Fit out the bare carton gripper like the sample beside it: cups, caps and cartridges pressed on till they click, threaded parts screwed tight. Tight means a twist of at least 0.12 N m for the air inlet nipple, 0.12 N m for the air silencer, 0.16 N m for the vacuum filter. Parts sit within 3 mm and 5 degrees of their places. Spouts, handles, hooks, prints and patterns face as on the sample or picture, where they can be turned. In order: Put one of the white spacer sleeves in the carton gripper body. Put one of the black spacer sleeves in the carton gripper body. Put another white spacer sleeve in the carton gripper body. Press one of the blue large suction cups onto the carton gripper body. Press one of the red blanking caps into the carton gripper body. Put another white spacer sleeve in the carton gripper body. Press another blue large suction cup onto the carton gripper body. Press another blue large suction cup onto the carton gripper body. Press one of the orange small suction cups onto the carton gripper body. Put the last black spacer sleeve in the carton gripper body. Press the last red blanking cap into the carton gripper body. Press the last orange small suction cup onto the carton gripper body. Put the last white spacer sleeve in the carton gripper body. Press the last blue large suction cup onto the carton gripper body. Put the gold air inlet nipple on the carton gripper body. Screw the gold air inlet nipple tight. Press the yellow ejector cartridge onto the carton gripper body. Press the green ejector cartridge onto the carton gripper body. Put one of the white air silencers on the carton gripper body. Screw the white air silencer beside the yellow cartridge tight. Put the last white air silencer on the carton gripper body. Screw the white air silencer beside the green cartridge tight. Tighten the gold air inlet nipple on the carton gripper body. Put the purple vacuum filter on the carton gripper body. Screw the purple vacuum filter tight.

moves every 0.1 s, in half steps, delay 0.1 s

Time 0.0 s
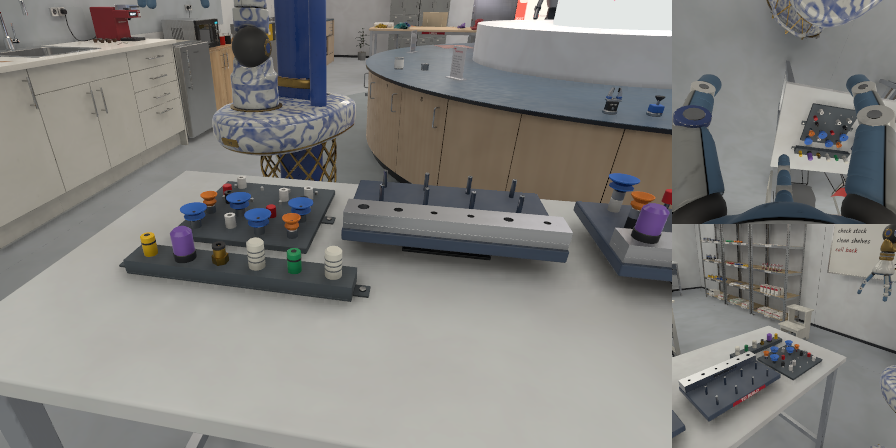C528 R413502504500600500587500450142t500418647i571541647m429541647e442447579

hold
B500502500
B501507500
B502514500
B503521500
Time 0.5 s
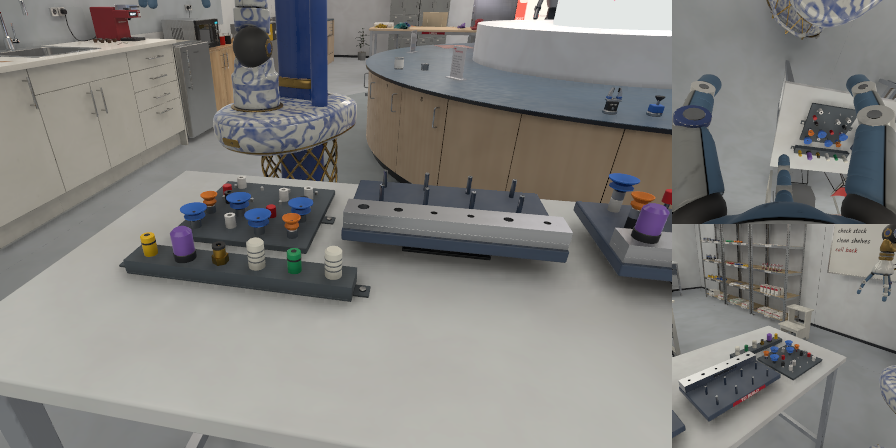C528 R415502502500600500587500450142t500418647i571541647m429541647e444447577

B504527500
B505533500
B506539500
B507543499
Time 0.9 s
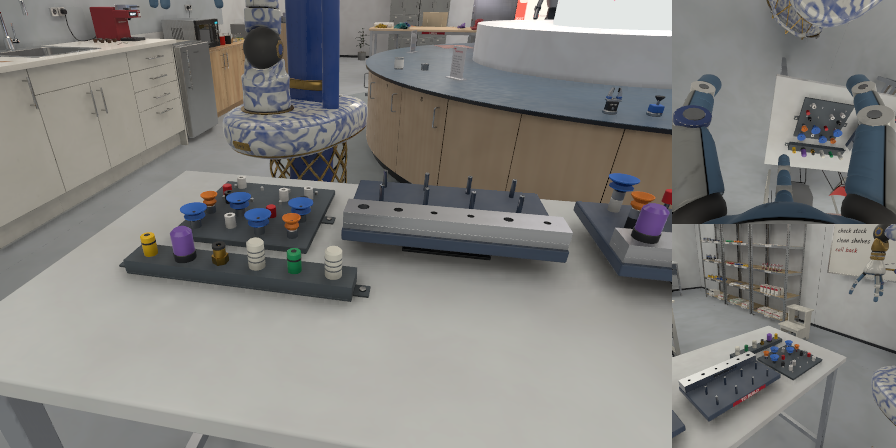C528 R426502493500600500587500450142t500418647i571541647m429541647e455447568

B508547499
B508551500
B508554500
B508556500
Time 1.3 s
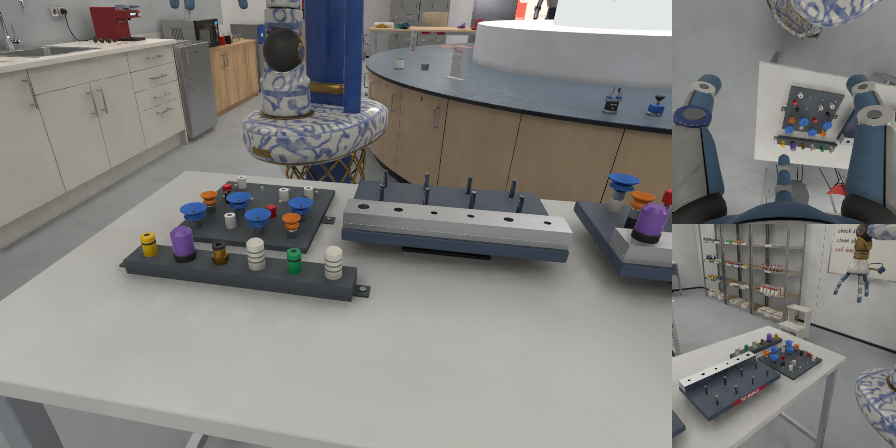C528 R444502479500600500587500450142t500418647i571541647m429541647e473447554

B509556500
B509556500
B508555499
B508554499
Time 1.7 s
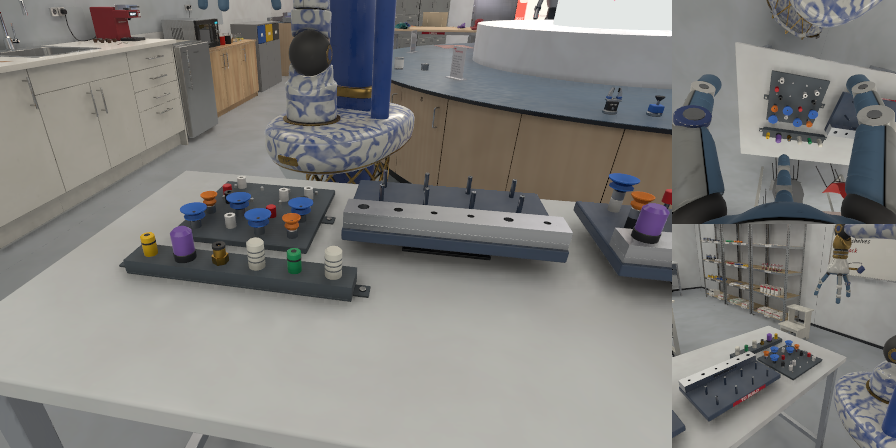C528 R463502463500600500587500450142t500418647i571541647m429541647e492447539

B508550500
B508547500
B507544500
B506539500
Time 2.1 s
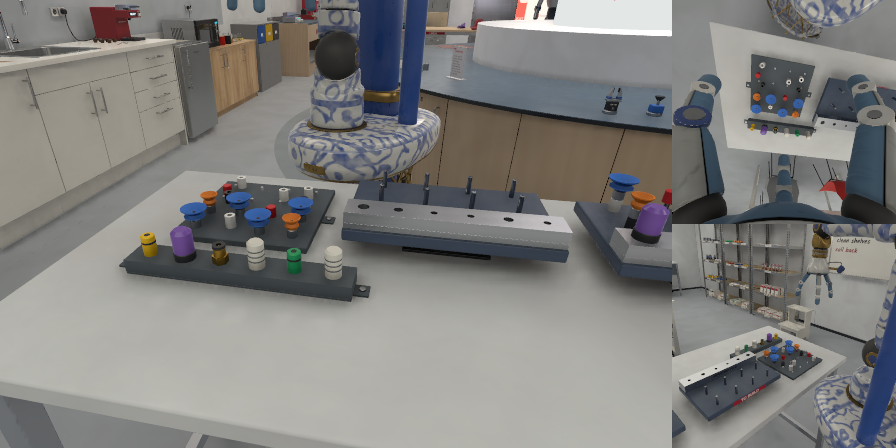C528 R479502450500600500587500450142t500418647i571541647m429541647e508447525

B505533500
B504527499
B503521499
B502514500
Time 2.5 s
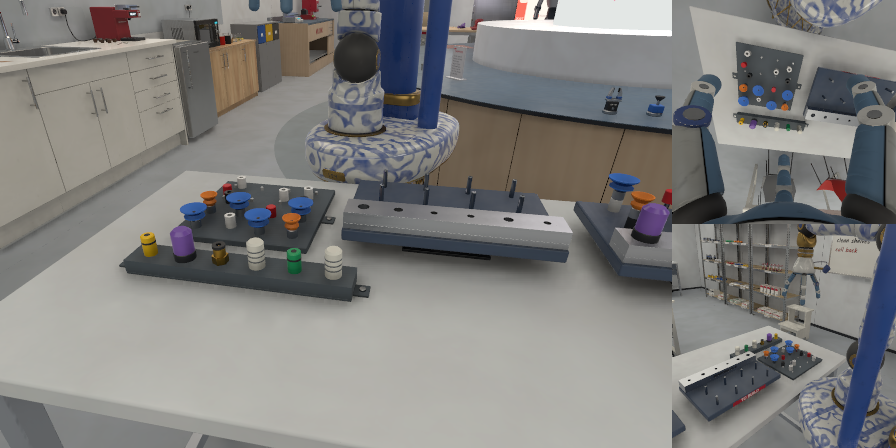C528 R489502442500600500586500450142t500418647i571541647m429541647e518447517

B501506500
hold
hold
hold
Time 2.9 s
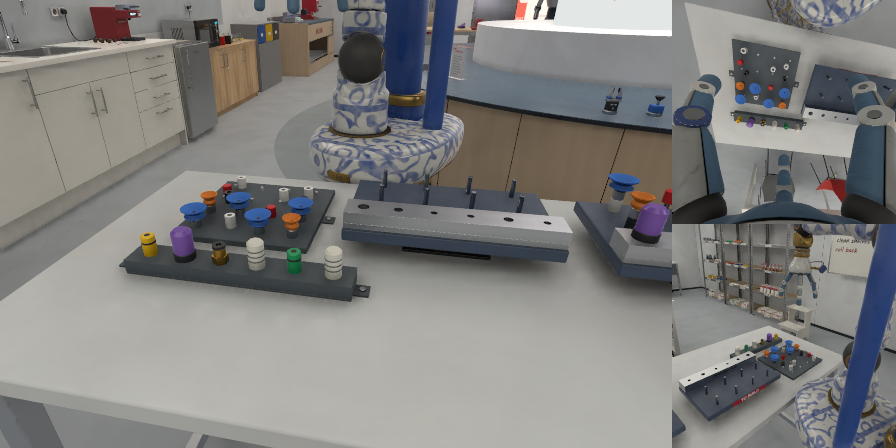C528 R490502441500600500586500450142t500418647i571541647m429541647e519447516

hold
R500500500500504500500t500506500i495497500m505497500
R500502500500506500500t500512500i490494500m510494500
R501512498500508500500t500511500i490494500m510494500
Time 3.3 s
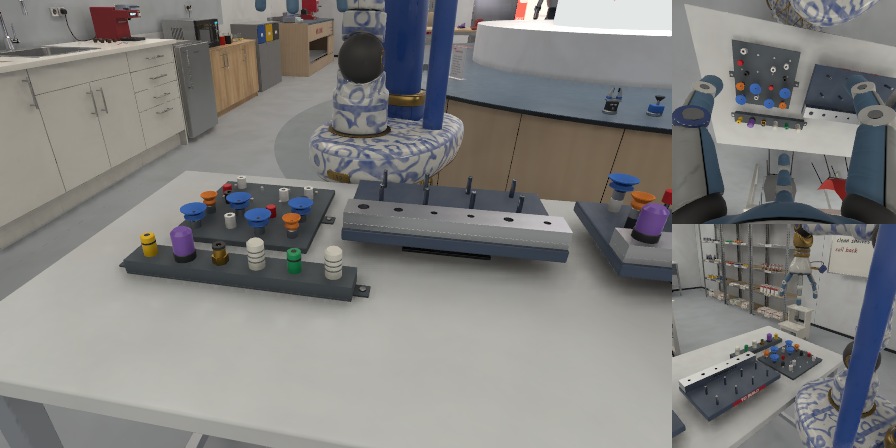C528 R490502441500600500585500448134t500425647i565537647m435538647e519447516

R501522498500510500500t500509499i491495499m509495499
R503538499500514500500t500506500i491495500m509495500
R503554499500516500500t500505500i490495500m510495500
R503562499500516500500t500506500i490494500m510494500
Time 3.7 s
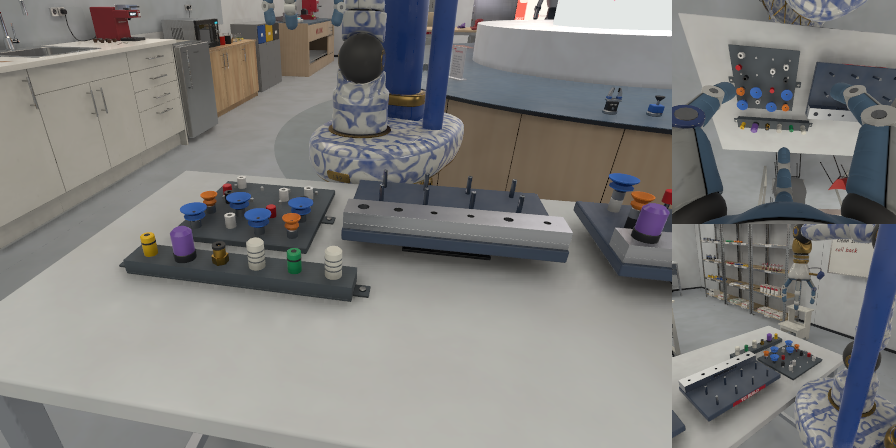C528 R490510440500600500580500439109t500435647i553531647m447531647e519447516

R503562499500516500500t500507500i490494500m510494500
R502564501500518500500t500508500i490494500m510494500
R502564501500518500500t500508500i490494500m510494500
R501564498500518500500t500508500i490494500m510494500
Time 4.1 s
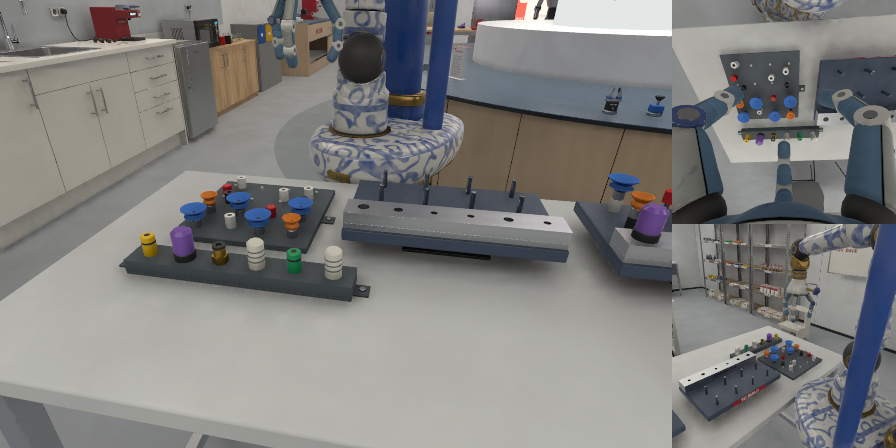C528 R491525440500600500571500430084t500445647i541524647m459524647e519447515

R501564498500518500500t500508500i490494500m510494500
R503564499498516499500t500508500i489494500m511494500
R503564499497516501500t500511500i489494500m511494500
R503564499499518502500t500512500i489494500m511494500
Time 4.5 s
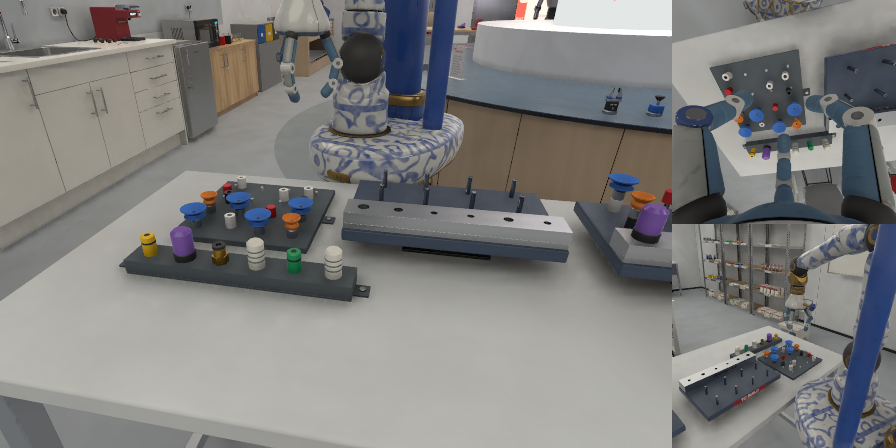C528 R491539440500600500561500421057t500456647i528516647m472516647e518447511

R503564499500518500500t500512500i493496500m507496500
R503564499500518500500t500512500i495497500m505497500
R503564499500518500500t500513500i496498500m504498500
R503564499498516499500t500504499i493496498m507496498
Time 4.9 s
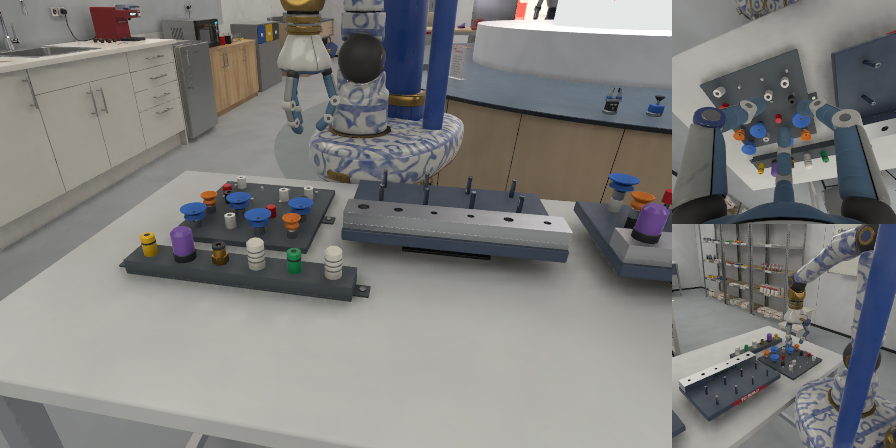C528 R492554439500600501549501413035t500472647i521512647m479512647e516448504

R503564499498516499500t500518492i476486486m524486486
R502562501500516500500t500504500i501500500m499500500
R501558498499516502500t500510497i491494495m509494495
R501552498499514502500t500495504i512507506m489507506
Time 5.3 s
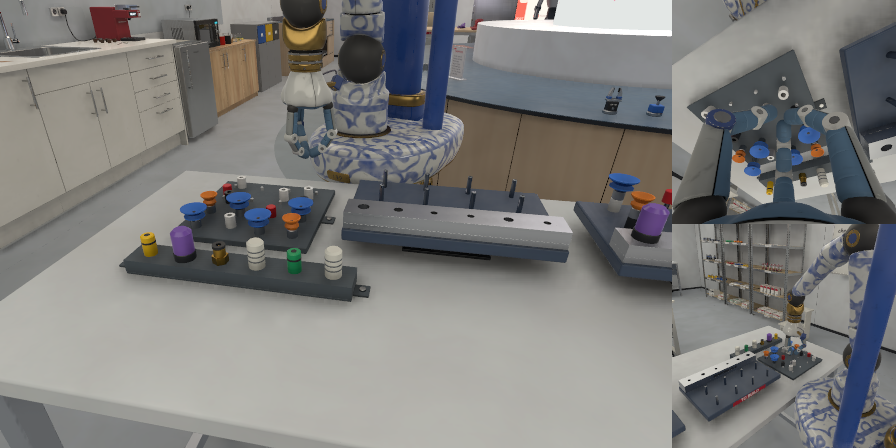C528 R492568439500600500538500408012t500482644i511506643m489506643e513450495

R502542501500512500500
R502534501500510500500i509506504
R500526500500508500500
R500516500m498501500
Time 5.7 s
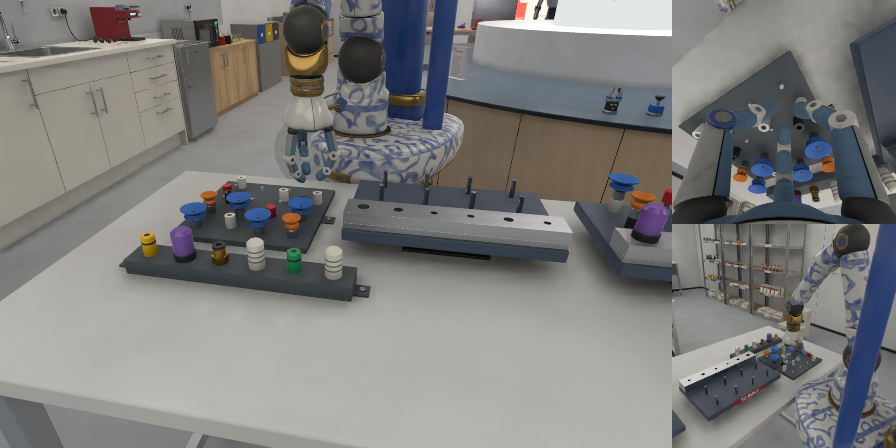C528 R493576439500600501531501405027t500478647i518511646m482511647e511452489

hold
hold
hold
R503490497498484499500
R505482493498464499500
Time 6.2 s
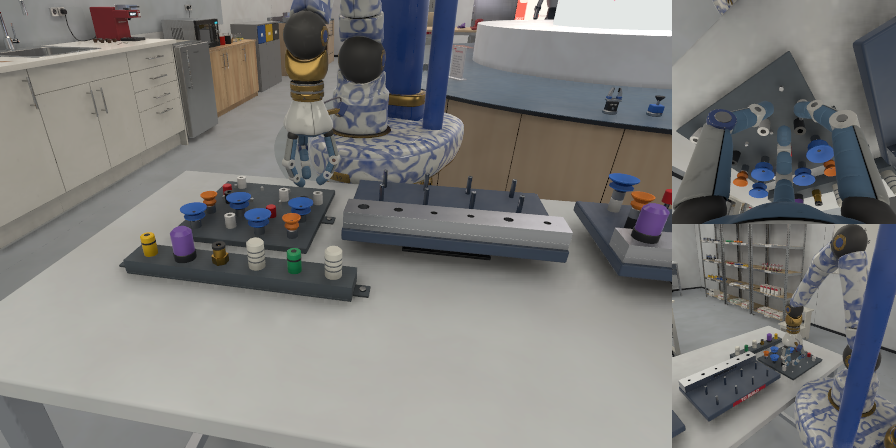C528 R493576439500600500532500405028t500478647i519511647m481511646e511452489

R509488488500438500500
R511498483500416500500
R514506482500404500500
R513508484500406500500
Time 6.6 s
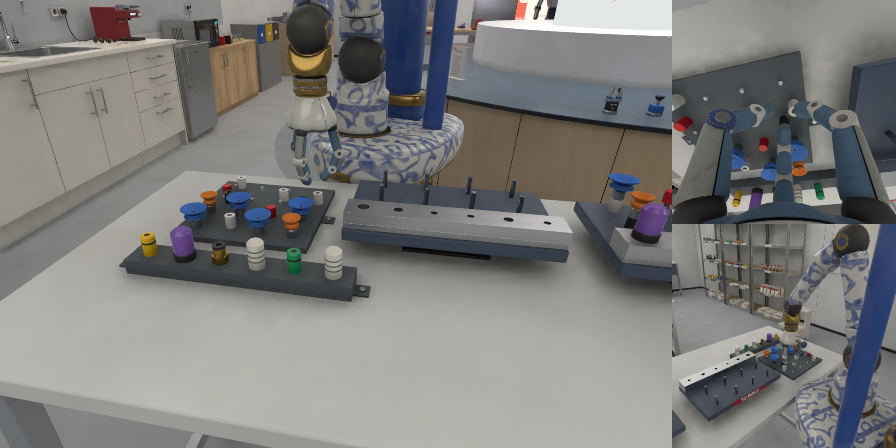C528 R495574436500600500575500434028t500478647i519511647m481511646e510452488

R510508487500426500500
R508508490500448500500
R504504495500474500500
R503500499500492500500
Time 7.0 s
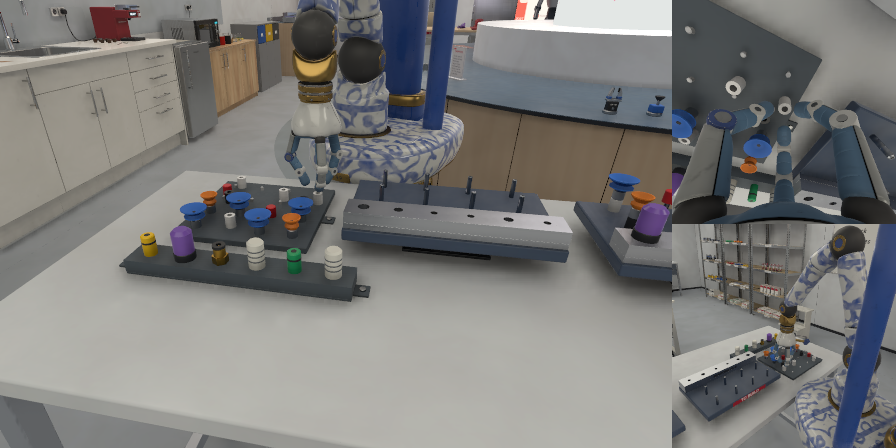C528 R497576433500600500598500478028t500478647i519511647m481511646e508453486

R500500500
hold
R500502500
R500510500
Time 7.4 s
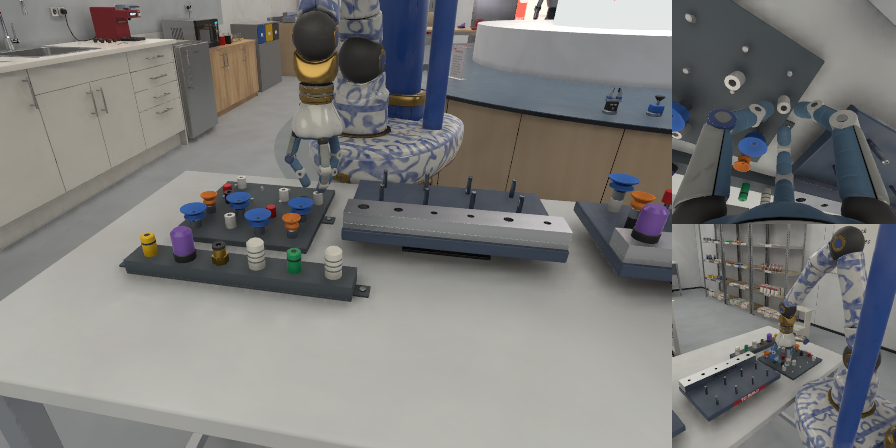C528 R497576433500600500598500479028t500478647i519511647m481511646e508453486

R499520502
R499526502
R500526500t500504500i498498500m502499500
R500520500t500506500i496497500m504498500
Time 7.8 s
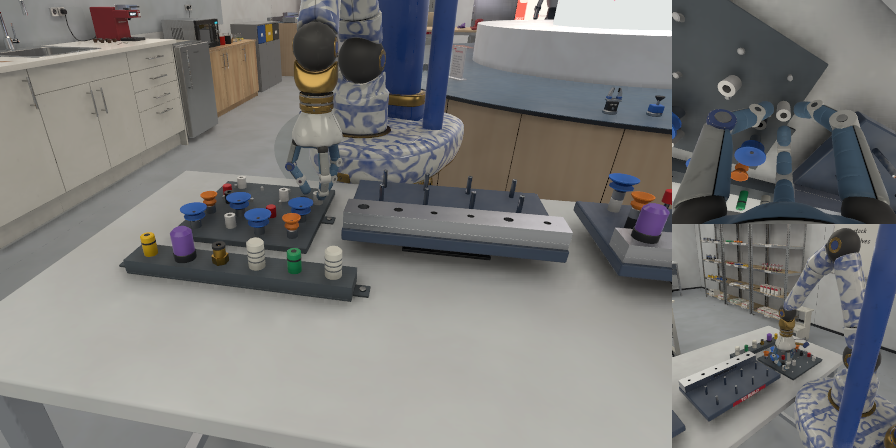C528 R497582433500600500598500479027t500479647i518511647m481511646e507455482

R500514500t500506500
Rt500506500i496498500m504497500
Rt500506500i496498500m504497500
Rt500506500i496498500m504497500
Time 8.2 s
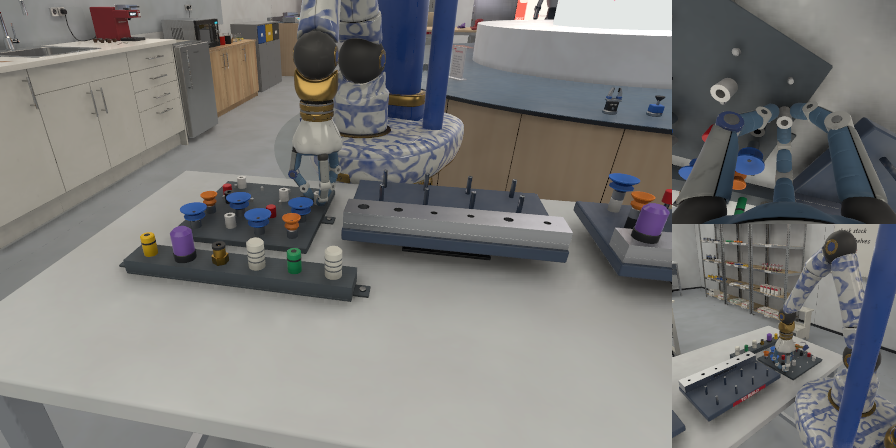C528 R497583433500600500598500479015t500486647i514508647m485508647e506456481

Rt500503498i497498498m503498498
Rt500507496i491494495m509495495
Rt500512493i486491491m515491491
Rt500513493i484490490m516491490
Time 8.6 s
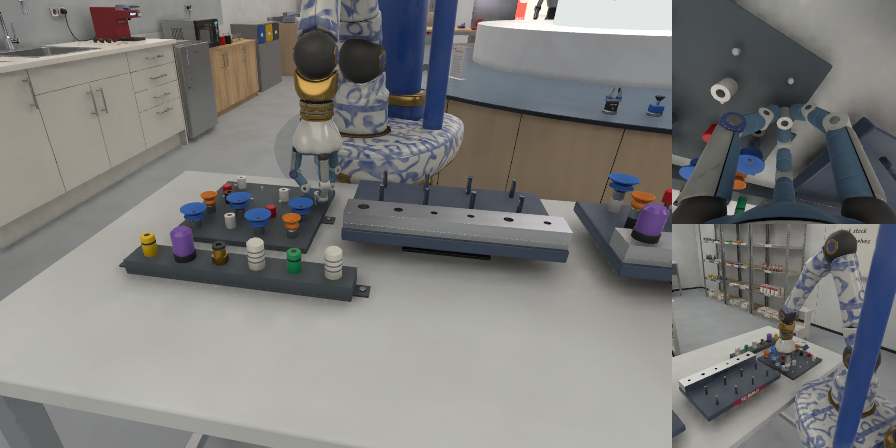C528 R497583433500600500598500479012t500488647i512507646m486508646e506456481

Ri485491491m516491490
hold
Ri485492492
hold
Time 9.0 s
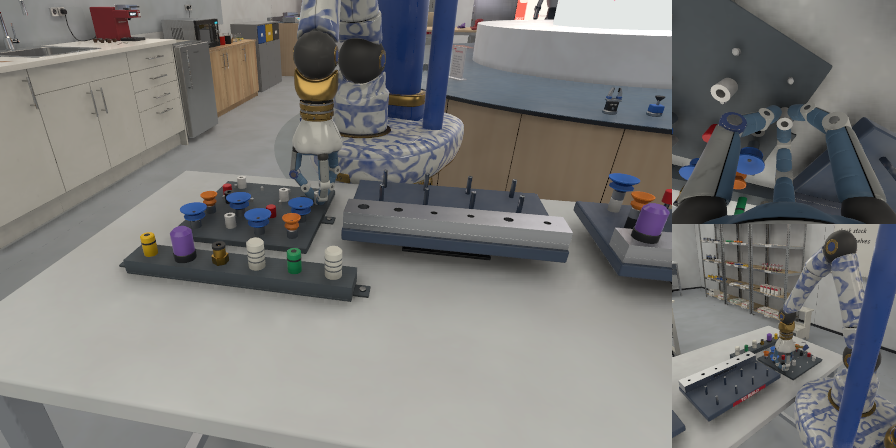C528 R497583433500600500598500479011t500488646i512507646m487508646e506456481

R500496500
R501482498
R505464498
R524442492
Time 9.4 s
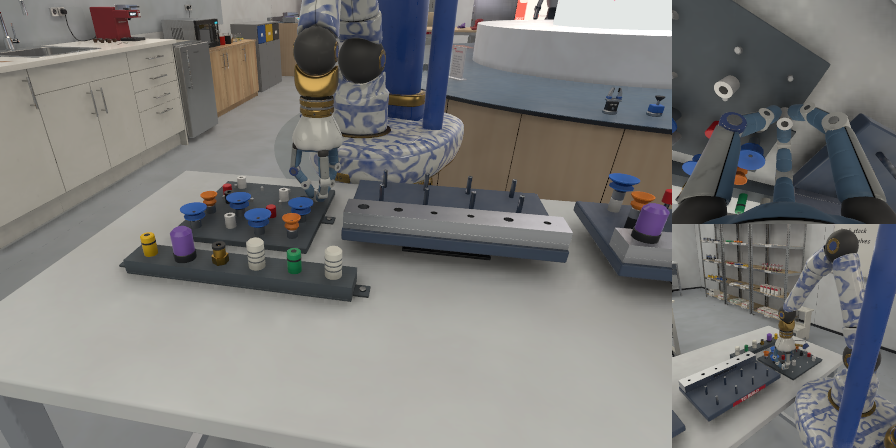C528 R497579433500600500598500479011t500488646i512507646m487508646e508454484

R546430486
R570442476500500500500
R587462469
R597478467
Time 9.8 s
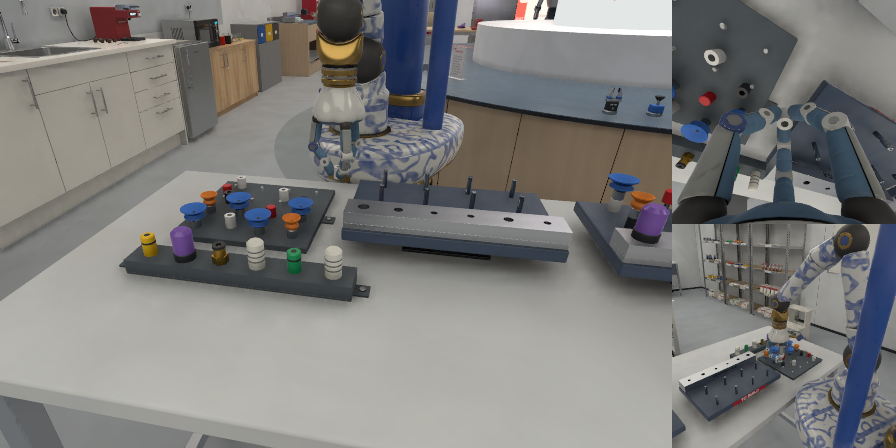C528 R512567428499600500598501479011t500488646i512507646m487508646e514451490

R599484466
R599486466
R599486466
R599486466
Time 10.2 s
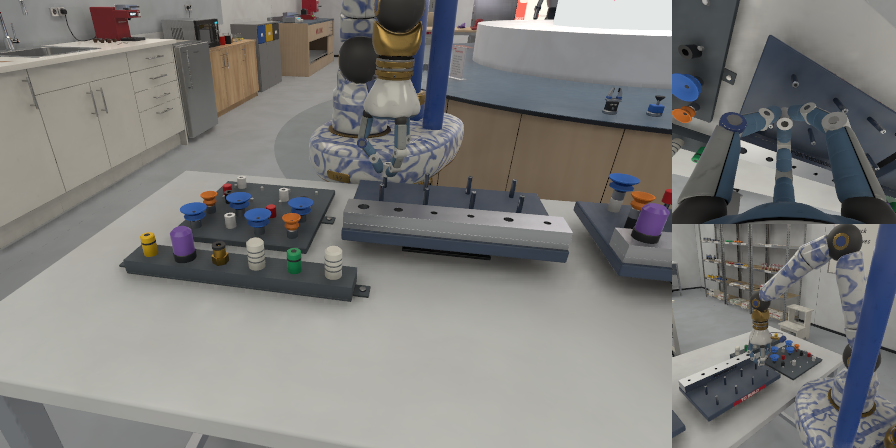C528 R534564421499600500598501479011t500488646i512507646m487508646e519453484

R598486468
R598486468
R599486466
R599486466i485493491e540522464
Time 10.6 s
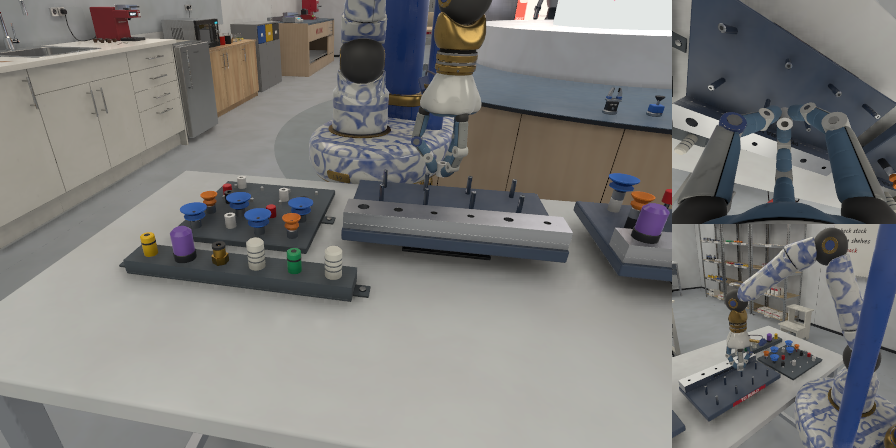C528 R555561414499600500598501479011t500488646i512507646m487508646e525457476

R599486466
R597486467
R589490470
R567502477
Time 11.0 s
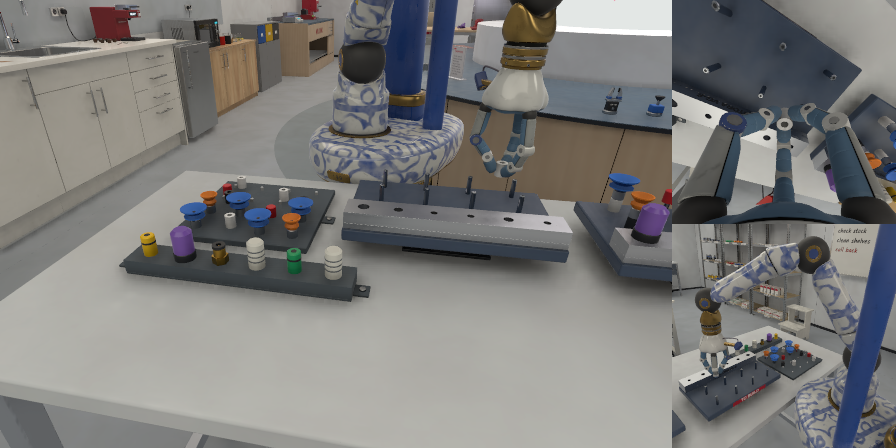C528 R577558407499600501598501479011t500488646i511507646m486507646e534463468

R542514486
R517512494
hold
hold
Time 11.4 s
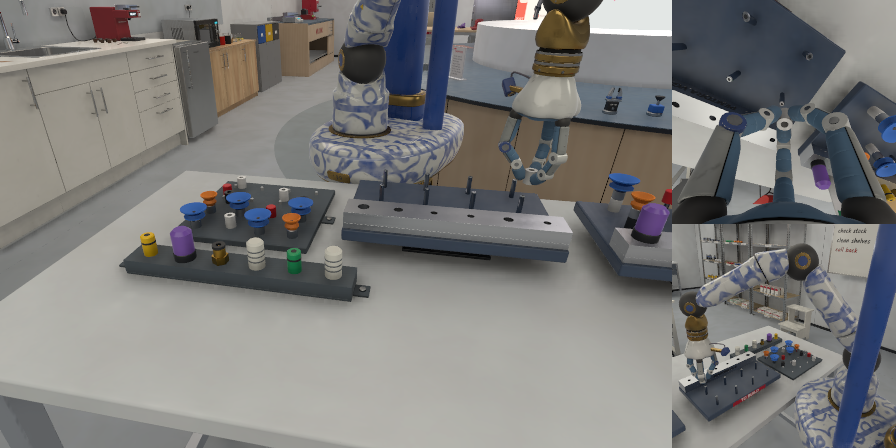C528 R582560405500600500598500479011t500488646i511507646m486507646e537466465

hold
hold
R496512500
R493522502
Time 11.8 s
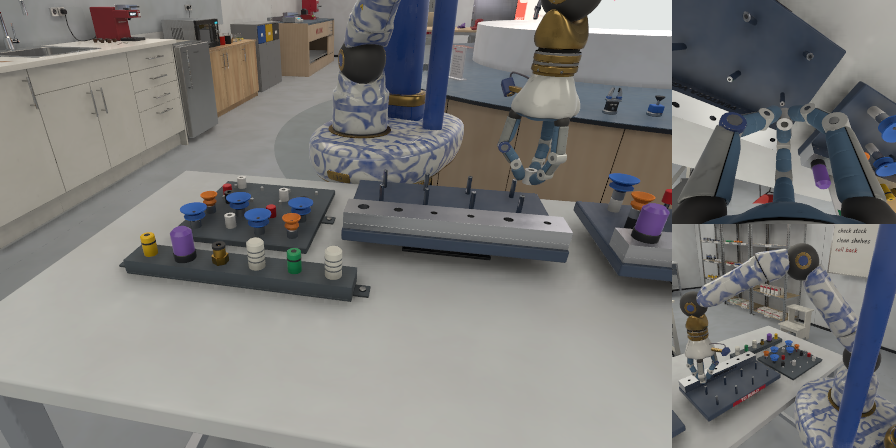C528 R582561405500600500598500479011t500488646i511507646m486507646e537466465

R496522500
R498518499
R500516500
R500512500
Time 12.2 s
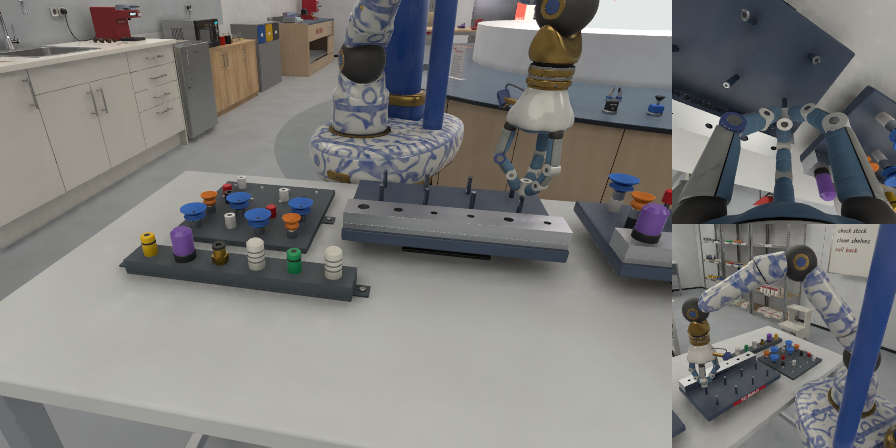C528 R581565405500600500598500479011t500488646i511507646m486507646e538467463

R499510502
R499508502
R500506500
hold
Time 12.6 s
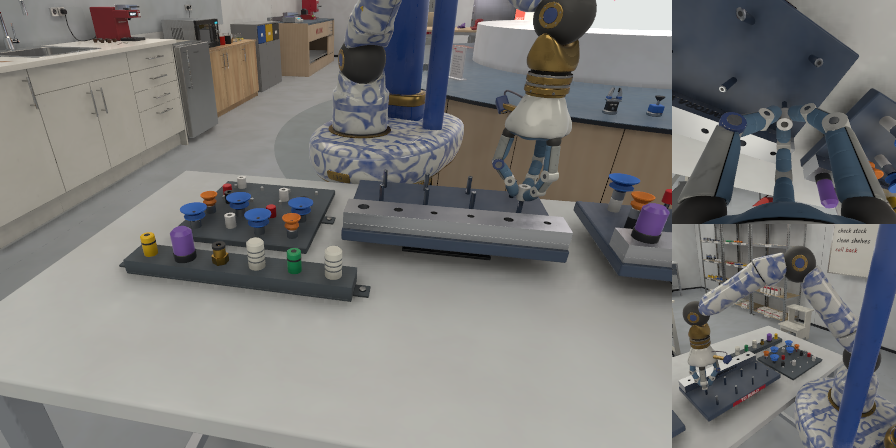C528 R581567405500600500598500479011t500488646i511507646m486507646e538468463

hold
Rt499512494i486492492m517492490
R500500500
R500510500
R500520500
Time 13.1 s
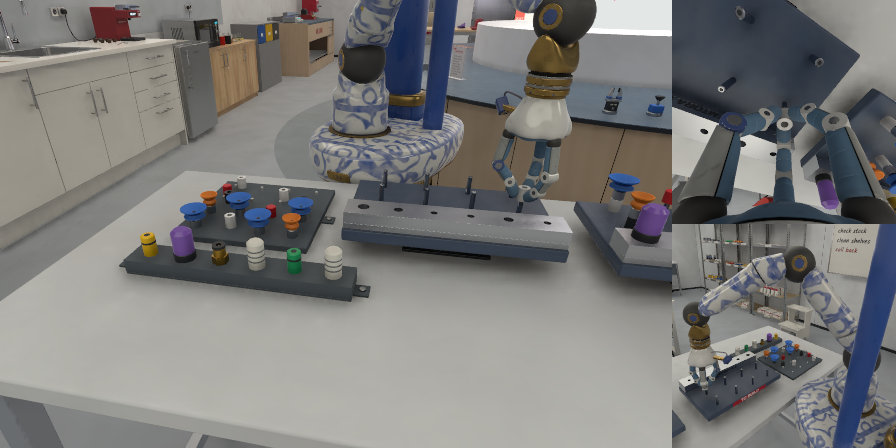C528 R581568405500600500598500479011t500488646i512507646m486508646e538468462

R500524500
R500524500
R500520500
R500514500
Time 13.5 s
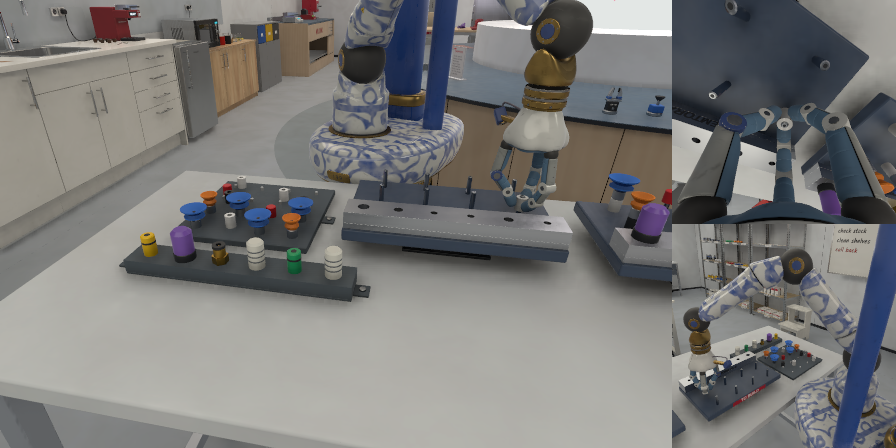C528 R581573405500600500598500479011t500488646i512507646m486508646e539470461

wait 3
Rt499509495i489494494m513494493
Rt500503499i496498498m505498498
Rt500499500i501500500m499500500
Rt500499500i501501500m499501500
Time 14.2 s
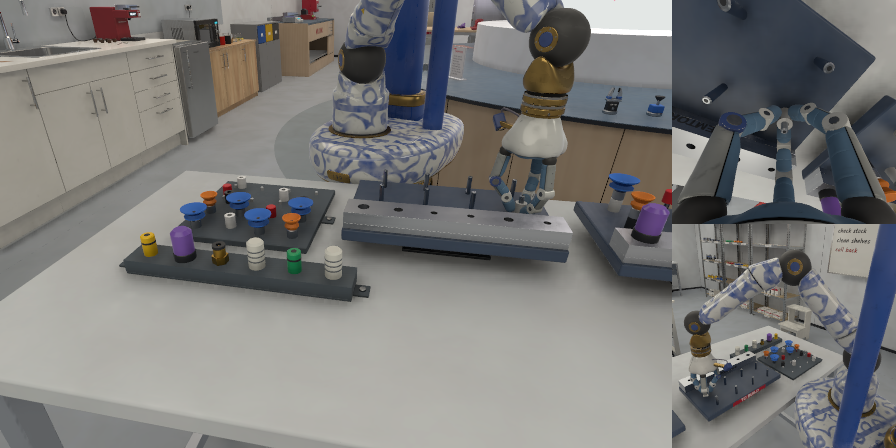C528 R581574405500600500598500479014t500487647i513508646m485508646e539470460

Rt500498500i501501500m499501500
Rt500498500i502501500m499501500
Rt500493500i505503500m495503500
Rt500493500
Rm497502500
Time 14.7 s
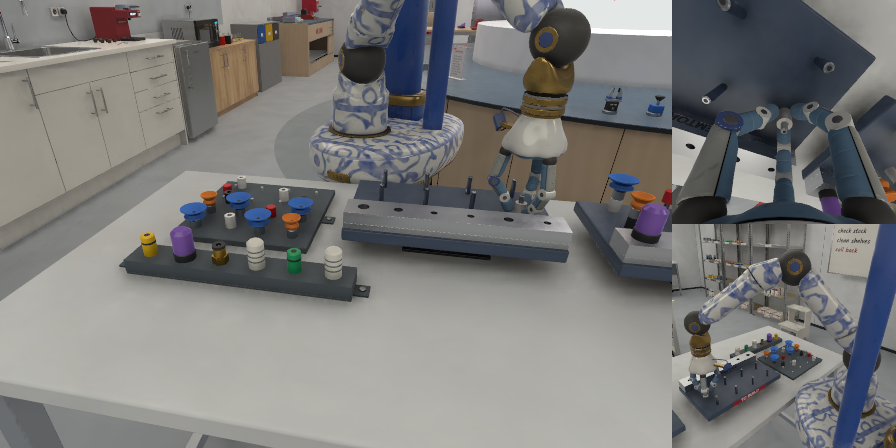C528 R581574405500600500598500479023t500482647i516510646m482510646e539470460

Rm500500501
R499496502m501500500
R499482502
R498464499
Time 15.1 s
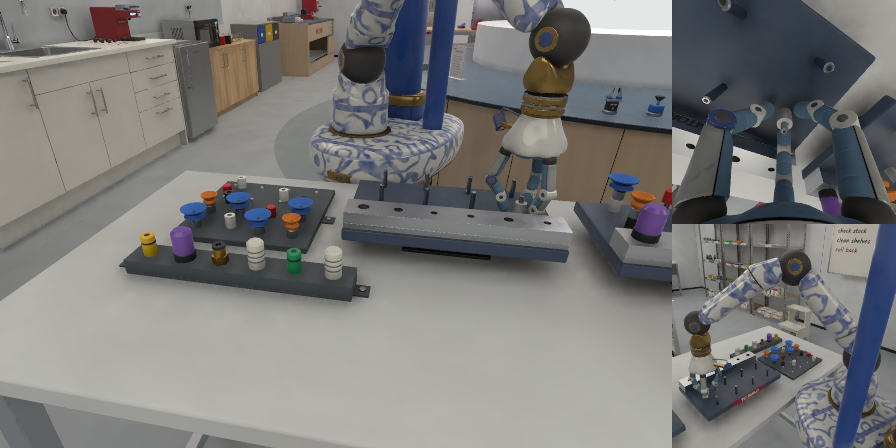C528 R581573405500600500598500479028t500478647i518511646m481511647e539469461

R491438501500504500500
R479422505500508500500
R452432513500518500500
R428458519500528500500
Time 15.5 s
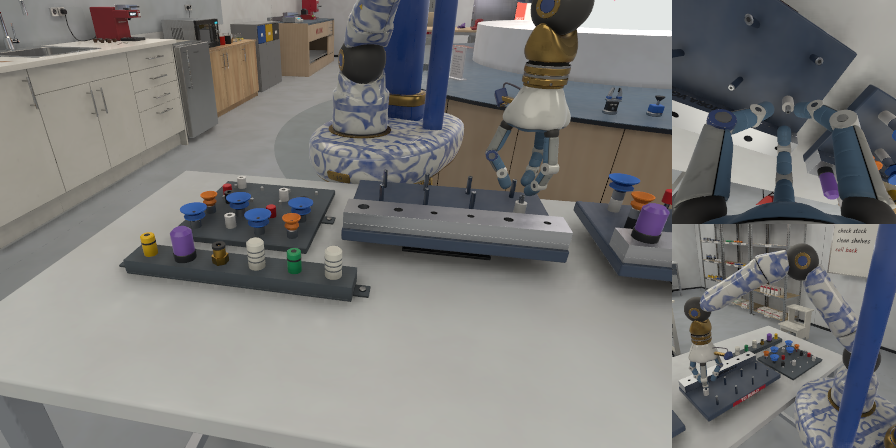C528 R578560406500600500597500474027t500478647i519511646m481511646e534463468

R412484522500534500500
R410502523502536501500
R410510523502536501500
R410510523500534500500
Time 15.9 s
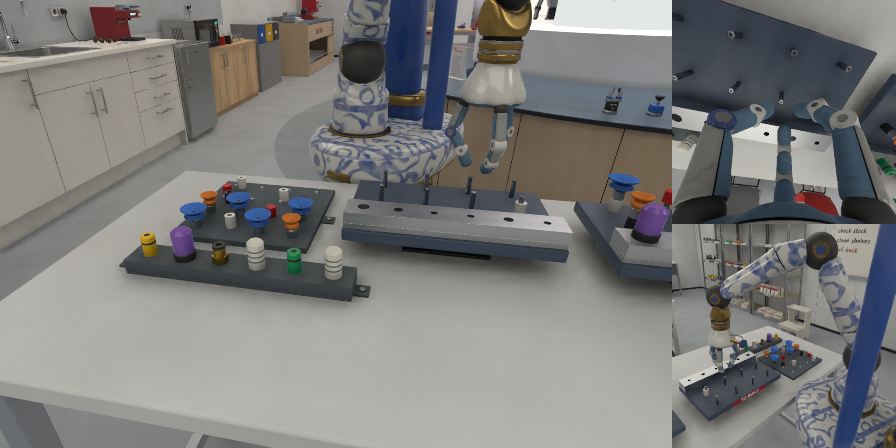C528 R559557411500600500587499450027t500478647i519511646m481511646e527457477

R410510523499534502500
R409512525502536501500
R411512523502536501500
R410512523502536501500
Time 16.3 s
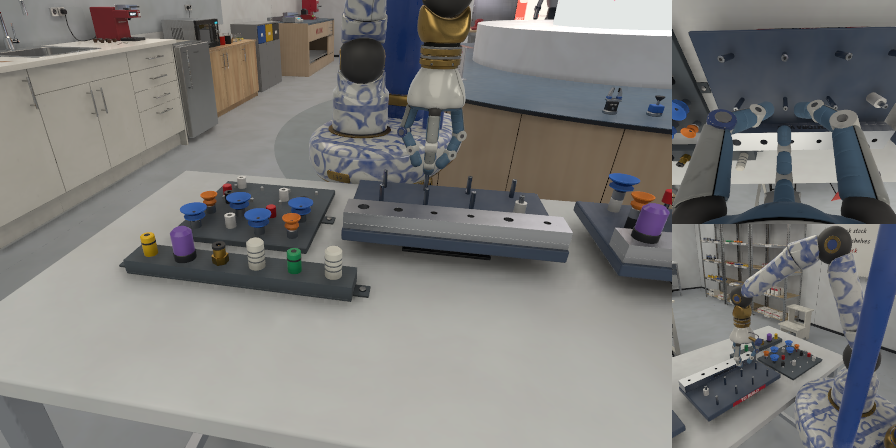C528 R539560416501600500571499429027t500478647i519511646m481511646e522454483

R409512525501534503500
R409512525499534502500
R411510523500534500500
R410512523500536500500
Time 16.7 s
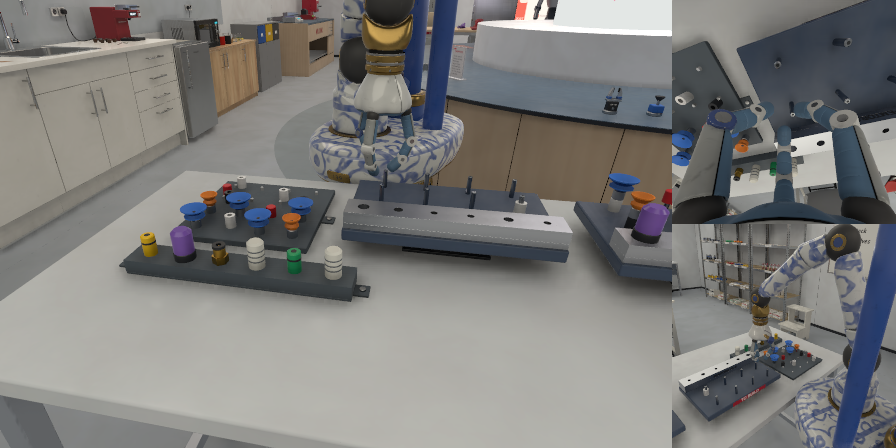C528 R519563421500600499549499413027t500478647i519511646m481511646e517452487

R410514523501536503500
R411518523501534503500
R419532520500532500500
R431546518500528500500
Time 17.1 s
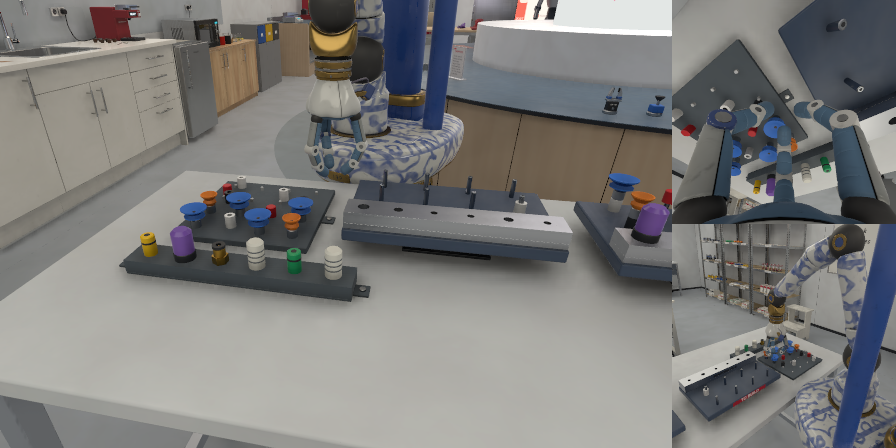C528 R500567425500600500525500403027t500478647i519511646m481511646e512453486

R454548512501516503500
R480542507499506502500
R495524502499502502500
hold
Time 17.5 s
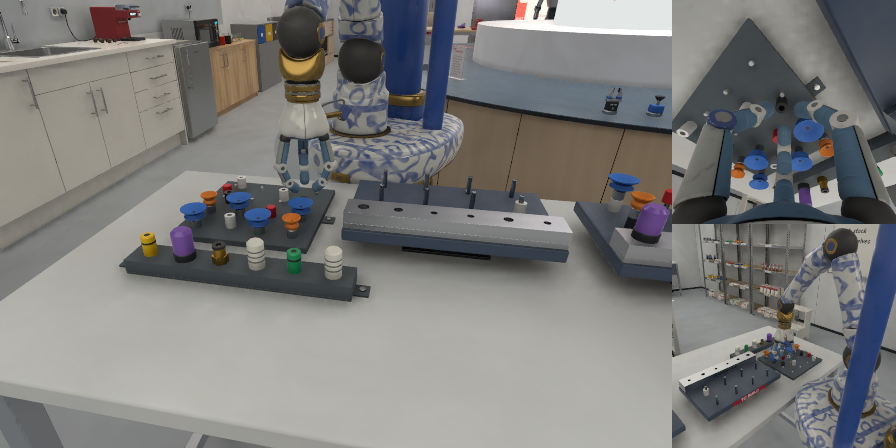C528 R491576428500600500514500401027t500478647i519511646m481511646e509455481

R500500500500500500500
hold
hold
R498508499
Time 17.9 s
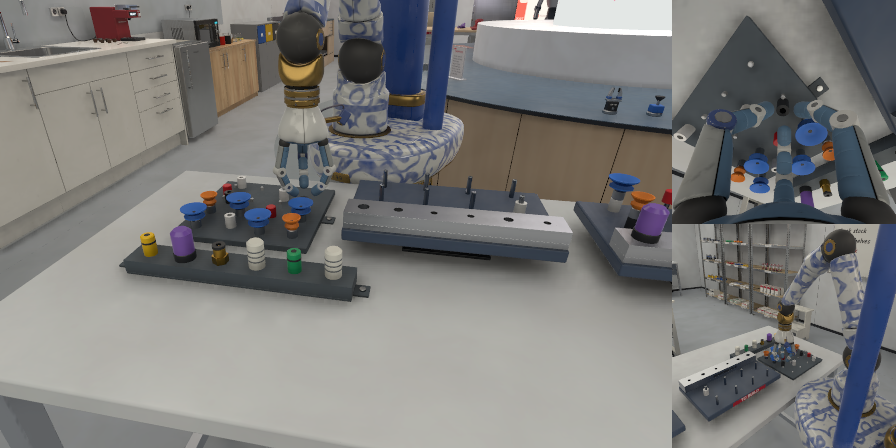C528 R491577428500600500514500401027t500478647i519511646m481511646e509455481

R494520498
R494526498
R498526499t500503500i498499500m502499500
R499520502t500505500i497498500m504497500
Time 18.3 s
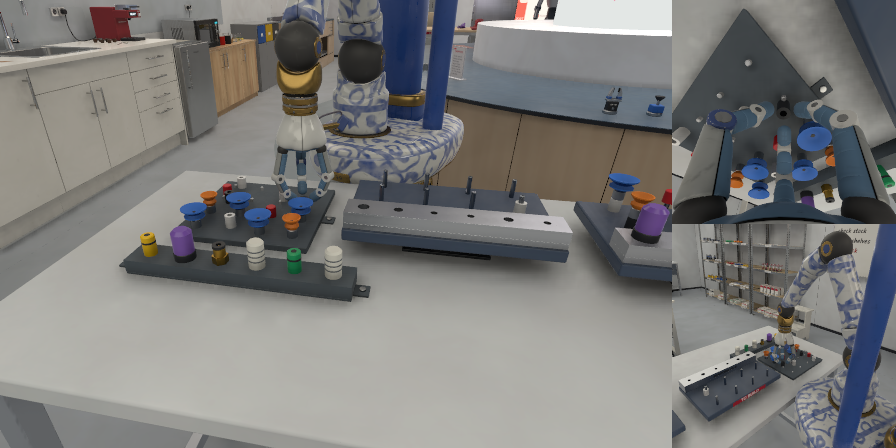C528 R490581427500600500514500401027t500478647i518511646m481511646e508457477

R499512502t500505500i497498500
R500506500t500505500i496498500m504497500
Rt500505500i496498500m504498500
Rt500505500i496498500m504498500
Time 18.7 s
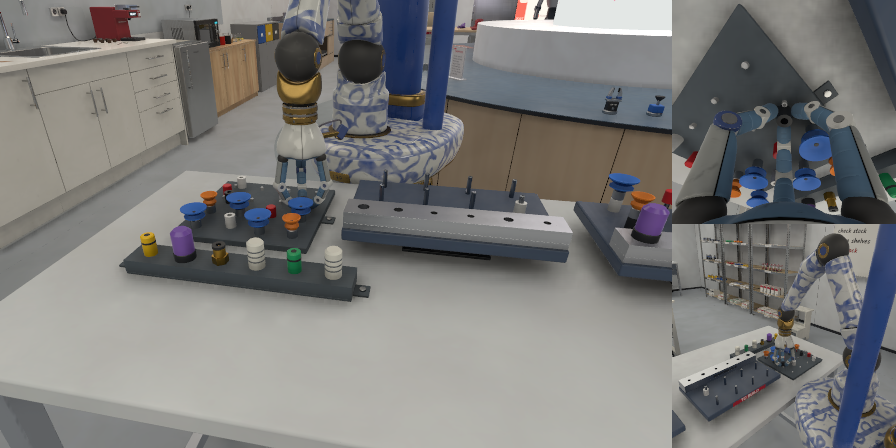C528 R490584427500600500514500401017t500485647i515509646m486508647e507458476

Rt500501500i501500500m502499500
Rt500505497i494496496m506496496
Rt500510495i488492493m512493493
Rt500513493i483490490m516491490
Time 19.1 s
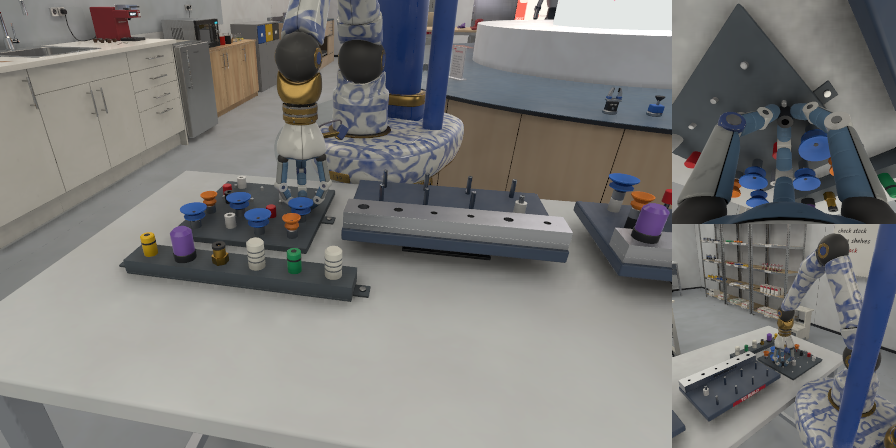C528 R490584427500600500514500401013t500487647i514508646m488507646e507458476

Rm515491491
Ri484491491
hold
hold
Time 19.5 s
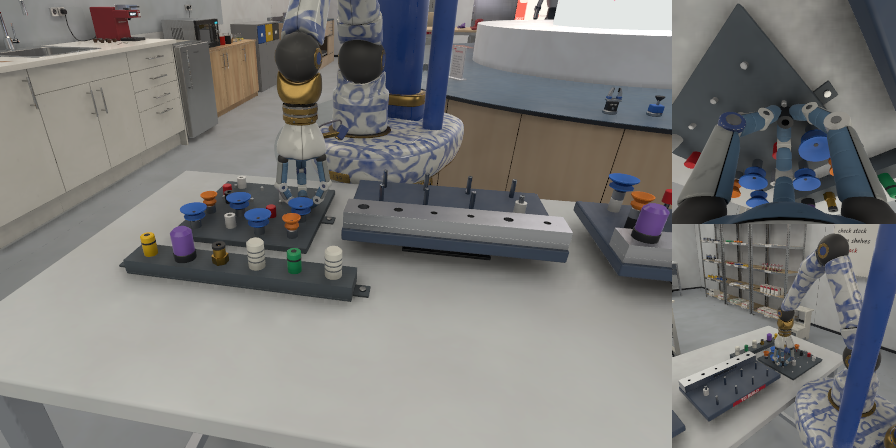C528 R490584427500600500514500401011t500488646i513508646m488507646e507458476

R500482500
R503460499
R517438500
R535426499
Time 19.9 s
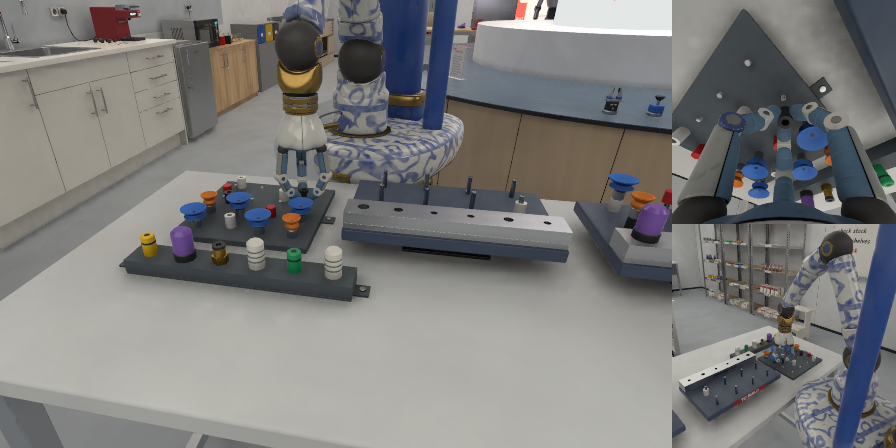C528 R492576427500600500514500401011t500488646i513508646m488507646e510455481

R563438499
R588458495
R601474494
R605482496
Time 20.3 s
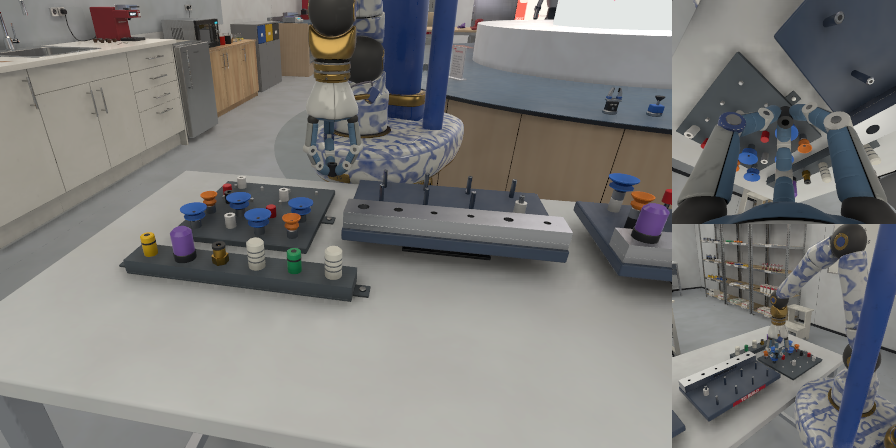C528 R509565427499600500514500401011t500488646i513508646m488507646e516451489

R605484496
R605484496
R605484496
R603484495
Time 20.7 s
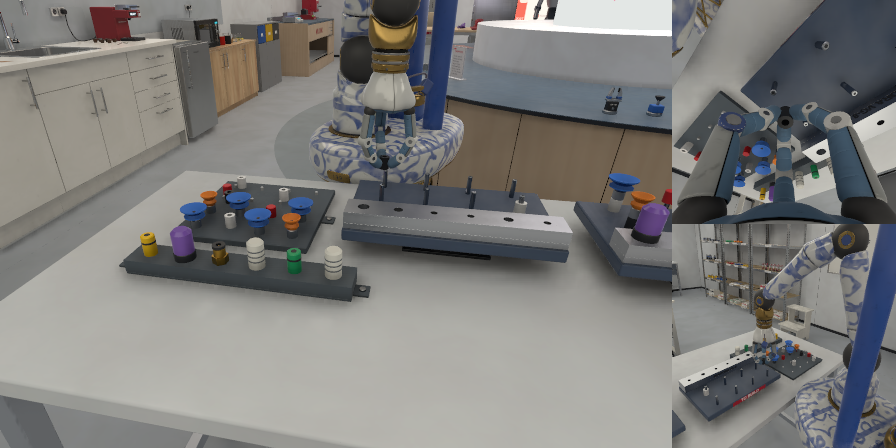C528 R532562426499600500514500401011t500488646i513508646m488507646e522451491

R605486496
R605486496
R602486497
R593488498
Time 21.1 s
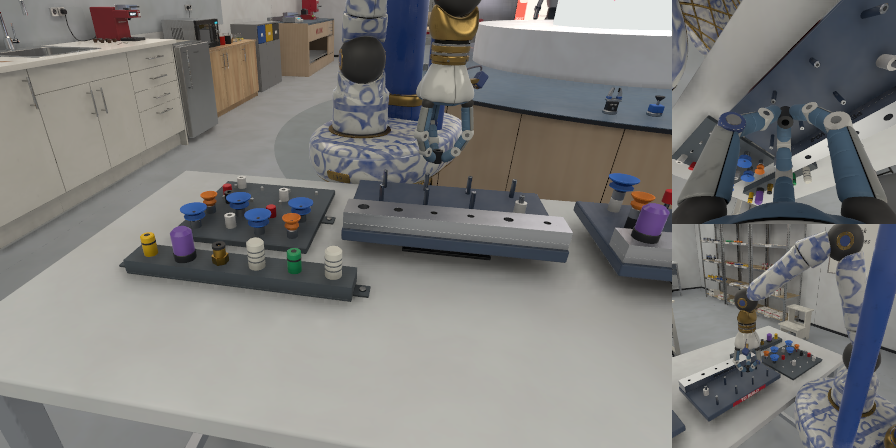C528 R555559425499600500514500401011t500488646i513508646m488507646e527452488

R570500497e528508483
R544512498
R520512499m514493492
R504504500
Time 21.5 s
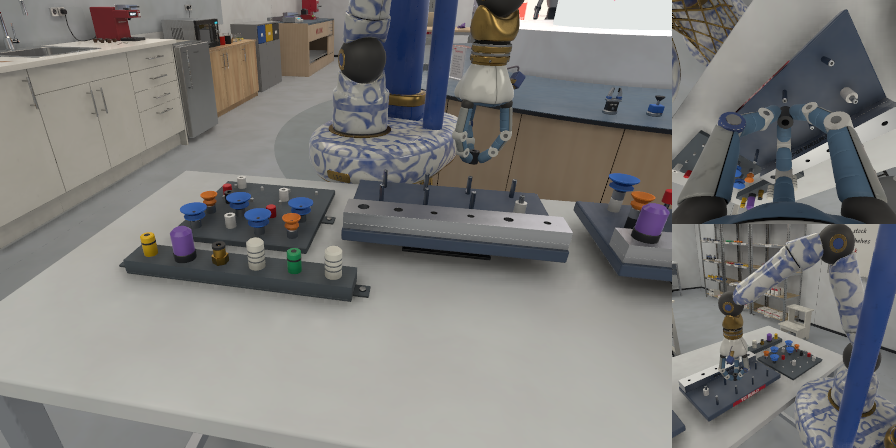C528 R566560425499600500514500401011t500488646i513508646m488507646e532454484

R500500500
hold
R500502500
R499512502
R499522504
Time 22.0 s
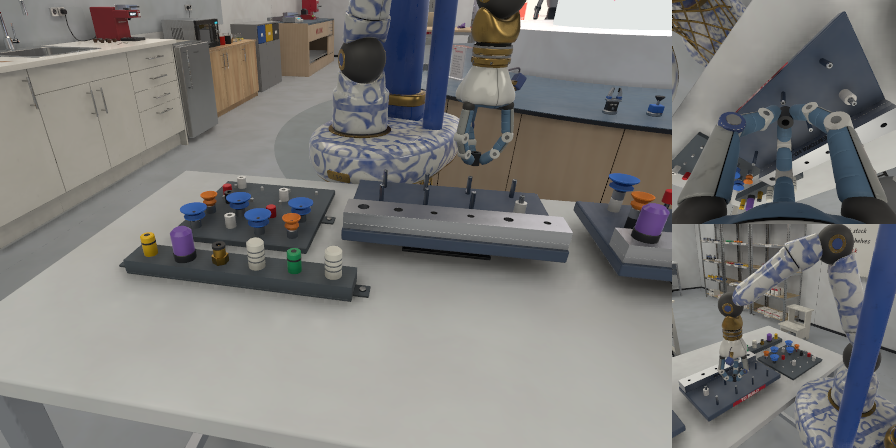C528 R566560425500600500514500401011t500488646i513508646m489507646e532454484

R499522504
R497518501
R497514501
R500512500
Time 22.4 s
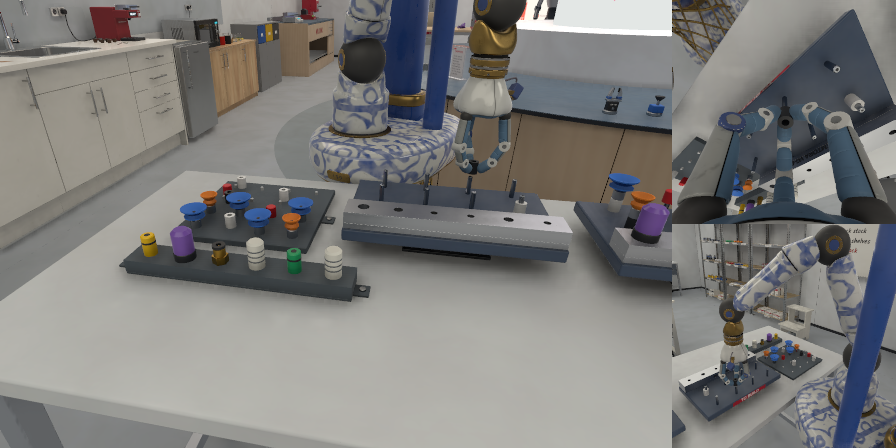C528 R566565426500600500514500401011t500488646i513508646m489507646e532455482

R500510500
R500510500
hold
hold
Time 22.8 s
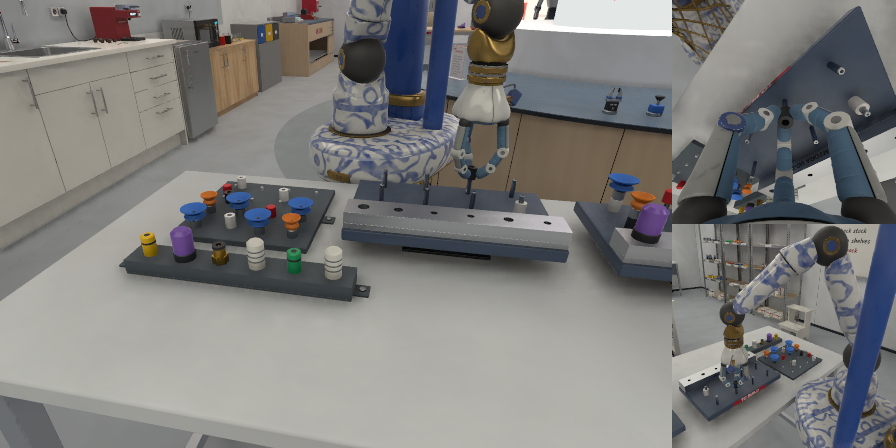C528 R566567426500600500514500401011t500488646i513508646m489507646e533455481

hold
R500510500
R500522500
R500526500
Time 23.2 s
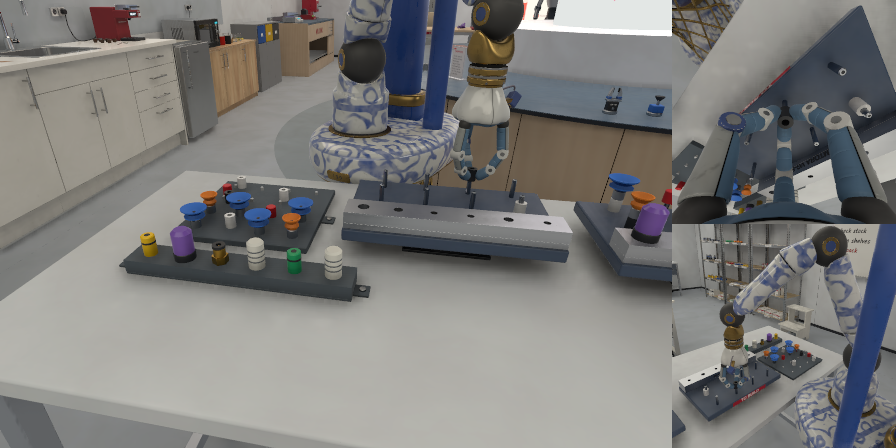C528 R566569426500600500514500401011t500488646i513508646m489507646e533456480

R500524500
R500520500
R500512500
R500506500
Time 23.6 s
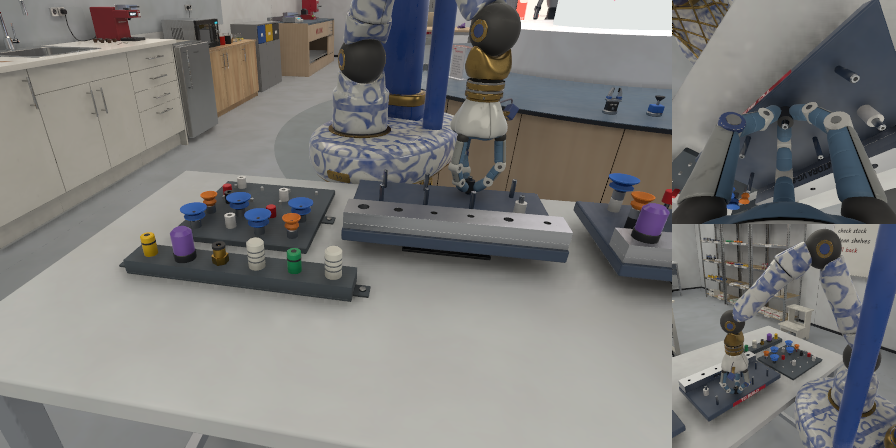C528 R566574426500600500514500401011t500488646i513508646m489507646e534457477

hold
hold
hold
Rt500506497i491495496m507496496
Rt500499500i499500500m501500500
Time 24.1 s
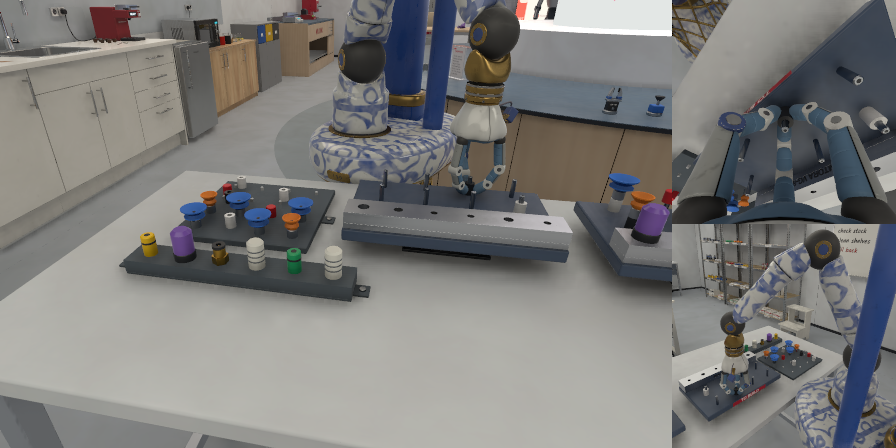C528 R566574426500600500514500401012t500487646i513508646m488507646e534457477

Ri501500500m499500500
Rt500499500i501501500m499501500
Rt500498500i502501500m499501500
Rt500498500m498501500
Rt500493500i505503500m495503500
Ri504502500
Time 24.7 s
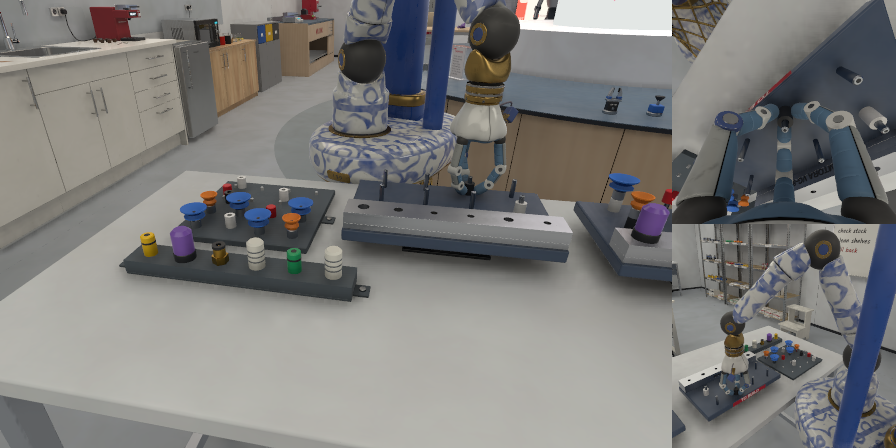C528 R566574426500600500514500401019t500484647i516510646m486509646e534457477

Ri502501500
hold
R500488500
R500468500m499500500
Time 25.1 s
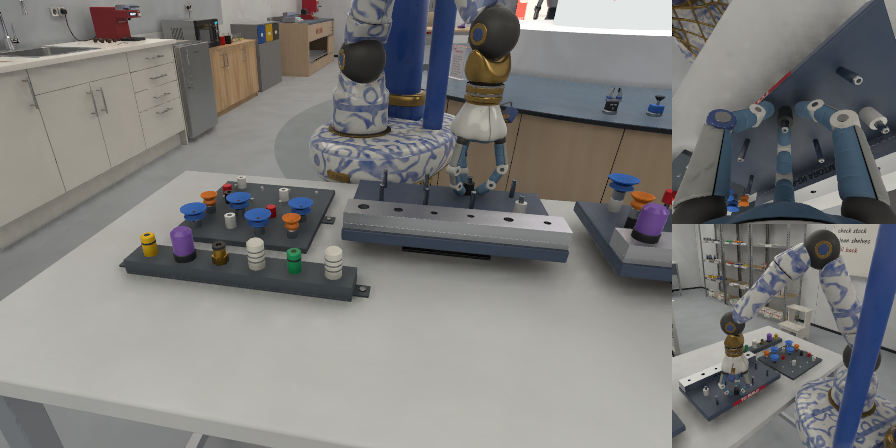C528 R566574426500600500514500401028t500478647i519511646m482511646e534457478

R497442501
R493416502500502500500
R468416505500506500500
R432440510500512500500
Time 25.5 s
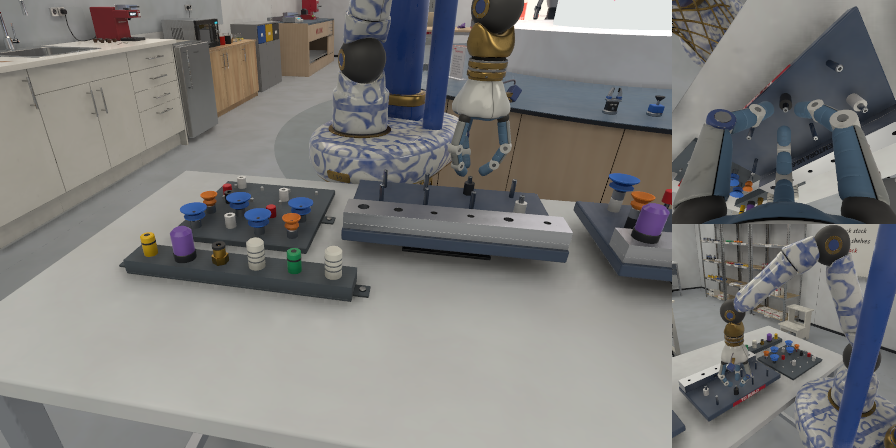C528 R564560426500600499513499401028t500478647i519511646m481511646e530452487

R405476512502518501500
R394506512502520501500
R394524514500520500500
R391528515500520500500
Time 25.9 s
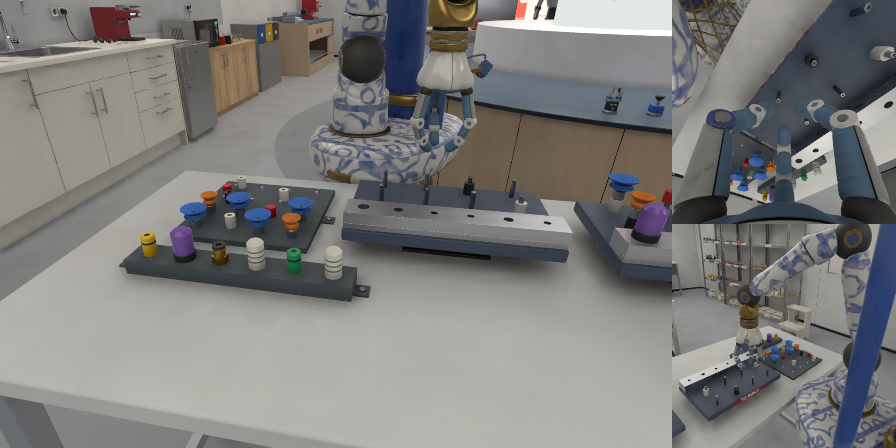C528 R544556428501600500499500400028t500478647i519511646m481511646e523450495

R391528515501520503500
R391530515501520503500
R394528514499520502500
R394528514499520502500
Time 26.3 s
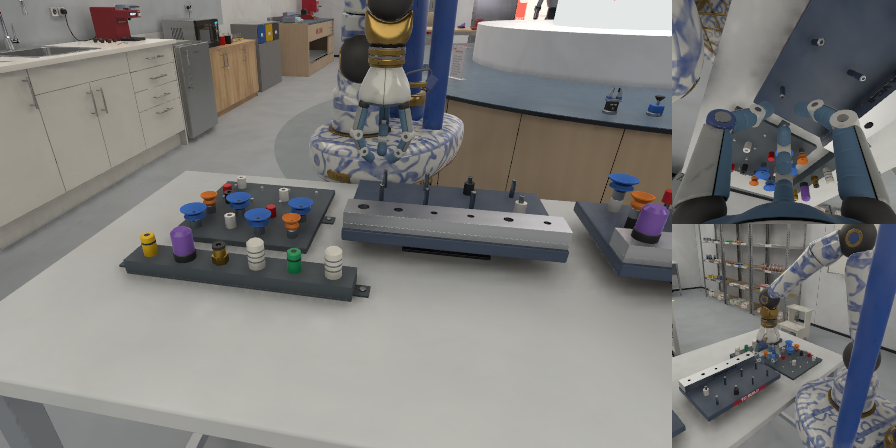C528 R520563431501600500484500401028t500478647i519511646m481511646e519450495

R394528514501520503500
R394528514501520503500
R394530514499520502500
R395530515499520502500
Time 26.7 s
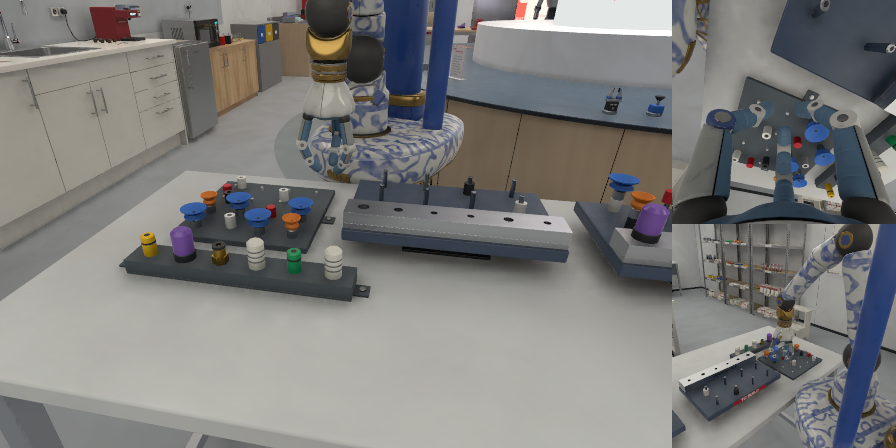C528 R497569434501600500469500405028t500478647i519511646m481511646e513451490

R411530513499516502500
R441532507499510502500
R471524504501506503500
R489512500
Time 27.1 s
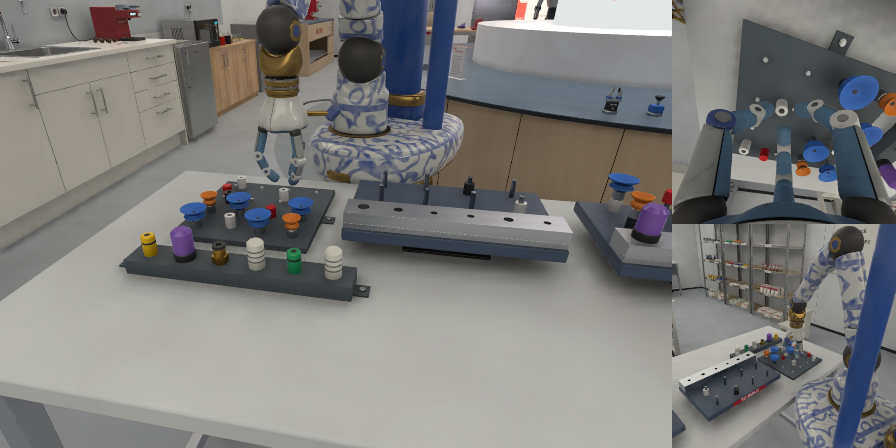C528 R480576437500600500459500409028t500478647i519511646m481511646e508454484

R498502499500500500500
hold
hold
R501508503
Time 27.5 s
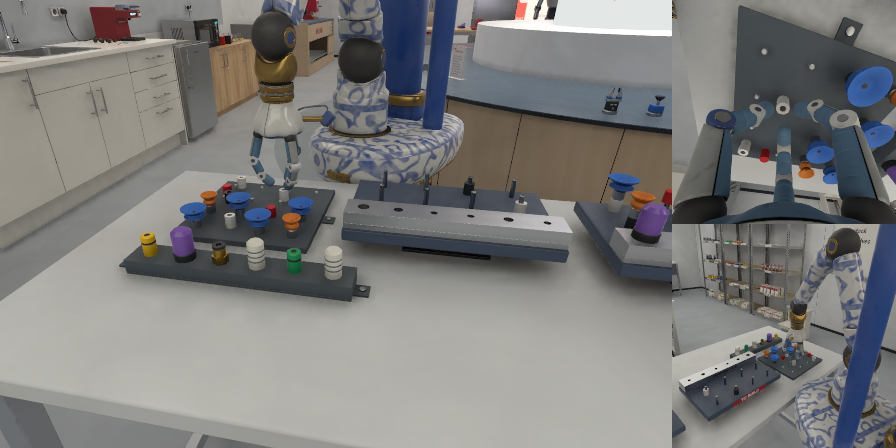C528 R480577436500600500459500409028t500478647i519511646m481511646e508454483

R503516503
R502520501
R500522500t500503500i498499500m502499500
R499518502t500505500i496498500m504498500
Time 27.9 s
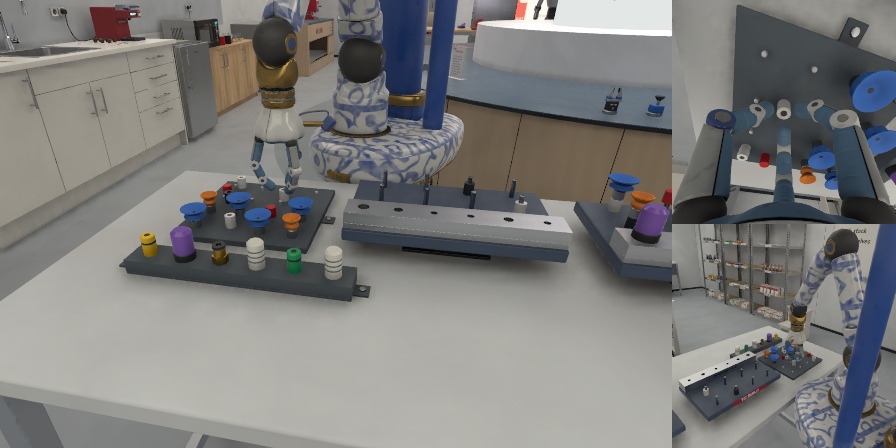C528 R480580437500600500459500409028t500478647i519511646m481511646e507455481

R500512500t500505500i496497500
Rt500505500i496497500m504498500
Rt500505500i496497500m504498500
Rt500505500i496498500m504498500
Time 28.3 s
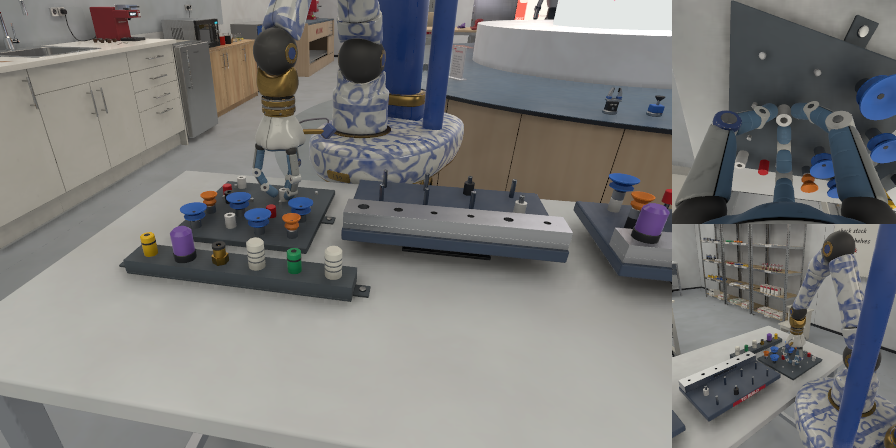C528 R480583437500600500459500409017t500485647i514508647m485509646e506456479

Rt500501500i498499500m502499500
Rt500504498i494496497m506496497
Rt500509495i488493493m512493493
Rt500513493i483491490m516490490
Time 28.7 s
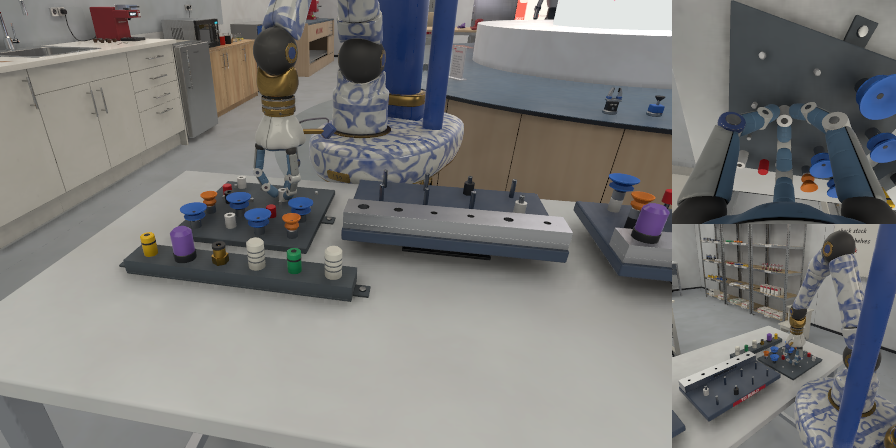C528 R480583437500600500459500409013t500486647i513507647m487508647e506456479

Ri485491490
Ri485492491
hold
Ri486493492m516491490
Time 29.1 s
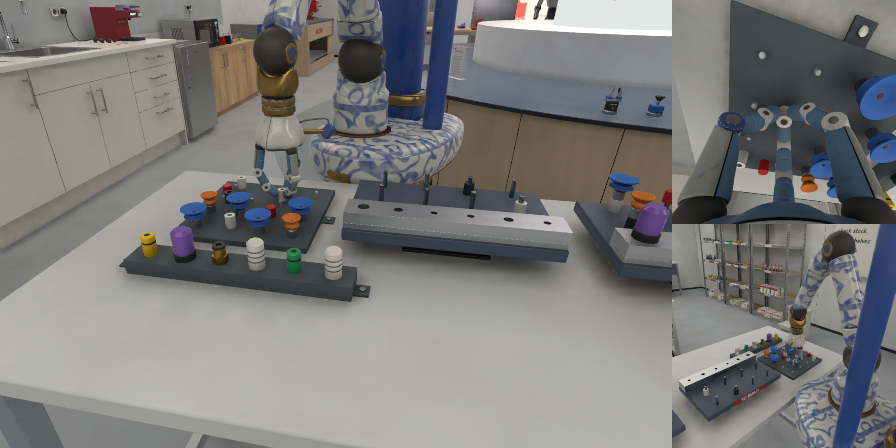C528 R480583437500600500459500409011t500487646i511506646m487507646e506456479

R502496501
R505484498
R516468493500498500500
R543460484500492500500
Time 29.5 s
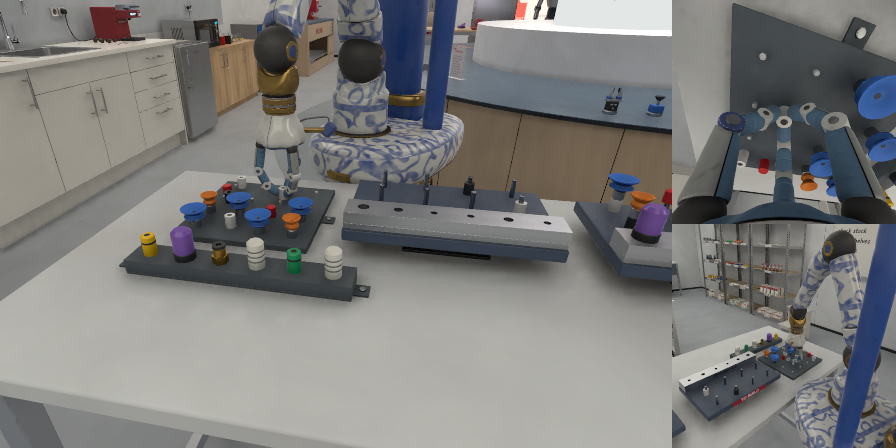C528 R481580436500600500459500409011t500487646i512506646m487507646e508455482

R568460473500486500500
R584464466500484500500
R592466463500484500500
R594468462500482500500
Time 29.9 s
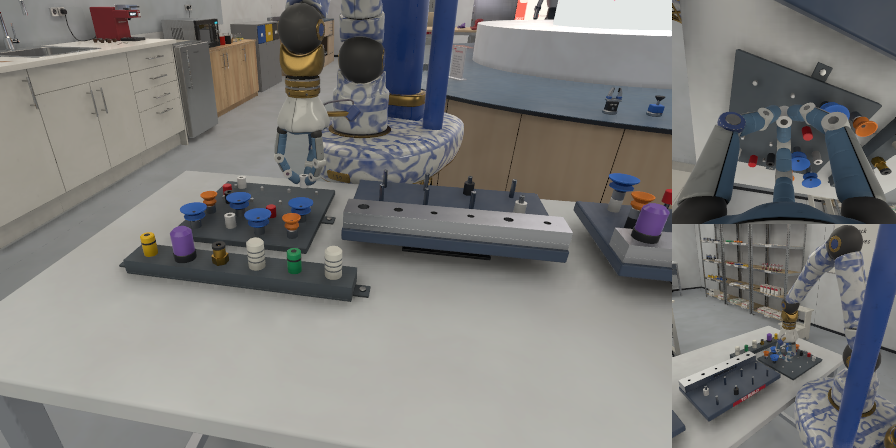C528 R496572431500600500469500405011t500487646i512506646m487507646e515452486

R594470462501482498500
R592470463501482498500
R592470463501482498500
R592470461501484498500
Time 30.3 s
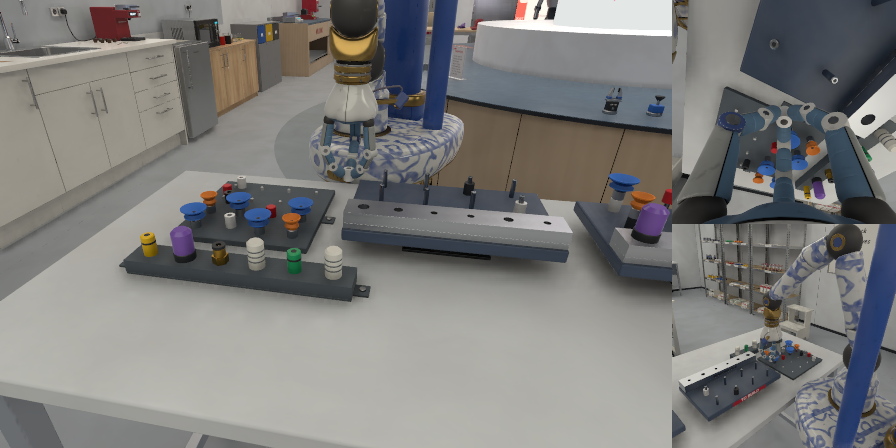C528 R517565422499600500482500402011t500487646i512506646m487507646e520452486

R592472461499484497500
R590472462498482499500
R584474466500484500500e529510481
R564490473501488498500
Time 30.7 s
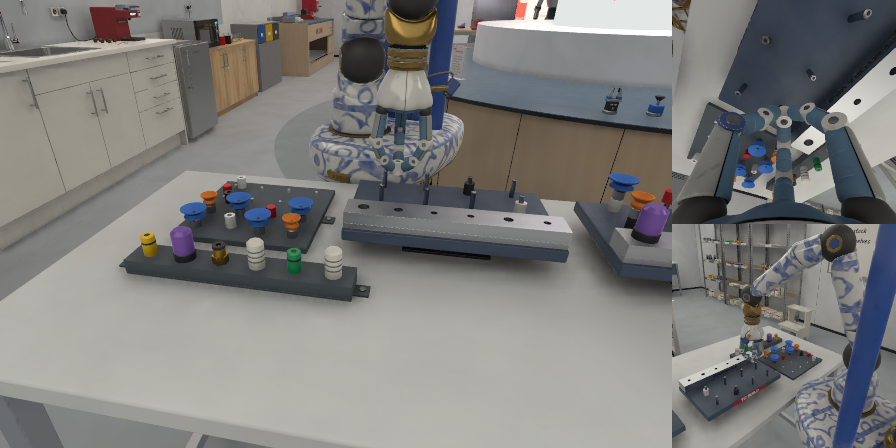C528 R537559414499600500495500400011t500487646i512506646m487507646e525454482

R539508483499492497500
R516508493
R504502500
hold
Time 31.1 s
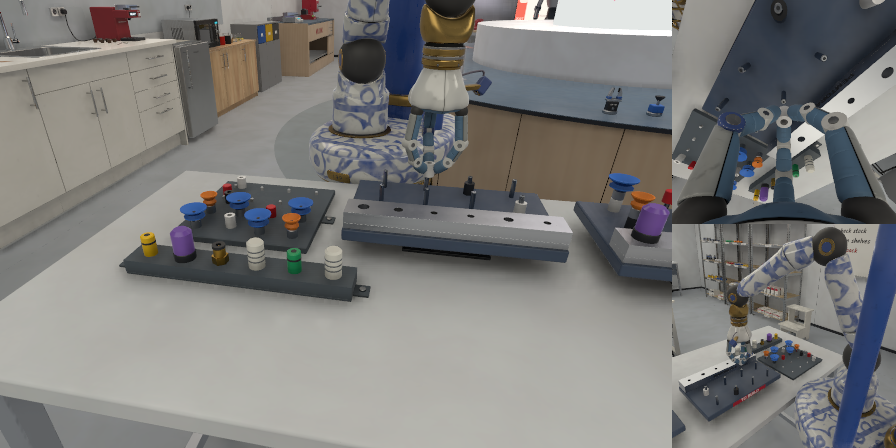C528 R544559411500600500499500400011t500487646i512506646m487507646e527455479

hold
hold
hold
R499512502
R499524502
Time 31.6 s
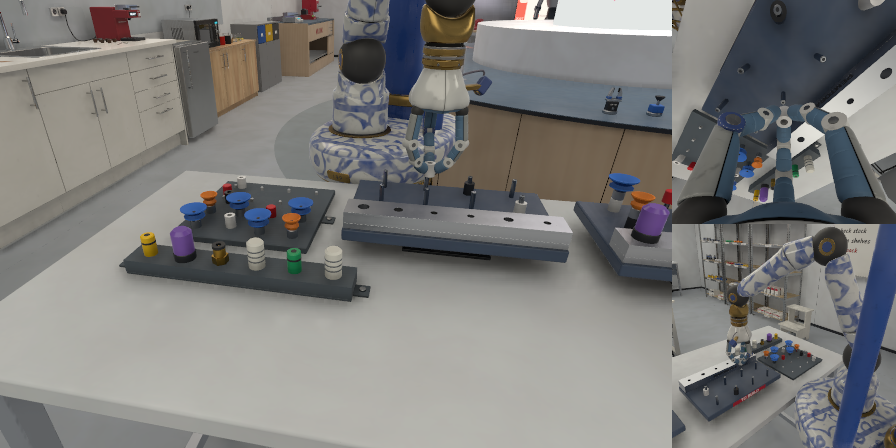C528 R544559411500600500499500400011t500487646i512506646m487507646e527456479

R499526502
R499520502
R499514502499500502500
R500510500
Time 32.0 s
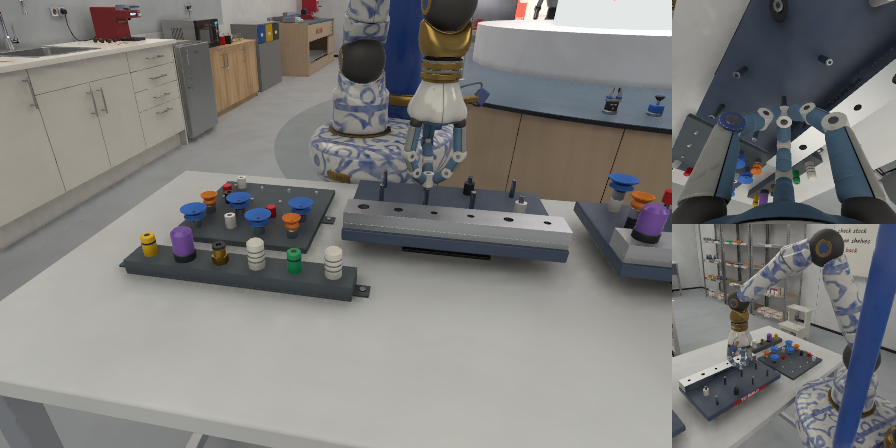C528 R544564412500600500499500400011t500487646i512506646m487507646e528457477

R500510500
R498510499
R498506499
hold
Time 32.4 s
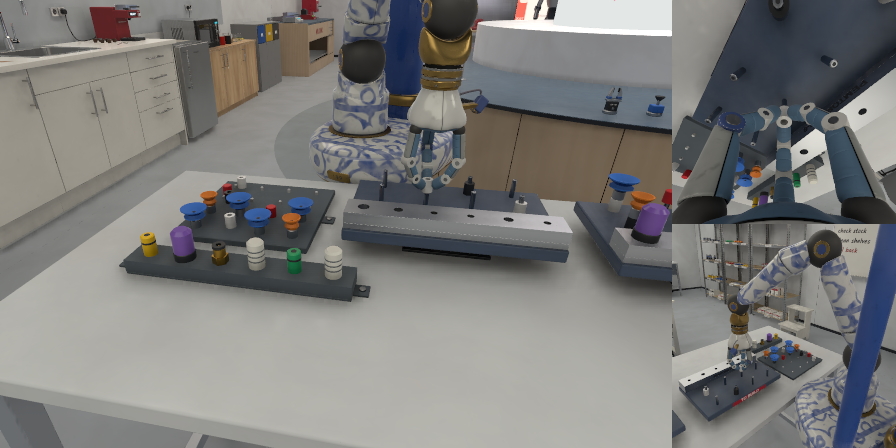C528 R544567412500600500499500400011t500487646i512506646m487507646e528457476

hold
R500510500
R500522500
R498526499
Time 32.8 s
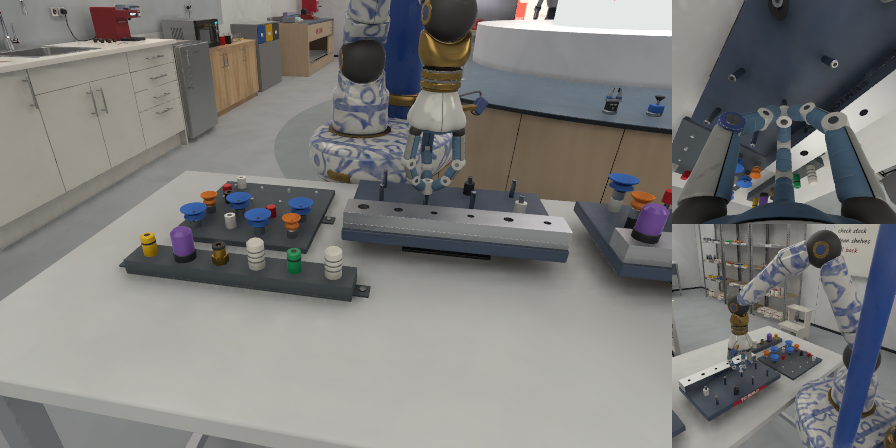C528 R544568412500600500499500400011t500487646i512506646m487507646e528458475

R498524499
R498520499
R498514499
Ri486494492
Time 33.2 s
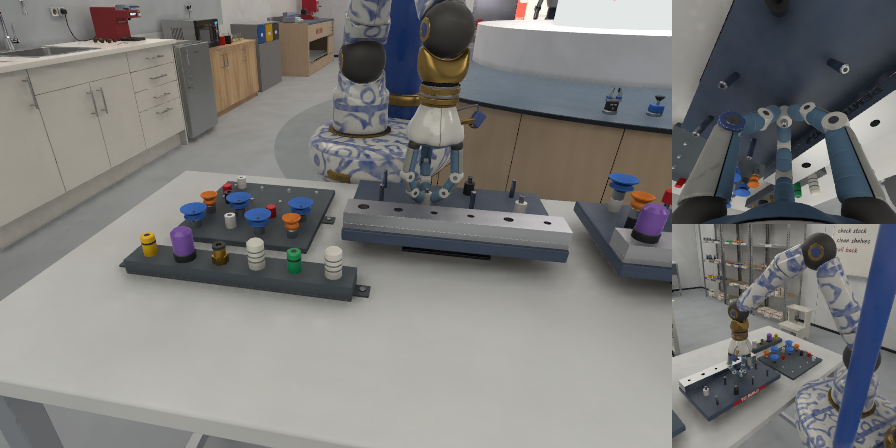C528 R544573412500600500499500400011t500487646i512506646m487507646e529459472

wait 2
Rt499509495i489496494m512493493
Rt500503498i496498498m504498498
R500502500t500499500i501500500m499500500
Rt500499500i501501500m499501500
Rt500498500i501501500m499501500
Rt500498500i502501500m498501500
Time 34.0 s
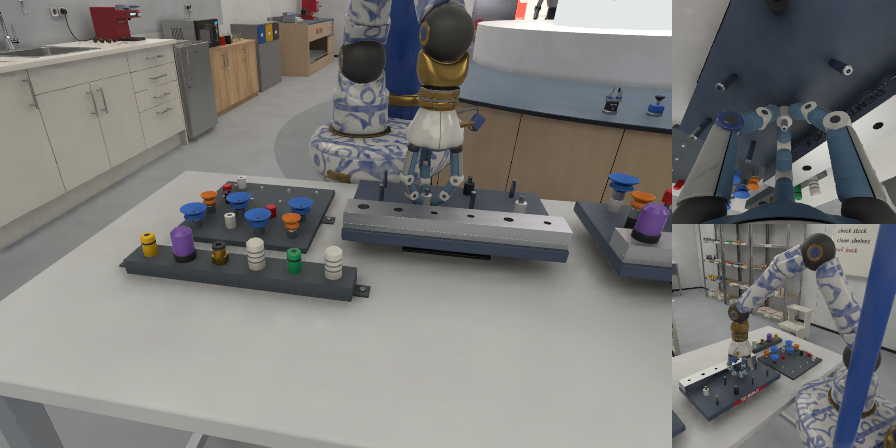C528 R544574412500600500499500400015t500485646i514507646m486509646e529459472

Rt500494500i504503500m495503500
Rt500494500i504503500
Rm497501500
hold
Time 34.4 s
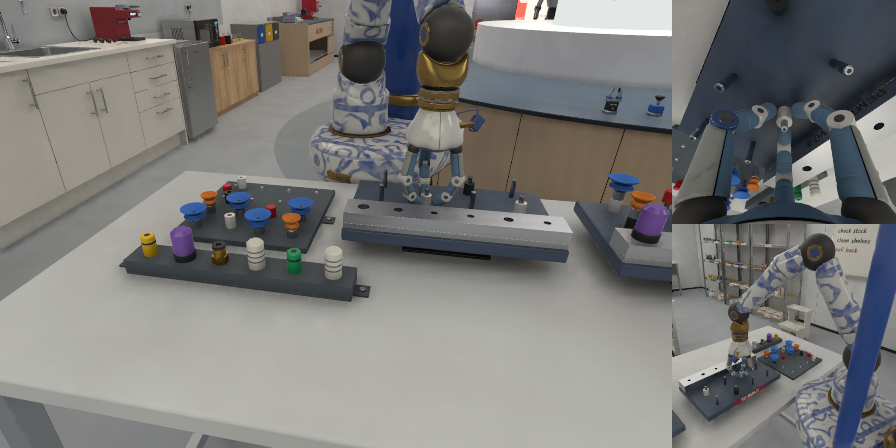C528 R544574412500600500499500400025t500479646i518510646m482511646e529459472

R500496500
R500480500
R496460500
R482440502500502500500
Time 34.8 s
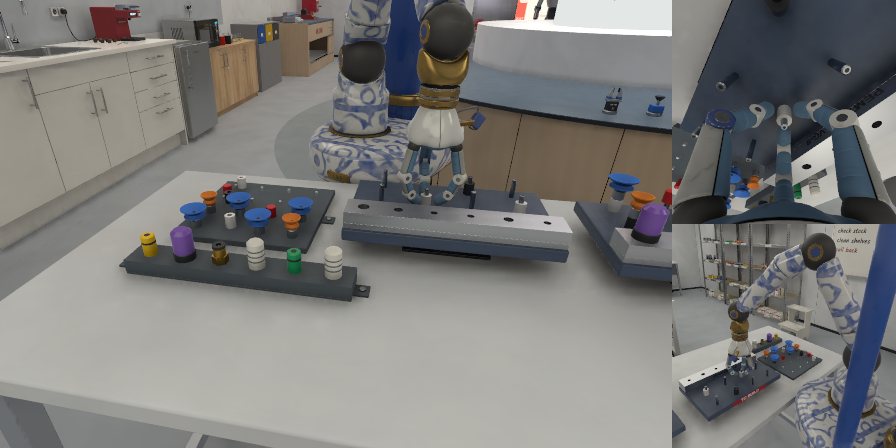C528 R544571412500600500499500400027t500478646i519510646m481511646e528458475

R463434503501504498500t500496500i503502500m497502500
R432464504501508498500t500491500i508505500m492505500
R405502506502512501500t500488500i511507500m489507500
R395518506502514501500
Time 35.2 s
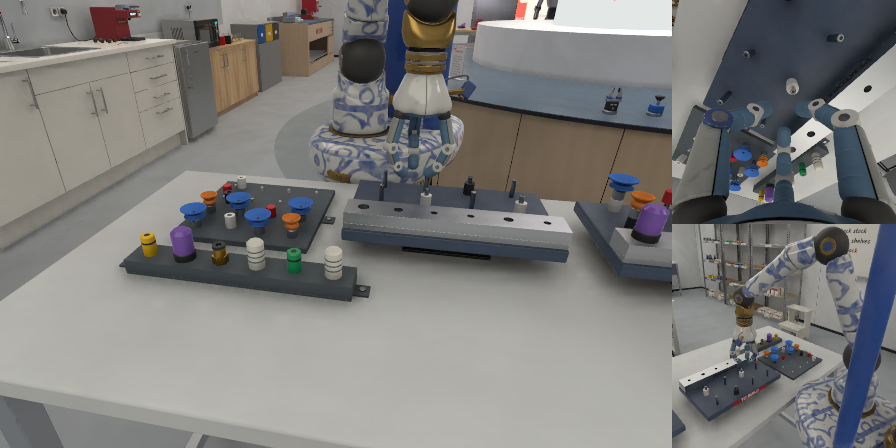C528 R533561412500600500495500400039t500472646i523513646m476514646e523455480

R391520509500514500500
R391522509499514502500
R394524508499514502500
R396524507499514502500
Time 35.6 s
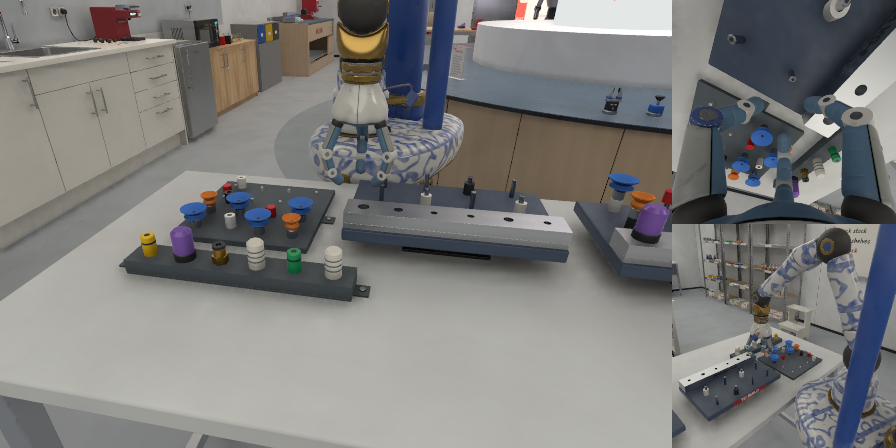C528 R509566414500600500484500401053t500466646i530517646m470518646e516456478

R403522507501512503500
R429526505502510501500
R458528503500506500500
R482516502
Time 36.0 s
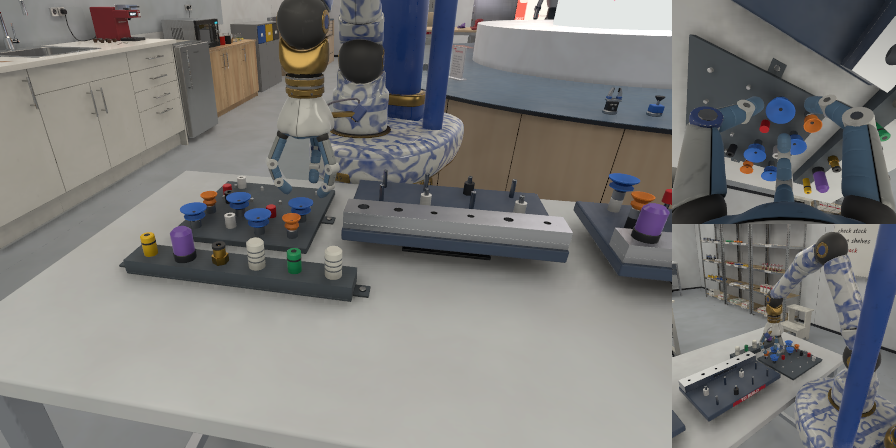C528 R491572415501600500476501403054t500466646i530517646m470518646e510458474

R496504500
R500500500
hold
R500500500
R502508501
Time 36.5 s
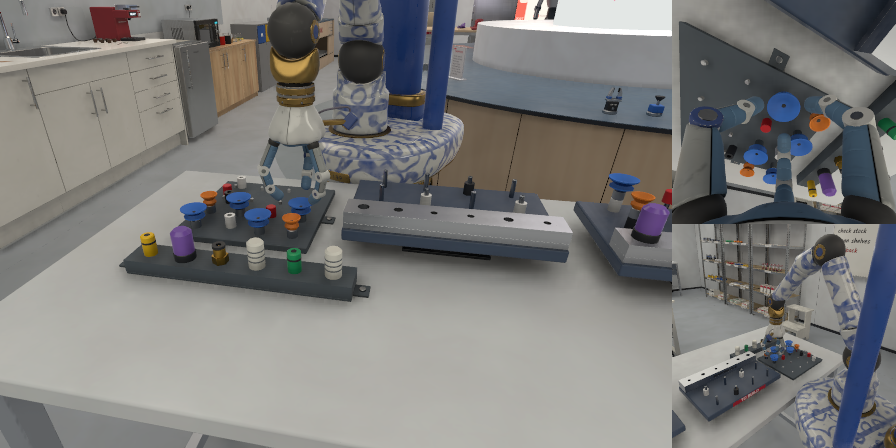C528 R490573415500600500476500403054t500466646i530517646m470518646e510458474

R502518501
R502524501
R500528500t500502500i498499500m502499500
R500524500t500504500i496498500m503498500
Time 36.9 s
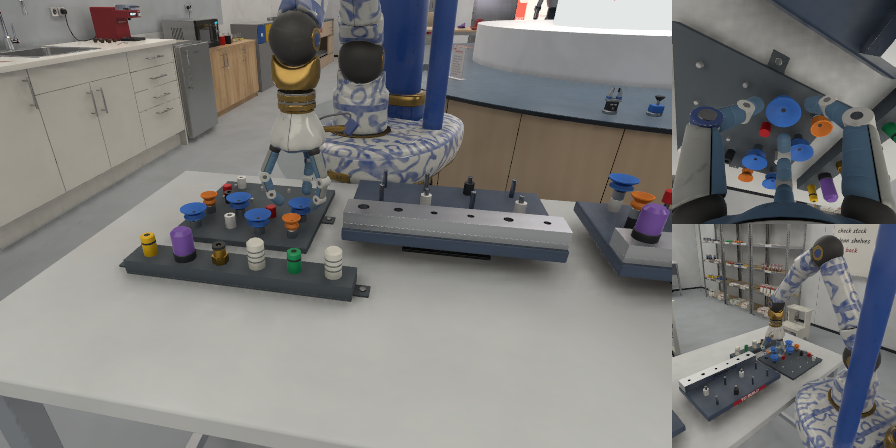C528 R490577415500600500476500403054t500466646i530517646m470518646e509460471

R500514500m503498500
R500506500t500504500i497498500m503498500
Rt500504500i497498500m503498500
Rt500504500i497498500m503498500
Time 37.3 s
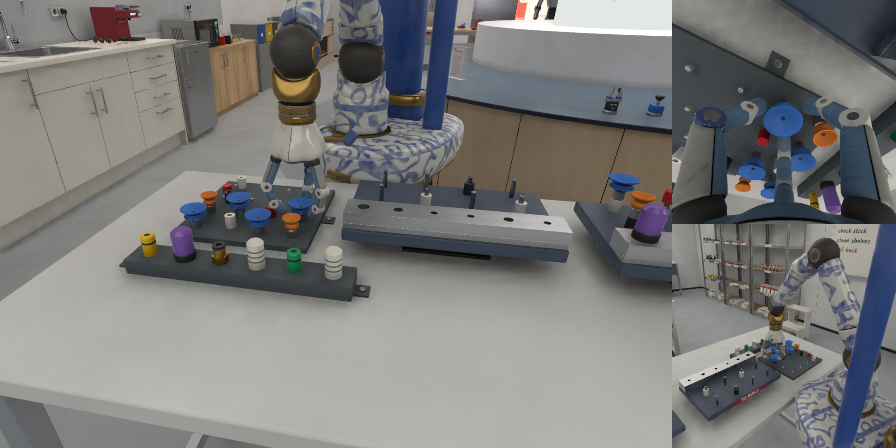C528 R490580415500600500476500403044t500471646i526515646m473516646e509461470

Rt500504500i497498500m503498500
Rt500504500i497498500m503498500
Rt500504500i497498500m503498500
Rt500499500i501500500m504498500
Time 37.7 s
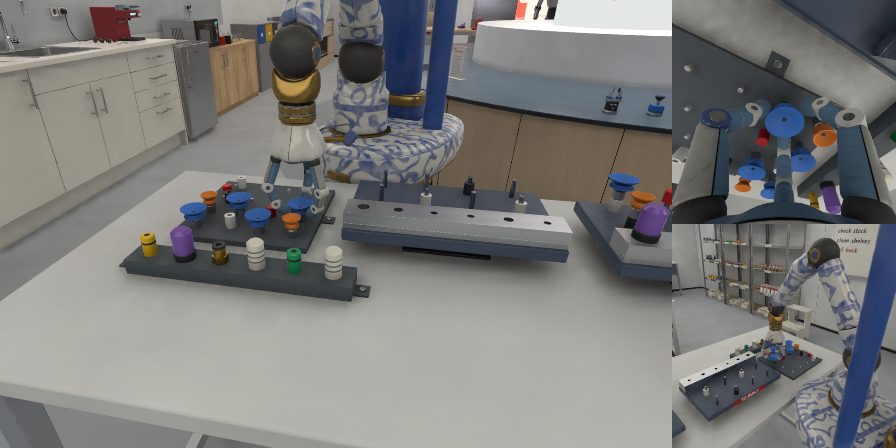C528 R490580415500600500476500403037t500475646i523514646m476514646e509461470

Rt500505498i493496497m506496497
Rt500511495i485492493m513492494
Rt500512496
Rt500511496i487493495
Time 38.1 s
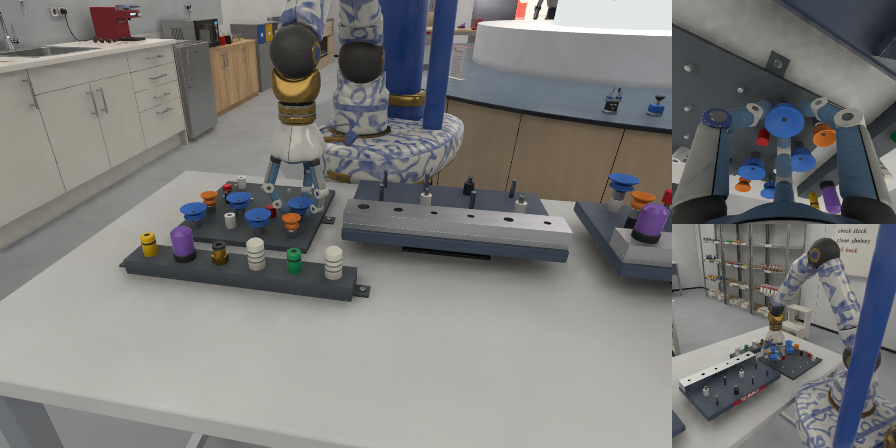C528 R490580415500600500476500403033t500476646i522512645m478512646e509461470

hold
hold
R500480500
R504458500
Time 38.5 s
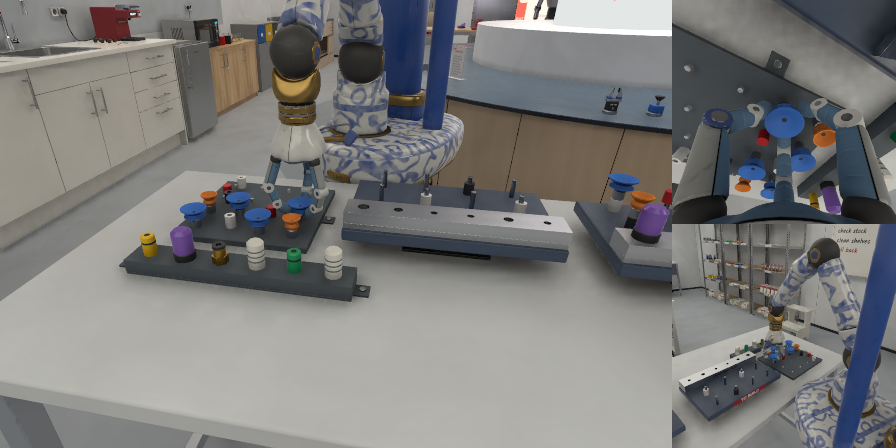C528 R490580415500600500476500403033t500476646i521513646m478512646e509460471

R522436498
R545422496500496500500
R574434492500494500500t500511496i487491494m513492495
R595456488500494500500t500512495i485490493m515491493
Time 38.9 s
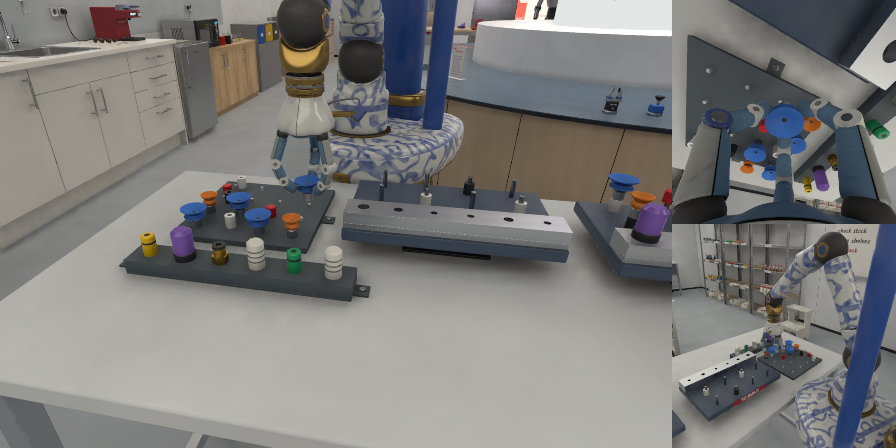C528 R497565414500600499477499403033t500476646i521513646m478513646e514455479

R606474486502492501500t500514494i483489491m516490492
R608482486500492500500t500515494i481489491m517490492
R610484487501490498500
R608484486501490498500i482490491
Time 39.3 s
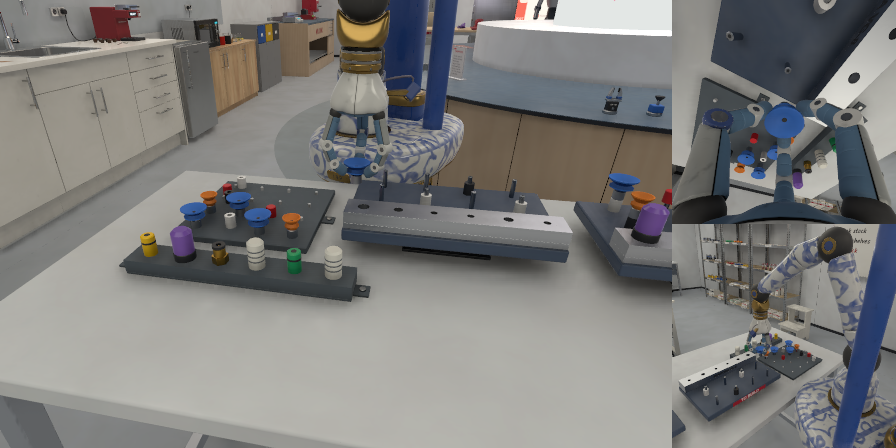C528 R520560412499600500483499401032t500477646i521512646m479512645e521454481

R608484486500492500500
R608484486500492500500
R608484488501492498500
R610484487499492497500
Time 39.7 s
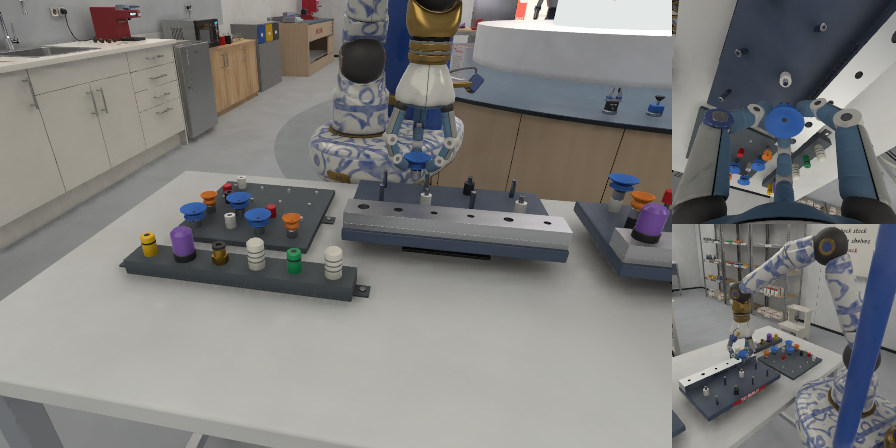C528 R544556409499600500490500401032t500477646i521512646m479513645e528456478

R610484487499492497500
R608486488500492500500e545518479
R604492487500492500500i482489491m516489491e548522476
R599500487499492497500e544526474
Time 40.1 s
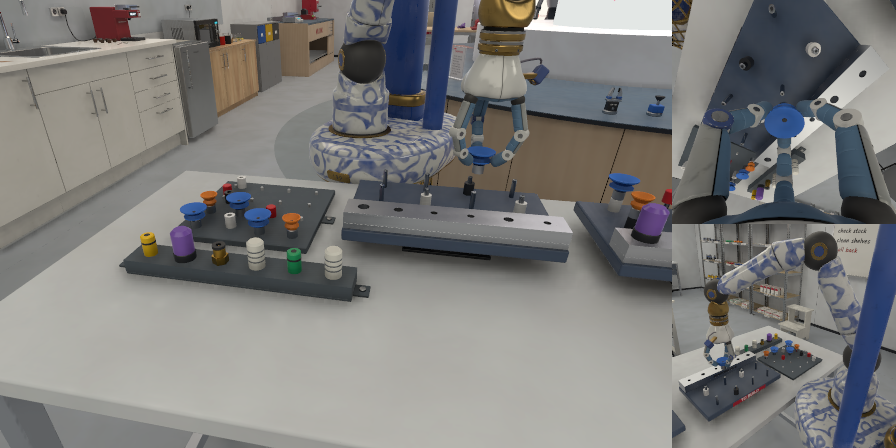C528 R568553406499600500496500400032t500477646i521512646m479513645e537460473

R570516491499494497500
R537528497500496500500
R515520499
hold
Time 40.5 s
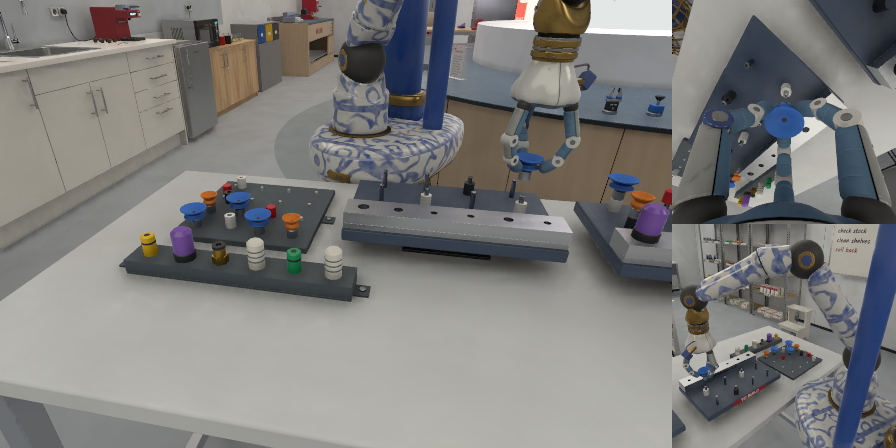C528 R582557405499600501500501400032t500477646i521512646m479512645e543465469

R500500500499500497500
hold
hold
R498510499
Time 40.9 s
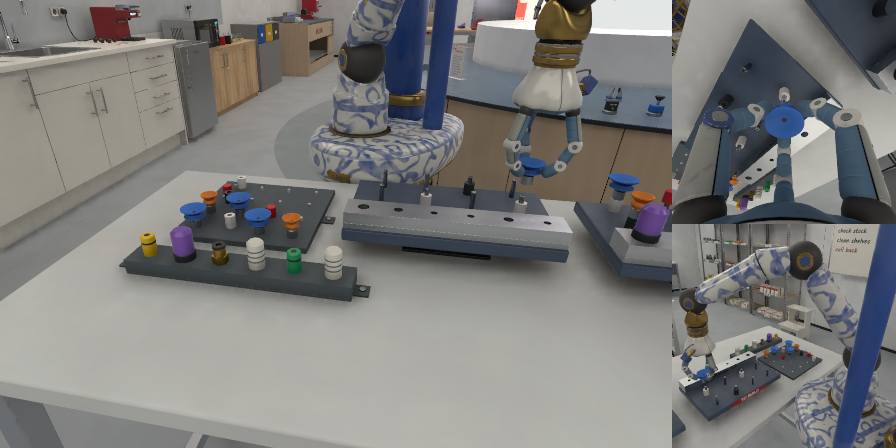C528 R582557405500600500500500400032t500477646i521512646m479512645e543464469

R496522499
R496522499t500515493m515489492
R498518499
R499514502
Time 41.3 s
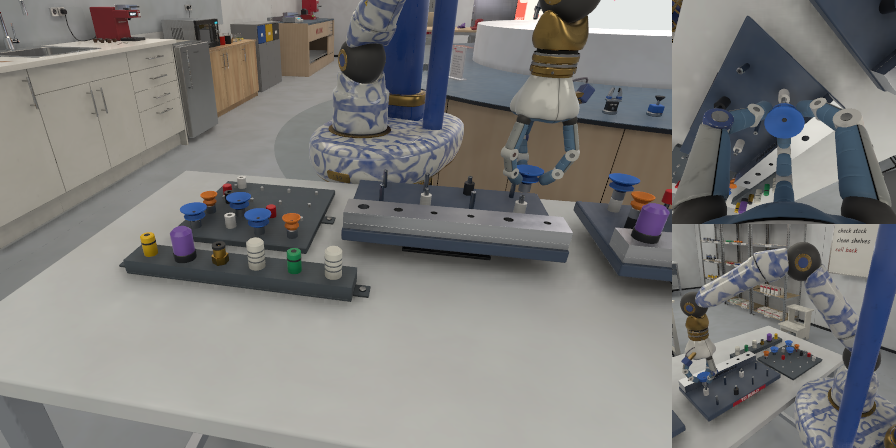C528 R581561405500600500500500400032t500477646i521512646m479512645e543465468

R499510502
R500508500
R500510500
hold
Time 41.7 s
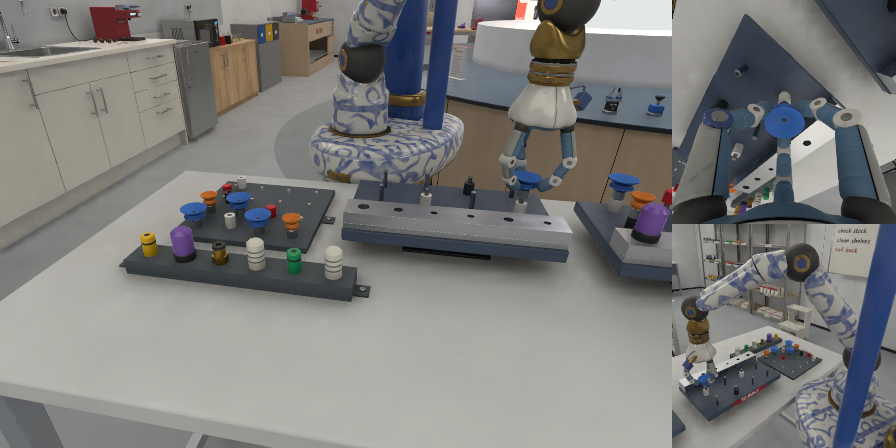C528 R581564405500600500500500400032t500477646i521512646m479512645e543466467

hold
hold
R500504500t500526486i469482480m528482482
R500508500i470482480
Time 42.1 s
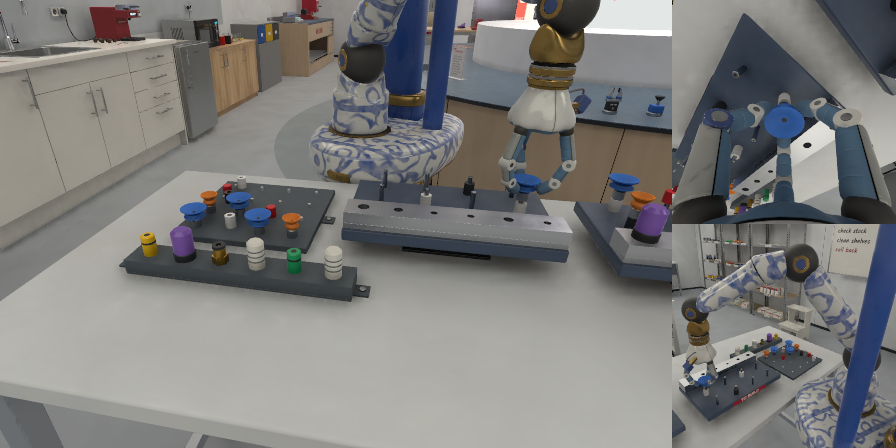C528 R582564405500600500500500400032t500477646i521512645m479512645e543466467

Rt500509496i489494495m510493495
Rt500499500i501500500m499500500
Rt500498500i502501500m499501500
Rt500498500i502501500m499501500
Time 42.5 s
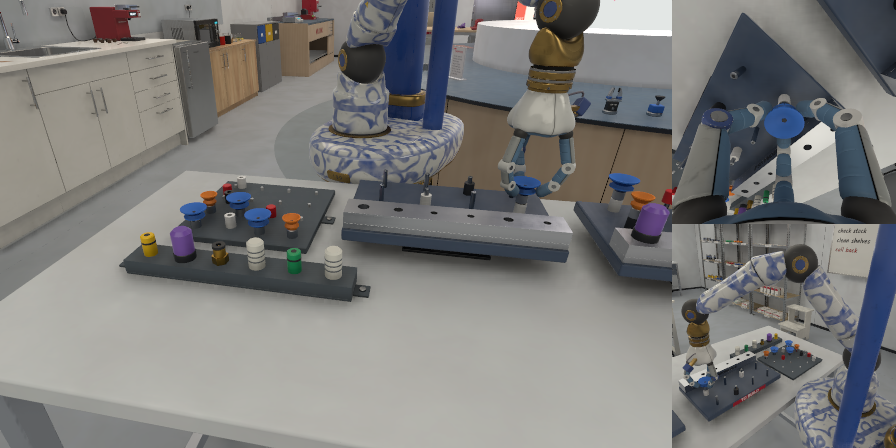C528 R582565405500600500500500400035t500475646i522512646m478512645e544466467

Rt500498500i502501500m498501500
Rt500495500i504502500m496502500
Rt500495501m496503501
Ri503502501m497502501
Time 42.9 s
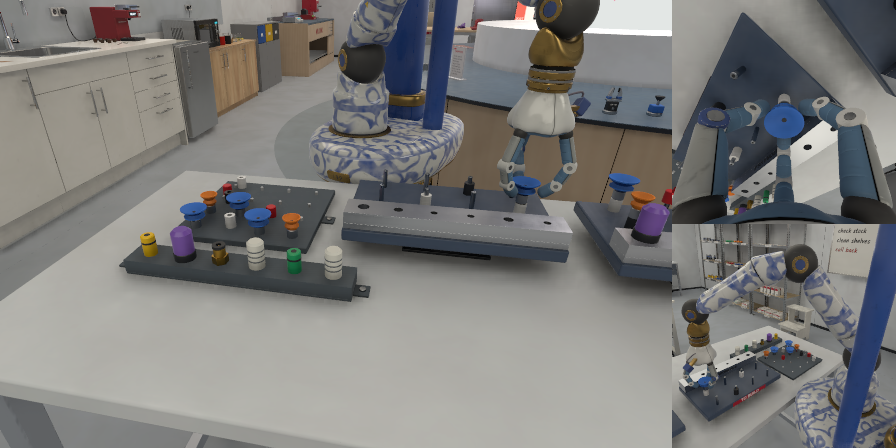C528 R582565405500600500500500400042t500471646i526514646m475514645e544466467

hold
R500498500t500499500
R500488500t500499500m499501500
R498476499
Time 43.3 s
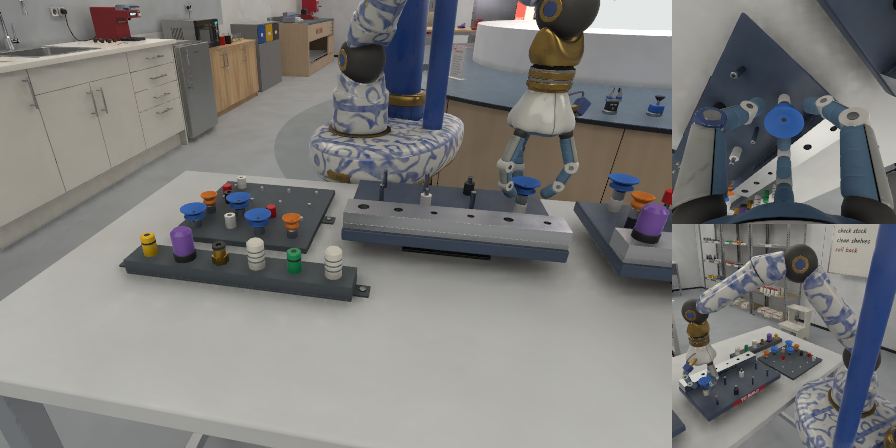C528 R582564405500600500500500400047t500468647i528516647m473516646e543466467

R498470499498500499500
R498472499
R500484500
R500494500
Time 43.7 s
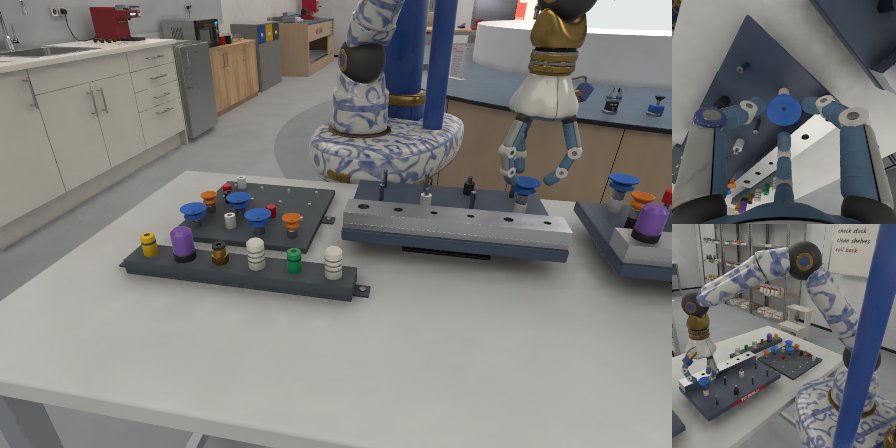C528 R581559405500600499500499400048t500468647i528516647m472516646e542464469

hold
Rt500503500i497499500m502499500
Rt500509500i492496500m507496500
Rt500512500i489494500m510494500
Rt500513500i489494500m510494500
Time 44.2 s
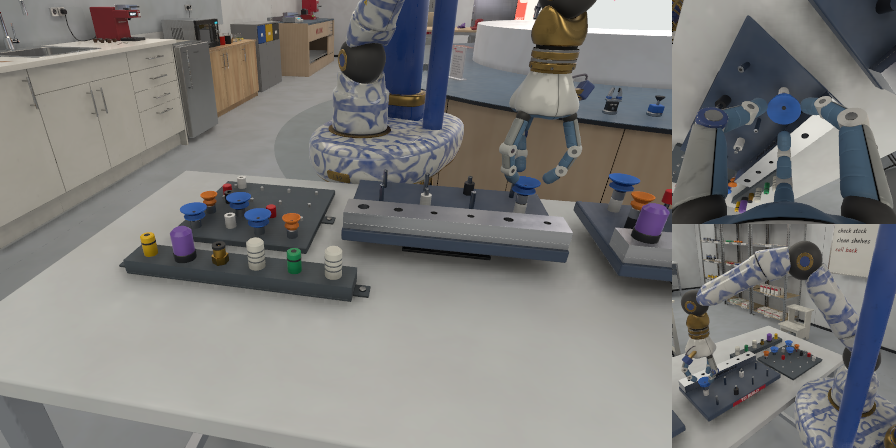C528 R581559405500600499500499400038t500474647i523513647m476514646e542464469

Rt500506500i493496500m510494500
Rt500506500i495497500m504497500
Ri496498500m504497500
Rt500511495i486492493m512493493
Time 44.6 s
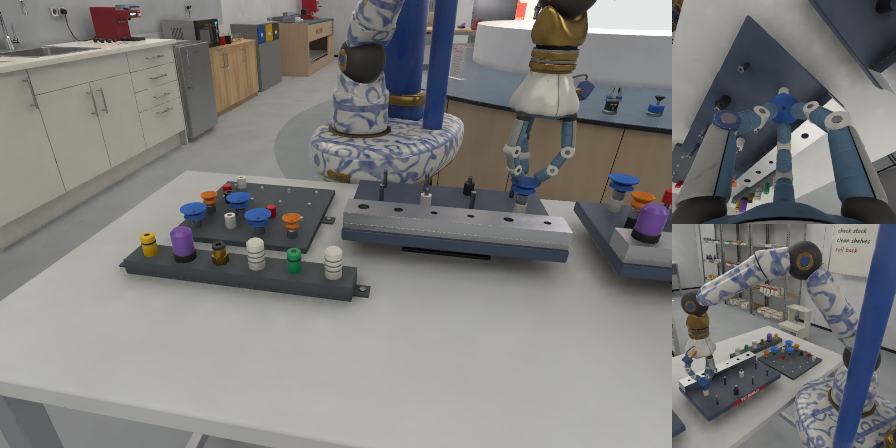C528 R581559405500600499500499400017t500484647i514508647m485508647e542464469

Rt500502500i498498500m502499500
R500502500t500503501i497498501m502499501
R500506500
R500512500t500504500i497498500m502499501
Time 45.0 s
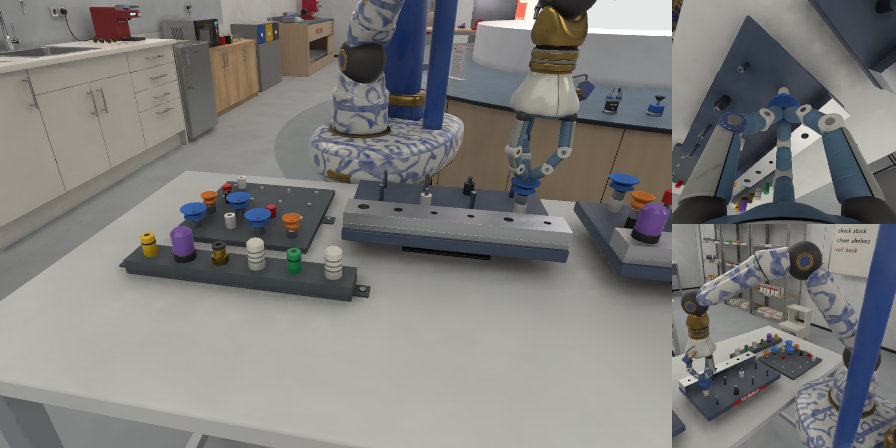C528 R581559405500600499500499400005t500490647i509505647m490506646e542465469

R500514500t500505500i495498500m504498500
R498522499t500504500i496498500m504498500
R498530499t500504500m504498500
R498532499t500503499i497498498m503498498
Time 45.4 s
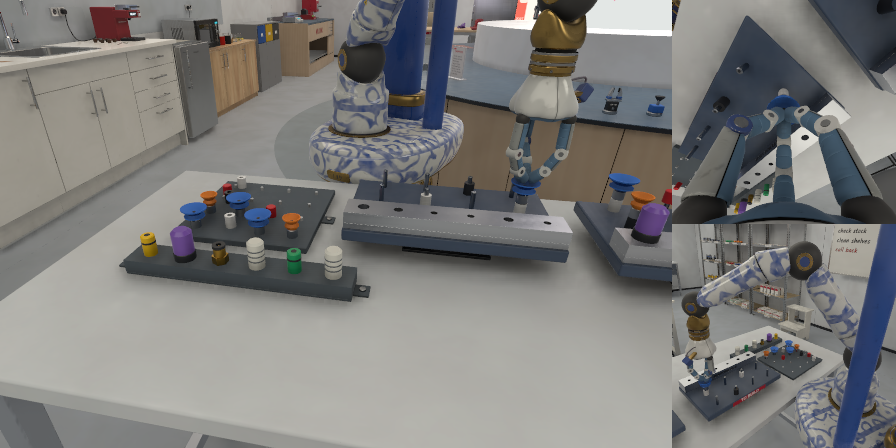C528 R581560405501600499500499400000t500493647i506504647m492505647e543465468

R498530499t500520488i476485481m524486482
R499518497t500533473i461477457m539477458
R498504495t500537466i458474446m542476448
R498494495t500527478i467479464m533481465
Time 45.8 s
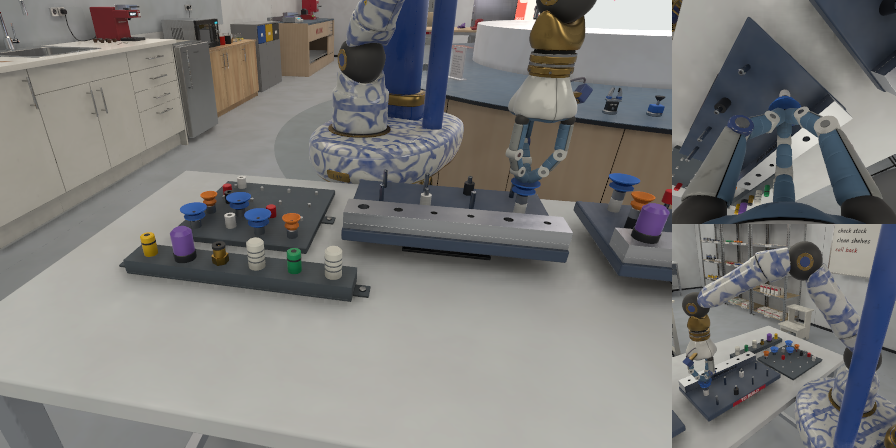C528 R582560405501600499500499400000t500495645i504504646m494503645e543465468

R498484499t500505494i490492490m511493490
R499478502t500488501i510504500m492505500
R500484500t500487502i512506502m489507502
R500492500i510506502
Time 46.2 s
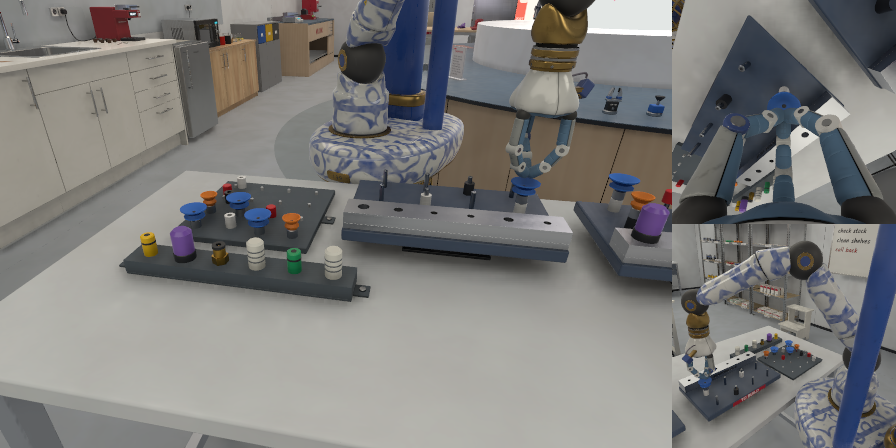C528 R581557405500600499500499400004t500489645i508505644m492504644e542464469

hold
hold
hold
R489486502t500498500i502501501m498501500
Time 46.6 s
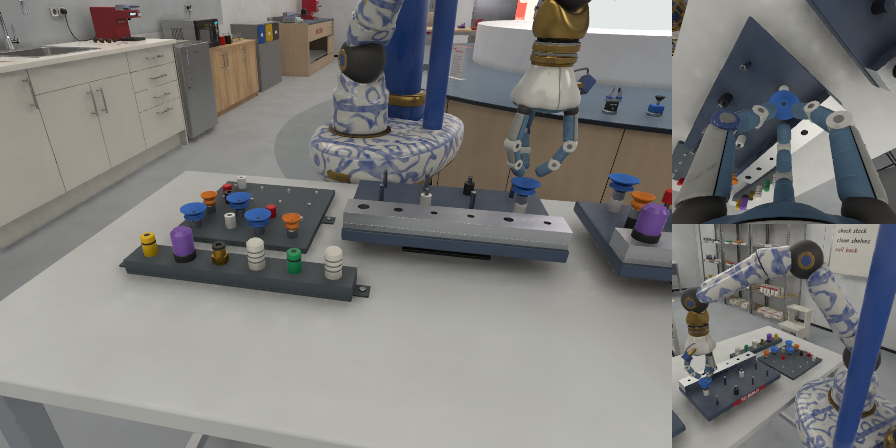C528 R581557405500600499500499400021t500481647i516509646m484510647e542464470

R473474509502498501500t500497500i503502501m498501500
R443484519i503502500m498501500
R415500525500496500500
R398510529
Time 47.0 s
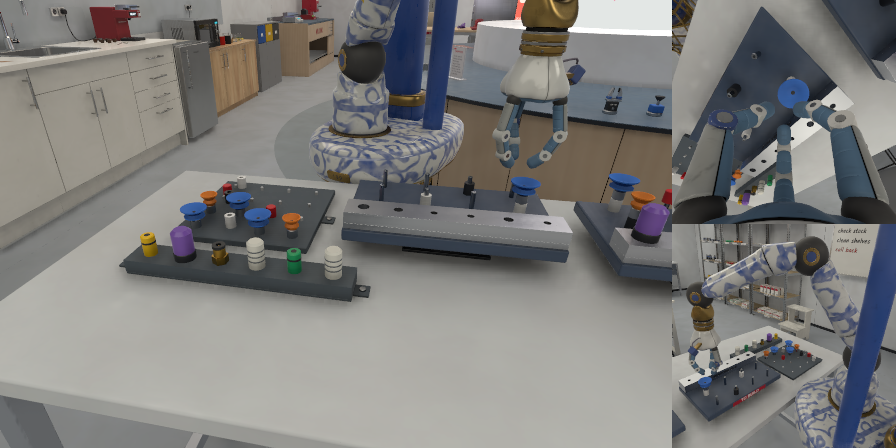C528 R572554407500600500501500400027t500479647i519511647m482511647e536459475

R396514530502496501500
R398516531502496501500
R398516531501496503500
R397516533501496503500
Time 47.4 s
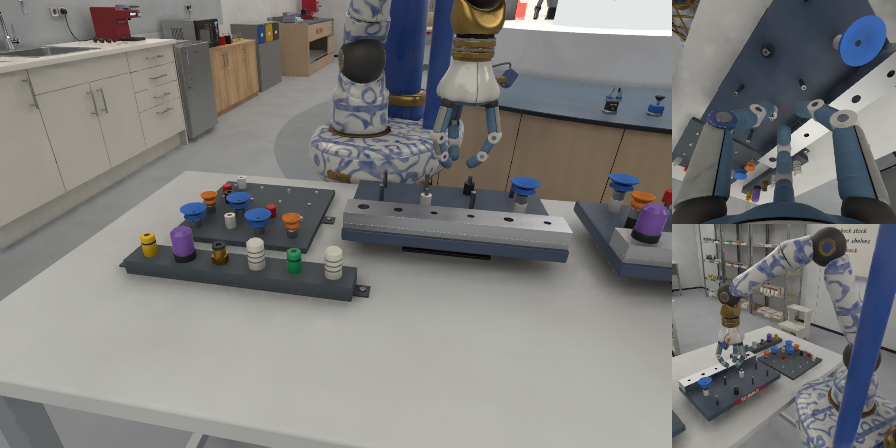C528 R550557414501600500504500400028t500478647i519511647m481511647e527454482

R396516530502496501500
R396516530500496500500
R398516531
R397516533501496503500
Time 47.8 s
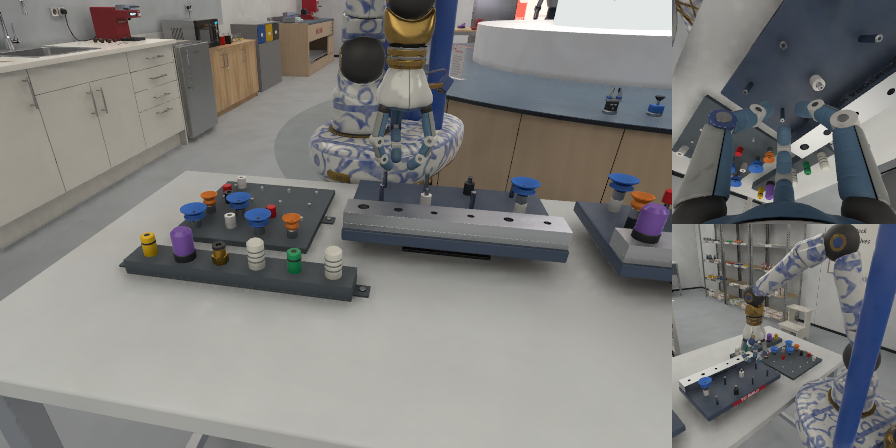C528 R527561420501600499507499400028t500478647i519511647m481511647e520452488

R398516531
R396518530502496501500
R396518530500496500500
R396516530499496502500
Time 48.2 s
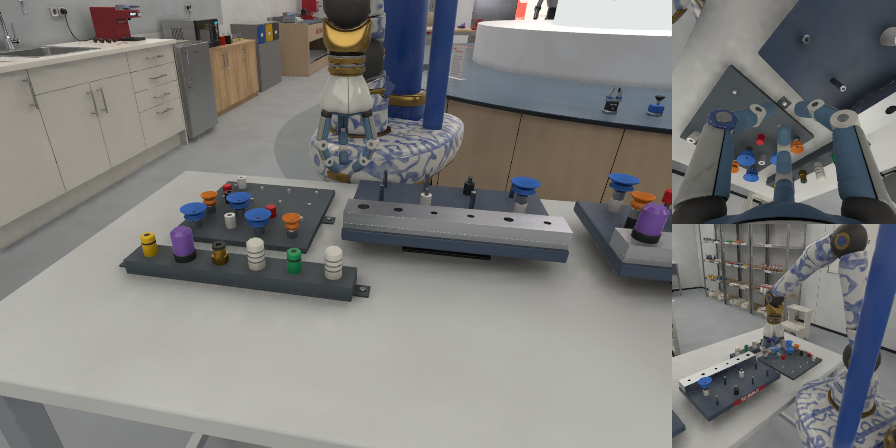C528 R504565427501600500510500401028t500478647i519511647m481511647e515451489

R397516533501496503500
R397518533501496503500
R396518530
R396516530500496500500
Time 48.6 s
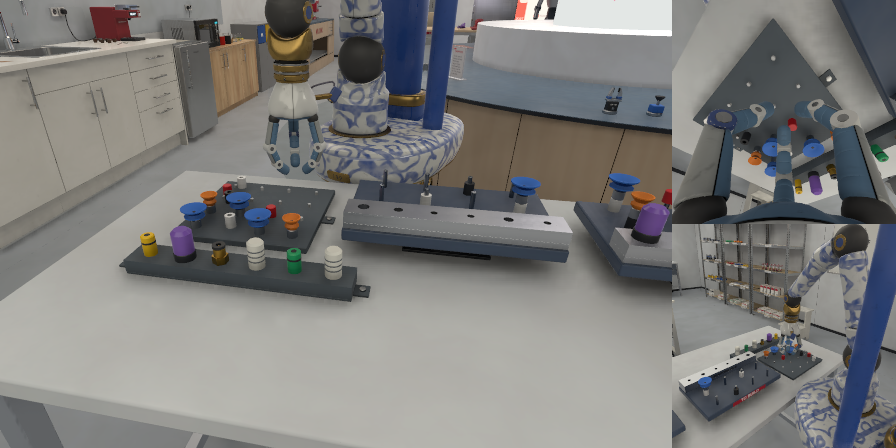C528 R481569434500600500513500401028t500478647i519511647m481511647e508453488

R398516531
R400516530501496503500
R406518528501496503500
R429524522499496502500e467518479
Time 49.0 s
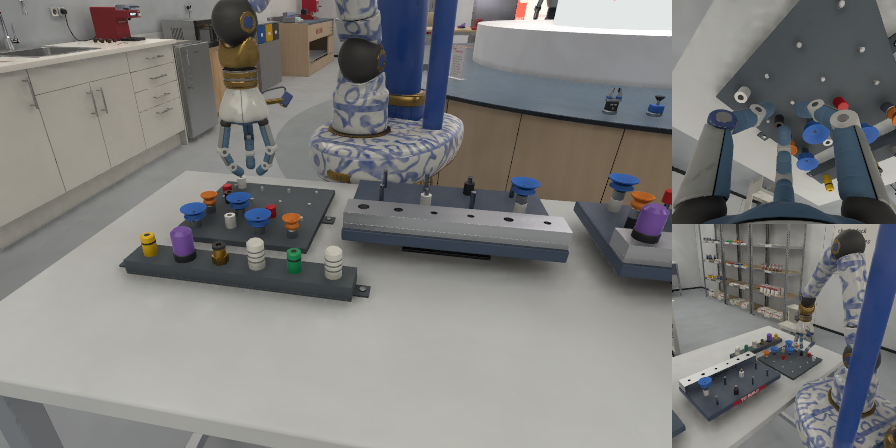C528 R459572440501600500516500401028t500478647i519511647m481511647e498456484

R458526514
R483516504
hold
R500500500
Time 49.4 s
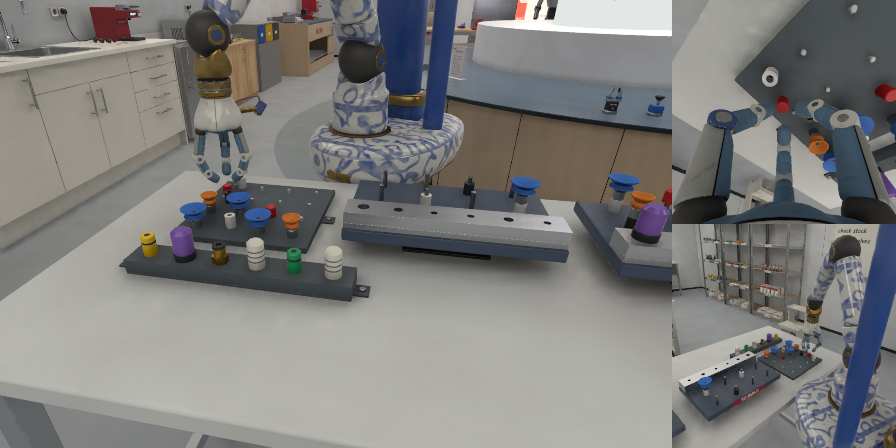C528 R451577443500600500517500401028t500478647i519511647m481511647e495458481

hold
R500502500
R500510500
R499520502
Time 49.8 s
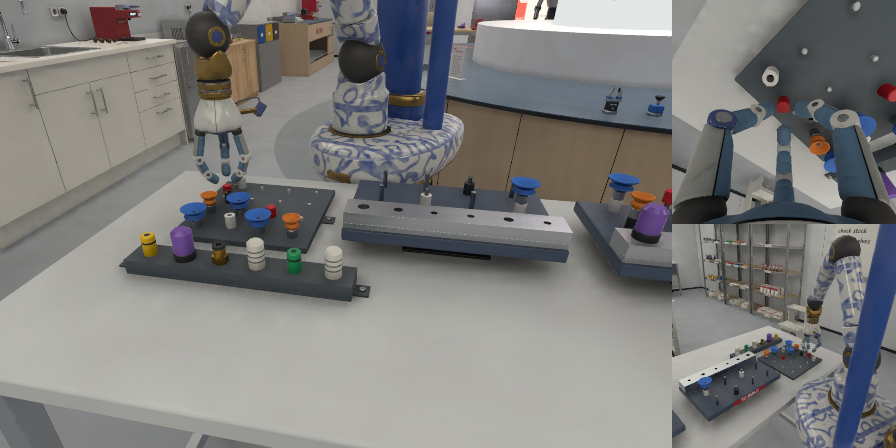C528 R450578443500600500517500401028t500478647i519511647m481511647e495458481

R499526502
R500526500t500504500i498499500m503498500
R502520501t500506500i496497500m505497500
R500512500t500506500m505497500
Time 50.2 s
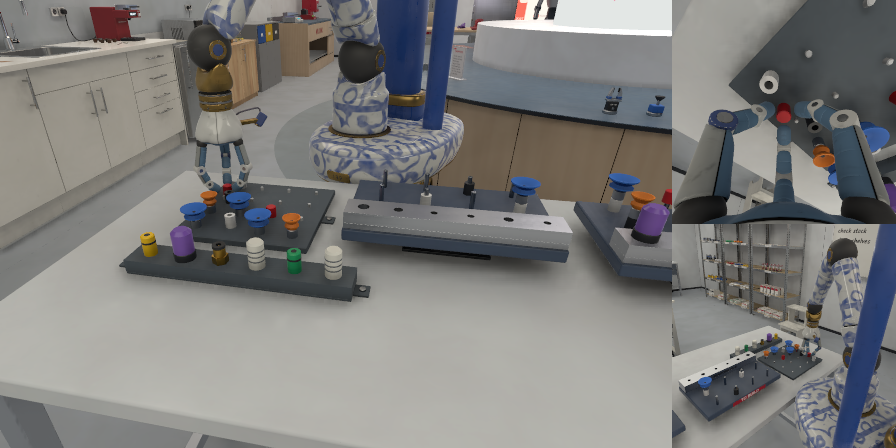C528 R451583443500600500517500401023t500482647i518510647m483510647e492460478

R500506500t500506500i496497500m505497500
Rt500506500i496498500m505497500
Rt500501500i495498500m503498500
Rt500506496i492496496m508495495
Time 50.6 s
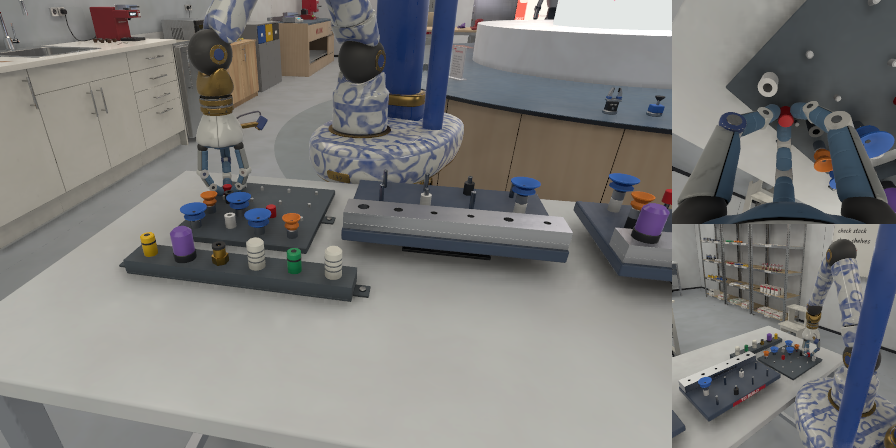C528 R451584443500600500517500401015t500486648i515508647m487508648e492461478

Rt500512493i485492491m516491490
Rt500517490i480489486m521488485
hold
Rt500515492m519489487
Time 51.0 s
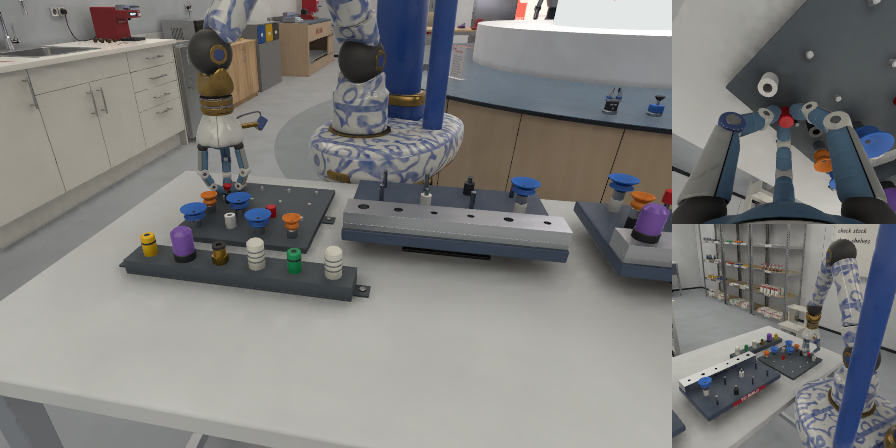C528 R451584443500600500517500401011t500488646i514508646m489506646e492461478

hold
hold
R504482500
R512464496
R539452489500504500500
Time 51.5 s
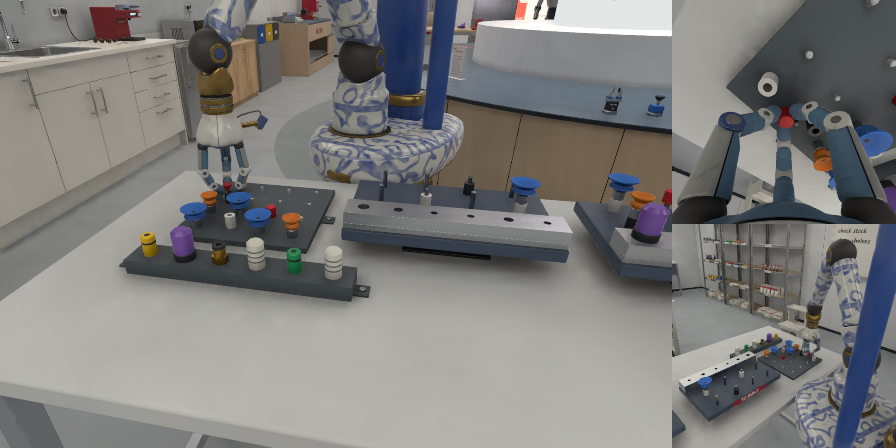C528 R451581443500600500517500401011t500488646i514508646m489506646e494459480

R566452479500506500500
R586462471500506500500
R596476469503506499500
R599482466501508498500
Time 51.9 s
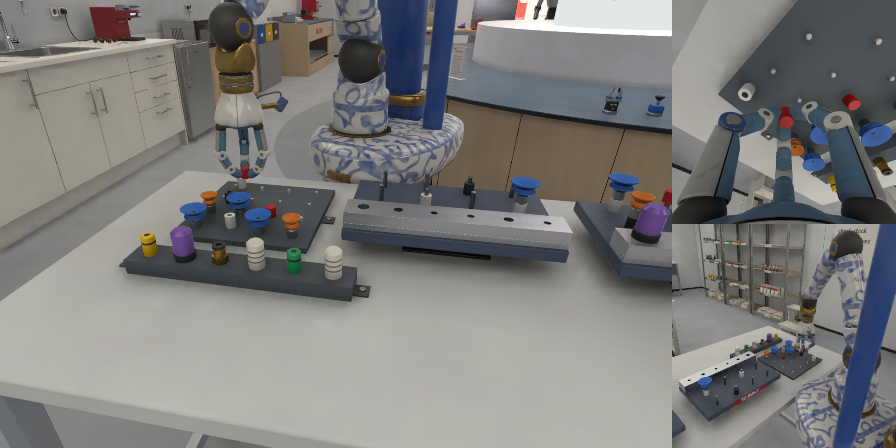C528 R466572438499600500513500401011t500488646i514508646m489506646e505454485

R600484468500508500500
R600484468500506500500
R600486468501506498500
R601486466499508497500
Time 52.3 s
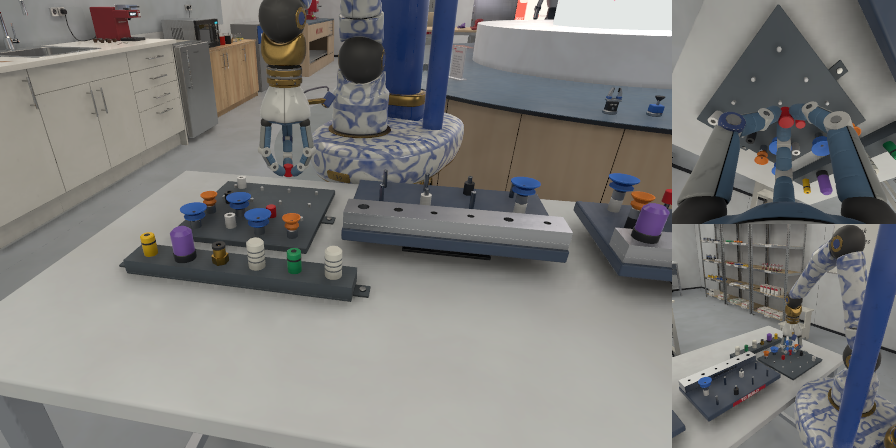C528 R489569431499600500508500400011t500488646i514508646m489506646e513452487

R601484466499508497500t500514493i481489488m519490488
R600484468499508497500
R598484468501506498500
R600484468501506498500
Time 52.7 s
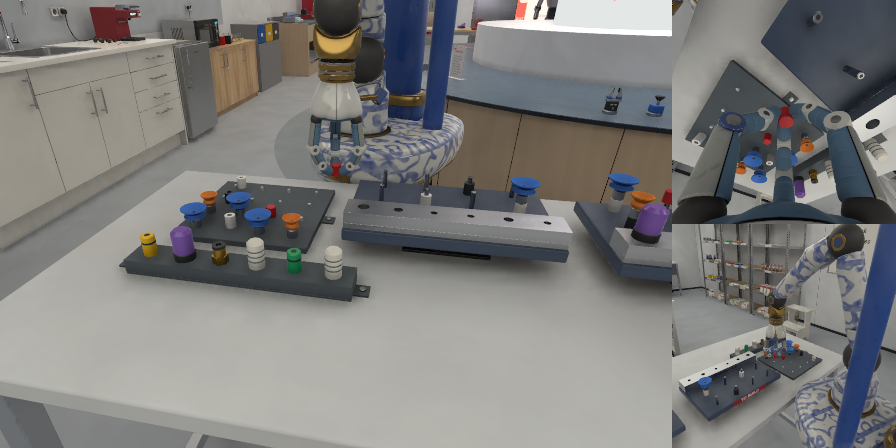C528 R511565424499600500502500400011t500488646i514507646m489507646e519452487

R600484468498506499500
R600484468498508499500
R598486468499508497500
R601486466501506498500
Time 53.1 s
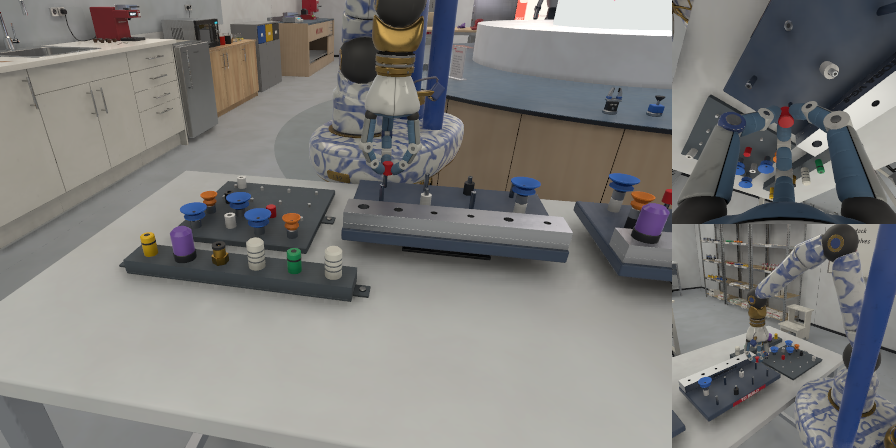C528 R533562417499600500496500400011t500488646i514507646m489507646e525454483

R601484466500506500500
R598486469498508499500
R591490471499508497500
R566502479
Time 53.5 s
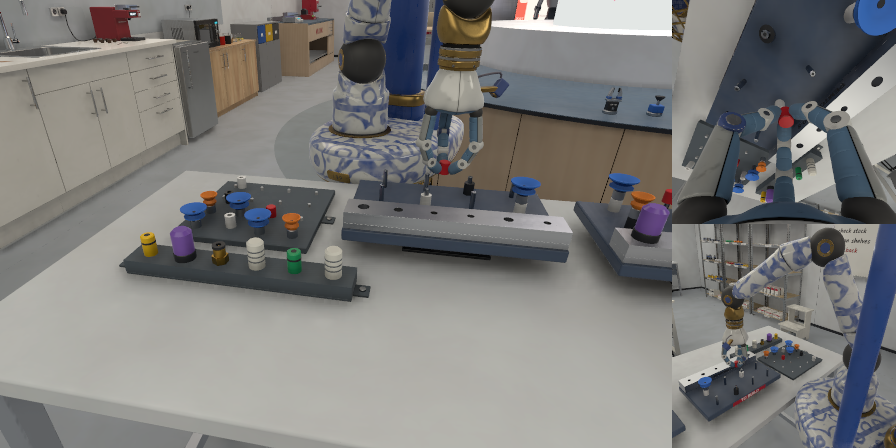C528 R555559410499600500491500400011t500488646i514507646m489507646e532458476

R542512486
R519510495498502499500i480490487
hold
hold
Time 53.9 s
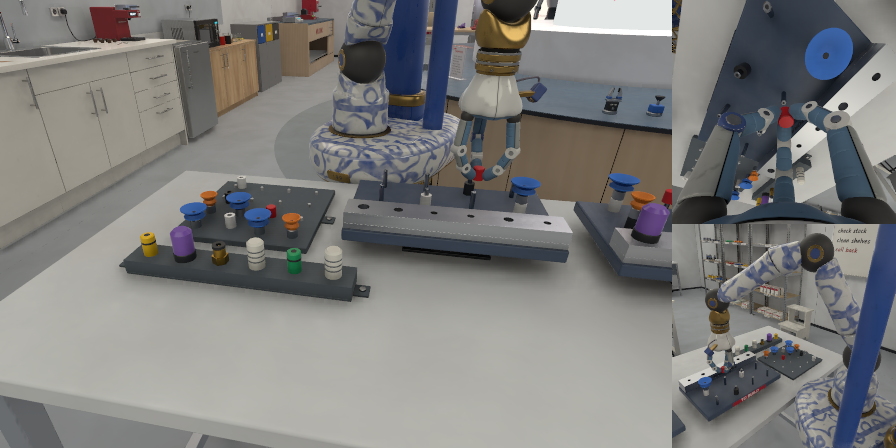C528 R563560408499600500489500401011t500488646i514507646m489507646e535460474

R498500499
R498502499
R497512501
R496522505
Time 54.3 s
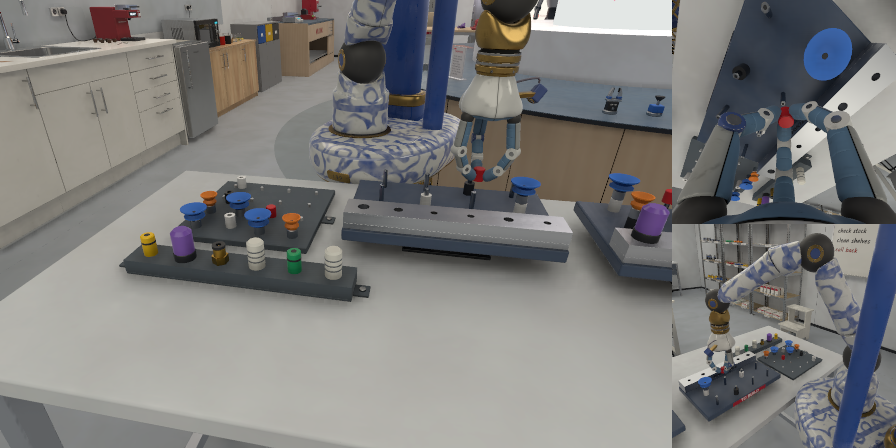C528 R563561408500600500489500401011t500488646i514507646m489507646e535460473

R499522504
R499518502
R500514500
R500512500
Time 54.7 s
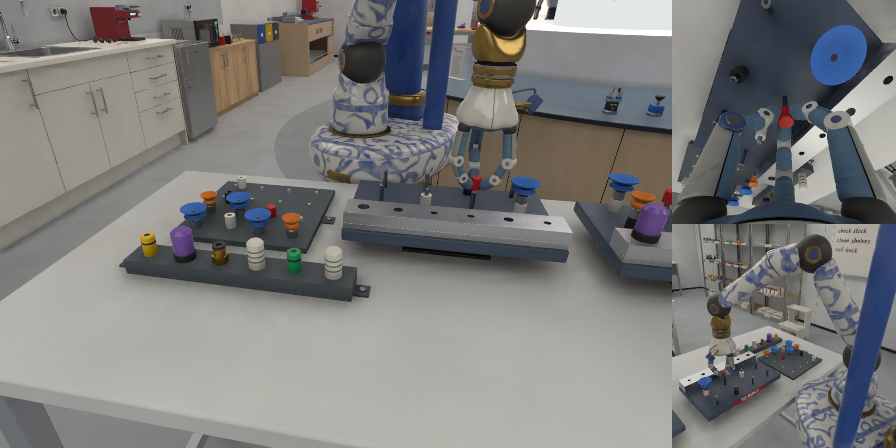C528 R562565408500600500489500401011t500488646i514507646m489507646e535461472

R499510502
R499510502
hold
hold
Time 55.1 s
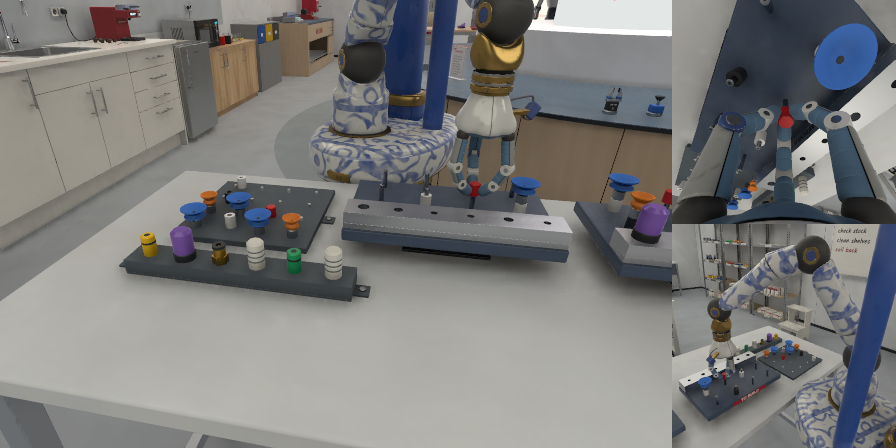C528 R562568409500600500489500401011t500488646i514507646m489507646e536461471

hold
R500506500t501524485i469483475m530483476
R500512500t501535472i458477456m541477456
R500518500t501536471i457476453m542476453
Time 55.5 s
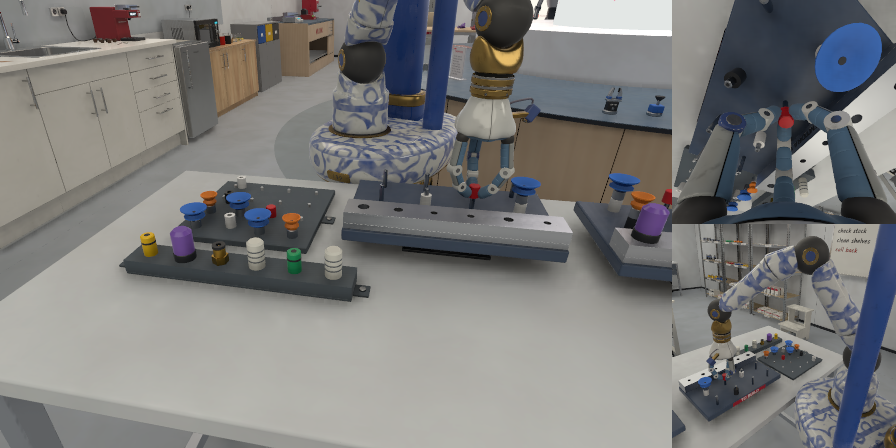C528 R563569409500600500489500401009t500489645i514507645m490506645e536462471

R498520499i457476452
R498526499t501535472m541477455
R499530497t500535471i457476455m541477454
R499530497
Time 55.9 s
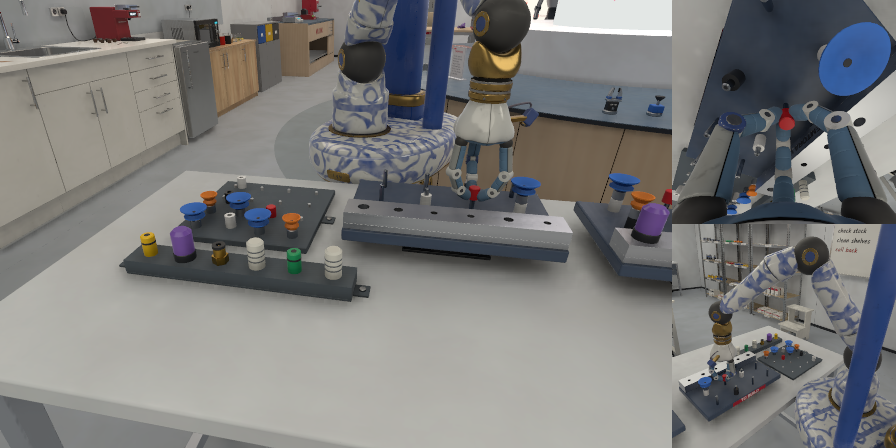C528 R563570409500600499489499401008t500490644i513508644m490504644e536462470

R499526497
R499514497
R499502497
R499502497
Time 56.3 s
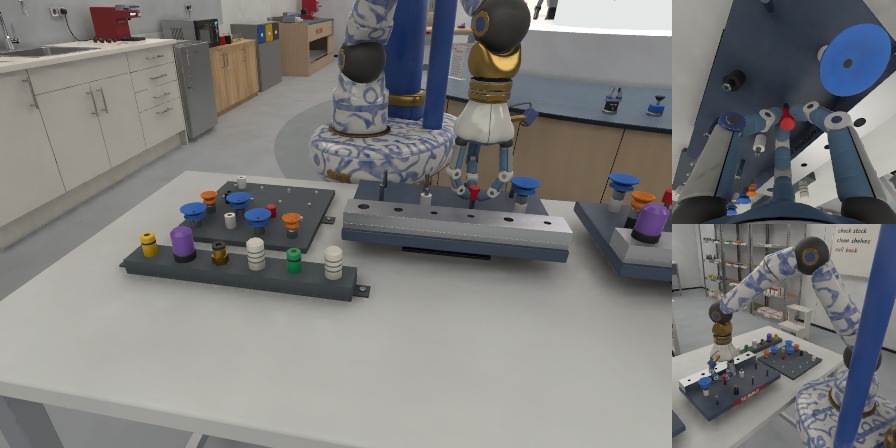C528 R563570409500600500489500401008t500490644i513508645m489504645e536462471

R499502497
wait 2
R499500497
R499498497
R499498497500500500500
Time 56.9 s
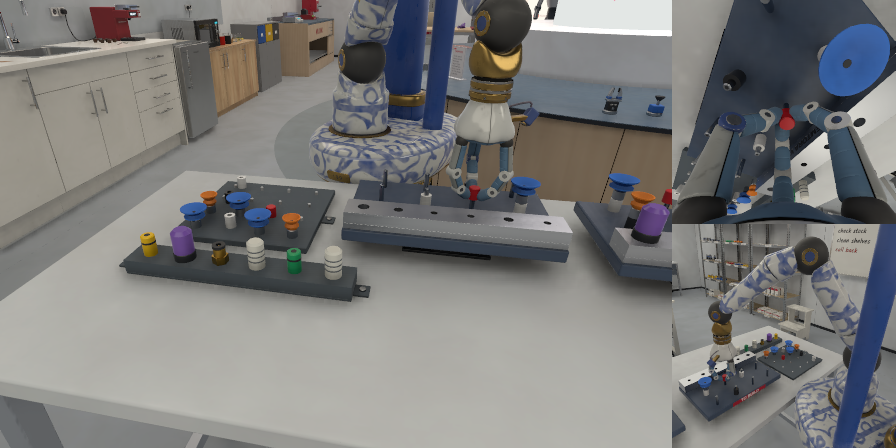C528 R563570409500600500489500401008t500490644i513508645m489503645e536462471

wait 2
Rt500520488i474484482m526487481
Rt500499500i499500500m501500500
Ri501500500m500501500
Rt500499499m499501499
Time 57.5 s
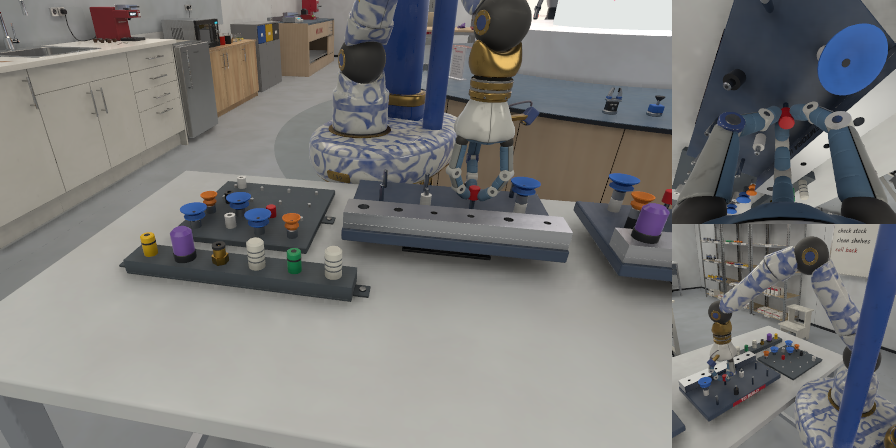C528 R562570409500600500489500401013t500487645i515509646m487504646e536462471

Rt500500499i500501499m499501499
Rt500499499i501501499m499501499
Rt500494500i504503500m495504500
Rt500492501i505503501m495505501
Rt500493502
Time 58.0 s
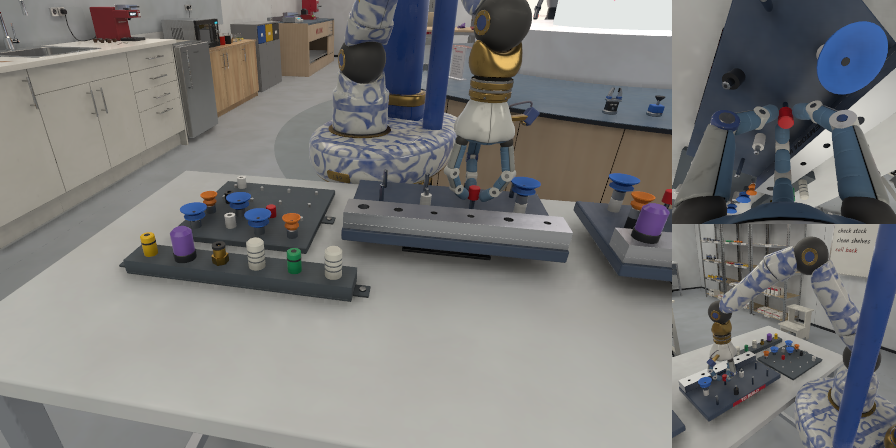C528 R562570408500600500489500401023t500481645i519511645m483508645e536462470

Rt500497501i500500501m498503501
R500490500
R500470500
R487452506500496500500
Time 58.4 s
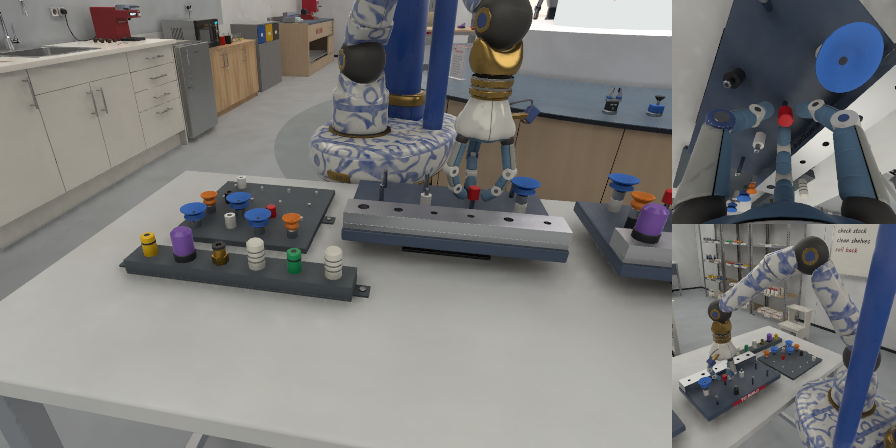C528 R562567408500600500489500401027t500478646i519511646m482510646e535461472

R467438513500492500500
R441448524502486501500
R418478535502482501500
R403502540500478500500
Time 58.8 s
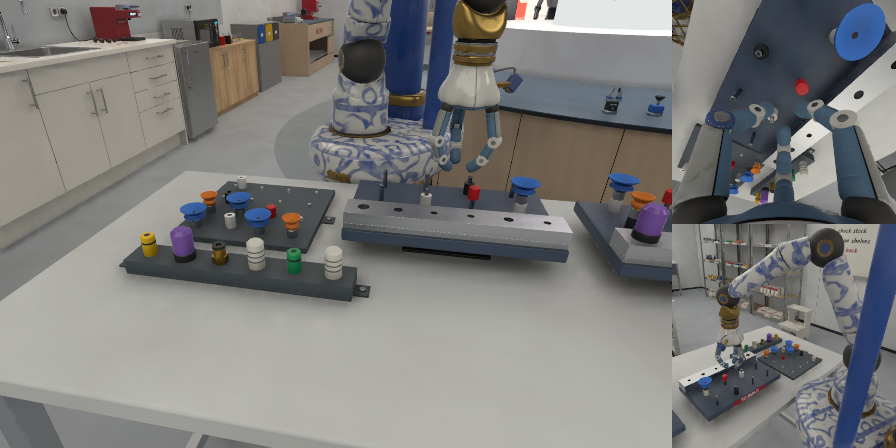C528 R550557413500600500499500400027t500478646i519511646m482510646e528455481

R400512543502476501500
R400516543502476501500
R400518541502478501500
R402518541501478503500
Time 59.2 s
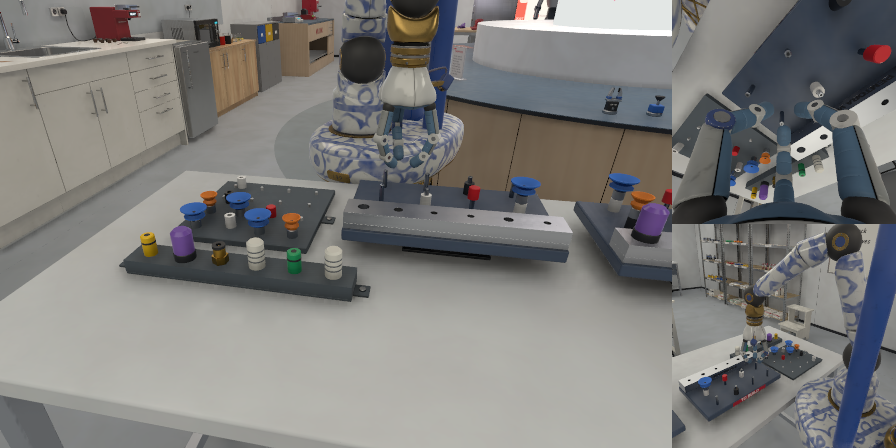C528 R528561422501600500517500401027t500478646i519511646m482510646e521451488

R402518541499476502500
R400516541500476500500
R400516543502476501500
R402516541501476503500
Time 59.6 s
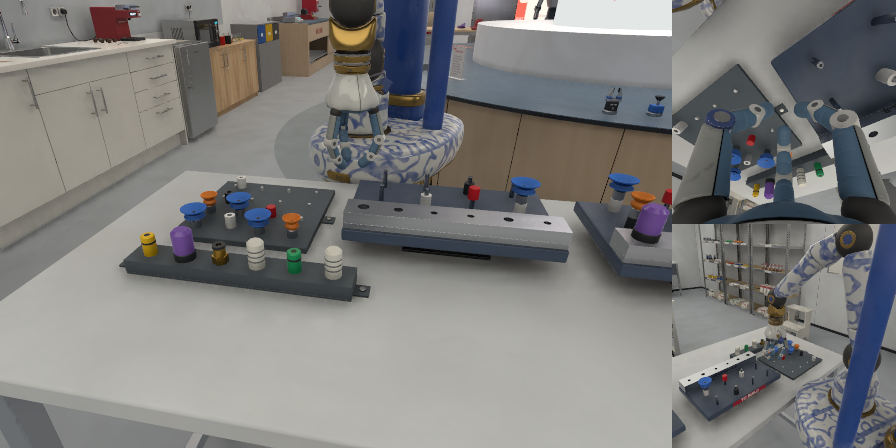C528 R507564431501600500534500406027t500478646i519511646m482510646e516450493

R402516541501476503500
R400518543501478503500
R400518541501478503500
R400516541502476501500
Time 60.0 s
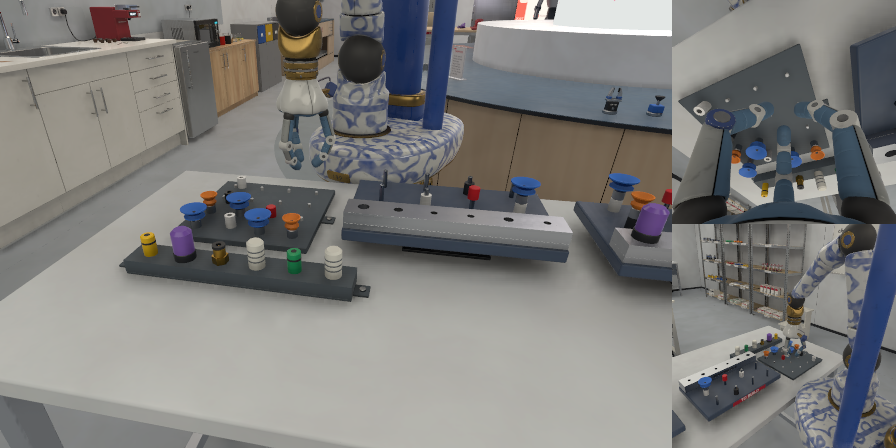C528 R485568440500600500550500413027t500478646i519511646m482510646e511450494

R400516543500476500500e473508485
R402518541499476502500
R403518540501476503500
R419520533501482503500
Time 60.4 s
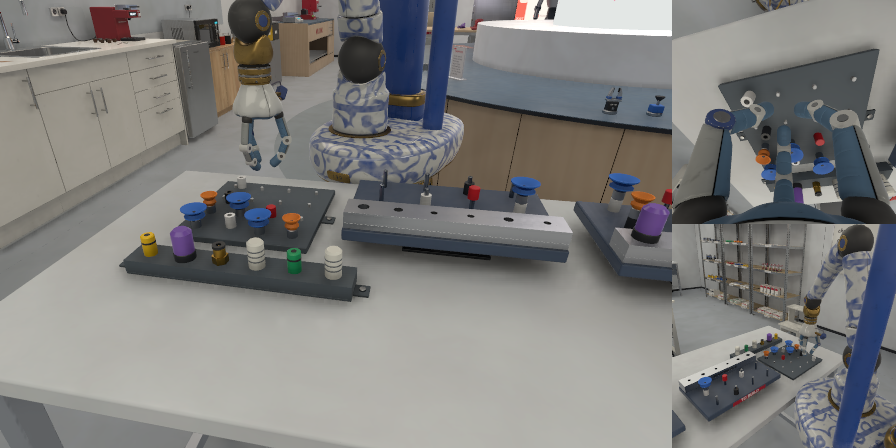C528 R463572449501600500565499424027t500478646i519511646m482510646e503453490

R447526520501488503500
R474522511
R490512505499498502500
hold
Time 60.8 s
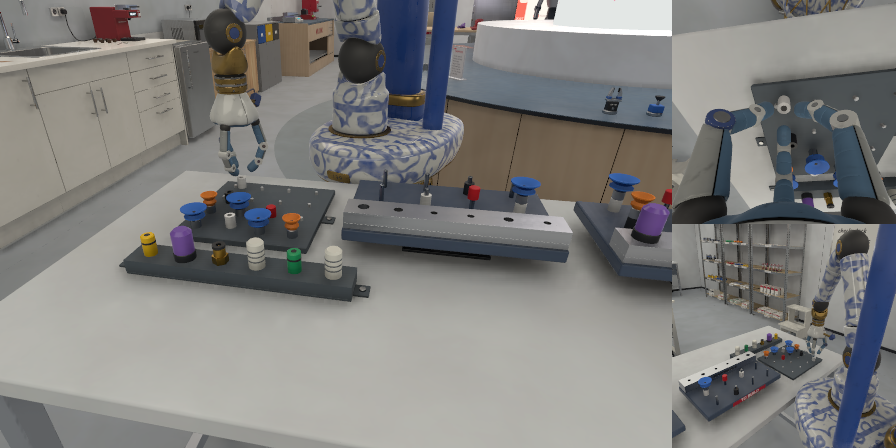C528 R456577452500600500569500427027t500478646i519511646m482510646e498455488

hold
hold
R503508499
R503518497
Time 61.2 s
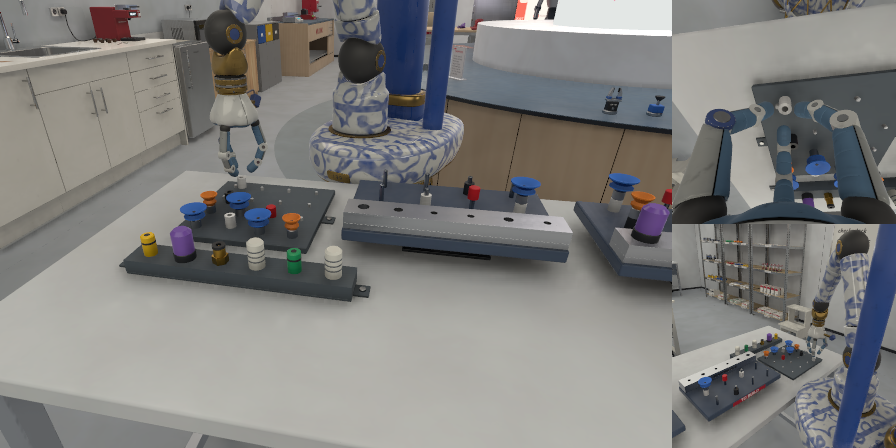C528 R456577452500600500569500428027t500478646i519511646m482510646e498455487

R503526497
R500526500t500502500i498499500m501499500
R500520500t500504500i497497500m503498500
R500514500500498500500i496497500
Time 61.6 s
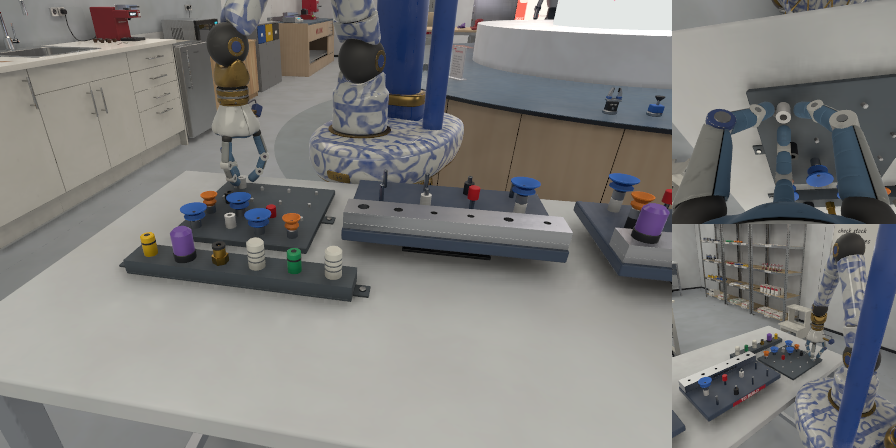C528 R456582452500600500569500428024t500480646i517510646m483510646e496457484

Rt500504500i496498500m504498500
Rt500504500i496498500m504498500
Rt500504500i496498500
Rt500504500i496497500m504498500
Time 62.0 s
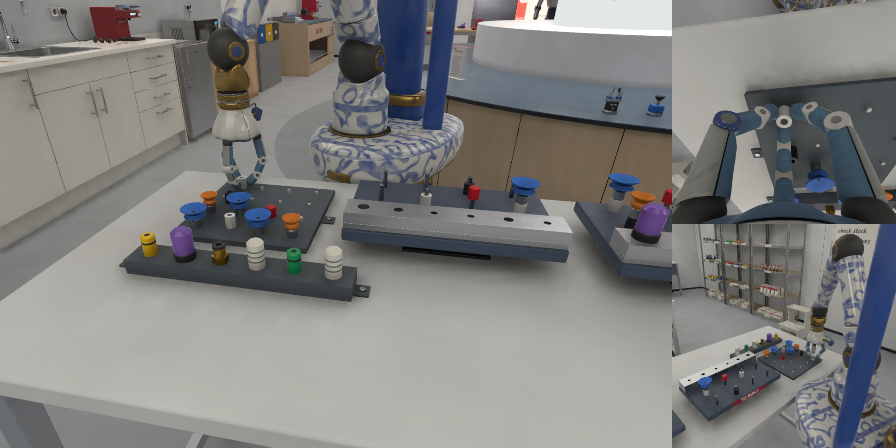C528 R456583452500600500570500428015t500485646i513508647m486508646e495457484

Rt500502499i497498498m503498498
Rt500506497i491495495m509495495
Rt500511494i485491490m515492491
Rt500512494i484491490m515492491
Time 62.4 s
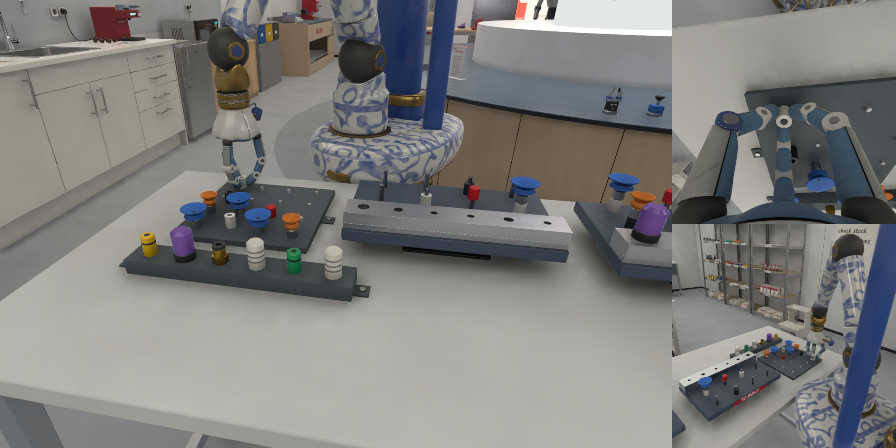C528 R456583452500600500570500428012t500486646i512507646m488507646e495457484

hold
Rm514493492
hold
hold
R504482500500502500500
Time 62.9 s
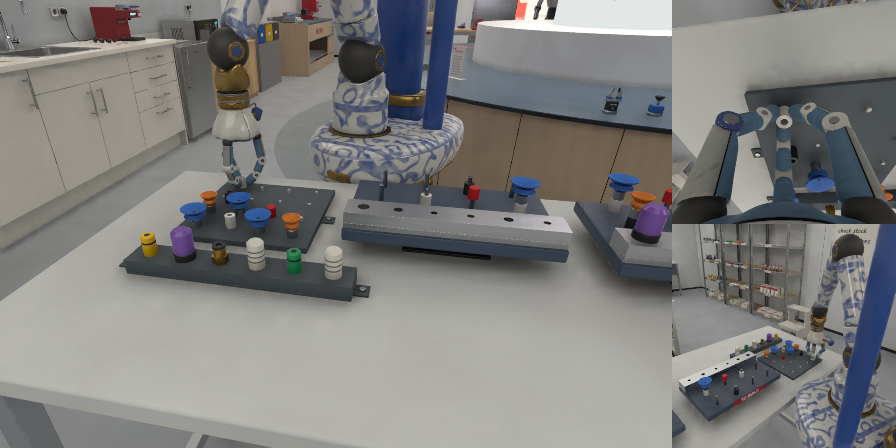C528 R456583452500600500570500428012t500486646i512507646m488506645e495457484

R514462497
R543450489500504500500
R571450483500508500500
R592462478501512498500
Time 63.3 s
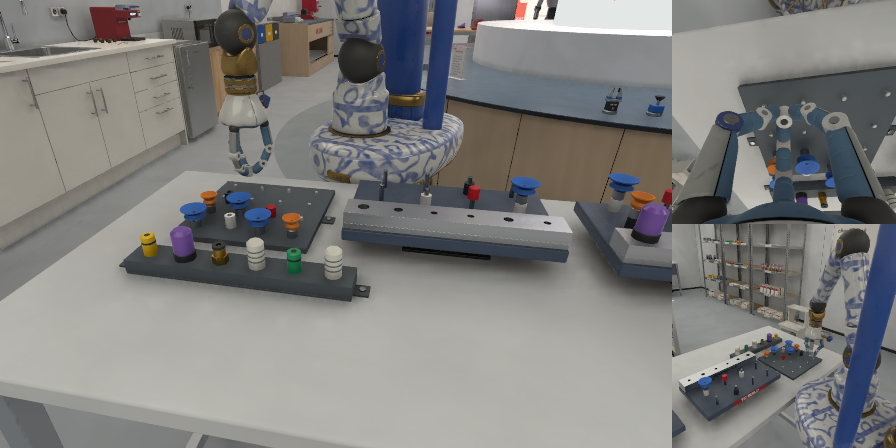C528 R465574450499600500567500425012t500486646i512507646m488506645e504452491

R600476475501512498500
R605482474501512498500
R606484475501512498500
R606484475501512498500
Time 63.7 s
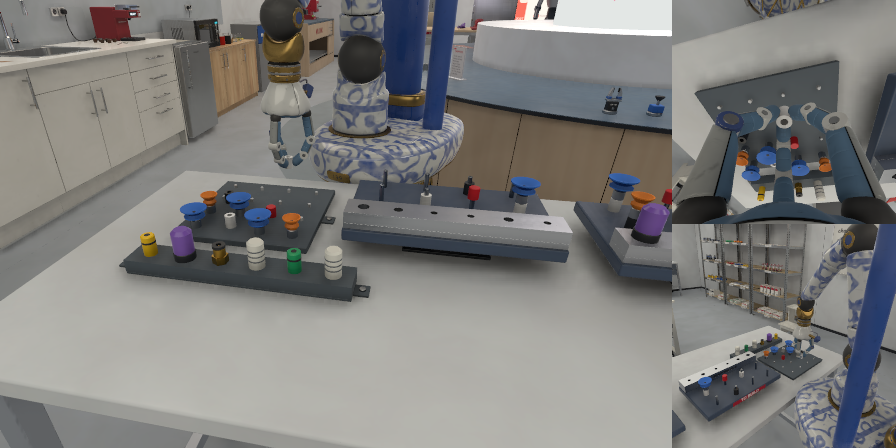C528 R488569444499600500559501420012t500486646i512507646m488506645e513450497

R605484474501512498500
R605482472499512497500
R607482473499512497500i485490490m514494492
R606484475499512497500
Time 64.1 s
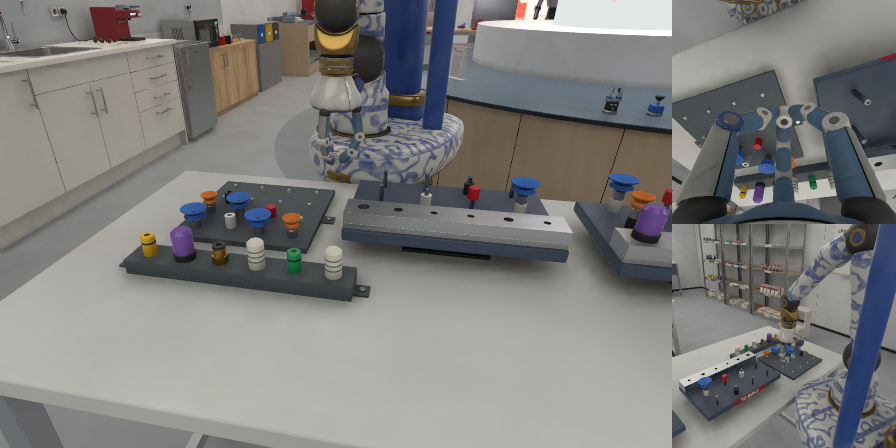C528 R511565439499600500552501414012t500486646i512507646m488506645e518449499

R607484473499512497500
R607484473501512498500
R607484473501512498500
R607484473501512498500
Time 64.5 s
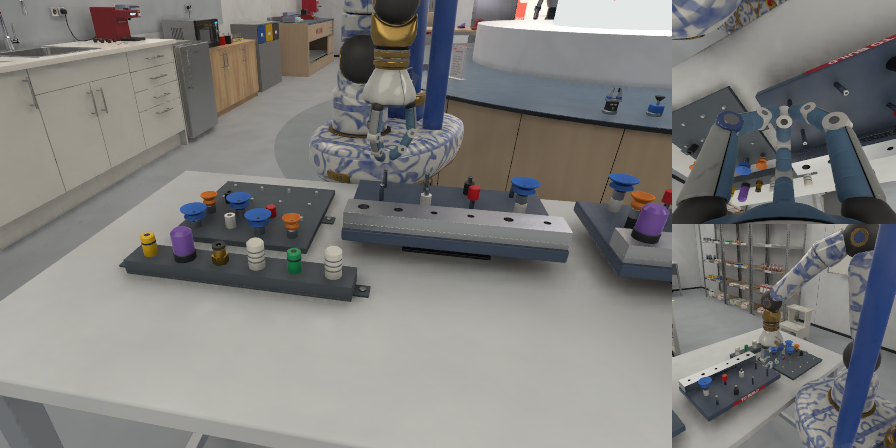C528 R534562434499600500543501410012t500486646i512507646m488506645e522449497

R606484475499512497500
R607484473499512497500
R607484473501512498500
R605484474500512500500
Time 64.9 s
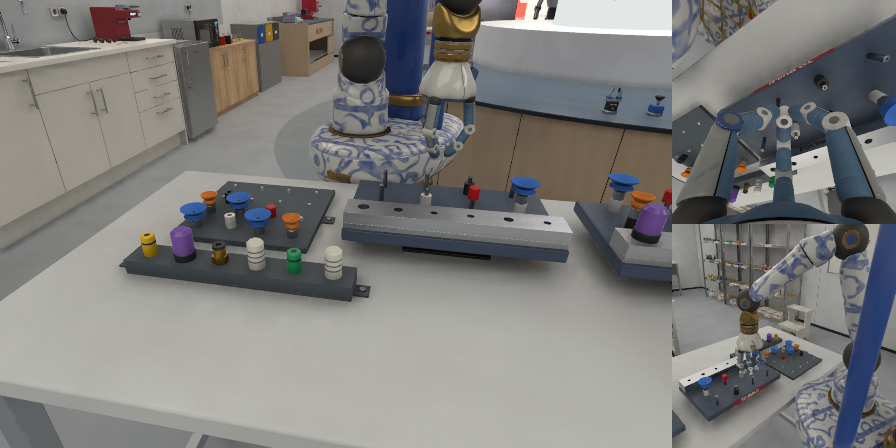C528 R557558428499600501535501406012t500486646i512507646m488506645e527452489

R605484474498512499500
R602490475499512497500
R595500477499512497500
R569516484499508497500
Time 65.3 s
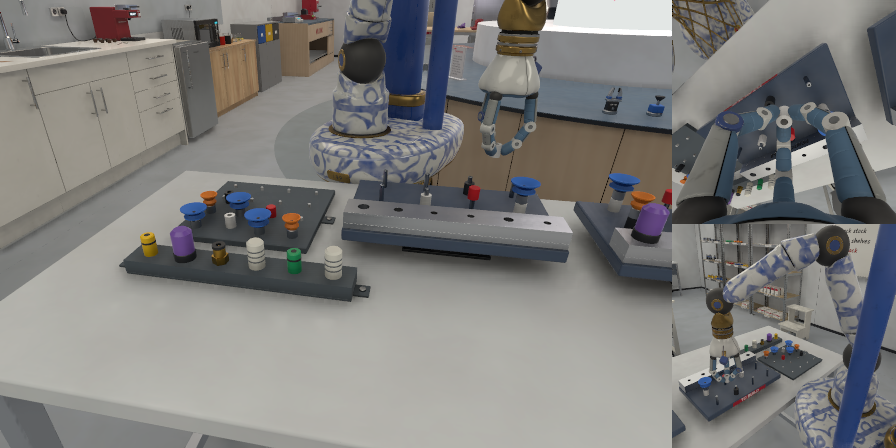C528 R579556423499600501526501403012t500486646i512507646m488506645e536456480

R538528491499504497500t500511494i485491491m514495493
R515520495
R503508499
hold
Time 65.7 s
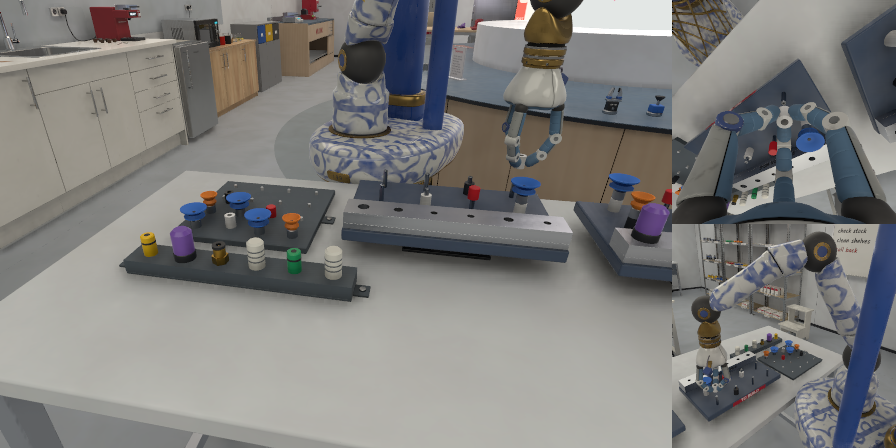C528 R585560422500600500524500403012t500487645i512507646m488507645e539459477

hold
hold
hold
R498510499
R498522499
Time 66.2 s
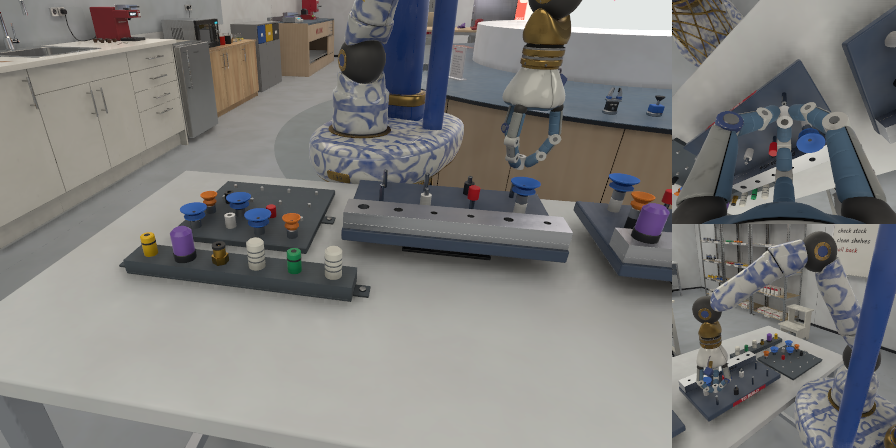C528 R585560422500600500524500403012t500487645i512507646m488507645e539459476

R499522497
R500516500
R500512500
R500512500
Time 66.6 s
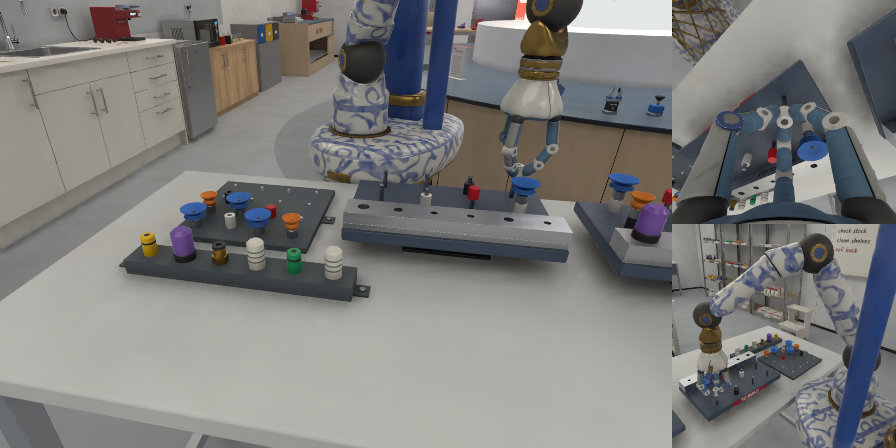C528 R585565422500600500524500403012t500487645i512507646m488507645e540460475

R500512500
R499510502
hold
hold
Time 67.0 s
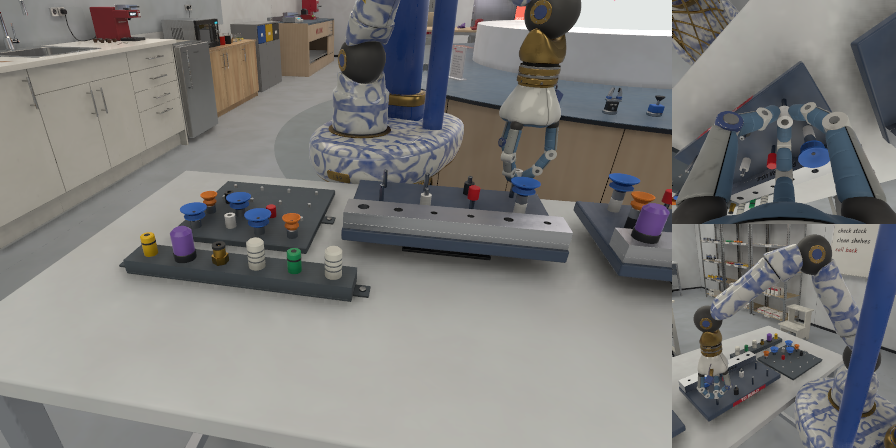C528 R584567422500600500524500403012t500487645i513507646m488507645e540461474

hold
R500510500
R500522500
R500526500
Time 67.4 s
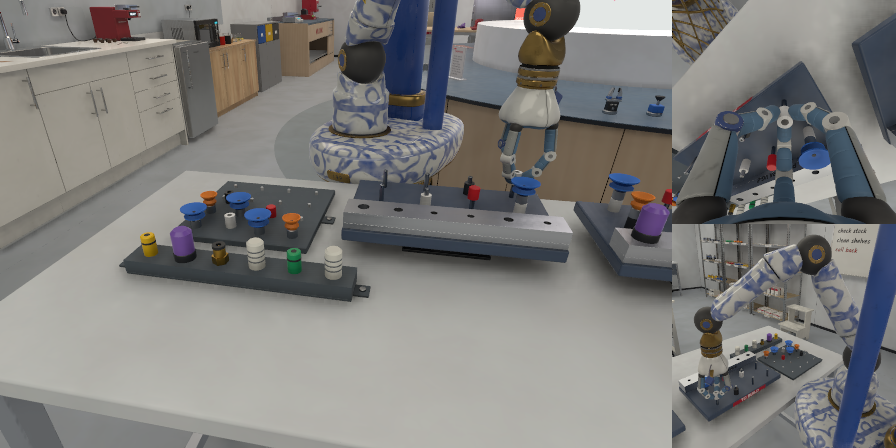C528 R585569422500600500524500403012t500487645i513507646m488507645e541461473

R498524499
R498520499i484491490m513493493
R500514500
hold
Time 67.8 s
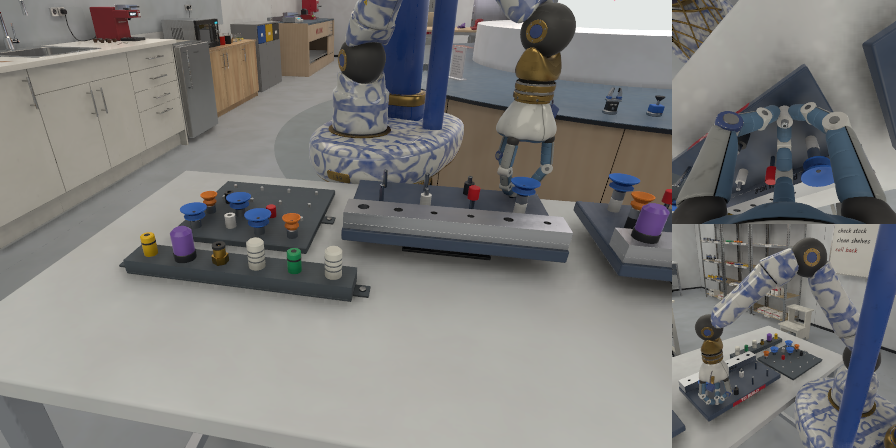C528 R585573422500600500524500403011t500487645i512507646m488507645e542463471

hold
hold
Rt500505498i492495496m507497497
Rt500499500i499500500m501500500
Ri501500500m499500500
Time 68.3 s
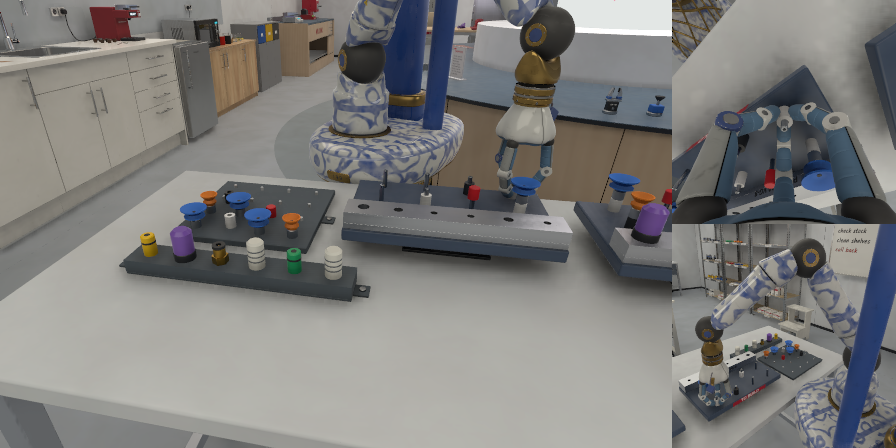C528 R585574422500600500524500403012t500486646i513507646m488507646e542463471

Rt500499500i501501500m499501500
Rt500499499i501501499m498501499
Rt500498500i502501500
Rt500496500i504502500m497502500
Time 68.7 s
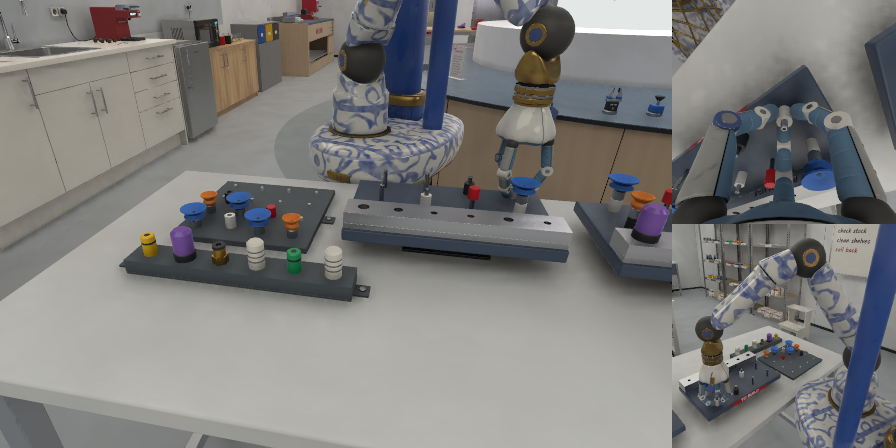C528 R585574422500600500524500403017t500484645i514509646m486508646e542463471

Rm497502500
Rt500497501m497502501
Rt500498501i502501500
R500490500m498501501
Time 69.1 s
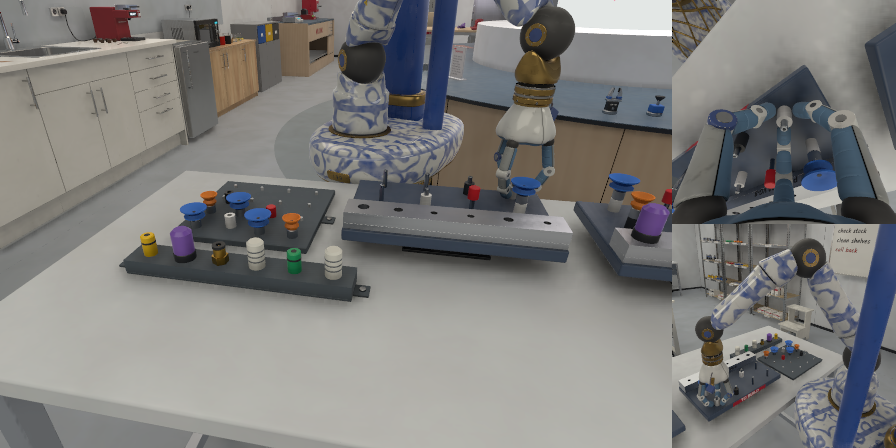C528 R585574422500600500524500403025t500480646i518510646m483510646e542463471

R500474500t500499500
R498448499t500499500
R496424499
R478416496500504500500t500494500i505503500m495503500
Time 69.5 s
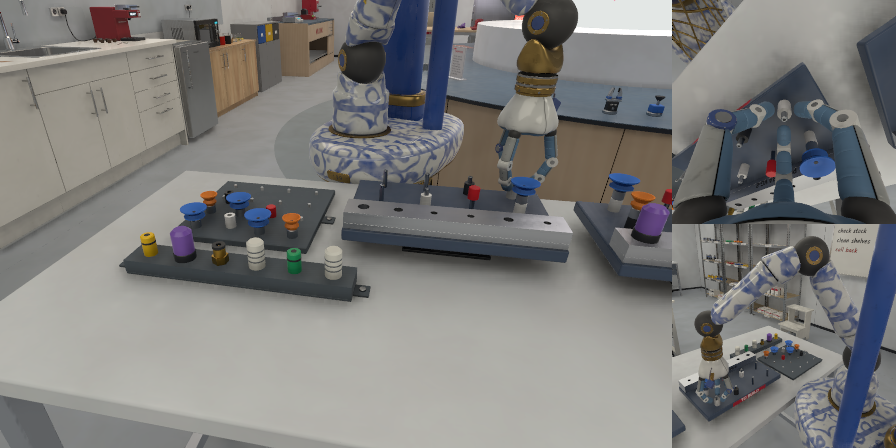C528 R584566422500600500524500403027t500478646i519511646m481510647e539460476

R449428493500508500500t500489500i509505500m490506500
R423454487502510501500t500488500i510506500m489506500
R407486485502512501500
R401508483499514502500
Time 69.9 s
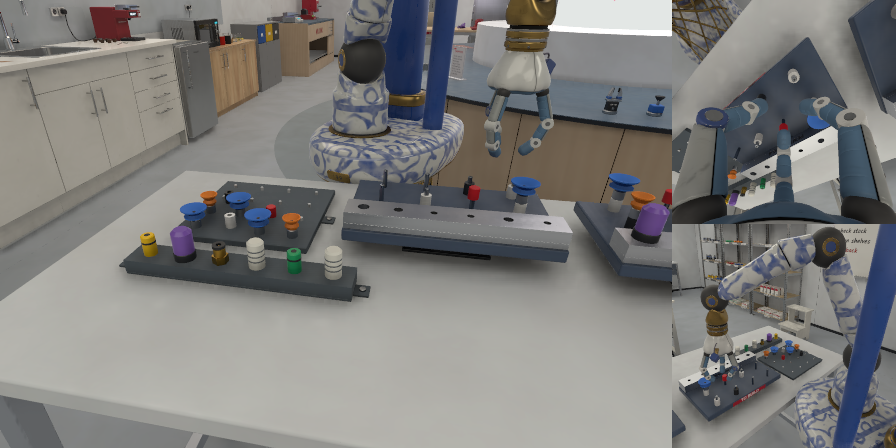C528 R572553420501600500518500402049t500467647i528516646m472516647e532455482

R397516483499514502500i502501500m499501500
R399518484500514500500
R399518484502514501500
R397516483501514503500
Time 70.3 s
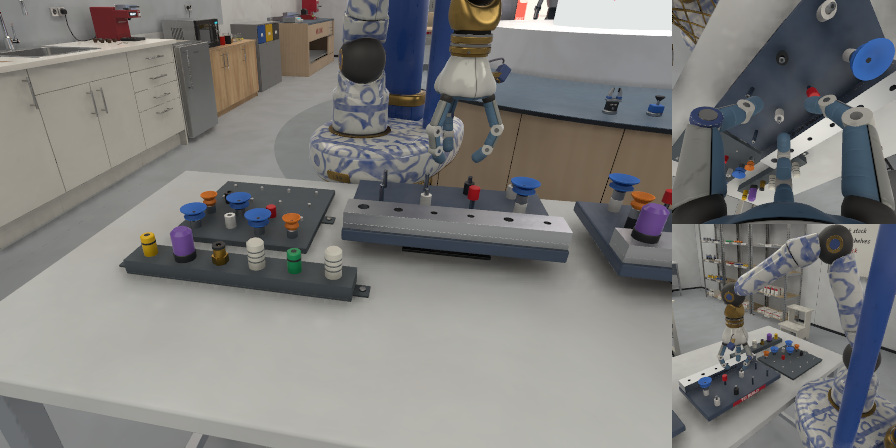C528 R550556416501600500508500400054t500465647i530517646m470517647e525454482

R397518483499514502500
R399518484499514502500e483504489
R401516485499514502500
R401516485499514502500
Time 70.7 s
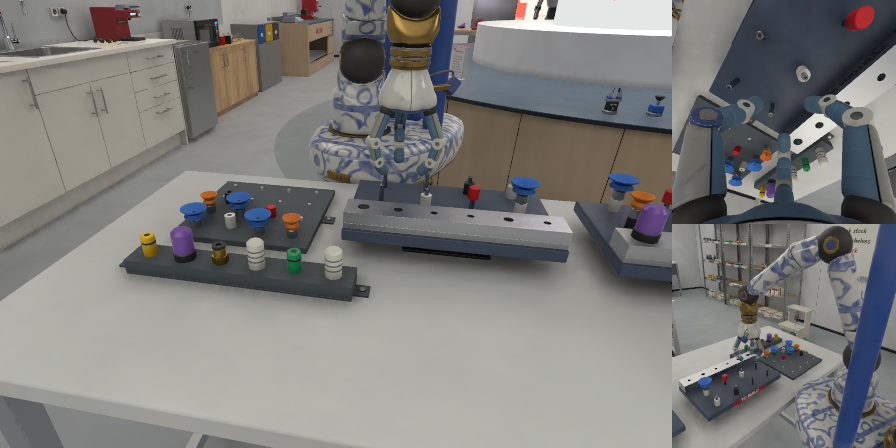C528 R527560412500600500497500400054t500465647i530518646m470517647e521455480

R399518484500514500500
R399518484500512500500
R399518484499512502500
R399516484499514502500
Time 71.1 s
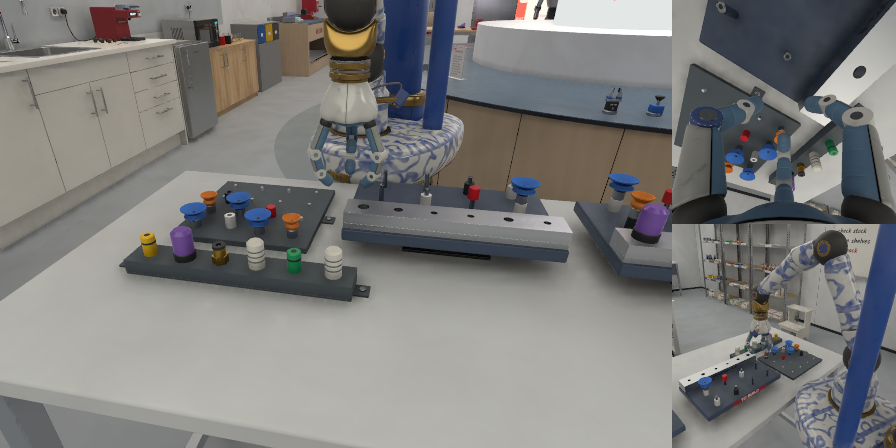C528 R505564408501600500487500401054t500465647i530518646m470517647e514458475

R399516484499514502500
R403518486499514502500
R404518486499514502500
R423520489499510502500
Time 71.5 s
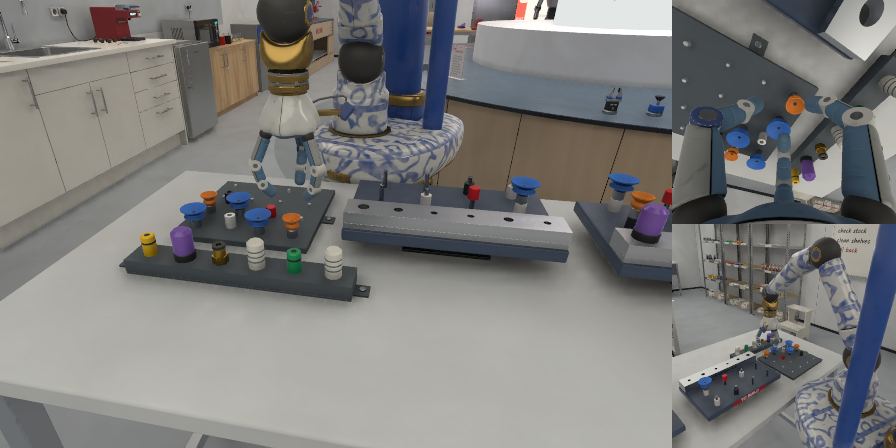C528 R483568405500600501476501403054t500465647i530518646m470517647e506463468

R449526493499506502500
R474522496
R490510498
hold
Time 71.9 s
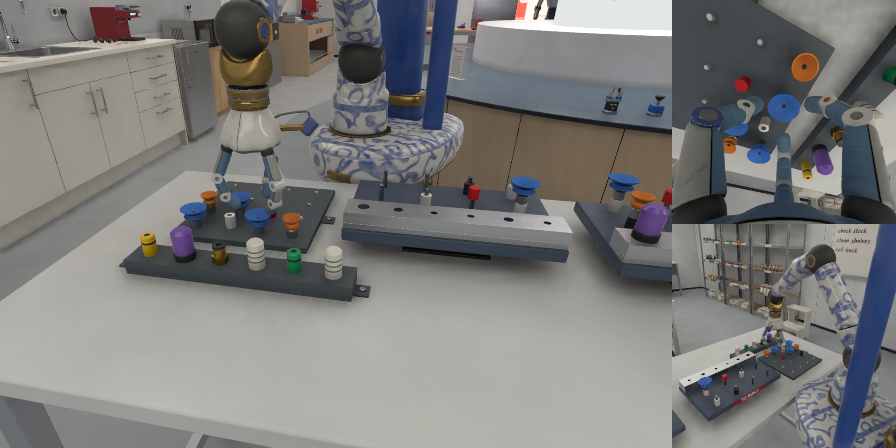C528 R473573403500600500472500404054t500465647i530518646m470517647e502466465

hold
hold
hold
R502510501
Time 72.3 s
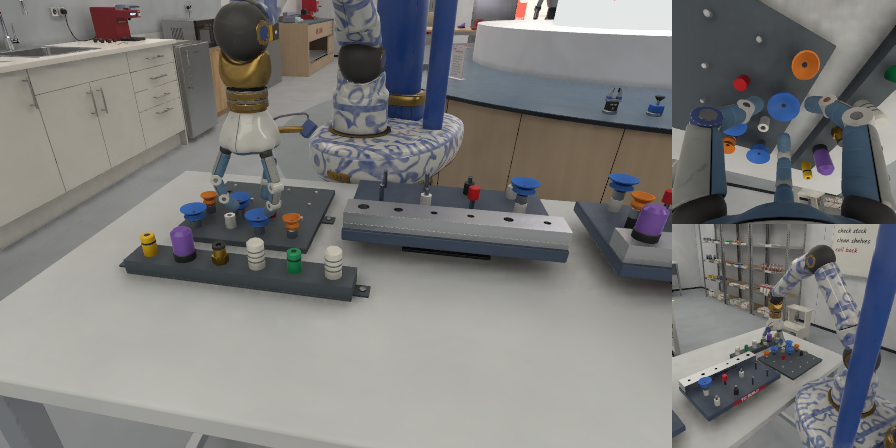C528 R473573403499600500472500404054t500465647i530518646m470517647e502466465

R502522501
R500528500
R500528500t500503500i498499500m503499500
R500522500t500505500i496498500m504498500
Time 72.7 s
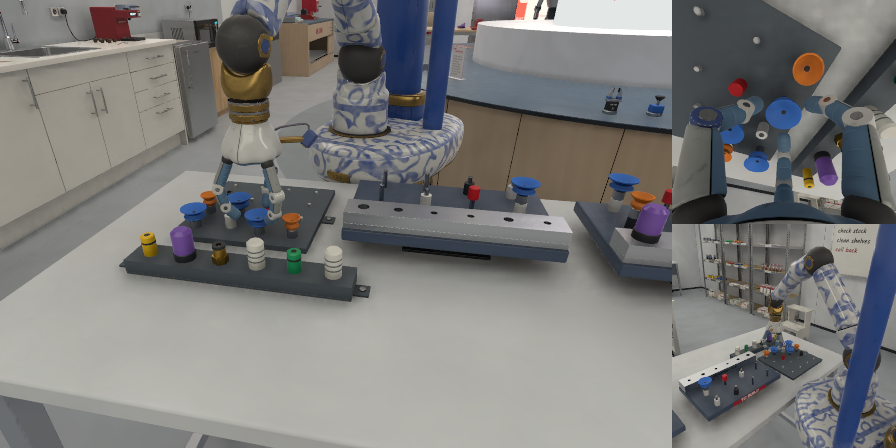C528 R474578403499600500472500404053t500466647i530517646m470517647e501468463

R500514500t500505500m504497500
Rt500505500i496498500m504497500
R500502500t500505500i496498500m504497500
Rt500505500i496498500m504498500
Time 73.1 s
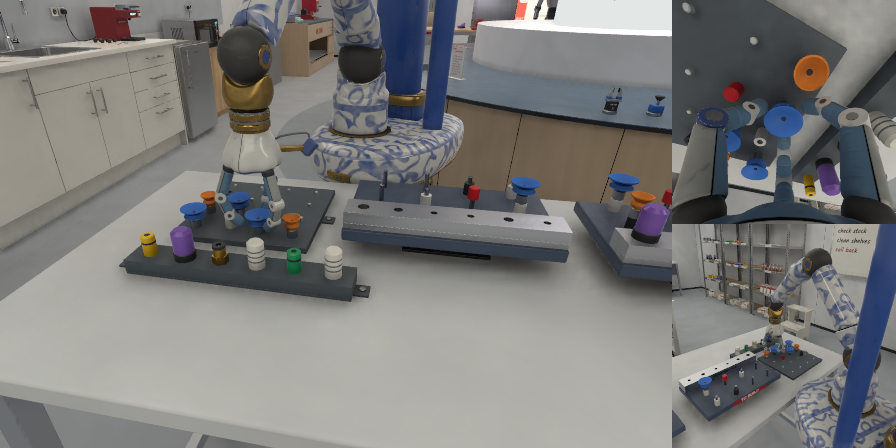C528 R474580403499600500472500404041t500473647i525515646m475514647e501469462

Rt500505500i496498500m505498500
Rt500505500i496497500m505498500
Rt500501500i500499500m501499500
Rt500506497i492495497m508495496
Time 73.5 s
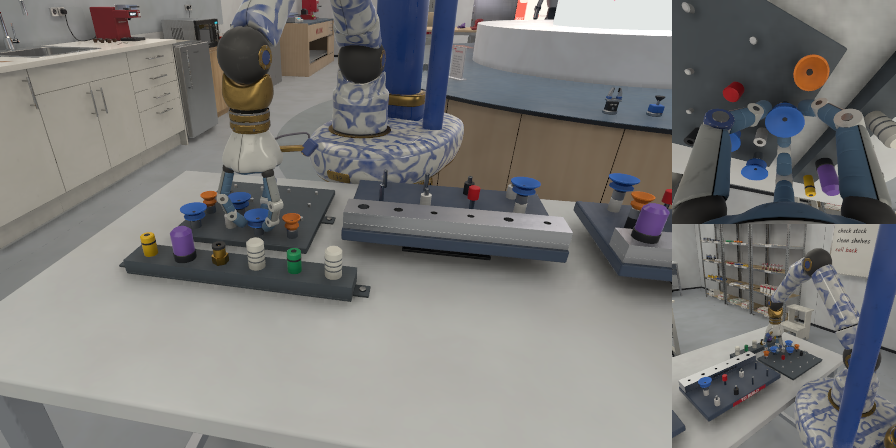C528 R473580403499600500472500404035t500475647i523513647m478513647e501469462

Rt500513494i484491492m516490491
Rt500517492i479489489m520488489
hold
hold
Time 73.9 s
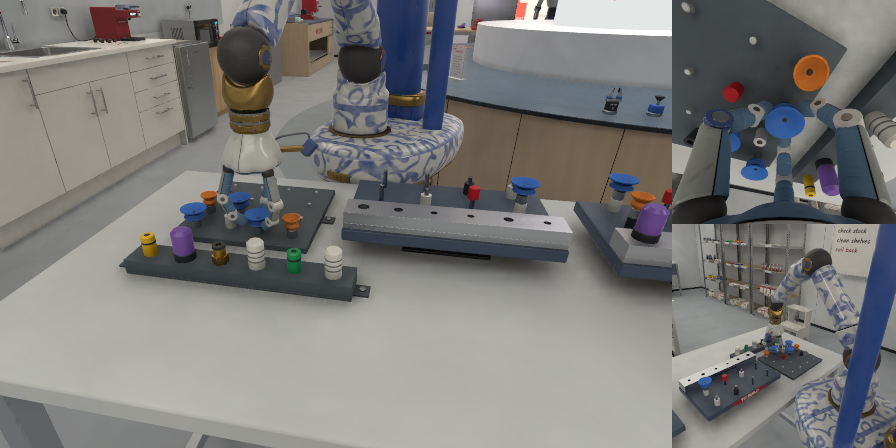C528 R474580403499600500472500404031t500477646i521512646m480512646e501469462

R500480500i481489491
R504460501
R520438504
R541426505501498498500
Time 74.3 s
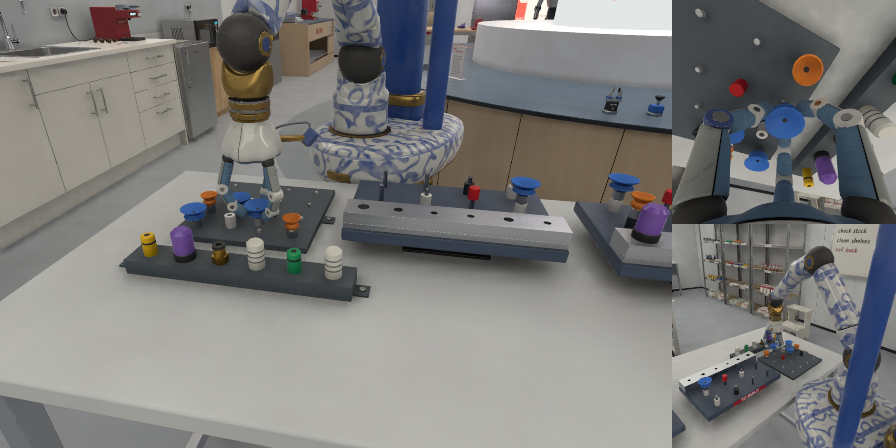C528 R475573404499600500473500404031t500477646i521512646m480512646e503465465

R568436512501496498500
R590458516500494500500
R601476516500492500500
R604486515501492498500
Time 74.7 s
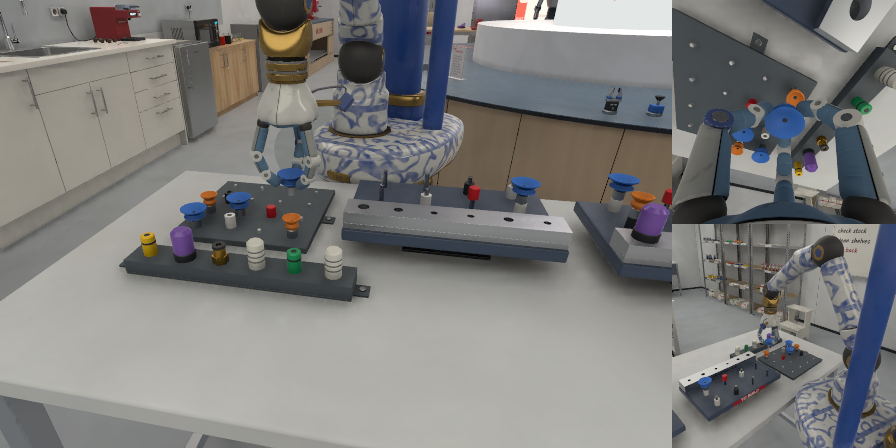C528 R493562407499600500477499403031t500477646i521512646m480512646e511458474

R604490515501492498500
R604490515501492498500
R605490517500492500500
R605490517500492500500
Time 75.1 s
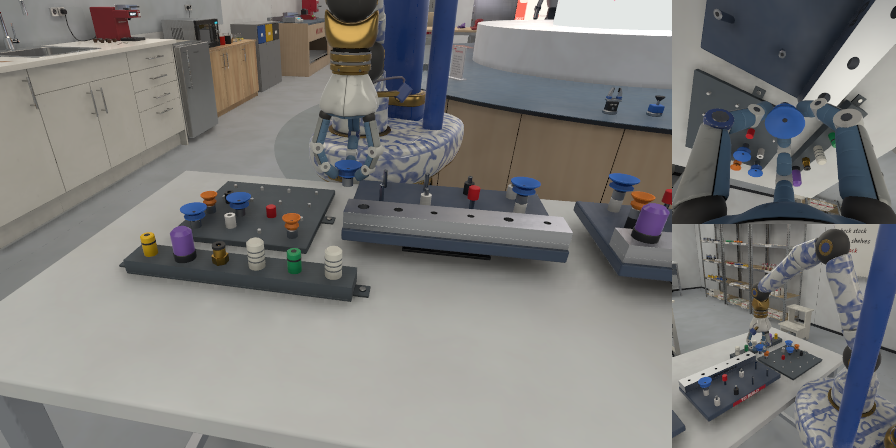C528 R516560410499600499483499401031t500477646i521512646m480512646e519455480

R606490515501494498500
R604490515501494498500
R605490517501492498500
R605490517501492498500
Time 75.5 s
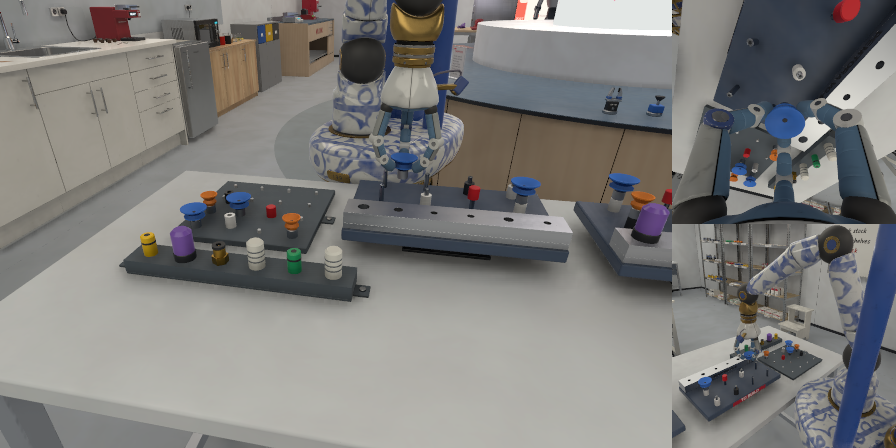C528 R540558414500600500488500401031t500477646i521512646m480512646e525454482

R604488515501492498500
R606490515501492498500
R605490517500492500500t500515494i481490491m518488491
R605490517500492500500
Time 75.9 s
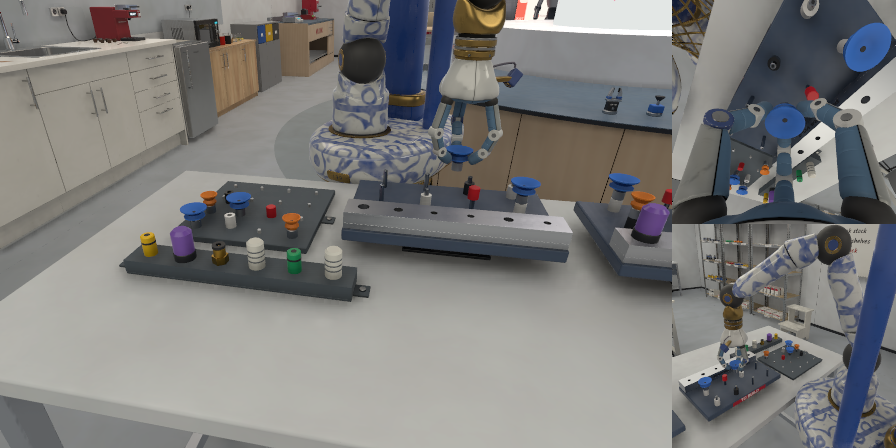C528 R562556418499600500494500400031t500477646i521512646m480512646e531455482

R603490517501492498500
R593494515501494498500
R569506510501496498500
R543516506
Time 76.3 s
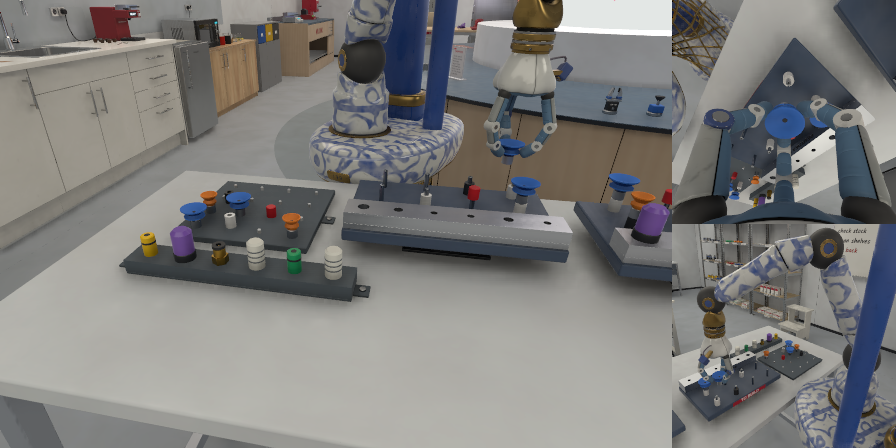C528 R582555421499600500499500400031t500477646i521513646m479512646e538457479

R518512503498498499500
hold
hold
R500498500501500498500
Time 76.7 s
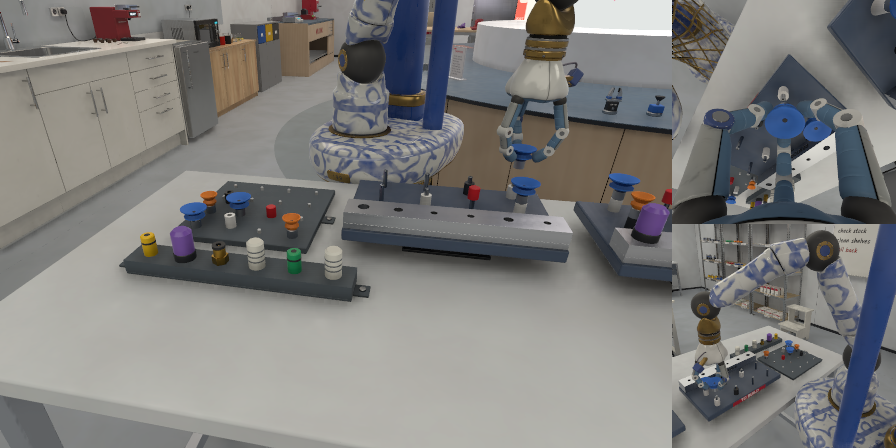C528 R585557422500600500499500400031t500477646i521513646m479512646e539458478

hold
hold
R497512501
R499524504
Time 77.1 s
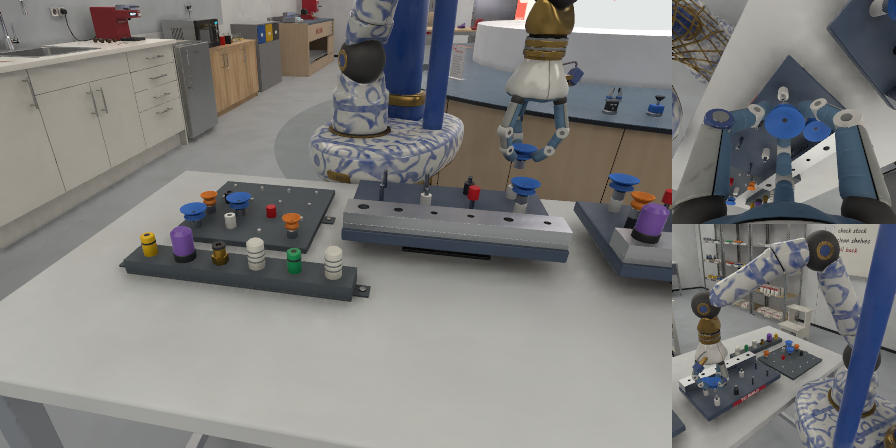C528 R585558422500600500499500400031t500477646i521513646m479512646e539458478

R499526504
R499520504
R500514500
R500512500
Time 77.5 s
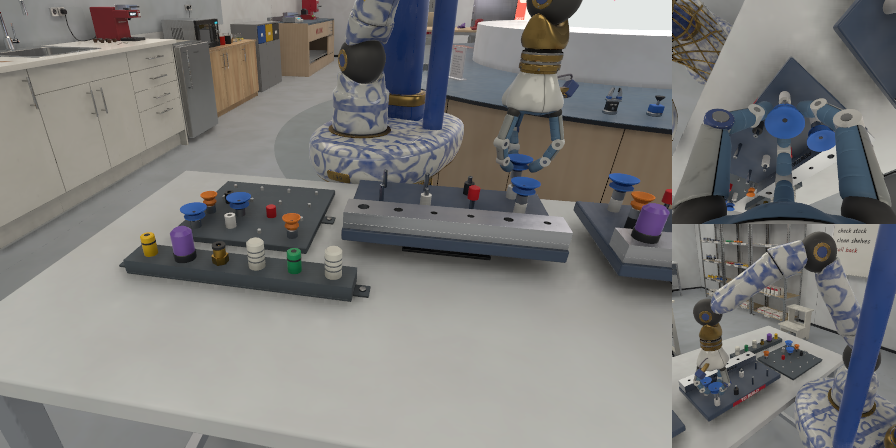C528 R585562422500600500499500400031t500477646i521513646m479512646e540459477

R500512500
R500510500
hold
hold
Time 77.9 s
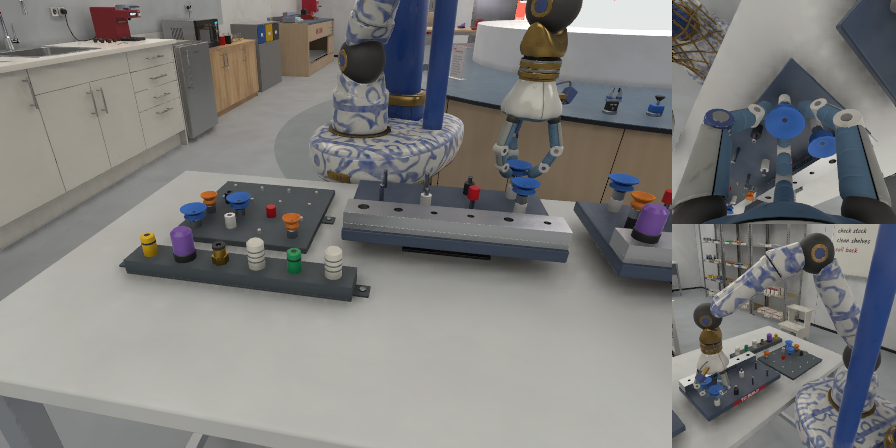C528 R585564422500600500499500400031t500477646i521513646m479512646e541460476

hold
R497504501t500526486i469482479m531481479
R497508501t500525486m530481479
R500506500t500509496i489494495m511493495
Rt500499500i501501500m499500500
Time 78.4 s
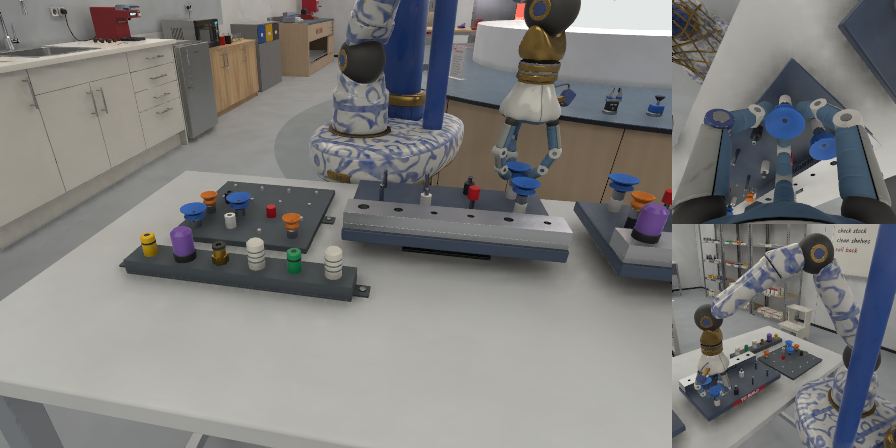C528 R585566422500600500499500400031t500477646i521512645m480512646e541460475

Rt500498500i502501500m498501500
Rt500498500i502501500m498501500
Rt500498500i502501500m498501500
Rt500494500i505503500m496503500
Rt500494501i504502501m496503501
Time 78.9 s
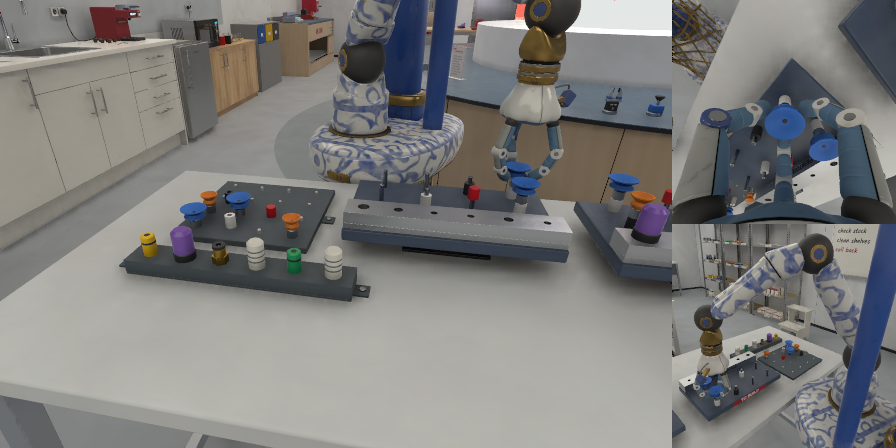C528 R585566422500600500499500400038t500474646i524514646m476513646e541460475

Rm496502501
Rt500498500m498501500
R500496500i501500500
R500486500t500499500
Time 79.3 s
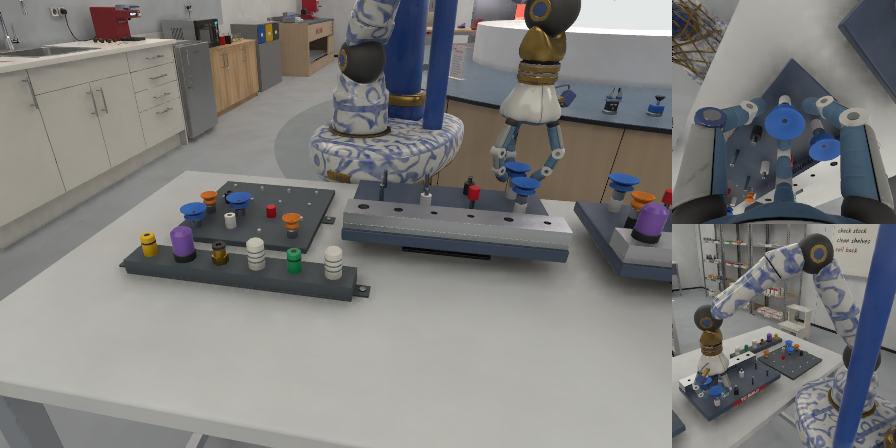C528 R585565422500600500499500400047t500468646i528516647m473516646e541460476

R500476500
R498470499
R499472497
R500482500
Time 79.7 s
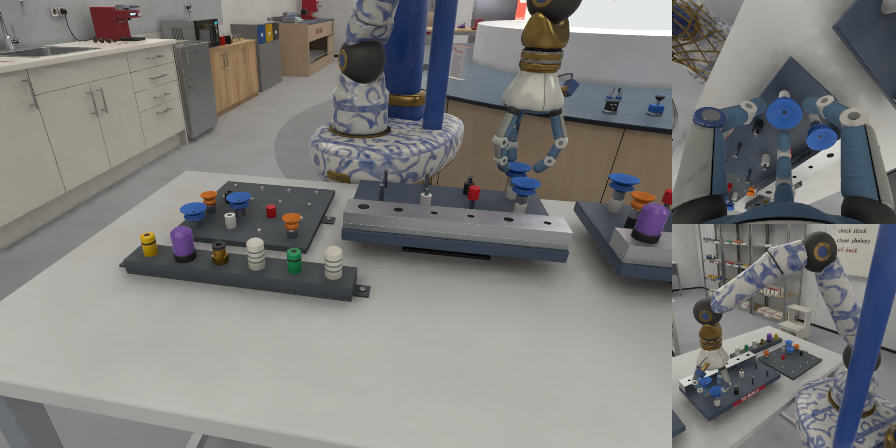C528 R584560422500600500499500400048t500468647i528516646m472516646e539459478

R500494500
hold
Rt500503500i498499500m502499500
Rt500508500i493496500m507496500
Rt500512500i490494500m510494500
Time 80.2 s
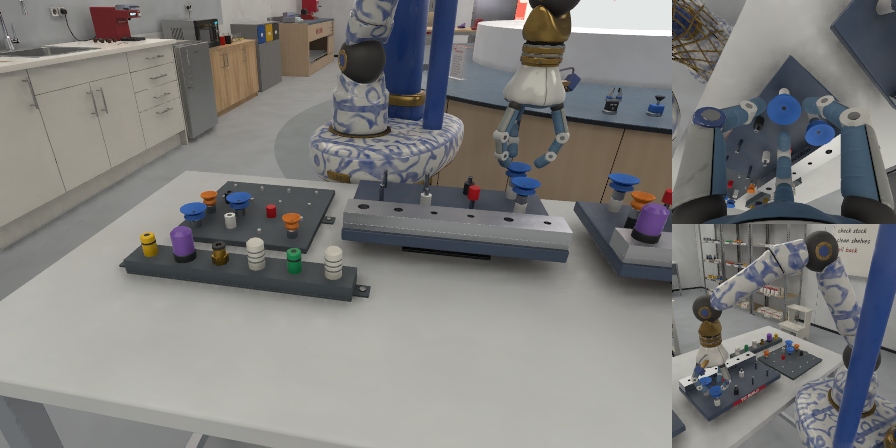C528 R584559422500600500499500400046t500470647i527516646m473515646e539458478

Rt500512500i490494500m510494500
Rt500511500i490494500m510494500
Rt500511495i486492493m514492493
Rt500501500i499499500m501499500
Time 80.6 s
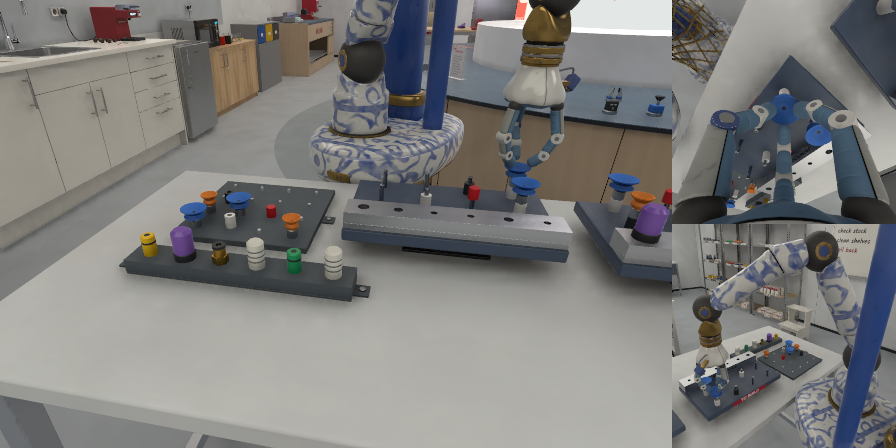C528 R584559422500600500499500400017t500484646i515509647m485508646e539458478

Rt500501499i498499499m502499499
Rt500516491i481489487m519489487
Rt500499502i501501502m499501502
Rt500503499i495497498m505497498
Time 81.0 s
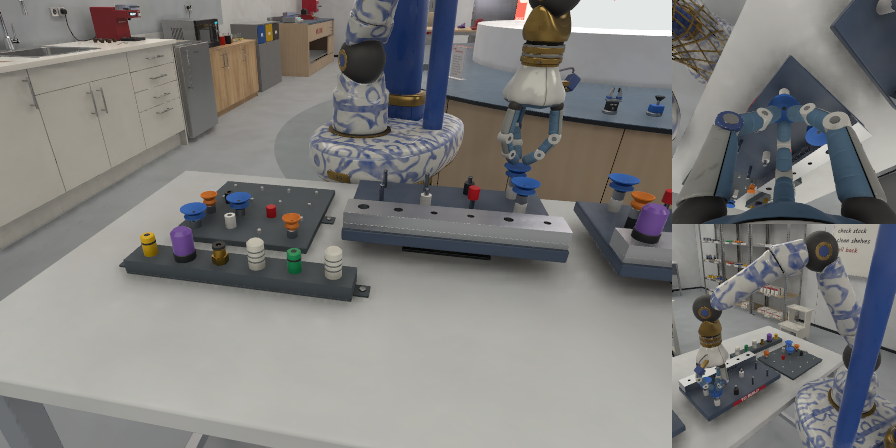C528 R584559422500600500499500400000t500492642i506503642m494503642e539458478

Rt500500501i499500501m501500501
hold
R500502500t500505498i493496496m507496496
R500506500t500500502i501501503m499501503
R500512500t500500502i501501503m499501503
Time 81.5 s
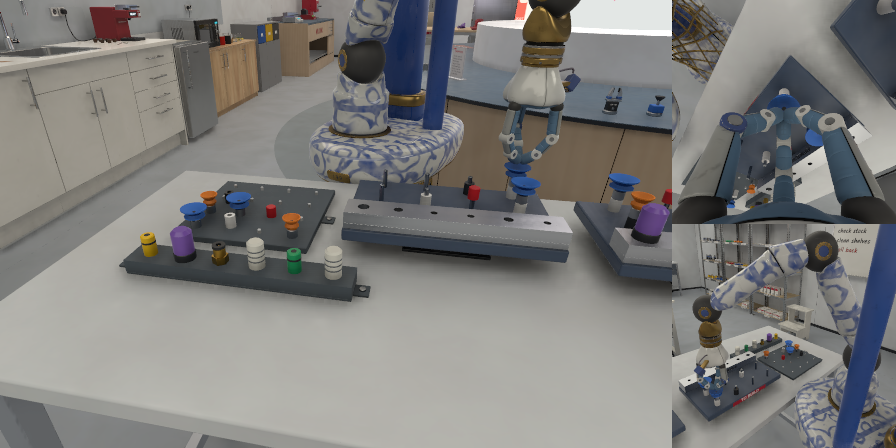C528 R584560422500600500499500400000t500491645i507504644m493503644e539459478

R500514500t500501501i500500502m501500502
R500520500t500503501i497498501m503498501
R500530500t500504501
Ri496498500m504498500
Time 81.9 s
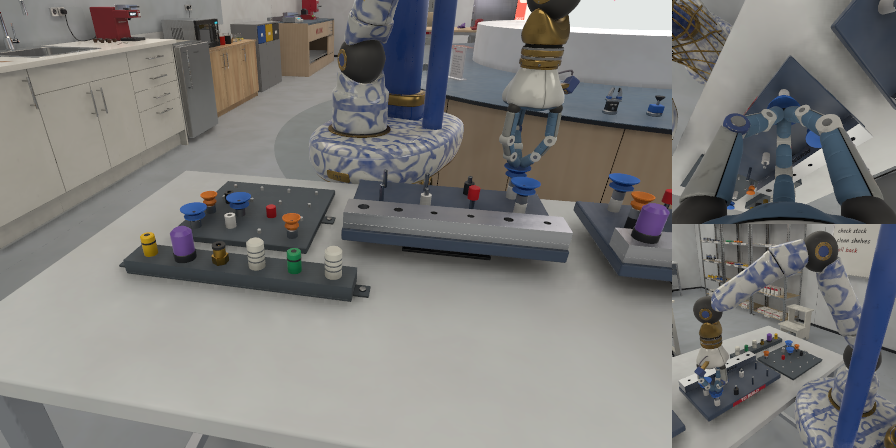C528 R585560422501600499499499400000t500492647i507504647m493504647e540459477

Rt500509495i488493493m512493493
R499520497t500526482i468481472m532481472
R499506497t500532475i463478461m537478461
R501494498t500522484i472484474m528484474
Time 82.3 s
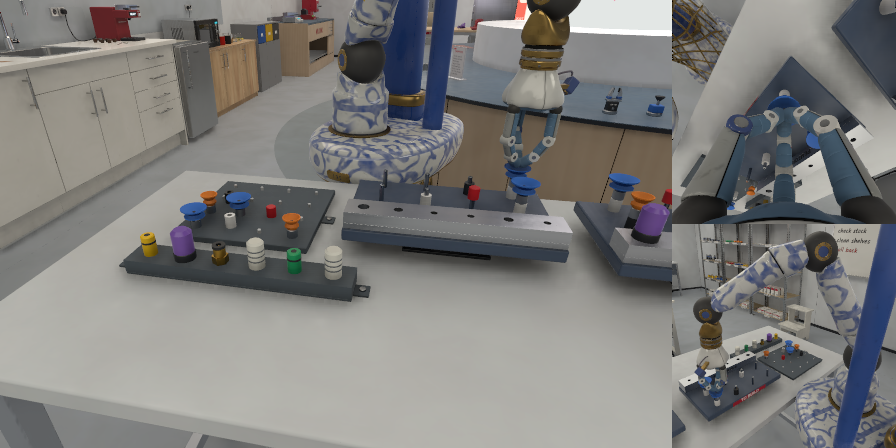C528 R584560422500600500499500400000t500494646i505503646m495503646e540459477

R500484500t500503495i493496492m507496492
R500480500t500489500i509505500m490505500
R500484500t500488501i511507501m489507501
R500492500
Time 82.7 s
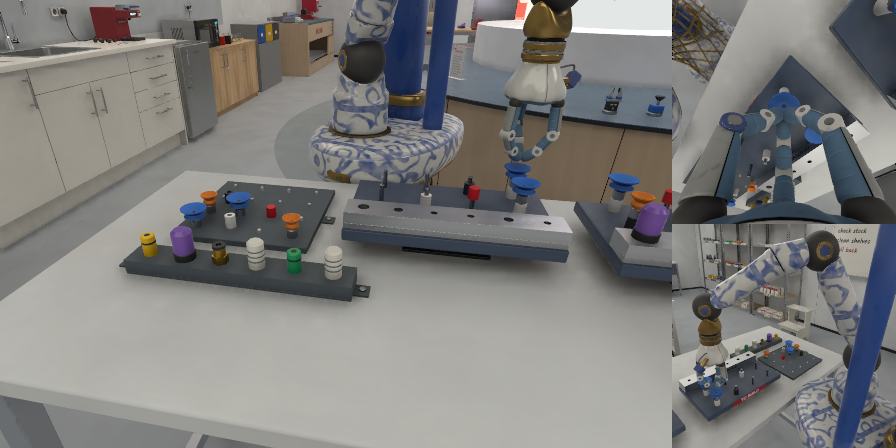C528 R585557422500600500499500400010t500486645i511506645m489506645e539458478

hold
hold
hold
R487486499500498500500t500497500i503502500m497501500
R471474497500494500500t500491500i508504500m492504500
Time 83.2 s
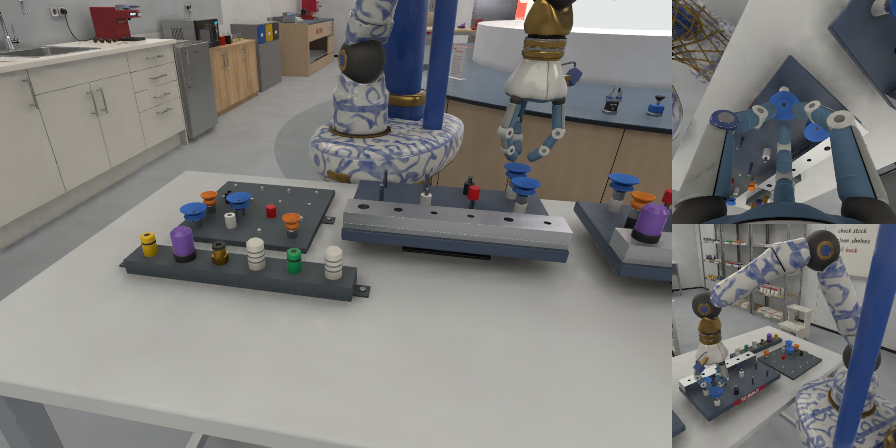C528 R584557422500600500500500400022t500481646i517510646m484510646e538457479

R438482495500490500500t500486500i512507500m488507500
R409496492500484500500t500487500i511506500m489507500
R392506490500482500500
R390512491501482503500m496502500
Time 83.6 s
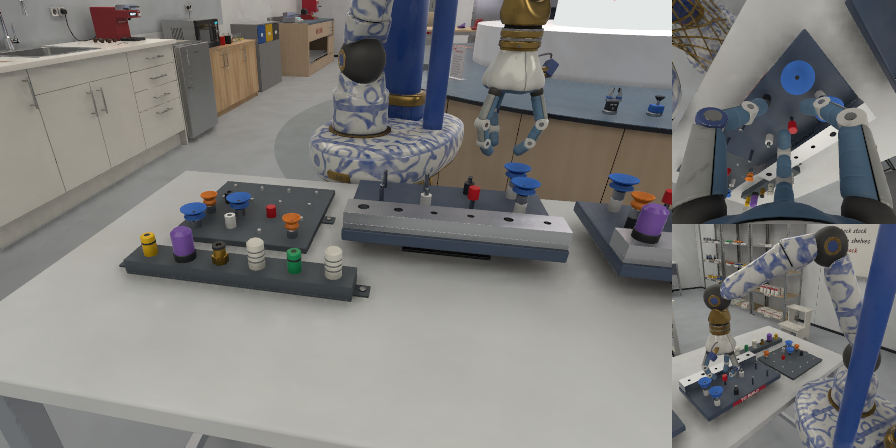C528 R569554420501600500509500400049t500467646i528516646m472516646e530454483

R390514489501480503500
R390514489500480500500
R388514491500482500500
R388514491499482502500
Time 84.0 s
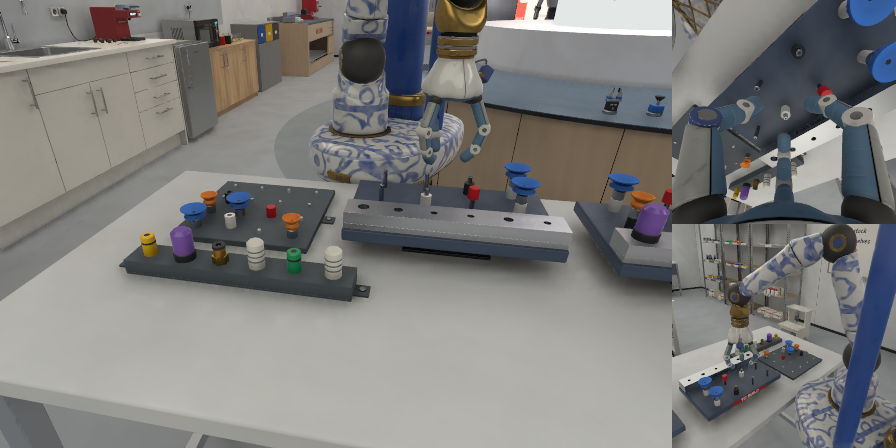C528 R545557418501600500524500403054t500465646i530517646m470517646e523453485

R390514489499480502500
R390514491501480503500e480502492
R390514491501482503500
R390514489499482502500
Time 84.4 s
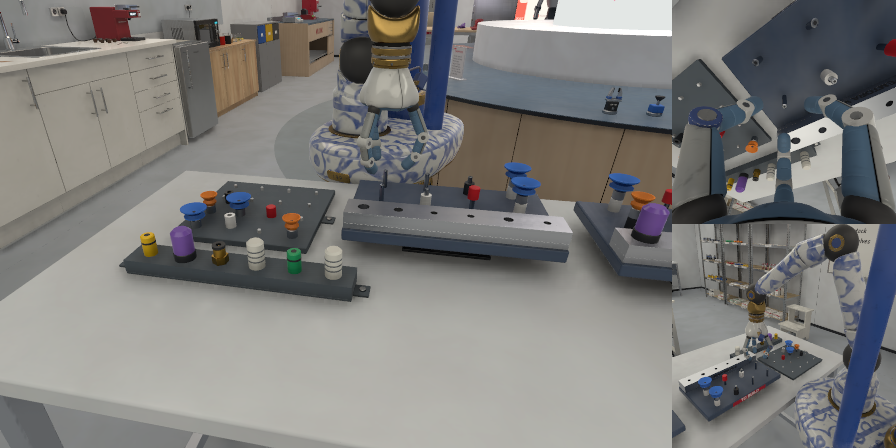C528 R520560416500600500537500407054t500465646i530517646m470517646e518453483

R388514489499480502500
R390514491499480502500
R390514491499482502500
R390514491500482500500
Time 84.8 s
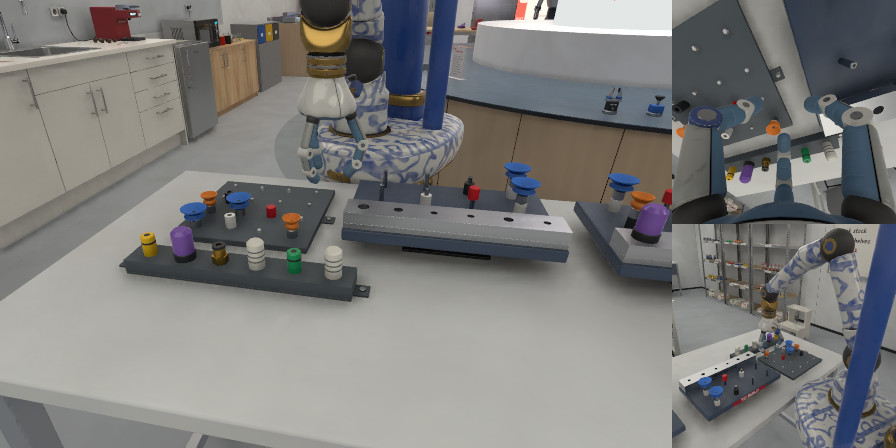C528 R496563413500600500550500414054t500465646i530517646m470517646e509456479

R388514489500480500500
R390514489499480502500
R391514492499482502500
R392514490499482502500
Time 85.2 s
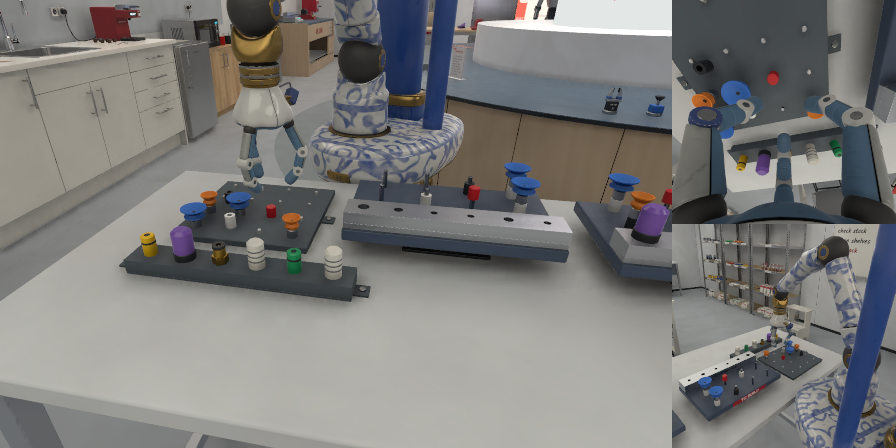C528 R472566411501600500563500422054t500465646i530517646m470517646e498462473

R392514490499482502500
R399514491499482502500
R425520494499486502500
R454526497499492502500
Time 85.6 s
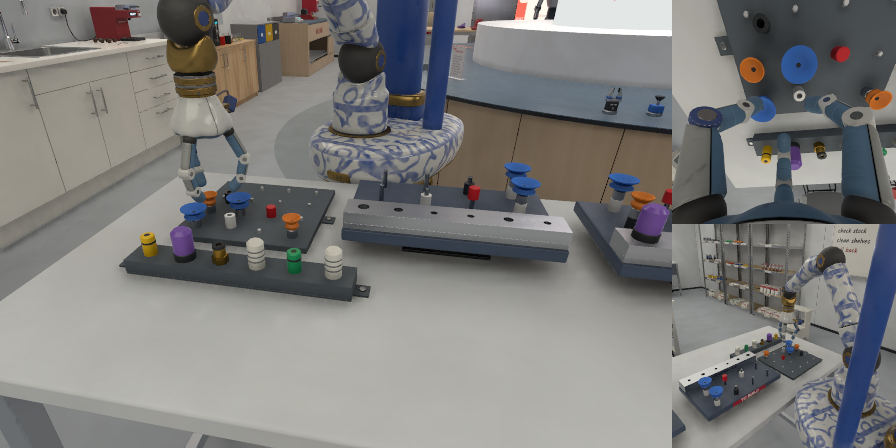C528 R449570409501600500572500431054t500465646i530517646m470517646e486469468

R482516497
R496506499
hold
hold
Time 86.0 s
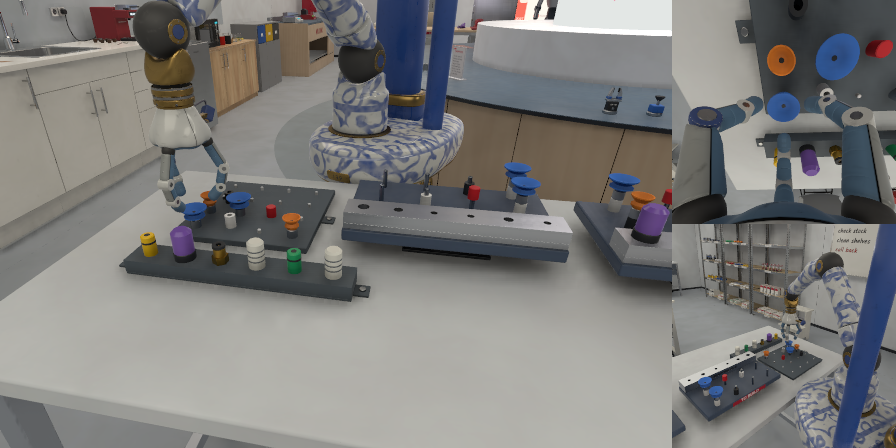C528 R445573408500600500574500433054t500465646i530517646m470517646e485471467

R500508500
R500518500
R500526500
R502528501t500502500i498499500m502499500
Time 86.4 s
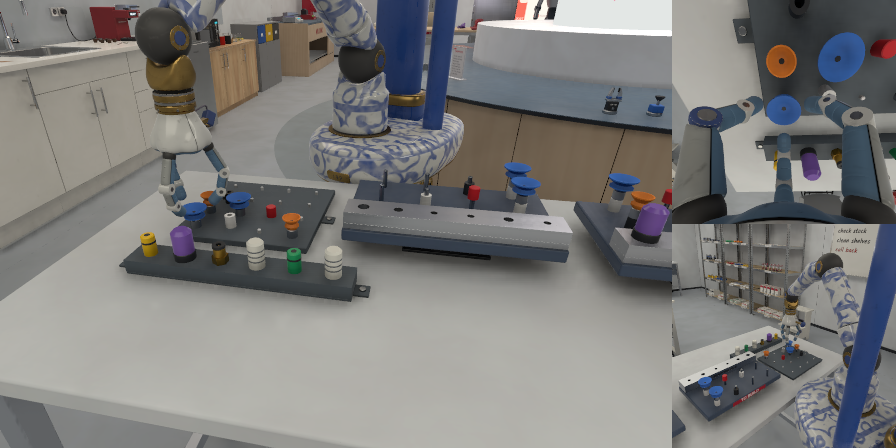C528 R445576408500600500574500433054t500465646i530517646m470517646e484472466

R502524501t500504500i496498500m504498500
R500516500t500504500
Rt500504500i496498500m504498500
Rt500504500i496498500m504498500
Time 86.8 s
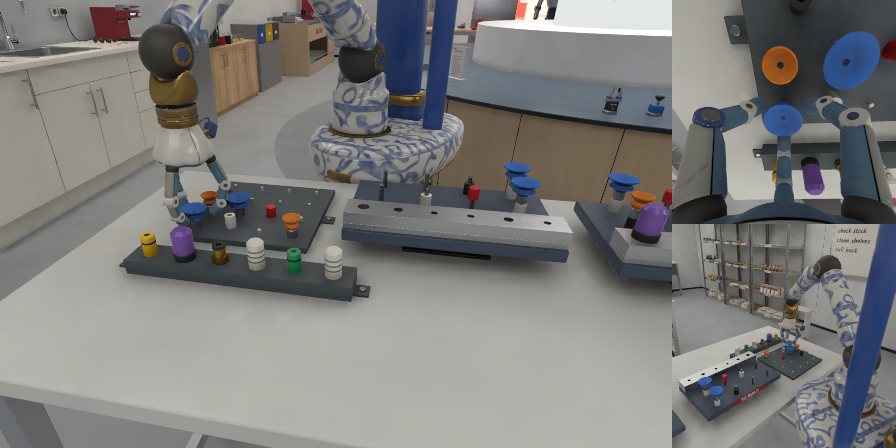C528 R445580408500600500574500433045t500469646i526515646m474515646e483474465

Rt500504500i496498500m504498500
Rt500504500i496498500m504498500
Rt500504500i496498500m504498500
Rt500499500i501500500m501499500
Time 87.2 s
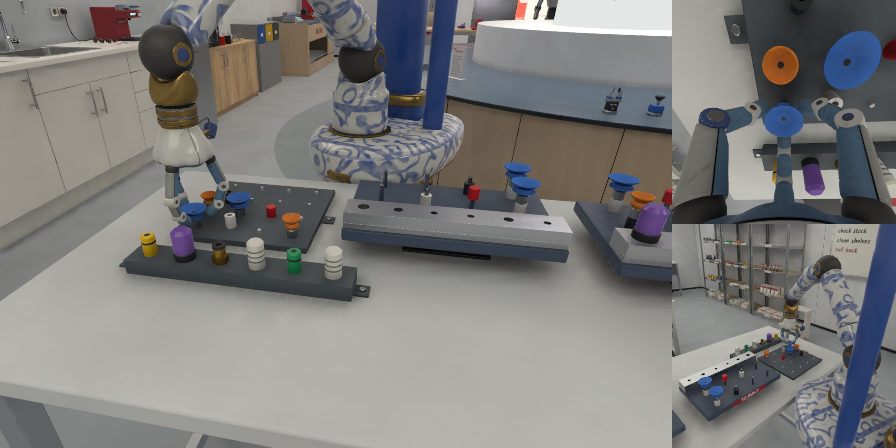C528 R445580408500600500574500433037t500473647i523513647m477514647e483474465

Rt500505498i493496497m507496497
Rt500512495i485491493m514491493
Rt500517493i479488490m519488490
Rt500515494m518489491
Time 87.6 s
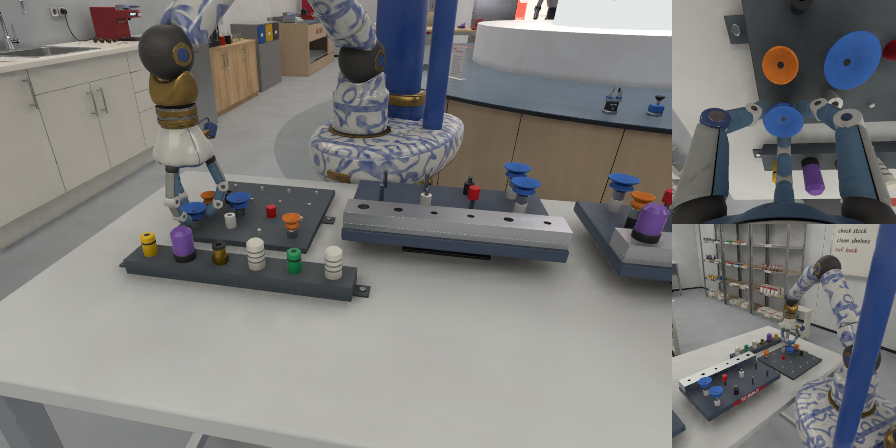C528 R445580408500600500574500433033t500475646i521512646m479512645e483474465

Ri482490491
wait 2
R504480501
R513462501
R547456501
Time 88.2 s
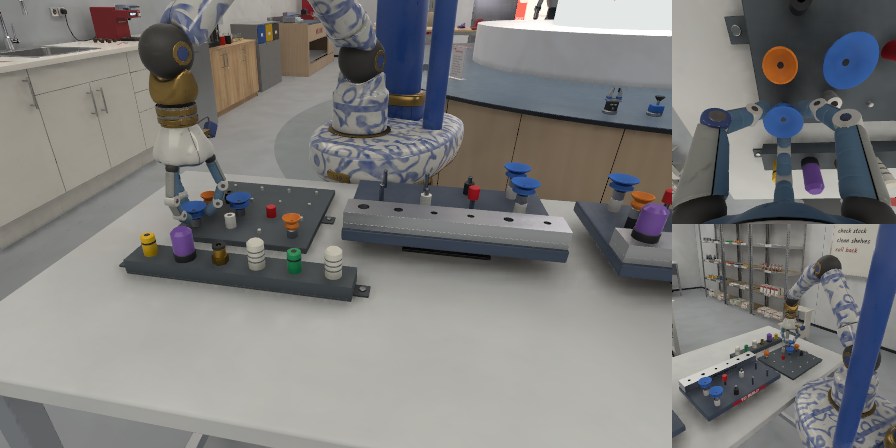C528 R446577408500600500574500433033t500475646i521512646m479512645e485472466

R581458501
R600466502
R606474503
R609478502
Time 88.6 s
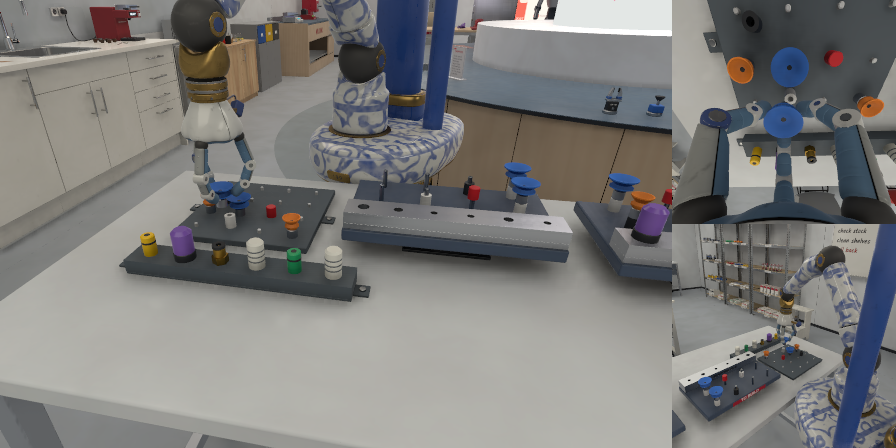C528 R463569409499600500574500433033t500475646i521512646m479512645e496463471

R609478502
R609478502
R609478502
R609480502
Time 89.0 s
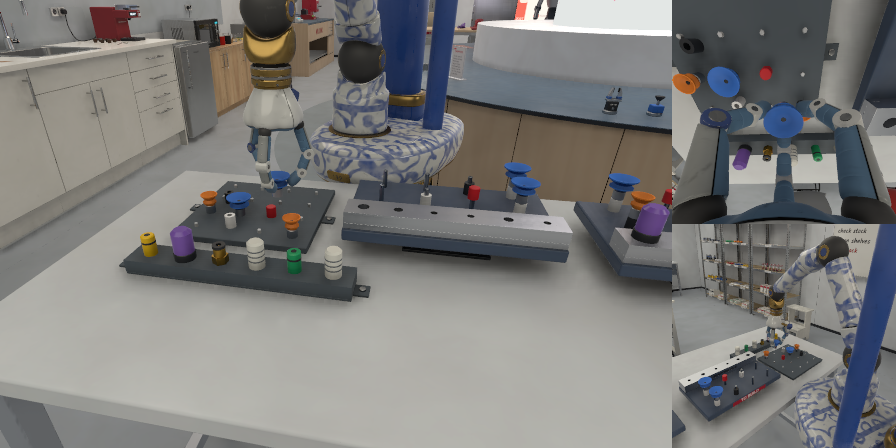C528 R488565409499600500574500433033t500475646i521512646m479512645e507458476

R609480502
R609478502
R608478503
R609478502
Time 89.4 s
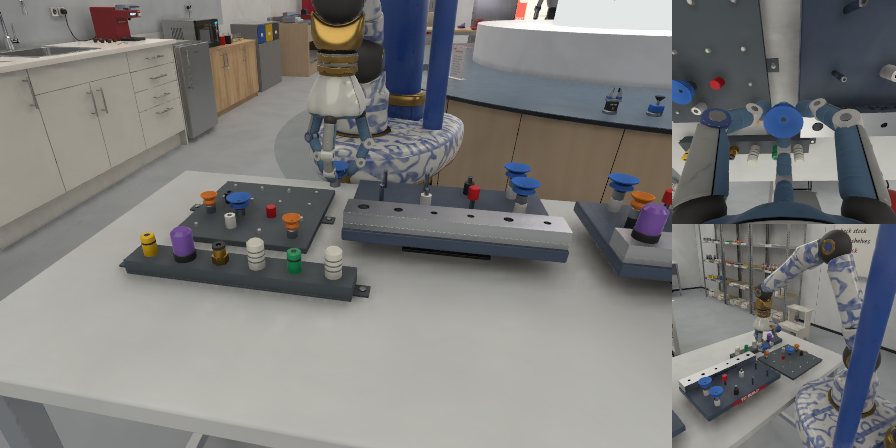C528 R512560410499600500574501433033t500475646i521512646m479512645e515455480

R607480501
R607480501
R600482502
R577496502
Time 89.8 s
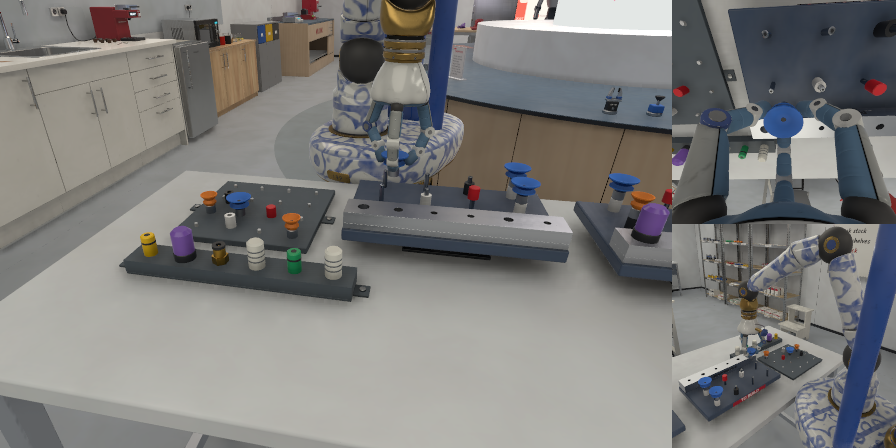C528 R535556411499600500574501433033t500475646i521512646m479512645e521455480

R548510499
R522510500
hold
hold
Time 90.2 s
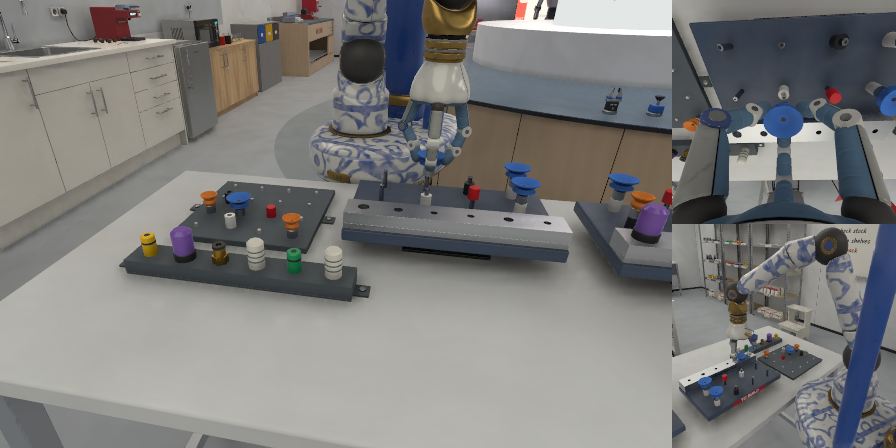C528 R545557411499600500574501433033t500475646i521512646m479512645e523455479

R500500500
R500502500
R499512502
R499522504498500499500
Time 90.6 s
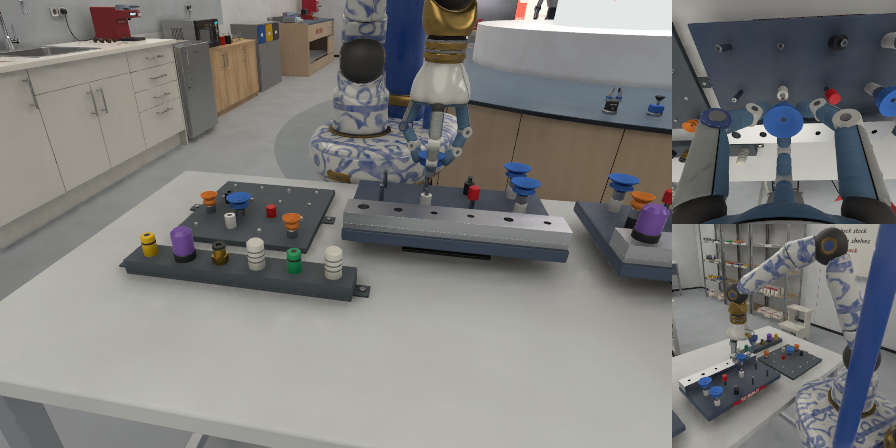C528 R545557411500600500574500433033t500475646i521512646m479512645e523456478

R499524502
R500520500
R500514500e508504495
R500510500
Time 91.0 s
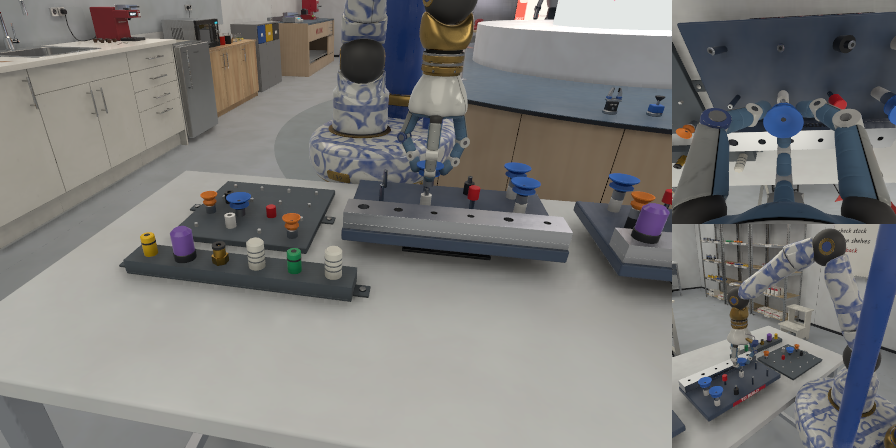C528 R544562411500600500574500433033t500475646i521512646m479512645e524456477

R500510500
R498510499
R500506500
hold
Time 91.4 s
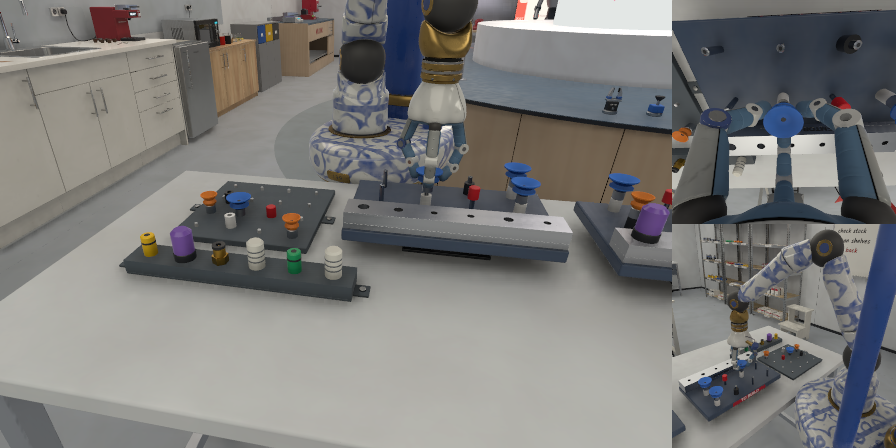C528 R544564411500600500574500433032t500475646i521512646m479512645e524457476

hold
hold
R500504500t500526486i469482479m530482480
R500508500t500525487i470483480
Rt500509497i489494495m511494495
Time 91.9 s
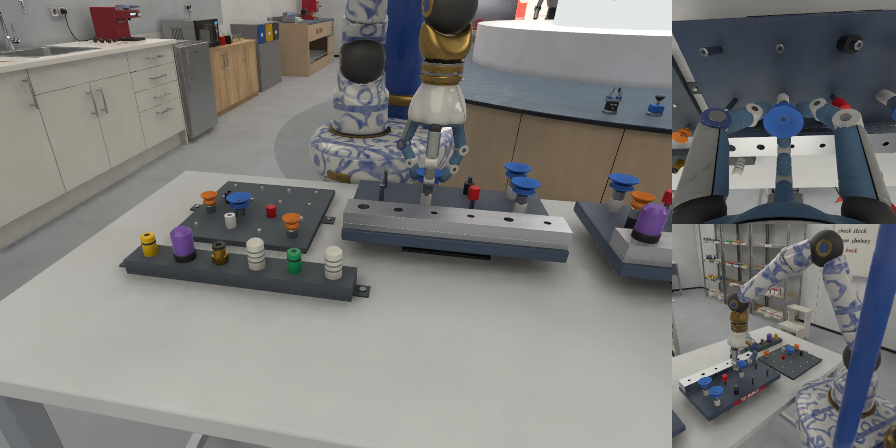C528 R544565411500600500574500433031t500476645i520511645m480512645e524457476

Rt500499500i501500500m499500500
R500500500t500498500i501501500m498501500
Rt500498500i501501500m498501500
Rt500498500i502501500m498501500
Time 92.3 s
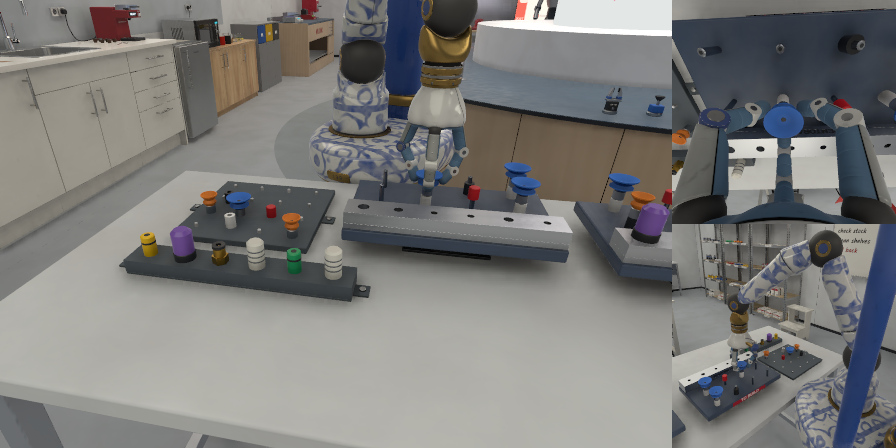C528 R544565411500600499574500433036t500473646i522513646m478513646e524457476

Rt500496500i503502500m497502500
Ri503502500m497502500
Ri503502500m497502500
Rt500499501i503502501m497501501
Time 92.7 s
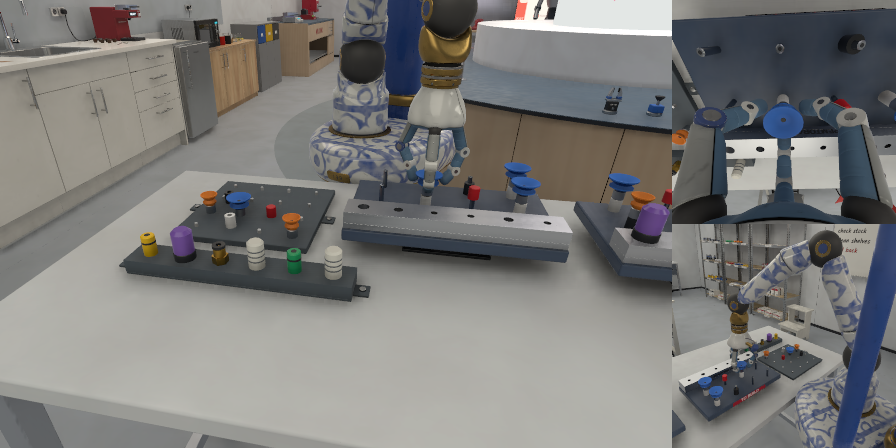C528 R544565411500600499574500433043t500469646i525514646m475515646e524457476

R500498500t500499501m498501501
R500486500
R500476500t500499500
R497472501499500497500
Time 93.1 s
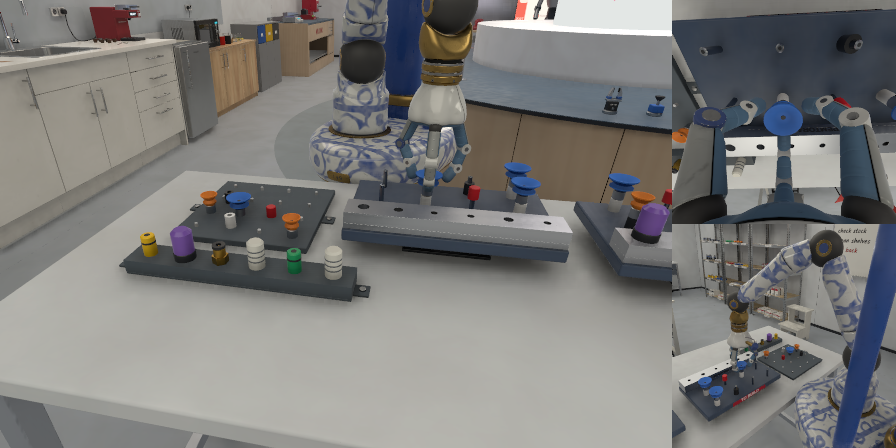C528 R545563411500600499574499433048t500468647i528516647m472516647e524456477

R497474501
R498482499
hold
hold
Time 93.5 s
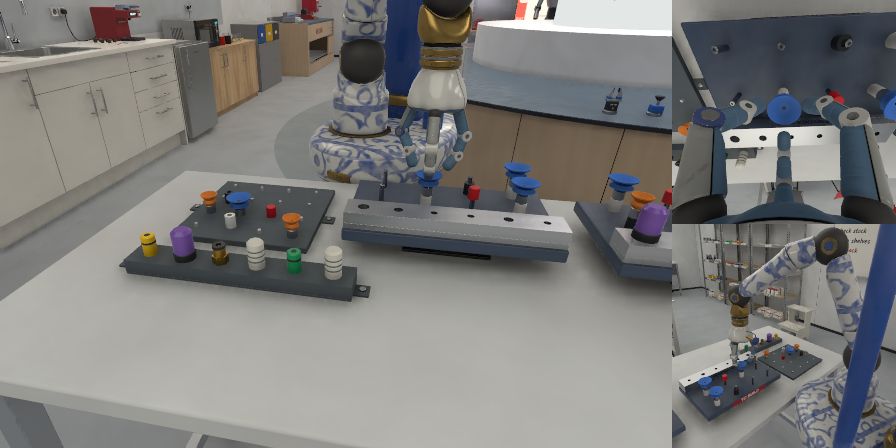C528 R544559411501600499574498433048t500467646i528516647m472516647e523455479

Rt500502500i497499500m502499500
Rt500508500i492496500m507496500
Rt500512500i489494500m510494500
Rt500512500i489493500m511494500
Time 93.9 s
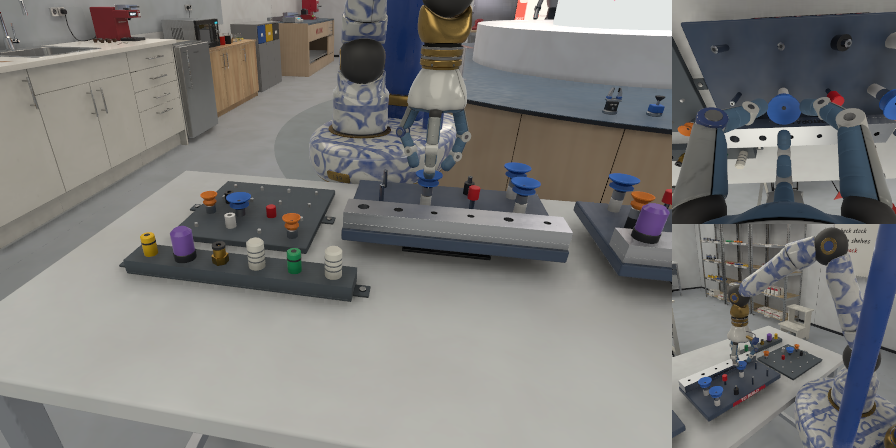C528 R544559411501600499574498433034t500475647i521513647m478513647e523455479

Rt500511500i493496500m510494500
Rt500511495i485491492m515492492
Rt500501500i498499500m502499500
Rt500504498i494496497m506496497
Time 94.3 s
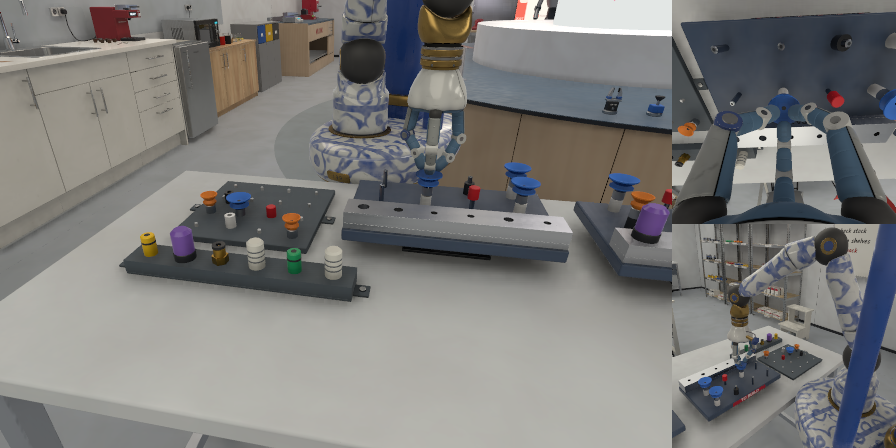C528 R544559411501600499574498433006t500487644i509505643m491505643e523455479

Rt500519490i478487484m522487484
Rt500499501i501501501m499501501
Rt500510495i485492491m514492491
Rt500495503i506504504m494504504
Rt500497502i503502502m497502502
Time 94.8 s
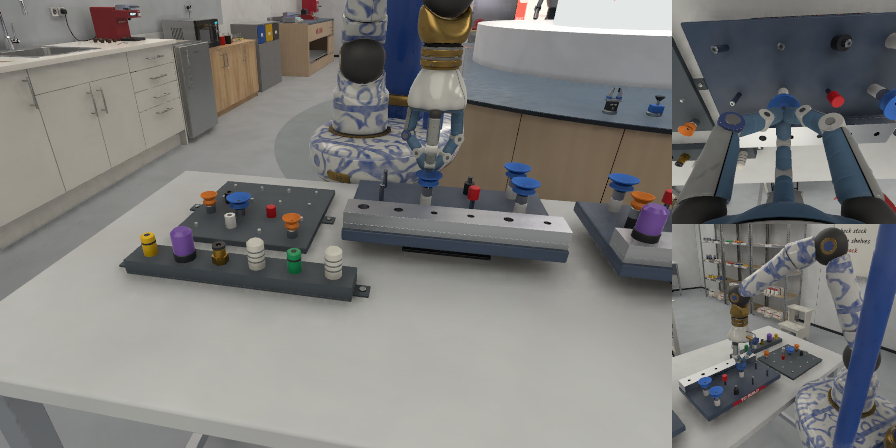C528 R544559411501600499574498433000t500491643i506502643m494502643e523455479

R500504500t500496503i504503503m496503503
R500508500t500502502i499500502m500500502
R500510500m502500502
R500514500t500505500i496498500m504499500
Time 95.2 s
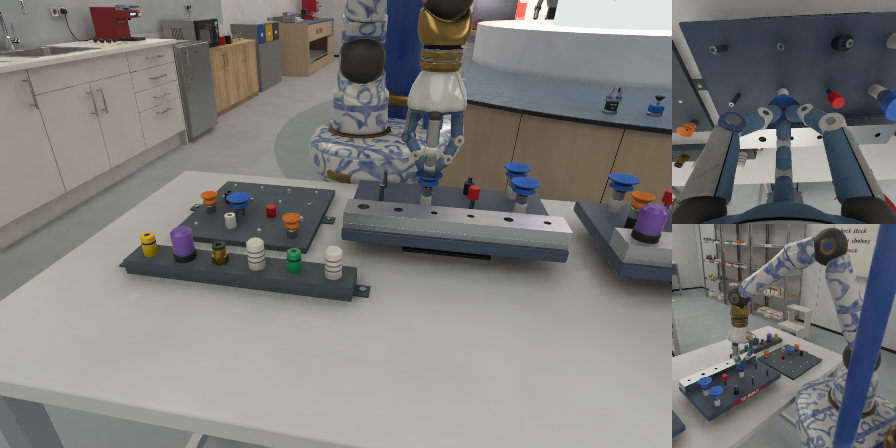C528 R544560411501600499574499433005t500489646i509505647m490505646e524456478

R500522500t500505500i496498500m505498500
R501530498i496498500m504498500
R503532499t500507497i491495495m509495495
R503530499t500524483i470483474m530483474
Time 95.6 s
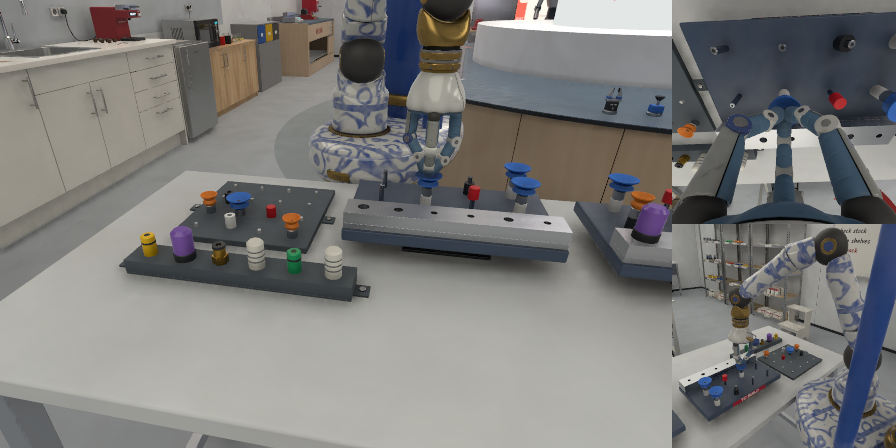C528 R544560412501600499574498433000t500493647i507504647m493504647e524456478

R503518497t500537468i458476449m542476449
R503504497t500539463i457475441m543475441
R501492498t500529476i465480461m535480461
R501484498t500506494i488493489m512493489
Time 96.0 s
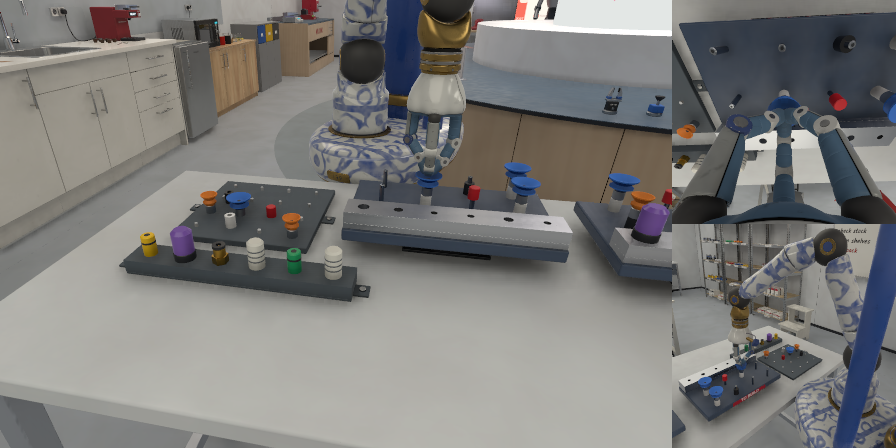C528 R544561411501600499574499433000t500495645i505503645m495503645e524456479

R500480500t500488501i509505500m491505500
R500484500t500487502i511506502m489506502
hold
R500496500i506504502m494504502
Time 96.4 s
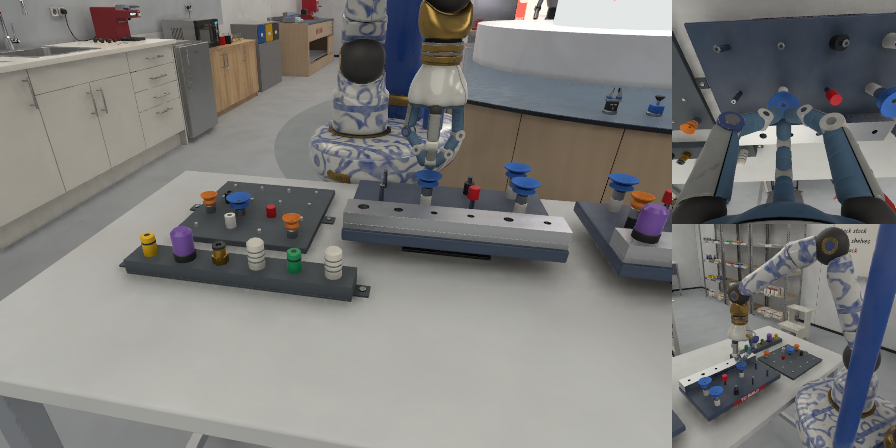C528 R544557411501600499574498433014t500484646i512507646m487507646e523455480

hold
hold
R489488502t500498500i503501500m498501500
R473476504502498501500t500492500i507504500m493504500
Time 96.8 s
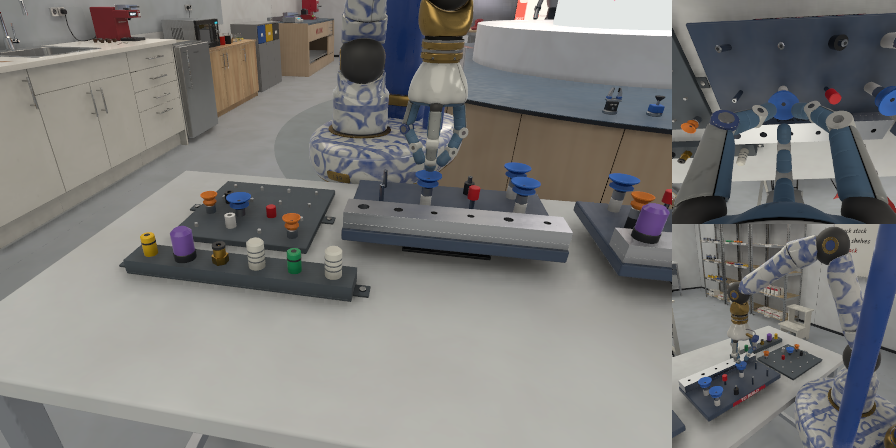C528 R544557411501600499574499433022t500481647i516510647m484510647e523455481

R443484508501496503500t500491500i508504500m492504500
R415502510501494503500t500494500
R401514513502494501500
R394518512500494500500i501501500m499501500
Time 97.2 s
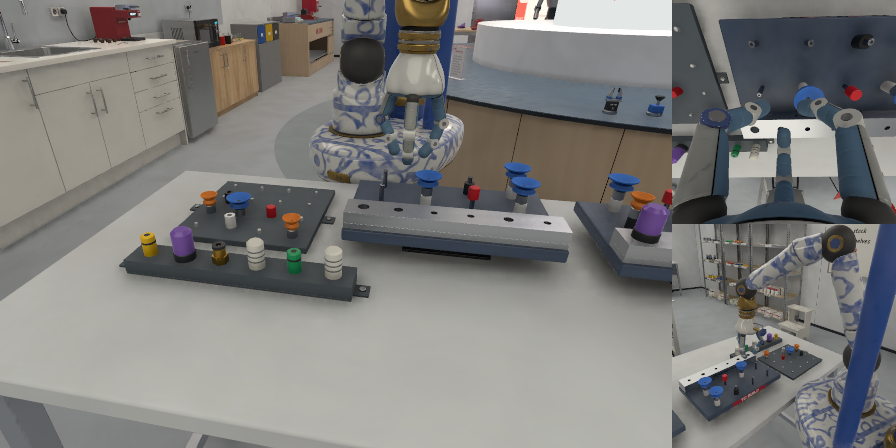C528 R530555413500600500576500435039t500472647i524513647m476513647e519453484

R394518514500494500500
R394518514499494502500
R396520513499494502500
R396520513501494503500
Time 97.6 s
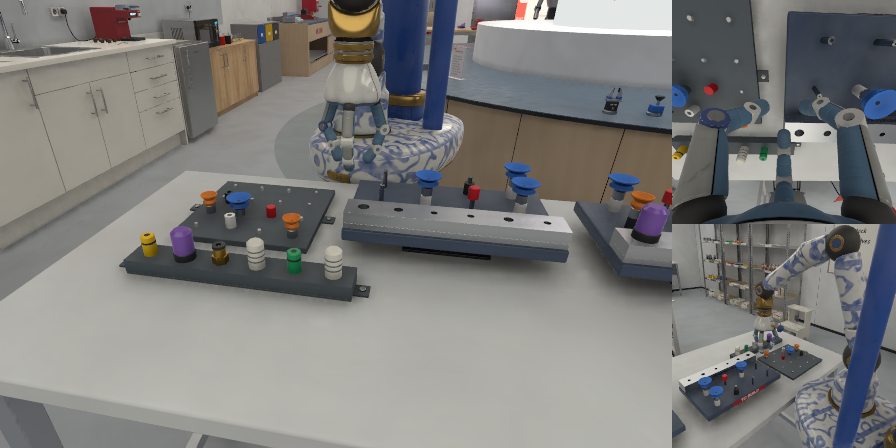C528 R506559416500600499579499439040t500472647i524514647m476514647e512453484

R396520513502494501500
R396518513500494500500
R396518513499494502500
R395520515499492502500
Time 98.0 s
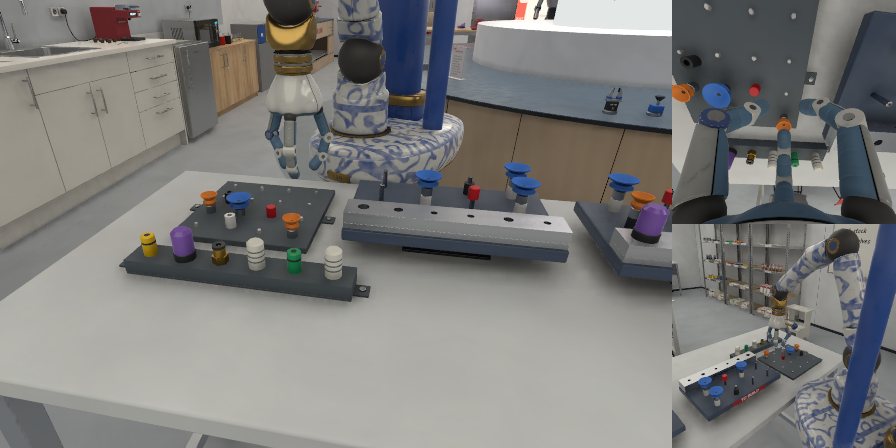C528 R484563418501600500582499443040t500472647i524514647m476514647e504456481

R396520513499492502500
R394520512499494502500
R398520514499494502500
R405520512499494502500
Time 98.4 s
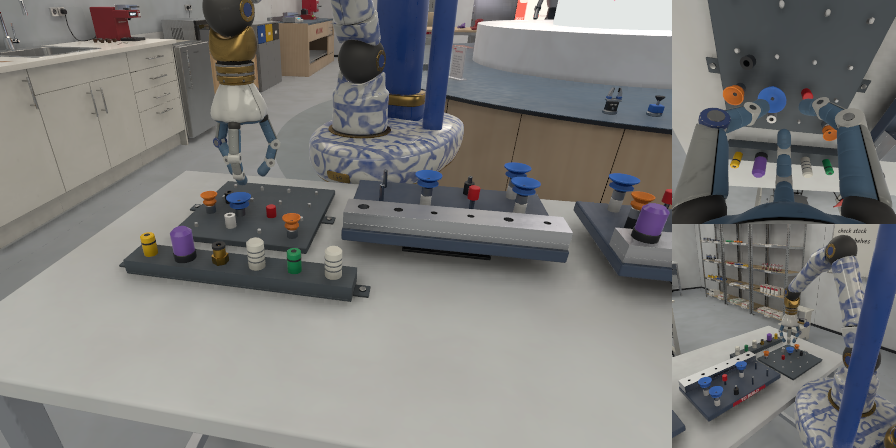C528 R461568421501600500585499447040t500472647i524514647m476514647e494460478

R432524508
R459526506
R482516502
hold
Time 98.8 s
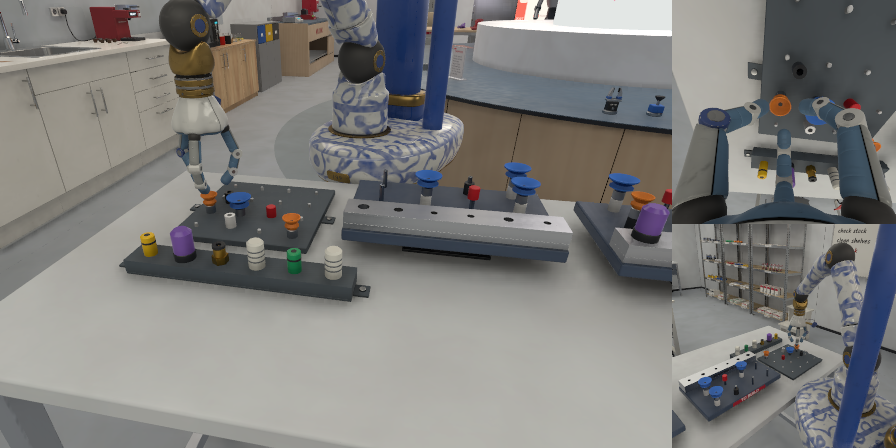C528 R447573423500600500586499449040t500472647i524514647m476514647e487464476

R502500501500498500500
hold
hold
R502508501
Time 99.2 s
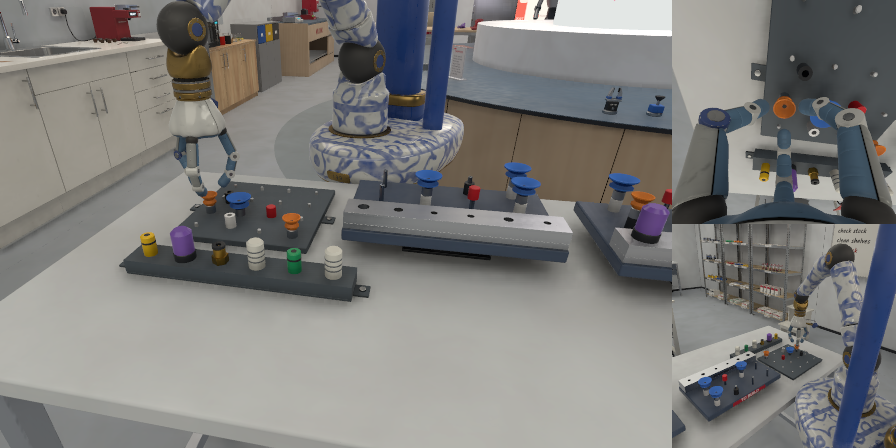C528 R447573423500600500587499450040t500472647i524514647m476514647e487464476

R502518501
R502526501e500508483
R500532500e499512480
R500534500e493514484
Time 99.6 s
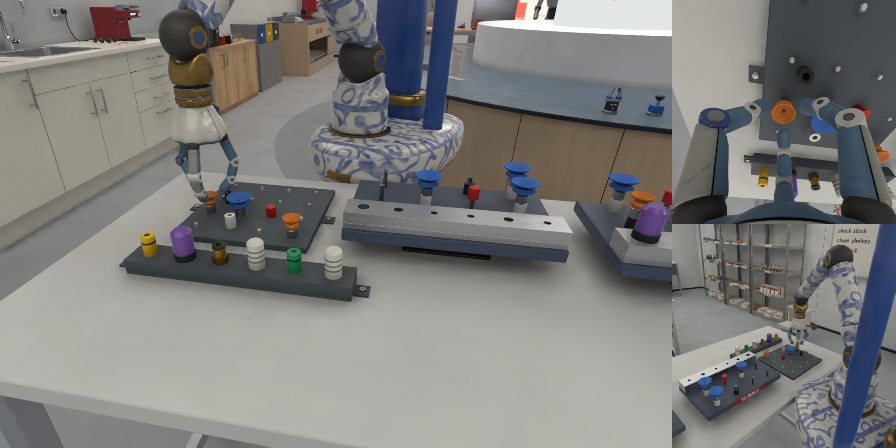C528 R448577423500600500587499450040t500472647i524514647m476514647e487466473

R500530500t500503500i497498500m503498500e491512490
R500522500t500505500i495497500m505497500e492508493
R500514500t500505500e496506494
Rt500505500i495497500m505497500e499502497
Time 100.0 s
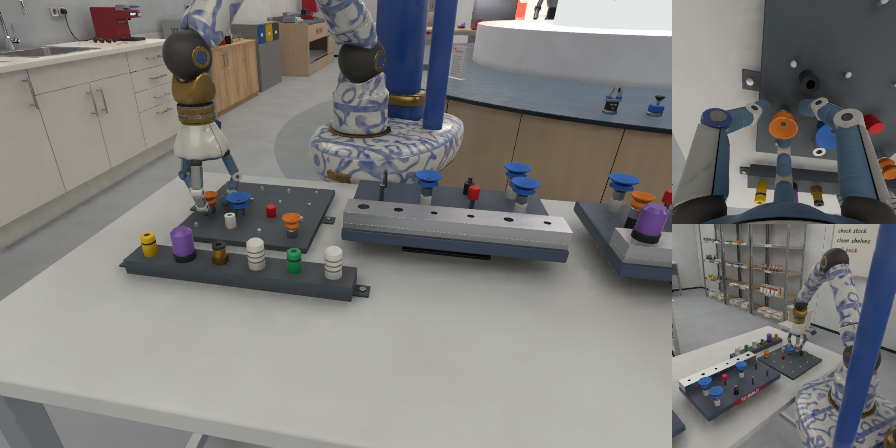C528 R448584423500600500587499450032t500476647i521512647m479512647e485468471

R502502501t500505500i495497500m505497500
Rt500505500i495497500m505497500
R500500500t500505500i495497500m505497500
Rt500505500i495497500m505497500
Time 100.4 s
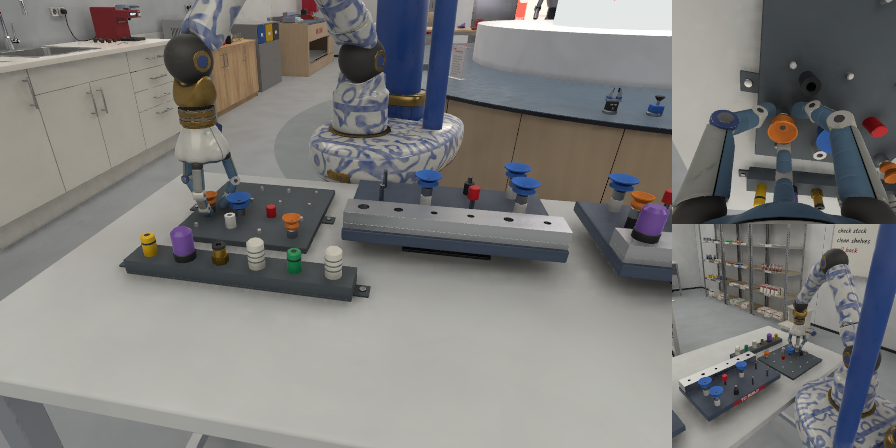C528 R448584423500600500587499450020t500482647i516509647m485509647e485468471

Rt500505500i495497500m505497500
Rt500501500i498499499m502499499
Rt500506497i491495495m509495495
Rt500512493i484491489m516491489
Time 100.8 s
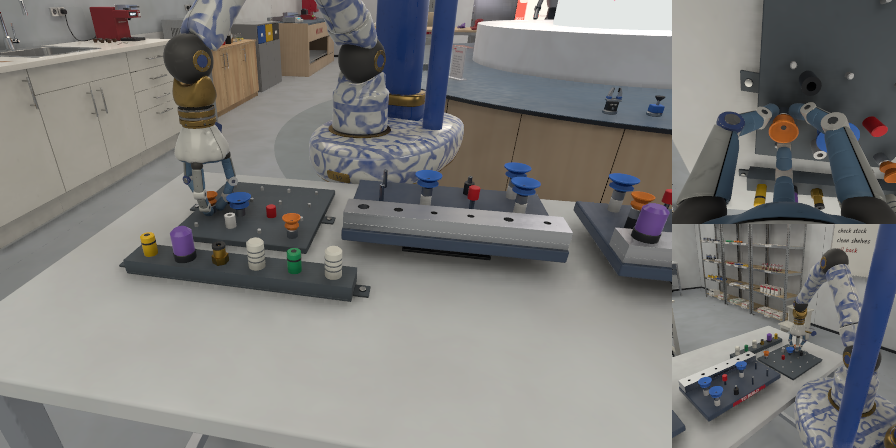C528 R448584423500600500587499450014t500485647i513508647m487508647e485468471

Rt500516491i480488486m520488486
Rm519488487
Ri482489488m518489488
hold
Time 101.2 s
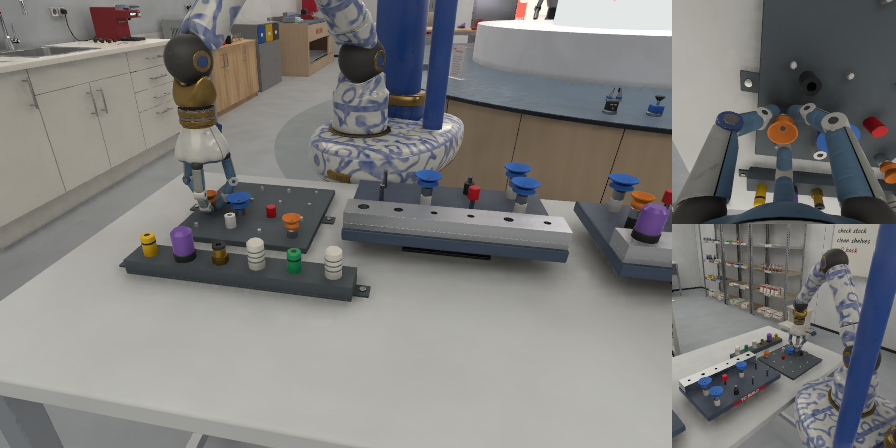C528 R448584423500600500587499450011t500486646i511507646m489507646e485468471

hold
R500480500
R504456500
R523434501
R547426501
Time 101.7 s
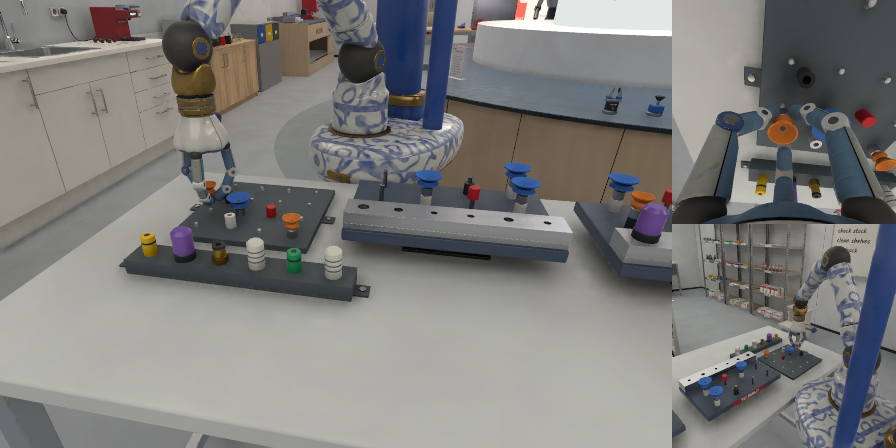C528 R450576423500600499587499450011t500486646i511507646m489507646e489464475

R575438501
R596462501
R609480502m517488488
R611488500
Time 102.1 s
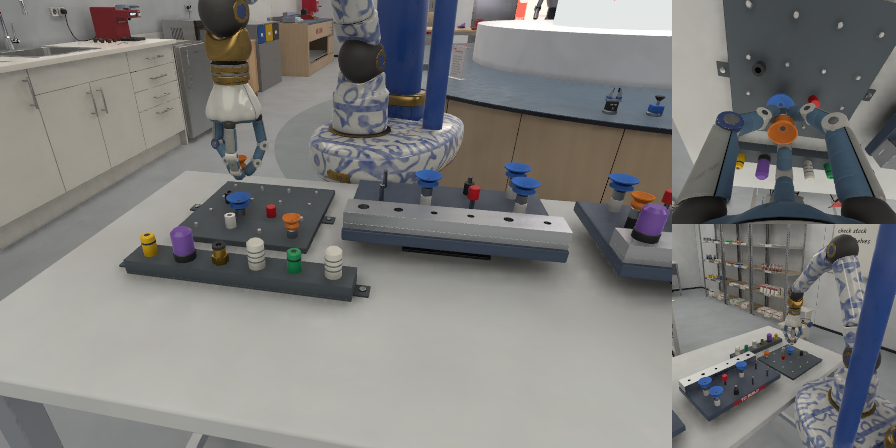C528 R469566423500600499587500450011t500486646i511507646m489507646e501456482

R611490500
R609490502
R609490502i483488489
R611490500
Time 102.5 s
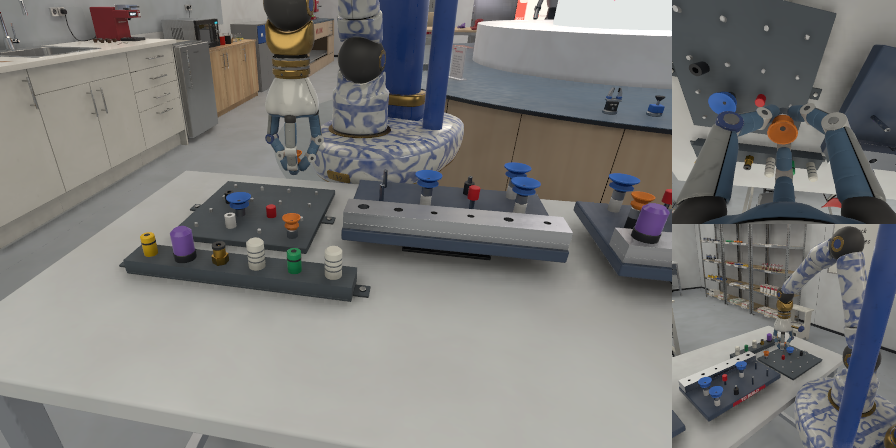C528 R494564424499600499587500450011t500486646i511507646m489507646e510453487

R611490500
R611490500
R609488502
R609490502
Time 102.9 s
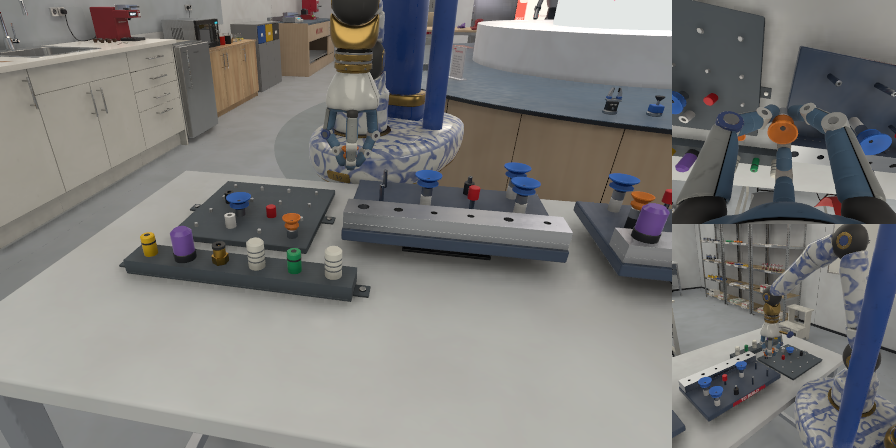C528 R518562424499600500587500450011t500486646i511507646m489507646e517451490

R611490500
R610490500
R609490502
R609490502t500516491i483488489m516488489
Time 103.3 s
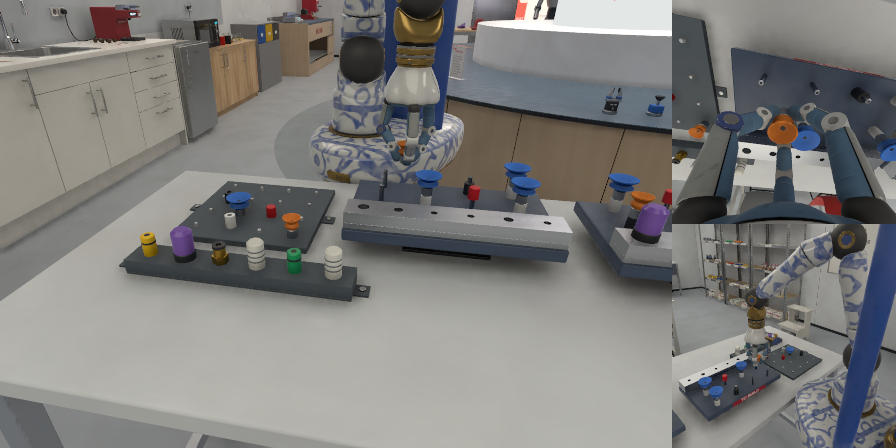C528 R542560425499600500587500450011t500486646i511507646m489507646e522451489

R608490499
R603494501
R575506501
R547514501
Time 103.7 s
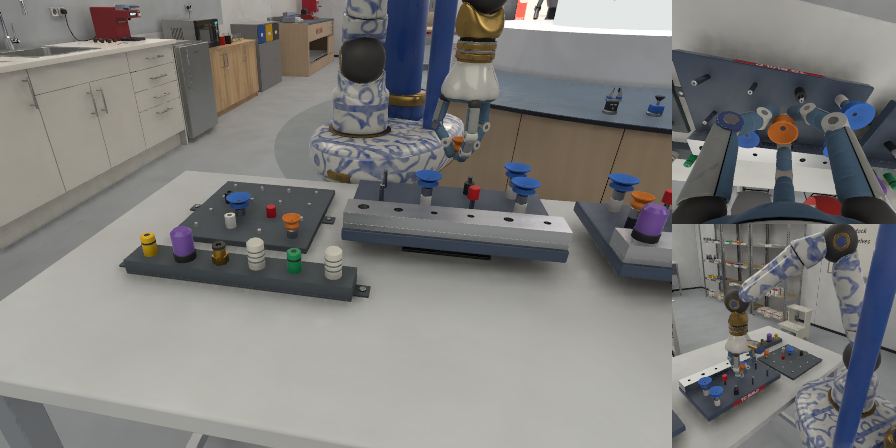C528 R563559425499600500587500450011t500486646i511507646m489507646e528453484

R522512500
hold
hold
hold
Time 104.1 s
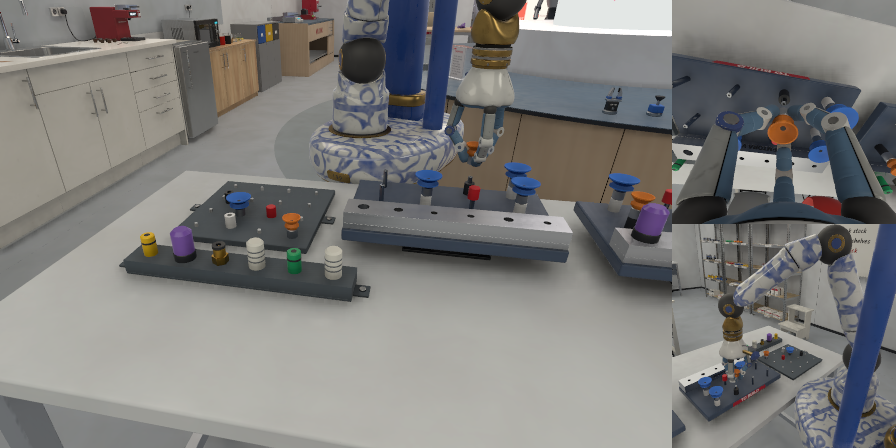C528 R566560425500600500587500450011t500486646i511507646m489507646e529454483

hold
R500514500
R502526501
R502526501i484487489m516487489
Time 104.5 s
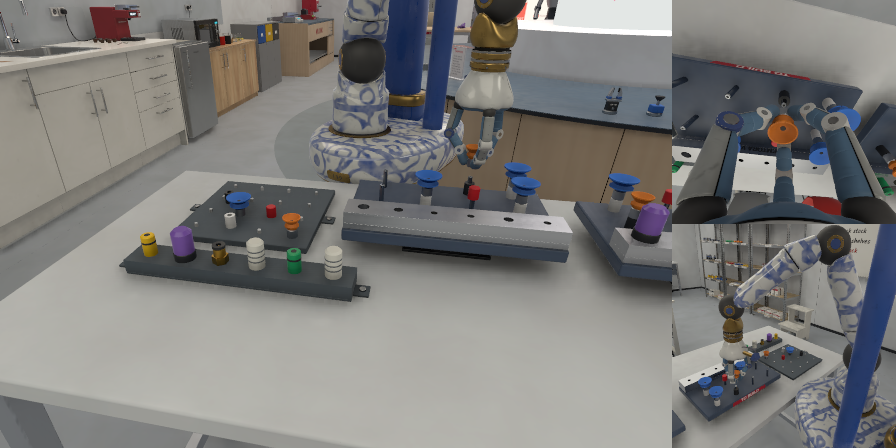C528 R566563425500600500587500450011t500486646i511507646m489507646e529455481

R499520502
R497514501
R500510500
R500510500500502500500
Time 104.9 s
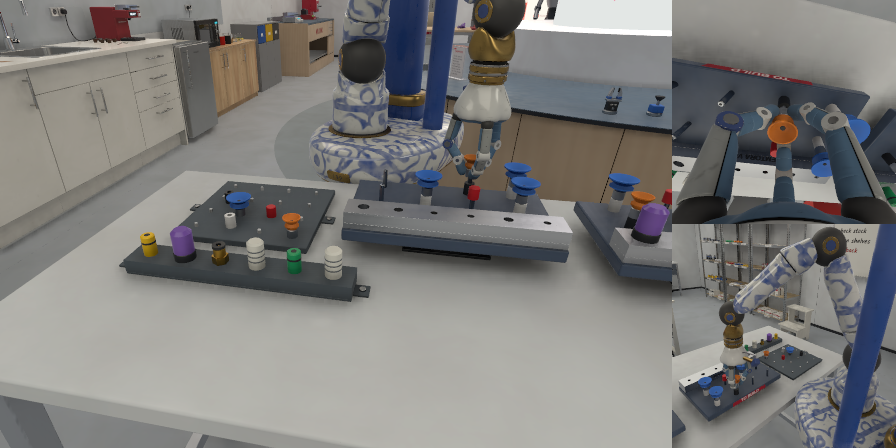C528 R566567425500600500587500450011t500485646i512506646m489506646e530456479

R500510500
hold
hold
hold
R500506500t500527483i472481477m527481478
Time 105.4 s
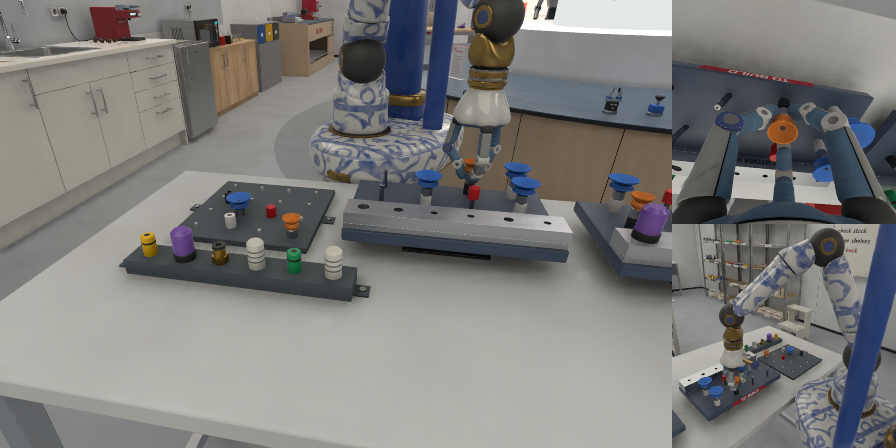C528 R566568425500600500586500449011t500485646i512506646m489506646e530456478

R500512500t500537470i461476458m539475459
R500518500t500539467i460475454m540475455
R500522500i460475455
R500528500t500537469i461474456m539474456
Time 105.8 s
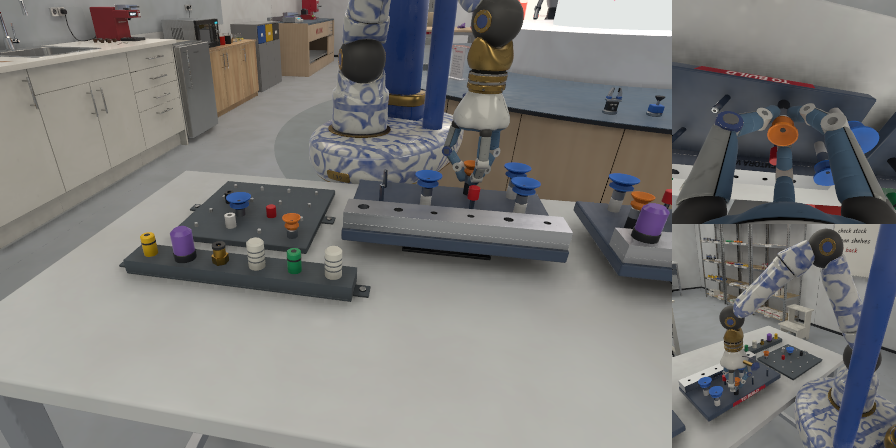C528 R566570425500600500586500449009t500487645i510507645m490507645e530457477

R500532500t500536471i460475454m541475453
hold
hold
R500516500i460475455m540475455
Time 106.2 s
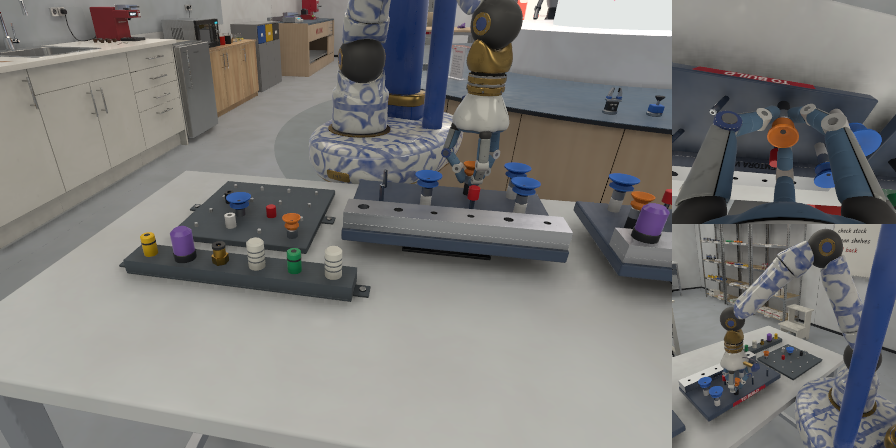C528 R566571425500600499586499449009t500487644i509507644m491507644e530457477

R500502500
R500502500
hold
hold
R500500500
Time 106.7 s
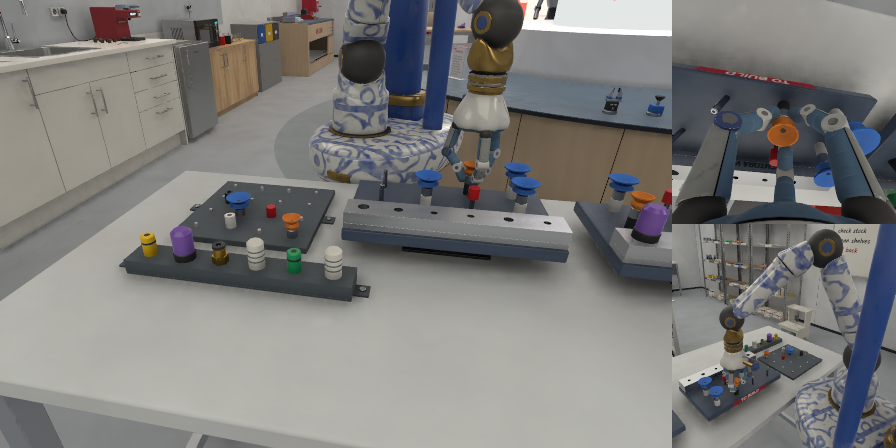C528 R566570425500600500586500449009t500487644i509508645m491508645e530457477

R500498500
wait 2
Rt500520488i475484481m525484481
Rt500499500i499500500m501500500
Ri500501500m500501500
Rt500499499i500501499m500501499
Rt500499499i500501499m500501499
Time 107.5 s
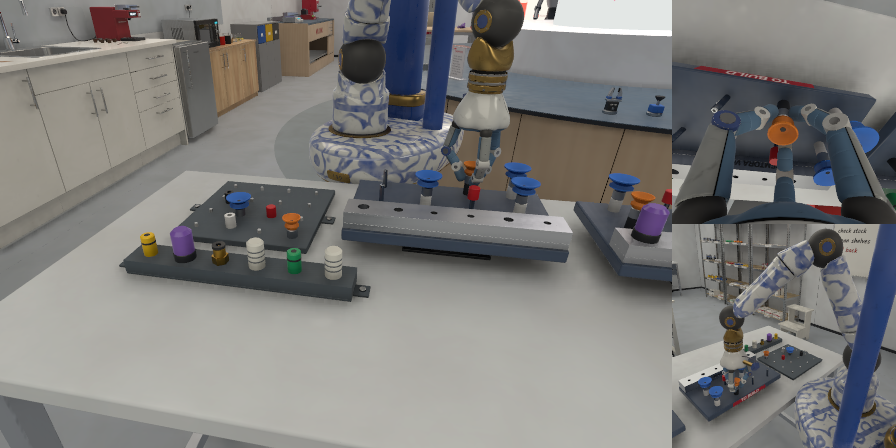C528 R566570425500600500586500449014t500484645i512509645m488509645e530457477

Rt500498499i501501499m499501499
Rt500490501i510505500m490505500
Rt500488502i513506501m487506501
Rt500492502i510504502m490504502
hold
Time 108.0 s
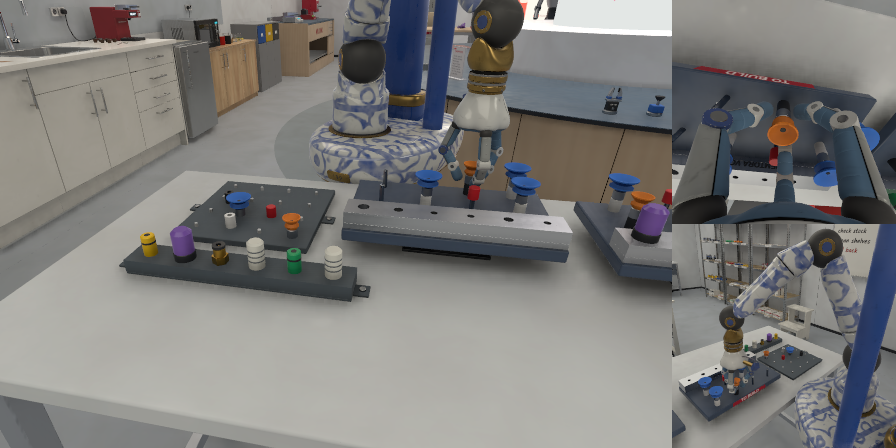C528 R566570425500600500586500449035t500473646i521514646m479514646e530457477

R500490500
R500472500
R496450500
R489426500500502500500
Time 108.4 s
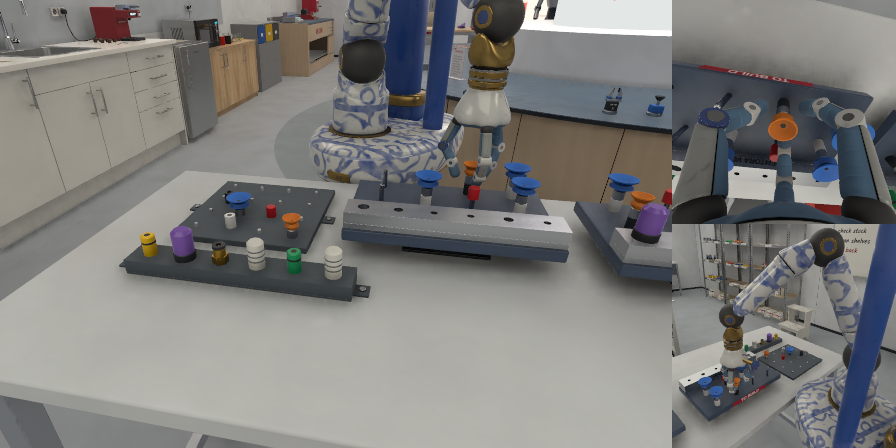C528 R566566425500600500586500449040t500472647i524514647m476514647e529455481

R467428502500508500500t500505500i496497500m505497500
R431454505502516501500
R407482507502522501500t500505500i496497500
R398502509500526500500t500510496i487492494m512492494
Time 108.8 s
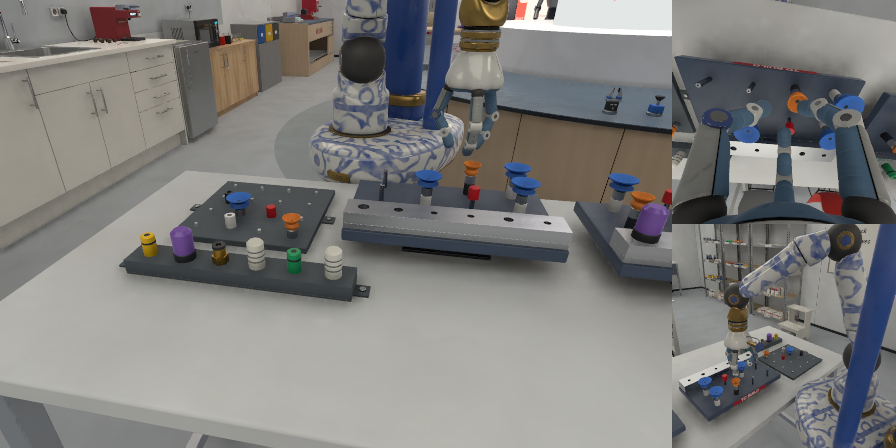C528 R556553426500600500582500442031t500476647i521512647m480512647e524451491

R398510509500526500500t500501500i499499500m500499500
R398514509501524503500m498501501
R396514509501524503500
R398514508500524500500
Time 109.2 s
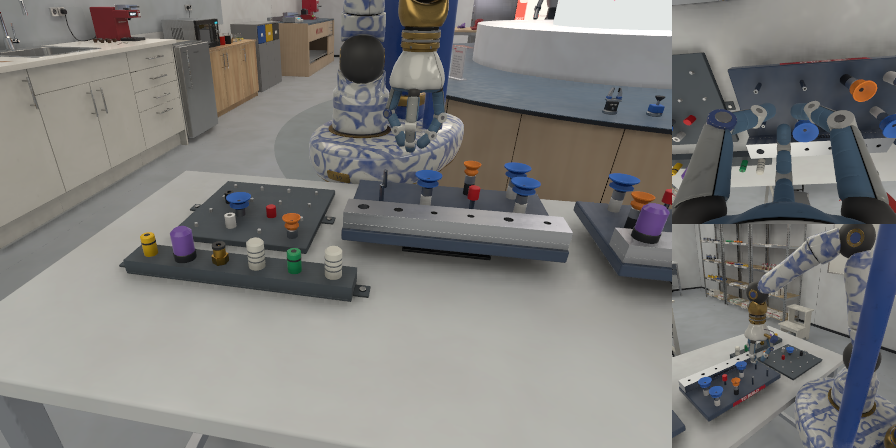C528 R533556428500600500569500428025t500479646i518510646m482510646e520450495

R398514509500526500500
R398514509501524503500
R396512509501524503500
R396514509499526502500
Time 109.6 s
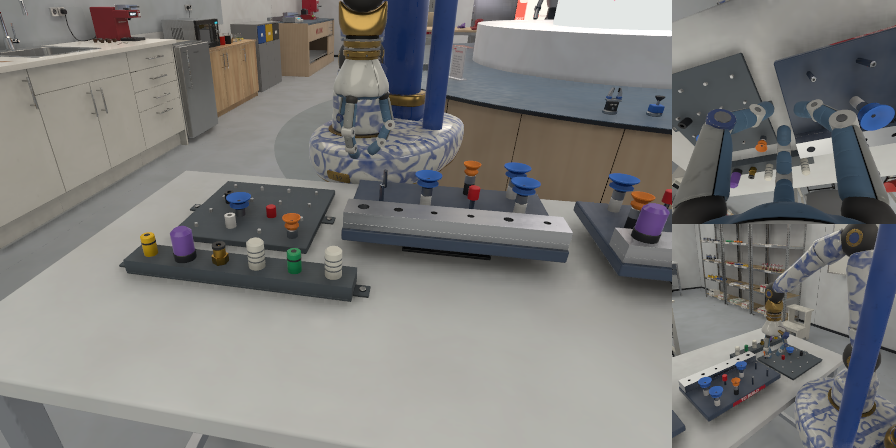C528 R510559429501600500554500416027t500478646i519511647m481511647e516450495

R398514509499526502500
R398514508501524503500
R398514508501524503500
R398514508499524502500
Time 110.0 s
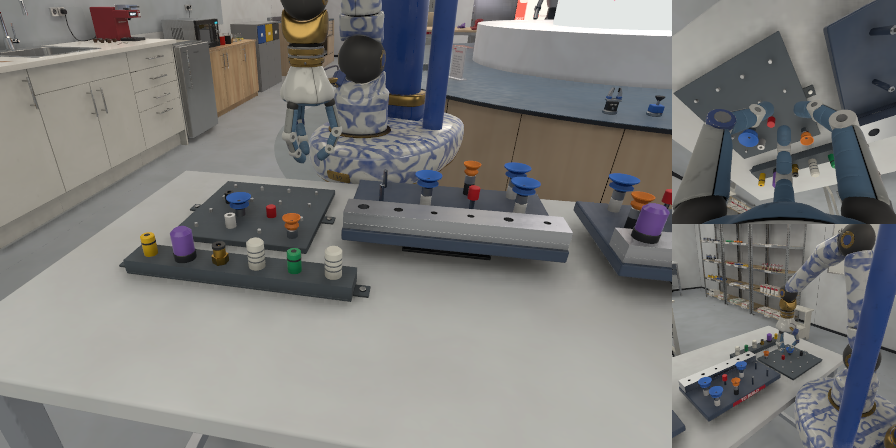C528 R488562431501600500537500407027t500478646i519511647m481511647e510451491

R398514509499524502500
R398516509499524502500
R405526508499524502500
R416540506499520502500e463526458
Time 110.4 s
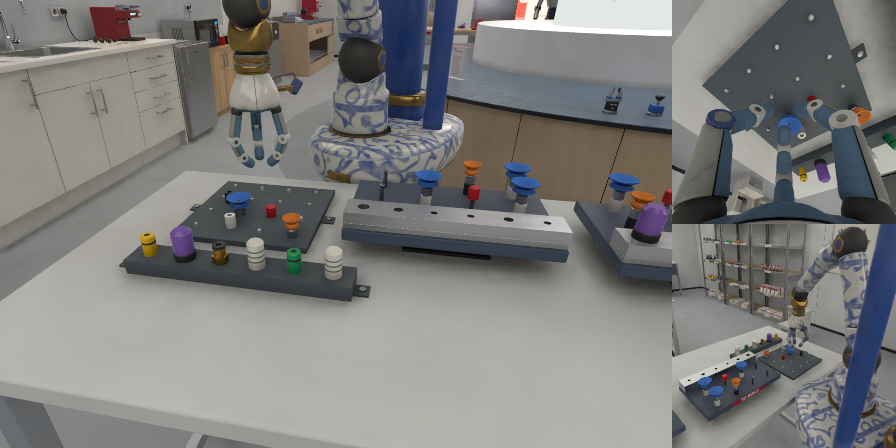C528 R465566433501600500520500402027t500478646i519511647m481511647e501455485

R438548506501516503500
R467546502
R489534502499504502500
hold
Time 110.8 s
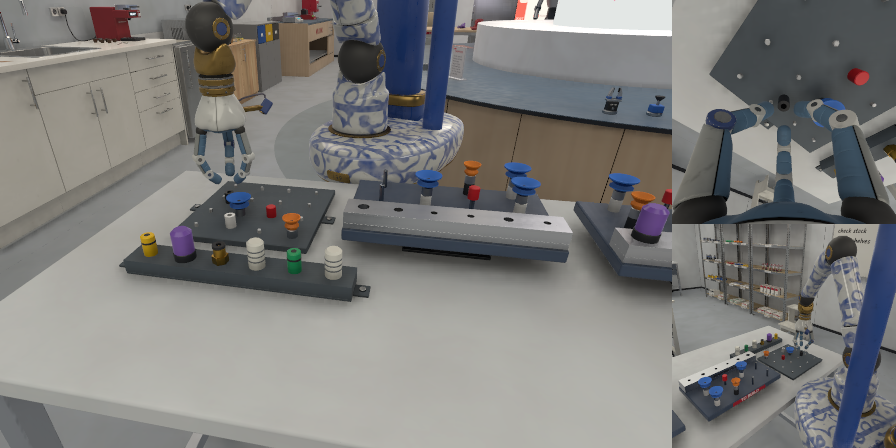C528 R454575434500600500510500401027t500478646i519511647m481511647e496460478

R502502501
hold
hold
R501510496
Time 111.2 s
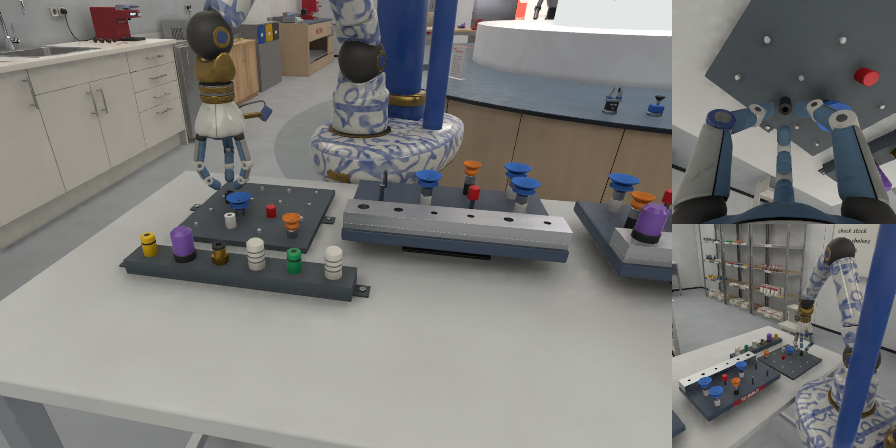C528 R454576434500600500509500400027t500478646i519511647m481511647e496460478

R501522496
R501526498
R500524500t500502500i497499500m502499500
R500516500500498500500t500505500i495497500m504497500
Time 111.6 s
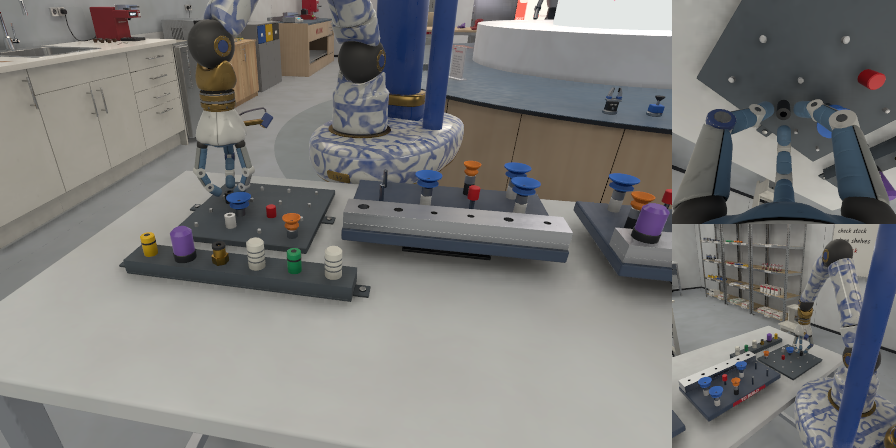C528 R454581433500600500509500400027t500478646i519511647m481511647e494462475

R500510500
R500506500t500505500i495497500m504497500
Rt500505500i495497500m505498500
Rt500505500i495497500m505498500
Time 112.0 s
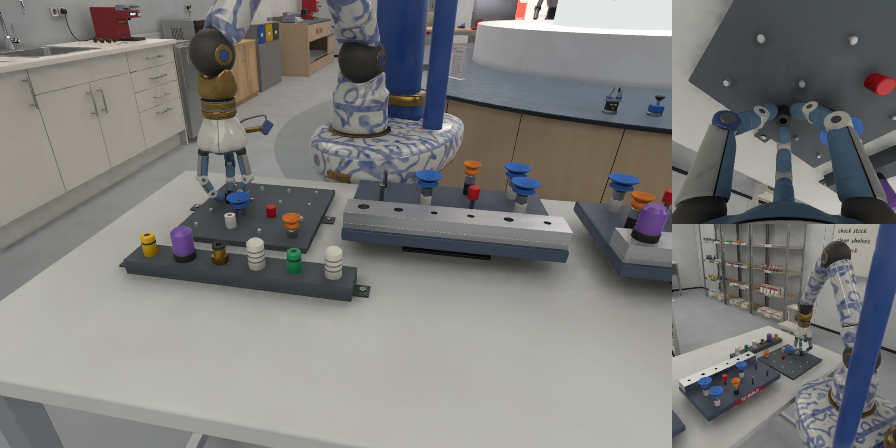C528 R454583433500600500510500401016t500484647i513508647m486508647e493462474

Rt500502499i497498498m503499498
Rt500506496i490495494m509495494
Rt500511494i485491490m515491491
Rt500513493i483491489m516490490
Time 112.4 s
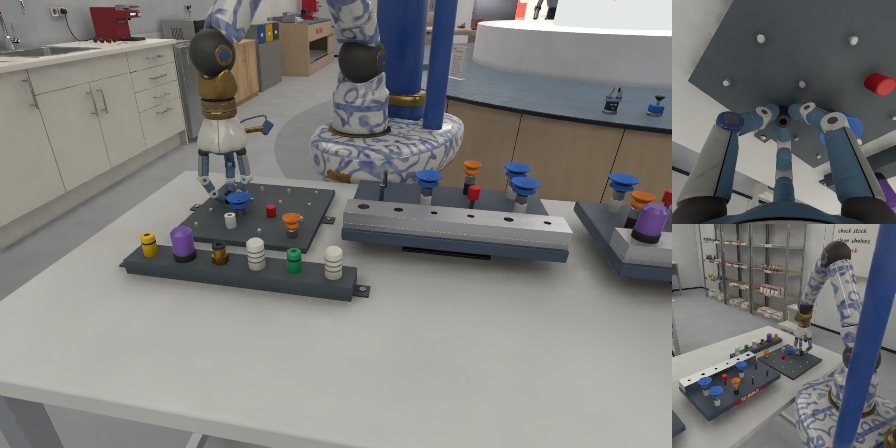C528 R454583433500600500510500401013t500485646i512507647m487507646e493462474

Rt500512494i484491490
Rm515491491
Ri485491491
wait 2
R505482498500502500500
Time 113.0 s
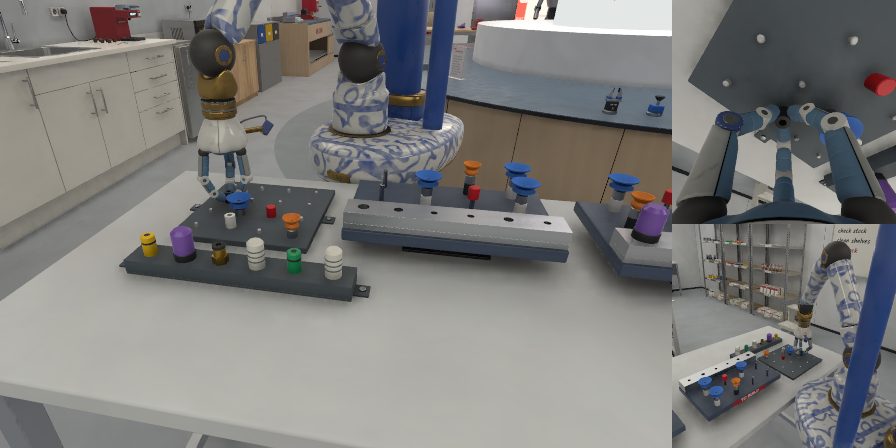C528 R454583433500600500510500401012t500486646i511506646m487507646e493462474

R519464495
R550458487500506500500
R577460479500510500500
R594462474500510500500
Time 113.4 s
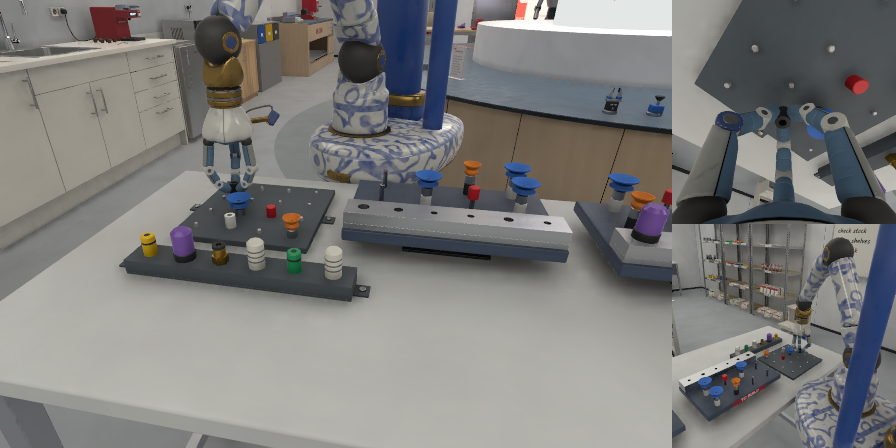C528 R462576431499600500507500400012t500486646i511506646m487507646e501458478

R601468473501510498500
R603470473501512498500
R601470473500512500500
R601470473498512499500
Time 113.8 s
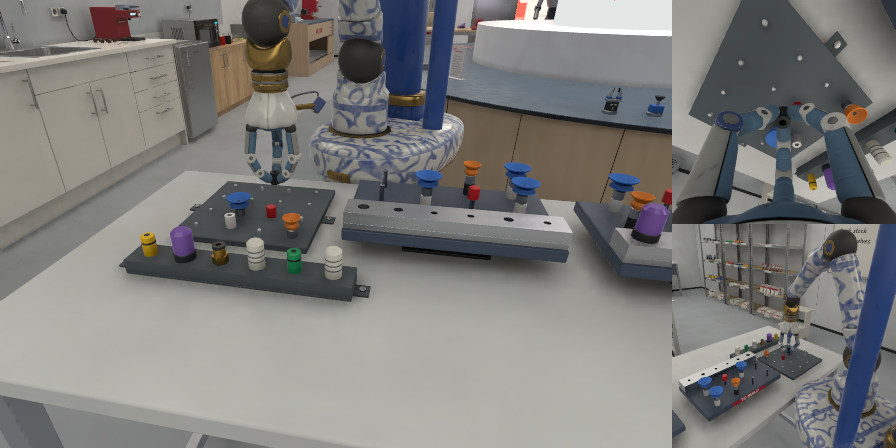C528 R484569425499600500498500400012t500486646i511506646m487507646e511454483

R601470473499510497500
R603470472501510498500
R603470472501512498500
R599470472501512498500
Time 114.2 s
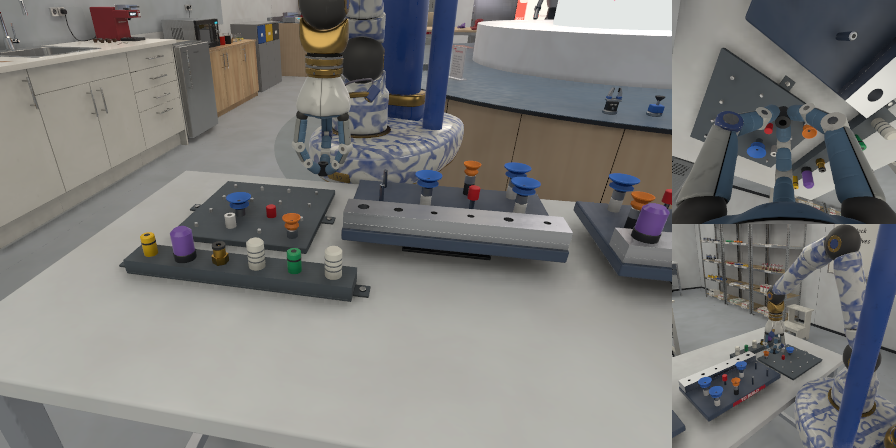C528 R506562420499600500490500400012t500486646i511506646m487507646e518453485

R594474474501510498500
R572492481498508499500
R546506488498506499500
R521508495
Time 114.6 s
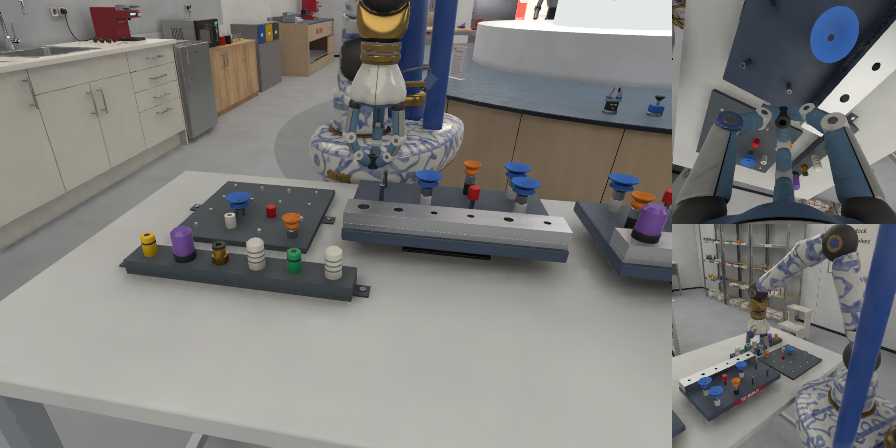C528 R524559415499600500483500402012t500486646i511506646m487507646e522453484

hold
hold
hold
hold
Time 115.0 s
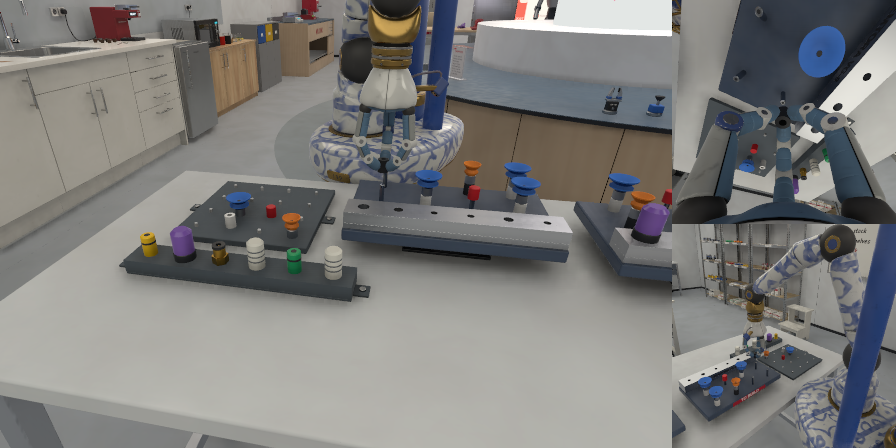C528 R526559415500600500482500402012t500486646i511506646m487507646e522453483

R500512500
R502524501
R502524501
R499518502
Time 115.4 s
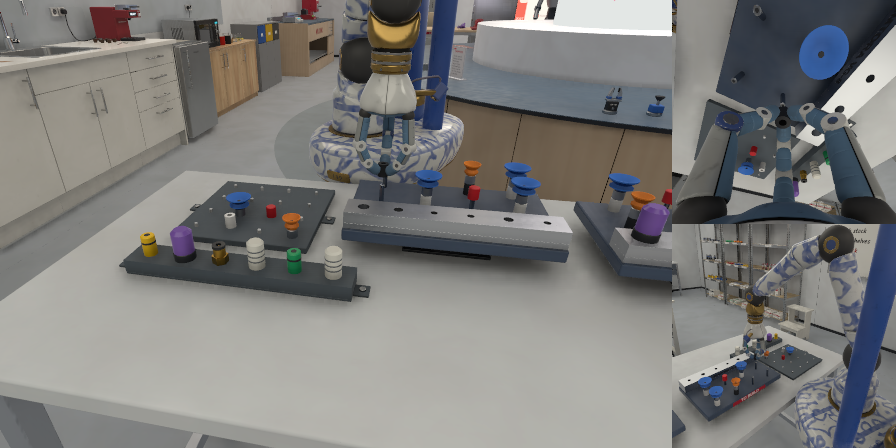C528 R526563415500600500482500402012t500486646i511506646m487507646e523454481

R499514502
R500512500
R500510500i486491492m515490491
R500510500
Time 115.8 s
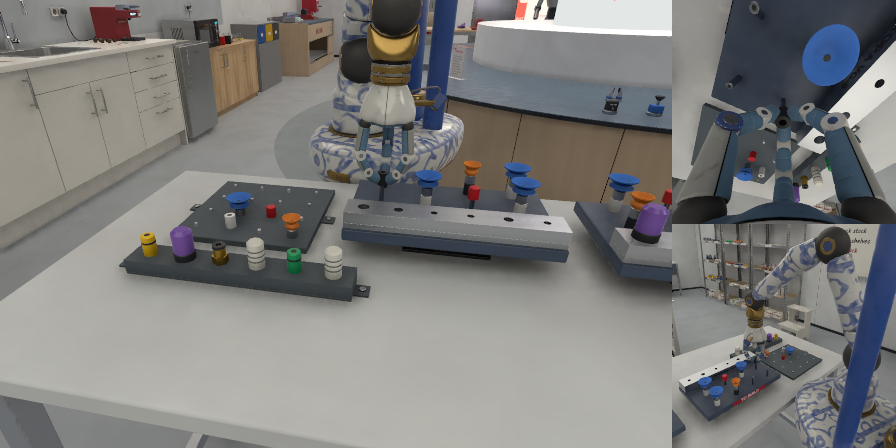C528 R526566415500600500482500402012t500486646i511506646m487507646e523455480

hold
hold
hold
R500510500
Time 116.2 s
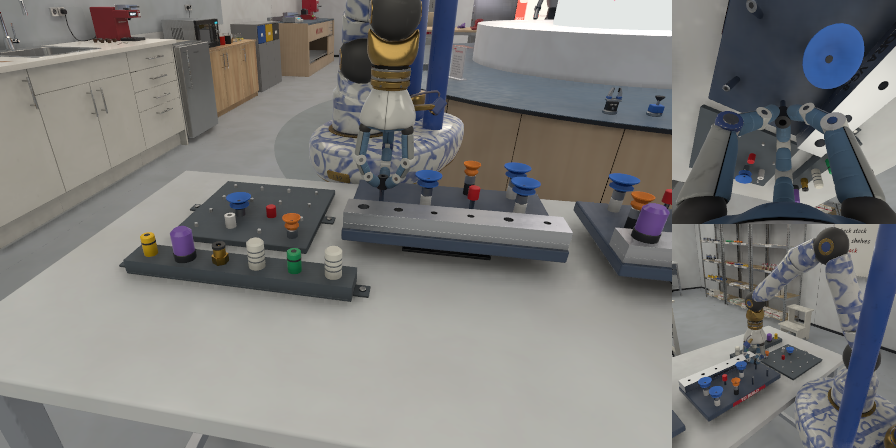C528 R526567415500600500482500402012t500486646i511506646m487507646e523455479

R500522500
R500526500
R500524500
R500518500
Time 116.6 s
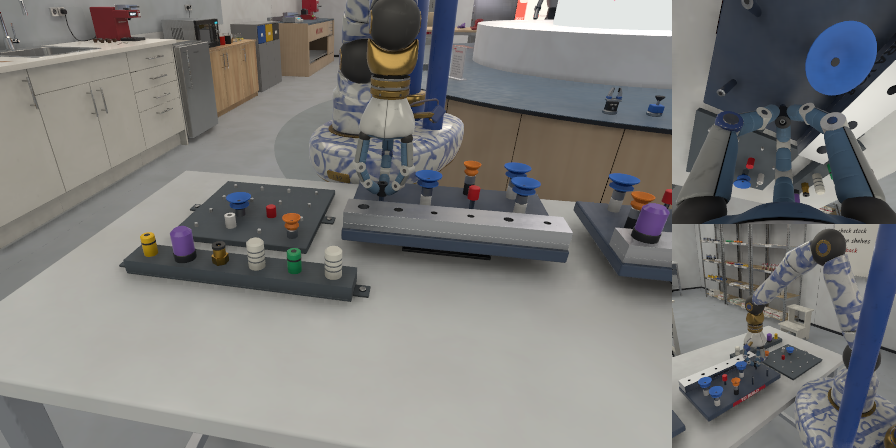C528 R526571415500600500482500402012t500486646i511506646m487507646e523457476

R500512500
R500506500
hold
hold
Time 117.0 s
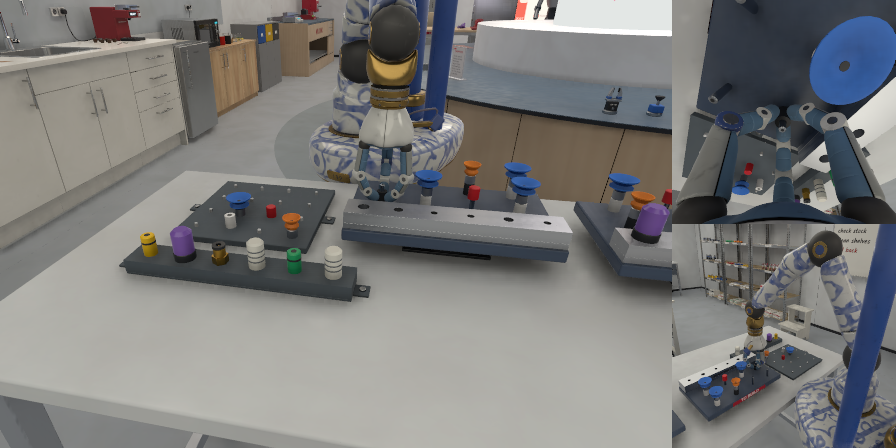C528 R526574415500600500482500402012t500486646i511506646m487506646e523457475

Rt500510496i489494494m511492494
Rt500503498i496498498m504497498
Rt500499500i501500500m500501500
Rt500499500i501500500m499501500
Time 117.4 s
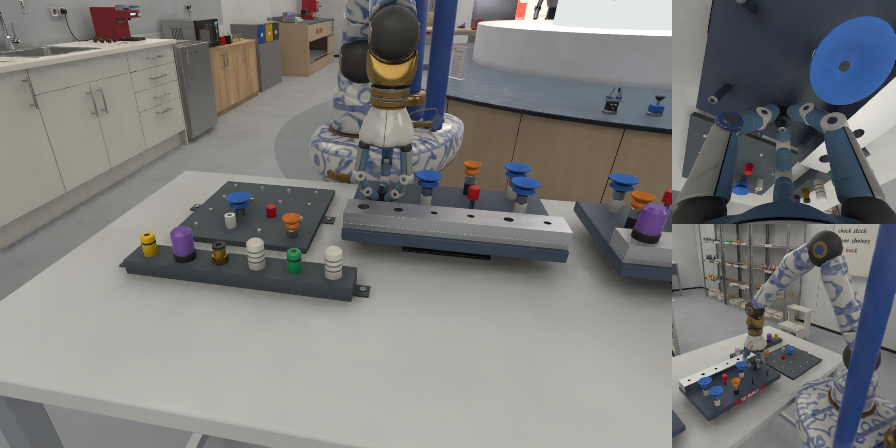C528 R526574415500600500482500402013t500485646i512507646m487507646e523457475

Rt500498500i502501500m499501500
Rt500498500m498501500
Rt500495500i506503500m496503500
hold
Ri504503500
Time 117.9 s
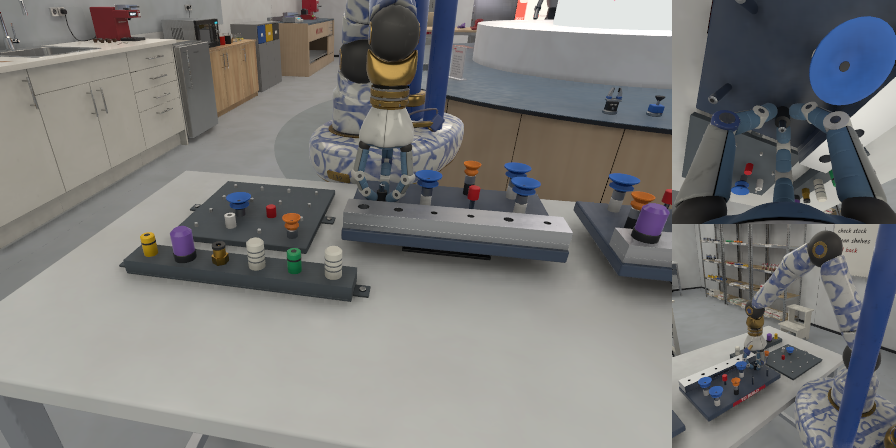C528 R526574415500600500482500402022t500480646i516509647m483509647e523457475

hold
R500498500i501501500
R500482500
R496464500
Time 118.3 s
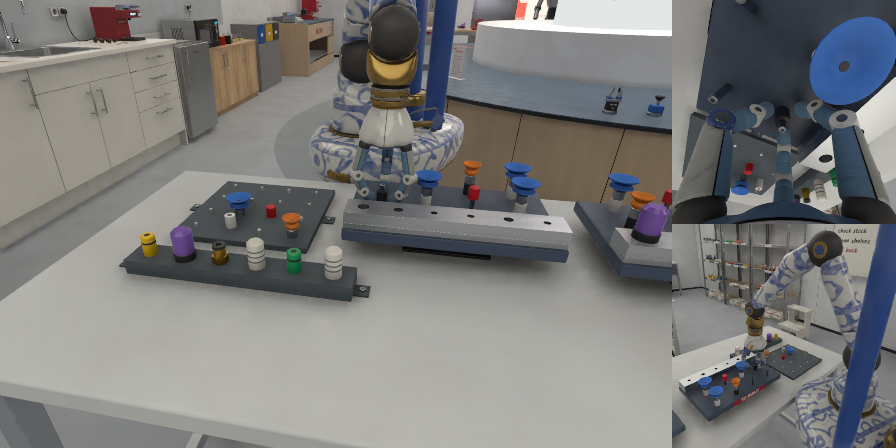C528 R526572415500600500482500402027t500479646i519511647m481511647e523457476

R480448503500498500500
R460444504500494500500
R431468505501490498500
R409500508502488501500
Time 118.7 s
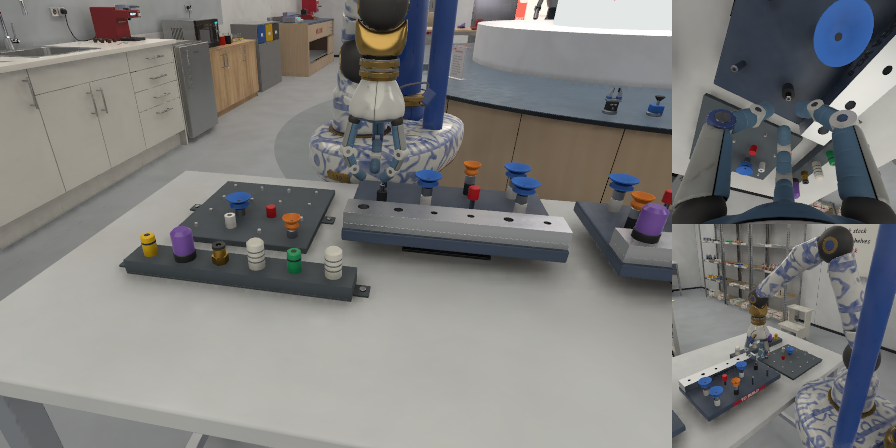C528 R517563415500600499486499401027t500479646i519511647m481511647e520454482

R402522509502486501500
R401528511500486500500
R401530511500486500500
R404530510499486502500
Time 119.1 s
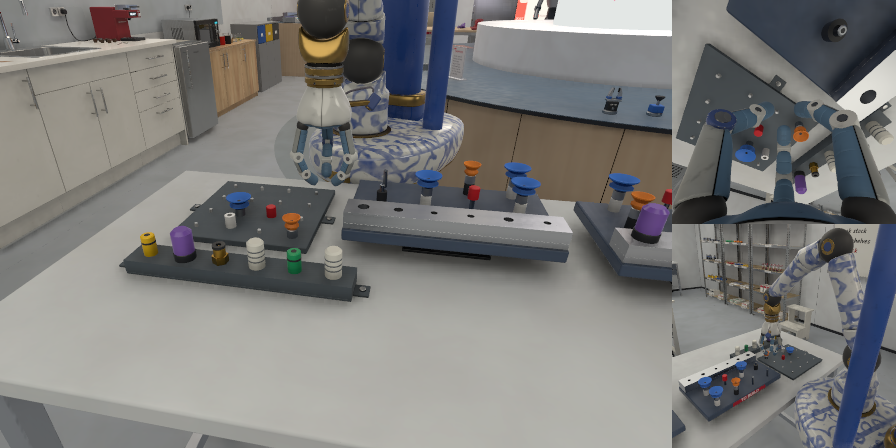C528 R496568417501600500497500400027t500479646i519511647m481511647e512456479

R406530509499486502500
R413530509499488502500
R438530506499492502500
R466528504502496501500
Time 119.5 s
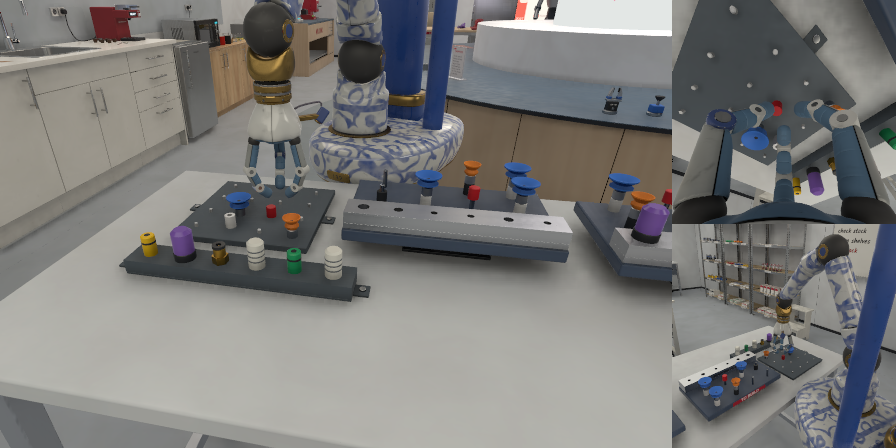C528 R478575419500600500506500400027t500479646i519511647m481511647e504459474

R486518503
R496506500499498502500
hold
hold
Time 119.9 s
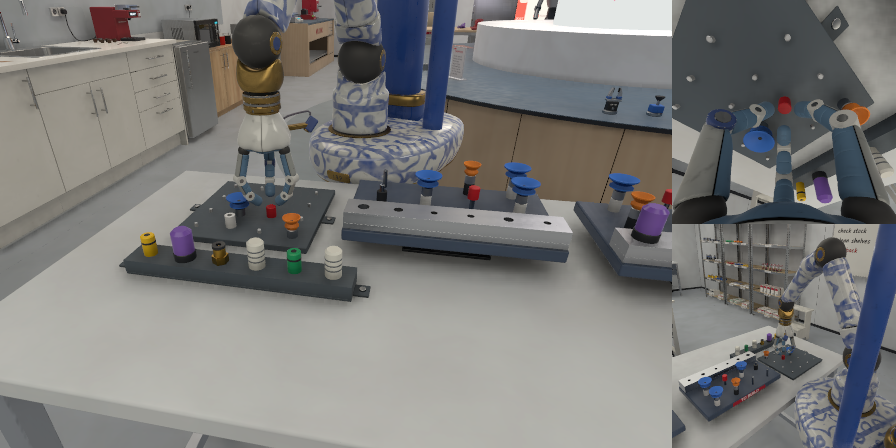C528 R476577419500600500507500400027t500479646i519511647m481511647e503460473

R503508499500502500500
R503516499
R503522499e502510484
R500524500t500502500i498498500m503499500
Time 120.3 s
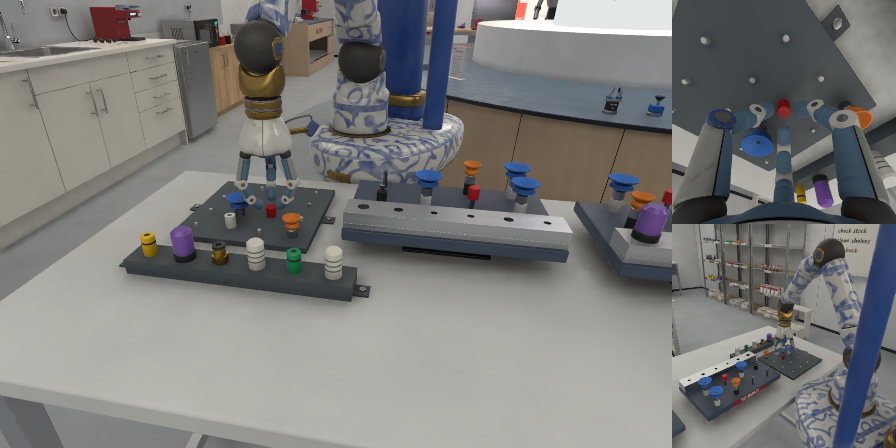C528 R476580419500600500506500400027t500479646i519511647m481511647e503461471

R500520500t500505500i496497500m504498500
R499514502i496498500m504497500
R500506500t500505500i495498500m504497500
Rt500505500i495498500m505497500
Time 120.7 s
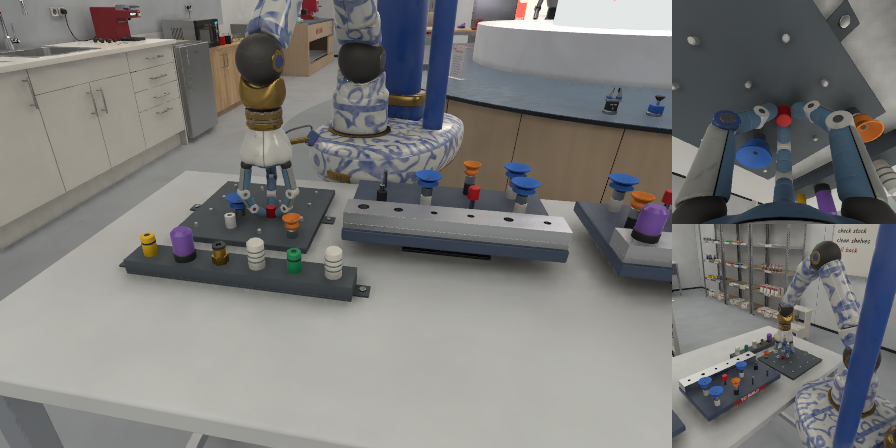C528 R476584419500600500506500400017t500484646i515509647m486508647e502463469

Rt500505500i495497500m505498500
Rt500503499i496497498m505498498
Rt500508495i488493492m512493492
Rt500514492i481489487m519489487
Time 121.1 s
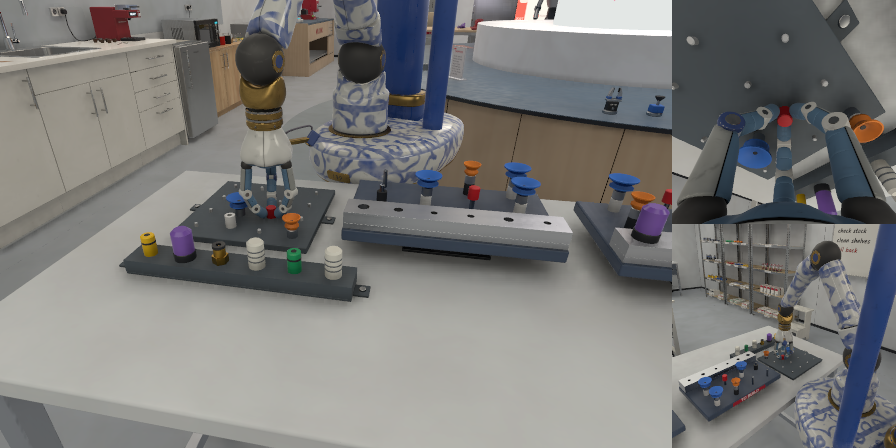C528 R476584419500600500506500400013t500486647i513507647m488507647e502463469

Rt500515491i480489486m519488486
Ri480490488m518489488
hold
hold
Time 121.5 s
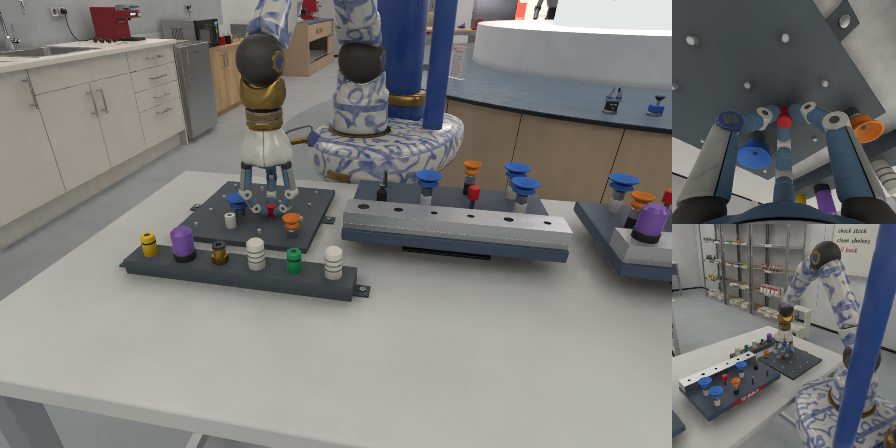C528 R476584419500600500506500400011t500486646i513507646m489506646e502463469

R506482502
R518466503
R549458506
R578460509
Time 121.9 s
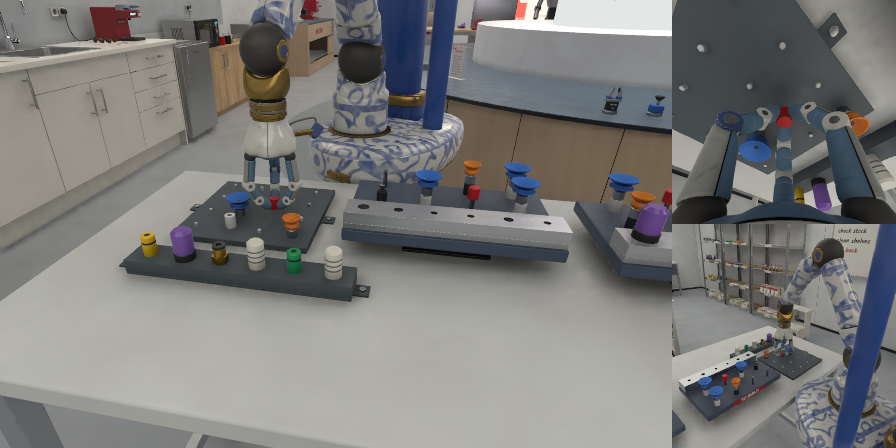C528 R481578419500600500506500400011t500486646i513507646m489506646e506459473

R594462511
R598466512
R602468514
R603470512
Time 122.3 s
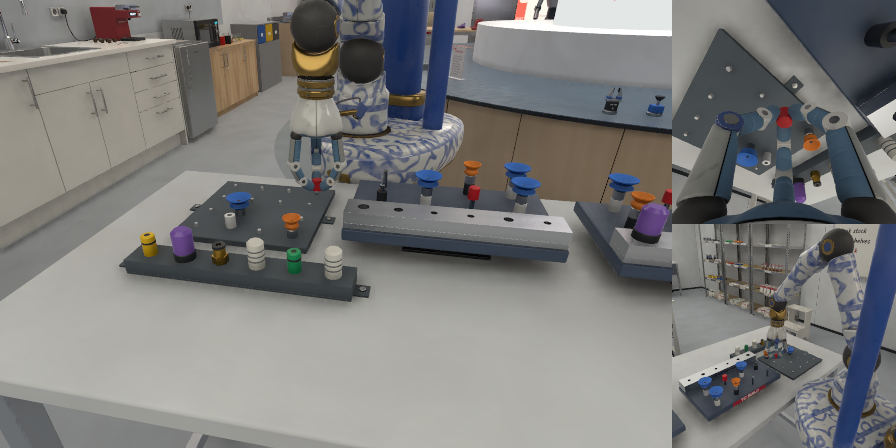C528 R503570422499600500506500400011t500486646i513507646m489506646e515454482

R603470512
R602470514
R604470515
R603470512
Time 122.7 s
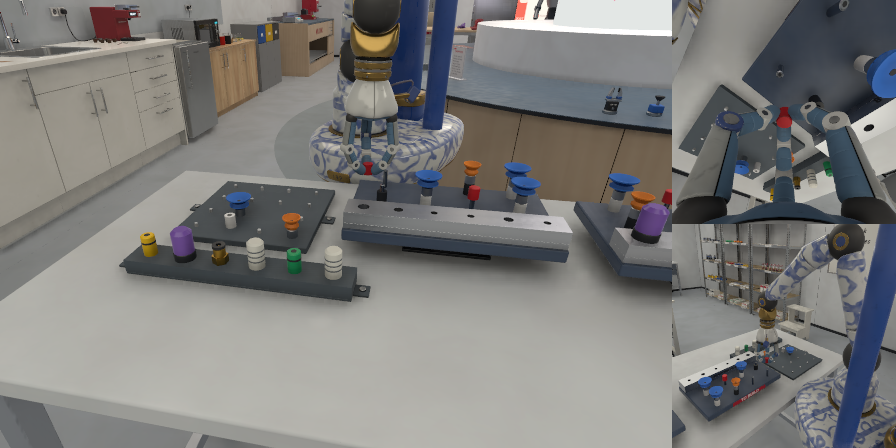C528 R525564426499600500506500400011t500486646i513507646m489506646e521451490

R599470511
R592474512
R571490510
R545506505
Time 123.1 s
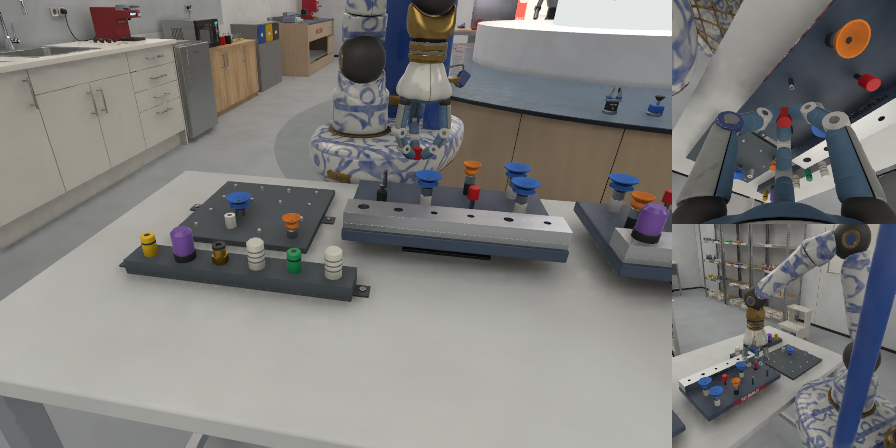C528 R545559428499600500506500400011t500486646i513507646m489506646e525450492

R521510502
hold
hold
hold
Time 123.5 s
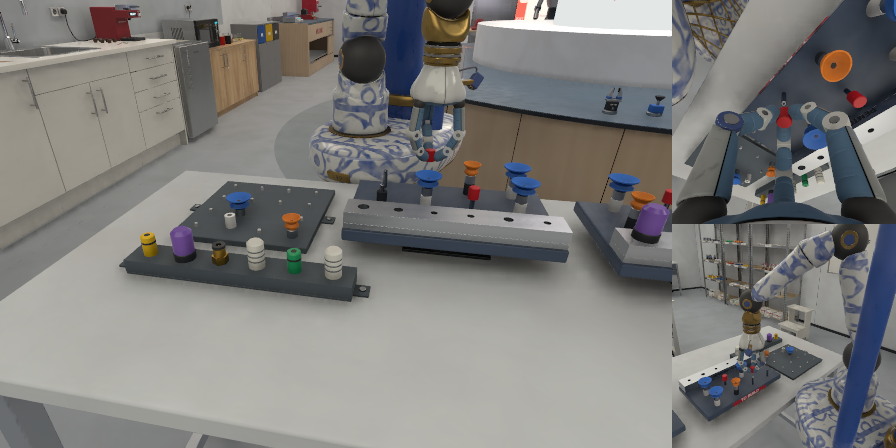C528 R547560429500600500506500400011t500486646i513507646m489506646e526451491

R500512500
R499524502502500501500
R498524499
R498520499501500503500
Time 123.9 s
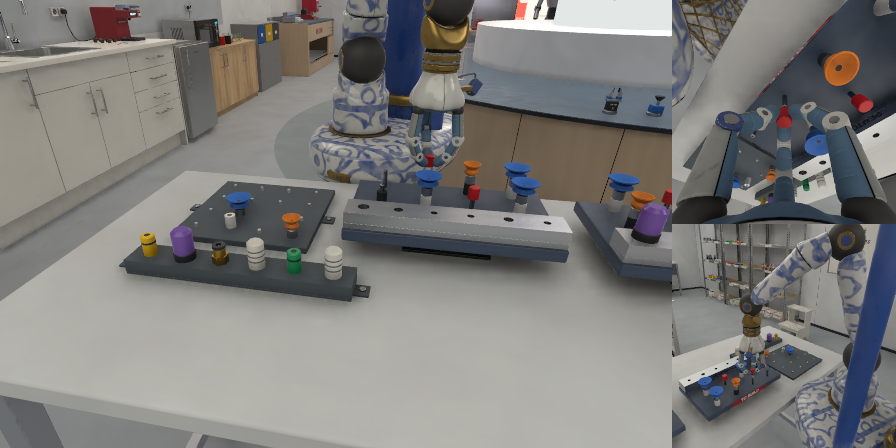C528 R547564429499600501506501400011t500486646i513507646m489506646e526452489

R499514502i480491488
R502510501
R500510500
R500510500
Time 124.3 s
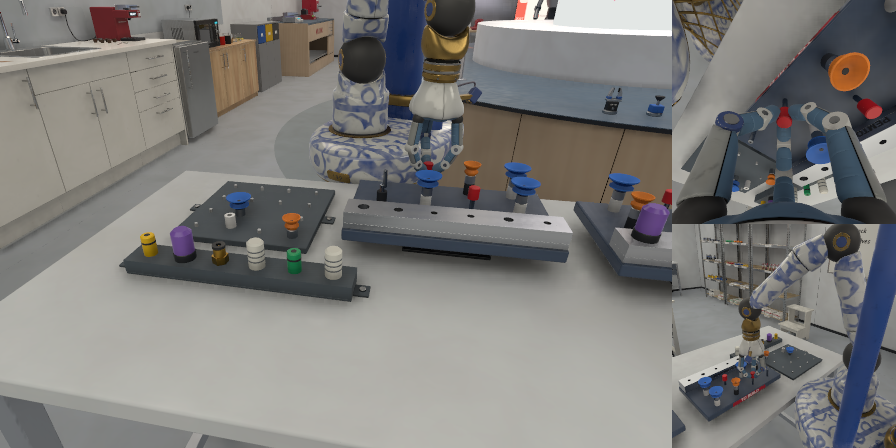C528 R547567429498600501506502400011t500487645i512507646m488506646e527452487

R500506500
hold
hold
R500506500t500518490i476488484m522486484
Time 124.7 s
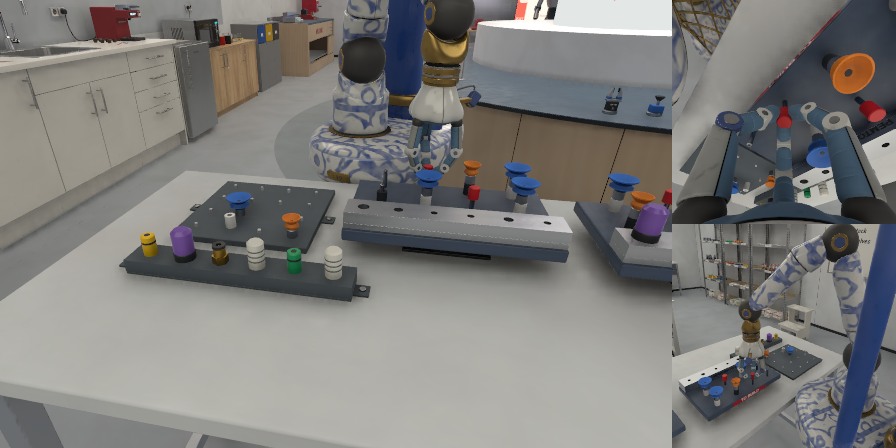C528 R547568429498600501506502400011t500487645i512507646m488506646e527453486

R500512500t500529479i463481467m535479467
R500518500t500536471i458477454m541476454
R500520500i458476453m541476453
R498524499i459475455m542479455
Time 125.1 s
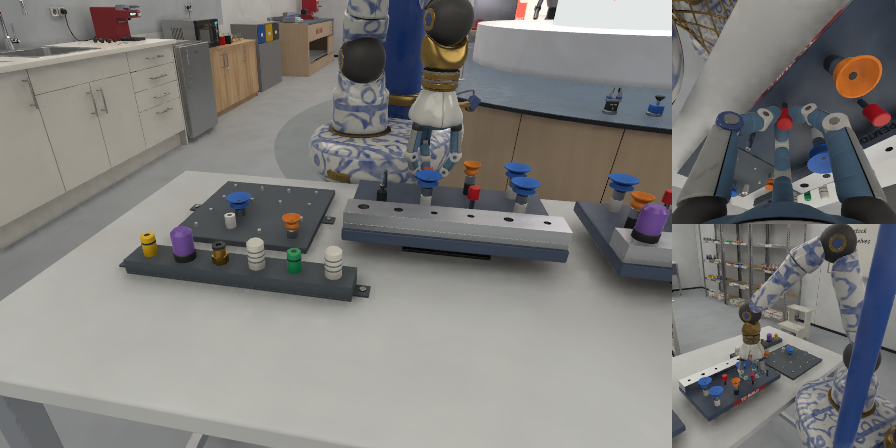C528 R548570429499600501506502400008t500491643i505513643m489492641e528453484

R496526494500500500500t500531475i465470458m540491461
Ri476468465m537496466
R483508493t500526480i489470477m534501472
R481492495t500523483i493474483m533503474
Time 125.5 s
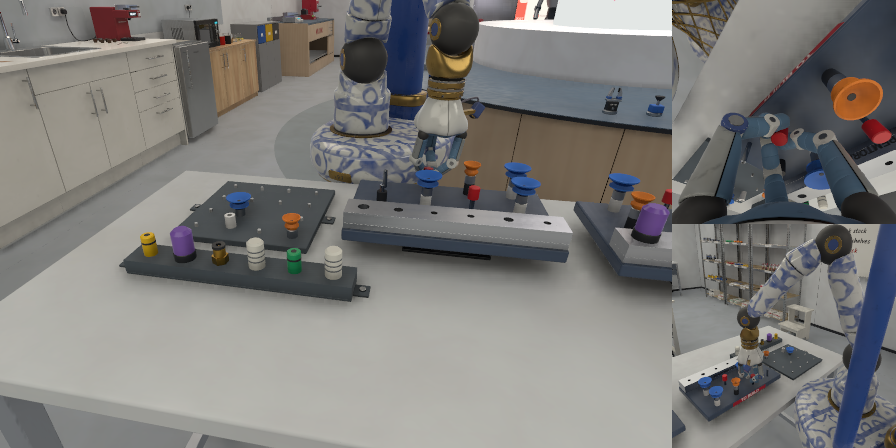C528 R550573429499600502507502400014t500499638i480511629m495480634e529454483

R479480494i493473483m535503473
R479480494t500525480i490471478m538501468
Rt500527479i488470475m540500464
Rt500525480i490472478m541500463
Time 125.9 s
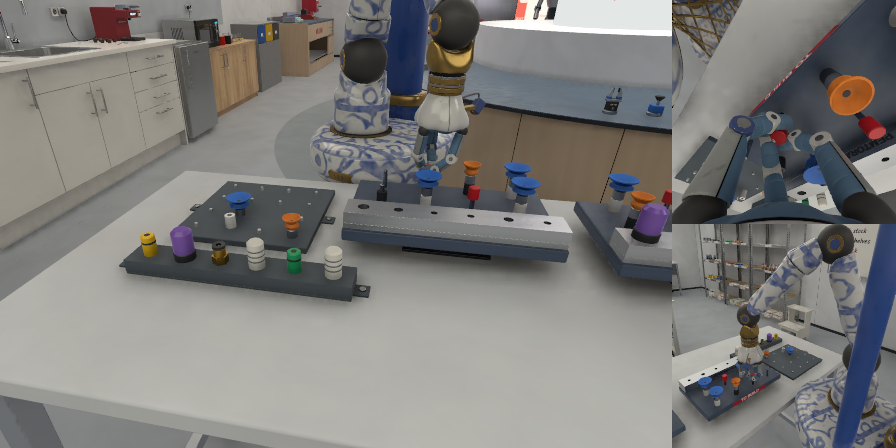C528 R550571429499600502507502400019t500506637i476509629m495479636e528454484

Rt500520487i494474486m538502473
Rt500498503i518492515m512515503
Rt500491504i525497518m504519506
Rt500478507i537504521m492526510
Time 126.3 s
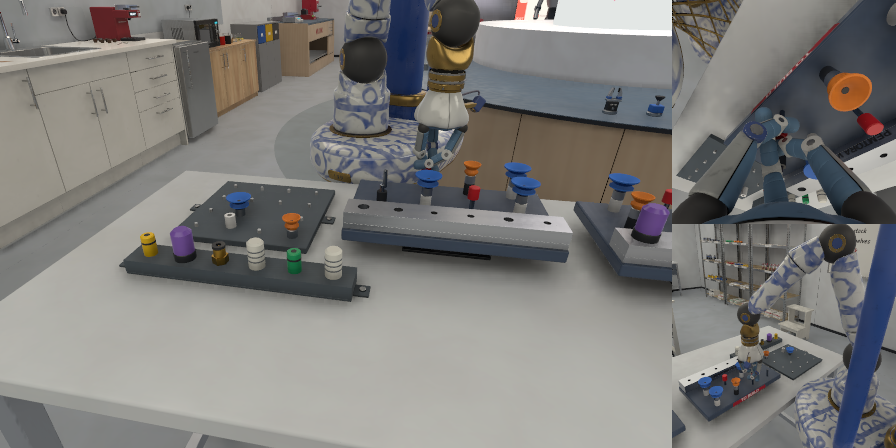C528 R550570429499600501507501400027t500510639i471503625m499476635e528453485

Rt500470507i546510521m482532511
Ri551512522m479535511
Rt500460508i552511524m479536512
Rt500457507i547509524m481533512
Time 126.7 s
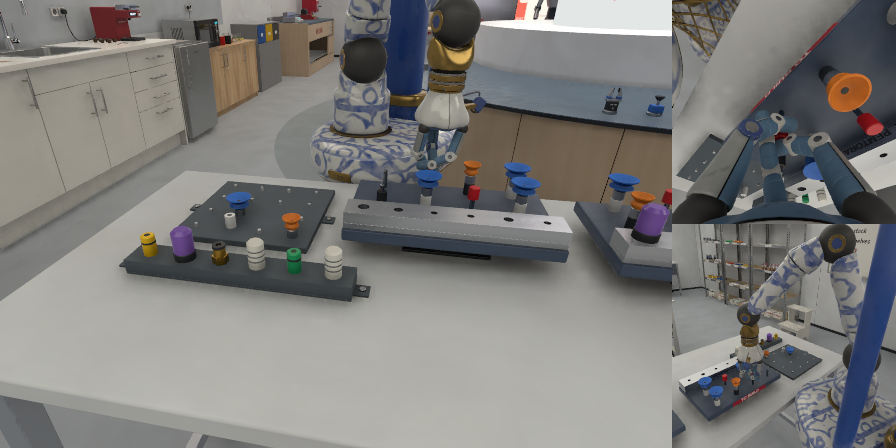C528 R550570429498600500507501400021t500507638i475507623m494478635e528453485

Rt500457506i548508525m485531511
Rt500474504i529496512m507517501
Rt500474506i484484488m527492485
Rt500502503i461476465m540480466
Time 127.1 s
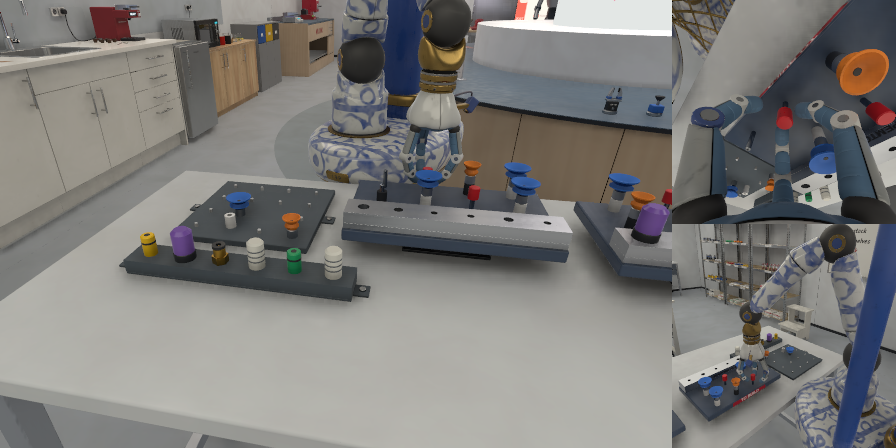C528 R547570429498600501506502400033t500456649i514508644m489506643e527453484

Rt500474498i506504503m492505504
Rt500489496i508507504
Rt500495496
Rt500512498
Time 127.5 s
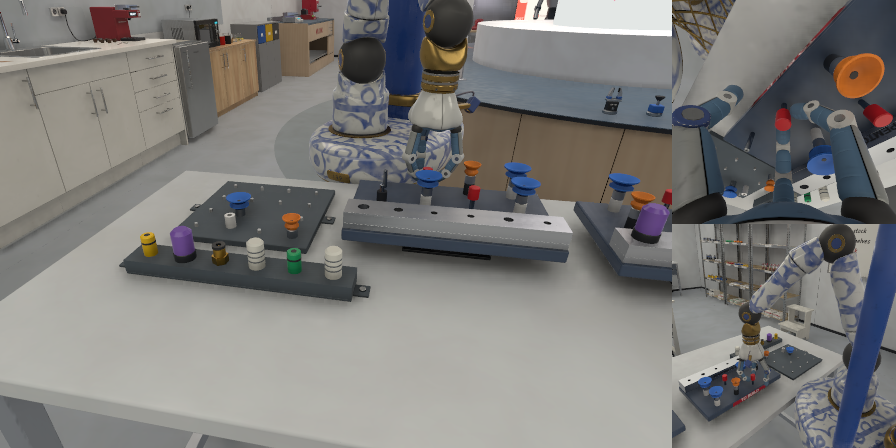C528 R547570429499600501506501400049t500443647i518510646m482510646e528453485

Rt500513500
Rt500512500m499501500
Rt500512500
Rt500512500
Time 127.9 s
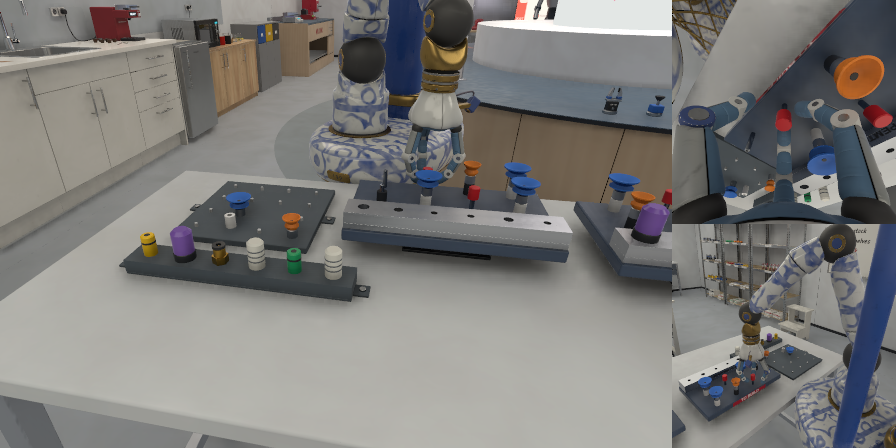C528 R547570429499600501506502400041t500459647i520511646m481511646e528453485

Rt500512500
Rt500512500
Rt500508497i489494495m511494495
Rt500523489i470483480m529483480
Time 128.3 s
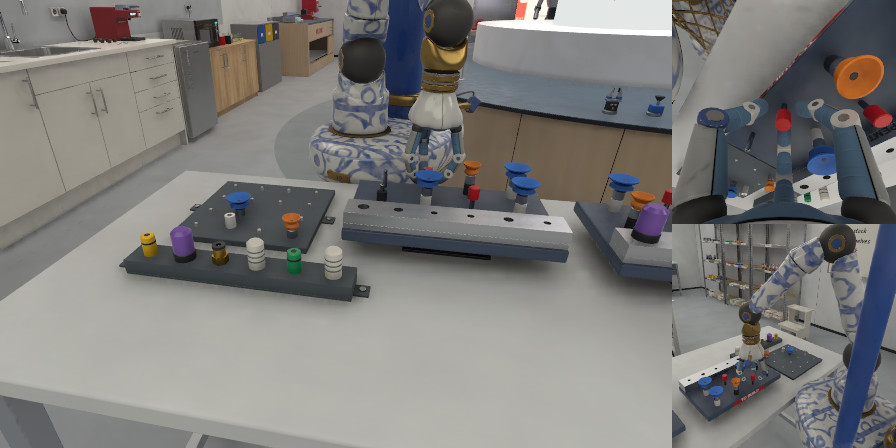C528 R547570429499600502506502400028t500474646i518510645m483510645e528453485

Rt500503501i502502501m497501501
Rt500506499i491496496m509495496
Rt500515492i476488483m524488483
Rt500496502i508505503m492505503
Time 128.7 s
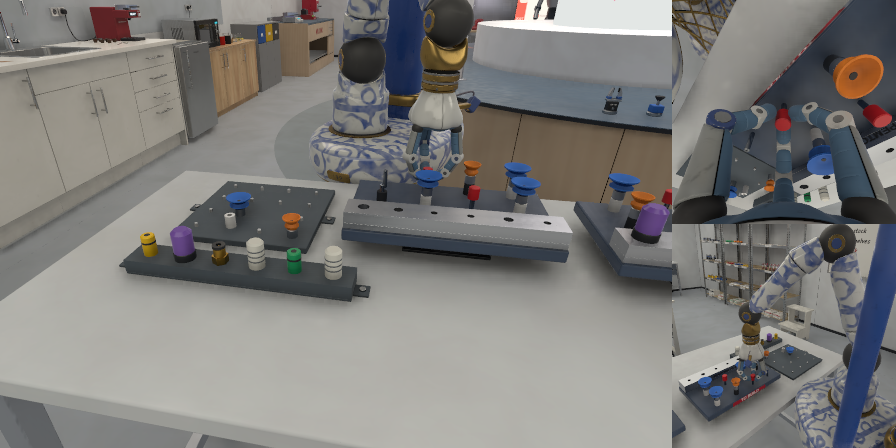C528 R547570429499600501506501400012t500484643i512506643m489506643e528453484

R499500502t500492504i511507504m489507504
Rt500491505i512507505m488508505
Rt500496502i506503502m494504502
Rt500499500i499500500m500501500
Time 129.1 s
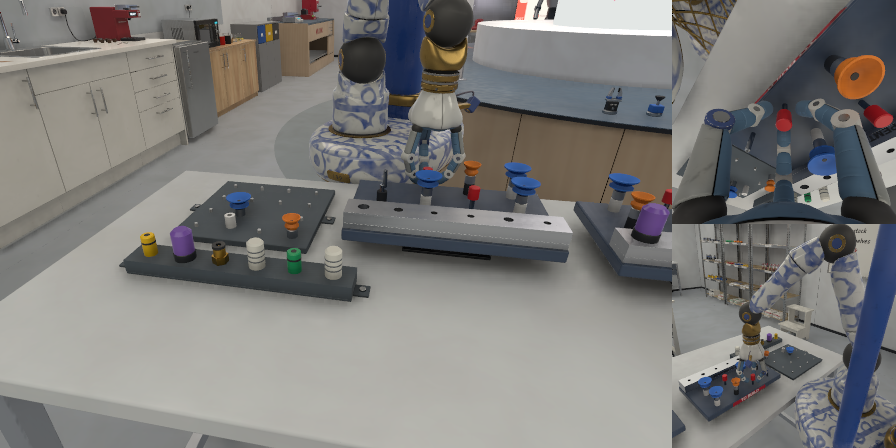C528 R547570429499600502506502400034t500476647i522513647m478513647e528453485

R500498500t500501499i498499499m502499499
R500488500
R500478500t500501500
R498472499
R498472499
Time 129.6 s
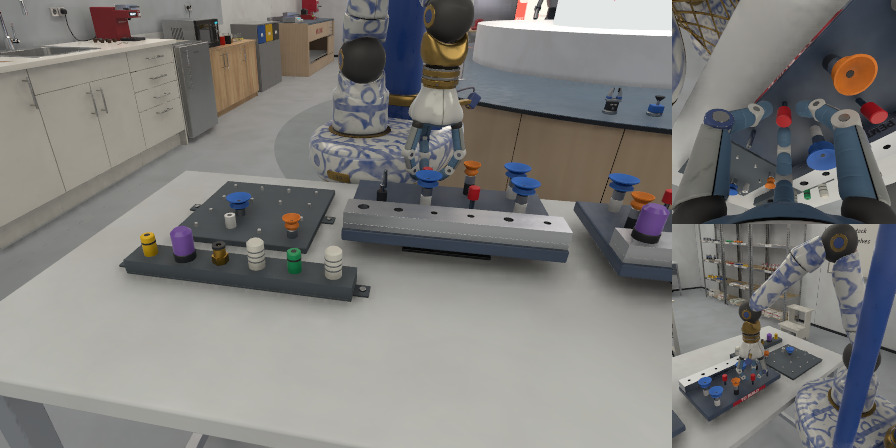C528 R547567429499600501506501400031t500477647i520512647m479512646e527452487

R500480500
R501488498
R501494498
hold
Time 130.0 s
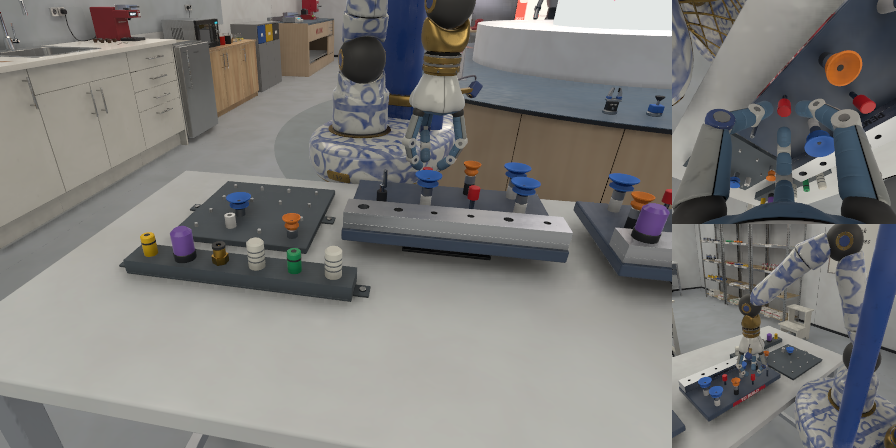C528 R547563429498600501506502400031t500477647i520512647m479512646e526452489

hold
R499500502497500497500t500503500i498499500m502499500
R499500502495500496500t500505500i496497500m504498500
R499502502t500505500m504498500
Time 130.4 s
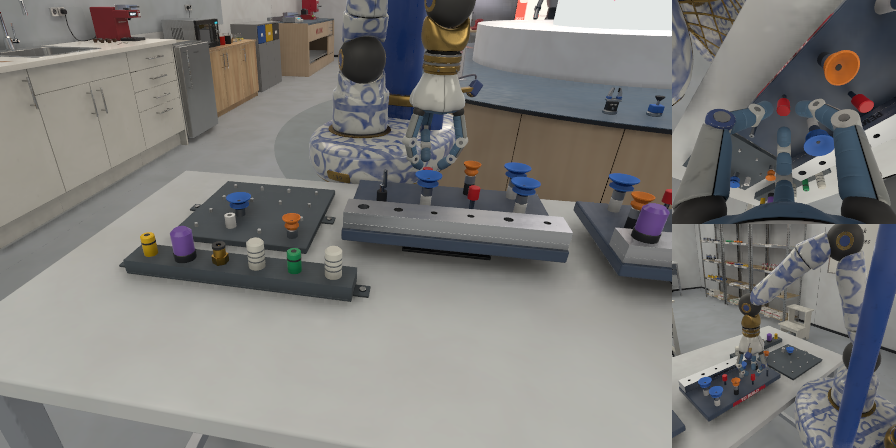C528 R547563429500600500506500400028t500479647i520511647m480511646e526451490

R500506500498500499500t500505500i496497500m504498500
R500512500t500505500i495498500m504497500
R499514502t500505500i495498500m504497500
R500518500t500505500i495498500m504497500
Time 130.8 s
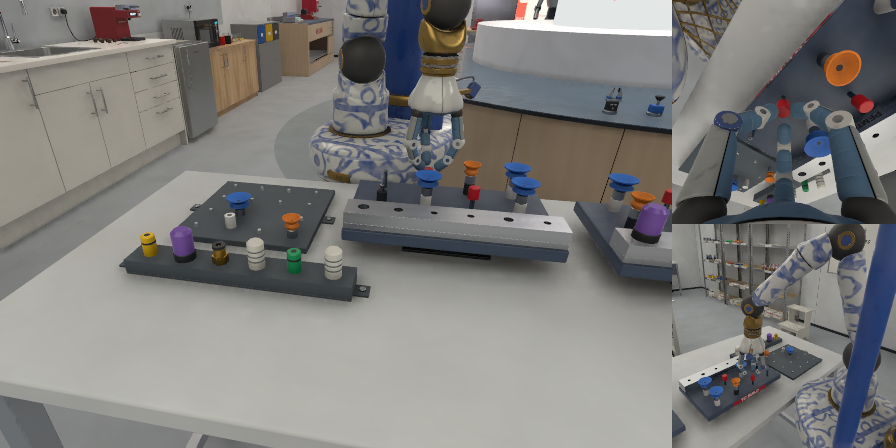C528 R547565429500600499506499400016t500485647i514508647m485509647e526452489

R500520500t500501500i498499500m504498500
Rt500502499i498498499m501500499
Rt500519489i477486484m522488485
R500490500t500534475i461477462m538478464
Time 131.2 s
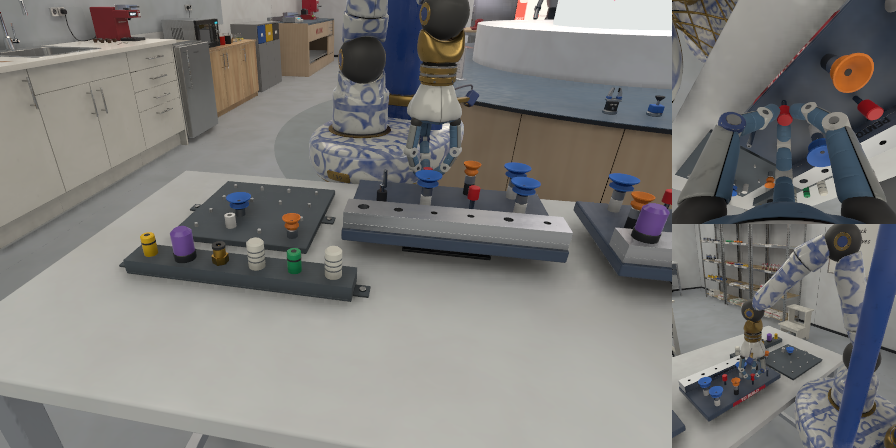C528 R547568429500600499506499400014t500486647i513508647m487507647e527452487

R498478499t500531478i463479466m535480468
R498472499t500510495i486492492m513492492
R500474500t500497501i502501501m498501501
R500480500t500497501m498501501
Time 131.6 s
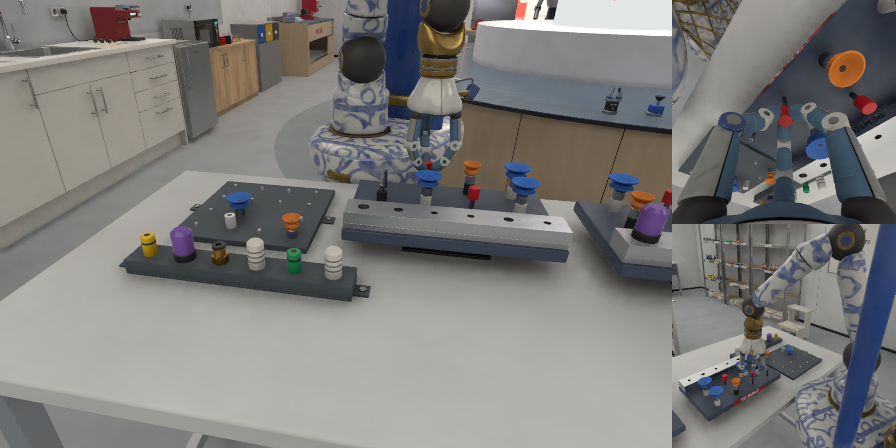C528 R547563429501600499506499400012t500487646i512508647m488507646e526451491

R500484500t500497500i503501500m498502500
Rt500497500i503501500m498502500
R500498500t500496500i503502500m497502500
Ri502501500m498501500
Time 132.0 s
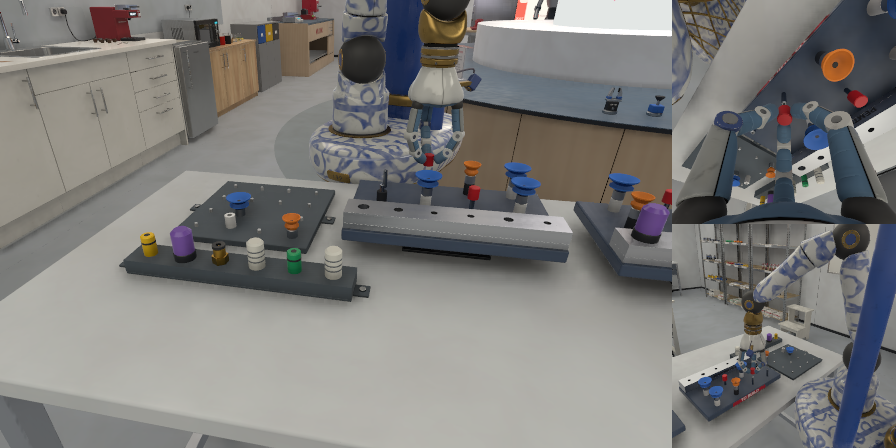C528 R547561429501600499506499400019t500483647i516509647m485509646e525451492

hold
Ri499500500
hold
hold
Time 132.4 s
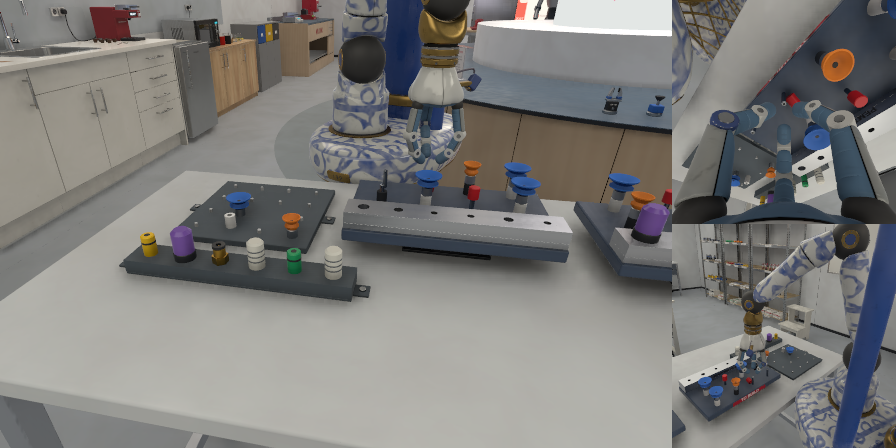C528 R547561429500600499506499400023t500480647i517510647m483510646e525451492

hold
hold
hold
hold
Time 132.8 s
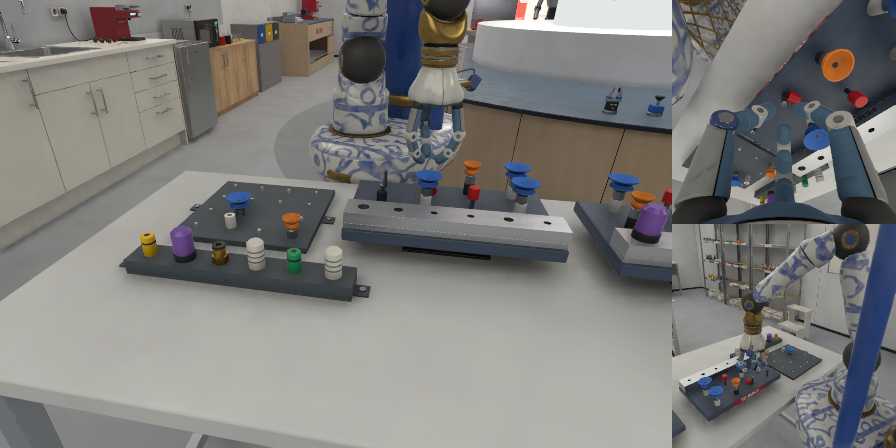C528 R547561429500600499506499400022t500480647i516510647m483510646e525451492

R503504497500498500500t500497500i503502500m497502500
R506510496502496501500
R507522494502494501500
R506532496
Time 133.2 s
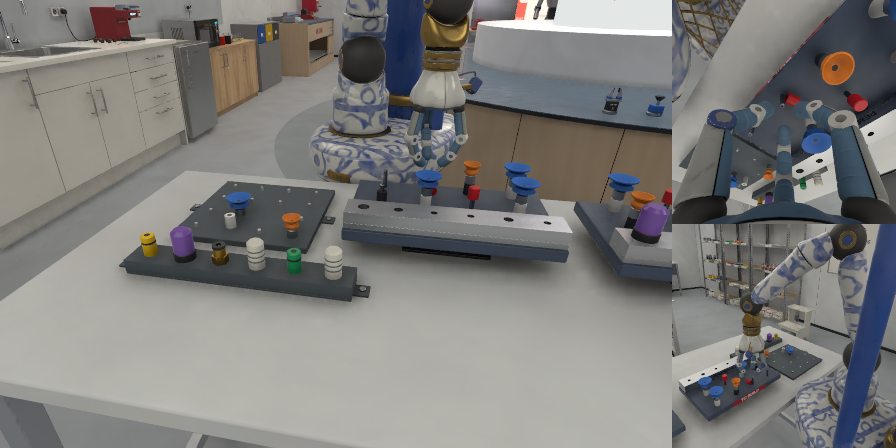C528 R548563428500600500509500400028t500478647i519511647m481511646e526452489

R505524498500498500500
hold
hold
hold
R498510499500498500500
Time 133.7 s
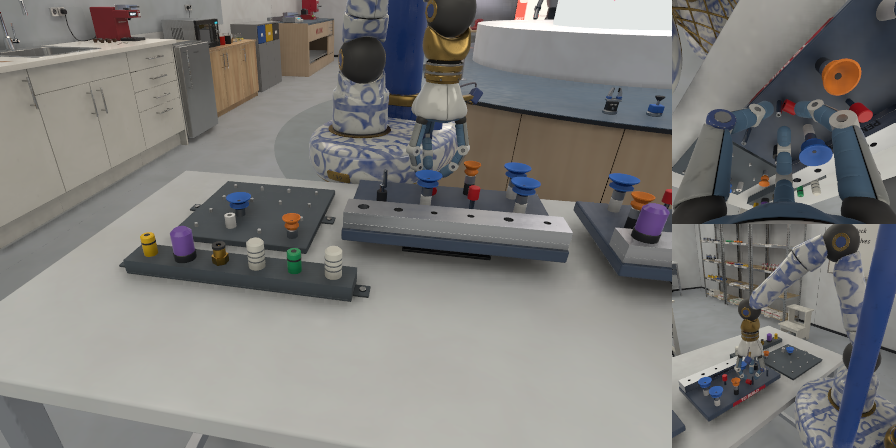C528 R549567428500600500510500401029t500478647i519512647m480512646e527452487

R497520501500496500500
R497526501
R500526500
R500522500
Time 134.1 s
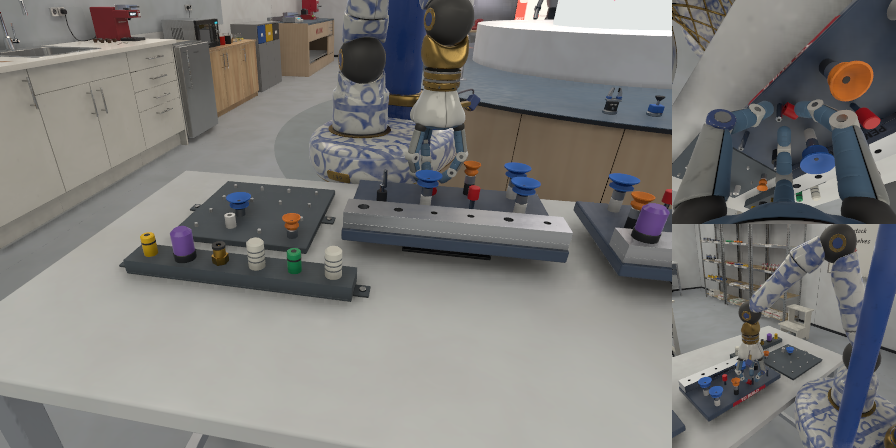C528 R548571428500600500512500401029t500478647i519512647m480512646e528454483

R500516500
R500510500
R500504500
hold
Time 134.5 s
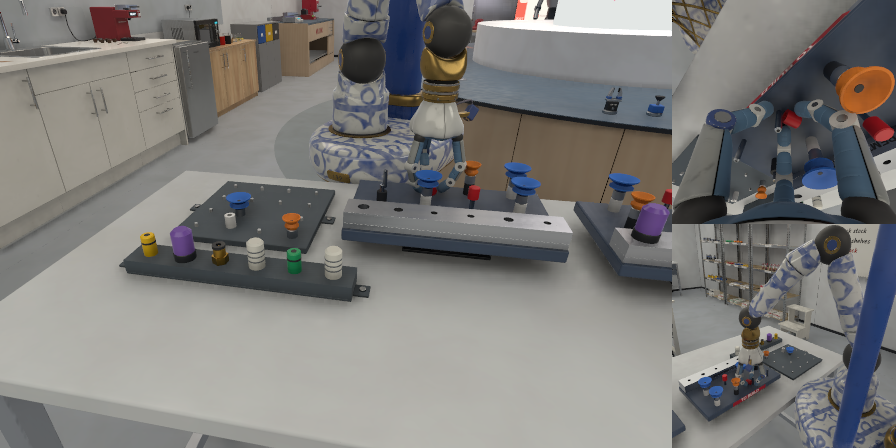C528 R549574428500600500512500401029t500478647i519512647m480512646e528454482

Rt500504499i497498499m502499500
R500500500t500506499i495497499m504497500
Rt500505500i495497500
Rt500504500i496497500m504497500
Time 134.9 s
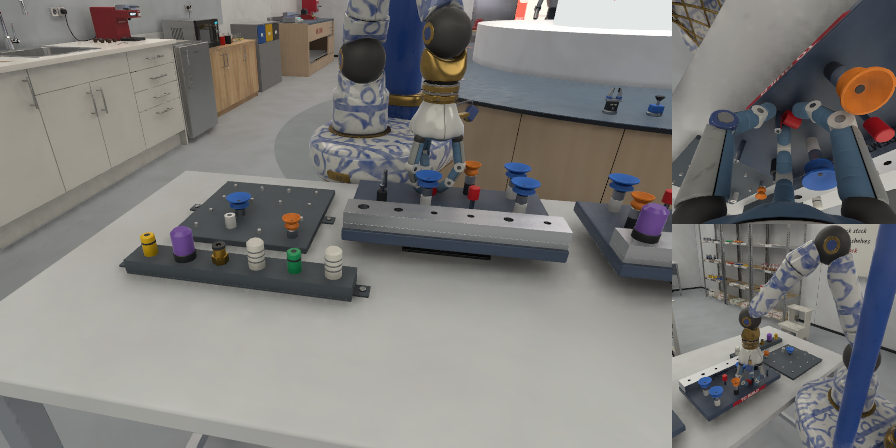C528 R549574428500600500512500401020t500483646i515509647m483510647e528454482

Rt500501500i499499499m502499499
Rt500504498i494496496m507496496
Rt500508496i488494493m512493493
Rt500510494i485492491m515492491
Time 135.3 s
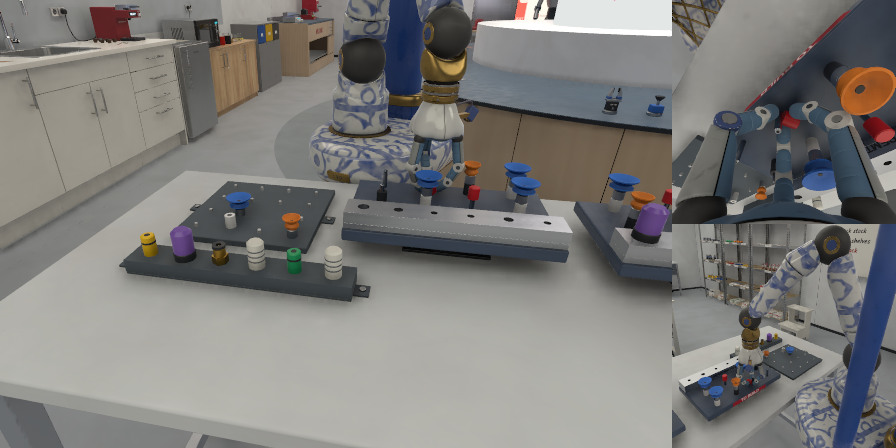C528 R549574428500600500512500401015t500486645i514507645m485507645e528455482

Rt500509495i486493492
Rt500508496i486495493
Rm514493493
Ri486497494
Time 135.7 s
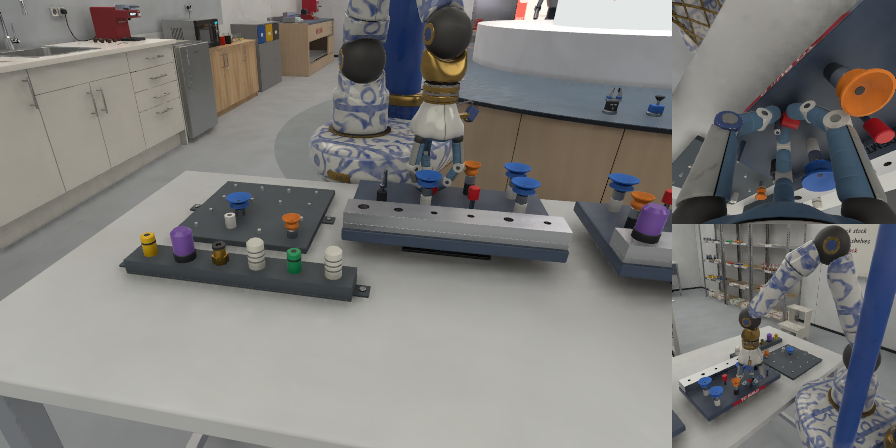C528 R549575428500600500512500401013t500487644i513504644m486507645e528455481

hold
Ri486498493m514492492
hold
Ri485498493
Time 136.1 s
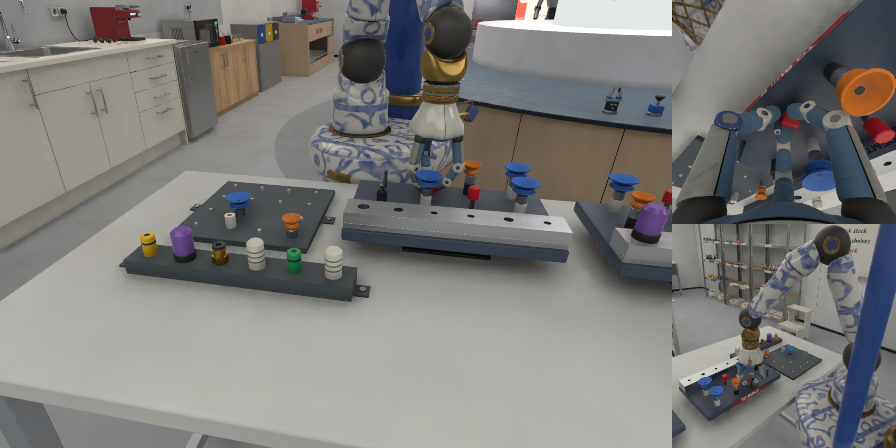C528 R549574428500600500512500401013t500487645i513505644m486507645e528455482

hold
Ri486498494
Rm515493492
hold
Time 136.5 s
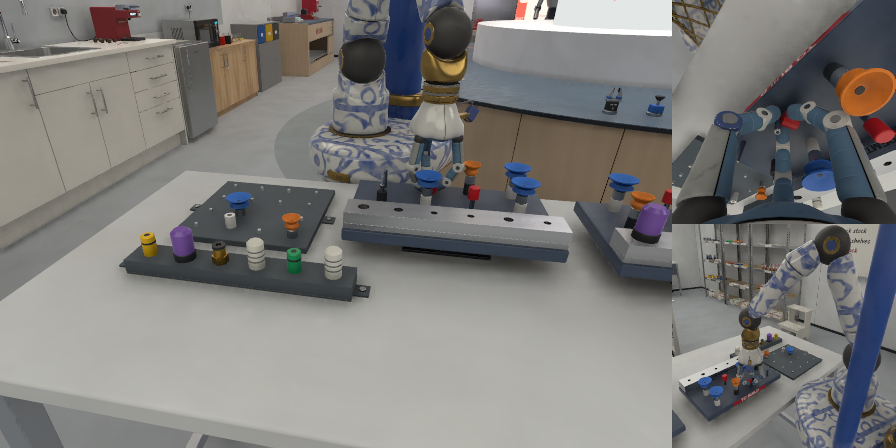C528 R549574428500600500512500401013t500487645i513506645m485506645e528455482

hold
R498496499m515494492
R498492499
R498488499i485498493
R498484499
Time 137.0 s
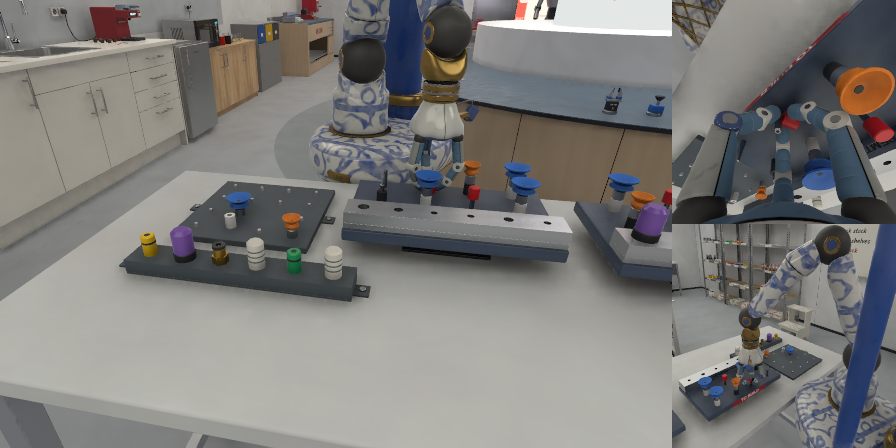C528 R549574428500600500512500401013t500487645i513506645m485506645e528454482

R498482499
R498478499m516494492
R498476499
R498474499
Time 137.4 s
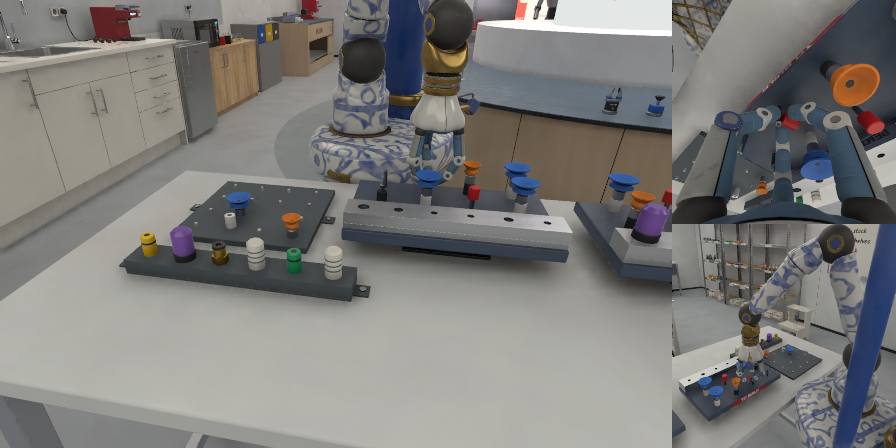C528 R549570428500600500512500401013t500487645i513506645m485506645e527453485

R498476499
R500478500i487494493m515494493
R500482500t500502499i487493492m515495492
R500488500
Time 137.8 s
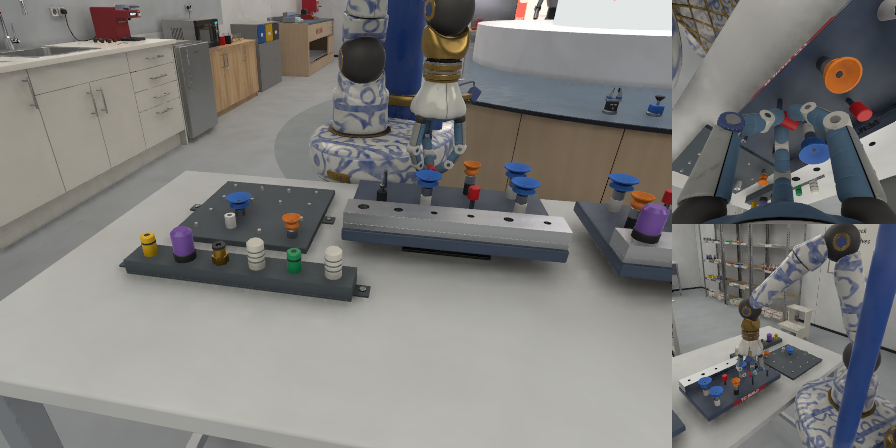C528 R548565428500600500512500401009t500492642i513505645m485504645e526452488

R500494500i486496493
Rm514497493
hold
Ri486497493
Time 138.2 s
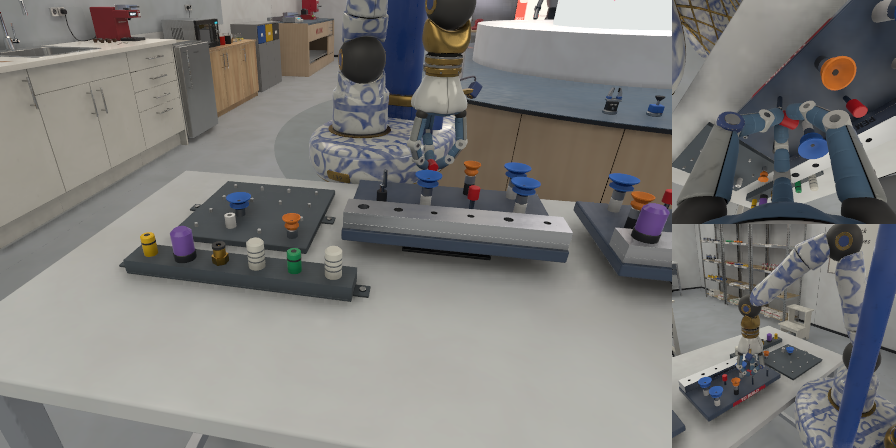C528 R548564428500600500512500401009t500491643i513504644m486504645e526452488

R497498501
R490492503500496500500
R479486505500488500500i486498493
R458490507500478500500t500503498
R440496511502470501500
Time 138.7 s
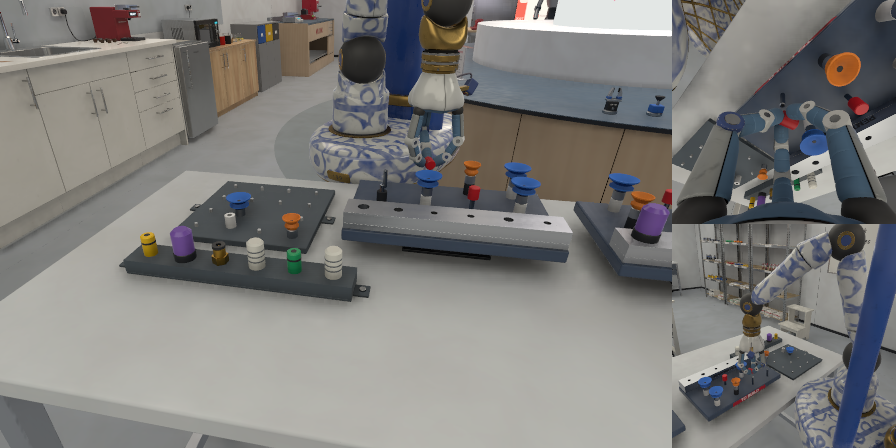C528 R545562428500600500518500402009t500491643i513505644m485504645e524451491

R431498512502466501500
R428500513500466500500i486497493m515497493
R428500513500464500500
R428500513500464500500
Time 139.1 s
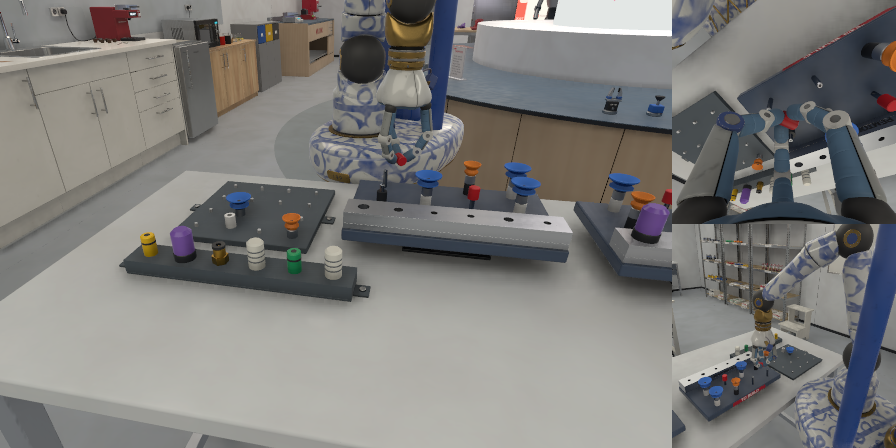C528 R530562431501600500542500409009t500491642i513505644m485504645e520450495

R429500511499464502500
R428498513501464503500
R428498513502464501500i485498493
R428500513500464500500
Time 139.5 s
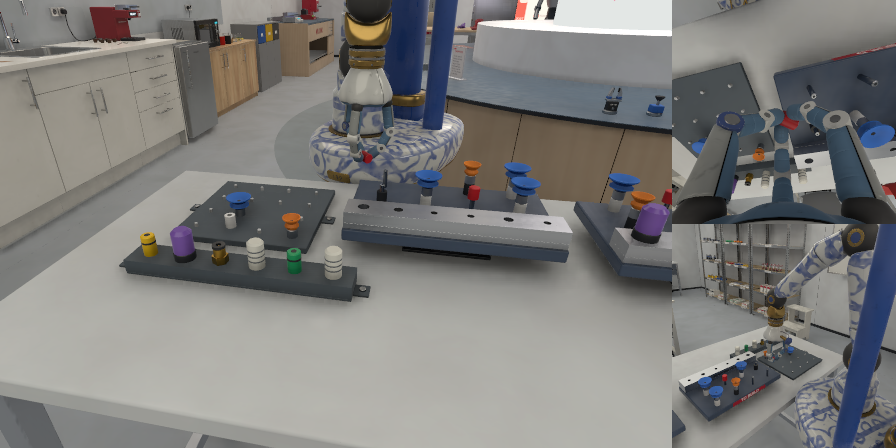C528 R514562433500600500566500424009t500491642i513505644m485504645e517449497

R428500513499462502500t500502499
R428500513499462502500
R429500511499464502500m516497492
R431504512501464503500
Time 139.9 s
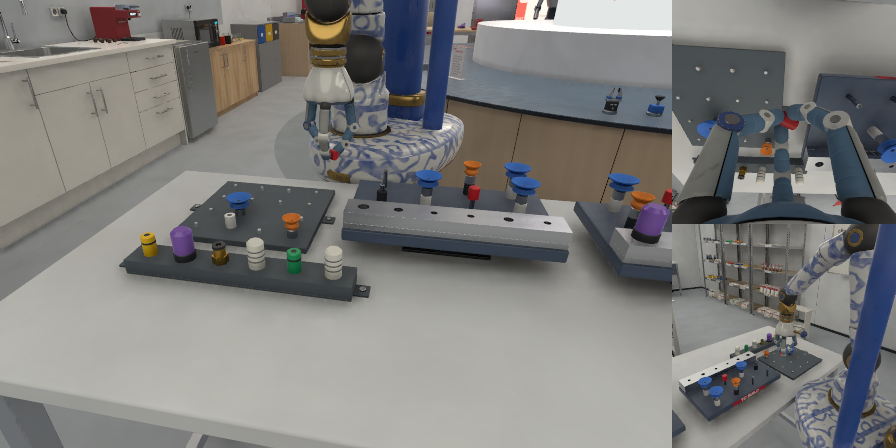C528 R499562436501600500584499446009t500491642i512505644m485504645e515449498

R437518512502468501500
R449536510500474500500
R472550506499484502500
R490558503
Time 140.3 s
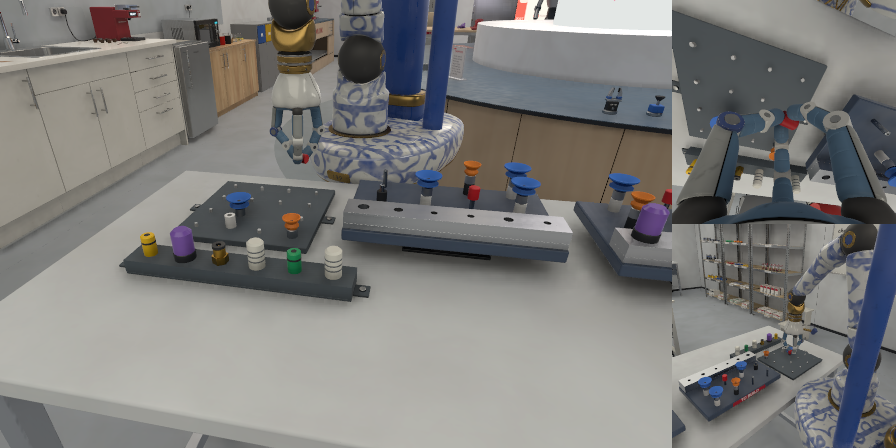C528 R486568438501600500594499465009t500491642i512505644m485504645e510451492

R500560500e490516453
R500556500m516498492
R500542500
R499530502
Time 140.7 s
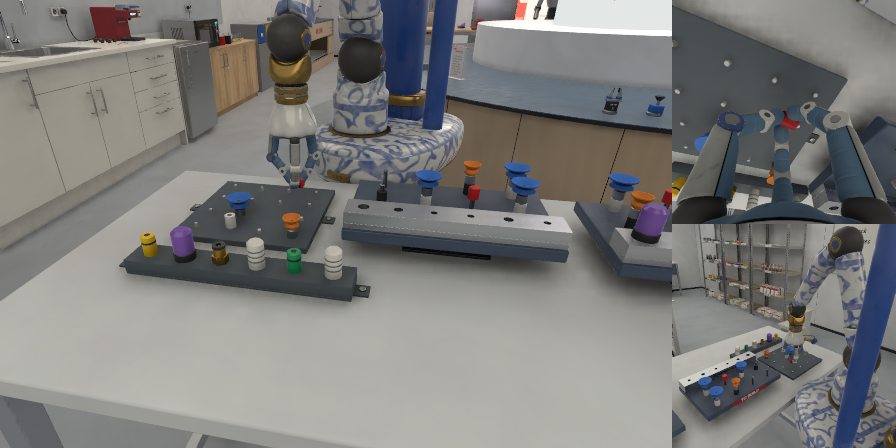C528 R486580438500600500594500466009t500491642i512505644m485505645e508454483

R501520503
R500512500i489497495m512497495
R500506500t500501500i496499499m504499499
Rt500499500i500501500m499500500
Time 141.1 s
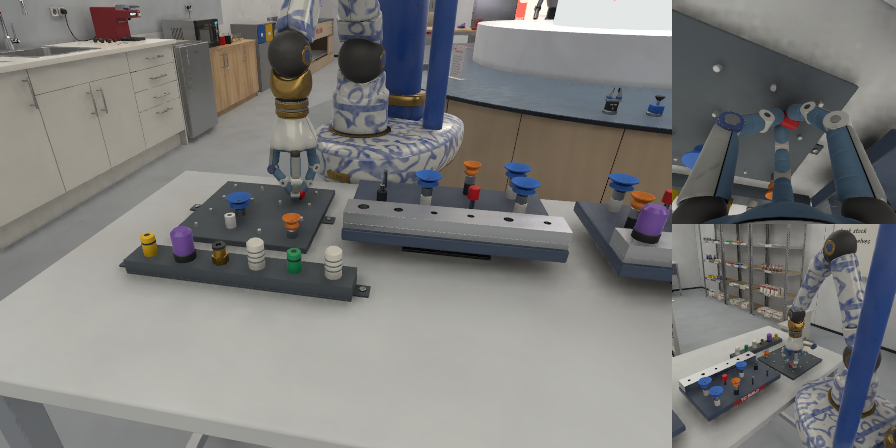C528 R486584438500600500594500466009t500491642i513505645m485505645e507456480

Rt500499500i501501500m499501500
Rt500498500i501501500m499501500
Rt500497500i502501500m499502500
Rt500496500i503502499m497503499
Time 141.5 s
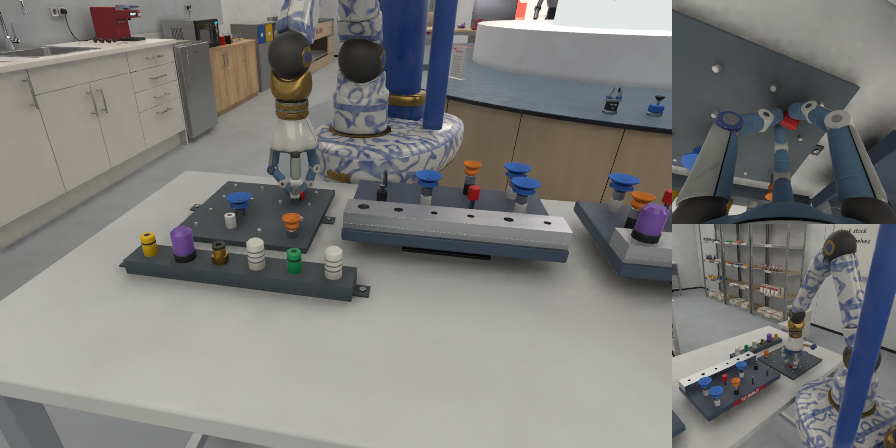C528 R486584438500600500594500466014t500489642i515506645m483506646e507456480

hold
Rt500495501i503503500m498502500
Rt500493503i503503502m499503502
Rt500493503i503503502
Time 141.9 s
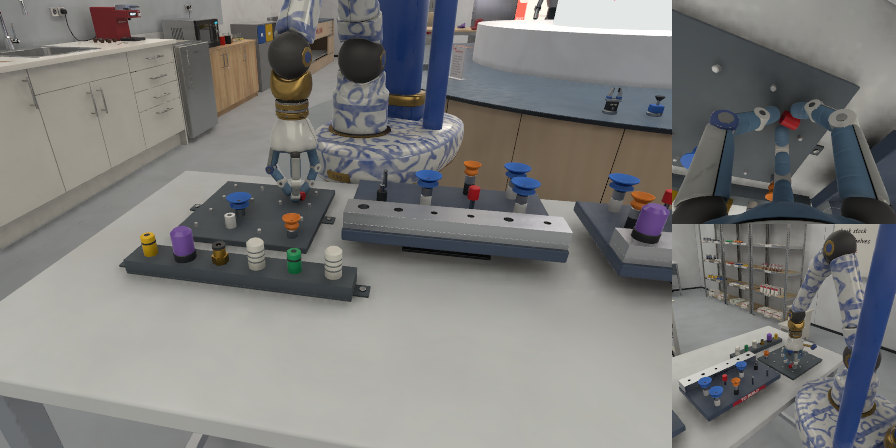C528 R486584438500600500594500466022t500484643i518509645m480508645e507456480

R500492500t500495503m499502501
R500484500t500497501
R500476500t500498501m500501500
R500470500m500501500
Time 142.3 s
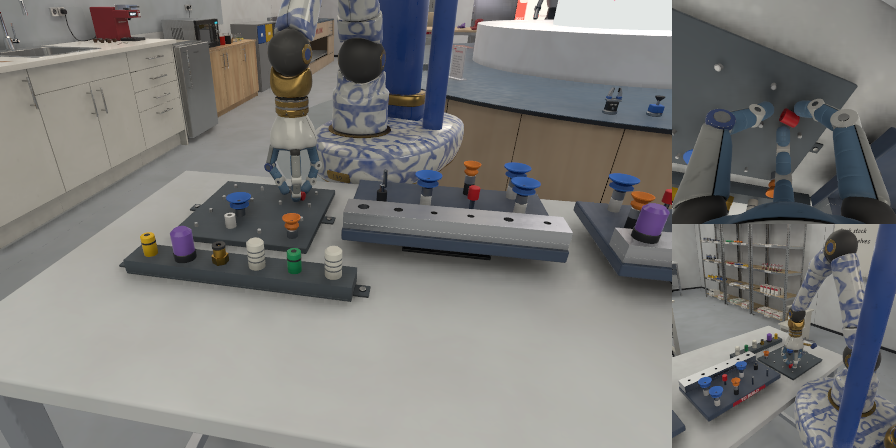C528 R486582438500600500594500466029t500478646i520511646m479511647e508454483

R500472500
R500478500
R498486499i500501500
hold
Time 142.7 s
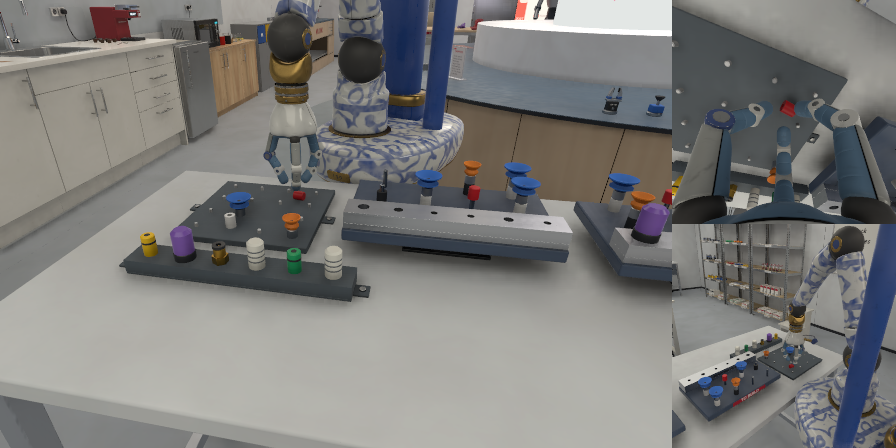C528 R486577438500600500594500466030t500477647i520511646m480511647e509453487

R500500500
hold
R500498500500502500500
R503490499500516500500
R506484496500534500500
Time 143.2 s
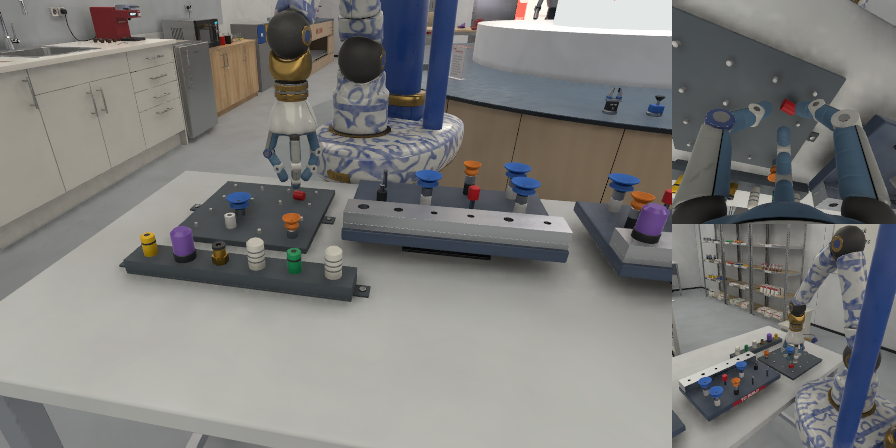C528 R486576438500600500593500464031t500477647i520512646m480511647e509452487

R510488495500562500500
R515498495500586500500
R516506493500596500500
R516510493500596500500
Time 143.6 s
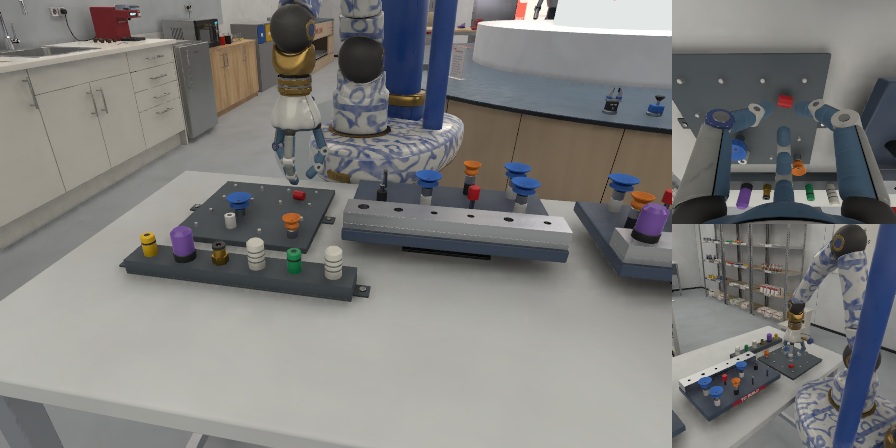C528 R488574437500600500563500423031t500477647i520512646m480512647e512452487

R513508494500578500500
R510506497500554500500
R505504498500528500500
hold
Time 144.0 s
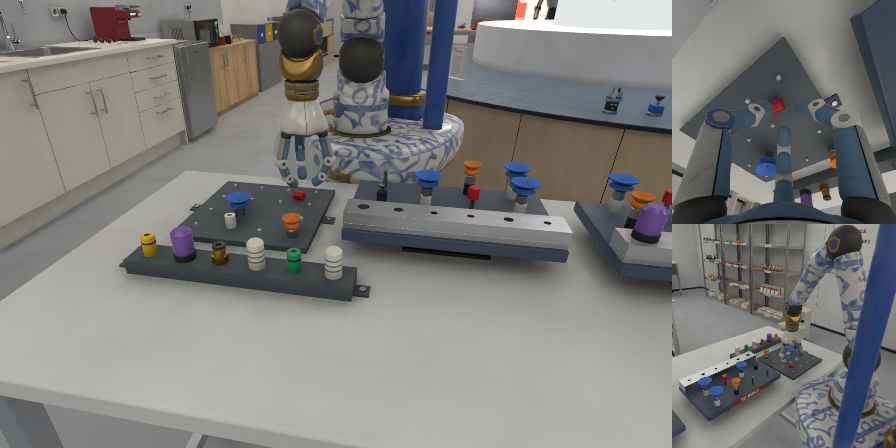C528 R491576436500600500517500401031t500477647i520512646m480512647e514453485

hold
hold
R497508501500506500500
R496518500500512500500
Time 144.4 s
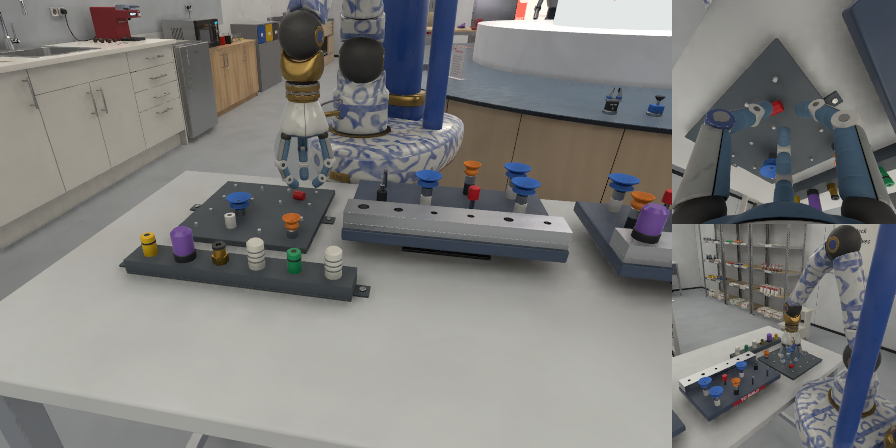C528 R491576436500600500515500401031t500477647i520512646m480512647e513453484

R496526500
R500526500
R500520500
R500514500
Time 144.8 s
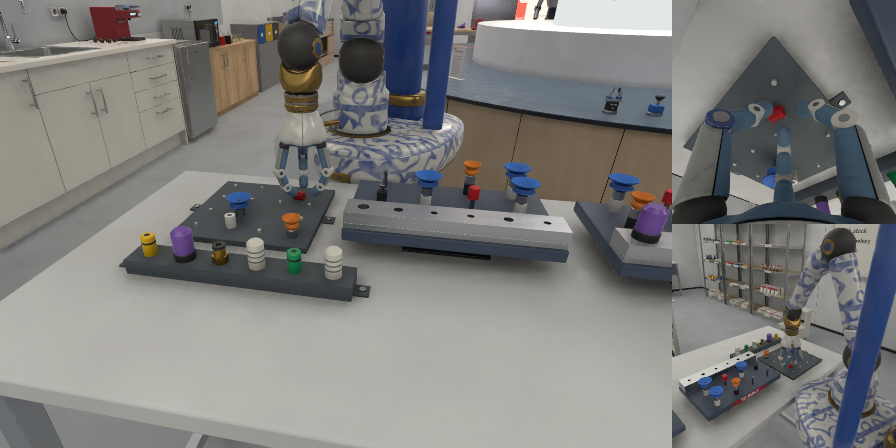C528 R490582436500600501510501401031t500477647i520512646m480512647e512455480

R500510500
R500506500
hold
hold
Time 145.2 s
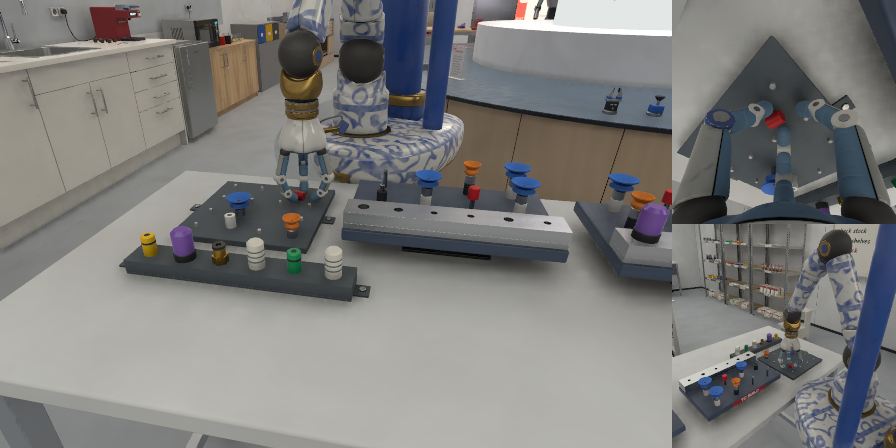C528 R490584436500600500511500401031t500477647i520512646m480512647e512456479

Rt500503500i498499500m503499500
Rt500505500i496498500m505498500
Rt500505500m505497500
Rt500505500i496498500m505497500
Rt500505500i496497500m505497500
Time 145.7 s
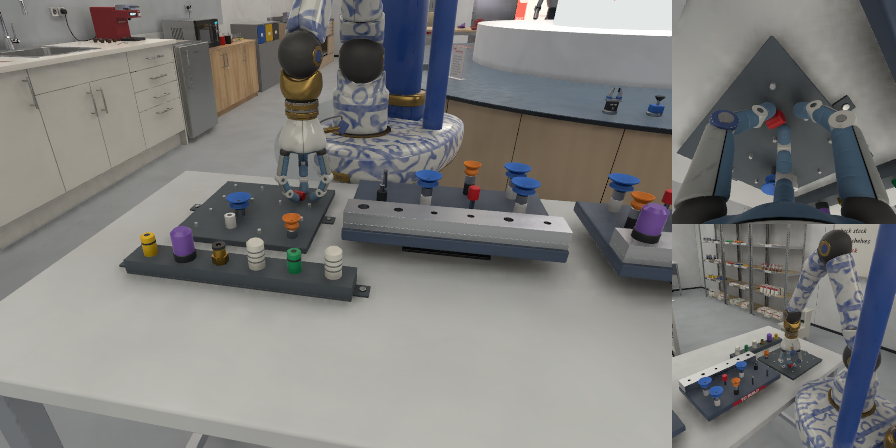C528 R490584436500600500511500401022t500482647i517510646m484510647e512456479

Rt500501500m500499500
Ri496497500
Rt500499499i496498500
Ri496498500
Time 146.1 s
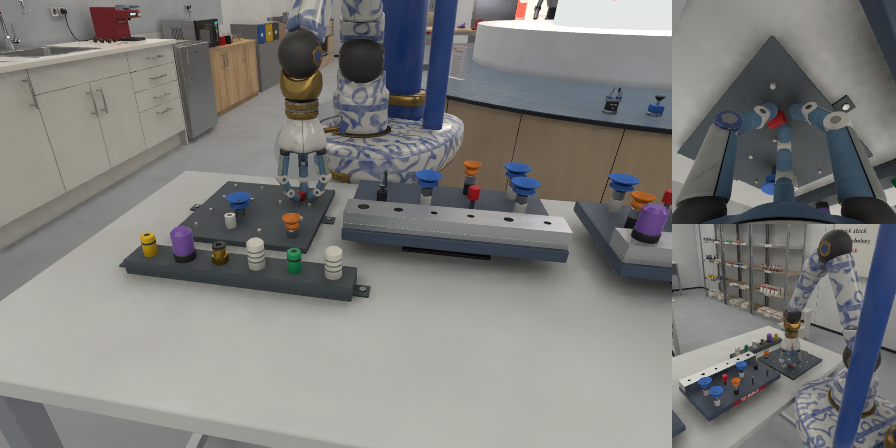C528 R490584436500600500511500401017t500482647i512507647m484509647e512456479

Ri496498500
Ri496497500
Ri496497500
Ri495497500
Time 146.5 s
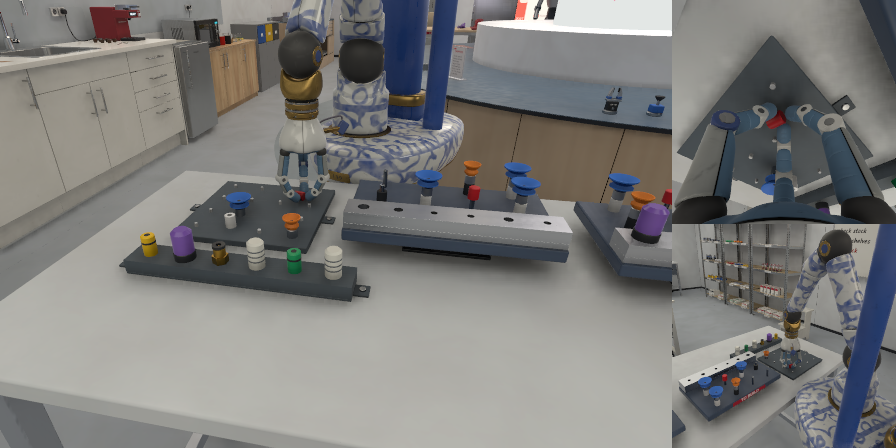C528 R490584436500600500511500401014t500482647i508504647m484509647e512456479

Rt500503499i497499498m505497498
Rt500508497i492496494m511494495
Rt500512495i488493491m515491492
Rm514491492
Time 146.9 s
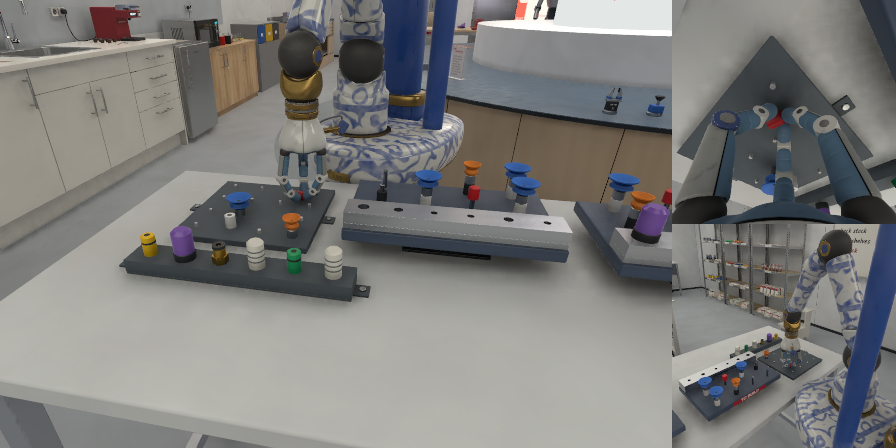C528 R490584436500600500511500401009t500483646i504502645m486509647e512456479

Ri490494493
Rt500510495
hold
hold
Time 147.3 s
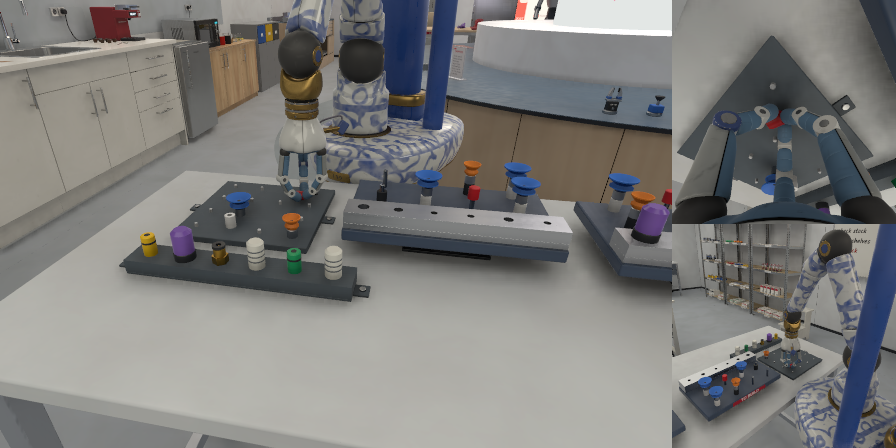C528 R490584436500600500510500401008t500484646i504502645m487509646e512456479

R500484500
R500464500498500499500
R501450503494502493500t500508497i493496496m510491494
R500448506491504484500i494497496
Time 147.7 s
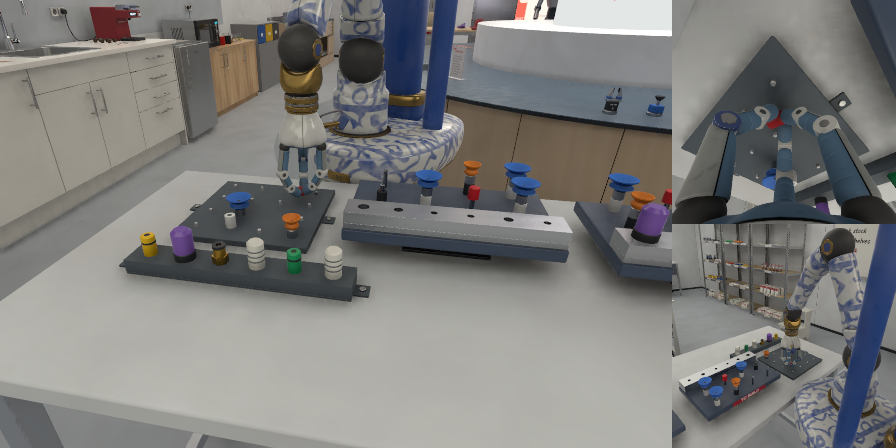C528 R490578436501600499510499401008t500484646i504502645m487509646e513453485

R496464509484506470500t500508496i493496495m510491493
R496484511477508459500t500510495i491495494m512490492
R495496513474510456500t500512494i490494493m514489491
R497500514472512455500i489494493e459510495
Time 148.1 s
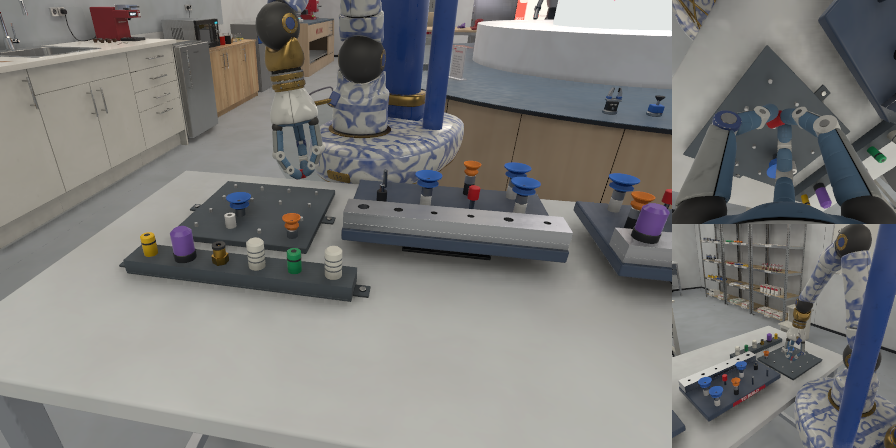C528 R490572438524596485503484401008t500484646i504502645m487508646e506452491

R498502512471512454500
R498502512471510454500i490494493
R496504511472510455500
R498506512472510455500
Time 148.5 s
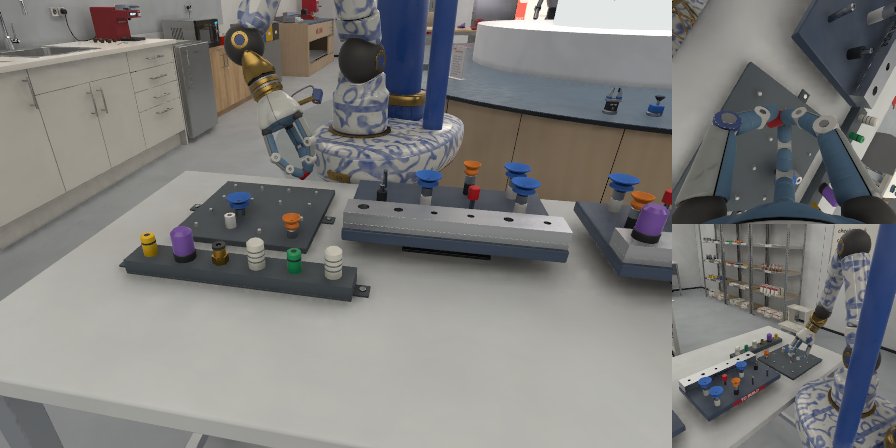C528 R491572440552577464486465407007t500484646i503502644m487508646e493457487

R498510510472510457500
R500512511472510457500
R500518511476508463500
R499522508481506471500
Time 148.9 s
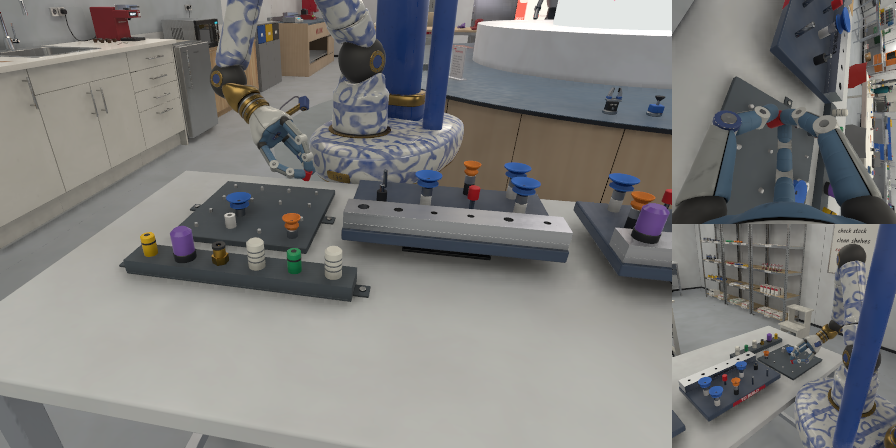C528 R491573441569548446466455417007t500484646i503502644m487508646e473469482

R500526504t500512494i491495494m513488491
R501526503498502495500
R504526501
R502524501
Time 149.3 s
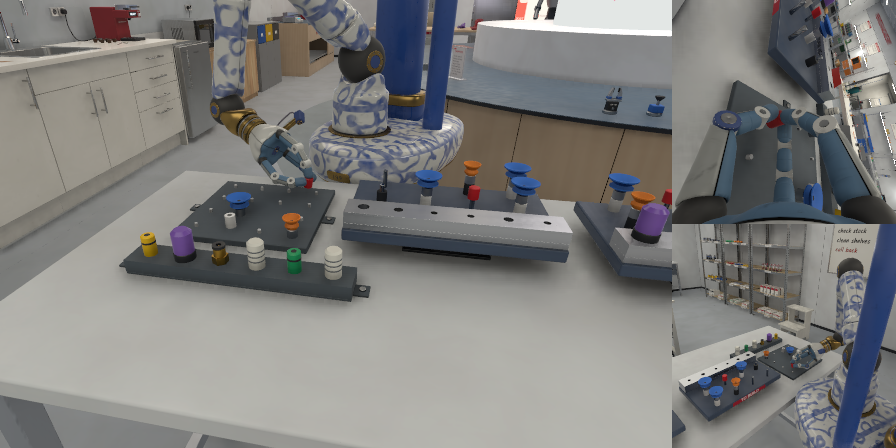C528 R491578442572537441459454421007t500484646i503502644m487508646e465477480

R500518500
R500510500t500509495i494496496m510491493
Rt500503499i498499499m504497498
Rt500499500i501500500m499500500
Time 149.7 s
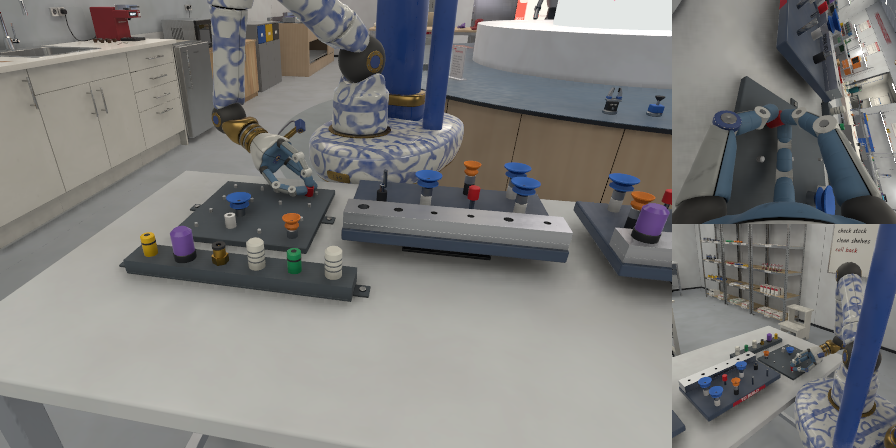C528 R491581442572537441459454421008t500484646i504502645m487508646e464479479

Rt500499500i501501500m499500500
Rt500499500i501501500m499501500
Rt500498500i502501500m498501500
Rt500494500i507504500m495502500
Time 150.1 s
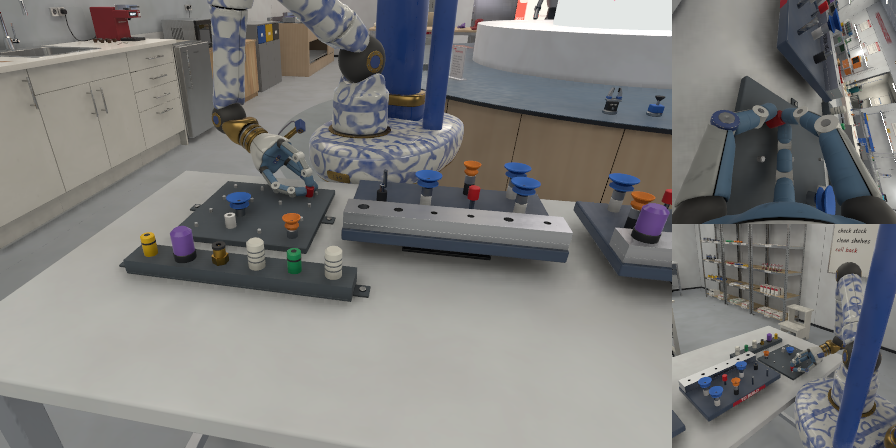C528 R491581442572537441459454421012t500482646i505503645m485510647e464479479

Rt500491500i515508501m493503500
Rt500494500i514508501
Rt500499500i510506501m497501500
Ri505503501
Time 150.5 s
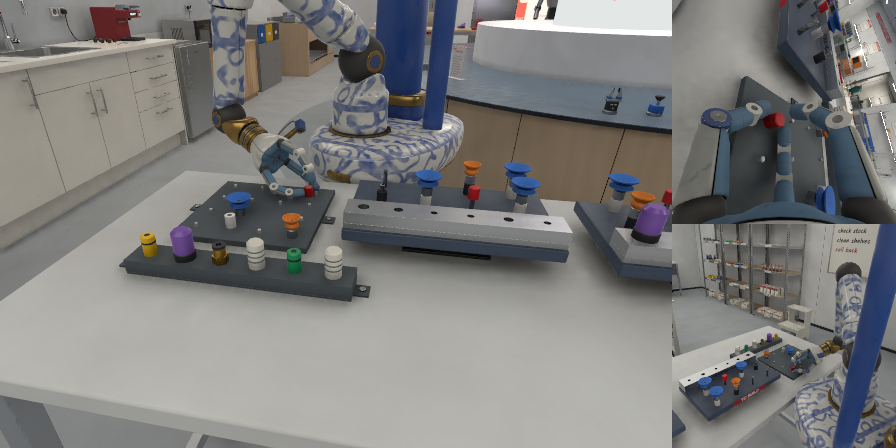C528 R491581442572537441459454421032t500474646i518510646m479512647e464479479

hold
hold
R494484504
R488468508
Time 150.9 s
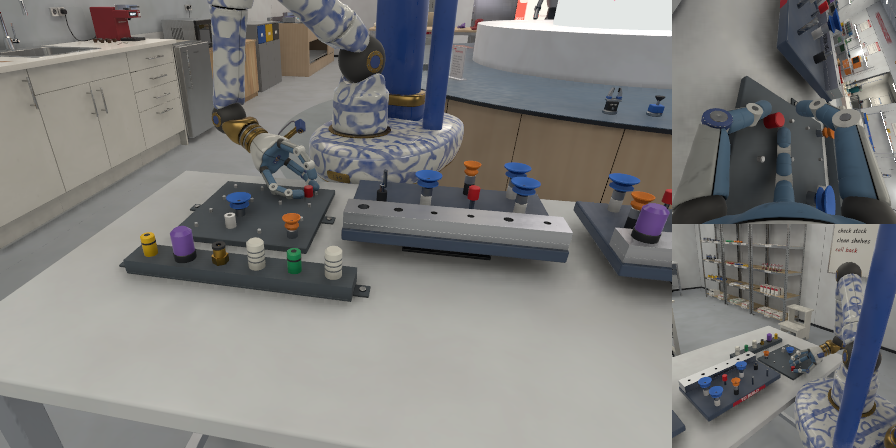C528 R490580442572537441459454421034t500475646i521512646m478512647e464478480

R487454510503500503500e533460515
R488450508508500507500e549448517
R497462503516500519500
R503478499528502532500
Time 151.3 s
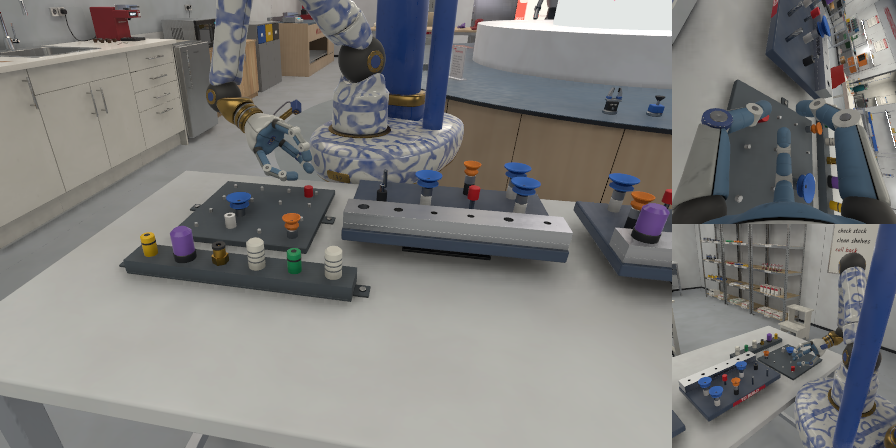C528 R488571444568547444463456418034t500475646i521512646m478512647e475467484

R508488495534502539500
R507492494536502540500t500502500i498499500m502499500
R506494496536502540500i497499499m503499499
R506496496534502539500t500506498i492495497m508495497
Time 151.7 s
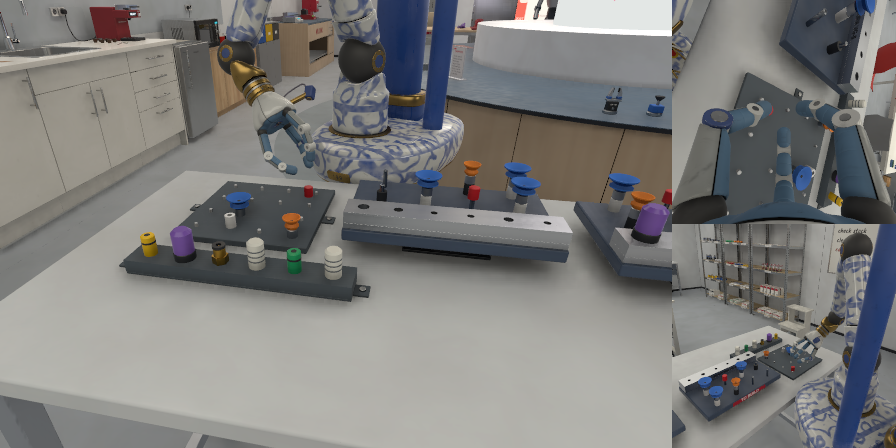C528 R489570444549577460473470409031t500477646i520512646m480512646e497454491

R507496494534502539500t500501500i499499500m501499500
R505498491536502540500t500504499i494497498m506497498
R507502492536504540500t500499502i503502502m498502502
R507506492534504539500t500499501
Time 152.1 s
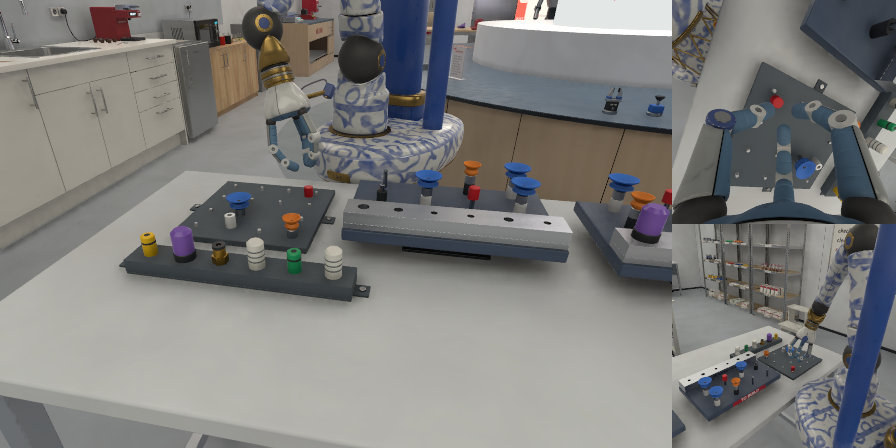C528 R490571443522596482478487403021t500480646i515509645m484509645e509450496

R507512492529502535500
R505518493525502529500
R501522496516502519500m499500500
R500522500
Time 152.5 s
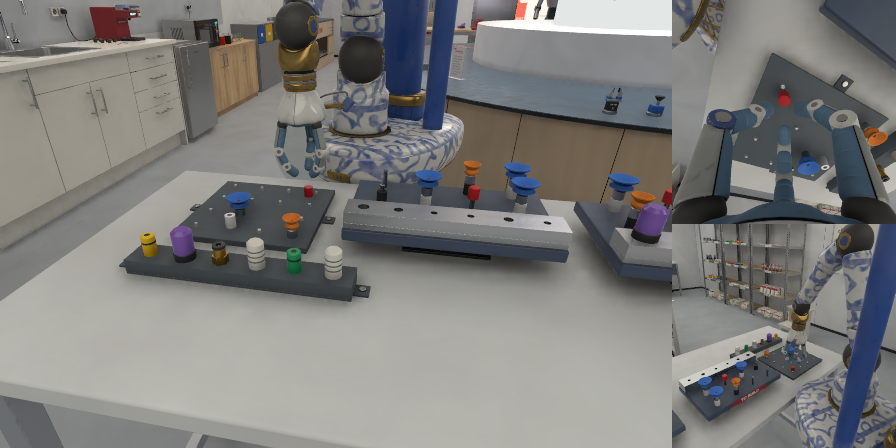C528 R490575442501600500478500402027t500478647i519511647m482511647e513451491

R499514502
R501506503
hold
hold
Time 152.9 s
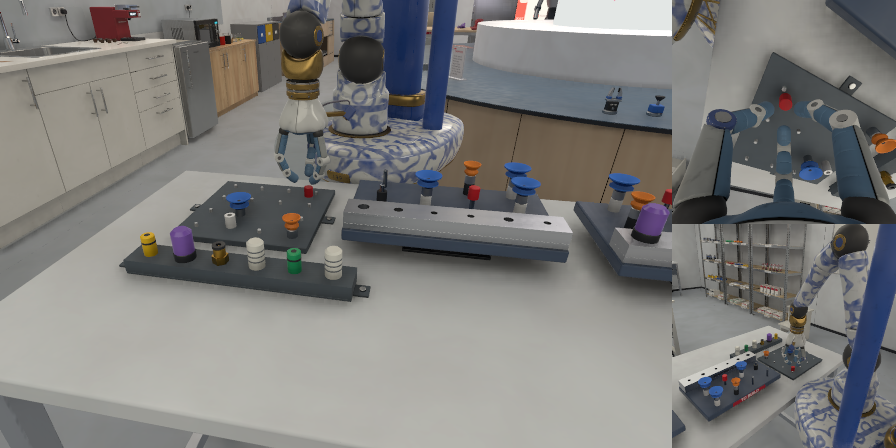C528 R491577442500600500478500403028t500478647i519511647m481511647e513452489

R500490500500498500500
R500484500500494500500
R504492501500488500500
R505506498500484500500
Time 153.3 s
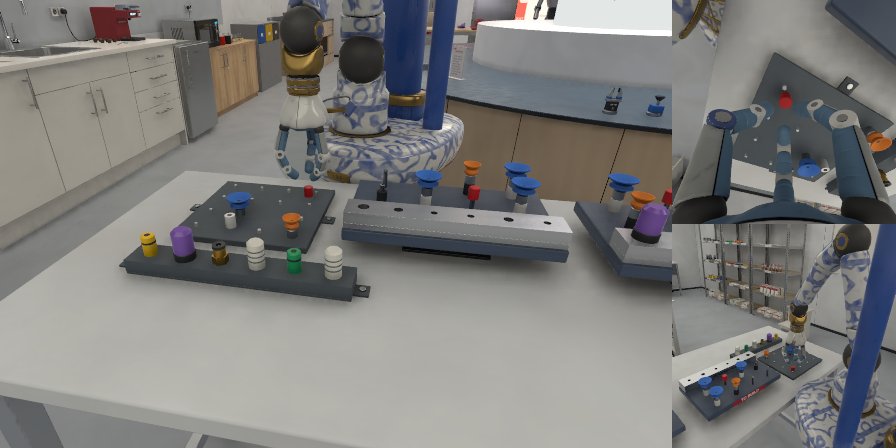C528 R491575442500600500482500402028t500478647i519511647m481511647e513451491

R505512498500484500500
R503512499500488500500
R502508501
hold
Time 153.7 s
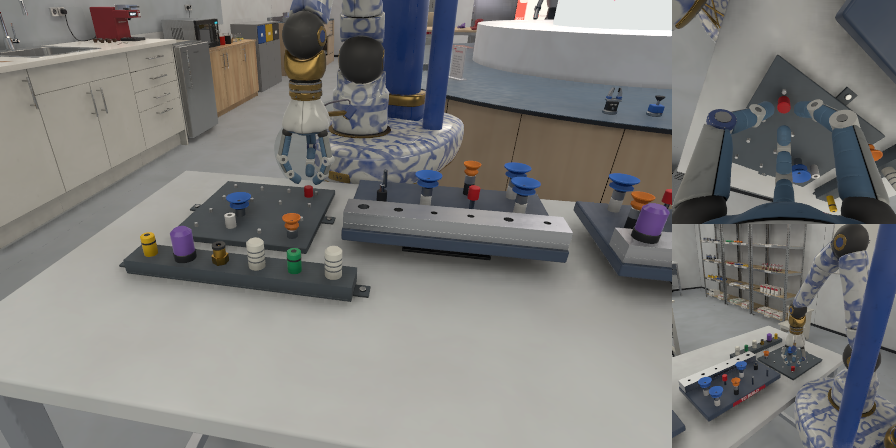C528 R492577442500600500491500400028t500478647i519511647m481511647e513452489

hold
hold
R499508502
R497518501
R498524499
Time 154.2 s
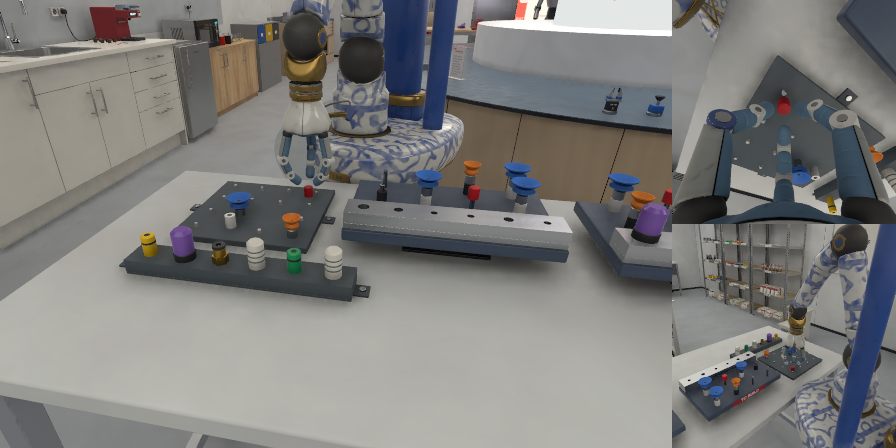C528 R492578442500600500491500400028t500478647i519511647m481511647e513452487

R500524500t500503500i497498500m503498500
R500520500t500505500i495497500m505497500
R500514500t500505500
Rt500505500i495497500m505497500
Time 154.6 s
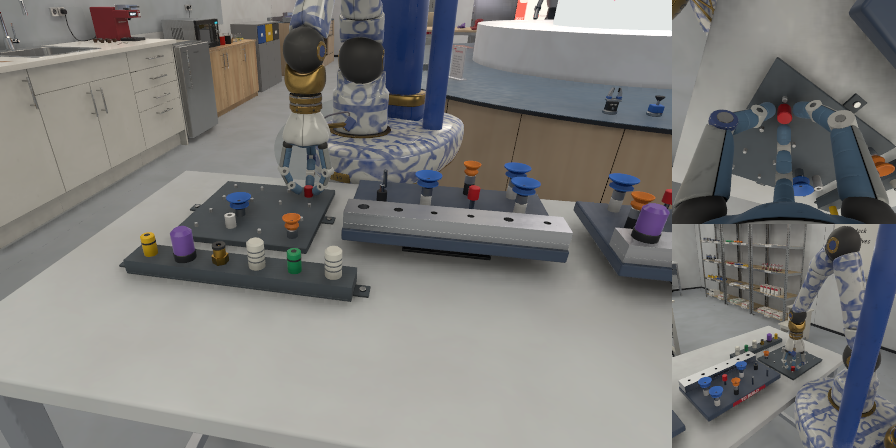C528 R492583442500600500491500400020t500482647i516509647m484509647e512454483

Rt500505500i495497500m505497500
Rt500505500i495497500m505497500
Rt500505497i492495495m508496495
Rt500511494i485491490m515491490
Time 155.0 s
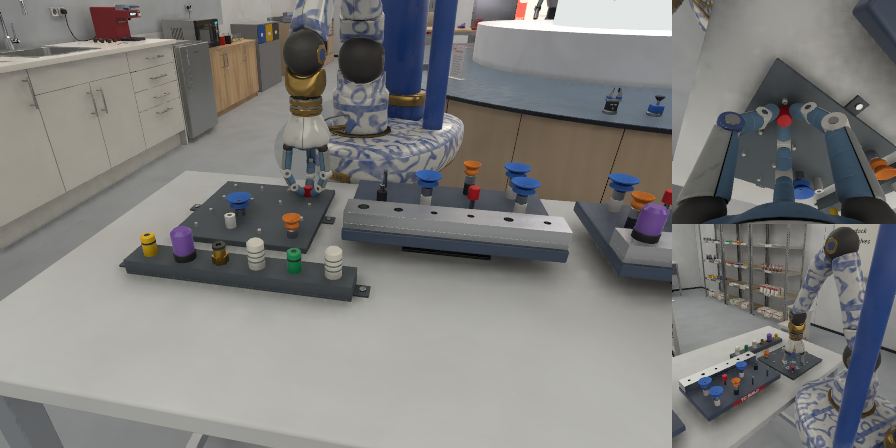C528 R492584442500600500491500400014t500485648i513508648m487507648e512454483

Rt500516490i479488485m521488485
Ri480489487m520489487
Rt500515492
hold
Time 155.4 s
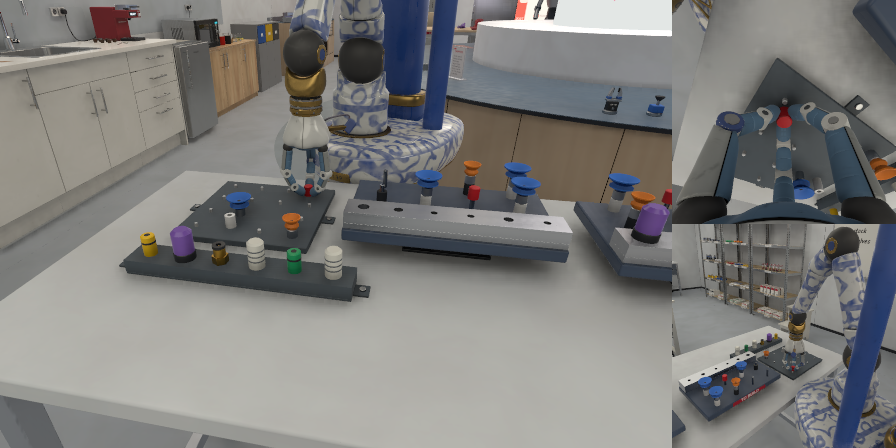C528 R492584442500600500491500400011t500487646i512507646m488506646e512454483

hold
R503480499
R512460496
R538446491502498501500
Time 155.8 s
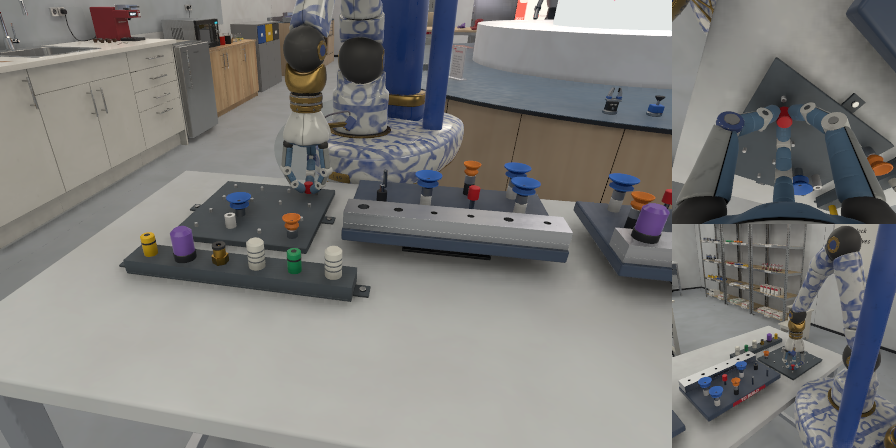C528 R493579442500600499491499400011t500487646i512507646m488506646e513452487

R562440483502496501500
R583444479500494500500
R595454477501494498500
R600462475501494498500
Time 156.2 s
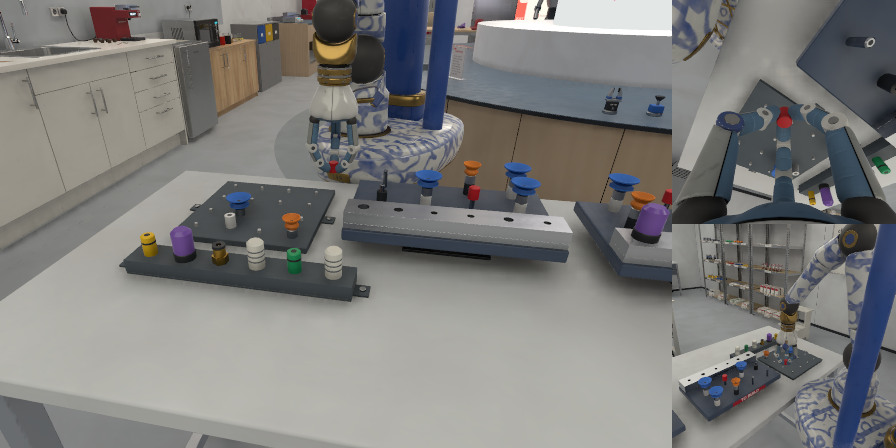C528 R510568438499600500494500400011t500487646i512507646m488506646e518449496

R600464475501494498500
R600462475
R600464475499496497500
R600470475499494497500
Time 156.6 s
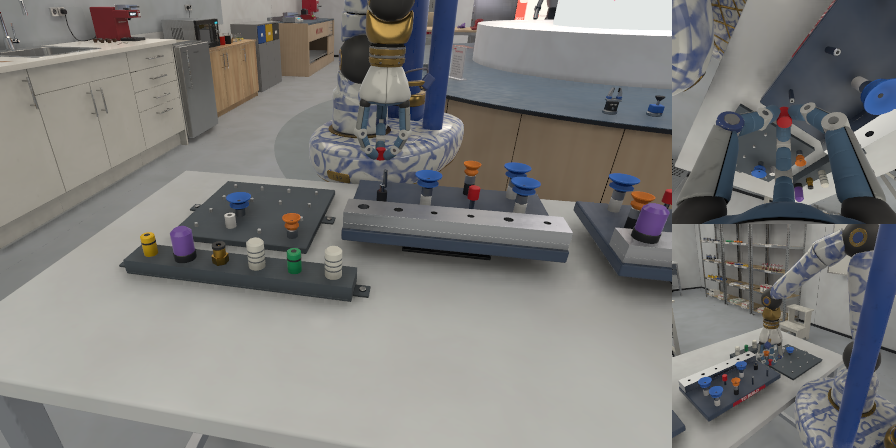C528 R531559432499600500498500400011t500487646i512507646m488506646e522449497

R595480477501494498500
R569502482501496498500m520491487
R539520489
R514518497
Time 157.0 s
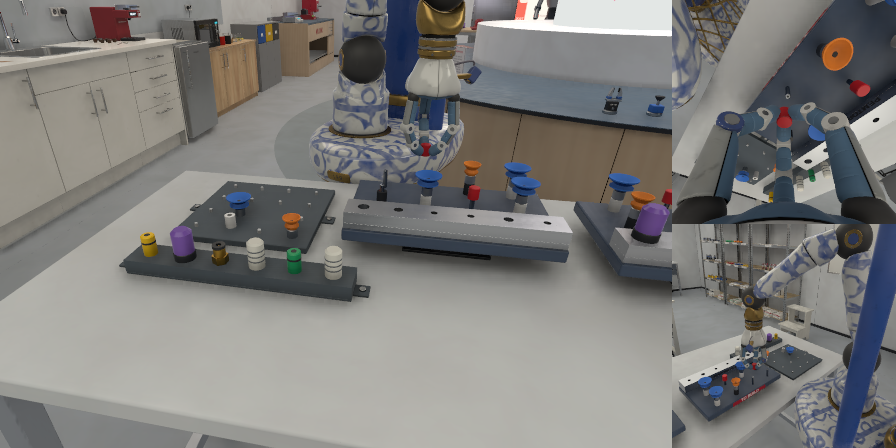C528 R547559429500600500501500400011t500487646i512507646m488507646e526451492

hold
R500500500
R500500500500498500500
R500502500
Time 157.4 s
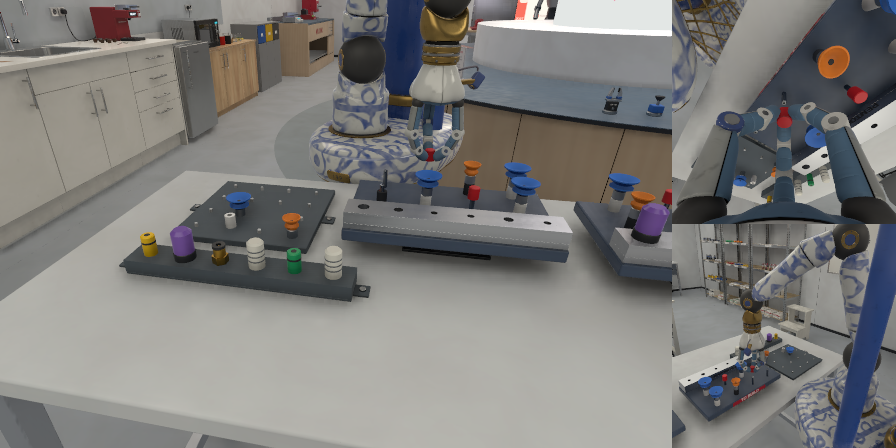C528 R547560429500600500501500400011t500487646i512507646m488507646e526451492

R500512500
R500524500
R498526499
R497520501
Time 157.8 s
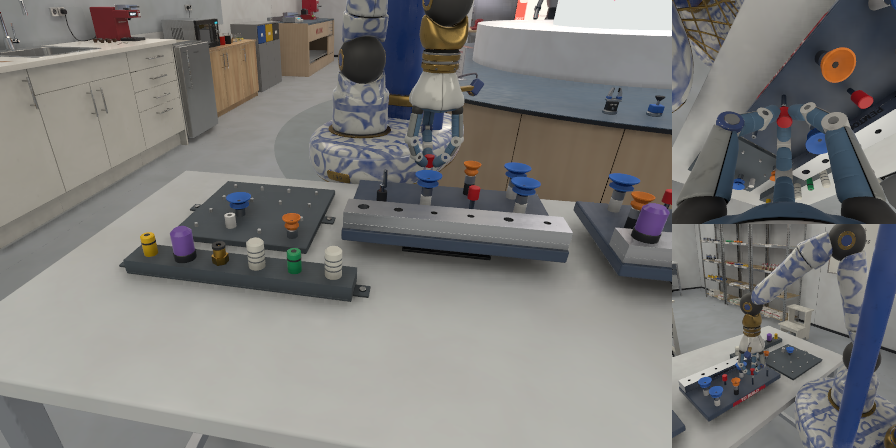C528 R547564429500600500502500400011t500487646i512507646m488507646e527452489

R499514502
R500512500
R500510500
R500510500
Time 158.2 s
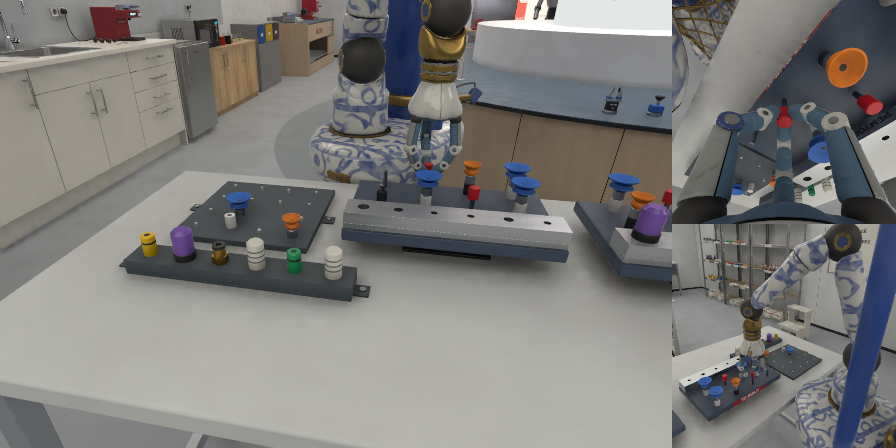C528 R547567429500600500502500400011t500487646i512507646m488507646e527452487

hold
hold
hold
R500506500t500522487i471484477m529485478
R500512500t500529479i463479465m536480466
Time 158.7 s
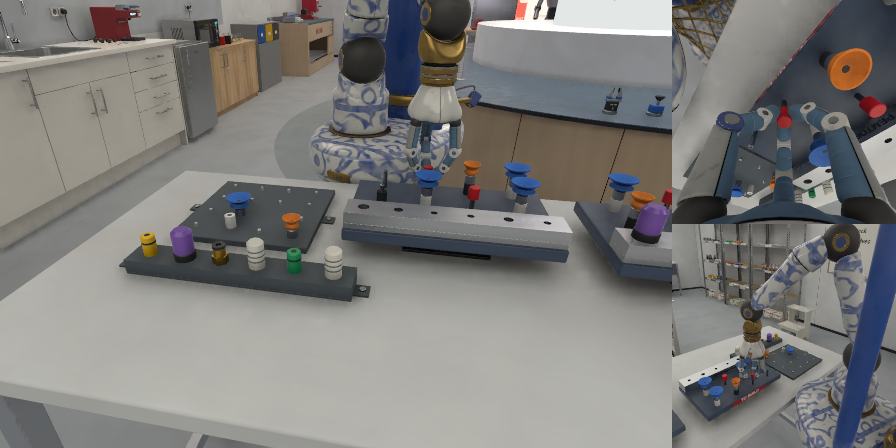C528 R547568429500600500502500400011t500487646i512507646m488507646e527453487

R500516500t500530479i463479464m537480466
R500518500t500529479
R500522500
R499528497i464478466m536480467
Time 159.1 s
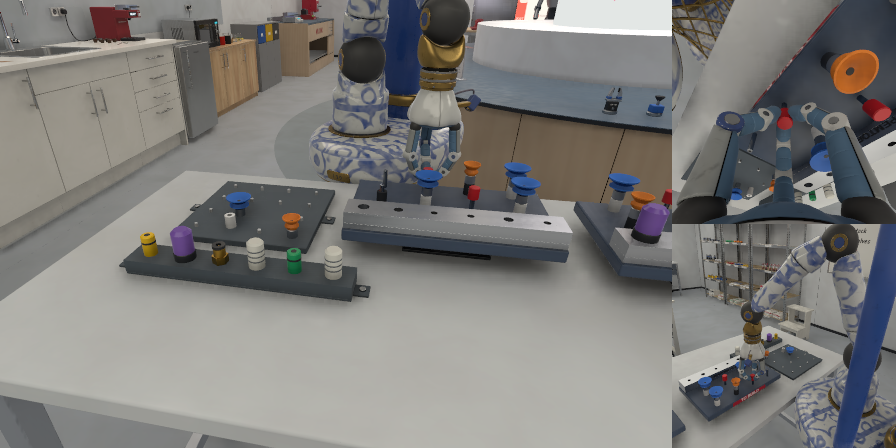C528 R547570429500600500502500400009t500488645i511507645m489505645e528453485

R499526497
hold
R501510498
R501500498
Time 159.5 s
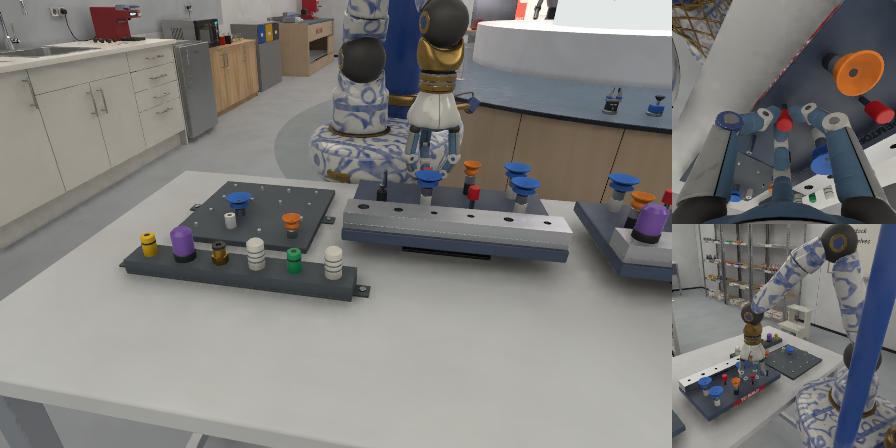C528 R547570429500600500502500400009t500488644i511508645m488502644e528453485

R500500500
R500500500
hold
hold
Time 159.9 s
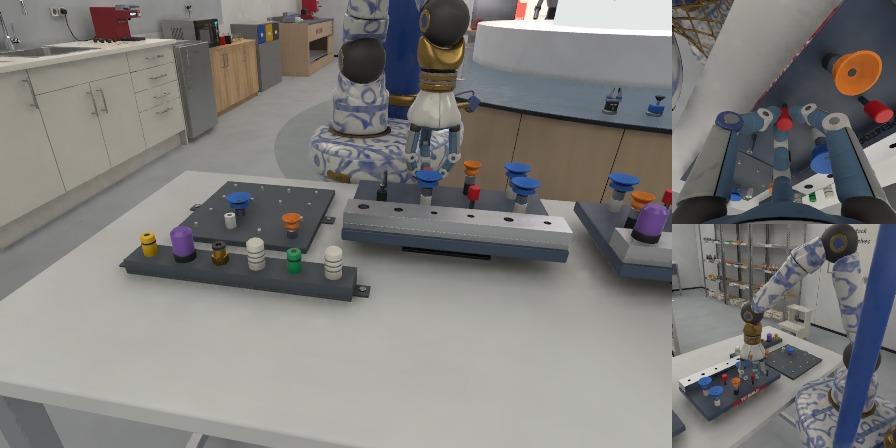C528 R547570429500600500502500400009t500488644i511508645m488502645e527453486

R499500497
R499498497
hold
hold
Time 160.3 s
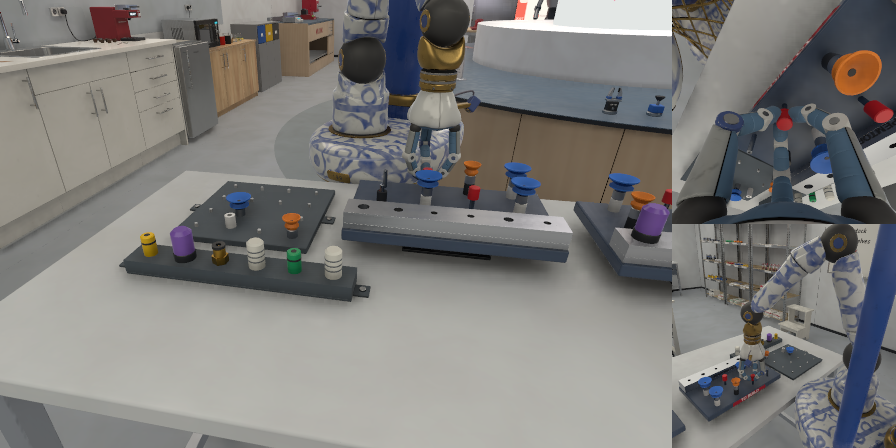C528 R547570429500600500502500400009t500488644i511508645m488502645e527453486

Rt500516491i480487486m522491486
Rt500499500i499500500m501500500
Ri501500500m499500500
Rt500499500i501501500m499501500
Rt500499499i501501499m499501499
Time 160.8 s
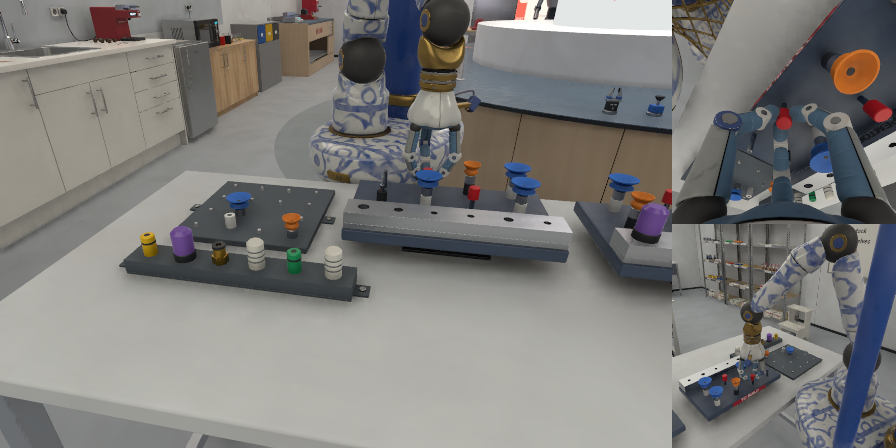C528 R547570429500600500502500400015t500484645i513509645m485503645e527453486

Rt500499499i501501499m499501499
Rt500497499i502502499m498502499
Ri502501500
Ri502501501m497502501
Rt500498501i503500501m498504501
R500490500t500498502m498505502
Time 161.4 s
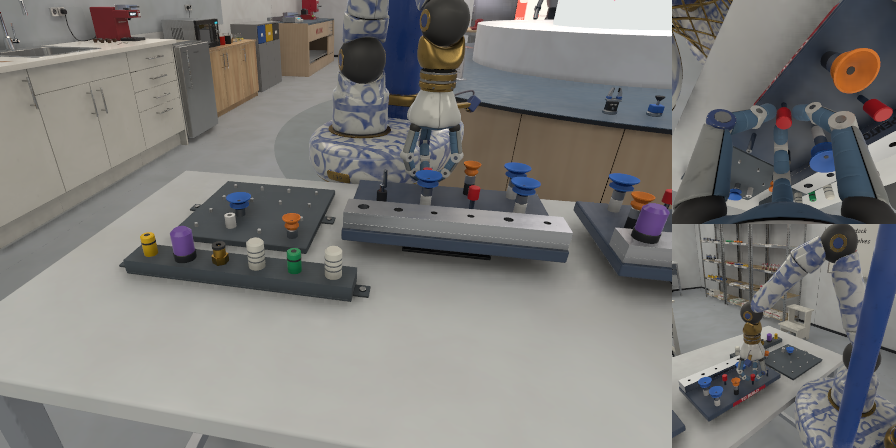C528 R547570429500600500502500400022t500481644i516511645m482506645e527453485

R500472500t500498502i503500501
R489452496t500498501m499503501
R469440486500502500500
R444452474500504500500t500494500i506503500m495504500
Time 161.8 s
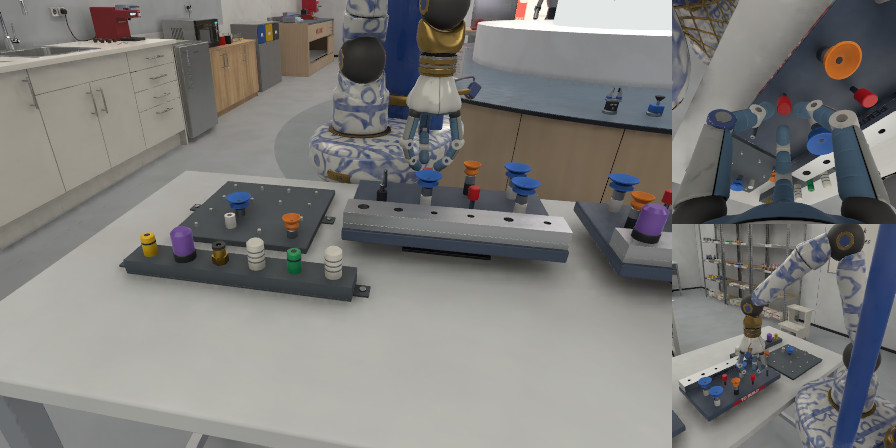C528 R544560427500600500501500400027t500478646i518511646m481510646e525451491

R420484462500504500500t500494500m494504500
R409510458500504500500i505503500
R403522456502506501500
R403524456499506502500
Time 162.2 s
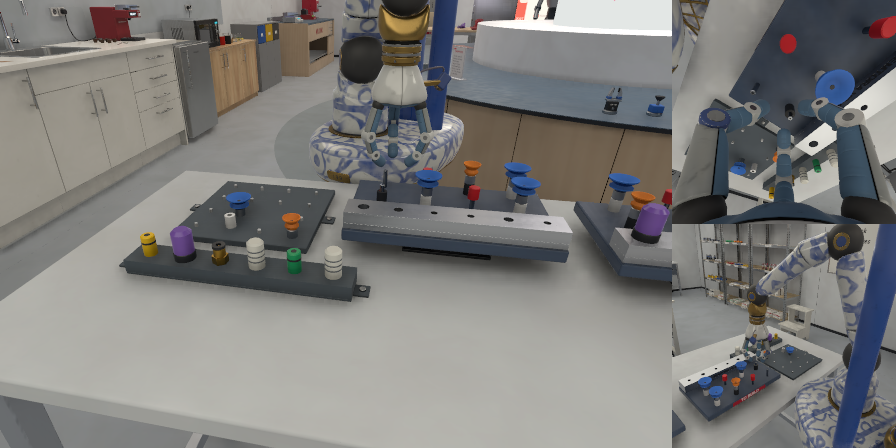C528 R525560418501600501498501400039t500473646i524514646m476514646e521453485

R405524457499504502500
R405524459499504502500e481522450
R405526457499504502500
R407524457499504502500
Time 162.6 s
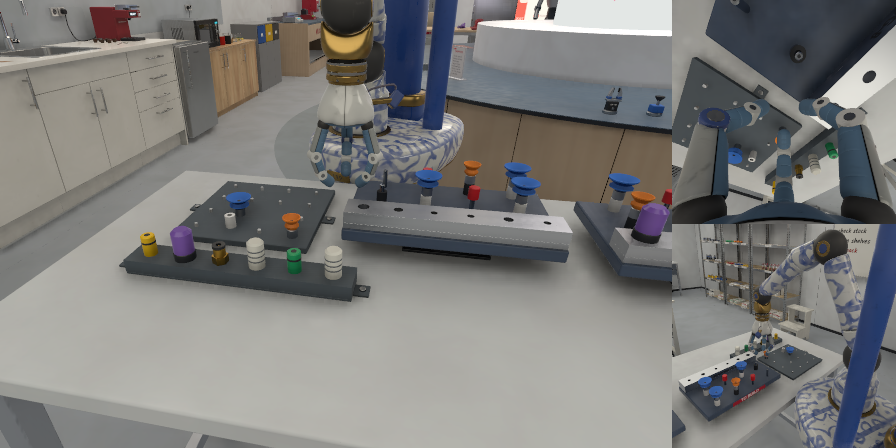C528 R505566409501600501494501400040t500472646i524514646m476514647e516458474

R409524458497506501500
R425526467
R453530477499502502500
R476524489
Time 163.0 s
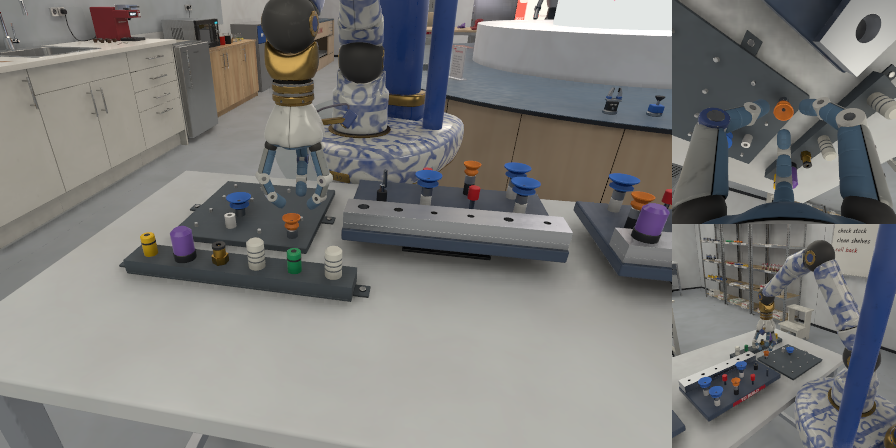C528 R489572401501600501492501400040t500472646i524514646m476514647e510464465

R491510496
hold
hold
hold
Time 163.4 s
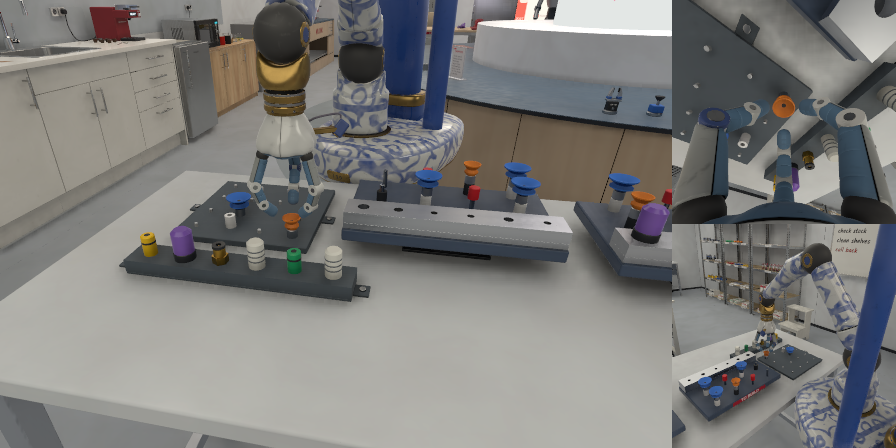C528 R488573401500600500491500400040t500472646i524514646m476514647e509465464

R502508501
R502518501
R502528501
R502532501
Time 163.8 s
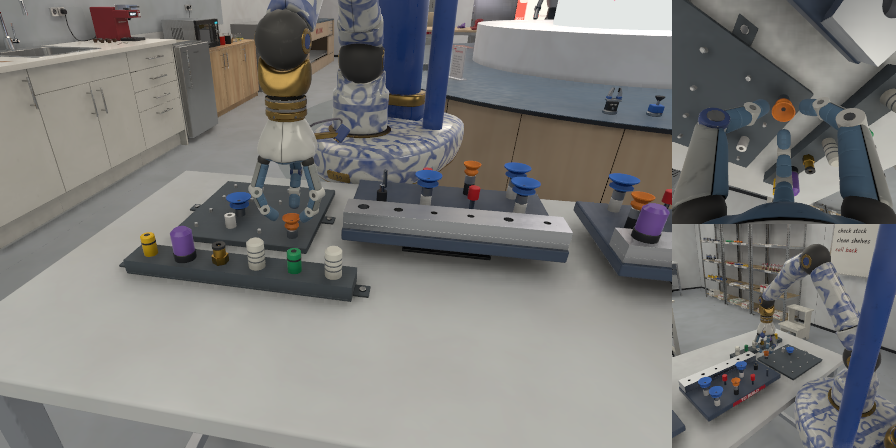C528 R488577401500600501491501400040t500472646i524514646m476514647e509466462

R500532500
R499530502t500502500i498499500m502499500
R500522500t500504500i496498500m504498500
R500514500t500504500m504498500
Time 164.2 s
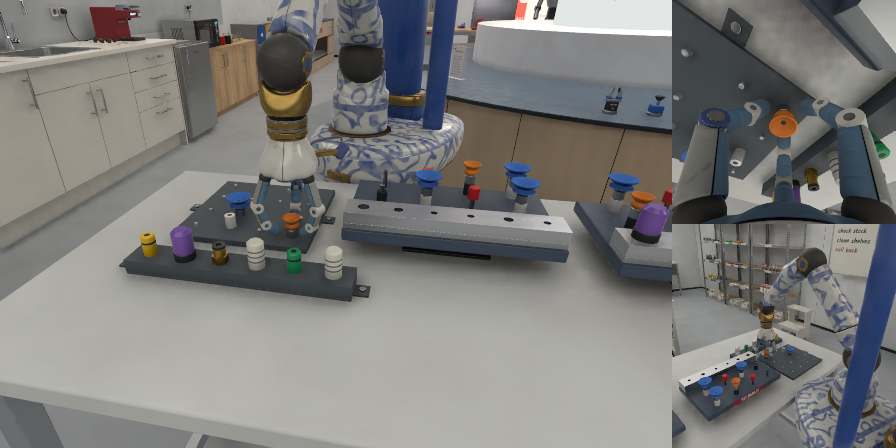C528 R488583401500600500491500400036t500474646i523513646m477513647e508469459

R500506500t500504500i496498500m504498500
Rt500504500i496498500m504498500
Rt500504500i496498500m504498500
Rt500504500i496498500m504497500
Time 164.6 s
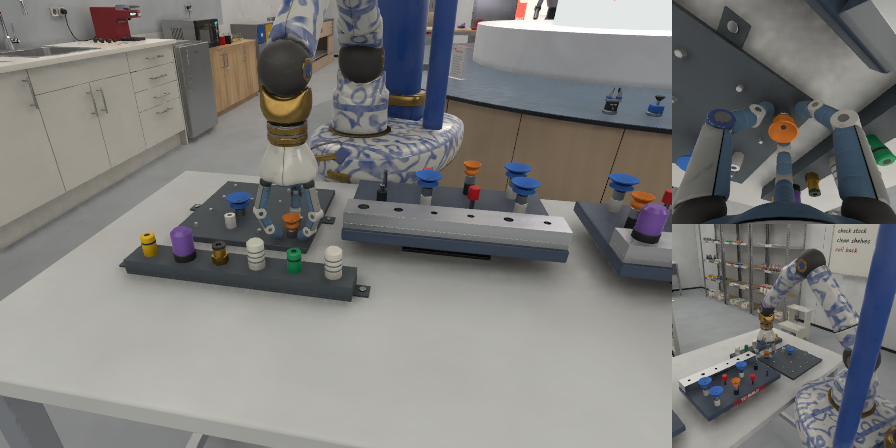C528 R488584401500600500491500400026t500480646i518511646m482511647e508469459

R500500500t500504500i496498500m504497500
Rt500504500i496497500m504497500
Rt500504500i496497500m505498500
Rt500504500i496497500m505498500
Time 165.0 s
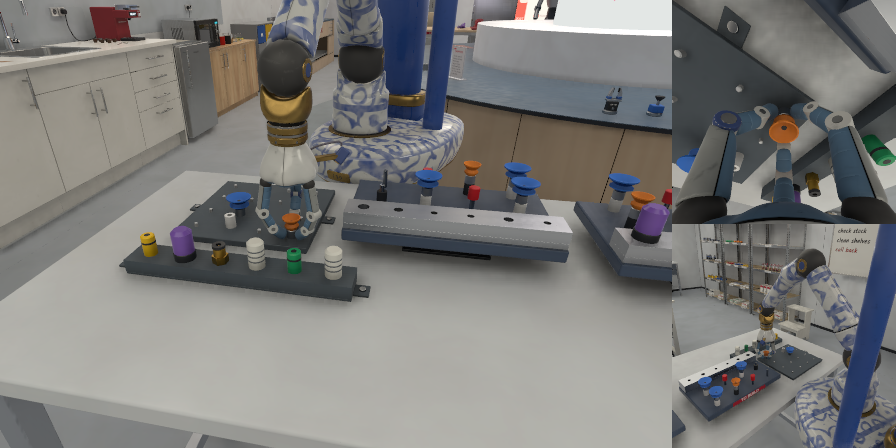C528 R488584401500600500491500400016t500484646i514508647m486508647e508469459

Rt500501500i499499500m501499500
Rt500505497i492495495m508495495
Rt500511494i484491490m516491490
Rt500515492i480489487m520489487
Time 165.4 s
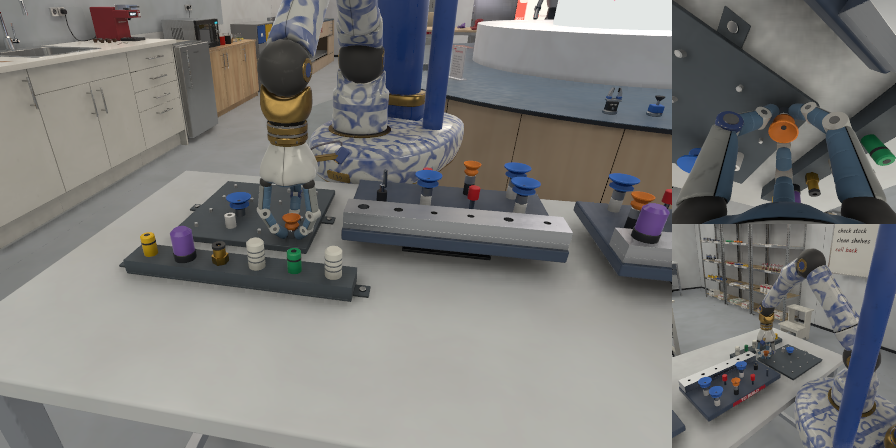C528 R488584401500600500491500400012t500486646i513507646m488506646e508469459

hold
hold
hold
R502482501
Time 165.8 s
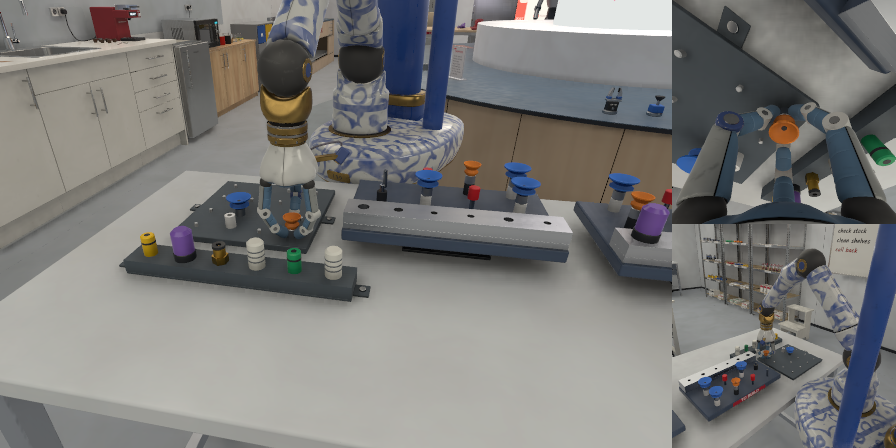C528 R488584401500600500491500400011t500486646i512507646m488506646e508469459

R506462502
R522446509500502500500
R544436515500504500500
R566438524500504500500
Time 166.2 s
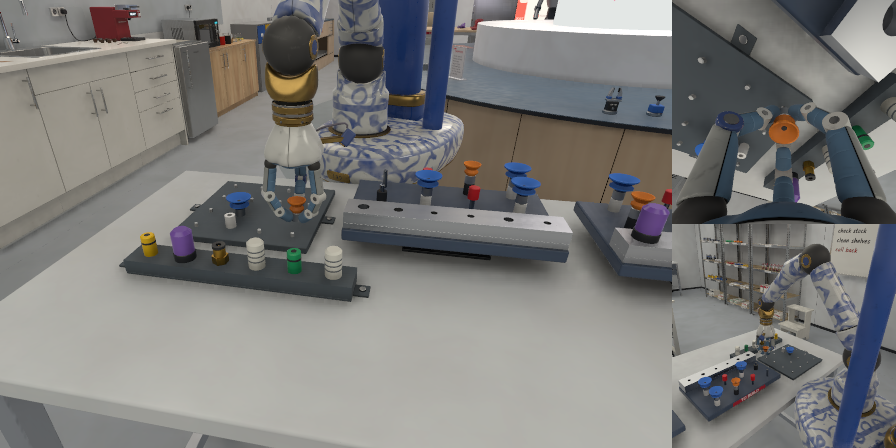C528 R493573402500600500490500400011t500487646i512507646m488506646e511463466

R581450529500504500500
R586458532501504498500
R589462530501504498500
R589464530501504498500
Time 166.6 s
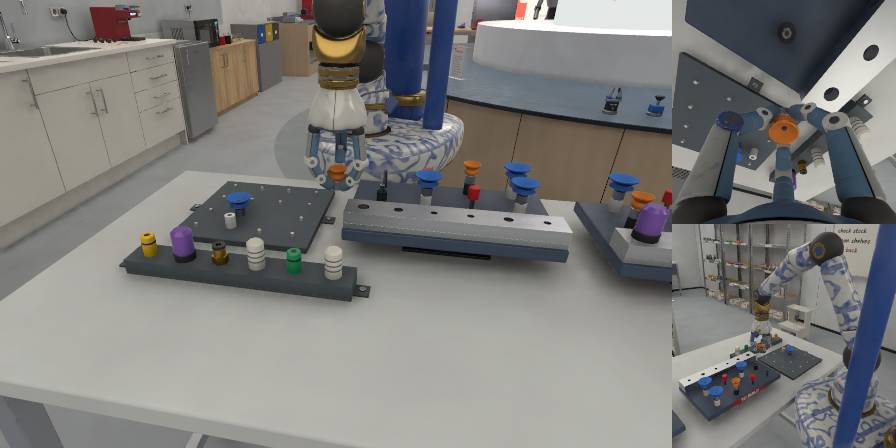C528 R511563409500600499487499401011t500487646i512507646m488506646e519456477

R581470529503504499500i482489488m519492489
R560488521502504501500
R538504513
R517506505
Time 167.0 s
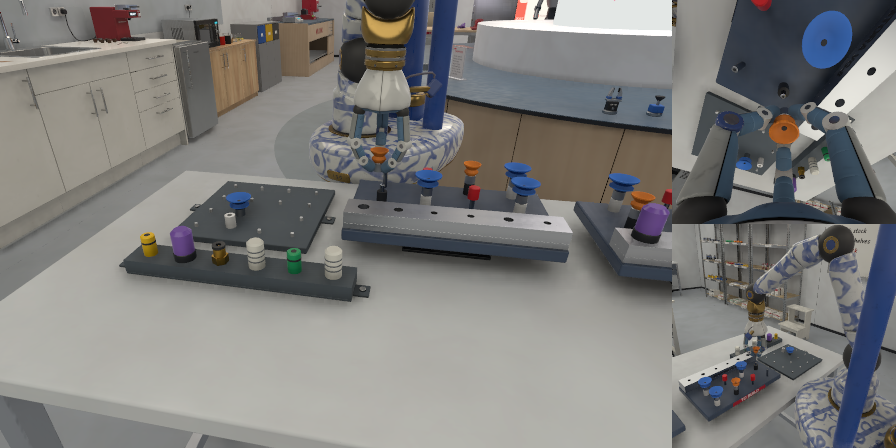C528 R525560414499600500484500401011t500487646i513507646m489506646e523454482

R506502502501500498500
hold
hold
R497512501
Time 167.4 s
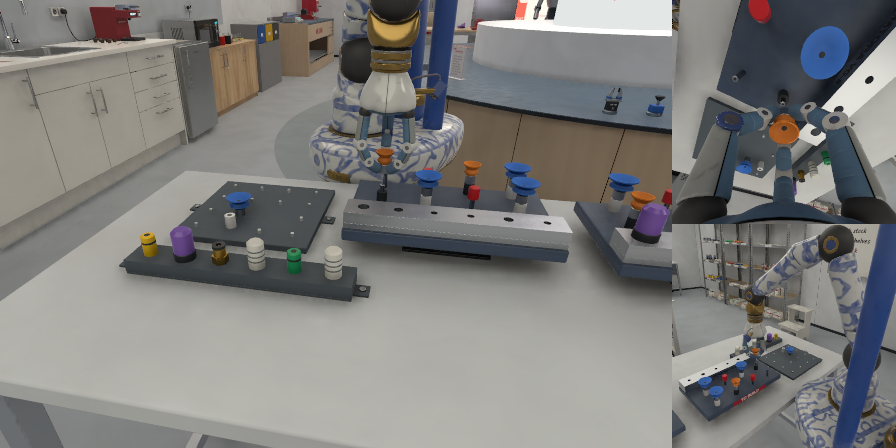C528 R526561415500600500484500401011t500487646i513507646m489506646e523454482

R497524503
R499526504
R499520502
R500514500
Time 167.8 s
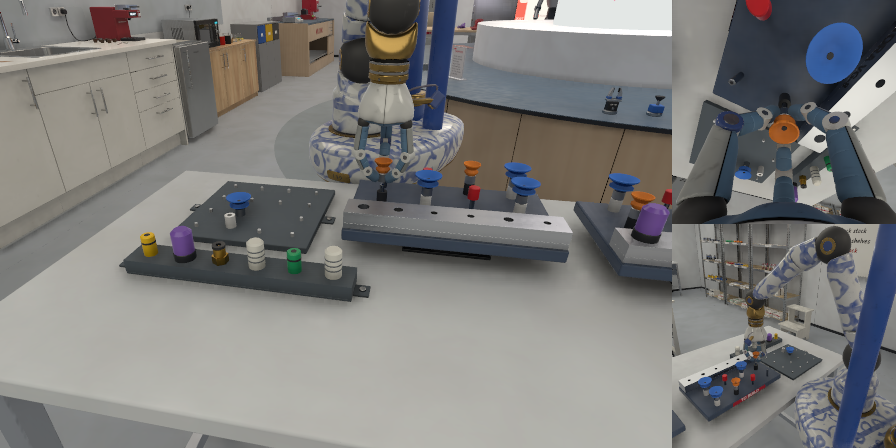C528 R525566415500600500484500401011t500487646i513507646m489506646e523455480

R500510500
R500510500
R500510500
R500506500
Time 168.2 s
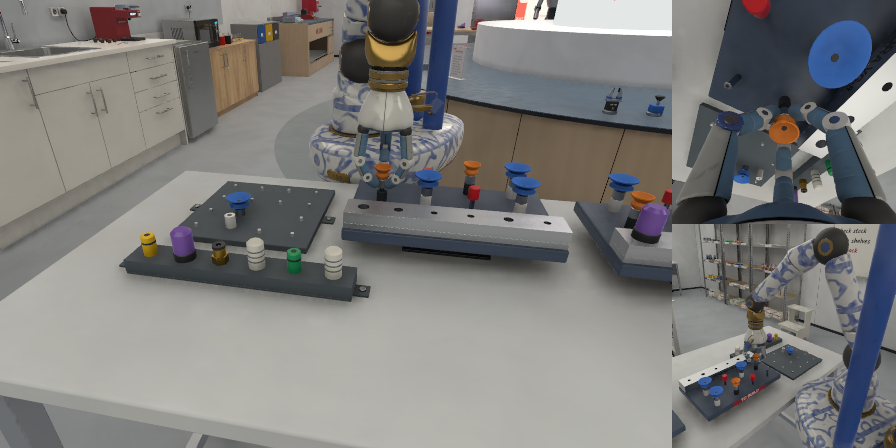C528 R525568415500600500484500401011t500487646i513507646m489506646e523455479

hold
hold
R500506500t500522486i472484478m527486479
R500512500t500529480i464480467m535481468
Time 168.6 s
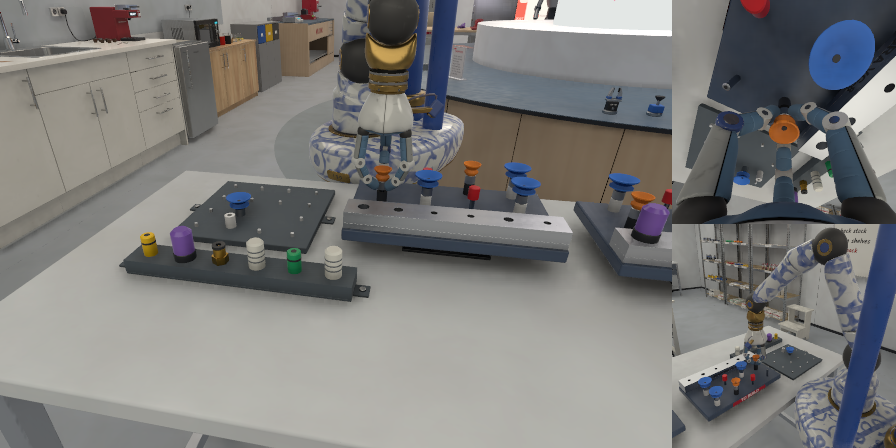C528 R525569415500600500484500401011t500487645i512507646m489506646e523456478

R500516500t500529479i463479466m536481467
R500518500
R500524500
R500528500m535481467
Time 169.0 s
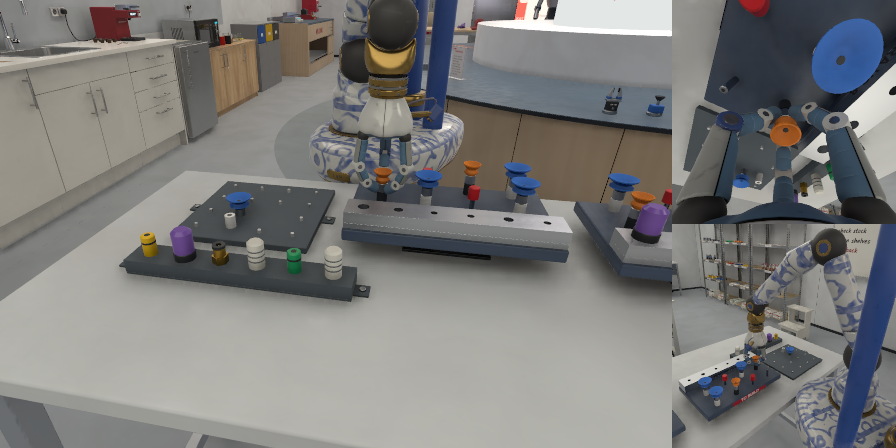C528 R525570415500600500484500401009t500488644i512507645m489505644e523456477

hold
hold
R500512500
R500502500
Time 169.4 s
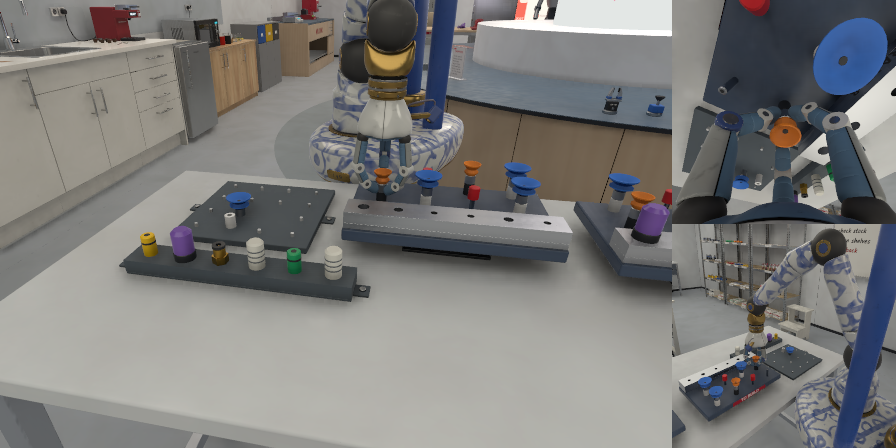C528 R525570415500600500485500401009t500488644i512507645m489504644e523456477

R500502500
hold
hold
R500500500
R500498500
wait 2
Rt500515491i479488486m520490486
Rt500501500i499500500m501500500
Rt500499500i501500500m499500500
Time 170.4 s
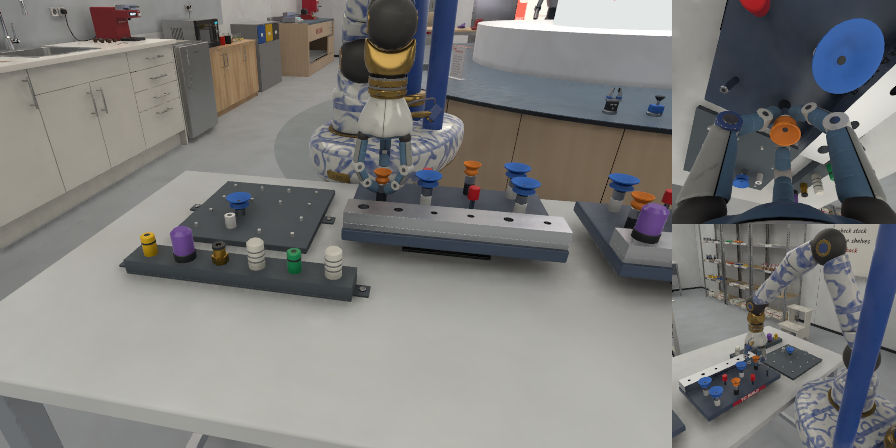C528 R525570415500600500485500401011t500487644i513508646m488505645e523456478

Rt500499500i501500500m499500500
Rt500499499i501500499m499500499
Rt500498499i501501499
Rt500490500i508505500m491506500
Rt500487502i511506501m489508501
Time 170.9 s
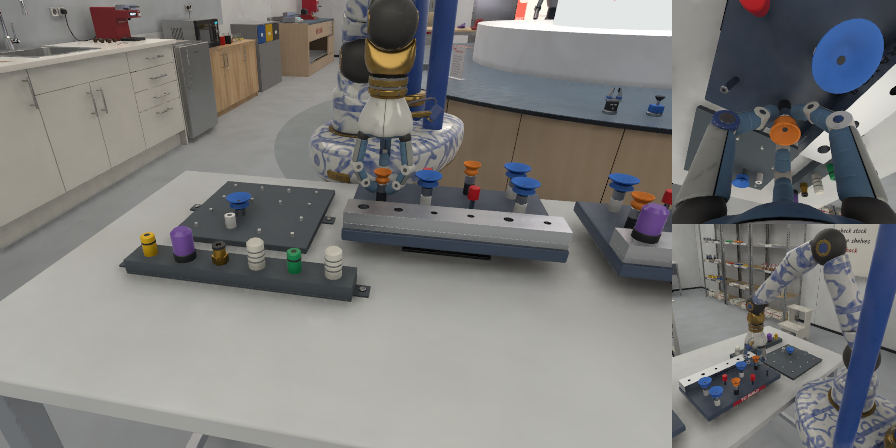C528 R525570415500600500484500401017t500484644i515509645m486506645e523456478

Rt500491502i508504501m492507502
hold
R500490500
R500472500t500499500m499501500
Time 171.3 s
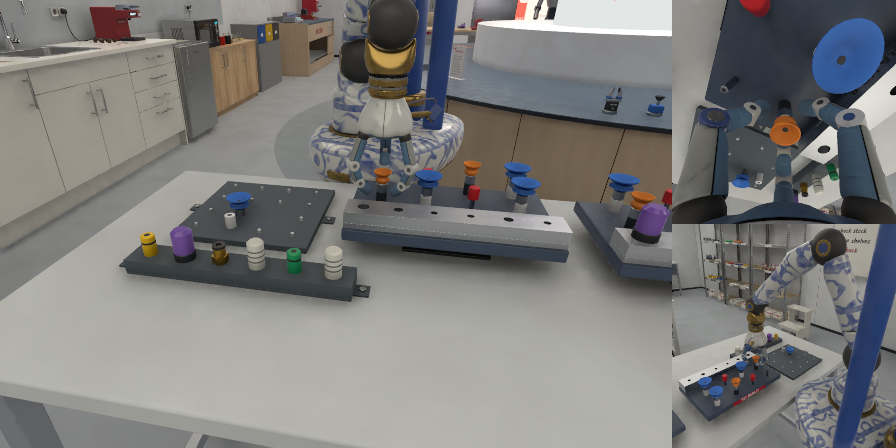C528 R525570415500600500484500401039t500473646i524514646m477513647e523456478

R498448499
R496424499500502500500
R475422497500510500500t500504500i496498500m504498500
R441442496500520500500
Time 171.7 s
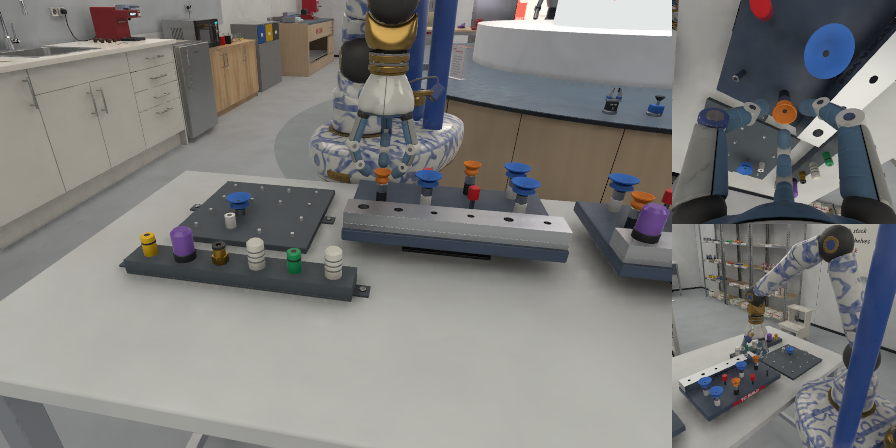C528 R525557415500600500483500401040t500472646i524514646m476514646e522452485

R415476493500528500500t500504500i496498500m504498500
R405512491500534500500i496498499m504497499
R405534491500534500500t500513495i483490492m517490492
R404540493502534501500t500503499i496497498m504497498
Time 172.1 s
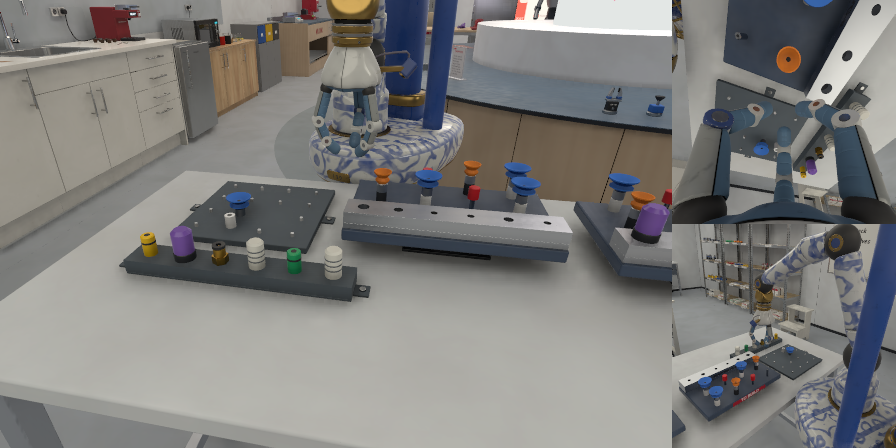C528 R506554413501600500462500408028t500477646i518511646m482511646e517454483

R402540492499534502500t500513495i485491492m515491492
R402540492499534502500t500494503i508505504m492505504
R402540492499534502500i509505505e475528454
R402540492499534502500
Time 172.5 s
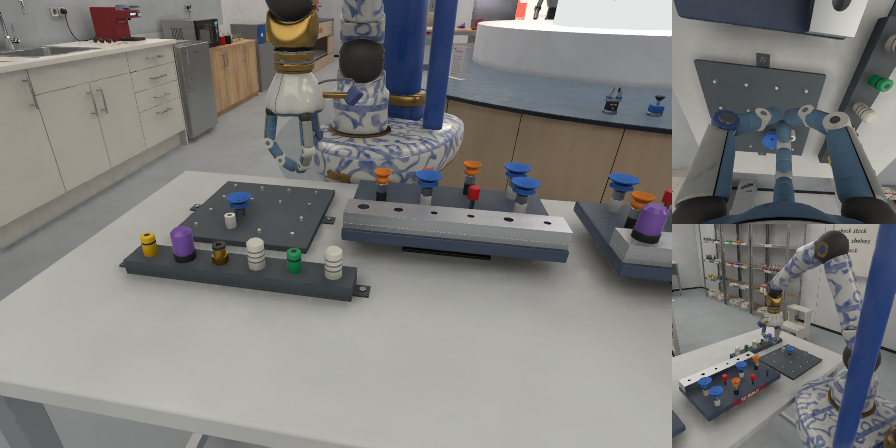C528 R485563411501600500439501421012t500483645i511507643m489506643e511459473

R407540492499534502500
R408540494499532502500m498501501
R425538494499526502500
R452536496499516502500
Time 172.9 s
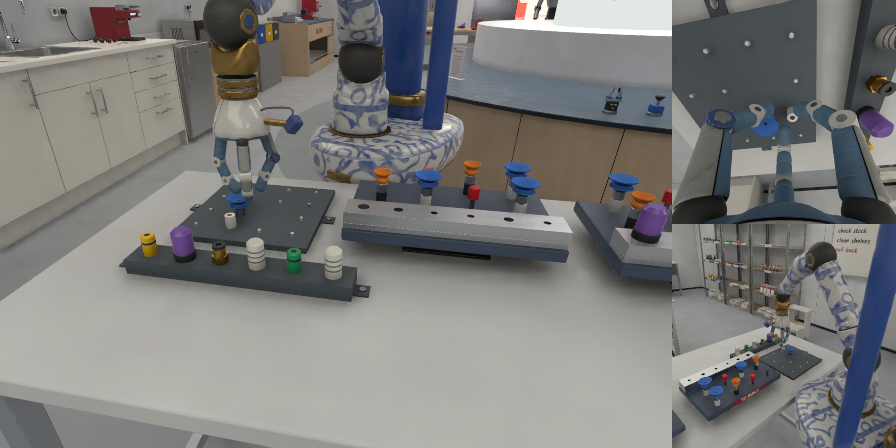C528 R465572409500600501422501438027t500478647i519511647m481511646e503466464

R475526497497508501500
R492512499
hold
R502500501500500500500
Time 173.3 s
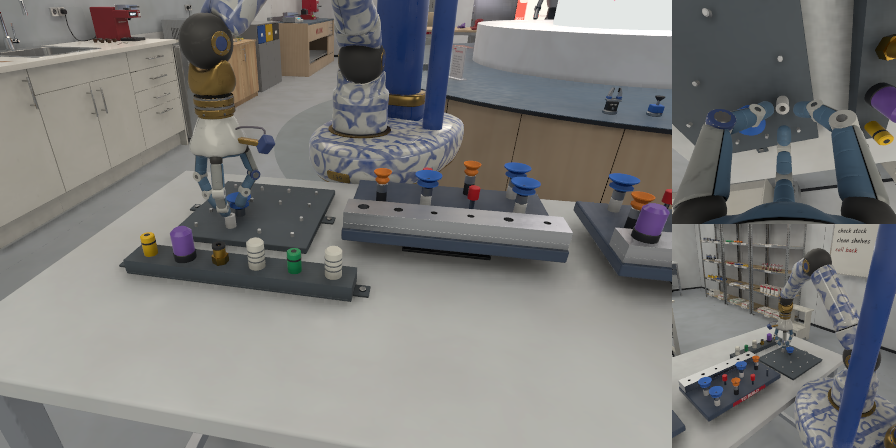C528 R460577409500600500418500443028t500478647i519511647m481511647e501468462

hold
hold
R502508501
R501516503
R501522503
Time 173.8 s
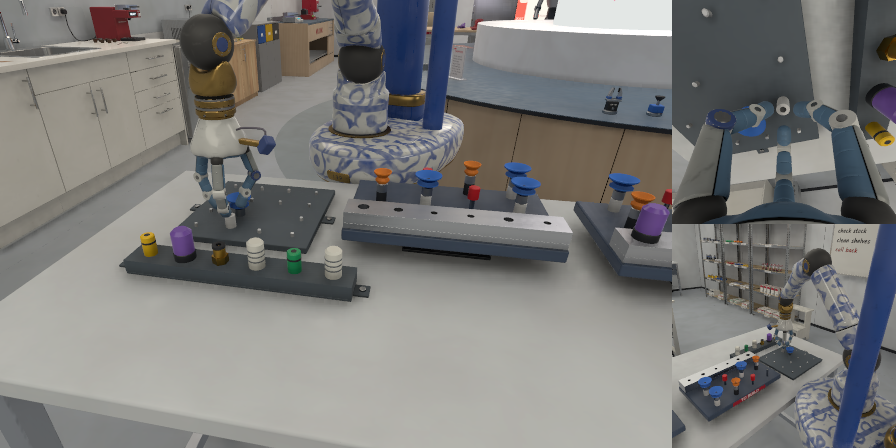C528 R460578409500600500418500443028t500478647i519511647m481511647e501469461

R500522500t500503500i497499500m503498500
R500516500t500505500i496498500m504497500
R500512500t500505500i495497500m505497500
Rt500505500i495497500m505497500
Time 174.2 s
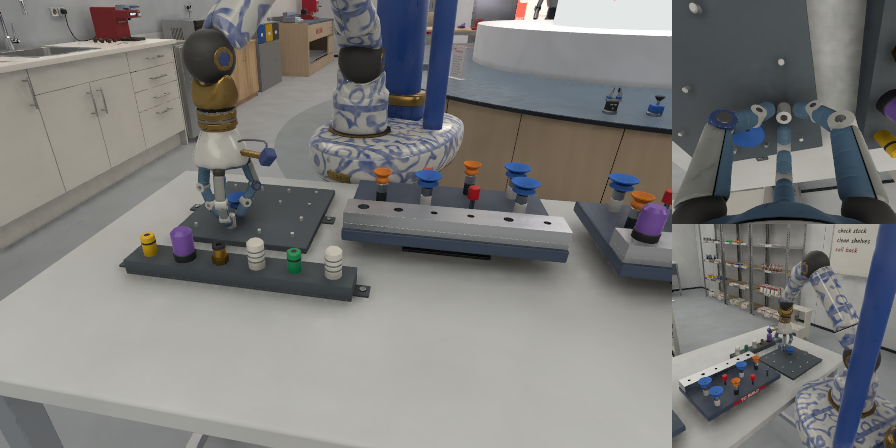C528 R460582409500600500418500443021t500482647i516509647m484509647e500471460

Rt500505500i495497500m505497500
Rt500505500i495497500m505497500
Rt500503498i496497497m505497497
Rt500507495i490494493m511494493
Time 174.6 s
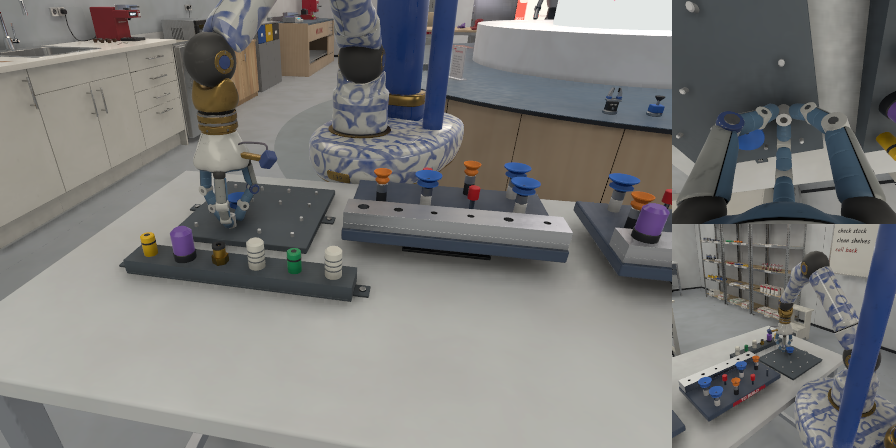C528 R460582409500600500418500443014t500485648i513508648m487507648e500471460

Rt500512493i484491489m516491489
Rt500513493i484491490
Ri485491491
Rm514491491
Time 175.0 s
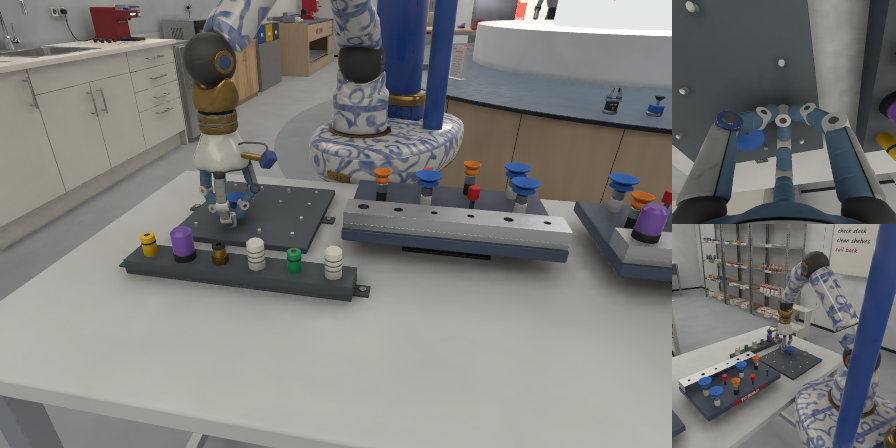C528 R460583409500600500418500443011t500485646i511507646m489507646e500471459

hold
hold
R506484502500498500500
R515468506500494500500
R540460513500486500500
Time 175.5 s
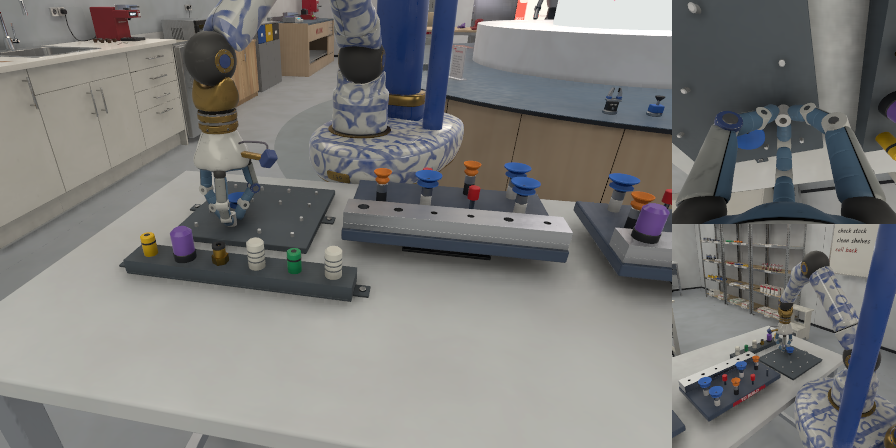C528 R461580409500600500419500442011t500485646i511507646m489507646e502469461

R563458520500476500500
R579460524502470501500
R585466529502466501500
R587468530501466498500
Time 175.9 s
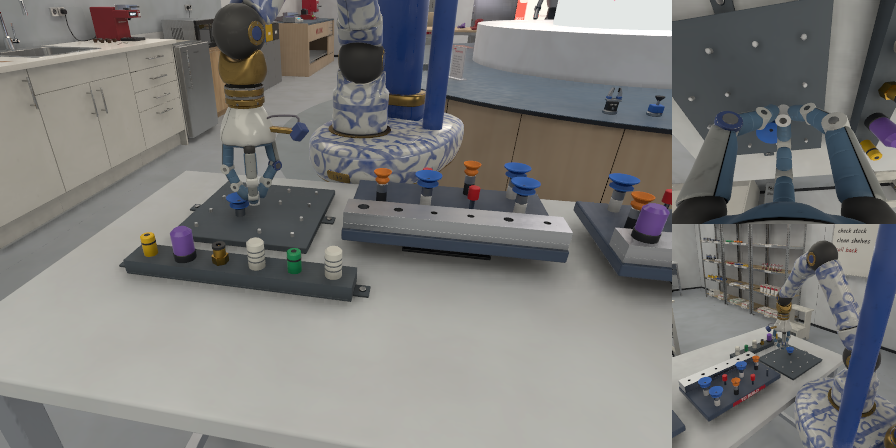C528 R475572414499600500431499427011t500485646i511507646m489507646e510460472

R587468530501466498500
R588468528503464499500
R586470527503466499500
R588470528501466498500
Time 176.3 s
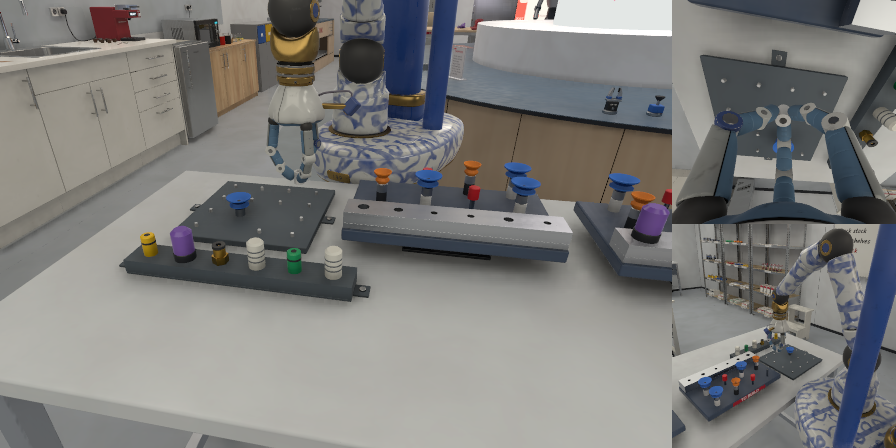C528 R494565420500600500453499412011t500485646i511507646m489507646e516453484

R588468528501466498500i486490491m513490491
R586468527501466498500
R588470528503466499500
R585478529503466499500
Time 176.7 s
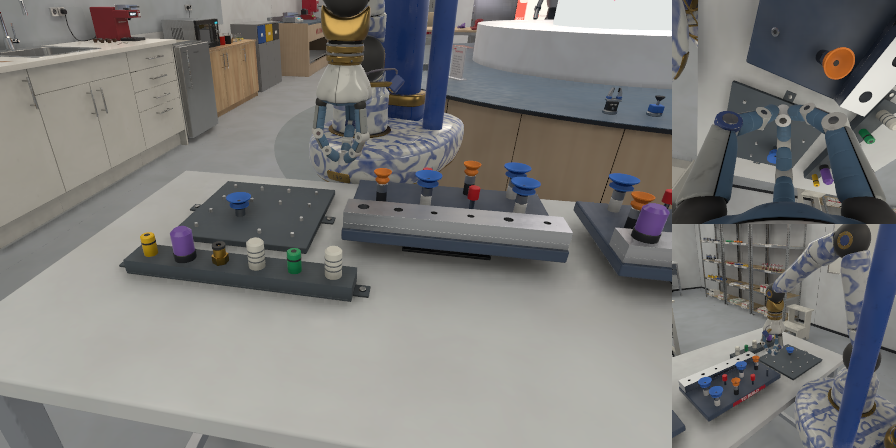C528 R513558427500600499477499403011t500485646i512507646m489506646e520450495

R579488524501468498500
R555506517501478498500
R531522510501488498500
R512518502
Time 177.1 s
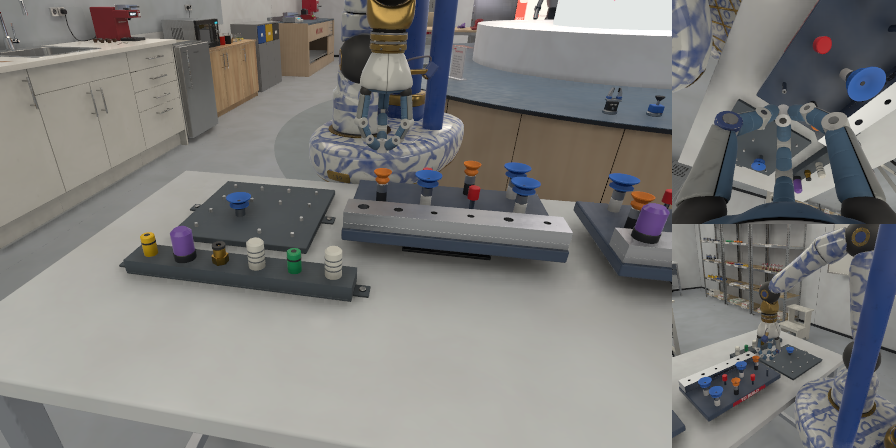C528 R528557432500600500497500400011t500485646i512507646m489506646e521449498

R502506501
hold
hold
R498512499
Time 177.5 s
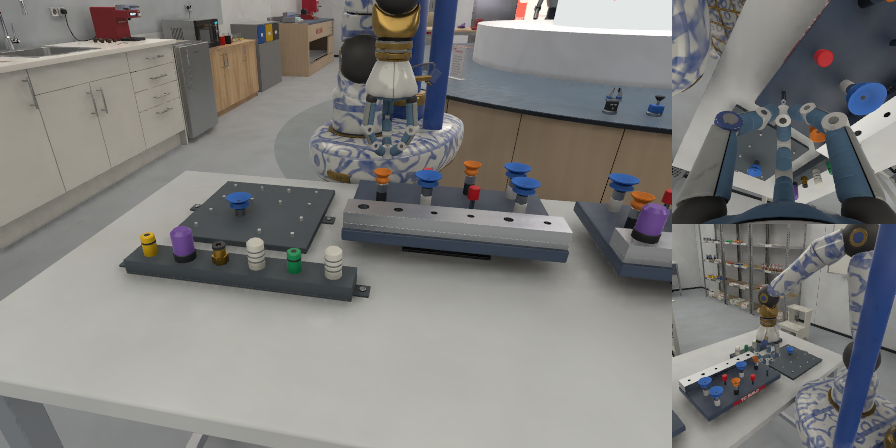C528 R529559432500600500498500400011t500485646i512507646m489506646e521449498

R498524499
R498526499
R500520500
R500514500
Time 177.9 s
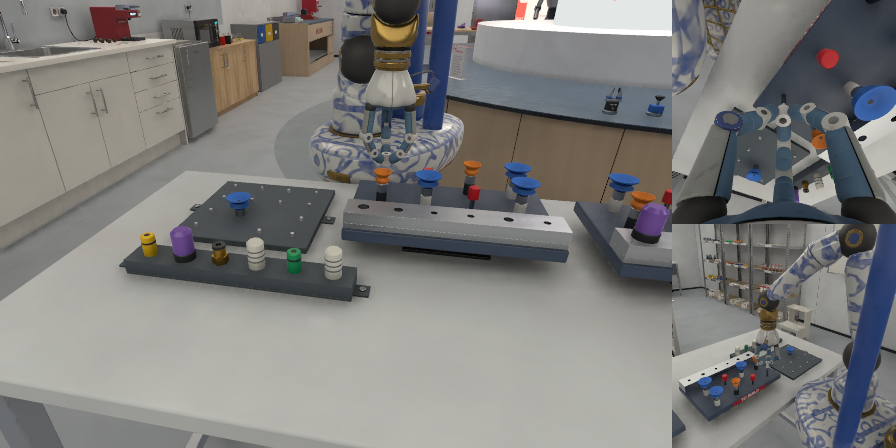C528 R528564432500600500498500400011t500485646i512507646m489506646e522450494

R500512500
R500510500
R499510502
hold
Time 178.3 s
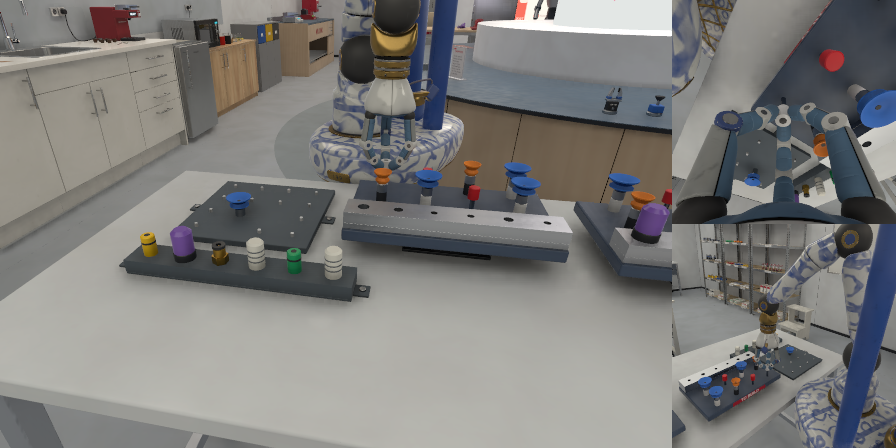C528 R528566432500600500498500400011t500485646i512507646m489506646e522450493

Ri487490492m513489492
R500500500
hold
hold
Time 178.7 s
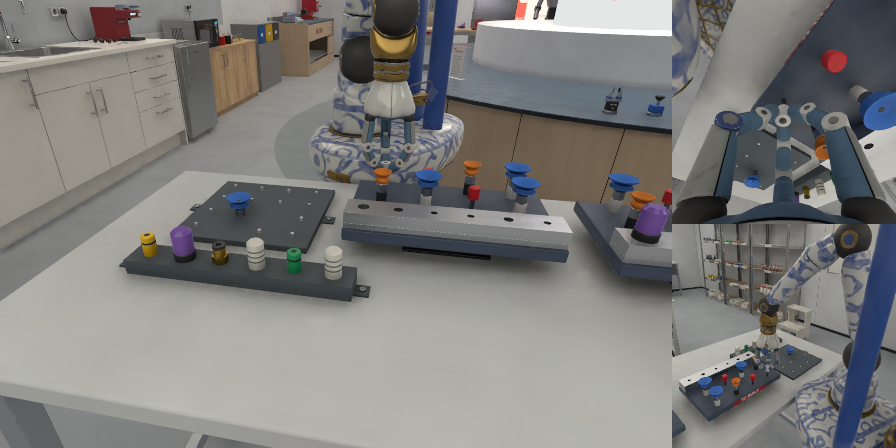C528 R528567432500600500498500400011t500485646i512506646m488506646e522450492

R500510500
R500520500
R500526500
R500526500
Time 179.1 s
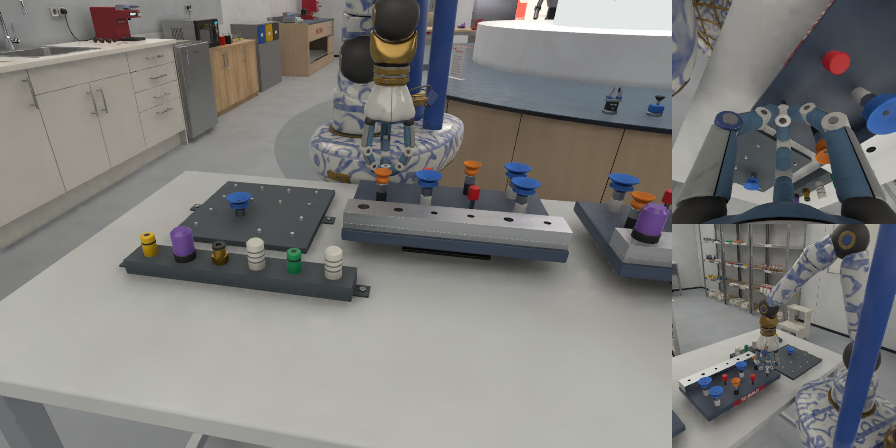C528 R529570432500600500498500400011t500485646i512506646m488506646e522451490

R499520502
R500512500
hold
hold
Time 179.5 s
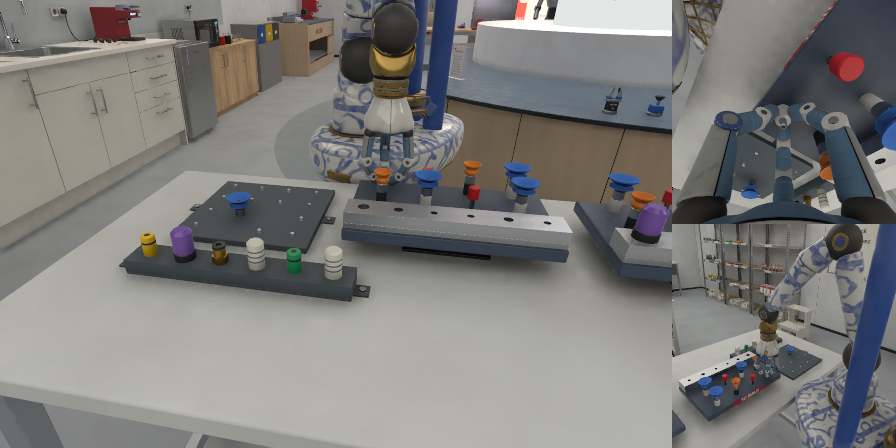C528 R529574432500600500498500400011t500485646i512506646m488506646e523452487

Rt500510495i490492494m510492493
Rt500503498i497497498m504497498
Rt500499500i501500500m499500500
Rt500499500i501501500m499501500
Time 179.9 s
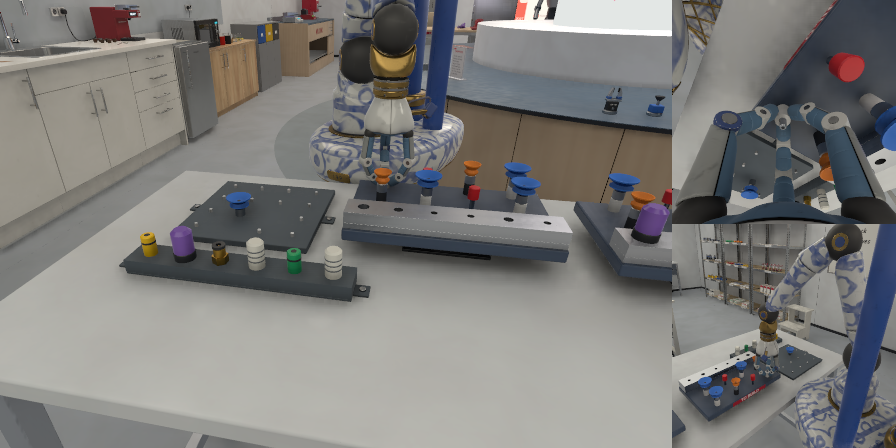C528 R529574432500600500498500400014t500484646i513507646m488506646e523452487

Rt500499500i501501500m498501500
Rt500498500i502501500m498501500
Rt500495500i505503500m494503500
Rm495503500
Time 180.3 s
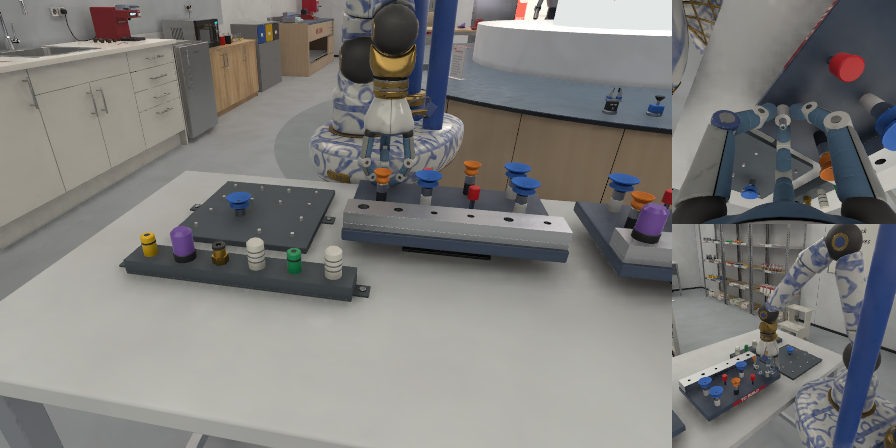C528 R529574432500600500498500400020t500481646i515508646m485508646e523452487

Rt500498500
hold
R500498500m499501500
R500480500i501501500
R496460500
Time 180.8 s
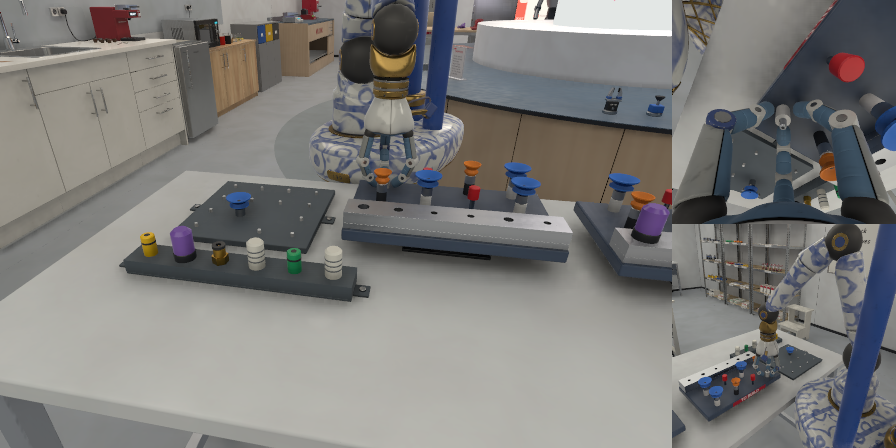C528 R529573432500600500498500400027t500478646i518510646m481510646e523452489

R481440499
R462434494t500497500i503502500m498502500
R430462488t500491500i508504500m493505500
R403498484t500487500i511506500m489506500
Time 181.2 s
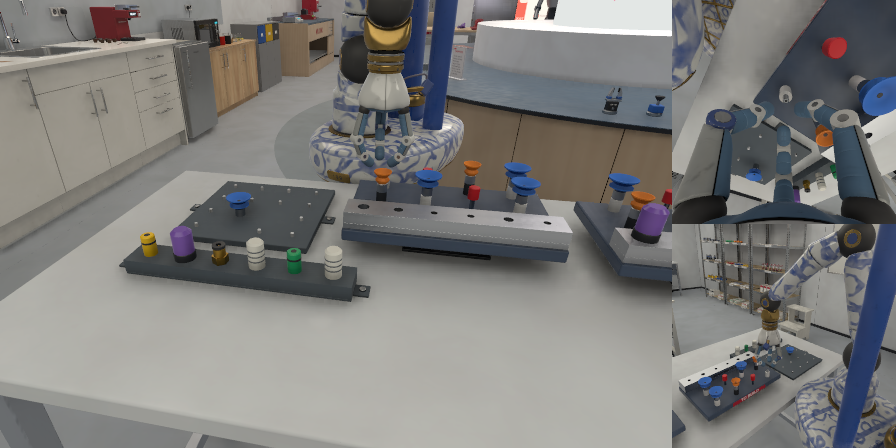C528 R522561431501600499498499400031t500477646i520512646m480512646e520450496

R393516482m491505500
R393518482
R391518483
R391518483
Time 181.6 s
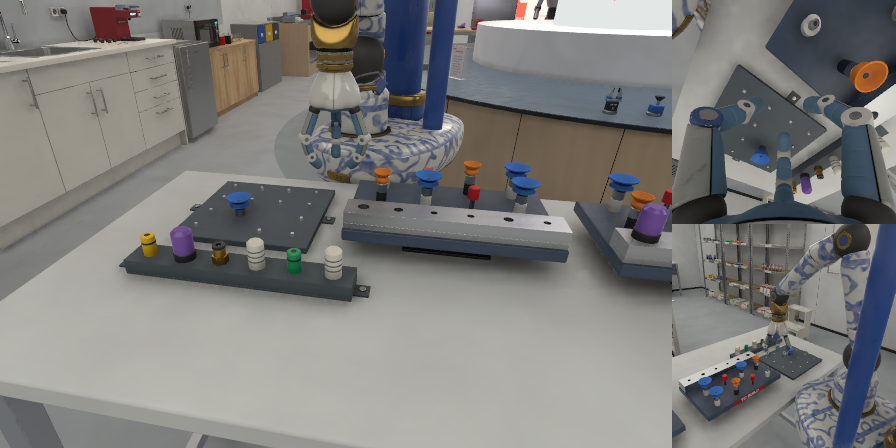C528 R500564427501600500498500400053t500465646i530517646m470517646e514452488

R391518483
R393518482e469524452
R393520482e465526452
R401522483
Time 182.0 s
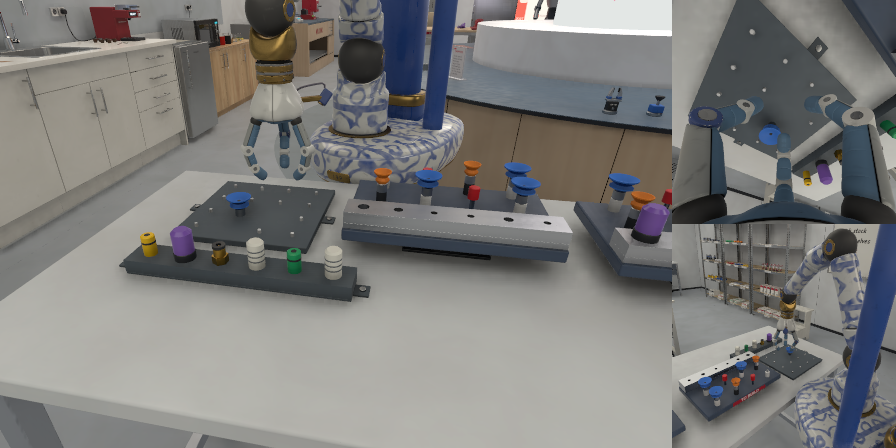C528 R476568423501600500498500400054t500465646i530517646m470517646e507457477

R427524489
R455526493
R483518495499500504500
R494506498
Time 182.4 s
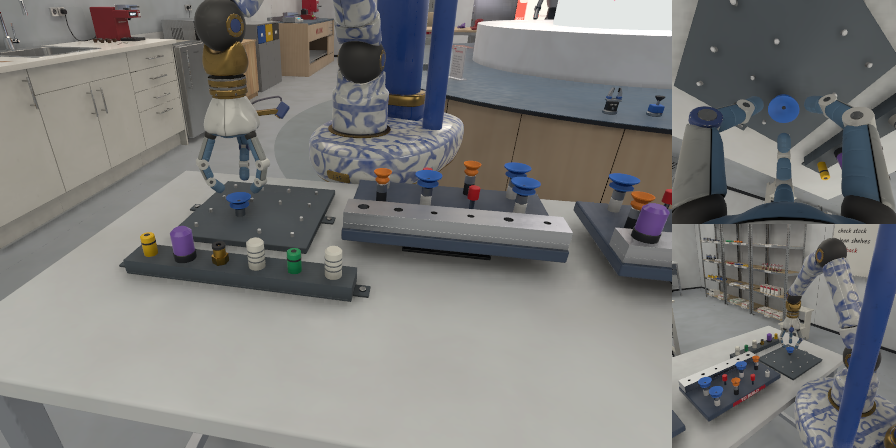C528 R462573420501600500498500400054t500465646i530517646m470517646e501461472

hold
hold
R503508499
R503516499
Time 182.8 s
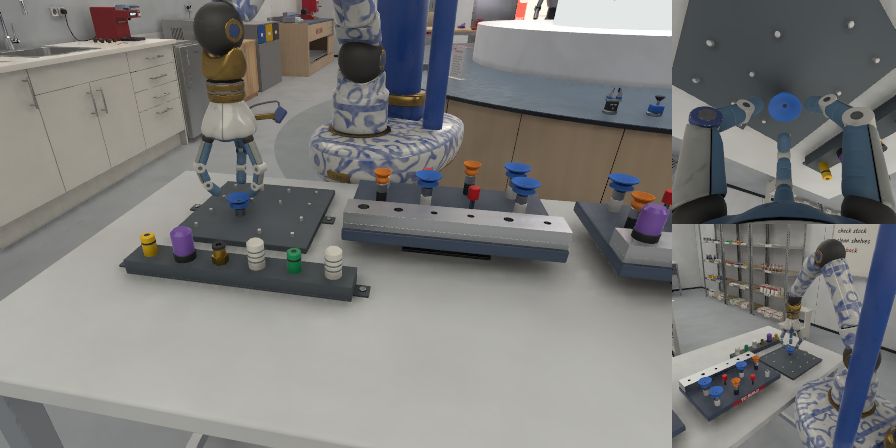C528 R461573420500600500498500400054t500465646i530517646m470517646e501462471

R503524499
R500528500t500502500i498499500m502499500
R500522500t500504500i496498500m504498500
R499514502t500504500
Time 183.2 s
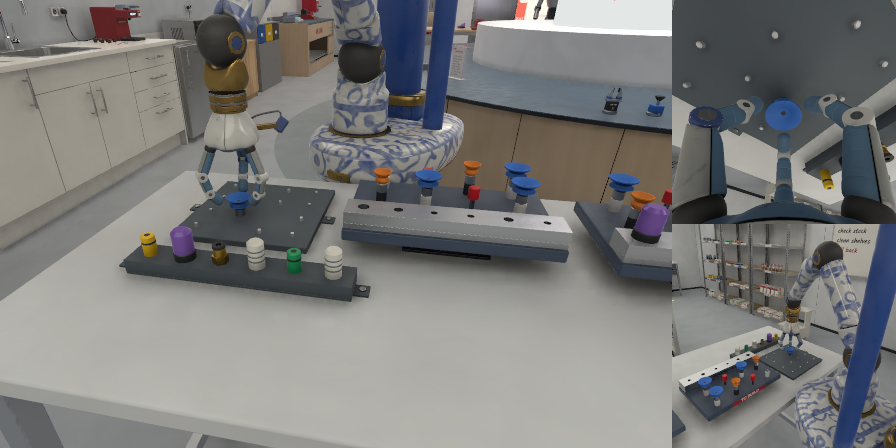C528 R462579420500600500498500400052t500466646i530517646m470517646e500464469

R499508502t500504500i496498500m504498500
Rt500504500i496498500m504498500
Rt500504500i496498500m504498500
Rt500504500i496498500m504498500
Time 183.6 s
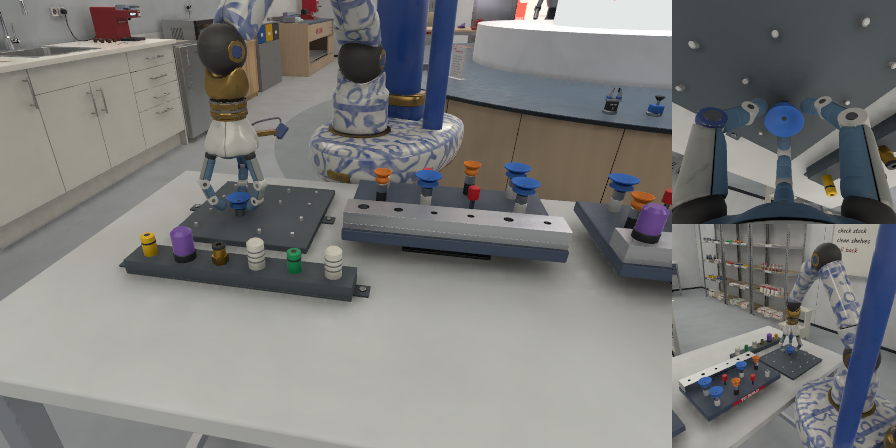C528 R462580420500600500498500400041t500471646i525514646m475514646e499464468

Rt500504500i496498500m504498500
Rt500504500i496498500m504497500
Rt500502499i496498498m504498498
Rt500508497i489493495m511493495
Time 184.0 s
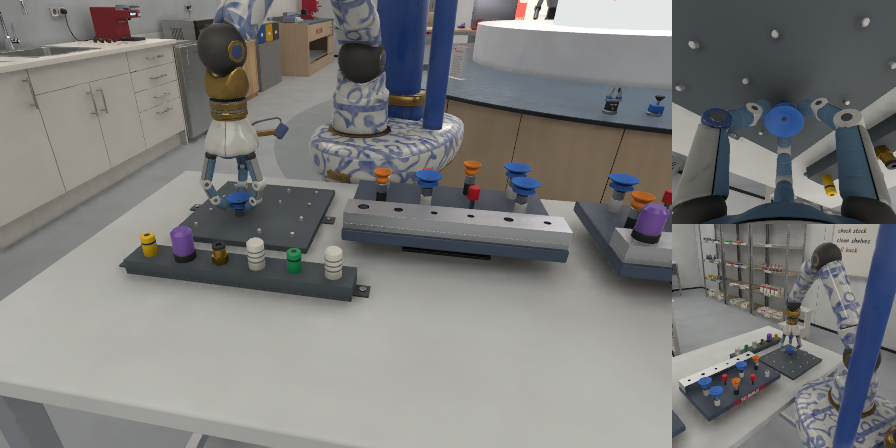C528 R462580420500600500498500400035t500474647i522513647m478513647e499464468

Rt500514493i482489490m518489490
Rt500516493i481489490m520489490
hold
hold
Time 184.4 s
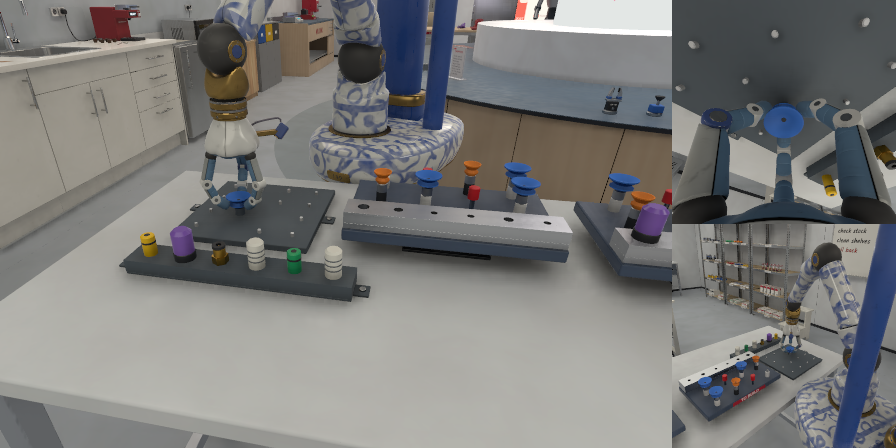C528 R462580420500600500498500400032t500476646i521512645m479512646e499464468

R504482501t500514494
R510464502
R536454506
R567452511
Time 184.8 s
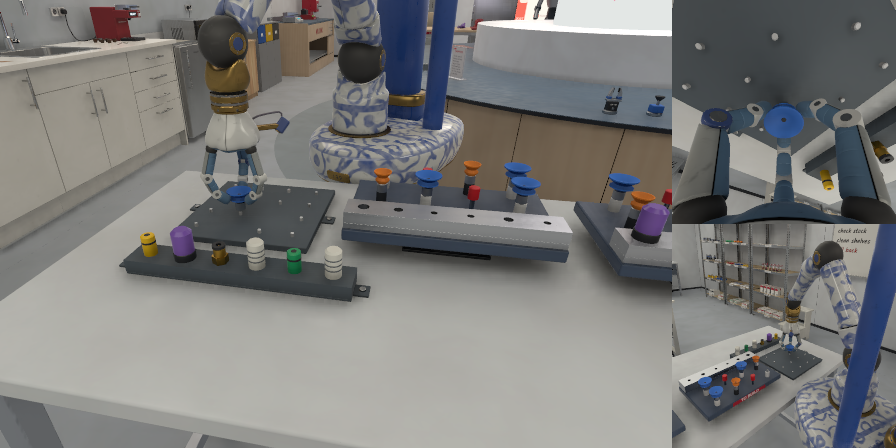C528 R464575421500600499498499400032t500476646i521512645m479512646e503460473

R587460514
R597466516501498498500
R599470517
R601472516503498499500
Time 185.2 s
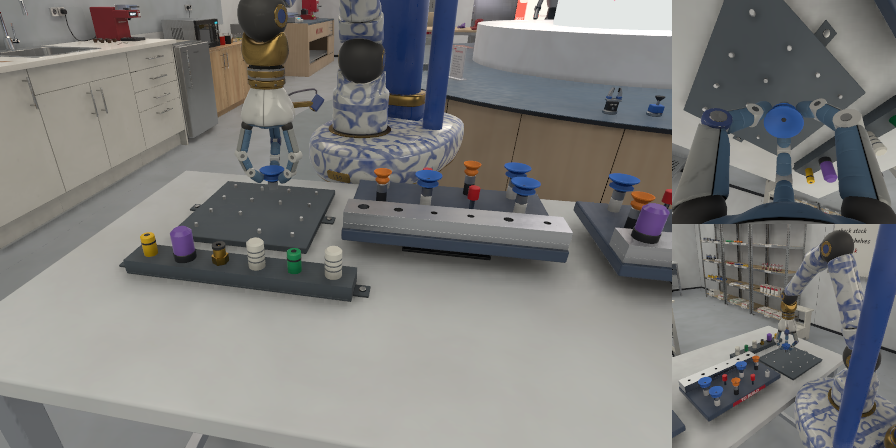C528 R483567424500600499499499400032t500476646i521512645m479512646e512454483

R601472516
R599472515501498498500
R599470517
R600470518501498498500
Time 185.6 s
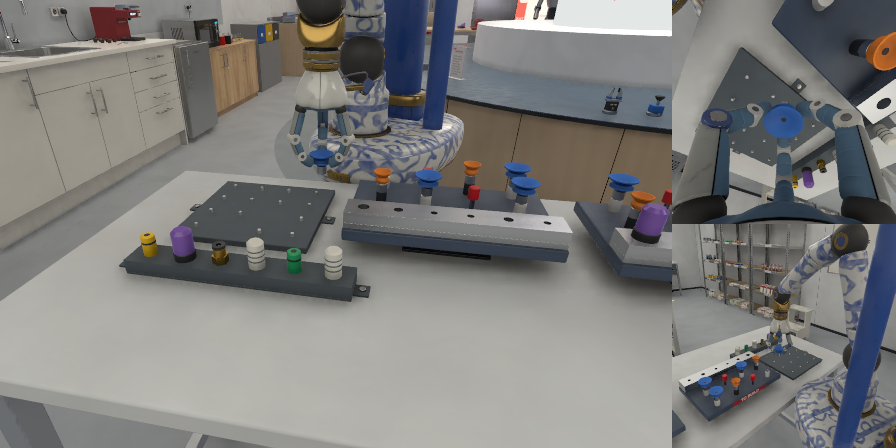C528 R504561428499600500500500400032t500476646i521512645m479512646e518450493

R597472514
R589478513
R568492512i483489491
R542506508501498498500
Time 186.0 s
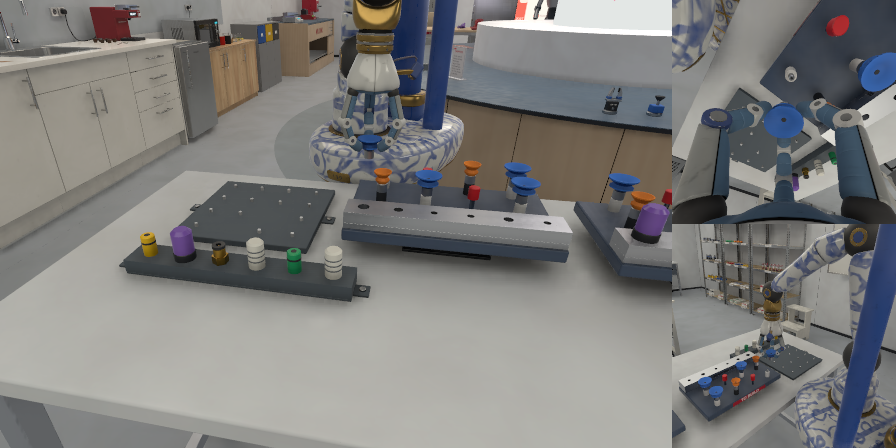C528 R525555431499600500501500400032t500476646i521512645m480512646e521449499

R521508502
hold
hold
hold
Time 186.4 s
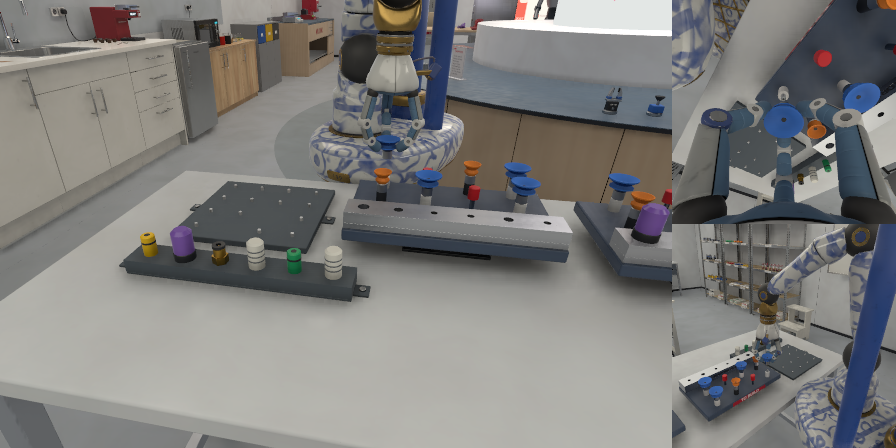C528 R529557432500600500502500400032t500476646i521512645m480512646e521449499

R499514502
R499526502
R500526500
R498520499
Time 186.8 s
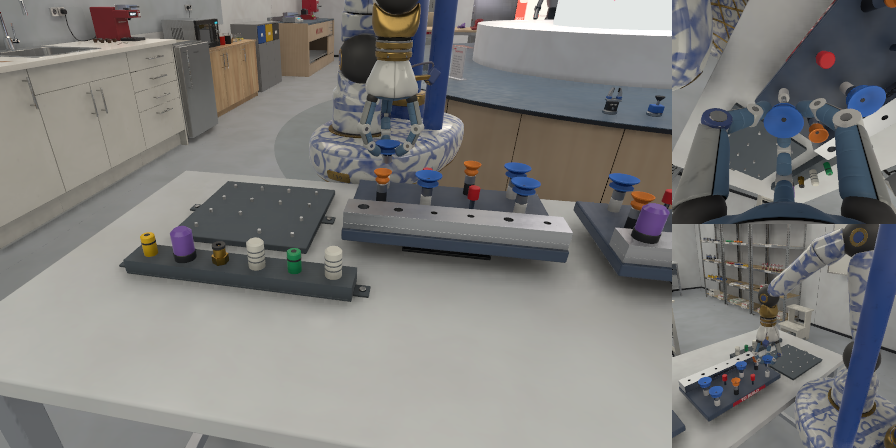C528 R529560432500600500502500400032t500476646i521512645m480512646e522449496

R497514501
R500510500
R500510500
R500510500
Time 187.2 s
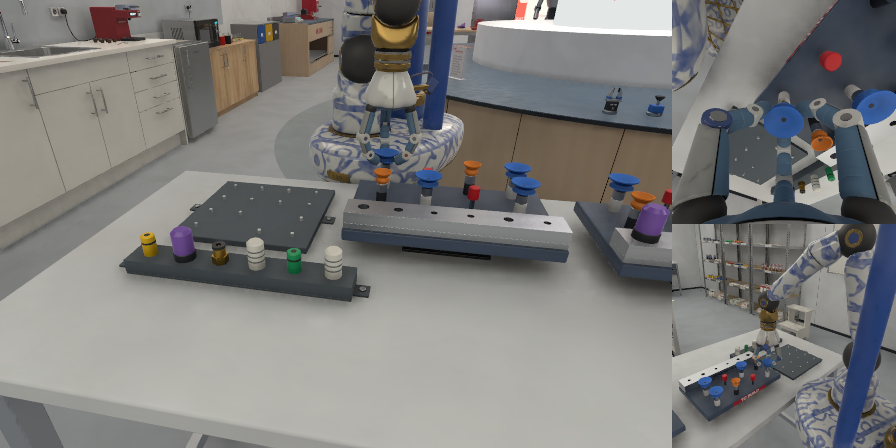C528 R529563432500600500502500400032t500476646i521512645m480512646e522450494

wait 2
R500500500
hold
Rt500519491i477486487m523487486
R500504500t500532481i463478471m537478470
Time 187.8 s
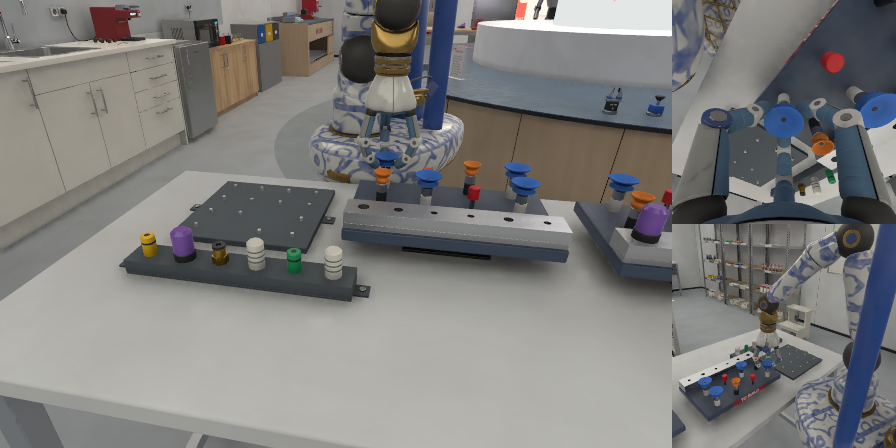C528 R529565432500600500502500400032t500476646i521512645m480512646e522450494

R500508500t500530482i465479473m536479472
Rt500511496i487492494m513492494
Rt500499501i501501501m499501501
Rt500498501i502501501m498501501
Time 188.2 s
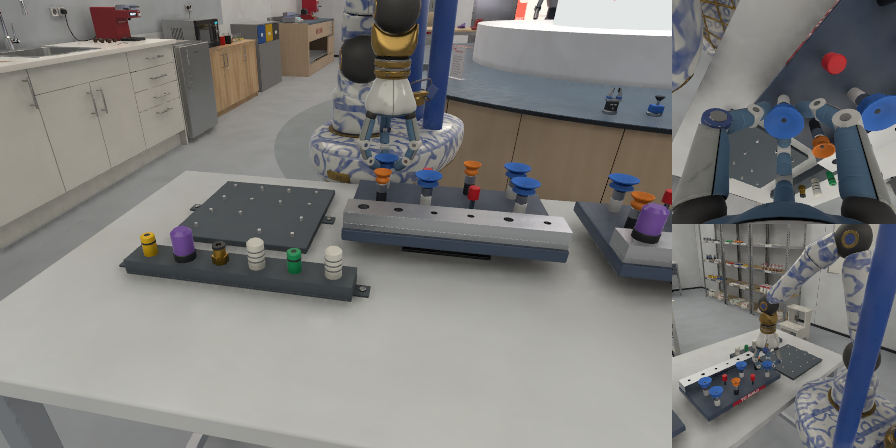C528 R529566432500600500502500400032t500476645i521512645m480512645e522450493

Rt500497500i502501500m498501500
Rm498501500
Rt500495500i504502500m495503500
Ri504503500
Rm496502500
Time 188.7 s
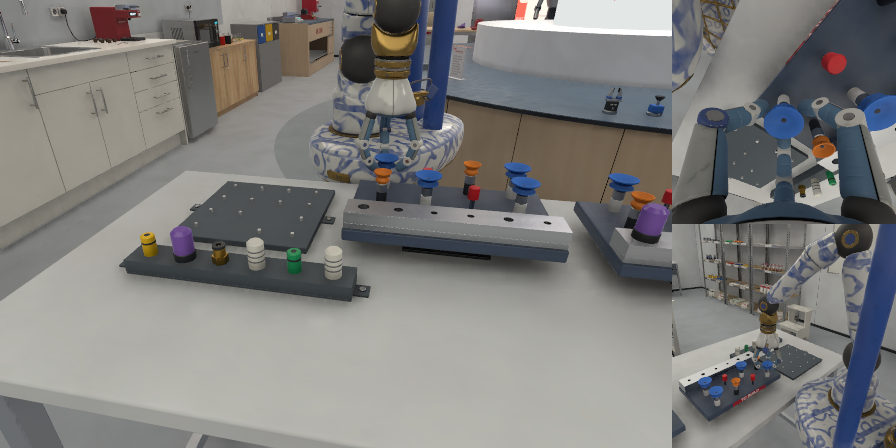C528 R529566432500600500502500400042t500471646i525514646m475515646e522450493

Rt500498500i502502500
R499498502
R499488502i501500501
R500476500498500499500
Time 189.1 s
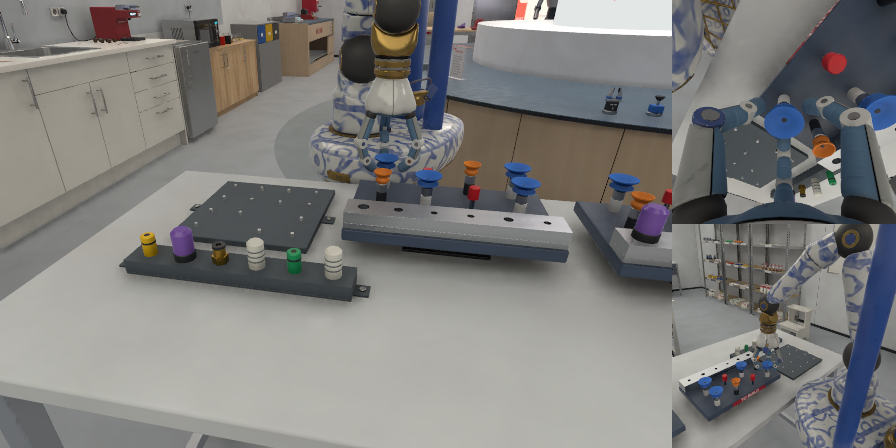C528 R529565432500600500502500400048t500468646i528516646m472516646e522450494

R500470500
R498472499
R498484499
hold
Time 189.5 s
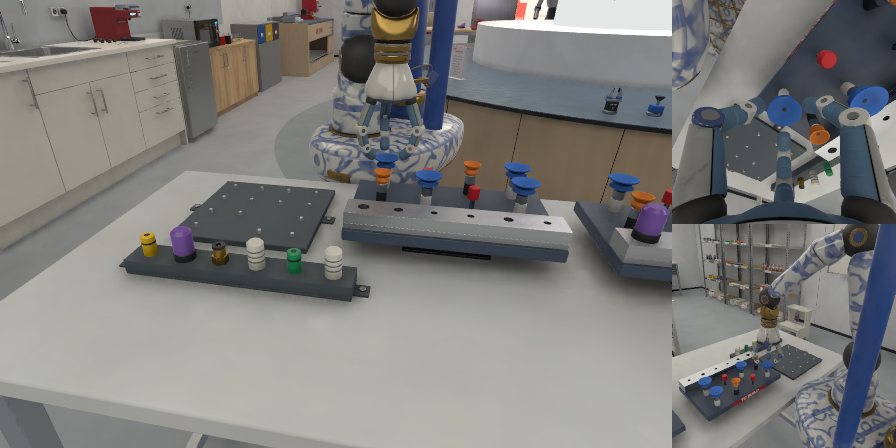C528 R528559432500600499502499400048t500468646i528516647m472516646e521449498

hold
Rt500501501i497498500m501499501
Rt500507501i492496500m506496501
Rt500511500i489494499m510494500
Rt500513500i489494500m511494500
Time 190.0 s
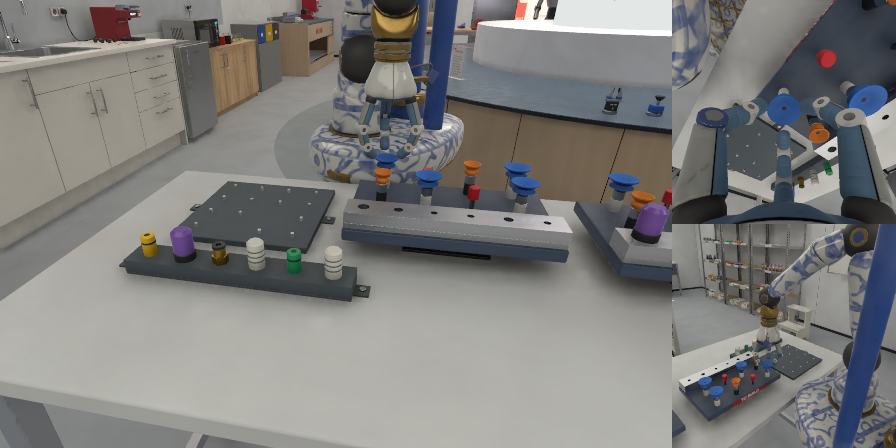C528 R528559432500600499502499400035t500474647i521512647m477513647e521449498

Rt500510500i493496500m509495500
Rt500512495i485491493m515492493
Rt500502500i498499500m502499500
Rt500505498i493496497m507496497
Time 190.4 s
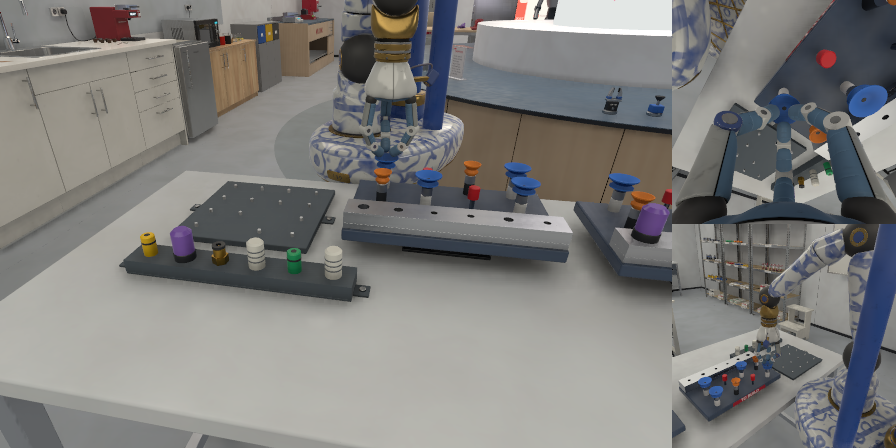C528 R528559432500600499502499400007t500487644i509505644m490506644e521449498

Rt500519489i478487483m523487483
Rt500501500i499499500m501499500
Rt500509496i487493492m513493492
R500502500t500495503i506504504m494504504
R500506500t500499503i502502504m498502504
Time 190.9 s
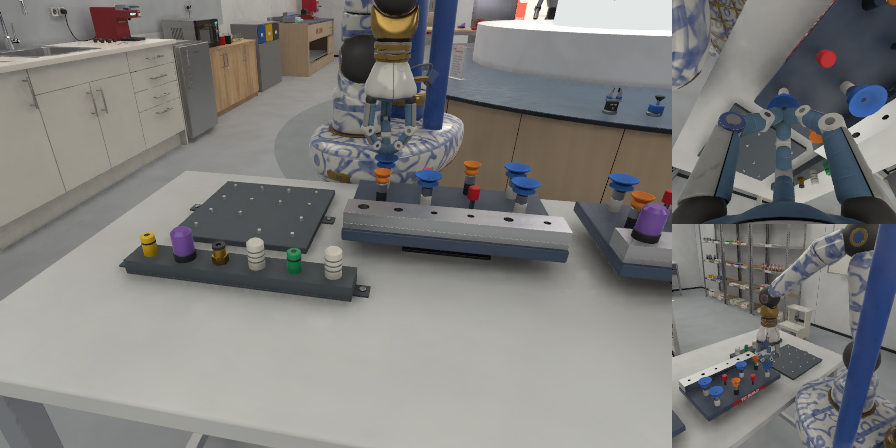C528 R528559432500600499502499400000t500492644i506503643m494503643e521449498

R500512500
R500514500t500503501i499499501m501499501
R500522500t500504501i497498501m503498501
R500530500t500503501i497498501m503498501
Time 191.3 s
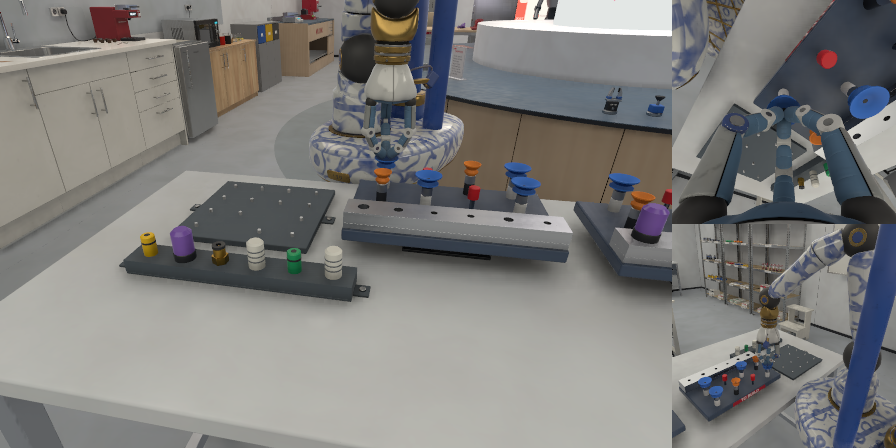C528 R528560432500600499502499400000t500492646i507504646m493504646e522449497

R500530500t500503501i497498501m503498501
R500530500t500508496i490494494m511494494
R500520500t500525483i470482473m530482473
R500508500t500531475i463478461m537479461
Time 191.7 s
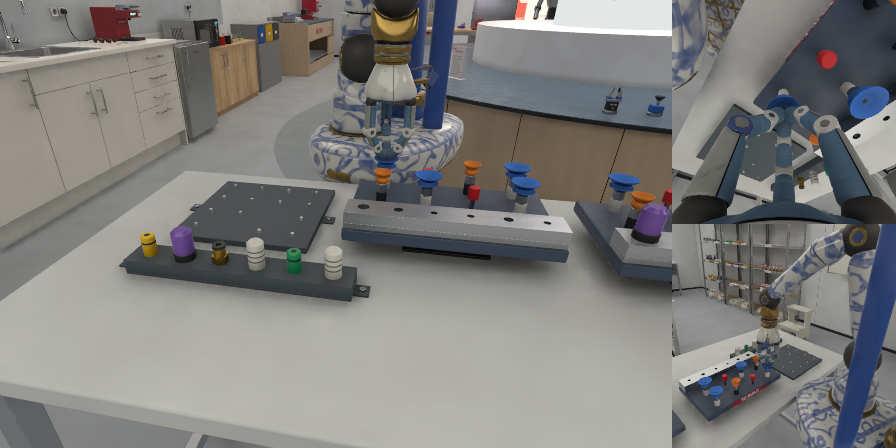C528 R528560432500600499502499400000t500494646i506504646m494504646e522449497

R500496500t500522484i472484474m527484474
R500486500t500502496i493496493m507496493
R500480500t500488501i509505500m491505500
R500482500t500487501i511506501m489506501
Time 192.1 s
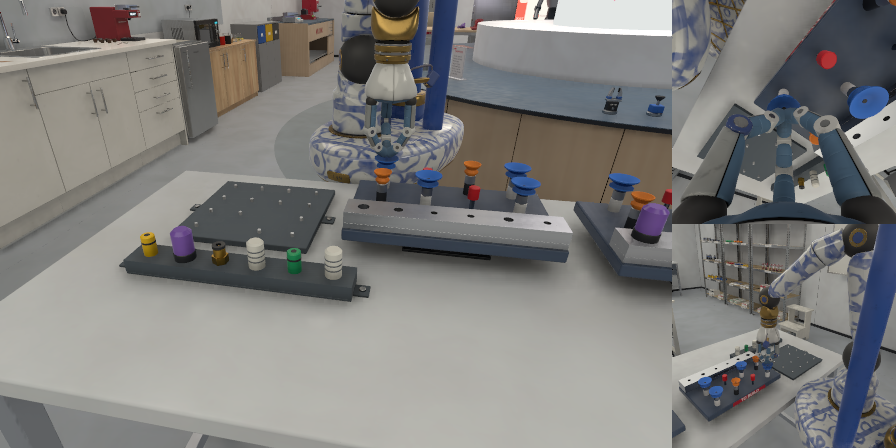C528 R528559432500600499502499400000t500493645i506503645m494503645e521449499

Rt500490502
hold
hold
hold
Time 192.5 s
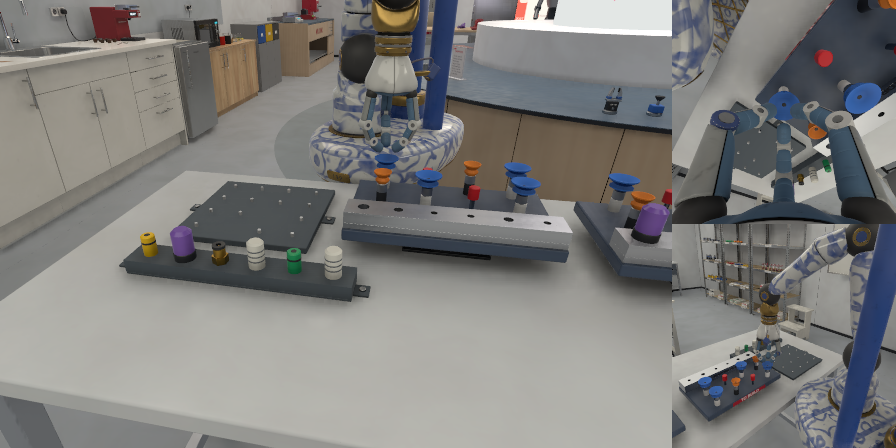C528 R528557432500600499502499400021t500481647i516509646m484509646e521449499

R490486492500492500500t500496500i504502500m496502500
R478476481500482500500
R454486463502464501500
R436504445502444501500
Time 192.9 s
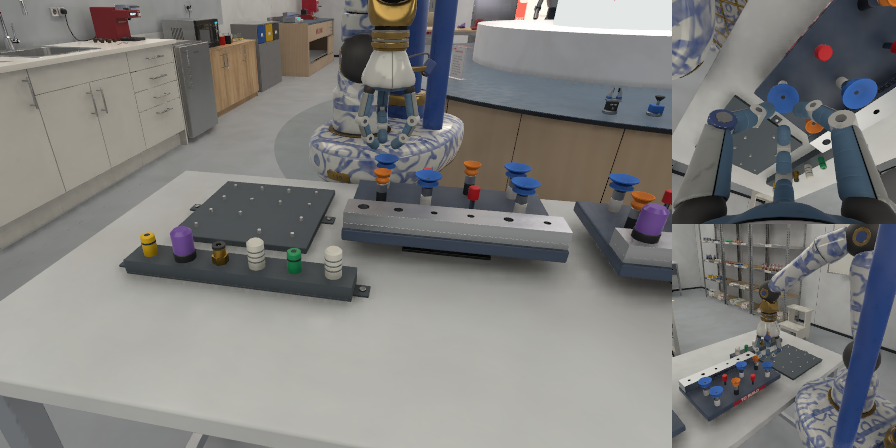C528 R525554429501600499512499401028t500478647i519511646m481511646e520449497

R425516434500434500500
R423520433499432502500
R421520433499432502500
R421520433497430501500
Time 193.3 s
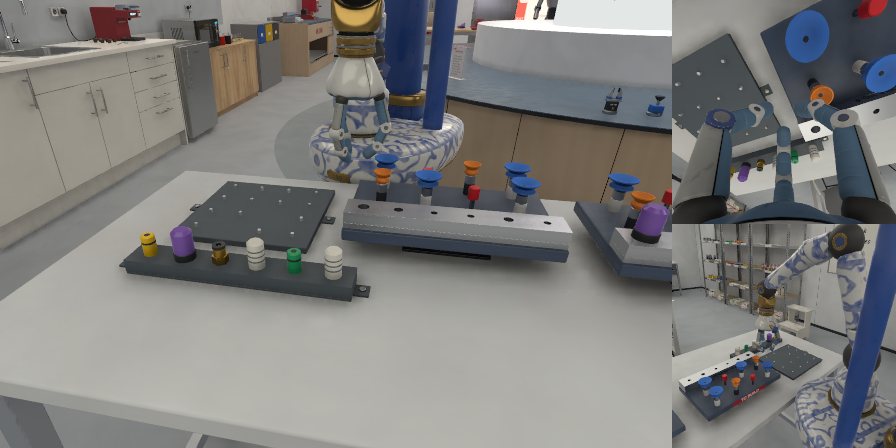C528 R509557415500600501557501418030t500477647i520511646m480511646e516454482

R421520433497430501500
R423520433499432502500e465538437
R422522431499432502500e460544437
R423522433498432499500e453548443
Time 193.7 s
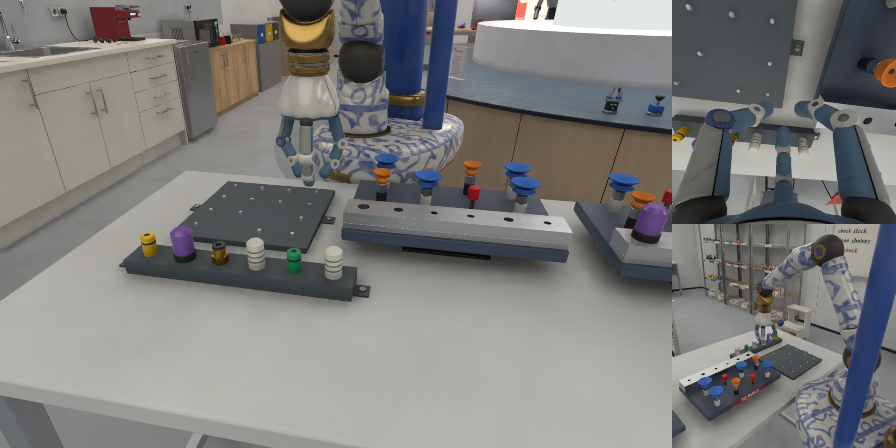C528 R492562400500600501591500458030t500477647i520511646m480511646e508463468

R421520433498430499500
R422520431497430501500
R425522434497434501500
R430522438497436501500
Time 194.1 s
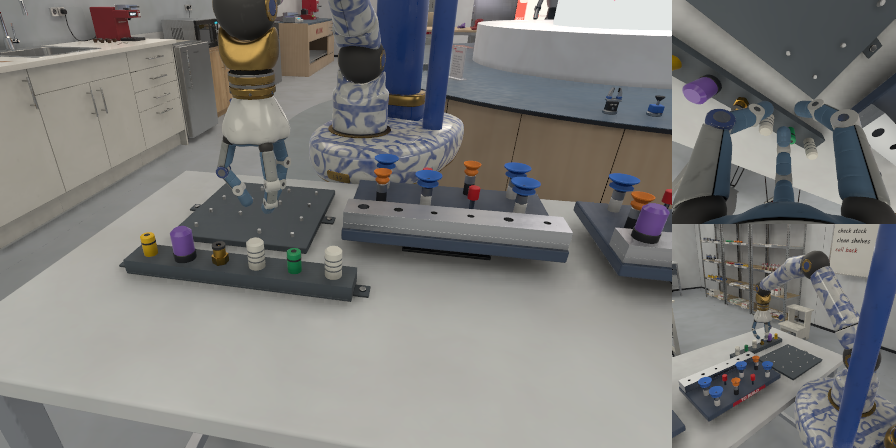C528 R475566385501600501600499508030t500477647i520511646m480511646e496476456

R447526454497452501500
R469528471497472501500
R486518486497486501500
hold
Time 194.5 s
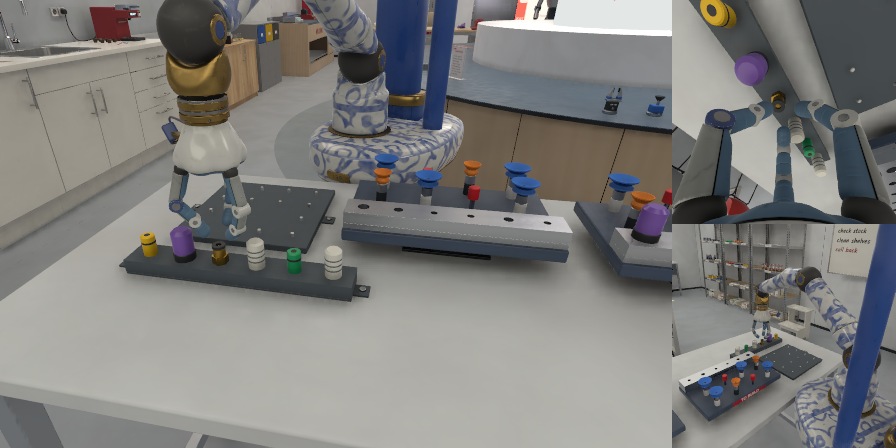C528 R465572377500600501592499538030t500477647i520511646m480511646e490486450

hold
hold
R501508498
R499518497
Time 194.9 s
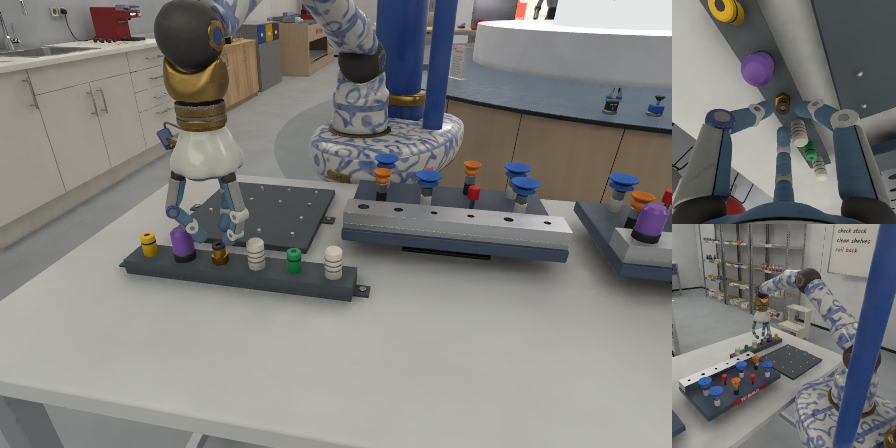C528 R465572376500600500592500539030t500477647i520511646m480511646e490486450

R498524499
R500526500t500503500i498499500m502499500
R500520500t500505500i496498500m504498500
R500514500t500505500
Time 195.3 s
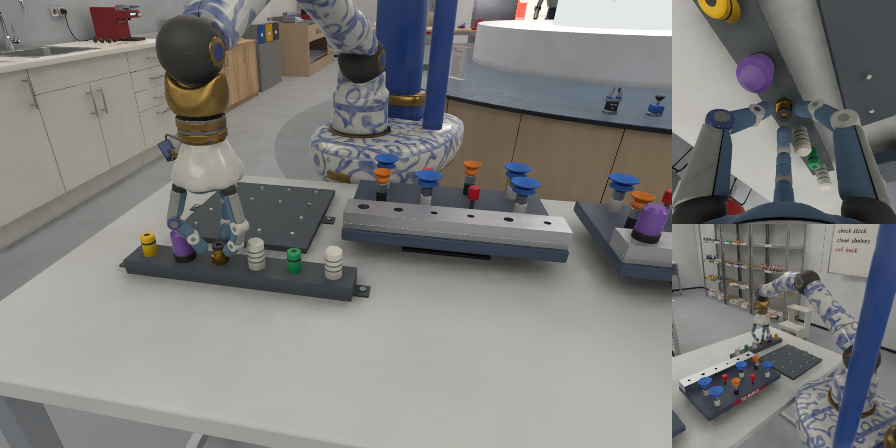C528 R465577376500600500592500539027t500479647i519511646m481511646e489488449

Rt500505500i496498500m504498500
Rt500505500i496498500m504498500
Rt500505500i496498500m504498500
Rt500500499i500499500m504498500
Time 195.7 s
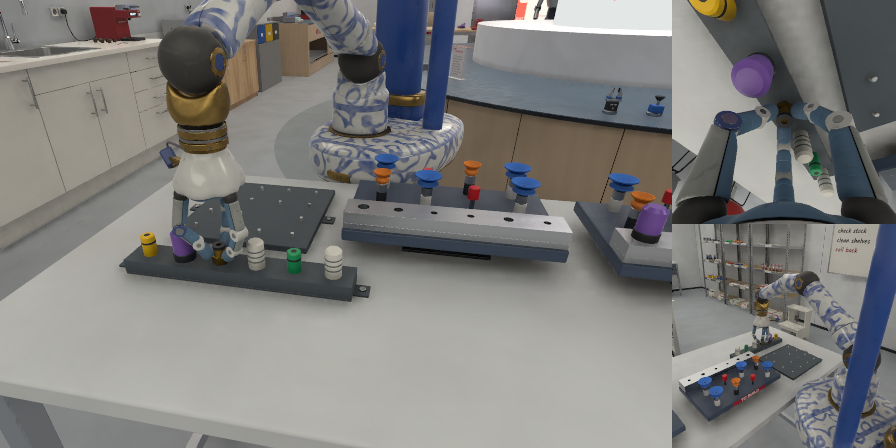C528 R464578376500600500592500539017t500485647i515509647m485508646e489489449

Rt500499499i501500499m504498500
Rt500505498i495497497m504498498
Rt500514495i484491492m512493493
Rt500518492i479488488m517490489
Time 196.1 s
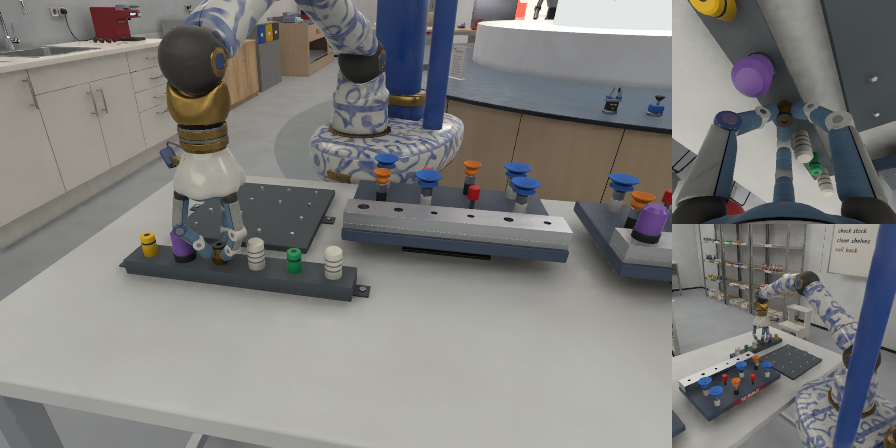C528 R465578376500600500592500539014t500486646i515509646m488507646e489489449

Rt500516492
Rm517490489
Rt500514492i481487488m517491489
hold
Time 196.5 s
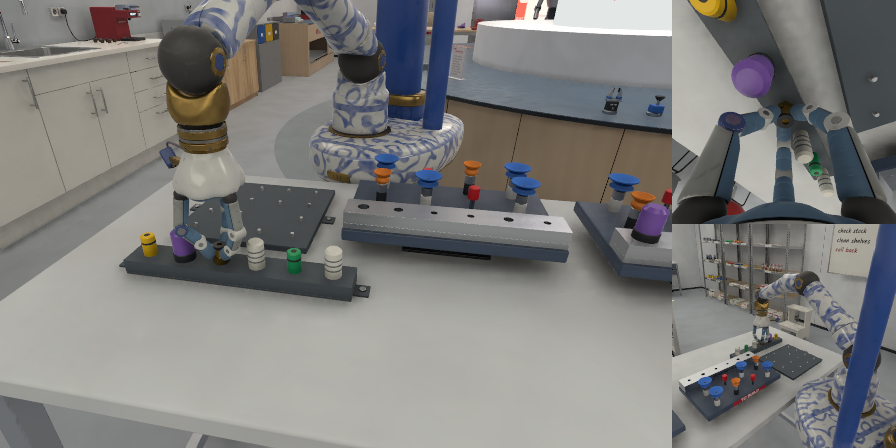C528 R464578376500600500592500539012t500487646i513509646m489506646e489489449

hold
R502482501
R504460501
R518438503500494500500
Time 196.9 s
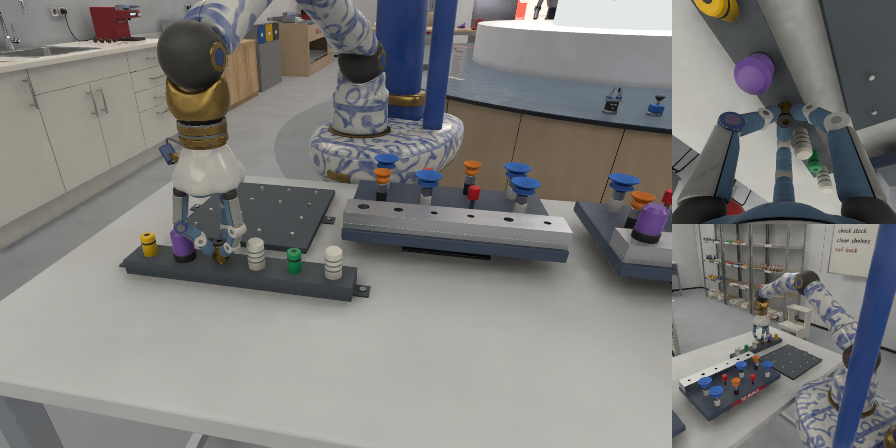C528 R465575376500600500592500539012t500487646i513509646m489506646e489487450

R538426502500484500500
R565438504500472500500t500516491i479486486m519490487
R586460506500464500500t500518490i477484484m522488485
R597478505503460499500t500520489i474483482m524487483
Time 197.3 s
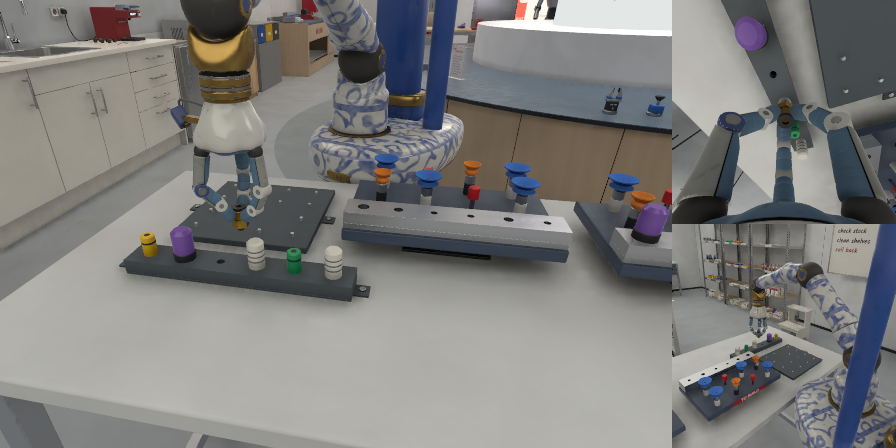C528 R478562377500600499583501556012t500487646i514508646m489506646e495478454

R601488505503460499500
R601492505500458500500t500515493i481487488m517491489
R603492506500458500500t500514493
R605492506501458498500
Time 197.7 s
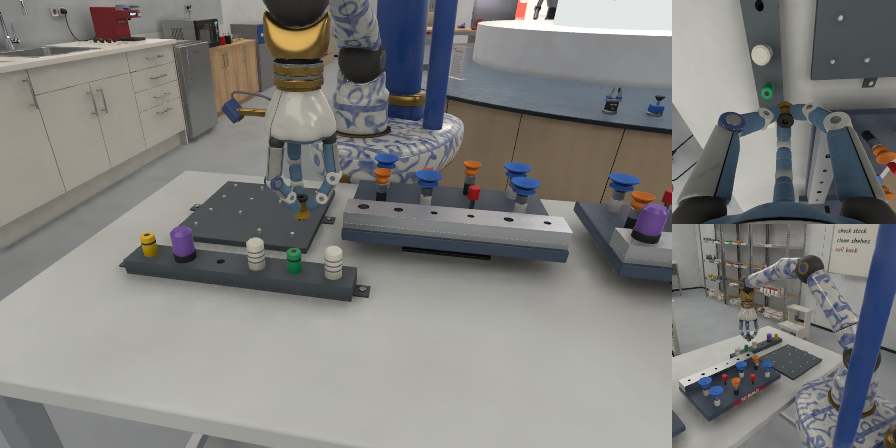C528 R500560378499600500561501579012t500487646i514508646m489506646e503473456

R601492505501458498500m517492489
R600492507500458500500
R602492508500458500500e539494498
R603492506501460498500e540498496
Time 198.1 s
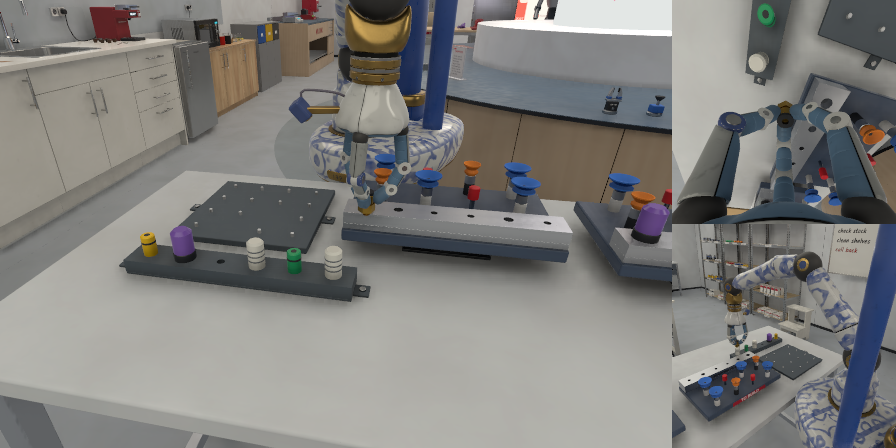C528 R523558380499600500533500594012t500487646i514508646m489506646e511471456

R601492505501460498500
R601492505501458498500
R603492506500458500500
R603494506500458500500
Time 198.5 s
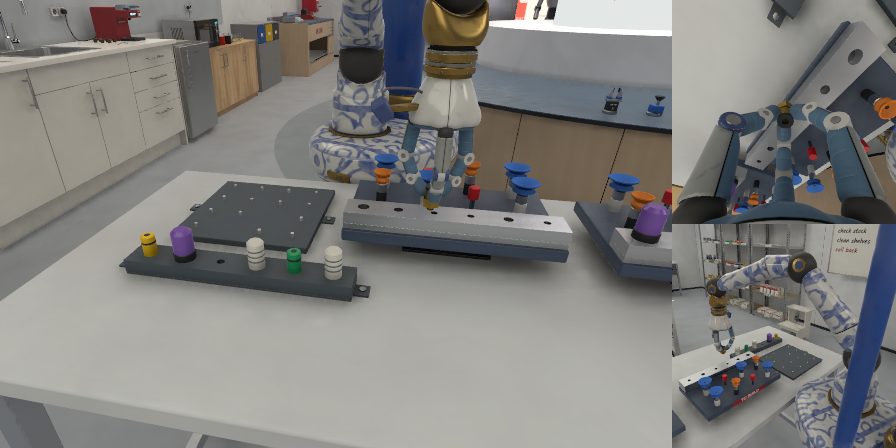C528 R545557381500600500503500600012t500487646i514508646m489506646e519472455

R601494505501458498500
R600494507501458498500
R600492507500460500500
R598494506498460499500
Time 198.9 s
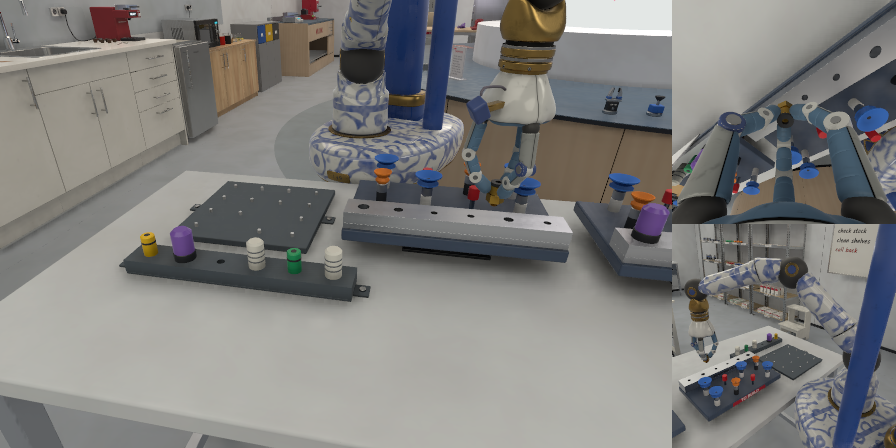C528 R568555383500600500471499596012t500487646i514508646m489506646e528476451

R592496506499462497500
R567506505501472498500t501516491i480486487m518491488
R542516503500484500500t501514492i482487488m517492489
R519514501t501514492
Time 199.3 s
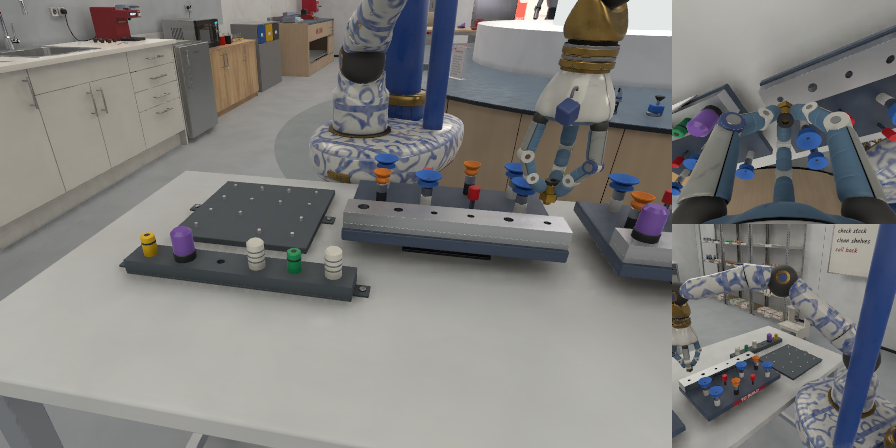C528 R583557384500600500451500587012t500487646i514508646m489506646e536482448

R504504500498498499500
Ri481487488
hold
R498502499
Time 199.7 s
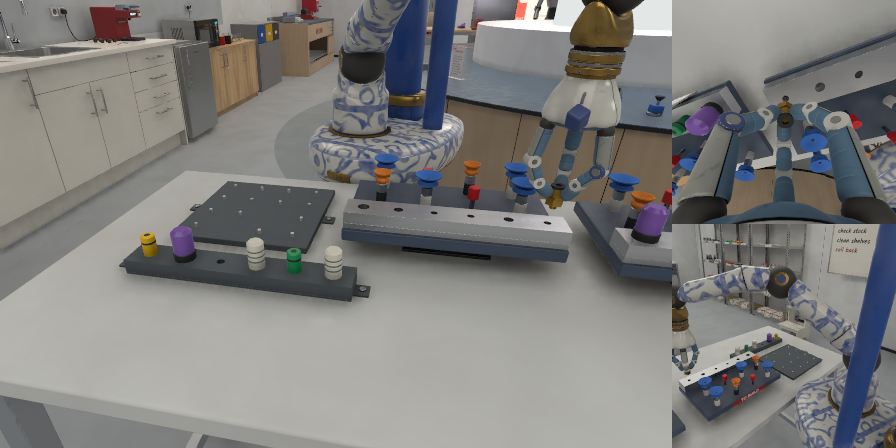C528 R584557384500600500450500587012t500487646i514508646m489506646e536482448

R497512501
R496520500
R496520499500498500500
R498518499
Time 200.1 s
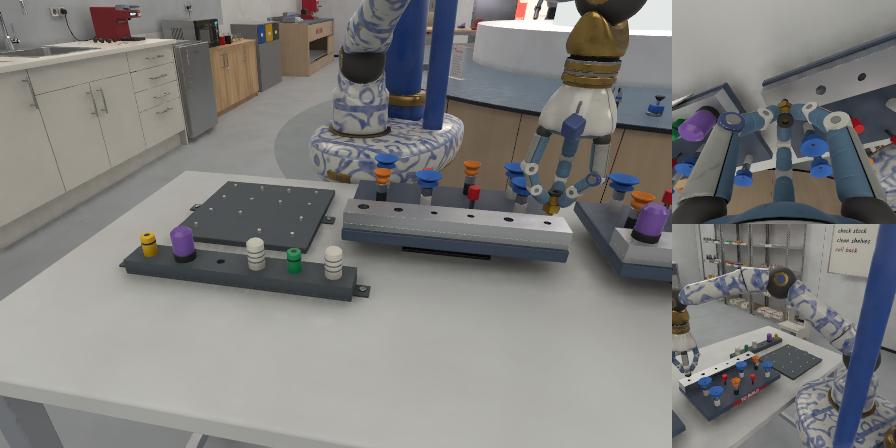C528 R583561384500600500450500586012t500487646i514508646m489506646e535483448

R500516500
R499514502
R499508502
Rt501515492i480486487m518491488
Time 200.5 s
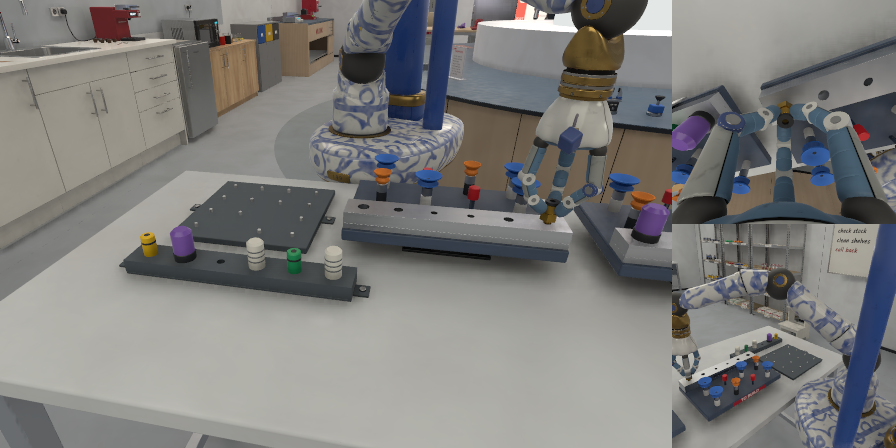C528 R583563384500600500449501586012t500487646i514508646m489506645e535483447

Rt501517491i478485485m521490486
Rt501519489i475484482m523489484
R500504500500508500500t501524485i470481476m528486478
R500504500502546501500t501531478i462477464m536481466
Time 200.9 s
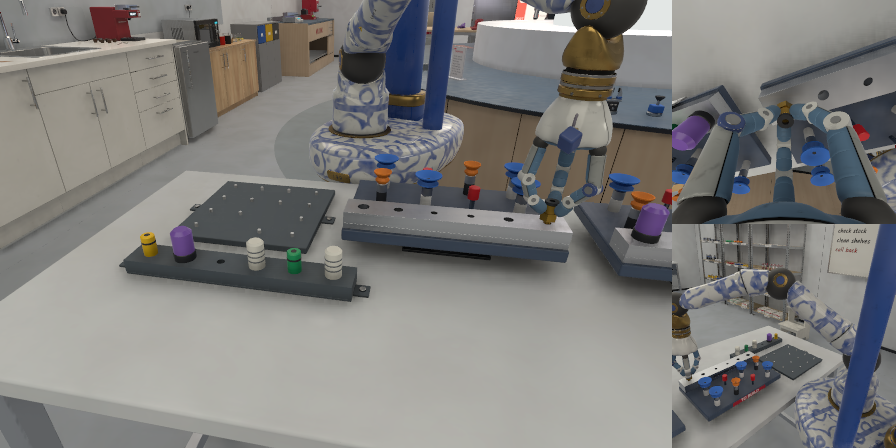C528 R583563384500600499451501587011t500488646i514508646m489507645e535483447

R498504499502586501500t501532477i461476462m537480464
R498504499500604500500t501531477i460476461m537480463
R498504499499608502500t501531478
R497504501501608503500t501530479m537479463
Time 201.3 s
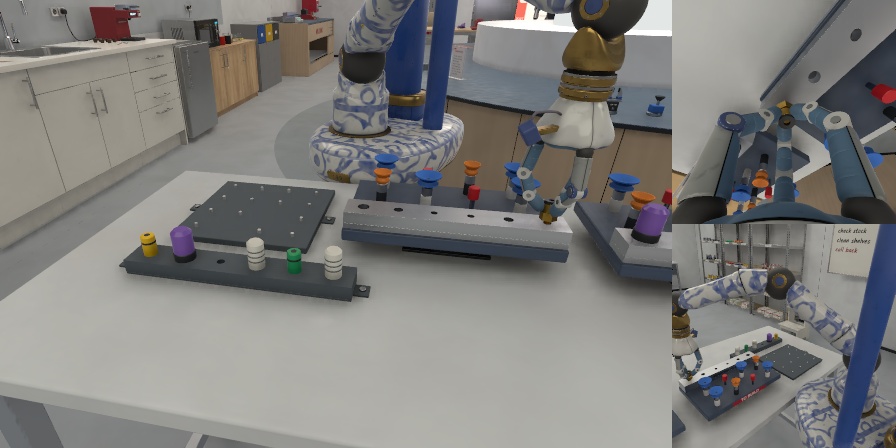C528 R583564384500600500520500598010t500489645i514508646m489507645e539482449

R497504501502610501500
R495504502500610500500
R497504503499610502500t501530479
R499504504501608503500t501530479i460476460e527496513
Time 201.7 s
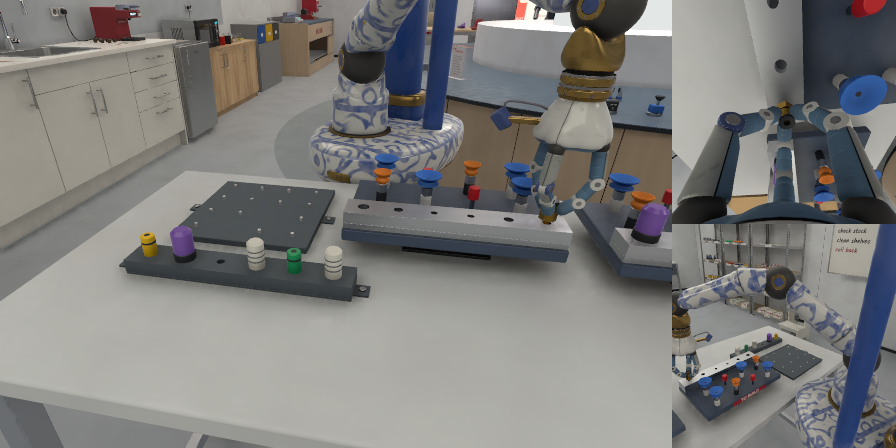C528 R582564384500600500585500552010t500489645i514508646m489507645e542481451

R499504502502608501500t501530479
R499504502502608501500t501530479
R499504502500608500500t501530479
R501504503500610500500t501530479
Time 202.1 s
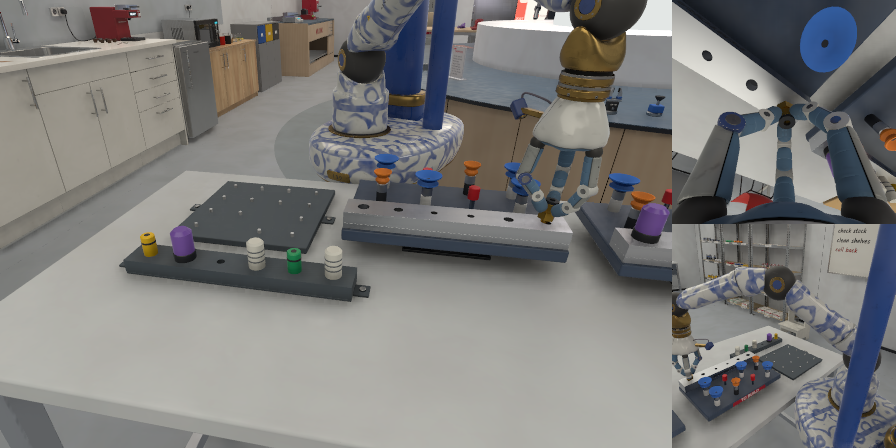C528 R582564384500600501597500475010t500489645i514508646m489507645e547480453

R503504503500610500500t501530479
R502504501499608502500t501530479
R502504501499608502500t501529479
R502502501500608500500t501529479m538480462
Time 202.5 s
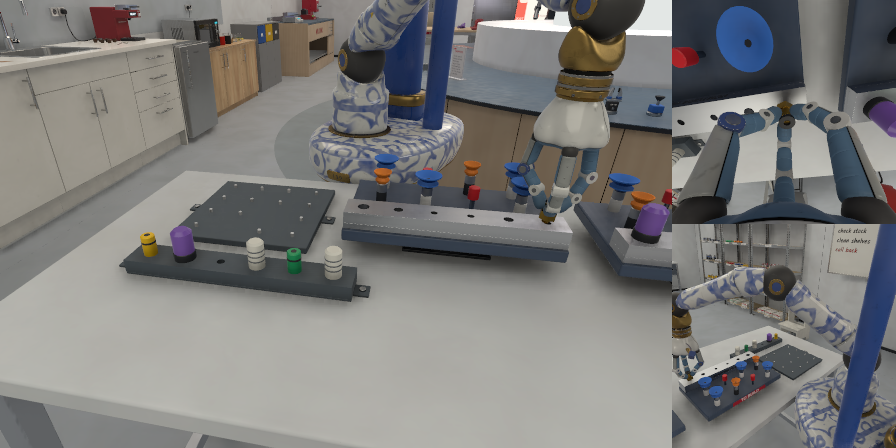C528 R582564384500600501548501412010t500489645i514508646m489507645e551480455

R502502501500608500500t502529480
R502502501500610500500t502529480
R504502501500608500500t502529480
R502502501500608500500t502529480e528506511
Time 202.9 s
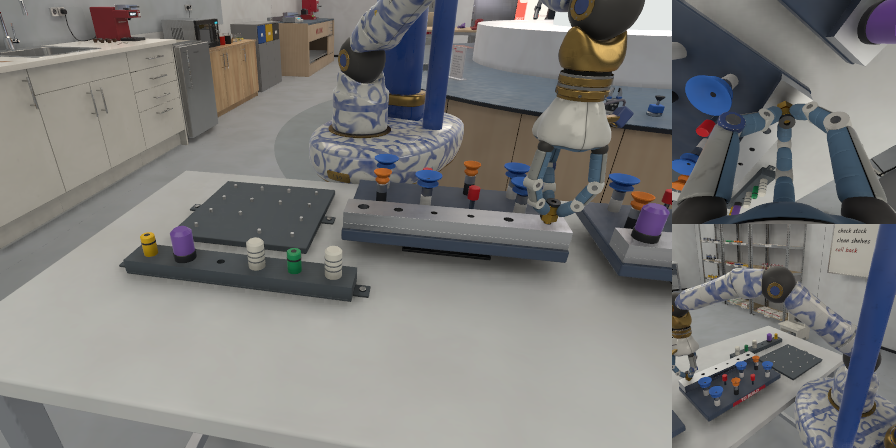C528 R583564385501600501469501405011t500489645i514508646m489507645e555480457

R502500501500608500500t502529480
R503500499500606500500t502529480i460477460
R503500499500606500500t502529480
R503500499499608502500t502529480i459476459
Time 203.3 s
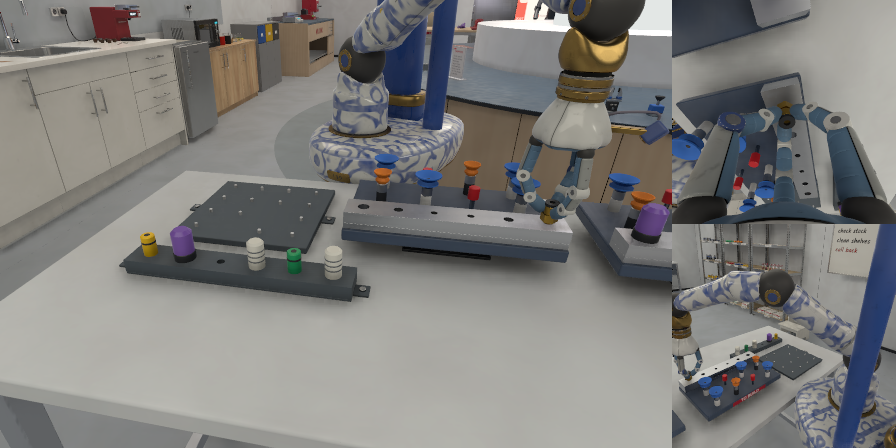C528 R583564384501600501409502458011t500489645i514509646m489507645e560482459

R501500498497608501500t502529480
R499500497497608501500t502529480
R499500497500608500500t502529480
R501502498500606500500t502529481
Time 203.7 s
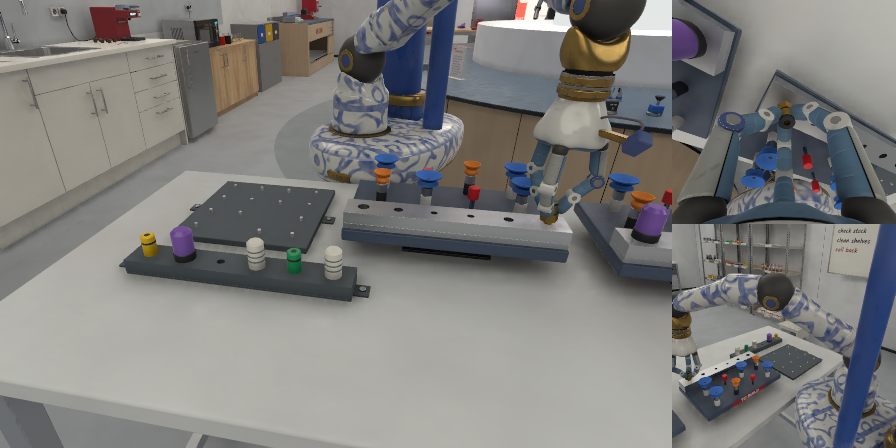C528 R583564384501600500407501537011t500489645i514508646m489507645e564484461

R499502497499606502500t502529481
R497500497499606502500t502529481
R497500497497600501500t502529481
R497502497497562501500t502529480i459476458
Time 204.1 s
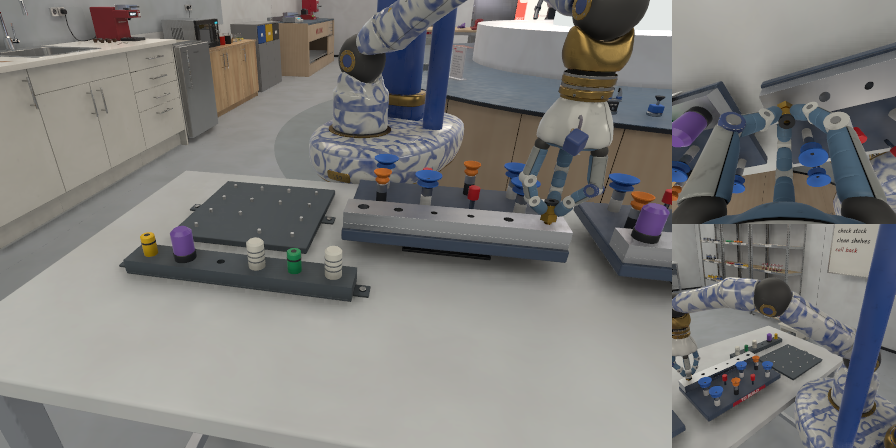C528 R583564384500600500461500592011t500489645i514509646m489507645e568486462

R496502499500522500500t502529481i459476459e510508502
Rt502528481
Rt502528481
Rt501522487i466481472m531484474
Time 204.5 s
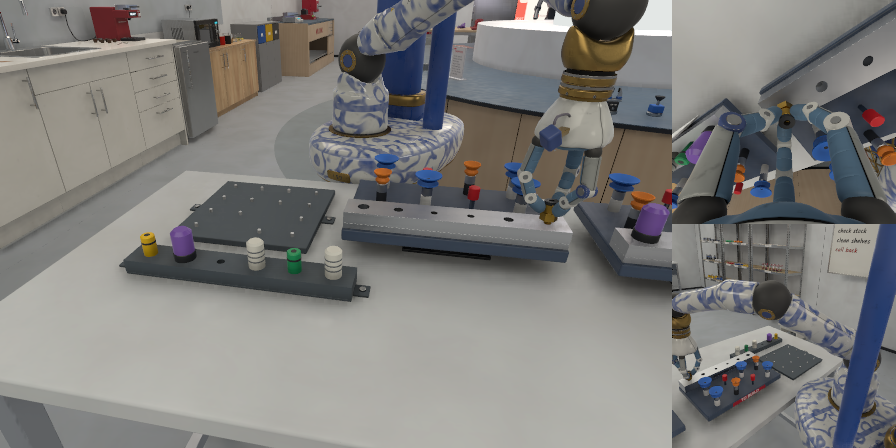C528 R583564384501600500471500596011t500489645i513509646m489507645e569487463

R497502501t500508496i487492493m512494493
R499502504t500499500i500500501m499500500
R498500506i501500500m499501500
R498496506499492502500t500499500i502501500m499501500
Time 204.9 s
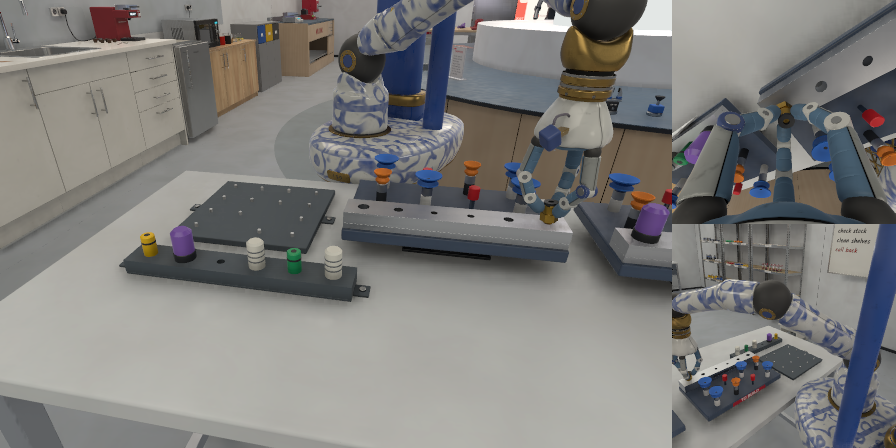C528 R583564384500600500470500595015t500486646i515510647m487507646e569486463

R499492504500454500500t500499499i502501499m499501500
R499488502502414501500t500496499i504502500m497502500
R497490501500396500500t500495499i502501500m496502500
R499496502501392498500t500495500
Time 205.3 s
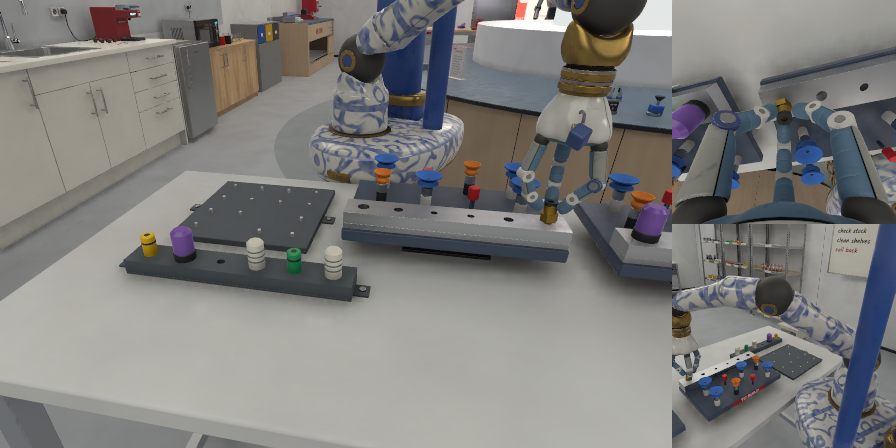C528 R583563385500600500426500567023t500481646i518511647m484509646e566483463

R500498500501392498500
R501500498500394500500t500499501i501500500m499501501
R500500500500394500500
R500500500501392498500
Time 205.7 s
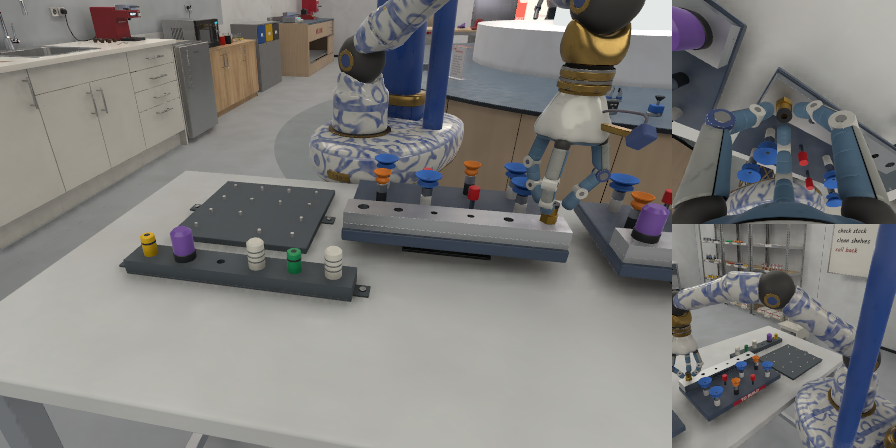C528 R583562385501600500400501492026t500478646i518511647m482510647e561481461

R498500499501392498500t500501500
R498500499500392500500
R500498500500392500500e486500492
R500498500501392498500
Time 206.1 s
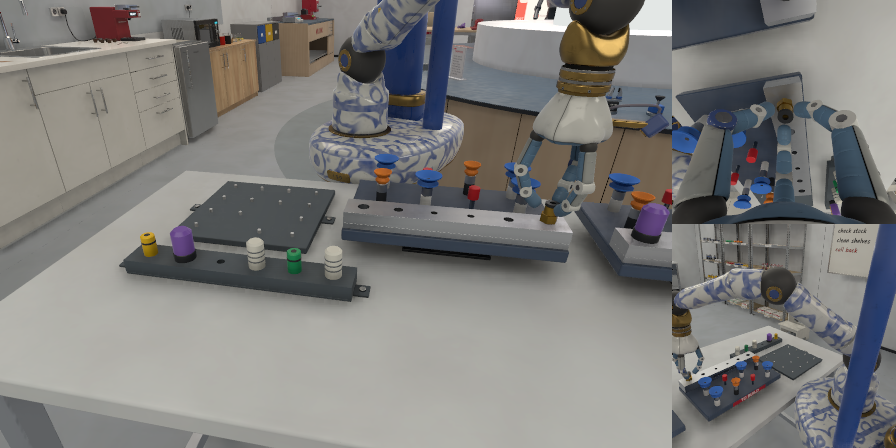C528 R583562385501600501438501421026t500479646i518511647m482511647e557480459

R498500499501392498500
R500500500500394500500
R500500500500394500500
R500500500501392498500
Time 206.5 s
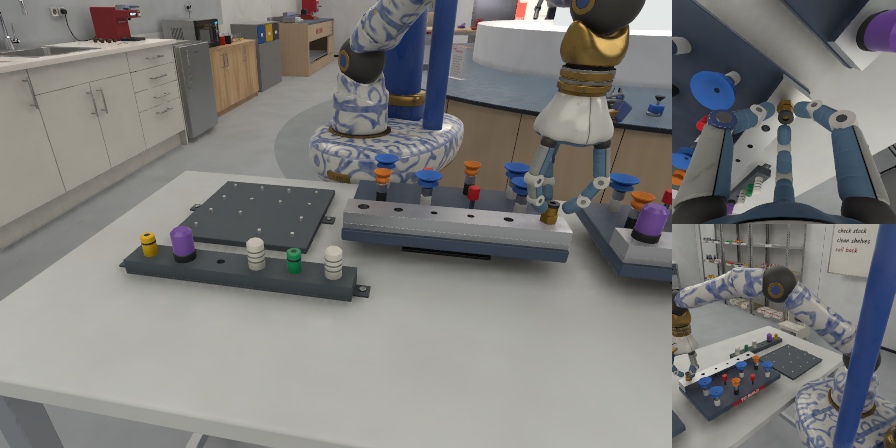C528 R583562385501600501515501401026t500479646i518511647m482511647e552480457

R498500499503394499500
R500500500500394500500
R500500500500392500500
R500498500501392498500e488500493
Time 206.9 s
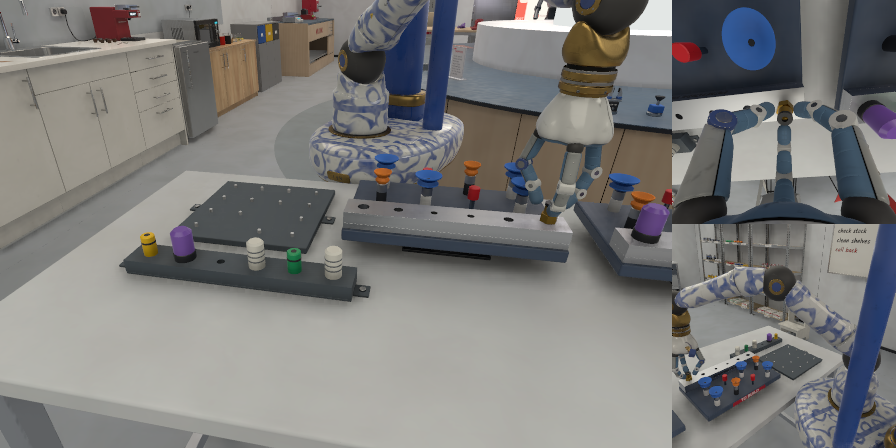C528 R583562385500600502582501443026t500479646i518511647m482511647e548480454

R500500500501392498500
R500500500500392500500
R498500499500394500500
R500500500501394498500
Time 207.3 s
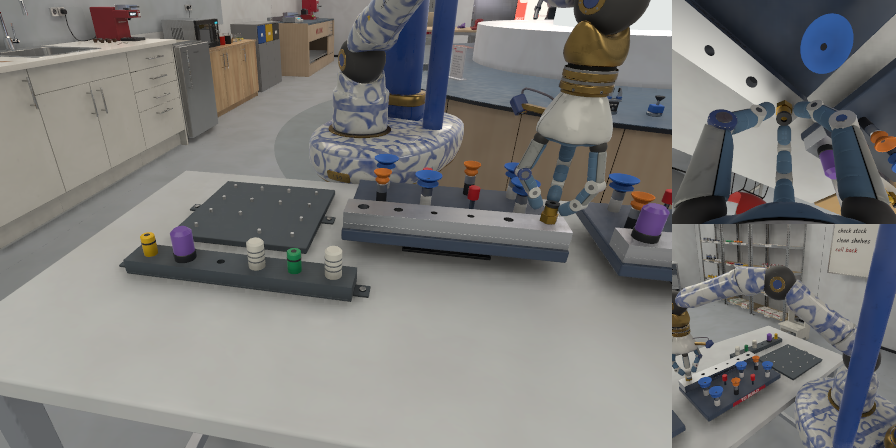C528 R583562384499600502598500520026t500479646i518511647m482511647e545480452

R500500500501392498500
R500498500501392498500
R500500500501394498500
R500502500499394497500
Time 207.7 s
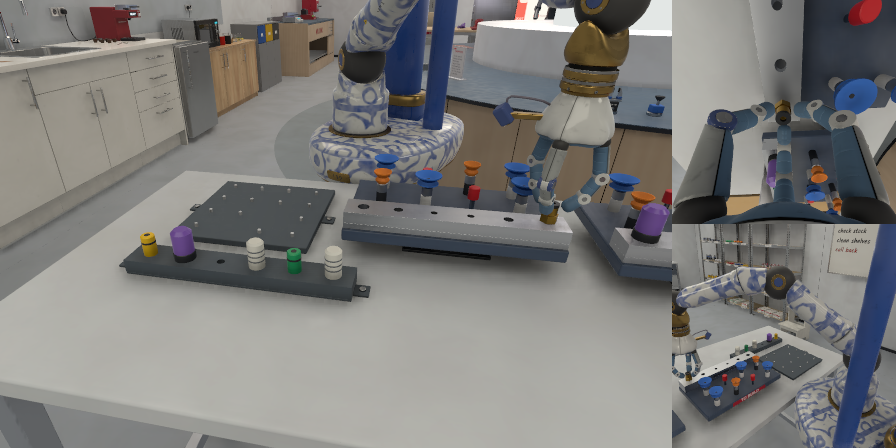C528 R583562384499600502553499585026t500479646i518511647m482511647e541481450

R500504500499392497500
R500508500501392498500t500502500i497498500m503498500
R500510500501392498500t500505500i496497500m505497500
R500508500499402497500i495497500m505497500
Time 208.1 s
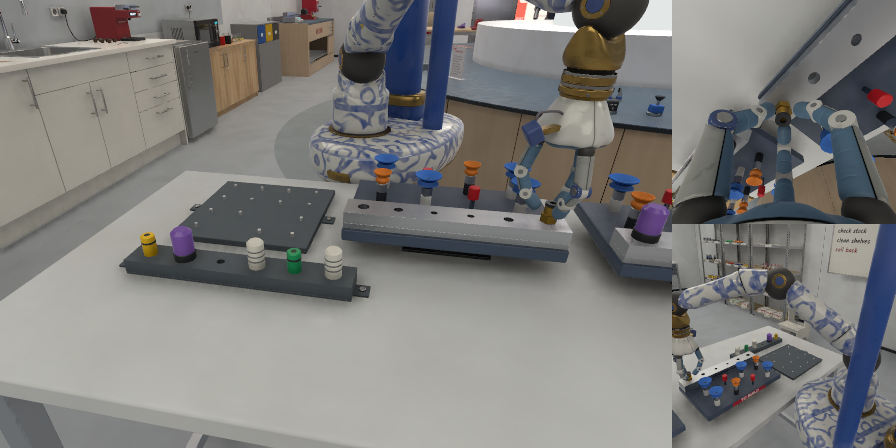C528 R583564384500600501473499596021t500481646i516510647m484509647e536483447

R497504501498440499500t500505500i495497500m505497500
R497500501500478500500t500501500i495497500m505497500
R500500500t500499500i495497500m501499499
Rt500508496i491495495m511494494
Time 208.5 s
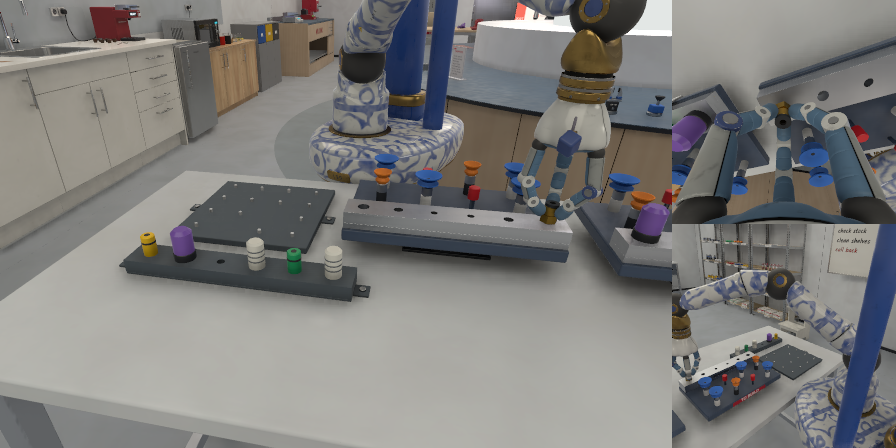C528 R583564384500600501448499585015t500483647i513507648m487507648e535484447

Rt500522488i475486481m527485480
Rt500532480i465480467m538479466
Rt500525484i471483475m531482474
Rt500525485m531482475
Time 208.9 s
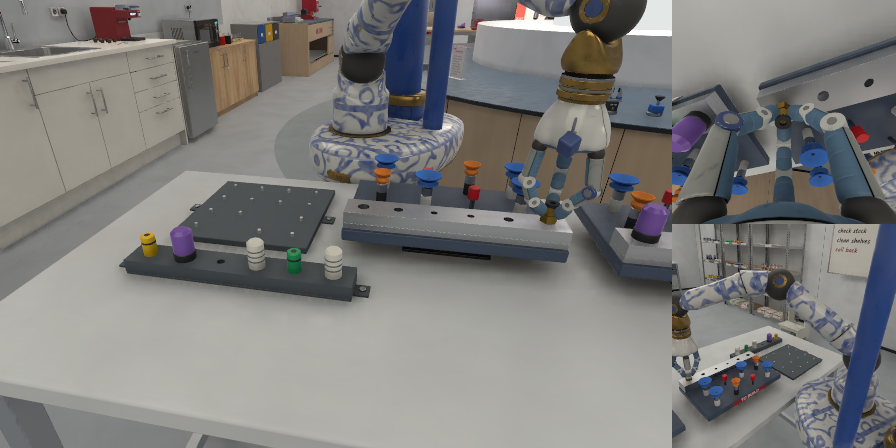C528 R583564384500600501448499586011t500486646i511507646m488507647e535484447

hold
hold
R499500502500546500500e513492510
R499500502499590502500
R499500502499606502500t500526483i469482473m533481472
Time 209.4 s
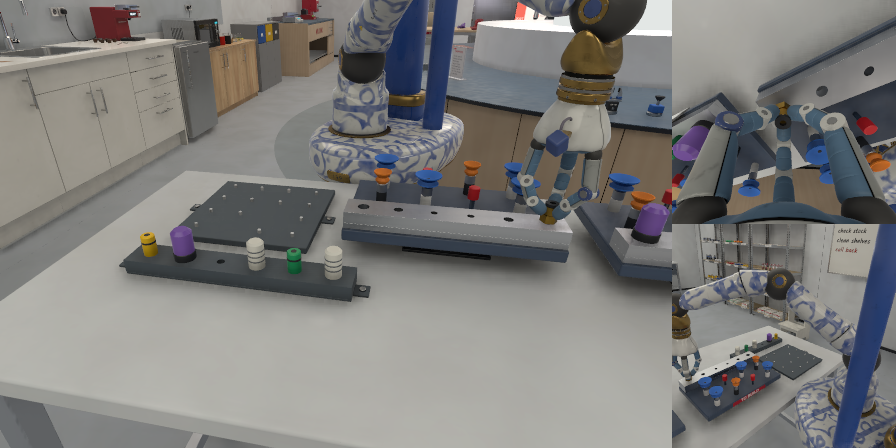C528 R583564384500600501479499598011t500486646i511506646m488506647e537483448

R500500500499608502500t500529481i466480469m536480468
R500500500499608502500t500532478i464479464m538478463
R499500502499608502500t500533476i462478461m540477460
R497500501499608502500
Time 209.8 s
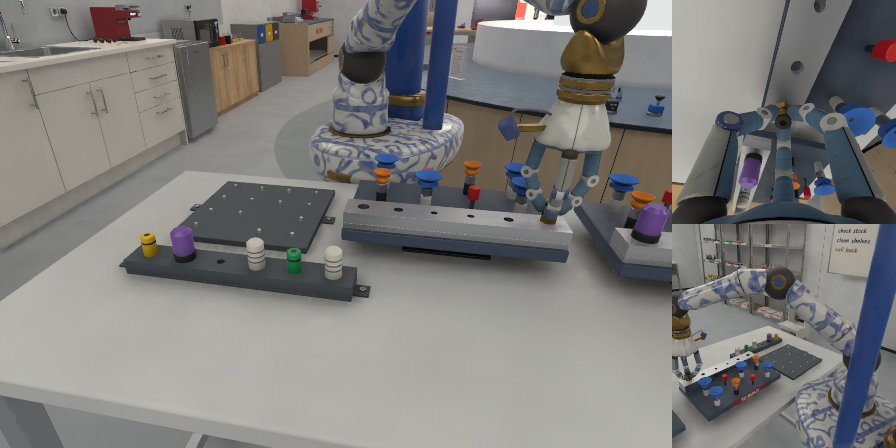C528 R583564384501600501557498582011t500486646i510507646m488506647e541481450

R497500501499606502500
R497500501499606502500
R497500501501606503500
R497500501501608503500
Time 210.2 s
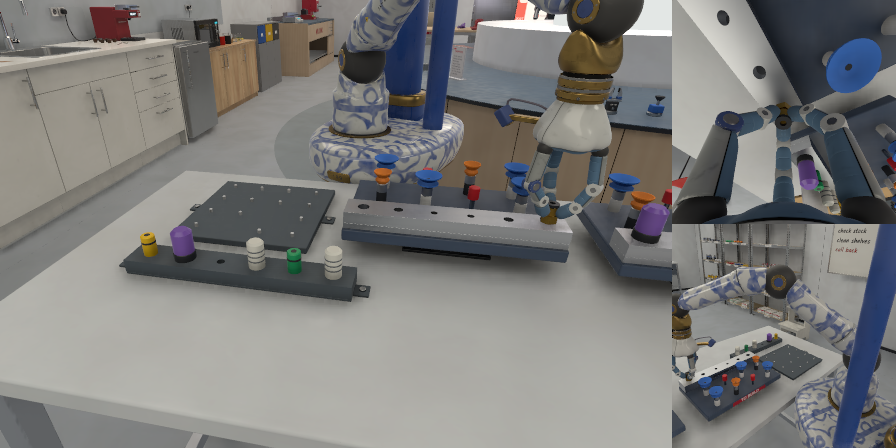C528 R583564384502600500599498516011t500486646i510507646m488506647e544480453

R497500501501608503500
R497500503503606503500
R497500503503608503500i463476461m540478460
R497500503501608503500e528502511
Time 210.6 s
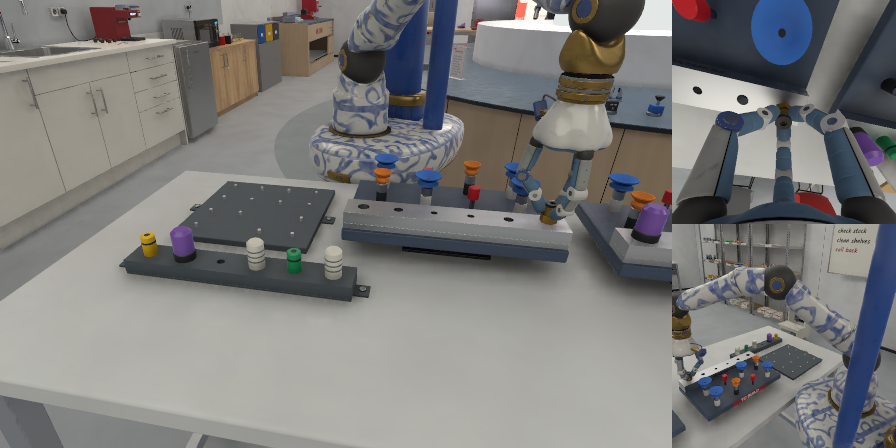C528 R583565384501600500579499439011t500486646i510507646m488507647e549480455

R497500503501608503500
R497500503502608501500
R496500505502606501500
R496500505502608501500
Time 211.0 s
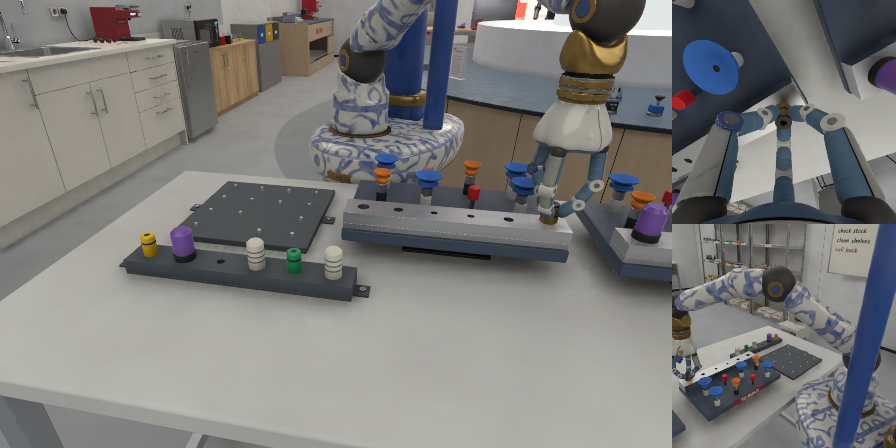C528 R583565384501600500510499400011t500487646i511507646m488507647e554480457

R498500506502608501500
R498500506502606501500
R498500506502606501500
R498500506503606499500
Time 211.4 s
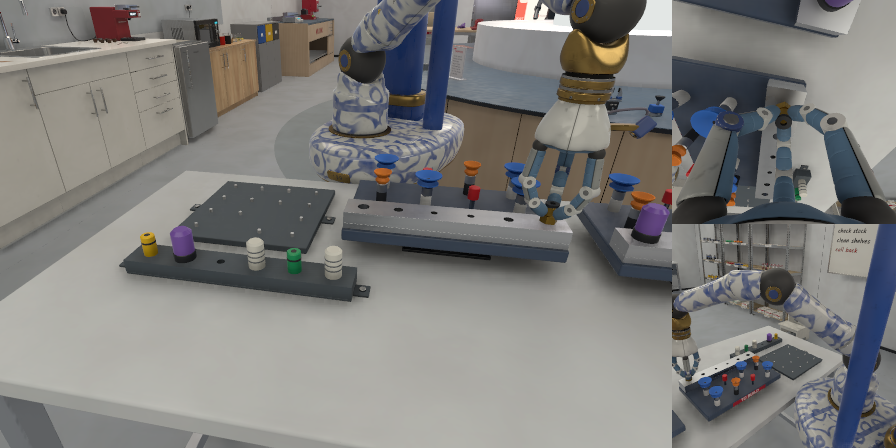C528 R583565384500600500434500425011t500486646i511507646m488507647e558481459

R498500506503606499500
R498500506502608501500e524510509
R500500506500606500500
R500500506501606498500
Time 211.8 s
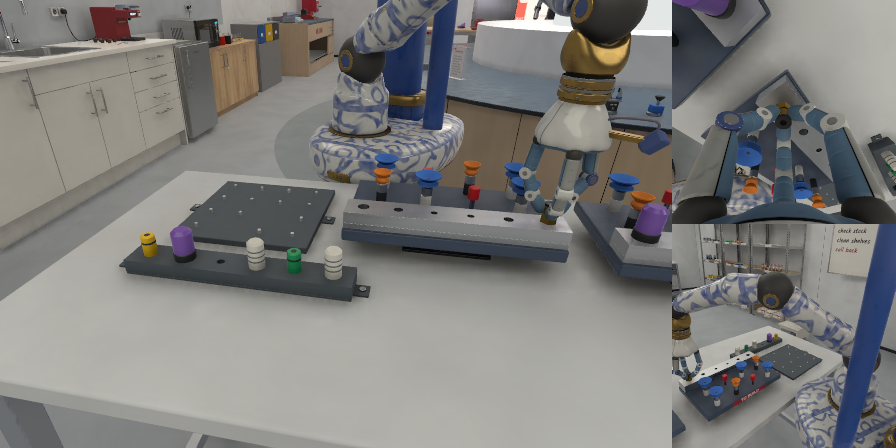C528 R583565384500600500400500495011t500486646i511507646m488506646e562483461

R500500506501608498500
R500500506500606500500
R500500506500608500500
R500500506500608500500
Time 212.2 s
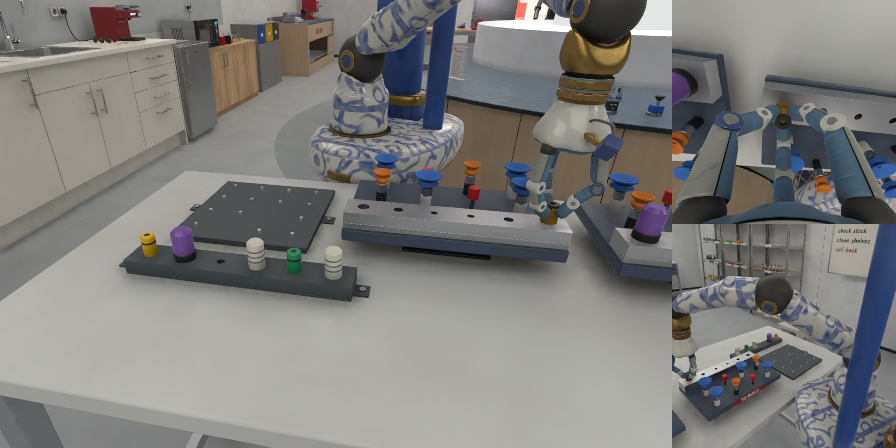C528 R583565384500600500428500570011t500486646i511506646m488506646e566485462

R500500506500600500500
R500500504500560500500
R500500504500520500500
hold
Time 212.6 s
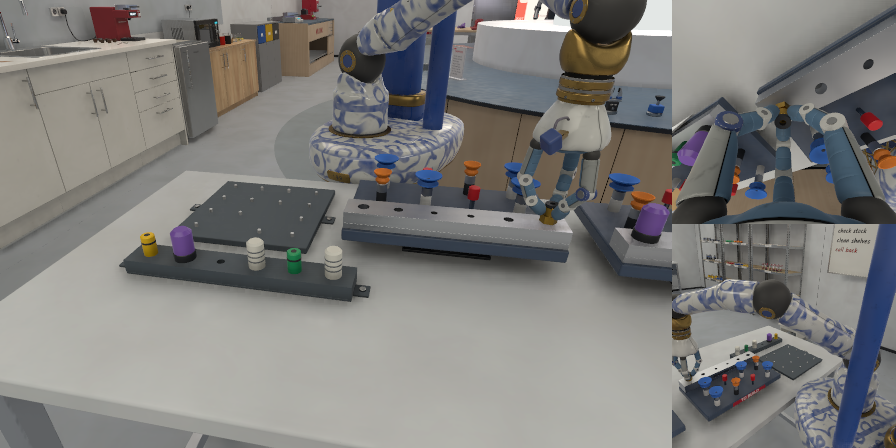C528 R583565385500600501469499595011t500486646i511506646m488506646e568486463

hold
Rt500518490i478486484m524488484
R501500503t500499500i499500500m501500500
R502498501i501500500m499500500
R502496501500492500500t500499500i501501500m499501500e504504501
R500492500500454500500t500499499i501501499m499501499e497498501
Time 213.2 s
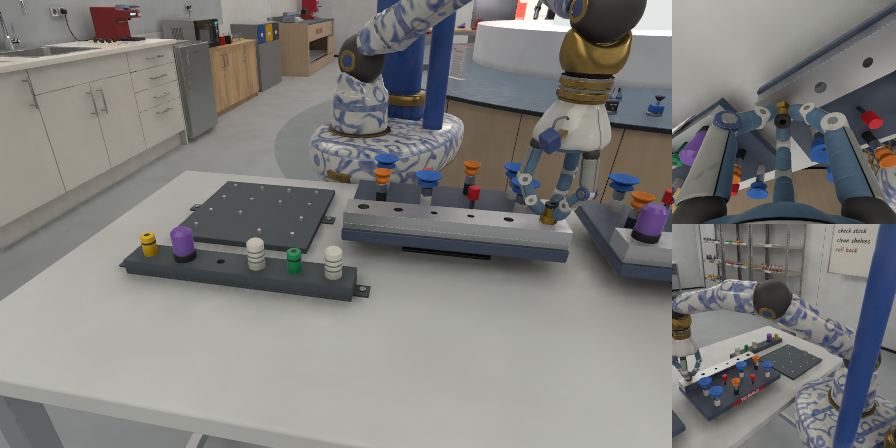C528 R583565385500600501468499595015t500483646i513507647m487507647e569487463

R500488500500414500500t500498499i501501499m498501499
R498490499500396500500t500495500i505503499m495503500
R498496499500394500500i506503499
R500500500501392498500t500499500i504502500
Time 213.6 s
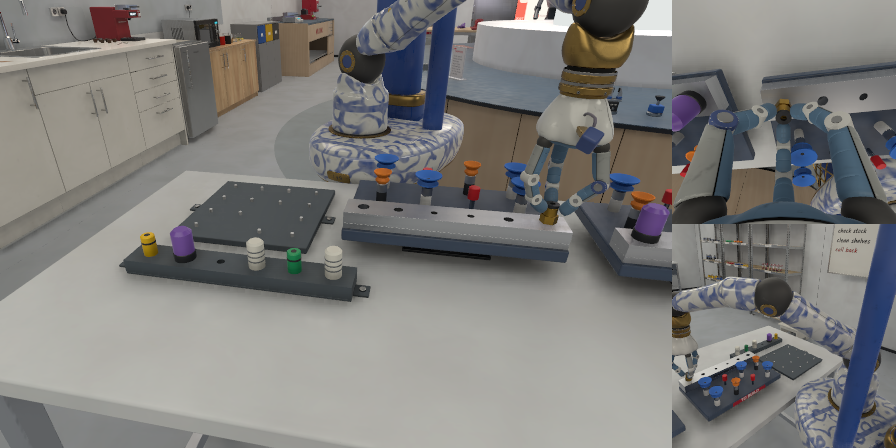C528 R583563384500600501418500558023t500479646i516510646m484509646e565484462

R500498500501392498500t500501500
R500498500500394500500i500500501m500501500
R500500500500392500500
R498500499501392498500
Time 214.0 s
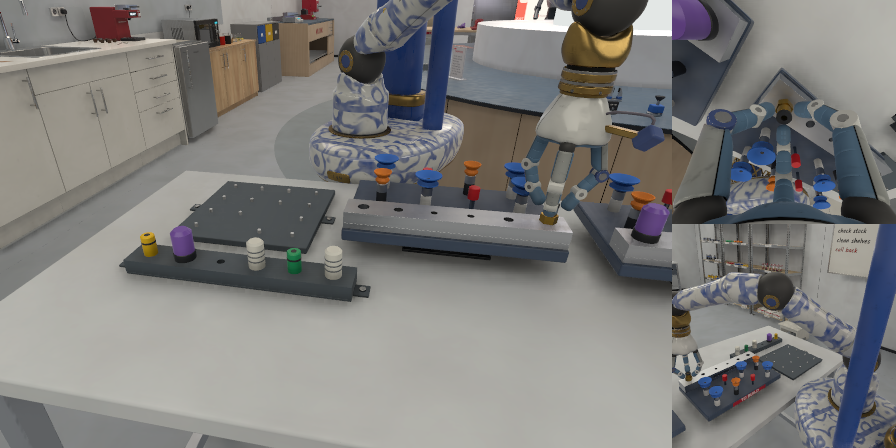C528 R583563384500600501402500480026t500479646i519511647m482510647e560482460

R498498499501392498500
R500500500500394500500e488496493
R500500500500394500500
R499500502500394500500
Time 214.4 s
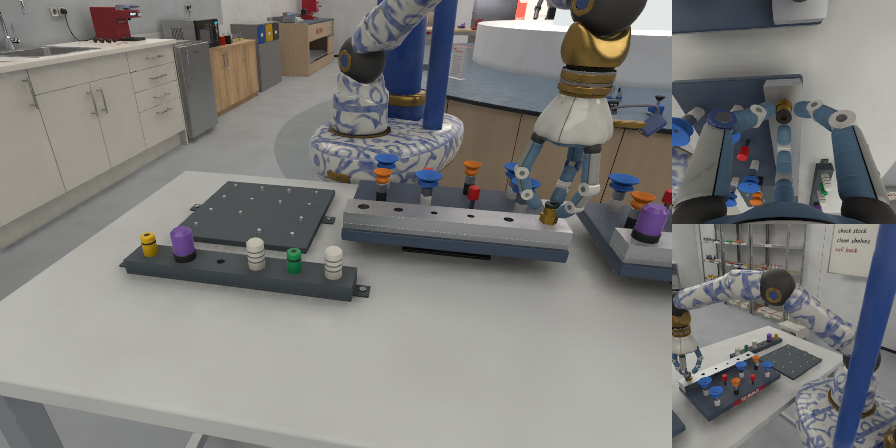C528 R583563384500600500447501415026t500479646i519511647m482511647e557481458

R497498501500392500500
R500498500502392501500
R502500501503394499500
R500502500501394498500
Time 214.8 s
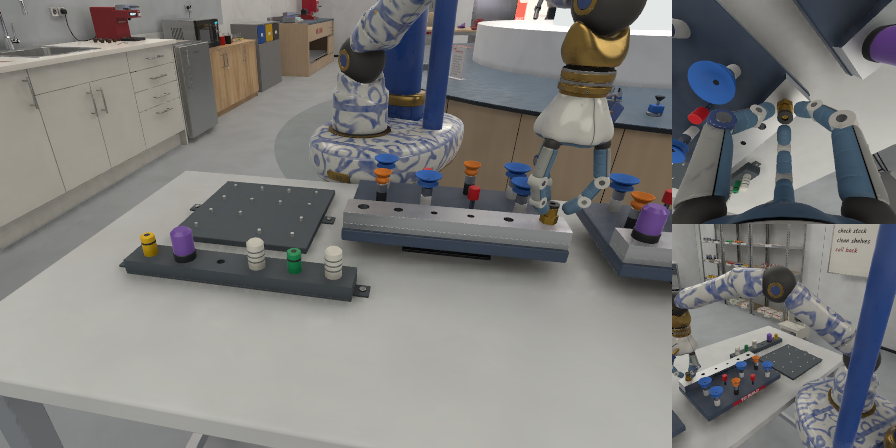C528 R583563384500600501526501403026t500479646i519511647m482511647e552480456

R498500499500392500500
R500498500500394500500
R500500500501392498500e488500493
R500500500501394498500
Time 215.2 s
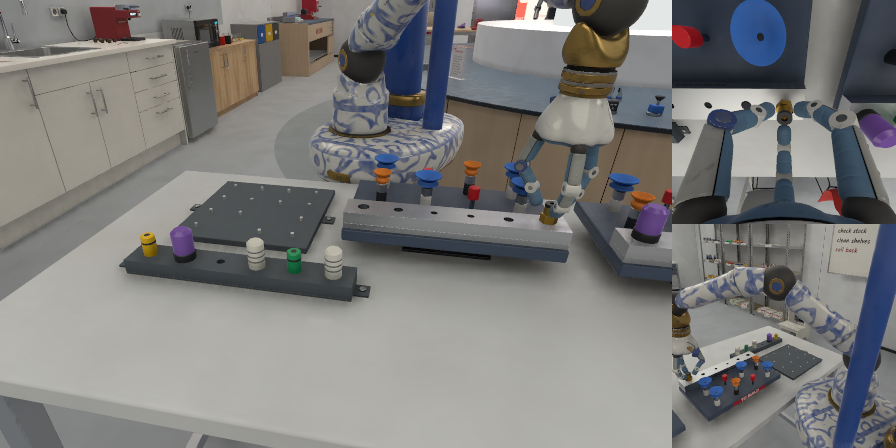C528 R583563384500600501588500452026t500479646i519511647m482511647e548480454

R500500500500392500500
R498500499500392500500
R499500502500394500500
R499500502500394500500
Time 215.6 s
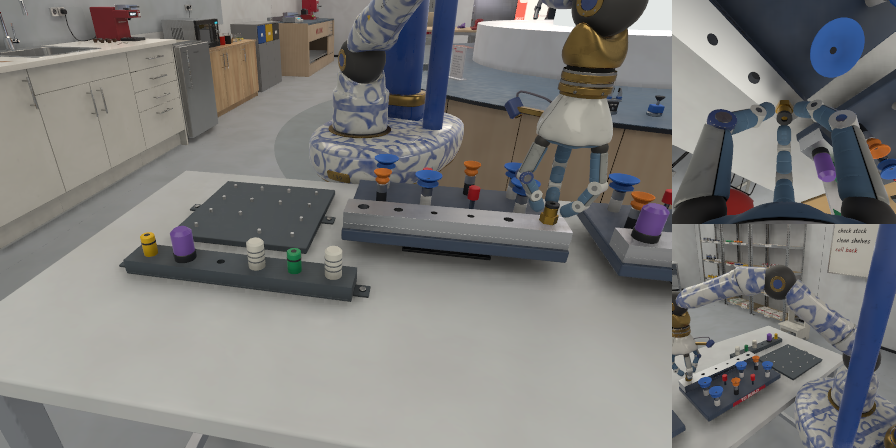C528 R583563384500600501595499531026t500479646i519511647m482511647e544480452

R500498500501392498500
R500500500501392498500
R500502500500392500500
R500504500500392500500
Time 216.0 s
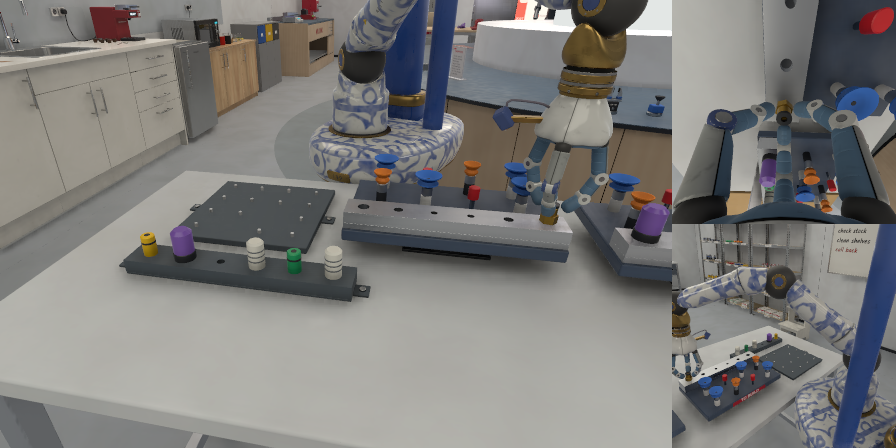C528 R583563384500600501543499590026t500479646i519511647m482511647e540481450

R500508500501394498500t500502501i497498500m503498500
R499510502501392498500t500504501i495497500m504497500
R499508502498400499500t500505500m504497500
R500504500498438499500t500506500i495497500m505497500
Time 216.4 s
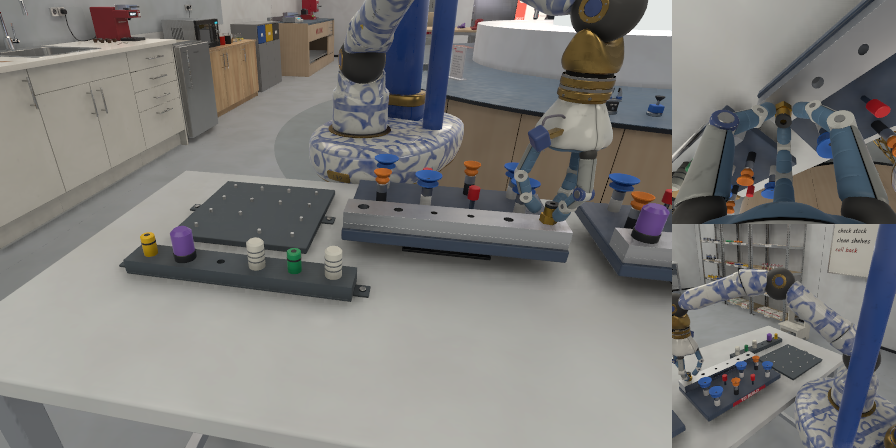C528 R583565384500600501464499593019t500482647i516509647m485509647e536483447

Rt500501500i495497500m505497500
Ri497498500m501500500
Rt500507496i492495495m509496495
Ri493496495
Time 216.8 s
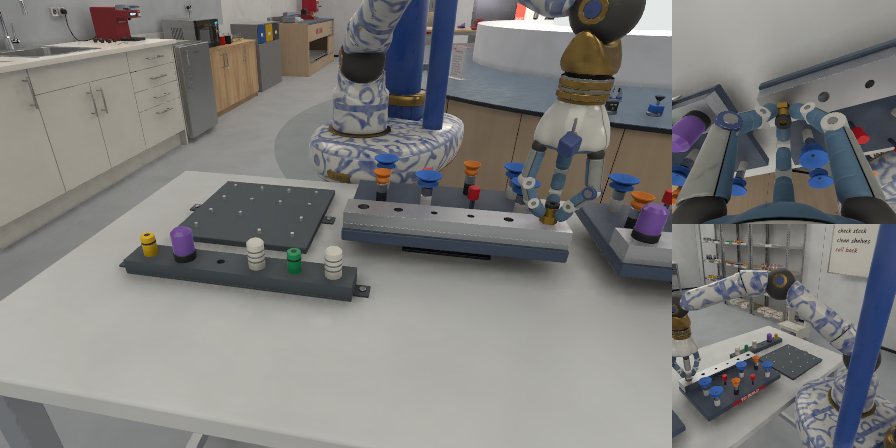C528 R583565384500600500448500585014t500485646i512507647m487507647e535483447

Rt500507497
Rt500507497i493496496m508496496
Rt500508497i492495496m509495496
R500500500500506500500t500509497i490494495m509495496
R500500500500544500500t500510496i489493494m510494495
R500500500500586500500t500510495i488493493m511493494
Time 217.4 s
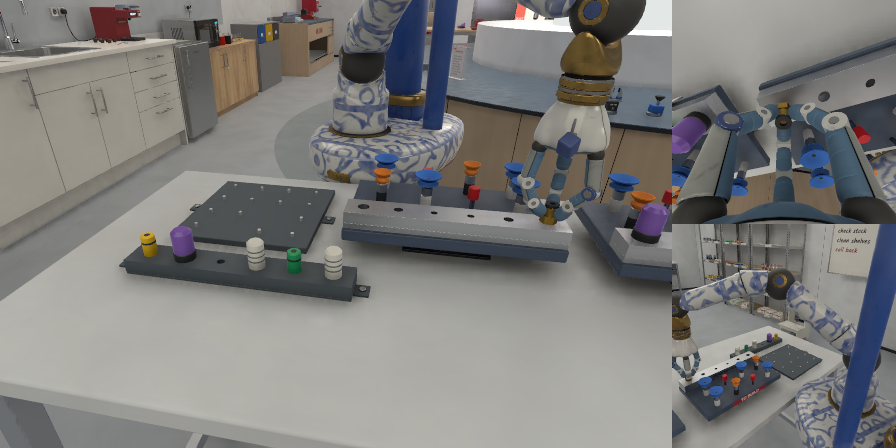C528 R583565384500600501454500589012t500485647i512507646m489507646e536483447

R497502501500604500500t500511494i487493493m511491493
R498502499499606502500t500512494i486493492m512490492
R498502499501606503500t500513494i485493492m513490492
R498502499500608500500t500514493i484492491m514490491
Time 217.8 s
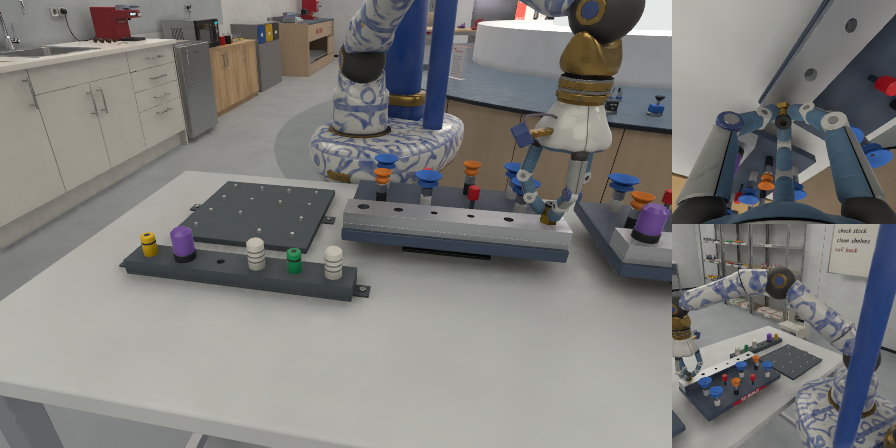C528 R583565384500600501528499596012t500485647i512506646m489507646e540482449

R498502499500608500500t500515492i483492490m515489490e525494514
R497502501499606502500i482491489m516488489
R497502501501608503500t500516491i481491488m517487488
R497502501501608503500
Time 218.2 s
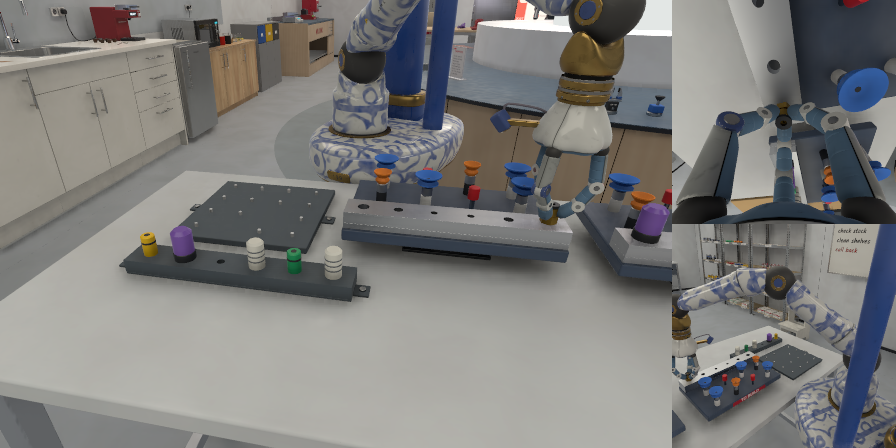C528 R583565384501600500589499546011t500486646i512506646m488507646e544481452

R497502501499606502500t500517491i480489487m519486487
R497502501499608502500t500518490i479488486m520485486
R497502501502608501500i478488485m520484485
R497502501502606501500t500519489i477488484m521484484
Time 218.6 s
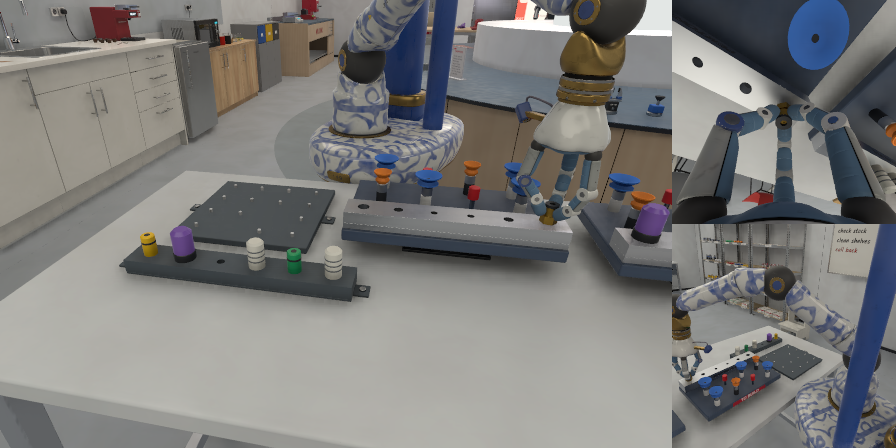C528 R583565384501600500594500467011t500486646i512506646m489507646e548480454

R497502501499606502500t500520488i476487483m522483483
R497502501499608502500t500521488i475487482m523483482
R497502501502608501500t500522487i474487481m524482481
R497502501502608501500i473486480
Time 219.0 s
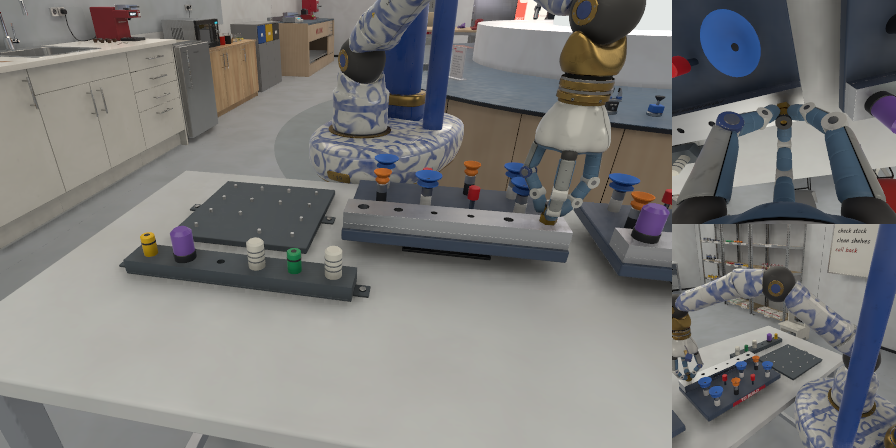C528 R583565384501600500541500409011t500486646i512506646m489507646e552481456

R499502502501606503500t500523486i472486479m525481480
R499502502501608503500t500524485i471485478m526481479e527506513
R499502502500608500500i470485477m527480477
R499502502500606500500t500525484i469485476
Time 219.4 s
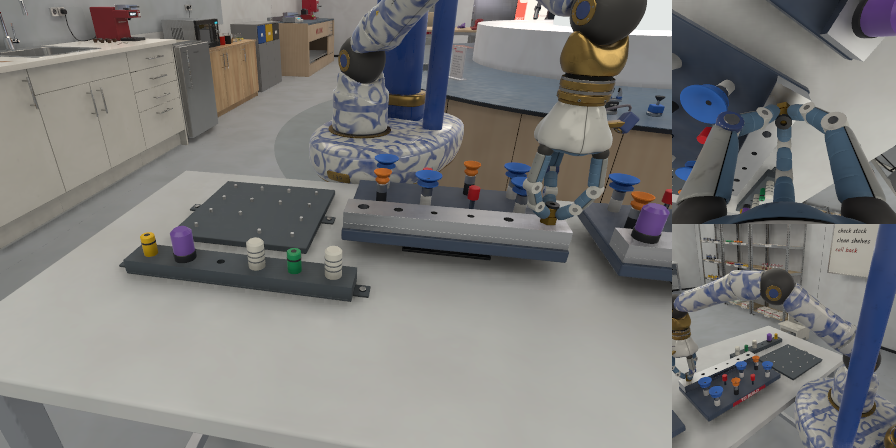C528 R583565384501600501462501408011t500486646i512506646m489507646e557481458

R499502502502606501500t500526483i469484475m528479475
R499502502501606503500t500527483i468484474m529479475
R499502502499608502500t500527482i467484473m529478474
R499502502500608500500t500528481i466483472m530478472
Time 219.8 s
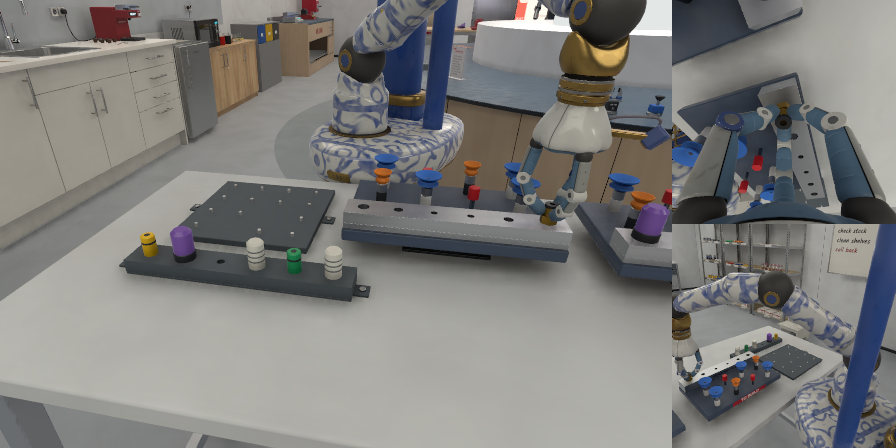C528 R583565384500600500407500464011t500486646i512506646m489507646e561483460

R499502502500608500500
R501502503500606500500t500529480i465483470m532477471
R501500503500606500500t500530479i464482469m532477469e523514507
R500500500500604500500t500531478i464482467m533476468
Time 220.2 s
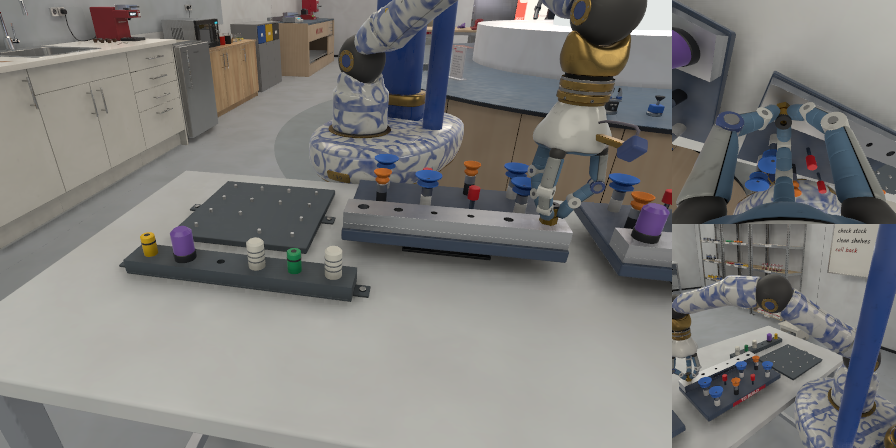C528 R583565384500600500410500543011t500486646i512506646m489507646e566485461

R502500501500592500500
R500500500498576499500t500532477i462481465m534476466
R500500500498558499500t500532476i462481464m535475465
R500500500500544500500t500533476i461480463m535475464
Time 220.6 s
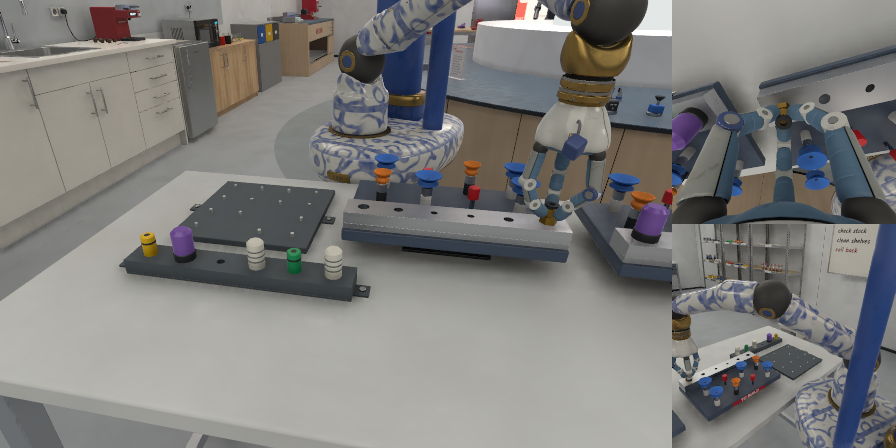C528 R583565384500600501453499588011t500486646i512506646m489507646e568487462

R500500500500524500500t500533475i461480462m536475463
hold
hold
R500500500498500499500t500526483i468484474m530480475
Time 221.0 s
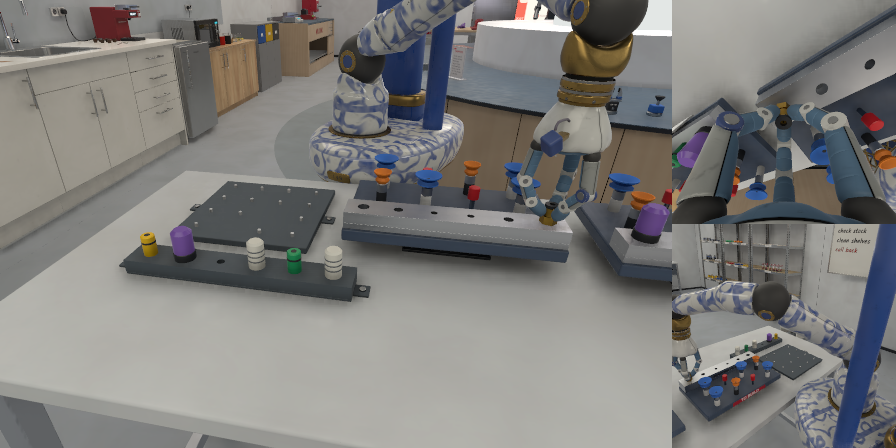C528 R583565384500600501467499594011t500486646i512506646m489507646e569488462

Rt500510495i488494493m511492493
Rt500499500i501500500m499500500
Rt500499500i501501500
Rt500499500i501501500m498501500
Rt500498500i501501500
Rt500496500i504502500m496502500
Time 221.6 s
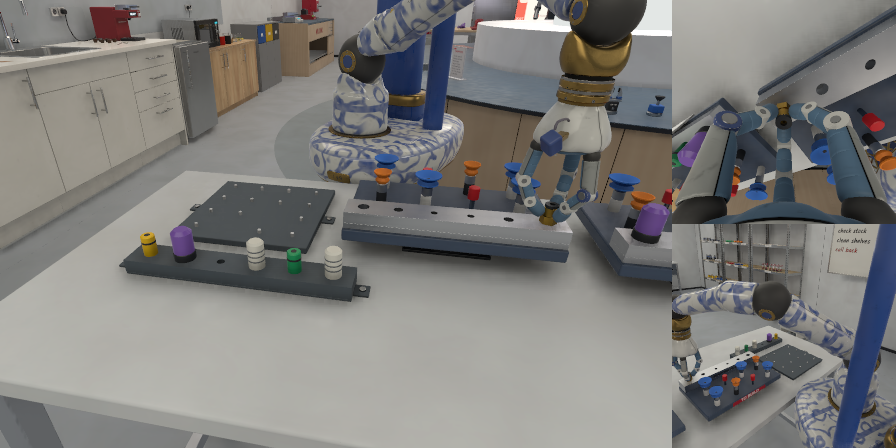C528 R583566384500600501467500595017t500483647i514508646m486508646e569487463

R499500502t500495500i505503500m496502500
Rt500497500i503502500
R500500500
R500500500
R500498500
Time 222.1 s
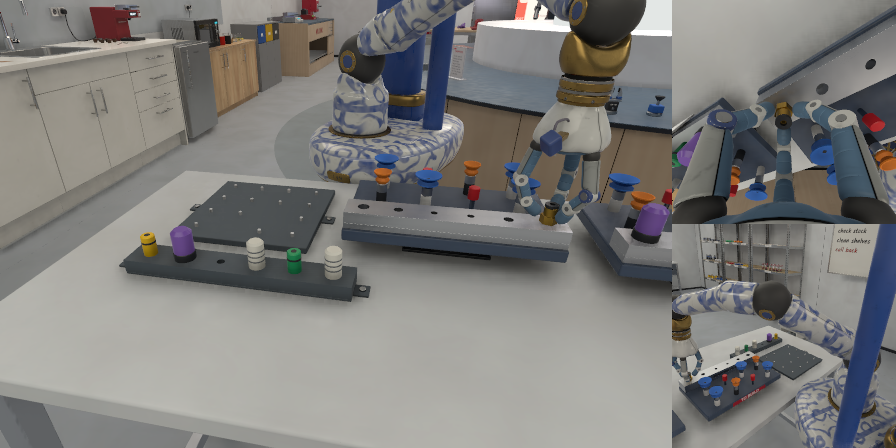C528 R583566384500600501467500595025t500479647i518510646m482510646e569487463

R500494500500494500500
R500494500500468500500
R499498502500440500500t500503500i498499500m502499500
R497502501500426500500t500505500i496498500m503498500
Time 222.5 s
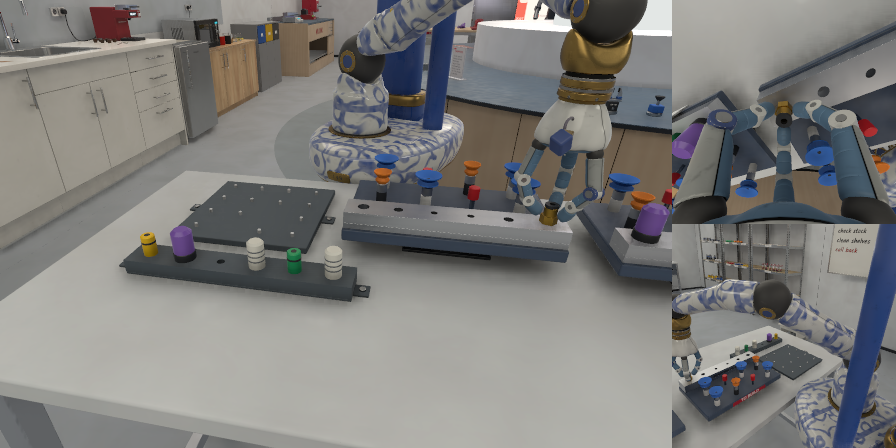C528 R583565385500600501446500584024t500480647i518510646m483510646e568486462

R498504499500428500500t500505500m503498500
R500504500500456500500t500505500i496498500m504498500
R500502500500484500500t500499500i496498500m504498500
Rt500499500i500501500m504498500
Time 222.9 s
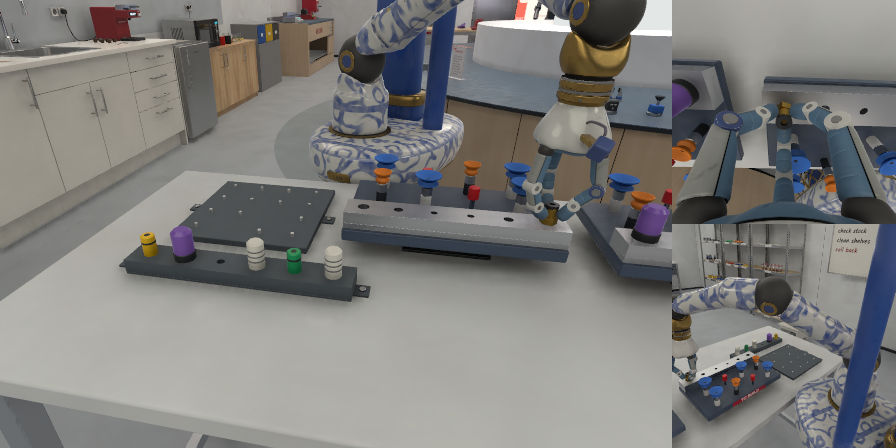C528 R583565384500600500420500561016t500484647i514508647m486508646e566485462

Rt500502499i499499499m501500499
Rt500508497i493496496m506497496
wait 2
R499500502500528500500i493495496m506496497
R499500502500552500500t500507497i492495496m507495497e516508504
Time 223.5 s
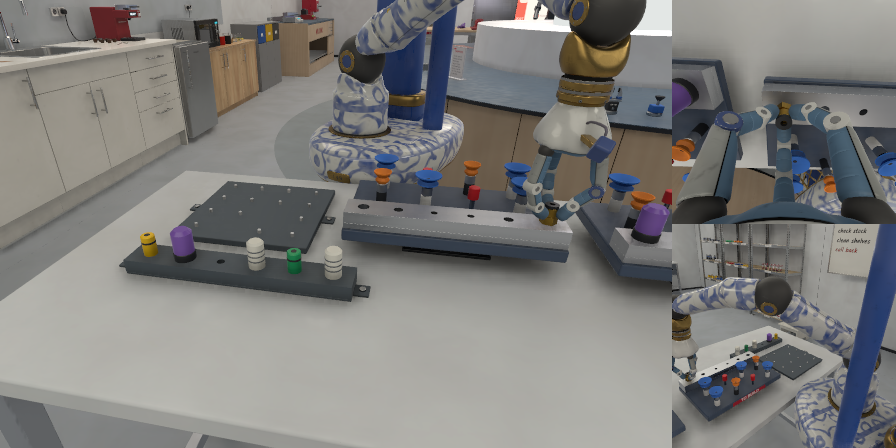C528 R583566384500600500426500567014t500485646i513507646m488507646e566485462

R500500500500556500500t500508496i490495495m508495496
R500500500500548500500t500510496i489495495m509494495
R500500500500542500500i488494494
R500500500500536500500t500511495i488494494m510493494
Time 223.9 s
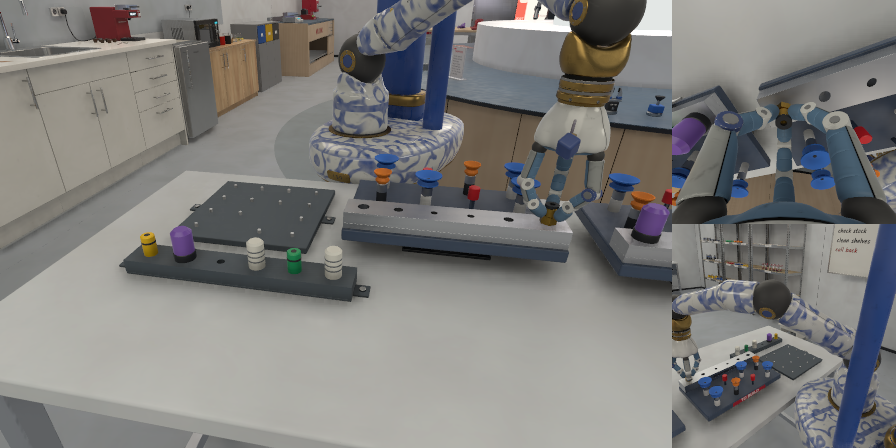C528 R583566384500600501456500590012t500485646i512507646m488507646e569487462

R499500502500522500500t500512494i487493493m512492493
Ri486492492m513491492
Rt500513493
Rt500514493i484492491m514490491
Rt500511494i488494493m511492493
Rt500504498i496498498m504497498
Rt500499500i501500500m499500500
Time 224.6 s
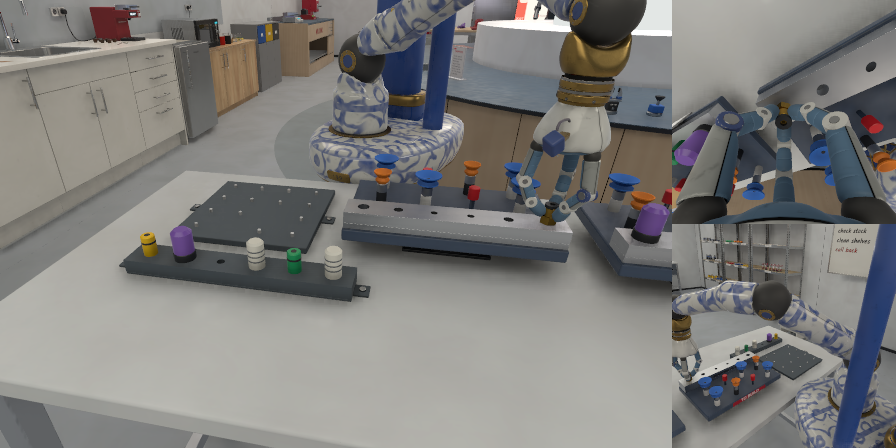C528 R583566385500600501465500594015t500484647i514507646m487507646e569487463

Rt500499500i501501500m499501500
Rt500499500i501501500m498501500
Rt500498500i502501500m498501500
Rt500496500i503502500m497502500
hold
Ri501501500
Ri501501500m499501500
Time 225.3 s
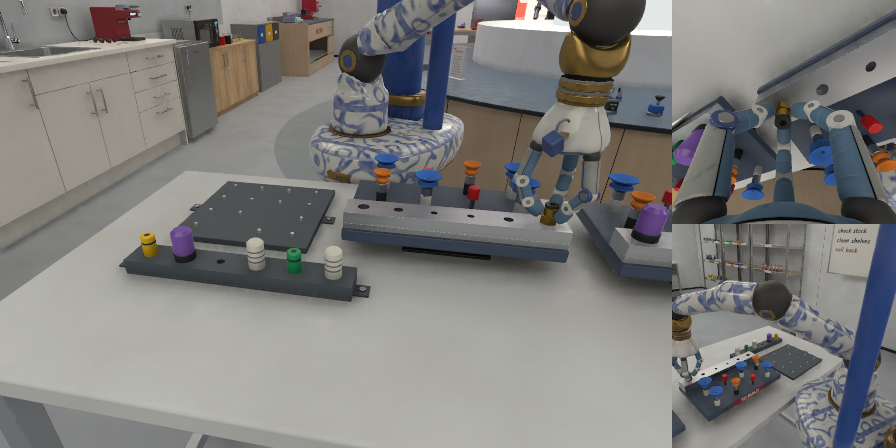C528 R583566385500600501465500594023t500479647i517509646m484510646e569487463

Rm498501501
R500496500i501501501
R500494500500494500500
R498490499500456500500
R498488499500416500500
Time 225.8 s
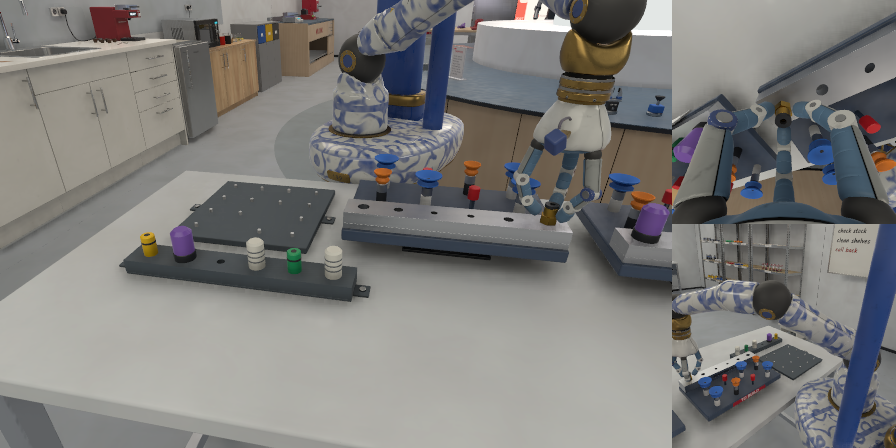C528 R583565385500600501452500588025t500479647i518510647m482510647e568486463

R500492500500398500500
R500496500500394500500
R500498500500394500500
R500498500503392499500e486496492
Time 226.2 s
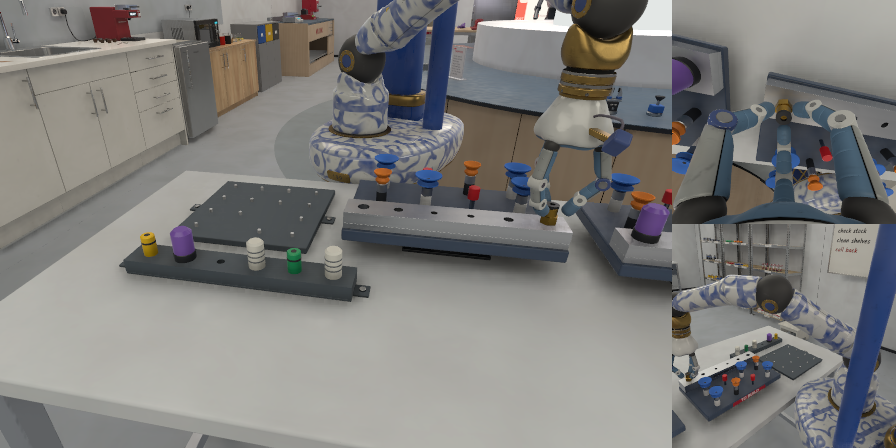C528 R583563384500600500404500528025t500479647i518510647m482510647e564483461

R500500500503392499500
R500500500500394500500
R498500499500394500500
R498498499501392498500
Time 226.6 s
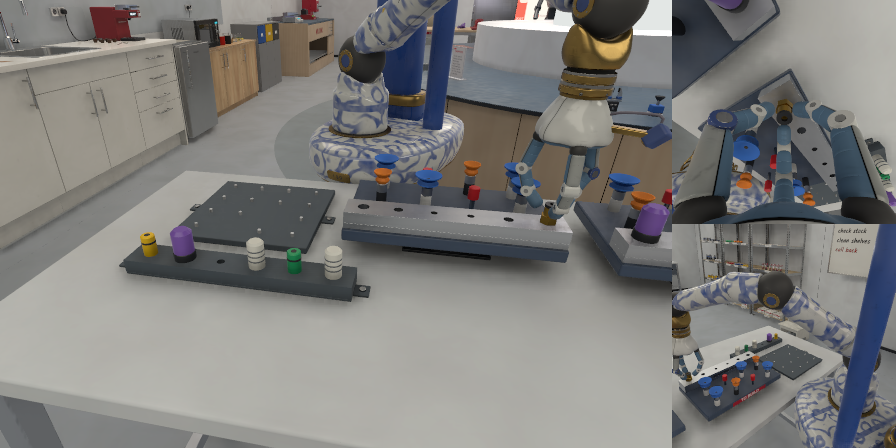C528 R583563385500600501414500449025t500479647i518510647m482510647e560482460

R498500499501394498500
R499500502500396500500
R502500501500394500500
R500498500501392498500
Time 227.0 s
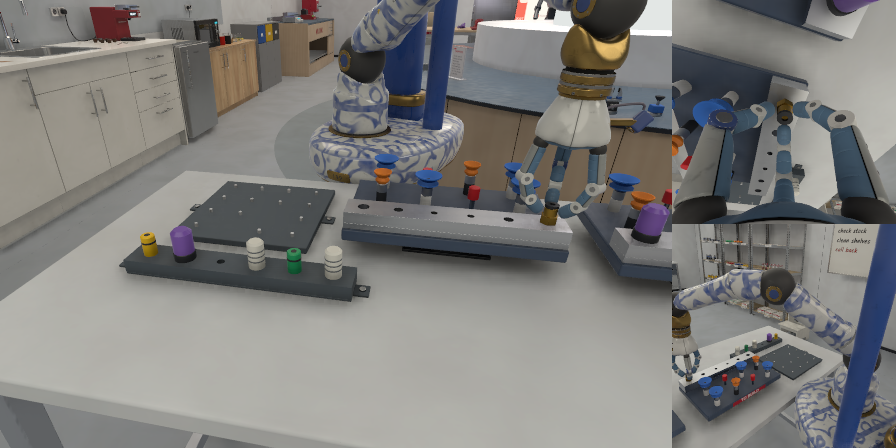C528 R583563384500600500477500403025t500479647i518510647m482510647e555481458

R498498499501392498500
R500500500500394500500
R500500500500394500500e488500493
R500500500502394501500
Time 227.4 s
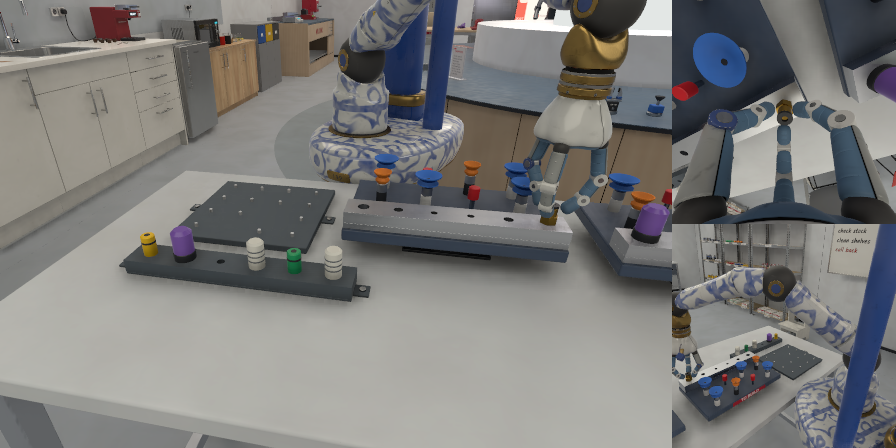C528 R583563384500600500555500416025t500479647i518510647m482510647e551480456

R500500500502394501500
R500500500501394498500
R499500502501394498500
R497500501500394500500
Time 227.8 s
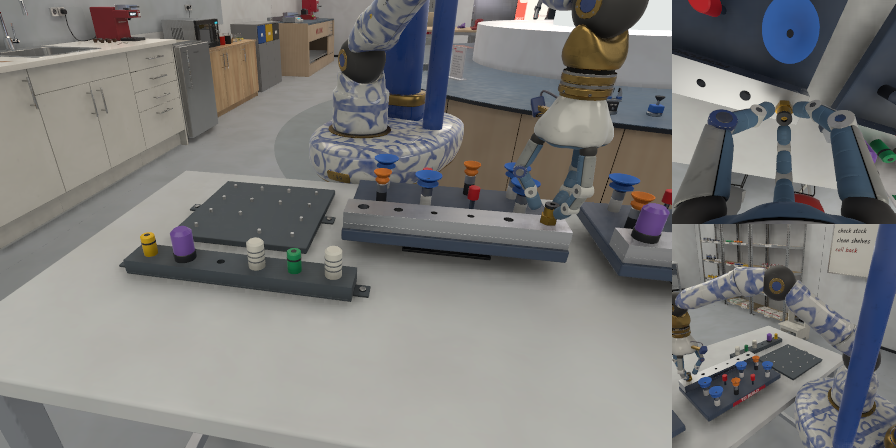C528 R583563384500600501598500482025t500479647i518510647m482510647e547480454

R500500500500394500500
R500498500501394498500
R500498500501394498500
R498500499500394500500
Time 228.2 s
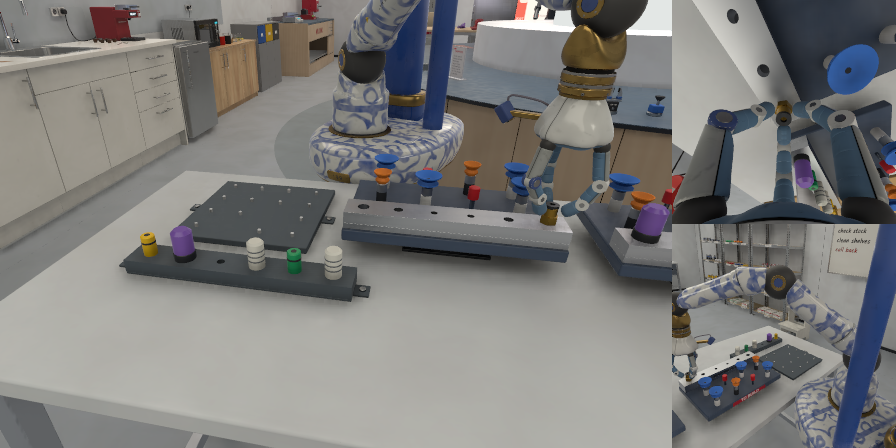C528 R583563384500600501581499558025t500479647i518510647m482510647e543481451

R500502500500394500500e488504493
R500502500501394498500
R500504500501394498500
R499508502500394500500t500503500i497499500m503499500
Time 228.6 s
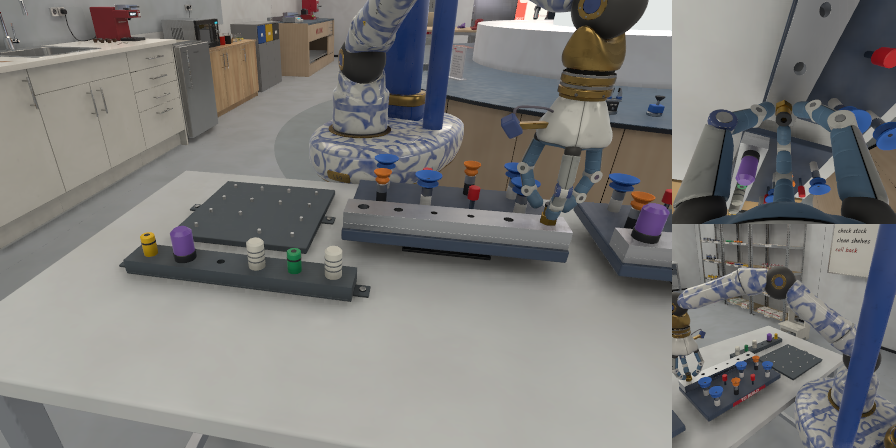C528 R583564384500600501514499599025t500479647i518510647m482510647e539482449

R499508502498392499500t500505500i495498500m504497500
R500506500499400497500t500505500i495497500m505497500
R498504499501438498500t500505500i495497500m505497500
R500502500500478500500t500501500i495497500m505497500
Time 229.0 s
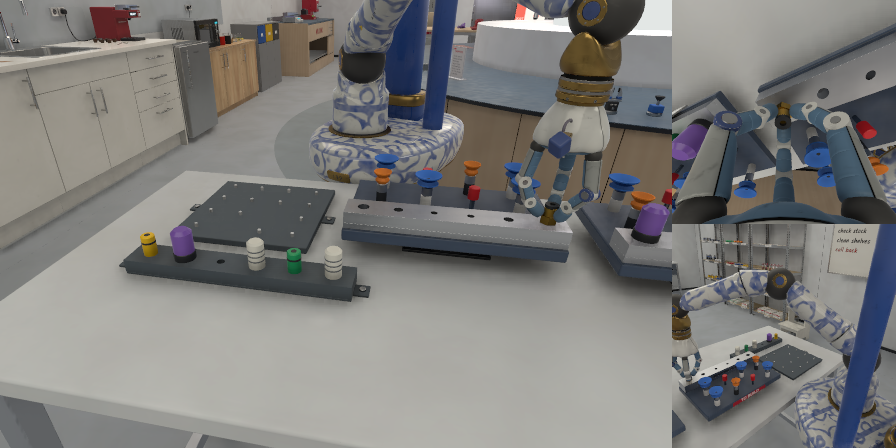C528 R583565384501600501450500586016t500484647i513508647m486508647e536483447

Rt500507497i492495496m509496496
hold
hold
Ri492495495m508496495
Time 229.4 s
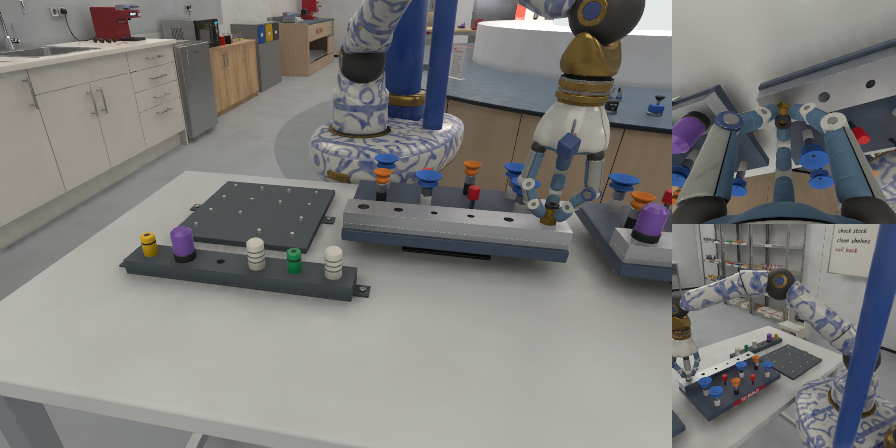C528 R583565384500600500448500585013t500484647i512507647m487507647e536483447

Rt500508496i491495494m509495494
Rt500509496i490494494m510494494
R500502500500506500500t500510495i490494494m511494494
R500502500500528500500t500511495i489493494m512493494
R500502500500550500500i488493493m513492493
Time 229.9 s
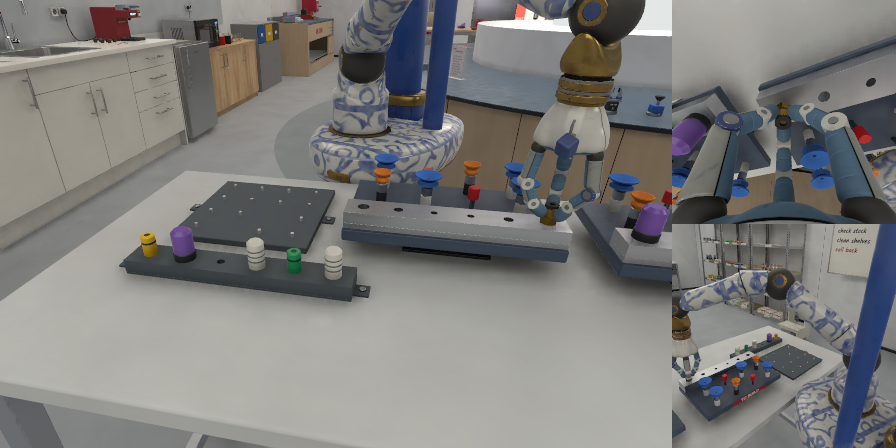C528 R583565384500600500456500590012t500485646i512506646m488507646e536483447

R500502500500556500500t500512494i486493492
R498502499500550500500t500513494i485493492m514490492
R498502499500544500500t500514493i484492491m515489491
R498502499500538500500i483492490m516488490
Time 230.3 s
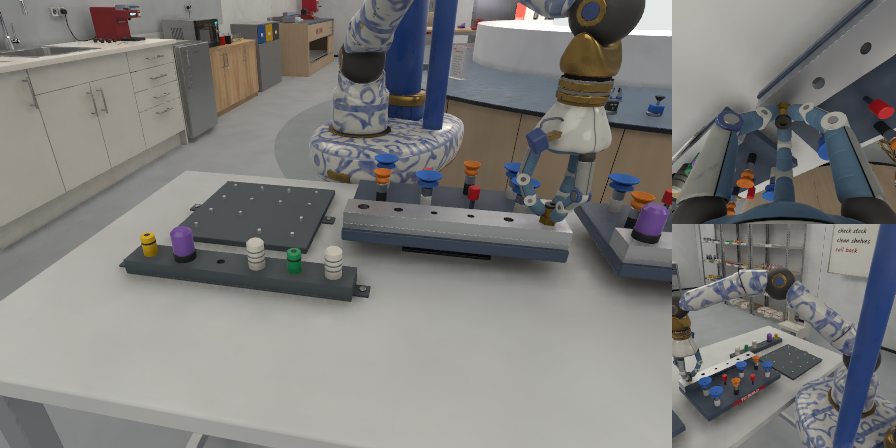C528 R583565384501600501491500600012t500485646i512506646m488507646e538482448

R498502499500524500500t500515492i482491489
Rt500516491i481491488m517487488
Rt500517491i480490488m518487488
Rt500518491i479490487m519486487
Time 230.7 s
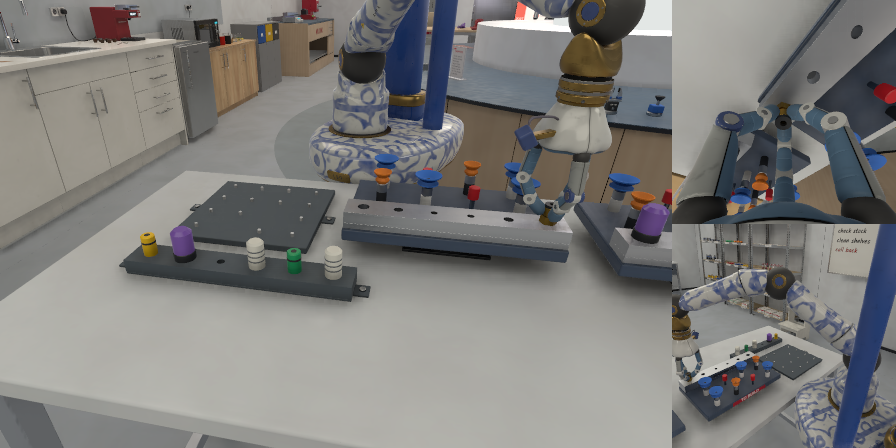C528 R583565384501600501502499600011t500486646i512506646m488507646e538482449

R498502499500506500500t500518490i478489486m520485486
R498502499500538500500t500519489i477489485m521484485
R498502499499568502500t500520489i476489484m522484484
R498502499499552502500t500521488i475488483m523483483
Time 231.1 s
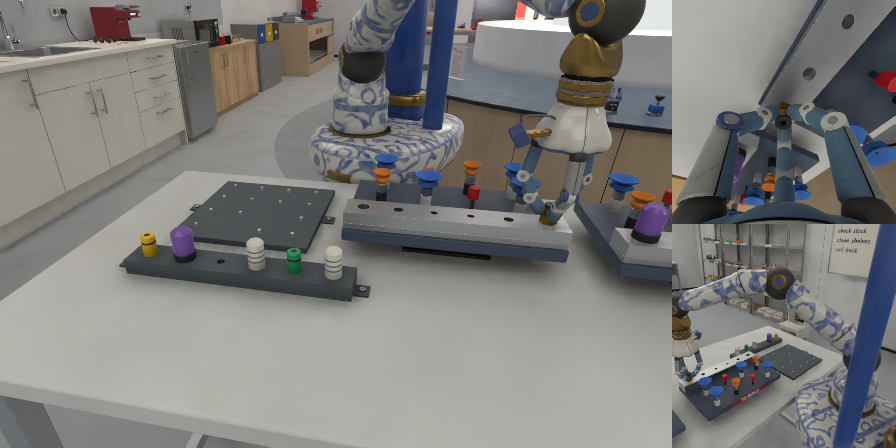C528 R583565384500600501527499596011t500486646i512506646m488507646e539482449

R498502499500520500500i474488482m524483482
Rt500522487i473487481m524482481
Rt500523486i472487480m525481480
R498502499499508502500i471486479m526481479
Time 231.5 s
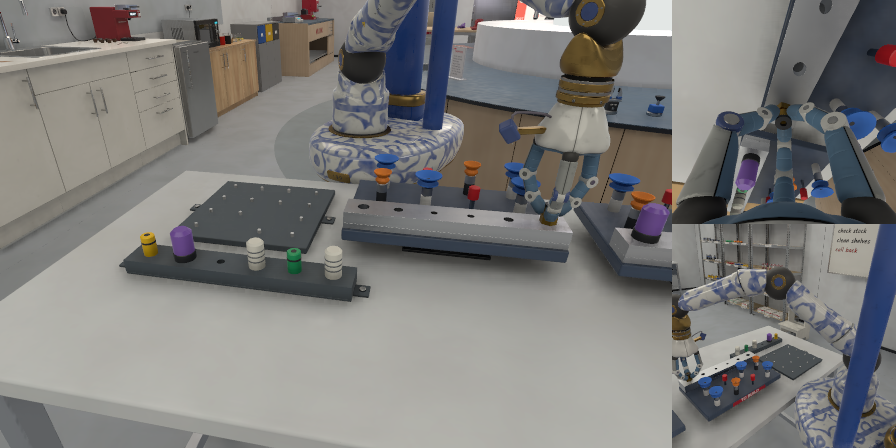C528 R583565384501600501535499593011t500486646i511506646m488507646e540482449

R498502499499540502500t500524485i471486478m527480478
R498502499499568502500t500525484i470485477m527480477e517494511
R498502499499550502500i469485476m528479476
R498502499500520500500t500526483i468485475m529479475
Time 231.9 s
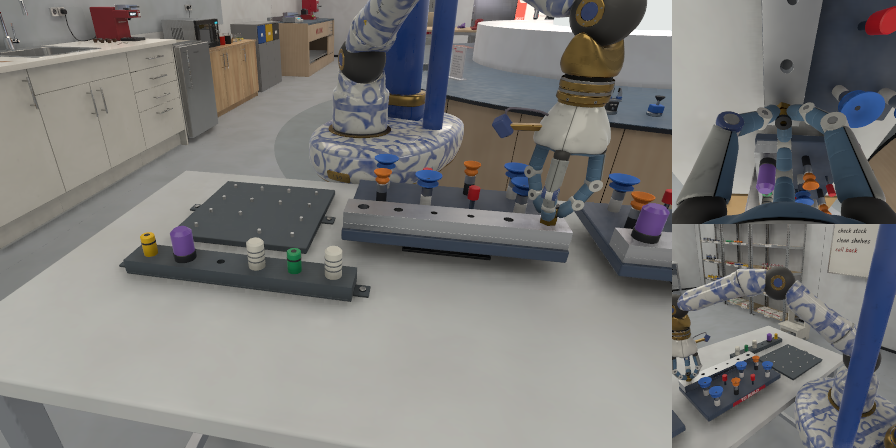C528 R583565384500600501564499577011t500486646i511506646m488507646e542481450

Ri467484473m530478474
Rt500527482m530478473
R497502501499508502500t500528481i466483471m531477472
R497502501499540502500i465483471m532477471
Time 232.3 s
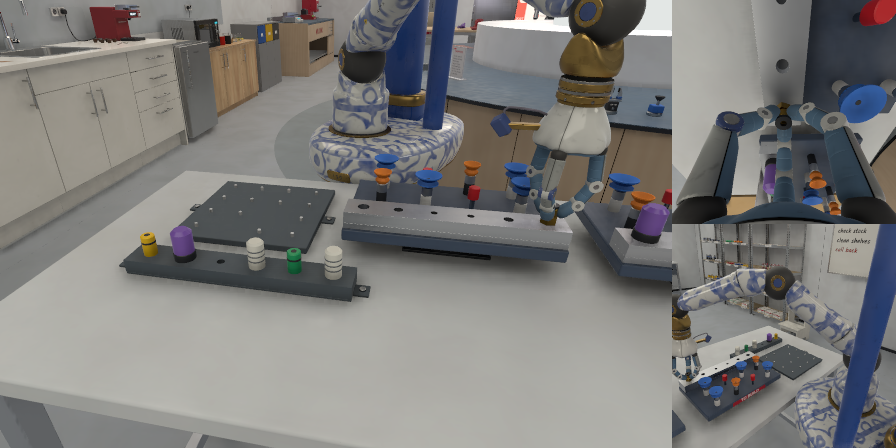C528 R583565384501600501567498574011t500486646i511506646m488507646e542481451

R498502499499568502500t500529480i464483469m533477470
R498502499499552502500t500530479i464483468m533476468
Ri463482467m534476468
R497502501499504502500t500531478i462482466m534475466
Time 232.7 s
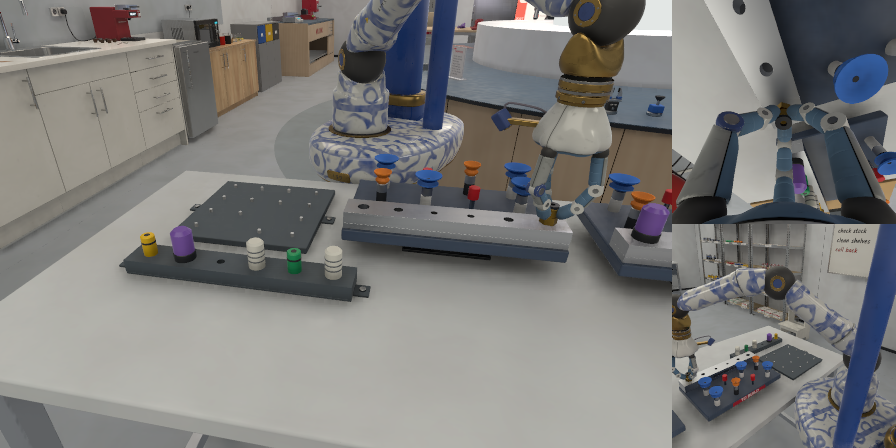C528 R583565384501600501587498549011t500486646i511506646m488507646e544481451

Ri462481464m535475465
Rt500532477i461481464m536474464
R498502499499506502500t500533476i461481462m536474463
R498502499499540502500
R497502501499568502500
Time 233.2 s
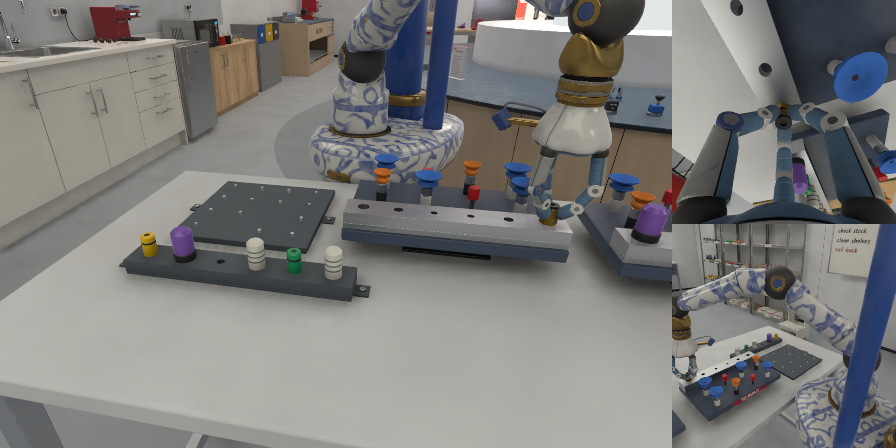C528 R583565384501600501590498544011t500487646i511506646m488507646e544481452

R497502501499552502500
hold
R498502499501504503500
hold
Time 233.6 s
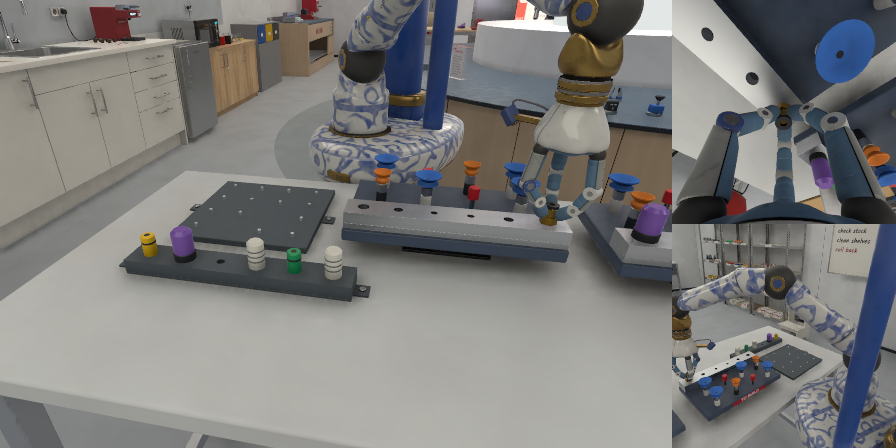C528 R583565384502600501599498516011t500487646i511506646m488507646e545481452

hold
R497502501499540502500i460481462
R497502501499572502500
R497502501501554503500
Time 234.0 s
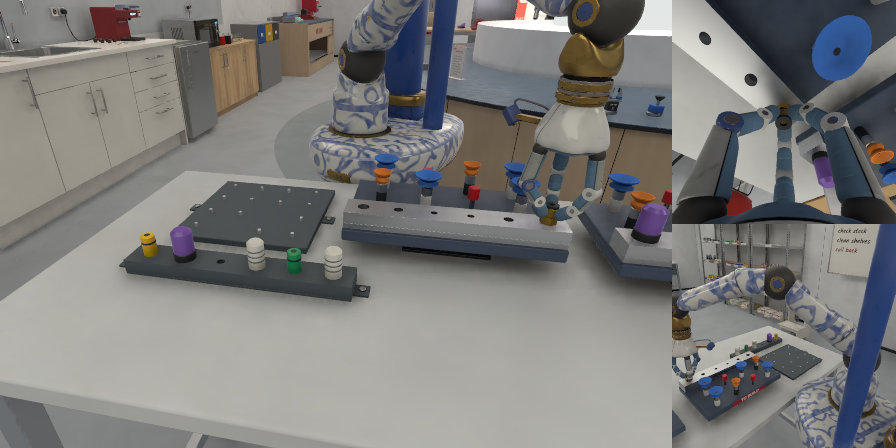C528 R583565384502600500600498497011t500487646i511506646m488507646e546480453

hold
hold
hold
R497502501501540503500
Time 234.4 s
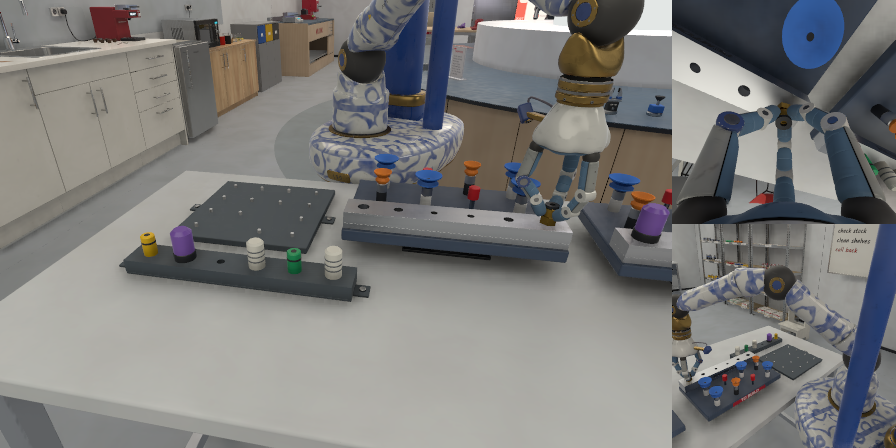C528 R583565384502600501598499481011t500487646i511506646m488507646e547480453

R497502501501572503500
R497502501501554503500
Ri459482461m536473462
hold
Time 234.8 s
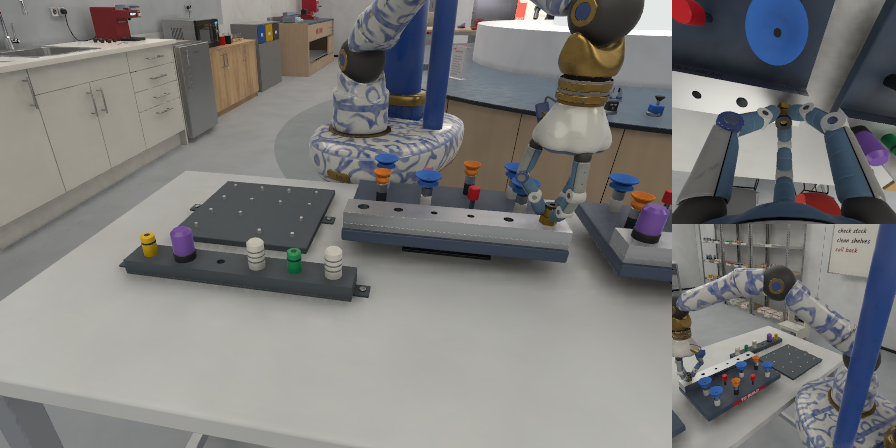C528 R583565384501600500586499449011t500487646i511506646m488507646e549480454

hold
R497502501501540503500
R497502501501572503500
R497502501501552503500
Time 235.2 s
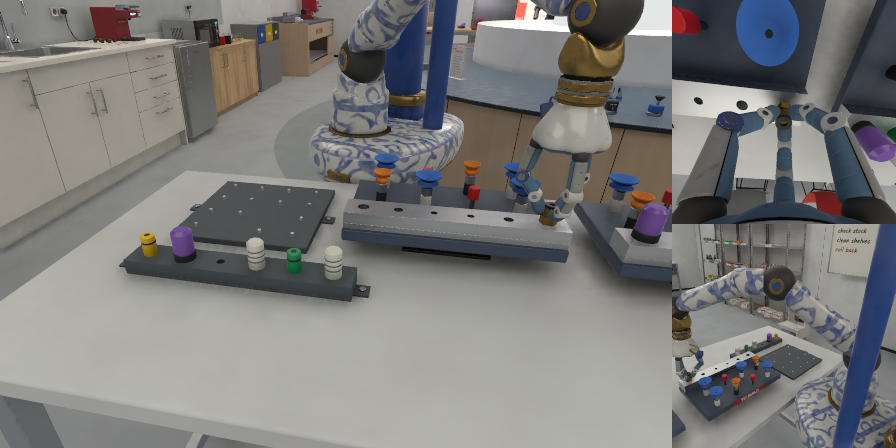C528 R583565384501600500575499433011t500487646i511506646m488507646e550480455

R497502501501520503500
hold
R497502501502502501500
hold
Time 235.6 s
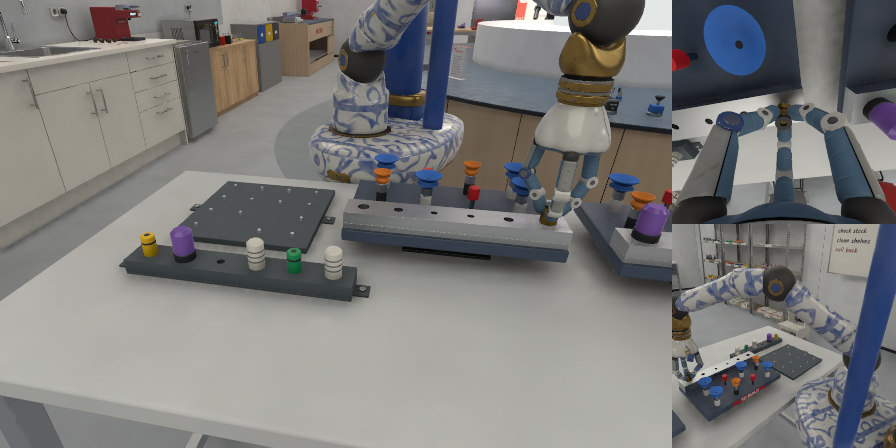C528 R583565384501600500563499423011t500487646i511506646m488507646e550480455

R497502501501508503500
R497502501501540503500m535472462e517506505
R497502501502566501500
R497502501502552501500
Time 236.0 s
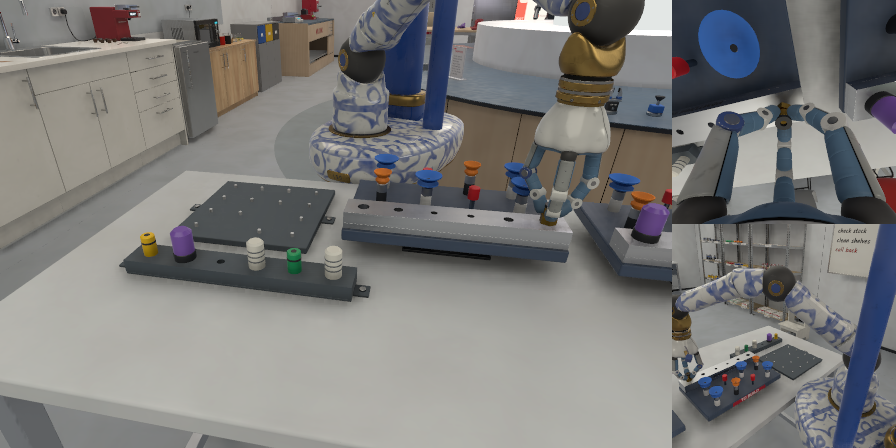C528 R583565384501600500547499412011t500487646i511506646m488507646e553480456

hold
hold
hold
R497502501504540501500
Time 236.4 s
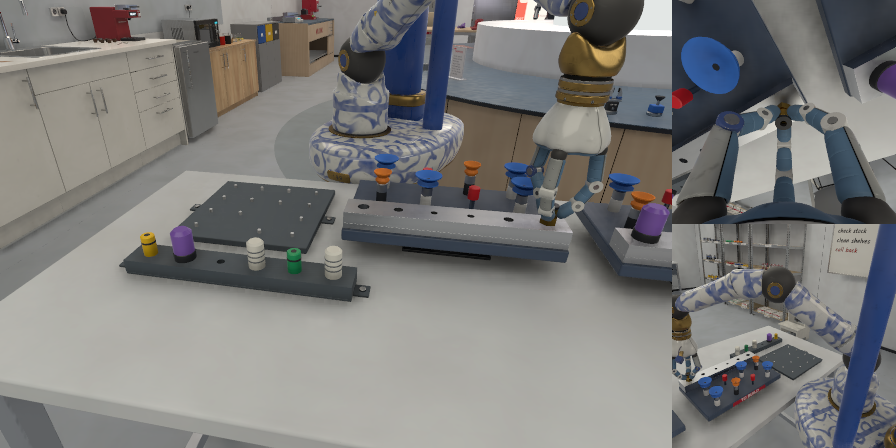C528 R583565384501600500533499406011t500487646i511506646m488507646e553480457

R497502501504572501500
R497502501502552501500
R497502503502520501500
hold
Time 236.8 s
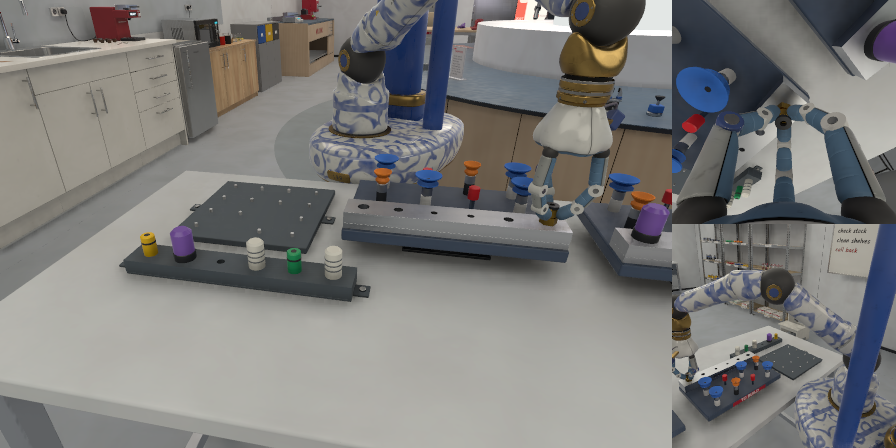C528 R583565384501600500499500400011t500486646i511506646m488507646e555481457

hold
R497502501502540501500
R497502501502572501500i459483461
R497502503502552501500
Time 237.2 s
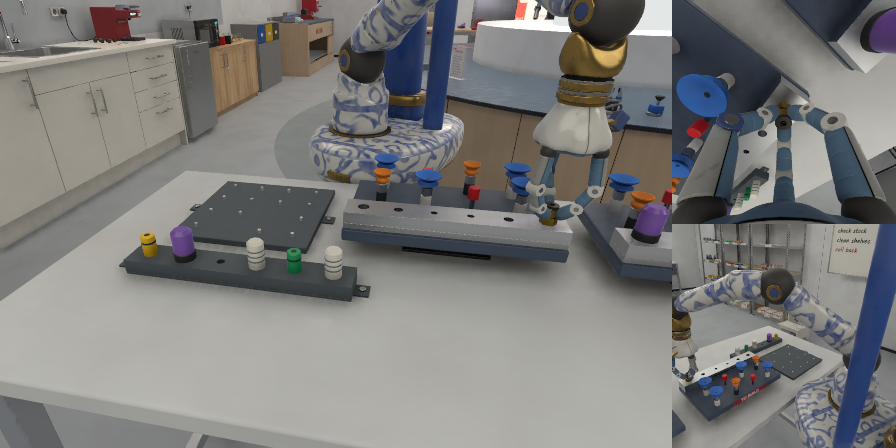C528 R583565384501600500479500402011t500486646i511506646m488507646e556481458

R497502503502520501500
hold
hold
R497502503502540501500
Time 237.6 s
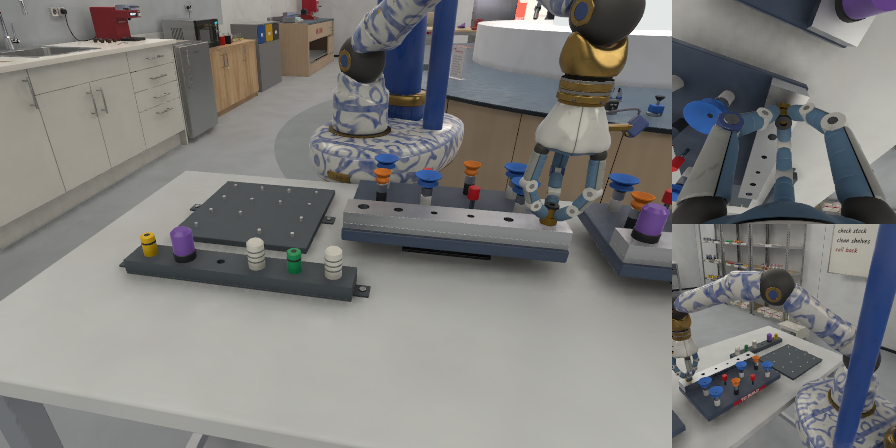C528 R583565384500600500464500407011t500487646i511506646m488507646e557481458

R497502503502572501500
R499502504503552499500
R499502504503520499500
hold
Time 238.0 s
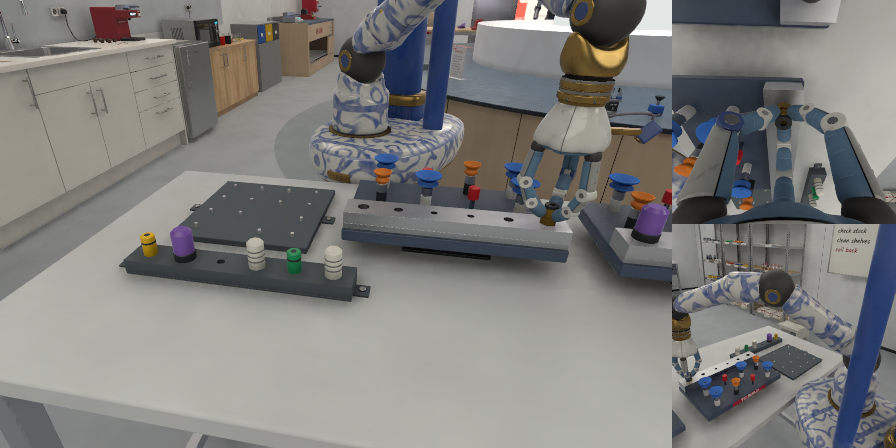C528 R583565384500600500435500424011t500487646i511506646m488507646e558482459

hold
R497502503503538499500
R499502504503570499500
R499502504502554501500
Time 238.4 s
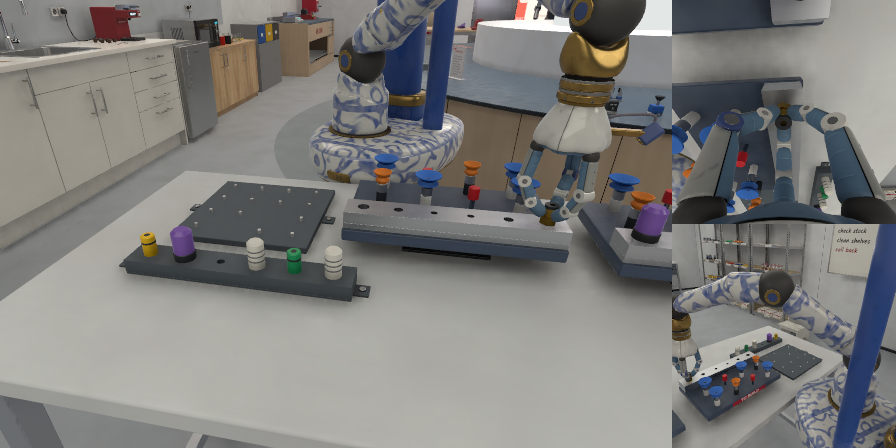C528 R583566384500600500422500438011t500486646i511506646m488507646e560482459

hold
hold
hold
R499502504501540498500
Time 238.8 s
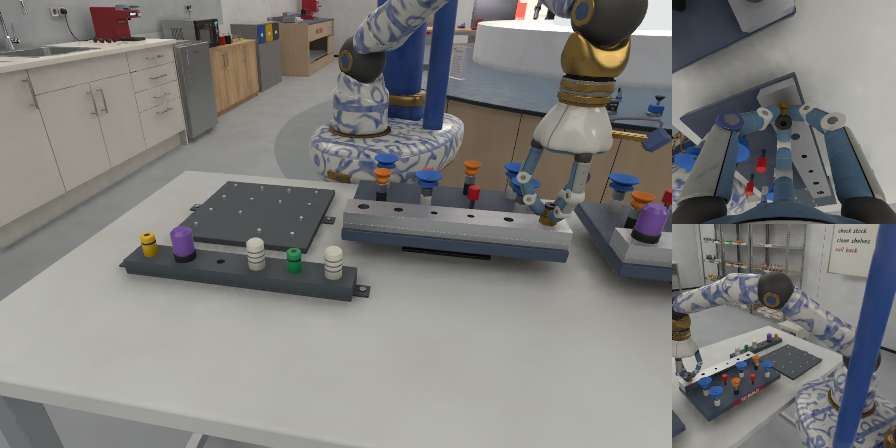C528 R583566384499600500413499451011t500486646i511506646m488507646e560483459

R499502504501572498500e517508505
R499502502503554499500
R499502502503520499500
hold
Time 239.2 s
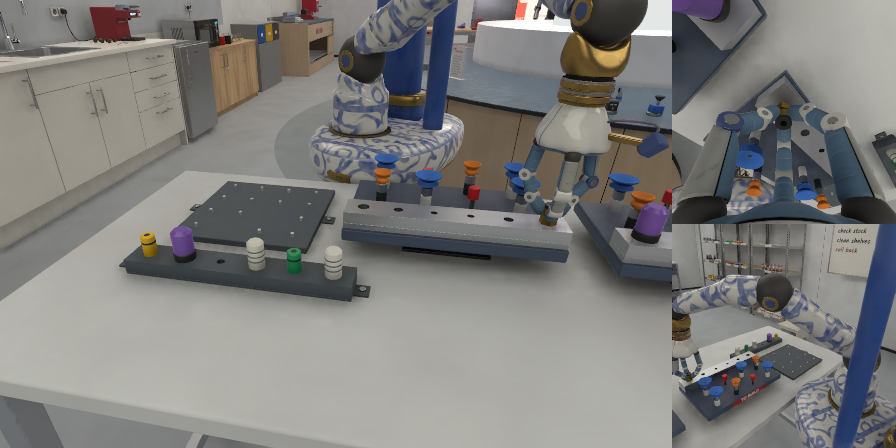C528 R583566384500600500401500483011t500486646i511506646m488507646e563484460

hold
R499502504501540498500
R499502504501572498500
R501502503501554498500i458484461
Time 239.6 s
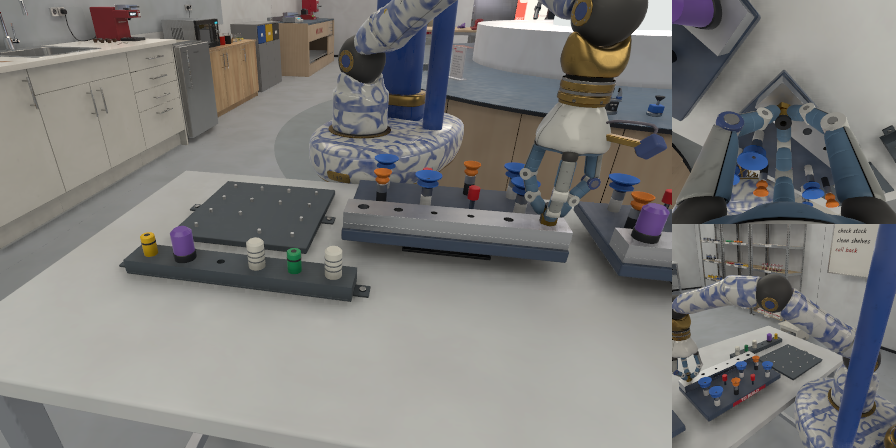C528 R583566384500600500400500503011t500486646i511506646m488507646e564484461

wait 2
Ri458485462m534471463
Rt500526483i466485472m530478473
Rt500510495i486496493m510490493
Rt500499500i501500500m499500500
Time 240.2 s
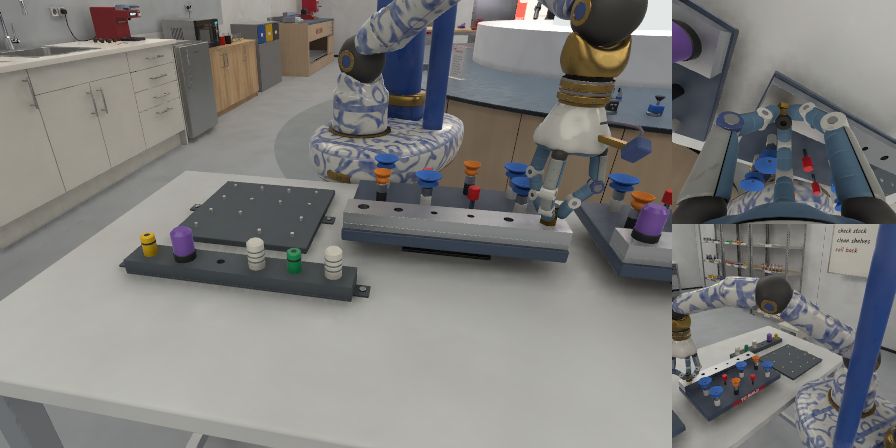C528 R583566384500600500402500518011t500486646i512506646m489507646e564485461

Rt500499500i501501500m499501500
Rt500499500i502501500m498501500
Rt500498500i501501500m498501500
Rt500496500i504503500m496502500
Rt500495500i504503500
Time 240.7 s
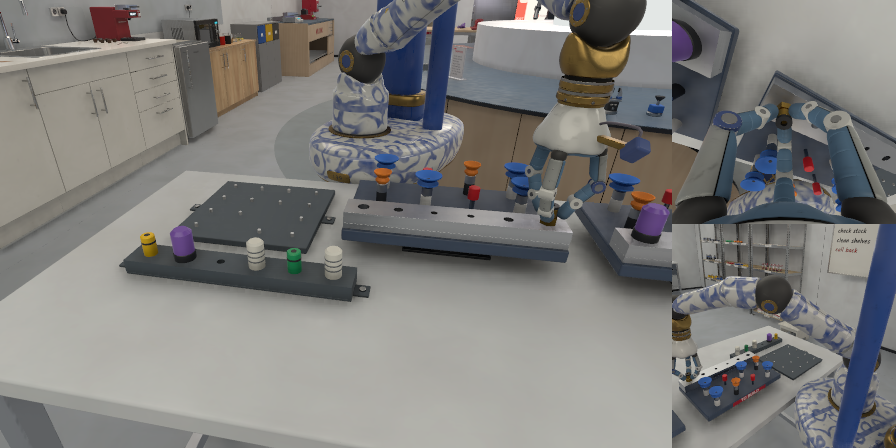C528 R583566384500600501402500519017t500483646i515507646m486509646e564485461

Ri505504500m497501500
Rt500499500i502502500
R498496499
R497480501
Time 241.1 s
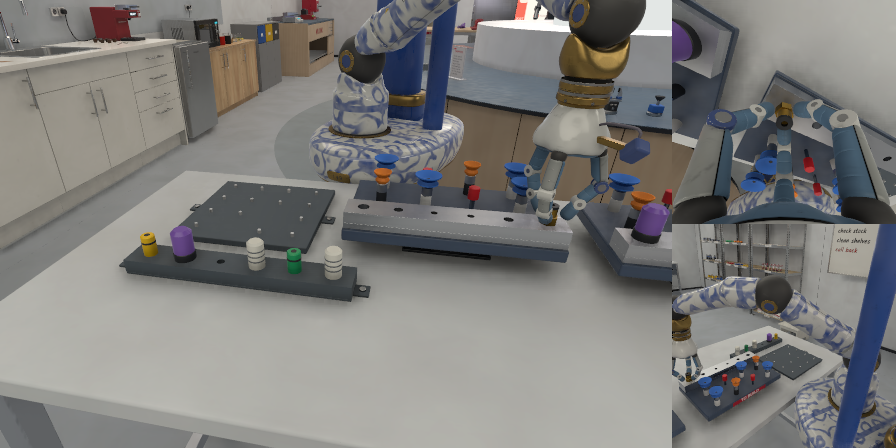C528 R583566384501600501402500519026t500479646i519511646m483510646e564484461

R491462501
R463450501499492502500
R430454498499486502500t500498500i501501500m498501500
R402472498500480500500
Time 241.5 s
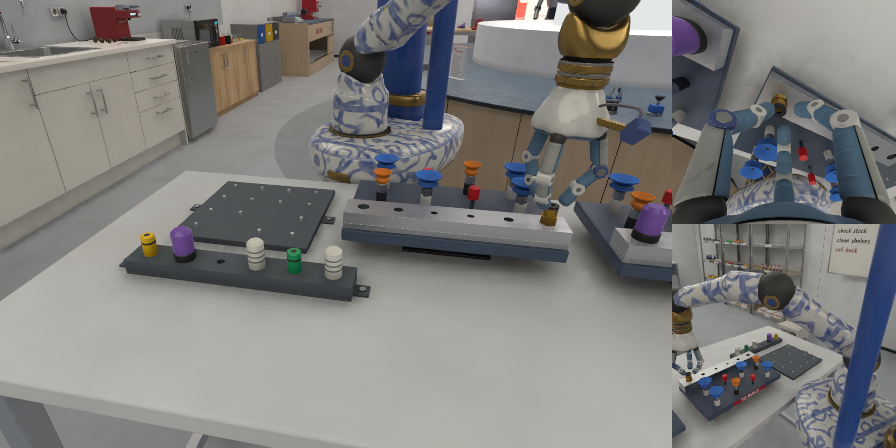C528 R578558384500600500401500515026t500479646i519511646m482510646e560479463

R391494498500478500500
R389506498500478500500
R389508498500476500500
R389508500502476501500
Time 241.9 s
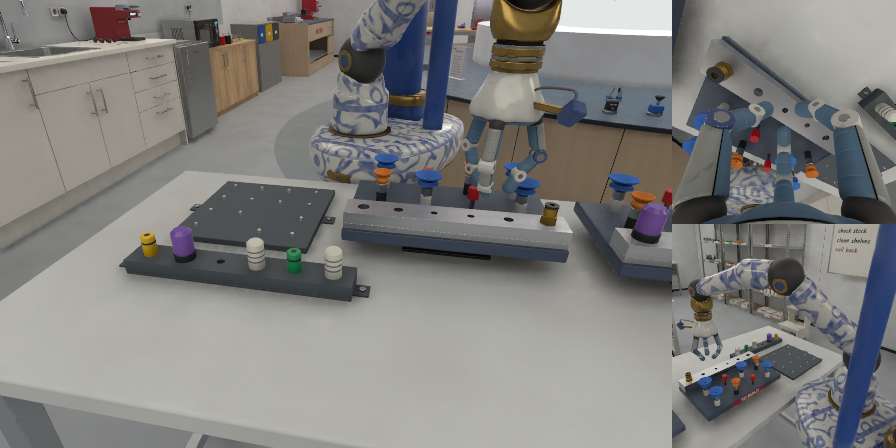C528 R554557384501600500400501499029t500477646i520512646m481511646e549473462

R387508499501478503500e461492489
R387506497499478502500
R389508498500476500500
R389508500500478500500
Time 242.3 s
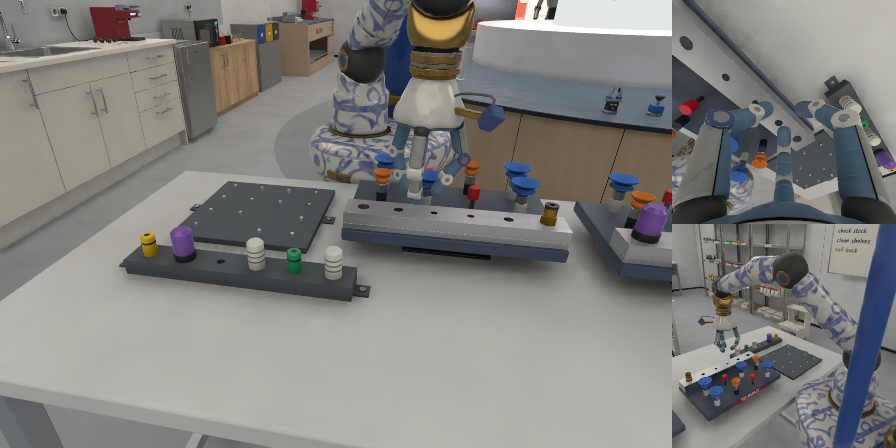C528 R530558383500600500402500481029t500477646i520512646m481511646e539471459

R389508500500478500500
R389508500499478502500
R389508498501476503500
R389508498502476501500
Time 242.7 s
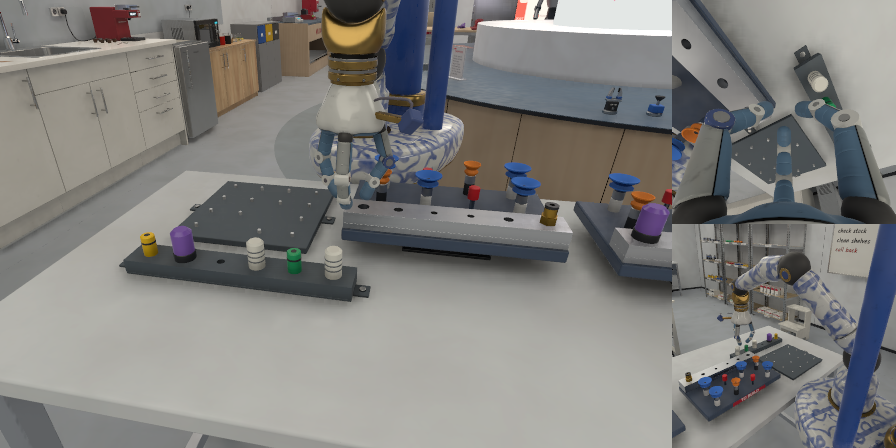C528 R505560382500600500407500464029t500477646i520512646m481511646e527472455

R387508497500478500500
R389508500500478500500
R389508500499478502500
R389510500499476502500
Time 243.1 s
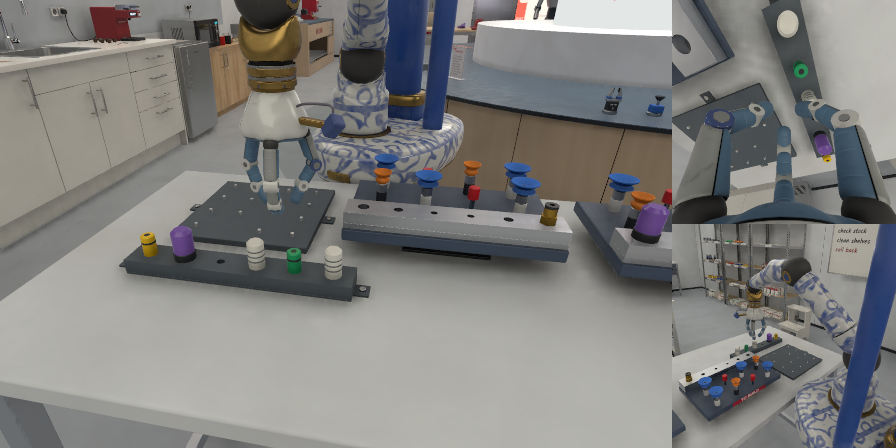C528 R480562382501600501414501448029t500477646i520512646m481511646e514477450

R389508498500476500500e439536480
R389508498500478500500e436542482
R391510498499478502500e429548485
R393516499499478502500e425556488
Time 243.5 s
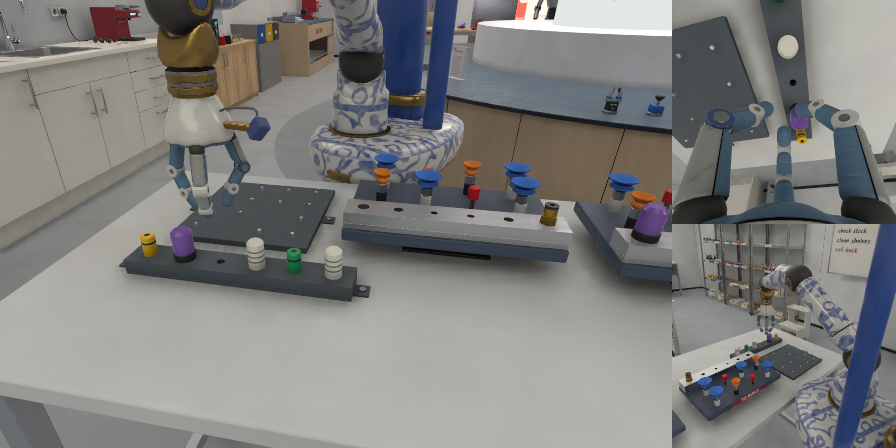C528 R456564381500600501425501434029t500477646i520512646m481511646e498487446

R402524498500480500500e426564491
R430532498498486499500e447552492
R461536500497492501500
R487522499
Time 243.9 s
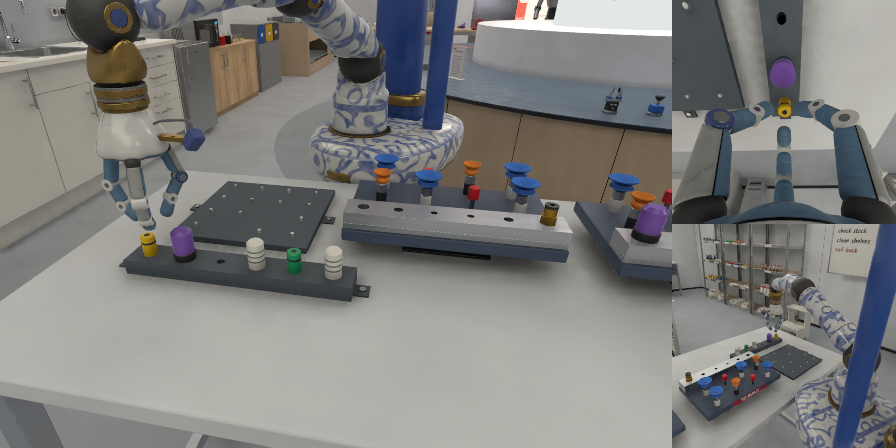C528 R438570381501600500434501425029t500477646i520512646m481511646e487498444

hold
R500500500500500500500
hold
hold
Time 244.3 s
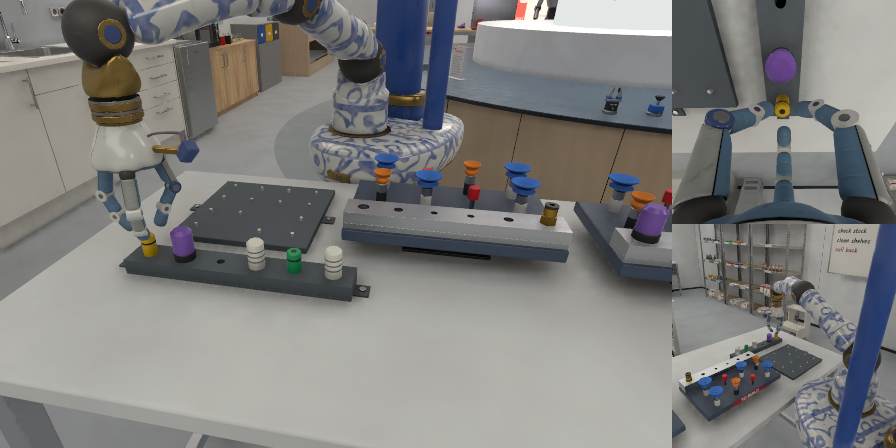C528 R437572381500600500434500424029t500477646i520512646m481511646e486498444

R499506502
R499514504
R499522504
R499528502t500502500i499499500m501499500
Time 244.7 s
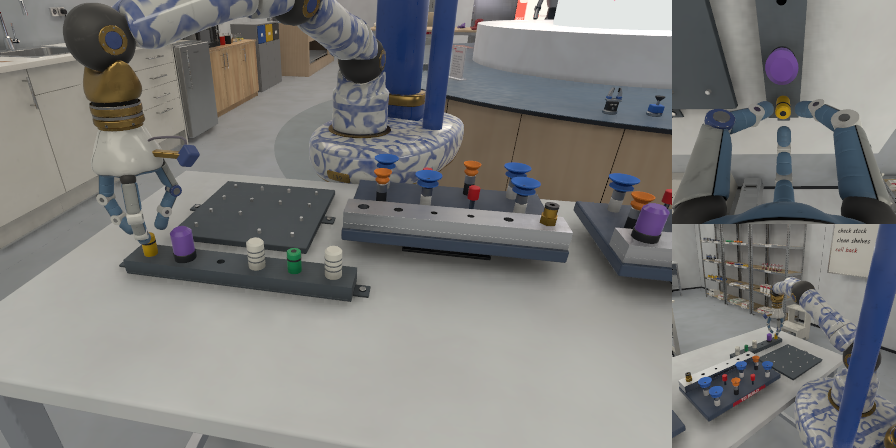C528 R437575381500600500434500425029t500477646i520512646m481511646e486499444

R500524500t500504500i497498500m503498500
R500518500t500504500
Rt500504500i497498500m503498500
Rt500504500i497498500m503498500
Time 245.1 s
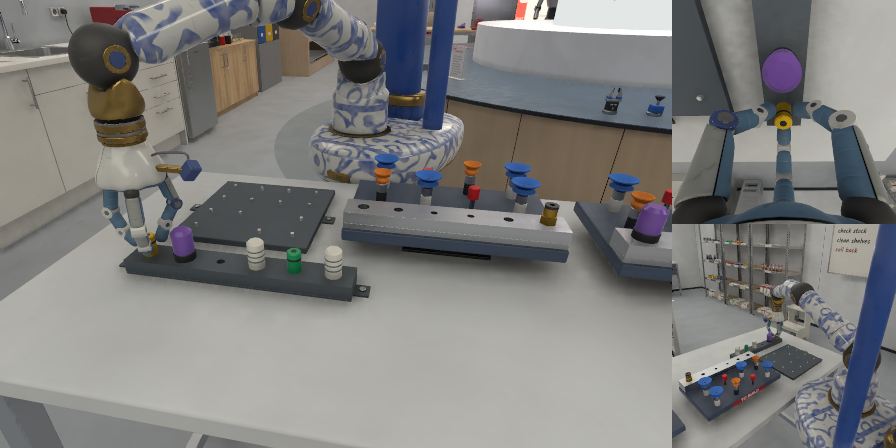C528 R437579381500600500434500425022t500482646i517510646m483509646e486500443

R499500502t500504500i497498500m503498500
Rt500504500i496498500m503498500
R500500500t500499500i499499500m499500500
Rt500506497i493496496m507496496
Rt500512494i486492492m515492492
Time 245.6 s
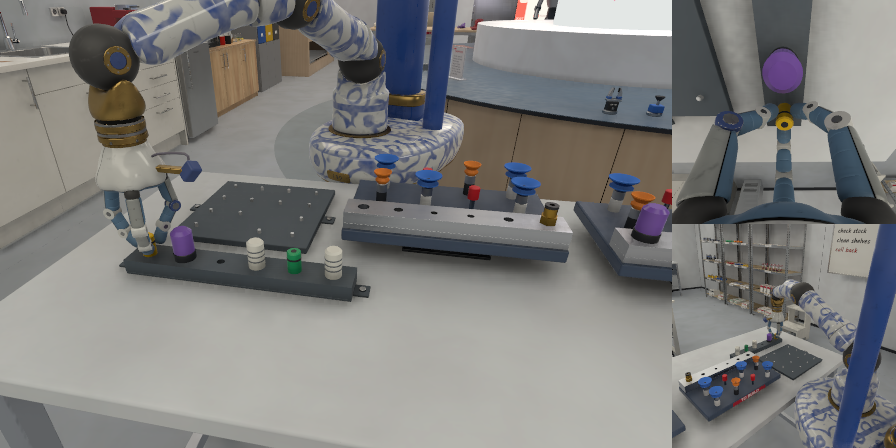C528 R437579381500600500434500425017t500484647i514508646m485508646e486500444

Rt500516491i481489488m520489488
Rt500515492
Rm518489489
hold
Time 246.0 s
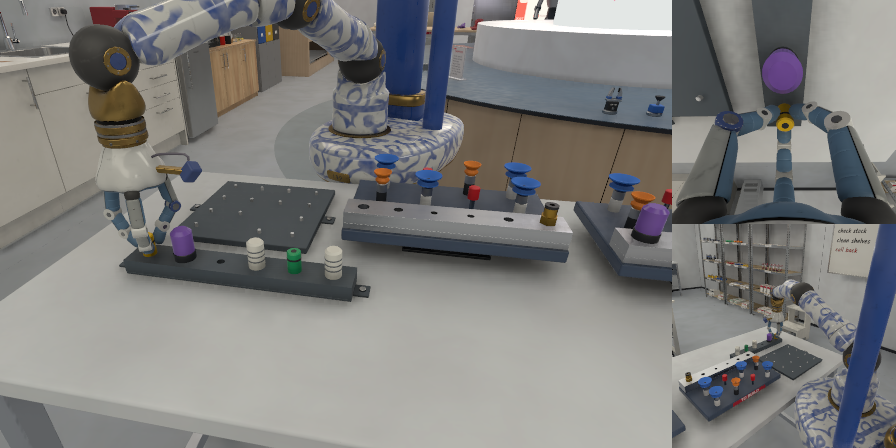C528 R437579381500600500434500425014t500486645i514507646m487508645e486500443

hold
R500480500
R502458501
R506430500
R517412500500498500500
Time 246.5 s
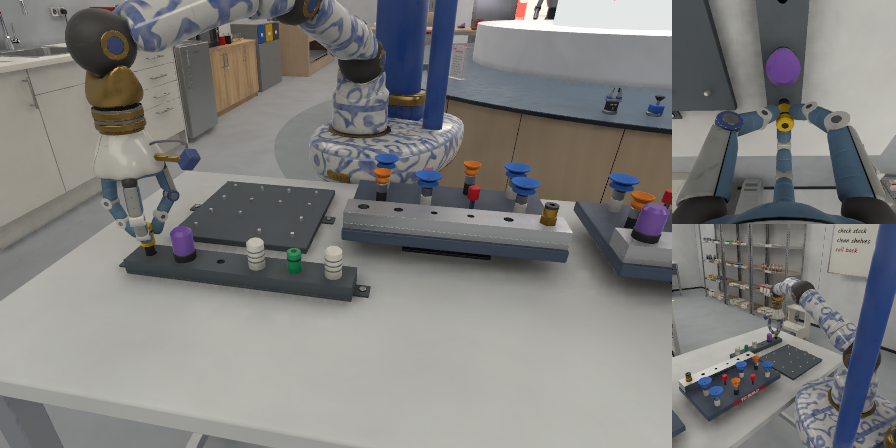C528 R437570381500600500434500425014t500486645i514507646m487508645e487497445

R546418503500496500500
R576436504500492500500
R595462503500490500500
R604484502502490501500
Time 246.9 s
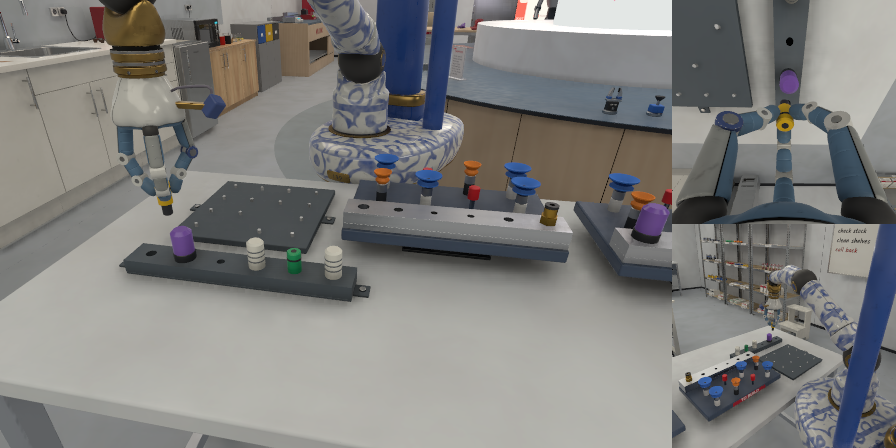C528 R452557382500600499439499421014t500486645i514507646m487508645e497483449

R608492503503490499500
R610494504501488498500
R608496503500488500500
R608496503500488500500i481491489
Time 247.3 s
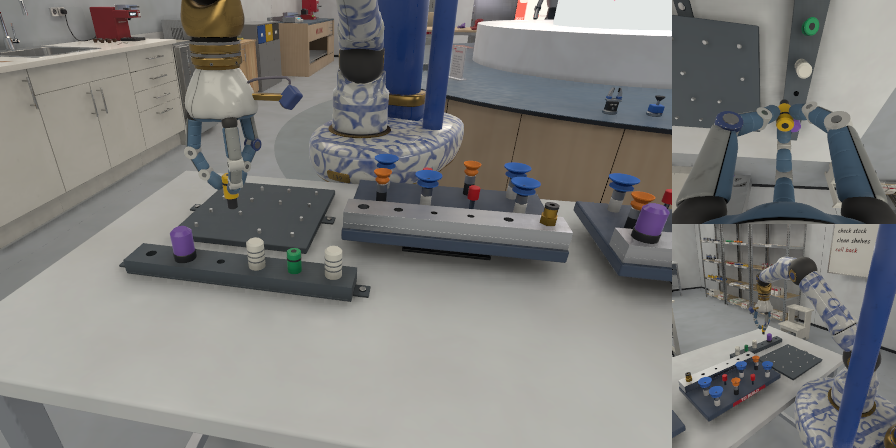C528 R476555383499600499446499416014t500486645i514507646m487508645e511474454

R606494503501490498500
R606494503501490498500
R608496503501488498500e551484518
R608496503501488498500
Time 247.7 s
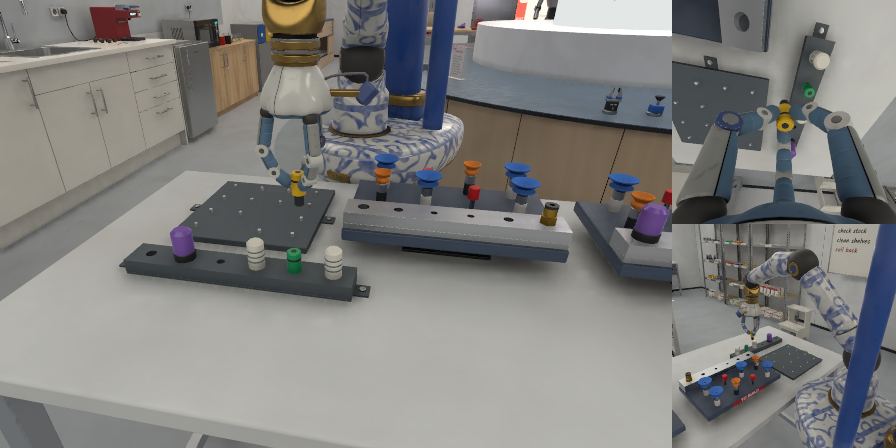C528 R499555384500600499453499412014t500486645i513508646m486508646e522469459

R608494503500488500500
R608496503502488501500
R608496503501488498500
R608496503501490498500
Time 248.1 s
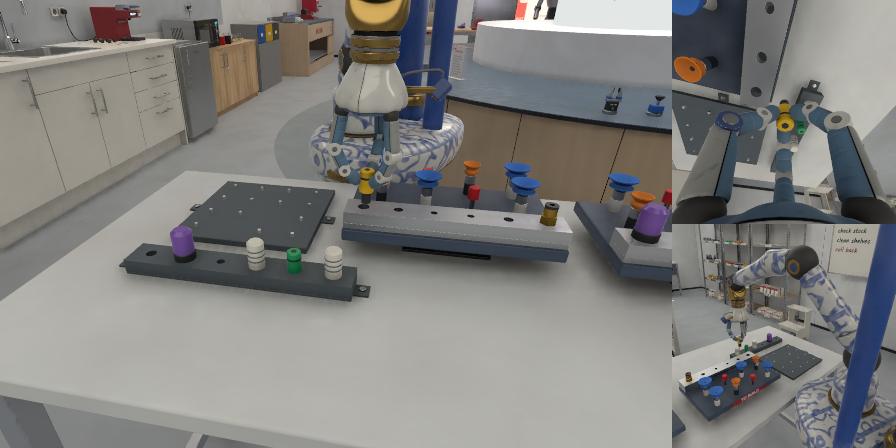C528 R523554385500600500461500408014t500486645i513508646m486508646e531467462

R606494503500490500500
R608496503500488500500
R608496503501488498500
R606496503501490498500
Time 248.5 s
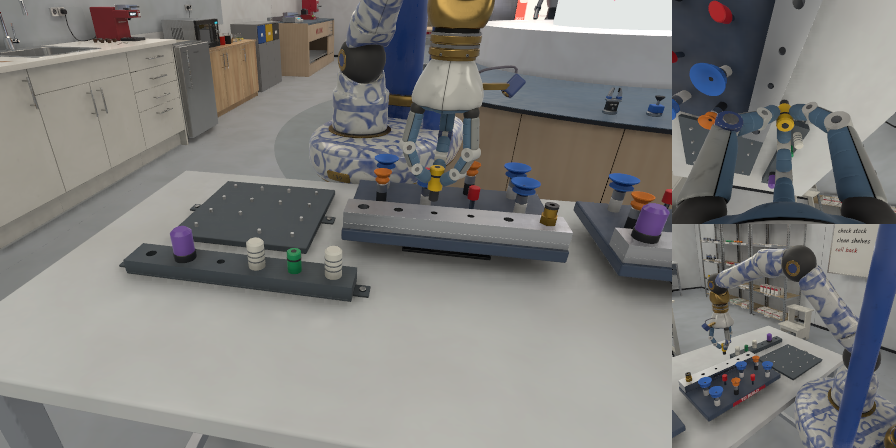C528 R547553386500600500469500405014t500486645i513508646m486508646e539468463

R604496502500490500500
R599498504500488500500
R574508503
R544518502499496497500
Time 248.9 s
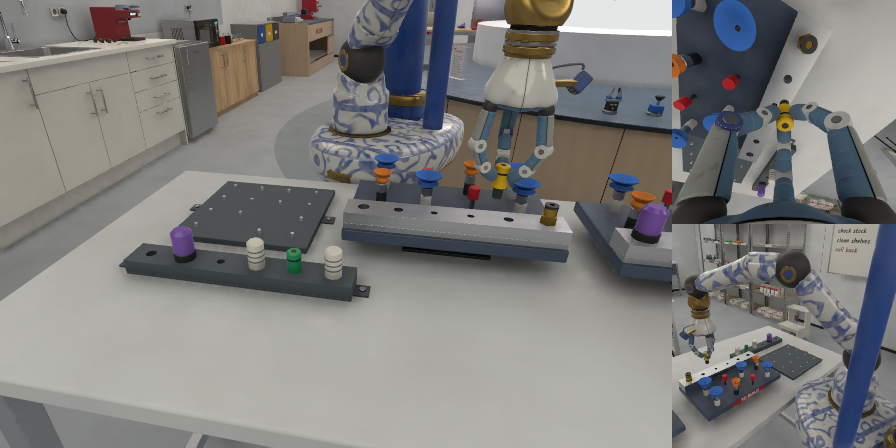C528 R567553387499600500476500403014t500486645i513508646m486508646e547471463

R519514501
R504504500500498500500
hold
hold
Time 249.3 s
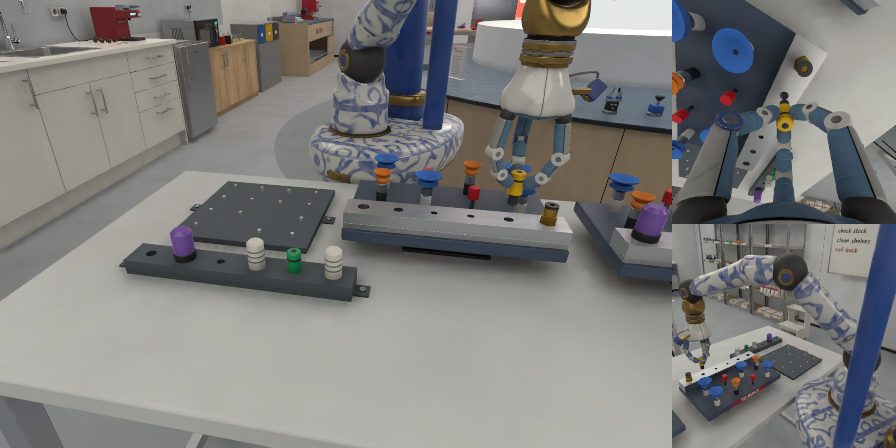C528 R570555387500600500478500403014t500486645i513508646m486508646e548472462

hold
hold
R500512500
R502526501
R502528501
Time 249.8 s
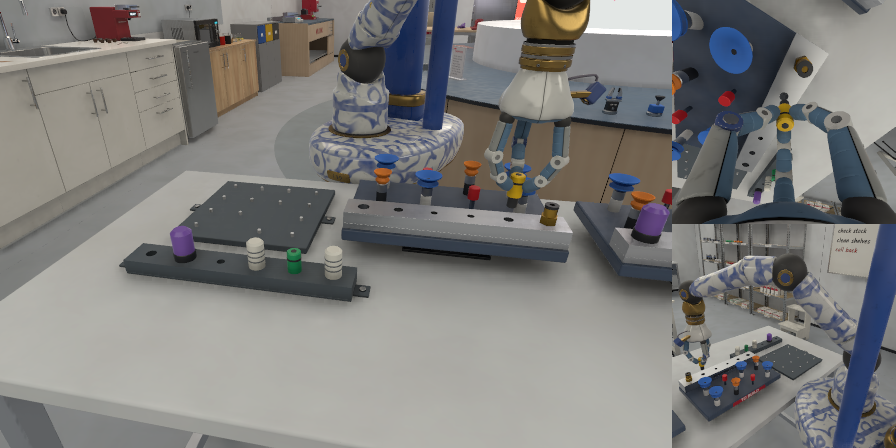C528 R570558387500600500477500403014t500486645i513508646m486508646e548473462

R499520502
R497514501
R500510500
R500510500
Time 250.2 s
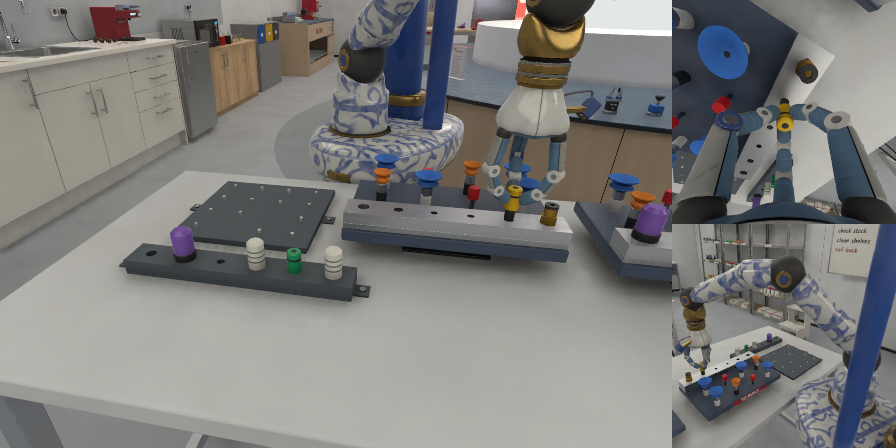C528 R570561387500600500477500403014t500486645i513508646m486508646e549474461

R500510500
Rt500513493i481491488
hold
hold
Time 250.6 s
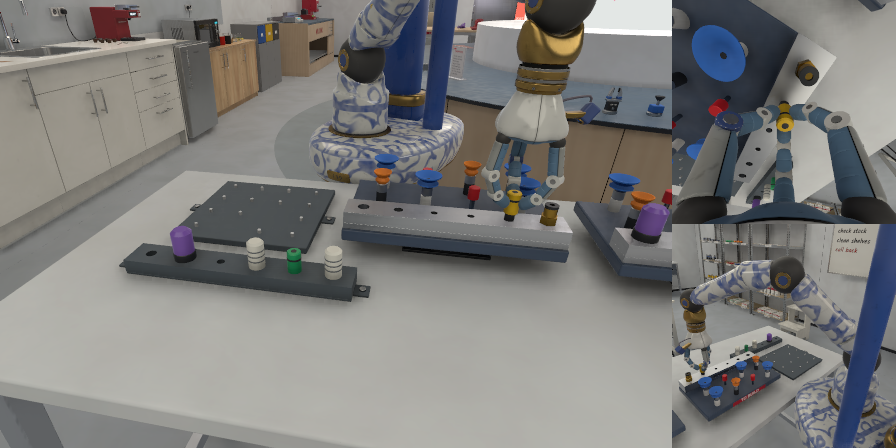C528 R570562387500600500477500403014t500486645i513508645m486508646e549474461

R500506500t500522487i471485479m529483478
R500512500t500532477i462479463m538478462
R499516502i461479462m539477461
R500518500
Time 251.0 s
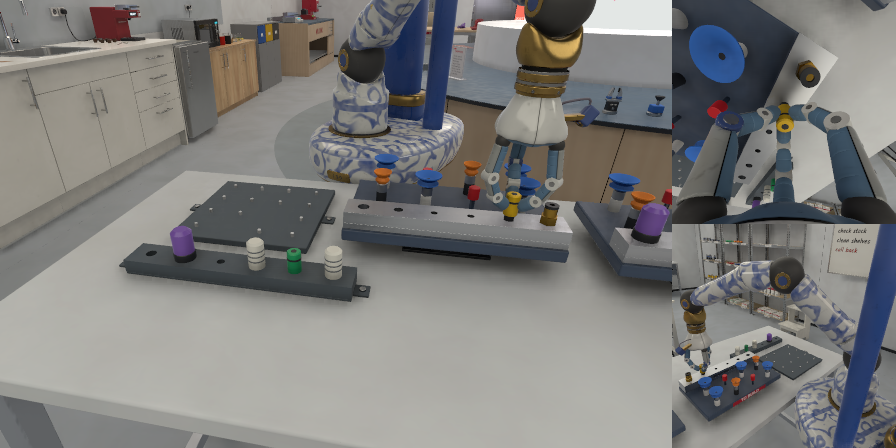C528 R570564387500600500477500403012t500487645i513507645m486507645e549474460

R500522500
R498528499e510510495
R499530497
R501532498t500532477i463478464m539478463
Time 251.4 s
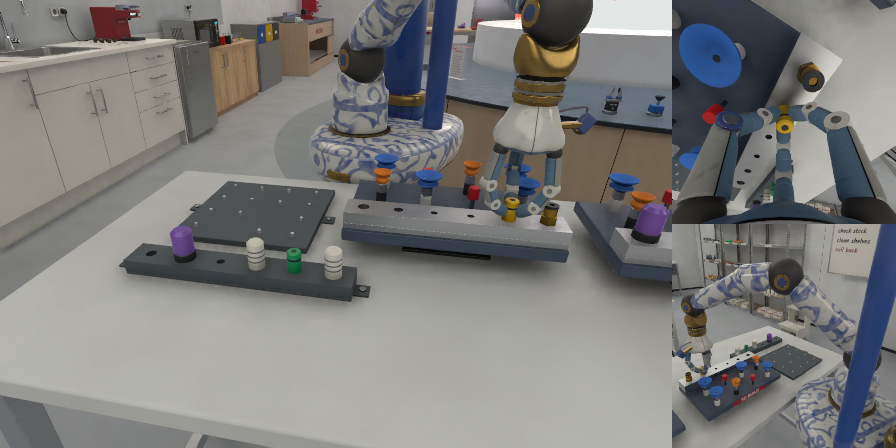C528 R570566387500600499477499403012t500488644i512507644m486507644e550475460

R499532497
R499528497
R499516497
R499506497
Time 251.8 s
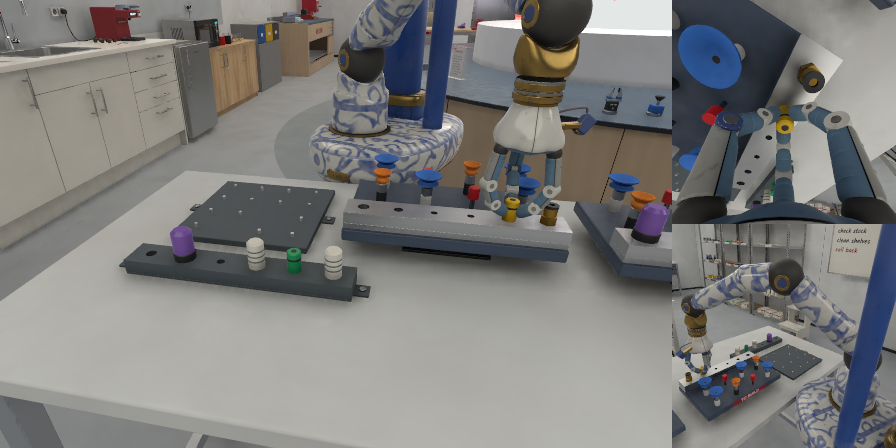C528 R570566387500600500477500403012t500487645i512507644m486507644e550475460

R498504499
R498504499
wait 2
R499500497
R499498497
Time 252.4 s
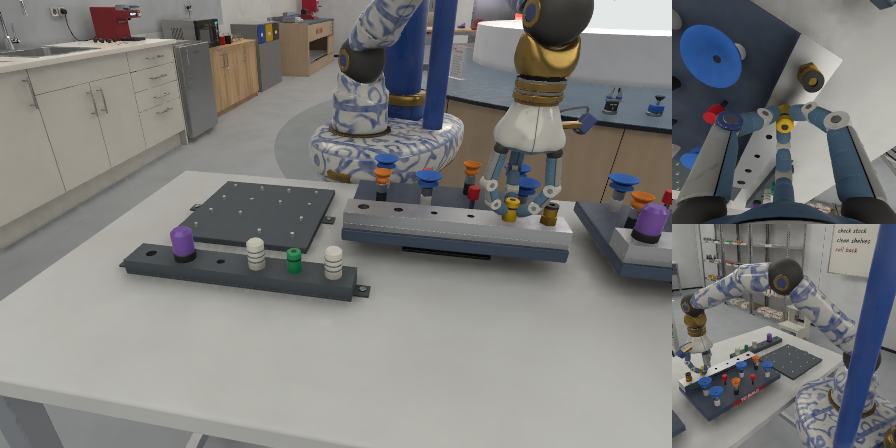C528 R570566387500600500477500403012t500487645i513507644m486507645e550475460

hold
R498498499
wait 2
Rt500518490i478488485m523487485
Rt500501500i499500500m501500500
Rt500499500i501500500m499500500
Rt500499499i501500499m499500499
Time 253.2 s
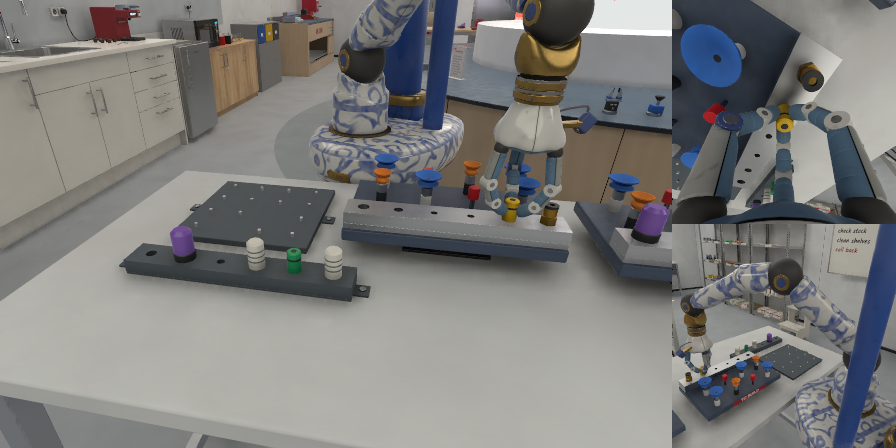C528 R570566387500600500477500403015t500485646i514507645m485508646e550475460

Rt500499499i500500499m499501499
Rt500499499i501501499
Rt500498500i502502500m498502500
Rt500498500
Ri501501500m499500500
Rt500497501i501501501m499501501
R500490500t500497501i502501501m498501501
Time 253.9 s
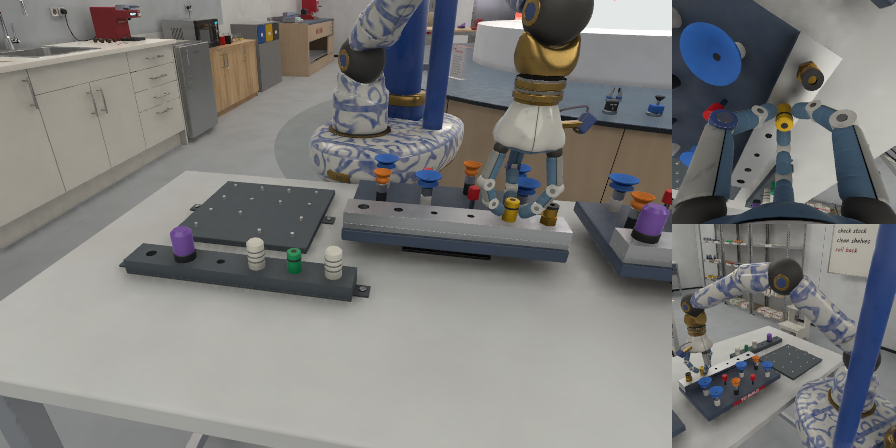C528 R570566387500600500477500403023t500481645i517509645m482509645e550475460

R500472500t500497501i502502501m498502501
R482458497
R452456492t500498500i501501501
R422470485
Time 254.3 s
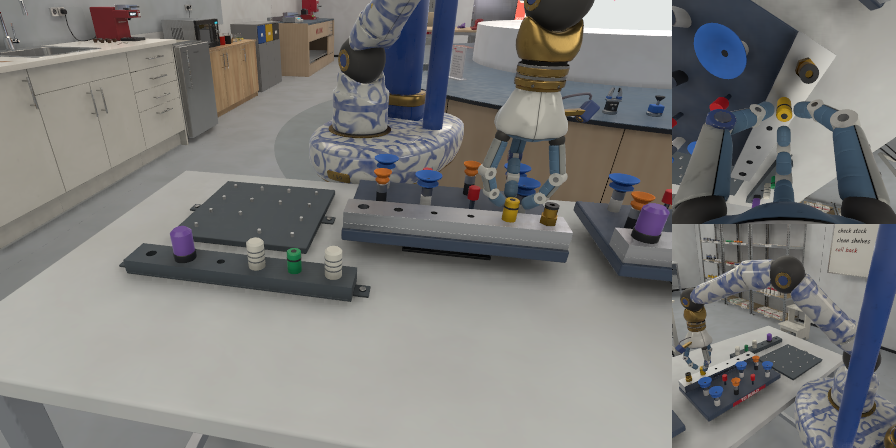C528 R567559386500600500478500403028t500478646i519511646m481511646e547472461

R406492483
R400510482500498500500
R398516480
R398516482
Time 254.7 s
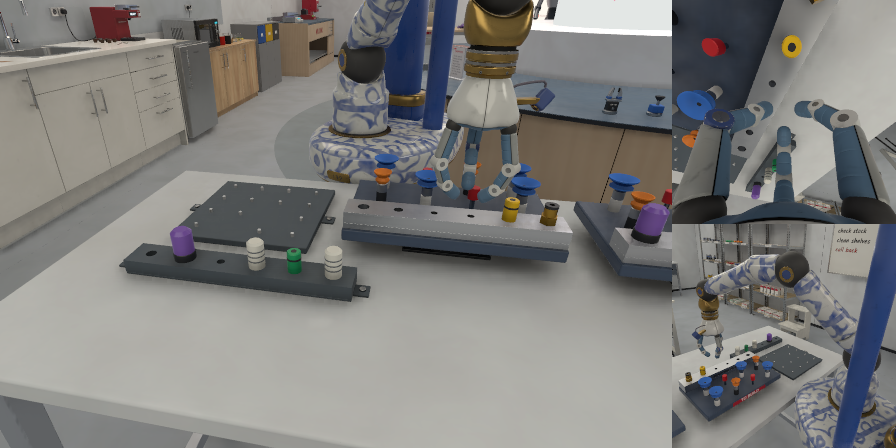C528 R547558382500600500478500402029t500477646i520511646m481511646e538471459

R398518482500498500500
R398518482
R398518482
R398518482
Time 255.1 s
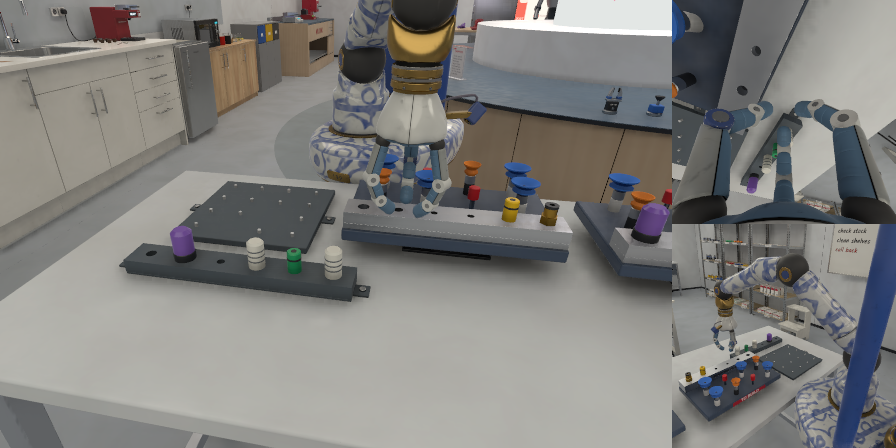C528 R524562378501600500479500402029t500477646i520511646m481511646e529474454

R398518482500498500500
R400518482
R401518483
R420520486499500502500
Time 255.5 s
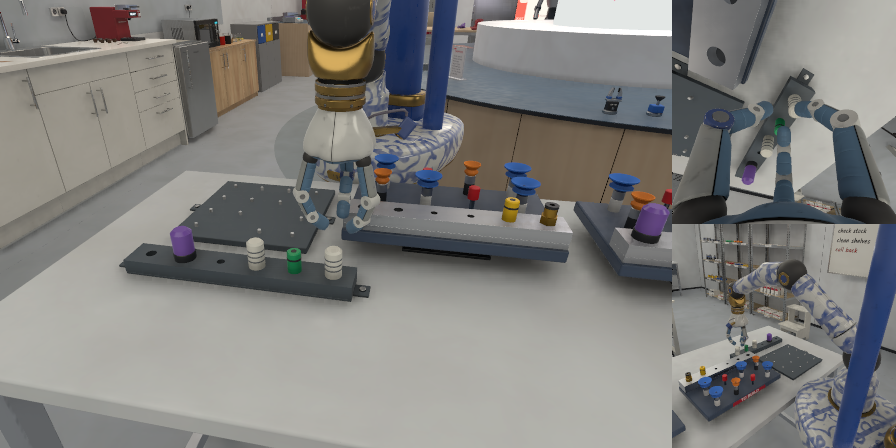C528 R502566374501600500480500402029t500477646i520511646m481511646e518480448

R448526490
R474522494
R492510499
hold
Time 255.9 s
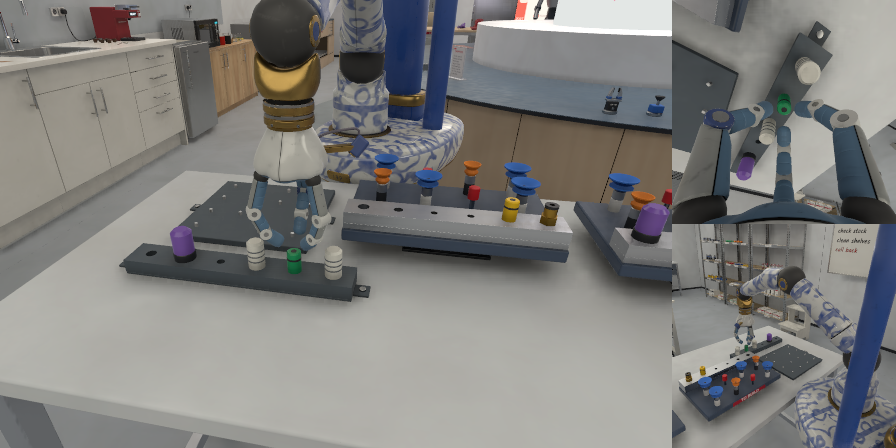C528 R492571371500600500480500402029t500477646i520511646m481511646e514483445

hold
hold
R499510497500498500500e507508494
R499522497
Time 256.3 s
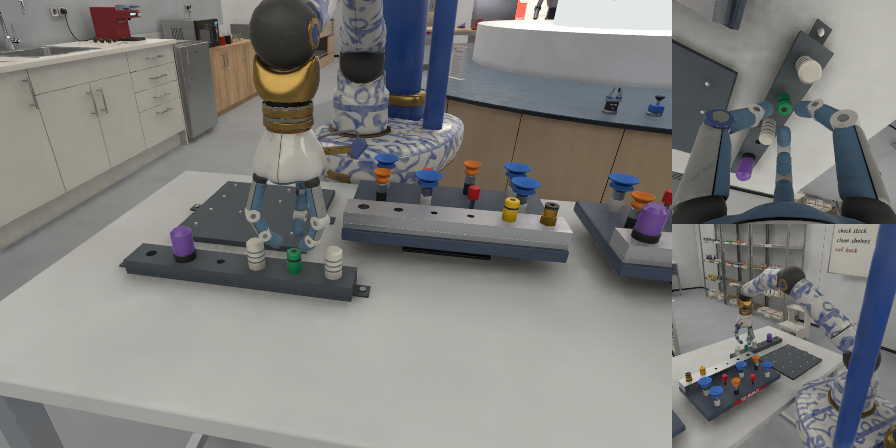C528 R492571372500600500480500402029t500477646i520511646m481511646e515484445

R499530497
R500530500t500502500i498499500m501499500
R499524502t500504500i496498500m503498500
R499516502i496498500
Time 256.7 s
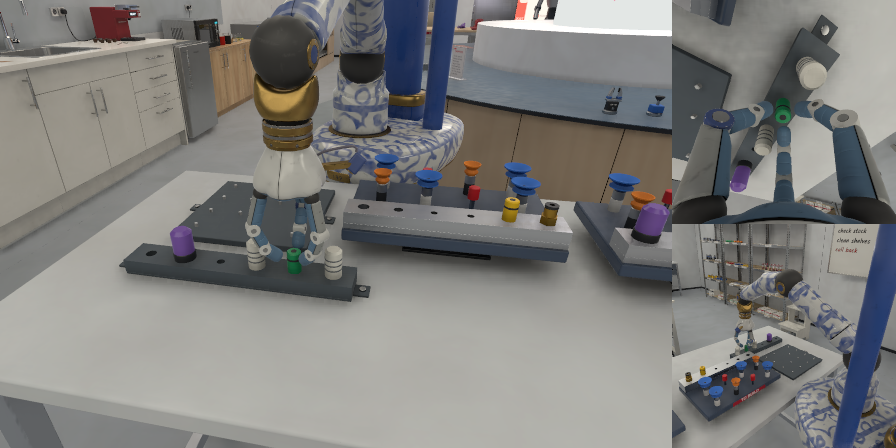C528 R492577371500600500481500402028t500478646i519511647m481511646e515486443

R500508500t500504500i496498500m503498500
Rt500504500i496497500m503498500
R500500500t500504500i496497500m503498500
Rt500499501i500499500m503498501
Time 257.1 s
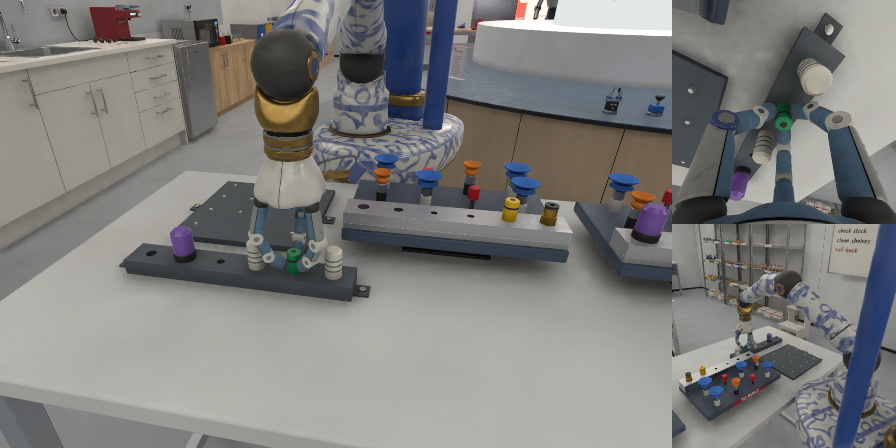C528 R492579371500600500481500402018t500483646i514508647m485509646e515487443

Rt500501500i499499499m500501500
Rt500507497i491495495m507496496
Rt500512494i485492491m513493492
Ri485491491m513492492
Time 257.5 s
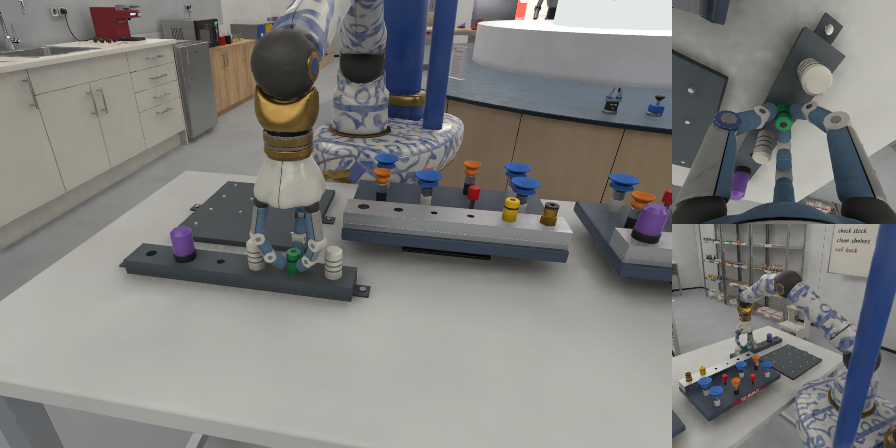C528 R492579371500600500481500402016t500484646i513508646m486508646e515487443

Ri486492492
hold
hold
R500480500
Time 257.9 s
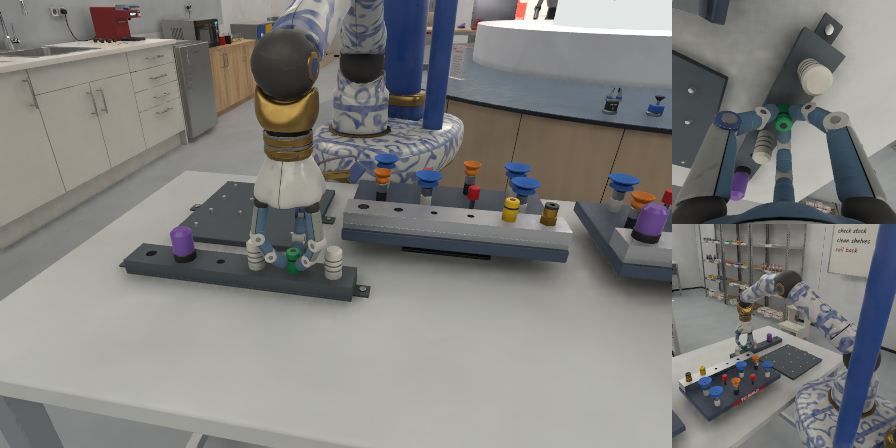C528 R492579371500600500481500402015t500484646i513507646m487508645e515487443

R504458501
R525442514500498500500
R547436527500494500500
R569444542500490500500
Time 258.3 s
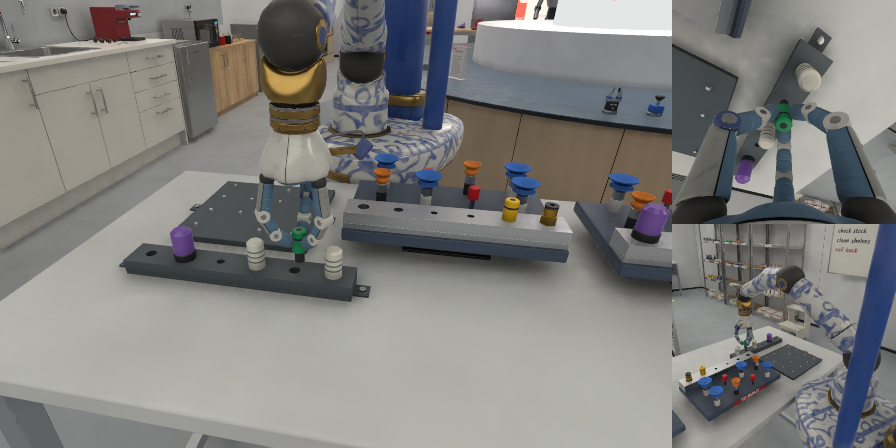C528 R497568374500600500483500401014t500484646i513507646m487508645e518479448

R582454549500490500500t500512494i484491491m514491492
R587460551502490501500t500513493i482490490m516490491
R587462551503488499500t500515492i481489488m517489489
R588464549503488499500
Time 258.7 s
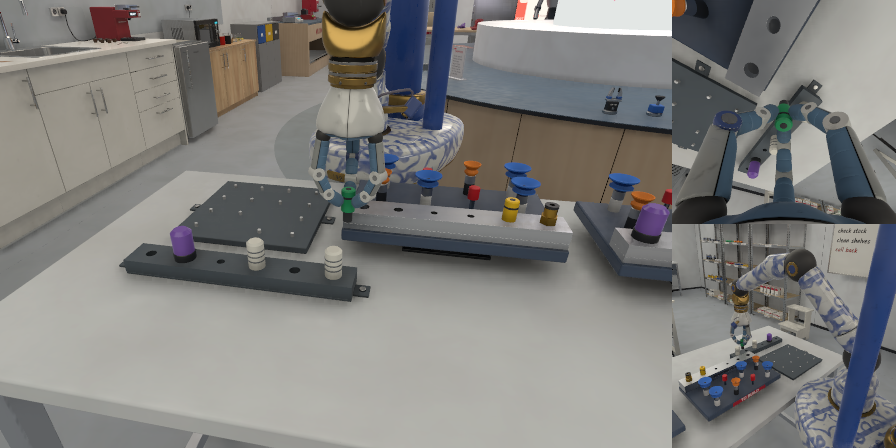C528 R515559385500600499492499400014t500485646i513507646m487508645e526467461

R583468547502490501500
R563486535500492500500
R541502522501494498500t500512494i484491491m514491492
R517506511t500511495i486492492m512492493
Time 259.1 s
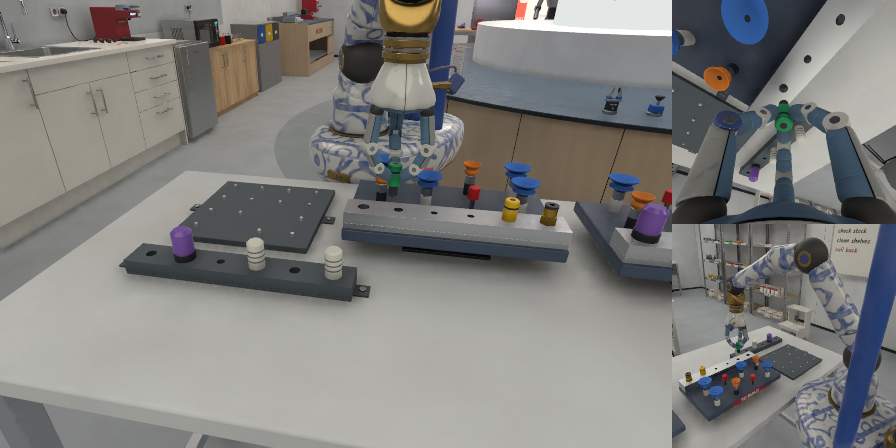C528 R529555393500600499498499400014t500485646i513507646m487508645e530462469

R505504504t500510495i486492493
hold
hold
R501512498
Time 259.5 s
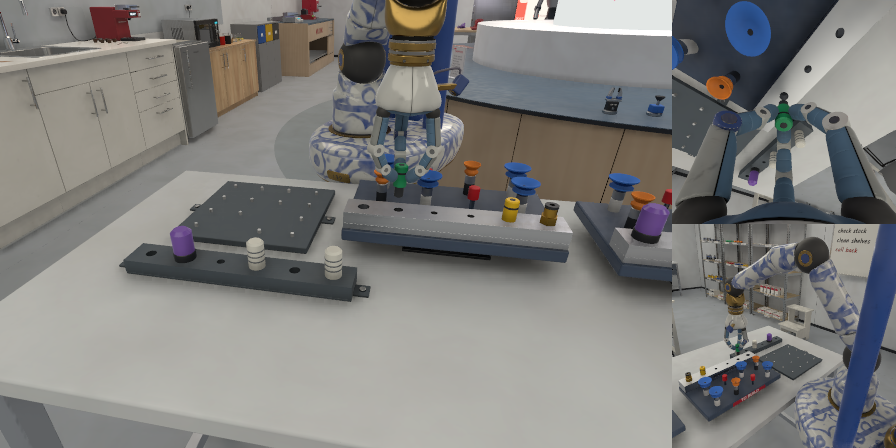C528 R530556394500600500498500400014t500484646i513507646m487507645e530462469

R503522499
R502524501
R499518502
R500514500
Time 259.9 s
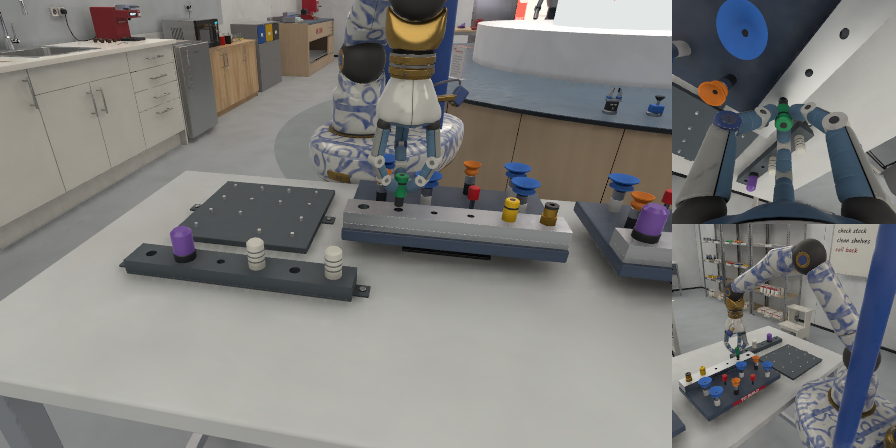C528 R530560394500600500498500400014t500484646i513507646m487507645e530463467

R500512500
R500510500
R499508502
R500506500
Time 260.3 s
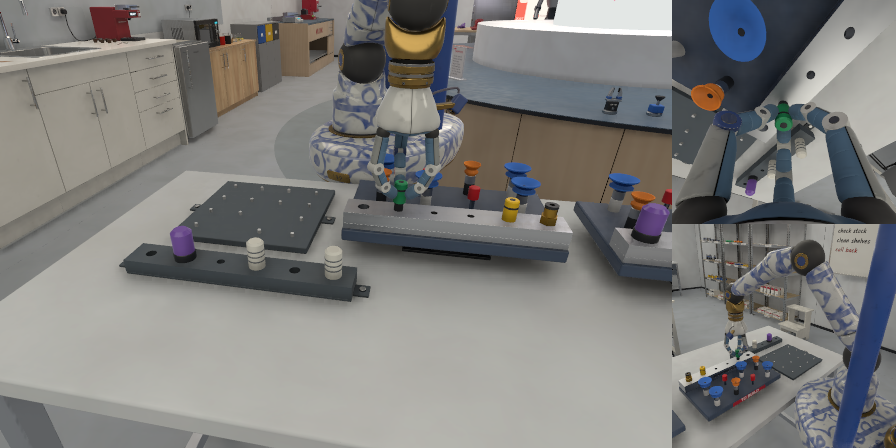C528 R530563394500600500498500400014t500484646i513507646m487507645e531463466

Rt500511495i485492492
Rt500513494i483491490m514490492
Rt500514493i481490489m516489490
Rt500519490i476487484m521486486
R500508500t500529480i465480469m533480471
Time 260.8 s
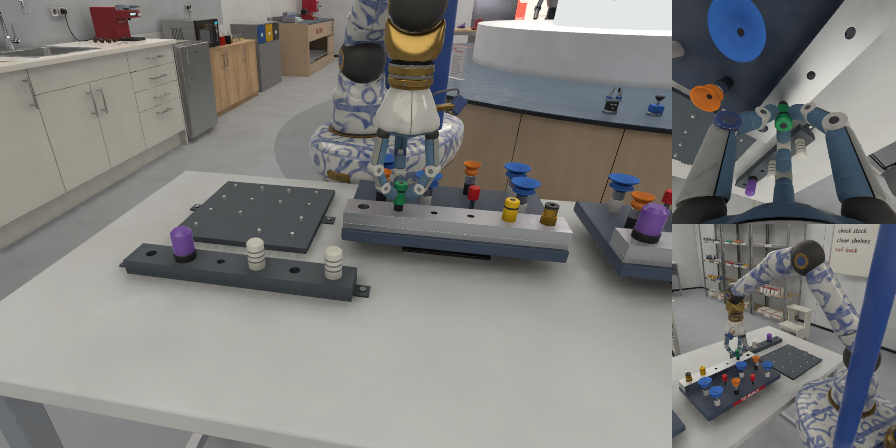C528 R530563394500600500498500400014t500485646i512507646m487507645e531463466

R500512500t500534475i461477460m538478463
R498516499i461477460
R498522499
R500526500m537477463
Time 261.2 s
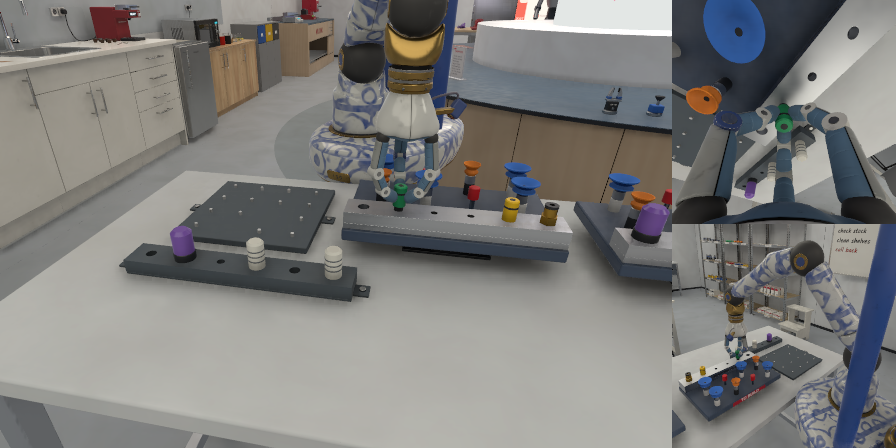C528 R530565394500600500498500400012t500486645i512507645m487507645e531464465

R499528502
R498534499t500532477i461477460m538478463
R498538499
R500532500
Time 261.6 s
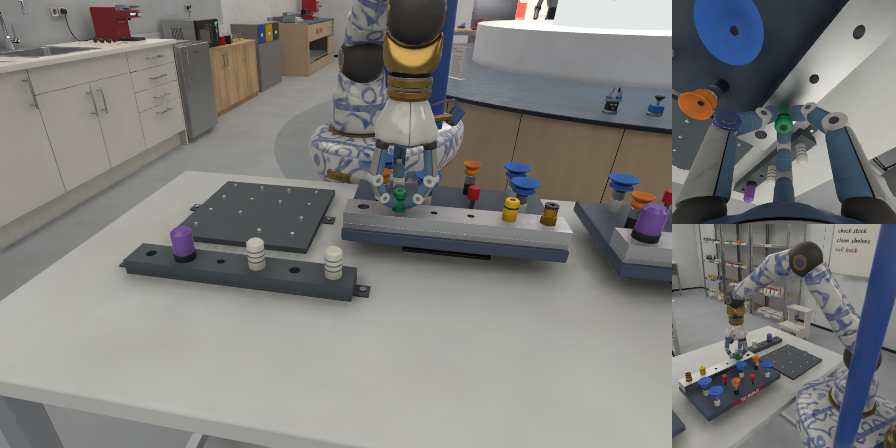C528 R530567394500600499498499400012t500486644i512507645m488507644e531465465

R500528500
R500516500
R500506500
R500504500
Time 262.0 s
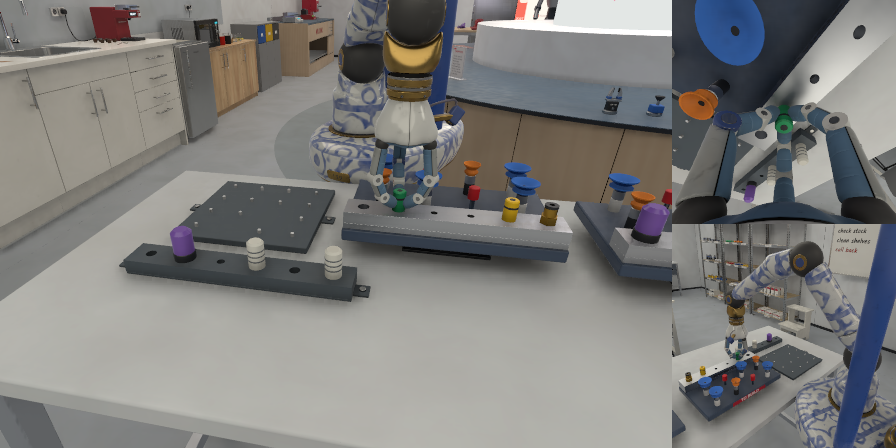C528 R530566394500600499498499400012t500486644i512507645m488507644e531464465

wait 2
R500500500
R500498500
R500496500t500530479i463478464m536479467
Rt500526484i467481473m531482475
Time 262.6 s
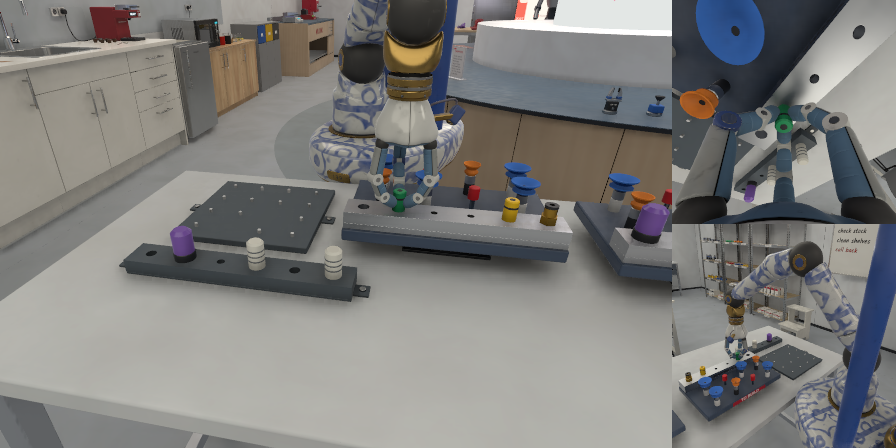C528 R530566394500600500498500400013t500486645i512507645m487507645e531464465

Rt500525484i468481473
R500498500t500528481i465479468m534480470
Rt500524486i470483476m529483478
Rt500509496i488493494m511494494
Rt500499500i500501500m500501500
Rt500499500i501501500m499501500
Rt500499499i501501499m499501499
Rt500498499i501501499m499501499
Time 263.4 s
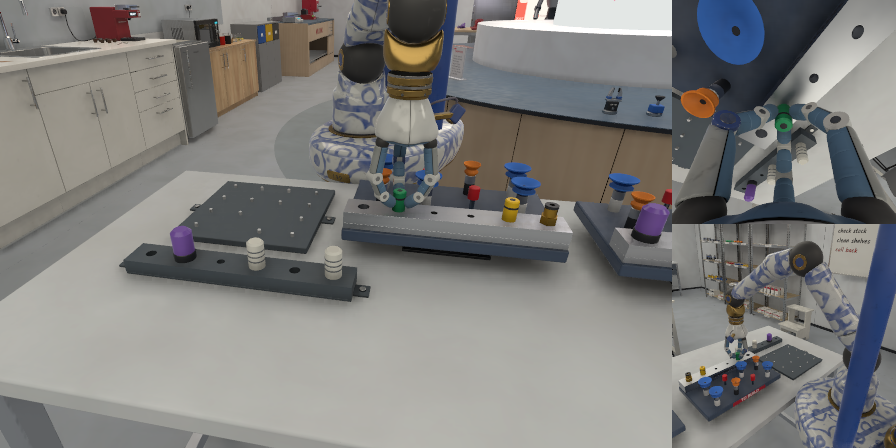C528 R530566394500600500498500400018t500483646i514508646m485509645e531464465

Rt500497500i502501500m498501500
Ri502501500m498501500
R500496500i503502500
R500484500t500498501i504502501m498501501e507498505
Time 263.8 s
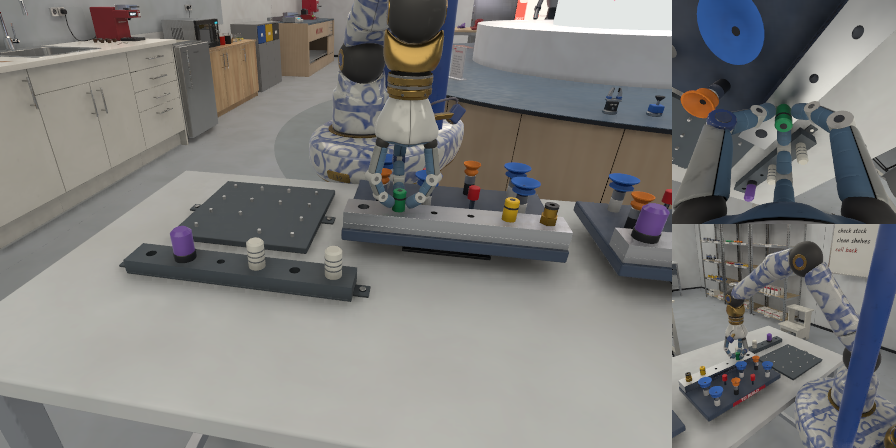C528 R530566394500600500498500400023t500480645i516510646m483510645e531464465

R494468498500498500500t500498501m498501501
R476458491500488500500t500498501m498501501
R449458482500476500500t500496500i503502500m496502501
R432478476502466501500
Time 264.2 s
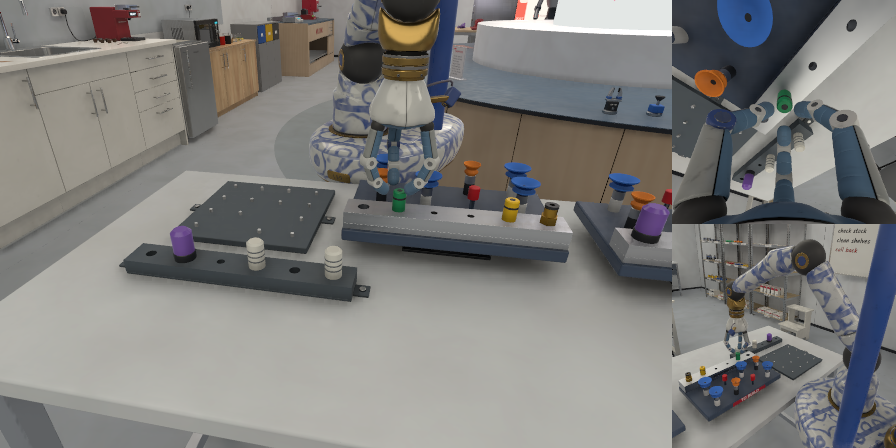C528 R525558392500600500507500400029t500477646i520511647m481511646e528463466

R423500472502462501500i502501500
R417512470500460500500
R419516471500460500500
R419518471499460502500
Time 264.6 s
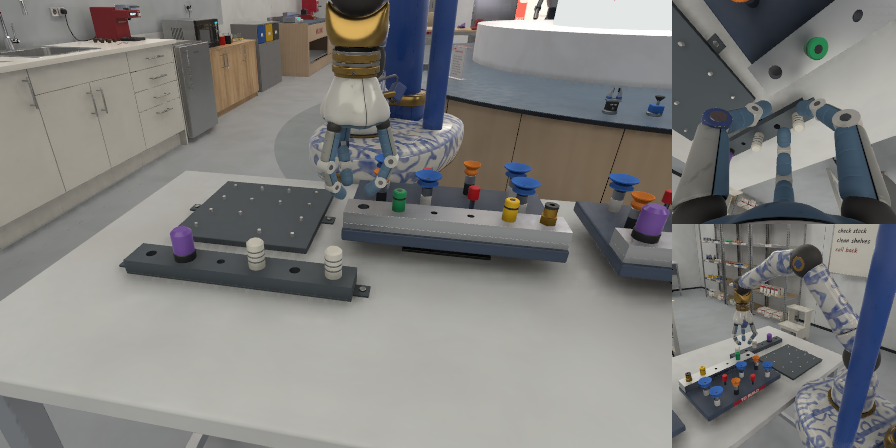C528 R508559385500600501536500407033t500475646i521512646m478512647e520468460

R420518469499460502500
R419516471498460499500
R418518473498460499500
R423518472499462502500
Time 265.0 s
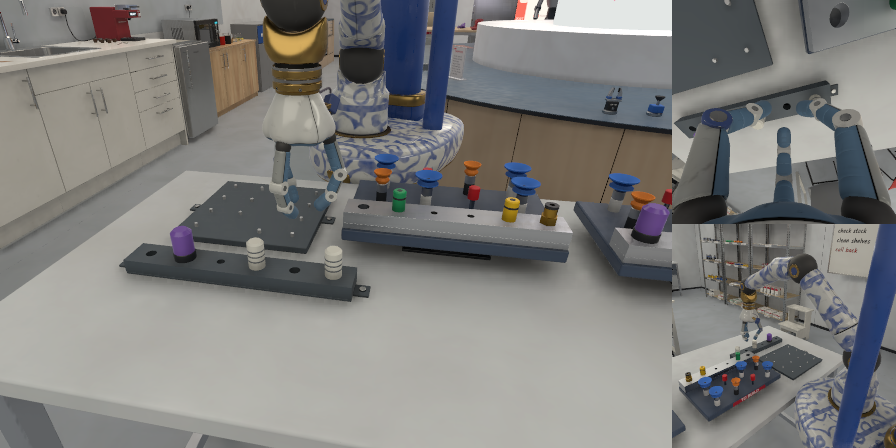C528 R490563378501600500563500422034t500475646i521512646m478512647e510475453

R429520472499466502500
R448524480500474500500
R469524490500484500500
R488516498
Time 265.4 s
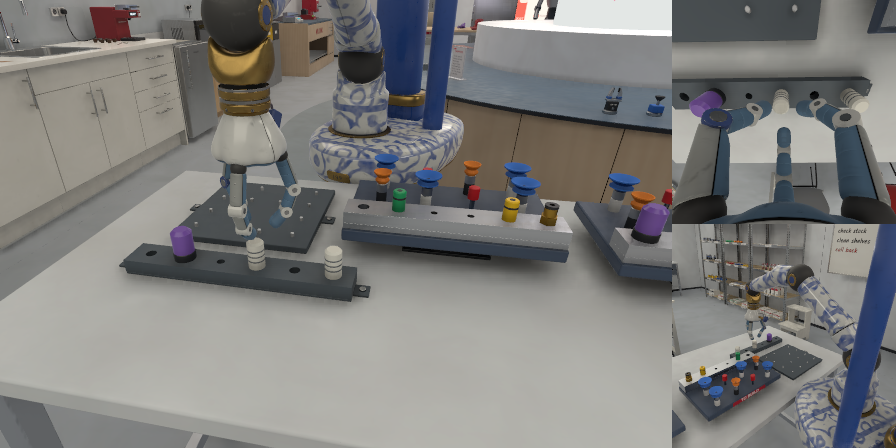C528 R478568374500600501577500436034t500475646i521512646m478512647e502483448

R496504499497498501500
hold
hold
R503510499
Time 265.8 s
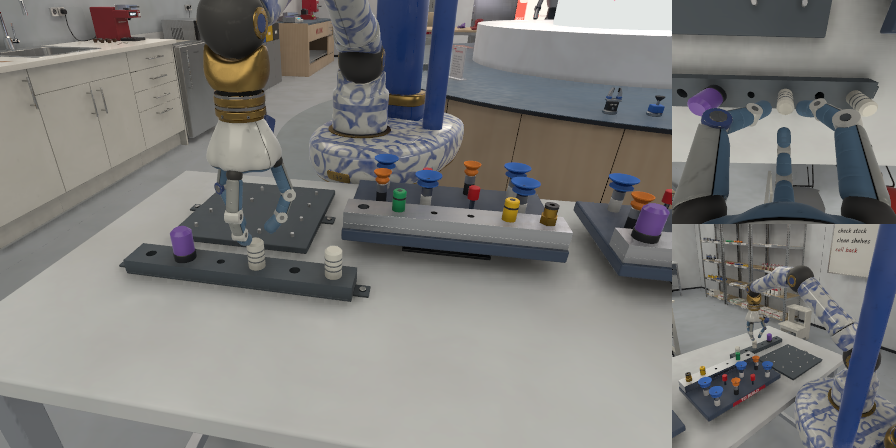C528 R478568374500600500578500437034t500475646i521512646m478512647e502483448

R503520497
R503524499
R502524501t500502500i498499500m502499500
R500522500t500504500i496498500m504498500
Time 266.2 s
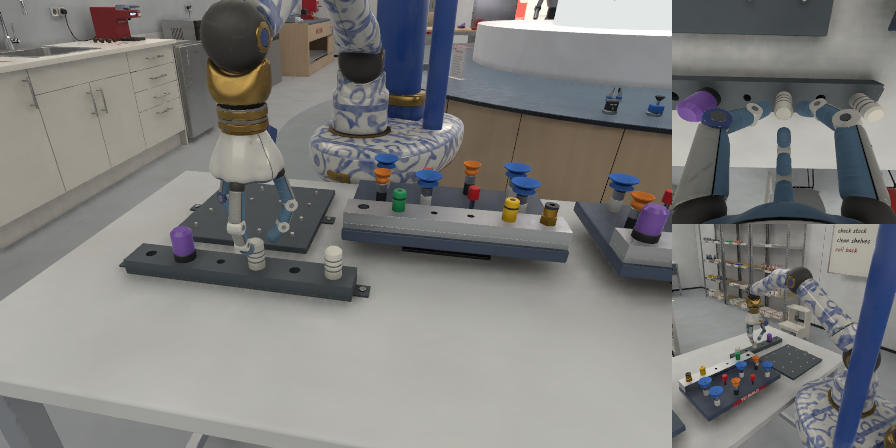C528 R478573373500600500578500437033t500476646i521512646m479512647e502485447

R500514500m504498500
R500506500t500504501i496497500m504497500
Rt500504501i496497500m504497500
Rt500505500i496497500m505497500
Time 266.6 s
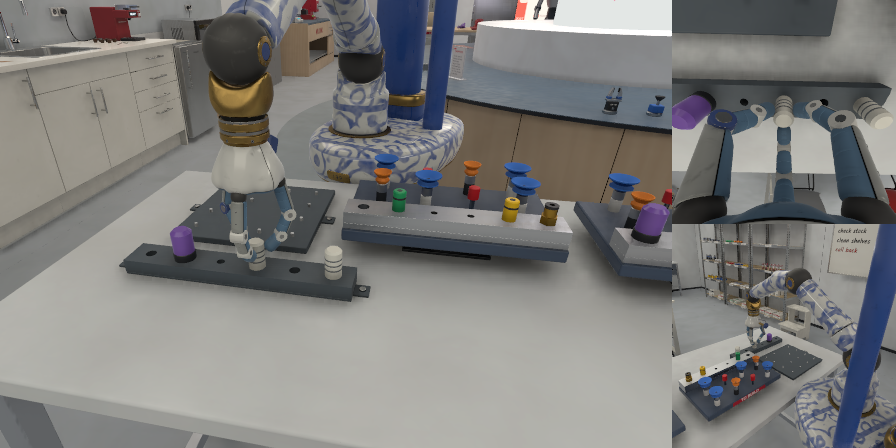C528 R478575373500600500578500437023t500480647i517510647m483509647e502485446

Rt500500499i500500499m505498500
Rt500504498i496497498m504498498
Rt500511496i488493494m511494494
Rt500514494i484491491m514492491
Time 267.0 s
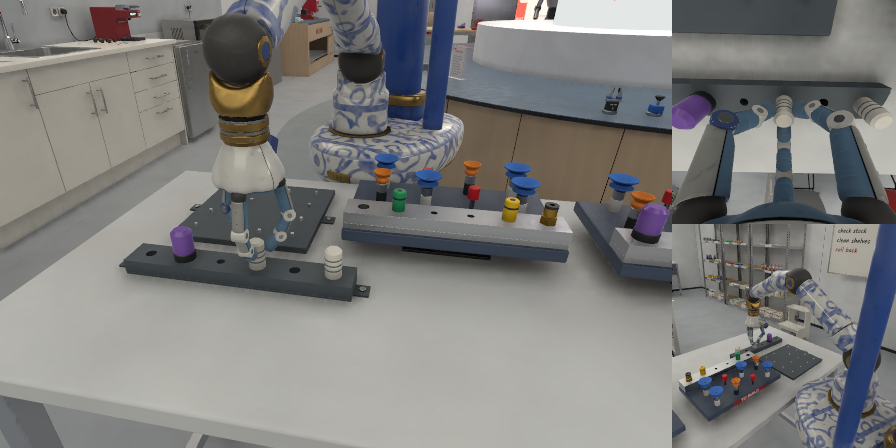C528 R478575373500600500578500437019t500482647i516509647m486508647e502485446

Ri484491492m513492492
Ri485490492
hold
hold
R502480501500498500500
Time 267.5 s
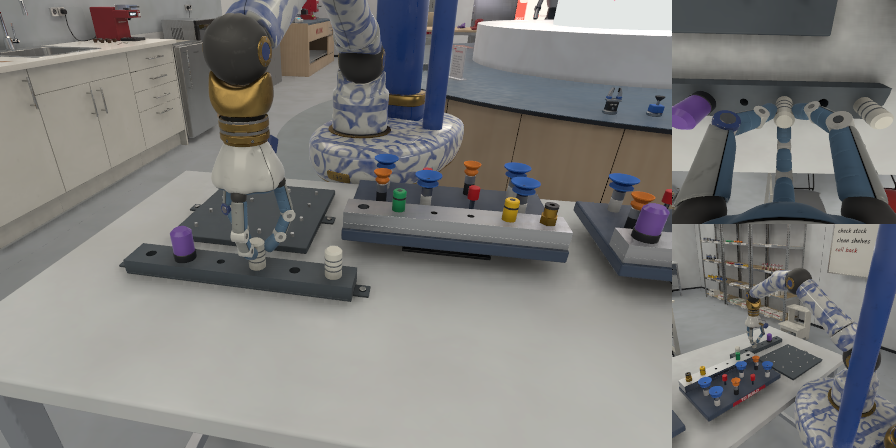C528 R478575373500600500578500437018t500483646i515510646m486508646e502485446

R512462502500490500500
R541454510500462500500
R571458515502432501500e529460524
R592466517503414499500i484489491m514492492e533460526
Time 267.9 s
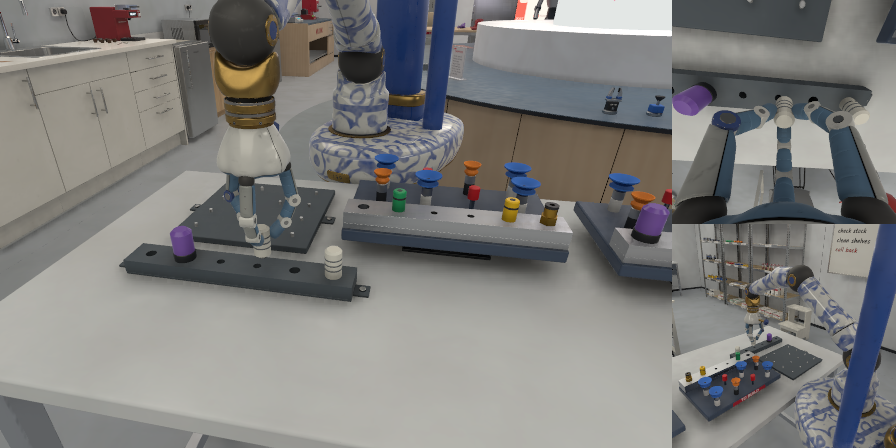C528 R484568375500600500589500454018t500483646i515510646m486508646e505479450

R598476519501408498500t500514494i482488490m516491491e528464526
R600480520501406498500t500516492i481487488m518490489
R600480520502406501500i480486487m518489488
R600478518502404501500
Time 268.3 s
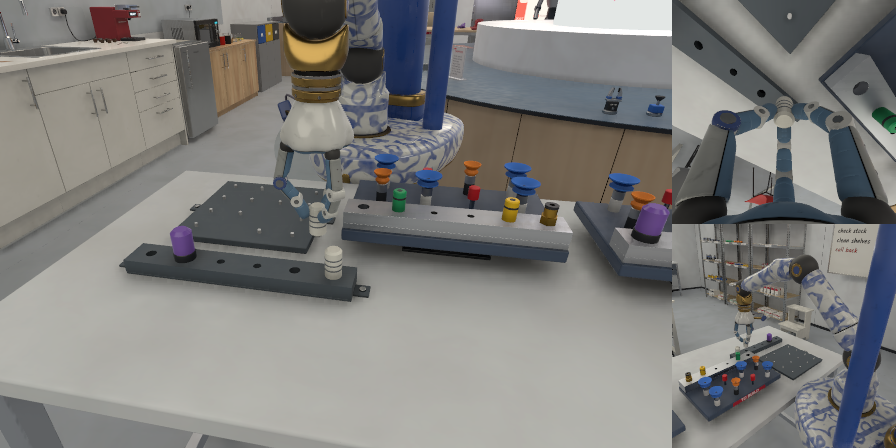C528 R506562379500600500598500522018t500483646i515509646m487508646e511472456

R600480520501404498500
R596480518501408498500
R596480518501408498500
R600480520501406498500
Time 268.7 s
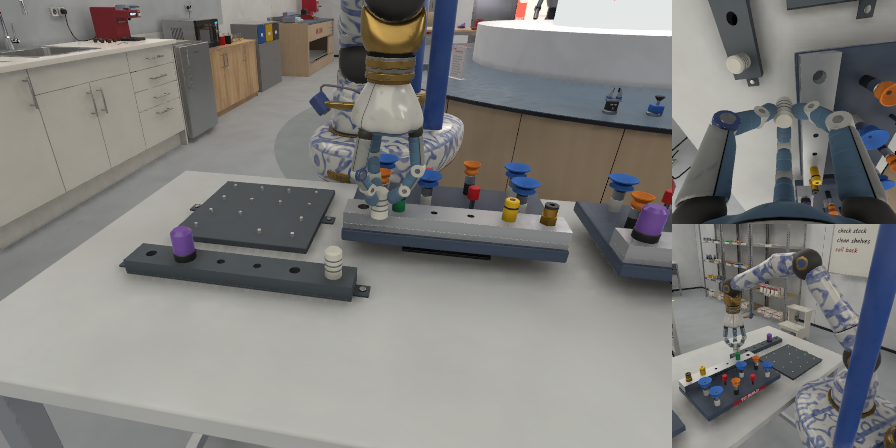C528 R527558383500600500559500581018t500483646i515509646m487508646e515468459

R600478520500406500500
R596480518500408500500
R590484516501414498500
R570498514503434499500
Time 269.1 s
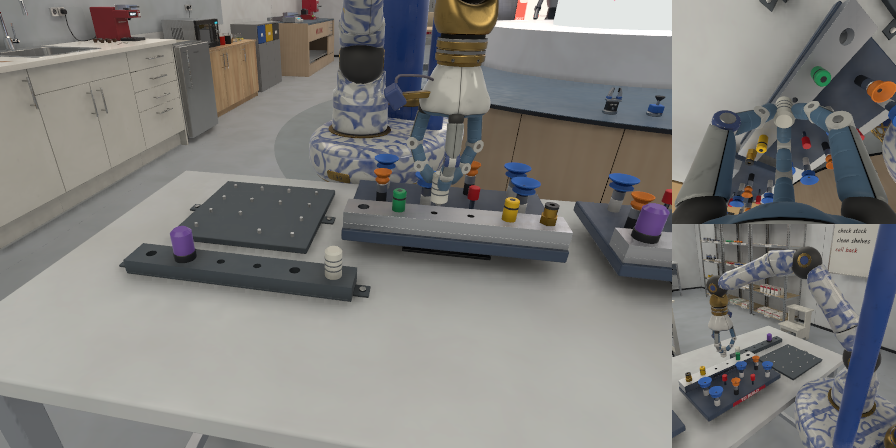C528 R549553387500600500492500600018t500483646i515509646m487508646e519468459

R544510509500458500500
R520510504500480500500e510502497
R506504502501494498500t500512495i486489492m512493494e506500500
hold
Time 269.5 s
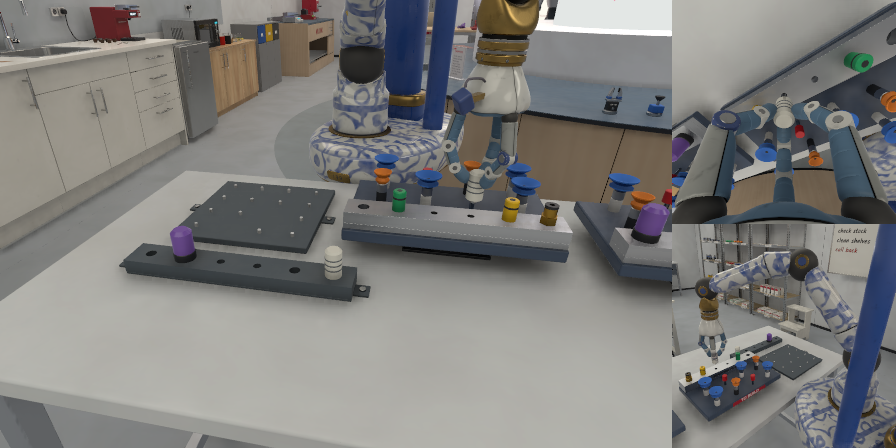C528 R557555389499600500465500594018t500482646i515509646m487508646e521469458

hold
R497510501498502499500
R497522501
R497524501
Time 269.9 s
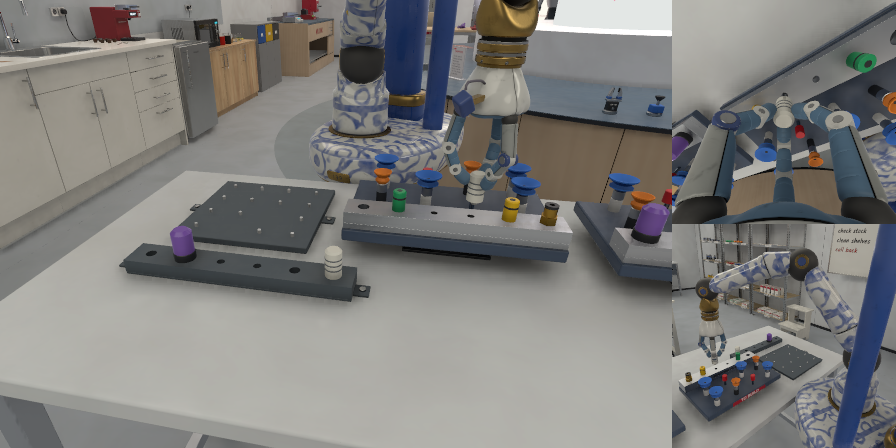C528 R557556389500600499466501594018t500482647i516509646m487508646e521469458

R500520500499500502500
R500516500
R500514500
hold
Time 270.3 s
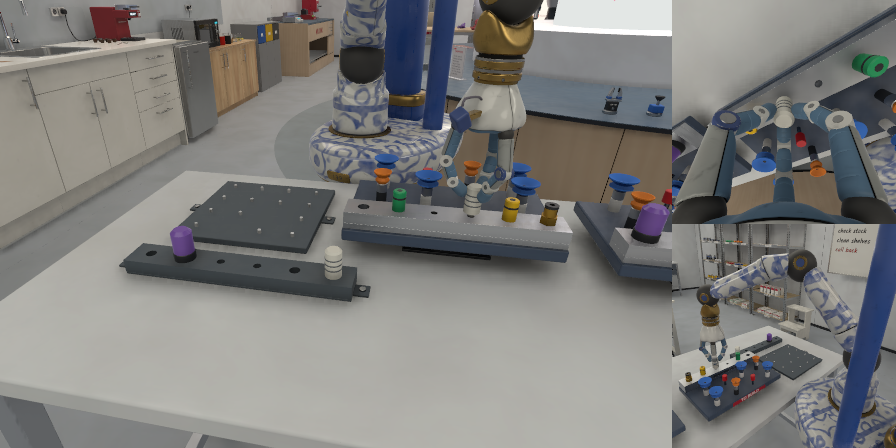C528 R557561389499600499466501594018t500482647i516509646m487508646e522470457

Rt501513494i485488491m513492492
Rt501512495i486489492m512492493
Rt501514493i484488490m514491491
R498502499500508500500t501518491i479485486m519488488
R498502499500546500500t501526485i470480476m528483478
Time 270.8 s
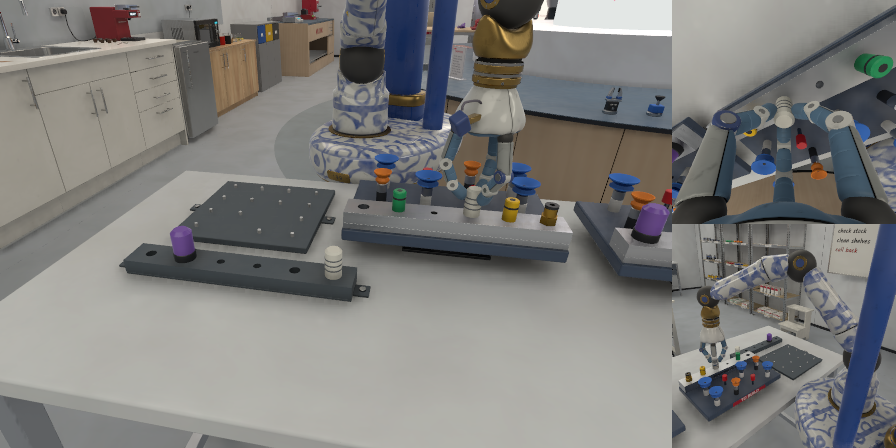C528 R557561389500600499468501595018t500483647i515509646m487508646e522470457

R498502499500584500500t501527484i468479475m530482477
R498502499502602501500t501527484
R498502499502608501500t501527484i469479475
R498502499501608503500
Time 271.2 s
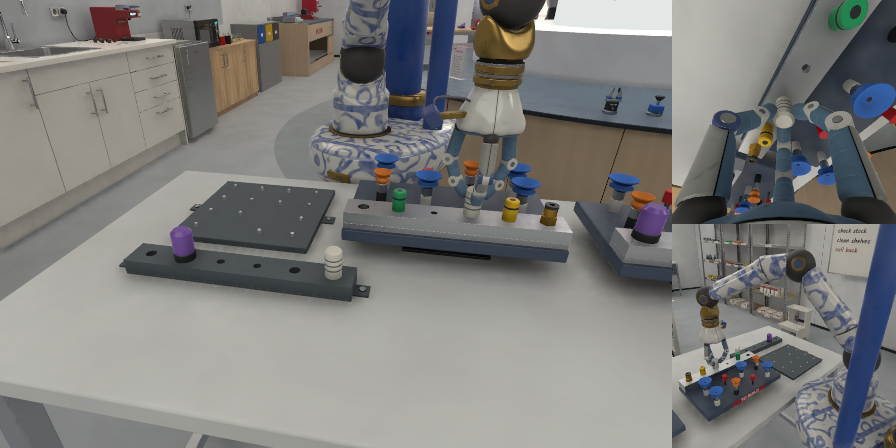C528 R557561389499600500537500593017t500483646i515509646m487507646e526470458

R497502501501608503500
R497502501500608500500
R497502501500606500500
R497502503502608501500
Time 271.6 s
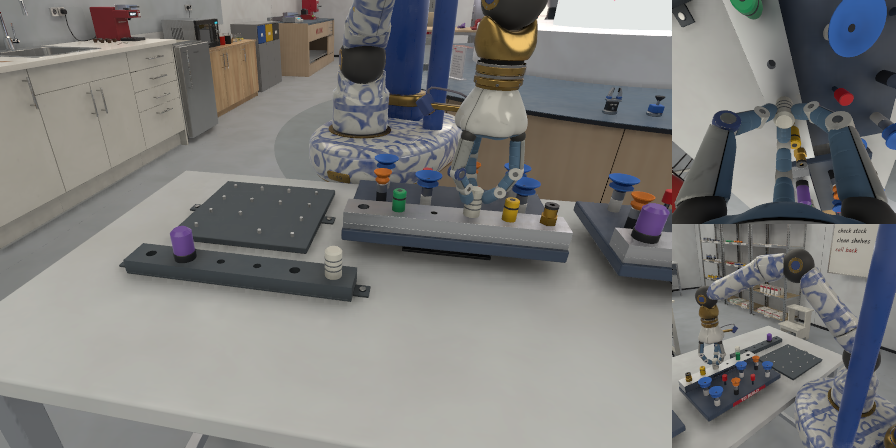C528 R557561389499600501593500538017t500483646i515509646m487507646e530469459

R497502503502608501500e528500506
R497502503502608501500
R499502504502608501500
R499502504501606503500
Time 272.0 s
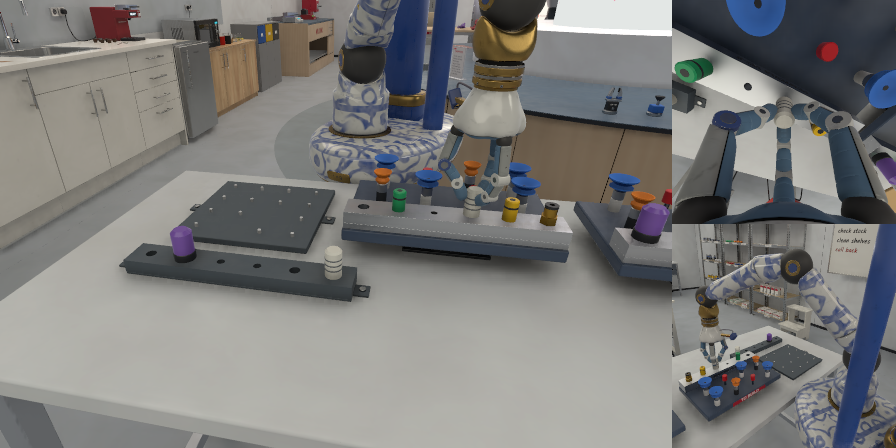C528 R557562389500600502591501459017t500483646i515509646m487507646e535469460

R499502504499606502500
R499502504500608500500
R500502504500606500500
R500502504502606501500
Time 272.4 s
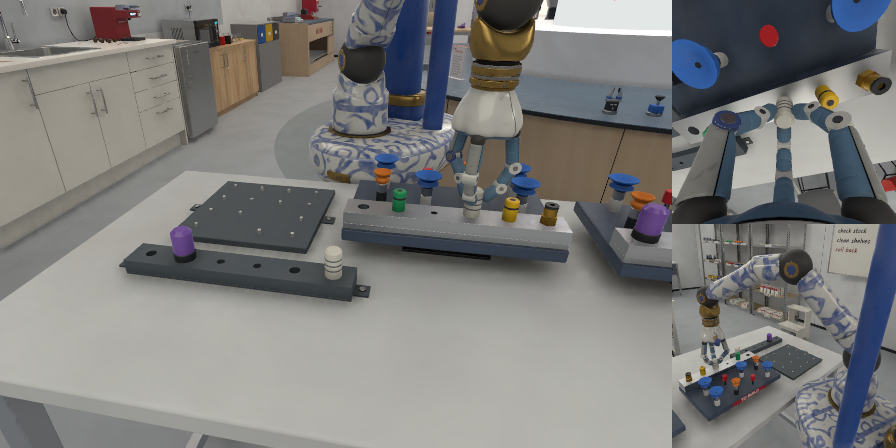C528 R556562389501600502534501406017t500483646i515509646m487507646e539469462

R500502504500608500500
R500502504500608500500
R503502503500608500500e531502510
R503502503502608501500
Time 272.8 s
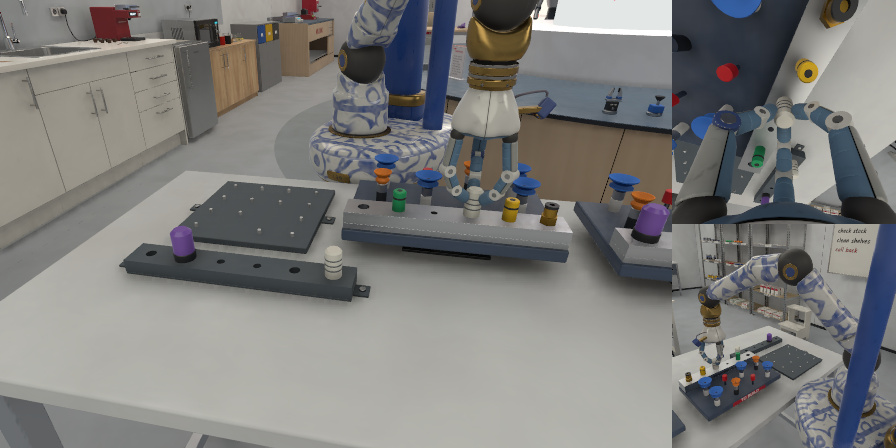C528 R556562389502600501455502411017t500483646i515509646m487507646e544469463

R503502503500606500500t501527484i469478475m529484478
R503502503500606500500
R504502501500608500500
R504502501502606501500
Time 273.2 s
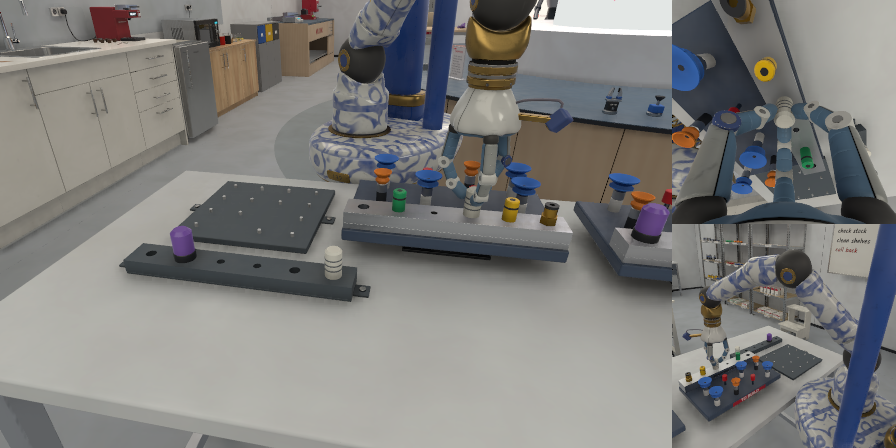C528 R556562389502600500404502471017t500483646i515509646m487508646e549470465

R504502501499606502500
R502502501499606502500
R502502501500608500500e535516505
R503502499500608500500
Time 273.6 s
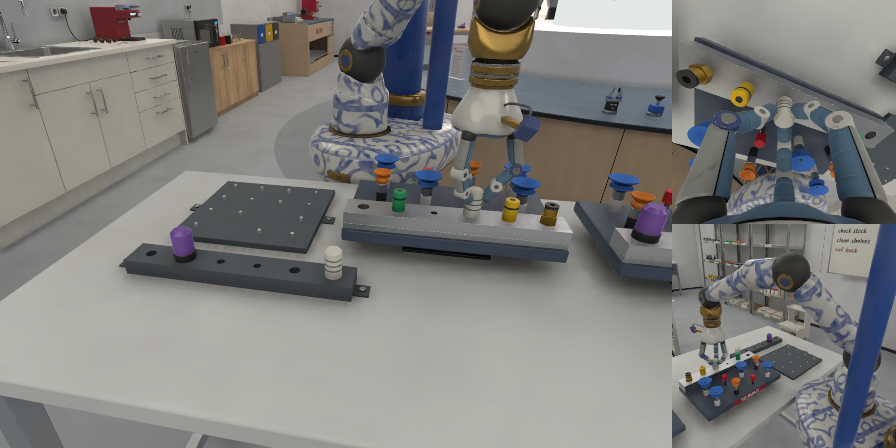C528 R557562390501600499413502549017t500483646i515509646m488508646e556472467

R503502499500606500500t501526483m528483478
R501502498500606500500t501526483
R500502500500598500500t501526484
R500502500500562500500
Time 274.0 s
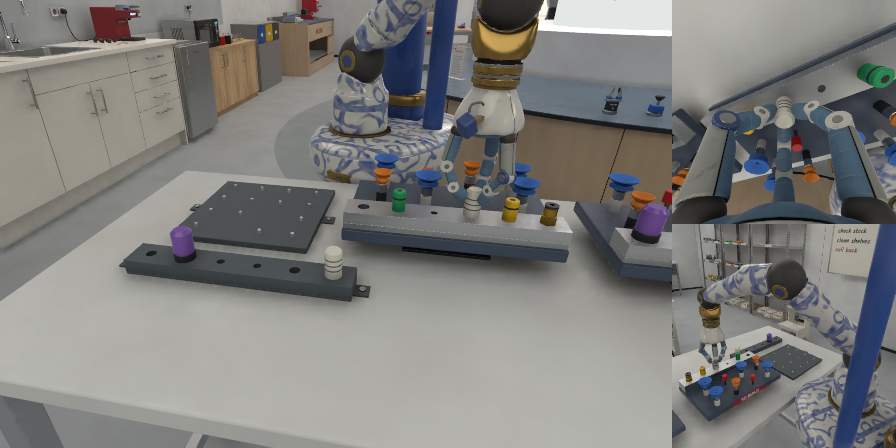C528 R557562389500600499473501596017t500483646i515509646m487507646e562476468

R500502500502522501500
Rt501527484i469479474m528484479
Rt501527484
Rt501521489i475483482m522487485
R498500499t500507497i491494496m508495496
R498498499t500499500i500500501m499500500
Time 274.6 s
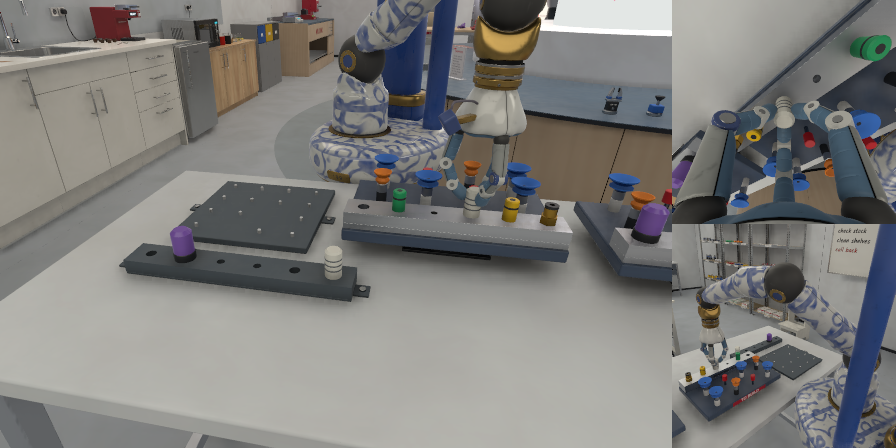C528 R557562389499600500483500598018t500482646i516509646m487508646e563477467

R498494499t500499500i501500500m499500500
R496492499500492500500t500499499i501500499m499501499
R498488499500454500500t500499499i502501499m499501499
R498486499500414500500t500496499i504502499m496502499
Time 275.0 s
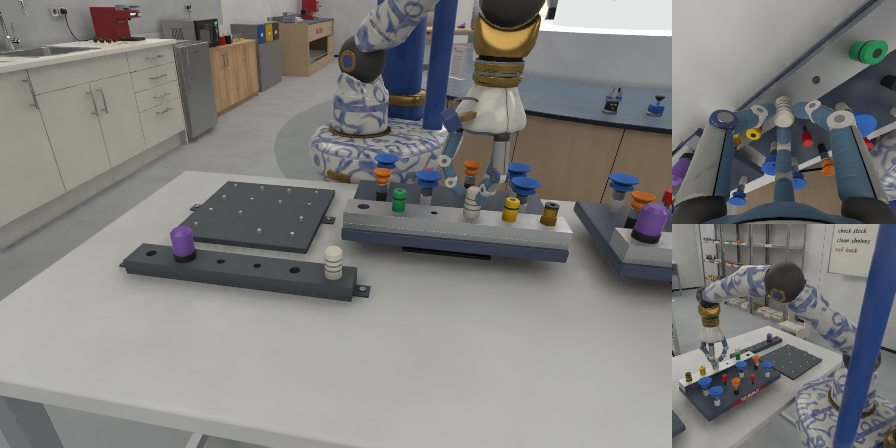C528 R557561389499600500468500595023t500480646i517510646m484509646e561475468

R498490499501396498500t500496500i503502500m495503500
R500496500501394498500t500497501m496502501e475486497
R500500500500394500500
R499500502500394500500
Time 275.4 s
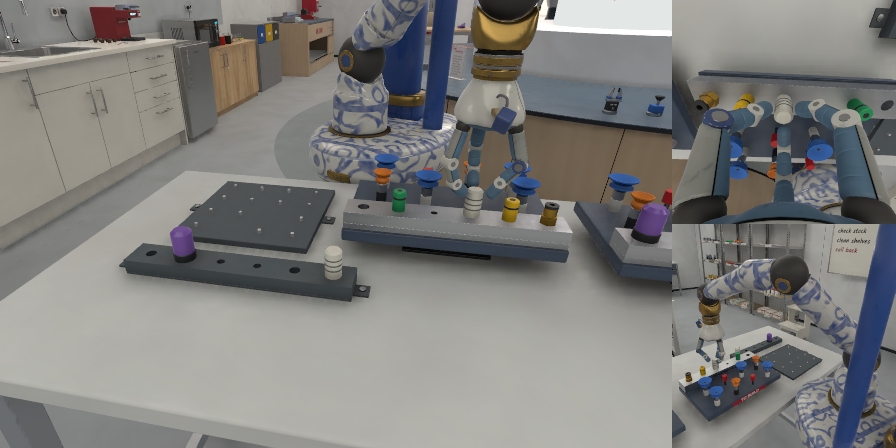C528 R557559389501600499410501543031t500476646i520512646m480512646e555472467

R498500499501392498500
R500500500501392498500
R500500500501392498500
R500498500501394498500
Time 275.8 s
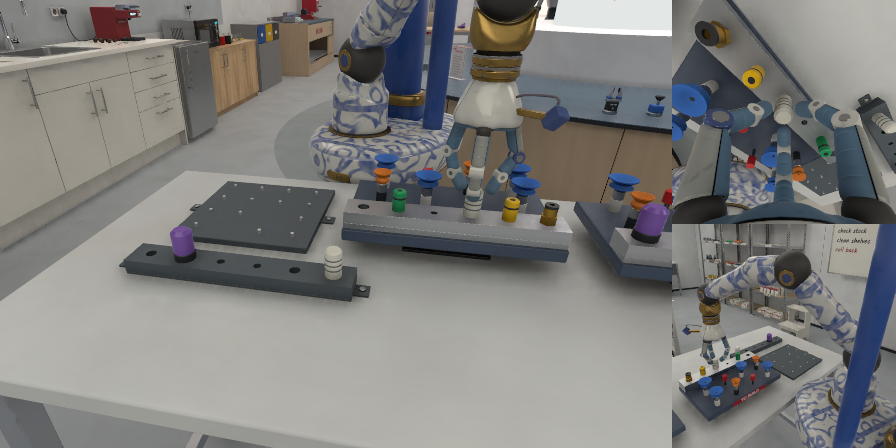C528 R557559389502600500407502464031t500476647i520512646m479512647e549470465

R500498500501394498500e480496492
R499500502501392498500
R499500502501392498500
R498500499501392498500
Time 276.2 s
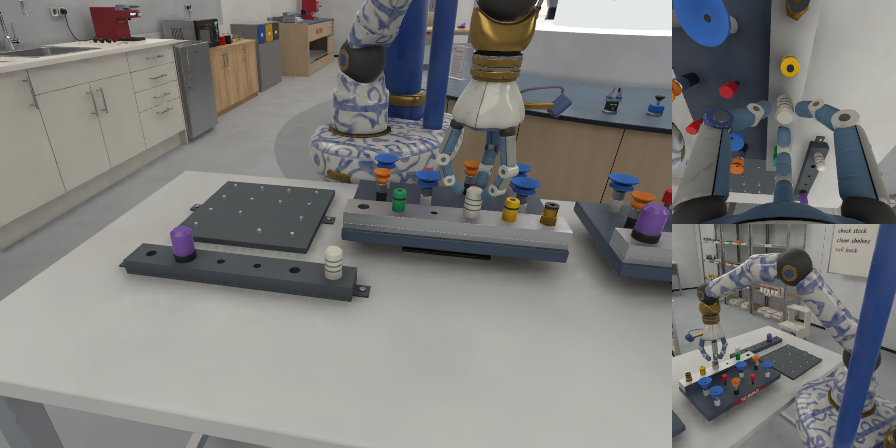C528 R557559389502600502462502407031t500476647i520512646m479512647e544469464

R500500500501394498500
R500500500501394498500
R500498500501392498500
R500500500501394498500e485502494
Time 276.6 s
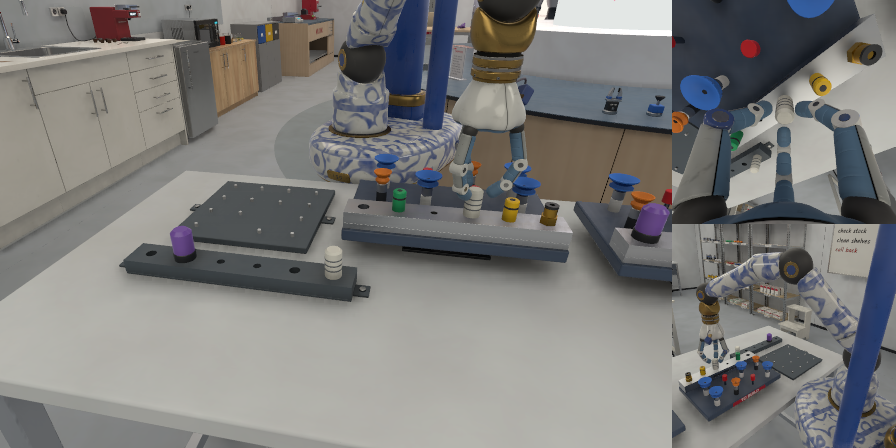C528 R557559389501600503542502409031t500476647i520512646m479512647e539469461

R500500500499394497500
R500500500499394497500
R500500500501394498500
R500500500501392498500
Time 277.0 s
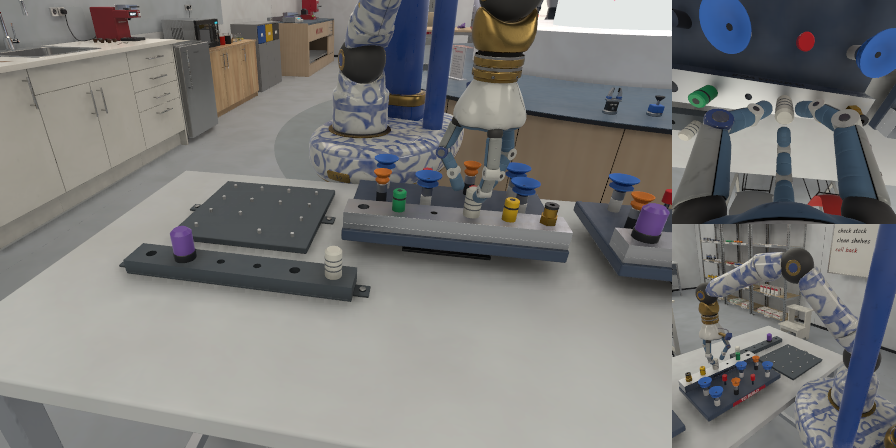C528 R557559389500600503594501467031t500476647i520512646m479512647e535469460

R500500500499392497500
R499498502499392497500
R499498502501394498500e486500497
R500500500501394498500
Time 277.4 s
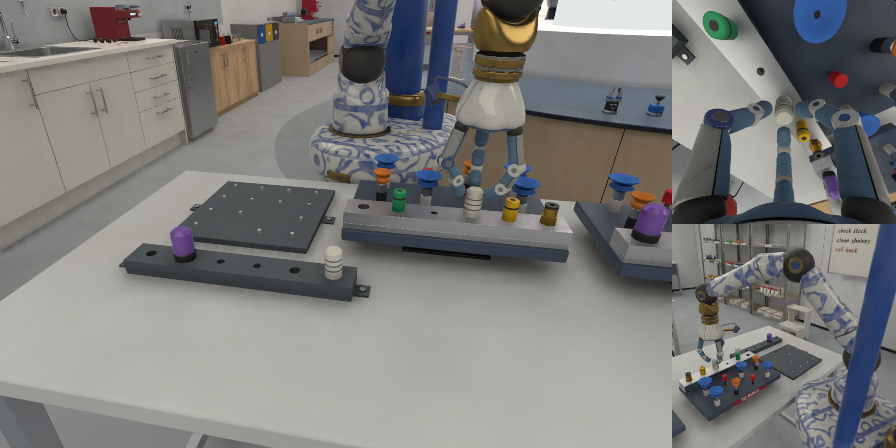C528 R556559389499600503589499546031t500476647i520512646m479512647e530469459

R500502500499394497500
R500502500499394497500
R500504500499394497500
R500508500499394497500t500503500i499499500m502499500
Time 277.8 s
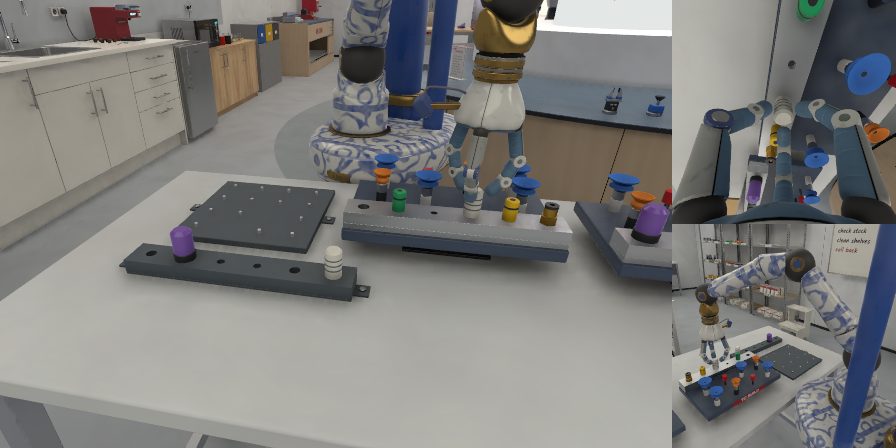C528 R556560389499600501528499596031t500476647i520512646m479512647e526469458

R499508502499392497500t500505500i497498500m504498500
R499508502499400497500t500505500m504498500
R500506500501438498500t500505500i497498500m504498500
R500502500501480498500t500501500i496498500m504498500
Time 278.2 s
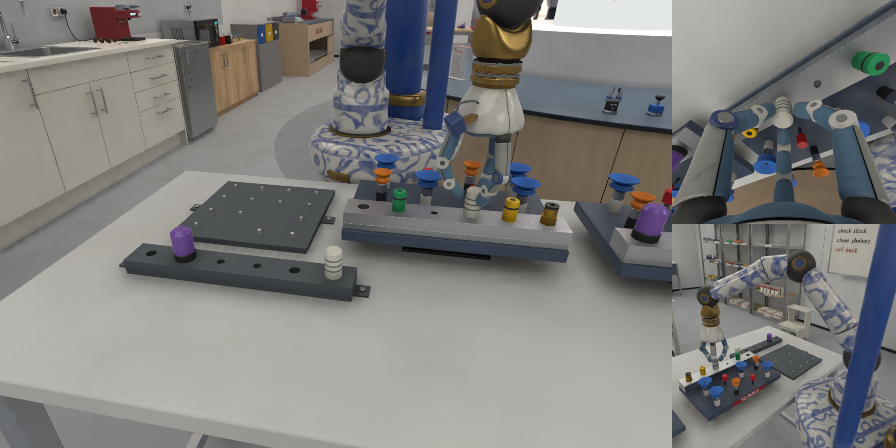C528 R556561389500600501462499592023t500481647i517510646m483510647e521471456

Rt500499500m504497500
R499500502500500500500i496498501m500500499
R500500500t500507497i495497497m507496496
Rt500518492i482490489m520489488
Rt500521489i477487483m525486484
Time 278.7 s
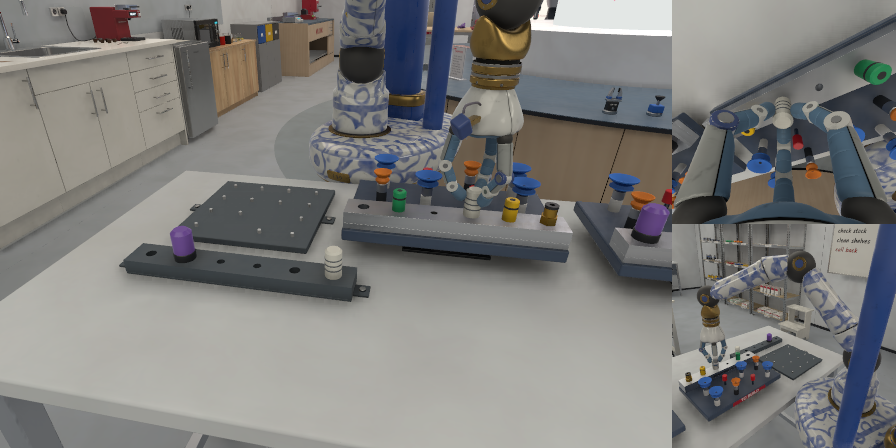C528 R556561389500600501461499592018t500483646i514508646m486509646e521471456

Ri478487485
Rt500519490i478487485
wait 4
R499496502
hold
Rt500520489i476487484m525485483
Rt500523487i473485480m527484480
Rt500525486i471484478m530482477
R499496502500508500500t500526484i470483476m531482475
R499496502500546500500t500524486i472485479m529483478
R499496502499584502500t500520489i476488484m524486483
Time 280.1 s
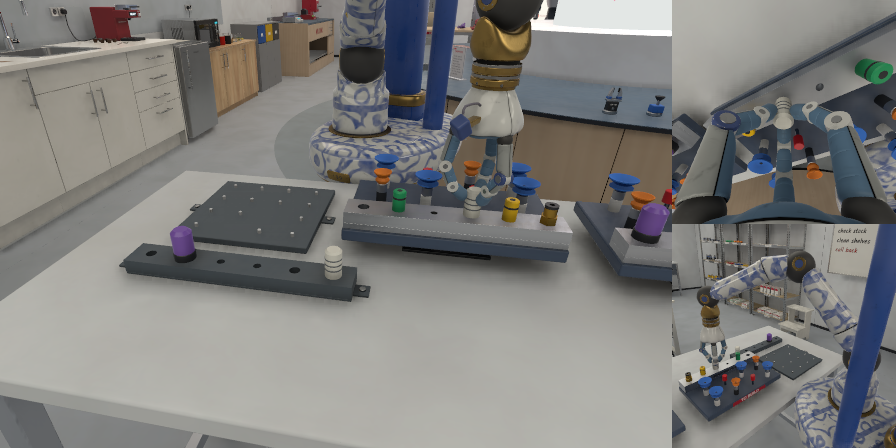C528 R556561389501600501467499595017t500483646i514508646m486508646e521471456

R499496502499602502500t500522488i473486481m527484481
R499496502500606500500t500525486i471484478m530482477
R499496502500606500500t500526484i469483476m531482475
R499496502501608503500
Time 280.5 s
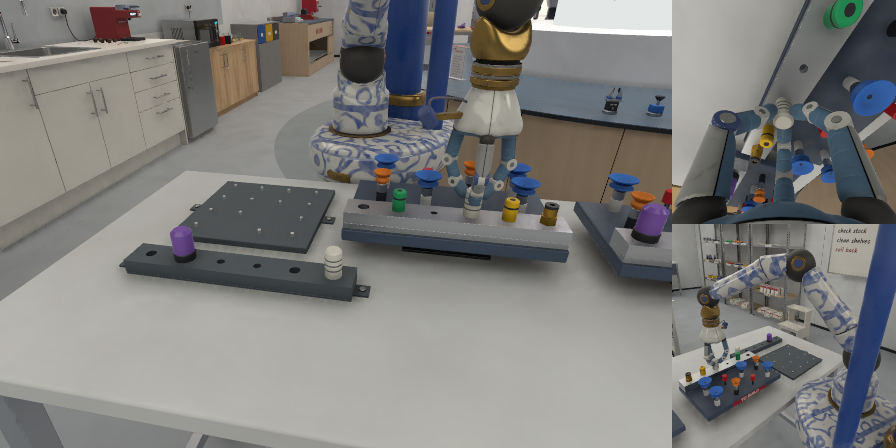C528 R557562389501600500541499591017t500483646i514508646m486508646e526469458

R497496501501606503500i470484476
R497496501500606500500
R499496502500608500500
R499496502501608503500
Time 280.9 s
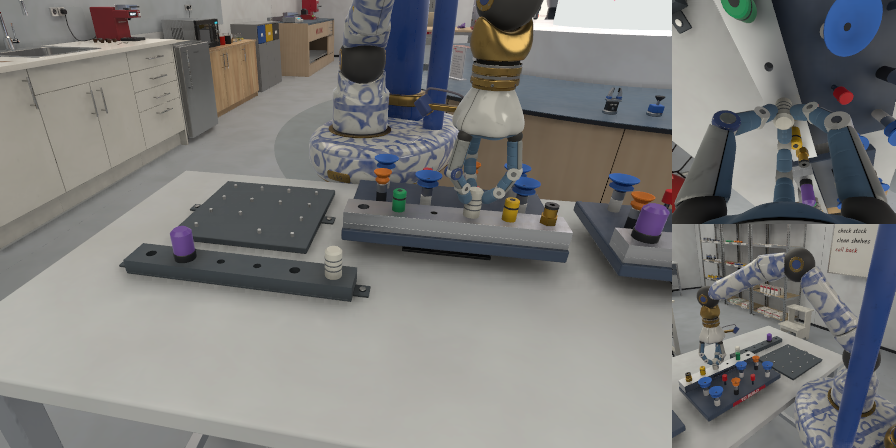C528 R557562389501600500595499533016t500484646i513508646m486509646e530468460

R499496502501606503500
R497496501500606500500
R497496501500606500500
R499496502501606503500
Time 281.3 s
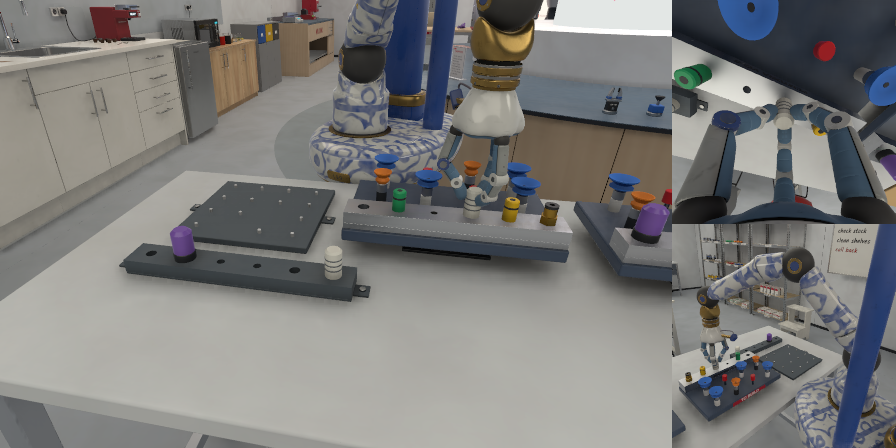C528 R557562389501600501589499454016t500484646i514508646m486509646e535468461

R499496502501606503500
R499496502500608500500
R497496501500608500500
R497496501500606500500e529502509
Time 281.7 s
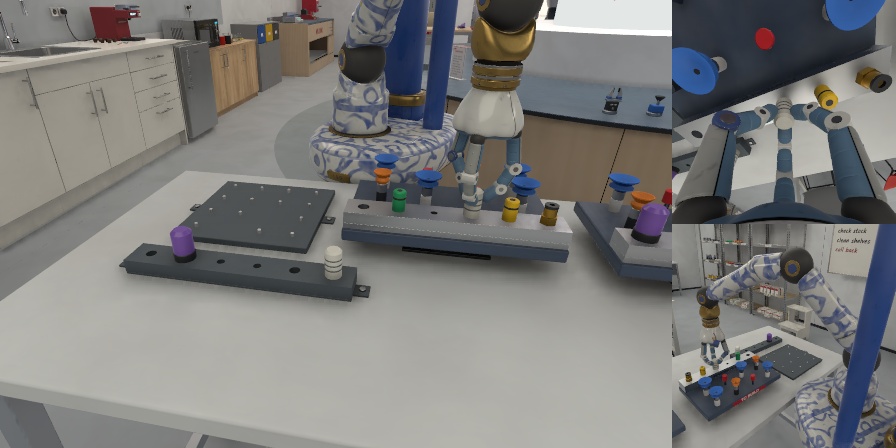C528 R557562389501600501528500404016t500484646i514508646m486509646e539469462

R499496502499606502500
R499496502499608502500
R499496502500606500500
R499496502500604500500
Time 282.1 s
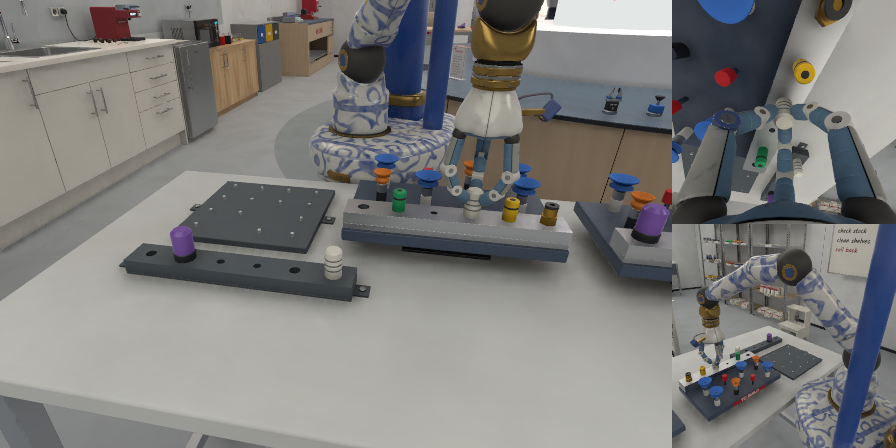C528 R557562389500600500450501413016t500484646i514508646m487509646e545469464

R499496502500604500500
R499496502500606500500
R499496502500608500500
R499496502500606500500
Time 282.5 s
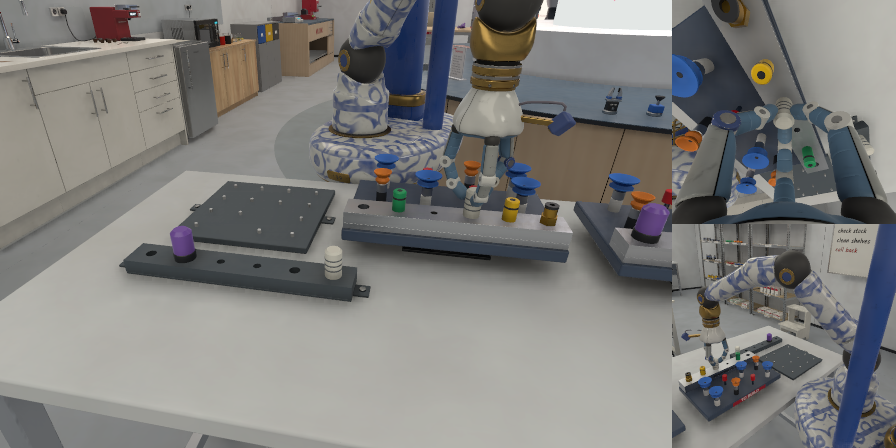C528 R557562389501600501403501475016t500484646i514508646m487509646e550471465

R499496502499606502500t500525485i469484476m531481475
R499496502499606502500e532512506
R499496502500608500500
R499496502500606500500
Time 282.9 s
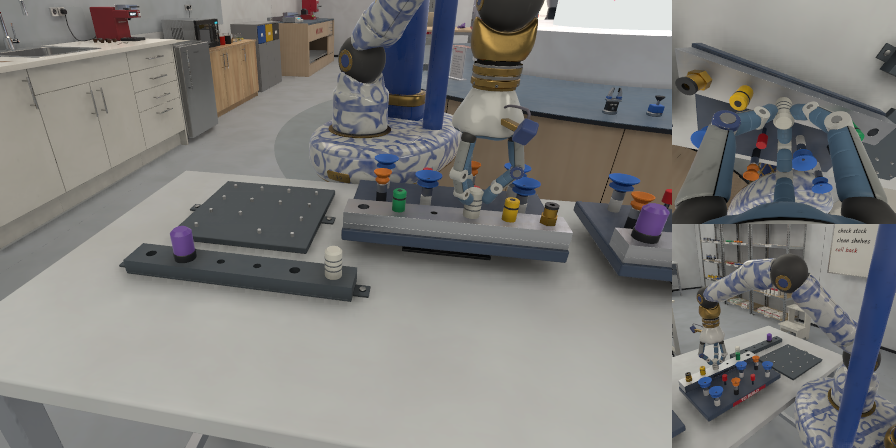C528 R557562389500600501415500553016t500484646i514508646m486509646e556473466

R499496502500606500500
R499496502500600500500
R499496502499560502500
R499496502499520502500
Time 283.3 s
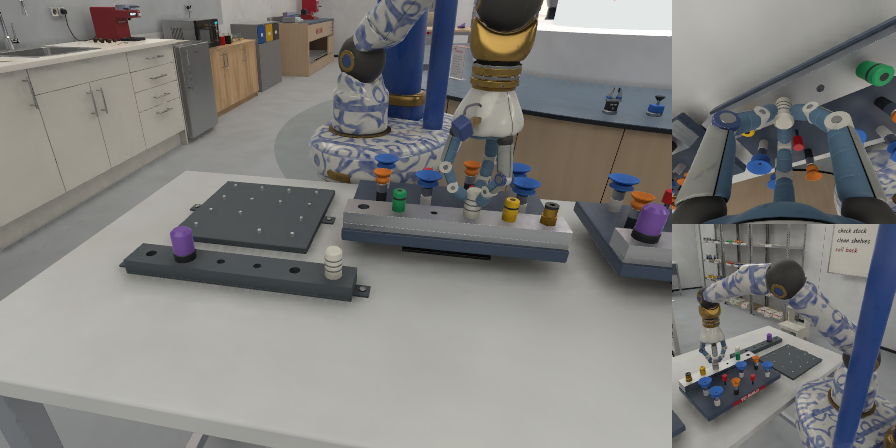C528 R557562389501600501473500596016t500484646i514508646m486509646e560476467

Rt501523487i471486479m529483478
R500496500500500500500t501519490i475489484m525485483
Ri477490485m523486484
R499496502t500514494i482492490m518489489
Rt500505498i493497497m507496497
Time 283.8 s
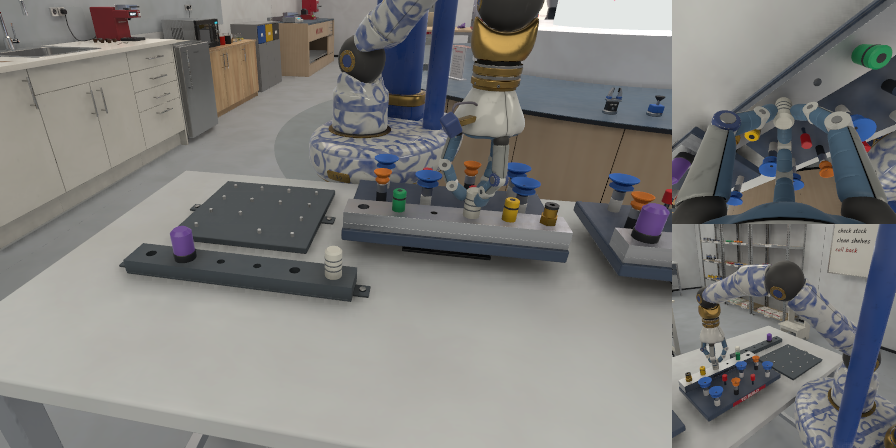C528 R557562389500600501477500597018t500483646i514509646m486509646e561476467

Rt500500499i501500500m500501500
Rt500499500m499501500
Rt500499499i501501499
Rt500499499i501501499m499501499
Rt500497499i503502499m497502499
Rt500497500i503502500
hold
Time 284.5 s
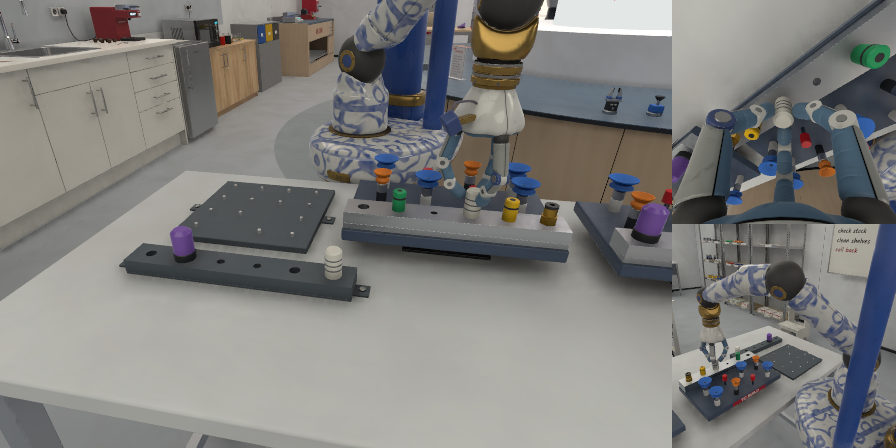C528 R557562389500600501477500597027t500478646i518511645m482511646e561475467

Ri502501501m498501501
R500498500t500499501
R500496500m498500501
R500492500500492500500
R500490500500456500500i501500500
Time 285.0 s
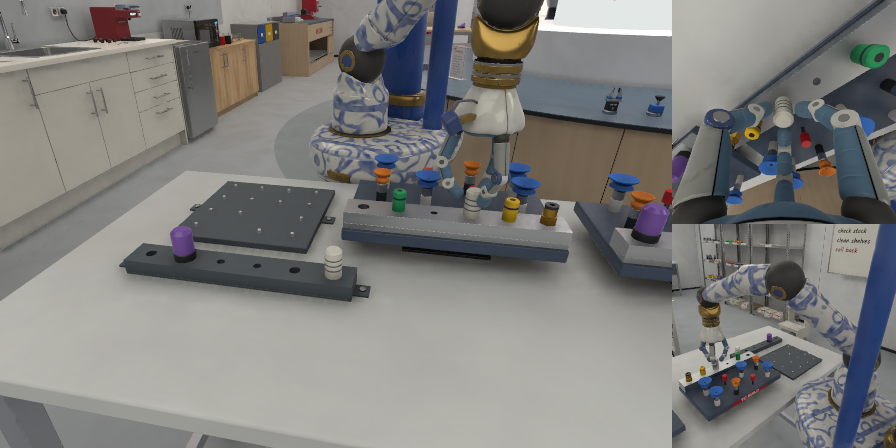C528 R557561389500600500476500597030t500477647i520512646m480512646e560475467

R499488502501416498500
R498492499501398498500
R498496499500396500500e480490496
R500498500500394500500
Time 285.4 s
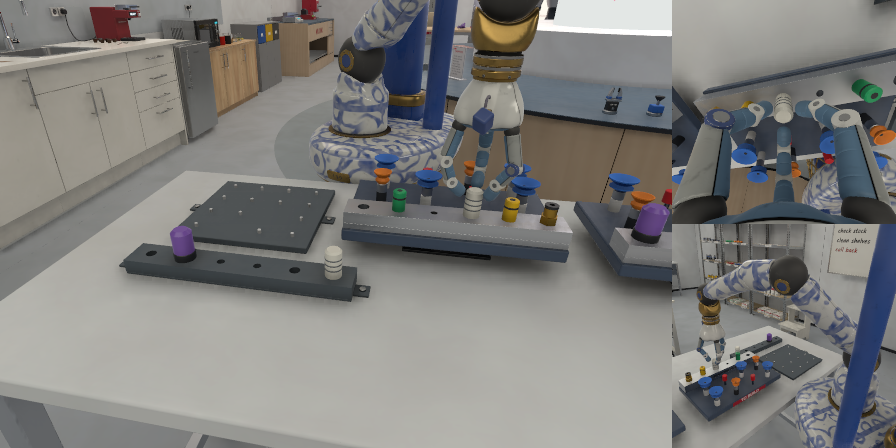C528 R557559389501600501424500565031t500477647i520512646m479512647e555472466

R501500503500392500500
R500500500501394498500
R498500499501394498500
R498500499500394500500
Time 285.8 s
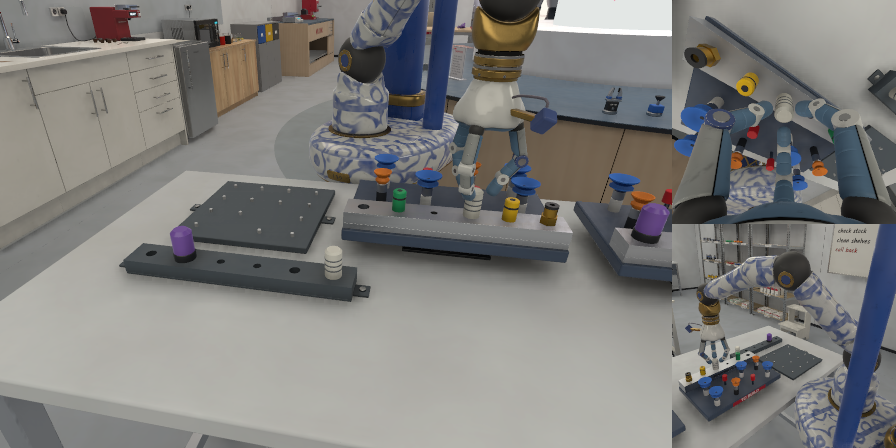C528 R557559389501600501401501490031t500477647i521512646m479512647e549470465

R499498502500394500500
R500500500501394498500
R500500500501396498500
R500498500500394500500e484498496
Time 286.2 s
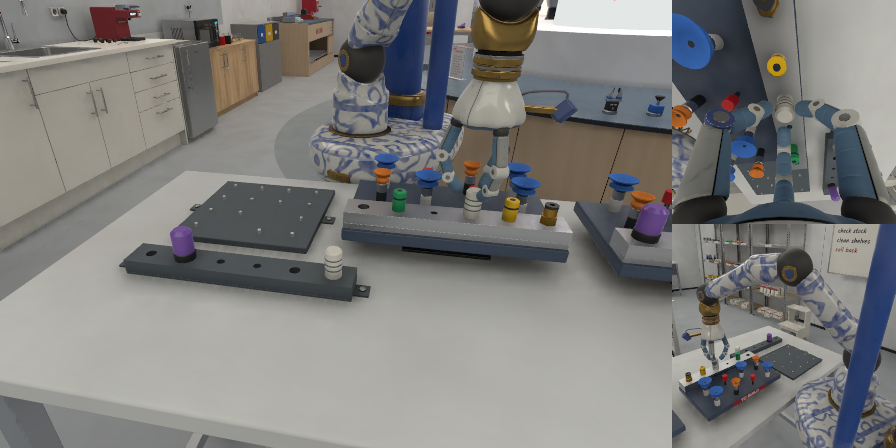C528 R556559389501600501438501421031t500477647i521512646m479512647e544469464

R500498500500392500500
R500500500501394498500
R498500499501396498500
R499500502500394500500
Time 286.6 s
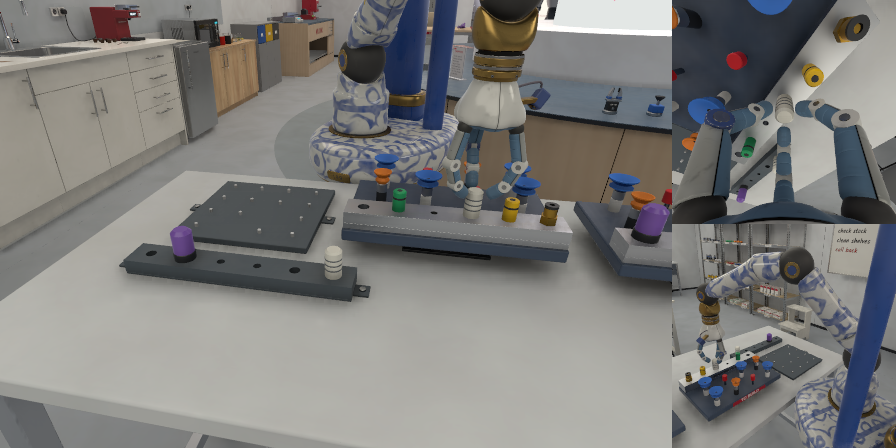C528 R557559389501600501515501401031t500477647i521512646m479512647e539468463

R502500501500394500500
R500500500500394500500
R498500499501394498500
R499498502501394498500
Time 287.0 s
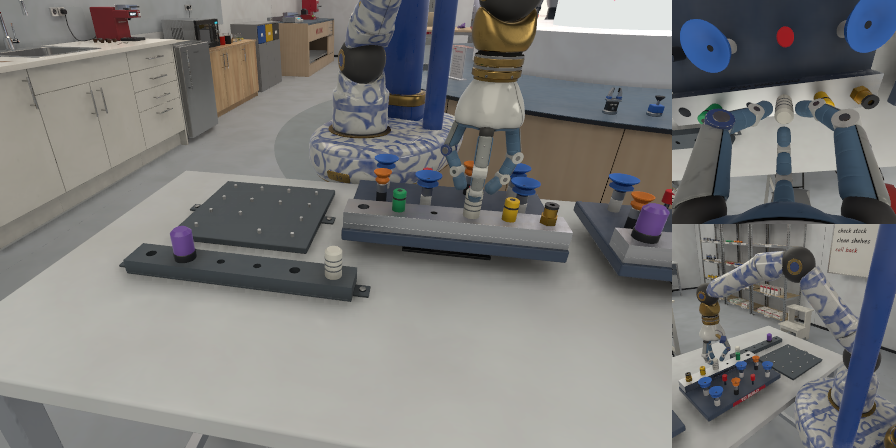C528 R557559389500600500581500442031t500477647i521512646m479512647e534468461

R500498500500394500500e486500497
R500500500500394500500
R500500500500394500500
R500500500501394498500
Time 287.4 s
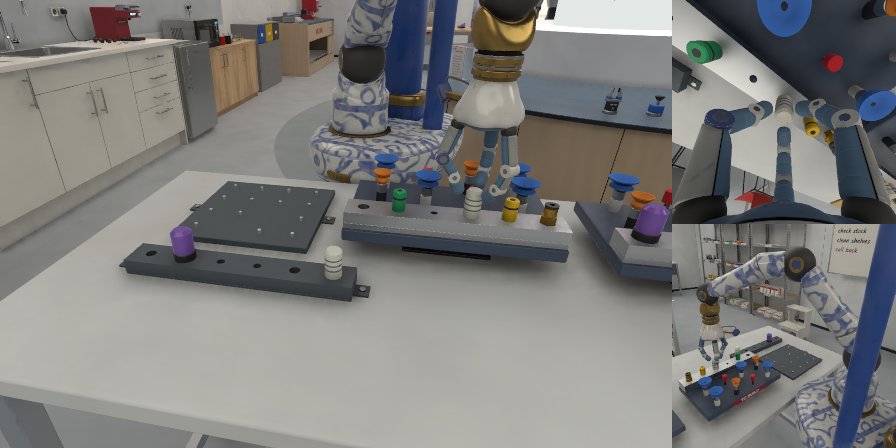C528 R557559389500600501598500519031t500477647i521512646m479512647e530468460

R499500502501394498500
R500500500501394498500
R500502500498394499500
R500506500498394499500
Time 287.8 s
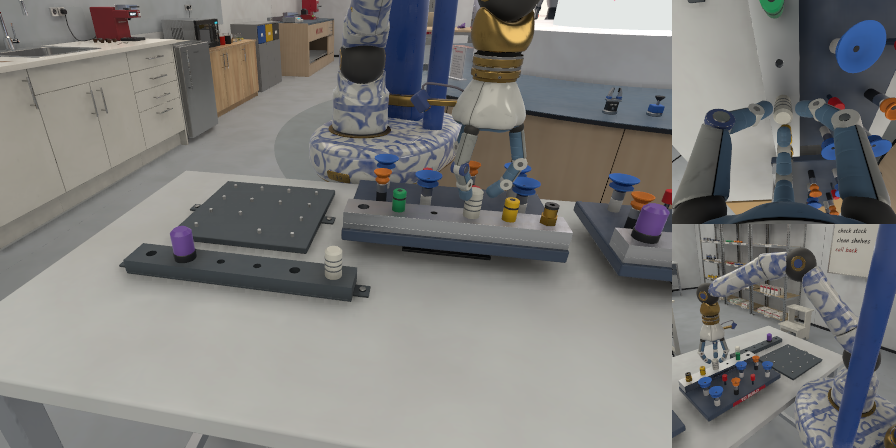C528 R556559389500600501555499583031t500477647i521512646m479512647e525469458

R501506503501394498500t500503500i498499500m502499500
R502508501501394498500t500505500i496498500m504498500e482506491
R500508500498402499500t500505500m504498500e484506492
R500504500500438500500t500505500i496498500m504497500
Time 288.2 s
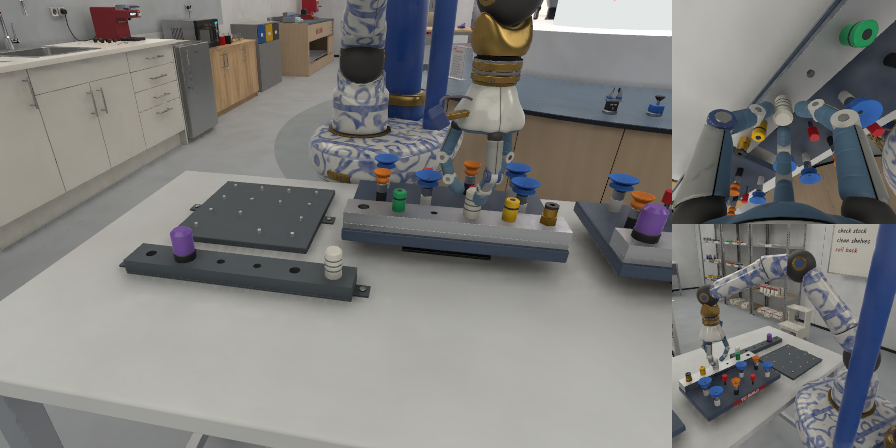C528 R556561389500600501479499598025t500480647i518510646m482511647e521471456

R497502501500478500500t500501500i496498500m504497500
Ri496498500m505497500
R499500502i498499500m500500499
R500500500t500513494i489493494m513494493
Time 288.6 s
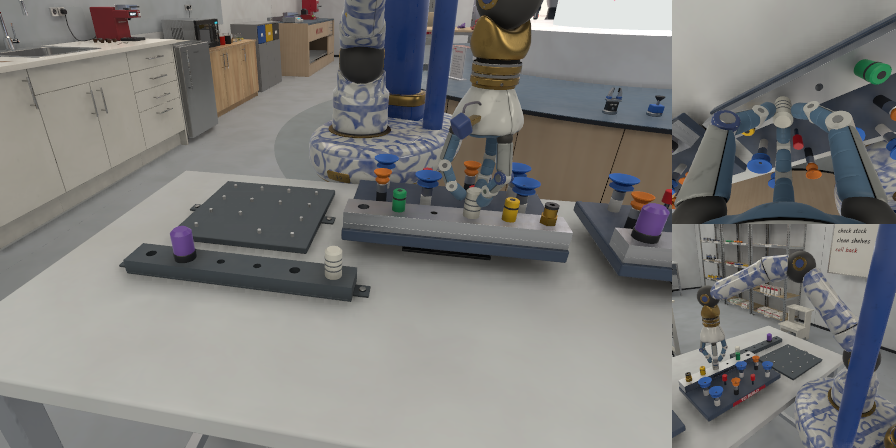C528 R556561389500600500461500592021t500480648i515509647m484508647e520471456

Rt500523488i477487484m525487483
Rt500529482i469482475m533482474
Rt500523487i475486482m526485482
hold
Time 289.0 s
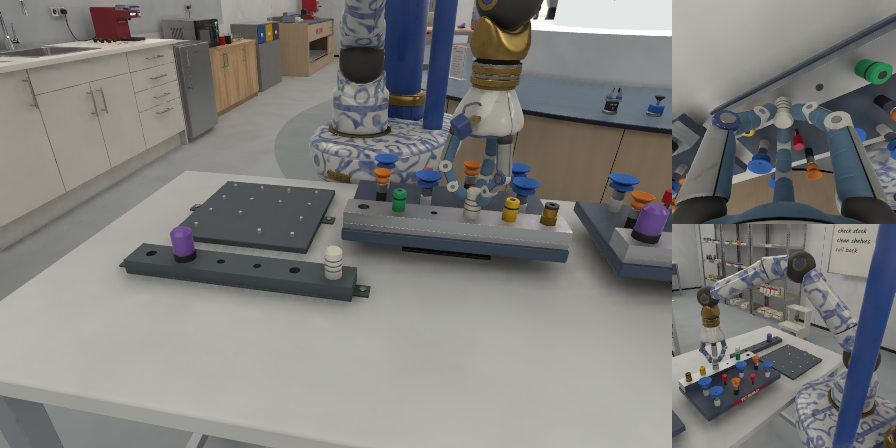C528 R556561389500600501461500592017t500483646i514508646m486508646e520471456

Rt500525486i473484479m528483479
Rt500527484i470482476m531482476
hold
R499498502500508500500
R499498502500544500500
R499498502500584500500
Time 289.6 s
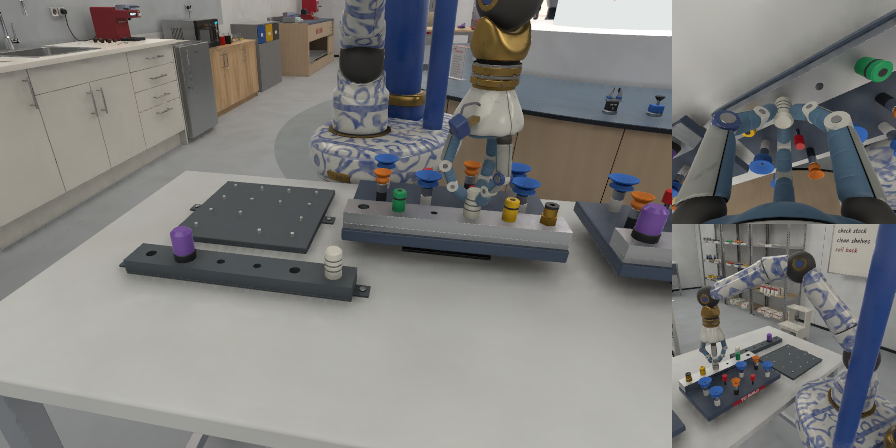C528 R556561389500600501475500597016t500483646i514507646m486508646e521471456

R499498502500602500500
R499498502502608501500
R499498502502608501500m530481476
R499498502501608503500
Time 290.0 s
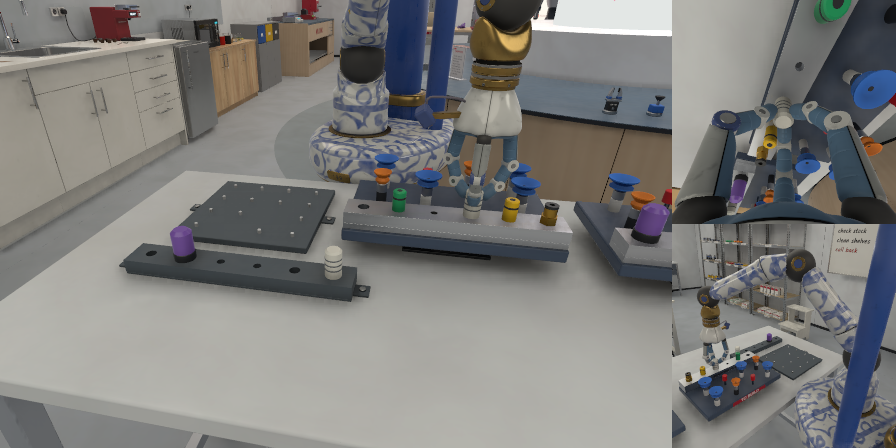C528 R557562389501600501551499586016t500483646i514507646m486508646e525469458

R497498501499606502500
R497498501499606502500
R497498501500606500500
R497498501502606501500
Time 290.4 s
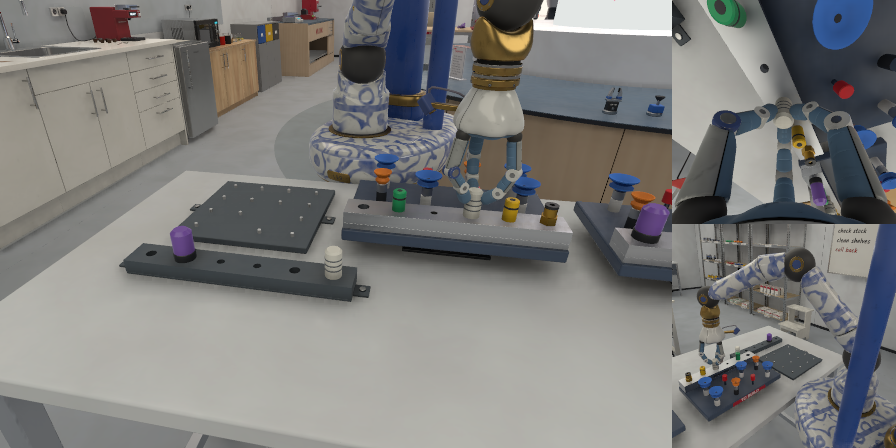C528 R557562389501600500597499524016t500483646i514508646m486509646e530469460

R499498502502608501500m529480476e529498507
R499498502499606502500
R499498502499606502500
R497498501500606500500
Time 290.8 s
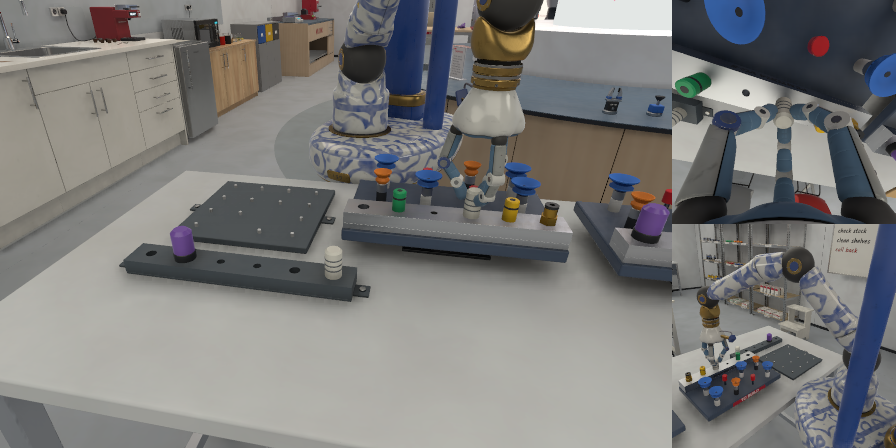C528 R557562389500600500584500446016t500483646i514508646m486508646e536468461

R497498501500606500500
R499498502502606501500
R499496502502606501500
R499496502500606500500
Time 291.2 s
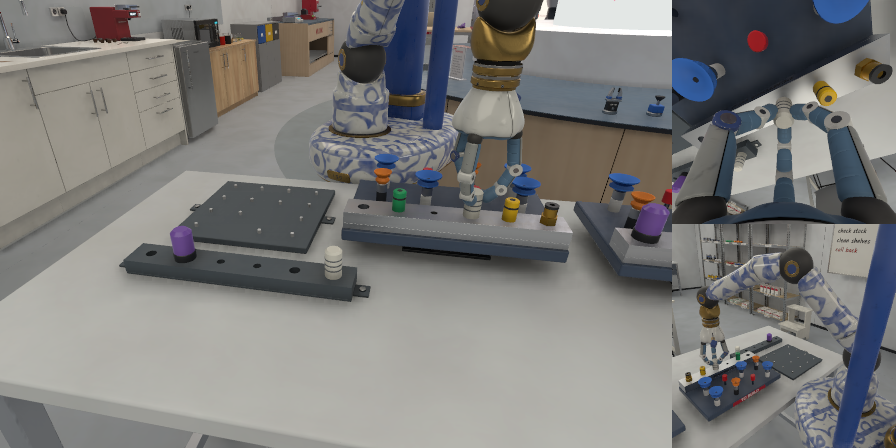C528 R557562389501600501519501402016t500483646i514508646m486509646e540469462

R499498504499606502500
R499496502499606502500
R499496502500606500500i469482475m529479476e529506509
R499496502500606500500
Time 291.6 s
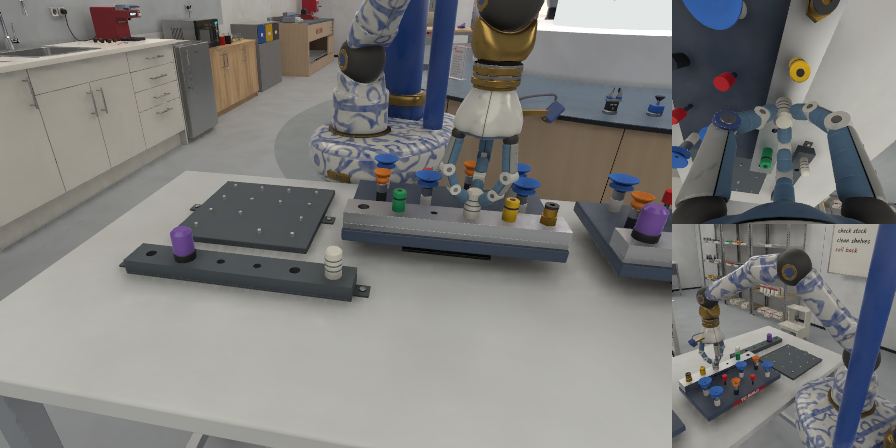C528 R557562389501600501443501418016t500483646i514508646m486509646e545470464

R499496502500606500500
R499496502500606500500
R499496502499606502500
R499496502499606502500
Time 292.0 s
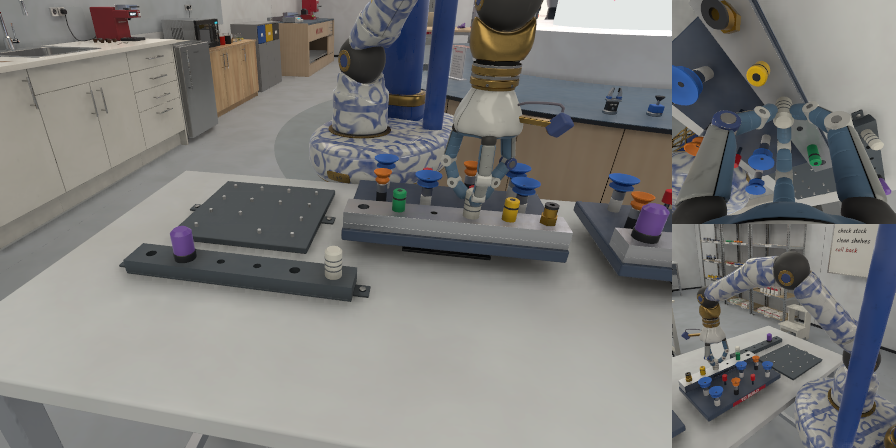C528 R557562389501600501401501484016t500483646i514508646m486508646e550471465

R499496502500606500500
R499496502500606500500
R499496502499606502500
R499496502499602502500e532514506
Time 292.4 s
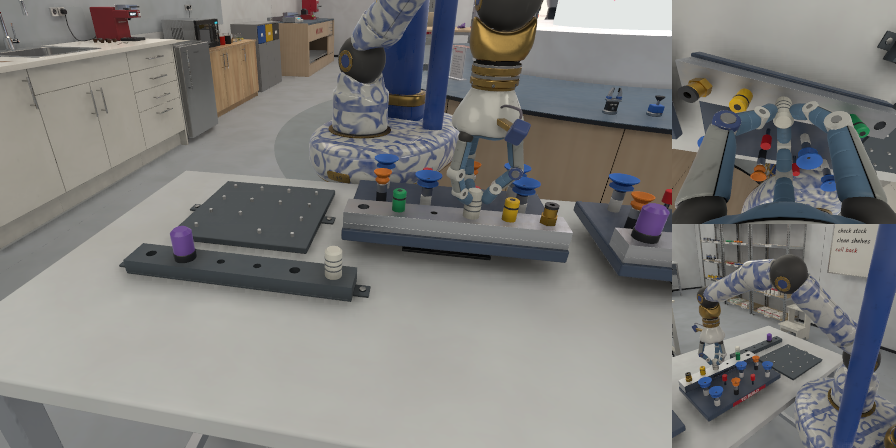C528 R557562389501600501420500560016t500483646i514507646m487509646e556473466

R500496500500590500500t500524486i471485478m525479479
R500496500500576500500t500521489i474489483m519480484
R498496499499560502500t500523487i469488479m520478482
R498496499499544502500t500526485i466487476m523476479
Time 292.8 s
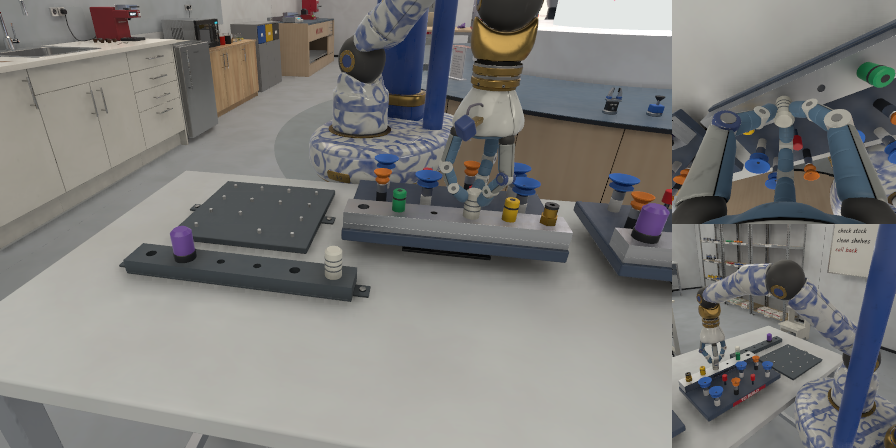C528 R557562389501600501466499594017t500483646i517504646m490511645e560476467

R496496499500526500500t501527484i463488474m522474478
Ri462490474m520472478
Rt501526484i462492474m519471478
Rt501526484i461492474
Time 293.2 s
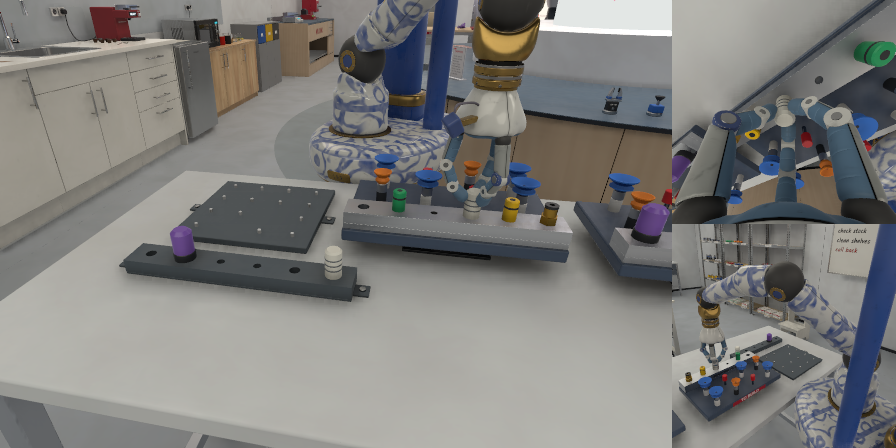C528 R557562389501600501476499597017t500483646i519503646m492512645e561476467

Rt501521489i469490480m517478483
Rt500507497i489497496m506493496
Rt500499500i500500501m499500500
R494496500t500499500i500501500m499500500
Rt500499499i502501499m499499499
Rt500498500m500499499
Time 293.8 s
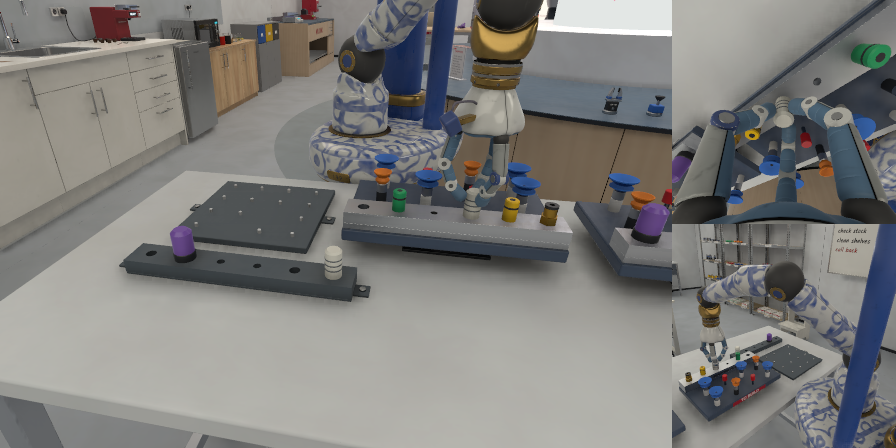C528 R557562389501600501477500597022t500481647i519504646m488514646e561476467

Rt500496499i504503500m495501499
Rt500495500i502505501m492500500
Rt500497500i500506501m492499500
Ri499505501m495498501
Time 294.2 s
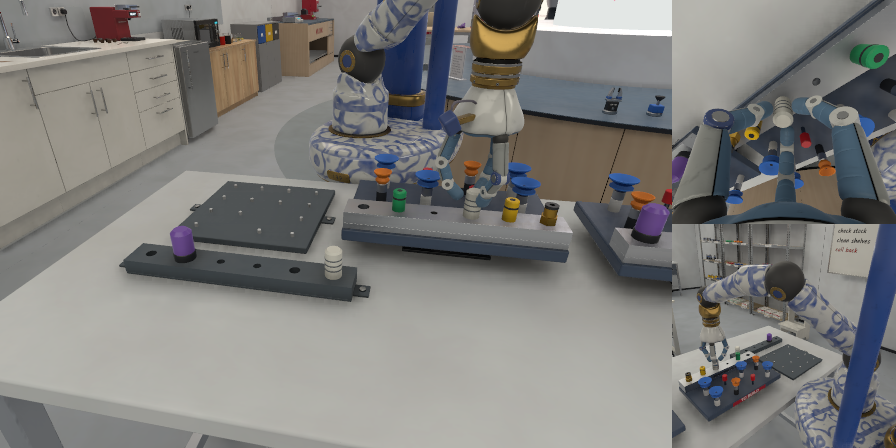C528 R557562389501600501477499597031t500476646i522508646m482513646e561476467

R500496500
R498480499500496500500i500502500
R491462496499488502500
R470454488499458502500
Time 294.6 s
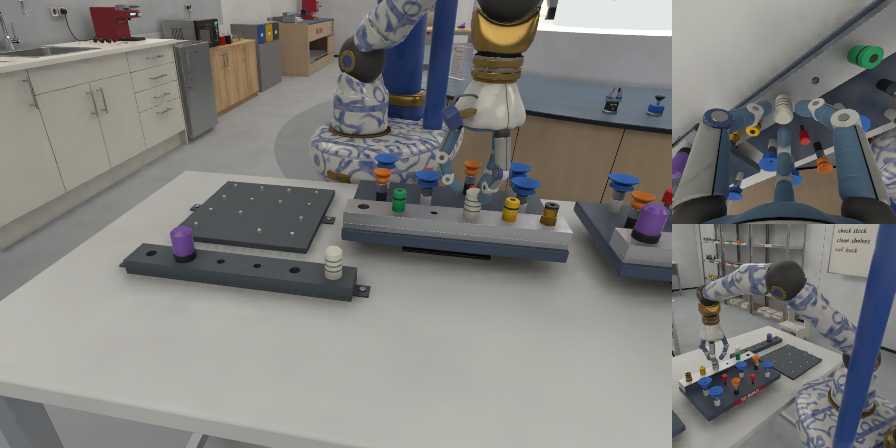C528 R556557389500600500473500596032t500476646i521512647m479512646e560475467

R448456480500424500500t500499500i501501500m499500500
R431480473500404500500
R425504471500396500500
R425520471502392501500
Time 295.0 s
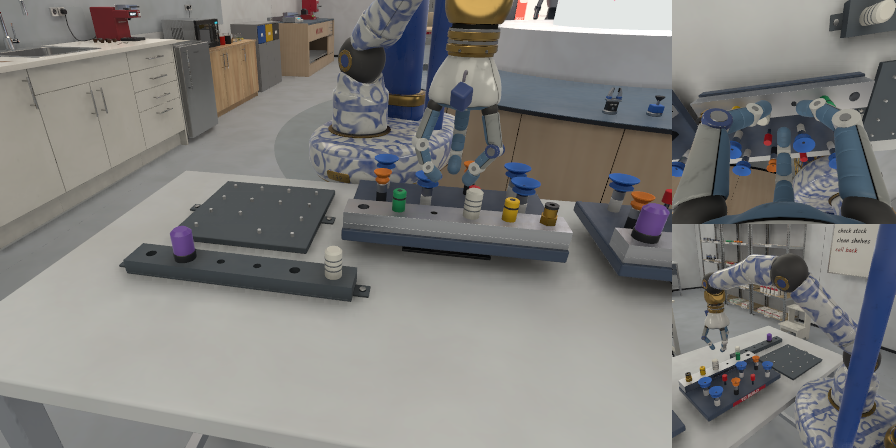C528 R542553383500600500419500559034t500475646i522512647m479512646e549472462

R425524471500392500500
R425524471500392500500e453514467
R423524472500392500500
R425526471500392500500
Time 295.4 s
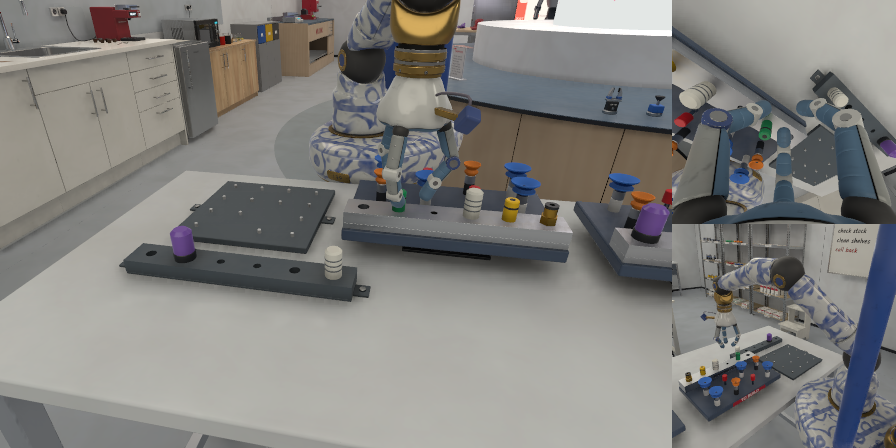C528 R526558377500600500402500481034t500475646i522512647m479512646e538475455

R425524471500392500500
R427524472500394500500
R431526473500400500500
R448528480500424500500
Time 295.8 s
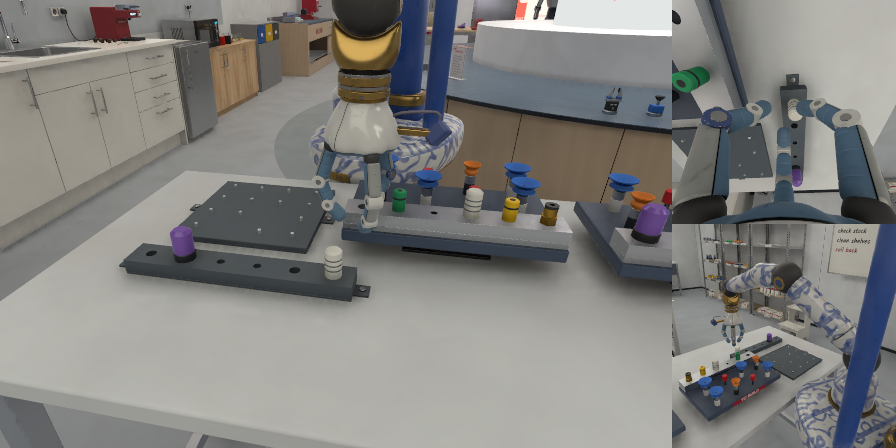C528 R510564370500600500445500417034t500475646i522512647m479512646e525481447

R468530488500452500500
R485518494500478500500
R494506500500494500500
hold
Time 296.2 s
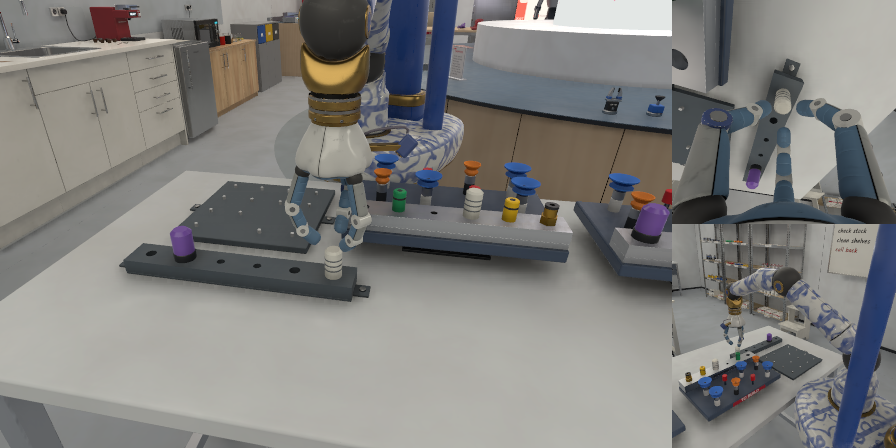C528 R505568369500600500465500406034t500475646i522512647m479512646e521484445

R502498501
hold
hold
R499510502
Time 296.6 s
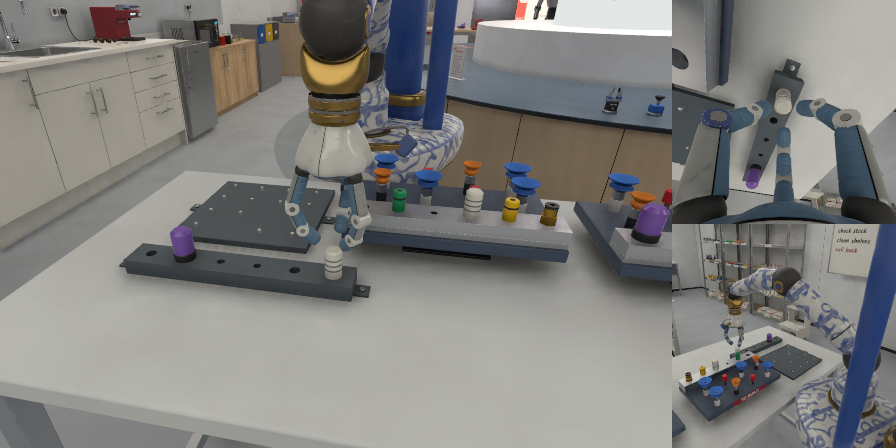C528 R506568369500600500465500406034t500475646i522512647m479512646e521484445

R499522502
R499526502
R500524500t500502500i497499500m502499500
R500518500t500504500i496497500m504498500
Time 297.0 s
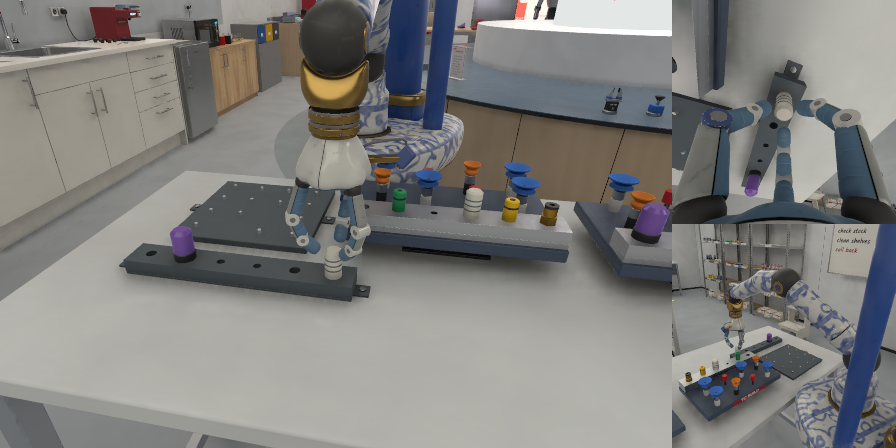C528 R506573369500600500464501407033t500475646i521512647m479512646e521485444

R500512500t500504500i496497500m504498500
Rt500504500i495497500m504498500
Rt500504500i495498500m504498500
Rt500504500i495498500m504498500
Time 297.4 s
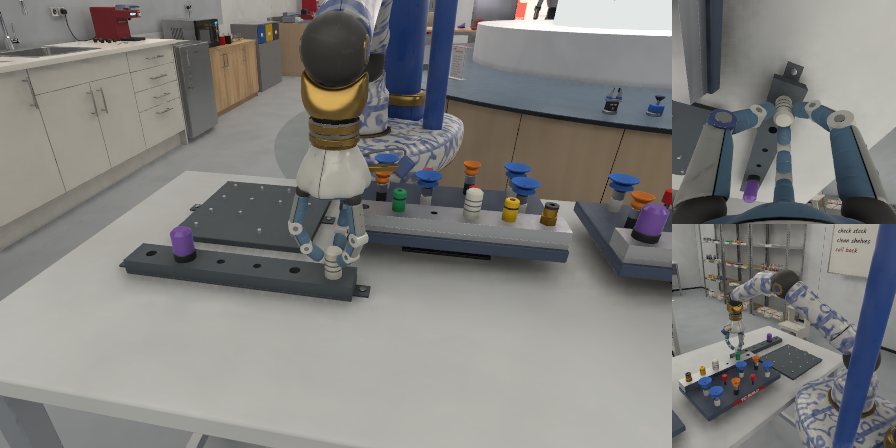C528 R506575369500600500464500407022t500480646i516509647m483510647e521486444

Rt500502500i499500500m504497500
R500500500t500505498i492495496m507496496
Rt500511495i485491491m514492492
Rt500516491i479488486m520489487
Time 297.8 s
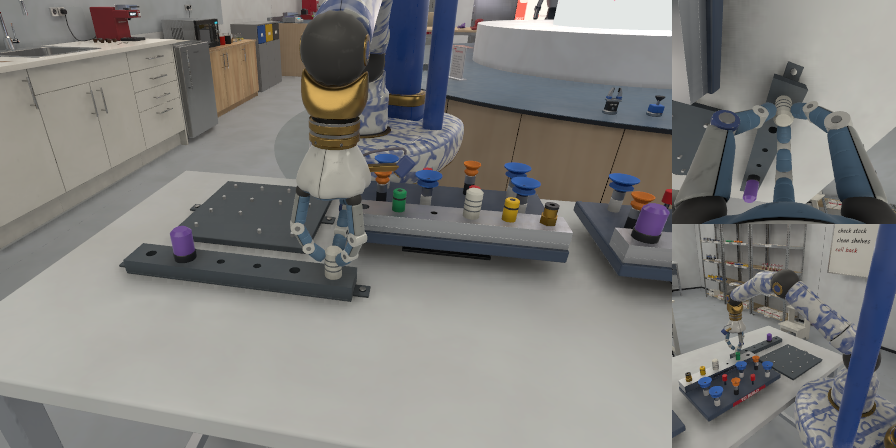C528 R506575369500600500464500407018t500482646i515508647m485508646e521486444

Rt500515492i480489487m519489488
hold
hold
R502480501500494500500
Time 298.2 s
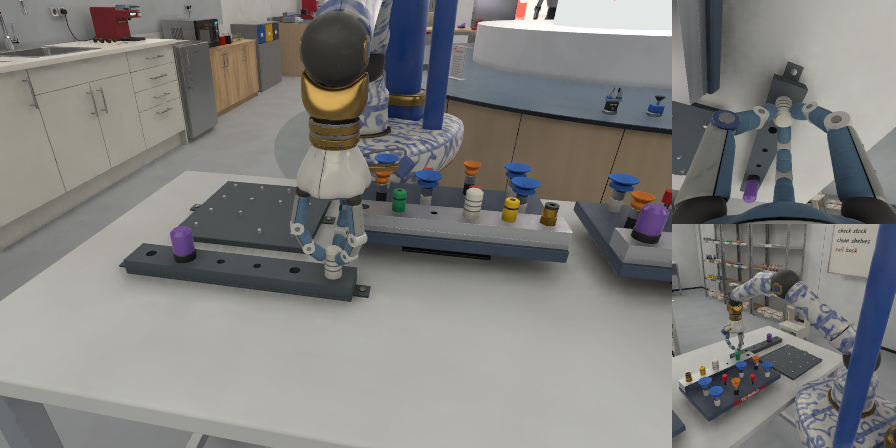C528 R506575369500600500464500407017t500483646i514508646m486508646e521486444

R507462505500484500500
R517458511500452500500
R530462518500418500500e506468524
R535470520500402500500
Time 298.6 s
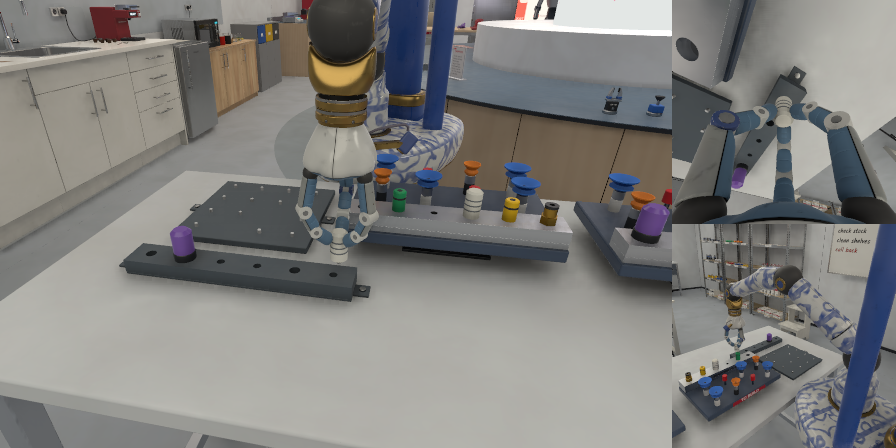C528 R509567371500600500500500400017t500483646i514508646m486508646e522480448

R539478522500396500500
R534482522502396501500
R536482523502396501500
R536484523502394501500
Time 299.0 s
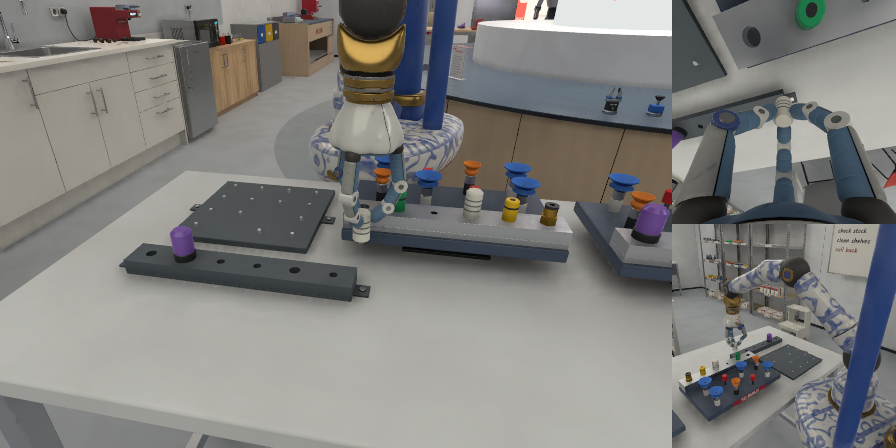C528 R517562376500600499571500429017t500483646i514508646m486508646e521474453

R537484521503394499500
R537484521503396499500
R536484523500396500500
R536484523500394500500
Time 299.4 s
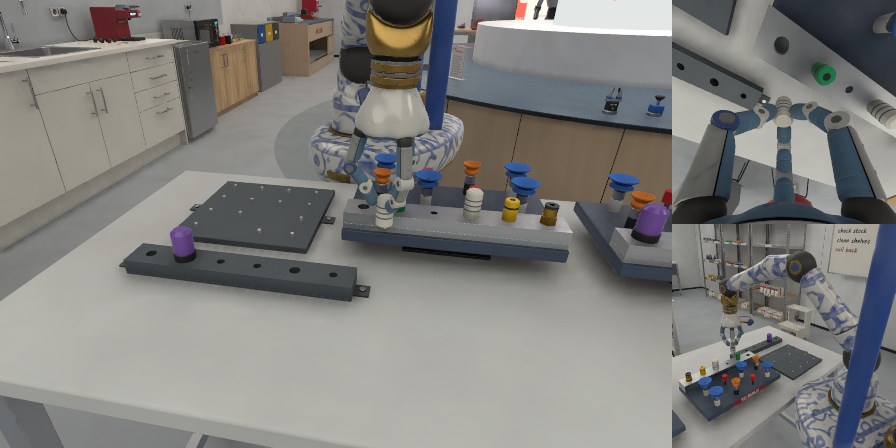C528 R525559381500600499600500501017t500483646i514508646m486508646e519470457

R536484523503396499500e499486514
R537484521503396499500
R539486522501396498500
R534484522500394500500
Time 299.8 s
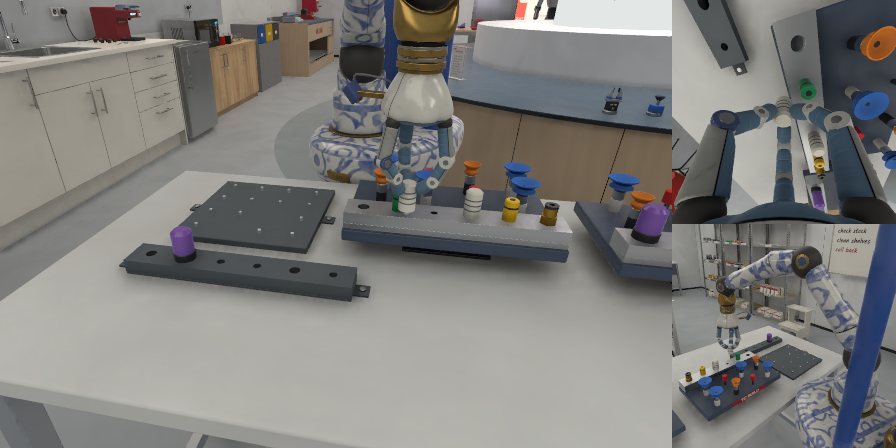C528 R534555386500600500569500572017t500483646i514508646m486508646e518467461

R536484523500396500500
R537488521501398498500
R533492519501404498500
R526500516500424500500
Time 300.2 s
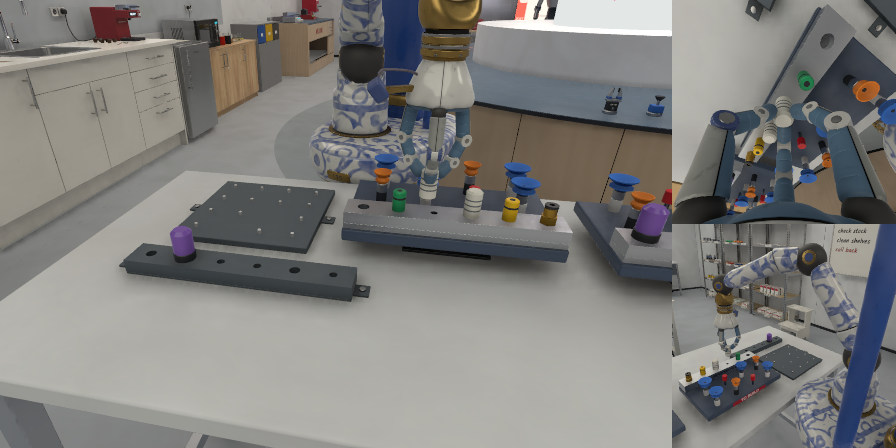C528 R541553390500600500499500600017t500483646i514508646m486508646e515465463

R517508511500450500500
R509508505500476500500
R502504501500494500500
hold
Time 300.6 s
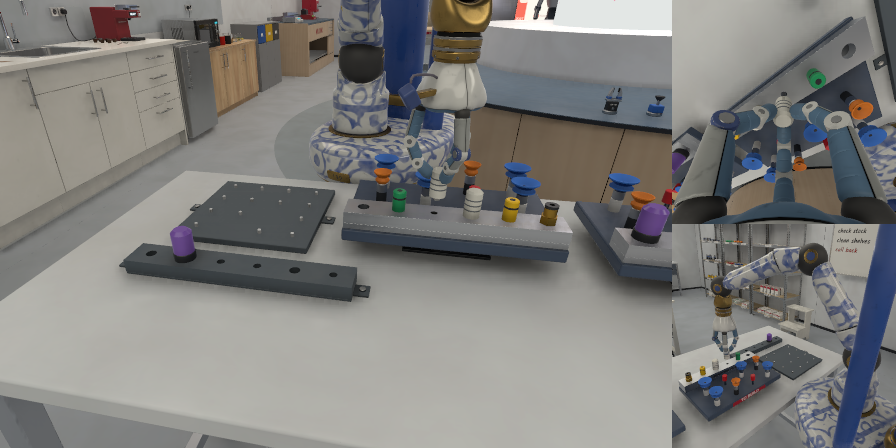C528 R544554392500600500475500597017t500483646i514508646m486508646e515465463

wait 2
R498498499500500500500
R498504499500498500500
R498516499
R498522499500498500500
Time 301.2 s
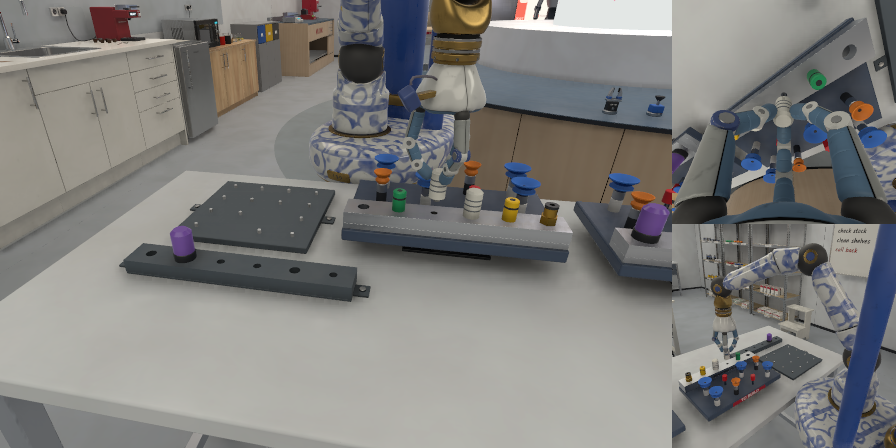C528 R543556392500600500475500597017t500483646i514508646m486508646e515466462

R497520501e488508491
R499518502
R500516500
R500510500
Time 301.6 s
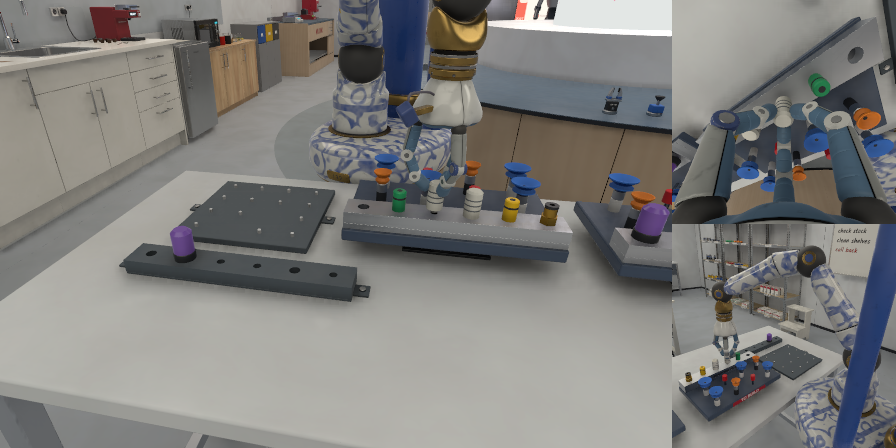C528 R543560392500600500474500597017t500483646i514508646m486508646e513467461

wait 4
R500502500
hold
hold
R500502500500544500500t500521488i473485481m526484481
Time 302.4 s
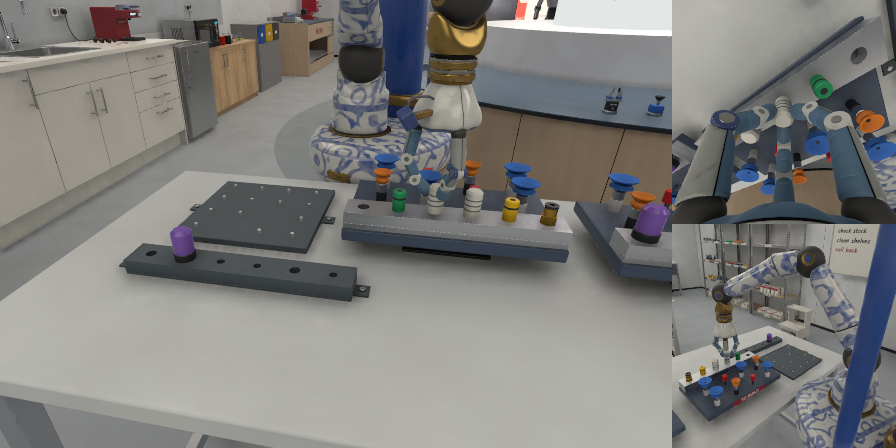C528 R543560392500600500474500597017t500483646i514508646m486508646e513467460

R499504502500588500500t500524486i470483477m529482477
R499504502499604502500t500525485i469483476m530482476
R500502500501606503500
R500502500502606501500
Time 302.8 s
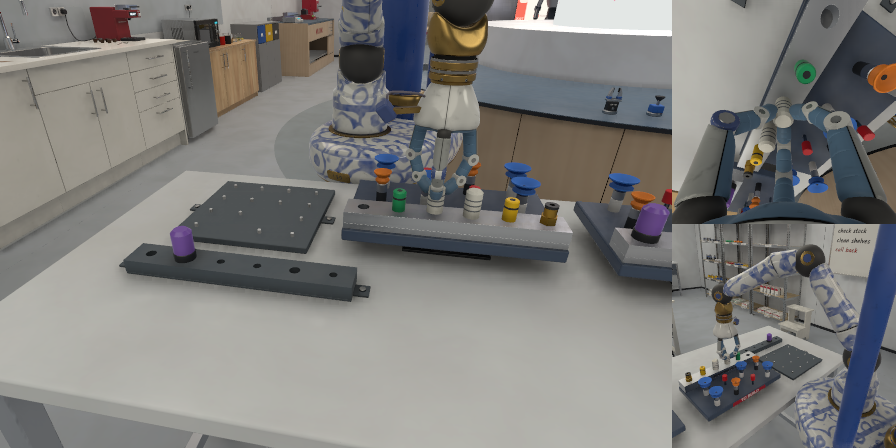C528 R543561392499600500543500590016t500483645i514508646m486508645e518466461

R499502502500608500500
R499502502499608502500
R499502502501606503500
R499502502502606501500
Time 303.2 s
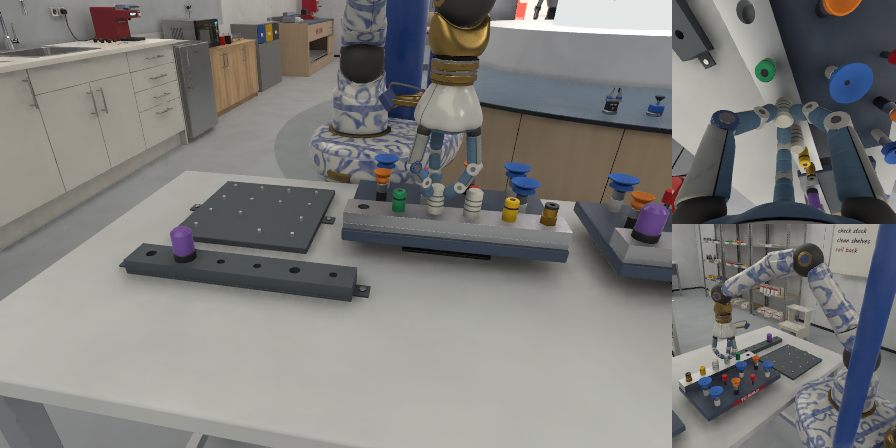C528 R543561392499600501595501532016t500483645i513508646m486508645e523465462

R499502502500608500500
R499502502499608502500
R499502502501606503500
R499502502502606501500
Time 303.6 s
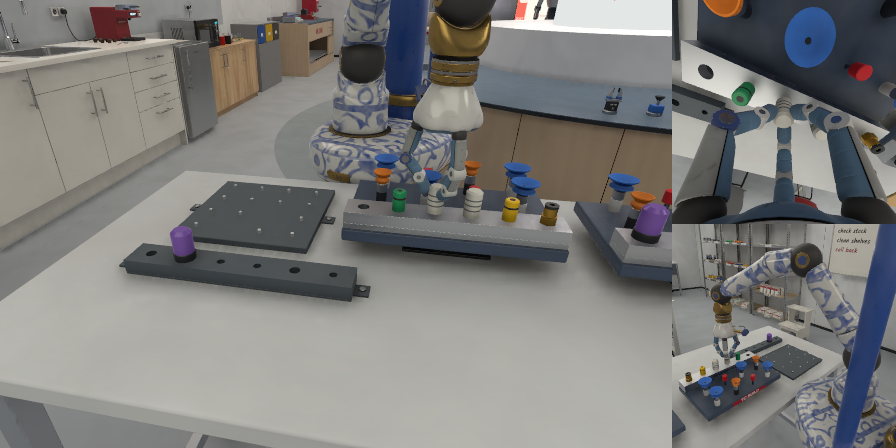C528 R543561391499600502589501454016t500484645i514508646m486509645e527465463

R499502502500606500500
R499502502499608502500e528500505
R499502502501606503500
R499502502502608501500
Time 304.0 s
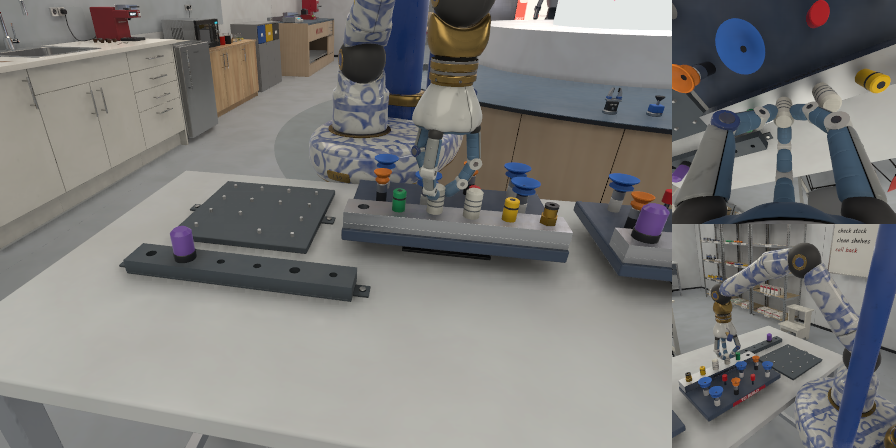C528 R544561391500600502529502404016t500484645i514508646m486509645e532465464

R499502502500606500500
R499502502499606502500
R499502502499606502500
R499502502499606502500
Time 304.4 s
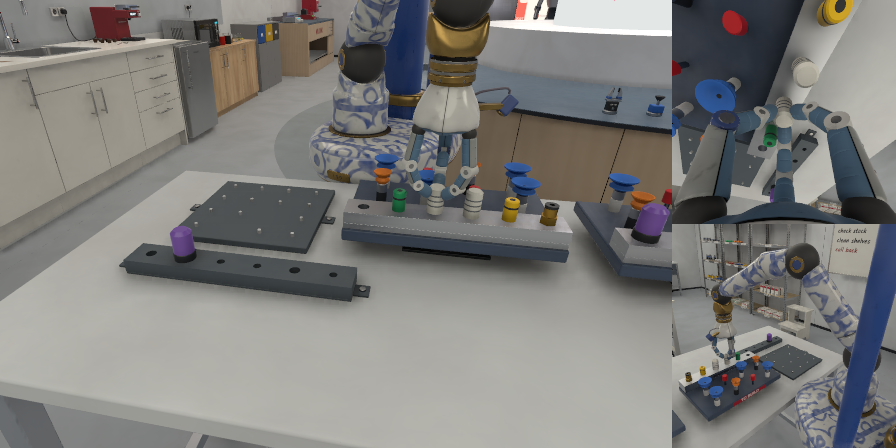C528 R543561391501600501452501412016t500484645i514508646m486509645e536466465

R499502502500606500500
R499502502500606500500
R499502502500606500500e531508503
R499502502499608502500
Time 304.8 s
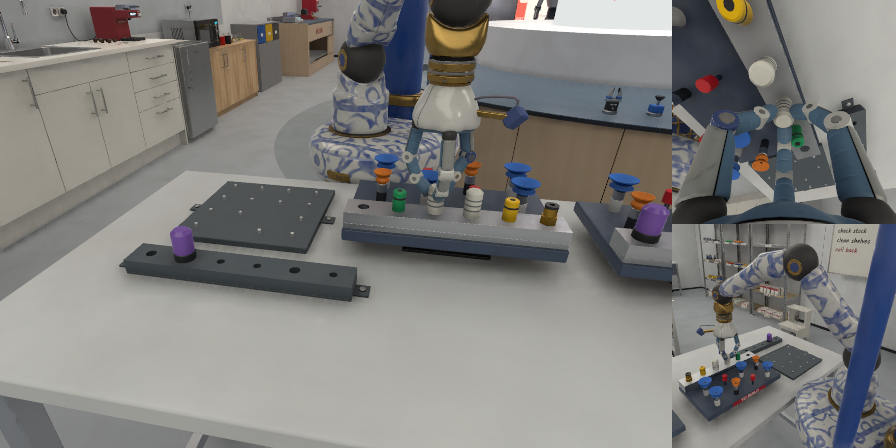C528 R543561391502600500404502472016t500483645i514508646m486508645e541466466

R499500502501608503500
R499500502500608500500
R499500502500606500500
R499500502499606502500
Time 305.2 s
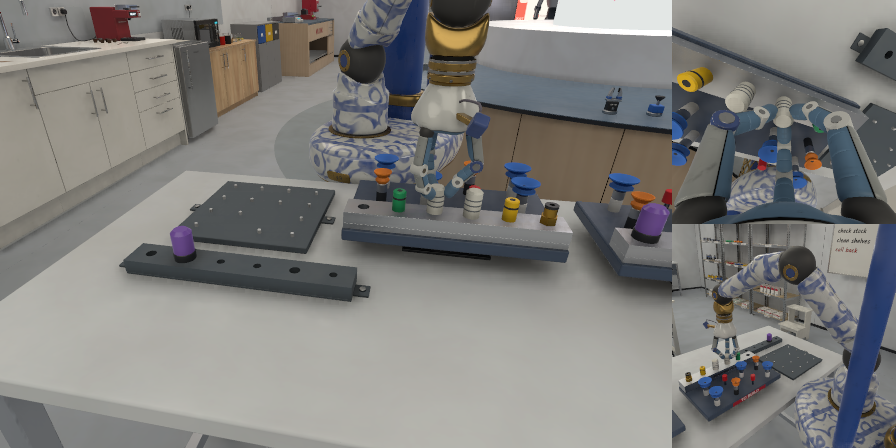C528 R543561392501600500413501550016t500483645i514508646m486508645e547468467

R500500500499606502500
R499500502499606502500
R499500502500596500500
R500500500500560500500
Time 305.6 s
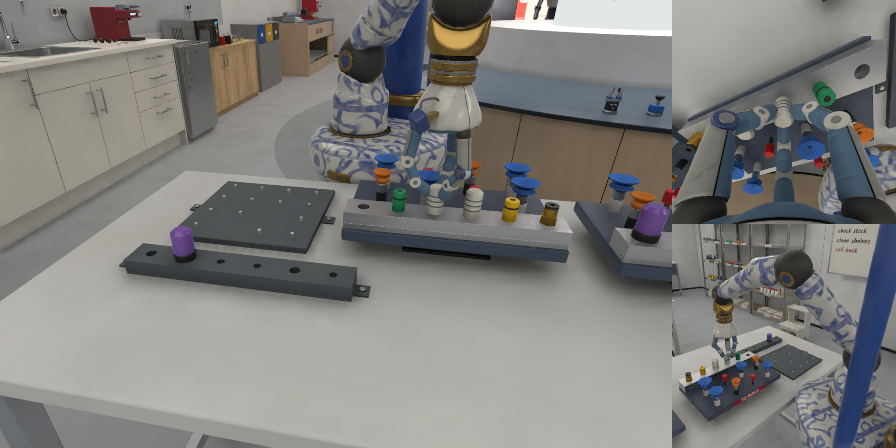C528 R543561392500600500473500596016t500483645i514508646m486508645e553470467

R500500500500522500500
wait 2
Rt500513494i483490490m516489490
Rt500500501i499500500m501500500
Rt500499500i501500500m499500500
R500500500t500499500i501501500m499501500
Rt500499499i501501499m499501499
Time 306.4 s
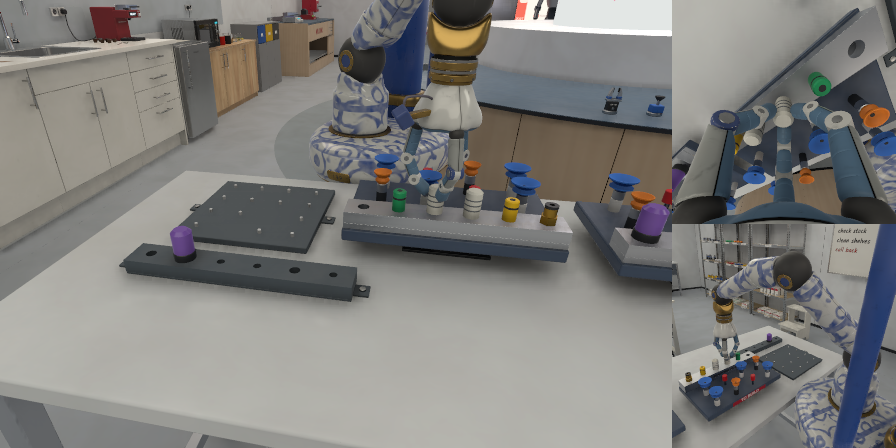C528 R543561392500600500482500598022t500481646i516509646m484510646e553471467

Rt500498499i502501499m498501499
Rt500497499
hold
R500498500t500499501i503502501m498501501
R500494500t500499501m497501501
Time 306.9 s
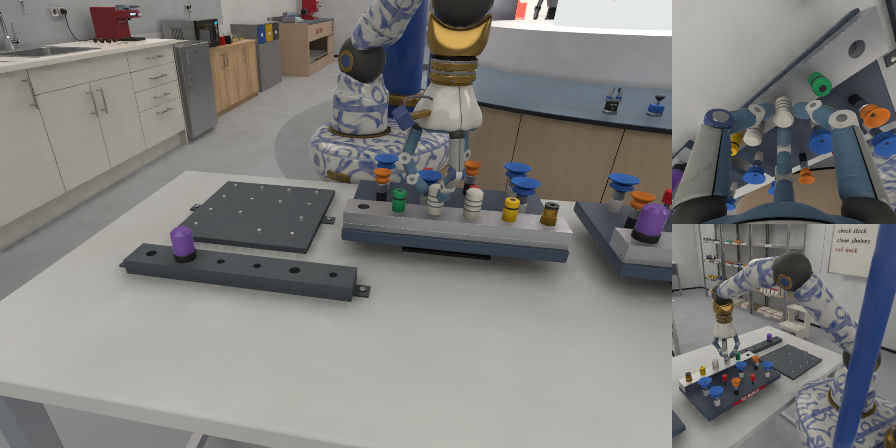C528 R543561392500600500482500598026t500478645i518510646m482511645e554471467

R500490500500476500500t500499501
R499488502500434500500t500499501m498501501
R499490502500406500500i501501500
R500494500501396498500t500499500
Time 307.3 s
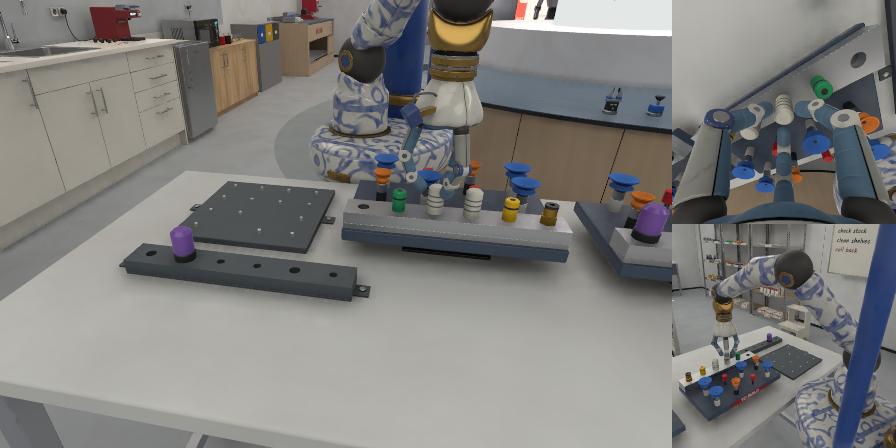C528 R543559392500600500452500588030t500477647i520511646m480512646e550468468

R501498498503392499500e478492496
R498498499500394500500
R500500500501394498500
R499500502501394498500
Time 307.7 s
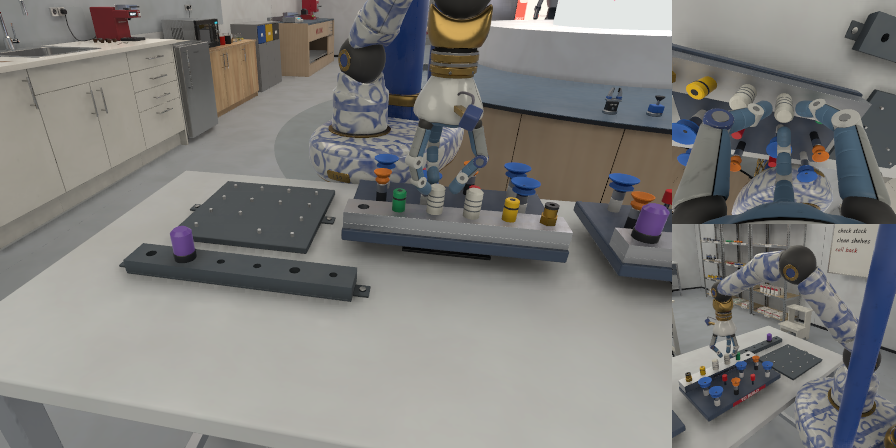C528 R544559392501600500403501526032t500476646i521512646m479512647e544466467

R498500499501394498500
R500498500501396498500
R500498500501394498500
R500500500501394498500
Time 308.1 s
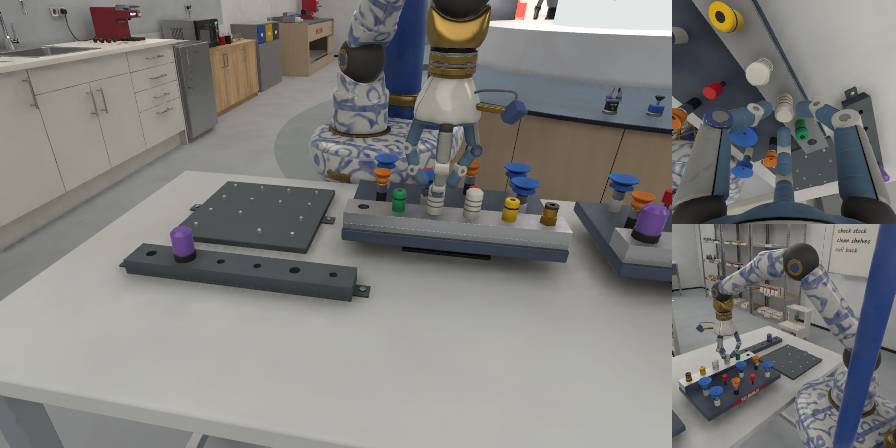C528 R543559392501600501414502448032t500476646i521512646m479512647e539465466

R500500500501396498500
R498500499501396498500e484500496
R500500500501394498500
R500500500501394498500
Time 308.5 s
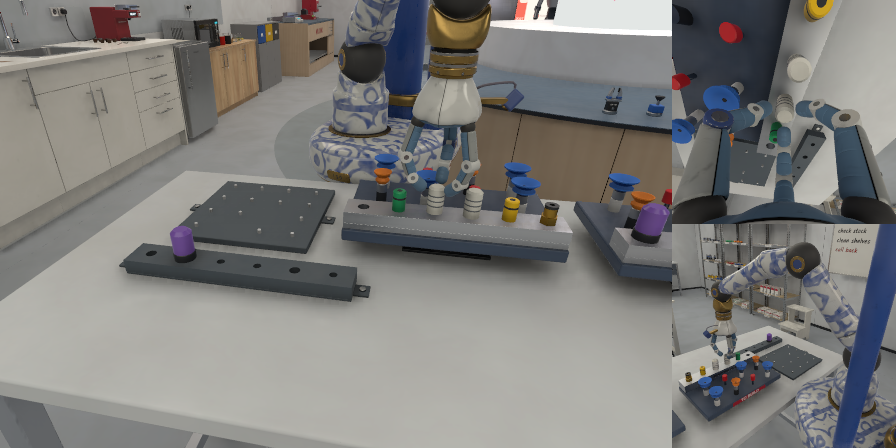C528 R543559392501600502478502403032t500476646i521512646m479512647e534465465

R500498500501396498500
R500500500501394498500
R500500500500394500500
R500500500501394498500
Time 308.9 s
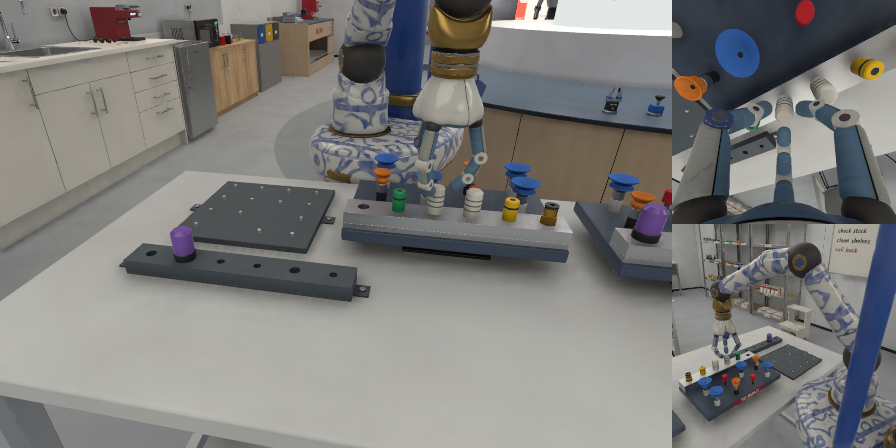C528 R543559392500600503555502416032t500476646i521512646m479512647e530465464

R499500502501394498500
R500500500501394498500
R500498500501394498500
R500500500501396498500e486500499
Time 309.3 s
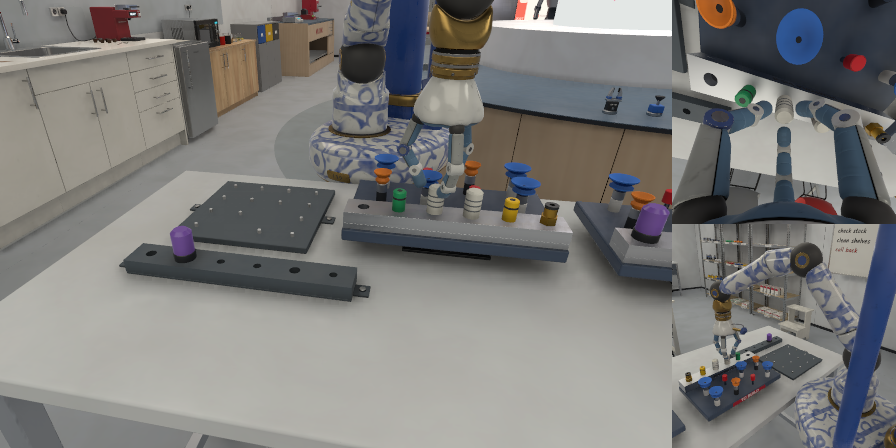C528 R543559392499600502598501482032t500476646i521512646m479512647e525465463

R499500502499394497500
R500500500499394497500
R500500500501394498500
R500500500501394498500
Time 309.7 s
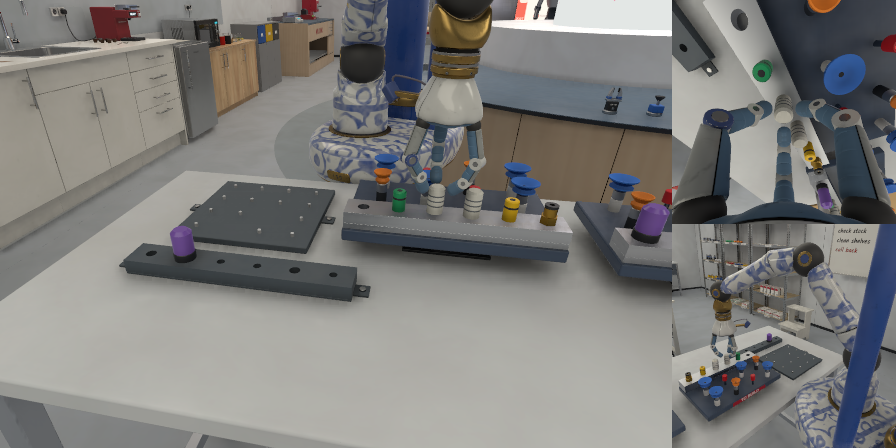C528 R543559391499600501582500558032t500476646i521512646m479512647e521465462

R500502500501396498500
R499506502501394498500
R499510502501394498500t500505500i496498500m504497500
R499510502499394497500
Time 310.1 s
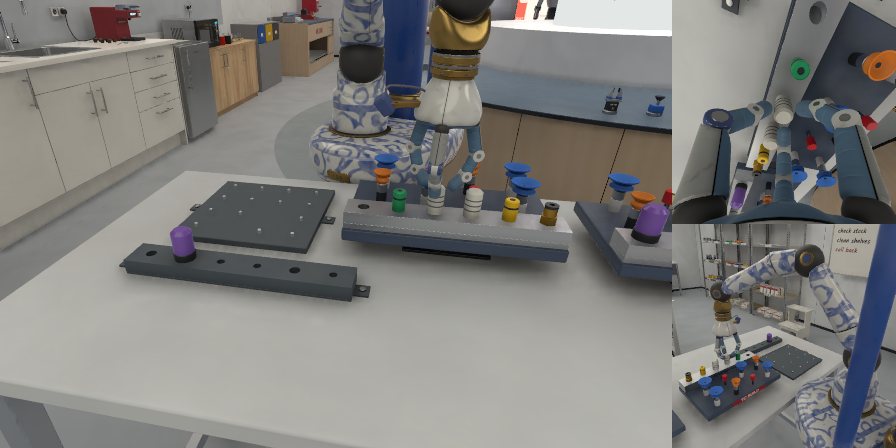C528 R543560392499600501515499599032t500476646i521512646m479512647e515467461

R500506500499418497500t500505500i496498500m505497500
R498502499501462498500t500505500i496497500m505498500
R500500500501490498500t500499500i496497500m505498500
Ri496497500m501500500
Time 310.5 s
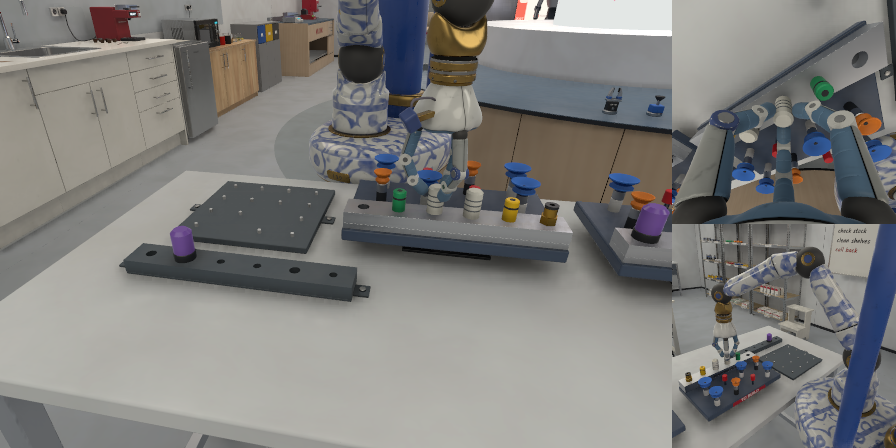C528 R543561391500600501468499595021t500481647i516509647m484509647e512468460

Rt500507497i493496496m508495495
Rt500519492i481489488m521488487
Rt500522489i476487483m525486483
Rt500520490
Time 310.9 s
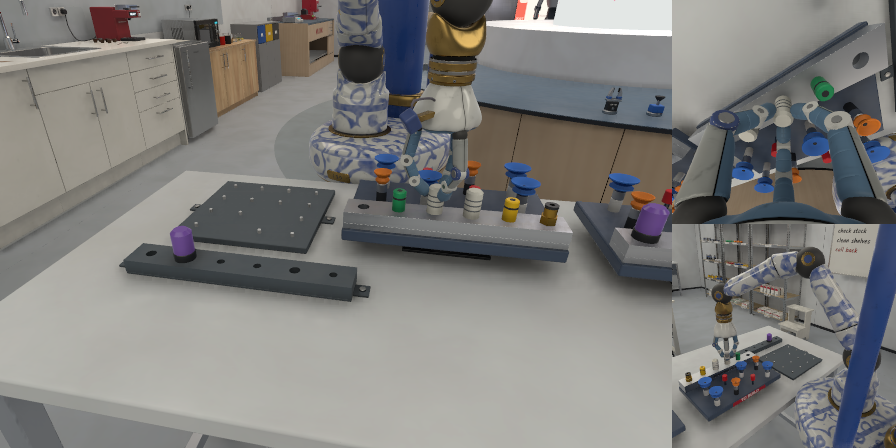C528 R543561392501600501468499595018t500482646i514508646m485508646e512468460

hold
hold
R500498500499544502500
R500498500499588502500
R500498500499604502500t500520489i476486483m525485482
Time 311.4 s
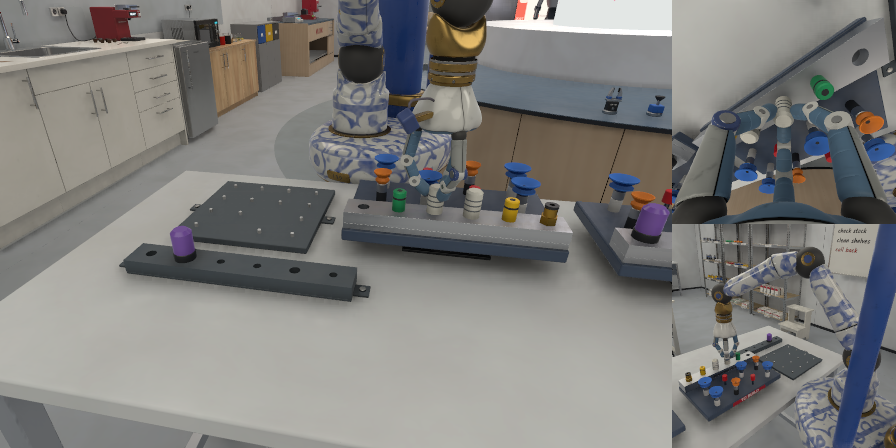C528 R543561391500600501490499600017t500483646i514508646m486509646e515467460

R499498502502606501500t500523487i473485480m528484479
R499498502502606501500t500525486i470483477m530482477
R497498501499606502500t500526484i468483475m531481475
R499498502499606502500
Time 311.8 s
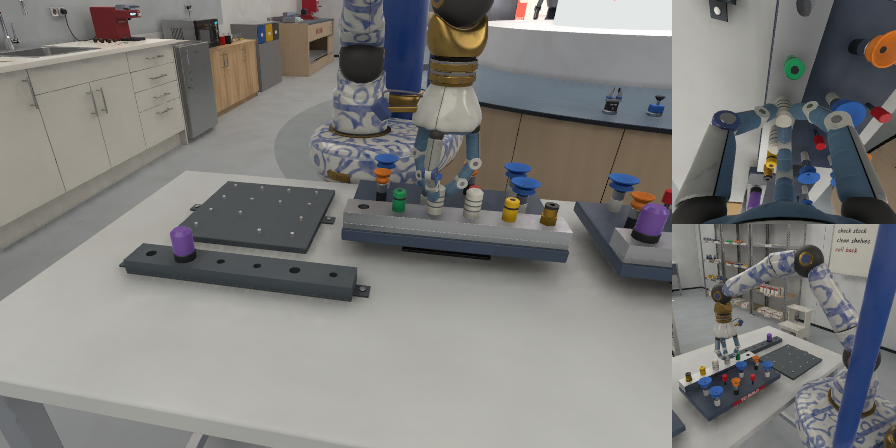C528 R543561391500600501564499577017t500483646i514508646m487509646e519466462

R499498502500606500500
R499498502502604501500
R499498502501604503500
R499498502499604502500e529498507
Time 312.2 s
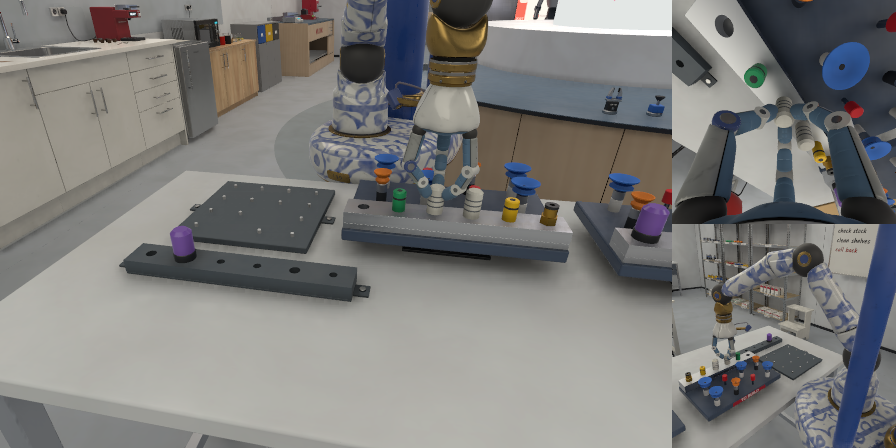C528 R543561391500600501600500507017t500484646i514508646m487509646e524465462

R499498502499604502500
R499498502502604501500
R499498502500604500500
R499498502499606502500
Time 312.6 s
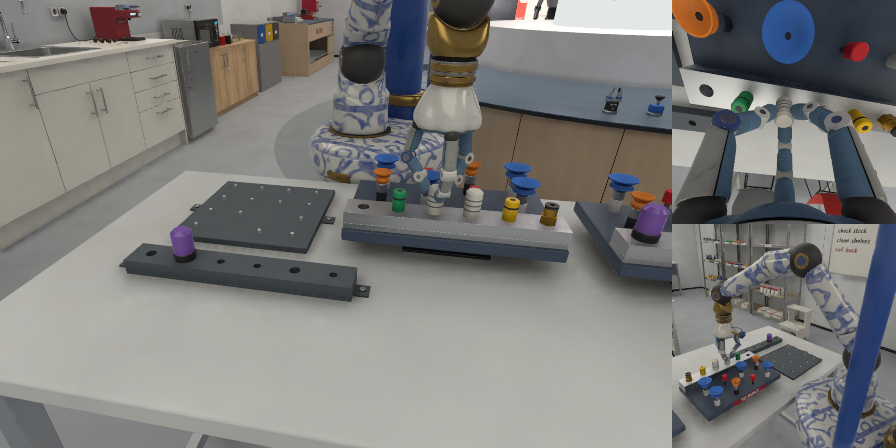C528 R543561391501600501575500434017t500484646i514508646m487509646e529465464

R499498502501604503500
R499498502502604501500
R499498502499606502500
R499498502499604502500
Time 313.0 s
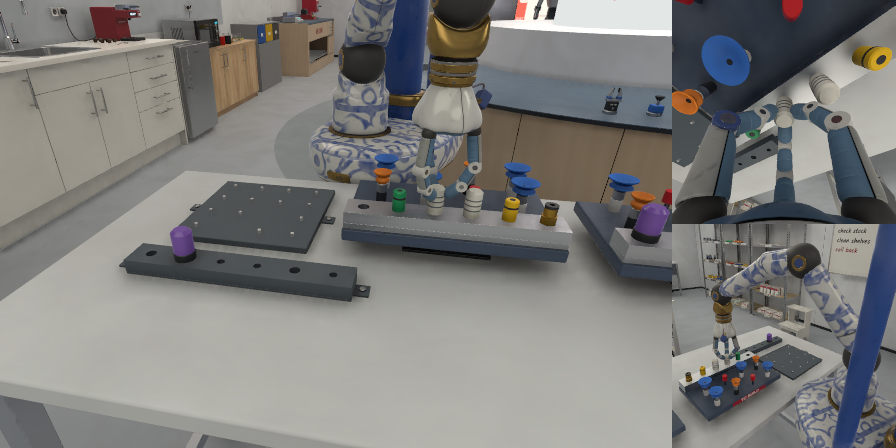C528 R543561391500600501505501400017t500484646i514508646m487509646e534465464

R499498502499604502500
R499498502499604502500i468484476
R499498502500606500500e528504505
R499498502500604500500
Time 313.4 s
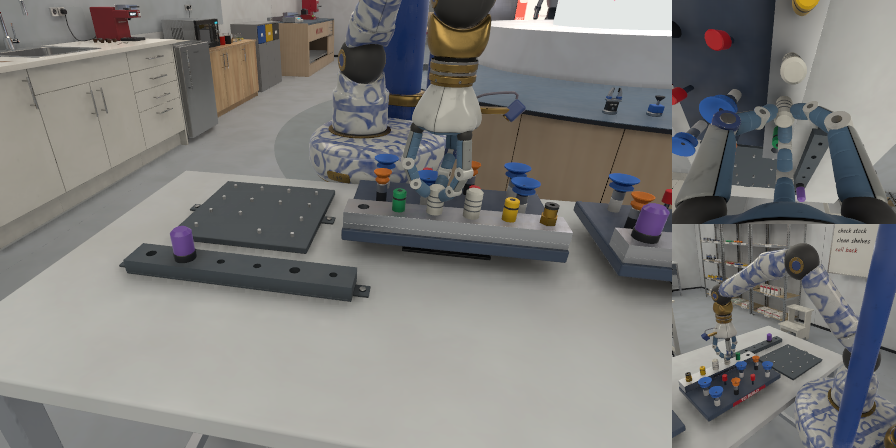C528 R543561392500600501432501426017t500484646i514508646m487509646e539466465

R499498502499604502500
R499498502499606502500
R499498502499606502500
R500498500499604502500i467484475
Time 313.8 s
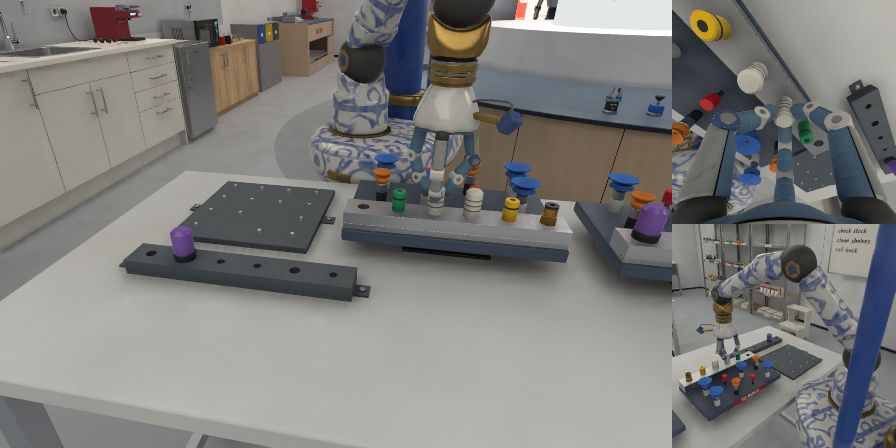C528 R543561392500600501400500497017t500484646i514508646m487509646e544467466

R500498500500604500500
R499498502500604500500
R499498502499604502500
R499498502499604502500
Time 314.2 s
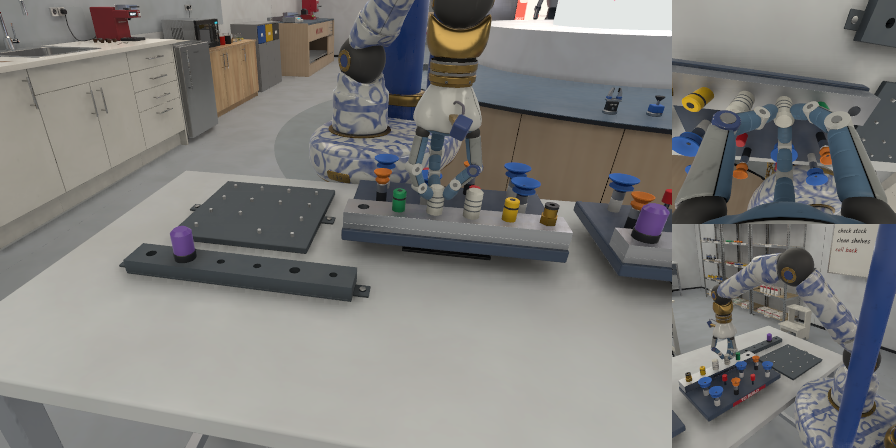C528 R544561392500600501427500569017t500484646i514508646m487509646e549469466

R499498502499598502500
R499498502500562500500
R499498502500522500500
hold
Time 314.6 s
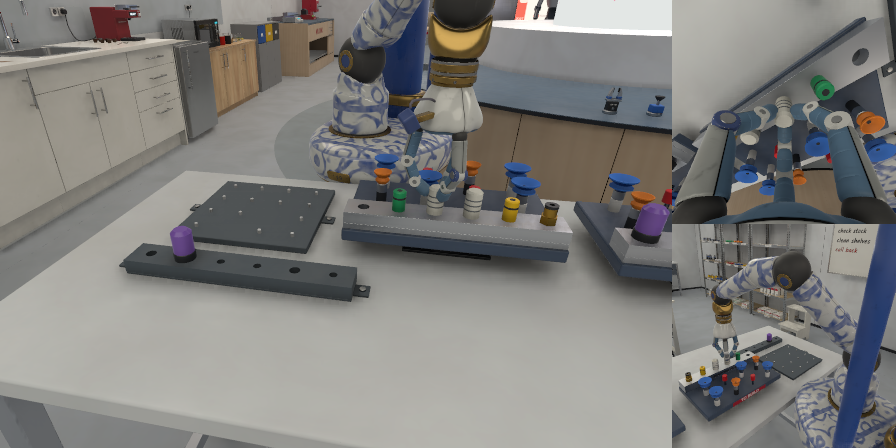C528 R544562392500600501477499597017t500484646i514508646m487509646e553471467

hold
Rt500520489i474488483m524485483
Rt500507497i490496496m509494496
Rt500499500i501500500m499500500
Rt500499500i501501500m499501500
Rt500499499i501501499m499501499
Rt500499499i501501499m499501499
Rt500496500i504503500m496503500
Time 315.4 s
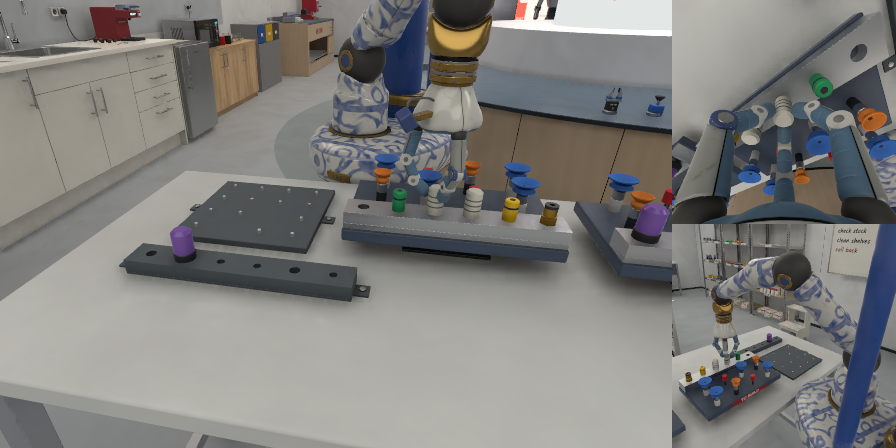C528 R544561392500600501477499597022t500480646i517509646m484510646e553471467

Rt500495500m495502500
Rt500497501
hold
hold
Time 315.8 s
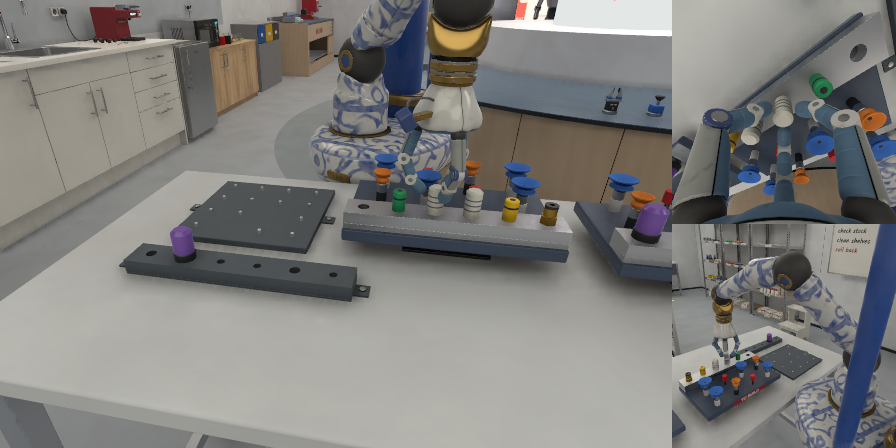C528 R544561392500600501477499597032t500476647i520512646m480512646e553471467

R500496500
R500494500500492500500e504500501
R500490500500456500500e493496502
R498488499500416500500e480488501
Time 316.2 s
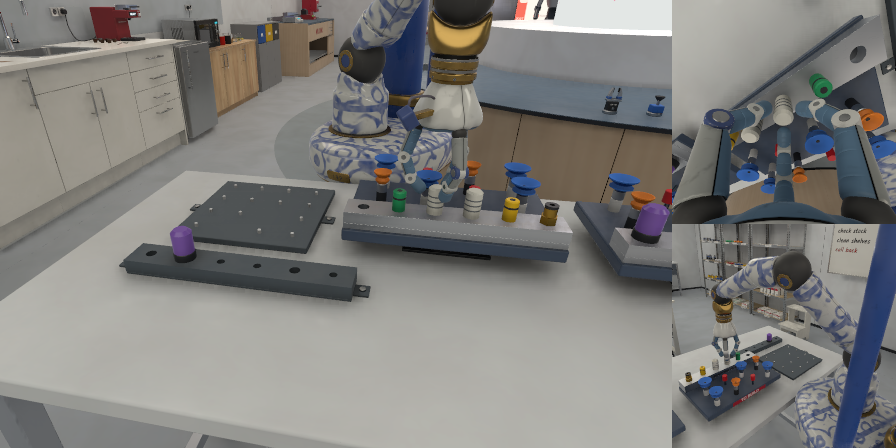C528 R544560392500600501463499593032t500476647i520512646m479512646e552470467

R498492499501398498500
R500496500501396498500
R500500500500396500500
R500500500500396500500
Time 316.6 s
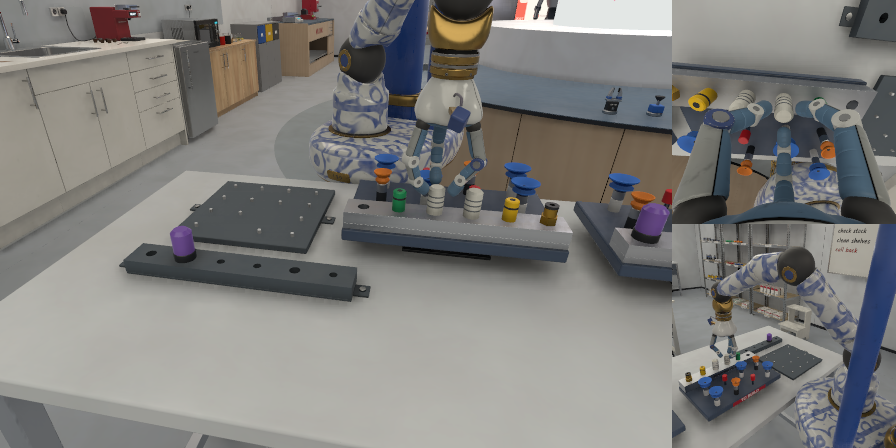C528 R543559392500600501408500540032t500476647i520512646m479512646e547467467

R500500500501396498500
R500498500501394498500
R499498502501394498500
R499500502501396498500
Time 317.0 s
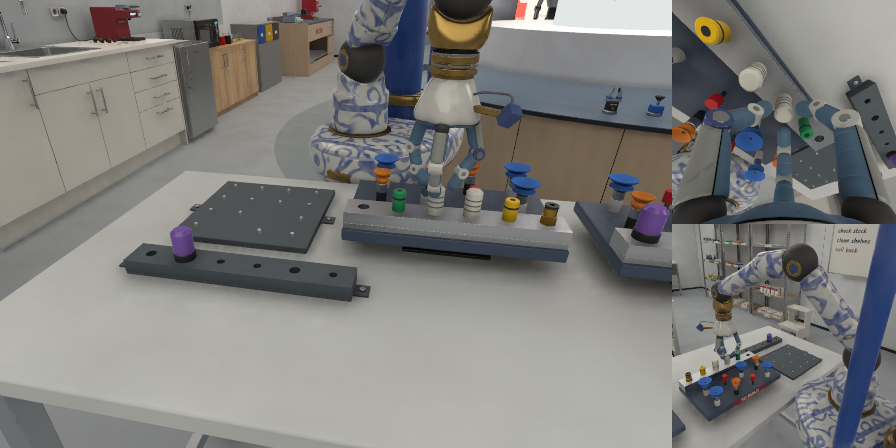C528 R543559392500600501407500462032t500476647i520512646m479512646e541466466

R500500500501396498500
R500498500500394500500
R500498500500394500500e484500496
R500500500501396498500
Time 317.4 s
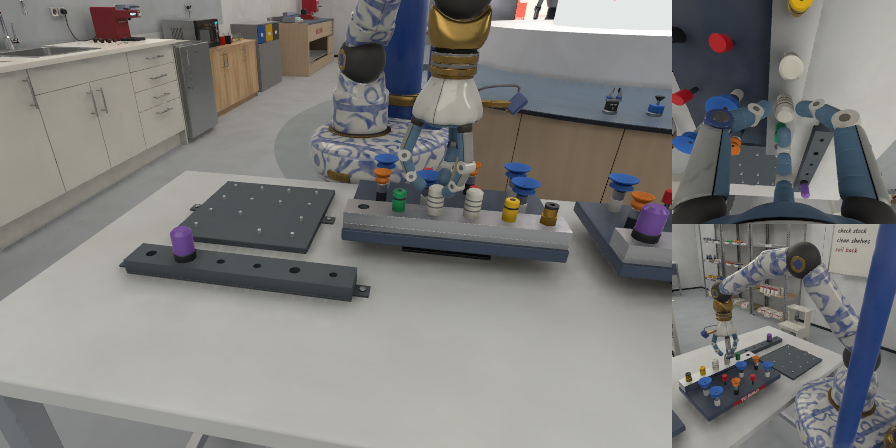C528 R543559392500600500462500407032t500476647i520512646m479512646e536465466

R500500500501396498500
R497500501500396500500
R498500499500396500500
R500500500503396499500
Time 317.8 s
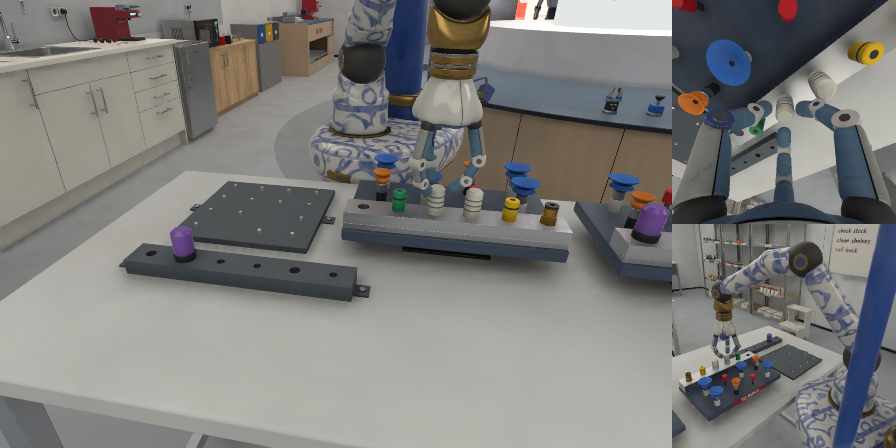C528 R543559392500600500539500408032t500476647i520512646m479512646e531464465

R500500500503394499500
R500500500501394498500
R500500500498396499500
R499500502500396500500
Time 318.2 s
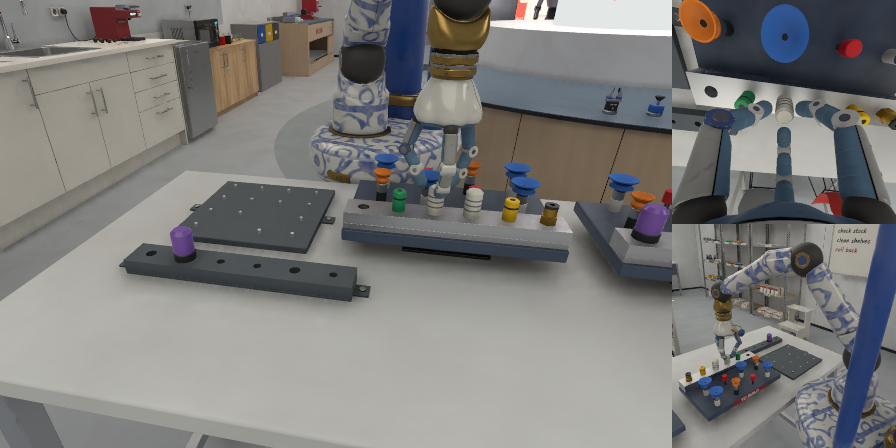C528 R543559391500600501593500464032t500476647i520512646m479512646e526465464

R499498502501396498500e486500497
R500498500501396498500
R500500500500396500500
R500500500500396500500
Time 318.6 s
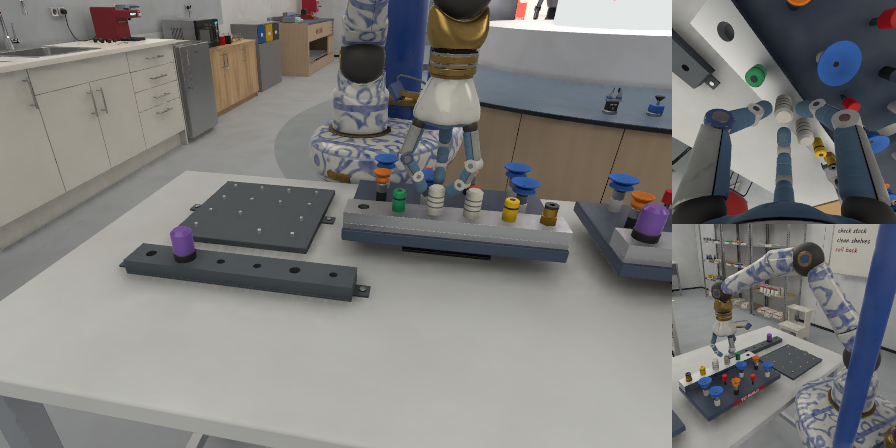C528 R543559392500600501591500541032t500476647i520512646m479512646e523465463

R500500500501394498500
R500502500501394498500
R500506500501394498500
R500508500499396497500t500503500i498499500m501499501
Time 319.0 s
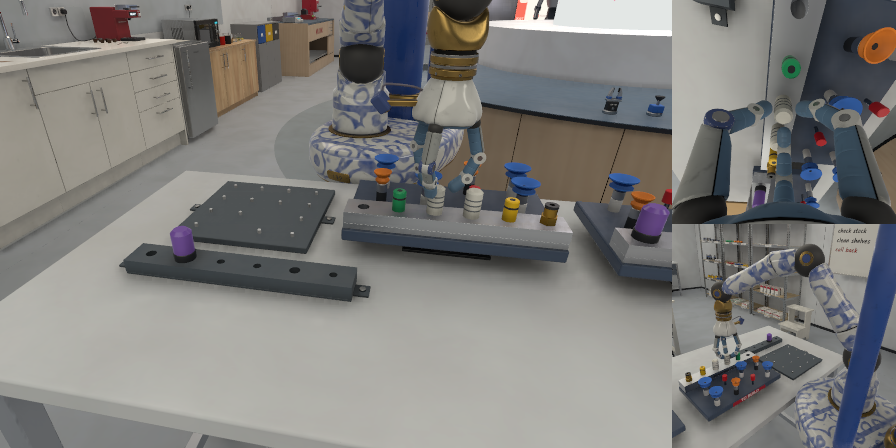C528 R543559392500600501533499594032t500476647i520512646m479512646e517466461

R499508502499396497500t500506500i496497500m503498501
R499506502500404500500m504498500
R500504500500440500500t500506500i496497500m505497500
Rt500500499i496498500m505497500
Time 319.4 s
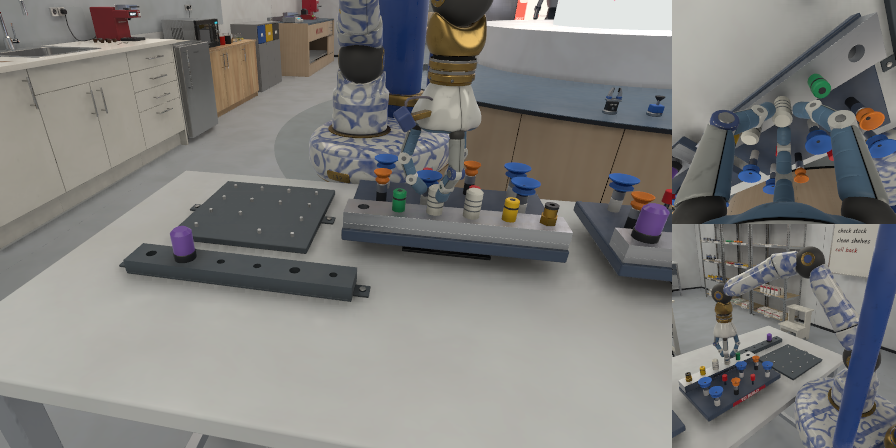C528 R543561391500600501469499595023t500481647i517509647m483510647e513468460

Rt500499499i496498500m505497500
R502500501500500500500t500502499i499500500m502499499
R500500500t500514495i488493493m513493493
R500500500t500523489i476486483m525486483
Rt500529483i468481474m532481474
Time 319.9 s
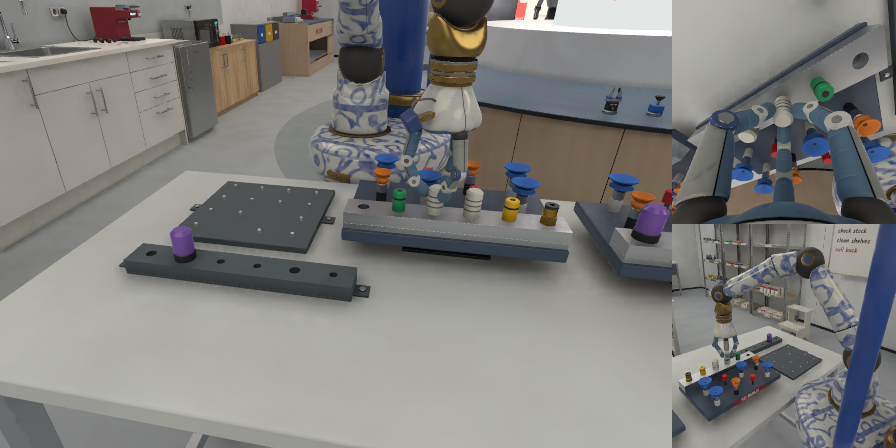C528 R543561392500600501468499595019t500482647i514508646m485509647e513468460

Rt500525485i472483478m529482477
Rt500520490i478486485m522486485
hold
hold
R499498502500544500500m522485485
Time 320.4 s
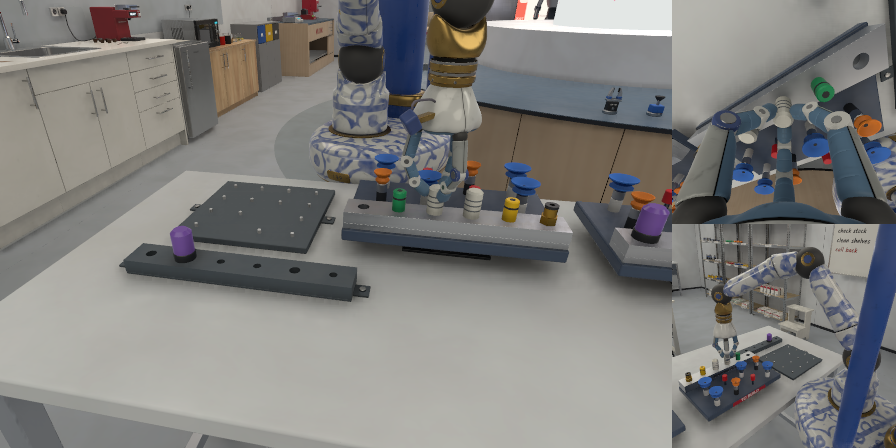C528 R543561391500600501468499595017t500483646i514508646m486509646e513468460

R499500502500588500500
R500500500500604500500t500521488i476486483m524484483
R500500500501604503500t500524486i473485480m526483480
R500500500501604503500t500526485i471483477m529481477
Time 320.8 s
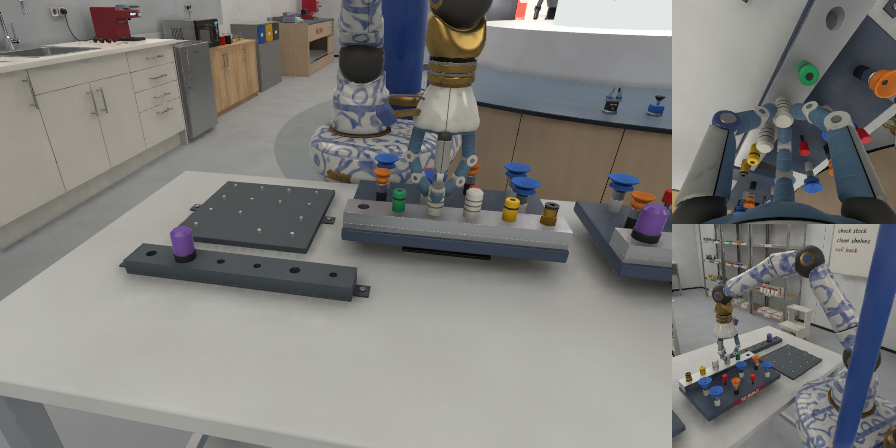C528 R543561392500600501539499592017t500483646i514508646m486509646e517467461

R499498502499604502500t500527484i469482475m530480475
R497498501500604500500
R497500501500604500500
R499498502501606503500
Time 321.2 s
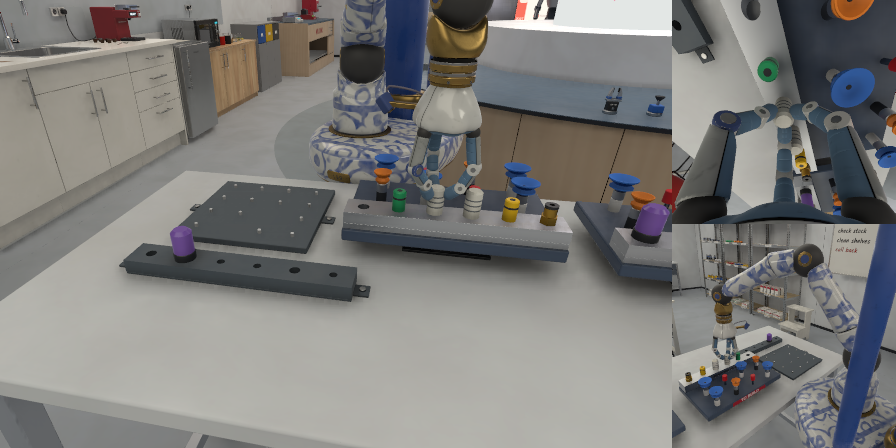C528 R543561391501600501593499537017t500483646i514508646m486509646e522466462

R499498502501604503500
R499500502499604502500
R497500501500604500500
R497500501500606500500
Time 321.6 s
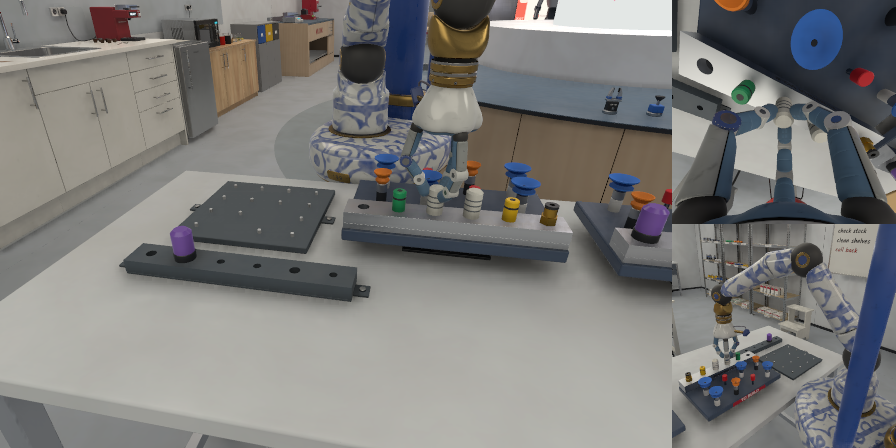C528 R543561391500600501592500460017t500484646i514508646m486509646e526465463

R497500501499606502500e528500505
R499500502501604503500
R499500502502604501500
R499500502500604500500
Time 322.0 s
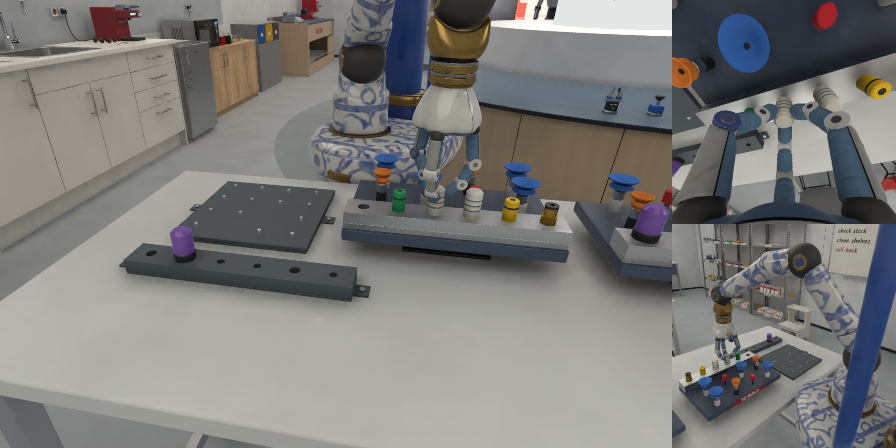C528 R543561391500600501536501407017t500484646i514508646m486509646e531465464

R499500502499606502500
R499500502499606502500m529479476
R499500502499604502500
R499500502500604500500
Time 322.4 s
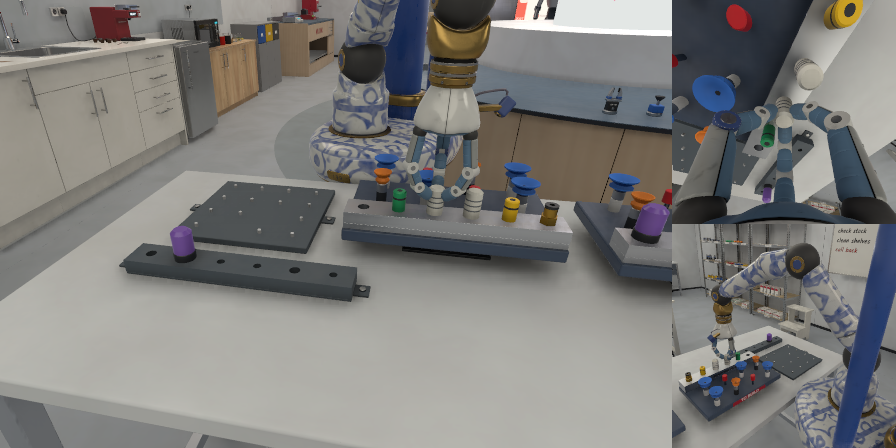C528 R543562391500600501459501409017t500484646i514508646m486509646e536466465

R499500502500604500500
R499500502499604502500
R499500502499604502500e531506503
R499500502500604500500
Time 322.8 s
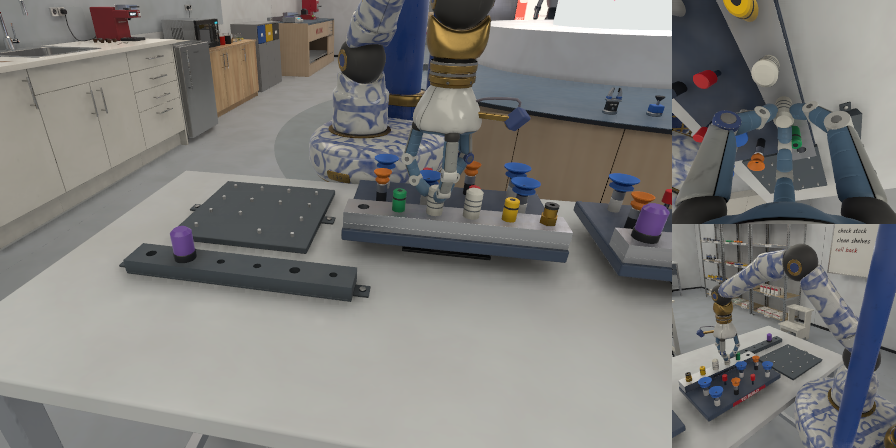C528 R543562391500600501406500465017t500483646i514508646m486509646e541467466

R499500502500606500500
R499500502499604502500
R499500502501604503500m528478476
R499500502502604501500
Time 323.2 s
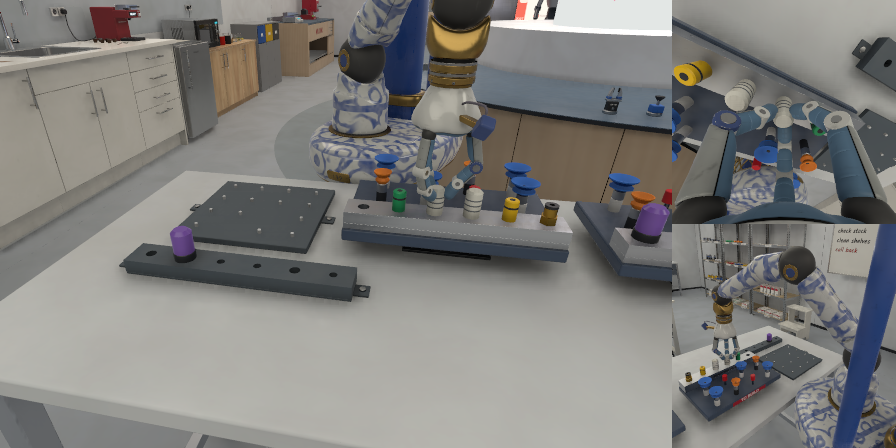C528 R543562392500600501410500543017t500483646i514507646m486509646e547468466

R500498500499602502500
R500498500499590502500
R500498500499574502500
R500498500500560500500t501521489i474486482m522481483
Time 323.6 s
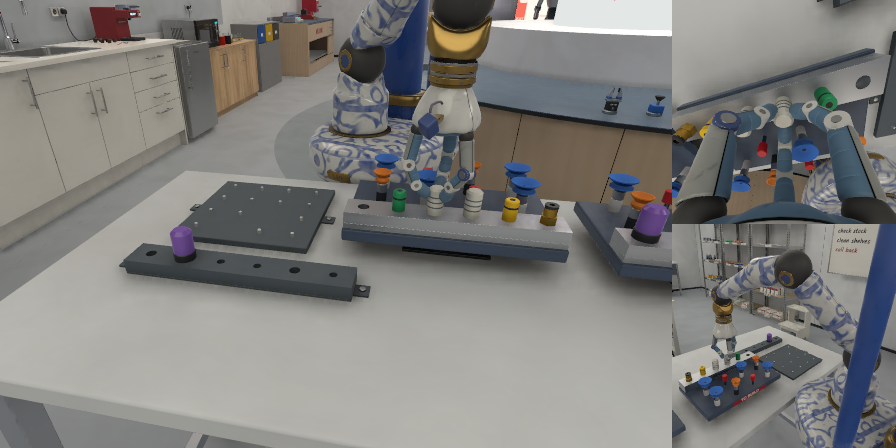C528 R544562392500600501456499590017t500483646i515507646m487509646e551470466

R500498500500544500500i473487481m521480482
R498498499500524500500t501524487i469486478m523477480
Rt501527484i466485474m525476477
Rt501527484m525475477
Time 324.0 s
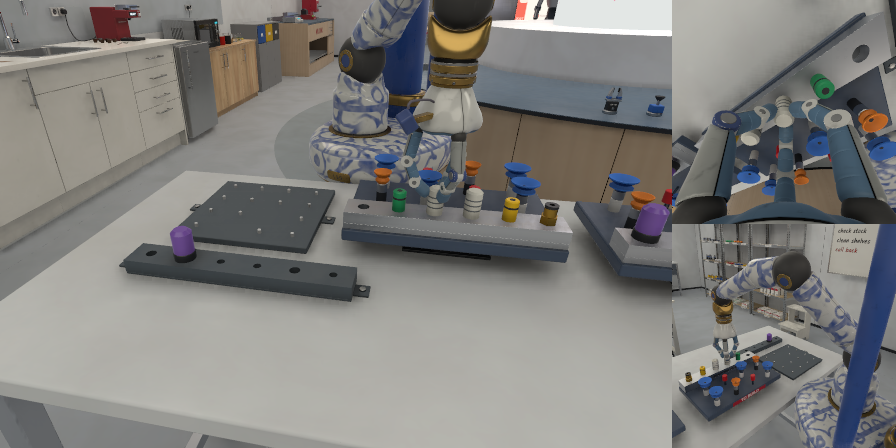C528 R544562392501600501476499597017t500483646i516506646m488510646e553471467

Rt501527484i465486474
Rt501520489i473488482m521483484
Rt500507497i490496496m507493496
Rt500499500i501500500m499500500
Rt500499500i501500500m499500500
Rt500498500i501501500m499500500
Ri501501499m499500499
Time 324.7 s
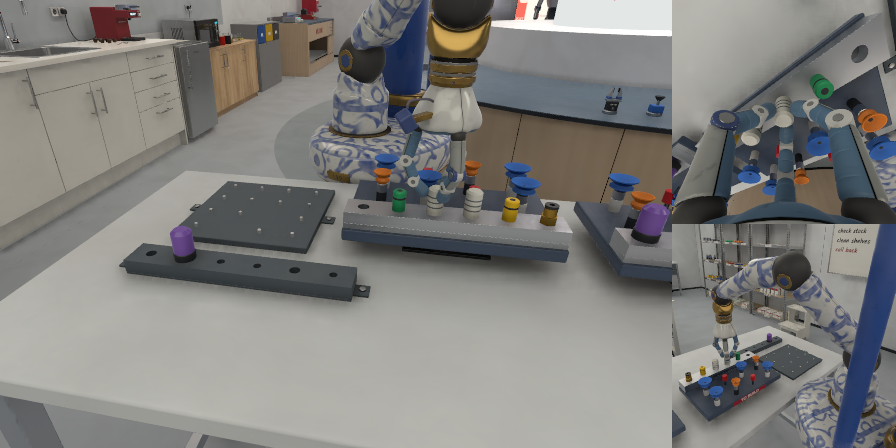C528 R543562392500600501476499597022t500480647i518507646m486512647e553471467

Rt500495500i504503500m496501499
Ri503504500m494501499
Rt500497500m494500500
Rm497500501
Ri500502501
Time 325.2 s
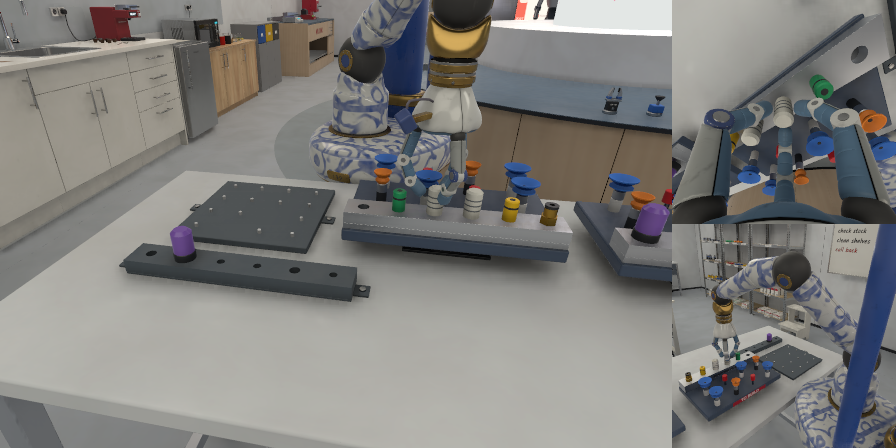C528 R543562392500600501476499597031t500476647i521510646m480513646e553471466

R499498502
R499496502500496500500i500501500m500499500
R500496500500468500500e499498502
R500498500500438500500t500503500i497498500m502498500
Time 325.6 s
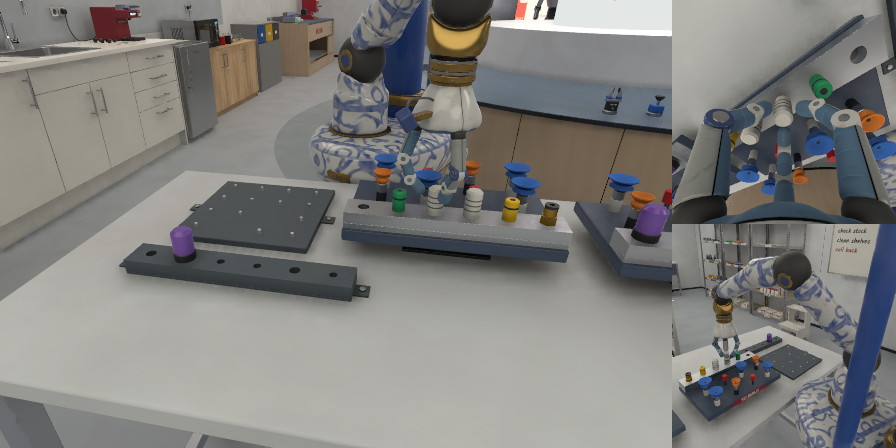C528 R543561392500600501466499594032t500476647i521512647m479512647e552470467

R500504500500424500500t500505500i496497500m504497500
R500508500500428500500t500505500i496497500m504498500
R500506500500456500500t500505500i495497500m505497500
R500502500500484500500t500505500i495498500m505498500
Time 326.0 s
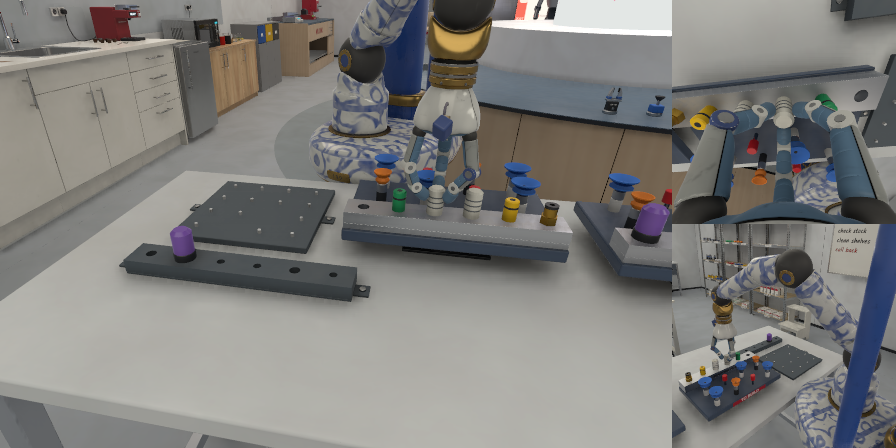C528 R543562392500600501427499568022t500481647i516509647m483509647e549469466

Rt500500499i497499500m505497500
R499500502t500506497i492495496m507496496
Rt500517491i480488487m520488487
Rt500525486i471483478m528484478
Rm527485480
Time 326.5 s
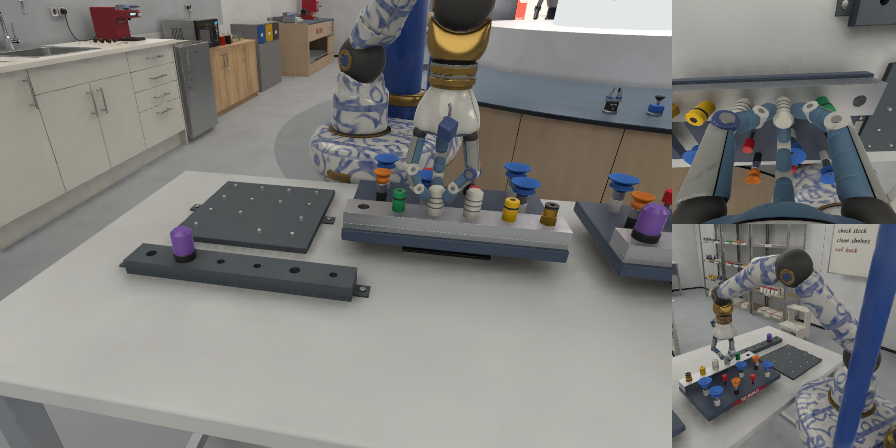C528 R543562392500600501426499567017t500483646i514508646m486508646e549469466

Rt500523487
Ri472484480
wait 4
R500496500
hold
hold
R499496502500528500500
R499496502500554500500
R500496500500560500500
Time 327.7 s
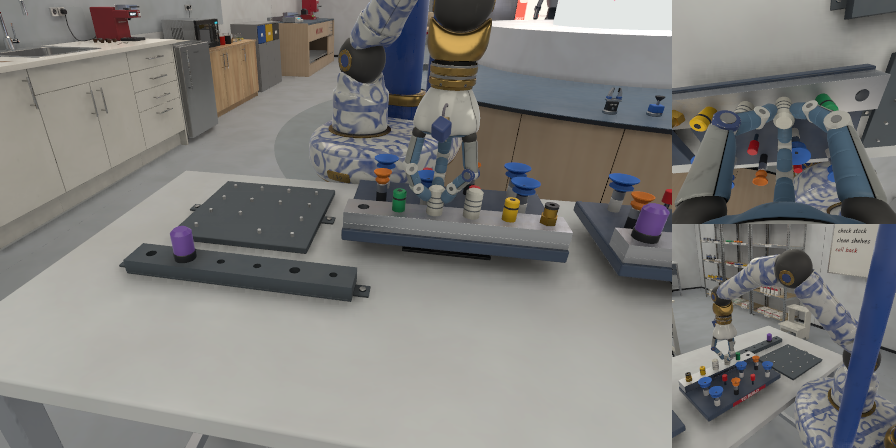C528 R544562392500600501441499581017t500483646i516506646m489510646e551470466

R498496499500556500500t500525485i467485475m525480478
R496496499500548500500t500526484i464486473m524477477
R496496500500540500500i463487473
R496496500499524502500i462489474m522476478
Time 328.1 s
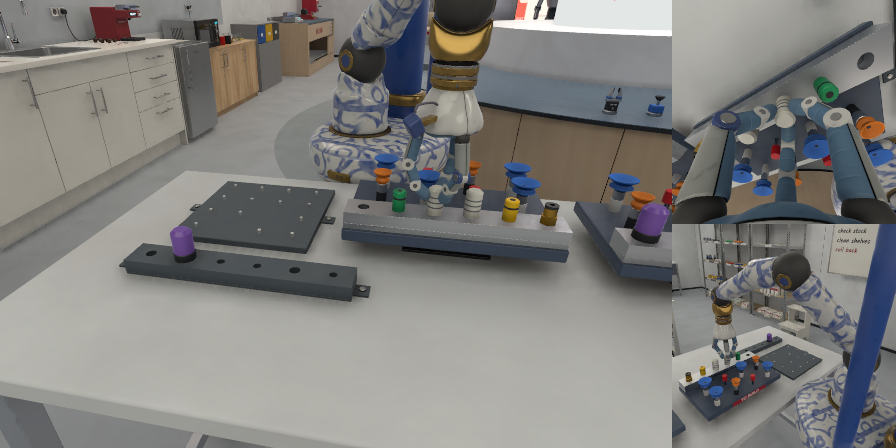C528 R544563392500600501473499596017t500483646i518503646m491512645e553471466

Ri462490474m521474478
R496496500500502500500
Rt501526485i462492474m521472478
Rt501520489i470490480m519479482
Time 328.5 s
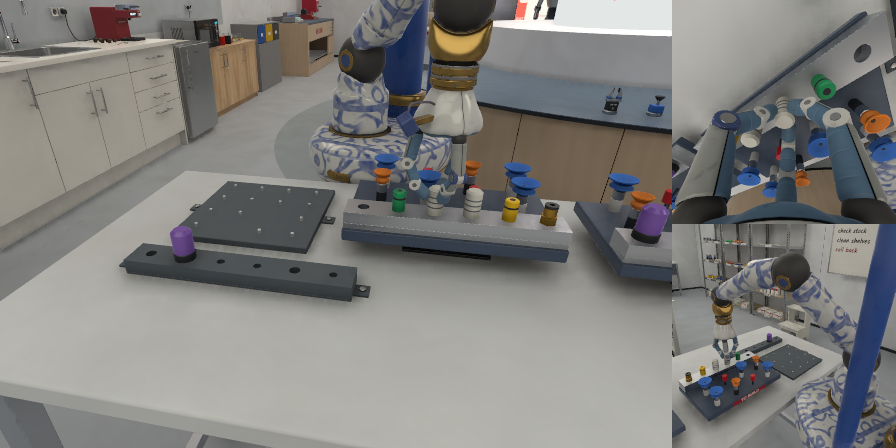C528 R544563392500600501476499597017t500483646i518502646m491513645e553471466

R497496501t500507497i489498496m507492496
Rt500499500i501500500m500501500
Rt500499500i501501500m499500500
Rt500499499i501501499m499500499
Rt500499499i502502499m499500499
Rt500496499i504504500m494502499
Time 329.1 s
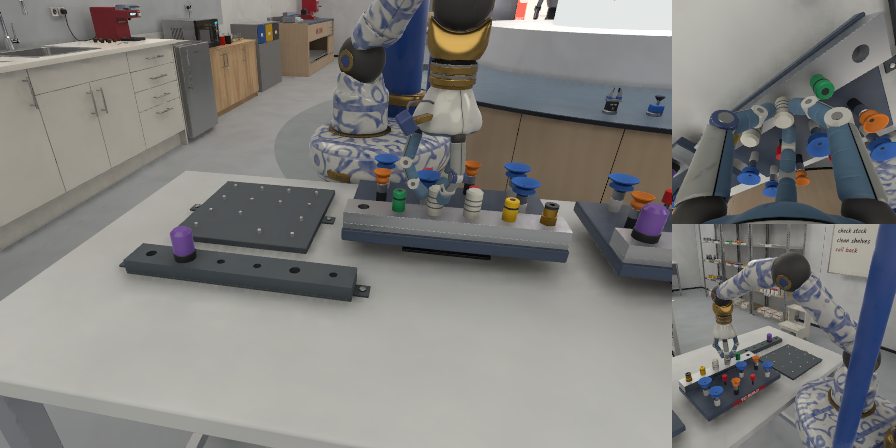C528 R543562392500600501476499597022t500480646i519503646m489514646e553471467

Rt500495500i502506501m492500500
Rt500496501i501506501m492499501
Rt500499501i499505501m495498501
Rm498498501
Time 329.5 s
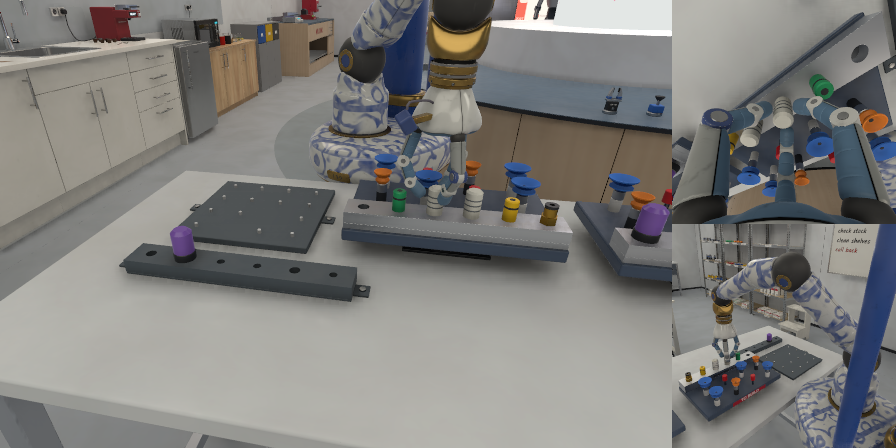C528 R543562392500600501476499597032t500475646i521509646m481514646e553471467

R500496500
R499494502500494500500i500501500
R499494502500468500500
R500498500500438500500t500503500i497499500m502498500
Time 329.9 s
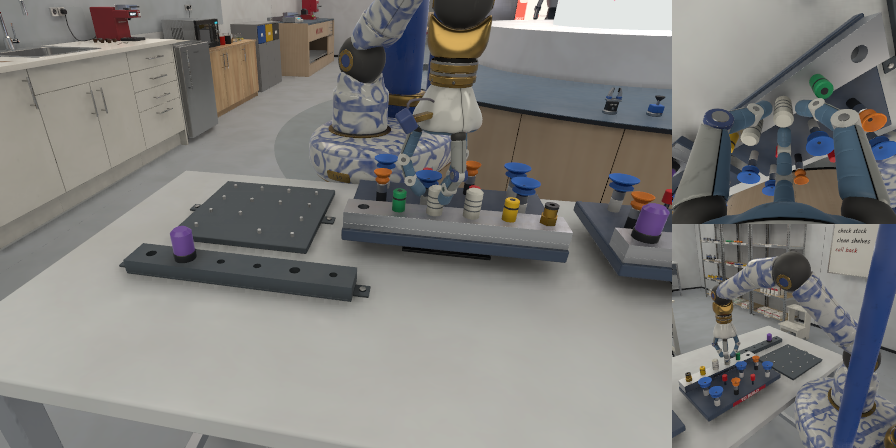C528 R543561392500600501472499596032t500476647i521512647m480512647e552470467

R500502500501424498500t500505500i495497500m504497500
R500506500501428498500t500505500m504497500
R500504500500456500500t500505500i495497500m504497500
Rt500500499i495497500m504497500
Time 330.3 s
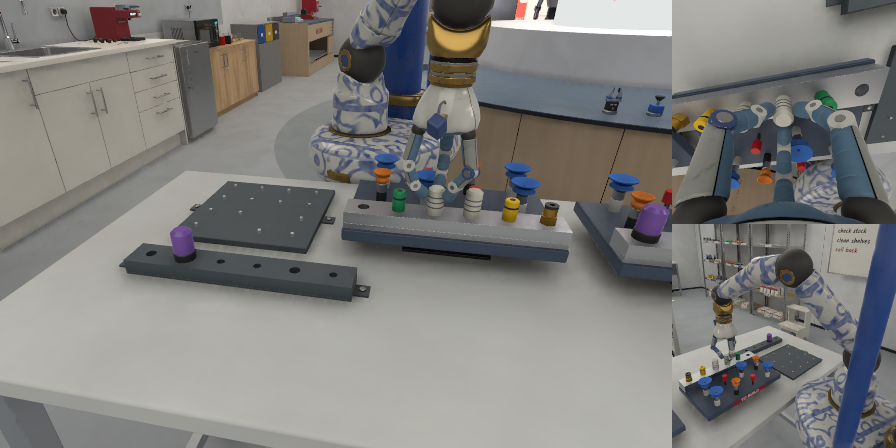C528 R544562392500600501428500570023t500481647i517509647m483510647e549469466

Rt500499500i499500500m505498500
Rt500506498i493496496m506497497
R500500500500500500500t500517493i480489488m518490489
Rt500522489i474485482m523487483
Ri475485483m523487484
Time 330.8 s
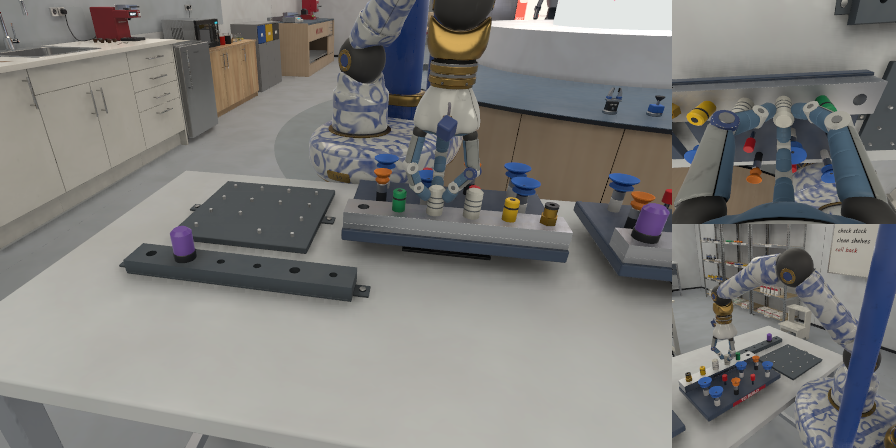C528 R544562392500600501427499568017t500483646i514509647m486508646e549469466

Rt500519490
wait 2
R499500502500528500500
R499500502500554500500
R500498500500560500500
R498498499500556500500t500522488i470486480m522483483e521510502
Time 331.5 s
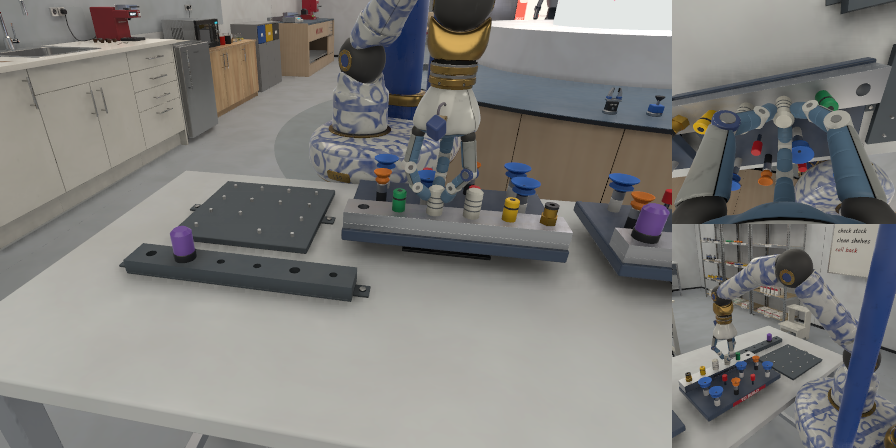C528 R544562392500600501446499584017t500483646i517506647m489510646e551470467

R496498499500548500500t500524486i466487476m523480480
R496498499499540502500t500526484i461487473m523477478
R494498500499524502500i461490473m521476478
R494498500500510500500i460492474m519474479
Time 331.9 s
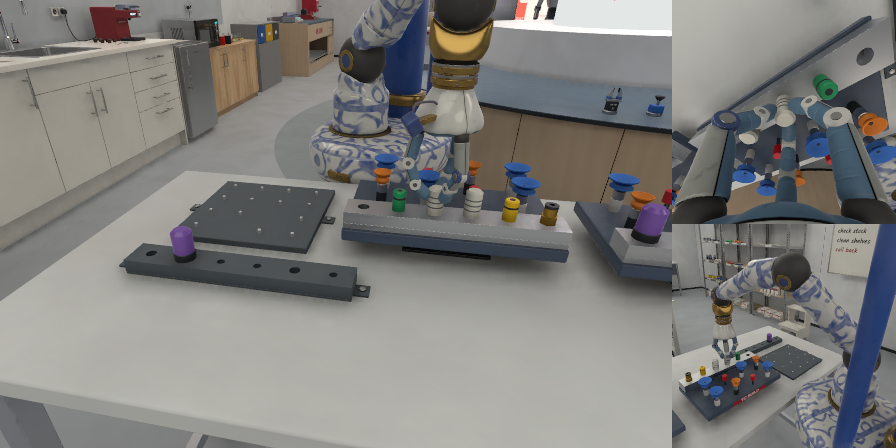C528 R544562392500600501475499597017t500483646i519502646m493512645e554471467

Rt501526484i460492473m520473478
Ri461493474m520471478
Rt501520489i468491480m519478482
Rt500507497i489498496m506492496
Rt500499500i501500500m500501500
Rt500499500i501501500m499500500
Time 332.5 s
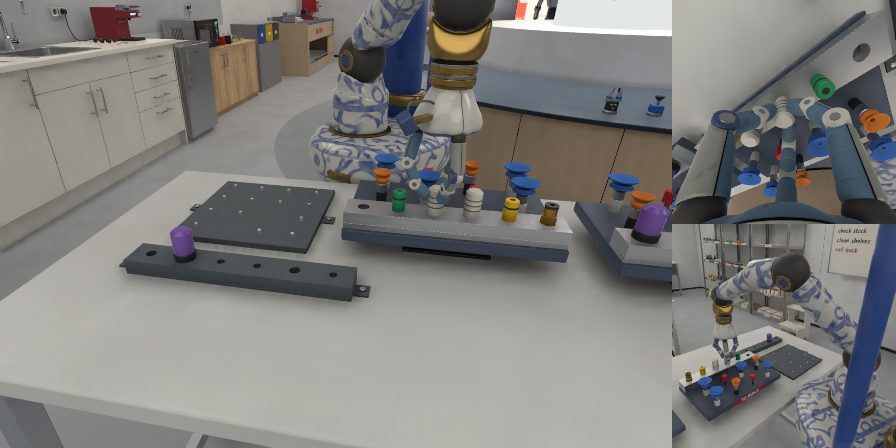C528 R544562392500600501477499597019t500482646i518502646m491513646e554471467

Rt500499500i502501500m499500500
Rt500499500i502502500m499500500
Rt500496500i504504500m494502500
Rt500495499i502506500m491501500
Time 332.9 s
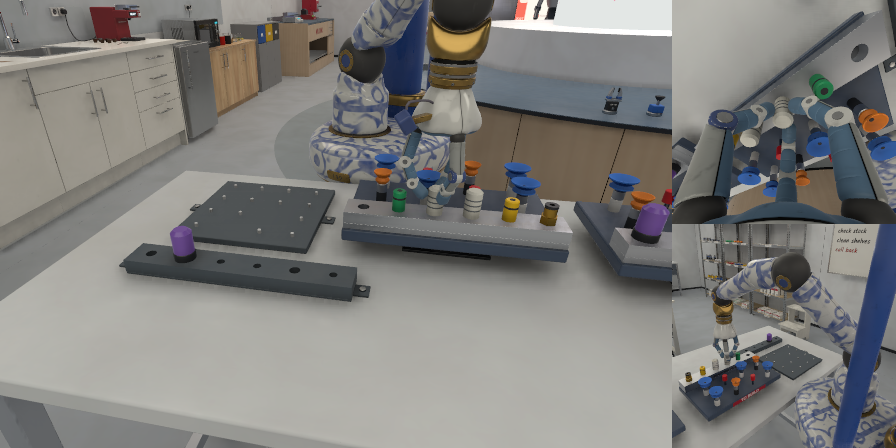C528 R543562392500600501477499597025t500479647i521504646m488514646e554471467

Rt500496500i501506500m492499500
Rt500499500i499505500m495498500
R500496500
R502480501i499502500
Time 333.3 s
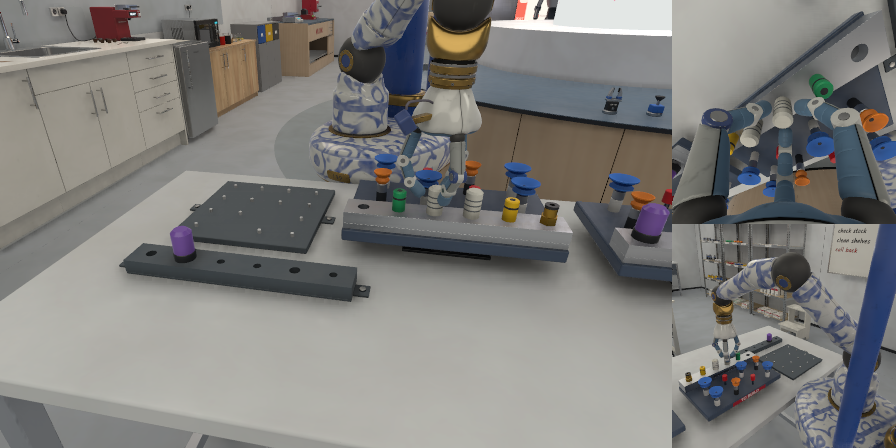C528 R543562392500600501477499597032t500476646i521510646m480513646e554471467

R507462498500494500500m499499500
R532454495498472499500
R560458489500450500500t500502500i498499500m501499500
R579478486499436502500t500502499i496498499m502498499
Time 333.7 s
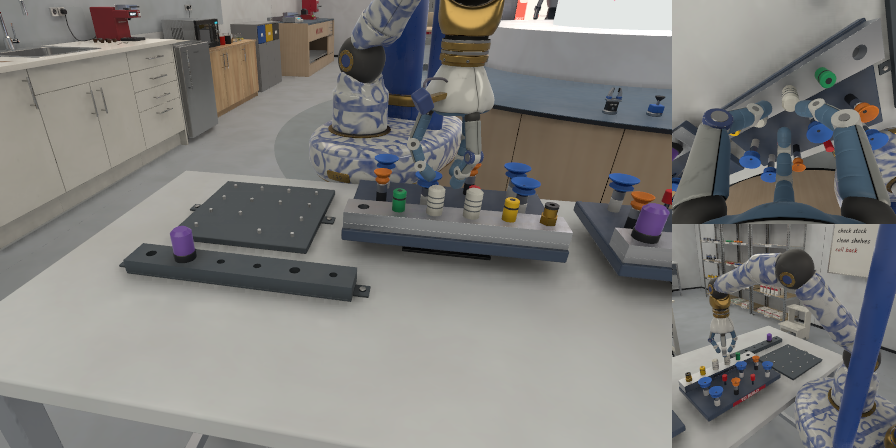C528 R550553391500600500458500591031t500476646i520511646m480512646e553469469

R586500484500430500500t500511496i486492493m513492494
R586508484500428500500t500502501i499500501m502499501
R586512484500428500500t500507498i491495496m508495497
R585514486501430498500t500496502i506504503m495503503
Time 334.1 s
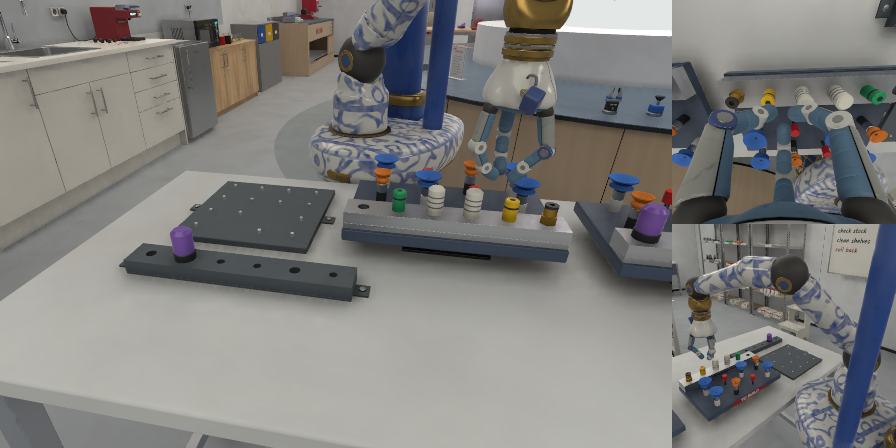C528 R569554387499600500417499556016t500482645i513507644m486508644e557474466

R579514486501434498500
R558520488501450498500
R537526493501468498500
R519516496498484499500
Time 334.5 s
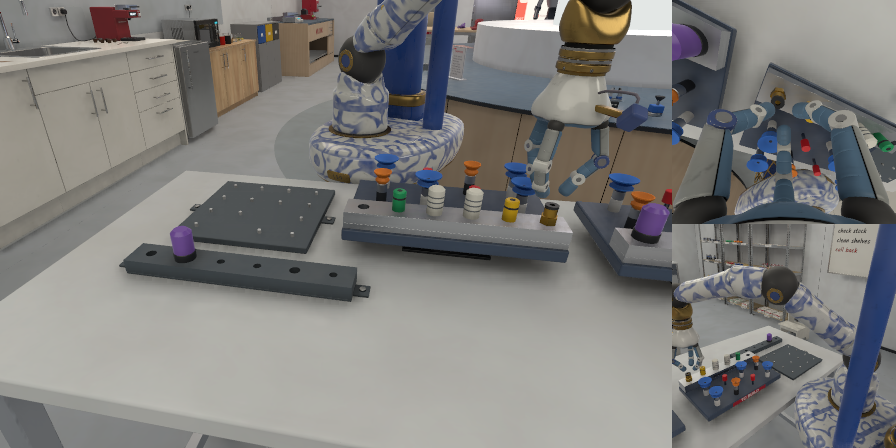C528 R582558385500600501402499521025t500479646i518510646m482510646e560481461

R504504500498496499500
hold
hold
hold
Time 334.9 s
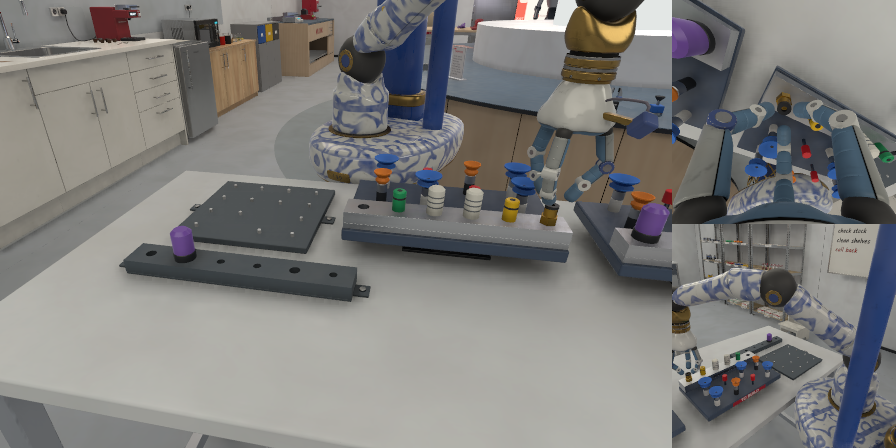C528 R583559385500600500402500519026t500479646i518510646m482510646e561481461

hold
R500506500
R500512500
R500518500
R500520500t500502500i499499500m502499500
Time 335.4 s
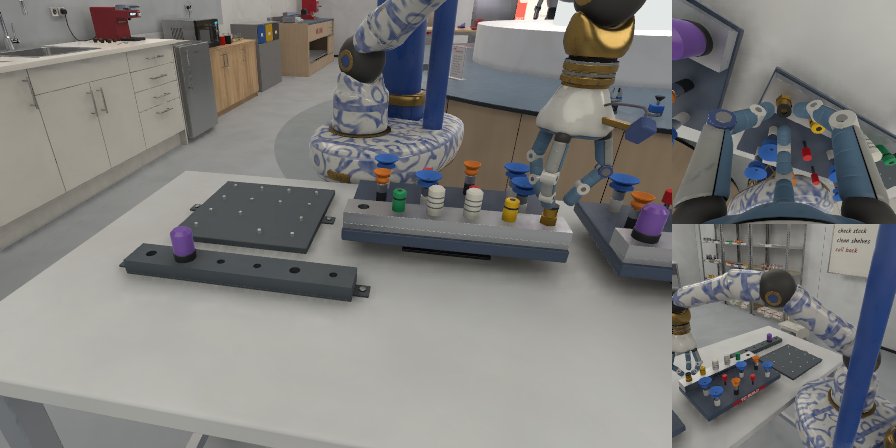C528 R583561385500600500402500519026t500479646i518510646m482510646e561481461

R500522500503500499500t500505500i497498500m504498500
R500520500
R501512498t500505500i496498500m504498500
Rt500505500i496498500m504498500
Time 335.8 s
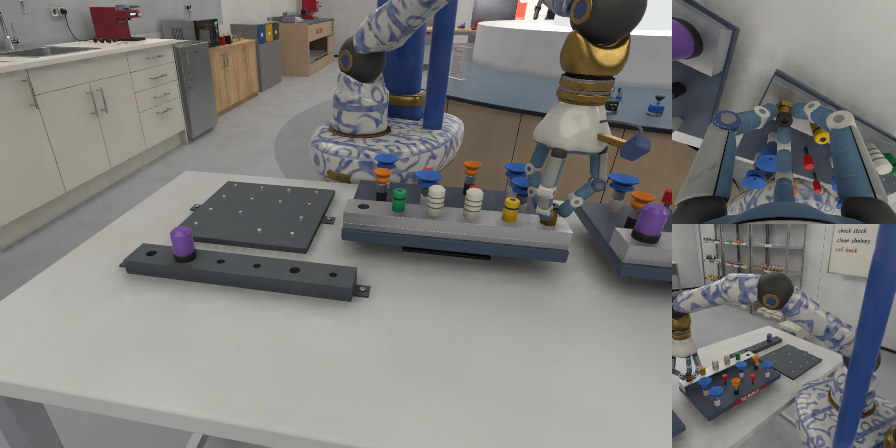C528 R583565385500600501402500519017t500484647i515509646m486508646e561483460

Rt500501500i496498500m504498500
Rt500499500i501500500m504498500
Rt500508496i491495495m508495495
Rt500522488i475486483m523486483
Rt500527484i469482476m529483476
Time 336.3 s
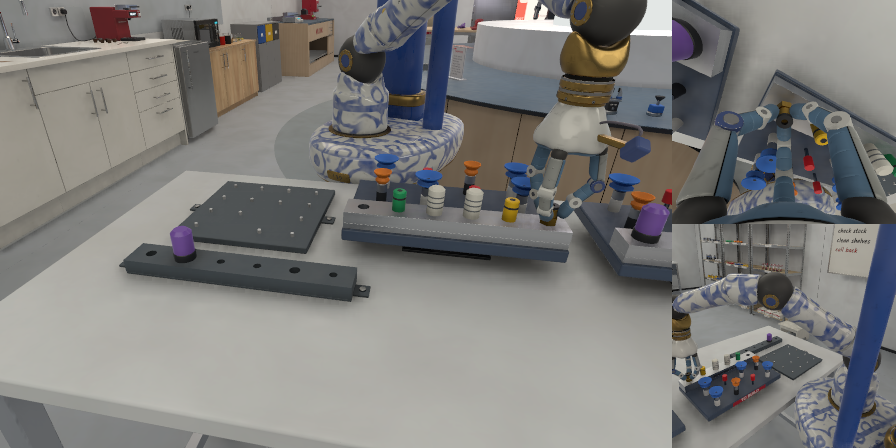C528 R583566385500600501402500519011t500487646i513508646m489506646e561483460

hold
hold
R497500501500526500500
R497500501500552500500
R499500502500556500500t500526483i468483475m529482475
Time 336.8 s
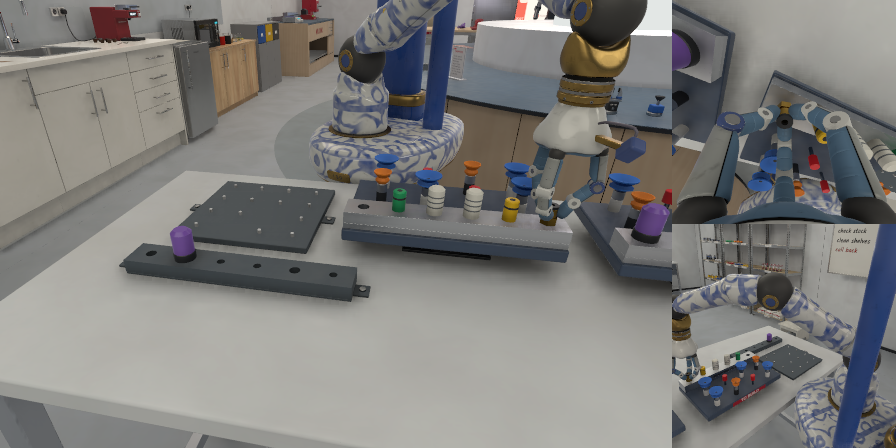C528 R583566385500600501407500537011t500487646i514506646m491508646e562483460

R498500499500550500500t500529480i464482470m531479471
R498500499500544500500t500532477i459482464m532476466
R498500499500538500500t500533475i457483462m532474464
R496500499500524500500i456484462
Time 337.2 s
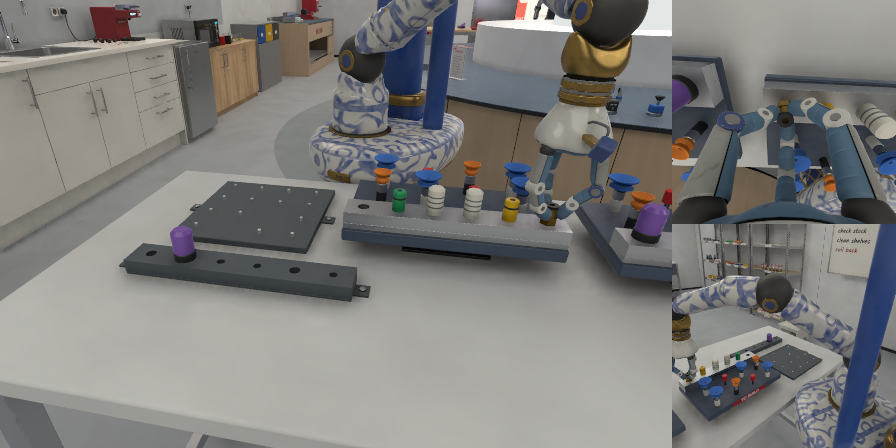C528 R584566385499600501424499565012t500487646i517503646m494509645e564484461

R496500499501508498500i455485462m530473465
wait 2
Rt500518490i475490485m518485485
Rt500501500i499500500m501500500
R494500498t500499500i501500500m499500500
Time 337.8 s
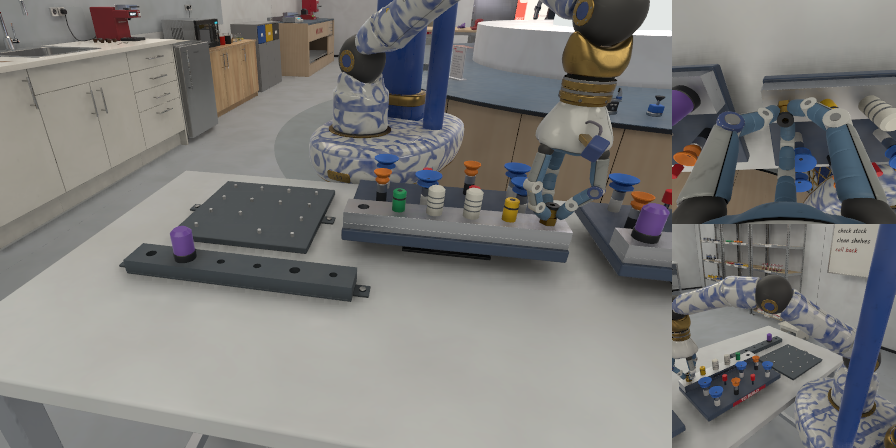C528 R584566385499600501426499568012t500487646i517503646m493509645e564484461

Rt500499500i501501500m498501500
Rt500499499i501501500m498501500
Rt500499499i502502500m498501500
Rt500496499i502504500m493502500
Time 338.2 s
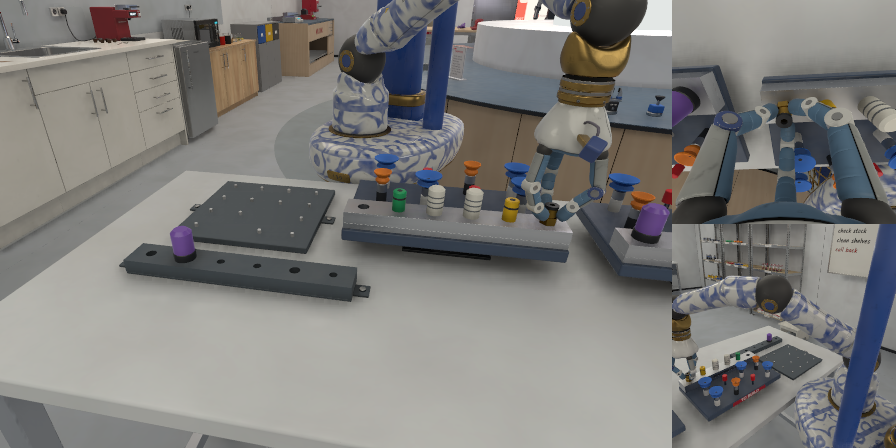C528 R583566385500600501427499568018t500483647i519504646m491511646e564484461

Rt500496499i500504500m493500500
Rt500496500i499504500m494500501
Rt500499501m496499501
R500490500i499502501
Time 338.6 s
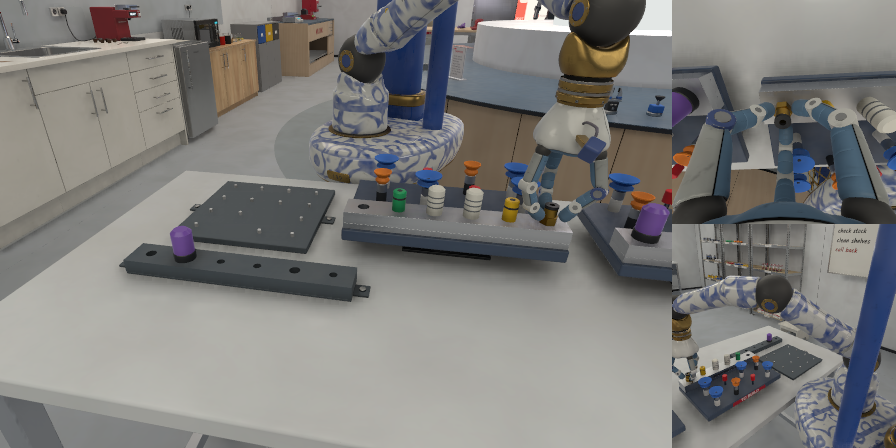C528 R583566385500600501427499568025t500478646i519509646m484511646e564484461

R500472500i500501500e503496508
R489452500498494499500
R472436500497484501500
R445442498499472502500t500495500i504503500m495503500
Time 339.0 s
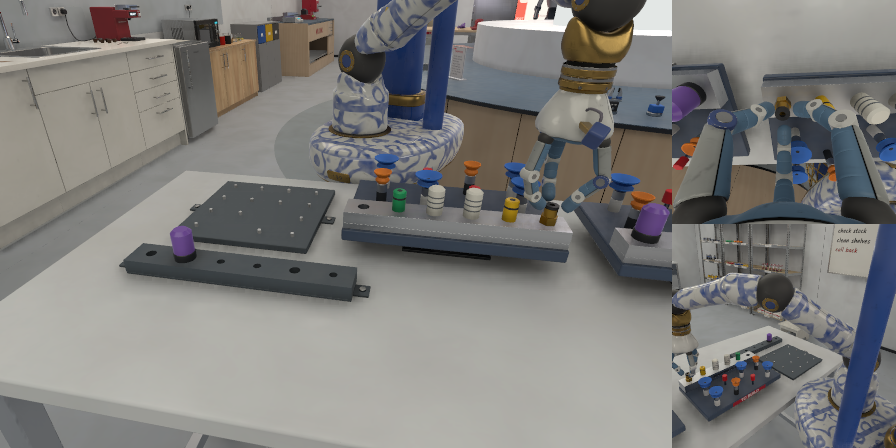C528 R582558385500600500424500565026t500479647i519510646m482511647e562480463

R418468496500458500500t500492500i507505500m493504500
R399494495502448501500
R394506497502444501500m496502500
R396510498502446501500
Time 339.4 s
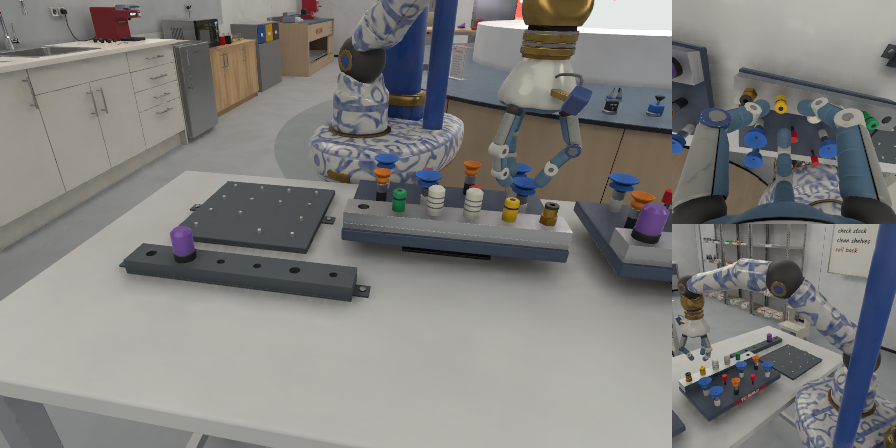C528 R563553384500600500407500537040t500472647i525514646m476514647e552474463

R396510496500444500500
R396510496500444500500
R394508495499444502500
R394510495499446502500
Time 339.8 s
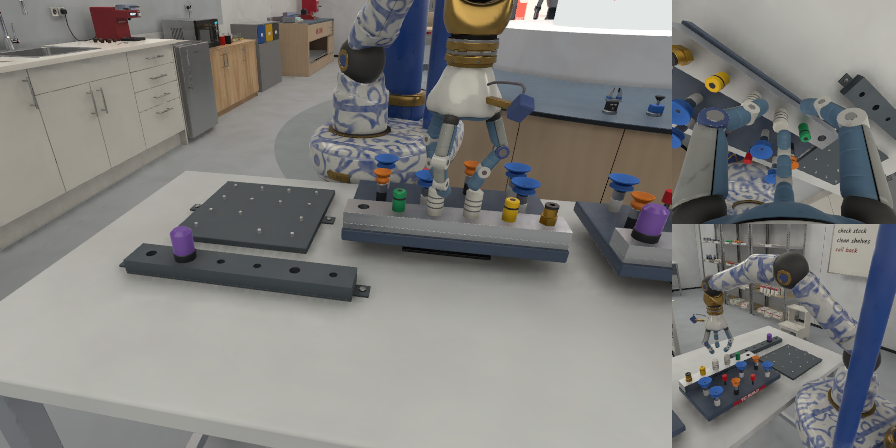C528 R540555383501600500400501496042t500471647i525515646m475515647e541470461

R396510496502446501500
R396510498502444501500
R396510496500444500500
R396510496500446500500
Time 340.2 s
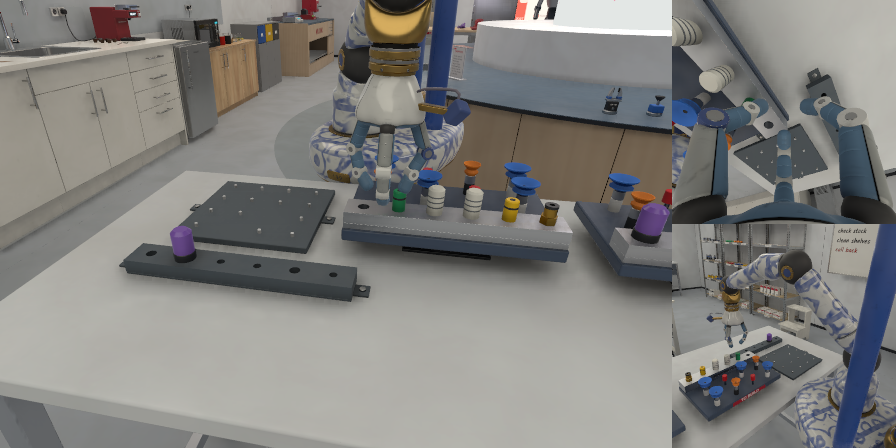C528 R517557382500600500410500456042t500471647i526515646m475515647e529470457

R396510496500446500500
R396510496500444500500
R396510496499444502500
R396510496499444502500
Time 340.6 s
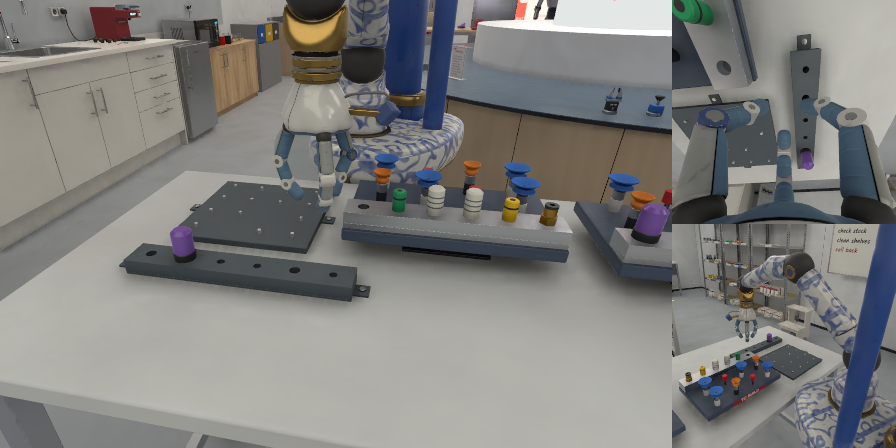C528 R494560380500600500436500423042t500471647i526515646m475515647e516473454

R396510496500444500500e446526483
R396510498500446500500
R396510496500446500500
R398510497499446502500
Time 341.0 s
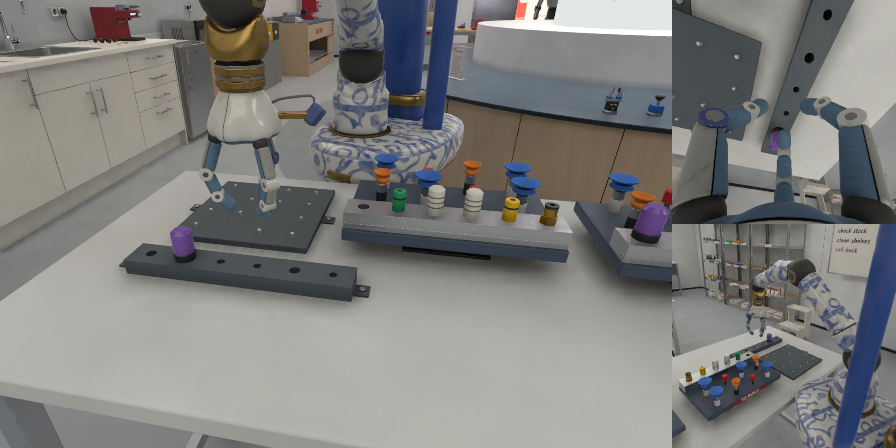C528 R472562379501600500473500404042t500471647i526515646m475515647e503480450

R401512496499446502500
R422516497500456500500
R447524499500472500500
R473520498499486502500
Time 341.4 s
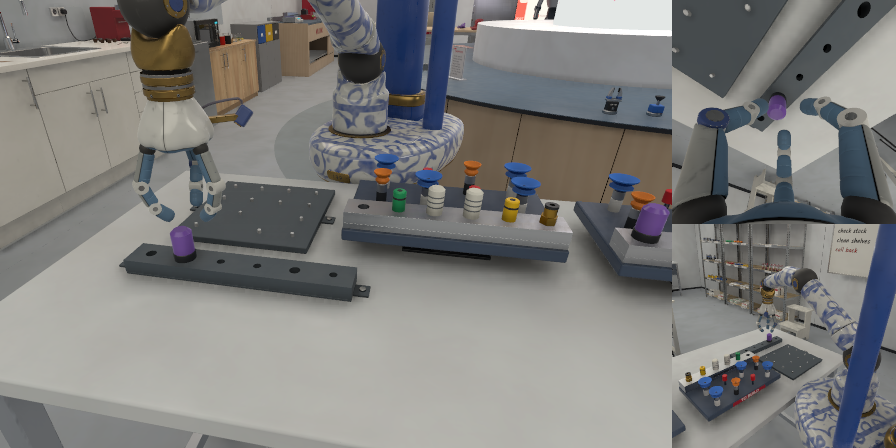C528 R452565379501600500508500400042t500471647i526515646m475515647e491489448

R490508498499494502500
hold
hold
R502500501
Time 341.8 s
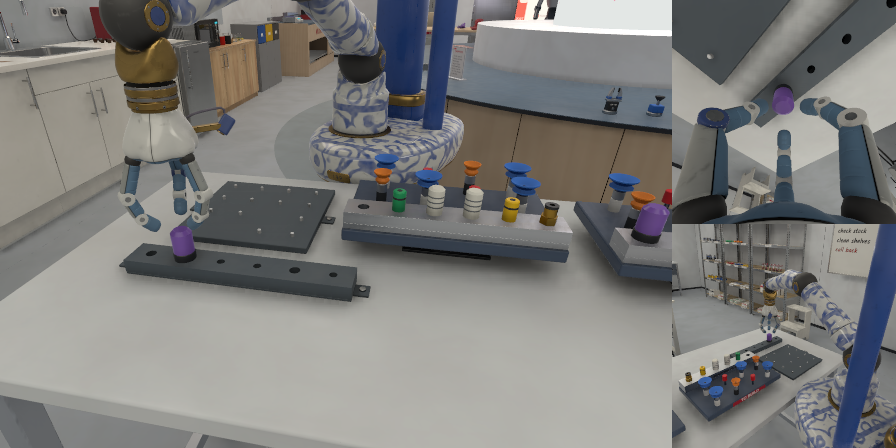C528 R450567378500600500513500401042t500471647i526515646m475515647e490490447

hold
R502504501
R501512503
R500522504
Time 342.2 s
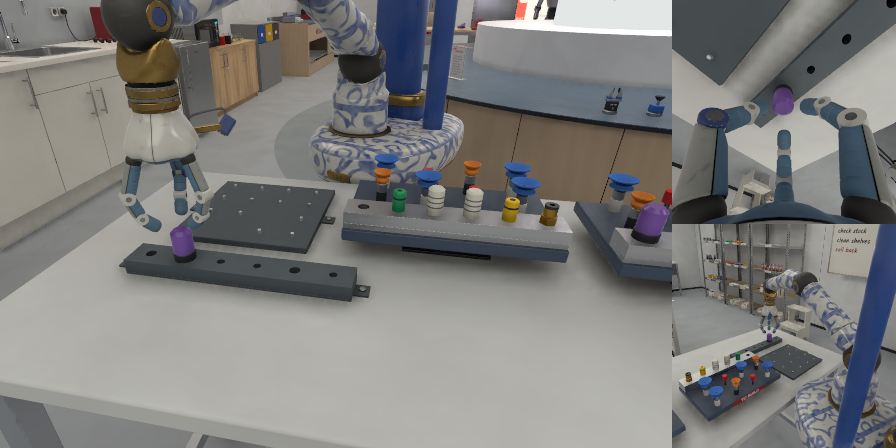C528 R450568378500600500512500401042t500471647i526515646m475515647e490489447

R501528503
R502528501t500505500i496498500m504497500
R500520500
R500510500t500505500i496498500m504497500
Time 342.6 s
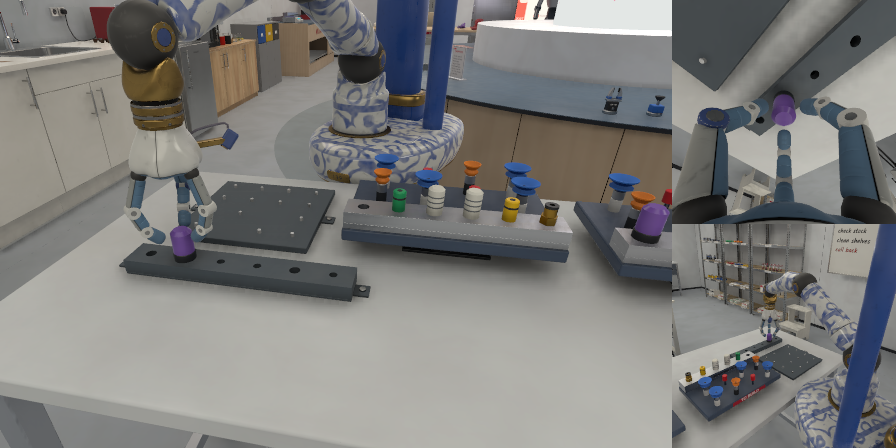C528 R451574379500600500512500401038t500474647i524514646m477513647e490491447

R500504500t500505500i496498500m504498500
Rt500505500i496498500m504498500
Rt500505500i496498500m504498500
Rt500501500i496498500m505498500
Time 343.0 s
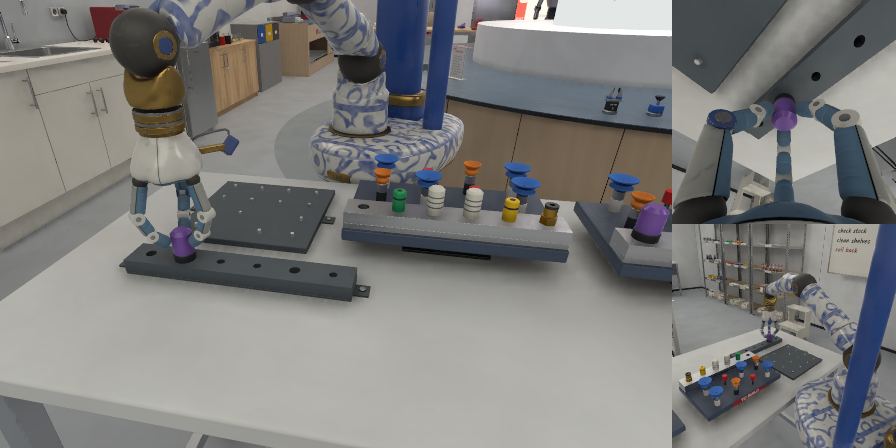C528 R450574379500600500512500401027t500479647i519512646m481511647e490491447

Rt500503499i497498499m504498499
Rt500510496i490494495m511493494
Rt500516492i483490490m518490489
Rt500517492i480489489m520488488
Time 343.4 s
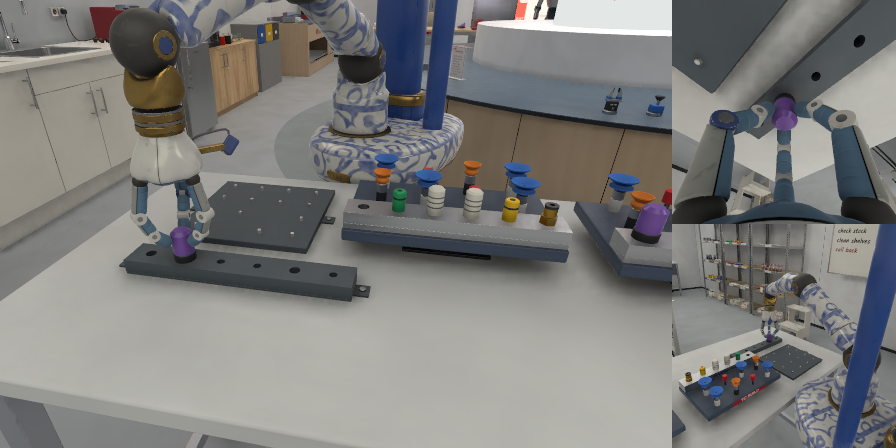C528 R450574379500600500512500401024t500481647i518510646m483510647e490491447

Rt500516492
Ri481489489
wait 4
R500500500
hold
hold
R503484499500498500500
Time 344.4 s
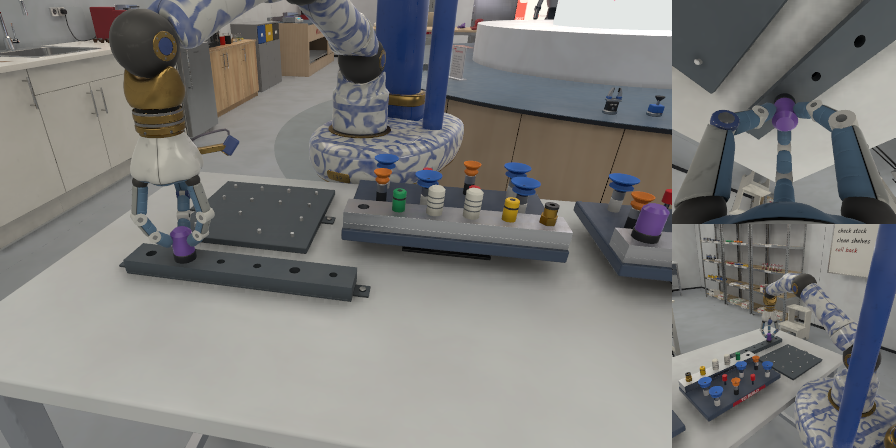C528 R450575379500600500512500401023t500481646i518510646m483510646e490491447

R508466501500492500500
R529456507500462500500
R552456514500430500500
R566464517500414500500
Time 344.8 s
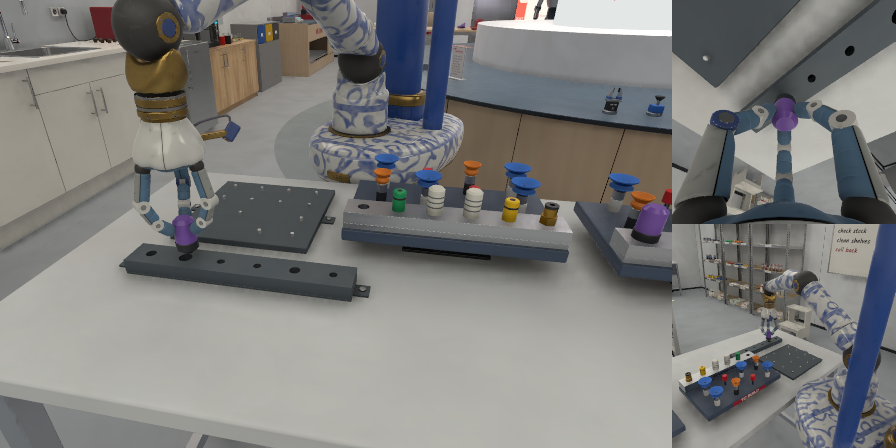C528 R455568380500600500532500405023t500482646i518510646m483510646e493484450

R572474519501406498500
R574480520503404499500
R574482520503402499500
R574482518501404498500
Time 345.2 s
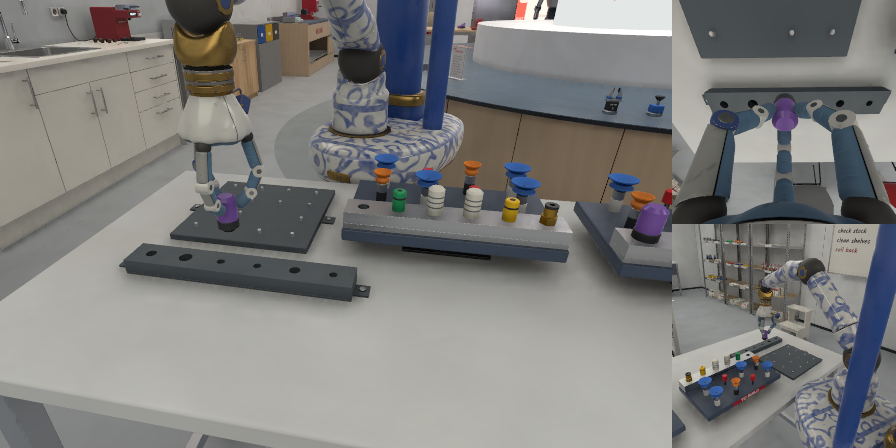C528 R471562384500600500586500450023t500482646i518510646m483510646e498473458

R574482518501402498500
R574482520500402500500m518487489
R574482518500404500500e520474525
R574480518503404499500
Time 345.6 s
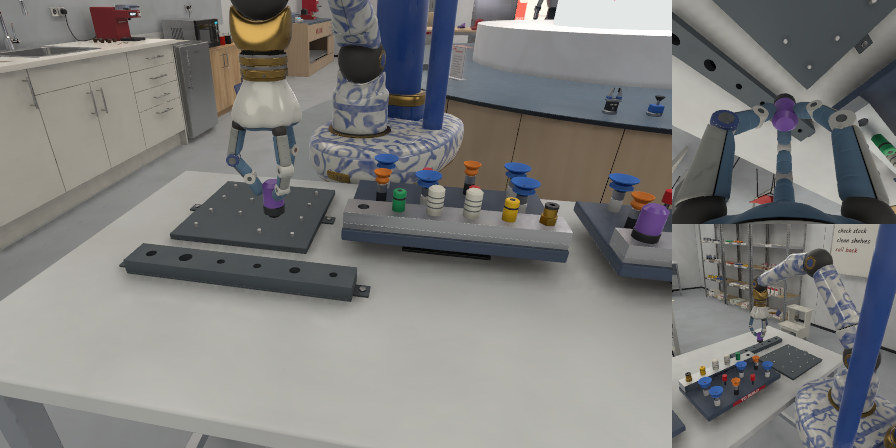C528 R487558388500600499598501522023t500481646i518510646m483510646e501466464

R574480518503404499500
R574480520501402498500
R574482520500402500500
R570484519500406500500
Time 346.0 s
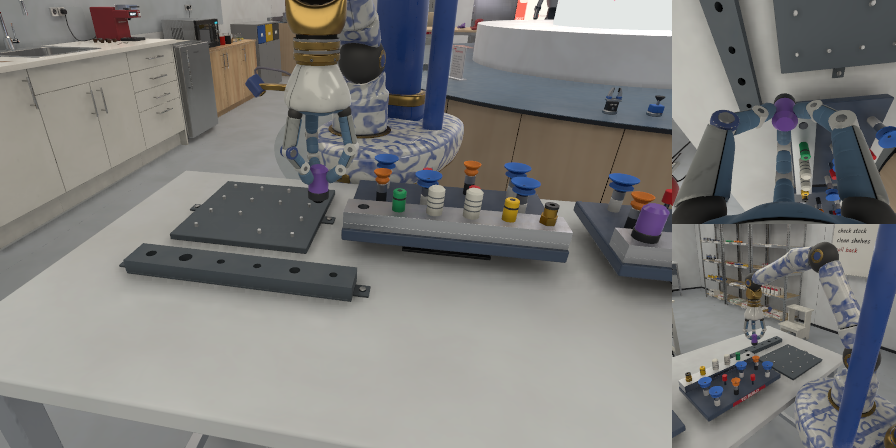C528 R504554393500600500557500582023t500481646i518510646m483510646e504462469

R564486516501414498500
R551498513501434498500
R531510508501458498500
R516510504501480498500
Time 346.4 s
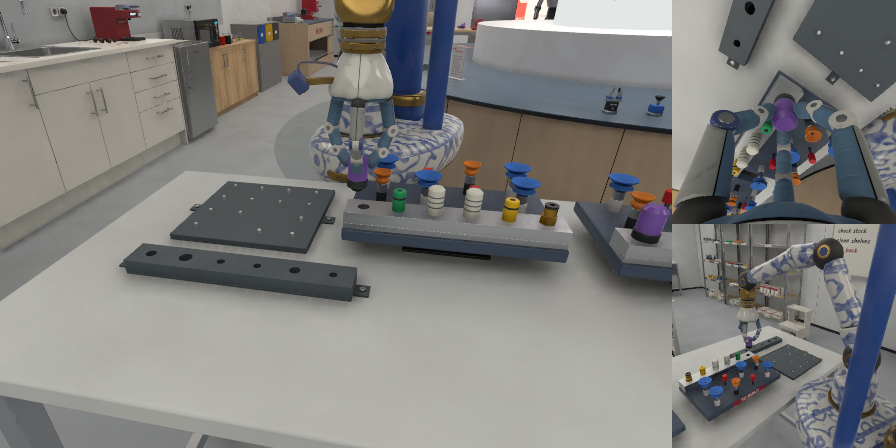C528 R516553396500600500504500600023t500481646i518510646m483510646e505461471

hold
hold
R498500499
hold
hold
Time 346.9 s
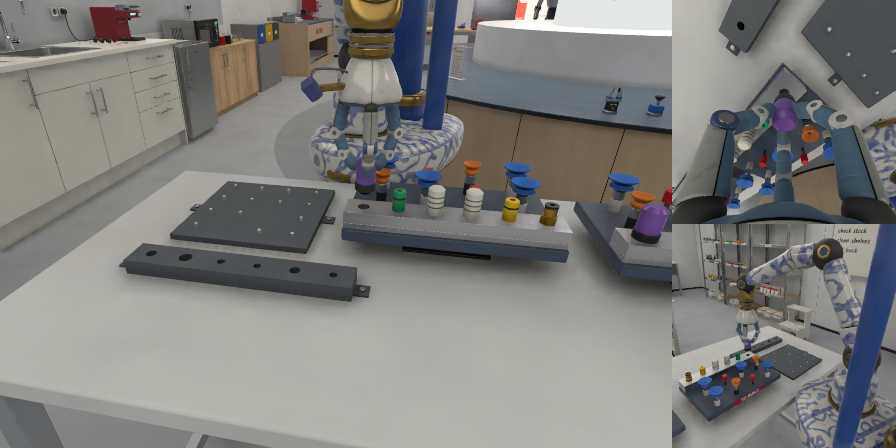C528 R517554396500600500499500600023t500481646i518510646m483510646e505461471

R498512499500498500500
R498524499
R498524499500498500500
R500518500
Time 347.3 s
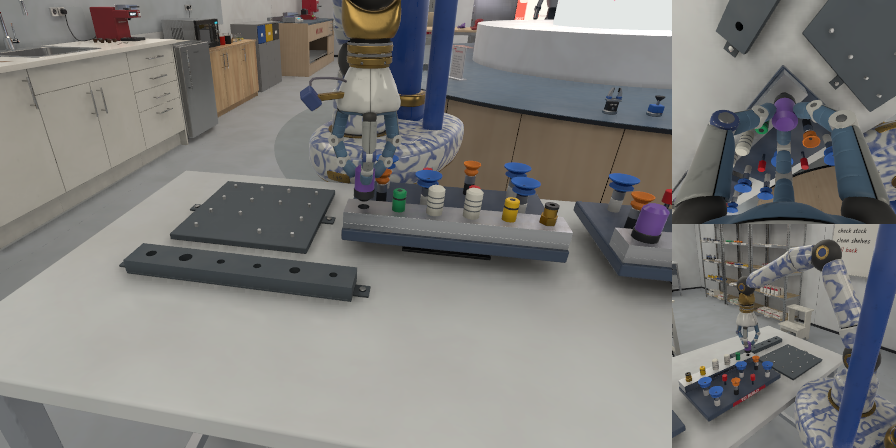C528 R517558396500600500497500600023t500481646i518510646m483510646e504462469

R500516500
R500514500
R500508500
hold
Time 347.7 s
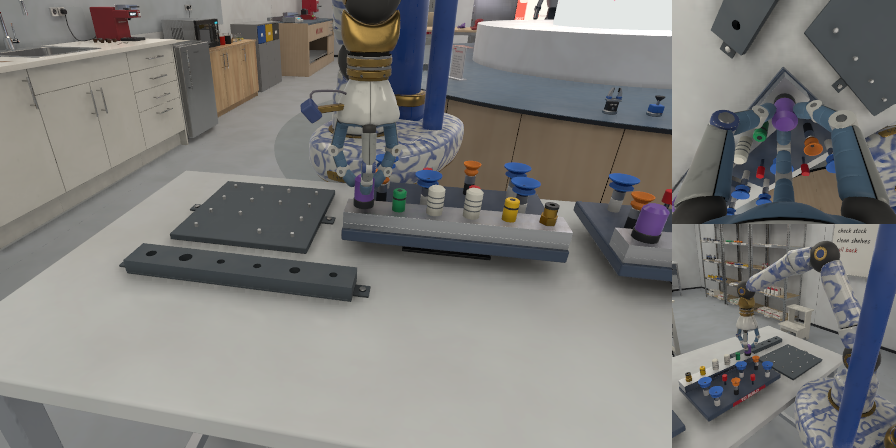C528 R517560396500600500497500600023t500481646i517510646m483510646e504463468

hold
R499502502501544503500t500523487i473484482m527483481
R497504501501590503500t500526485i470482478m530481477
R497504501499606502500m531481477
R497502501499608502500i469482478
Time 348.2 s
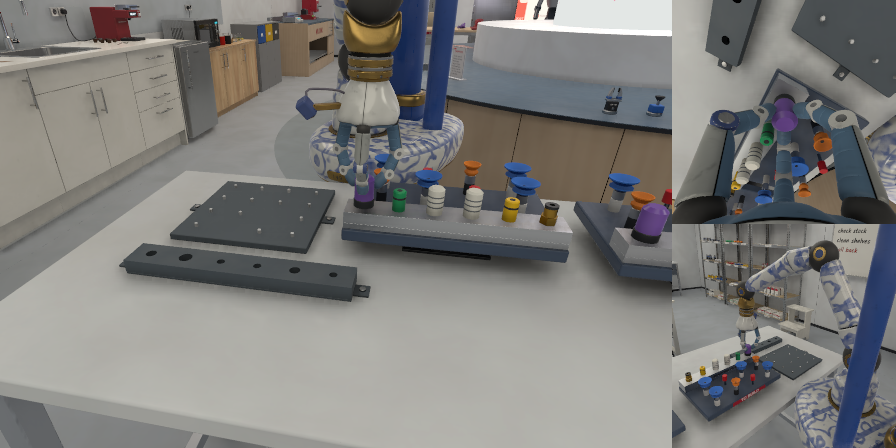C528 R517561396499600500538500592022t500482646i517510645m483510646e507462468

R499502502500608500500t500526485
R499502502500608500500e529496498
R499502502501608503500
R499502502501608503500
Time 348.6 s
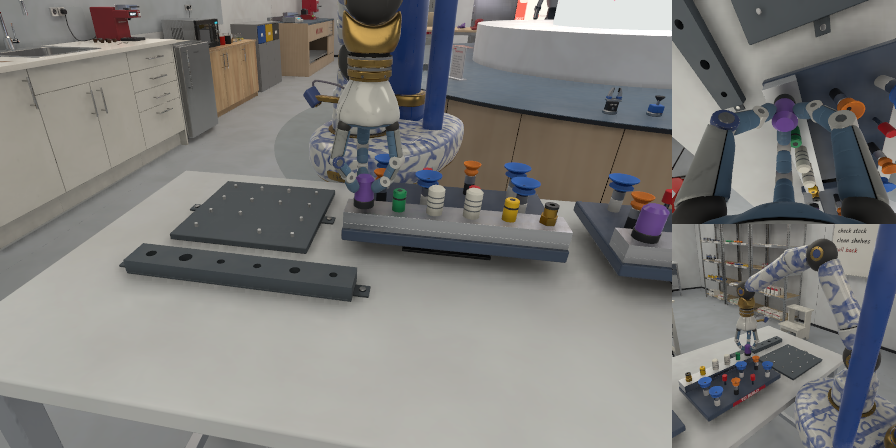C528 R517561396499600500593501536022t500482646i517510645m483510646e513461468

R499502502500608500500
R499502504500606500500
R499502502499608502500
R499502502501608503500
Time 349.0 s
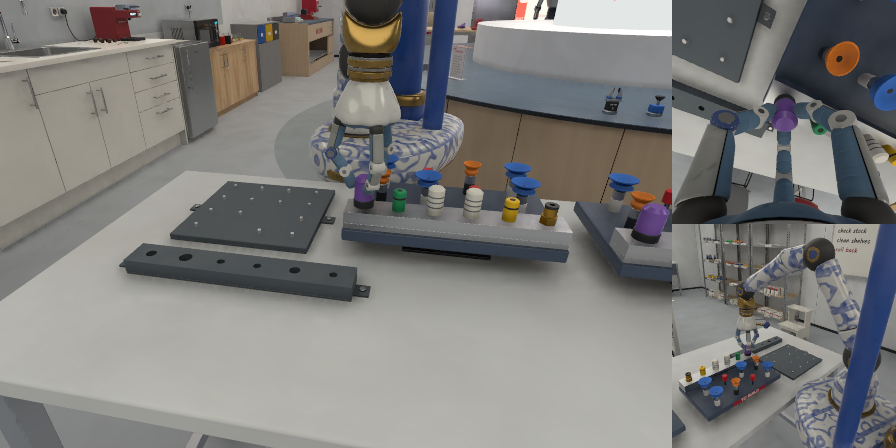C528 R517561396499600501591501458022t500482646i517510645m483510646e517461468

R499502502500608500500
R499504502500608500500
R501504503499606502500
R501502503501608503500
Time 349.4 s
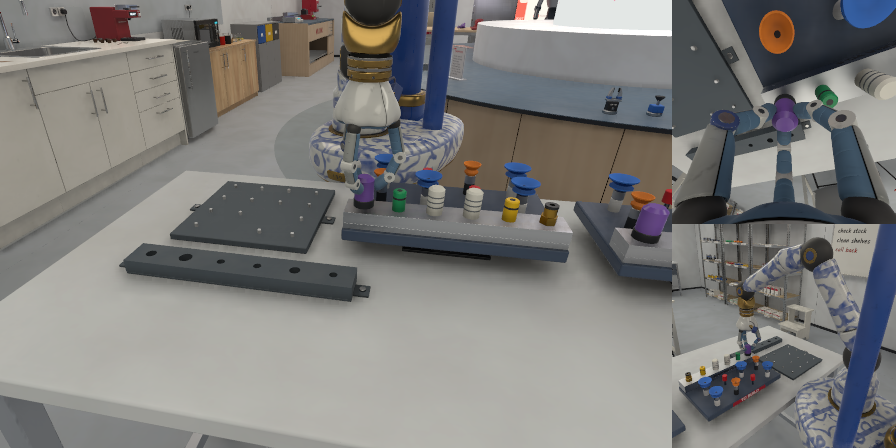C528 R517561396500600501532501405022t500482646i517510645m483510646e521461468

R499502502500608500500
R499504502500608500500
R500504500499608502500e527504496
R500504500499608502500
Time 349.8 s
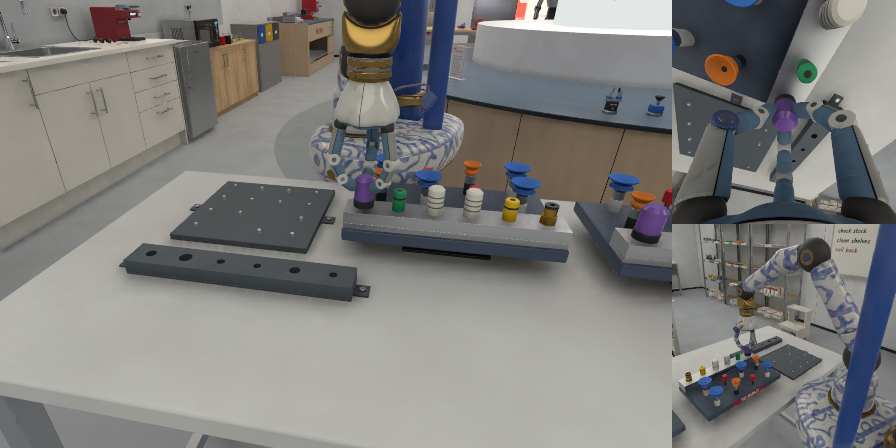C528 R517561396500600501454501411022t500482646i517510645m484510646e526462467

R500504500500608500500
R500504500500608500500
R500502500499608502500
R500504500499608502500
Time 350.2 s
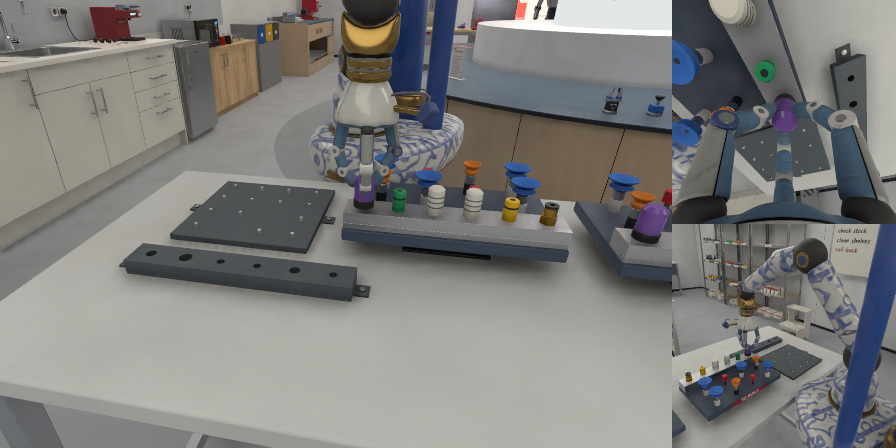C528 R517561396501600501404501472022t500482646i517510645m484510646e530462467

R500504500499608502500
R500502500499608502500
R498504499500608500500
R498504499500606500500e532512495
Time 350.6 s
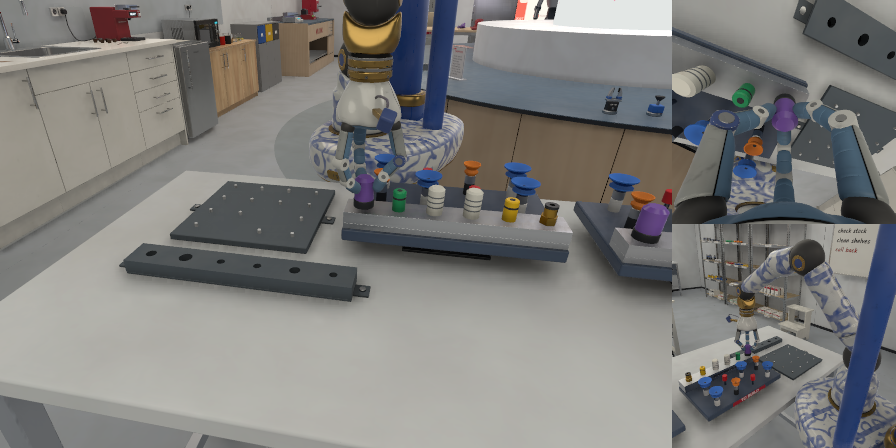C528 R517561396501600500414500550022t500482646i517510645m484510646e535464467

R498502499499608502500
R498502499499608502500
R498504499499608502500
R498502499499602502500
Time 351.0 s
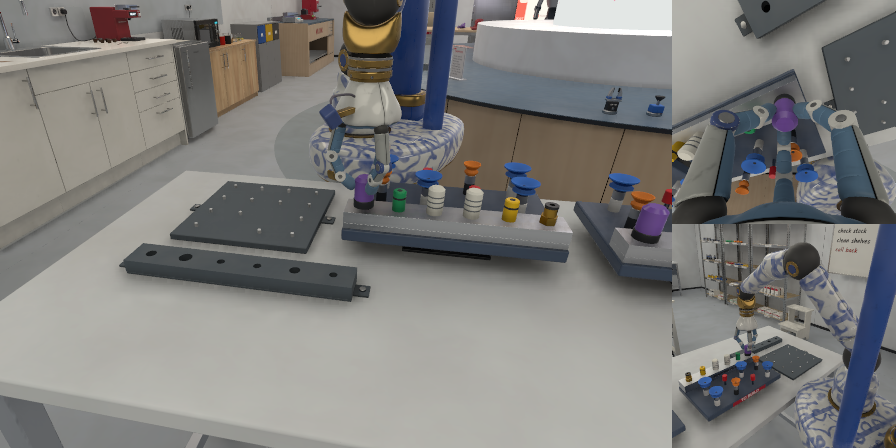C528 R517561396501600500476500597022t500482646i517510645m483510646e542466466

R498502499499564502500
R499502502500522500500
hold
hold
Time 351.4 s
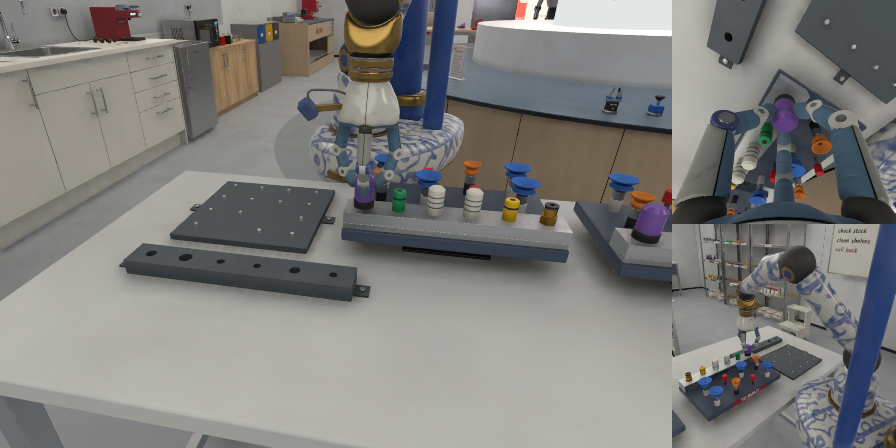C528 R517561396500600499514501599022t500482646i517510645m483510646e545467466

Rt500514494i483491491m516489491
R499500502t500499500i499500500m501500500
R499496502i501500500m499500500
R499492502502494501500t500499500i501501500m499501500
R499488502502456501500t500499499i501501499m499501499
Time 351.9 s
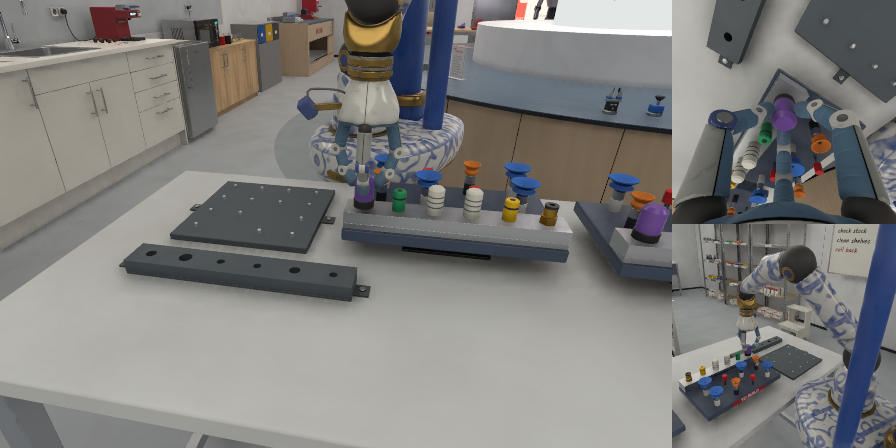C528 R517561396500600500512500599027t500479647i519511646m481510647e544467466

R498486499501414498500t500499499i502501499m499501499
R498490499501396498500t500495499i504502500m496503500
R500496500501394498500t500494500i504502501
R502500501501394498500t500496500
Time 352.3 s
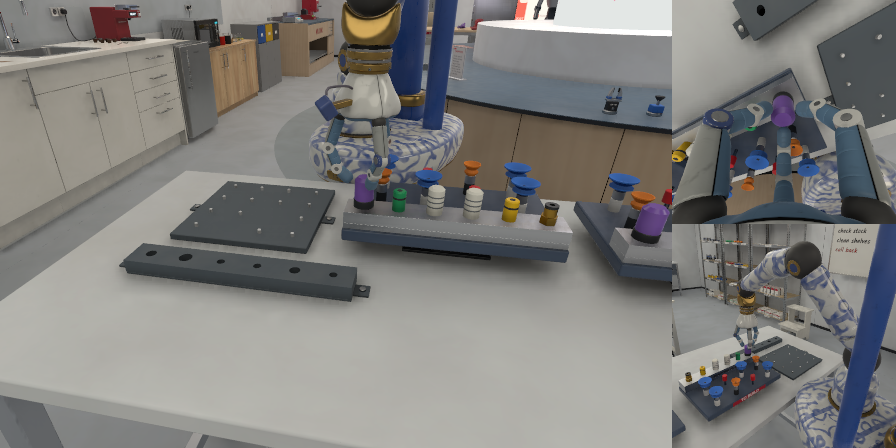C528 R517559396500600500444500583035t500474646i522513646m478513646e538464468

R500500500501394498500
R500500500501392498500
R500500500501392498500e482496502
R500500500501394498500
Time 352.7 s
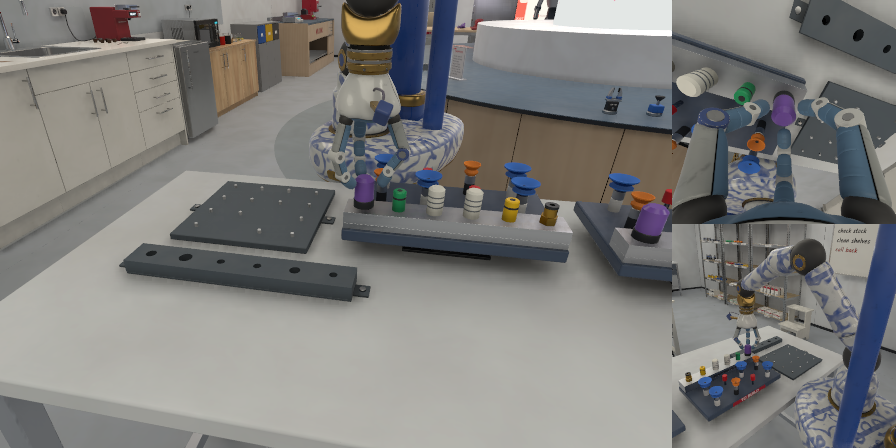C528 R517559396501600501401501517038t500473646i523513646m477514646e533463468

R500500500501392498500
R498500499501394498500
R500500500501394498500
R500498500501394498500
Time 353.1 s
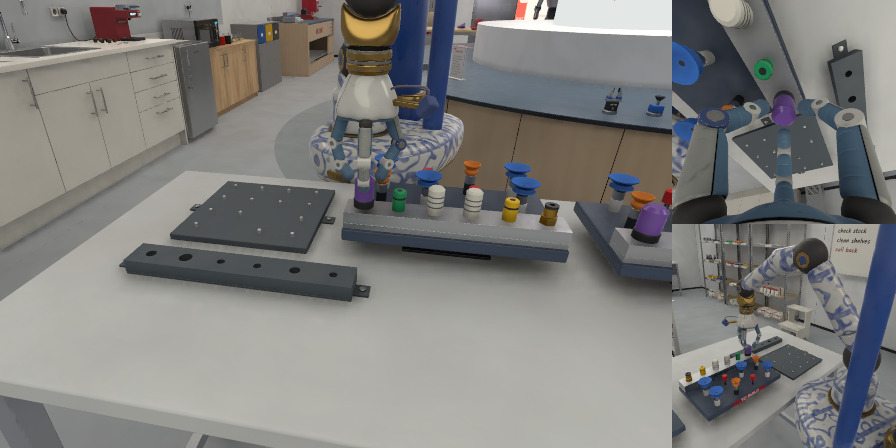C528 R517559396501600502420502440038t500473646i523513646m477514646e528462468

R500498500501394498500
R500500500501394498500
R500500500501394498500
R499500502501394498500
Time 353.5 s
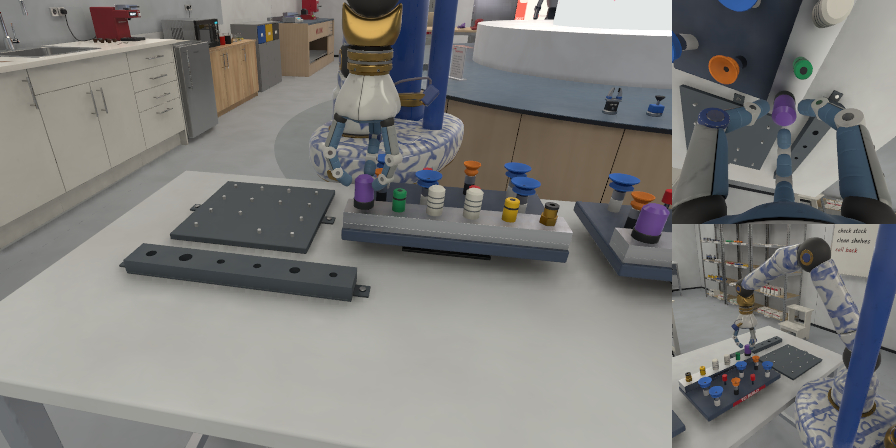C528 R517558396500600502489502401038t500473646i523513646m477514646e523461468

R499500502501392498500
R500500500501392498500
R500500500501394498500e489500500
R500498500501394498500
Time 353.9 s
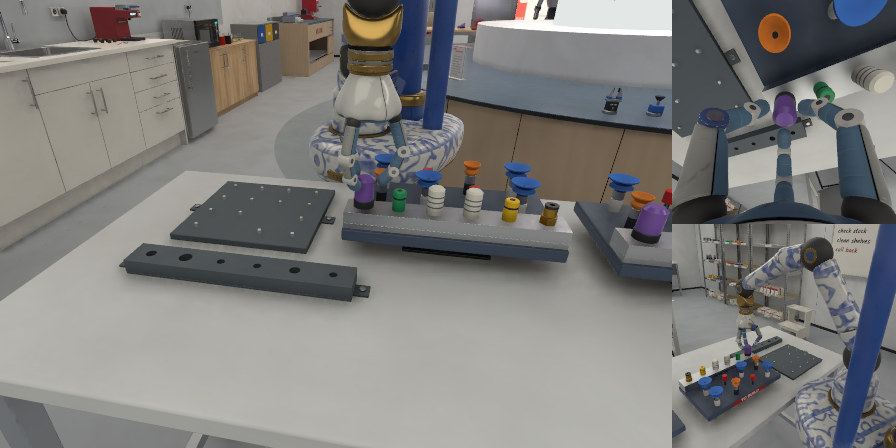C528 R517559396499600502564502423038t500473646i523513646m477514646e519461468

R500498500501394498500
R500500500501392498500
R500500500501394498500
R500500500501394498500
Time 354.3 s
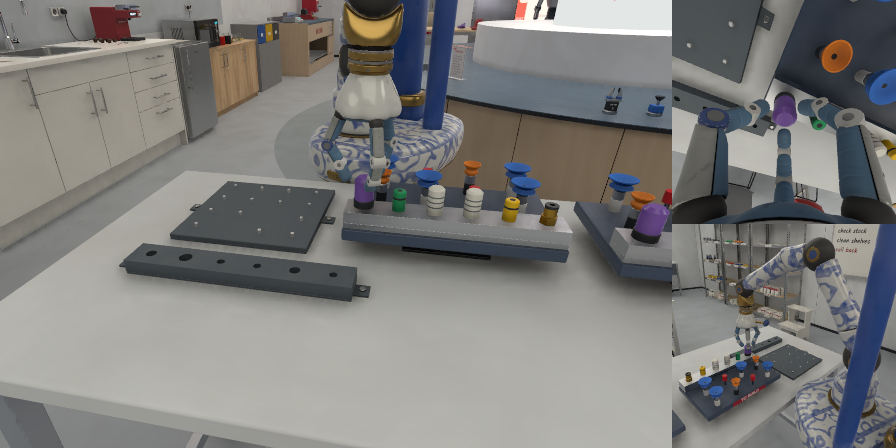C528 R517558396499600502600501494038t500473646i523513646m477514646e515461468

R499500502501394498500
R499500502501392498500
R500502500501394498500
R500506500501392498500
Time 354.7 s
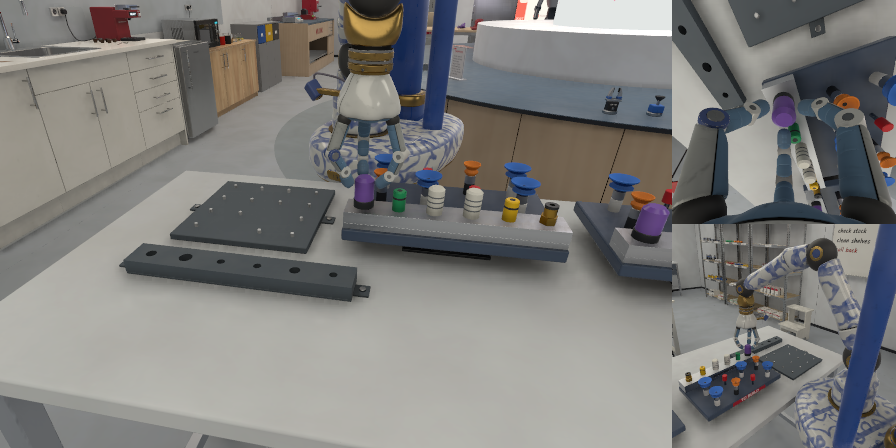C528 R517559396499600501573500568038t500473646i523513646m477514646e510462468

R500508500499394497500t500502500i498499500m502499500
R499508502499394497500t500504500i496498500m504498500e481504499
R499508502501402498500
R500504500501438498500t500504500i496498500m504498500
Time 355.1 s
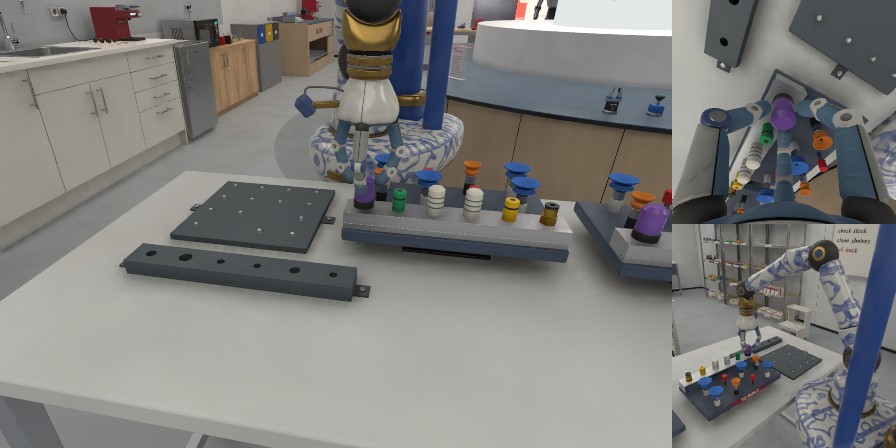C528 R517560396499600501504499600031t500476646i520512646m480512646e506463468

Rt500504500i496498500m504497500
Ri496498500m501499500
R500500500500500500500t500499500i496498500m499500500
Rt500509496i488493494m513493494
Rt500518492i479488487m523486487
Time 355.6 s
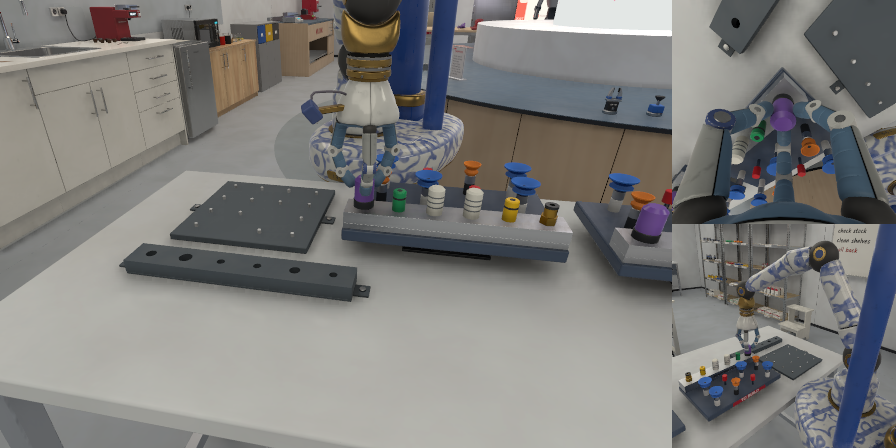C528 R516561396500600501493499600025t500479646i516510646m482511646e505463468

Rt500519491i478487485m525485485
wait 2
R500498500500544500500
R500498500499590502500
R500498500499606502500t500519490i477487485m524484484
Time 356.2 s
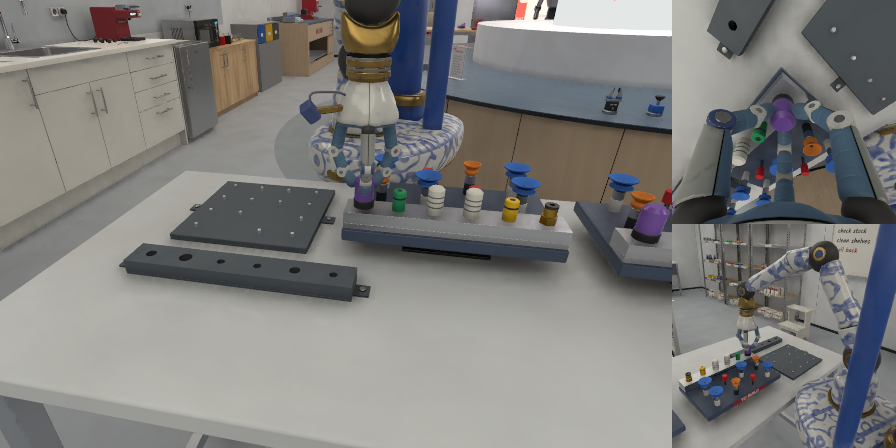C528 R517561396500600501516499599023t500480646i516509646m483511646e507462468

R501498498499606502500t500522489i474485482m526482482
R501498498499606502500t500524487i471484479m529480478
R498498499499606502500t500525486i469483477m530479477
R498498499500606500500
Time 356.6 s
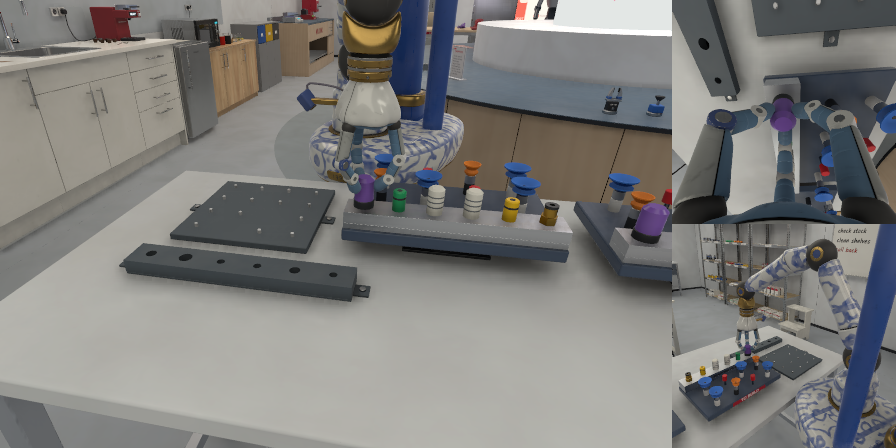C528 R517561396500600501583500556023t500480646i516509646m484511646e511462468

R498498499500606500500
R498498499501606503500
R498498499501606503500
R498498499499606502500
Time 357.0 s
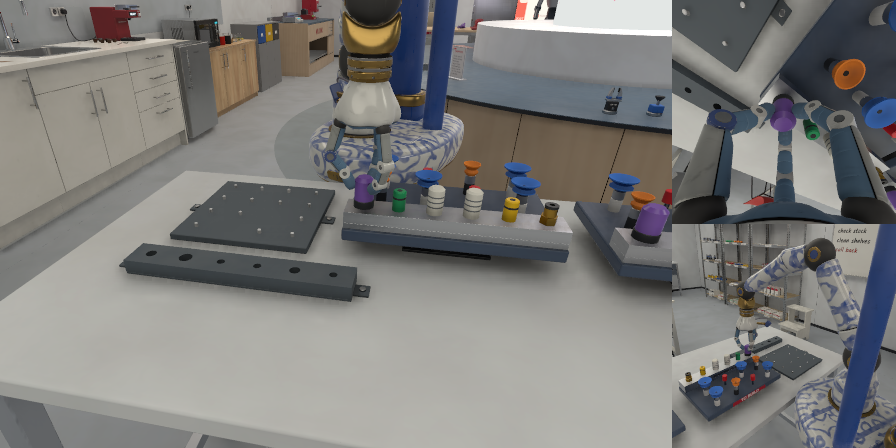C528 R517561396500600501598500480023t500480646i516509646m484511646e516461468

R497498501499608502500
R497498501499608502500
R497498501500606500500
R497498501500606500500m529478477e527502498
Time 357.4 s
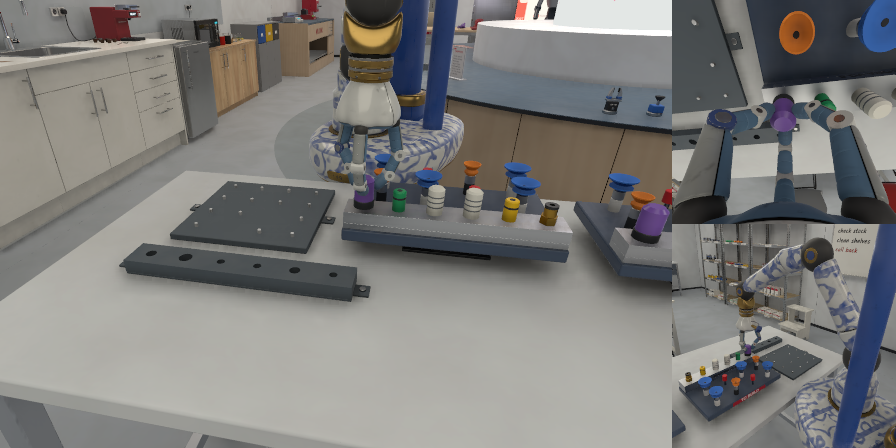C528 R517561396500600501553501415023t500480646i516509646m484511646e520461468

R497498501499606502500
R497498501501608503500
R497498501500608500500
R497498501499606502500
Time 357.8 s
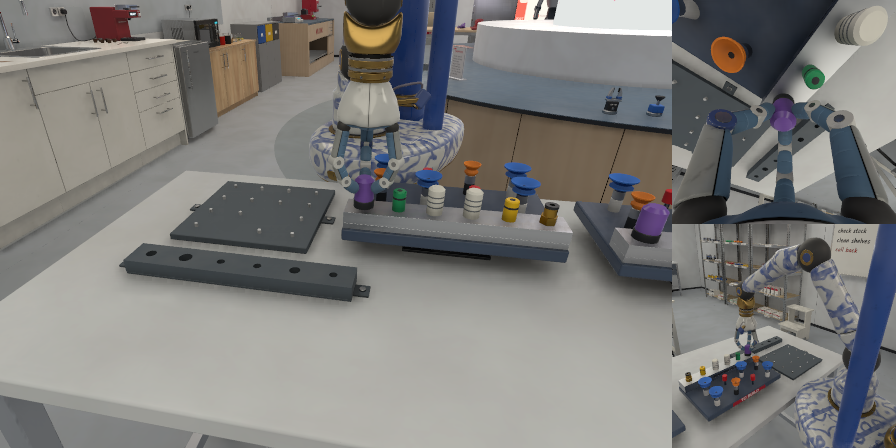C528 R517561396500600501475501403023t500480646i516509646m484511646e525462468

R499498504499606502500
R499498502500608500500
R499498502500608500500i469484477m528477477
R499498502499606502500
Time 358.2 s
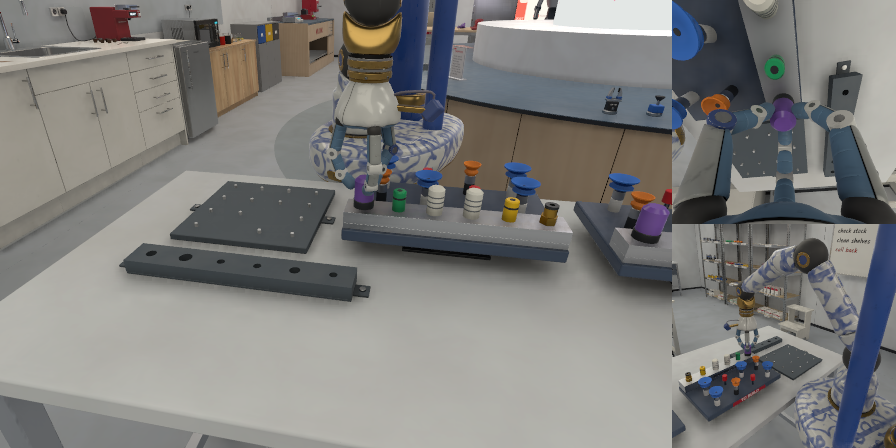C528 R517561396500600501413501451023t500480646i516509646m484511646e530463467

R499498502499606502500
R501498503499606502500
R501498503499606502500
R501496503499606502500e531508497
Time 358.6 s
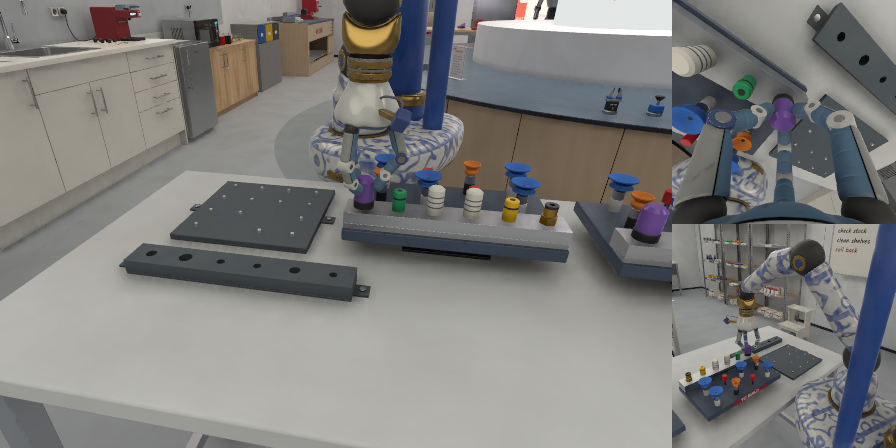C528 R517561396500600501404500529023t500480646i516509646m483510646e535464467

R502496501500606500500
R502498501499606502500
R500496500499608502500
R500496500499606502500
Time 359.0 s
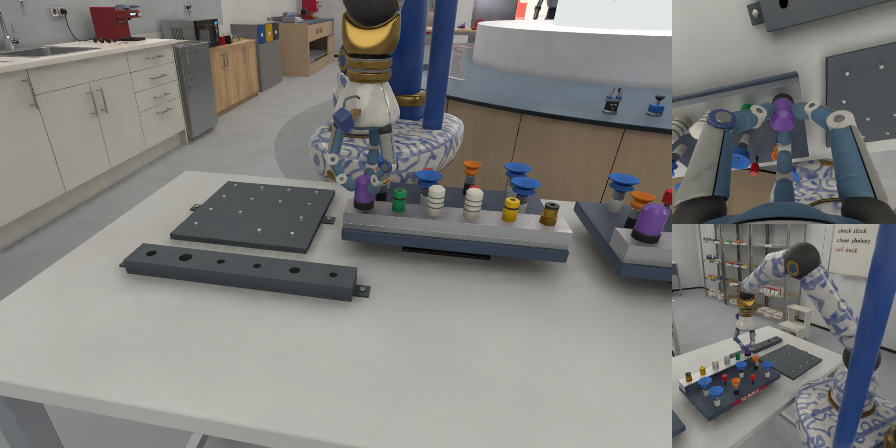C528 R517561396500600501455499589023t500480646i516509646m483510646e541466466

R500496500499598502500
R500496500499560502500
R501496498500522500500
hold
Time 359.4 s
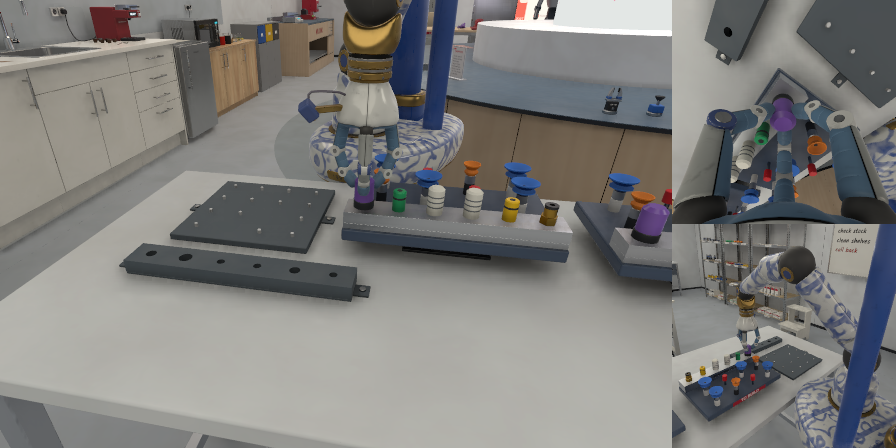C528 R517561396500600501511499599023t500480646i516509646m483511646e545468466

hold
Rt500519490i475488484m522481484
Rt500507497i491496496m508493496
Rt500499500i501500500m499500500
Rt500499500i501500500m499500500
R500498500t500498500i501500500m499500500
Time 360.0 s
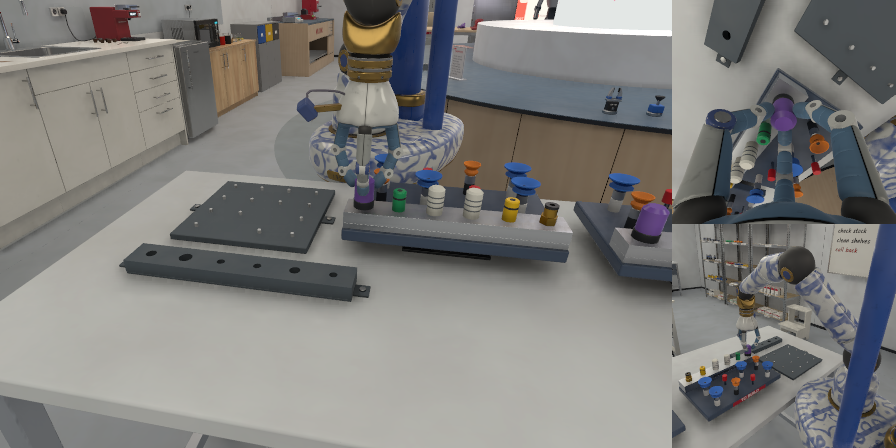C528 R517561396500600501512499599028t500478646i519511647m481512647e545468465

Rt500498499i501500499m499500499
Rt500496500i502501499m497501499
Rt500498500i502501499
Rm498501500
Ri503501500m498501500
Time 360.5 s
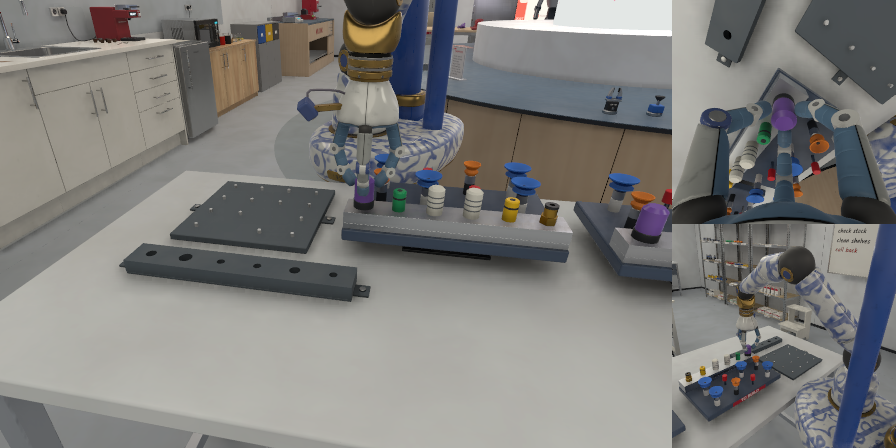C528 R517561396500600501511499599034t500475646i521512646m478513646e545468466

Rt500499501i502501501
R500498500t500498501i502501501m499500501
R500494500500492500500
R500490500500454500500i501501500
R500488500500416500500
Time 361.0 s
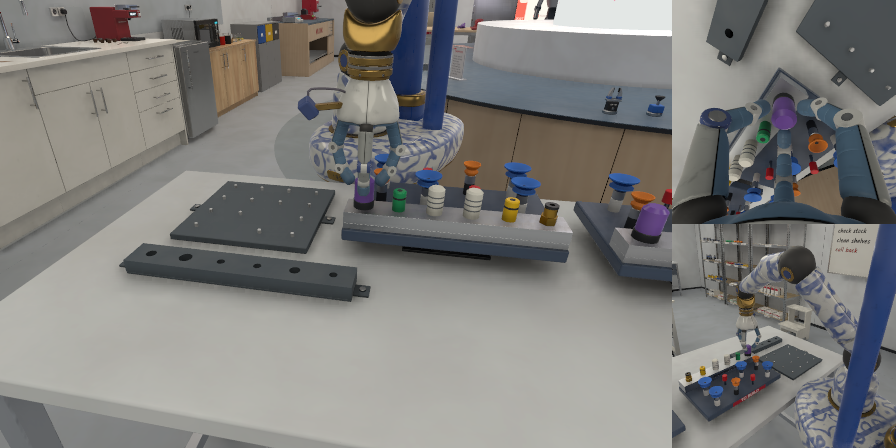C528 R517560396500600501497499600037t500473647i523513646m477514647e543467466

R500492500501398498500
R500496500501394498500e476490506
R500500500500394500500
R499500502500394500500
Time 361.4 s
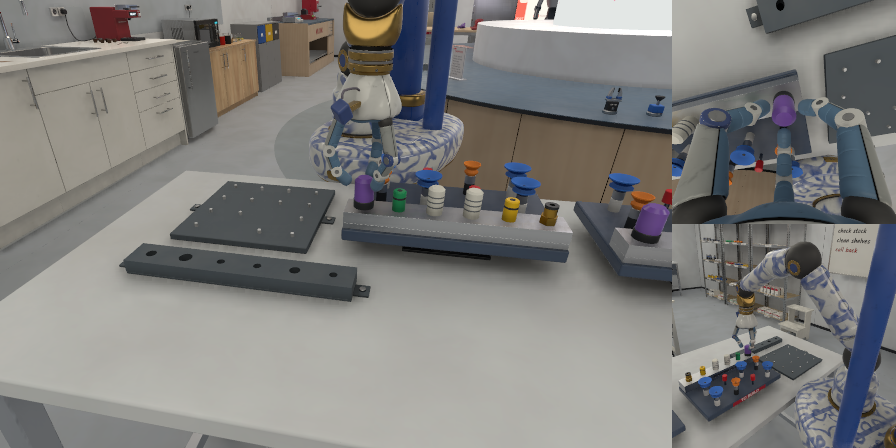C528 R517559396500600501427499568038t500473647i524514646m477513647e538464467

R499500502501392498500
R500500500501394498500
R500498500501394498500
R500498500503394499500
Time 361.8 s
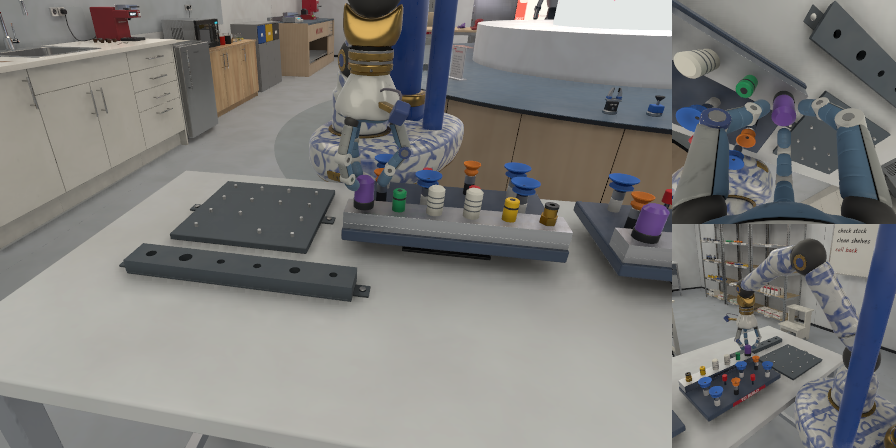C528 R517559396500600501400500494038t500473647i524514646m477513647e532462468

R498500499503394499500
R498500499501394498500
R499498502501394498500
R499500502501394498500
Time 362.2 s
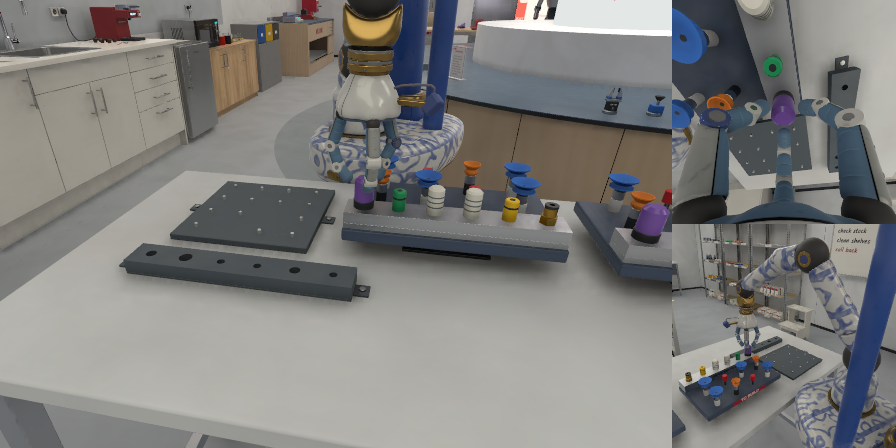C528 R517559396500600501436501423038t500473647i524514646m477513647e527462468

R500500500501394498500e487498501
R500500500501394498500
R500500500501394498500
R498500499500394500500
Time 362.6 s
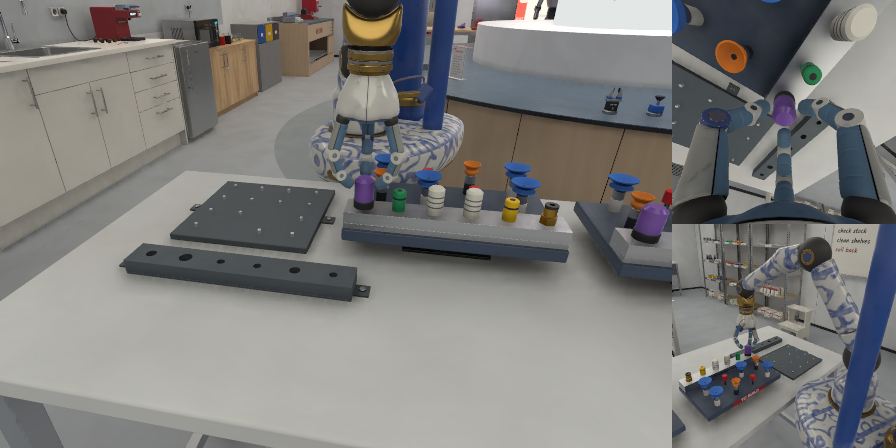C528 R517559396500600501510501401038t500473647i524514646m477513647e523461469

R500498500500394500500
R502498501501394498500
R500500500501394498500
R498500499501394498500
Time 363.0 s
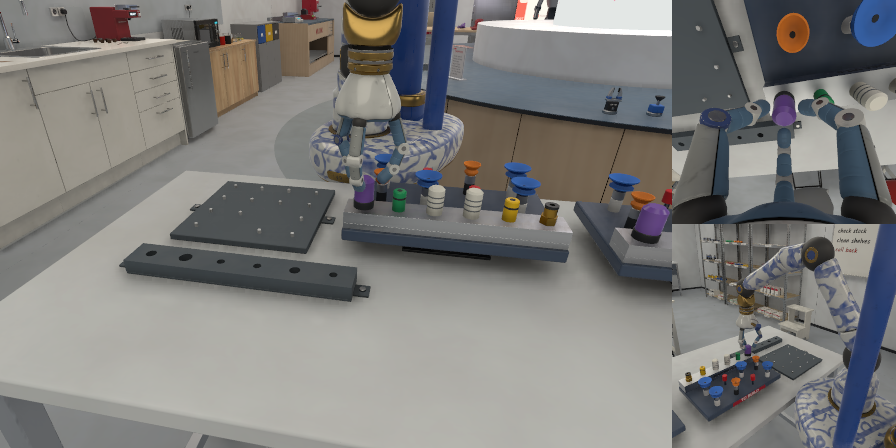C528 R517559396500600501579501439038t500473647i524514646m477513647e518461469

R499500502501394498500
R500500500500394500500
R500500500500394500500
R500500500501394498500
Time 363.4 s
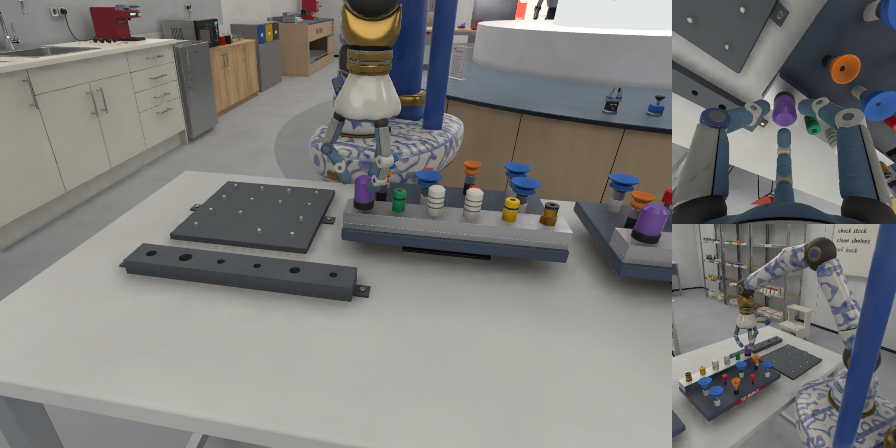C528 R517559396500600501599500514038t500473647i524514646m477513647e514461469

R500500500501394498500e486500499
R500502500501394498500
R499504502500394500500
R499508502500394500500t500503500i498499500m503498500
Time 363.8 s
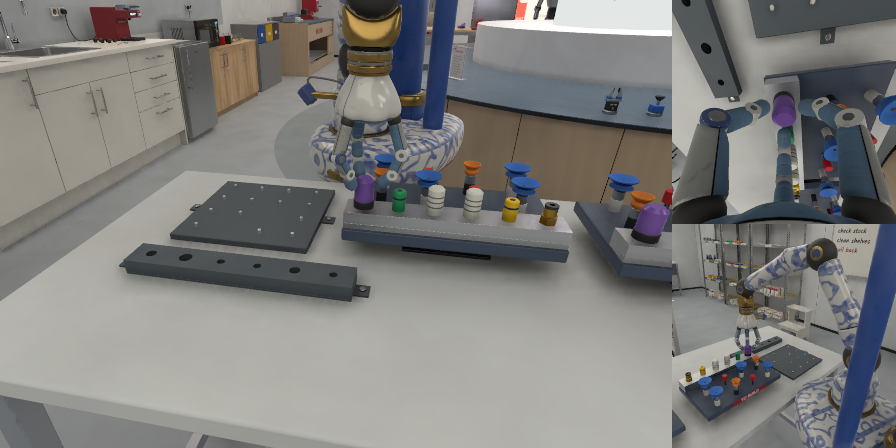C528 R517559396500600501558499582038t500473647i524514646m477513647e510461468

R500508500501394498500t500505500i496498500m505497500
R500508500501400498500t500505500
R500504500498438499500t500505500i496498500m505497500
Rt500502500i496498500m501500499
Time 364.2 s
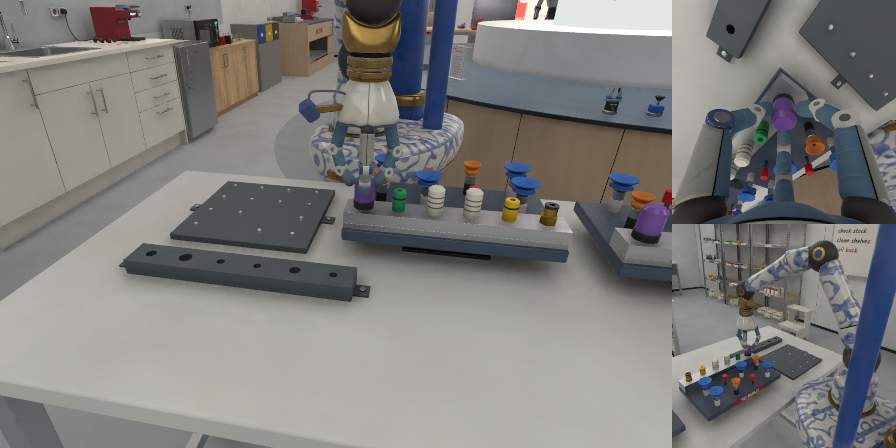C528 R517561396500600501495499600029t500478647i520512646m481511647e505463468

R500500500500498500500t500499500i496498500
Rt500501499i500499500m502499499
Rt500512495i488493494m515491493
Rt500520491i479488487m525485486
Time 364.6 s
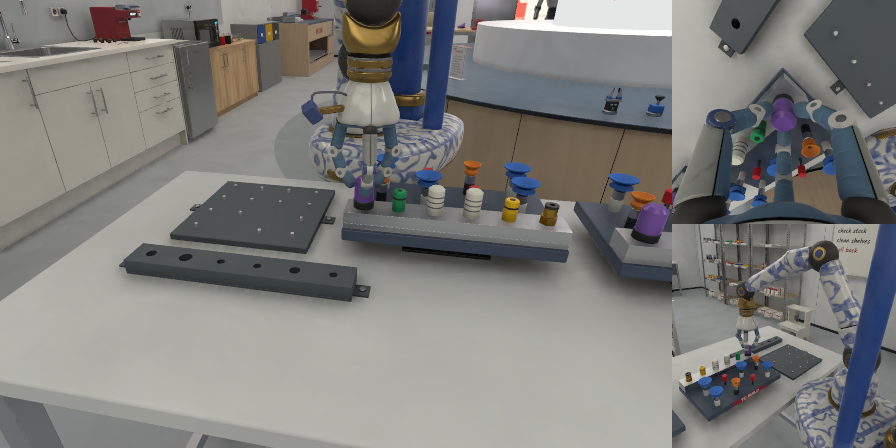C528 R517561396500600501494499600026t500479646i518510646m482511646e505463468

Rt500521490i477487485m526485484
Ri477487485m525485484
Rt500521490i476487485m525484484
Rt500521489i476486484m526484483
Ri475486484
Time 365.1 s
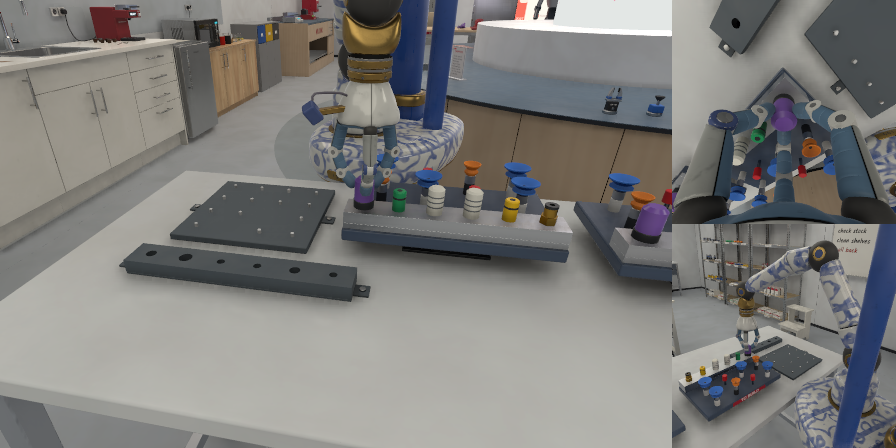C528 R517561396500600501494499600023t500481646i517510646m483510646e505463468

Rt500522488i474486483m527483482
R499498502500506500500i474485482m528482481
R499498502500544500500t500523487i473485481m528482480
R499498502500586500500m529482480
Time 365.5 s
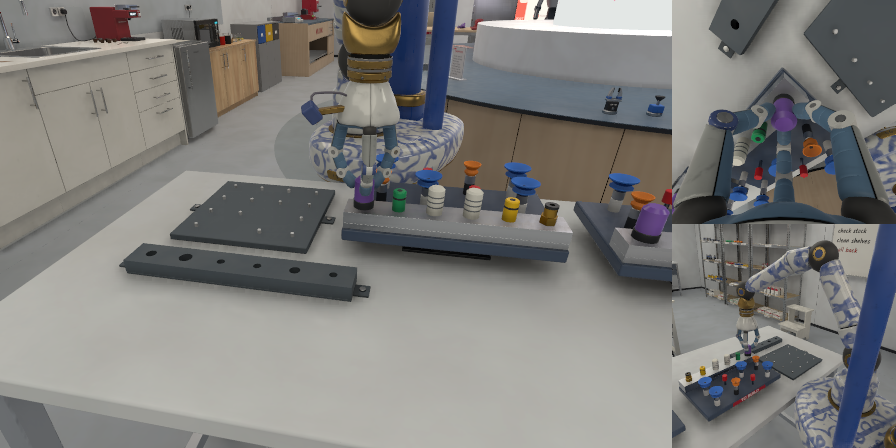C528 R517561396500600501508499600023t500481646i517510646m483510646e506463468

R499498502500604500500t500526485i470483478m532480477
R499498502501606503500m532480476
R500498500501606503500
R500498500499606502500
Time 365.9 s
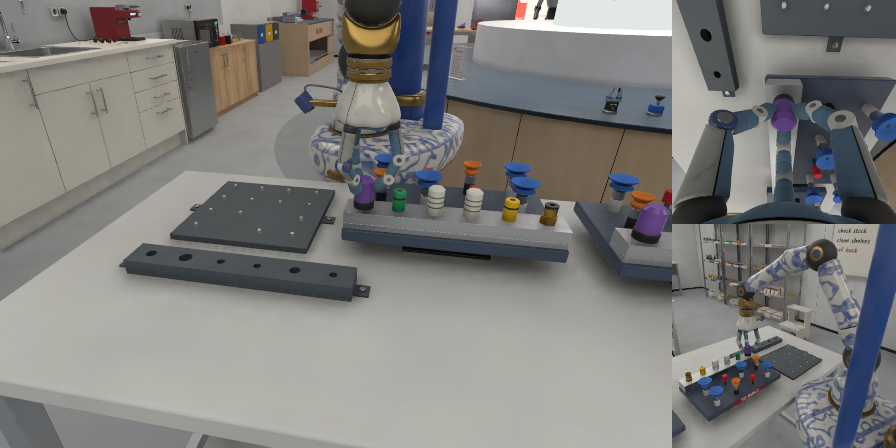C528 R517561396500600501577499564023t500481646i517510646m483510646e510462468

R499498502499606502500
R500498500499606502500
R500498500500606500500
R500498500500606500500
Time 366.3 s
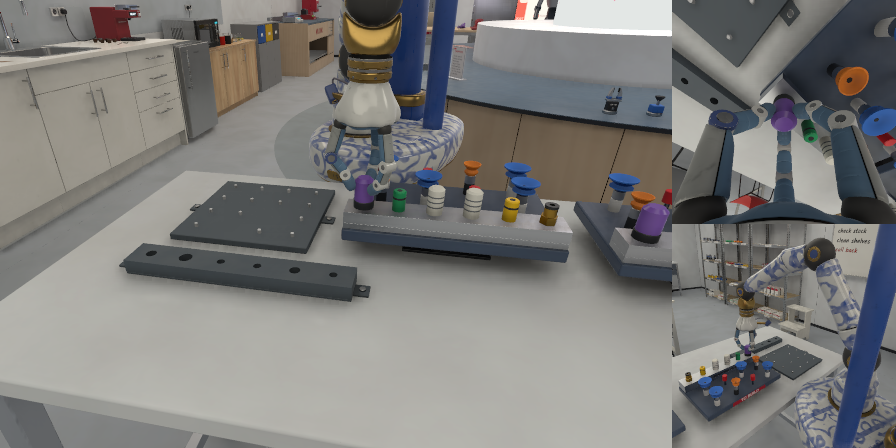C528 R517561396500600501599500490023t500481646i516510645m483510646e515461468

R498498499501606503500
R500498500501606503500
R500500500499606502500
R497500501499606502500e526500499
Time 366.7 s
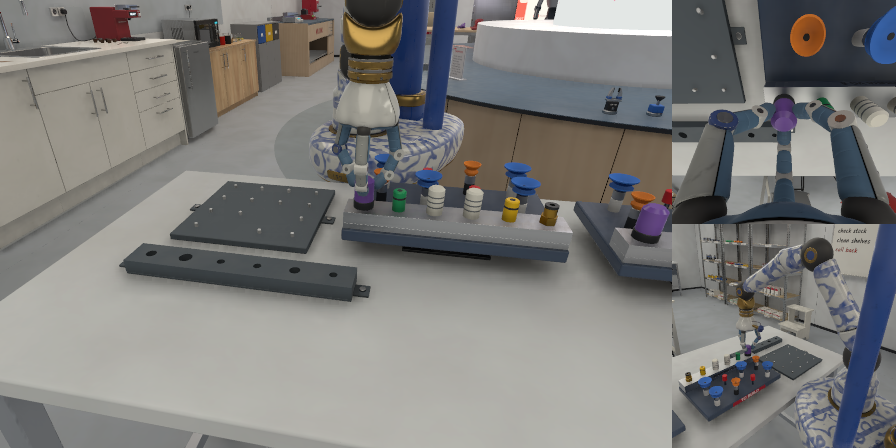C528 R517561396500600501562501421023t500481646i517510645m483510646e519461468

R498498499500608500500
R498498499500606500500
R497500501499606502500
R499500502499606502500
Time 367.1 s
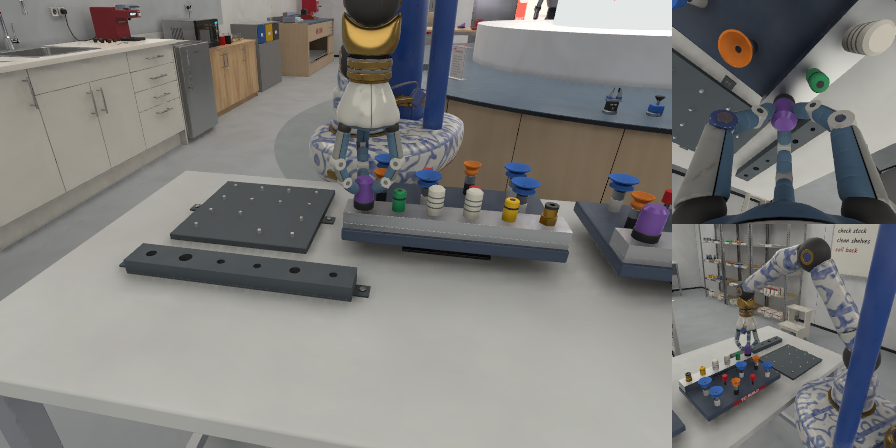C528 R517561396500600501485501401023t500481646i517509645m483510646e524462468

R500498500499606502500
R500500500499606502500
R499500502499606502500
R497498501500606500500
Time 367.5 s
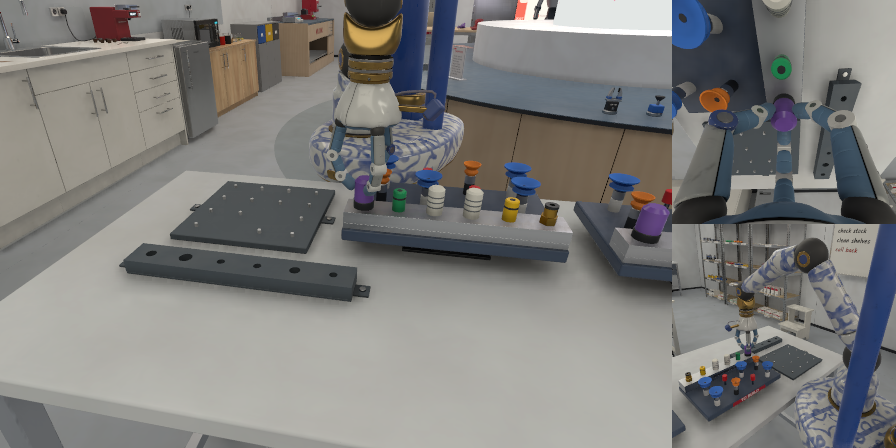C528 R517561396500600501419500442023t500481646i517510645m483510646e528462467

R497498501500606500500i469483477m531479476
R499500502499606502500e530508499
R499500502499606502500
R500498500499606502500
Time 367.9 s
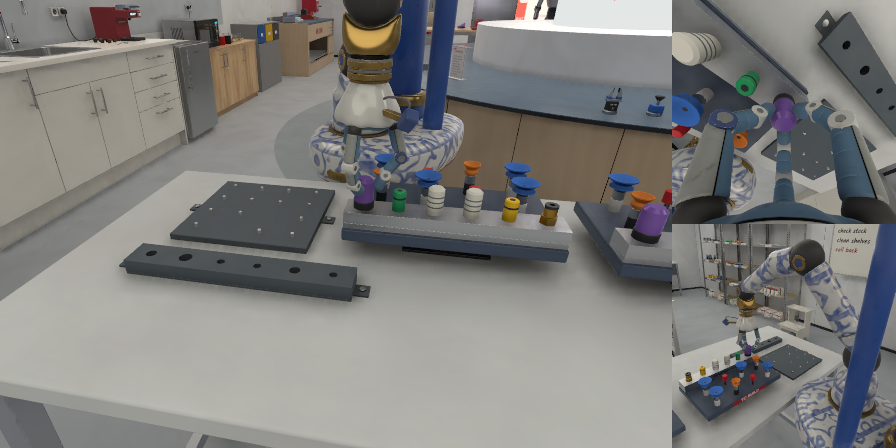C528 R517561396500600501402500519023t500481646i517510645m483510646e534464467

R499498502499606502500
R499500502499606502500
R500500500499606502500
R500498500499602502500
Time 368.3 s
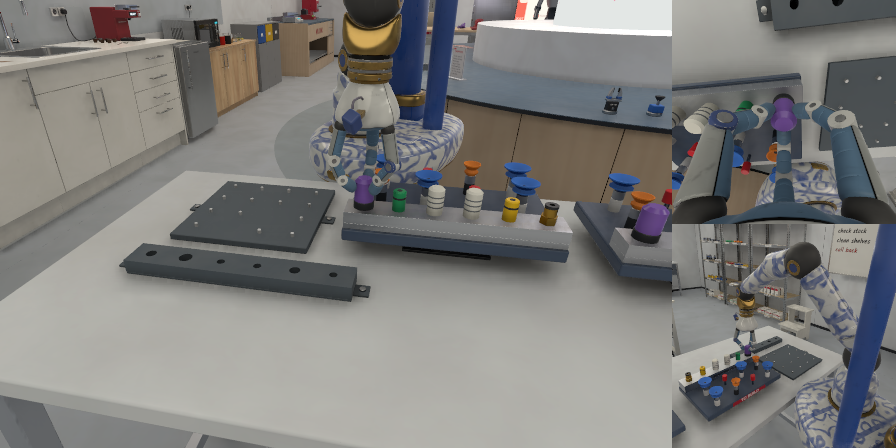C528 R517562396500600501445499584023t500481646i517509645m484510646e540466466

R500498500499590502500
R500498500499576502500i467486477m529477477
R498498499500560500500i465489477m526474477
R497498501500546500500i463492477m524472477
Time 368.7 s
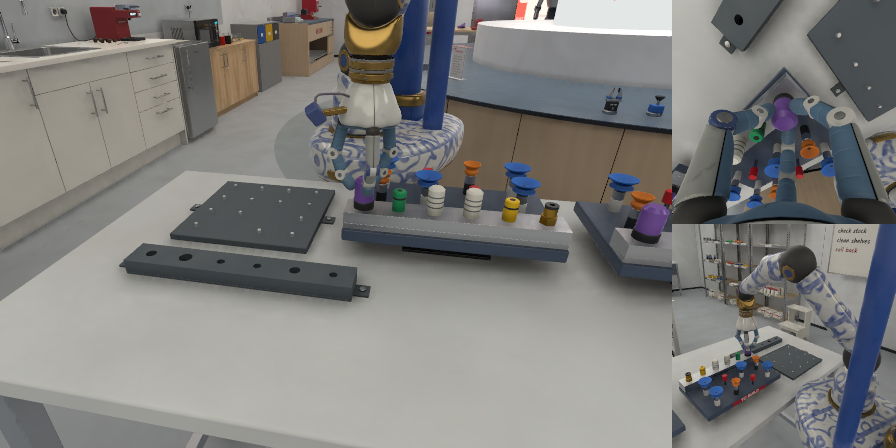C528 R517562396500600501500499600023t500481646i520504645m488515646e544468466

R497498501499526502500
Ri463494477m523470477
hold
R497498501500502500500i462495477m523469476
Rt500520489i469493482m521476482
Rt500507497i489498496m507492496
Rt500499500i501500500m499500500
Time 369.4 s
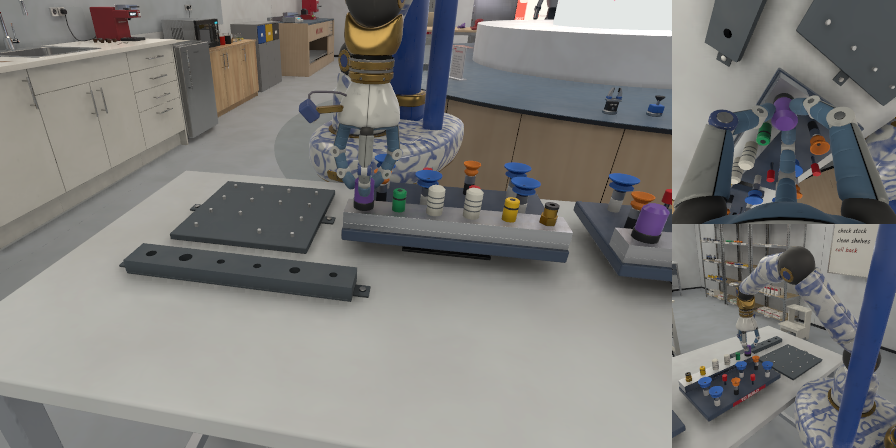C528 R517562396500600501511499599025t500480646i521504646m487515646e545468466

Rt500499500i501501500m499500500
Rt500499500i501501500m499500500
Rt500499500i501502500m499500500
Rt500496499i503504500m494501499
Rt500495500i502506501m492500500
Ri501506501m492498500
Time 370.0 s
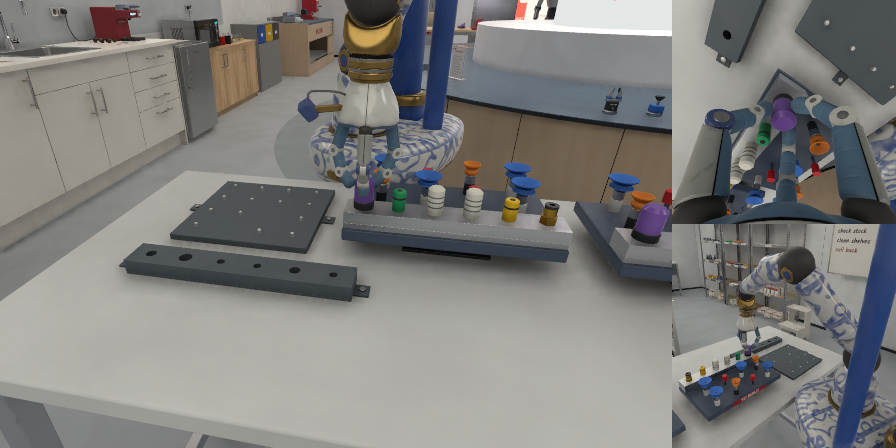C528 R517561396500600501511499599032t500476646i523507646m483517646e545468466

Ri500505501m496498501
R500496500m498498500
R500482500
R500464504i500501500m500499500
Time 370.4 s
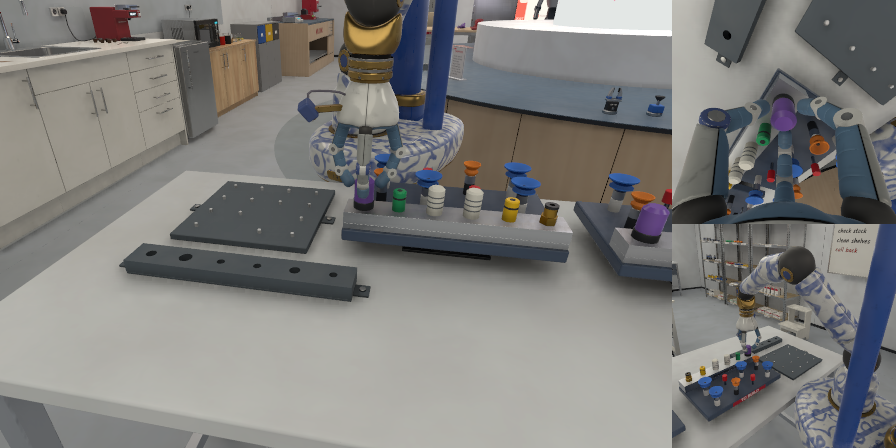C528 R517561396500600501511499599038t500473646i524513647m477514646e545467466

R500442522
R501428541498500499500t500497500i503502500m497501500e495460558
R502428565t500491500i508505500m492504500
R504436579t500486500i512507500m488507500
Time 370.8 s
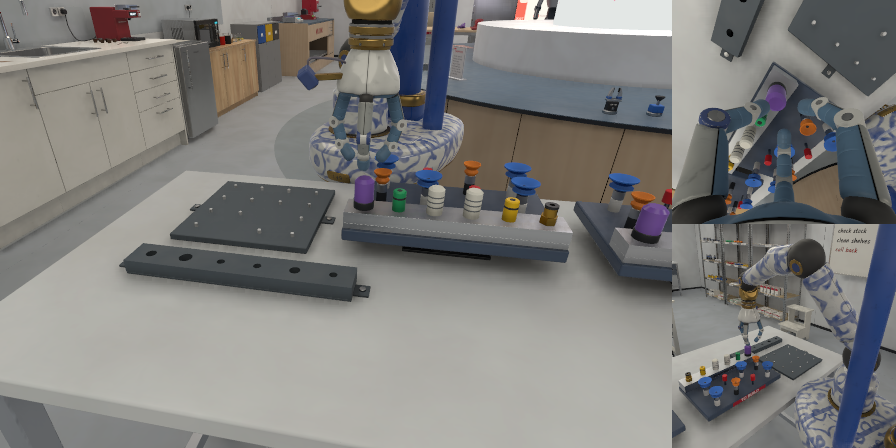C528 R517548403500600499511501599041t500471646i525514647m475514646e543459479

R503442585t500485500i513508500m487508500e476456594
R503450581e481468587
R503472563e488480564
R500492543e496492537
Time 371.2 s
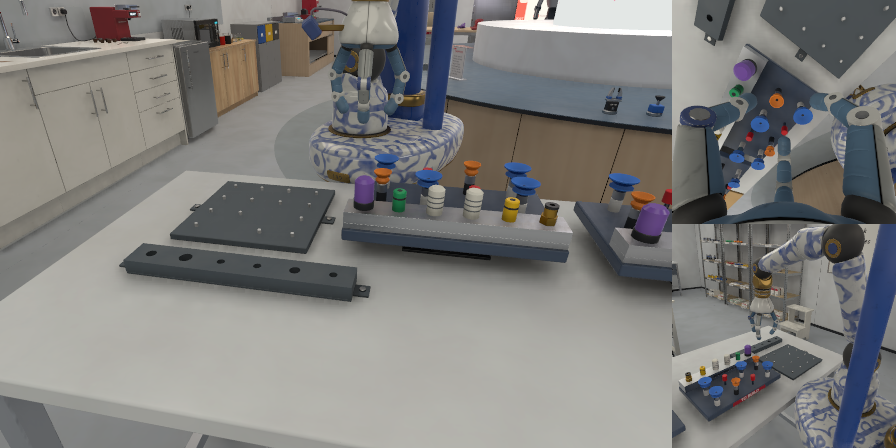C528 R518536420500600499511501599072t500455646i538522647m462522646e537451497

R501500520e502498516
R500500506
hold
hold
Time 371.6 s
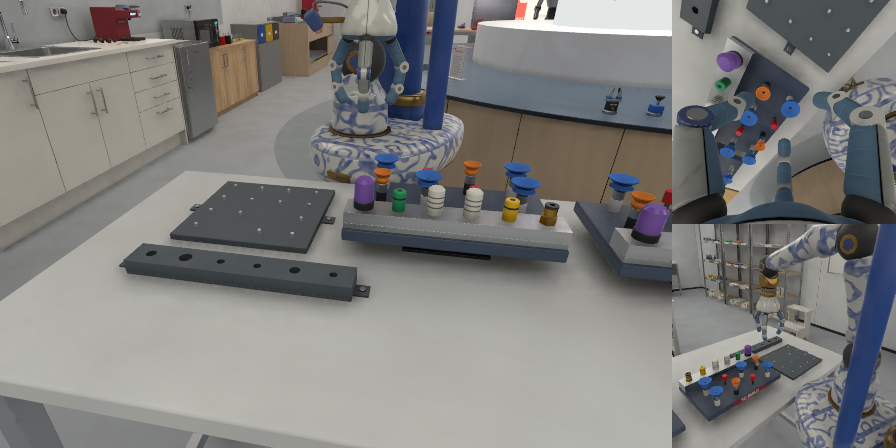C528 R517536424500600500511500599074t500454646i539523647m461523646e537451500

hold
hold
hold
hold
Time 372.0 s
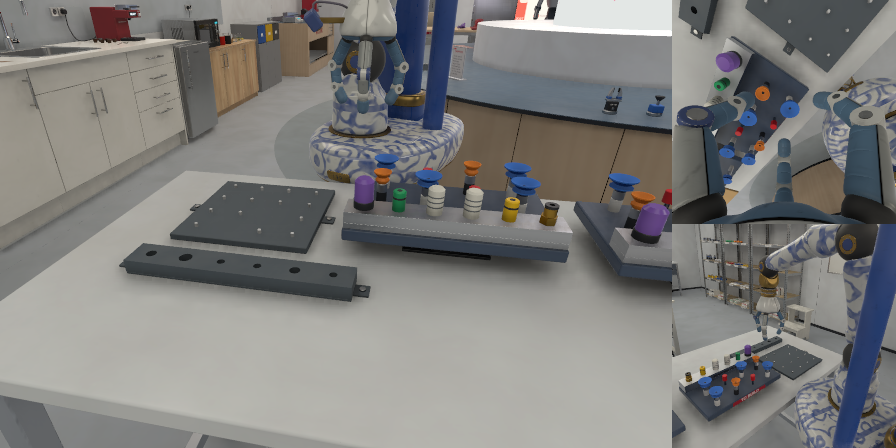C528 R517536424500600500511500599074t500454646i539523647m461523646e537451499

hold
hold
hold
hold
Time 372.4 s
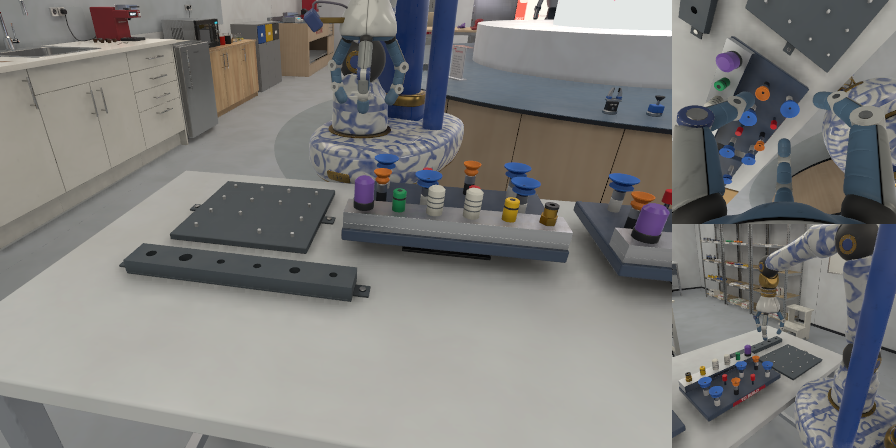C528 R517536424500600500511500599074t500454646i539523647m461523646e537451499

done
